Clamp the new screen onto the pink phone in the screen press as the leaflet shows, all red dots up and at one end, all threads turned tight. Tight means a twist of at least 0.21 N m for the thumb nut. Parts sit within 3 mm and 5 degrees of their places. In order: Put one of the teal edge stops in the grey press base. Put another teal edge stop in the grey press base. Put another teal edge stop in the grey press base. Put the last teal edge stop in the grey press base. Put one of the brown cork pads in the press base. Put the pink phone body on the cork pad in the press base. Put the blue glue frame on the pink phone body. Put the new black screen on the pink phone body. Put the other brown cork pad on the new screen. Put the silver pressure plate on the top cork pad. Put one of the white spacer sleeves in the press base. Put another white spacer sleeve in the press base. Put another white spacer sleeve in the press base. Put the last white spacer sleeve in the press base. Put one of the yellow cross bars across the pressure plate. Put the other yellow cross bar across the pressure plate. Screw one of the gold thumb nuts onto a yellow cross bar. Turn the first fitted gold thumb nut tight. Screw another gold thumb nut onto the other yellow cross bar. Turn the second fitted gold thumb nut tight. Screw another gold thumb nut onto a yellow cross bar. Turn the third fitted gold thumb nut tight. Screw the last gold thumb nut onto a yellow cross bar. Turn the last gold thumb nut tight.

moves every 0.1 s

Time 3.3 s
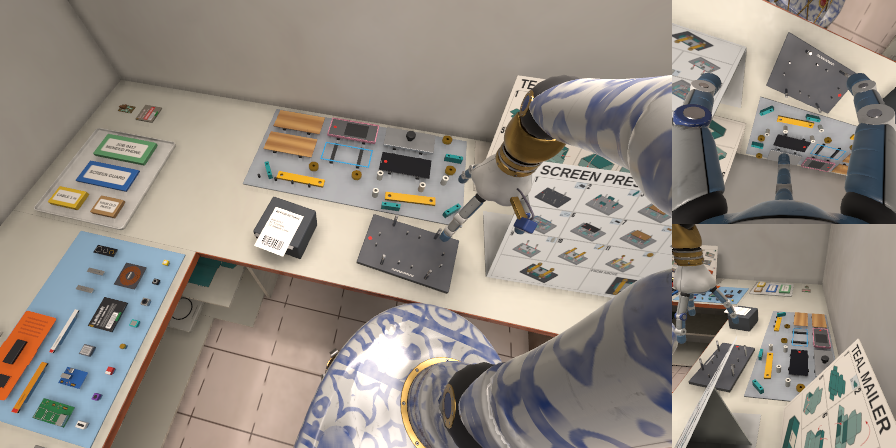C562 R569635322500600500409500541142t500418647i571541647m429541647e552531255 E524562

hold
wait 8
R500500501500501500500
R501504504500507500500t500506500i495497500m505497500
R502508507500515500500t500512500i490494500m510494500
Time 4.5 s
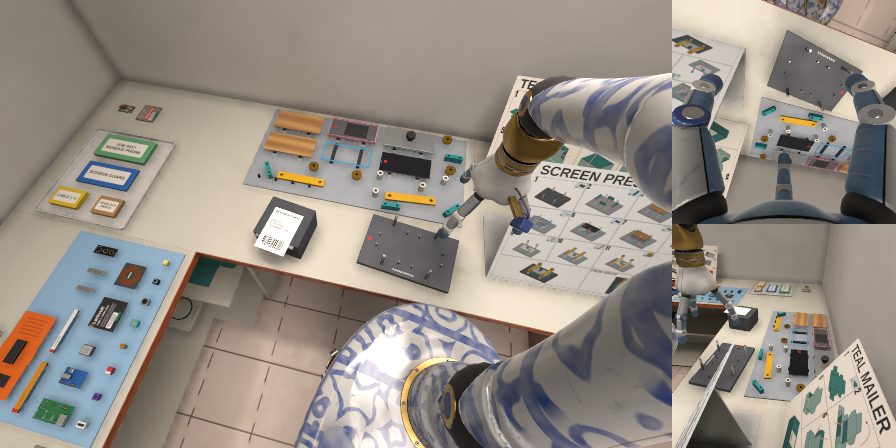C562 R570637324500600500412500548140t500422647i567539647m433539647e552532256 E524562

R503512511500524500500t500511500i490494500m510494500
R503514514500529500500t500509499i491495499m509495499
R504515516500531500500t500506500i491495500m509495500
R504516516500532500500t500505500i490495500m510495500
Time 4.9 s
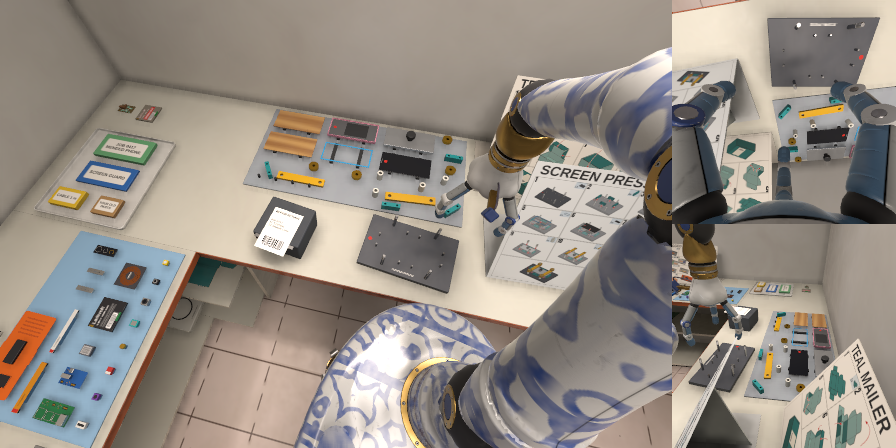C562 R571643330500600499441500581112t500434647i555532647m445532647e553534265 E524562

R504516515501532500500t500506500i490494500m510494500
R504515515501531500500t500507500i490494500m510494500
R504515515500531500500t500508500i490494500m510494500
R504516516500531500500t500508500i490494500m510494500
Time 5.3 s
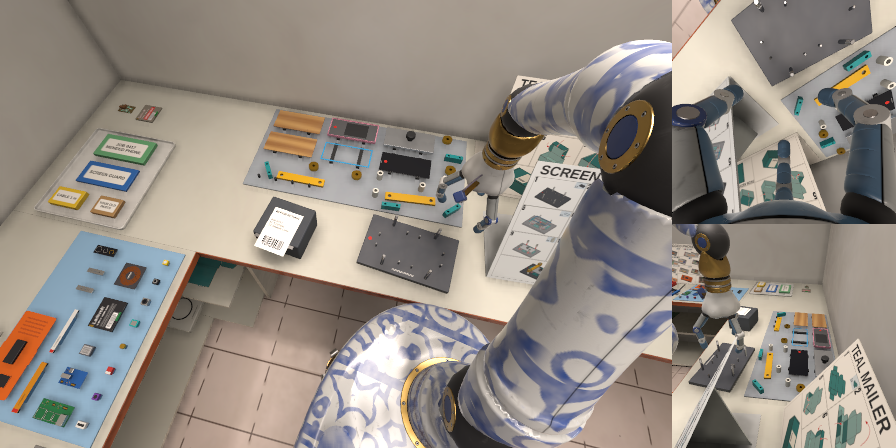C562 R573650337499600499486501599088t500443647i543525647m457525647e554537275 E524562

R504516515501531499500t500508500i490494500m510494500
R504516514501531499500t500508500i490494500m510494500
R504515515501532500500t500508500i489494500m511494500
R504515516500532500500t500511500i489494500m511494500
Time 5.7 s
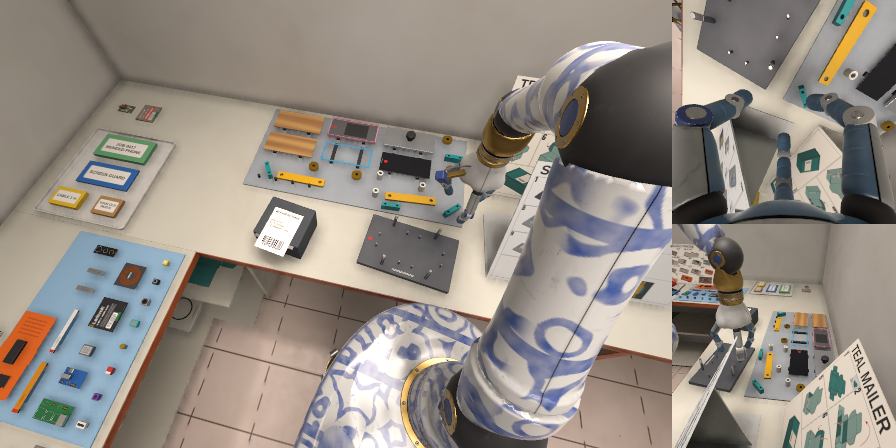C562 R575657344500600500534501594062t500453647i530517647m470517647e553542284 E524562

R504516516500531500500t500512500i489494500m511494500
R504516515501531500500t500512500i489494500m511494500
R504515515501531499500t500512500i495497500m505497500
R503517514501530499500t500513500i496497500m504497500
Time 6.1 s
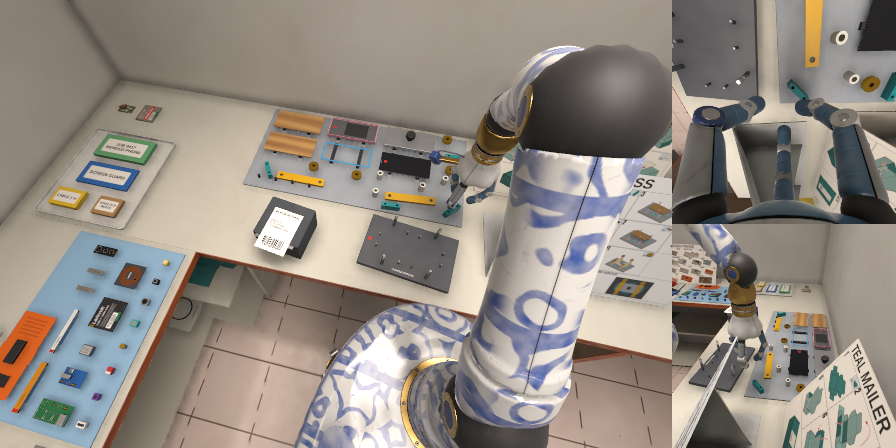C562 R576664351500600499574500567036t500469647i520512647m480512647e551549293 E524562

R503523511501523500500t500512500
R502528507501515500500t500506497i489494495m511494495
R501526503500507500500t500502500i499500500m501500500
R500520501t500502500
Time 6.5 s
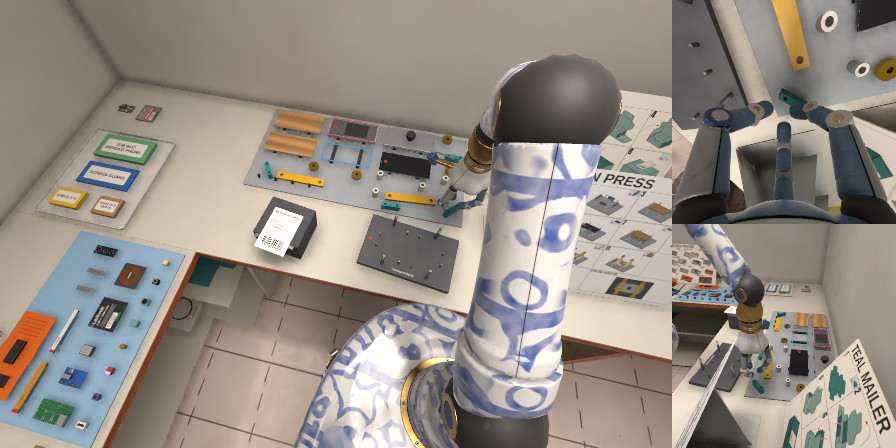C562 R577675353500600499586501552022t500478646i515509646m485509646e551556301 E524562

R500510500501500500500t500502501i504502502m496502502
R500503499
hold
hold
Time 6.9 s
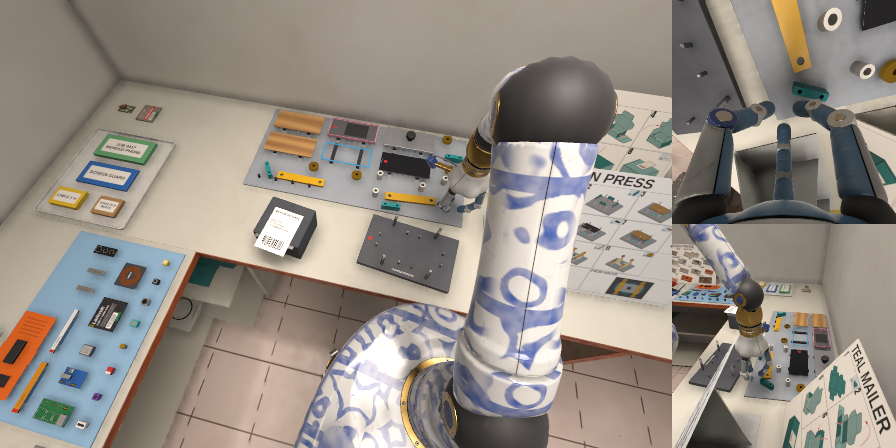C562 R577677353500600500586500552025t500480646i517510647m483510647e551557303 E524562

hold
hold
hold
R500489500
R499479501500498500500
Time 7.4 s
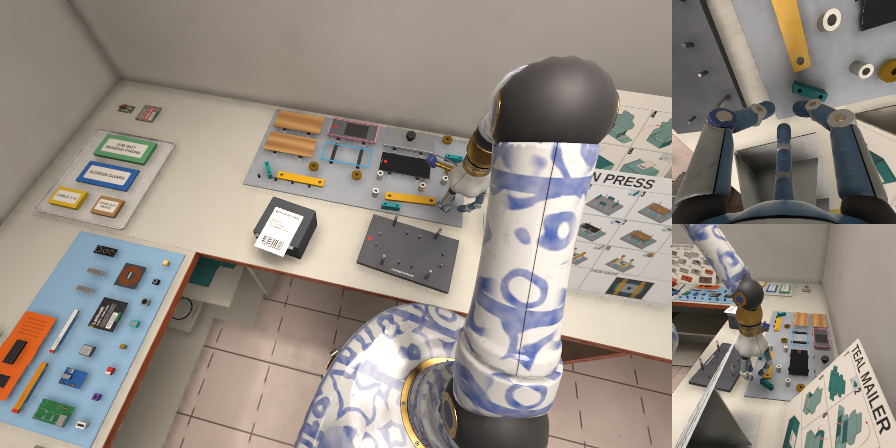C562 R577675353500600500586500552025t500480646i517510647m483510647e551556301 E524562

R498476507500491500500
R497480515500484499500e497498498
R497499516500483500500e499507507
R497518513500485500500
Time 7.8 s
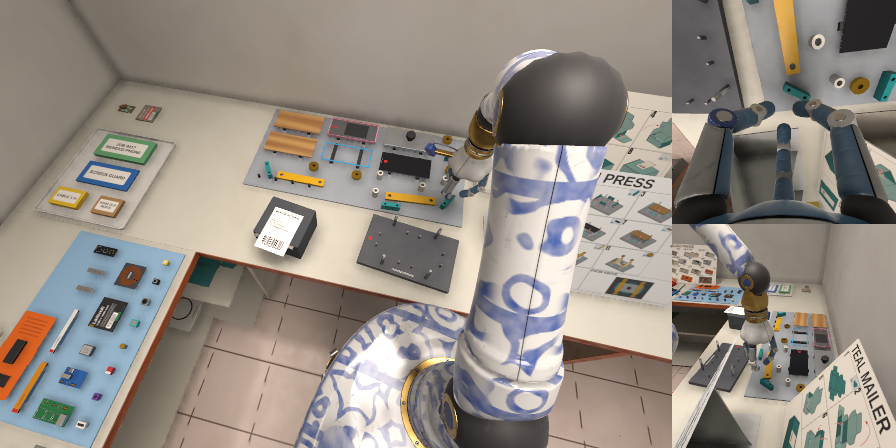C562 R576669358500600500574500567025t500480646i518510647m483510647e550555301 E524562

R499524507500491500500
R500519502
R500510500
R500503500
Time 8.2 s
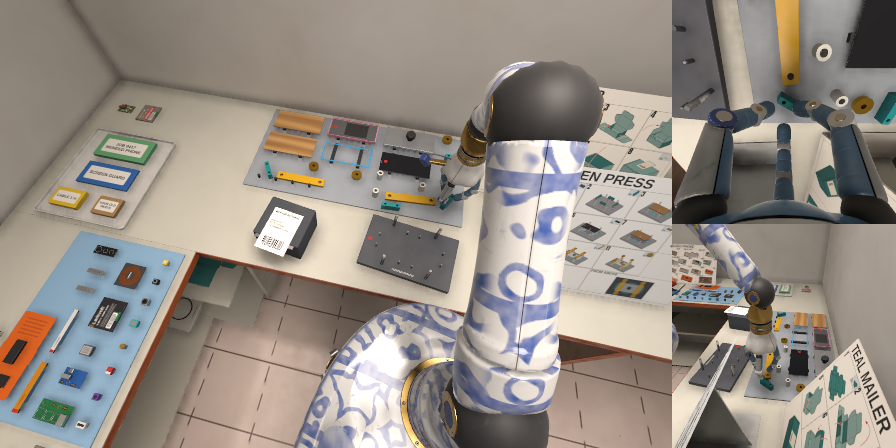C562 R575677360500600500568500573025t500480646i518510647m483510647e551560305 E524562

hold
hold
hold
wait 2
R500507499500502500500
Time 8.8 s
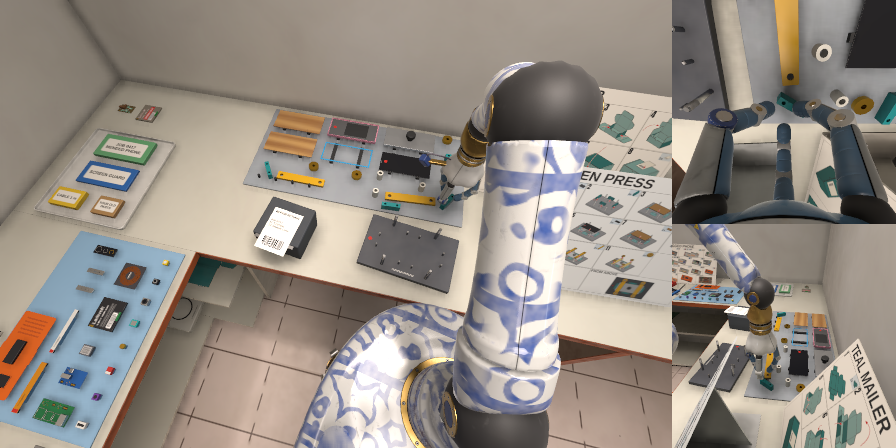C562 R575677360500600500568500573025t500480646i518510647m483510647e551560305 E524562

R500515499500504500500
R501518500500504500500
R501517500500503500500
R500515499
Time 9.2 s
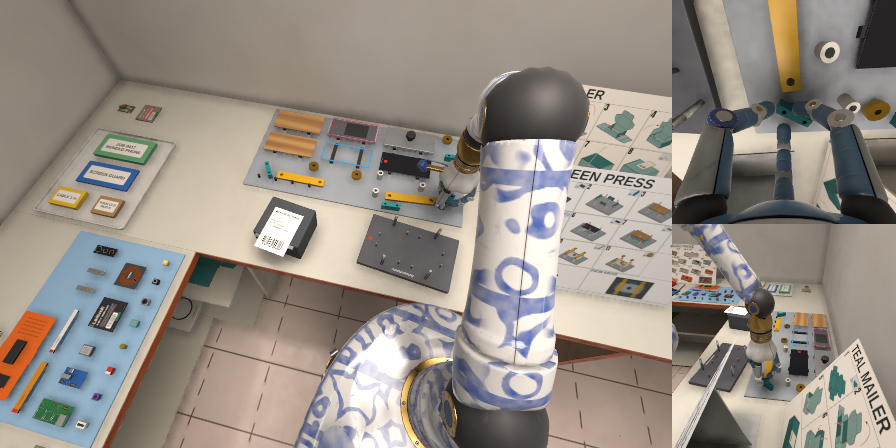C562 R576684360500600500572500569025t500480646i518510647m483510647e552564308 E524562

R500511499
R500506499
hold
hold
hold
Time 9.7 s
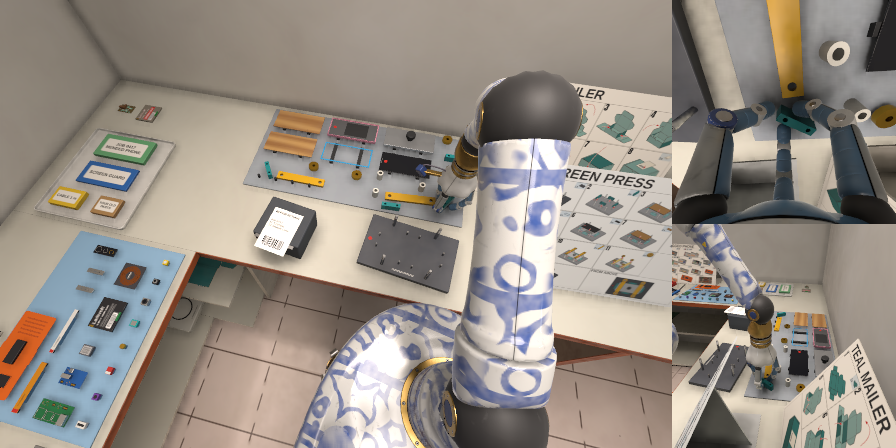C562 R576687360500600500572500569025t500480646i518510647m483510647e552566310 E524562

Rt500504500i495497500m505497500
hold
Rt500505500i495497500m505497500
Rt500504500i495497499m505497499
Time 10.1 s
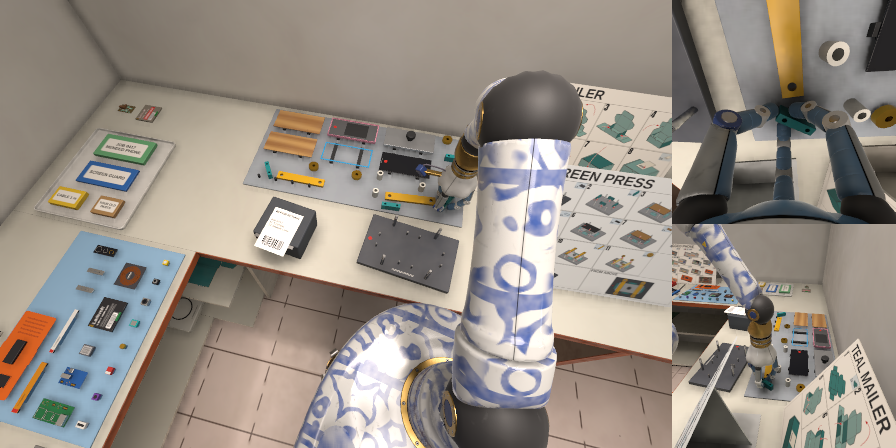C562 R576687360500600500572500569015t500484646i513507647m487507647e552566310 E524562

Rt500504500i499500499m501500499
Rt500502499i496498498m504498498
Rt500506496i489494494m511494494
Rt500511494i483490490m517490490
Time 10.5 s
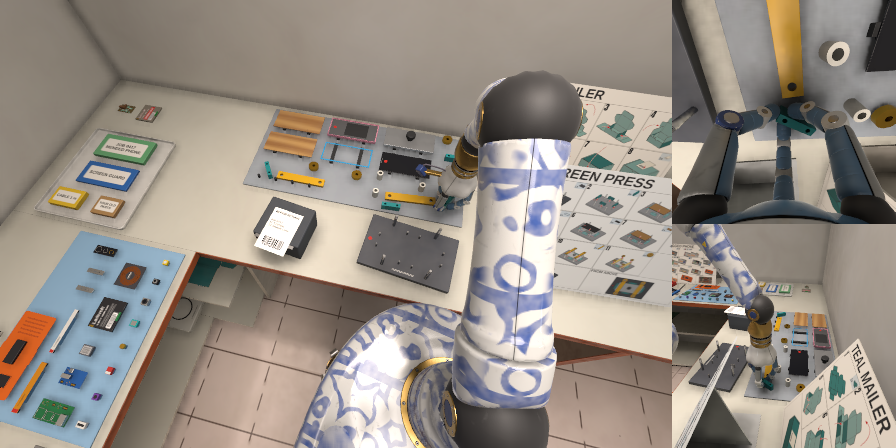C562 R576687360500600500572500569011t500486646i512506646m488506646e552566310 E524562

Rt500513494i482490489m518490489
Rt500512494
hold
hold
R500491500
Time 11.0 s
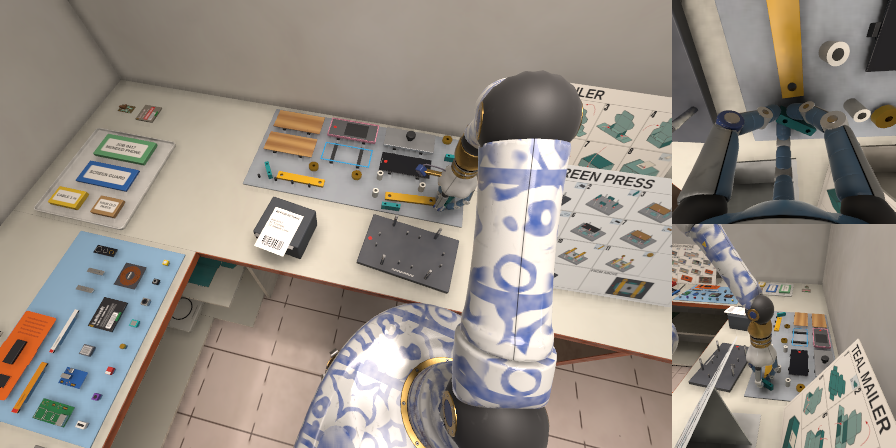C562 R576687360500600500572500569010t500487645i512506646m488506646e552566310 E524562

R500483500
R500478500
R500476500
R500475500
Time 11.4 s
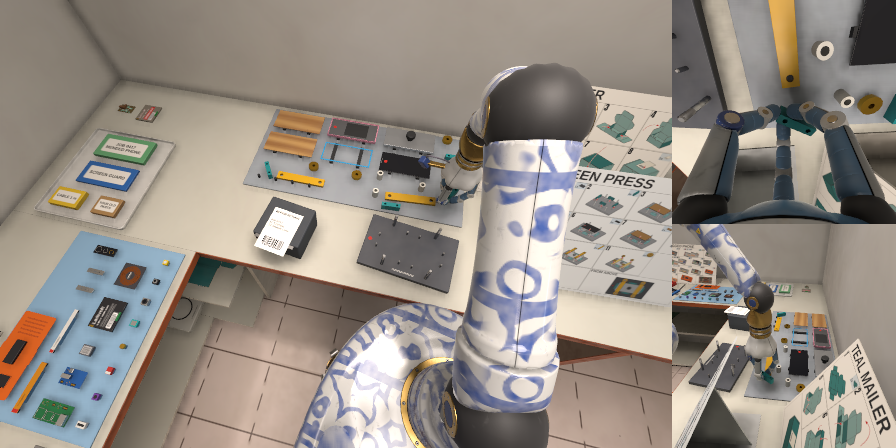C562 R576678360500600500572500569010t500487645i512506646m488506646e551560306 E524562

R500475499
R499474495499498500500
R498475488499496500500
R495483474500492500500
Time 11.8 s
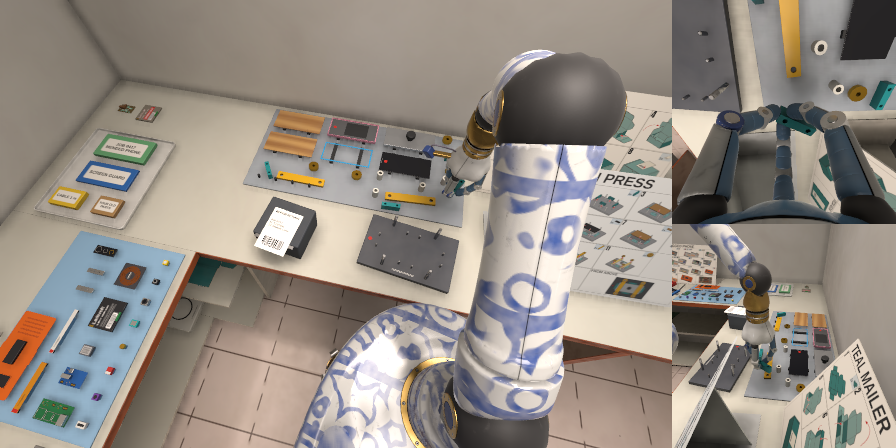C562 R575667357500600500570500571010t500487645i512506646m489506646e550554299 E524562

R492492460500489500500
R490497453499487500500i482492489m518492489
R490500452499486500500
R490501451499485500500
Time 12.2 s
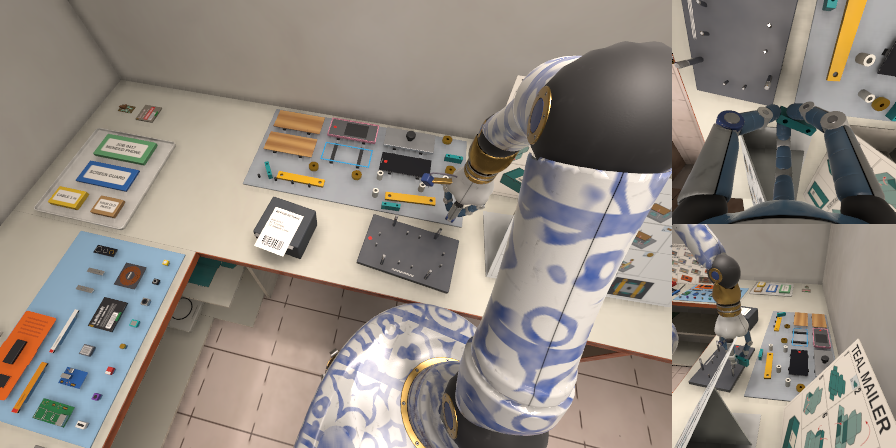C562 R571665338500600501555499583010t500487645i511506646m489506646e550543286 E524562

R490501451499486500500
R490504454499487500500
R491510460499488500500
R495518475499492500500
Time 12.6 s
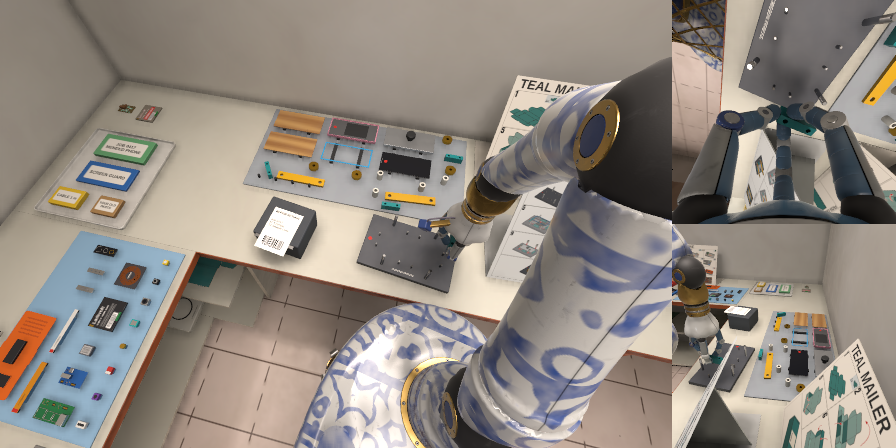C562 R567668318501600501537499593010t500487645i511506646m489506646e551538276 E524562

R498524489
R499523497
R500517499
R500508500
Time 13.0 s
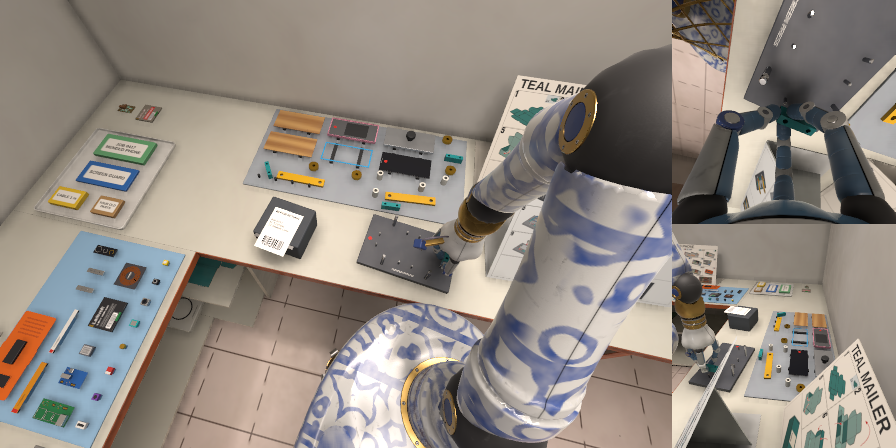C562 R566677315501600500535500594010t500487645i511506646m489506646e553541283 E524562

R500502500
hold
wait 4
R500501500
R500502500501500500500
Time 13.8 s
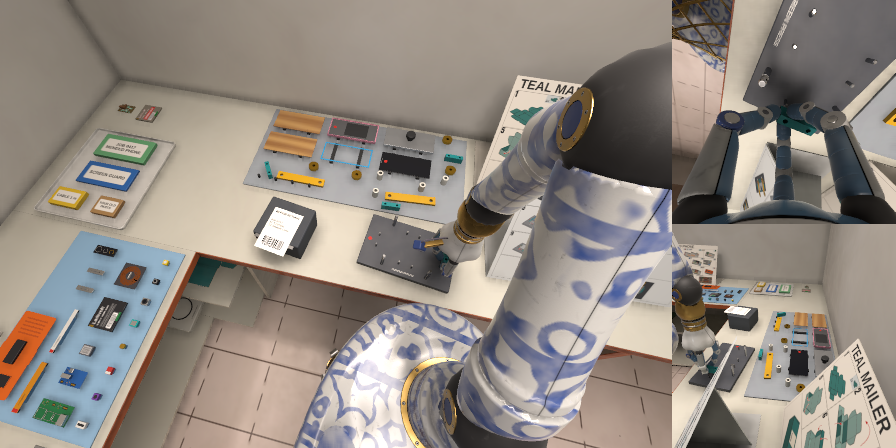C562 R566678315501600500535500594010t500487645i511506646m489506646e553542284 E524562

R500504500502500500500
R500505500
R500505500501500500500i481493489
R500505500502500500500
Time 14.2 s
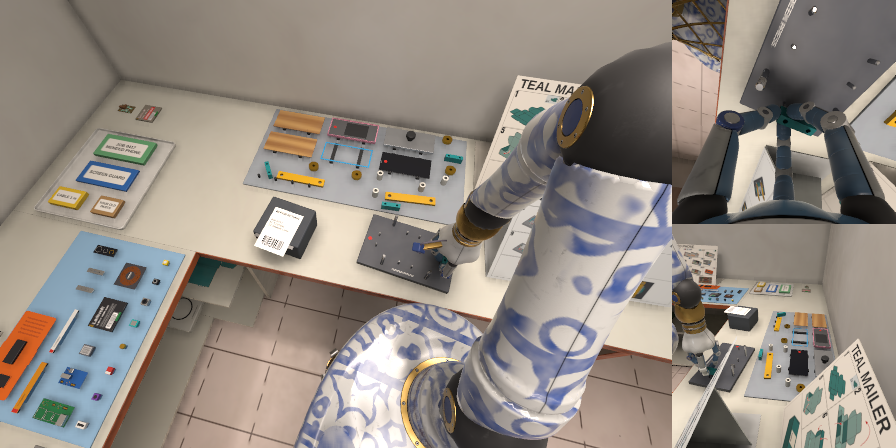C562 R566680316501600502535498594010t500487645i511506646m489506646e554543285 E524562

R500505500
R500505500
R500506500
R500506500
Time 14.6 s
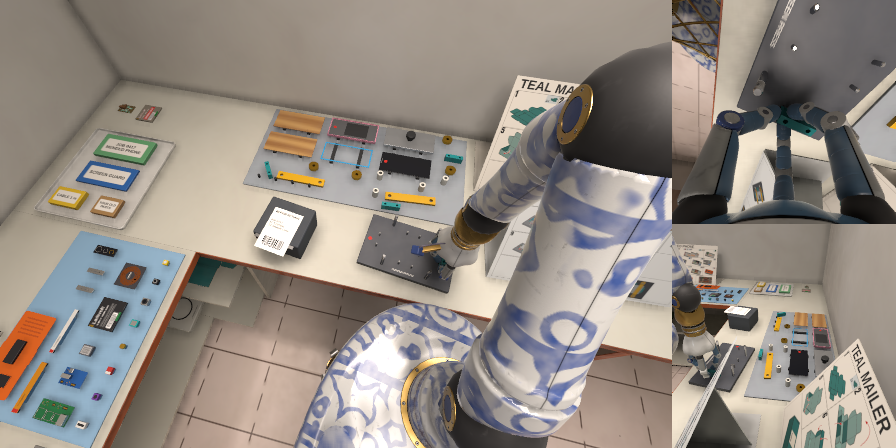C562 R566683316501600503535497594010t500487645i511506646m488506646e555544287 E524562

R500505500
R500505500
R500505500
R500504500
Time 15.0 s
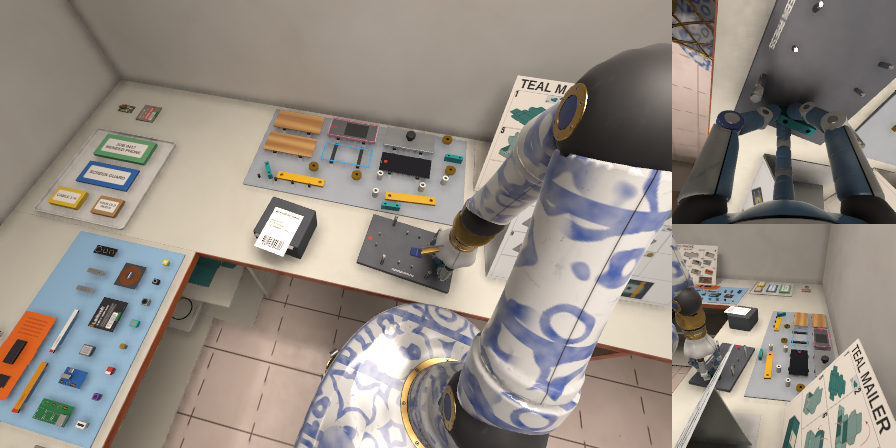C562 R566685316501600503535497594010t500487645i511506646m488506646e556546289 E524562

R500503500
Rm519493489
R500500500
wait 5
Rt500509496i483493491m517493491
R500500500t500504498i492497496m508497496
Rt500499500i500501500m500501500
Ri501501500m499500500
R500500500t500498500i501501500m499501500
Rt500498500i501501500m499501500
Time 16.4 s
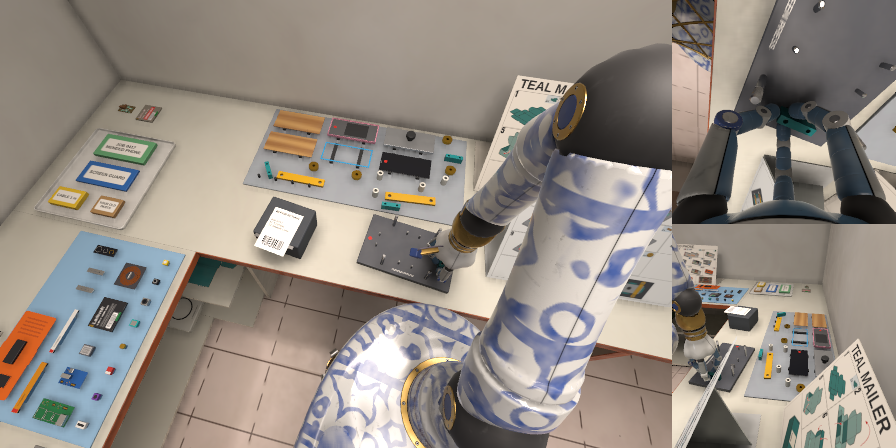C562 R566685316501600504535496594015t500485646i513508647m486507647e556546289 E524562

Rt500496500i503502500m497502500
Rt500498500
Ri503502500m497502500
Rt500498501
hold
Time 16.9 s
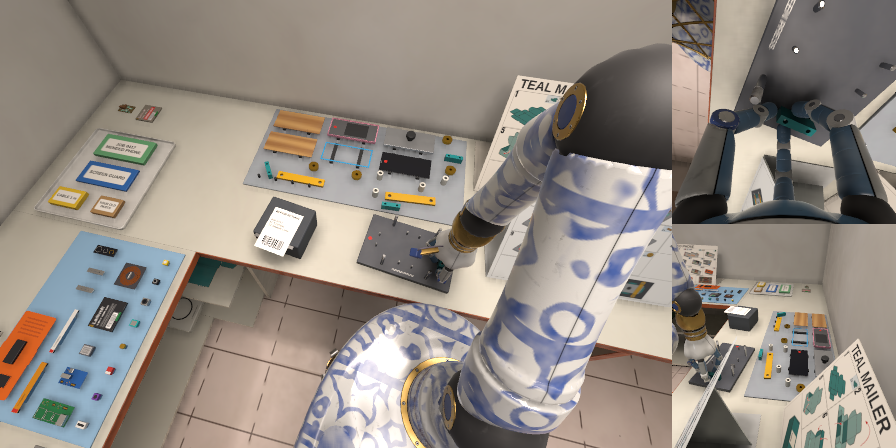C562 R566685316501600504535496594022t500482646i517510647m483509647e556546289 E524562

R500499500t500498501
R500498500t500498500i501500500
R500491499
R500482499t500499500
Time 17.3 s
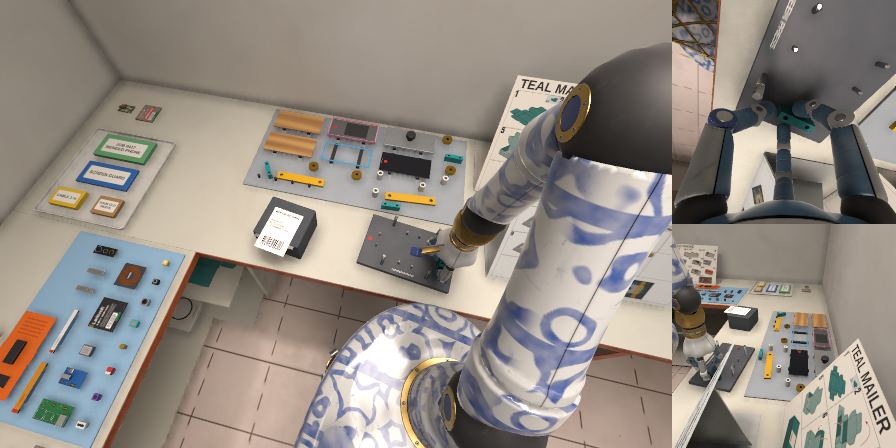C562 R566683315501600504535496594025t500480646i518510647m483510647e556545288 E524562

R500475500
R500470501
R502469508500504500500
R504472518500509500500
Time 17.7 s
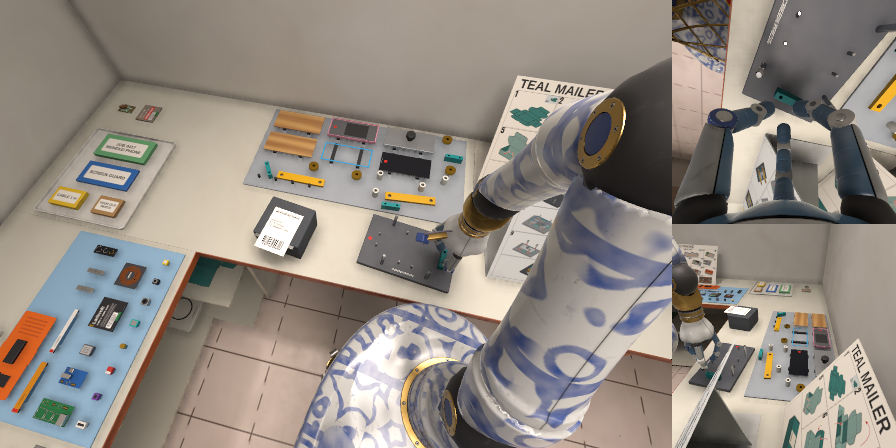C562 R566670318501600504539496592025t500479646i518510647m483510647e552538277 E524562

R507483532499515501500
R510495545499522501500
R512503552500525501500
R512504552501525501500
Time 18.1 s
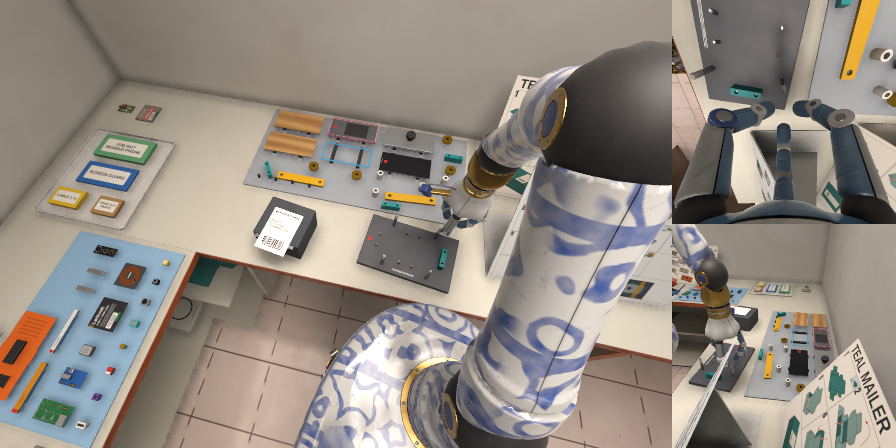C562 R571667337500600503567498574025t500479646i518510647m483510647e550542285 E524562

R513504551501525501500
R512504552501525500500
R512505552501525500500
R512505552501525501500
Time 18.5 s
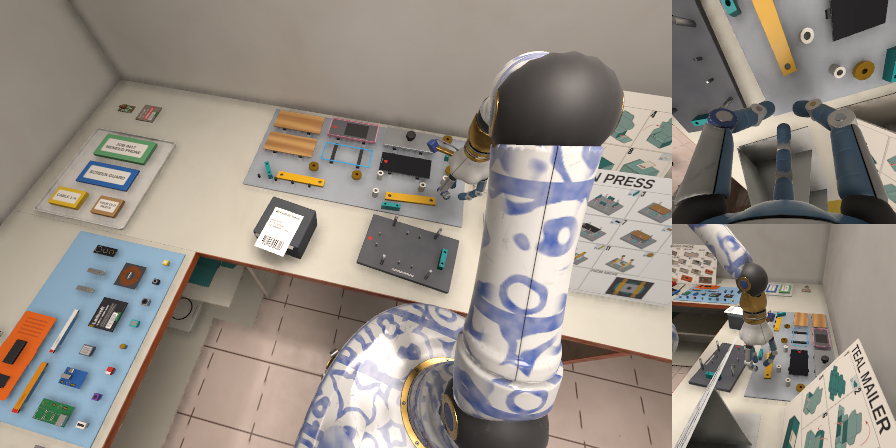C562 R576669360500600502590499544025t500479646i518510647m483510647e549554300 E524562

R513504552502525501500
R512504552502525500500
R512505552502525500500
R513505552502525500500
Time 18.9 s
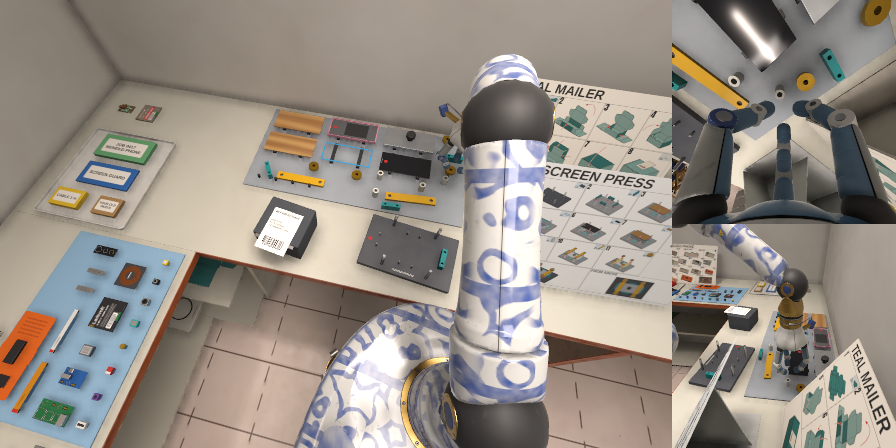C562 R582670383500600503600499507025t500479646i518510647m483510647e550571313 E524562

R513507551502525500500
R511509549503524501500
R508514535503517501500
R504518517502508500500
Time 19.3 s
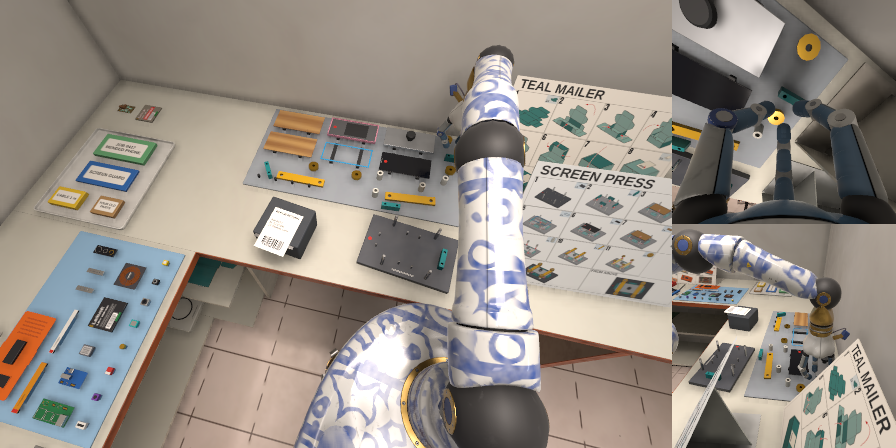C562 R585675400501600504597500477025t500479646i518510647m483510647e558595322 E524562

R502513506
R501505502501501500500
hold
hold
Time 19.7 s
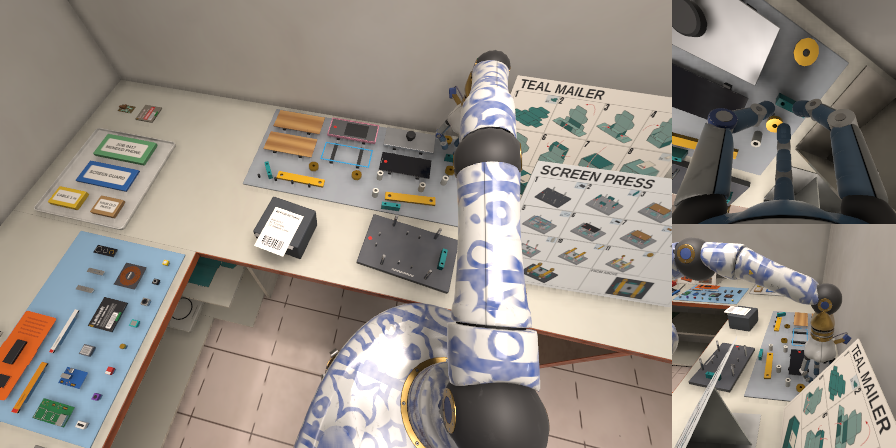C562 R586677401501600504597500476025t500479646i518510647m483510647e559599323 E524562

hold
hold
hold
R500507500
R499514500500499500500
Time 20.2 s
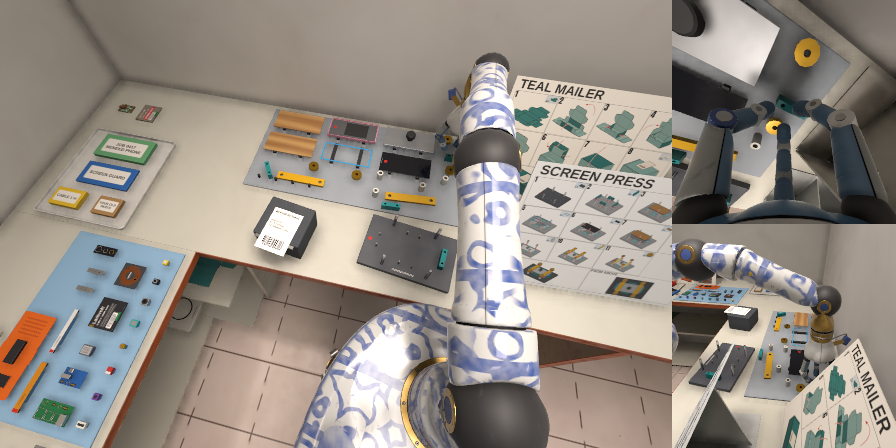C562 R586679401501600504597500476025t500479646i518510647m483510647e559599324 E524562

R499517500
R499517500
R500514500
R500510500
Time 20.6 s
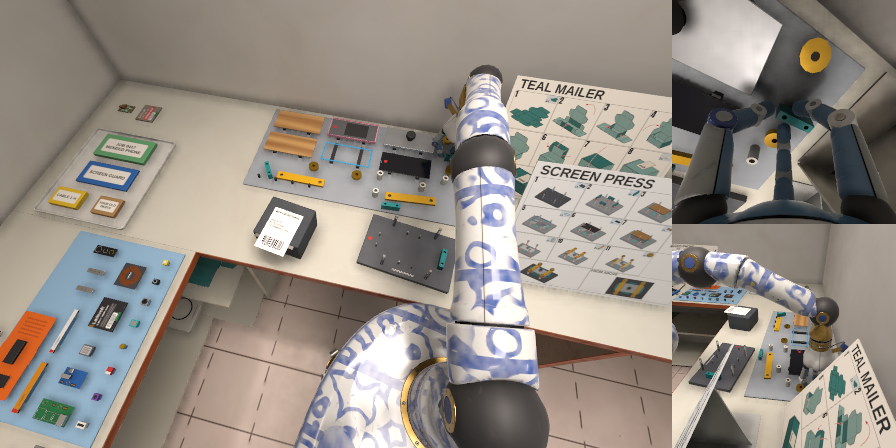C562 R585686401501600504597500477025t500479646i518510647m483510647e559604324 E524562

R500506500
hold
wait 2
Rt500505500i495498500m505498500
hold
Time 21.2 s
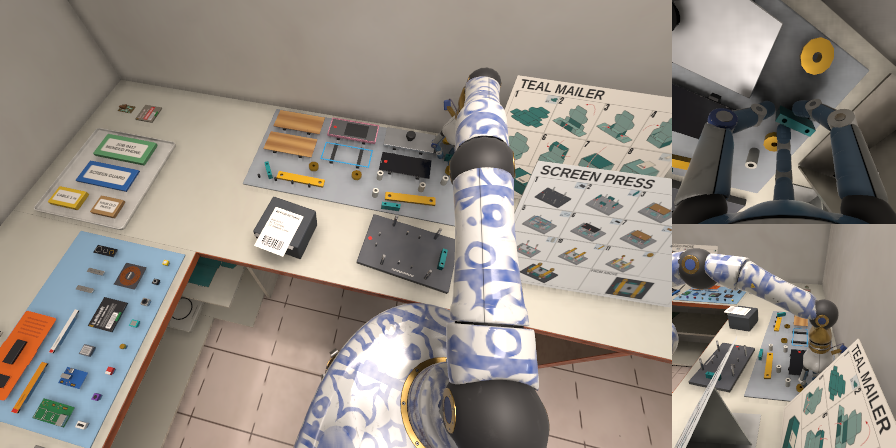C562 R585687402501600504597500477023t500481647i517510647m483509647e559604324 E524562

Rt500505500i495498500m505497500
Rt500505500i495497500m505497500
Rt500505500i498498500m501499500
Rt500504498i494496496m507496496
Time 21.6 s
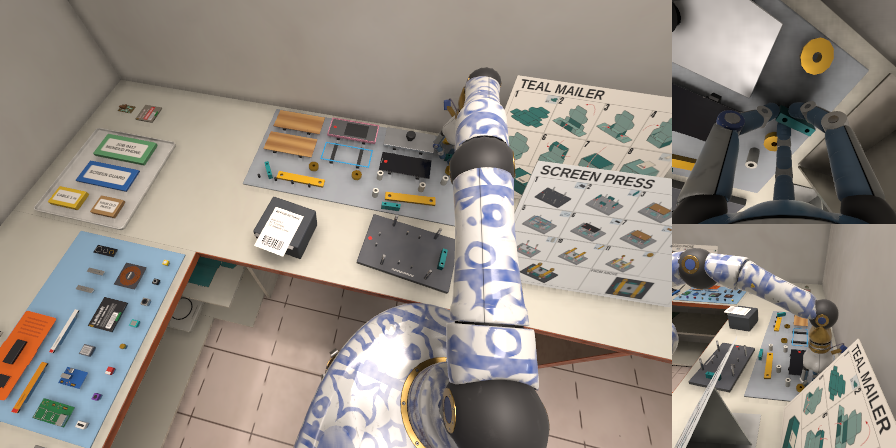C562 R585687402501600504597500477014t500486647i513508648m487507648e560604324 E524562

Rt500509494i487492491m514492491
Rt500512493i482490488m519490488
Ri483492490m517491489
hold
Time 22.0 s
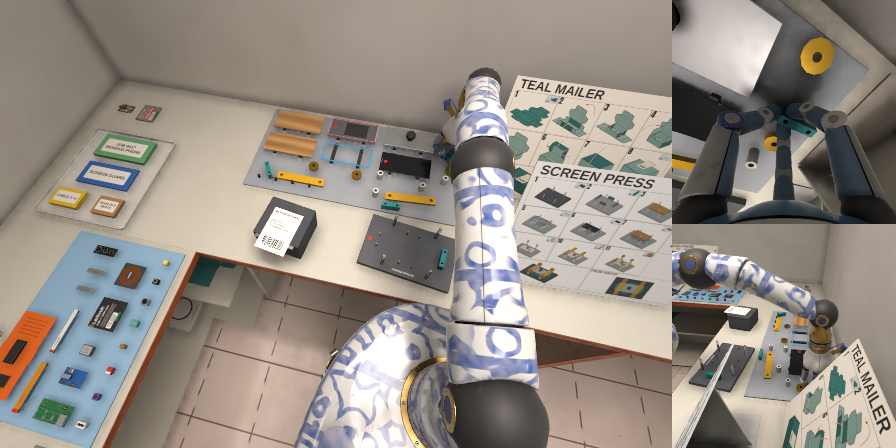C562 R585687402501600504597500477010t500488645i512506646m489506646e559604324 E524562

hold
R500491500
R500482500
R500476499
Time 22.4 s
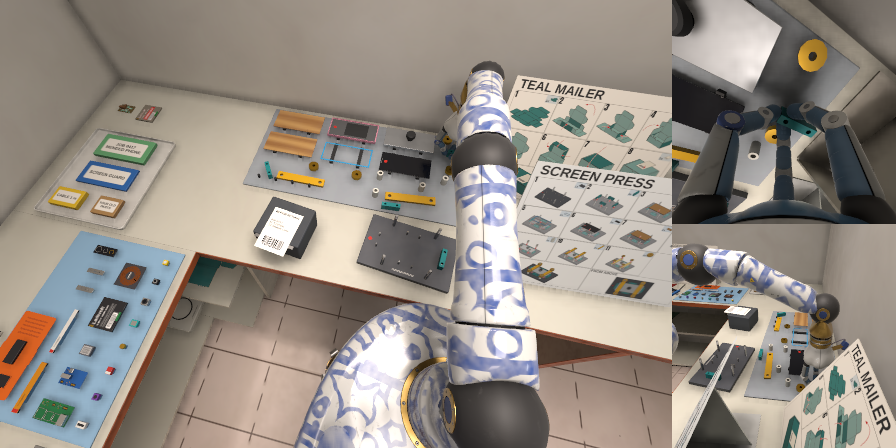C562 R585682402501600505597500477010t500488645i512506646m489506646e559602324 E524562

R500475498
R497473495500497500500
R492473490500494500500
R482480478499487500500i483493490m517492490
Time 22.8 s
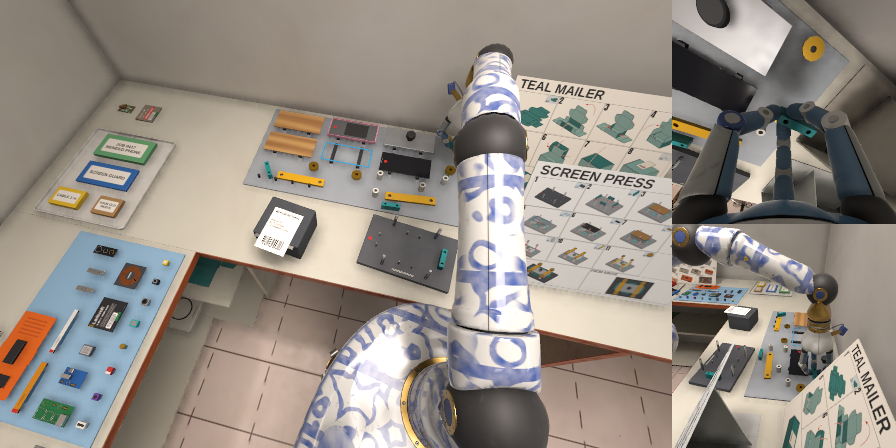C562 R583671398501600505599500484010t500488645i512506646m489506646e556591322 E524562

R473489467499481500500
R469494460500478500500e472452478
R468496458499476500500e476458476
R467497459499476500500
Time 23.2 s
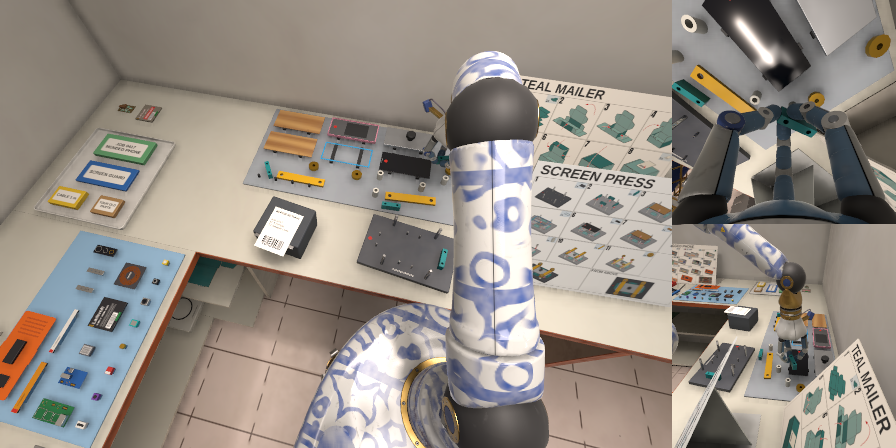C562 R569669381499600506598500518010t500488645i512506646m489506646e545569312 E524562

R467498460499476500500
R467497459499476500500
R468497459499476500500i482494490
R468497459499476500500
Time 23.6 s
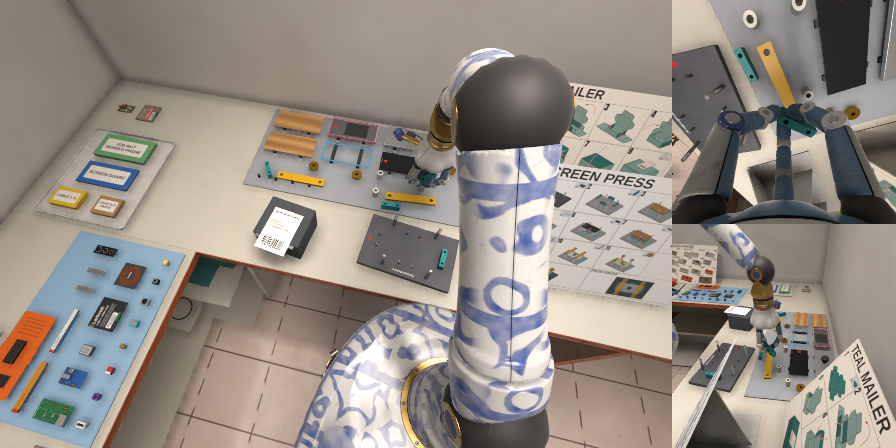C562 R555668363497600505585499552010t500488645i511507646m489506646e540555300 E524562

R467498459498476500500
R467498460498476500500m518493489
R468497460499477500500
R468497459499477500500
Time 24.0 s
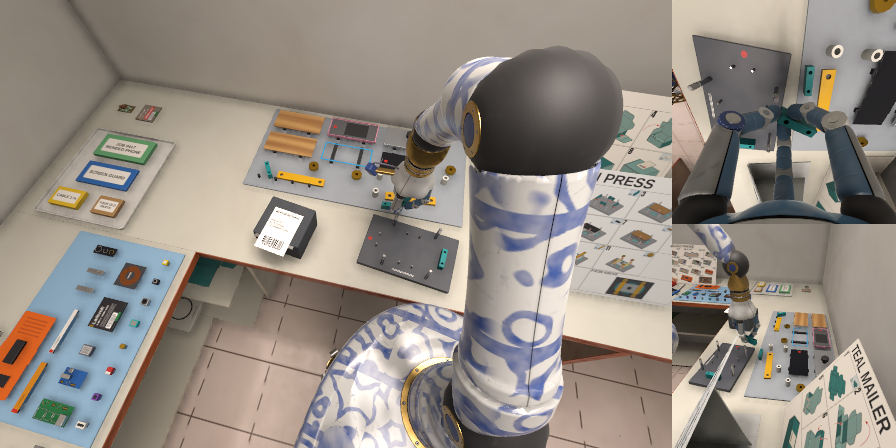C562 R540667345496600504561499579010t500488645i511507646m489507646e538546289 E524562

R468498460499477500500
R471504465499479500500
R476512471499482501500
R486520483499490501500
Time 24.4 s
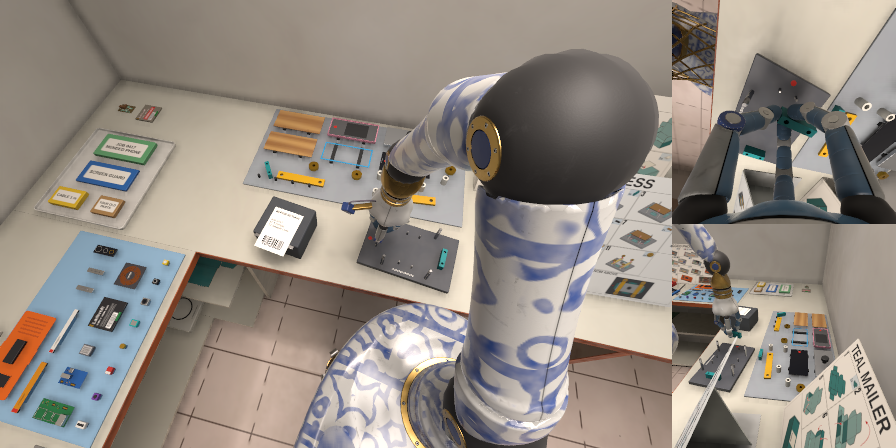C562 R528670331495600502536499593010t500488645i511507646m489507646e536542282 E524562

R495525494499497500500
R499523499
R500518500
R501510500
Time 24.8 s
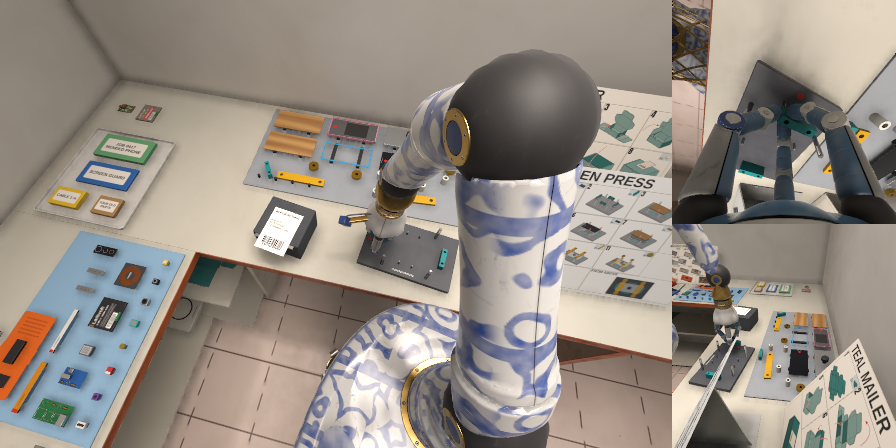C562 R528679330496600501535500594010t500488645i511507646m489507646e535546288 E524562

hold
hold
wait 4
Rt500509495i481494490m519493489
R499500500
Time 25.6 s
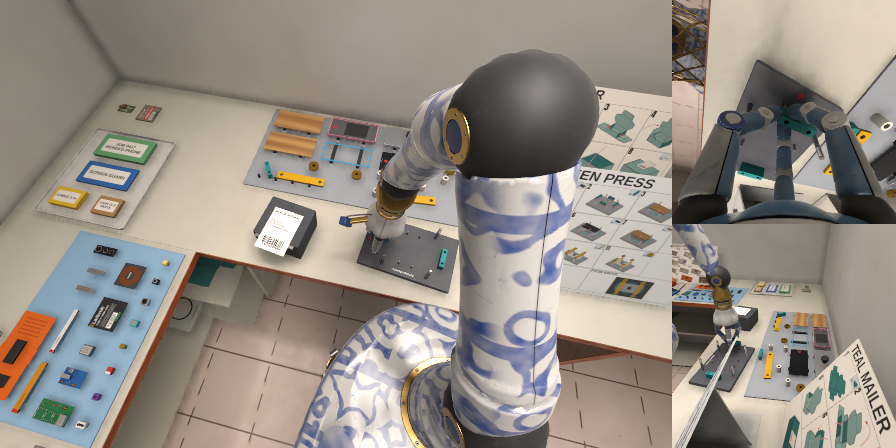C562 R528680330496600501535500594010t500488645i511507646m489507646e535547289 E524562

R499501499501499499500
R499502499
R499502499500499498500
R499501499500499498500
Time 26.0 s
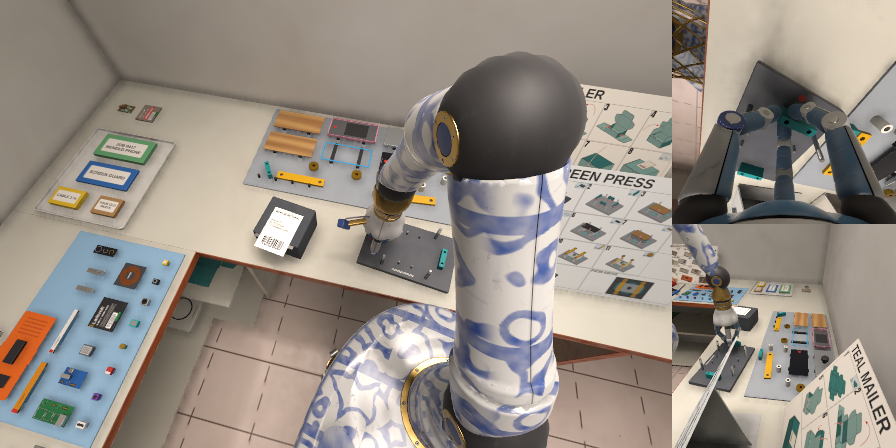C562 R527680330498600502534499594010t500489645i511507646m489507646e533547289 E524562

R499501499501499498500
R500503499
R500504500
R500505500
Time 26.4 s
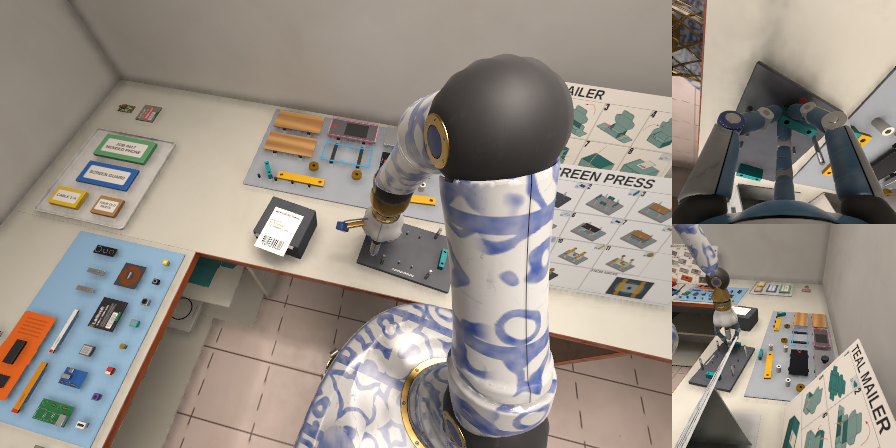C562 R527682330499600503533498594010t500489645i511507646m489507646e531548289 E524562

R500505500
R500505500
R500505500
R500505500t500508496i480494489m520493488
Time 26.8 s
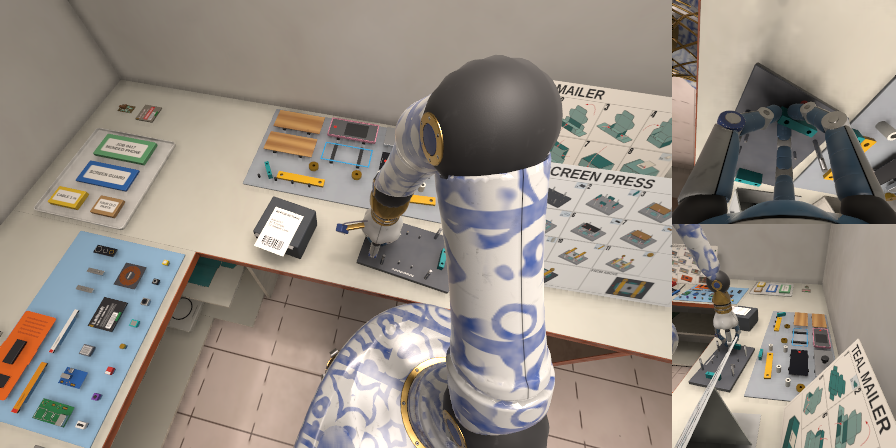C562 R527684330499600503533498594010t500489645i511507646m489507646e531549291 E524562

R500505500
R500504500
R500502500i481494489m519493489
R500501500
hold
hold
R500500500
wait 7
Rt500505497i487496493m514495492
Rt500501499i496499498m504499498
Rt500499500i501500500m499500500
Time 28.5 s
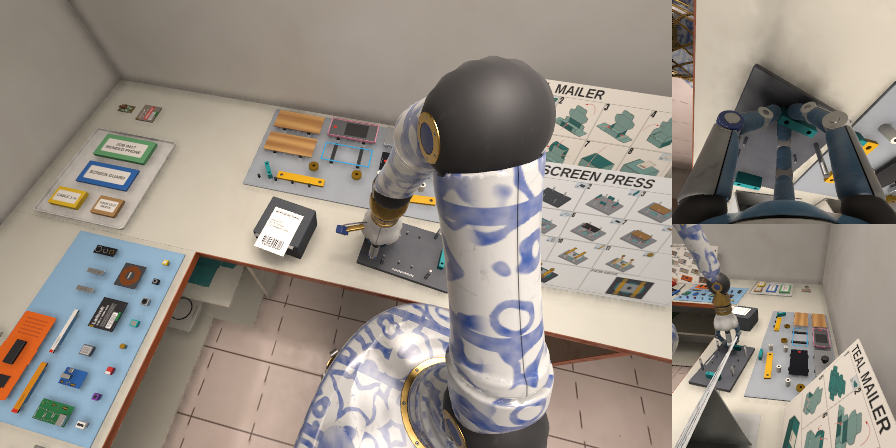C562 R527686330499600503533498594012t500487645i513508646m487507646e531550292 E524562

Rt500499500i501501500m499501500
Rt500498500i501501500m499501500
Rt500498500i501501500m499501500
Rt500495500i504503500m495503500
Rt500494501i505503500m495503500
Rt500495501
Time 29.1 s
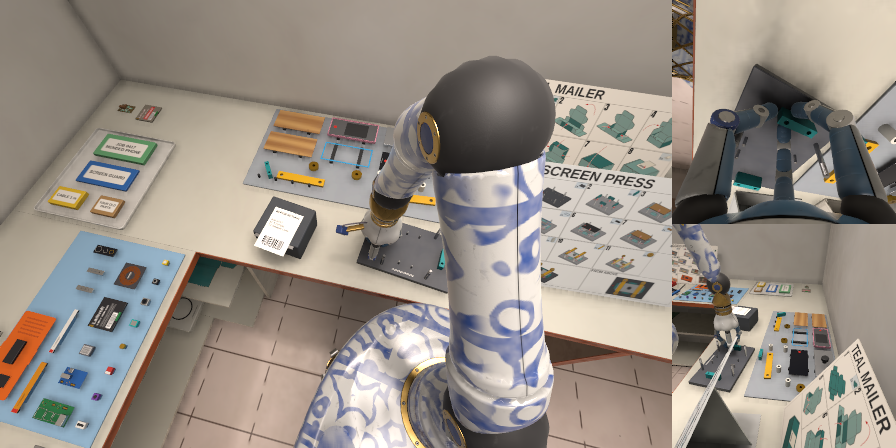C562 R527686330499600503533498594022t500482645i516510646m483510646e531550292 E524562

Rt500497501
hold
hold
R500496500
R500487500
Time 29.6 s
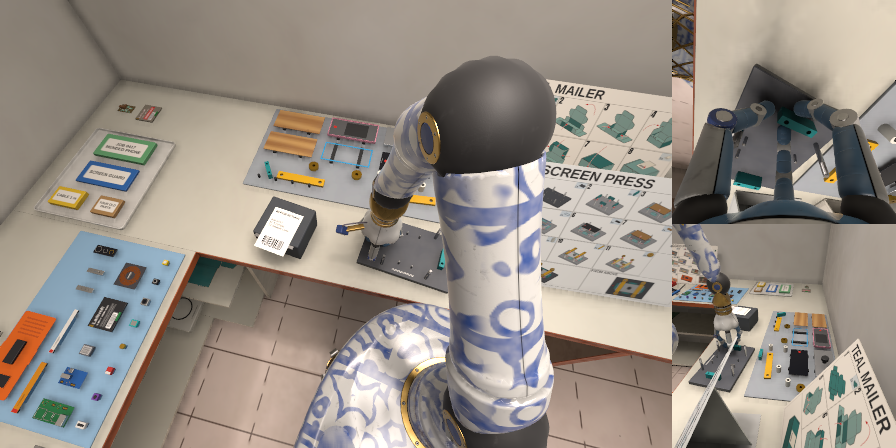C562 R527685330499600503533498594027t500479646i519511646m481511646e531550292 E524562

R500478499
R500471499
R501468502
R504469511499498500500
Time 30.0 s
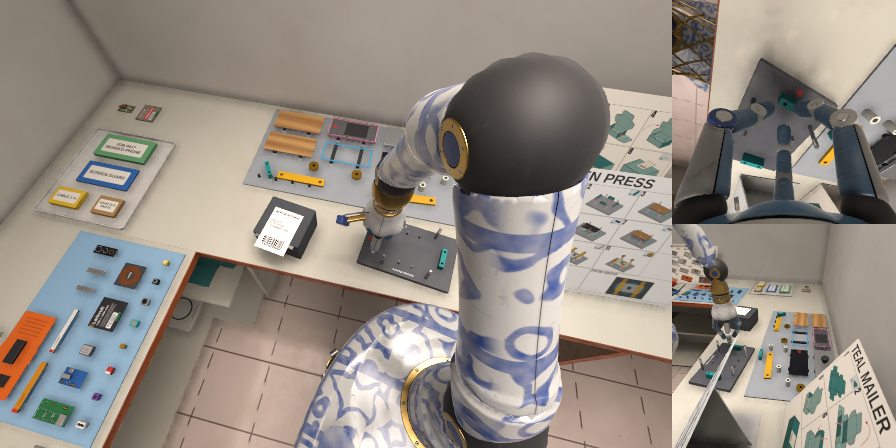C562 R527673330499600503533497594027t500479646i519511646m481511646e533543283 E524562

R509474522499496499500
R514486536499495499500
R518497546499493500500
R520502550498493500500
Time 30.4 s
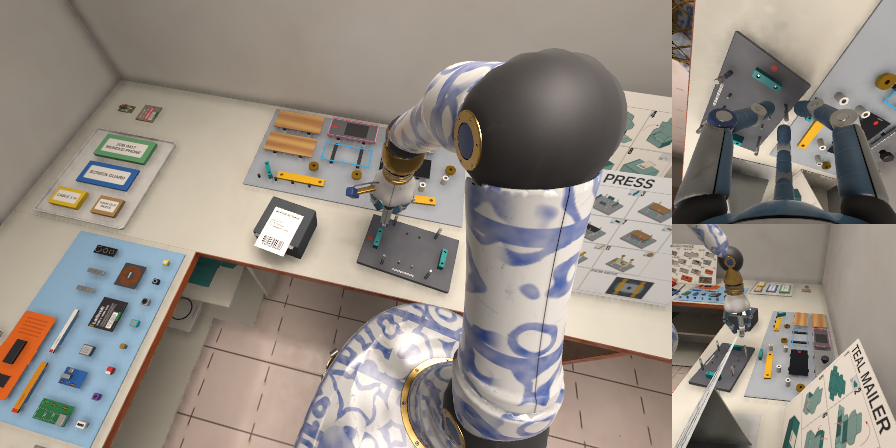C562 R533666344499600501525499597027t500479646i519511646m481511646e536545287 E524562

R519505547499493499500
R513515535500494499500
R508523521
R504523510501499500500
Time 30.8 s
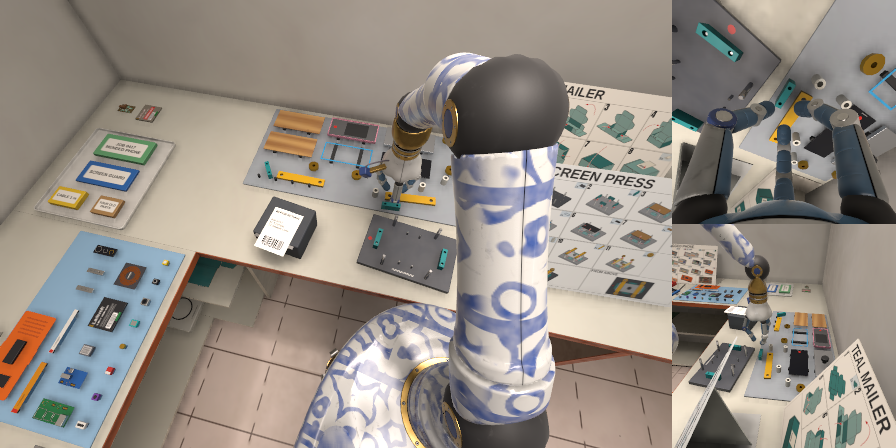C562 R540672360500600499517501598027t500479646i519511646m481511646e538555300 E524562

R501518502
R500510499
hold
hold
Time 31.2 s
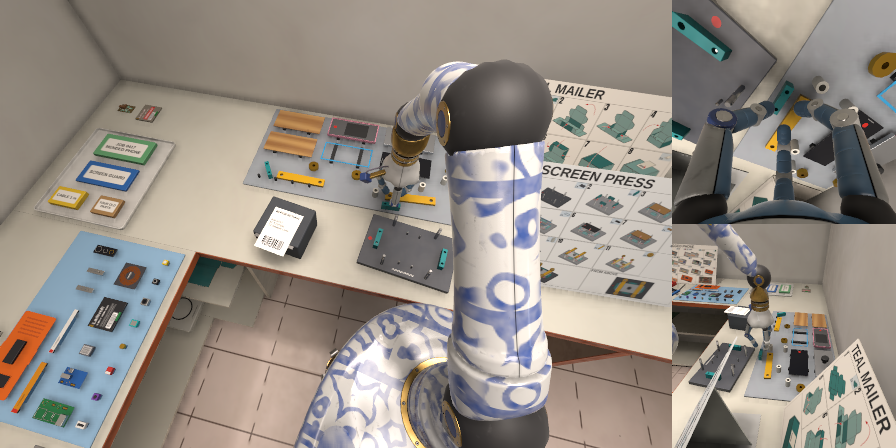C562 R540677361500600500517500599027t500479646i519511646m481511646e538558303 E524562

hold
hold
R500500500
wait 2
R500501500
R500507500
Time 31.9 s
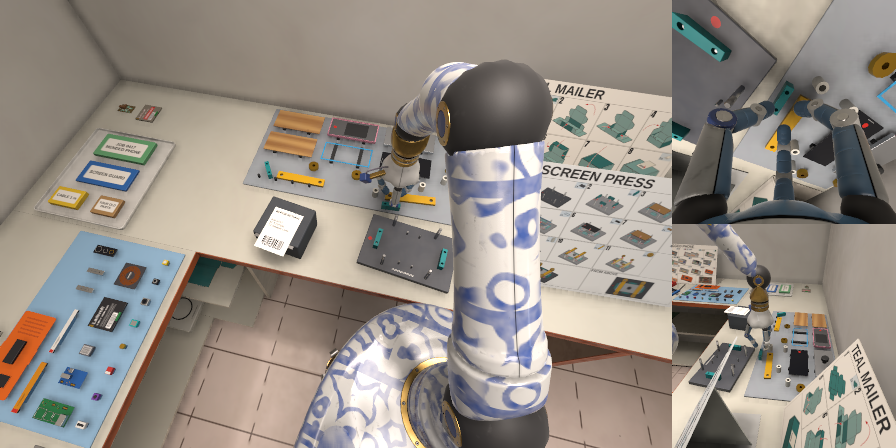C562 R540678361500600500517500599027t500479646i519511646m481511646e538558303 E524562

R500514500
R500517500
R500517500
R500515500
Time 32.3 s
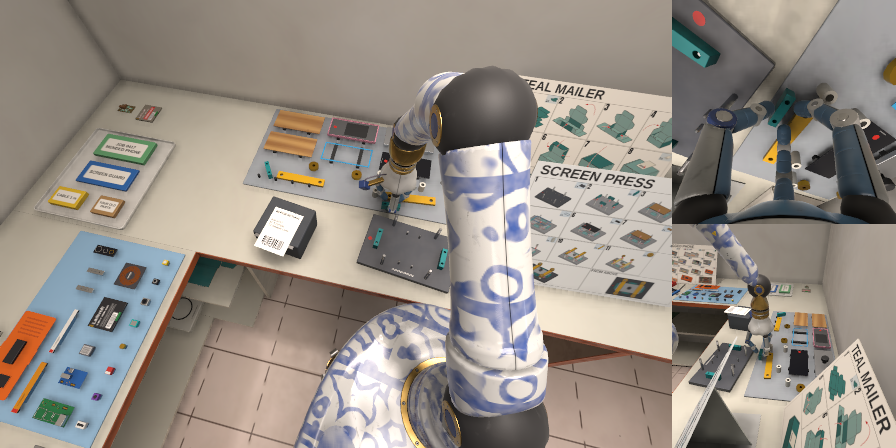C562 R540685361500600500517500599027t500479646i519511646m481511646e538562306 E524562

R500511500
R501506499
hold
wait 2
Rt500505500i497498500m504498500
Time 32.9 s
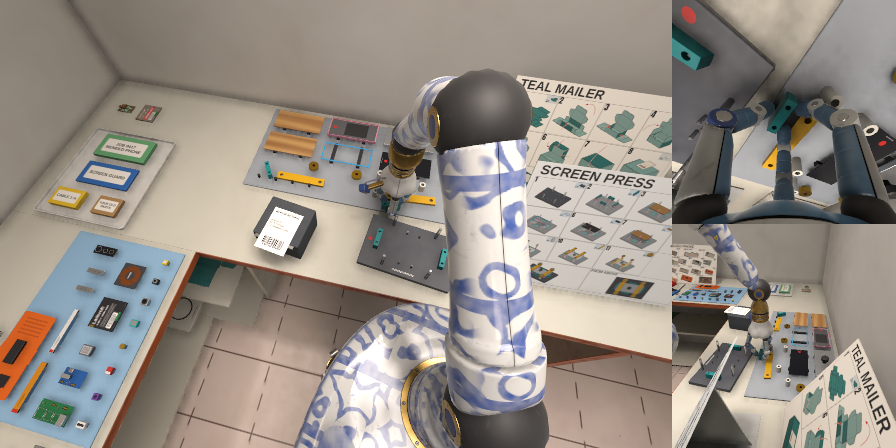C562 R540687361500600500517500599027t500479646i519511646m481511646e538563307 E524562

hold
Rt500505500i497498500m504498500
Rt500501500i497498500m504497500
Rt500499500i496498500m500499500
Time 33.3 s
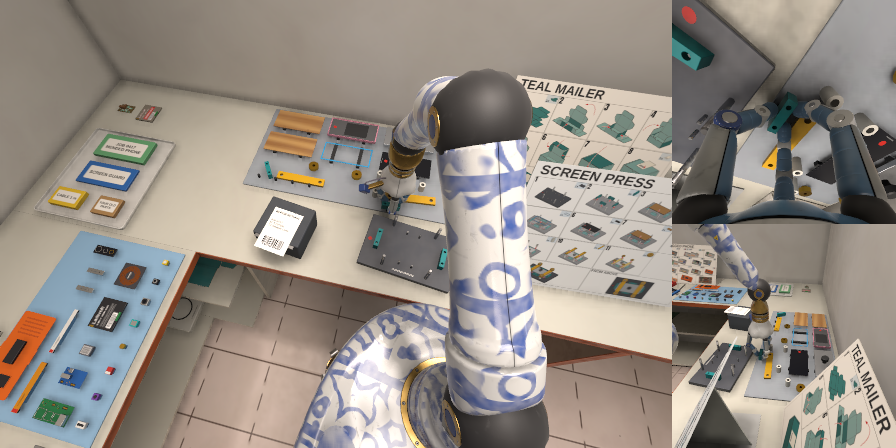C562 R540687361500600500517500599020t500483647i516510647m485509647e538563307 E524562

Ri496497500m499500500
Ri496497500
Ri496497500
Rt500506498i494496497m507496497
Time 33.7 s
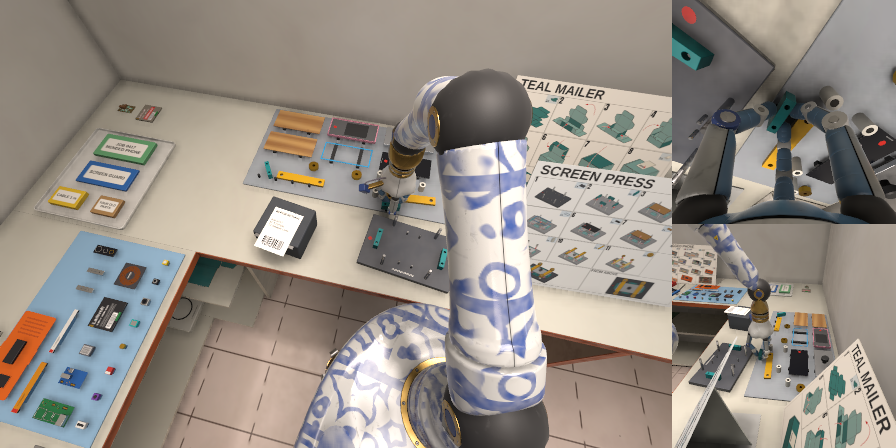C562 R540687361500600500517500599018t500482647i512508647m484509647e538563307 E524562

Rt500512495i489493493m514492493
Rt500516492i485490489m518489489
Ri488490491m512491493
Rt500515493i489490492m510491493
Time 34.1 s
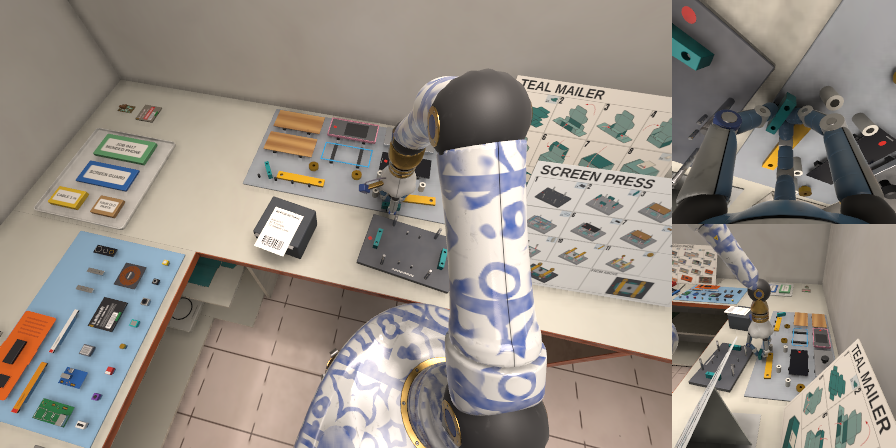C562 R540687361500600500517500599008t500484646i506507644m493507643e538563307 E524562

hold
Rm510491493
hold
hold
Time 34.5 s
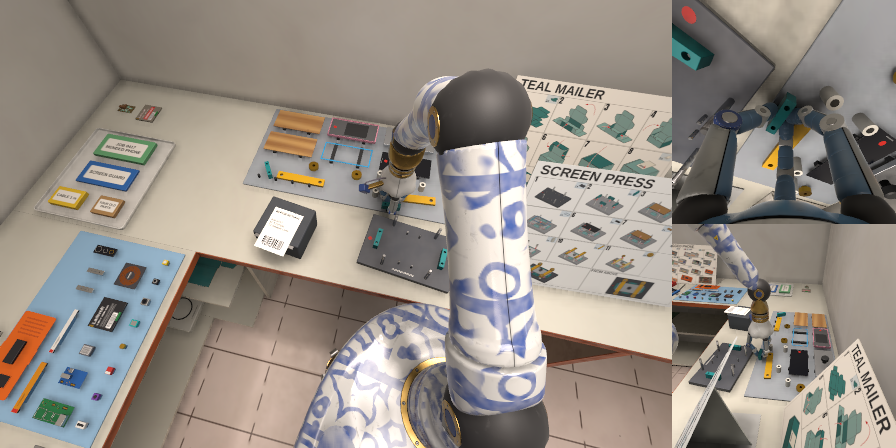C562 R540687361500600500517500599008t500484647i506507644m493507643e538563307 E524562

R500491500
R500482500
R500476500
R500474500
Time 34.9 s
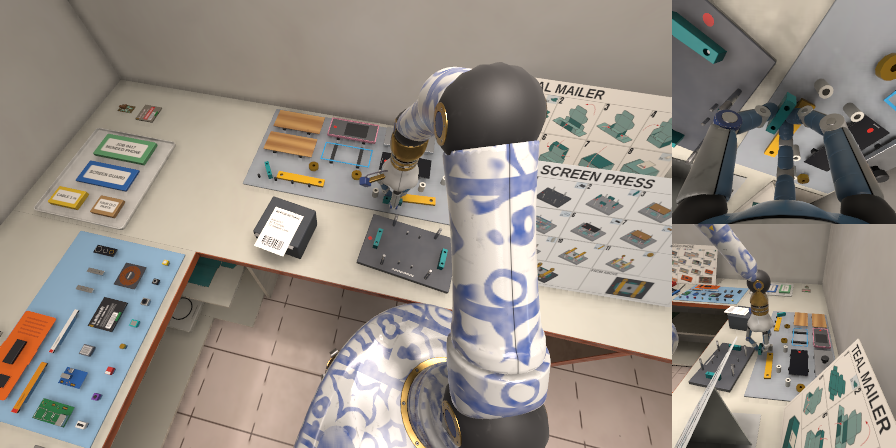C562 R540679361500600500517500599008t500484647i506507644m493507643e539560304 E524562

R500473500
R501473499
R505474492500502500500
R510476482499504500500
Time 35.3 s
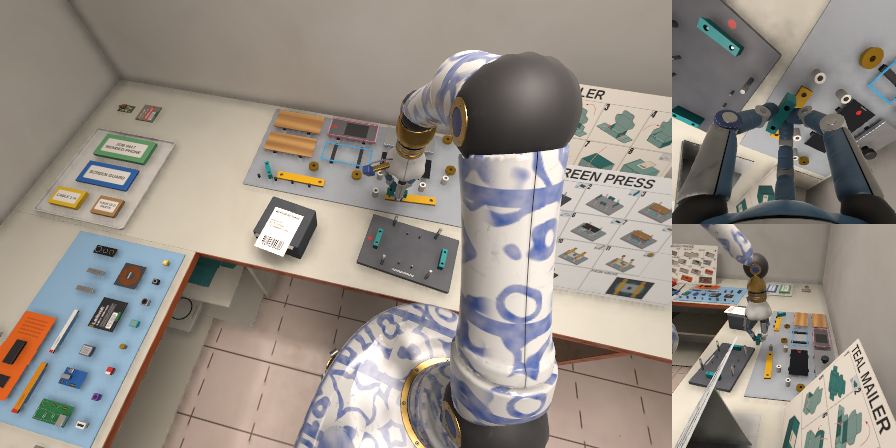C562 R541668358500600501519499598008t500484647i506507644m493507643e539553297 E524562

R517486469499507500500
R523497460500510500500
R524506459500510500500
R520514465499508500500
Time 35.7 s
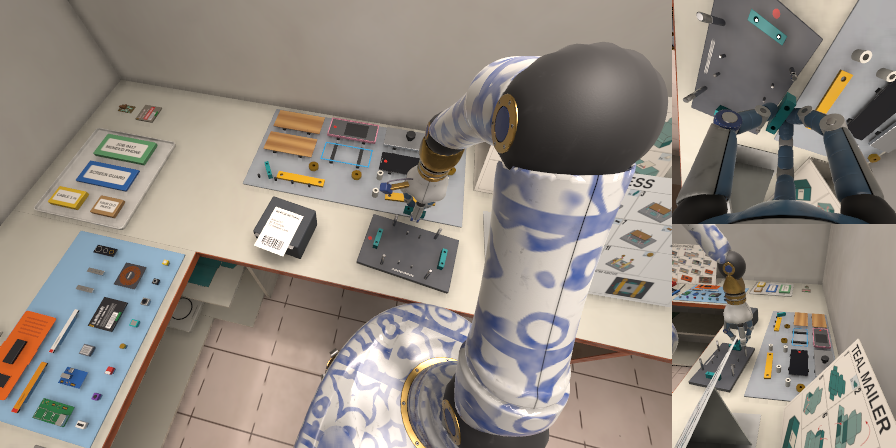C562 R551667342500600501532499595007t500484647i506507644m493507643e543545288 E524562

R512522480
R504526493499501500500
R501524498
R500519499
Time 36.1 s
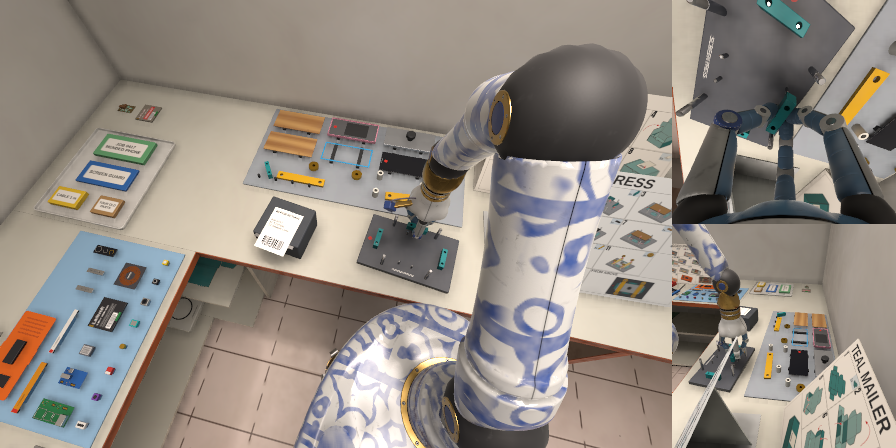C562 R553678338500600500534500594007t500484647i506507644m493507643e545548292 E524562

R500510499
hold
hold
hold
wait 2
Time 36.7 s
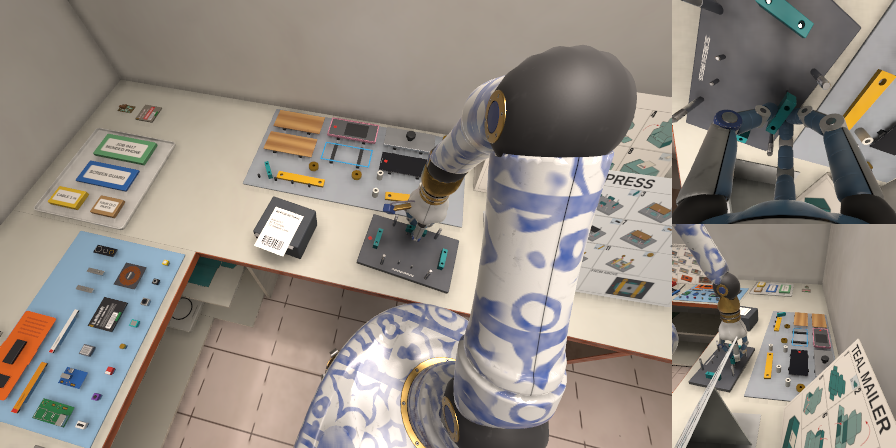C562 R553679338500600500534500594007t500484647i506507644m493507643e545549294 E524562

hold
hold
R500500501499501500500e496502502
R500501501e496502503
R499501500499500500500e499502502
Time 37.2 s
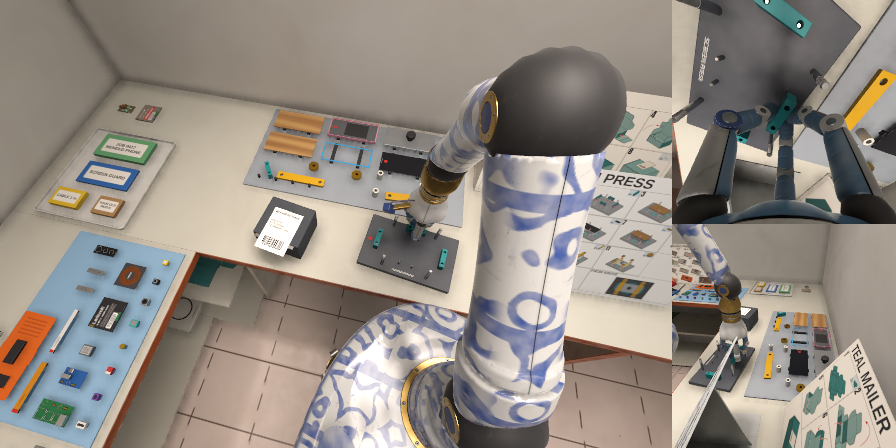C562 R553680338500600499535501594007t500484647i506507644m493507643e544550295 E524562

R500501500498500501500e500503502
R500501501498500501500e500503503
R500501501498500500500
R500501500498500500500
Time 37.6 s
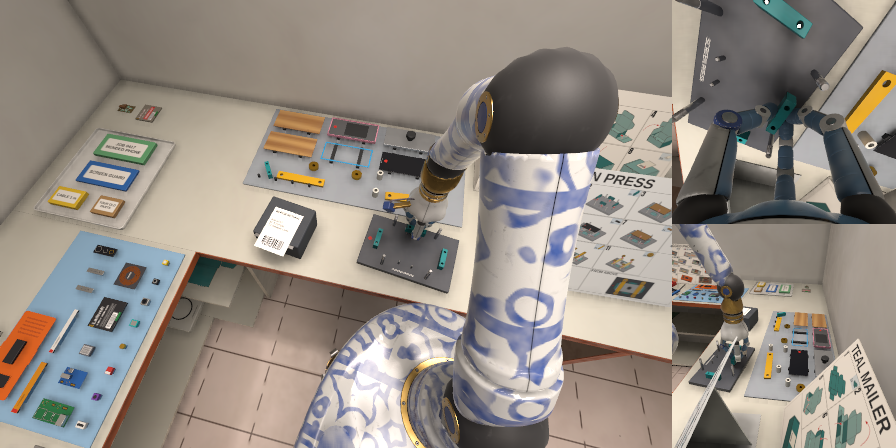C562 R553680338499600496535504594007t500484647i506507644m493507643e544551296 E524562

hold
R500501500499500501500
R500502501498500501500
R500502501
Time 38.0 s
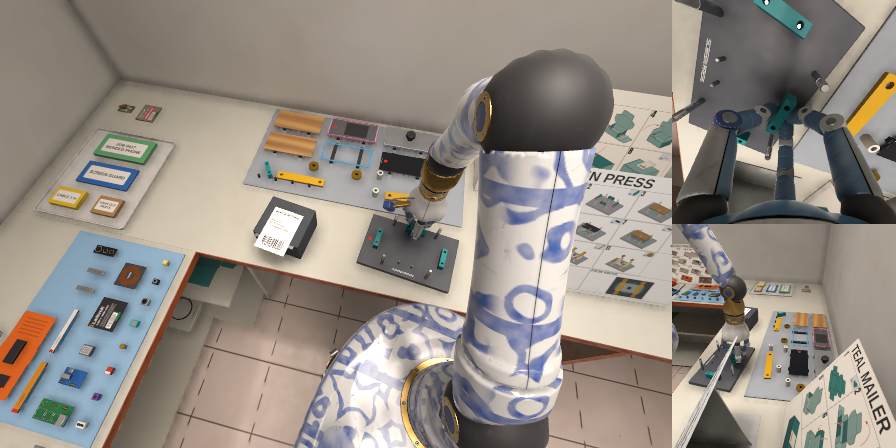C562 R552681338498600493535507594007t500484647i506507644m493507643e544552297 E524562

R500503500
R500504499
R500505500
R500505500
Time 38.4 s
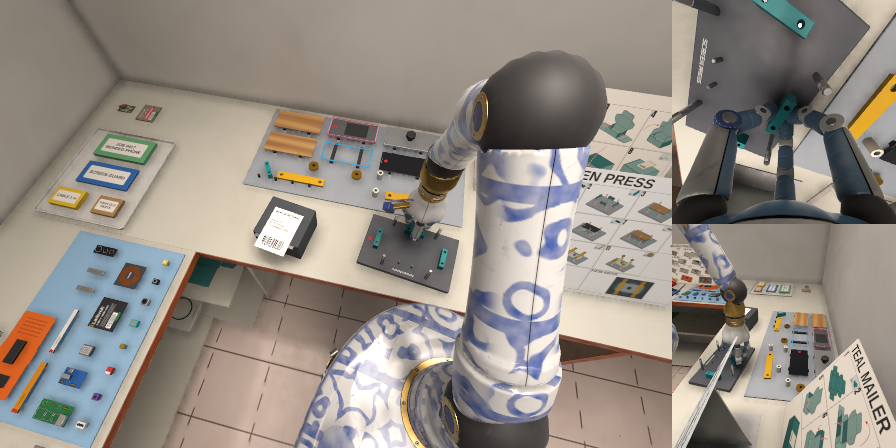C562 R552683338498600493535507594007t500484647i506507644m493507643e544553298 E524562

R500505500
R500505500
R500505500
R500504500
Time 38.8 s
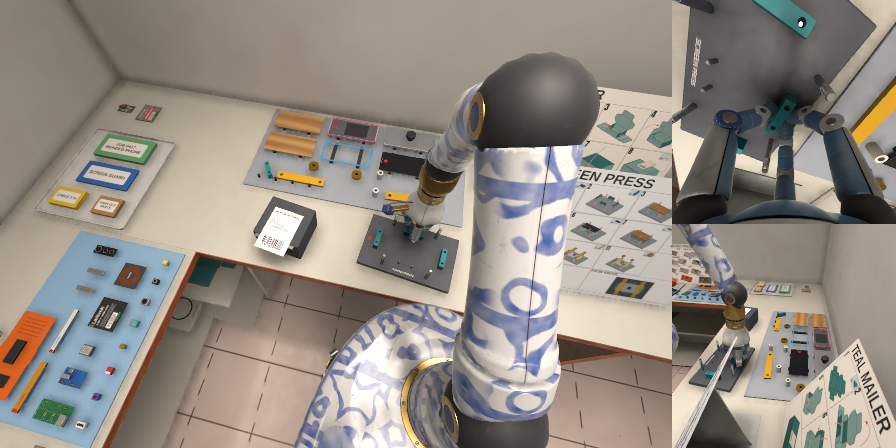C562 R552685338498600493535507594007t500484646i506507644m493507643e545554300 E524562

R500503500
hold
R500500500
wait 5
Rt500510495i493493495m507494495
Rt500503499i498498499m502498499
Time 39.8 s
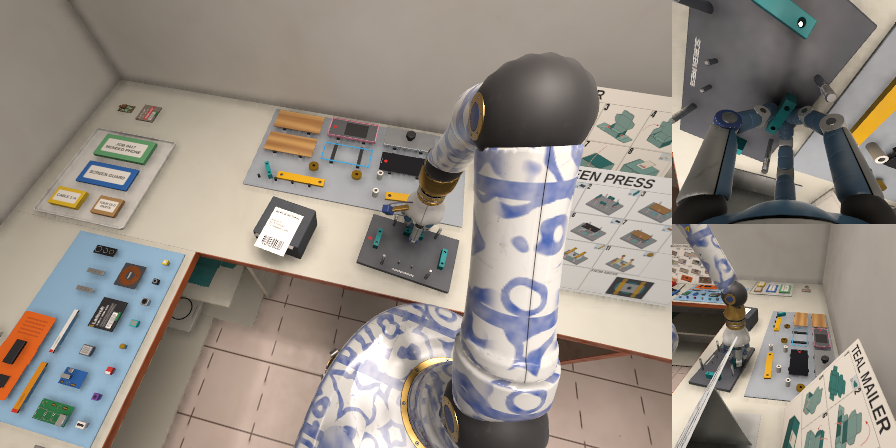C562 R552685338498600493535507594008t500484647i506507644m493507643e545554300 E524562

R500499499t500499500i501500500m499500500
Rt500499500i501501500m499501500
R500500500t500499500i502501500m498501500
Rt500498500i502501500m498501500
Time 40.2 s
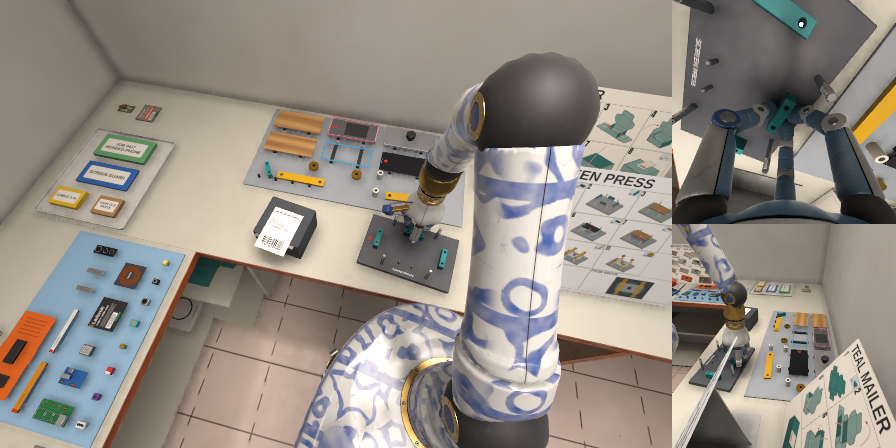C562 R552685338498600493535507594012t500481647i508509644m492509644e545554300 E524562

Rt500496499i504502500m496502500
Ri503501500m497501500
Rt500499500i506502501m495501501
Ri506501502m494501502
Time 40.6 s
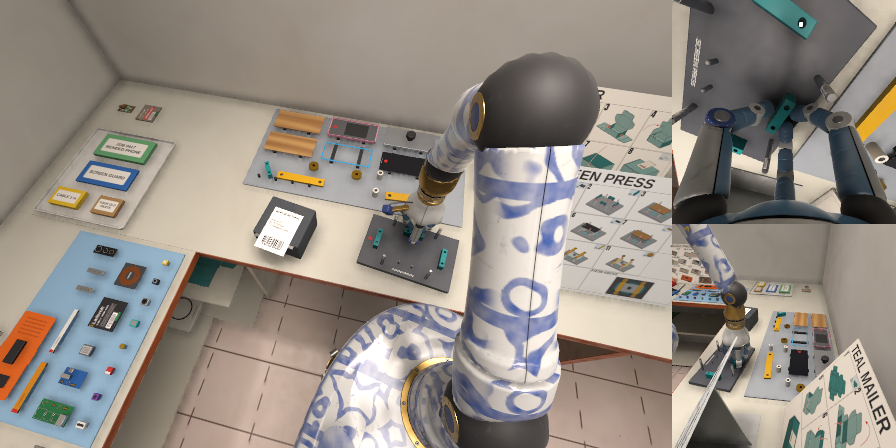C562 R552685338498600493535507594020t500478646i513510645m487510644e545554300 E524562

Ri506501502m494501502
Ri504500501m496501502
R500499500i503500501
R500497500m498500501
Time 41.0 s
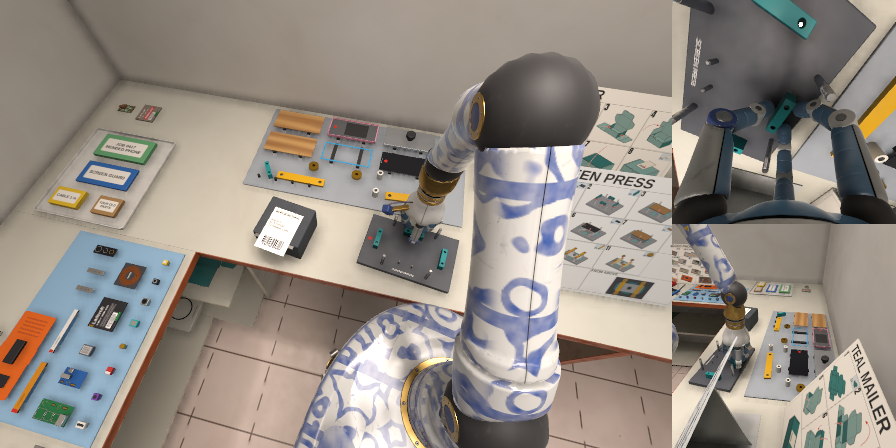C562 R552685338498600493535507594026t500479647i518510646m482511646e545554300 E524562

R500494500
R500486500
R500479500
R500475500
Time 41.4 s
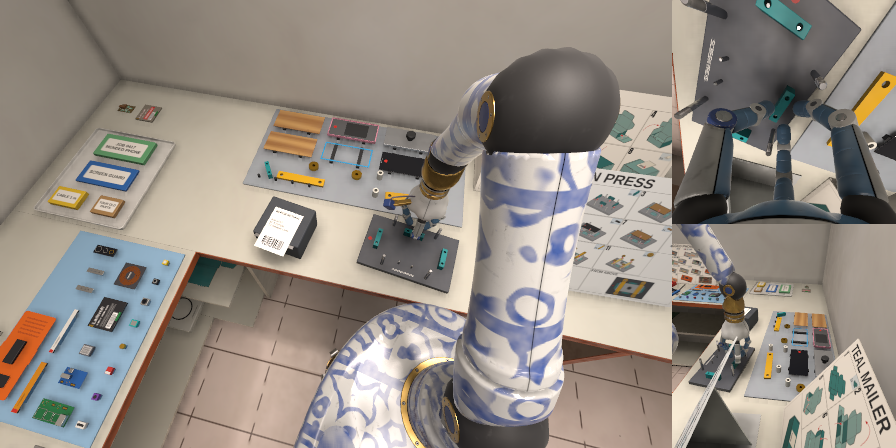C562 R552678338498600494535507594027t500479647i518510647m482510647e544551296 E524562

R501474500
R501474500499500500500
R500475500
R500478500
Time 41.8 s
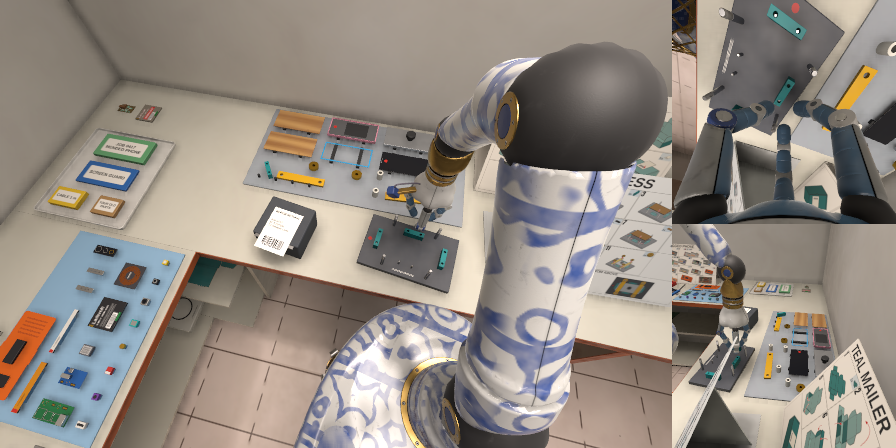C562 R553667338498600493534507594027t500479647i518510647m482510647e544545289 E524562

R500483500
R500491501
R500498501
hold
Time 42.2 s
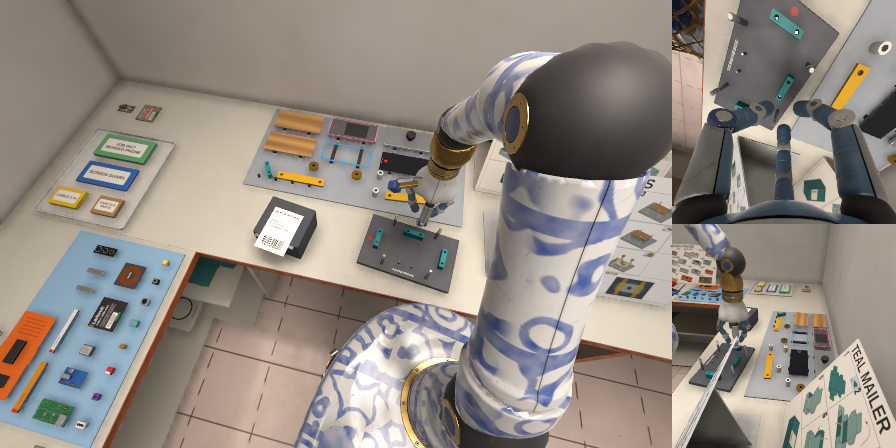C562 R553663338498600493535508594027t500479647i518510647m482510647e544543286 E524562

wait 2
B500500501
B502503506
B504507515
B507511525
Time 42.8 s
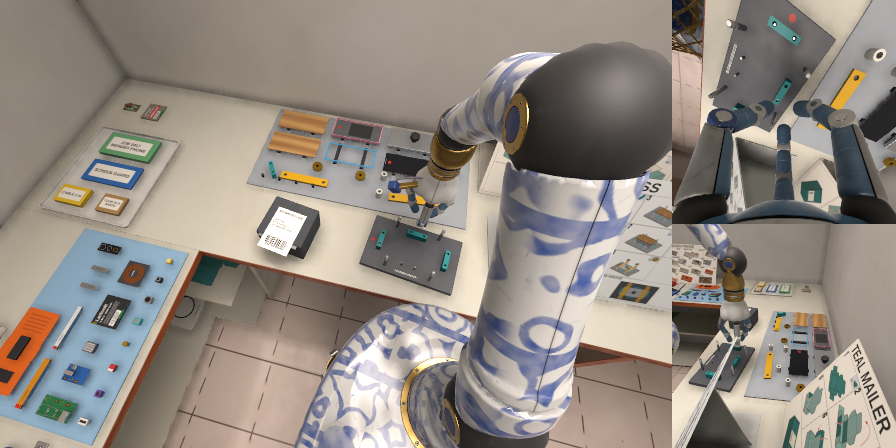C562 R552663338498600493535508594027t500479647i518510647m482510647e544544286 E524562

B510515534
B512519543
B514523552
B516527559
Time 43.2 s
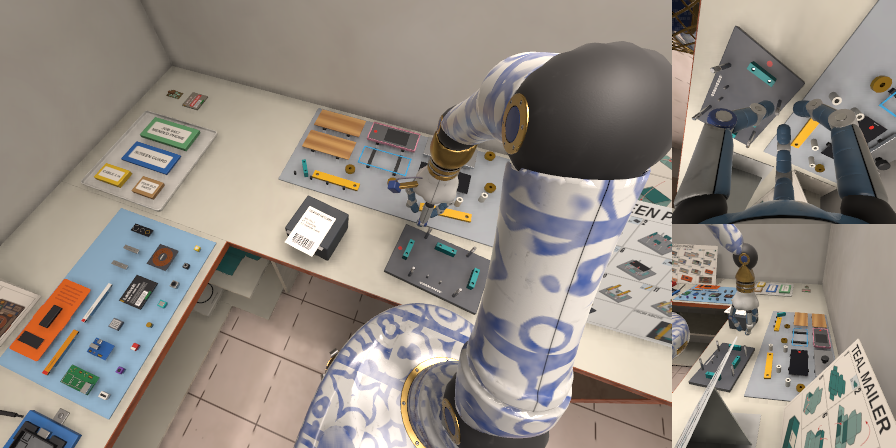C562 R552663338498600493535508594027t500479647i518510647m482510647e544544286 E524562

B518530565
B519532571
B520534575
B520536577
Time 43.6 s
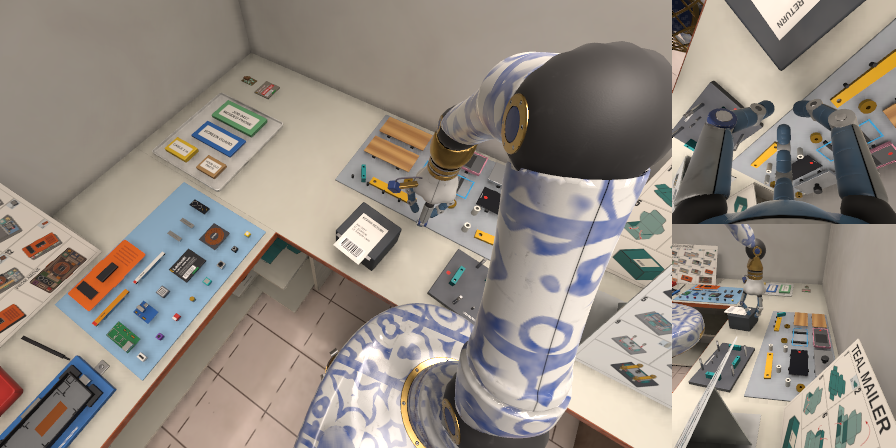C562 R552663338498600493535508594027t500479647i518510647m482510647e544544286 E524562

B520537579
B521536579
B521535578
B520534575
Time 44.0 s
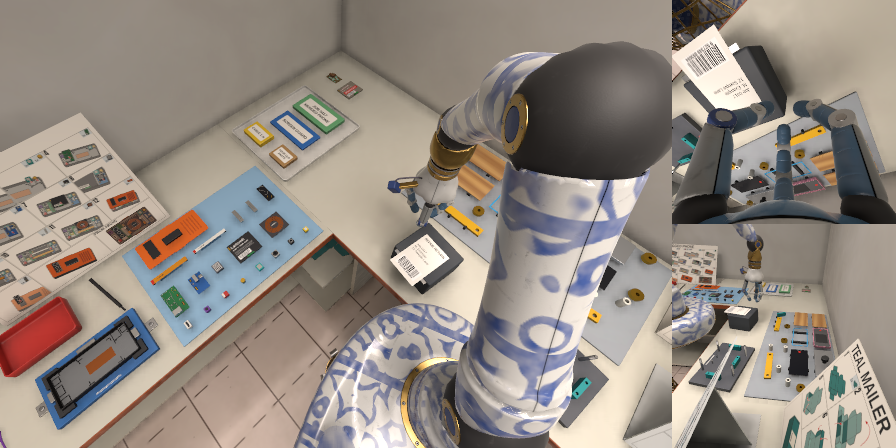C562 R552663338498600493535508594027t500479647i518510647m482510647e544544286 E524562

B519533571
B517530566
B516527560
B515524553
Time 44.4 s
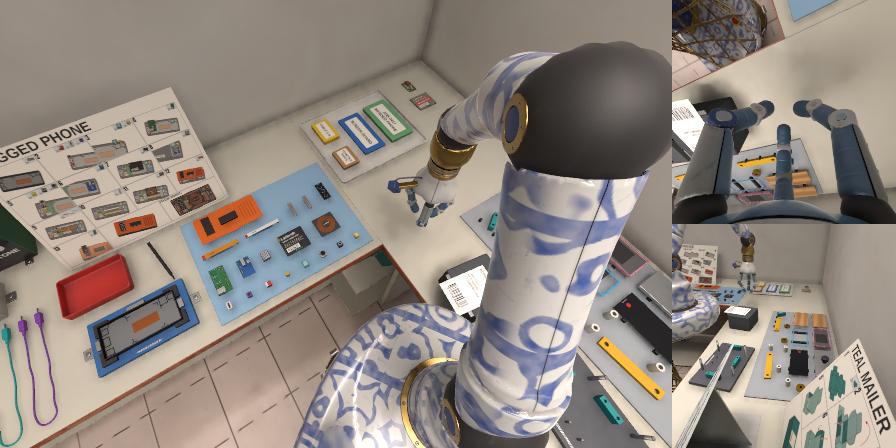C562 R553663338498600493535508594027t500479647i518510647m482510647e544544286 E524562

B512520545
B510516536
B508512526
B505508516
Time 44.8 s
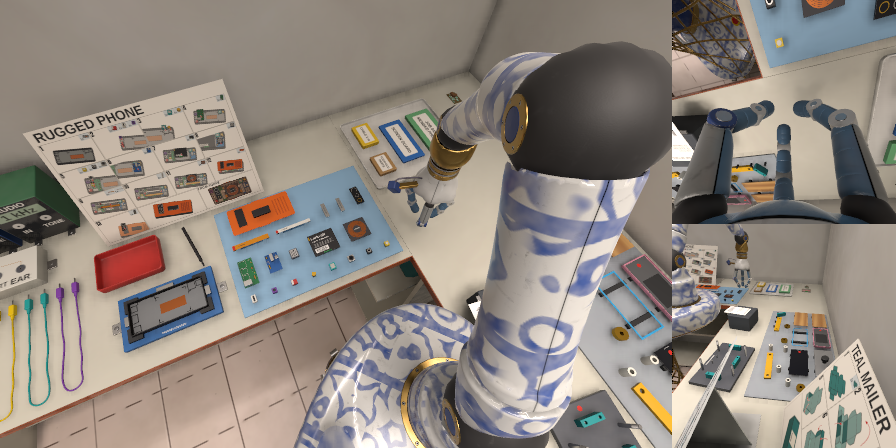C562 R553663338498600493535508594027t500479647i518510647m482510647e544544286 E524562

hold
hold
hold
hold
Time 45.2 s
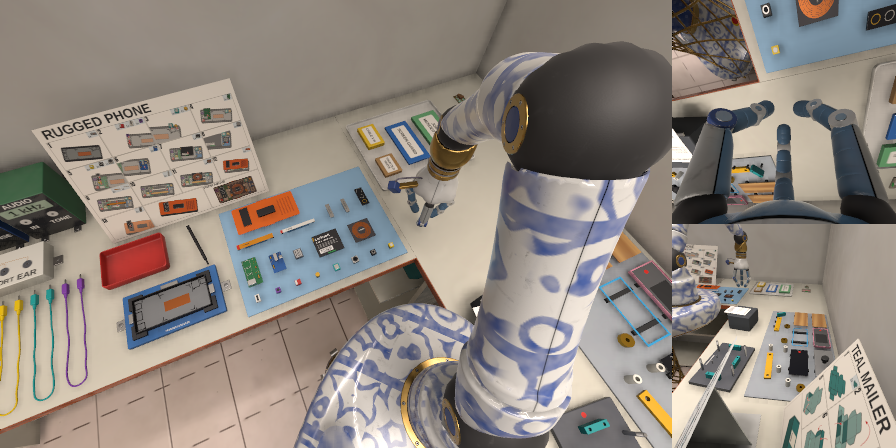C562 R553663338498600493535508594027t500479647i518510647m482510647e544544286 E524562

hold
hold
E494499
E475497
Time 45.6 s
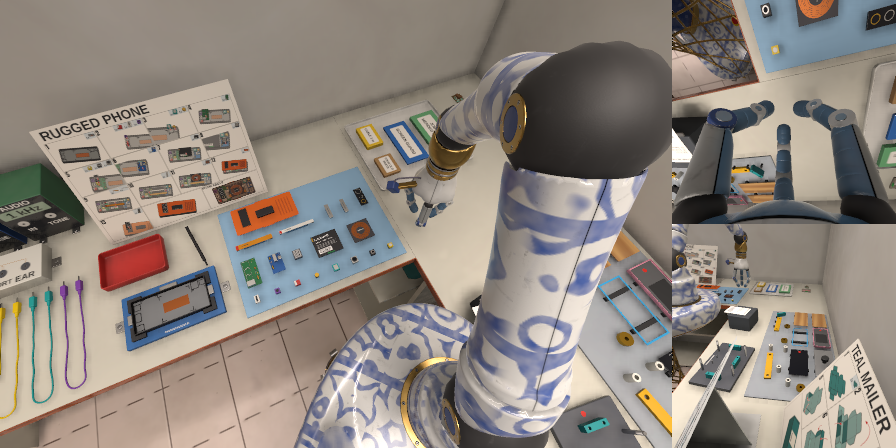C562 R551663339498600493533508594027t500479647i518510647m482510647e544544287 E523562

E446494
E414491
E385488
E363486
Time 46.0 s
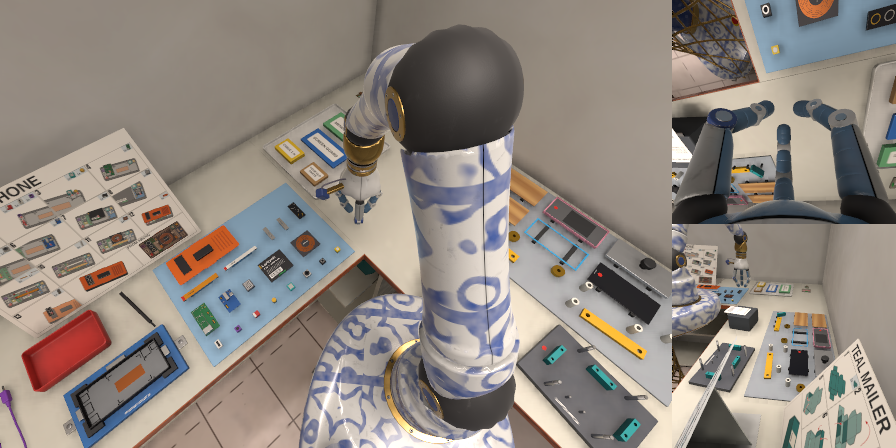C560 R506664349501600492496508600027t500479647i518510647m482510647e519544298 E501559

E349484
E345484
E351484
E367486
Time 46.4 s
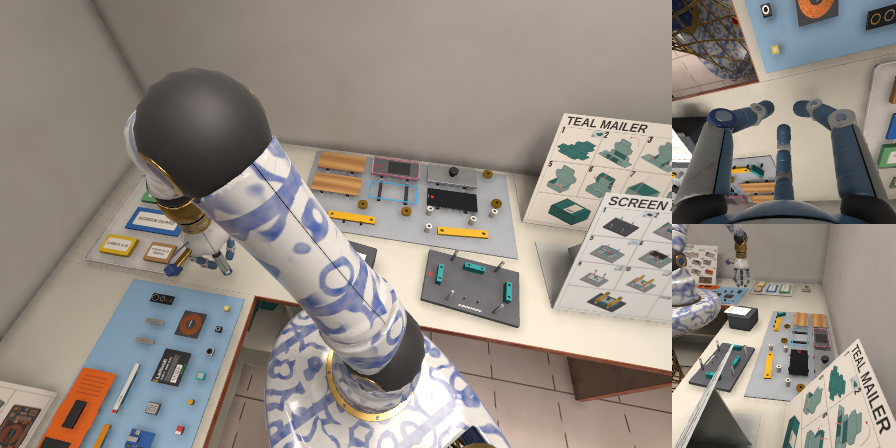C556 R431666325505600495435508576027t500479647i518510647m482510647e472546292 E463555

E391488
E422492
E455495
hold
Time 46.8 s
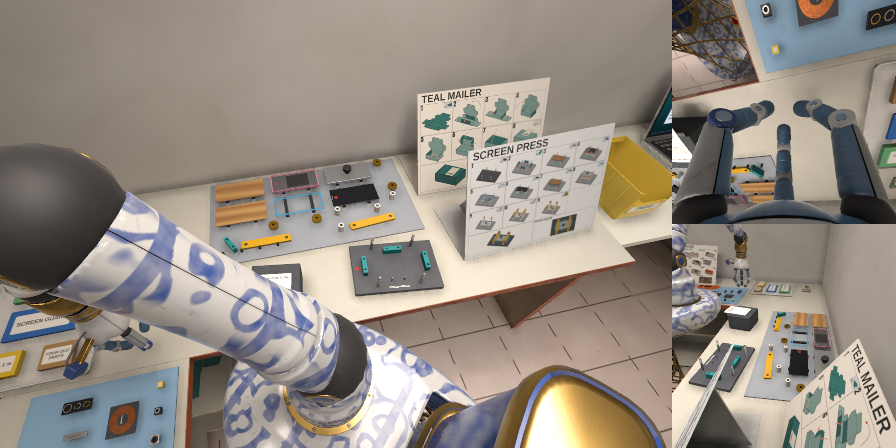C554 R403667296507600497414508550027t500479647i518510647m482510647e453547279 E444553

hold
hold
hold
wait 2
R504501512500494500500
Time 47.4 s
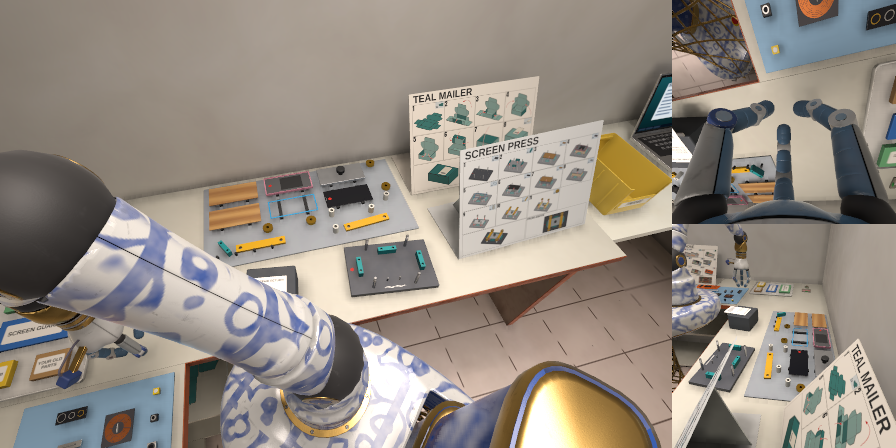C553 R402667294507600497413508549027t500479647i518510647m482510647e452547278 E443553

R508503525500487501500
R512504538500482501500
R514505546501477501500
R516505549501475502500
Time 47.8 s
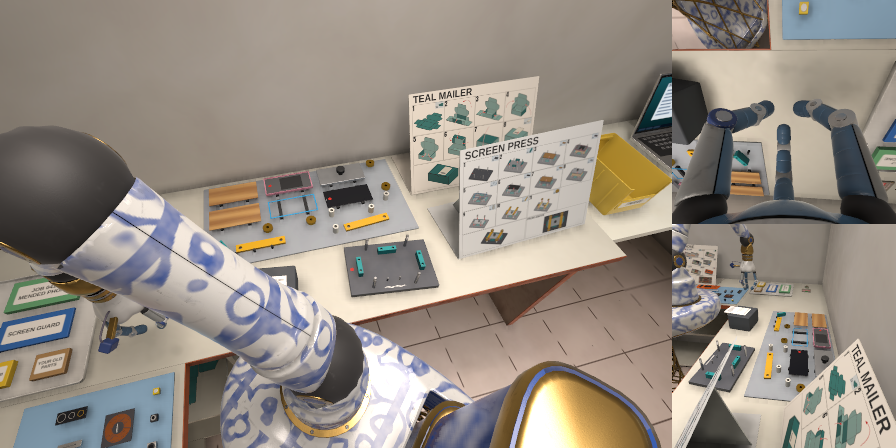C553 R407669310506600499403506524027t500479647i518510647m481510647e453547286 E443553

R516505550500475502500
R516505550500474501500
R516506550500474501500
R516506550500475502500
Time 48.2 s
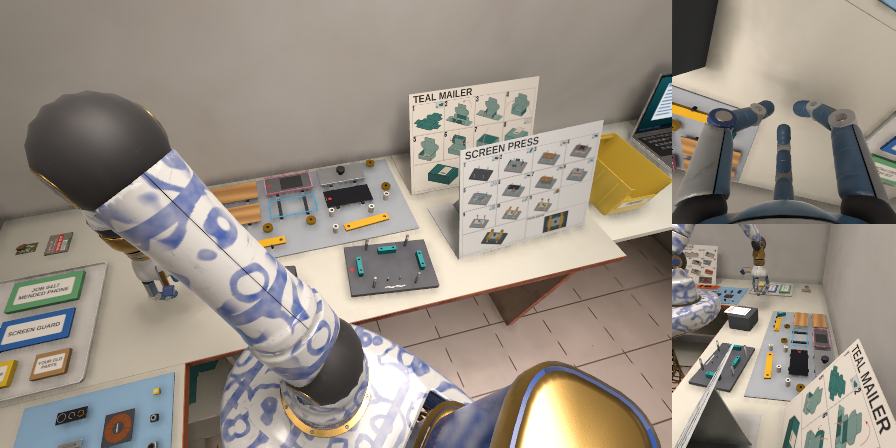C553 R414671332504600500401504485027t500479647i518510647m481510647e456549299 E443553

R516505550500475502500
R515505550500475501500
R515506549500475501500
R515509548500476502500
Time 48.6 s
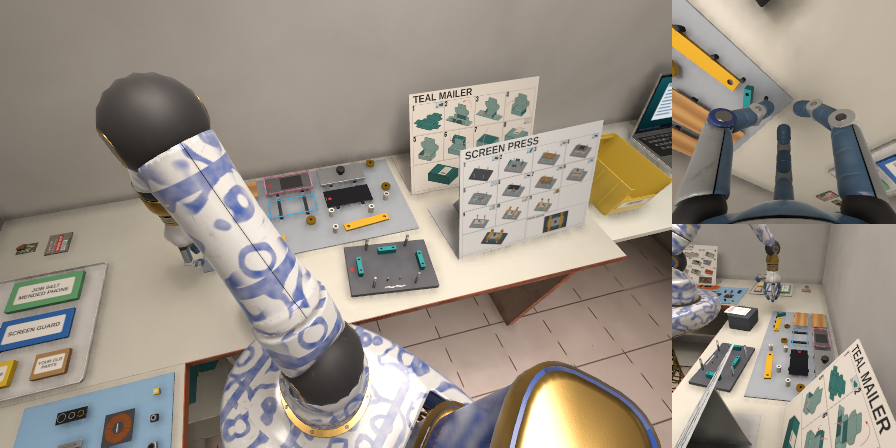C553 R421674354502600500414501449027t500479647i518510647m481510647e460553314 E443553

R514511543500478502500
R509514528500486501500
R504516512501493500500
R501510503
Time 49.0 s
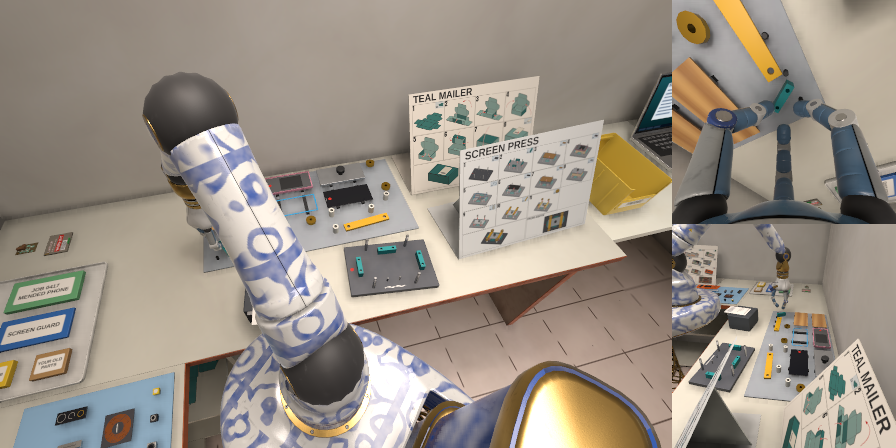C553 R425680367500600499428500430027t500479647i518510647m481510647e462559324 E443553

hold
R500500499
hold
hold
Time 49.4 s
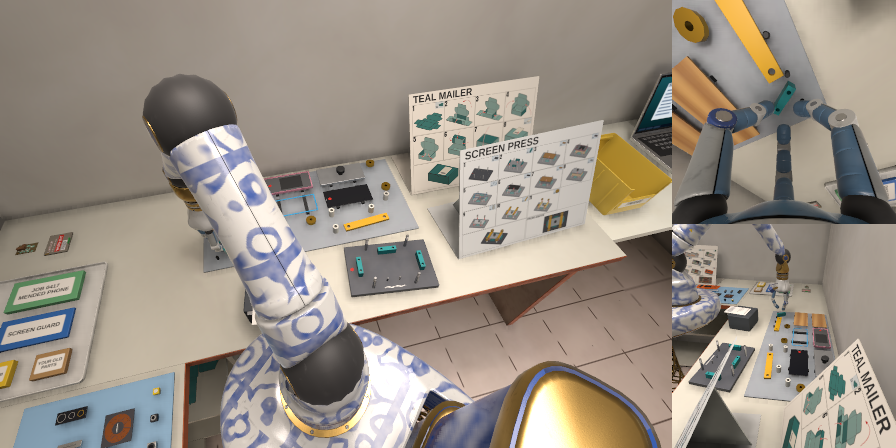C553 R425681367500600500428500430027t500479647i518510647m481510647e462560324 E443553

hold
hold
R500507499
R500514498
R500517499500500501500e493509505
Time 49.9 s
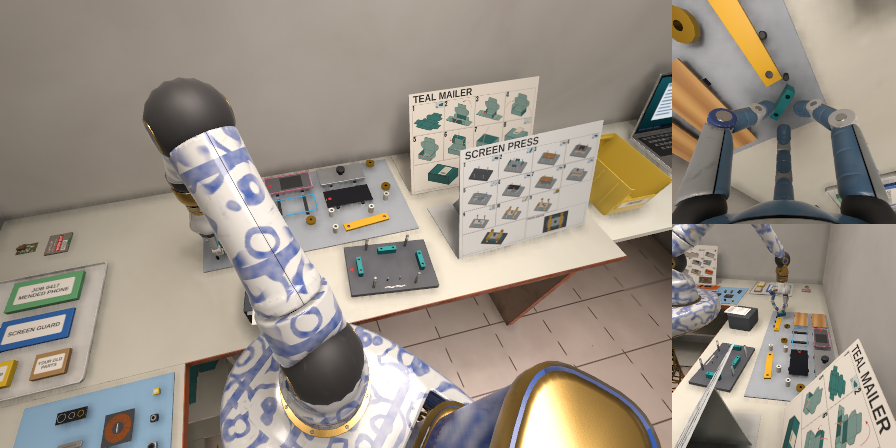C553 R425685367500600500428500430027t500479647i518510647m481510647e461561325 E443553

R500516499
R500514499
R500510500
R500505500
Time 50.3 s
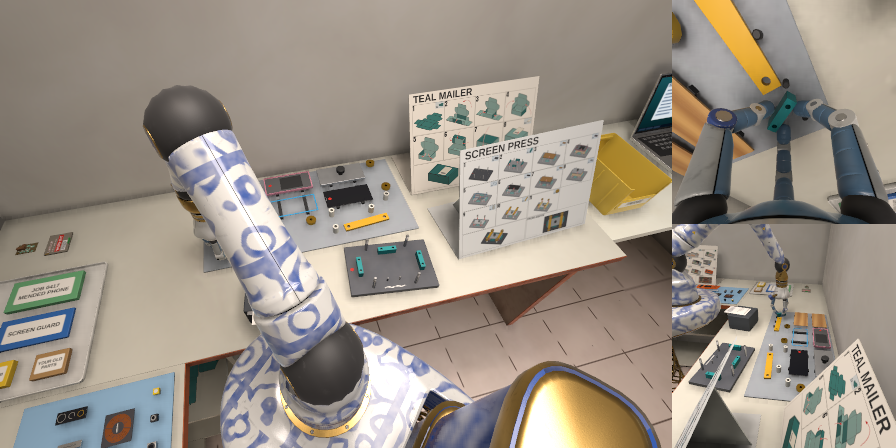C553 R425690367499600500428500430027t500479647i518510647m481510647e458564327 E443553

hold
hold
R500500500
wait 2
Rt500503500i498499500m502499500
Rt500505500i496497500m504498500
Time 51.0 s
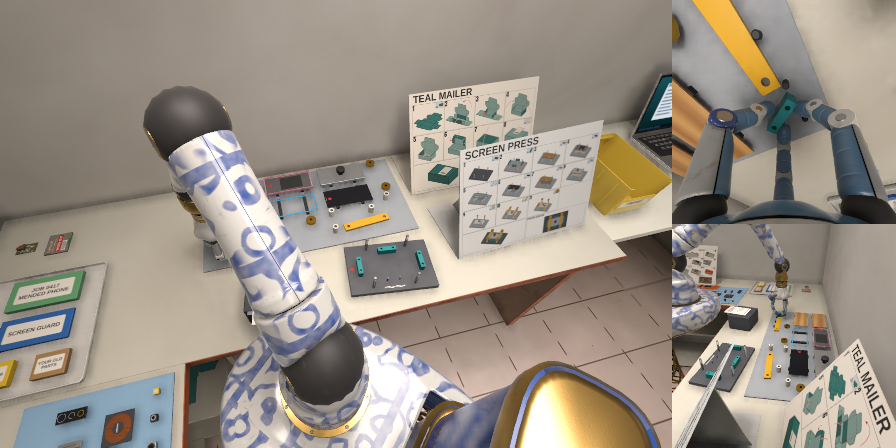C553 R425690366499600500428500430024t500480647i517510647m482510647e458565327 E443553

Rt500505500i496497500m504498500
Rt500505500i495497500m504498500
Rt500500499i499500500m505497500
Rt500500499
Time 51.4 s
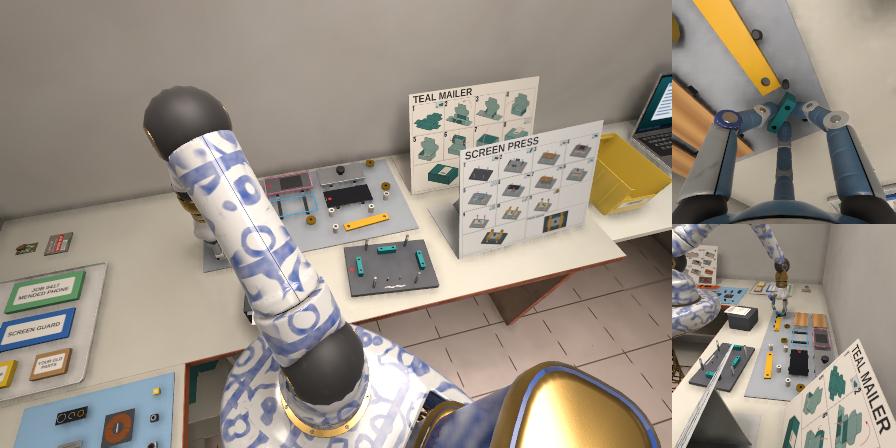C553 R425690366499600500428500430018t500482647i514509647m486508647e458565327 E443553

Rm505496499
Rt500506498i494496497m504497497
Rt500511496i487492494m510494494
Rt500516493i483489490m514491490
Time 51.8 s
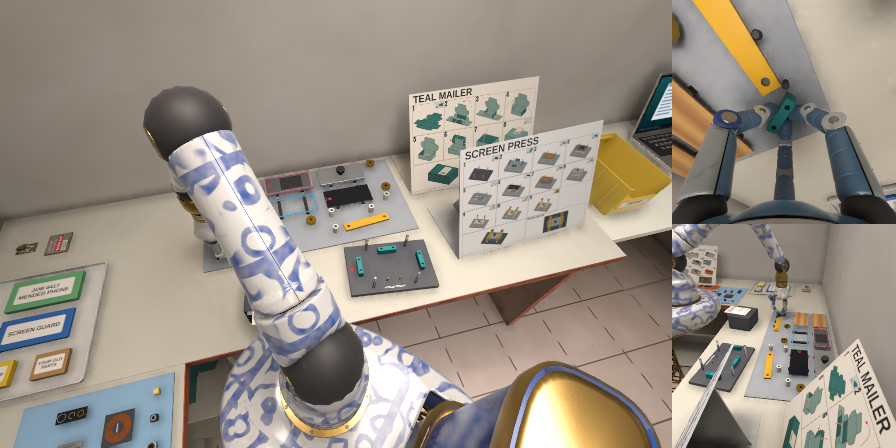C553 R425690366499600500428500430010t500484647i508507645m492507645e458565327 E443553

Rt500516492m514489490
Rt500515493i489490492m512490492
Rm511490492
hold
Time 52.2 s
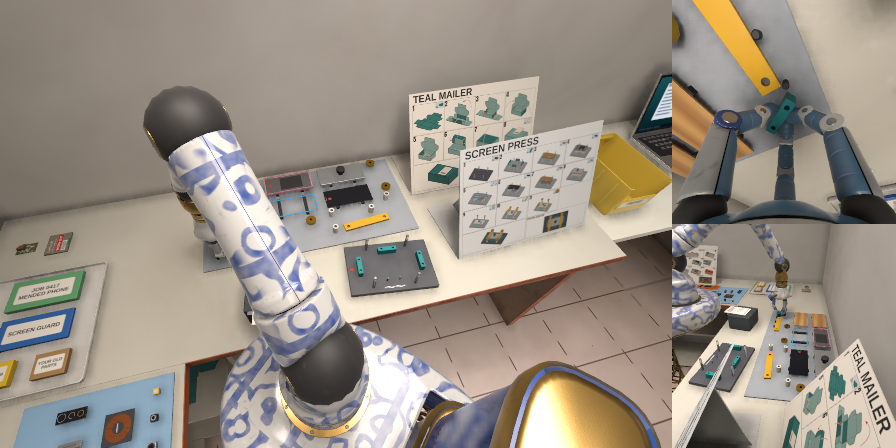C553 R425690366499600500428500430007t500484647i506507644m494507644e458565327 E443553

hold
R500491500
R500482500
R500477500
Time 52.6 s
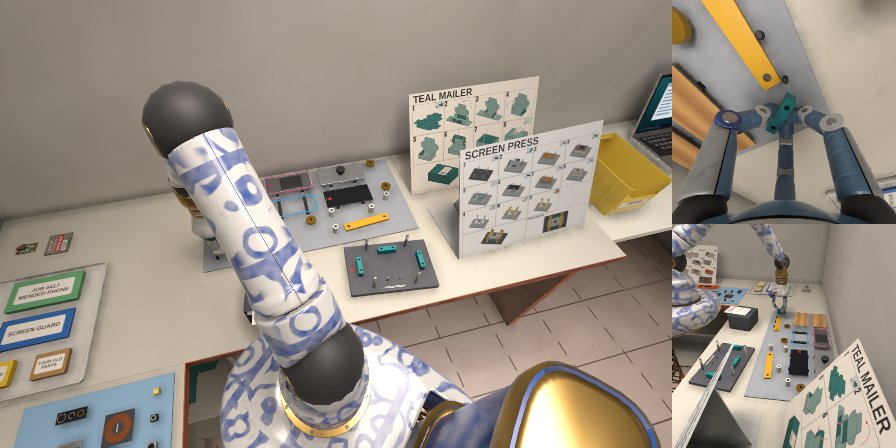C553 R425685366499600500428500430007t500484647i506507644m494507644e459562326 E443553

R500475500
R505473499499503500500
R513474498499507500500
R528481496500515499500
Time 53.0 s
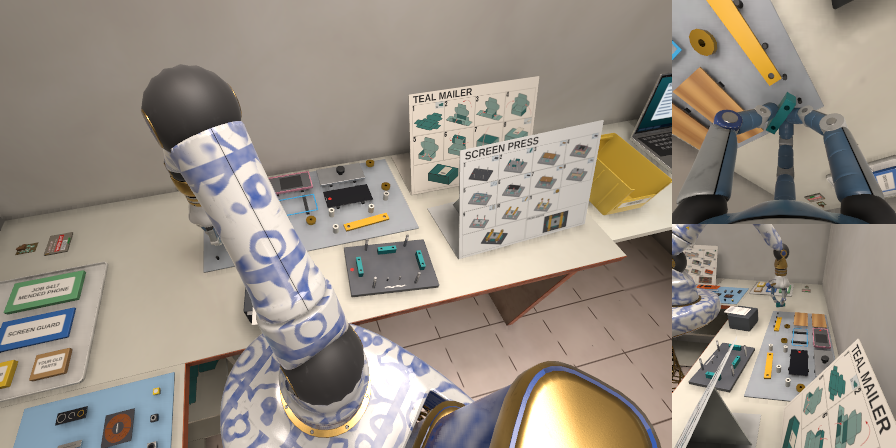C553 R429674366499600500423499436007t500484647i506507644m494507644e464555321 E443553

R542490492500523499500
R549495491499527500500
R550497491499528500500
R550498491500528499500
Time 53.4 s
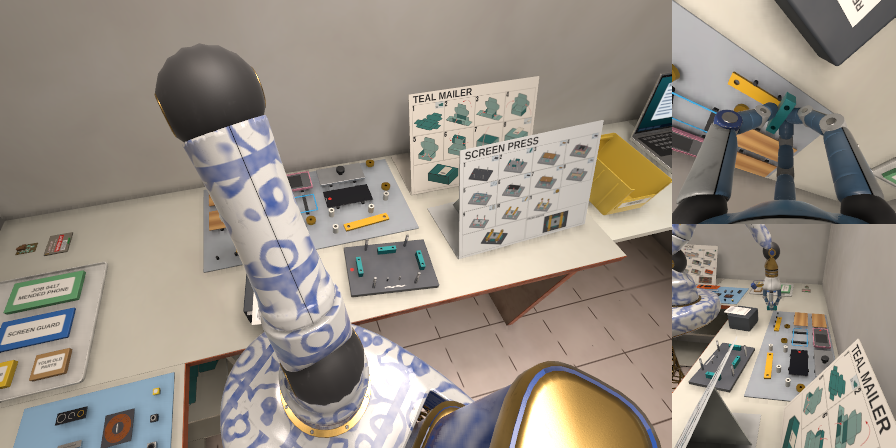C553 R450672362499600500404499473007t500484647i506507644m494507644e473548315 E443553

R551498490500528499500
R551498490499528499500
R551498491499528499500
R551498491499528499500
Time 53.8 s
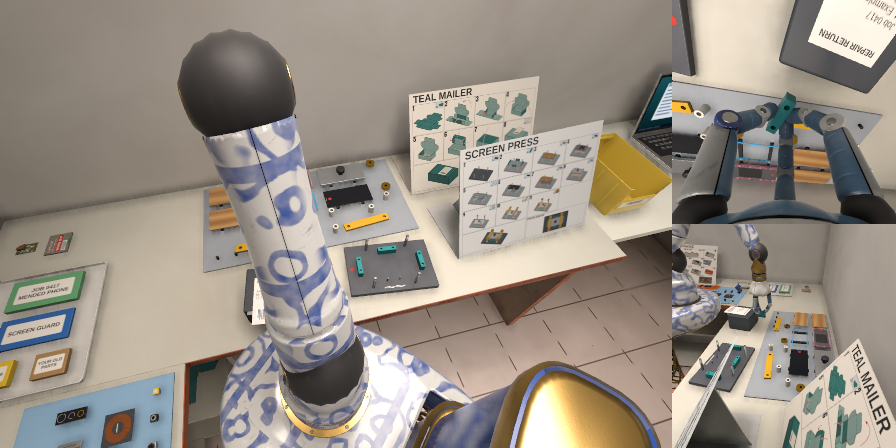C553 R473671357499600500401499516007t500484647i506507644m494507644e481543311 E443553

R551498491500528499500
R551498491500528499500
R551498490499528499500
R551498490499528499500
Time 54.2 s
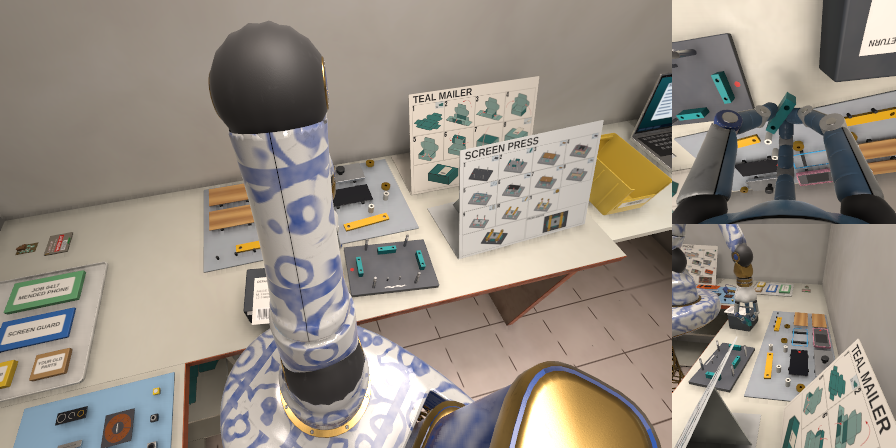C553 R496671353499600500417500556007t500484647i506507644m494507644e489541308 E443553

R551498491500528499500
R550498491500529499500
R550498491499528499500
R551498491499528499500
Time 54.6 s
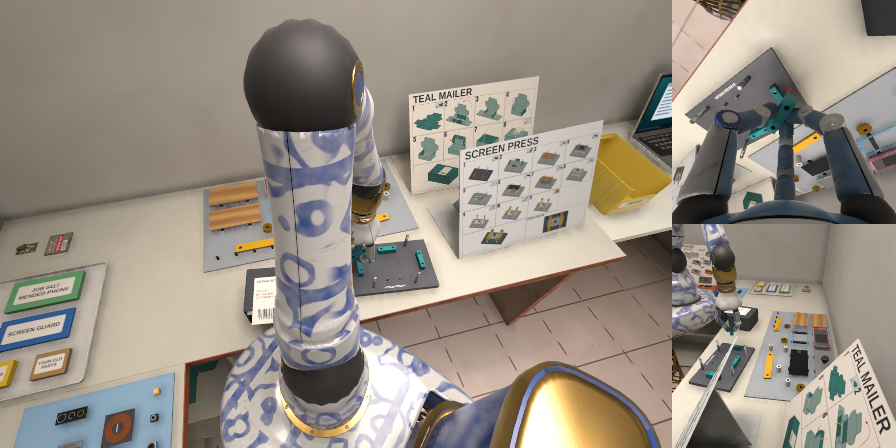C553 R518670349499600500449500586007t500484647i506507644m494507644e496540308 E443553

R551499490500528499500
R549501490500527499500e511505511
R544505492499524499500
R528516495499516499500
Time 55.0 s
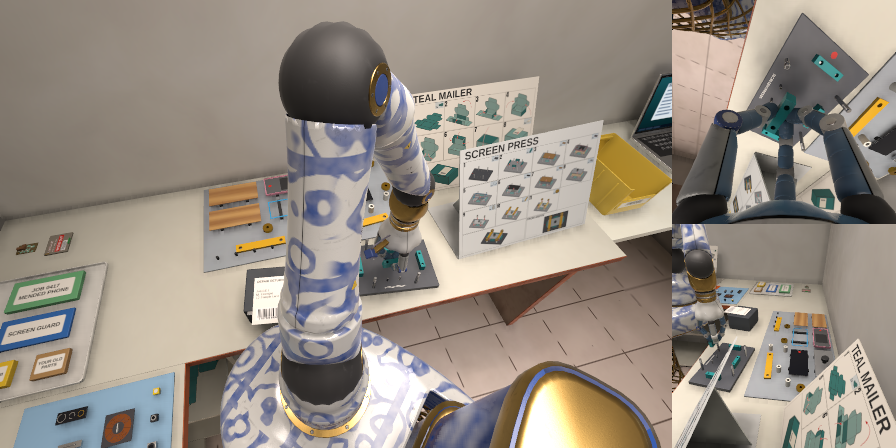C553 R538671345499600499485501599007t500484647i506507644m494507644e502542312 E443553

R513524497500507499500
R504524499
R500518500
R499509500
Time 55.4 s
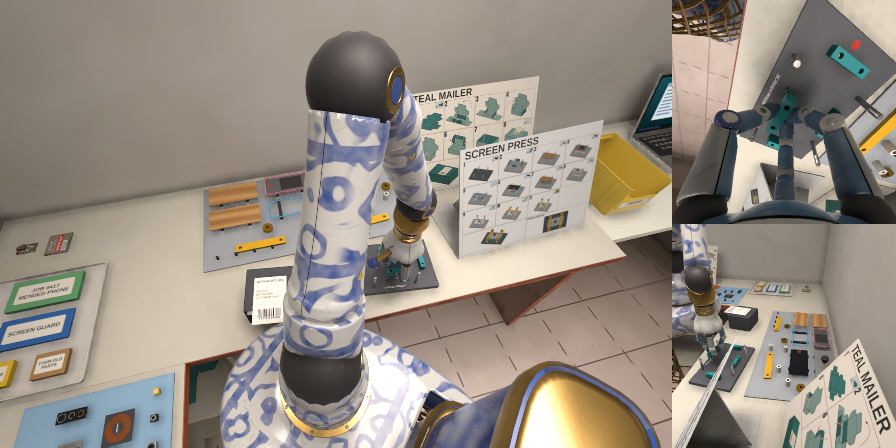C553 R540681344500600499488501599007t500484647i506507644m494507644e507547321 E443553

hold
R500500500
R500500500
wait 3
R500500500
R500501500499500500500
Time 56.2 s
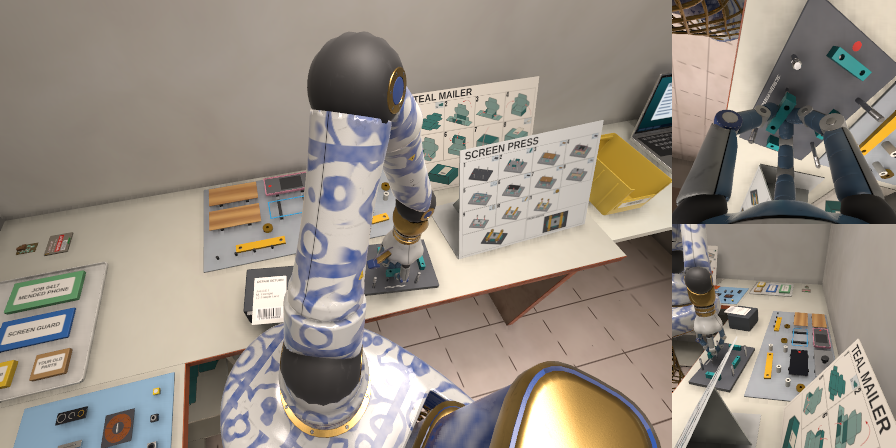C553 R540681344500600500488500599007t500484647i506507644m494507644e507548321 E443553

R500502500
R499503501498500500500
R499503500
R499503500498500500500
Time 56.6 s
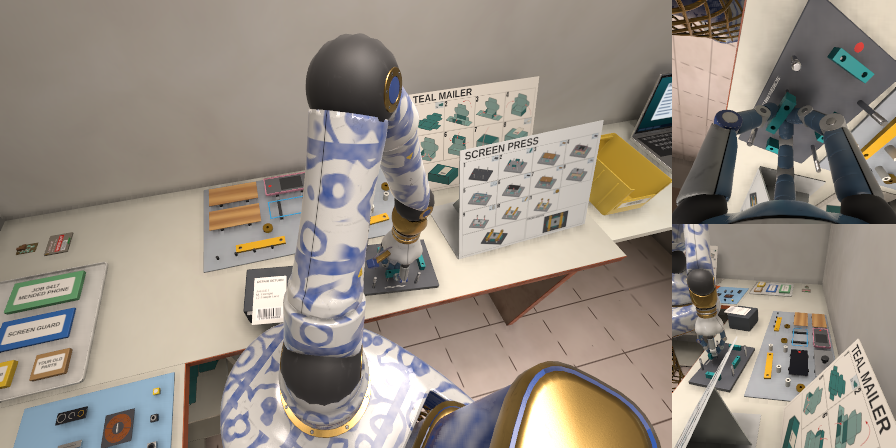C553 R540682344500600497488503599007t500484647i506507644m494507644e507549323 E443553

R500503500498500500500
R500503500498500499500
R499503500498500499500
R499504501
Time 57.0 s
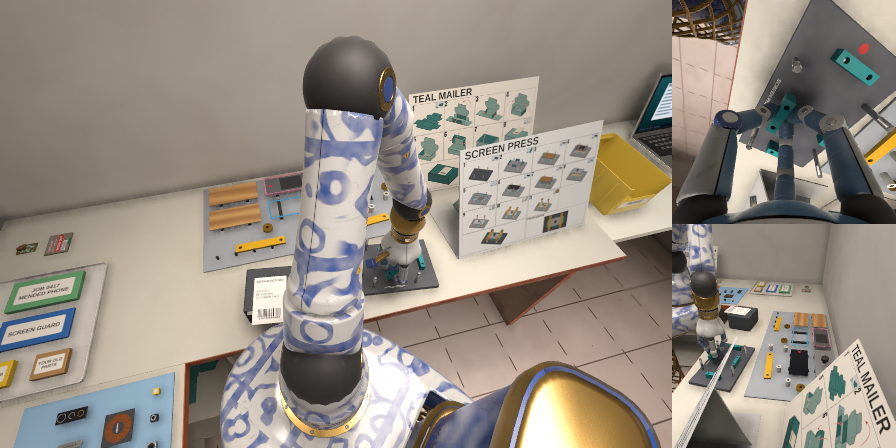C553 R539684344501600494488506599007t500484647i506507644m494507644e506551326 E443553

R500505500499500500500
R500505500
R500505500
R500505500
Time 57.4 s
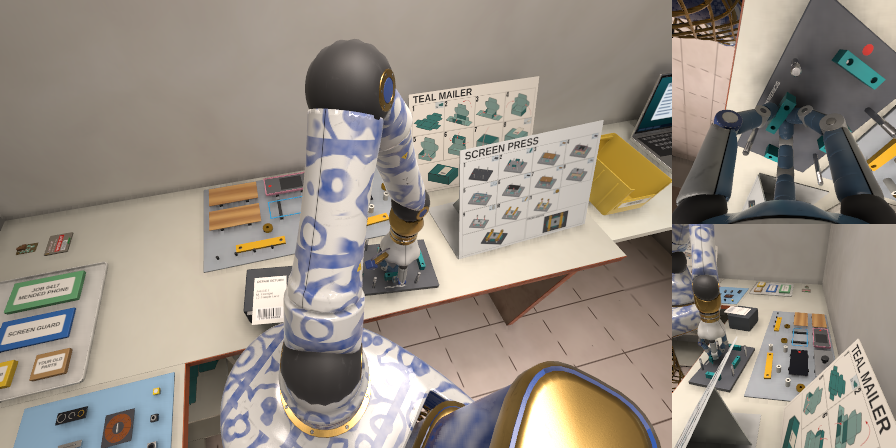C553 R539686344501600493488507599007t500484647i506507644m494507644e506552328 E443553

R500505500
R500505500
R500504500
R500504500
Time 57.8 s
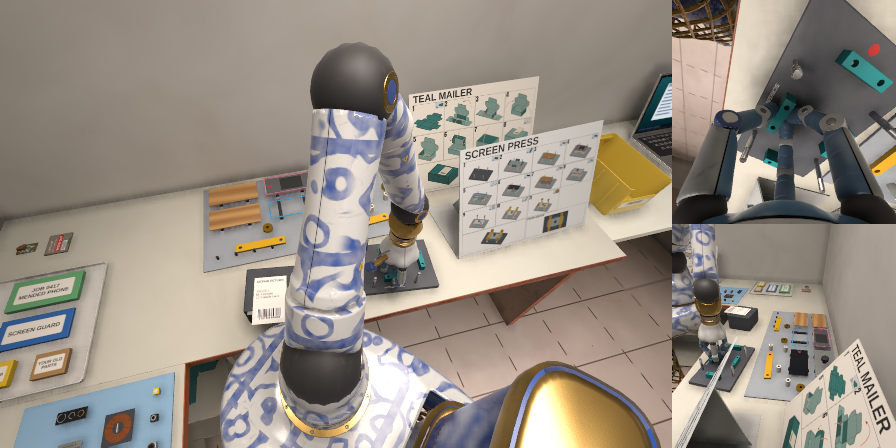C553 R539688344501600493488507599007t500484647i506507644m494507644e507554329 E443553

R500503499
R500500500
hold
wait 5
R499500500t500510495i494493495m506493495
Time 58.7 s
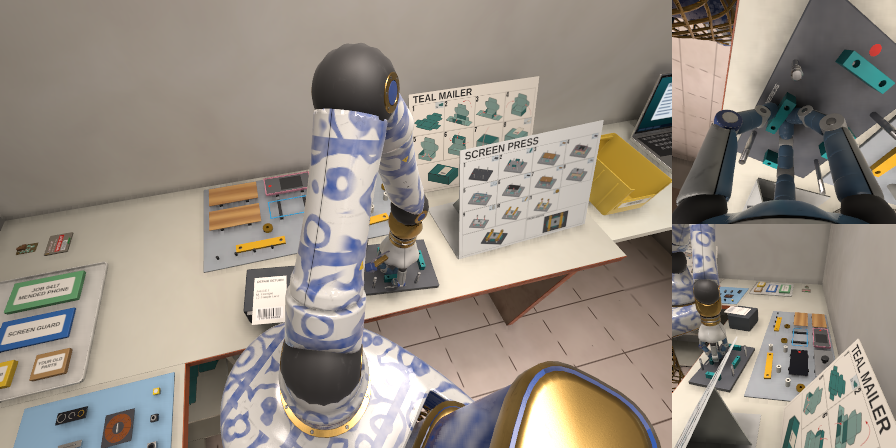C553 R539689344501600493488507599007t500484647i506507644m494507644e508554329 E443553

Rt500493499i511503501m489503501
Rt500479500i529513503m471513503
R500499499t500475501i533516503m467516503
R500499499t500476500i525514501m475514501
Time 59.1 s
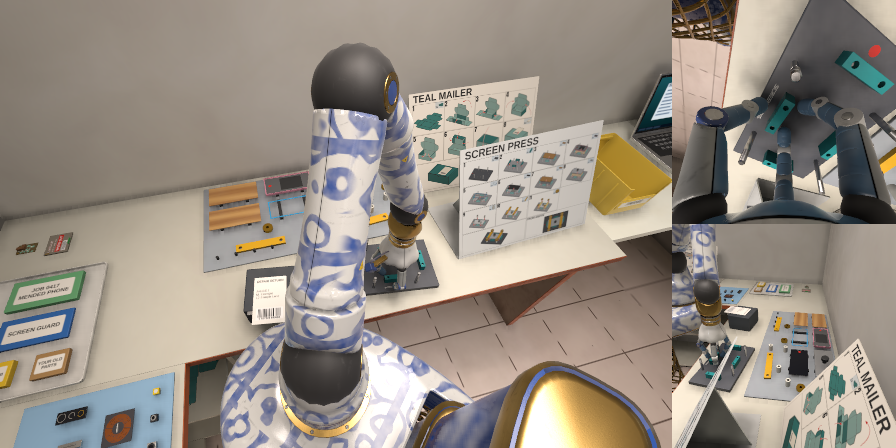C553 R539688344501600493488507599051t500466647i529517647m472517647e507554329 E443553

Rt500487500i512507500m488507500
hold
Rt500499500
hold
R500499500
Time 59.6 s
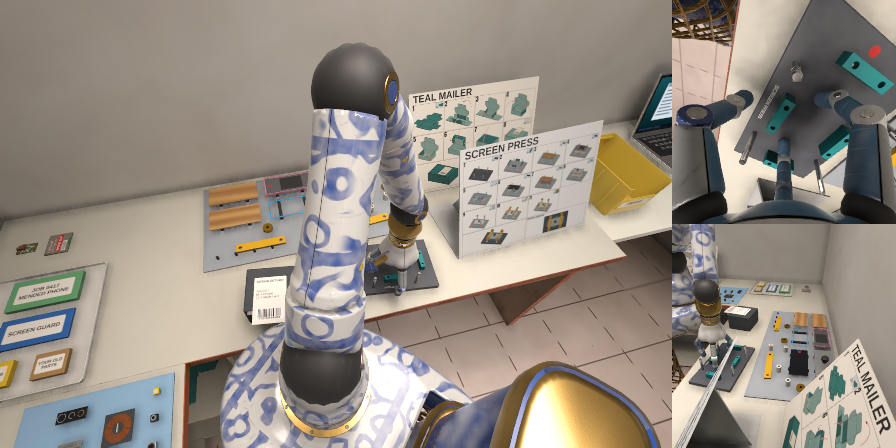C553 R539688344501600493488507599078t500453647i540523647m460523647e507554329 E443553

R500492500
R500482500
R500474500
R500470501
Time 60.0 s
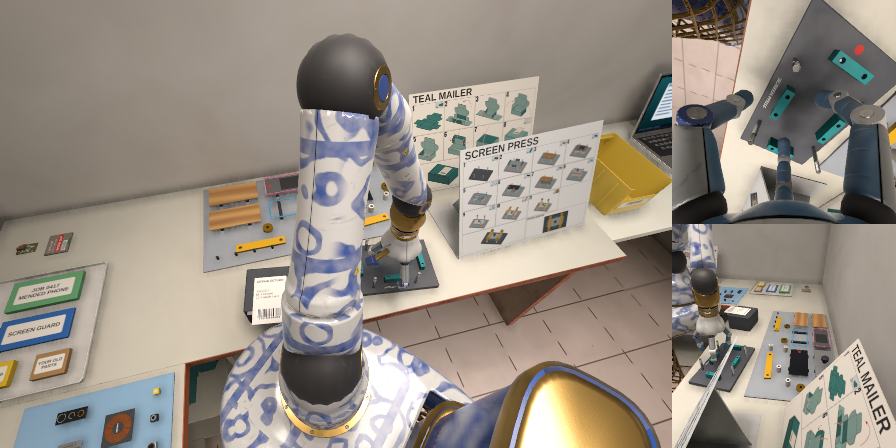C553 R539680344501600493488507599078t500453647i540523647m460523647e504549324 E443553

R493469504500499501500
R483472509500498501500
R471481516501496502500
R459493522501494503500
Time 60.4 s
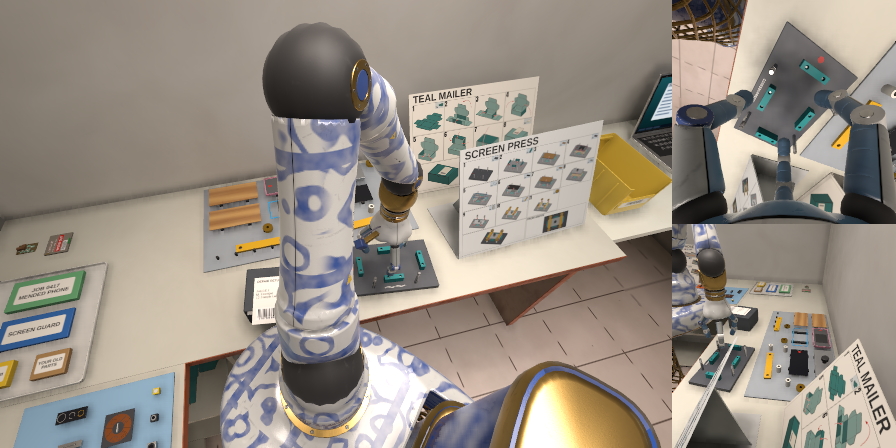C553 R529670349499600495483505598078t500453647i540523647m460523647e498544315 E443553

R454500524501494504500
R453502524502494504500
R452501524502494504500
R452501525502493504500
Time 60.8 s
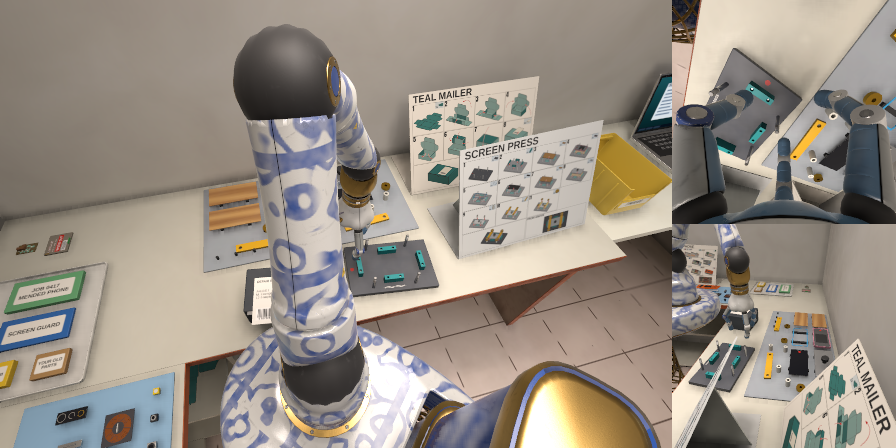C553 R508670360494600496474502596078t500453647i540523647m460523647e491544316 E443553

R452502525502493505500
R453502525502494505500
R453501525502494505500
R452501525502493505500
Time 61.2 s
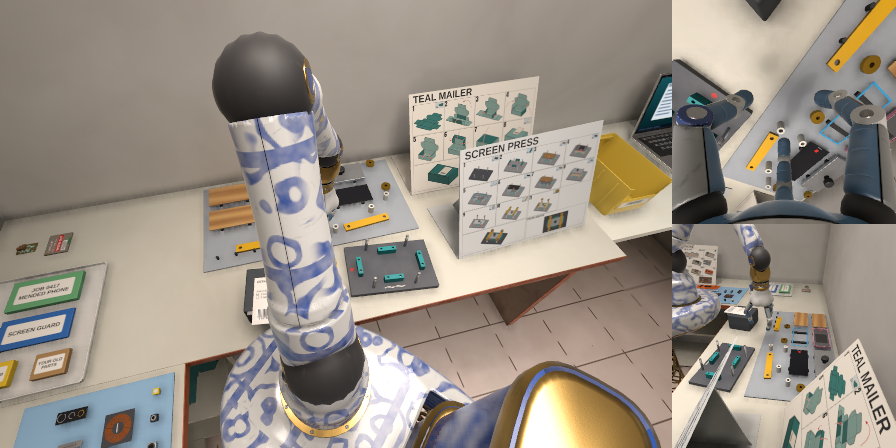C553 R487671371488599497464498593078t500453647i540523647m460523647e485547320 E443553

R452502525502493505500
R453502525502494505500
R453502525502494504500
R452501525502494504500
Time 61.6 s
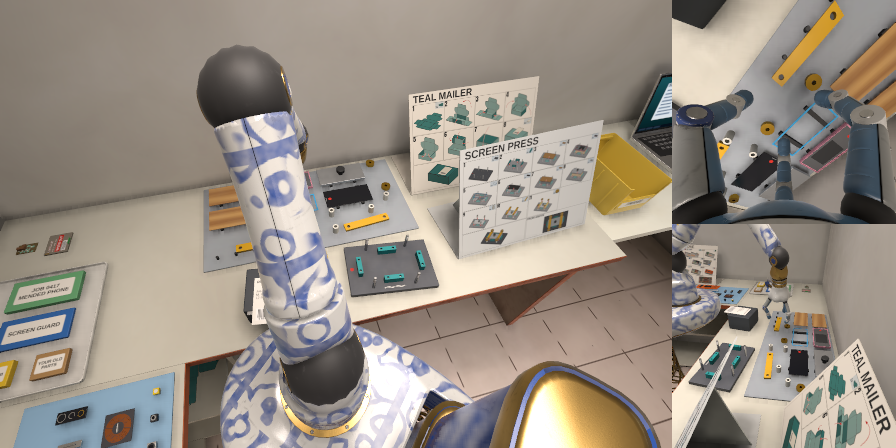C553 R466671382483599498455495589078t500453647i540523647m460523647e478552325 E443553

R452502525501494505500e483516513
R453502525501494505500e483518514
R453502526502493505500e485520514
R453502526502493505500
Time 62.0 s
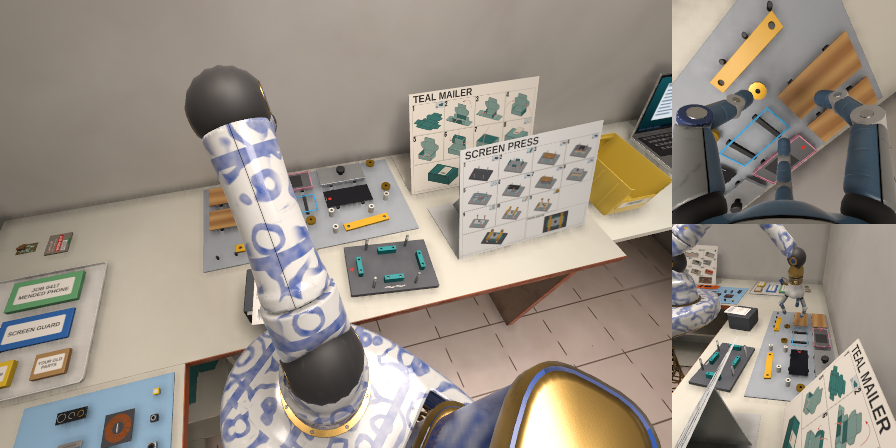C553 R445672393477597496447491584078t500453647i540523647m460523647e471560331 E443553

R453502525501494505500
R453502525501494505500
R452502526501494505500
R453502526501494505500
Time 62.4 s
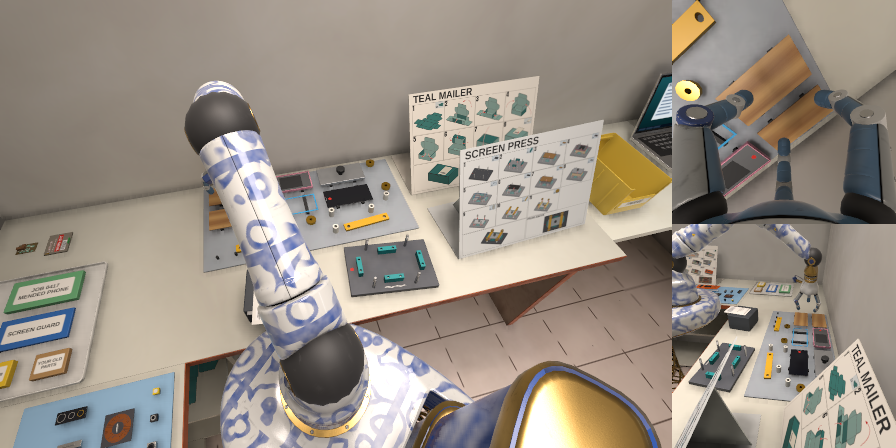C553 R424672404472596494440487579078t500453647i540523647m460523647e464573338 E443553

R453502525501494505500
R454503525501494505500
R465508520501495505500
R480513512
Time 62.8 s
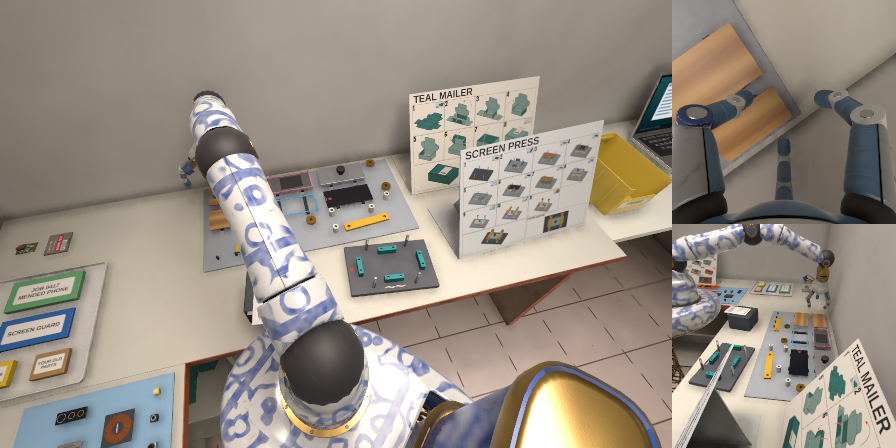C553 R407675412468594491434484573078t500453647i540523647m460523647e459592345 E443553

R492510506501499502500
R497505503
hold
hold
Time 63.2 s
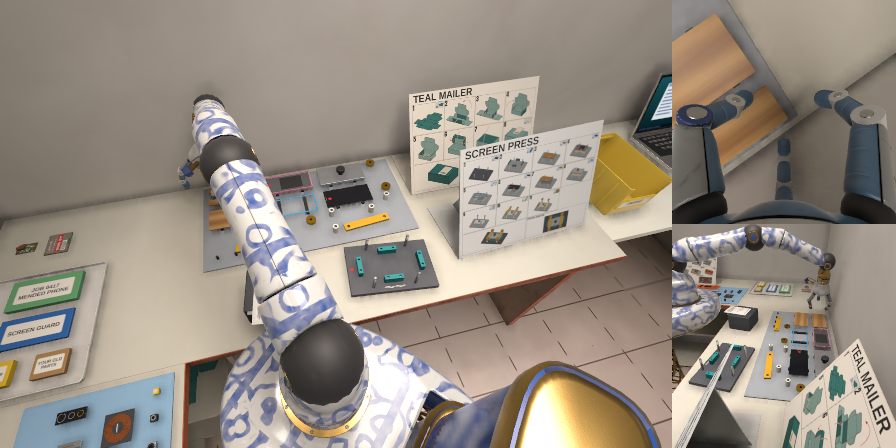C553 R405677413467594492434483573078t500453647i540523647m460523647e458597347 E443553

R501499500
hold
hold
R500501500
R500507501500500501500
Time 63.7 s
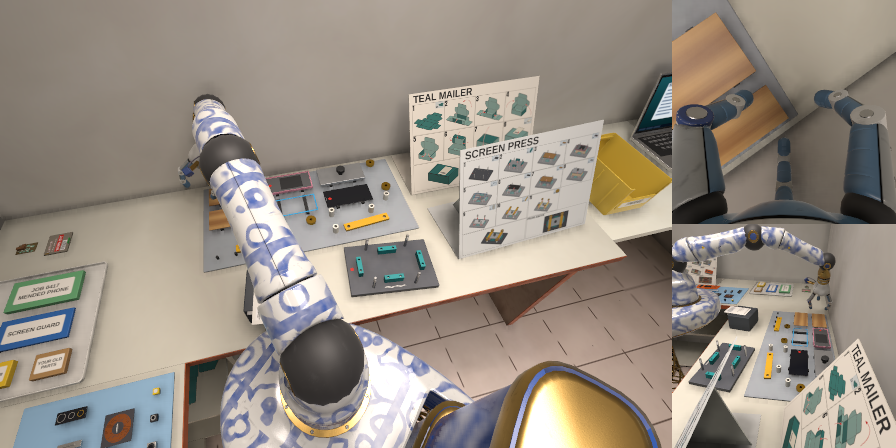C553 R405677414467594492434483573078t500453647i540523647m460523647e458597347 E443553

R500514502499500503500
R500517503499500503500
R500517503
R500515501500500501500
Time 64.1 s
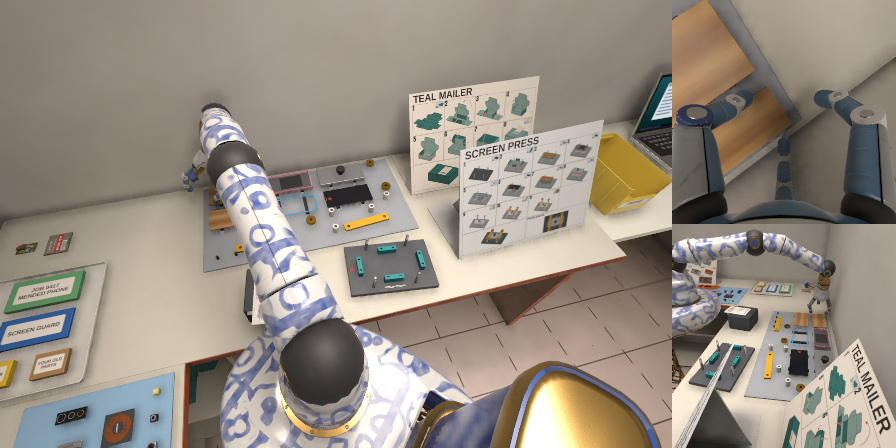C553 R405684414464593491434482573078t500453647i540523647m460523647e459603349 E443553

R500511500
R501506500
hold
R500500500
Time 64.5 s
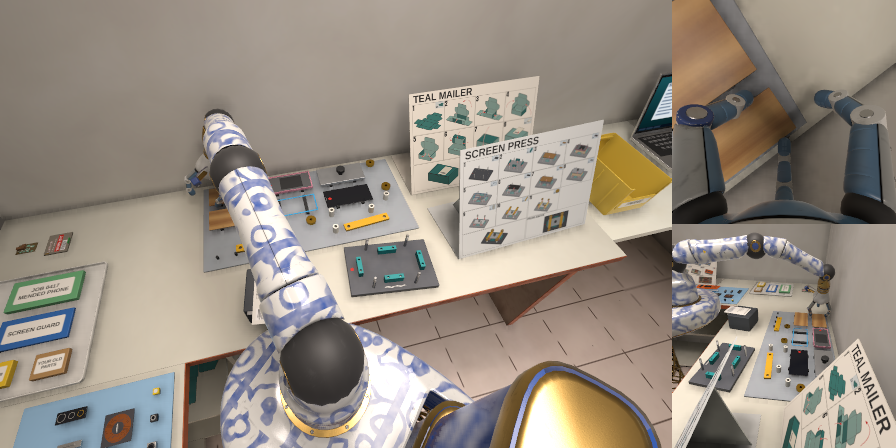C553 R405687415463593491434481573078t500453647i540523647m460524647e459604349 E443553

hold
hold
Rt500503500i498498500m502498500
R500500500500500499500t500509500i493496500m507495500
Rt500512500i490494500m510494500
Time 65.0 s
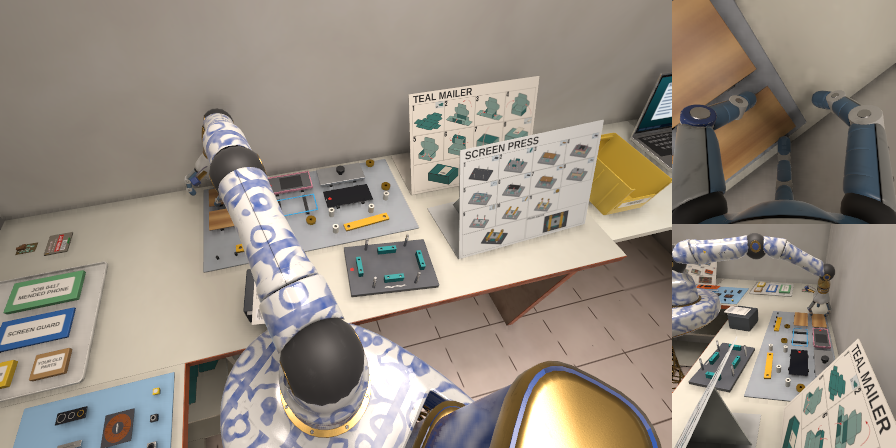C553 R405687415464593491434482573069t500458647i537521647m463522647e459605349 E443553

R499500500500500499500t500512500i489494500m511494500
R499500500501500499500t500502499i498499499m503497499
R500500500501500499500t500505498i497499498m507493497
R500500500500500499500
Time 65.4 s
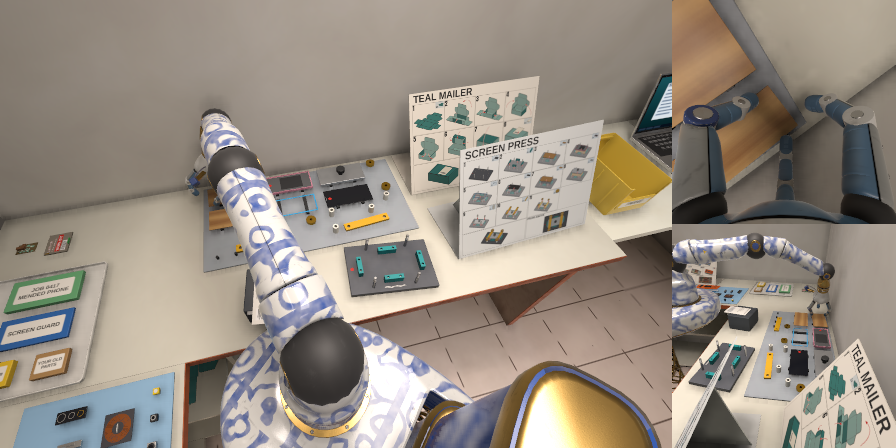C553 R405687415465593492434482573062t500459647i530517646m466524647e459605349 E443553

R500500500500500498500i498499499
hold
hold
hold
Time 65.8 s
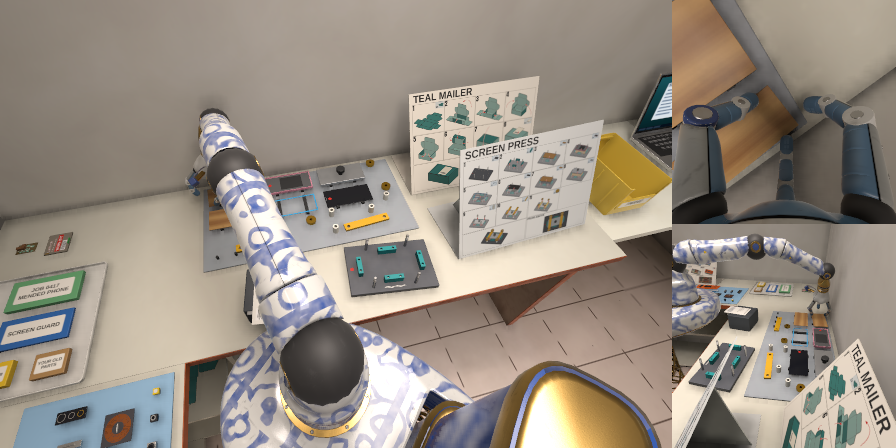C553 R405687415467594492434483573061t500459647i529517645m466524647e458606349 E443553

R499491500
R499482500
R500476500
R501474499500500499500
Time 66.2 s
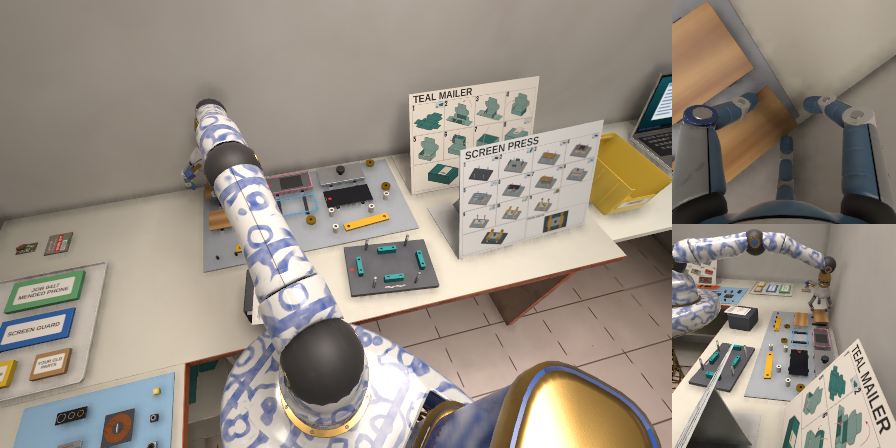C553 R405679415467594492434483573061t500459647i529517645m466524647e458602348 E443553

R507473496
R515473492
R529481485500501499500
R541491478e513449483
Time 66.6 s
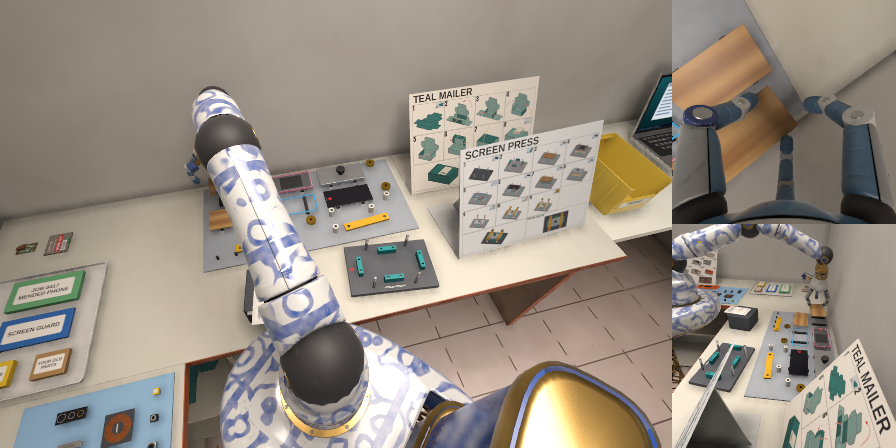C553 R414670410468594493434483574061t500459647i529517645m466524647e461586344 E443553

R546496474500501499500
R548497474500502498500
R548498475
R547498475499501498500
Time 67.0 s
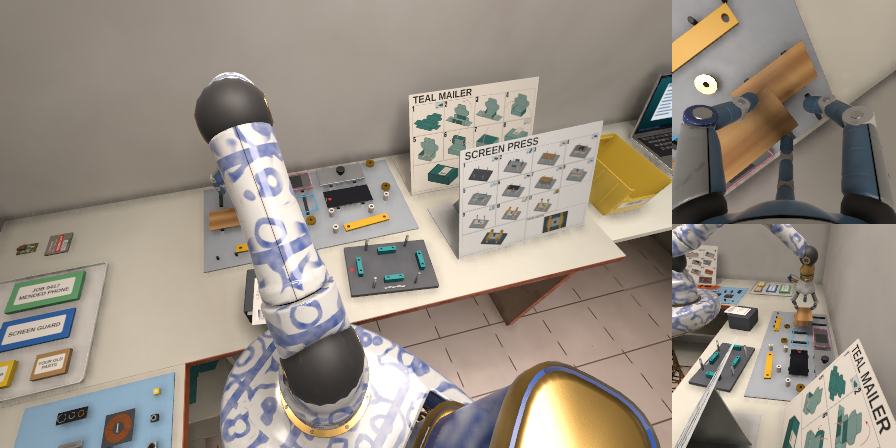C553 R435669398468595494436483575061t500459647i529517645m466524647e470567337 E443553

R547498475499501498500
R548498475499501498500
R548498475499501498500
R548498475499501498500
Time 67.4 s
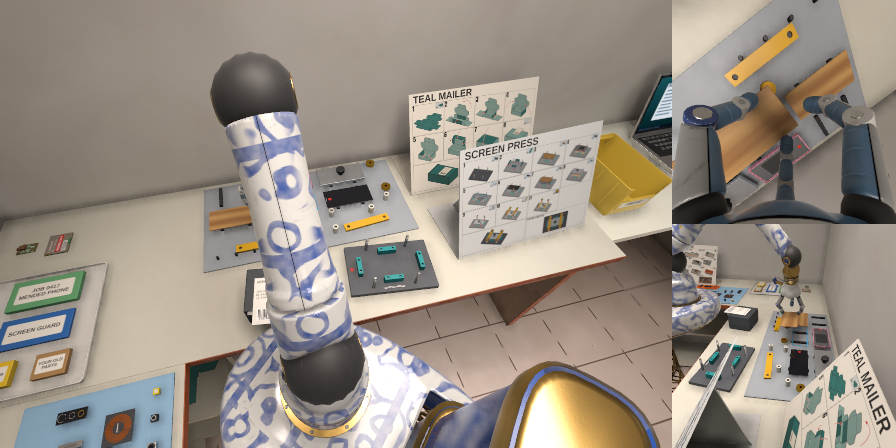C553 R456668387470595495437484576061t500459647i529517645m466524647e479557330 E443553

R548498475500501498500
R547498475500501498500
R547498475499501498500
R548499475499502498500
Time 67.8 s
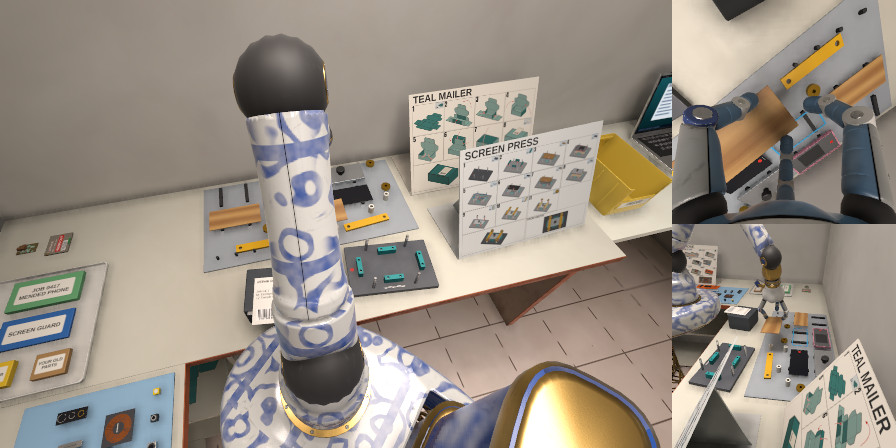C553 R476668376472596496439485578061t500459647i529517645m466524647e489549323 E443553

R548499475
R548498475499501498500
R547498476499501498500
R548498476500501498500
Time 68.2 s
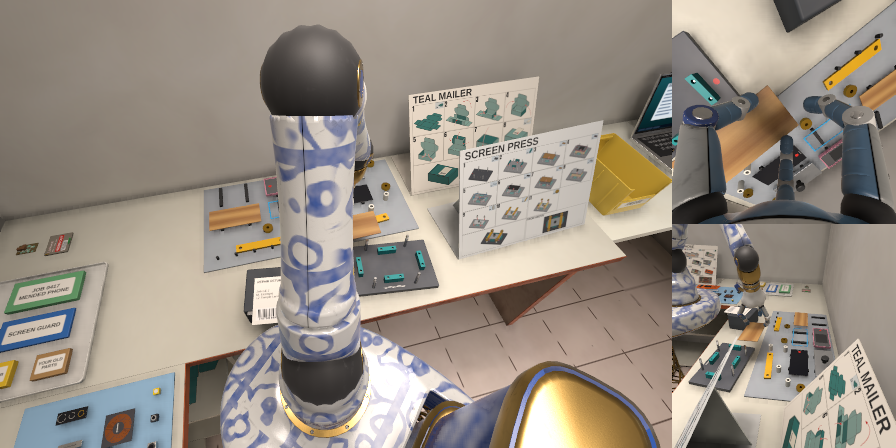C553 R497667364473596497440486579061t500459647i529517645m466524647e497545317 E443553

R548498475500502498500
R547499475
R544504477499501498500e512501498
R539509480499501498500e511504504
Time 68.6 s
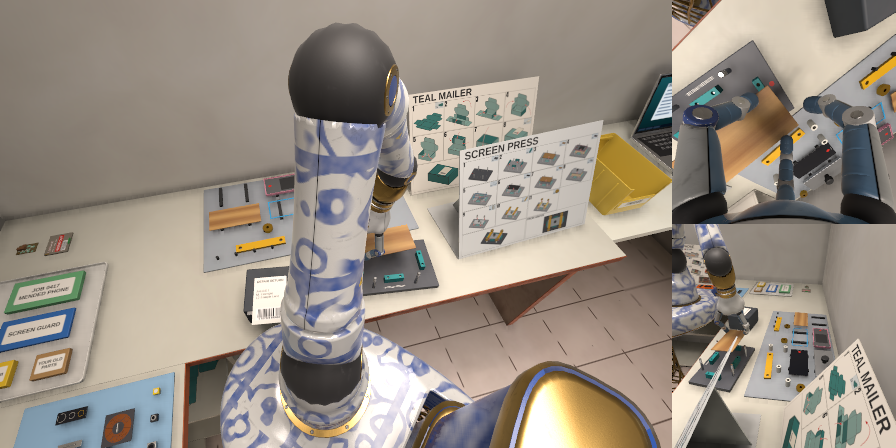C553 R517668354475597498442487580061t500459647i529517645m466524647e504543314 E443553

R524518488
R511525496
R503525499
R500519500
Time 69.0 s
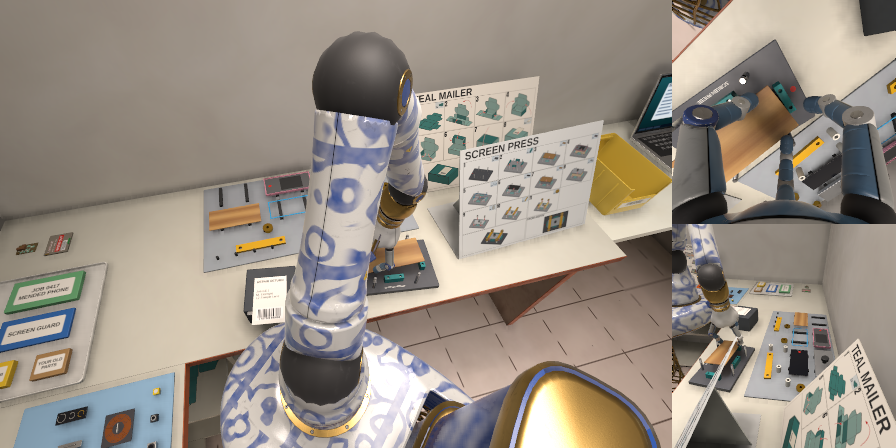C553 R521678351476597497442488580061t500459647i529517645m466524647e509547320 E443553

R500510500
R500503500
hold
hold
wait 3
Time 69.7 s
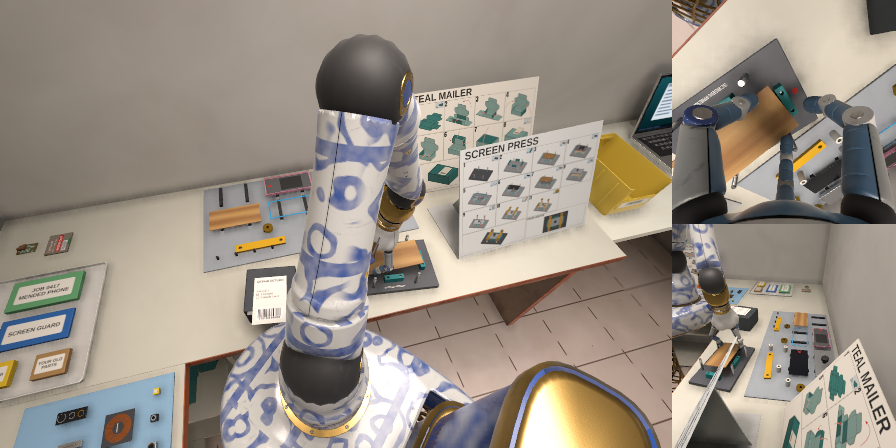C553 R521679352476597498442488580061t500459647i529517645m466524647e509549322 E443553

R500500500500501501500
R501501500500501502500
R501502501500501503500
R501502501500502503500
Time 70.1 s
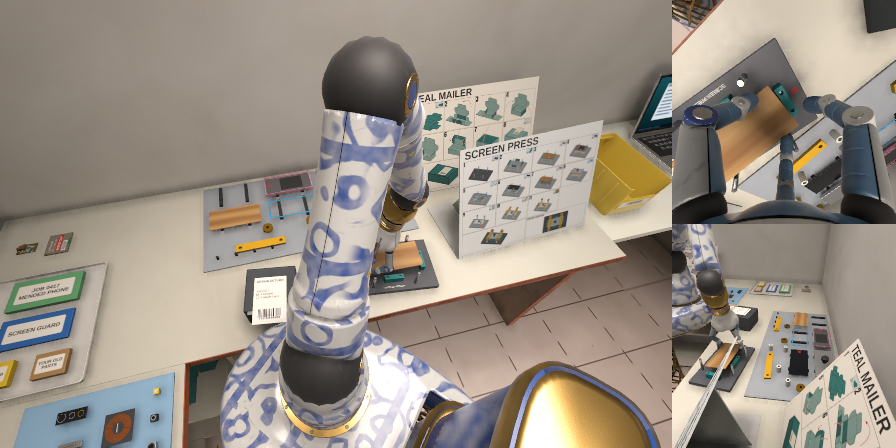C553 R522680352473596498444486581061t500459647i529517645m466524647e511549323 E443553

R501502500499502503500
R501501500499502503500
R501501500500502502500
R501502500500502502500
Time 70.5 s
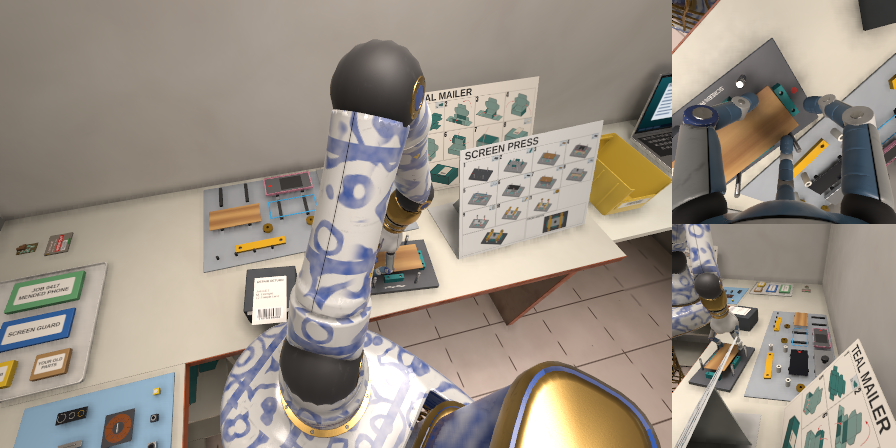C553 R522681352469595498447484583061t500459647i529517645m466524647e513551324 E443553

R501503500500502503500
R501504501500501503500
R501507500
R500509500
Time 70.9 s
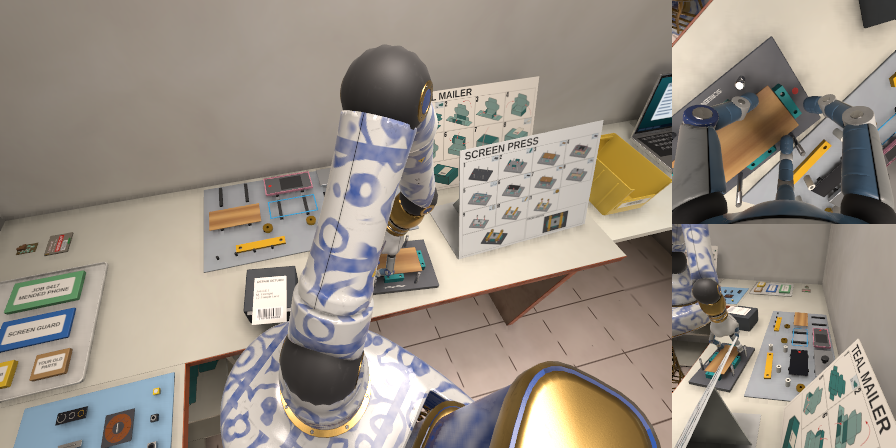C553 R522683352466594498448483584061t500459647i529517645m466524647e516553326 E443553

R500510500
R500509500
R500507500
R500505500
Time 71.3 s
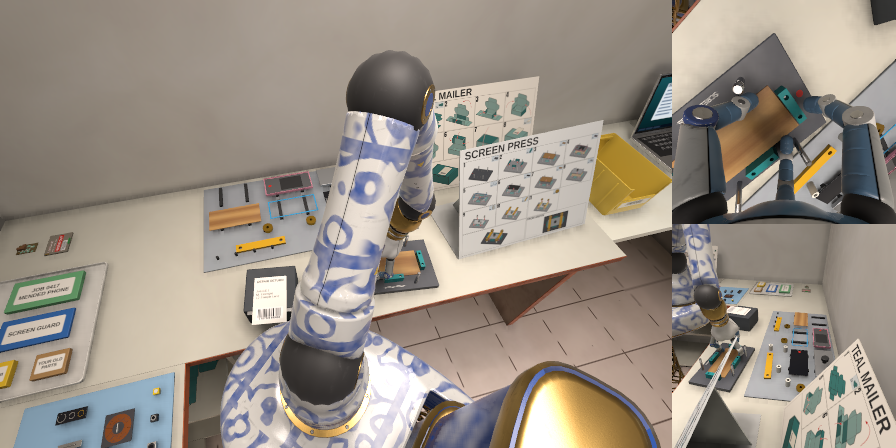C553 R522687352466594498448483584061t500459647i529517645m466524647e517555328 E443553

hold
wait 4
Rt500505499i501500500m505494499
Rt500501500i505503501m500496500
Rt500496500i510505501m496499500
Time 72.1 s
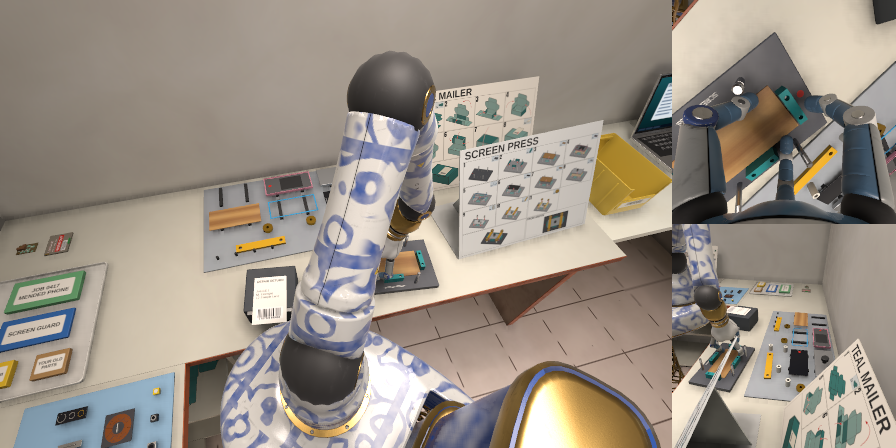C553 R522687352466594498448483584064t500459647i531518646m465523647e518555328 E443553

Rt500495500i510506501m494500500
Rt500495500m494500500
Rt500496500
Rt500498500
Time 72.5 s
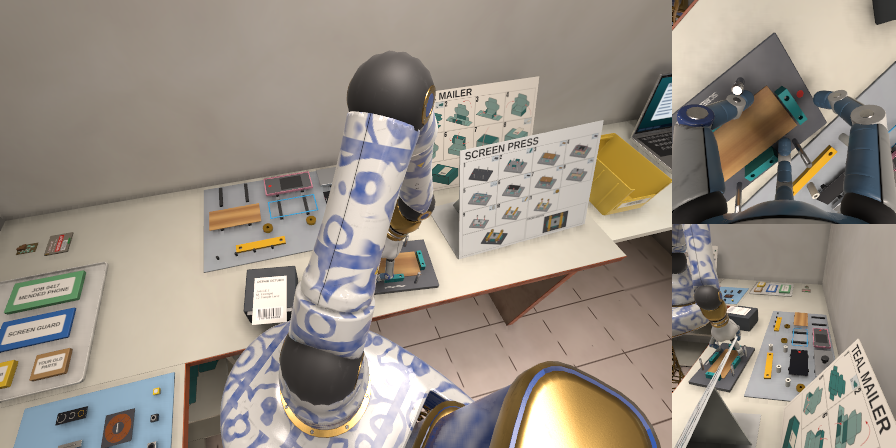C553 R522687352466594498448483584076t500453646i540523646m461523647e518555328 E443553

Rt500500499
Rt500501500
R500499500
Rm497500500
R500498500
R500495500
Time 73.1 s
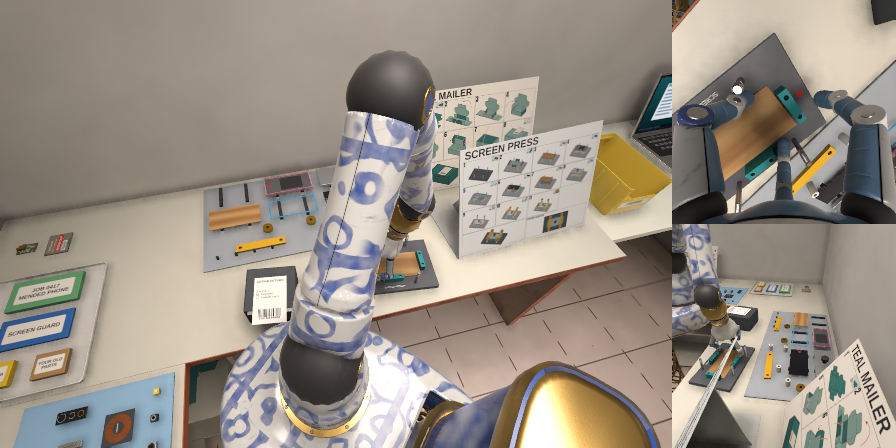C553 R522686352466594499448483584077t500454647i540523646m459523647e517555328 E443553

R500492499
R500492499m501500500
R500496500
hold
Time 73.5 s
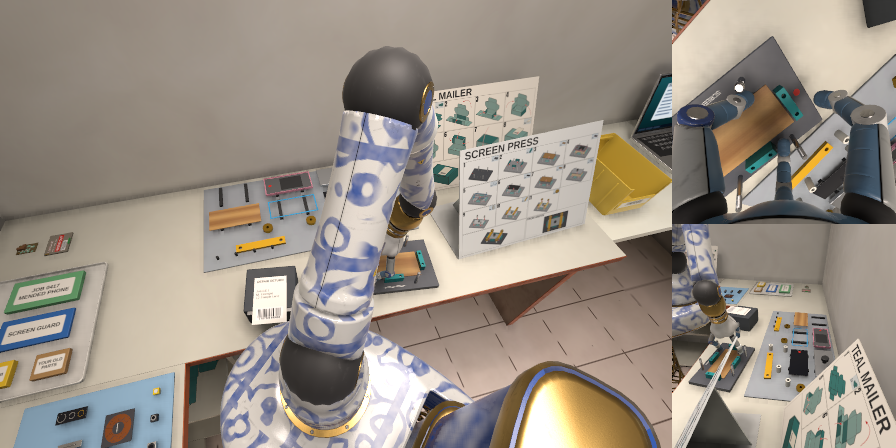C553 R522684352466594499448483584077t500454647i540523646m459523647e516553326 E443553

hold
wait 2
R500490500t500494500i505503500m496502500
R500479501t500490500i509505500m492505500
R498471503500499500500
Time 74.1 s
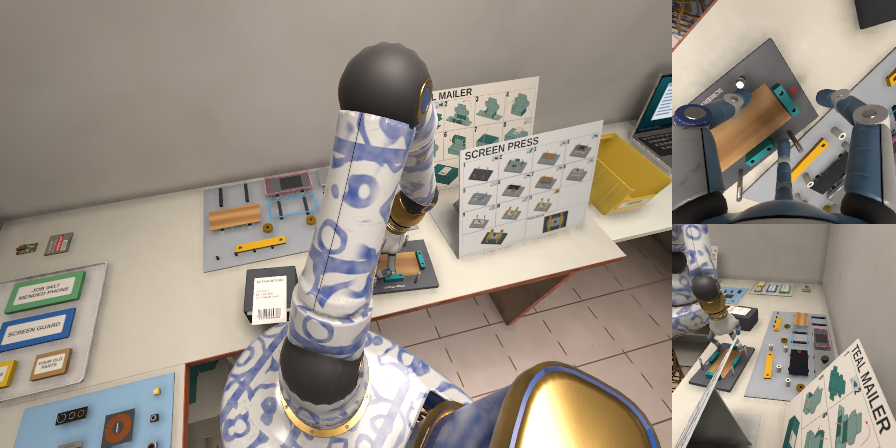C553 R522679352466594499448483584086t500449647i544525647m456525647e514551323 E443553

R495470508499497499500
R486479520499491497500
R477490534500484496500
R473498542500481495500
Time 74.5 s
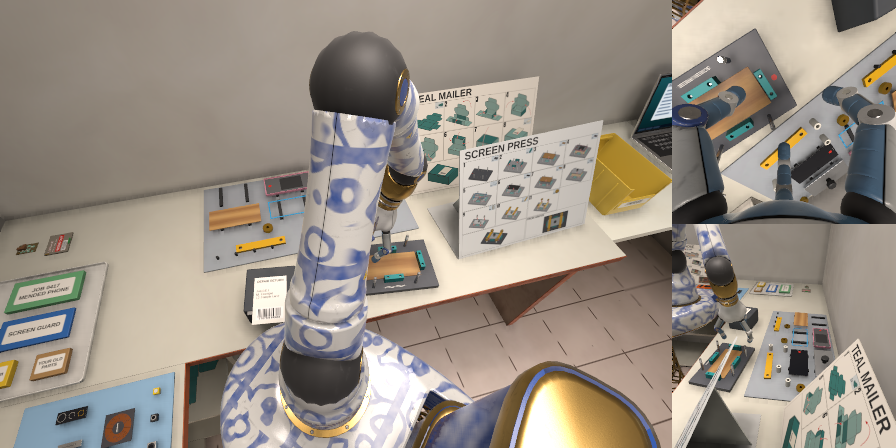C553 R517670361471595494437485576096t500444647i548528646m452528647e507548321 E443553

R472502543501481494500
R471504542502481494500
R471504542502480494500
R471503543503480494500
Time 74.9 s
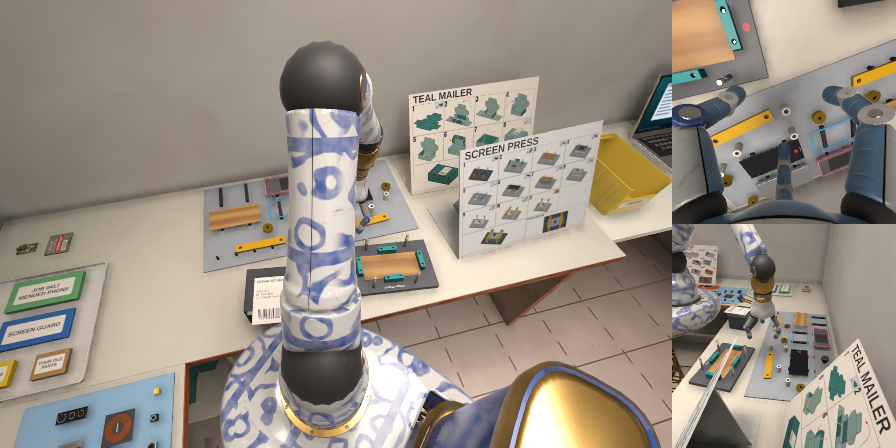C553 R505671379483598487416492553096t500444647i548528646m452528647e498555331 E443553

R471503543503481495500
R471504542504481495500
R472504542504481495500
R472503542505481495500e479524517
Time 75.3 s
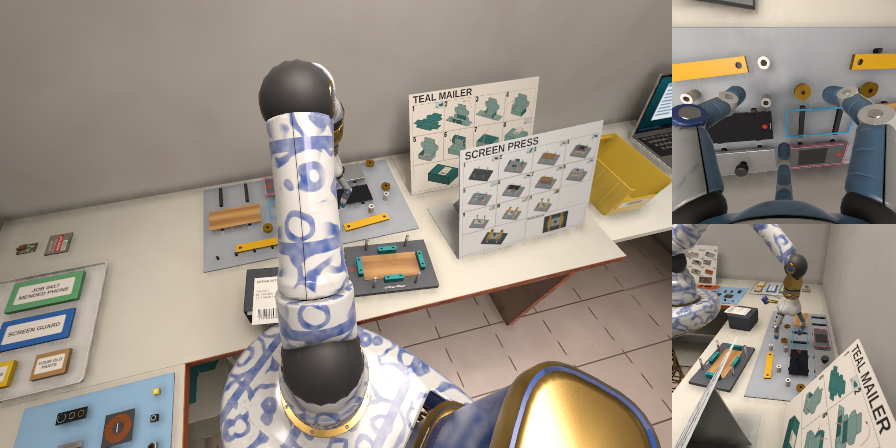C553 R492673398494599488403498526096t500444647i548528646m452528647e489564340 E443553

R472504542505480496500e479526516
R472504541505480496500
R472504542506481496500
R472505541506481497500
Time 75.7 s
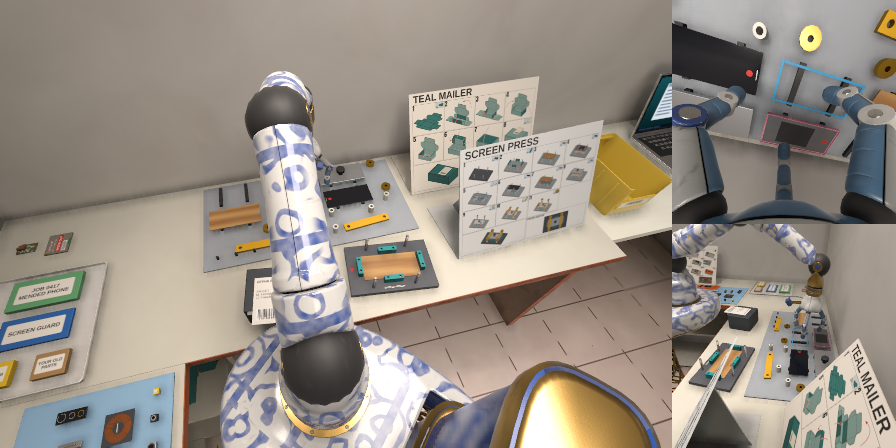C553 R480674417504600494400504496096t500444647i548528646m452528647e481577347 E443553

R475507538506482498500
R484511526505488499500
R492513513503494499500
R497509505502497500500
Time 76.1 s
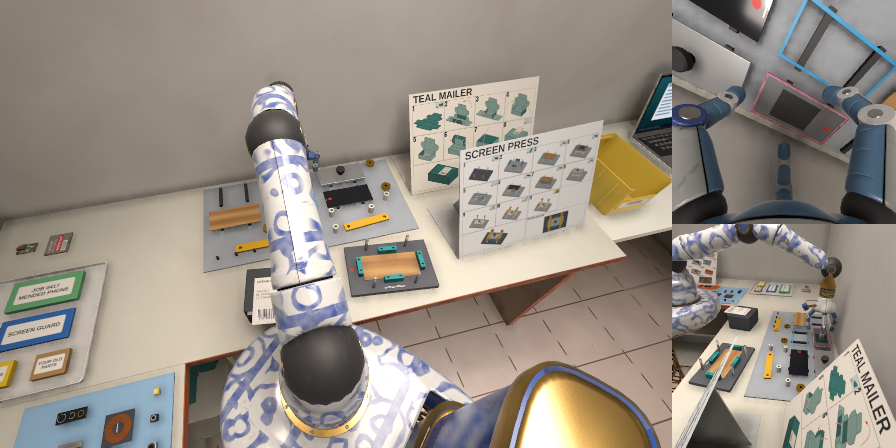C553 R472678429507600500403507477096t500444647i548528646m452528647e478589352 E443553

hold
hold
hold
hold
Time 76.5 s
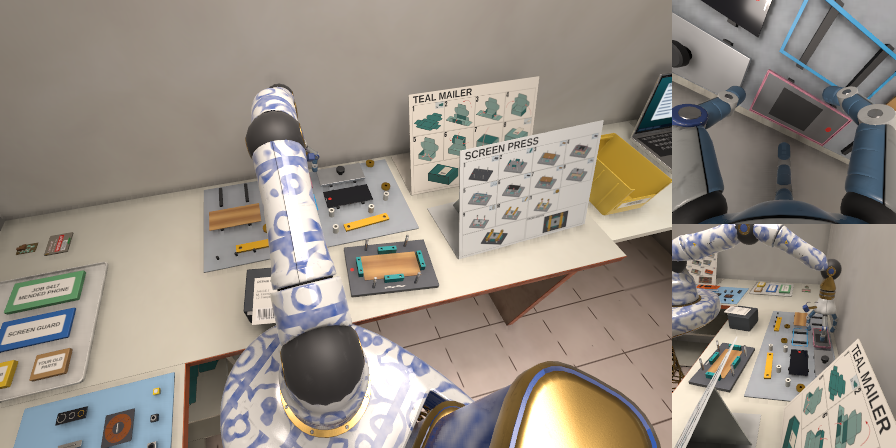C553 R472679429507600502403507477096t500444647i548528646m452528647e478589352 E443553

hold
hold
R500507501501500500500
R500514503502500501500
R499518503502500501500
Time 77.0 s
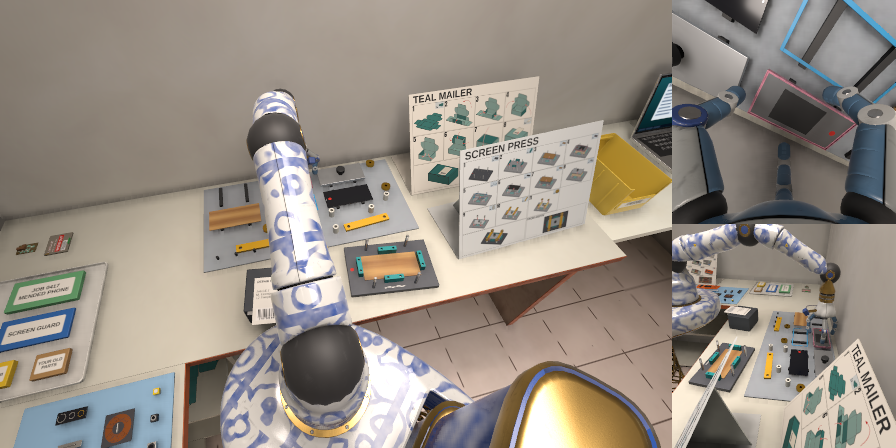C553 R472683430506600503403507477096t500444647i548528646m452528647e478591353 E443553

R499518502502500500500
R499515501
R500511500
hold
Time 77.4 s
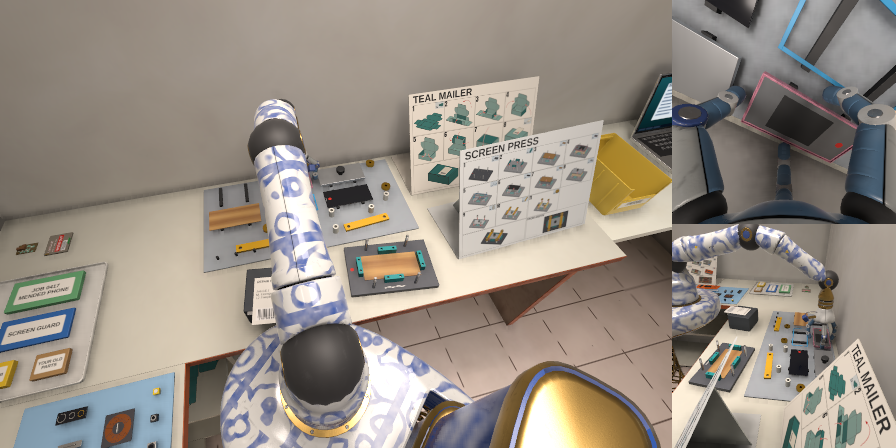C553 R472689430506600505403507477096t500444647i548528646m452528647e478594354 E443553

R500502500
R500500500
hold
hold
R498500500
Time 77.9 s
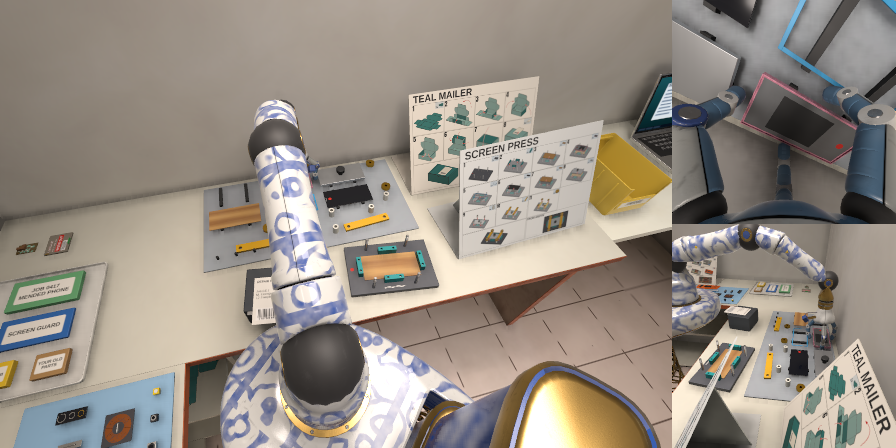C553 R472690430506600505403507477096t500444647i548528646m452528647e478594354 E443553

R495500499
R492500498
R490499498
R489500498500501501500
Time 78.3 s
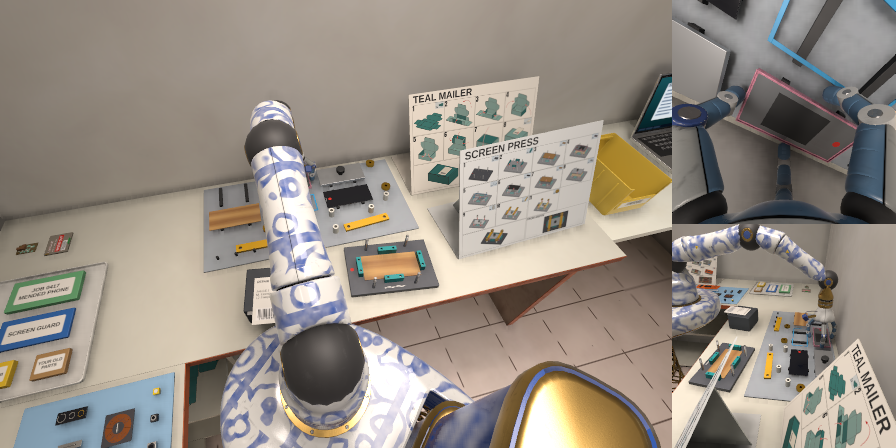C553 R469690430506600505403507477096t500444647i548528646m452528647e476594353 E443553

R489500497
R490500497
R492500498
R494500499
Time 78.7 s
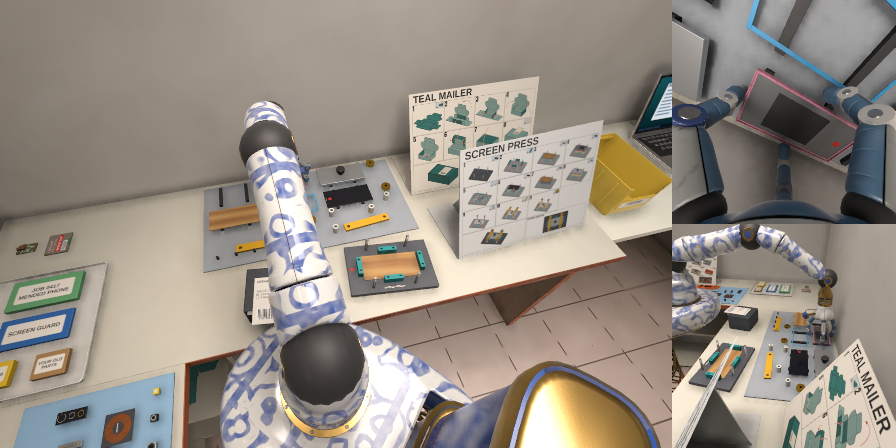C553 R464690429506600505403506478096t500444647i548528646m452528647e474594353 E443553

R496500499
hold
R500499500
R505499501
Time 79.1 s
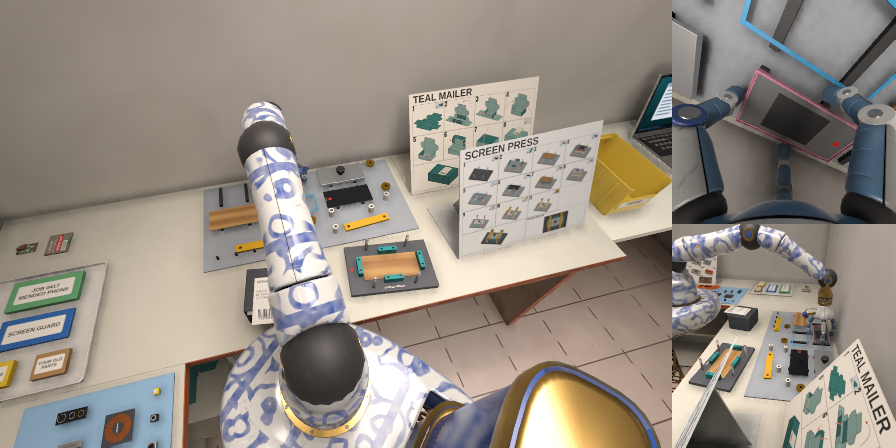C553 R463690429505600505403506478096t500444647i548528646m452528647e473594353 E443553

R509500502
R514500504
R518499504499500499500
R516499504
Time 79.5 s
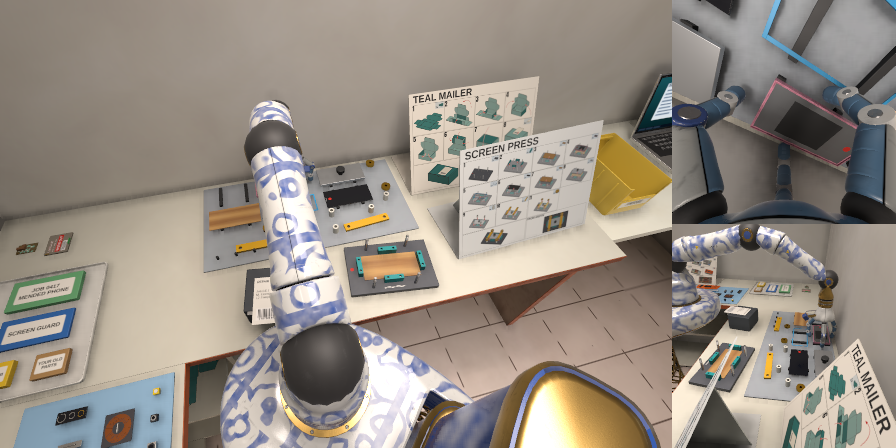C553 R469689430506600504403507477096t500444647i548528646m452528647e476595354 E443553

R512499503
R507500501
hold
hold
hold
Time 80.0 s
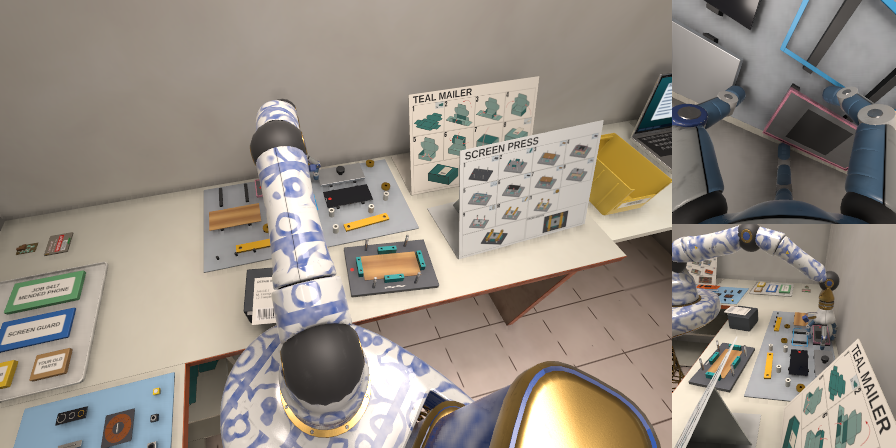C553 R472690431506600504403507477096t500444647i548528646m452528647e478595354 E443553

hold
Rt500507500i495497500m505497500
Rt500512500i490494500m509494500
Rt500512500i489494500m510494500
Rt500511500i489494500m510494500
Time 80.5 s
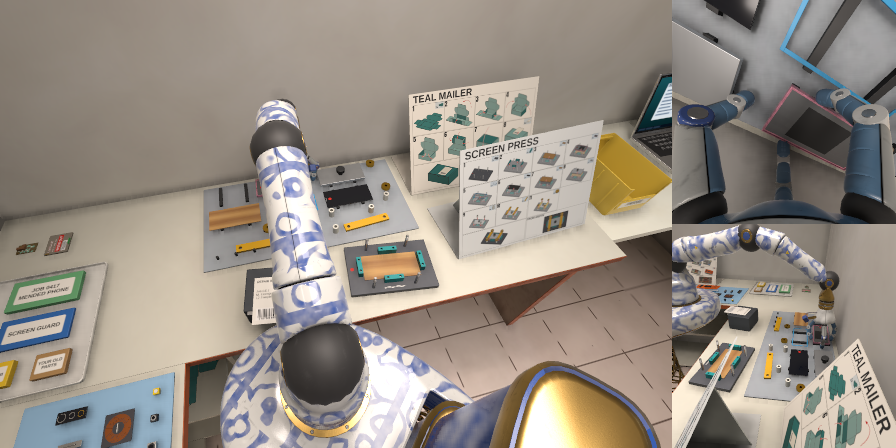C553 R472690431506600504403507477078t500456647i542523647m457523647e478595354 E443553

Rt500511500i501501500m500501500
Rt500512500i501502500
Rt500512500
Rt500513500
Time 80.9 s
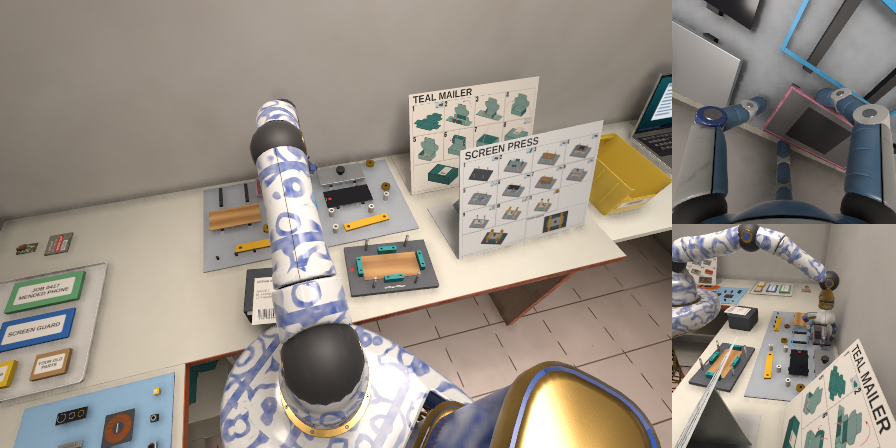C553 R472689431506600504403507477070t500471647i543524647m456524647e478595354 E443553

Rt500513500
Rt500513500
Rt500505500i498500500m502500500
Rt500501498i492496499m507496499
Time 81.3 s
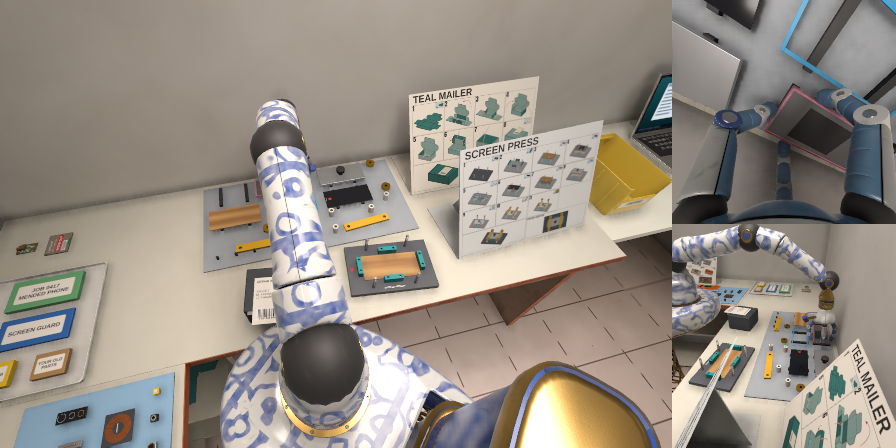C553 R472689431506600504403507477062t500482647i543525647m457525647e478595354 E443553

Rt500503496i486492498m514492498
Rt500507495i482490497m518490497
Rm517493497
Ri484493497
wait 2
R500491501
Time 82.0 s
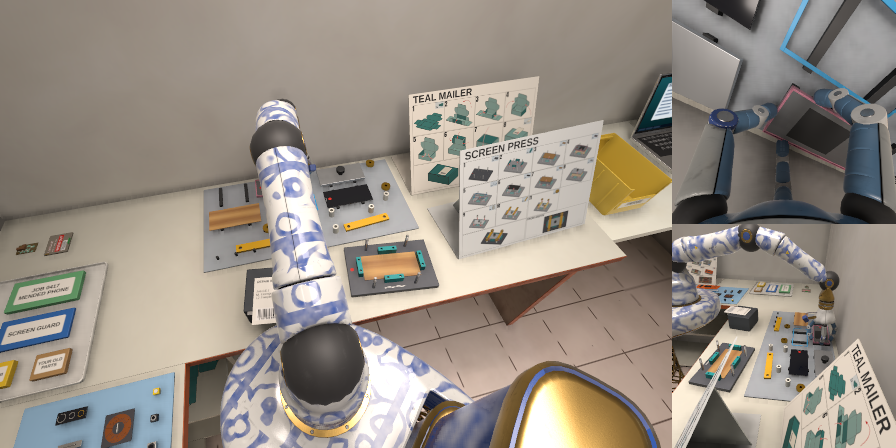C553 R472690431506600504403507477058t500483645i541522646m458522646e478595354 E443553

R500482501m517495497
R500477500
R500475499t500504498i483494497
R502473498
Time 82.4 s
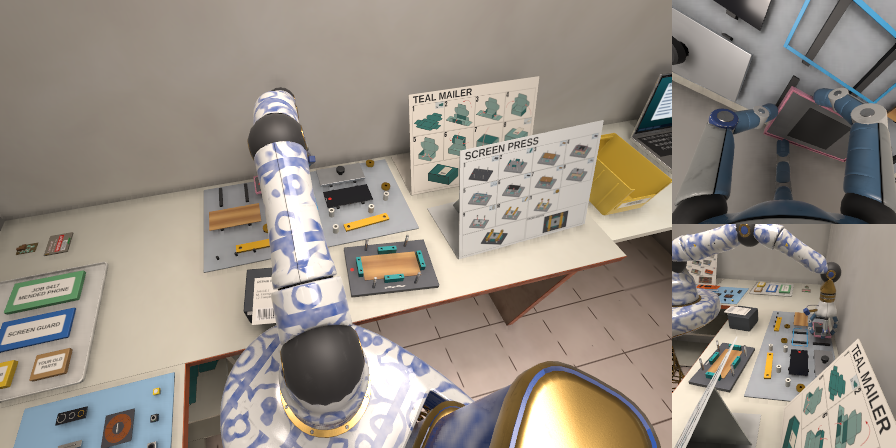C553 R472680431506600504403507477058t500484644i541521646m459522646e478590352 E443553

R505472496
R515478487t500504499
R527485476499501500500i482495497
R534490469
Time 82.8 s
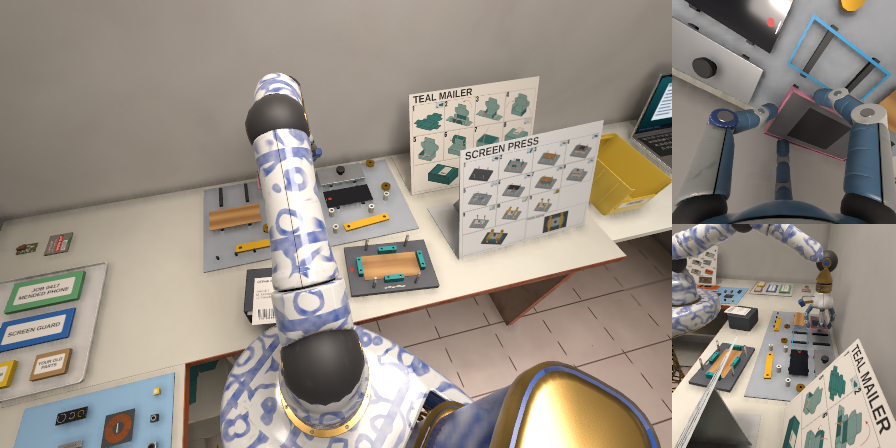C553 R479671425506600504403507478058t500483644i541521646m459522646e482578348 E443553

R537495467499501499500
R538497466
R538497466500501499500m517495497e512474481
R538497466e512477482
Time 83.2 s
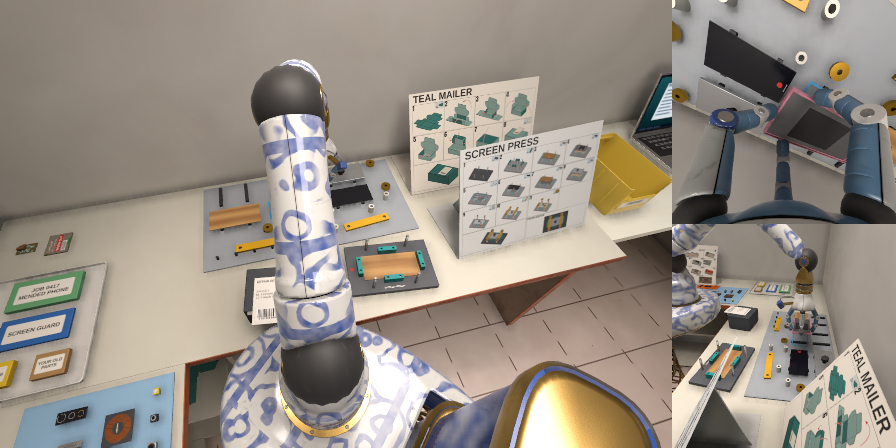C553 R496670410507600505403508479058t500483644i541522646m458522646e487563339 E443553

R538497465499502500500
R538497466t500503499
R538498466499501499500
R538498466499501499500
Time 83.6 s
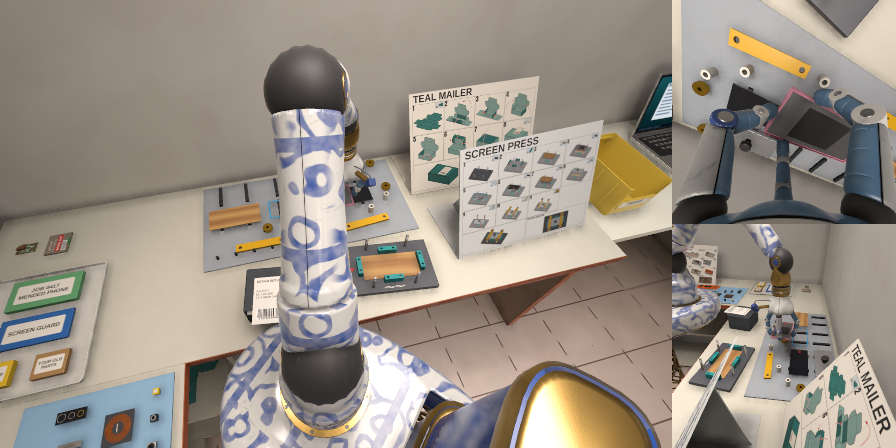C553 R512669395508600504402509481058t500483645i541522646m458522646e495555331 E443553

R537497466499502499500
R538497466m518495497
R538497466500501499500
R538497466500501499500t500503499i481495496
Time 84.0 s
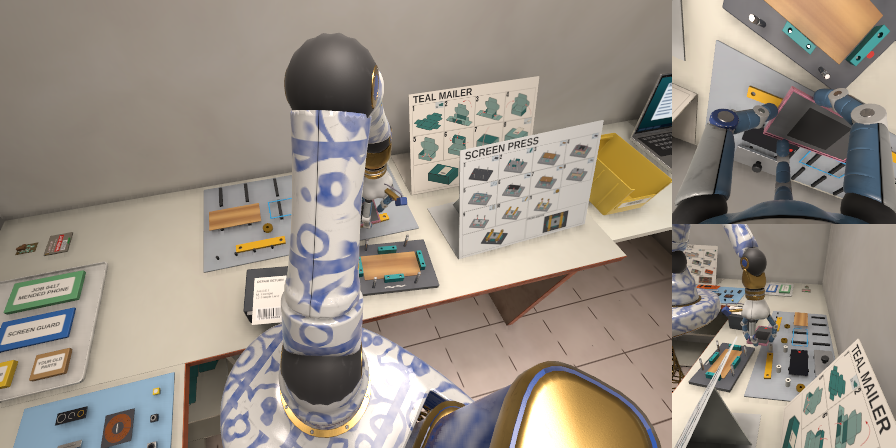C553 R529668379509599504402510483058t500483645i541522646m459522647e502549323 E443553

R537497466
R537498466499502500500
R538499466t500502499
R536502468499501499500
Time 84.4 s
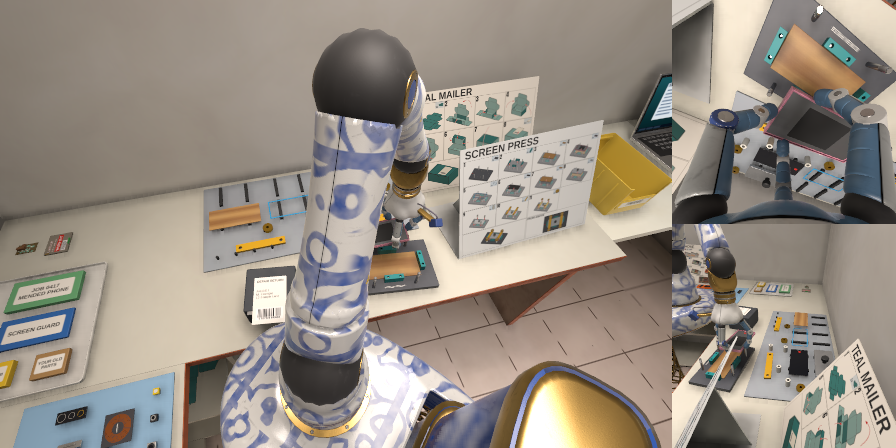C553 R546667364510599504402510485058t500483645i541522646m458522647e510545316 E443553

R531507472
R519516483500501499500i481496496
R508524492
R502523498
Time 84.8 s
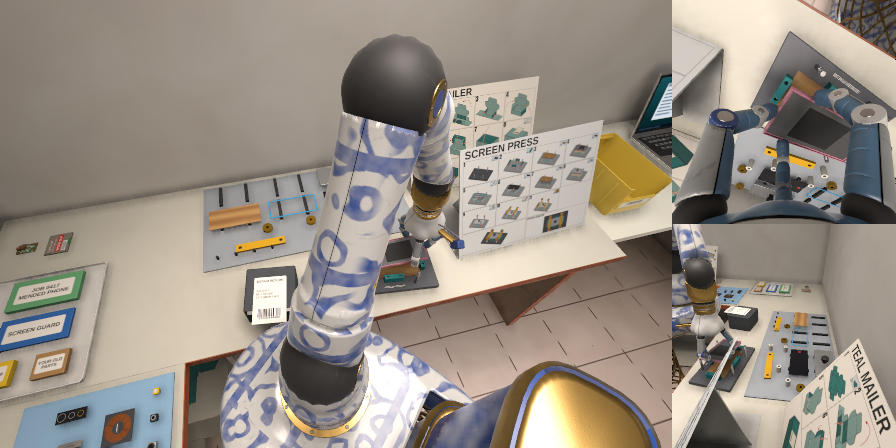C553 R555674356511599504402512486058t500483645i541522646m458522646e516547317 E443553

R500517499
R499509499m519496496
hold
Ri482496496
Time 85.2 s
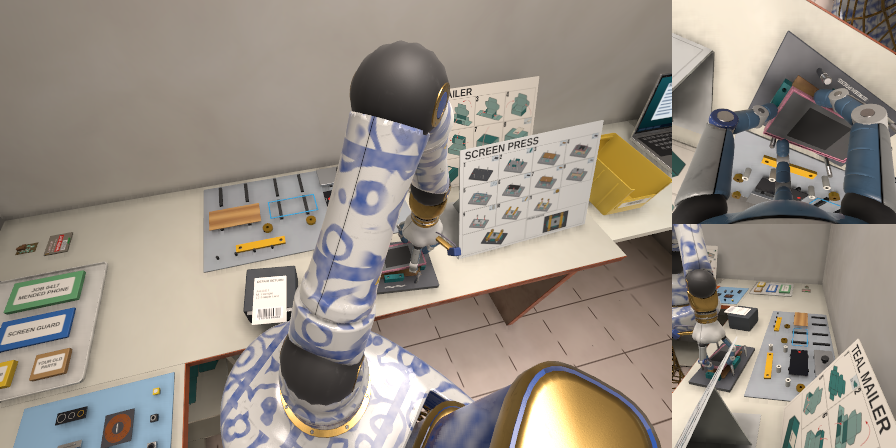C553 R555679356511599504402512486058t500483645i541522646m459522646e518549320 E443553

Rm518496497
hold
R500499500500500501500
hold
hold
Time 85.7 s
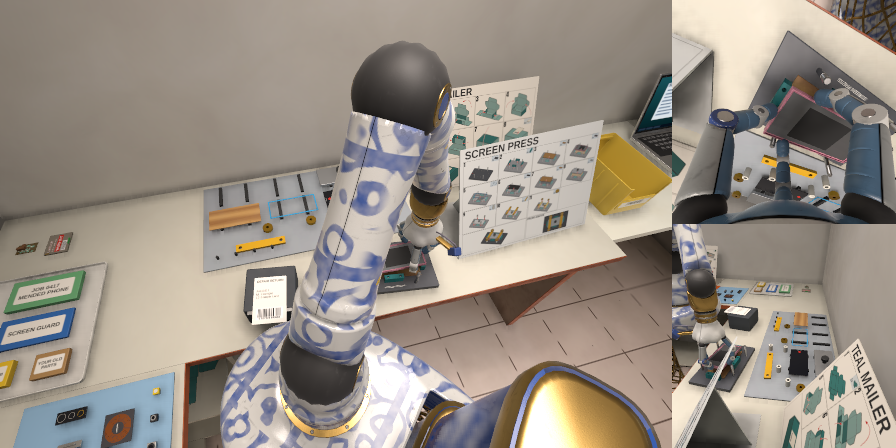C553 R555679356511599504402511486058t500483645i541522646m459522646e518549320 E443553

hold
R500500500500500501500i481495496m519497496
R500501499500501503500
R501504499500501503500m518497497
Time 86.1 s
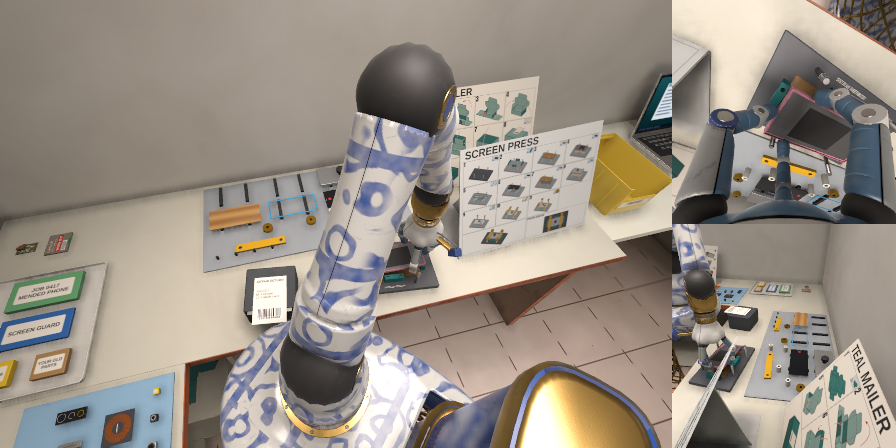C553 R555680356508600504401509487058t500483645i541522646m459523646e519550320 E443553

R501506499500501502500
R500508500
R500509500i481496497
R500508500e502505507
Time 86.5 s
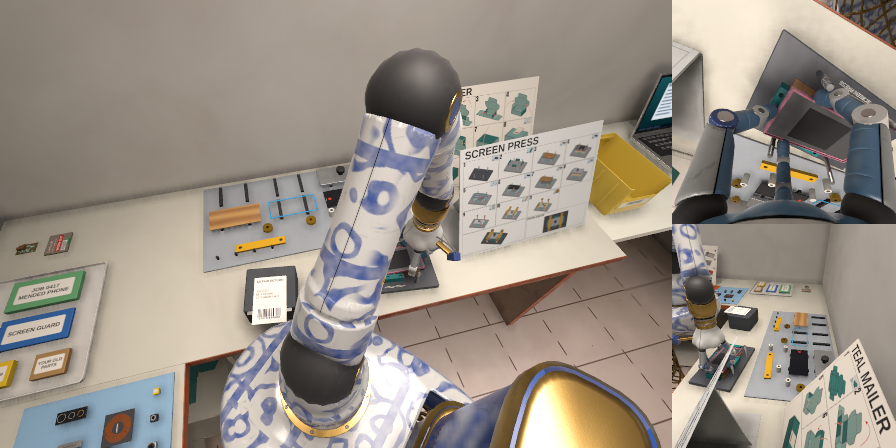C553 R555684355507600504401508488058t500483644i541522646m459523646e522552321 E443553

R500506500e501504506
Re501502502
Rm519496497
hold
hold
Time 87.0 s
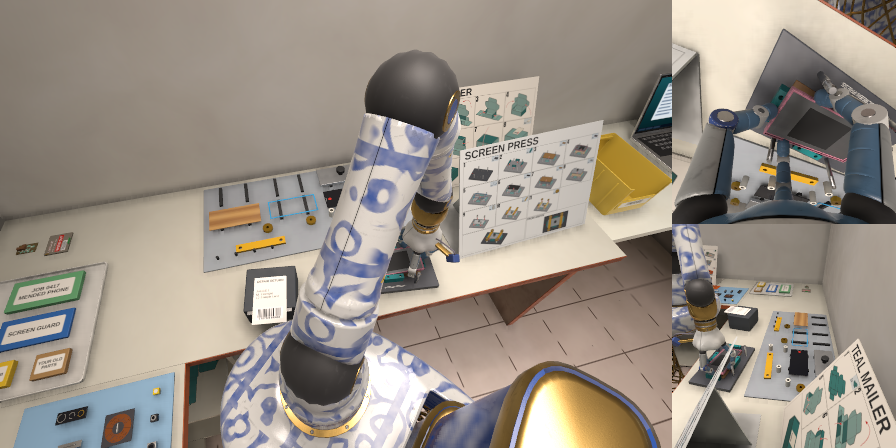C553 R555685356507600504401508488058t500483644i541522646m459523646e522553323 E443553

hold
R500500500t500501500i490498499m510498499
Rt500499500i500500501m500500501
Ri501500500m499500500
Rt500498500i501501500m499501500
Rt500498500i501501499m499501499
Rt500497500i502502500m498502500
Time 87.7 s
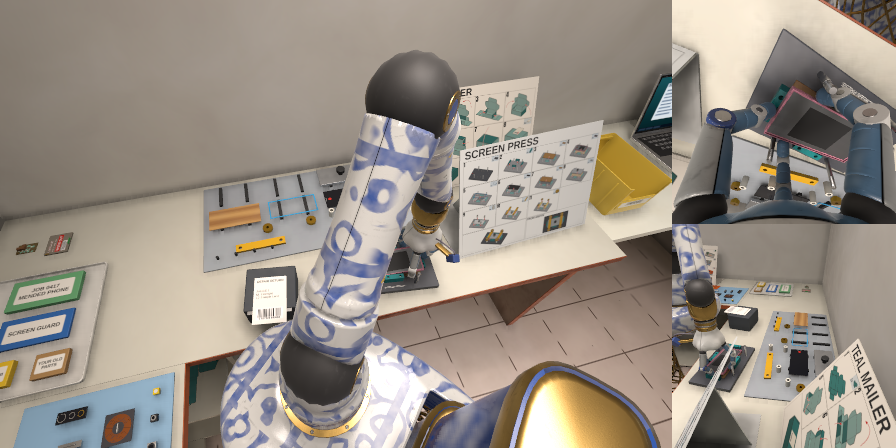C553 R555685356507600504401508488063t500481645i544523646m456524646e522553323 E443553

Rt500487501i505504500m495504500
Rt500481501i504503500m496503500
Rt500481501i501502500m499502500
Ri498500500m502500500
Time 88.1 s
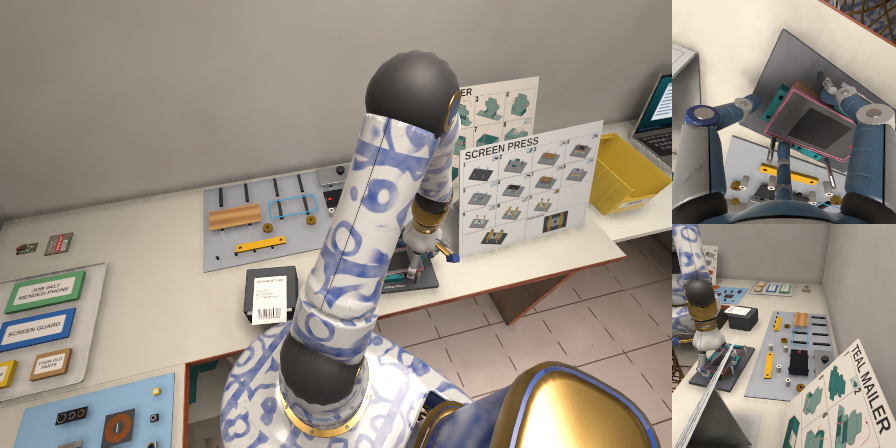C553 R555685356507600504401508488083t500461646i547527647m453527647e522553323 E443553

Ri497499500m503499500
Ri496498500m504498500
Ri496498500m504498500
Ri496498500m504497500
Ri496498500m504498500
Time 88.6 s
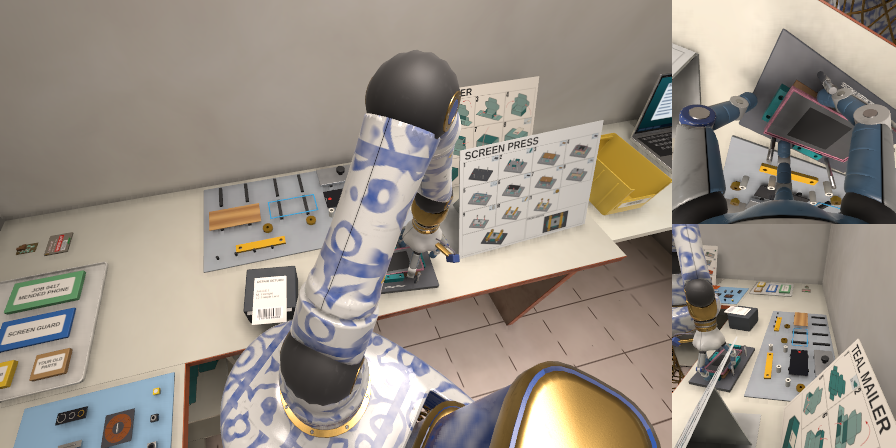C553 R555685356507600504401508488078t500458646i543524647m457524647e522553323 E443553

Rt500499501i496498500m504498500
Ri495498500m504498500
Rt500502500i499500500m501500500
R500500500500500501500i496499500m504499500
Rt500506499i492496499m508496499
R500500500500500502500t500506499i490495499m510495499
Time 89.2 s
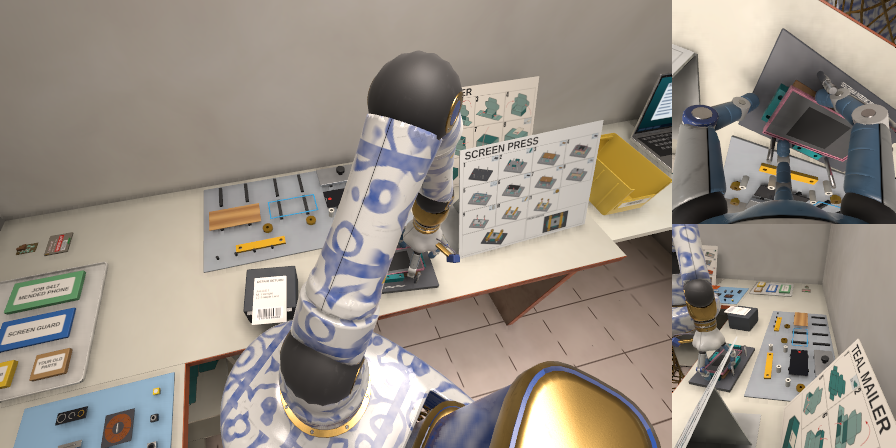C553 R555685356506600504401506488074t500461646i542523647m458523647e523553323 E443553

R500500500
R501500500500500501500
R500500500500500502500
hold
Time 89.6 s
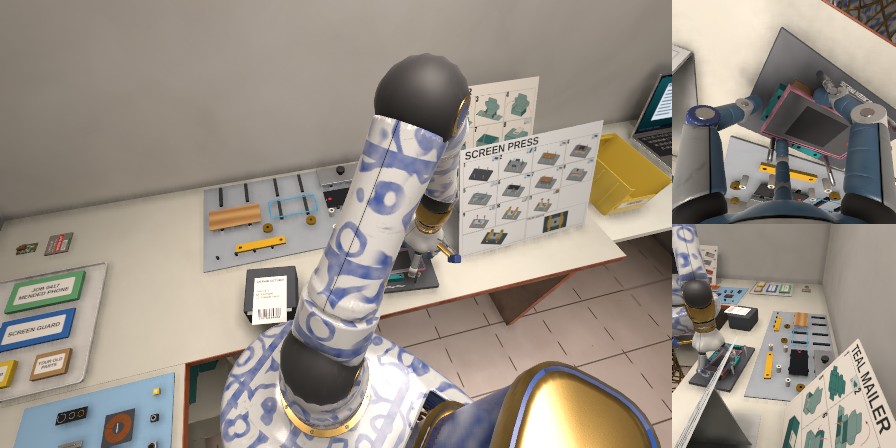C553 R555685356503600504401504488070t500464645i542521647m458521647e525553322 E443553

hold
hold
hold
R499500499
R497500499
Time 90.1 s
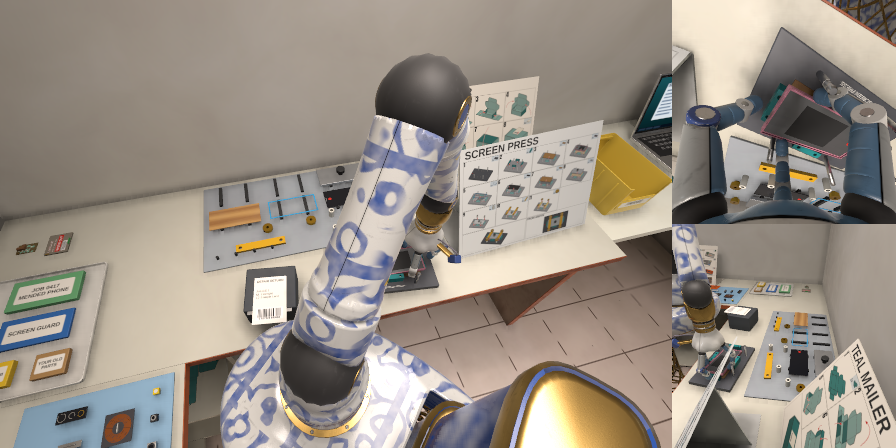C553 R555685355503600504401504488070t500464645i542521647m458521647e525553322 E443553

R496500499
R495500499
R497502499
R499504500
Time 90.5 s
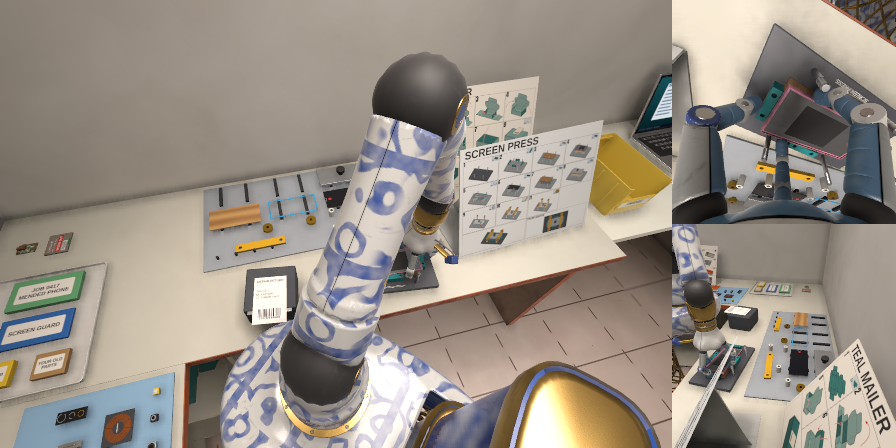C553 R554686355503600504401504488070t500464645i542521647m458521647e524553322 E443553

R500505500500500499500
R501505500
R501504500
R500504500
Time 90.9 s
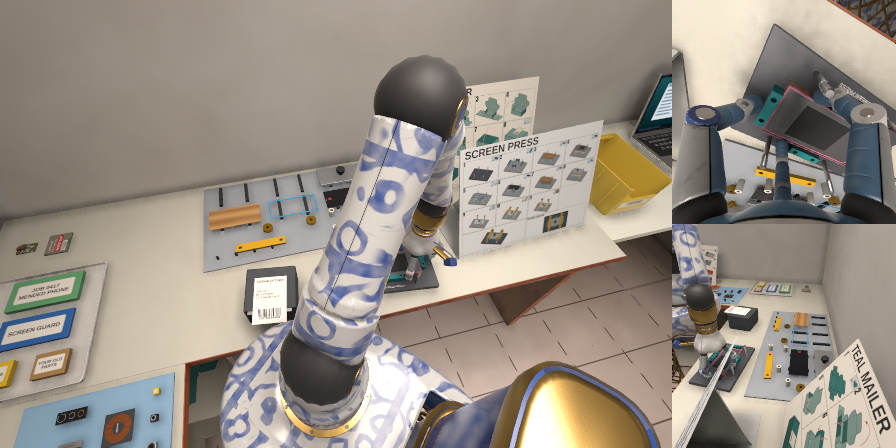C553 R554688355504600504401505488070t500464645i542521647m458521647e525554324 E443553

hold
hold
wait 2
R501500500t500496500i494500499m506500499
Rt500488501i500504500m500504500
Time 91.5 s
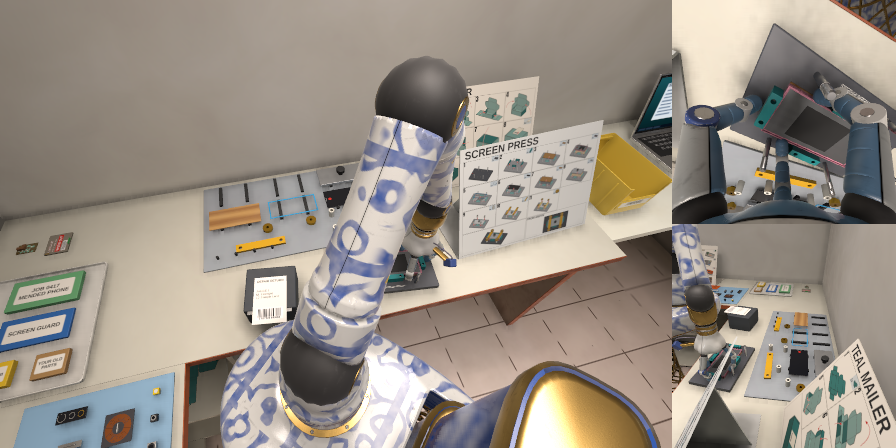C553 R554688355504600504401505488072t500462646i542521647m458521647e525555324 E443553

Rt500482501i505506500m495506500
Rt500485501i506506500m495506500
Rt500492500i505505500m495505500
Ri502502500m498502500
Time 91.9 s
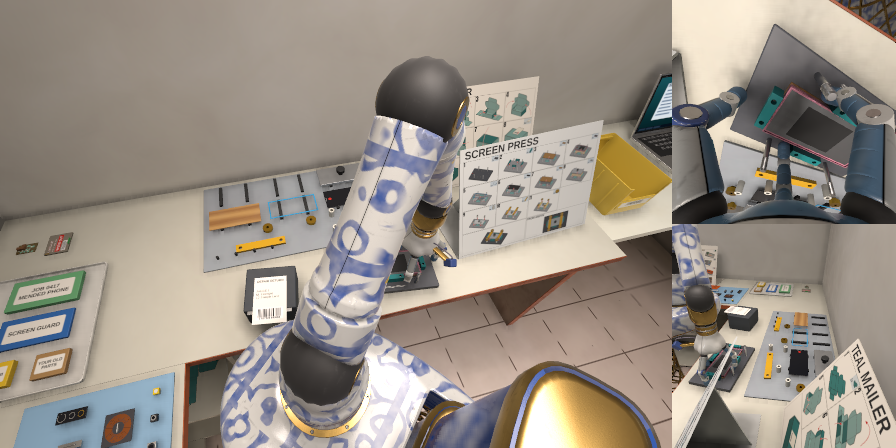C553 R554689355504600504401505488094t500445647i548528647m453527647e525555324 E443553

Rm499501500
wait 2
R501500501m499501500
hold
R501500500
R501500500
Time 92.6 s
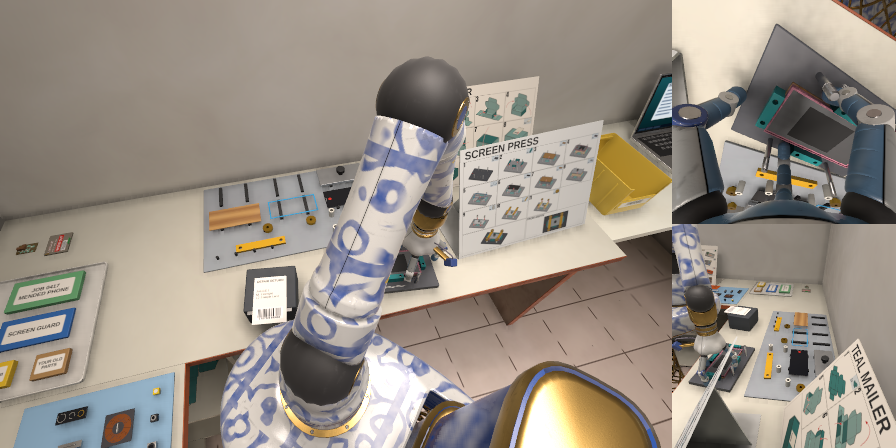C553 R554689355504600504401505488094t500445646i548528647m452528647e526555324 E443553

R502499500
hold
R501497500
R499493500
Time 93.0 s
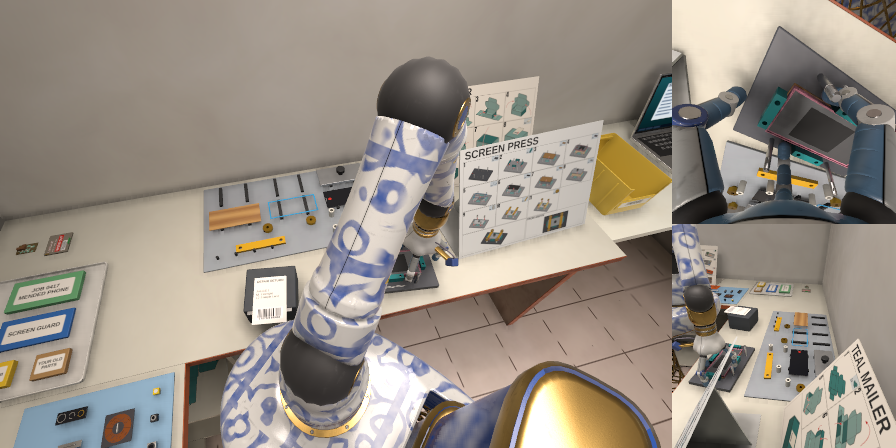C553 R555688355504600504401505488094t500445646i548528647m452528647e526555324 E443553

R498490500
R498492500
hold
hold
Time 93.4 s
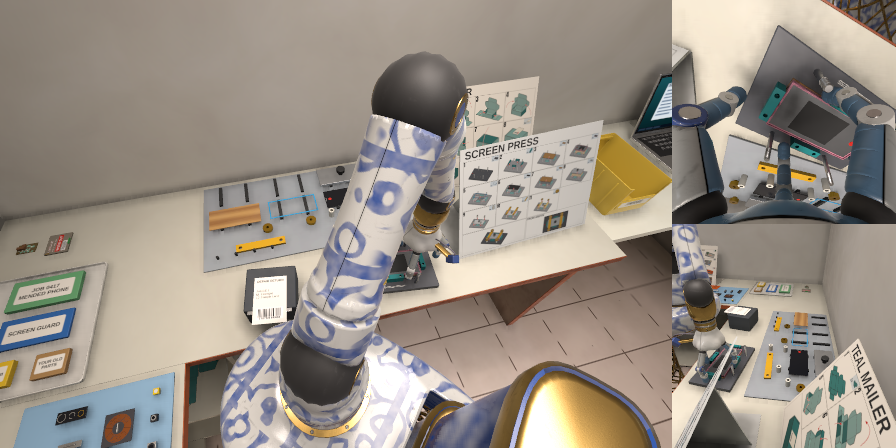C553 R554685355504600504401505488094t500445646i548528647m452528647e524553322 E443553

hold
hold
R500490500t500505500i496497500m504498500
R500480500t500510500i491494500m509495500
R499473500t500502500i497498500m504498500
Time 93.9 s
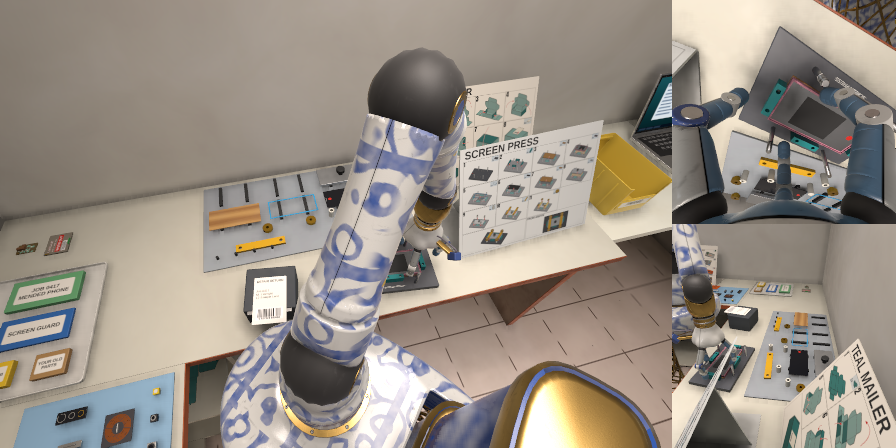C553 R554681355504600504401505488086t500450647i544525647m456526647e522550319 E443553

R496471503t500506499i492495499m509495499
R486476512499500498500t500503500i497498500m503498500
R474484521499499497500t500503500i497498500m503498500
R464493527500498496500t500506500i493496499m507496499
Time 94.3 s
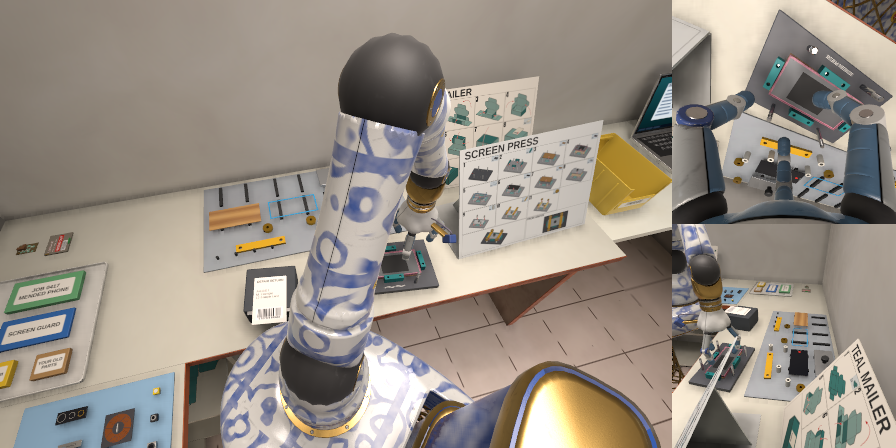C553 R548670360507600503401507487074t500455646i539522646m461522646e514546316 E443553

R461500530500498495500t500501500i500501500m500499500
R459503531500498495500i501501500m499501500
R459503531501498495500
R459503530501498495500e467509515
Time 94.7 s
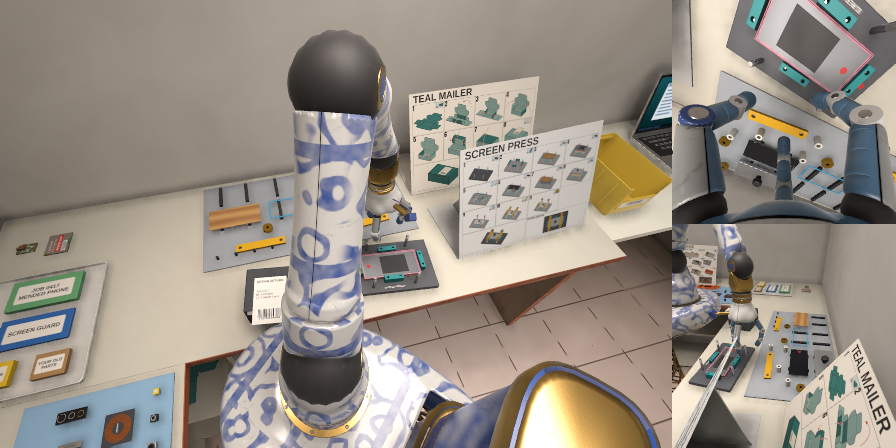C553 R531671374514599504402515484071t500456646i538522646m462522646e501548322 E443553

R459503530501498495500e466511515
R459503531501498495500
R459502531501498496500
R459503530501498496500
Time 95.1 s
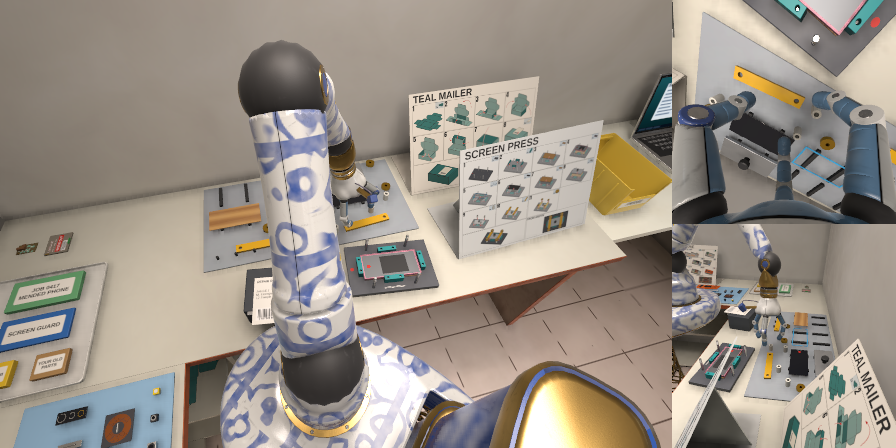C553 R513672387522598505404522482072t500456646i538522646m462522646e487553328 E443553

R459503530501498495500
R460503531501498495500
R460503531501498495500
R461504529501498495500
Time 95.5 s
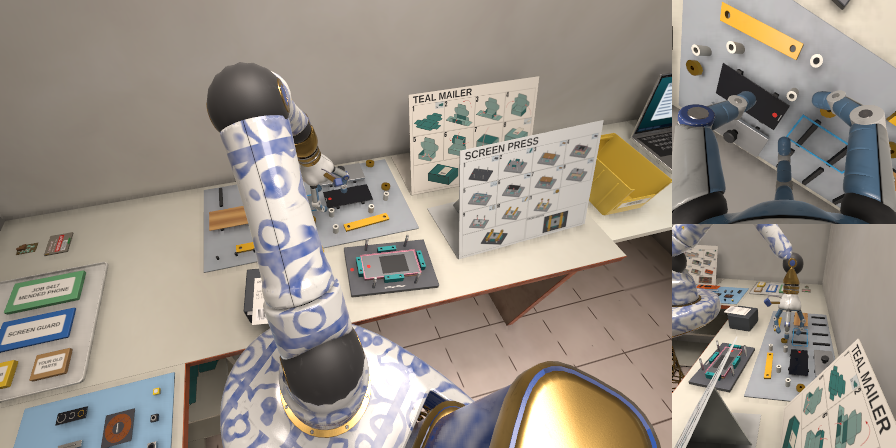C553 R495673401529596506407530479072t500456646i538522646m462522646e474562334 E443553

R464506527501498496500
R476510518501499498500
R489512509501500499500
R496508503
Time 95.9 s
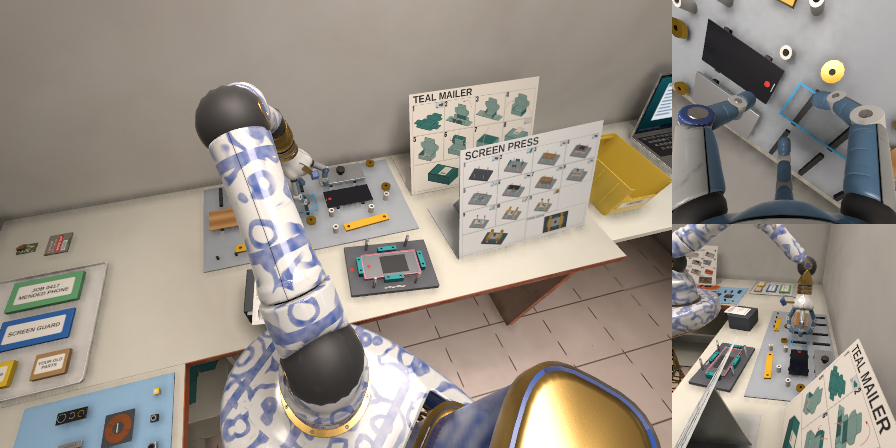C553 R484677409533594507408534478072t500456646i538522646m462522646e467572339 E443553

hold
hold
hold
hold
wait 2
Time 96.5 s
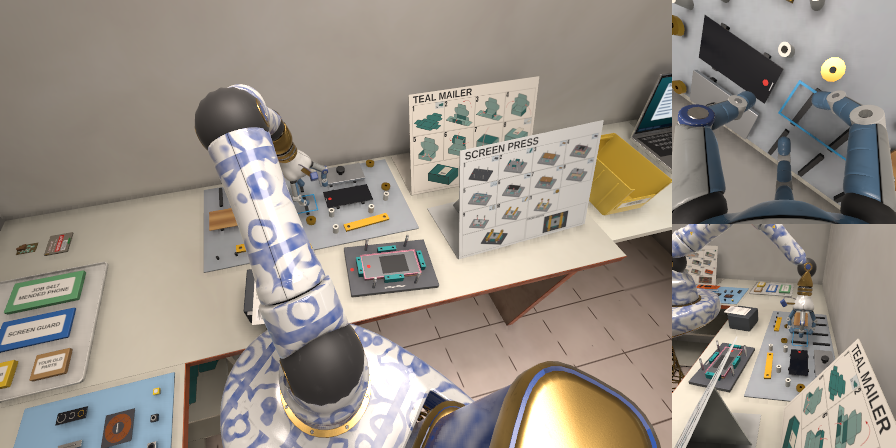C553 R484678410533594508408534478072t500456646i538522646m462522646e467572339 E443553

R500507500501499499500
R499514499501499497500
R499517499501500497500
R499516500501500498500
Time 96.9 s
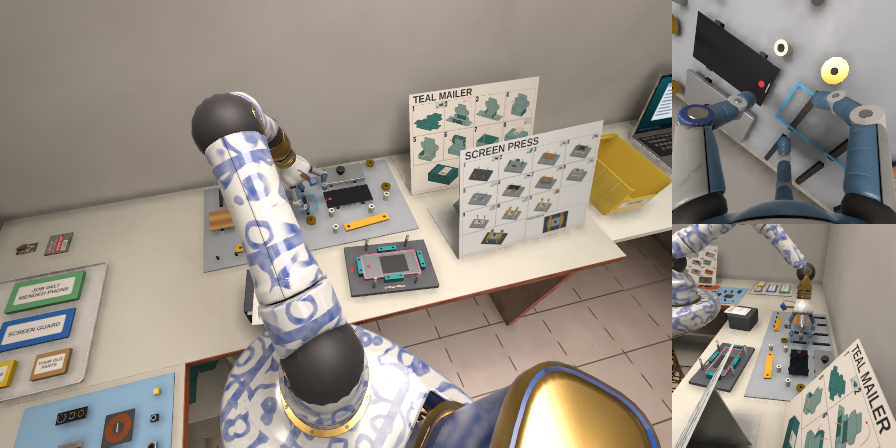C553 R484683410536593509410537478072t500456646i538522646m462522646e465575340 E443553

R500514499
R500510499
R500505499
R500501500
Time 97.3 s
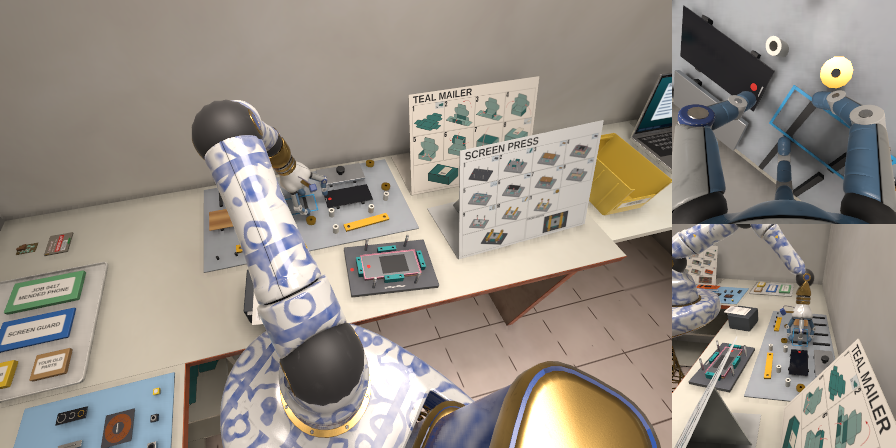C553 R484687409537593509410538478072t500456646i538522646m462522646e464578341 E443553

hold
R500500500
hold
Ri501501500
Rt500502500i498499500m502498500
Rt500508500i493496500m507496500
R500500500500500501500t500512500i490494500m510494500
Rt500512500i500501500m500501500
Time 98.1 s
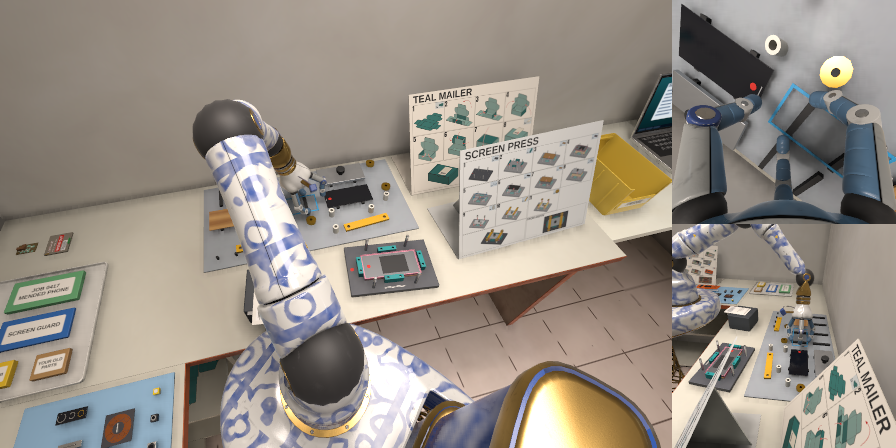C553 R483688409536593509410537478062t500465646i536519647m464519647e464578341 E443553

R500500500500500501500t500499500i497500499m503500499
R500500500500500502500t500498499i493498498m507498498
R501500500i493497499
R501500500499500501500
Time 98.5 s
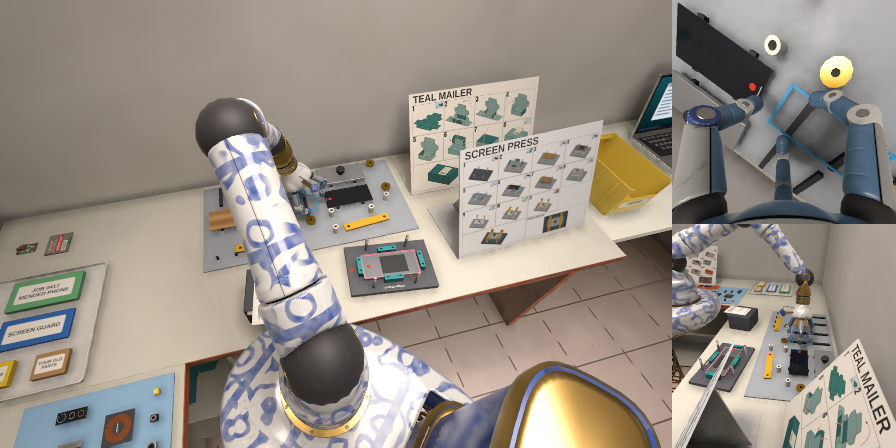C553 R484688409534594509409535478062t500465646i536519646m464519646e465577341 E443553

R500501500499500501500
hold
R501500500500500501500
R500500500
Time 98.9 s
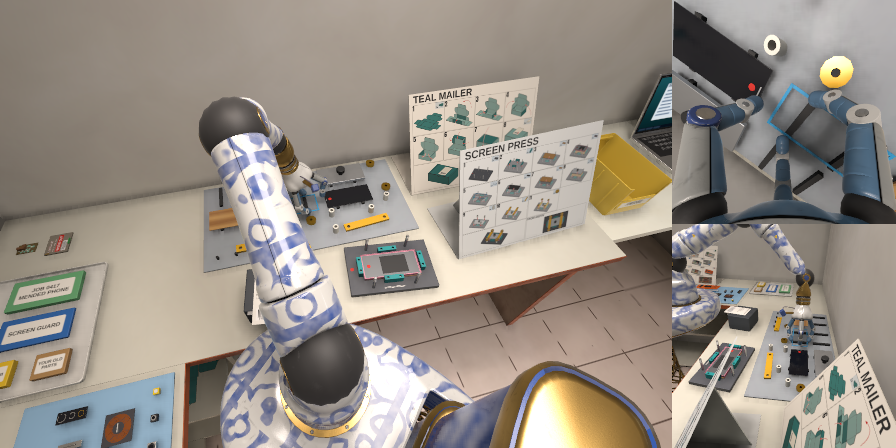C553 R484688409533594508408534478062t500465645i536518647m463519646e466577342 E443553

hold
hold
hold
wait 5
R500491500
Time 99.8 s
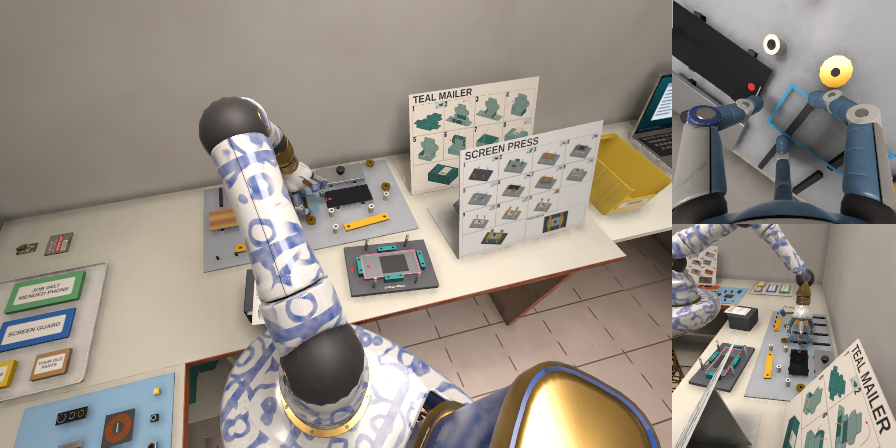C553 R484687409533594508409534478062t500465645i536518647m463519646e466577342 E443553

R500481500
R501476500
R502474499
R509474493
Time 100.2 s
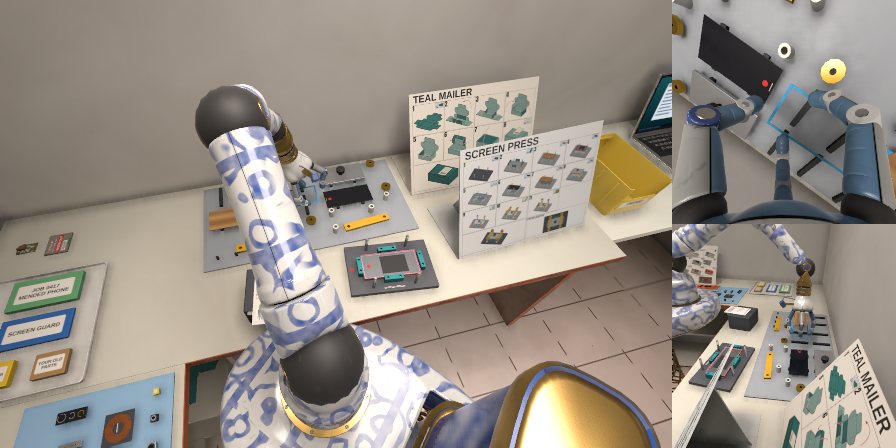C553 R484677409533594509409534478062t500465645i536518647m463519646e468571339 E443553

R518476486500501501500
R529484478499502501500
R538493471499502500500
R542497468500502500500
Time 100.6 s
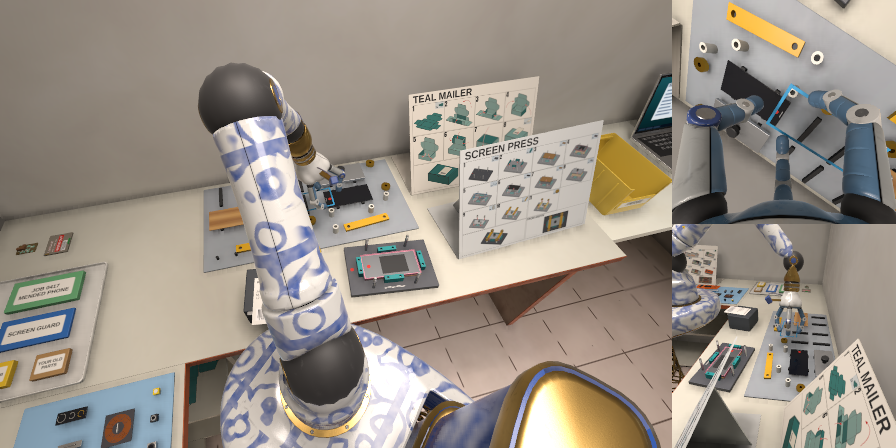C553 R498671398532594508408533480062t500465645i536518647m464519646e474561332 E443553

R542497467499502500500
R542497467499503500500
R542497468
R542497468499502500500
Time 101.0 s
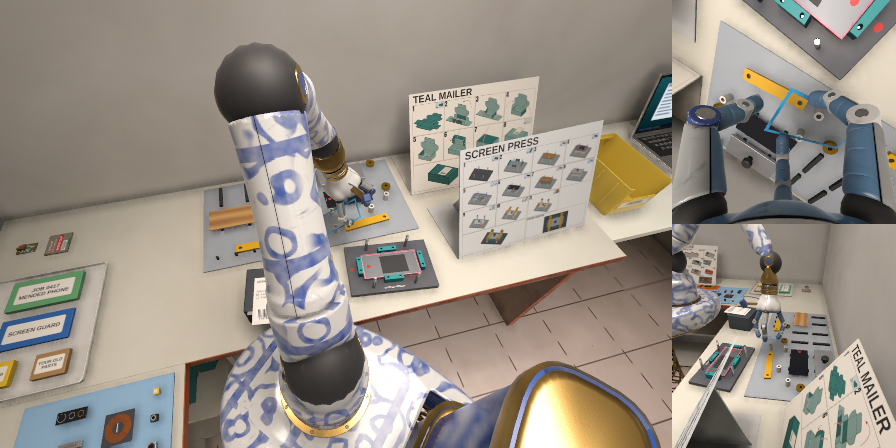C553 R517670383531595507407532483062t500465645i536518647m464519646e483552326 E443553

R542497467499502500500
R542497467499503500500
R541497468
R541497468499502500500
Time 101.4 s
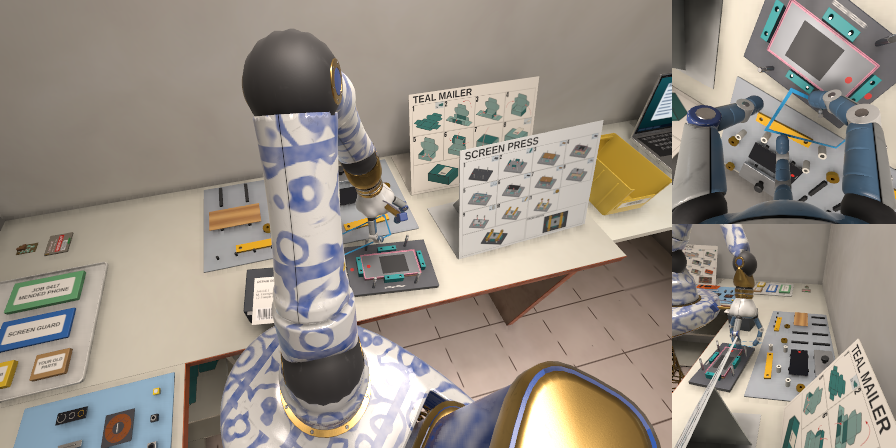C553 R535669369531595505406532485062t500465645i536518647m464519646e492547321 E443553

R541498468500503500500
R540501469
R535506473499502500500
R522517483
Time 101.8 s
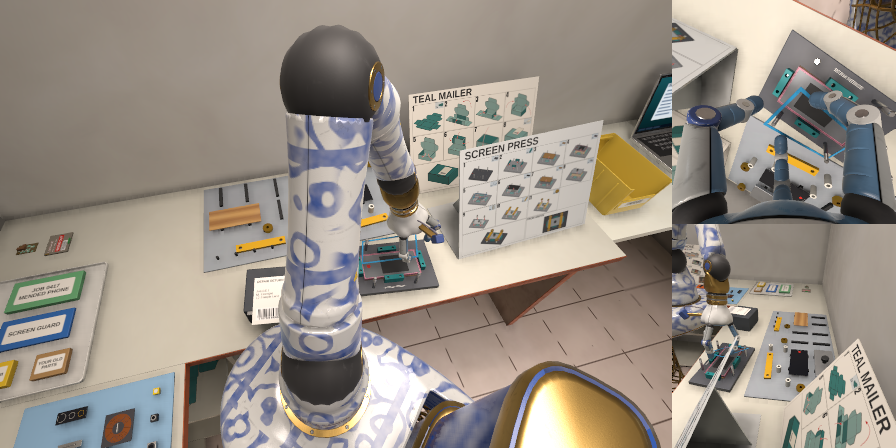C553 R551671356531595504406531489062t500465645i536520647m462516646e501545317 E443553

R509525492
R502524498
R500519499
R499510500t500502500i494497499m507499499
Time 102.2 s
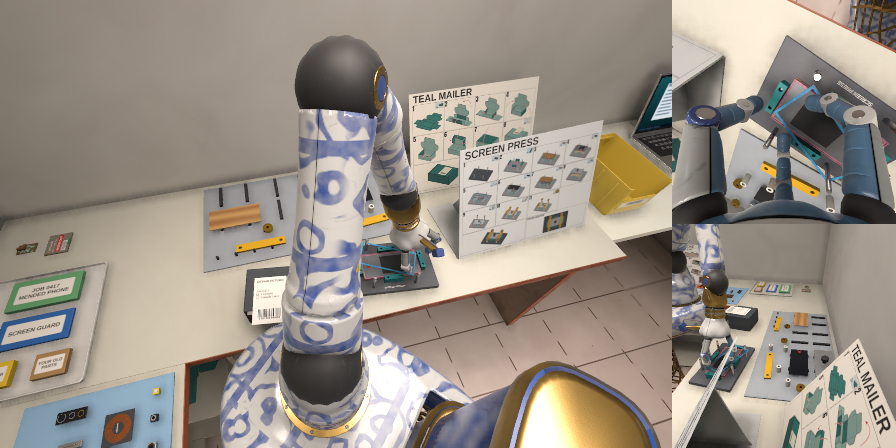C553 R553681355531595503406531489054t500465645i531517646m470517645e504550325 E443553

Rt500503500i496498499m504498500
Rt500502501i498499501m502499501
R500500500t500502501i498499501m502499501
Rt500503501i498499501m503499501
Rt500499500i499500500m500500501
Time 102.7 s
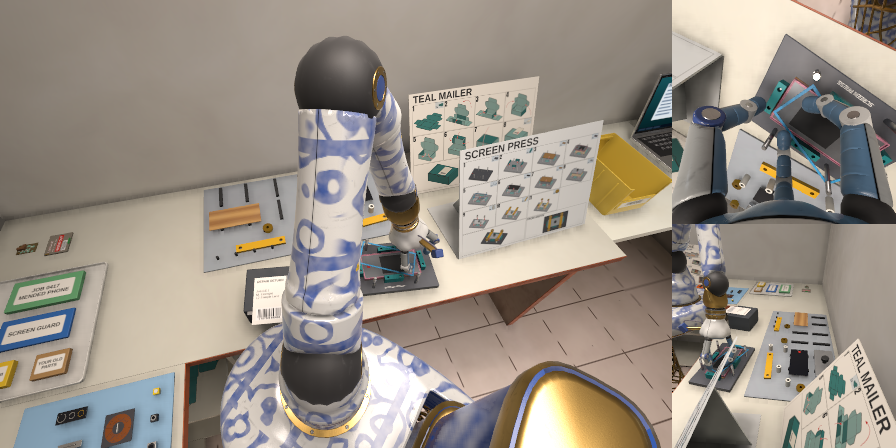C553 R553681355531595504406531488046t500469646i527516646m474515646e503551326 E443553

Rt500503499i495497499m505498499
Rt500502500i498499500m502499500
Rt500502500i498499499m503498499
Rt500504500i496498499m505497499
R500498500t500496501i504502501m496502501
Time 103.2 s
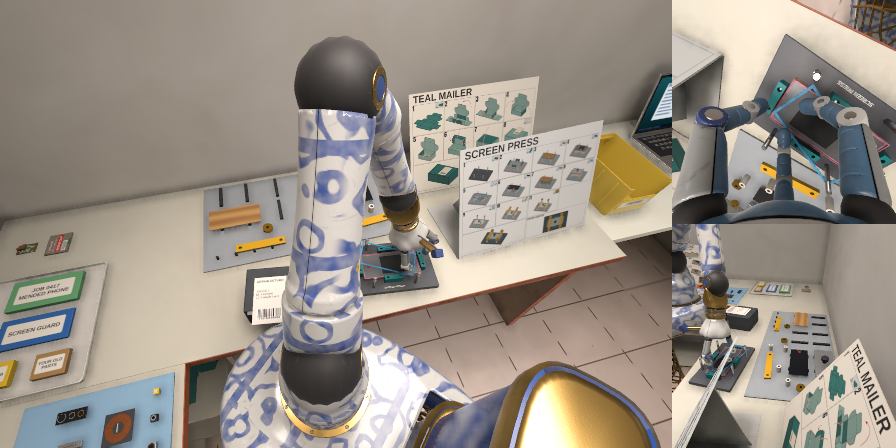C553 R553681355531595504406531488039t500472646i524514646m477513646e503551326 E443553

R500490500t500490501i510505501m490506501
R500480500500501500500t500484500i515508501m484509501e495489485
R499472501500505500500i511507500e491486480
R497470502500510500500i507504500
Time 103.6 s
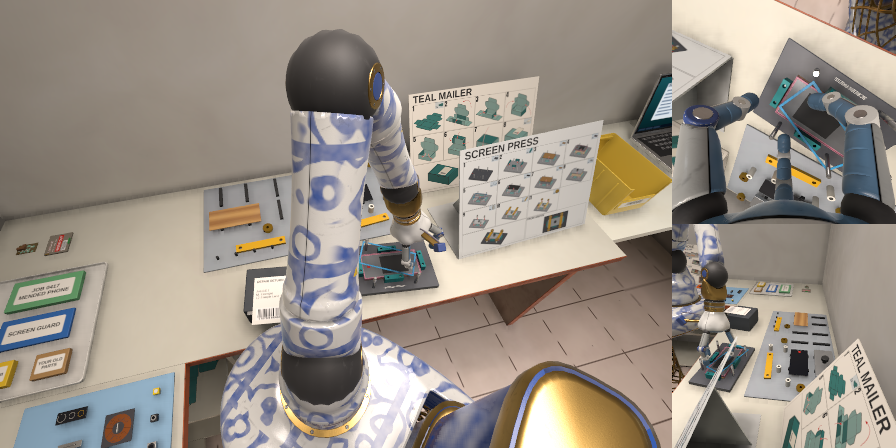C553 R552673355531595503405531491067t500458647i536520647m465521647e501547320 E443553

R495480502499519499500
R492493502499528499500t500499500
R491499503498531499500
R492500502498531500500
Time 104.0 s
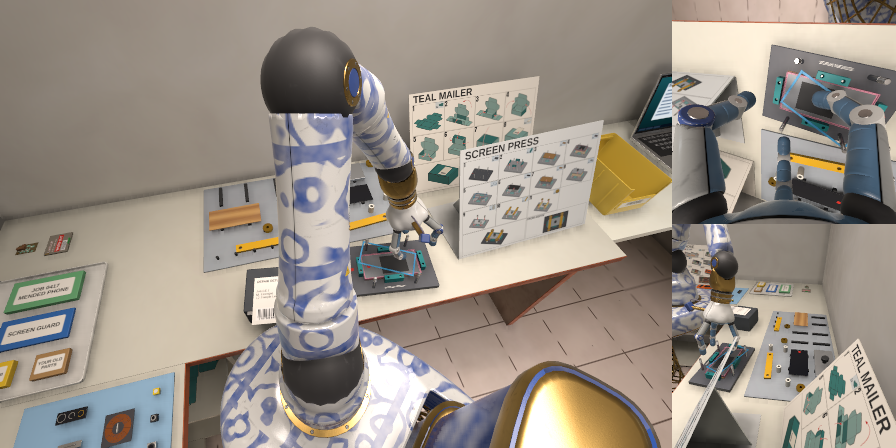C553 R549668356531595490409532526073t500456646i539522647m462522647e496547321 E443553

R492501502499531500500
R491501502499531500500
R491500502498531500500
R492500502498531500500
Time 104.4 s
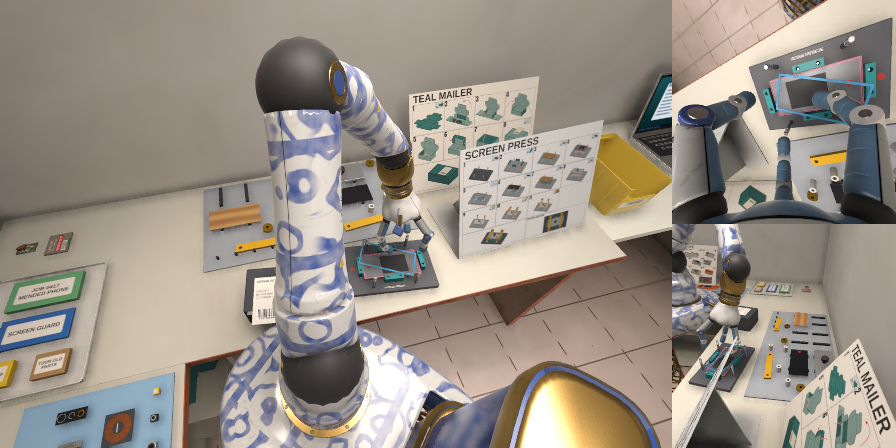C553 R545668356522594475432533565073t500456646i539522647m462522647e493552328 E443553

R493501502499531500500
R493501502499531501500
R492500502499531501500
R492500501499531501500
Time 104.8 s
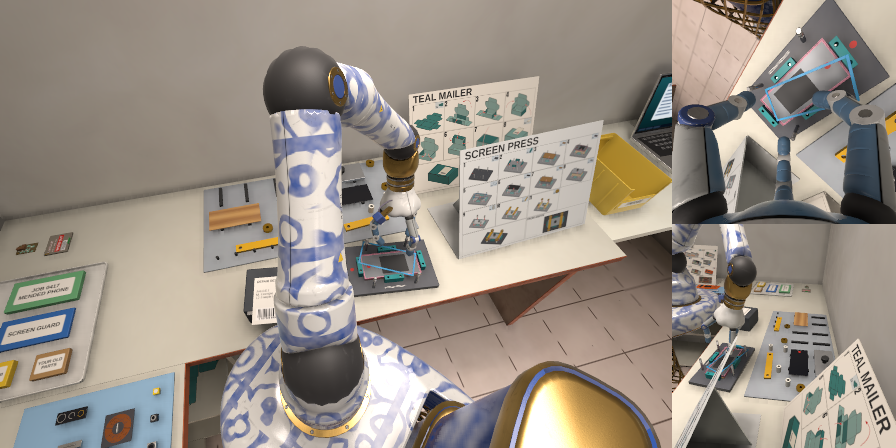C553 R541668357508594466469535589073t500456646i539522647m462522647e494557333 E443553

R492501501499531501500e503509510
R493501501500531501500e503508509
R493500501500531501500
R492500500499531501500
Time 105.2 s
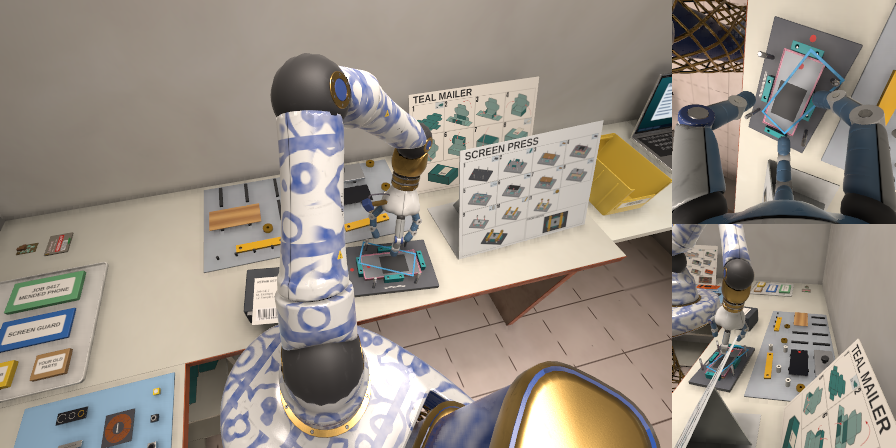C553 R537668357490593466514535593073t500456646i539522647m462522647e495560337 E443553

R492500500499532502500
R492501501500531502500
R493500500501531501500
R492500500500531501500
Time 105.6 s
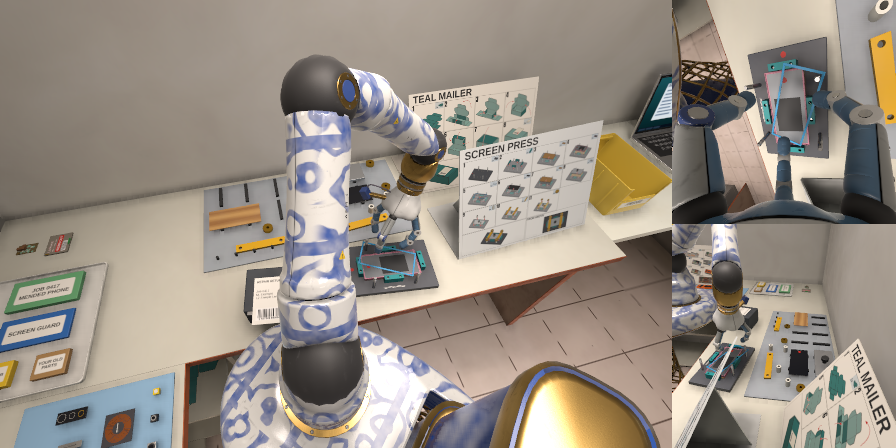C553 R533668358473593474555536575073t500456646i539522647m462522647e497560337 E443553

R492500500500531501500
R492500500501531501500
R492500499501531502500
R491500499501531502500
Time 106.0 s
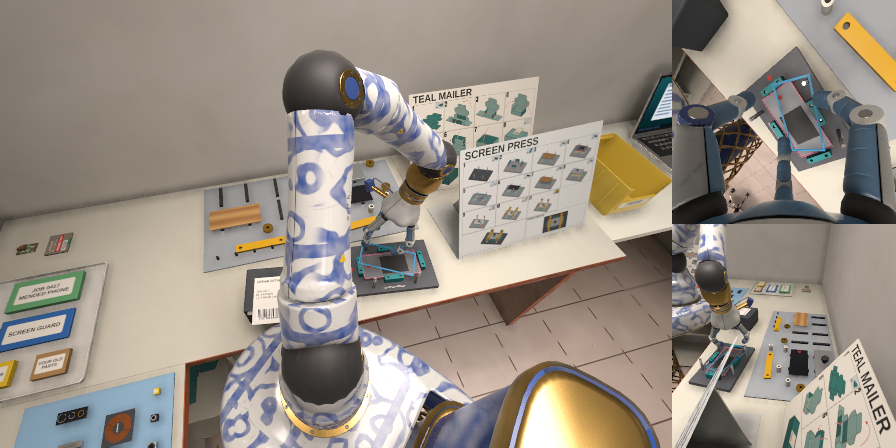C553 R529669359463592490583538542073t500456646i539522647m462522647e499558335 E443553

R491500500501531501500e495492491
R491500500501531500500
R491501500501531501500
R492503499501528501500
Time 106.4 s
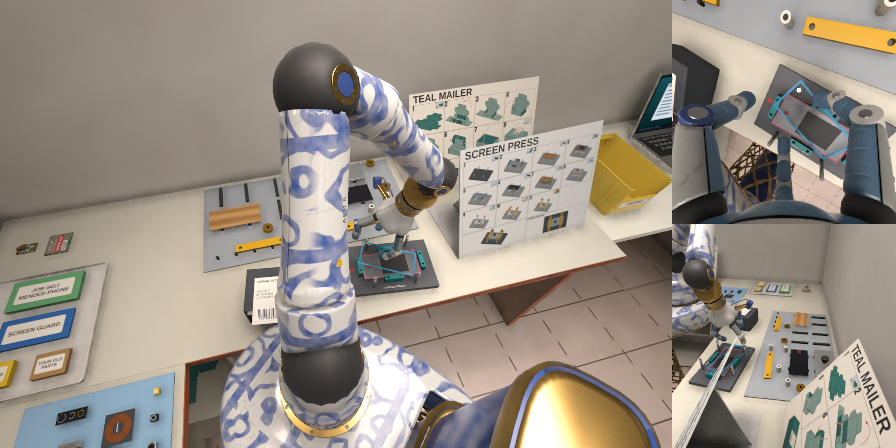C553 R525669359461592510592539499073t500456646i539522647m462522647e497554330 E443553

R494509499500519500500
R497514500500510500500
R499510500
hold
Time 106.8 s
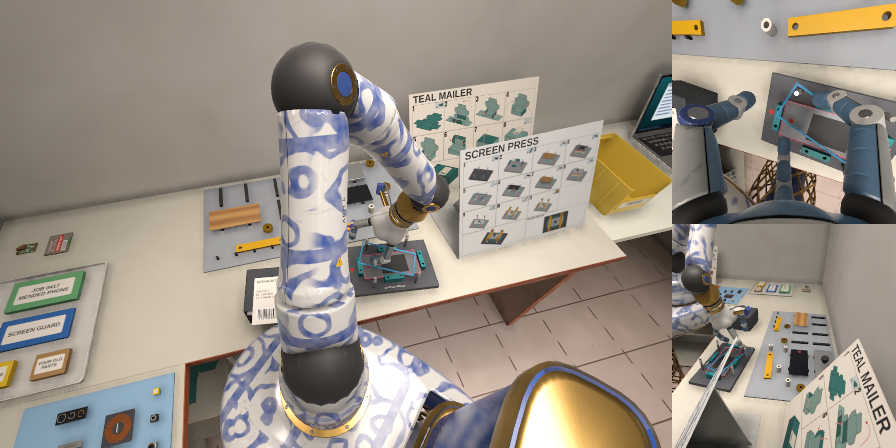C553 R523673359463591517590540481073t500456646i539522647m462522647e496554330 E443553

hold
R500500500
hold
hold
hold
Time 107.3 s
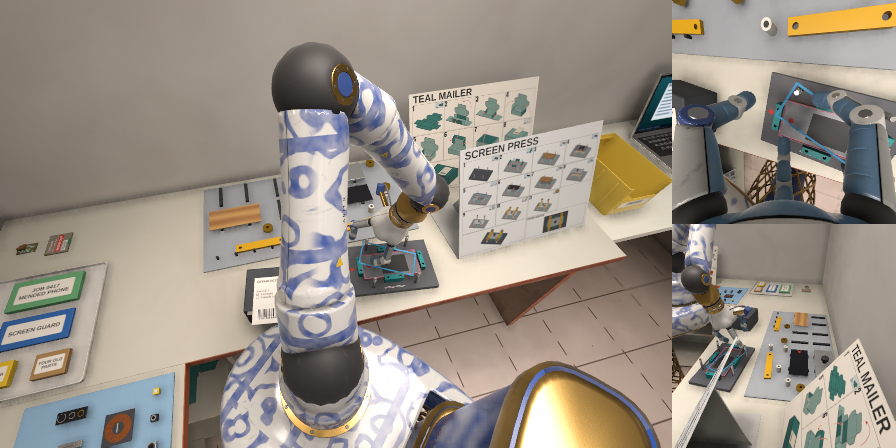C553 R523673359464591518590539482073t500456646i539522647m462522647e496554331 E443553

R499506501500500502500
R499512501500500504500
R499513501500499503500
R499512500500499502500
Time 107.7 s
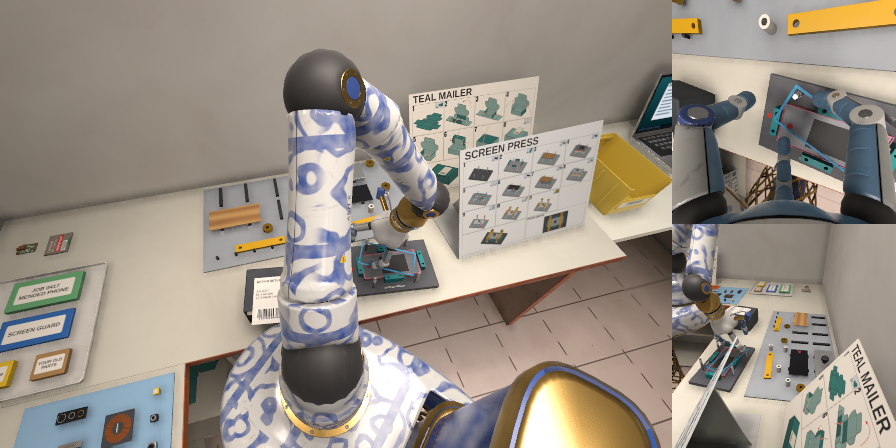C553 R523678360460590517589543482073t500456646i539522647m462522647e499558334 E443553

R500510499
R501508500
hold
hold
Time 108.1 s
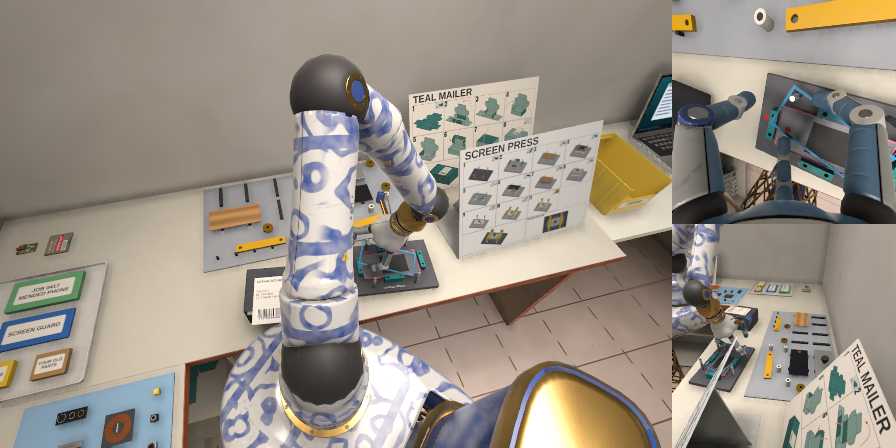C553 R523681360459590517588544482073t500456646i539522647m462522647e500560337 E443553

hold
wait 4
R500501500
hold
R500502500
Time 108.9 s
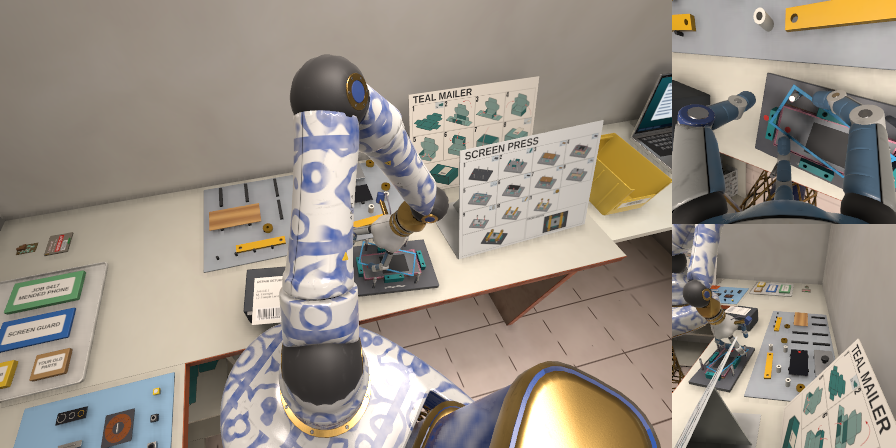C553 R523681360459590517588543482073t500456646i539522647m462522647e500560337 E443553

R500502499
hold
R500500500
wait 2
Rt500505500i495497500m505497500
Rt500511500i490495500m510494500
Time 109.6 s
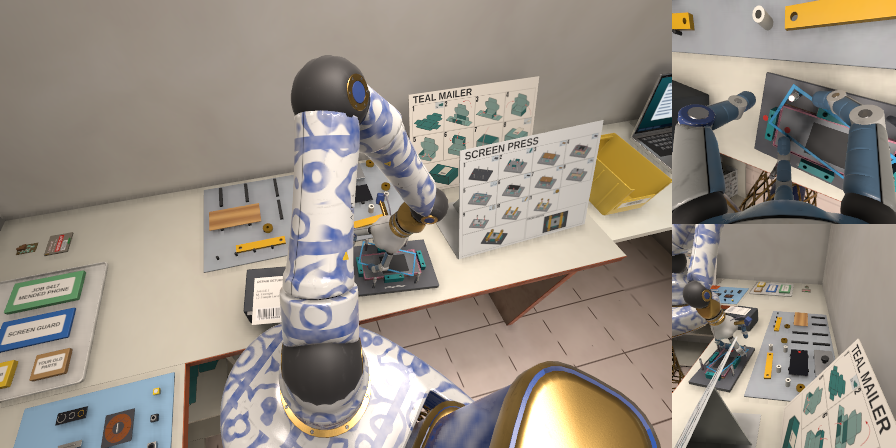C553 R523682360459590517588543482071t500457646i538522647m463522647e500561337 E443553

R500500501500500499500t500512500i489494500m511494500
Ri499500499m501500499
R500500500500500499500t500499499i495499498m506499498
R500500500499501498500t500498499i493498498m507498498
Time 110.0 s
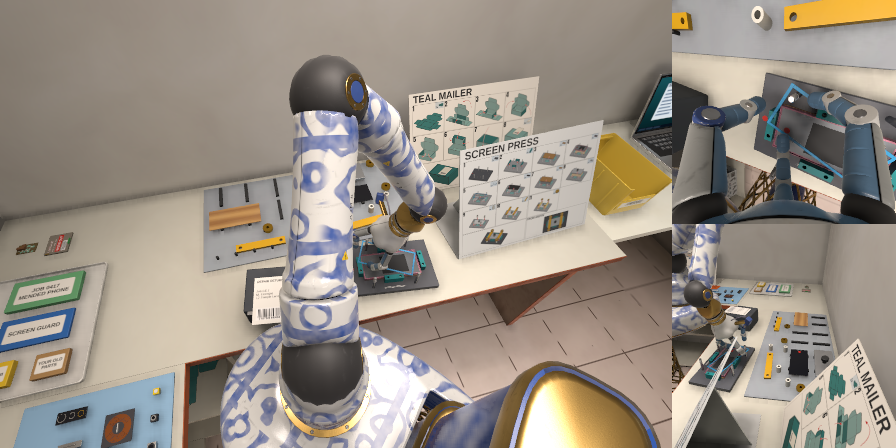C553 R523682360460590517589542482059t500467646i535519647m465518647e500561337 E443553

hold
R499500500500500499500
R499500500500500499500
R499500500500500499500
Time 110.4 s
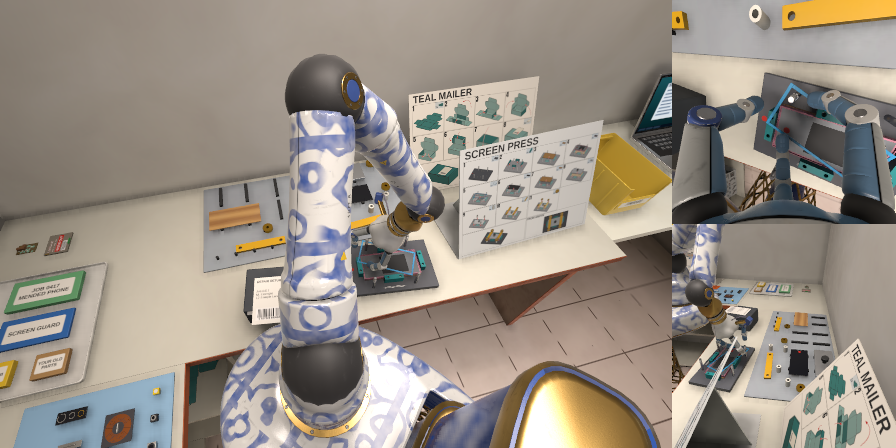C553 R523682360462591517590540481059t500466645i535517647m466517647e499560337 E443553

R500500500500500499500
hold
hold
hold
hold
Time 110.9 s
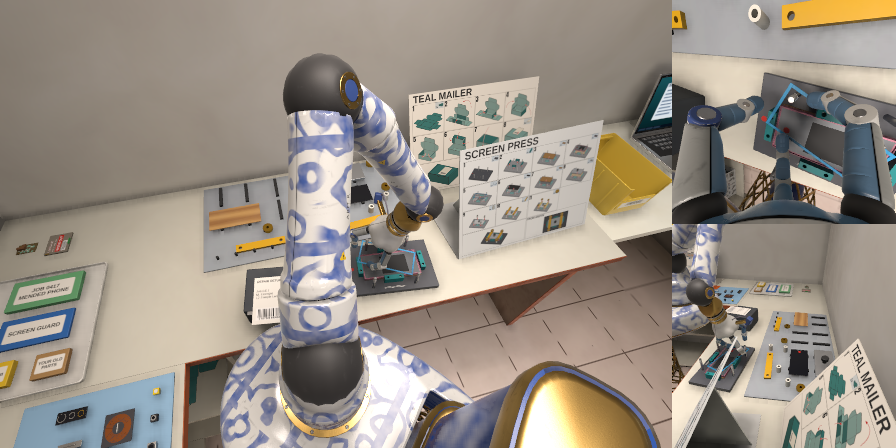C553 R523682360463591517590540481058t500466645i535517647m466517647e498560337 E443553

hold
hold
hold
hold
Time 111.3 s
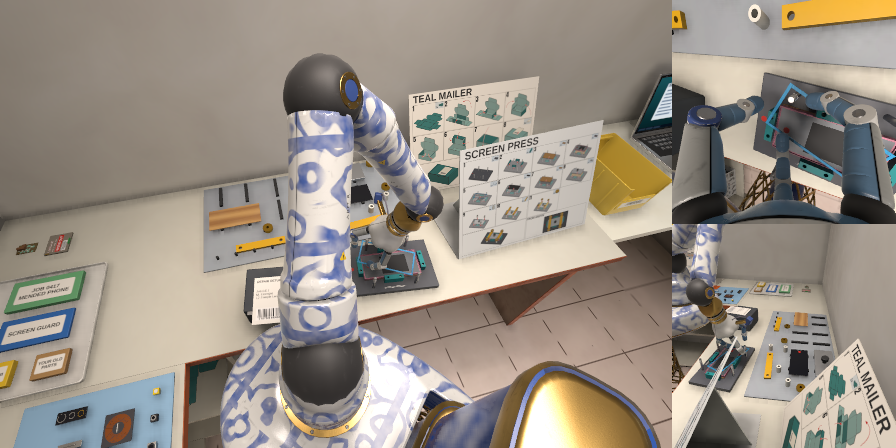C553 R523682360463591517590540481056t500466645i533517646m467517646e498560337 E443553

hold
Rt500502500i494498499m504498499
hold
Rt500502500
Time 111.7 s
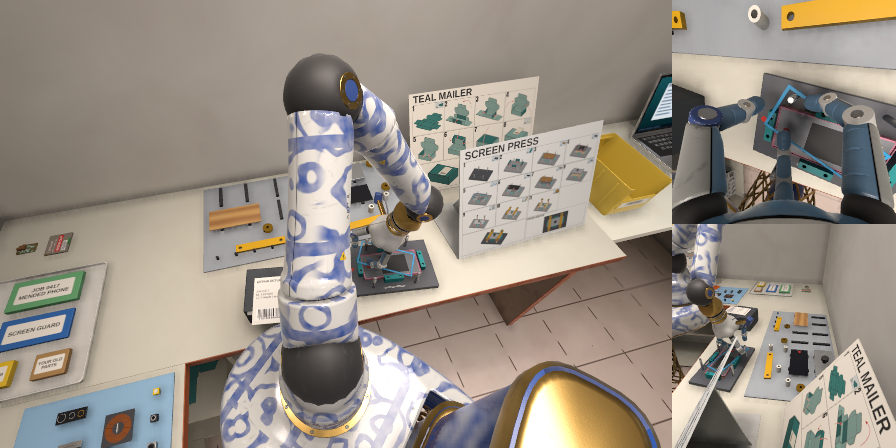C553 R523682360463591517590540481049t500467645i531517646m474515645e498560336 E443553

hold
hold
hold
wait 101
R500499501i496499499
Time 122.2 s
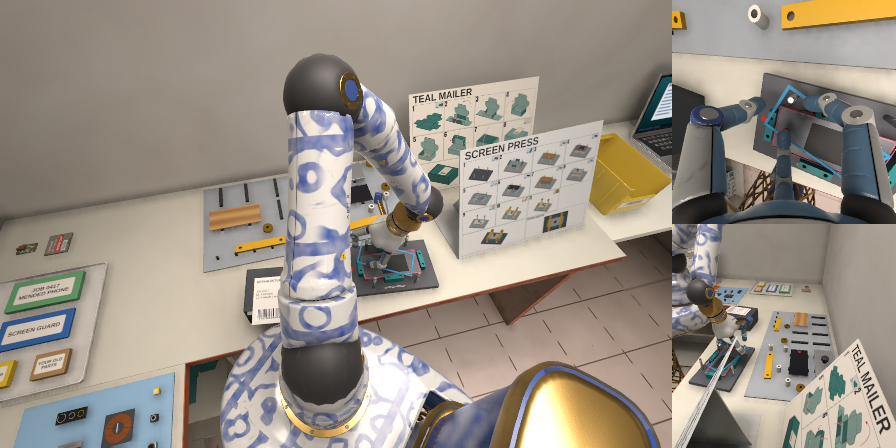C553 R523682360463591517590540481048t500468645i530516646m474515645e498560337 E443553

R500499503t500498501i498500500m498501501
R500497503t500497501i500501500m496503501
R500495502t500497501i502502501m495503502
R500493502m497502501
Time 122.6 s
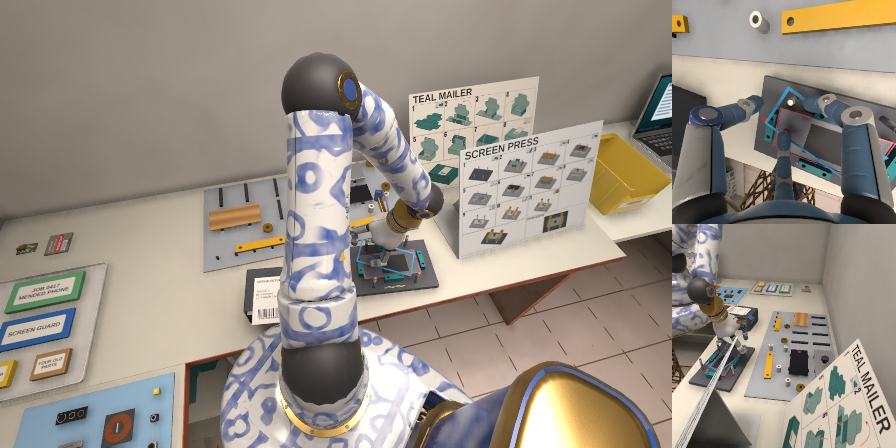C553 R523680361463591517590540481053t500465646i530517647m470517647e498560336 E443553

R500493501
hold
hold
hold
R500499500
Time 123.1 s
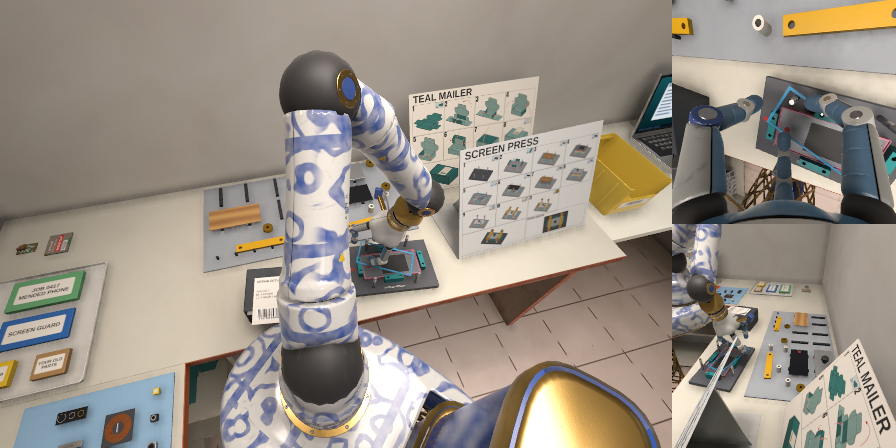C553 R523679361463591517590540481055t500465647i531518647m470518647e497558335 E443553

hold
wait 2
Rt500495500i505502500m495503500
R499500500t500489500i509505500m490506500
R498500499t500485500i513508500m486508500
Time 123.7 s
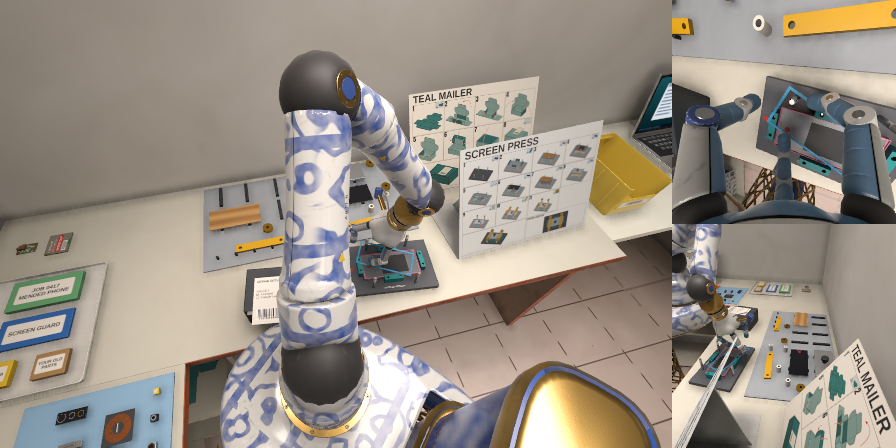C553 R523679361463591517590540481064t500460647i534520647m466520647e497558335 E443553

R498500499t500488500i511506500
R498500499
R497500499499500501500
R497500499
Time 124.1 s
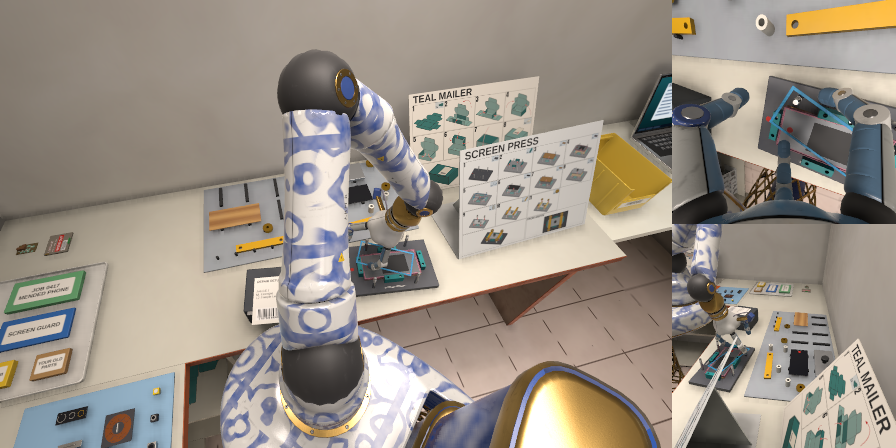C553 R522679361463591516590540481088t500448647i545526647m455526647e497558335 E443553

R498500499
R498500498
hold
hold
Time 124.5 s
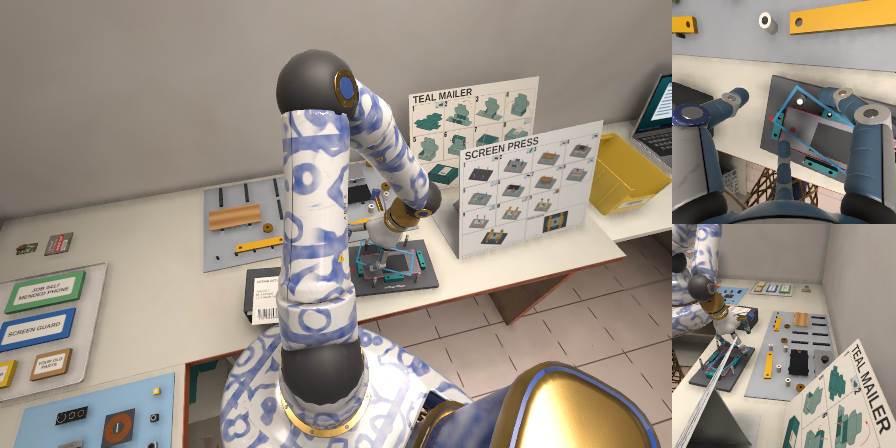C553 R521679360462591516590540481088t500448647i545526647m455526647e497558335 E443553

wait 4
R500501500
R500502500
R500503500
R500504500501501500500
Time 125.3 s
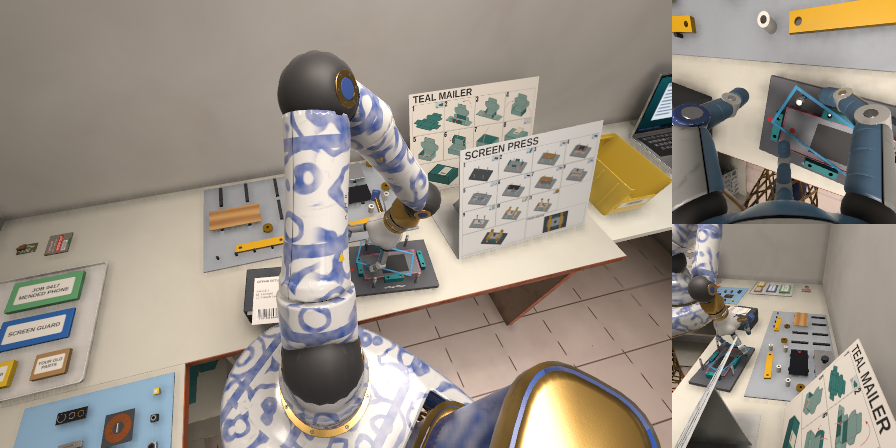C553 R521680360462591516590540481088t500448647i545526647m455526647e497559335 E443553

R500505500
R499505500
R499504501e498505505
R500503500
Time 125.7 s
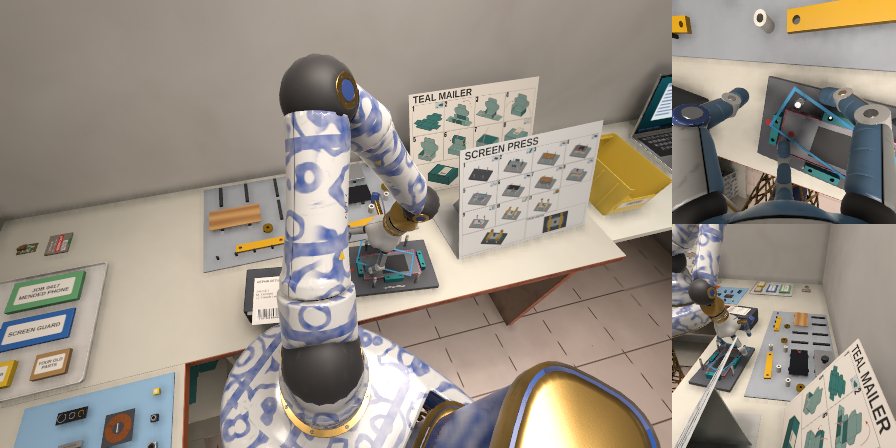C553 R521682360462591517589540481088t500448647i545526647m455526647e497560337 E443553

R500502500
R500501500
hold
R500500500
hold
Rt500506500i495498500m505497500
Rt500511500i491495500m510494500
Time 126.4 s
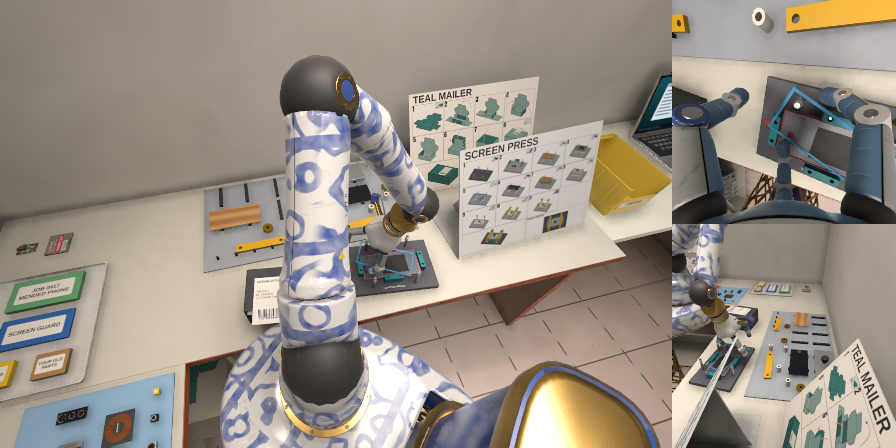C553 R521683360462591517589540481086t500449647i544525647m456525647e497561337 E443553

Rt500512500i490494500m510494500
Rt500501500i498499500m501499500
Rt500504499i494496499m506497499
hold
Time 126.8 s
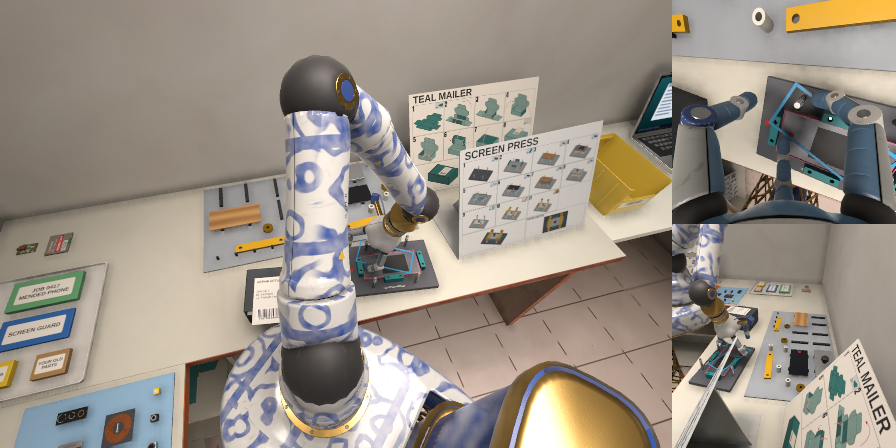C553 R521683360462591517589540481070t500458647i538521647m463521647e497561337 E443553

Ri494497499m506497499
Rt500502500
Ri495499499
hold
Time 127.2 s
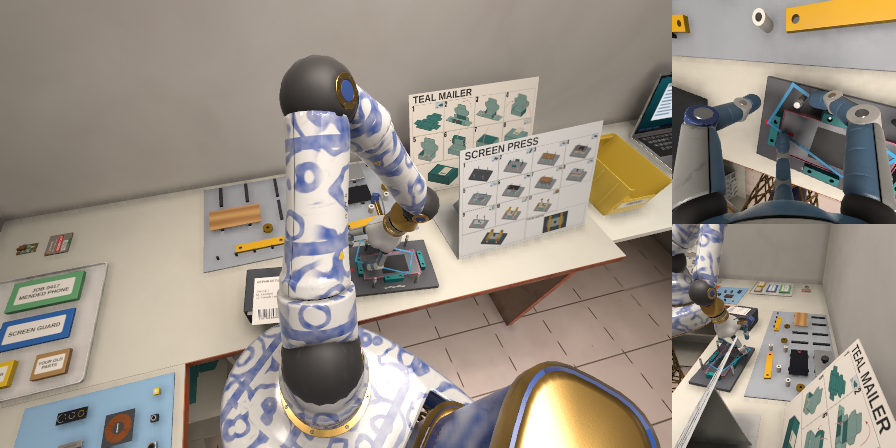C553 R521683360463591517589540481062t500462646i536519647m466518646e497561337 E443553

hold
hold
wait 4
R500499501
R500497502
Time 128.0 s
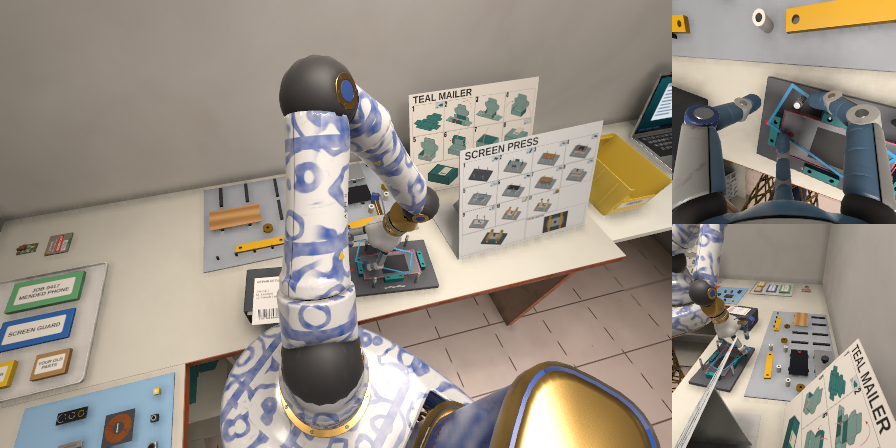C553 R521682361463591517589540481062t500462646i535519646m466518646e497561337 E443553

R500494503
R501491502499500500500
R500490501497500499500
R500490501497500498500
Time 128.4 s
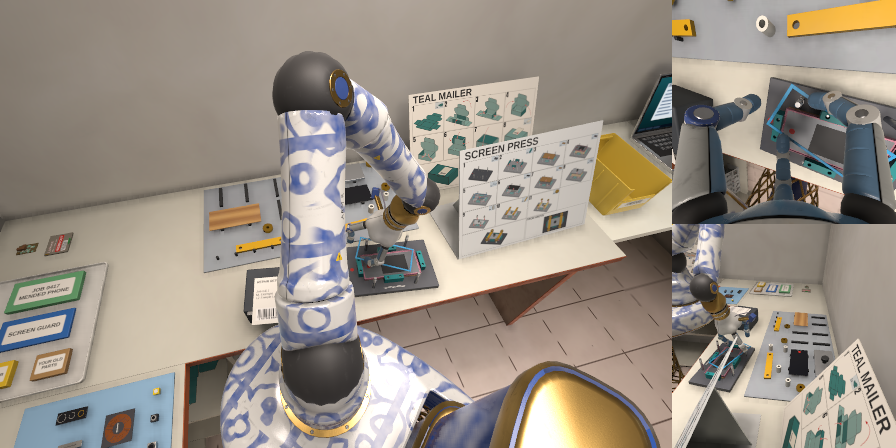C553 R521679361464592515590539480062t500462646i535519646m466518646e495559335 E443553

R500489502497500498500
R500489501496500498500
R499490501
R499492501497500499500
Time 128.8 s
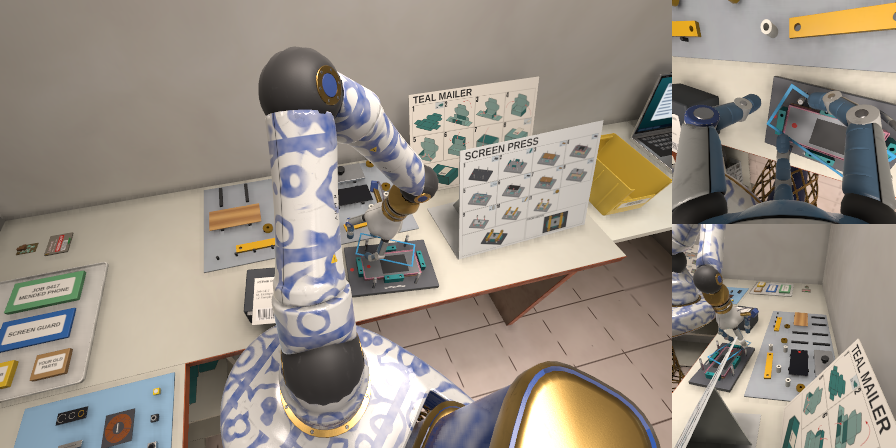C553 R521674362466593511591536478062t500462646i535519646m466518646e492556333 E443553

hold
R500499500
hold
hold
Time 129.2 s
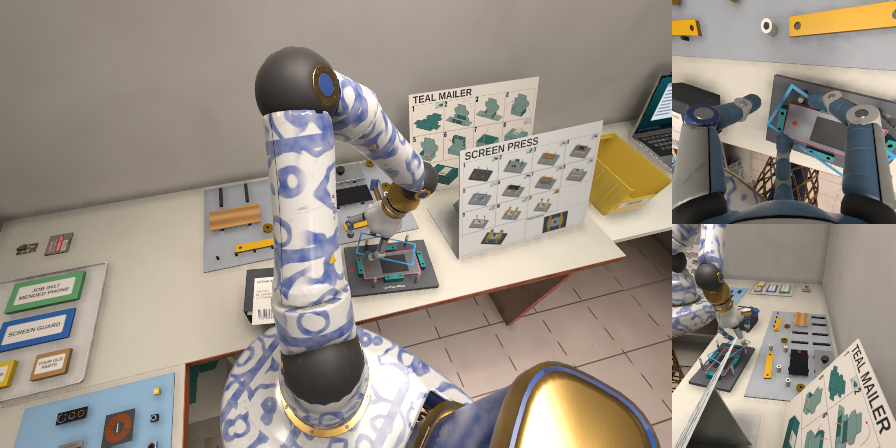C553 R521674362466594509591535477062t500462646i535519646m466518646e491556332 E443553

hold
hold
hold
hold
R501500498500497500500
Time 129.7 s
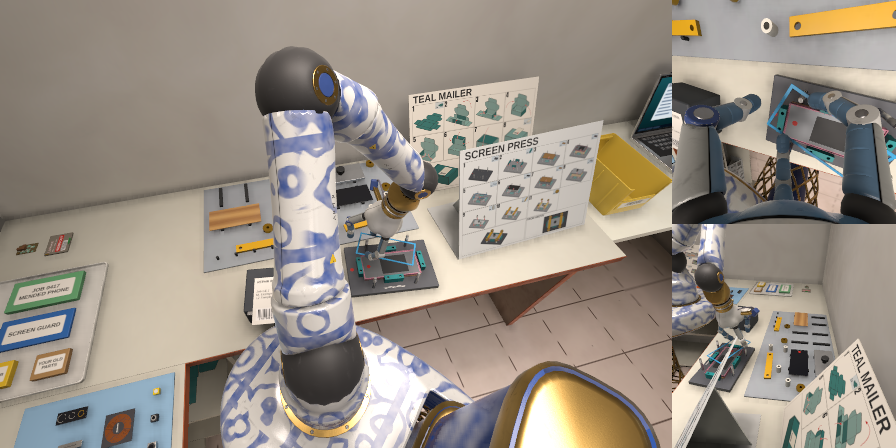C553 R521674362466594509591535477062t500462646i535519646m466518646e491556332 E443553

R501500496500495500500t500499500i497500500m502501500
R502500495500494501500
R502499494501494501500i498500500
R502500494500494501500
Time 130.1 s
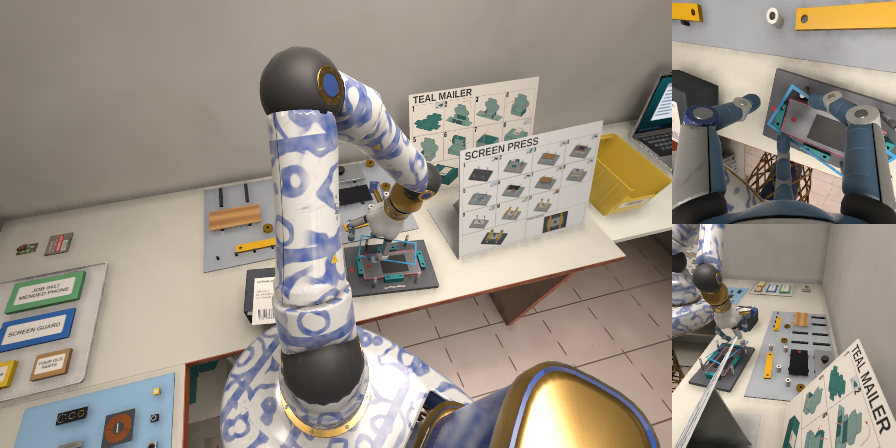C553 R521674359465593507592536485062t500461646i535519647m466519646e493556332 E443553

R502500494500493501500
R502500495500493501500m501500499
R502500494500493501500
R502500494500493501500
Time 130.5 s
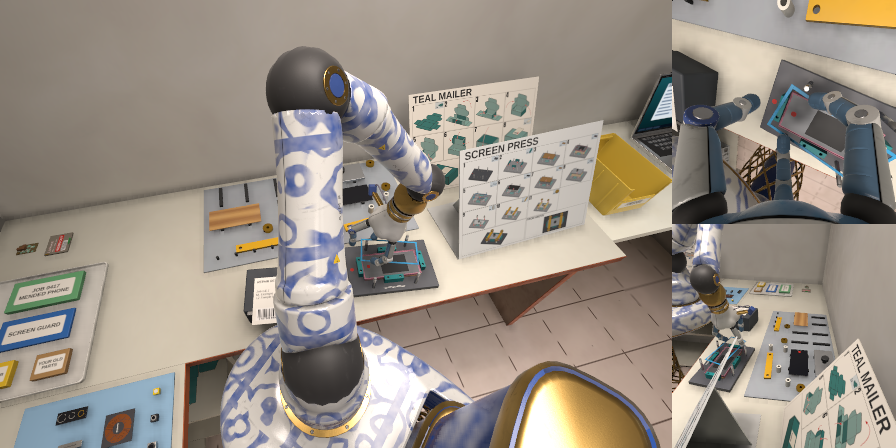C553 R522674357463593503593537495063t500461646i535519647m466519646e494556333 E443553

R502499494500494501500
R503500494500494500500
R503500494500494500500
R502500494500493501500
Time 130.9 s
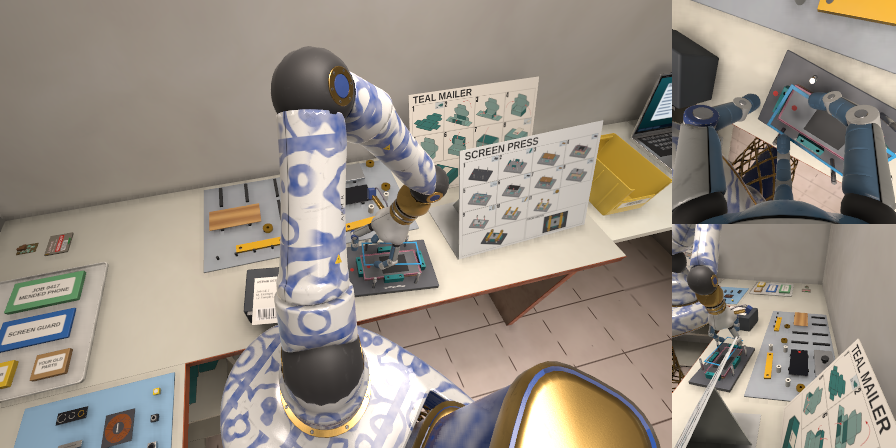C553 R523674354462593500592538504063t500461646i535519647m466519646e496556333 E443553

R502501494500493501500
R501506496499495501500
R501511497499497500500
R501513499500498500500
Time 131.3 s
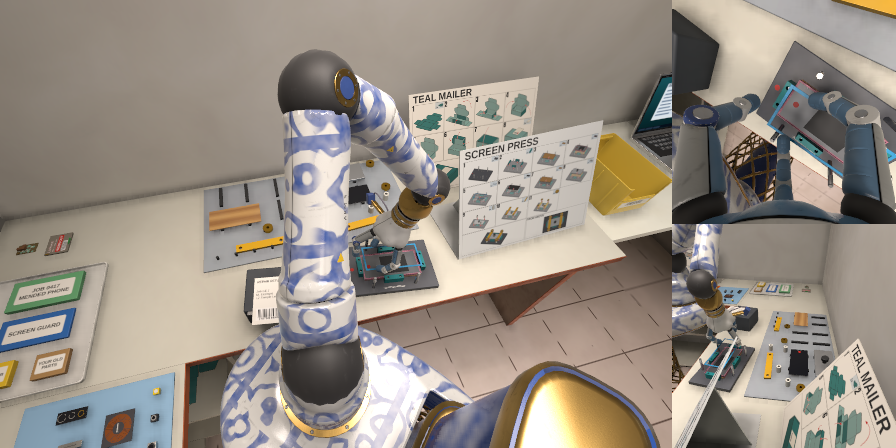C553 R524676352461592496591539511063t500461646i535519647m466519646e497558335 E443553

R500512500
R500507500
hold
R500500500
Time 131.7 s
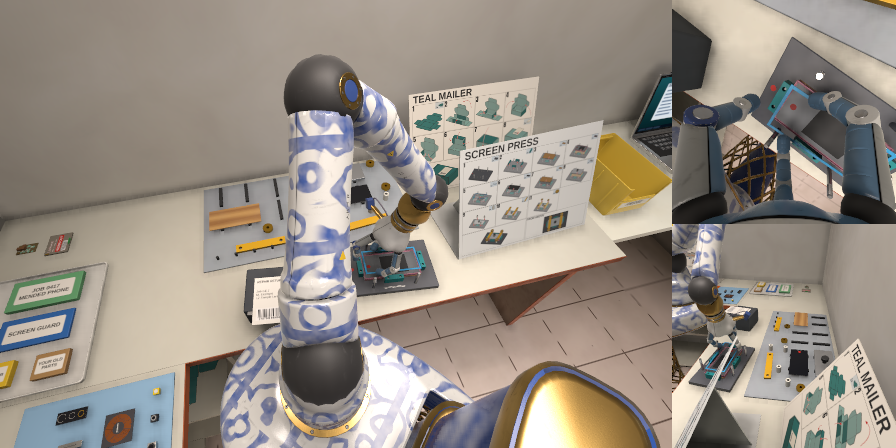C553 R524680352461592496591539512063t500461646i535519647m466519646e498561337 E443553

hold
hold
hold
R500502500500502500500
R499505500
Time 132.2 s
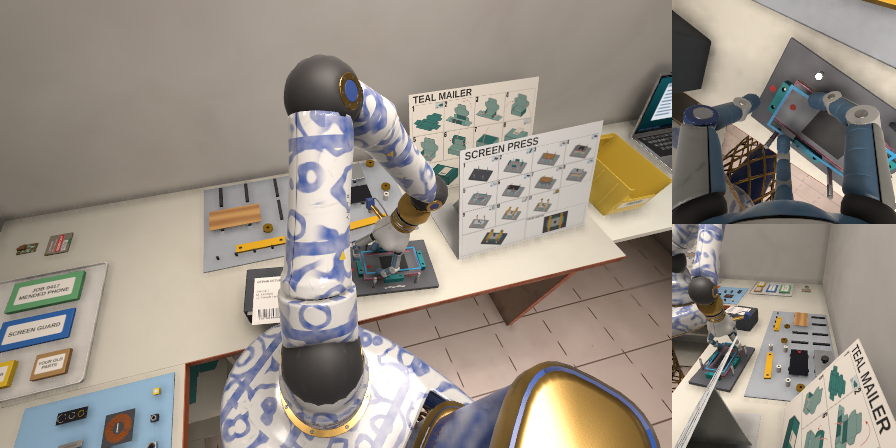C553 R524680352461592497591539511063t500461646i535519647m466519646e498561337 E443553

R499508499500501500500
R500509499
R500507500
R500505500
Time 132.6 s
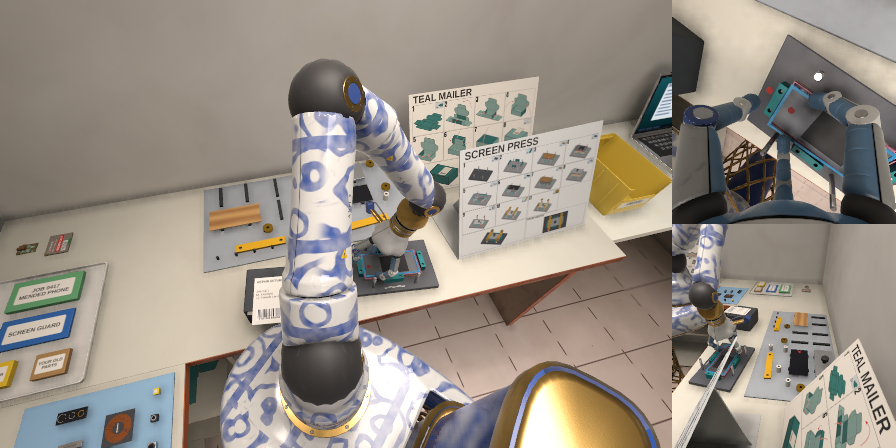C553 R524684352461592497591539510063t500461646i535519647m466519646e499563339 E443553

hold
hold
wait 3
Rt500499500i499500499m501500500
Rt500497501i501502500m499502501
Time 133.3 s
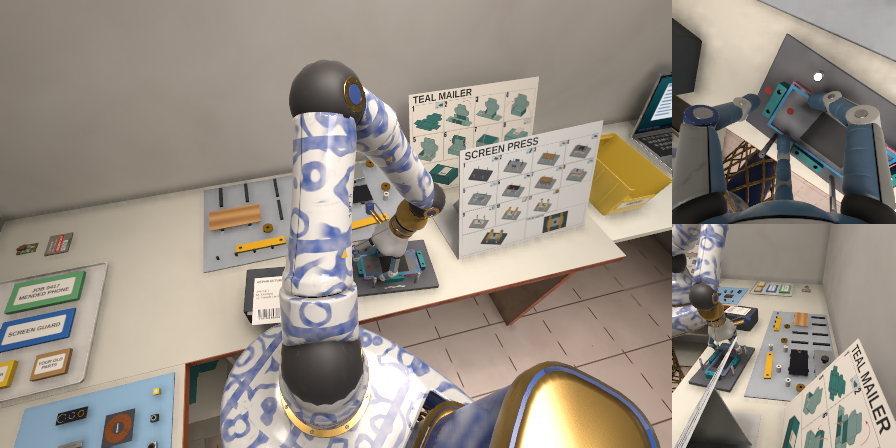C553 R524684352461592497591539510063t500461646i535519646m466519646e500563339 E443553

Rt500494501i504503500m496503501
Rt500494500i505503500m495503500
Rt500496500
Ri502501500m496503500
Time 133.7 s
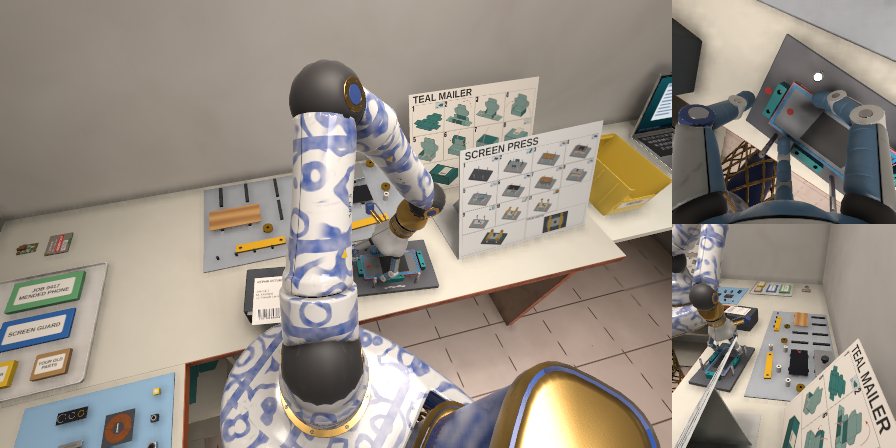C553 R524684352461592497591539510073t500455647i539522646m462522646e500563339 E443553

R500499500
Rm499501500
R499499500
R499498500m501499500
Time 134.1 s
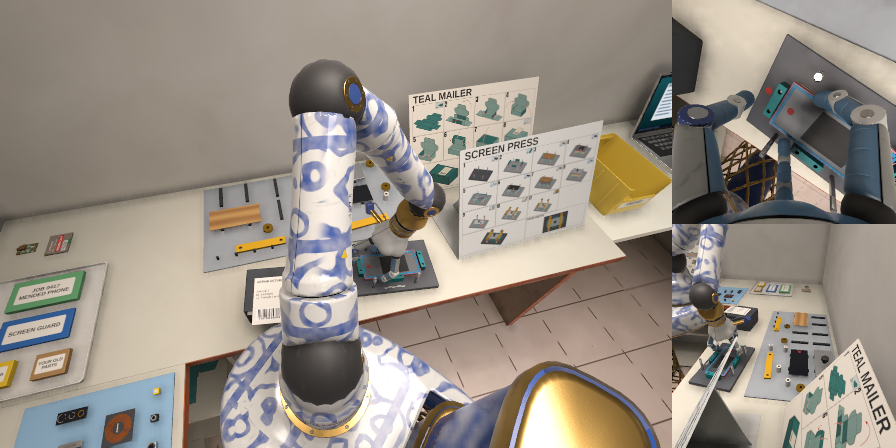C553 R524684352461592497591539510076t500454647i539523646m460523646e499563339 E443553

R500495500
R500491500
R500492500
R500496500
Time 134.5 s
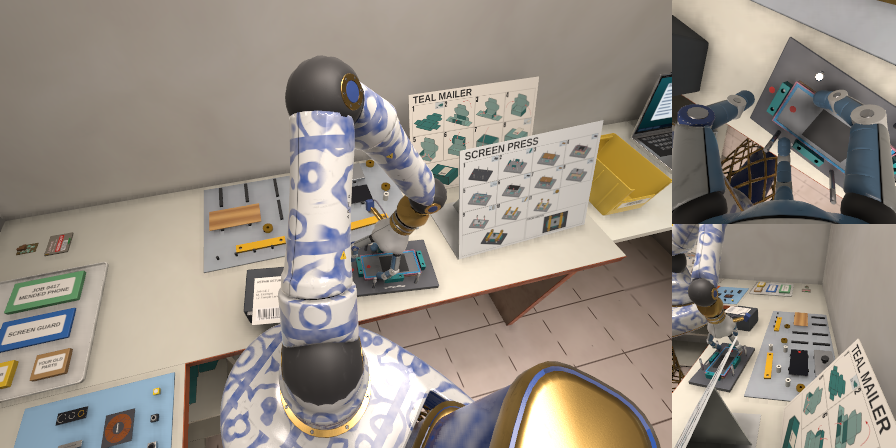C553 R524681352461592497591539510075t500454647i539523646m461523646e499561338 E443553

hold
hold
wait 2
R503497504
R508495508501500500500
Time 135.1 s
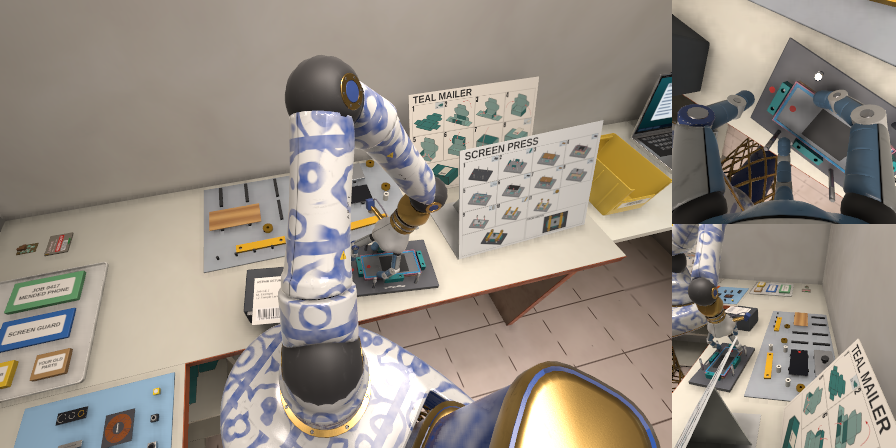C553 R524680352461592497591539510075t500454647i539523646m461523646e499561337 E443553

R513496512501500499500
R515499515501500499500e503508506
R516500516502500499500e505509507
R517499516502500499500e507508507
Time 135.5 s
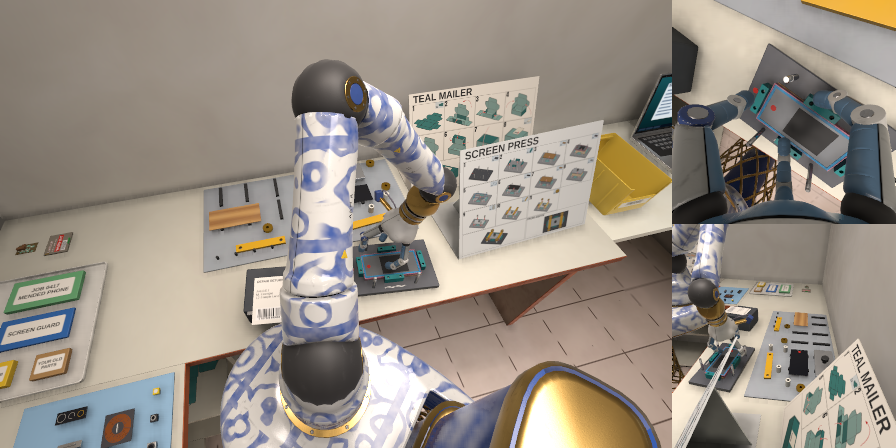C553 R531679358462593498592538511075t500454647i539523646m461523646e501563339 E443553

R518499516502500499500
R517500516502500499500
R517500516
R516500516501500498500
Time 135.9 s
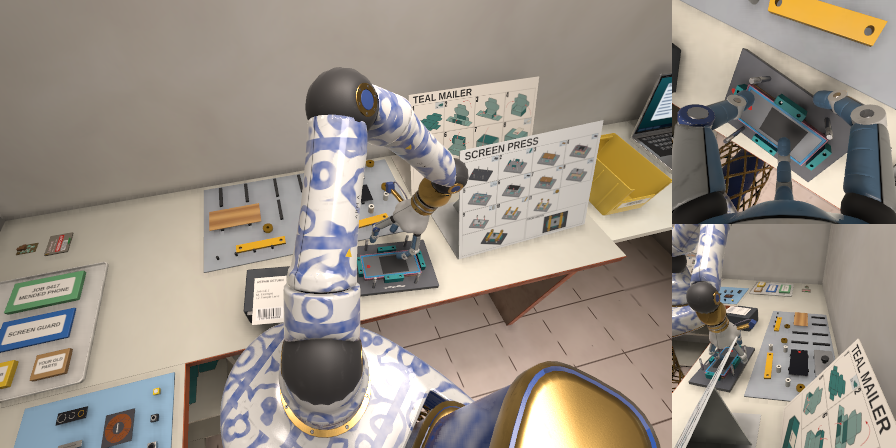C553 R538679366463593500592537512075t500454647i539523646m461523646e505568343 E443553

R512504512
R507509507501500499500
R504510504
R502509501501500500500
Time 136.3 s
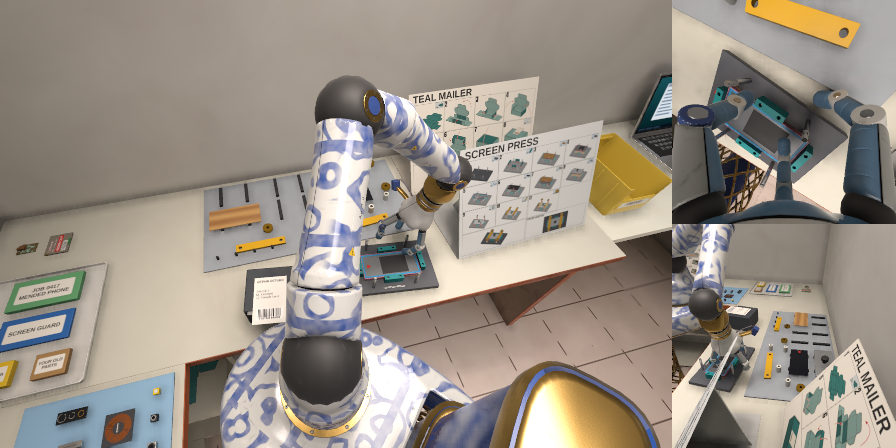C553 R542682370465594501593535512075t500454647i539523646m461523646e507571345 E443553

R500505500
hold
hold
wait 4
R500501500
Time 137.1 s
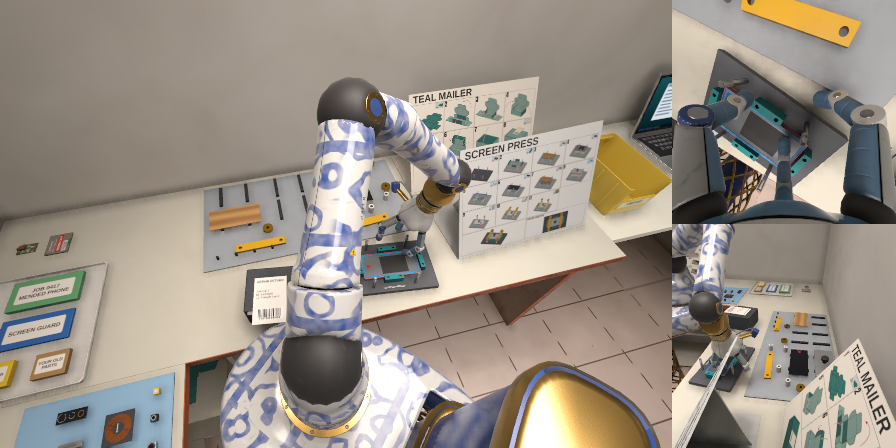C553 R542684370465593502593535513075t500454647i539523646m461523646e508572345 E443553

R499501500
R499501500
R500501500500500499500
R500501500
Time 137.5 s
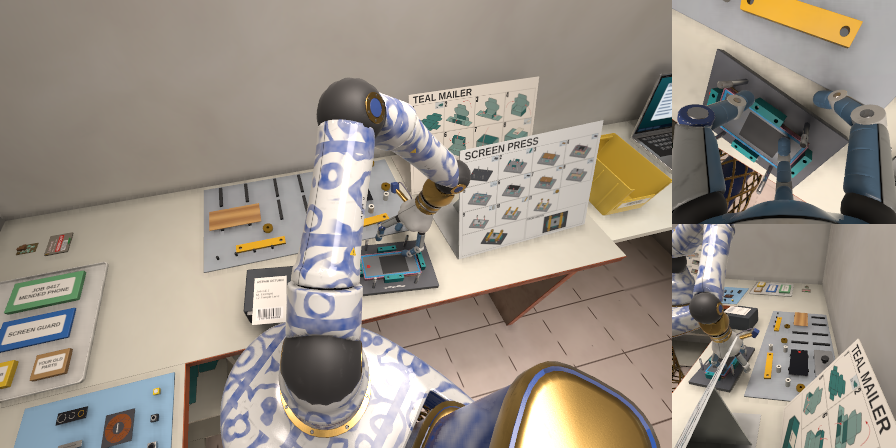C553 R542684370465594501593535513075t500454647i539523646m461523646e507572345 E443553

R499501500
hold
R500501500
R500500500
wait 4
Rm499501501
hold
R500500501
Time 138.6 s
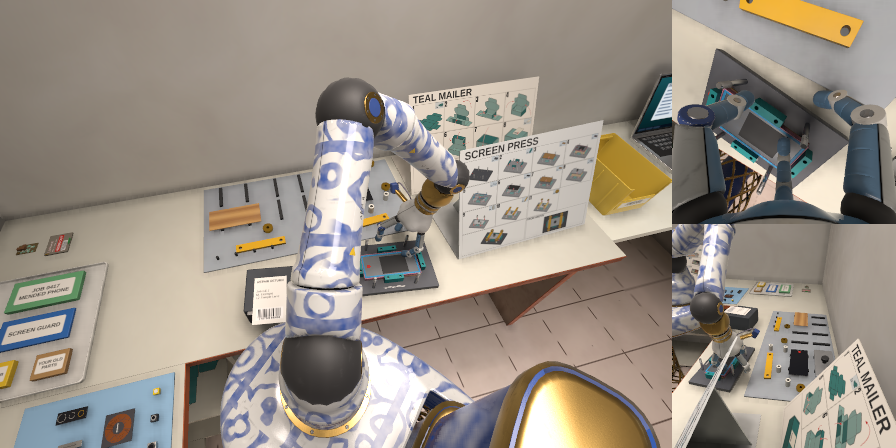C553 R542684370465594501593534513075t500454647i539523646m461522647e507572345 E443553

R500500502
hold
R500500501
R500500502
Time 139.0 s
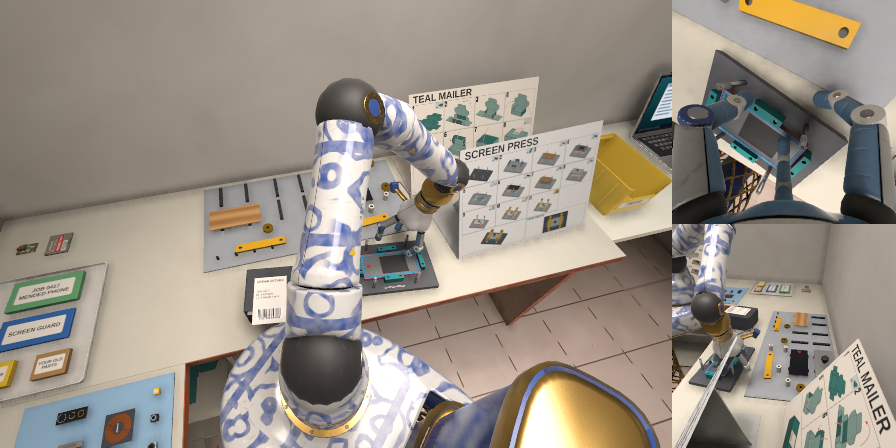C553 R542684370465594501593534513076t500454647i539523646m460522647e507572346 E443553

hold
R499500501
Rm501501500
hold
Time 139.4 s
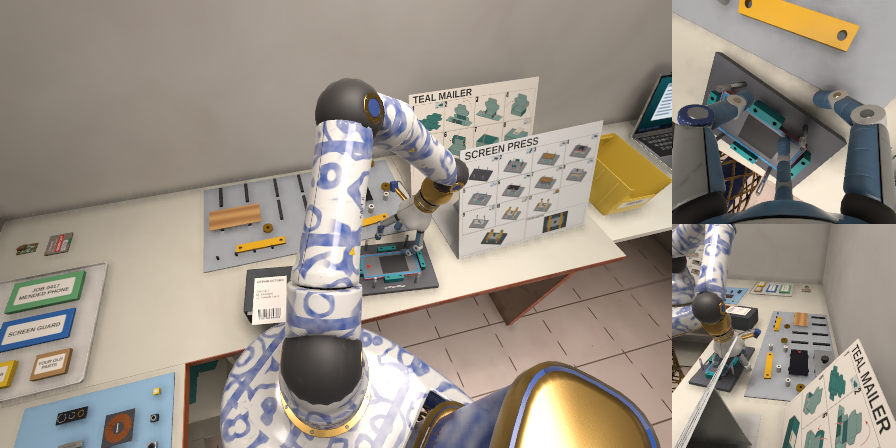C553 R542684371465594501593534513076t500454647i539523646m460523647e507572346 E443553

Rm501501499
hold
hold
Rm500499500
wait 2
R500499498
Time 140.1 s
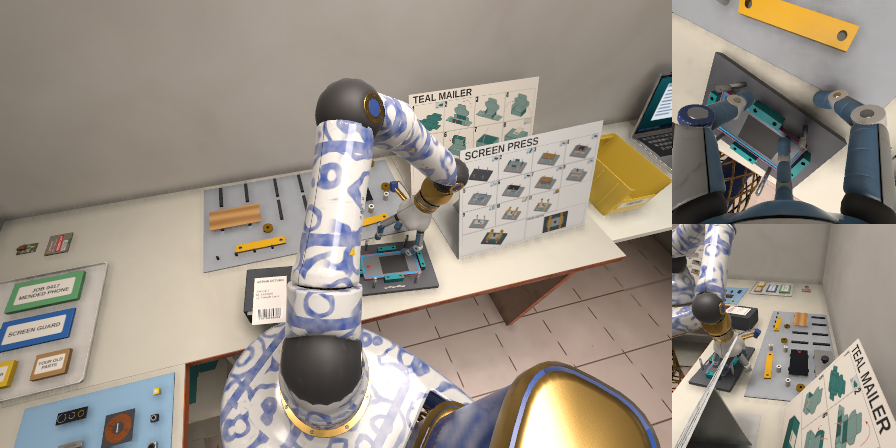C553 R542684371465594501593534513075t500454647i539523646m461523646e507572346 E443553

R501497497
R501492498
R500488499
R499491499
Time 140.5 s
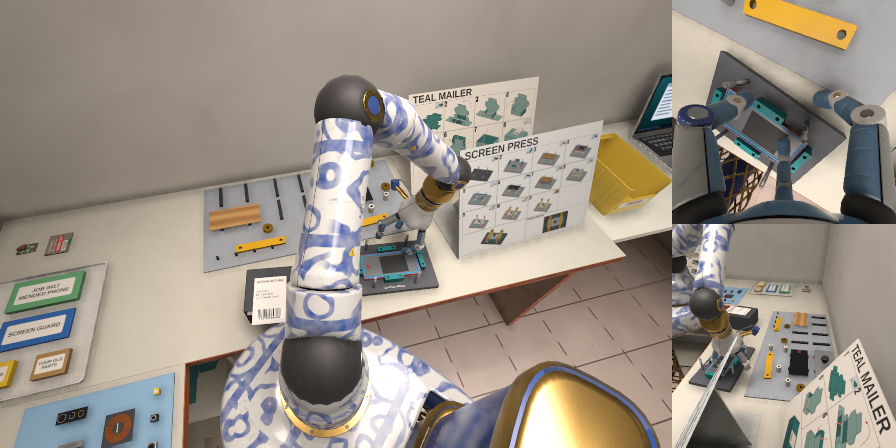C553 R542681370465594502593534513075t500454647i539523646m461523646e507570344 E443553

hold
hold
hold
R500490500t500501500i499500500
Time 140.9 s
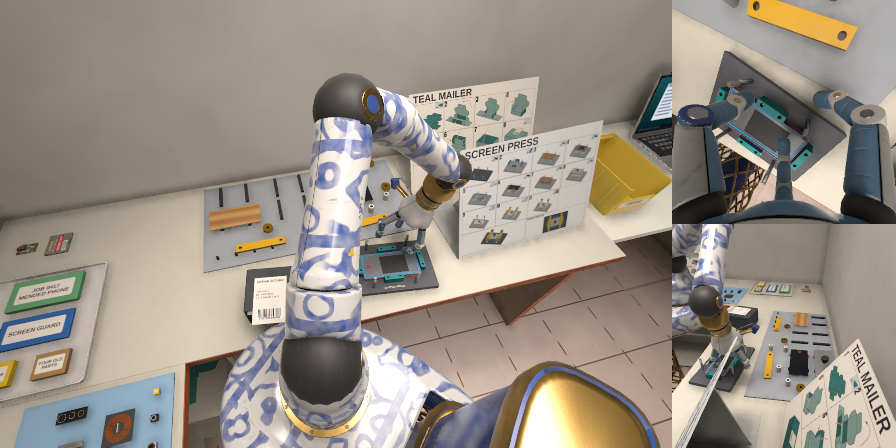C553 R542680370465594501593534513075t500454647i539523646m461523646e506570344 E443553

R499481502
R493476508500499500500
R485477515499498500500
R475487524499498500500m501500500
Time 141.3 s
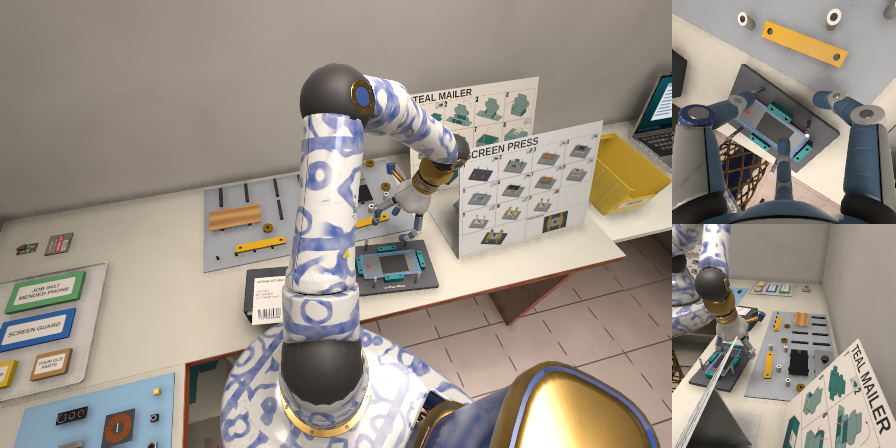C553 R537670375466594500593534514074t500455647i539523646m461523646e503565341 E443553

R467498532499498500500
R464504535498497500500
R464504535499497500500
R464504536499498500500e481515510
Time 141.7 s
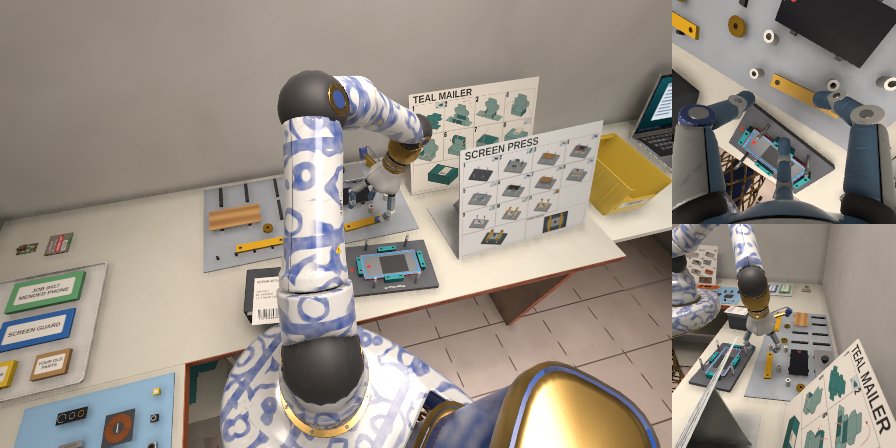C553 R522671390466594496592534517074t500455647i539523646m461523646e495569344 E443553

R464504535499498500500e482517510
R464505535500497500500e485517509
R465504535500497500500
R465505534500498500500
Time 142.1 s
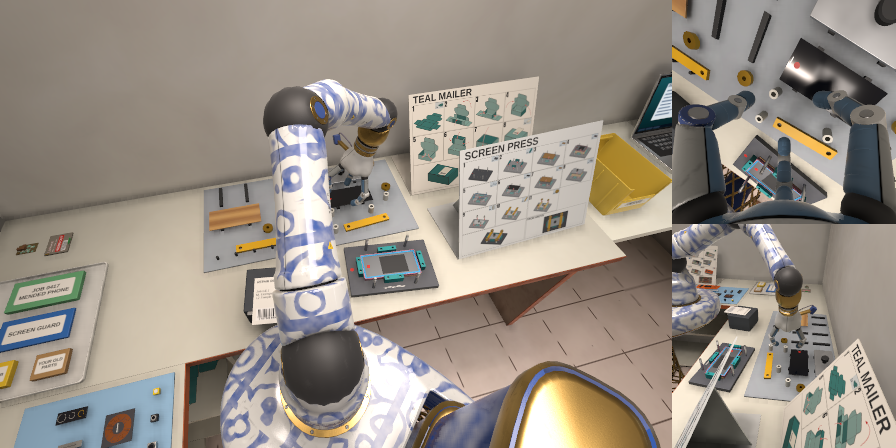C553 R506673405467594493592534520074t500455647i539523646m461523646e488577348 E443553

R468507531500498500500
R479510521
R490512510500499501500
R497508504
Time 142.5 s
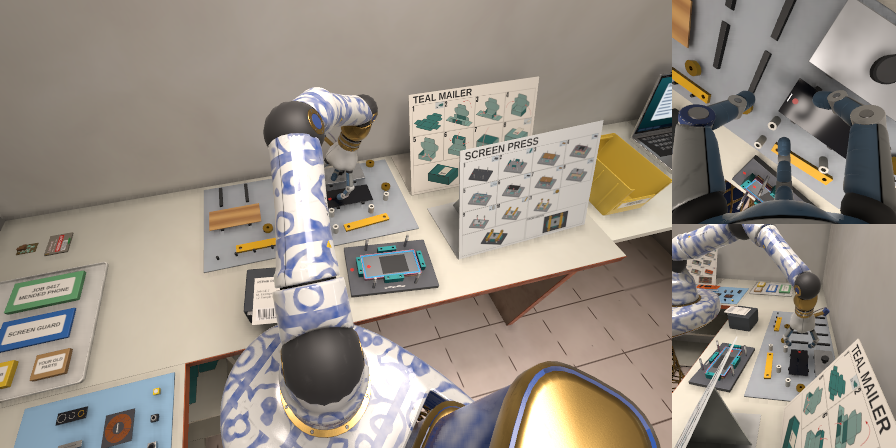C553 R498678413467594491591534522074t500455647i539523646m461523646e486585352 E443553

R500503501501500500500
hold
hold
hold
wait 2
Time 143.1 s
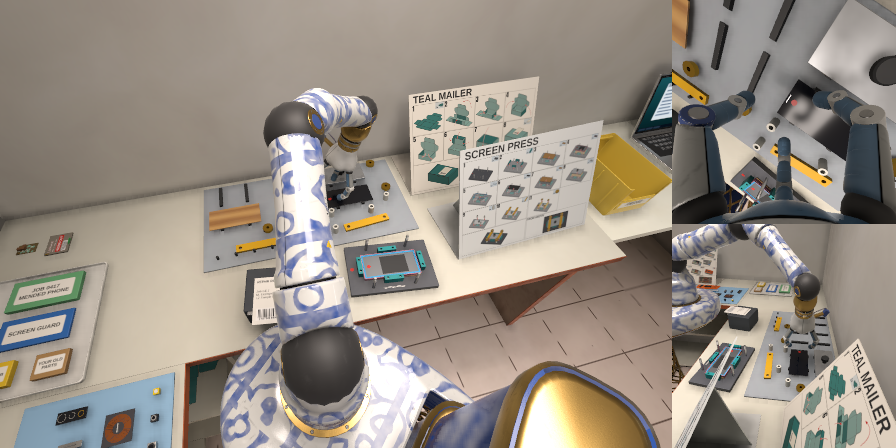C553 R498678413467594492591534522074t500455647i539523646m461523646e486585352 E443553

R500507500500500502500
R500514500499500503500
R501516501499500503500
R500516500
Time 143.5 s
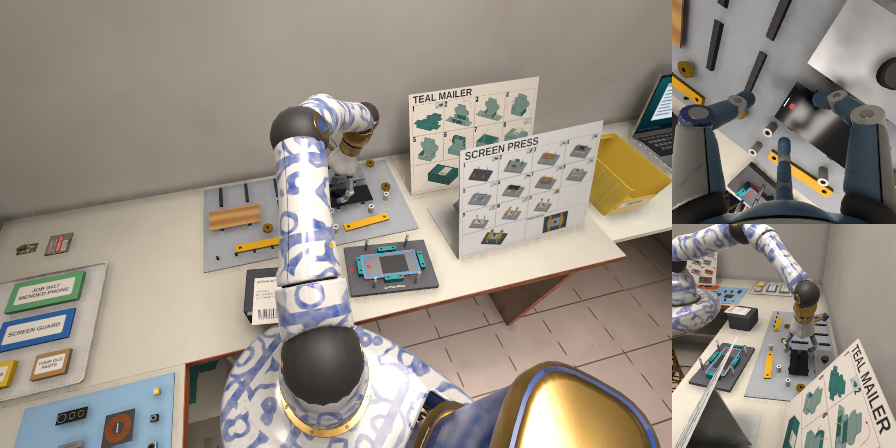C553 R498683413464593491590537522074t500455647i539523646m461523646e488589354 E443553

R500514500
R500511500
hold
R500501499
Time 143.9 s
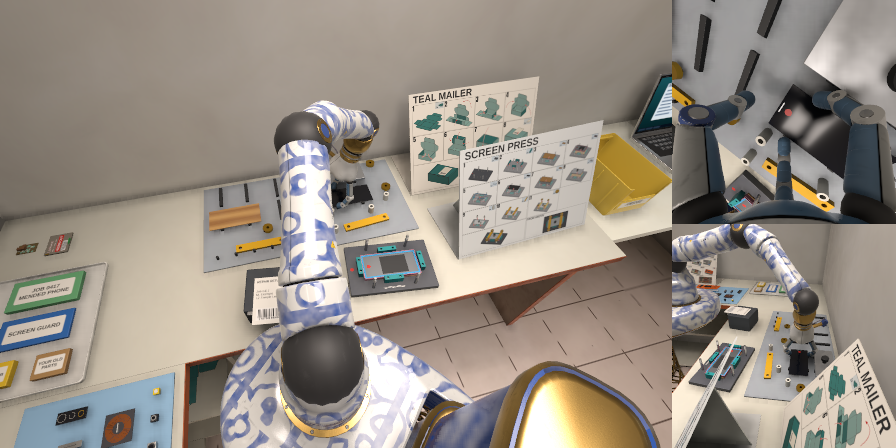C553 R498687413463593491590538522073t500455647i538522646m462522646e489591355 E443553

hold
Ri500500501
hold
Rm499500501
Rt500503500i498499501m502498501
Rt500509500i493496500m507496500
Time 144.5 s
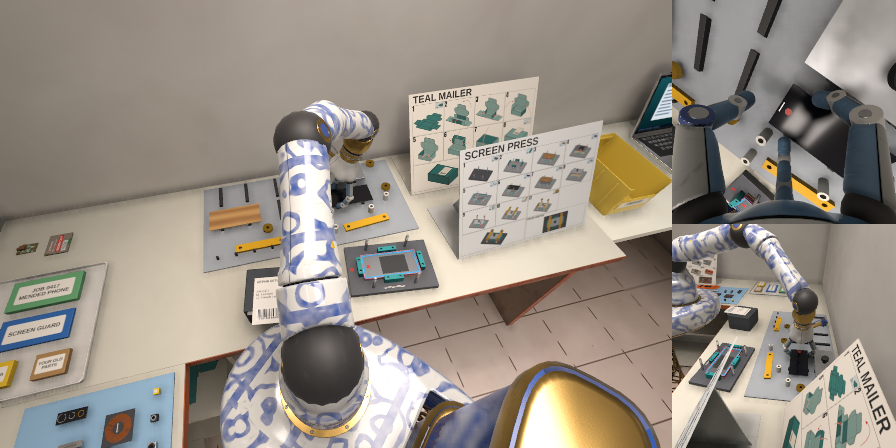C553 R498687413463593491590538522073t500456647i538522647m462522647e488591355 E443553

Rt500512500i489494500m511494500
R500501500500500499500t500512500i489494500m511494500
Rt500500499i496499499m504499499
R499500500500500499500t500499498i492498497m508498497
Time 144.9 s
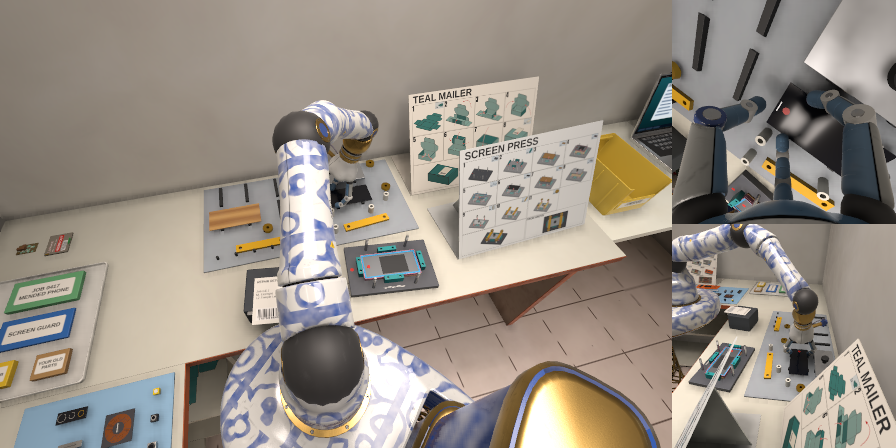C553 R498688413464593491590537522058t500468647i536517648m465518648e488591355 E443553

R499500500500500499500t500499499m508498497
R499500500501500499500
R500501500501500499500
R500501500500500498500
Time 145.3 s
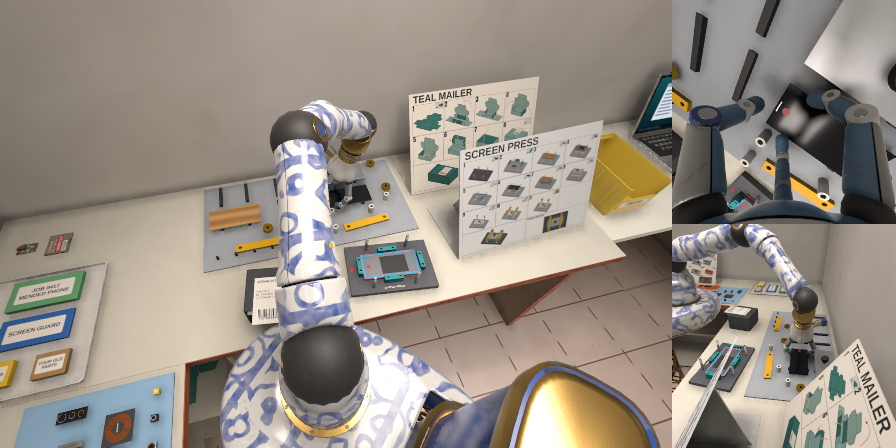C553 R498688413466594492591535522059t500467646i536517647m465517647e487591354 E443553

hold
R499500500500500499500
R499501499500500499500
hold
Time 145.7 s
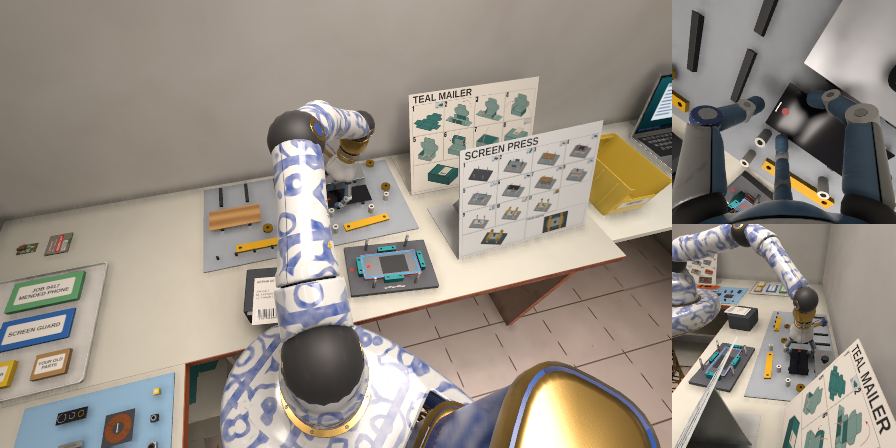C553 R498688413468594492592533522059t500467646i536517646m465517647e486590354 E443553

R500500500
hold
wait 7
R500495500
R500489500
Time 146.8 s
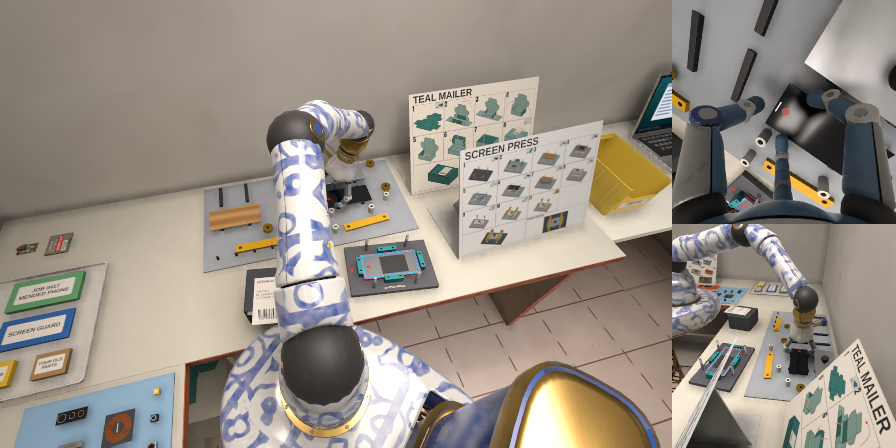C553 R498687413468594492592533522059t500467646i536516646m465517646e486590354 E443553

R500483500
R500478500
R500479500
R500484500
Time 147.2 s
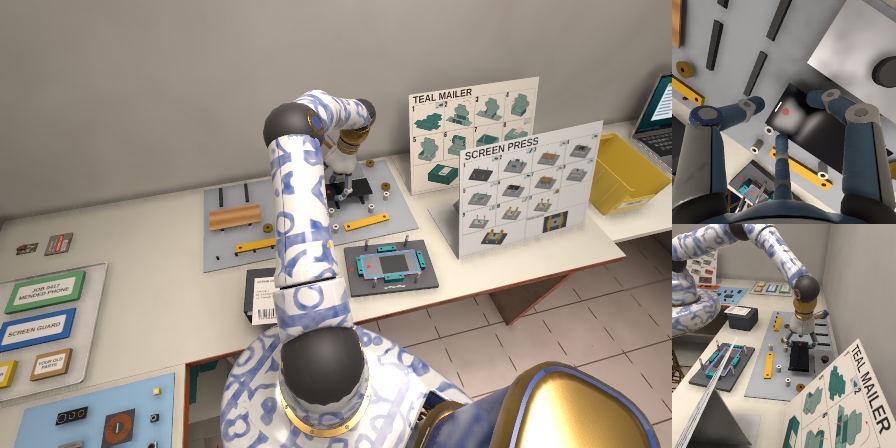C553 R498679413468594492592533522059t500467646i536516646m465517646e486585352 E443553

R500491500
hold
hold
hold
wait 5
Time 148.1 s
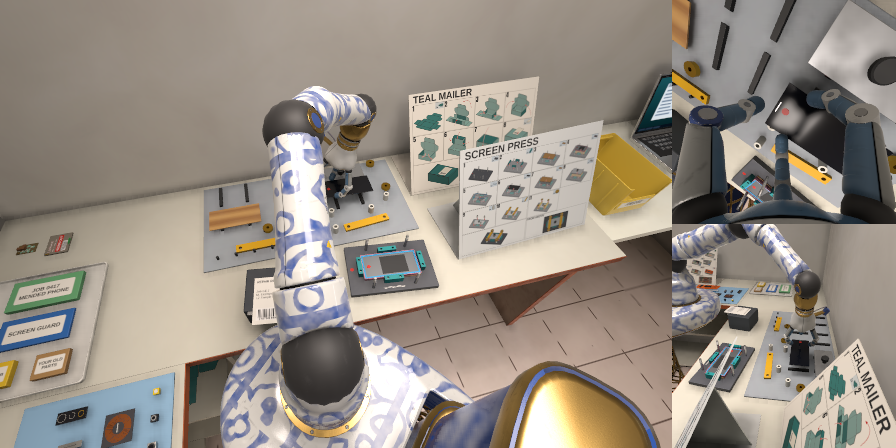C553 R498677413468594492592533522059t500467646i536516646m465517646e486584352 E443553

hold
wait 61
R501491496
R504483490
R511484476500501499500
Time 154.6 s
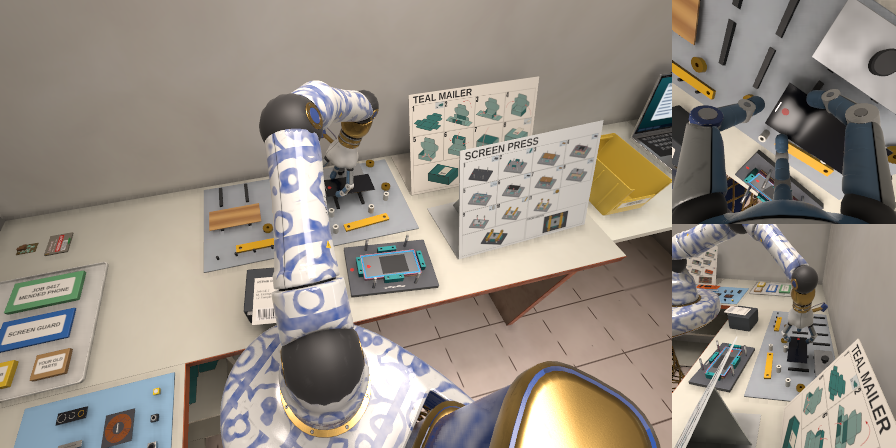C553 R499673410468594492592533522059t500467646i536516646m465517646e485581350 E443553

R517489463500502499500
R519493456500503499500
R520495454500502499500
R521496453499502499500e501477483
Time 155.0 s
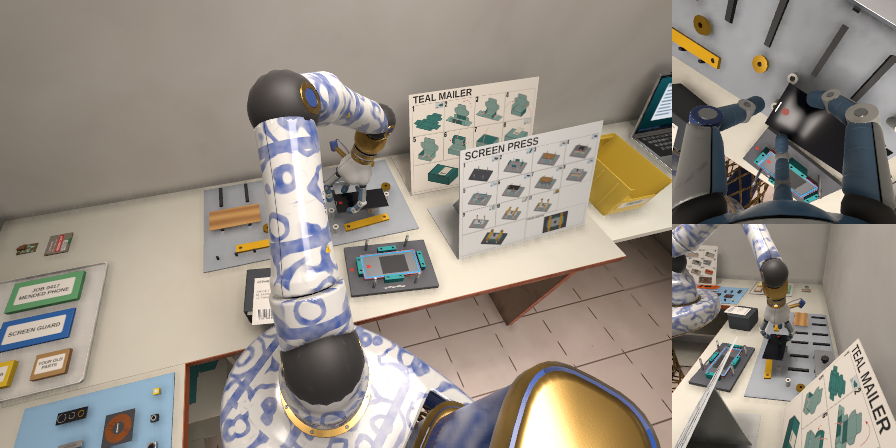C553 R508670391469595495593532519059t500467646i536516646m465517646e485567341 E443553

R522497453499503499500e502480483
R521497453499502499500e505480483
R521496453499502499500e507481483
R521496453499502499500
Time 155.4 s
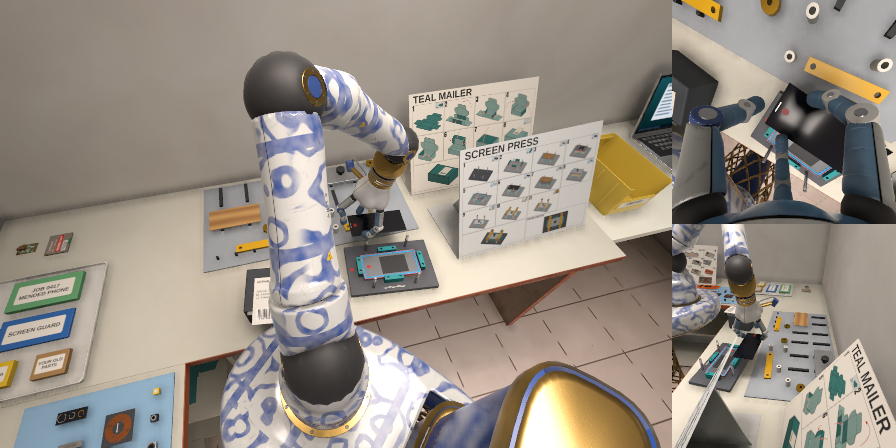C553 R517669370470595497594531515059t500467646i536516646m465517646e487558334 E443553

R521498454499502499500
R519502457499502499500
R516509463499502499500
R510518478
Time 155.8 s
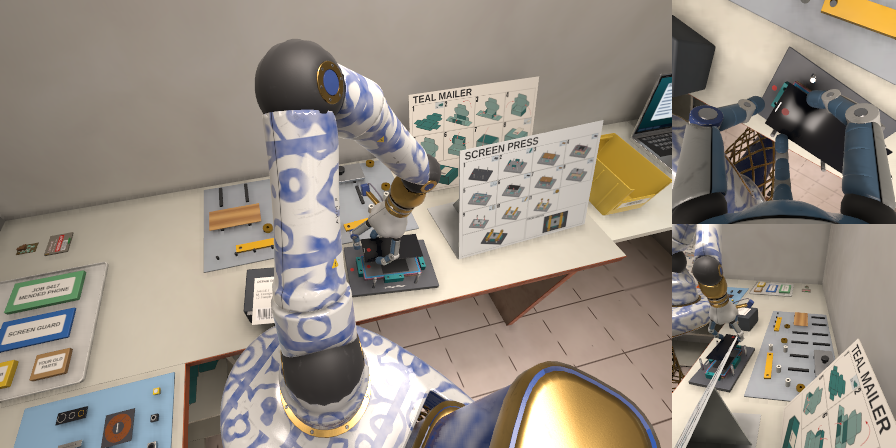C553 R524671353470595498595530512059t500467646i536517646m465517646e492552328 E443553

R504524492
R502523498
R501517499
R500509500
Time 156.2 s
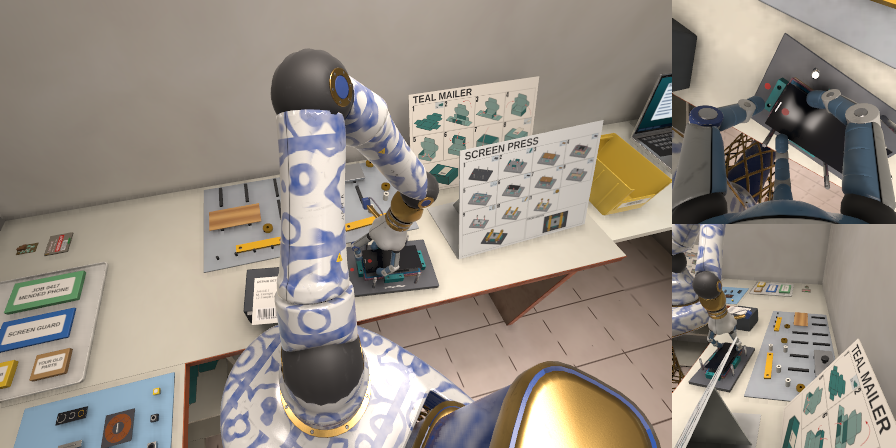C553 R525680352470595497595530512059t500467646i536516646m465517646e495558334 E443553

hold
hold
hold
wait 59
R499503499499501500500
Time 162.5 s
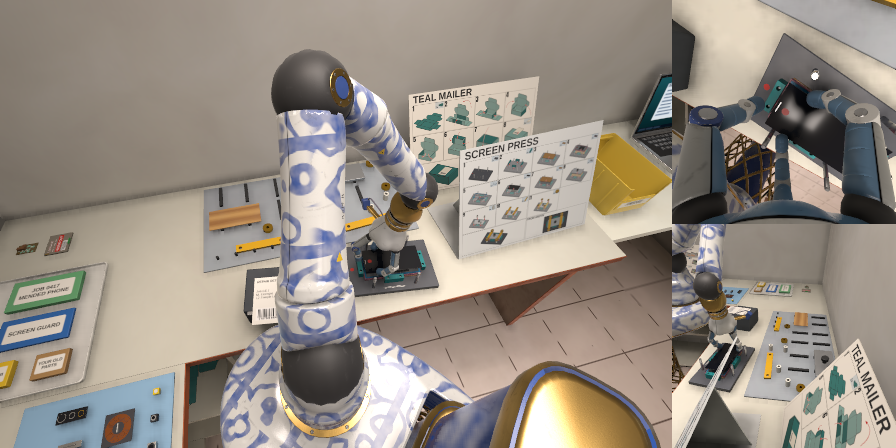C553 R525680352471596497595530512059t500467646i536516646m465517646e495558334 E443553

R498506498
R499508499
R500508500
R500506500
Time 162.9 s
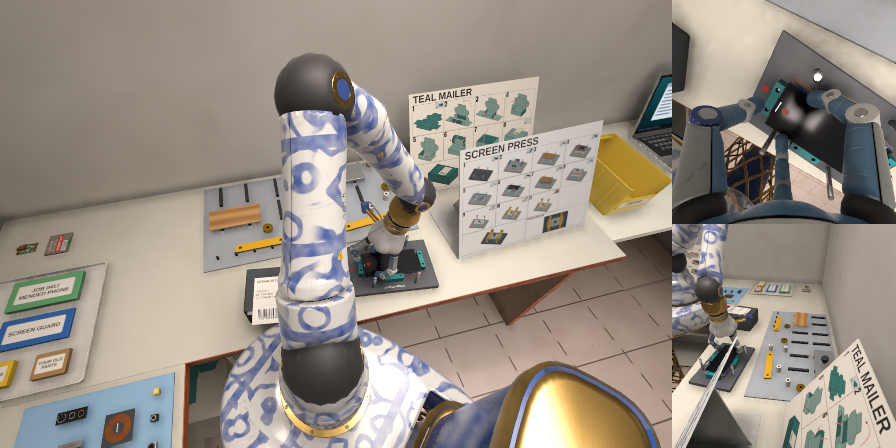C553 R524684352470595496595530511059t500467646i536516646m465517646e496560337 E443553

R500504500
hold
hold
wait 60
R500499500500499501500
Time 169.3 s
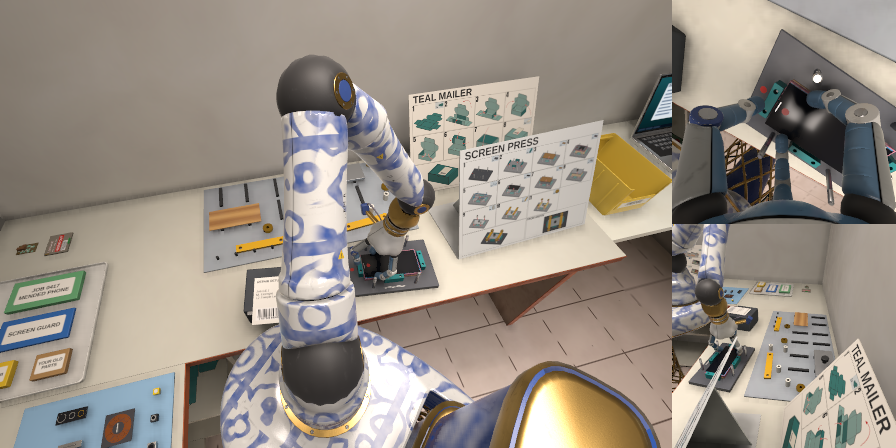C553 R524685352470595496595530511059t500467646i536516646m465517646e496561337 E443553

R500498500
hold
R500501500
hold
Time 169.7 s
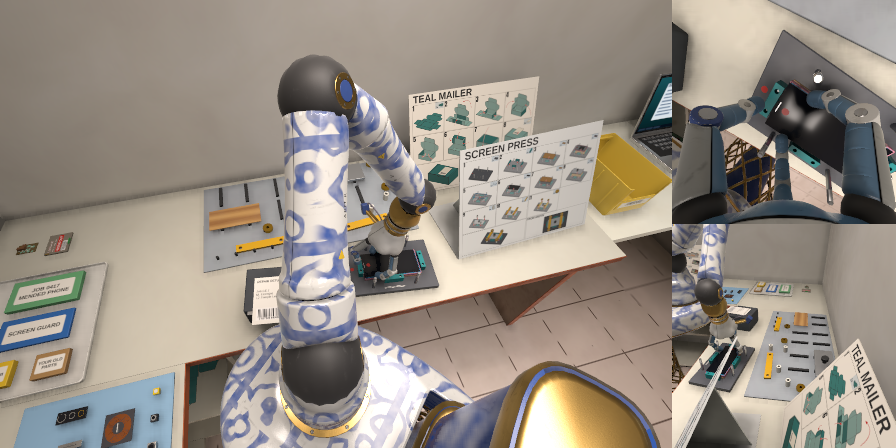C553 R524685352470595496594531512059t500467646i536516646m465517646e497561337 E443553

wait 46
Rt500497500i494500499m506500499
Rt500493501i499503500m501503500
R500499499t500490501i502505500m498505500
Ri502505500m497505500
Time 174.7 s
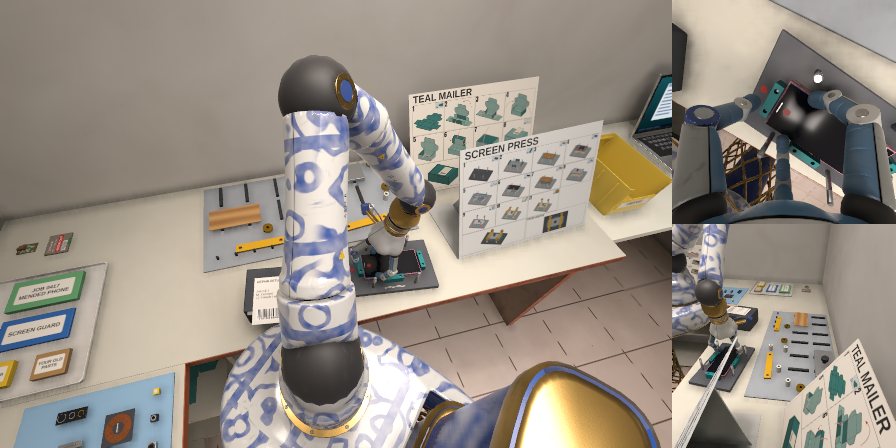C553 R524685352470595496594531512065t500460646i536519646m464519647e497561337 E443553

R500500500i502504500m497504500
Rm498502500
Ri501501500m499500500
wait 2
R500499499i502501501
hold
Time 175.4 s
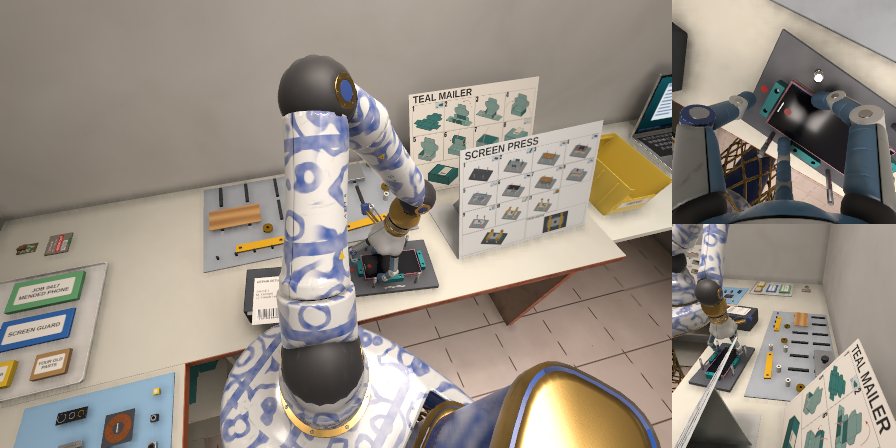C553 R524684352470595496594531512072t500456647i538522646m462522647e497560337 E443553

R500498499i501500500
R500493500i499500500
R500490500
R500493500
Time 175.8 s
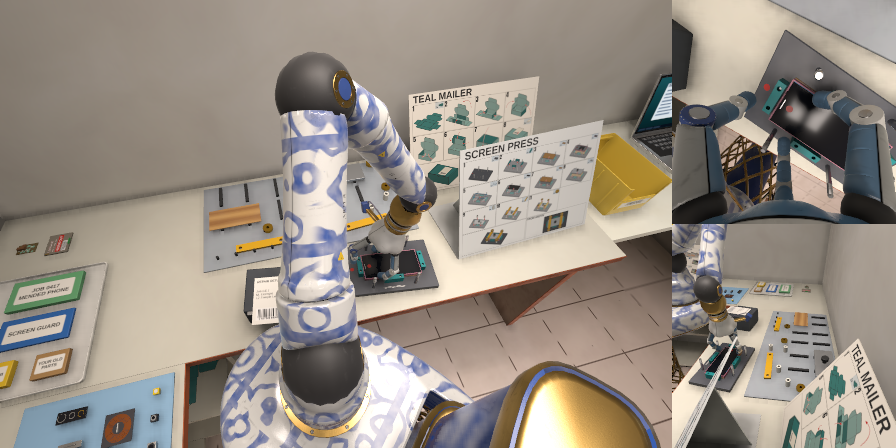C553 R524682351470595496595530512073t500456647i538522647m462522647e496559335 E443553

hold
hold
hold
hold
R500490500t500497500i503501500m498501500
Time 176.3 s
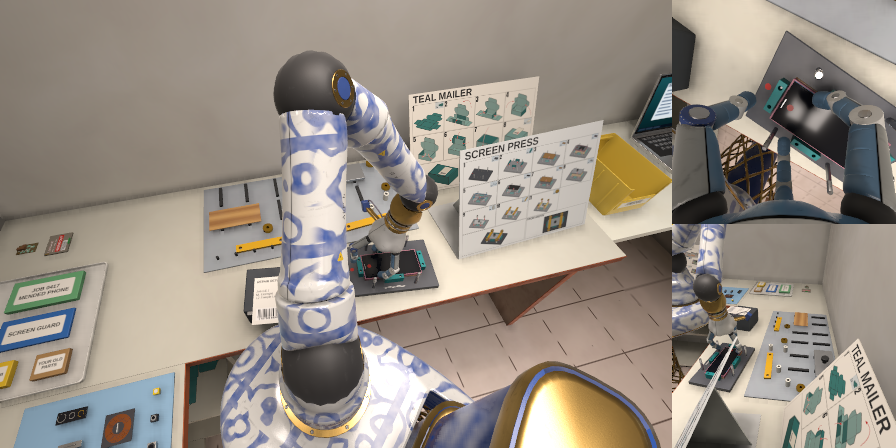C553 R524681351470595496594531512072t500456647i538522647m462522647e496559335 E443553

R499480501500499500500
R494475504500497499500i502501500
R486474508499494497500m499501500
R475483515498490495500e471494488
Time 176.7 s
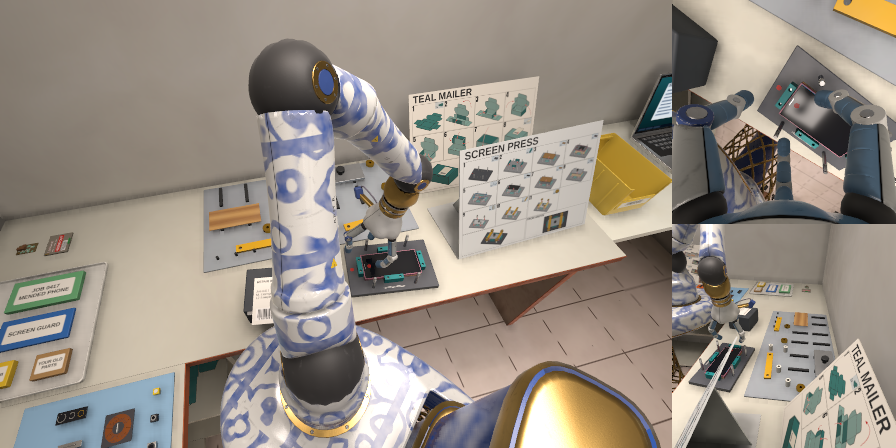C553 R520670354473596494594528518077t500454647i540523647m460523646e491552328 E443553

R465495521497486494500e466502496
R460501525497483493500
R461502524498483493500
R460502524499484493500
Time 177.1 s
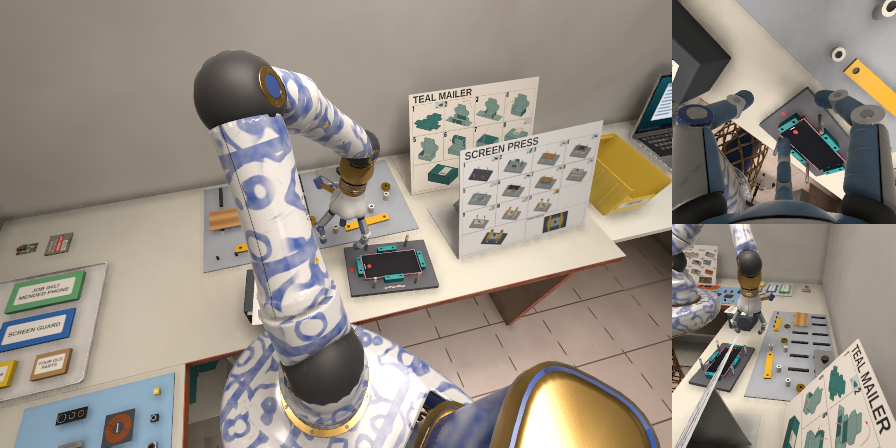C553 R503670364486598484590519540077t500453647i540523647m460523646e476554326 E443553

R460502524500484492500
R460502523501483492500
R460502522501483493500
R461502523501484493500
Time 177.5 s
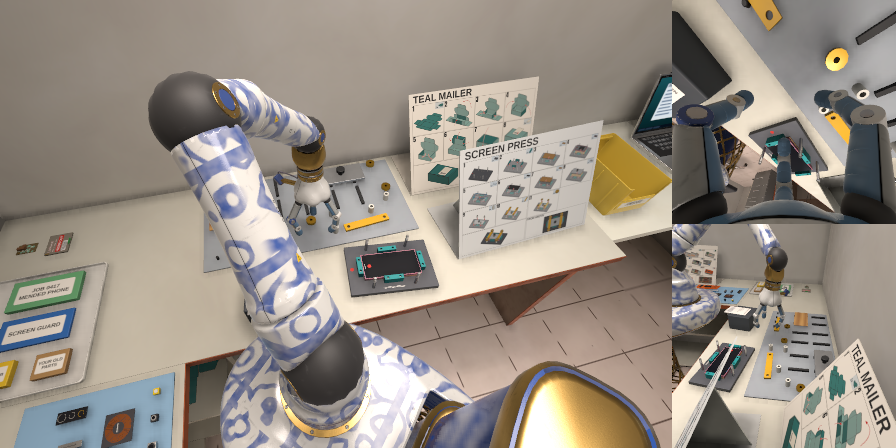C553 R486671374503599483578508562077t500453647i540523647m460523646e463559325 E443553

R460503523501484493500
R460503522502484493500
R461502523503483493500
R461502523503483493500e474520495
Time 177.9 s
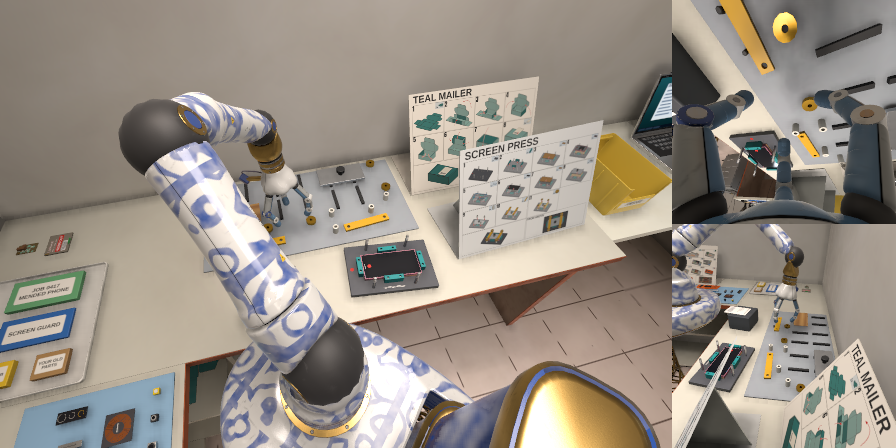C553 R469672385518598488560499580077t500453647i540523647m460523646e451567324 E443553

R460503522504484493500
R460503522504484493500
R461502521504484494500
R462504521505484495500
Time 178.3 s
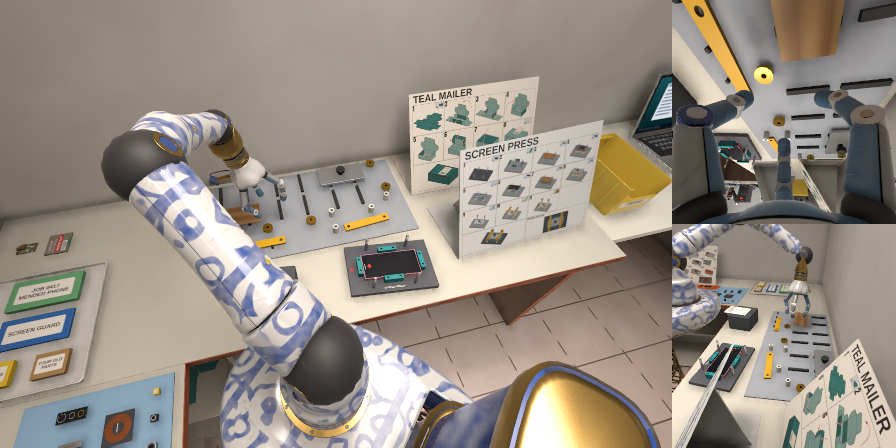C553 R452673395529596499539489592077t500453647i540523647m460523646e442576323 E443553

R465505519505485495500
R477509513503489497500
R489512507502495499500
R497508503
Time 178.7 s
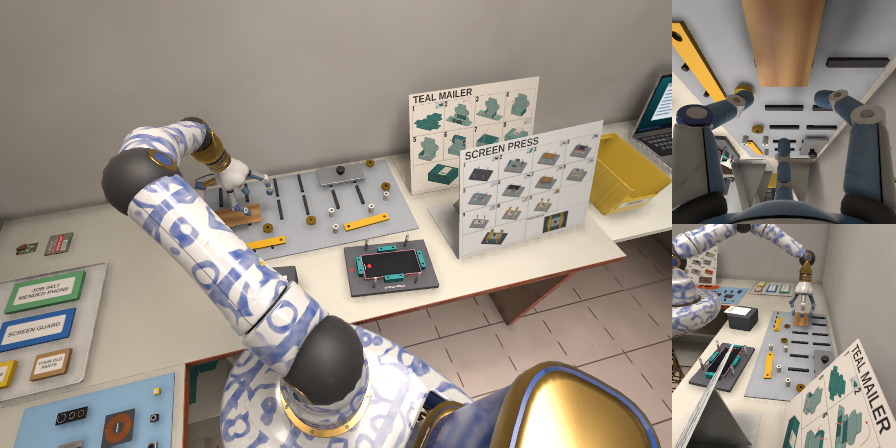C553 R443677400533594507526484595077t500453647i540523647m460523646e437584323 E443553

R499502500501499500500
hold
hold
hold
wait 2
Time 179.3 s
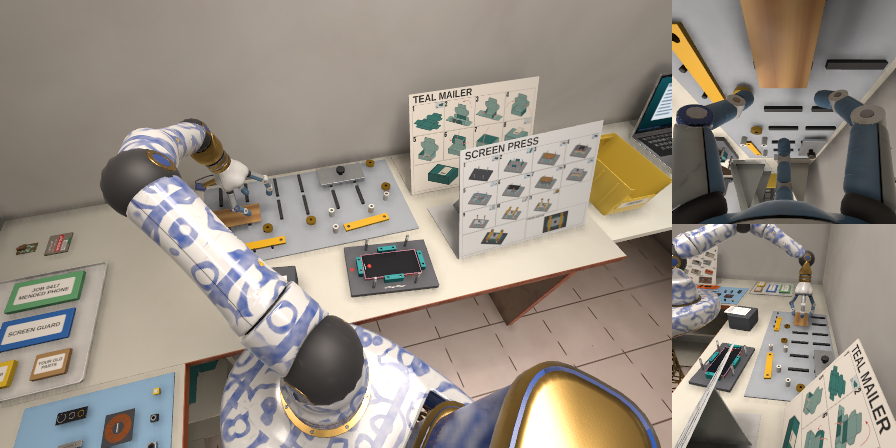C553 R443677400533594508525483595077t500453647i540523647m460523646e437584323 E443553

R500507500500500499500
R500515500500501498500
R500518500500501498500
R500517499501500498500
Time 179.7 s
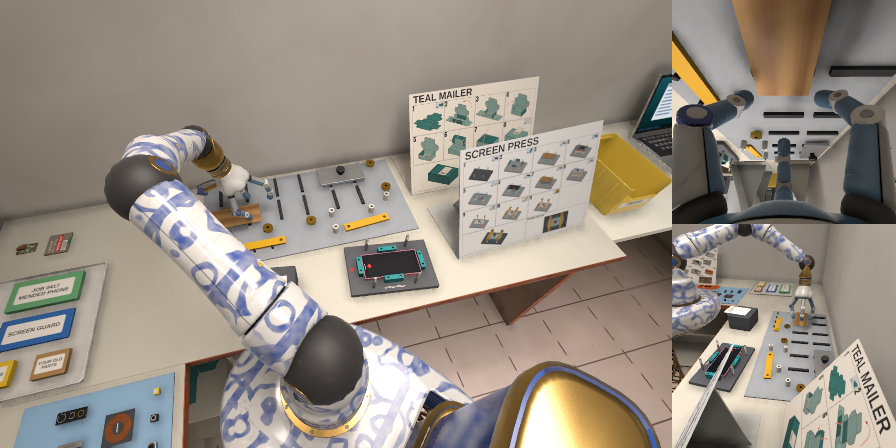C553 R443683400535593507526483595077t500453647i540523647m460523646e436588324 E443553

R500514499
R500511500500500500500
R500506500
hold
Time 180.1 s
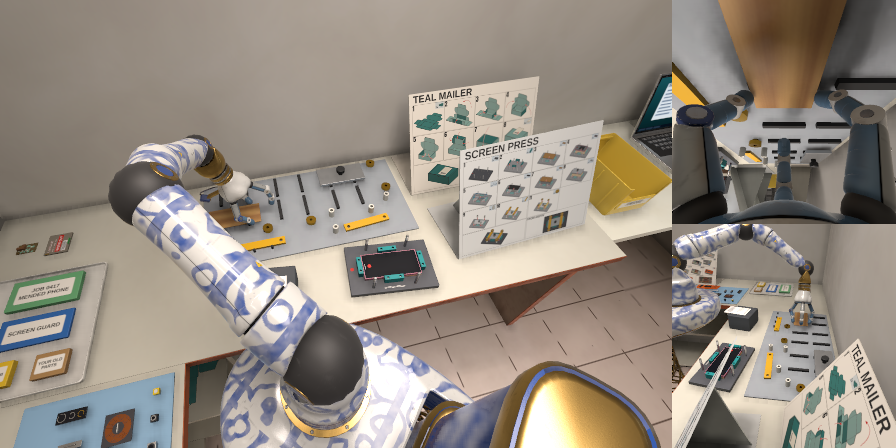C553 R443688400536593508525482595077t500453647i540523647m460523646e434591324 E443553

hold
hold
Rt500503500i498498500m502499500
R501500500500500501500t500508500i493496500m507496500
Rt500512500i490494500m510494500
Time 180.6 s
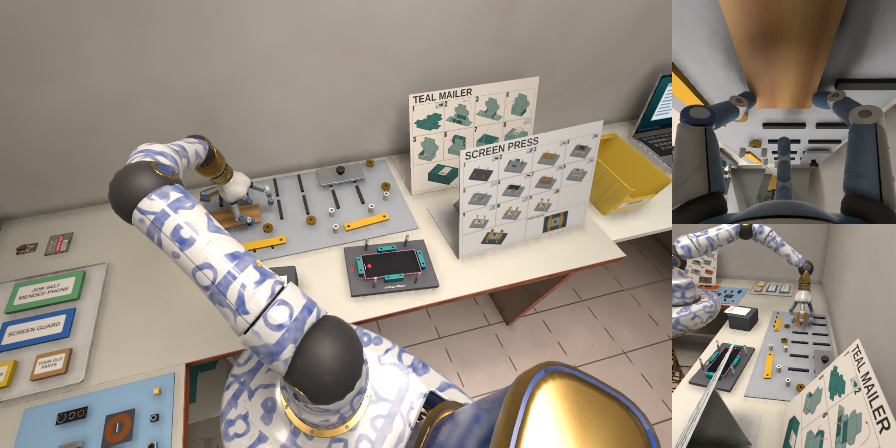C553 R443687400536593508525482595069t500458647i537522647m463521647e435591325 E443553

R500500500500500501500t500512500i489494500m510494500
R500500500499500502500t500502499i498497499m501500500
Rt500504498i494493498m502499499
R501500501500500501500t500505498i493492497m502499498
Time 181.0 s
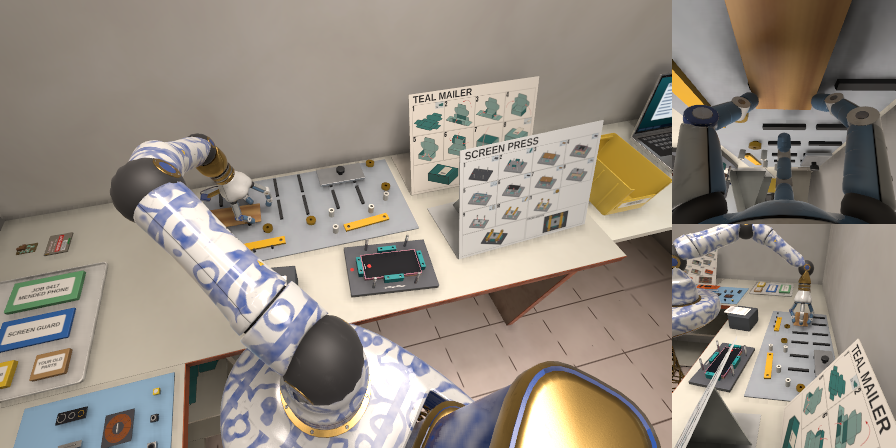C553 R443688400534594507526484595064t500459647i535523647m469518646e435590325 E443553

R500500500500500501500m503498499
R501500500500500501500
R501500501500500501500
hold
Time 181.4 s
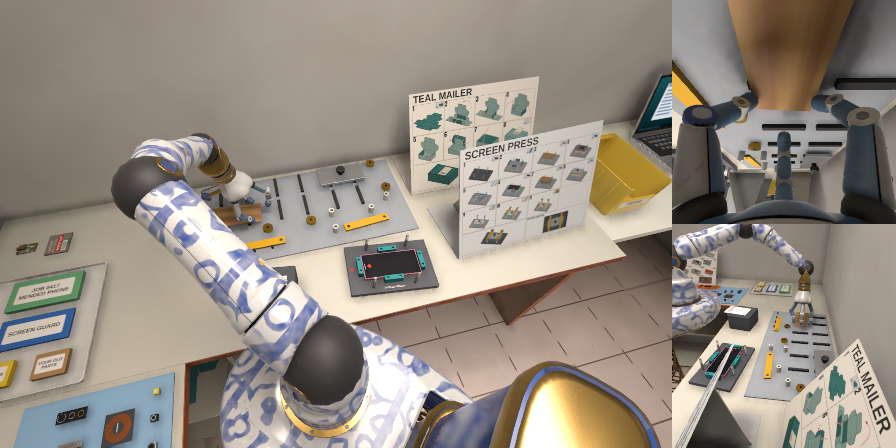C553 R444688400532594507526484595061t500459647i534524647m471517645e436589325 E443553

hold
hold
R500491499
R500481499
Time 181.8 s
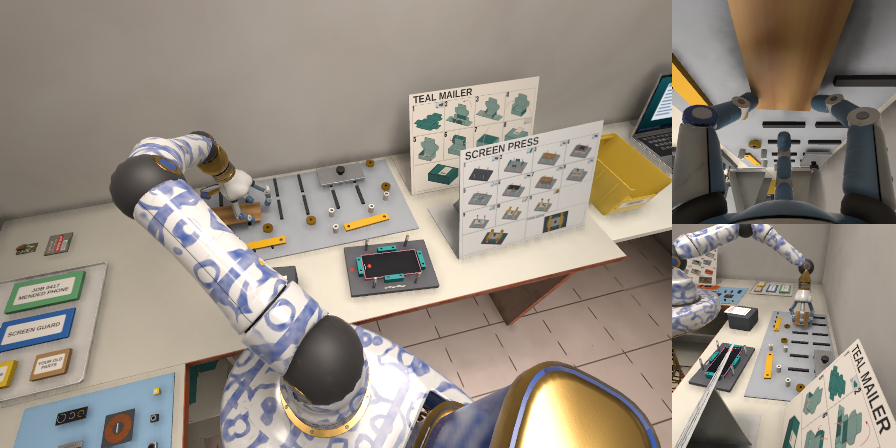C553 R443685400532594507526484595061t500459647i534524647m472517645e436588325 E443553

R500476500
R501474500
R507472498
R515473494e505480491
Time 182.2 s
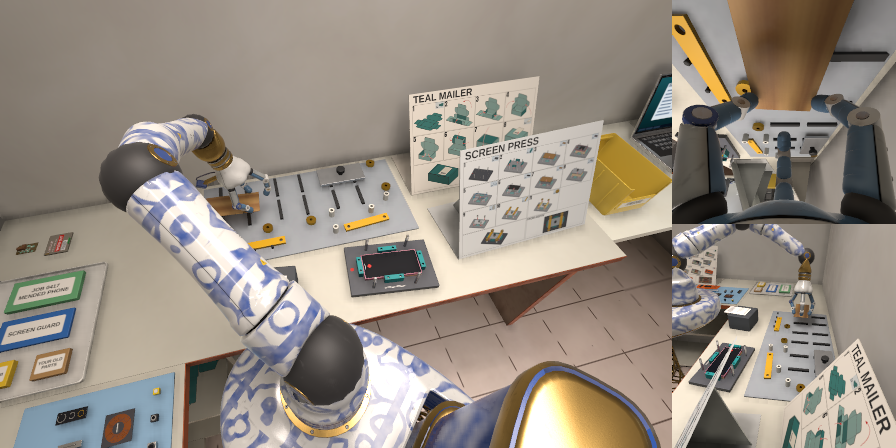C553 R446673399532594507526484595061t500459647i534524647m472517645e438581322 E443553

R529482489499501501500e507477490
R542491484499502501500
R549495482500502501500
R550497481
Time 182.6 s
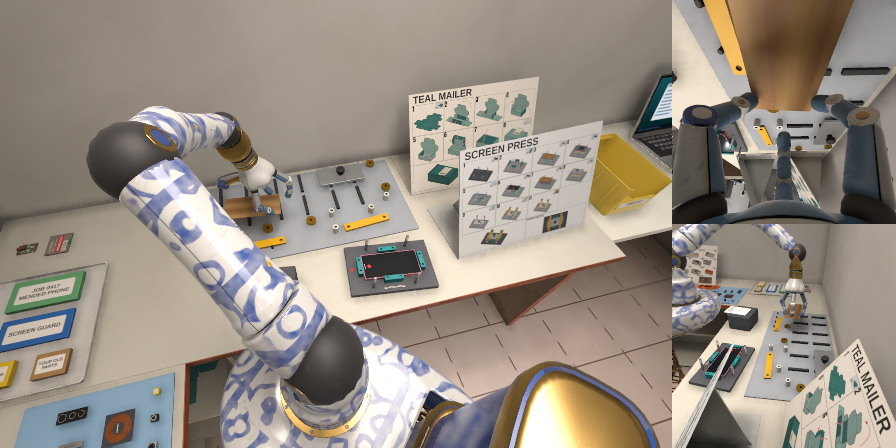C553 R464670392530595507528484595061t500459647i534524647m472517645e443570318 E443553

R550498480499501501500
R549498480499502501500
R550497481
R550497481500502500500
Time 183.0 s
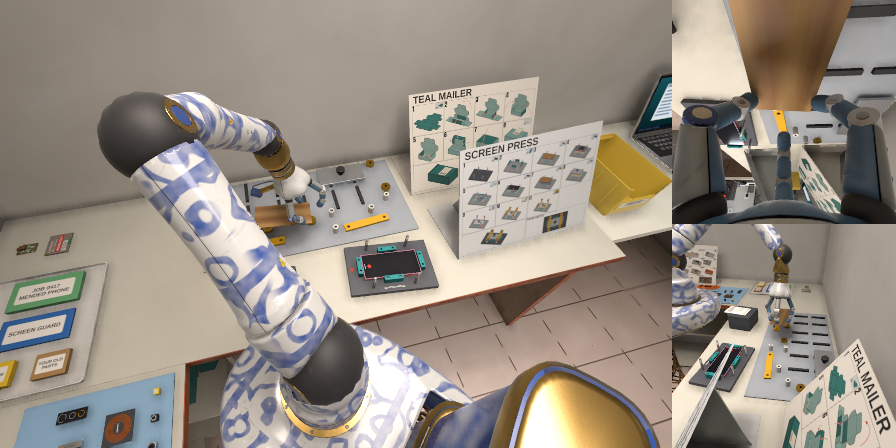C553 R486669383529596506530485594061t500459647i534524647m472517645e452560317 E443553

R550498481499502501500
R549498481499502501500
R549497481
R549497480500502501500
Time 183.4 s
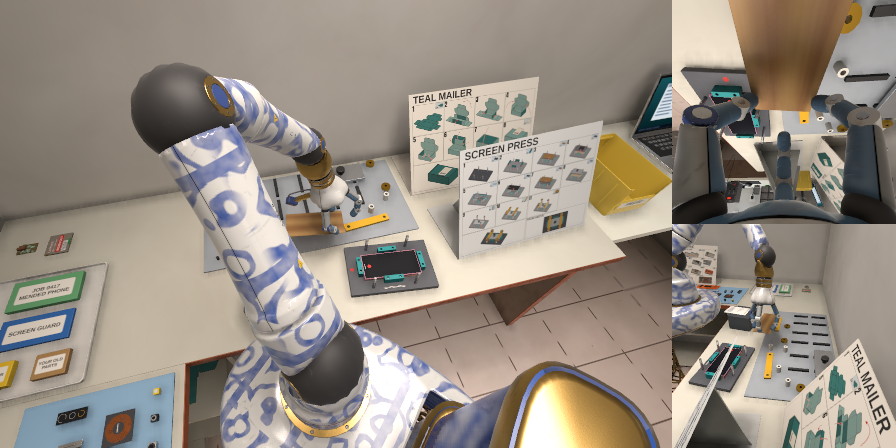C553 R508668375527596505533486593061t500459647i534524647m472517645e464553318 E443553

R550498480
R550498481499502501500
R549498481
R550498481500501501500
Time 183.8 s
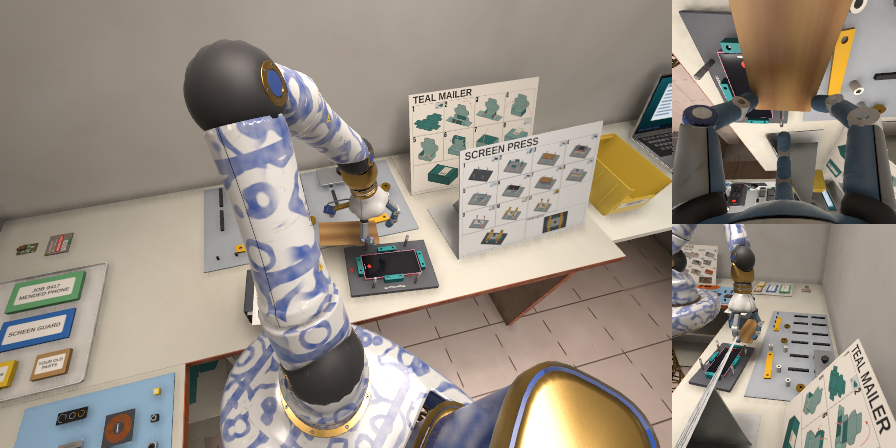C553 R530668366525597504535487593061t500459647i534524647m472517645e478549319 E443553

R549498481500502501500
R549499481e528498504
R545503482499501501500e527501506
R540509484500502501500
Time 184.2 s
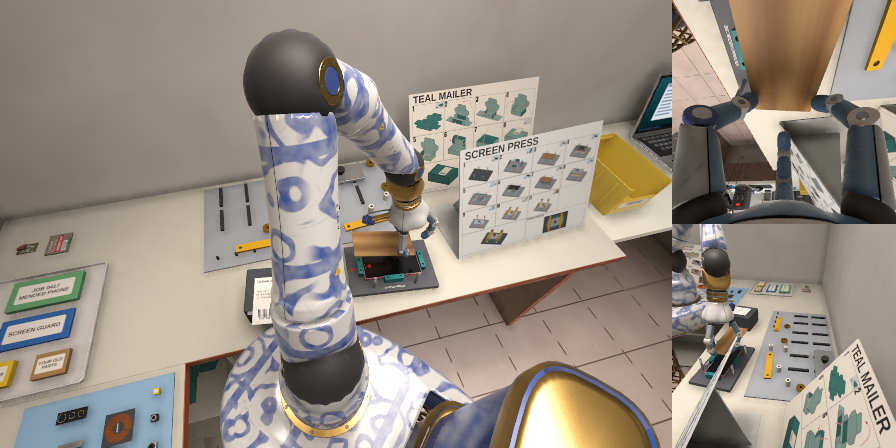C553 R551668358523597503537488592061t500459647i534524647m472517645e492547321 E443553

R525518490
R509525496
R501524499
R500519500
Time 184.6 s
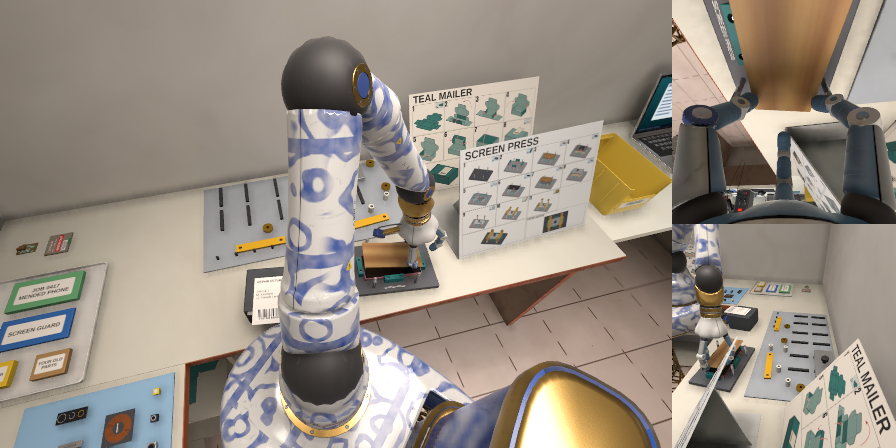C553 R555678356523597503538488592061t500459647i534524647m472517645e500551327 E443553

R499510500
hold
hold
hold
hold
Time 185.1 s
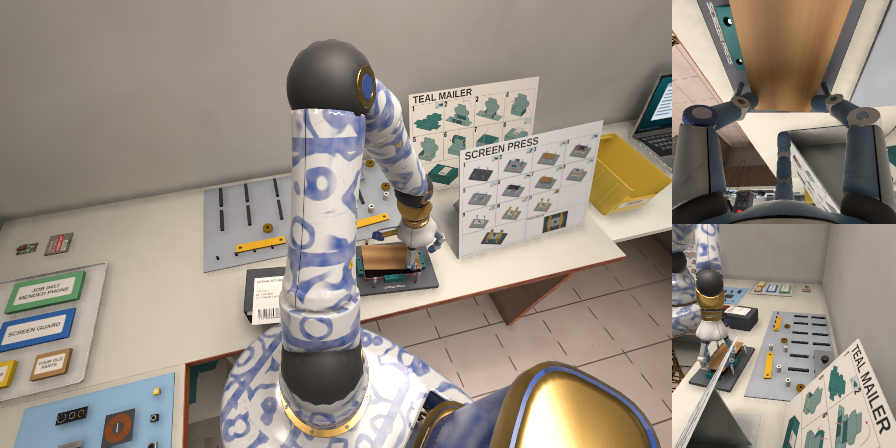C553 R555680356523597503538488592061t500459647i534524647m472517645e501553329 E443553

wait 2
R500500500499499499500
R500501500499499498500
R499501500500498497500
R500501500500498497500
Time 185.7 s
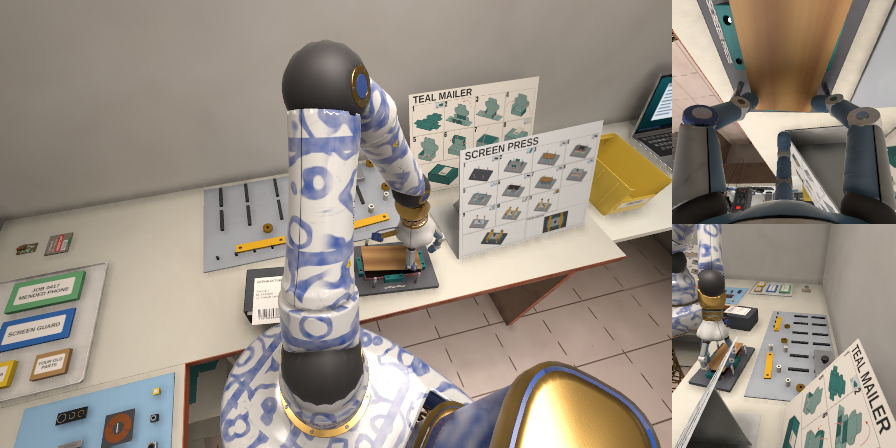C553 R555680356526597503536487592061t500459647i534524647m472517645e499553329 E443553

R500502499500499497500
R499502500500499497500
R499501500499498497500
R499502500499498497500
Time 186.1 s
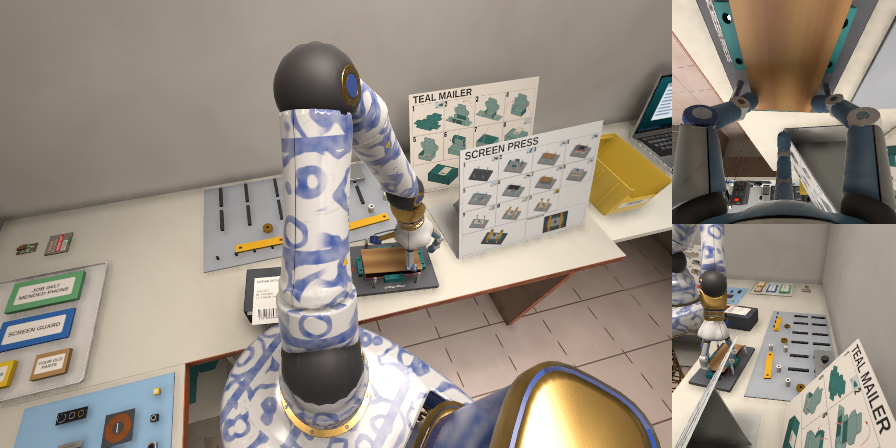C553 R555681356530595503534486593061t500459647i534524647m472517645e497554331 E443553

R500504500500499497500
R500506500
R499507499
R500506500
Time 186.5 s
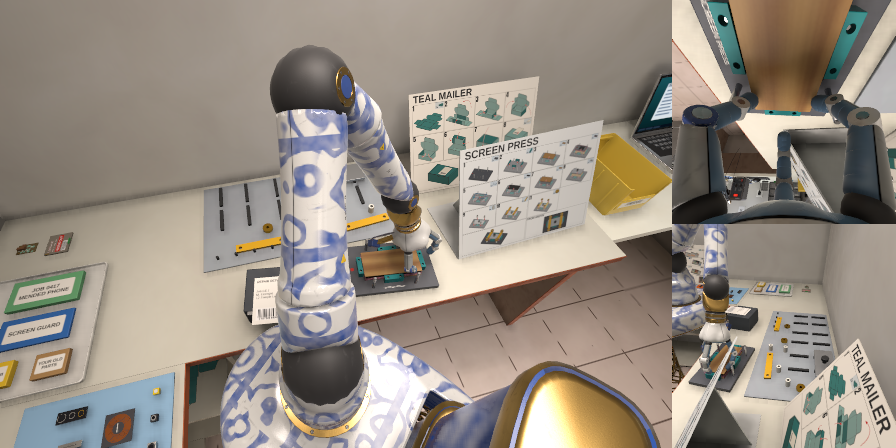C553 R555683356532595503532486593061t500459647i534524647m472517645e496556332 E443553

hold
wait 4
Rt500505499i496494499m499501500
Rt500501500i500496500m495503501
R500499499t500496500i504499500m490506501
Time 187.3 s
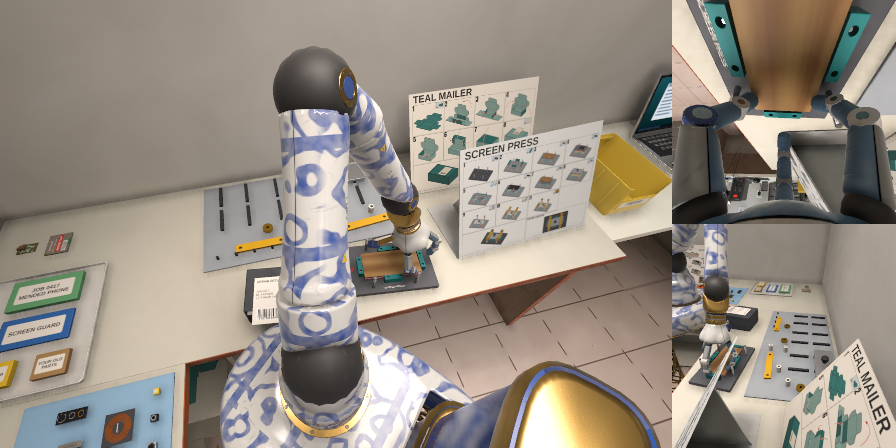C553 R555684356532595503532486593062t500459647i534524647m470517646e496556333 E443553

Rt500495500i506500500m490506501
R500498500500499499500t500495500i506501500
Rt500498500i503501500
R499498500500500500500
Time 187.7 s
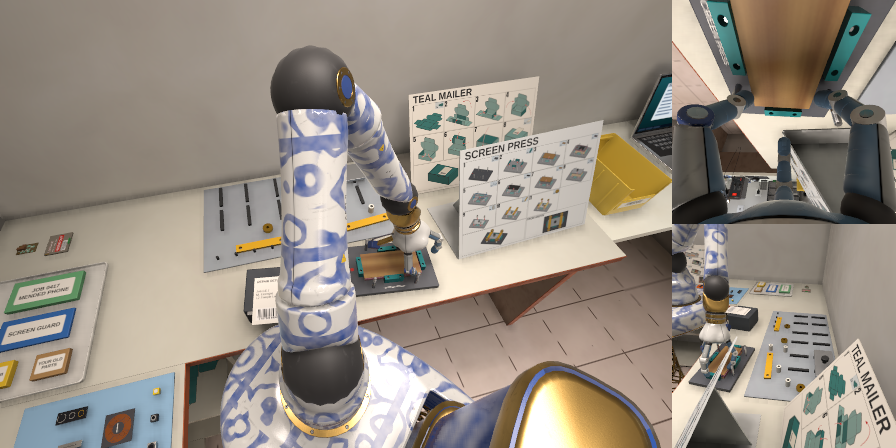C553 R555684356533594504531485594076t500454647i540523647m461523647e496556333 E443553

R500497499
R500494499m499500500
R499491500
R499494500
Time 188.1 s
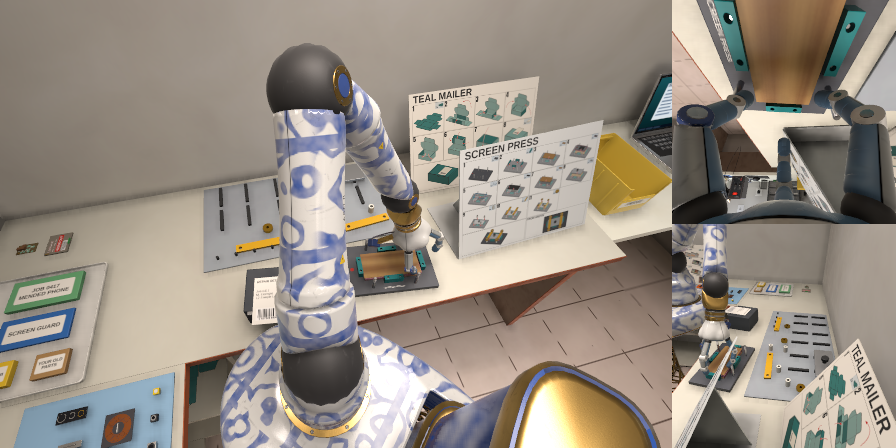C553 R555681356533594504532485594077t500454647i540523647m460523647e494555331 E443553

R500498500
hold
hold
hold
R500490500t500506500i495497500m505497500
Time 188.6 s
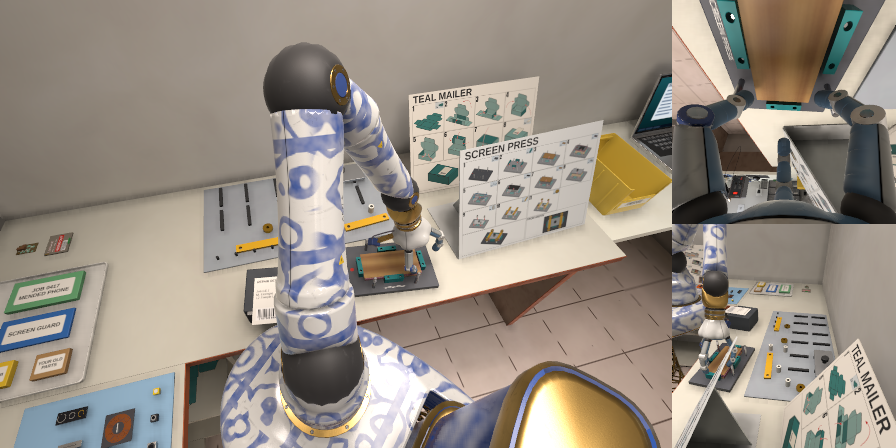C553 R555680356533594504532485594076t500454647i540523647m460523647e494554330 E443553

R499480502t500511500i490494500m510495500
R495476509500500501500t500512500i490494500m510494500
R489477520500500502500t500512500i489494500m510494500
R483486532500499503500m507496500
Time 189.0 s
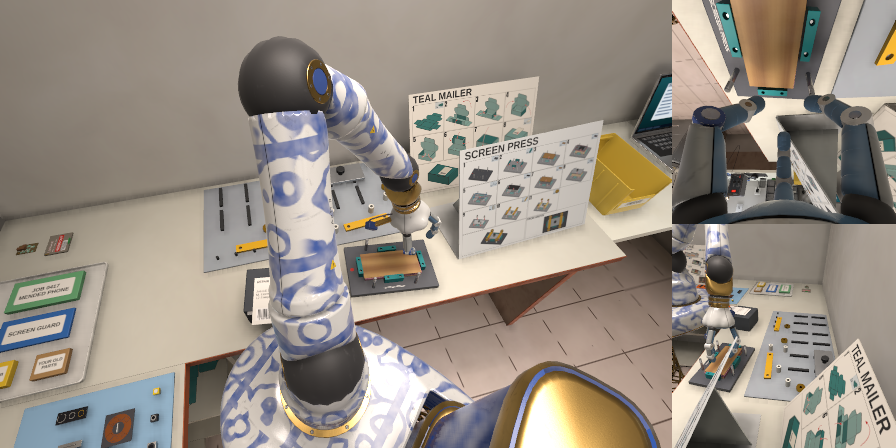C553 R551670362531595504532486594049t500469647i528516647m471516647e489551326 E443553

R478496540500499504500t500504499i494497499m505497499
R476501543500499505500t500502500i498499500m501499500
R474502544500499505500i499499500m501500500
R474502544500499505500t500504499i496497499m504498499
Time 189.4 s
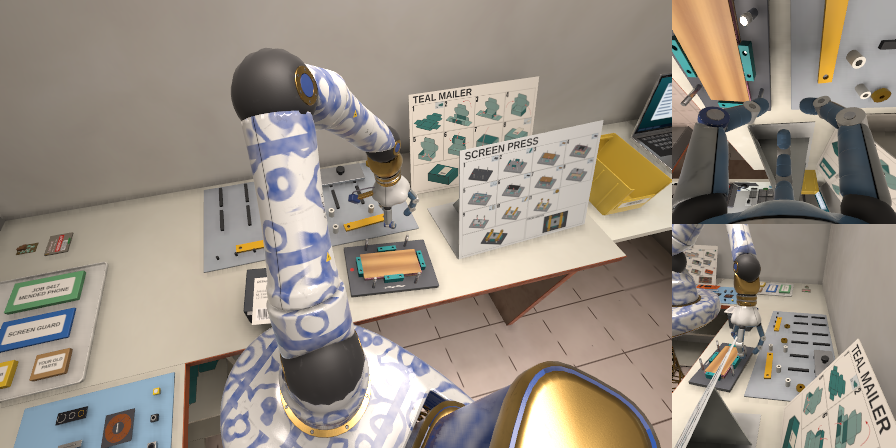C553 R540670381524597504531489594042t500472647i525515647m474515646e485556331 E443553

R475502544500498506500t500502500i498499500m502499500
R476501543501498506500i498499500
R476501543501499505500t500504499i495497498m505497499
R475502544501499505500t500501500i499499500m501500500
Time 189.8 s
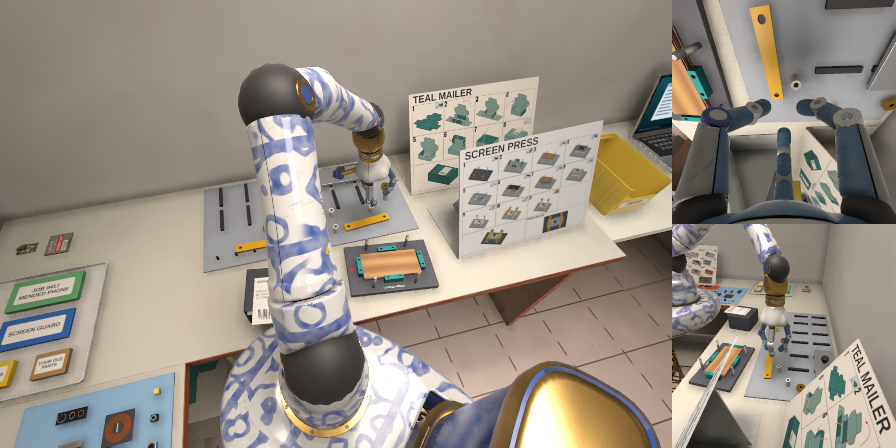C553 R529671400517599504530492595033t500476646i520512645m478513646e484564338 E443553

R475502544501499506500i501500501m500500501
R476501544501499506500t500498501
R475501544501499506500
R475502544501499505500
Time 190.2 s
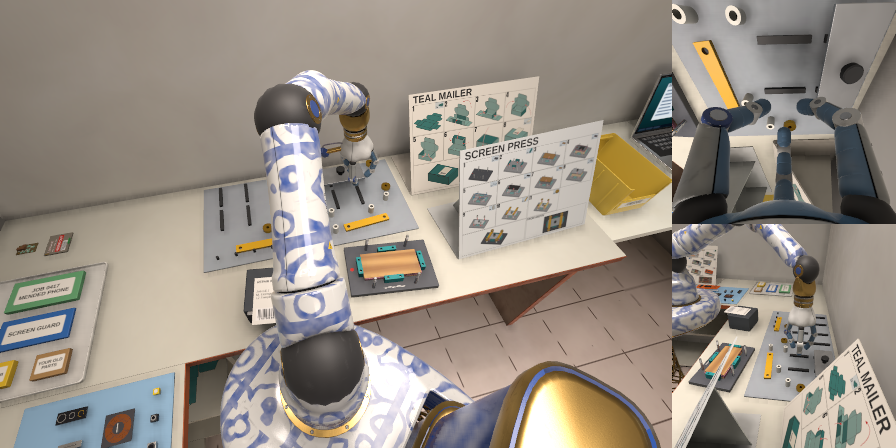C553 R517671420508600503530494595036t500474647i522513647m477513647e485575347 E443553

R476502543501499505500
R477503543501499506500
R479505540501499505500
R486509527501499504500
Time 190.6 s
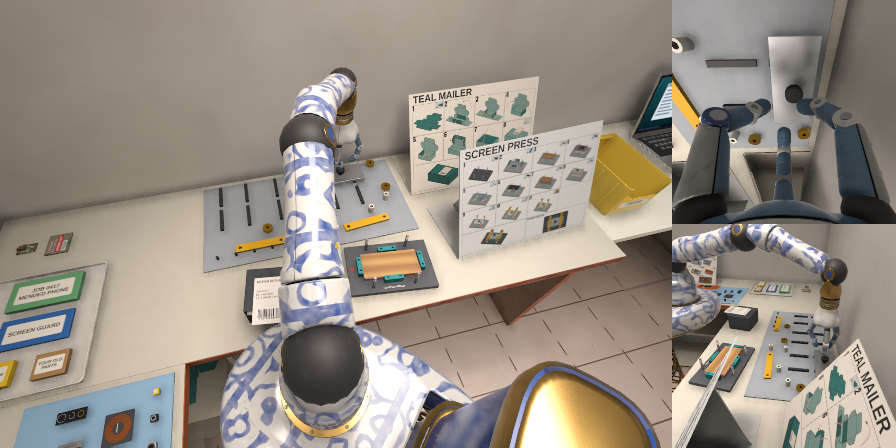C553 R507673437502600503528497596036t500474647i522513647m477513647e490593355 E443553

R493512513
R498508505
R500503502
hold
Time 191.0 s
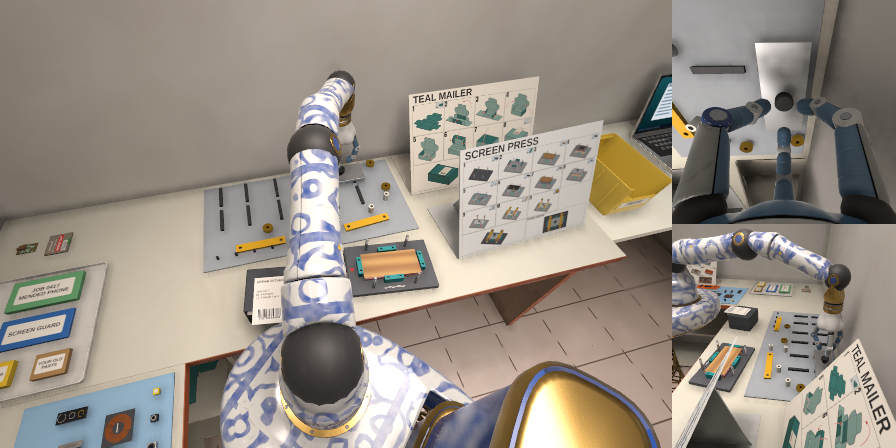C553 R506676439500600504528496596036t500474647i522513647m477513647e493600358 E443553

hold
hold
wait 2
R500506501
R501513502
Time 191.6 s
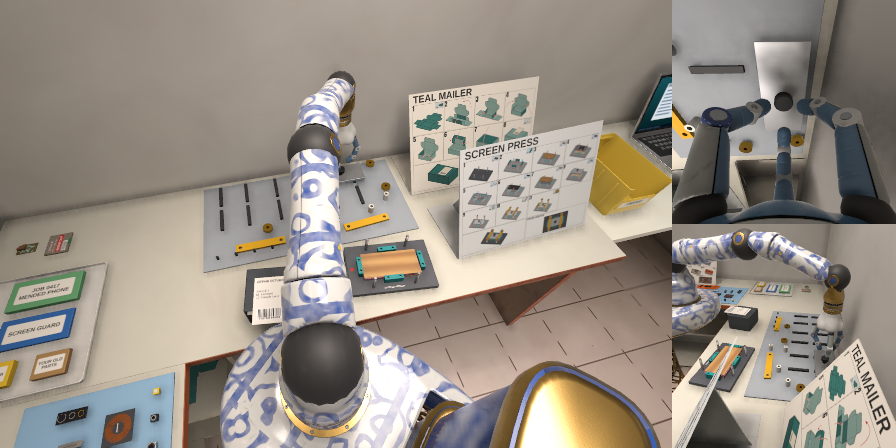C553 R506677439500600504528496596036t500474647i522513647m477513647e493600358 E443553

R501517501
R500517500
R500513500
R500510500
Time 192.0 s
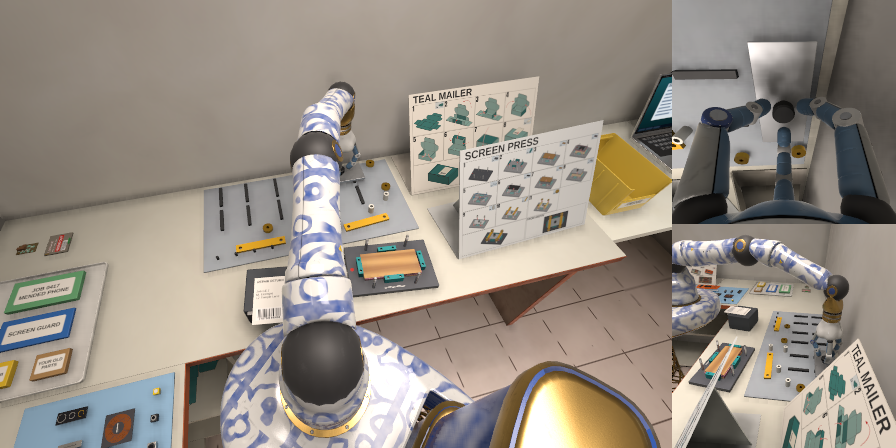C553 R506684440500600504528496596036t500474647i522513647m477513647e494605358 E443553

R500505500
hold
hold
R500500500t500503500i497498500m503498500
Rt500509500i492496500m508495500
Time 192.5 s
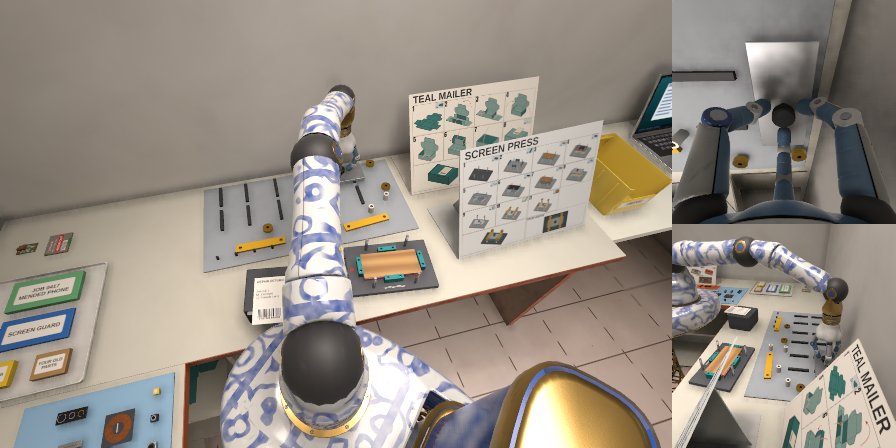C553 R506685440500600504528496596035t500475647i522512647m478513647e493605359 E443553

Rt500512500i489494500m511493500
Rt500512500i490494500m511494500
Rt500504497i494497496m506497496
Rt500510493i486492490m514492490
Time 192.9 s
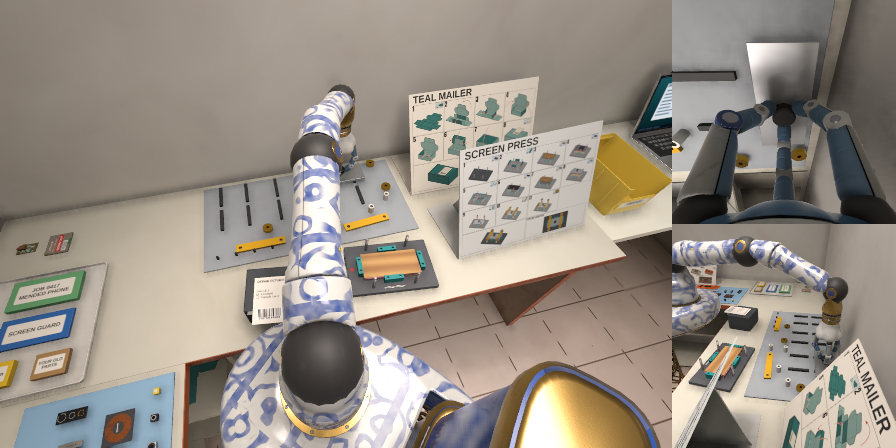C553 R506685440500600504528496596024t500481649i517510649m483510649e493605359 E443553

Rt500516489i479487484m521487484
hold
Rt500516492i480489488m520488488
Ri481489488
hold
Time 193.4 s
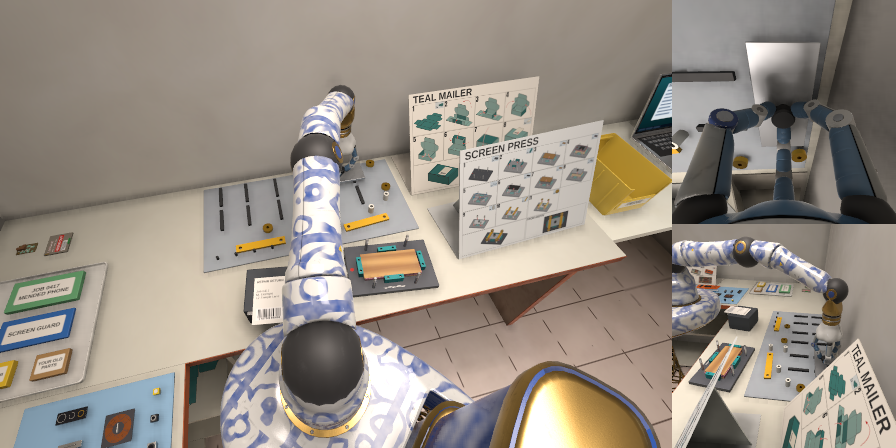C553 R506686439500600504528496596022t500481646i516509646m483509646e494605359 E443553

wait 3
R500498500
hold
R500498500
hold
hold
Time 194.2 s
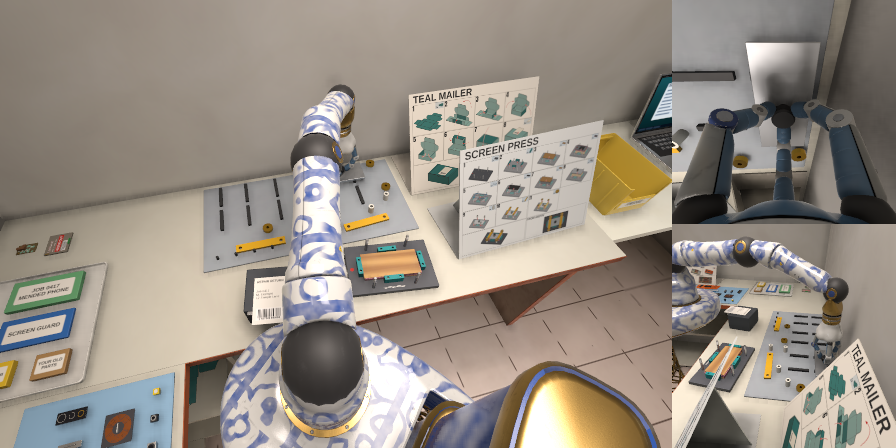C553 R506685440500600504528496596022t500481646i516509646m483509646e494605359 E443553

R500490500
R500481500
R500475499
R502472496
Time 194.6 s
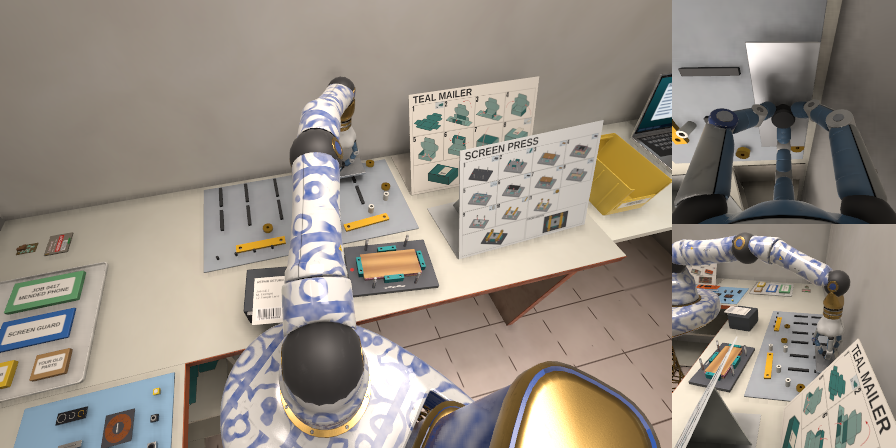C553 R506679440500600504528496596022t500481646i516509646m483509646e493602358 E443553

R506473485e489466491
R510478472500501500500
R515485461500502500500
R518493452499502500500
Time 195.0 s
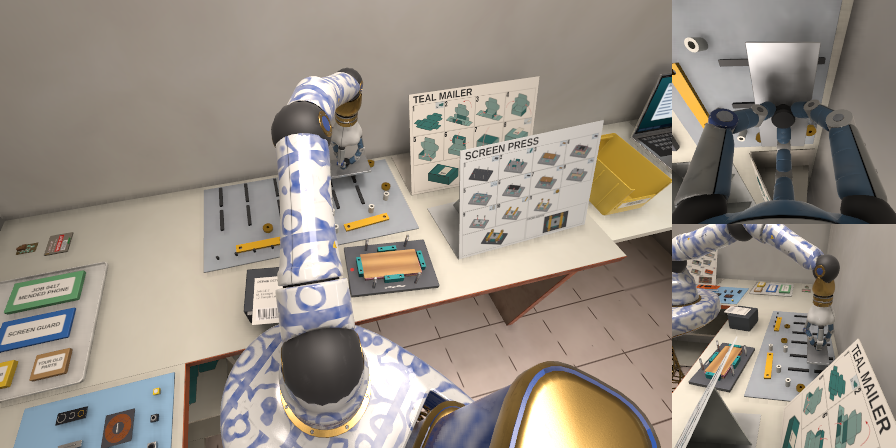C553 R511670429500600505530495595022t500481646i516509646m483509646e488583351 E443553

R519496449499502500500
R519496449499502499500
R519496449499503499500
R519496449498503500500
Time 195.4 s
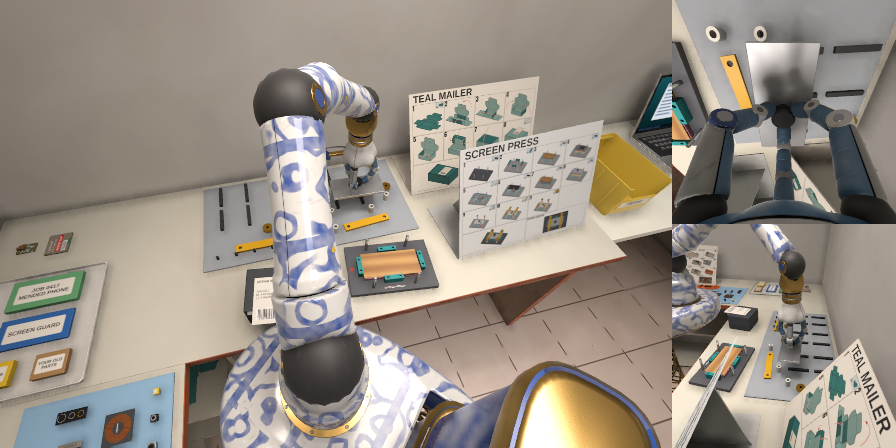C553 R519668406500600505533495594022t500481646i516509646m483509646e487565340 E443553

R519496449498502500500
R519497450499502500500
R519497450499502500500
R520497449499502500500
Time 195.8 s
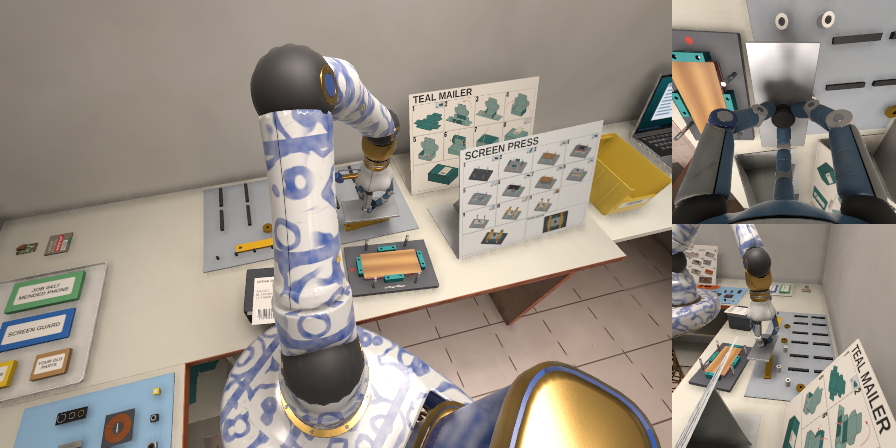C553 R527667384500600505535495593022t500481646i516509646m483509646e491553329 E443553

R520496449499502500500
R519497450499502500500i482488489m519488488e508484479
R519499451498503500500e508487481
R517503455
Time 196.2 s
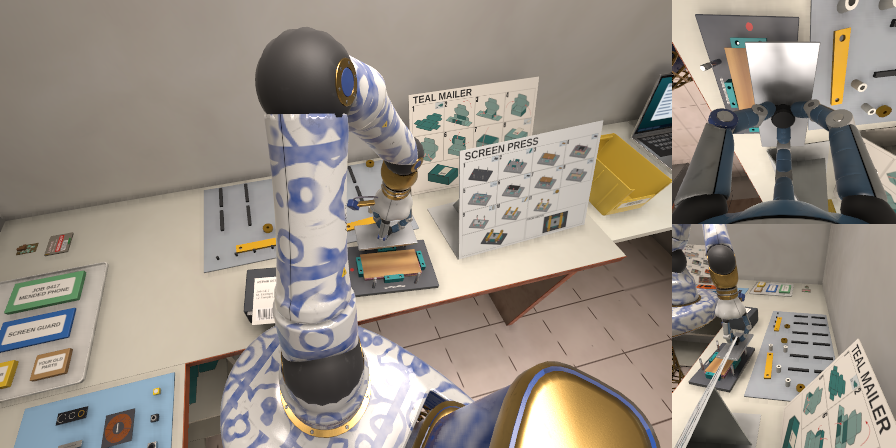C553 R535667362500600505539496592022t500481646i516508646m483509646e496546319 E443553

R512514470499501500500
R506524486
R502524496
R501518498
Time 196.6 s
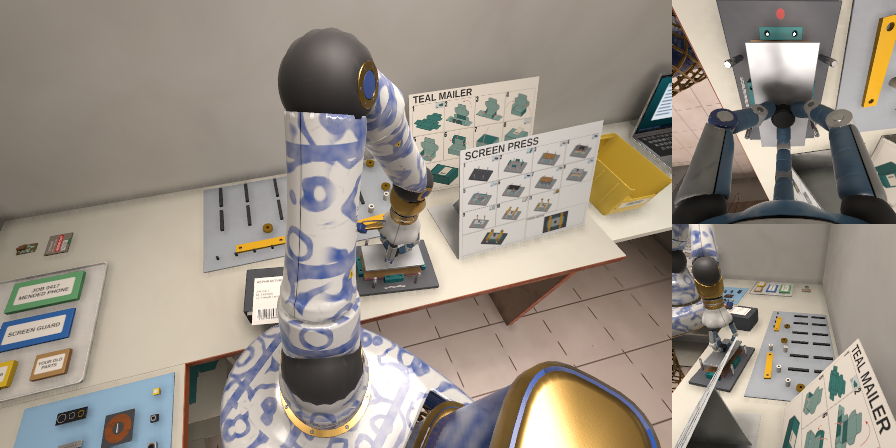C554 R538675354500600504539496592022t500481646i516508646m483509646e501547321 E443553

R500509499
R500502500
hold
hold
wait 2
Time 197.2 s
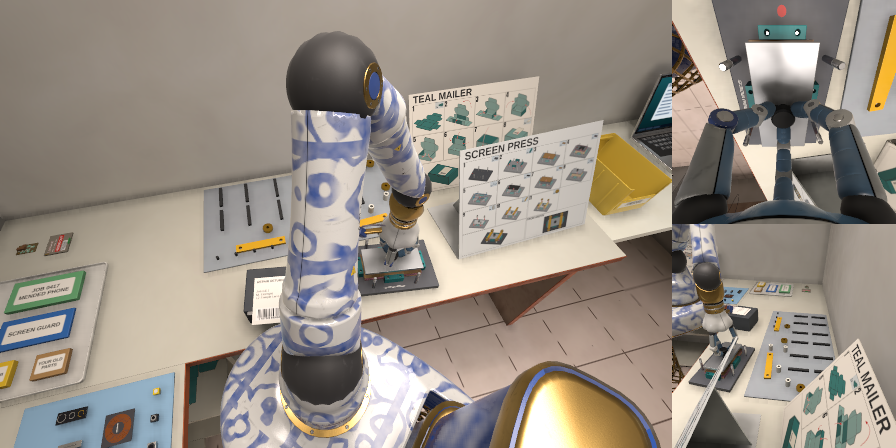C553 R538678354500600504539496592022t500481646i516508646m483509646e502549323 E443553

hold
hold
hold
R500500500
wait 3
R500500500m518487489
R500502500
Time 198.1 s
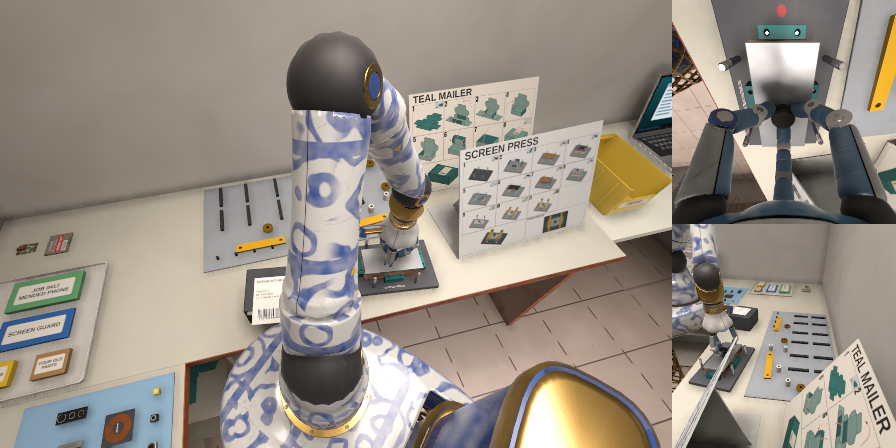C553 R538678354500600504539496592022t500481646i516508646m483509646e502549323 E443553

R500503500499500500500
R499504500
R499505500
R500505500
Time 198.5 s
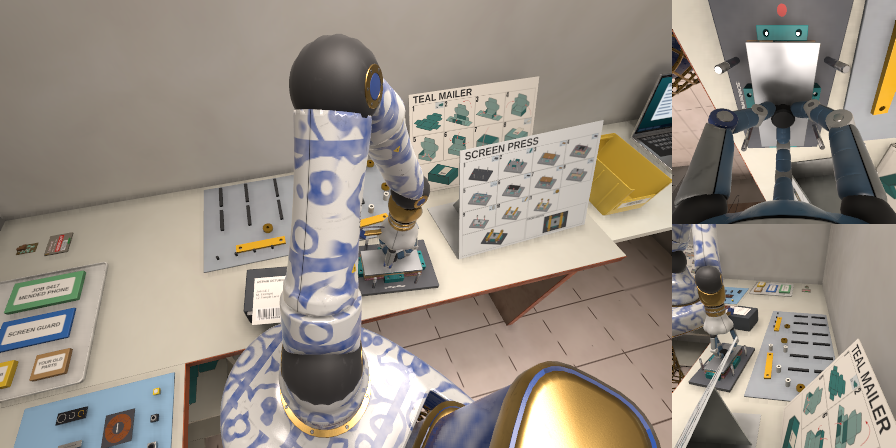C553 R538681354500600503539497592022t500480646i516508646m483509646e502550325 E443553

R500504500
R500503500
R500502500
R500499500
hold
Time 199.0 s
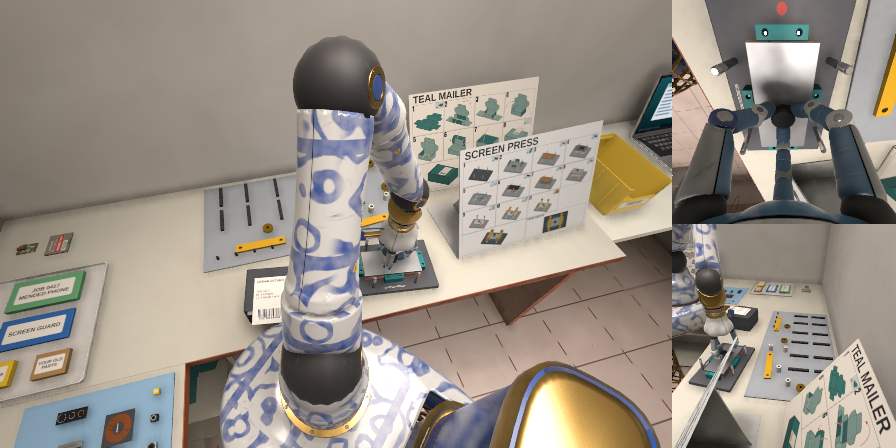C553 R538682354500600503539497592022t500480646i516508646m483509646e503551326 E443553

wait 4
R500500500t500509496i490493495m511493495
Rt500501500i499499500m501499500
R500499500t500499500i501500500m499500500
R500500500499500500500t500499500i501501500m499501500
Rt500498499i501501499m499501499
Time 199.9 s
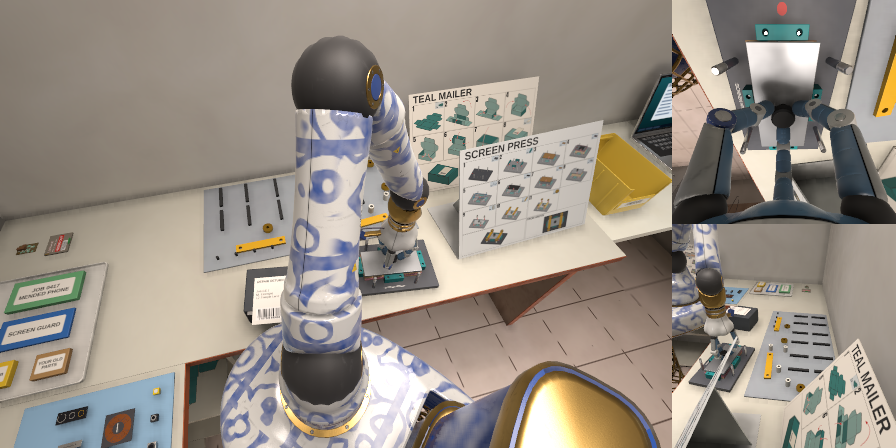C553 R538682354500600502539498592026t500478647i518510647m481510647e503551326 E443553

Rt500498499i502501499m498501499
Rt500496500i503502500m497502500
Rt500498500
R500499500i503502500
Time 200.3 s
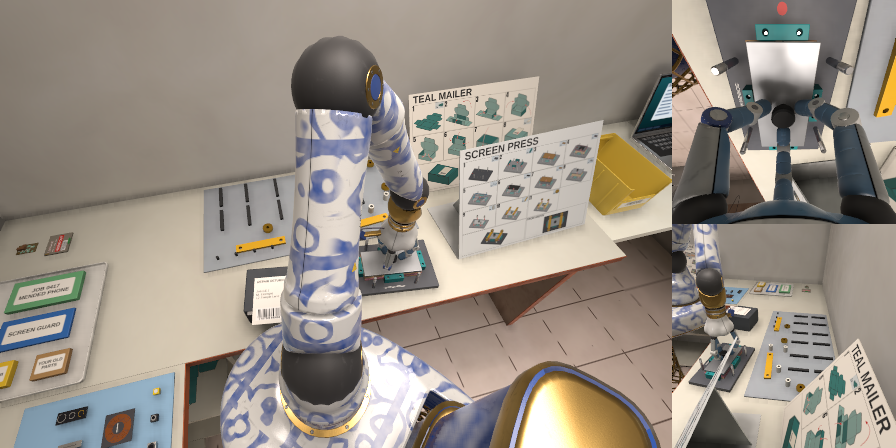C553 R538682354500600502539498592033t500475646i520511646m479512646e503551326 E443553

Rt500499500m499501500
Ri502501500m499501500
R500499500
R500494500
R500485500
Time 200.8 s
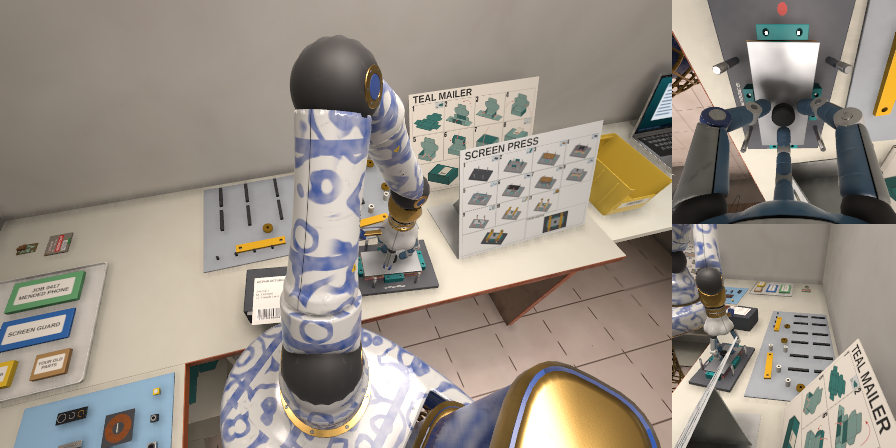C553 R538680354500600502540498592036t500474646i522512646m478513647e502550325 E443553

R496478503500501500500
R489474509500504500500
R479478518500507500500
R468489527499510500500
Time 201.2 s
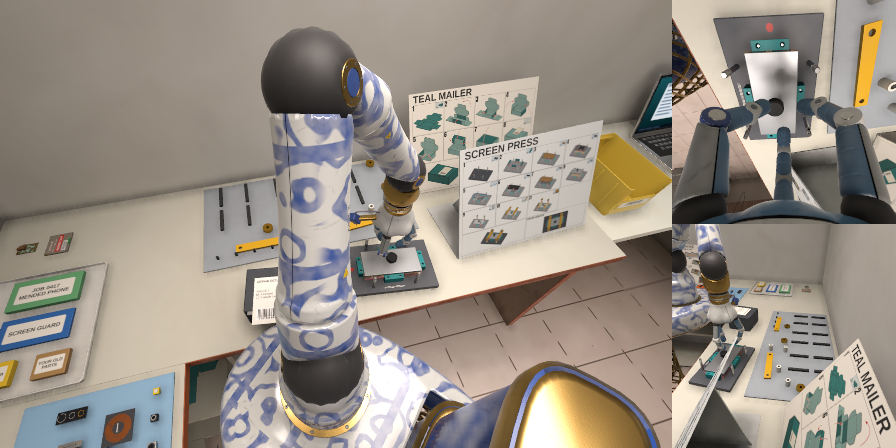C553 R533670358500600503545498589036t500474646i522512646m477513647e495546320 E443553

R461498533499512500500
R459502534499513500500
R459502533499514500500
R459502534499514500500
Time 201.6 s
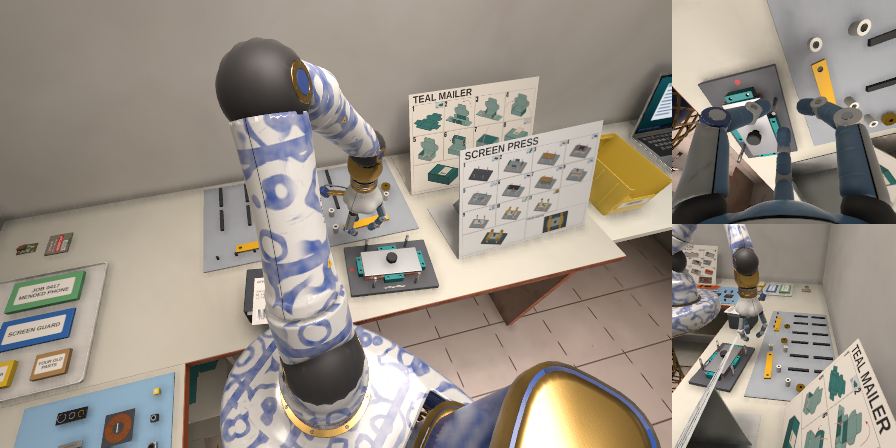C553 R516670372501600500562500579036t500474646i522512646m477513647e482551324 E443553

R463506531500512501500
R471515524500509501500
R481520515501506501500
R492520507501503500500
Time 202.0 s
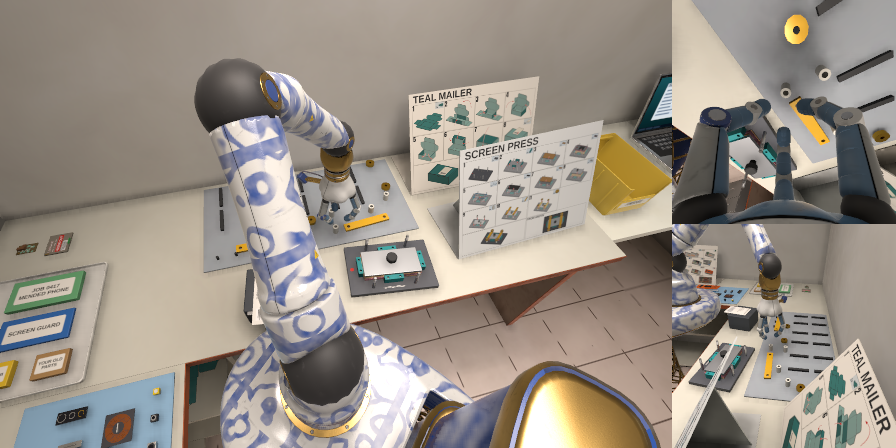C553 R503676383500600499572501569036t500474646i522512646m477513647e474559330 E443553

R499514501
R501507500
hold
hold
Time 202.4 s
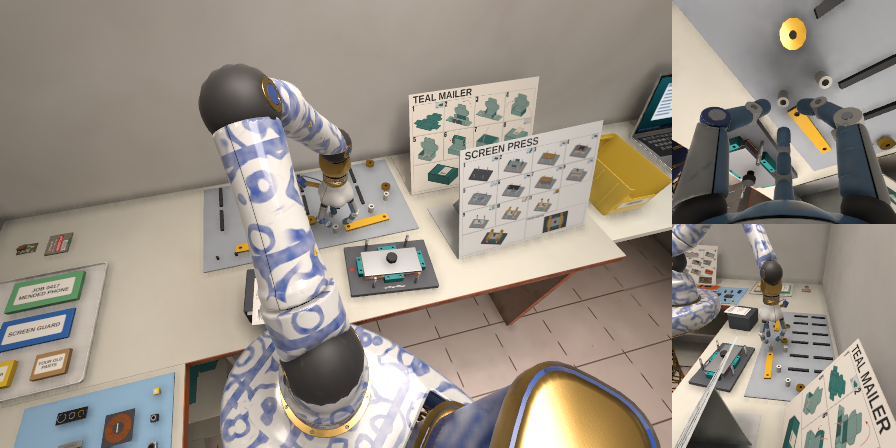C553 R502680384501600499573500568036t500474646i522512646m477513647e474561333 E443553

R500499499
hold
hold
hold
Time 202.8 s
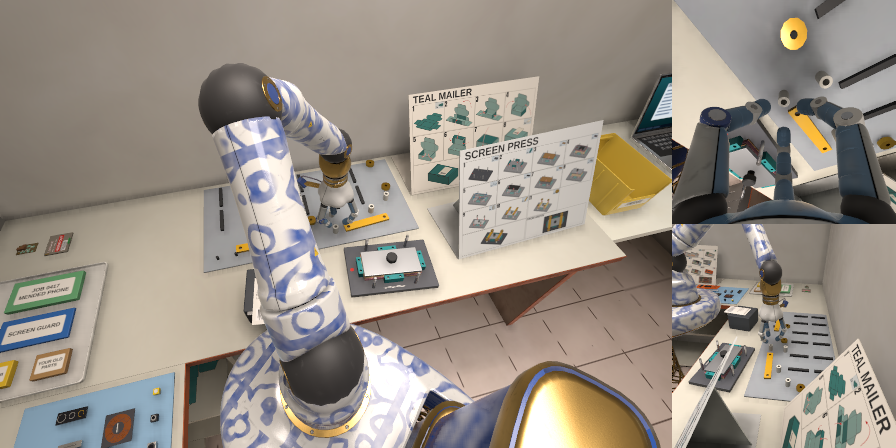C553 R502680384500600499573500568036t500474646i522512646m477513647e474561332 E443553

R499507500t500504500i496498500m504498500
R499514500500499501500
R500516500m504498500
R500516499i498499499m503499499
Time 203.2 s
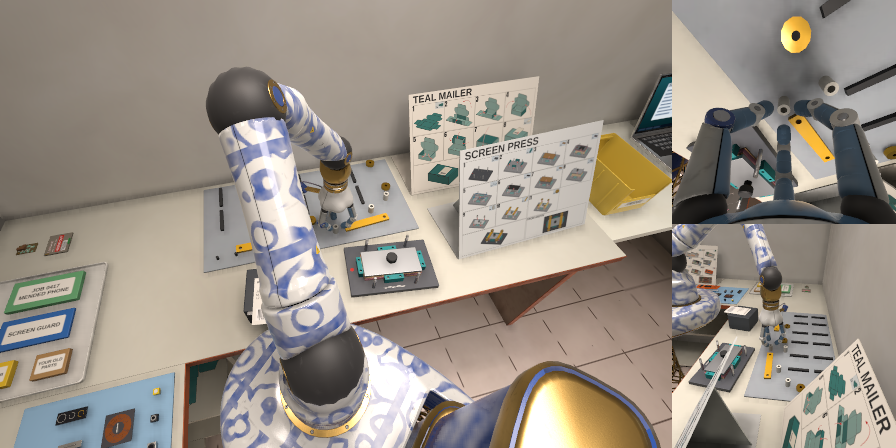C553 R502685384500600499572501569028t500478646i519511646m481511647e475563335 E443553

R499514499t500507498i491495496m510495496
R500510500t500501500i499500500m502499499
R500505500t500506498i493496497m508495497
Rt500498501i503502502m496502502
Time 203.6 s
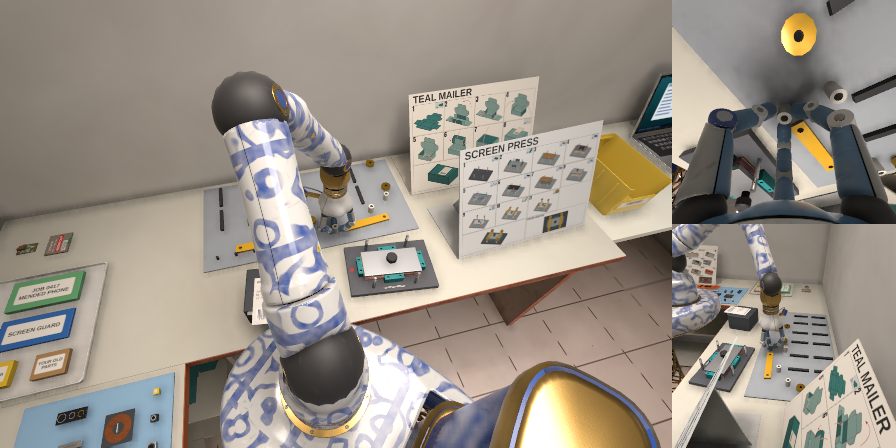C553 R502689383500600499572501569016t500483645i514508644m488507644e475566337 E443553

Ri503502502
R500500500t500497502
hold
hold
Rt500503500i498499500m502499500
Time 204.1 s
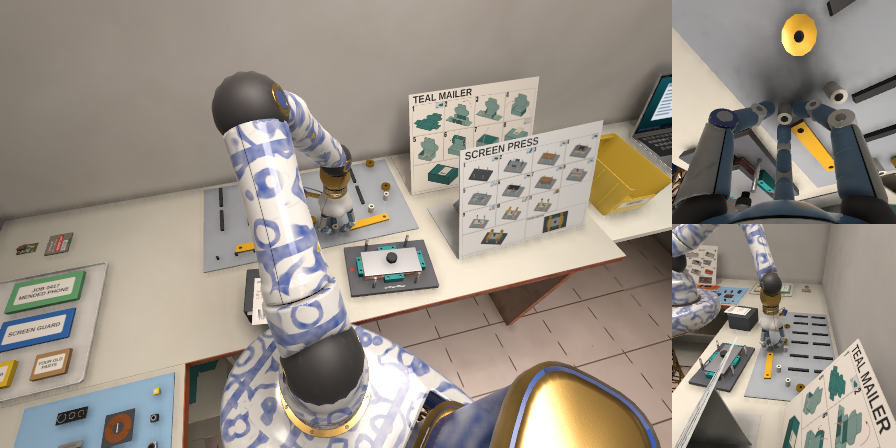C553 R502689383500600499572501569024t500480647i517510646m483510646e475566338 E443553

Rt500506500i496498500m504498500
hold
Rt500505500i496498500m504498500
Rt500505500i496498500m504498500
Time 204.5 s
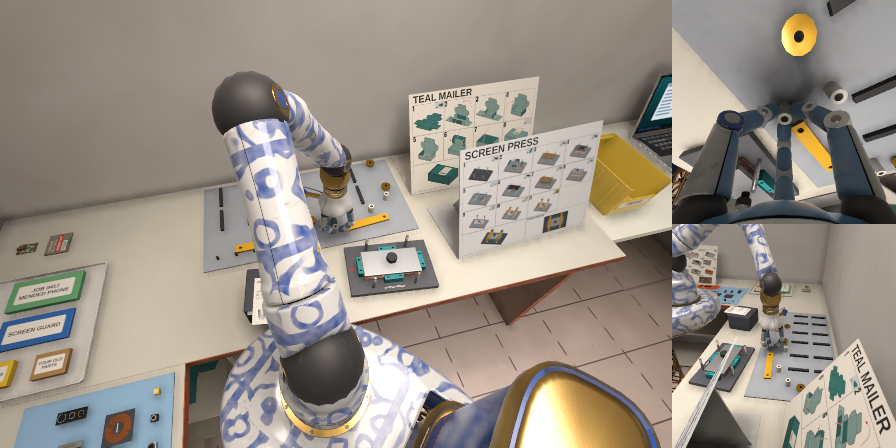C553 R502689383500600499572501569015t500486647i514508647m487508647e475566338 E443553

Rt500501500i498499500m504497500
Rt500504498i496497498m504497498
Rt500509495i489493494m510494494
Rt500511494i487492492m512493492
hold
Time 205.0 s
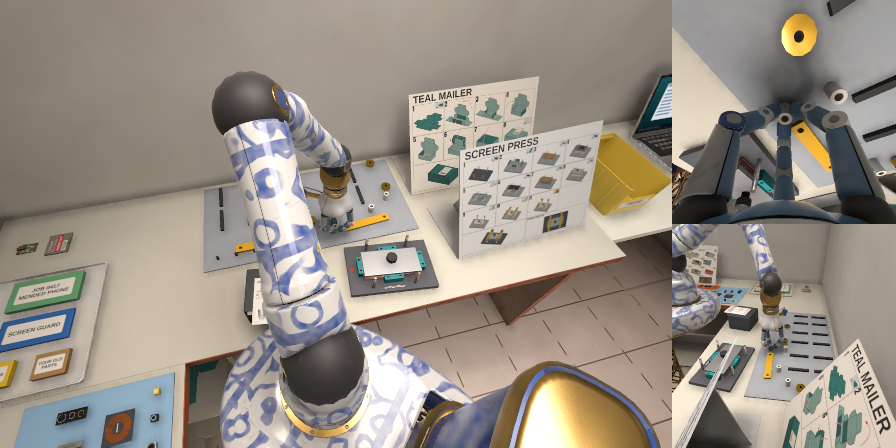C553 R502689383500600499572501569011t500487646i513507647m489507646e475566337 E443553

Rm510494494
Ri488493493
hold
R500498500i487492492m511494493
R500491500
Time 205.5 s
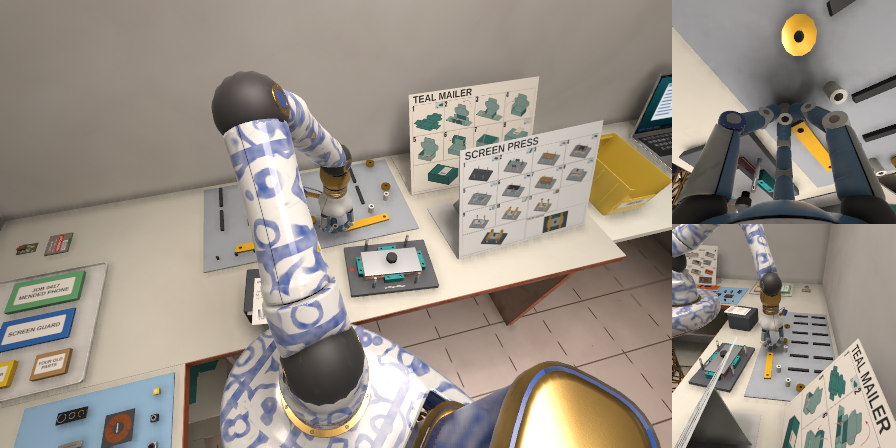C553 R502689383500600499572501569011t500488646i513507646m489507646e475566337 E443553

R500484500t500510495m512494493
R500478500i486492492
R500475500
R500475500t500511494i485491491m513493493
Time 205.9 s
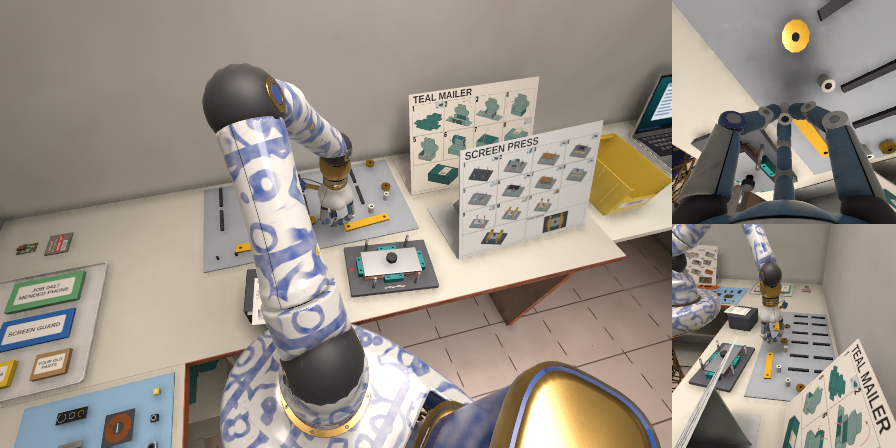C553 R502680383499600500572501569011t500488646i513507646m489507645e475560333 E443553

R502475499t500513493i483490489m515492491
R507474495500501500500e500488486
R514476489500502500500
R525485480500504500500
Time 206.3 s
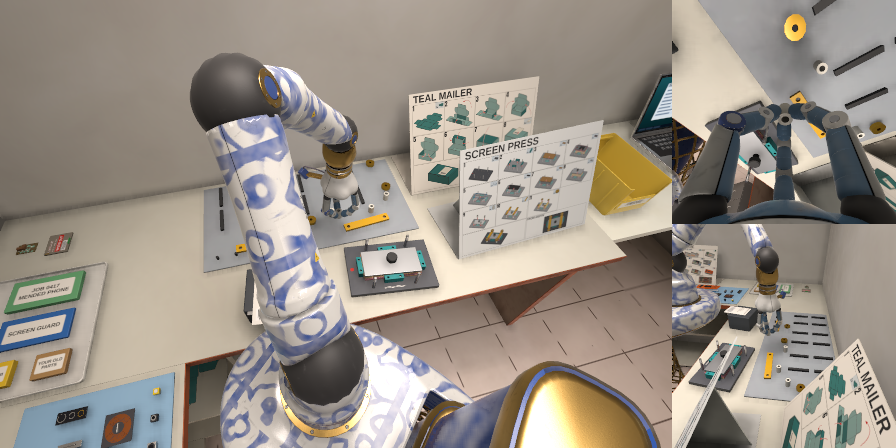C553 R505669381499600500573500568011t500488646i512507646m489507645e476554326 E443553

R535496473499506500500
R538503470499506500500
R534506472500506500500
R523511481
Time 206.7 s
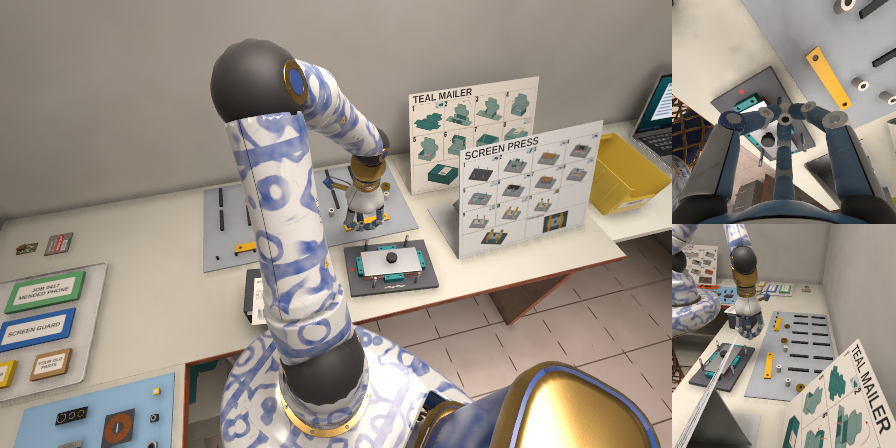C553 R520669369499600501579501561011t500488646i512507646m489507645e484550323 E443553

R511514491
R503509498499501499500
hold
hold
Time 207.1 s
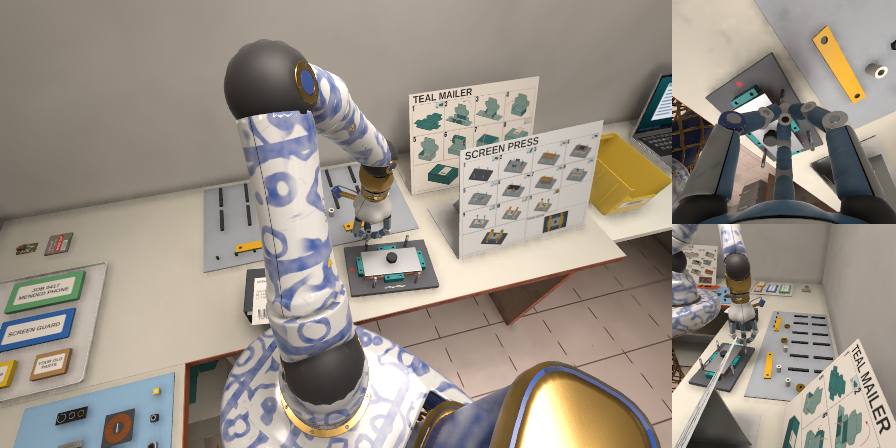C553 R523673366499600500580500560011t500488646i512507646m489507645e485551326 E443553

R500500500
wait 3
R499501500
R499502499
R499503498
R499504498
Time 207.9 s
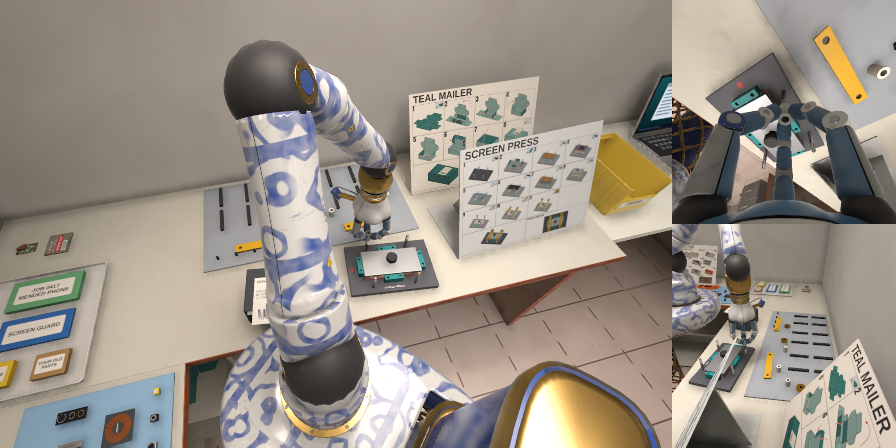C553 R523674366500600500580500560011t500488646i512507646m489507645e485552326 E443553

R499505499
R499505500
R500505500
R501505500
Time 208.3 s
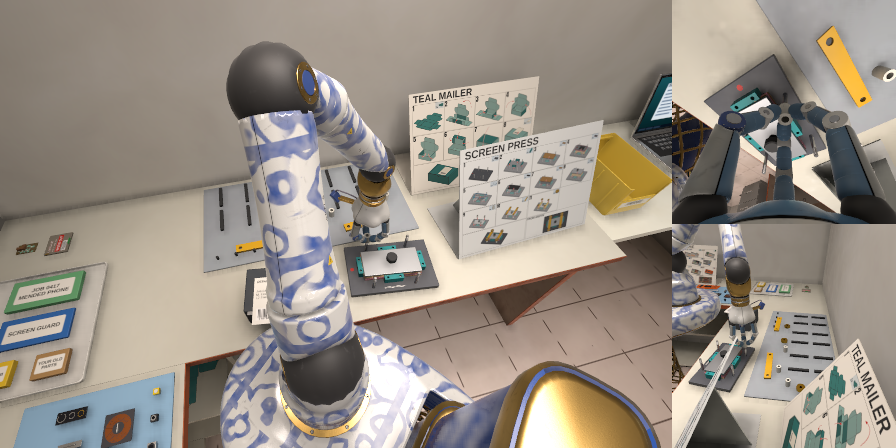C553 R523676366500600500580500560011t500488646i512507646m489507645e485553327 E443553

R500505500
R500505500
R500505500
R500505500
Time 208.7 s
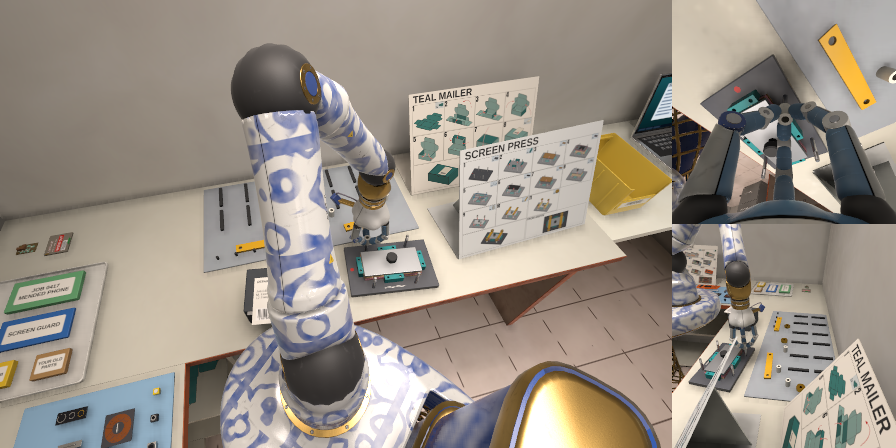C553 R523679366500600500580500560011t500488646i512507646m489507645e486554329 E443553

R500505500
R500505500
R500505500i483489489m516493492
R500505500
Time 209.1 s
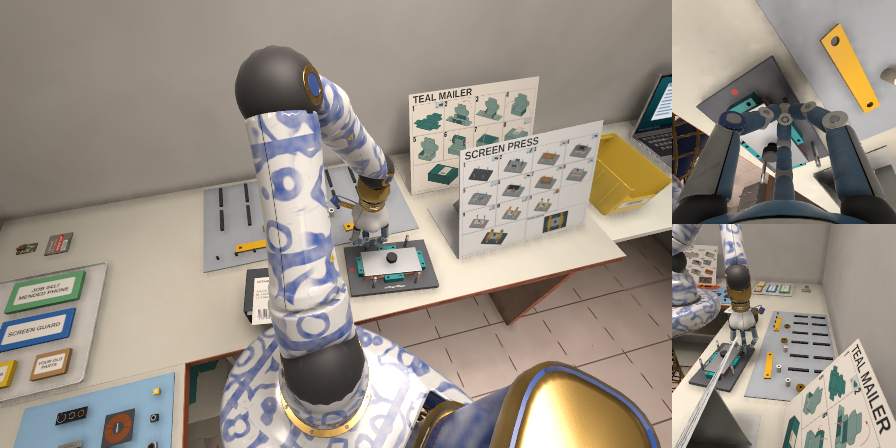C553 R523681366500600500580500560011t500488646i512507646m489507645e486555330 E443553

R500505500
R500504500
R500504500
R500505500
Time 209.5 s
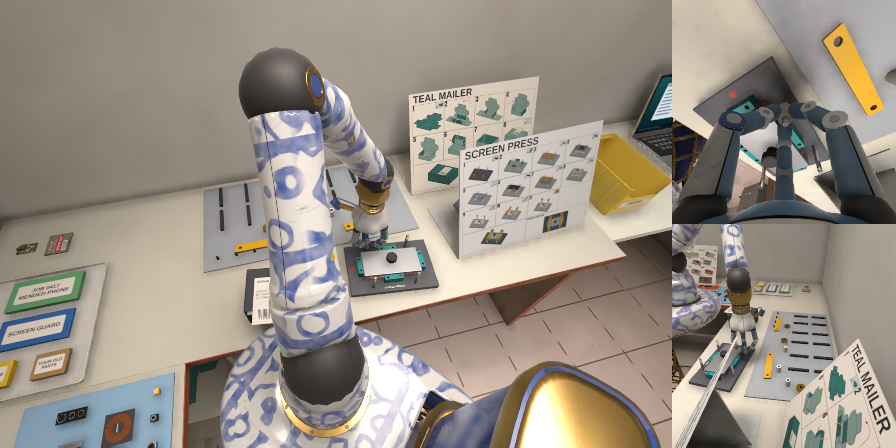C553 R523683366500600500580500560011t500488646i513507646m489507646e487556332 E443553

R500505500
R500505500
R499505500
R500505500
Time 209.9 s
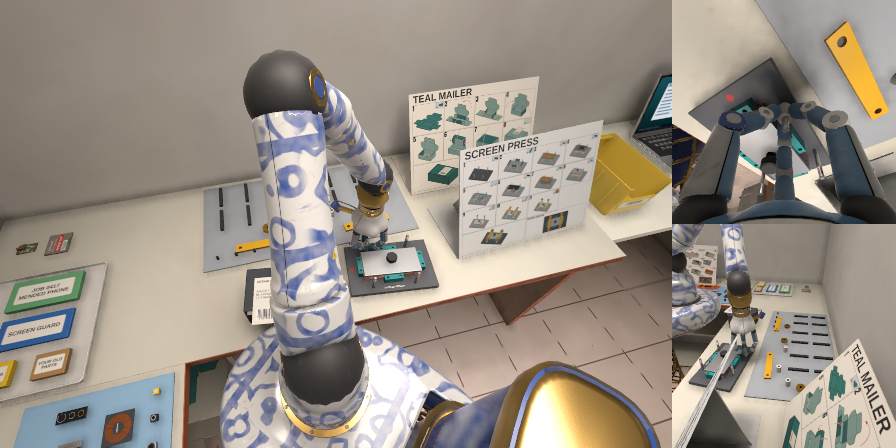C553 R523686366500600500580500560011t500488646i513507646m489507646e488558333 E443553

R500505500
R500504500t501512494i482490489m515492491
R500502500
hold
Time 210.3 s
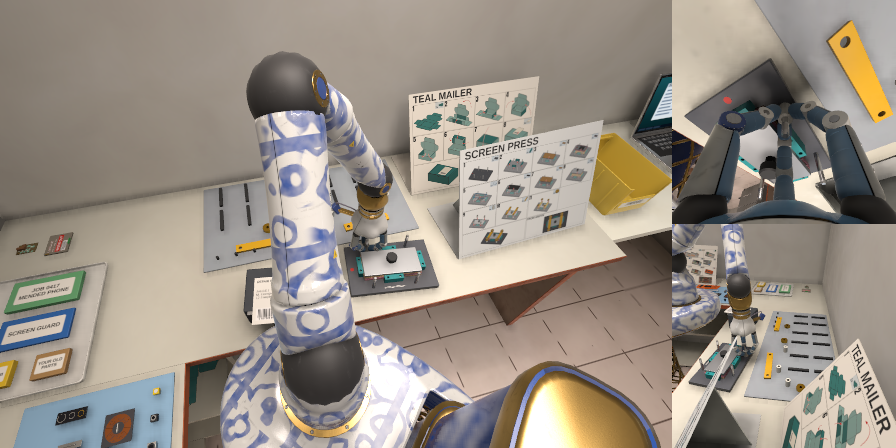C553 R523687366500600500580500560011t500488646i513507646m489507646e488558334 E443553

R500501500
hold
hold
R500500500
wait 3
R500500500
hold
Rt501512494i481491489
hold
Rt501509496i487493493m511494494
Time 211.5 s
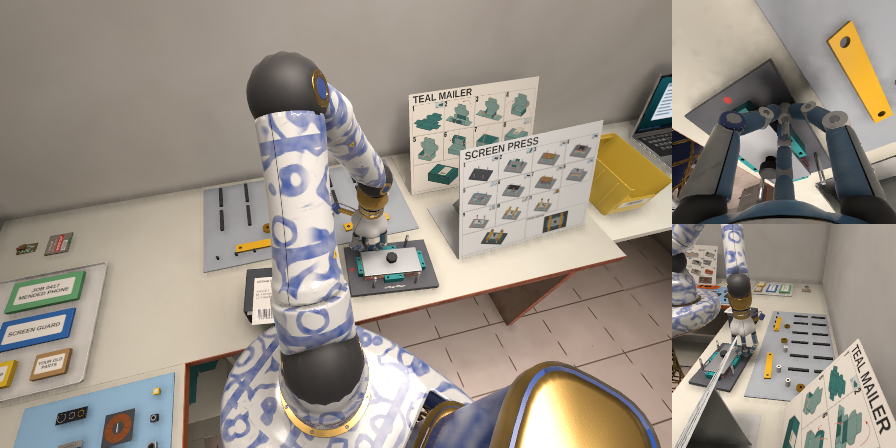C553 R523687366500600500580500560011t500487646i513507646m489507646e488558334 E443553

Rt500502499i496498498m503498498
Rt500499500i501500500m500501500
Rt500499500m499501500
R500501500t500498500i501501500m499501500
Rt500498500i502501500m498501500
Rt500494500i504502500m496502500
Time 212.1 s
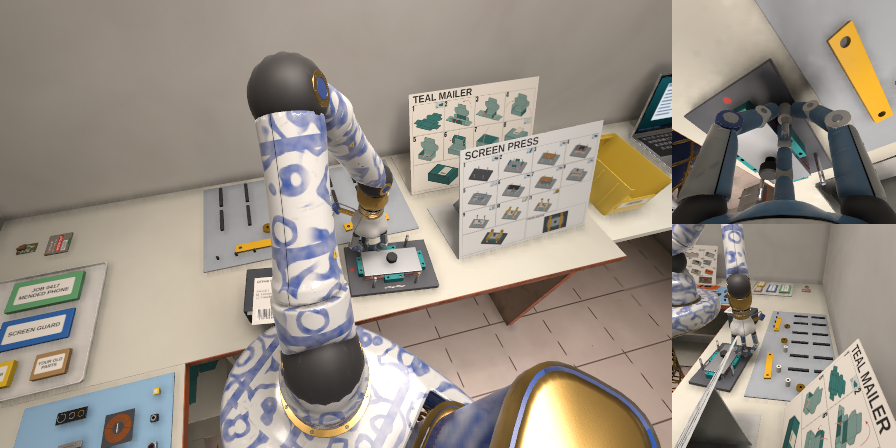C553 R523687366500600500580500560017t500484647i515509646m487508646e488558334 E443553

Rt500495500i504502500m494502500
Ri502501500m493502501
Rm494502501
Rm495502501
R500499499
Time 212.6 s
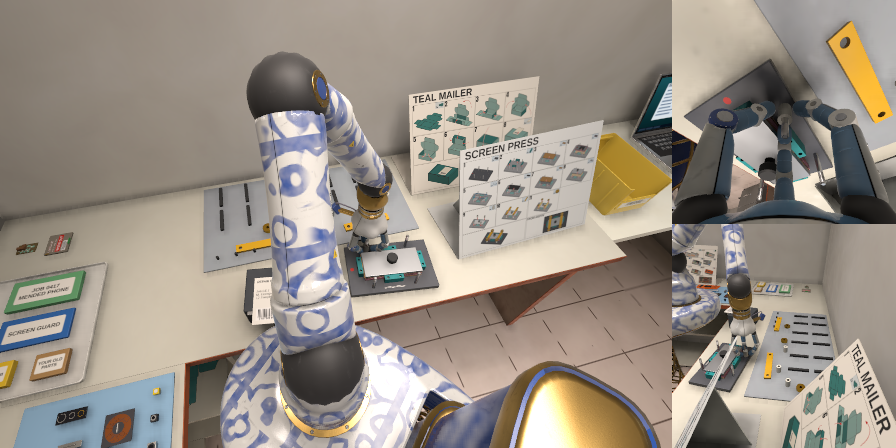C553 R523687366500600500580500560025t500480647i518510647m483511646e488558334 E443553

R500497499
R500489500m496500501
R500480500
R500473501m501499500
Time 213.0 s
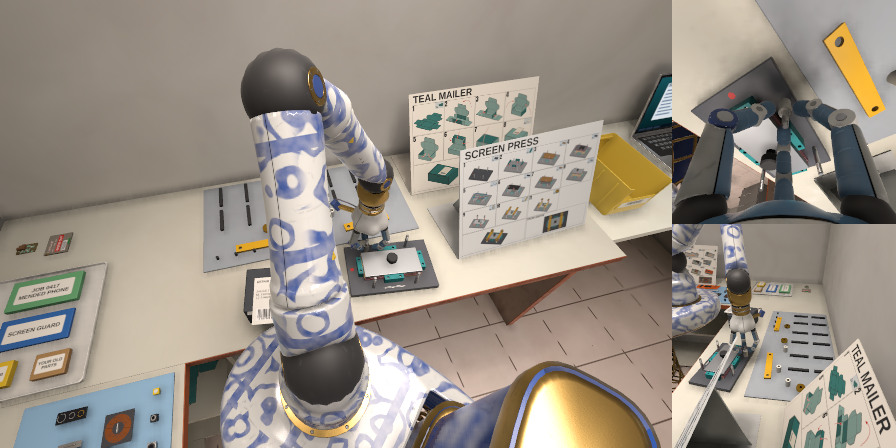C553 R523682366500600500580500560027t500480647i518510647m479511647e487556331 E443553

R500470504m503499500
R502473516
R505479530500501500500
R507490542500502500500
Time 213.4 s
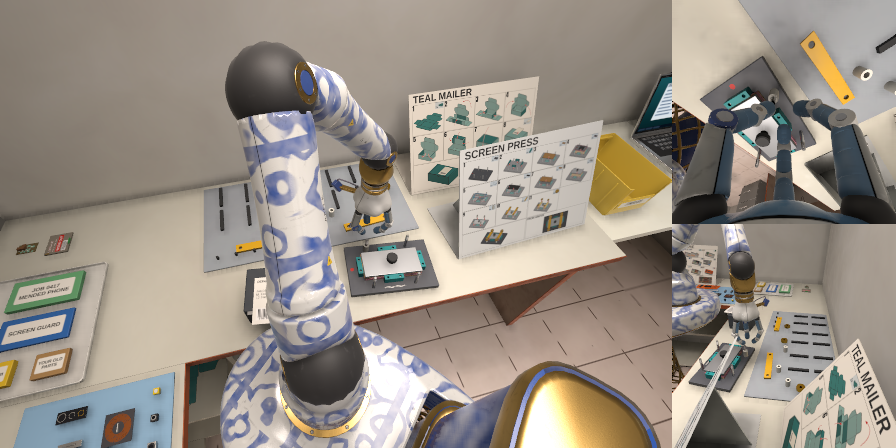C553 R524671373500600500581500559025t500480647i518510647m482511647e485553328 E443553

R508498549500502500500
R509502552500502500500
R508505550500502500500
R506512541501502500500
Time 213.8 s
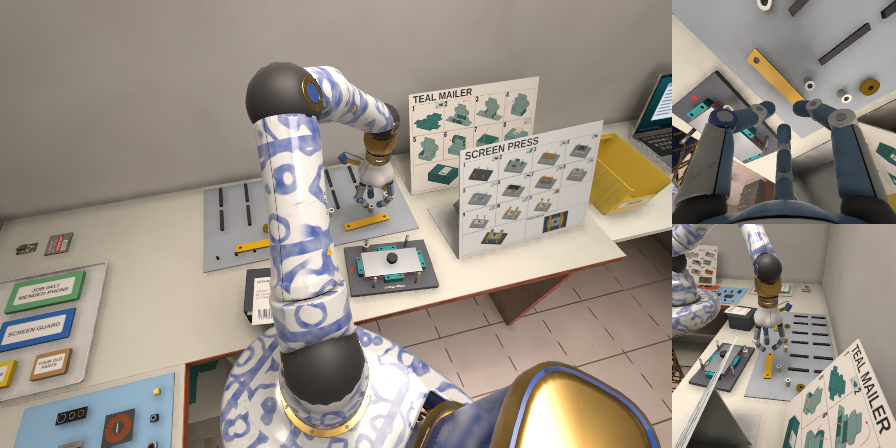C553 R528671394500600499583501556025t500480647i518510647m482510647e486565340 E443553

R505519530
R503520516
R501517505
R500510500
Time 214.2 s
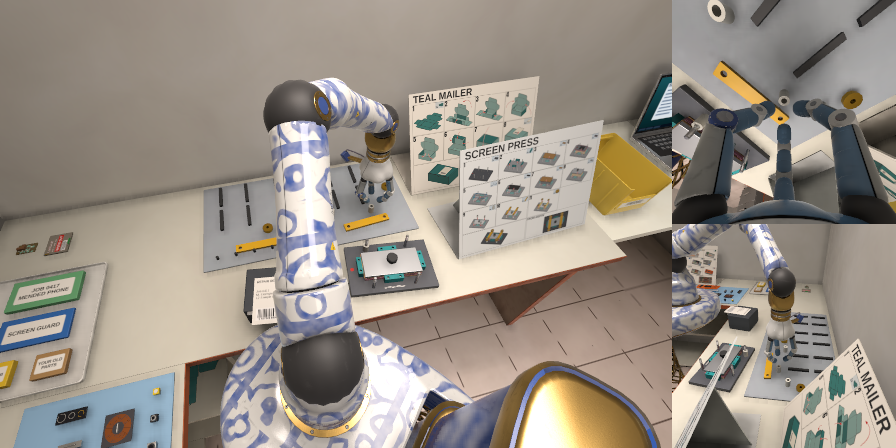C553 R529678403500600499583501556025t500480647i518510647m482510647e489574346 E443553

hold
hold
hold
hold
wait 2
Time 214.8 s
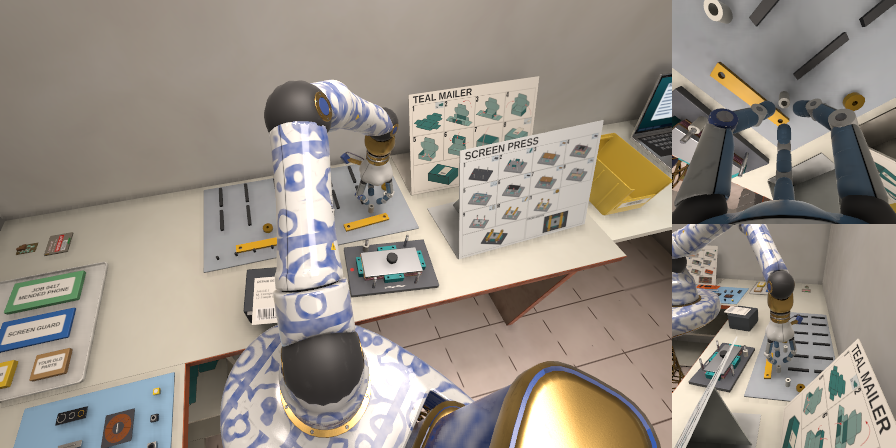C553 R529679402500600500583500556025t500480647i518510647m482510647e489574347 E443553

R500507500
R500514500500501500500
R500517500
R500516500
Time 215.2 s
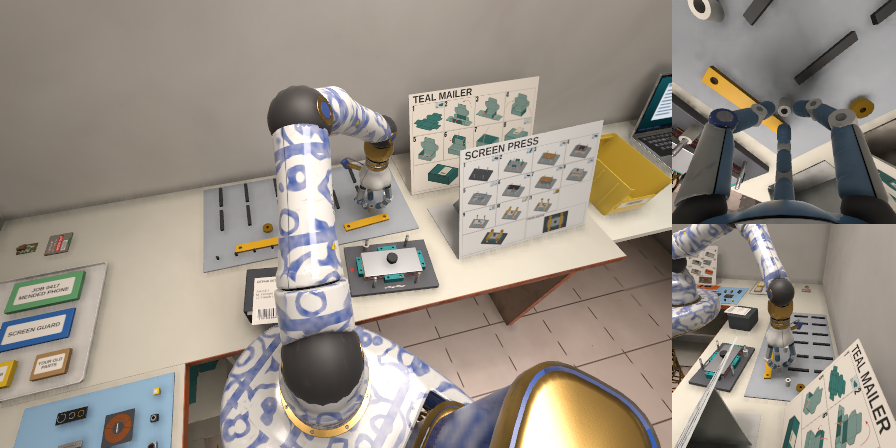C553 R529685403500600500584500555025t500480647i518510647m482510647e489576348 E443553

R500514500
R500511500
hold
R500501500
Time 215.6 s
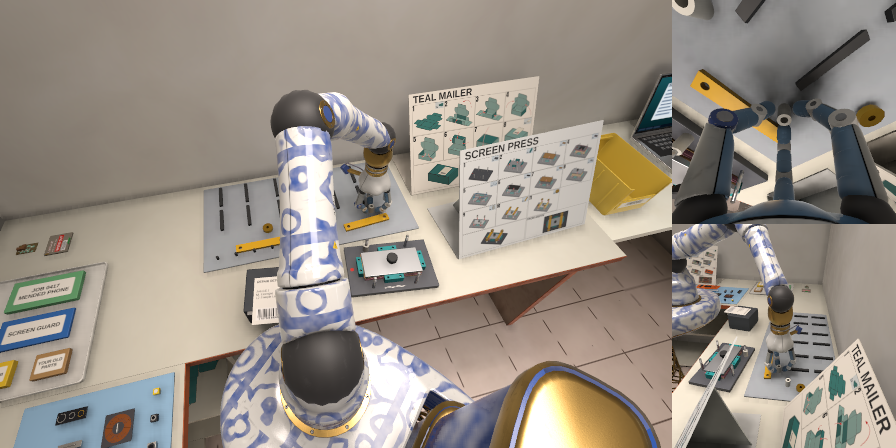C553 R529689403500600500584500555025t500480647i518510647m482510647e490579350 E443553

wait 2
Rt500505500i496498500m504497500
hold
Rt500505500i496498500m505497500
Rt500505500i495498500m505497500
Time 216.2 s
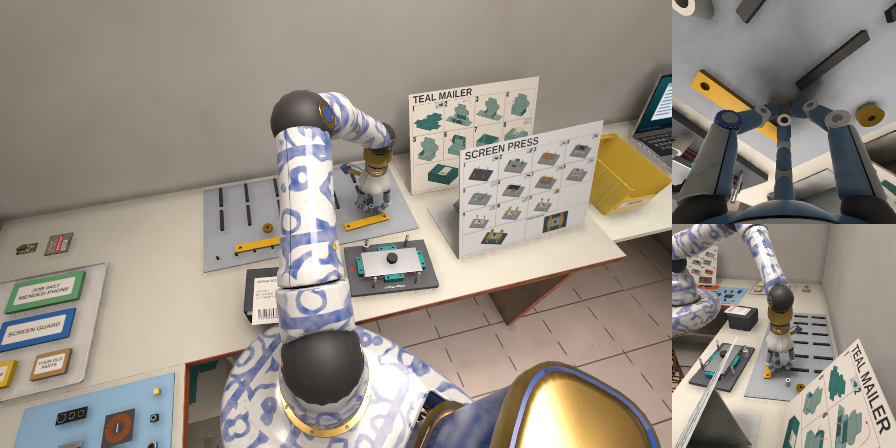C553 R529689403500600500584500555017t500485647i515508647m486508647e490579350 E443553

Rt500505500i496498500m505497500
Rt500501499i499499499m502499499
Rt500505497i493495496m509495495
Rt500511494i486492491m515492490
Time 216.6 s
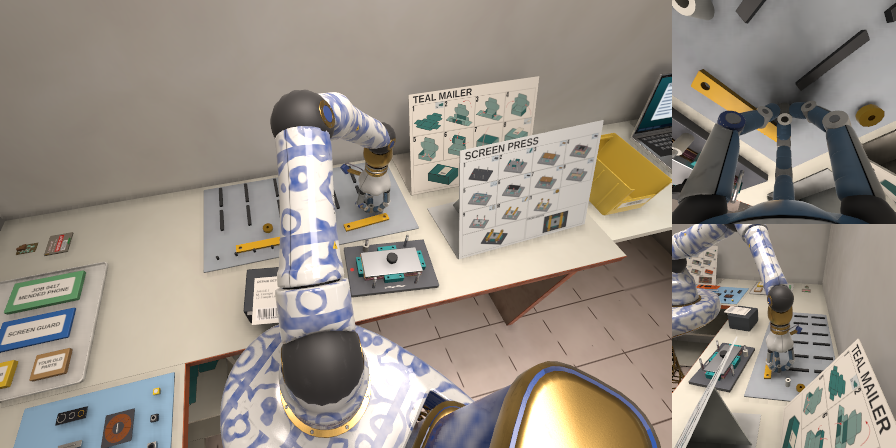C553 R529689403500600500584500555013t500486647i513507647m488507647e490579350 E443553

Rt500514492i482490489m518490488
hold
Rt500513493m516491490
Rt500512494
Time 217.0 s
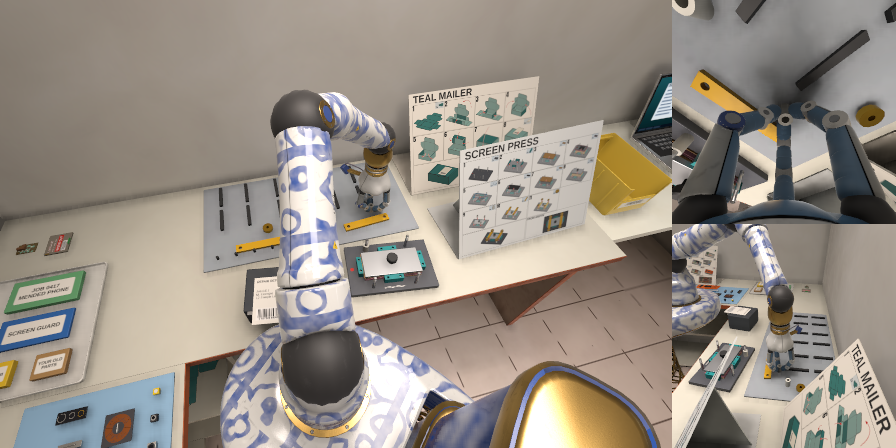C553 R529689403500600500584500555010t500488646i513507646m489506646e490579350 E443553

hold
hold
R500491500
R500482500
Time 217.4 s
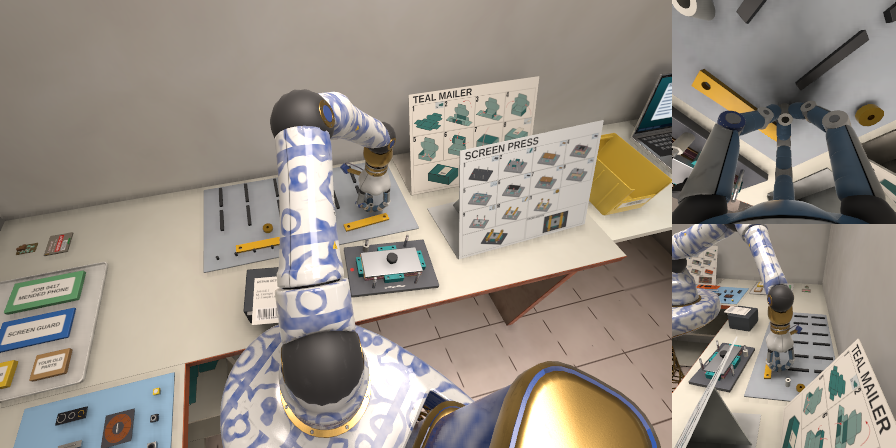C553 R529688403500600500584500555011t500488646i513507646m489506646e490578349 E443553

R501477500
R500475500
R500475500
R501474499e495490493
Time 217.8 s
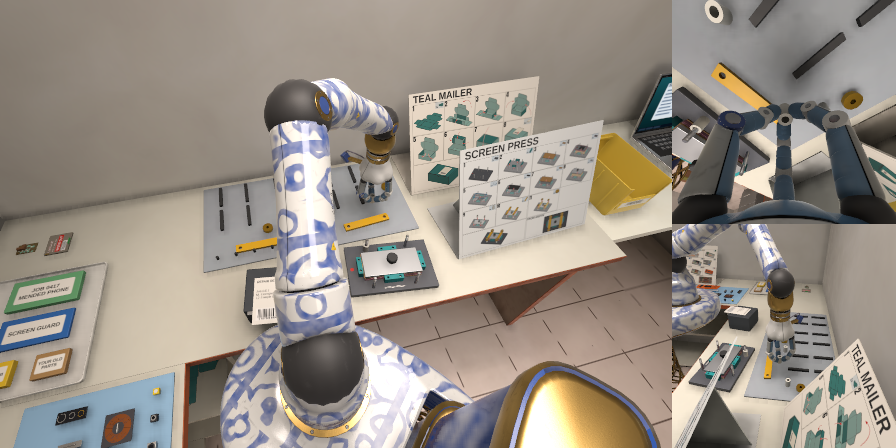C553 R529677403500600500584500555011t500488646i513507646m489506646e489572346 E443553

R505474493499499500500
R511476484
R519485471500499500500
R525496461500498500500
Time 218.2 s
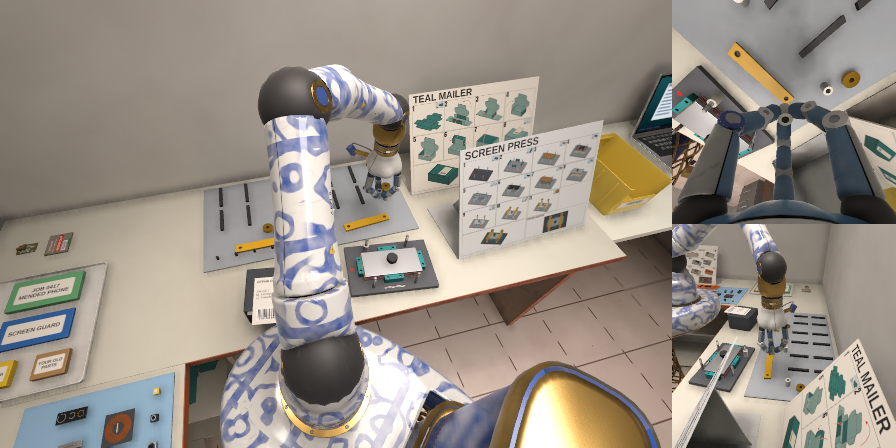C553 R534668395500600500583500556010t500488646i513507646m489506646e489565340 E443553

R528500457499498500500
R528501457499498500500
R527503459499498500500
R524506463499498500500
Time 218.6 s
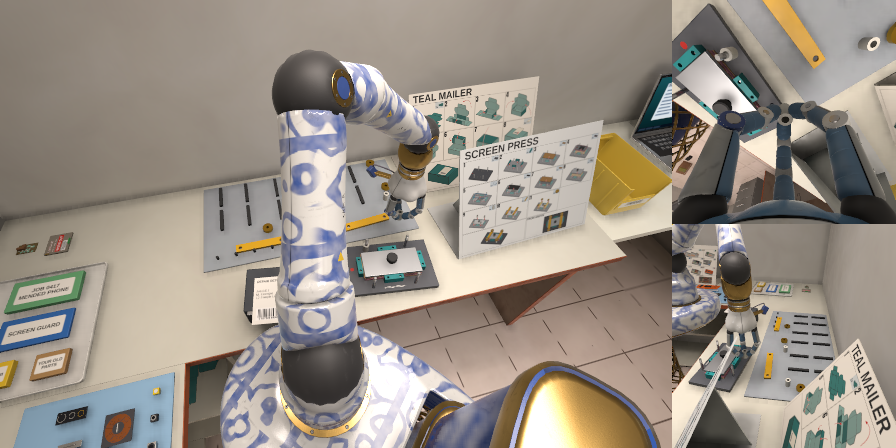C553 R546669377500600500581500559010t500488646i513507646m489506646e496558334 E443553

R516511475
R507514489i481490489m516492491
R502510497
hold
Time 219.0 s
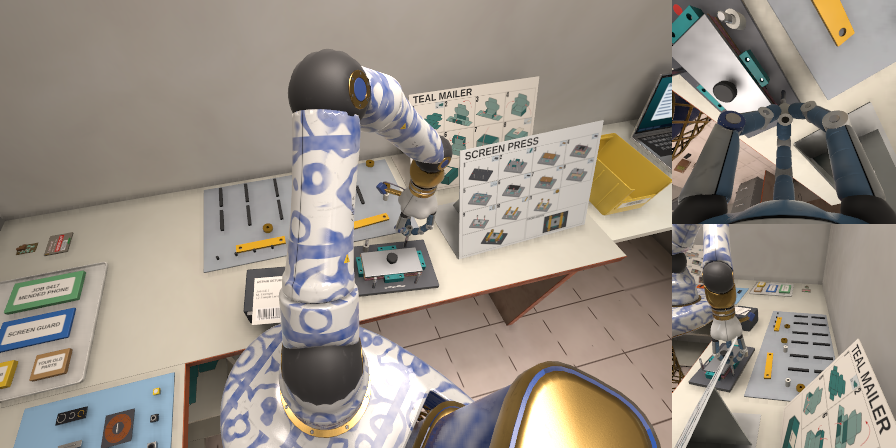C553 R550673370499600500580501560010t500488646i513507646m489506646e500558334 E443553

hold
Rt501508496i487493492m511495494
hold
hold
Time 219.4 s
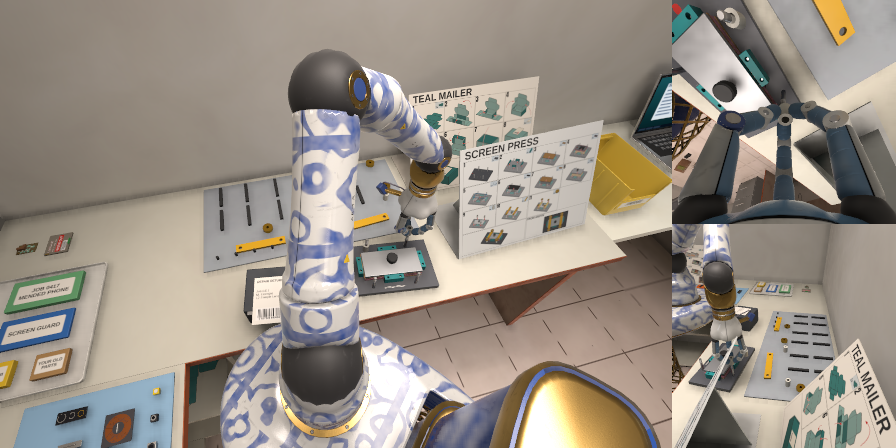C553 R550673370500600500580501560011t500488646i513507646m489506646e500558334 E443553

hold
R500500499
R499502498501500500500
R499504498
R500505499
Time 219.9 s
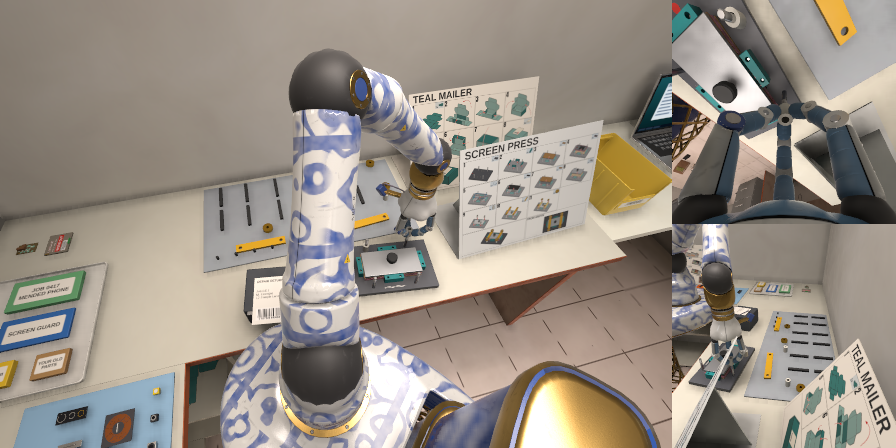C553 R550674369500600500580500560011t500488646i513507646m489507646e501558334 E443553

R500505500
R499505500
R499505500
R500505500
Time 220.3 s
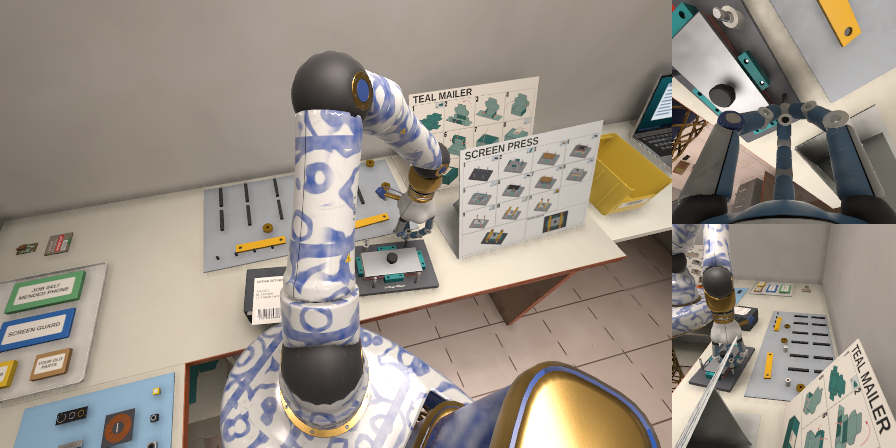C553 R550677369500600500580500560011t500488646i513507646m489507646e501559335 E443553

R500505500
R500506499
R500506500
R500505500
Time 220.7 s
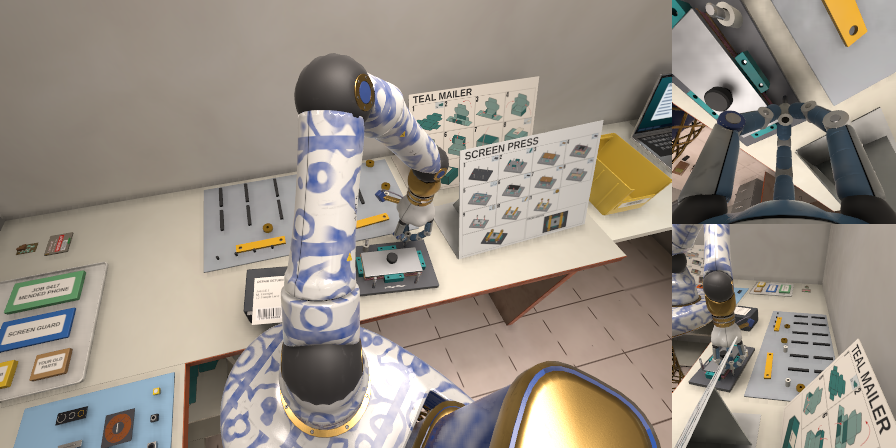C553 R550679369500600500580500560011t500488646i513507646m489507646e502560337 E443553

R500505500
R500505500
R500505500t501508496i486494492m510494494
R500505500
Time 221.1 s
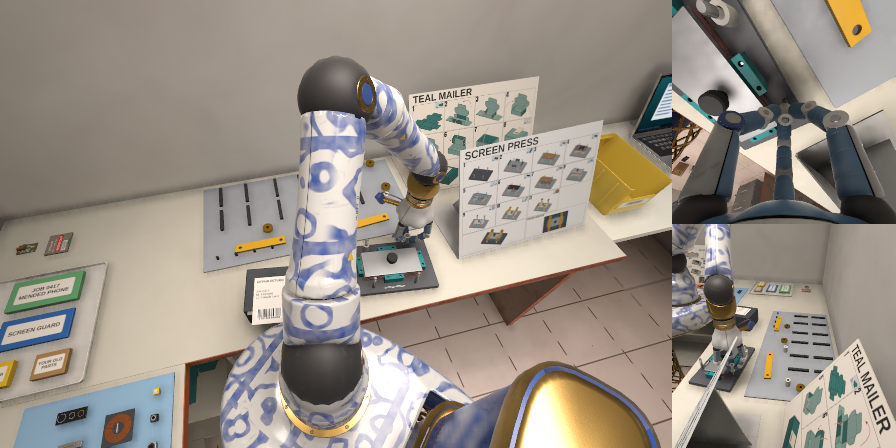C553 R550682369500600500580500560011t500488646i513507646m489507646e503561338 E443553

R500505500
R500505500
R500505500
R500505500
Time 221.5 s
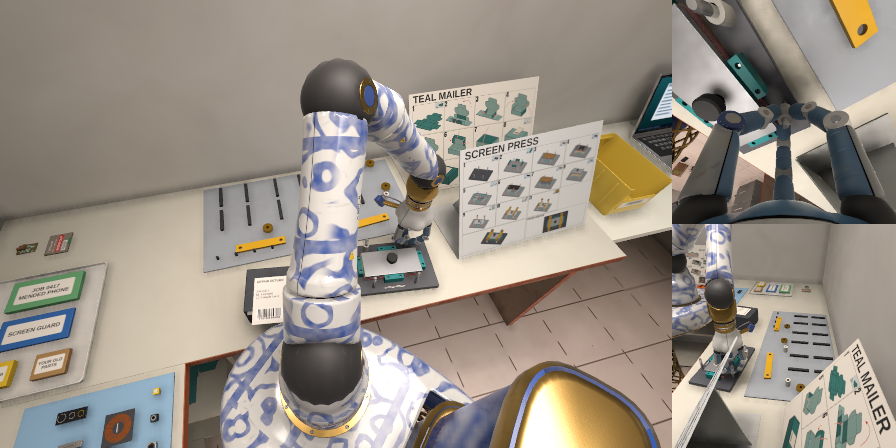C553 R550684369500600500580500560011t500488646i512508646m488506646e503563339 E443553

R500506500
R500506500
R500505500
R500504500
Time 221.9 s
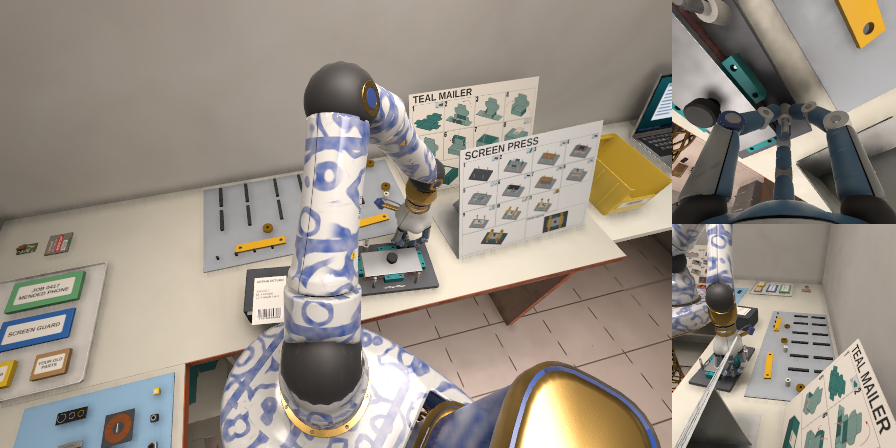C553 R550687369500600500580500559011t500488646i512508646m488506646e504564340 E443553

hold
hold
Rt501508496i487492493m512495494
hold
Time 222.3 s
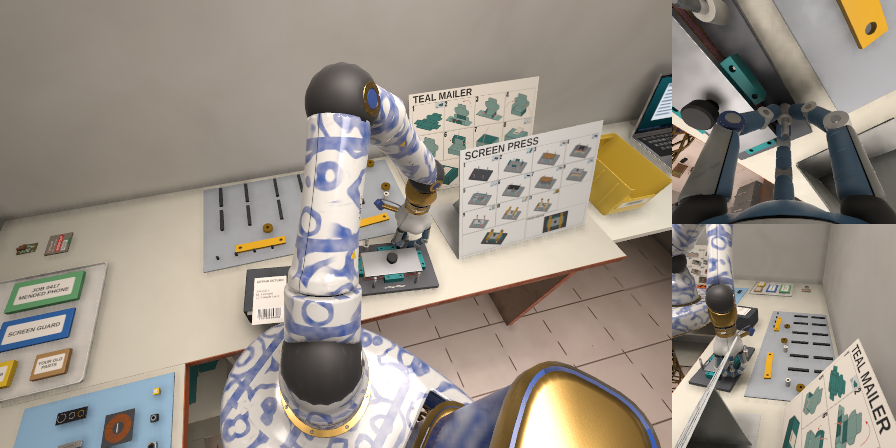C553 R550687369500600500580500560011t500488646i513507646m488506646e504564340 E443553

hold
Rt500504498i493496496m506497497
Rt500499500i499500500m500499500
Ri500501500m499500500
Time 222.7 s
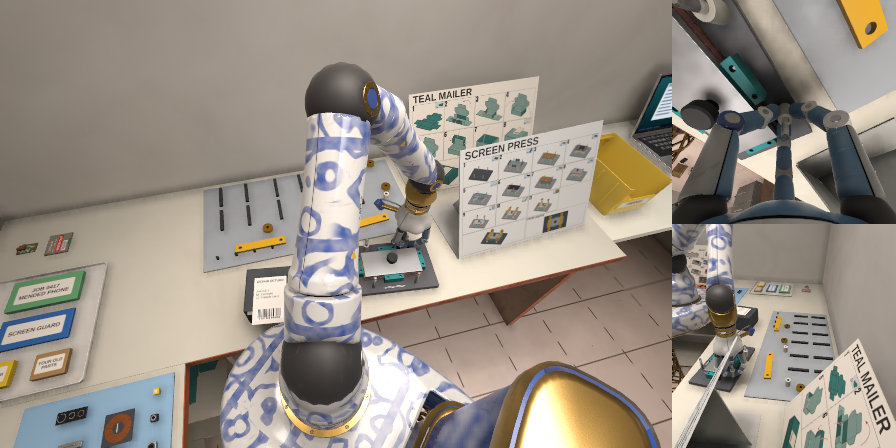C553 R550687369500600500580500560013t500487646i514507646m488507646e504564340 E443553

Rt500499500i501501500m498501500
Rt500498500i501501500
Rt500497500i502501500m498501500
Rt500497500i503502500m497502500
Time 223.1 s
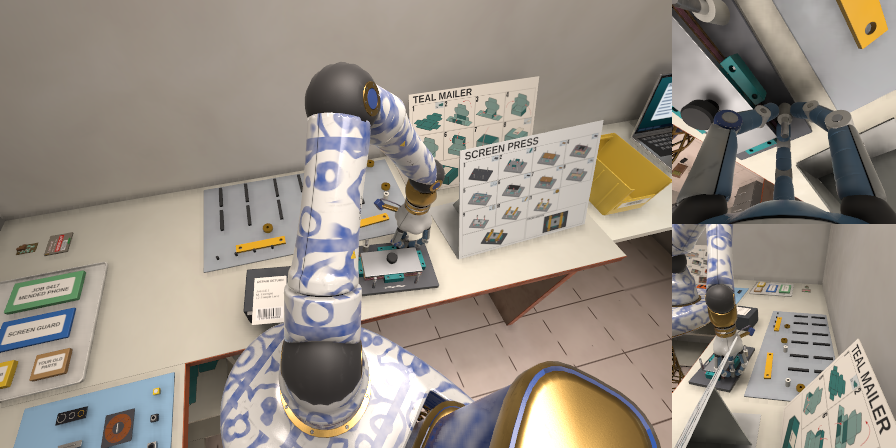C553 R550687369500600500580500560017t500484646i515509646m486508646e504564340 E443553

Rt500497500i502501500m497502500
Rt500497500
Rm498501500
Rm499501500
R499499500
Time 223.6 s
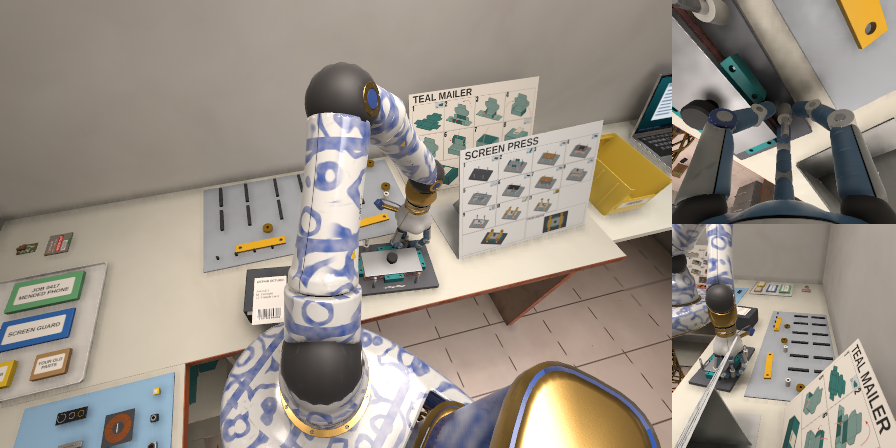C553 R550687369500600500580500560024t500480646i517510646m483510646e504564340 E443553

R499495500
R500489500i501500500
R500481500
R500474499
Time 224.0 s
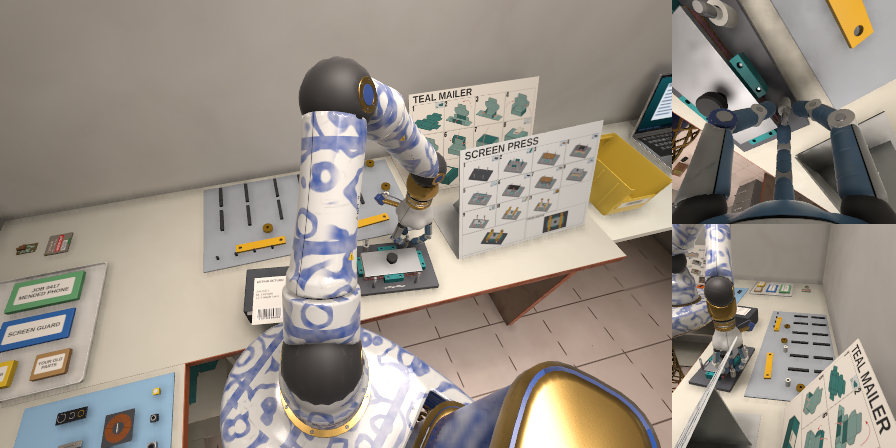C553 R550681369500600501580500560024t500480646i518510646m482510646e503561338 E443553

R500471504
R498471511500499500500
R496480523499498500500
R493493537499497500500
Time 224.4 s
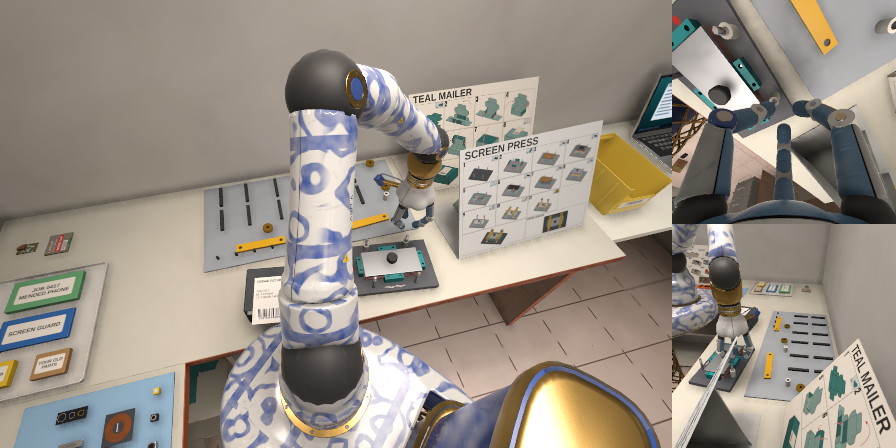C553 R549670377500600500579500561024t500480646i518510646m482510646e499558335 E443553

R491503546500496500500e493523521
R491506548500496500500
R491507548501497500500
R491507548501497500500
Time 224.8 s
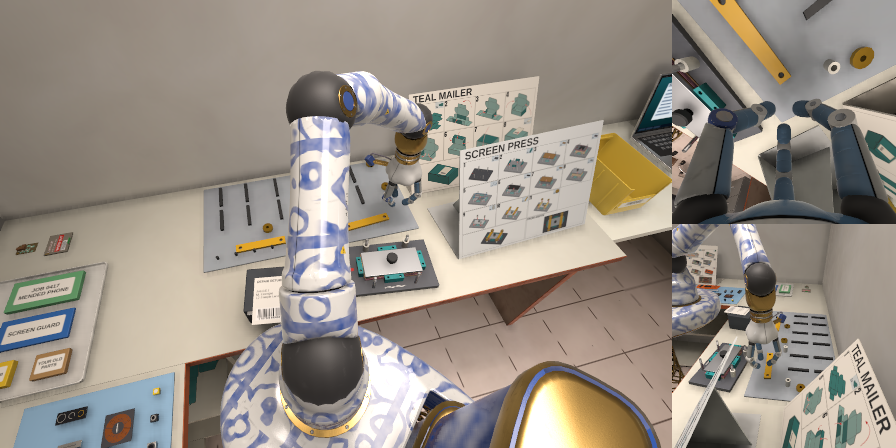C553 R545673398500600499576501565024t500480646i518510646m482510646e497569344 E443553

R491508547501496500500
R491510545501496500500
R493512535
R497514520501499500500
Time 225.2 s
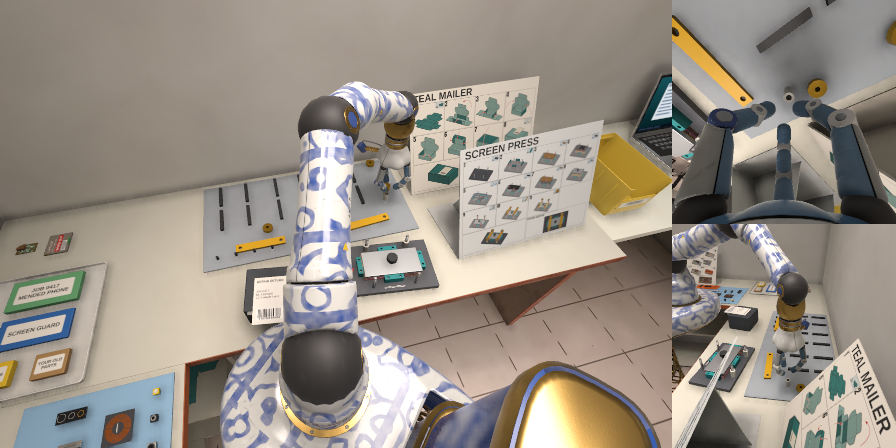C553 R542677414500600499573501569024t500480646i518510646m482510646e500583352 E443553

R499511508
R500505502
hold
hold
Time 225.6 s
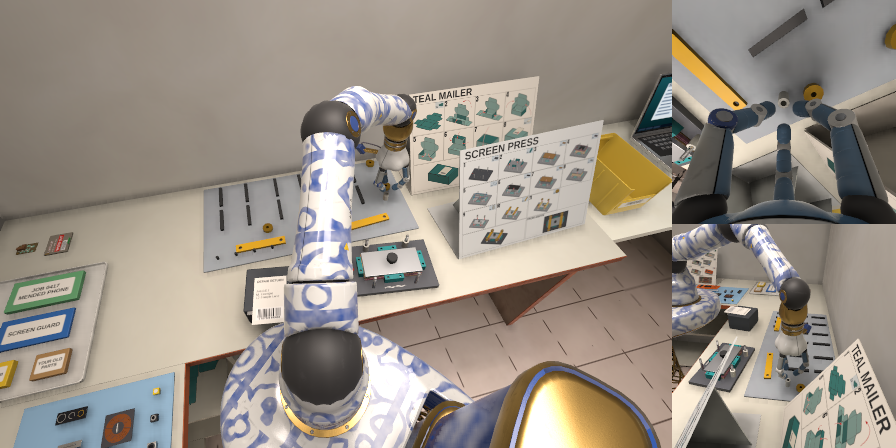C553 R541679415500600499573500569024t500480646i518510646m482510646e500585353 E443553

hold
hold
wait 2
R500507500
R500514500
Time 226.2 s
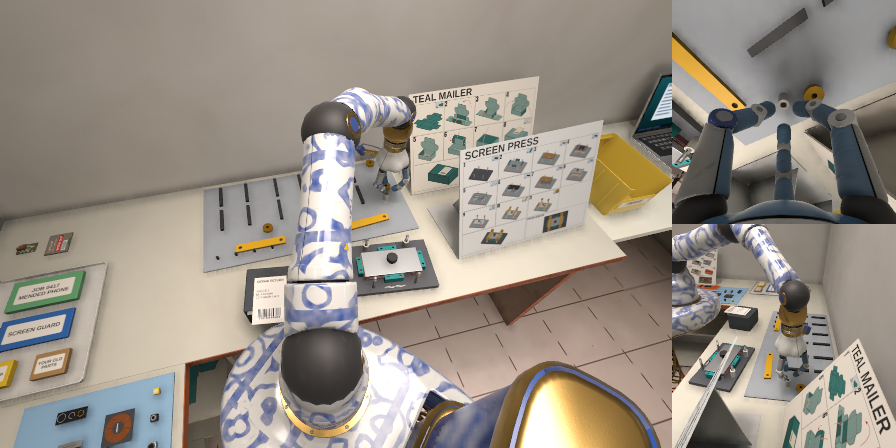C553 R541681416500600500573500569024t500480646i518510646m482510646e500586353 E443553

R500517500
R500516499501499501500
R501514499
R500511500500500500500
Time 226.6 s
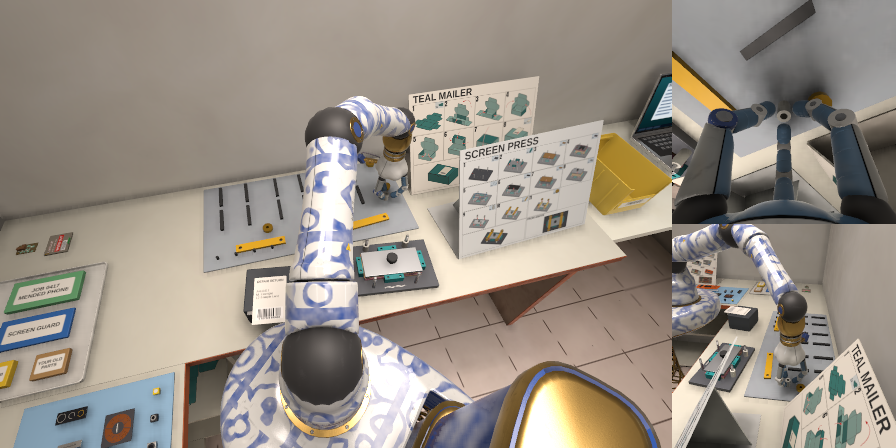C553 R542688415499600500572500569024t500480646i518510646m482510646e502589355 E443553

R499506500
hold
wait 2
Rt500502500i498499500m502499500
Rt500504500i496498500m504498500
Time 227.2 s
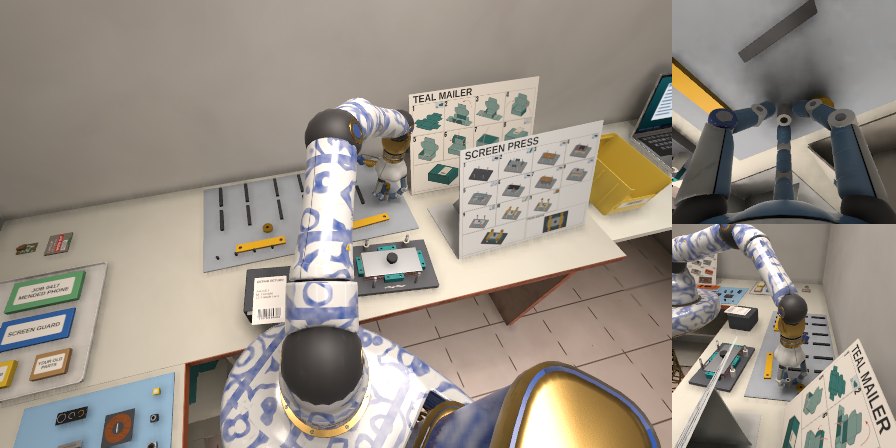C553 R541689415500600500572500569024t500480646i517510646m483510646e501590355 E443553

Ri496498500
Rt500504500i496498500m504498500
Rt500504500i496498500m504497500
Rt500504500i496498500m504497500
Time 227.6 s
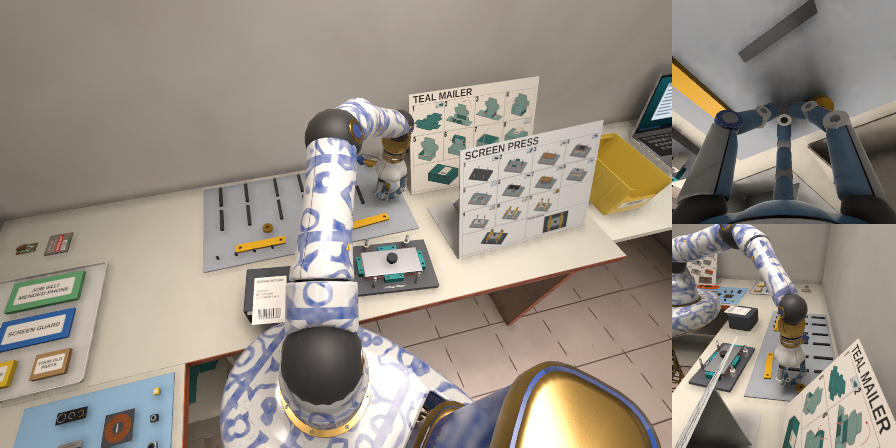C553 R541689415500600500572500569014t500485647i513507647m487508647e501590355 E443553

Rt500501500i498499499m502499499
Rt500505497i492496495m508496495
Rt500510494i486492491m514492491
Rt500513492i483490489m518490488
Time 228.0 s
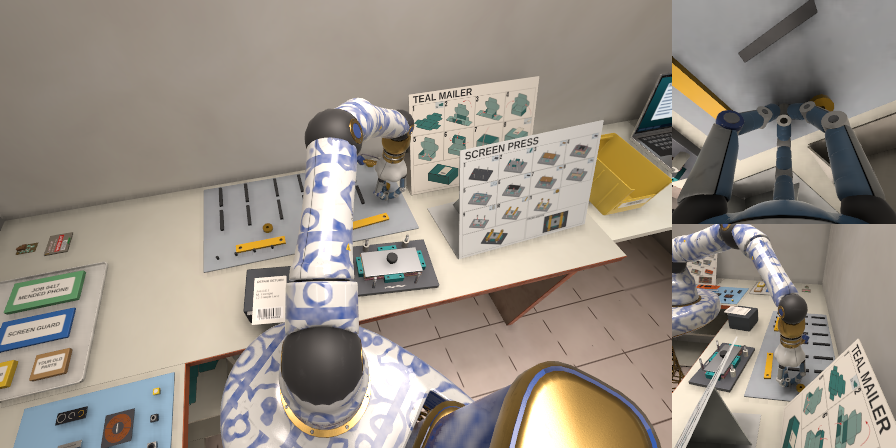C553 R541689415500600500572500569011t500487646i512506646m488507646e501590355 E443553

Rt500513493i484491490m517490489
Rt500512494
Ri483493491
hold
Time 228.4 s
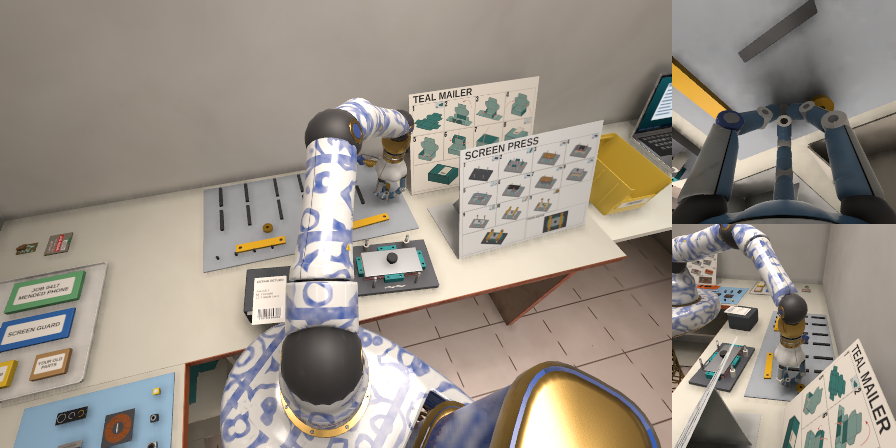C553 R541689415500600500572500569011t500487645i512506646m488507646e501590355 E443553

hold
R500491500
R500481501
R500476500
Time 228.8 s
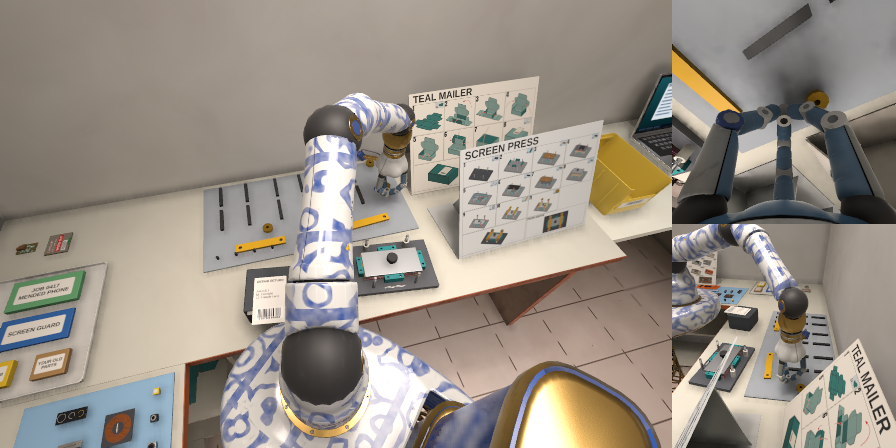C553 R541684415500600500572500569011t500487645i511506646m488507646e501588354 E443553

R500474499
R502472493500498500500
R503473484500494500500
R505481469500489500500
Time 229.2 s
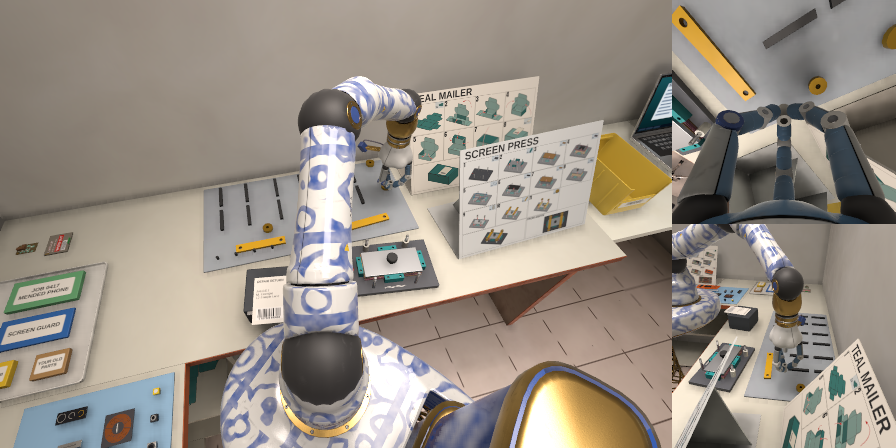C553 R542672410500600501567499574011t500487645i511506646m488507646e500579350 E443553

R507490455499484500500
R508495449499482500500e498467478
R509496448499481500500
R509497447499481500500
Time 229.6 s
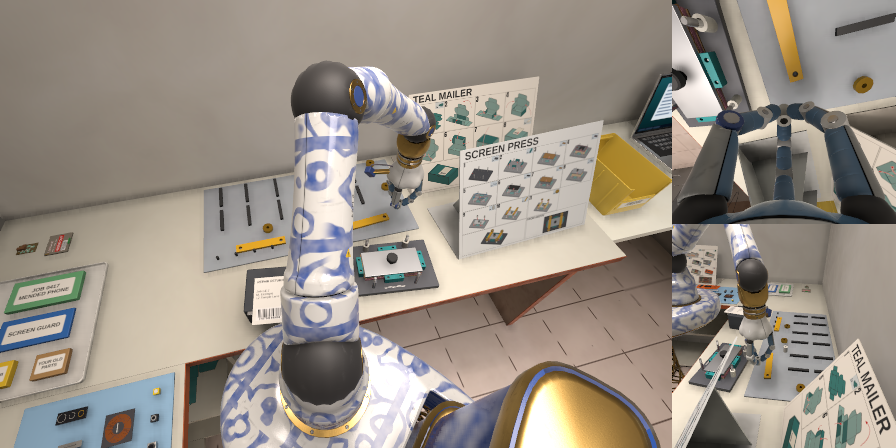C553 R546670388500600501545499589011t500487645i511506646m488507646e500564340 E443553

R509497446499481500500
R508497447499481500500
R508497448499481499500
R509497447498481499500
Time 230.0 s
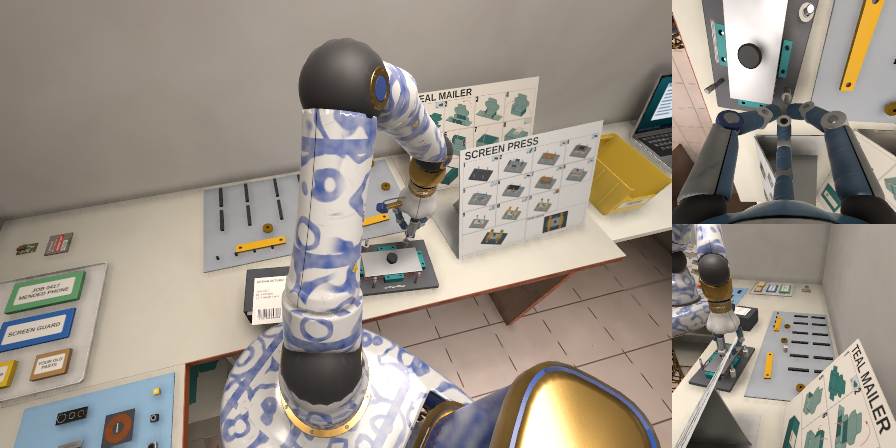C553 R550669365500600502517498599011t500487645i511506646m488507646e504552327 E443553

R509497447498481500500
R509499448499482501500
R508502453499483500500i483494490m516489489
R506509469499489500500
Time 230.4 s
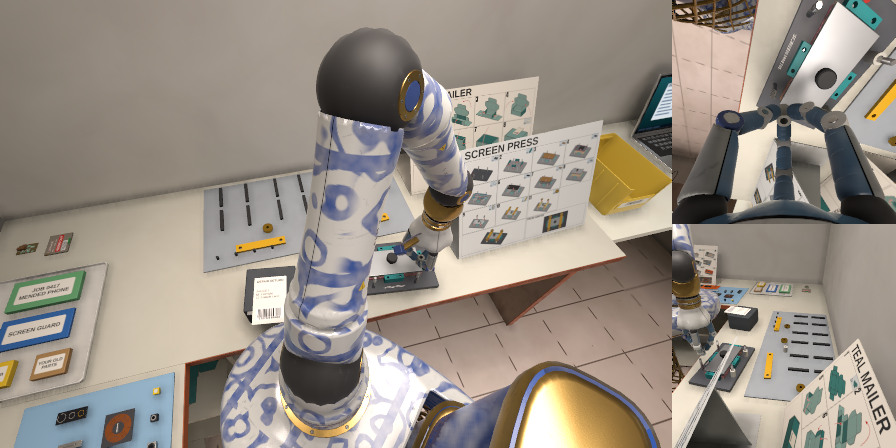C553 R553670344500600501491499600011t500487645i511506646m488507646e510544315 E443553

R502514486499495500500
R501510495
hold
hold
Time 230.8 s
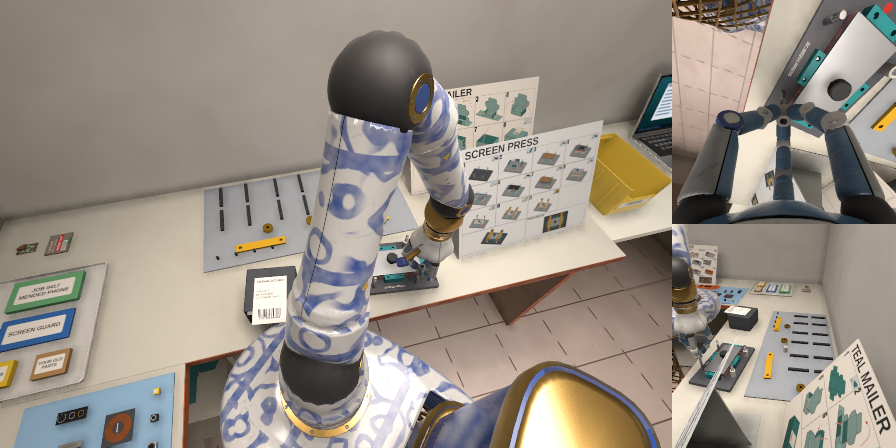C553 R553673341500600501489499599011t500487645i511506645m487506646e512545316 E443553

hold
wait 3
R500501500
R500503499
R500504499
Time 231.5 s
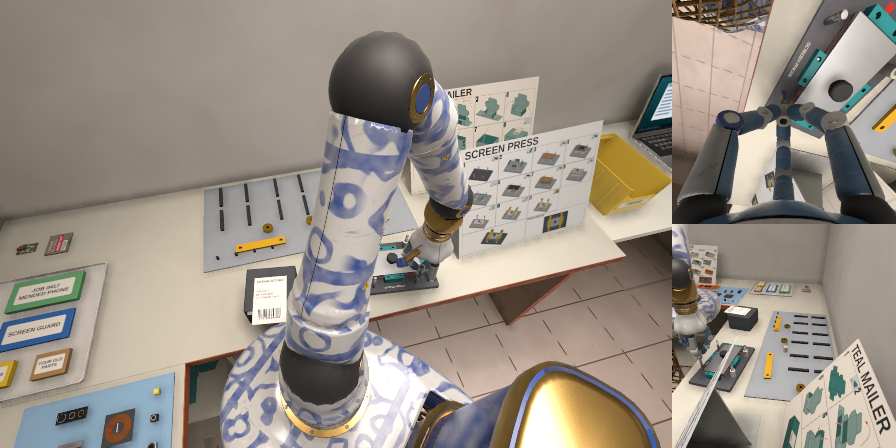C553 R553674341500600501489499599011t500487645i511506645m487506646e513546316 E443553

R500505500499500500500i485493491m518490489
R501505500
R501505500
R500505500
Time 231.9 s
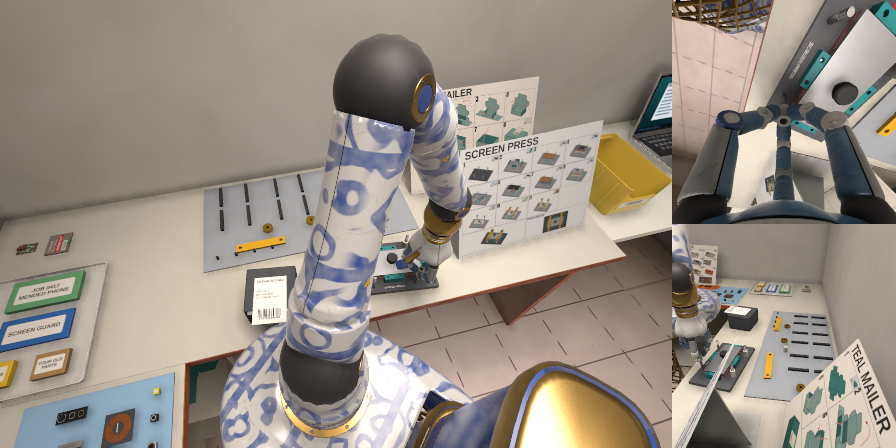C553 R554676341500600500489500599011t500487645i511506645m488507646e514547318 E443553

R499506500
R499506500
R500505500
R500505500
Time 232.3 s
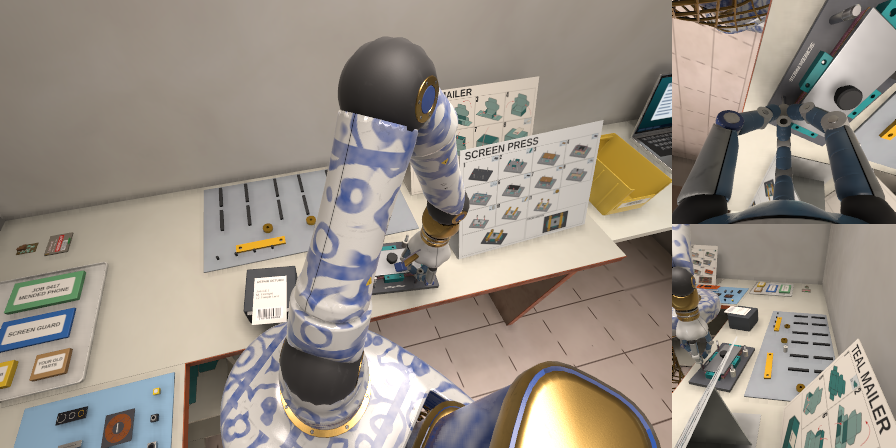C553 R553679341500600500489500599011t500487645i511506645m488507646e515548320 E443553

R500505500
R500505499
R500505499
R500506500
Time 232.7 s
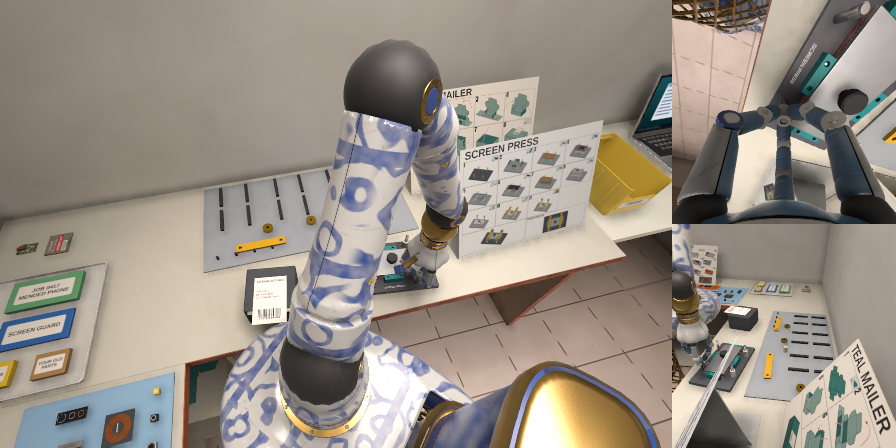C553 R554681341500600500489500599011t500487645i511506645m488507646e516549321 E443553

R500506500
R500505500
R500505500
R500505500
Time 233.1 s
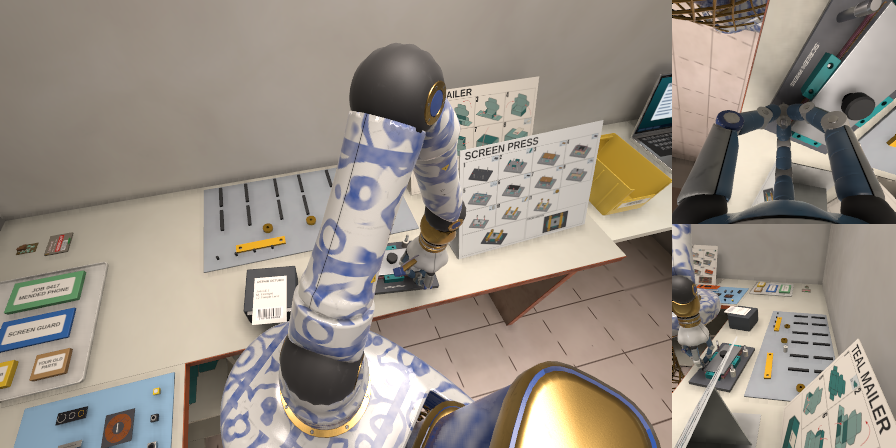C553 R554684341500600500489500599011t500487645i511506645m488507646e518551322 E443553

R500505500
R500505500
R500505500
R500505500
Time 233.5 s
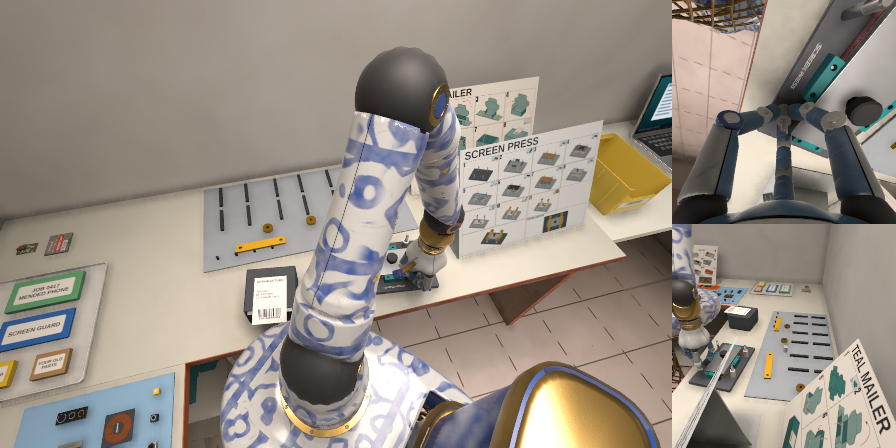C553 R554686341500600500489500599011t500487645i511506645m488507646e519552323 E443553

R500504500
R500503500
hold
hold
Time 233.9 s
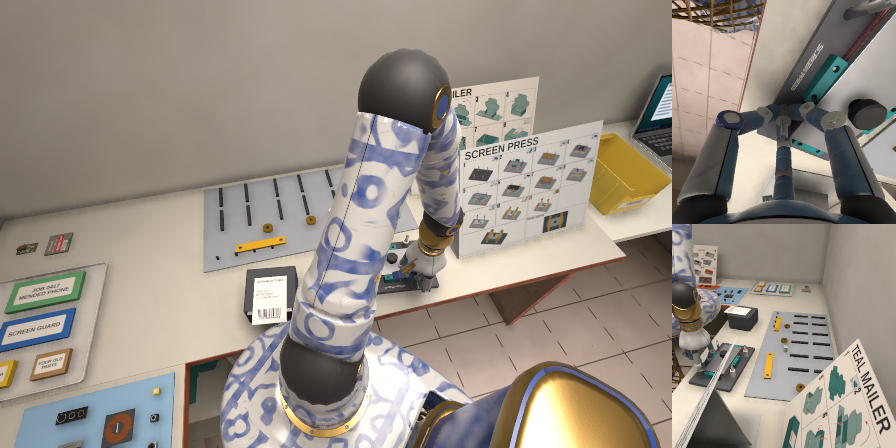C553 R554687341500600500489500599011t500487645i511506645m488507646e520553324 E443553

Rt499509496i488495494m514492492
Rt500503499i496498499m505497498
Rt500499500i501500500m499500500
Ri501501500m499501500
R500500500t500499499i501501499m499501499
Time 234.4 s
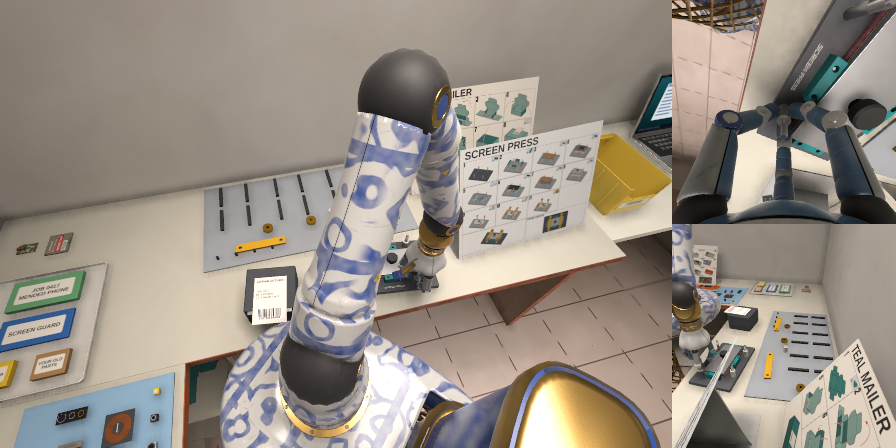C553 R554687341500600500489500599014t500485646i513507646m486508646e520553324 E443553

Rt500498500i501501500m498501500
Rt500497500i502502500m497502500
hold
Rt500499500m499501500
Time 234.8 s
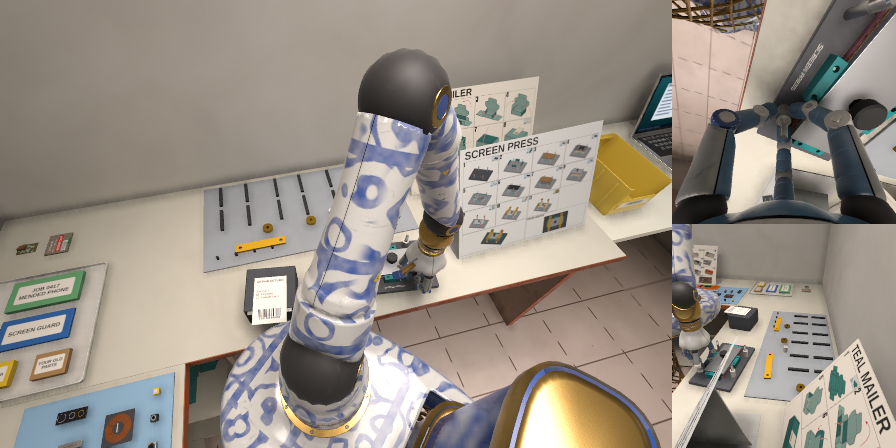C553 R554687341500600500489500599020t500482646i514508646m484509646e520553324 E443553

hold
Ri501501500
R500499500
R500497500i502501500
R500489500
R500480500t500499500i501501500m499500500
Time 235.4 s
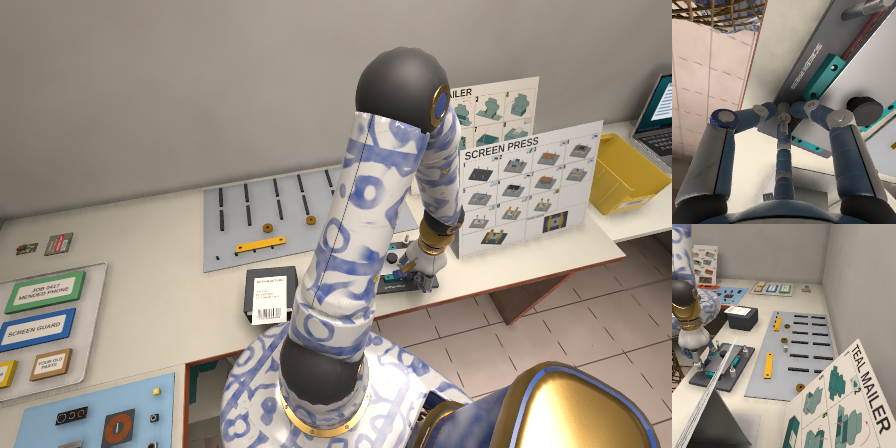C553 R554685341500600500489500599021t500482646i516509646m484510646e519552323 E443553

R499473501i501501500
R498469502t500498501i501501501
R490473511500500500500i501501501m499501500
R479480522
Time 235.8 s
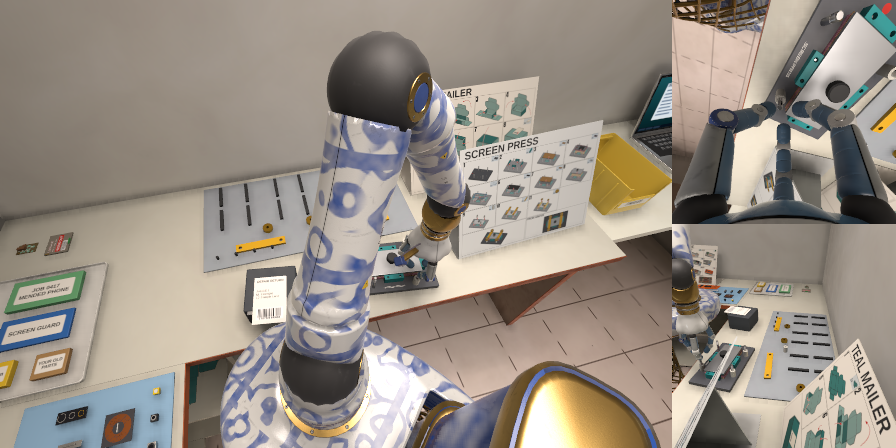C553 R552673343500600500489500599024t500480646i517510646m483510646e511545316 E443553

R471490531t500499500
R466499536500501500500
R464504538
R463504539500501500500e477510517
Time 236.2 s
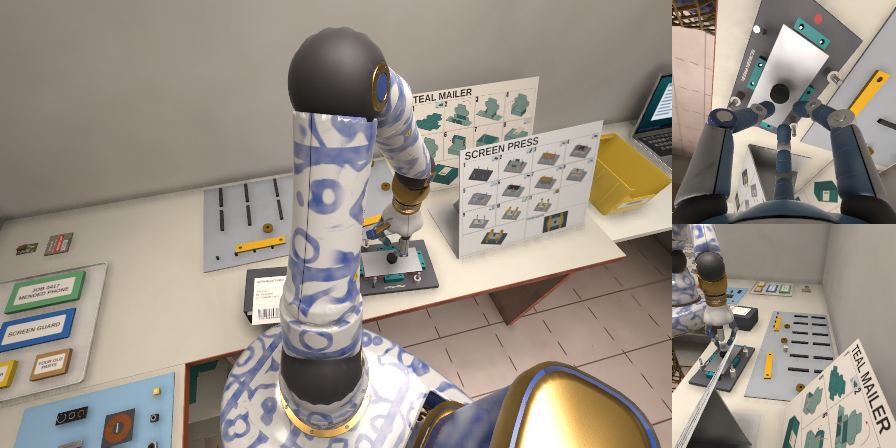C553 R537671358500600500490500599025t500479647i517510647m482510646e502546320 E443553

R463504539e477511517
R464504539501501501500e479512516
R464504538501502501500e480513515
R464504538
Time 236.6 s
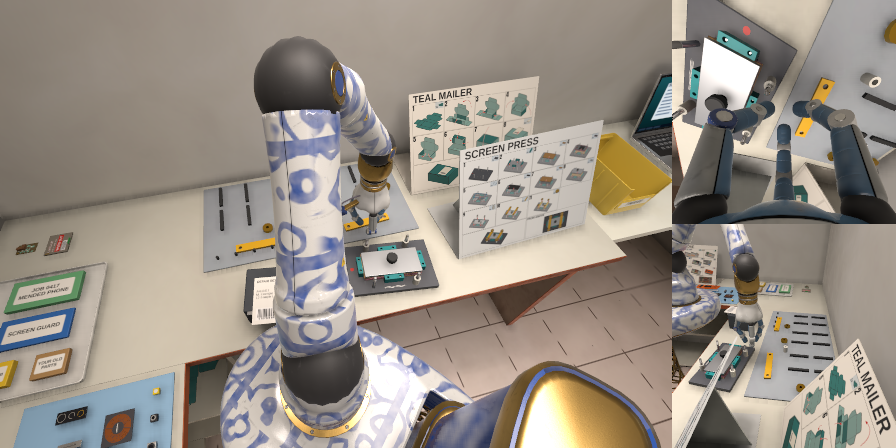C553 R521673375500600499492501600025t500479646i517510647m482510646e492552327 E443553

R464504538
R464504538501501500500
R465505537
R467507534
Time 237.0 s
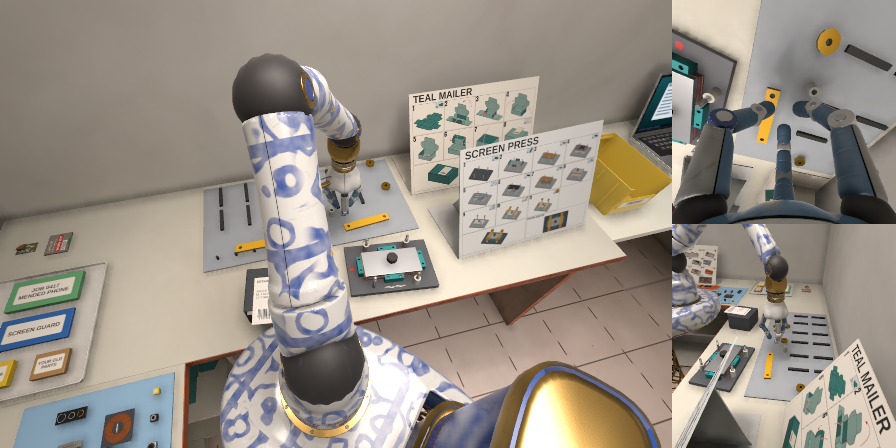C553 R505674392500600499493501600025t500479646i517510647m482510646e483560334 E443553

R478511523
R489513511501501501500
R497508504
R500502501501500500500
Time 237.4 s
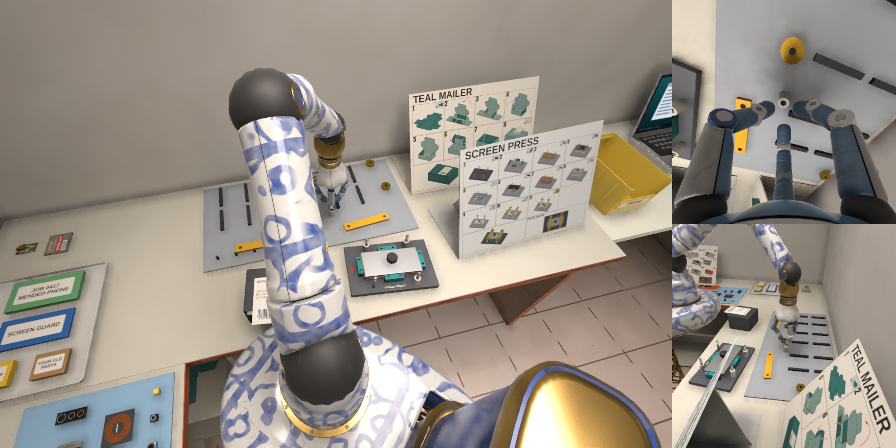C553 R499679399500600500494500600025t500479646i517510647m482510646e480565339 E443553

hold
hold
hold
hold
hold
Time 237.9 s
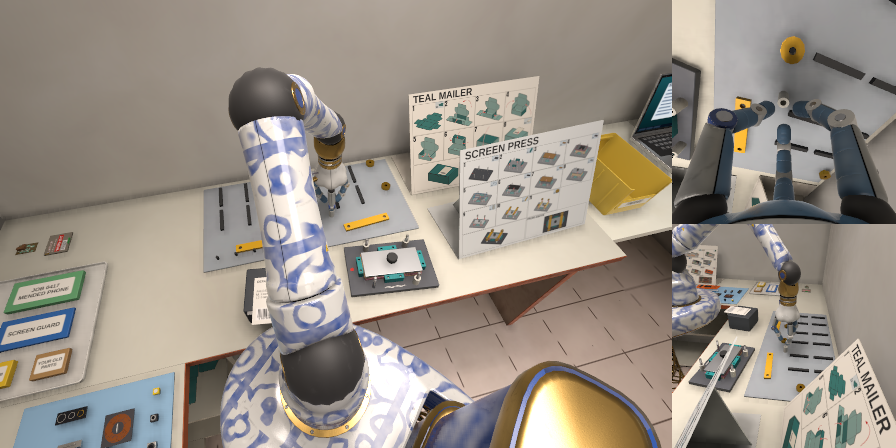C553 R499679399500600500494500600025t500479646i517510647m482510646e480565339 E443553

R500507500
R501514500
R501517500
R500517500
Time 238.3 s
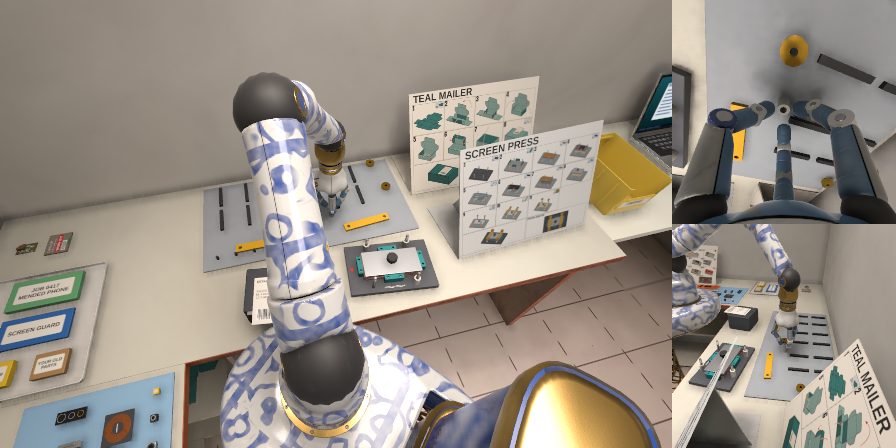C553 R499685399500600500494500600025t500479646i517510647m482510646e480568341 E443553

R500515499
R501511500
hold
R499501500
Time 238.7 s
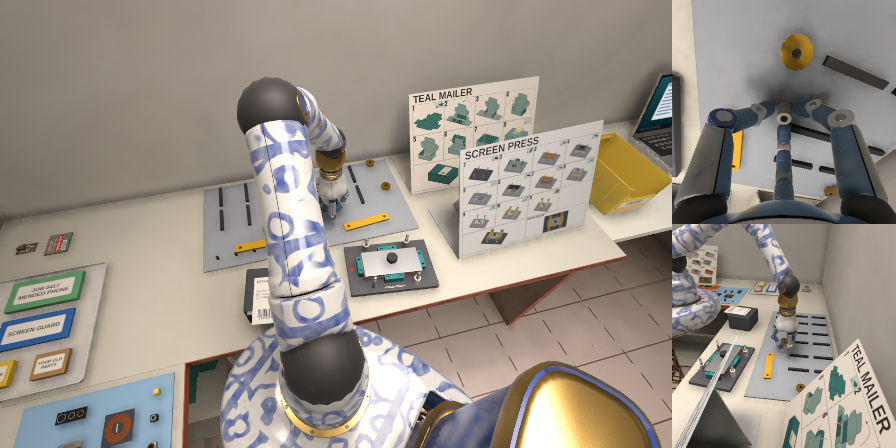C553 R499689399500600500494500600025t500479646i517510647m482510646e481571343 E443553

hold
R500500500
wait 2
Rt500503500i498499500m502499500
Rt500505500i496497500m504498500
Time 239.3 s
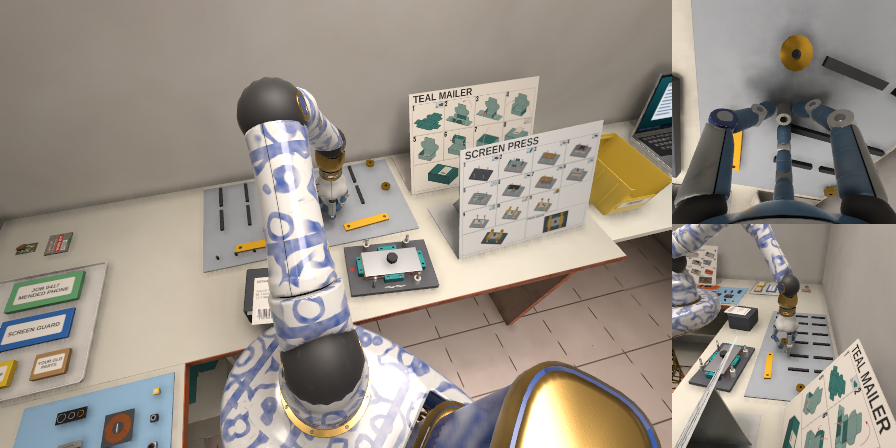C553 R499689399500600500494500600023t500481647i517510647m483510646e481571343 E443553

Ri496497500
Rt500505500i496497500m504498500
Rt500505500i495498500m504498500
Rt500505500i495498500m504498500
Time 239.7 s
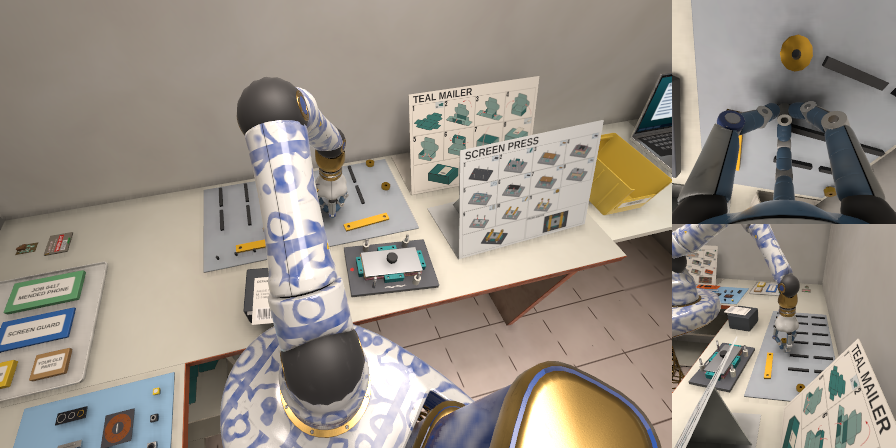C553 R499689399500600500494500600014t500486647i513507647m487508647e481570343 E443553

Rt500502499i496498498m503498499
Rt500507496i490494494m509494495
Rt500512493i484490489m516491490
Rt500514492i483490488m518490488
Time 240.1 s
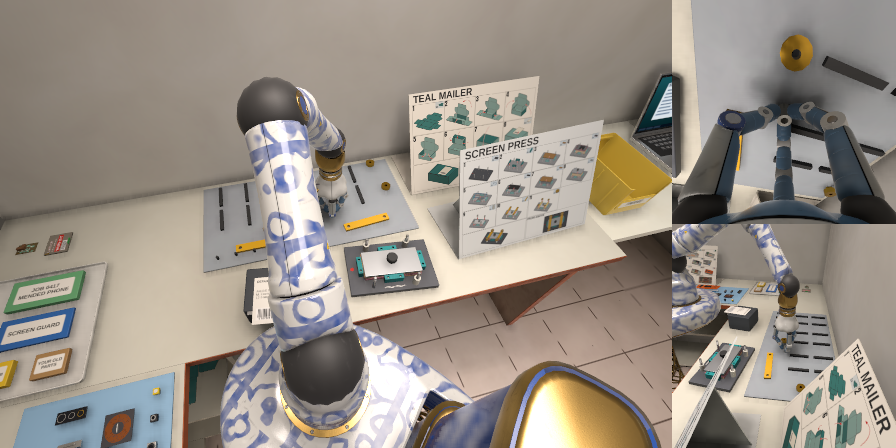C553 R499689399500600500494500600011t500487646i511506646m488507646e481570343 E443553

Ri483490489m517491489
Rt500513493
hold
hold
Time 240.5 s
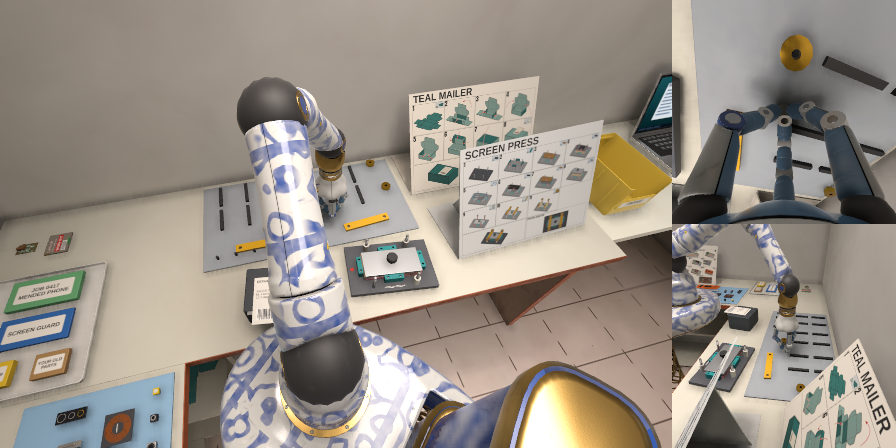C553 R499689399500600500494500600011t500487646i512506646m488508646e481571343 E443553

R500492500
R500483500
R500478500
R500476500
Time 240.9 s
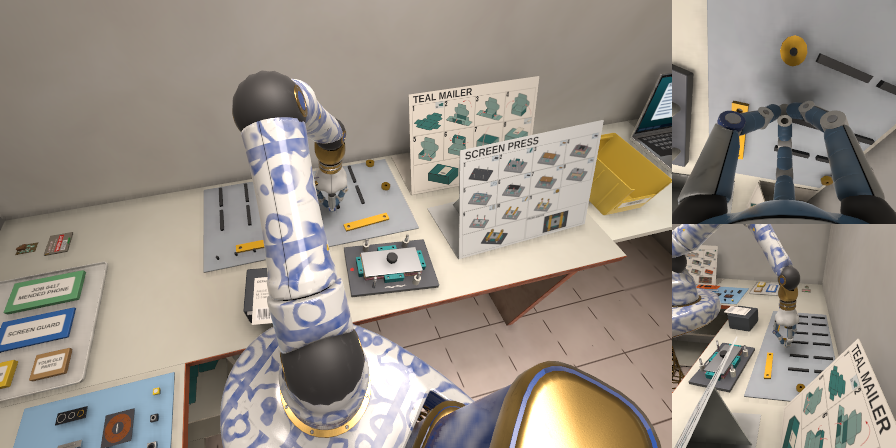C553 R499682399500600500494500600010t500488646i512505646m489508646e481567340 E443553

R502474497i482493489m515489490
R504474491
R510480478499499500500
R516487466
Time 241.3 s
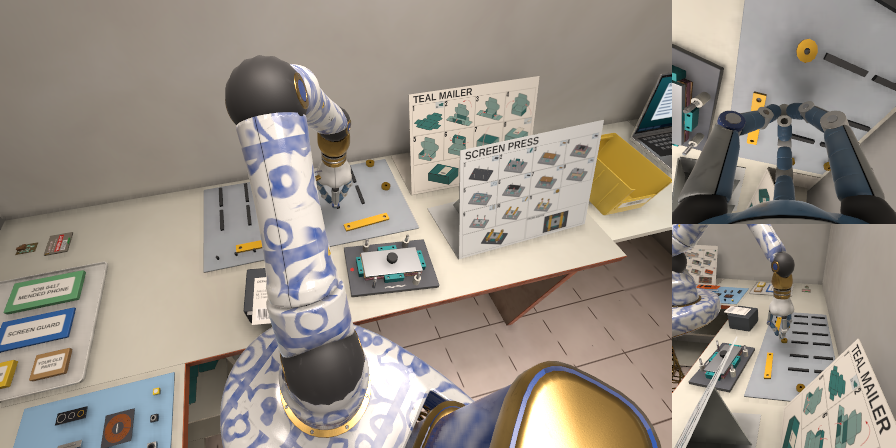C553 R502672392500600500493500600010t500488646i512505646m488508646e482559333 E443553

R519492458
R520495455500499500500
R520497455
R521497455499499500500
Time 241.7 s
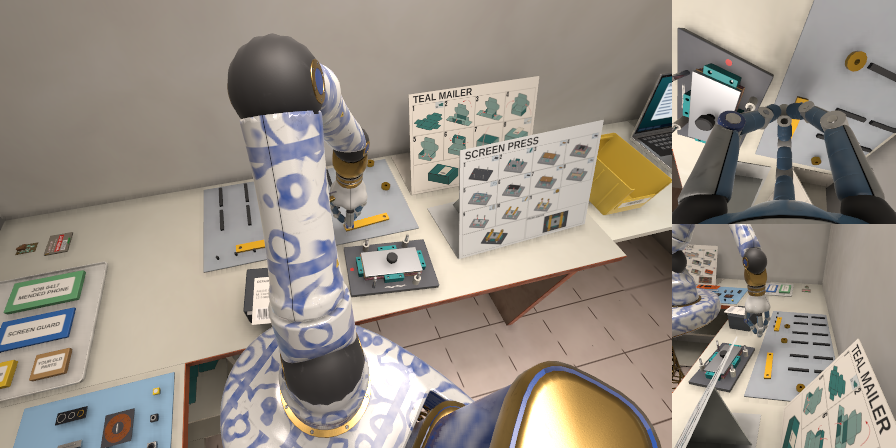C553 R511670372500600501492499600010t500488646i512505646m488508646e487549323 E443553

R521497455i482494490m515488490
R520497455499498500500
R520497455
R521497455499499500500
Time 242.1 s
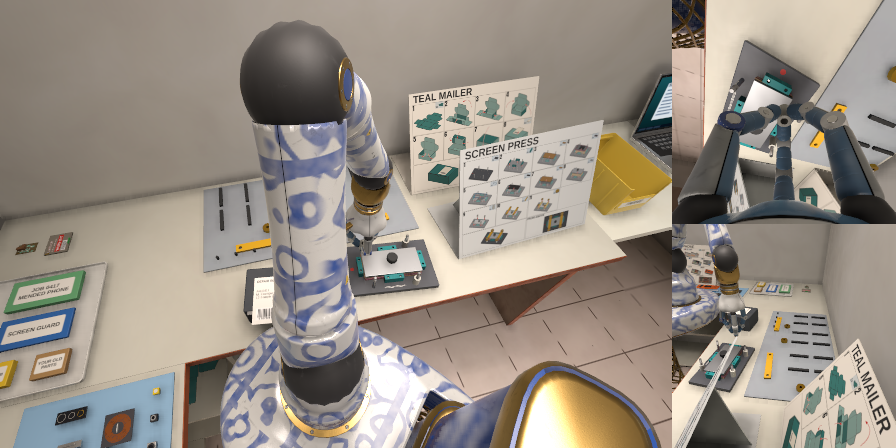C553 R520669352499600501490499599010t500487646i511506646m488507646e494542311 E443553

R520499457
R518503461498499500500
R512509475
R505513489
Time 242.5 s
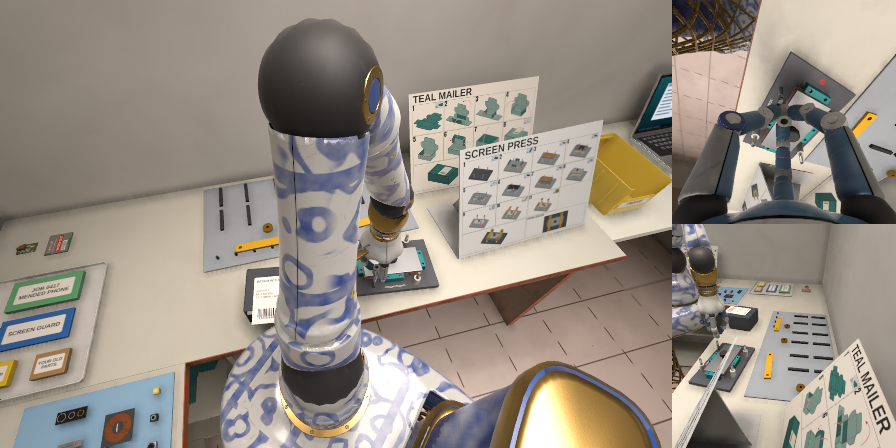C553 R526671339499600500488500599011t500487646i510507646m487506646e499539305 E443553

R501509497t500510494i486493492m515492491
R501503499t500508496i489493494m513494493
Ri490493494m513495493
R500500500i490493494
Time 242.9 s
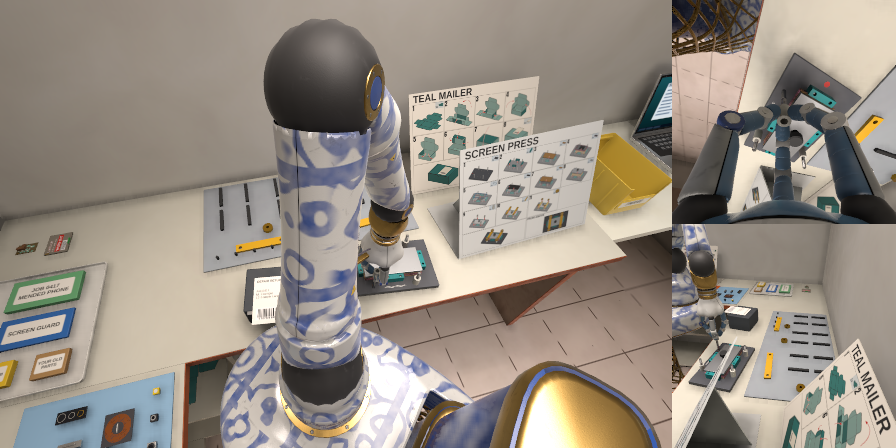C553 R526673338499600500488500599011t500487646i511507646m487506646e500540308 E443553

Rt500509496
hold
hold
R500501500
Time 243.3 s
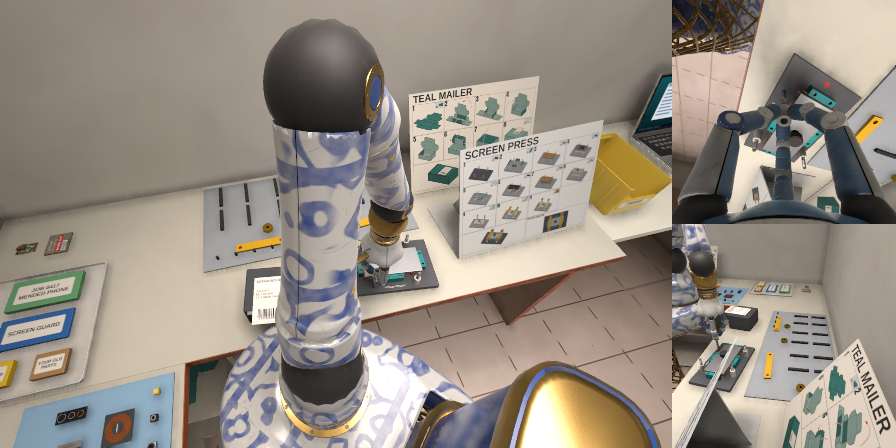C553 R526673338499600500488500599011t500487646i511507646m487506646e500540308 E443553

R499502500501500499500i489493494m513495493
R499503499
R499504499
R500505500
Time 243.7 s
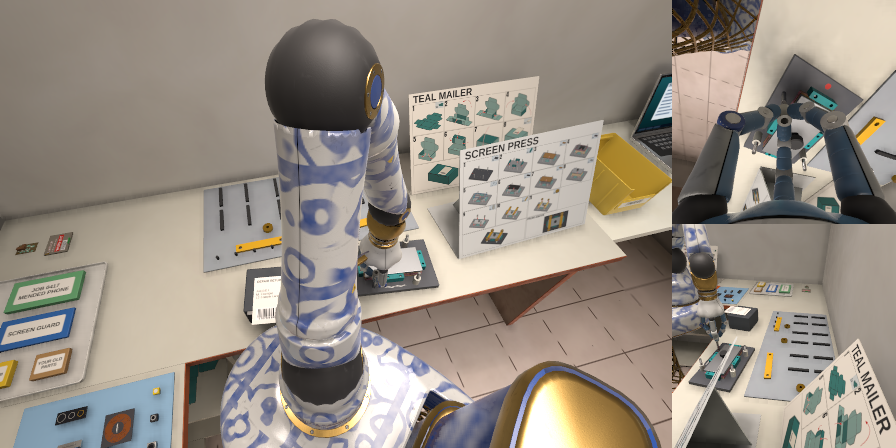C553 R526675338500600500488500599011t500487646i512506646m488508646e500540308 E443553

R500505500
R500505500
R500505500
R500505500t500510495i487494493m513492493
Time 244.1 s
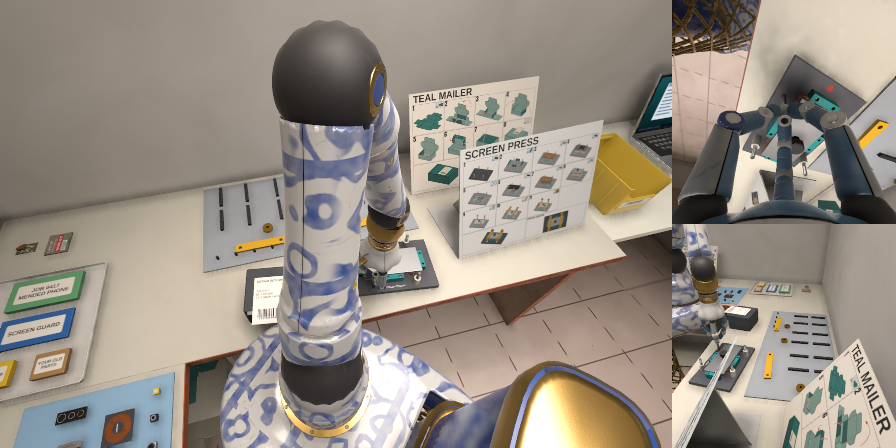C553 R526677338500600500488500599011t500487646i512506646m488508646e501542311 E443553

R500505500i486494492
R500505500m513492492
R500505500i485494492e500503507
R500505500t500511495m514491492
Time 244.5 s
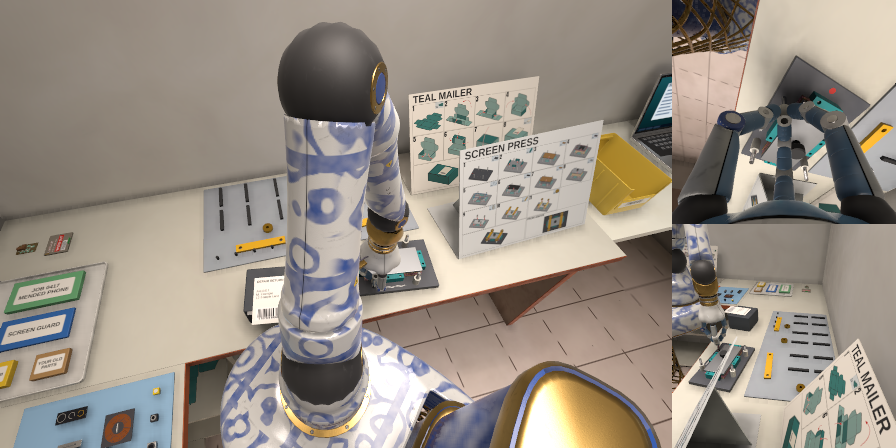C553 R526680338500600500488500599011t500487646i512506646m488508646e501543314 E443553

R500505500
R500504500t500511494m515491491
R500504500i484493491
R500505500t500512494
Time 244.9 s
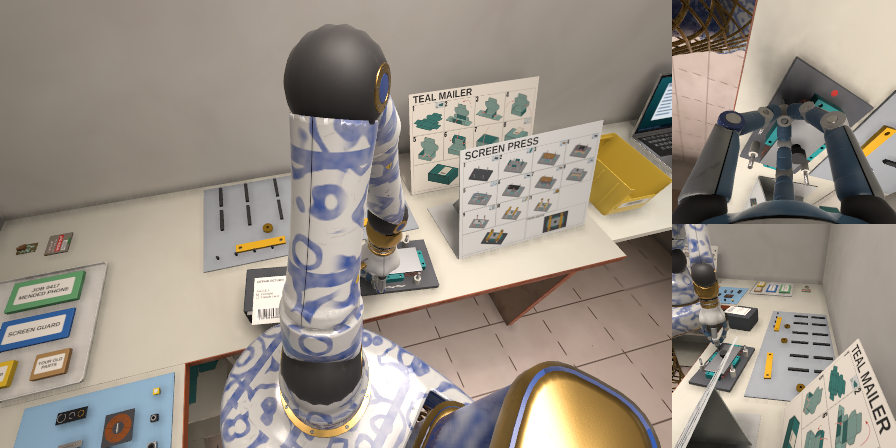C553 R526682338500600500488500599011t500488646i511506646m488508646e503544316 E443553

R500505500m516490490
R500505500
R499505500i483493490
R500505500m517490490
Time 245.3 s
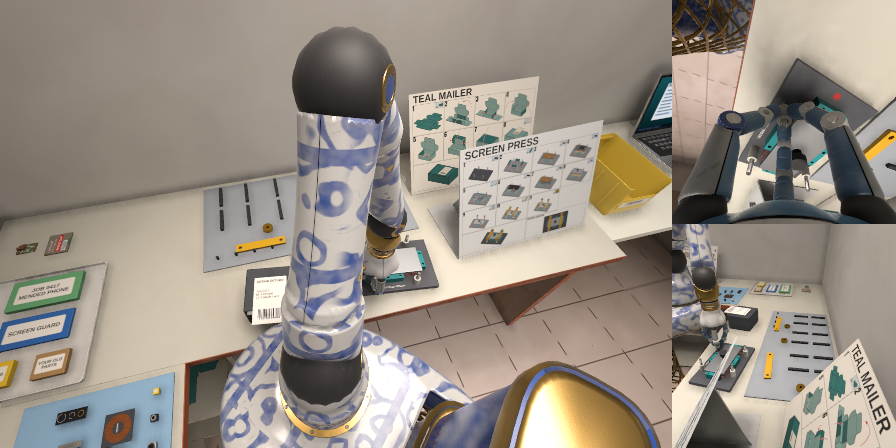C553 R526684338500600500489500599011t500488646i511506646m488508646e504545318 E443553

R500505500
R500505500
R500505500
R500504500
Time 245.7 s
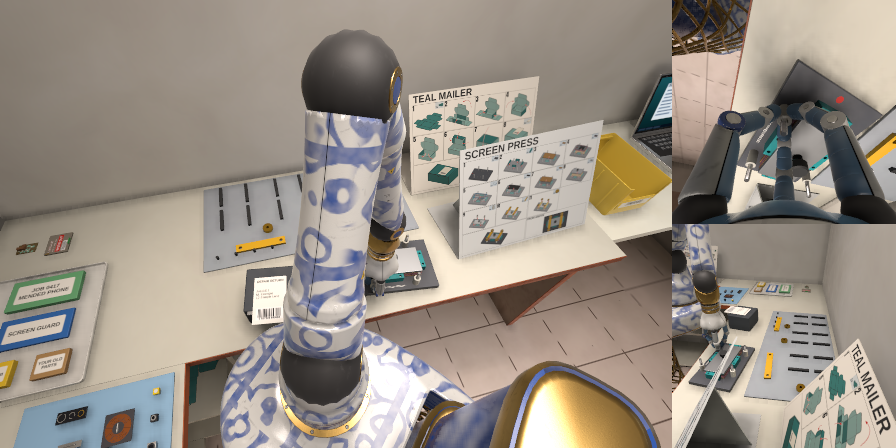C553 R526686338500600500489500599011t500488646i511506646m488508646e506547320 E443553

R500503500
R500503500
hold
hold
hold
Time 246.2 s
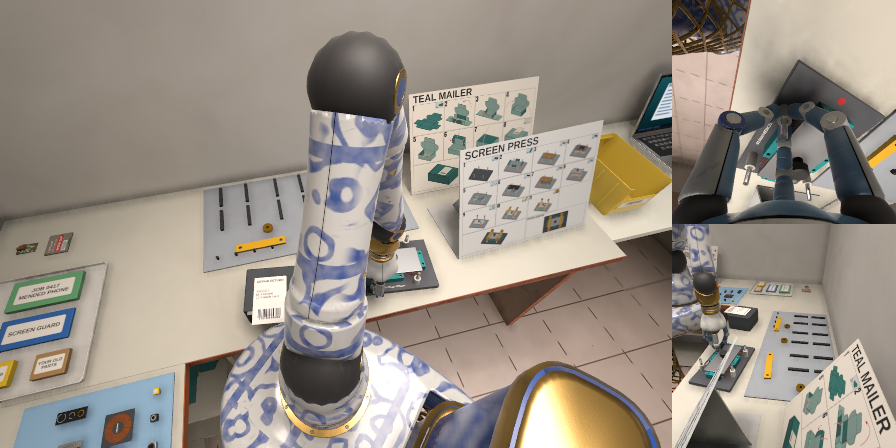C553 R526687338500600501488500599011t500488646i511506646m488508646e507547321 E443553

Rt500506497i491496496m509494495
R500499500t500499500i499500500m501500500
Ri501500500m499500500
Rt500499500i501501500m499501500
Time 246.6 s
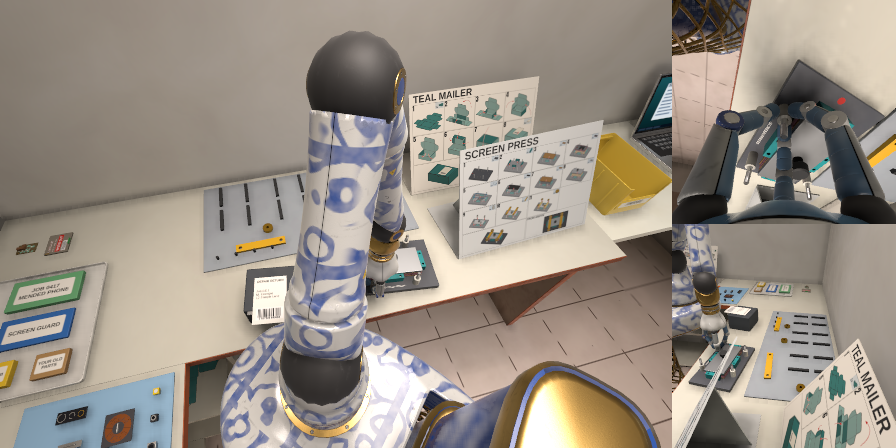C553 R526687338500600501488499599014t500486646i513507647m486508646e507547320 E443553

Rt500498499i501501499m499501499
Ri502501499m498501499
Rt500495500i504503500m495503500
hold
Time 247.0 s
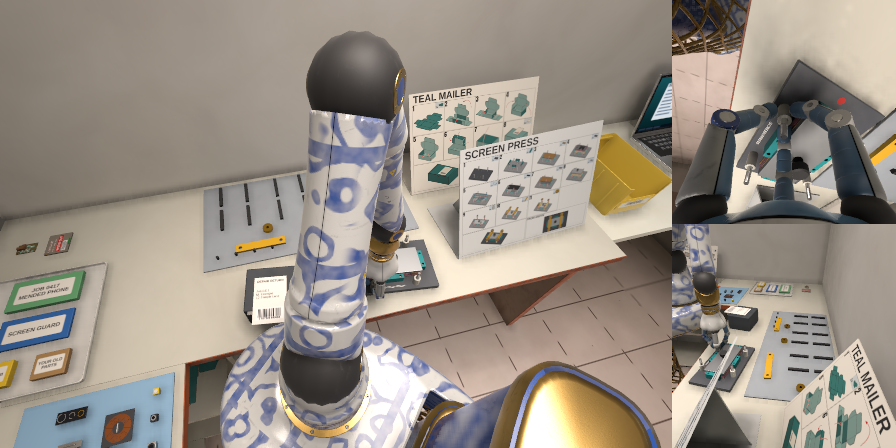C553 R526687338500600501488500599021t500482646i516509646m484510646e507547320 E443553

Rm496502501
hold
Rm498501501
R500499500
R500498500
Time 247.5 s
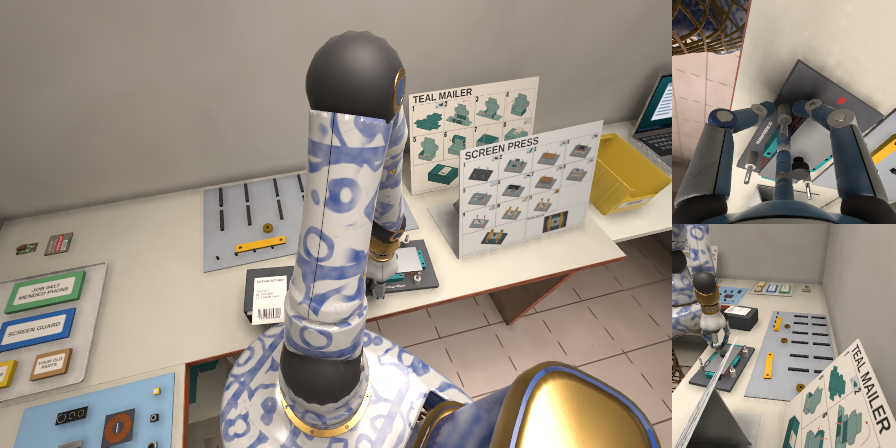C553 R526687338500600501489499599026t500480646i517510647m481511647e507547320 E443553

R500497500m498501501
R500492500m501500500
R500484500m502499500
R500477500
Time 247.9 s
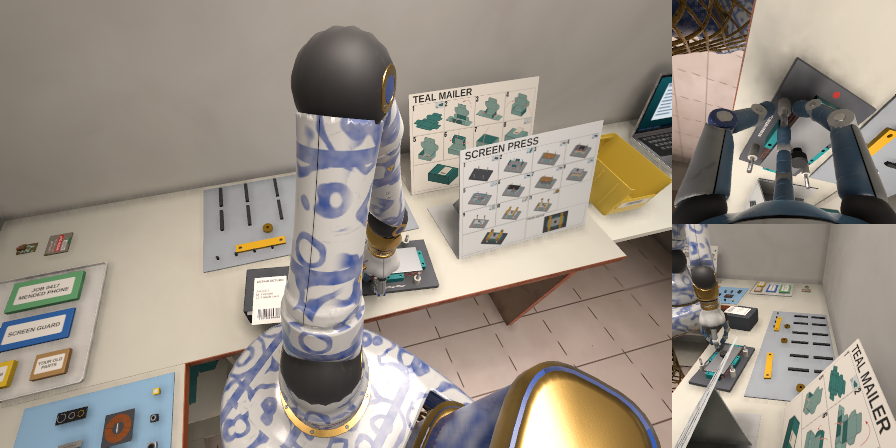C553 R526682338500600501488499599025t500480646i517510647m481511647e504545317 E443553

R500474501
R500476500
R500480500
R500486500
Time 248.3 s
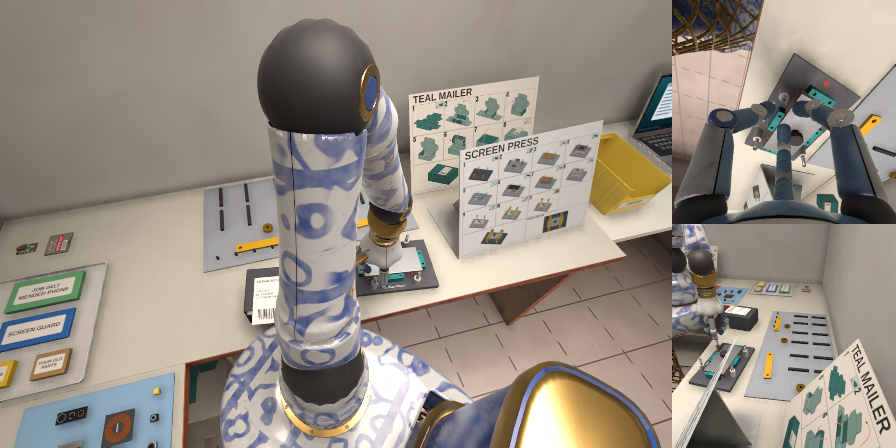C553 R526672338500600501488499599025t500480646i517510647m482510647e499540307 E443553

hold
hold
hold
hold
hold
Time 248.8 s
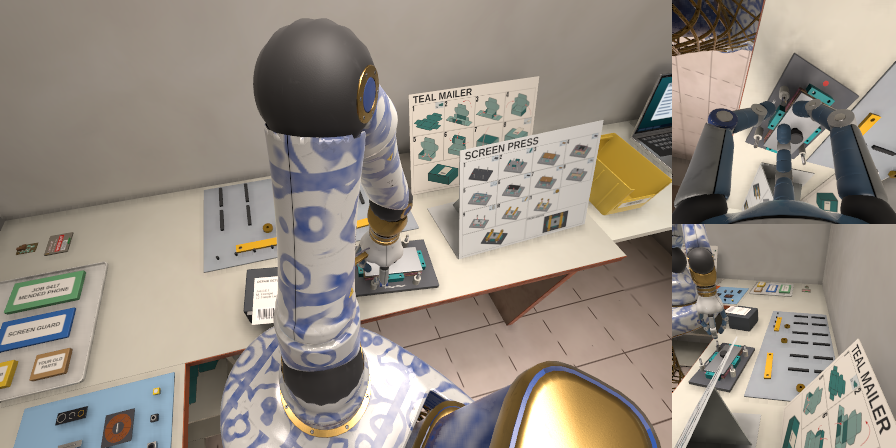C553 R526671338500600500488500599025t500480646i517510647m482510647e498539305 E443553

Rt500496502i503502501m498502501
Rt500482506i516509505m485509505
Rt500461506i534520505m466520505
Rt500451500i545526500m455526500
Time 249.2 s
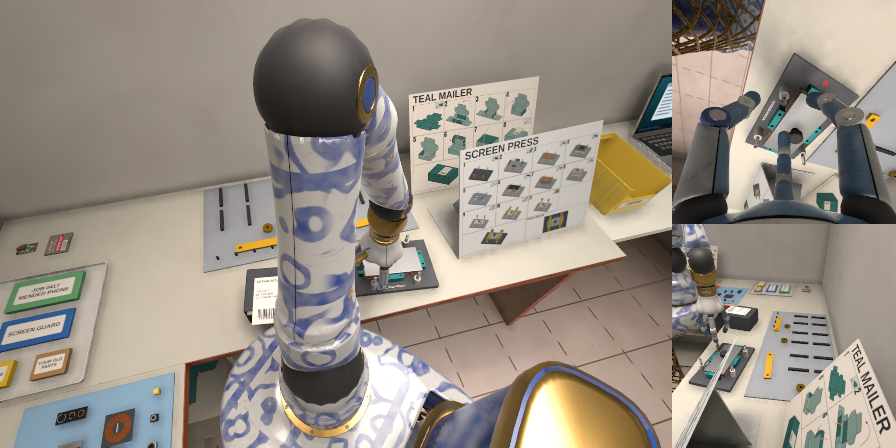C553 R526671338500600500488500599079t500451653i540523653m460524653e498539305 E443553

Rt500459495i538522495m462522495
Rt500475494
hold
hold
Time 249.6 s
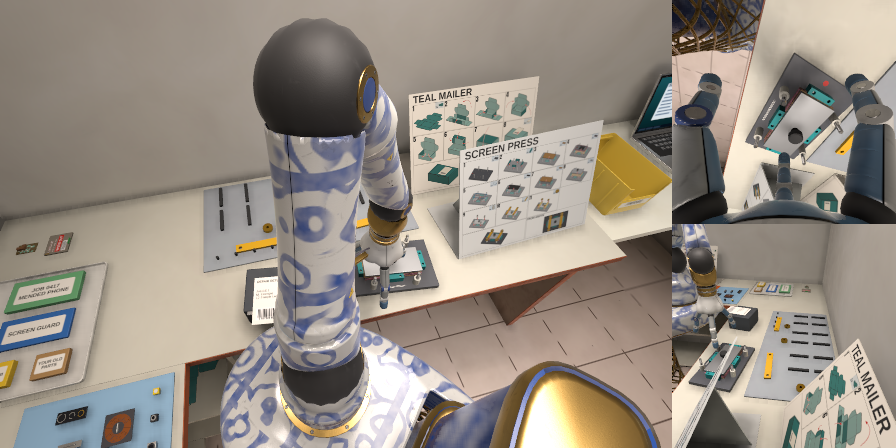C553 R526671338500600500488500599142t500418647i570540647m430541647e498539305 E443553

hold
R499500513500499500500t500511500i496498500m504497500
R499501528500497500500t500513500i491495500m509494500
R499503541500496500500t500511499i490495499m509495499
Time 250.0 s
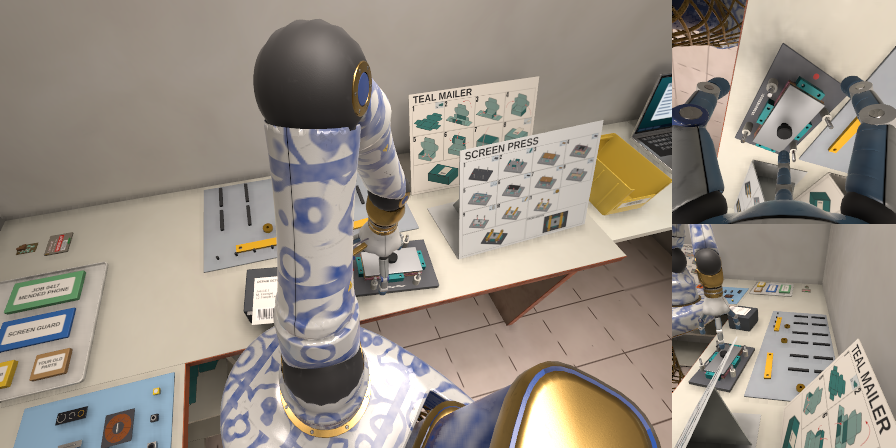C553 R526671346500600500486500599129t500429647i564537647m437536648e498541309 E443553

R499503549500495500500t500507499i491495499m508495499
R498503553500494500500t500506499i491495499m509495499
R498503554501494500500t500505500i490494500m510494500
R498503554501494501500t500505500i489493500m510494500
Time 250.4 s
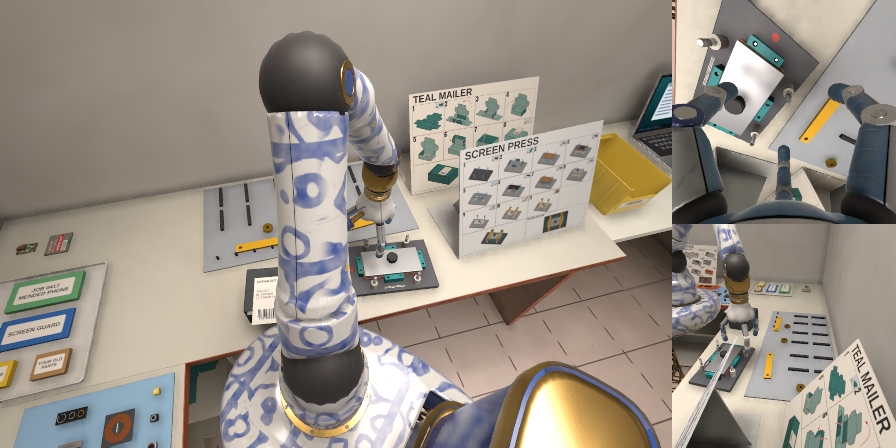C553 R525673369500600499477501597107t500436646i552530646m448530647e495548323 E443553

R498503554501494501500t500506500i489493500m511494500
R499505553501494500500t500508500i489494500m510494500
R499509548501495500500t500508500i489494497m510494499
R499518533502497500500t500508500i489494493m510494494
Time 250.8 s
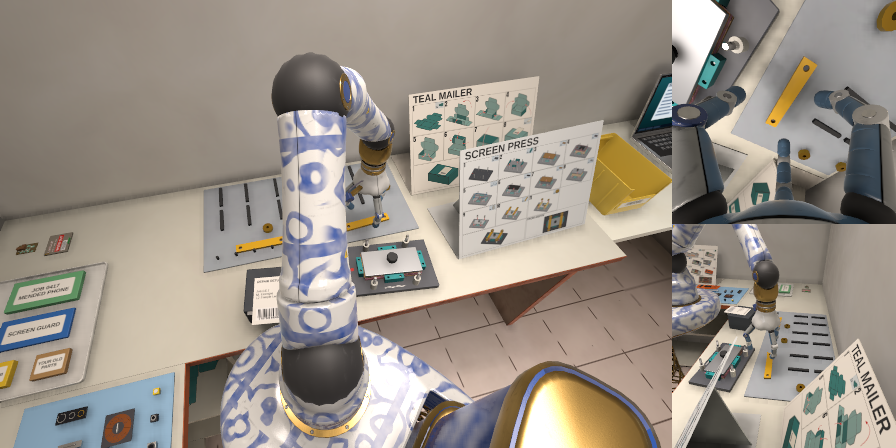C553 R525676391500600499469501595080t500446646i538522645m460523646e495560336 E443553

R500526516502498500500t500508500i490494489m510494490e500520518
R500525505t500509500i490494489m511494488
R500519500t500511495i496498494m504498494
R501510499t500512491i497498497m504498496
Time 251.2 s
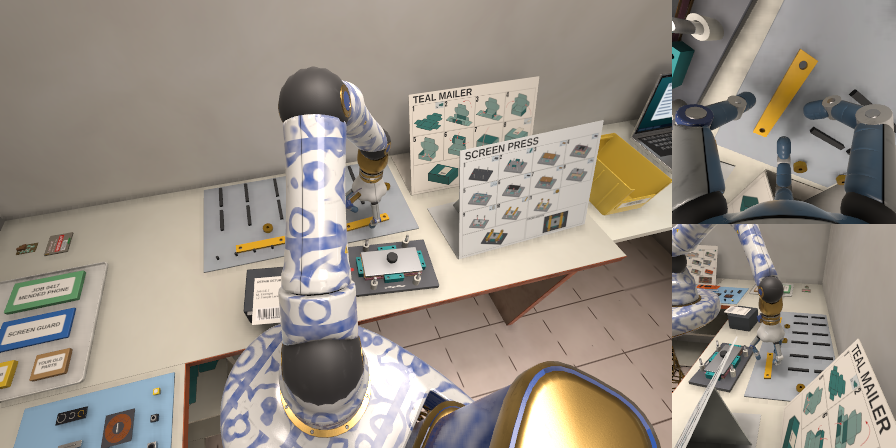C553 R524686393500600500468500595055t500458644i527516633m471517635e495567342 E443553

Rt500511488i498499499m503498498
R500500500t500510493i499499499m502499499
Rt500505501i494497498m505497497
Rt500498501i499500500m501500500
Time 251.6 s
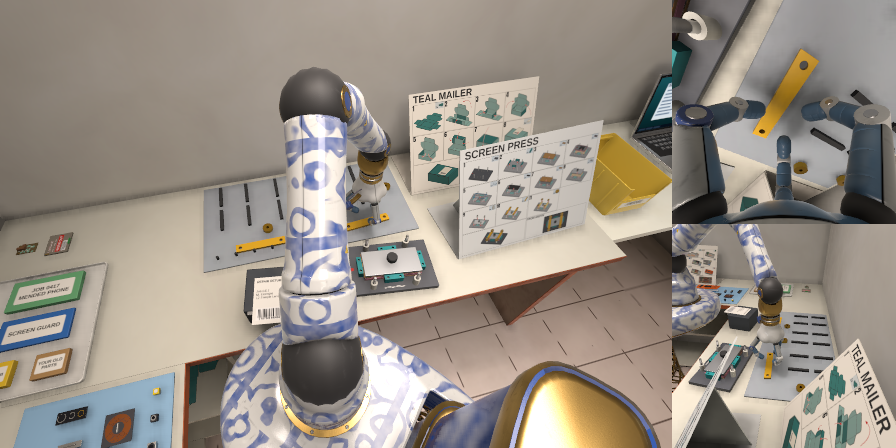C553 R525686393500600500468500595042t500469637i524514632m475514632e496567342 E443553

Rt500500497
Rt500501496i501500500m500500501
Rt500503498i496497498m505497498
Rt500500499i501500500m499500500
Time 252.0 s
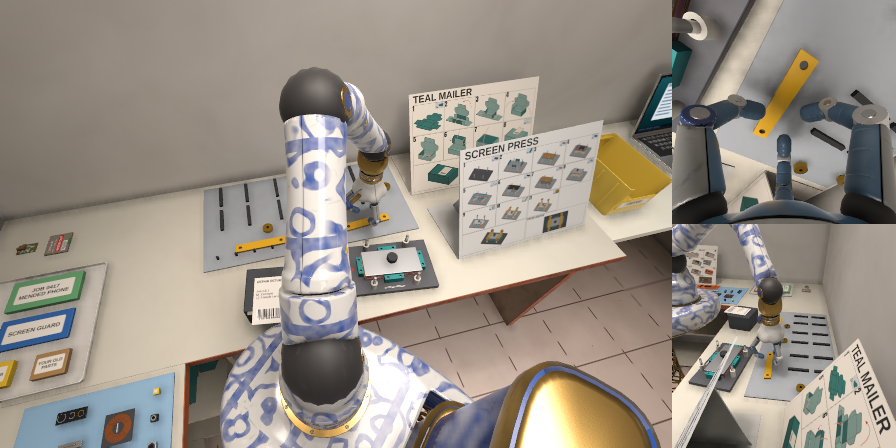C553 R525686393500600500468500595040t500470633i523513631m477513632e496567342 E443553

Rt500501499i499499500m501499499
R500501500i503502501m497502500
R500507500m498501501
R500513500m498501501
R500517500
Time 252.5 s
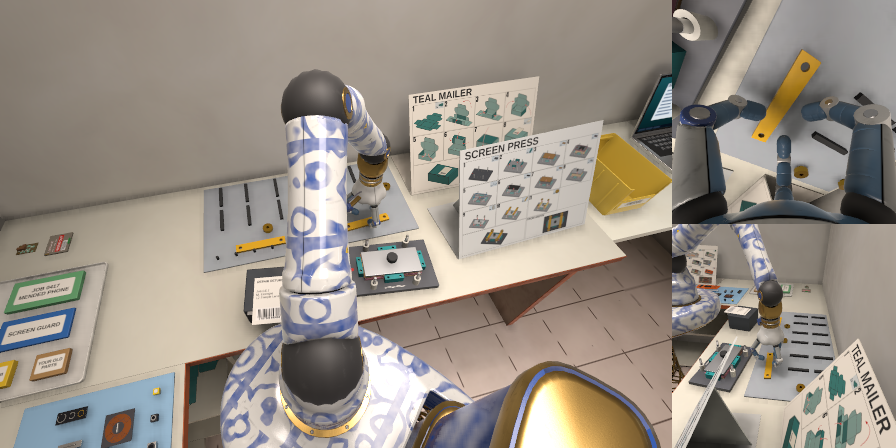C553 R525689393500600500468500595043t500470632i525515632m475515633e496569344 E443553

R500517500500500500500
R500515499
R500511500
R500505500
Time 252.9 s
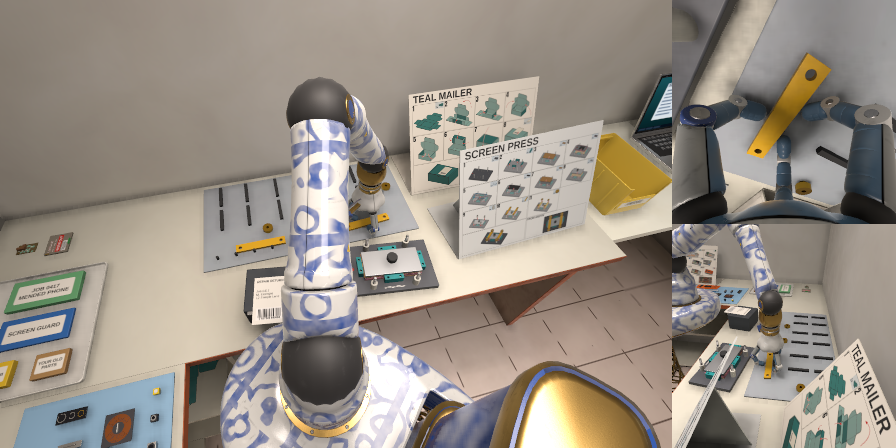C553 R525696393500600500468500595043t500470632i526515632m475514632e497573346 E443553

hold
Ri500500501
hold
Rt500500501
hold
Rt500504501i498499501m502500501
Rt500509500i493496500m507496500
Rt500512500i490494500m510494500
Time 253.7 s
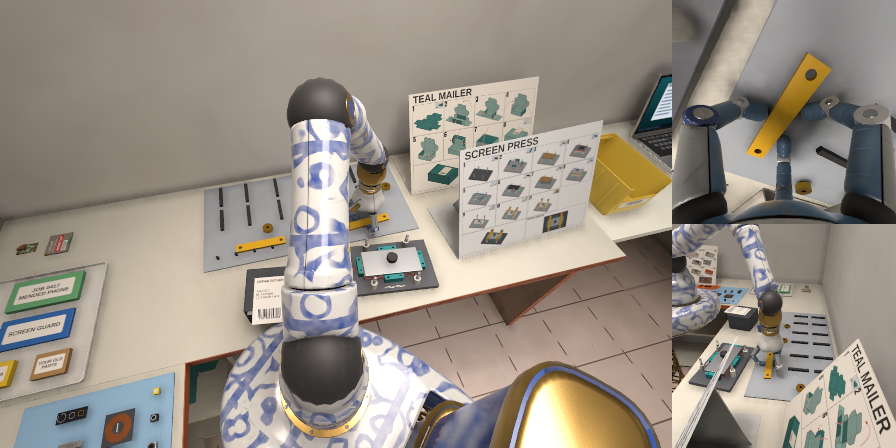C553 R525696393500600500468500595039t500474633i524514632m476514633e497573347 E443553

Rt500508500i490494500m510494500
Rt500497500i490494500m499500500
Rt500499499i496496499m501498499
R500504500t500502497i497497497m504497497
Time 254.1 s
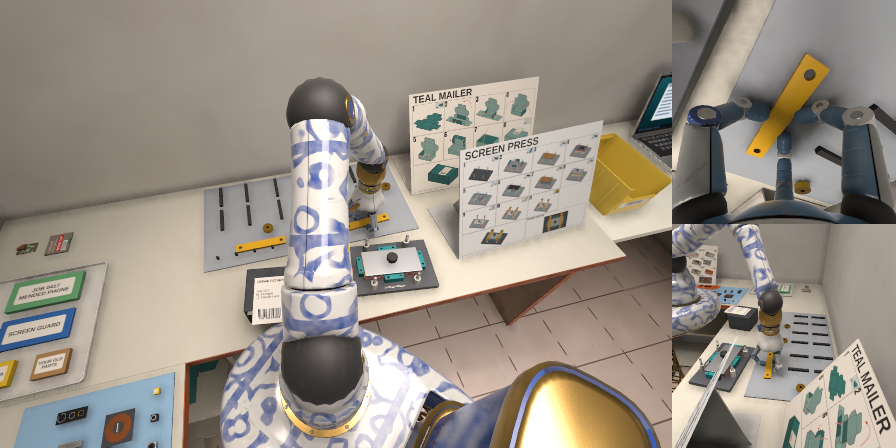C553 R524695393500600500468500595031t500474633i517511633m480512633e497573346 E443553

Rt500506496i495496495m508495495
Rt500507497i493495495m508495495
Rm506495497
Ri495494497
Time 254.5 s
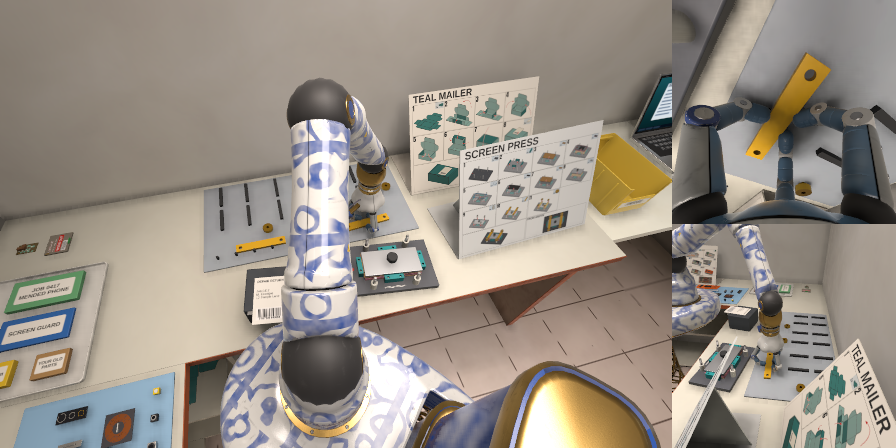C553 R524696393500600500468500595025t500475631i514511631m486511631e497573347 E443553

Ri497494497m503494498
hold
R501500500
R501493500
R501485500i498493498
R500479500
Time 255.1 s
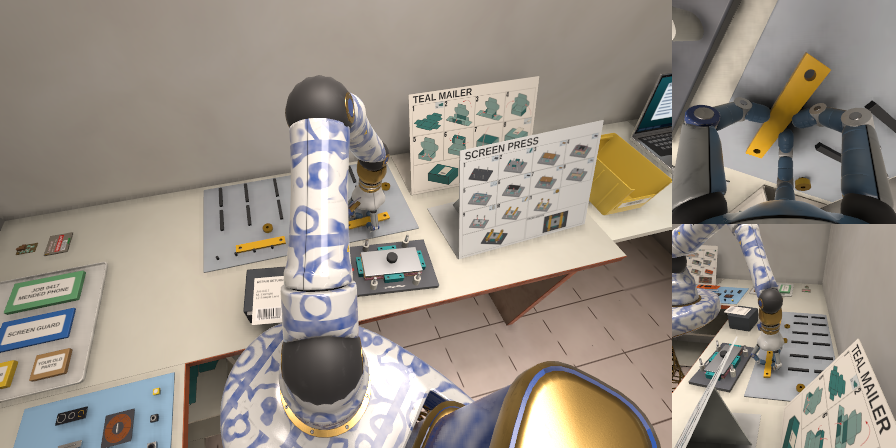C553 R525693393500600500468500595024t500475632i514511631m486511631e497571345 E443553

R499476500
R499475500t500507497m501494498
R500474500
R502473498499498500500
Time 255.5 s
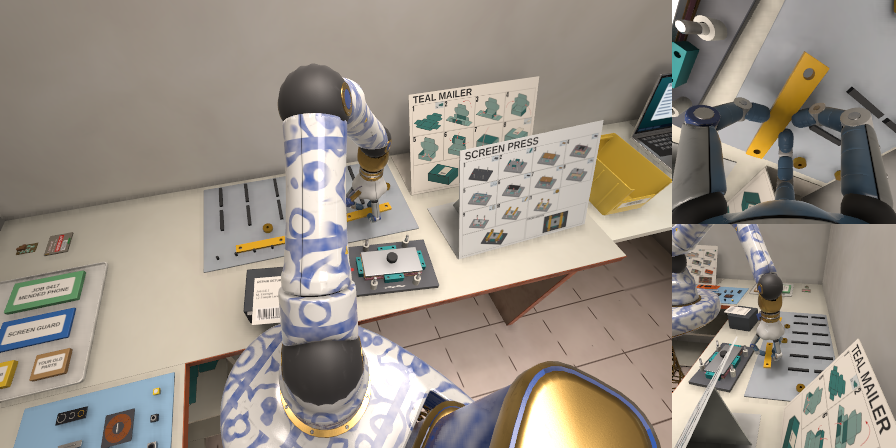C553 R525682393500600500468500595024t500475632i514510631m486511631e495564340 E443553

R504474494499494500500
R509482486500485500500
R515490478500477500500
R518496474500473500500i499493497m500493498
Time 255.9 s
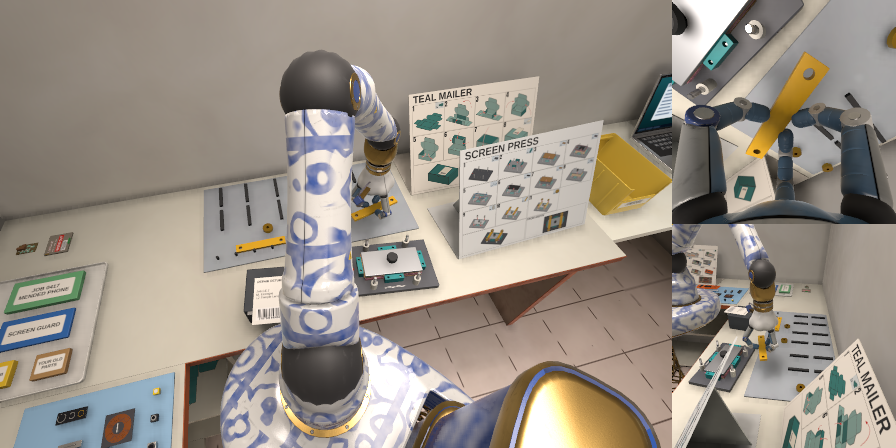C553 R528674387500600500449500586024t500475632i514510631m486511631e499557334 E443553

R519499473500472500500
R518500472499471500500
R518500472499471500500
R518500472499471500500
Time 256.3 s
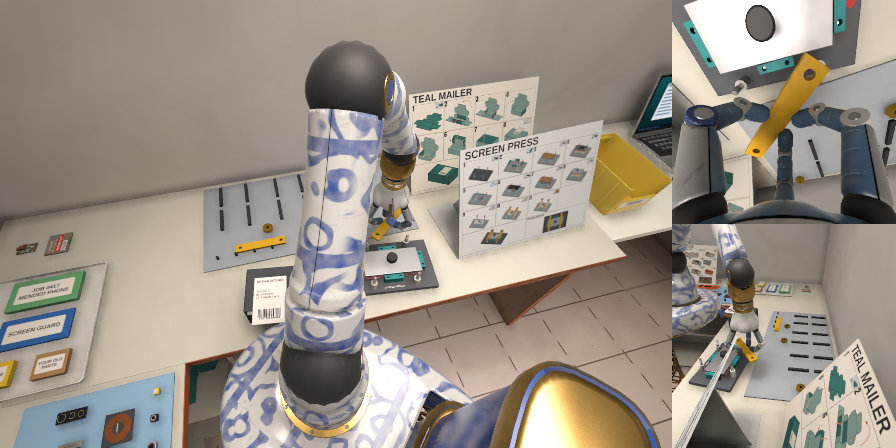C553 R537674375500600500417500555024t500474632i513510631m486510631e507552327 E443553

R519500472499471500500
R519500472500472500500
R518501472500472500500
R517504473499472500500
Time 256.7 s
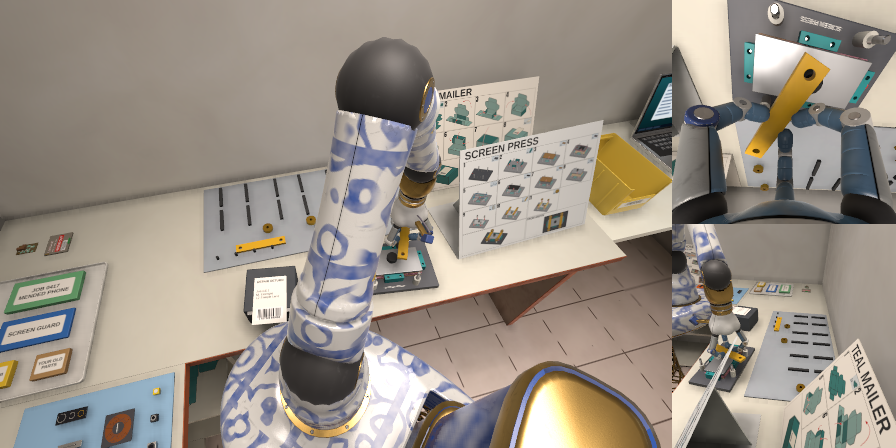C553 R545674362500600500401500514024t500474632i513510631m486510631e515549320 E443553

R516507476499475500500t500508496i500493498m499493498e514500493
R511512485500484500500e511503500
R504514493500493500500
R501509498
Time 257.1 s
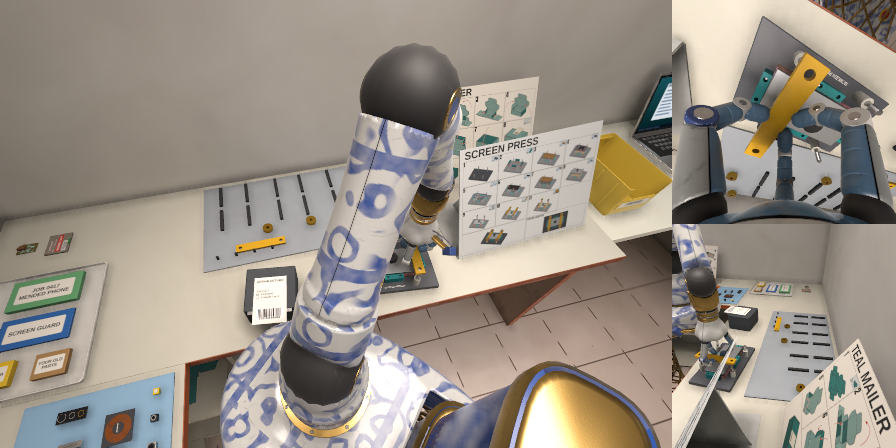C553 R550679355500600500401500488024t500474632i513510631m485510631e521550319 E443553

hold
hold
hold
hold
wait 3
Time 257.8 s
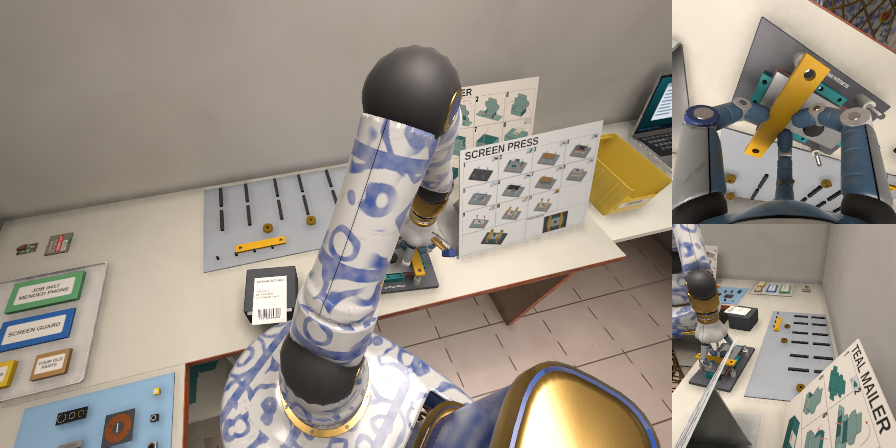C553 R550680355500600500401500489024t500474632i513510631m485510631e521550320 E443553

R500500500501499501500
R501501499
R501502499
R500503500
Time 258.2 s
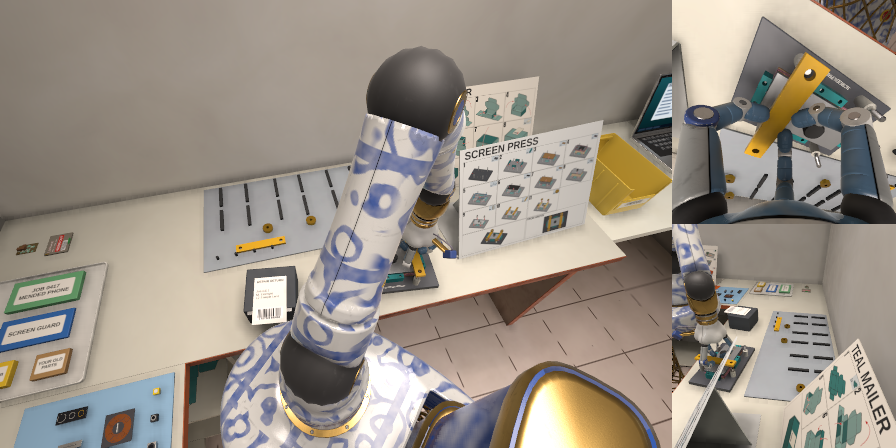C553 R550681355499600501401499488024t500474632i513510631m485510631e522550319 E443553

R500504500
R500505500
R500505500500499500500
R500505500
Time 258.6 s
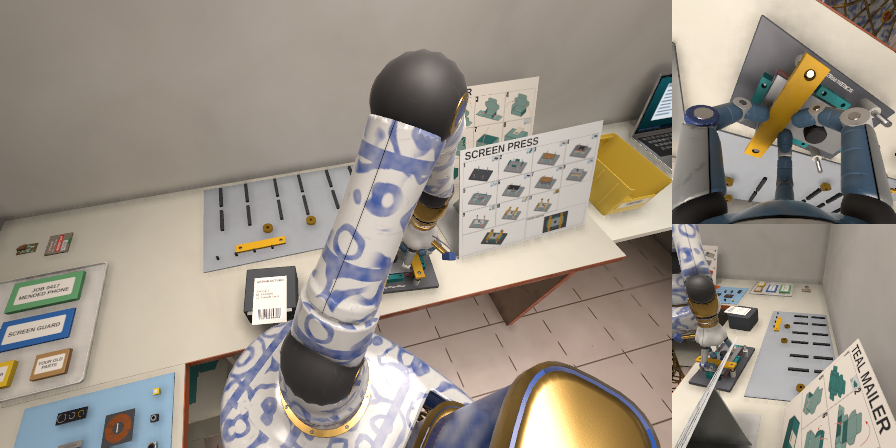C553 R550683355499600501401499487024t500474632i513510631m485510631e523552321 E443553

R500504499
R500504500
R500505500
R500505500
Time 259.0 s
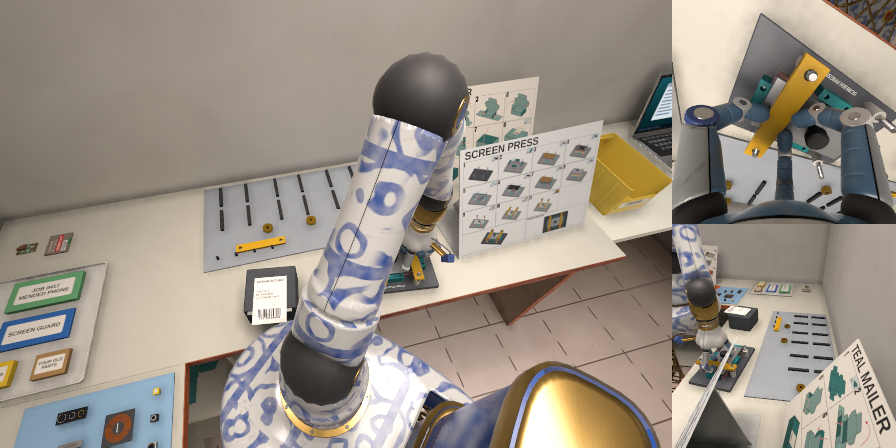C553 R550685355499600501401499487024t500474632i513510631m485510631e524553322 E443553

R500505499
R500505499
R500506500
hold
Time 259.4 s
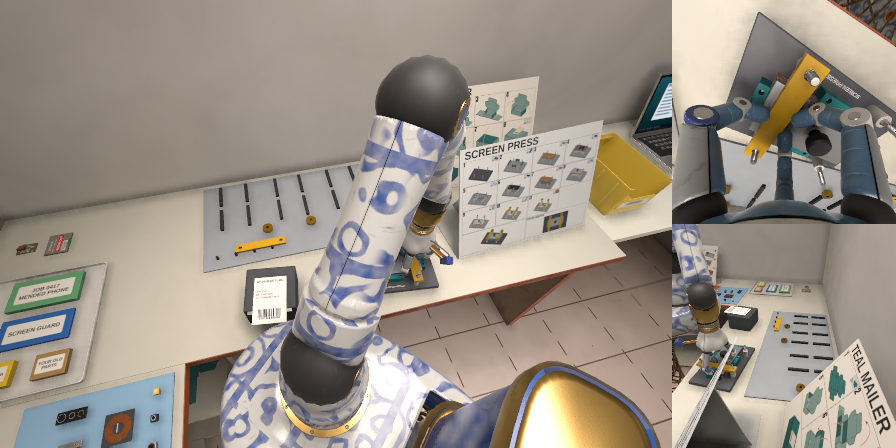C553 R550687355499600501401499487024t500475632i514510631m485510631e525554323 E443553

hold
R500500500t500506497i499496498m500497499
Rt500502499i500498500m500498500
Rt500499500i501500500m499500500
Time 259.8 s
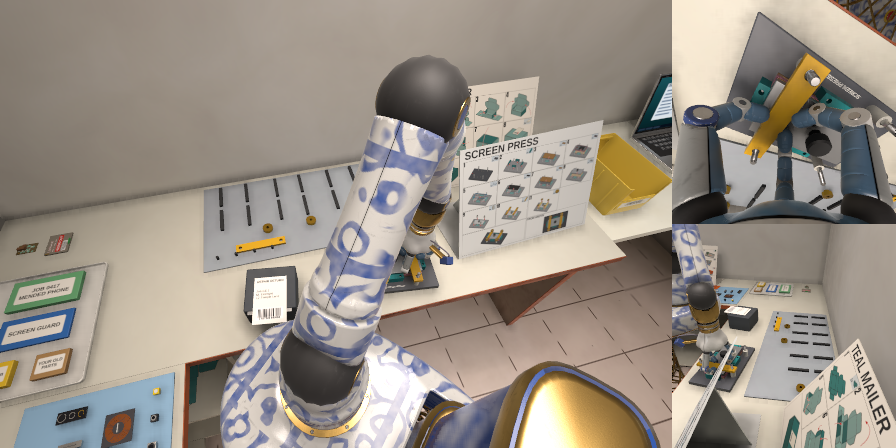C553 R550687355499600501401499487025t500474632i513510631m485510632e525554323 E443553

Rt500499500i502501500m499501500
Rt500498500m498501500
Rt500498500i503501500m497501500
Rt500495500i507503500m493503500
Rt500495501i510504501m492504501
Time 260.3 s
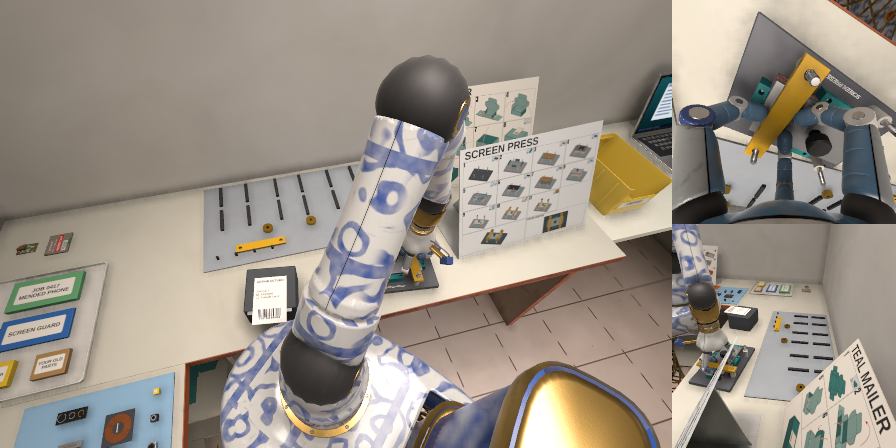C553 R550687355499600501401499487033t500470632i517512631m482512631e525554323 E443553

Rt500498500m493503501
Rt500502500
hold
R500499500i501500500
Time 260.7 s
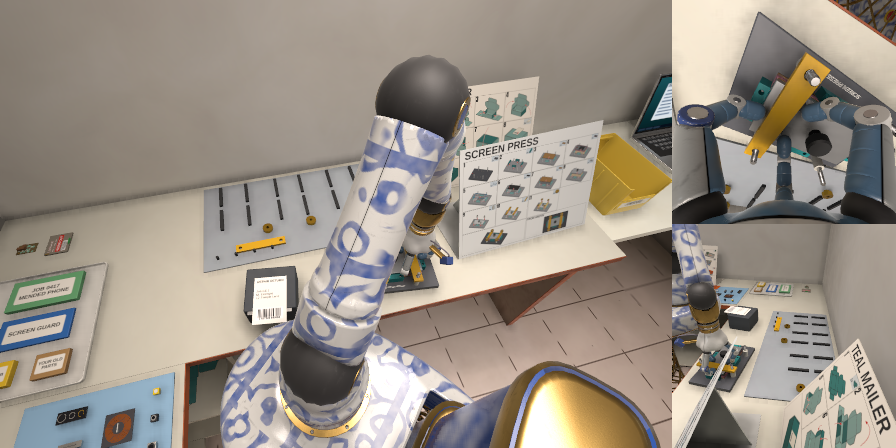C553 R550687355499600501401499487043t500470632i525515632m475515632e525554323 E443553

R500497500
R500490500
R499481500i501500500m499500500
R496474500500502500500
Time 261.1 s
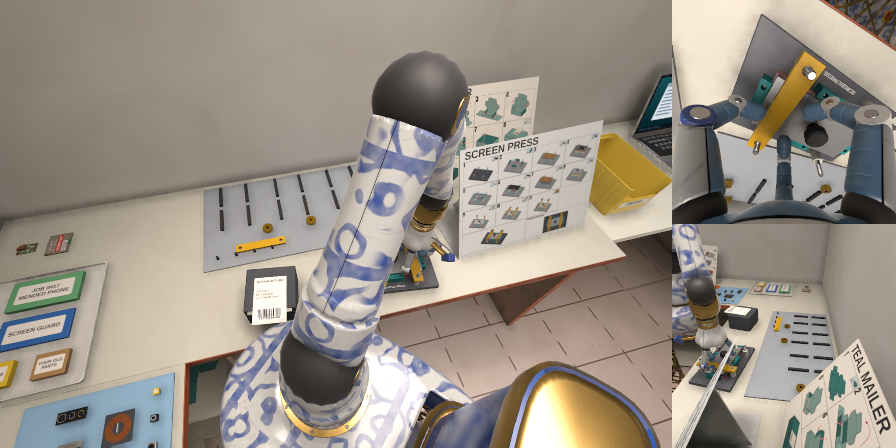C553 R550683355499600501401499487043t500470633i525515632m475515632e523551320 E443553

R490471502500505500500
R475479505500510500500
R460491508500517500500
R452499510500520501500
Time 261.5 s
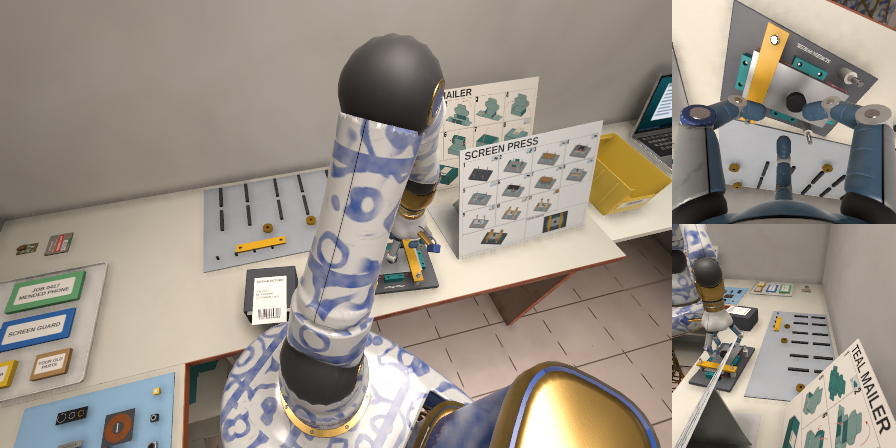C553 R539674357500600501400499503044t500470633i526515632m474515632e513546316 E443553

R450501510499521501500
R449502509499521500500
R449503509500521500500
R449503510500522500500
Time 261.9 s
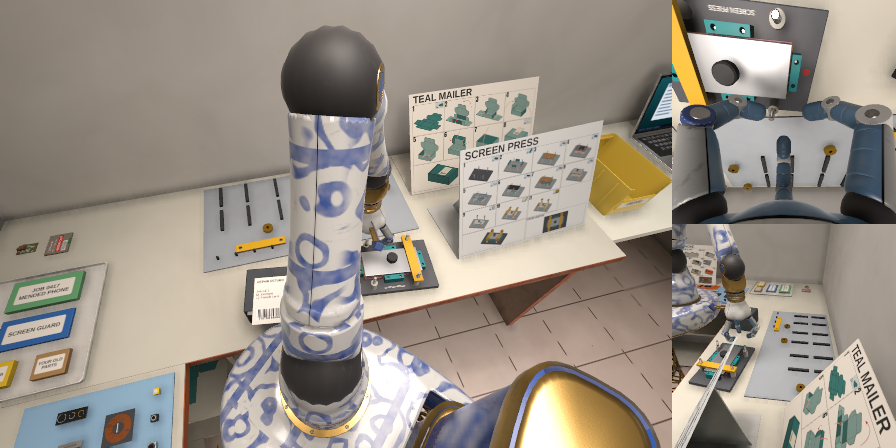C553 R517675361500600501406500535044t500470633i526515632m474515632e500545318 E443553

R449503510500522501500
R449503510500521501500
R450503510500521501500
R450503509500521500500
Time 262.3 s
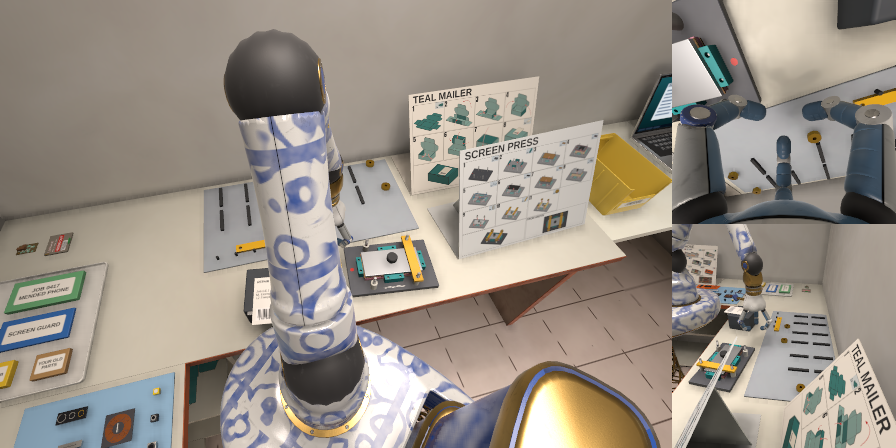C553 R494676365500600501423500563044t500470633i526515632m474515632e486547320 E443553

R449502510500521500500
R449503509500522501500
R450503510500522501500
R450503510500521501500
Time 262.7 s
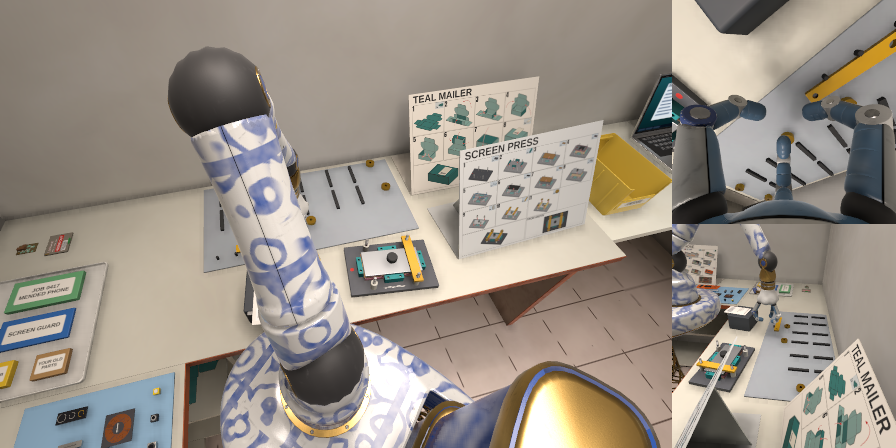C553 R472677370500600500448500585044t500470633i526515632m474515632e472551320 E443553

R450504509501521501500e466514497
R455509508501519500500
R463514507500515500500
R479517505500509501500
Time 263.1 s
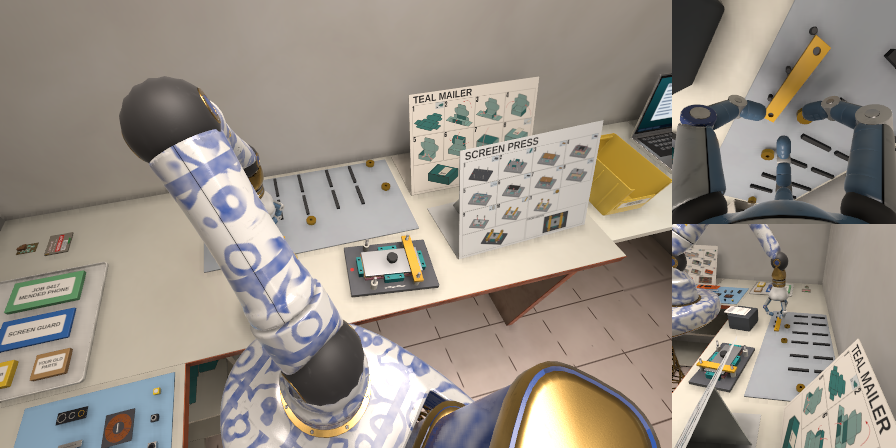C553 R452681374501600500474501596044t500470633i526515632m474515632e457559320 E443553

R493516502
R500510500
hold
hold
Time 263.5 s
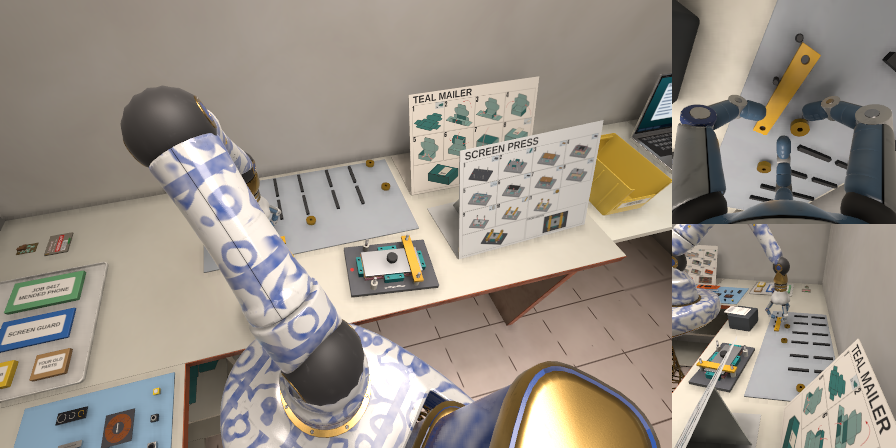C553 R450686374500600500477500597044t500470633i526515632m474515632e456562322 E443553

hold
hold
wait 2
R500507499
R500515498500500501500
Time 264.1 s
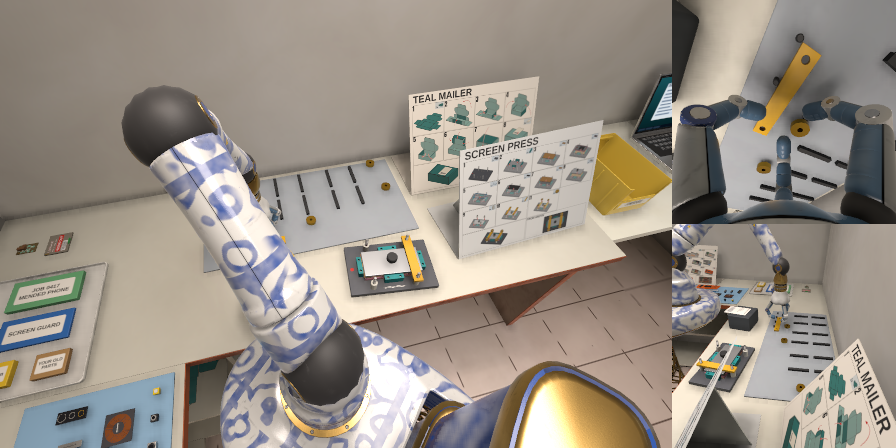C553 R450687374500600500476500597044t500470633i526515632m474515632e456562323 E443553

R500518499
R500517499501500501500
R500515499
R501511500
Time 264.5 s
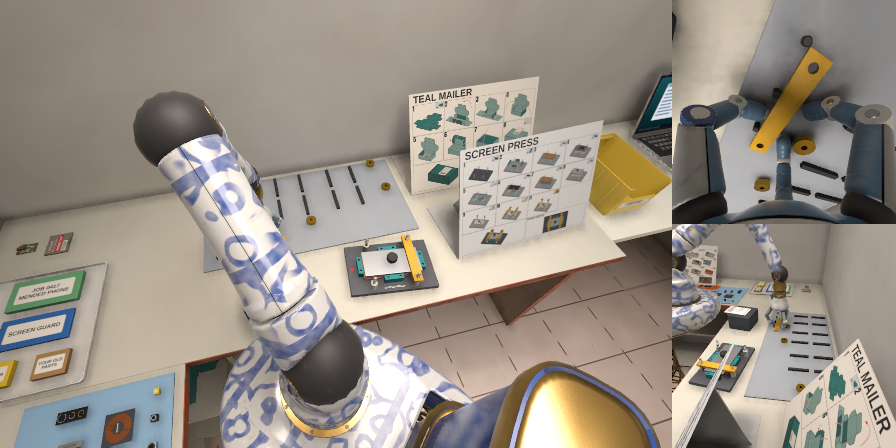C553 R450695373499600501476499597044t500470633i526515632m474515632e455566326 E443553

R500506500
hold
hold
Rt500506501i496497501m504498501
Rt500512501i491495501m509495501
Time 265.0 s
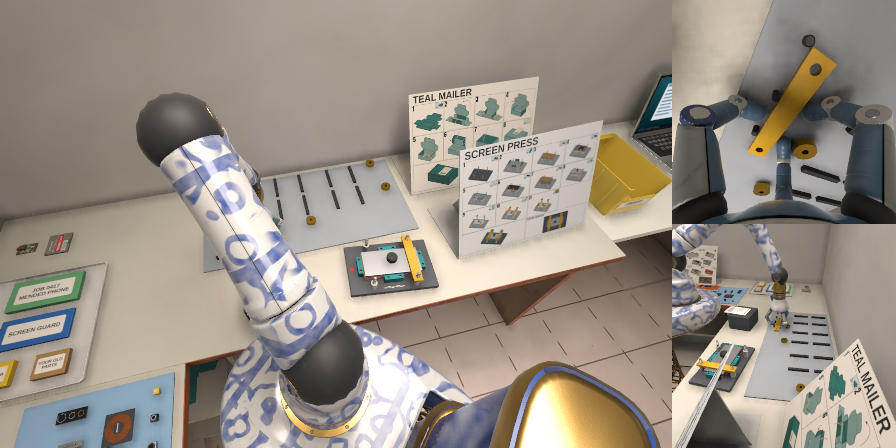C553 R450696374499600501476499597043t500471632i526515632m474515632e455567327 E443553

Ri490494501m510495501
Rt500503500i489494500
Rt500496499i489493499m498501499
Rt500499498i497498498m502498498
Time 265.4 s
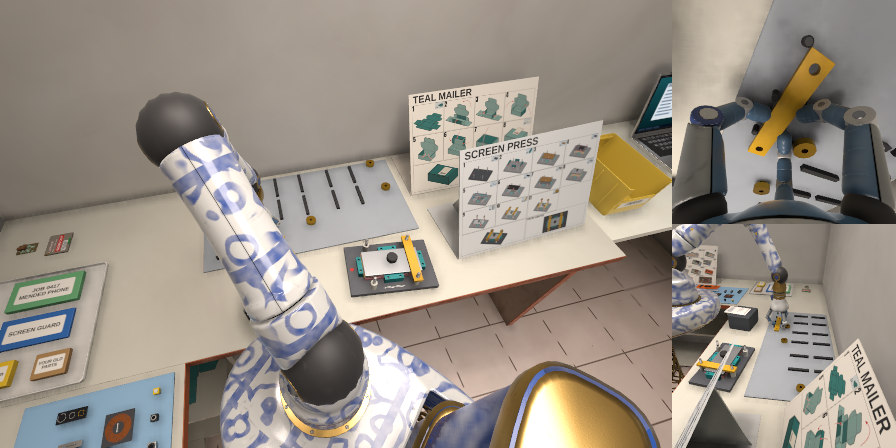C553 R450695374498600501476499597030t500475633i518511634m480512633e455566327 E443553

Rt500504497i497497496m505497496
Rt500508497i496496496m509494496
hold
Rt500506499i495494497m505494498
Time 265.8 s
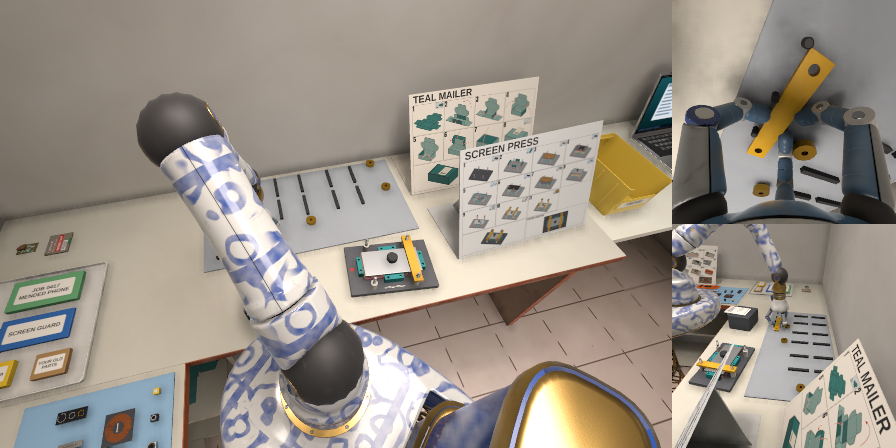C553 R450696373498600501476499597027t500475631i517511632m485511631e455567327 E443553

Rm503494498
hold
hold
R501493500i497493497m502493497
R501484500
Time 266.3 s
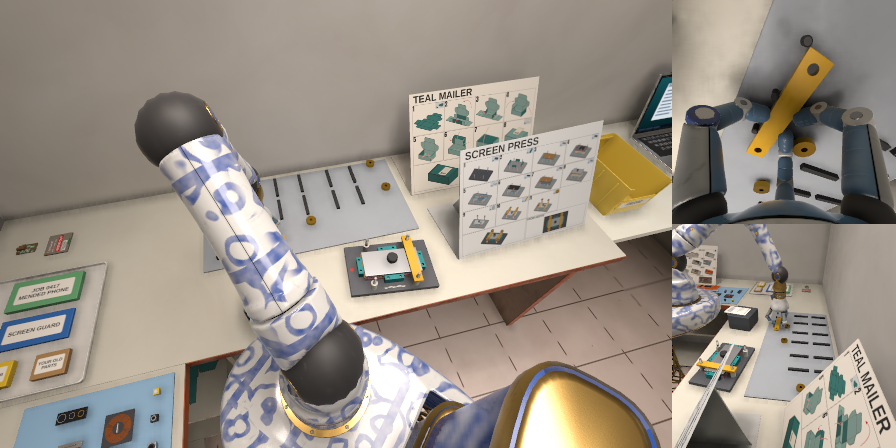C553 R450694373499600501476499597026t500475633i515511632m485511631e456566326 E443553

R501477500
R501474500t500507497i499493498m502493497
R503471499500502500500
R508472497500506500500
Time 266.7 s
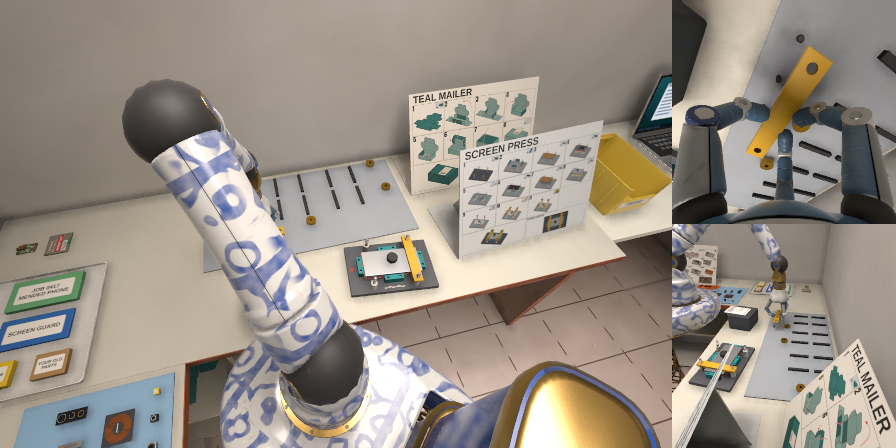C553 R451682373498600501479498598025t500474633i515510632m485510631e458559321 E443553

R524479493500515500500i495495496m505496497
R538487490499524500500
R546493487499529499500
R548496486499530499500
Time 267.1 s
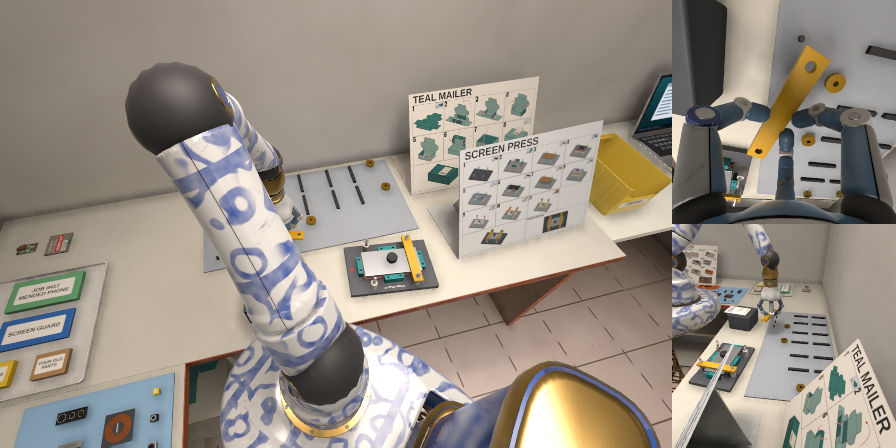C553 R468677368499600501516499599023t500475633i513510631m488511631e464552316 E443553

R549497486499530499500t500507496m502495497
R549497486500531499500
R549498486500531499500
R549498486499531500500e511497502
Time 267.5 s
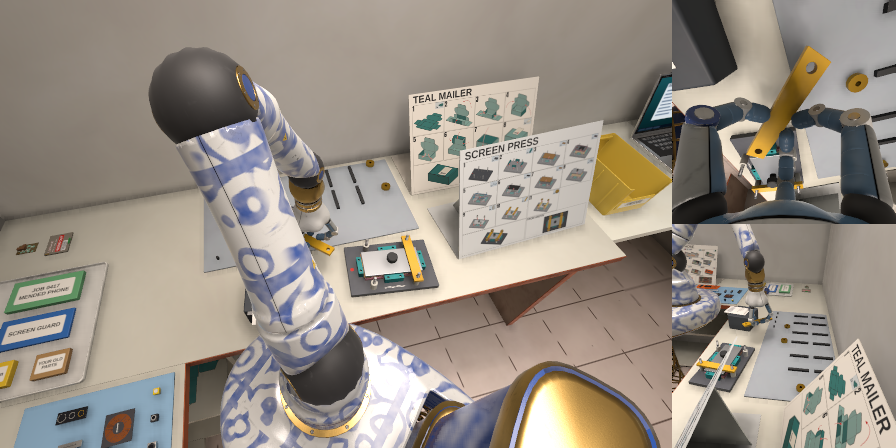C553 R490676362499600501559499581023t500475632i513511631m488511631e471549316 E443553

R549497486499531500500i498494498m501494498
R549497486499531499500
R548497485499531499500
R548498486499530499500
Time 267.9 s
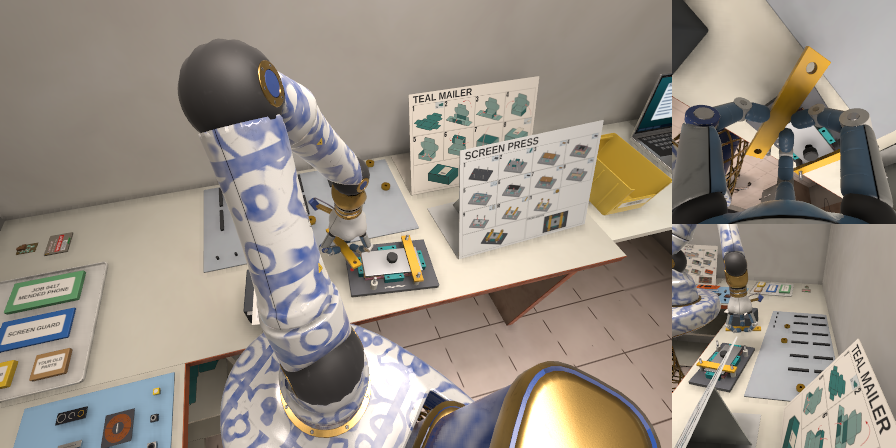C553 R511675356499600501590501544023t500475632i512510631m487510631e477548318 E443553

R547501486500529499500t500507497i498495497m502496497
R543504487500527499500
R528509492499518499500
R513513497499508499500
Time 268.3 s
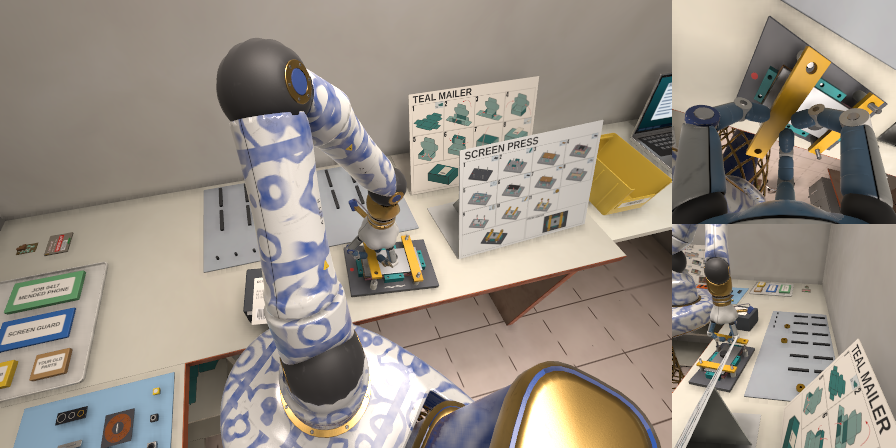C553 R527678351500600500599500512023t500475633i512510631m488511630e484550324 E443553

R504510499
hold
hold
hold
hold
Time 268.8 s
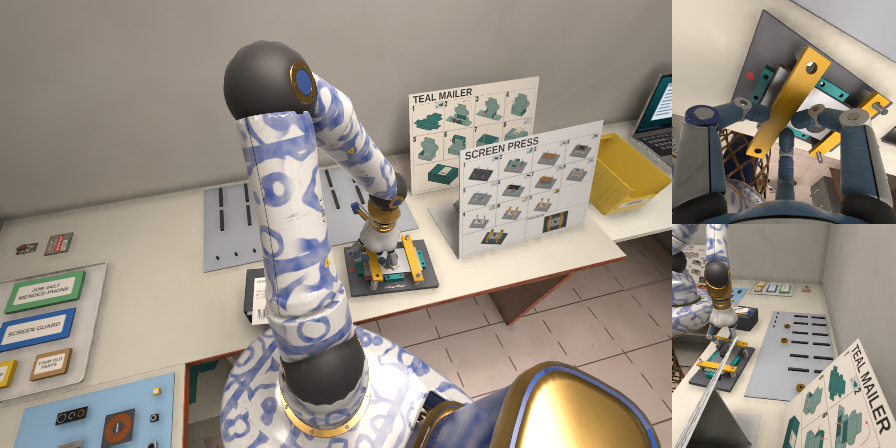C553 R527679351500600500599500512022t500475633i512510631m488511630e485552326 E443553

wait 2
R499500500501500500500
hold
R500500500501500500500
R500500501502500499500
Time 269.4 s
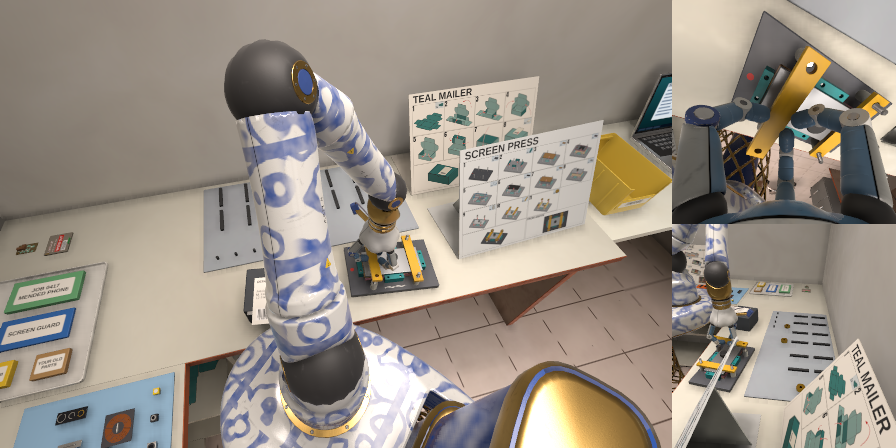C553 R527680351500600501599500511022t500475633i512510631m488511630e485551326 E443553

hold
R499500500501500499500
R499500500502500499500
R499500500502500499500
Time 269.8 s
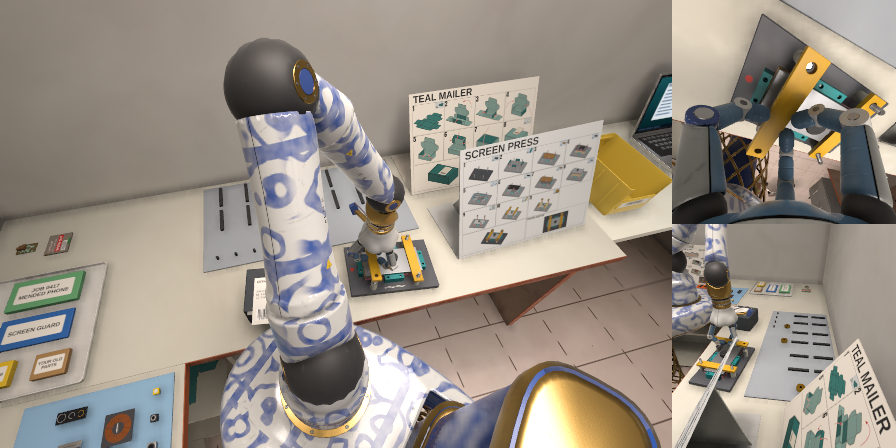C553 R527680351502600504599498511022t500475633i512510631m488511630e486551325 E443553

R500500500502500499500
hold
R499500500501500499500
R499500500502500499500
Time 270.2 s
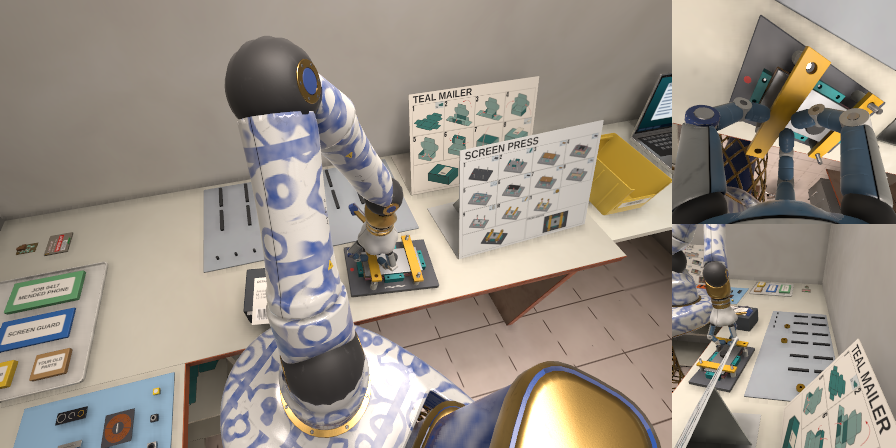C553 R527680351503600506599496511022t500475633i512510631m488511630e486550324 E443553

R499501500
R500503500
R500505500500500499500
R500505500
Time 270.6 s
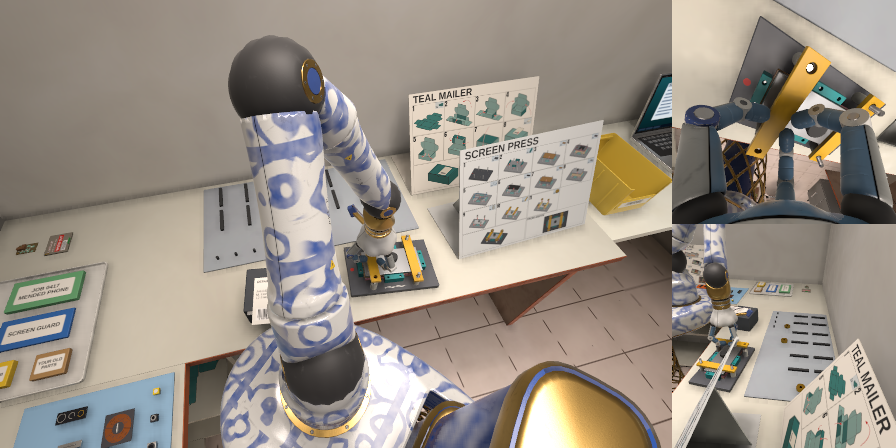C553 R527681352504600507599495511022t500475633i512510631m488511630e487550324 E443553

R500505500
R500505500
R500505500
R500505500
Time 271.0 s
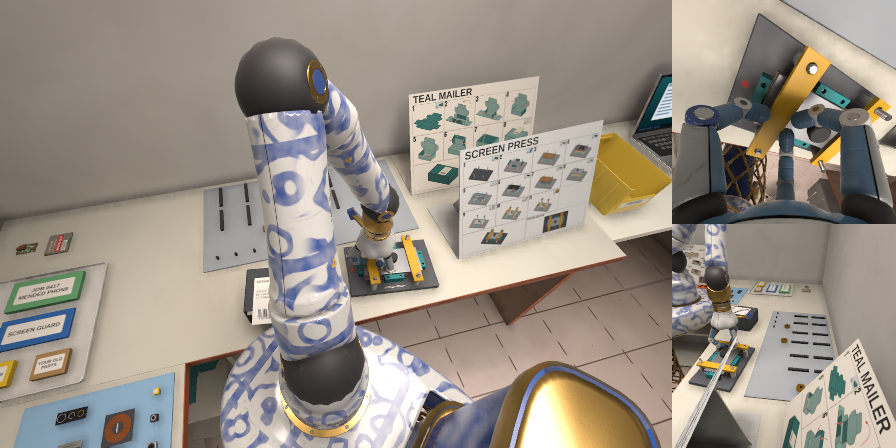C553 R527684352505600507599494511022t500475633i512510631m488511630e488551326 E443553

R500505500
R500505500
R500505500
R500504500
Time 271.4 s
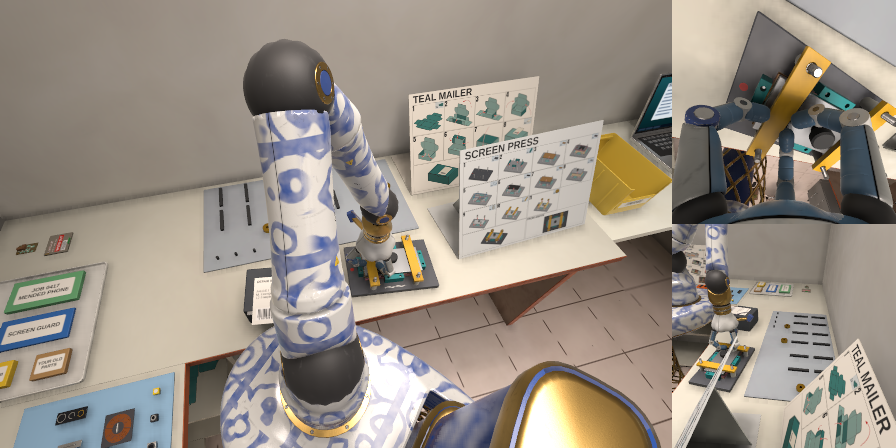C553 R527686352505600507599494511022t500475633i512510631m488511630e490552328 E443553

R500502500
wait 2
Rt500504498i499498498m501498499
Rt500499500i499500500m501500500
Ri501500500m499500500
Rt500498500i502501500m498501500
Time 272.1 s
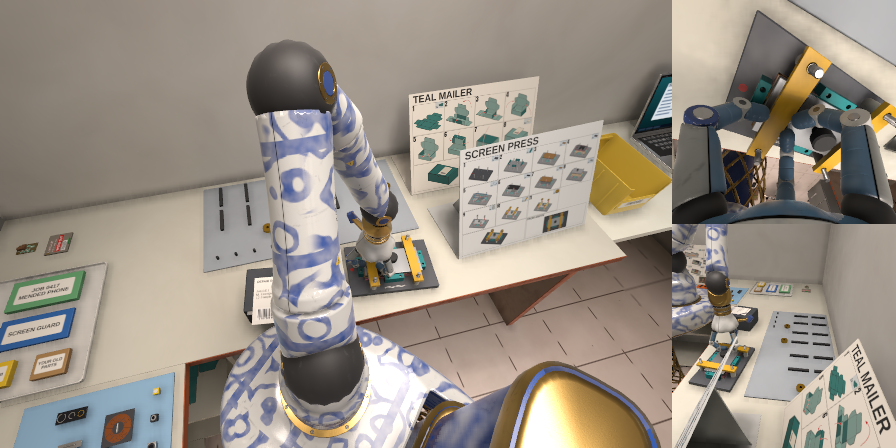C553 R527687352505600507599494511024t500473633i512511631m488511630e490553328 E443553

Rt500498500i503501500m497501500
Rt500497500i503502500m496502500
Rt500494500i510504501m490504501
Rt500495501i510503501m490503502
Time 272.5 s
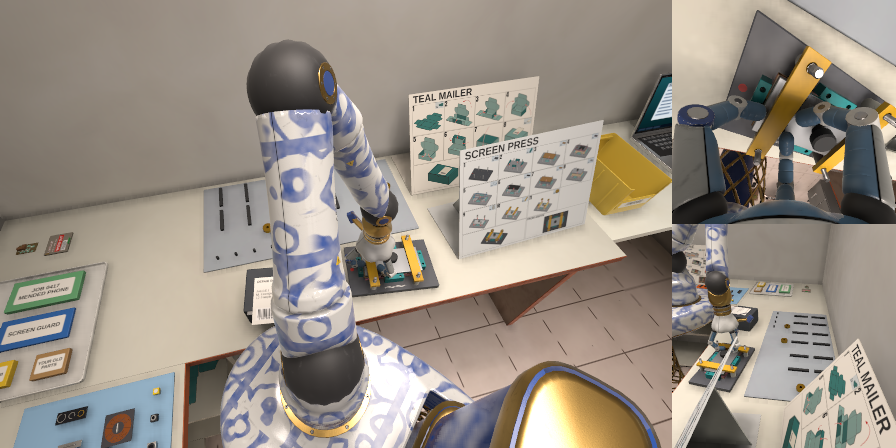C553 R527687352505600507599494511036t500469632i519514631m481514630e490553328 E443553

Ri508502501m492502502
Ri505501501
Rt500501500m498500501
R500499500t500503499m498500501
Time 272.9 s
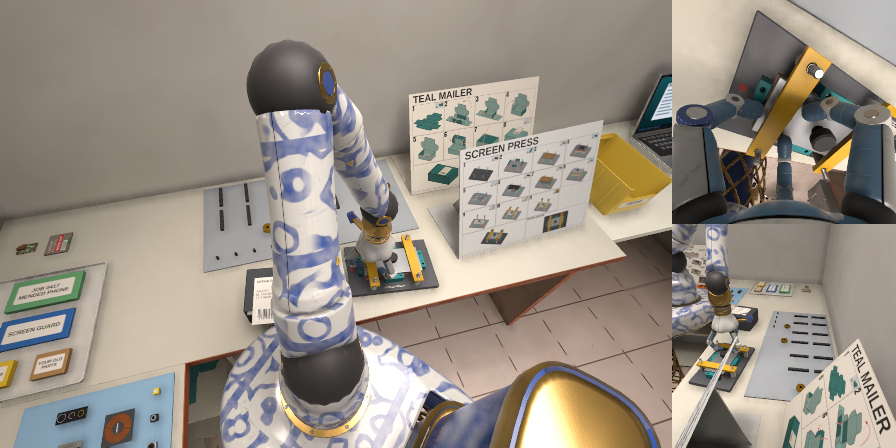C553 R527687352505600507599494511045t500468633i525515632m475515632e490553328 E443553

R500494500
R500485500
R498477501500498500500
R496471504500495500500
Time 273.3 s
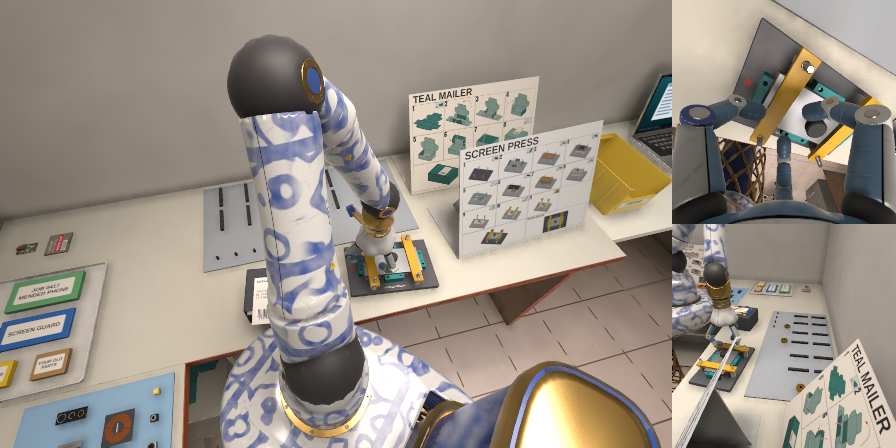C553 R526679352504600508599495514044t500470633i526515632m474515633e487549323 E443553

R490476510499489500500
R481488518498479501500
R476498524498472501500
R474502526499470500500
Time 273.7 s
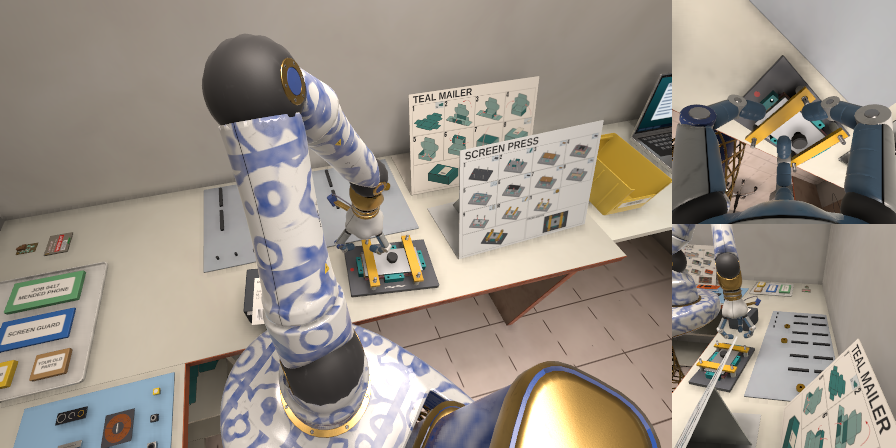C553 R517674360501600507589496546044t500470633i526515632m474515633e483548319 E443553

R474503526499470500500
R473504525498470501500
R473504525498470501500
R474504525499470500500
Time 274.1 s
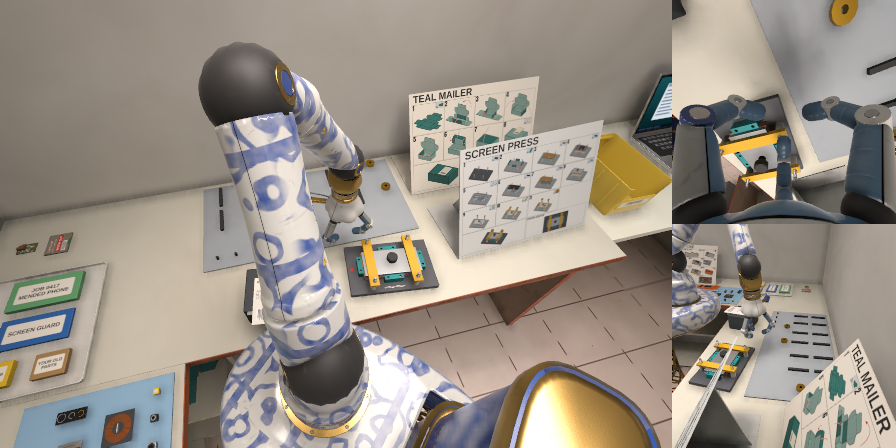C553 R505676371499600504559498581044t500470633i526515632m474515633e480551323 E443553

R474503525499470500500e491510510
R473503525499470500500
R473504526499470500500
R474504525499470500500
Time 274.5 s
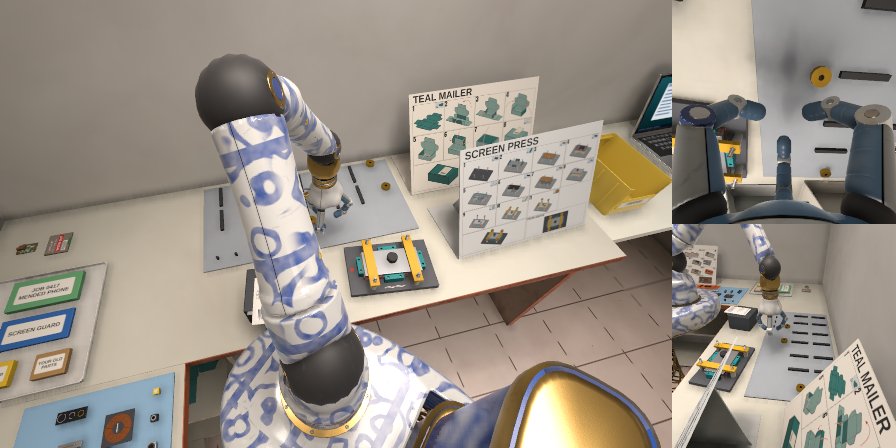C553 R494678383499600501516499599044t500470633i526515632m474515633e476556328 E443553

R474505525500470500500
R475508524500471499500
R480512518500478499500
R489515510500489500500
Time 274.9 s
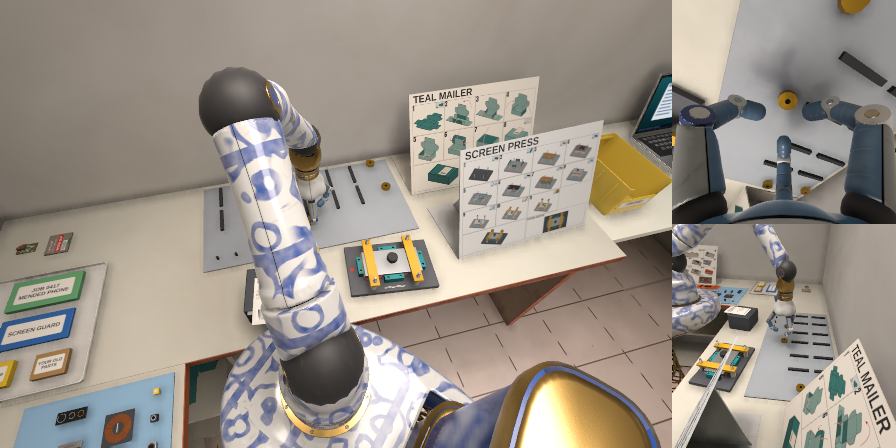C553 R484682391500600500478501598044t500470633i526515632m474515633e473562334 E443553

R497512504501496501500
R500506501
hold
hold
hold
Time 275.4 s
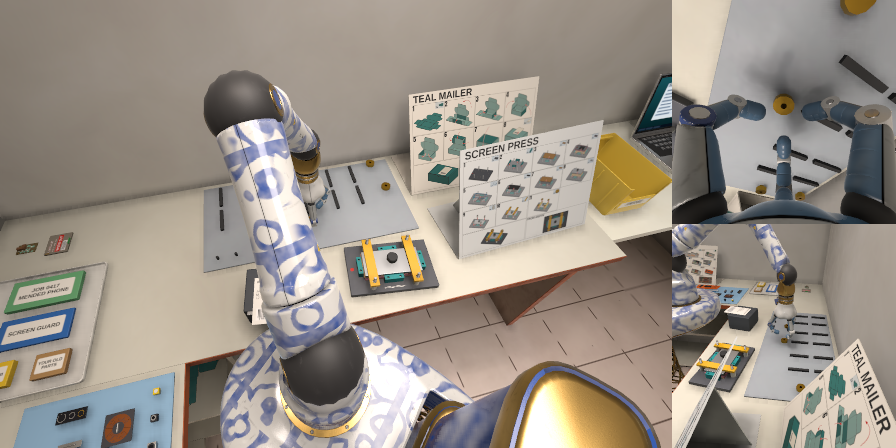C553 R484685392499600500477499597044t500470633i526515632m474515633e473564336 E443553

hold
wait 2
R500507500500500499500t500502500m501500500
R500514500t500504499i497498499m504498498
R499517500t500503500i498499500m502499500
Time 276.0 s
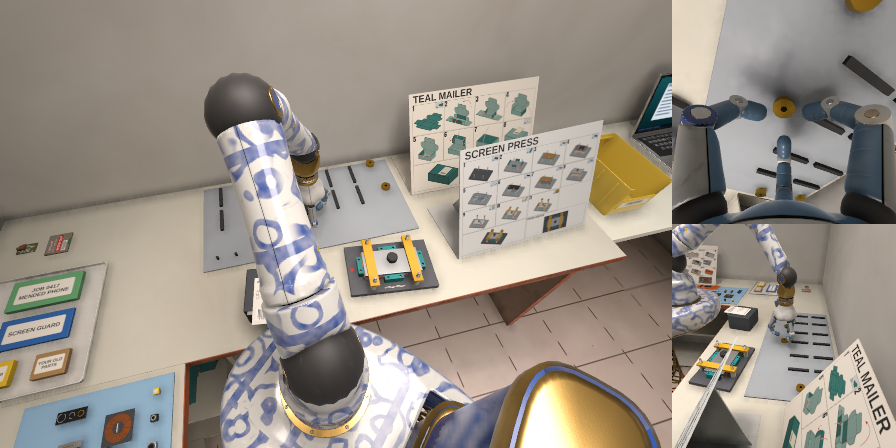C553 R484688392500600500477500597042t500472632i525515632m475515632e473566337 E443553

R500517499m501499500
R500515499t500503499i496498498m504498498
R500511500t500500499i499499500m501499500
R500505500t500502499i497498499m504498499
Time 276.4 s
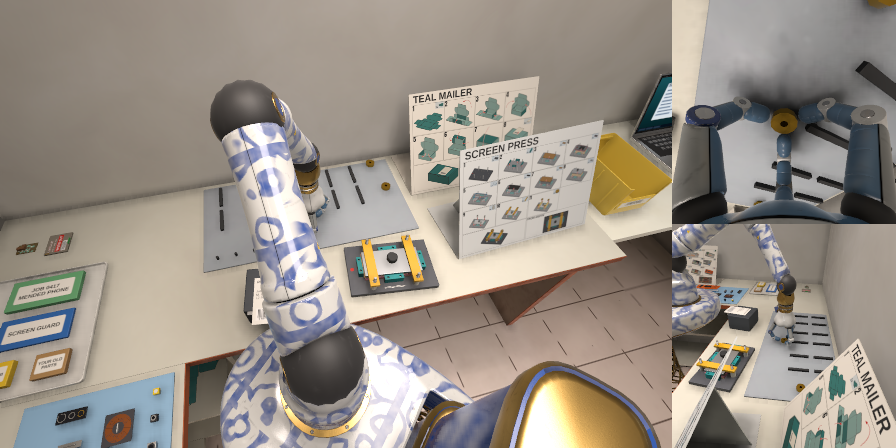C553 R484694392500600500477500597035t500474631i522513631m478513631e473570340 E443553

Rt500499501i501500501m499501501
R500500500m499501501
hold
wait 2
Rt500506500i496498500m504497500
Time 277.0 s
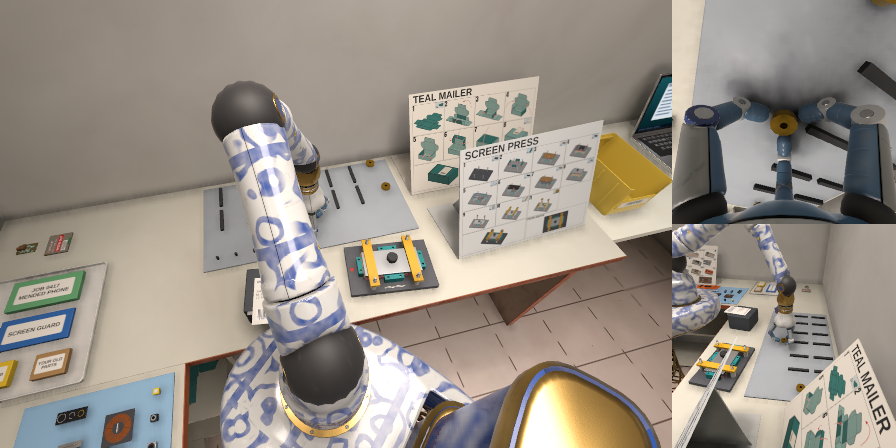C553 R484695392500600500477500597036t500474632i523513632m478513632e473570340 E443553

Rt500511500i491495500m509494500
Rt500512500i490494500m510494500
Rt500498500i500500499m500500499
Rt500500497i496498496m504498496
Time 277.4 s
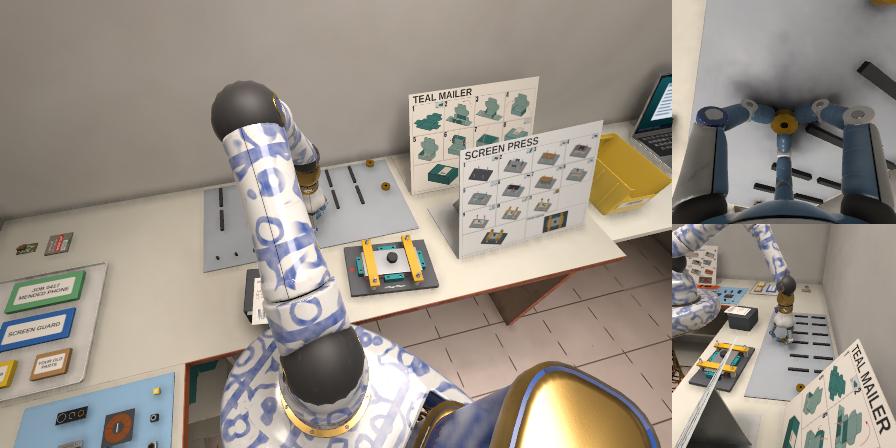C553 R484694392500600500477500597027t500479633i519511633m482511633e473570340 E443553

Rt500504494i491495492m509495492
Rt500507494i490494492m511494492
Rt500506496i491495494m509494494
hold
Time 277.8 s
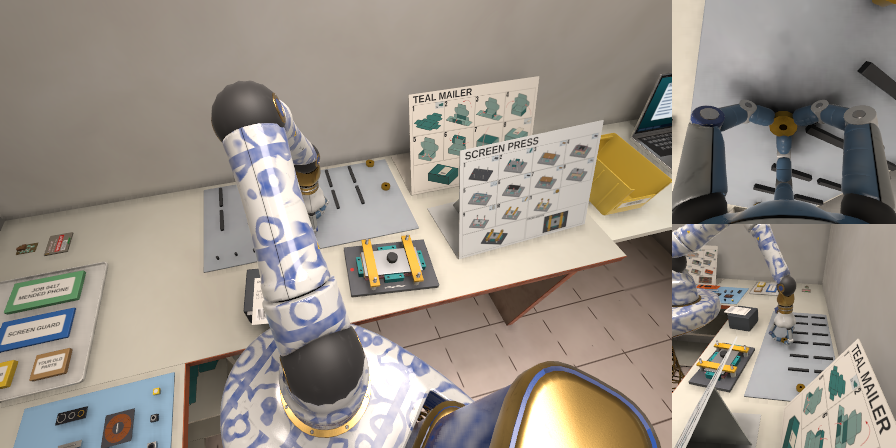C553 R484695392500600500477500597024t500480631i517510630m483510631e473570340 E443553

Ri492495496
hold
hold
R500490500
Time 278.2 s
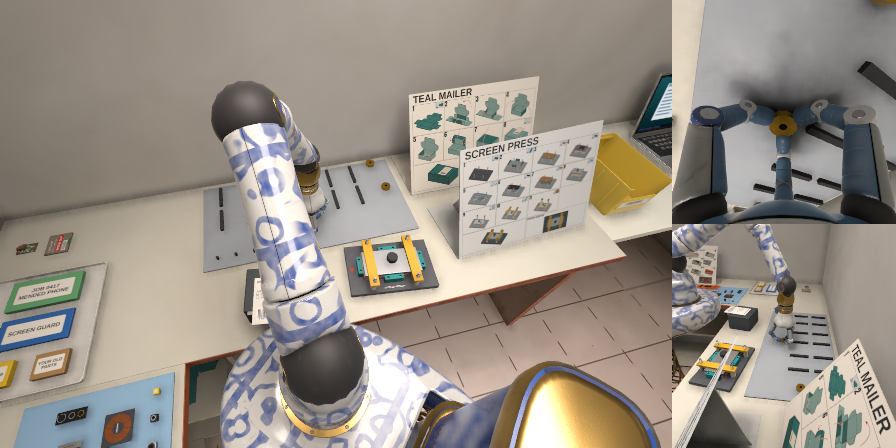C553 R484694392500600500477500597024t500480631i517509631m483509631e473570340 E443553

R500481500
R500476500
R500474499500499499500
R506472496500495499500
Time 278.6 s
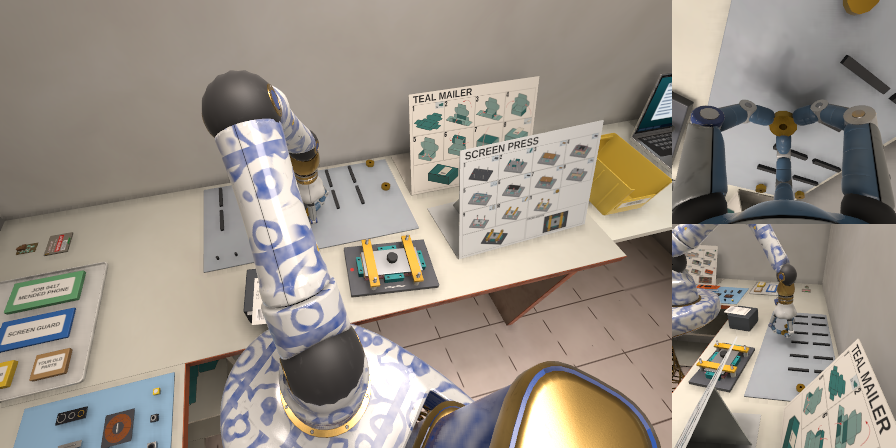C553 R484683392501600501475499597024t500480631i517509631m483509631e473564335 E443553

R513473490499490500500
R526481482499481500500
R536490474499473500500e525481488
R541495470500470500500
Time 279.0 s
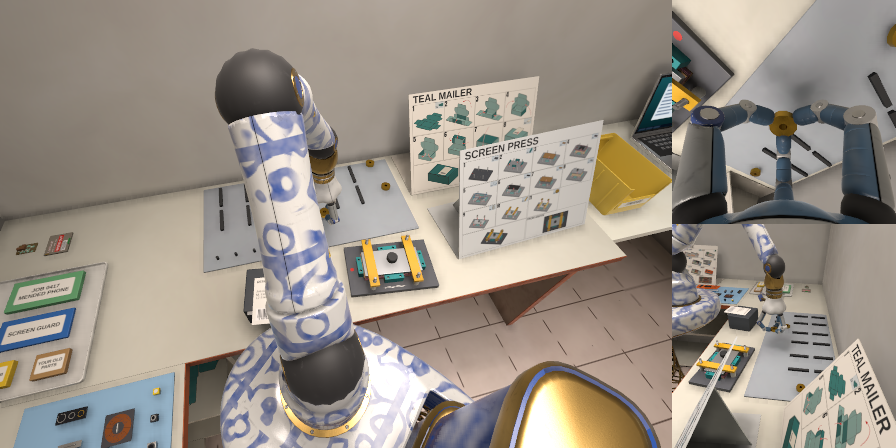C553 R497676383500600501445499584024t500480631i517509631m483509631e481555329 E443553

R543497469499469500500
R543497469499468500500
R542497470499468500500
R542497469499469500500
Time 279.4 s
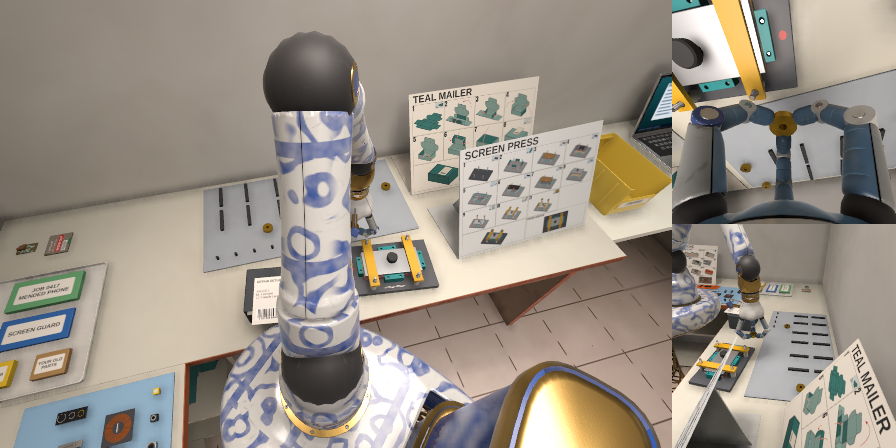C553 R516675369500600501413499548024t500480631i517509631m483509631e496549323 E443553

R542497469499469499500
R542497469500468499500
R542497470500468500500
R543497470499468500500
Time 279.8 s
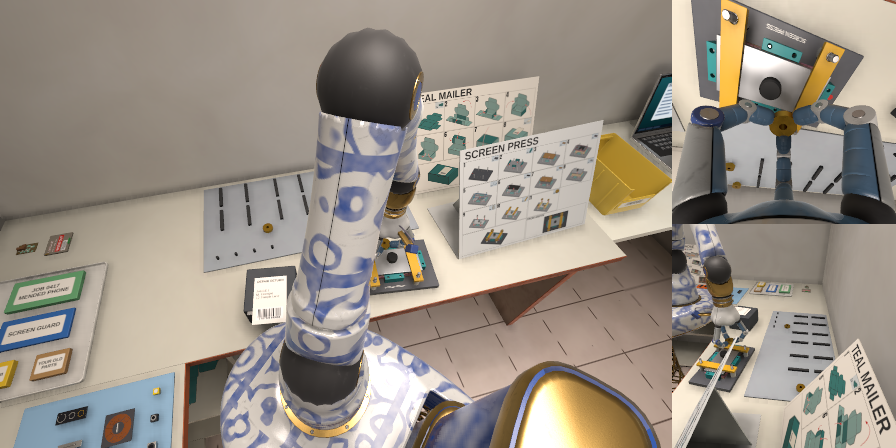C553 R535674355499600501400499502024t500480631i517509631m483509631e510545316 E443553

R542498470499468500500
R541499471500469499500
R538502472500472499500
R525509481499481500500
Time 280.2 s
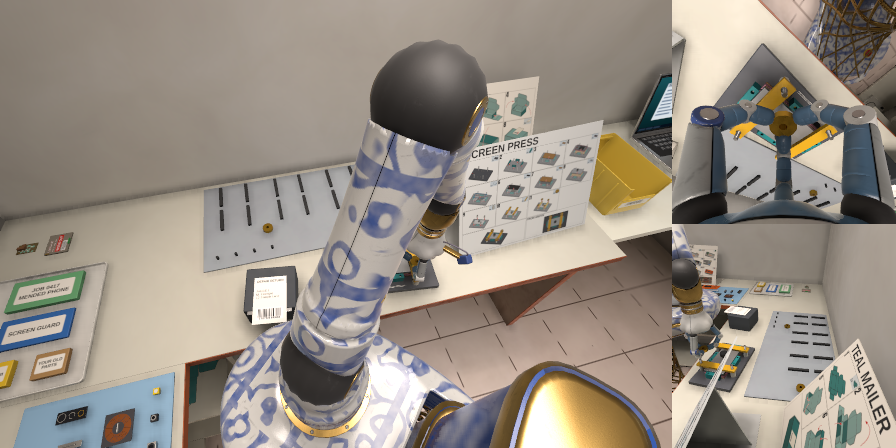C553 R552675343499600501409500459024t500480631i517509631m483509631e522544309 E443553

R512514492499491500500
R504510498500497499500
hold
hold
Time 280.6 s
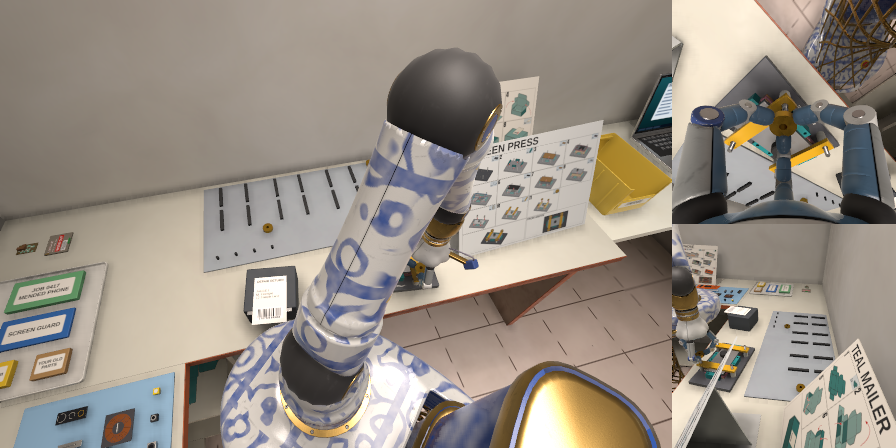C553 R554678342500600501411500455024t500480631i517509631m483509631e526546310 E443553

hold
Ri492494495m508494495
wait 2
R500501500
R500502499e505501499
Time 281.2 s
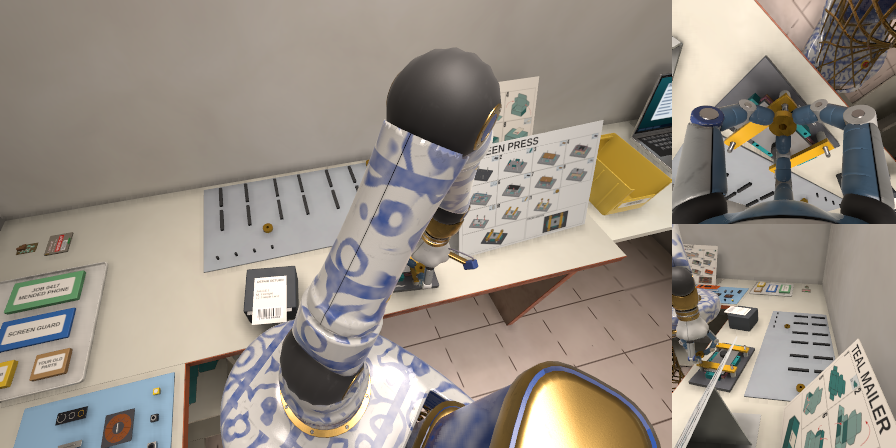C553 R554679342500600501411500455024t500480631i518509631m483509631e526546310 E443553

R500503499499500500500e507502498
R500504498
R500504499
R500504500
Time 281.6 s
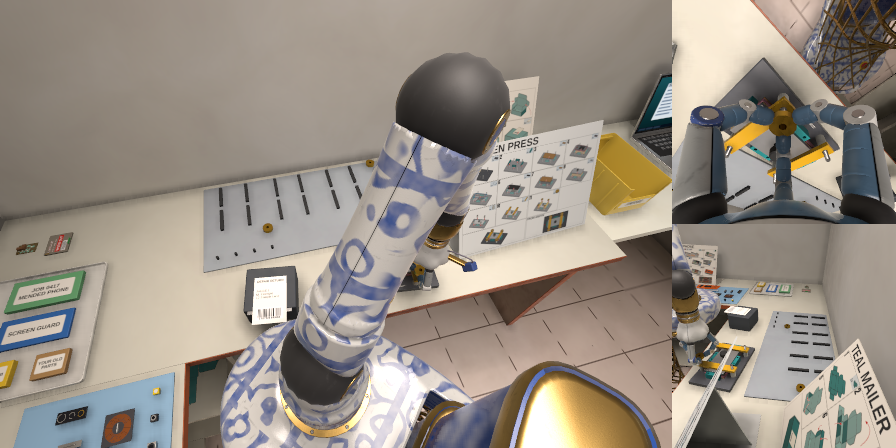C553 R554680341500600500411500455024t500480631i518509631m483509631e528547310 E443553

R500505500
R500505500
R500505500
R500505500
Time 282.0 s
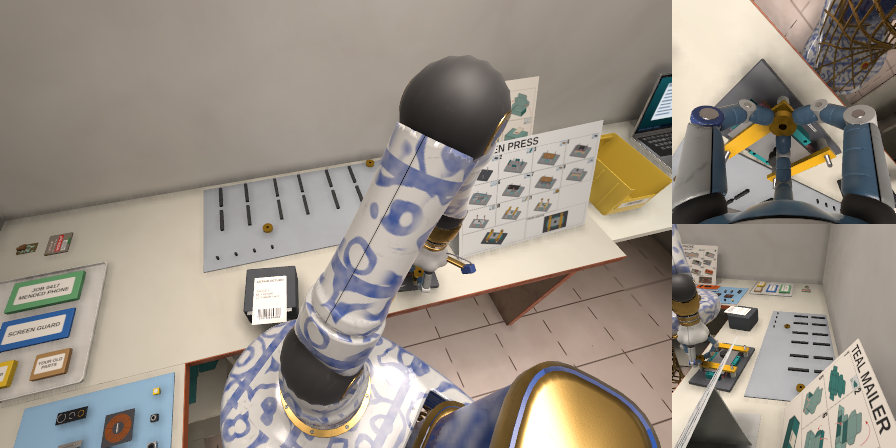C553 R554683341500600500411500455024t500479631i518509630m483509631e529548311 E443553

R500504500
R500503500
R500502500
Rm507493495
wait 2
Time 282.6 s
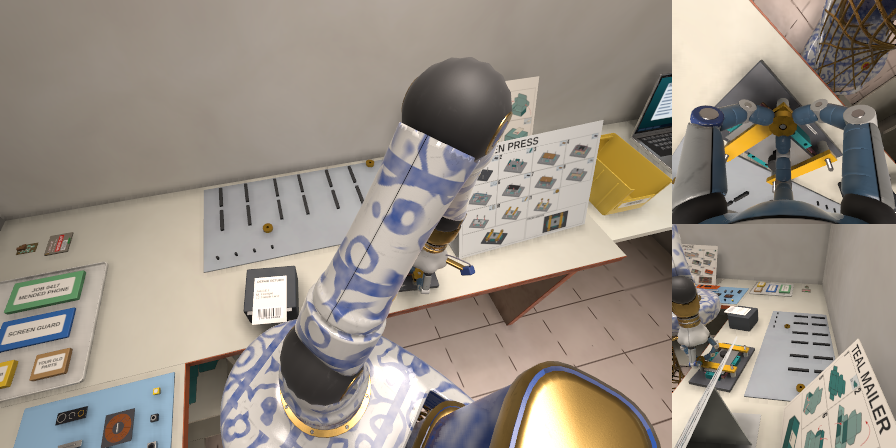C553 R554684341500600500411500455024t500480631i518509631m483509631e530549312 E443553

R500501501500507500500
R500501501500515500500
R500501500500530500500
R500501500500544500500
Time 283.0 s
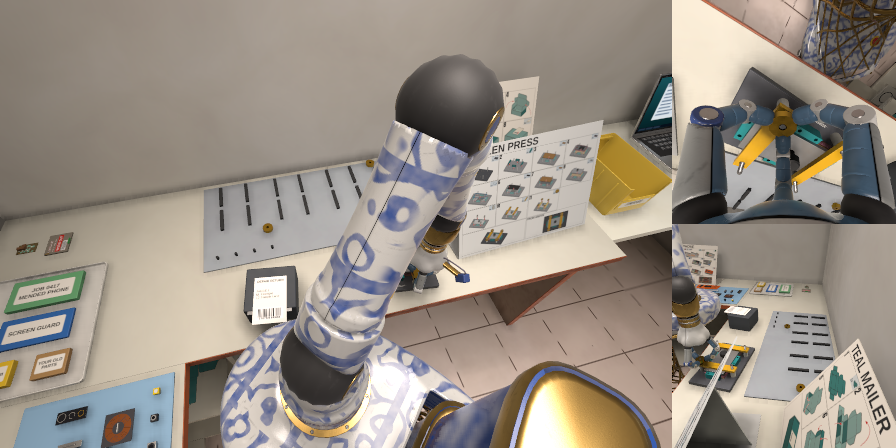C553 R554684341500600500401500487024t500480631i518509630m483509631e529549313 E443553

R500501500500549500500
R501501500500550500500
R501501500499551500500
R501501499499551500500
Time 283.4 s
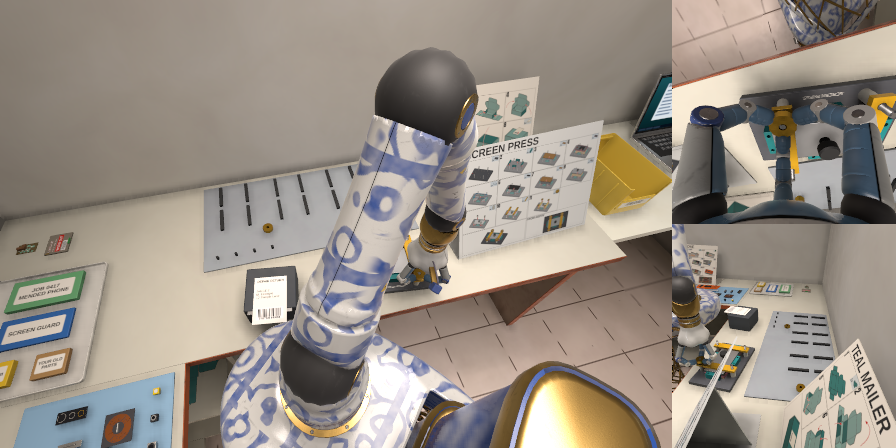C553 R554684341500600500420500559024t500480630i517509630m483509631e524550317 E443553

R501501499500551500500
R501501499500551499500
R501501499500551499500
R501501498500551500500
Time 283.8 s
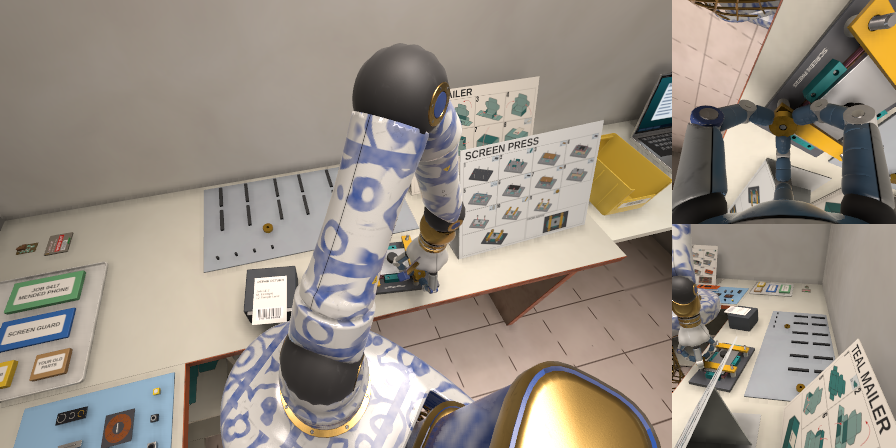C553 R554684341501600500484500599024t500480630i518509630m483509631e519551321 E443553

R501501498500551500500
R500501498500551500500
R500501498500551500500
R501501498500551500500
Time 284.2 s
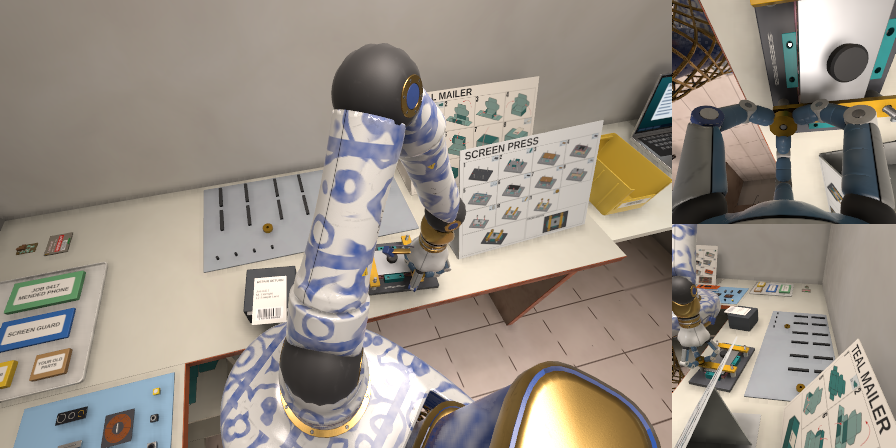C553 R554684341500600500558500582024t500480630i518509631m483509631e513553326 E443553

R500501498500551500500
R500501498500551499500
R500501498500551499500
R500501498501551500500
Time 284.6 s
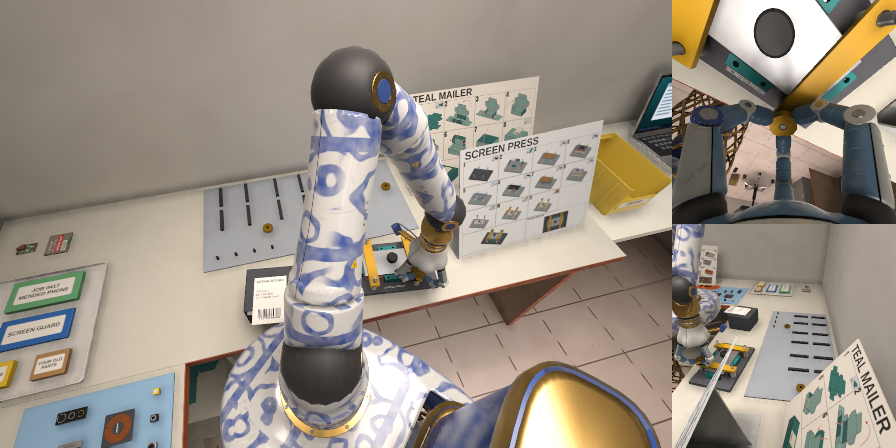C553 R554684341500600500598500518024t500480630i518508631m483509631e507556331 E443553

R500501498501551500500
R500501498500550499500
R500501499500550499500
R500501499500551500500m506493496
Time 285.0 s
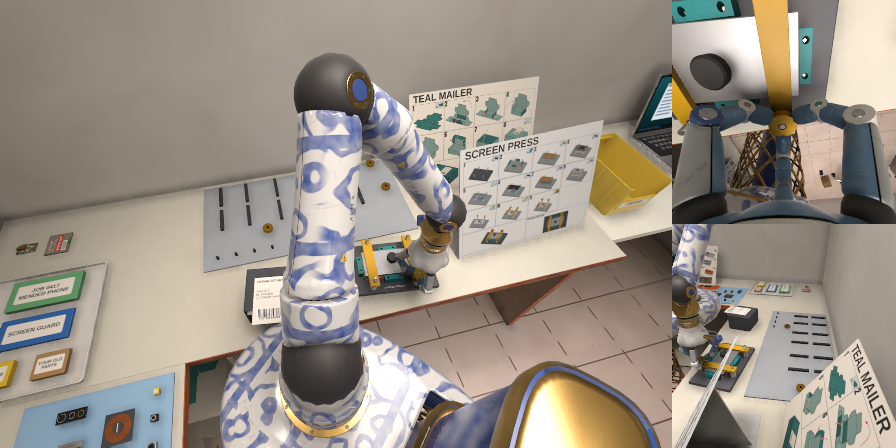C553 R554684341500600500583500445024t500479631i518508630m484508630e502560336 E443553

R500501499500551500500
R500500499500551499500
R500501499500551499500e485514512
R500501499500549499500
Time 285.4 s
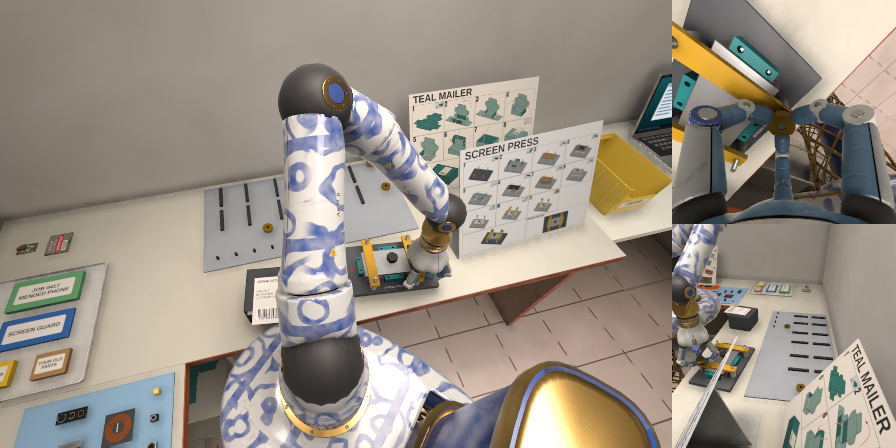C553 R554684341500600500521500402024t500479631i517508630m483507631e496565341 E443553

R500500500500540499500
R500501500500529500500
R501501500500515500500
hold
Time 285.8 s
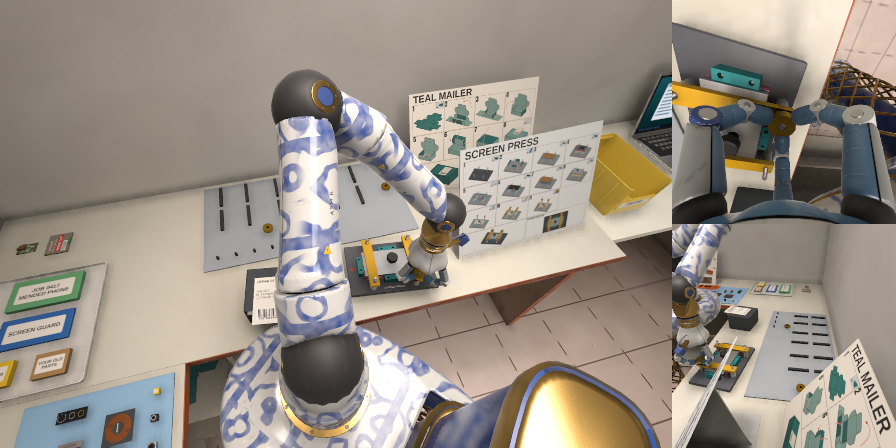C553 R554684341500600500485500401024t500479631i517508630m482508631e493568343 E443553

hold
R500500500500500500500
hold
hold
hold
R500500500
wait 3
Rt500507497m508495495
R501500500500498500500t500503499i496498498m504497498
R501501500500495500500t500499500i499500500m500499500
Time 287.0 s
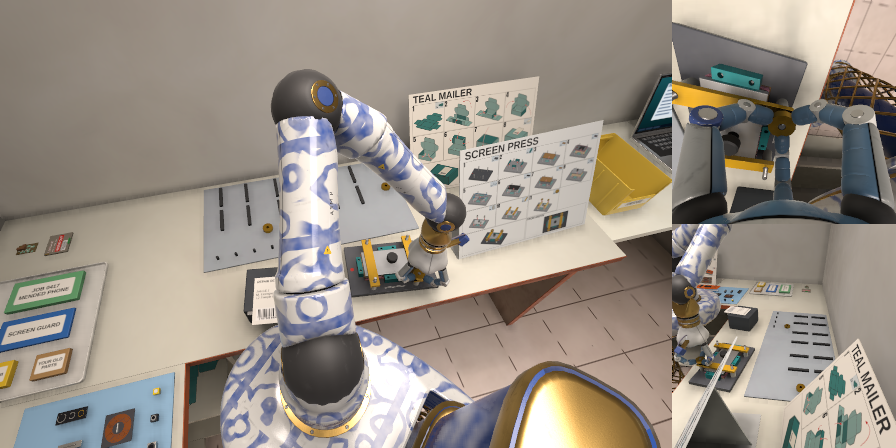C553 R554684341500600500487500401024t500479631i517508631m482508631e493568343 E443553

R501501500500488500500i501500500m499500500
R500501500500480500500t500498500i502500500m499501500
R500501500500467500500t500498500i503501500m499502500
R500500500500454500500t500498500
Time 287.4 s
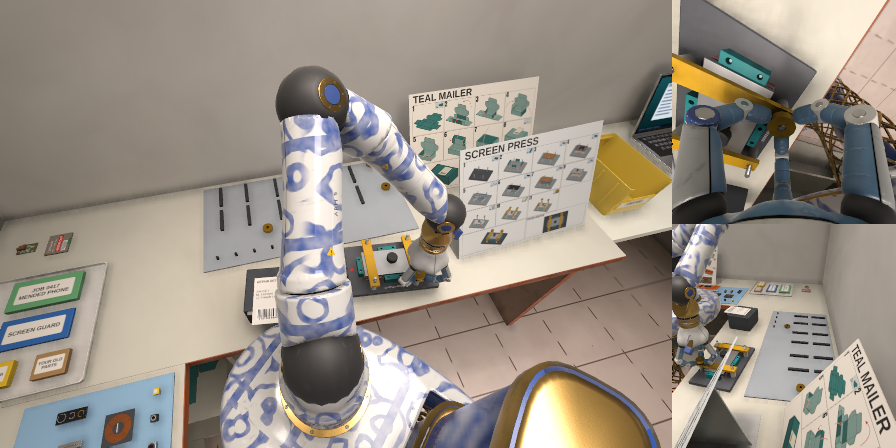C553 R554685341500600500519500402029t500476631i519509631m480508632e495566341 E443553

R500499500500449501500
R500499500499449501500
R500500500499449500500i501501500m499502500
R499500500500448500500t500500501i501502501e512490490
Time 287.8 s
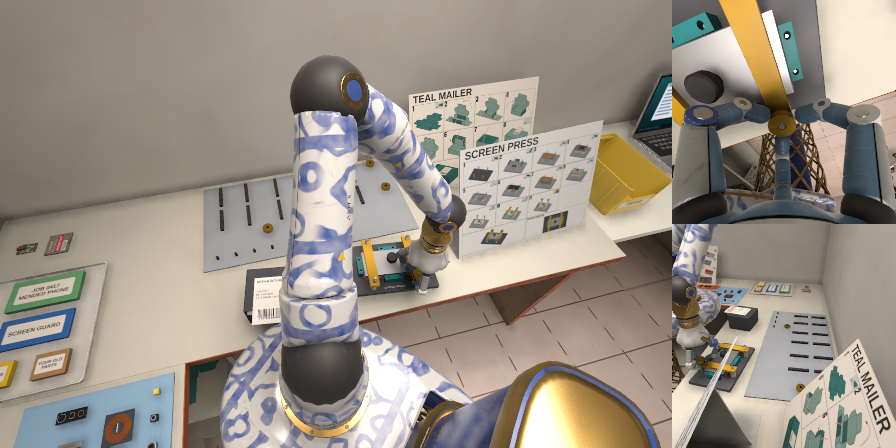C553 R554685341500600500583500444031t500475631i520510631m479510632e501560337 E443553

R499499500500448501500m499502501
R500499500500449501500i501501501
R500500500500449500500i501501501m499501501
R500500500500448500500
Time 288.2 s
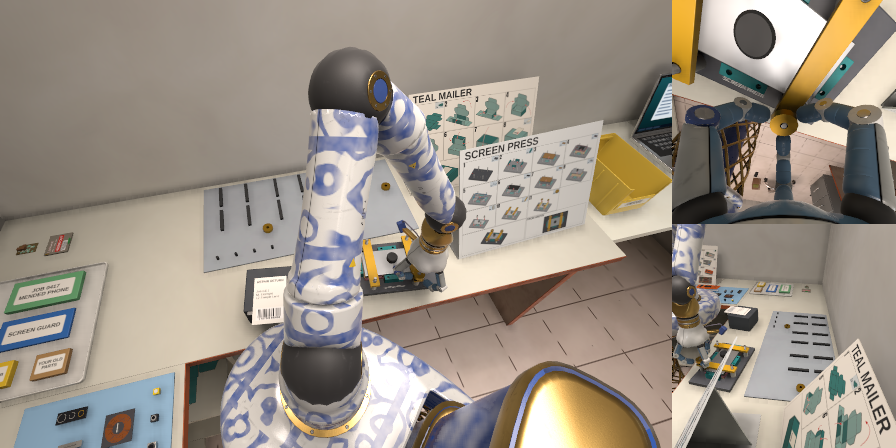C553 R554685341500600500598500520033t500475632i521512632m479512632e507556332 E443553

R500499500500448501500
R500499500499449501500m500501500
R500499500499449500500t500500501
R500500501500449500500
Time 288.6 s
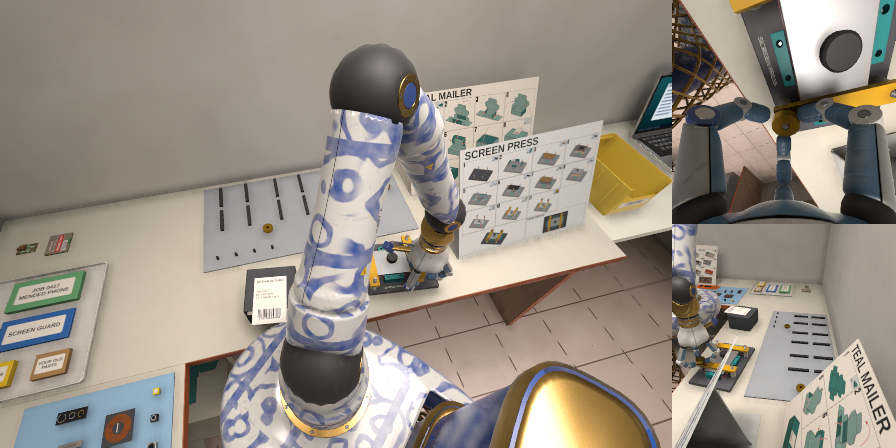C553 R554684341500600500554500584034t500475632i522512633m478512633e513553326 E443553

R500500500500449501500
R500500500500449501500
R499499500500449500500e510497491
R499499500500449500500
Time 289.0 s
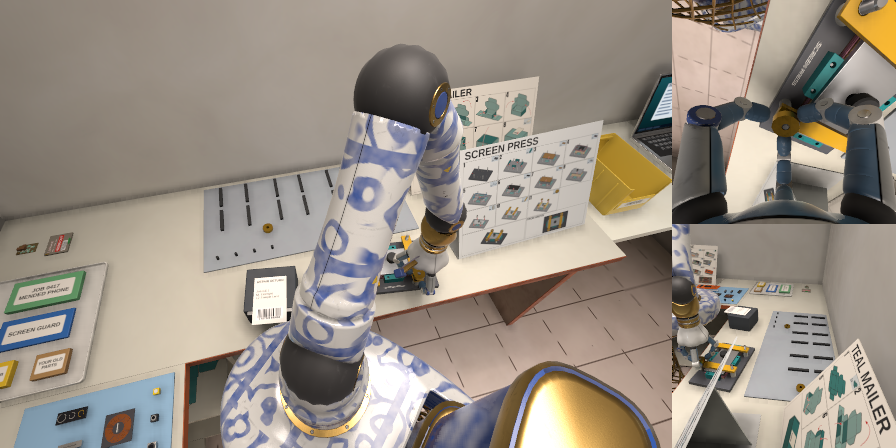C553 R554684341500600500479500598034t500475633i522512633m478513633e519551321 E443553

R499500500500449500500
R501500500500448500500
R500499500500448500500
R499499501500449500500
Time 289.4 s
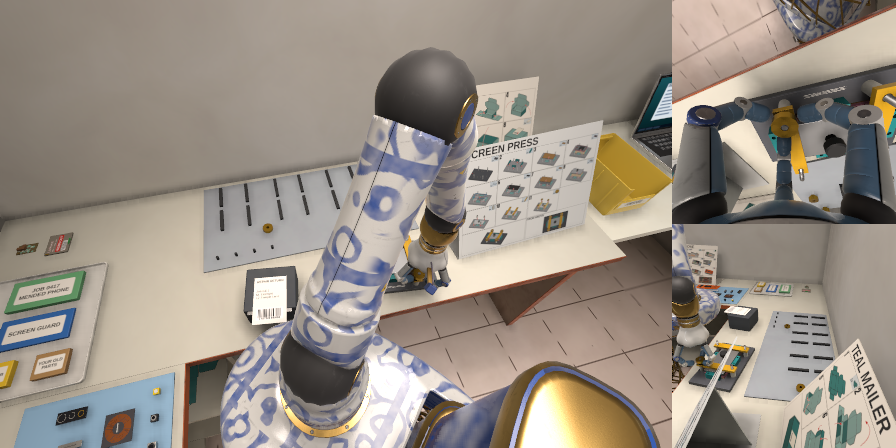C553 R554684341500600500415500553034t500475633i522512633m478513633e525550317 E443553

R500500500500449500500
R500500500500449500500
R500500500500449500500
R499499500500451500500
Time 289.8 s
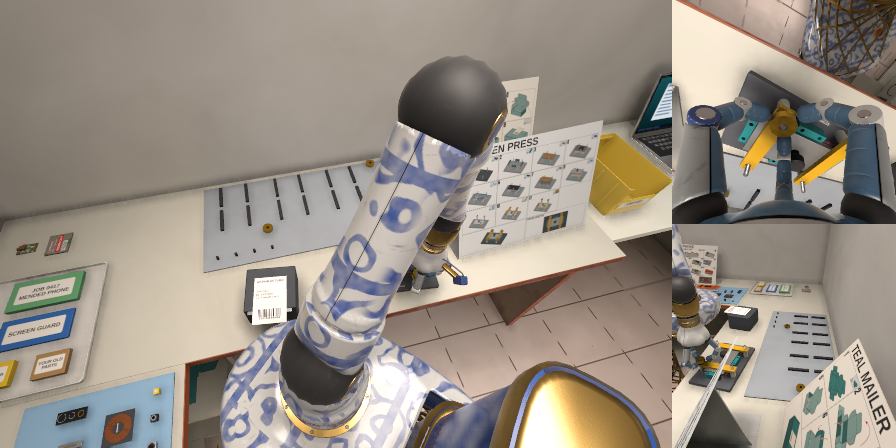C553 R554684341500600500403501477034t500475633i522512633m478513633e530549312 E443553

R499499500500460501500
R500500500500472500500
R500500500500485500500e507501494
R500500500
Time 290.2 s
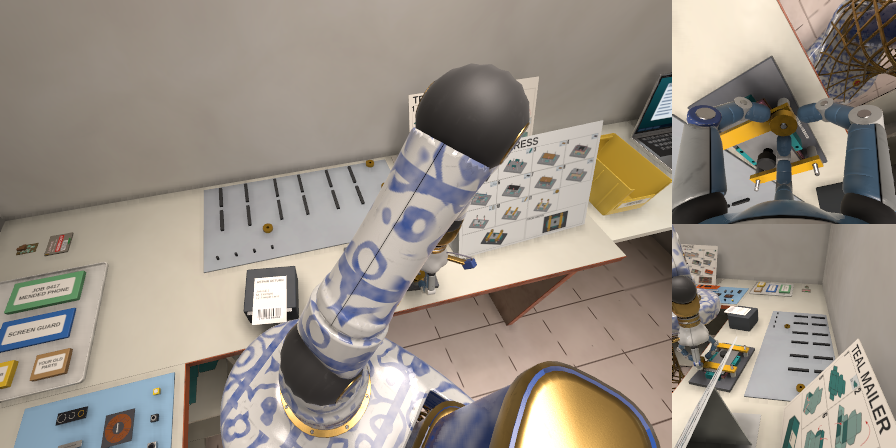C553 R554684341500600500423500436034t500475633i522512633m478513633e534549309 E443553

hold
hold
R499500500500503500500t500503500i498499500m502499500
R499500500500506500500t500509500i493496500m507496500
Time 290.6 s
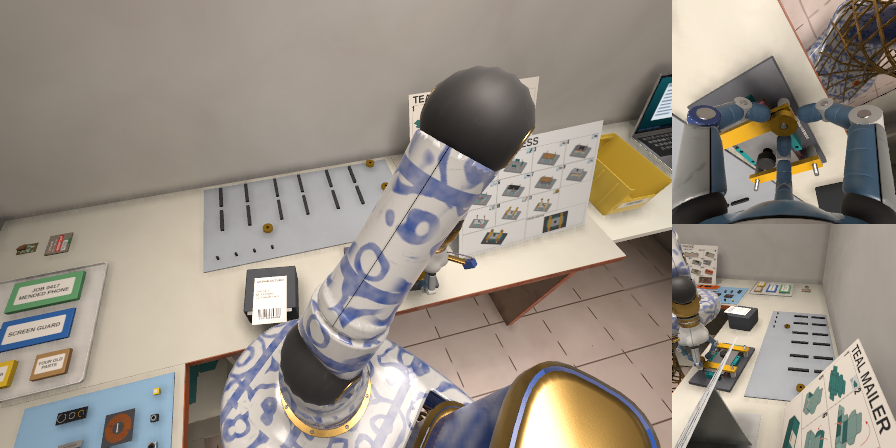C553 R554684341500600500422500437033t500476633i521512633m479512633e534549309 E443553

R500500500500512500500t500506500i494497500m506497500e502500498
R500500500500520500500t500501498i497498498m503498498
R500500500500533500500t500503496i493496494m505497495
R500500500500545500500t500506495i491495493m508494493
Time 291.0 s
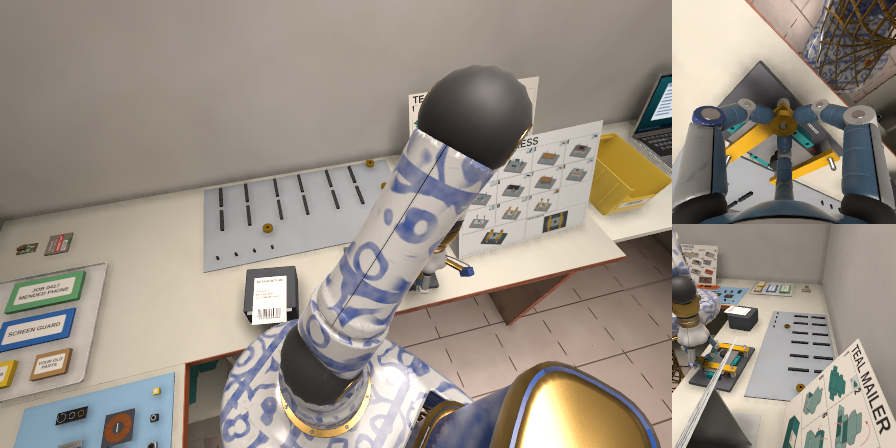C553 R554684341500600500406500466025t500479632i518510632m483511632e533549310 E443553

R500499500500550500500t500507496i491495494m508494494
R500499500500552500500
R500499500500552500500
R500499500500551500500
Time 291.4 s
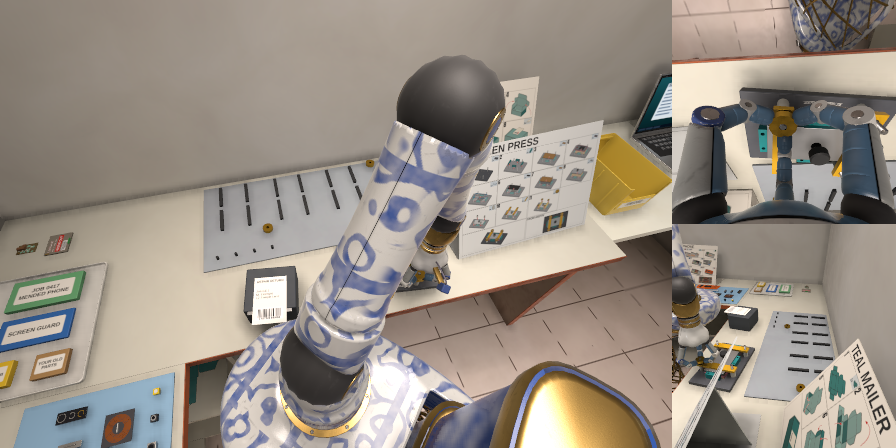C553 R554684341500600500409500542023t500480632i517510631m484510631e528549314 E443553

R501499500499551500500
R500499500499551500500
R500499499500552500500
R500499499500551500500
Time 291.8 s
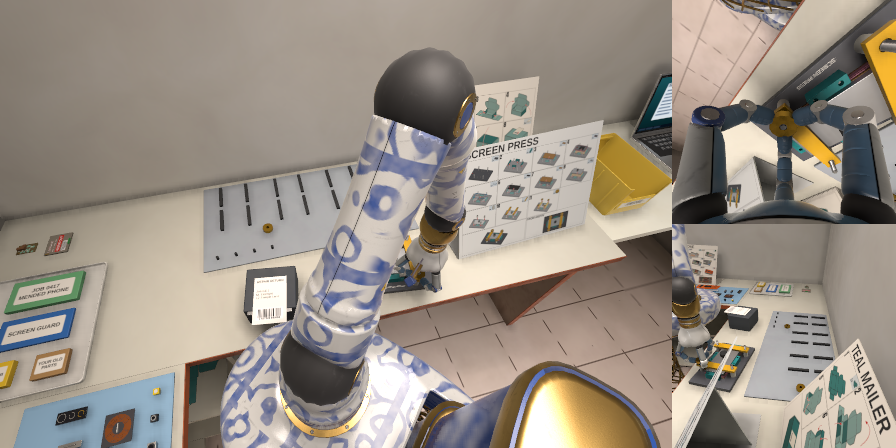C553 R554684341500600500467500594023t500480632i517510631m484511631e523550318 E443553

R500499499500551500500
R500499499500551499500m507493495
R500499499500551499500
R500499499500551500500
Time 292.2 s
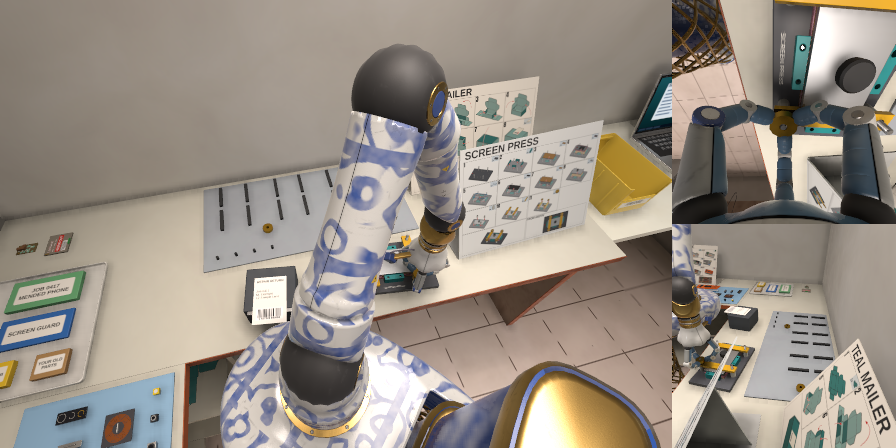C553 R554684341500600500543500590023t500480632i517510631m484510631e518551323 E443553

R500499499500552500500
R500499499500552500500
R500499499500551499500
R499499499500551499500
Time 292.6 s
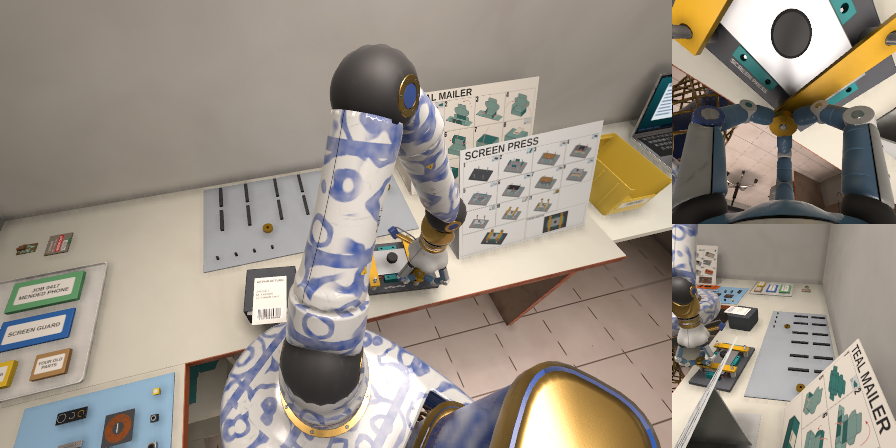C553 R554684341500600500595500532023t500480632i517510631m484510631e512554328 E443553

R499499500500551499500
R499499500501551500500
R499499500501551500500
R500499500500551499500m506492495e481511513
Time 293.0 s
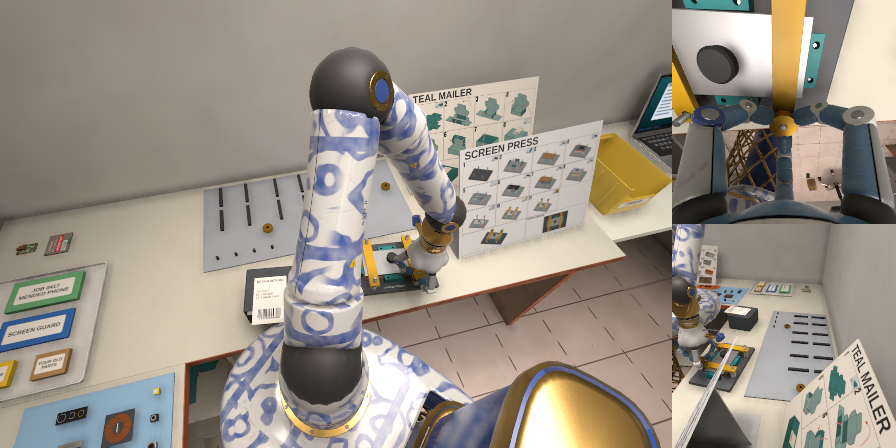C553 R554684341499600500590501456023t500480632i517510631m483510631e506557333 E443553

R499499500500552499500
R499499500500552499500
R499499500500551500500
R499499501500549500500
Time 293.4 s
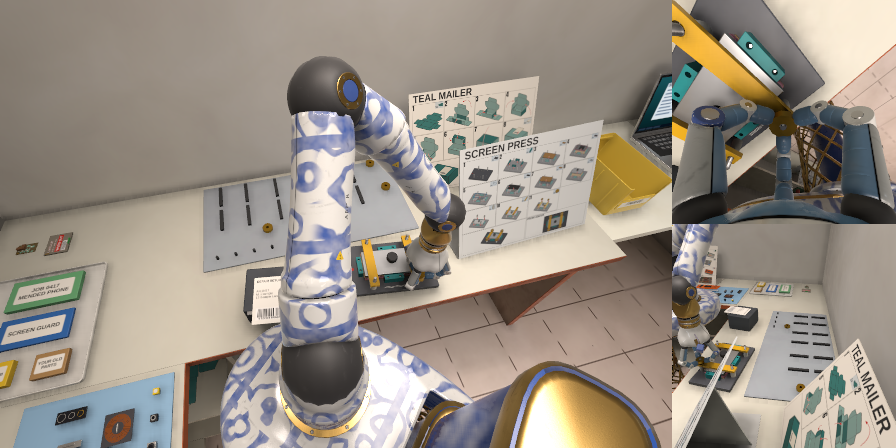C553 R554684341500600500531500405023t500480632i516510631m483509631e499562338 E443553

R500499501500541500500
R500499501500529499500
R500499501500515499500
hold
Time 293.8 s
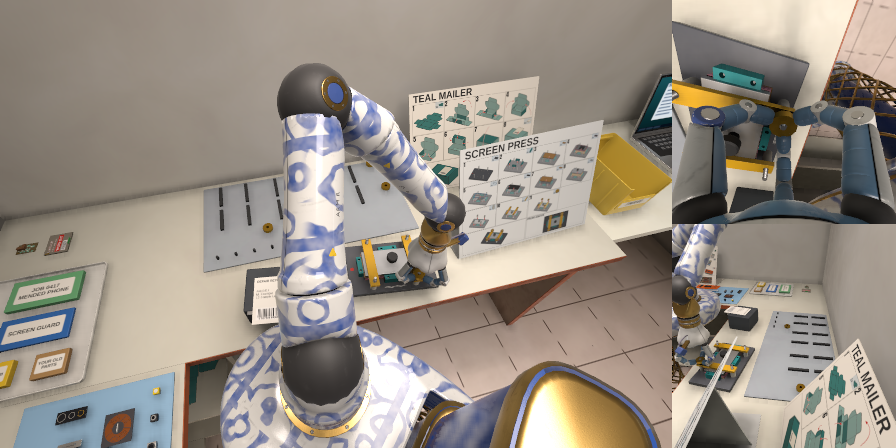C553 R554684341500600500485500401024t500480632i516510631m483510631e495565341 E443553

hold
R500500500500500500500i493493494
hold
hold
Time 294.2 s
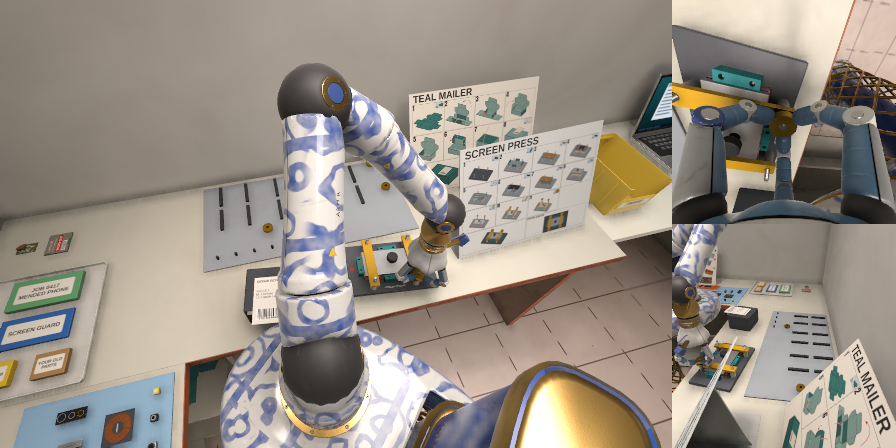C553 R554684341500600501484501401023t500480632i517510631m483509631e495565341 E443553

hold
R500499501499497500500t500505497i494495496m506494496
R500498501499493500500t500502498i497498498m503497498
R500498501500487500500t500499500i500499500m499500500
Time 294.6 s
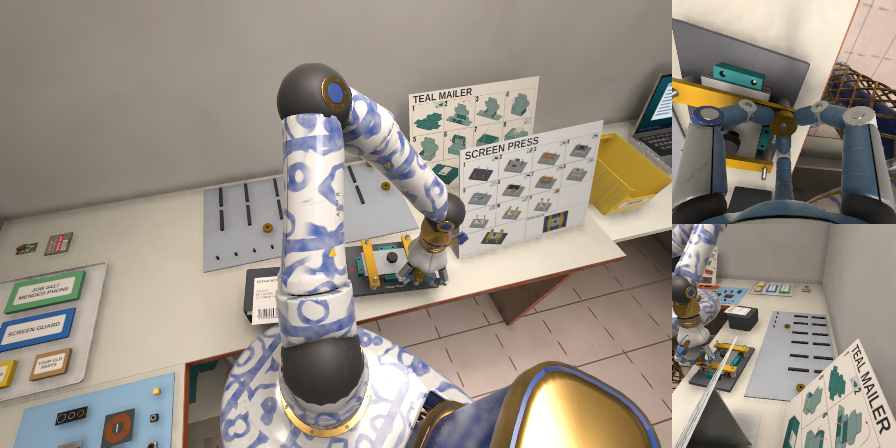C553 R554684341500600500491500400025t500479632i517511632m482510632e495565341 E443553

R500499501500479500500t500499500i501500500
R500499501499465500500t500498500i502500499m499501499
R500500500499453501500t500498500i502500499m499501499
R500500499500449501500t500497500i502500499m498502500
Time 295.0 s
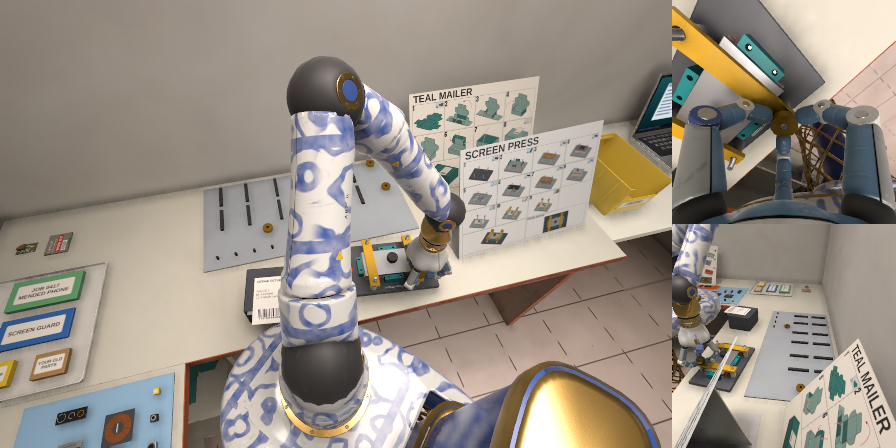C553 R554684341500600500546500411029t500477632i519511631m480511631e499561338 E443553

R500500500500449500500
R500499500500448500500
R500499500499448501500
R500500499499449501500i501501501m499501501
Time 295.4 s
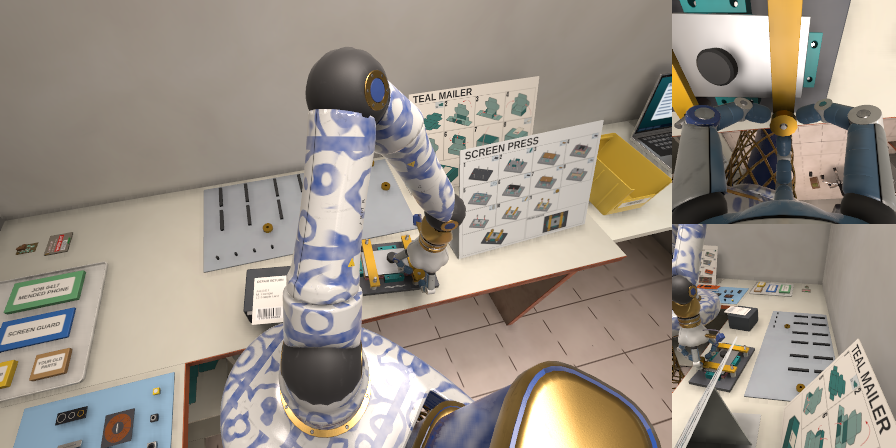C553 R554684341500600499596500471032t500475632i520512631m479512632e506556332 E443553

R500500500500449501500t500499501
R500500500500449501500i501501501
R500500500500449500500i501501501
R500499500500448500500
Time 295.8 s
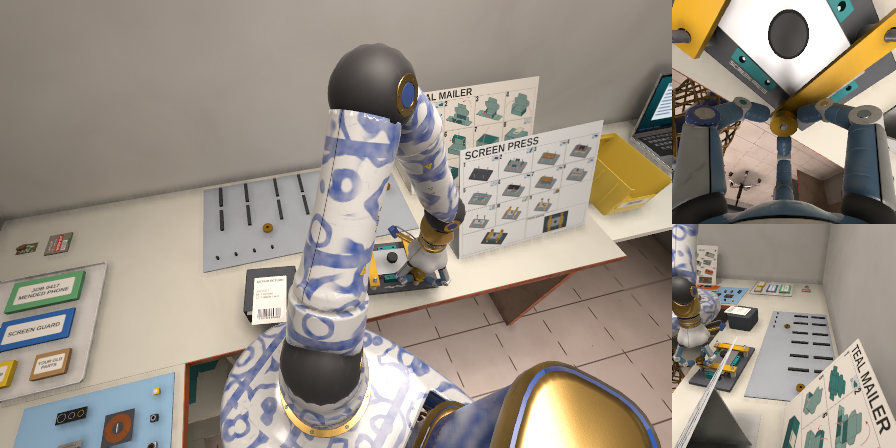C553 R554684341501600500588500548034t500474633i521513632m479513632e512553327 E443553

R500499500500448501500
R500500500500449501500
R500500500500449501500e511497492
R499500500500449500500
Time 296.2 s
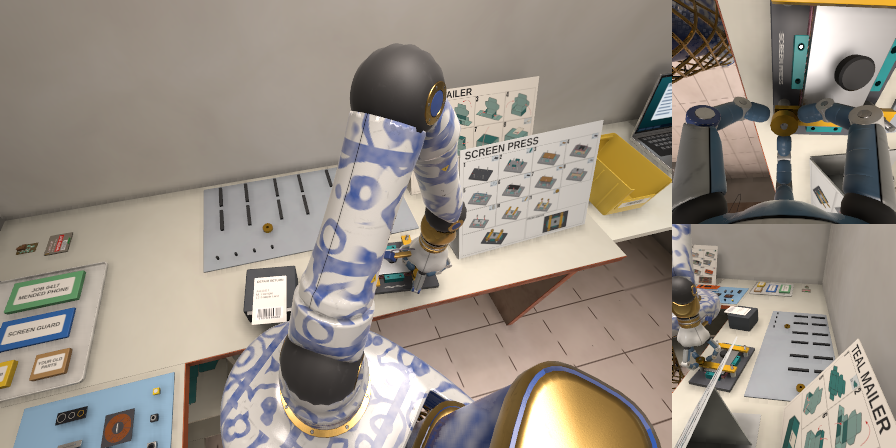C553 R554684341500600500527500596035t500474633i522513633m478513633e518551322 E443553

R499500500500449500500
R500500500500449501500
R500499500500449500500
R500499500500449500500
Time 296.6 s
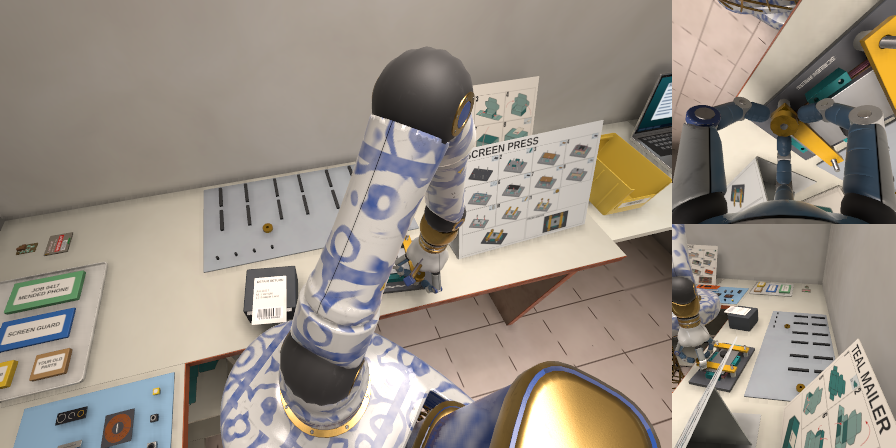C553 R554684341500600500451500587035t500474633i522513633m478513633e523550318 E443553

R500500500500449500500
R500500500500449500500
R499500500500449500500
R500500500500449500500
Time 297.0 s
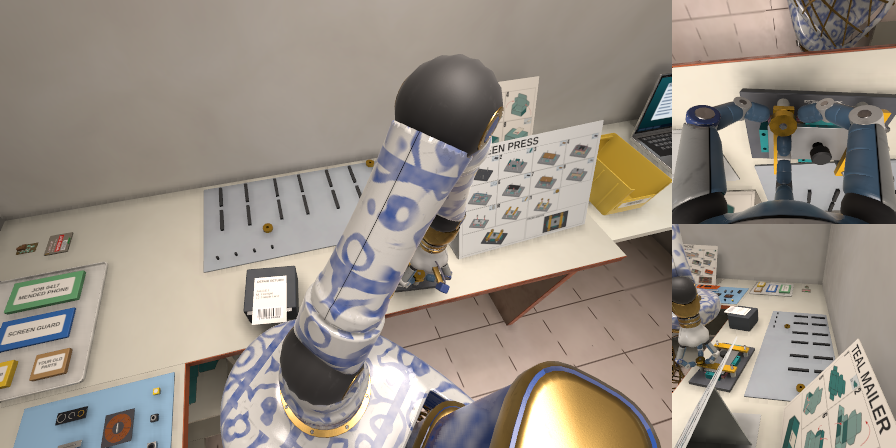C553 R554684341500600500404500526035t500474633i522513633m478513633e529549313 E443553

R500500500500449501500
R500500500500449501500
R500500499500451500500
R499500500500460500500
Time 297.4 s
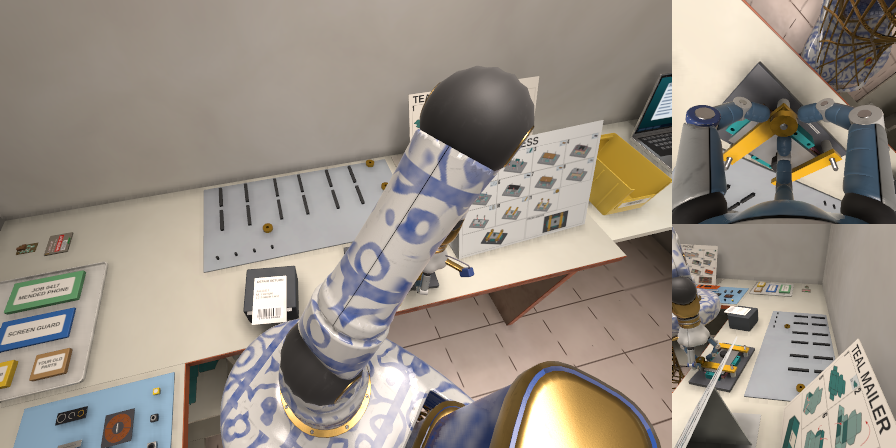C553 R554684341500600500412500453035t500474633i522513633m478513633e534550309 E443553

R499500500500471500500
R500499500501485500500
hold
R500500500500500500500
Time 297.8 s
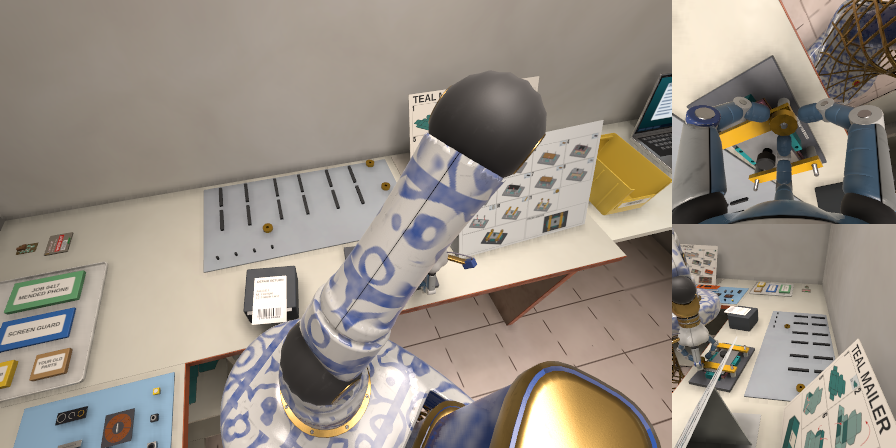C553 R554684341500600500423500436035t500474633i522513633m478513633e536550307 E443553

hold
Rt500503500i498498500m502499500
R500499500500502500500t500509500i493495500m507496500
R500500500500506500500t500507500i494496500m506497500
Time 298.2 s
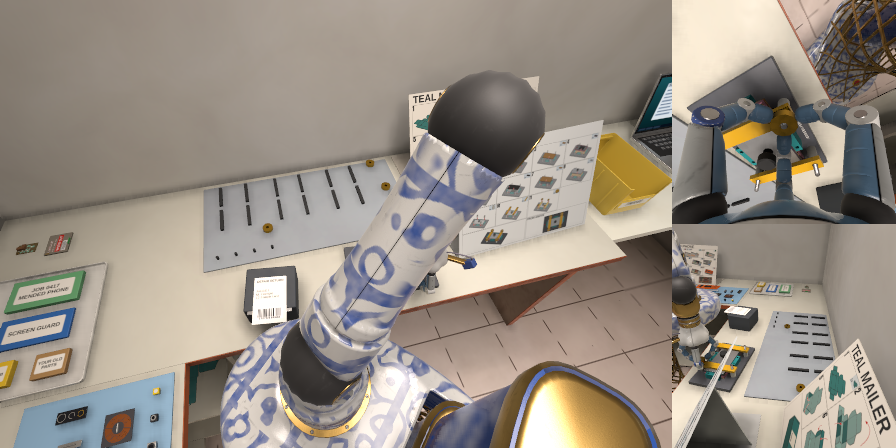C553 R554684341500600500421500438026t500479633i518511633m482511633e536550307 E443553

R500500500500512500500t500502499i496498498m503498498
R500500500500520500500t500503496i494497494m505496495
R500500500500533500500t500506495i490495492m509494493
R500500500500545500500t500507495
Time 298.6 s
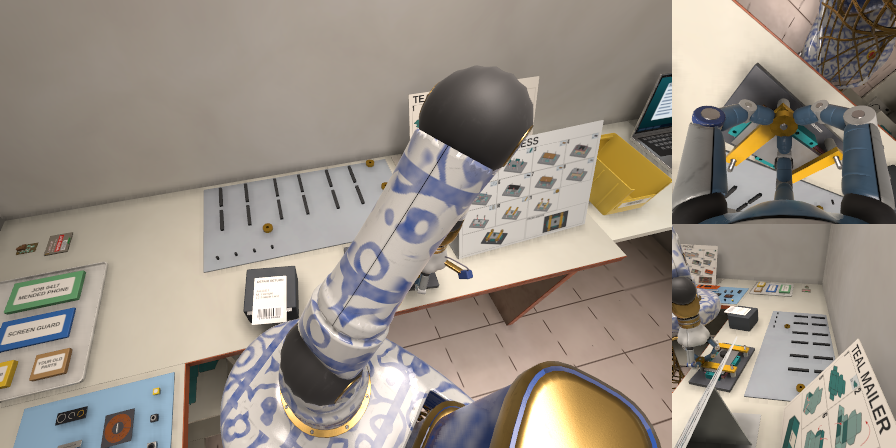C553 R554684341500600500403500474024t500480631i517510631m483510631e534550309 E443553

R500499500499551500500i491495494m509494494
R500499500499552500500t500506497e485499512
R500499500500551500500
R500499499500551499500
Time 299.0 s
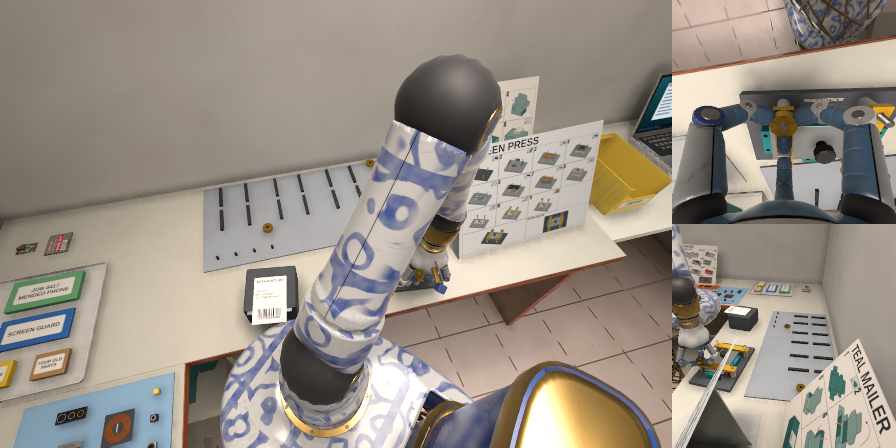C553 R554684341500600500414500551023t500480631i517510631m484510631e529550314 E443553

R500499499500551499500
R500499500500551500500
R500499499500552500500
R500499499500552500500
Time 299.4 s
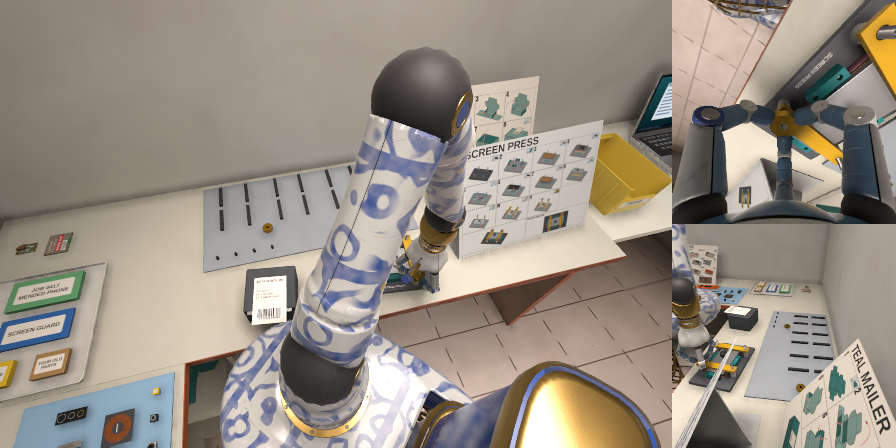C553 R554684341500600500476500597023t500480631i517510631m484510631e523550318 E443553

R500499500500551500500
R500499500500551500500
R499499500500551500500
R499499500500551500500
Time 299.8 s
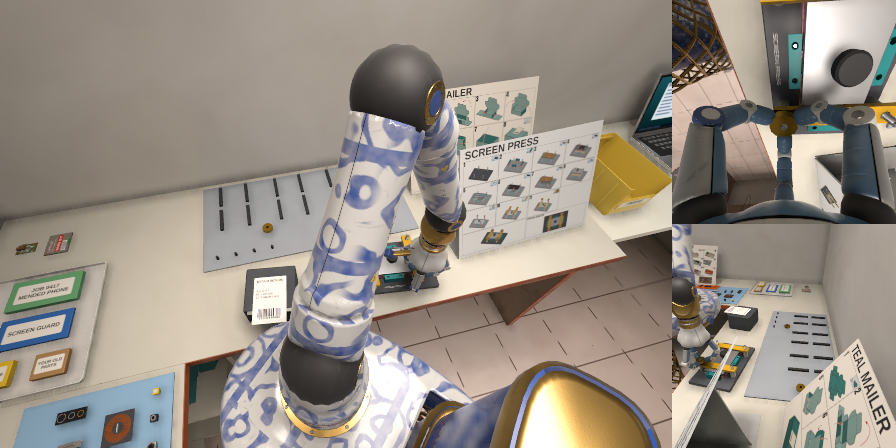C553 R554684341500600500552500585023t500480632i517510631m484510631e518551323 E443553

R500499500500551499500
R499499500500551499500
R499499500500551499500
R500499500500551500500
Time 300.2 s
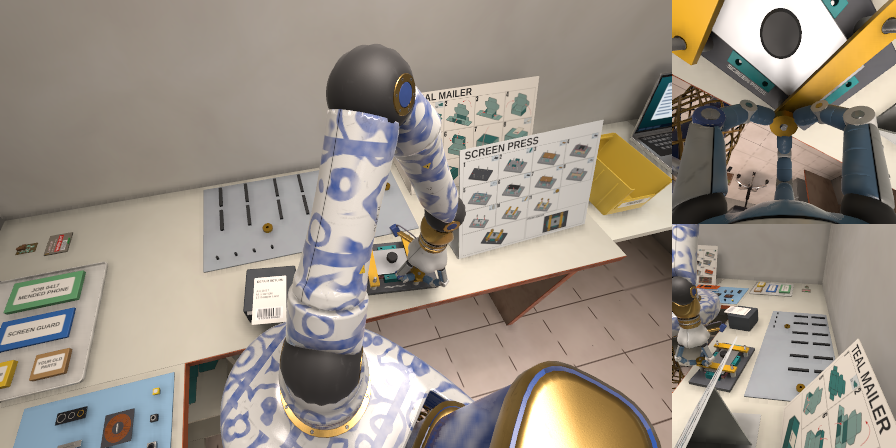C553 R554684341500600500597500523023t500480632i517510631m483510631e512554328 E443553

R500499500500552500500
R499499500500552499500
R499499500500551499500i492494495m508493495
R500499501500551499500e482511513
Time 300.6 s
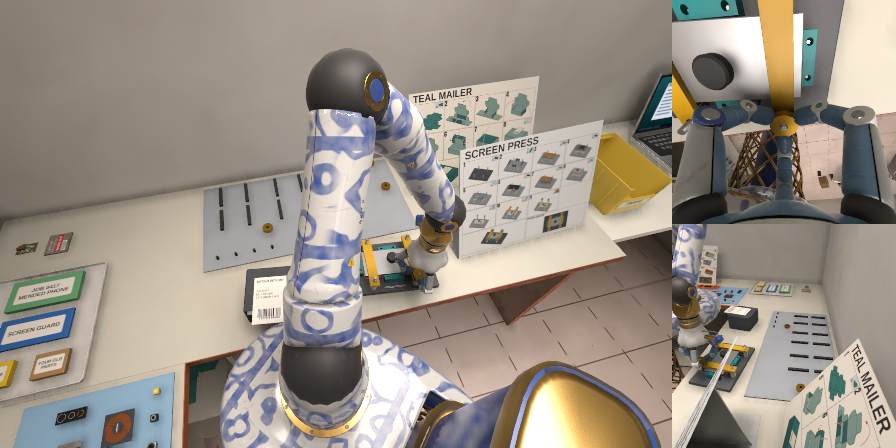C553 R554684341499600500585500447024t500480632i517510631m483510631e505557333 E443553

R500499501500551499500
R500499501500551499500
R500499501500552499500
R500499501500550499500
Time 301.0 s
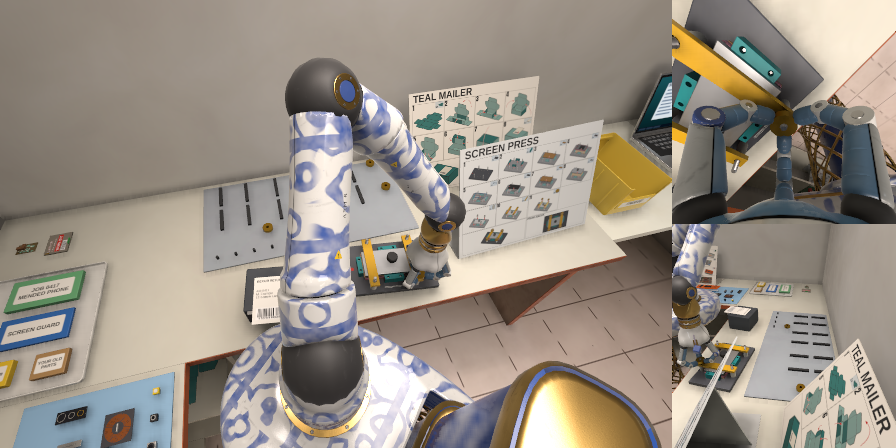C553 R554684341500600500521500402024t500480632i517510632m483510632e498562339 E443553

R500499501500540499500
R500499501500529500500
R500499501500515500500
hold
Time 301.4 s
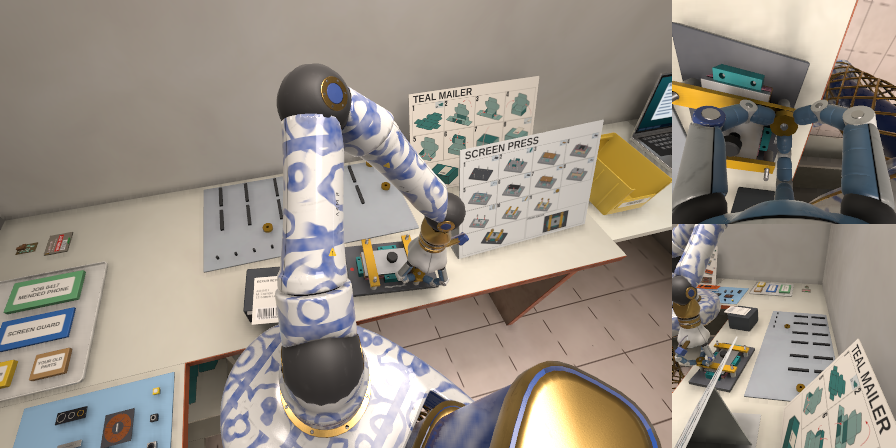C553 R553684341500600500485500401024t500480632i517510632m483510632e495565341 E443553

R500499501500500500500
hold
R500500500500500500500
hold
hold
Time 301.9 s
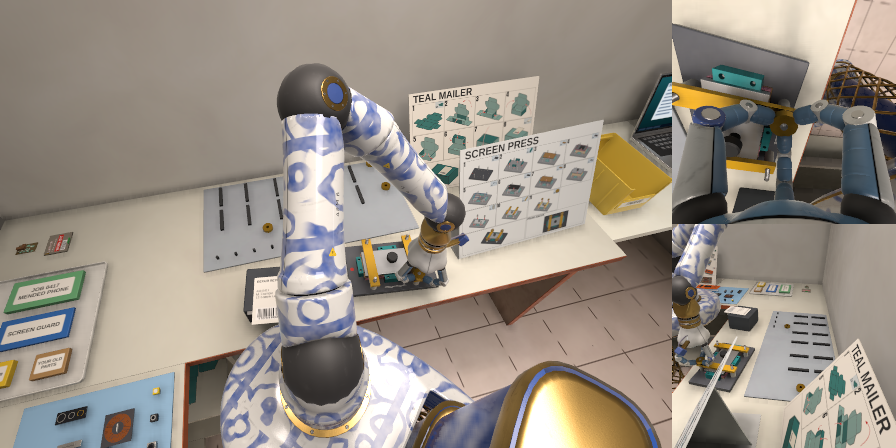C553 R553684341500600500484500401023t500480632i517510632m483510632e495565341 E443553

hold
R500500500500500500500
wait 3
Rm507493494
R500499501499497500500t500503498i496497497m504496497
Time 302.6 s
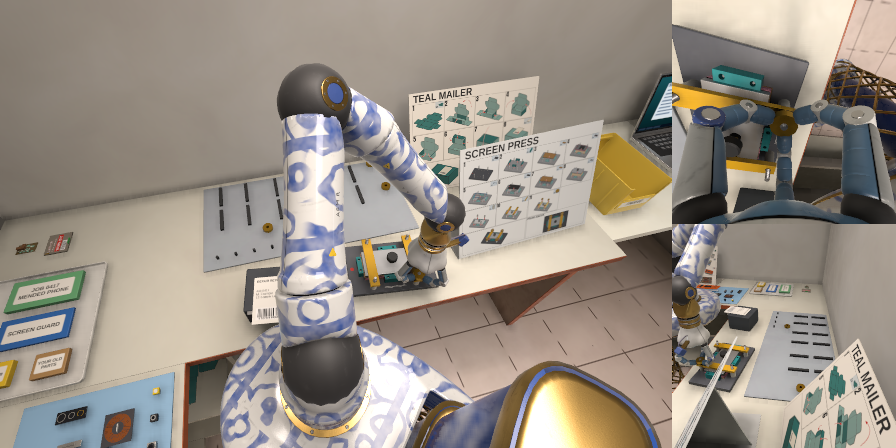C553 R553684341500600501484501401023t500480632i517510632m484510632e495565341 E443553

R500499501499493500500t500499500i499500500m500500501
R500499501500487500500i501500500m499500500
R500499500500479500500t500498500i501500500m499501500
R500500500499465500500t500498500i502499499m499501499
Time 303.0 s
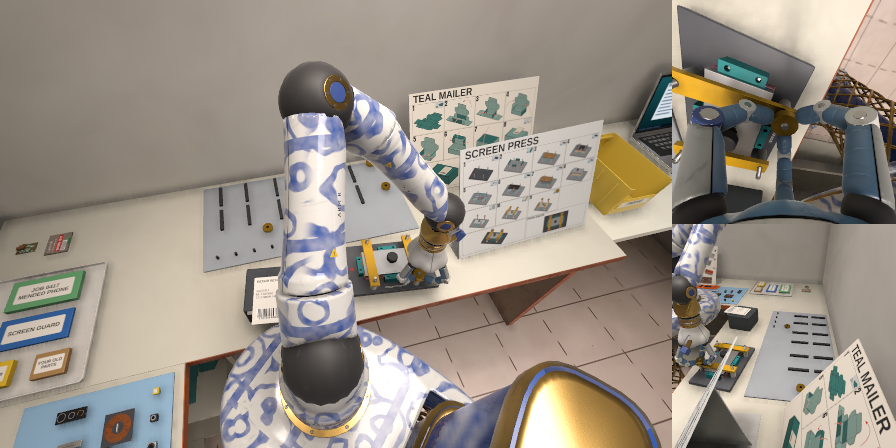C553 R553684342500600500503500400027t500479632i519512633m482511632e496564340 E443553

R500500500499453500500t500496500i503500499m498502499
R500500499499449501500t500497500
R500500499500448501500
R500500500500448501500m499500500
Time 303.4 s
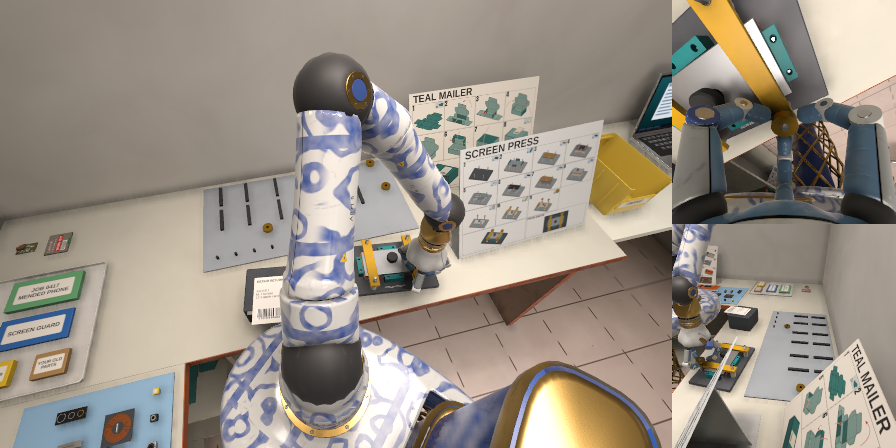C553 R553684341500600500570500429033t500475632i521512632m480513632e502559335 E443553

R500499500500449500500m499500501
R500499500500449500500t500499501i500501501m499500501
R500500499499449501500m499500501
R500500500499449501500
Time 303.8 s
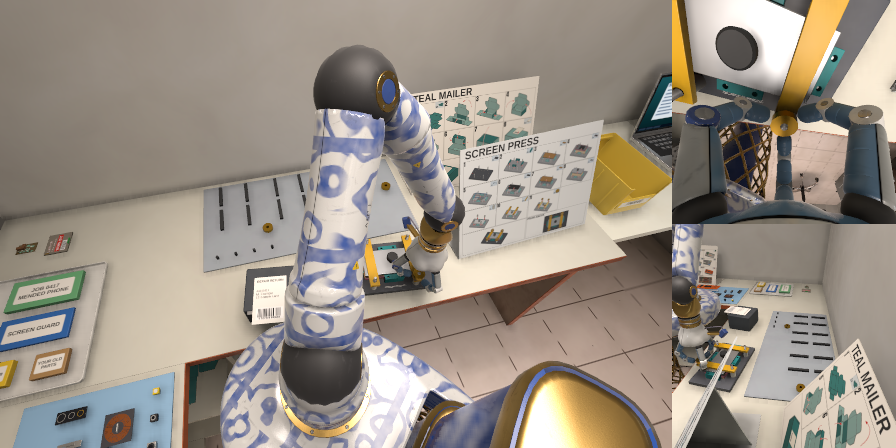C553 R554684341500600500600500500034t500474632i522513633m479513632e509555330 E443553

R500500500500448501500m499500500
R500500500500448501500
R500500500500449500500
R500499500500449500500
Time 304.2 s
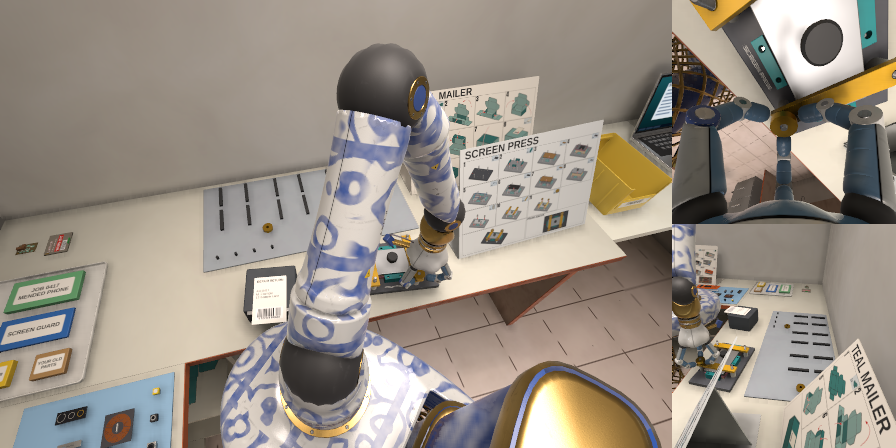C553 R554684341500600500570500571035t500474633i522513633m478513633e515552325 E443553

R500499499500449501500e511497491
R500500500500449501500
R500500500500449500500
R500500500500449500500
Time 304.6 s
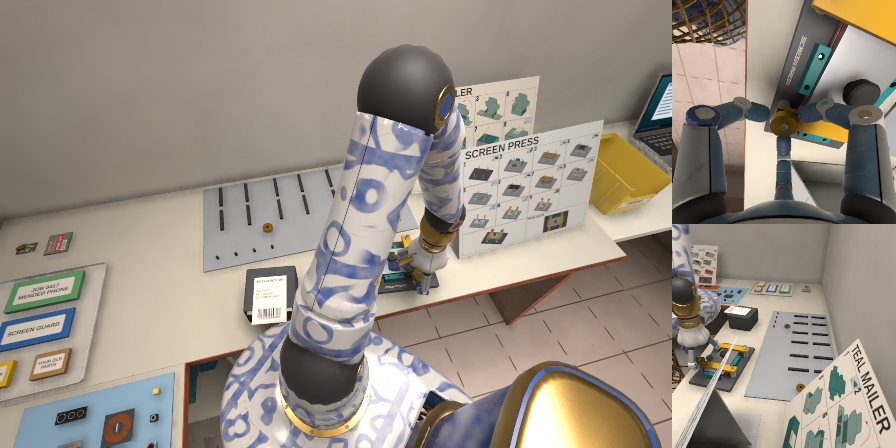C553 R554684341500600500499500600035t500474633i522513633m478513633e520550320 E443553

R500500500499449501500
R500500500499448501500
R499500500500448500500
R500499500501449500500
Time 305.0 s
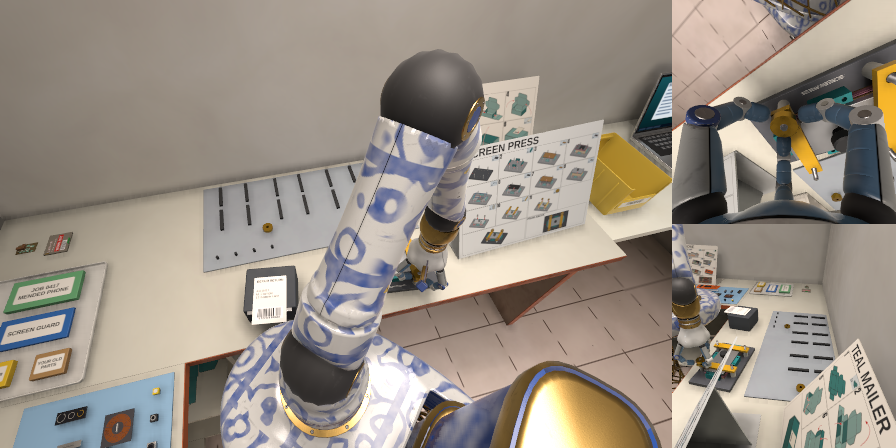C553 R554684341500600500427500569035t500474633i522513633m478513633e526550316 E443553

R500499500500449501500
R500500500500449500500
R499500500500449500500
R499500500500449500500
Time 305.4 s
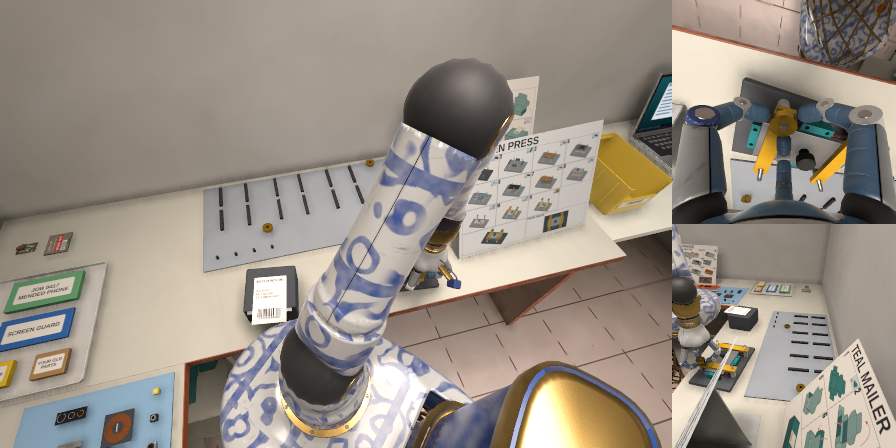C553 R554684341500600500400500496035t500474633i522513633m478513633e531549311 E443553

R500500500500451501500
R500500500500460501500
R500500499501472500500
R500500500501485500500
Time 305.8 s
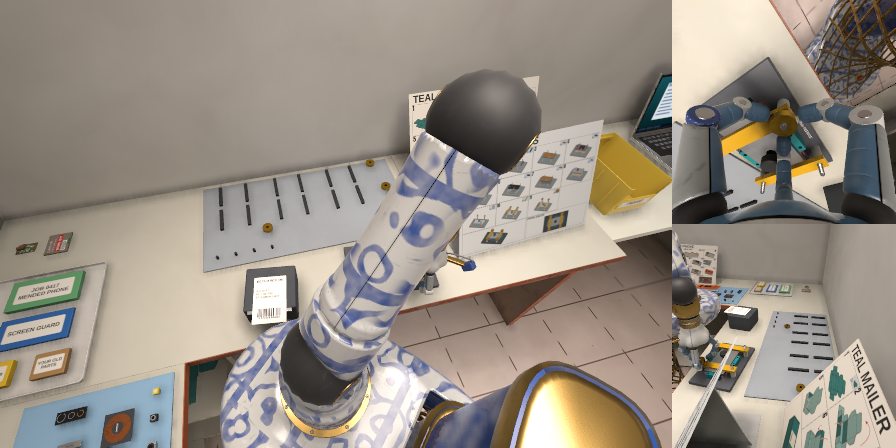C553 R554684341500600500420500439035t500474633i522513633m478513633e536550308 E443553

hold
hold
R500499500500503500500t500503500i498498500m502499500
R500499500500506500500t500509500i493495500m507496500
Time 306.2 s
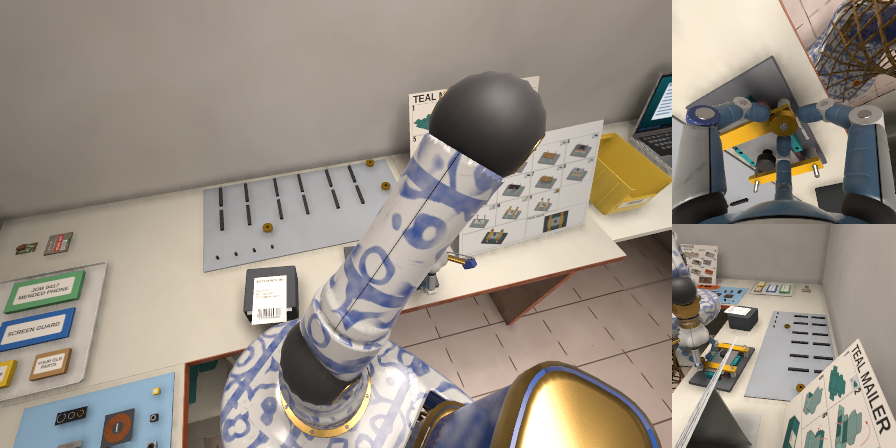C553 R554684341500600500422500437034t500475633i521513633m478512632e536550307 E443553

R500500500500512500500t500512500i490494500m510494500
R500500500500520500500t500501499i497498498m503499499
R499500499499534500500t500503495i493496493m506496494
R499501499499546500500t500508492i486492488m512492489
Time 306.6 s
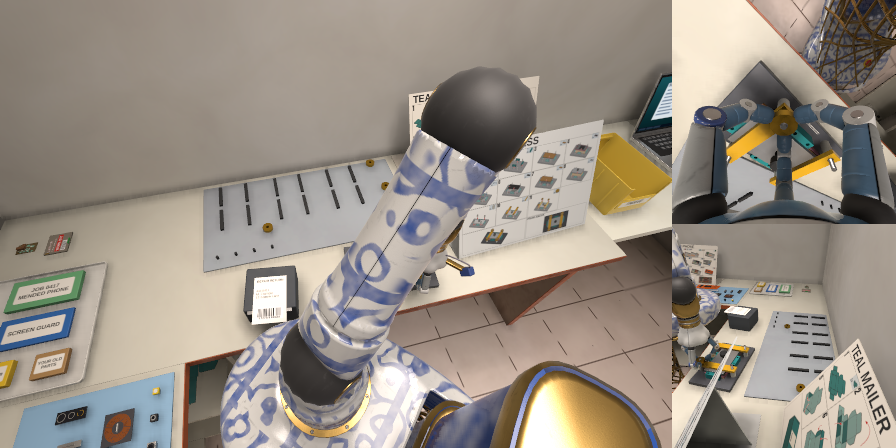C553 R554684341500600500406500466025t500479633i518510632m482510633e534550309 E443553

R500500500500551500500t500512492i484491488m515491488
R500499500500551499500i485492490
R500499500500551499500i486492490
R500498500500552500500e485500511
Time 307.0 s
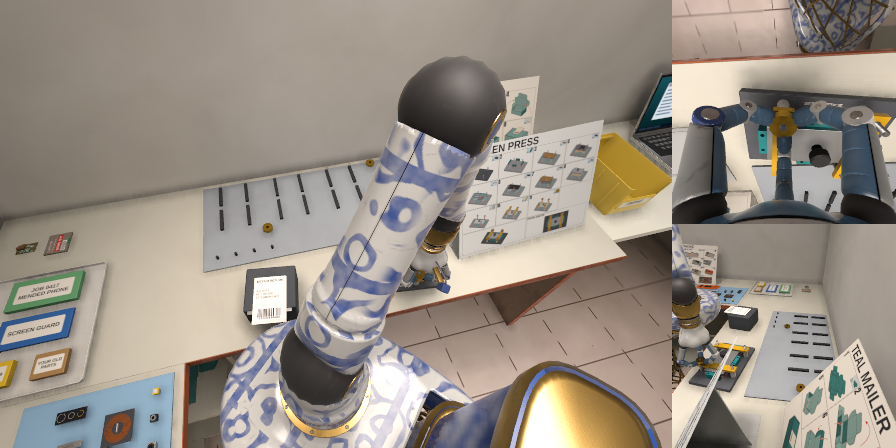C553 R554684341500600500409500542023t500480631i516510631m483510631e529550314 E443553

R500498499500552500500
R500499499500551500500i487491490
R500499499500551500500
R500498499500552500500
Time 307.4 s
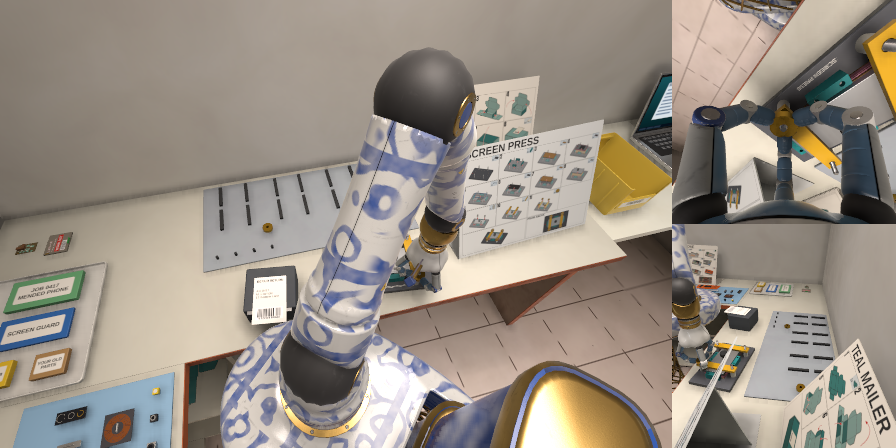C553 R554684341500600500467500594023t500481631i516510631m484510631e523550318 E443553

R500498499500552500500
R500498499500551500500t500510494m513490490
R499498499500551499500
R499498499500551499500
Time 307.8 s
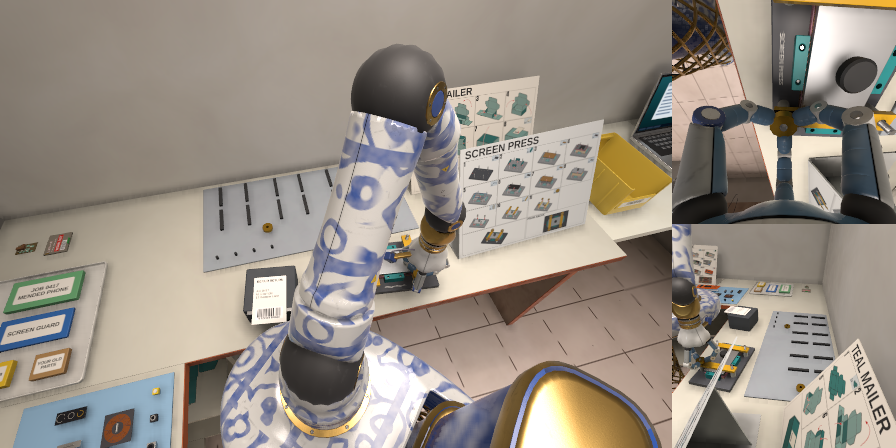C553 R554684341500600500544500590023t500481631i516510631m484510631e517551323 E443553

R499498499500551500500
R499498499500551500500
R499498499500551499500
R499498499500550499500
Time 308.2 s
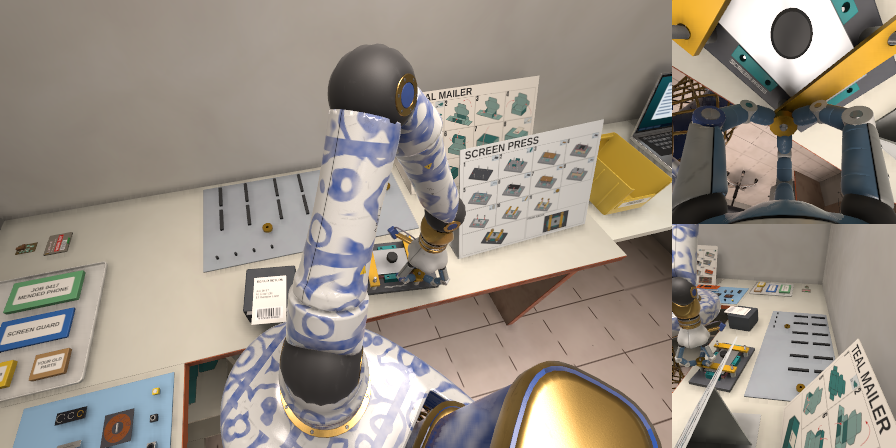C553 R554684341500600500595500532023t500480631i517509631m484510631e511554328 E443553

R499498499500541500500
R499498500500531500500
R499498500500527499500i484493489m511488490
R499498501500526499500
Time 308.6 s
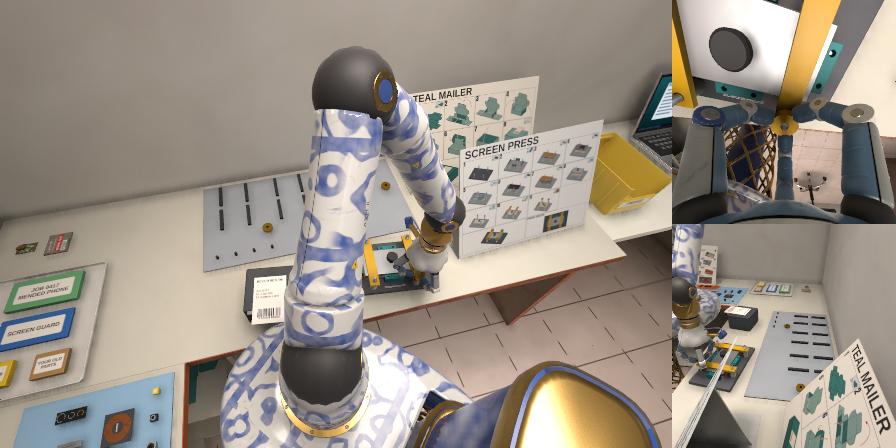C553 R553684341500600500598500479023t500481631i519507632m485510631e507556332 E443553

R500499501500525500500
R500498501500524500500i482495489m510490491
R500498501500519500500
R500499500500512500500
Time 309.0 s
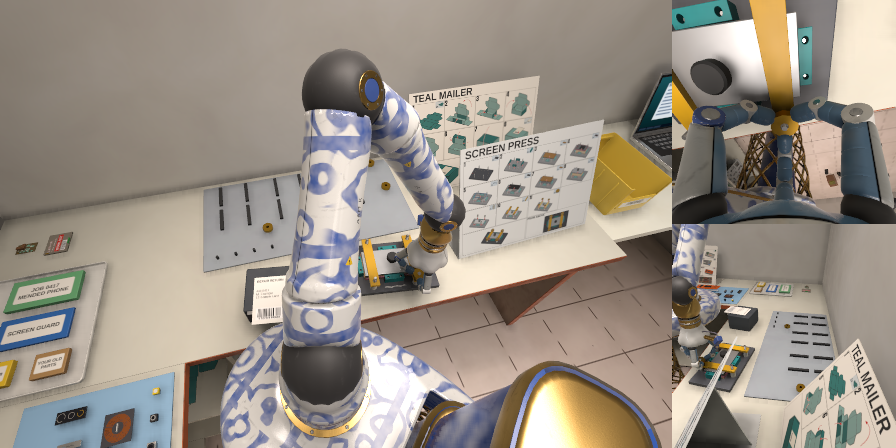C553 R554684341500600500585500447022t500481631i518505631m484510631e504558334 E443553

R500499499500509500500i482498490m511488491
R500499499500509499500
R500499499500509499500i482500490m510486491
R499498499500509500500
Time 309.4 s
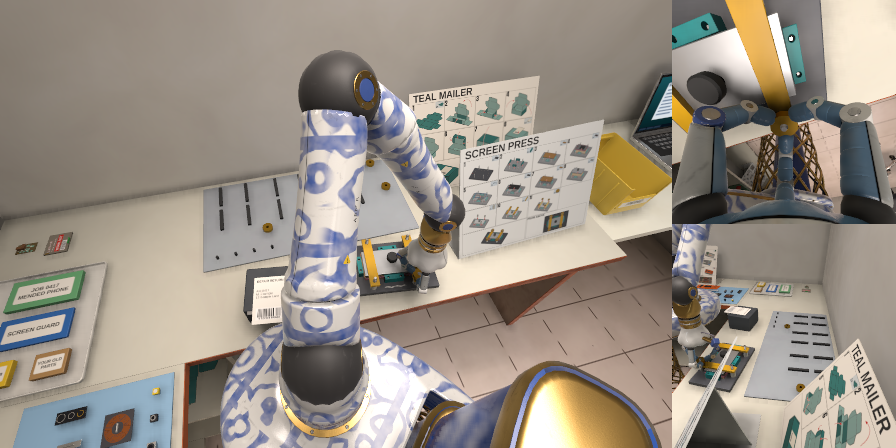C553 R554684341500600500577500436022t500481631i518504631m485511631e503558335 E443553

R499499499500509500500i481502489
R499499499500509500500
R500499500500497500500i481503489m509484490
hold
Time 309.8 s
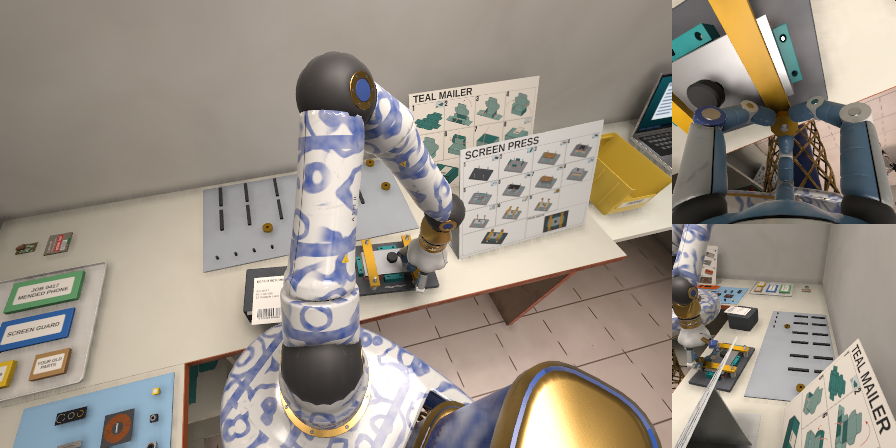C553 R554684341500600499574500432022t500481631i518504631m484511631e503559335 E443553

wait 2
Ri481503489m510484489
Rt500505497i490500495m507493495
Rt500501500i500499500m501500500
Rt500499500i501500500m499500500
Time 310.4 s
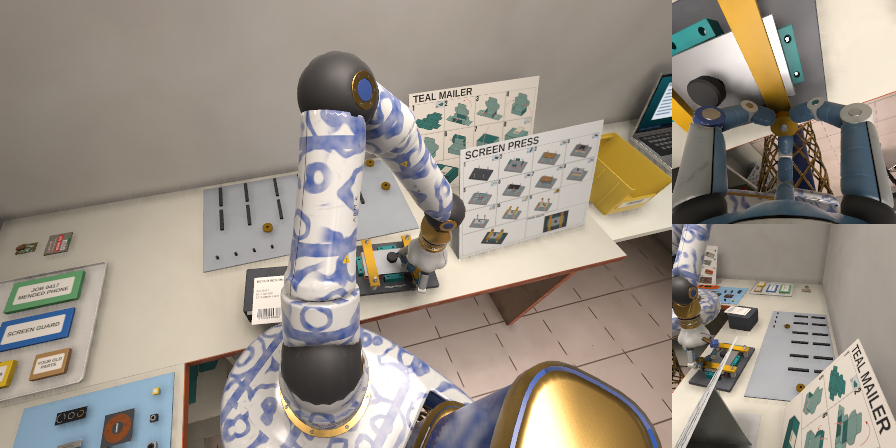C553 R554684341500600499575500434023t500481631i519504632m484512631e503559335 E443553

R500499499t500498500i501501500m498500500
Rt500498499i500502499m498500500
Rt500498499i501502499m498500500
Rt500495500i504506500m496501500
Rt500496502i504507501m496501501
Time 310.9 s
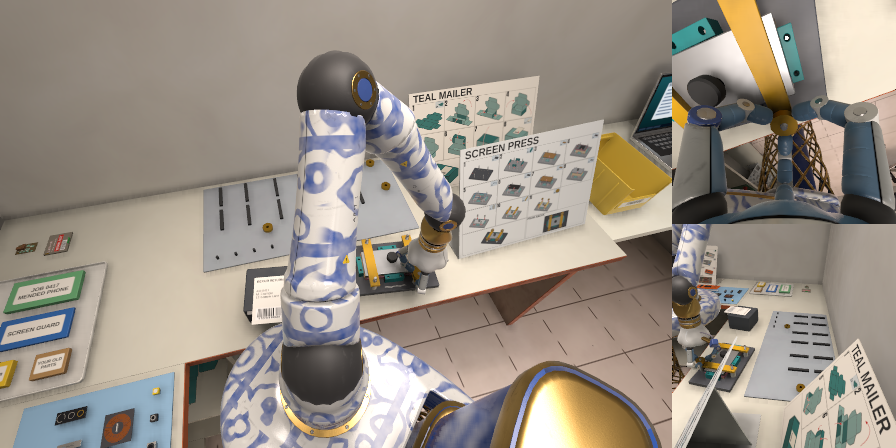C553 R554684341500600500575500434030t500477631i522507631m480513632e503558335 E443553

Ri502506501
Rt500499501
hold
R500499500
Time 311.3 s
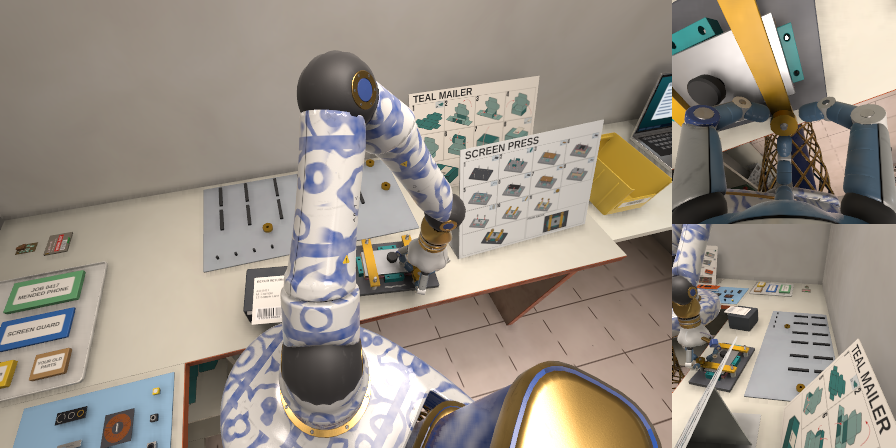C553 R554684341500600500575500434037t500474632i523513632m478513632e503558335 E443553

R500493500
R500484500m499500500
R494478502500496500500
R485475507500489500500
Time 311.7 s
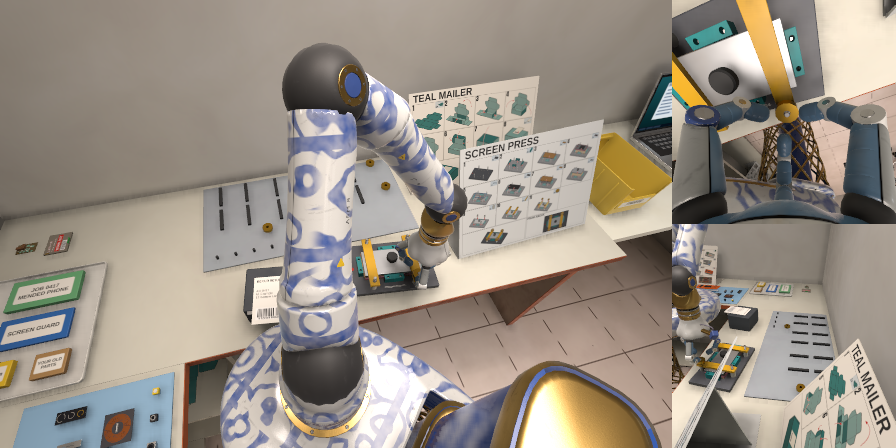C553 R552677342500600500578500437037t500474632i523513632m477513632e499555331 E443553

R474480512500482500500
R464492516500475500500
R459500519499470500500
R457503519499469500500
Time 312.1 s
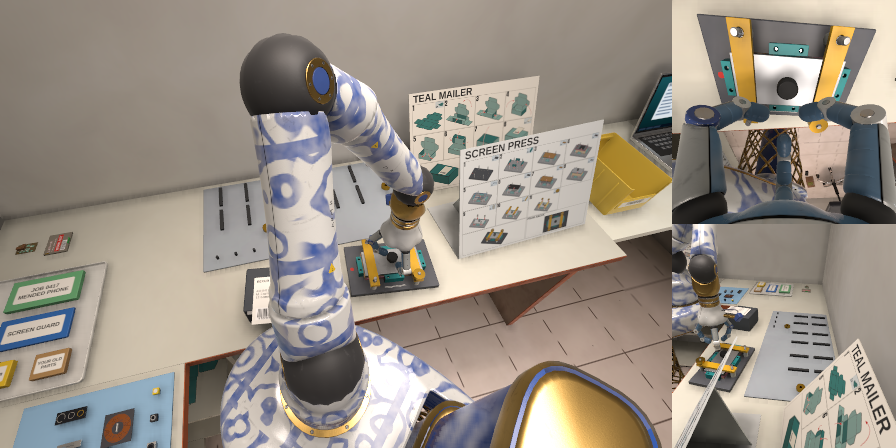C553 R536673349501600499596499473037t500474632i523513632m477513632e490549324 E443553

R457503519500469501500
R457502519500470501500
R457502519500470501500
R457503519500469501500
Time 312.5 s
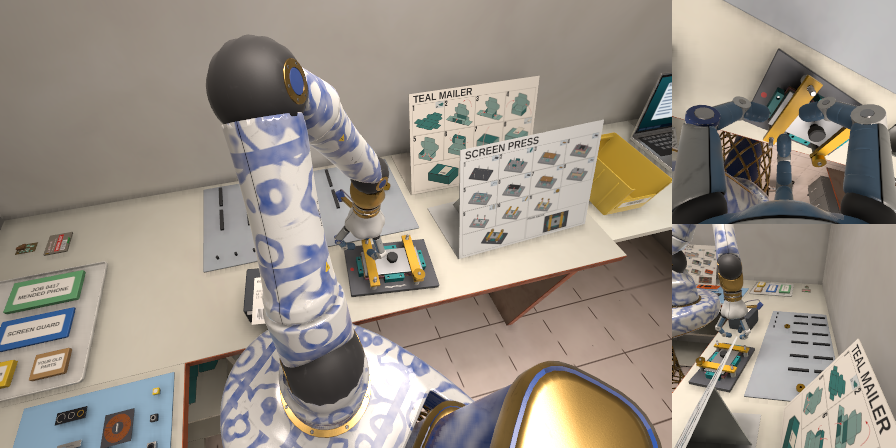C553 R517675357501600500598499519037t500474632i523513632m477513632e483548320 E443553

R457502519500469501500
R457502519500469501500
R457503519500470501500
R457503519500470501500
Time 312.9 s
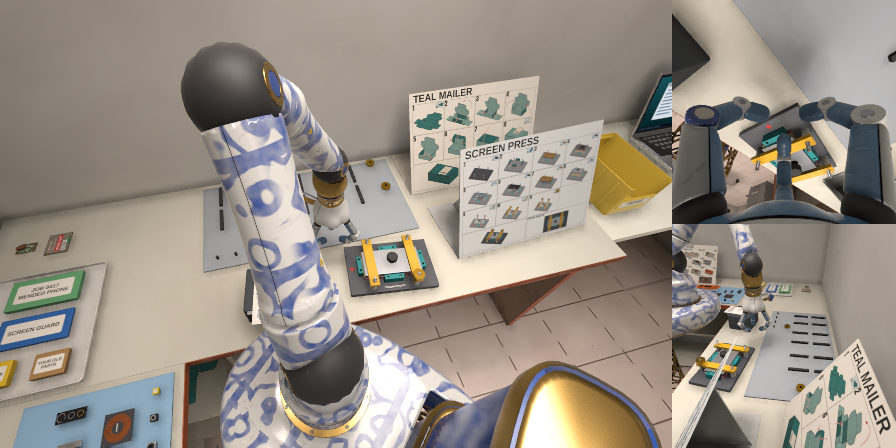C553 R497676366501600499578500562037t500474632i523513632m477513632e477550320 E443553

R457502519501469501500
R457502519501469501500
R457502519500470501500
R457502519500470501500
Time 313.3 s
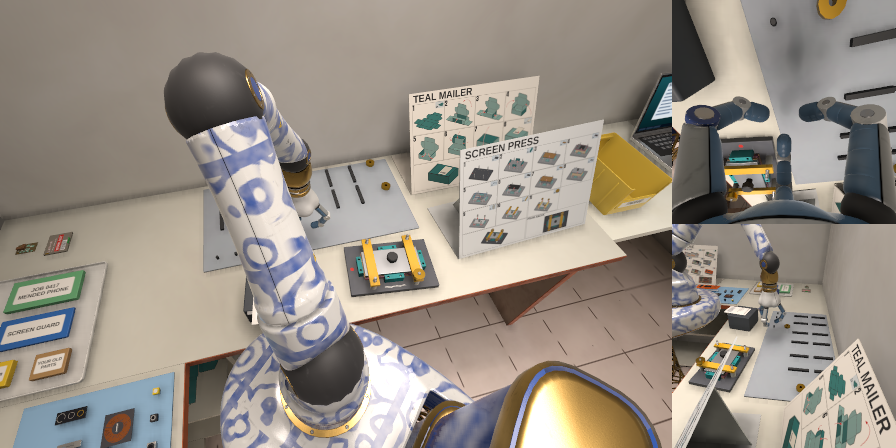C553 R478677374501600500541500591037t500474632i523513632m477513632e471553321 E443553

R457503519500469501500
R456503519500469501500
R457504518501470501500
R460507517501471501500
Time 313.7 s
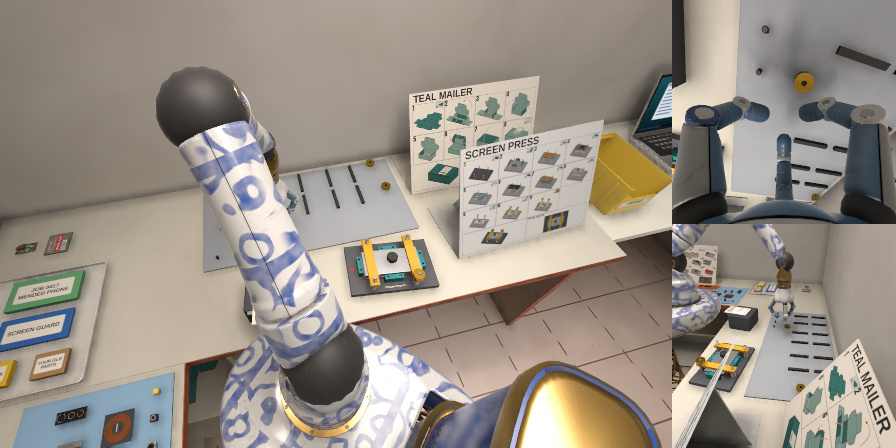C553 R459679383500600500495500600037t500474632i523513632m477513632e466558325 E443553

R469511514500478500500
R483515508500489500500
R494513502501496501500
hold
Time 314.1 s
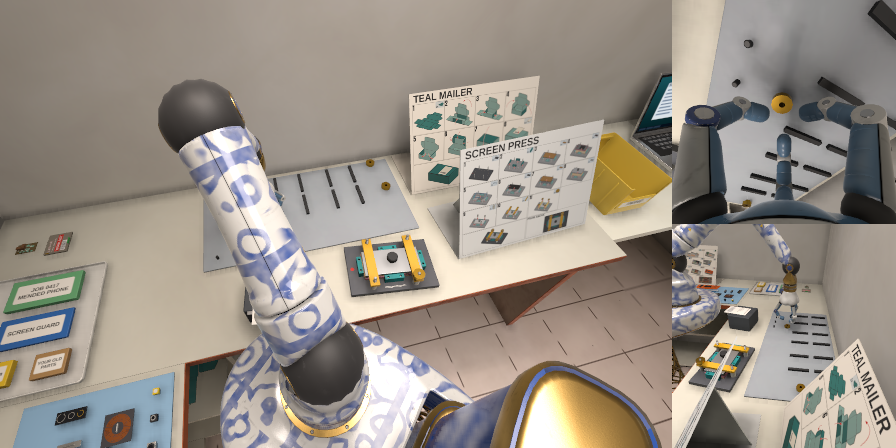C553 R453684386500600500479500598037t500474632i523513632m477513632e462564329 E443553

R501501500
hold
hold
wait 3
R500507499
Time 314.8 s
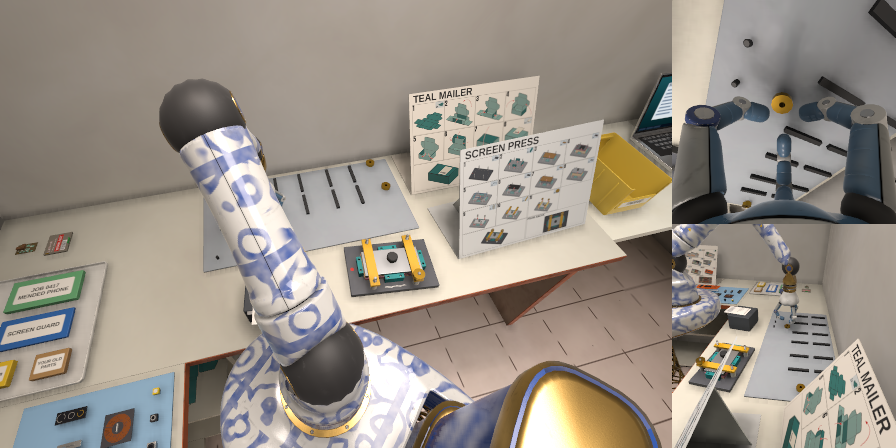C553 R453684386500600500479500598037t500474632i523513632m477513632e462564329 E443553

R500514498500499500500
R500517498
R500517498
R501515499
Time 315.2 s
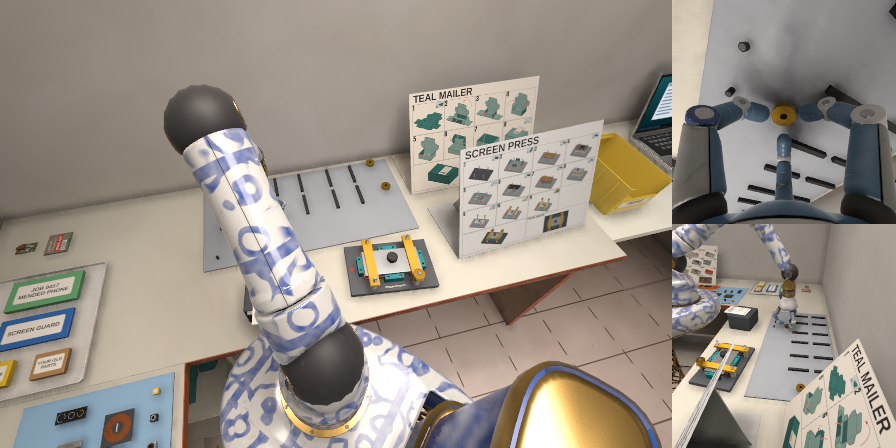C553 R453691385500600500478500598037t500474632i523513632m477513632e461567332 E443553

R500510500
R500505500
hold
R500500500
hold
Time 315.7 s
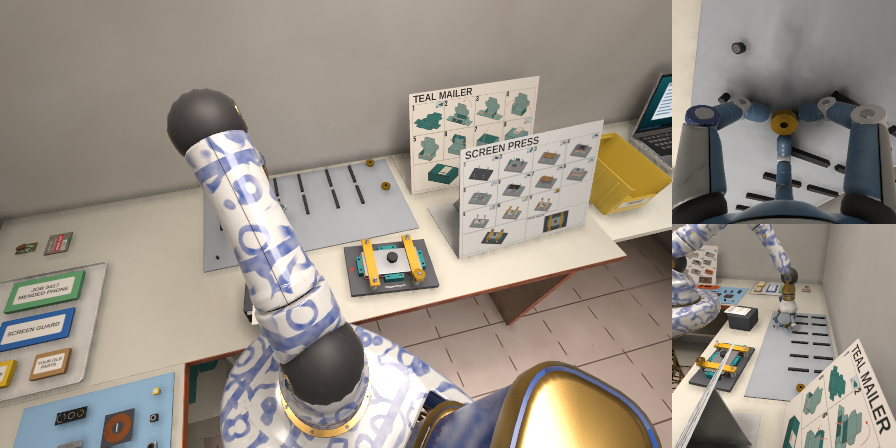C553 R453694385500600500478500598037t500474632i523513632m477513632e461569334 E443553

hold
Rt500506500i495498500m505497500
Rt500511500i490495500m509494500
Rt500511500i490494500m510494500
Rt500498499i499500499m501500499
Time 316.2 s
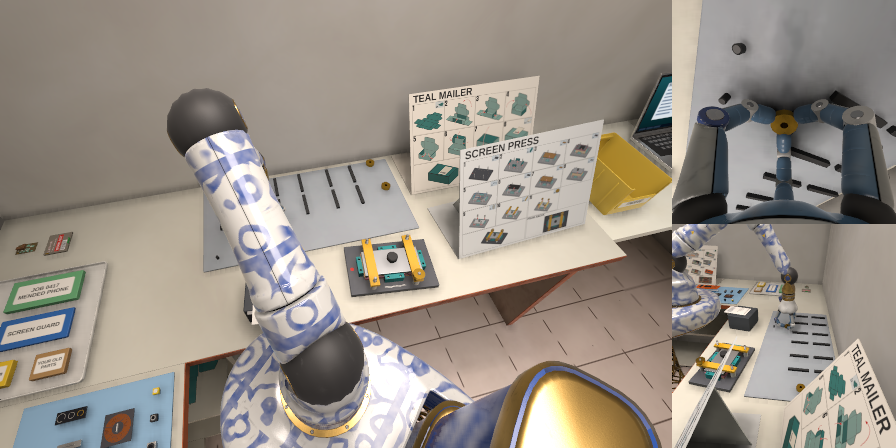C553 R453694385500600500478500598025t500481634i518510634m482510634e461569334 E443553

Rt500500496i496498495m505497495
Rt500505495i491495492m509494492
Rt500508495i489494492m511494492
Ri491495495m510495494
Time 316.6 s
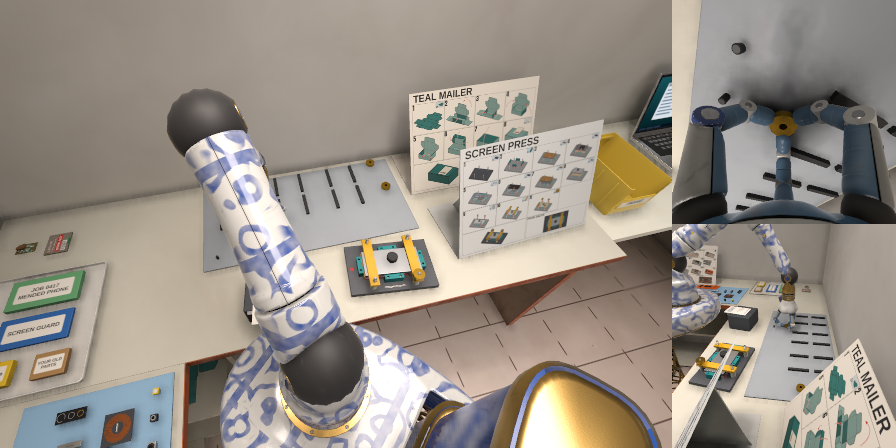C553 R453694385500600500478500598024t500480631i517510630m483510631e461569334 E443553

Rt500506497
hold
hold
R500492500
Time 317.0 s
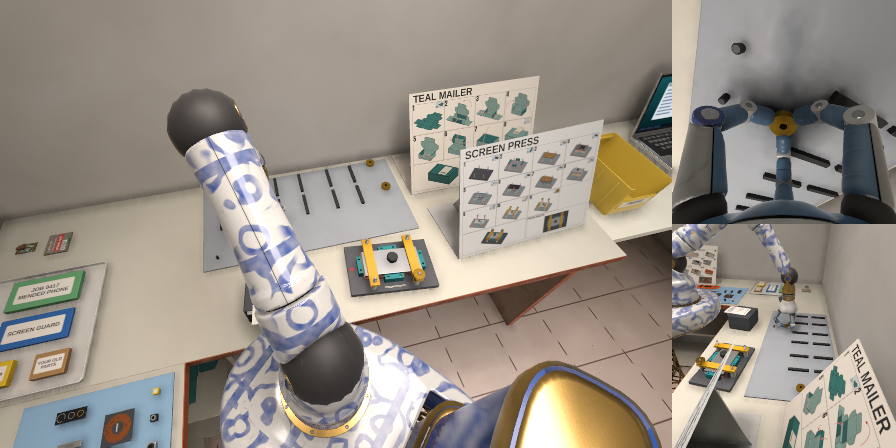C553 R453694385500600500478500598024t500480631i517510631m483510631e461569333 E443553

R500483500
R500478499
R501476500499499500500e500488488
R503474499499498500500e502486488
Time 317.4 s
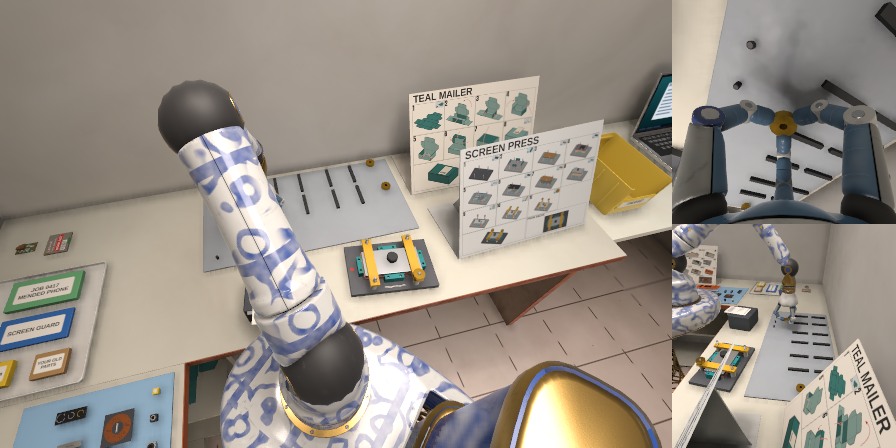C553 R453684385500600500477500597024t500480631i517509631m483510631e462564329 E443553

R507473496500495500500e509483487
R520479488500486500500e517480488
R532487480499478499500e524479489
R538493476499473499500
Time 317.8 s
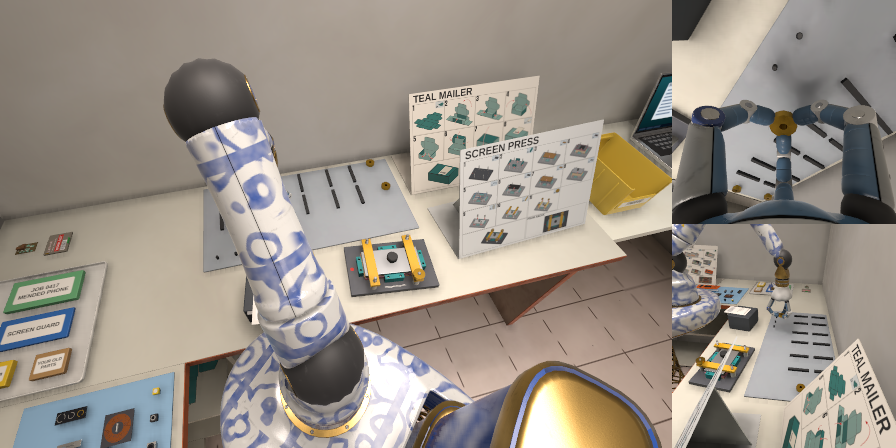C553 R463676378500600500454500589024t500480631i517509631m483510631e469555324 E443553

R541496474499471500500
R542497474500471500500
R542498474500471500500
R541498474499471499500i491495495m509494494
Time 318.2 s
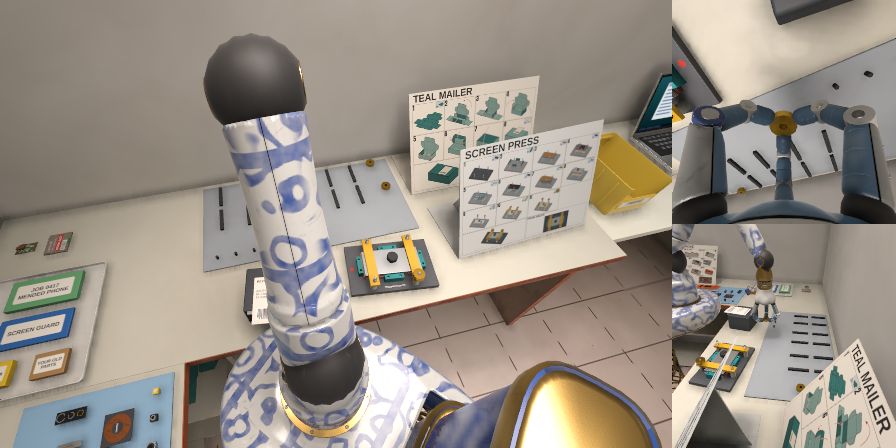C553 R482675367499600501420499560024t500480631i517509631m483510631e483547319 E443553

R541497474499471499500
R541497474499471500500
R541497474499471500500
R541497474499471499500
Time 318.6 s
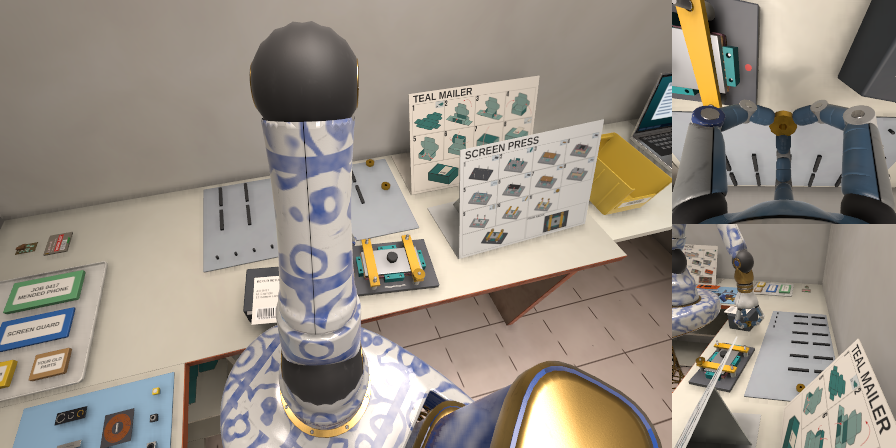C553 R500674355499600500402499519024t500480631i517509631m483509631e496543313 E443553

R541498474499471499500
R541498474499471500500
R541498474500471500500
R540500475500472499500
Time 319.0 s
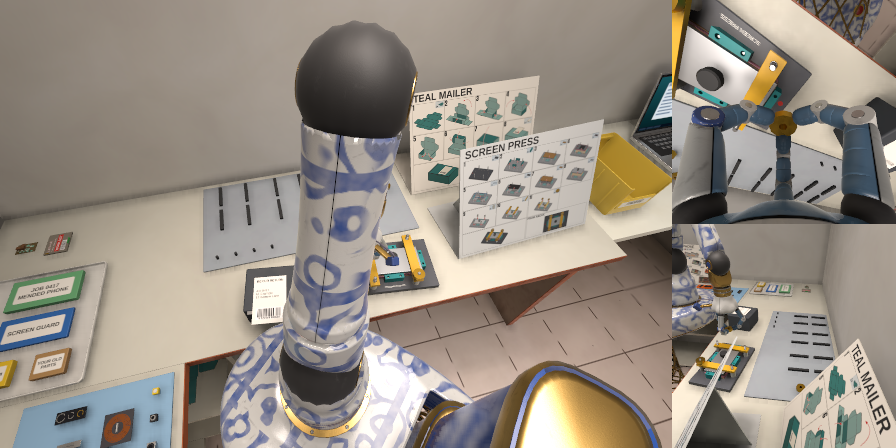C553 R518673344499600500403499475024t500480631i517509631m483509631e506540306 E443553

R536503478500475499500
R523509486499484499500
R510512493499492499500
R503508498
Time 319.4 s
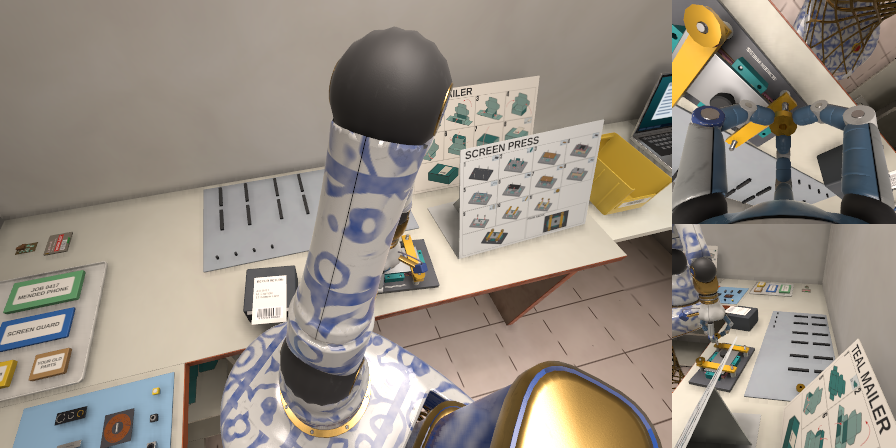C553 R527677338500600500411499455024t500480631i517509631m483509631e513541306 E443553

hold
R500500500
hold
hold
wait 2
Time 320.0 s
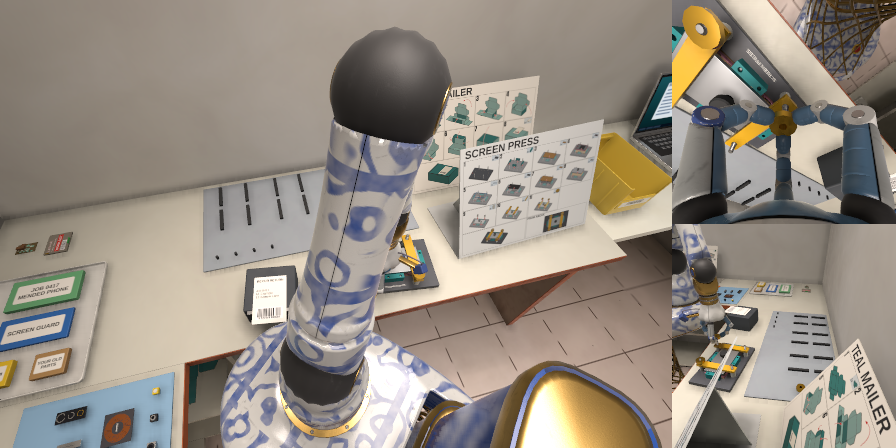C553 R527677338500600499411500455024t500480631i517509631m483509631e513541307 E443553

R500500500t500506496i492494495m509494494
R500502500
R499504499
R499504499501500500500
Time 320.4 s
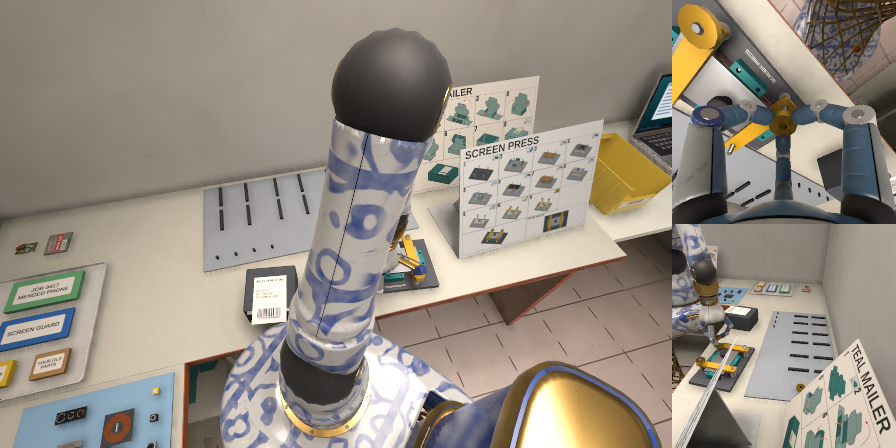C553 R527679338500600500411500455024t500480631i517509631m483509631e514542308 E443553

R500504499
R500505500
R500505500
R500504500
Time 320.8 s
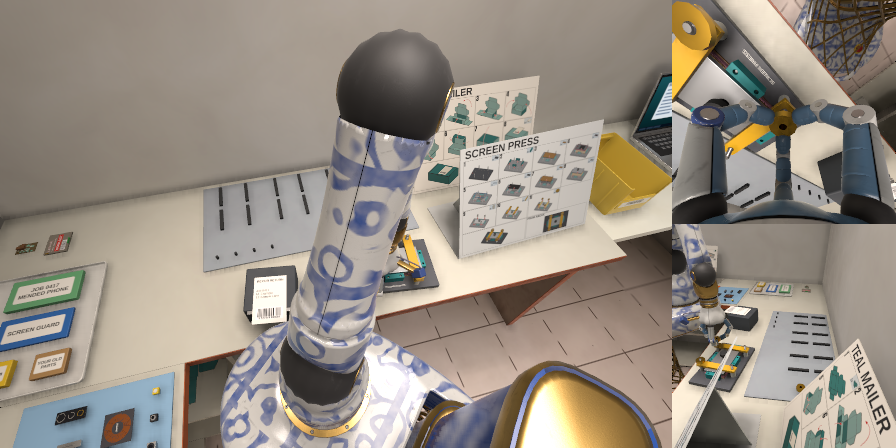C553 R527681338500600500411500455023t500480631i517508630m483509631e515543309 E443553

R500505500
R500505500
R500505500
R500504501
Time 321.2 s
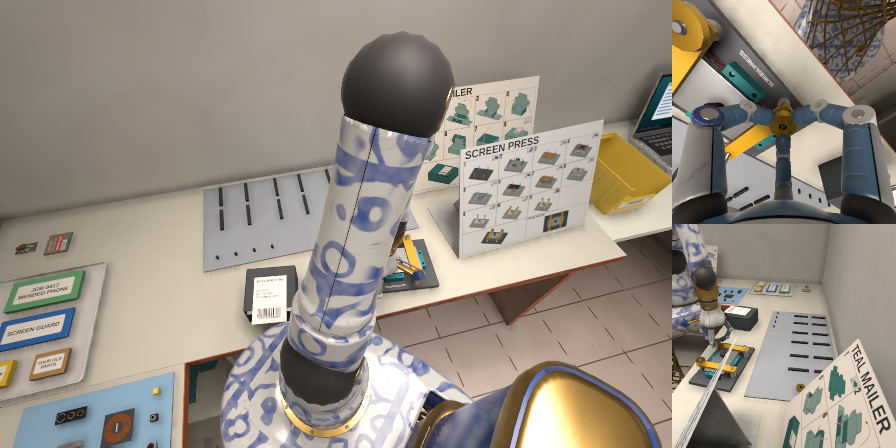C553 R527683338500600500411500455024t500480631i517508631m483509631e516544311 E443553

R500503501
hold
hold
R500500501500506500500
R500500501500516500500
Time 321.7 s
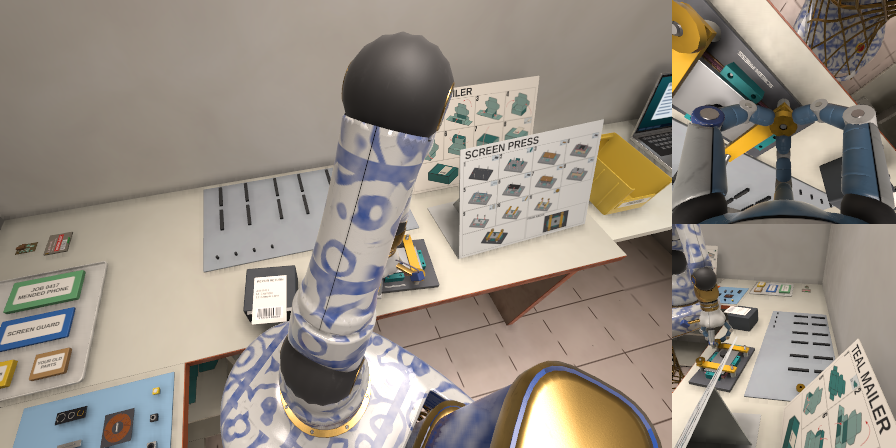C553 R527683338500600500409500458023t500480630i518508631m483509631e516544312 E443553

R501501501500531500500
R501501501500544500500
R501500501499550500500
R501500500499552500500i491496495m508492495
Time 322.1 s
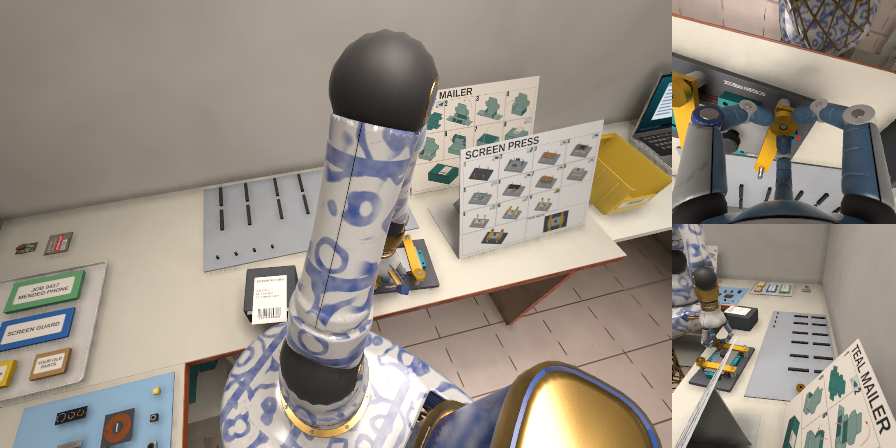C553 R527683338500600500401500516023t500480630i518508631m483510631e512544314 E443553

R501501500500553500500e487501508
R501500500500553500500
R502500500500552500500
R502501500500552499500
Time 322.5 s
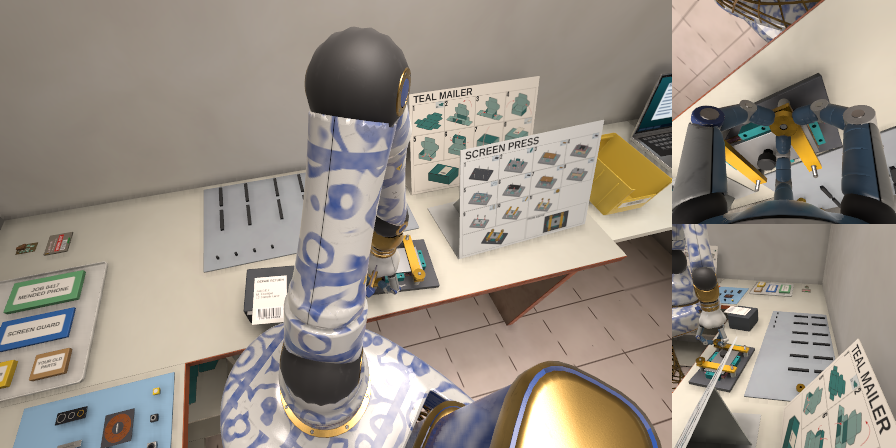C553 R527684338500600500442500582024t500480630i518509631m483509631e507545317 E443553

R502501500500552499500
R502500500500552500500
R502500499500553500500
R502501499500553500500
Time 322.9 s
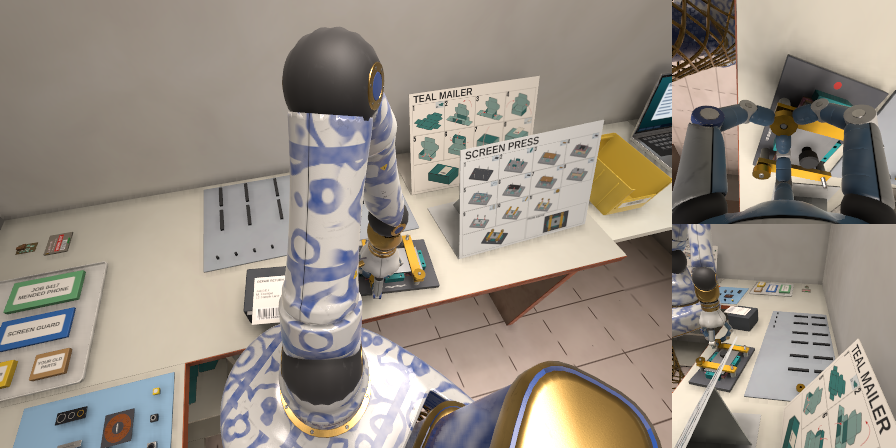C553 R527684338500600500518500598024t500480630i518509631m483509631e501546319 E443553

R502500499501552500500
R502500499501552499500
R501500499500552500500
R501500499500552500500
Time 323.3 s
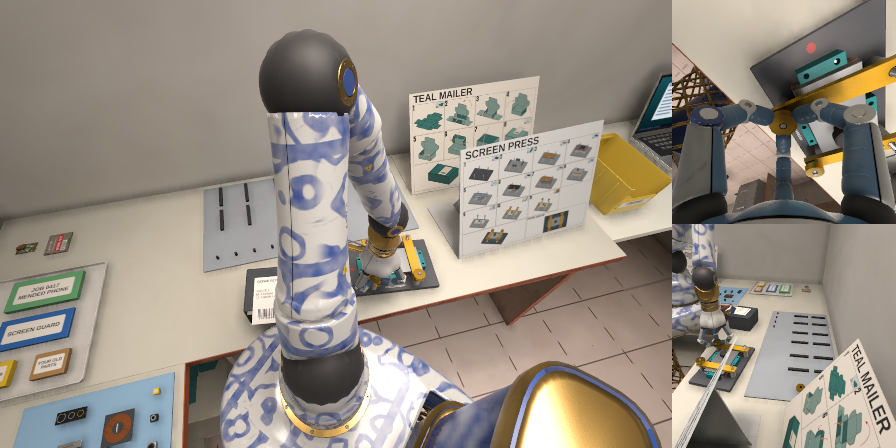C553 R527684338500600500582500557024t500480631i518508631m484509631e495548322 E443553

R501500499500552500500
R501500499500552499500
R501500500501552499500
R501500500501553499500e481510509
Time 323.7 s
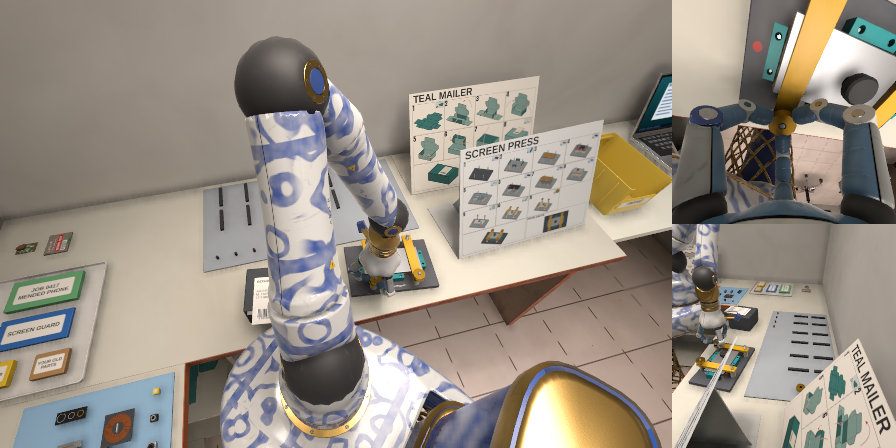C553 R527684338500600500598500482024t500479631i518508631m483508631e488551325 E443553

R501500500500552500500
R501501500500552500500
R501500500501552499500
R501500500501550499500
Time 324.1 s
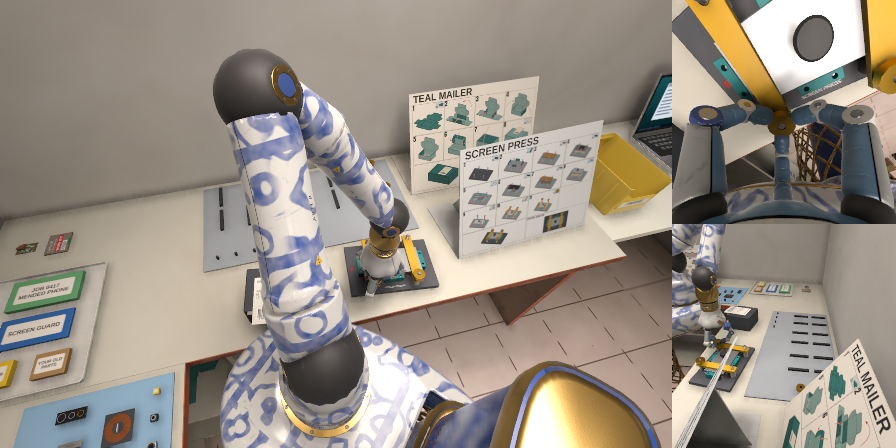C553 R527684338500600500556500417024t500479631i517508630m482507631e480555329 E443553

R501500501500541500500
R501500501500529500500
R501500501500516499500
hold
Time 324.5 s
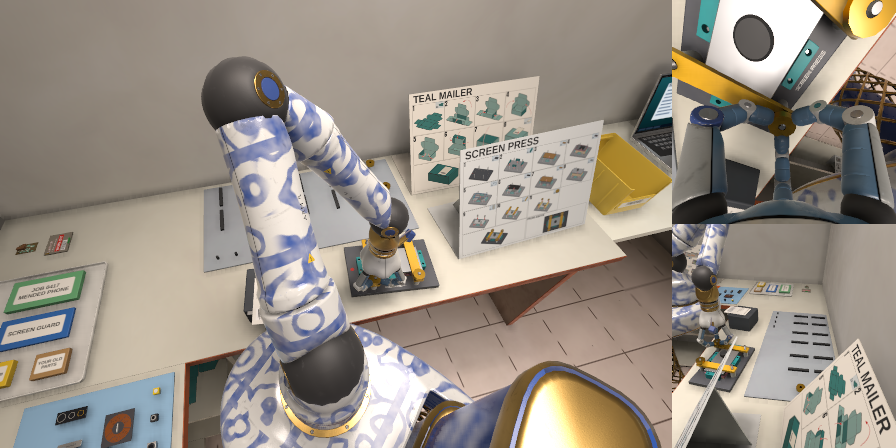C553 R527684338500600500513500401024t500479631i516509630m481508631e476558331 E443553

hold
hold
R500500500
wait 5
Rt500507497i493495496m510494494
hold
Rt500505498i495496497m507496496
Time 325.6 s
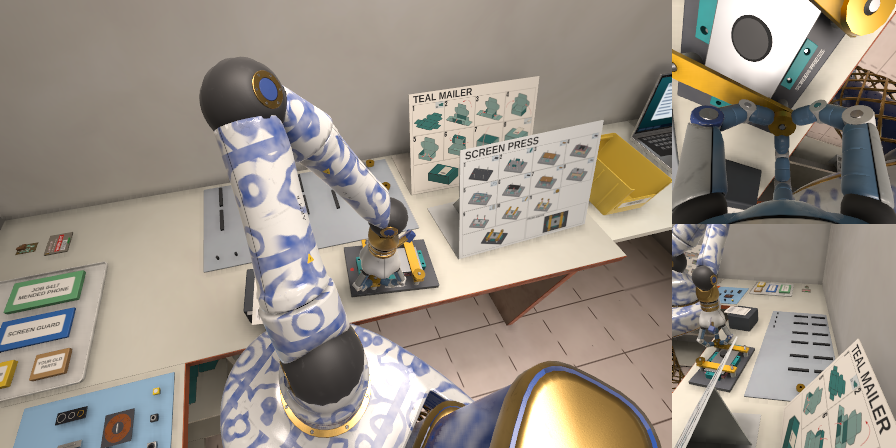C553 R527684338500600500513500401024t500479631i517508631m482508631e476558330 E443553

R501500500500498500500t500501499i498499499m502499499
R502501501500494500500t500499500i500501500m499500500
R501501501500487501500t500499500i501501500
R501500500500479501500t500498500i502501500m499501500
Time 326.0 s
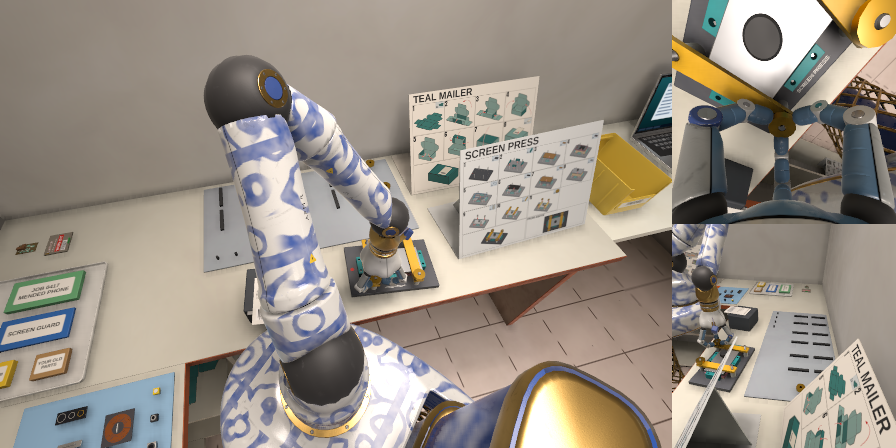C553 R527684338500600500527500404027t500478631i517510631m479508632e477558330 E443553

R500500500500465500500t500497500i503501500m499501500
R500500500500453500500
R500500500499449500500m500501500
R500499500499449500500
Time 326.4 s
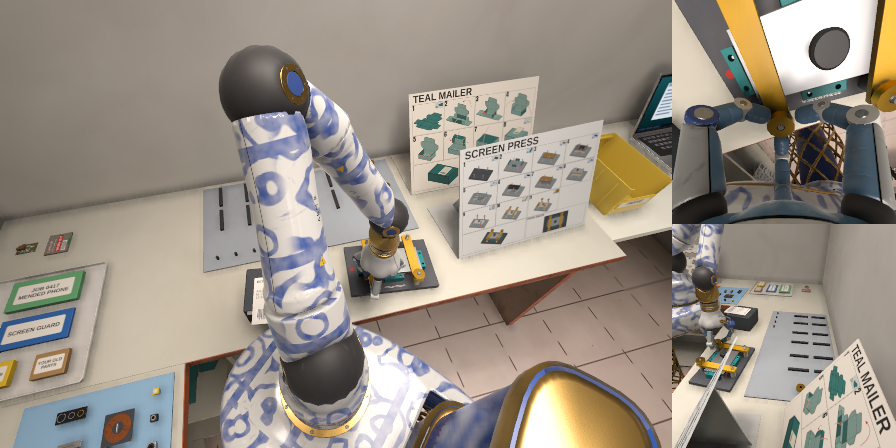C553 R527684338500600500583500444031t500475631i520510631m478509632e483554328 E443553

R500499500500449501500i501501500m500502500
R500500500500449501500t500500501i502502501
R500500500500448501500
R500499500500448500500e513494494
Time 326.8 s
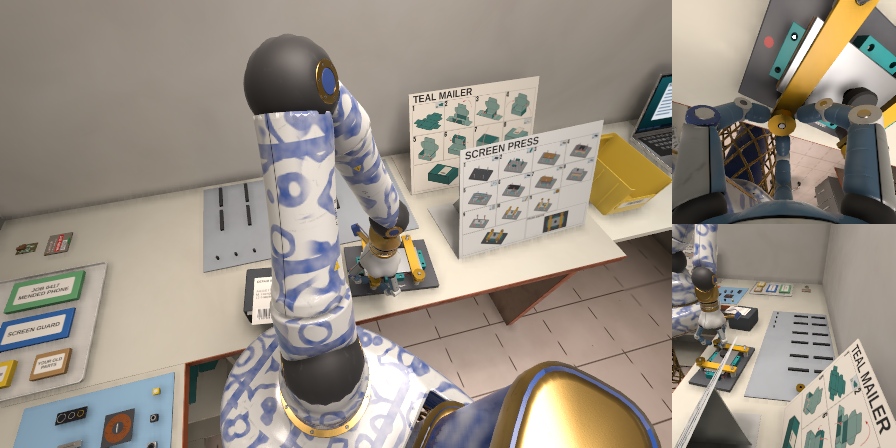C553 R527684338500600500598500520033t500475632i521512632m478511632e491550324 E443553

R500499500500449500500m500501501
R499500500499449501500
R500500500499449501500
R500500500500449500500m500501500
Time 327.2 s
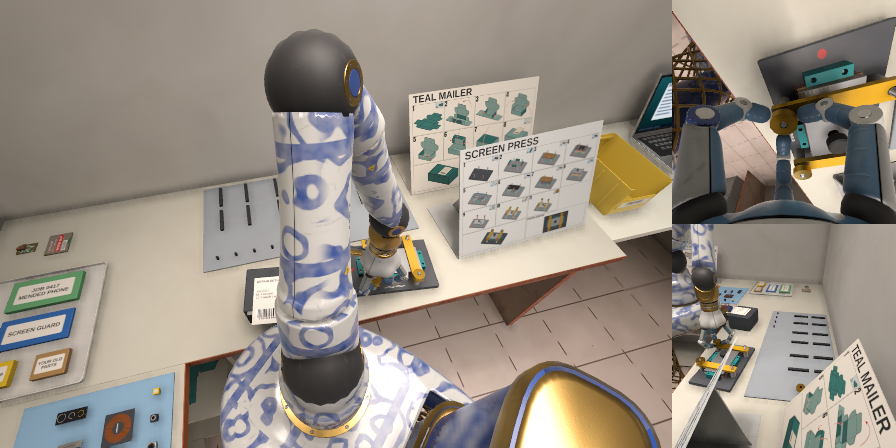C553 R527684338500600500555500583034t500475632i521512632m478512633e497548322 E443553

R500500500500448500500t500499501
R500499500500448501500
R500499501500449501500
R500500500500449500500
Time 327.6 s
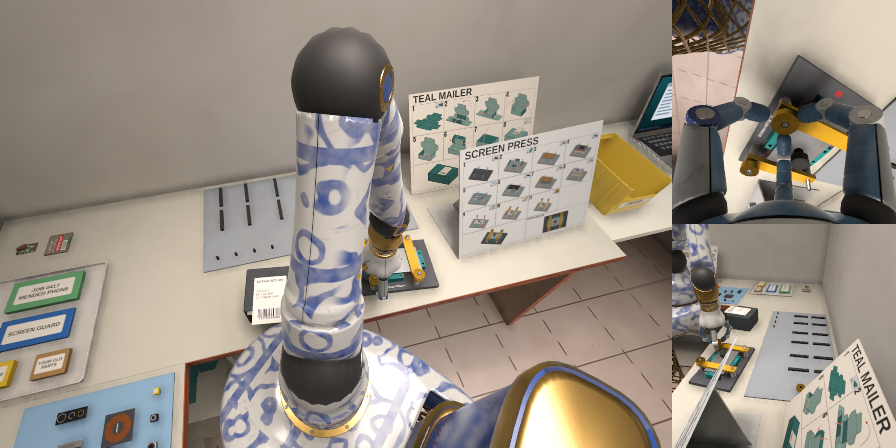C553 R527684338500600500479500598035t500474633i522512632m478513633e504546319 E443553

R500500500500449500500
R500499500500449500500
R500499500500449500500
R499500500500449500500
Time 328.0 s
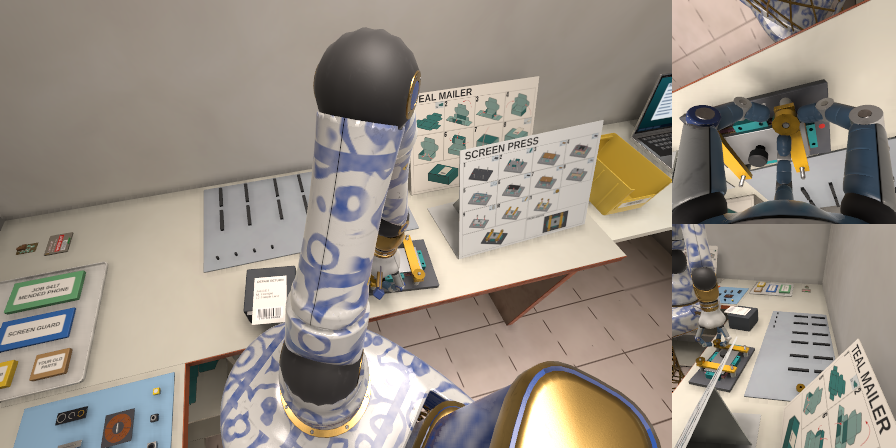C553 R527684338500600500415500553035t500474633i522512632m478513633e509545316 E443553

R499500500500449500500
R499500500500449500500
R500499500500449500500e508500496
R500499501500449500500
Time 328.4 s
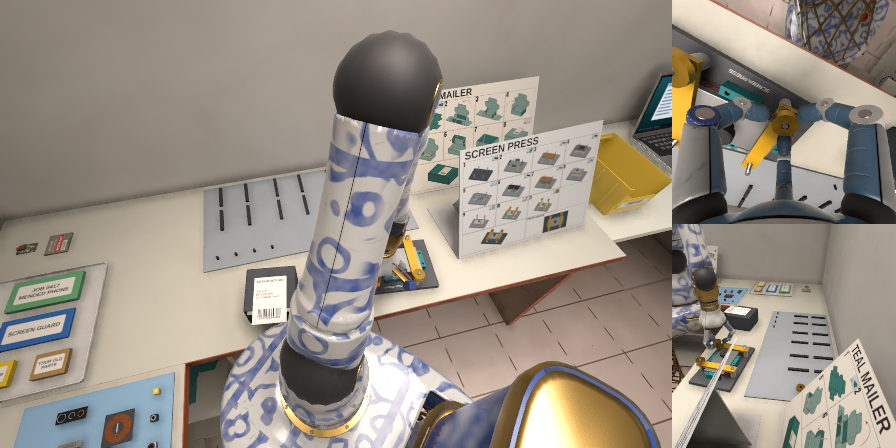C553 R527684338500600500403500477035t500474633i522512632m478513633e514545314 E443553

R500500501500449500500
R500500500500452501500
R500499500500461501500
R499499500500473500500e509501494
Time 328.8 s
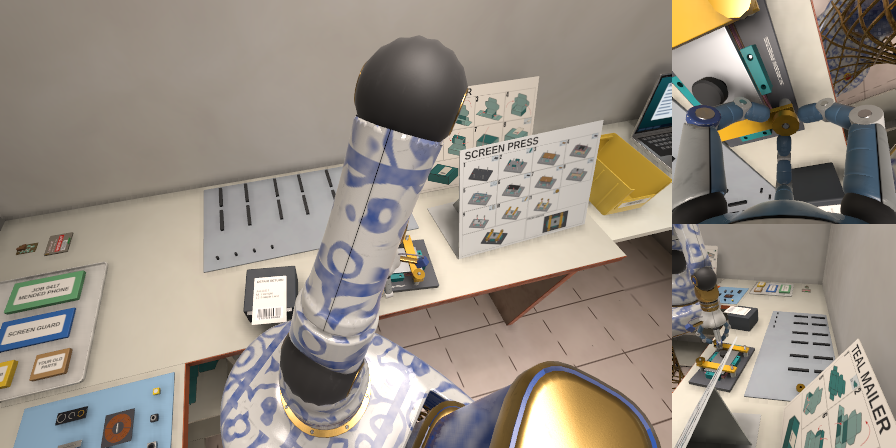C553 R527683338500600500437500422035t500474633i522512632m478513633e519545311 E443553

R499500500500486500500
hold
hold
Rt500501500
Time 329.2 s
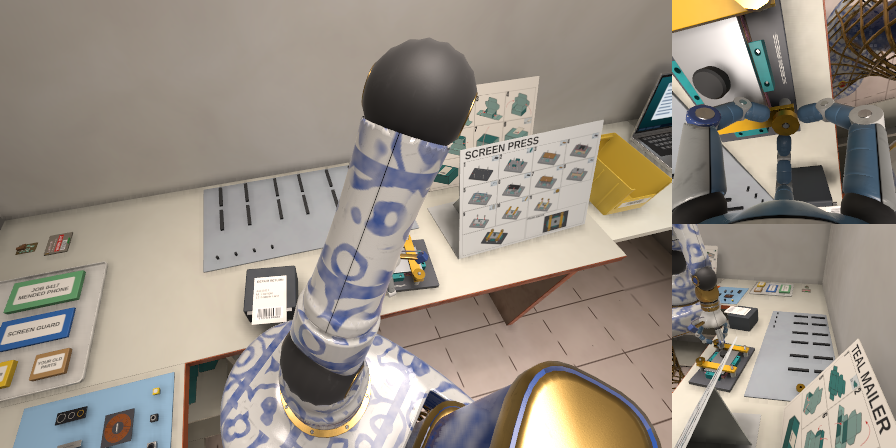C553 R527683338500600500443500418035t500474633i522512632m478513633e520545310 E443553

R500500500500503500500t500507500i495497501m505497500
R500500500500506500500t500512500i490494501m510494500
R500500500500512500500t500503500i497498500m503498500
R500500500500520500500t500499498i497499496m502499497
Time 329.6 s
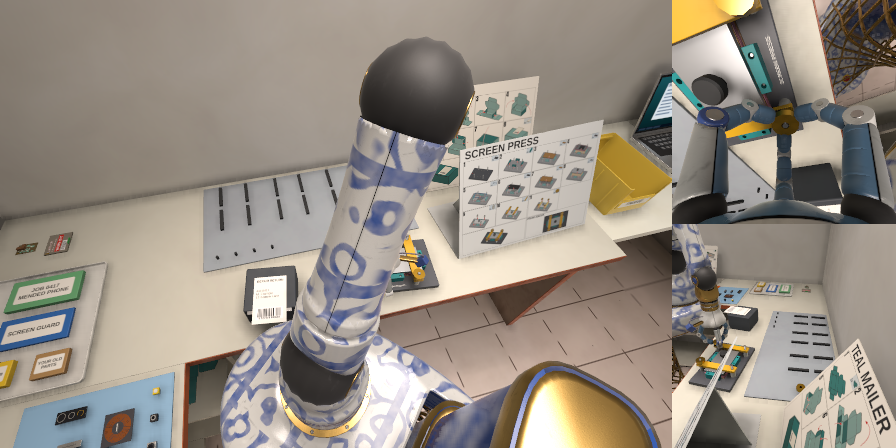C553 R527683338500600500432500426026t500480634i519510634m482511634e520545311 E443553

R500501500500533499500t500502495i492497492m506496493
R500500500500546499500t500506495i489495492m510494492
R500499500500551500500m509494494
R500499501500552500500i490496495m508495495
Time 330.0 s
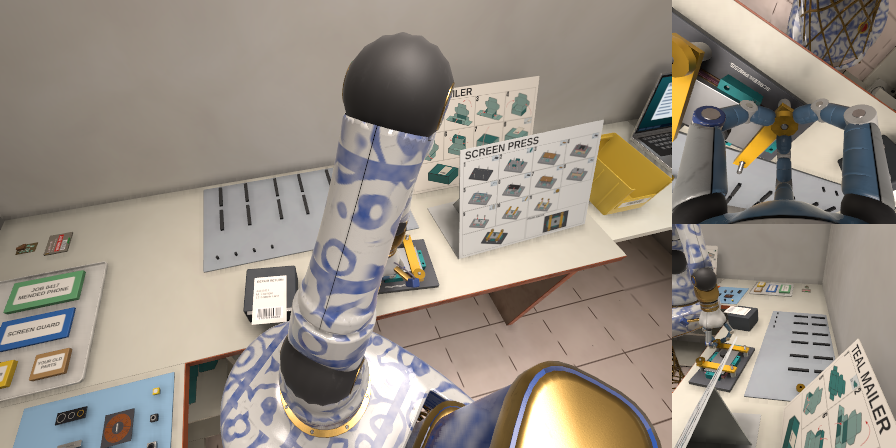C553 R527684338500600500401500486024t500481631i518509631m483510631e516545313 E443553

R500499501500551500500i490497495
R500498501500551500500
R500499501500552500500
R500499501500551500500
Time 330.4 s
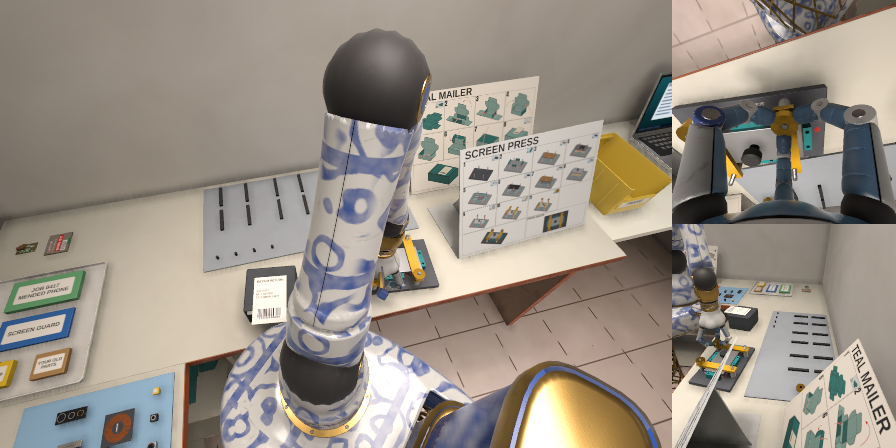C553 R527684338500600500421500561024t500481631i519509631m483510631e512545315 E443553

R501499501500551500500
R501499501500551500500
R500499501500551500500
R501499501500552500500
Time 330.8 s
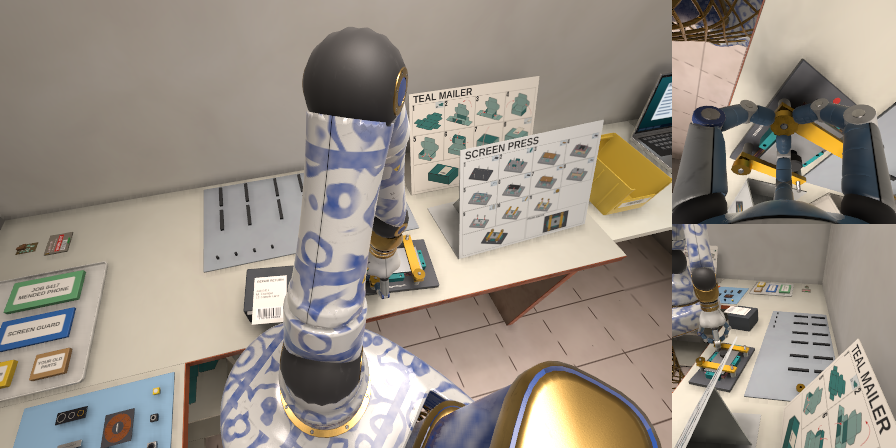C553 R526684338500600500488499599024t500481631i518509631m483510631e507545317 E443553

R501499501499552500500
R501499501500551500500
R501499501500551499500e482503507
R501499500500552499500
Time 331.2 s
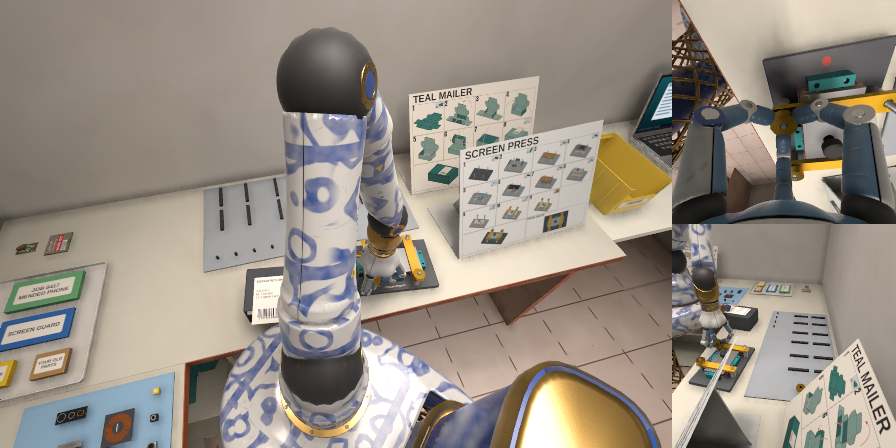C553 R526684338500600500562500578024t500480631i518509631m483509631e500546320 E443553

R501499500500552500500
R501499500500551500500
R501499500500551499500
R501499500501551499500i490499494
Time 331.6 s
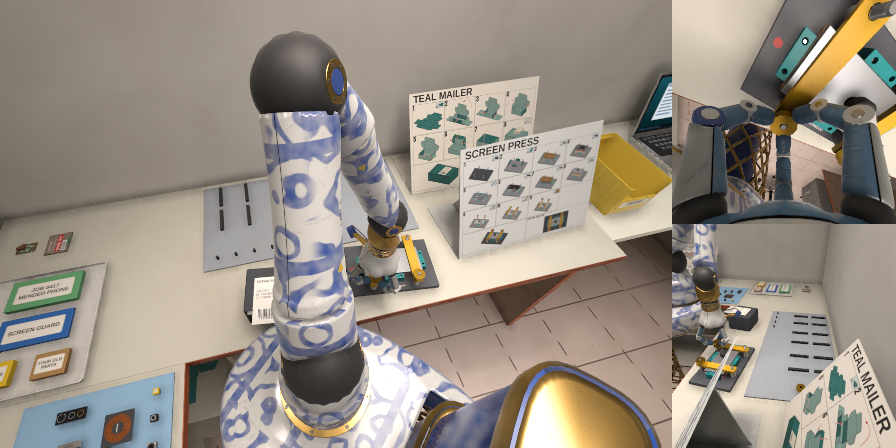C553 R526684338500600500599500511024t500480631i518509631m482509631e493549323 E443553

R501499500501551500500
R501499500500552500500
R501499500500552500500
R501499500500551499500i492498495
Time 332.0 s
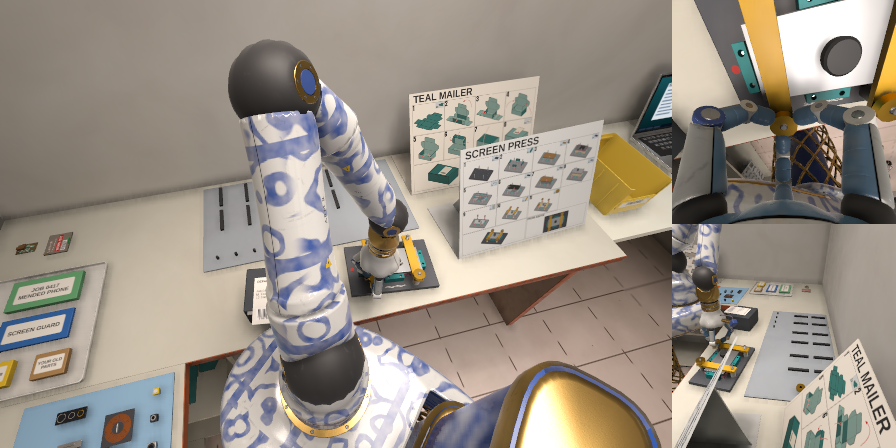C553 R526684338500600500577500437024t500481631i517510631m482509631e486552326 E443553

R501499499500551499500
R500499499500550500500m510495494e481510507
R500499500500540500500
R500499500500529499500
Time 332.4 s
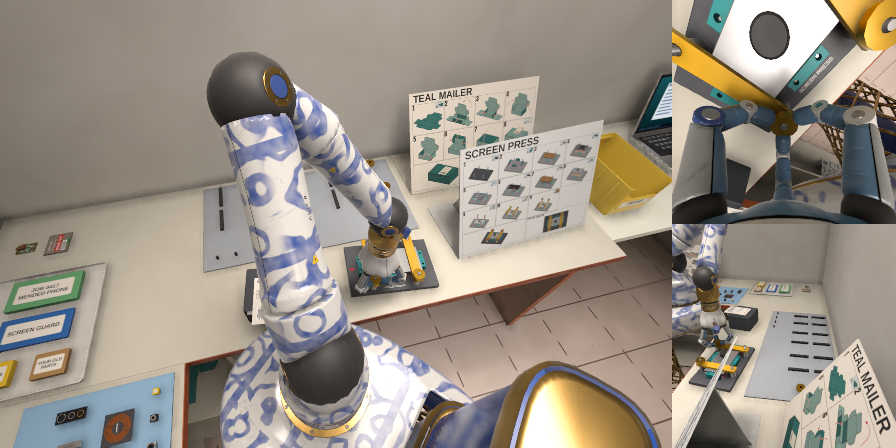C553 R526684338500600500521500402024t500481631i517510631m482509631e479556329 E443553

R500498499500516500500t500504498
Rt500503499i494498497m508496495
Rt500502499i495499498m506497496
R500499500
Rt500502499i496499498m505498497
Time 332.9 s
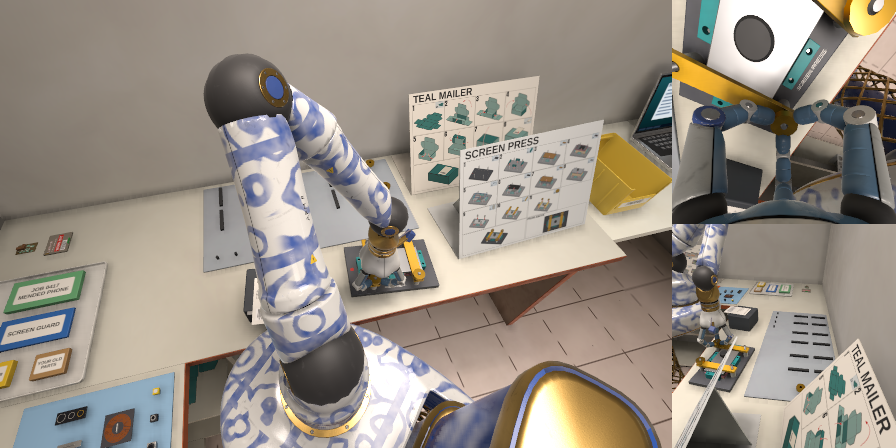C553 R526684338500600500513500401025t500480632i518510632m482509631e477557330 E443553

R500499500500498499500t500501500i498499499m502499499
R500499500500494499500t500499500i500500499m499500500
R500499500500488500500i501501500
R500499500500480501500t500498500i502501500m499501500
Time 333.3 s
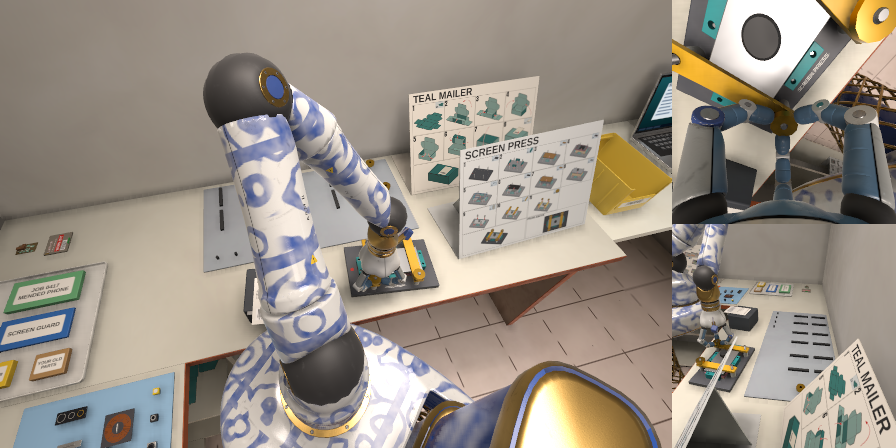C553 R526684338500600500522500402027t500479632i518510632m480509632e478556329 E443553

R500500499500467500500t500497500i503501500m499502500
R500500499500455500500m498502500
R500500500499449501500
R500500500499448500500t500498500i501501500m499501500
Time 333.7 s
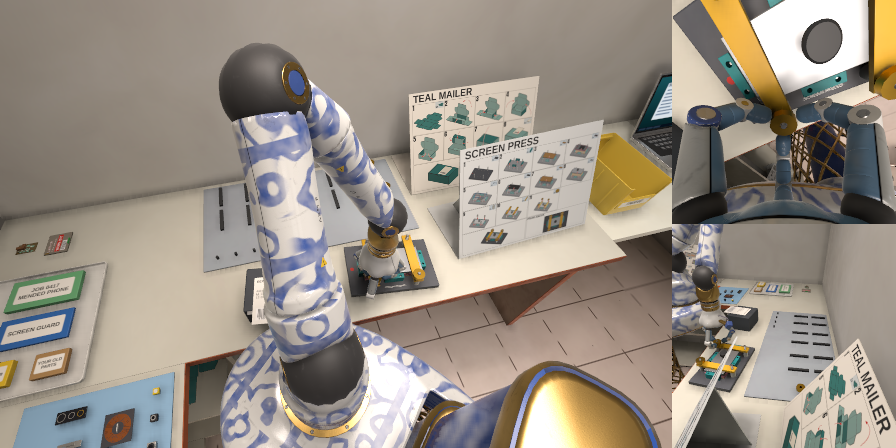C553 R526684338500600500575500434032t500476632i521511632m478511632e484552327 E443553

R500500500500449500500
R500499500500449501500
R501499500499448501500e514494495
R500500500499448500500t500500501
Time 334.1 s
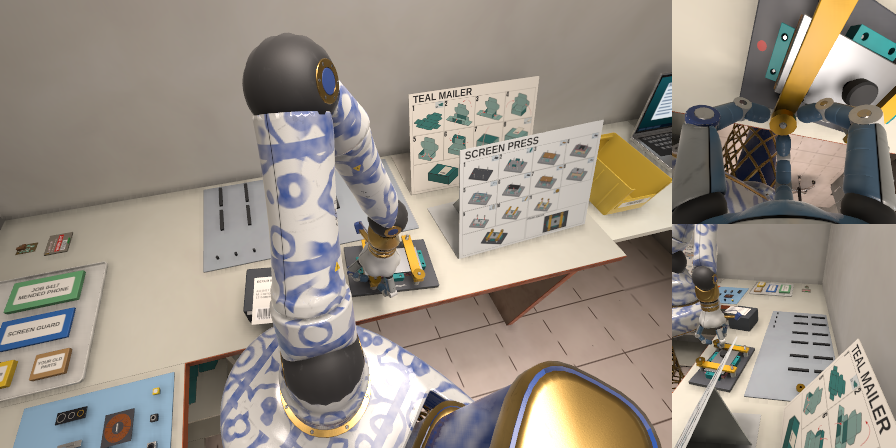C553 R527684338500600500600500508034t500475632i522512632m478512632e491549324 E443553

R499500500500449500500m500501501
R500500500500449501500
R501500500499448501500
R500500500499449500500
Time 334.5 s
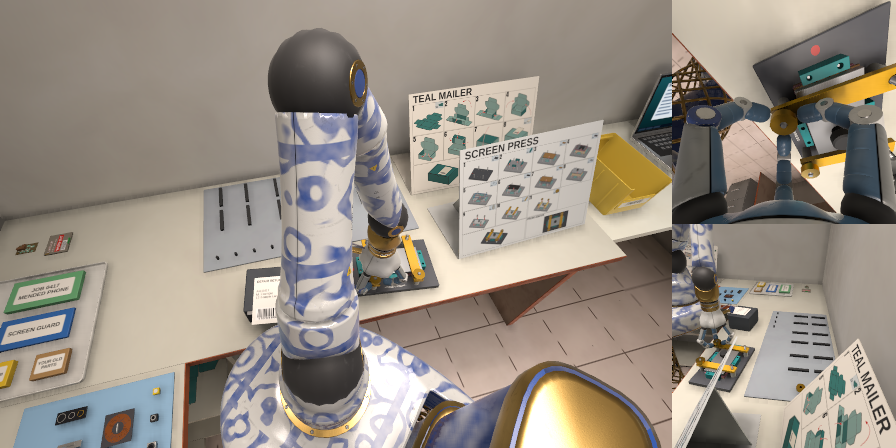C553 R527684338500600500564500577035t500475633i522512632m478513633e499547321 E443553

R500499500500449500500
R500499500500449501500i501501501
R500500500500449501500
R500500500500449500500
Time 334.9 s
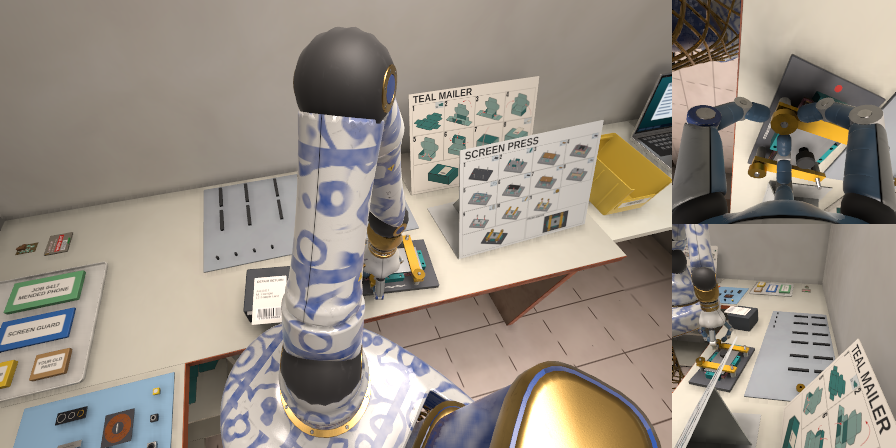C553 R527684338500600500491500600035t500475633i522513633m478513633e505545318 E443553

R500500500500449500500
R500500500499449500500
R500500500499449500500
R500500500500449500500
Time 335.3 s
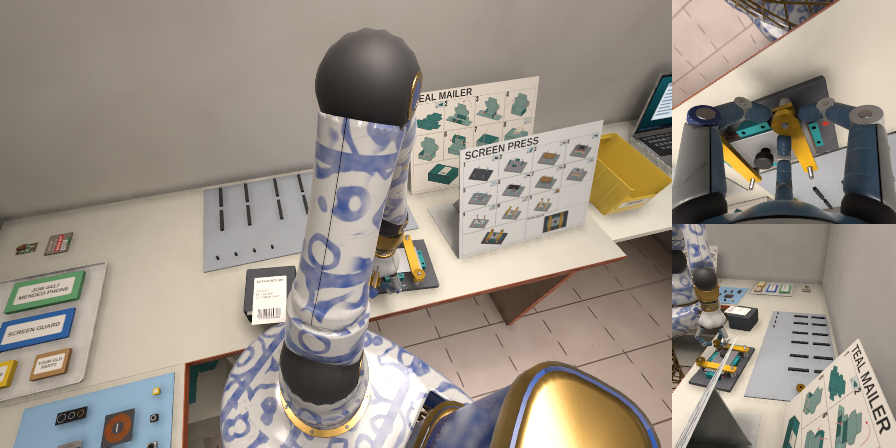C553 R527684338500600500423500563035t500475633i522513633m478513633e510545315 E443553

R500500500500449500500e509499496
R500499500500449500500
R499499501500449501500
R500500500500449501500
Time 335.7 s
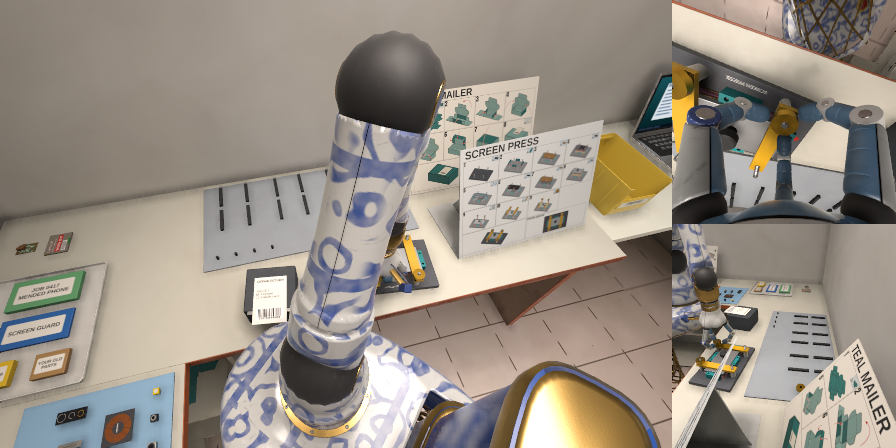C553 R527684338500600500401500489035t500475633i522513633m478513633e515545313 E443553

R500500500500449500500
R500500500500451500500
R500500500500460500500
R500500500500471500500
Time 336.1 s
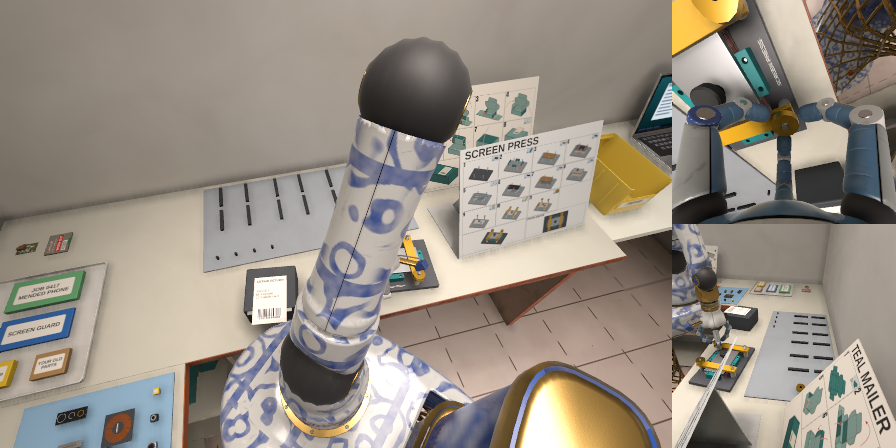C553 R527684338500600500432500426035t500475633i522513633m478513633e520545311 E443553

R499500500500485500500
hold
hold
R500500500500503500500t500503500i497498500m503498500
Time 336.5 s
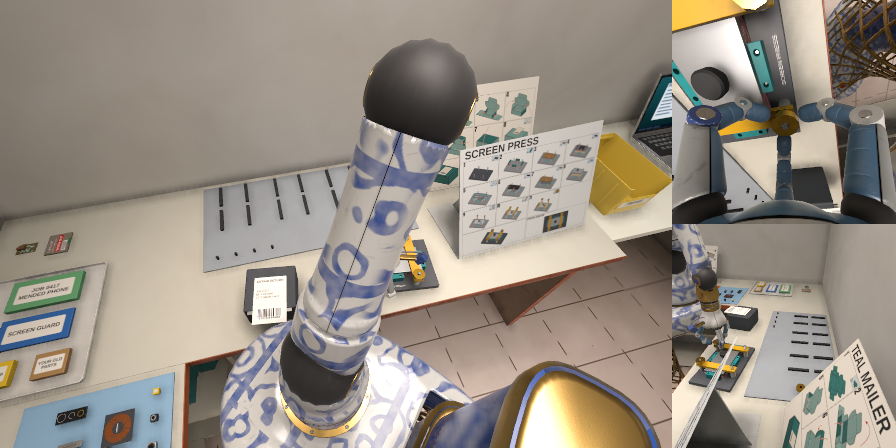C553 R527684338500600500443500418035t500475633i522513633m478513633e521545311 E443553

R500500500501506500500t500509500i492495500m508495500
R500499500501512500500t500506500i494496500m506496500
R500499500500520500500t500501498i497498497m503498497
R500500500500533500500t500502496i493497494m506496494
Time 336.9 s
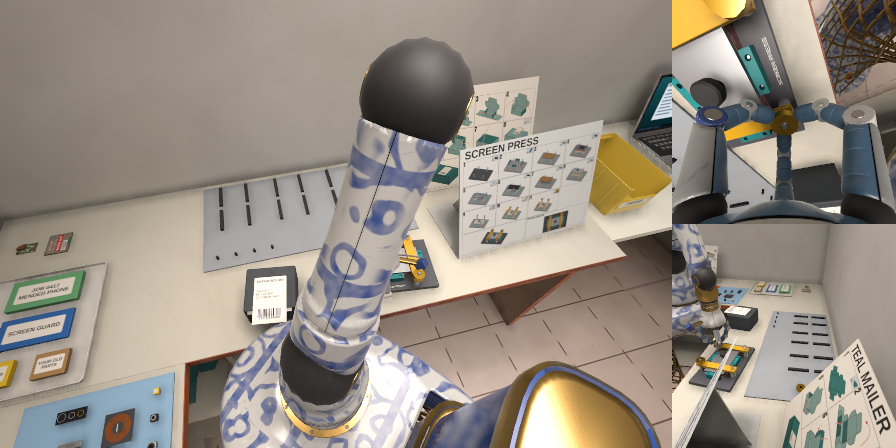C553 R527684338500600500429500430026t500480633i519510634m482510634e520545311 E443553

R500500500500545500500t500504496i491497493m508495493
R500499500500551500500t500505497i491496494
R500499500500552500500i490496494m509495494
R501499500500551500500t500505497m509494494
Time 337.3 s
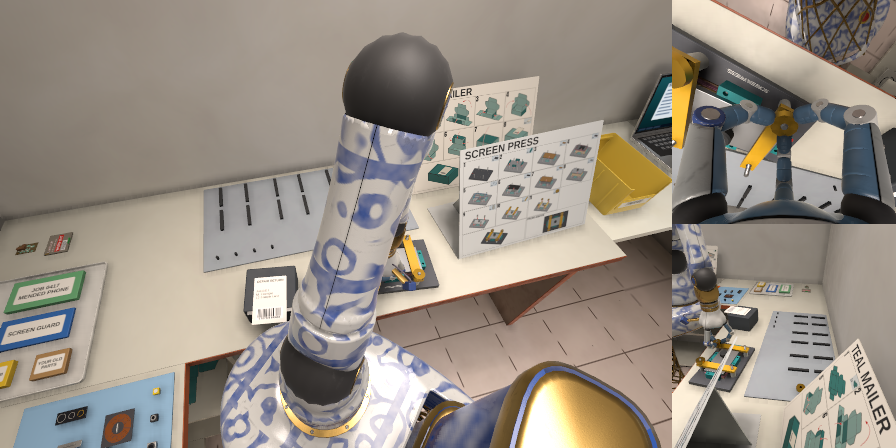C553 R527684338500600501400500496024t500481631i518509632m483510632e515545313 E443553

R501499501500551500500
R500499501500551500500i490496494
R501498500500551500500
R501499500500551500500i489497494
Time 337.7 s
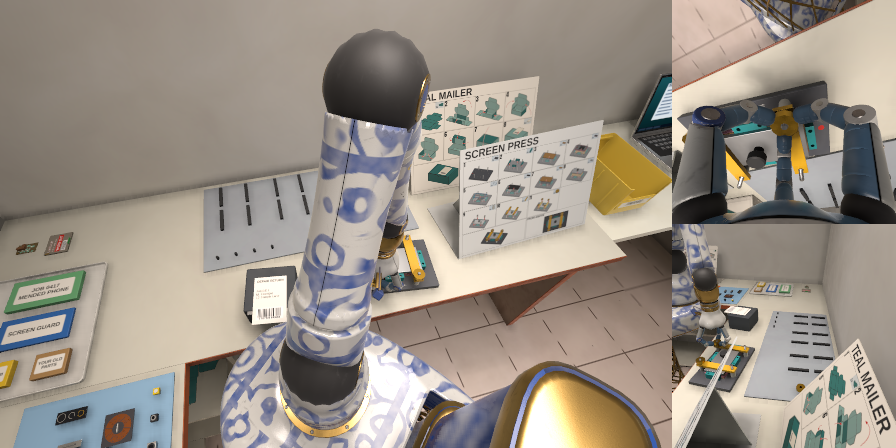C553 R527684338500600500427500568024t500481631i519509632m483510632e511545315 E443553

R501499500500551500500e485501506
R501498500500551500500
R501499501500552500500
R501499501500552500500
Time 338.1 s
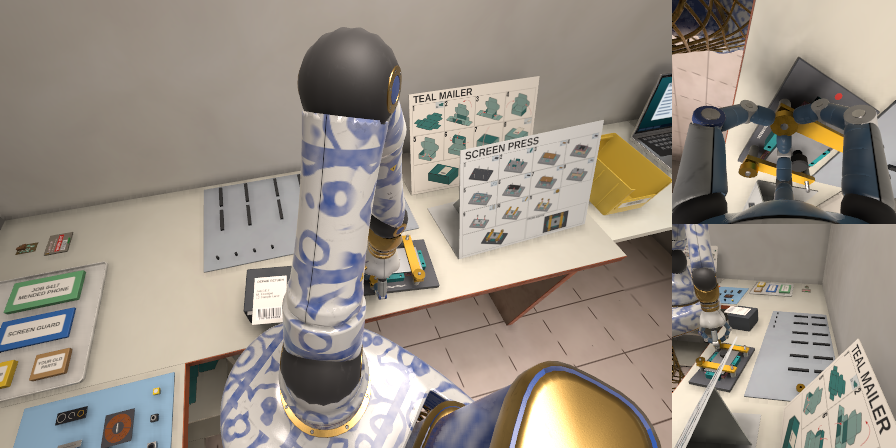C553 R527684338500600500498500600024t500481631i518509632m483510632e505546318 E443553

R501499500500551500500
R501499500501551500500
R502499500501551500500
R501499500500551500500
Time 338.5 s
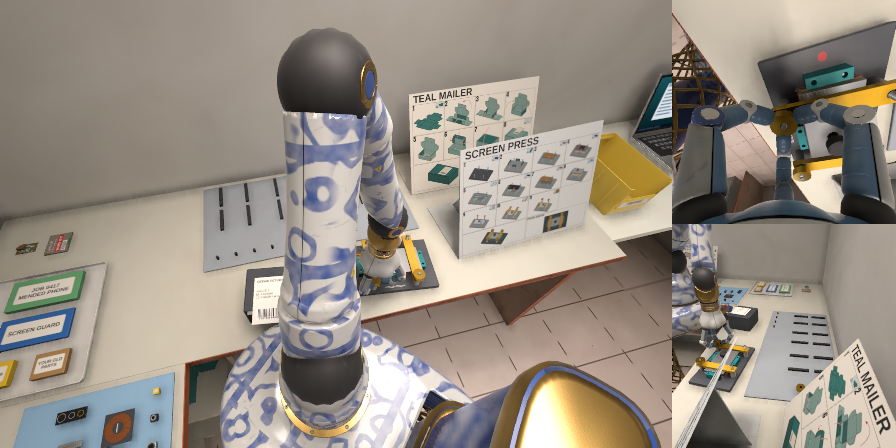C553 R527684338500600501570500572024t500480631i518509632m483509632e500547321 E443553

R501499500500551500500
R501499500500551499500
R501499500500552499500
R501499500500552500500
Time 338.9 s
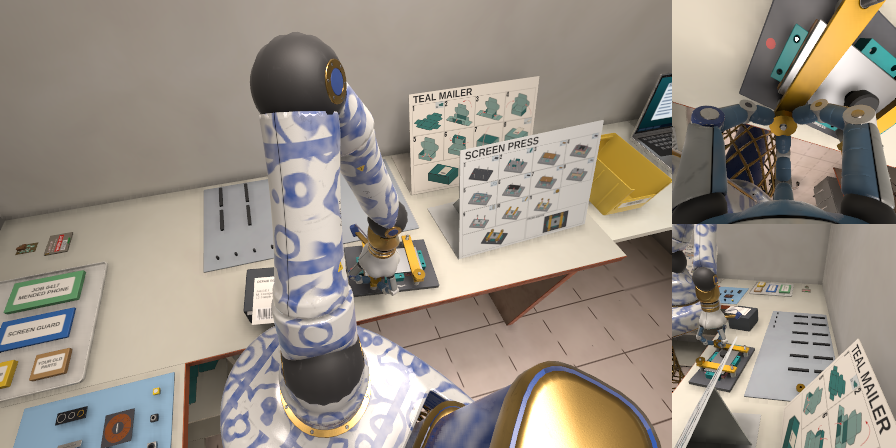C553 R527684338500600500600500501024t500480631i518509632m483509632e492549324 E443553

R501498500501551500500
R501499500500551499500
R501499499500551499500
R501499500500551500500
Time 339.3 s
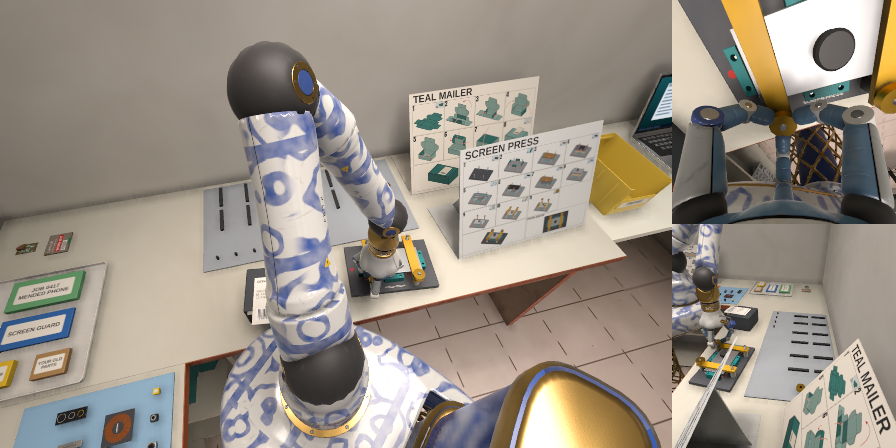C553 R527684338500600500571500429024t500480631i517509632m482509632e485553327 E443553

R501499500501550500500
R501498500500540499500
R501498500500528500500
R500499500500515500500
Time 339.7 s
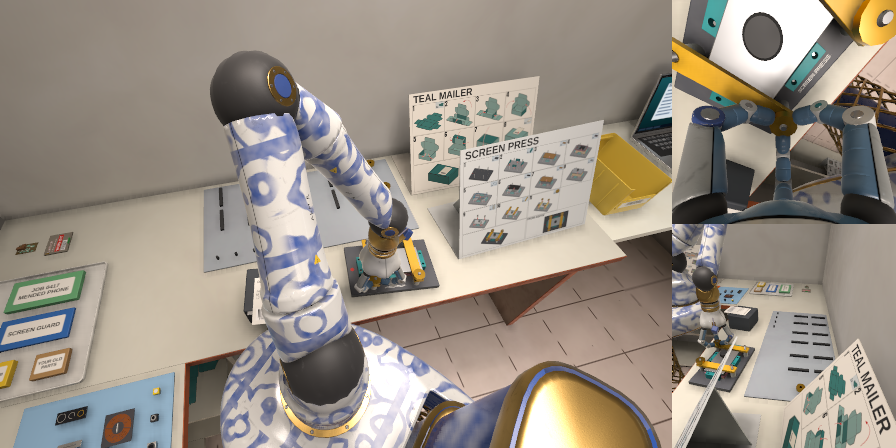C553 R527684338500600500517500401024t500480631i517510632m482509632e480556329 E443553

R501499500500505500500t500505498m511495493
hold
Rt500504498i493497495m510495493
R500500500500500500500t500505497i492496494m511494492
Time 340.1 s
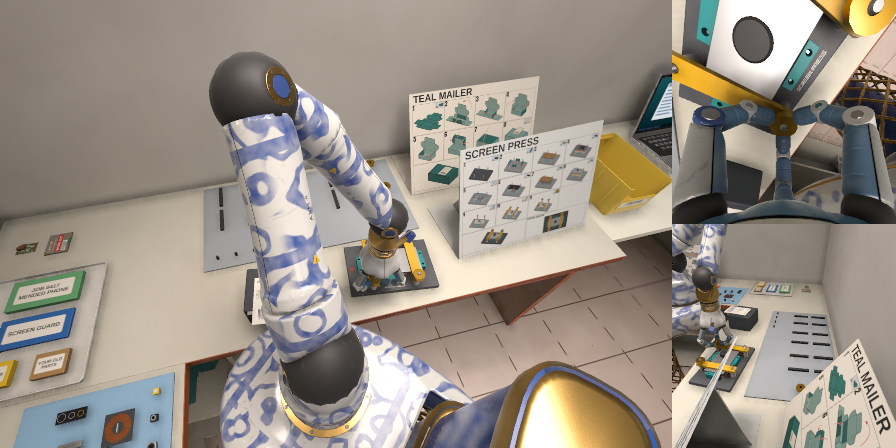C553 R526684338500600501512501401024t500481631i517510632m482509632e479556330 E443553

hold
Rm511495493
Rt500504498
R500500500500500500500
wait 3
Ri491497495m510495494
R501499500499497500500t500502499i496498498m505497497
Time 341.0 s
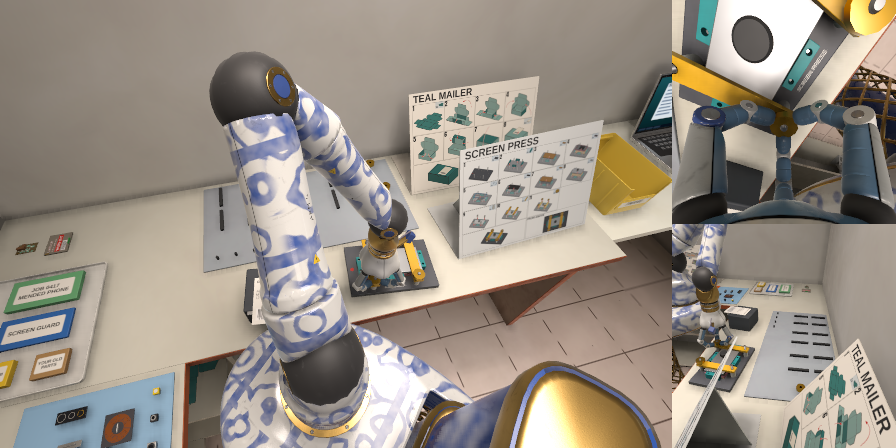C553 R526685338500600501512501401024t500481631i517510631m482509632e479556330 E443553

R501498500499493500500t500499500i500499500m501500500
R501498500500488500500i501500500m500501500
R501499500500480500500t500498500i502501500m500501500
R500499499499466500500t500498500i502501500m499501499
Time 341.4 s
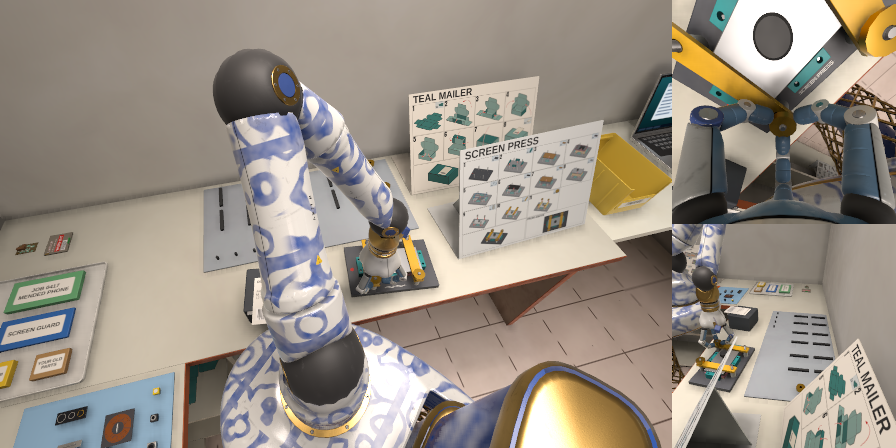C553 R527684338500600500537500407028t500478631i518510632m480510633e481555329 E443553

R500500499499454500500t500497500i503502500m499502499
R500500500500450500500
R500500500500449501500
R500500500499448501500
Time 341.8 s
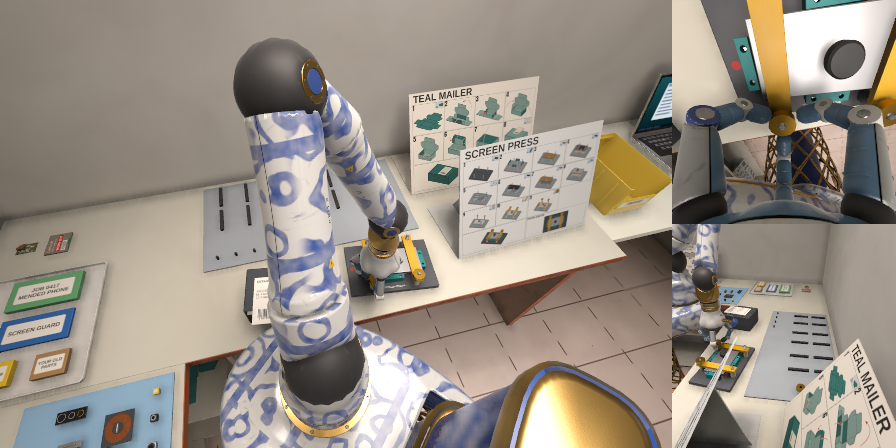C553 R527684338500600500591500459032t500476631i521512632m479512632e488551326 E443553

R500499500499449500500t500499501m499500501
R500499500500449500500
R500500500500449501500i501501501
R500500500499449501500m500501500
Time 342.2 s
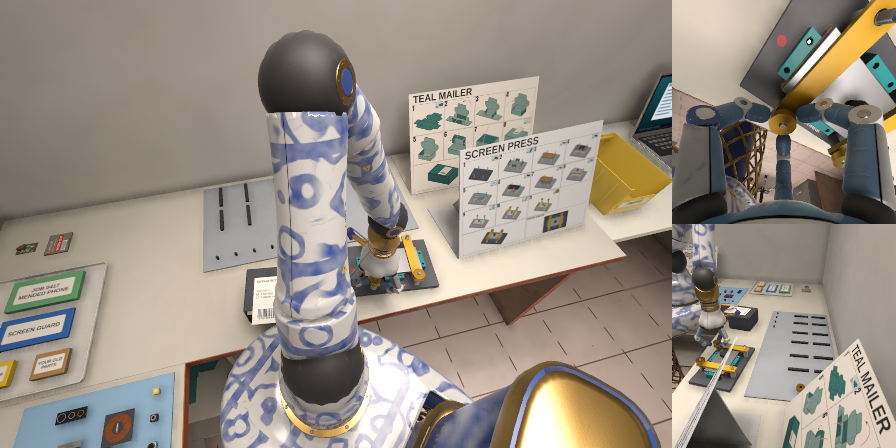C553 R527684338500600500593500536034t500475632i521512632m478512633e495548323 E443553

R500500500499448500500
R499500500500448501500
R500500500500449501500
R500499500500449500500
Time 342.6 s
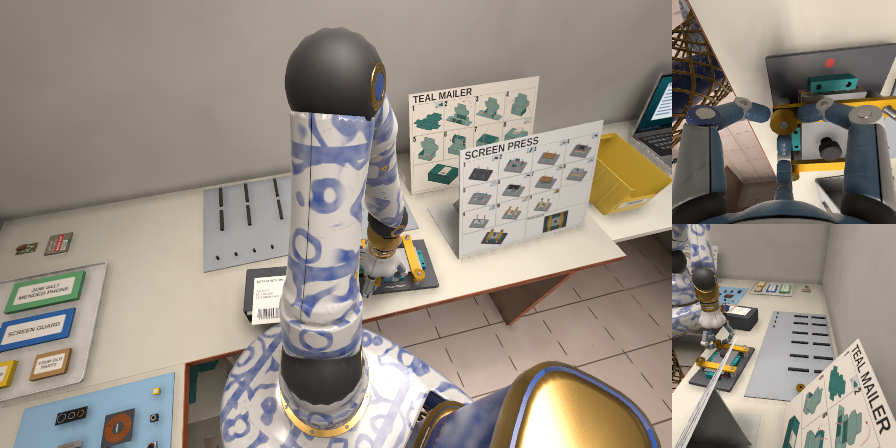C553 R527684338500600500539500592034t500475632i522513633m478513632e502546319 E443553

R500499500500449500500e509498496
R500500500499449501500
R500500500499449500500
R500500500500449500500
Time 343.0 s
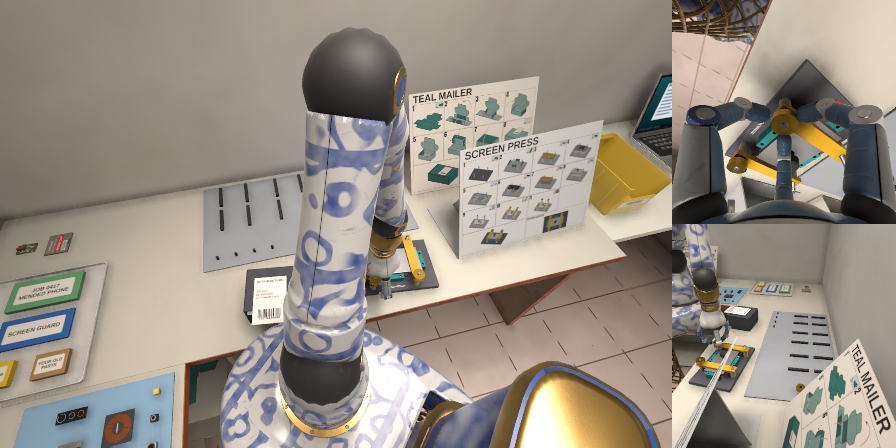C553 R527684338501600500462500592034t500475632i522513633m478513632e507546318 E443553

R499500500500449501500
R500500500500449501500
R500500500500449500500
R500500500500449500500
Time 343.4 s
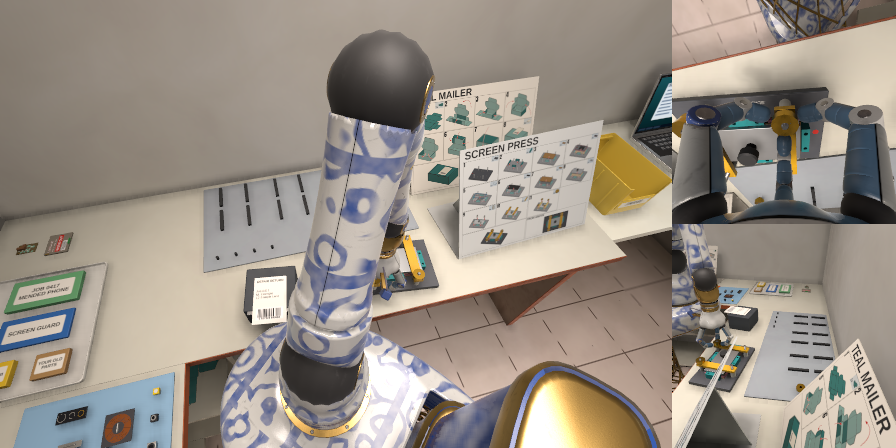C553 R527684338500600500407500538034t500475632i522513633m478513632e512545315 E443553

R499500500500449500500
R500499500500449500500
R500499500500449500500
R500500500500449500500
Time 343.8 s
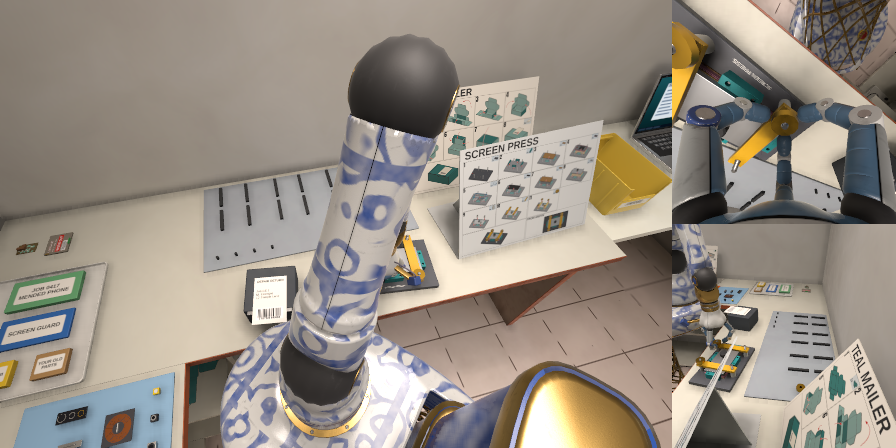C553 R527684338500600500408500460034t500475632i522513633m478513632e517545313 E443553

R499500500500451500500
R499500500500460500500
R500500500500472500500
R500500500500485500500
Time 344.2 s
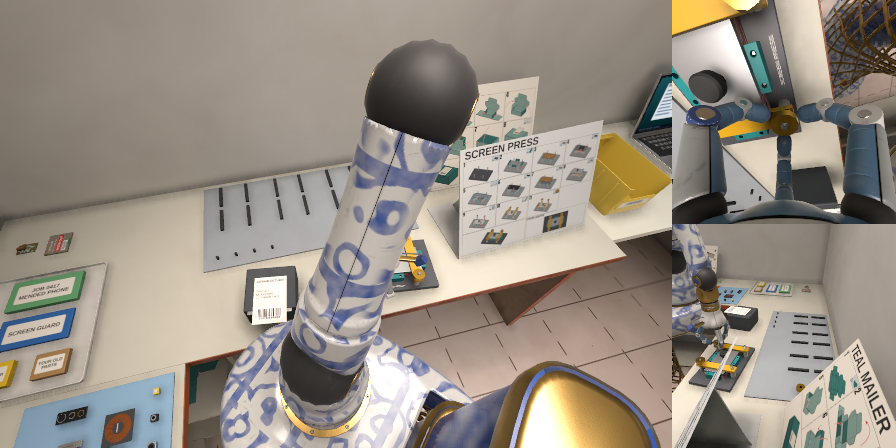C553 R527684338501600500442500419034t500475632i522513633m478513632e521545311 E443553

hold
hold
hold
R500500500500503501500t500506500i495497500m505497500
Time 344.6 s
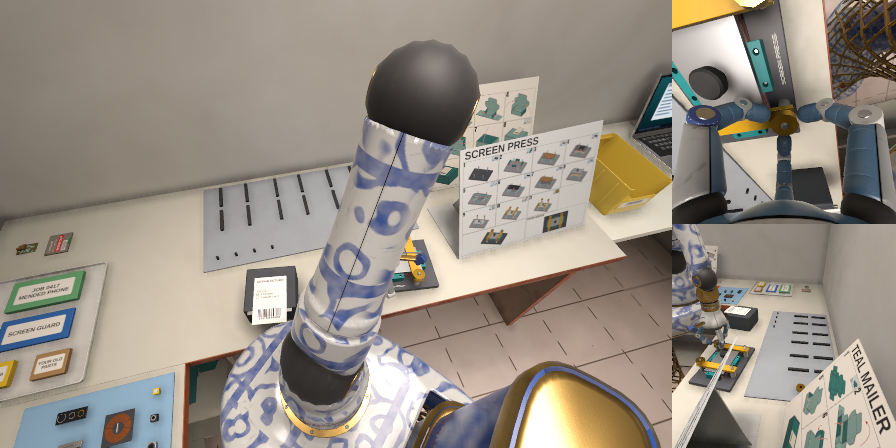C553 R527684338500600500443500418034t500475632i522512633m478513632e521545311 E443553

R500500500500506501500t500511500i490494500m509494500
R501500500500512500500t500506500i495497500m505497500
R500499500500521500500t500501498i496498496m503498497
R500500500500535500500t500505494i489494490m509494491
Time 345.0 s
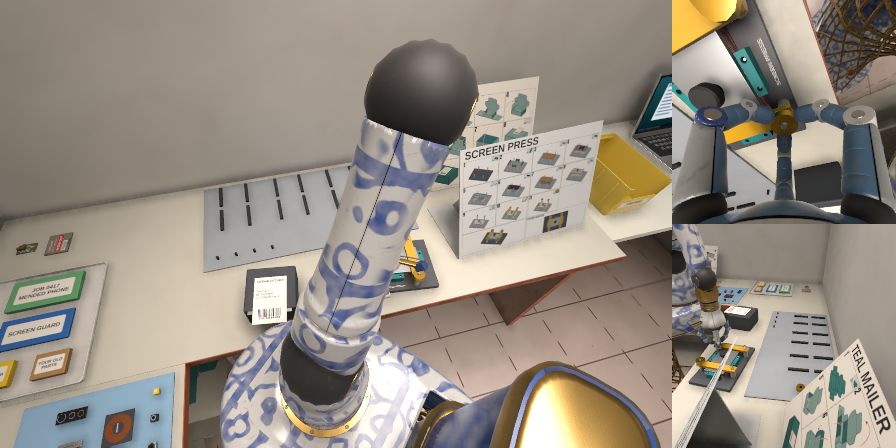C553 R527684338500600500424500436025t500480633i519510633m483511633e521545311 E443553

R500500500500547500500t500511491i483491486m515491487
R500499500500552500500t500510493i484492488
R500499500500553500500i485492489m513492490
R500498501499554500500t500509495i485493490e483499506
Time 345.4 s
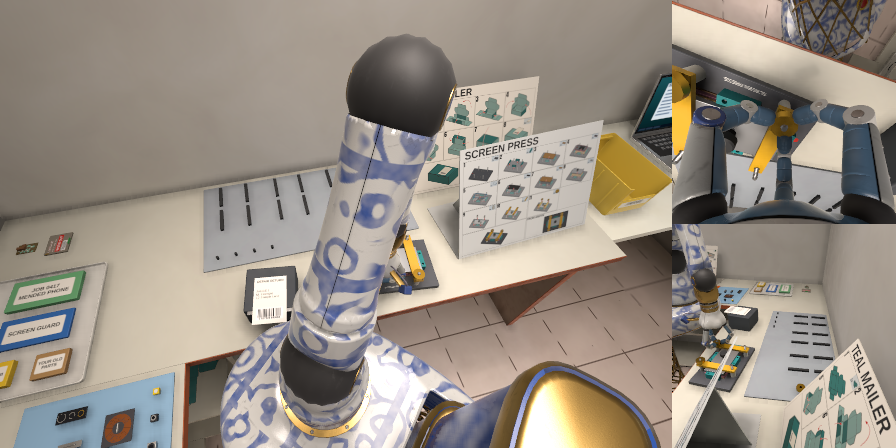C553 R527685338500600500400499510023t500481631i518509631m483510631e517545313 E443553

R500498501499554500500
R500498501500553499500
R500499501500552499500
R501499500500553500500
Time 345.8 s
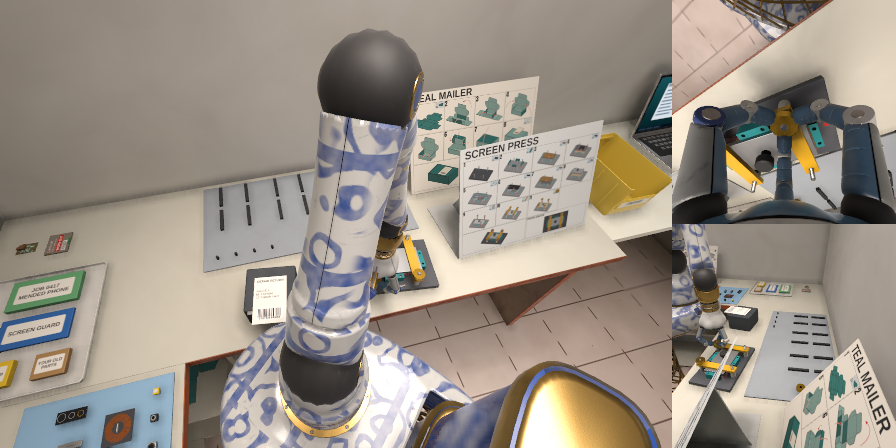C553 R527685338500600500439500579023t500481631i518509631m483510631e510545316 E443553

R501498500500553500500
R501498501500553500500
R501499501500553500500
R501499500500553500500
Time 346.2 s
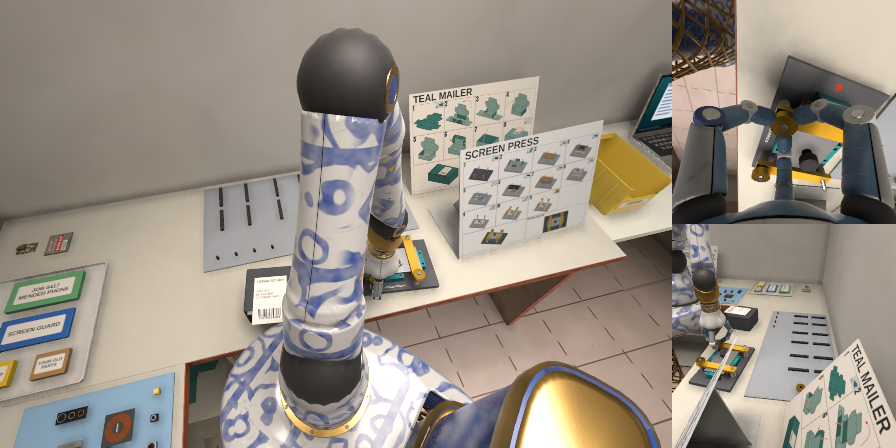C553 R526685338500600500517500599023t500481631i518509631m484510631e505546319 E443553

R501498500500553499500
R501498500500553499500
R501499500500553500500
R501499500501553500500t500509494i484495490m512491491
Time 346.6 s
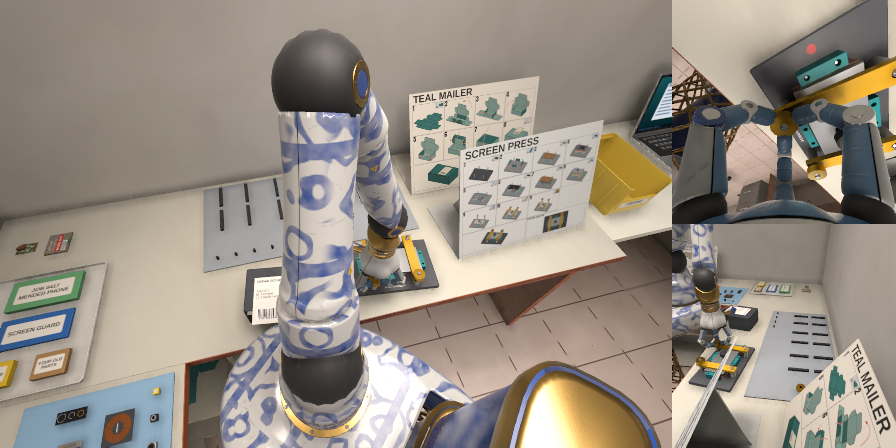C553 R526685338500600500584500555023t500481631i518508631m484510631e499548322 E443553

R501498500501551499500
R501498500500542500500
R501499500500532500500
R500499500500528500500
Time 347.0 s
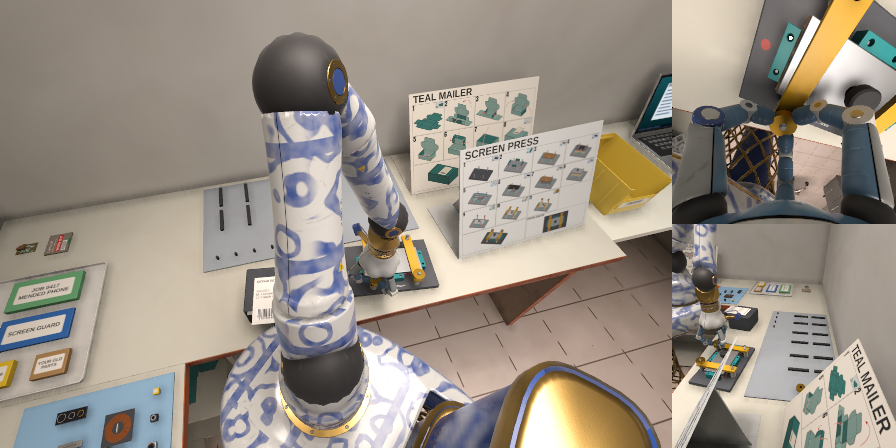C553 R526685338500600500600500498023t500480631i517509631m485512631e493549324 E443553

R500499500500527499500m510489491
R500499500500527499500
R500499500500525500500m509487491
R500499500500519500500
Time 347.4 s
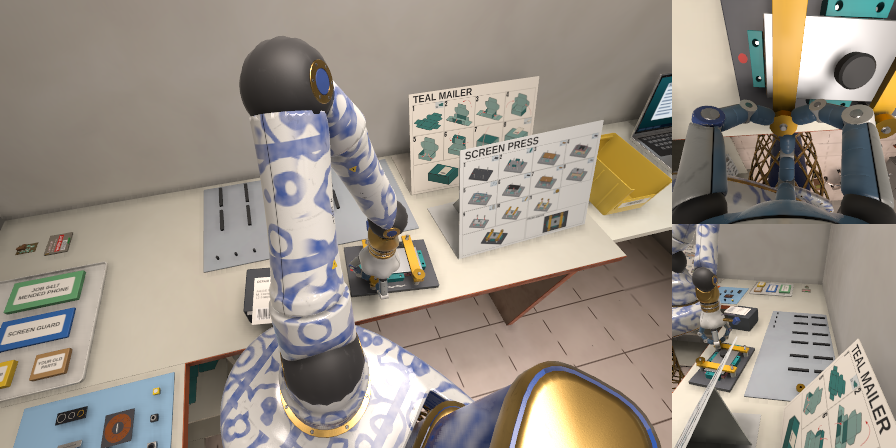C553 R526685338500600500592500461023t500480631i517508631m486513631e489551325 E443553

R500498500500513500500i485497491m508485491
R500500500500495500500
hold
Rt500510493i485497491m508484490
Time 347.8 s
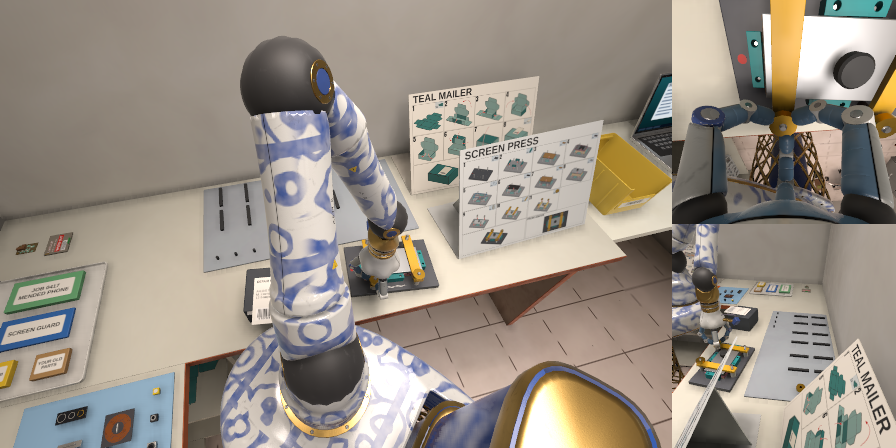C553 R526685338500600500593500464023t500480631i516508631m485512631e490551325 E443553

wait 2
Rt500506497i492498496m505491495
R500499500t500501500i499500500m501499500
Rt500499500i501500500m499500500
Rt500499500i501501500m499500500
Rt500498499i501501499m498500499
Rt500498500i501502500m498500500
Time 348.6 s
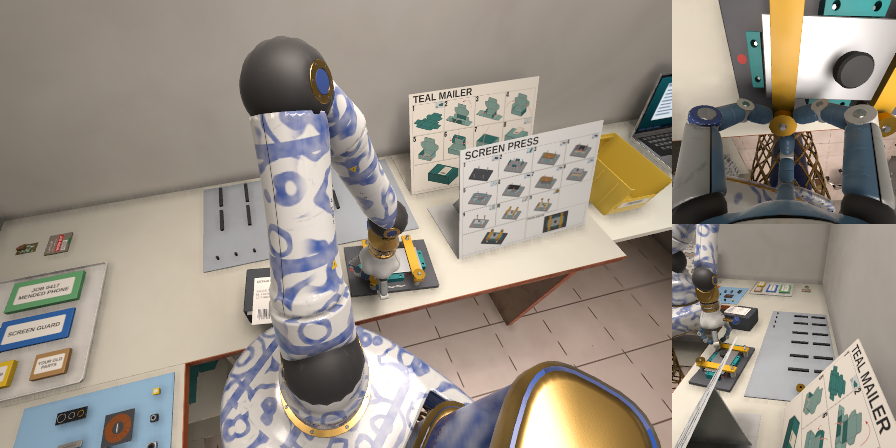C553 R526685338500600500593500463028t500477631i519509631m483514631e489551325 E443553

Rt500496500i503502500m496501500
Rt500498500i502502500
Ri502501500
Rt500499501i502502501m498500501
R500499500m498499501
Rm498499501
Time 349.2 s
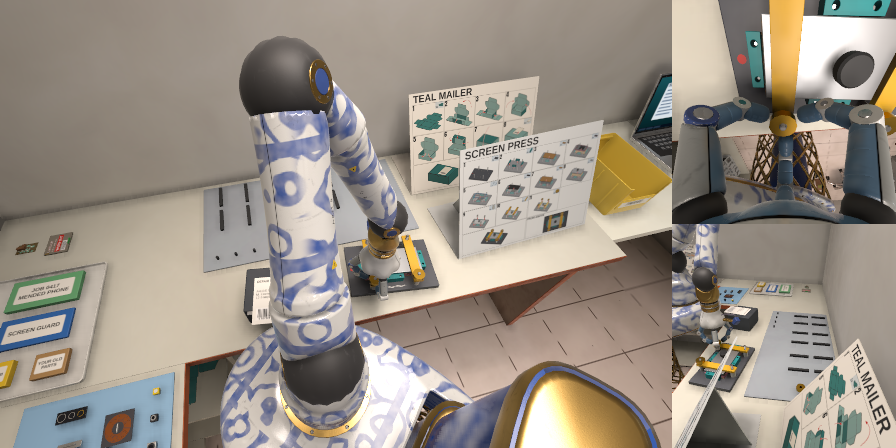C553 R526684338500600500593500463035t500474632i522512632m479514632e489551325 E443553

R500494500
R500485500
R500478504500497500500m499500500
R502476513500490500500
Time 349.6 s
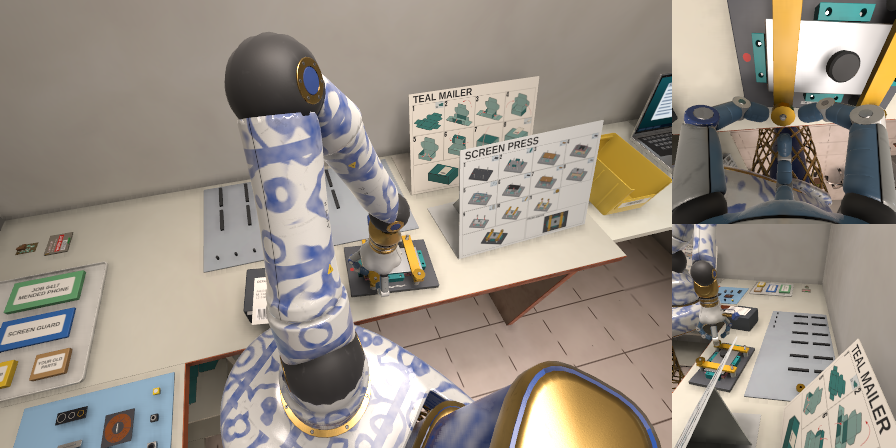C553 R526679339500600501594501465036t500474632i522513632m478514633e487547320 E443553

R505481523500482500500
R506491532499474500500
R507500537499470500500
R507503538500469500500
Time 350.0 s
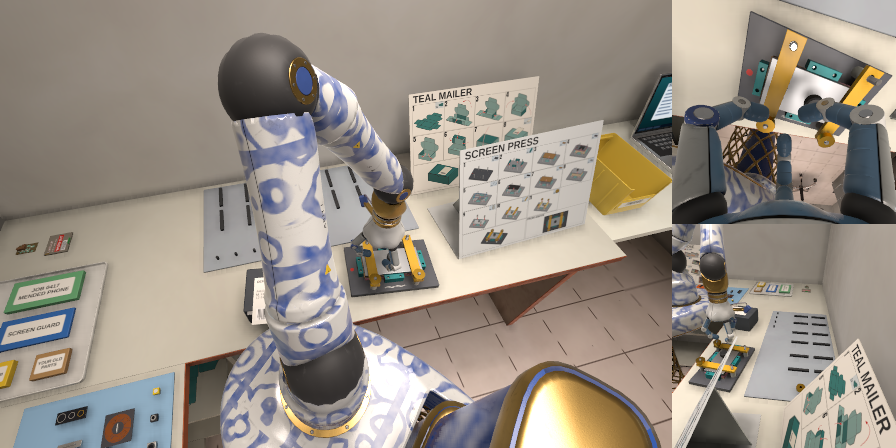C553 R529674351500600499600500500037t500474632i522513632m477514633e486549322 E443553

R507503537501469500500
R507503537501469501500
R507503538500469501500
R507502538500469500500
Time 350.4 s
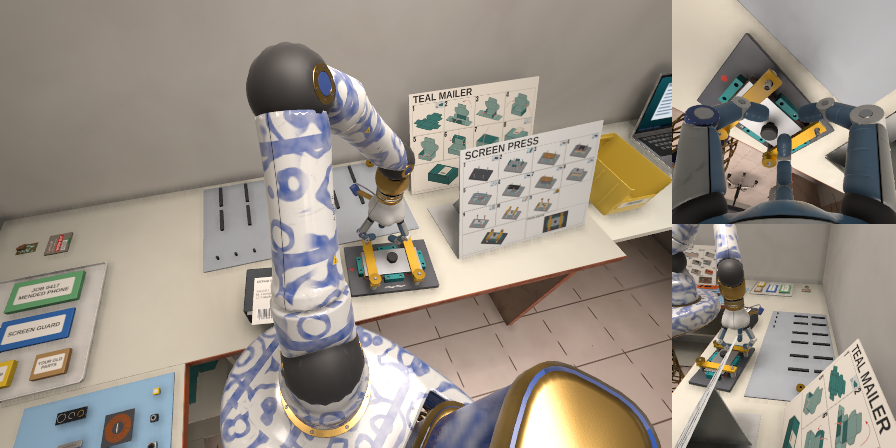C553 R532675368499600499589501547037t500474632i522513632m477514633e490555330 E443553

R507502537501470500500
R507503537501470500500
R507503537501469500500
R507503537501469501500
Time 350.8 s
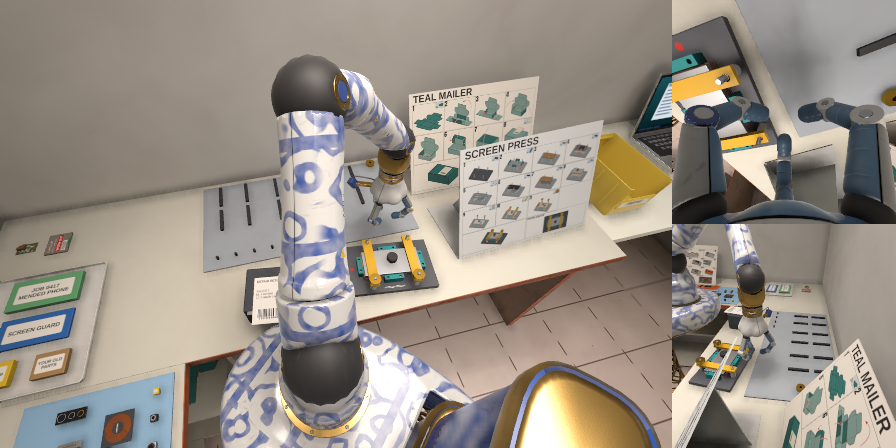C553 R535676385500600499557501582037t500474632i522513632m477514633e495561338 E443553

R507502537501470501500
R507502538501470500500
R507503537501470500500
R507503537501469500500
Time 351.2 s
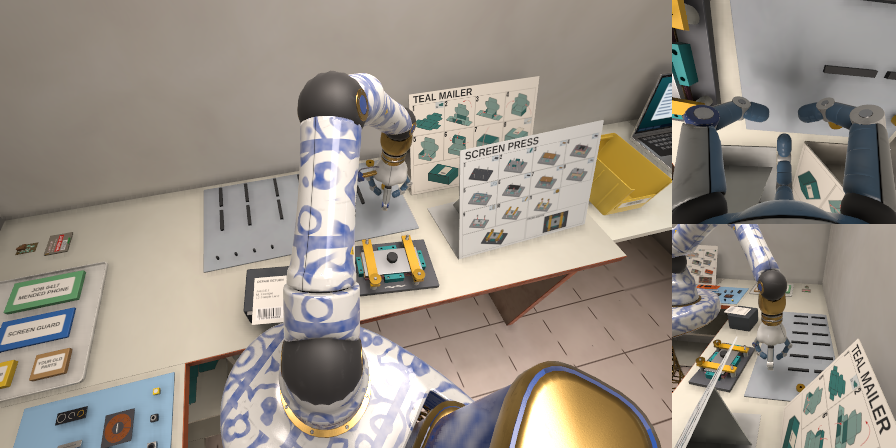C553 R538677401500600499514501599037t500474632i522513632m477514633e502570345 E443553

R508503537501469500500
R507503537501470500500
R507504537501470500500
R507507537501470501500
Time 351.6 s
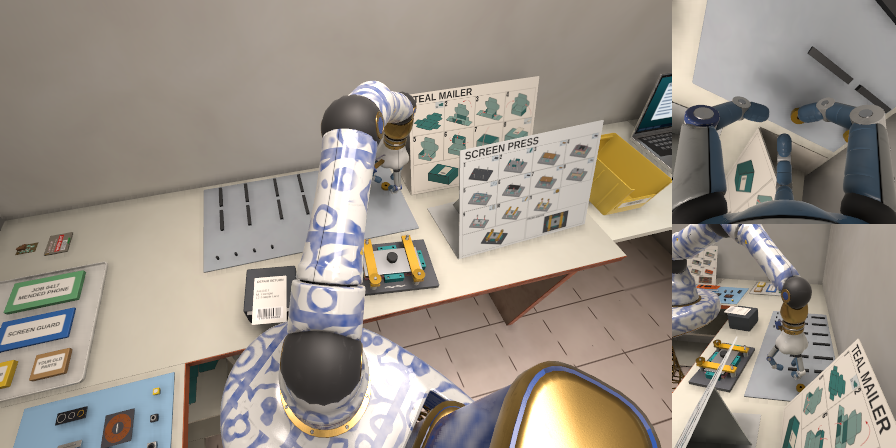C553 R542679418500600498467502594037t500474632i522513632m477514633e510583351 E443553

R505511530502476501500
R503515517502487500500
R501513506501495500500
R500507501
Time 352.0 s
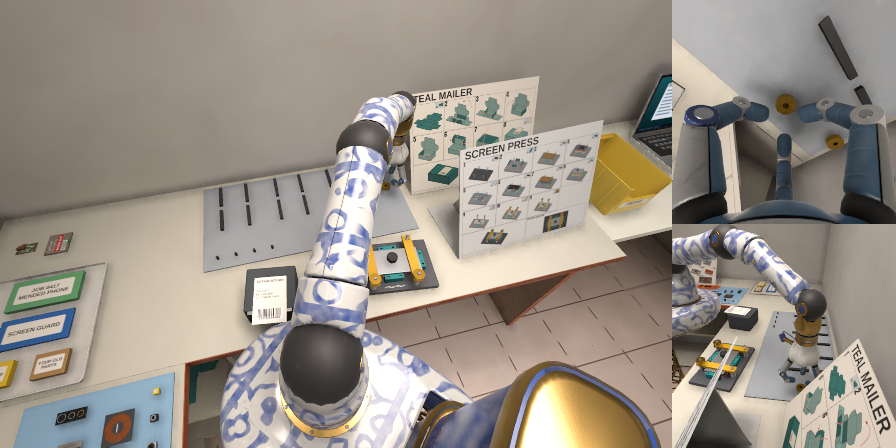C553 R543684426500600499445501584037t500474632i522513632m477514633e515596355 E443553

R500502500
hold
hold
hold
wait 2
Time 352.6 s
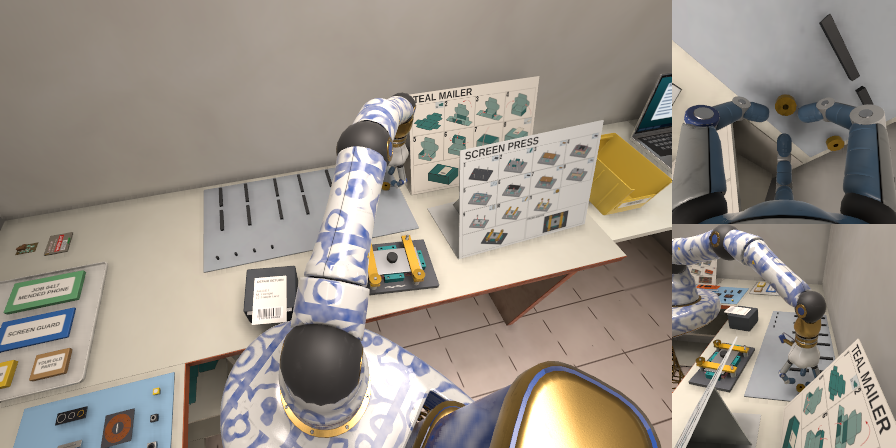C553 R543685426500600500445500584037t500474632i522513632m477514633e515596355 E443553

R499506501
R499513501501499499500
R499517501
R499516500
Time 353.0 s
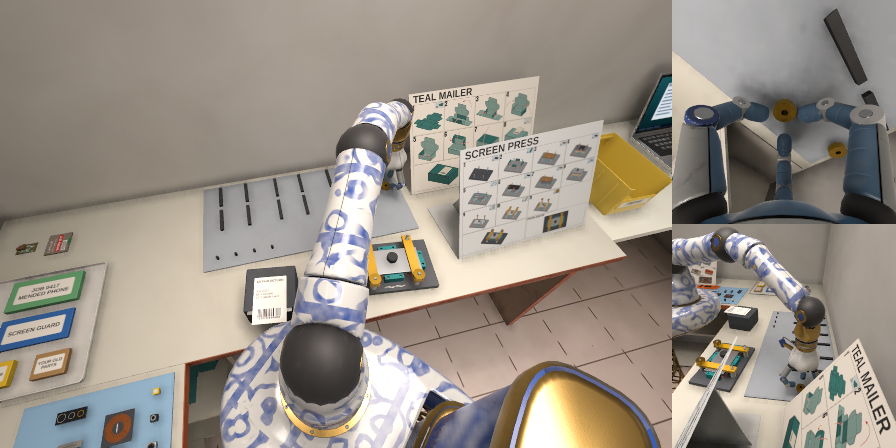C553 R543689427500600500444500583037t500474632i522513632m477514633e515599356 E443553

R499514500
R500511500
R500505500
hold
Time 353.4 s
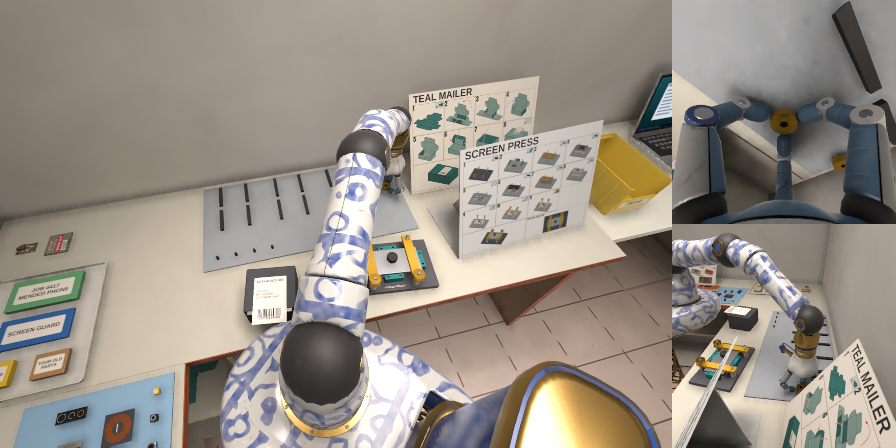C553 R543694427500600500445500583037t500474632i522513632m477514633e515601356 E443553

hold
hold
R500500500t500506500i496498500m505497500
Rt500511500i491495500m509494500
Rt500511500i490495500m510494500
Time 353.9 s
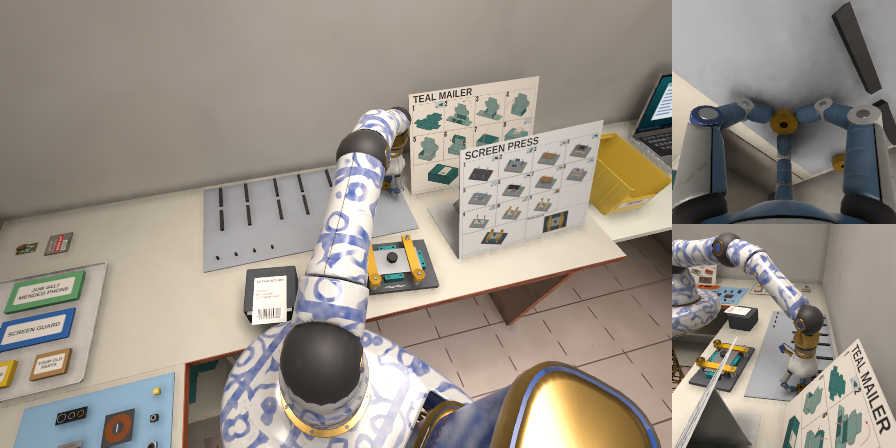C553 R543694427500600500445500583027t500479633i519511632m481511633e515601356 E443553

Rt500498500i500500499m500500499
Rt500500496i496498495m504498495
Rt500504494i491495492m509495491
Rt500507495i490494493m510494492
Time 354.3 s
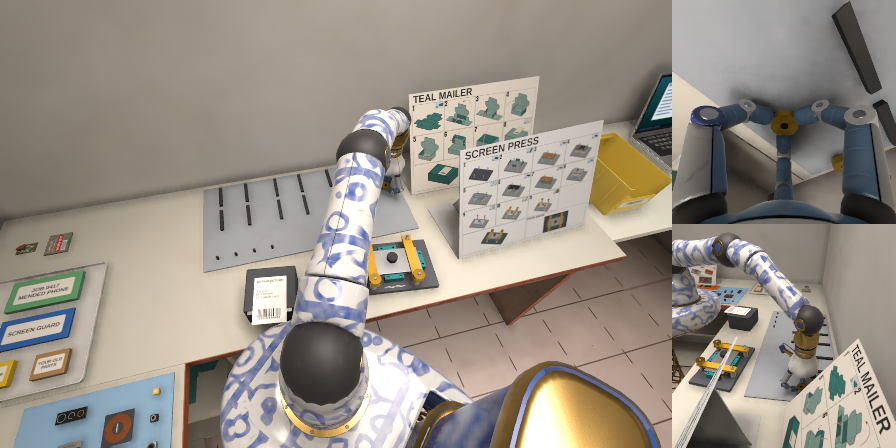C553 R543694427500600500444500583024t500480631i518510631m483510631e515601356 E443553

Rt500506497m509495494
Rm508496496
hold
hold
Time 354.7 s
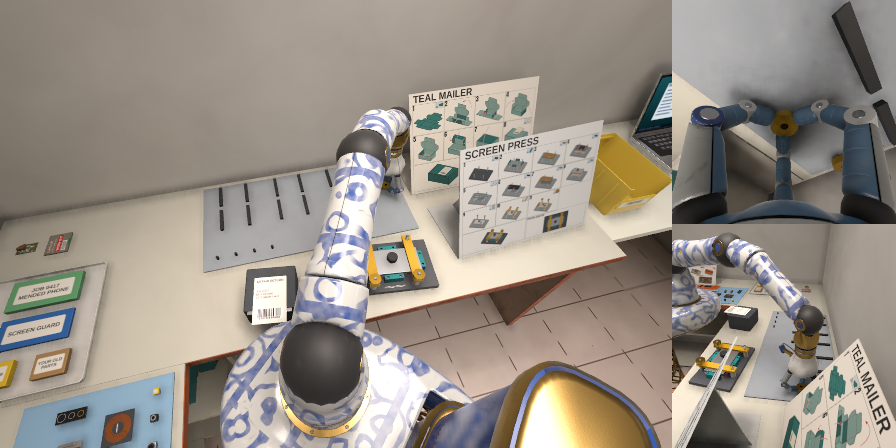C553 R543694427500600500445500583024t500480631i517510631m483509630e515601356 E443553

R500491500
R500482500
R500476500
R500474499500499500500e495485497
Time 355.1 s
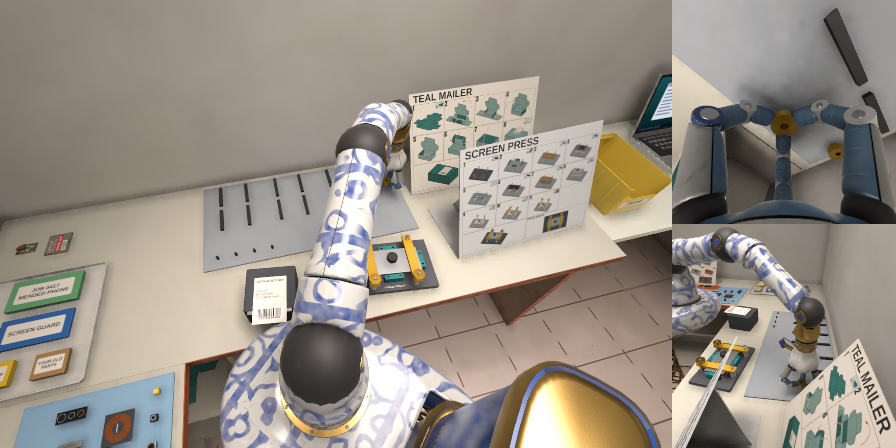C553 R543688427500600501444500583024t500480631i517510631m483509630e514597355 E443553

R501472493499495500500
R502473486499491500500
R505480472500482500500
R506489459500474500500
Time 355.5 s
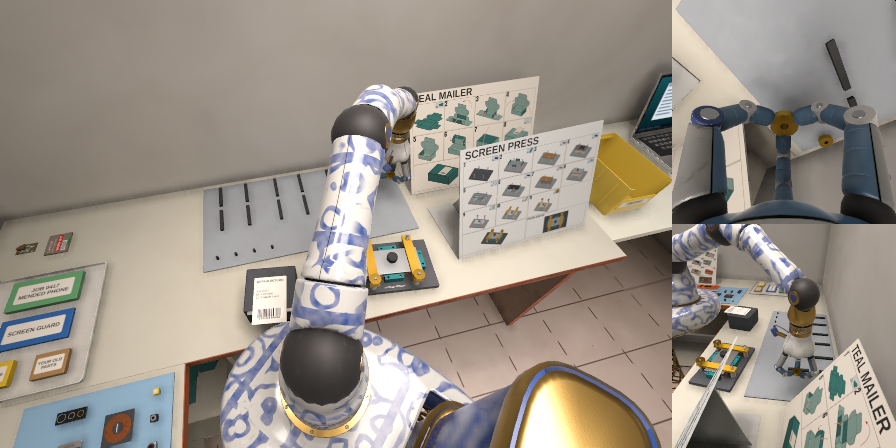C553 R544677420500600501432500573024t500480631i517510631m483509631e513584351 E443553

R506494452499470500500
R506495451498469500500
R507496452498469500500
R507496452499469500500
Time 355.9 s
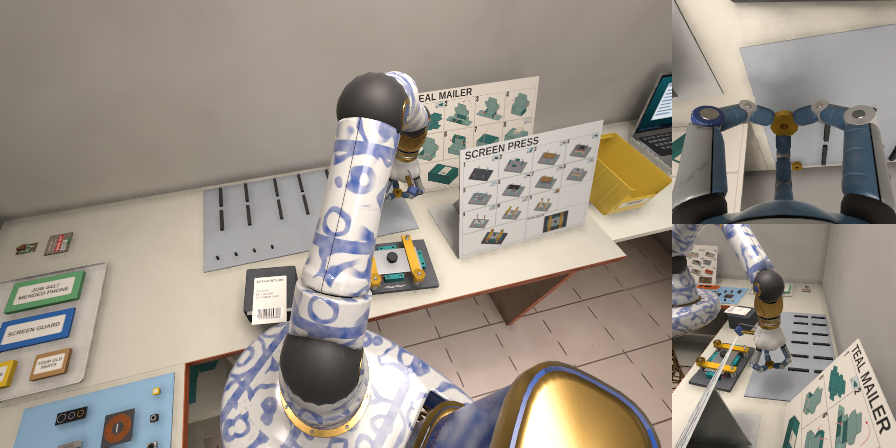C553 R547675399501600501406500535023t500480631i517510631m483509630e515566339 E443553

R507496452499470500500
R507496452499470500500
R506498453498470500500
R506501457498473500500i491494494m509497496
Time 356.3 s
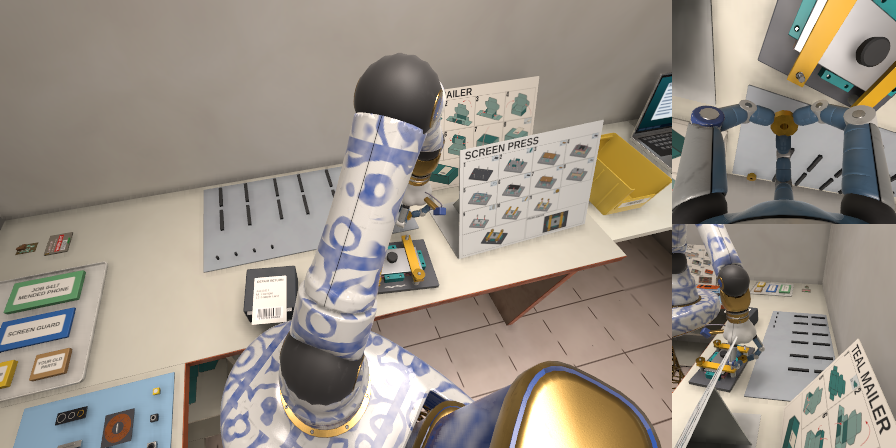C553 R550674378501600501401501489023t500480631i517510631m483509631e520555327 E443553

R504507472499482501500
R502512487499491501500
R501510496
hold
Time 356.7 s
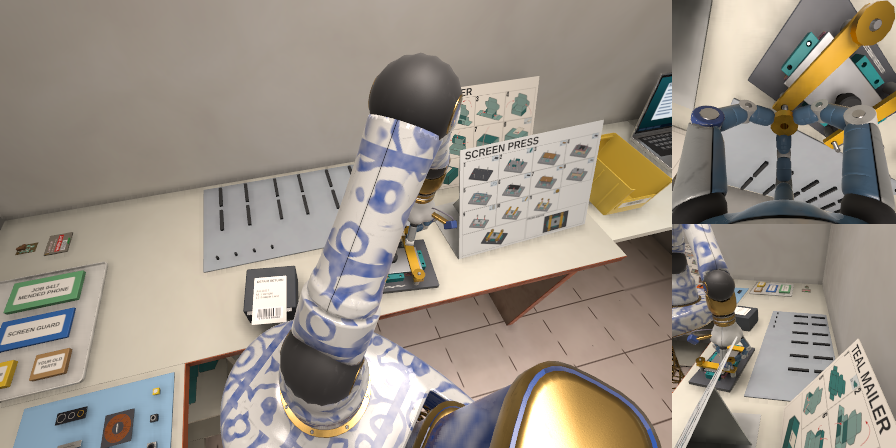C553 R551678369500600500404500471023t500480631i518509631m483509631e523554324 E443553

hold
hold
hold
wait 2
R499501500
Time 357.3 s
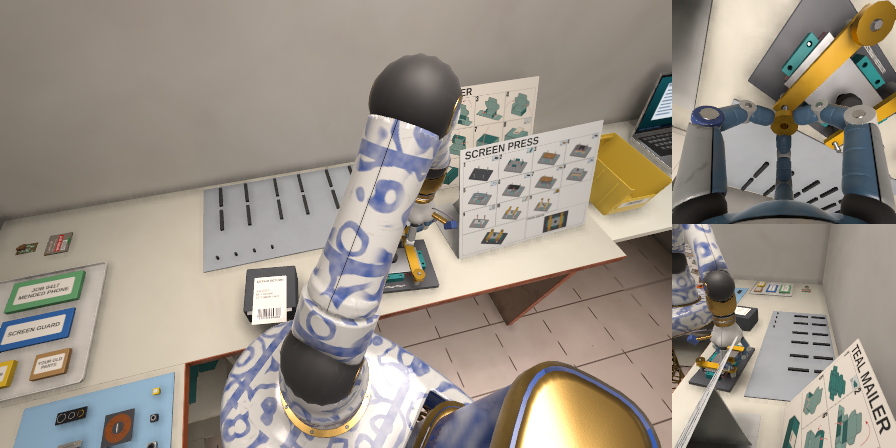C553 R551678370500600499404500471023t500480631i518509631m483509631e523554324 E443553

R499502500
R499503499501500500500
R499504499
R499504500
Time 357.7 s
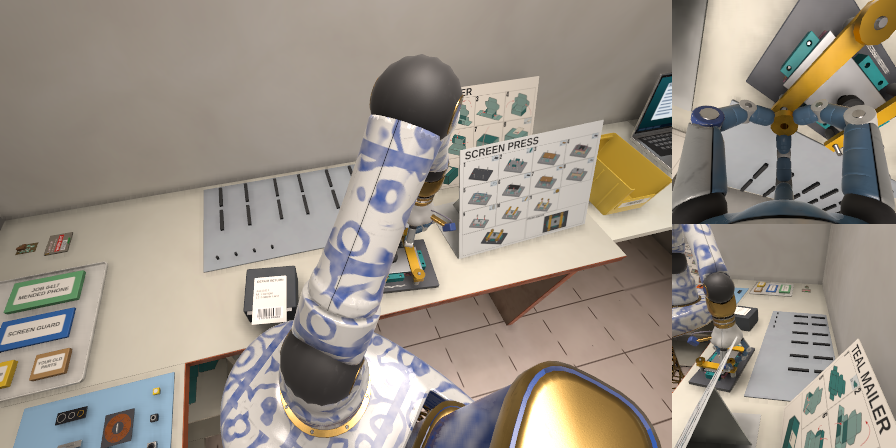C553 R551680369500600500404500471023t500480631i518509631m483509631e524555324 E443553

R499504500
R500504500
R500504500
R500505500
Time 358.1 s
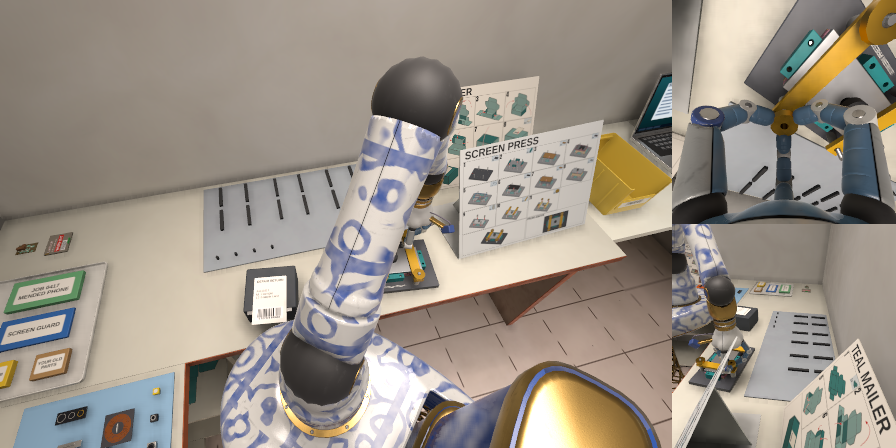C553 R551682369500600500404500471023t500480631i518509631m483509631e524556325 E443553

R500505500
R500504500
R500503500
R500502500
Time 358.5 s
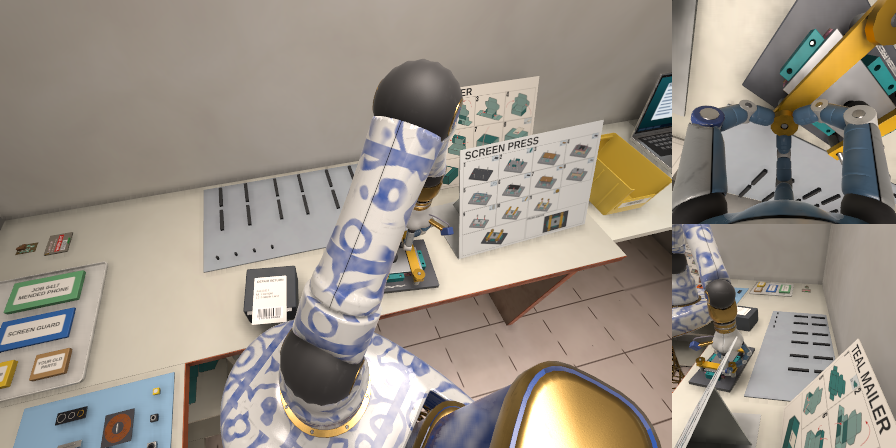C553 R551683370500600500404500471023t500480631i518509630m484509631e525557327 E443553

hold
hold
R500501500500506500500
R500501500500515500500
R500501500500530500500
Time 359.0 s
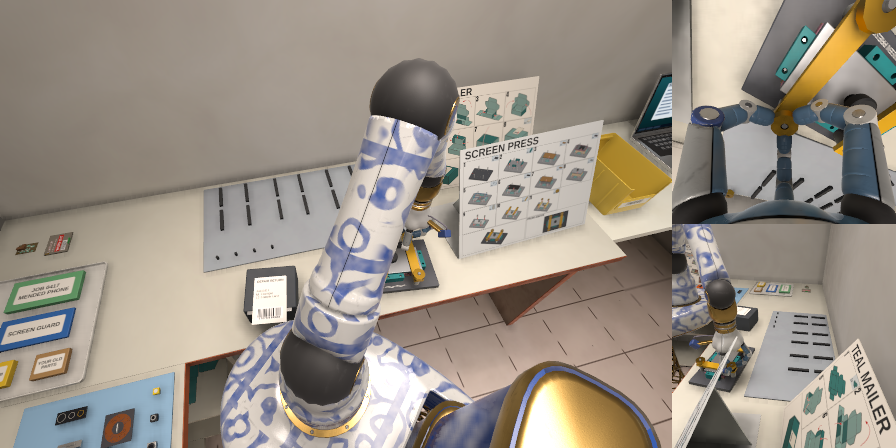C553 R551683370500600501401500488023t500480631i518509630m484510631e524557327 E443553

R500501500500544500500
R500501500500550500500
R500501499500551500500e482503511
R500501499500551500500
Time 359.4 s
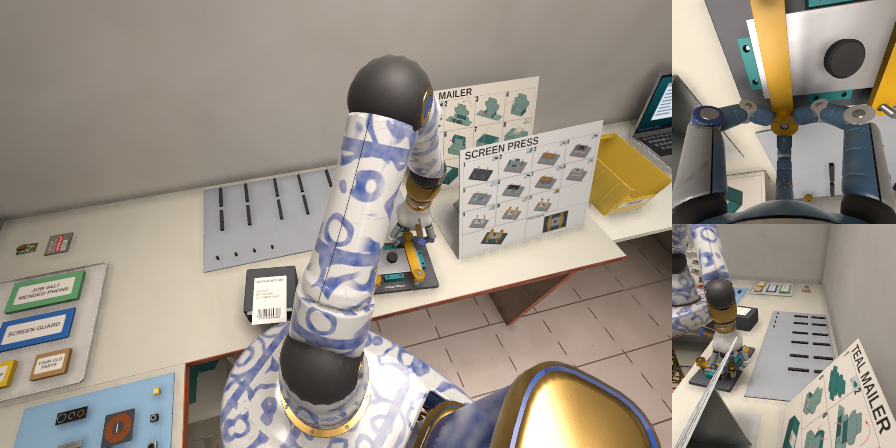C553 R551684369500600501419500558023t500480631i518509630m484510631e518558331 E443553

R500501500499551500500
R500501500499551500500
R500501500500551500500
R500501500501551500500m507495495
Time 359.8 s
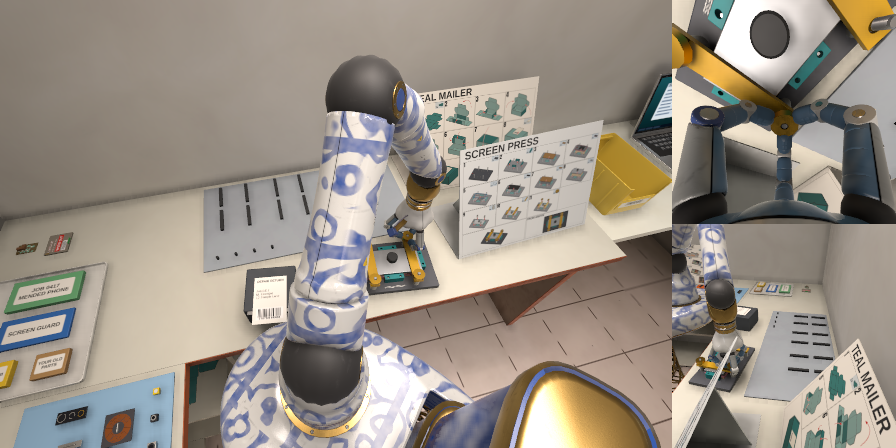C553 R551684370500600500483500598023t500480631i518509630m484510631e511559335 E443553

R500501500500551499500
R500501500500551499500
R500501500500551500500
R501501500500551500500
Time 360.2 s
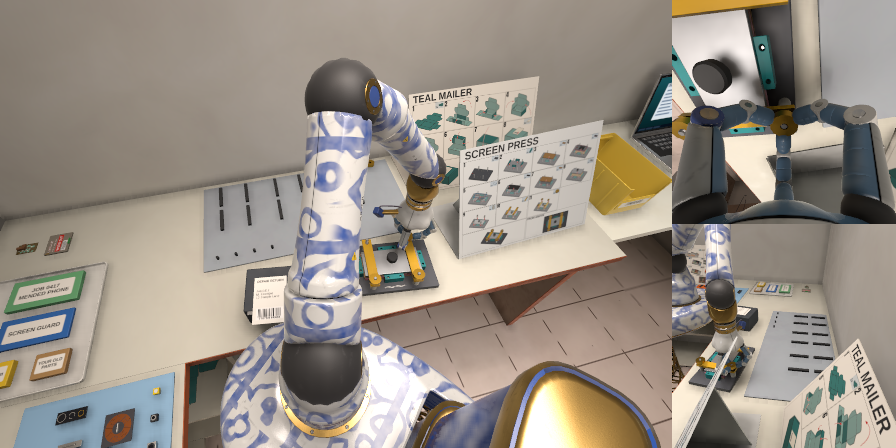C553 R551684369500600500556500583023t500480631i518509630m484509630e505562338 E443553

R501500500500551500500
R501500500501551499500
R501501500501552499500m507497496e482512509
R501501500500551500500
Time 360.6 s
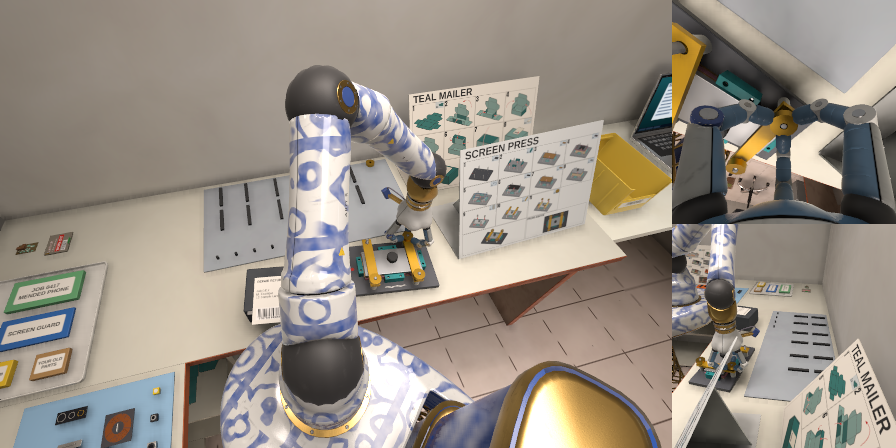C553 R551684369500600500598500519023t500479631i518508630m484509630e498566342 E443553

R501500501500551500500
R501500501500551499500
R501501500501551499500
R502500500501550499500
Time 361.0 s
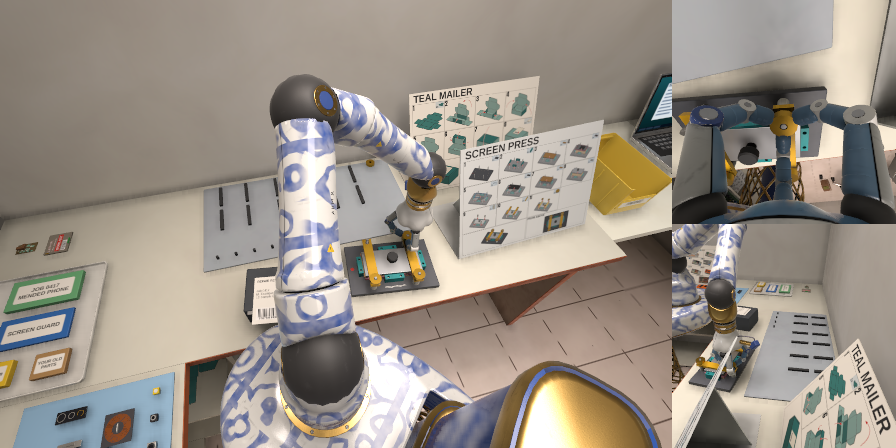C553 R550684369500600500583500445023t500479631i517508630m483509631e492571345 E443553

R502500500500550499500
R502501500500551500500
R502500500501550500500e489515508
R502500500500540499500
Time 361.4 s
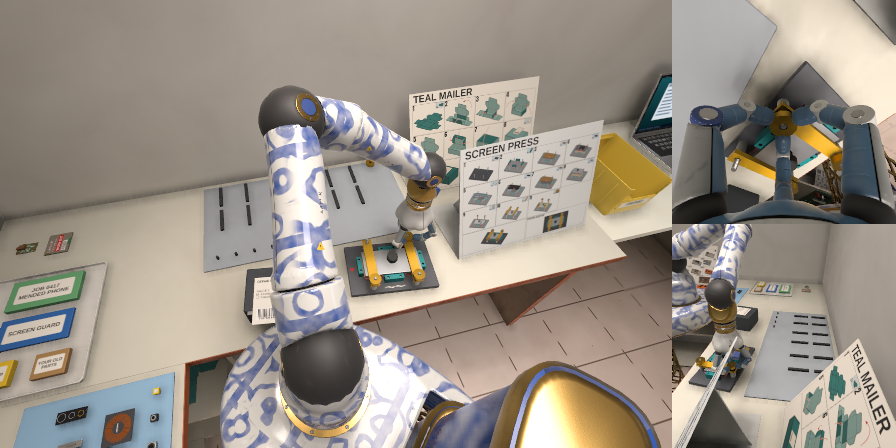C553 R550684369500600500524500403024t500479631i517509630m482509631e486576348 E443553

R502501500500528499500
R502500500500516500500
hold
hold
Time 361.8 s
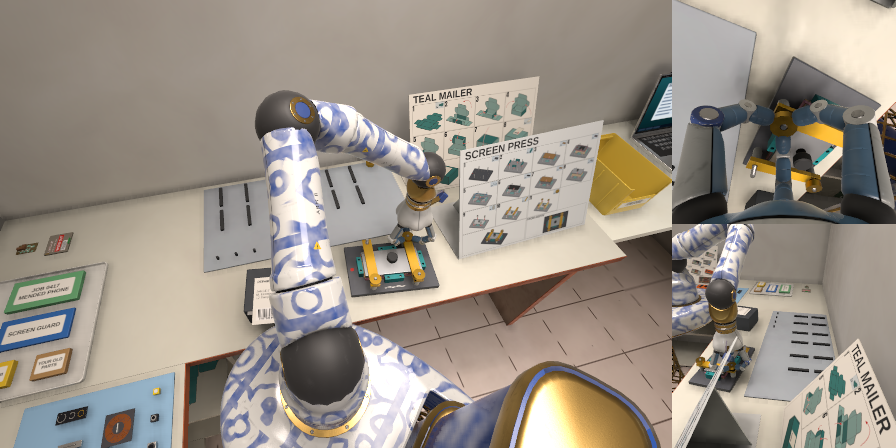C553 R550684370500600500505500400024t500480631i517509630m482509631e484579349 E443553

R500500500
hold
hold
hold
R500500500
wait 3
Ri492494495
R502500500500498500500t500503499i496497498m504498498
R503500500500495500500t500499500i499500500m500500501
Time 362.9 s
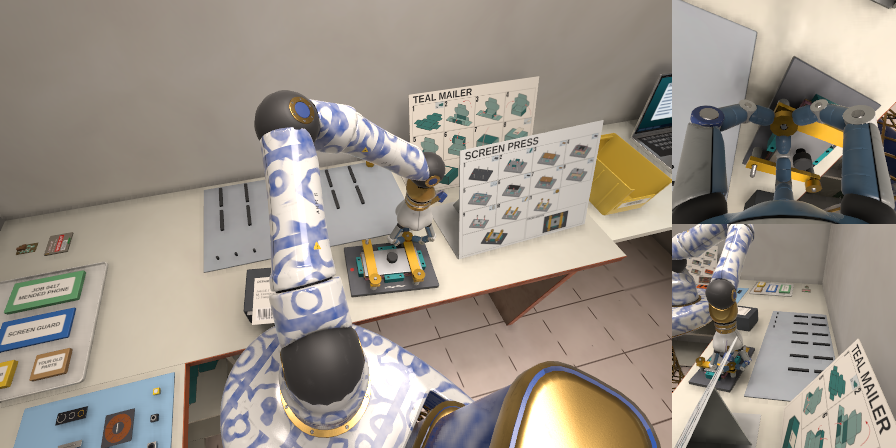C553 R550684370500600500506500400024t500480631i517509630m482509631e484579349 E443553

R503500500500488500500i501500500m499501500
R502501500500480500500t500498500i502500500
R501501500500467500500t500498500i503501500m500502500
R501500499499454500500m500502500
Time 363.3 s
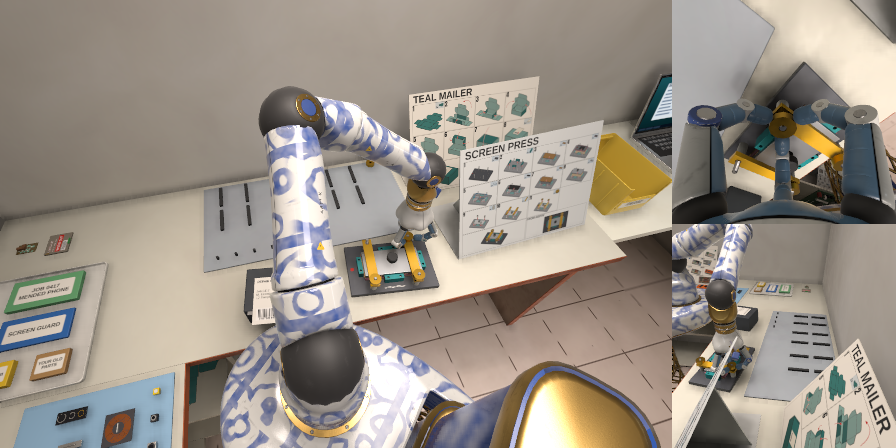C553 R551684369500600500537500407029t500477631i519510631m479510632e487576348 E443553

R500500500499449501500m501501499
R500499500500448501500e512489494
R500499500500448500500
R500499500500449500500t500500499
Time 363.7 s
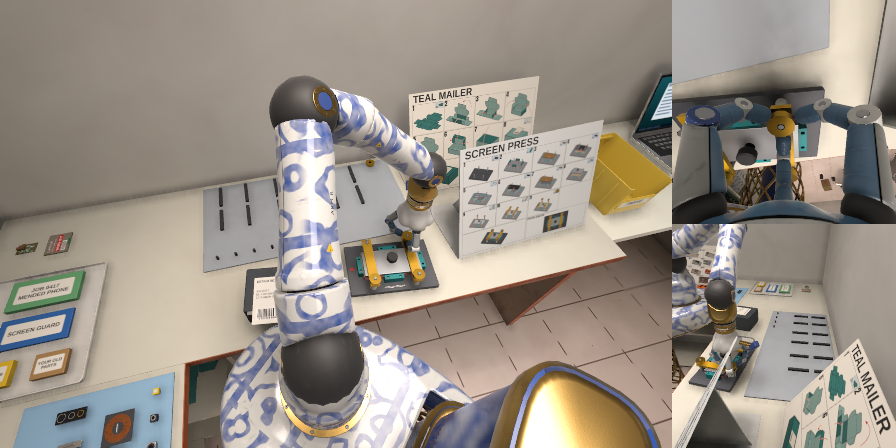C553 R551684369500600500592500462030t500476631i520511631m480511631e492571345 E443553

R500500500499449501500
R500500500499448501500m499500501
R500499500500448500500m499500500
R500499500500449500500
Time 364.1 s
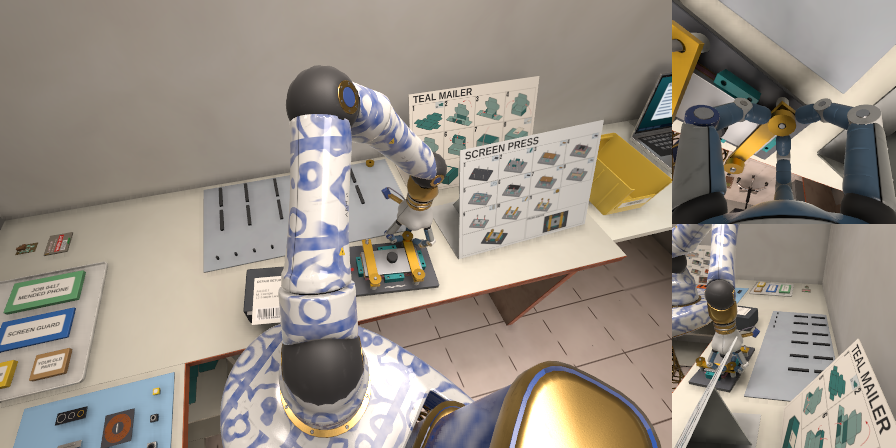C553 R551684369500600500592500539031t500476630i520511631m480511631e499565341 E443553

R500500500500449500500t500500501m499501500
R500500500500449501500i501501500
R500499500499449501500e513493493
R500499500499448500500i501501501m499501501
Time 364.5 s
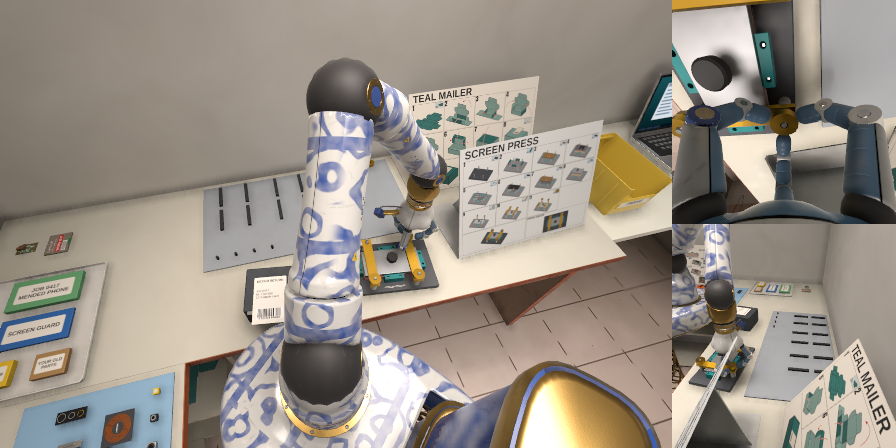C553 R551684369500600500538500593032t500476631i521512631m479512631e505562338 E443553

R499500500500448500500t500499501
R500500500500449501500
R500499500500449501500
R499499500500449500500m500500501
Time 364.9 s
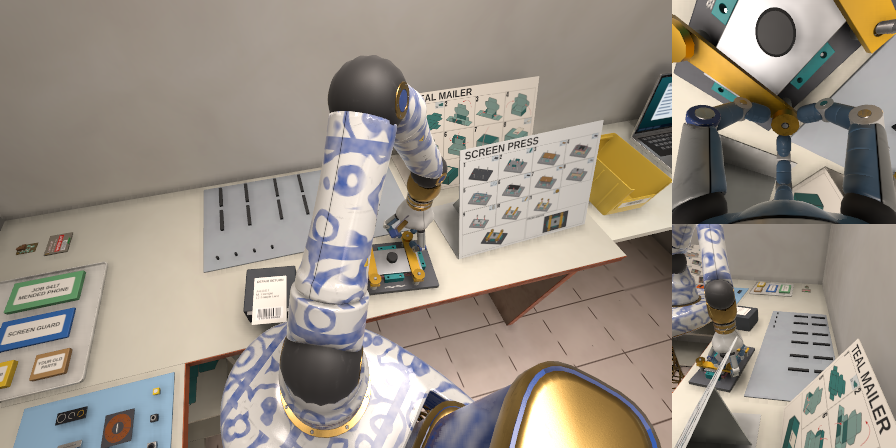C553 R551684369500600500460500592034t500475632i521512632m478512632e513559334 E443553

R499499500500449500500i501501501
R500500500500449500500
R500500500500449500500e512498494
R500499500500449500500
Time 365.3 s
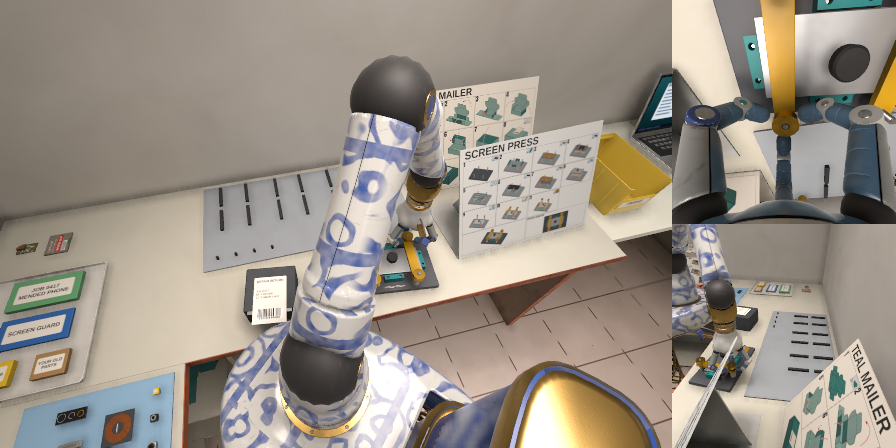C553 R551684369500600500407500536035t500475632i522513633m478512633e519557330 E443553

R499499500500449500500
R500500500500449500500
R500500500500449500500
R500500500500451500500
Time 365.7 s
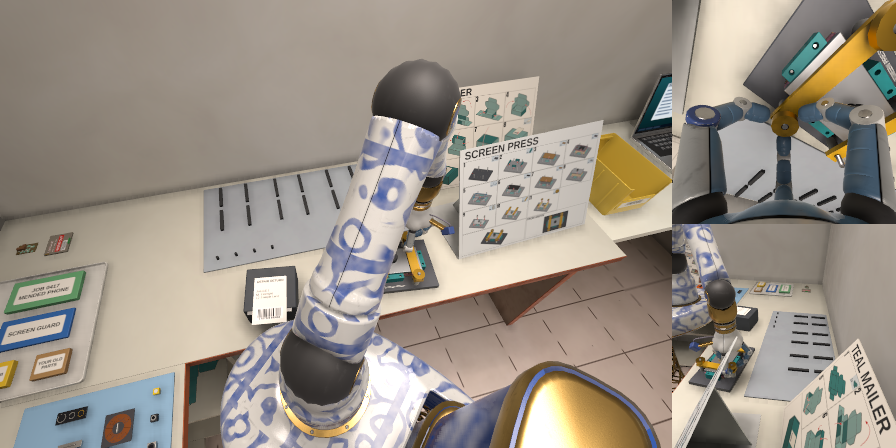C553 R551684369500600500409500459035t500475632i522513633m478512633e526557326 E443553

R500499500500460500500
R499499500500471500500e516501491
R499500500500484500500
R501500500
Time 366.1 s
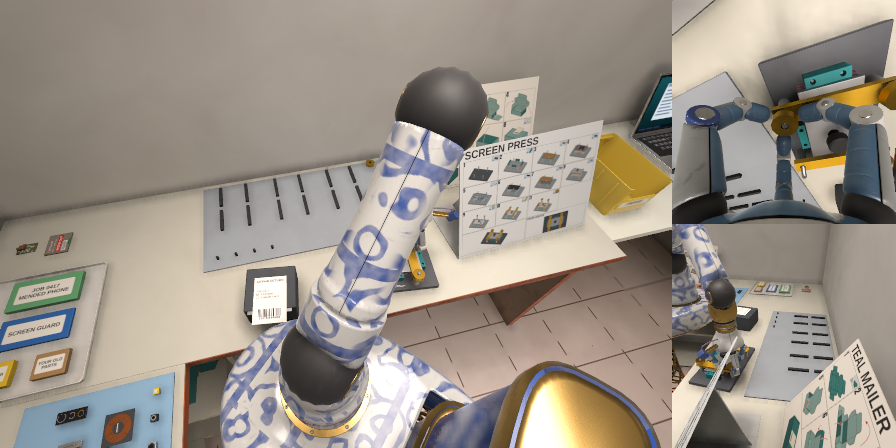C553 R551684369501600500437500422035t500475632i522513633m478512633e531557323 E443553

hold
hold
R500500500500503501500t500503500i498498500m503499500
R499500500500506501500t500508500i493496500m507496500e503501498
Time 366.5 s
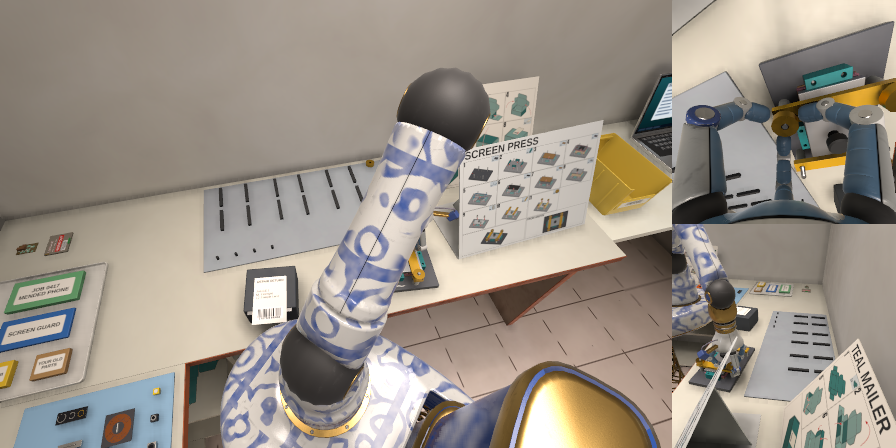C553 R551684369500600500436500423034t500475632i522513633m479512633e532557323 E443553

R499500500500512500500t500512500i489494500m510494500
R500499500500520500500t500501499i497498498m503498498
R500500500500533500500t500502496i494497494m506496494
R500501500500545500500t500506494i489494491m510494491
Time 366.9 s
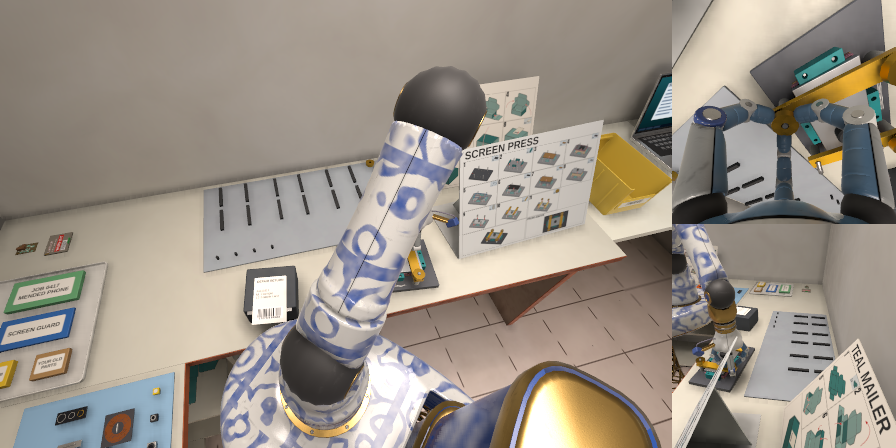C553 R551683369500600500415500448025t500480632i518510633m483510633e530557324 E443553

R500499500500551500500
R500498500500552500500i490496494
R500499500499552500500
R500499500499551500500
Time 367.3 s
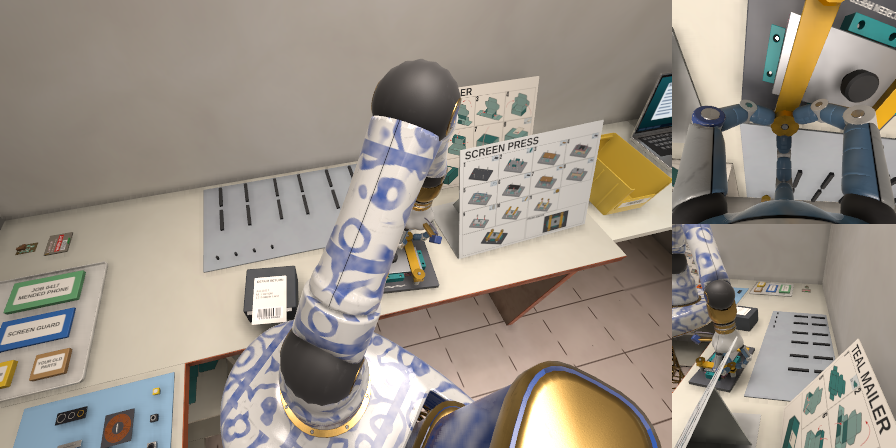C553 R551684369499600500403499524024t500480631i518509632m483510632e524557328 E443553

R500498500500551499500m509495494
R499498500500551499500
R500499500500551500500
R500499501500551500500
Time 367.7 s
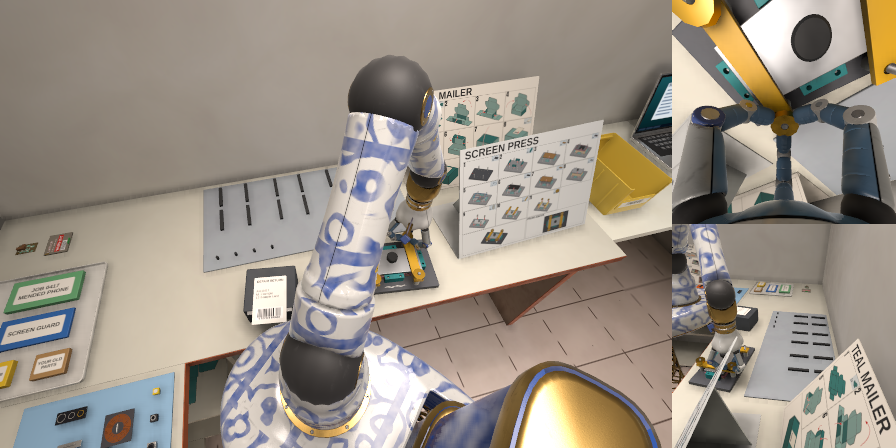C553 R551684369500600500448500586024t500480631i518509632m484509631e517558331 E443553

R500499501500552500500
R499499501500552500500
R500498501500551500500
R500499501500551500500
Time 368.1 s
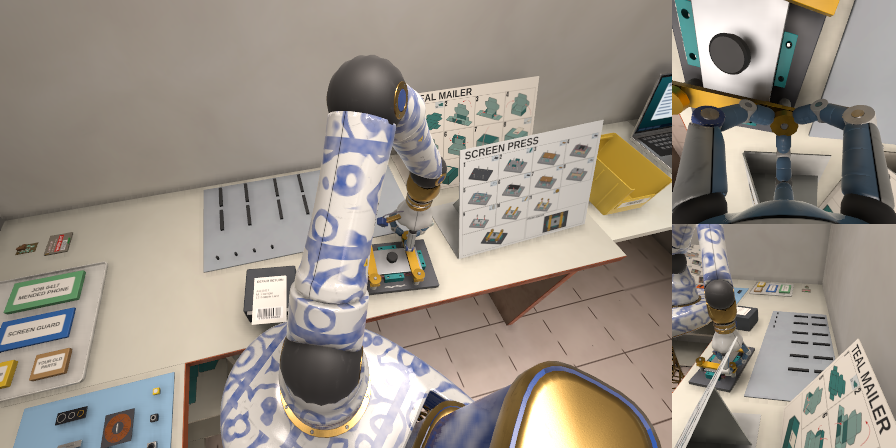C553 R550684369499600500525500597024t500480631i518509632m483509632e511560335 E443553

R500499501500551499500
R500498501500551499500
R500499501500552500500
R500499501500552500500
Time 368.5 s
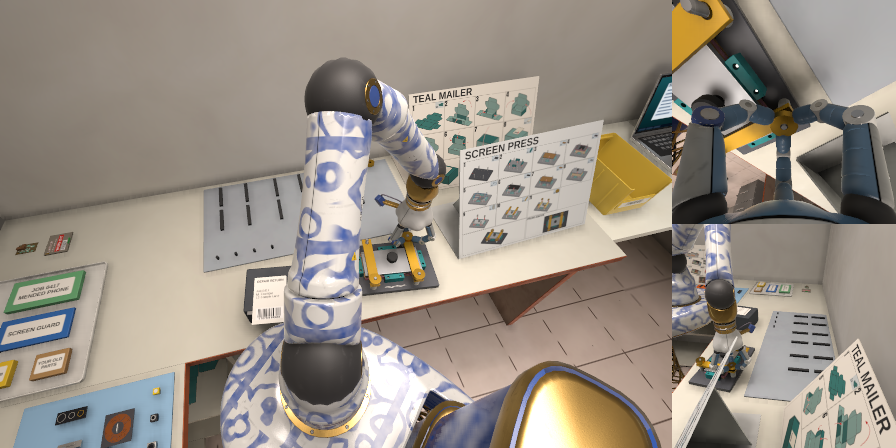C553 R550684369500600500587500550024t500480631i517509632m483509632e504562338 E443553

R500499501500551500500
R500499500500551500500
R501499500500551499500
R500499500500551499500
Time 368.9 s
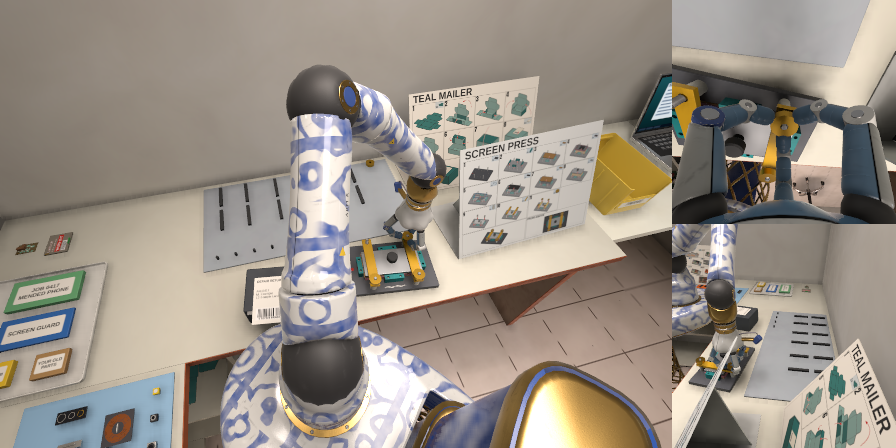C553 R550684369500600500597500474024t500480631i517509632m483509632e497566342 E443553

R500498500500552500500
R501498500500552500500
R501499500500551499500
R500499500500550499500
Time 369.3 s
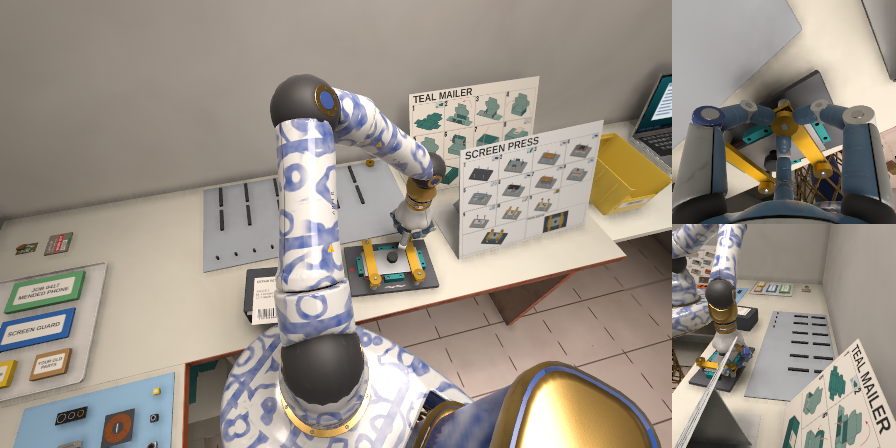C553 R550684370500600500549500413024t500480631i517509632m483510632e491571345 E443553

R500498500500541500500
R500498500500529500500
R500498500500515500500
hold
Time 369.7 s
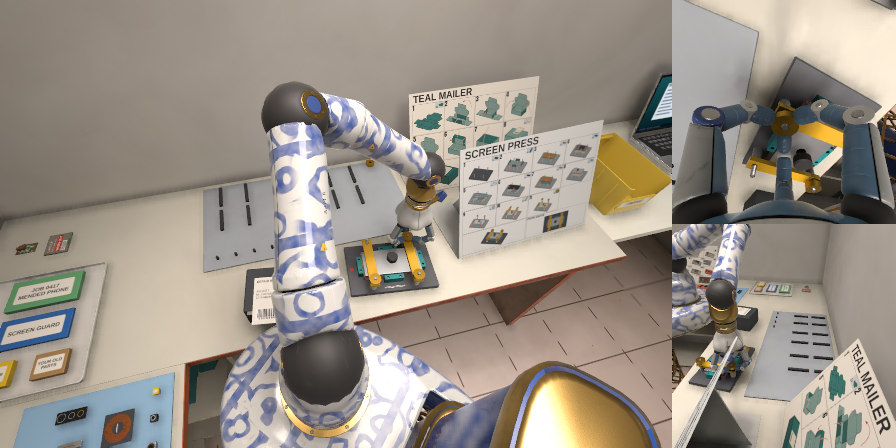C553 R550684370500600500505500400024t500480631i518510632m483510632e488574347 E443553

hold
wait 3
R500497499
Rm509494494
hold
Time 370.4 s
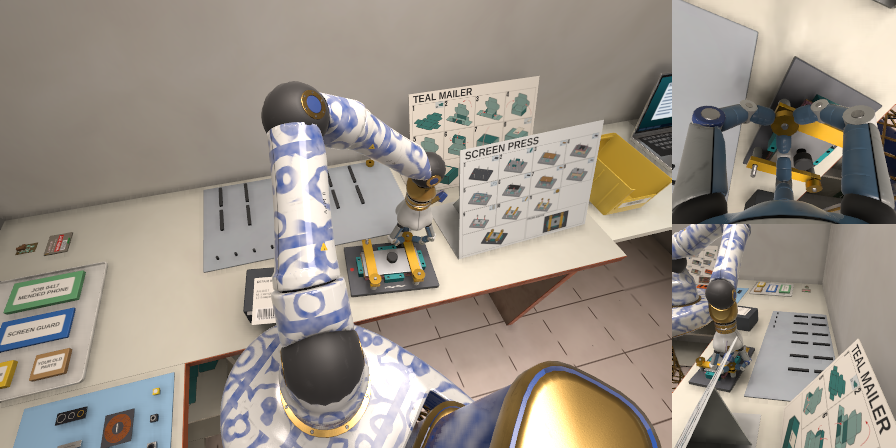C553 R550684370500600500505500400024t500480631i518510632m483509632e488574347 E443553

hold
R500497499500498500500t500503498i495498497m505497497
R500497499500495500500t500501500i499500500m501500500
R500497500500489500500t500499500i501500500m499501500e500499500
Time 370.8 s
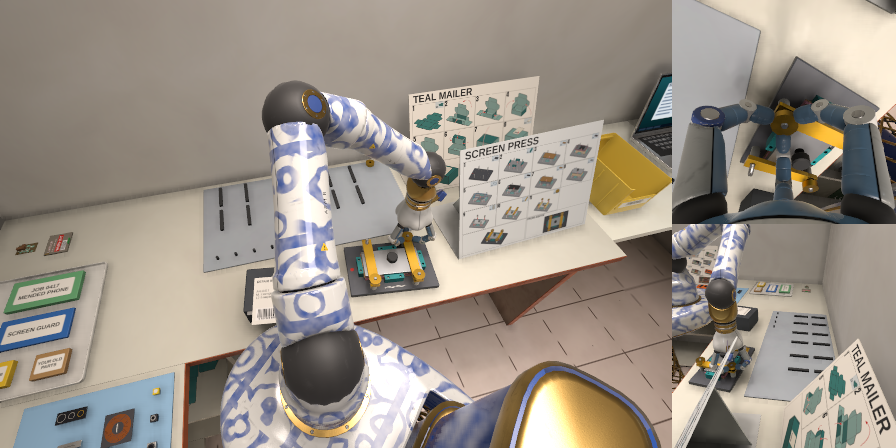C553 R550684370500600500511500401026t500479632i518510633m482509633e488574346 E443553

R500498500500481500500t500499499i501501499
R500499500500466500500t500498499i502501499m499501499
R501500499500454500500t500497499i502501499m498502499
R501500500500450500500t500497500i503501500m498502499
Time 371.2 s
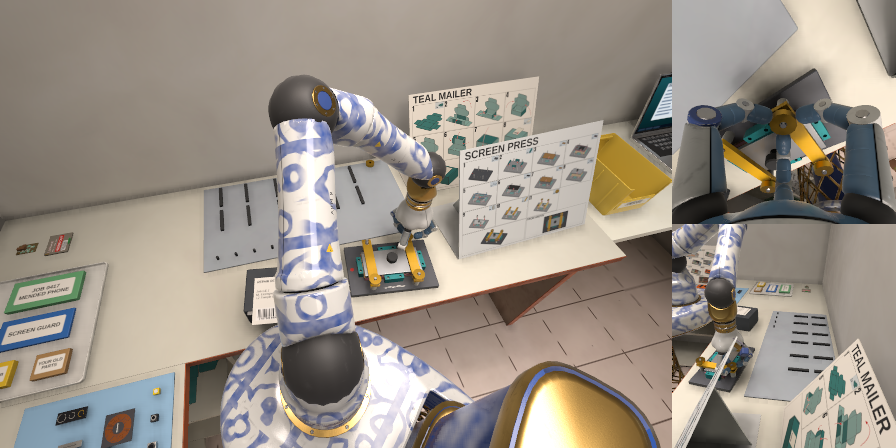C553 R550684369500600500563500422031t500477631i520511632m480511632e491571345 E443553

R500500500499449500500
R499500500499448501500t500499501m499501500
R500499500500448501500t500499501m499501501
R501499500500449500500
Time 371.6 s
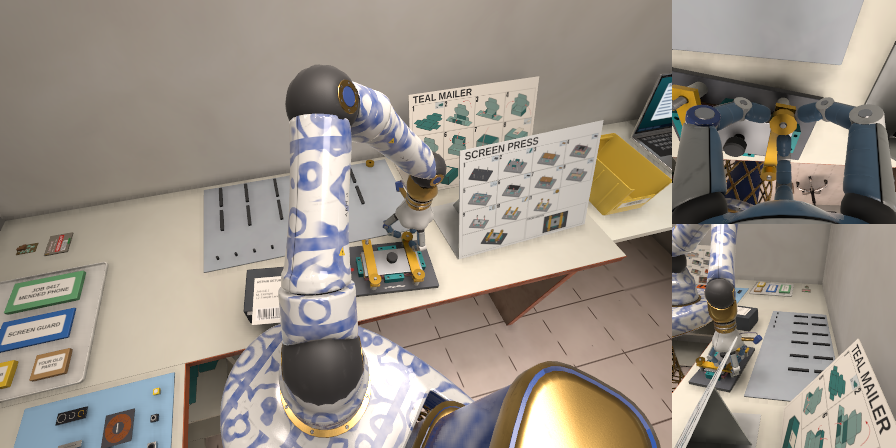C553 R550684369500600500600500490034t500475632i522512632m478512632e498566341 E443553

R500500500500449500500
R499500500500448501500
R500499500499449501500e513494493
R500499500499449500500
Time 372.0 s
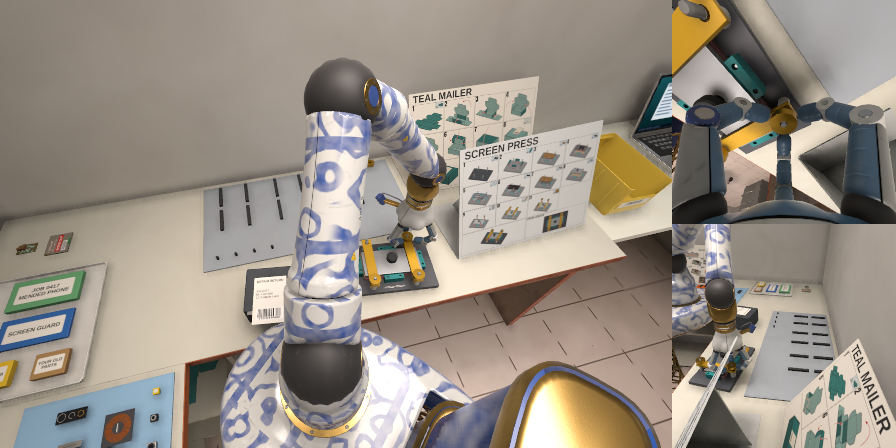C553 R550683369500600500577500564035t500475632i522512632m478513633e504562338 E443553

R499500500500448500500
R500500500500449501500
R500500500500449501500
R500500500500449500500
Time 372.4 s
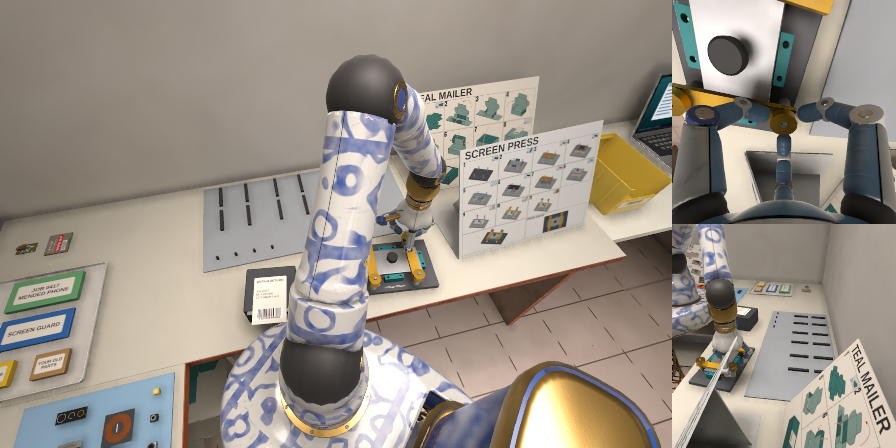C553 R550683369500600500508500600035t500475632i522512632m478513633e511559334 E443553

R500499500500449500500
R500499500500449501500
R500500500500448501500
R500500500500448500500
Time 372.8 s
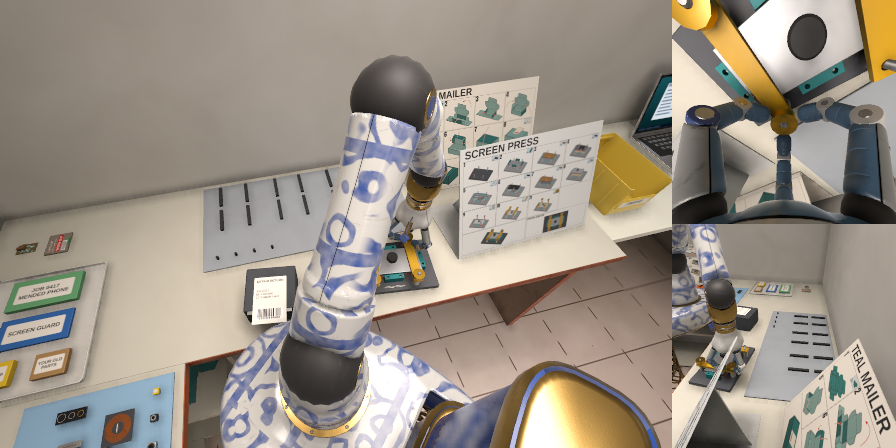C553 R551683369500600500435500576035t500475632i522512632m478513633e519557330 E443553

R500500500500449500500
R500500500500449500500
R500499500500449500500e512499494
R500499500500449500500
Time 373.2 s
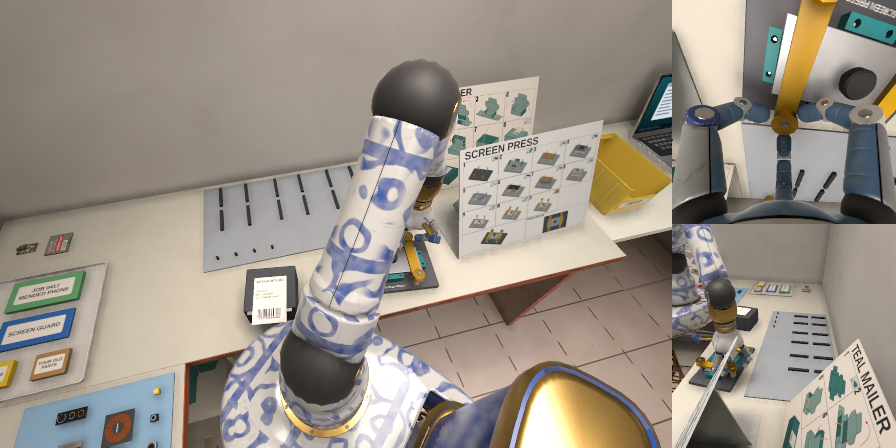C553 R551683369500600500400500507035t500475632i522512632m478513633e525557327 E443553

R500500500500449500500
R500500500500449501500
R500500500500451501500
R500500500501460500500
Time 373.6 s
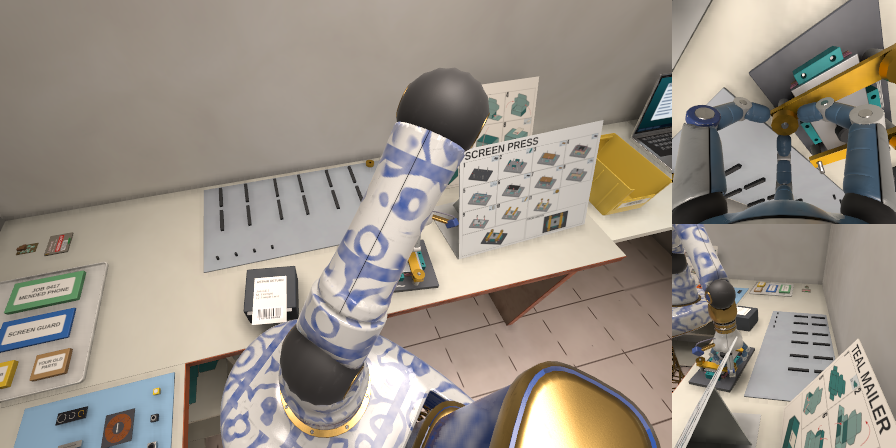C553 R551684369500600500423500437035t500475632i522512632m478513633e531557323 E443553

R500500500501471500500
R500499500500485500500
hold
R500500500500500500500
hold
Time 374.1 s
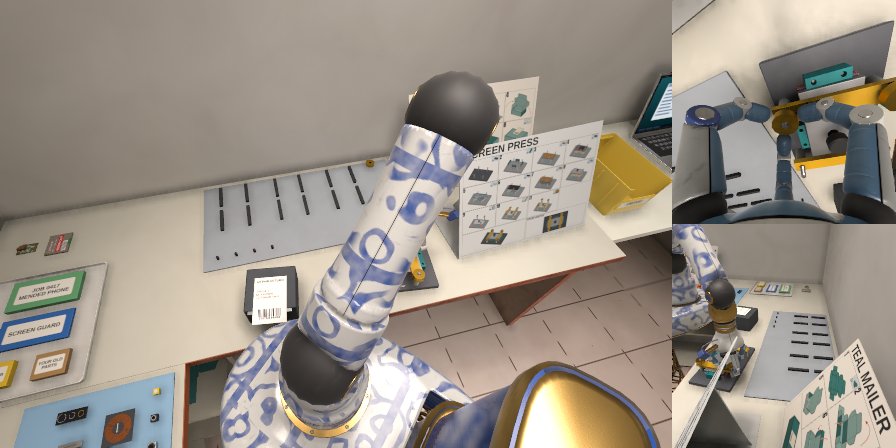C553 R551684369500600500437500423035t500475632i522512632m478513633e534558322 E443553

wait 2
R499501500
hold
R500501500
hold
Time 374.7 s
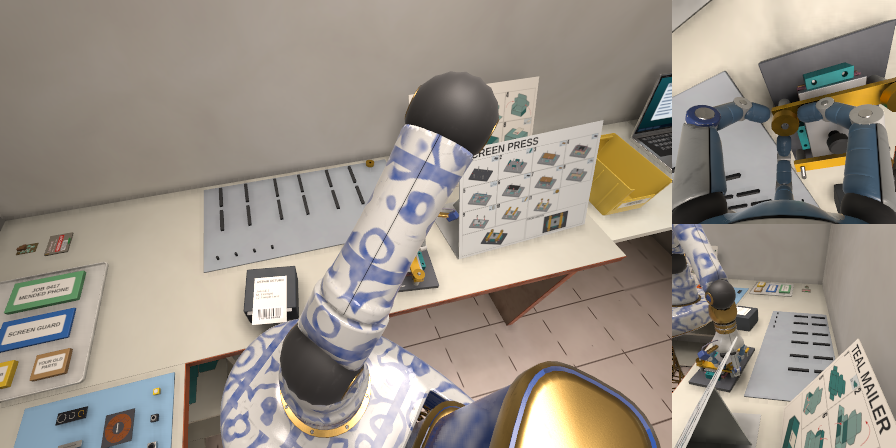C553 R551684369500600500437500423035t500475632i522512632m478513633e534558322 E443553

hold
hold
R500500500500502500500t500506500i496498500m505497500
R500500500500505500500t500511500i491495500m510494500
R500499500500512500500t500511501i490495501m510494500
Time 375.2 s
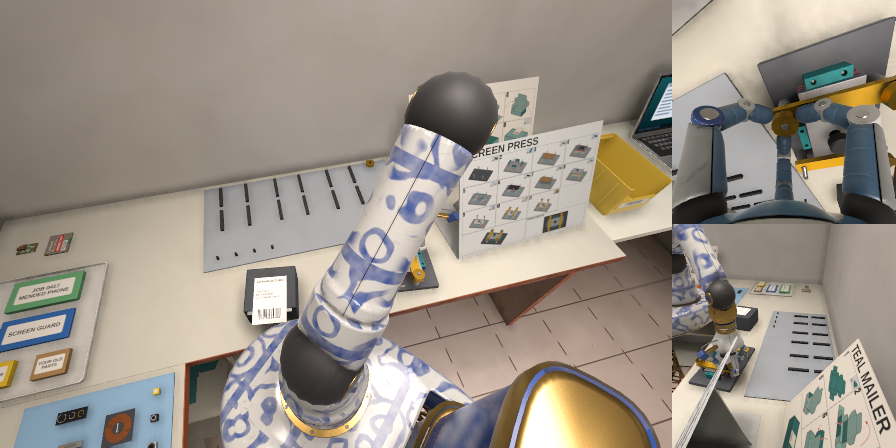C553 R551684369500600500434500425026t500480633i519510632m482510633e534558322 E443553

R500499500500520500500t500500499i498499499m502499498
R499501499500533500500t500502495i494497494m506496493
R500501499500545500500t500506493i489495490m510494490
R500500500500551500500
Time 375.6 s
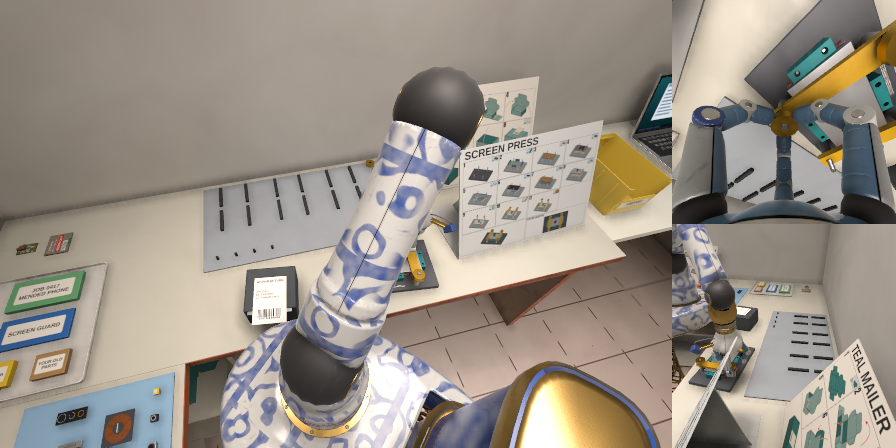C553 R551684369500600500406500465024t500480631i518509632m483510632e530557324 E443553

R500499500500552500500i491496494m509495493
R500498500500551500500t500506497m509495495
R500498500500551500500
R500498500499551500500
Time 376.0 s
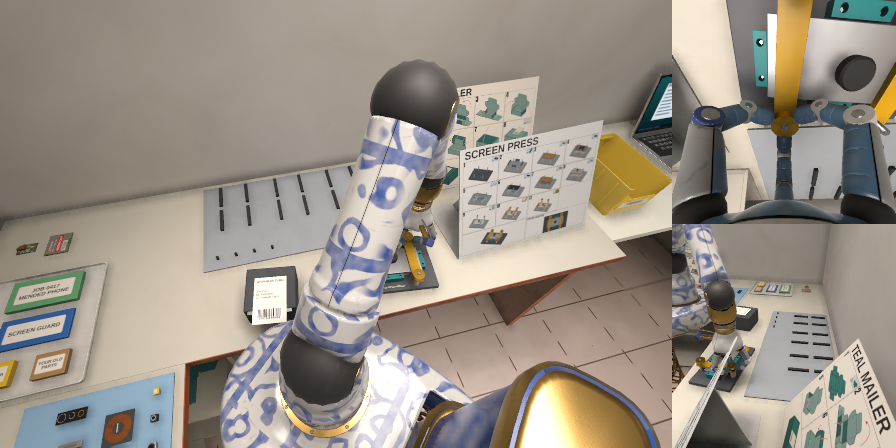C553 R551684369500600501409499542024t500480631i518509631m483510632e524557328 E443553

R500499500499551500500
R500499501500552499500
R499499501500552499500
R500499500500551500500i490497494m508494494
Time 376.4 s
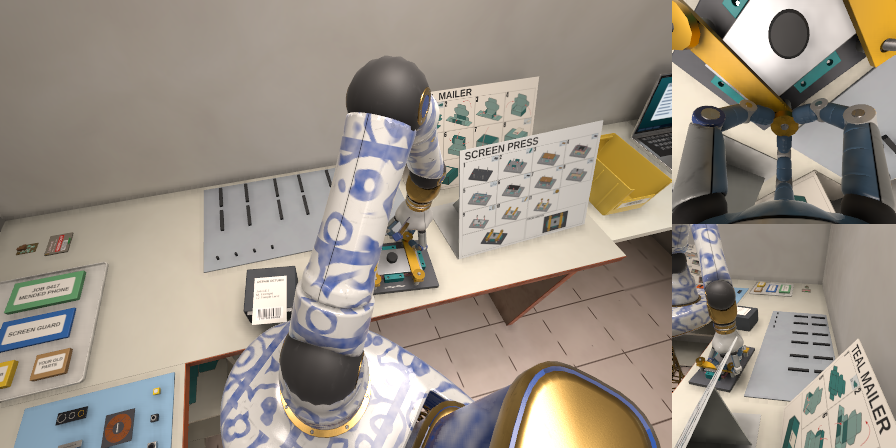C553 R551684369500600500467500594024t500480632i518508631m484510632e517558332 E443553

R500499500500551500500
R500499501500551500500
R500499501500551500500
R500499501500551500500
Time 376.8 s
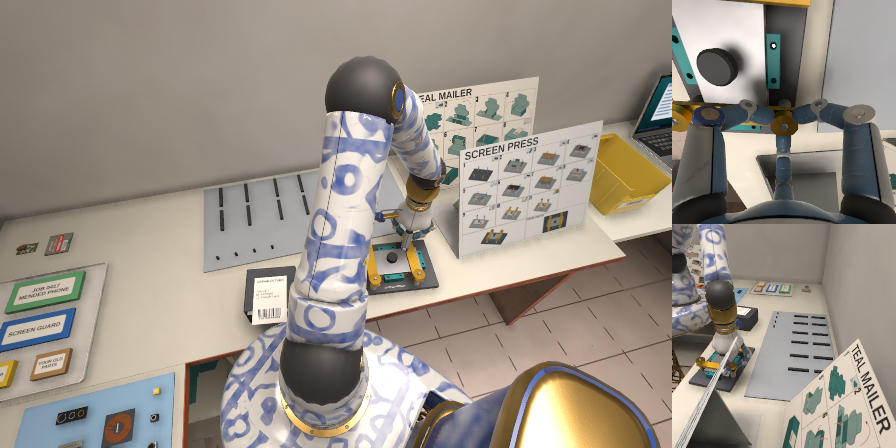C553 R550684369500600500543500590024t500480632i518508631m483509632e510560336 E443553

R500499501500552499500
R500499501500552499500
R500499501500551500500
R501499500500551500500
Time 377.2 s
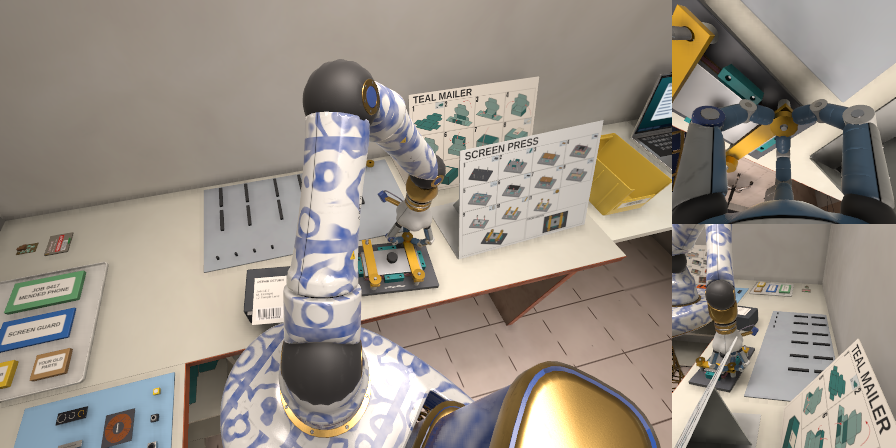C553 R550685370500600500595500532024t500480632i517509631m483509632e503563339 E443553

R501499500500552499500
R501499500500551499500
R501498500500551500500
R501499500500552500500
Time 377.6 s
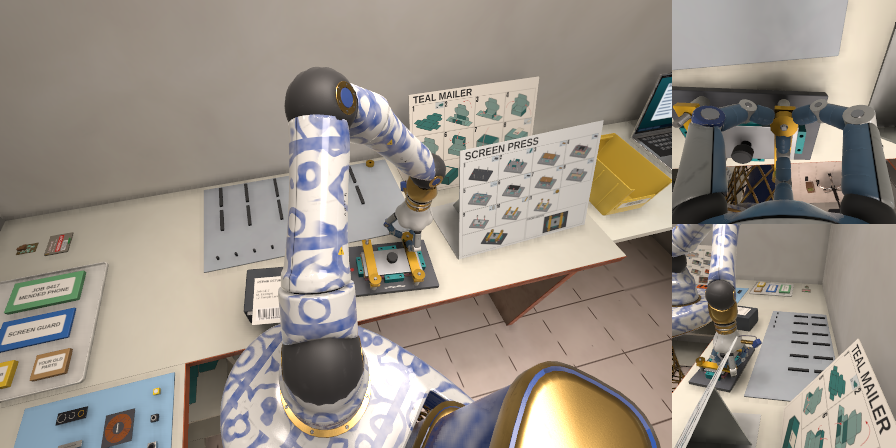C553 R550685370499600500589501455024t500480632i517509631m483509632e497567343 E443553

R500499500500552499500e482513508
R500498500500551499500
R500499500500549499500
R501499500500541500500
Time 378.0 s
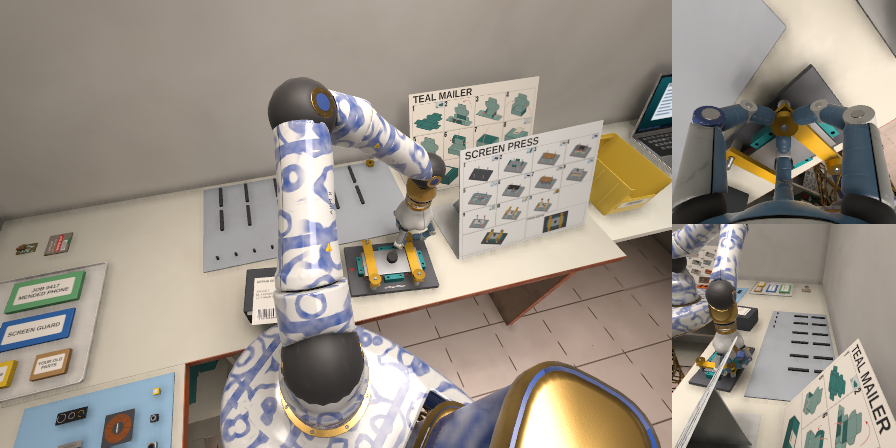C553 R550685370500600500532500405024t500480632i517509631m483509632e490573346 E443553

R500498500500529500500
R500498500500515500500
hold
hold
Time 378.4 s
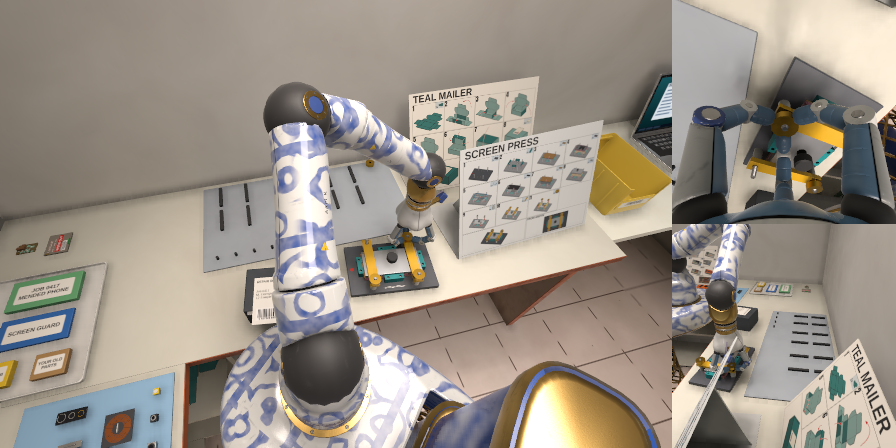C553 R550684370499600500505500400024t500480632i517509631m483510632e488575347 E443553

R500498500500500499500
hold
R500498500500499500500t500503498i495498498m505497497
R500499500500497500500t500499500i499500500m501500500
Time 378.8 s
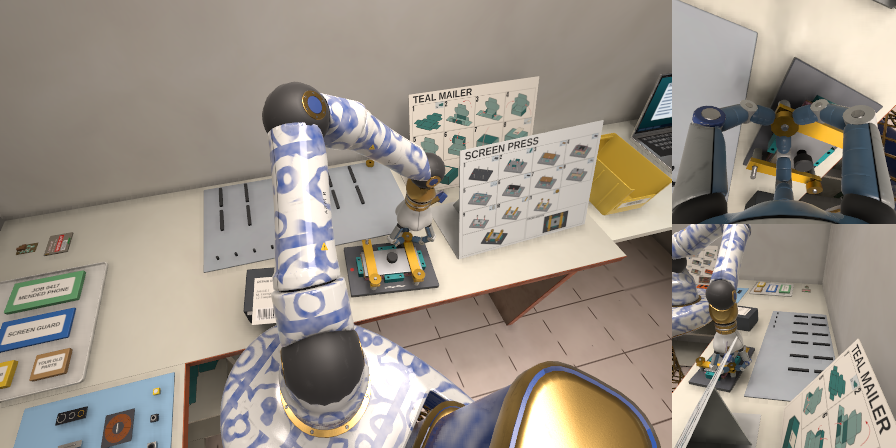C553 R550684370500600500506500400024t500480632i518509632m482510632e488575347 E443553

R500499500500492500500i501500500m499500500
R500499499500485500500t500498500i501500500m499501500
R500499499499473500500i502501499m499501499
R500499500499459500500t500497500i502501499m498502499
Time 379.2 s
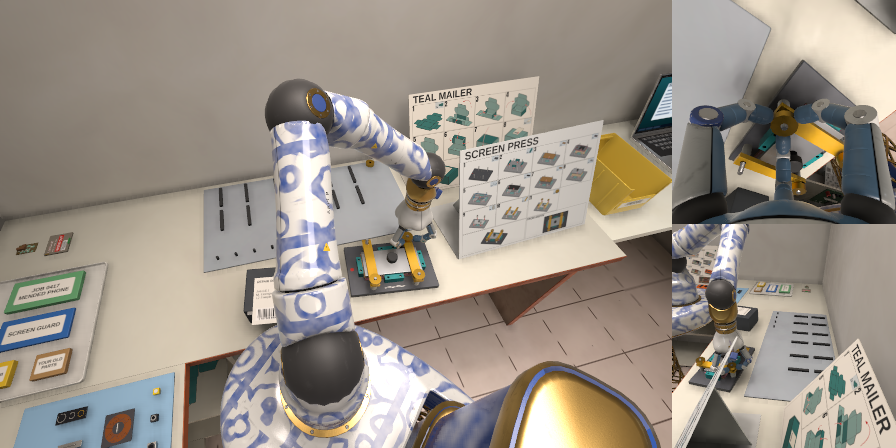C553 R550684370500600500530500405028t500478632i519510632m480510633e490573346 E443553

R501500500500451500500i503501499e511491495
R500500500500449501500i502501500
R499500500499449501500t500499500
R500499500500449500500i500501501m499501501
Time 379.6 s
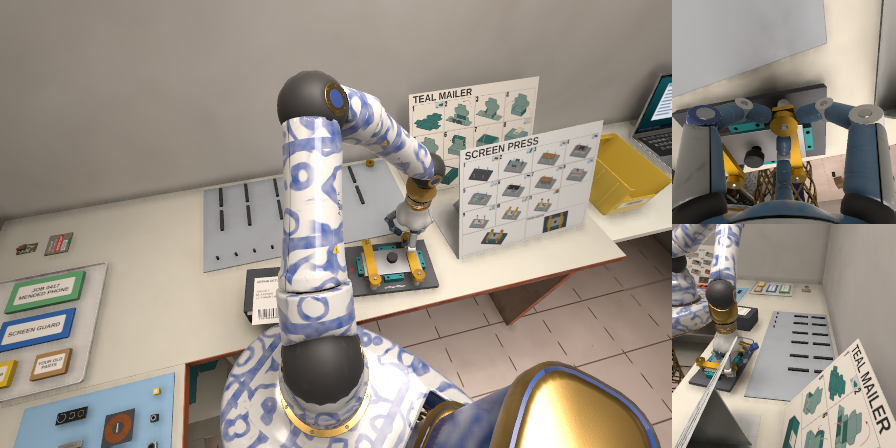C553 R550684370500600500588500452033t500476632i522511631m479512632e495568343 E443553

R500499500500448500500t500499501i500501501
R500500500500449500500
R500500500499449501500
R500499499499449501500
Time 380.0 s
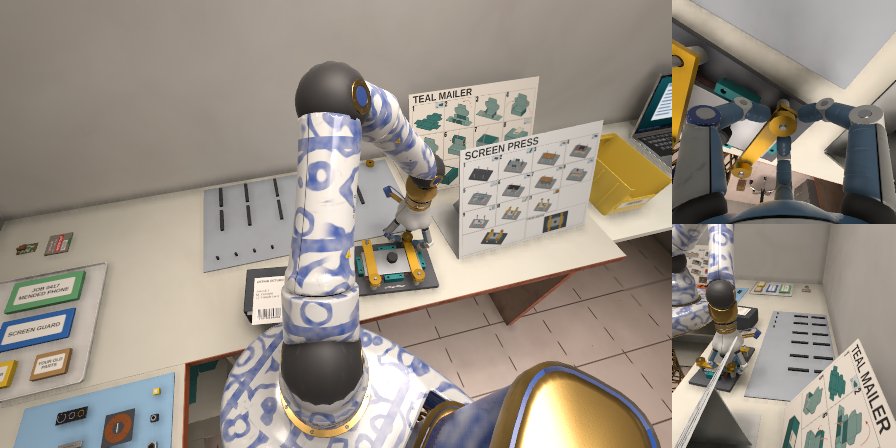C553 R550684370500600500596500529035t500475633i522512632m478513633e502564340 E443553

R500499500500449500500
R500500500500448500500
R500500500500448501500
R500500500499449501500
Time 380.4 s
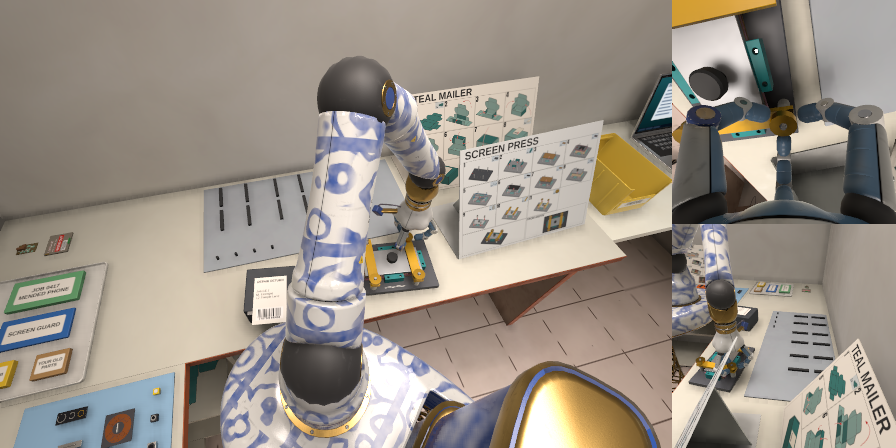C553 R550684369500600500546500589035t500475633i522513632m478513633e510560335 E443553

R500499500500449500500
R500499500500449500500
R501499500500449500500
R500500500500449500500
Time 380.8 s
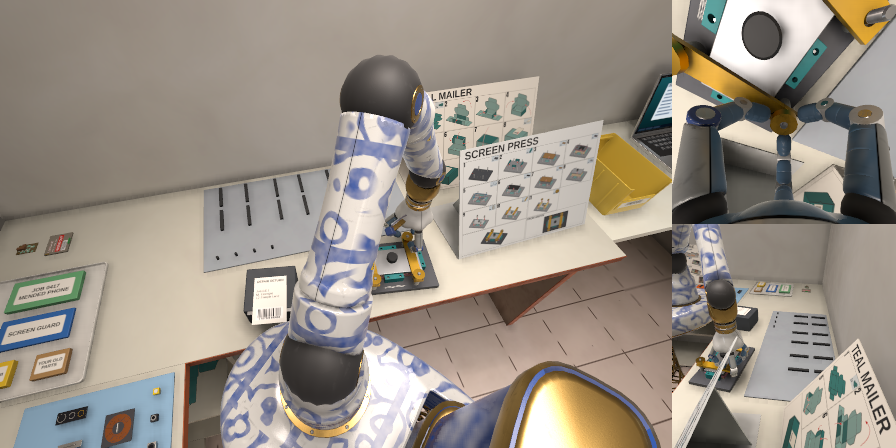C553 R551684370500600500469500595035t500475633i522513632m478513633e517558332 E443553

R499500500499449500500e512498494
R500500500499449500500
R500500500500449501500
R500499500500448501500
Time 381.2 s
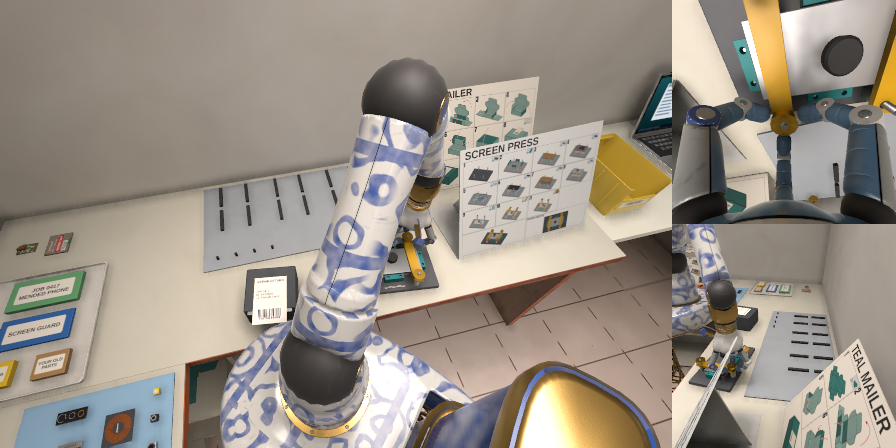C553 R551684369500600500411500545035t500475633i522513632m478513633e523557328 E443553

R500499500500448500500
R500500500500449500500
R500500500500449500500
R500499500500449501500
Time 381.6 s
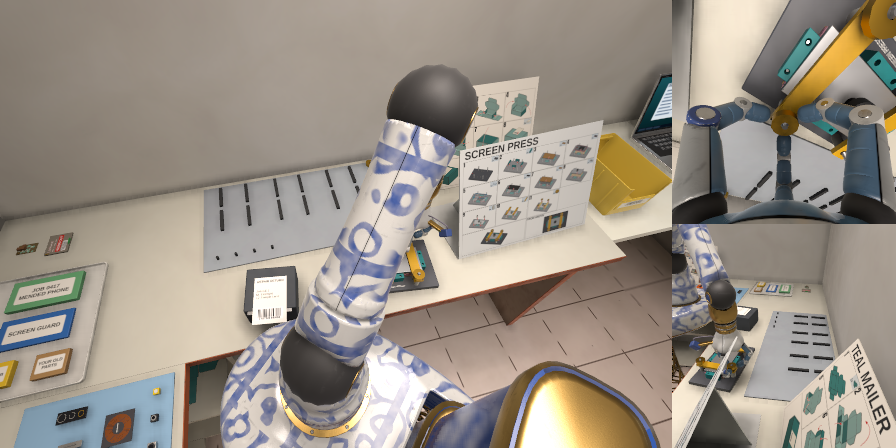C553 R551684369501600500405500468035t500475633i522513632m478513633e530557325 E443553

R500499500500455501500e511501493
R500500500501465500500
R499500500501478500500
R500500499500491500500
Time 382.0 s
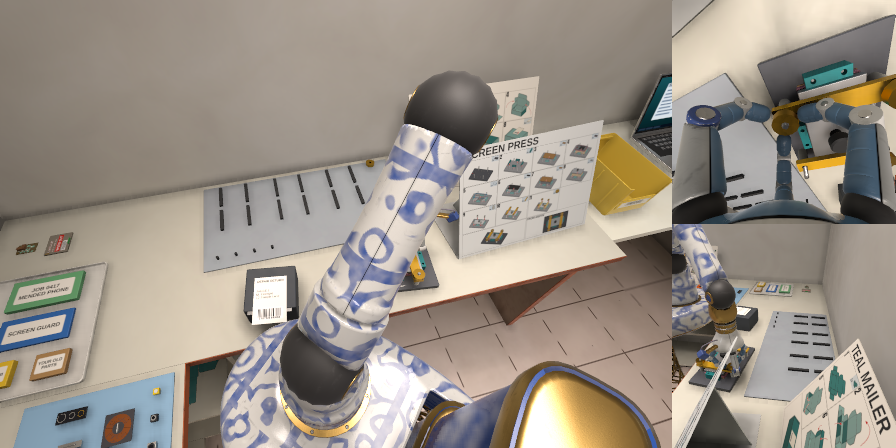C553 R551684370500600500436500423035t500475633i522513632m478513633e534558322 E443553

hold
R500500500
hold
R500500500500502500500t500506500i496497500m505497500
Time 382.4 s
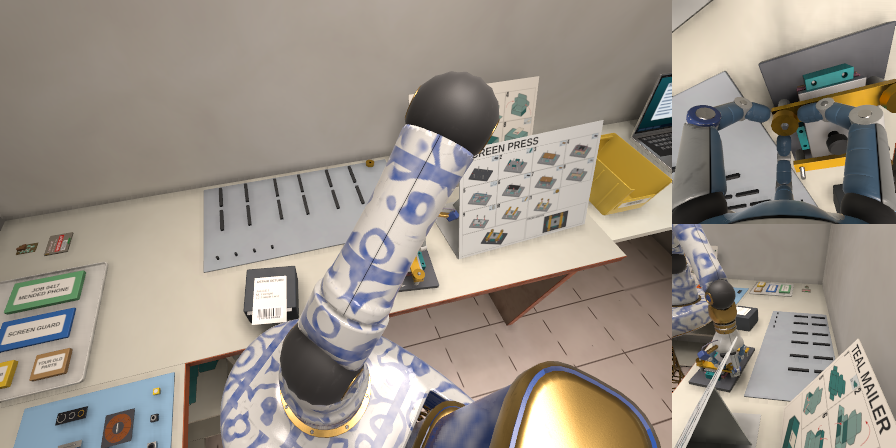C553 R551684369500600500437500423034t500475633i522512632m478513633e534558322 E443553

R500500500500504500500t500512500i491495500m510494500
R500500500500508500500t500506500i495497500m506497500
R500499500500515500500t500502497i496498497m504498496
R499500500500527500500t500506493i489494491m510493490
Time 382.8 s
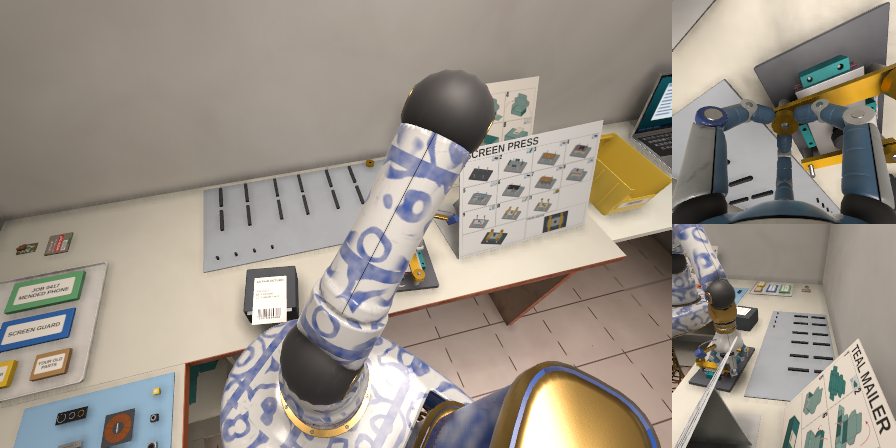C553 R551684369500600500423500436025t500480633i518510633m483511633e533557323 E443553

R499500500500541500500t500511491i483491487m516490486
R500499500500549500500m515491489
R500498500500551500500i485493490
R500498501500551500500t500510494m514491490
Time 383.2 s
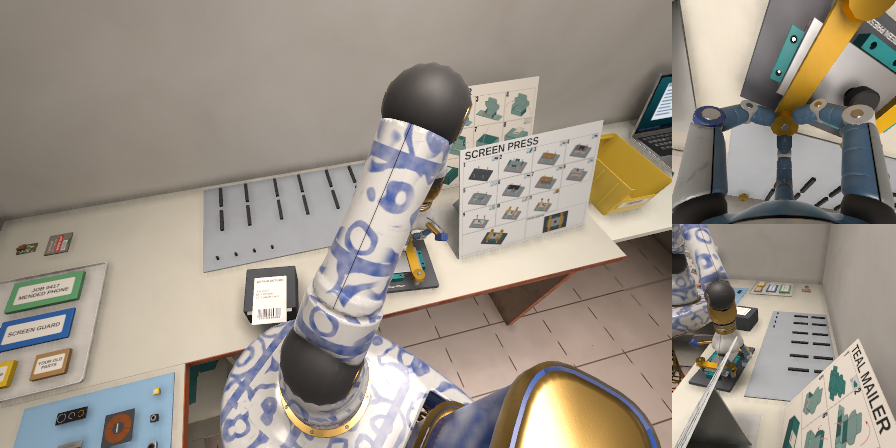C553 R551684369500600500400500504023t500481631i518508631m484510631e527557326 E443553

R500498501500551500500
R500498501500552499500i484494490
R500498501500552499500
R500498501500552500500
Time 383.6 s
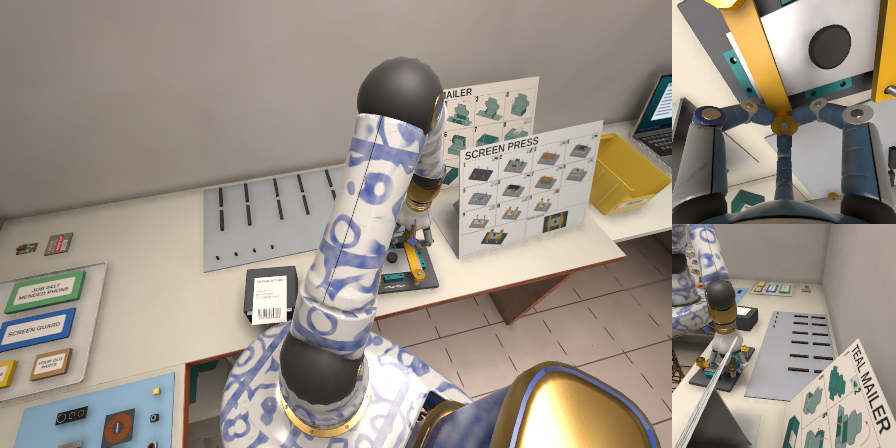C553 R551684369500600500433500574023t500481631i518508631m484510631e521558329 E443553

R500499501500551500500
R500499501500551500500
R500498501500552500500
R500498501500552500500
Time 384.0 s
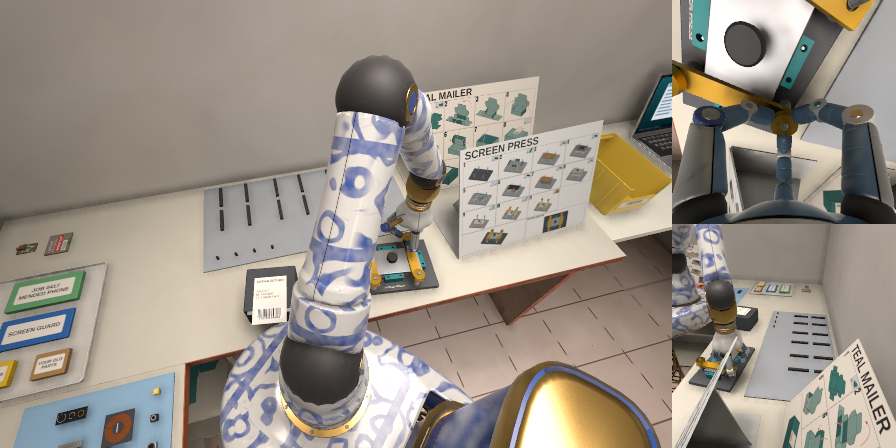C553 R550684369500600500506500600023t500481631i517508631m484510631e514559333 E443553

R500499501500551499500
R501499501500551499500i484496490m513490490
R501498501500552500500
R501498501500552500500
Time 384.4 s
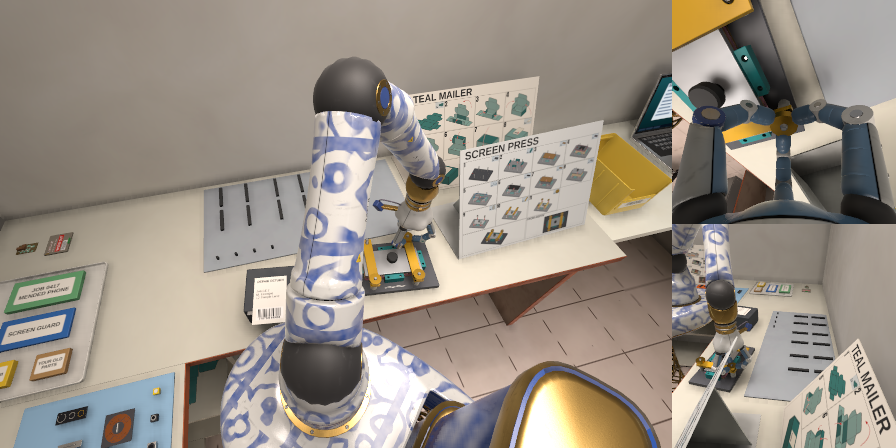C553 R550684369500600500576500565023t500480632i517508631m483509632e507561337 E443553

R501499501500551500500e481509510
R501498500500551499500
R501498500500552499500
R501499500500546499500
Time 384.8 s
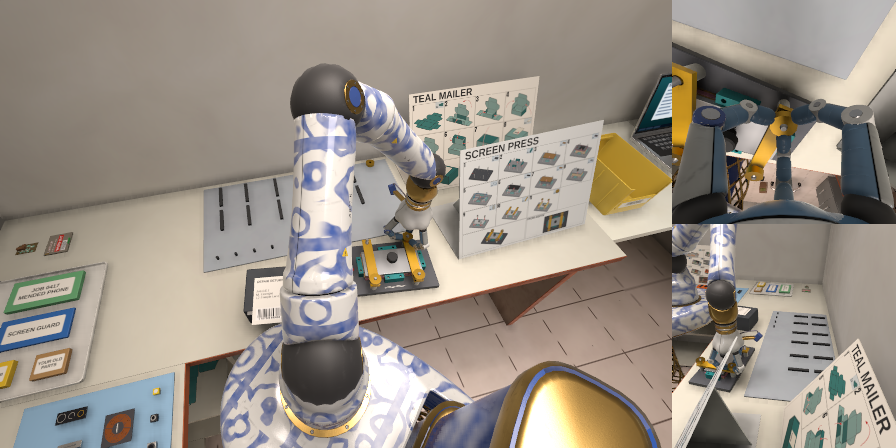C553 R550684370500600500600500494022t500481631i517507631m483510632e500565341 E443553

R500498500500535500500
R500498500501528500500
R500498500501526499500i484498490m513487489
R500498500500522499500
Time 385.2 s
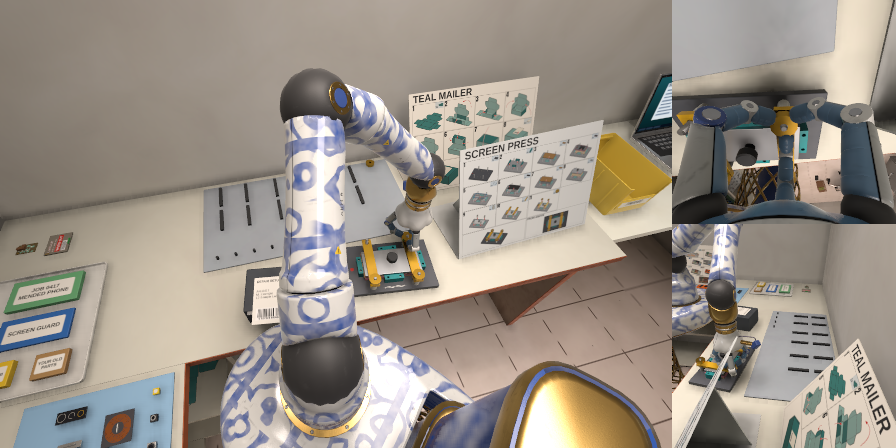C553 R550684370500600500588500453022t500482631i518505631m485512632e496568343 E443553

R500498500500516500500i483500490m511485489
R500498500500511500500
R500498500500509500500i482501489m511484488
R500500500500498500500
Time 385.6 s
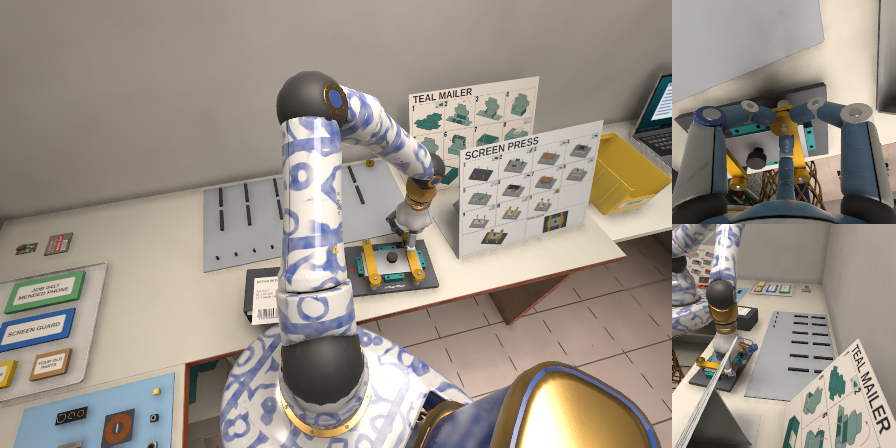C553 R550684370500600500581500441022t500482631i518505631m484512632e494569344 E443553

Ri482502489m511483488
hold
Ri482502491
hold
Rt500506497i489499494m509491493
Rt500501500i497500499m502497499
R500498499t500499500i501500500m499500500
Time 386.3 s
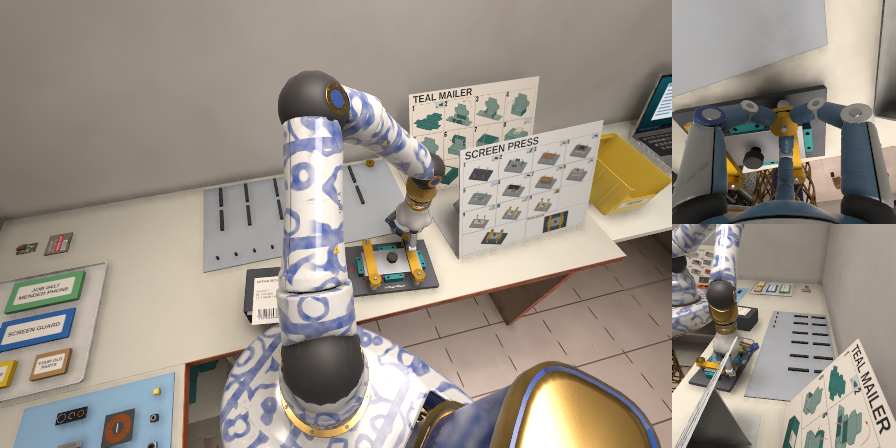C553 R550684370500600500583500445023t500481631i518505631m484513632e495569344 E443553

Rt500499500i501501500m499500500
Rt500498499i501502499m498500499
R500500500t500498499i501502499
Rt500493501i504505500m494502500
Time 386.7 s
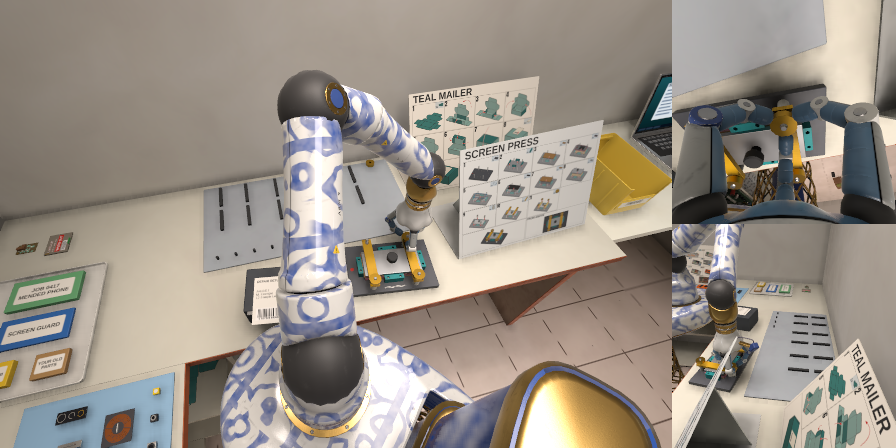C553 R550684370500600500583500444029t500478631i520507631m481513631e494568344 E443553

Rt500494501i505507501m494501501
Ri503506501
Ri501503501
Rt500499501
R500499500i500501501
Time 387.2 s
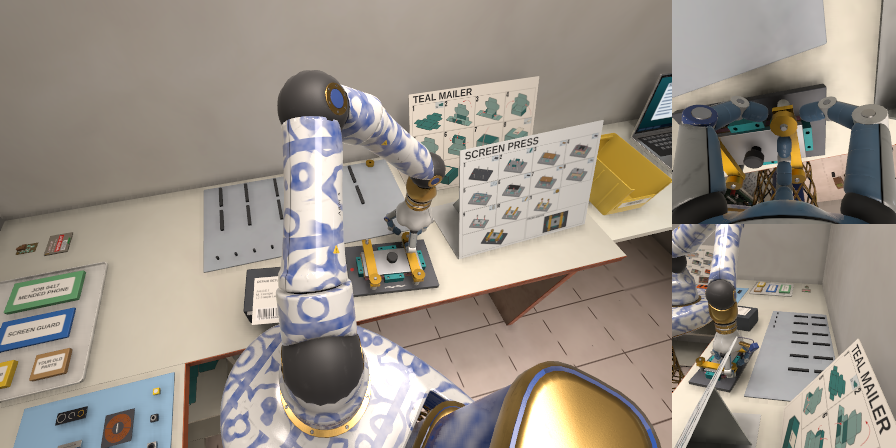C553 R550684370500600500583500444040t500472632i524513632m476514632e495568344 E443553

R500495500
R500486500
R499478502500497500500
R498475507500490500500
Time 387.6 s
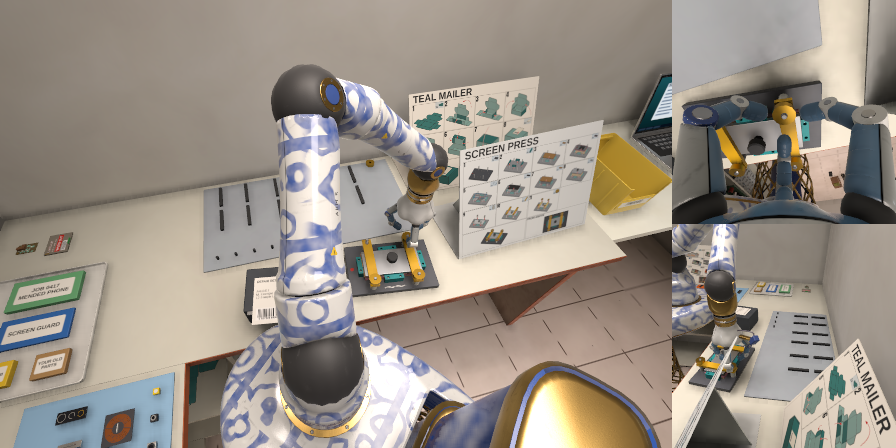C553 R550677370500600500585500448040t500472633i524514633m476514632e493565341 E443553

R496478513500481500500
R495489518500474500500
R495498521499470500500
R495501522499469500500
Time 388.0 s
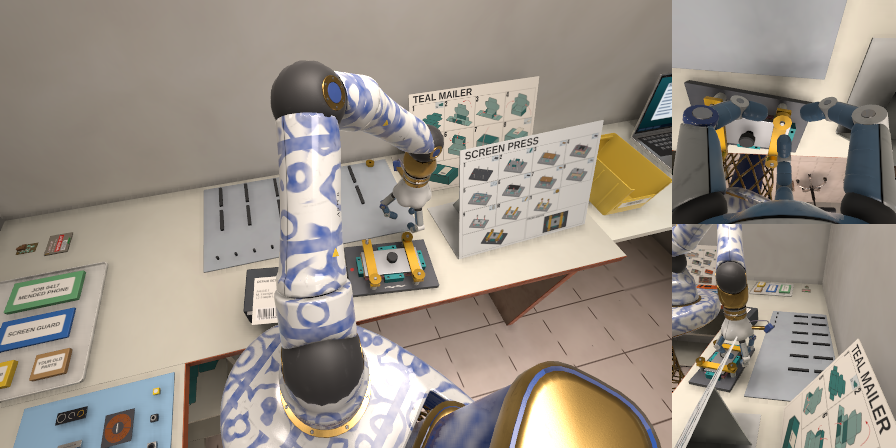C553 R548673378500600500599499486040t500472633i524514633m476514632e494563339 E443553

R494502522500469501500
R494502522501469501500
R494501522501469500500
R494501522500469500500
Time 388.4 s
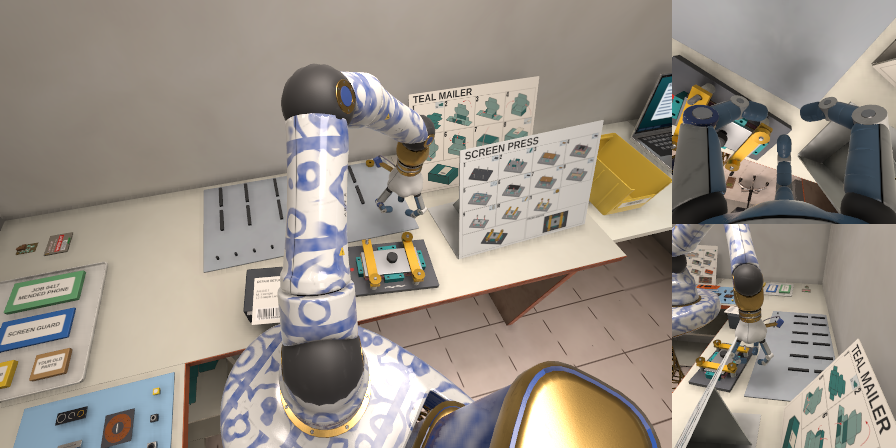C553 R545674388500600500594500533040t500472633i524514633m476514632e497565341 E443553

R494501522500469500500
R494501521500469500500
R494501521500468500500
R494501522501468500500
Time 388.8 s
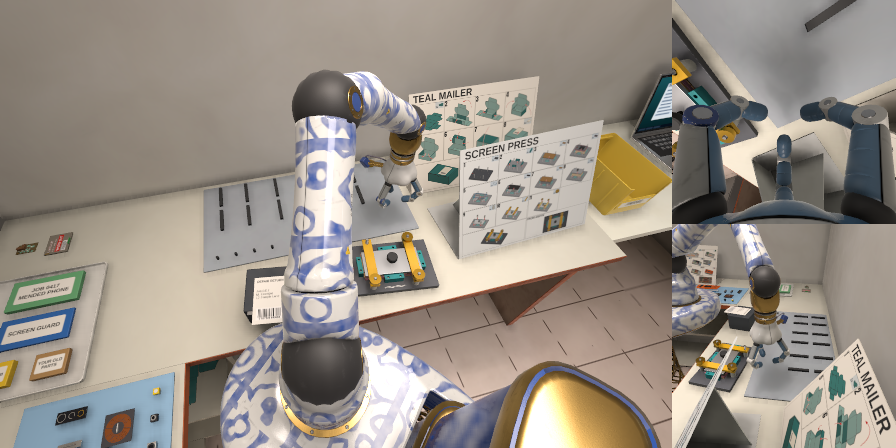C553 R543674398500600499567500574040t500472633i524514633m476514632e500568344 E443553

R494501522501469501500
R494502521500469501500e505511507
R494502522500469500500
R493501522501469500500
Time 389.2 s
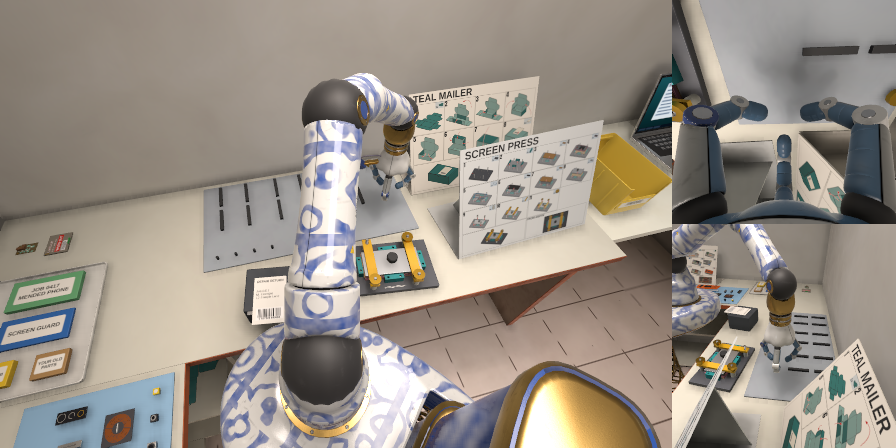C553 R540675408500600500525500597040t500472633i524514633m476514632e502573347 E443553

R495501521501469500500
R495502521500470500500
R494504519500473500500
R496510513501482500500
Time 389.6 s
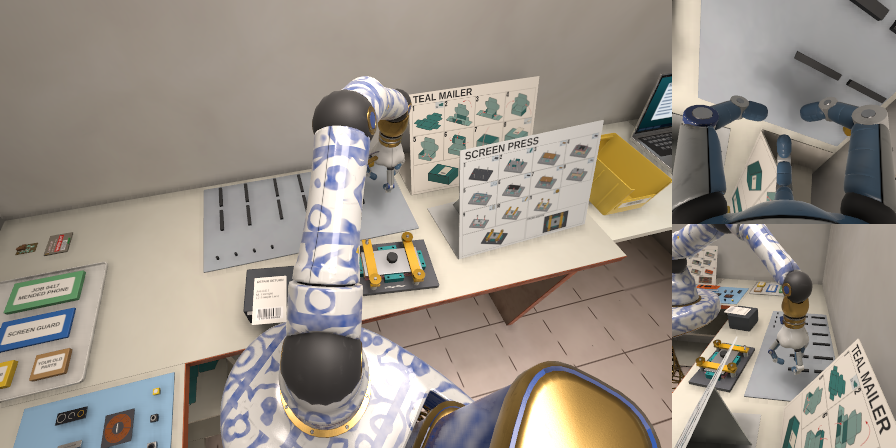C553 R538676416500600500483500598040t500472633i524514633m476514632e506579350 E443553

R498512506501491500500
R500507503501496500500
R500502501
hold
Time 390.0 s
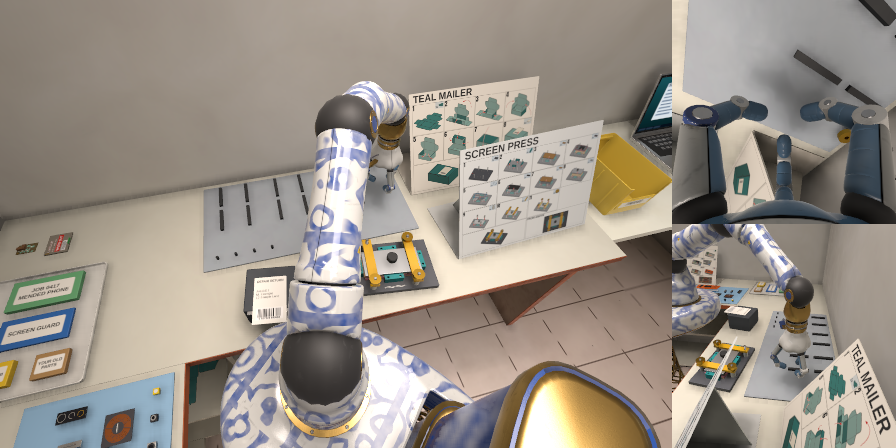C553 R538679417500600500477500597040t500472633i524514633m476514632e506582351 E443553

hold
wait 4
R499499499
R498499499 B499499500
R497500500 B498498500
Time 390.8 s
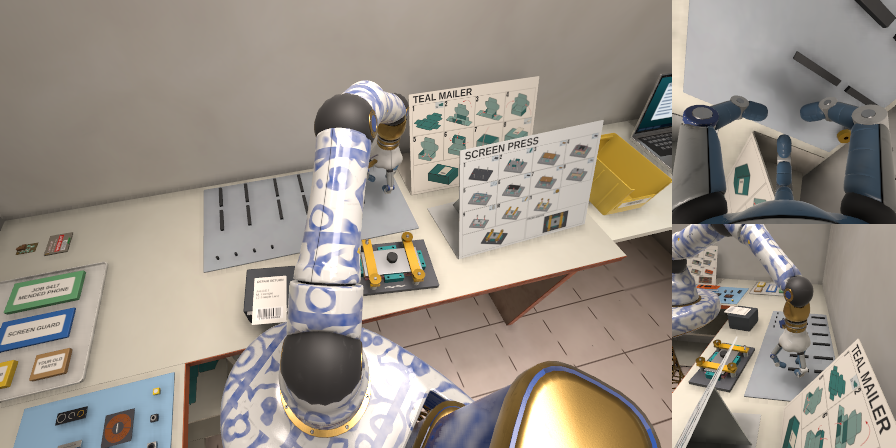C553 R537679417500600501477499597040t500472633i524514633m476514632e506581351 E443553

R496500500 B497497500
R495500499 B496496500
R494500498 B495495500
R493500498 B495495500
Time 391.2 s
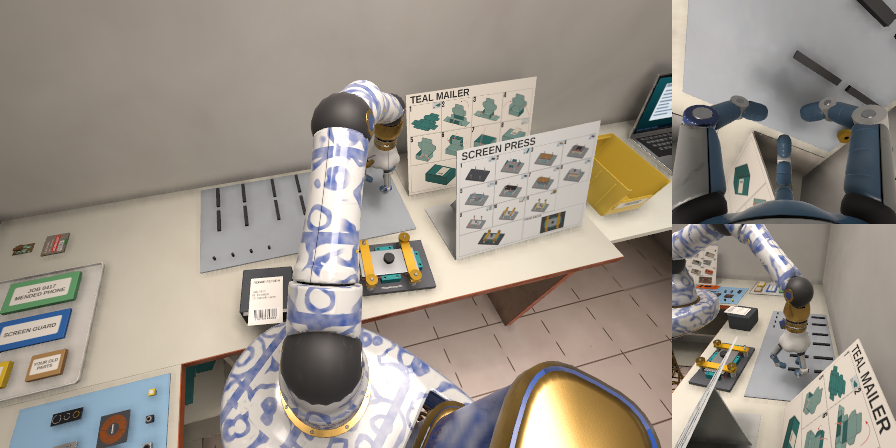C553 R535679417500600500477500597040t500472633i524514633m476514632e505580350 E443553

R491499499 B494495500
R490499498 B494494500
R491500497 B493493500
R489500498 B492492499
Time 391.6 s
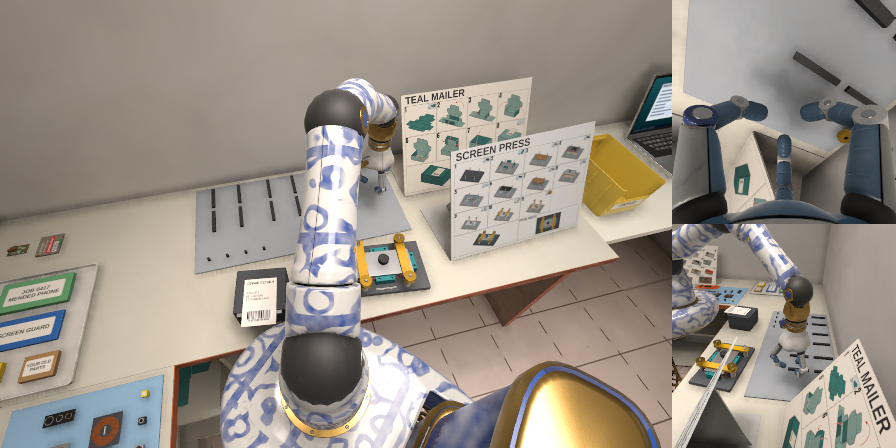C553 R531679416500600501477499597040t500472633i524514633m476514632e502578350 E443553

R488499498 B492491499
R488499498 B491491500
R487500498 B490491500
R486500496 B490490500
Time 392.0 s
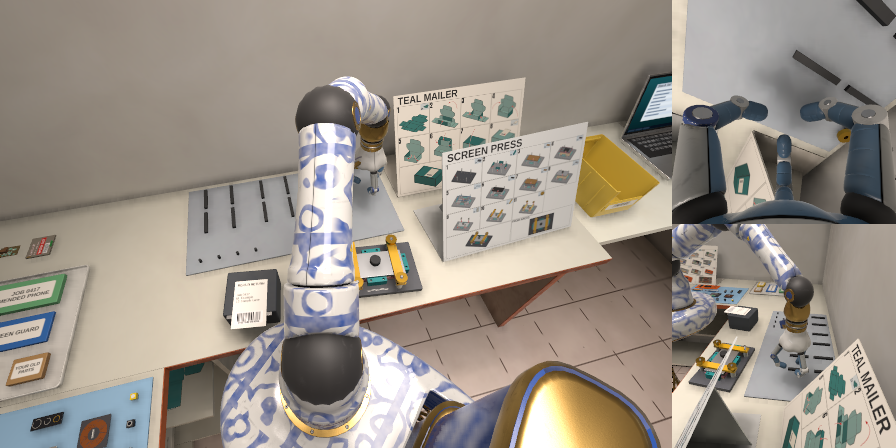C553 R525679415500600501477499597040t500472633i524514633m476514632e499577349 E443553

R485500497 B490490500
R485500497 B490490500
R485499497 B489489500
R484500497 B488488500
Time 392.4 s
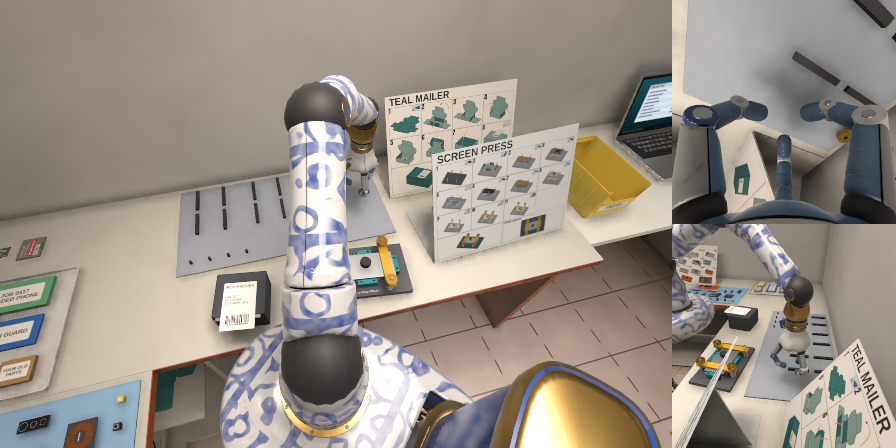C553 R519679414500600501477499597040t500472633i524514633m476514632e496575348 E443553

R484500497 B488488499
R484499496 B489489499
R483500496 B488489500
R483500497 B488488500
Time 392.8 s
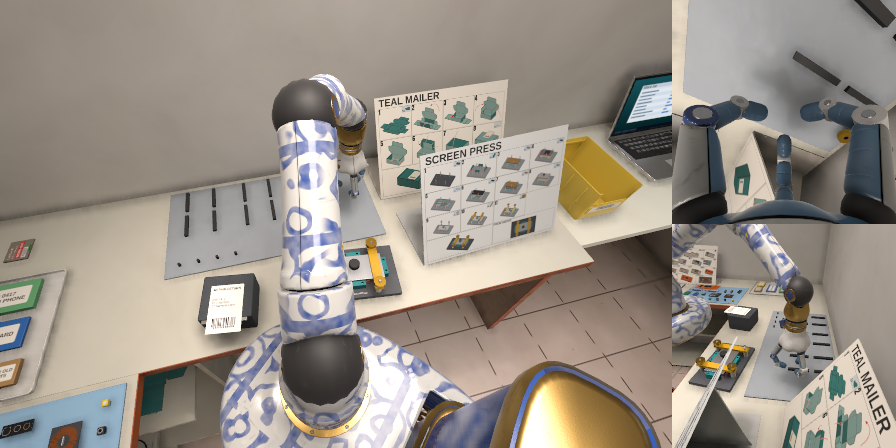C553 R511679412500600501477499597040t500472633i524514633m476514632e492573346 E443553

R484500497 B488488500
R483500497 B488488500
R483499496 B488488500
R484499496 B488488499
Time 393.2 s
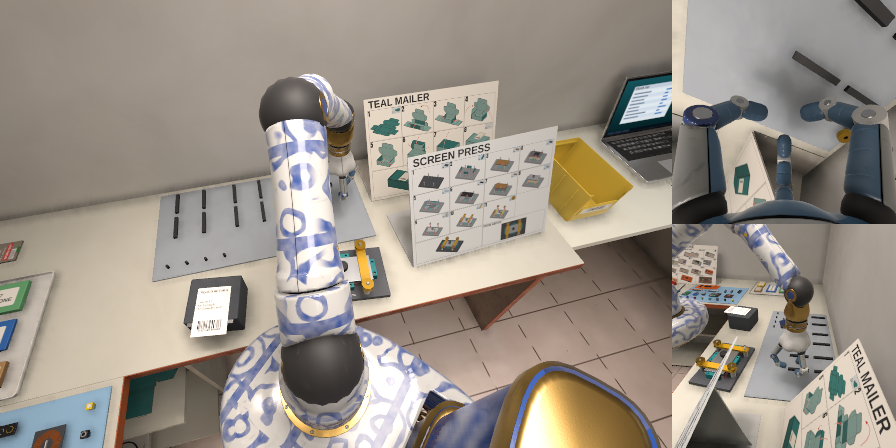C553 R504679411500600501477499597040t500472633i524514633m476514632e487571345 E443553

R484500497 B489489499
R484500497 B489489500
R484500497 B489489500
R485500497 B489489500
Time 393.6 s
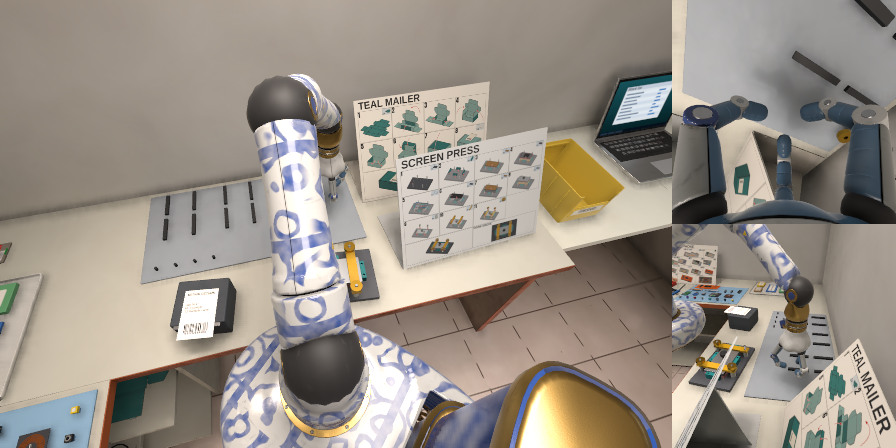C553 R497679409500600501477499597040t500472633i524514633m476514632e483570343 E443553

R486500497 B489490500
R486499497 B490490500
R487499497 B491490500
R488500498 B491491500
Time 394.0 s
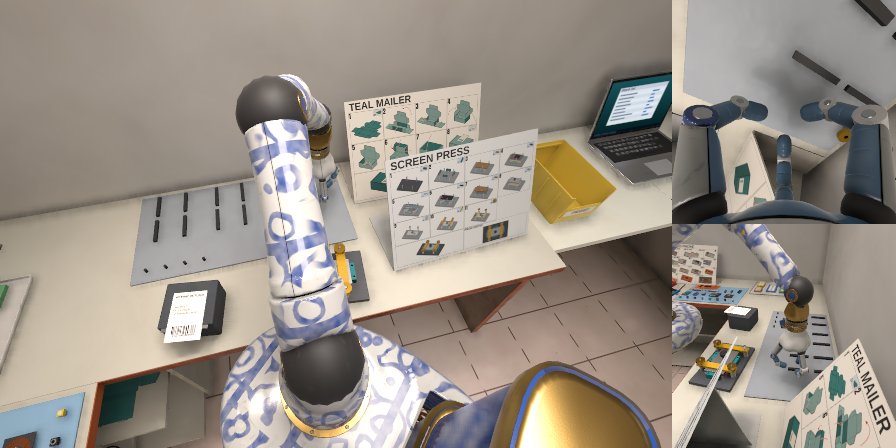C553 R491679408500600501477499597040t500472633i524514633m476514632e480570342 E443553

R488500497 B491492499
R489500497 B492492499
R490500498 B493493500
R491500499 B494494500
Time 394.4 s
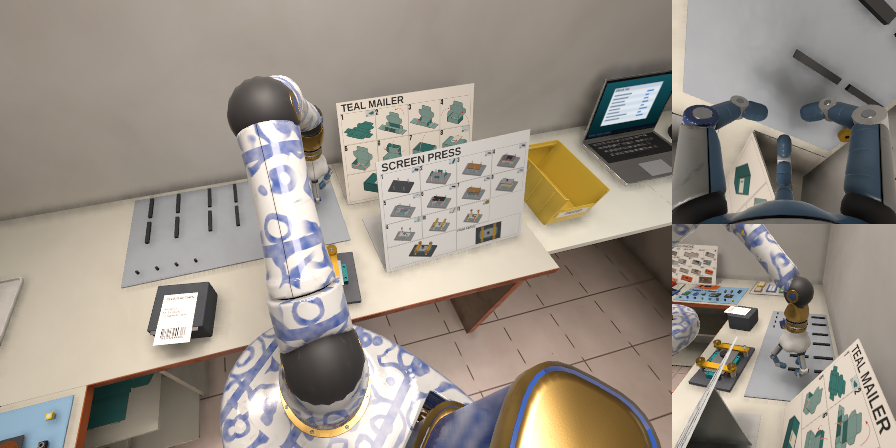C553 R486679407500600500477500597040t500472633i524514633m476514632e478569341 E443553

R492499498 B494494500
R493500499 B495495500
R494500499 B496496500
R494499499500499500500 B496496500
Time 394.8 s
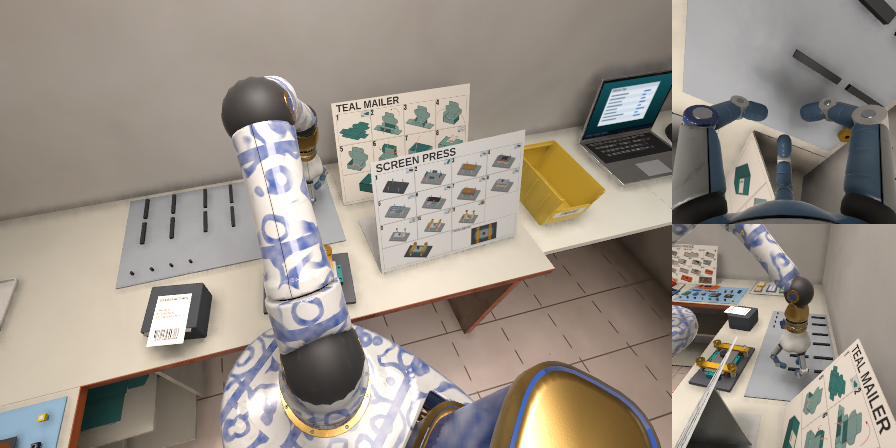C553 R483679406500600500477500597040t500472633i524514633m476514632e476569341 E443553

R496499499 B497497500
R497500499 B498498500
B498498500
hold
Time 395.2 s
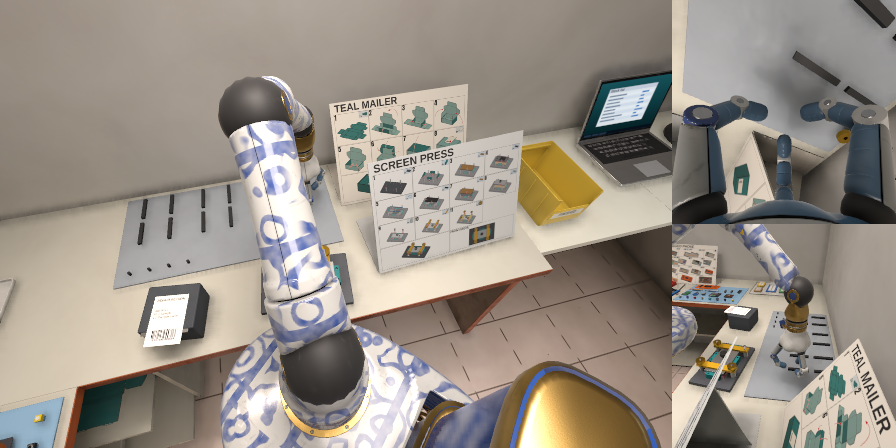C553 R481679406500600500476500597040t500472633i524514633m476514632e476569340 E443553

hold
hold
hold
hold
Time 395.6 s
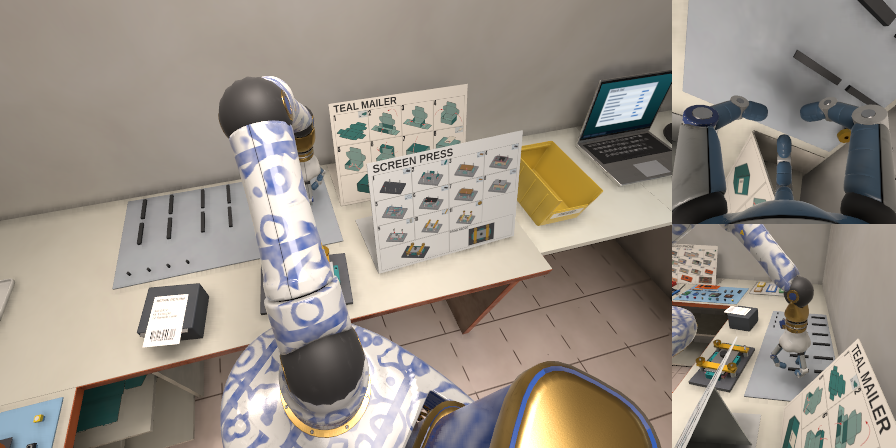C553 R481679406500600500476500597040t500472633i524514633m476514632e476569340 E443553

R498502510501500500500
R496505521502500501500
R496507528503500501500
R495507532504500501500
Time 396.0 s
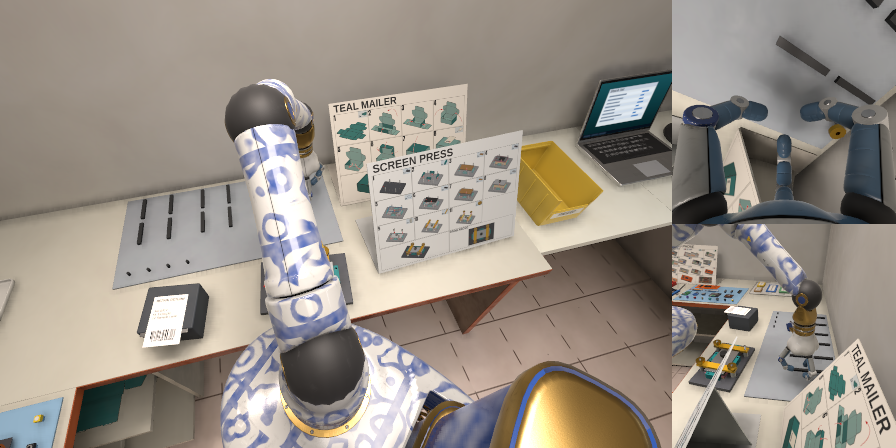C553 R480681414499600503476497597040t500472633i524514633m476514632e476574344 E443553

R495508535504500501500
R495509535504500501500
R494508535505500501500
R494507534505500502500
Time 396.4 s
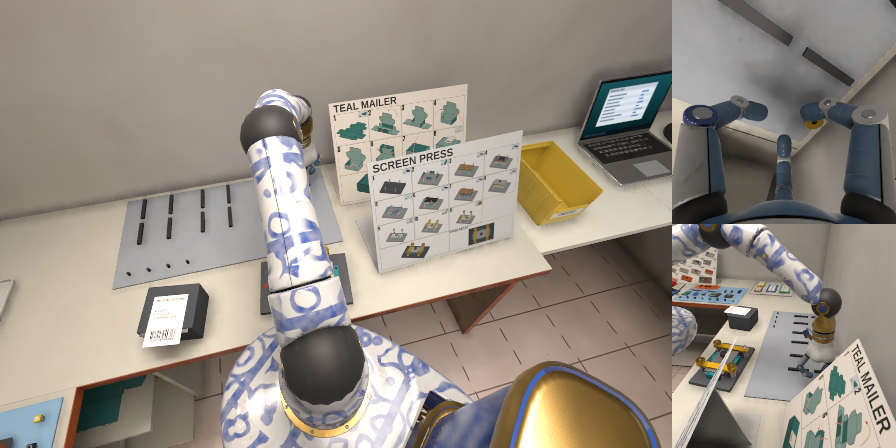C553 R477684429499600508476492597040t500472633i524514633m476514632e477587351 E443553

R496507528
R497505520503500501500
R498502510
R499500503
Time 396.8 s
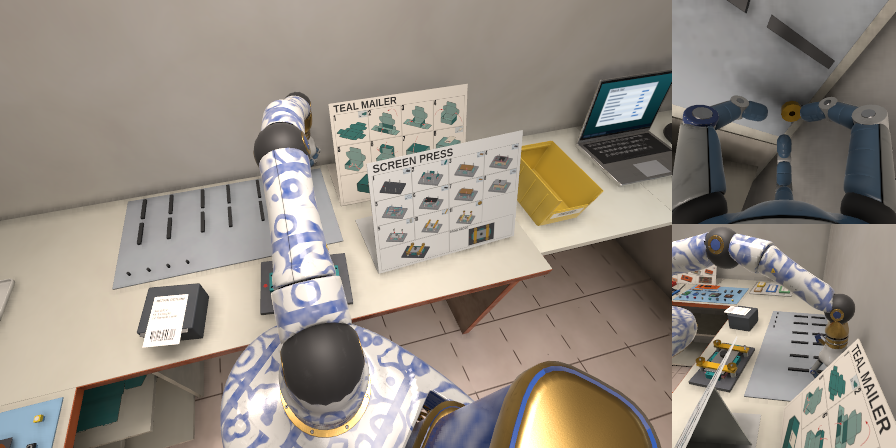C553 R476687438497599511477488597040t500472633i524514633m476514632e479597355 E443553

hold
hold
hold
R500500500
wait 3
R500501500
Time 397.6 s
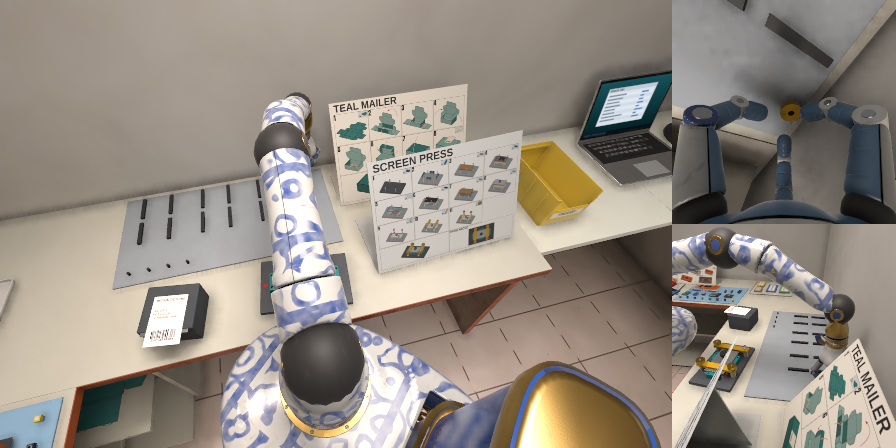C553 R476687439497599512477488596040t500472633i524514633m476514632e479597355 E443553

R500503501500499500500
R499504503
R499505503
R500505502
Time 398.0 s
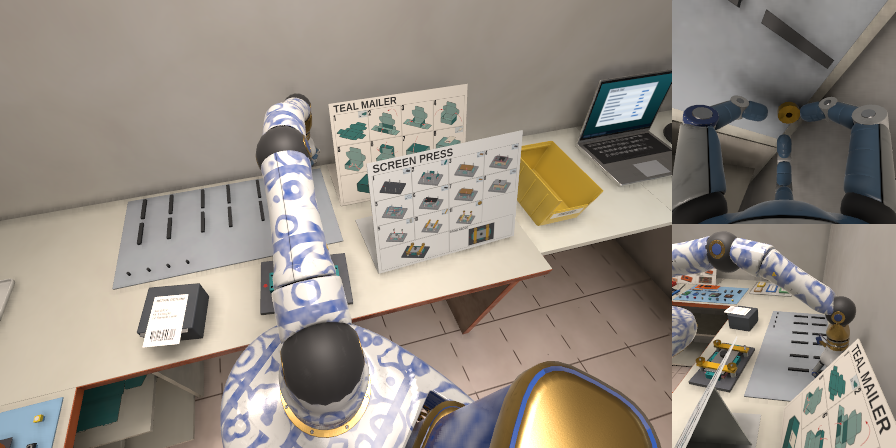C553 R476688440497599512476488596040t500472633i524514633m476514632e480599356 E443553

R500505502
R500504503
R500505502
R500506501
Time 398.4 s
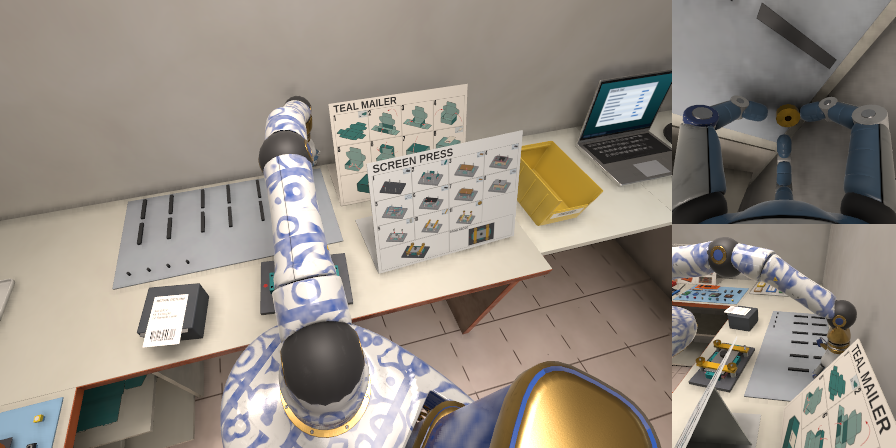C553 R476691441497599512476488596040t500472633i524514633m476514632e480602356 E443553

R500505501
R500505501
R500505501
R500505500
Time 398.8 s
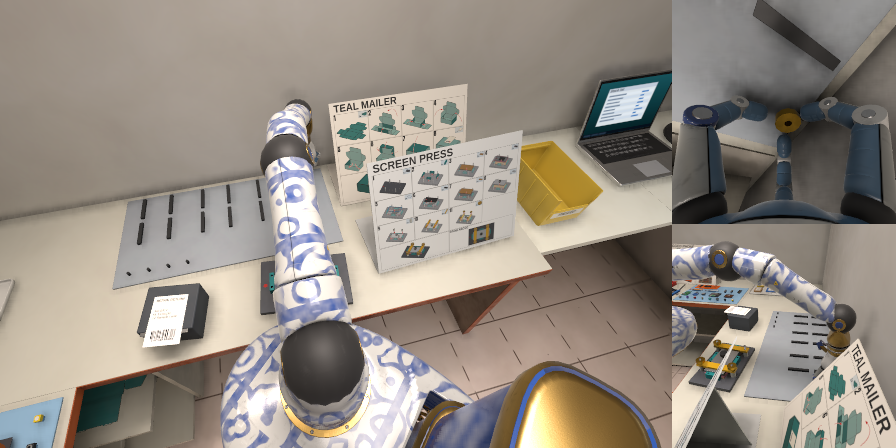C553 R476693441497599512476488596040t500472633i524514633m476514632e480605357 E443553

R500505500
R500503500
R500501500
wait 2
Rt500505500i496497500m504498500
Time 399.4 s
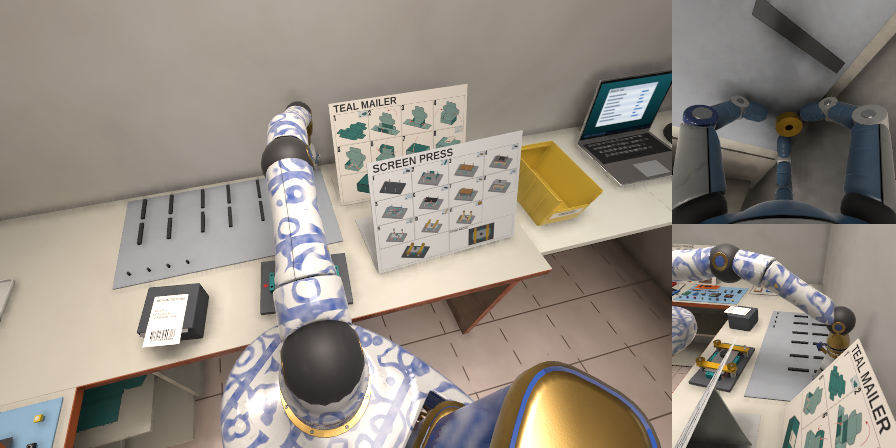C553 R476694441497599512476488596040t500472632i524514633m476514632e480606357 E443553

Rm504497500
Ri496497500m504497500
Rt500503500i495497500m504497500
Ri499500500m504498500
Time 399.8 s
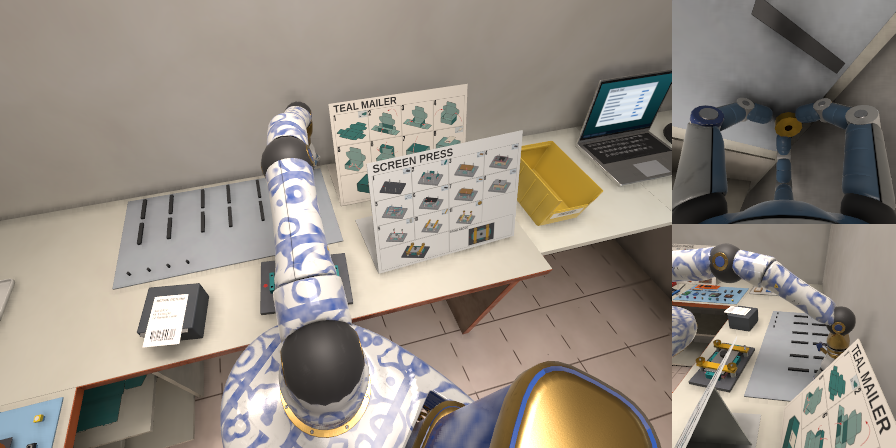C553 R476695441497599512476488596029t500478632i520511633m480511633e480606357 E443553

Rt500503501m500501500
Rt500503500m500501499
Rt500504500
Rt500504500
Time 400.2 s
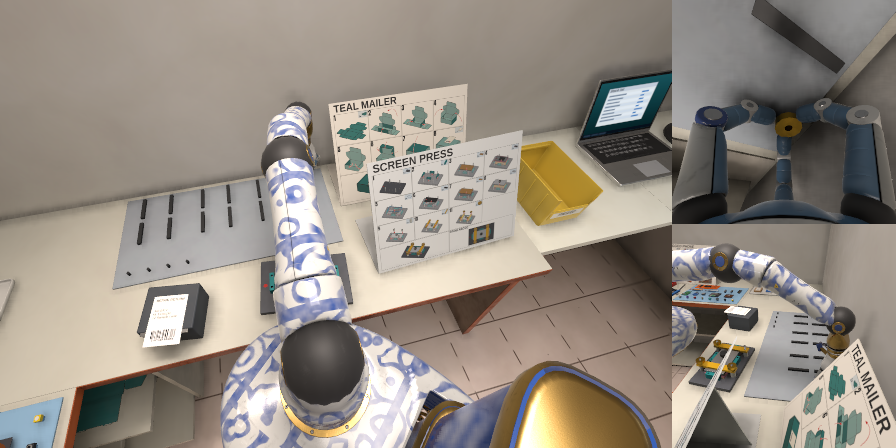C553 R476695441497599512476488596028t500482632i520512633m480512632e480606357 E443553

Rt500504500
Rt500503500
Rt500499499i497498498m502499499
Rt500502497i492495495m507496496
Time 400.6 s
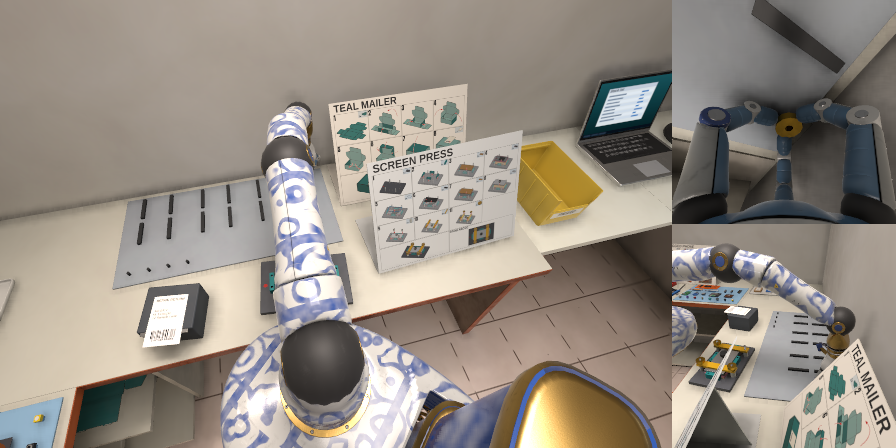C553 R476695441497599512476488596026t500483632i520511633m480512632e480606357 E443553

Rt500505496i488493493m511493494
Rt500507495m511494493
Rt500507496m511495494
hold
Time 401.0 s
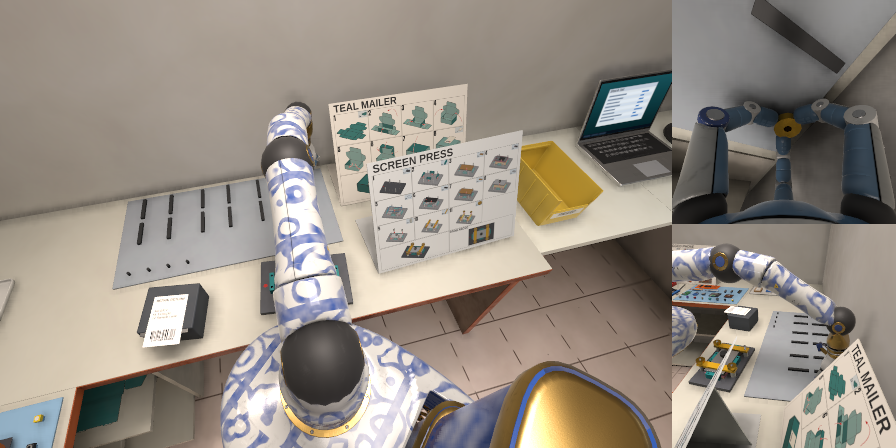C553 R476695441497599512476488596023t500484631i518510632m481510631e480606357 E443553

hold
R501492496
R502483491
R503476486500498499500
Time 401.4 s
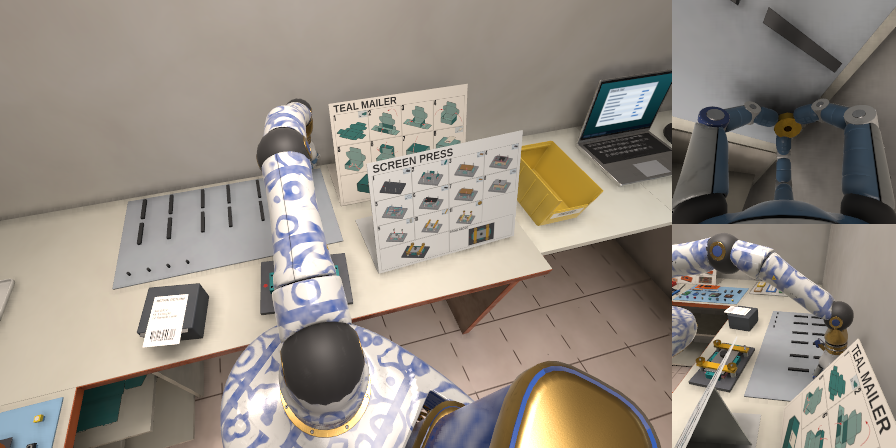C553 R476690438497599512475487596023t500484631i519510632m481510631e480600356 E443553

R505473482500494499500
R507473474500485500500
R508475466499476500500
R508478463499471500500
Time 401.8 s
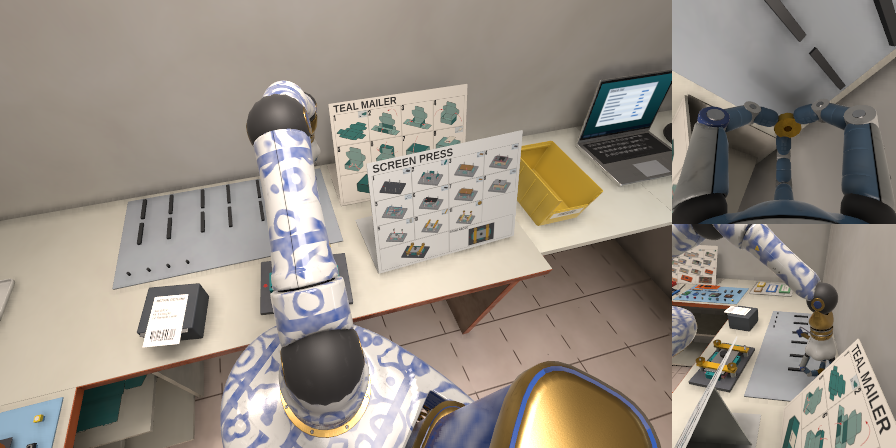C553 R479679426494599512450487586023t500484631i519510632m482510631e481580349 E443553

R506482463499469500500
R504487465499469499500
R501491468498469499500
R497495471498469499500
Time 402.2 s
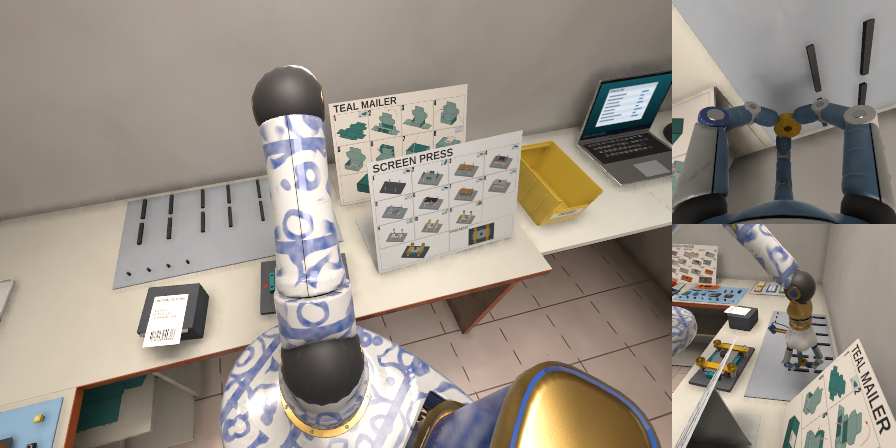C553 R480674411491599508417488554023t500484631i519510632m482510631e487566341 E443553

R495498472499469500500
R494499472499469500500
R494499473499469499500
R493499474499469499500
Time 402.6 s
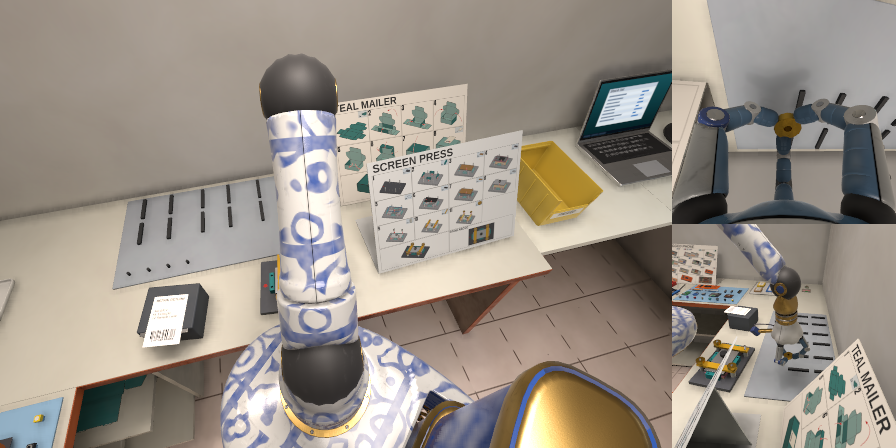C553 R477674399489599502401489509023t500484631i519510632m482510631e491560336 E443553

R493500473499469500500
R494500473499469500500e503491491
R494499473499469499500
R493499473499469499500
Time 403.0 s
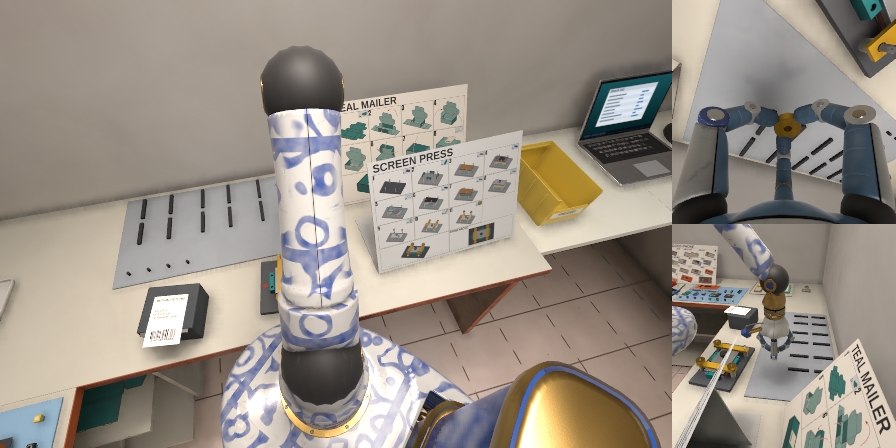C553 R475673387491600497408490462023t500484631i519510632m482510631e493556332 E443553

R494499473500470500500
R494499473500470500500
R493499472500469500500
R493500472499469500500
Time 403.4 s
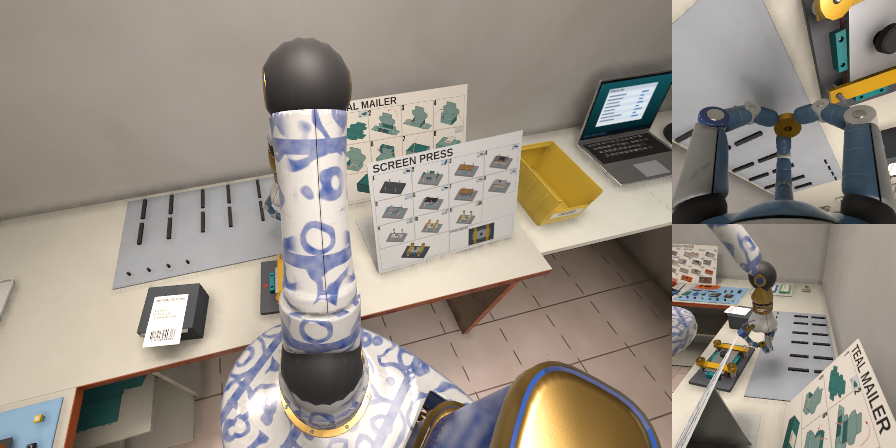C553 R472673374493600494435490424023t500484631i519510632m482510631e494552327 E443553

R494500473499470499500
R493499473500470500500
R493499473500469500500
R494500473500470500500
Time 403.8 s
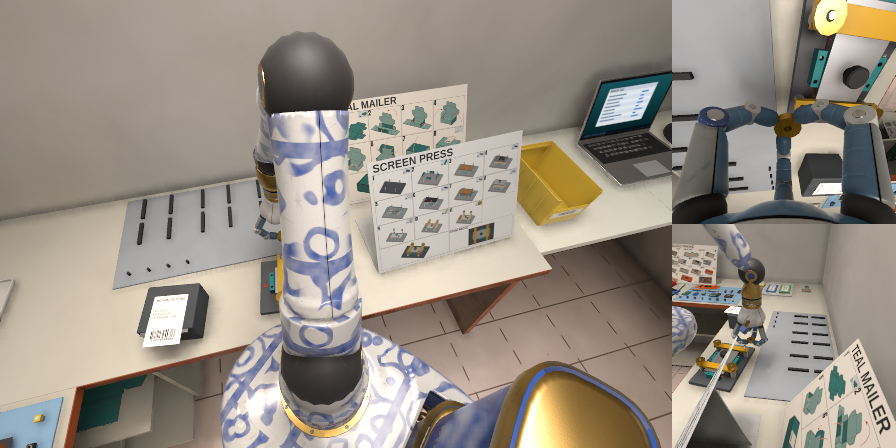C553 R469673362498600492477491403023t500484631i519510632m482510631e495548323 E443553

R494502475500473500500
R496508482499481500500
R497512491499490500500
R499508497500496500500
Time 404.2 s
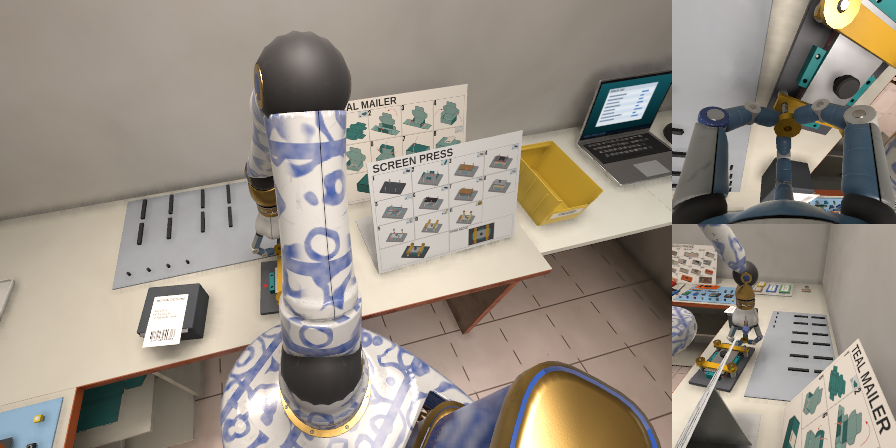C553 R467677355500600491502491400023t500484631i519510632m482510631e494548322 E443553

R500502499500499500500i489496494m510494494
hold
hold
hold
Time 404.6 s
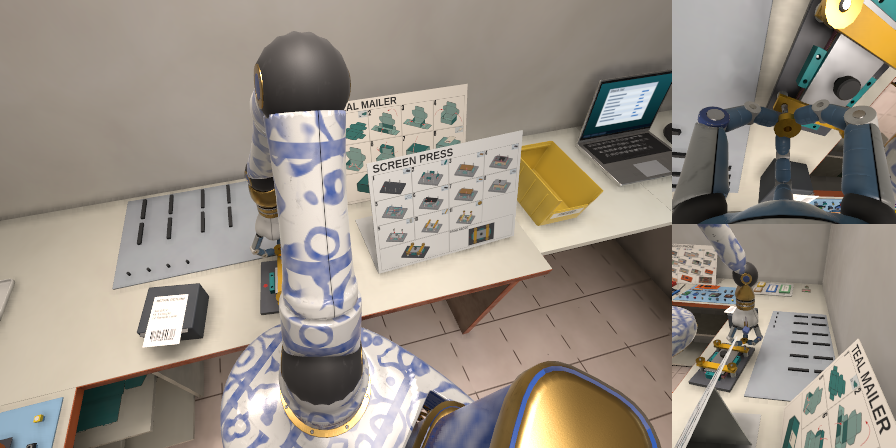C553 R467677355500600491502491400023t500484631i518511632m481509631e494548323 E443553

hold
hold
R500501500
R500503500
R500504500i490494494m511496494
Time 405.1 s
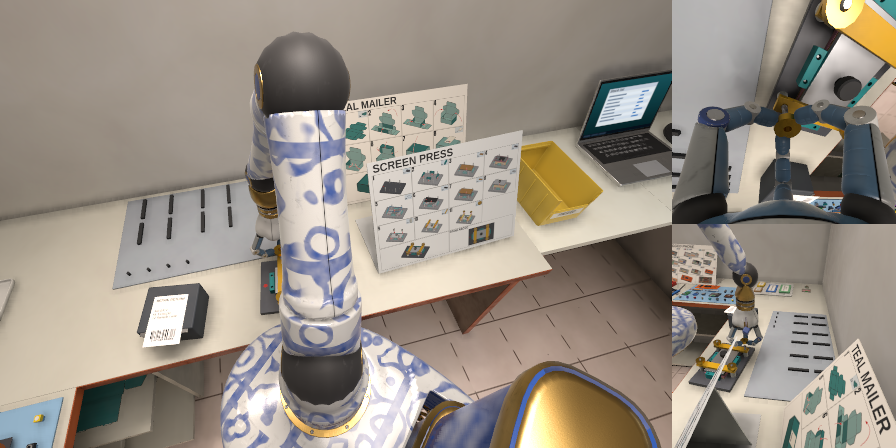C553 R467678356500600491502491400023t500484631i518511632m481509631e494549323 E443553

R500504500
R500505500
R500505500
R500505500501500499500
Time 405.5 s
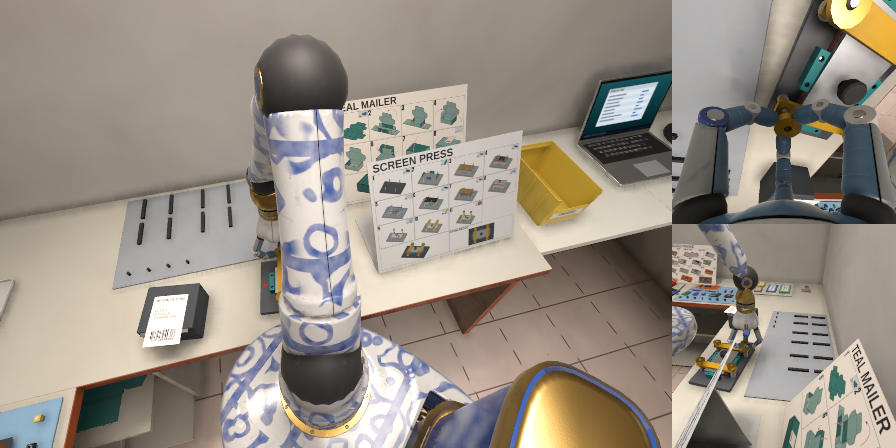C553 R467680356500600491502491400023t500484631i518510632m481510631e493550325 E443553

R500505500
R500505500500500500500
R500505500
R500505500
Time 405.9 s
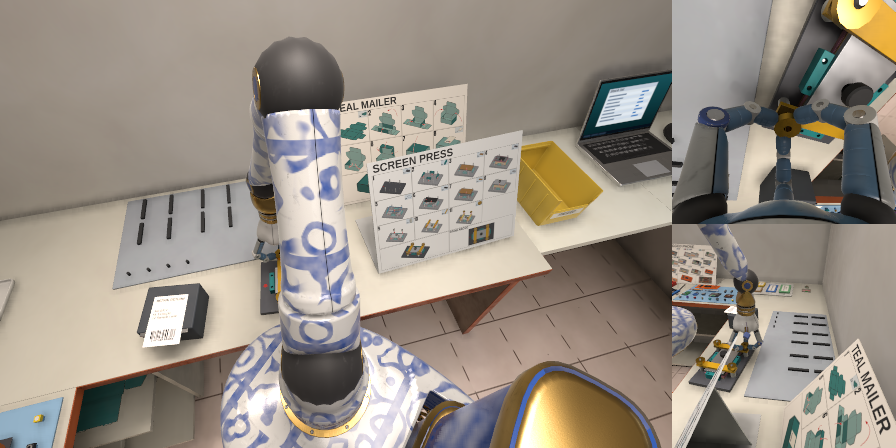C553 R467683356500600491502491400023t500484631i518510632m481510631e492551327 E443553

R500504500
R500503500
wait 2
R500500500
hold
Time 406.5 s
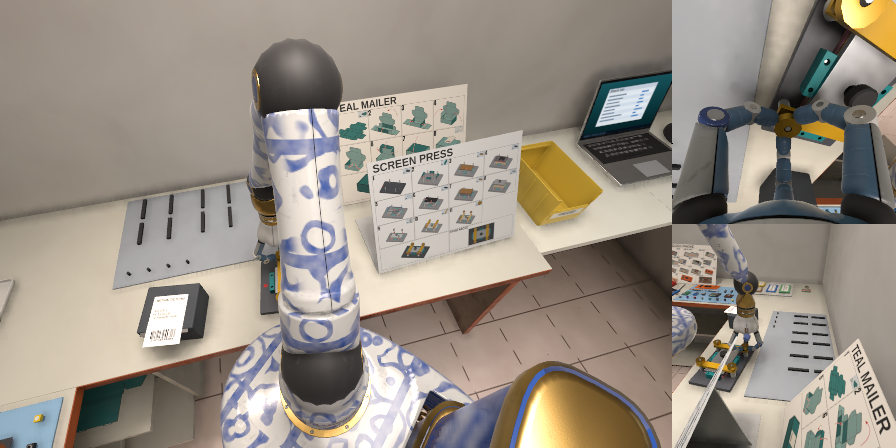C553 R467684356500600491502491400023t500484631i518510632m481510631e492552327 E443553

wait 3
R500500500
hold
hold
Ri490495495
Rt500503499i495497498m505498498
R500501500500499500500t500499500i499500500m501500500
Ri501500500m499500500
R500501499501498500500t500498500i501501500m499501500
R500501499502496500500t500498500i502501500m498501500
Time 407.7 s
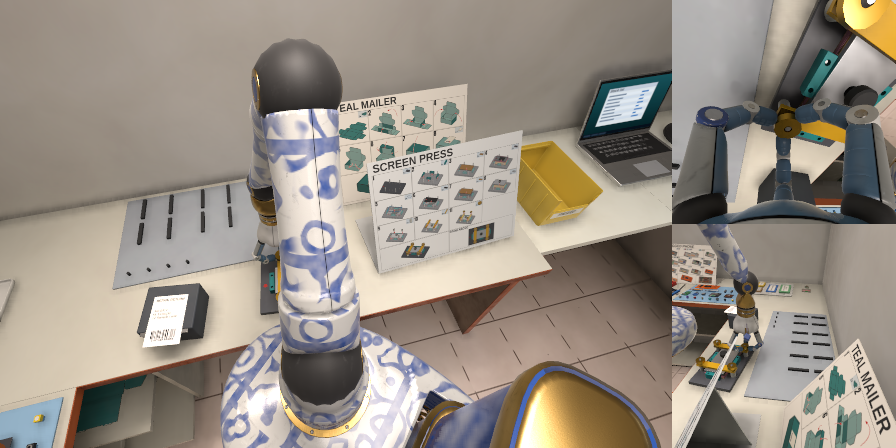C553 R467684356501600492504492400026t500483631i520511632m480511631e492552327 E443553

R500500499503495500500t500497500i503502500m497502500
R500499498504493501500t500497500
R500498498504492501500t500497500i500500499m499501500
R501499498504493501500t500496500i499500500m501500500
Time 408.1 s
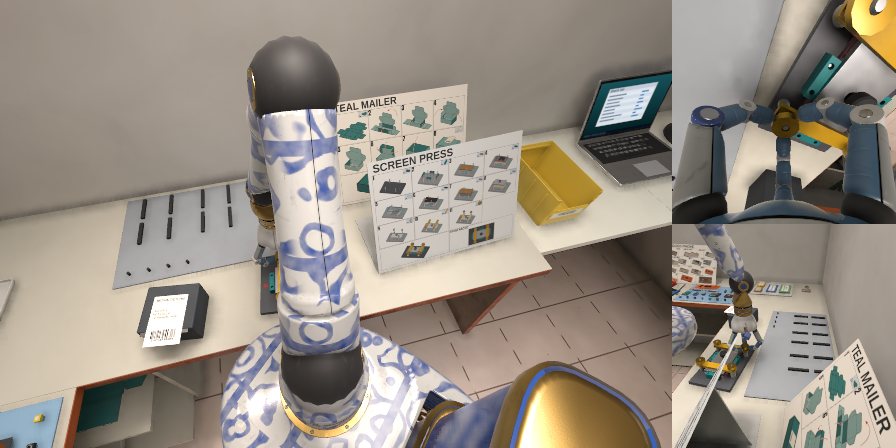C553 R467684355500600497514497401033t500479631i522512632m477512631e491550325 E443553

R500499499503495500500t500496501m501500501
R500499499501497500500i500501501
hold
hold
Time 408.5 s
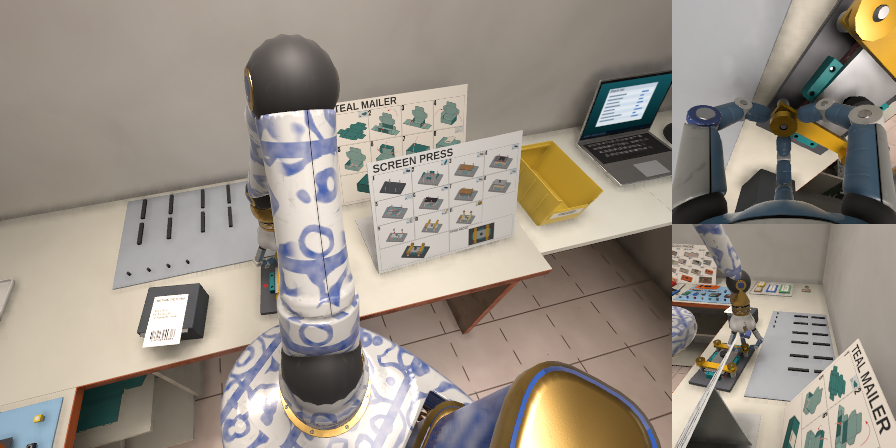C553 R468683355500600500519500402034t500475632i522513632m478512632e491550324 E443553

hold
R500500500500502500500t500503500i498498500m502499500
R500500500501505500500t500509500i493496500m507496500
R500500500501512500500t500506500i494496500m506497500
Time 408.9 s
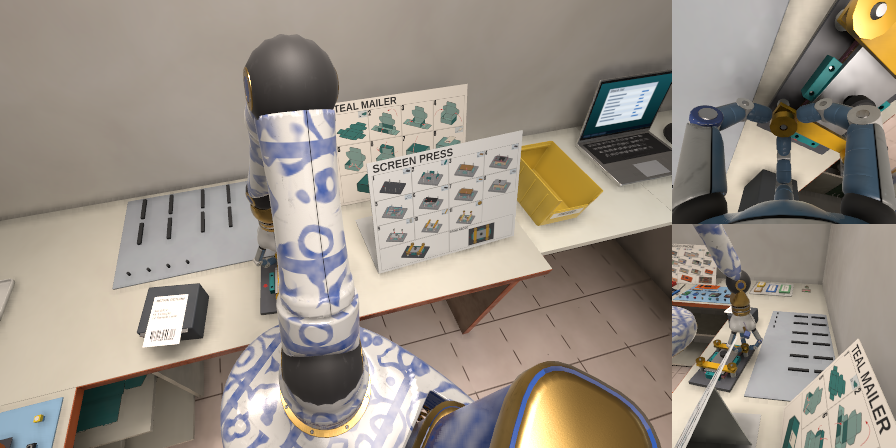C553 R467684355500600500515500401029t500479633i520511633m480511633e490549324 E443553

R500500500500520500500t500501499i497498498m503498498
R501500500499533500500t500503496i495497495m506496495
R501500500500546500500t500505496i493497494m507495494
R501500500500551499500i493497495m508495494
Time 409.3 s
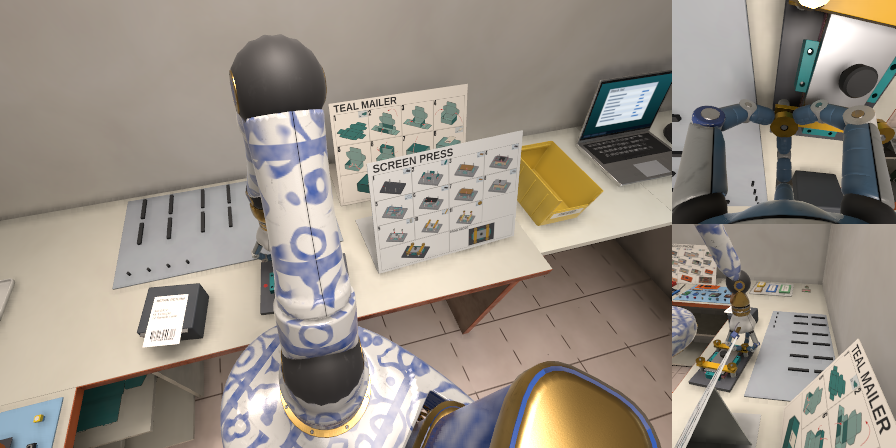C553 R467684355500600500467500406025t500480631i517509631m482510632e487549323 E443553

R501499500500551500500t500506497i492496495m509494494
R501499500500551500500
R501499500500551500500
R500499500500551500500i492495495
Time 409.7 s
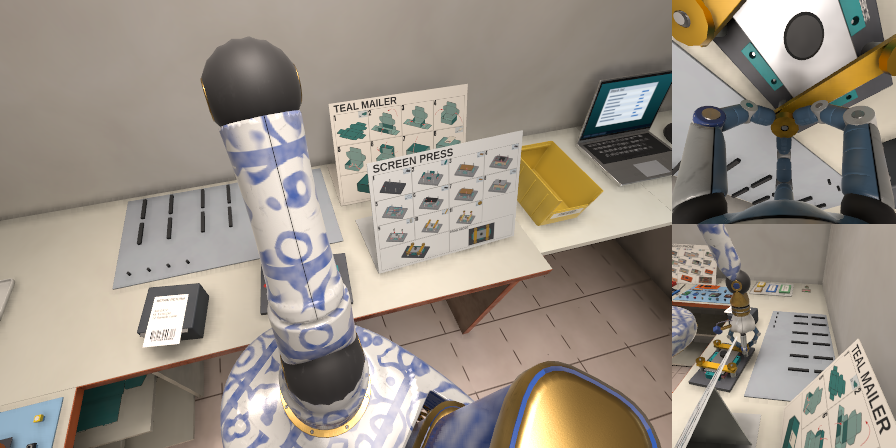C553 R468684355500600500410500457024t500481631i517510631m482510631e481549321 E443553

R501499500500552500500
R501499501500552500500
R501499501500551500500
R501499501500551500500
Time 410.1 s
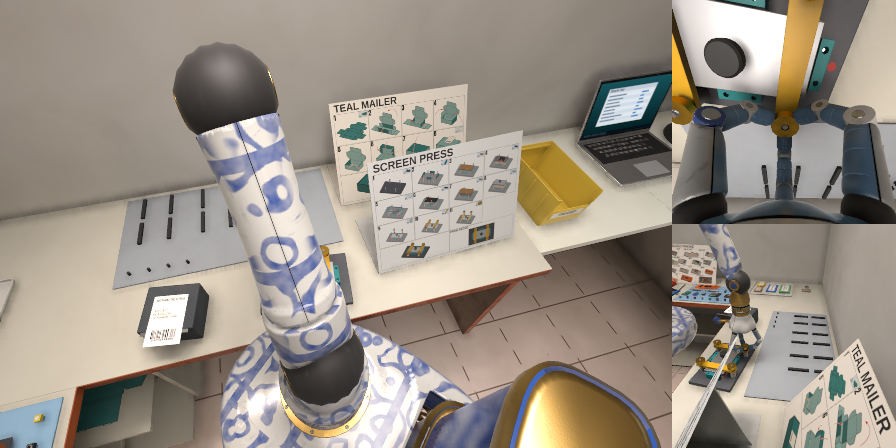C553 R467684355500600500406500535024t500481631i518509631m483510631e475549318 E443553

R501499501500551500500
R501499500500551500500e482502492
R501499500500552500500i489496494m507494495
R501499501500552500500
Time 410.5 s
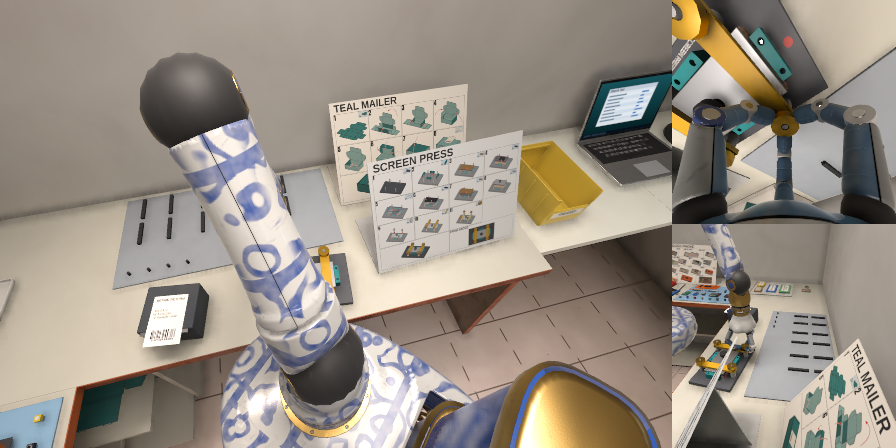C553 R467684355500600500459500591024t500481631i518509632m484510631e468550315 E443553

R502499501501551500500
R502499501501551499500
R502499501500551499500
R502499501500551500500
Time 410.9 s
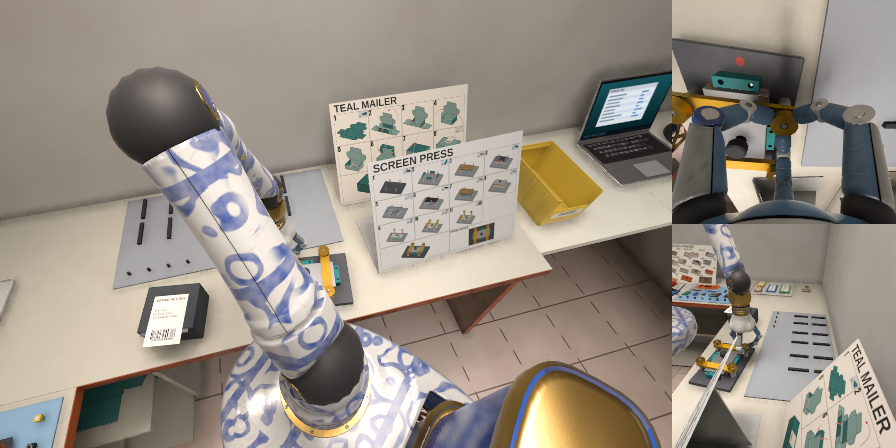C553 R467684355500600500536500593023t500480632i518509631m484509631e461552313 E443553

R502499501501552500500
R502499501501552500500
R502499501501551500500t500508495i491498494
R502499501501551500500
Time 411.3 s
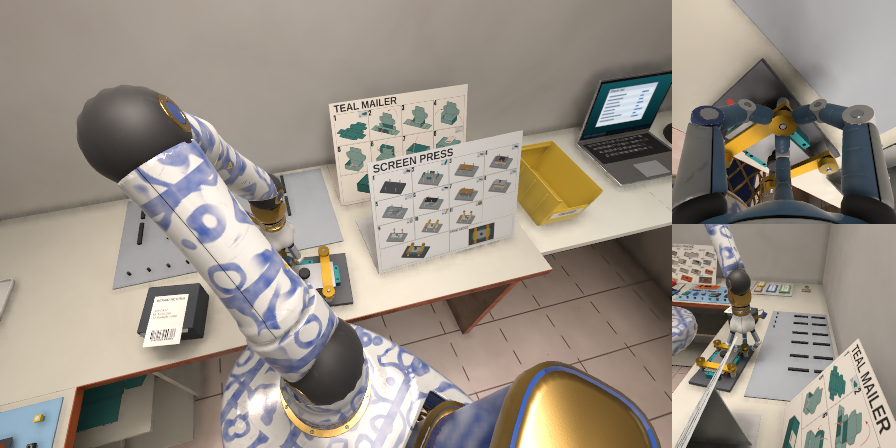C553 R467684355500600500592500540024t500479632i517508631m483508631e453555310 E443553

R502499501500551500500
R502499501500552500500
R503499501501550500500
R503499501501540500500t500507496i493496496m509497495
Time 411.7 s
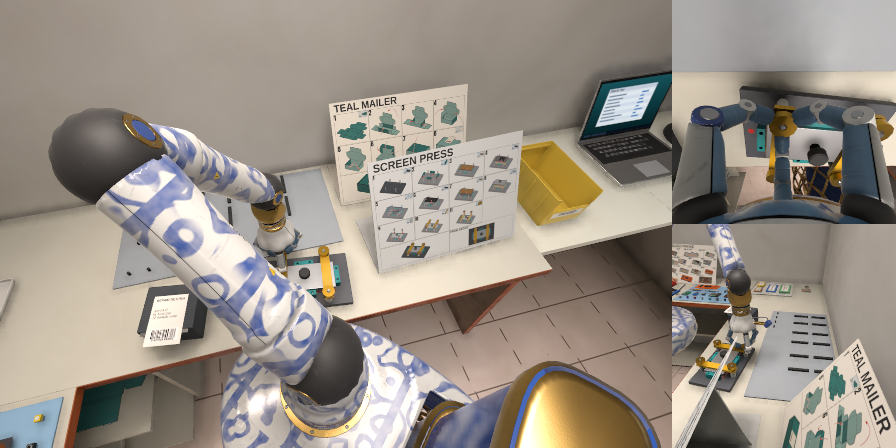C553 R467684355500600500593500464024t500479631i516509631m482508631e446559307 E443553

R503499501500529500500e488508495
R503499501500516499500
hold
hold
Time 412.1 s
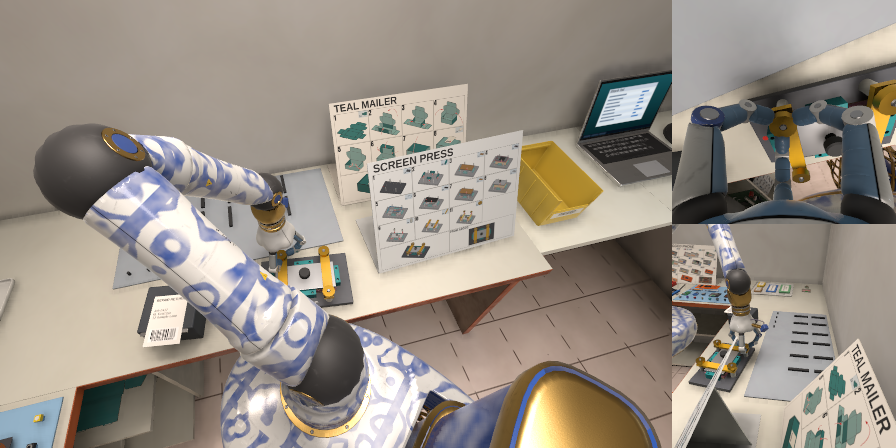C553 R467684355500600500579500439024t500479632i516509631m481508632e443562305 E443553

R501500500500500500500
hold
hold
hold
R500500500500500500500
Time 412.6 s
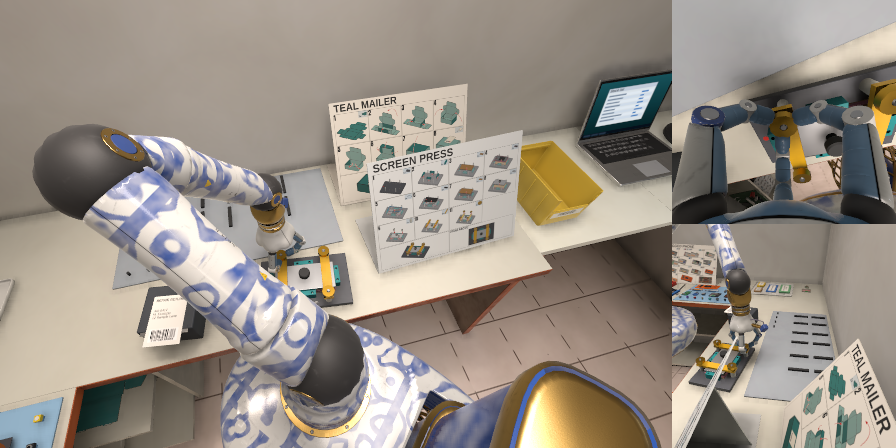C553 R467684355500600501579500439024t500480631i516509631m482508631e442561305 E443553

hold
hold
hold
R501499500500499500500i493495496
R502499501499497500500t500503498i497497498m504498498
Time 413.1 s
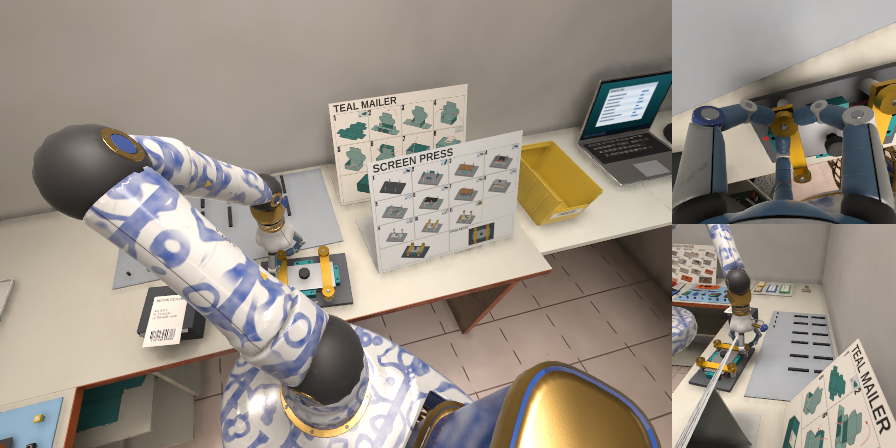C553 R467684355500600501579500439024t500480631i517510631m482509631e442561305 E443553

R503499501499493500500t500499500i499500500m501500500
R503499501499487500500i501501500m500501500
R502499501500480500500t500499500i502501500m500502500
R502499500500466500500t500499499i503501499m500502499
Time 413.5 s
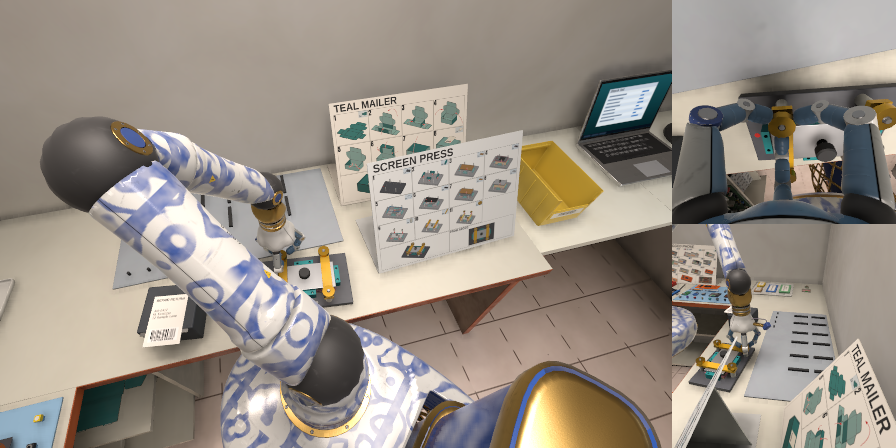C553 R467684355500600500592500461028t500478632i518510632m479510632e444560306 E443553

R501500500499454500500t500498499i503501500m499502499
R500500500499449500500t500498499i502501500
R500500499500448500500m499501500
R500499499500448500500
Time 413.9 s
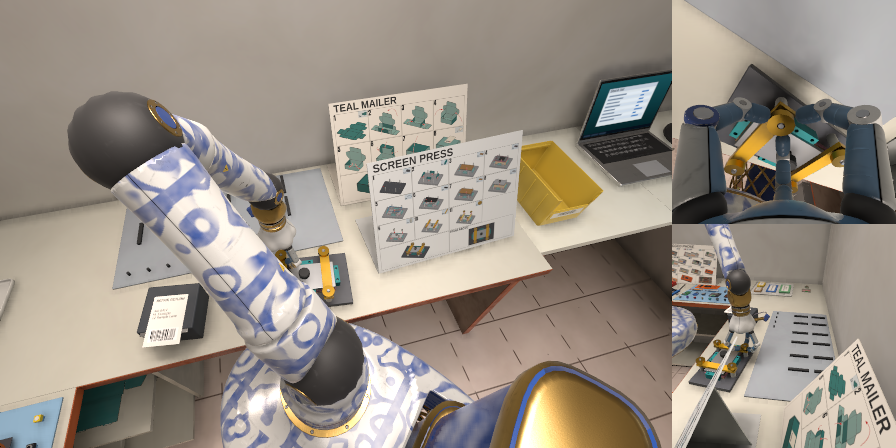C553 R467684355500600500593499537032t500475631i520511631m479511631e452556309 E443553

R500499500499448500500e515493506
R500500500499449500500t500501500
R500500500499449501500
R500500500499449501500i501501500
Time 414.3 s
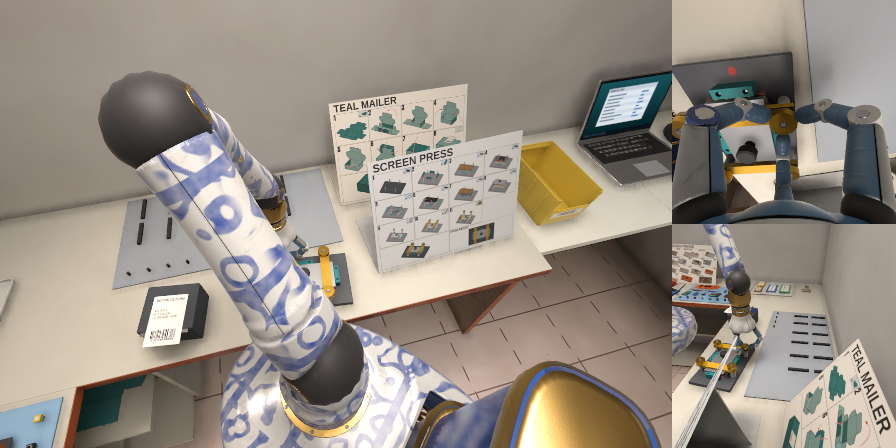C553 R468684355500600500539500592032t500476631i520511631m479511631e459552312 E443553

R499500500499449500500t500500501i501501501m500501501
R499500500500449500500t500499501i501501501
R500499500500448500500i501500501
R501499500499449500500
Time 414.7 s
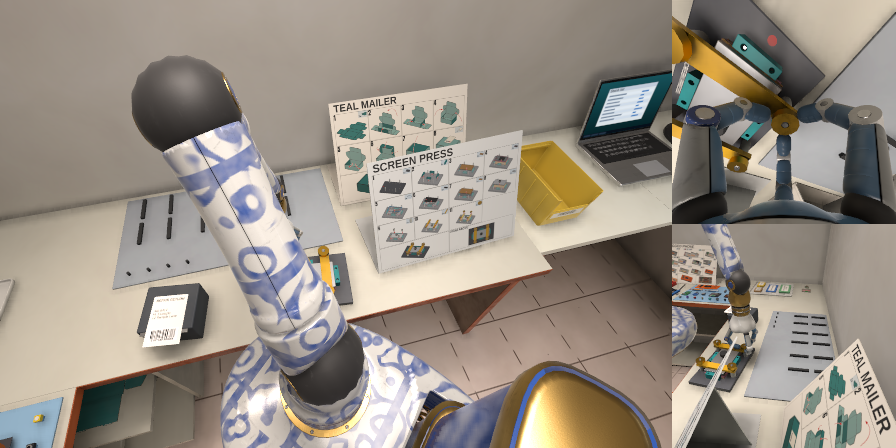C553 R467684355500600500461500592034t500475632i521512632m479512632e467550315 E443553

R500500500499449500500
R499500500500449500500
R500500500500449501500e512498505
R500500500499449500500m499500500
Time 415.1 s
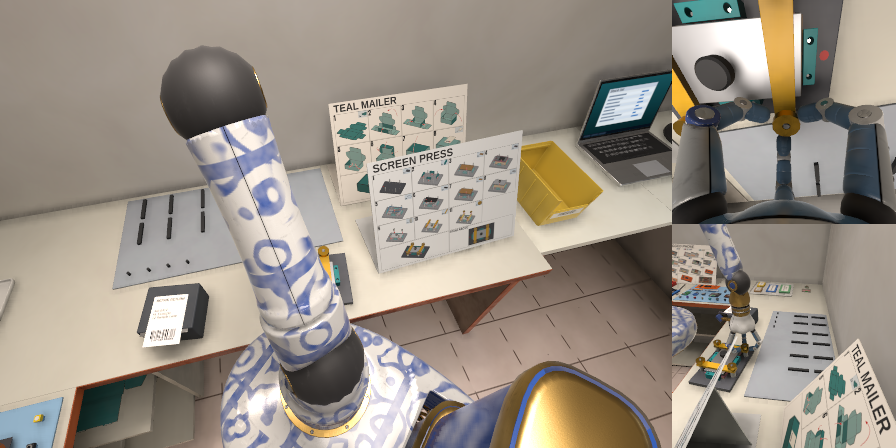C553 R467684355500600500407500538034t500475632i522512633m479512632e473549318 E443553

R499500500499449500500
R499500500500449500500
R500499500500448500500
R500499499500449500500
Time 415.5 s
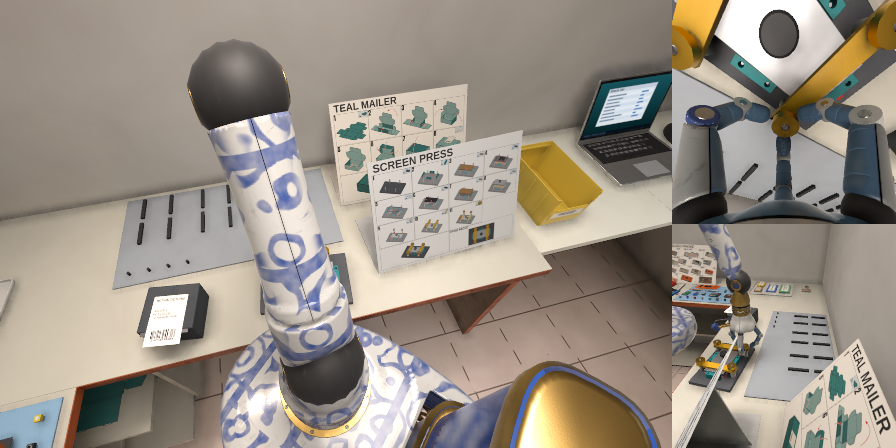C553 R467684355501600500408500460035t500475632i522512633m478512632e479549320 E443553

R500500500500449501500
R500500500500449501500
R500500500500449500500
R499500500500449500500
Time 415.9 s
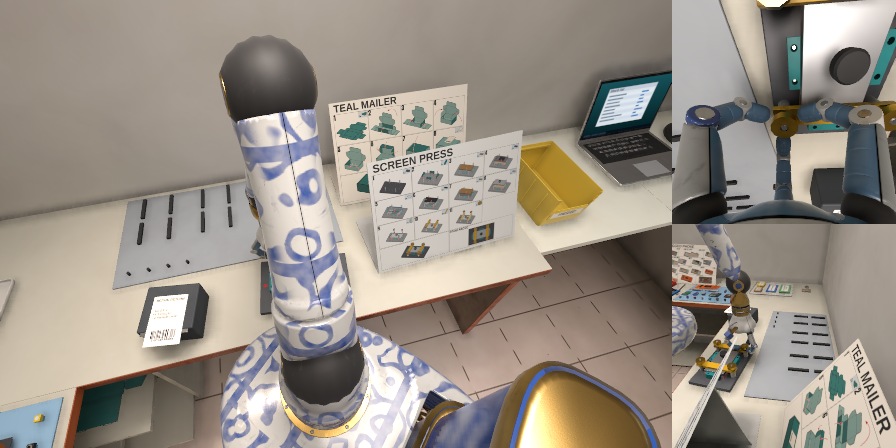C553 R467684355500600500464500407035t500475632i522512633m478512632e485549322 E443553

R499500500500451500500
R500500499500460500500
R500500499500471501500
R500499500500485501500
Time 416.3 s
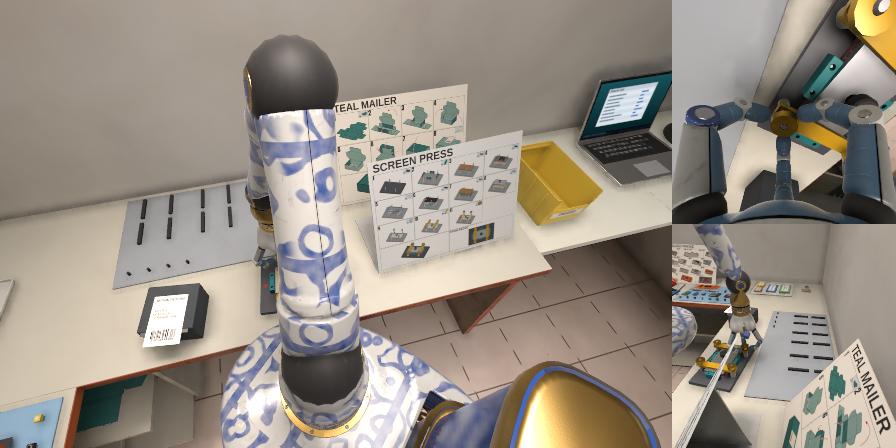C553 R467684355500600500518500402035t500475632i522512633m478512632e491550324 E443553

R501499500500496500500
R500500500
hold
Rt500503500i498499500m503499500
R500500500500503500500t500508500i493496500m507496500
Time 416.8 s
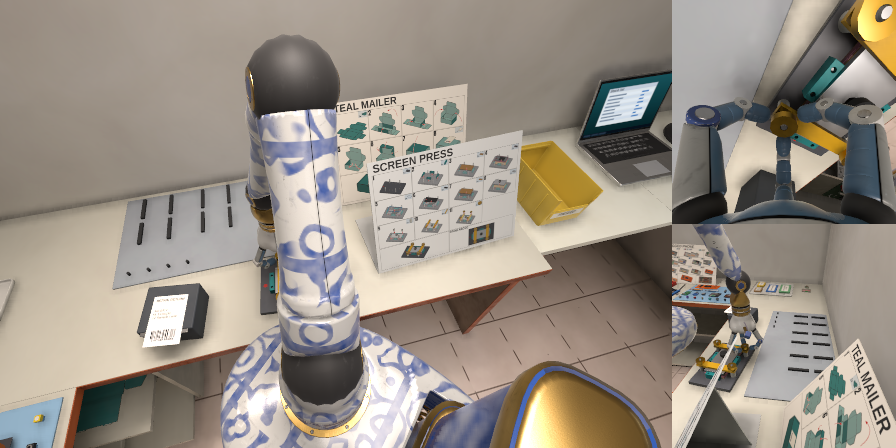C553 R467684355500600500519500402034t500475632i521512633m478512632e491550325 E443553

R500500500500506500500t500511500i490494500m510495500
R500499500500512500500t500500499i498499499m502499499
R500500500500519500500t500501497i496498495m505497495e492499497
R500501500500533500500t500505495i491495492m509495492
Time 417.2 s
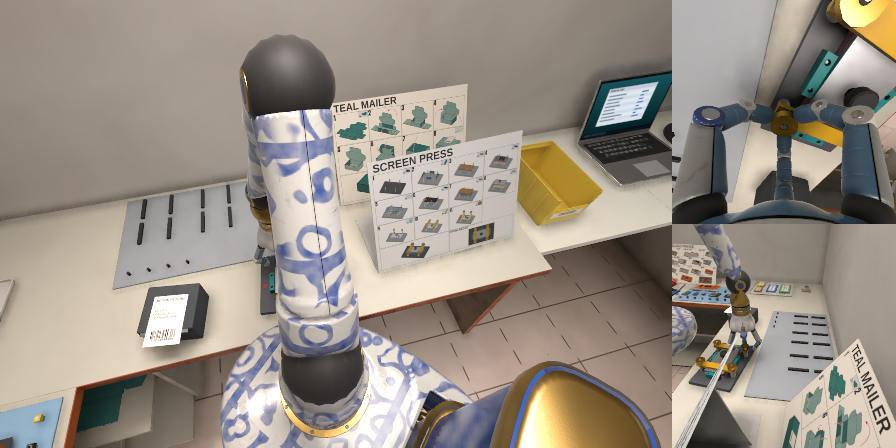C553 R467684355500600500501500400026t500479632i518510633m482511633e489550324 E443553

R500499500499546500500t500504497i493497495m506496495
R501499500499551500500t500504498i493497496m506495496
R500499500500551499500t500505497i492497495m507495495
R500498500500551499500t500506497i491496494m509494494
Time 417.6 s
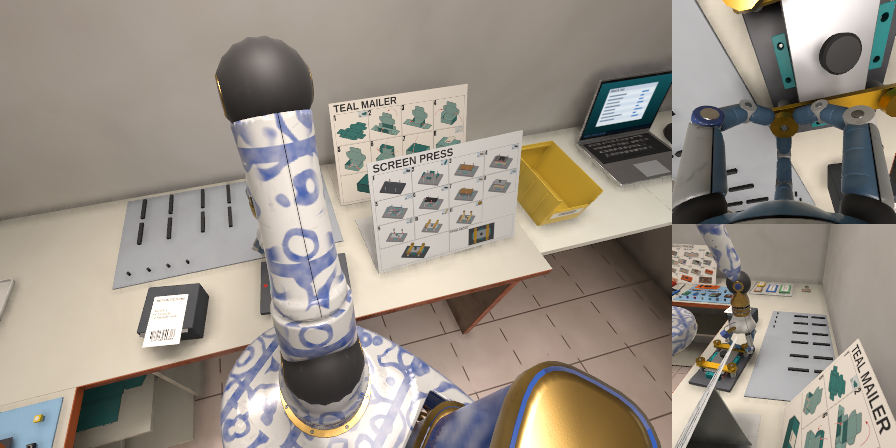C553 R467684355500600500433500426024t500480631i517509632m483510631e483549322 E443553

R500498500500552500500
R500499500500552500500
R500499500500551499500
R500498500500551499500
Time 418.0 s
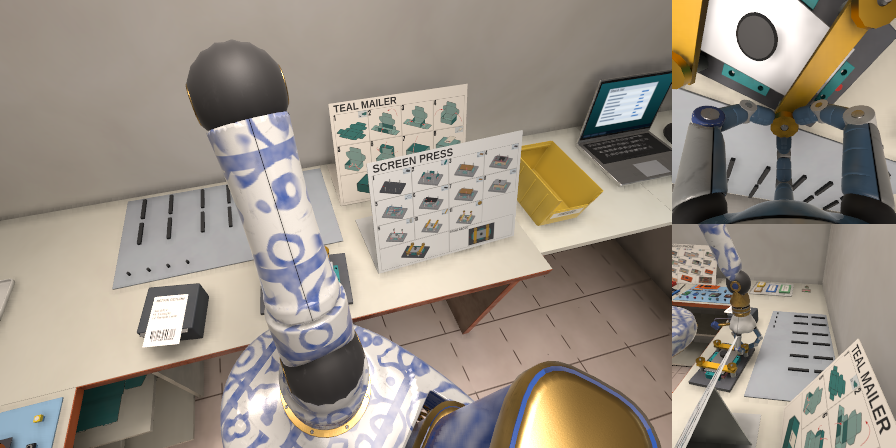C553 R467684355500600500400500496024t500480631i517509631m483510631e477549320 E443553

R500498500500551500500m508494494e483500492
R500498500500551500500
R500498500500551500500
R500498500500551500500
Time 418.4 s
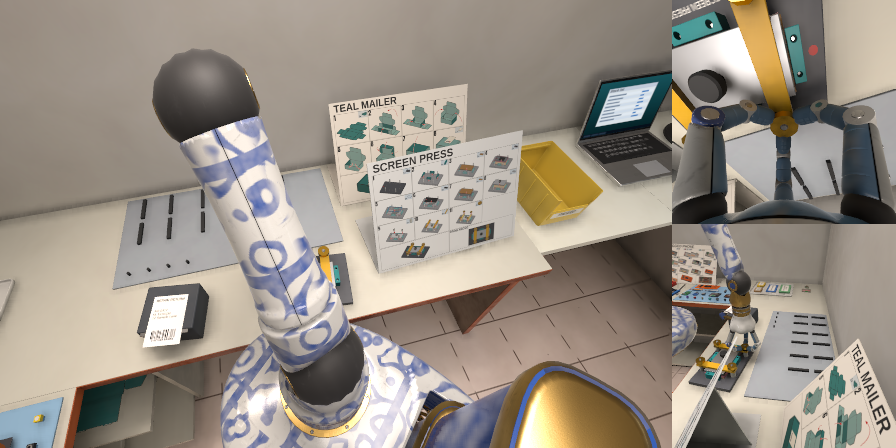C553 R467684354500600499427500568024t500480631i517509631m483509631e470550317 E443553

R500498500501551499500
R500498500501551499500
R500498500500551500500
R500498500500552500500
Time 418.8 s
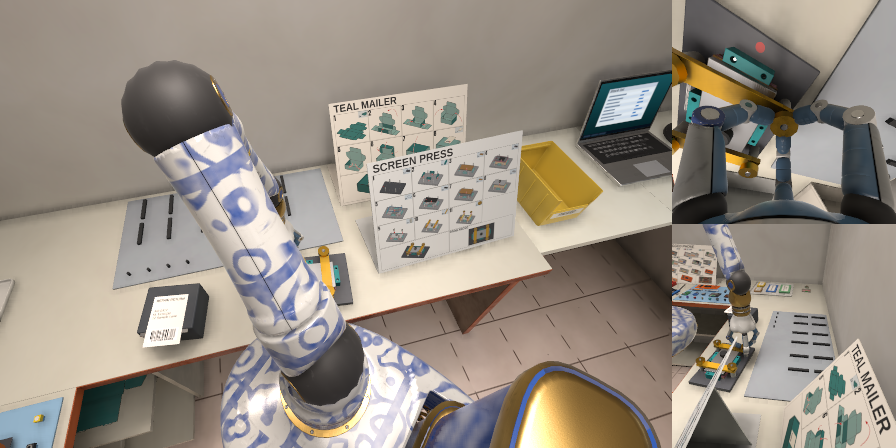C553 R467684354500600499497501600024t500480631i517509631m483509631e464551314 E443553

R500498500501552500500
R500498500501551500500
R500498500500551500500
R500498500500551500500
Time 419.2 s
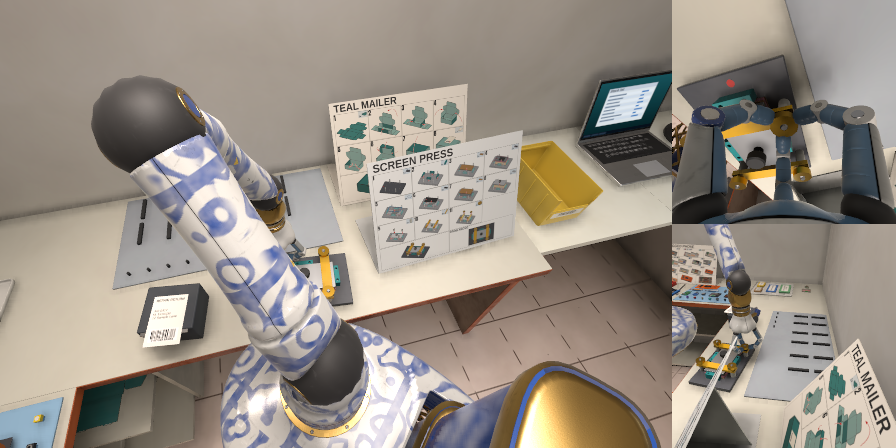C553 R467684354500600500569501572024t500480631i517509631m482509631e457554311 E443553

R500498500501551499500
R500498500501551499500
R500498500500552500500e480510490
R500498500500552500500
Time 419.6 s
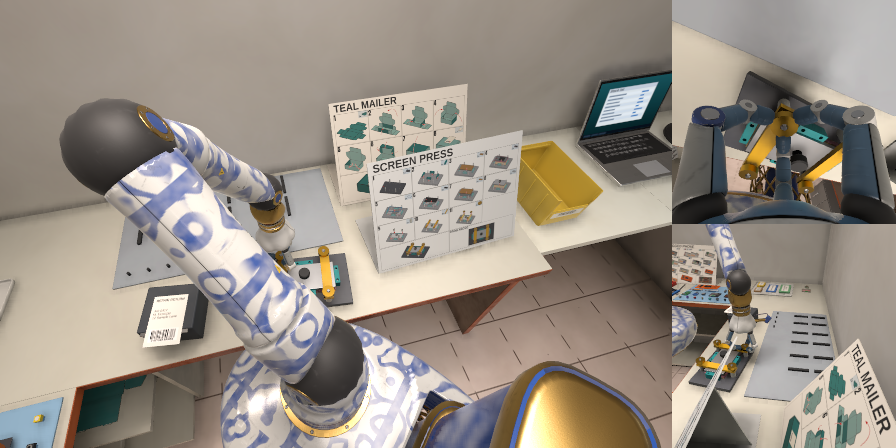C553 R467684354500600499600500501024t500480631i517510631m482509631e448558308 E443553

R500498500501549499500
R500498500501540500500
R500498500500529500500
R500498500500516500500
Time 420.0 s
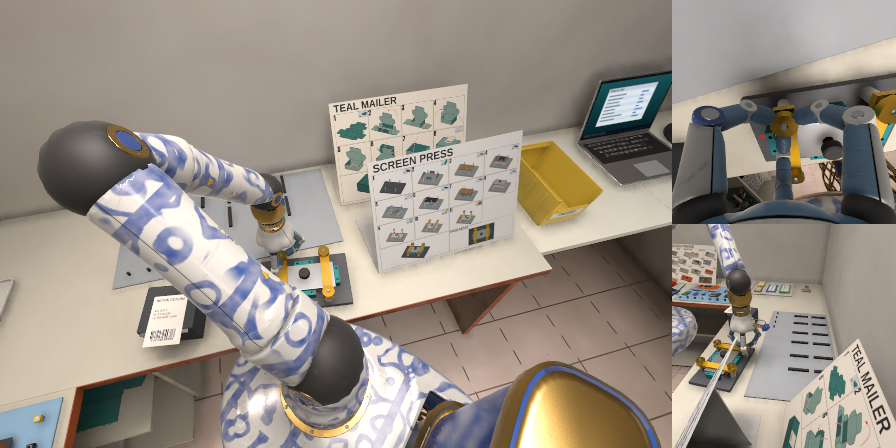C553 R466684354499600500582500443024t500480631i517510632m483509631e443561305 E443553

Rt500504497i493496496m507496496
Ri494496497m505497497
Rt500503498i495497497
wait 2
R500497500i494496496
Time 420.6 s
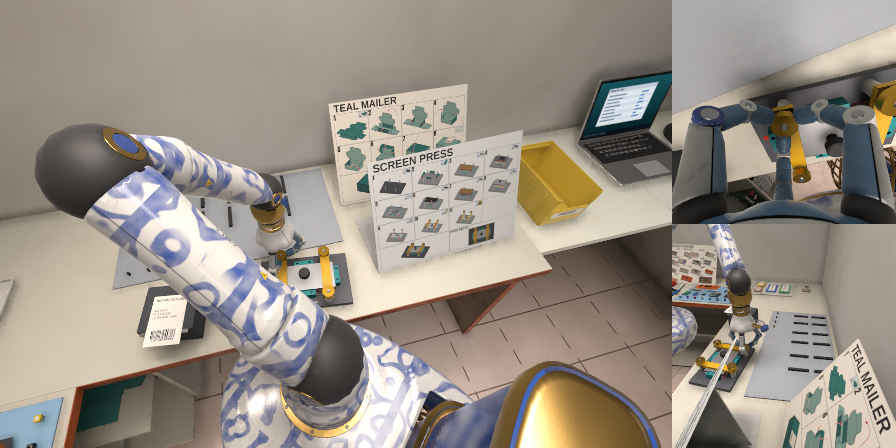C553 R466684354500600500580500440024t500480631i518510632m482510632e442562305 E443553

hold
R501497500m506496496
Rm505497496
Rt500504497m506497495
Rt500505497i493496495m507496495
R500498500500499500500t500503499i496498498m504498498
R500498500500497500500t500499500i500500501m500500501
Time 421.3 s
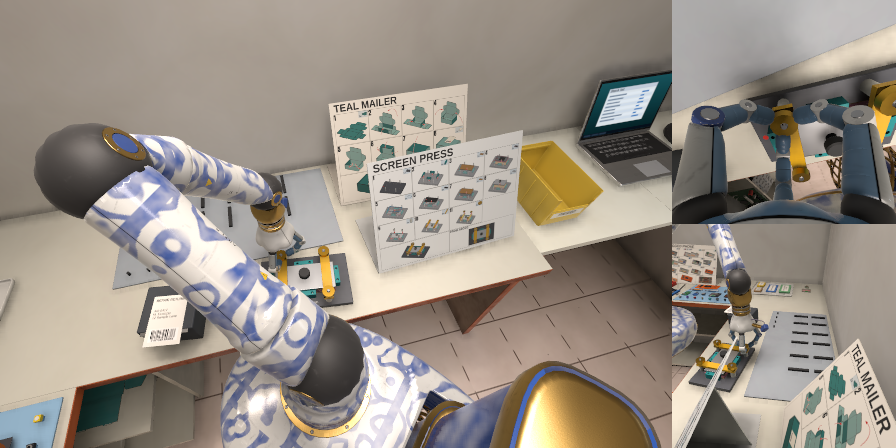C553 R467684354500600500580500440024t500480632i518510632m482509632e443561305 E443553

R500498500500492500500i501500500m499501500
R500498500500485500500t500498499i502501499m499501499
R500499500500473500500t500498500i502501499m498501499
R500500500499459500500t500497500i502501500m498502500
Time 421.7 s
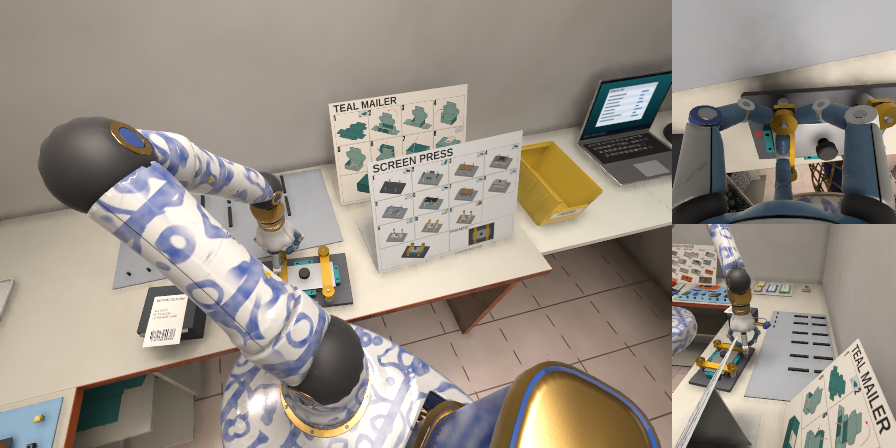C553 R466683354500600500592500462029t500478631i520511632m480510632e445559306 E443553

R501500500499451500500i502501500m498502500
R500499500500449500500i502501500e515491505
R500499500500449500500
R500500500499449500500t500499501i501501500
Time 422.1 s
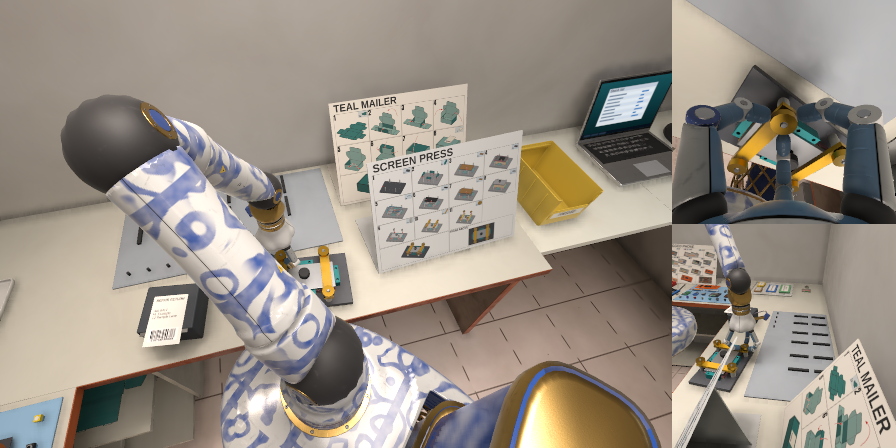C553 R467683355500600500593500537034t500475632i522512633m478512632e452555309 E443553

R501500500499449500500
R501500500500448500500
R500499500500448500500m500501500
R500499500499449500500
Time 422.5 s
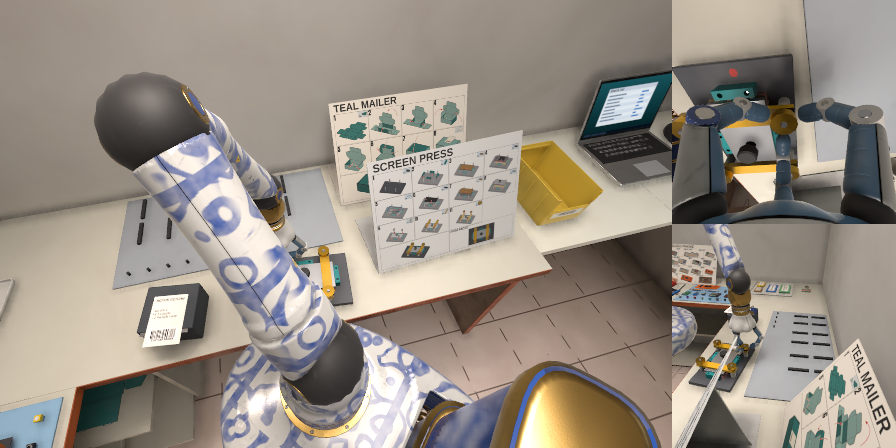C553 R467683355500600500539500592035t500474633i522513633m478512632e460552312 E443553

R500500500499449500500
R500500501499449501500
R500500500499449500500
R500500500500449500500
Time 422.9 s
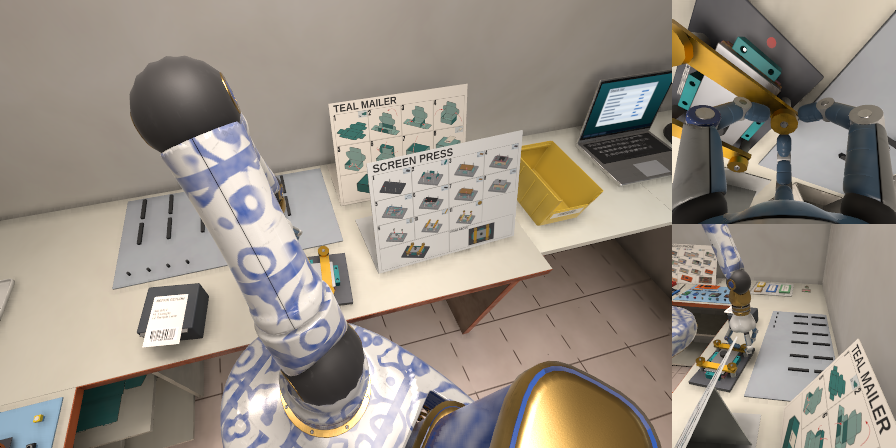C553 R467683355500600500462500592035t500474633i522513633m478513632e467550315 E443553

R500499500500449501500e513497505
R501499500499449500500
R500500500499449500500
R500500500500449500500
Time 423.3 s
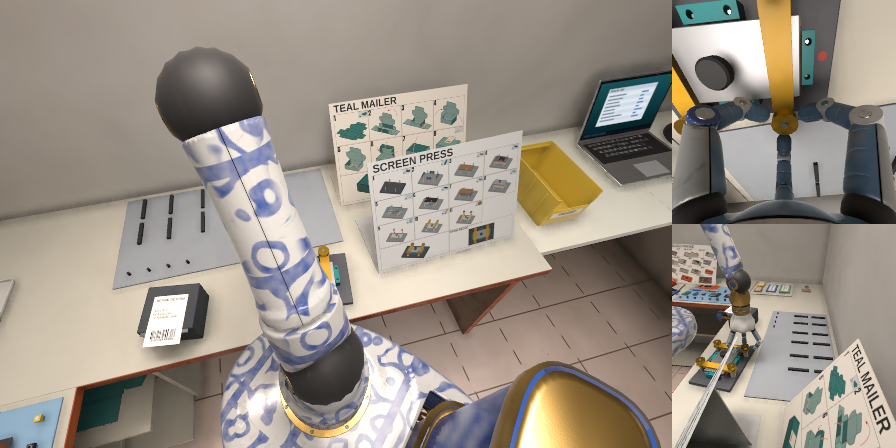C553 R467684355500600500407500538035t500474633i522513633m478513632e473549317 E443553

R500500500500448500500
R500500500500449500500
R500500500500449501500
R500499500499449501500
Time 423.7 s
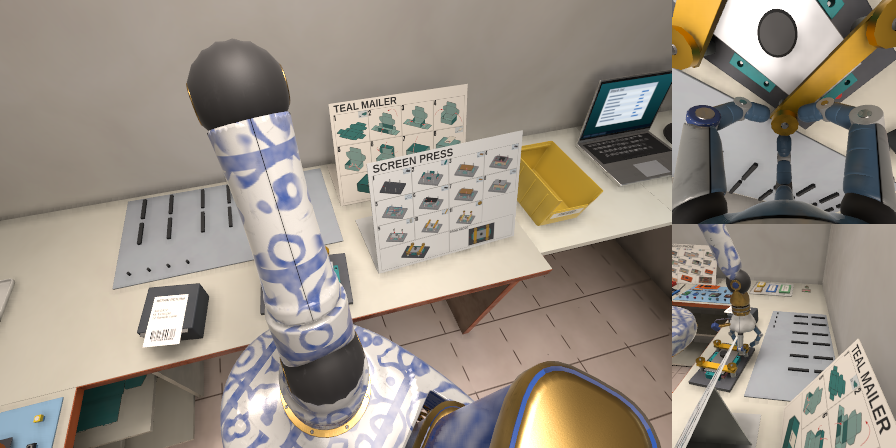C553 R467684355500600500408500460035t500474633i522513633m478513632e480549320 E443553

R500499500500449500500
R500500500500449500500
R500500500500449500500
R501500500500449500500
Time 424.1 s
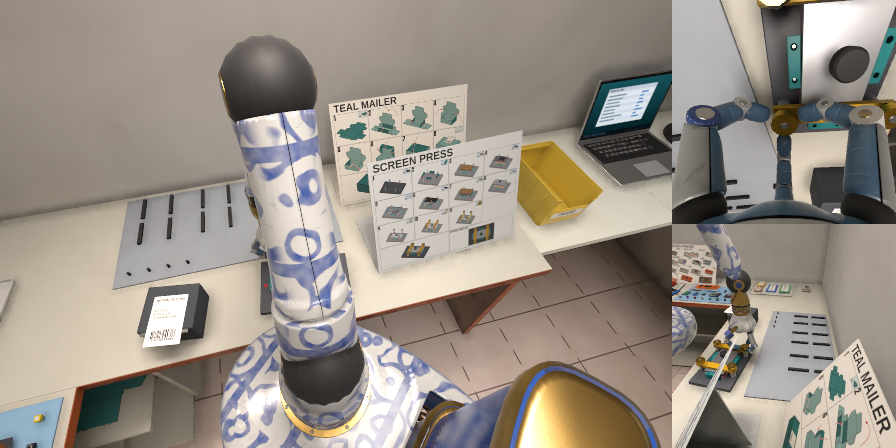C553 R467684355500600500464500407035t500474633i522513633m478513632e486549322 E443553

R500500499500455501500
R500500500500465501500e508501502
R500500500500478500500
R499500500500491500500
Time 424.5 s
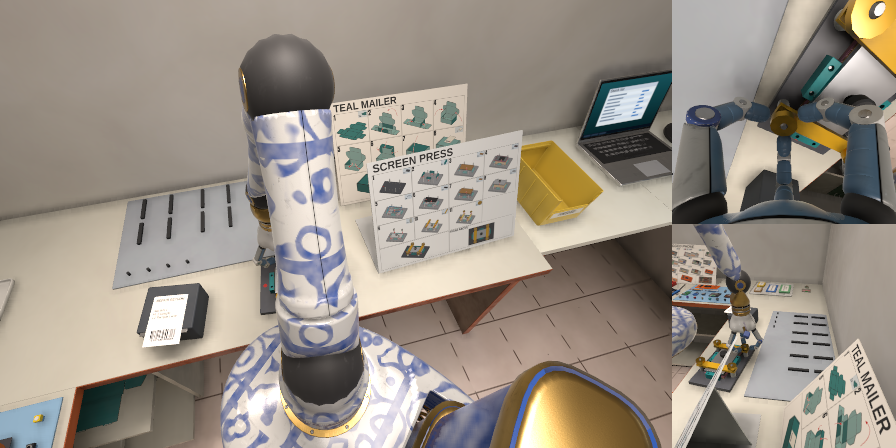C553 R468683355500600500518500402035t500474633i522513633m478513632e490549324 E443553

R500500500
hold
hold
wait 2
R500501500
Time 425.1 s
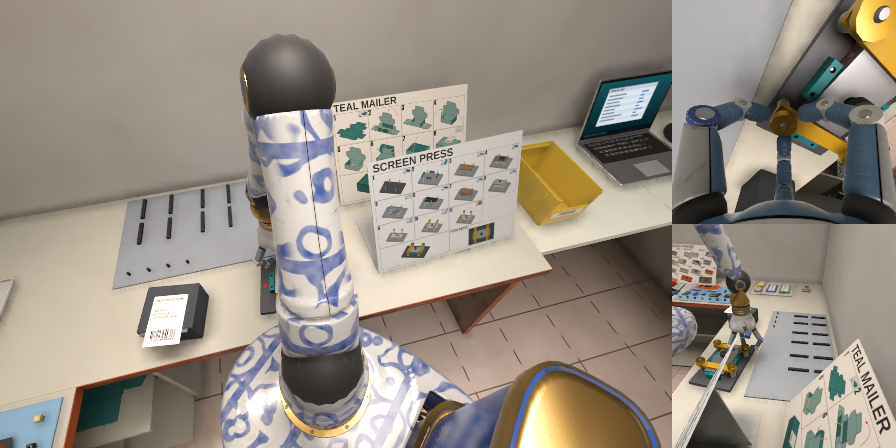C553 R468683355500600500519500402035t500474633i522513633m478513632e490549324 E443553

hold
hold
hold
R500500500500502500500t500506500i495497500m504497500
R500500500500506500500t500511500i490494500m509495500
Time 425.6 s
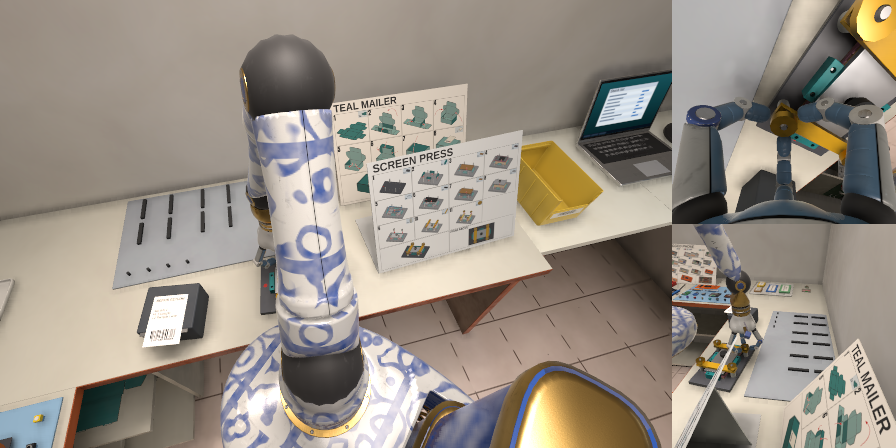C553 R468684355500600500518500402033t500476633i521512633m479512632e490550324 E443553

R500499500500512500500t500511500i490494500m510494500
R500499500500520500500t500499498i499499498m502499498
R500501500500533500500t500501496i496498494m504497495
R500501500500545499500t500504494i492496492m508495492
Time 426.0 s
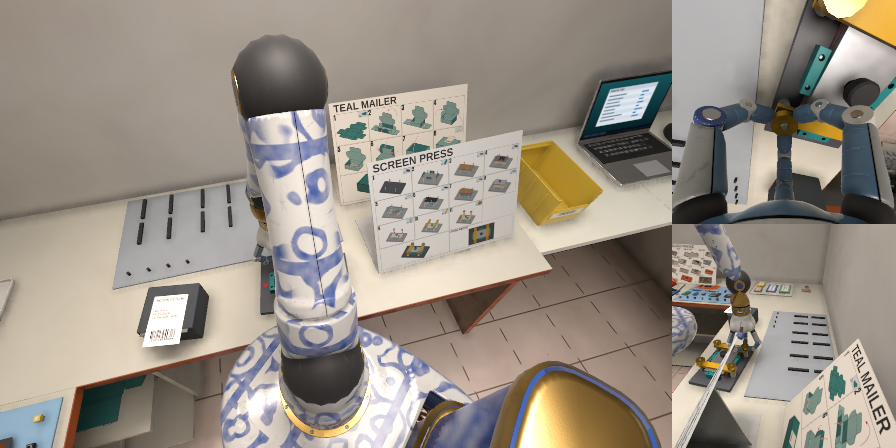C553 R467684355500600500485500401026t500479632i518509633m482511632e487549323 E443553

R500499500500551499500t500507495i490496493m509494493
R500499500500552500500
R500499500500551500500t500506497
R500498500500551500500m508494495
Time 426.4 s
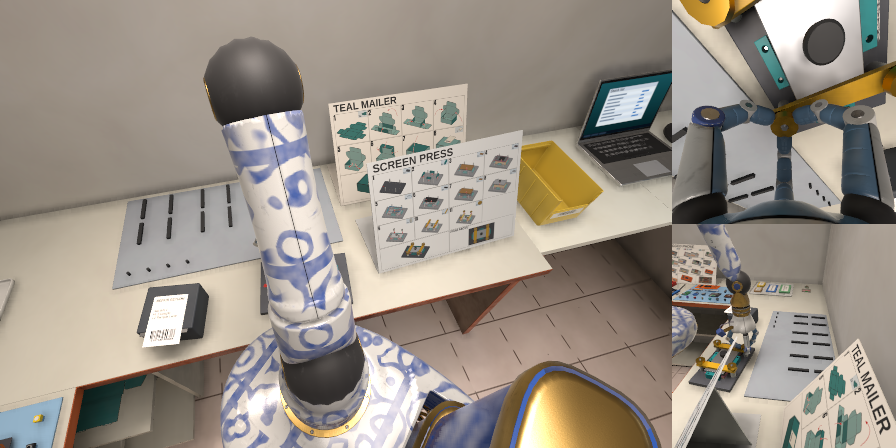C553 R467684355500600500420500441024t500480631i517509631m483510631e481549321 E443553

R500498500500551500500
R500499500500551499500
R500499500500551499500
R500498500500551500500
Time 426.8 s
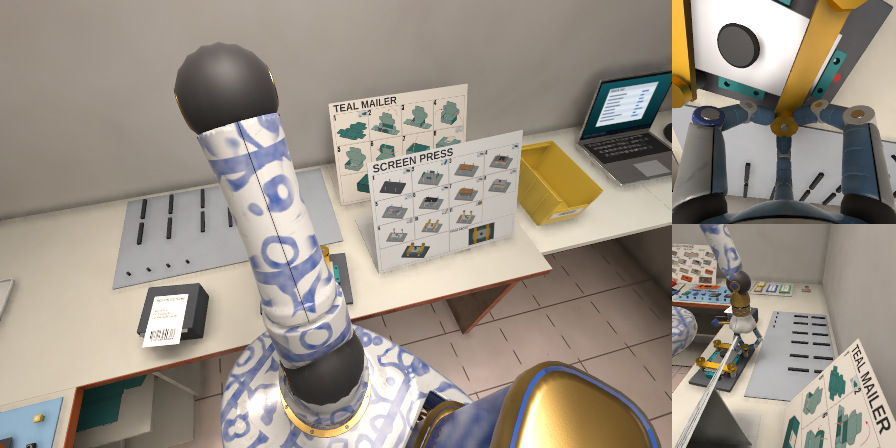C553 R467684355500600500401500515024t500480631i517509631m483510631e475549319 E443553

R500499500500552500500
R500499500500552500500
R500498500501551500500
R500499500501551500500e481503492
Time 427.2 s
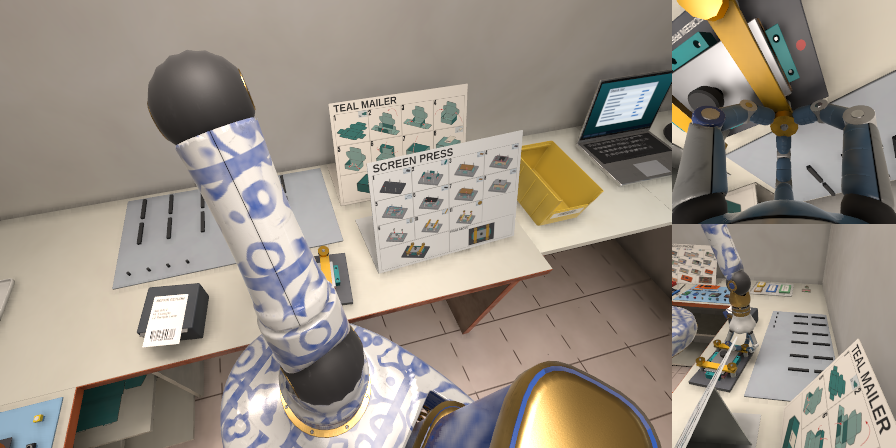C553 R467684354500600500442500581024t500480631i517509631m483510631e469550316 E443553

R500499500500551500500
R500498501500551500500
R500499501500551500500
R500499500500551500500
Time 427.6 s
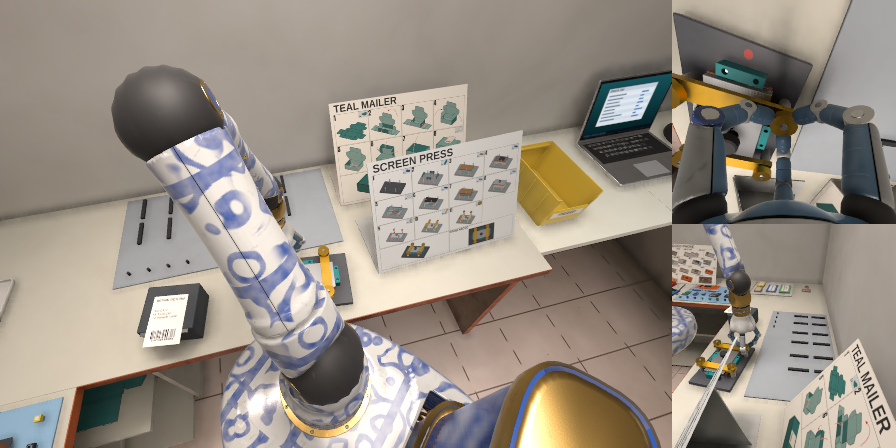C553 R467684355500600500517500599024t500480632i517509631m483509631e461552313 E443553

R500499500501551499500
R500499500501551499500
R500499500501551500500
R500498500500552500500
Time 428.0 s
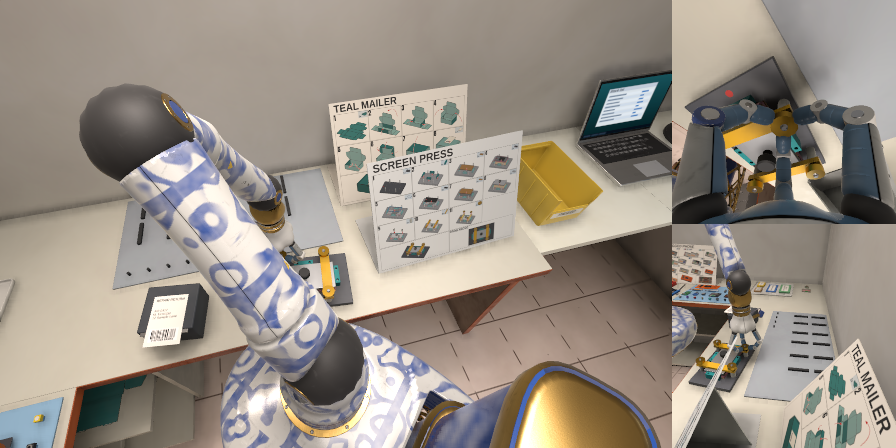C553 R467685354500600500582500557024t500480632i517509631m482509631e454555310 E443553

R500499500500552500500
R500499500501551500500
R501498500501551500500
R500499500501550500500
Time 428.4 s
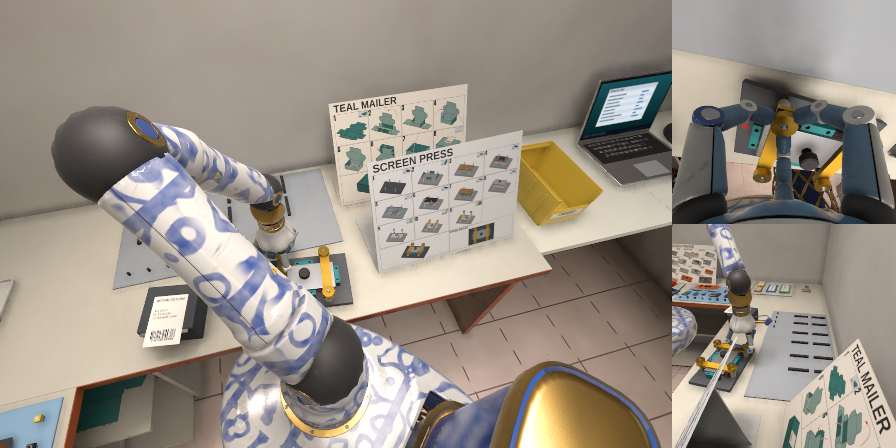C553 R467685354500600500598500482024t500480632i517509631m483509632e447559307 E443553

R500499500500541500500e483510491
R500498500500529500500
R500498500500515499500
hold
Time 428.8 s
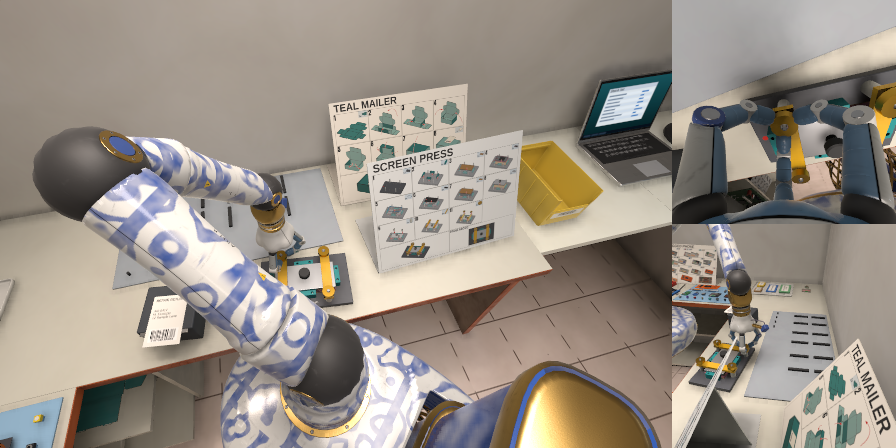C553 R466684354500600500580500440024t500480632i517510632m483510632e441563305 E443553

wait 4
R500497499
hold
hold
R500497500500498500500t500504497i493496496m506496495
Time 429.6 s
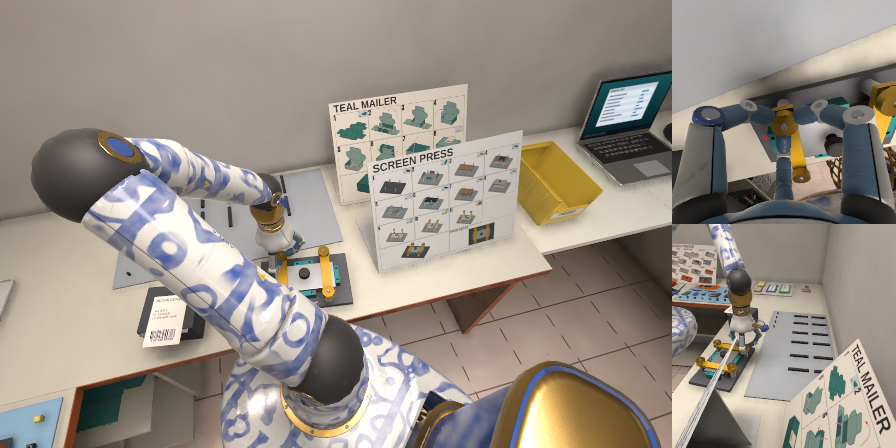C553 R466684354500600500580500440024t500480632i517510632m483510632e441562304 E443553

R500497500500495500500t500501499i498499499m502498499
R500497500500489500500t500499500i501500500m500501500
R500498500500480500500t500499500m499501500
R501499500500466500500t500498500i501500499
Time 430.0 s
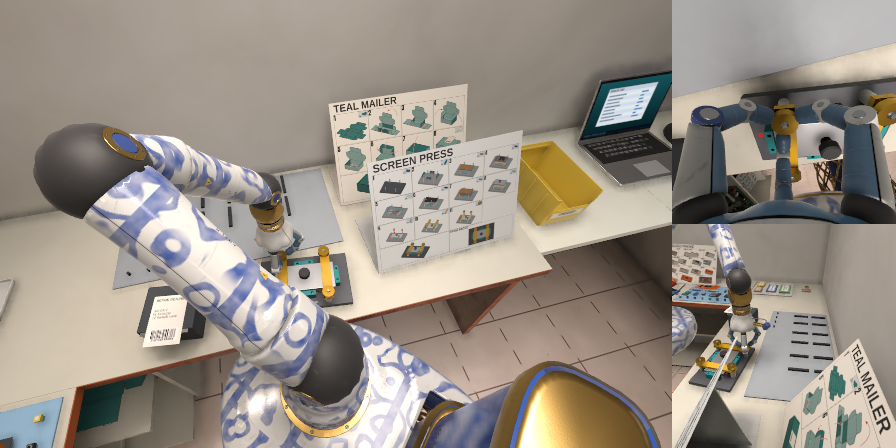C553 R466684354500600500590500456027t500479632i519511633m481510632e443561305 E443553

R501500500500455500500t500497500i502501499m499502499
R500500500499450500500t500497500i503501499m498502499
R500499500499449500500m498501500
R500499500500448500500t500498500i501501500
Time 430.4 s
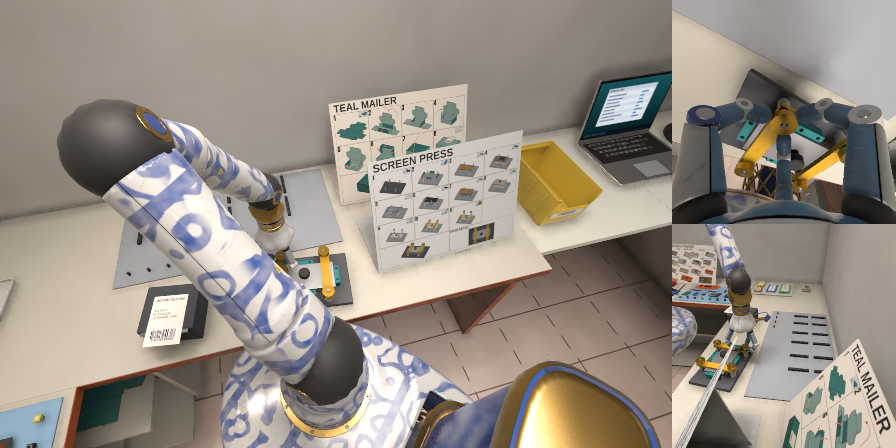C553 R467684354500600500596500527032t500476632i521512632m479512631e451556308 E443553

R501500500500448500500t500499501i501501501m499501501
R501500500499449500500e515494507
R500500500499449500500
R500500500499449500500
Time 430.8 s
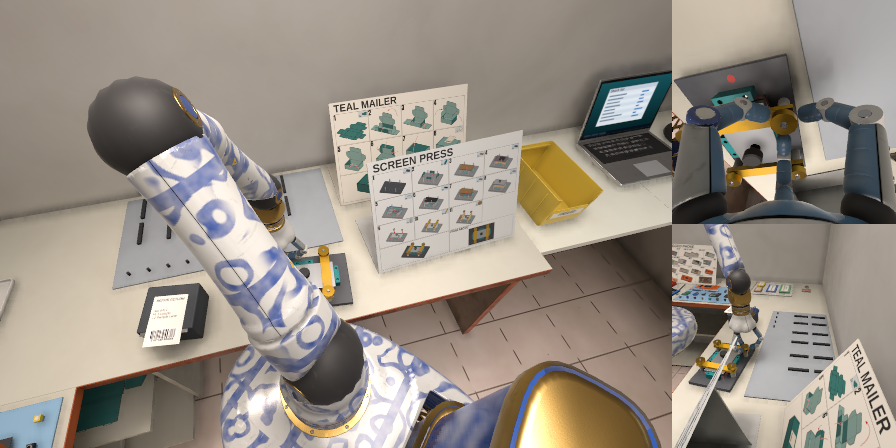C553 R467684354500600500548500588034t500475633i522512632m479512632e458553311 E443553

R500499500499449500500
R500499500499448500500
R500500500500448501500
R500500500500449501500
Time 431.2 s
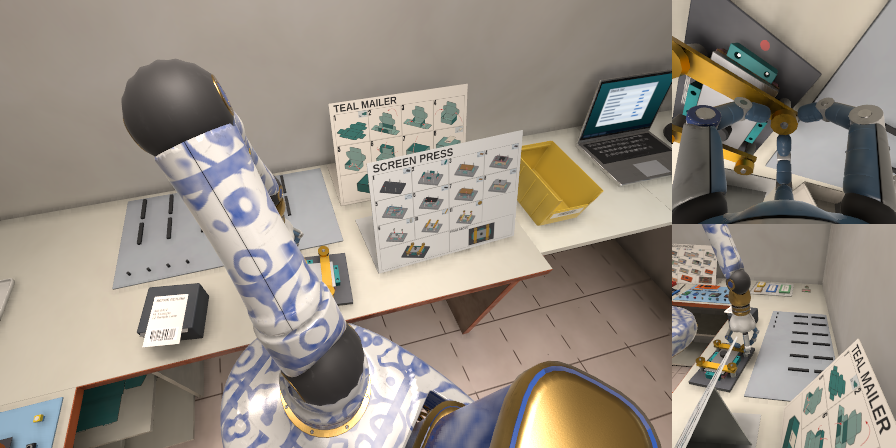C553 R467684355500600500471500596034t500475633i522512632m478512632e466550315 E443553

R500500500499449500500
R500500500499449500500
R500500500500449500500
R501499500500449500500e511498504
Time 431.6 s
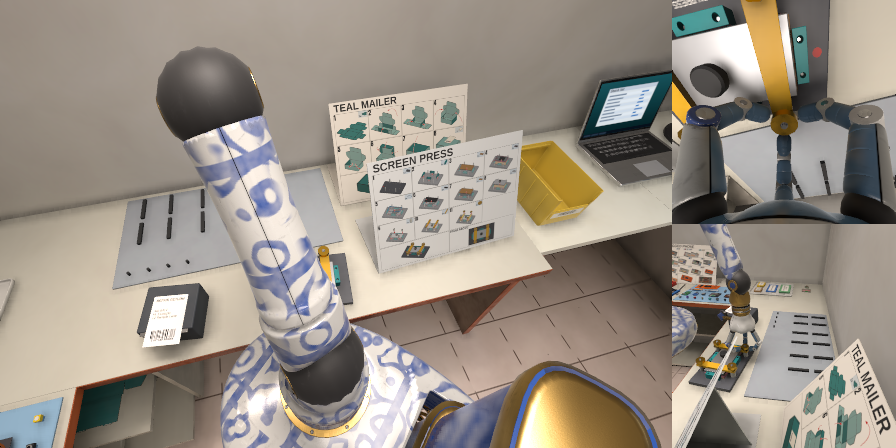C553 R467684355500600500411500546034t500475633i522512632m478513632e473549317 E443553

R500499500500449500500
R500500500500449500500
R500500500500449500500
R500500500500449500500
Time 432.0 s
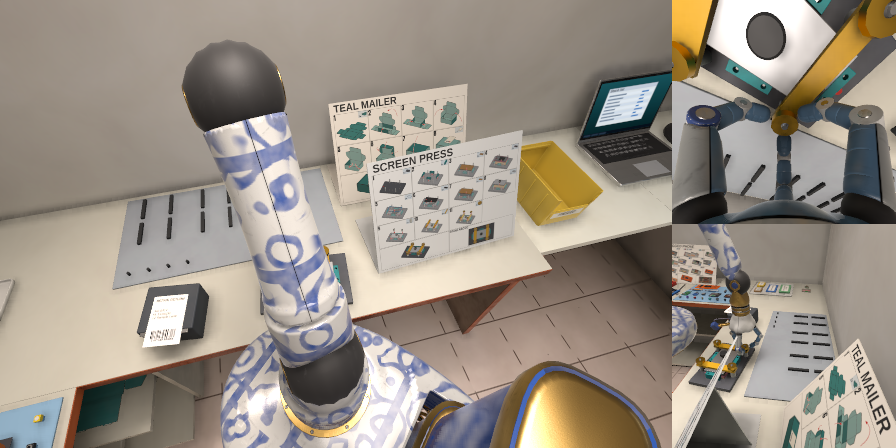C553 R467684355500600500405500469034t500475633i522512632m478513632e478549320 E443553

R500500500500449500500
R500500500500449500500
R500499500500449500500
R500499500500449500500
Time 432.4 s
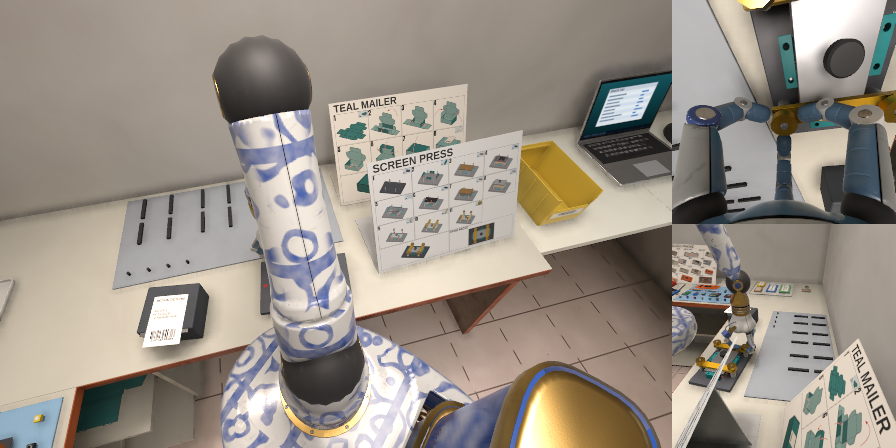C553 R467684355500600500455500411034t500475633i522512632m478513632e485549322 E443553

R500500500500451500500e512501505
R500500500500460501500
R500500500500471501500
R501500500500485500500
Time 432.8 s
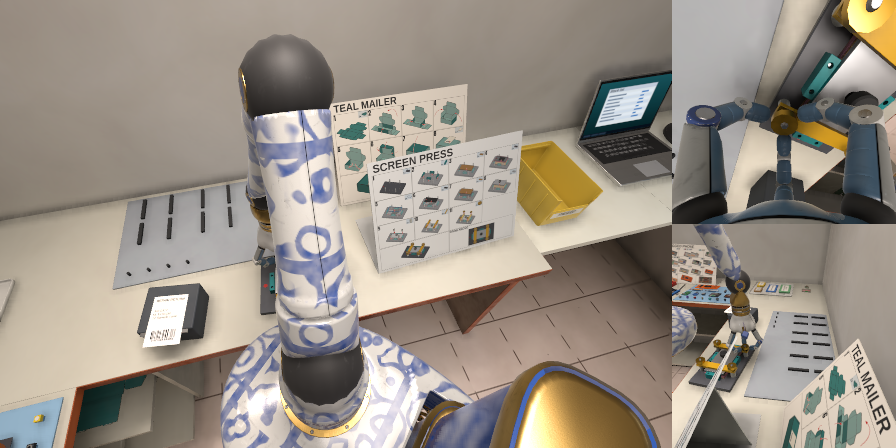C553 R467684355500600500515500401034t500475633i522512632m478513632e490549324 E443553

hold
R500500500500500500500
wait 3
R500500499
R500501499
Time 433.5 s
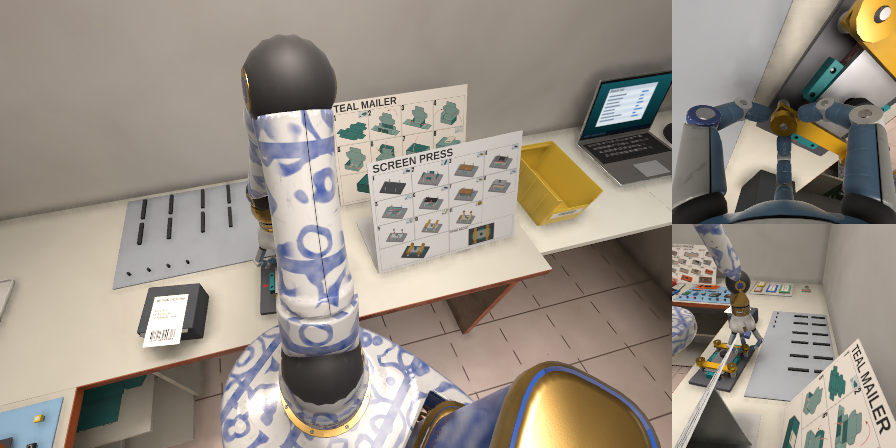C553 R468684355500600500519500402034t500475633i522512632m478513632e490550324 E443553

R499501500
hold
R500500500
hold
R500500500500501500500t500506500i495497500m504497500
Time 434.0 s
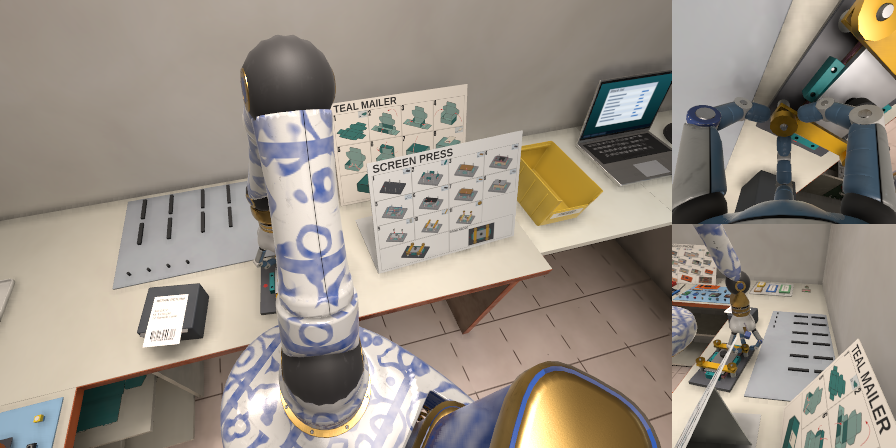C553 R467684355500600500519500402034t500475633i522512632m478513632e490550324 E443553

R500500500500503500500t500512500i490495500m509495500
R500500500500508500500t500503500i497498500m503498500
R500499500499515500500t500502497i497498496m504498496
R501500499499527500500t500507493i490494491m510493491
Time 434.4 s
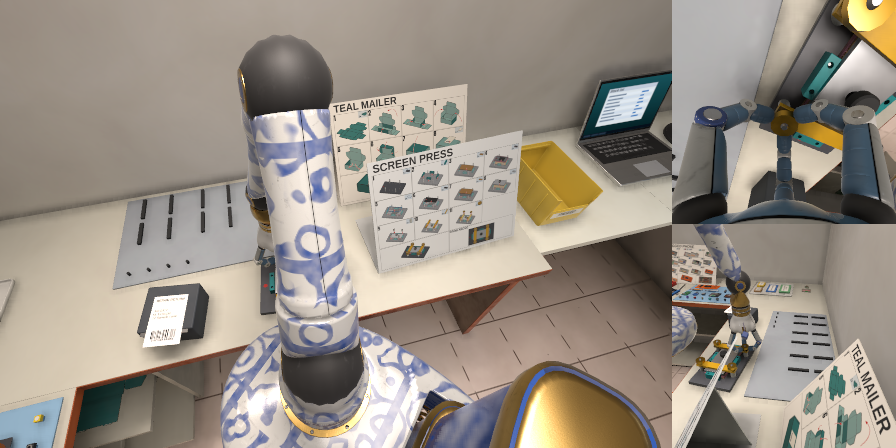C553 R467684355500600500506500400026t500479633i518510633m482511633e489550324 E443553

R501500500500541500500i489494491m511493491
R500499500500549499500i490495493m510494493
R500499500500551499500t500508495i488494493m512493493
R500499500500551500500t500510494i487493491m513492491e483499492
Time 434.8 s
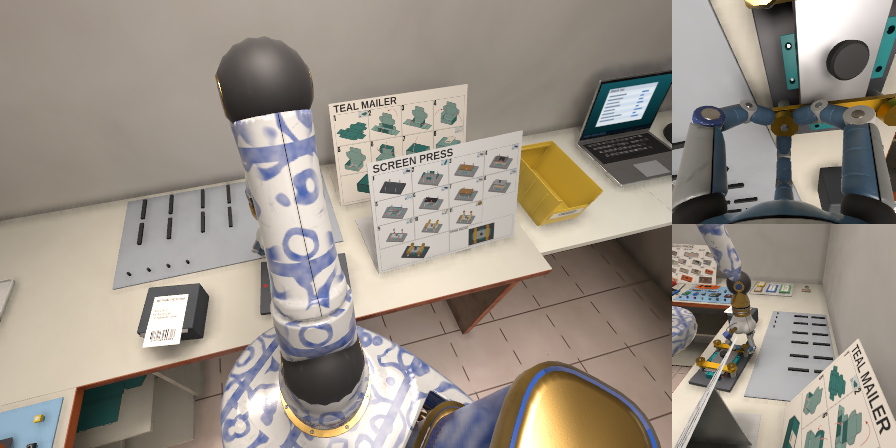C553 R467685355500600500441500420023t500480631i517509631m483510631e484549322 E443553

R500498500500552500500i486493491m514492491
R500498500500552500500
R500499500500551499500m513492491
R500499499500551499500
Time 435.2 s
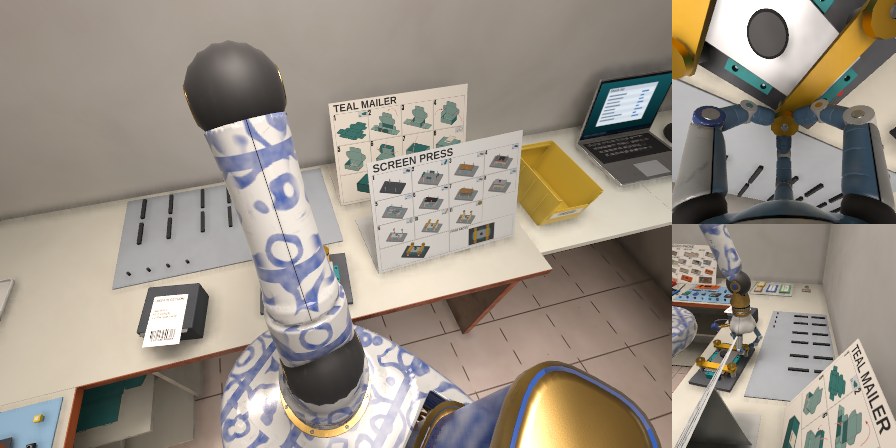C553 R467684355500600500401500487023t500481631i517509631m483509631e477549320 E443553

R500499500501551500500
R500499500501551500500
R500499500500551500500
R500499500500552500500
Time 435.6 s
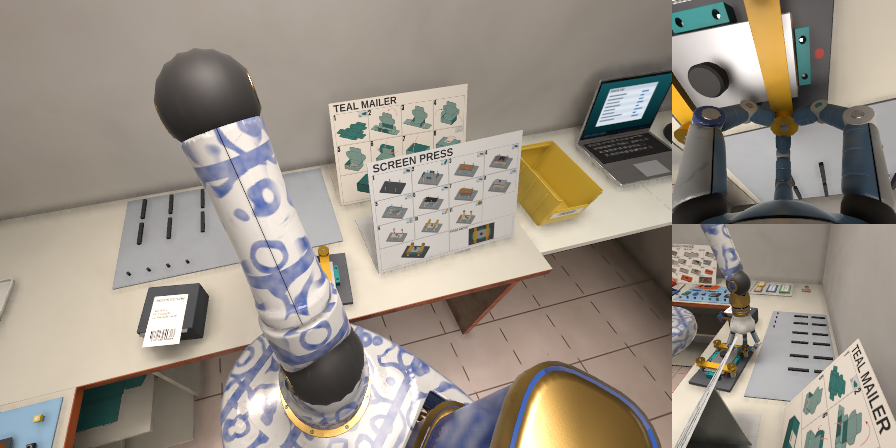C553 R467685355500600500421500561023t500481631i517509631m483509631e471550317 E443553

R500499500500552500500
R500499500500551500500
R500499500500551500500
R500499500500552500500
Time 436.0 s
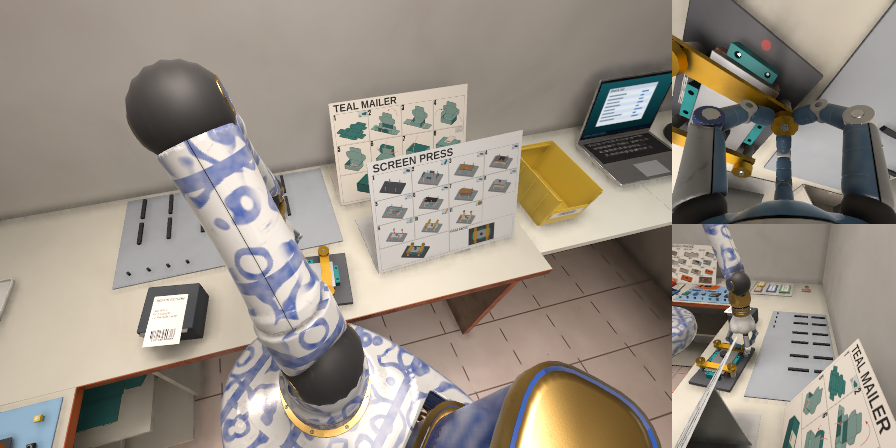C553 R467685354500600500488500599023t500481631i518509631m484510631e464551315 E443553

R500499500500552499500
R500499500501545499500t500509494i487496492m510491492e481505491
R500499500501535500500t500506496i489500495m506491495
R501498500500528500500i488502495m506489494
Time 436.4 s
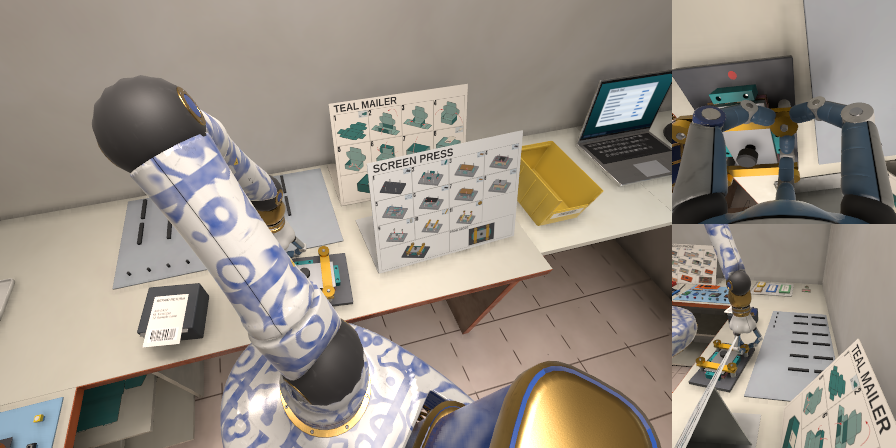C553 R467685354500600500553500585023t500481631i519505631m485513631e457554312 E443553

R501498500500526500500t500508495i486501493m507488492
R500499500501522500500t500509494i484501491m509486490
R501499500500515500500t500510494i483501491m509485490
R501499500500511500500
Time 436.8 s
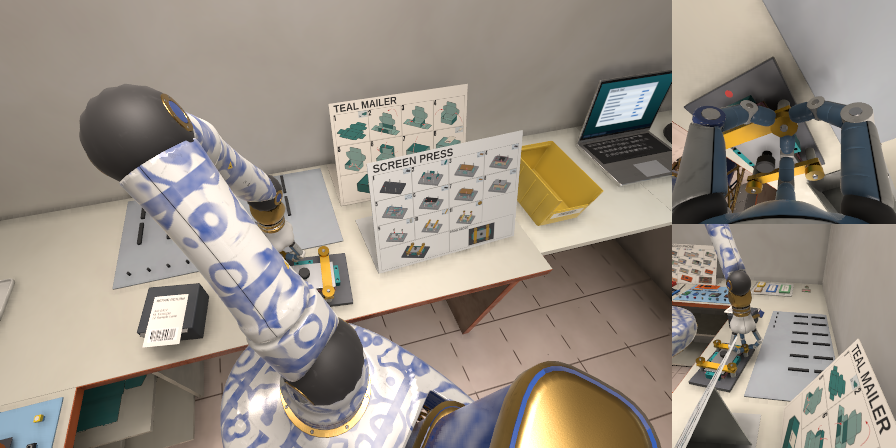C553 R467685355500600500577500564022t500481631i518504631m486513631e454555311 E443553

R500500500500499500500i483502491m509484490
Ri483503492m509483490
hold
hold
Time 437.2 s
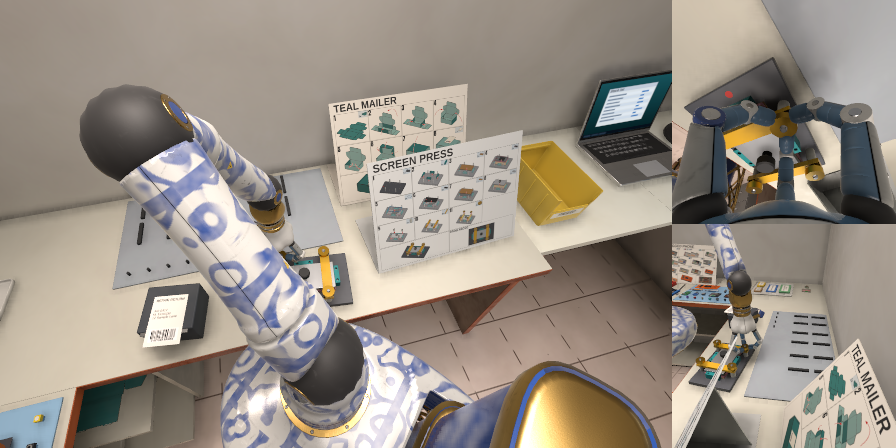C553 R466685355500600500575500566022t500481631i517505630m485512631e454555311 E443553

Ri483504491m509483489
Rt500507495i486501493m509487491
Rt500503499i495500498m504495498
R501499499t500499500i501500500m501500500
Rt500499500i501501500m499500500
R500499500t500498500i500502500m498500500
Rt500498500i500502500m497500500
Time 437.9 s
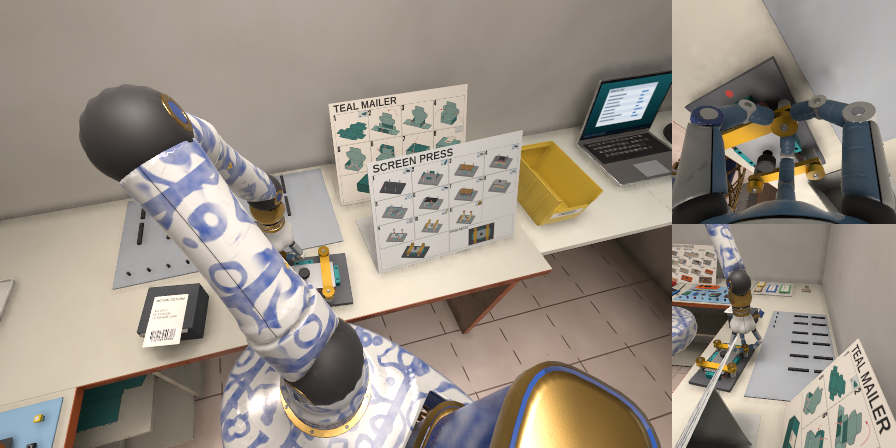C553 R467685354500600500576500565026t500479631i520505631m484514631e454555311 E443553

Rt500495500i503504500m495501500
Ri504506500m494500500
Rt500497501i503507501m496499501
Ri501505501
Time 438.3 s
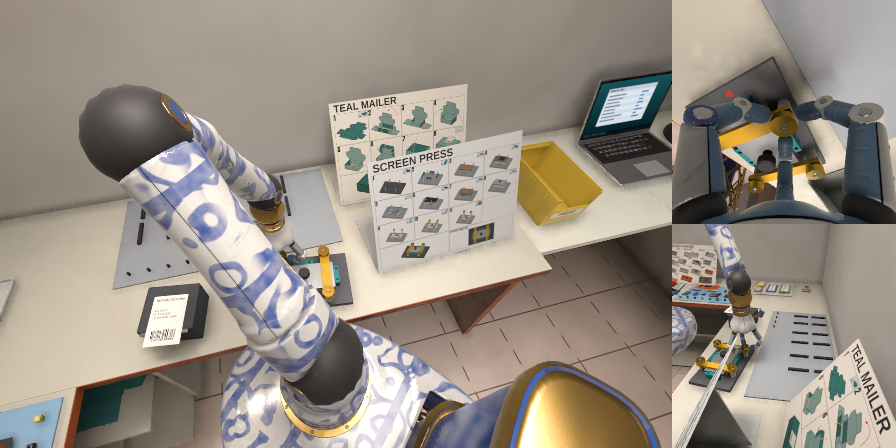C553 R467684354500600500576500565036t500474631i523511631m478514632e454555311 E443553

Rt500499501
hold
R500499500m499500500
R500498500
R500496500
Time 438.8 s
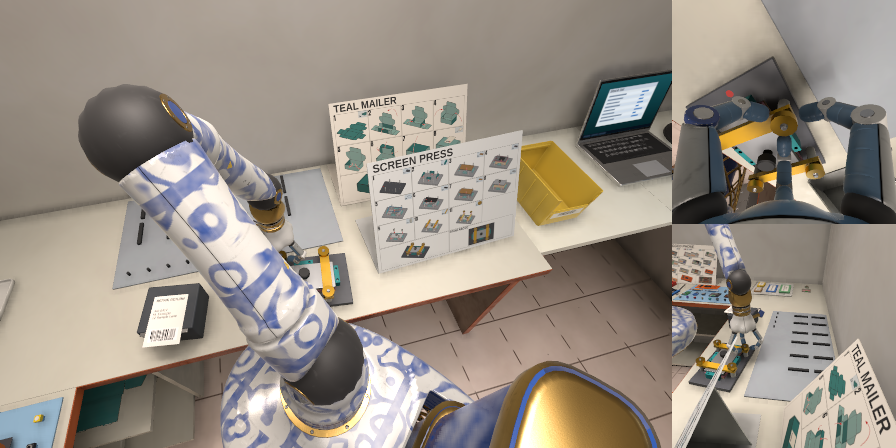C553 R467684355500600500576500565037t500473632i523513632m477513632e454555310 E443553

R500488500
R500480500
R500476500
R500474500
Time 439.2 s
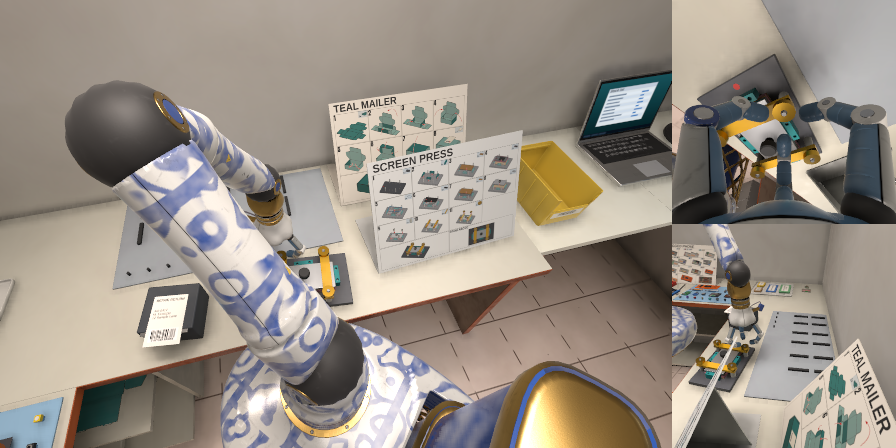C553 R466676354500600500576500565038t500473632i523513632m477514632e456550305 E443553

R500474500
R500475500
R500475501
R500475500
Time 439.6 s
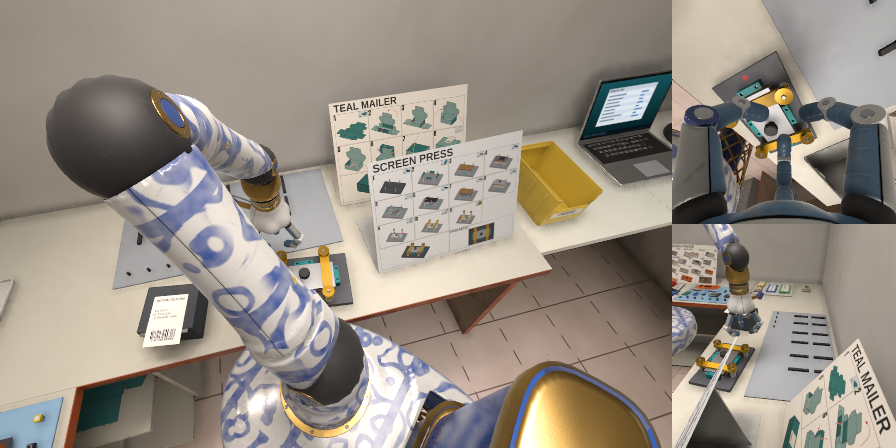C553 R467665355500600500576500565038t500473632i523513632m477514632e461545297 E443553

R500478500
R500482500
R500489501
hold
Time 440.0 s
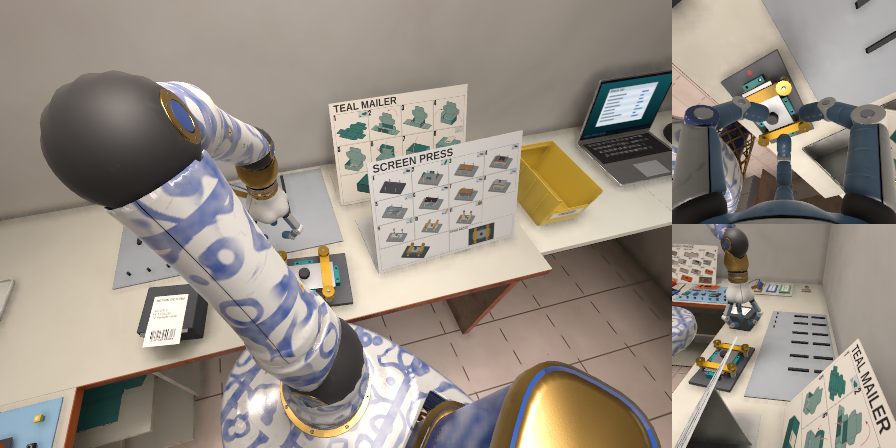C553 R467657355500600500576500565038t500473632i523513632m477514632e465542293 E443553

hold
hold
hold
hold
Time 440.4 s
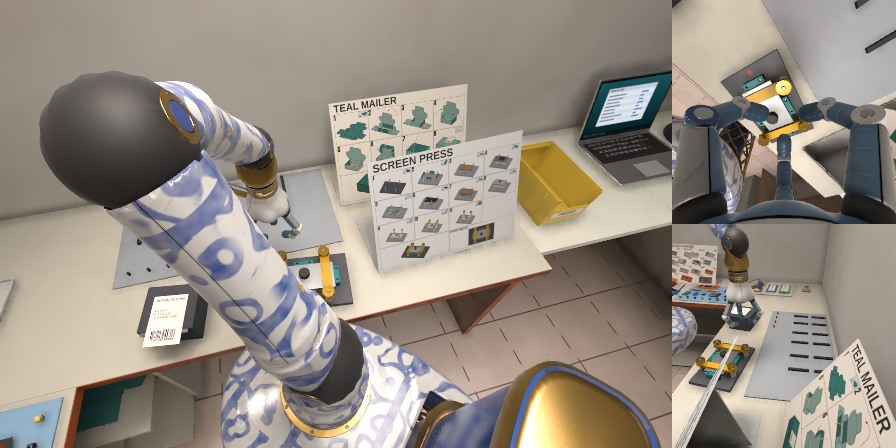C553 R467657355500600500576500565038t500473632i523513632m477514632e465542293 E443553

hold
hold
hold
hold
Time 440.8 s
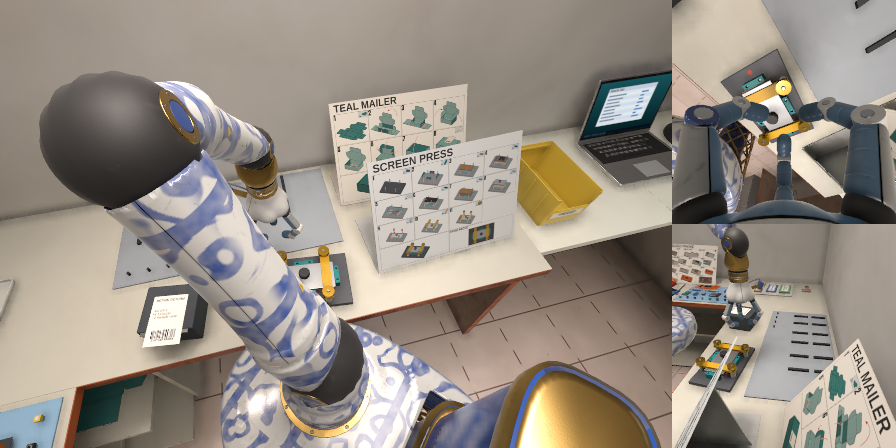C553 R467657355500600500576500565038t500473632i523513632m477514632e465542293 E443553

done
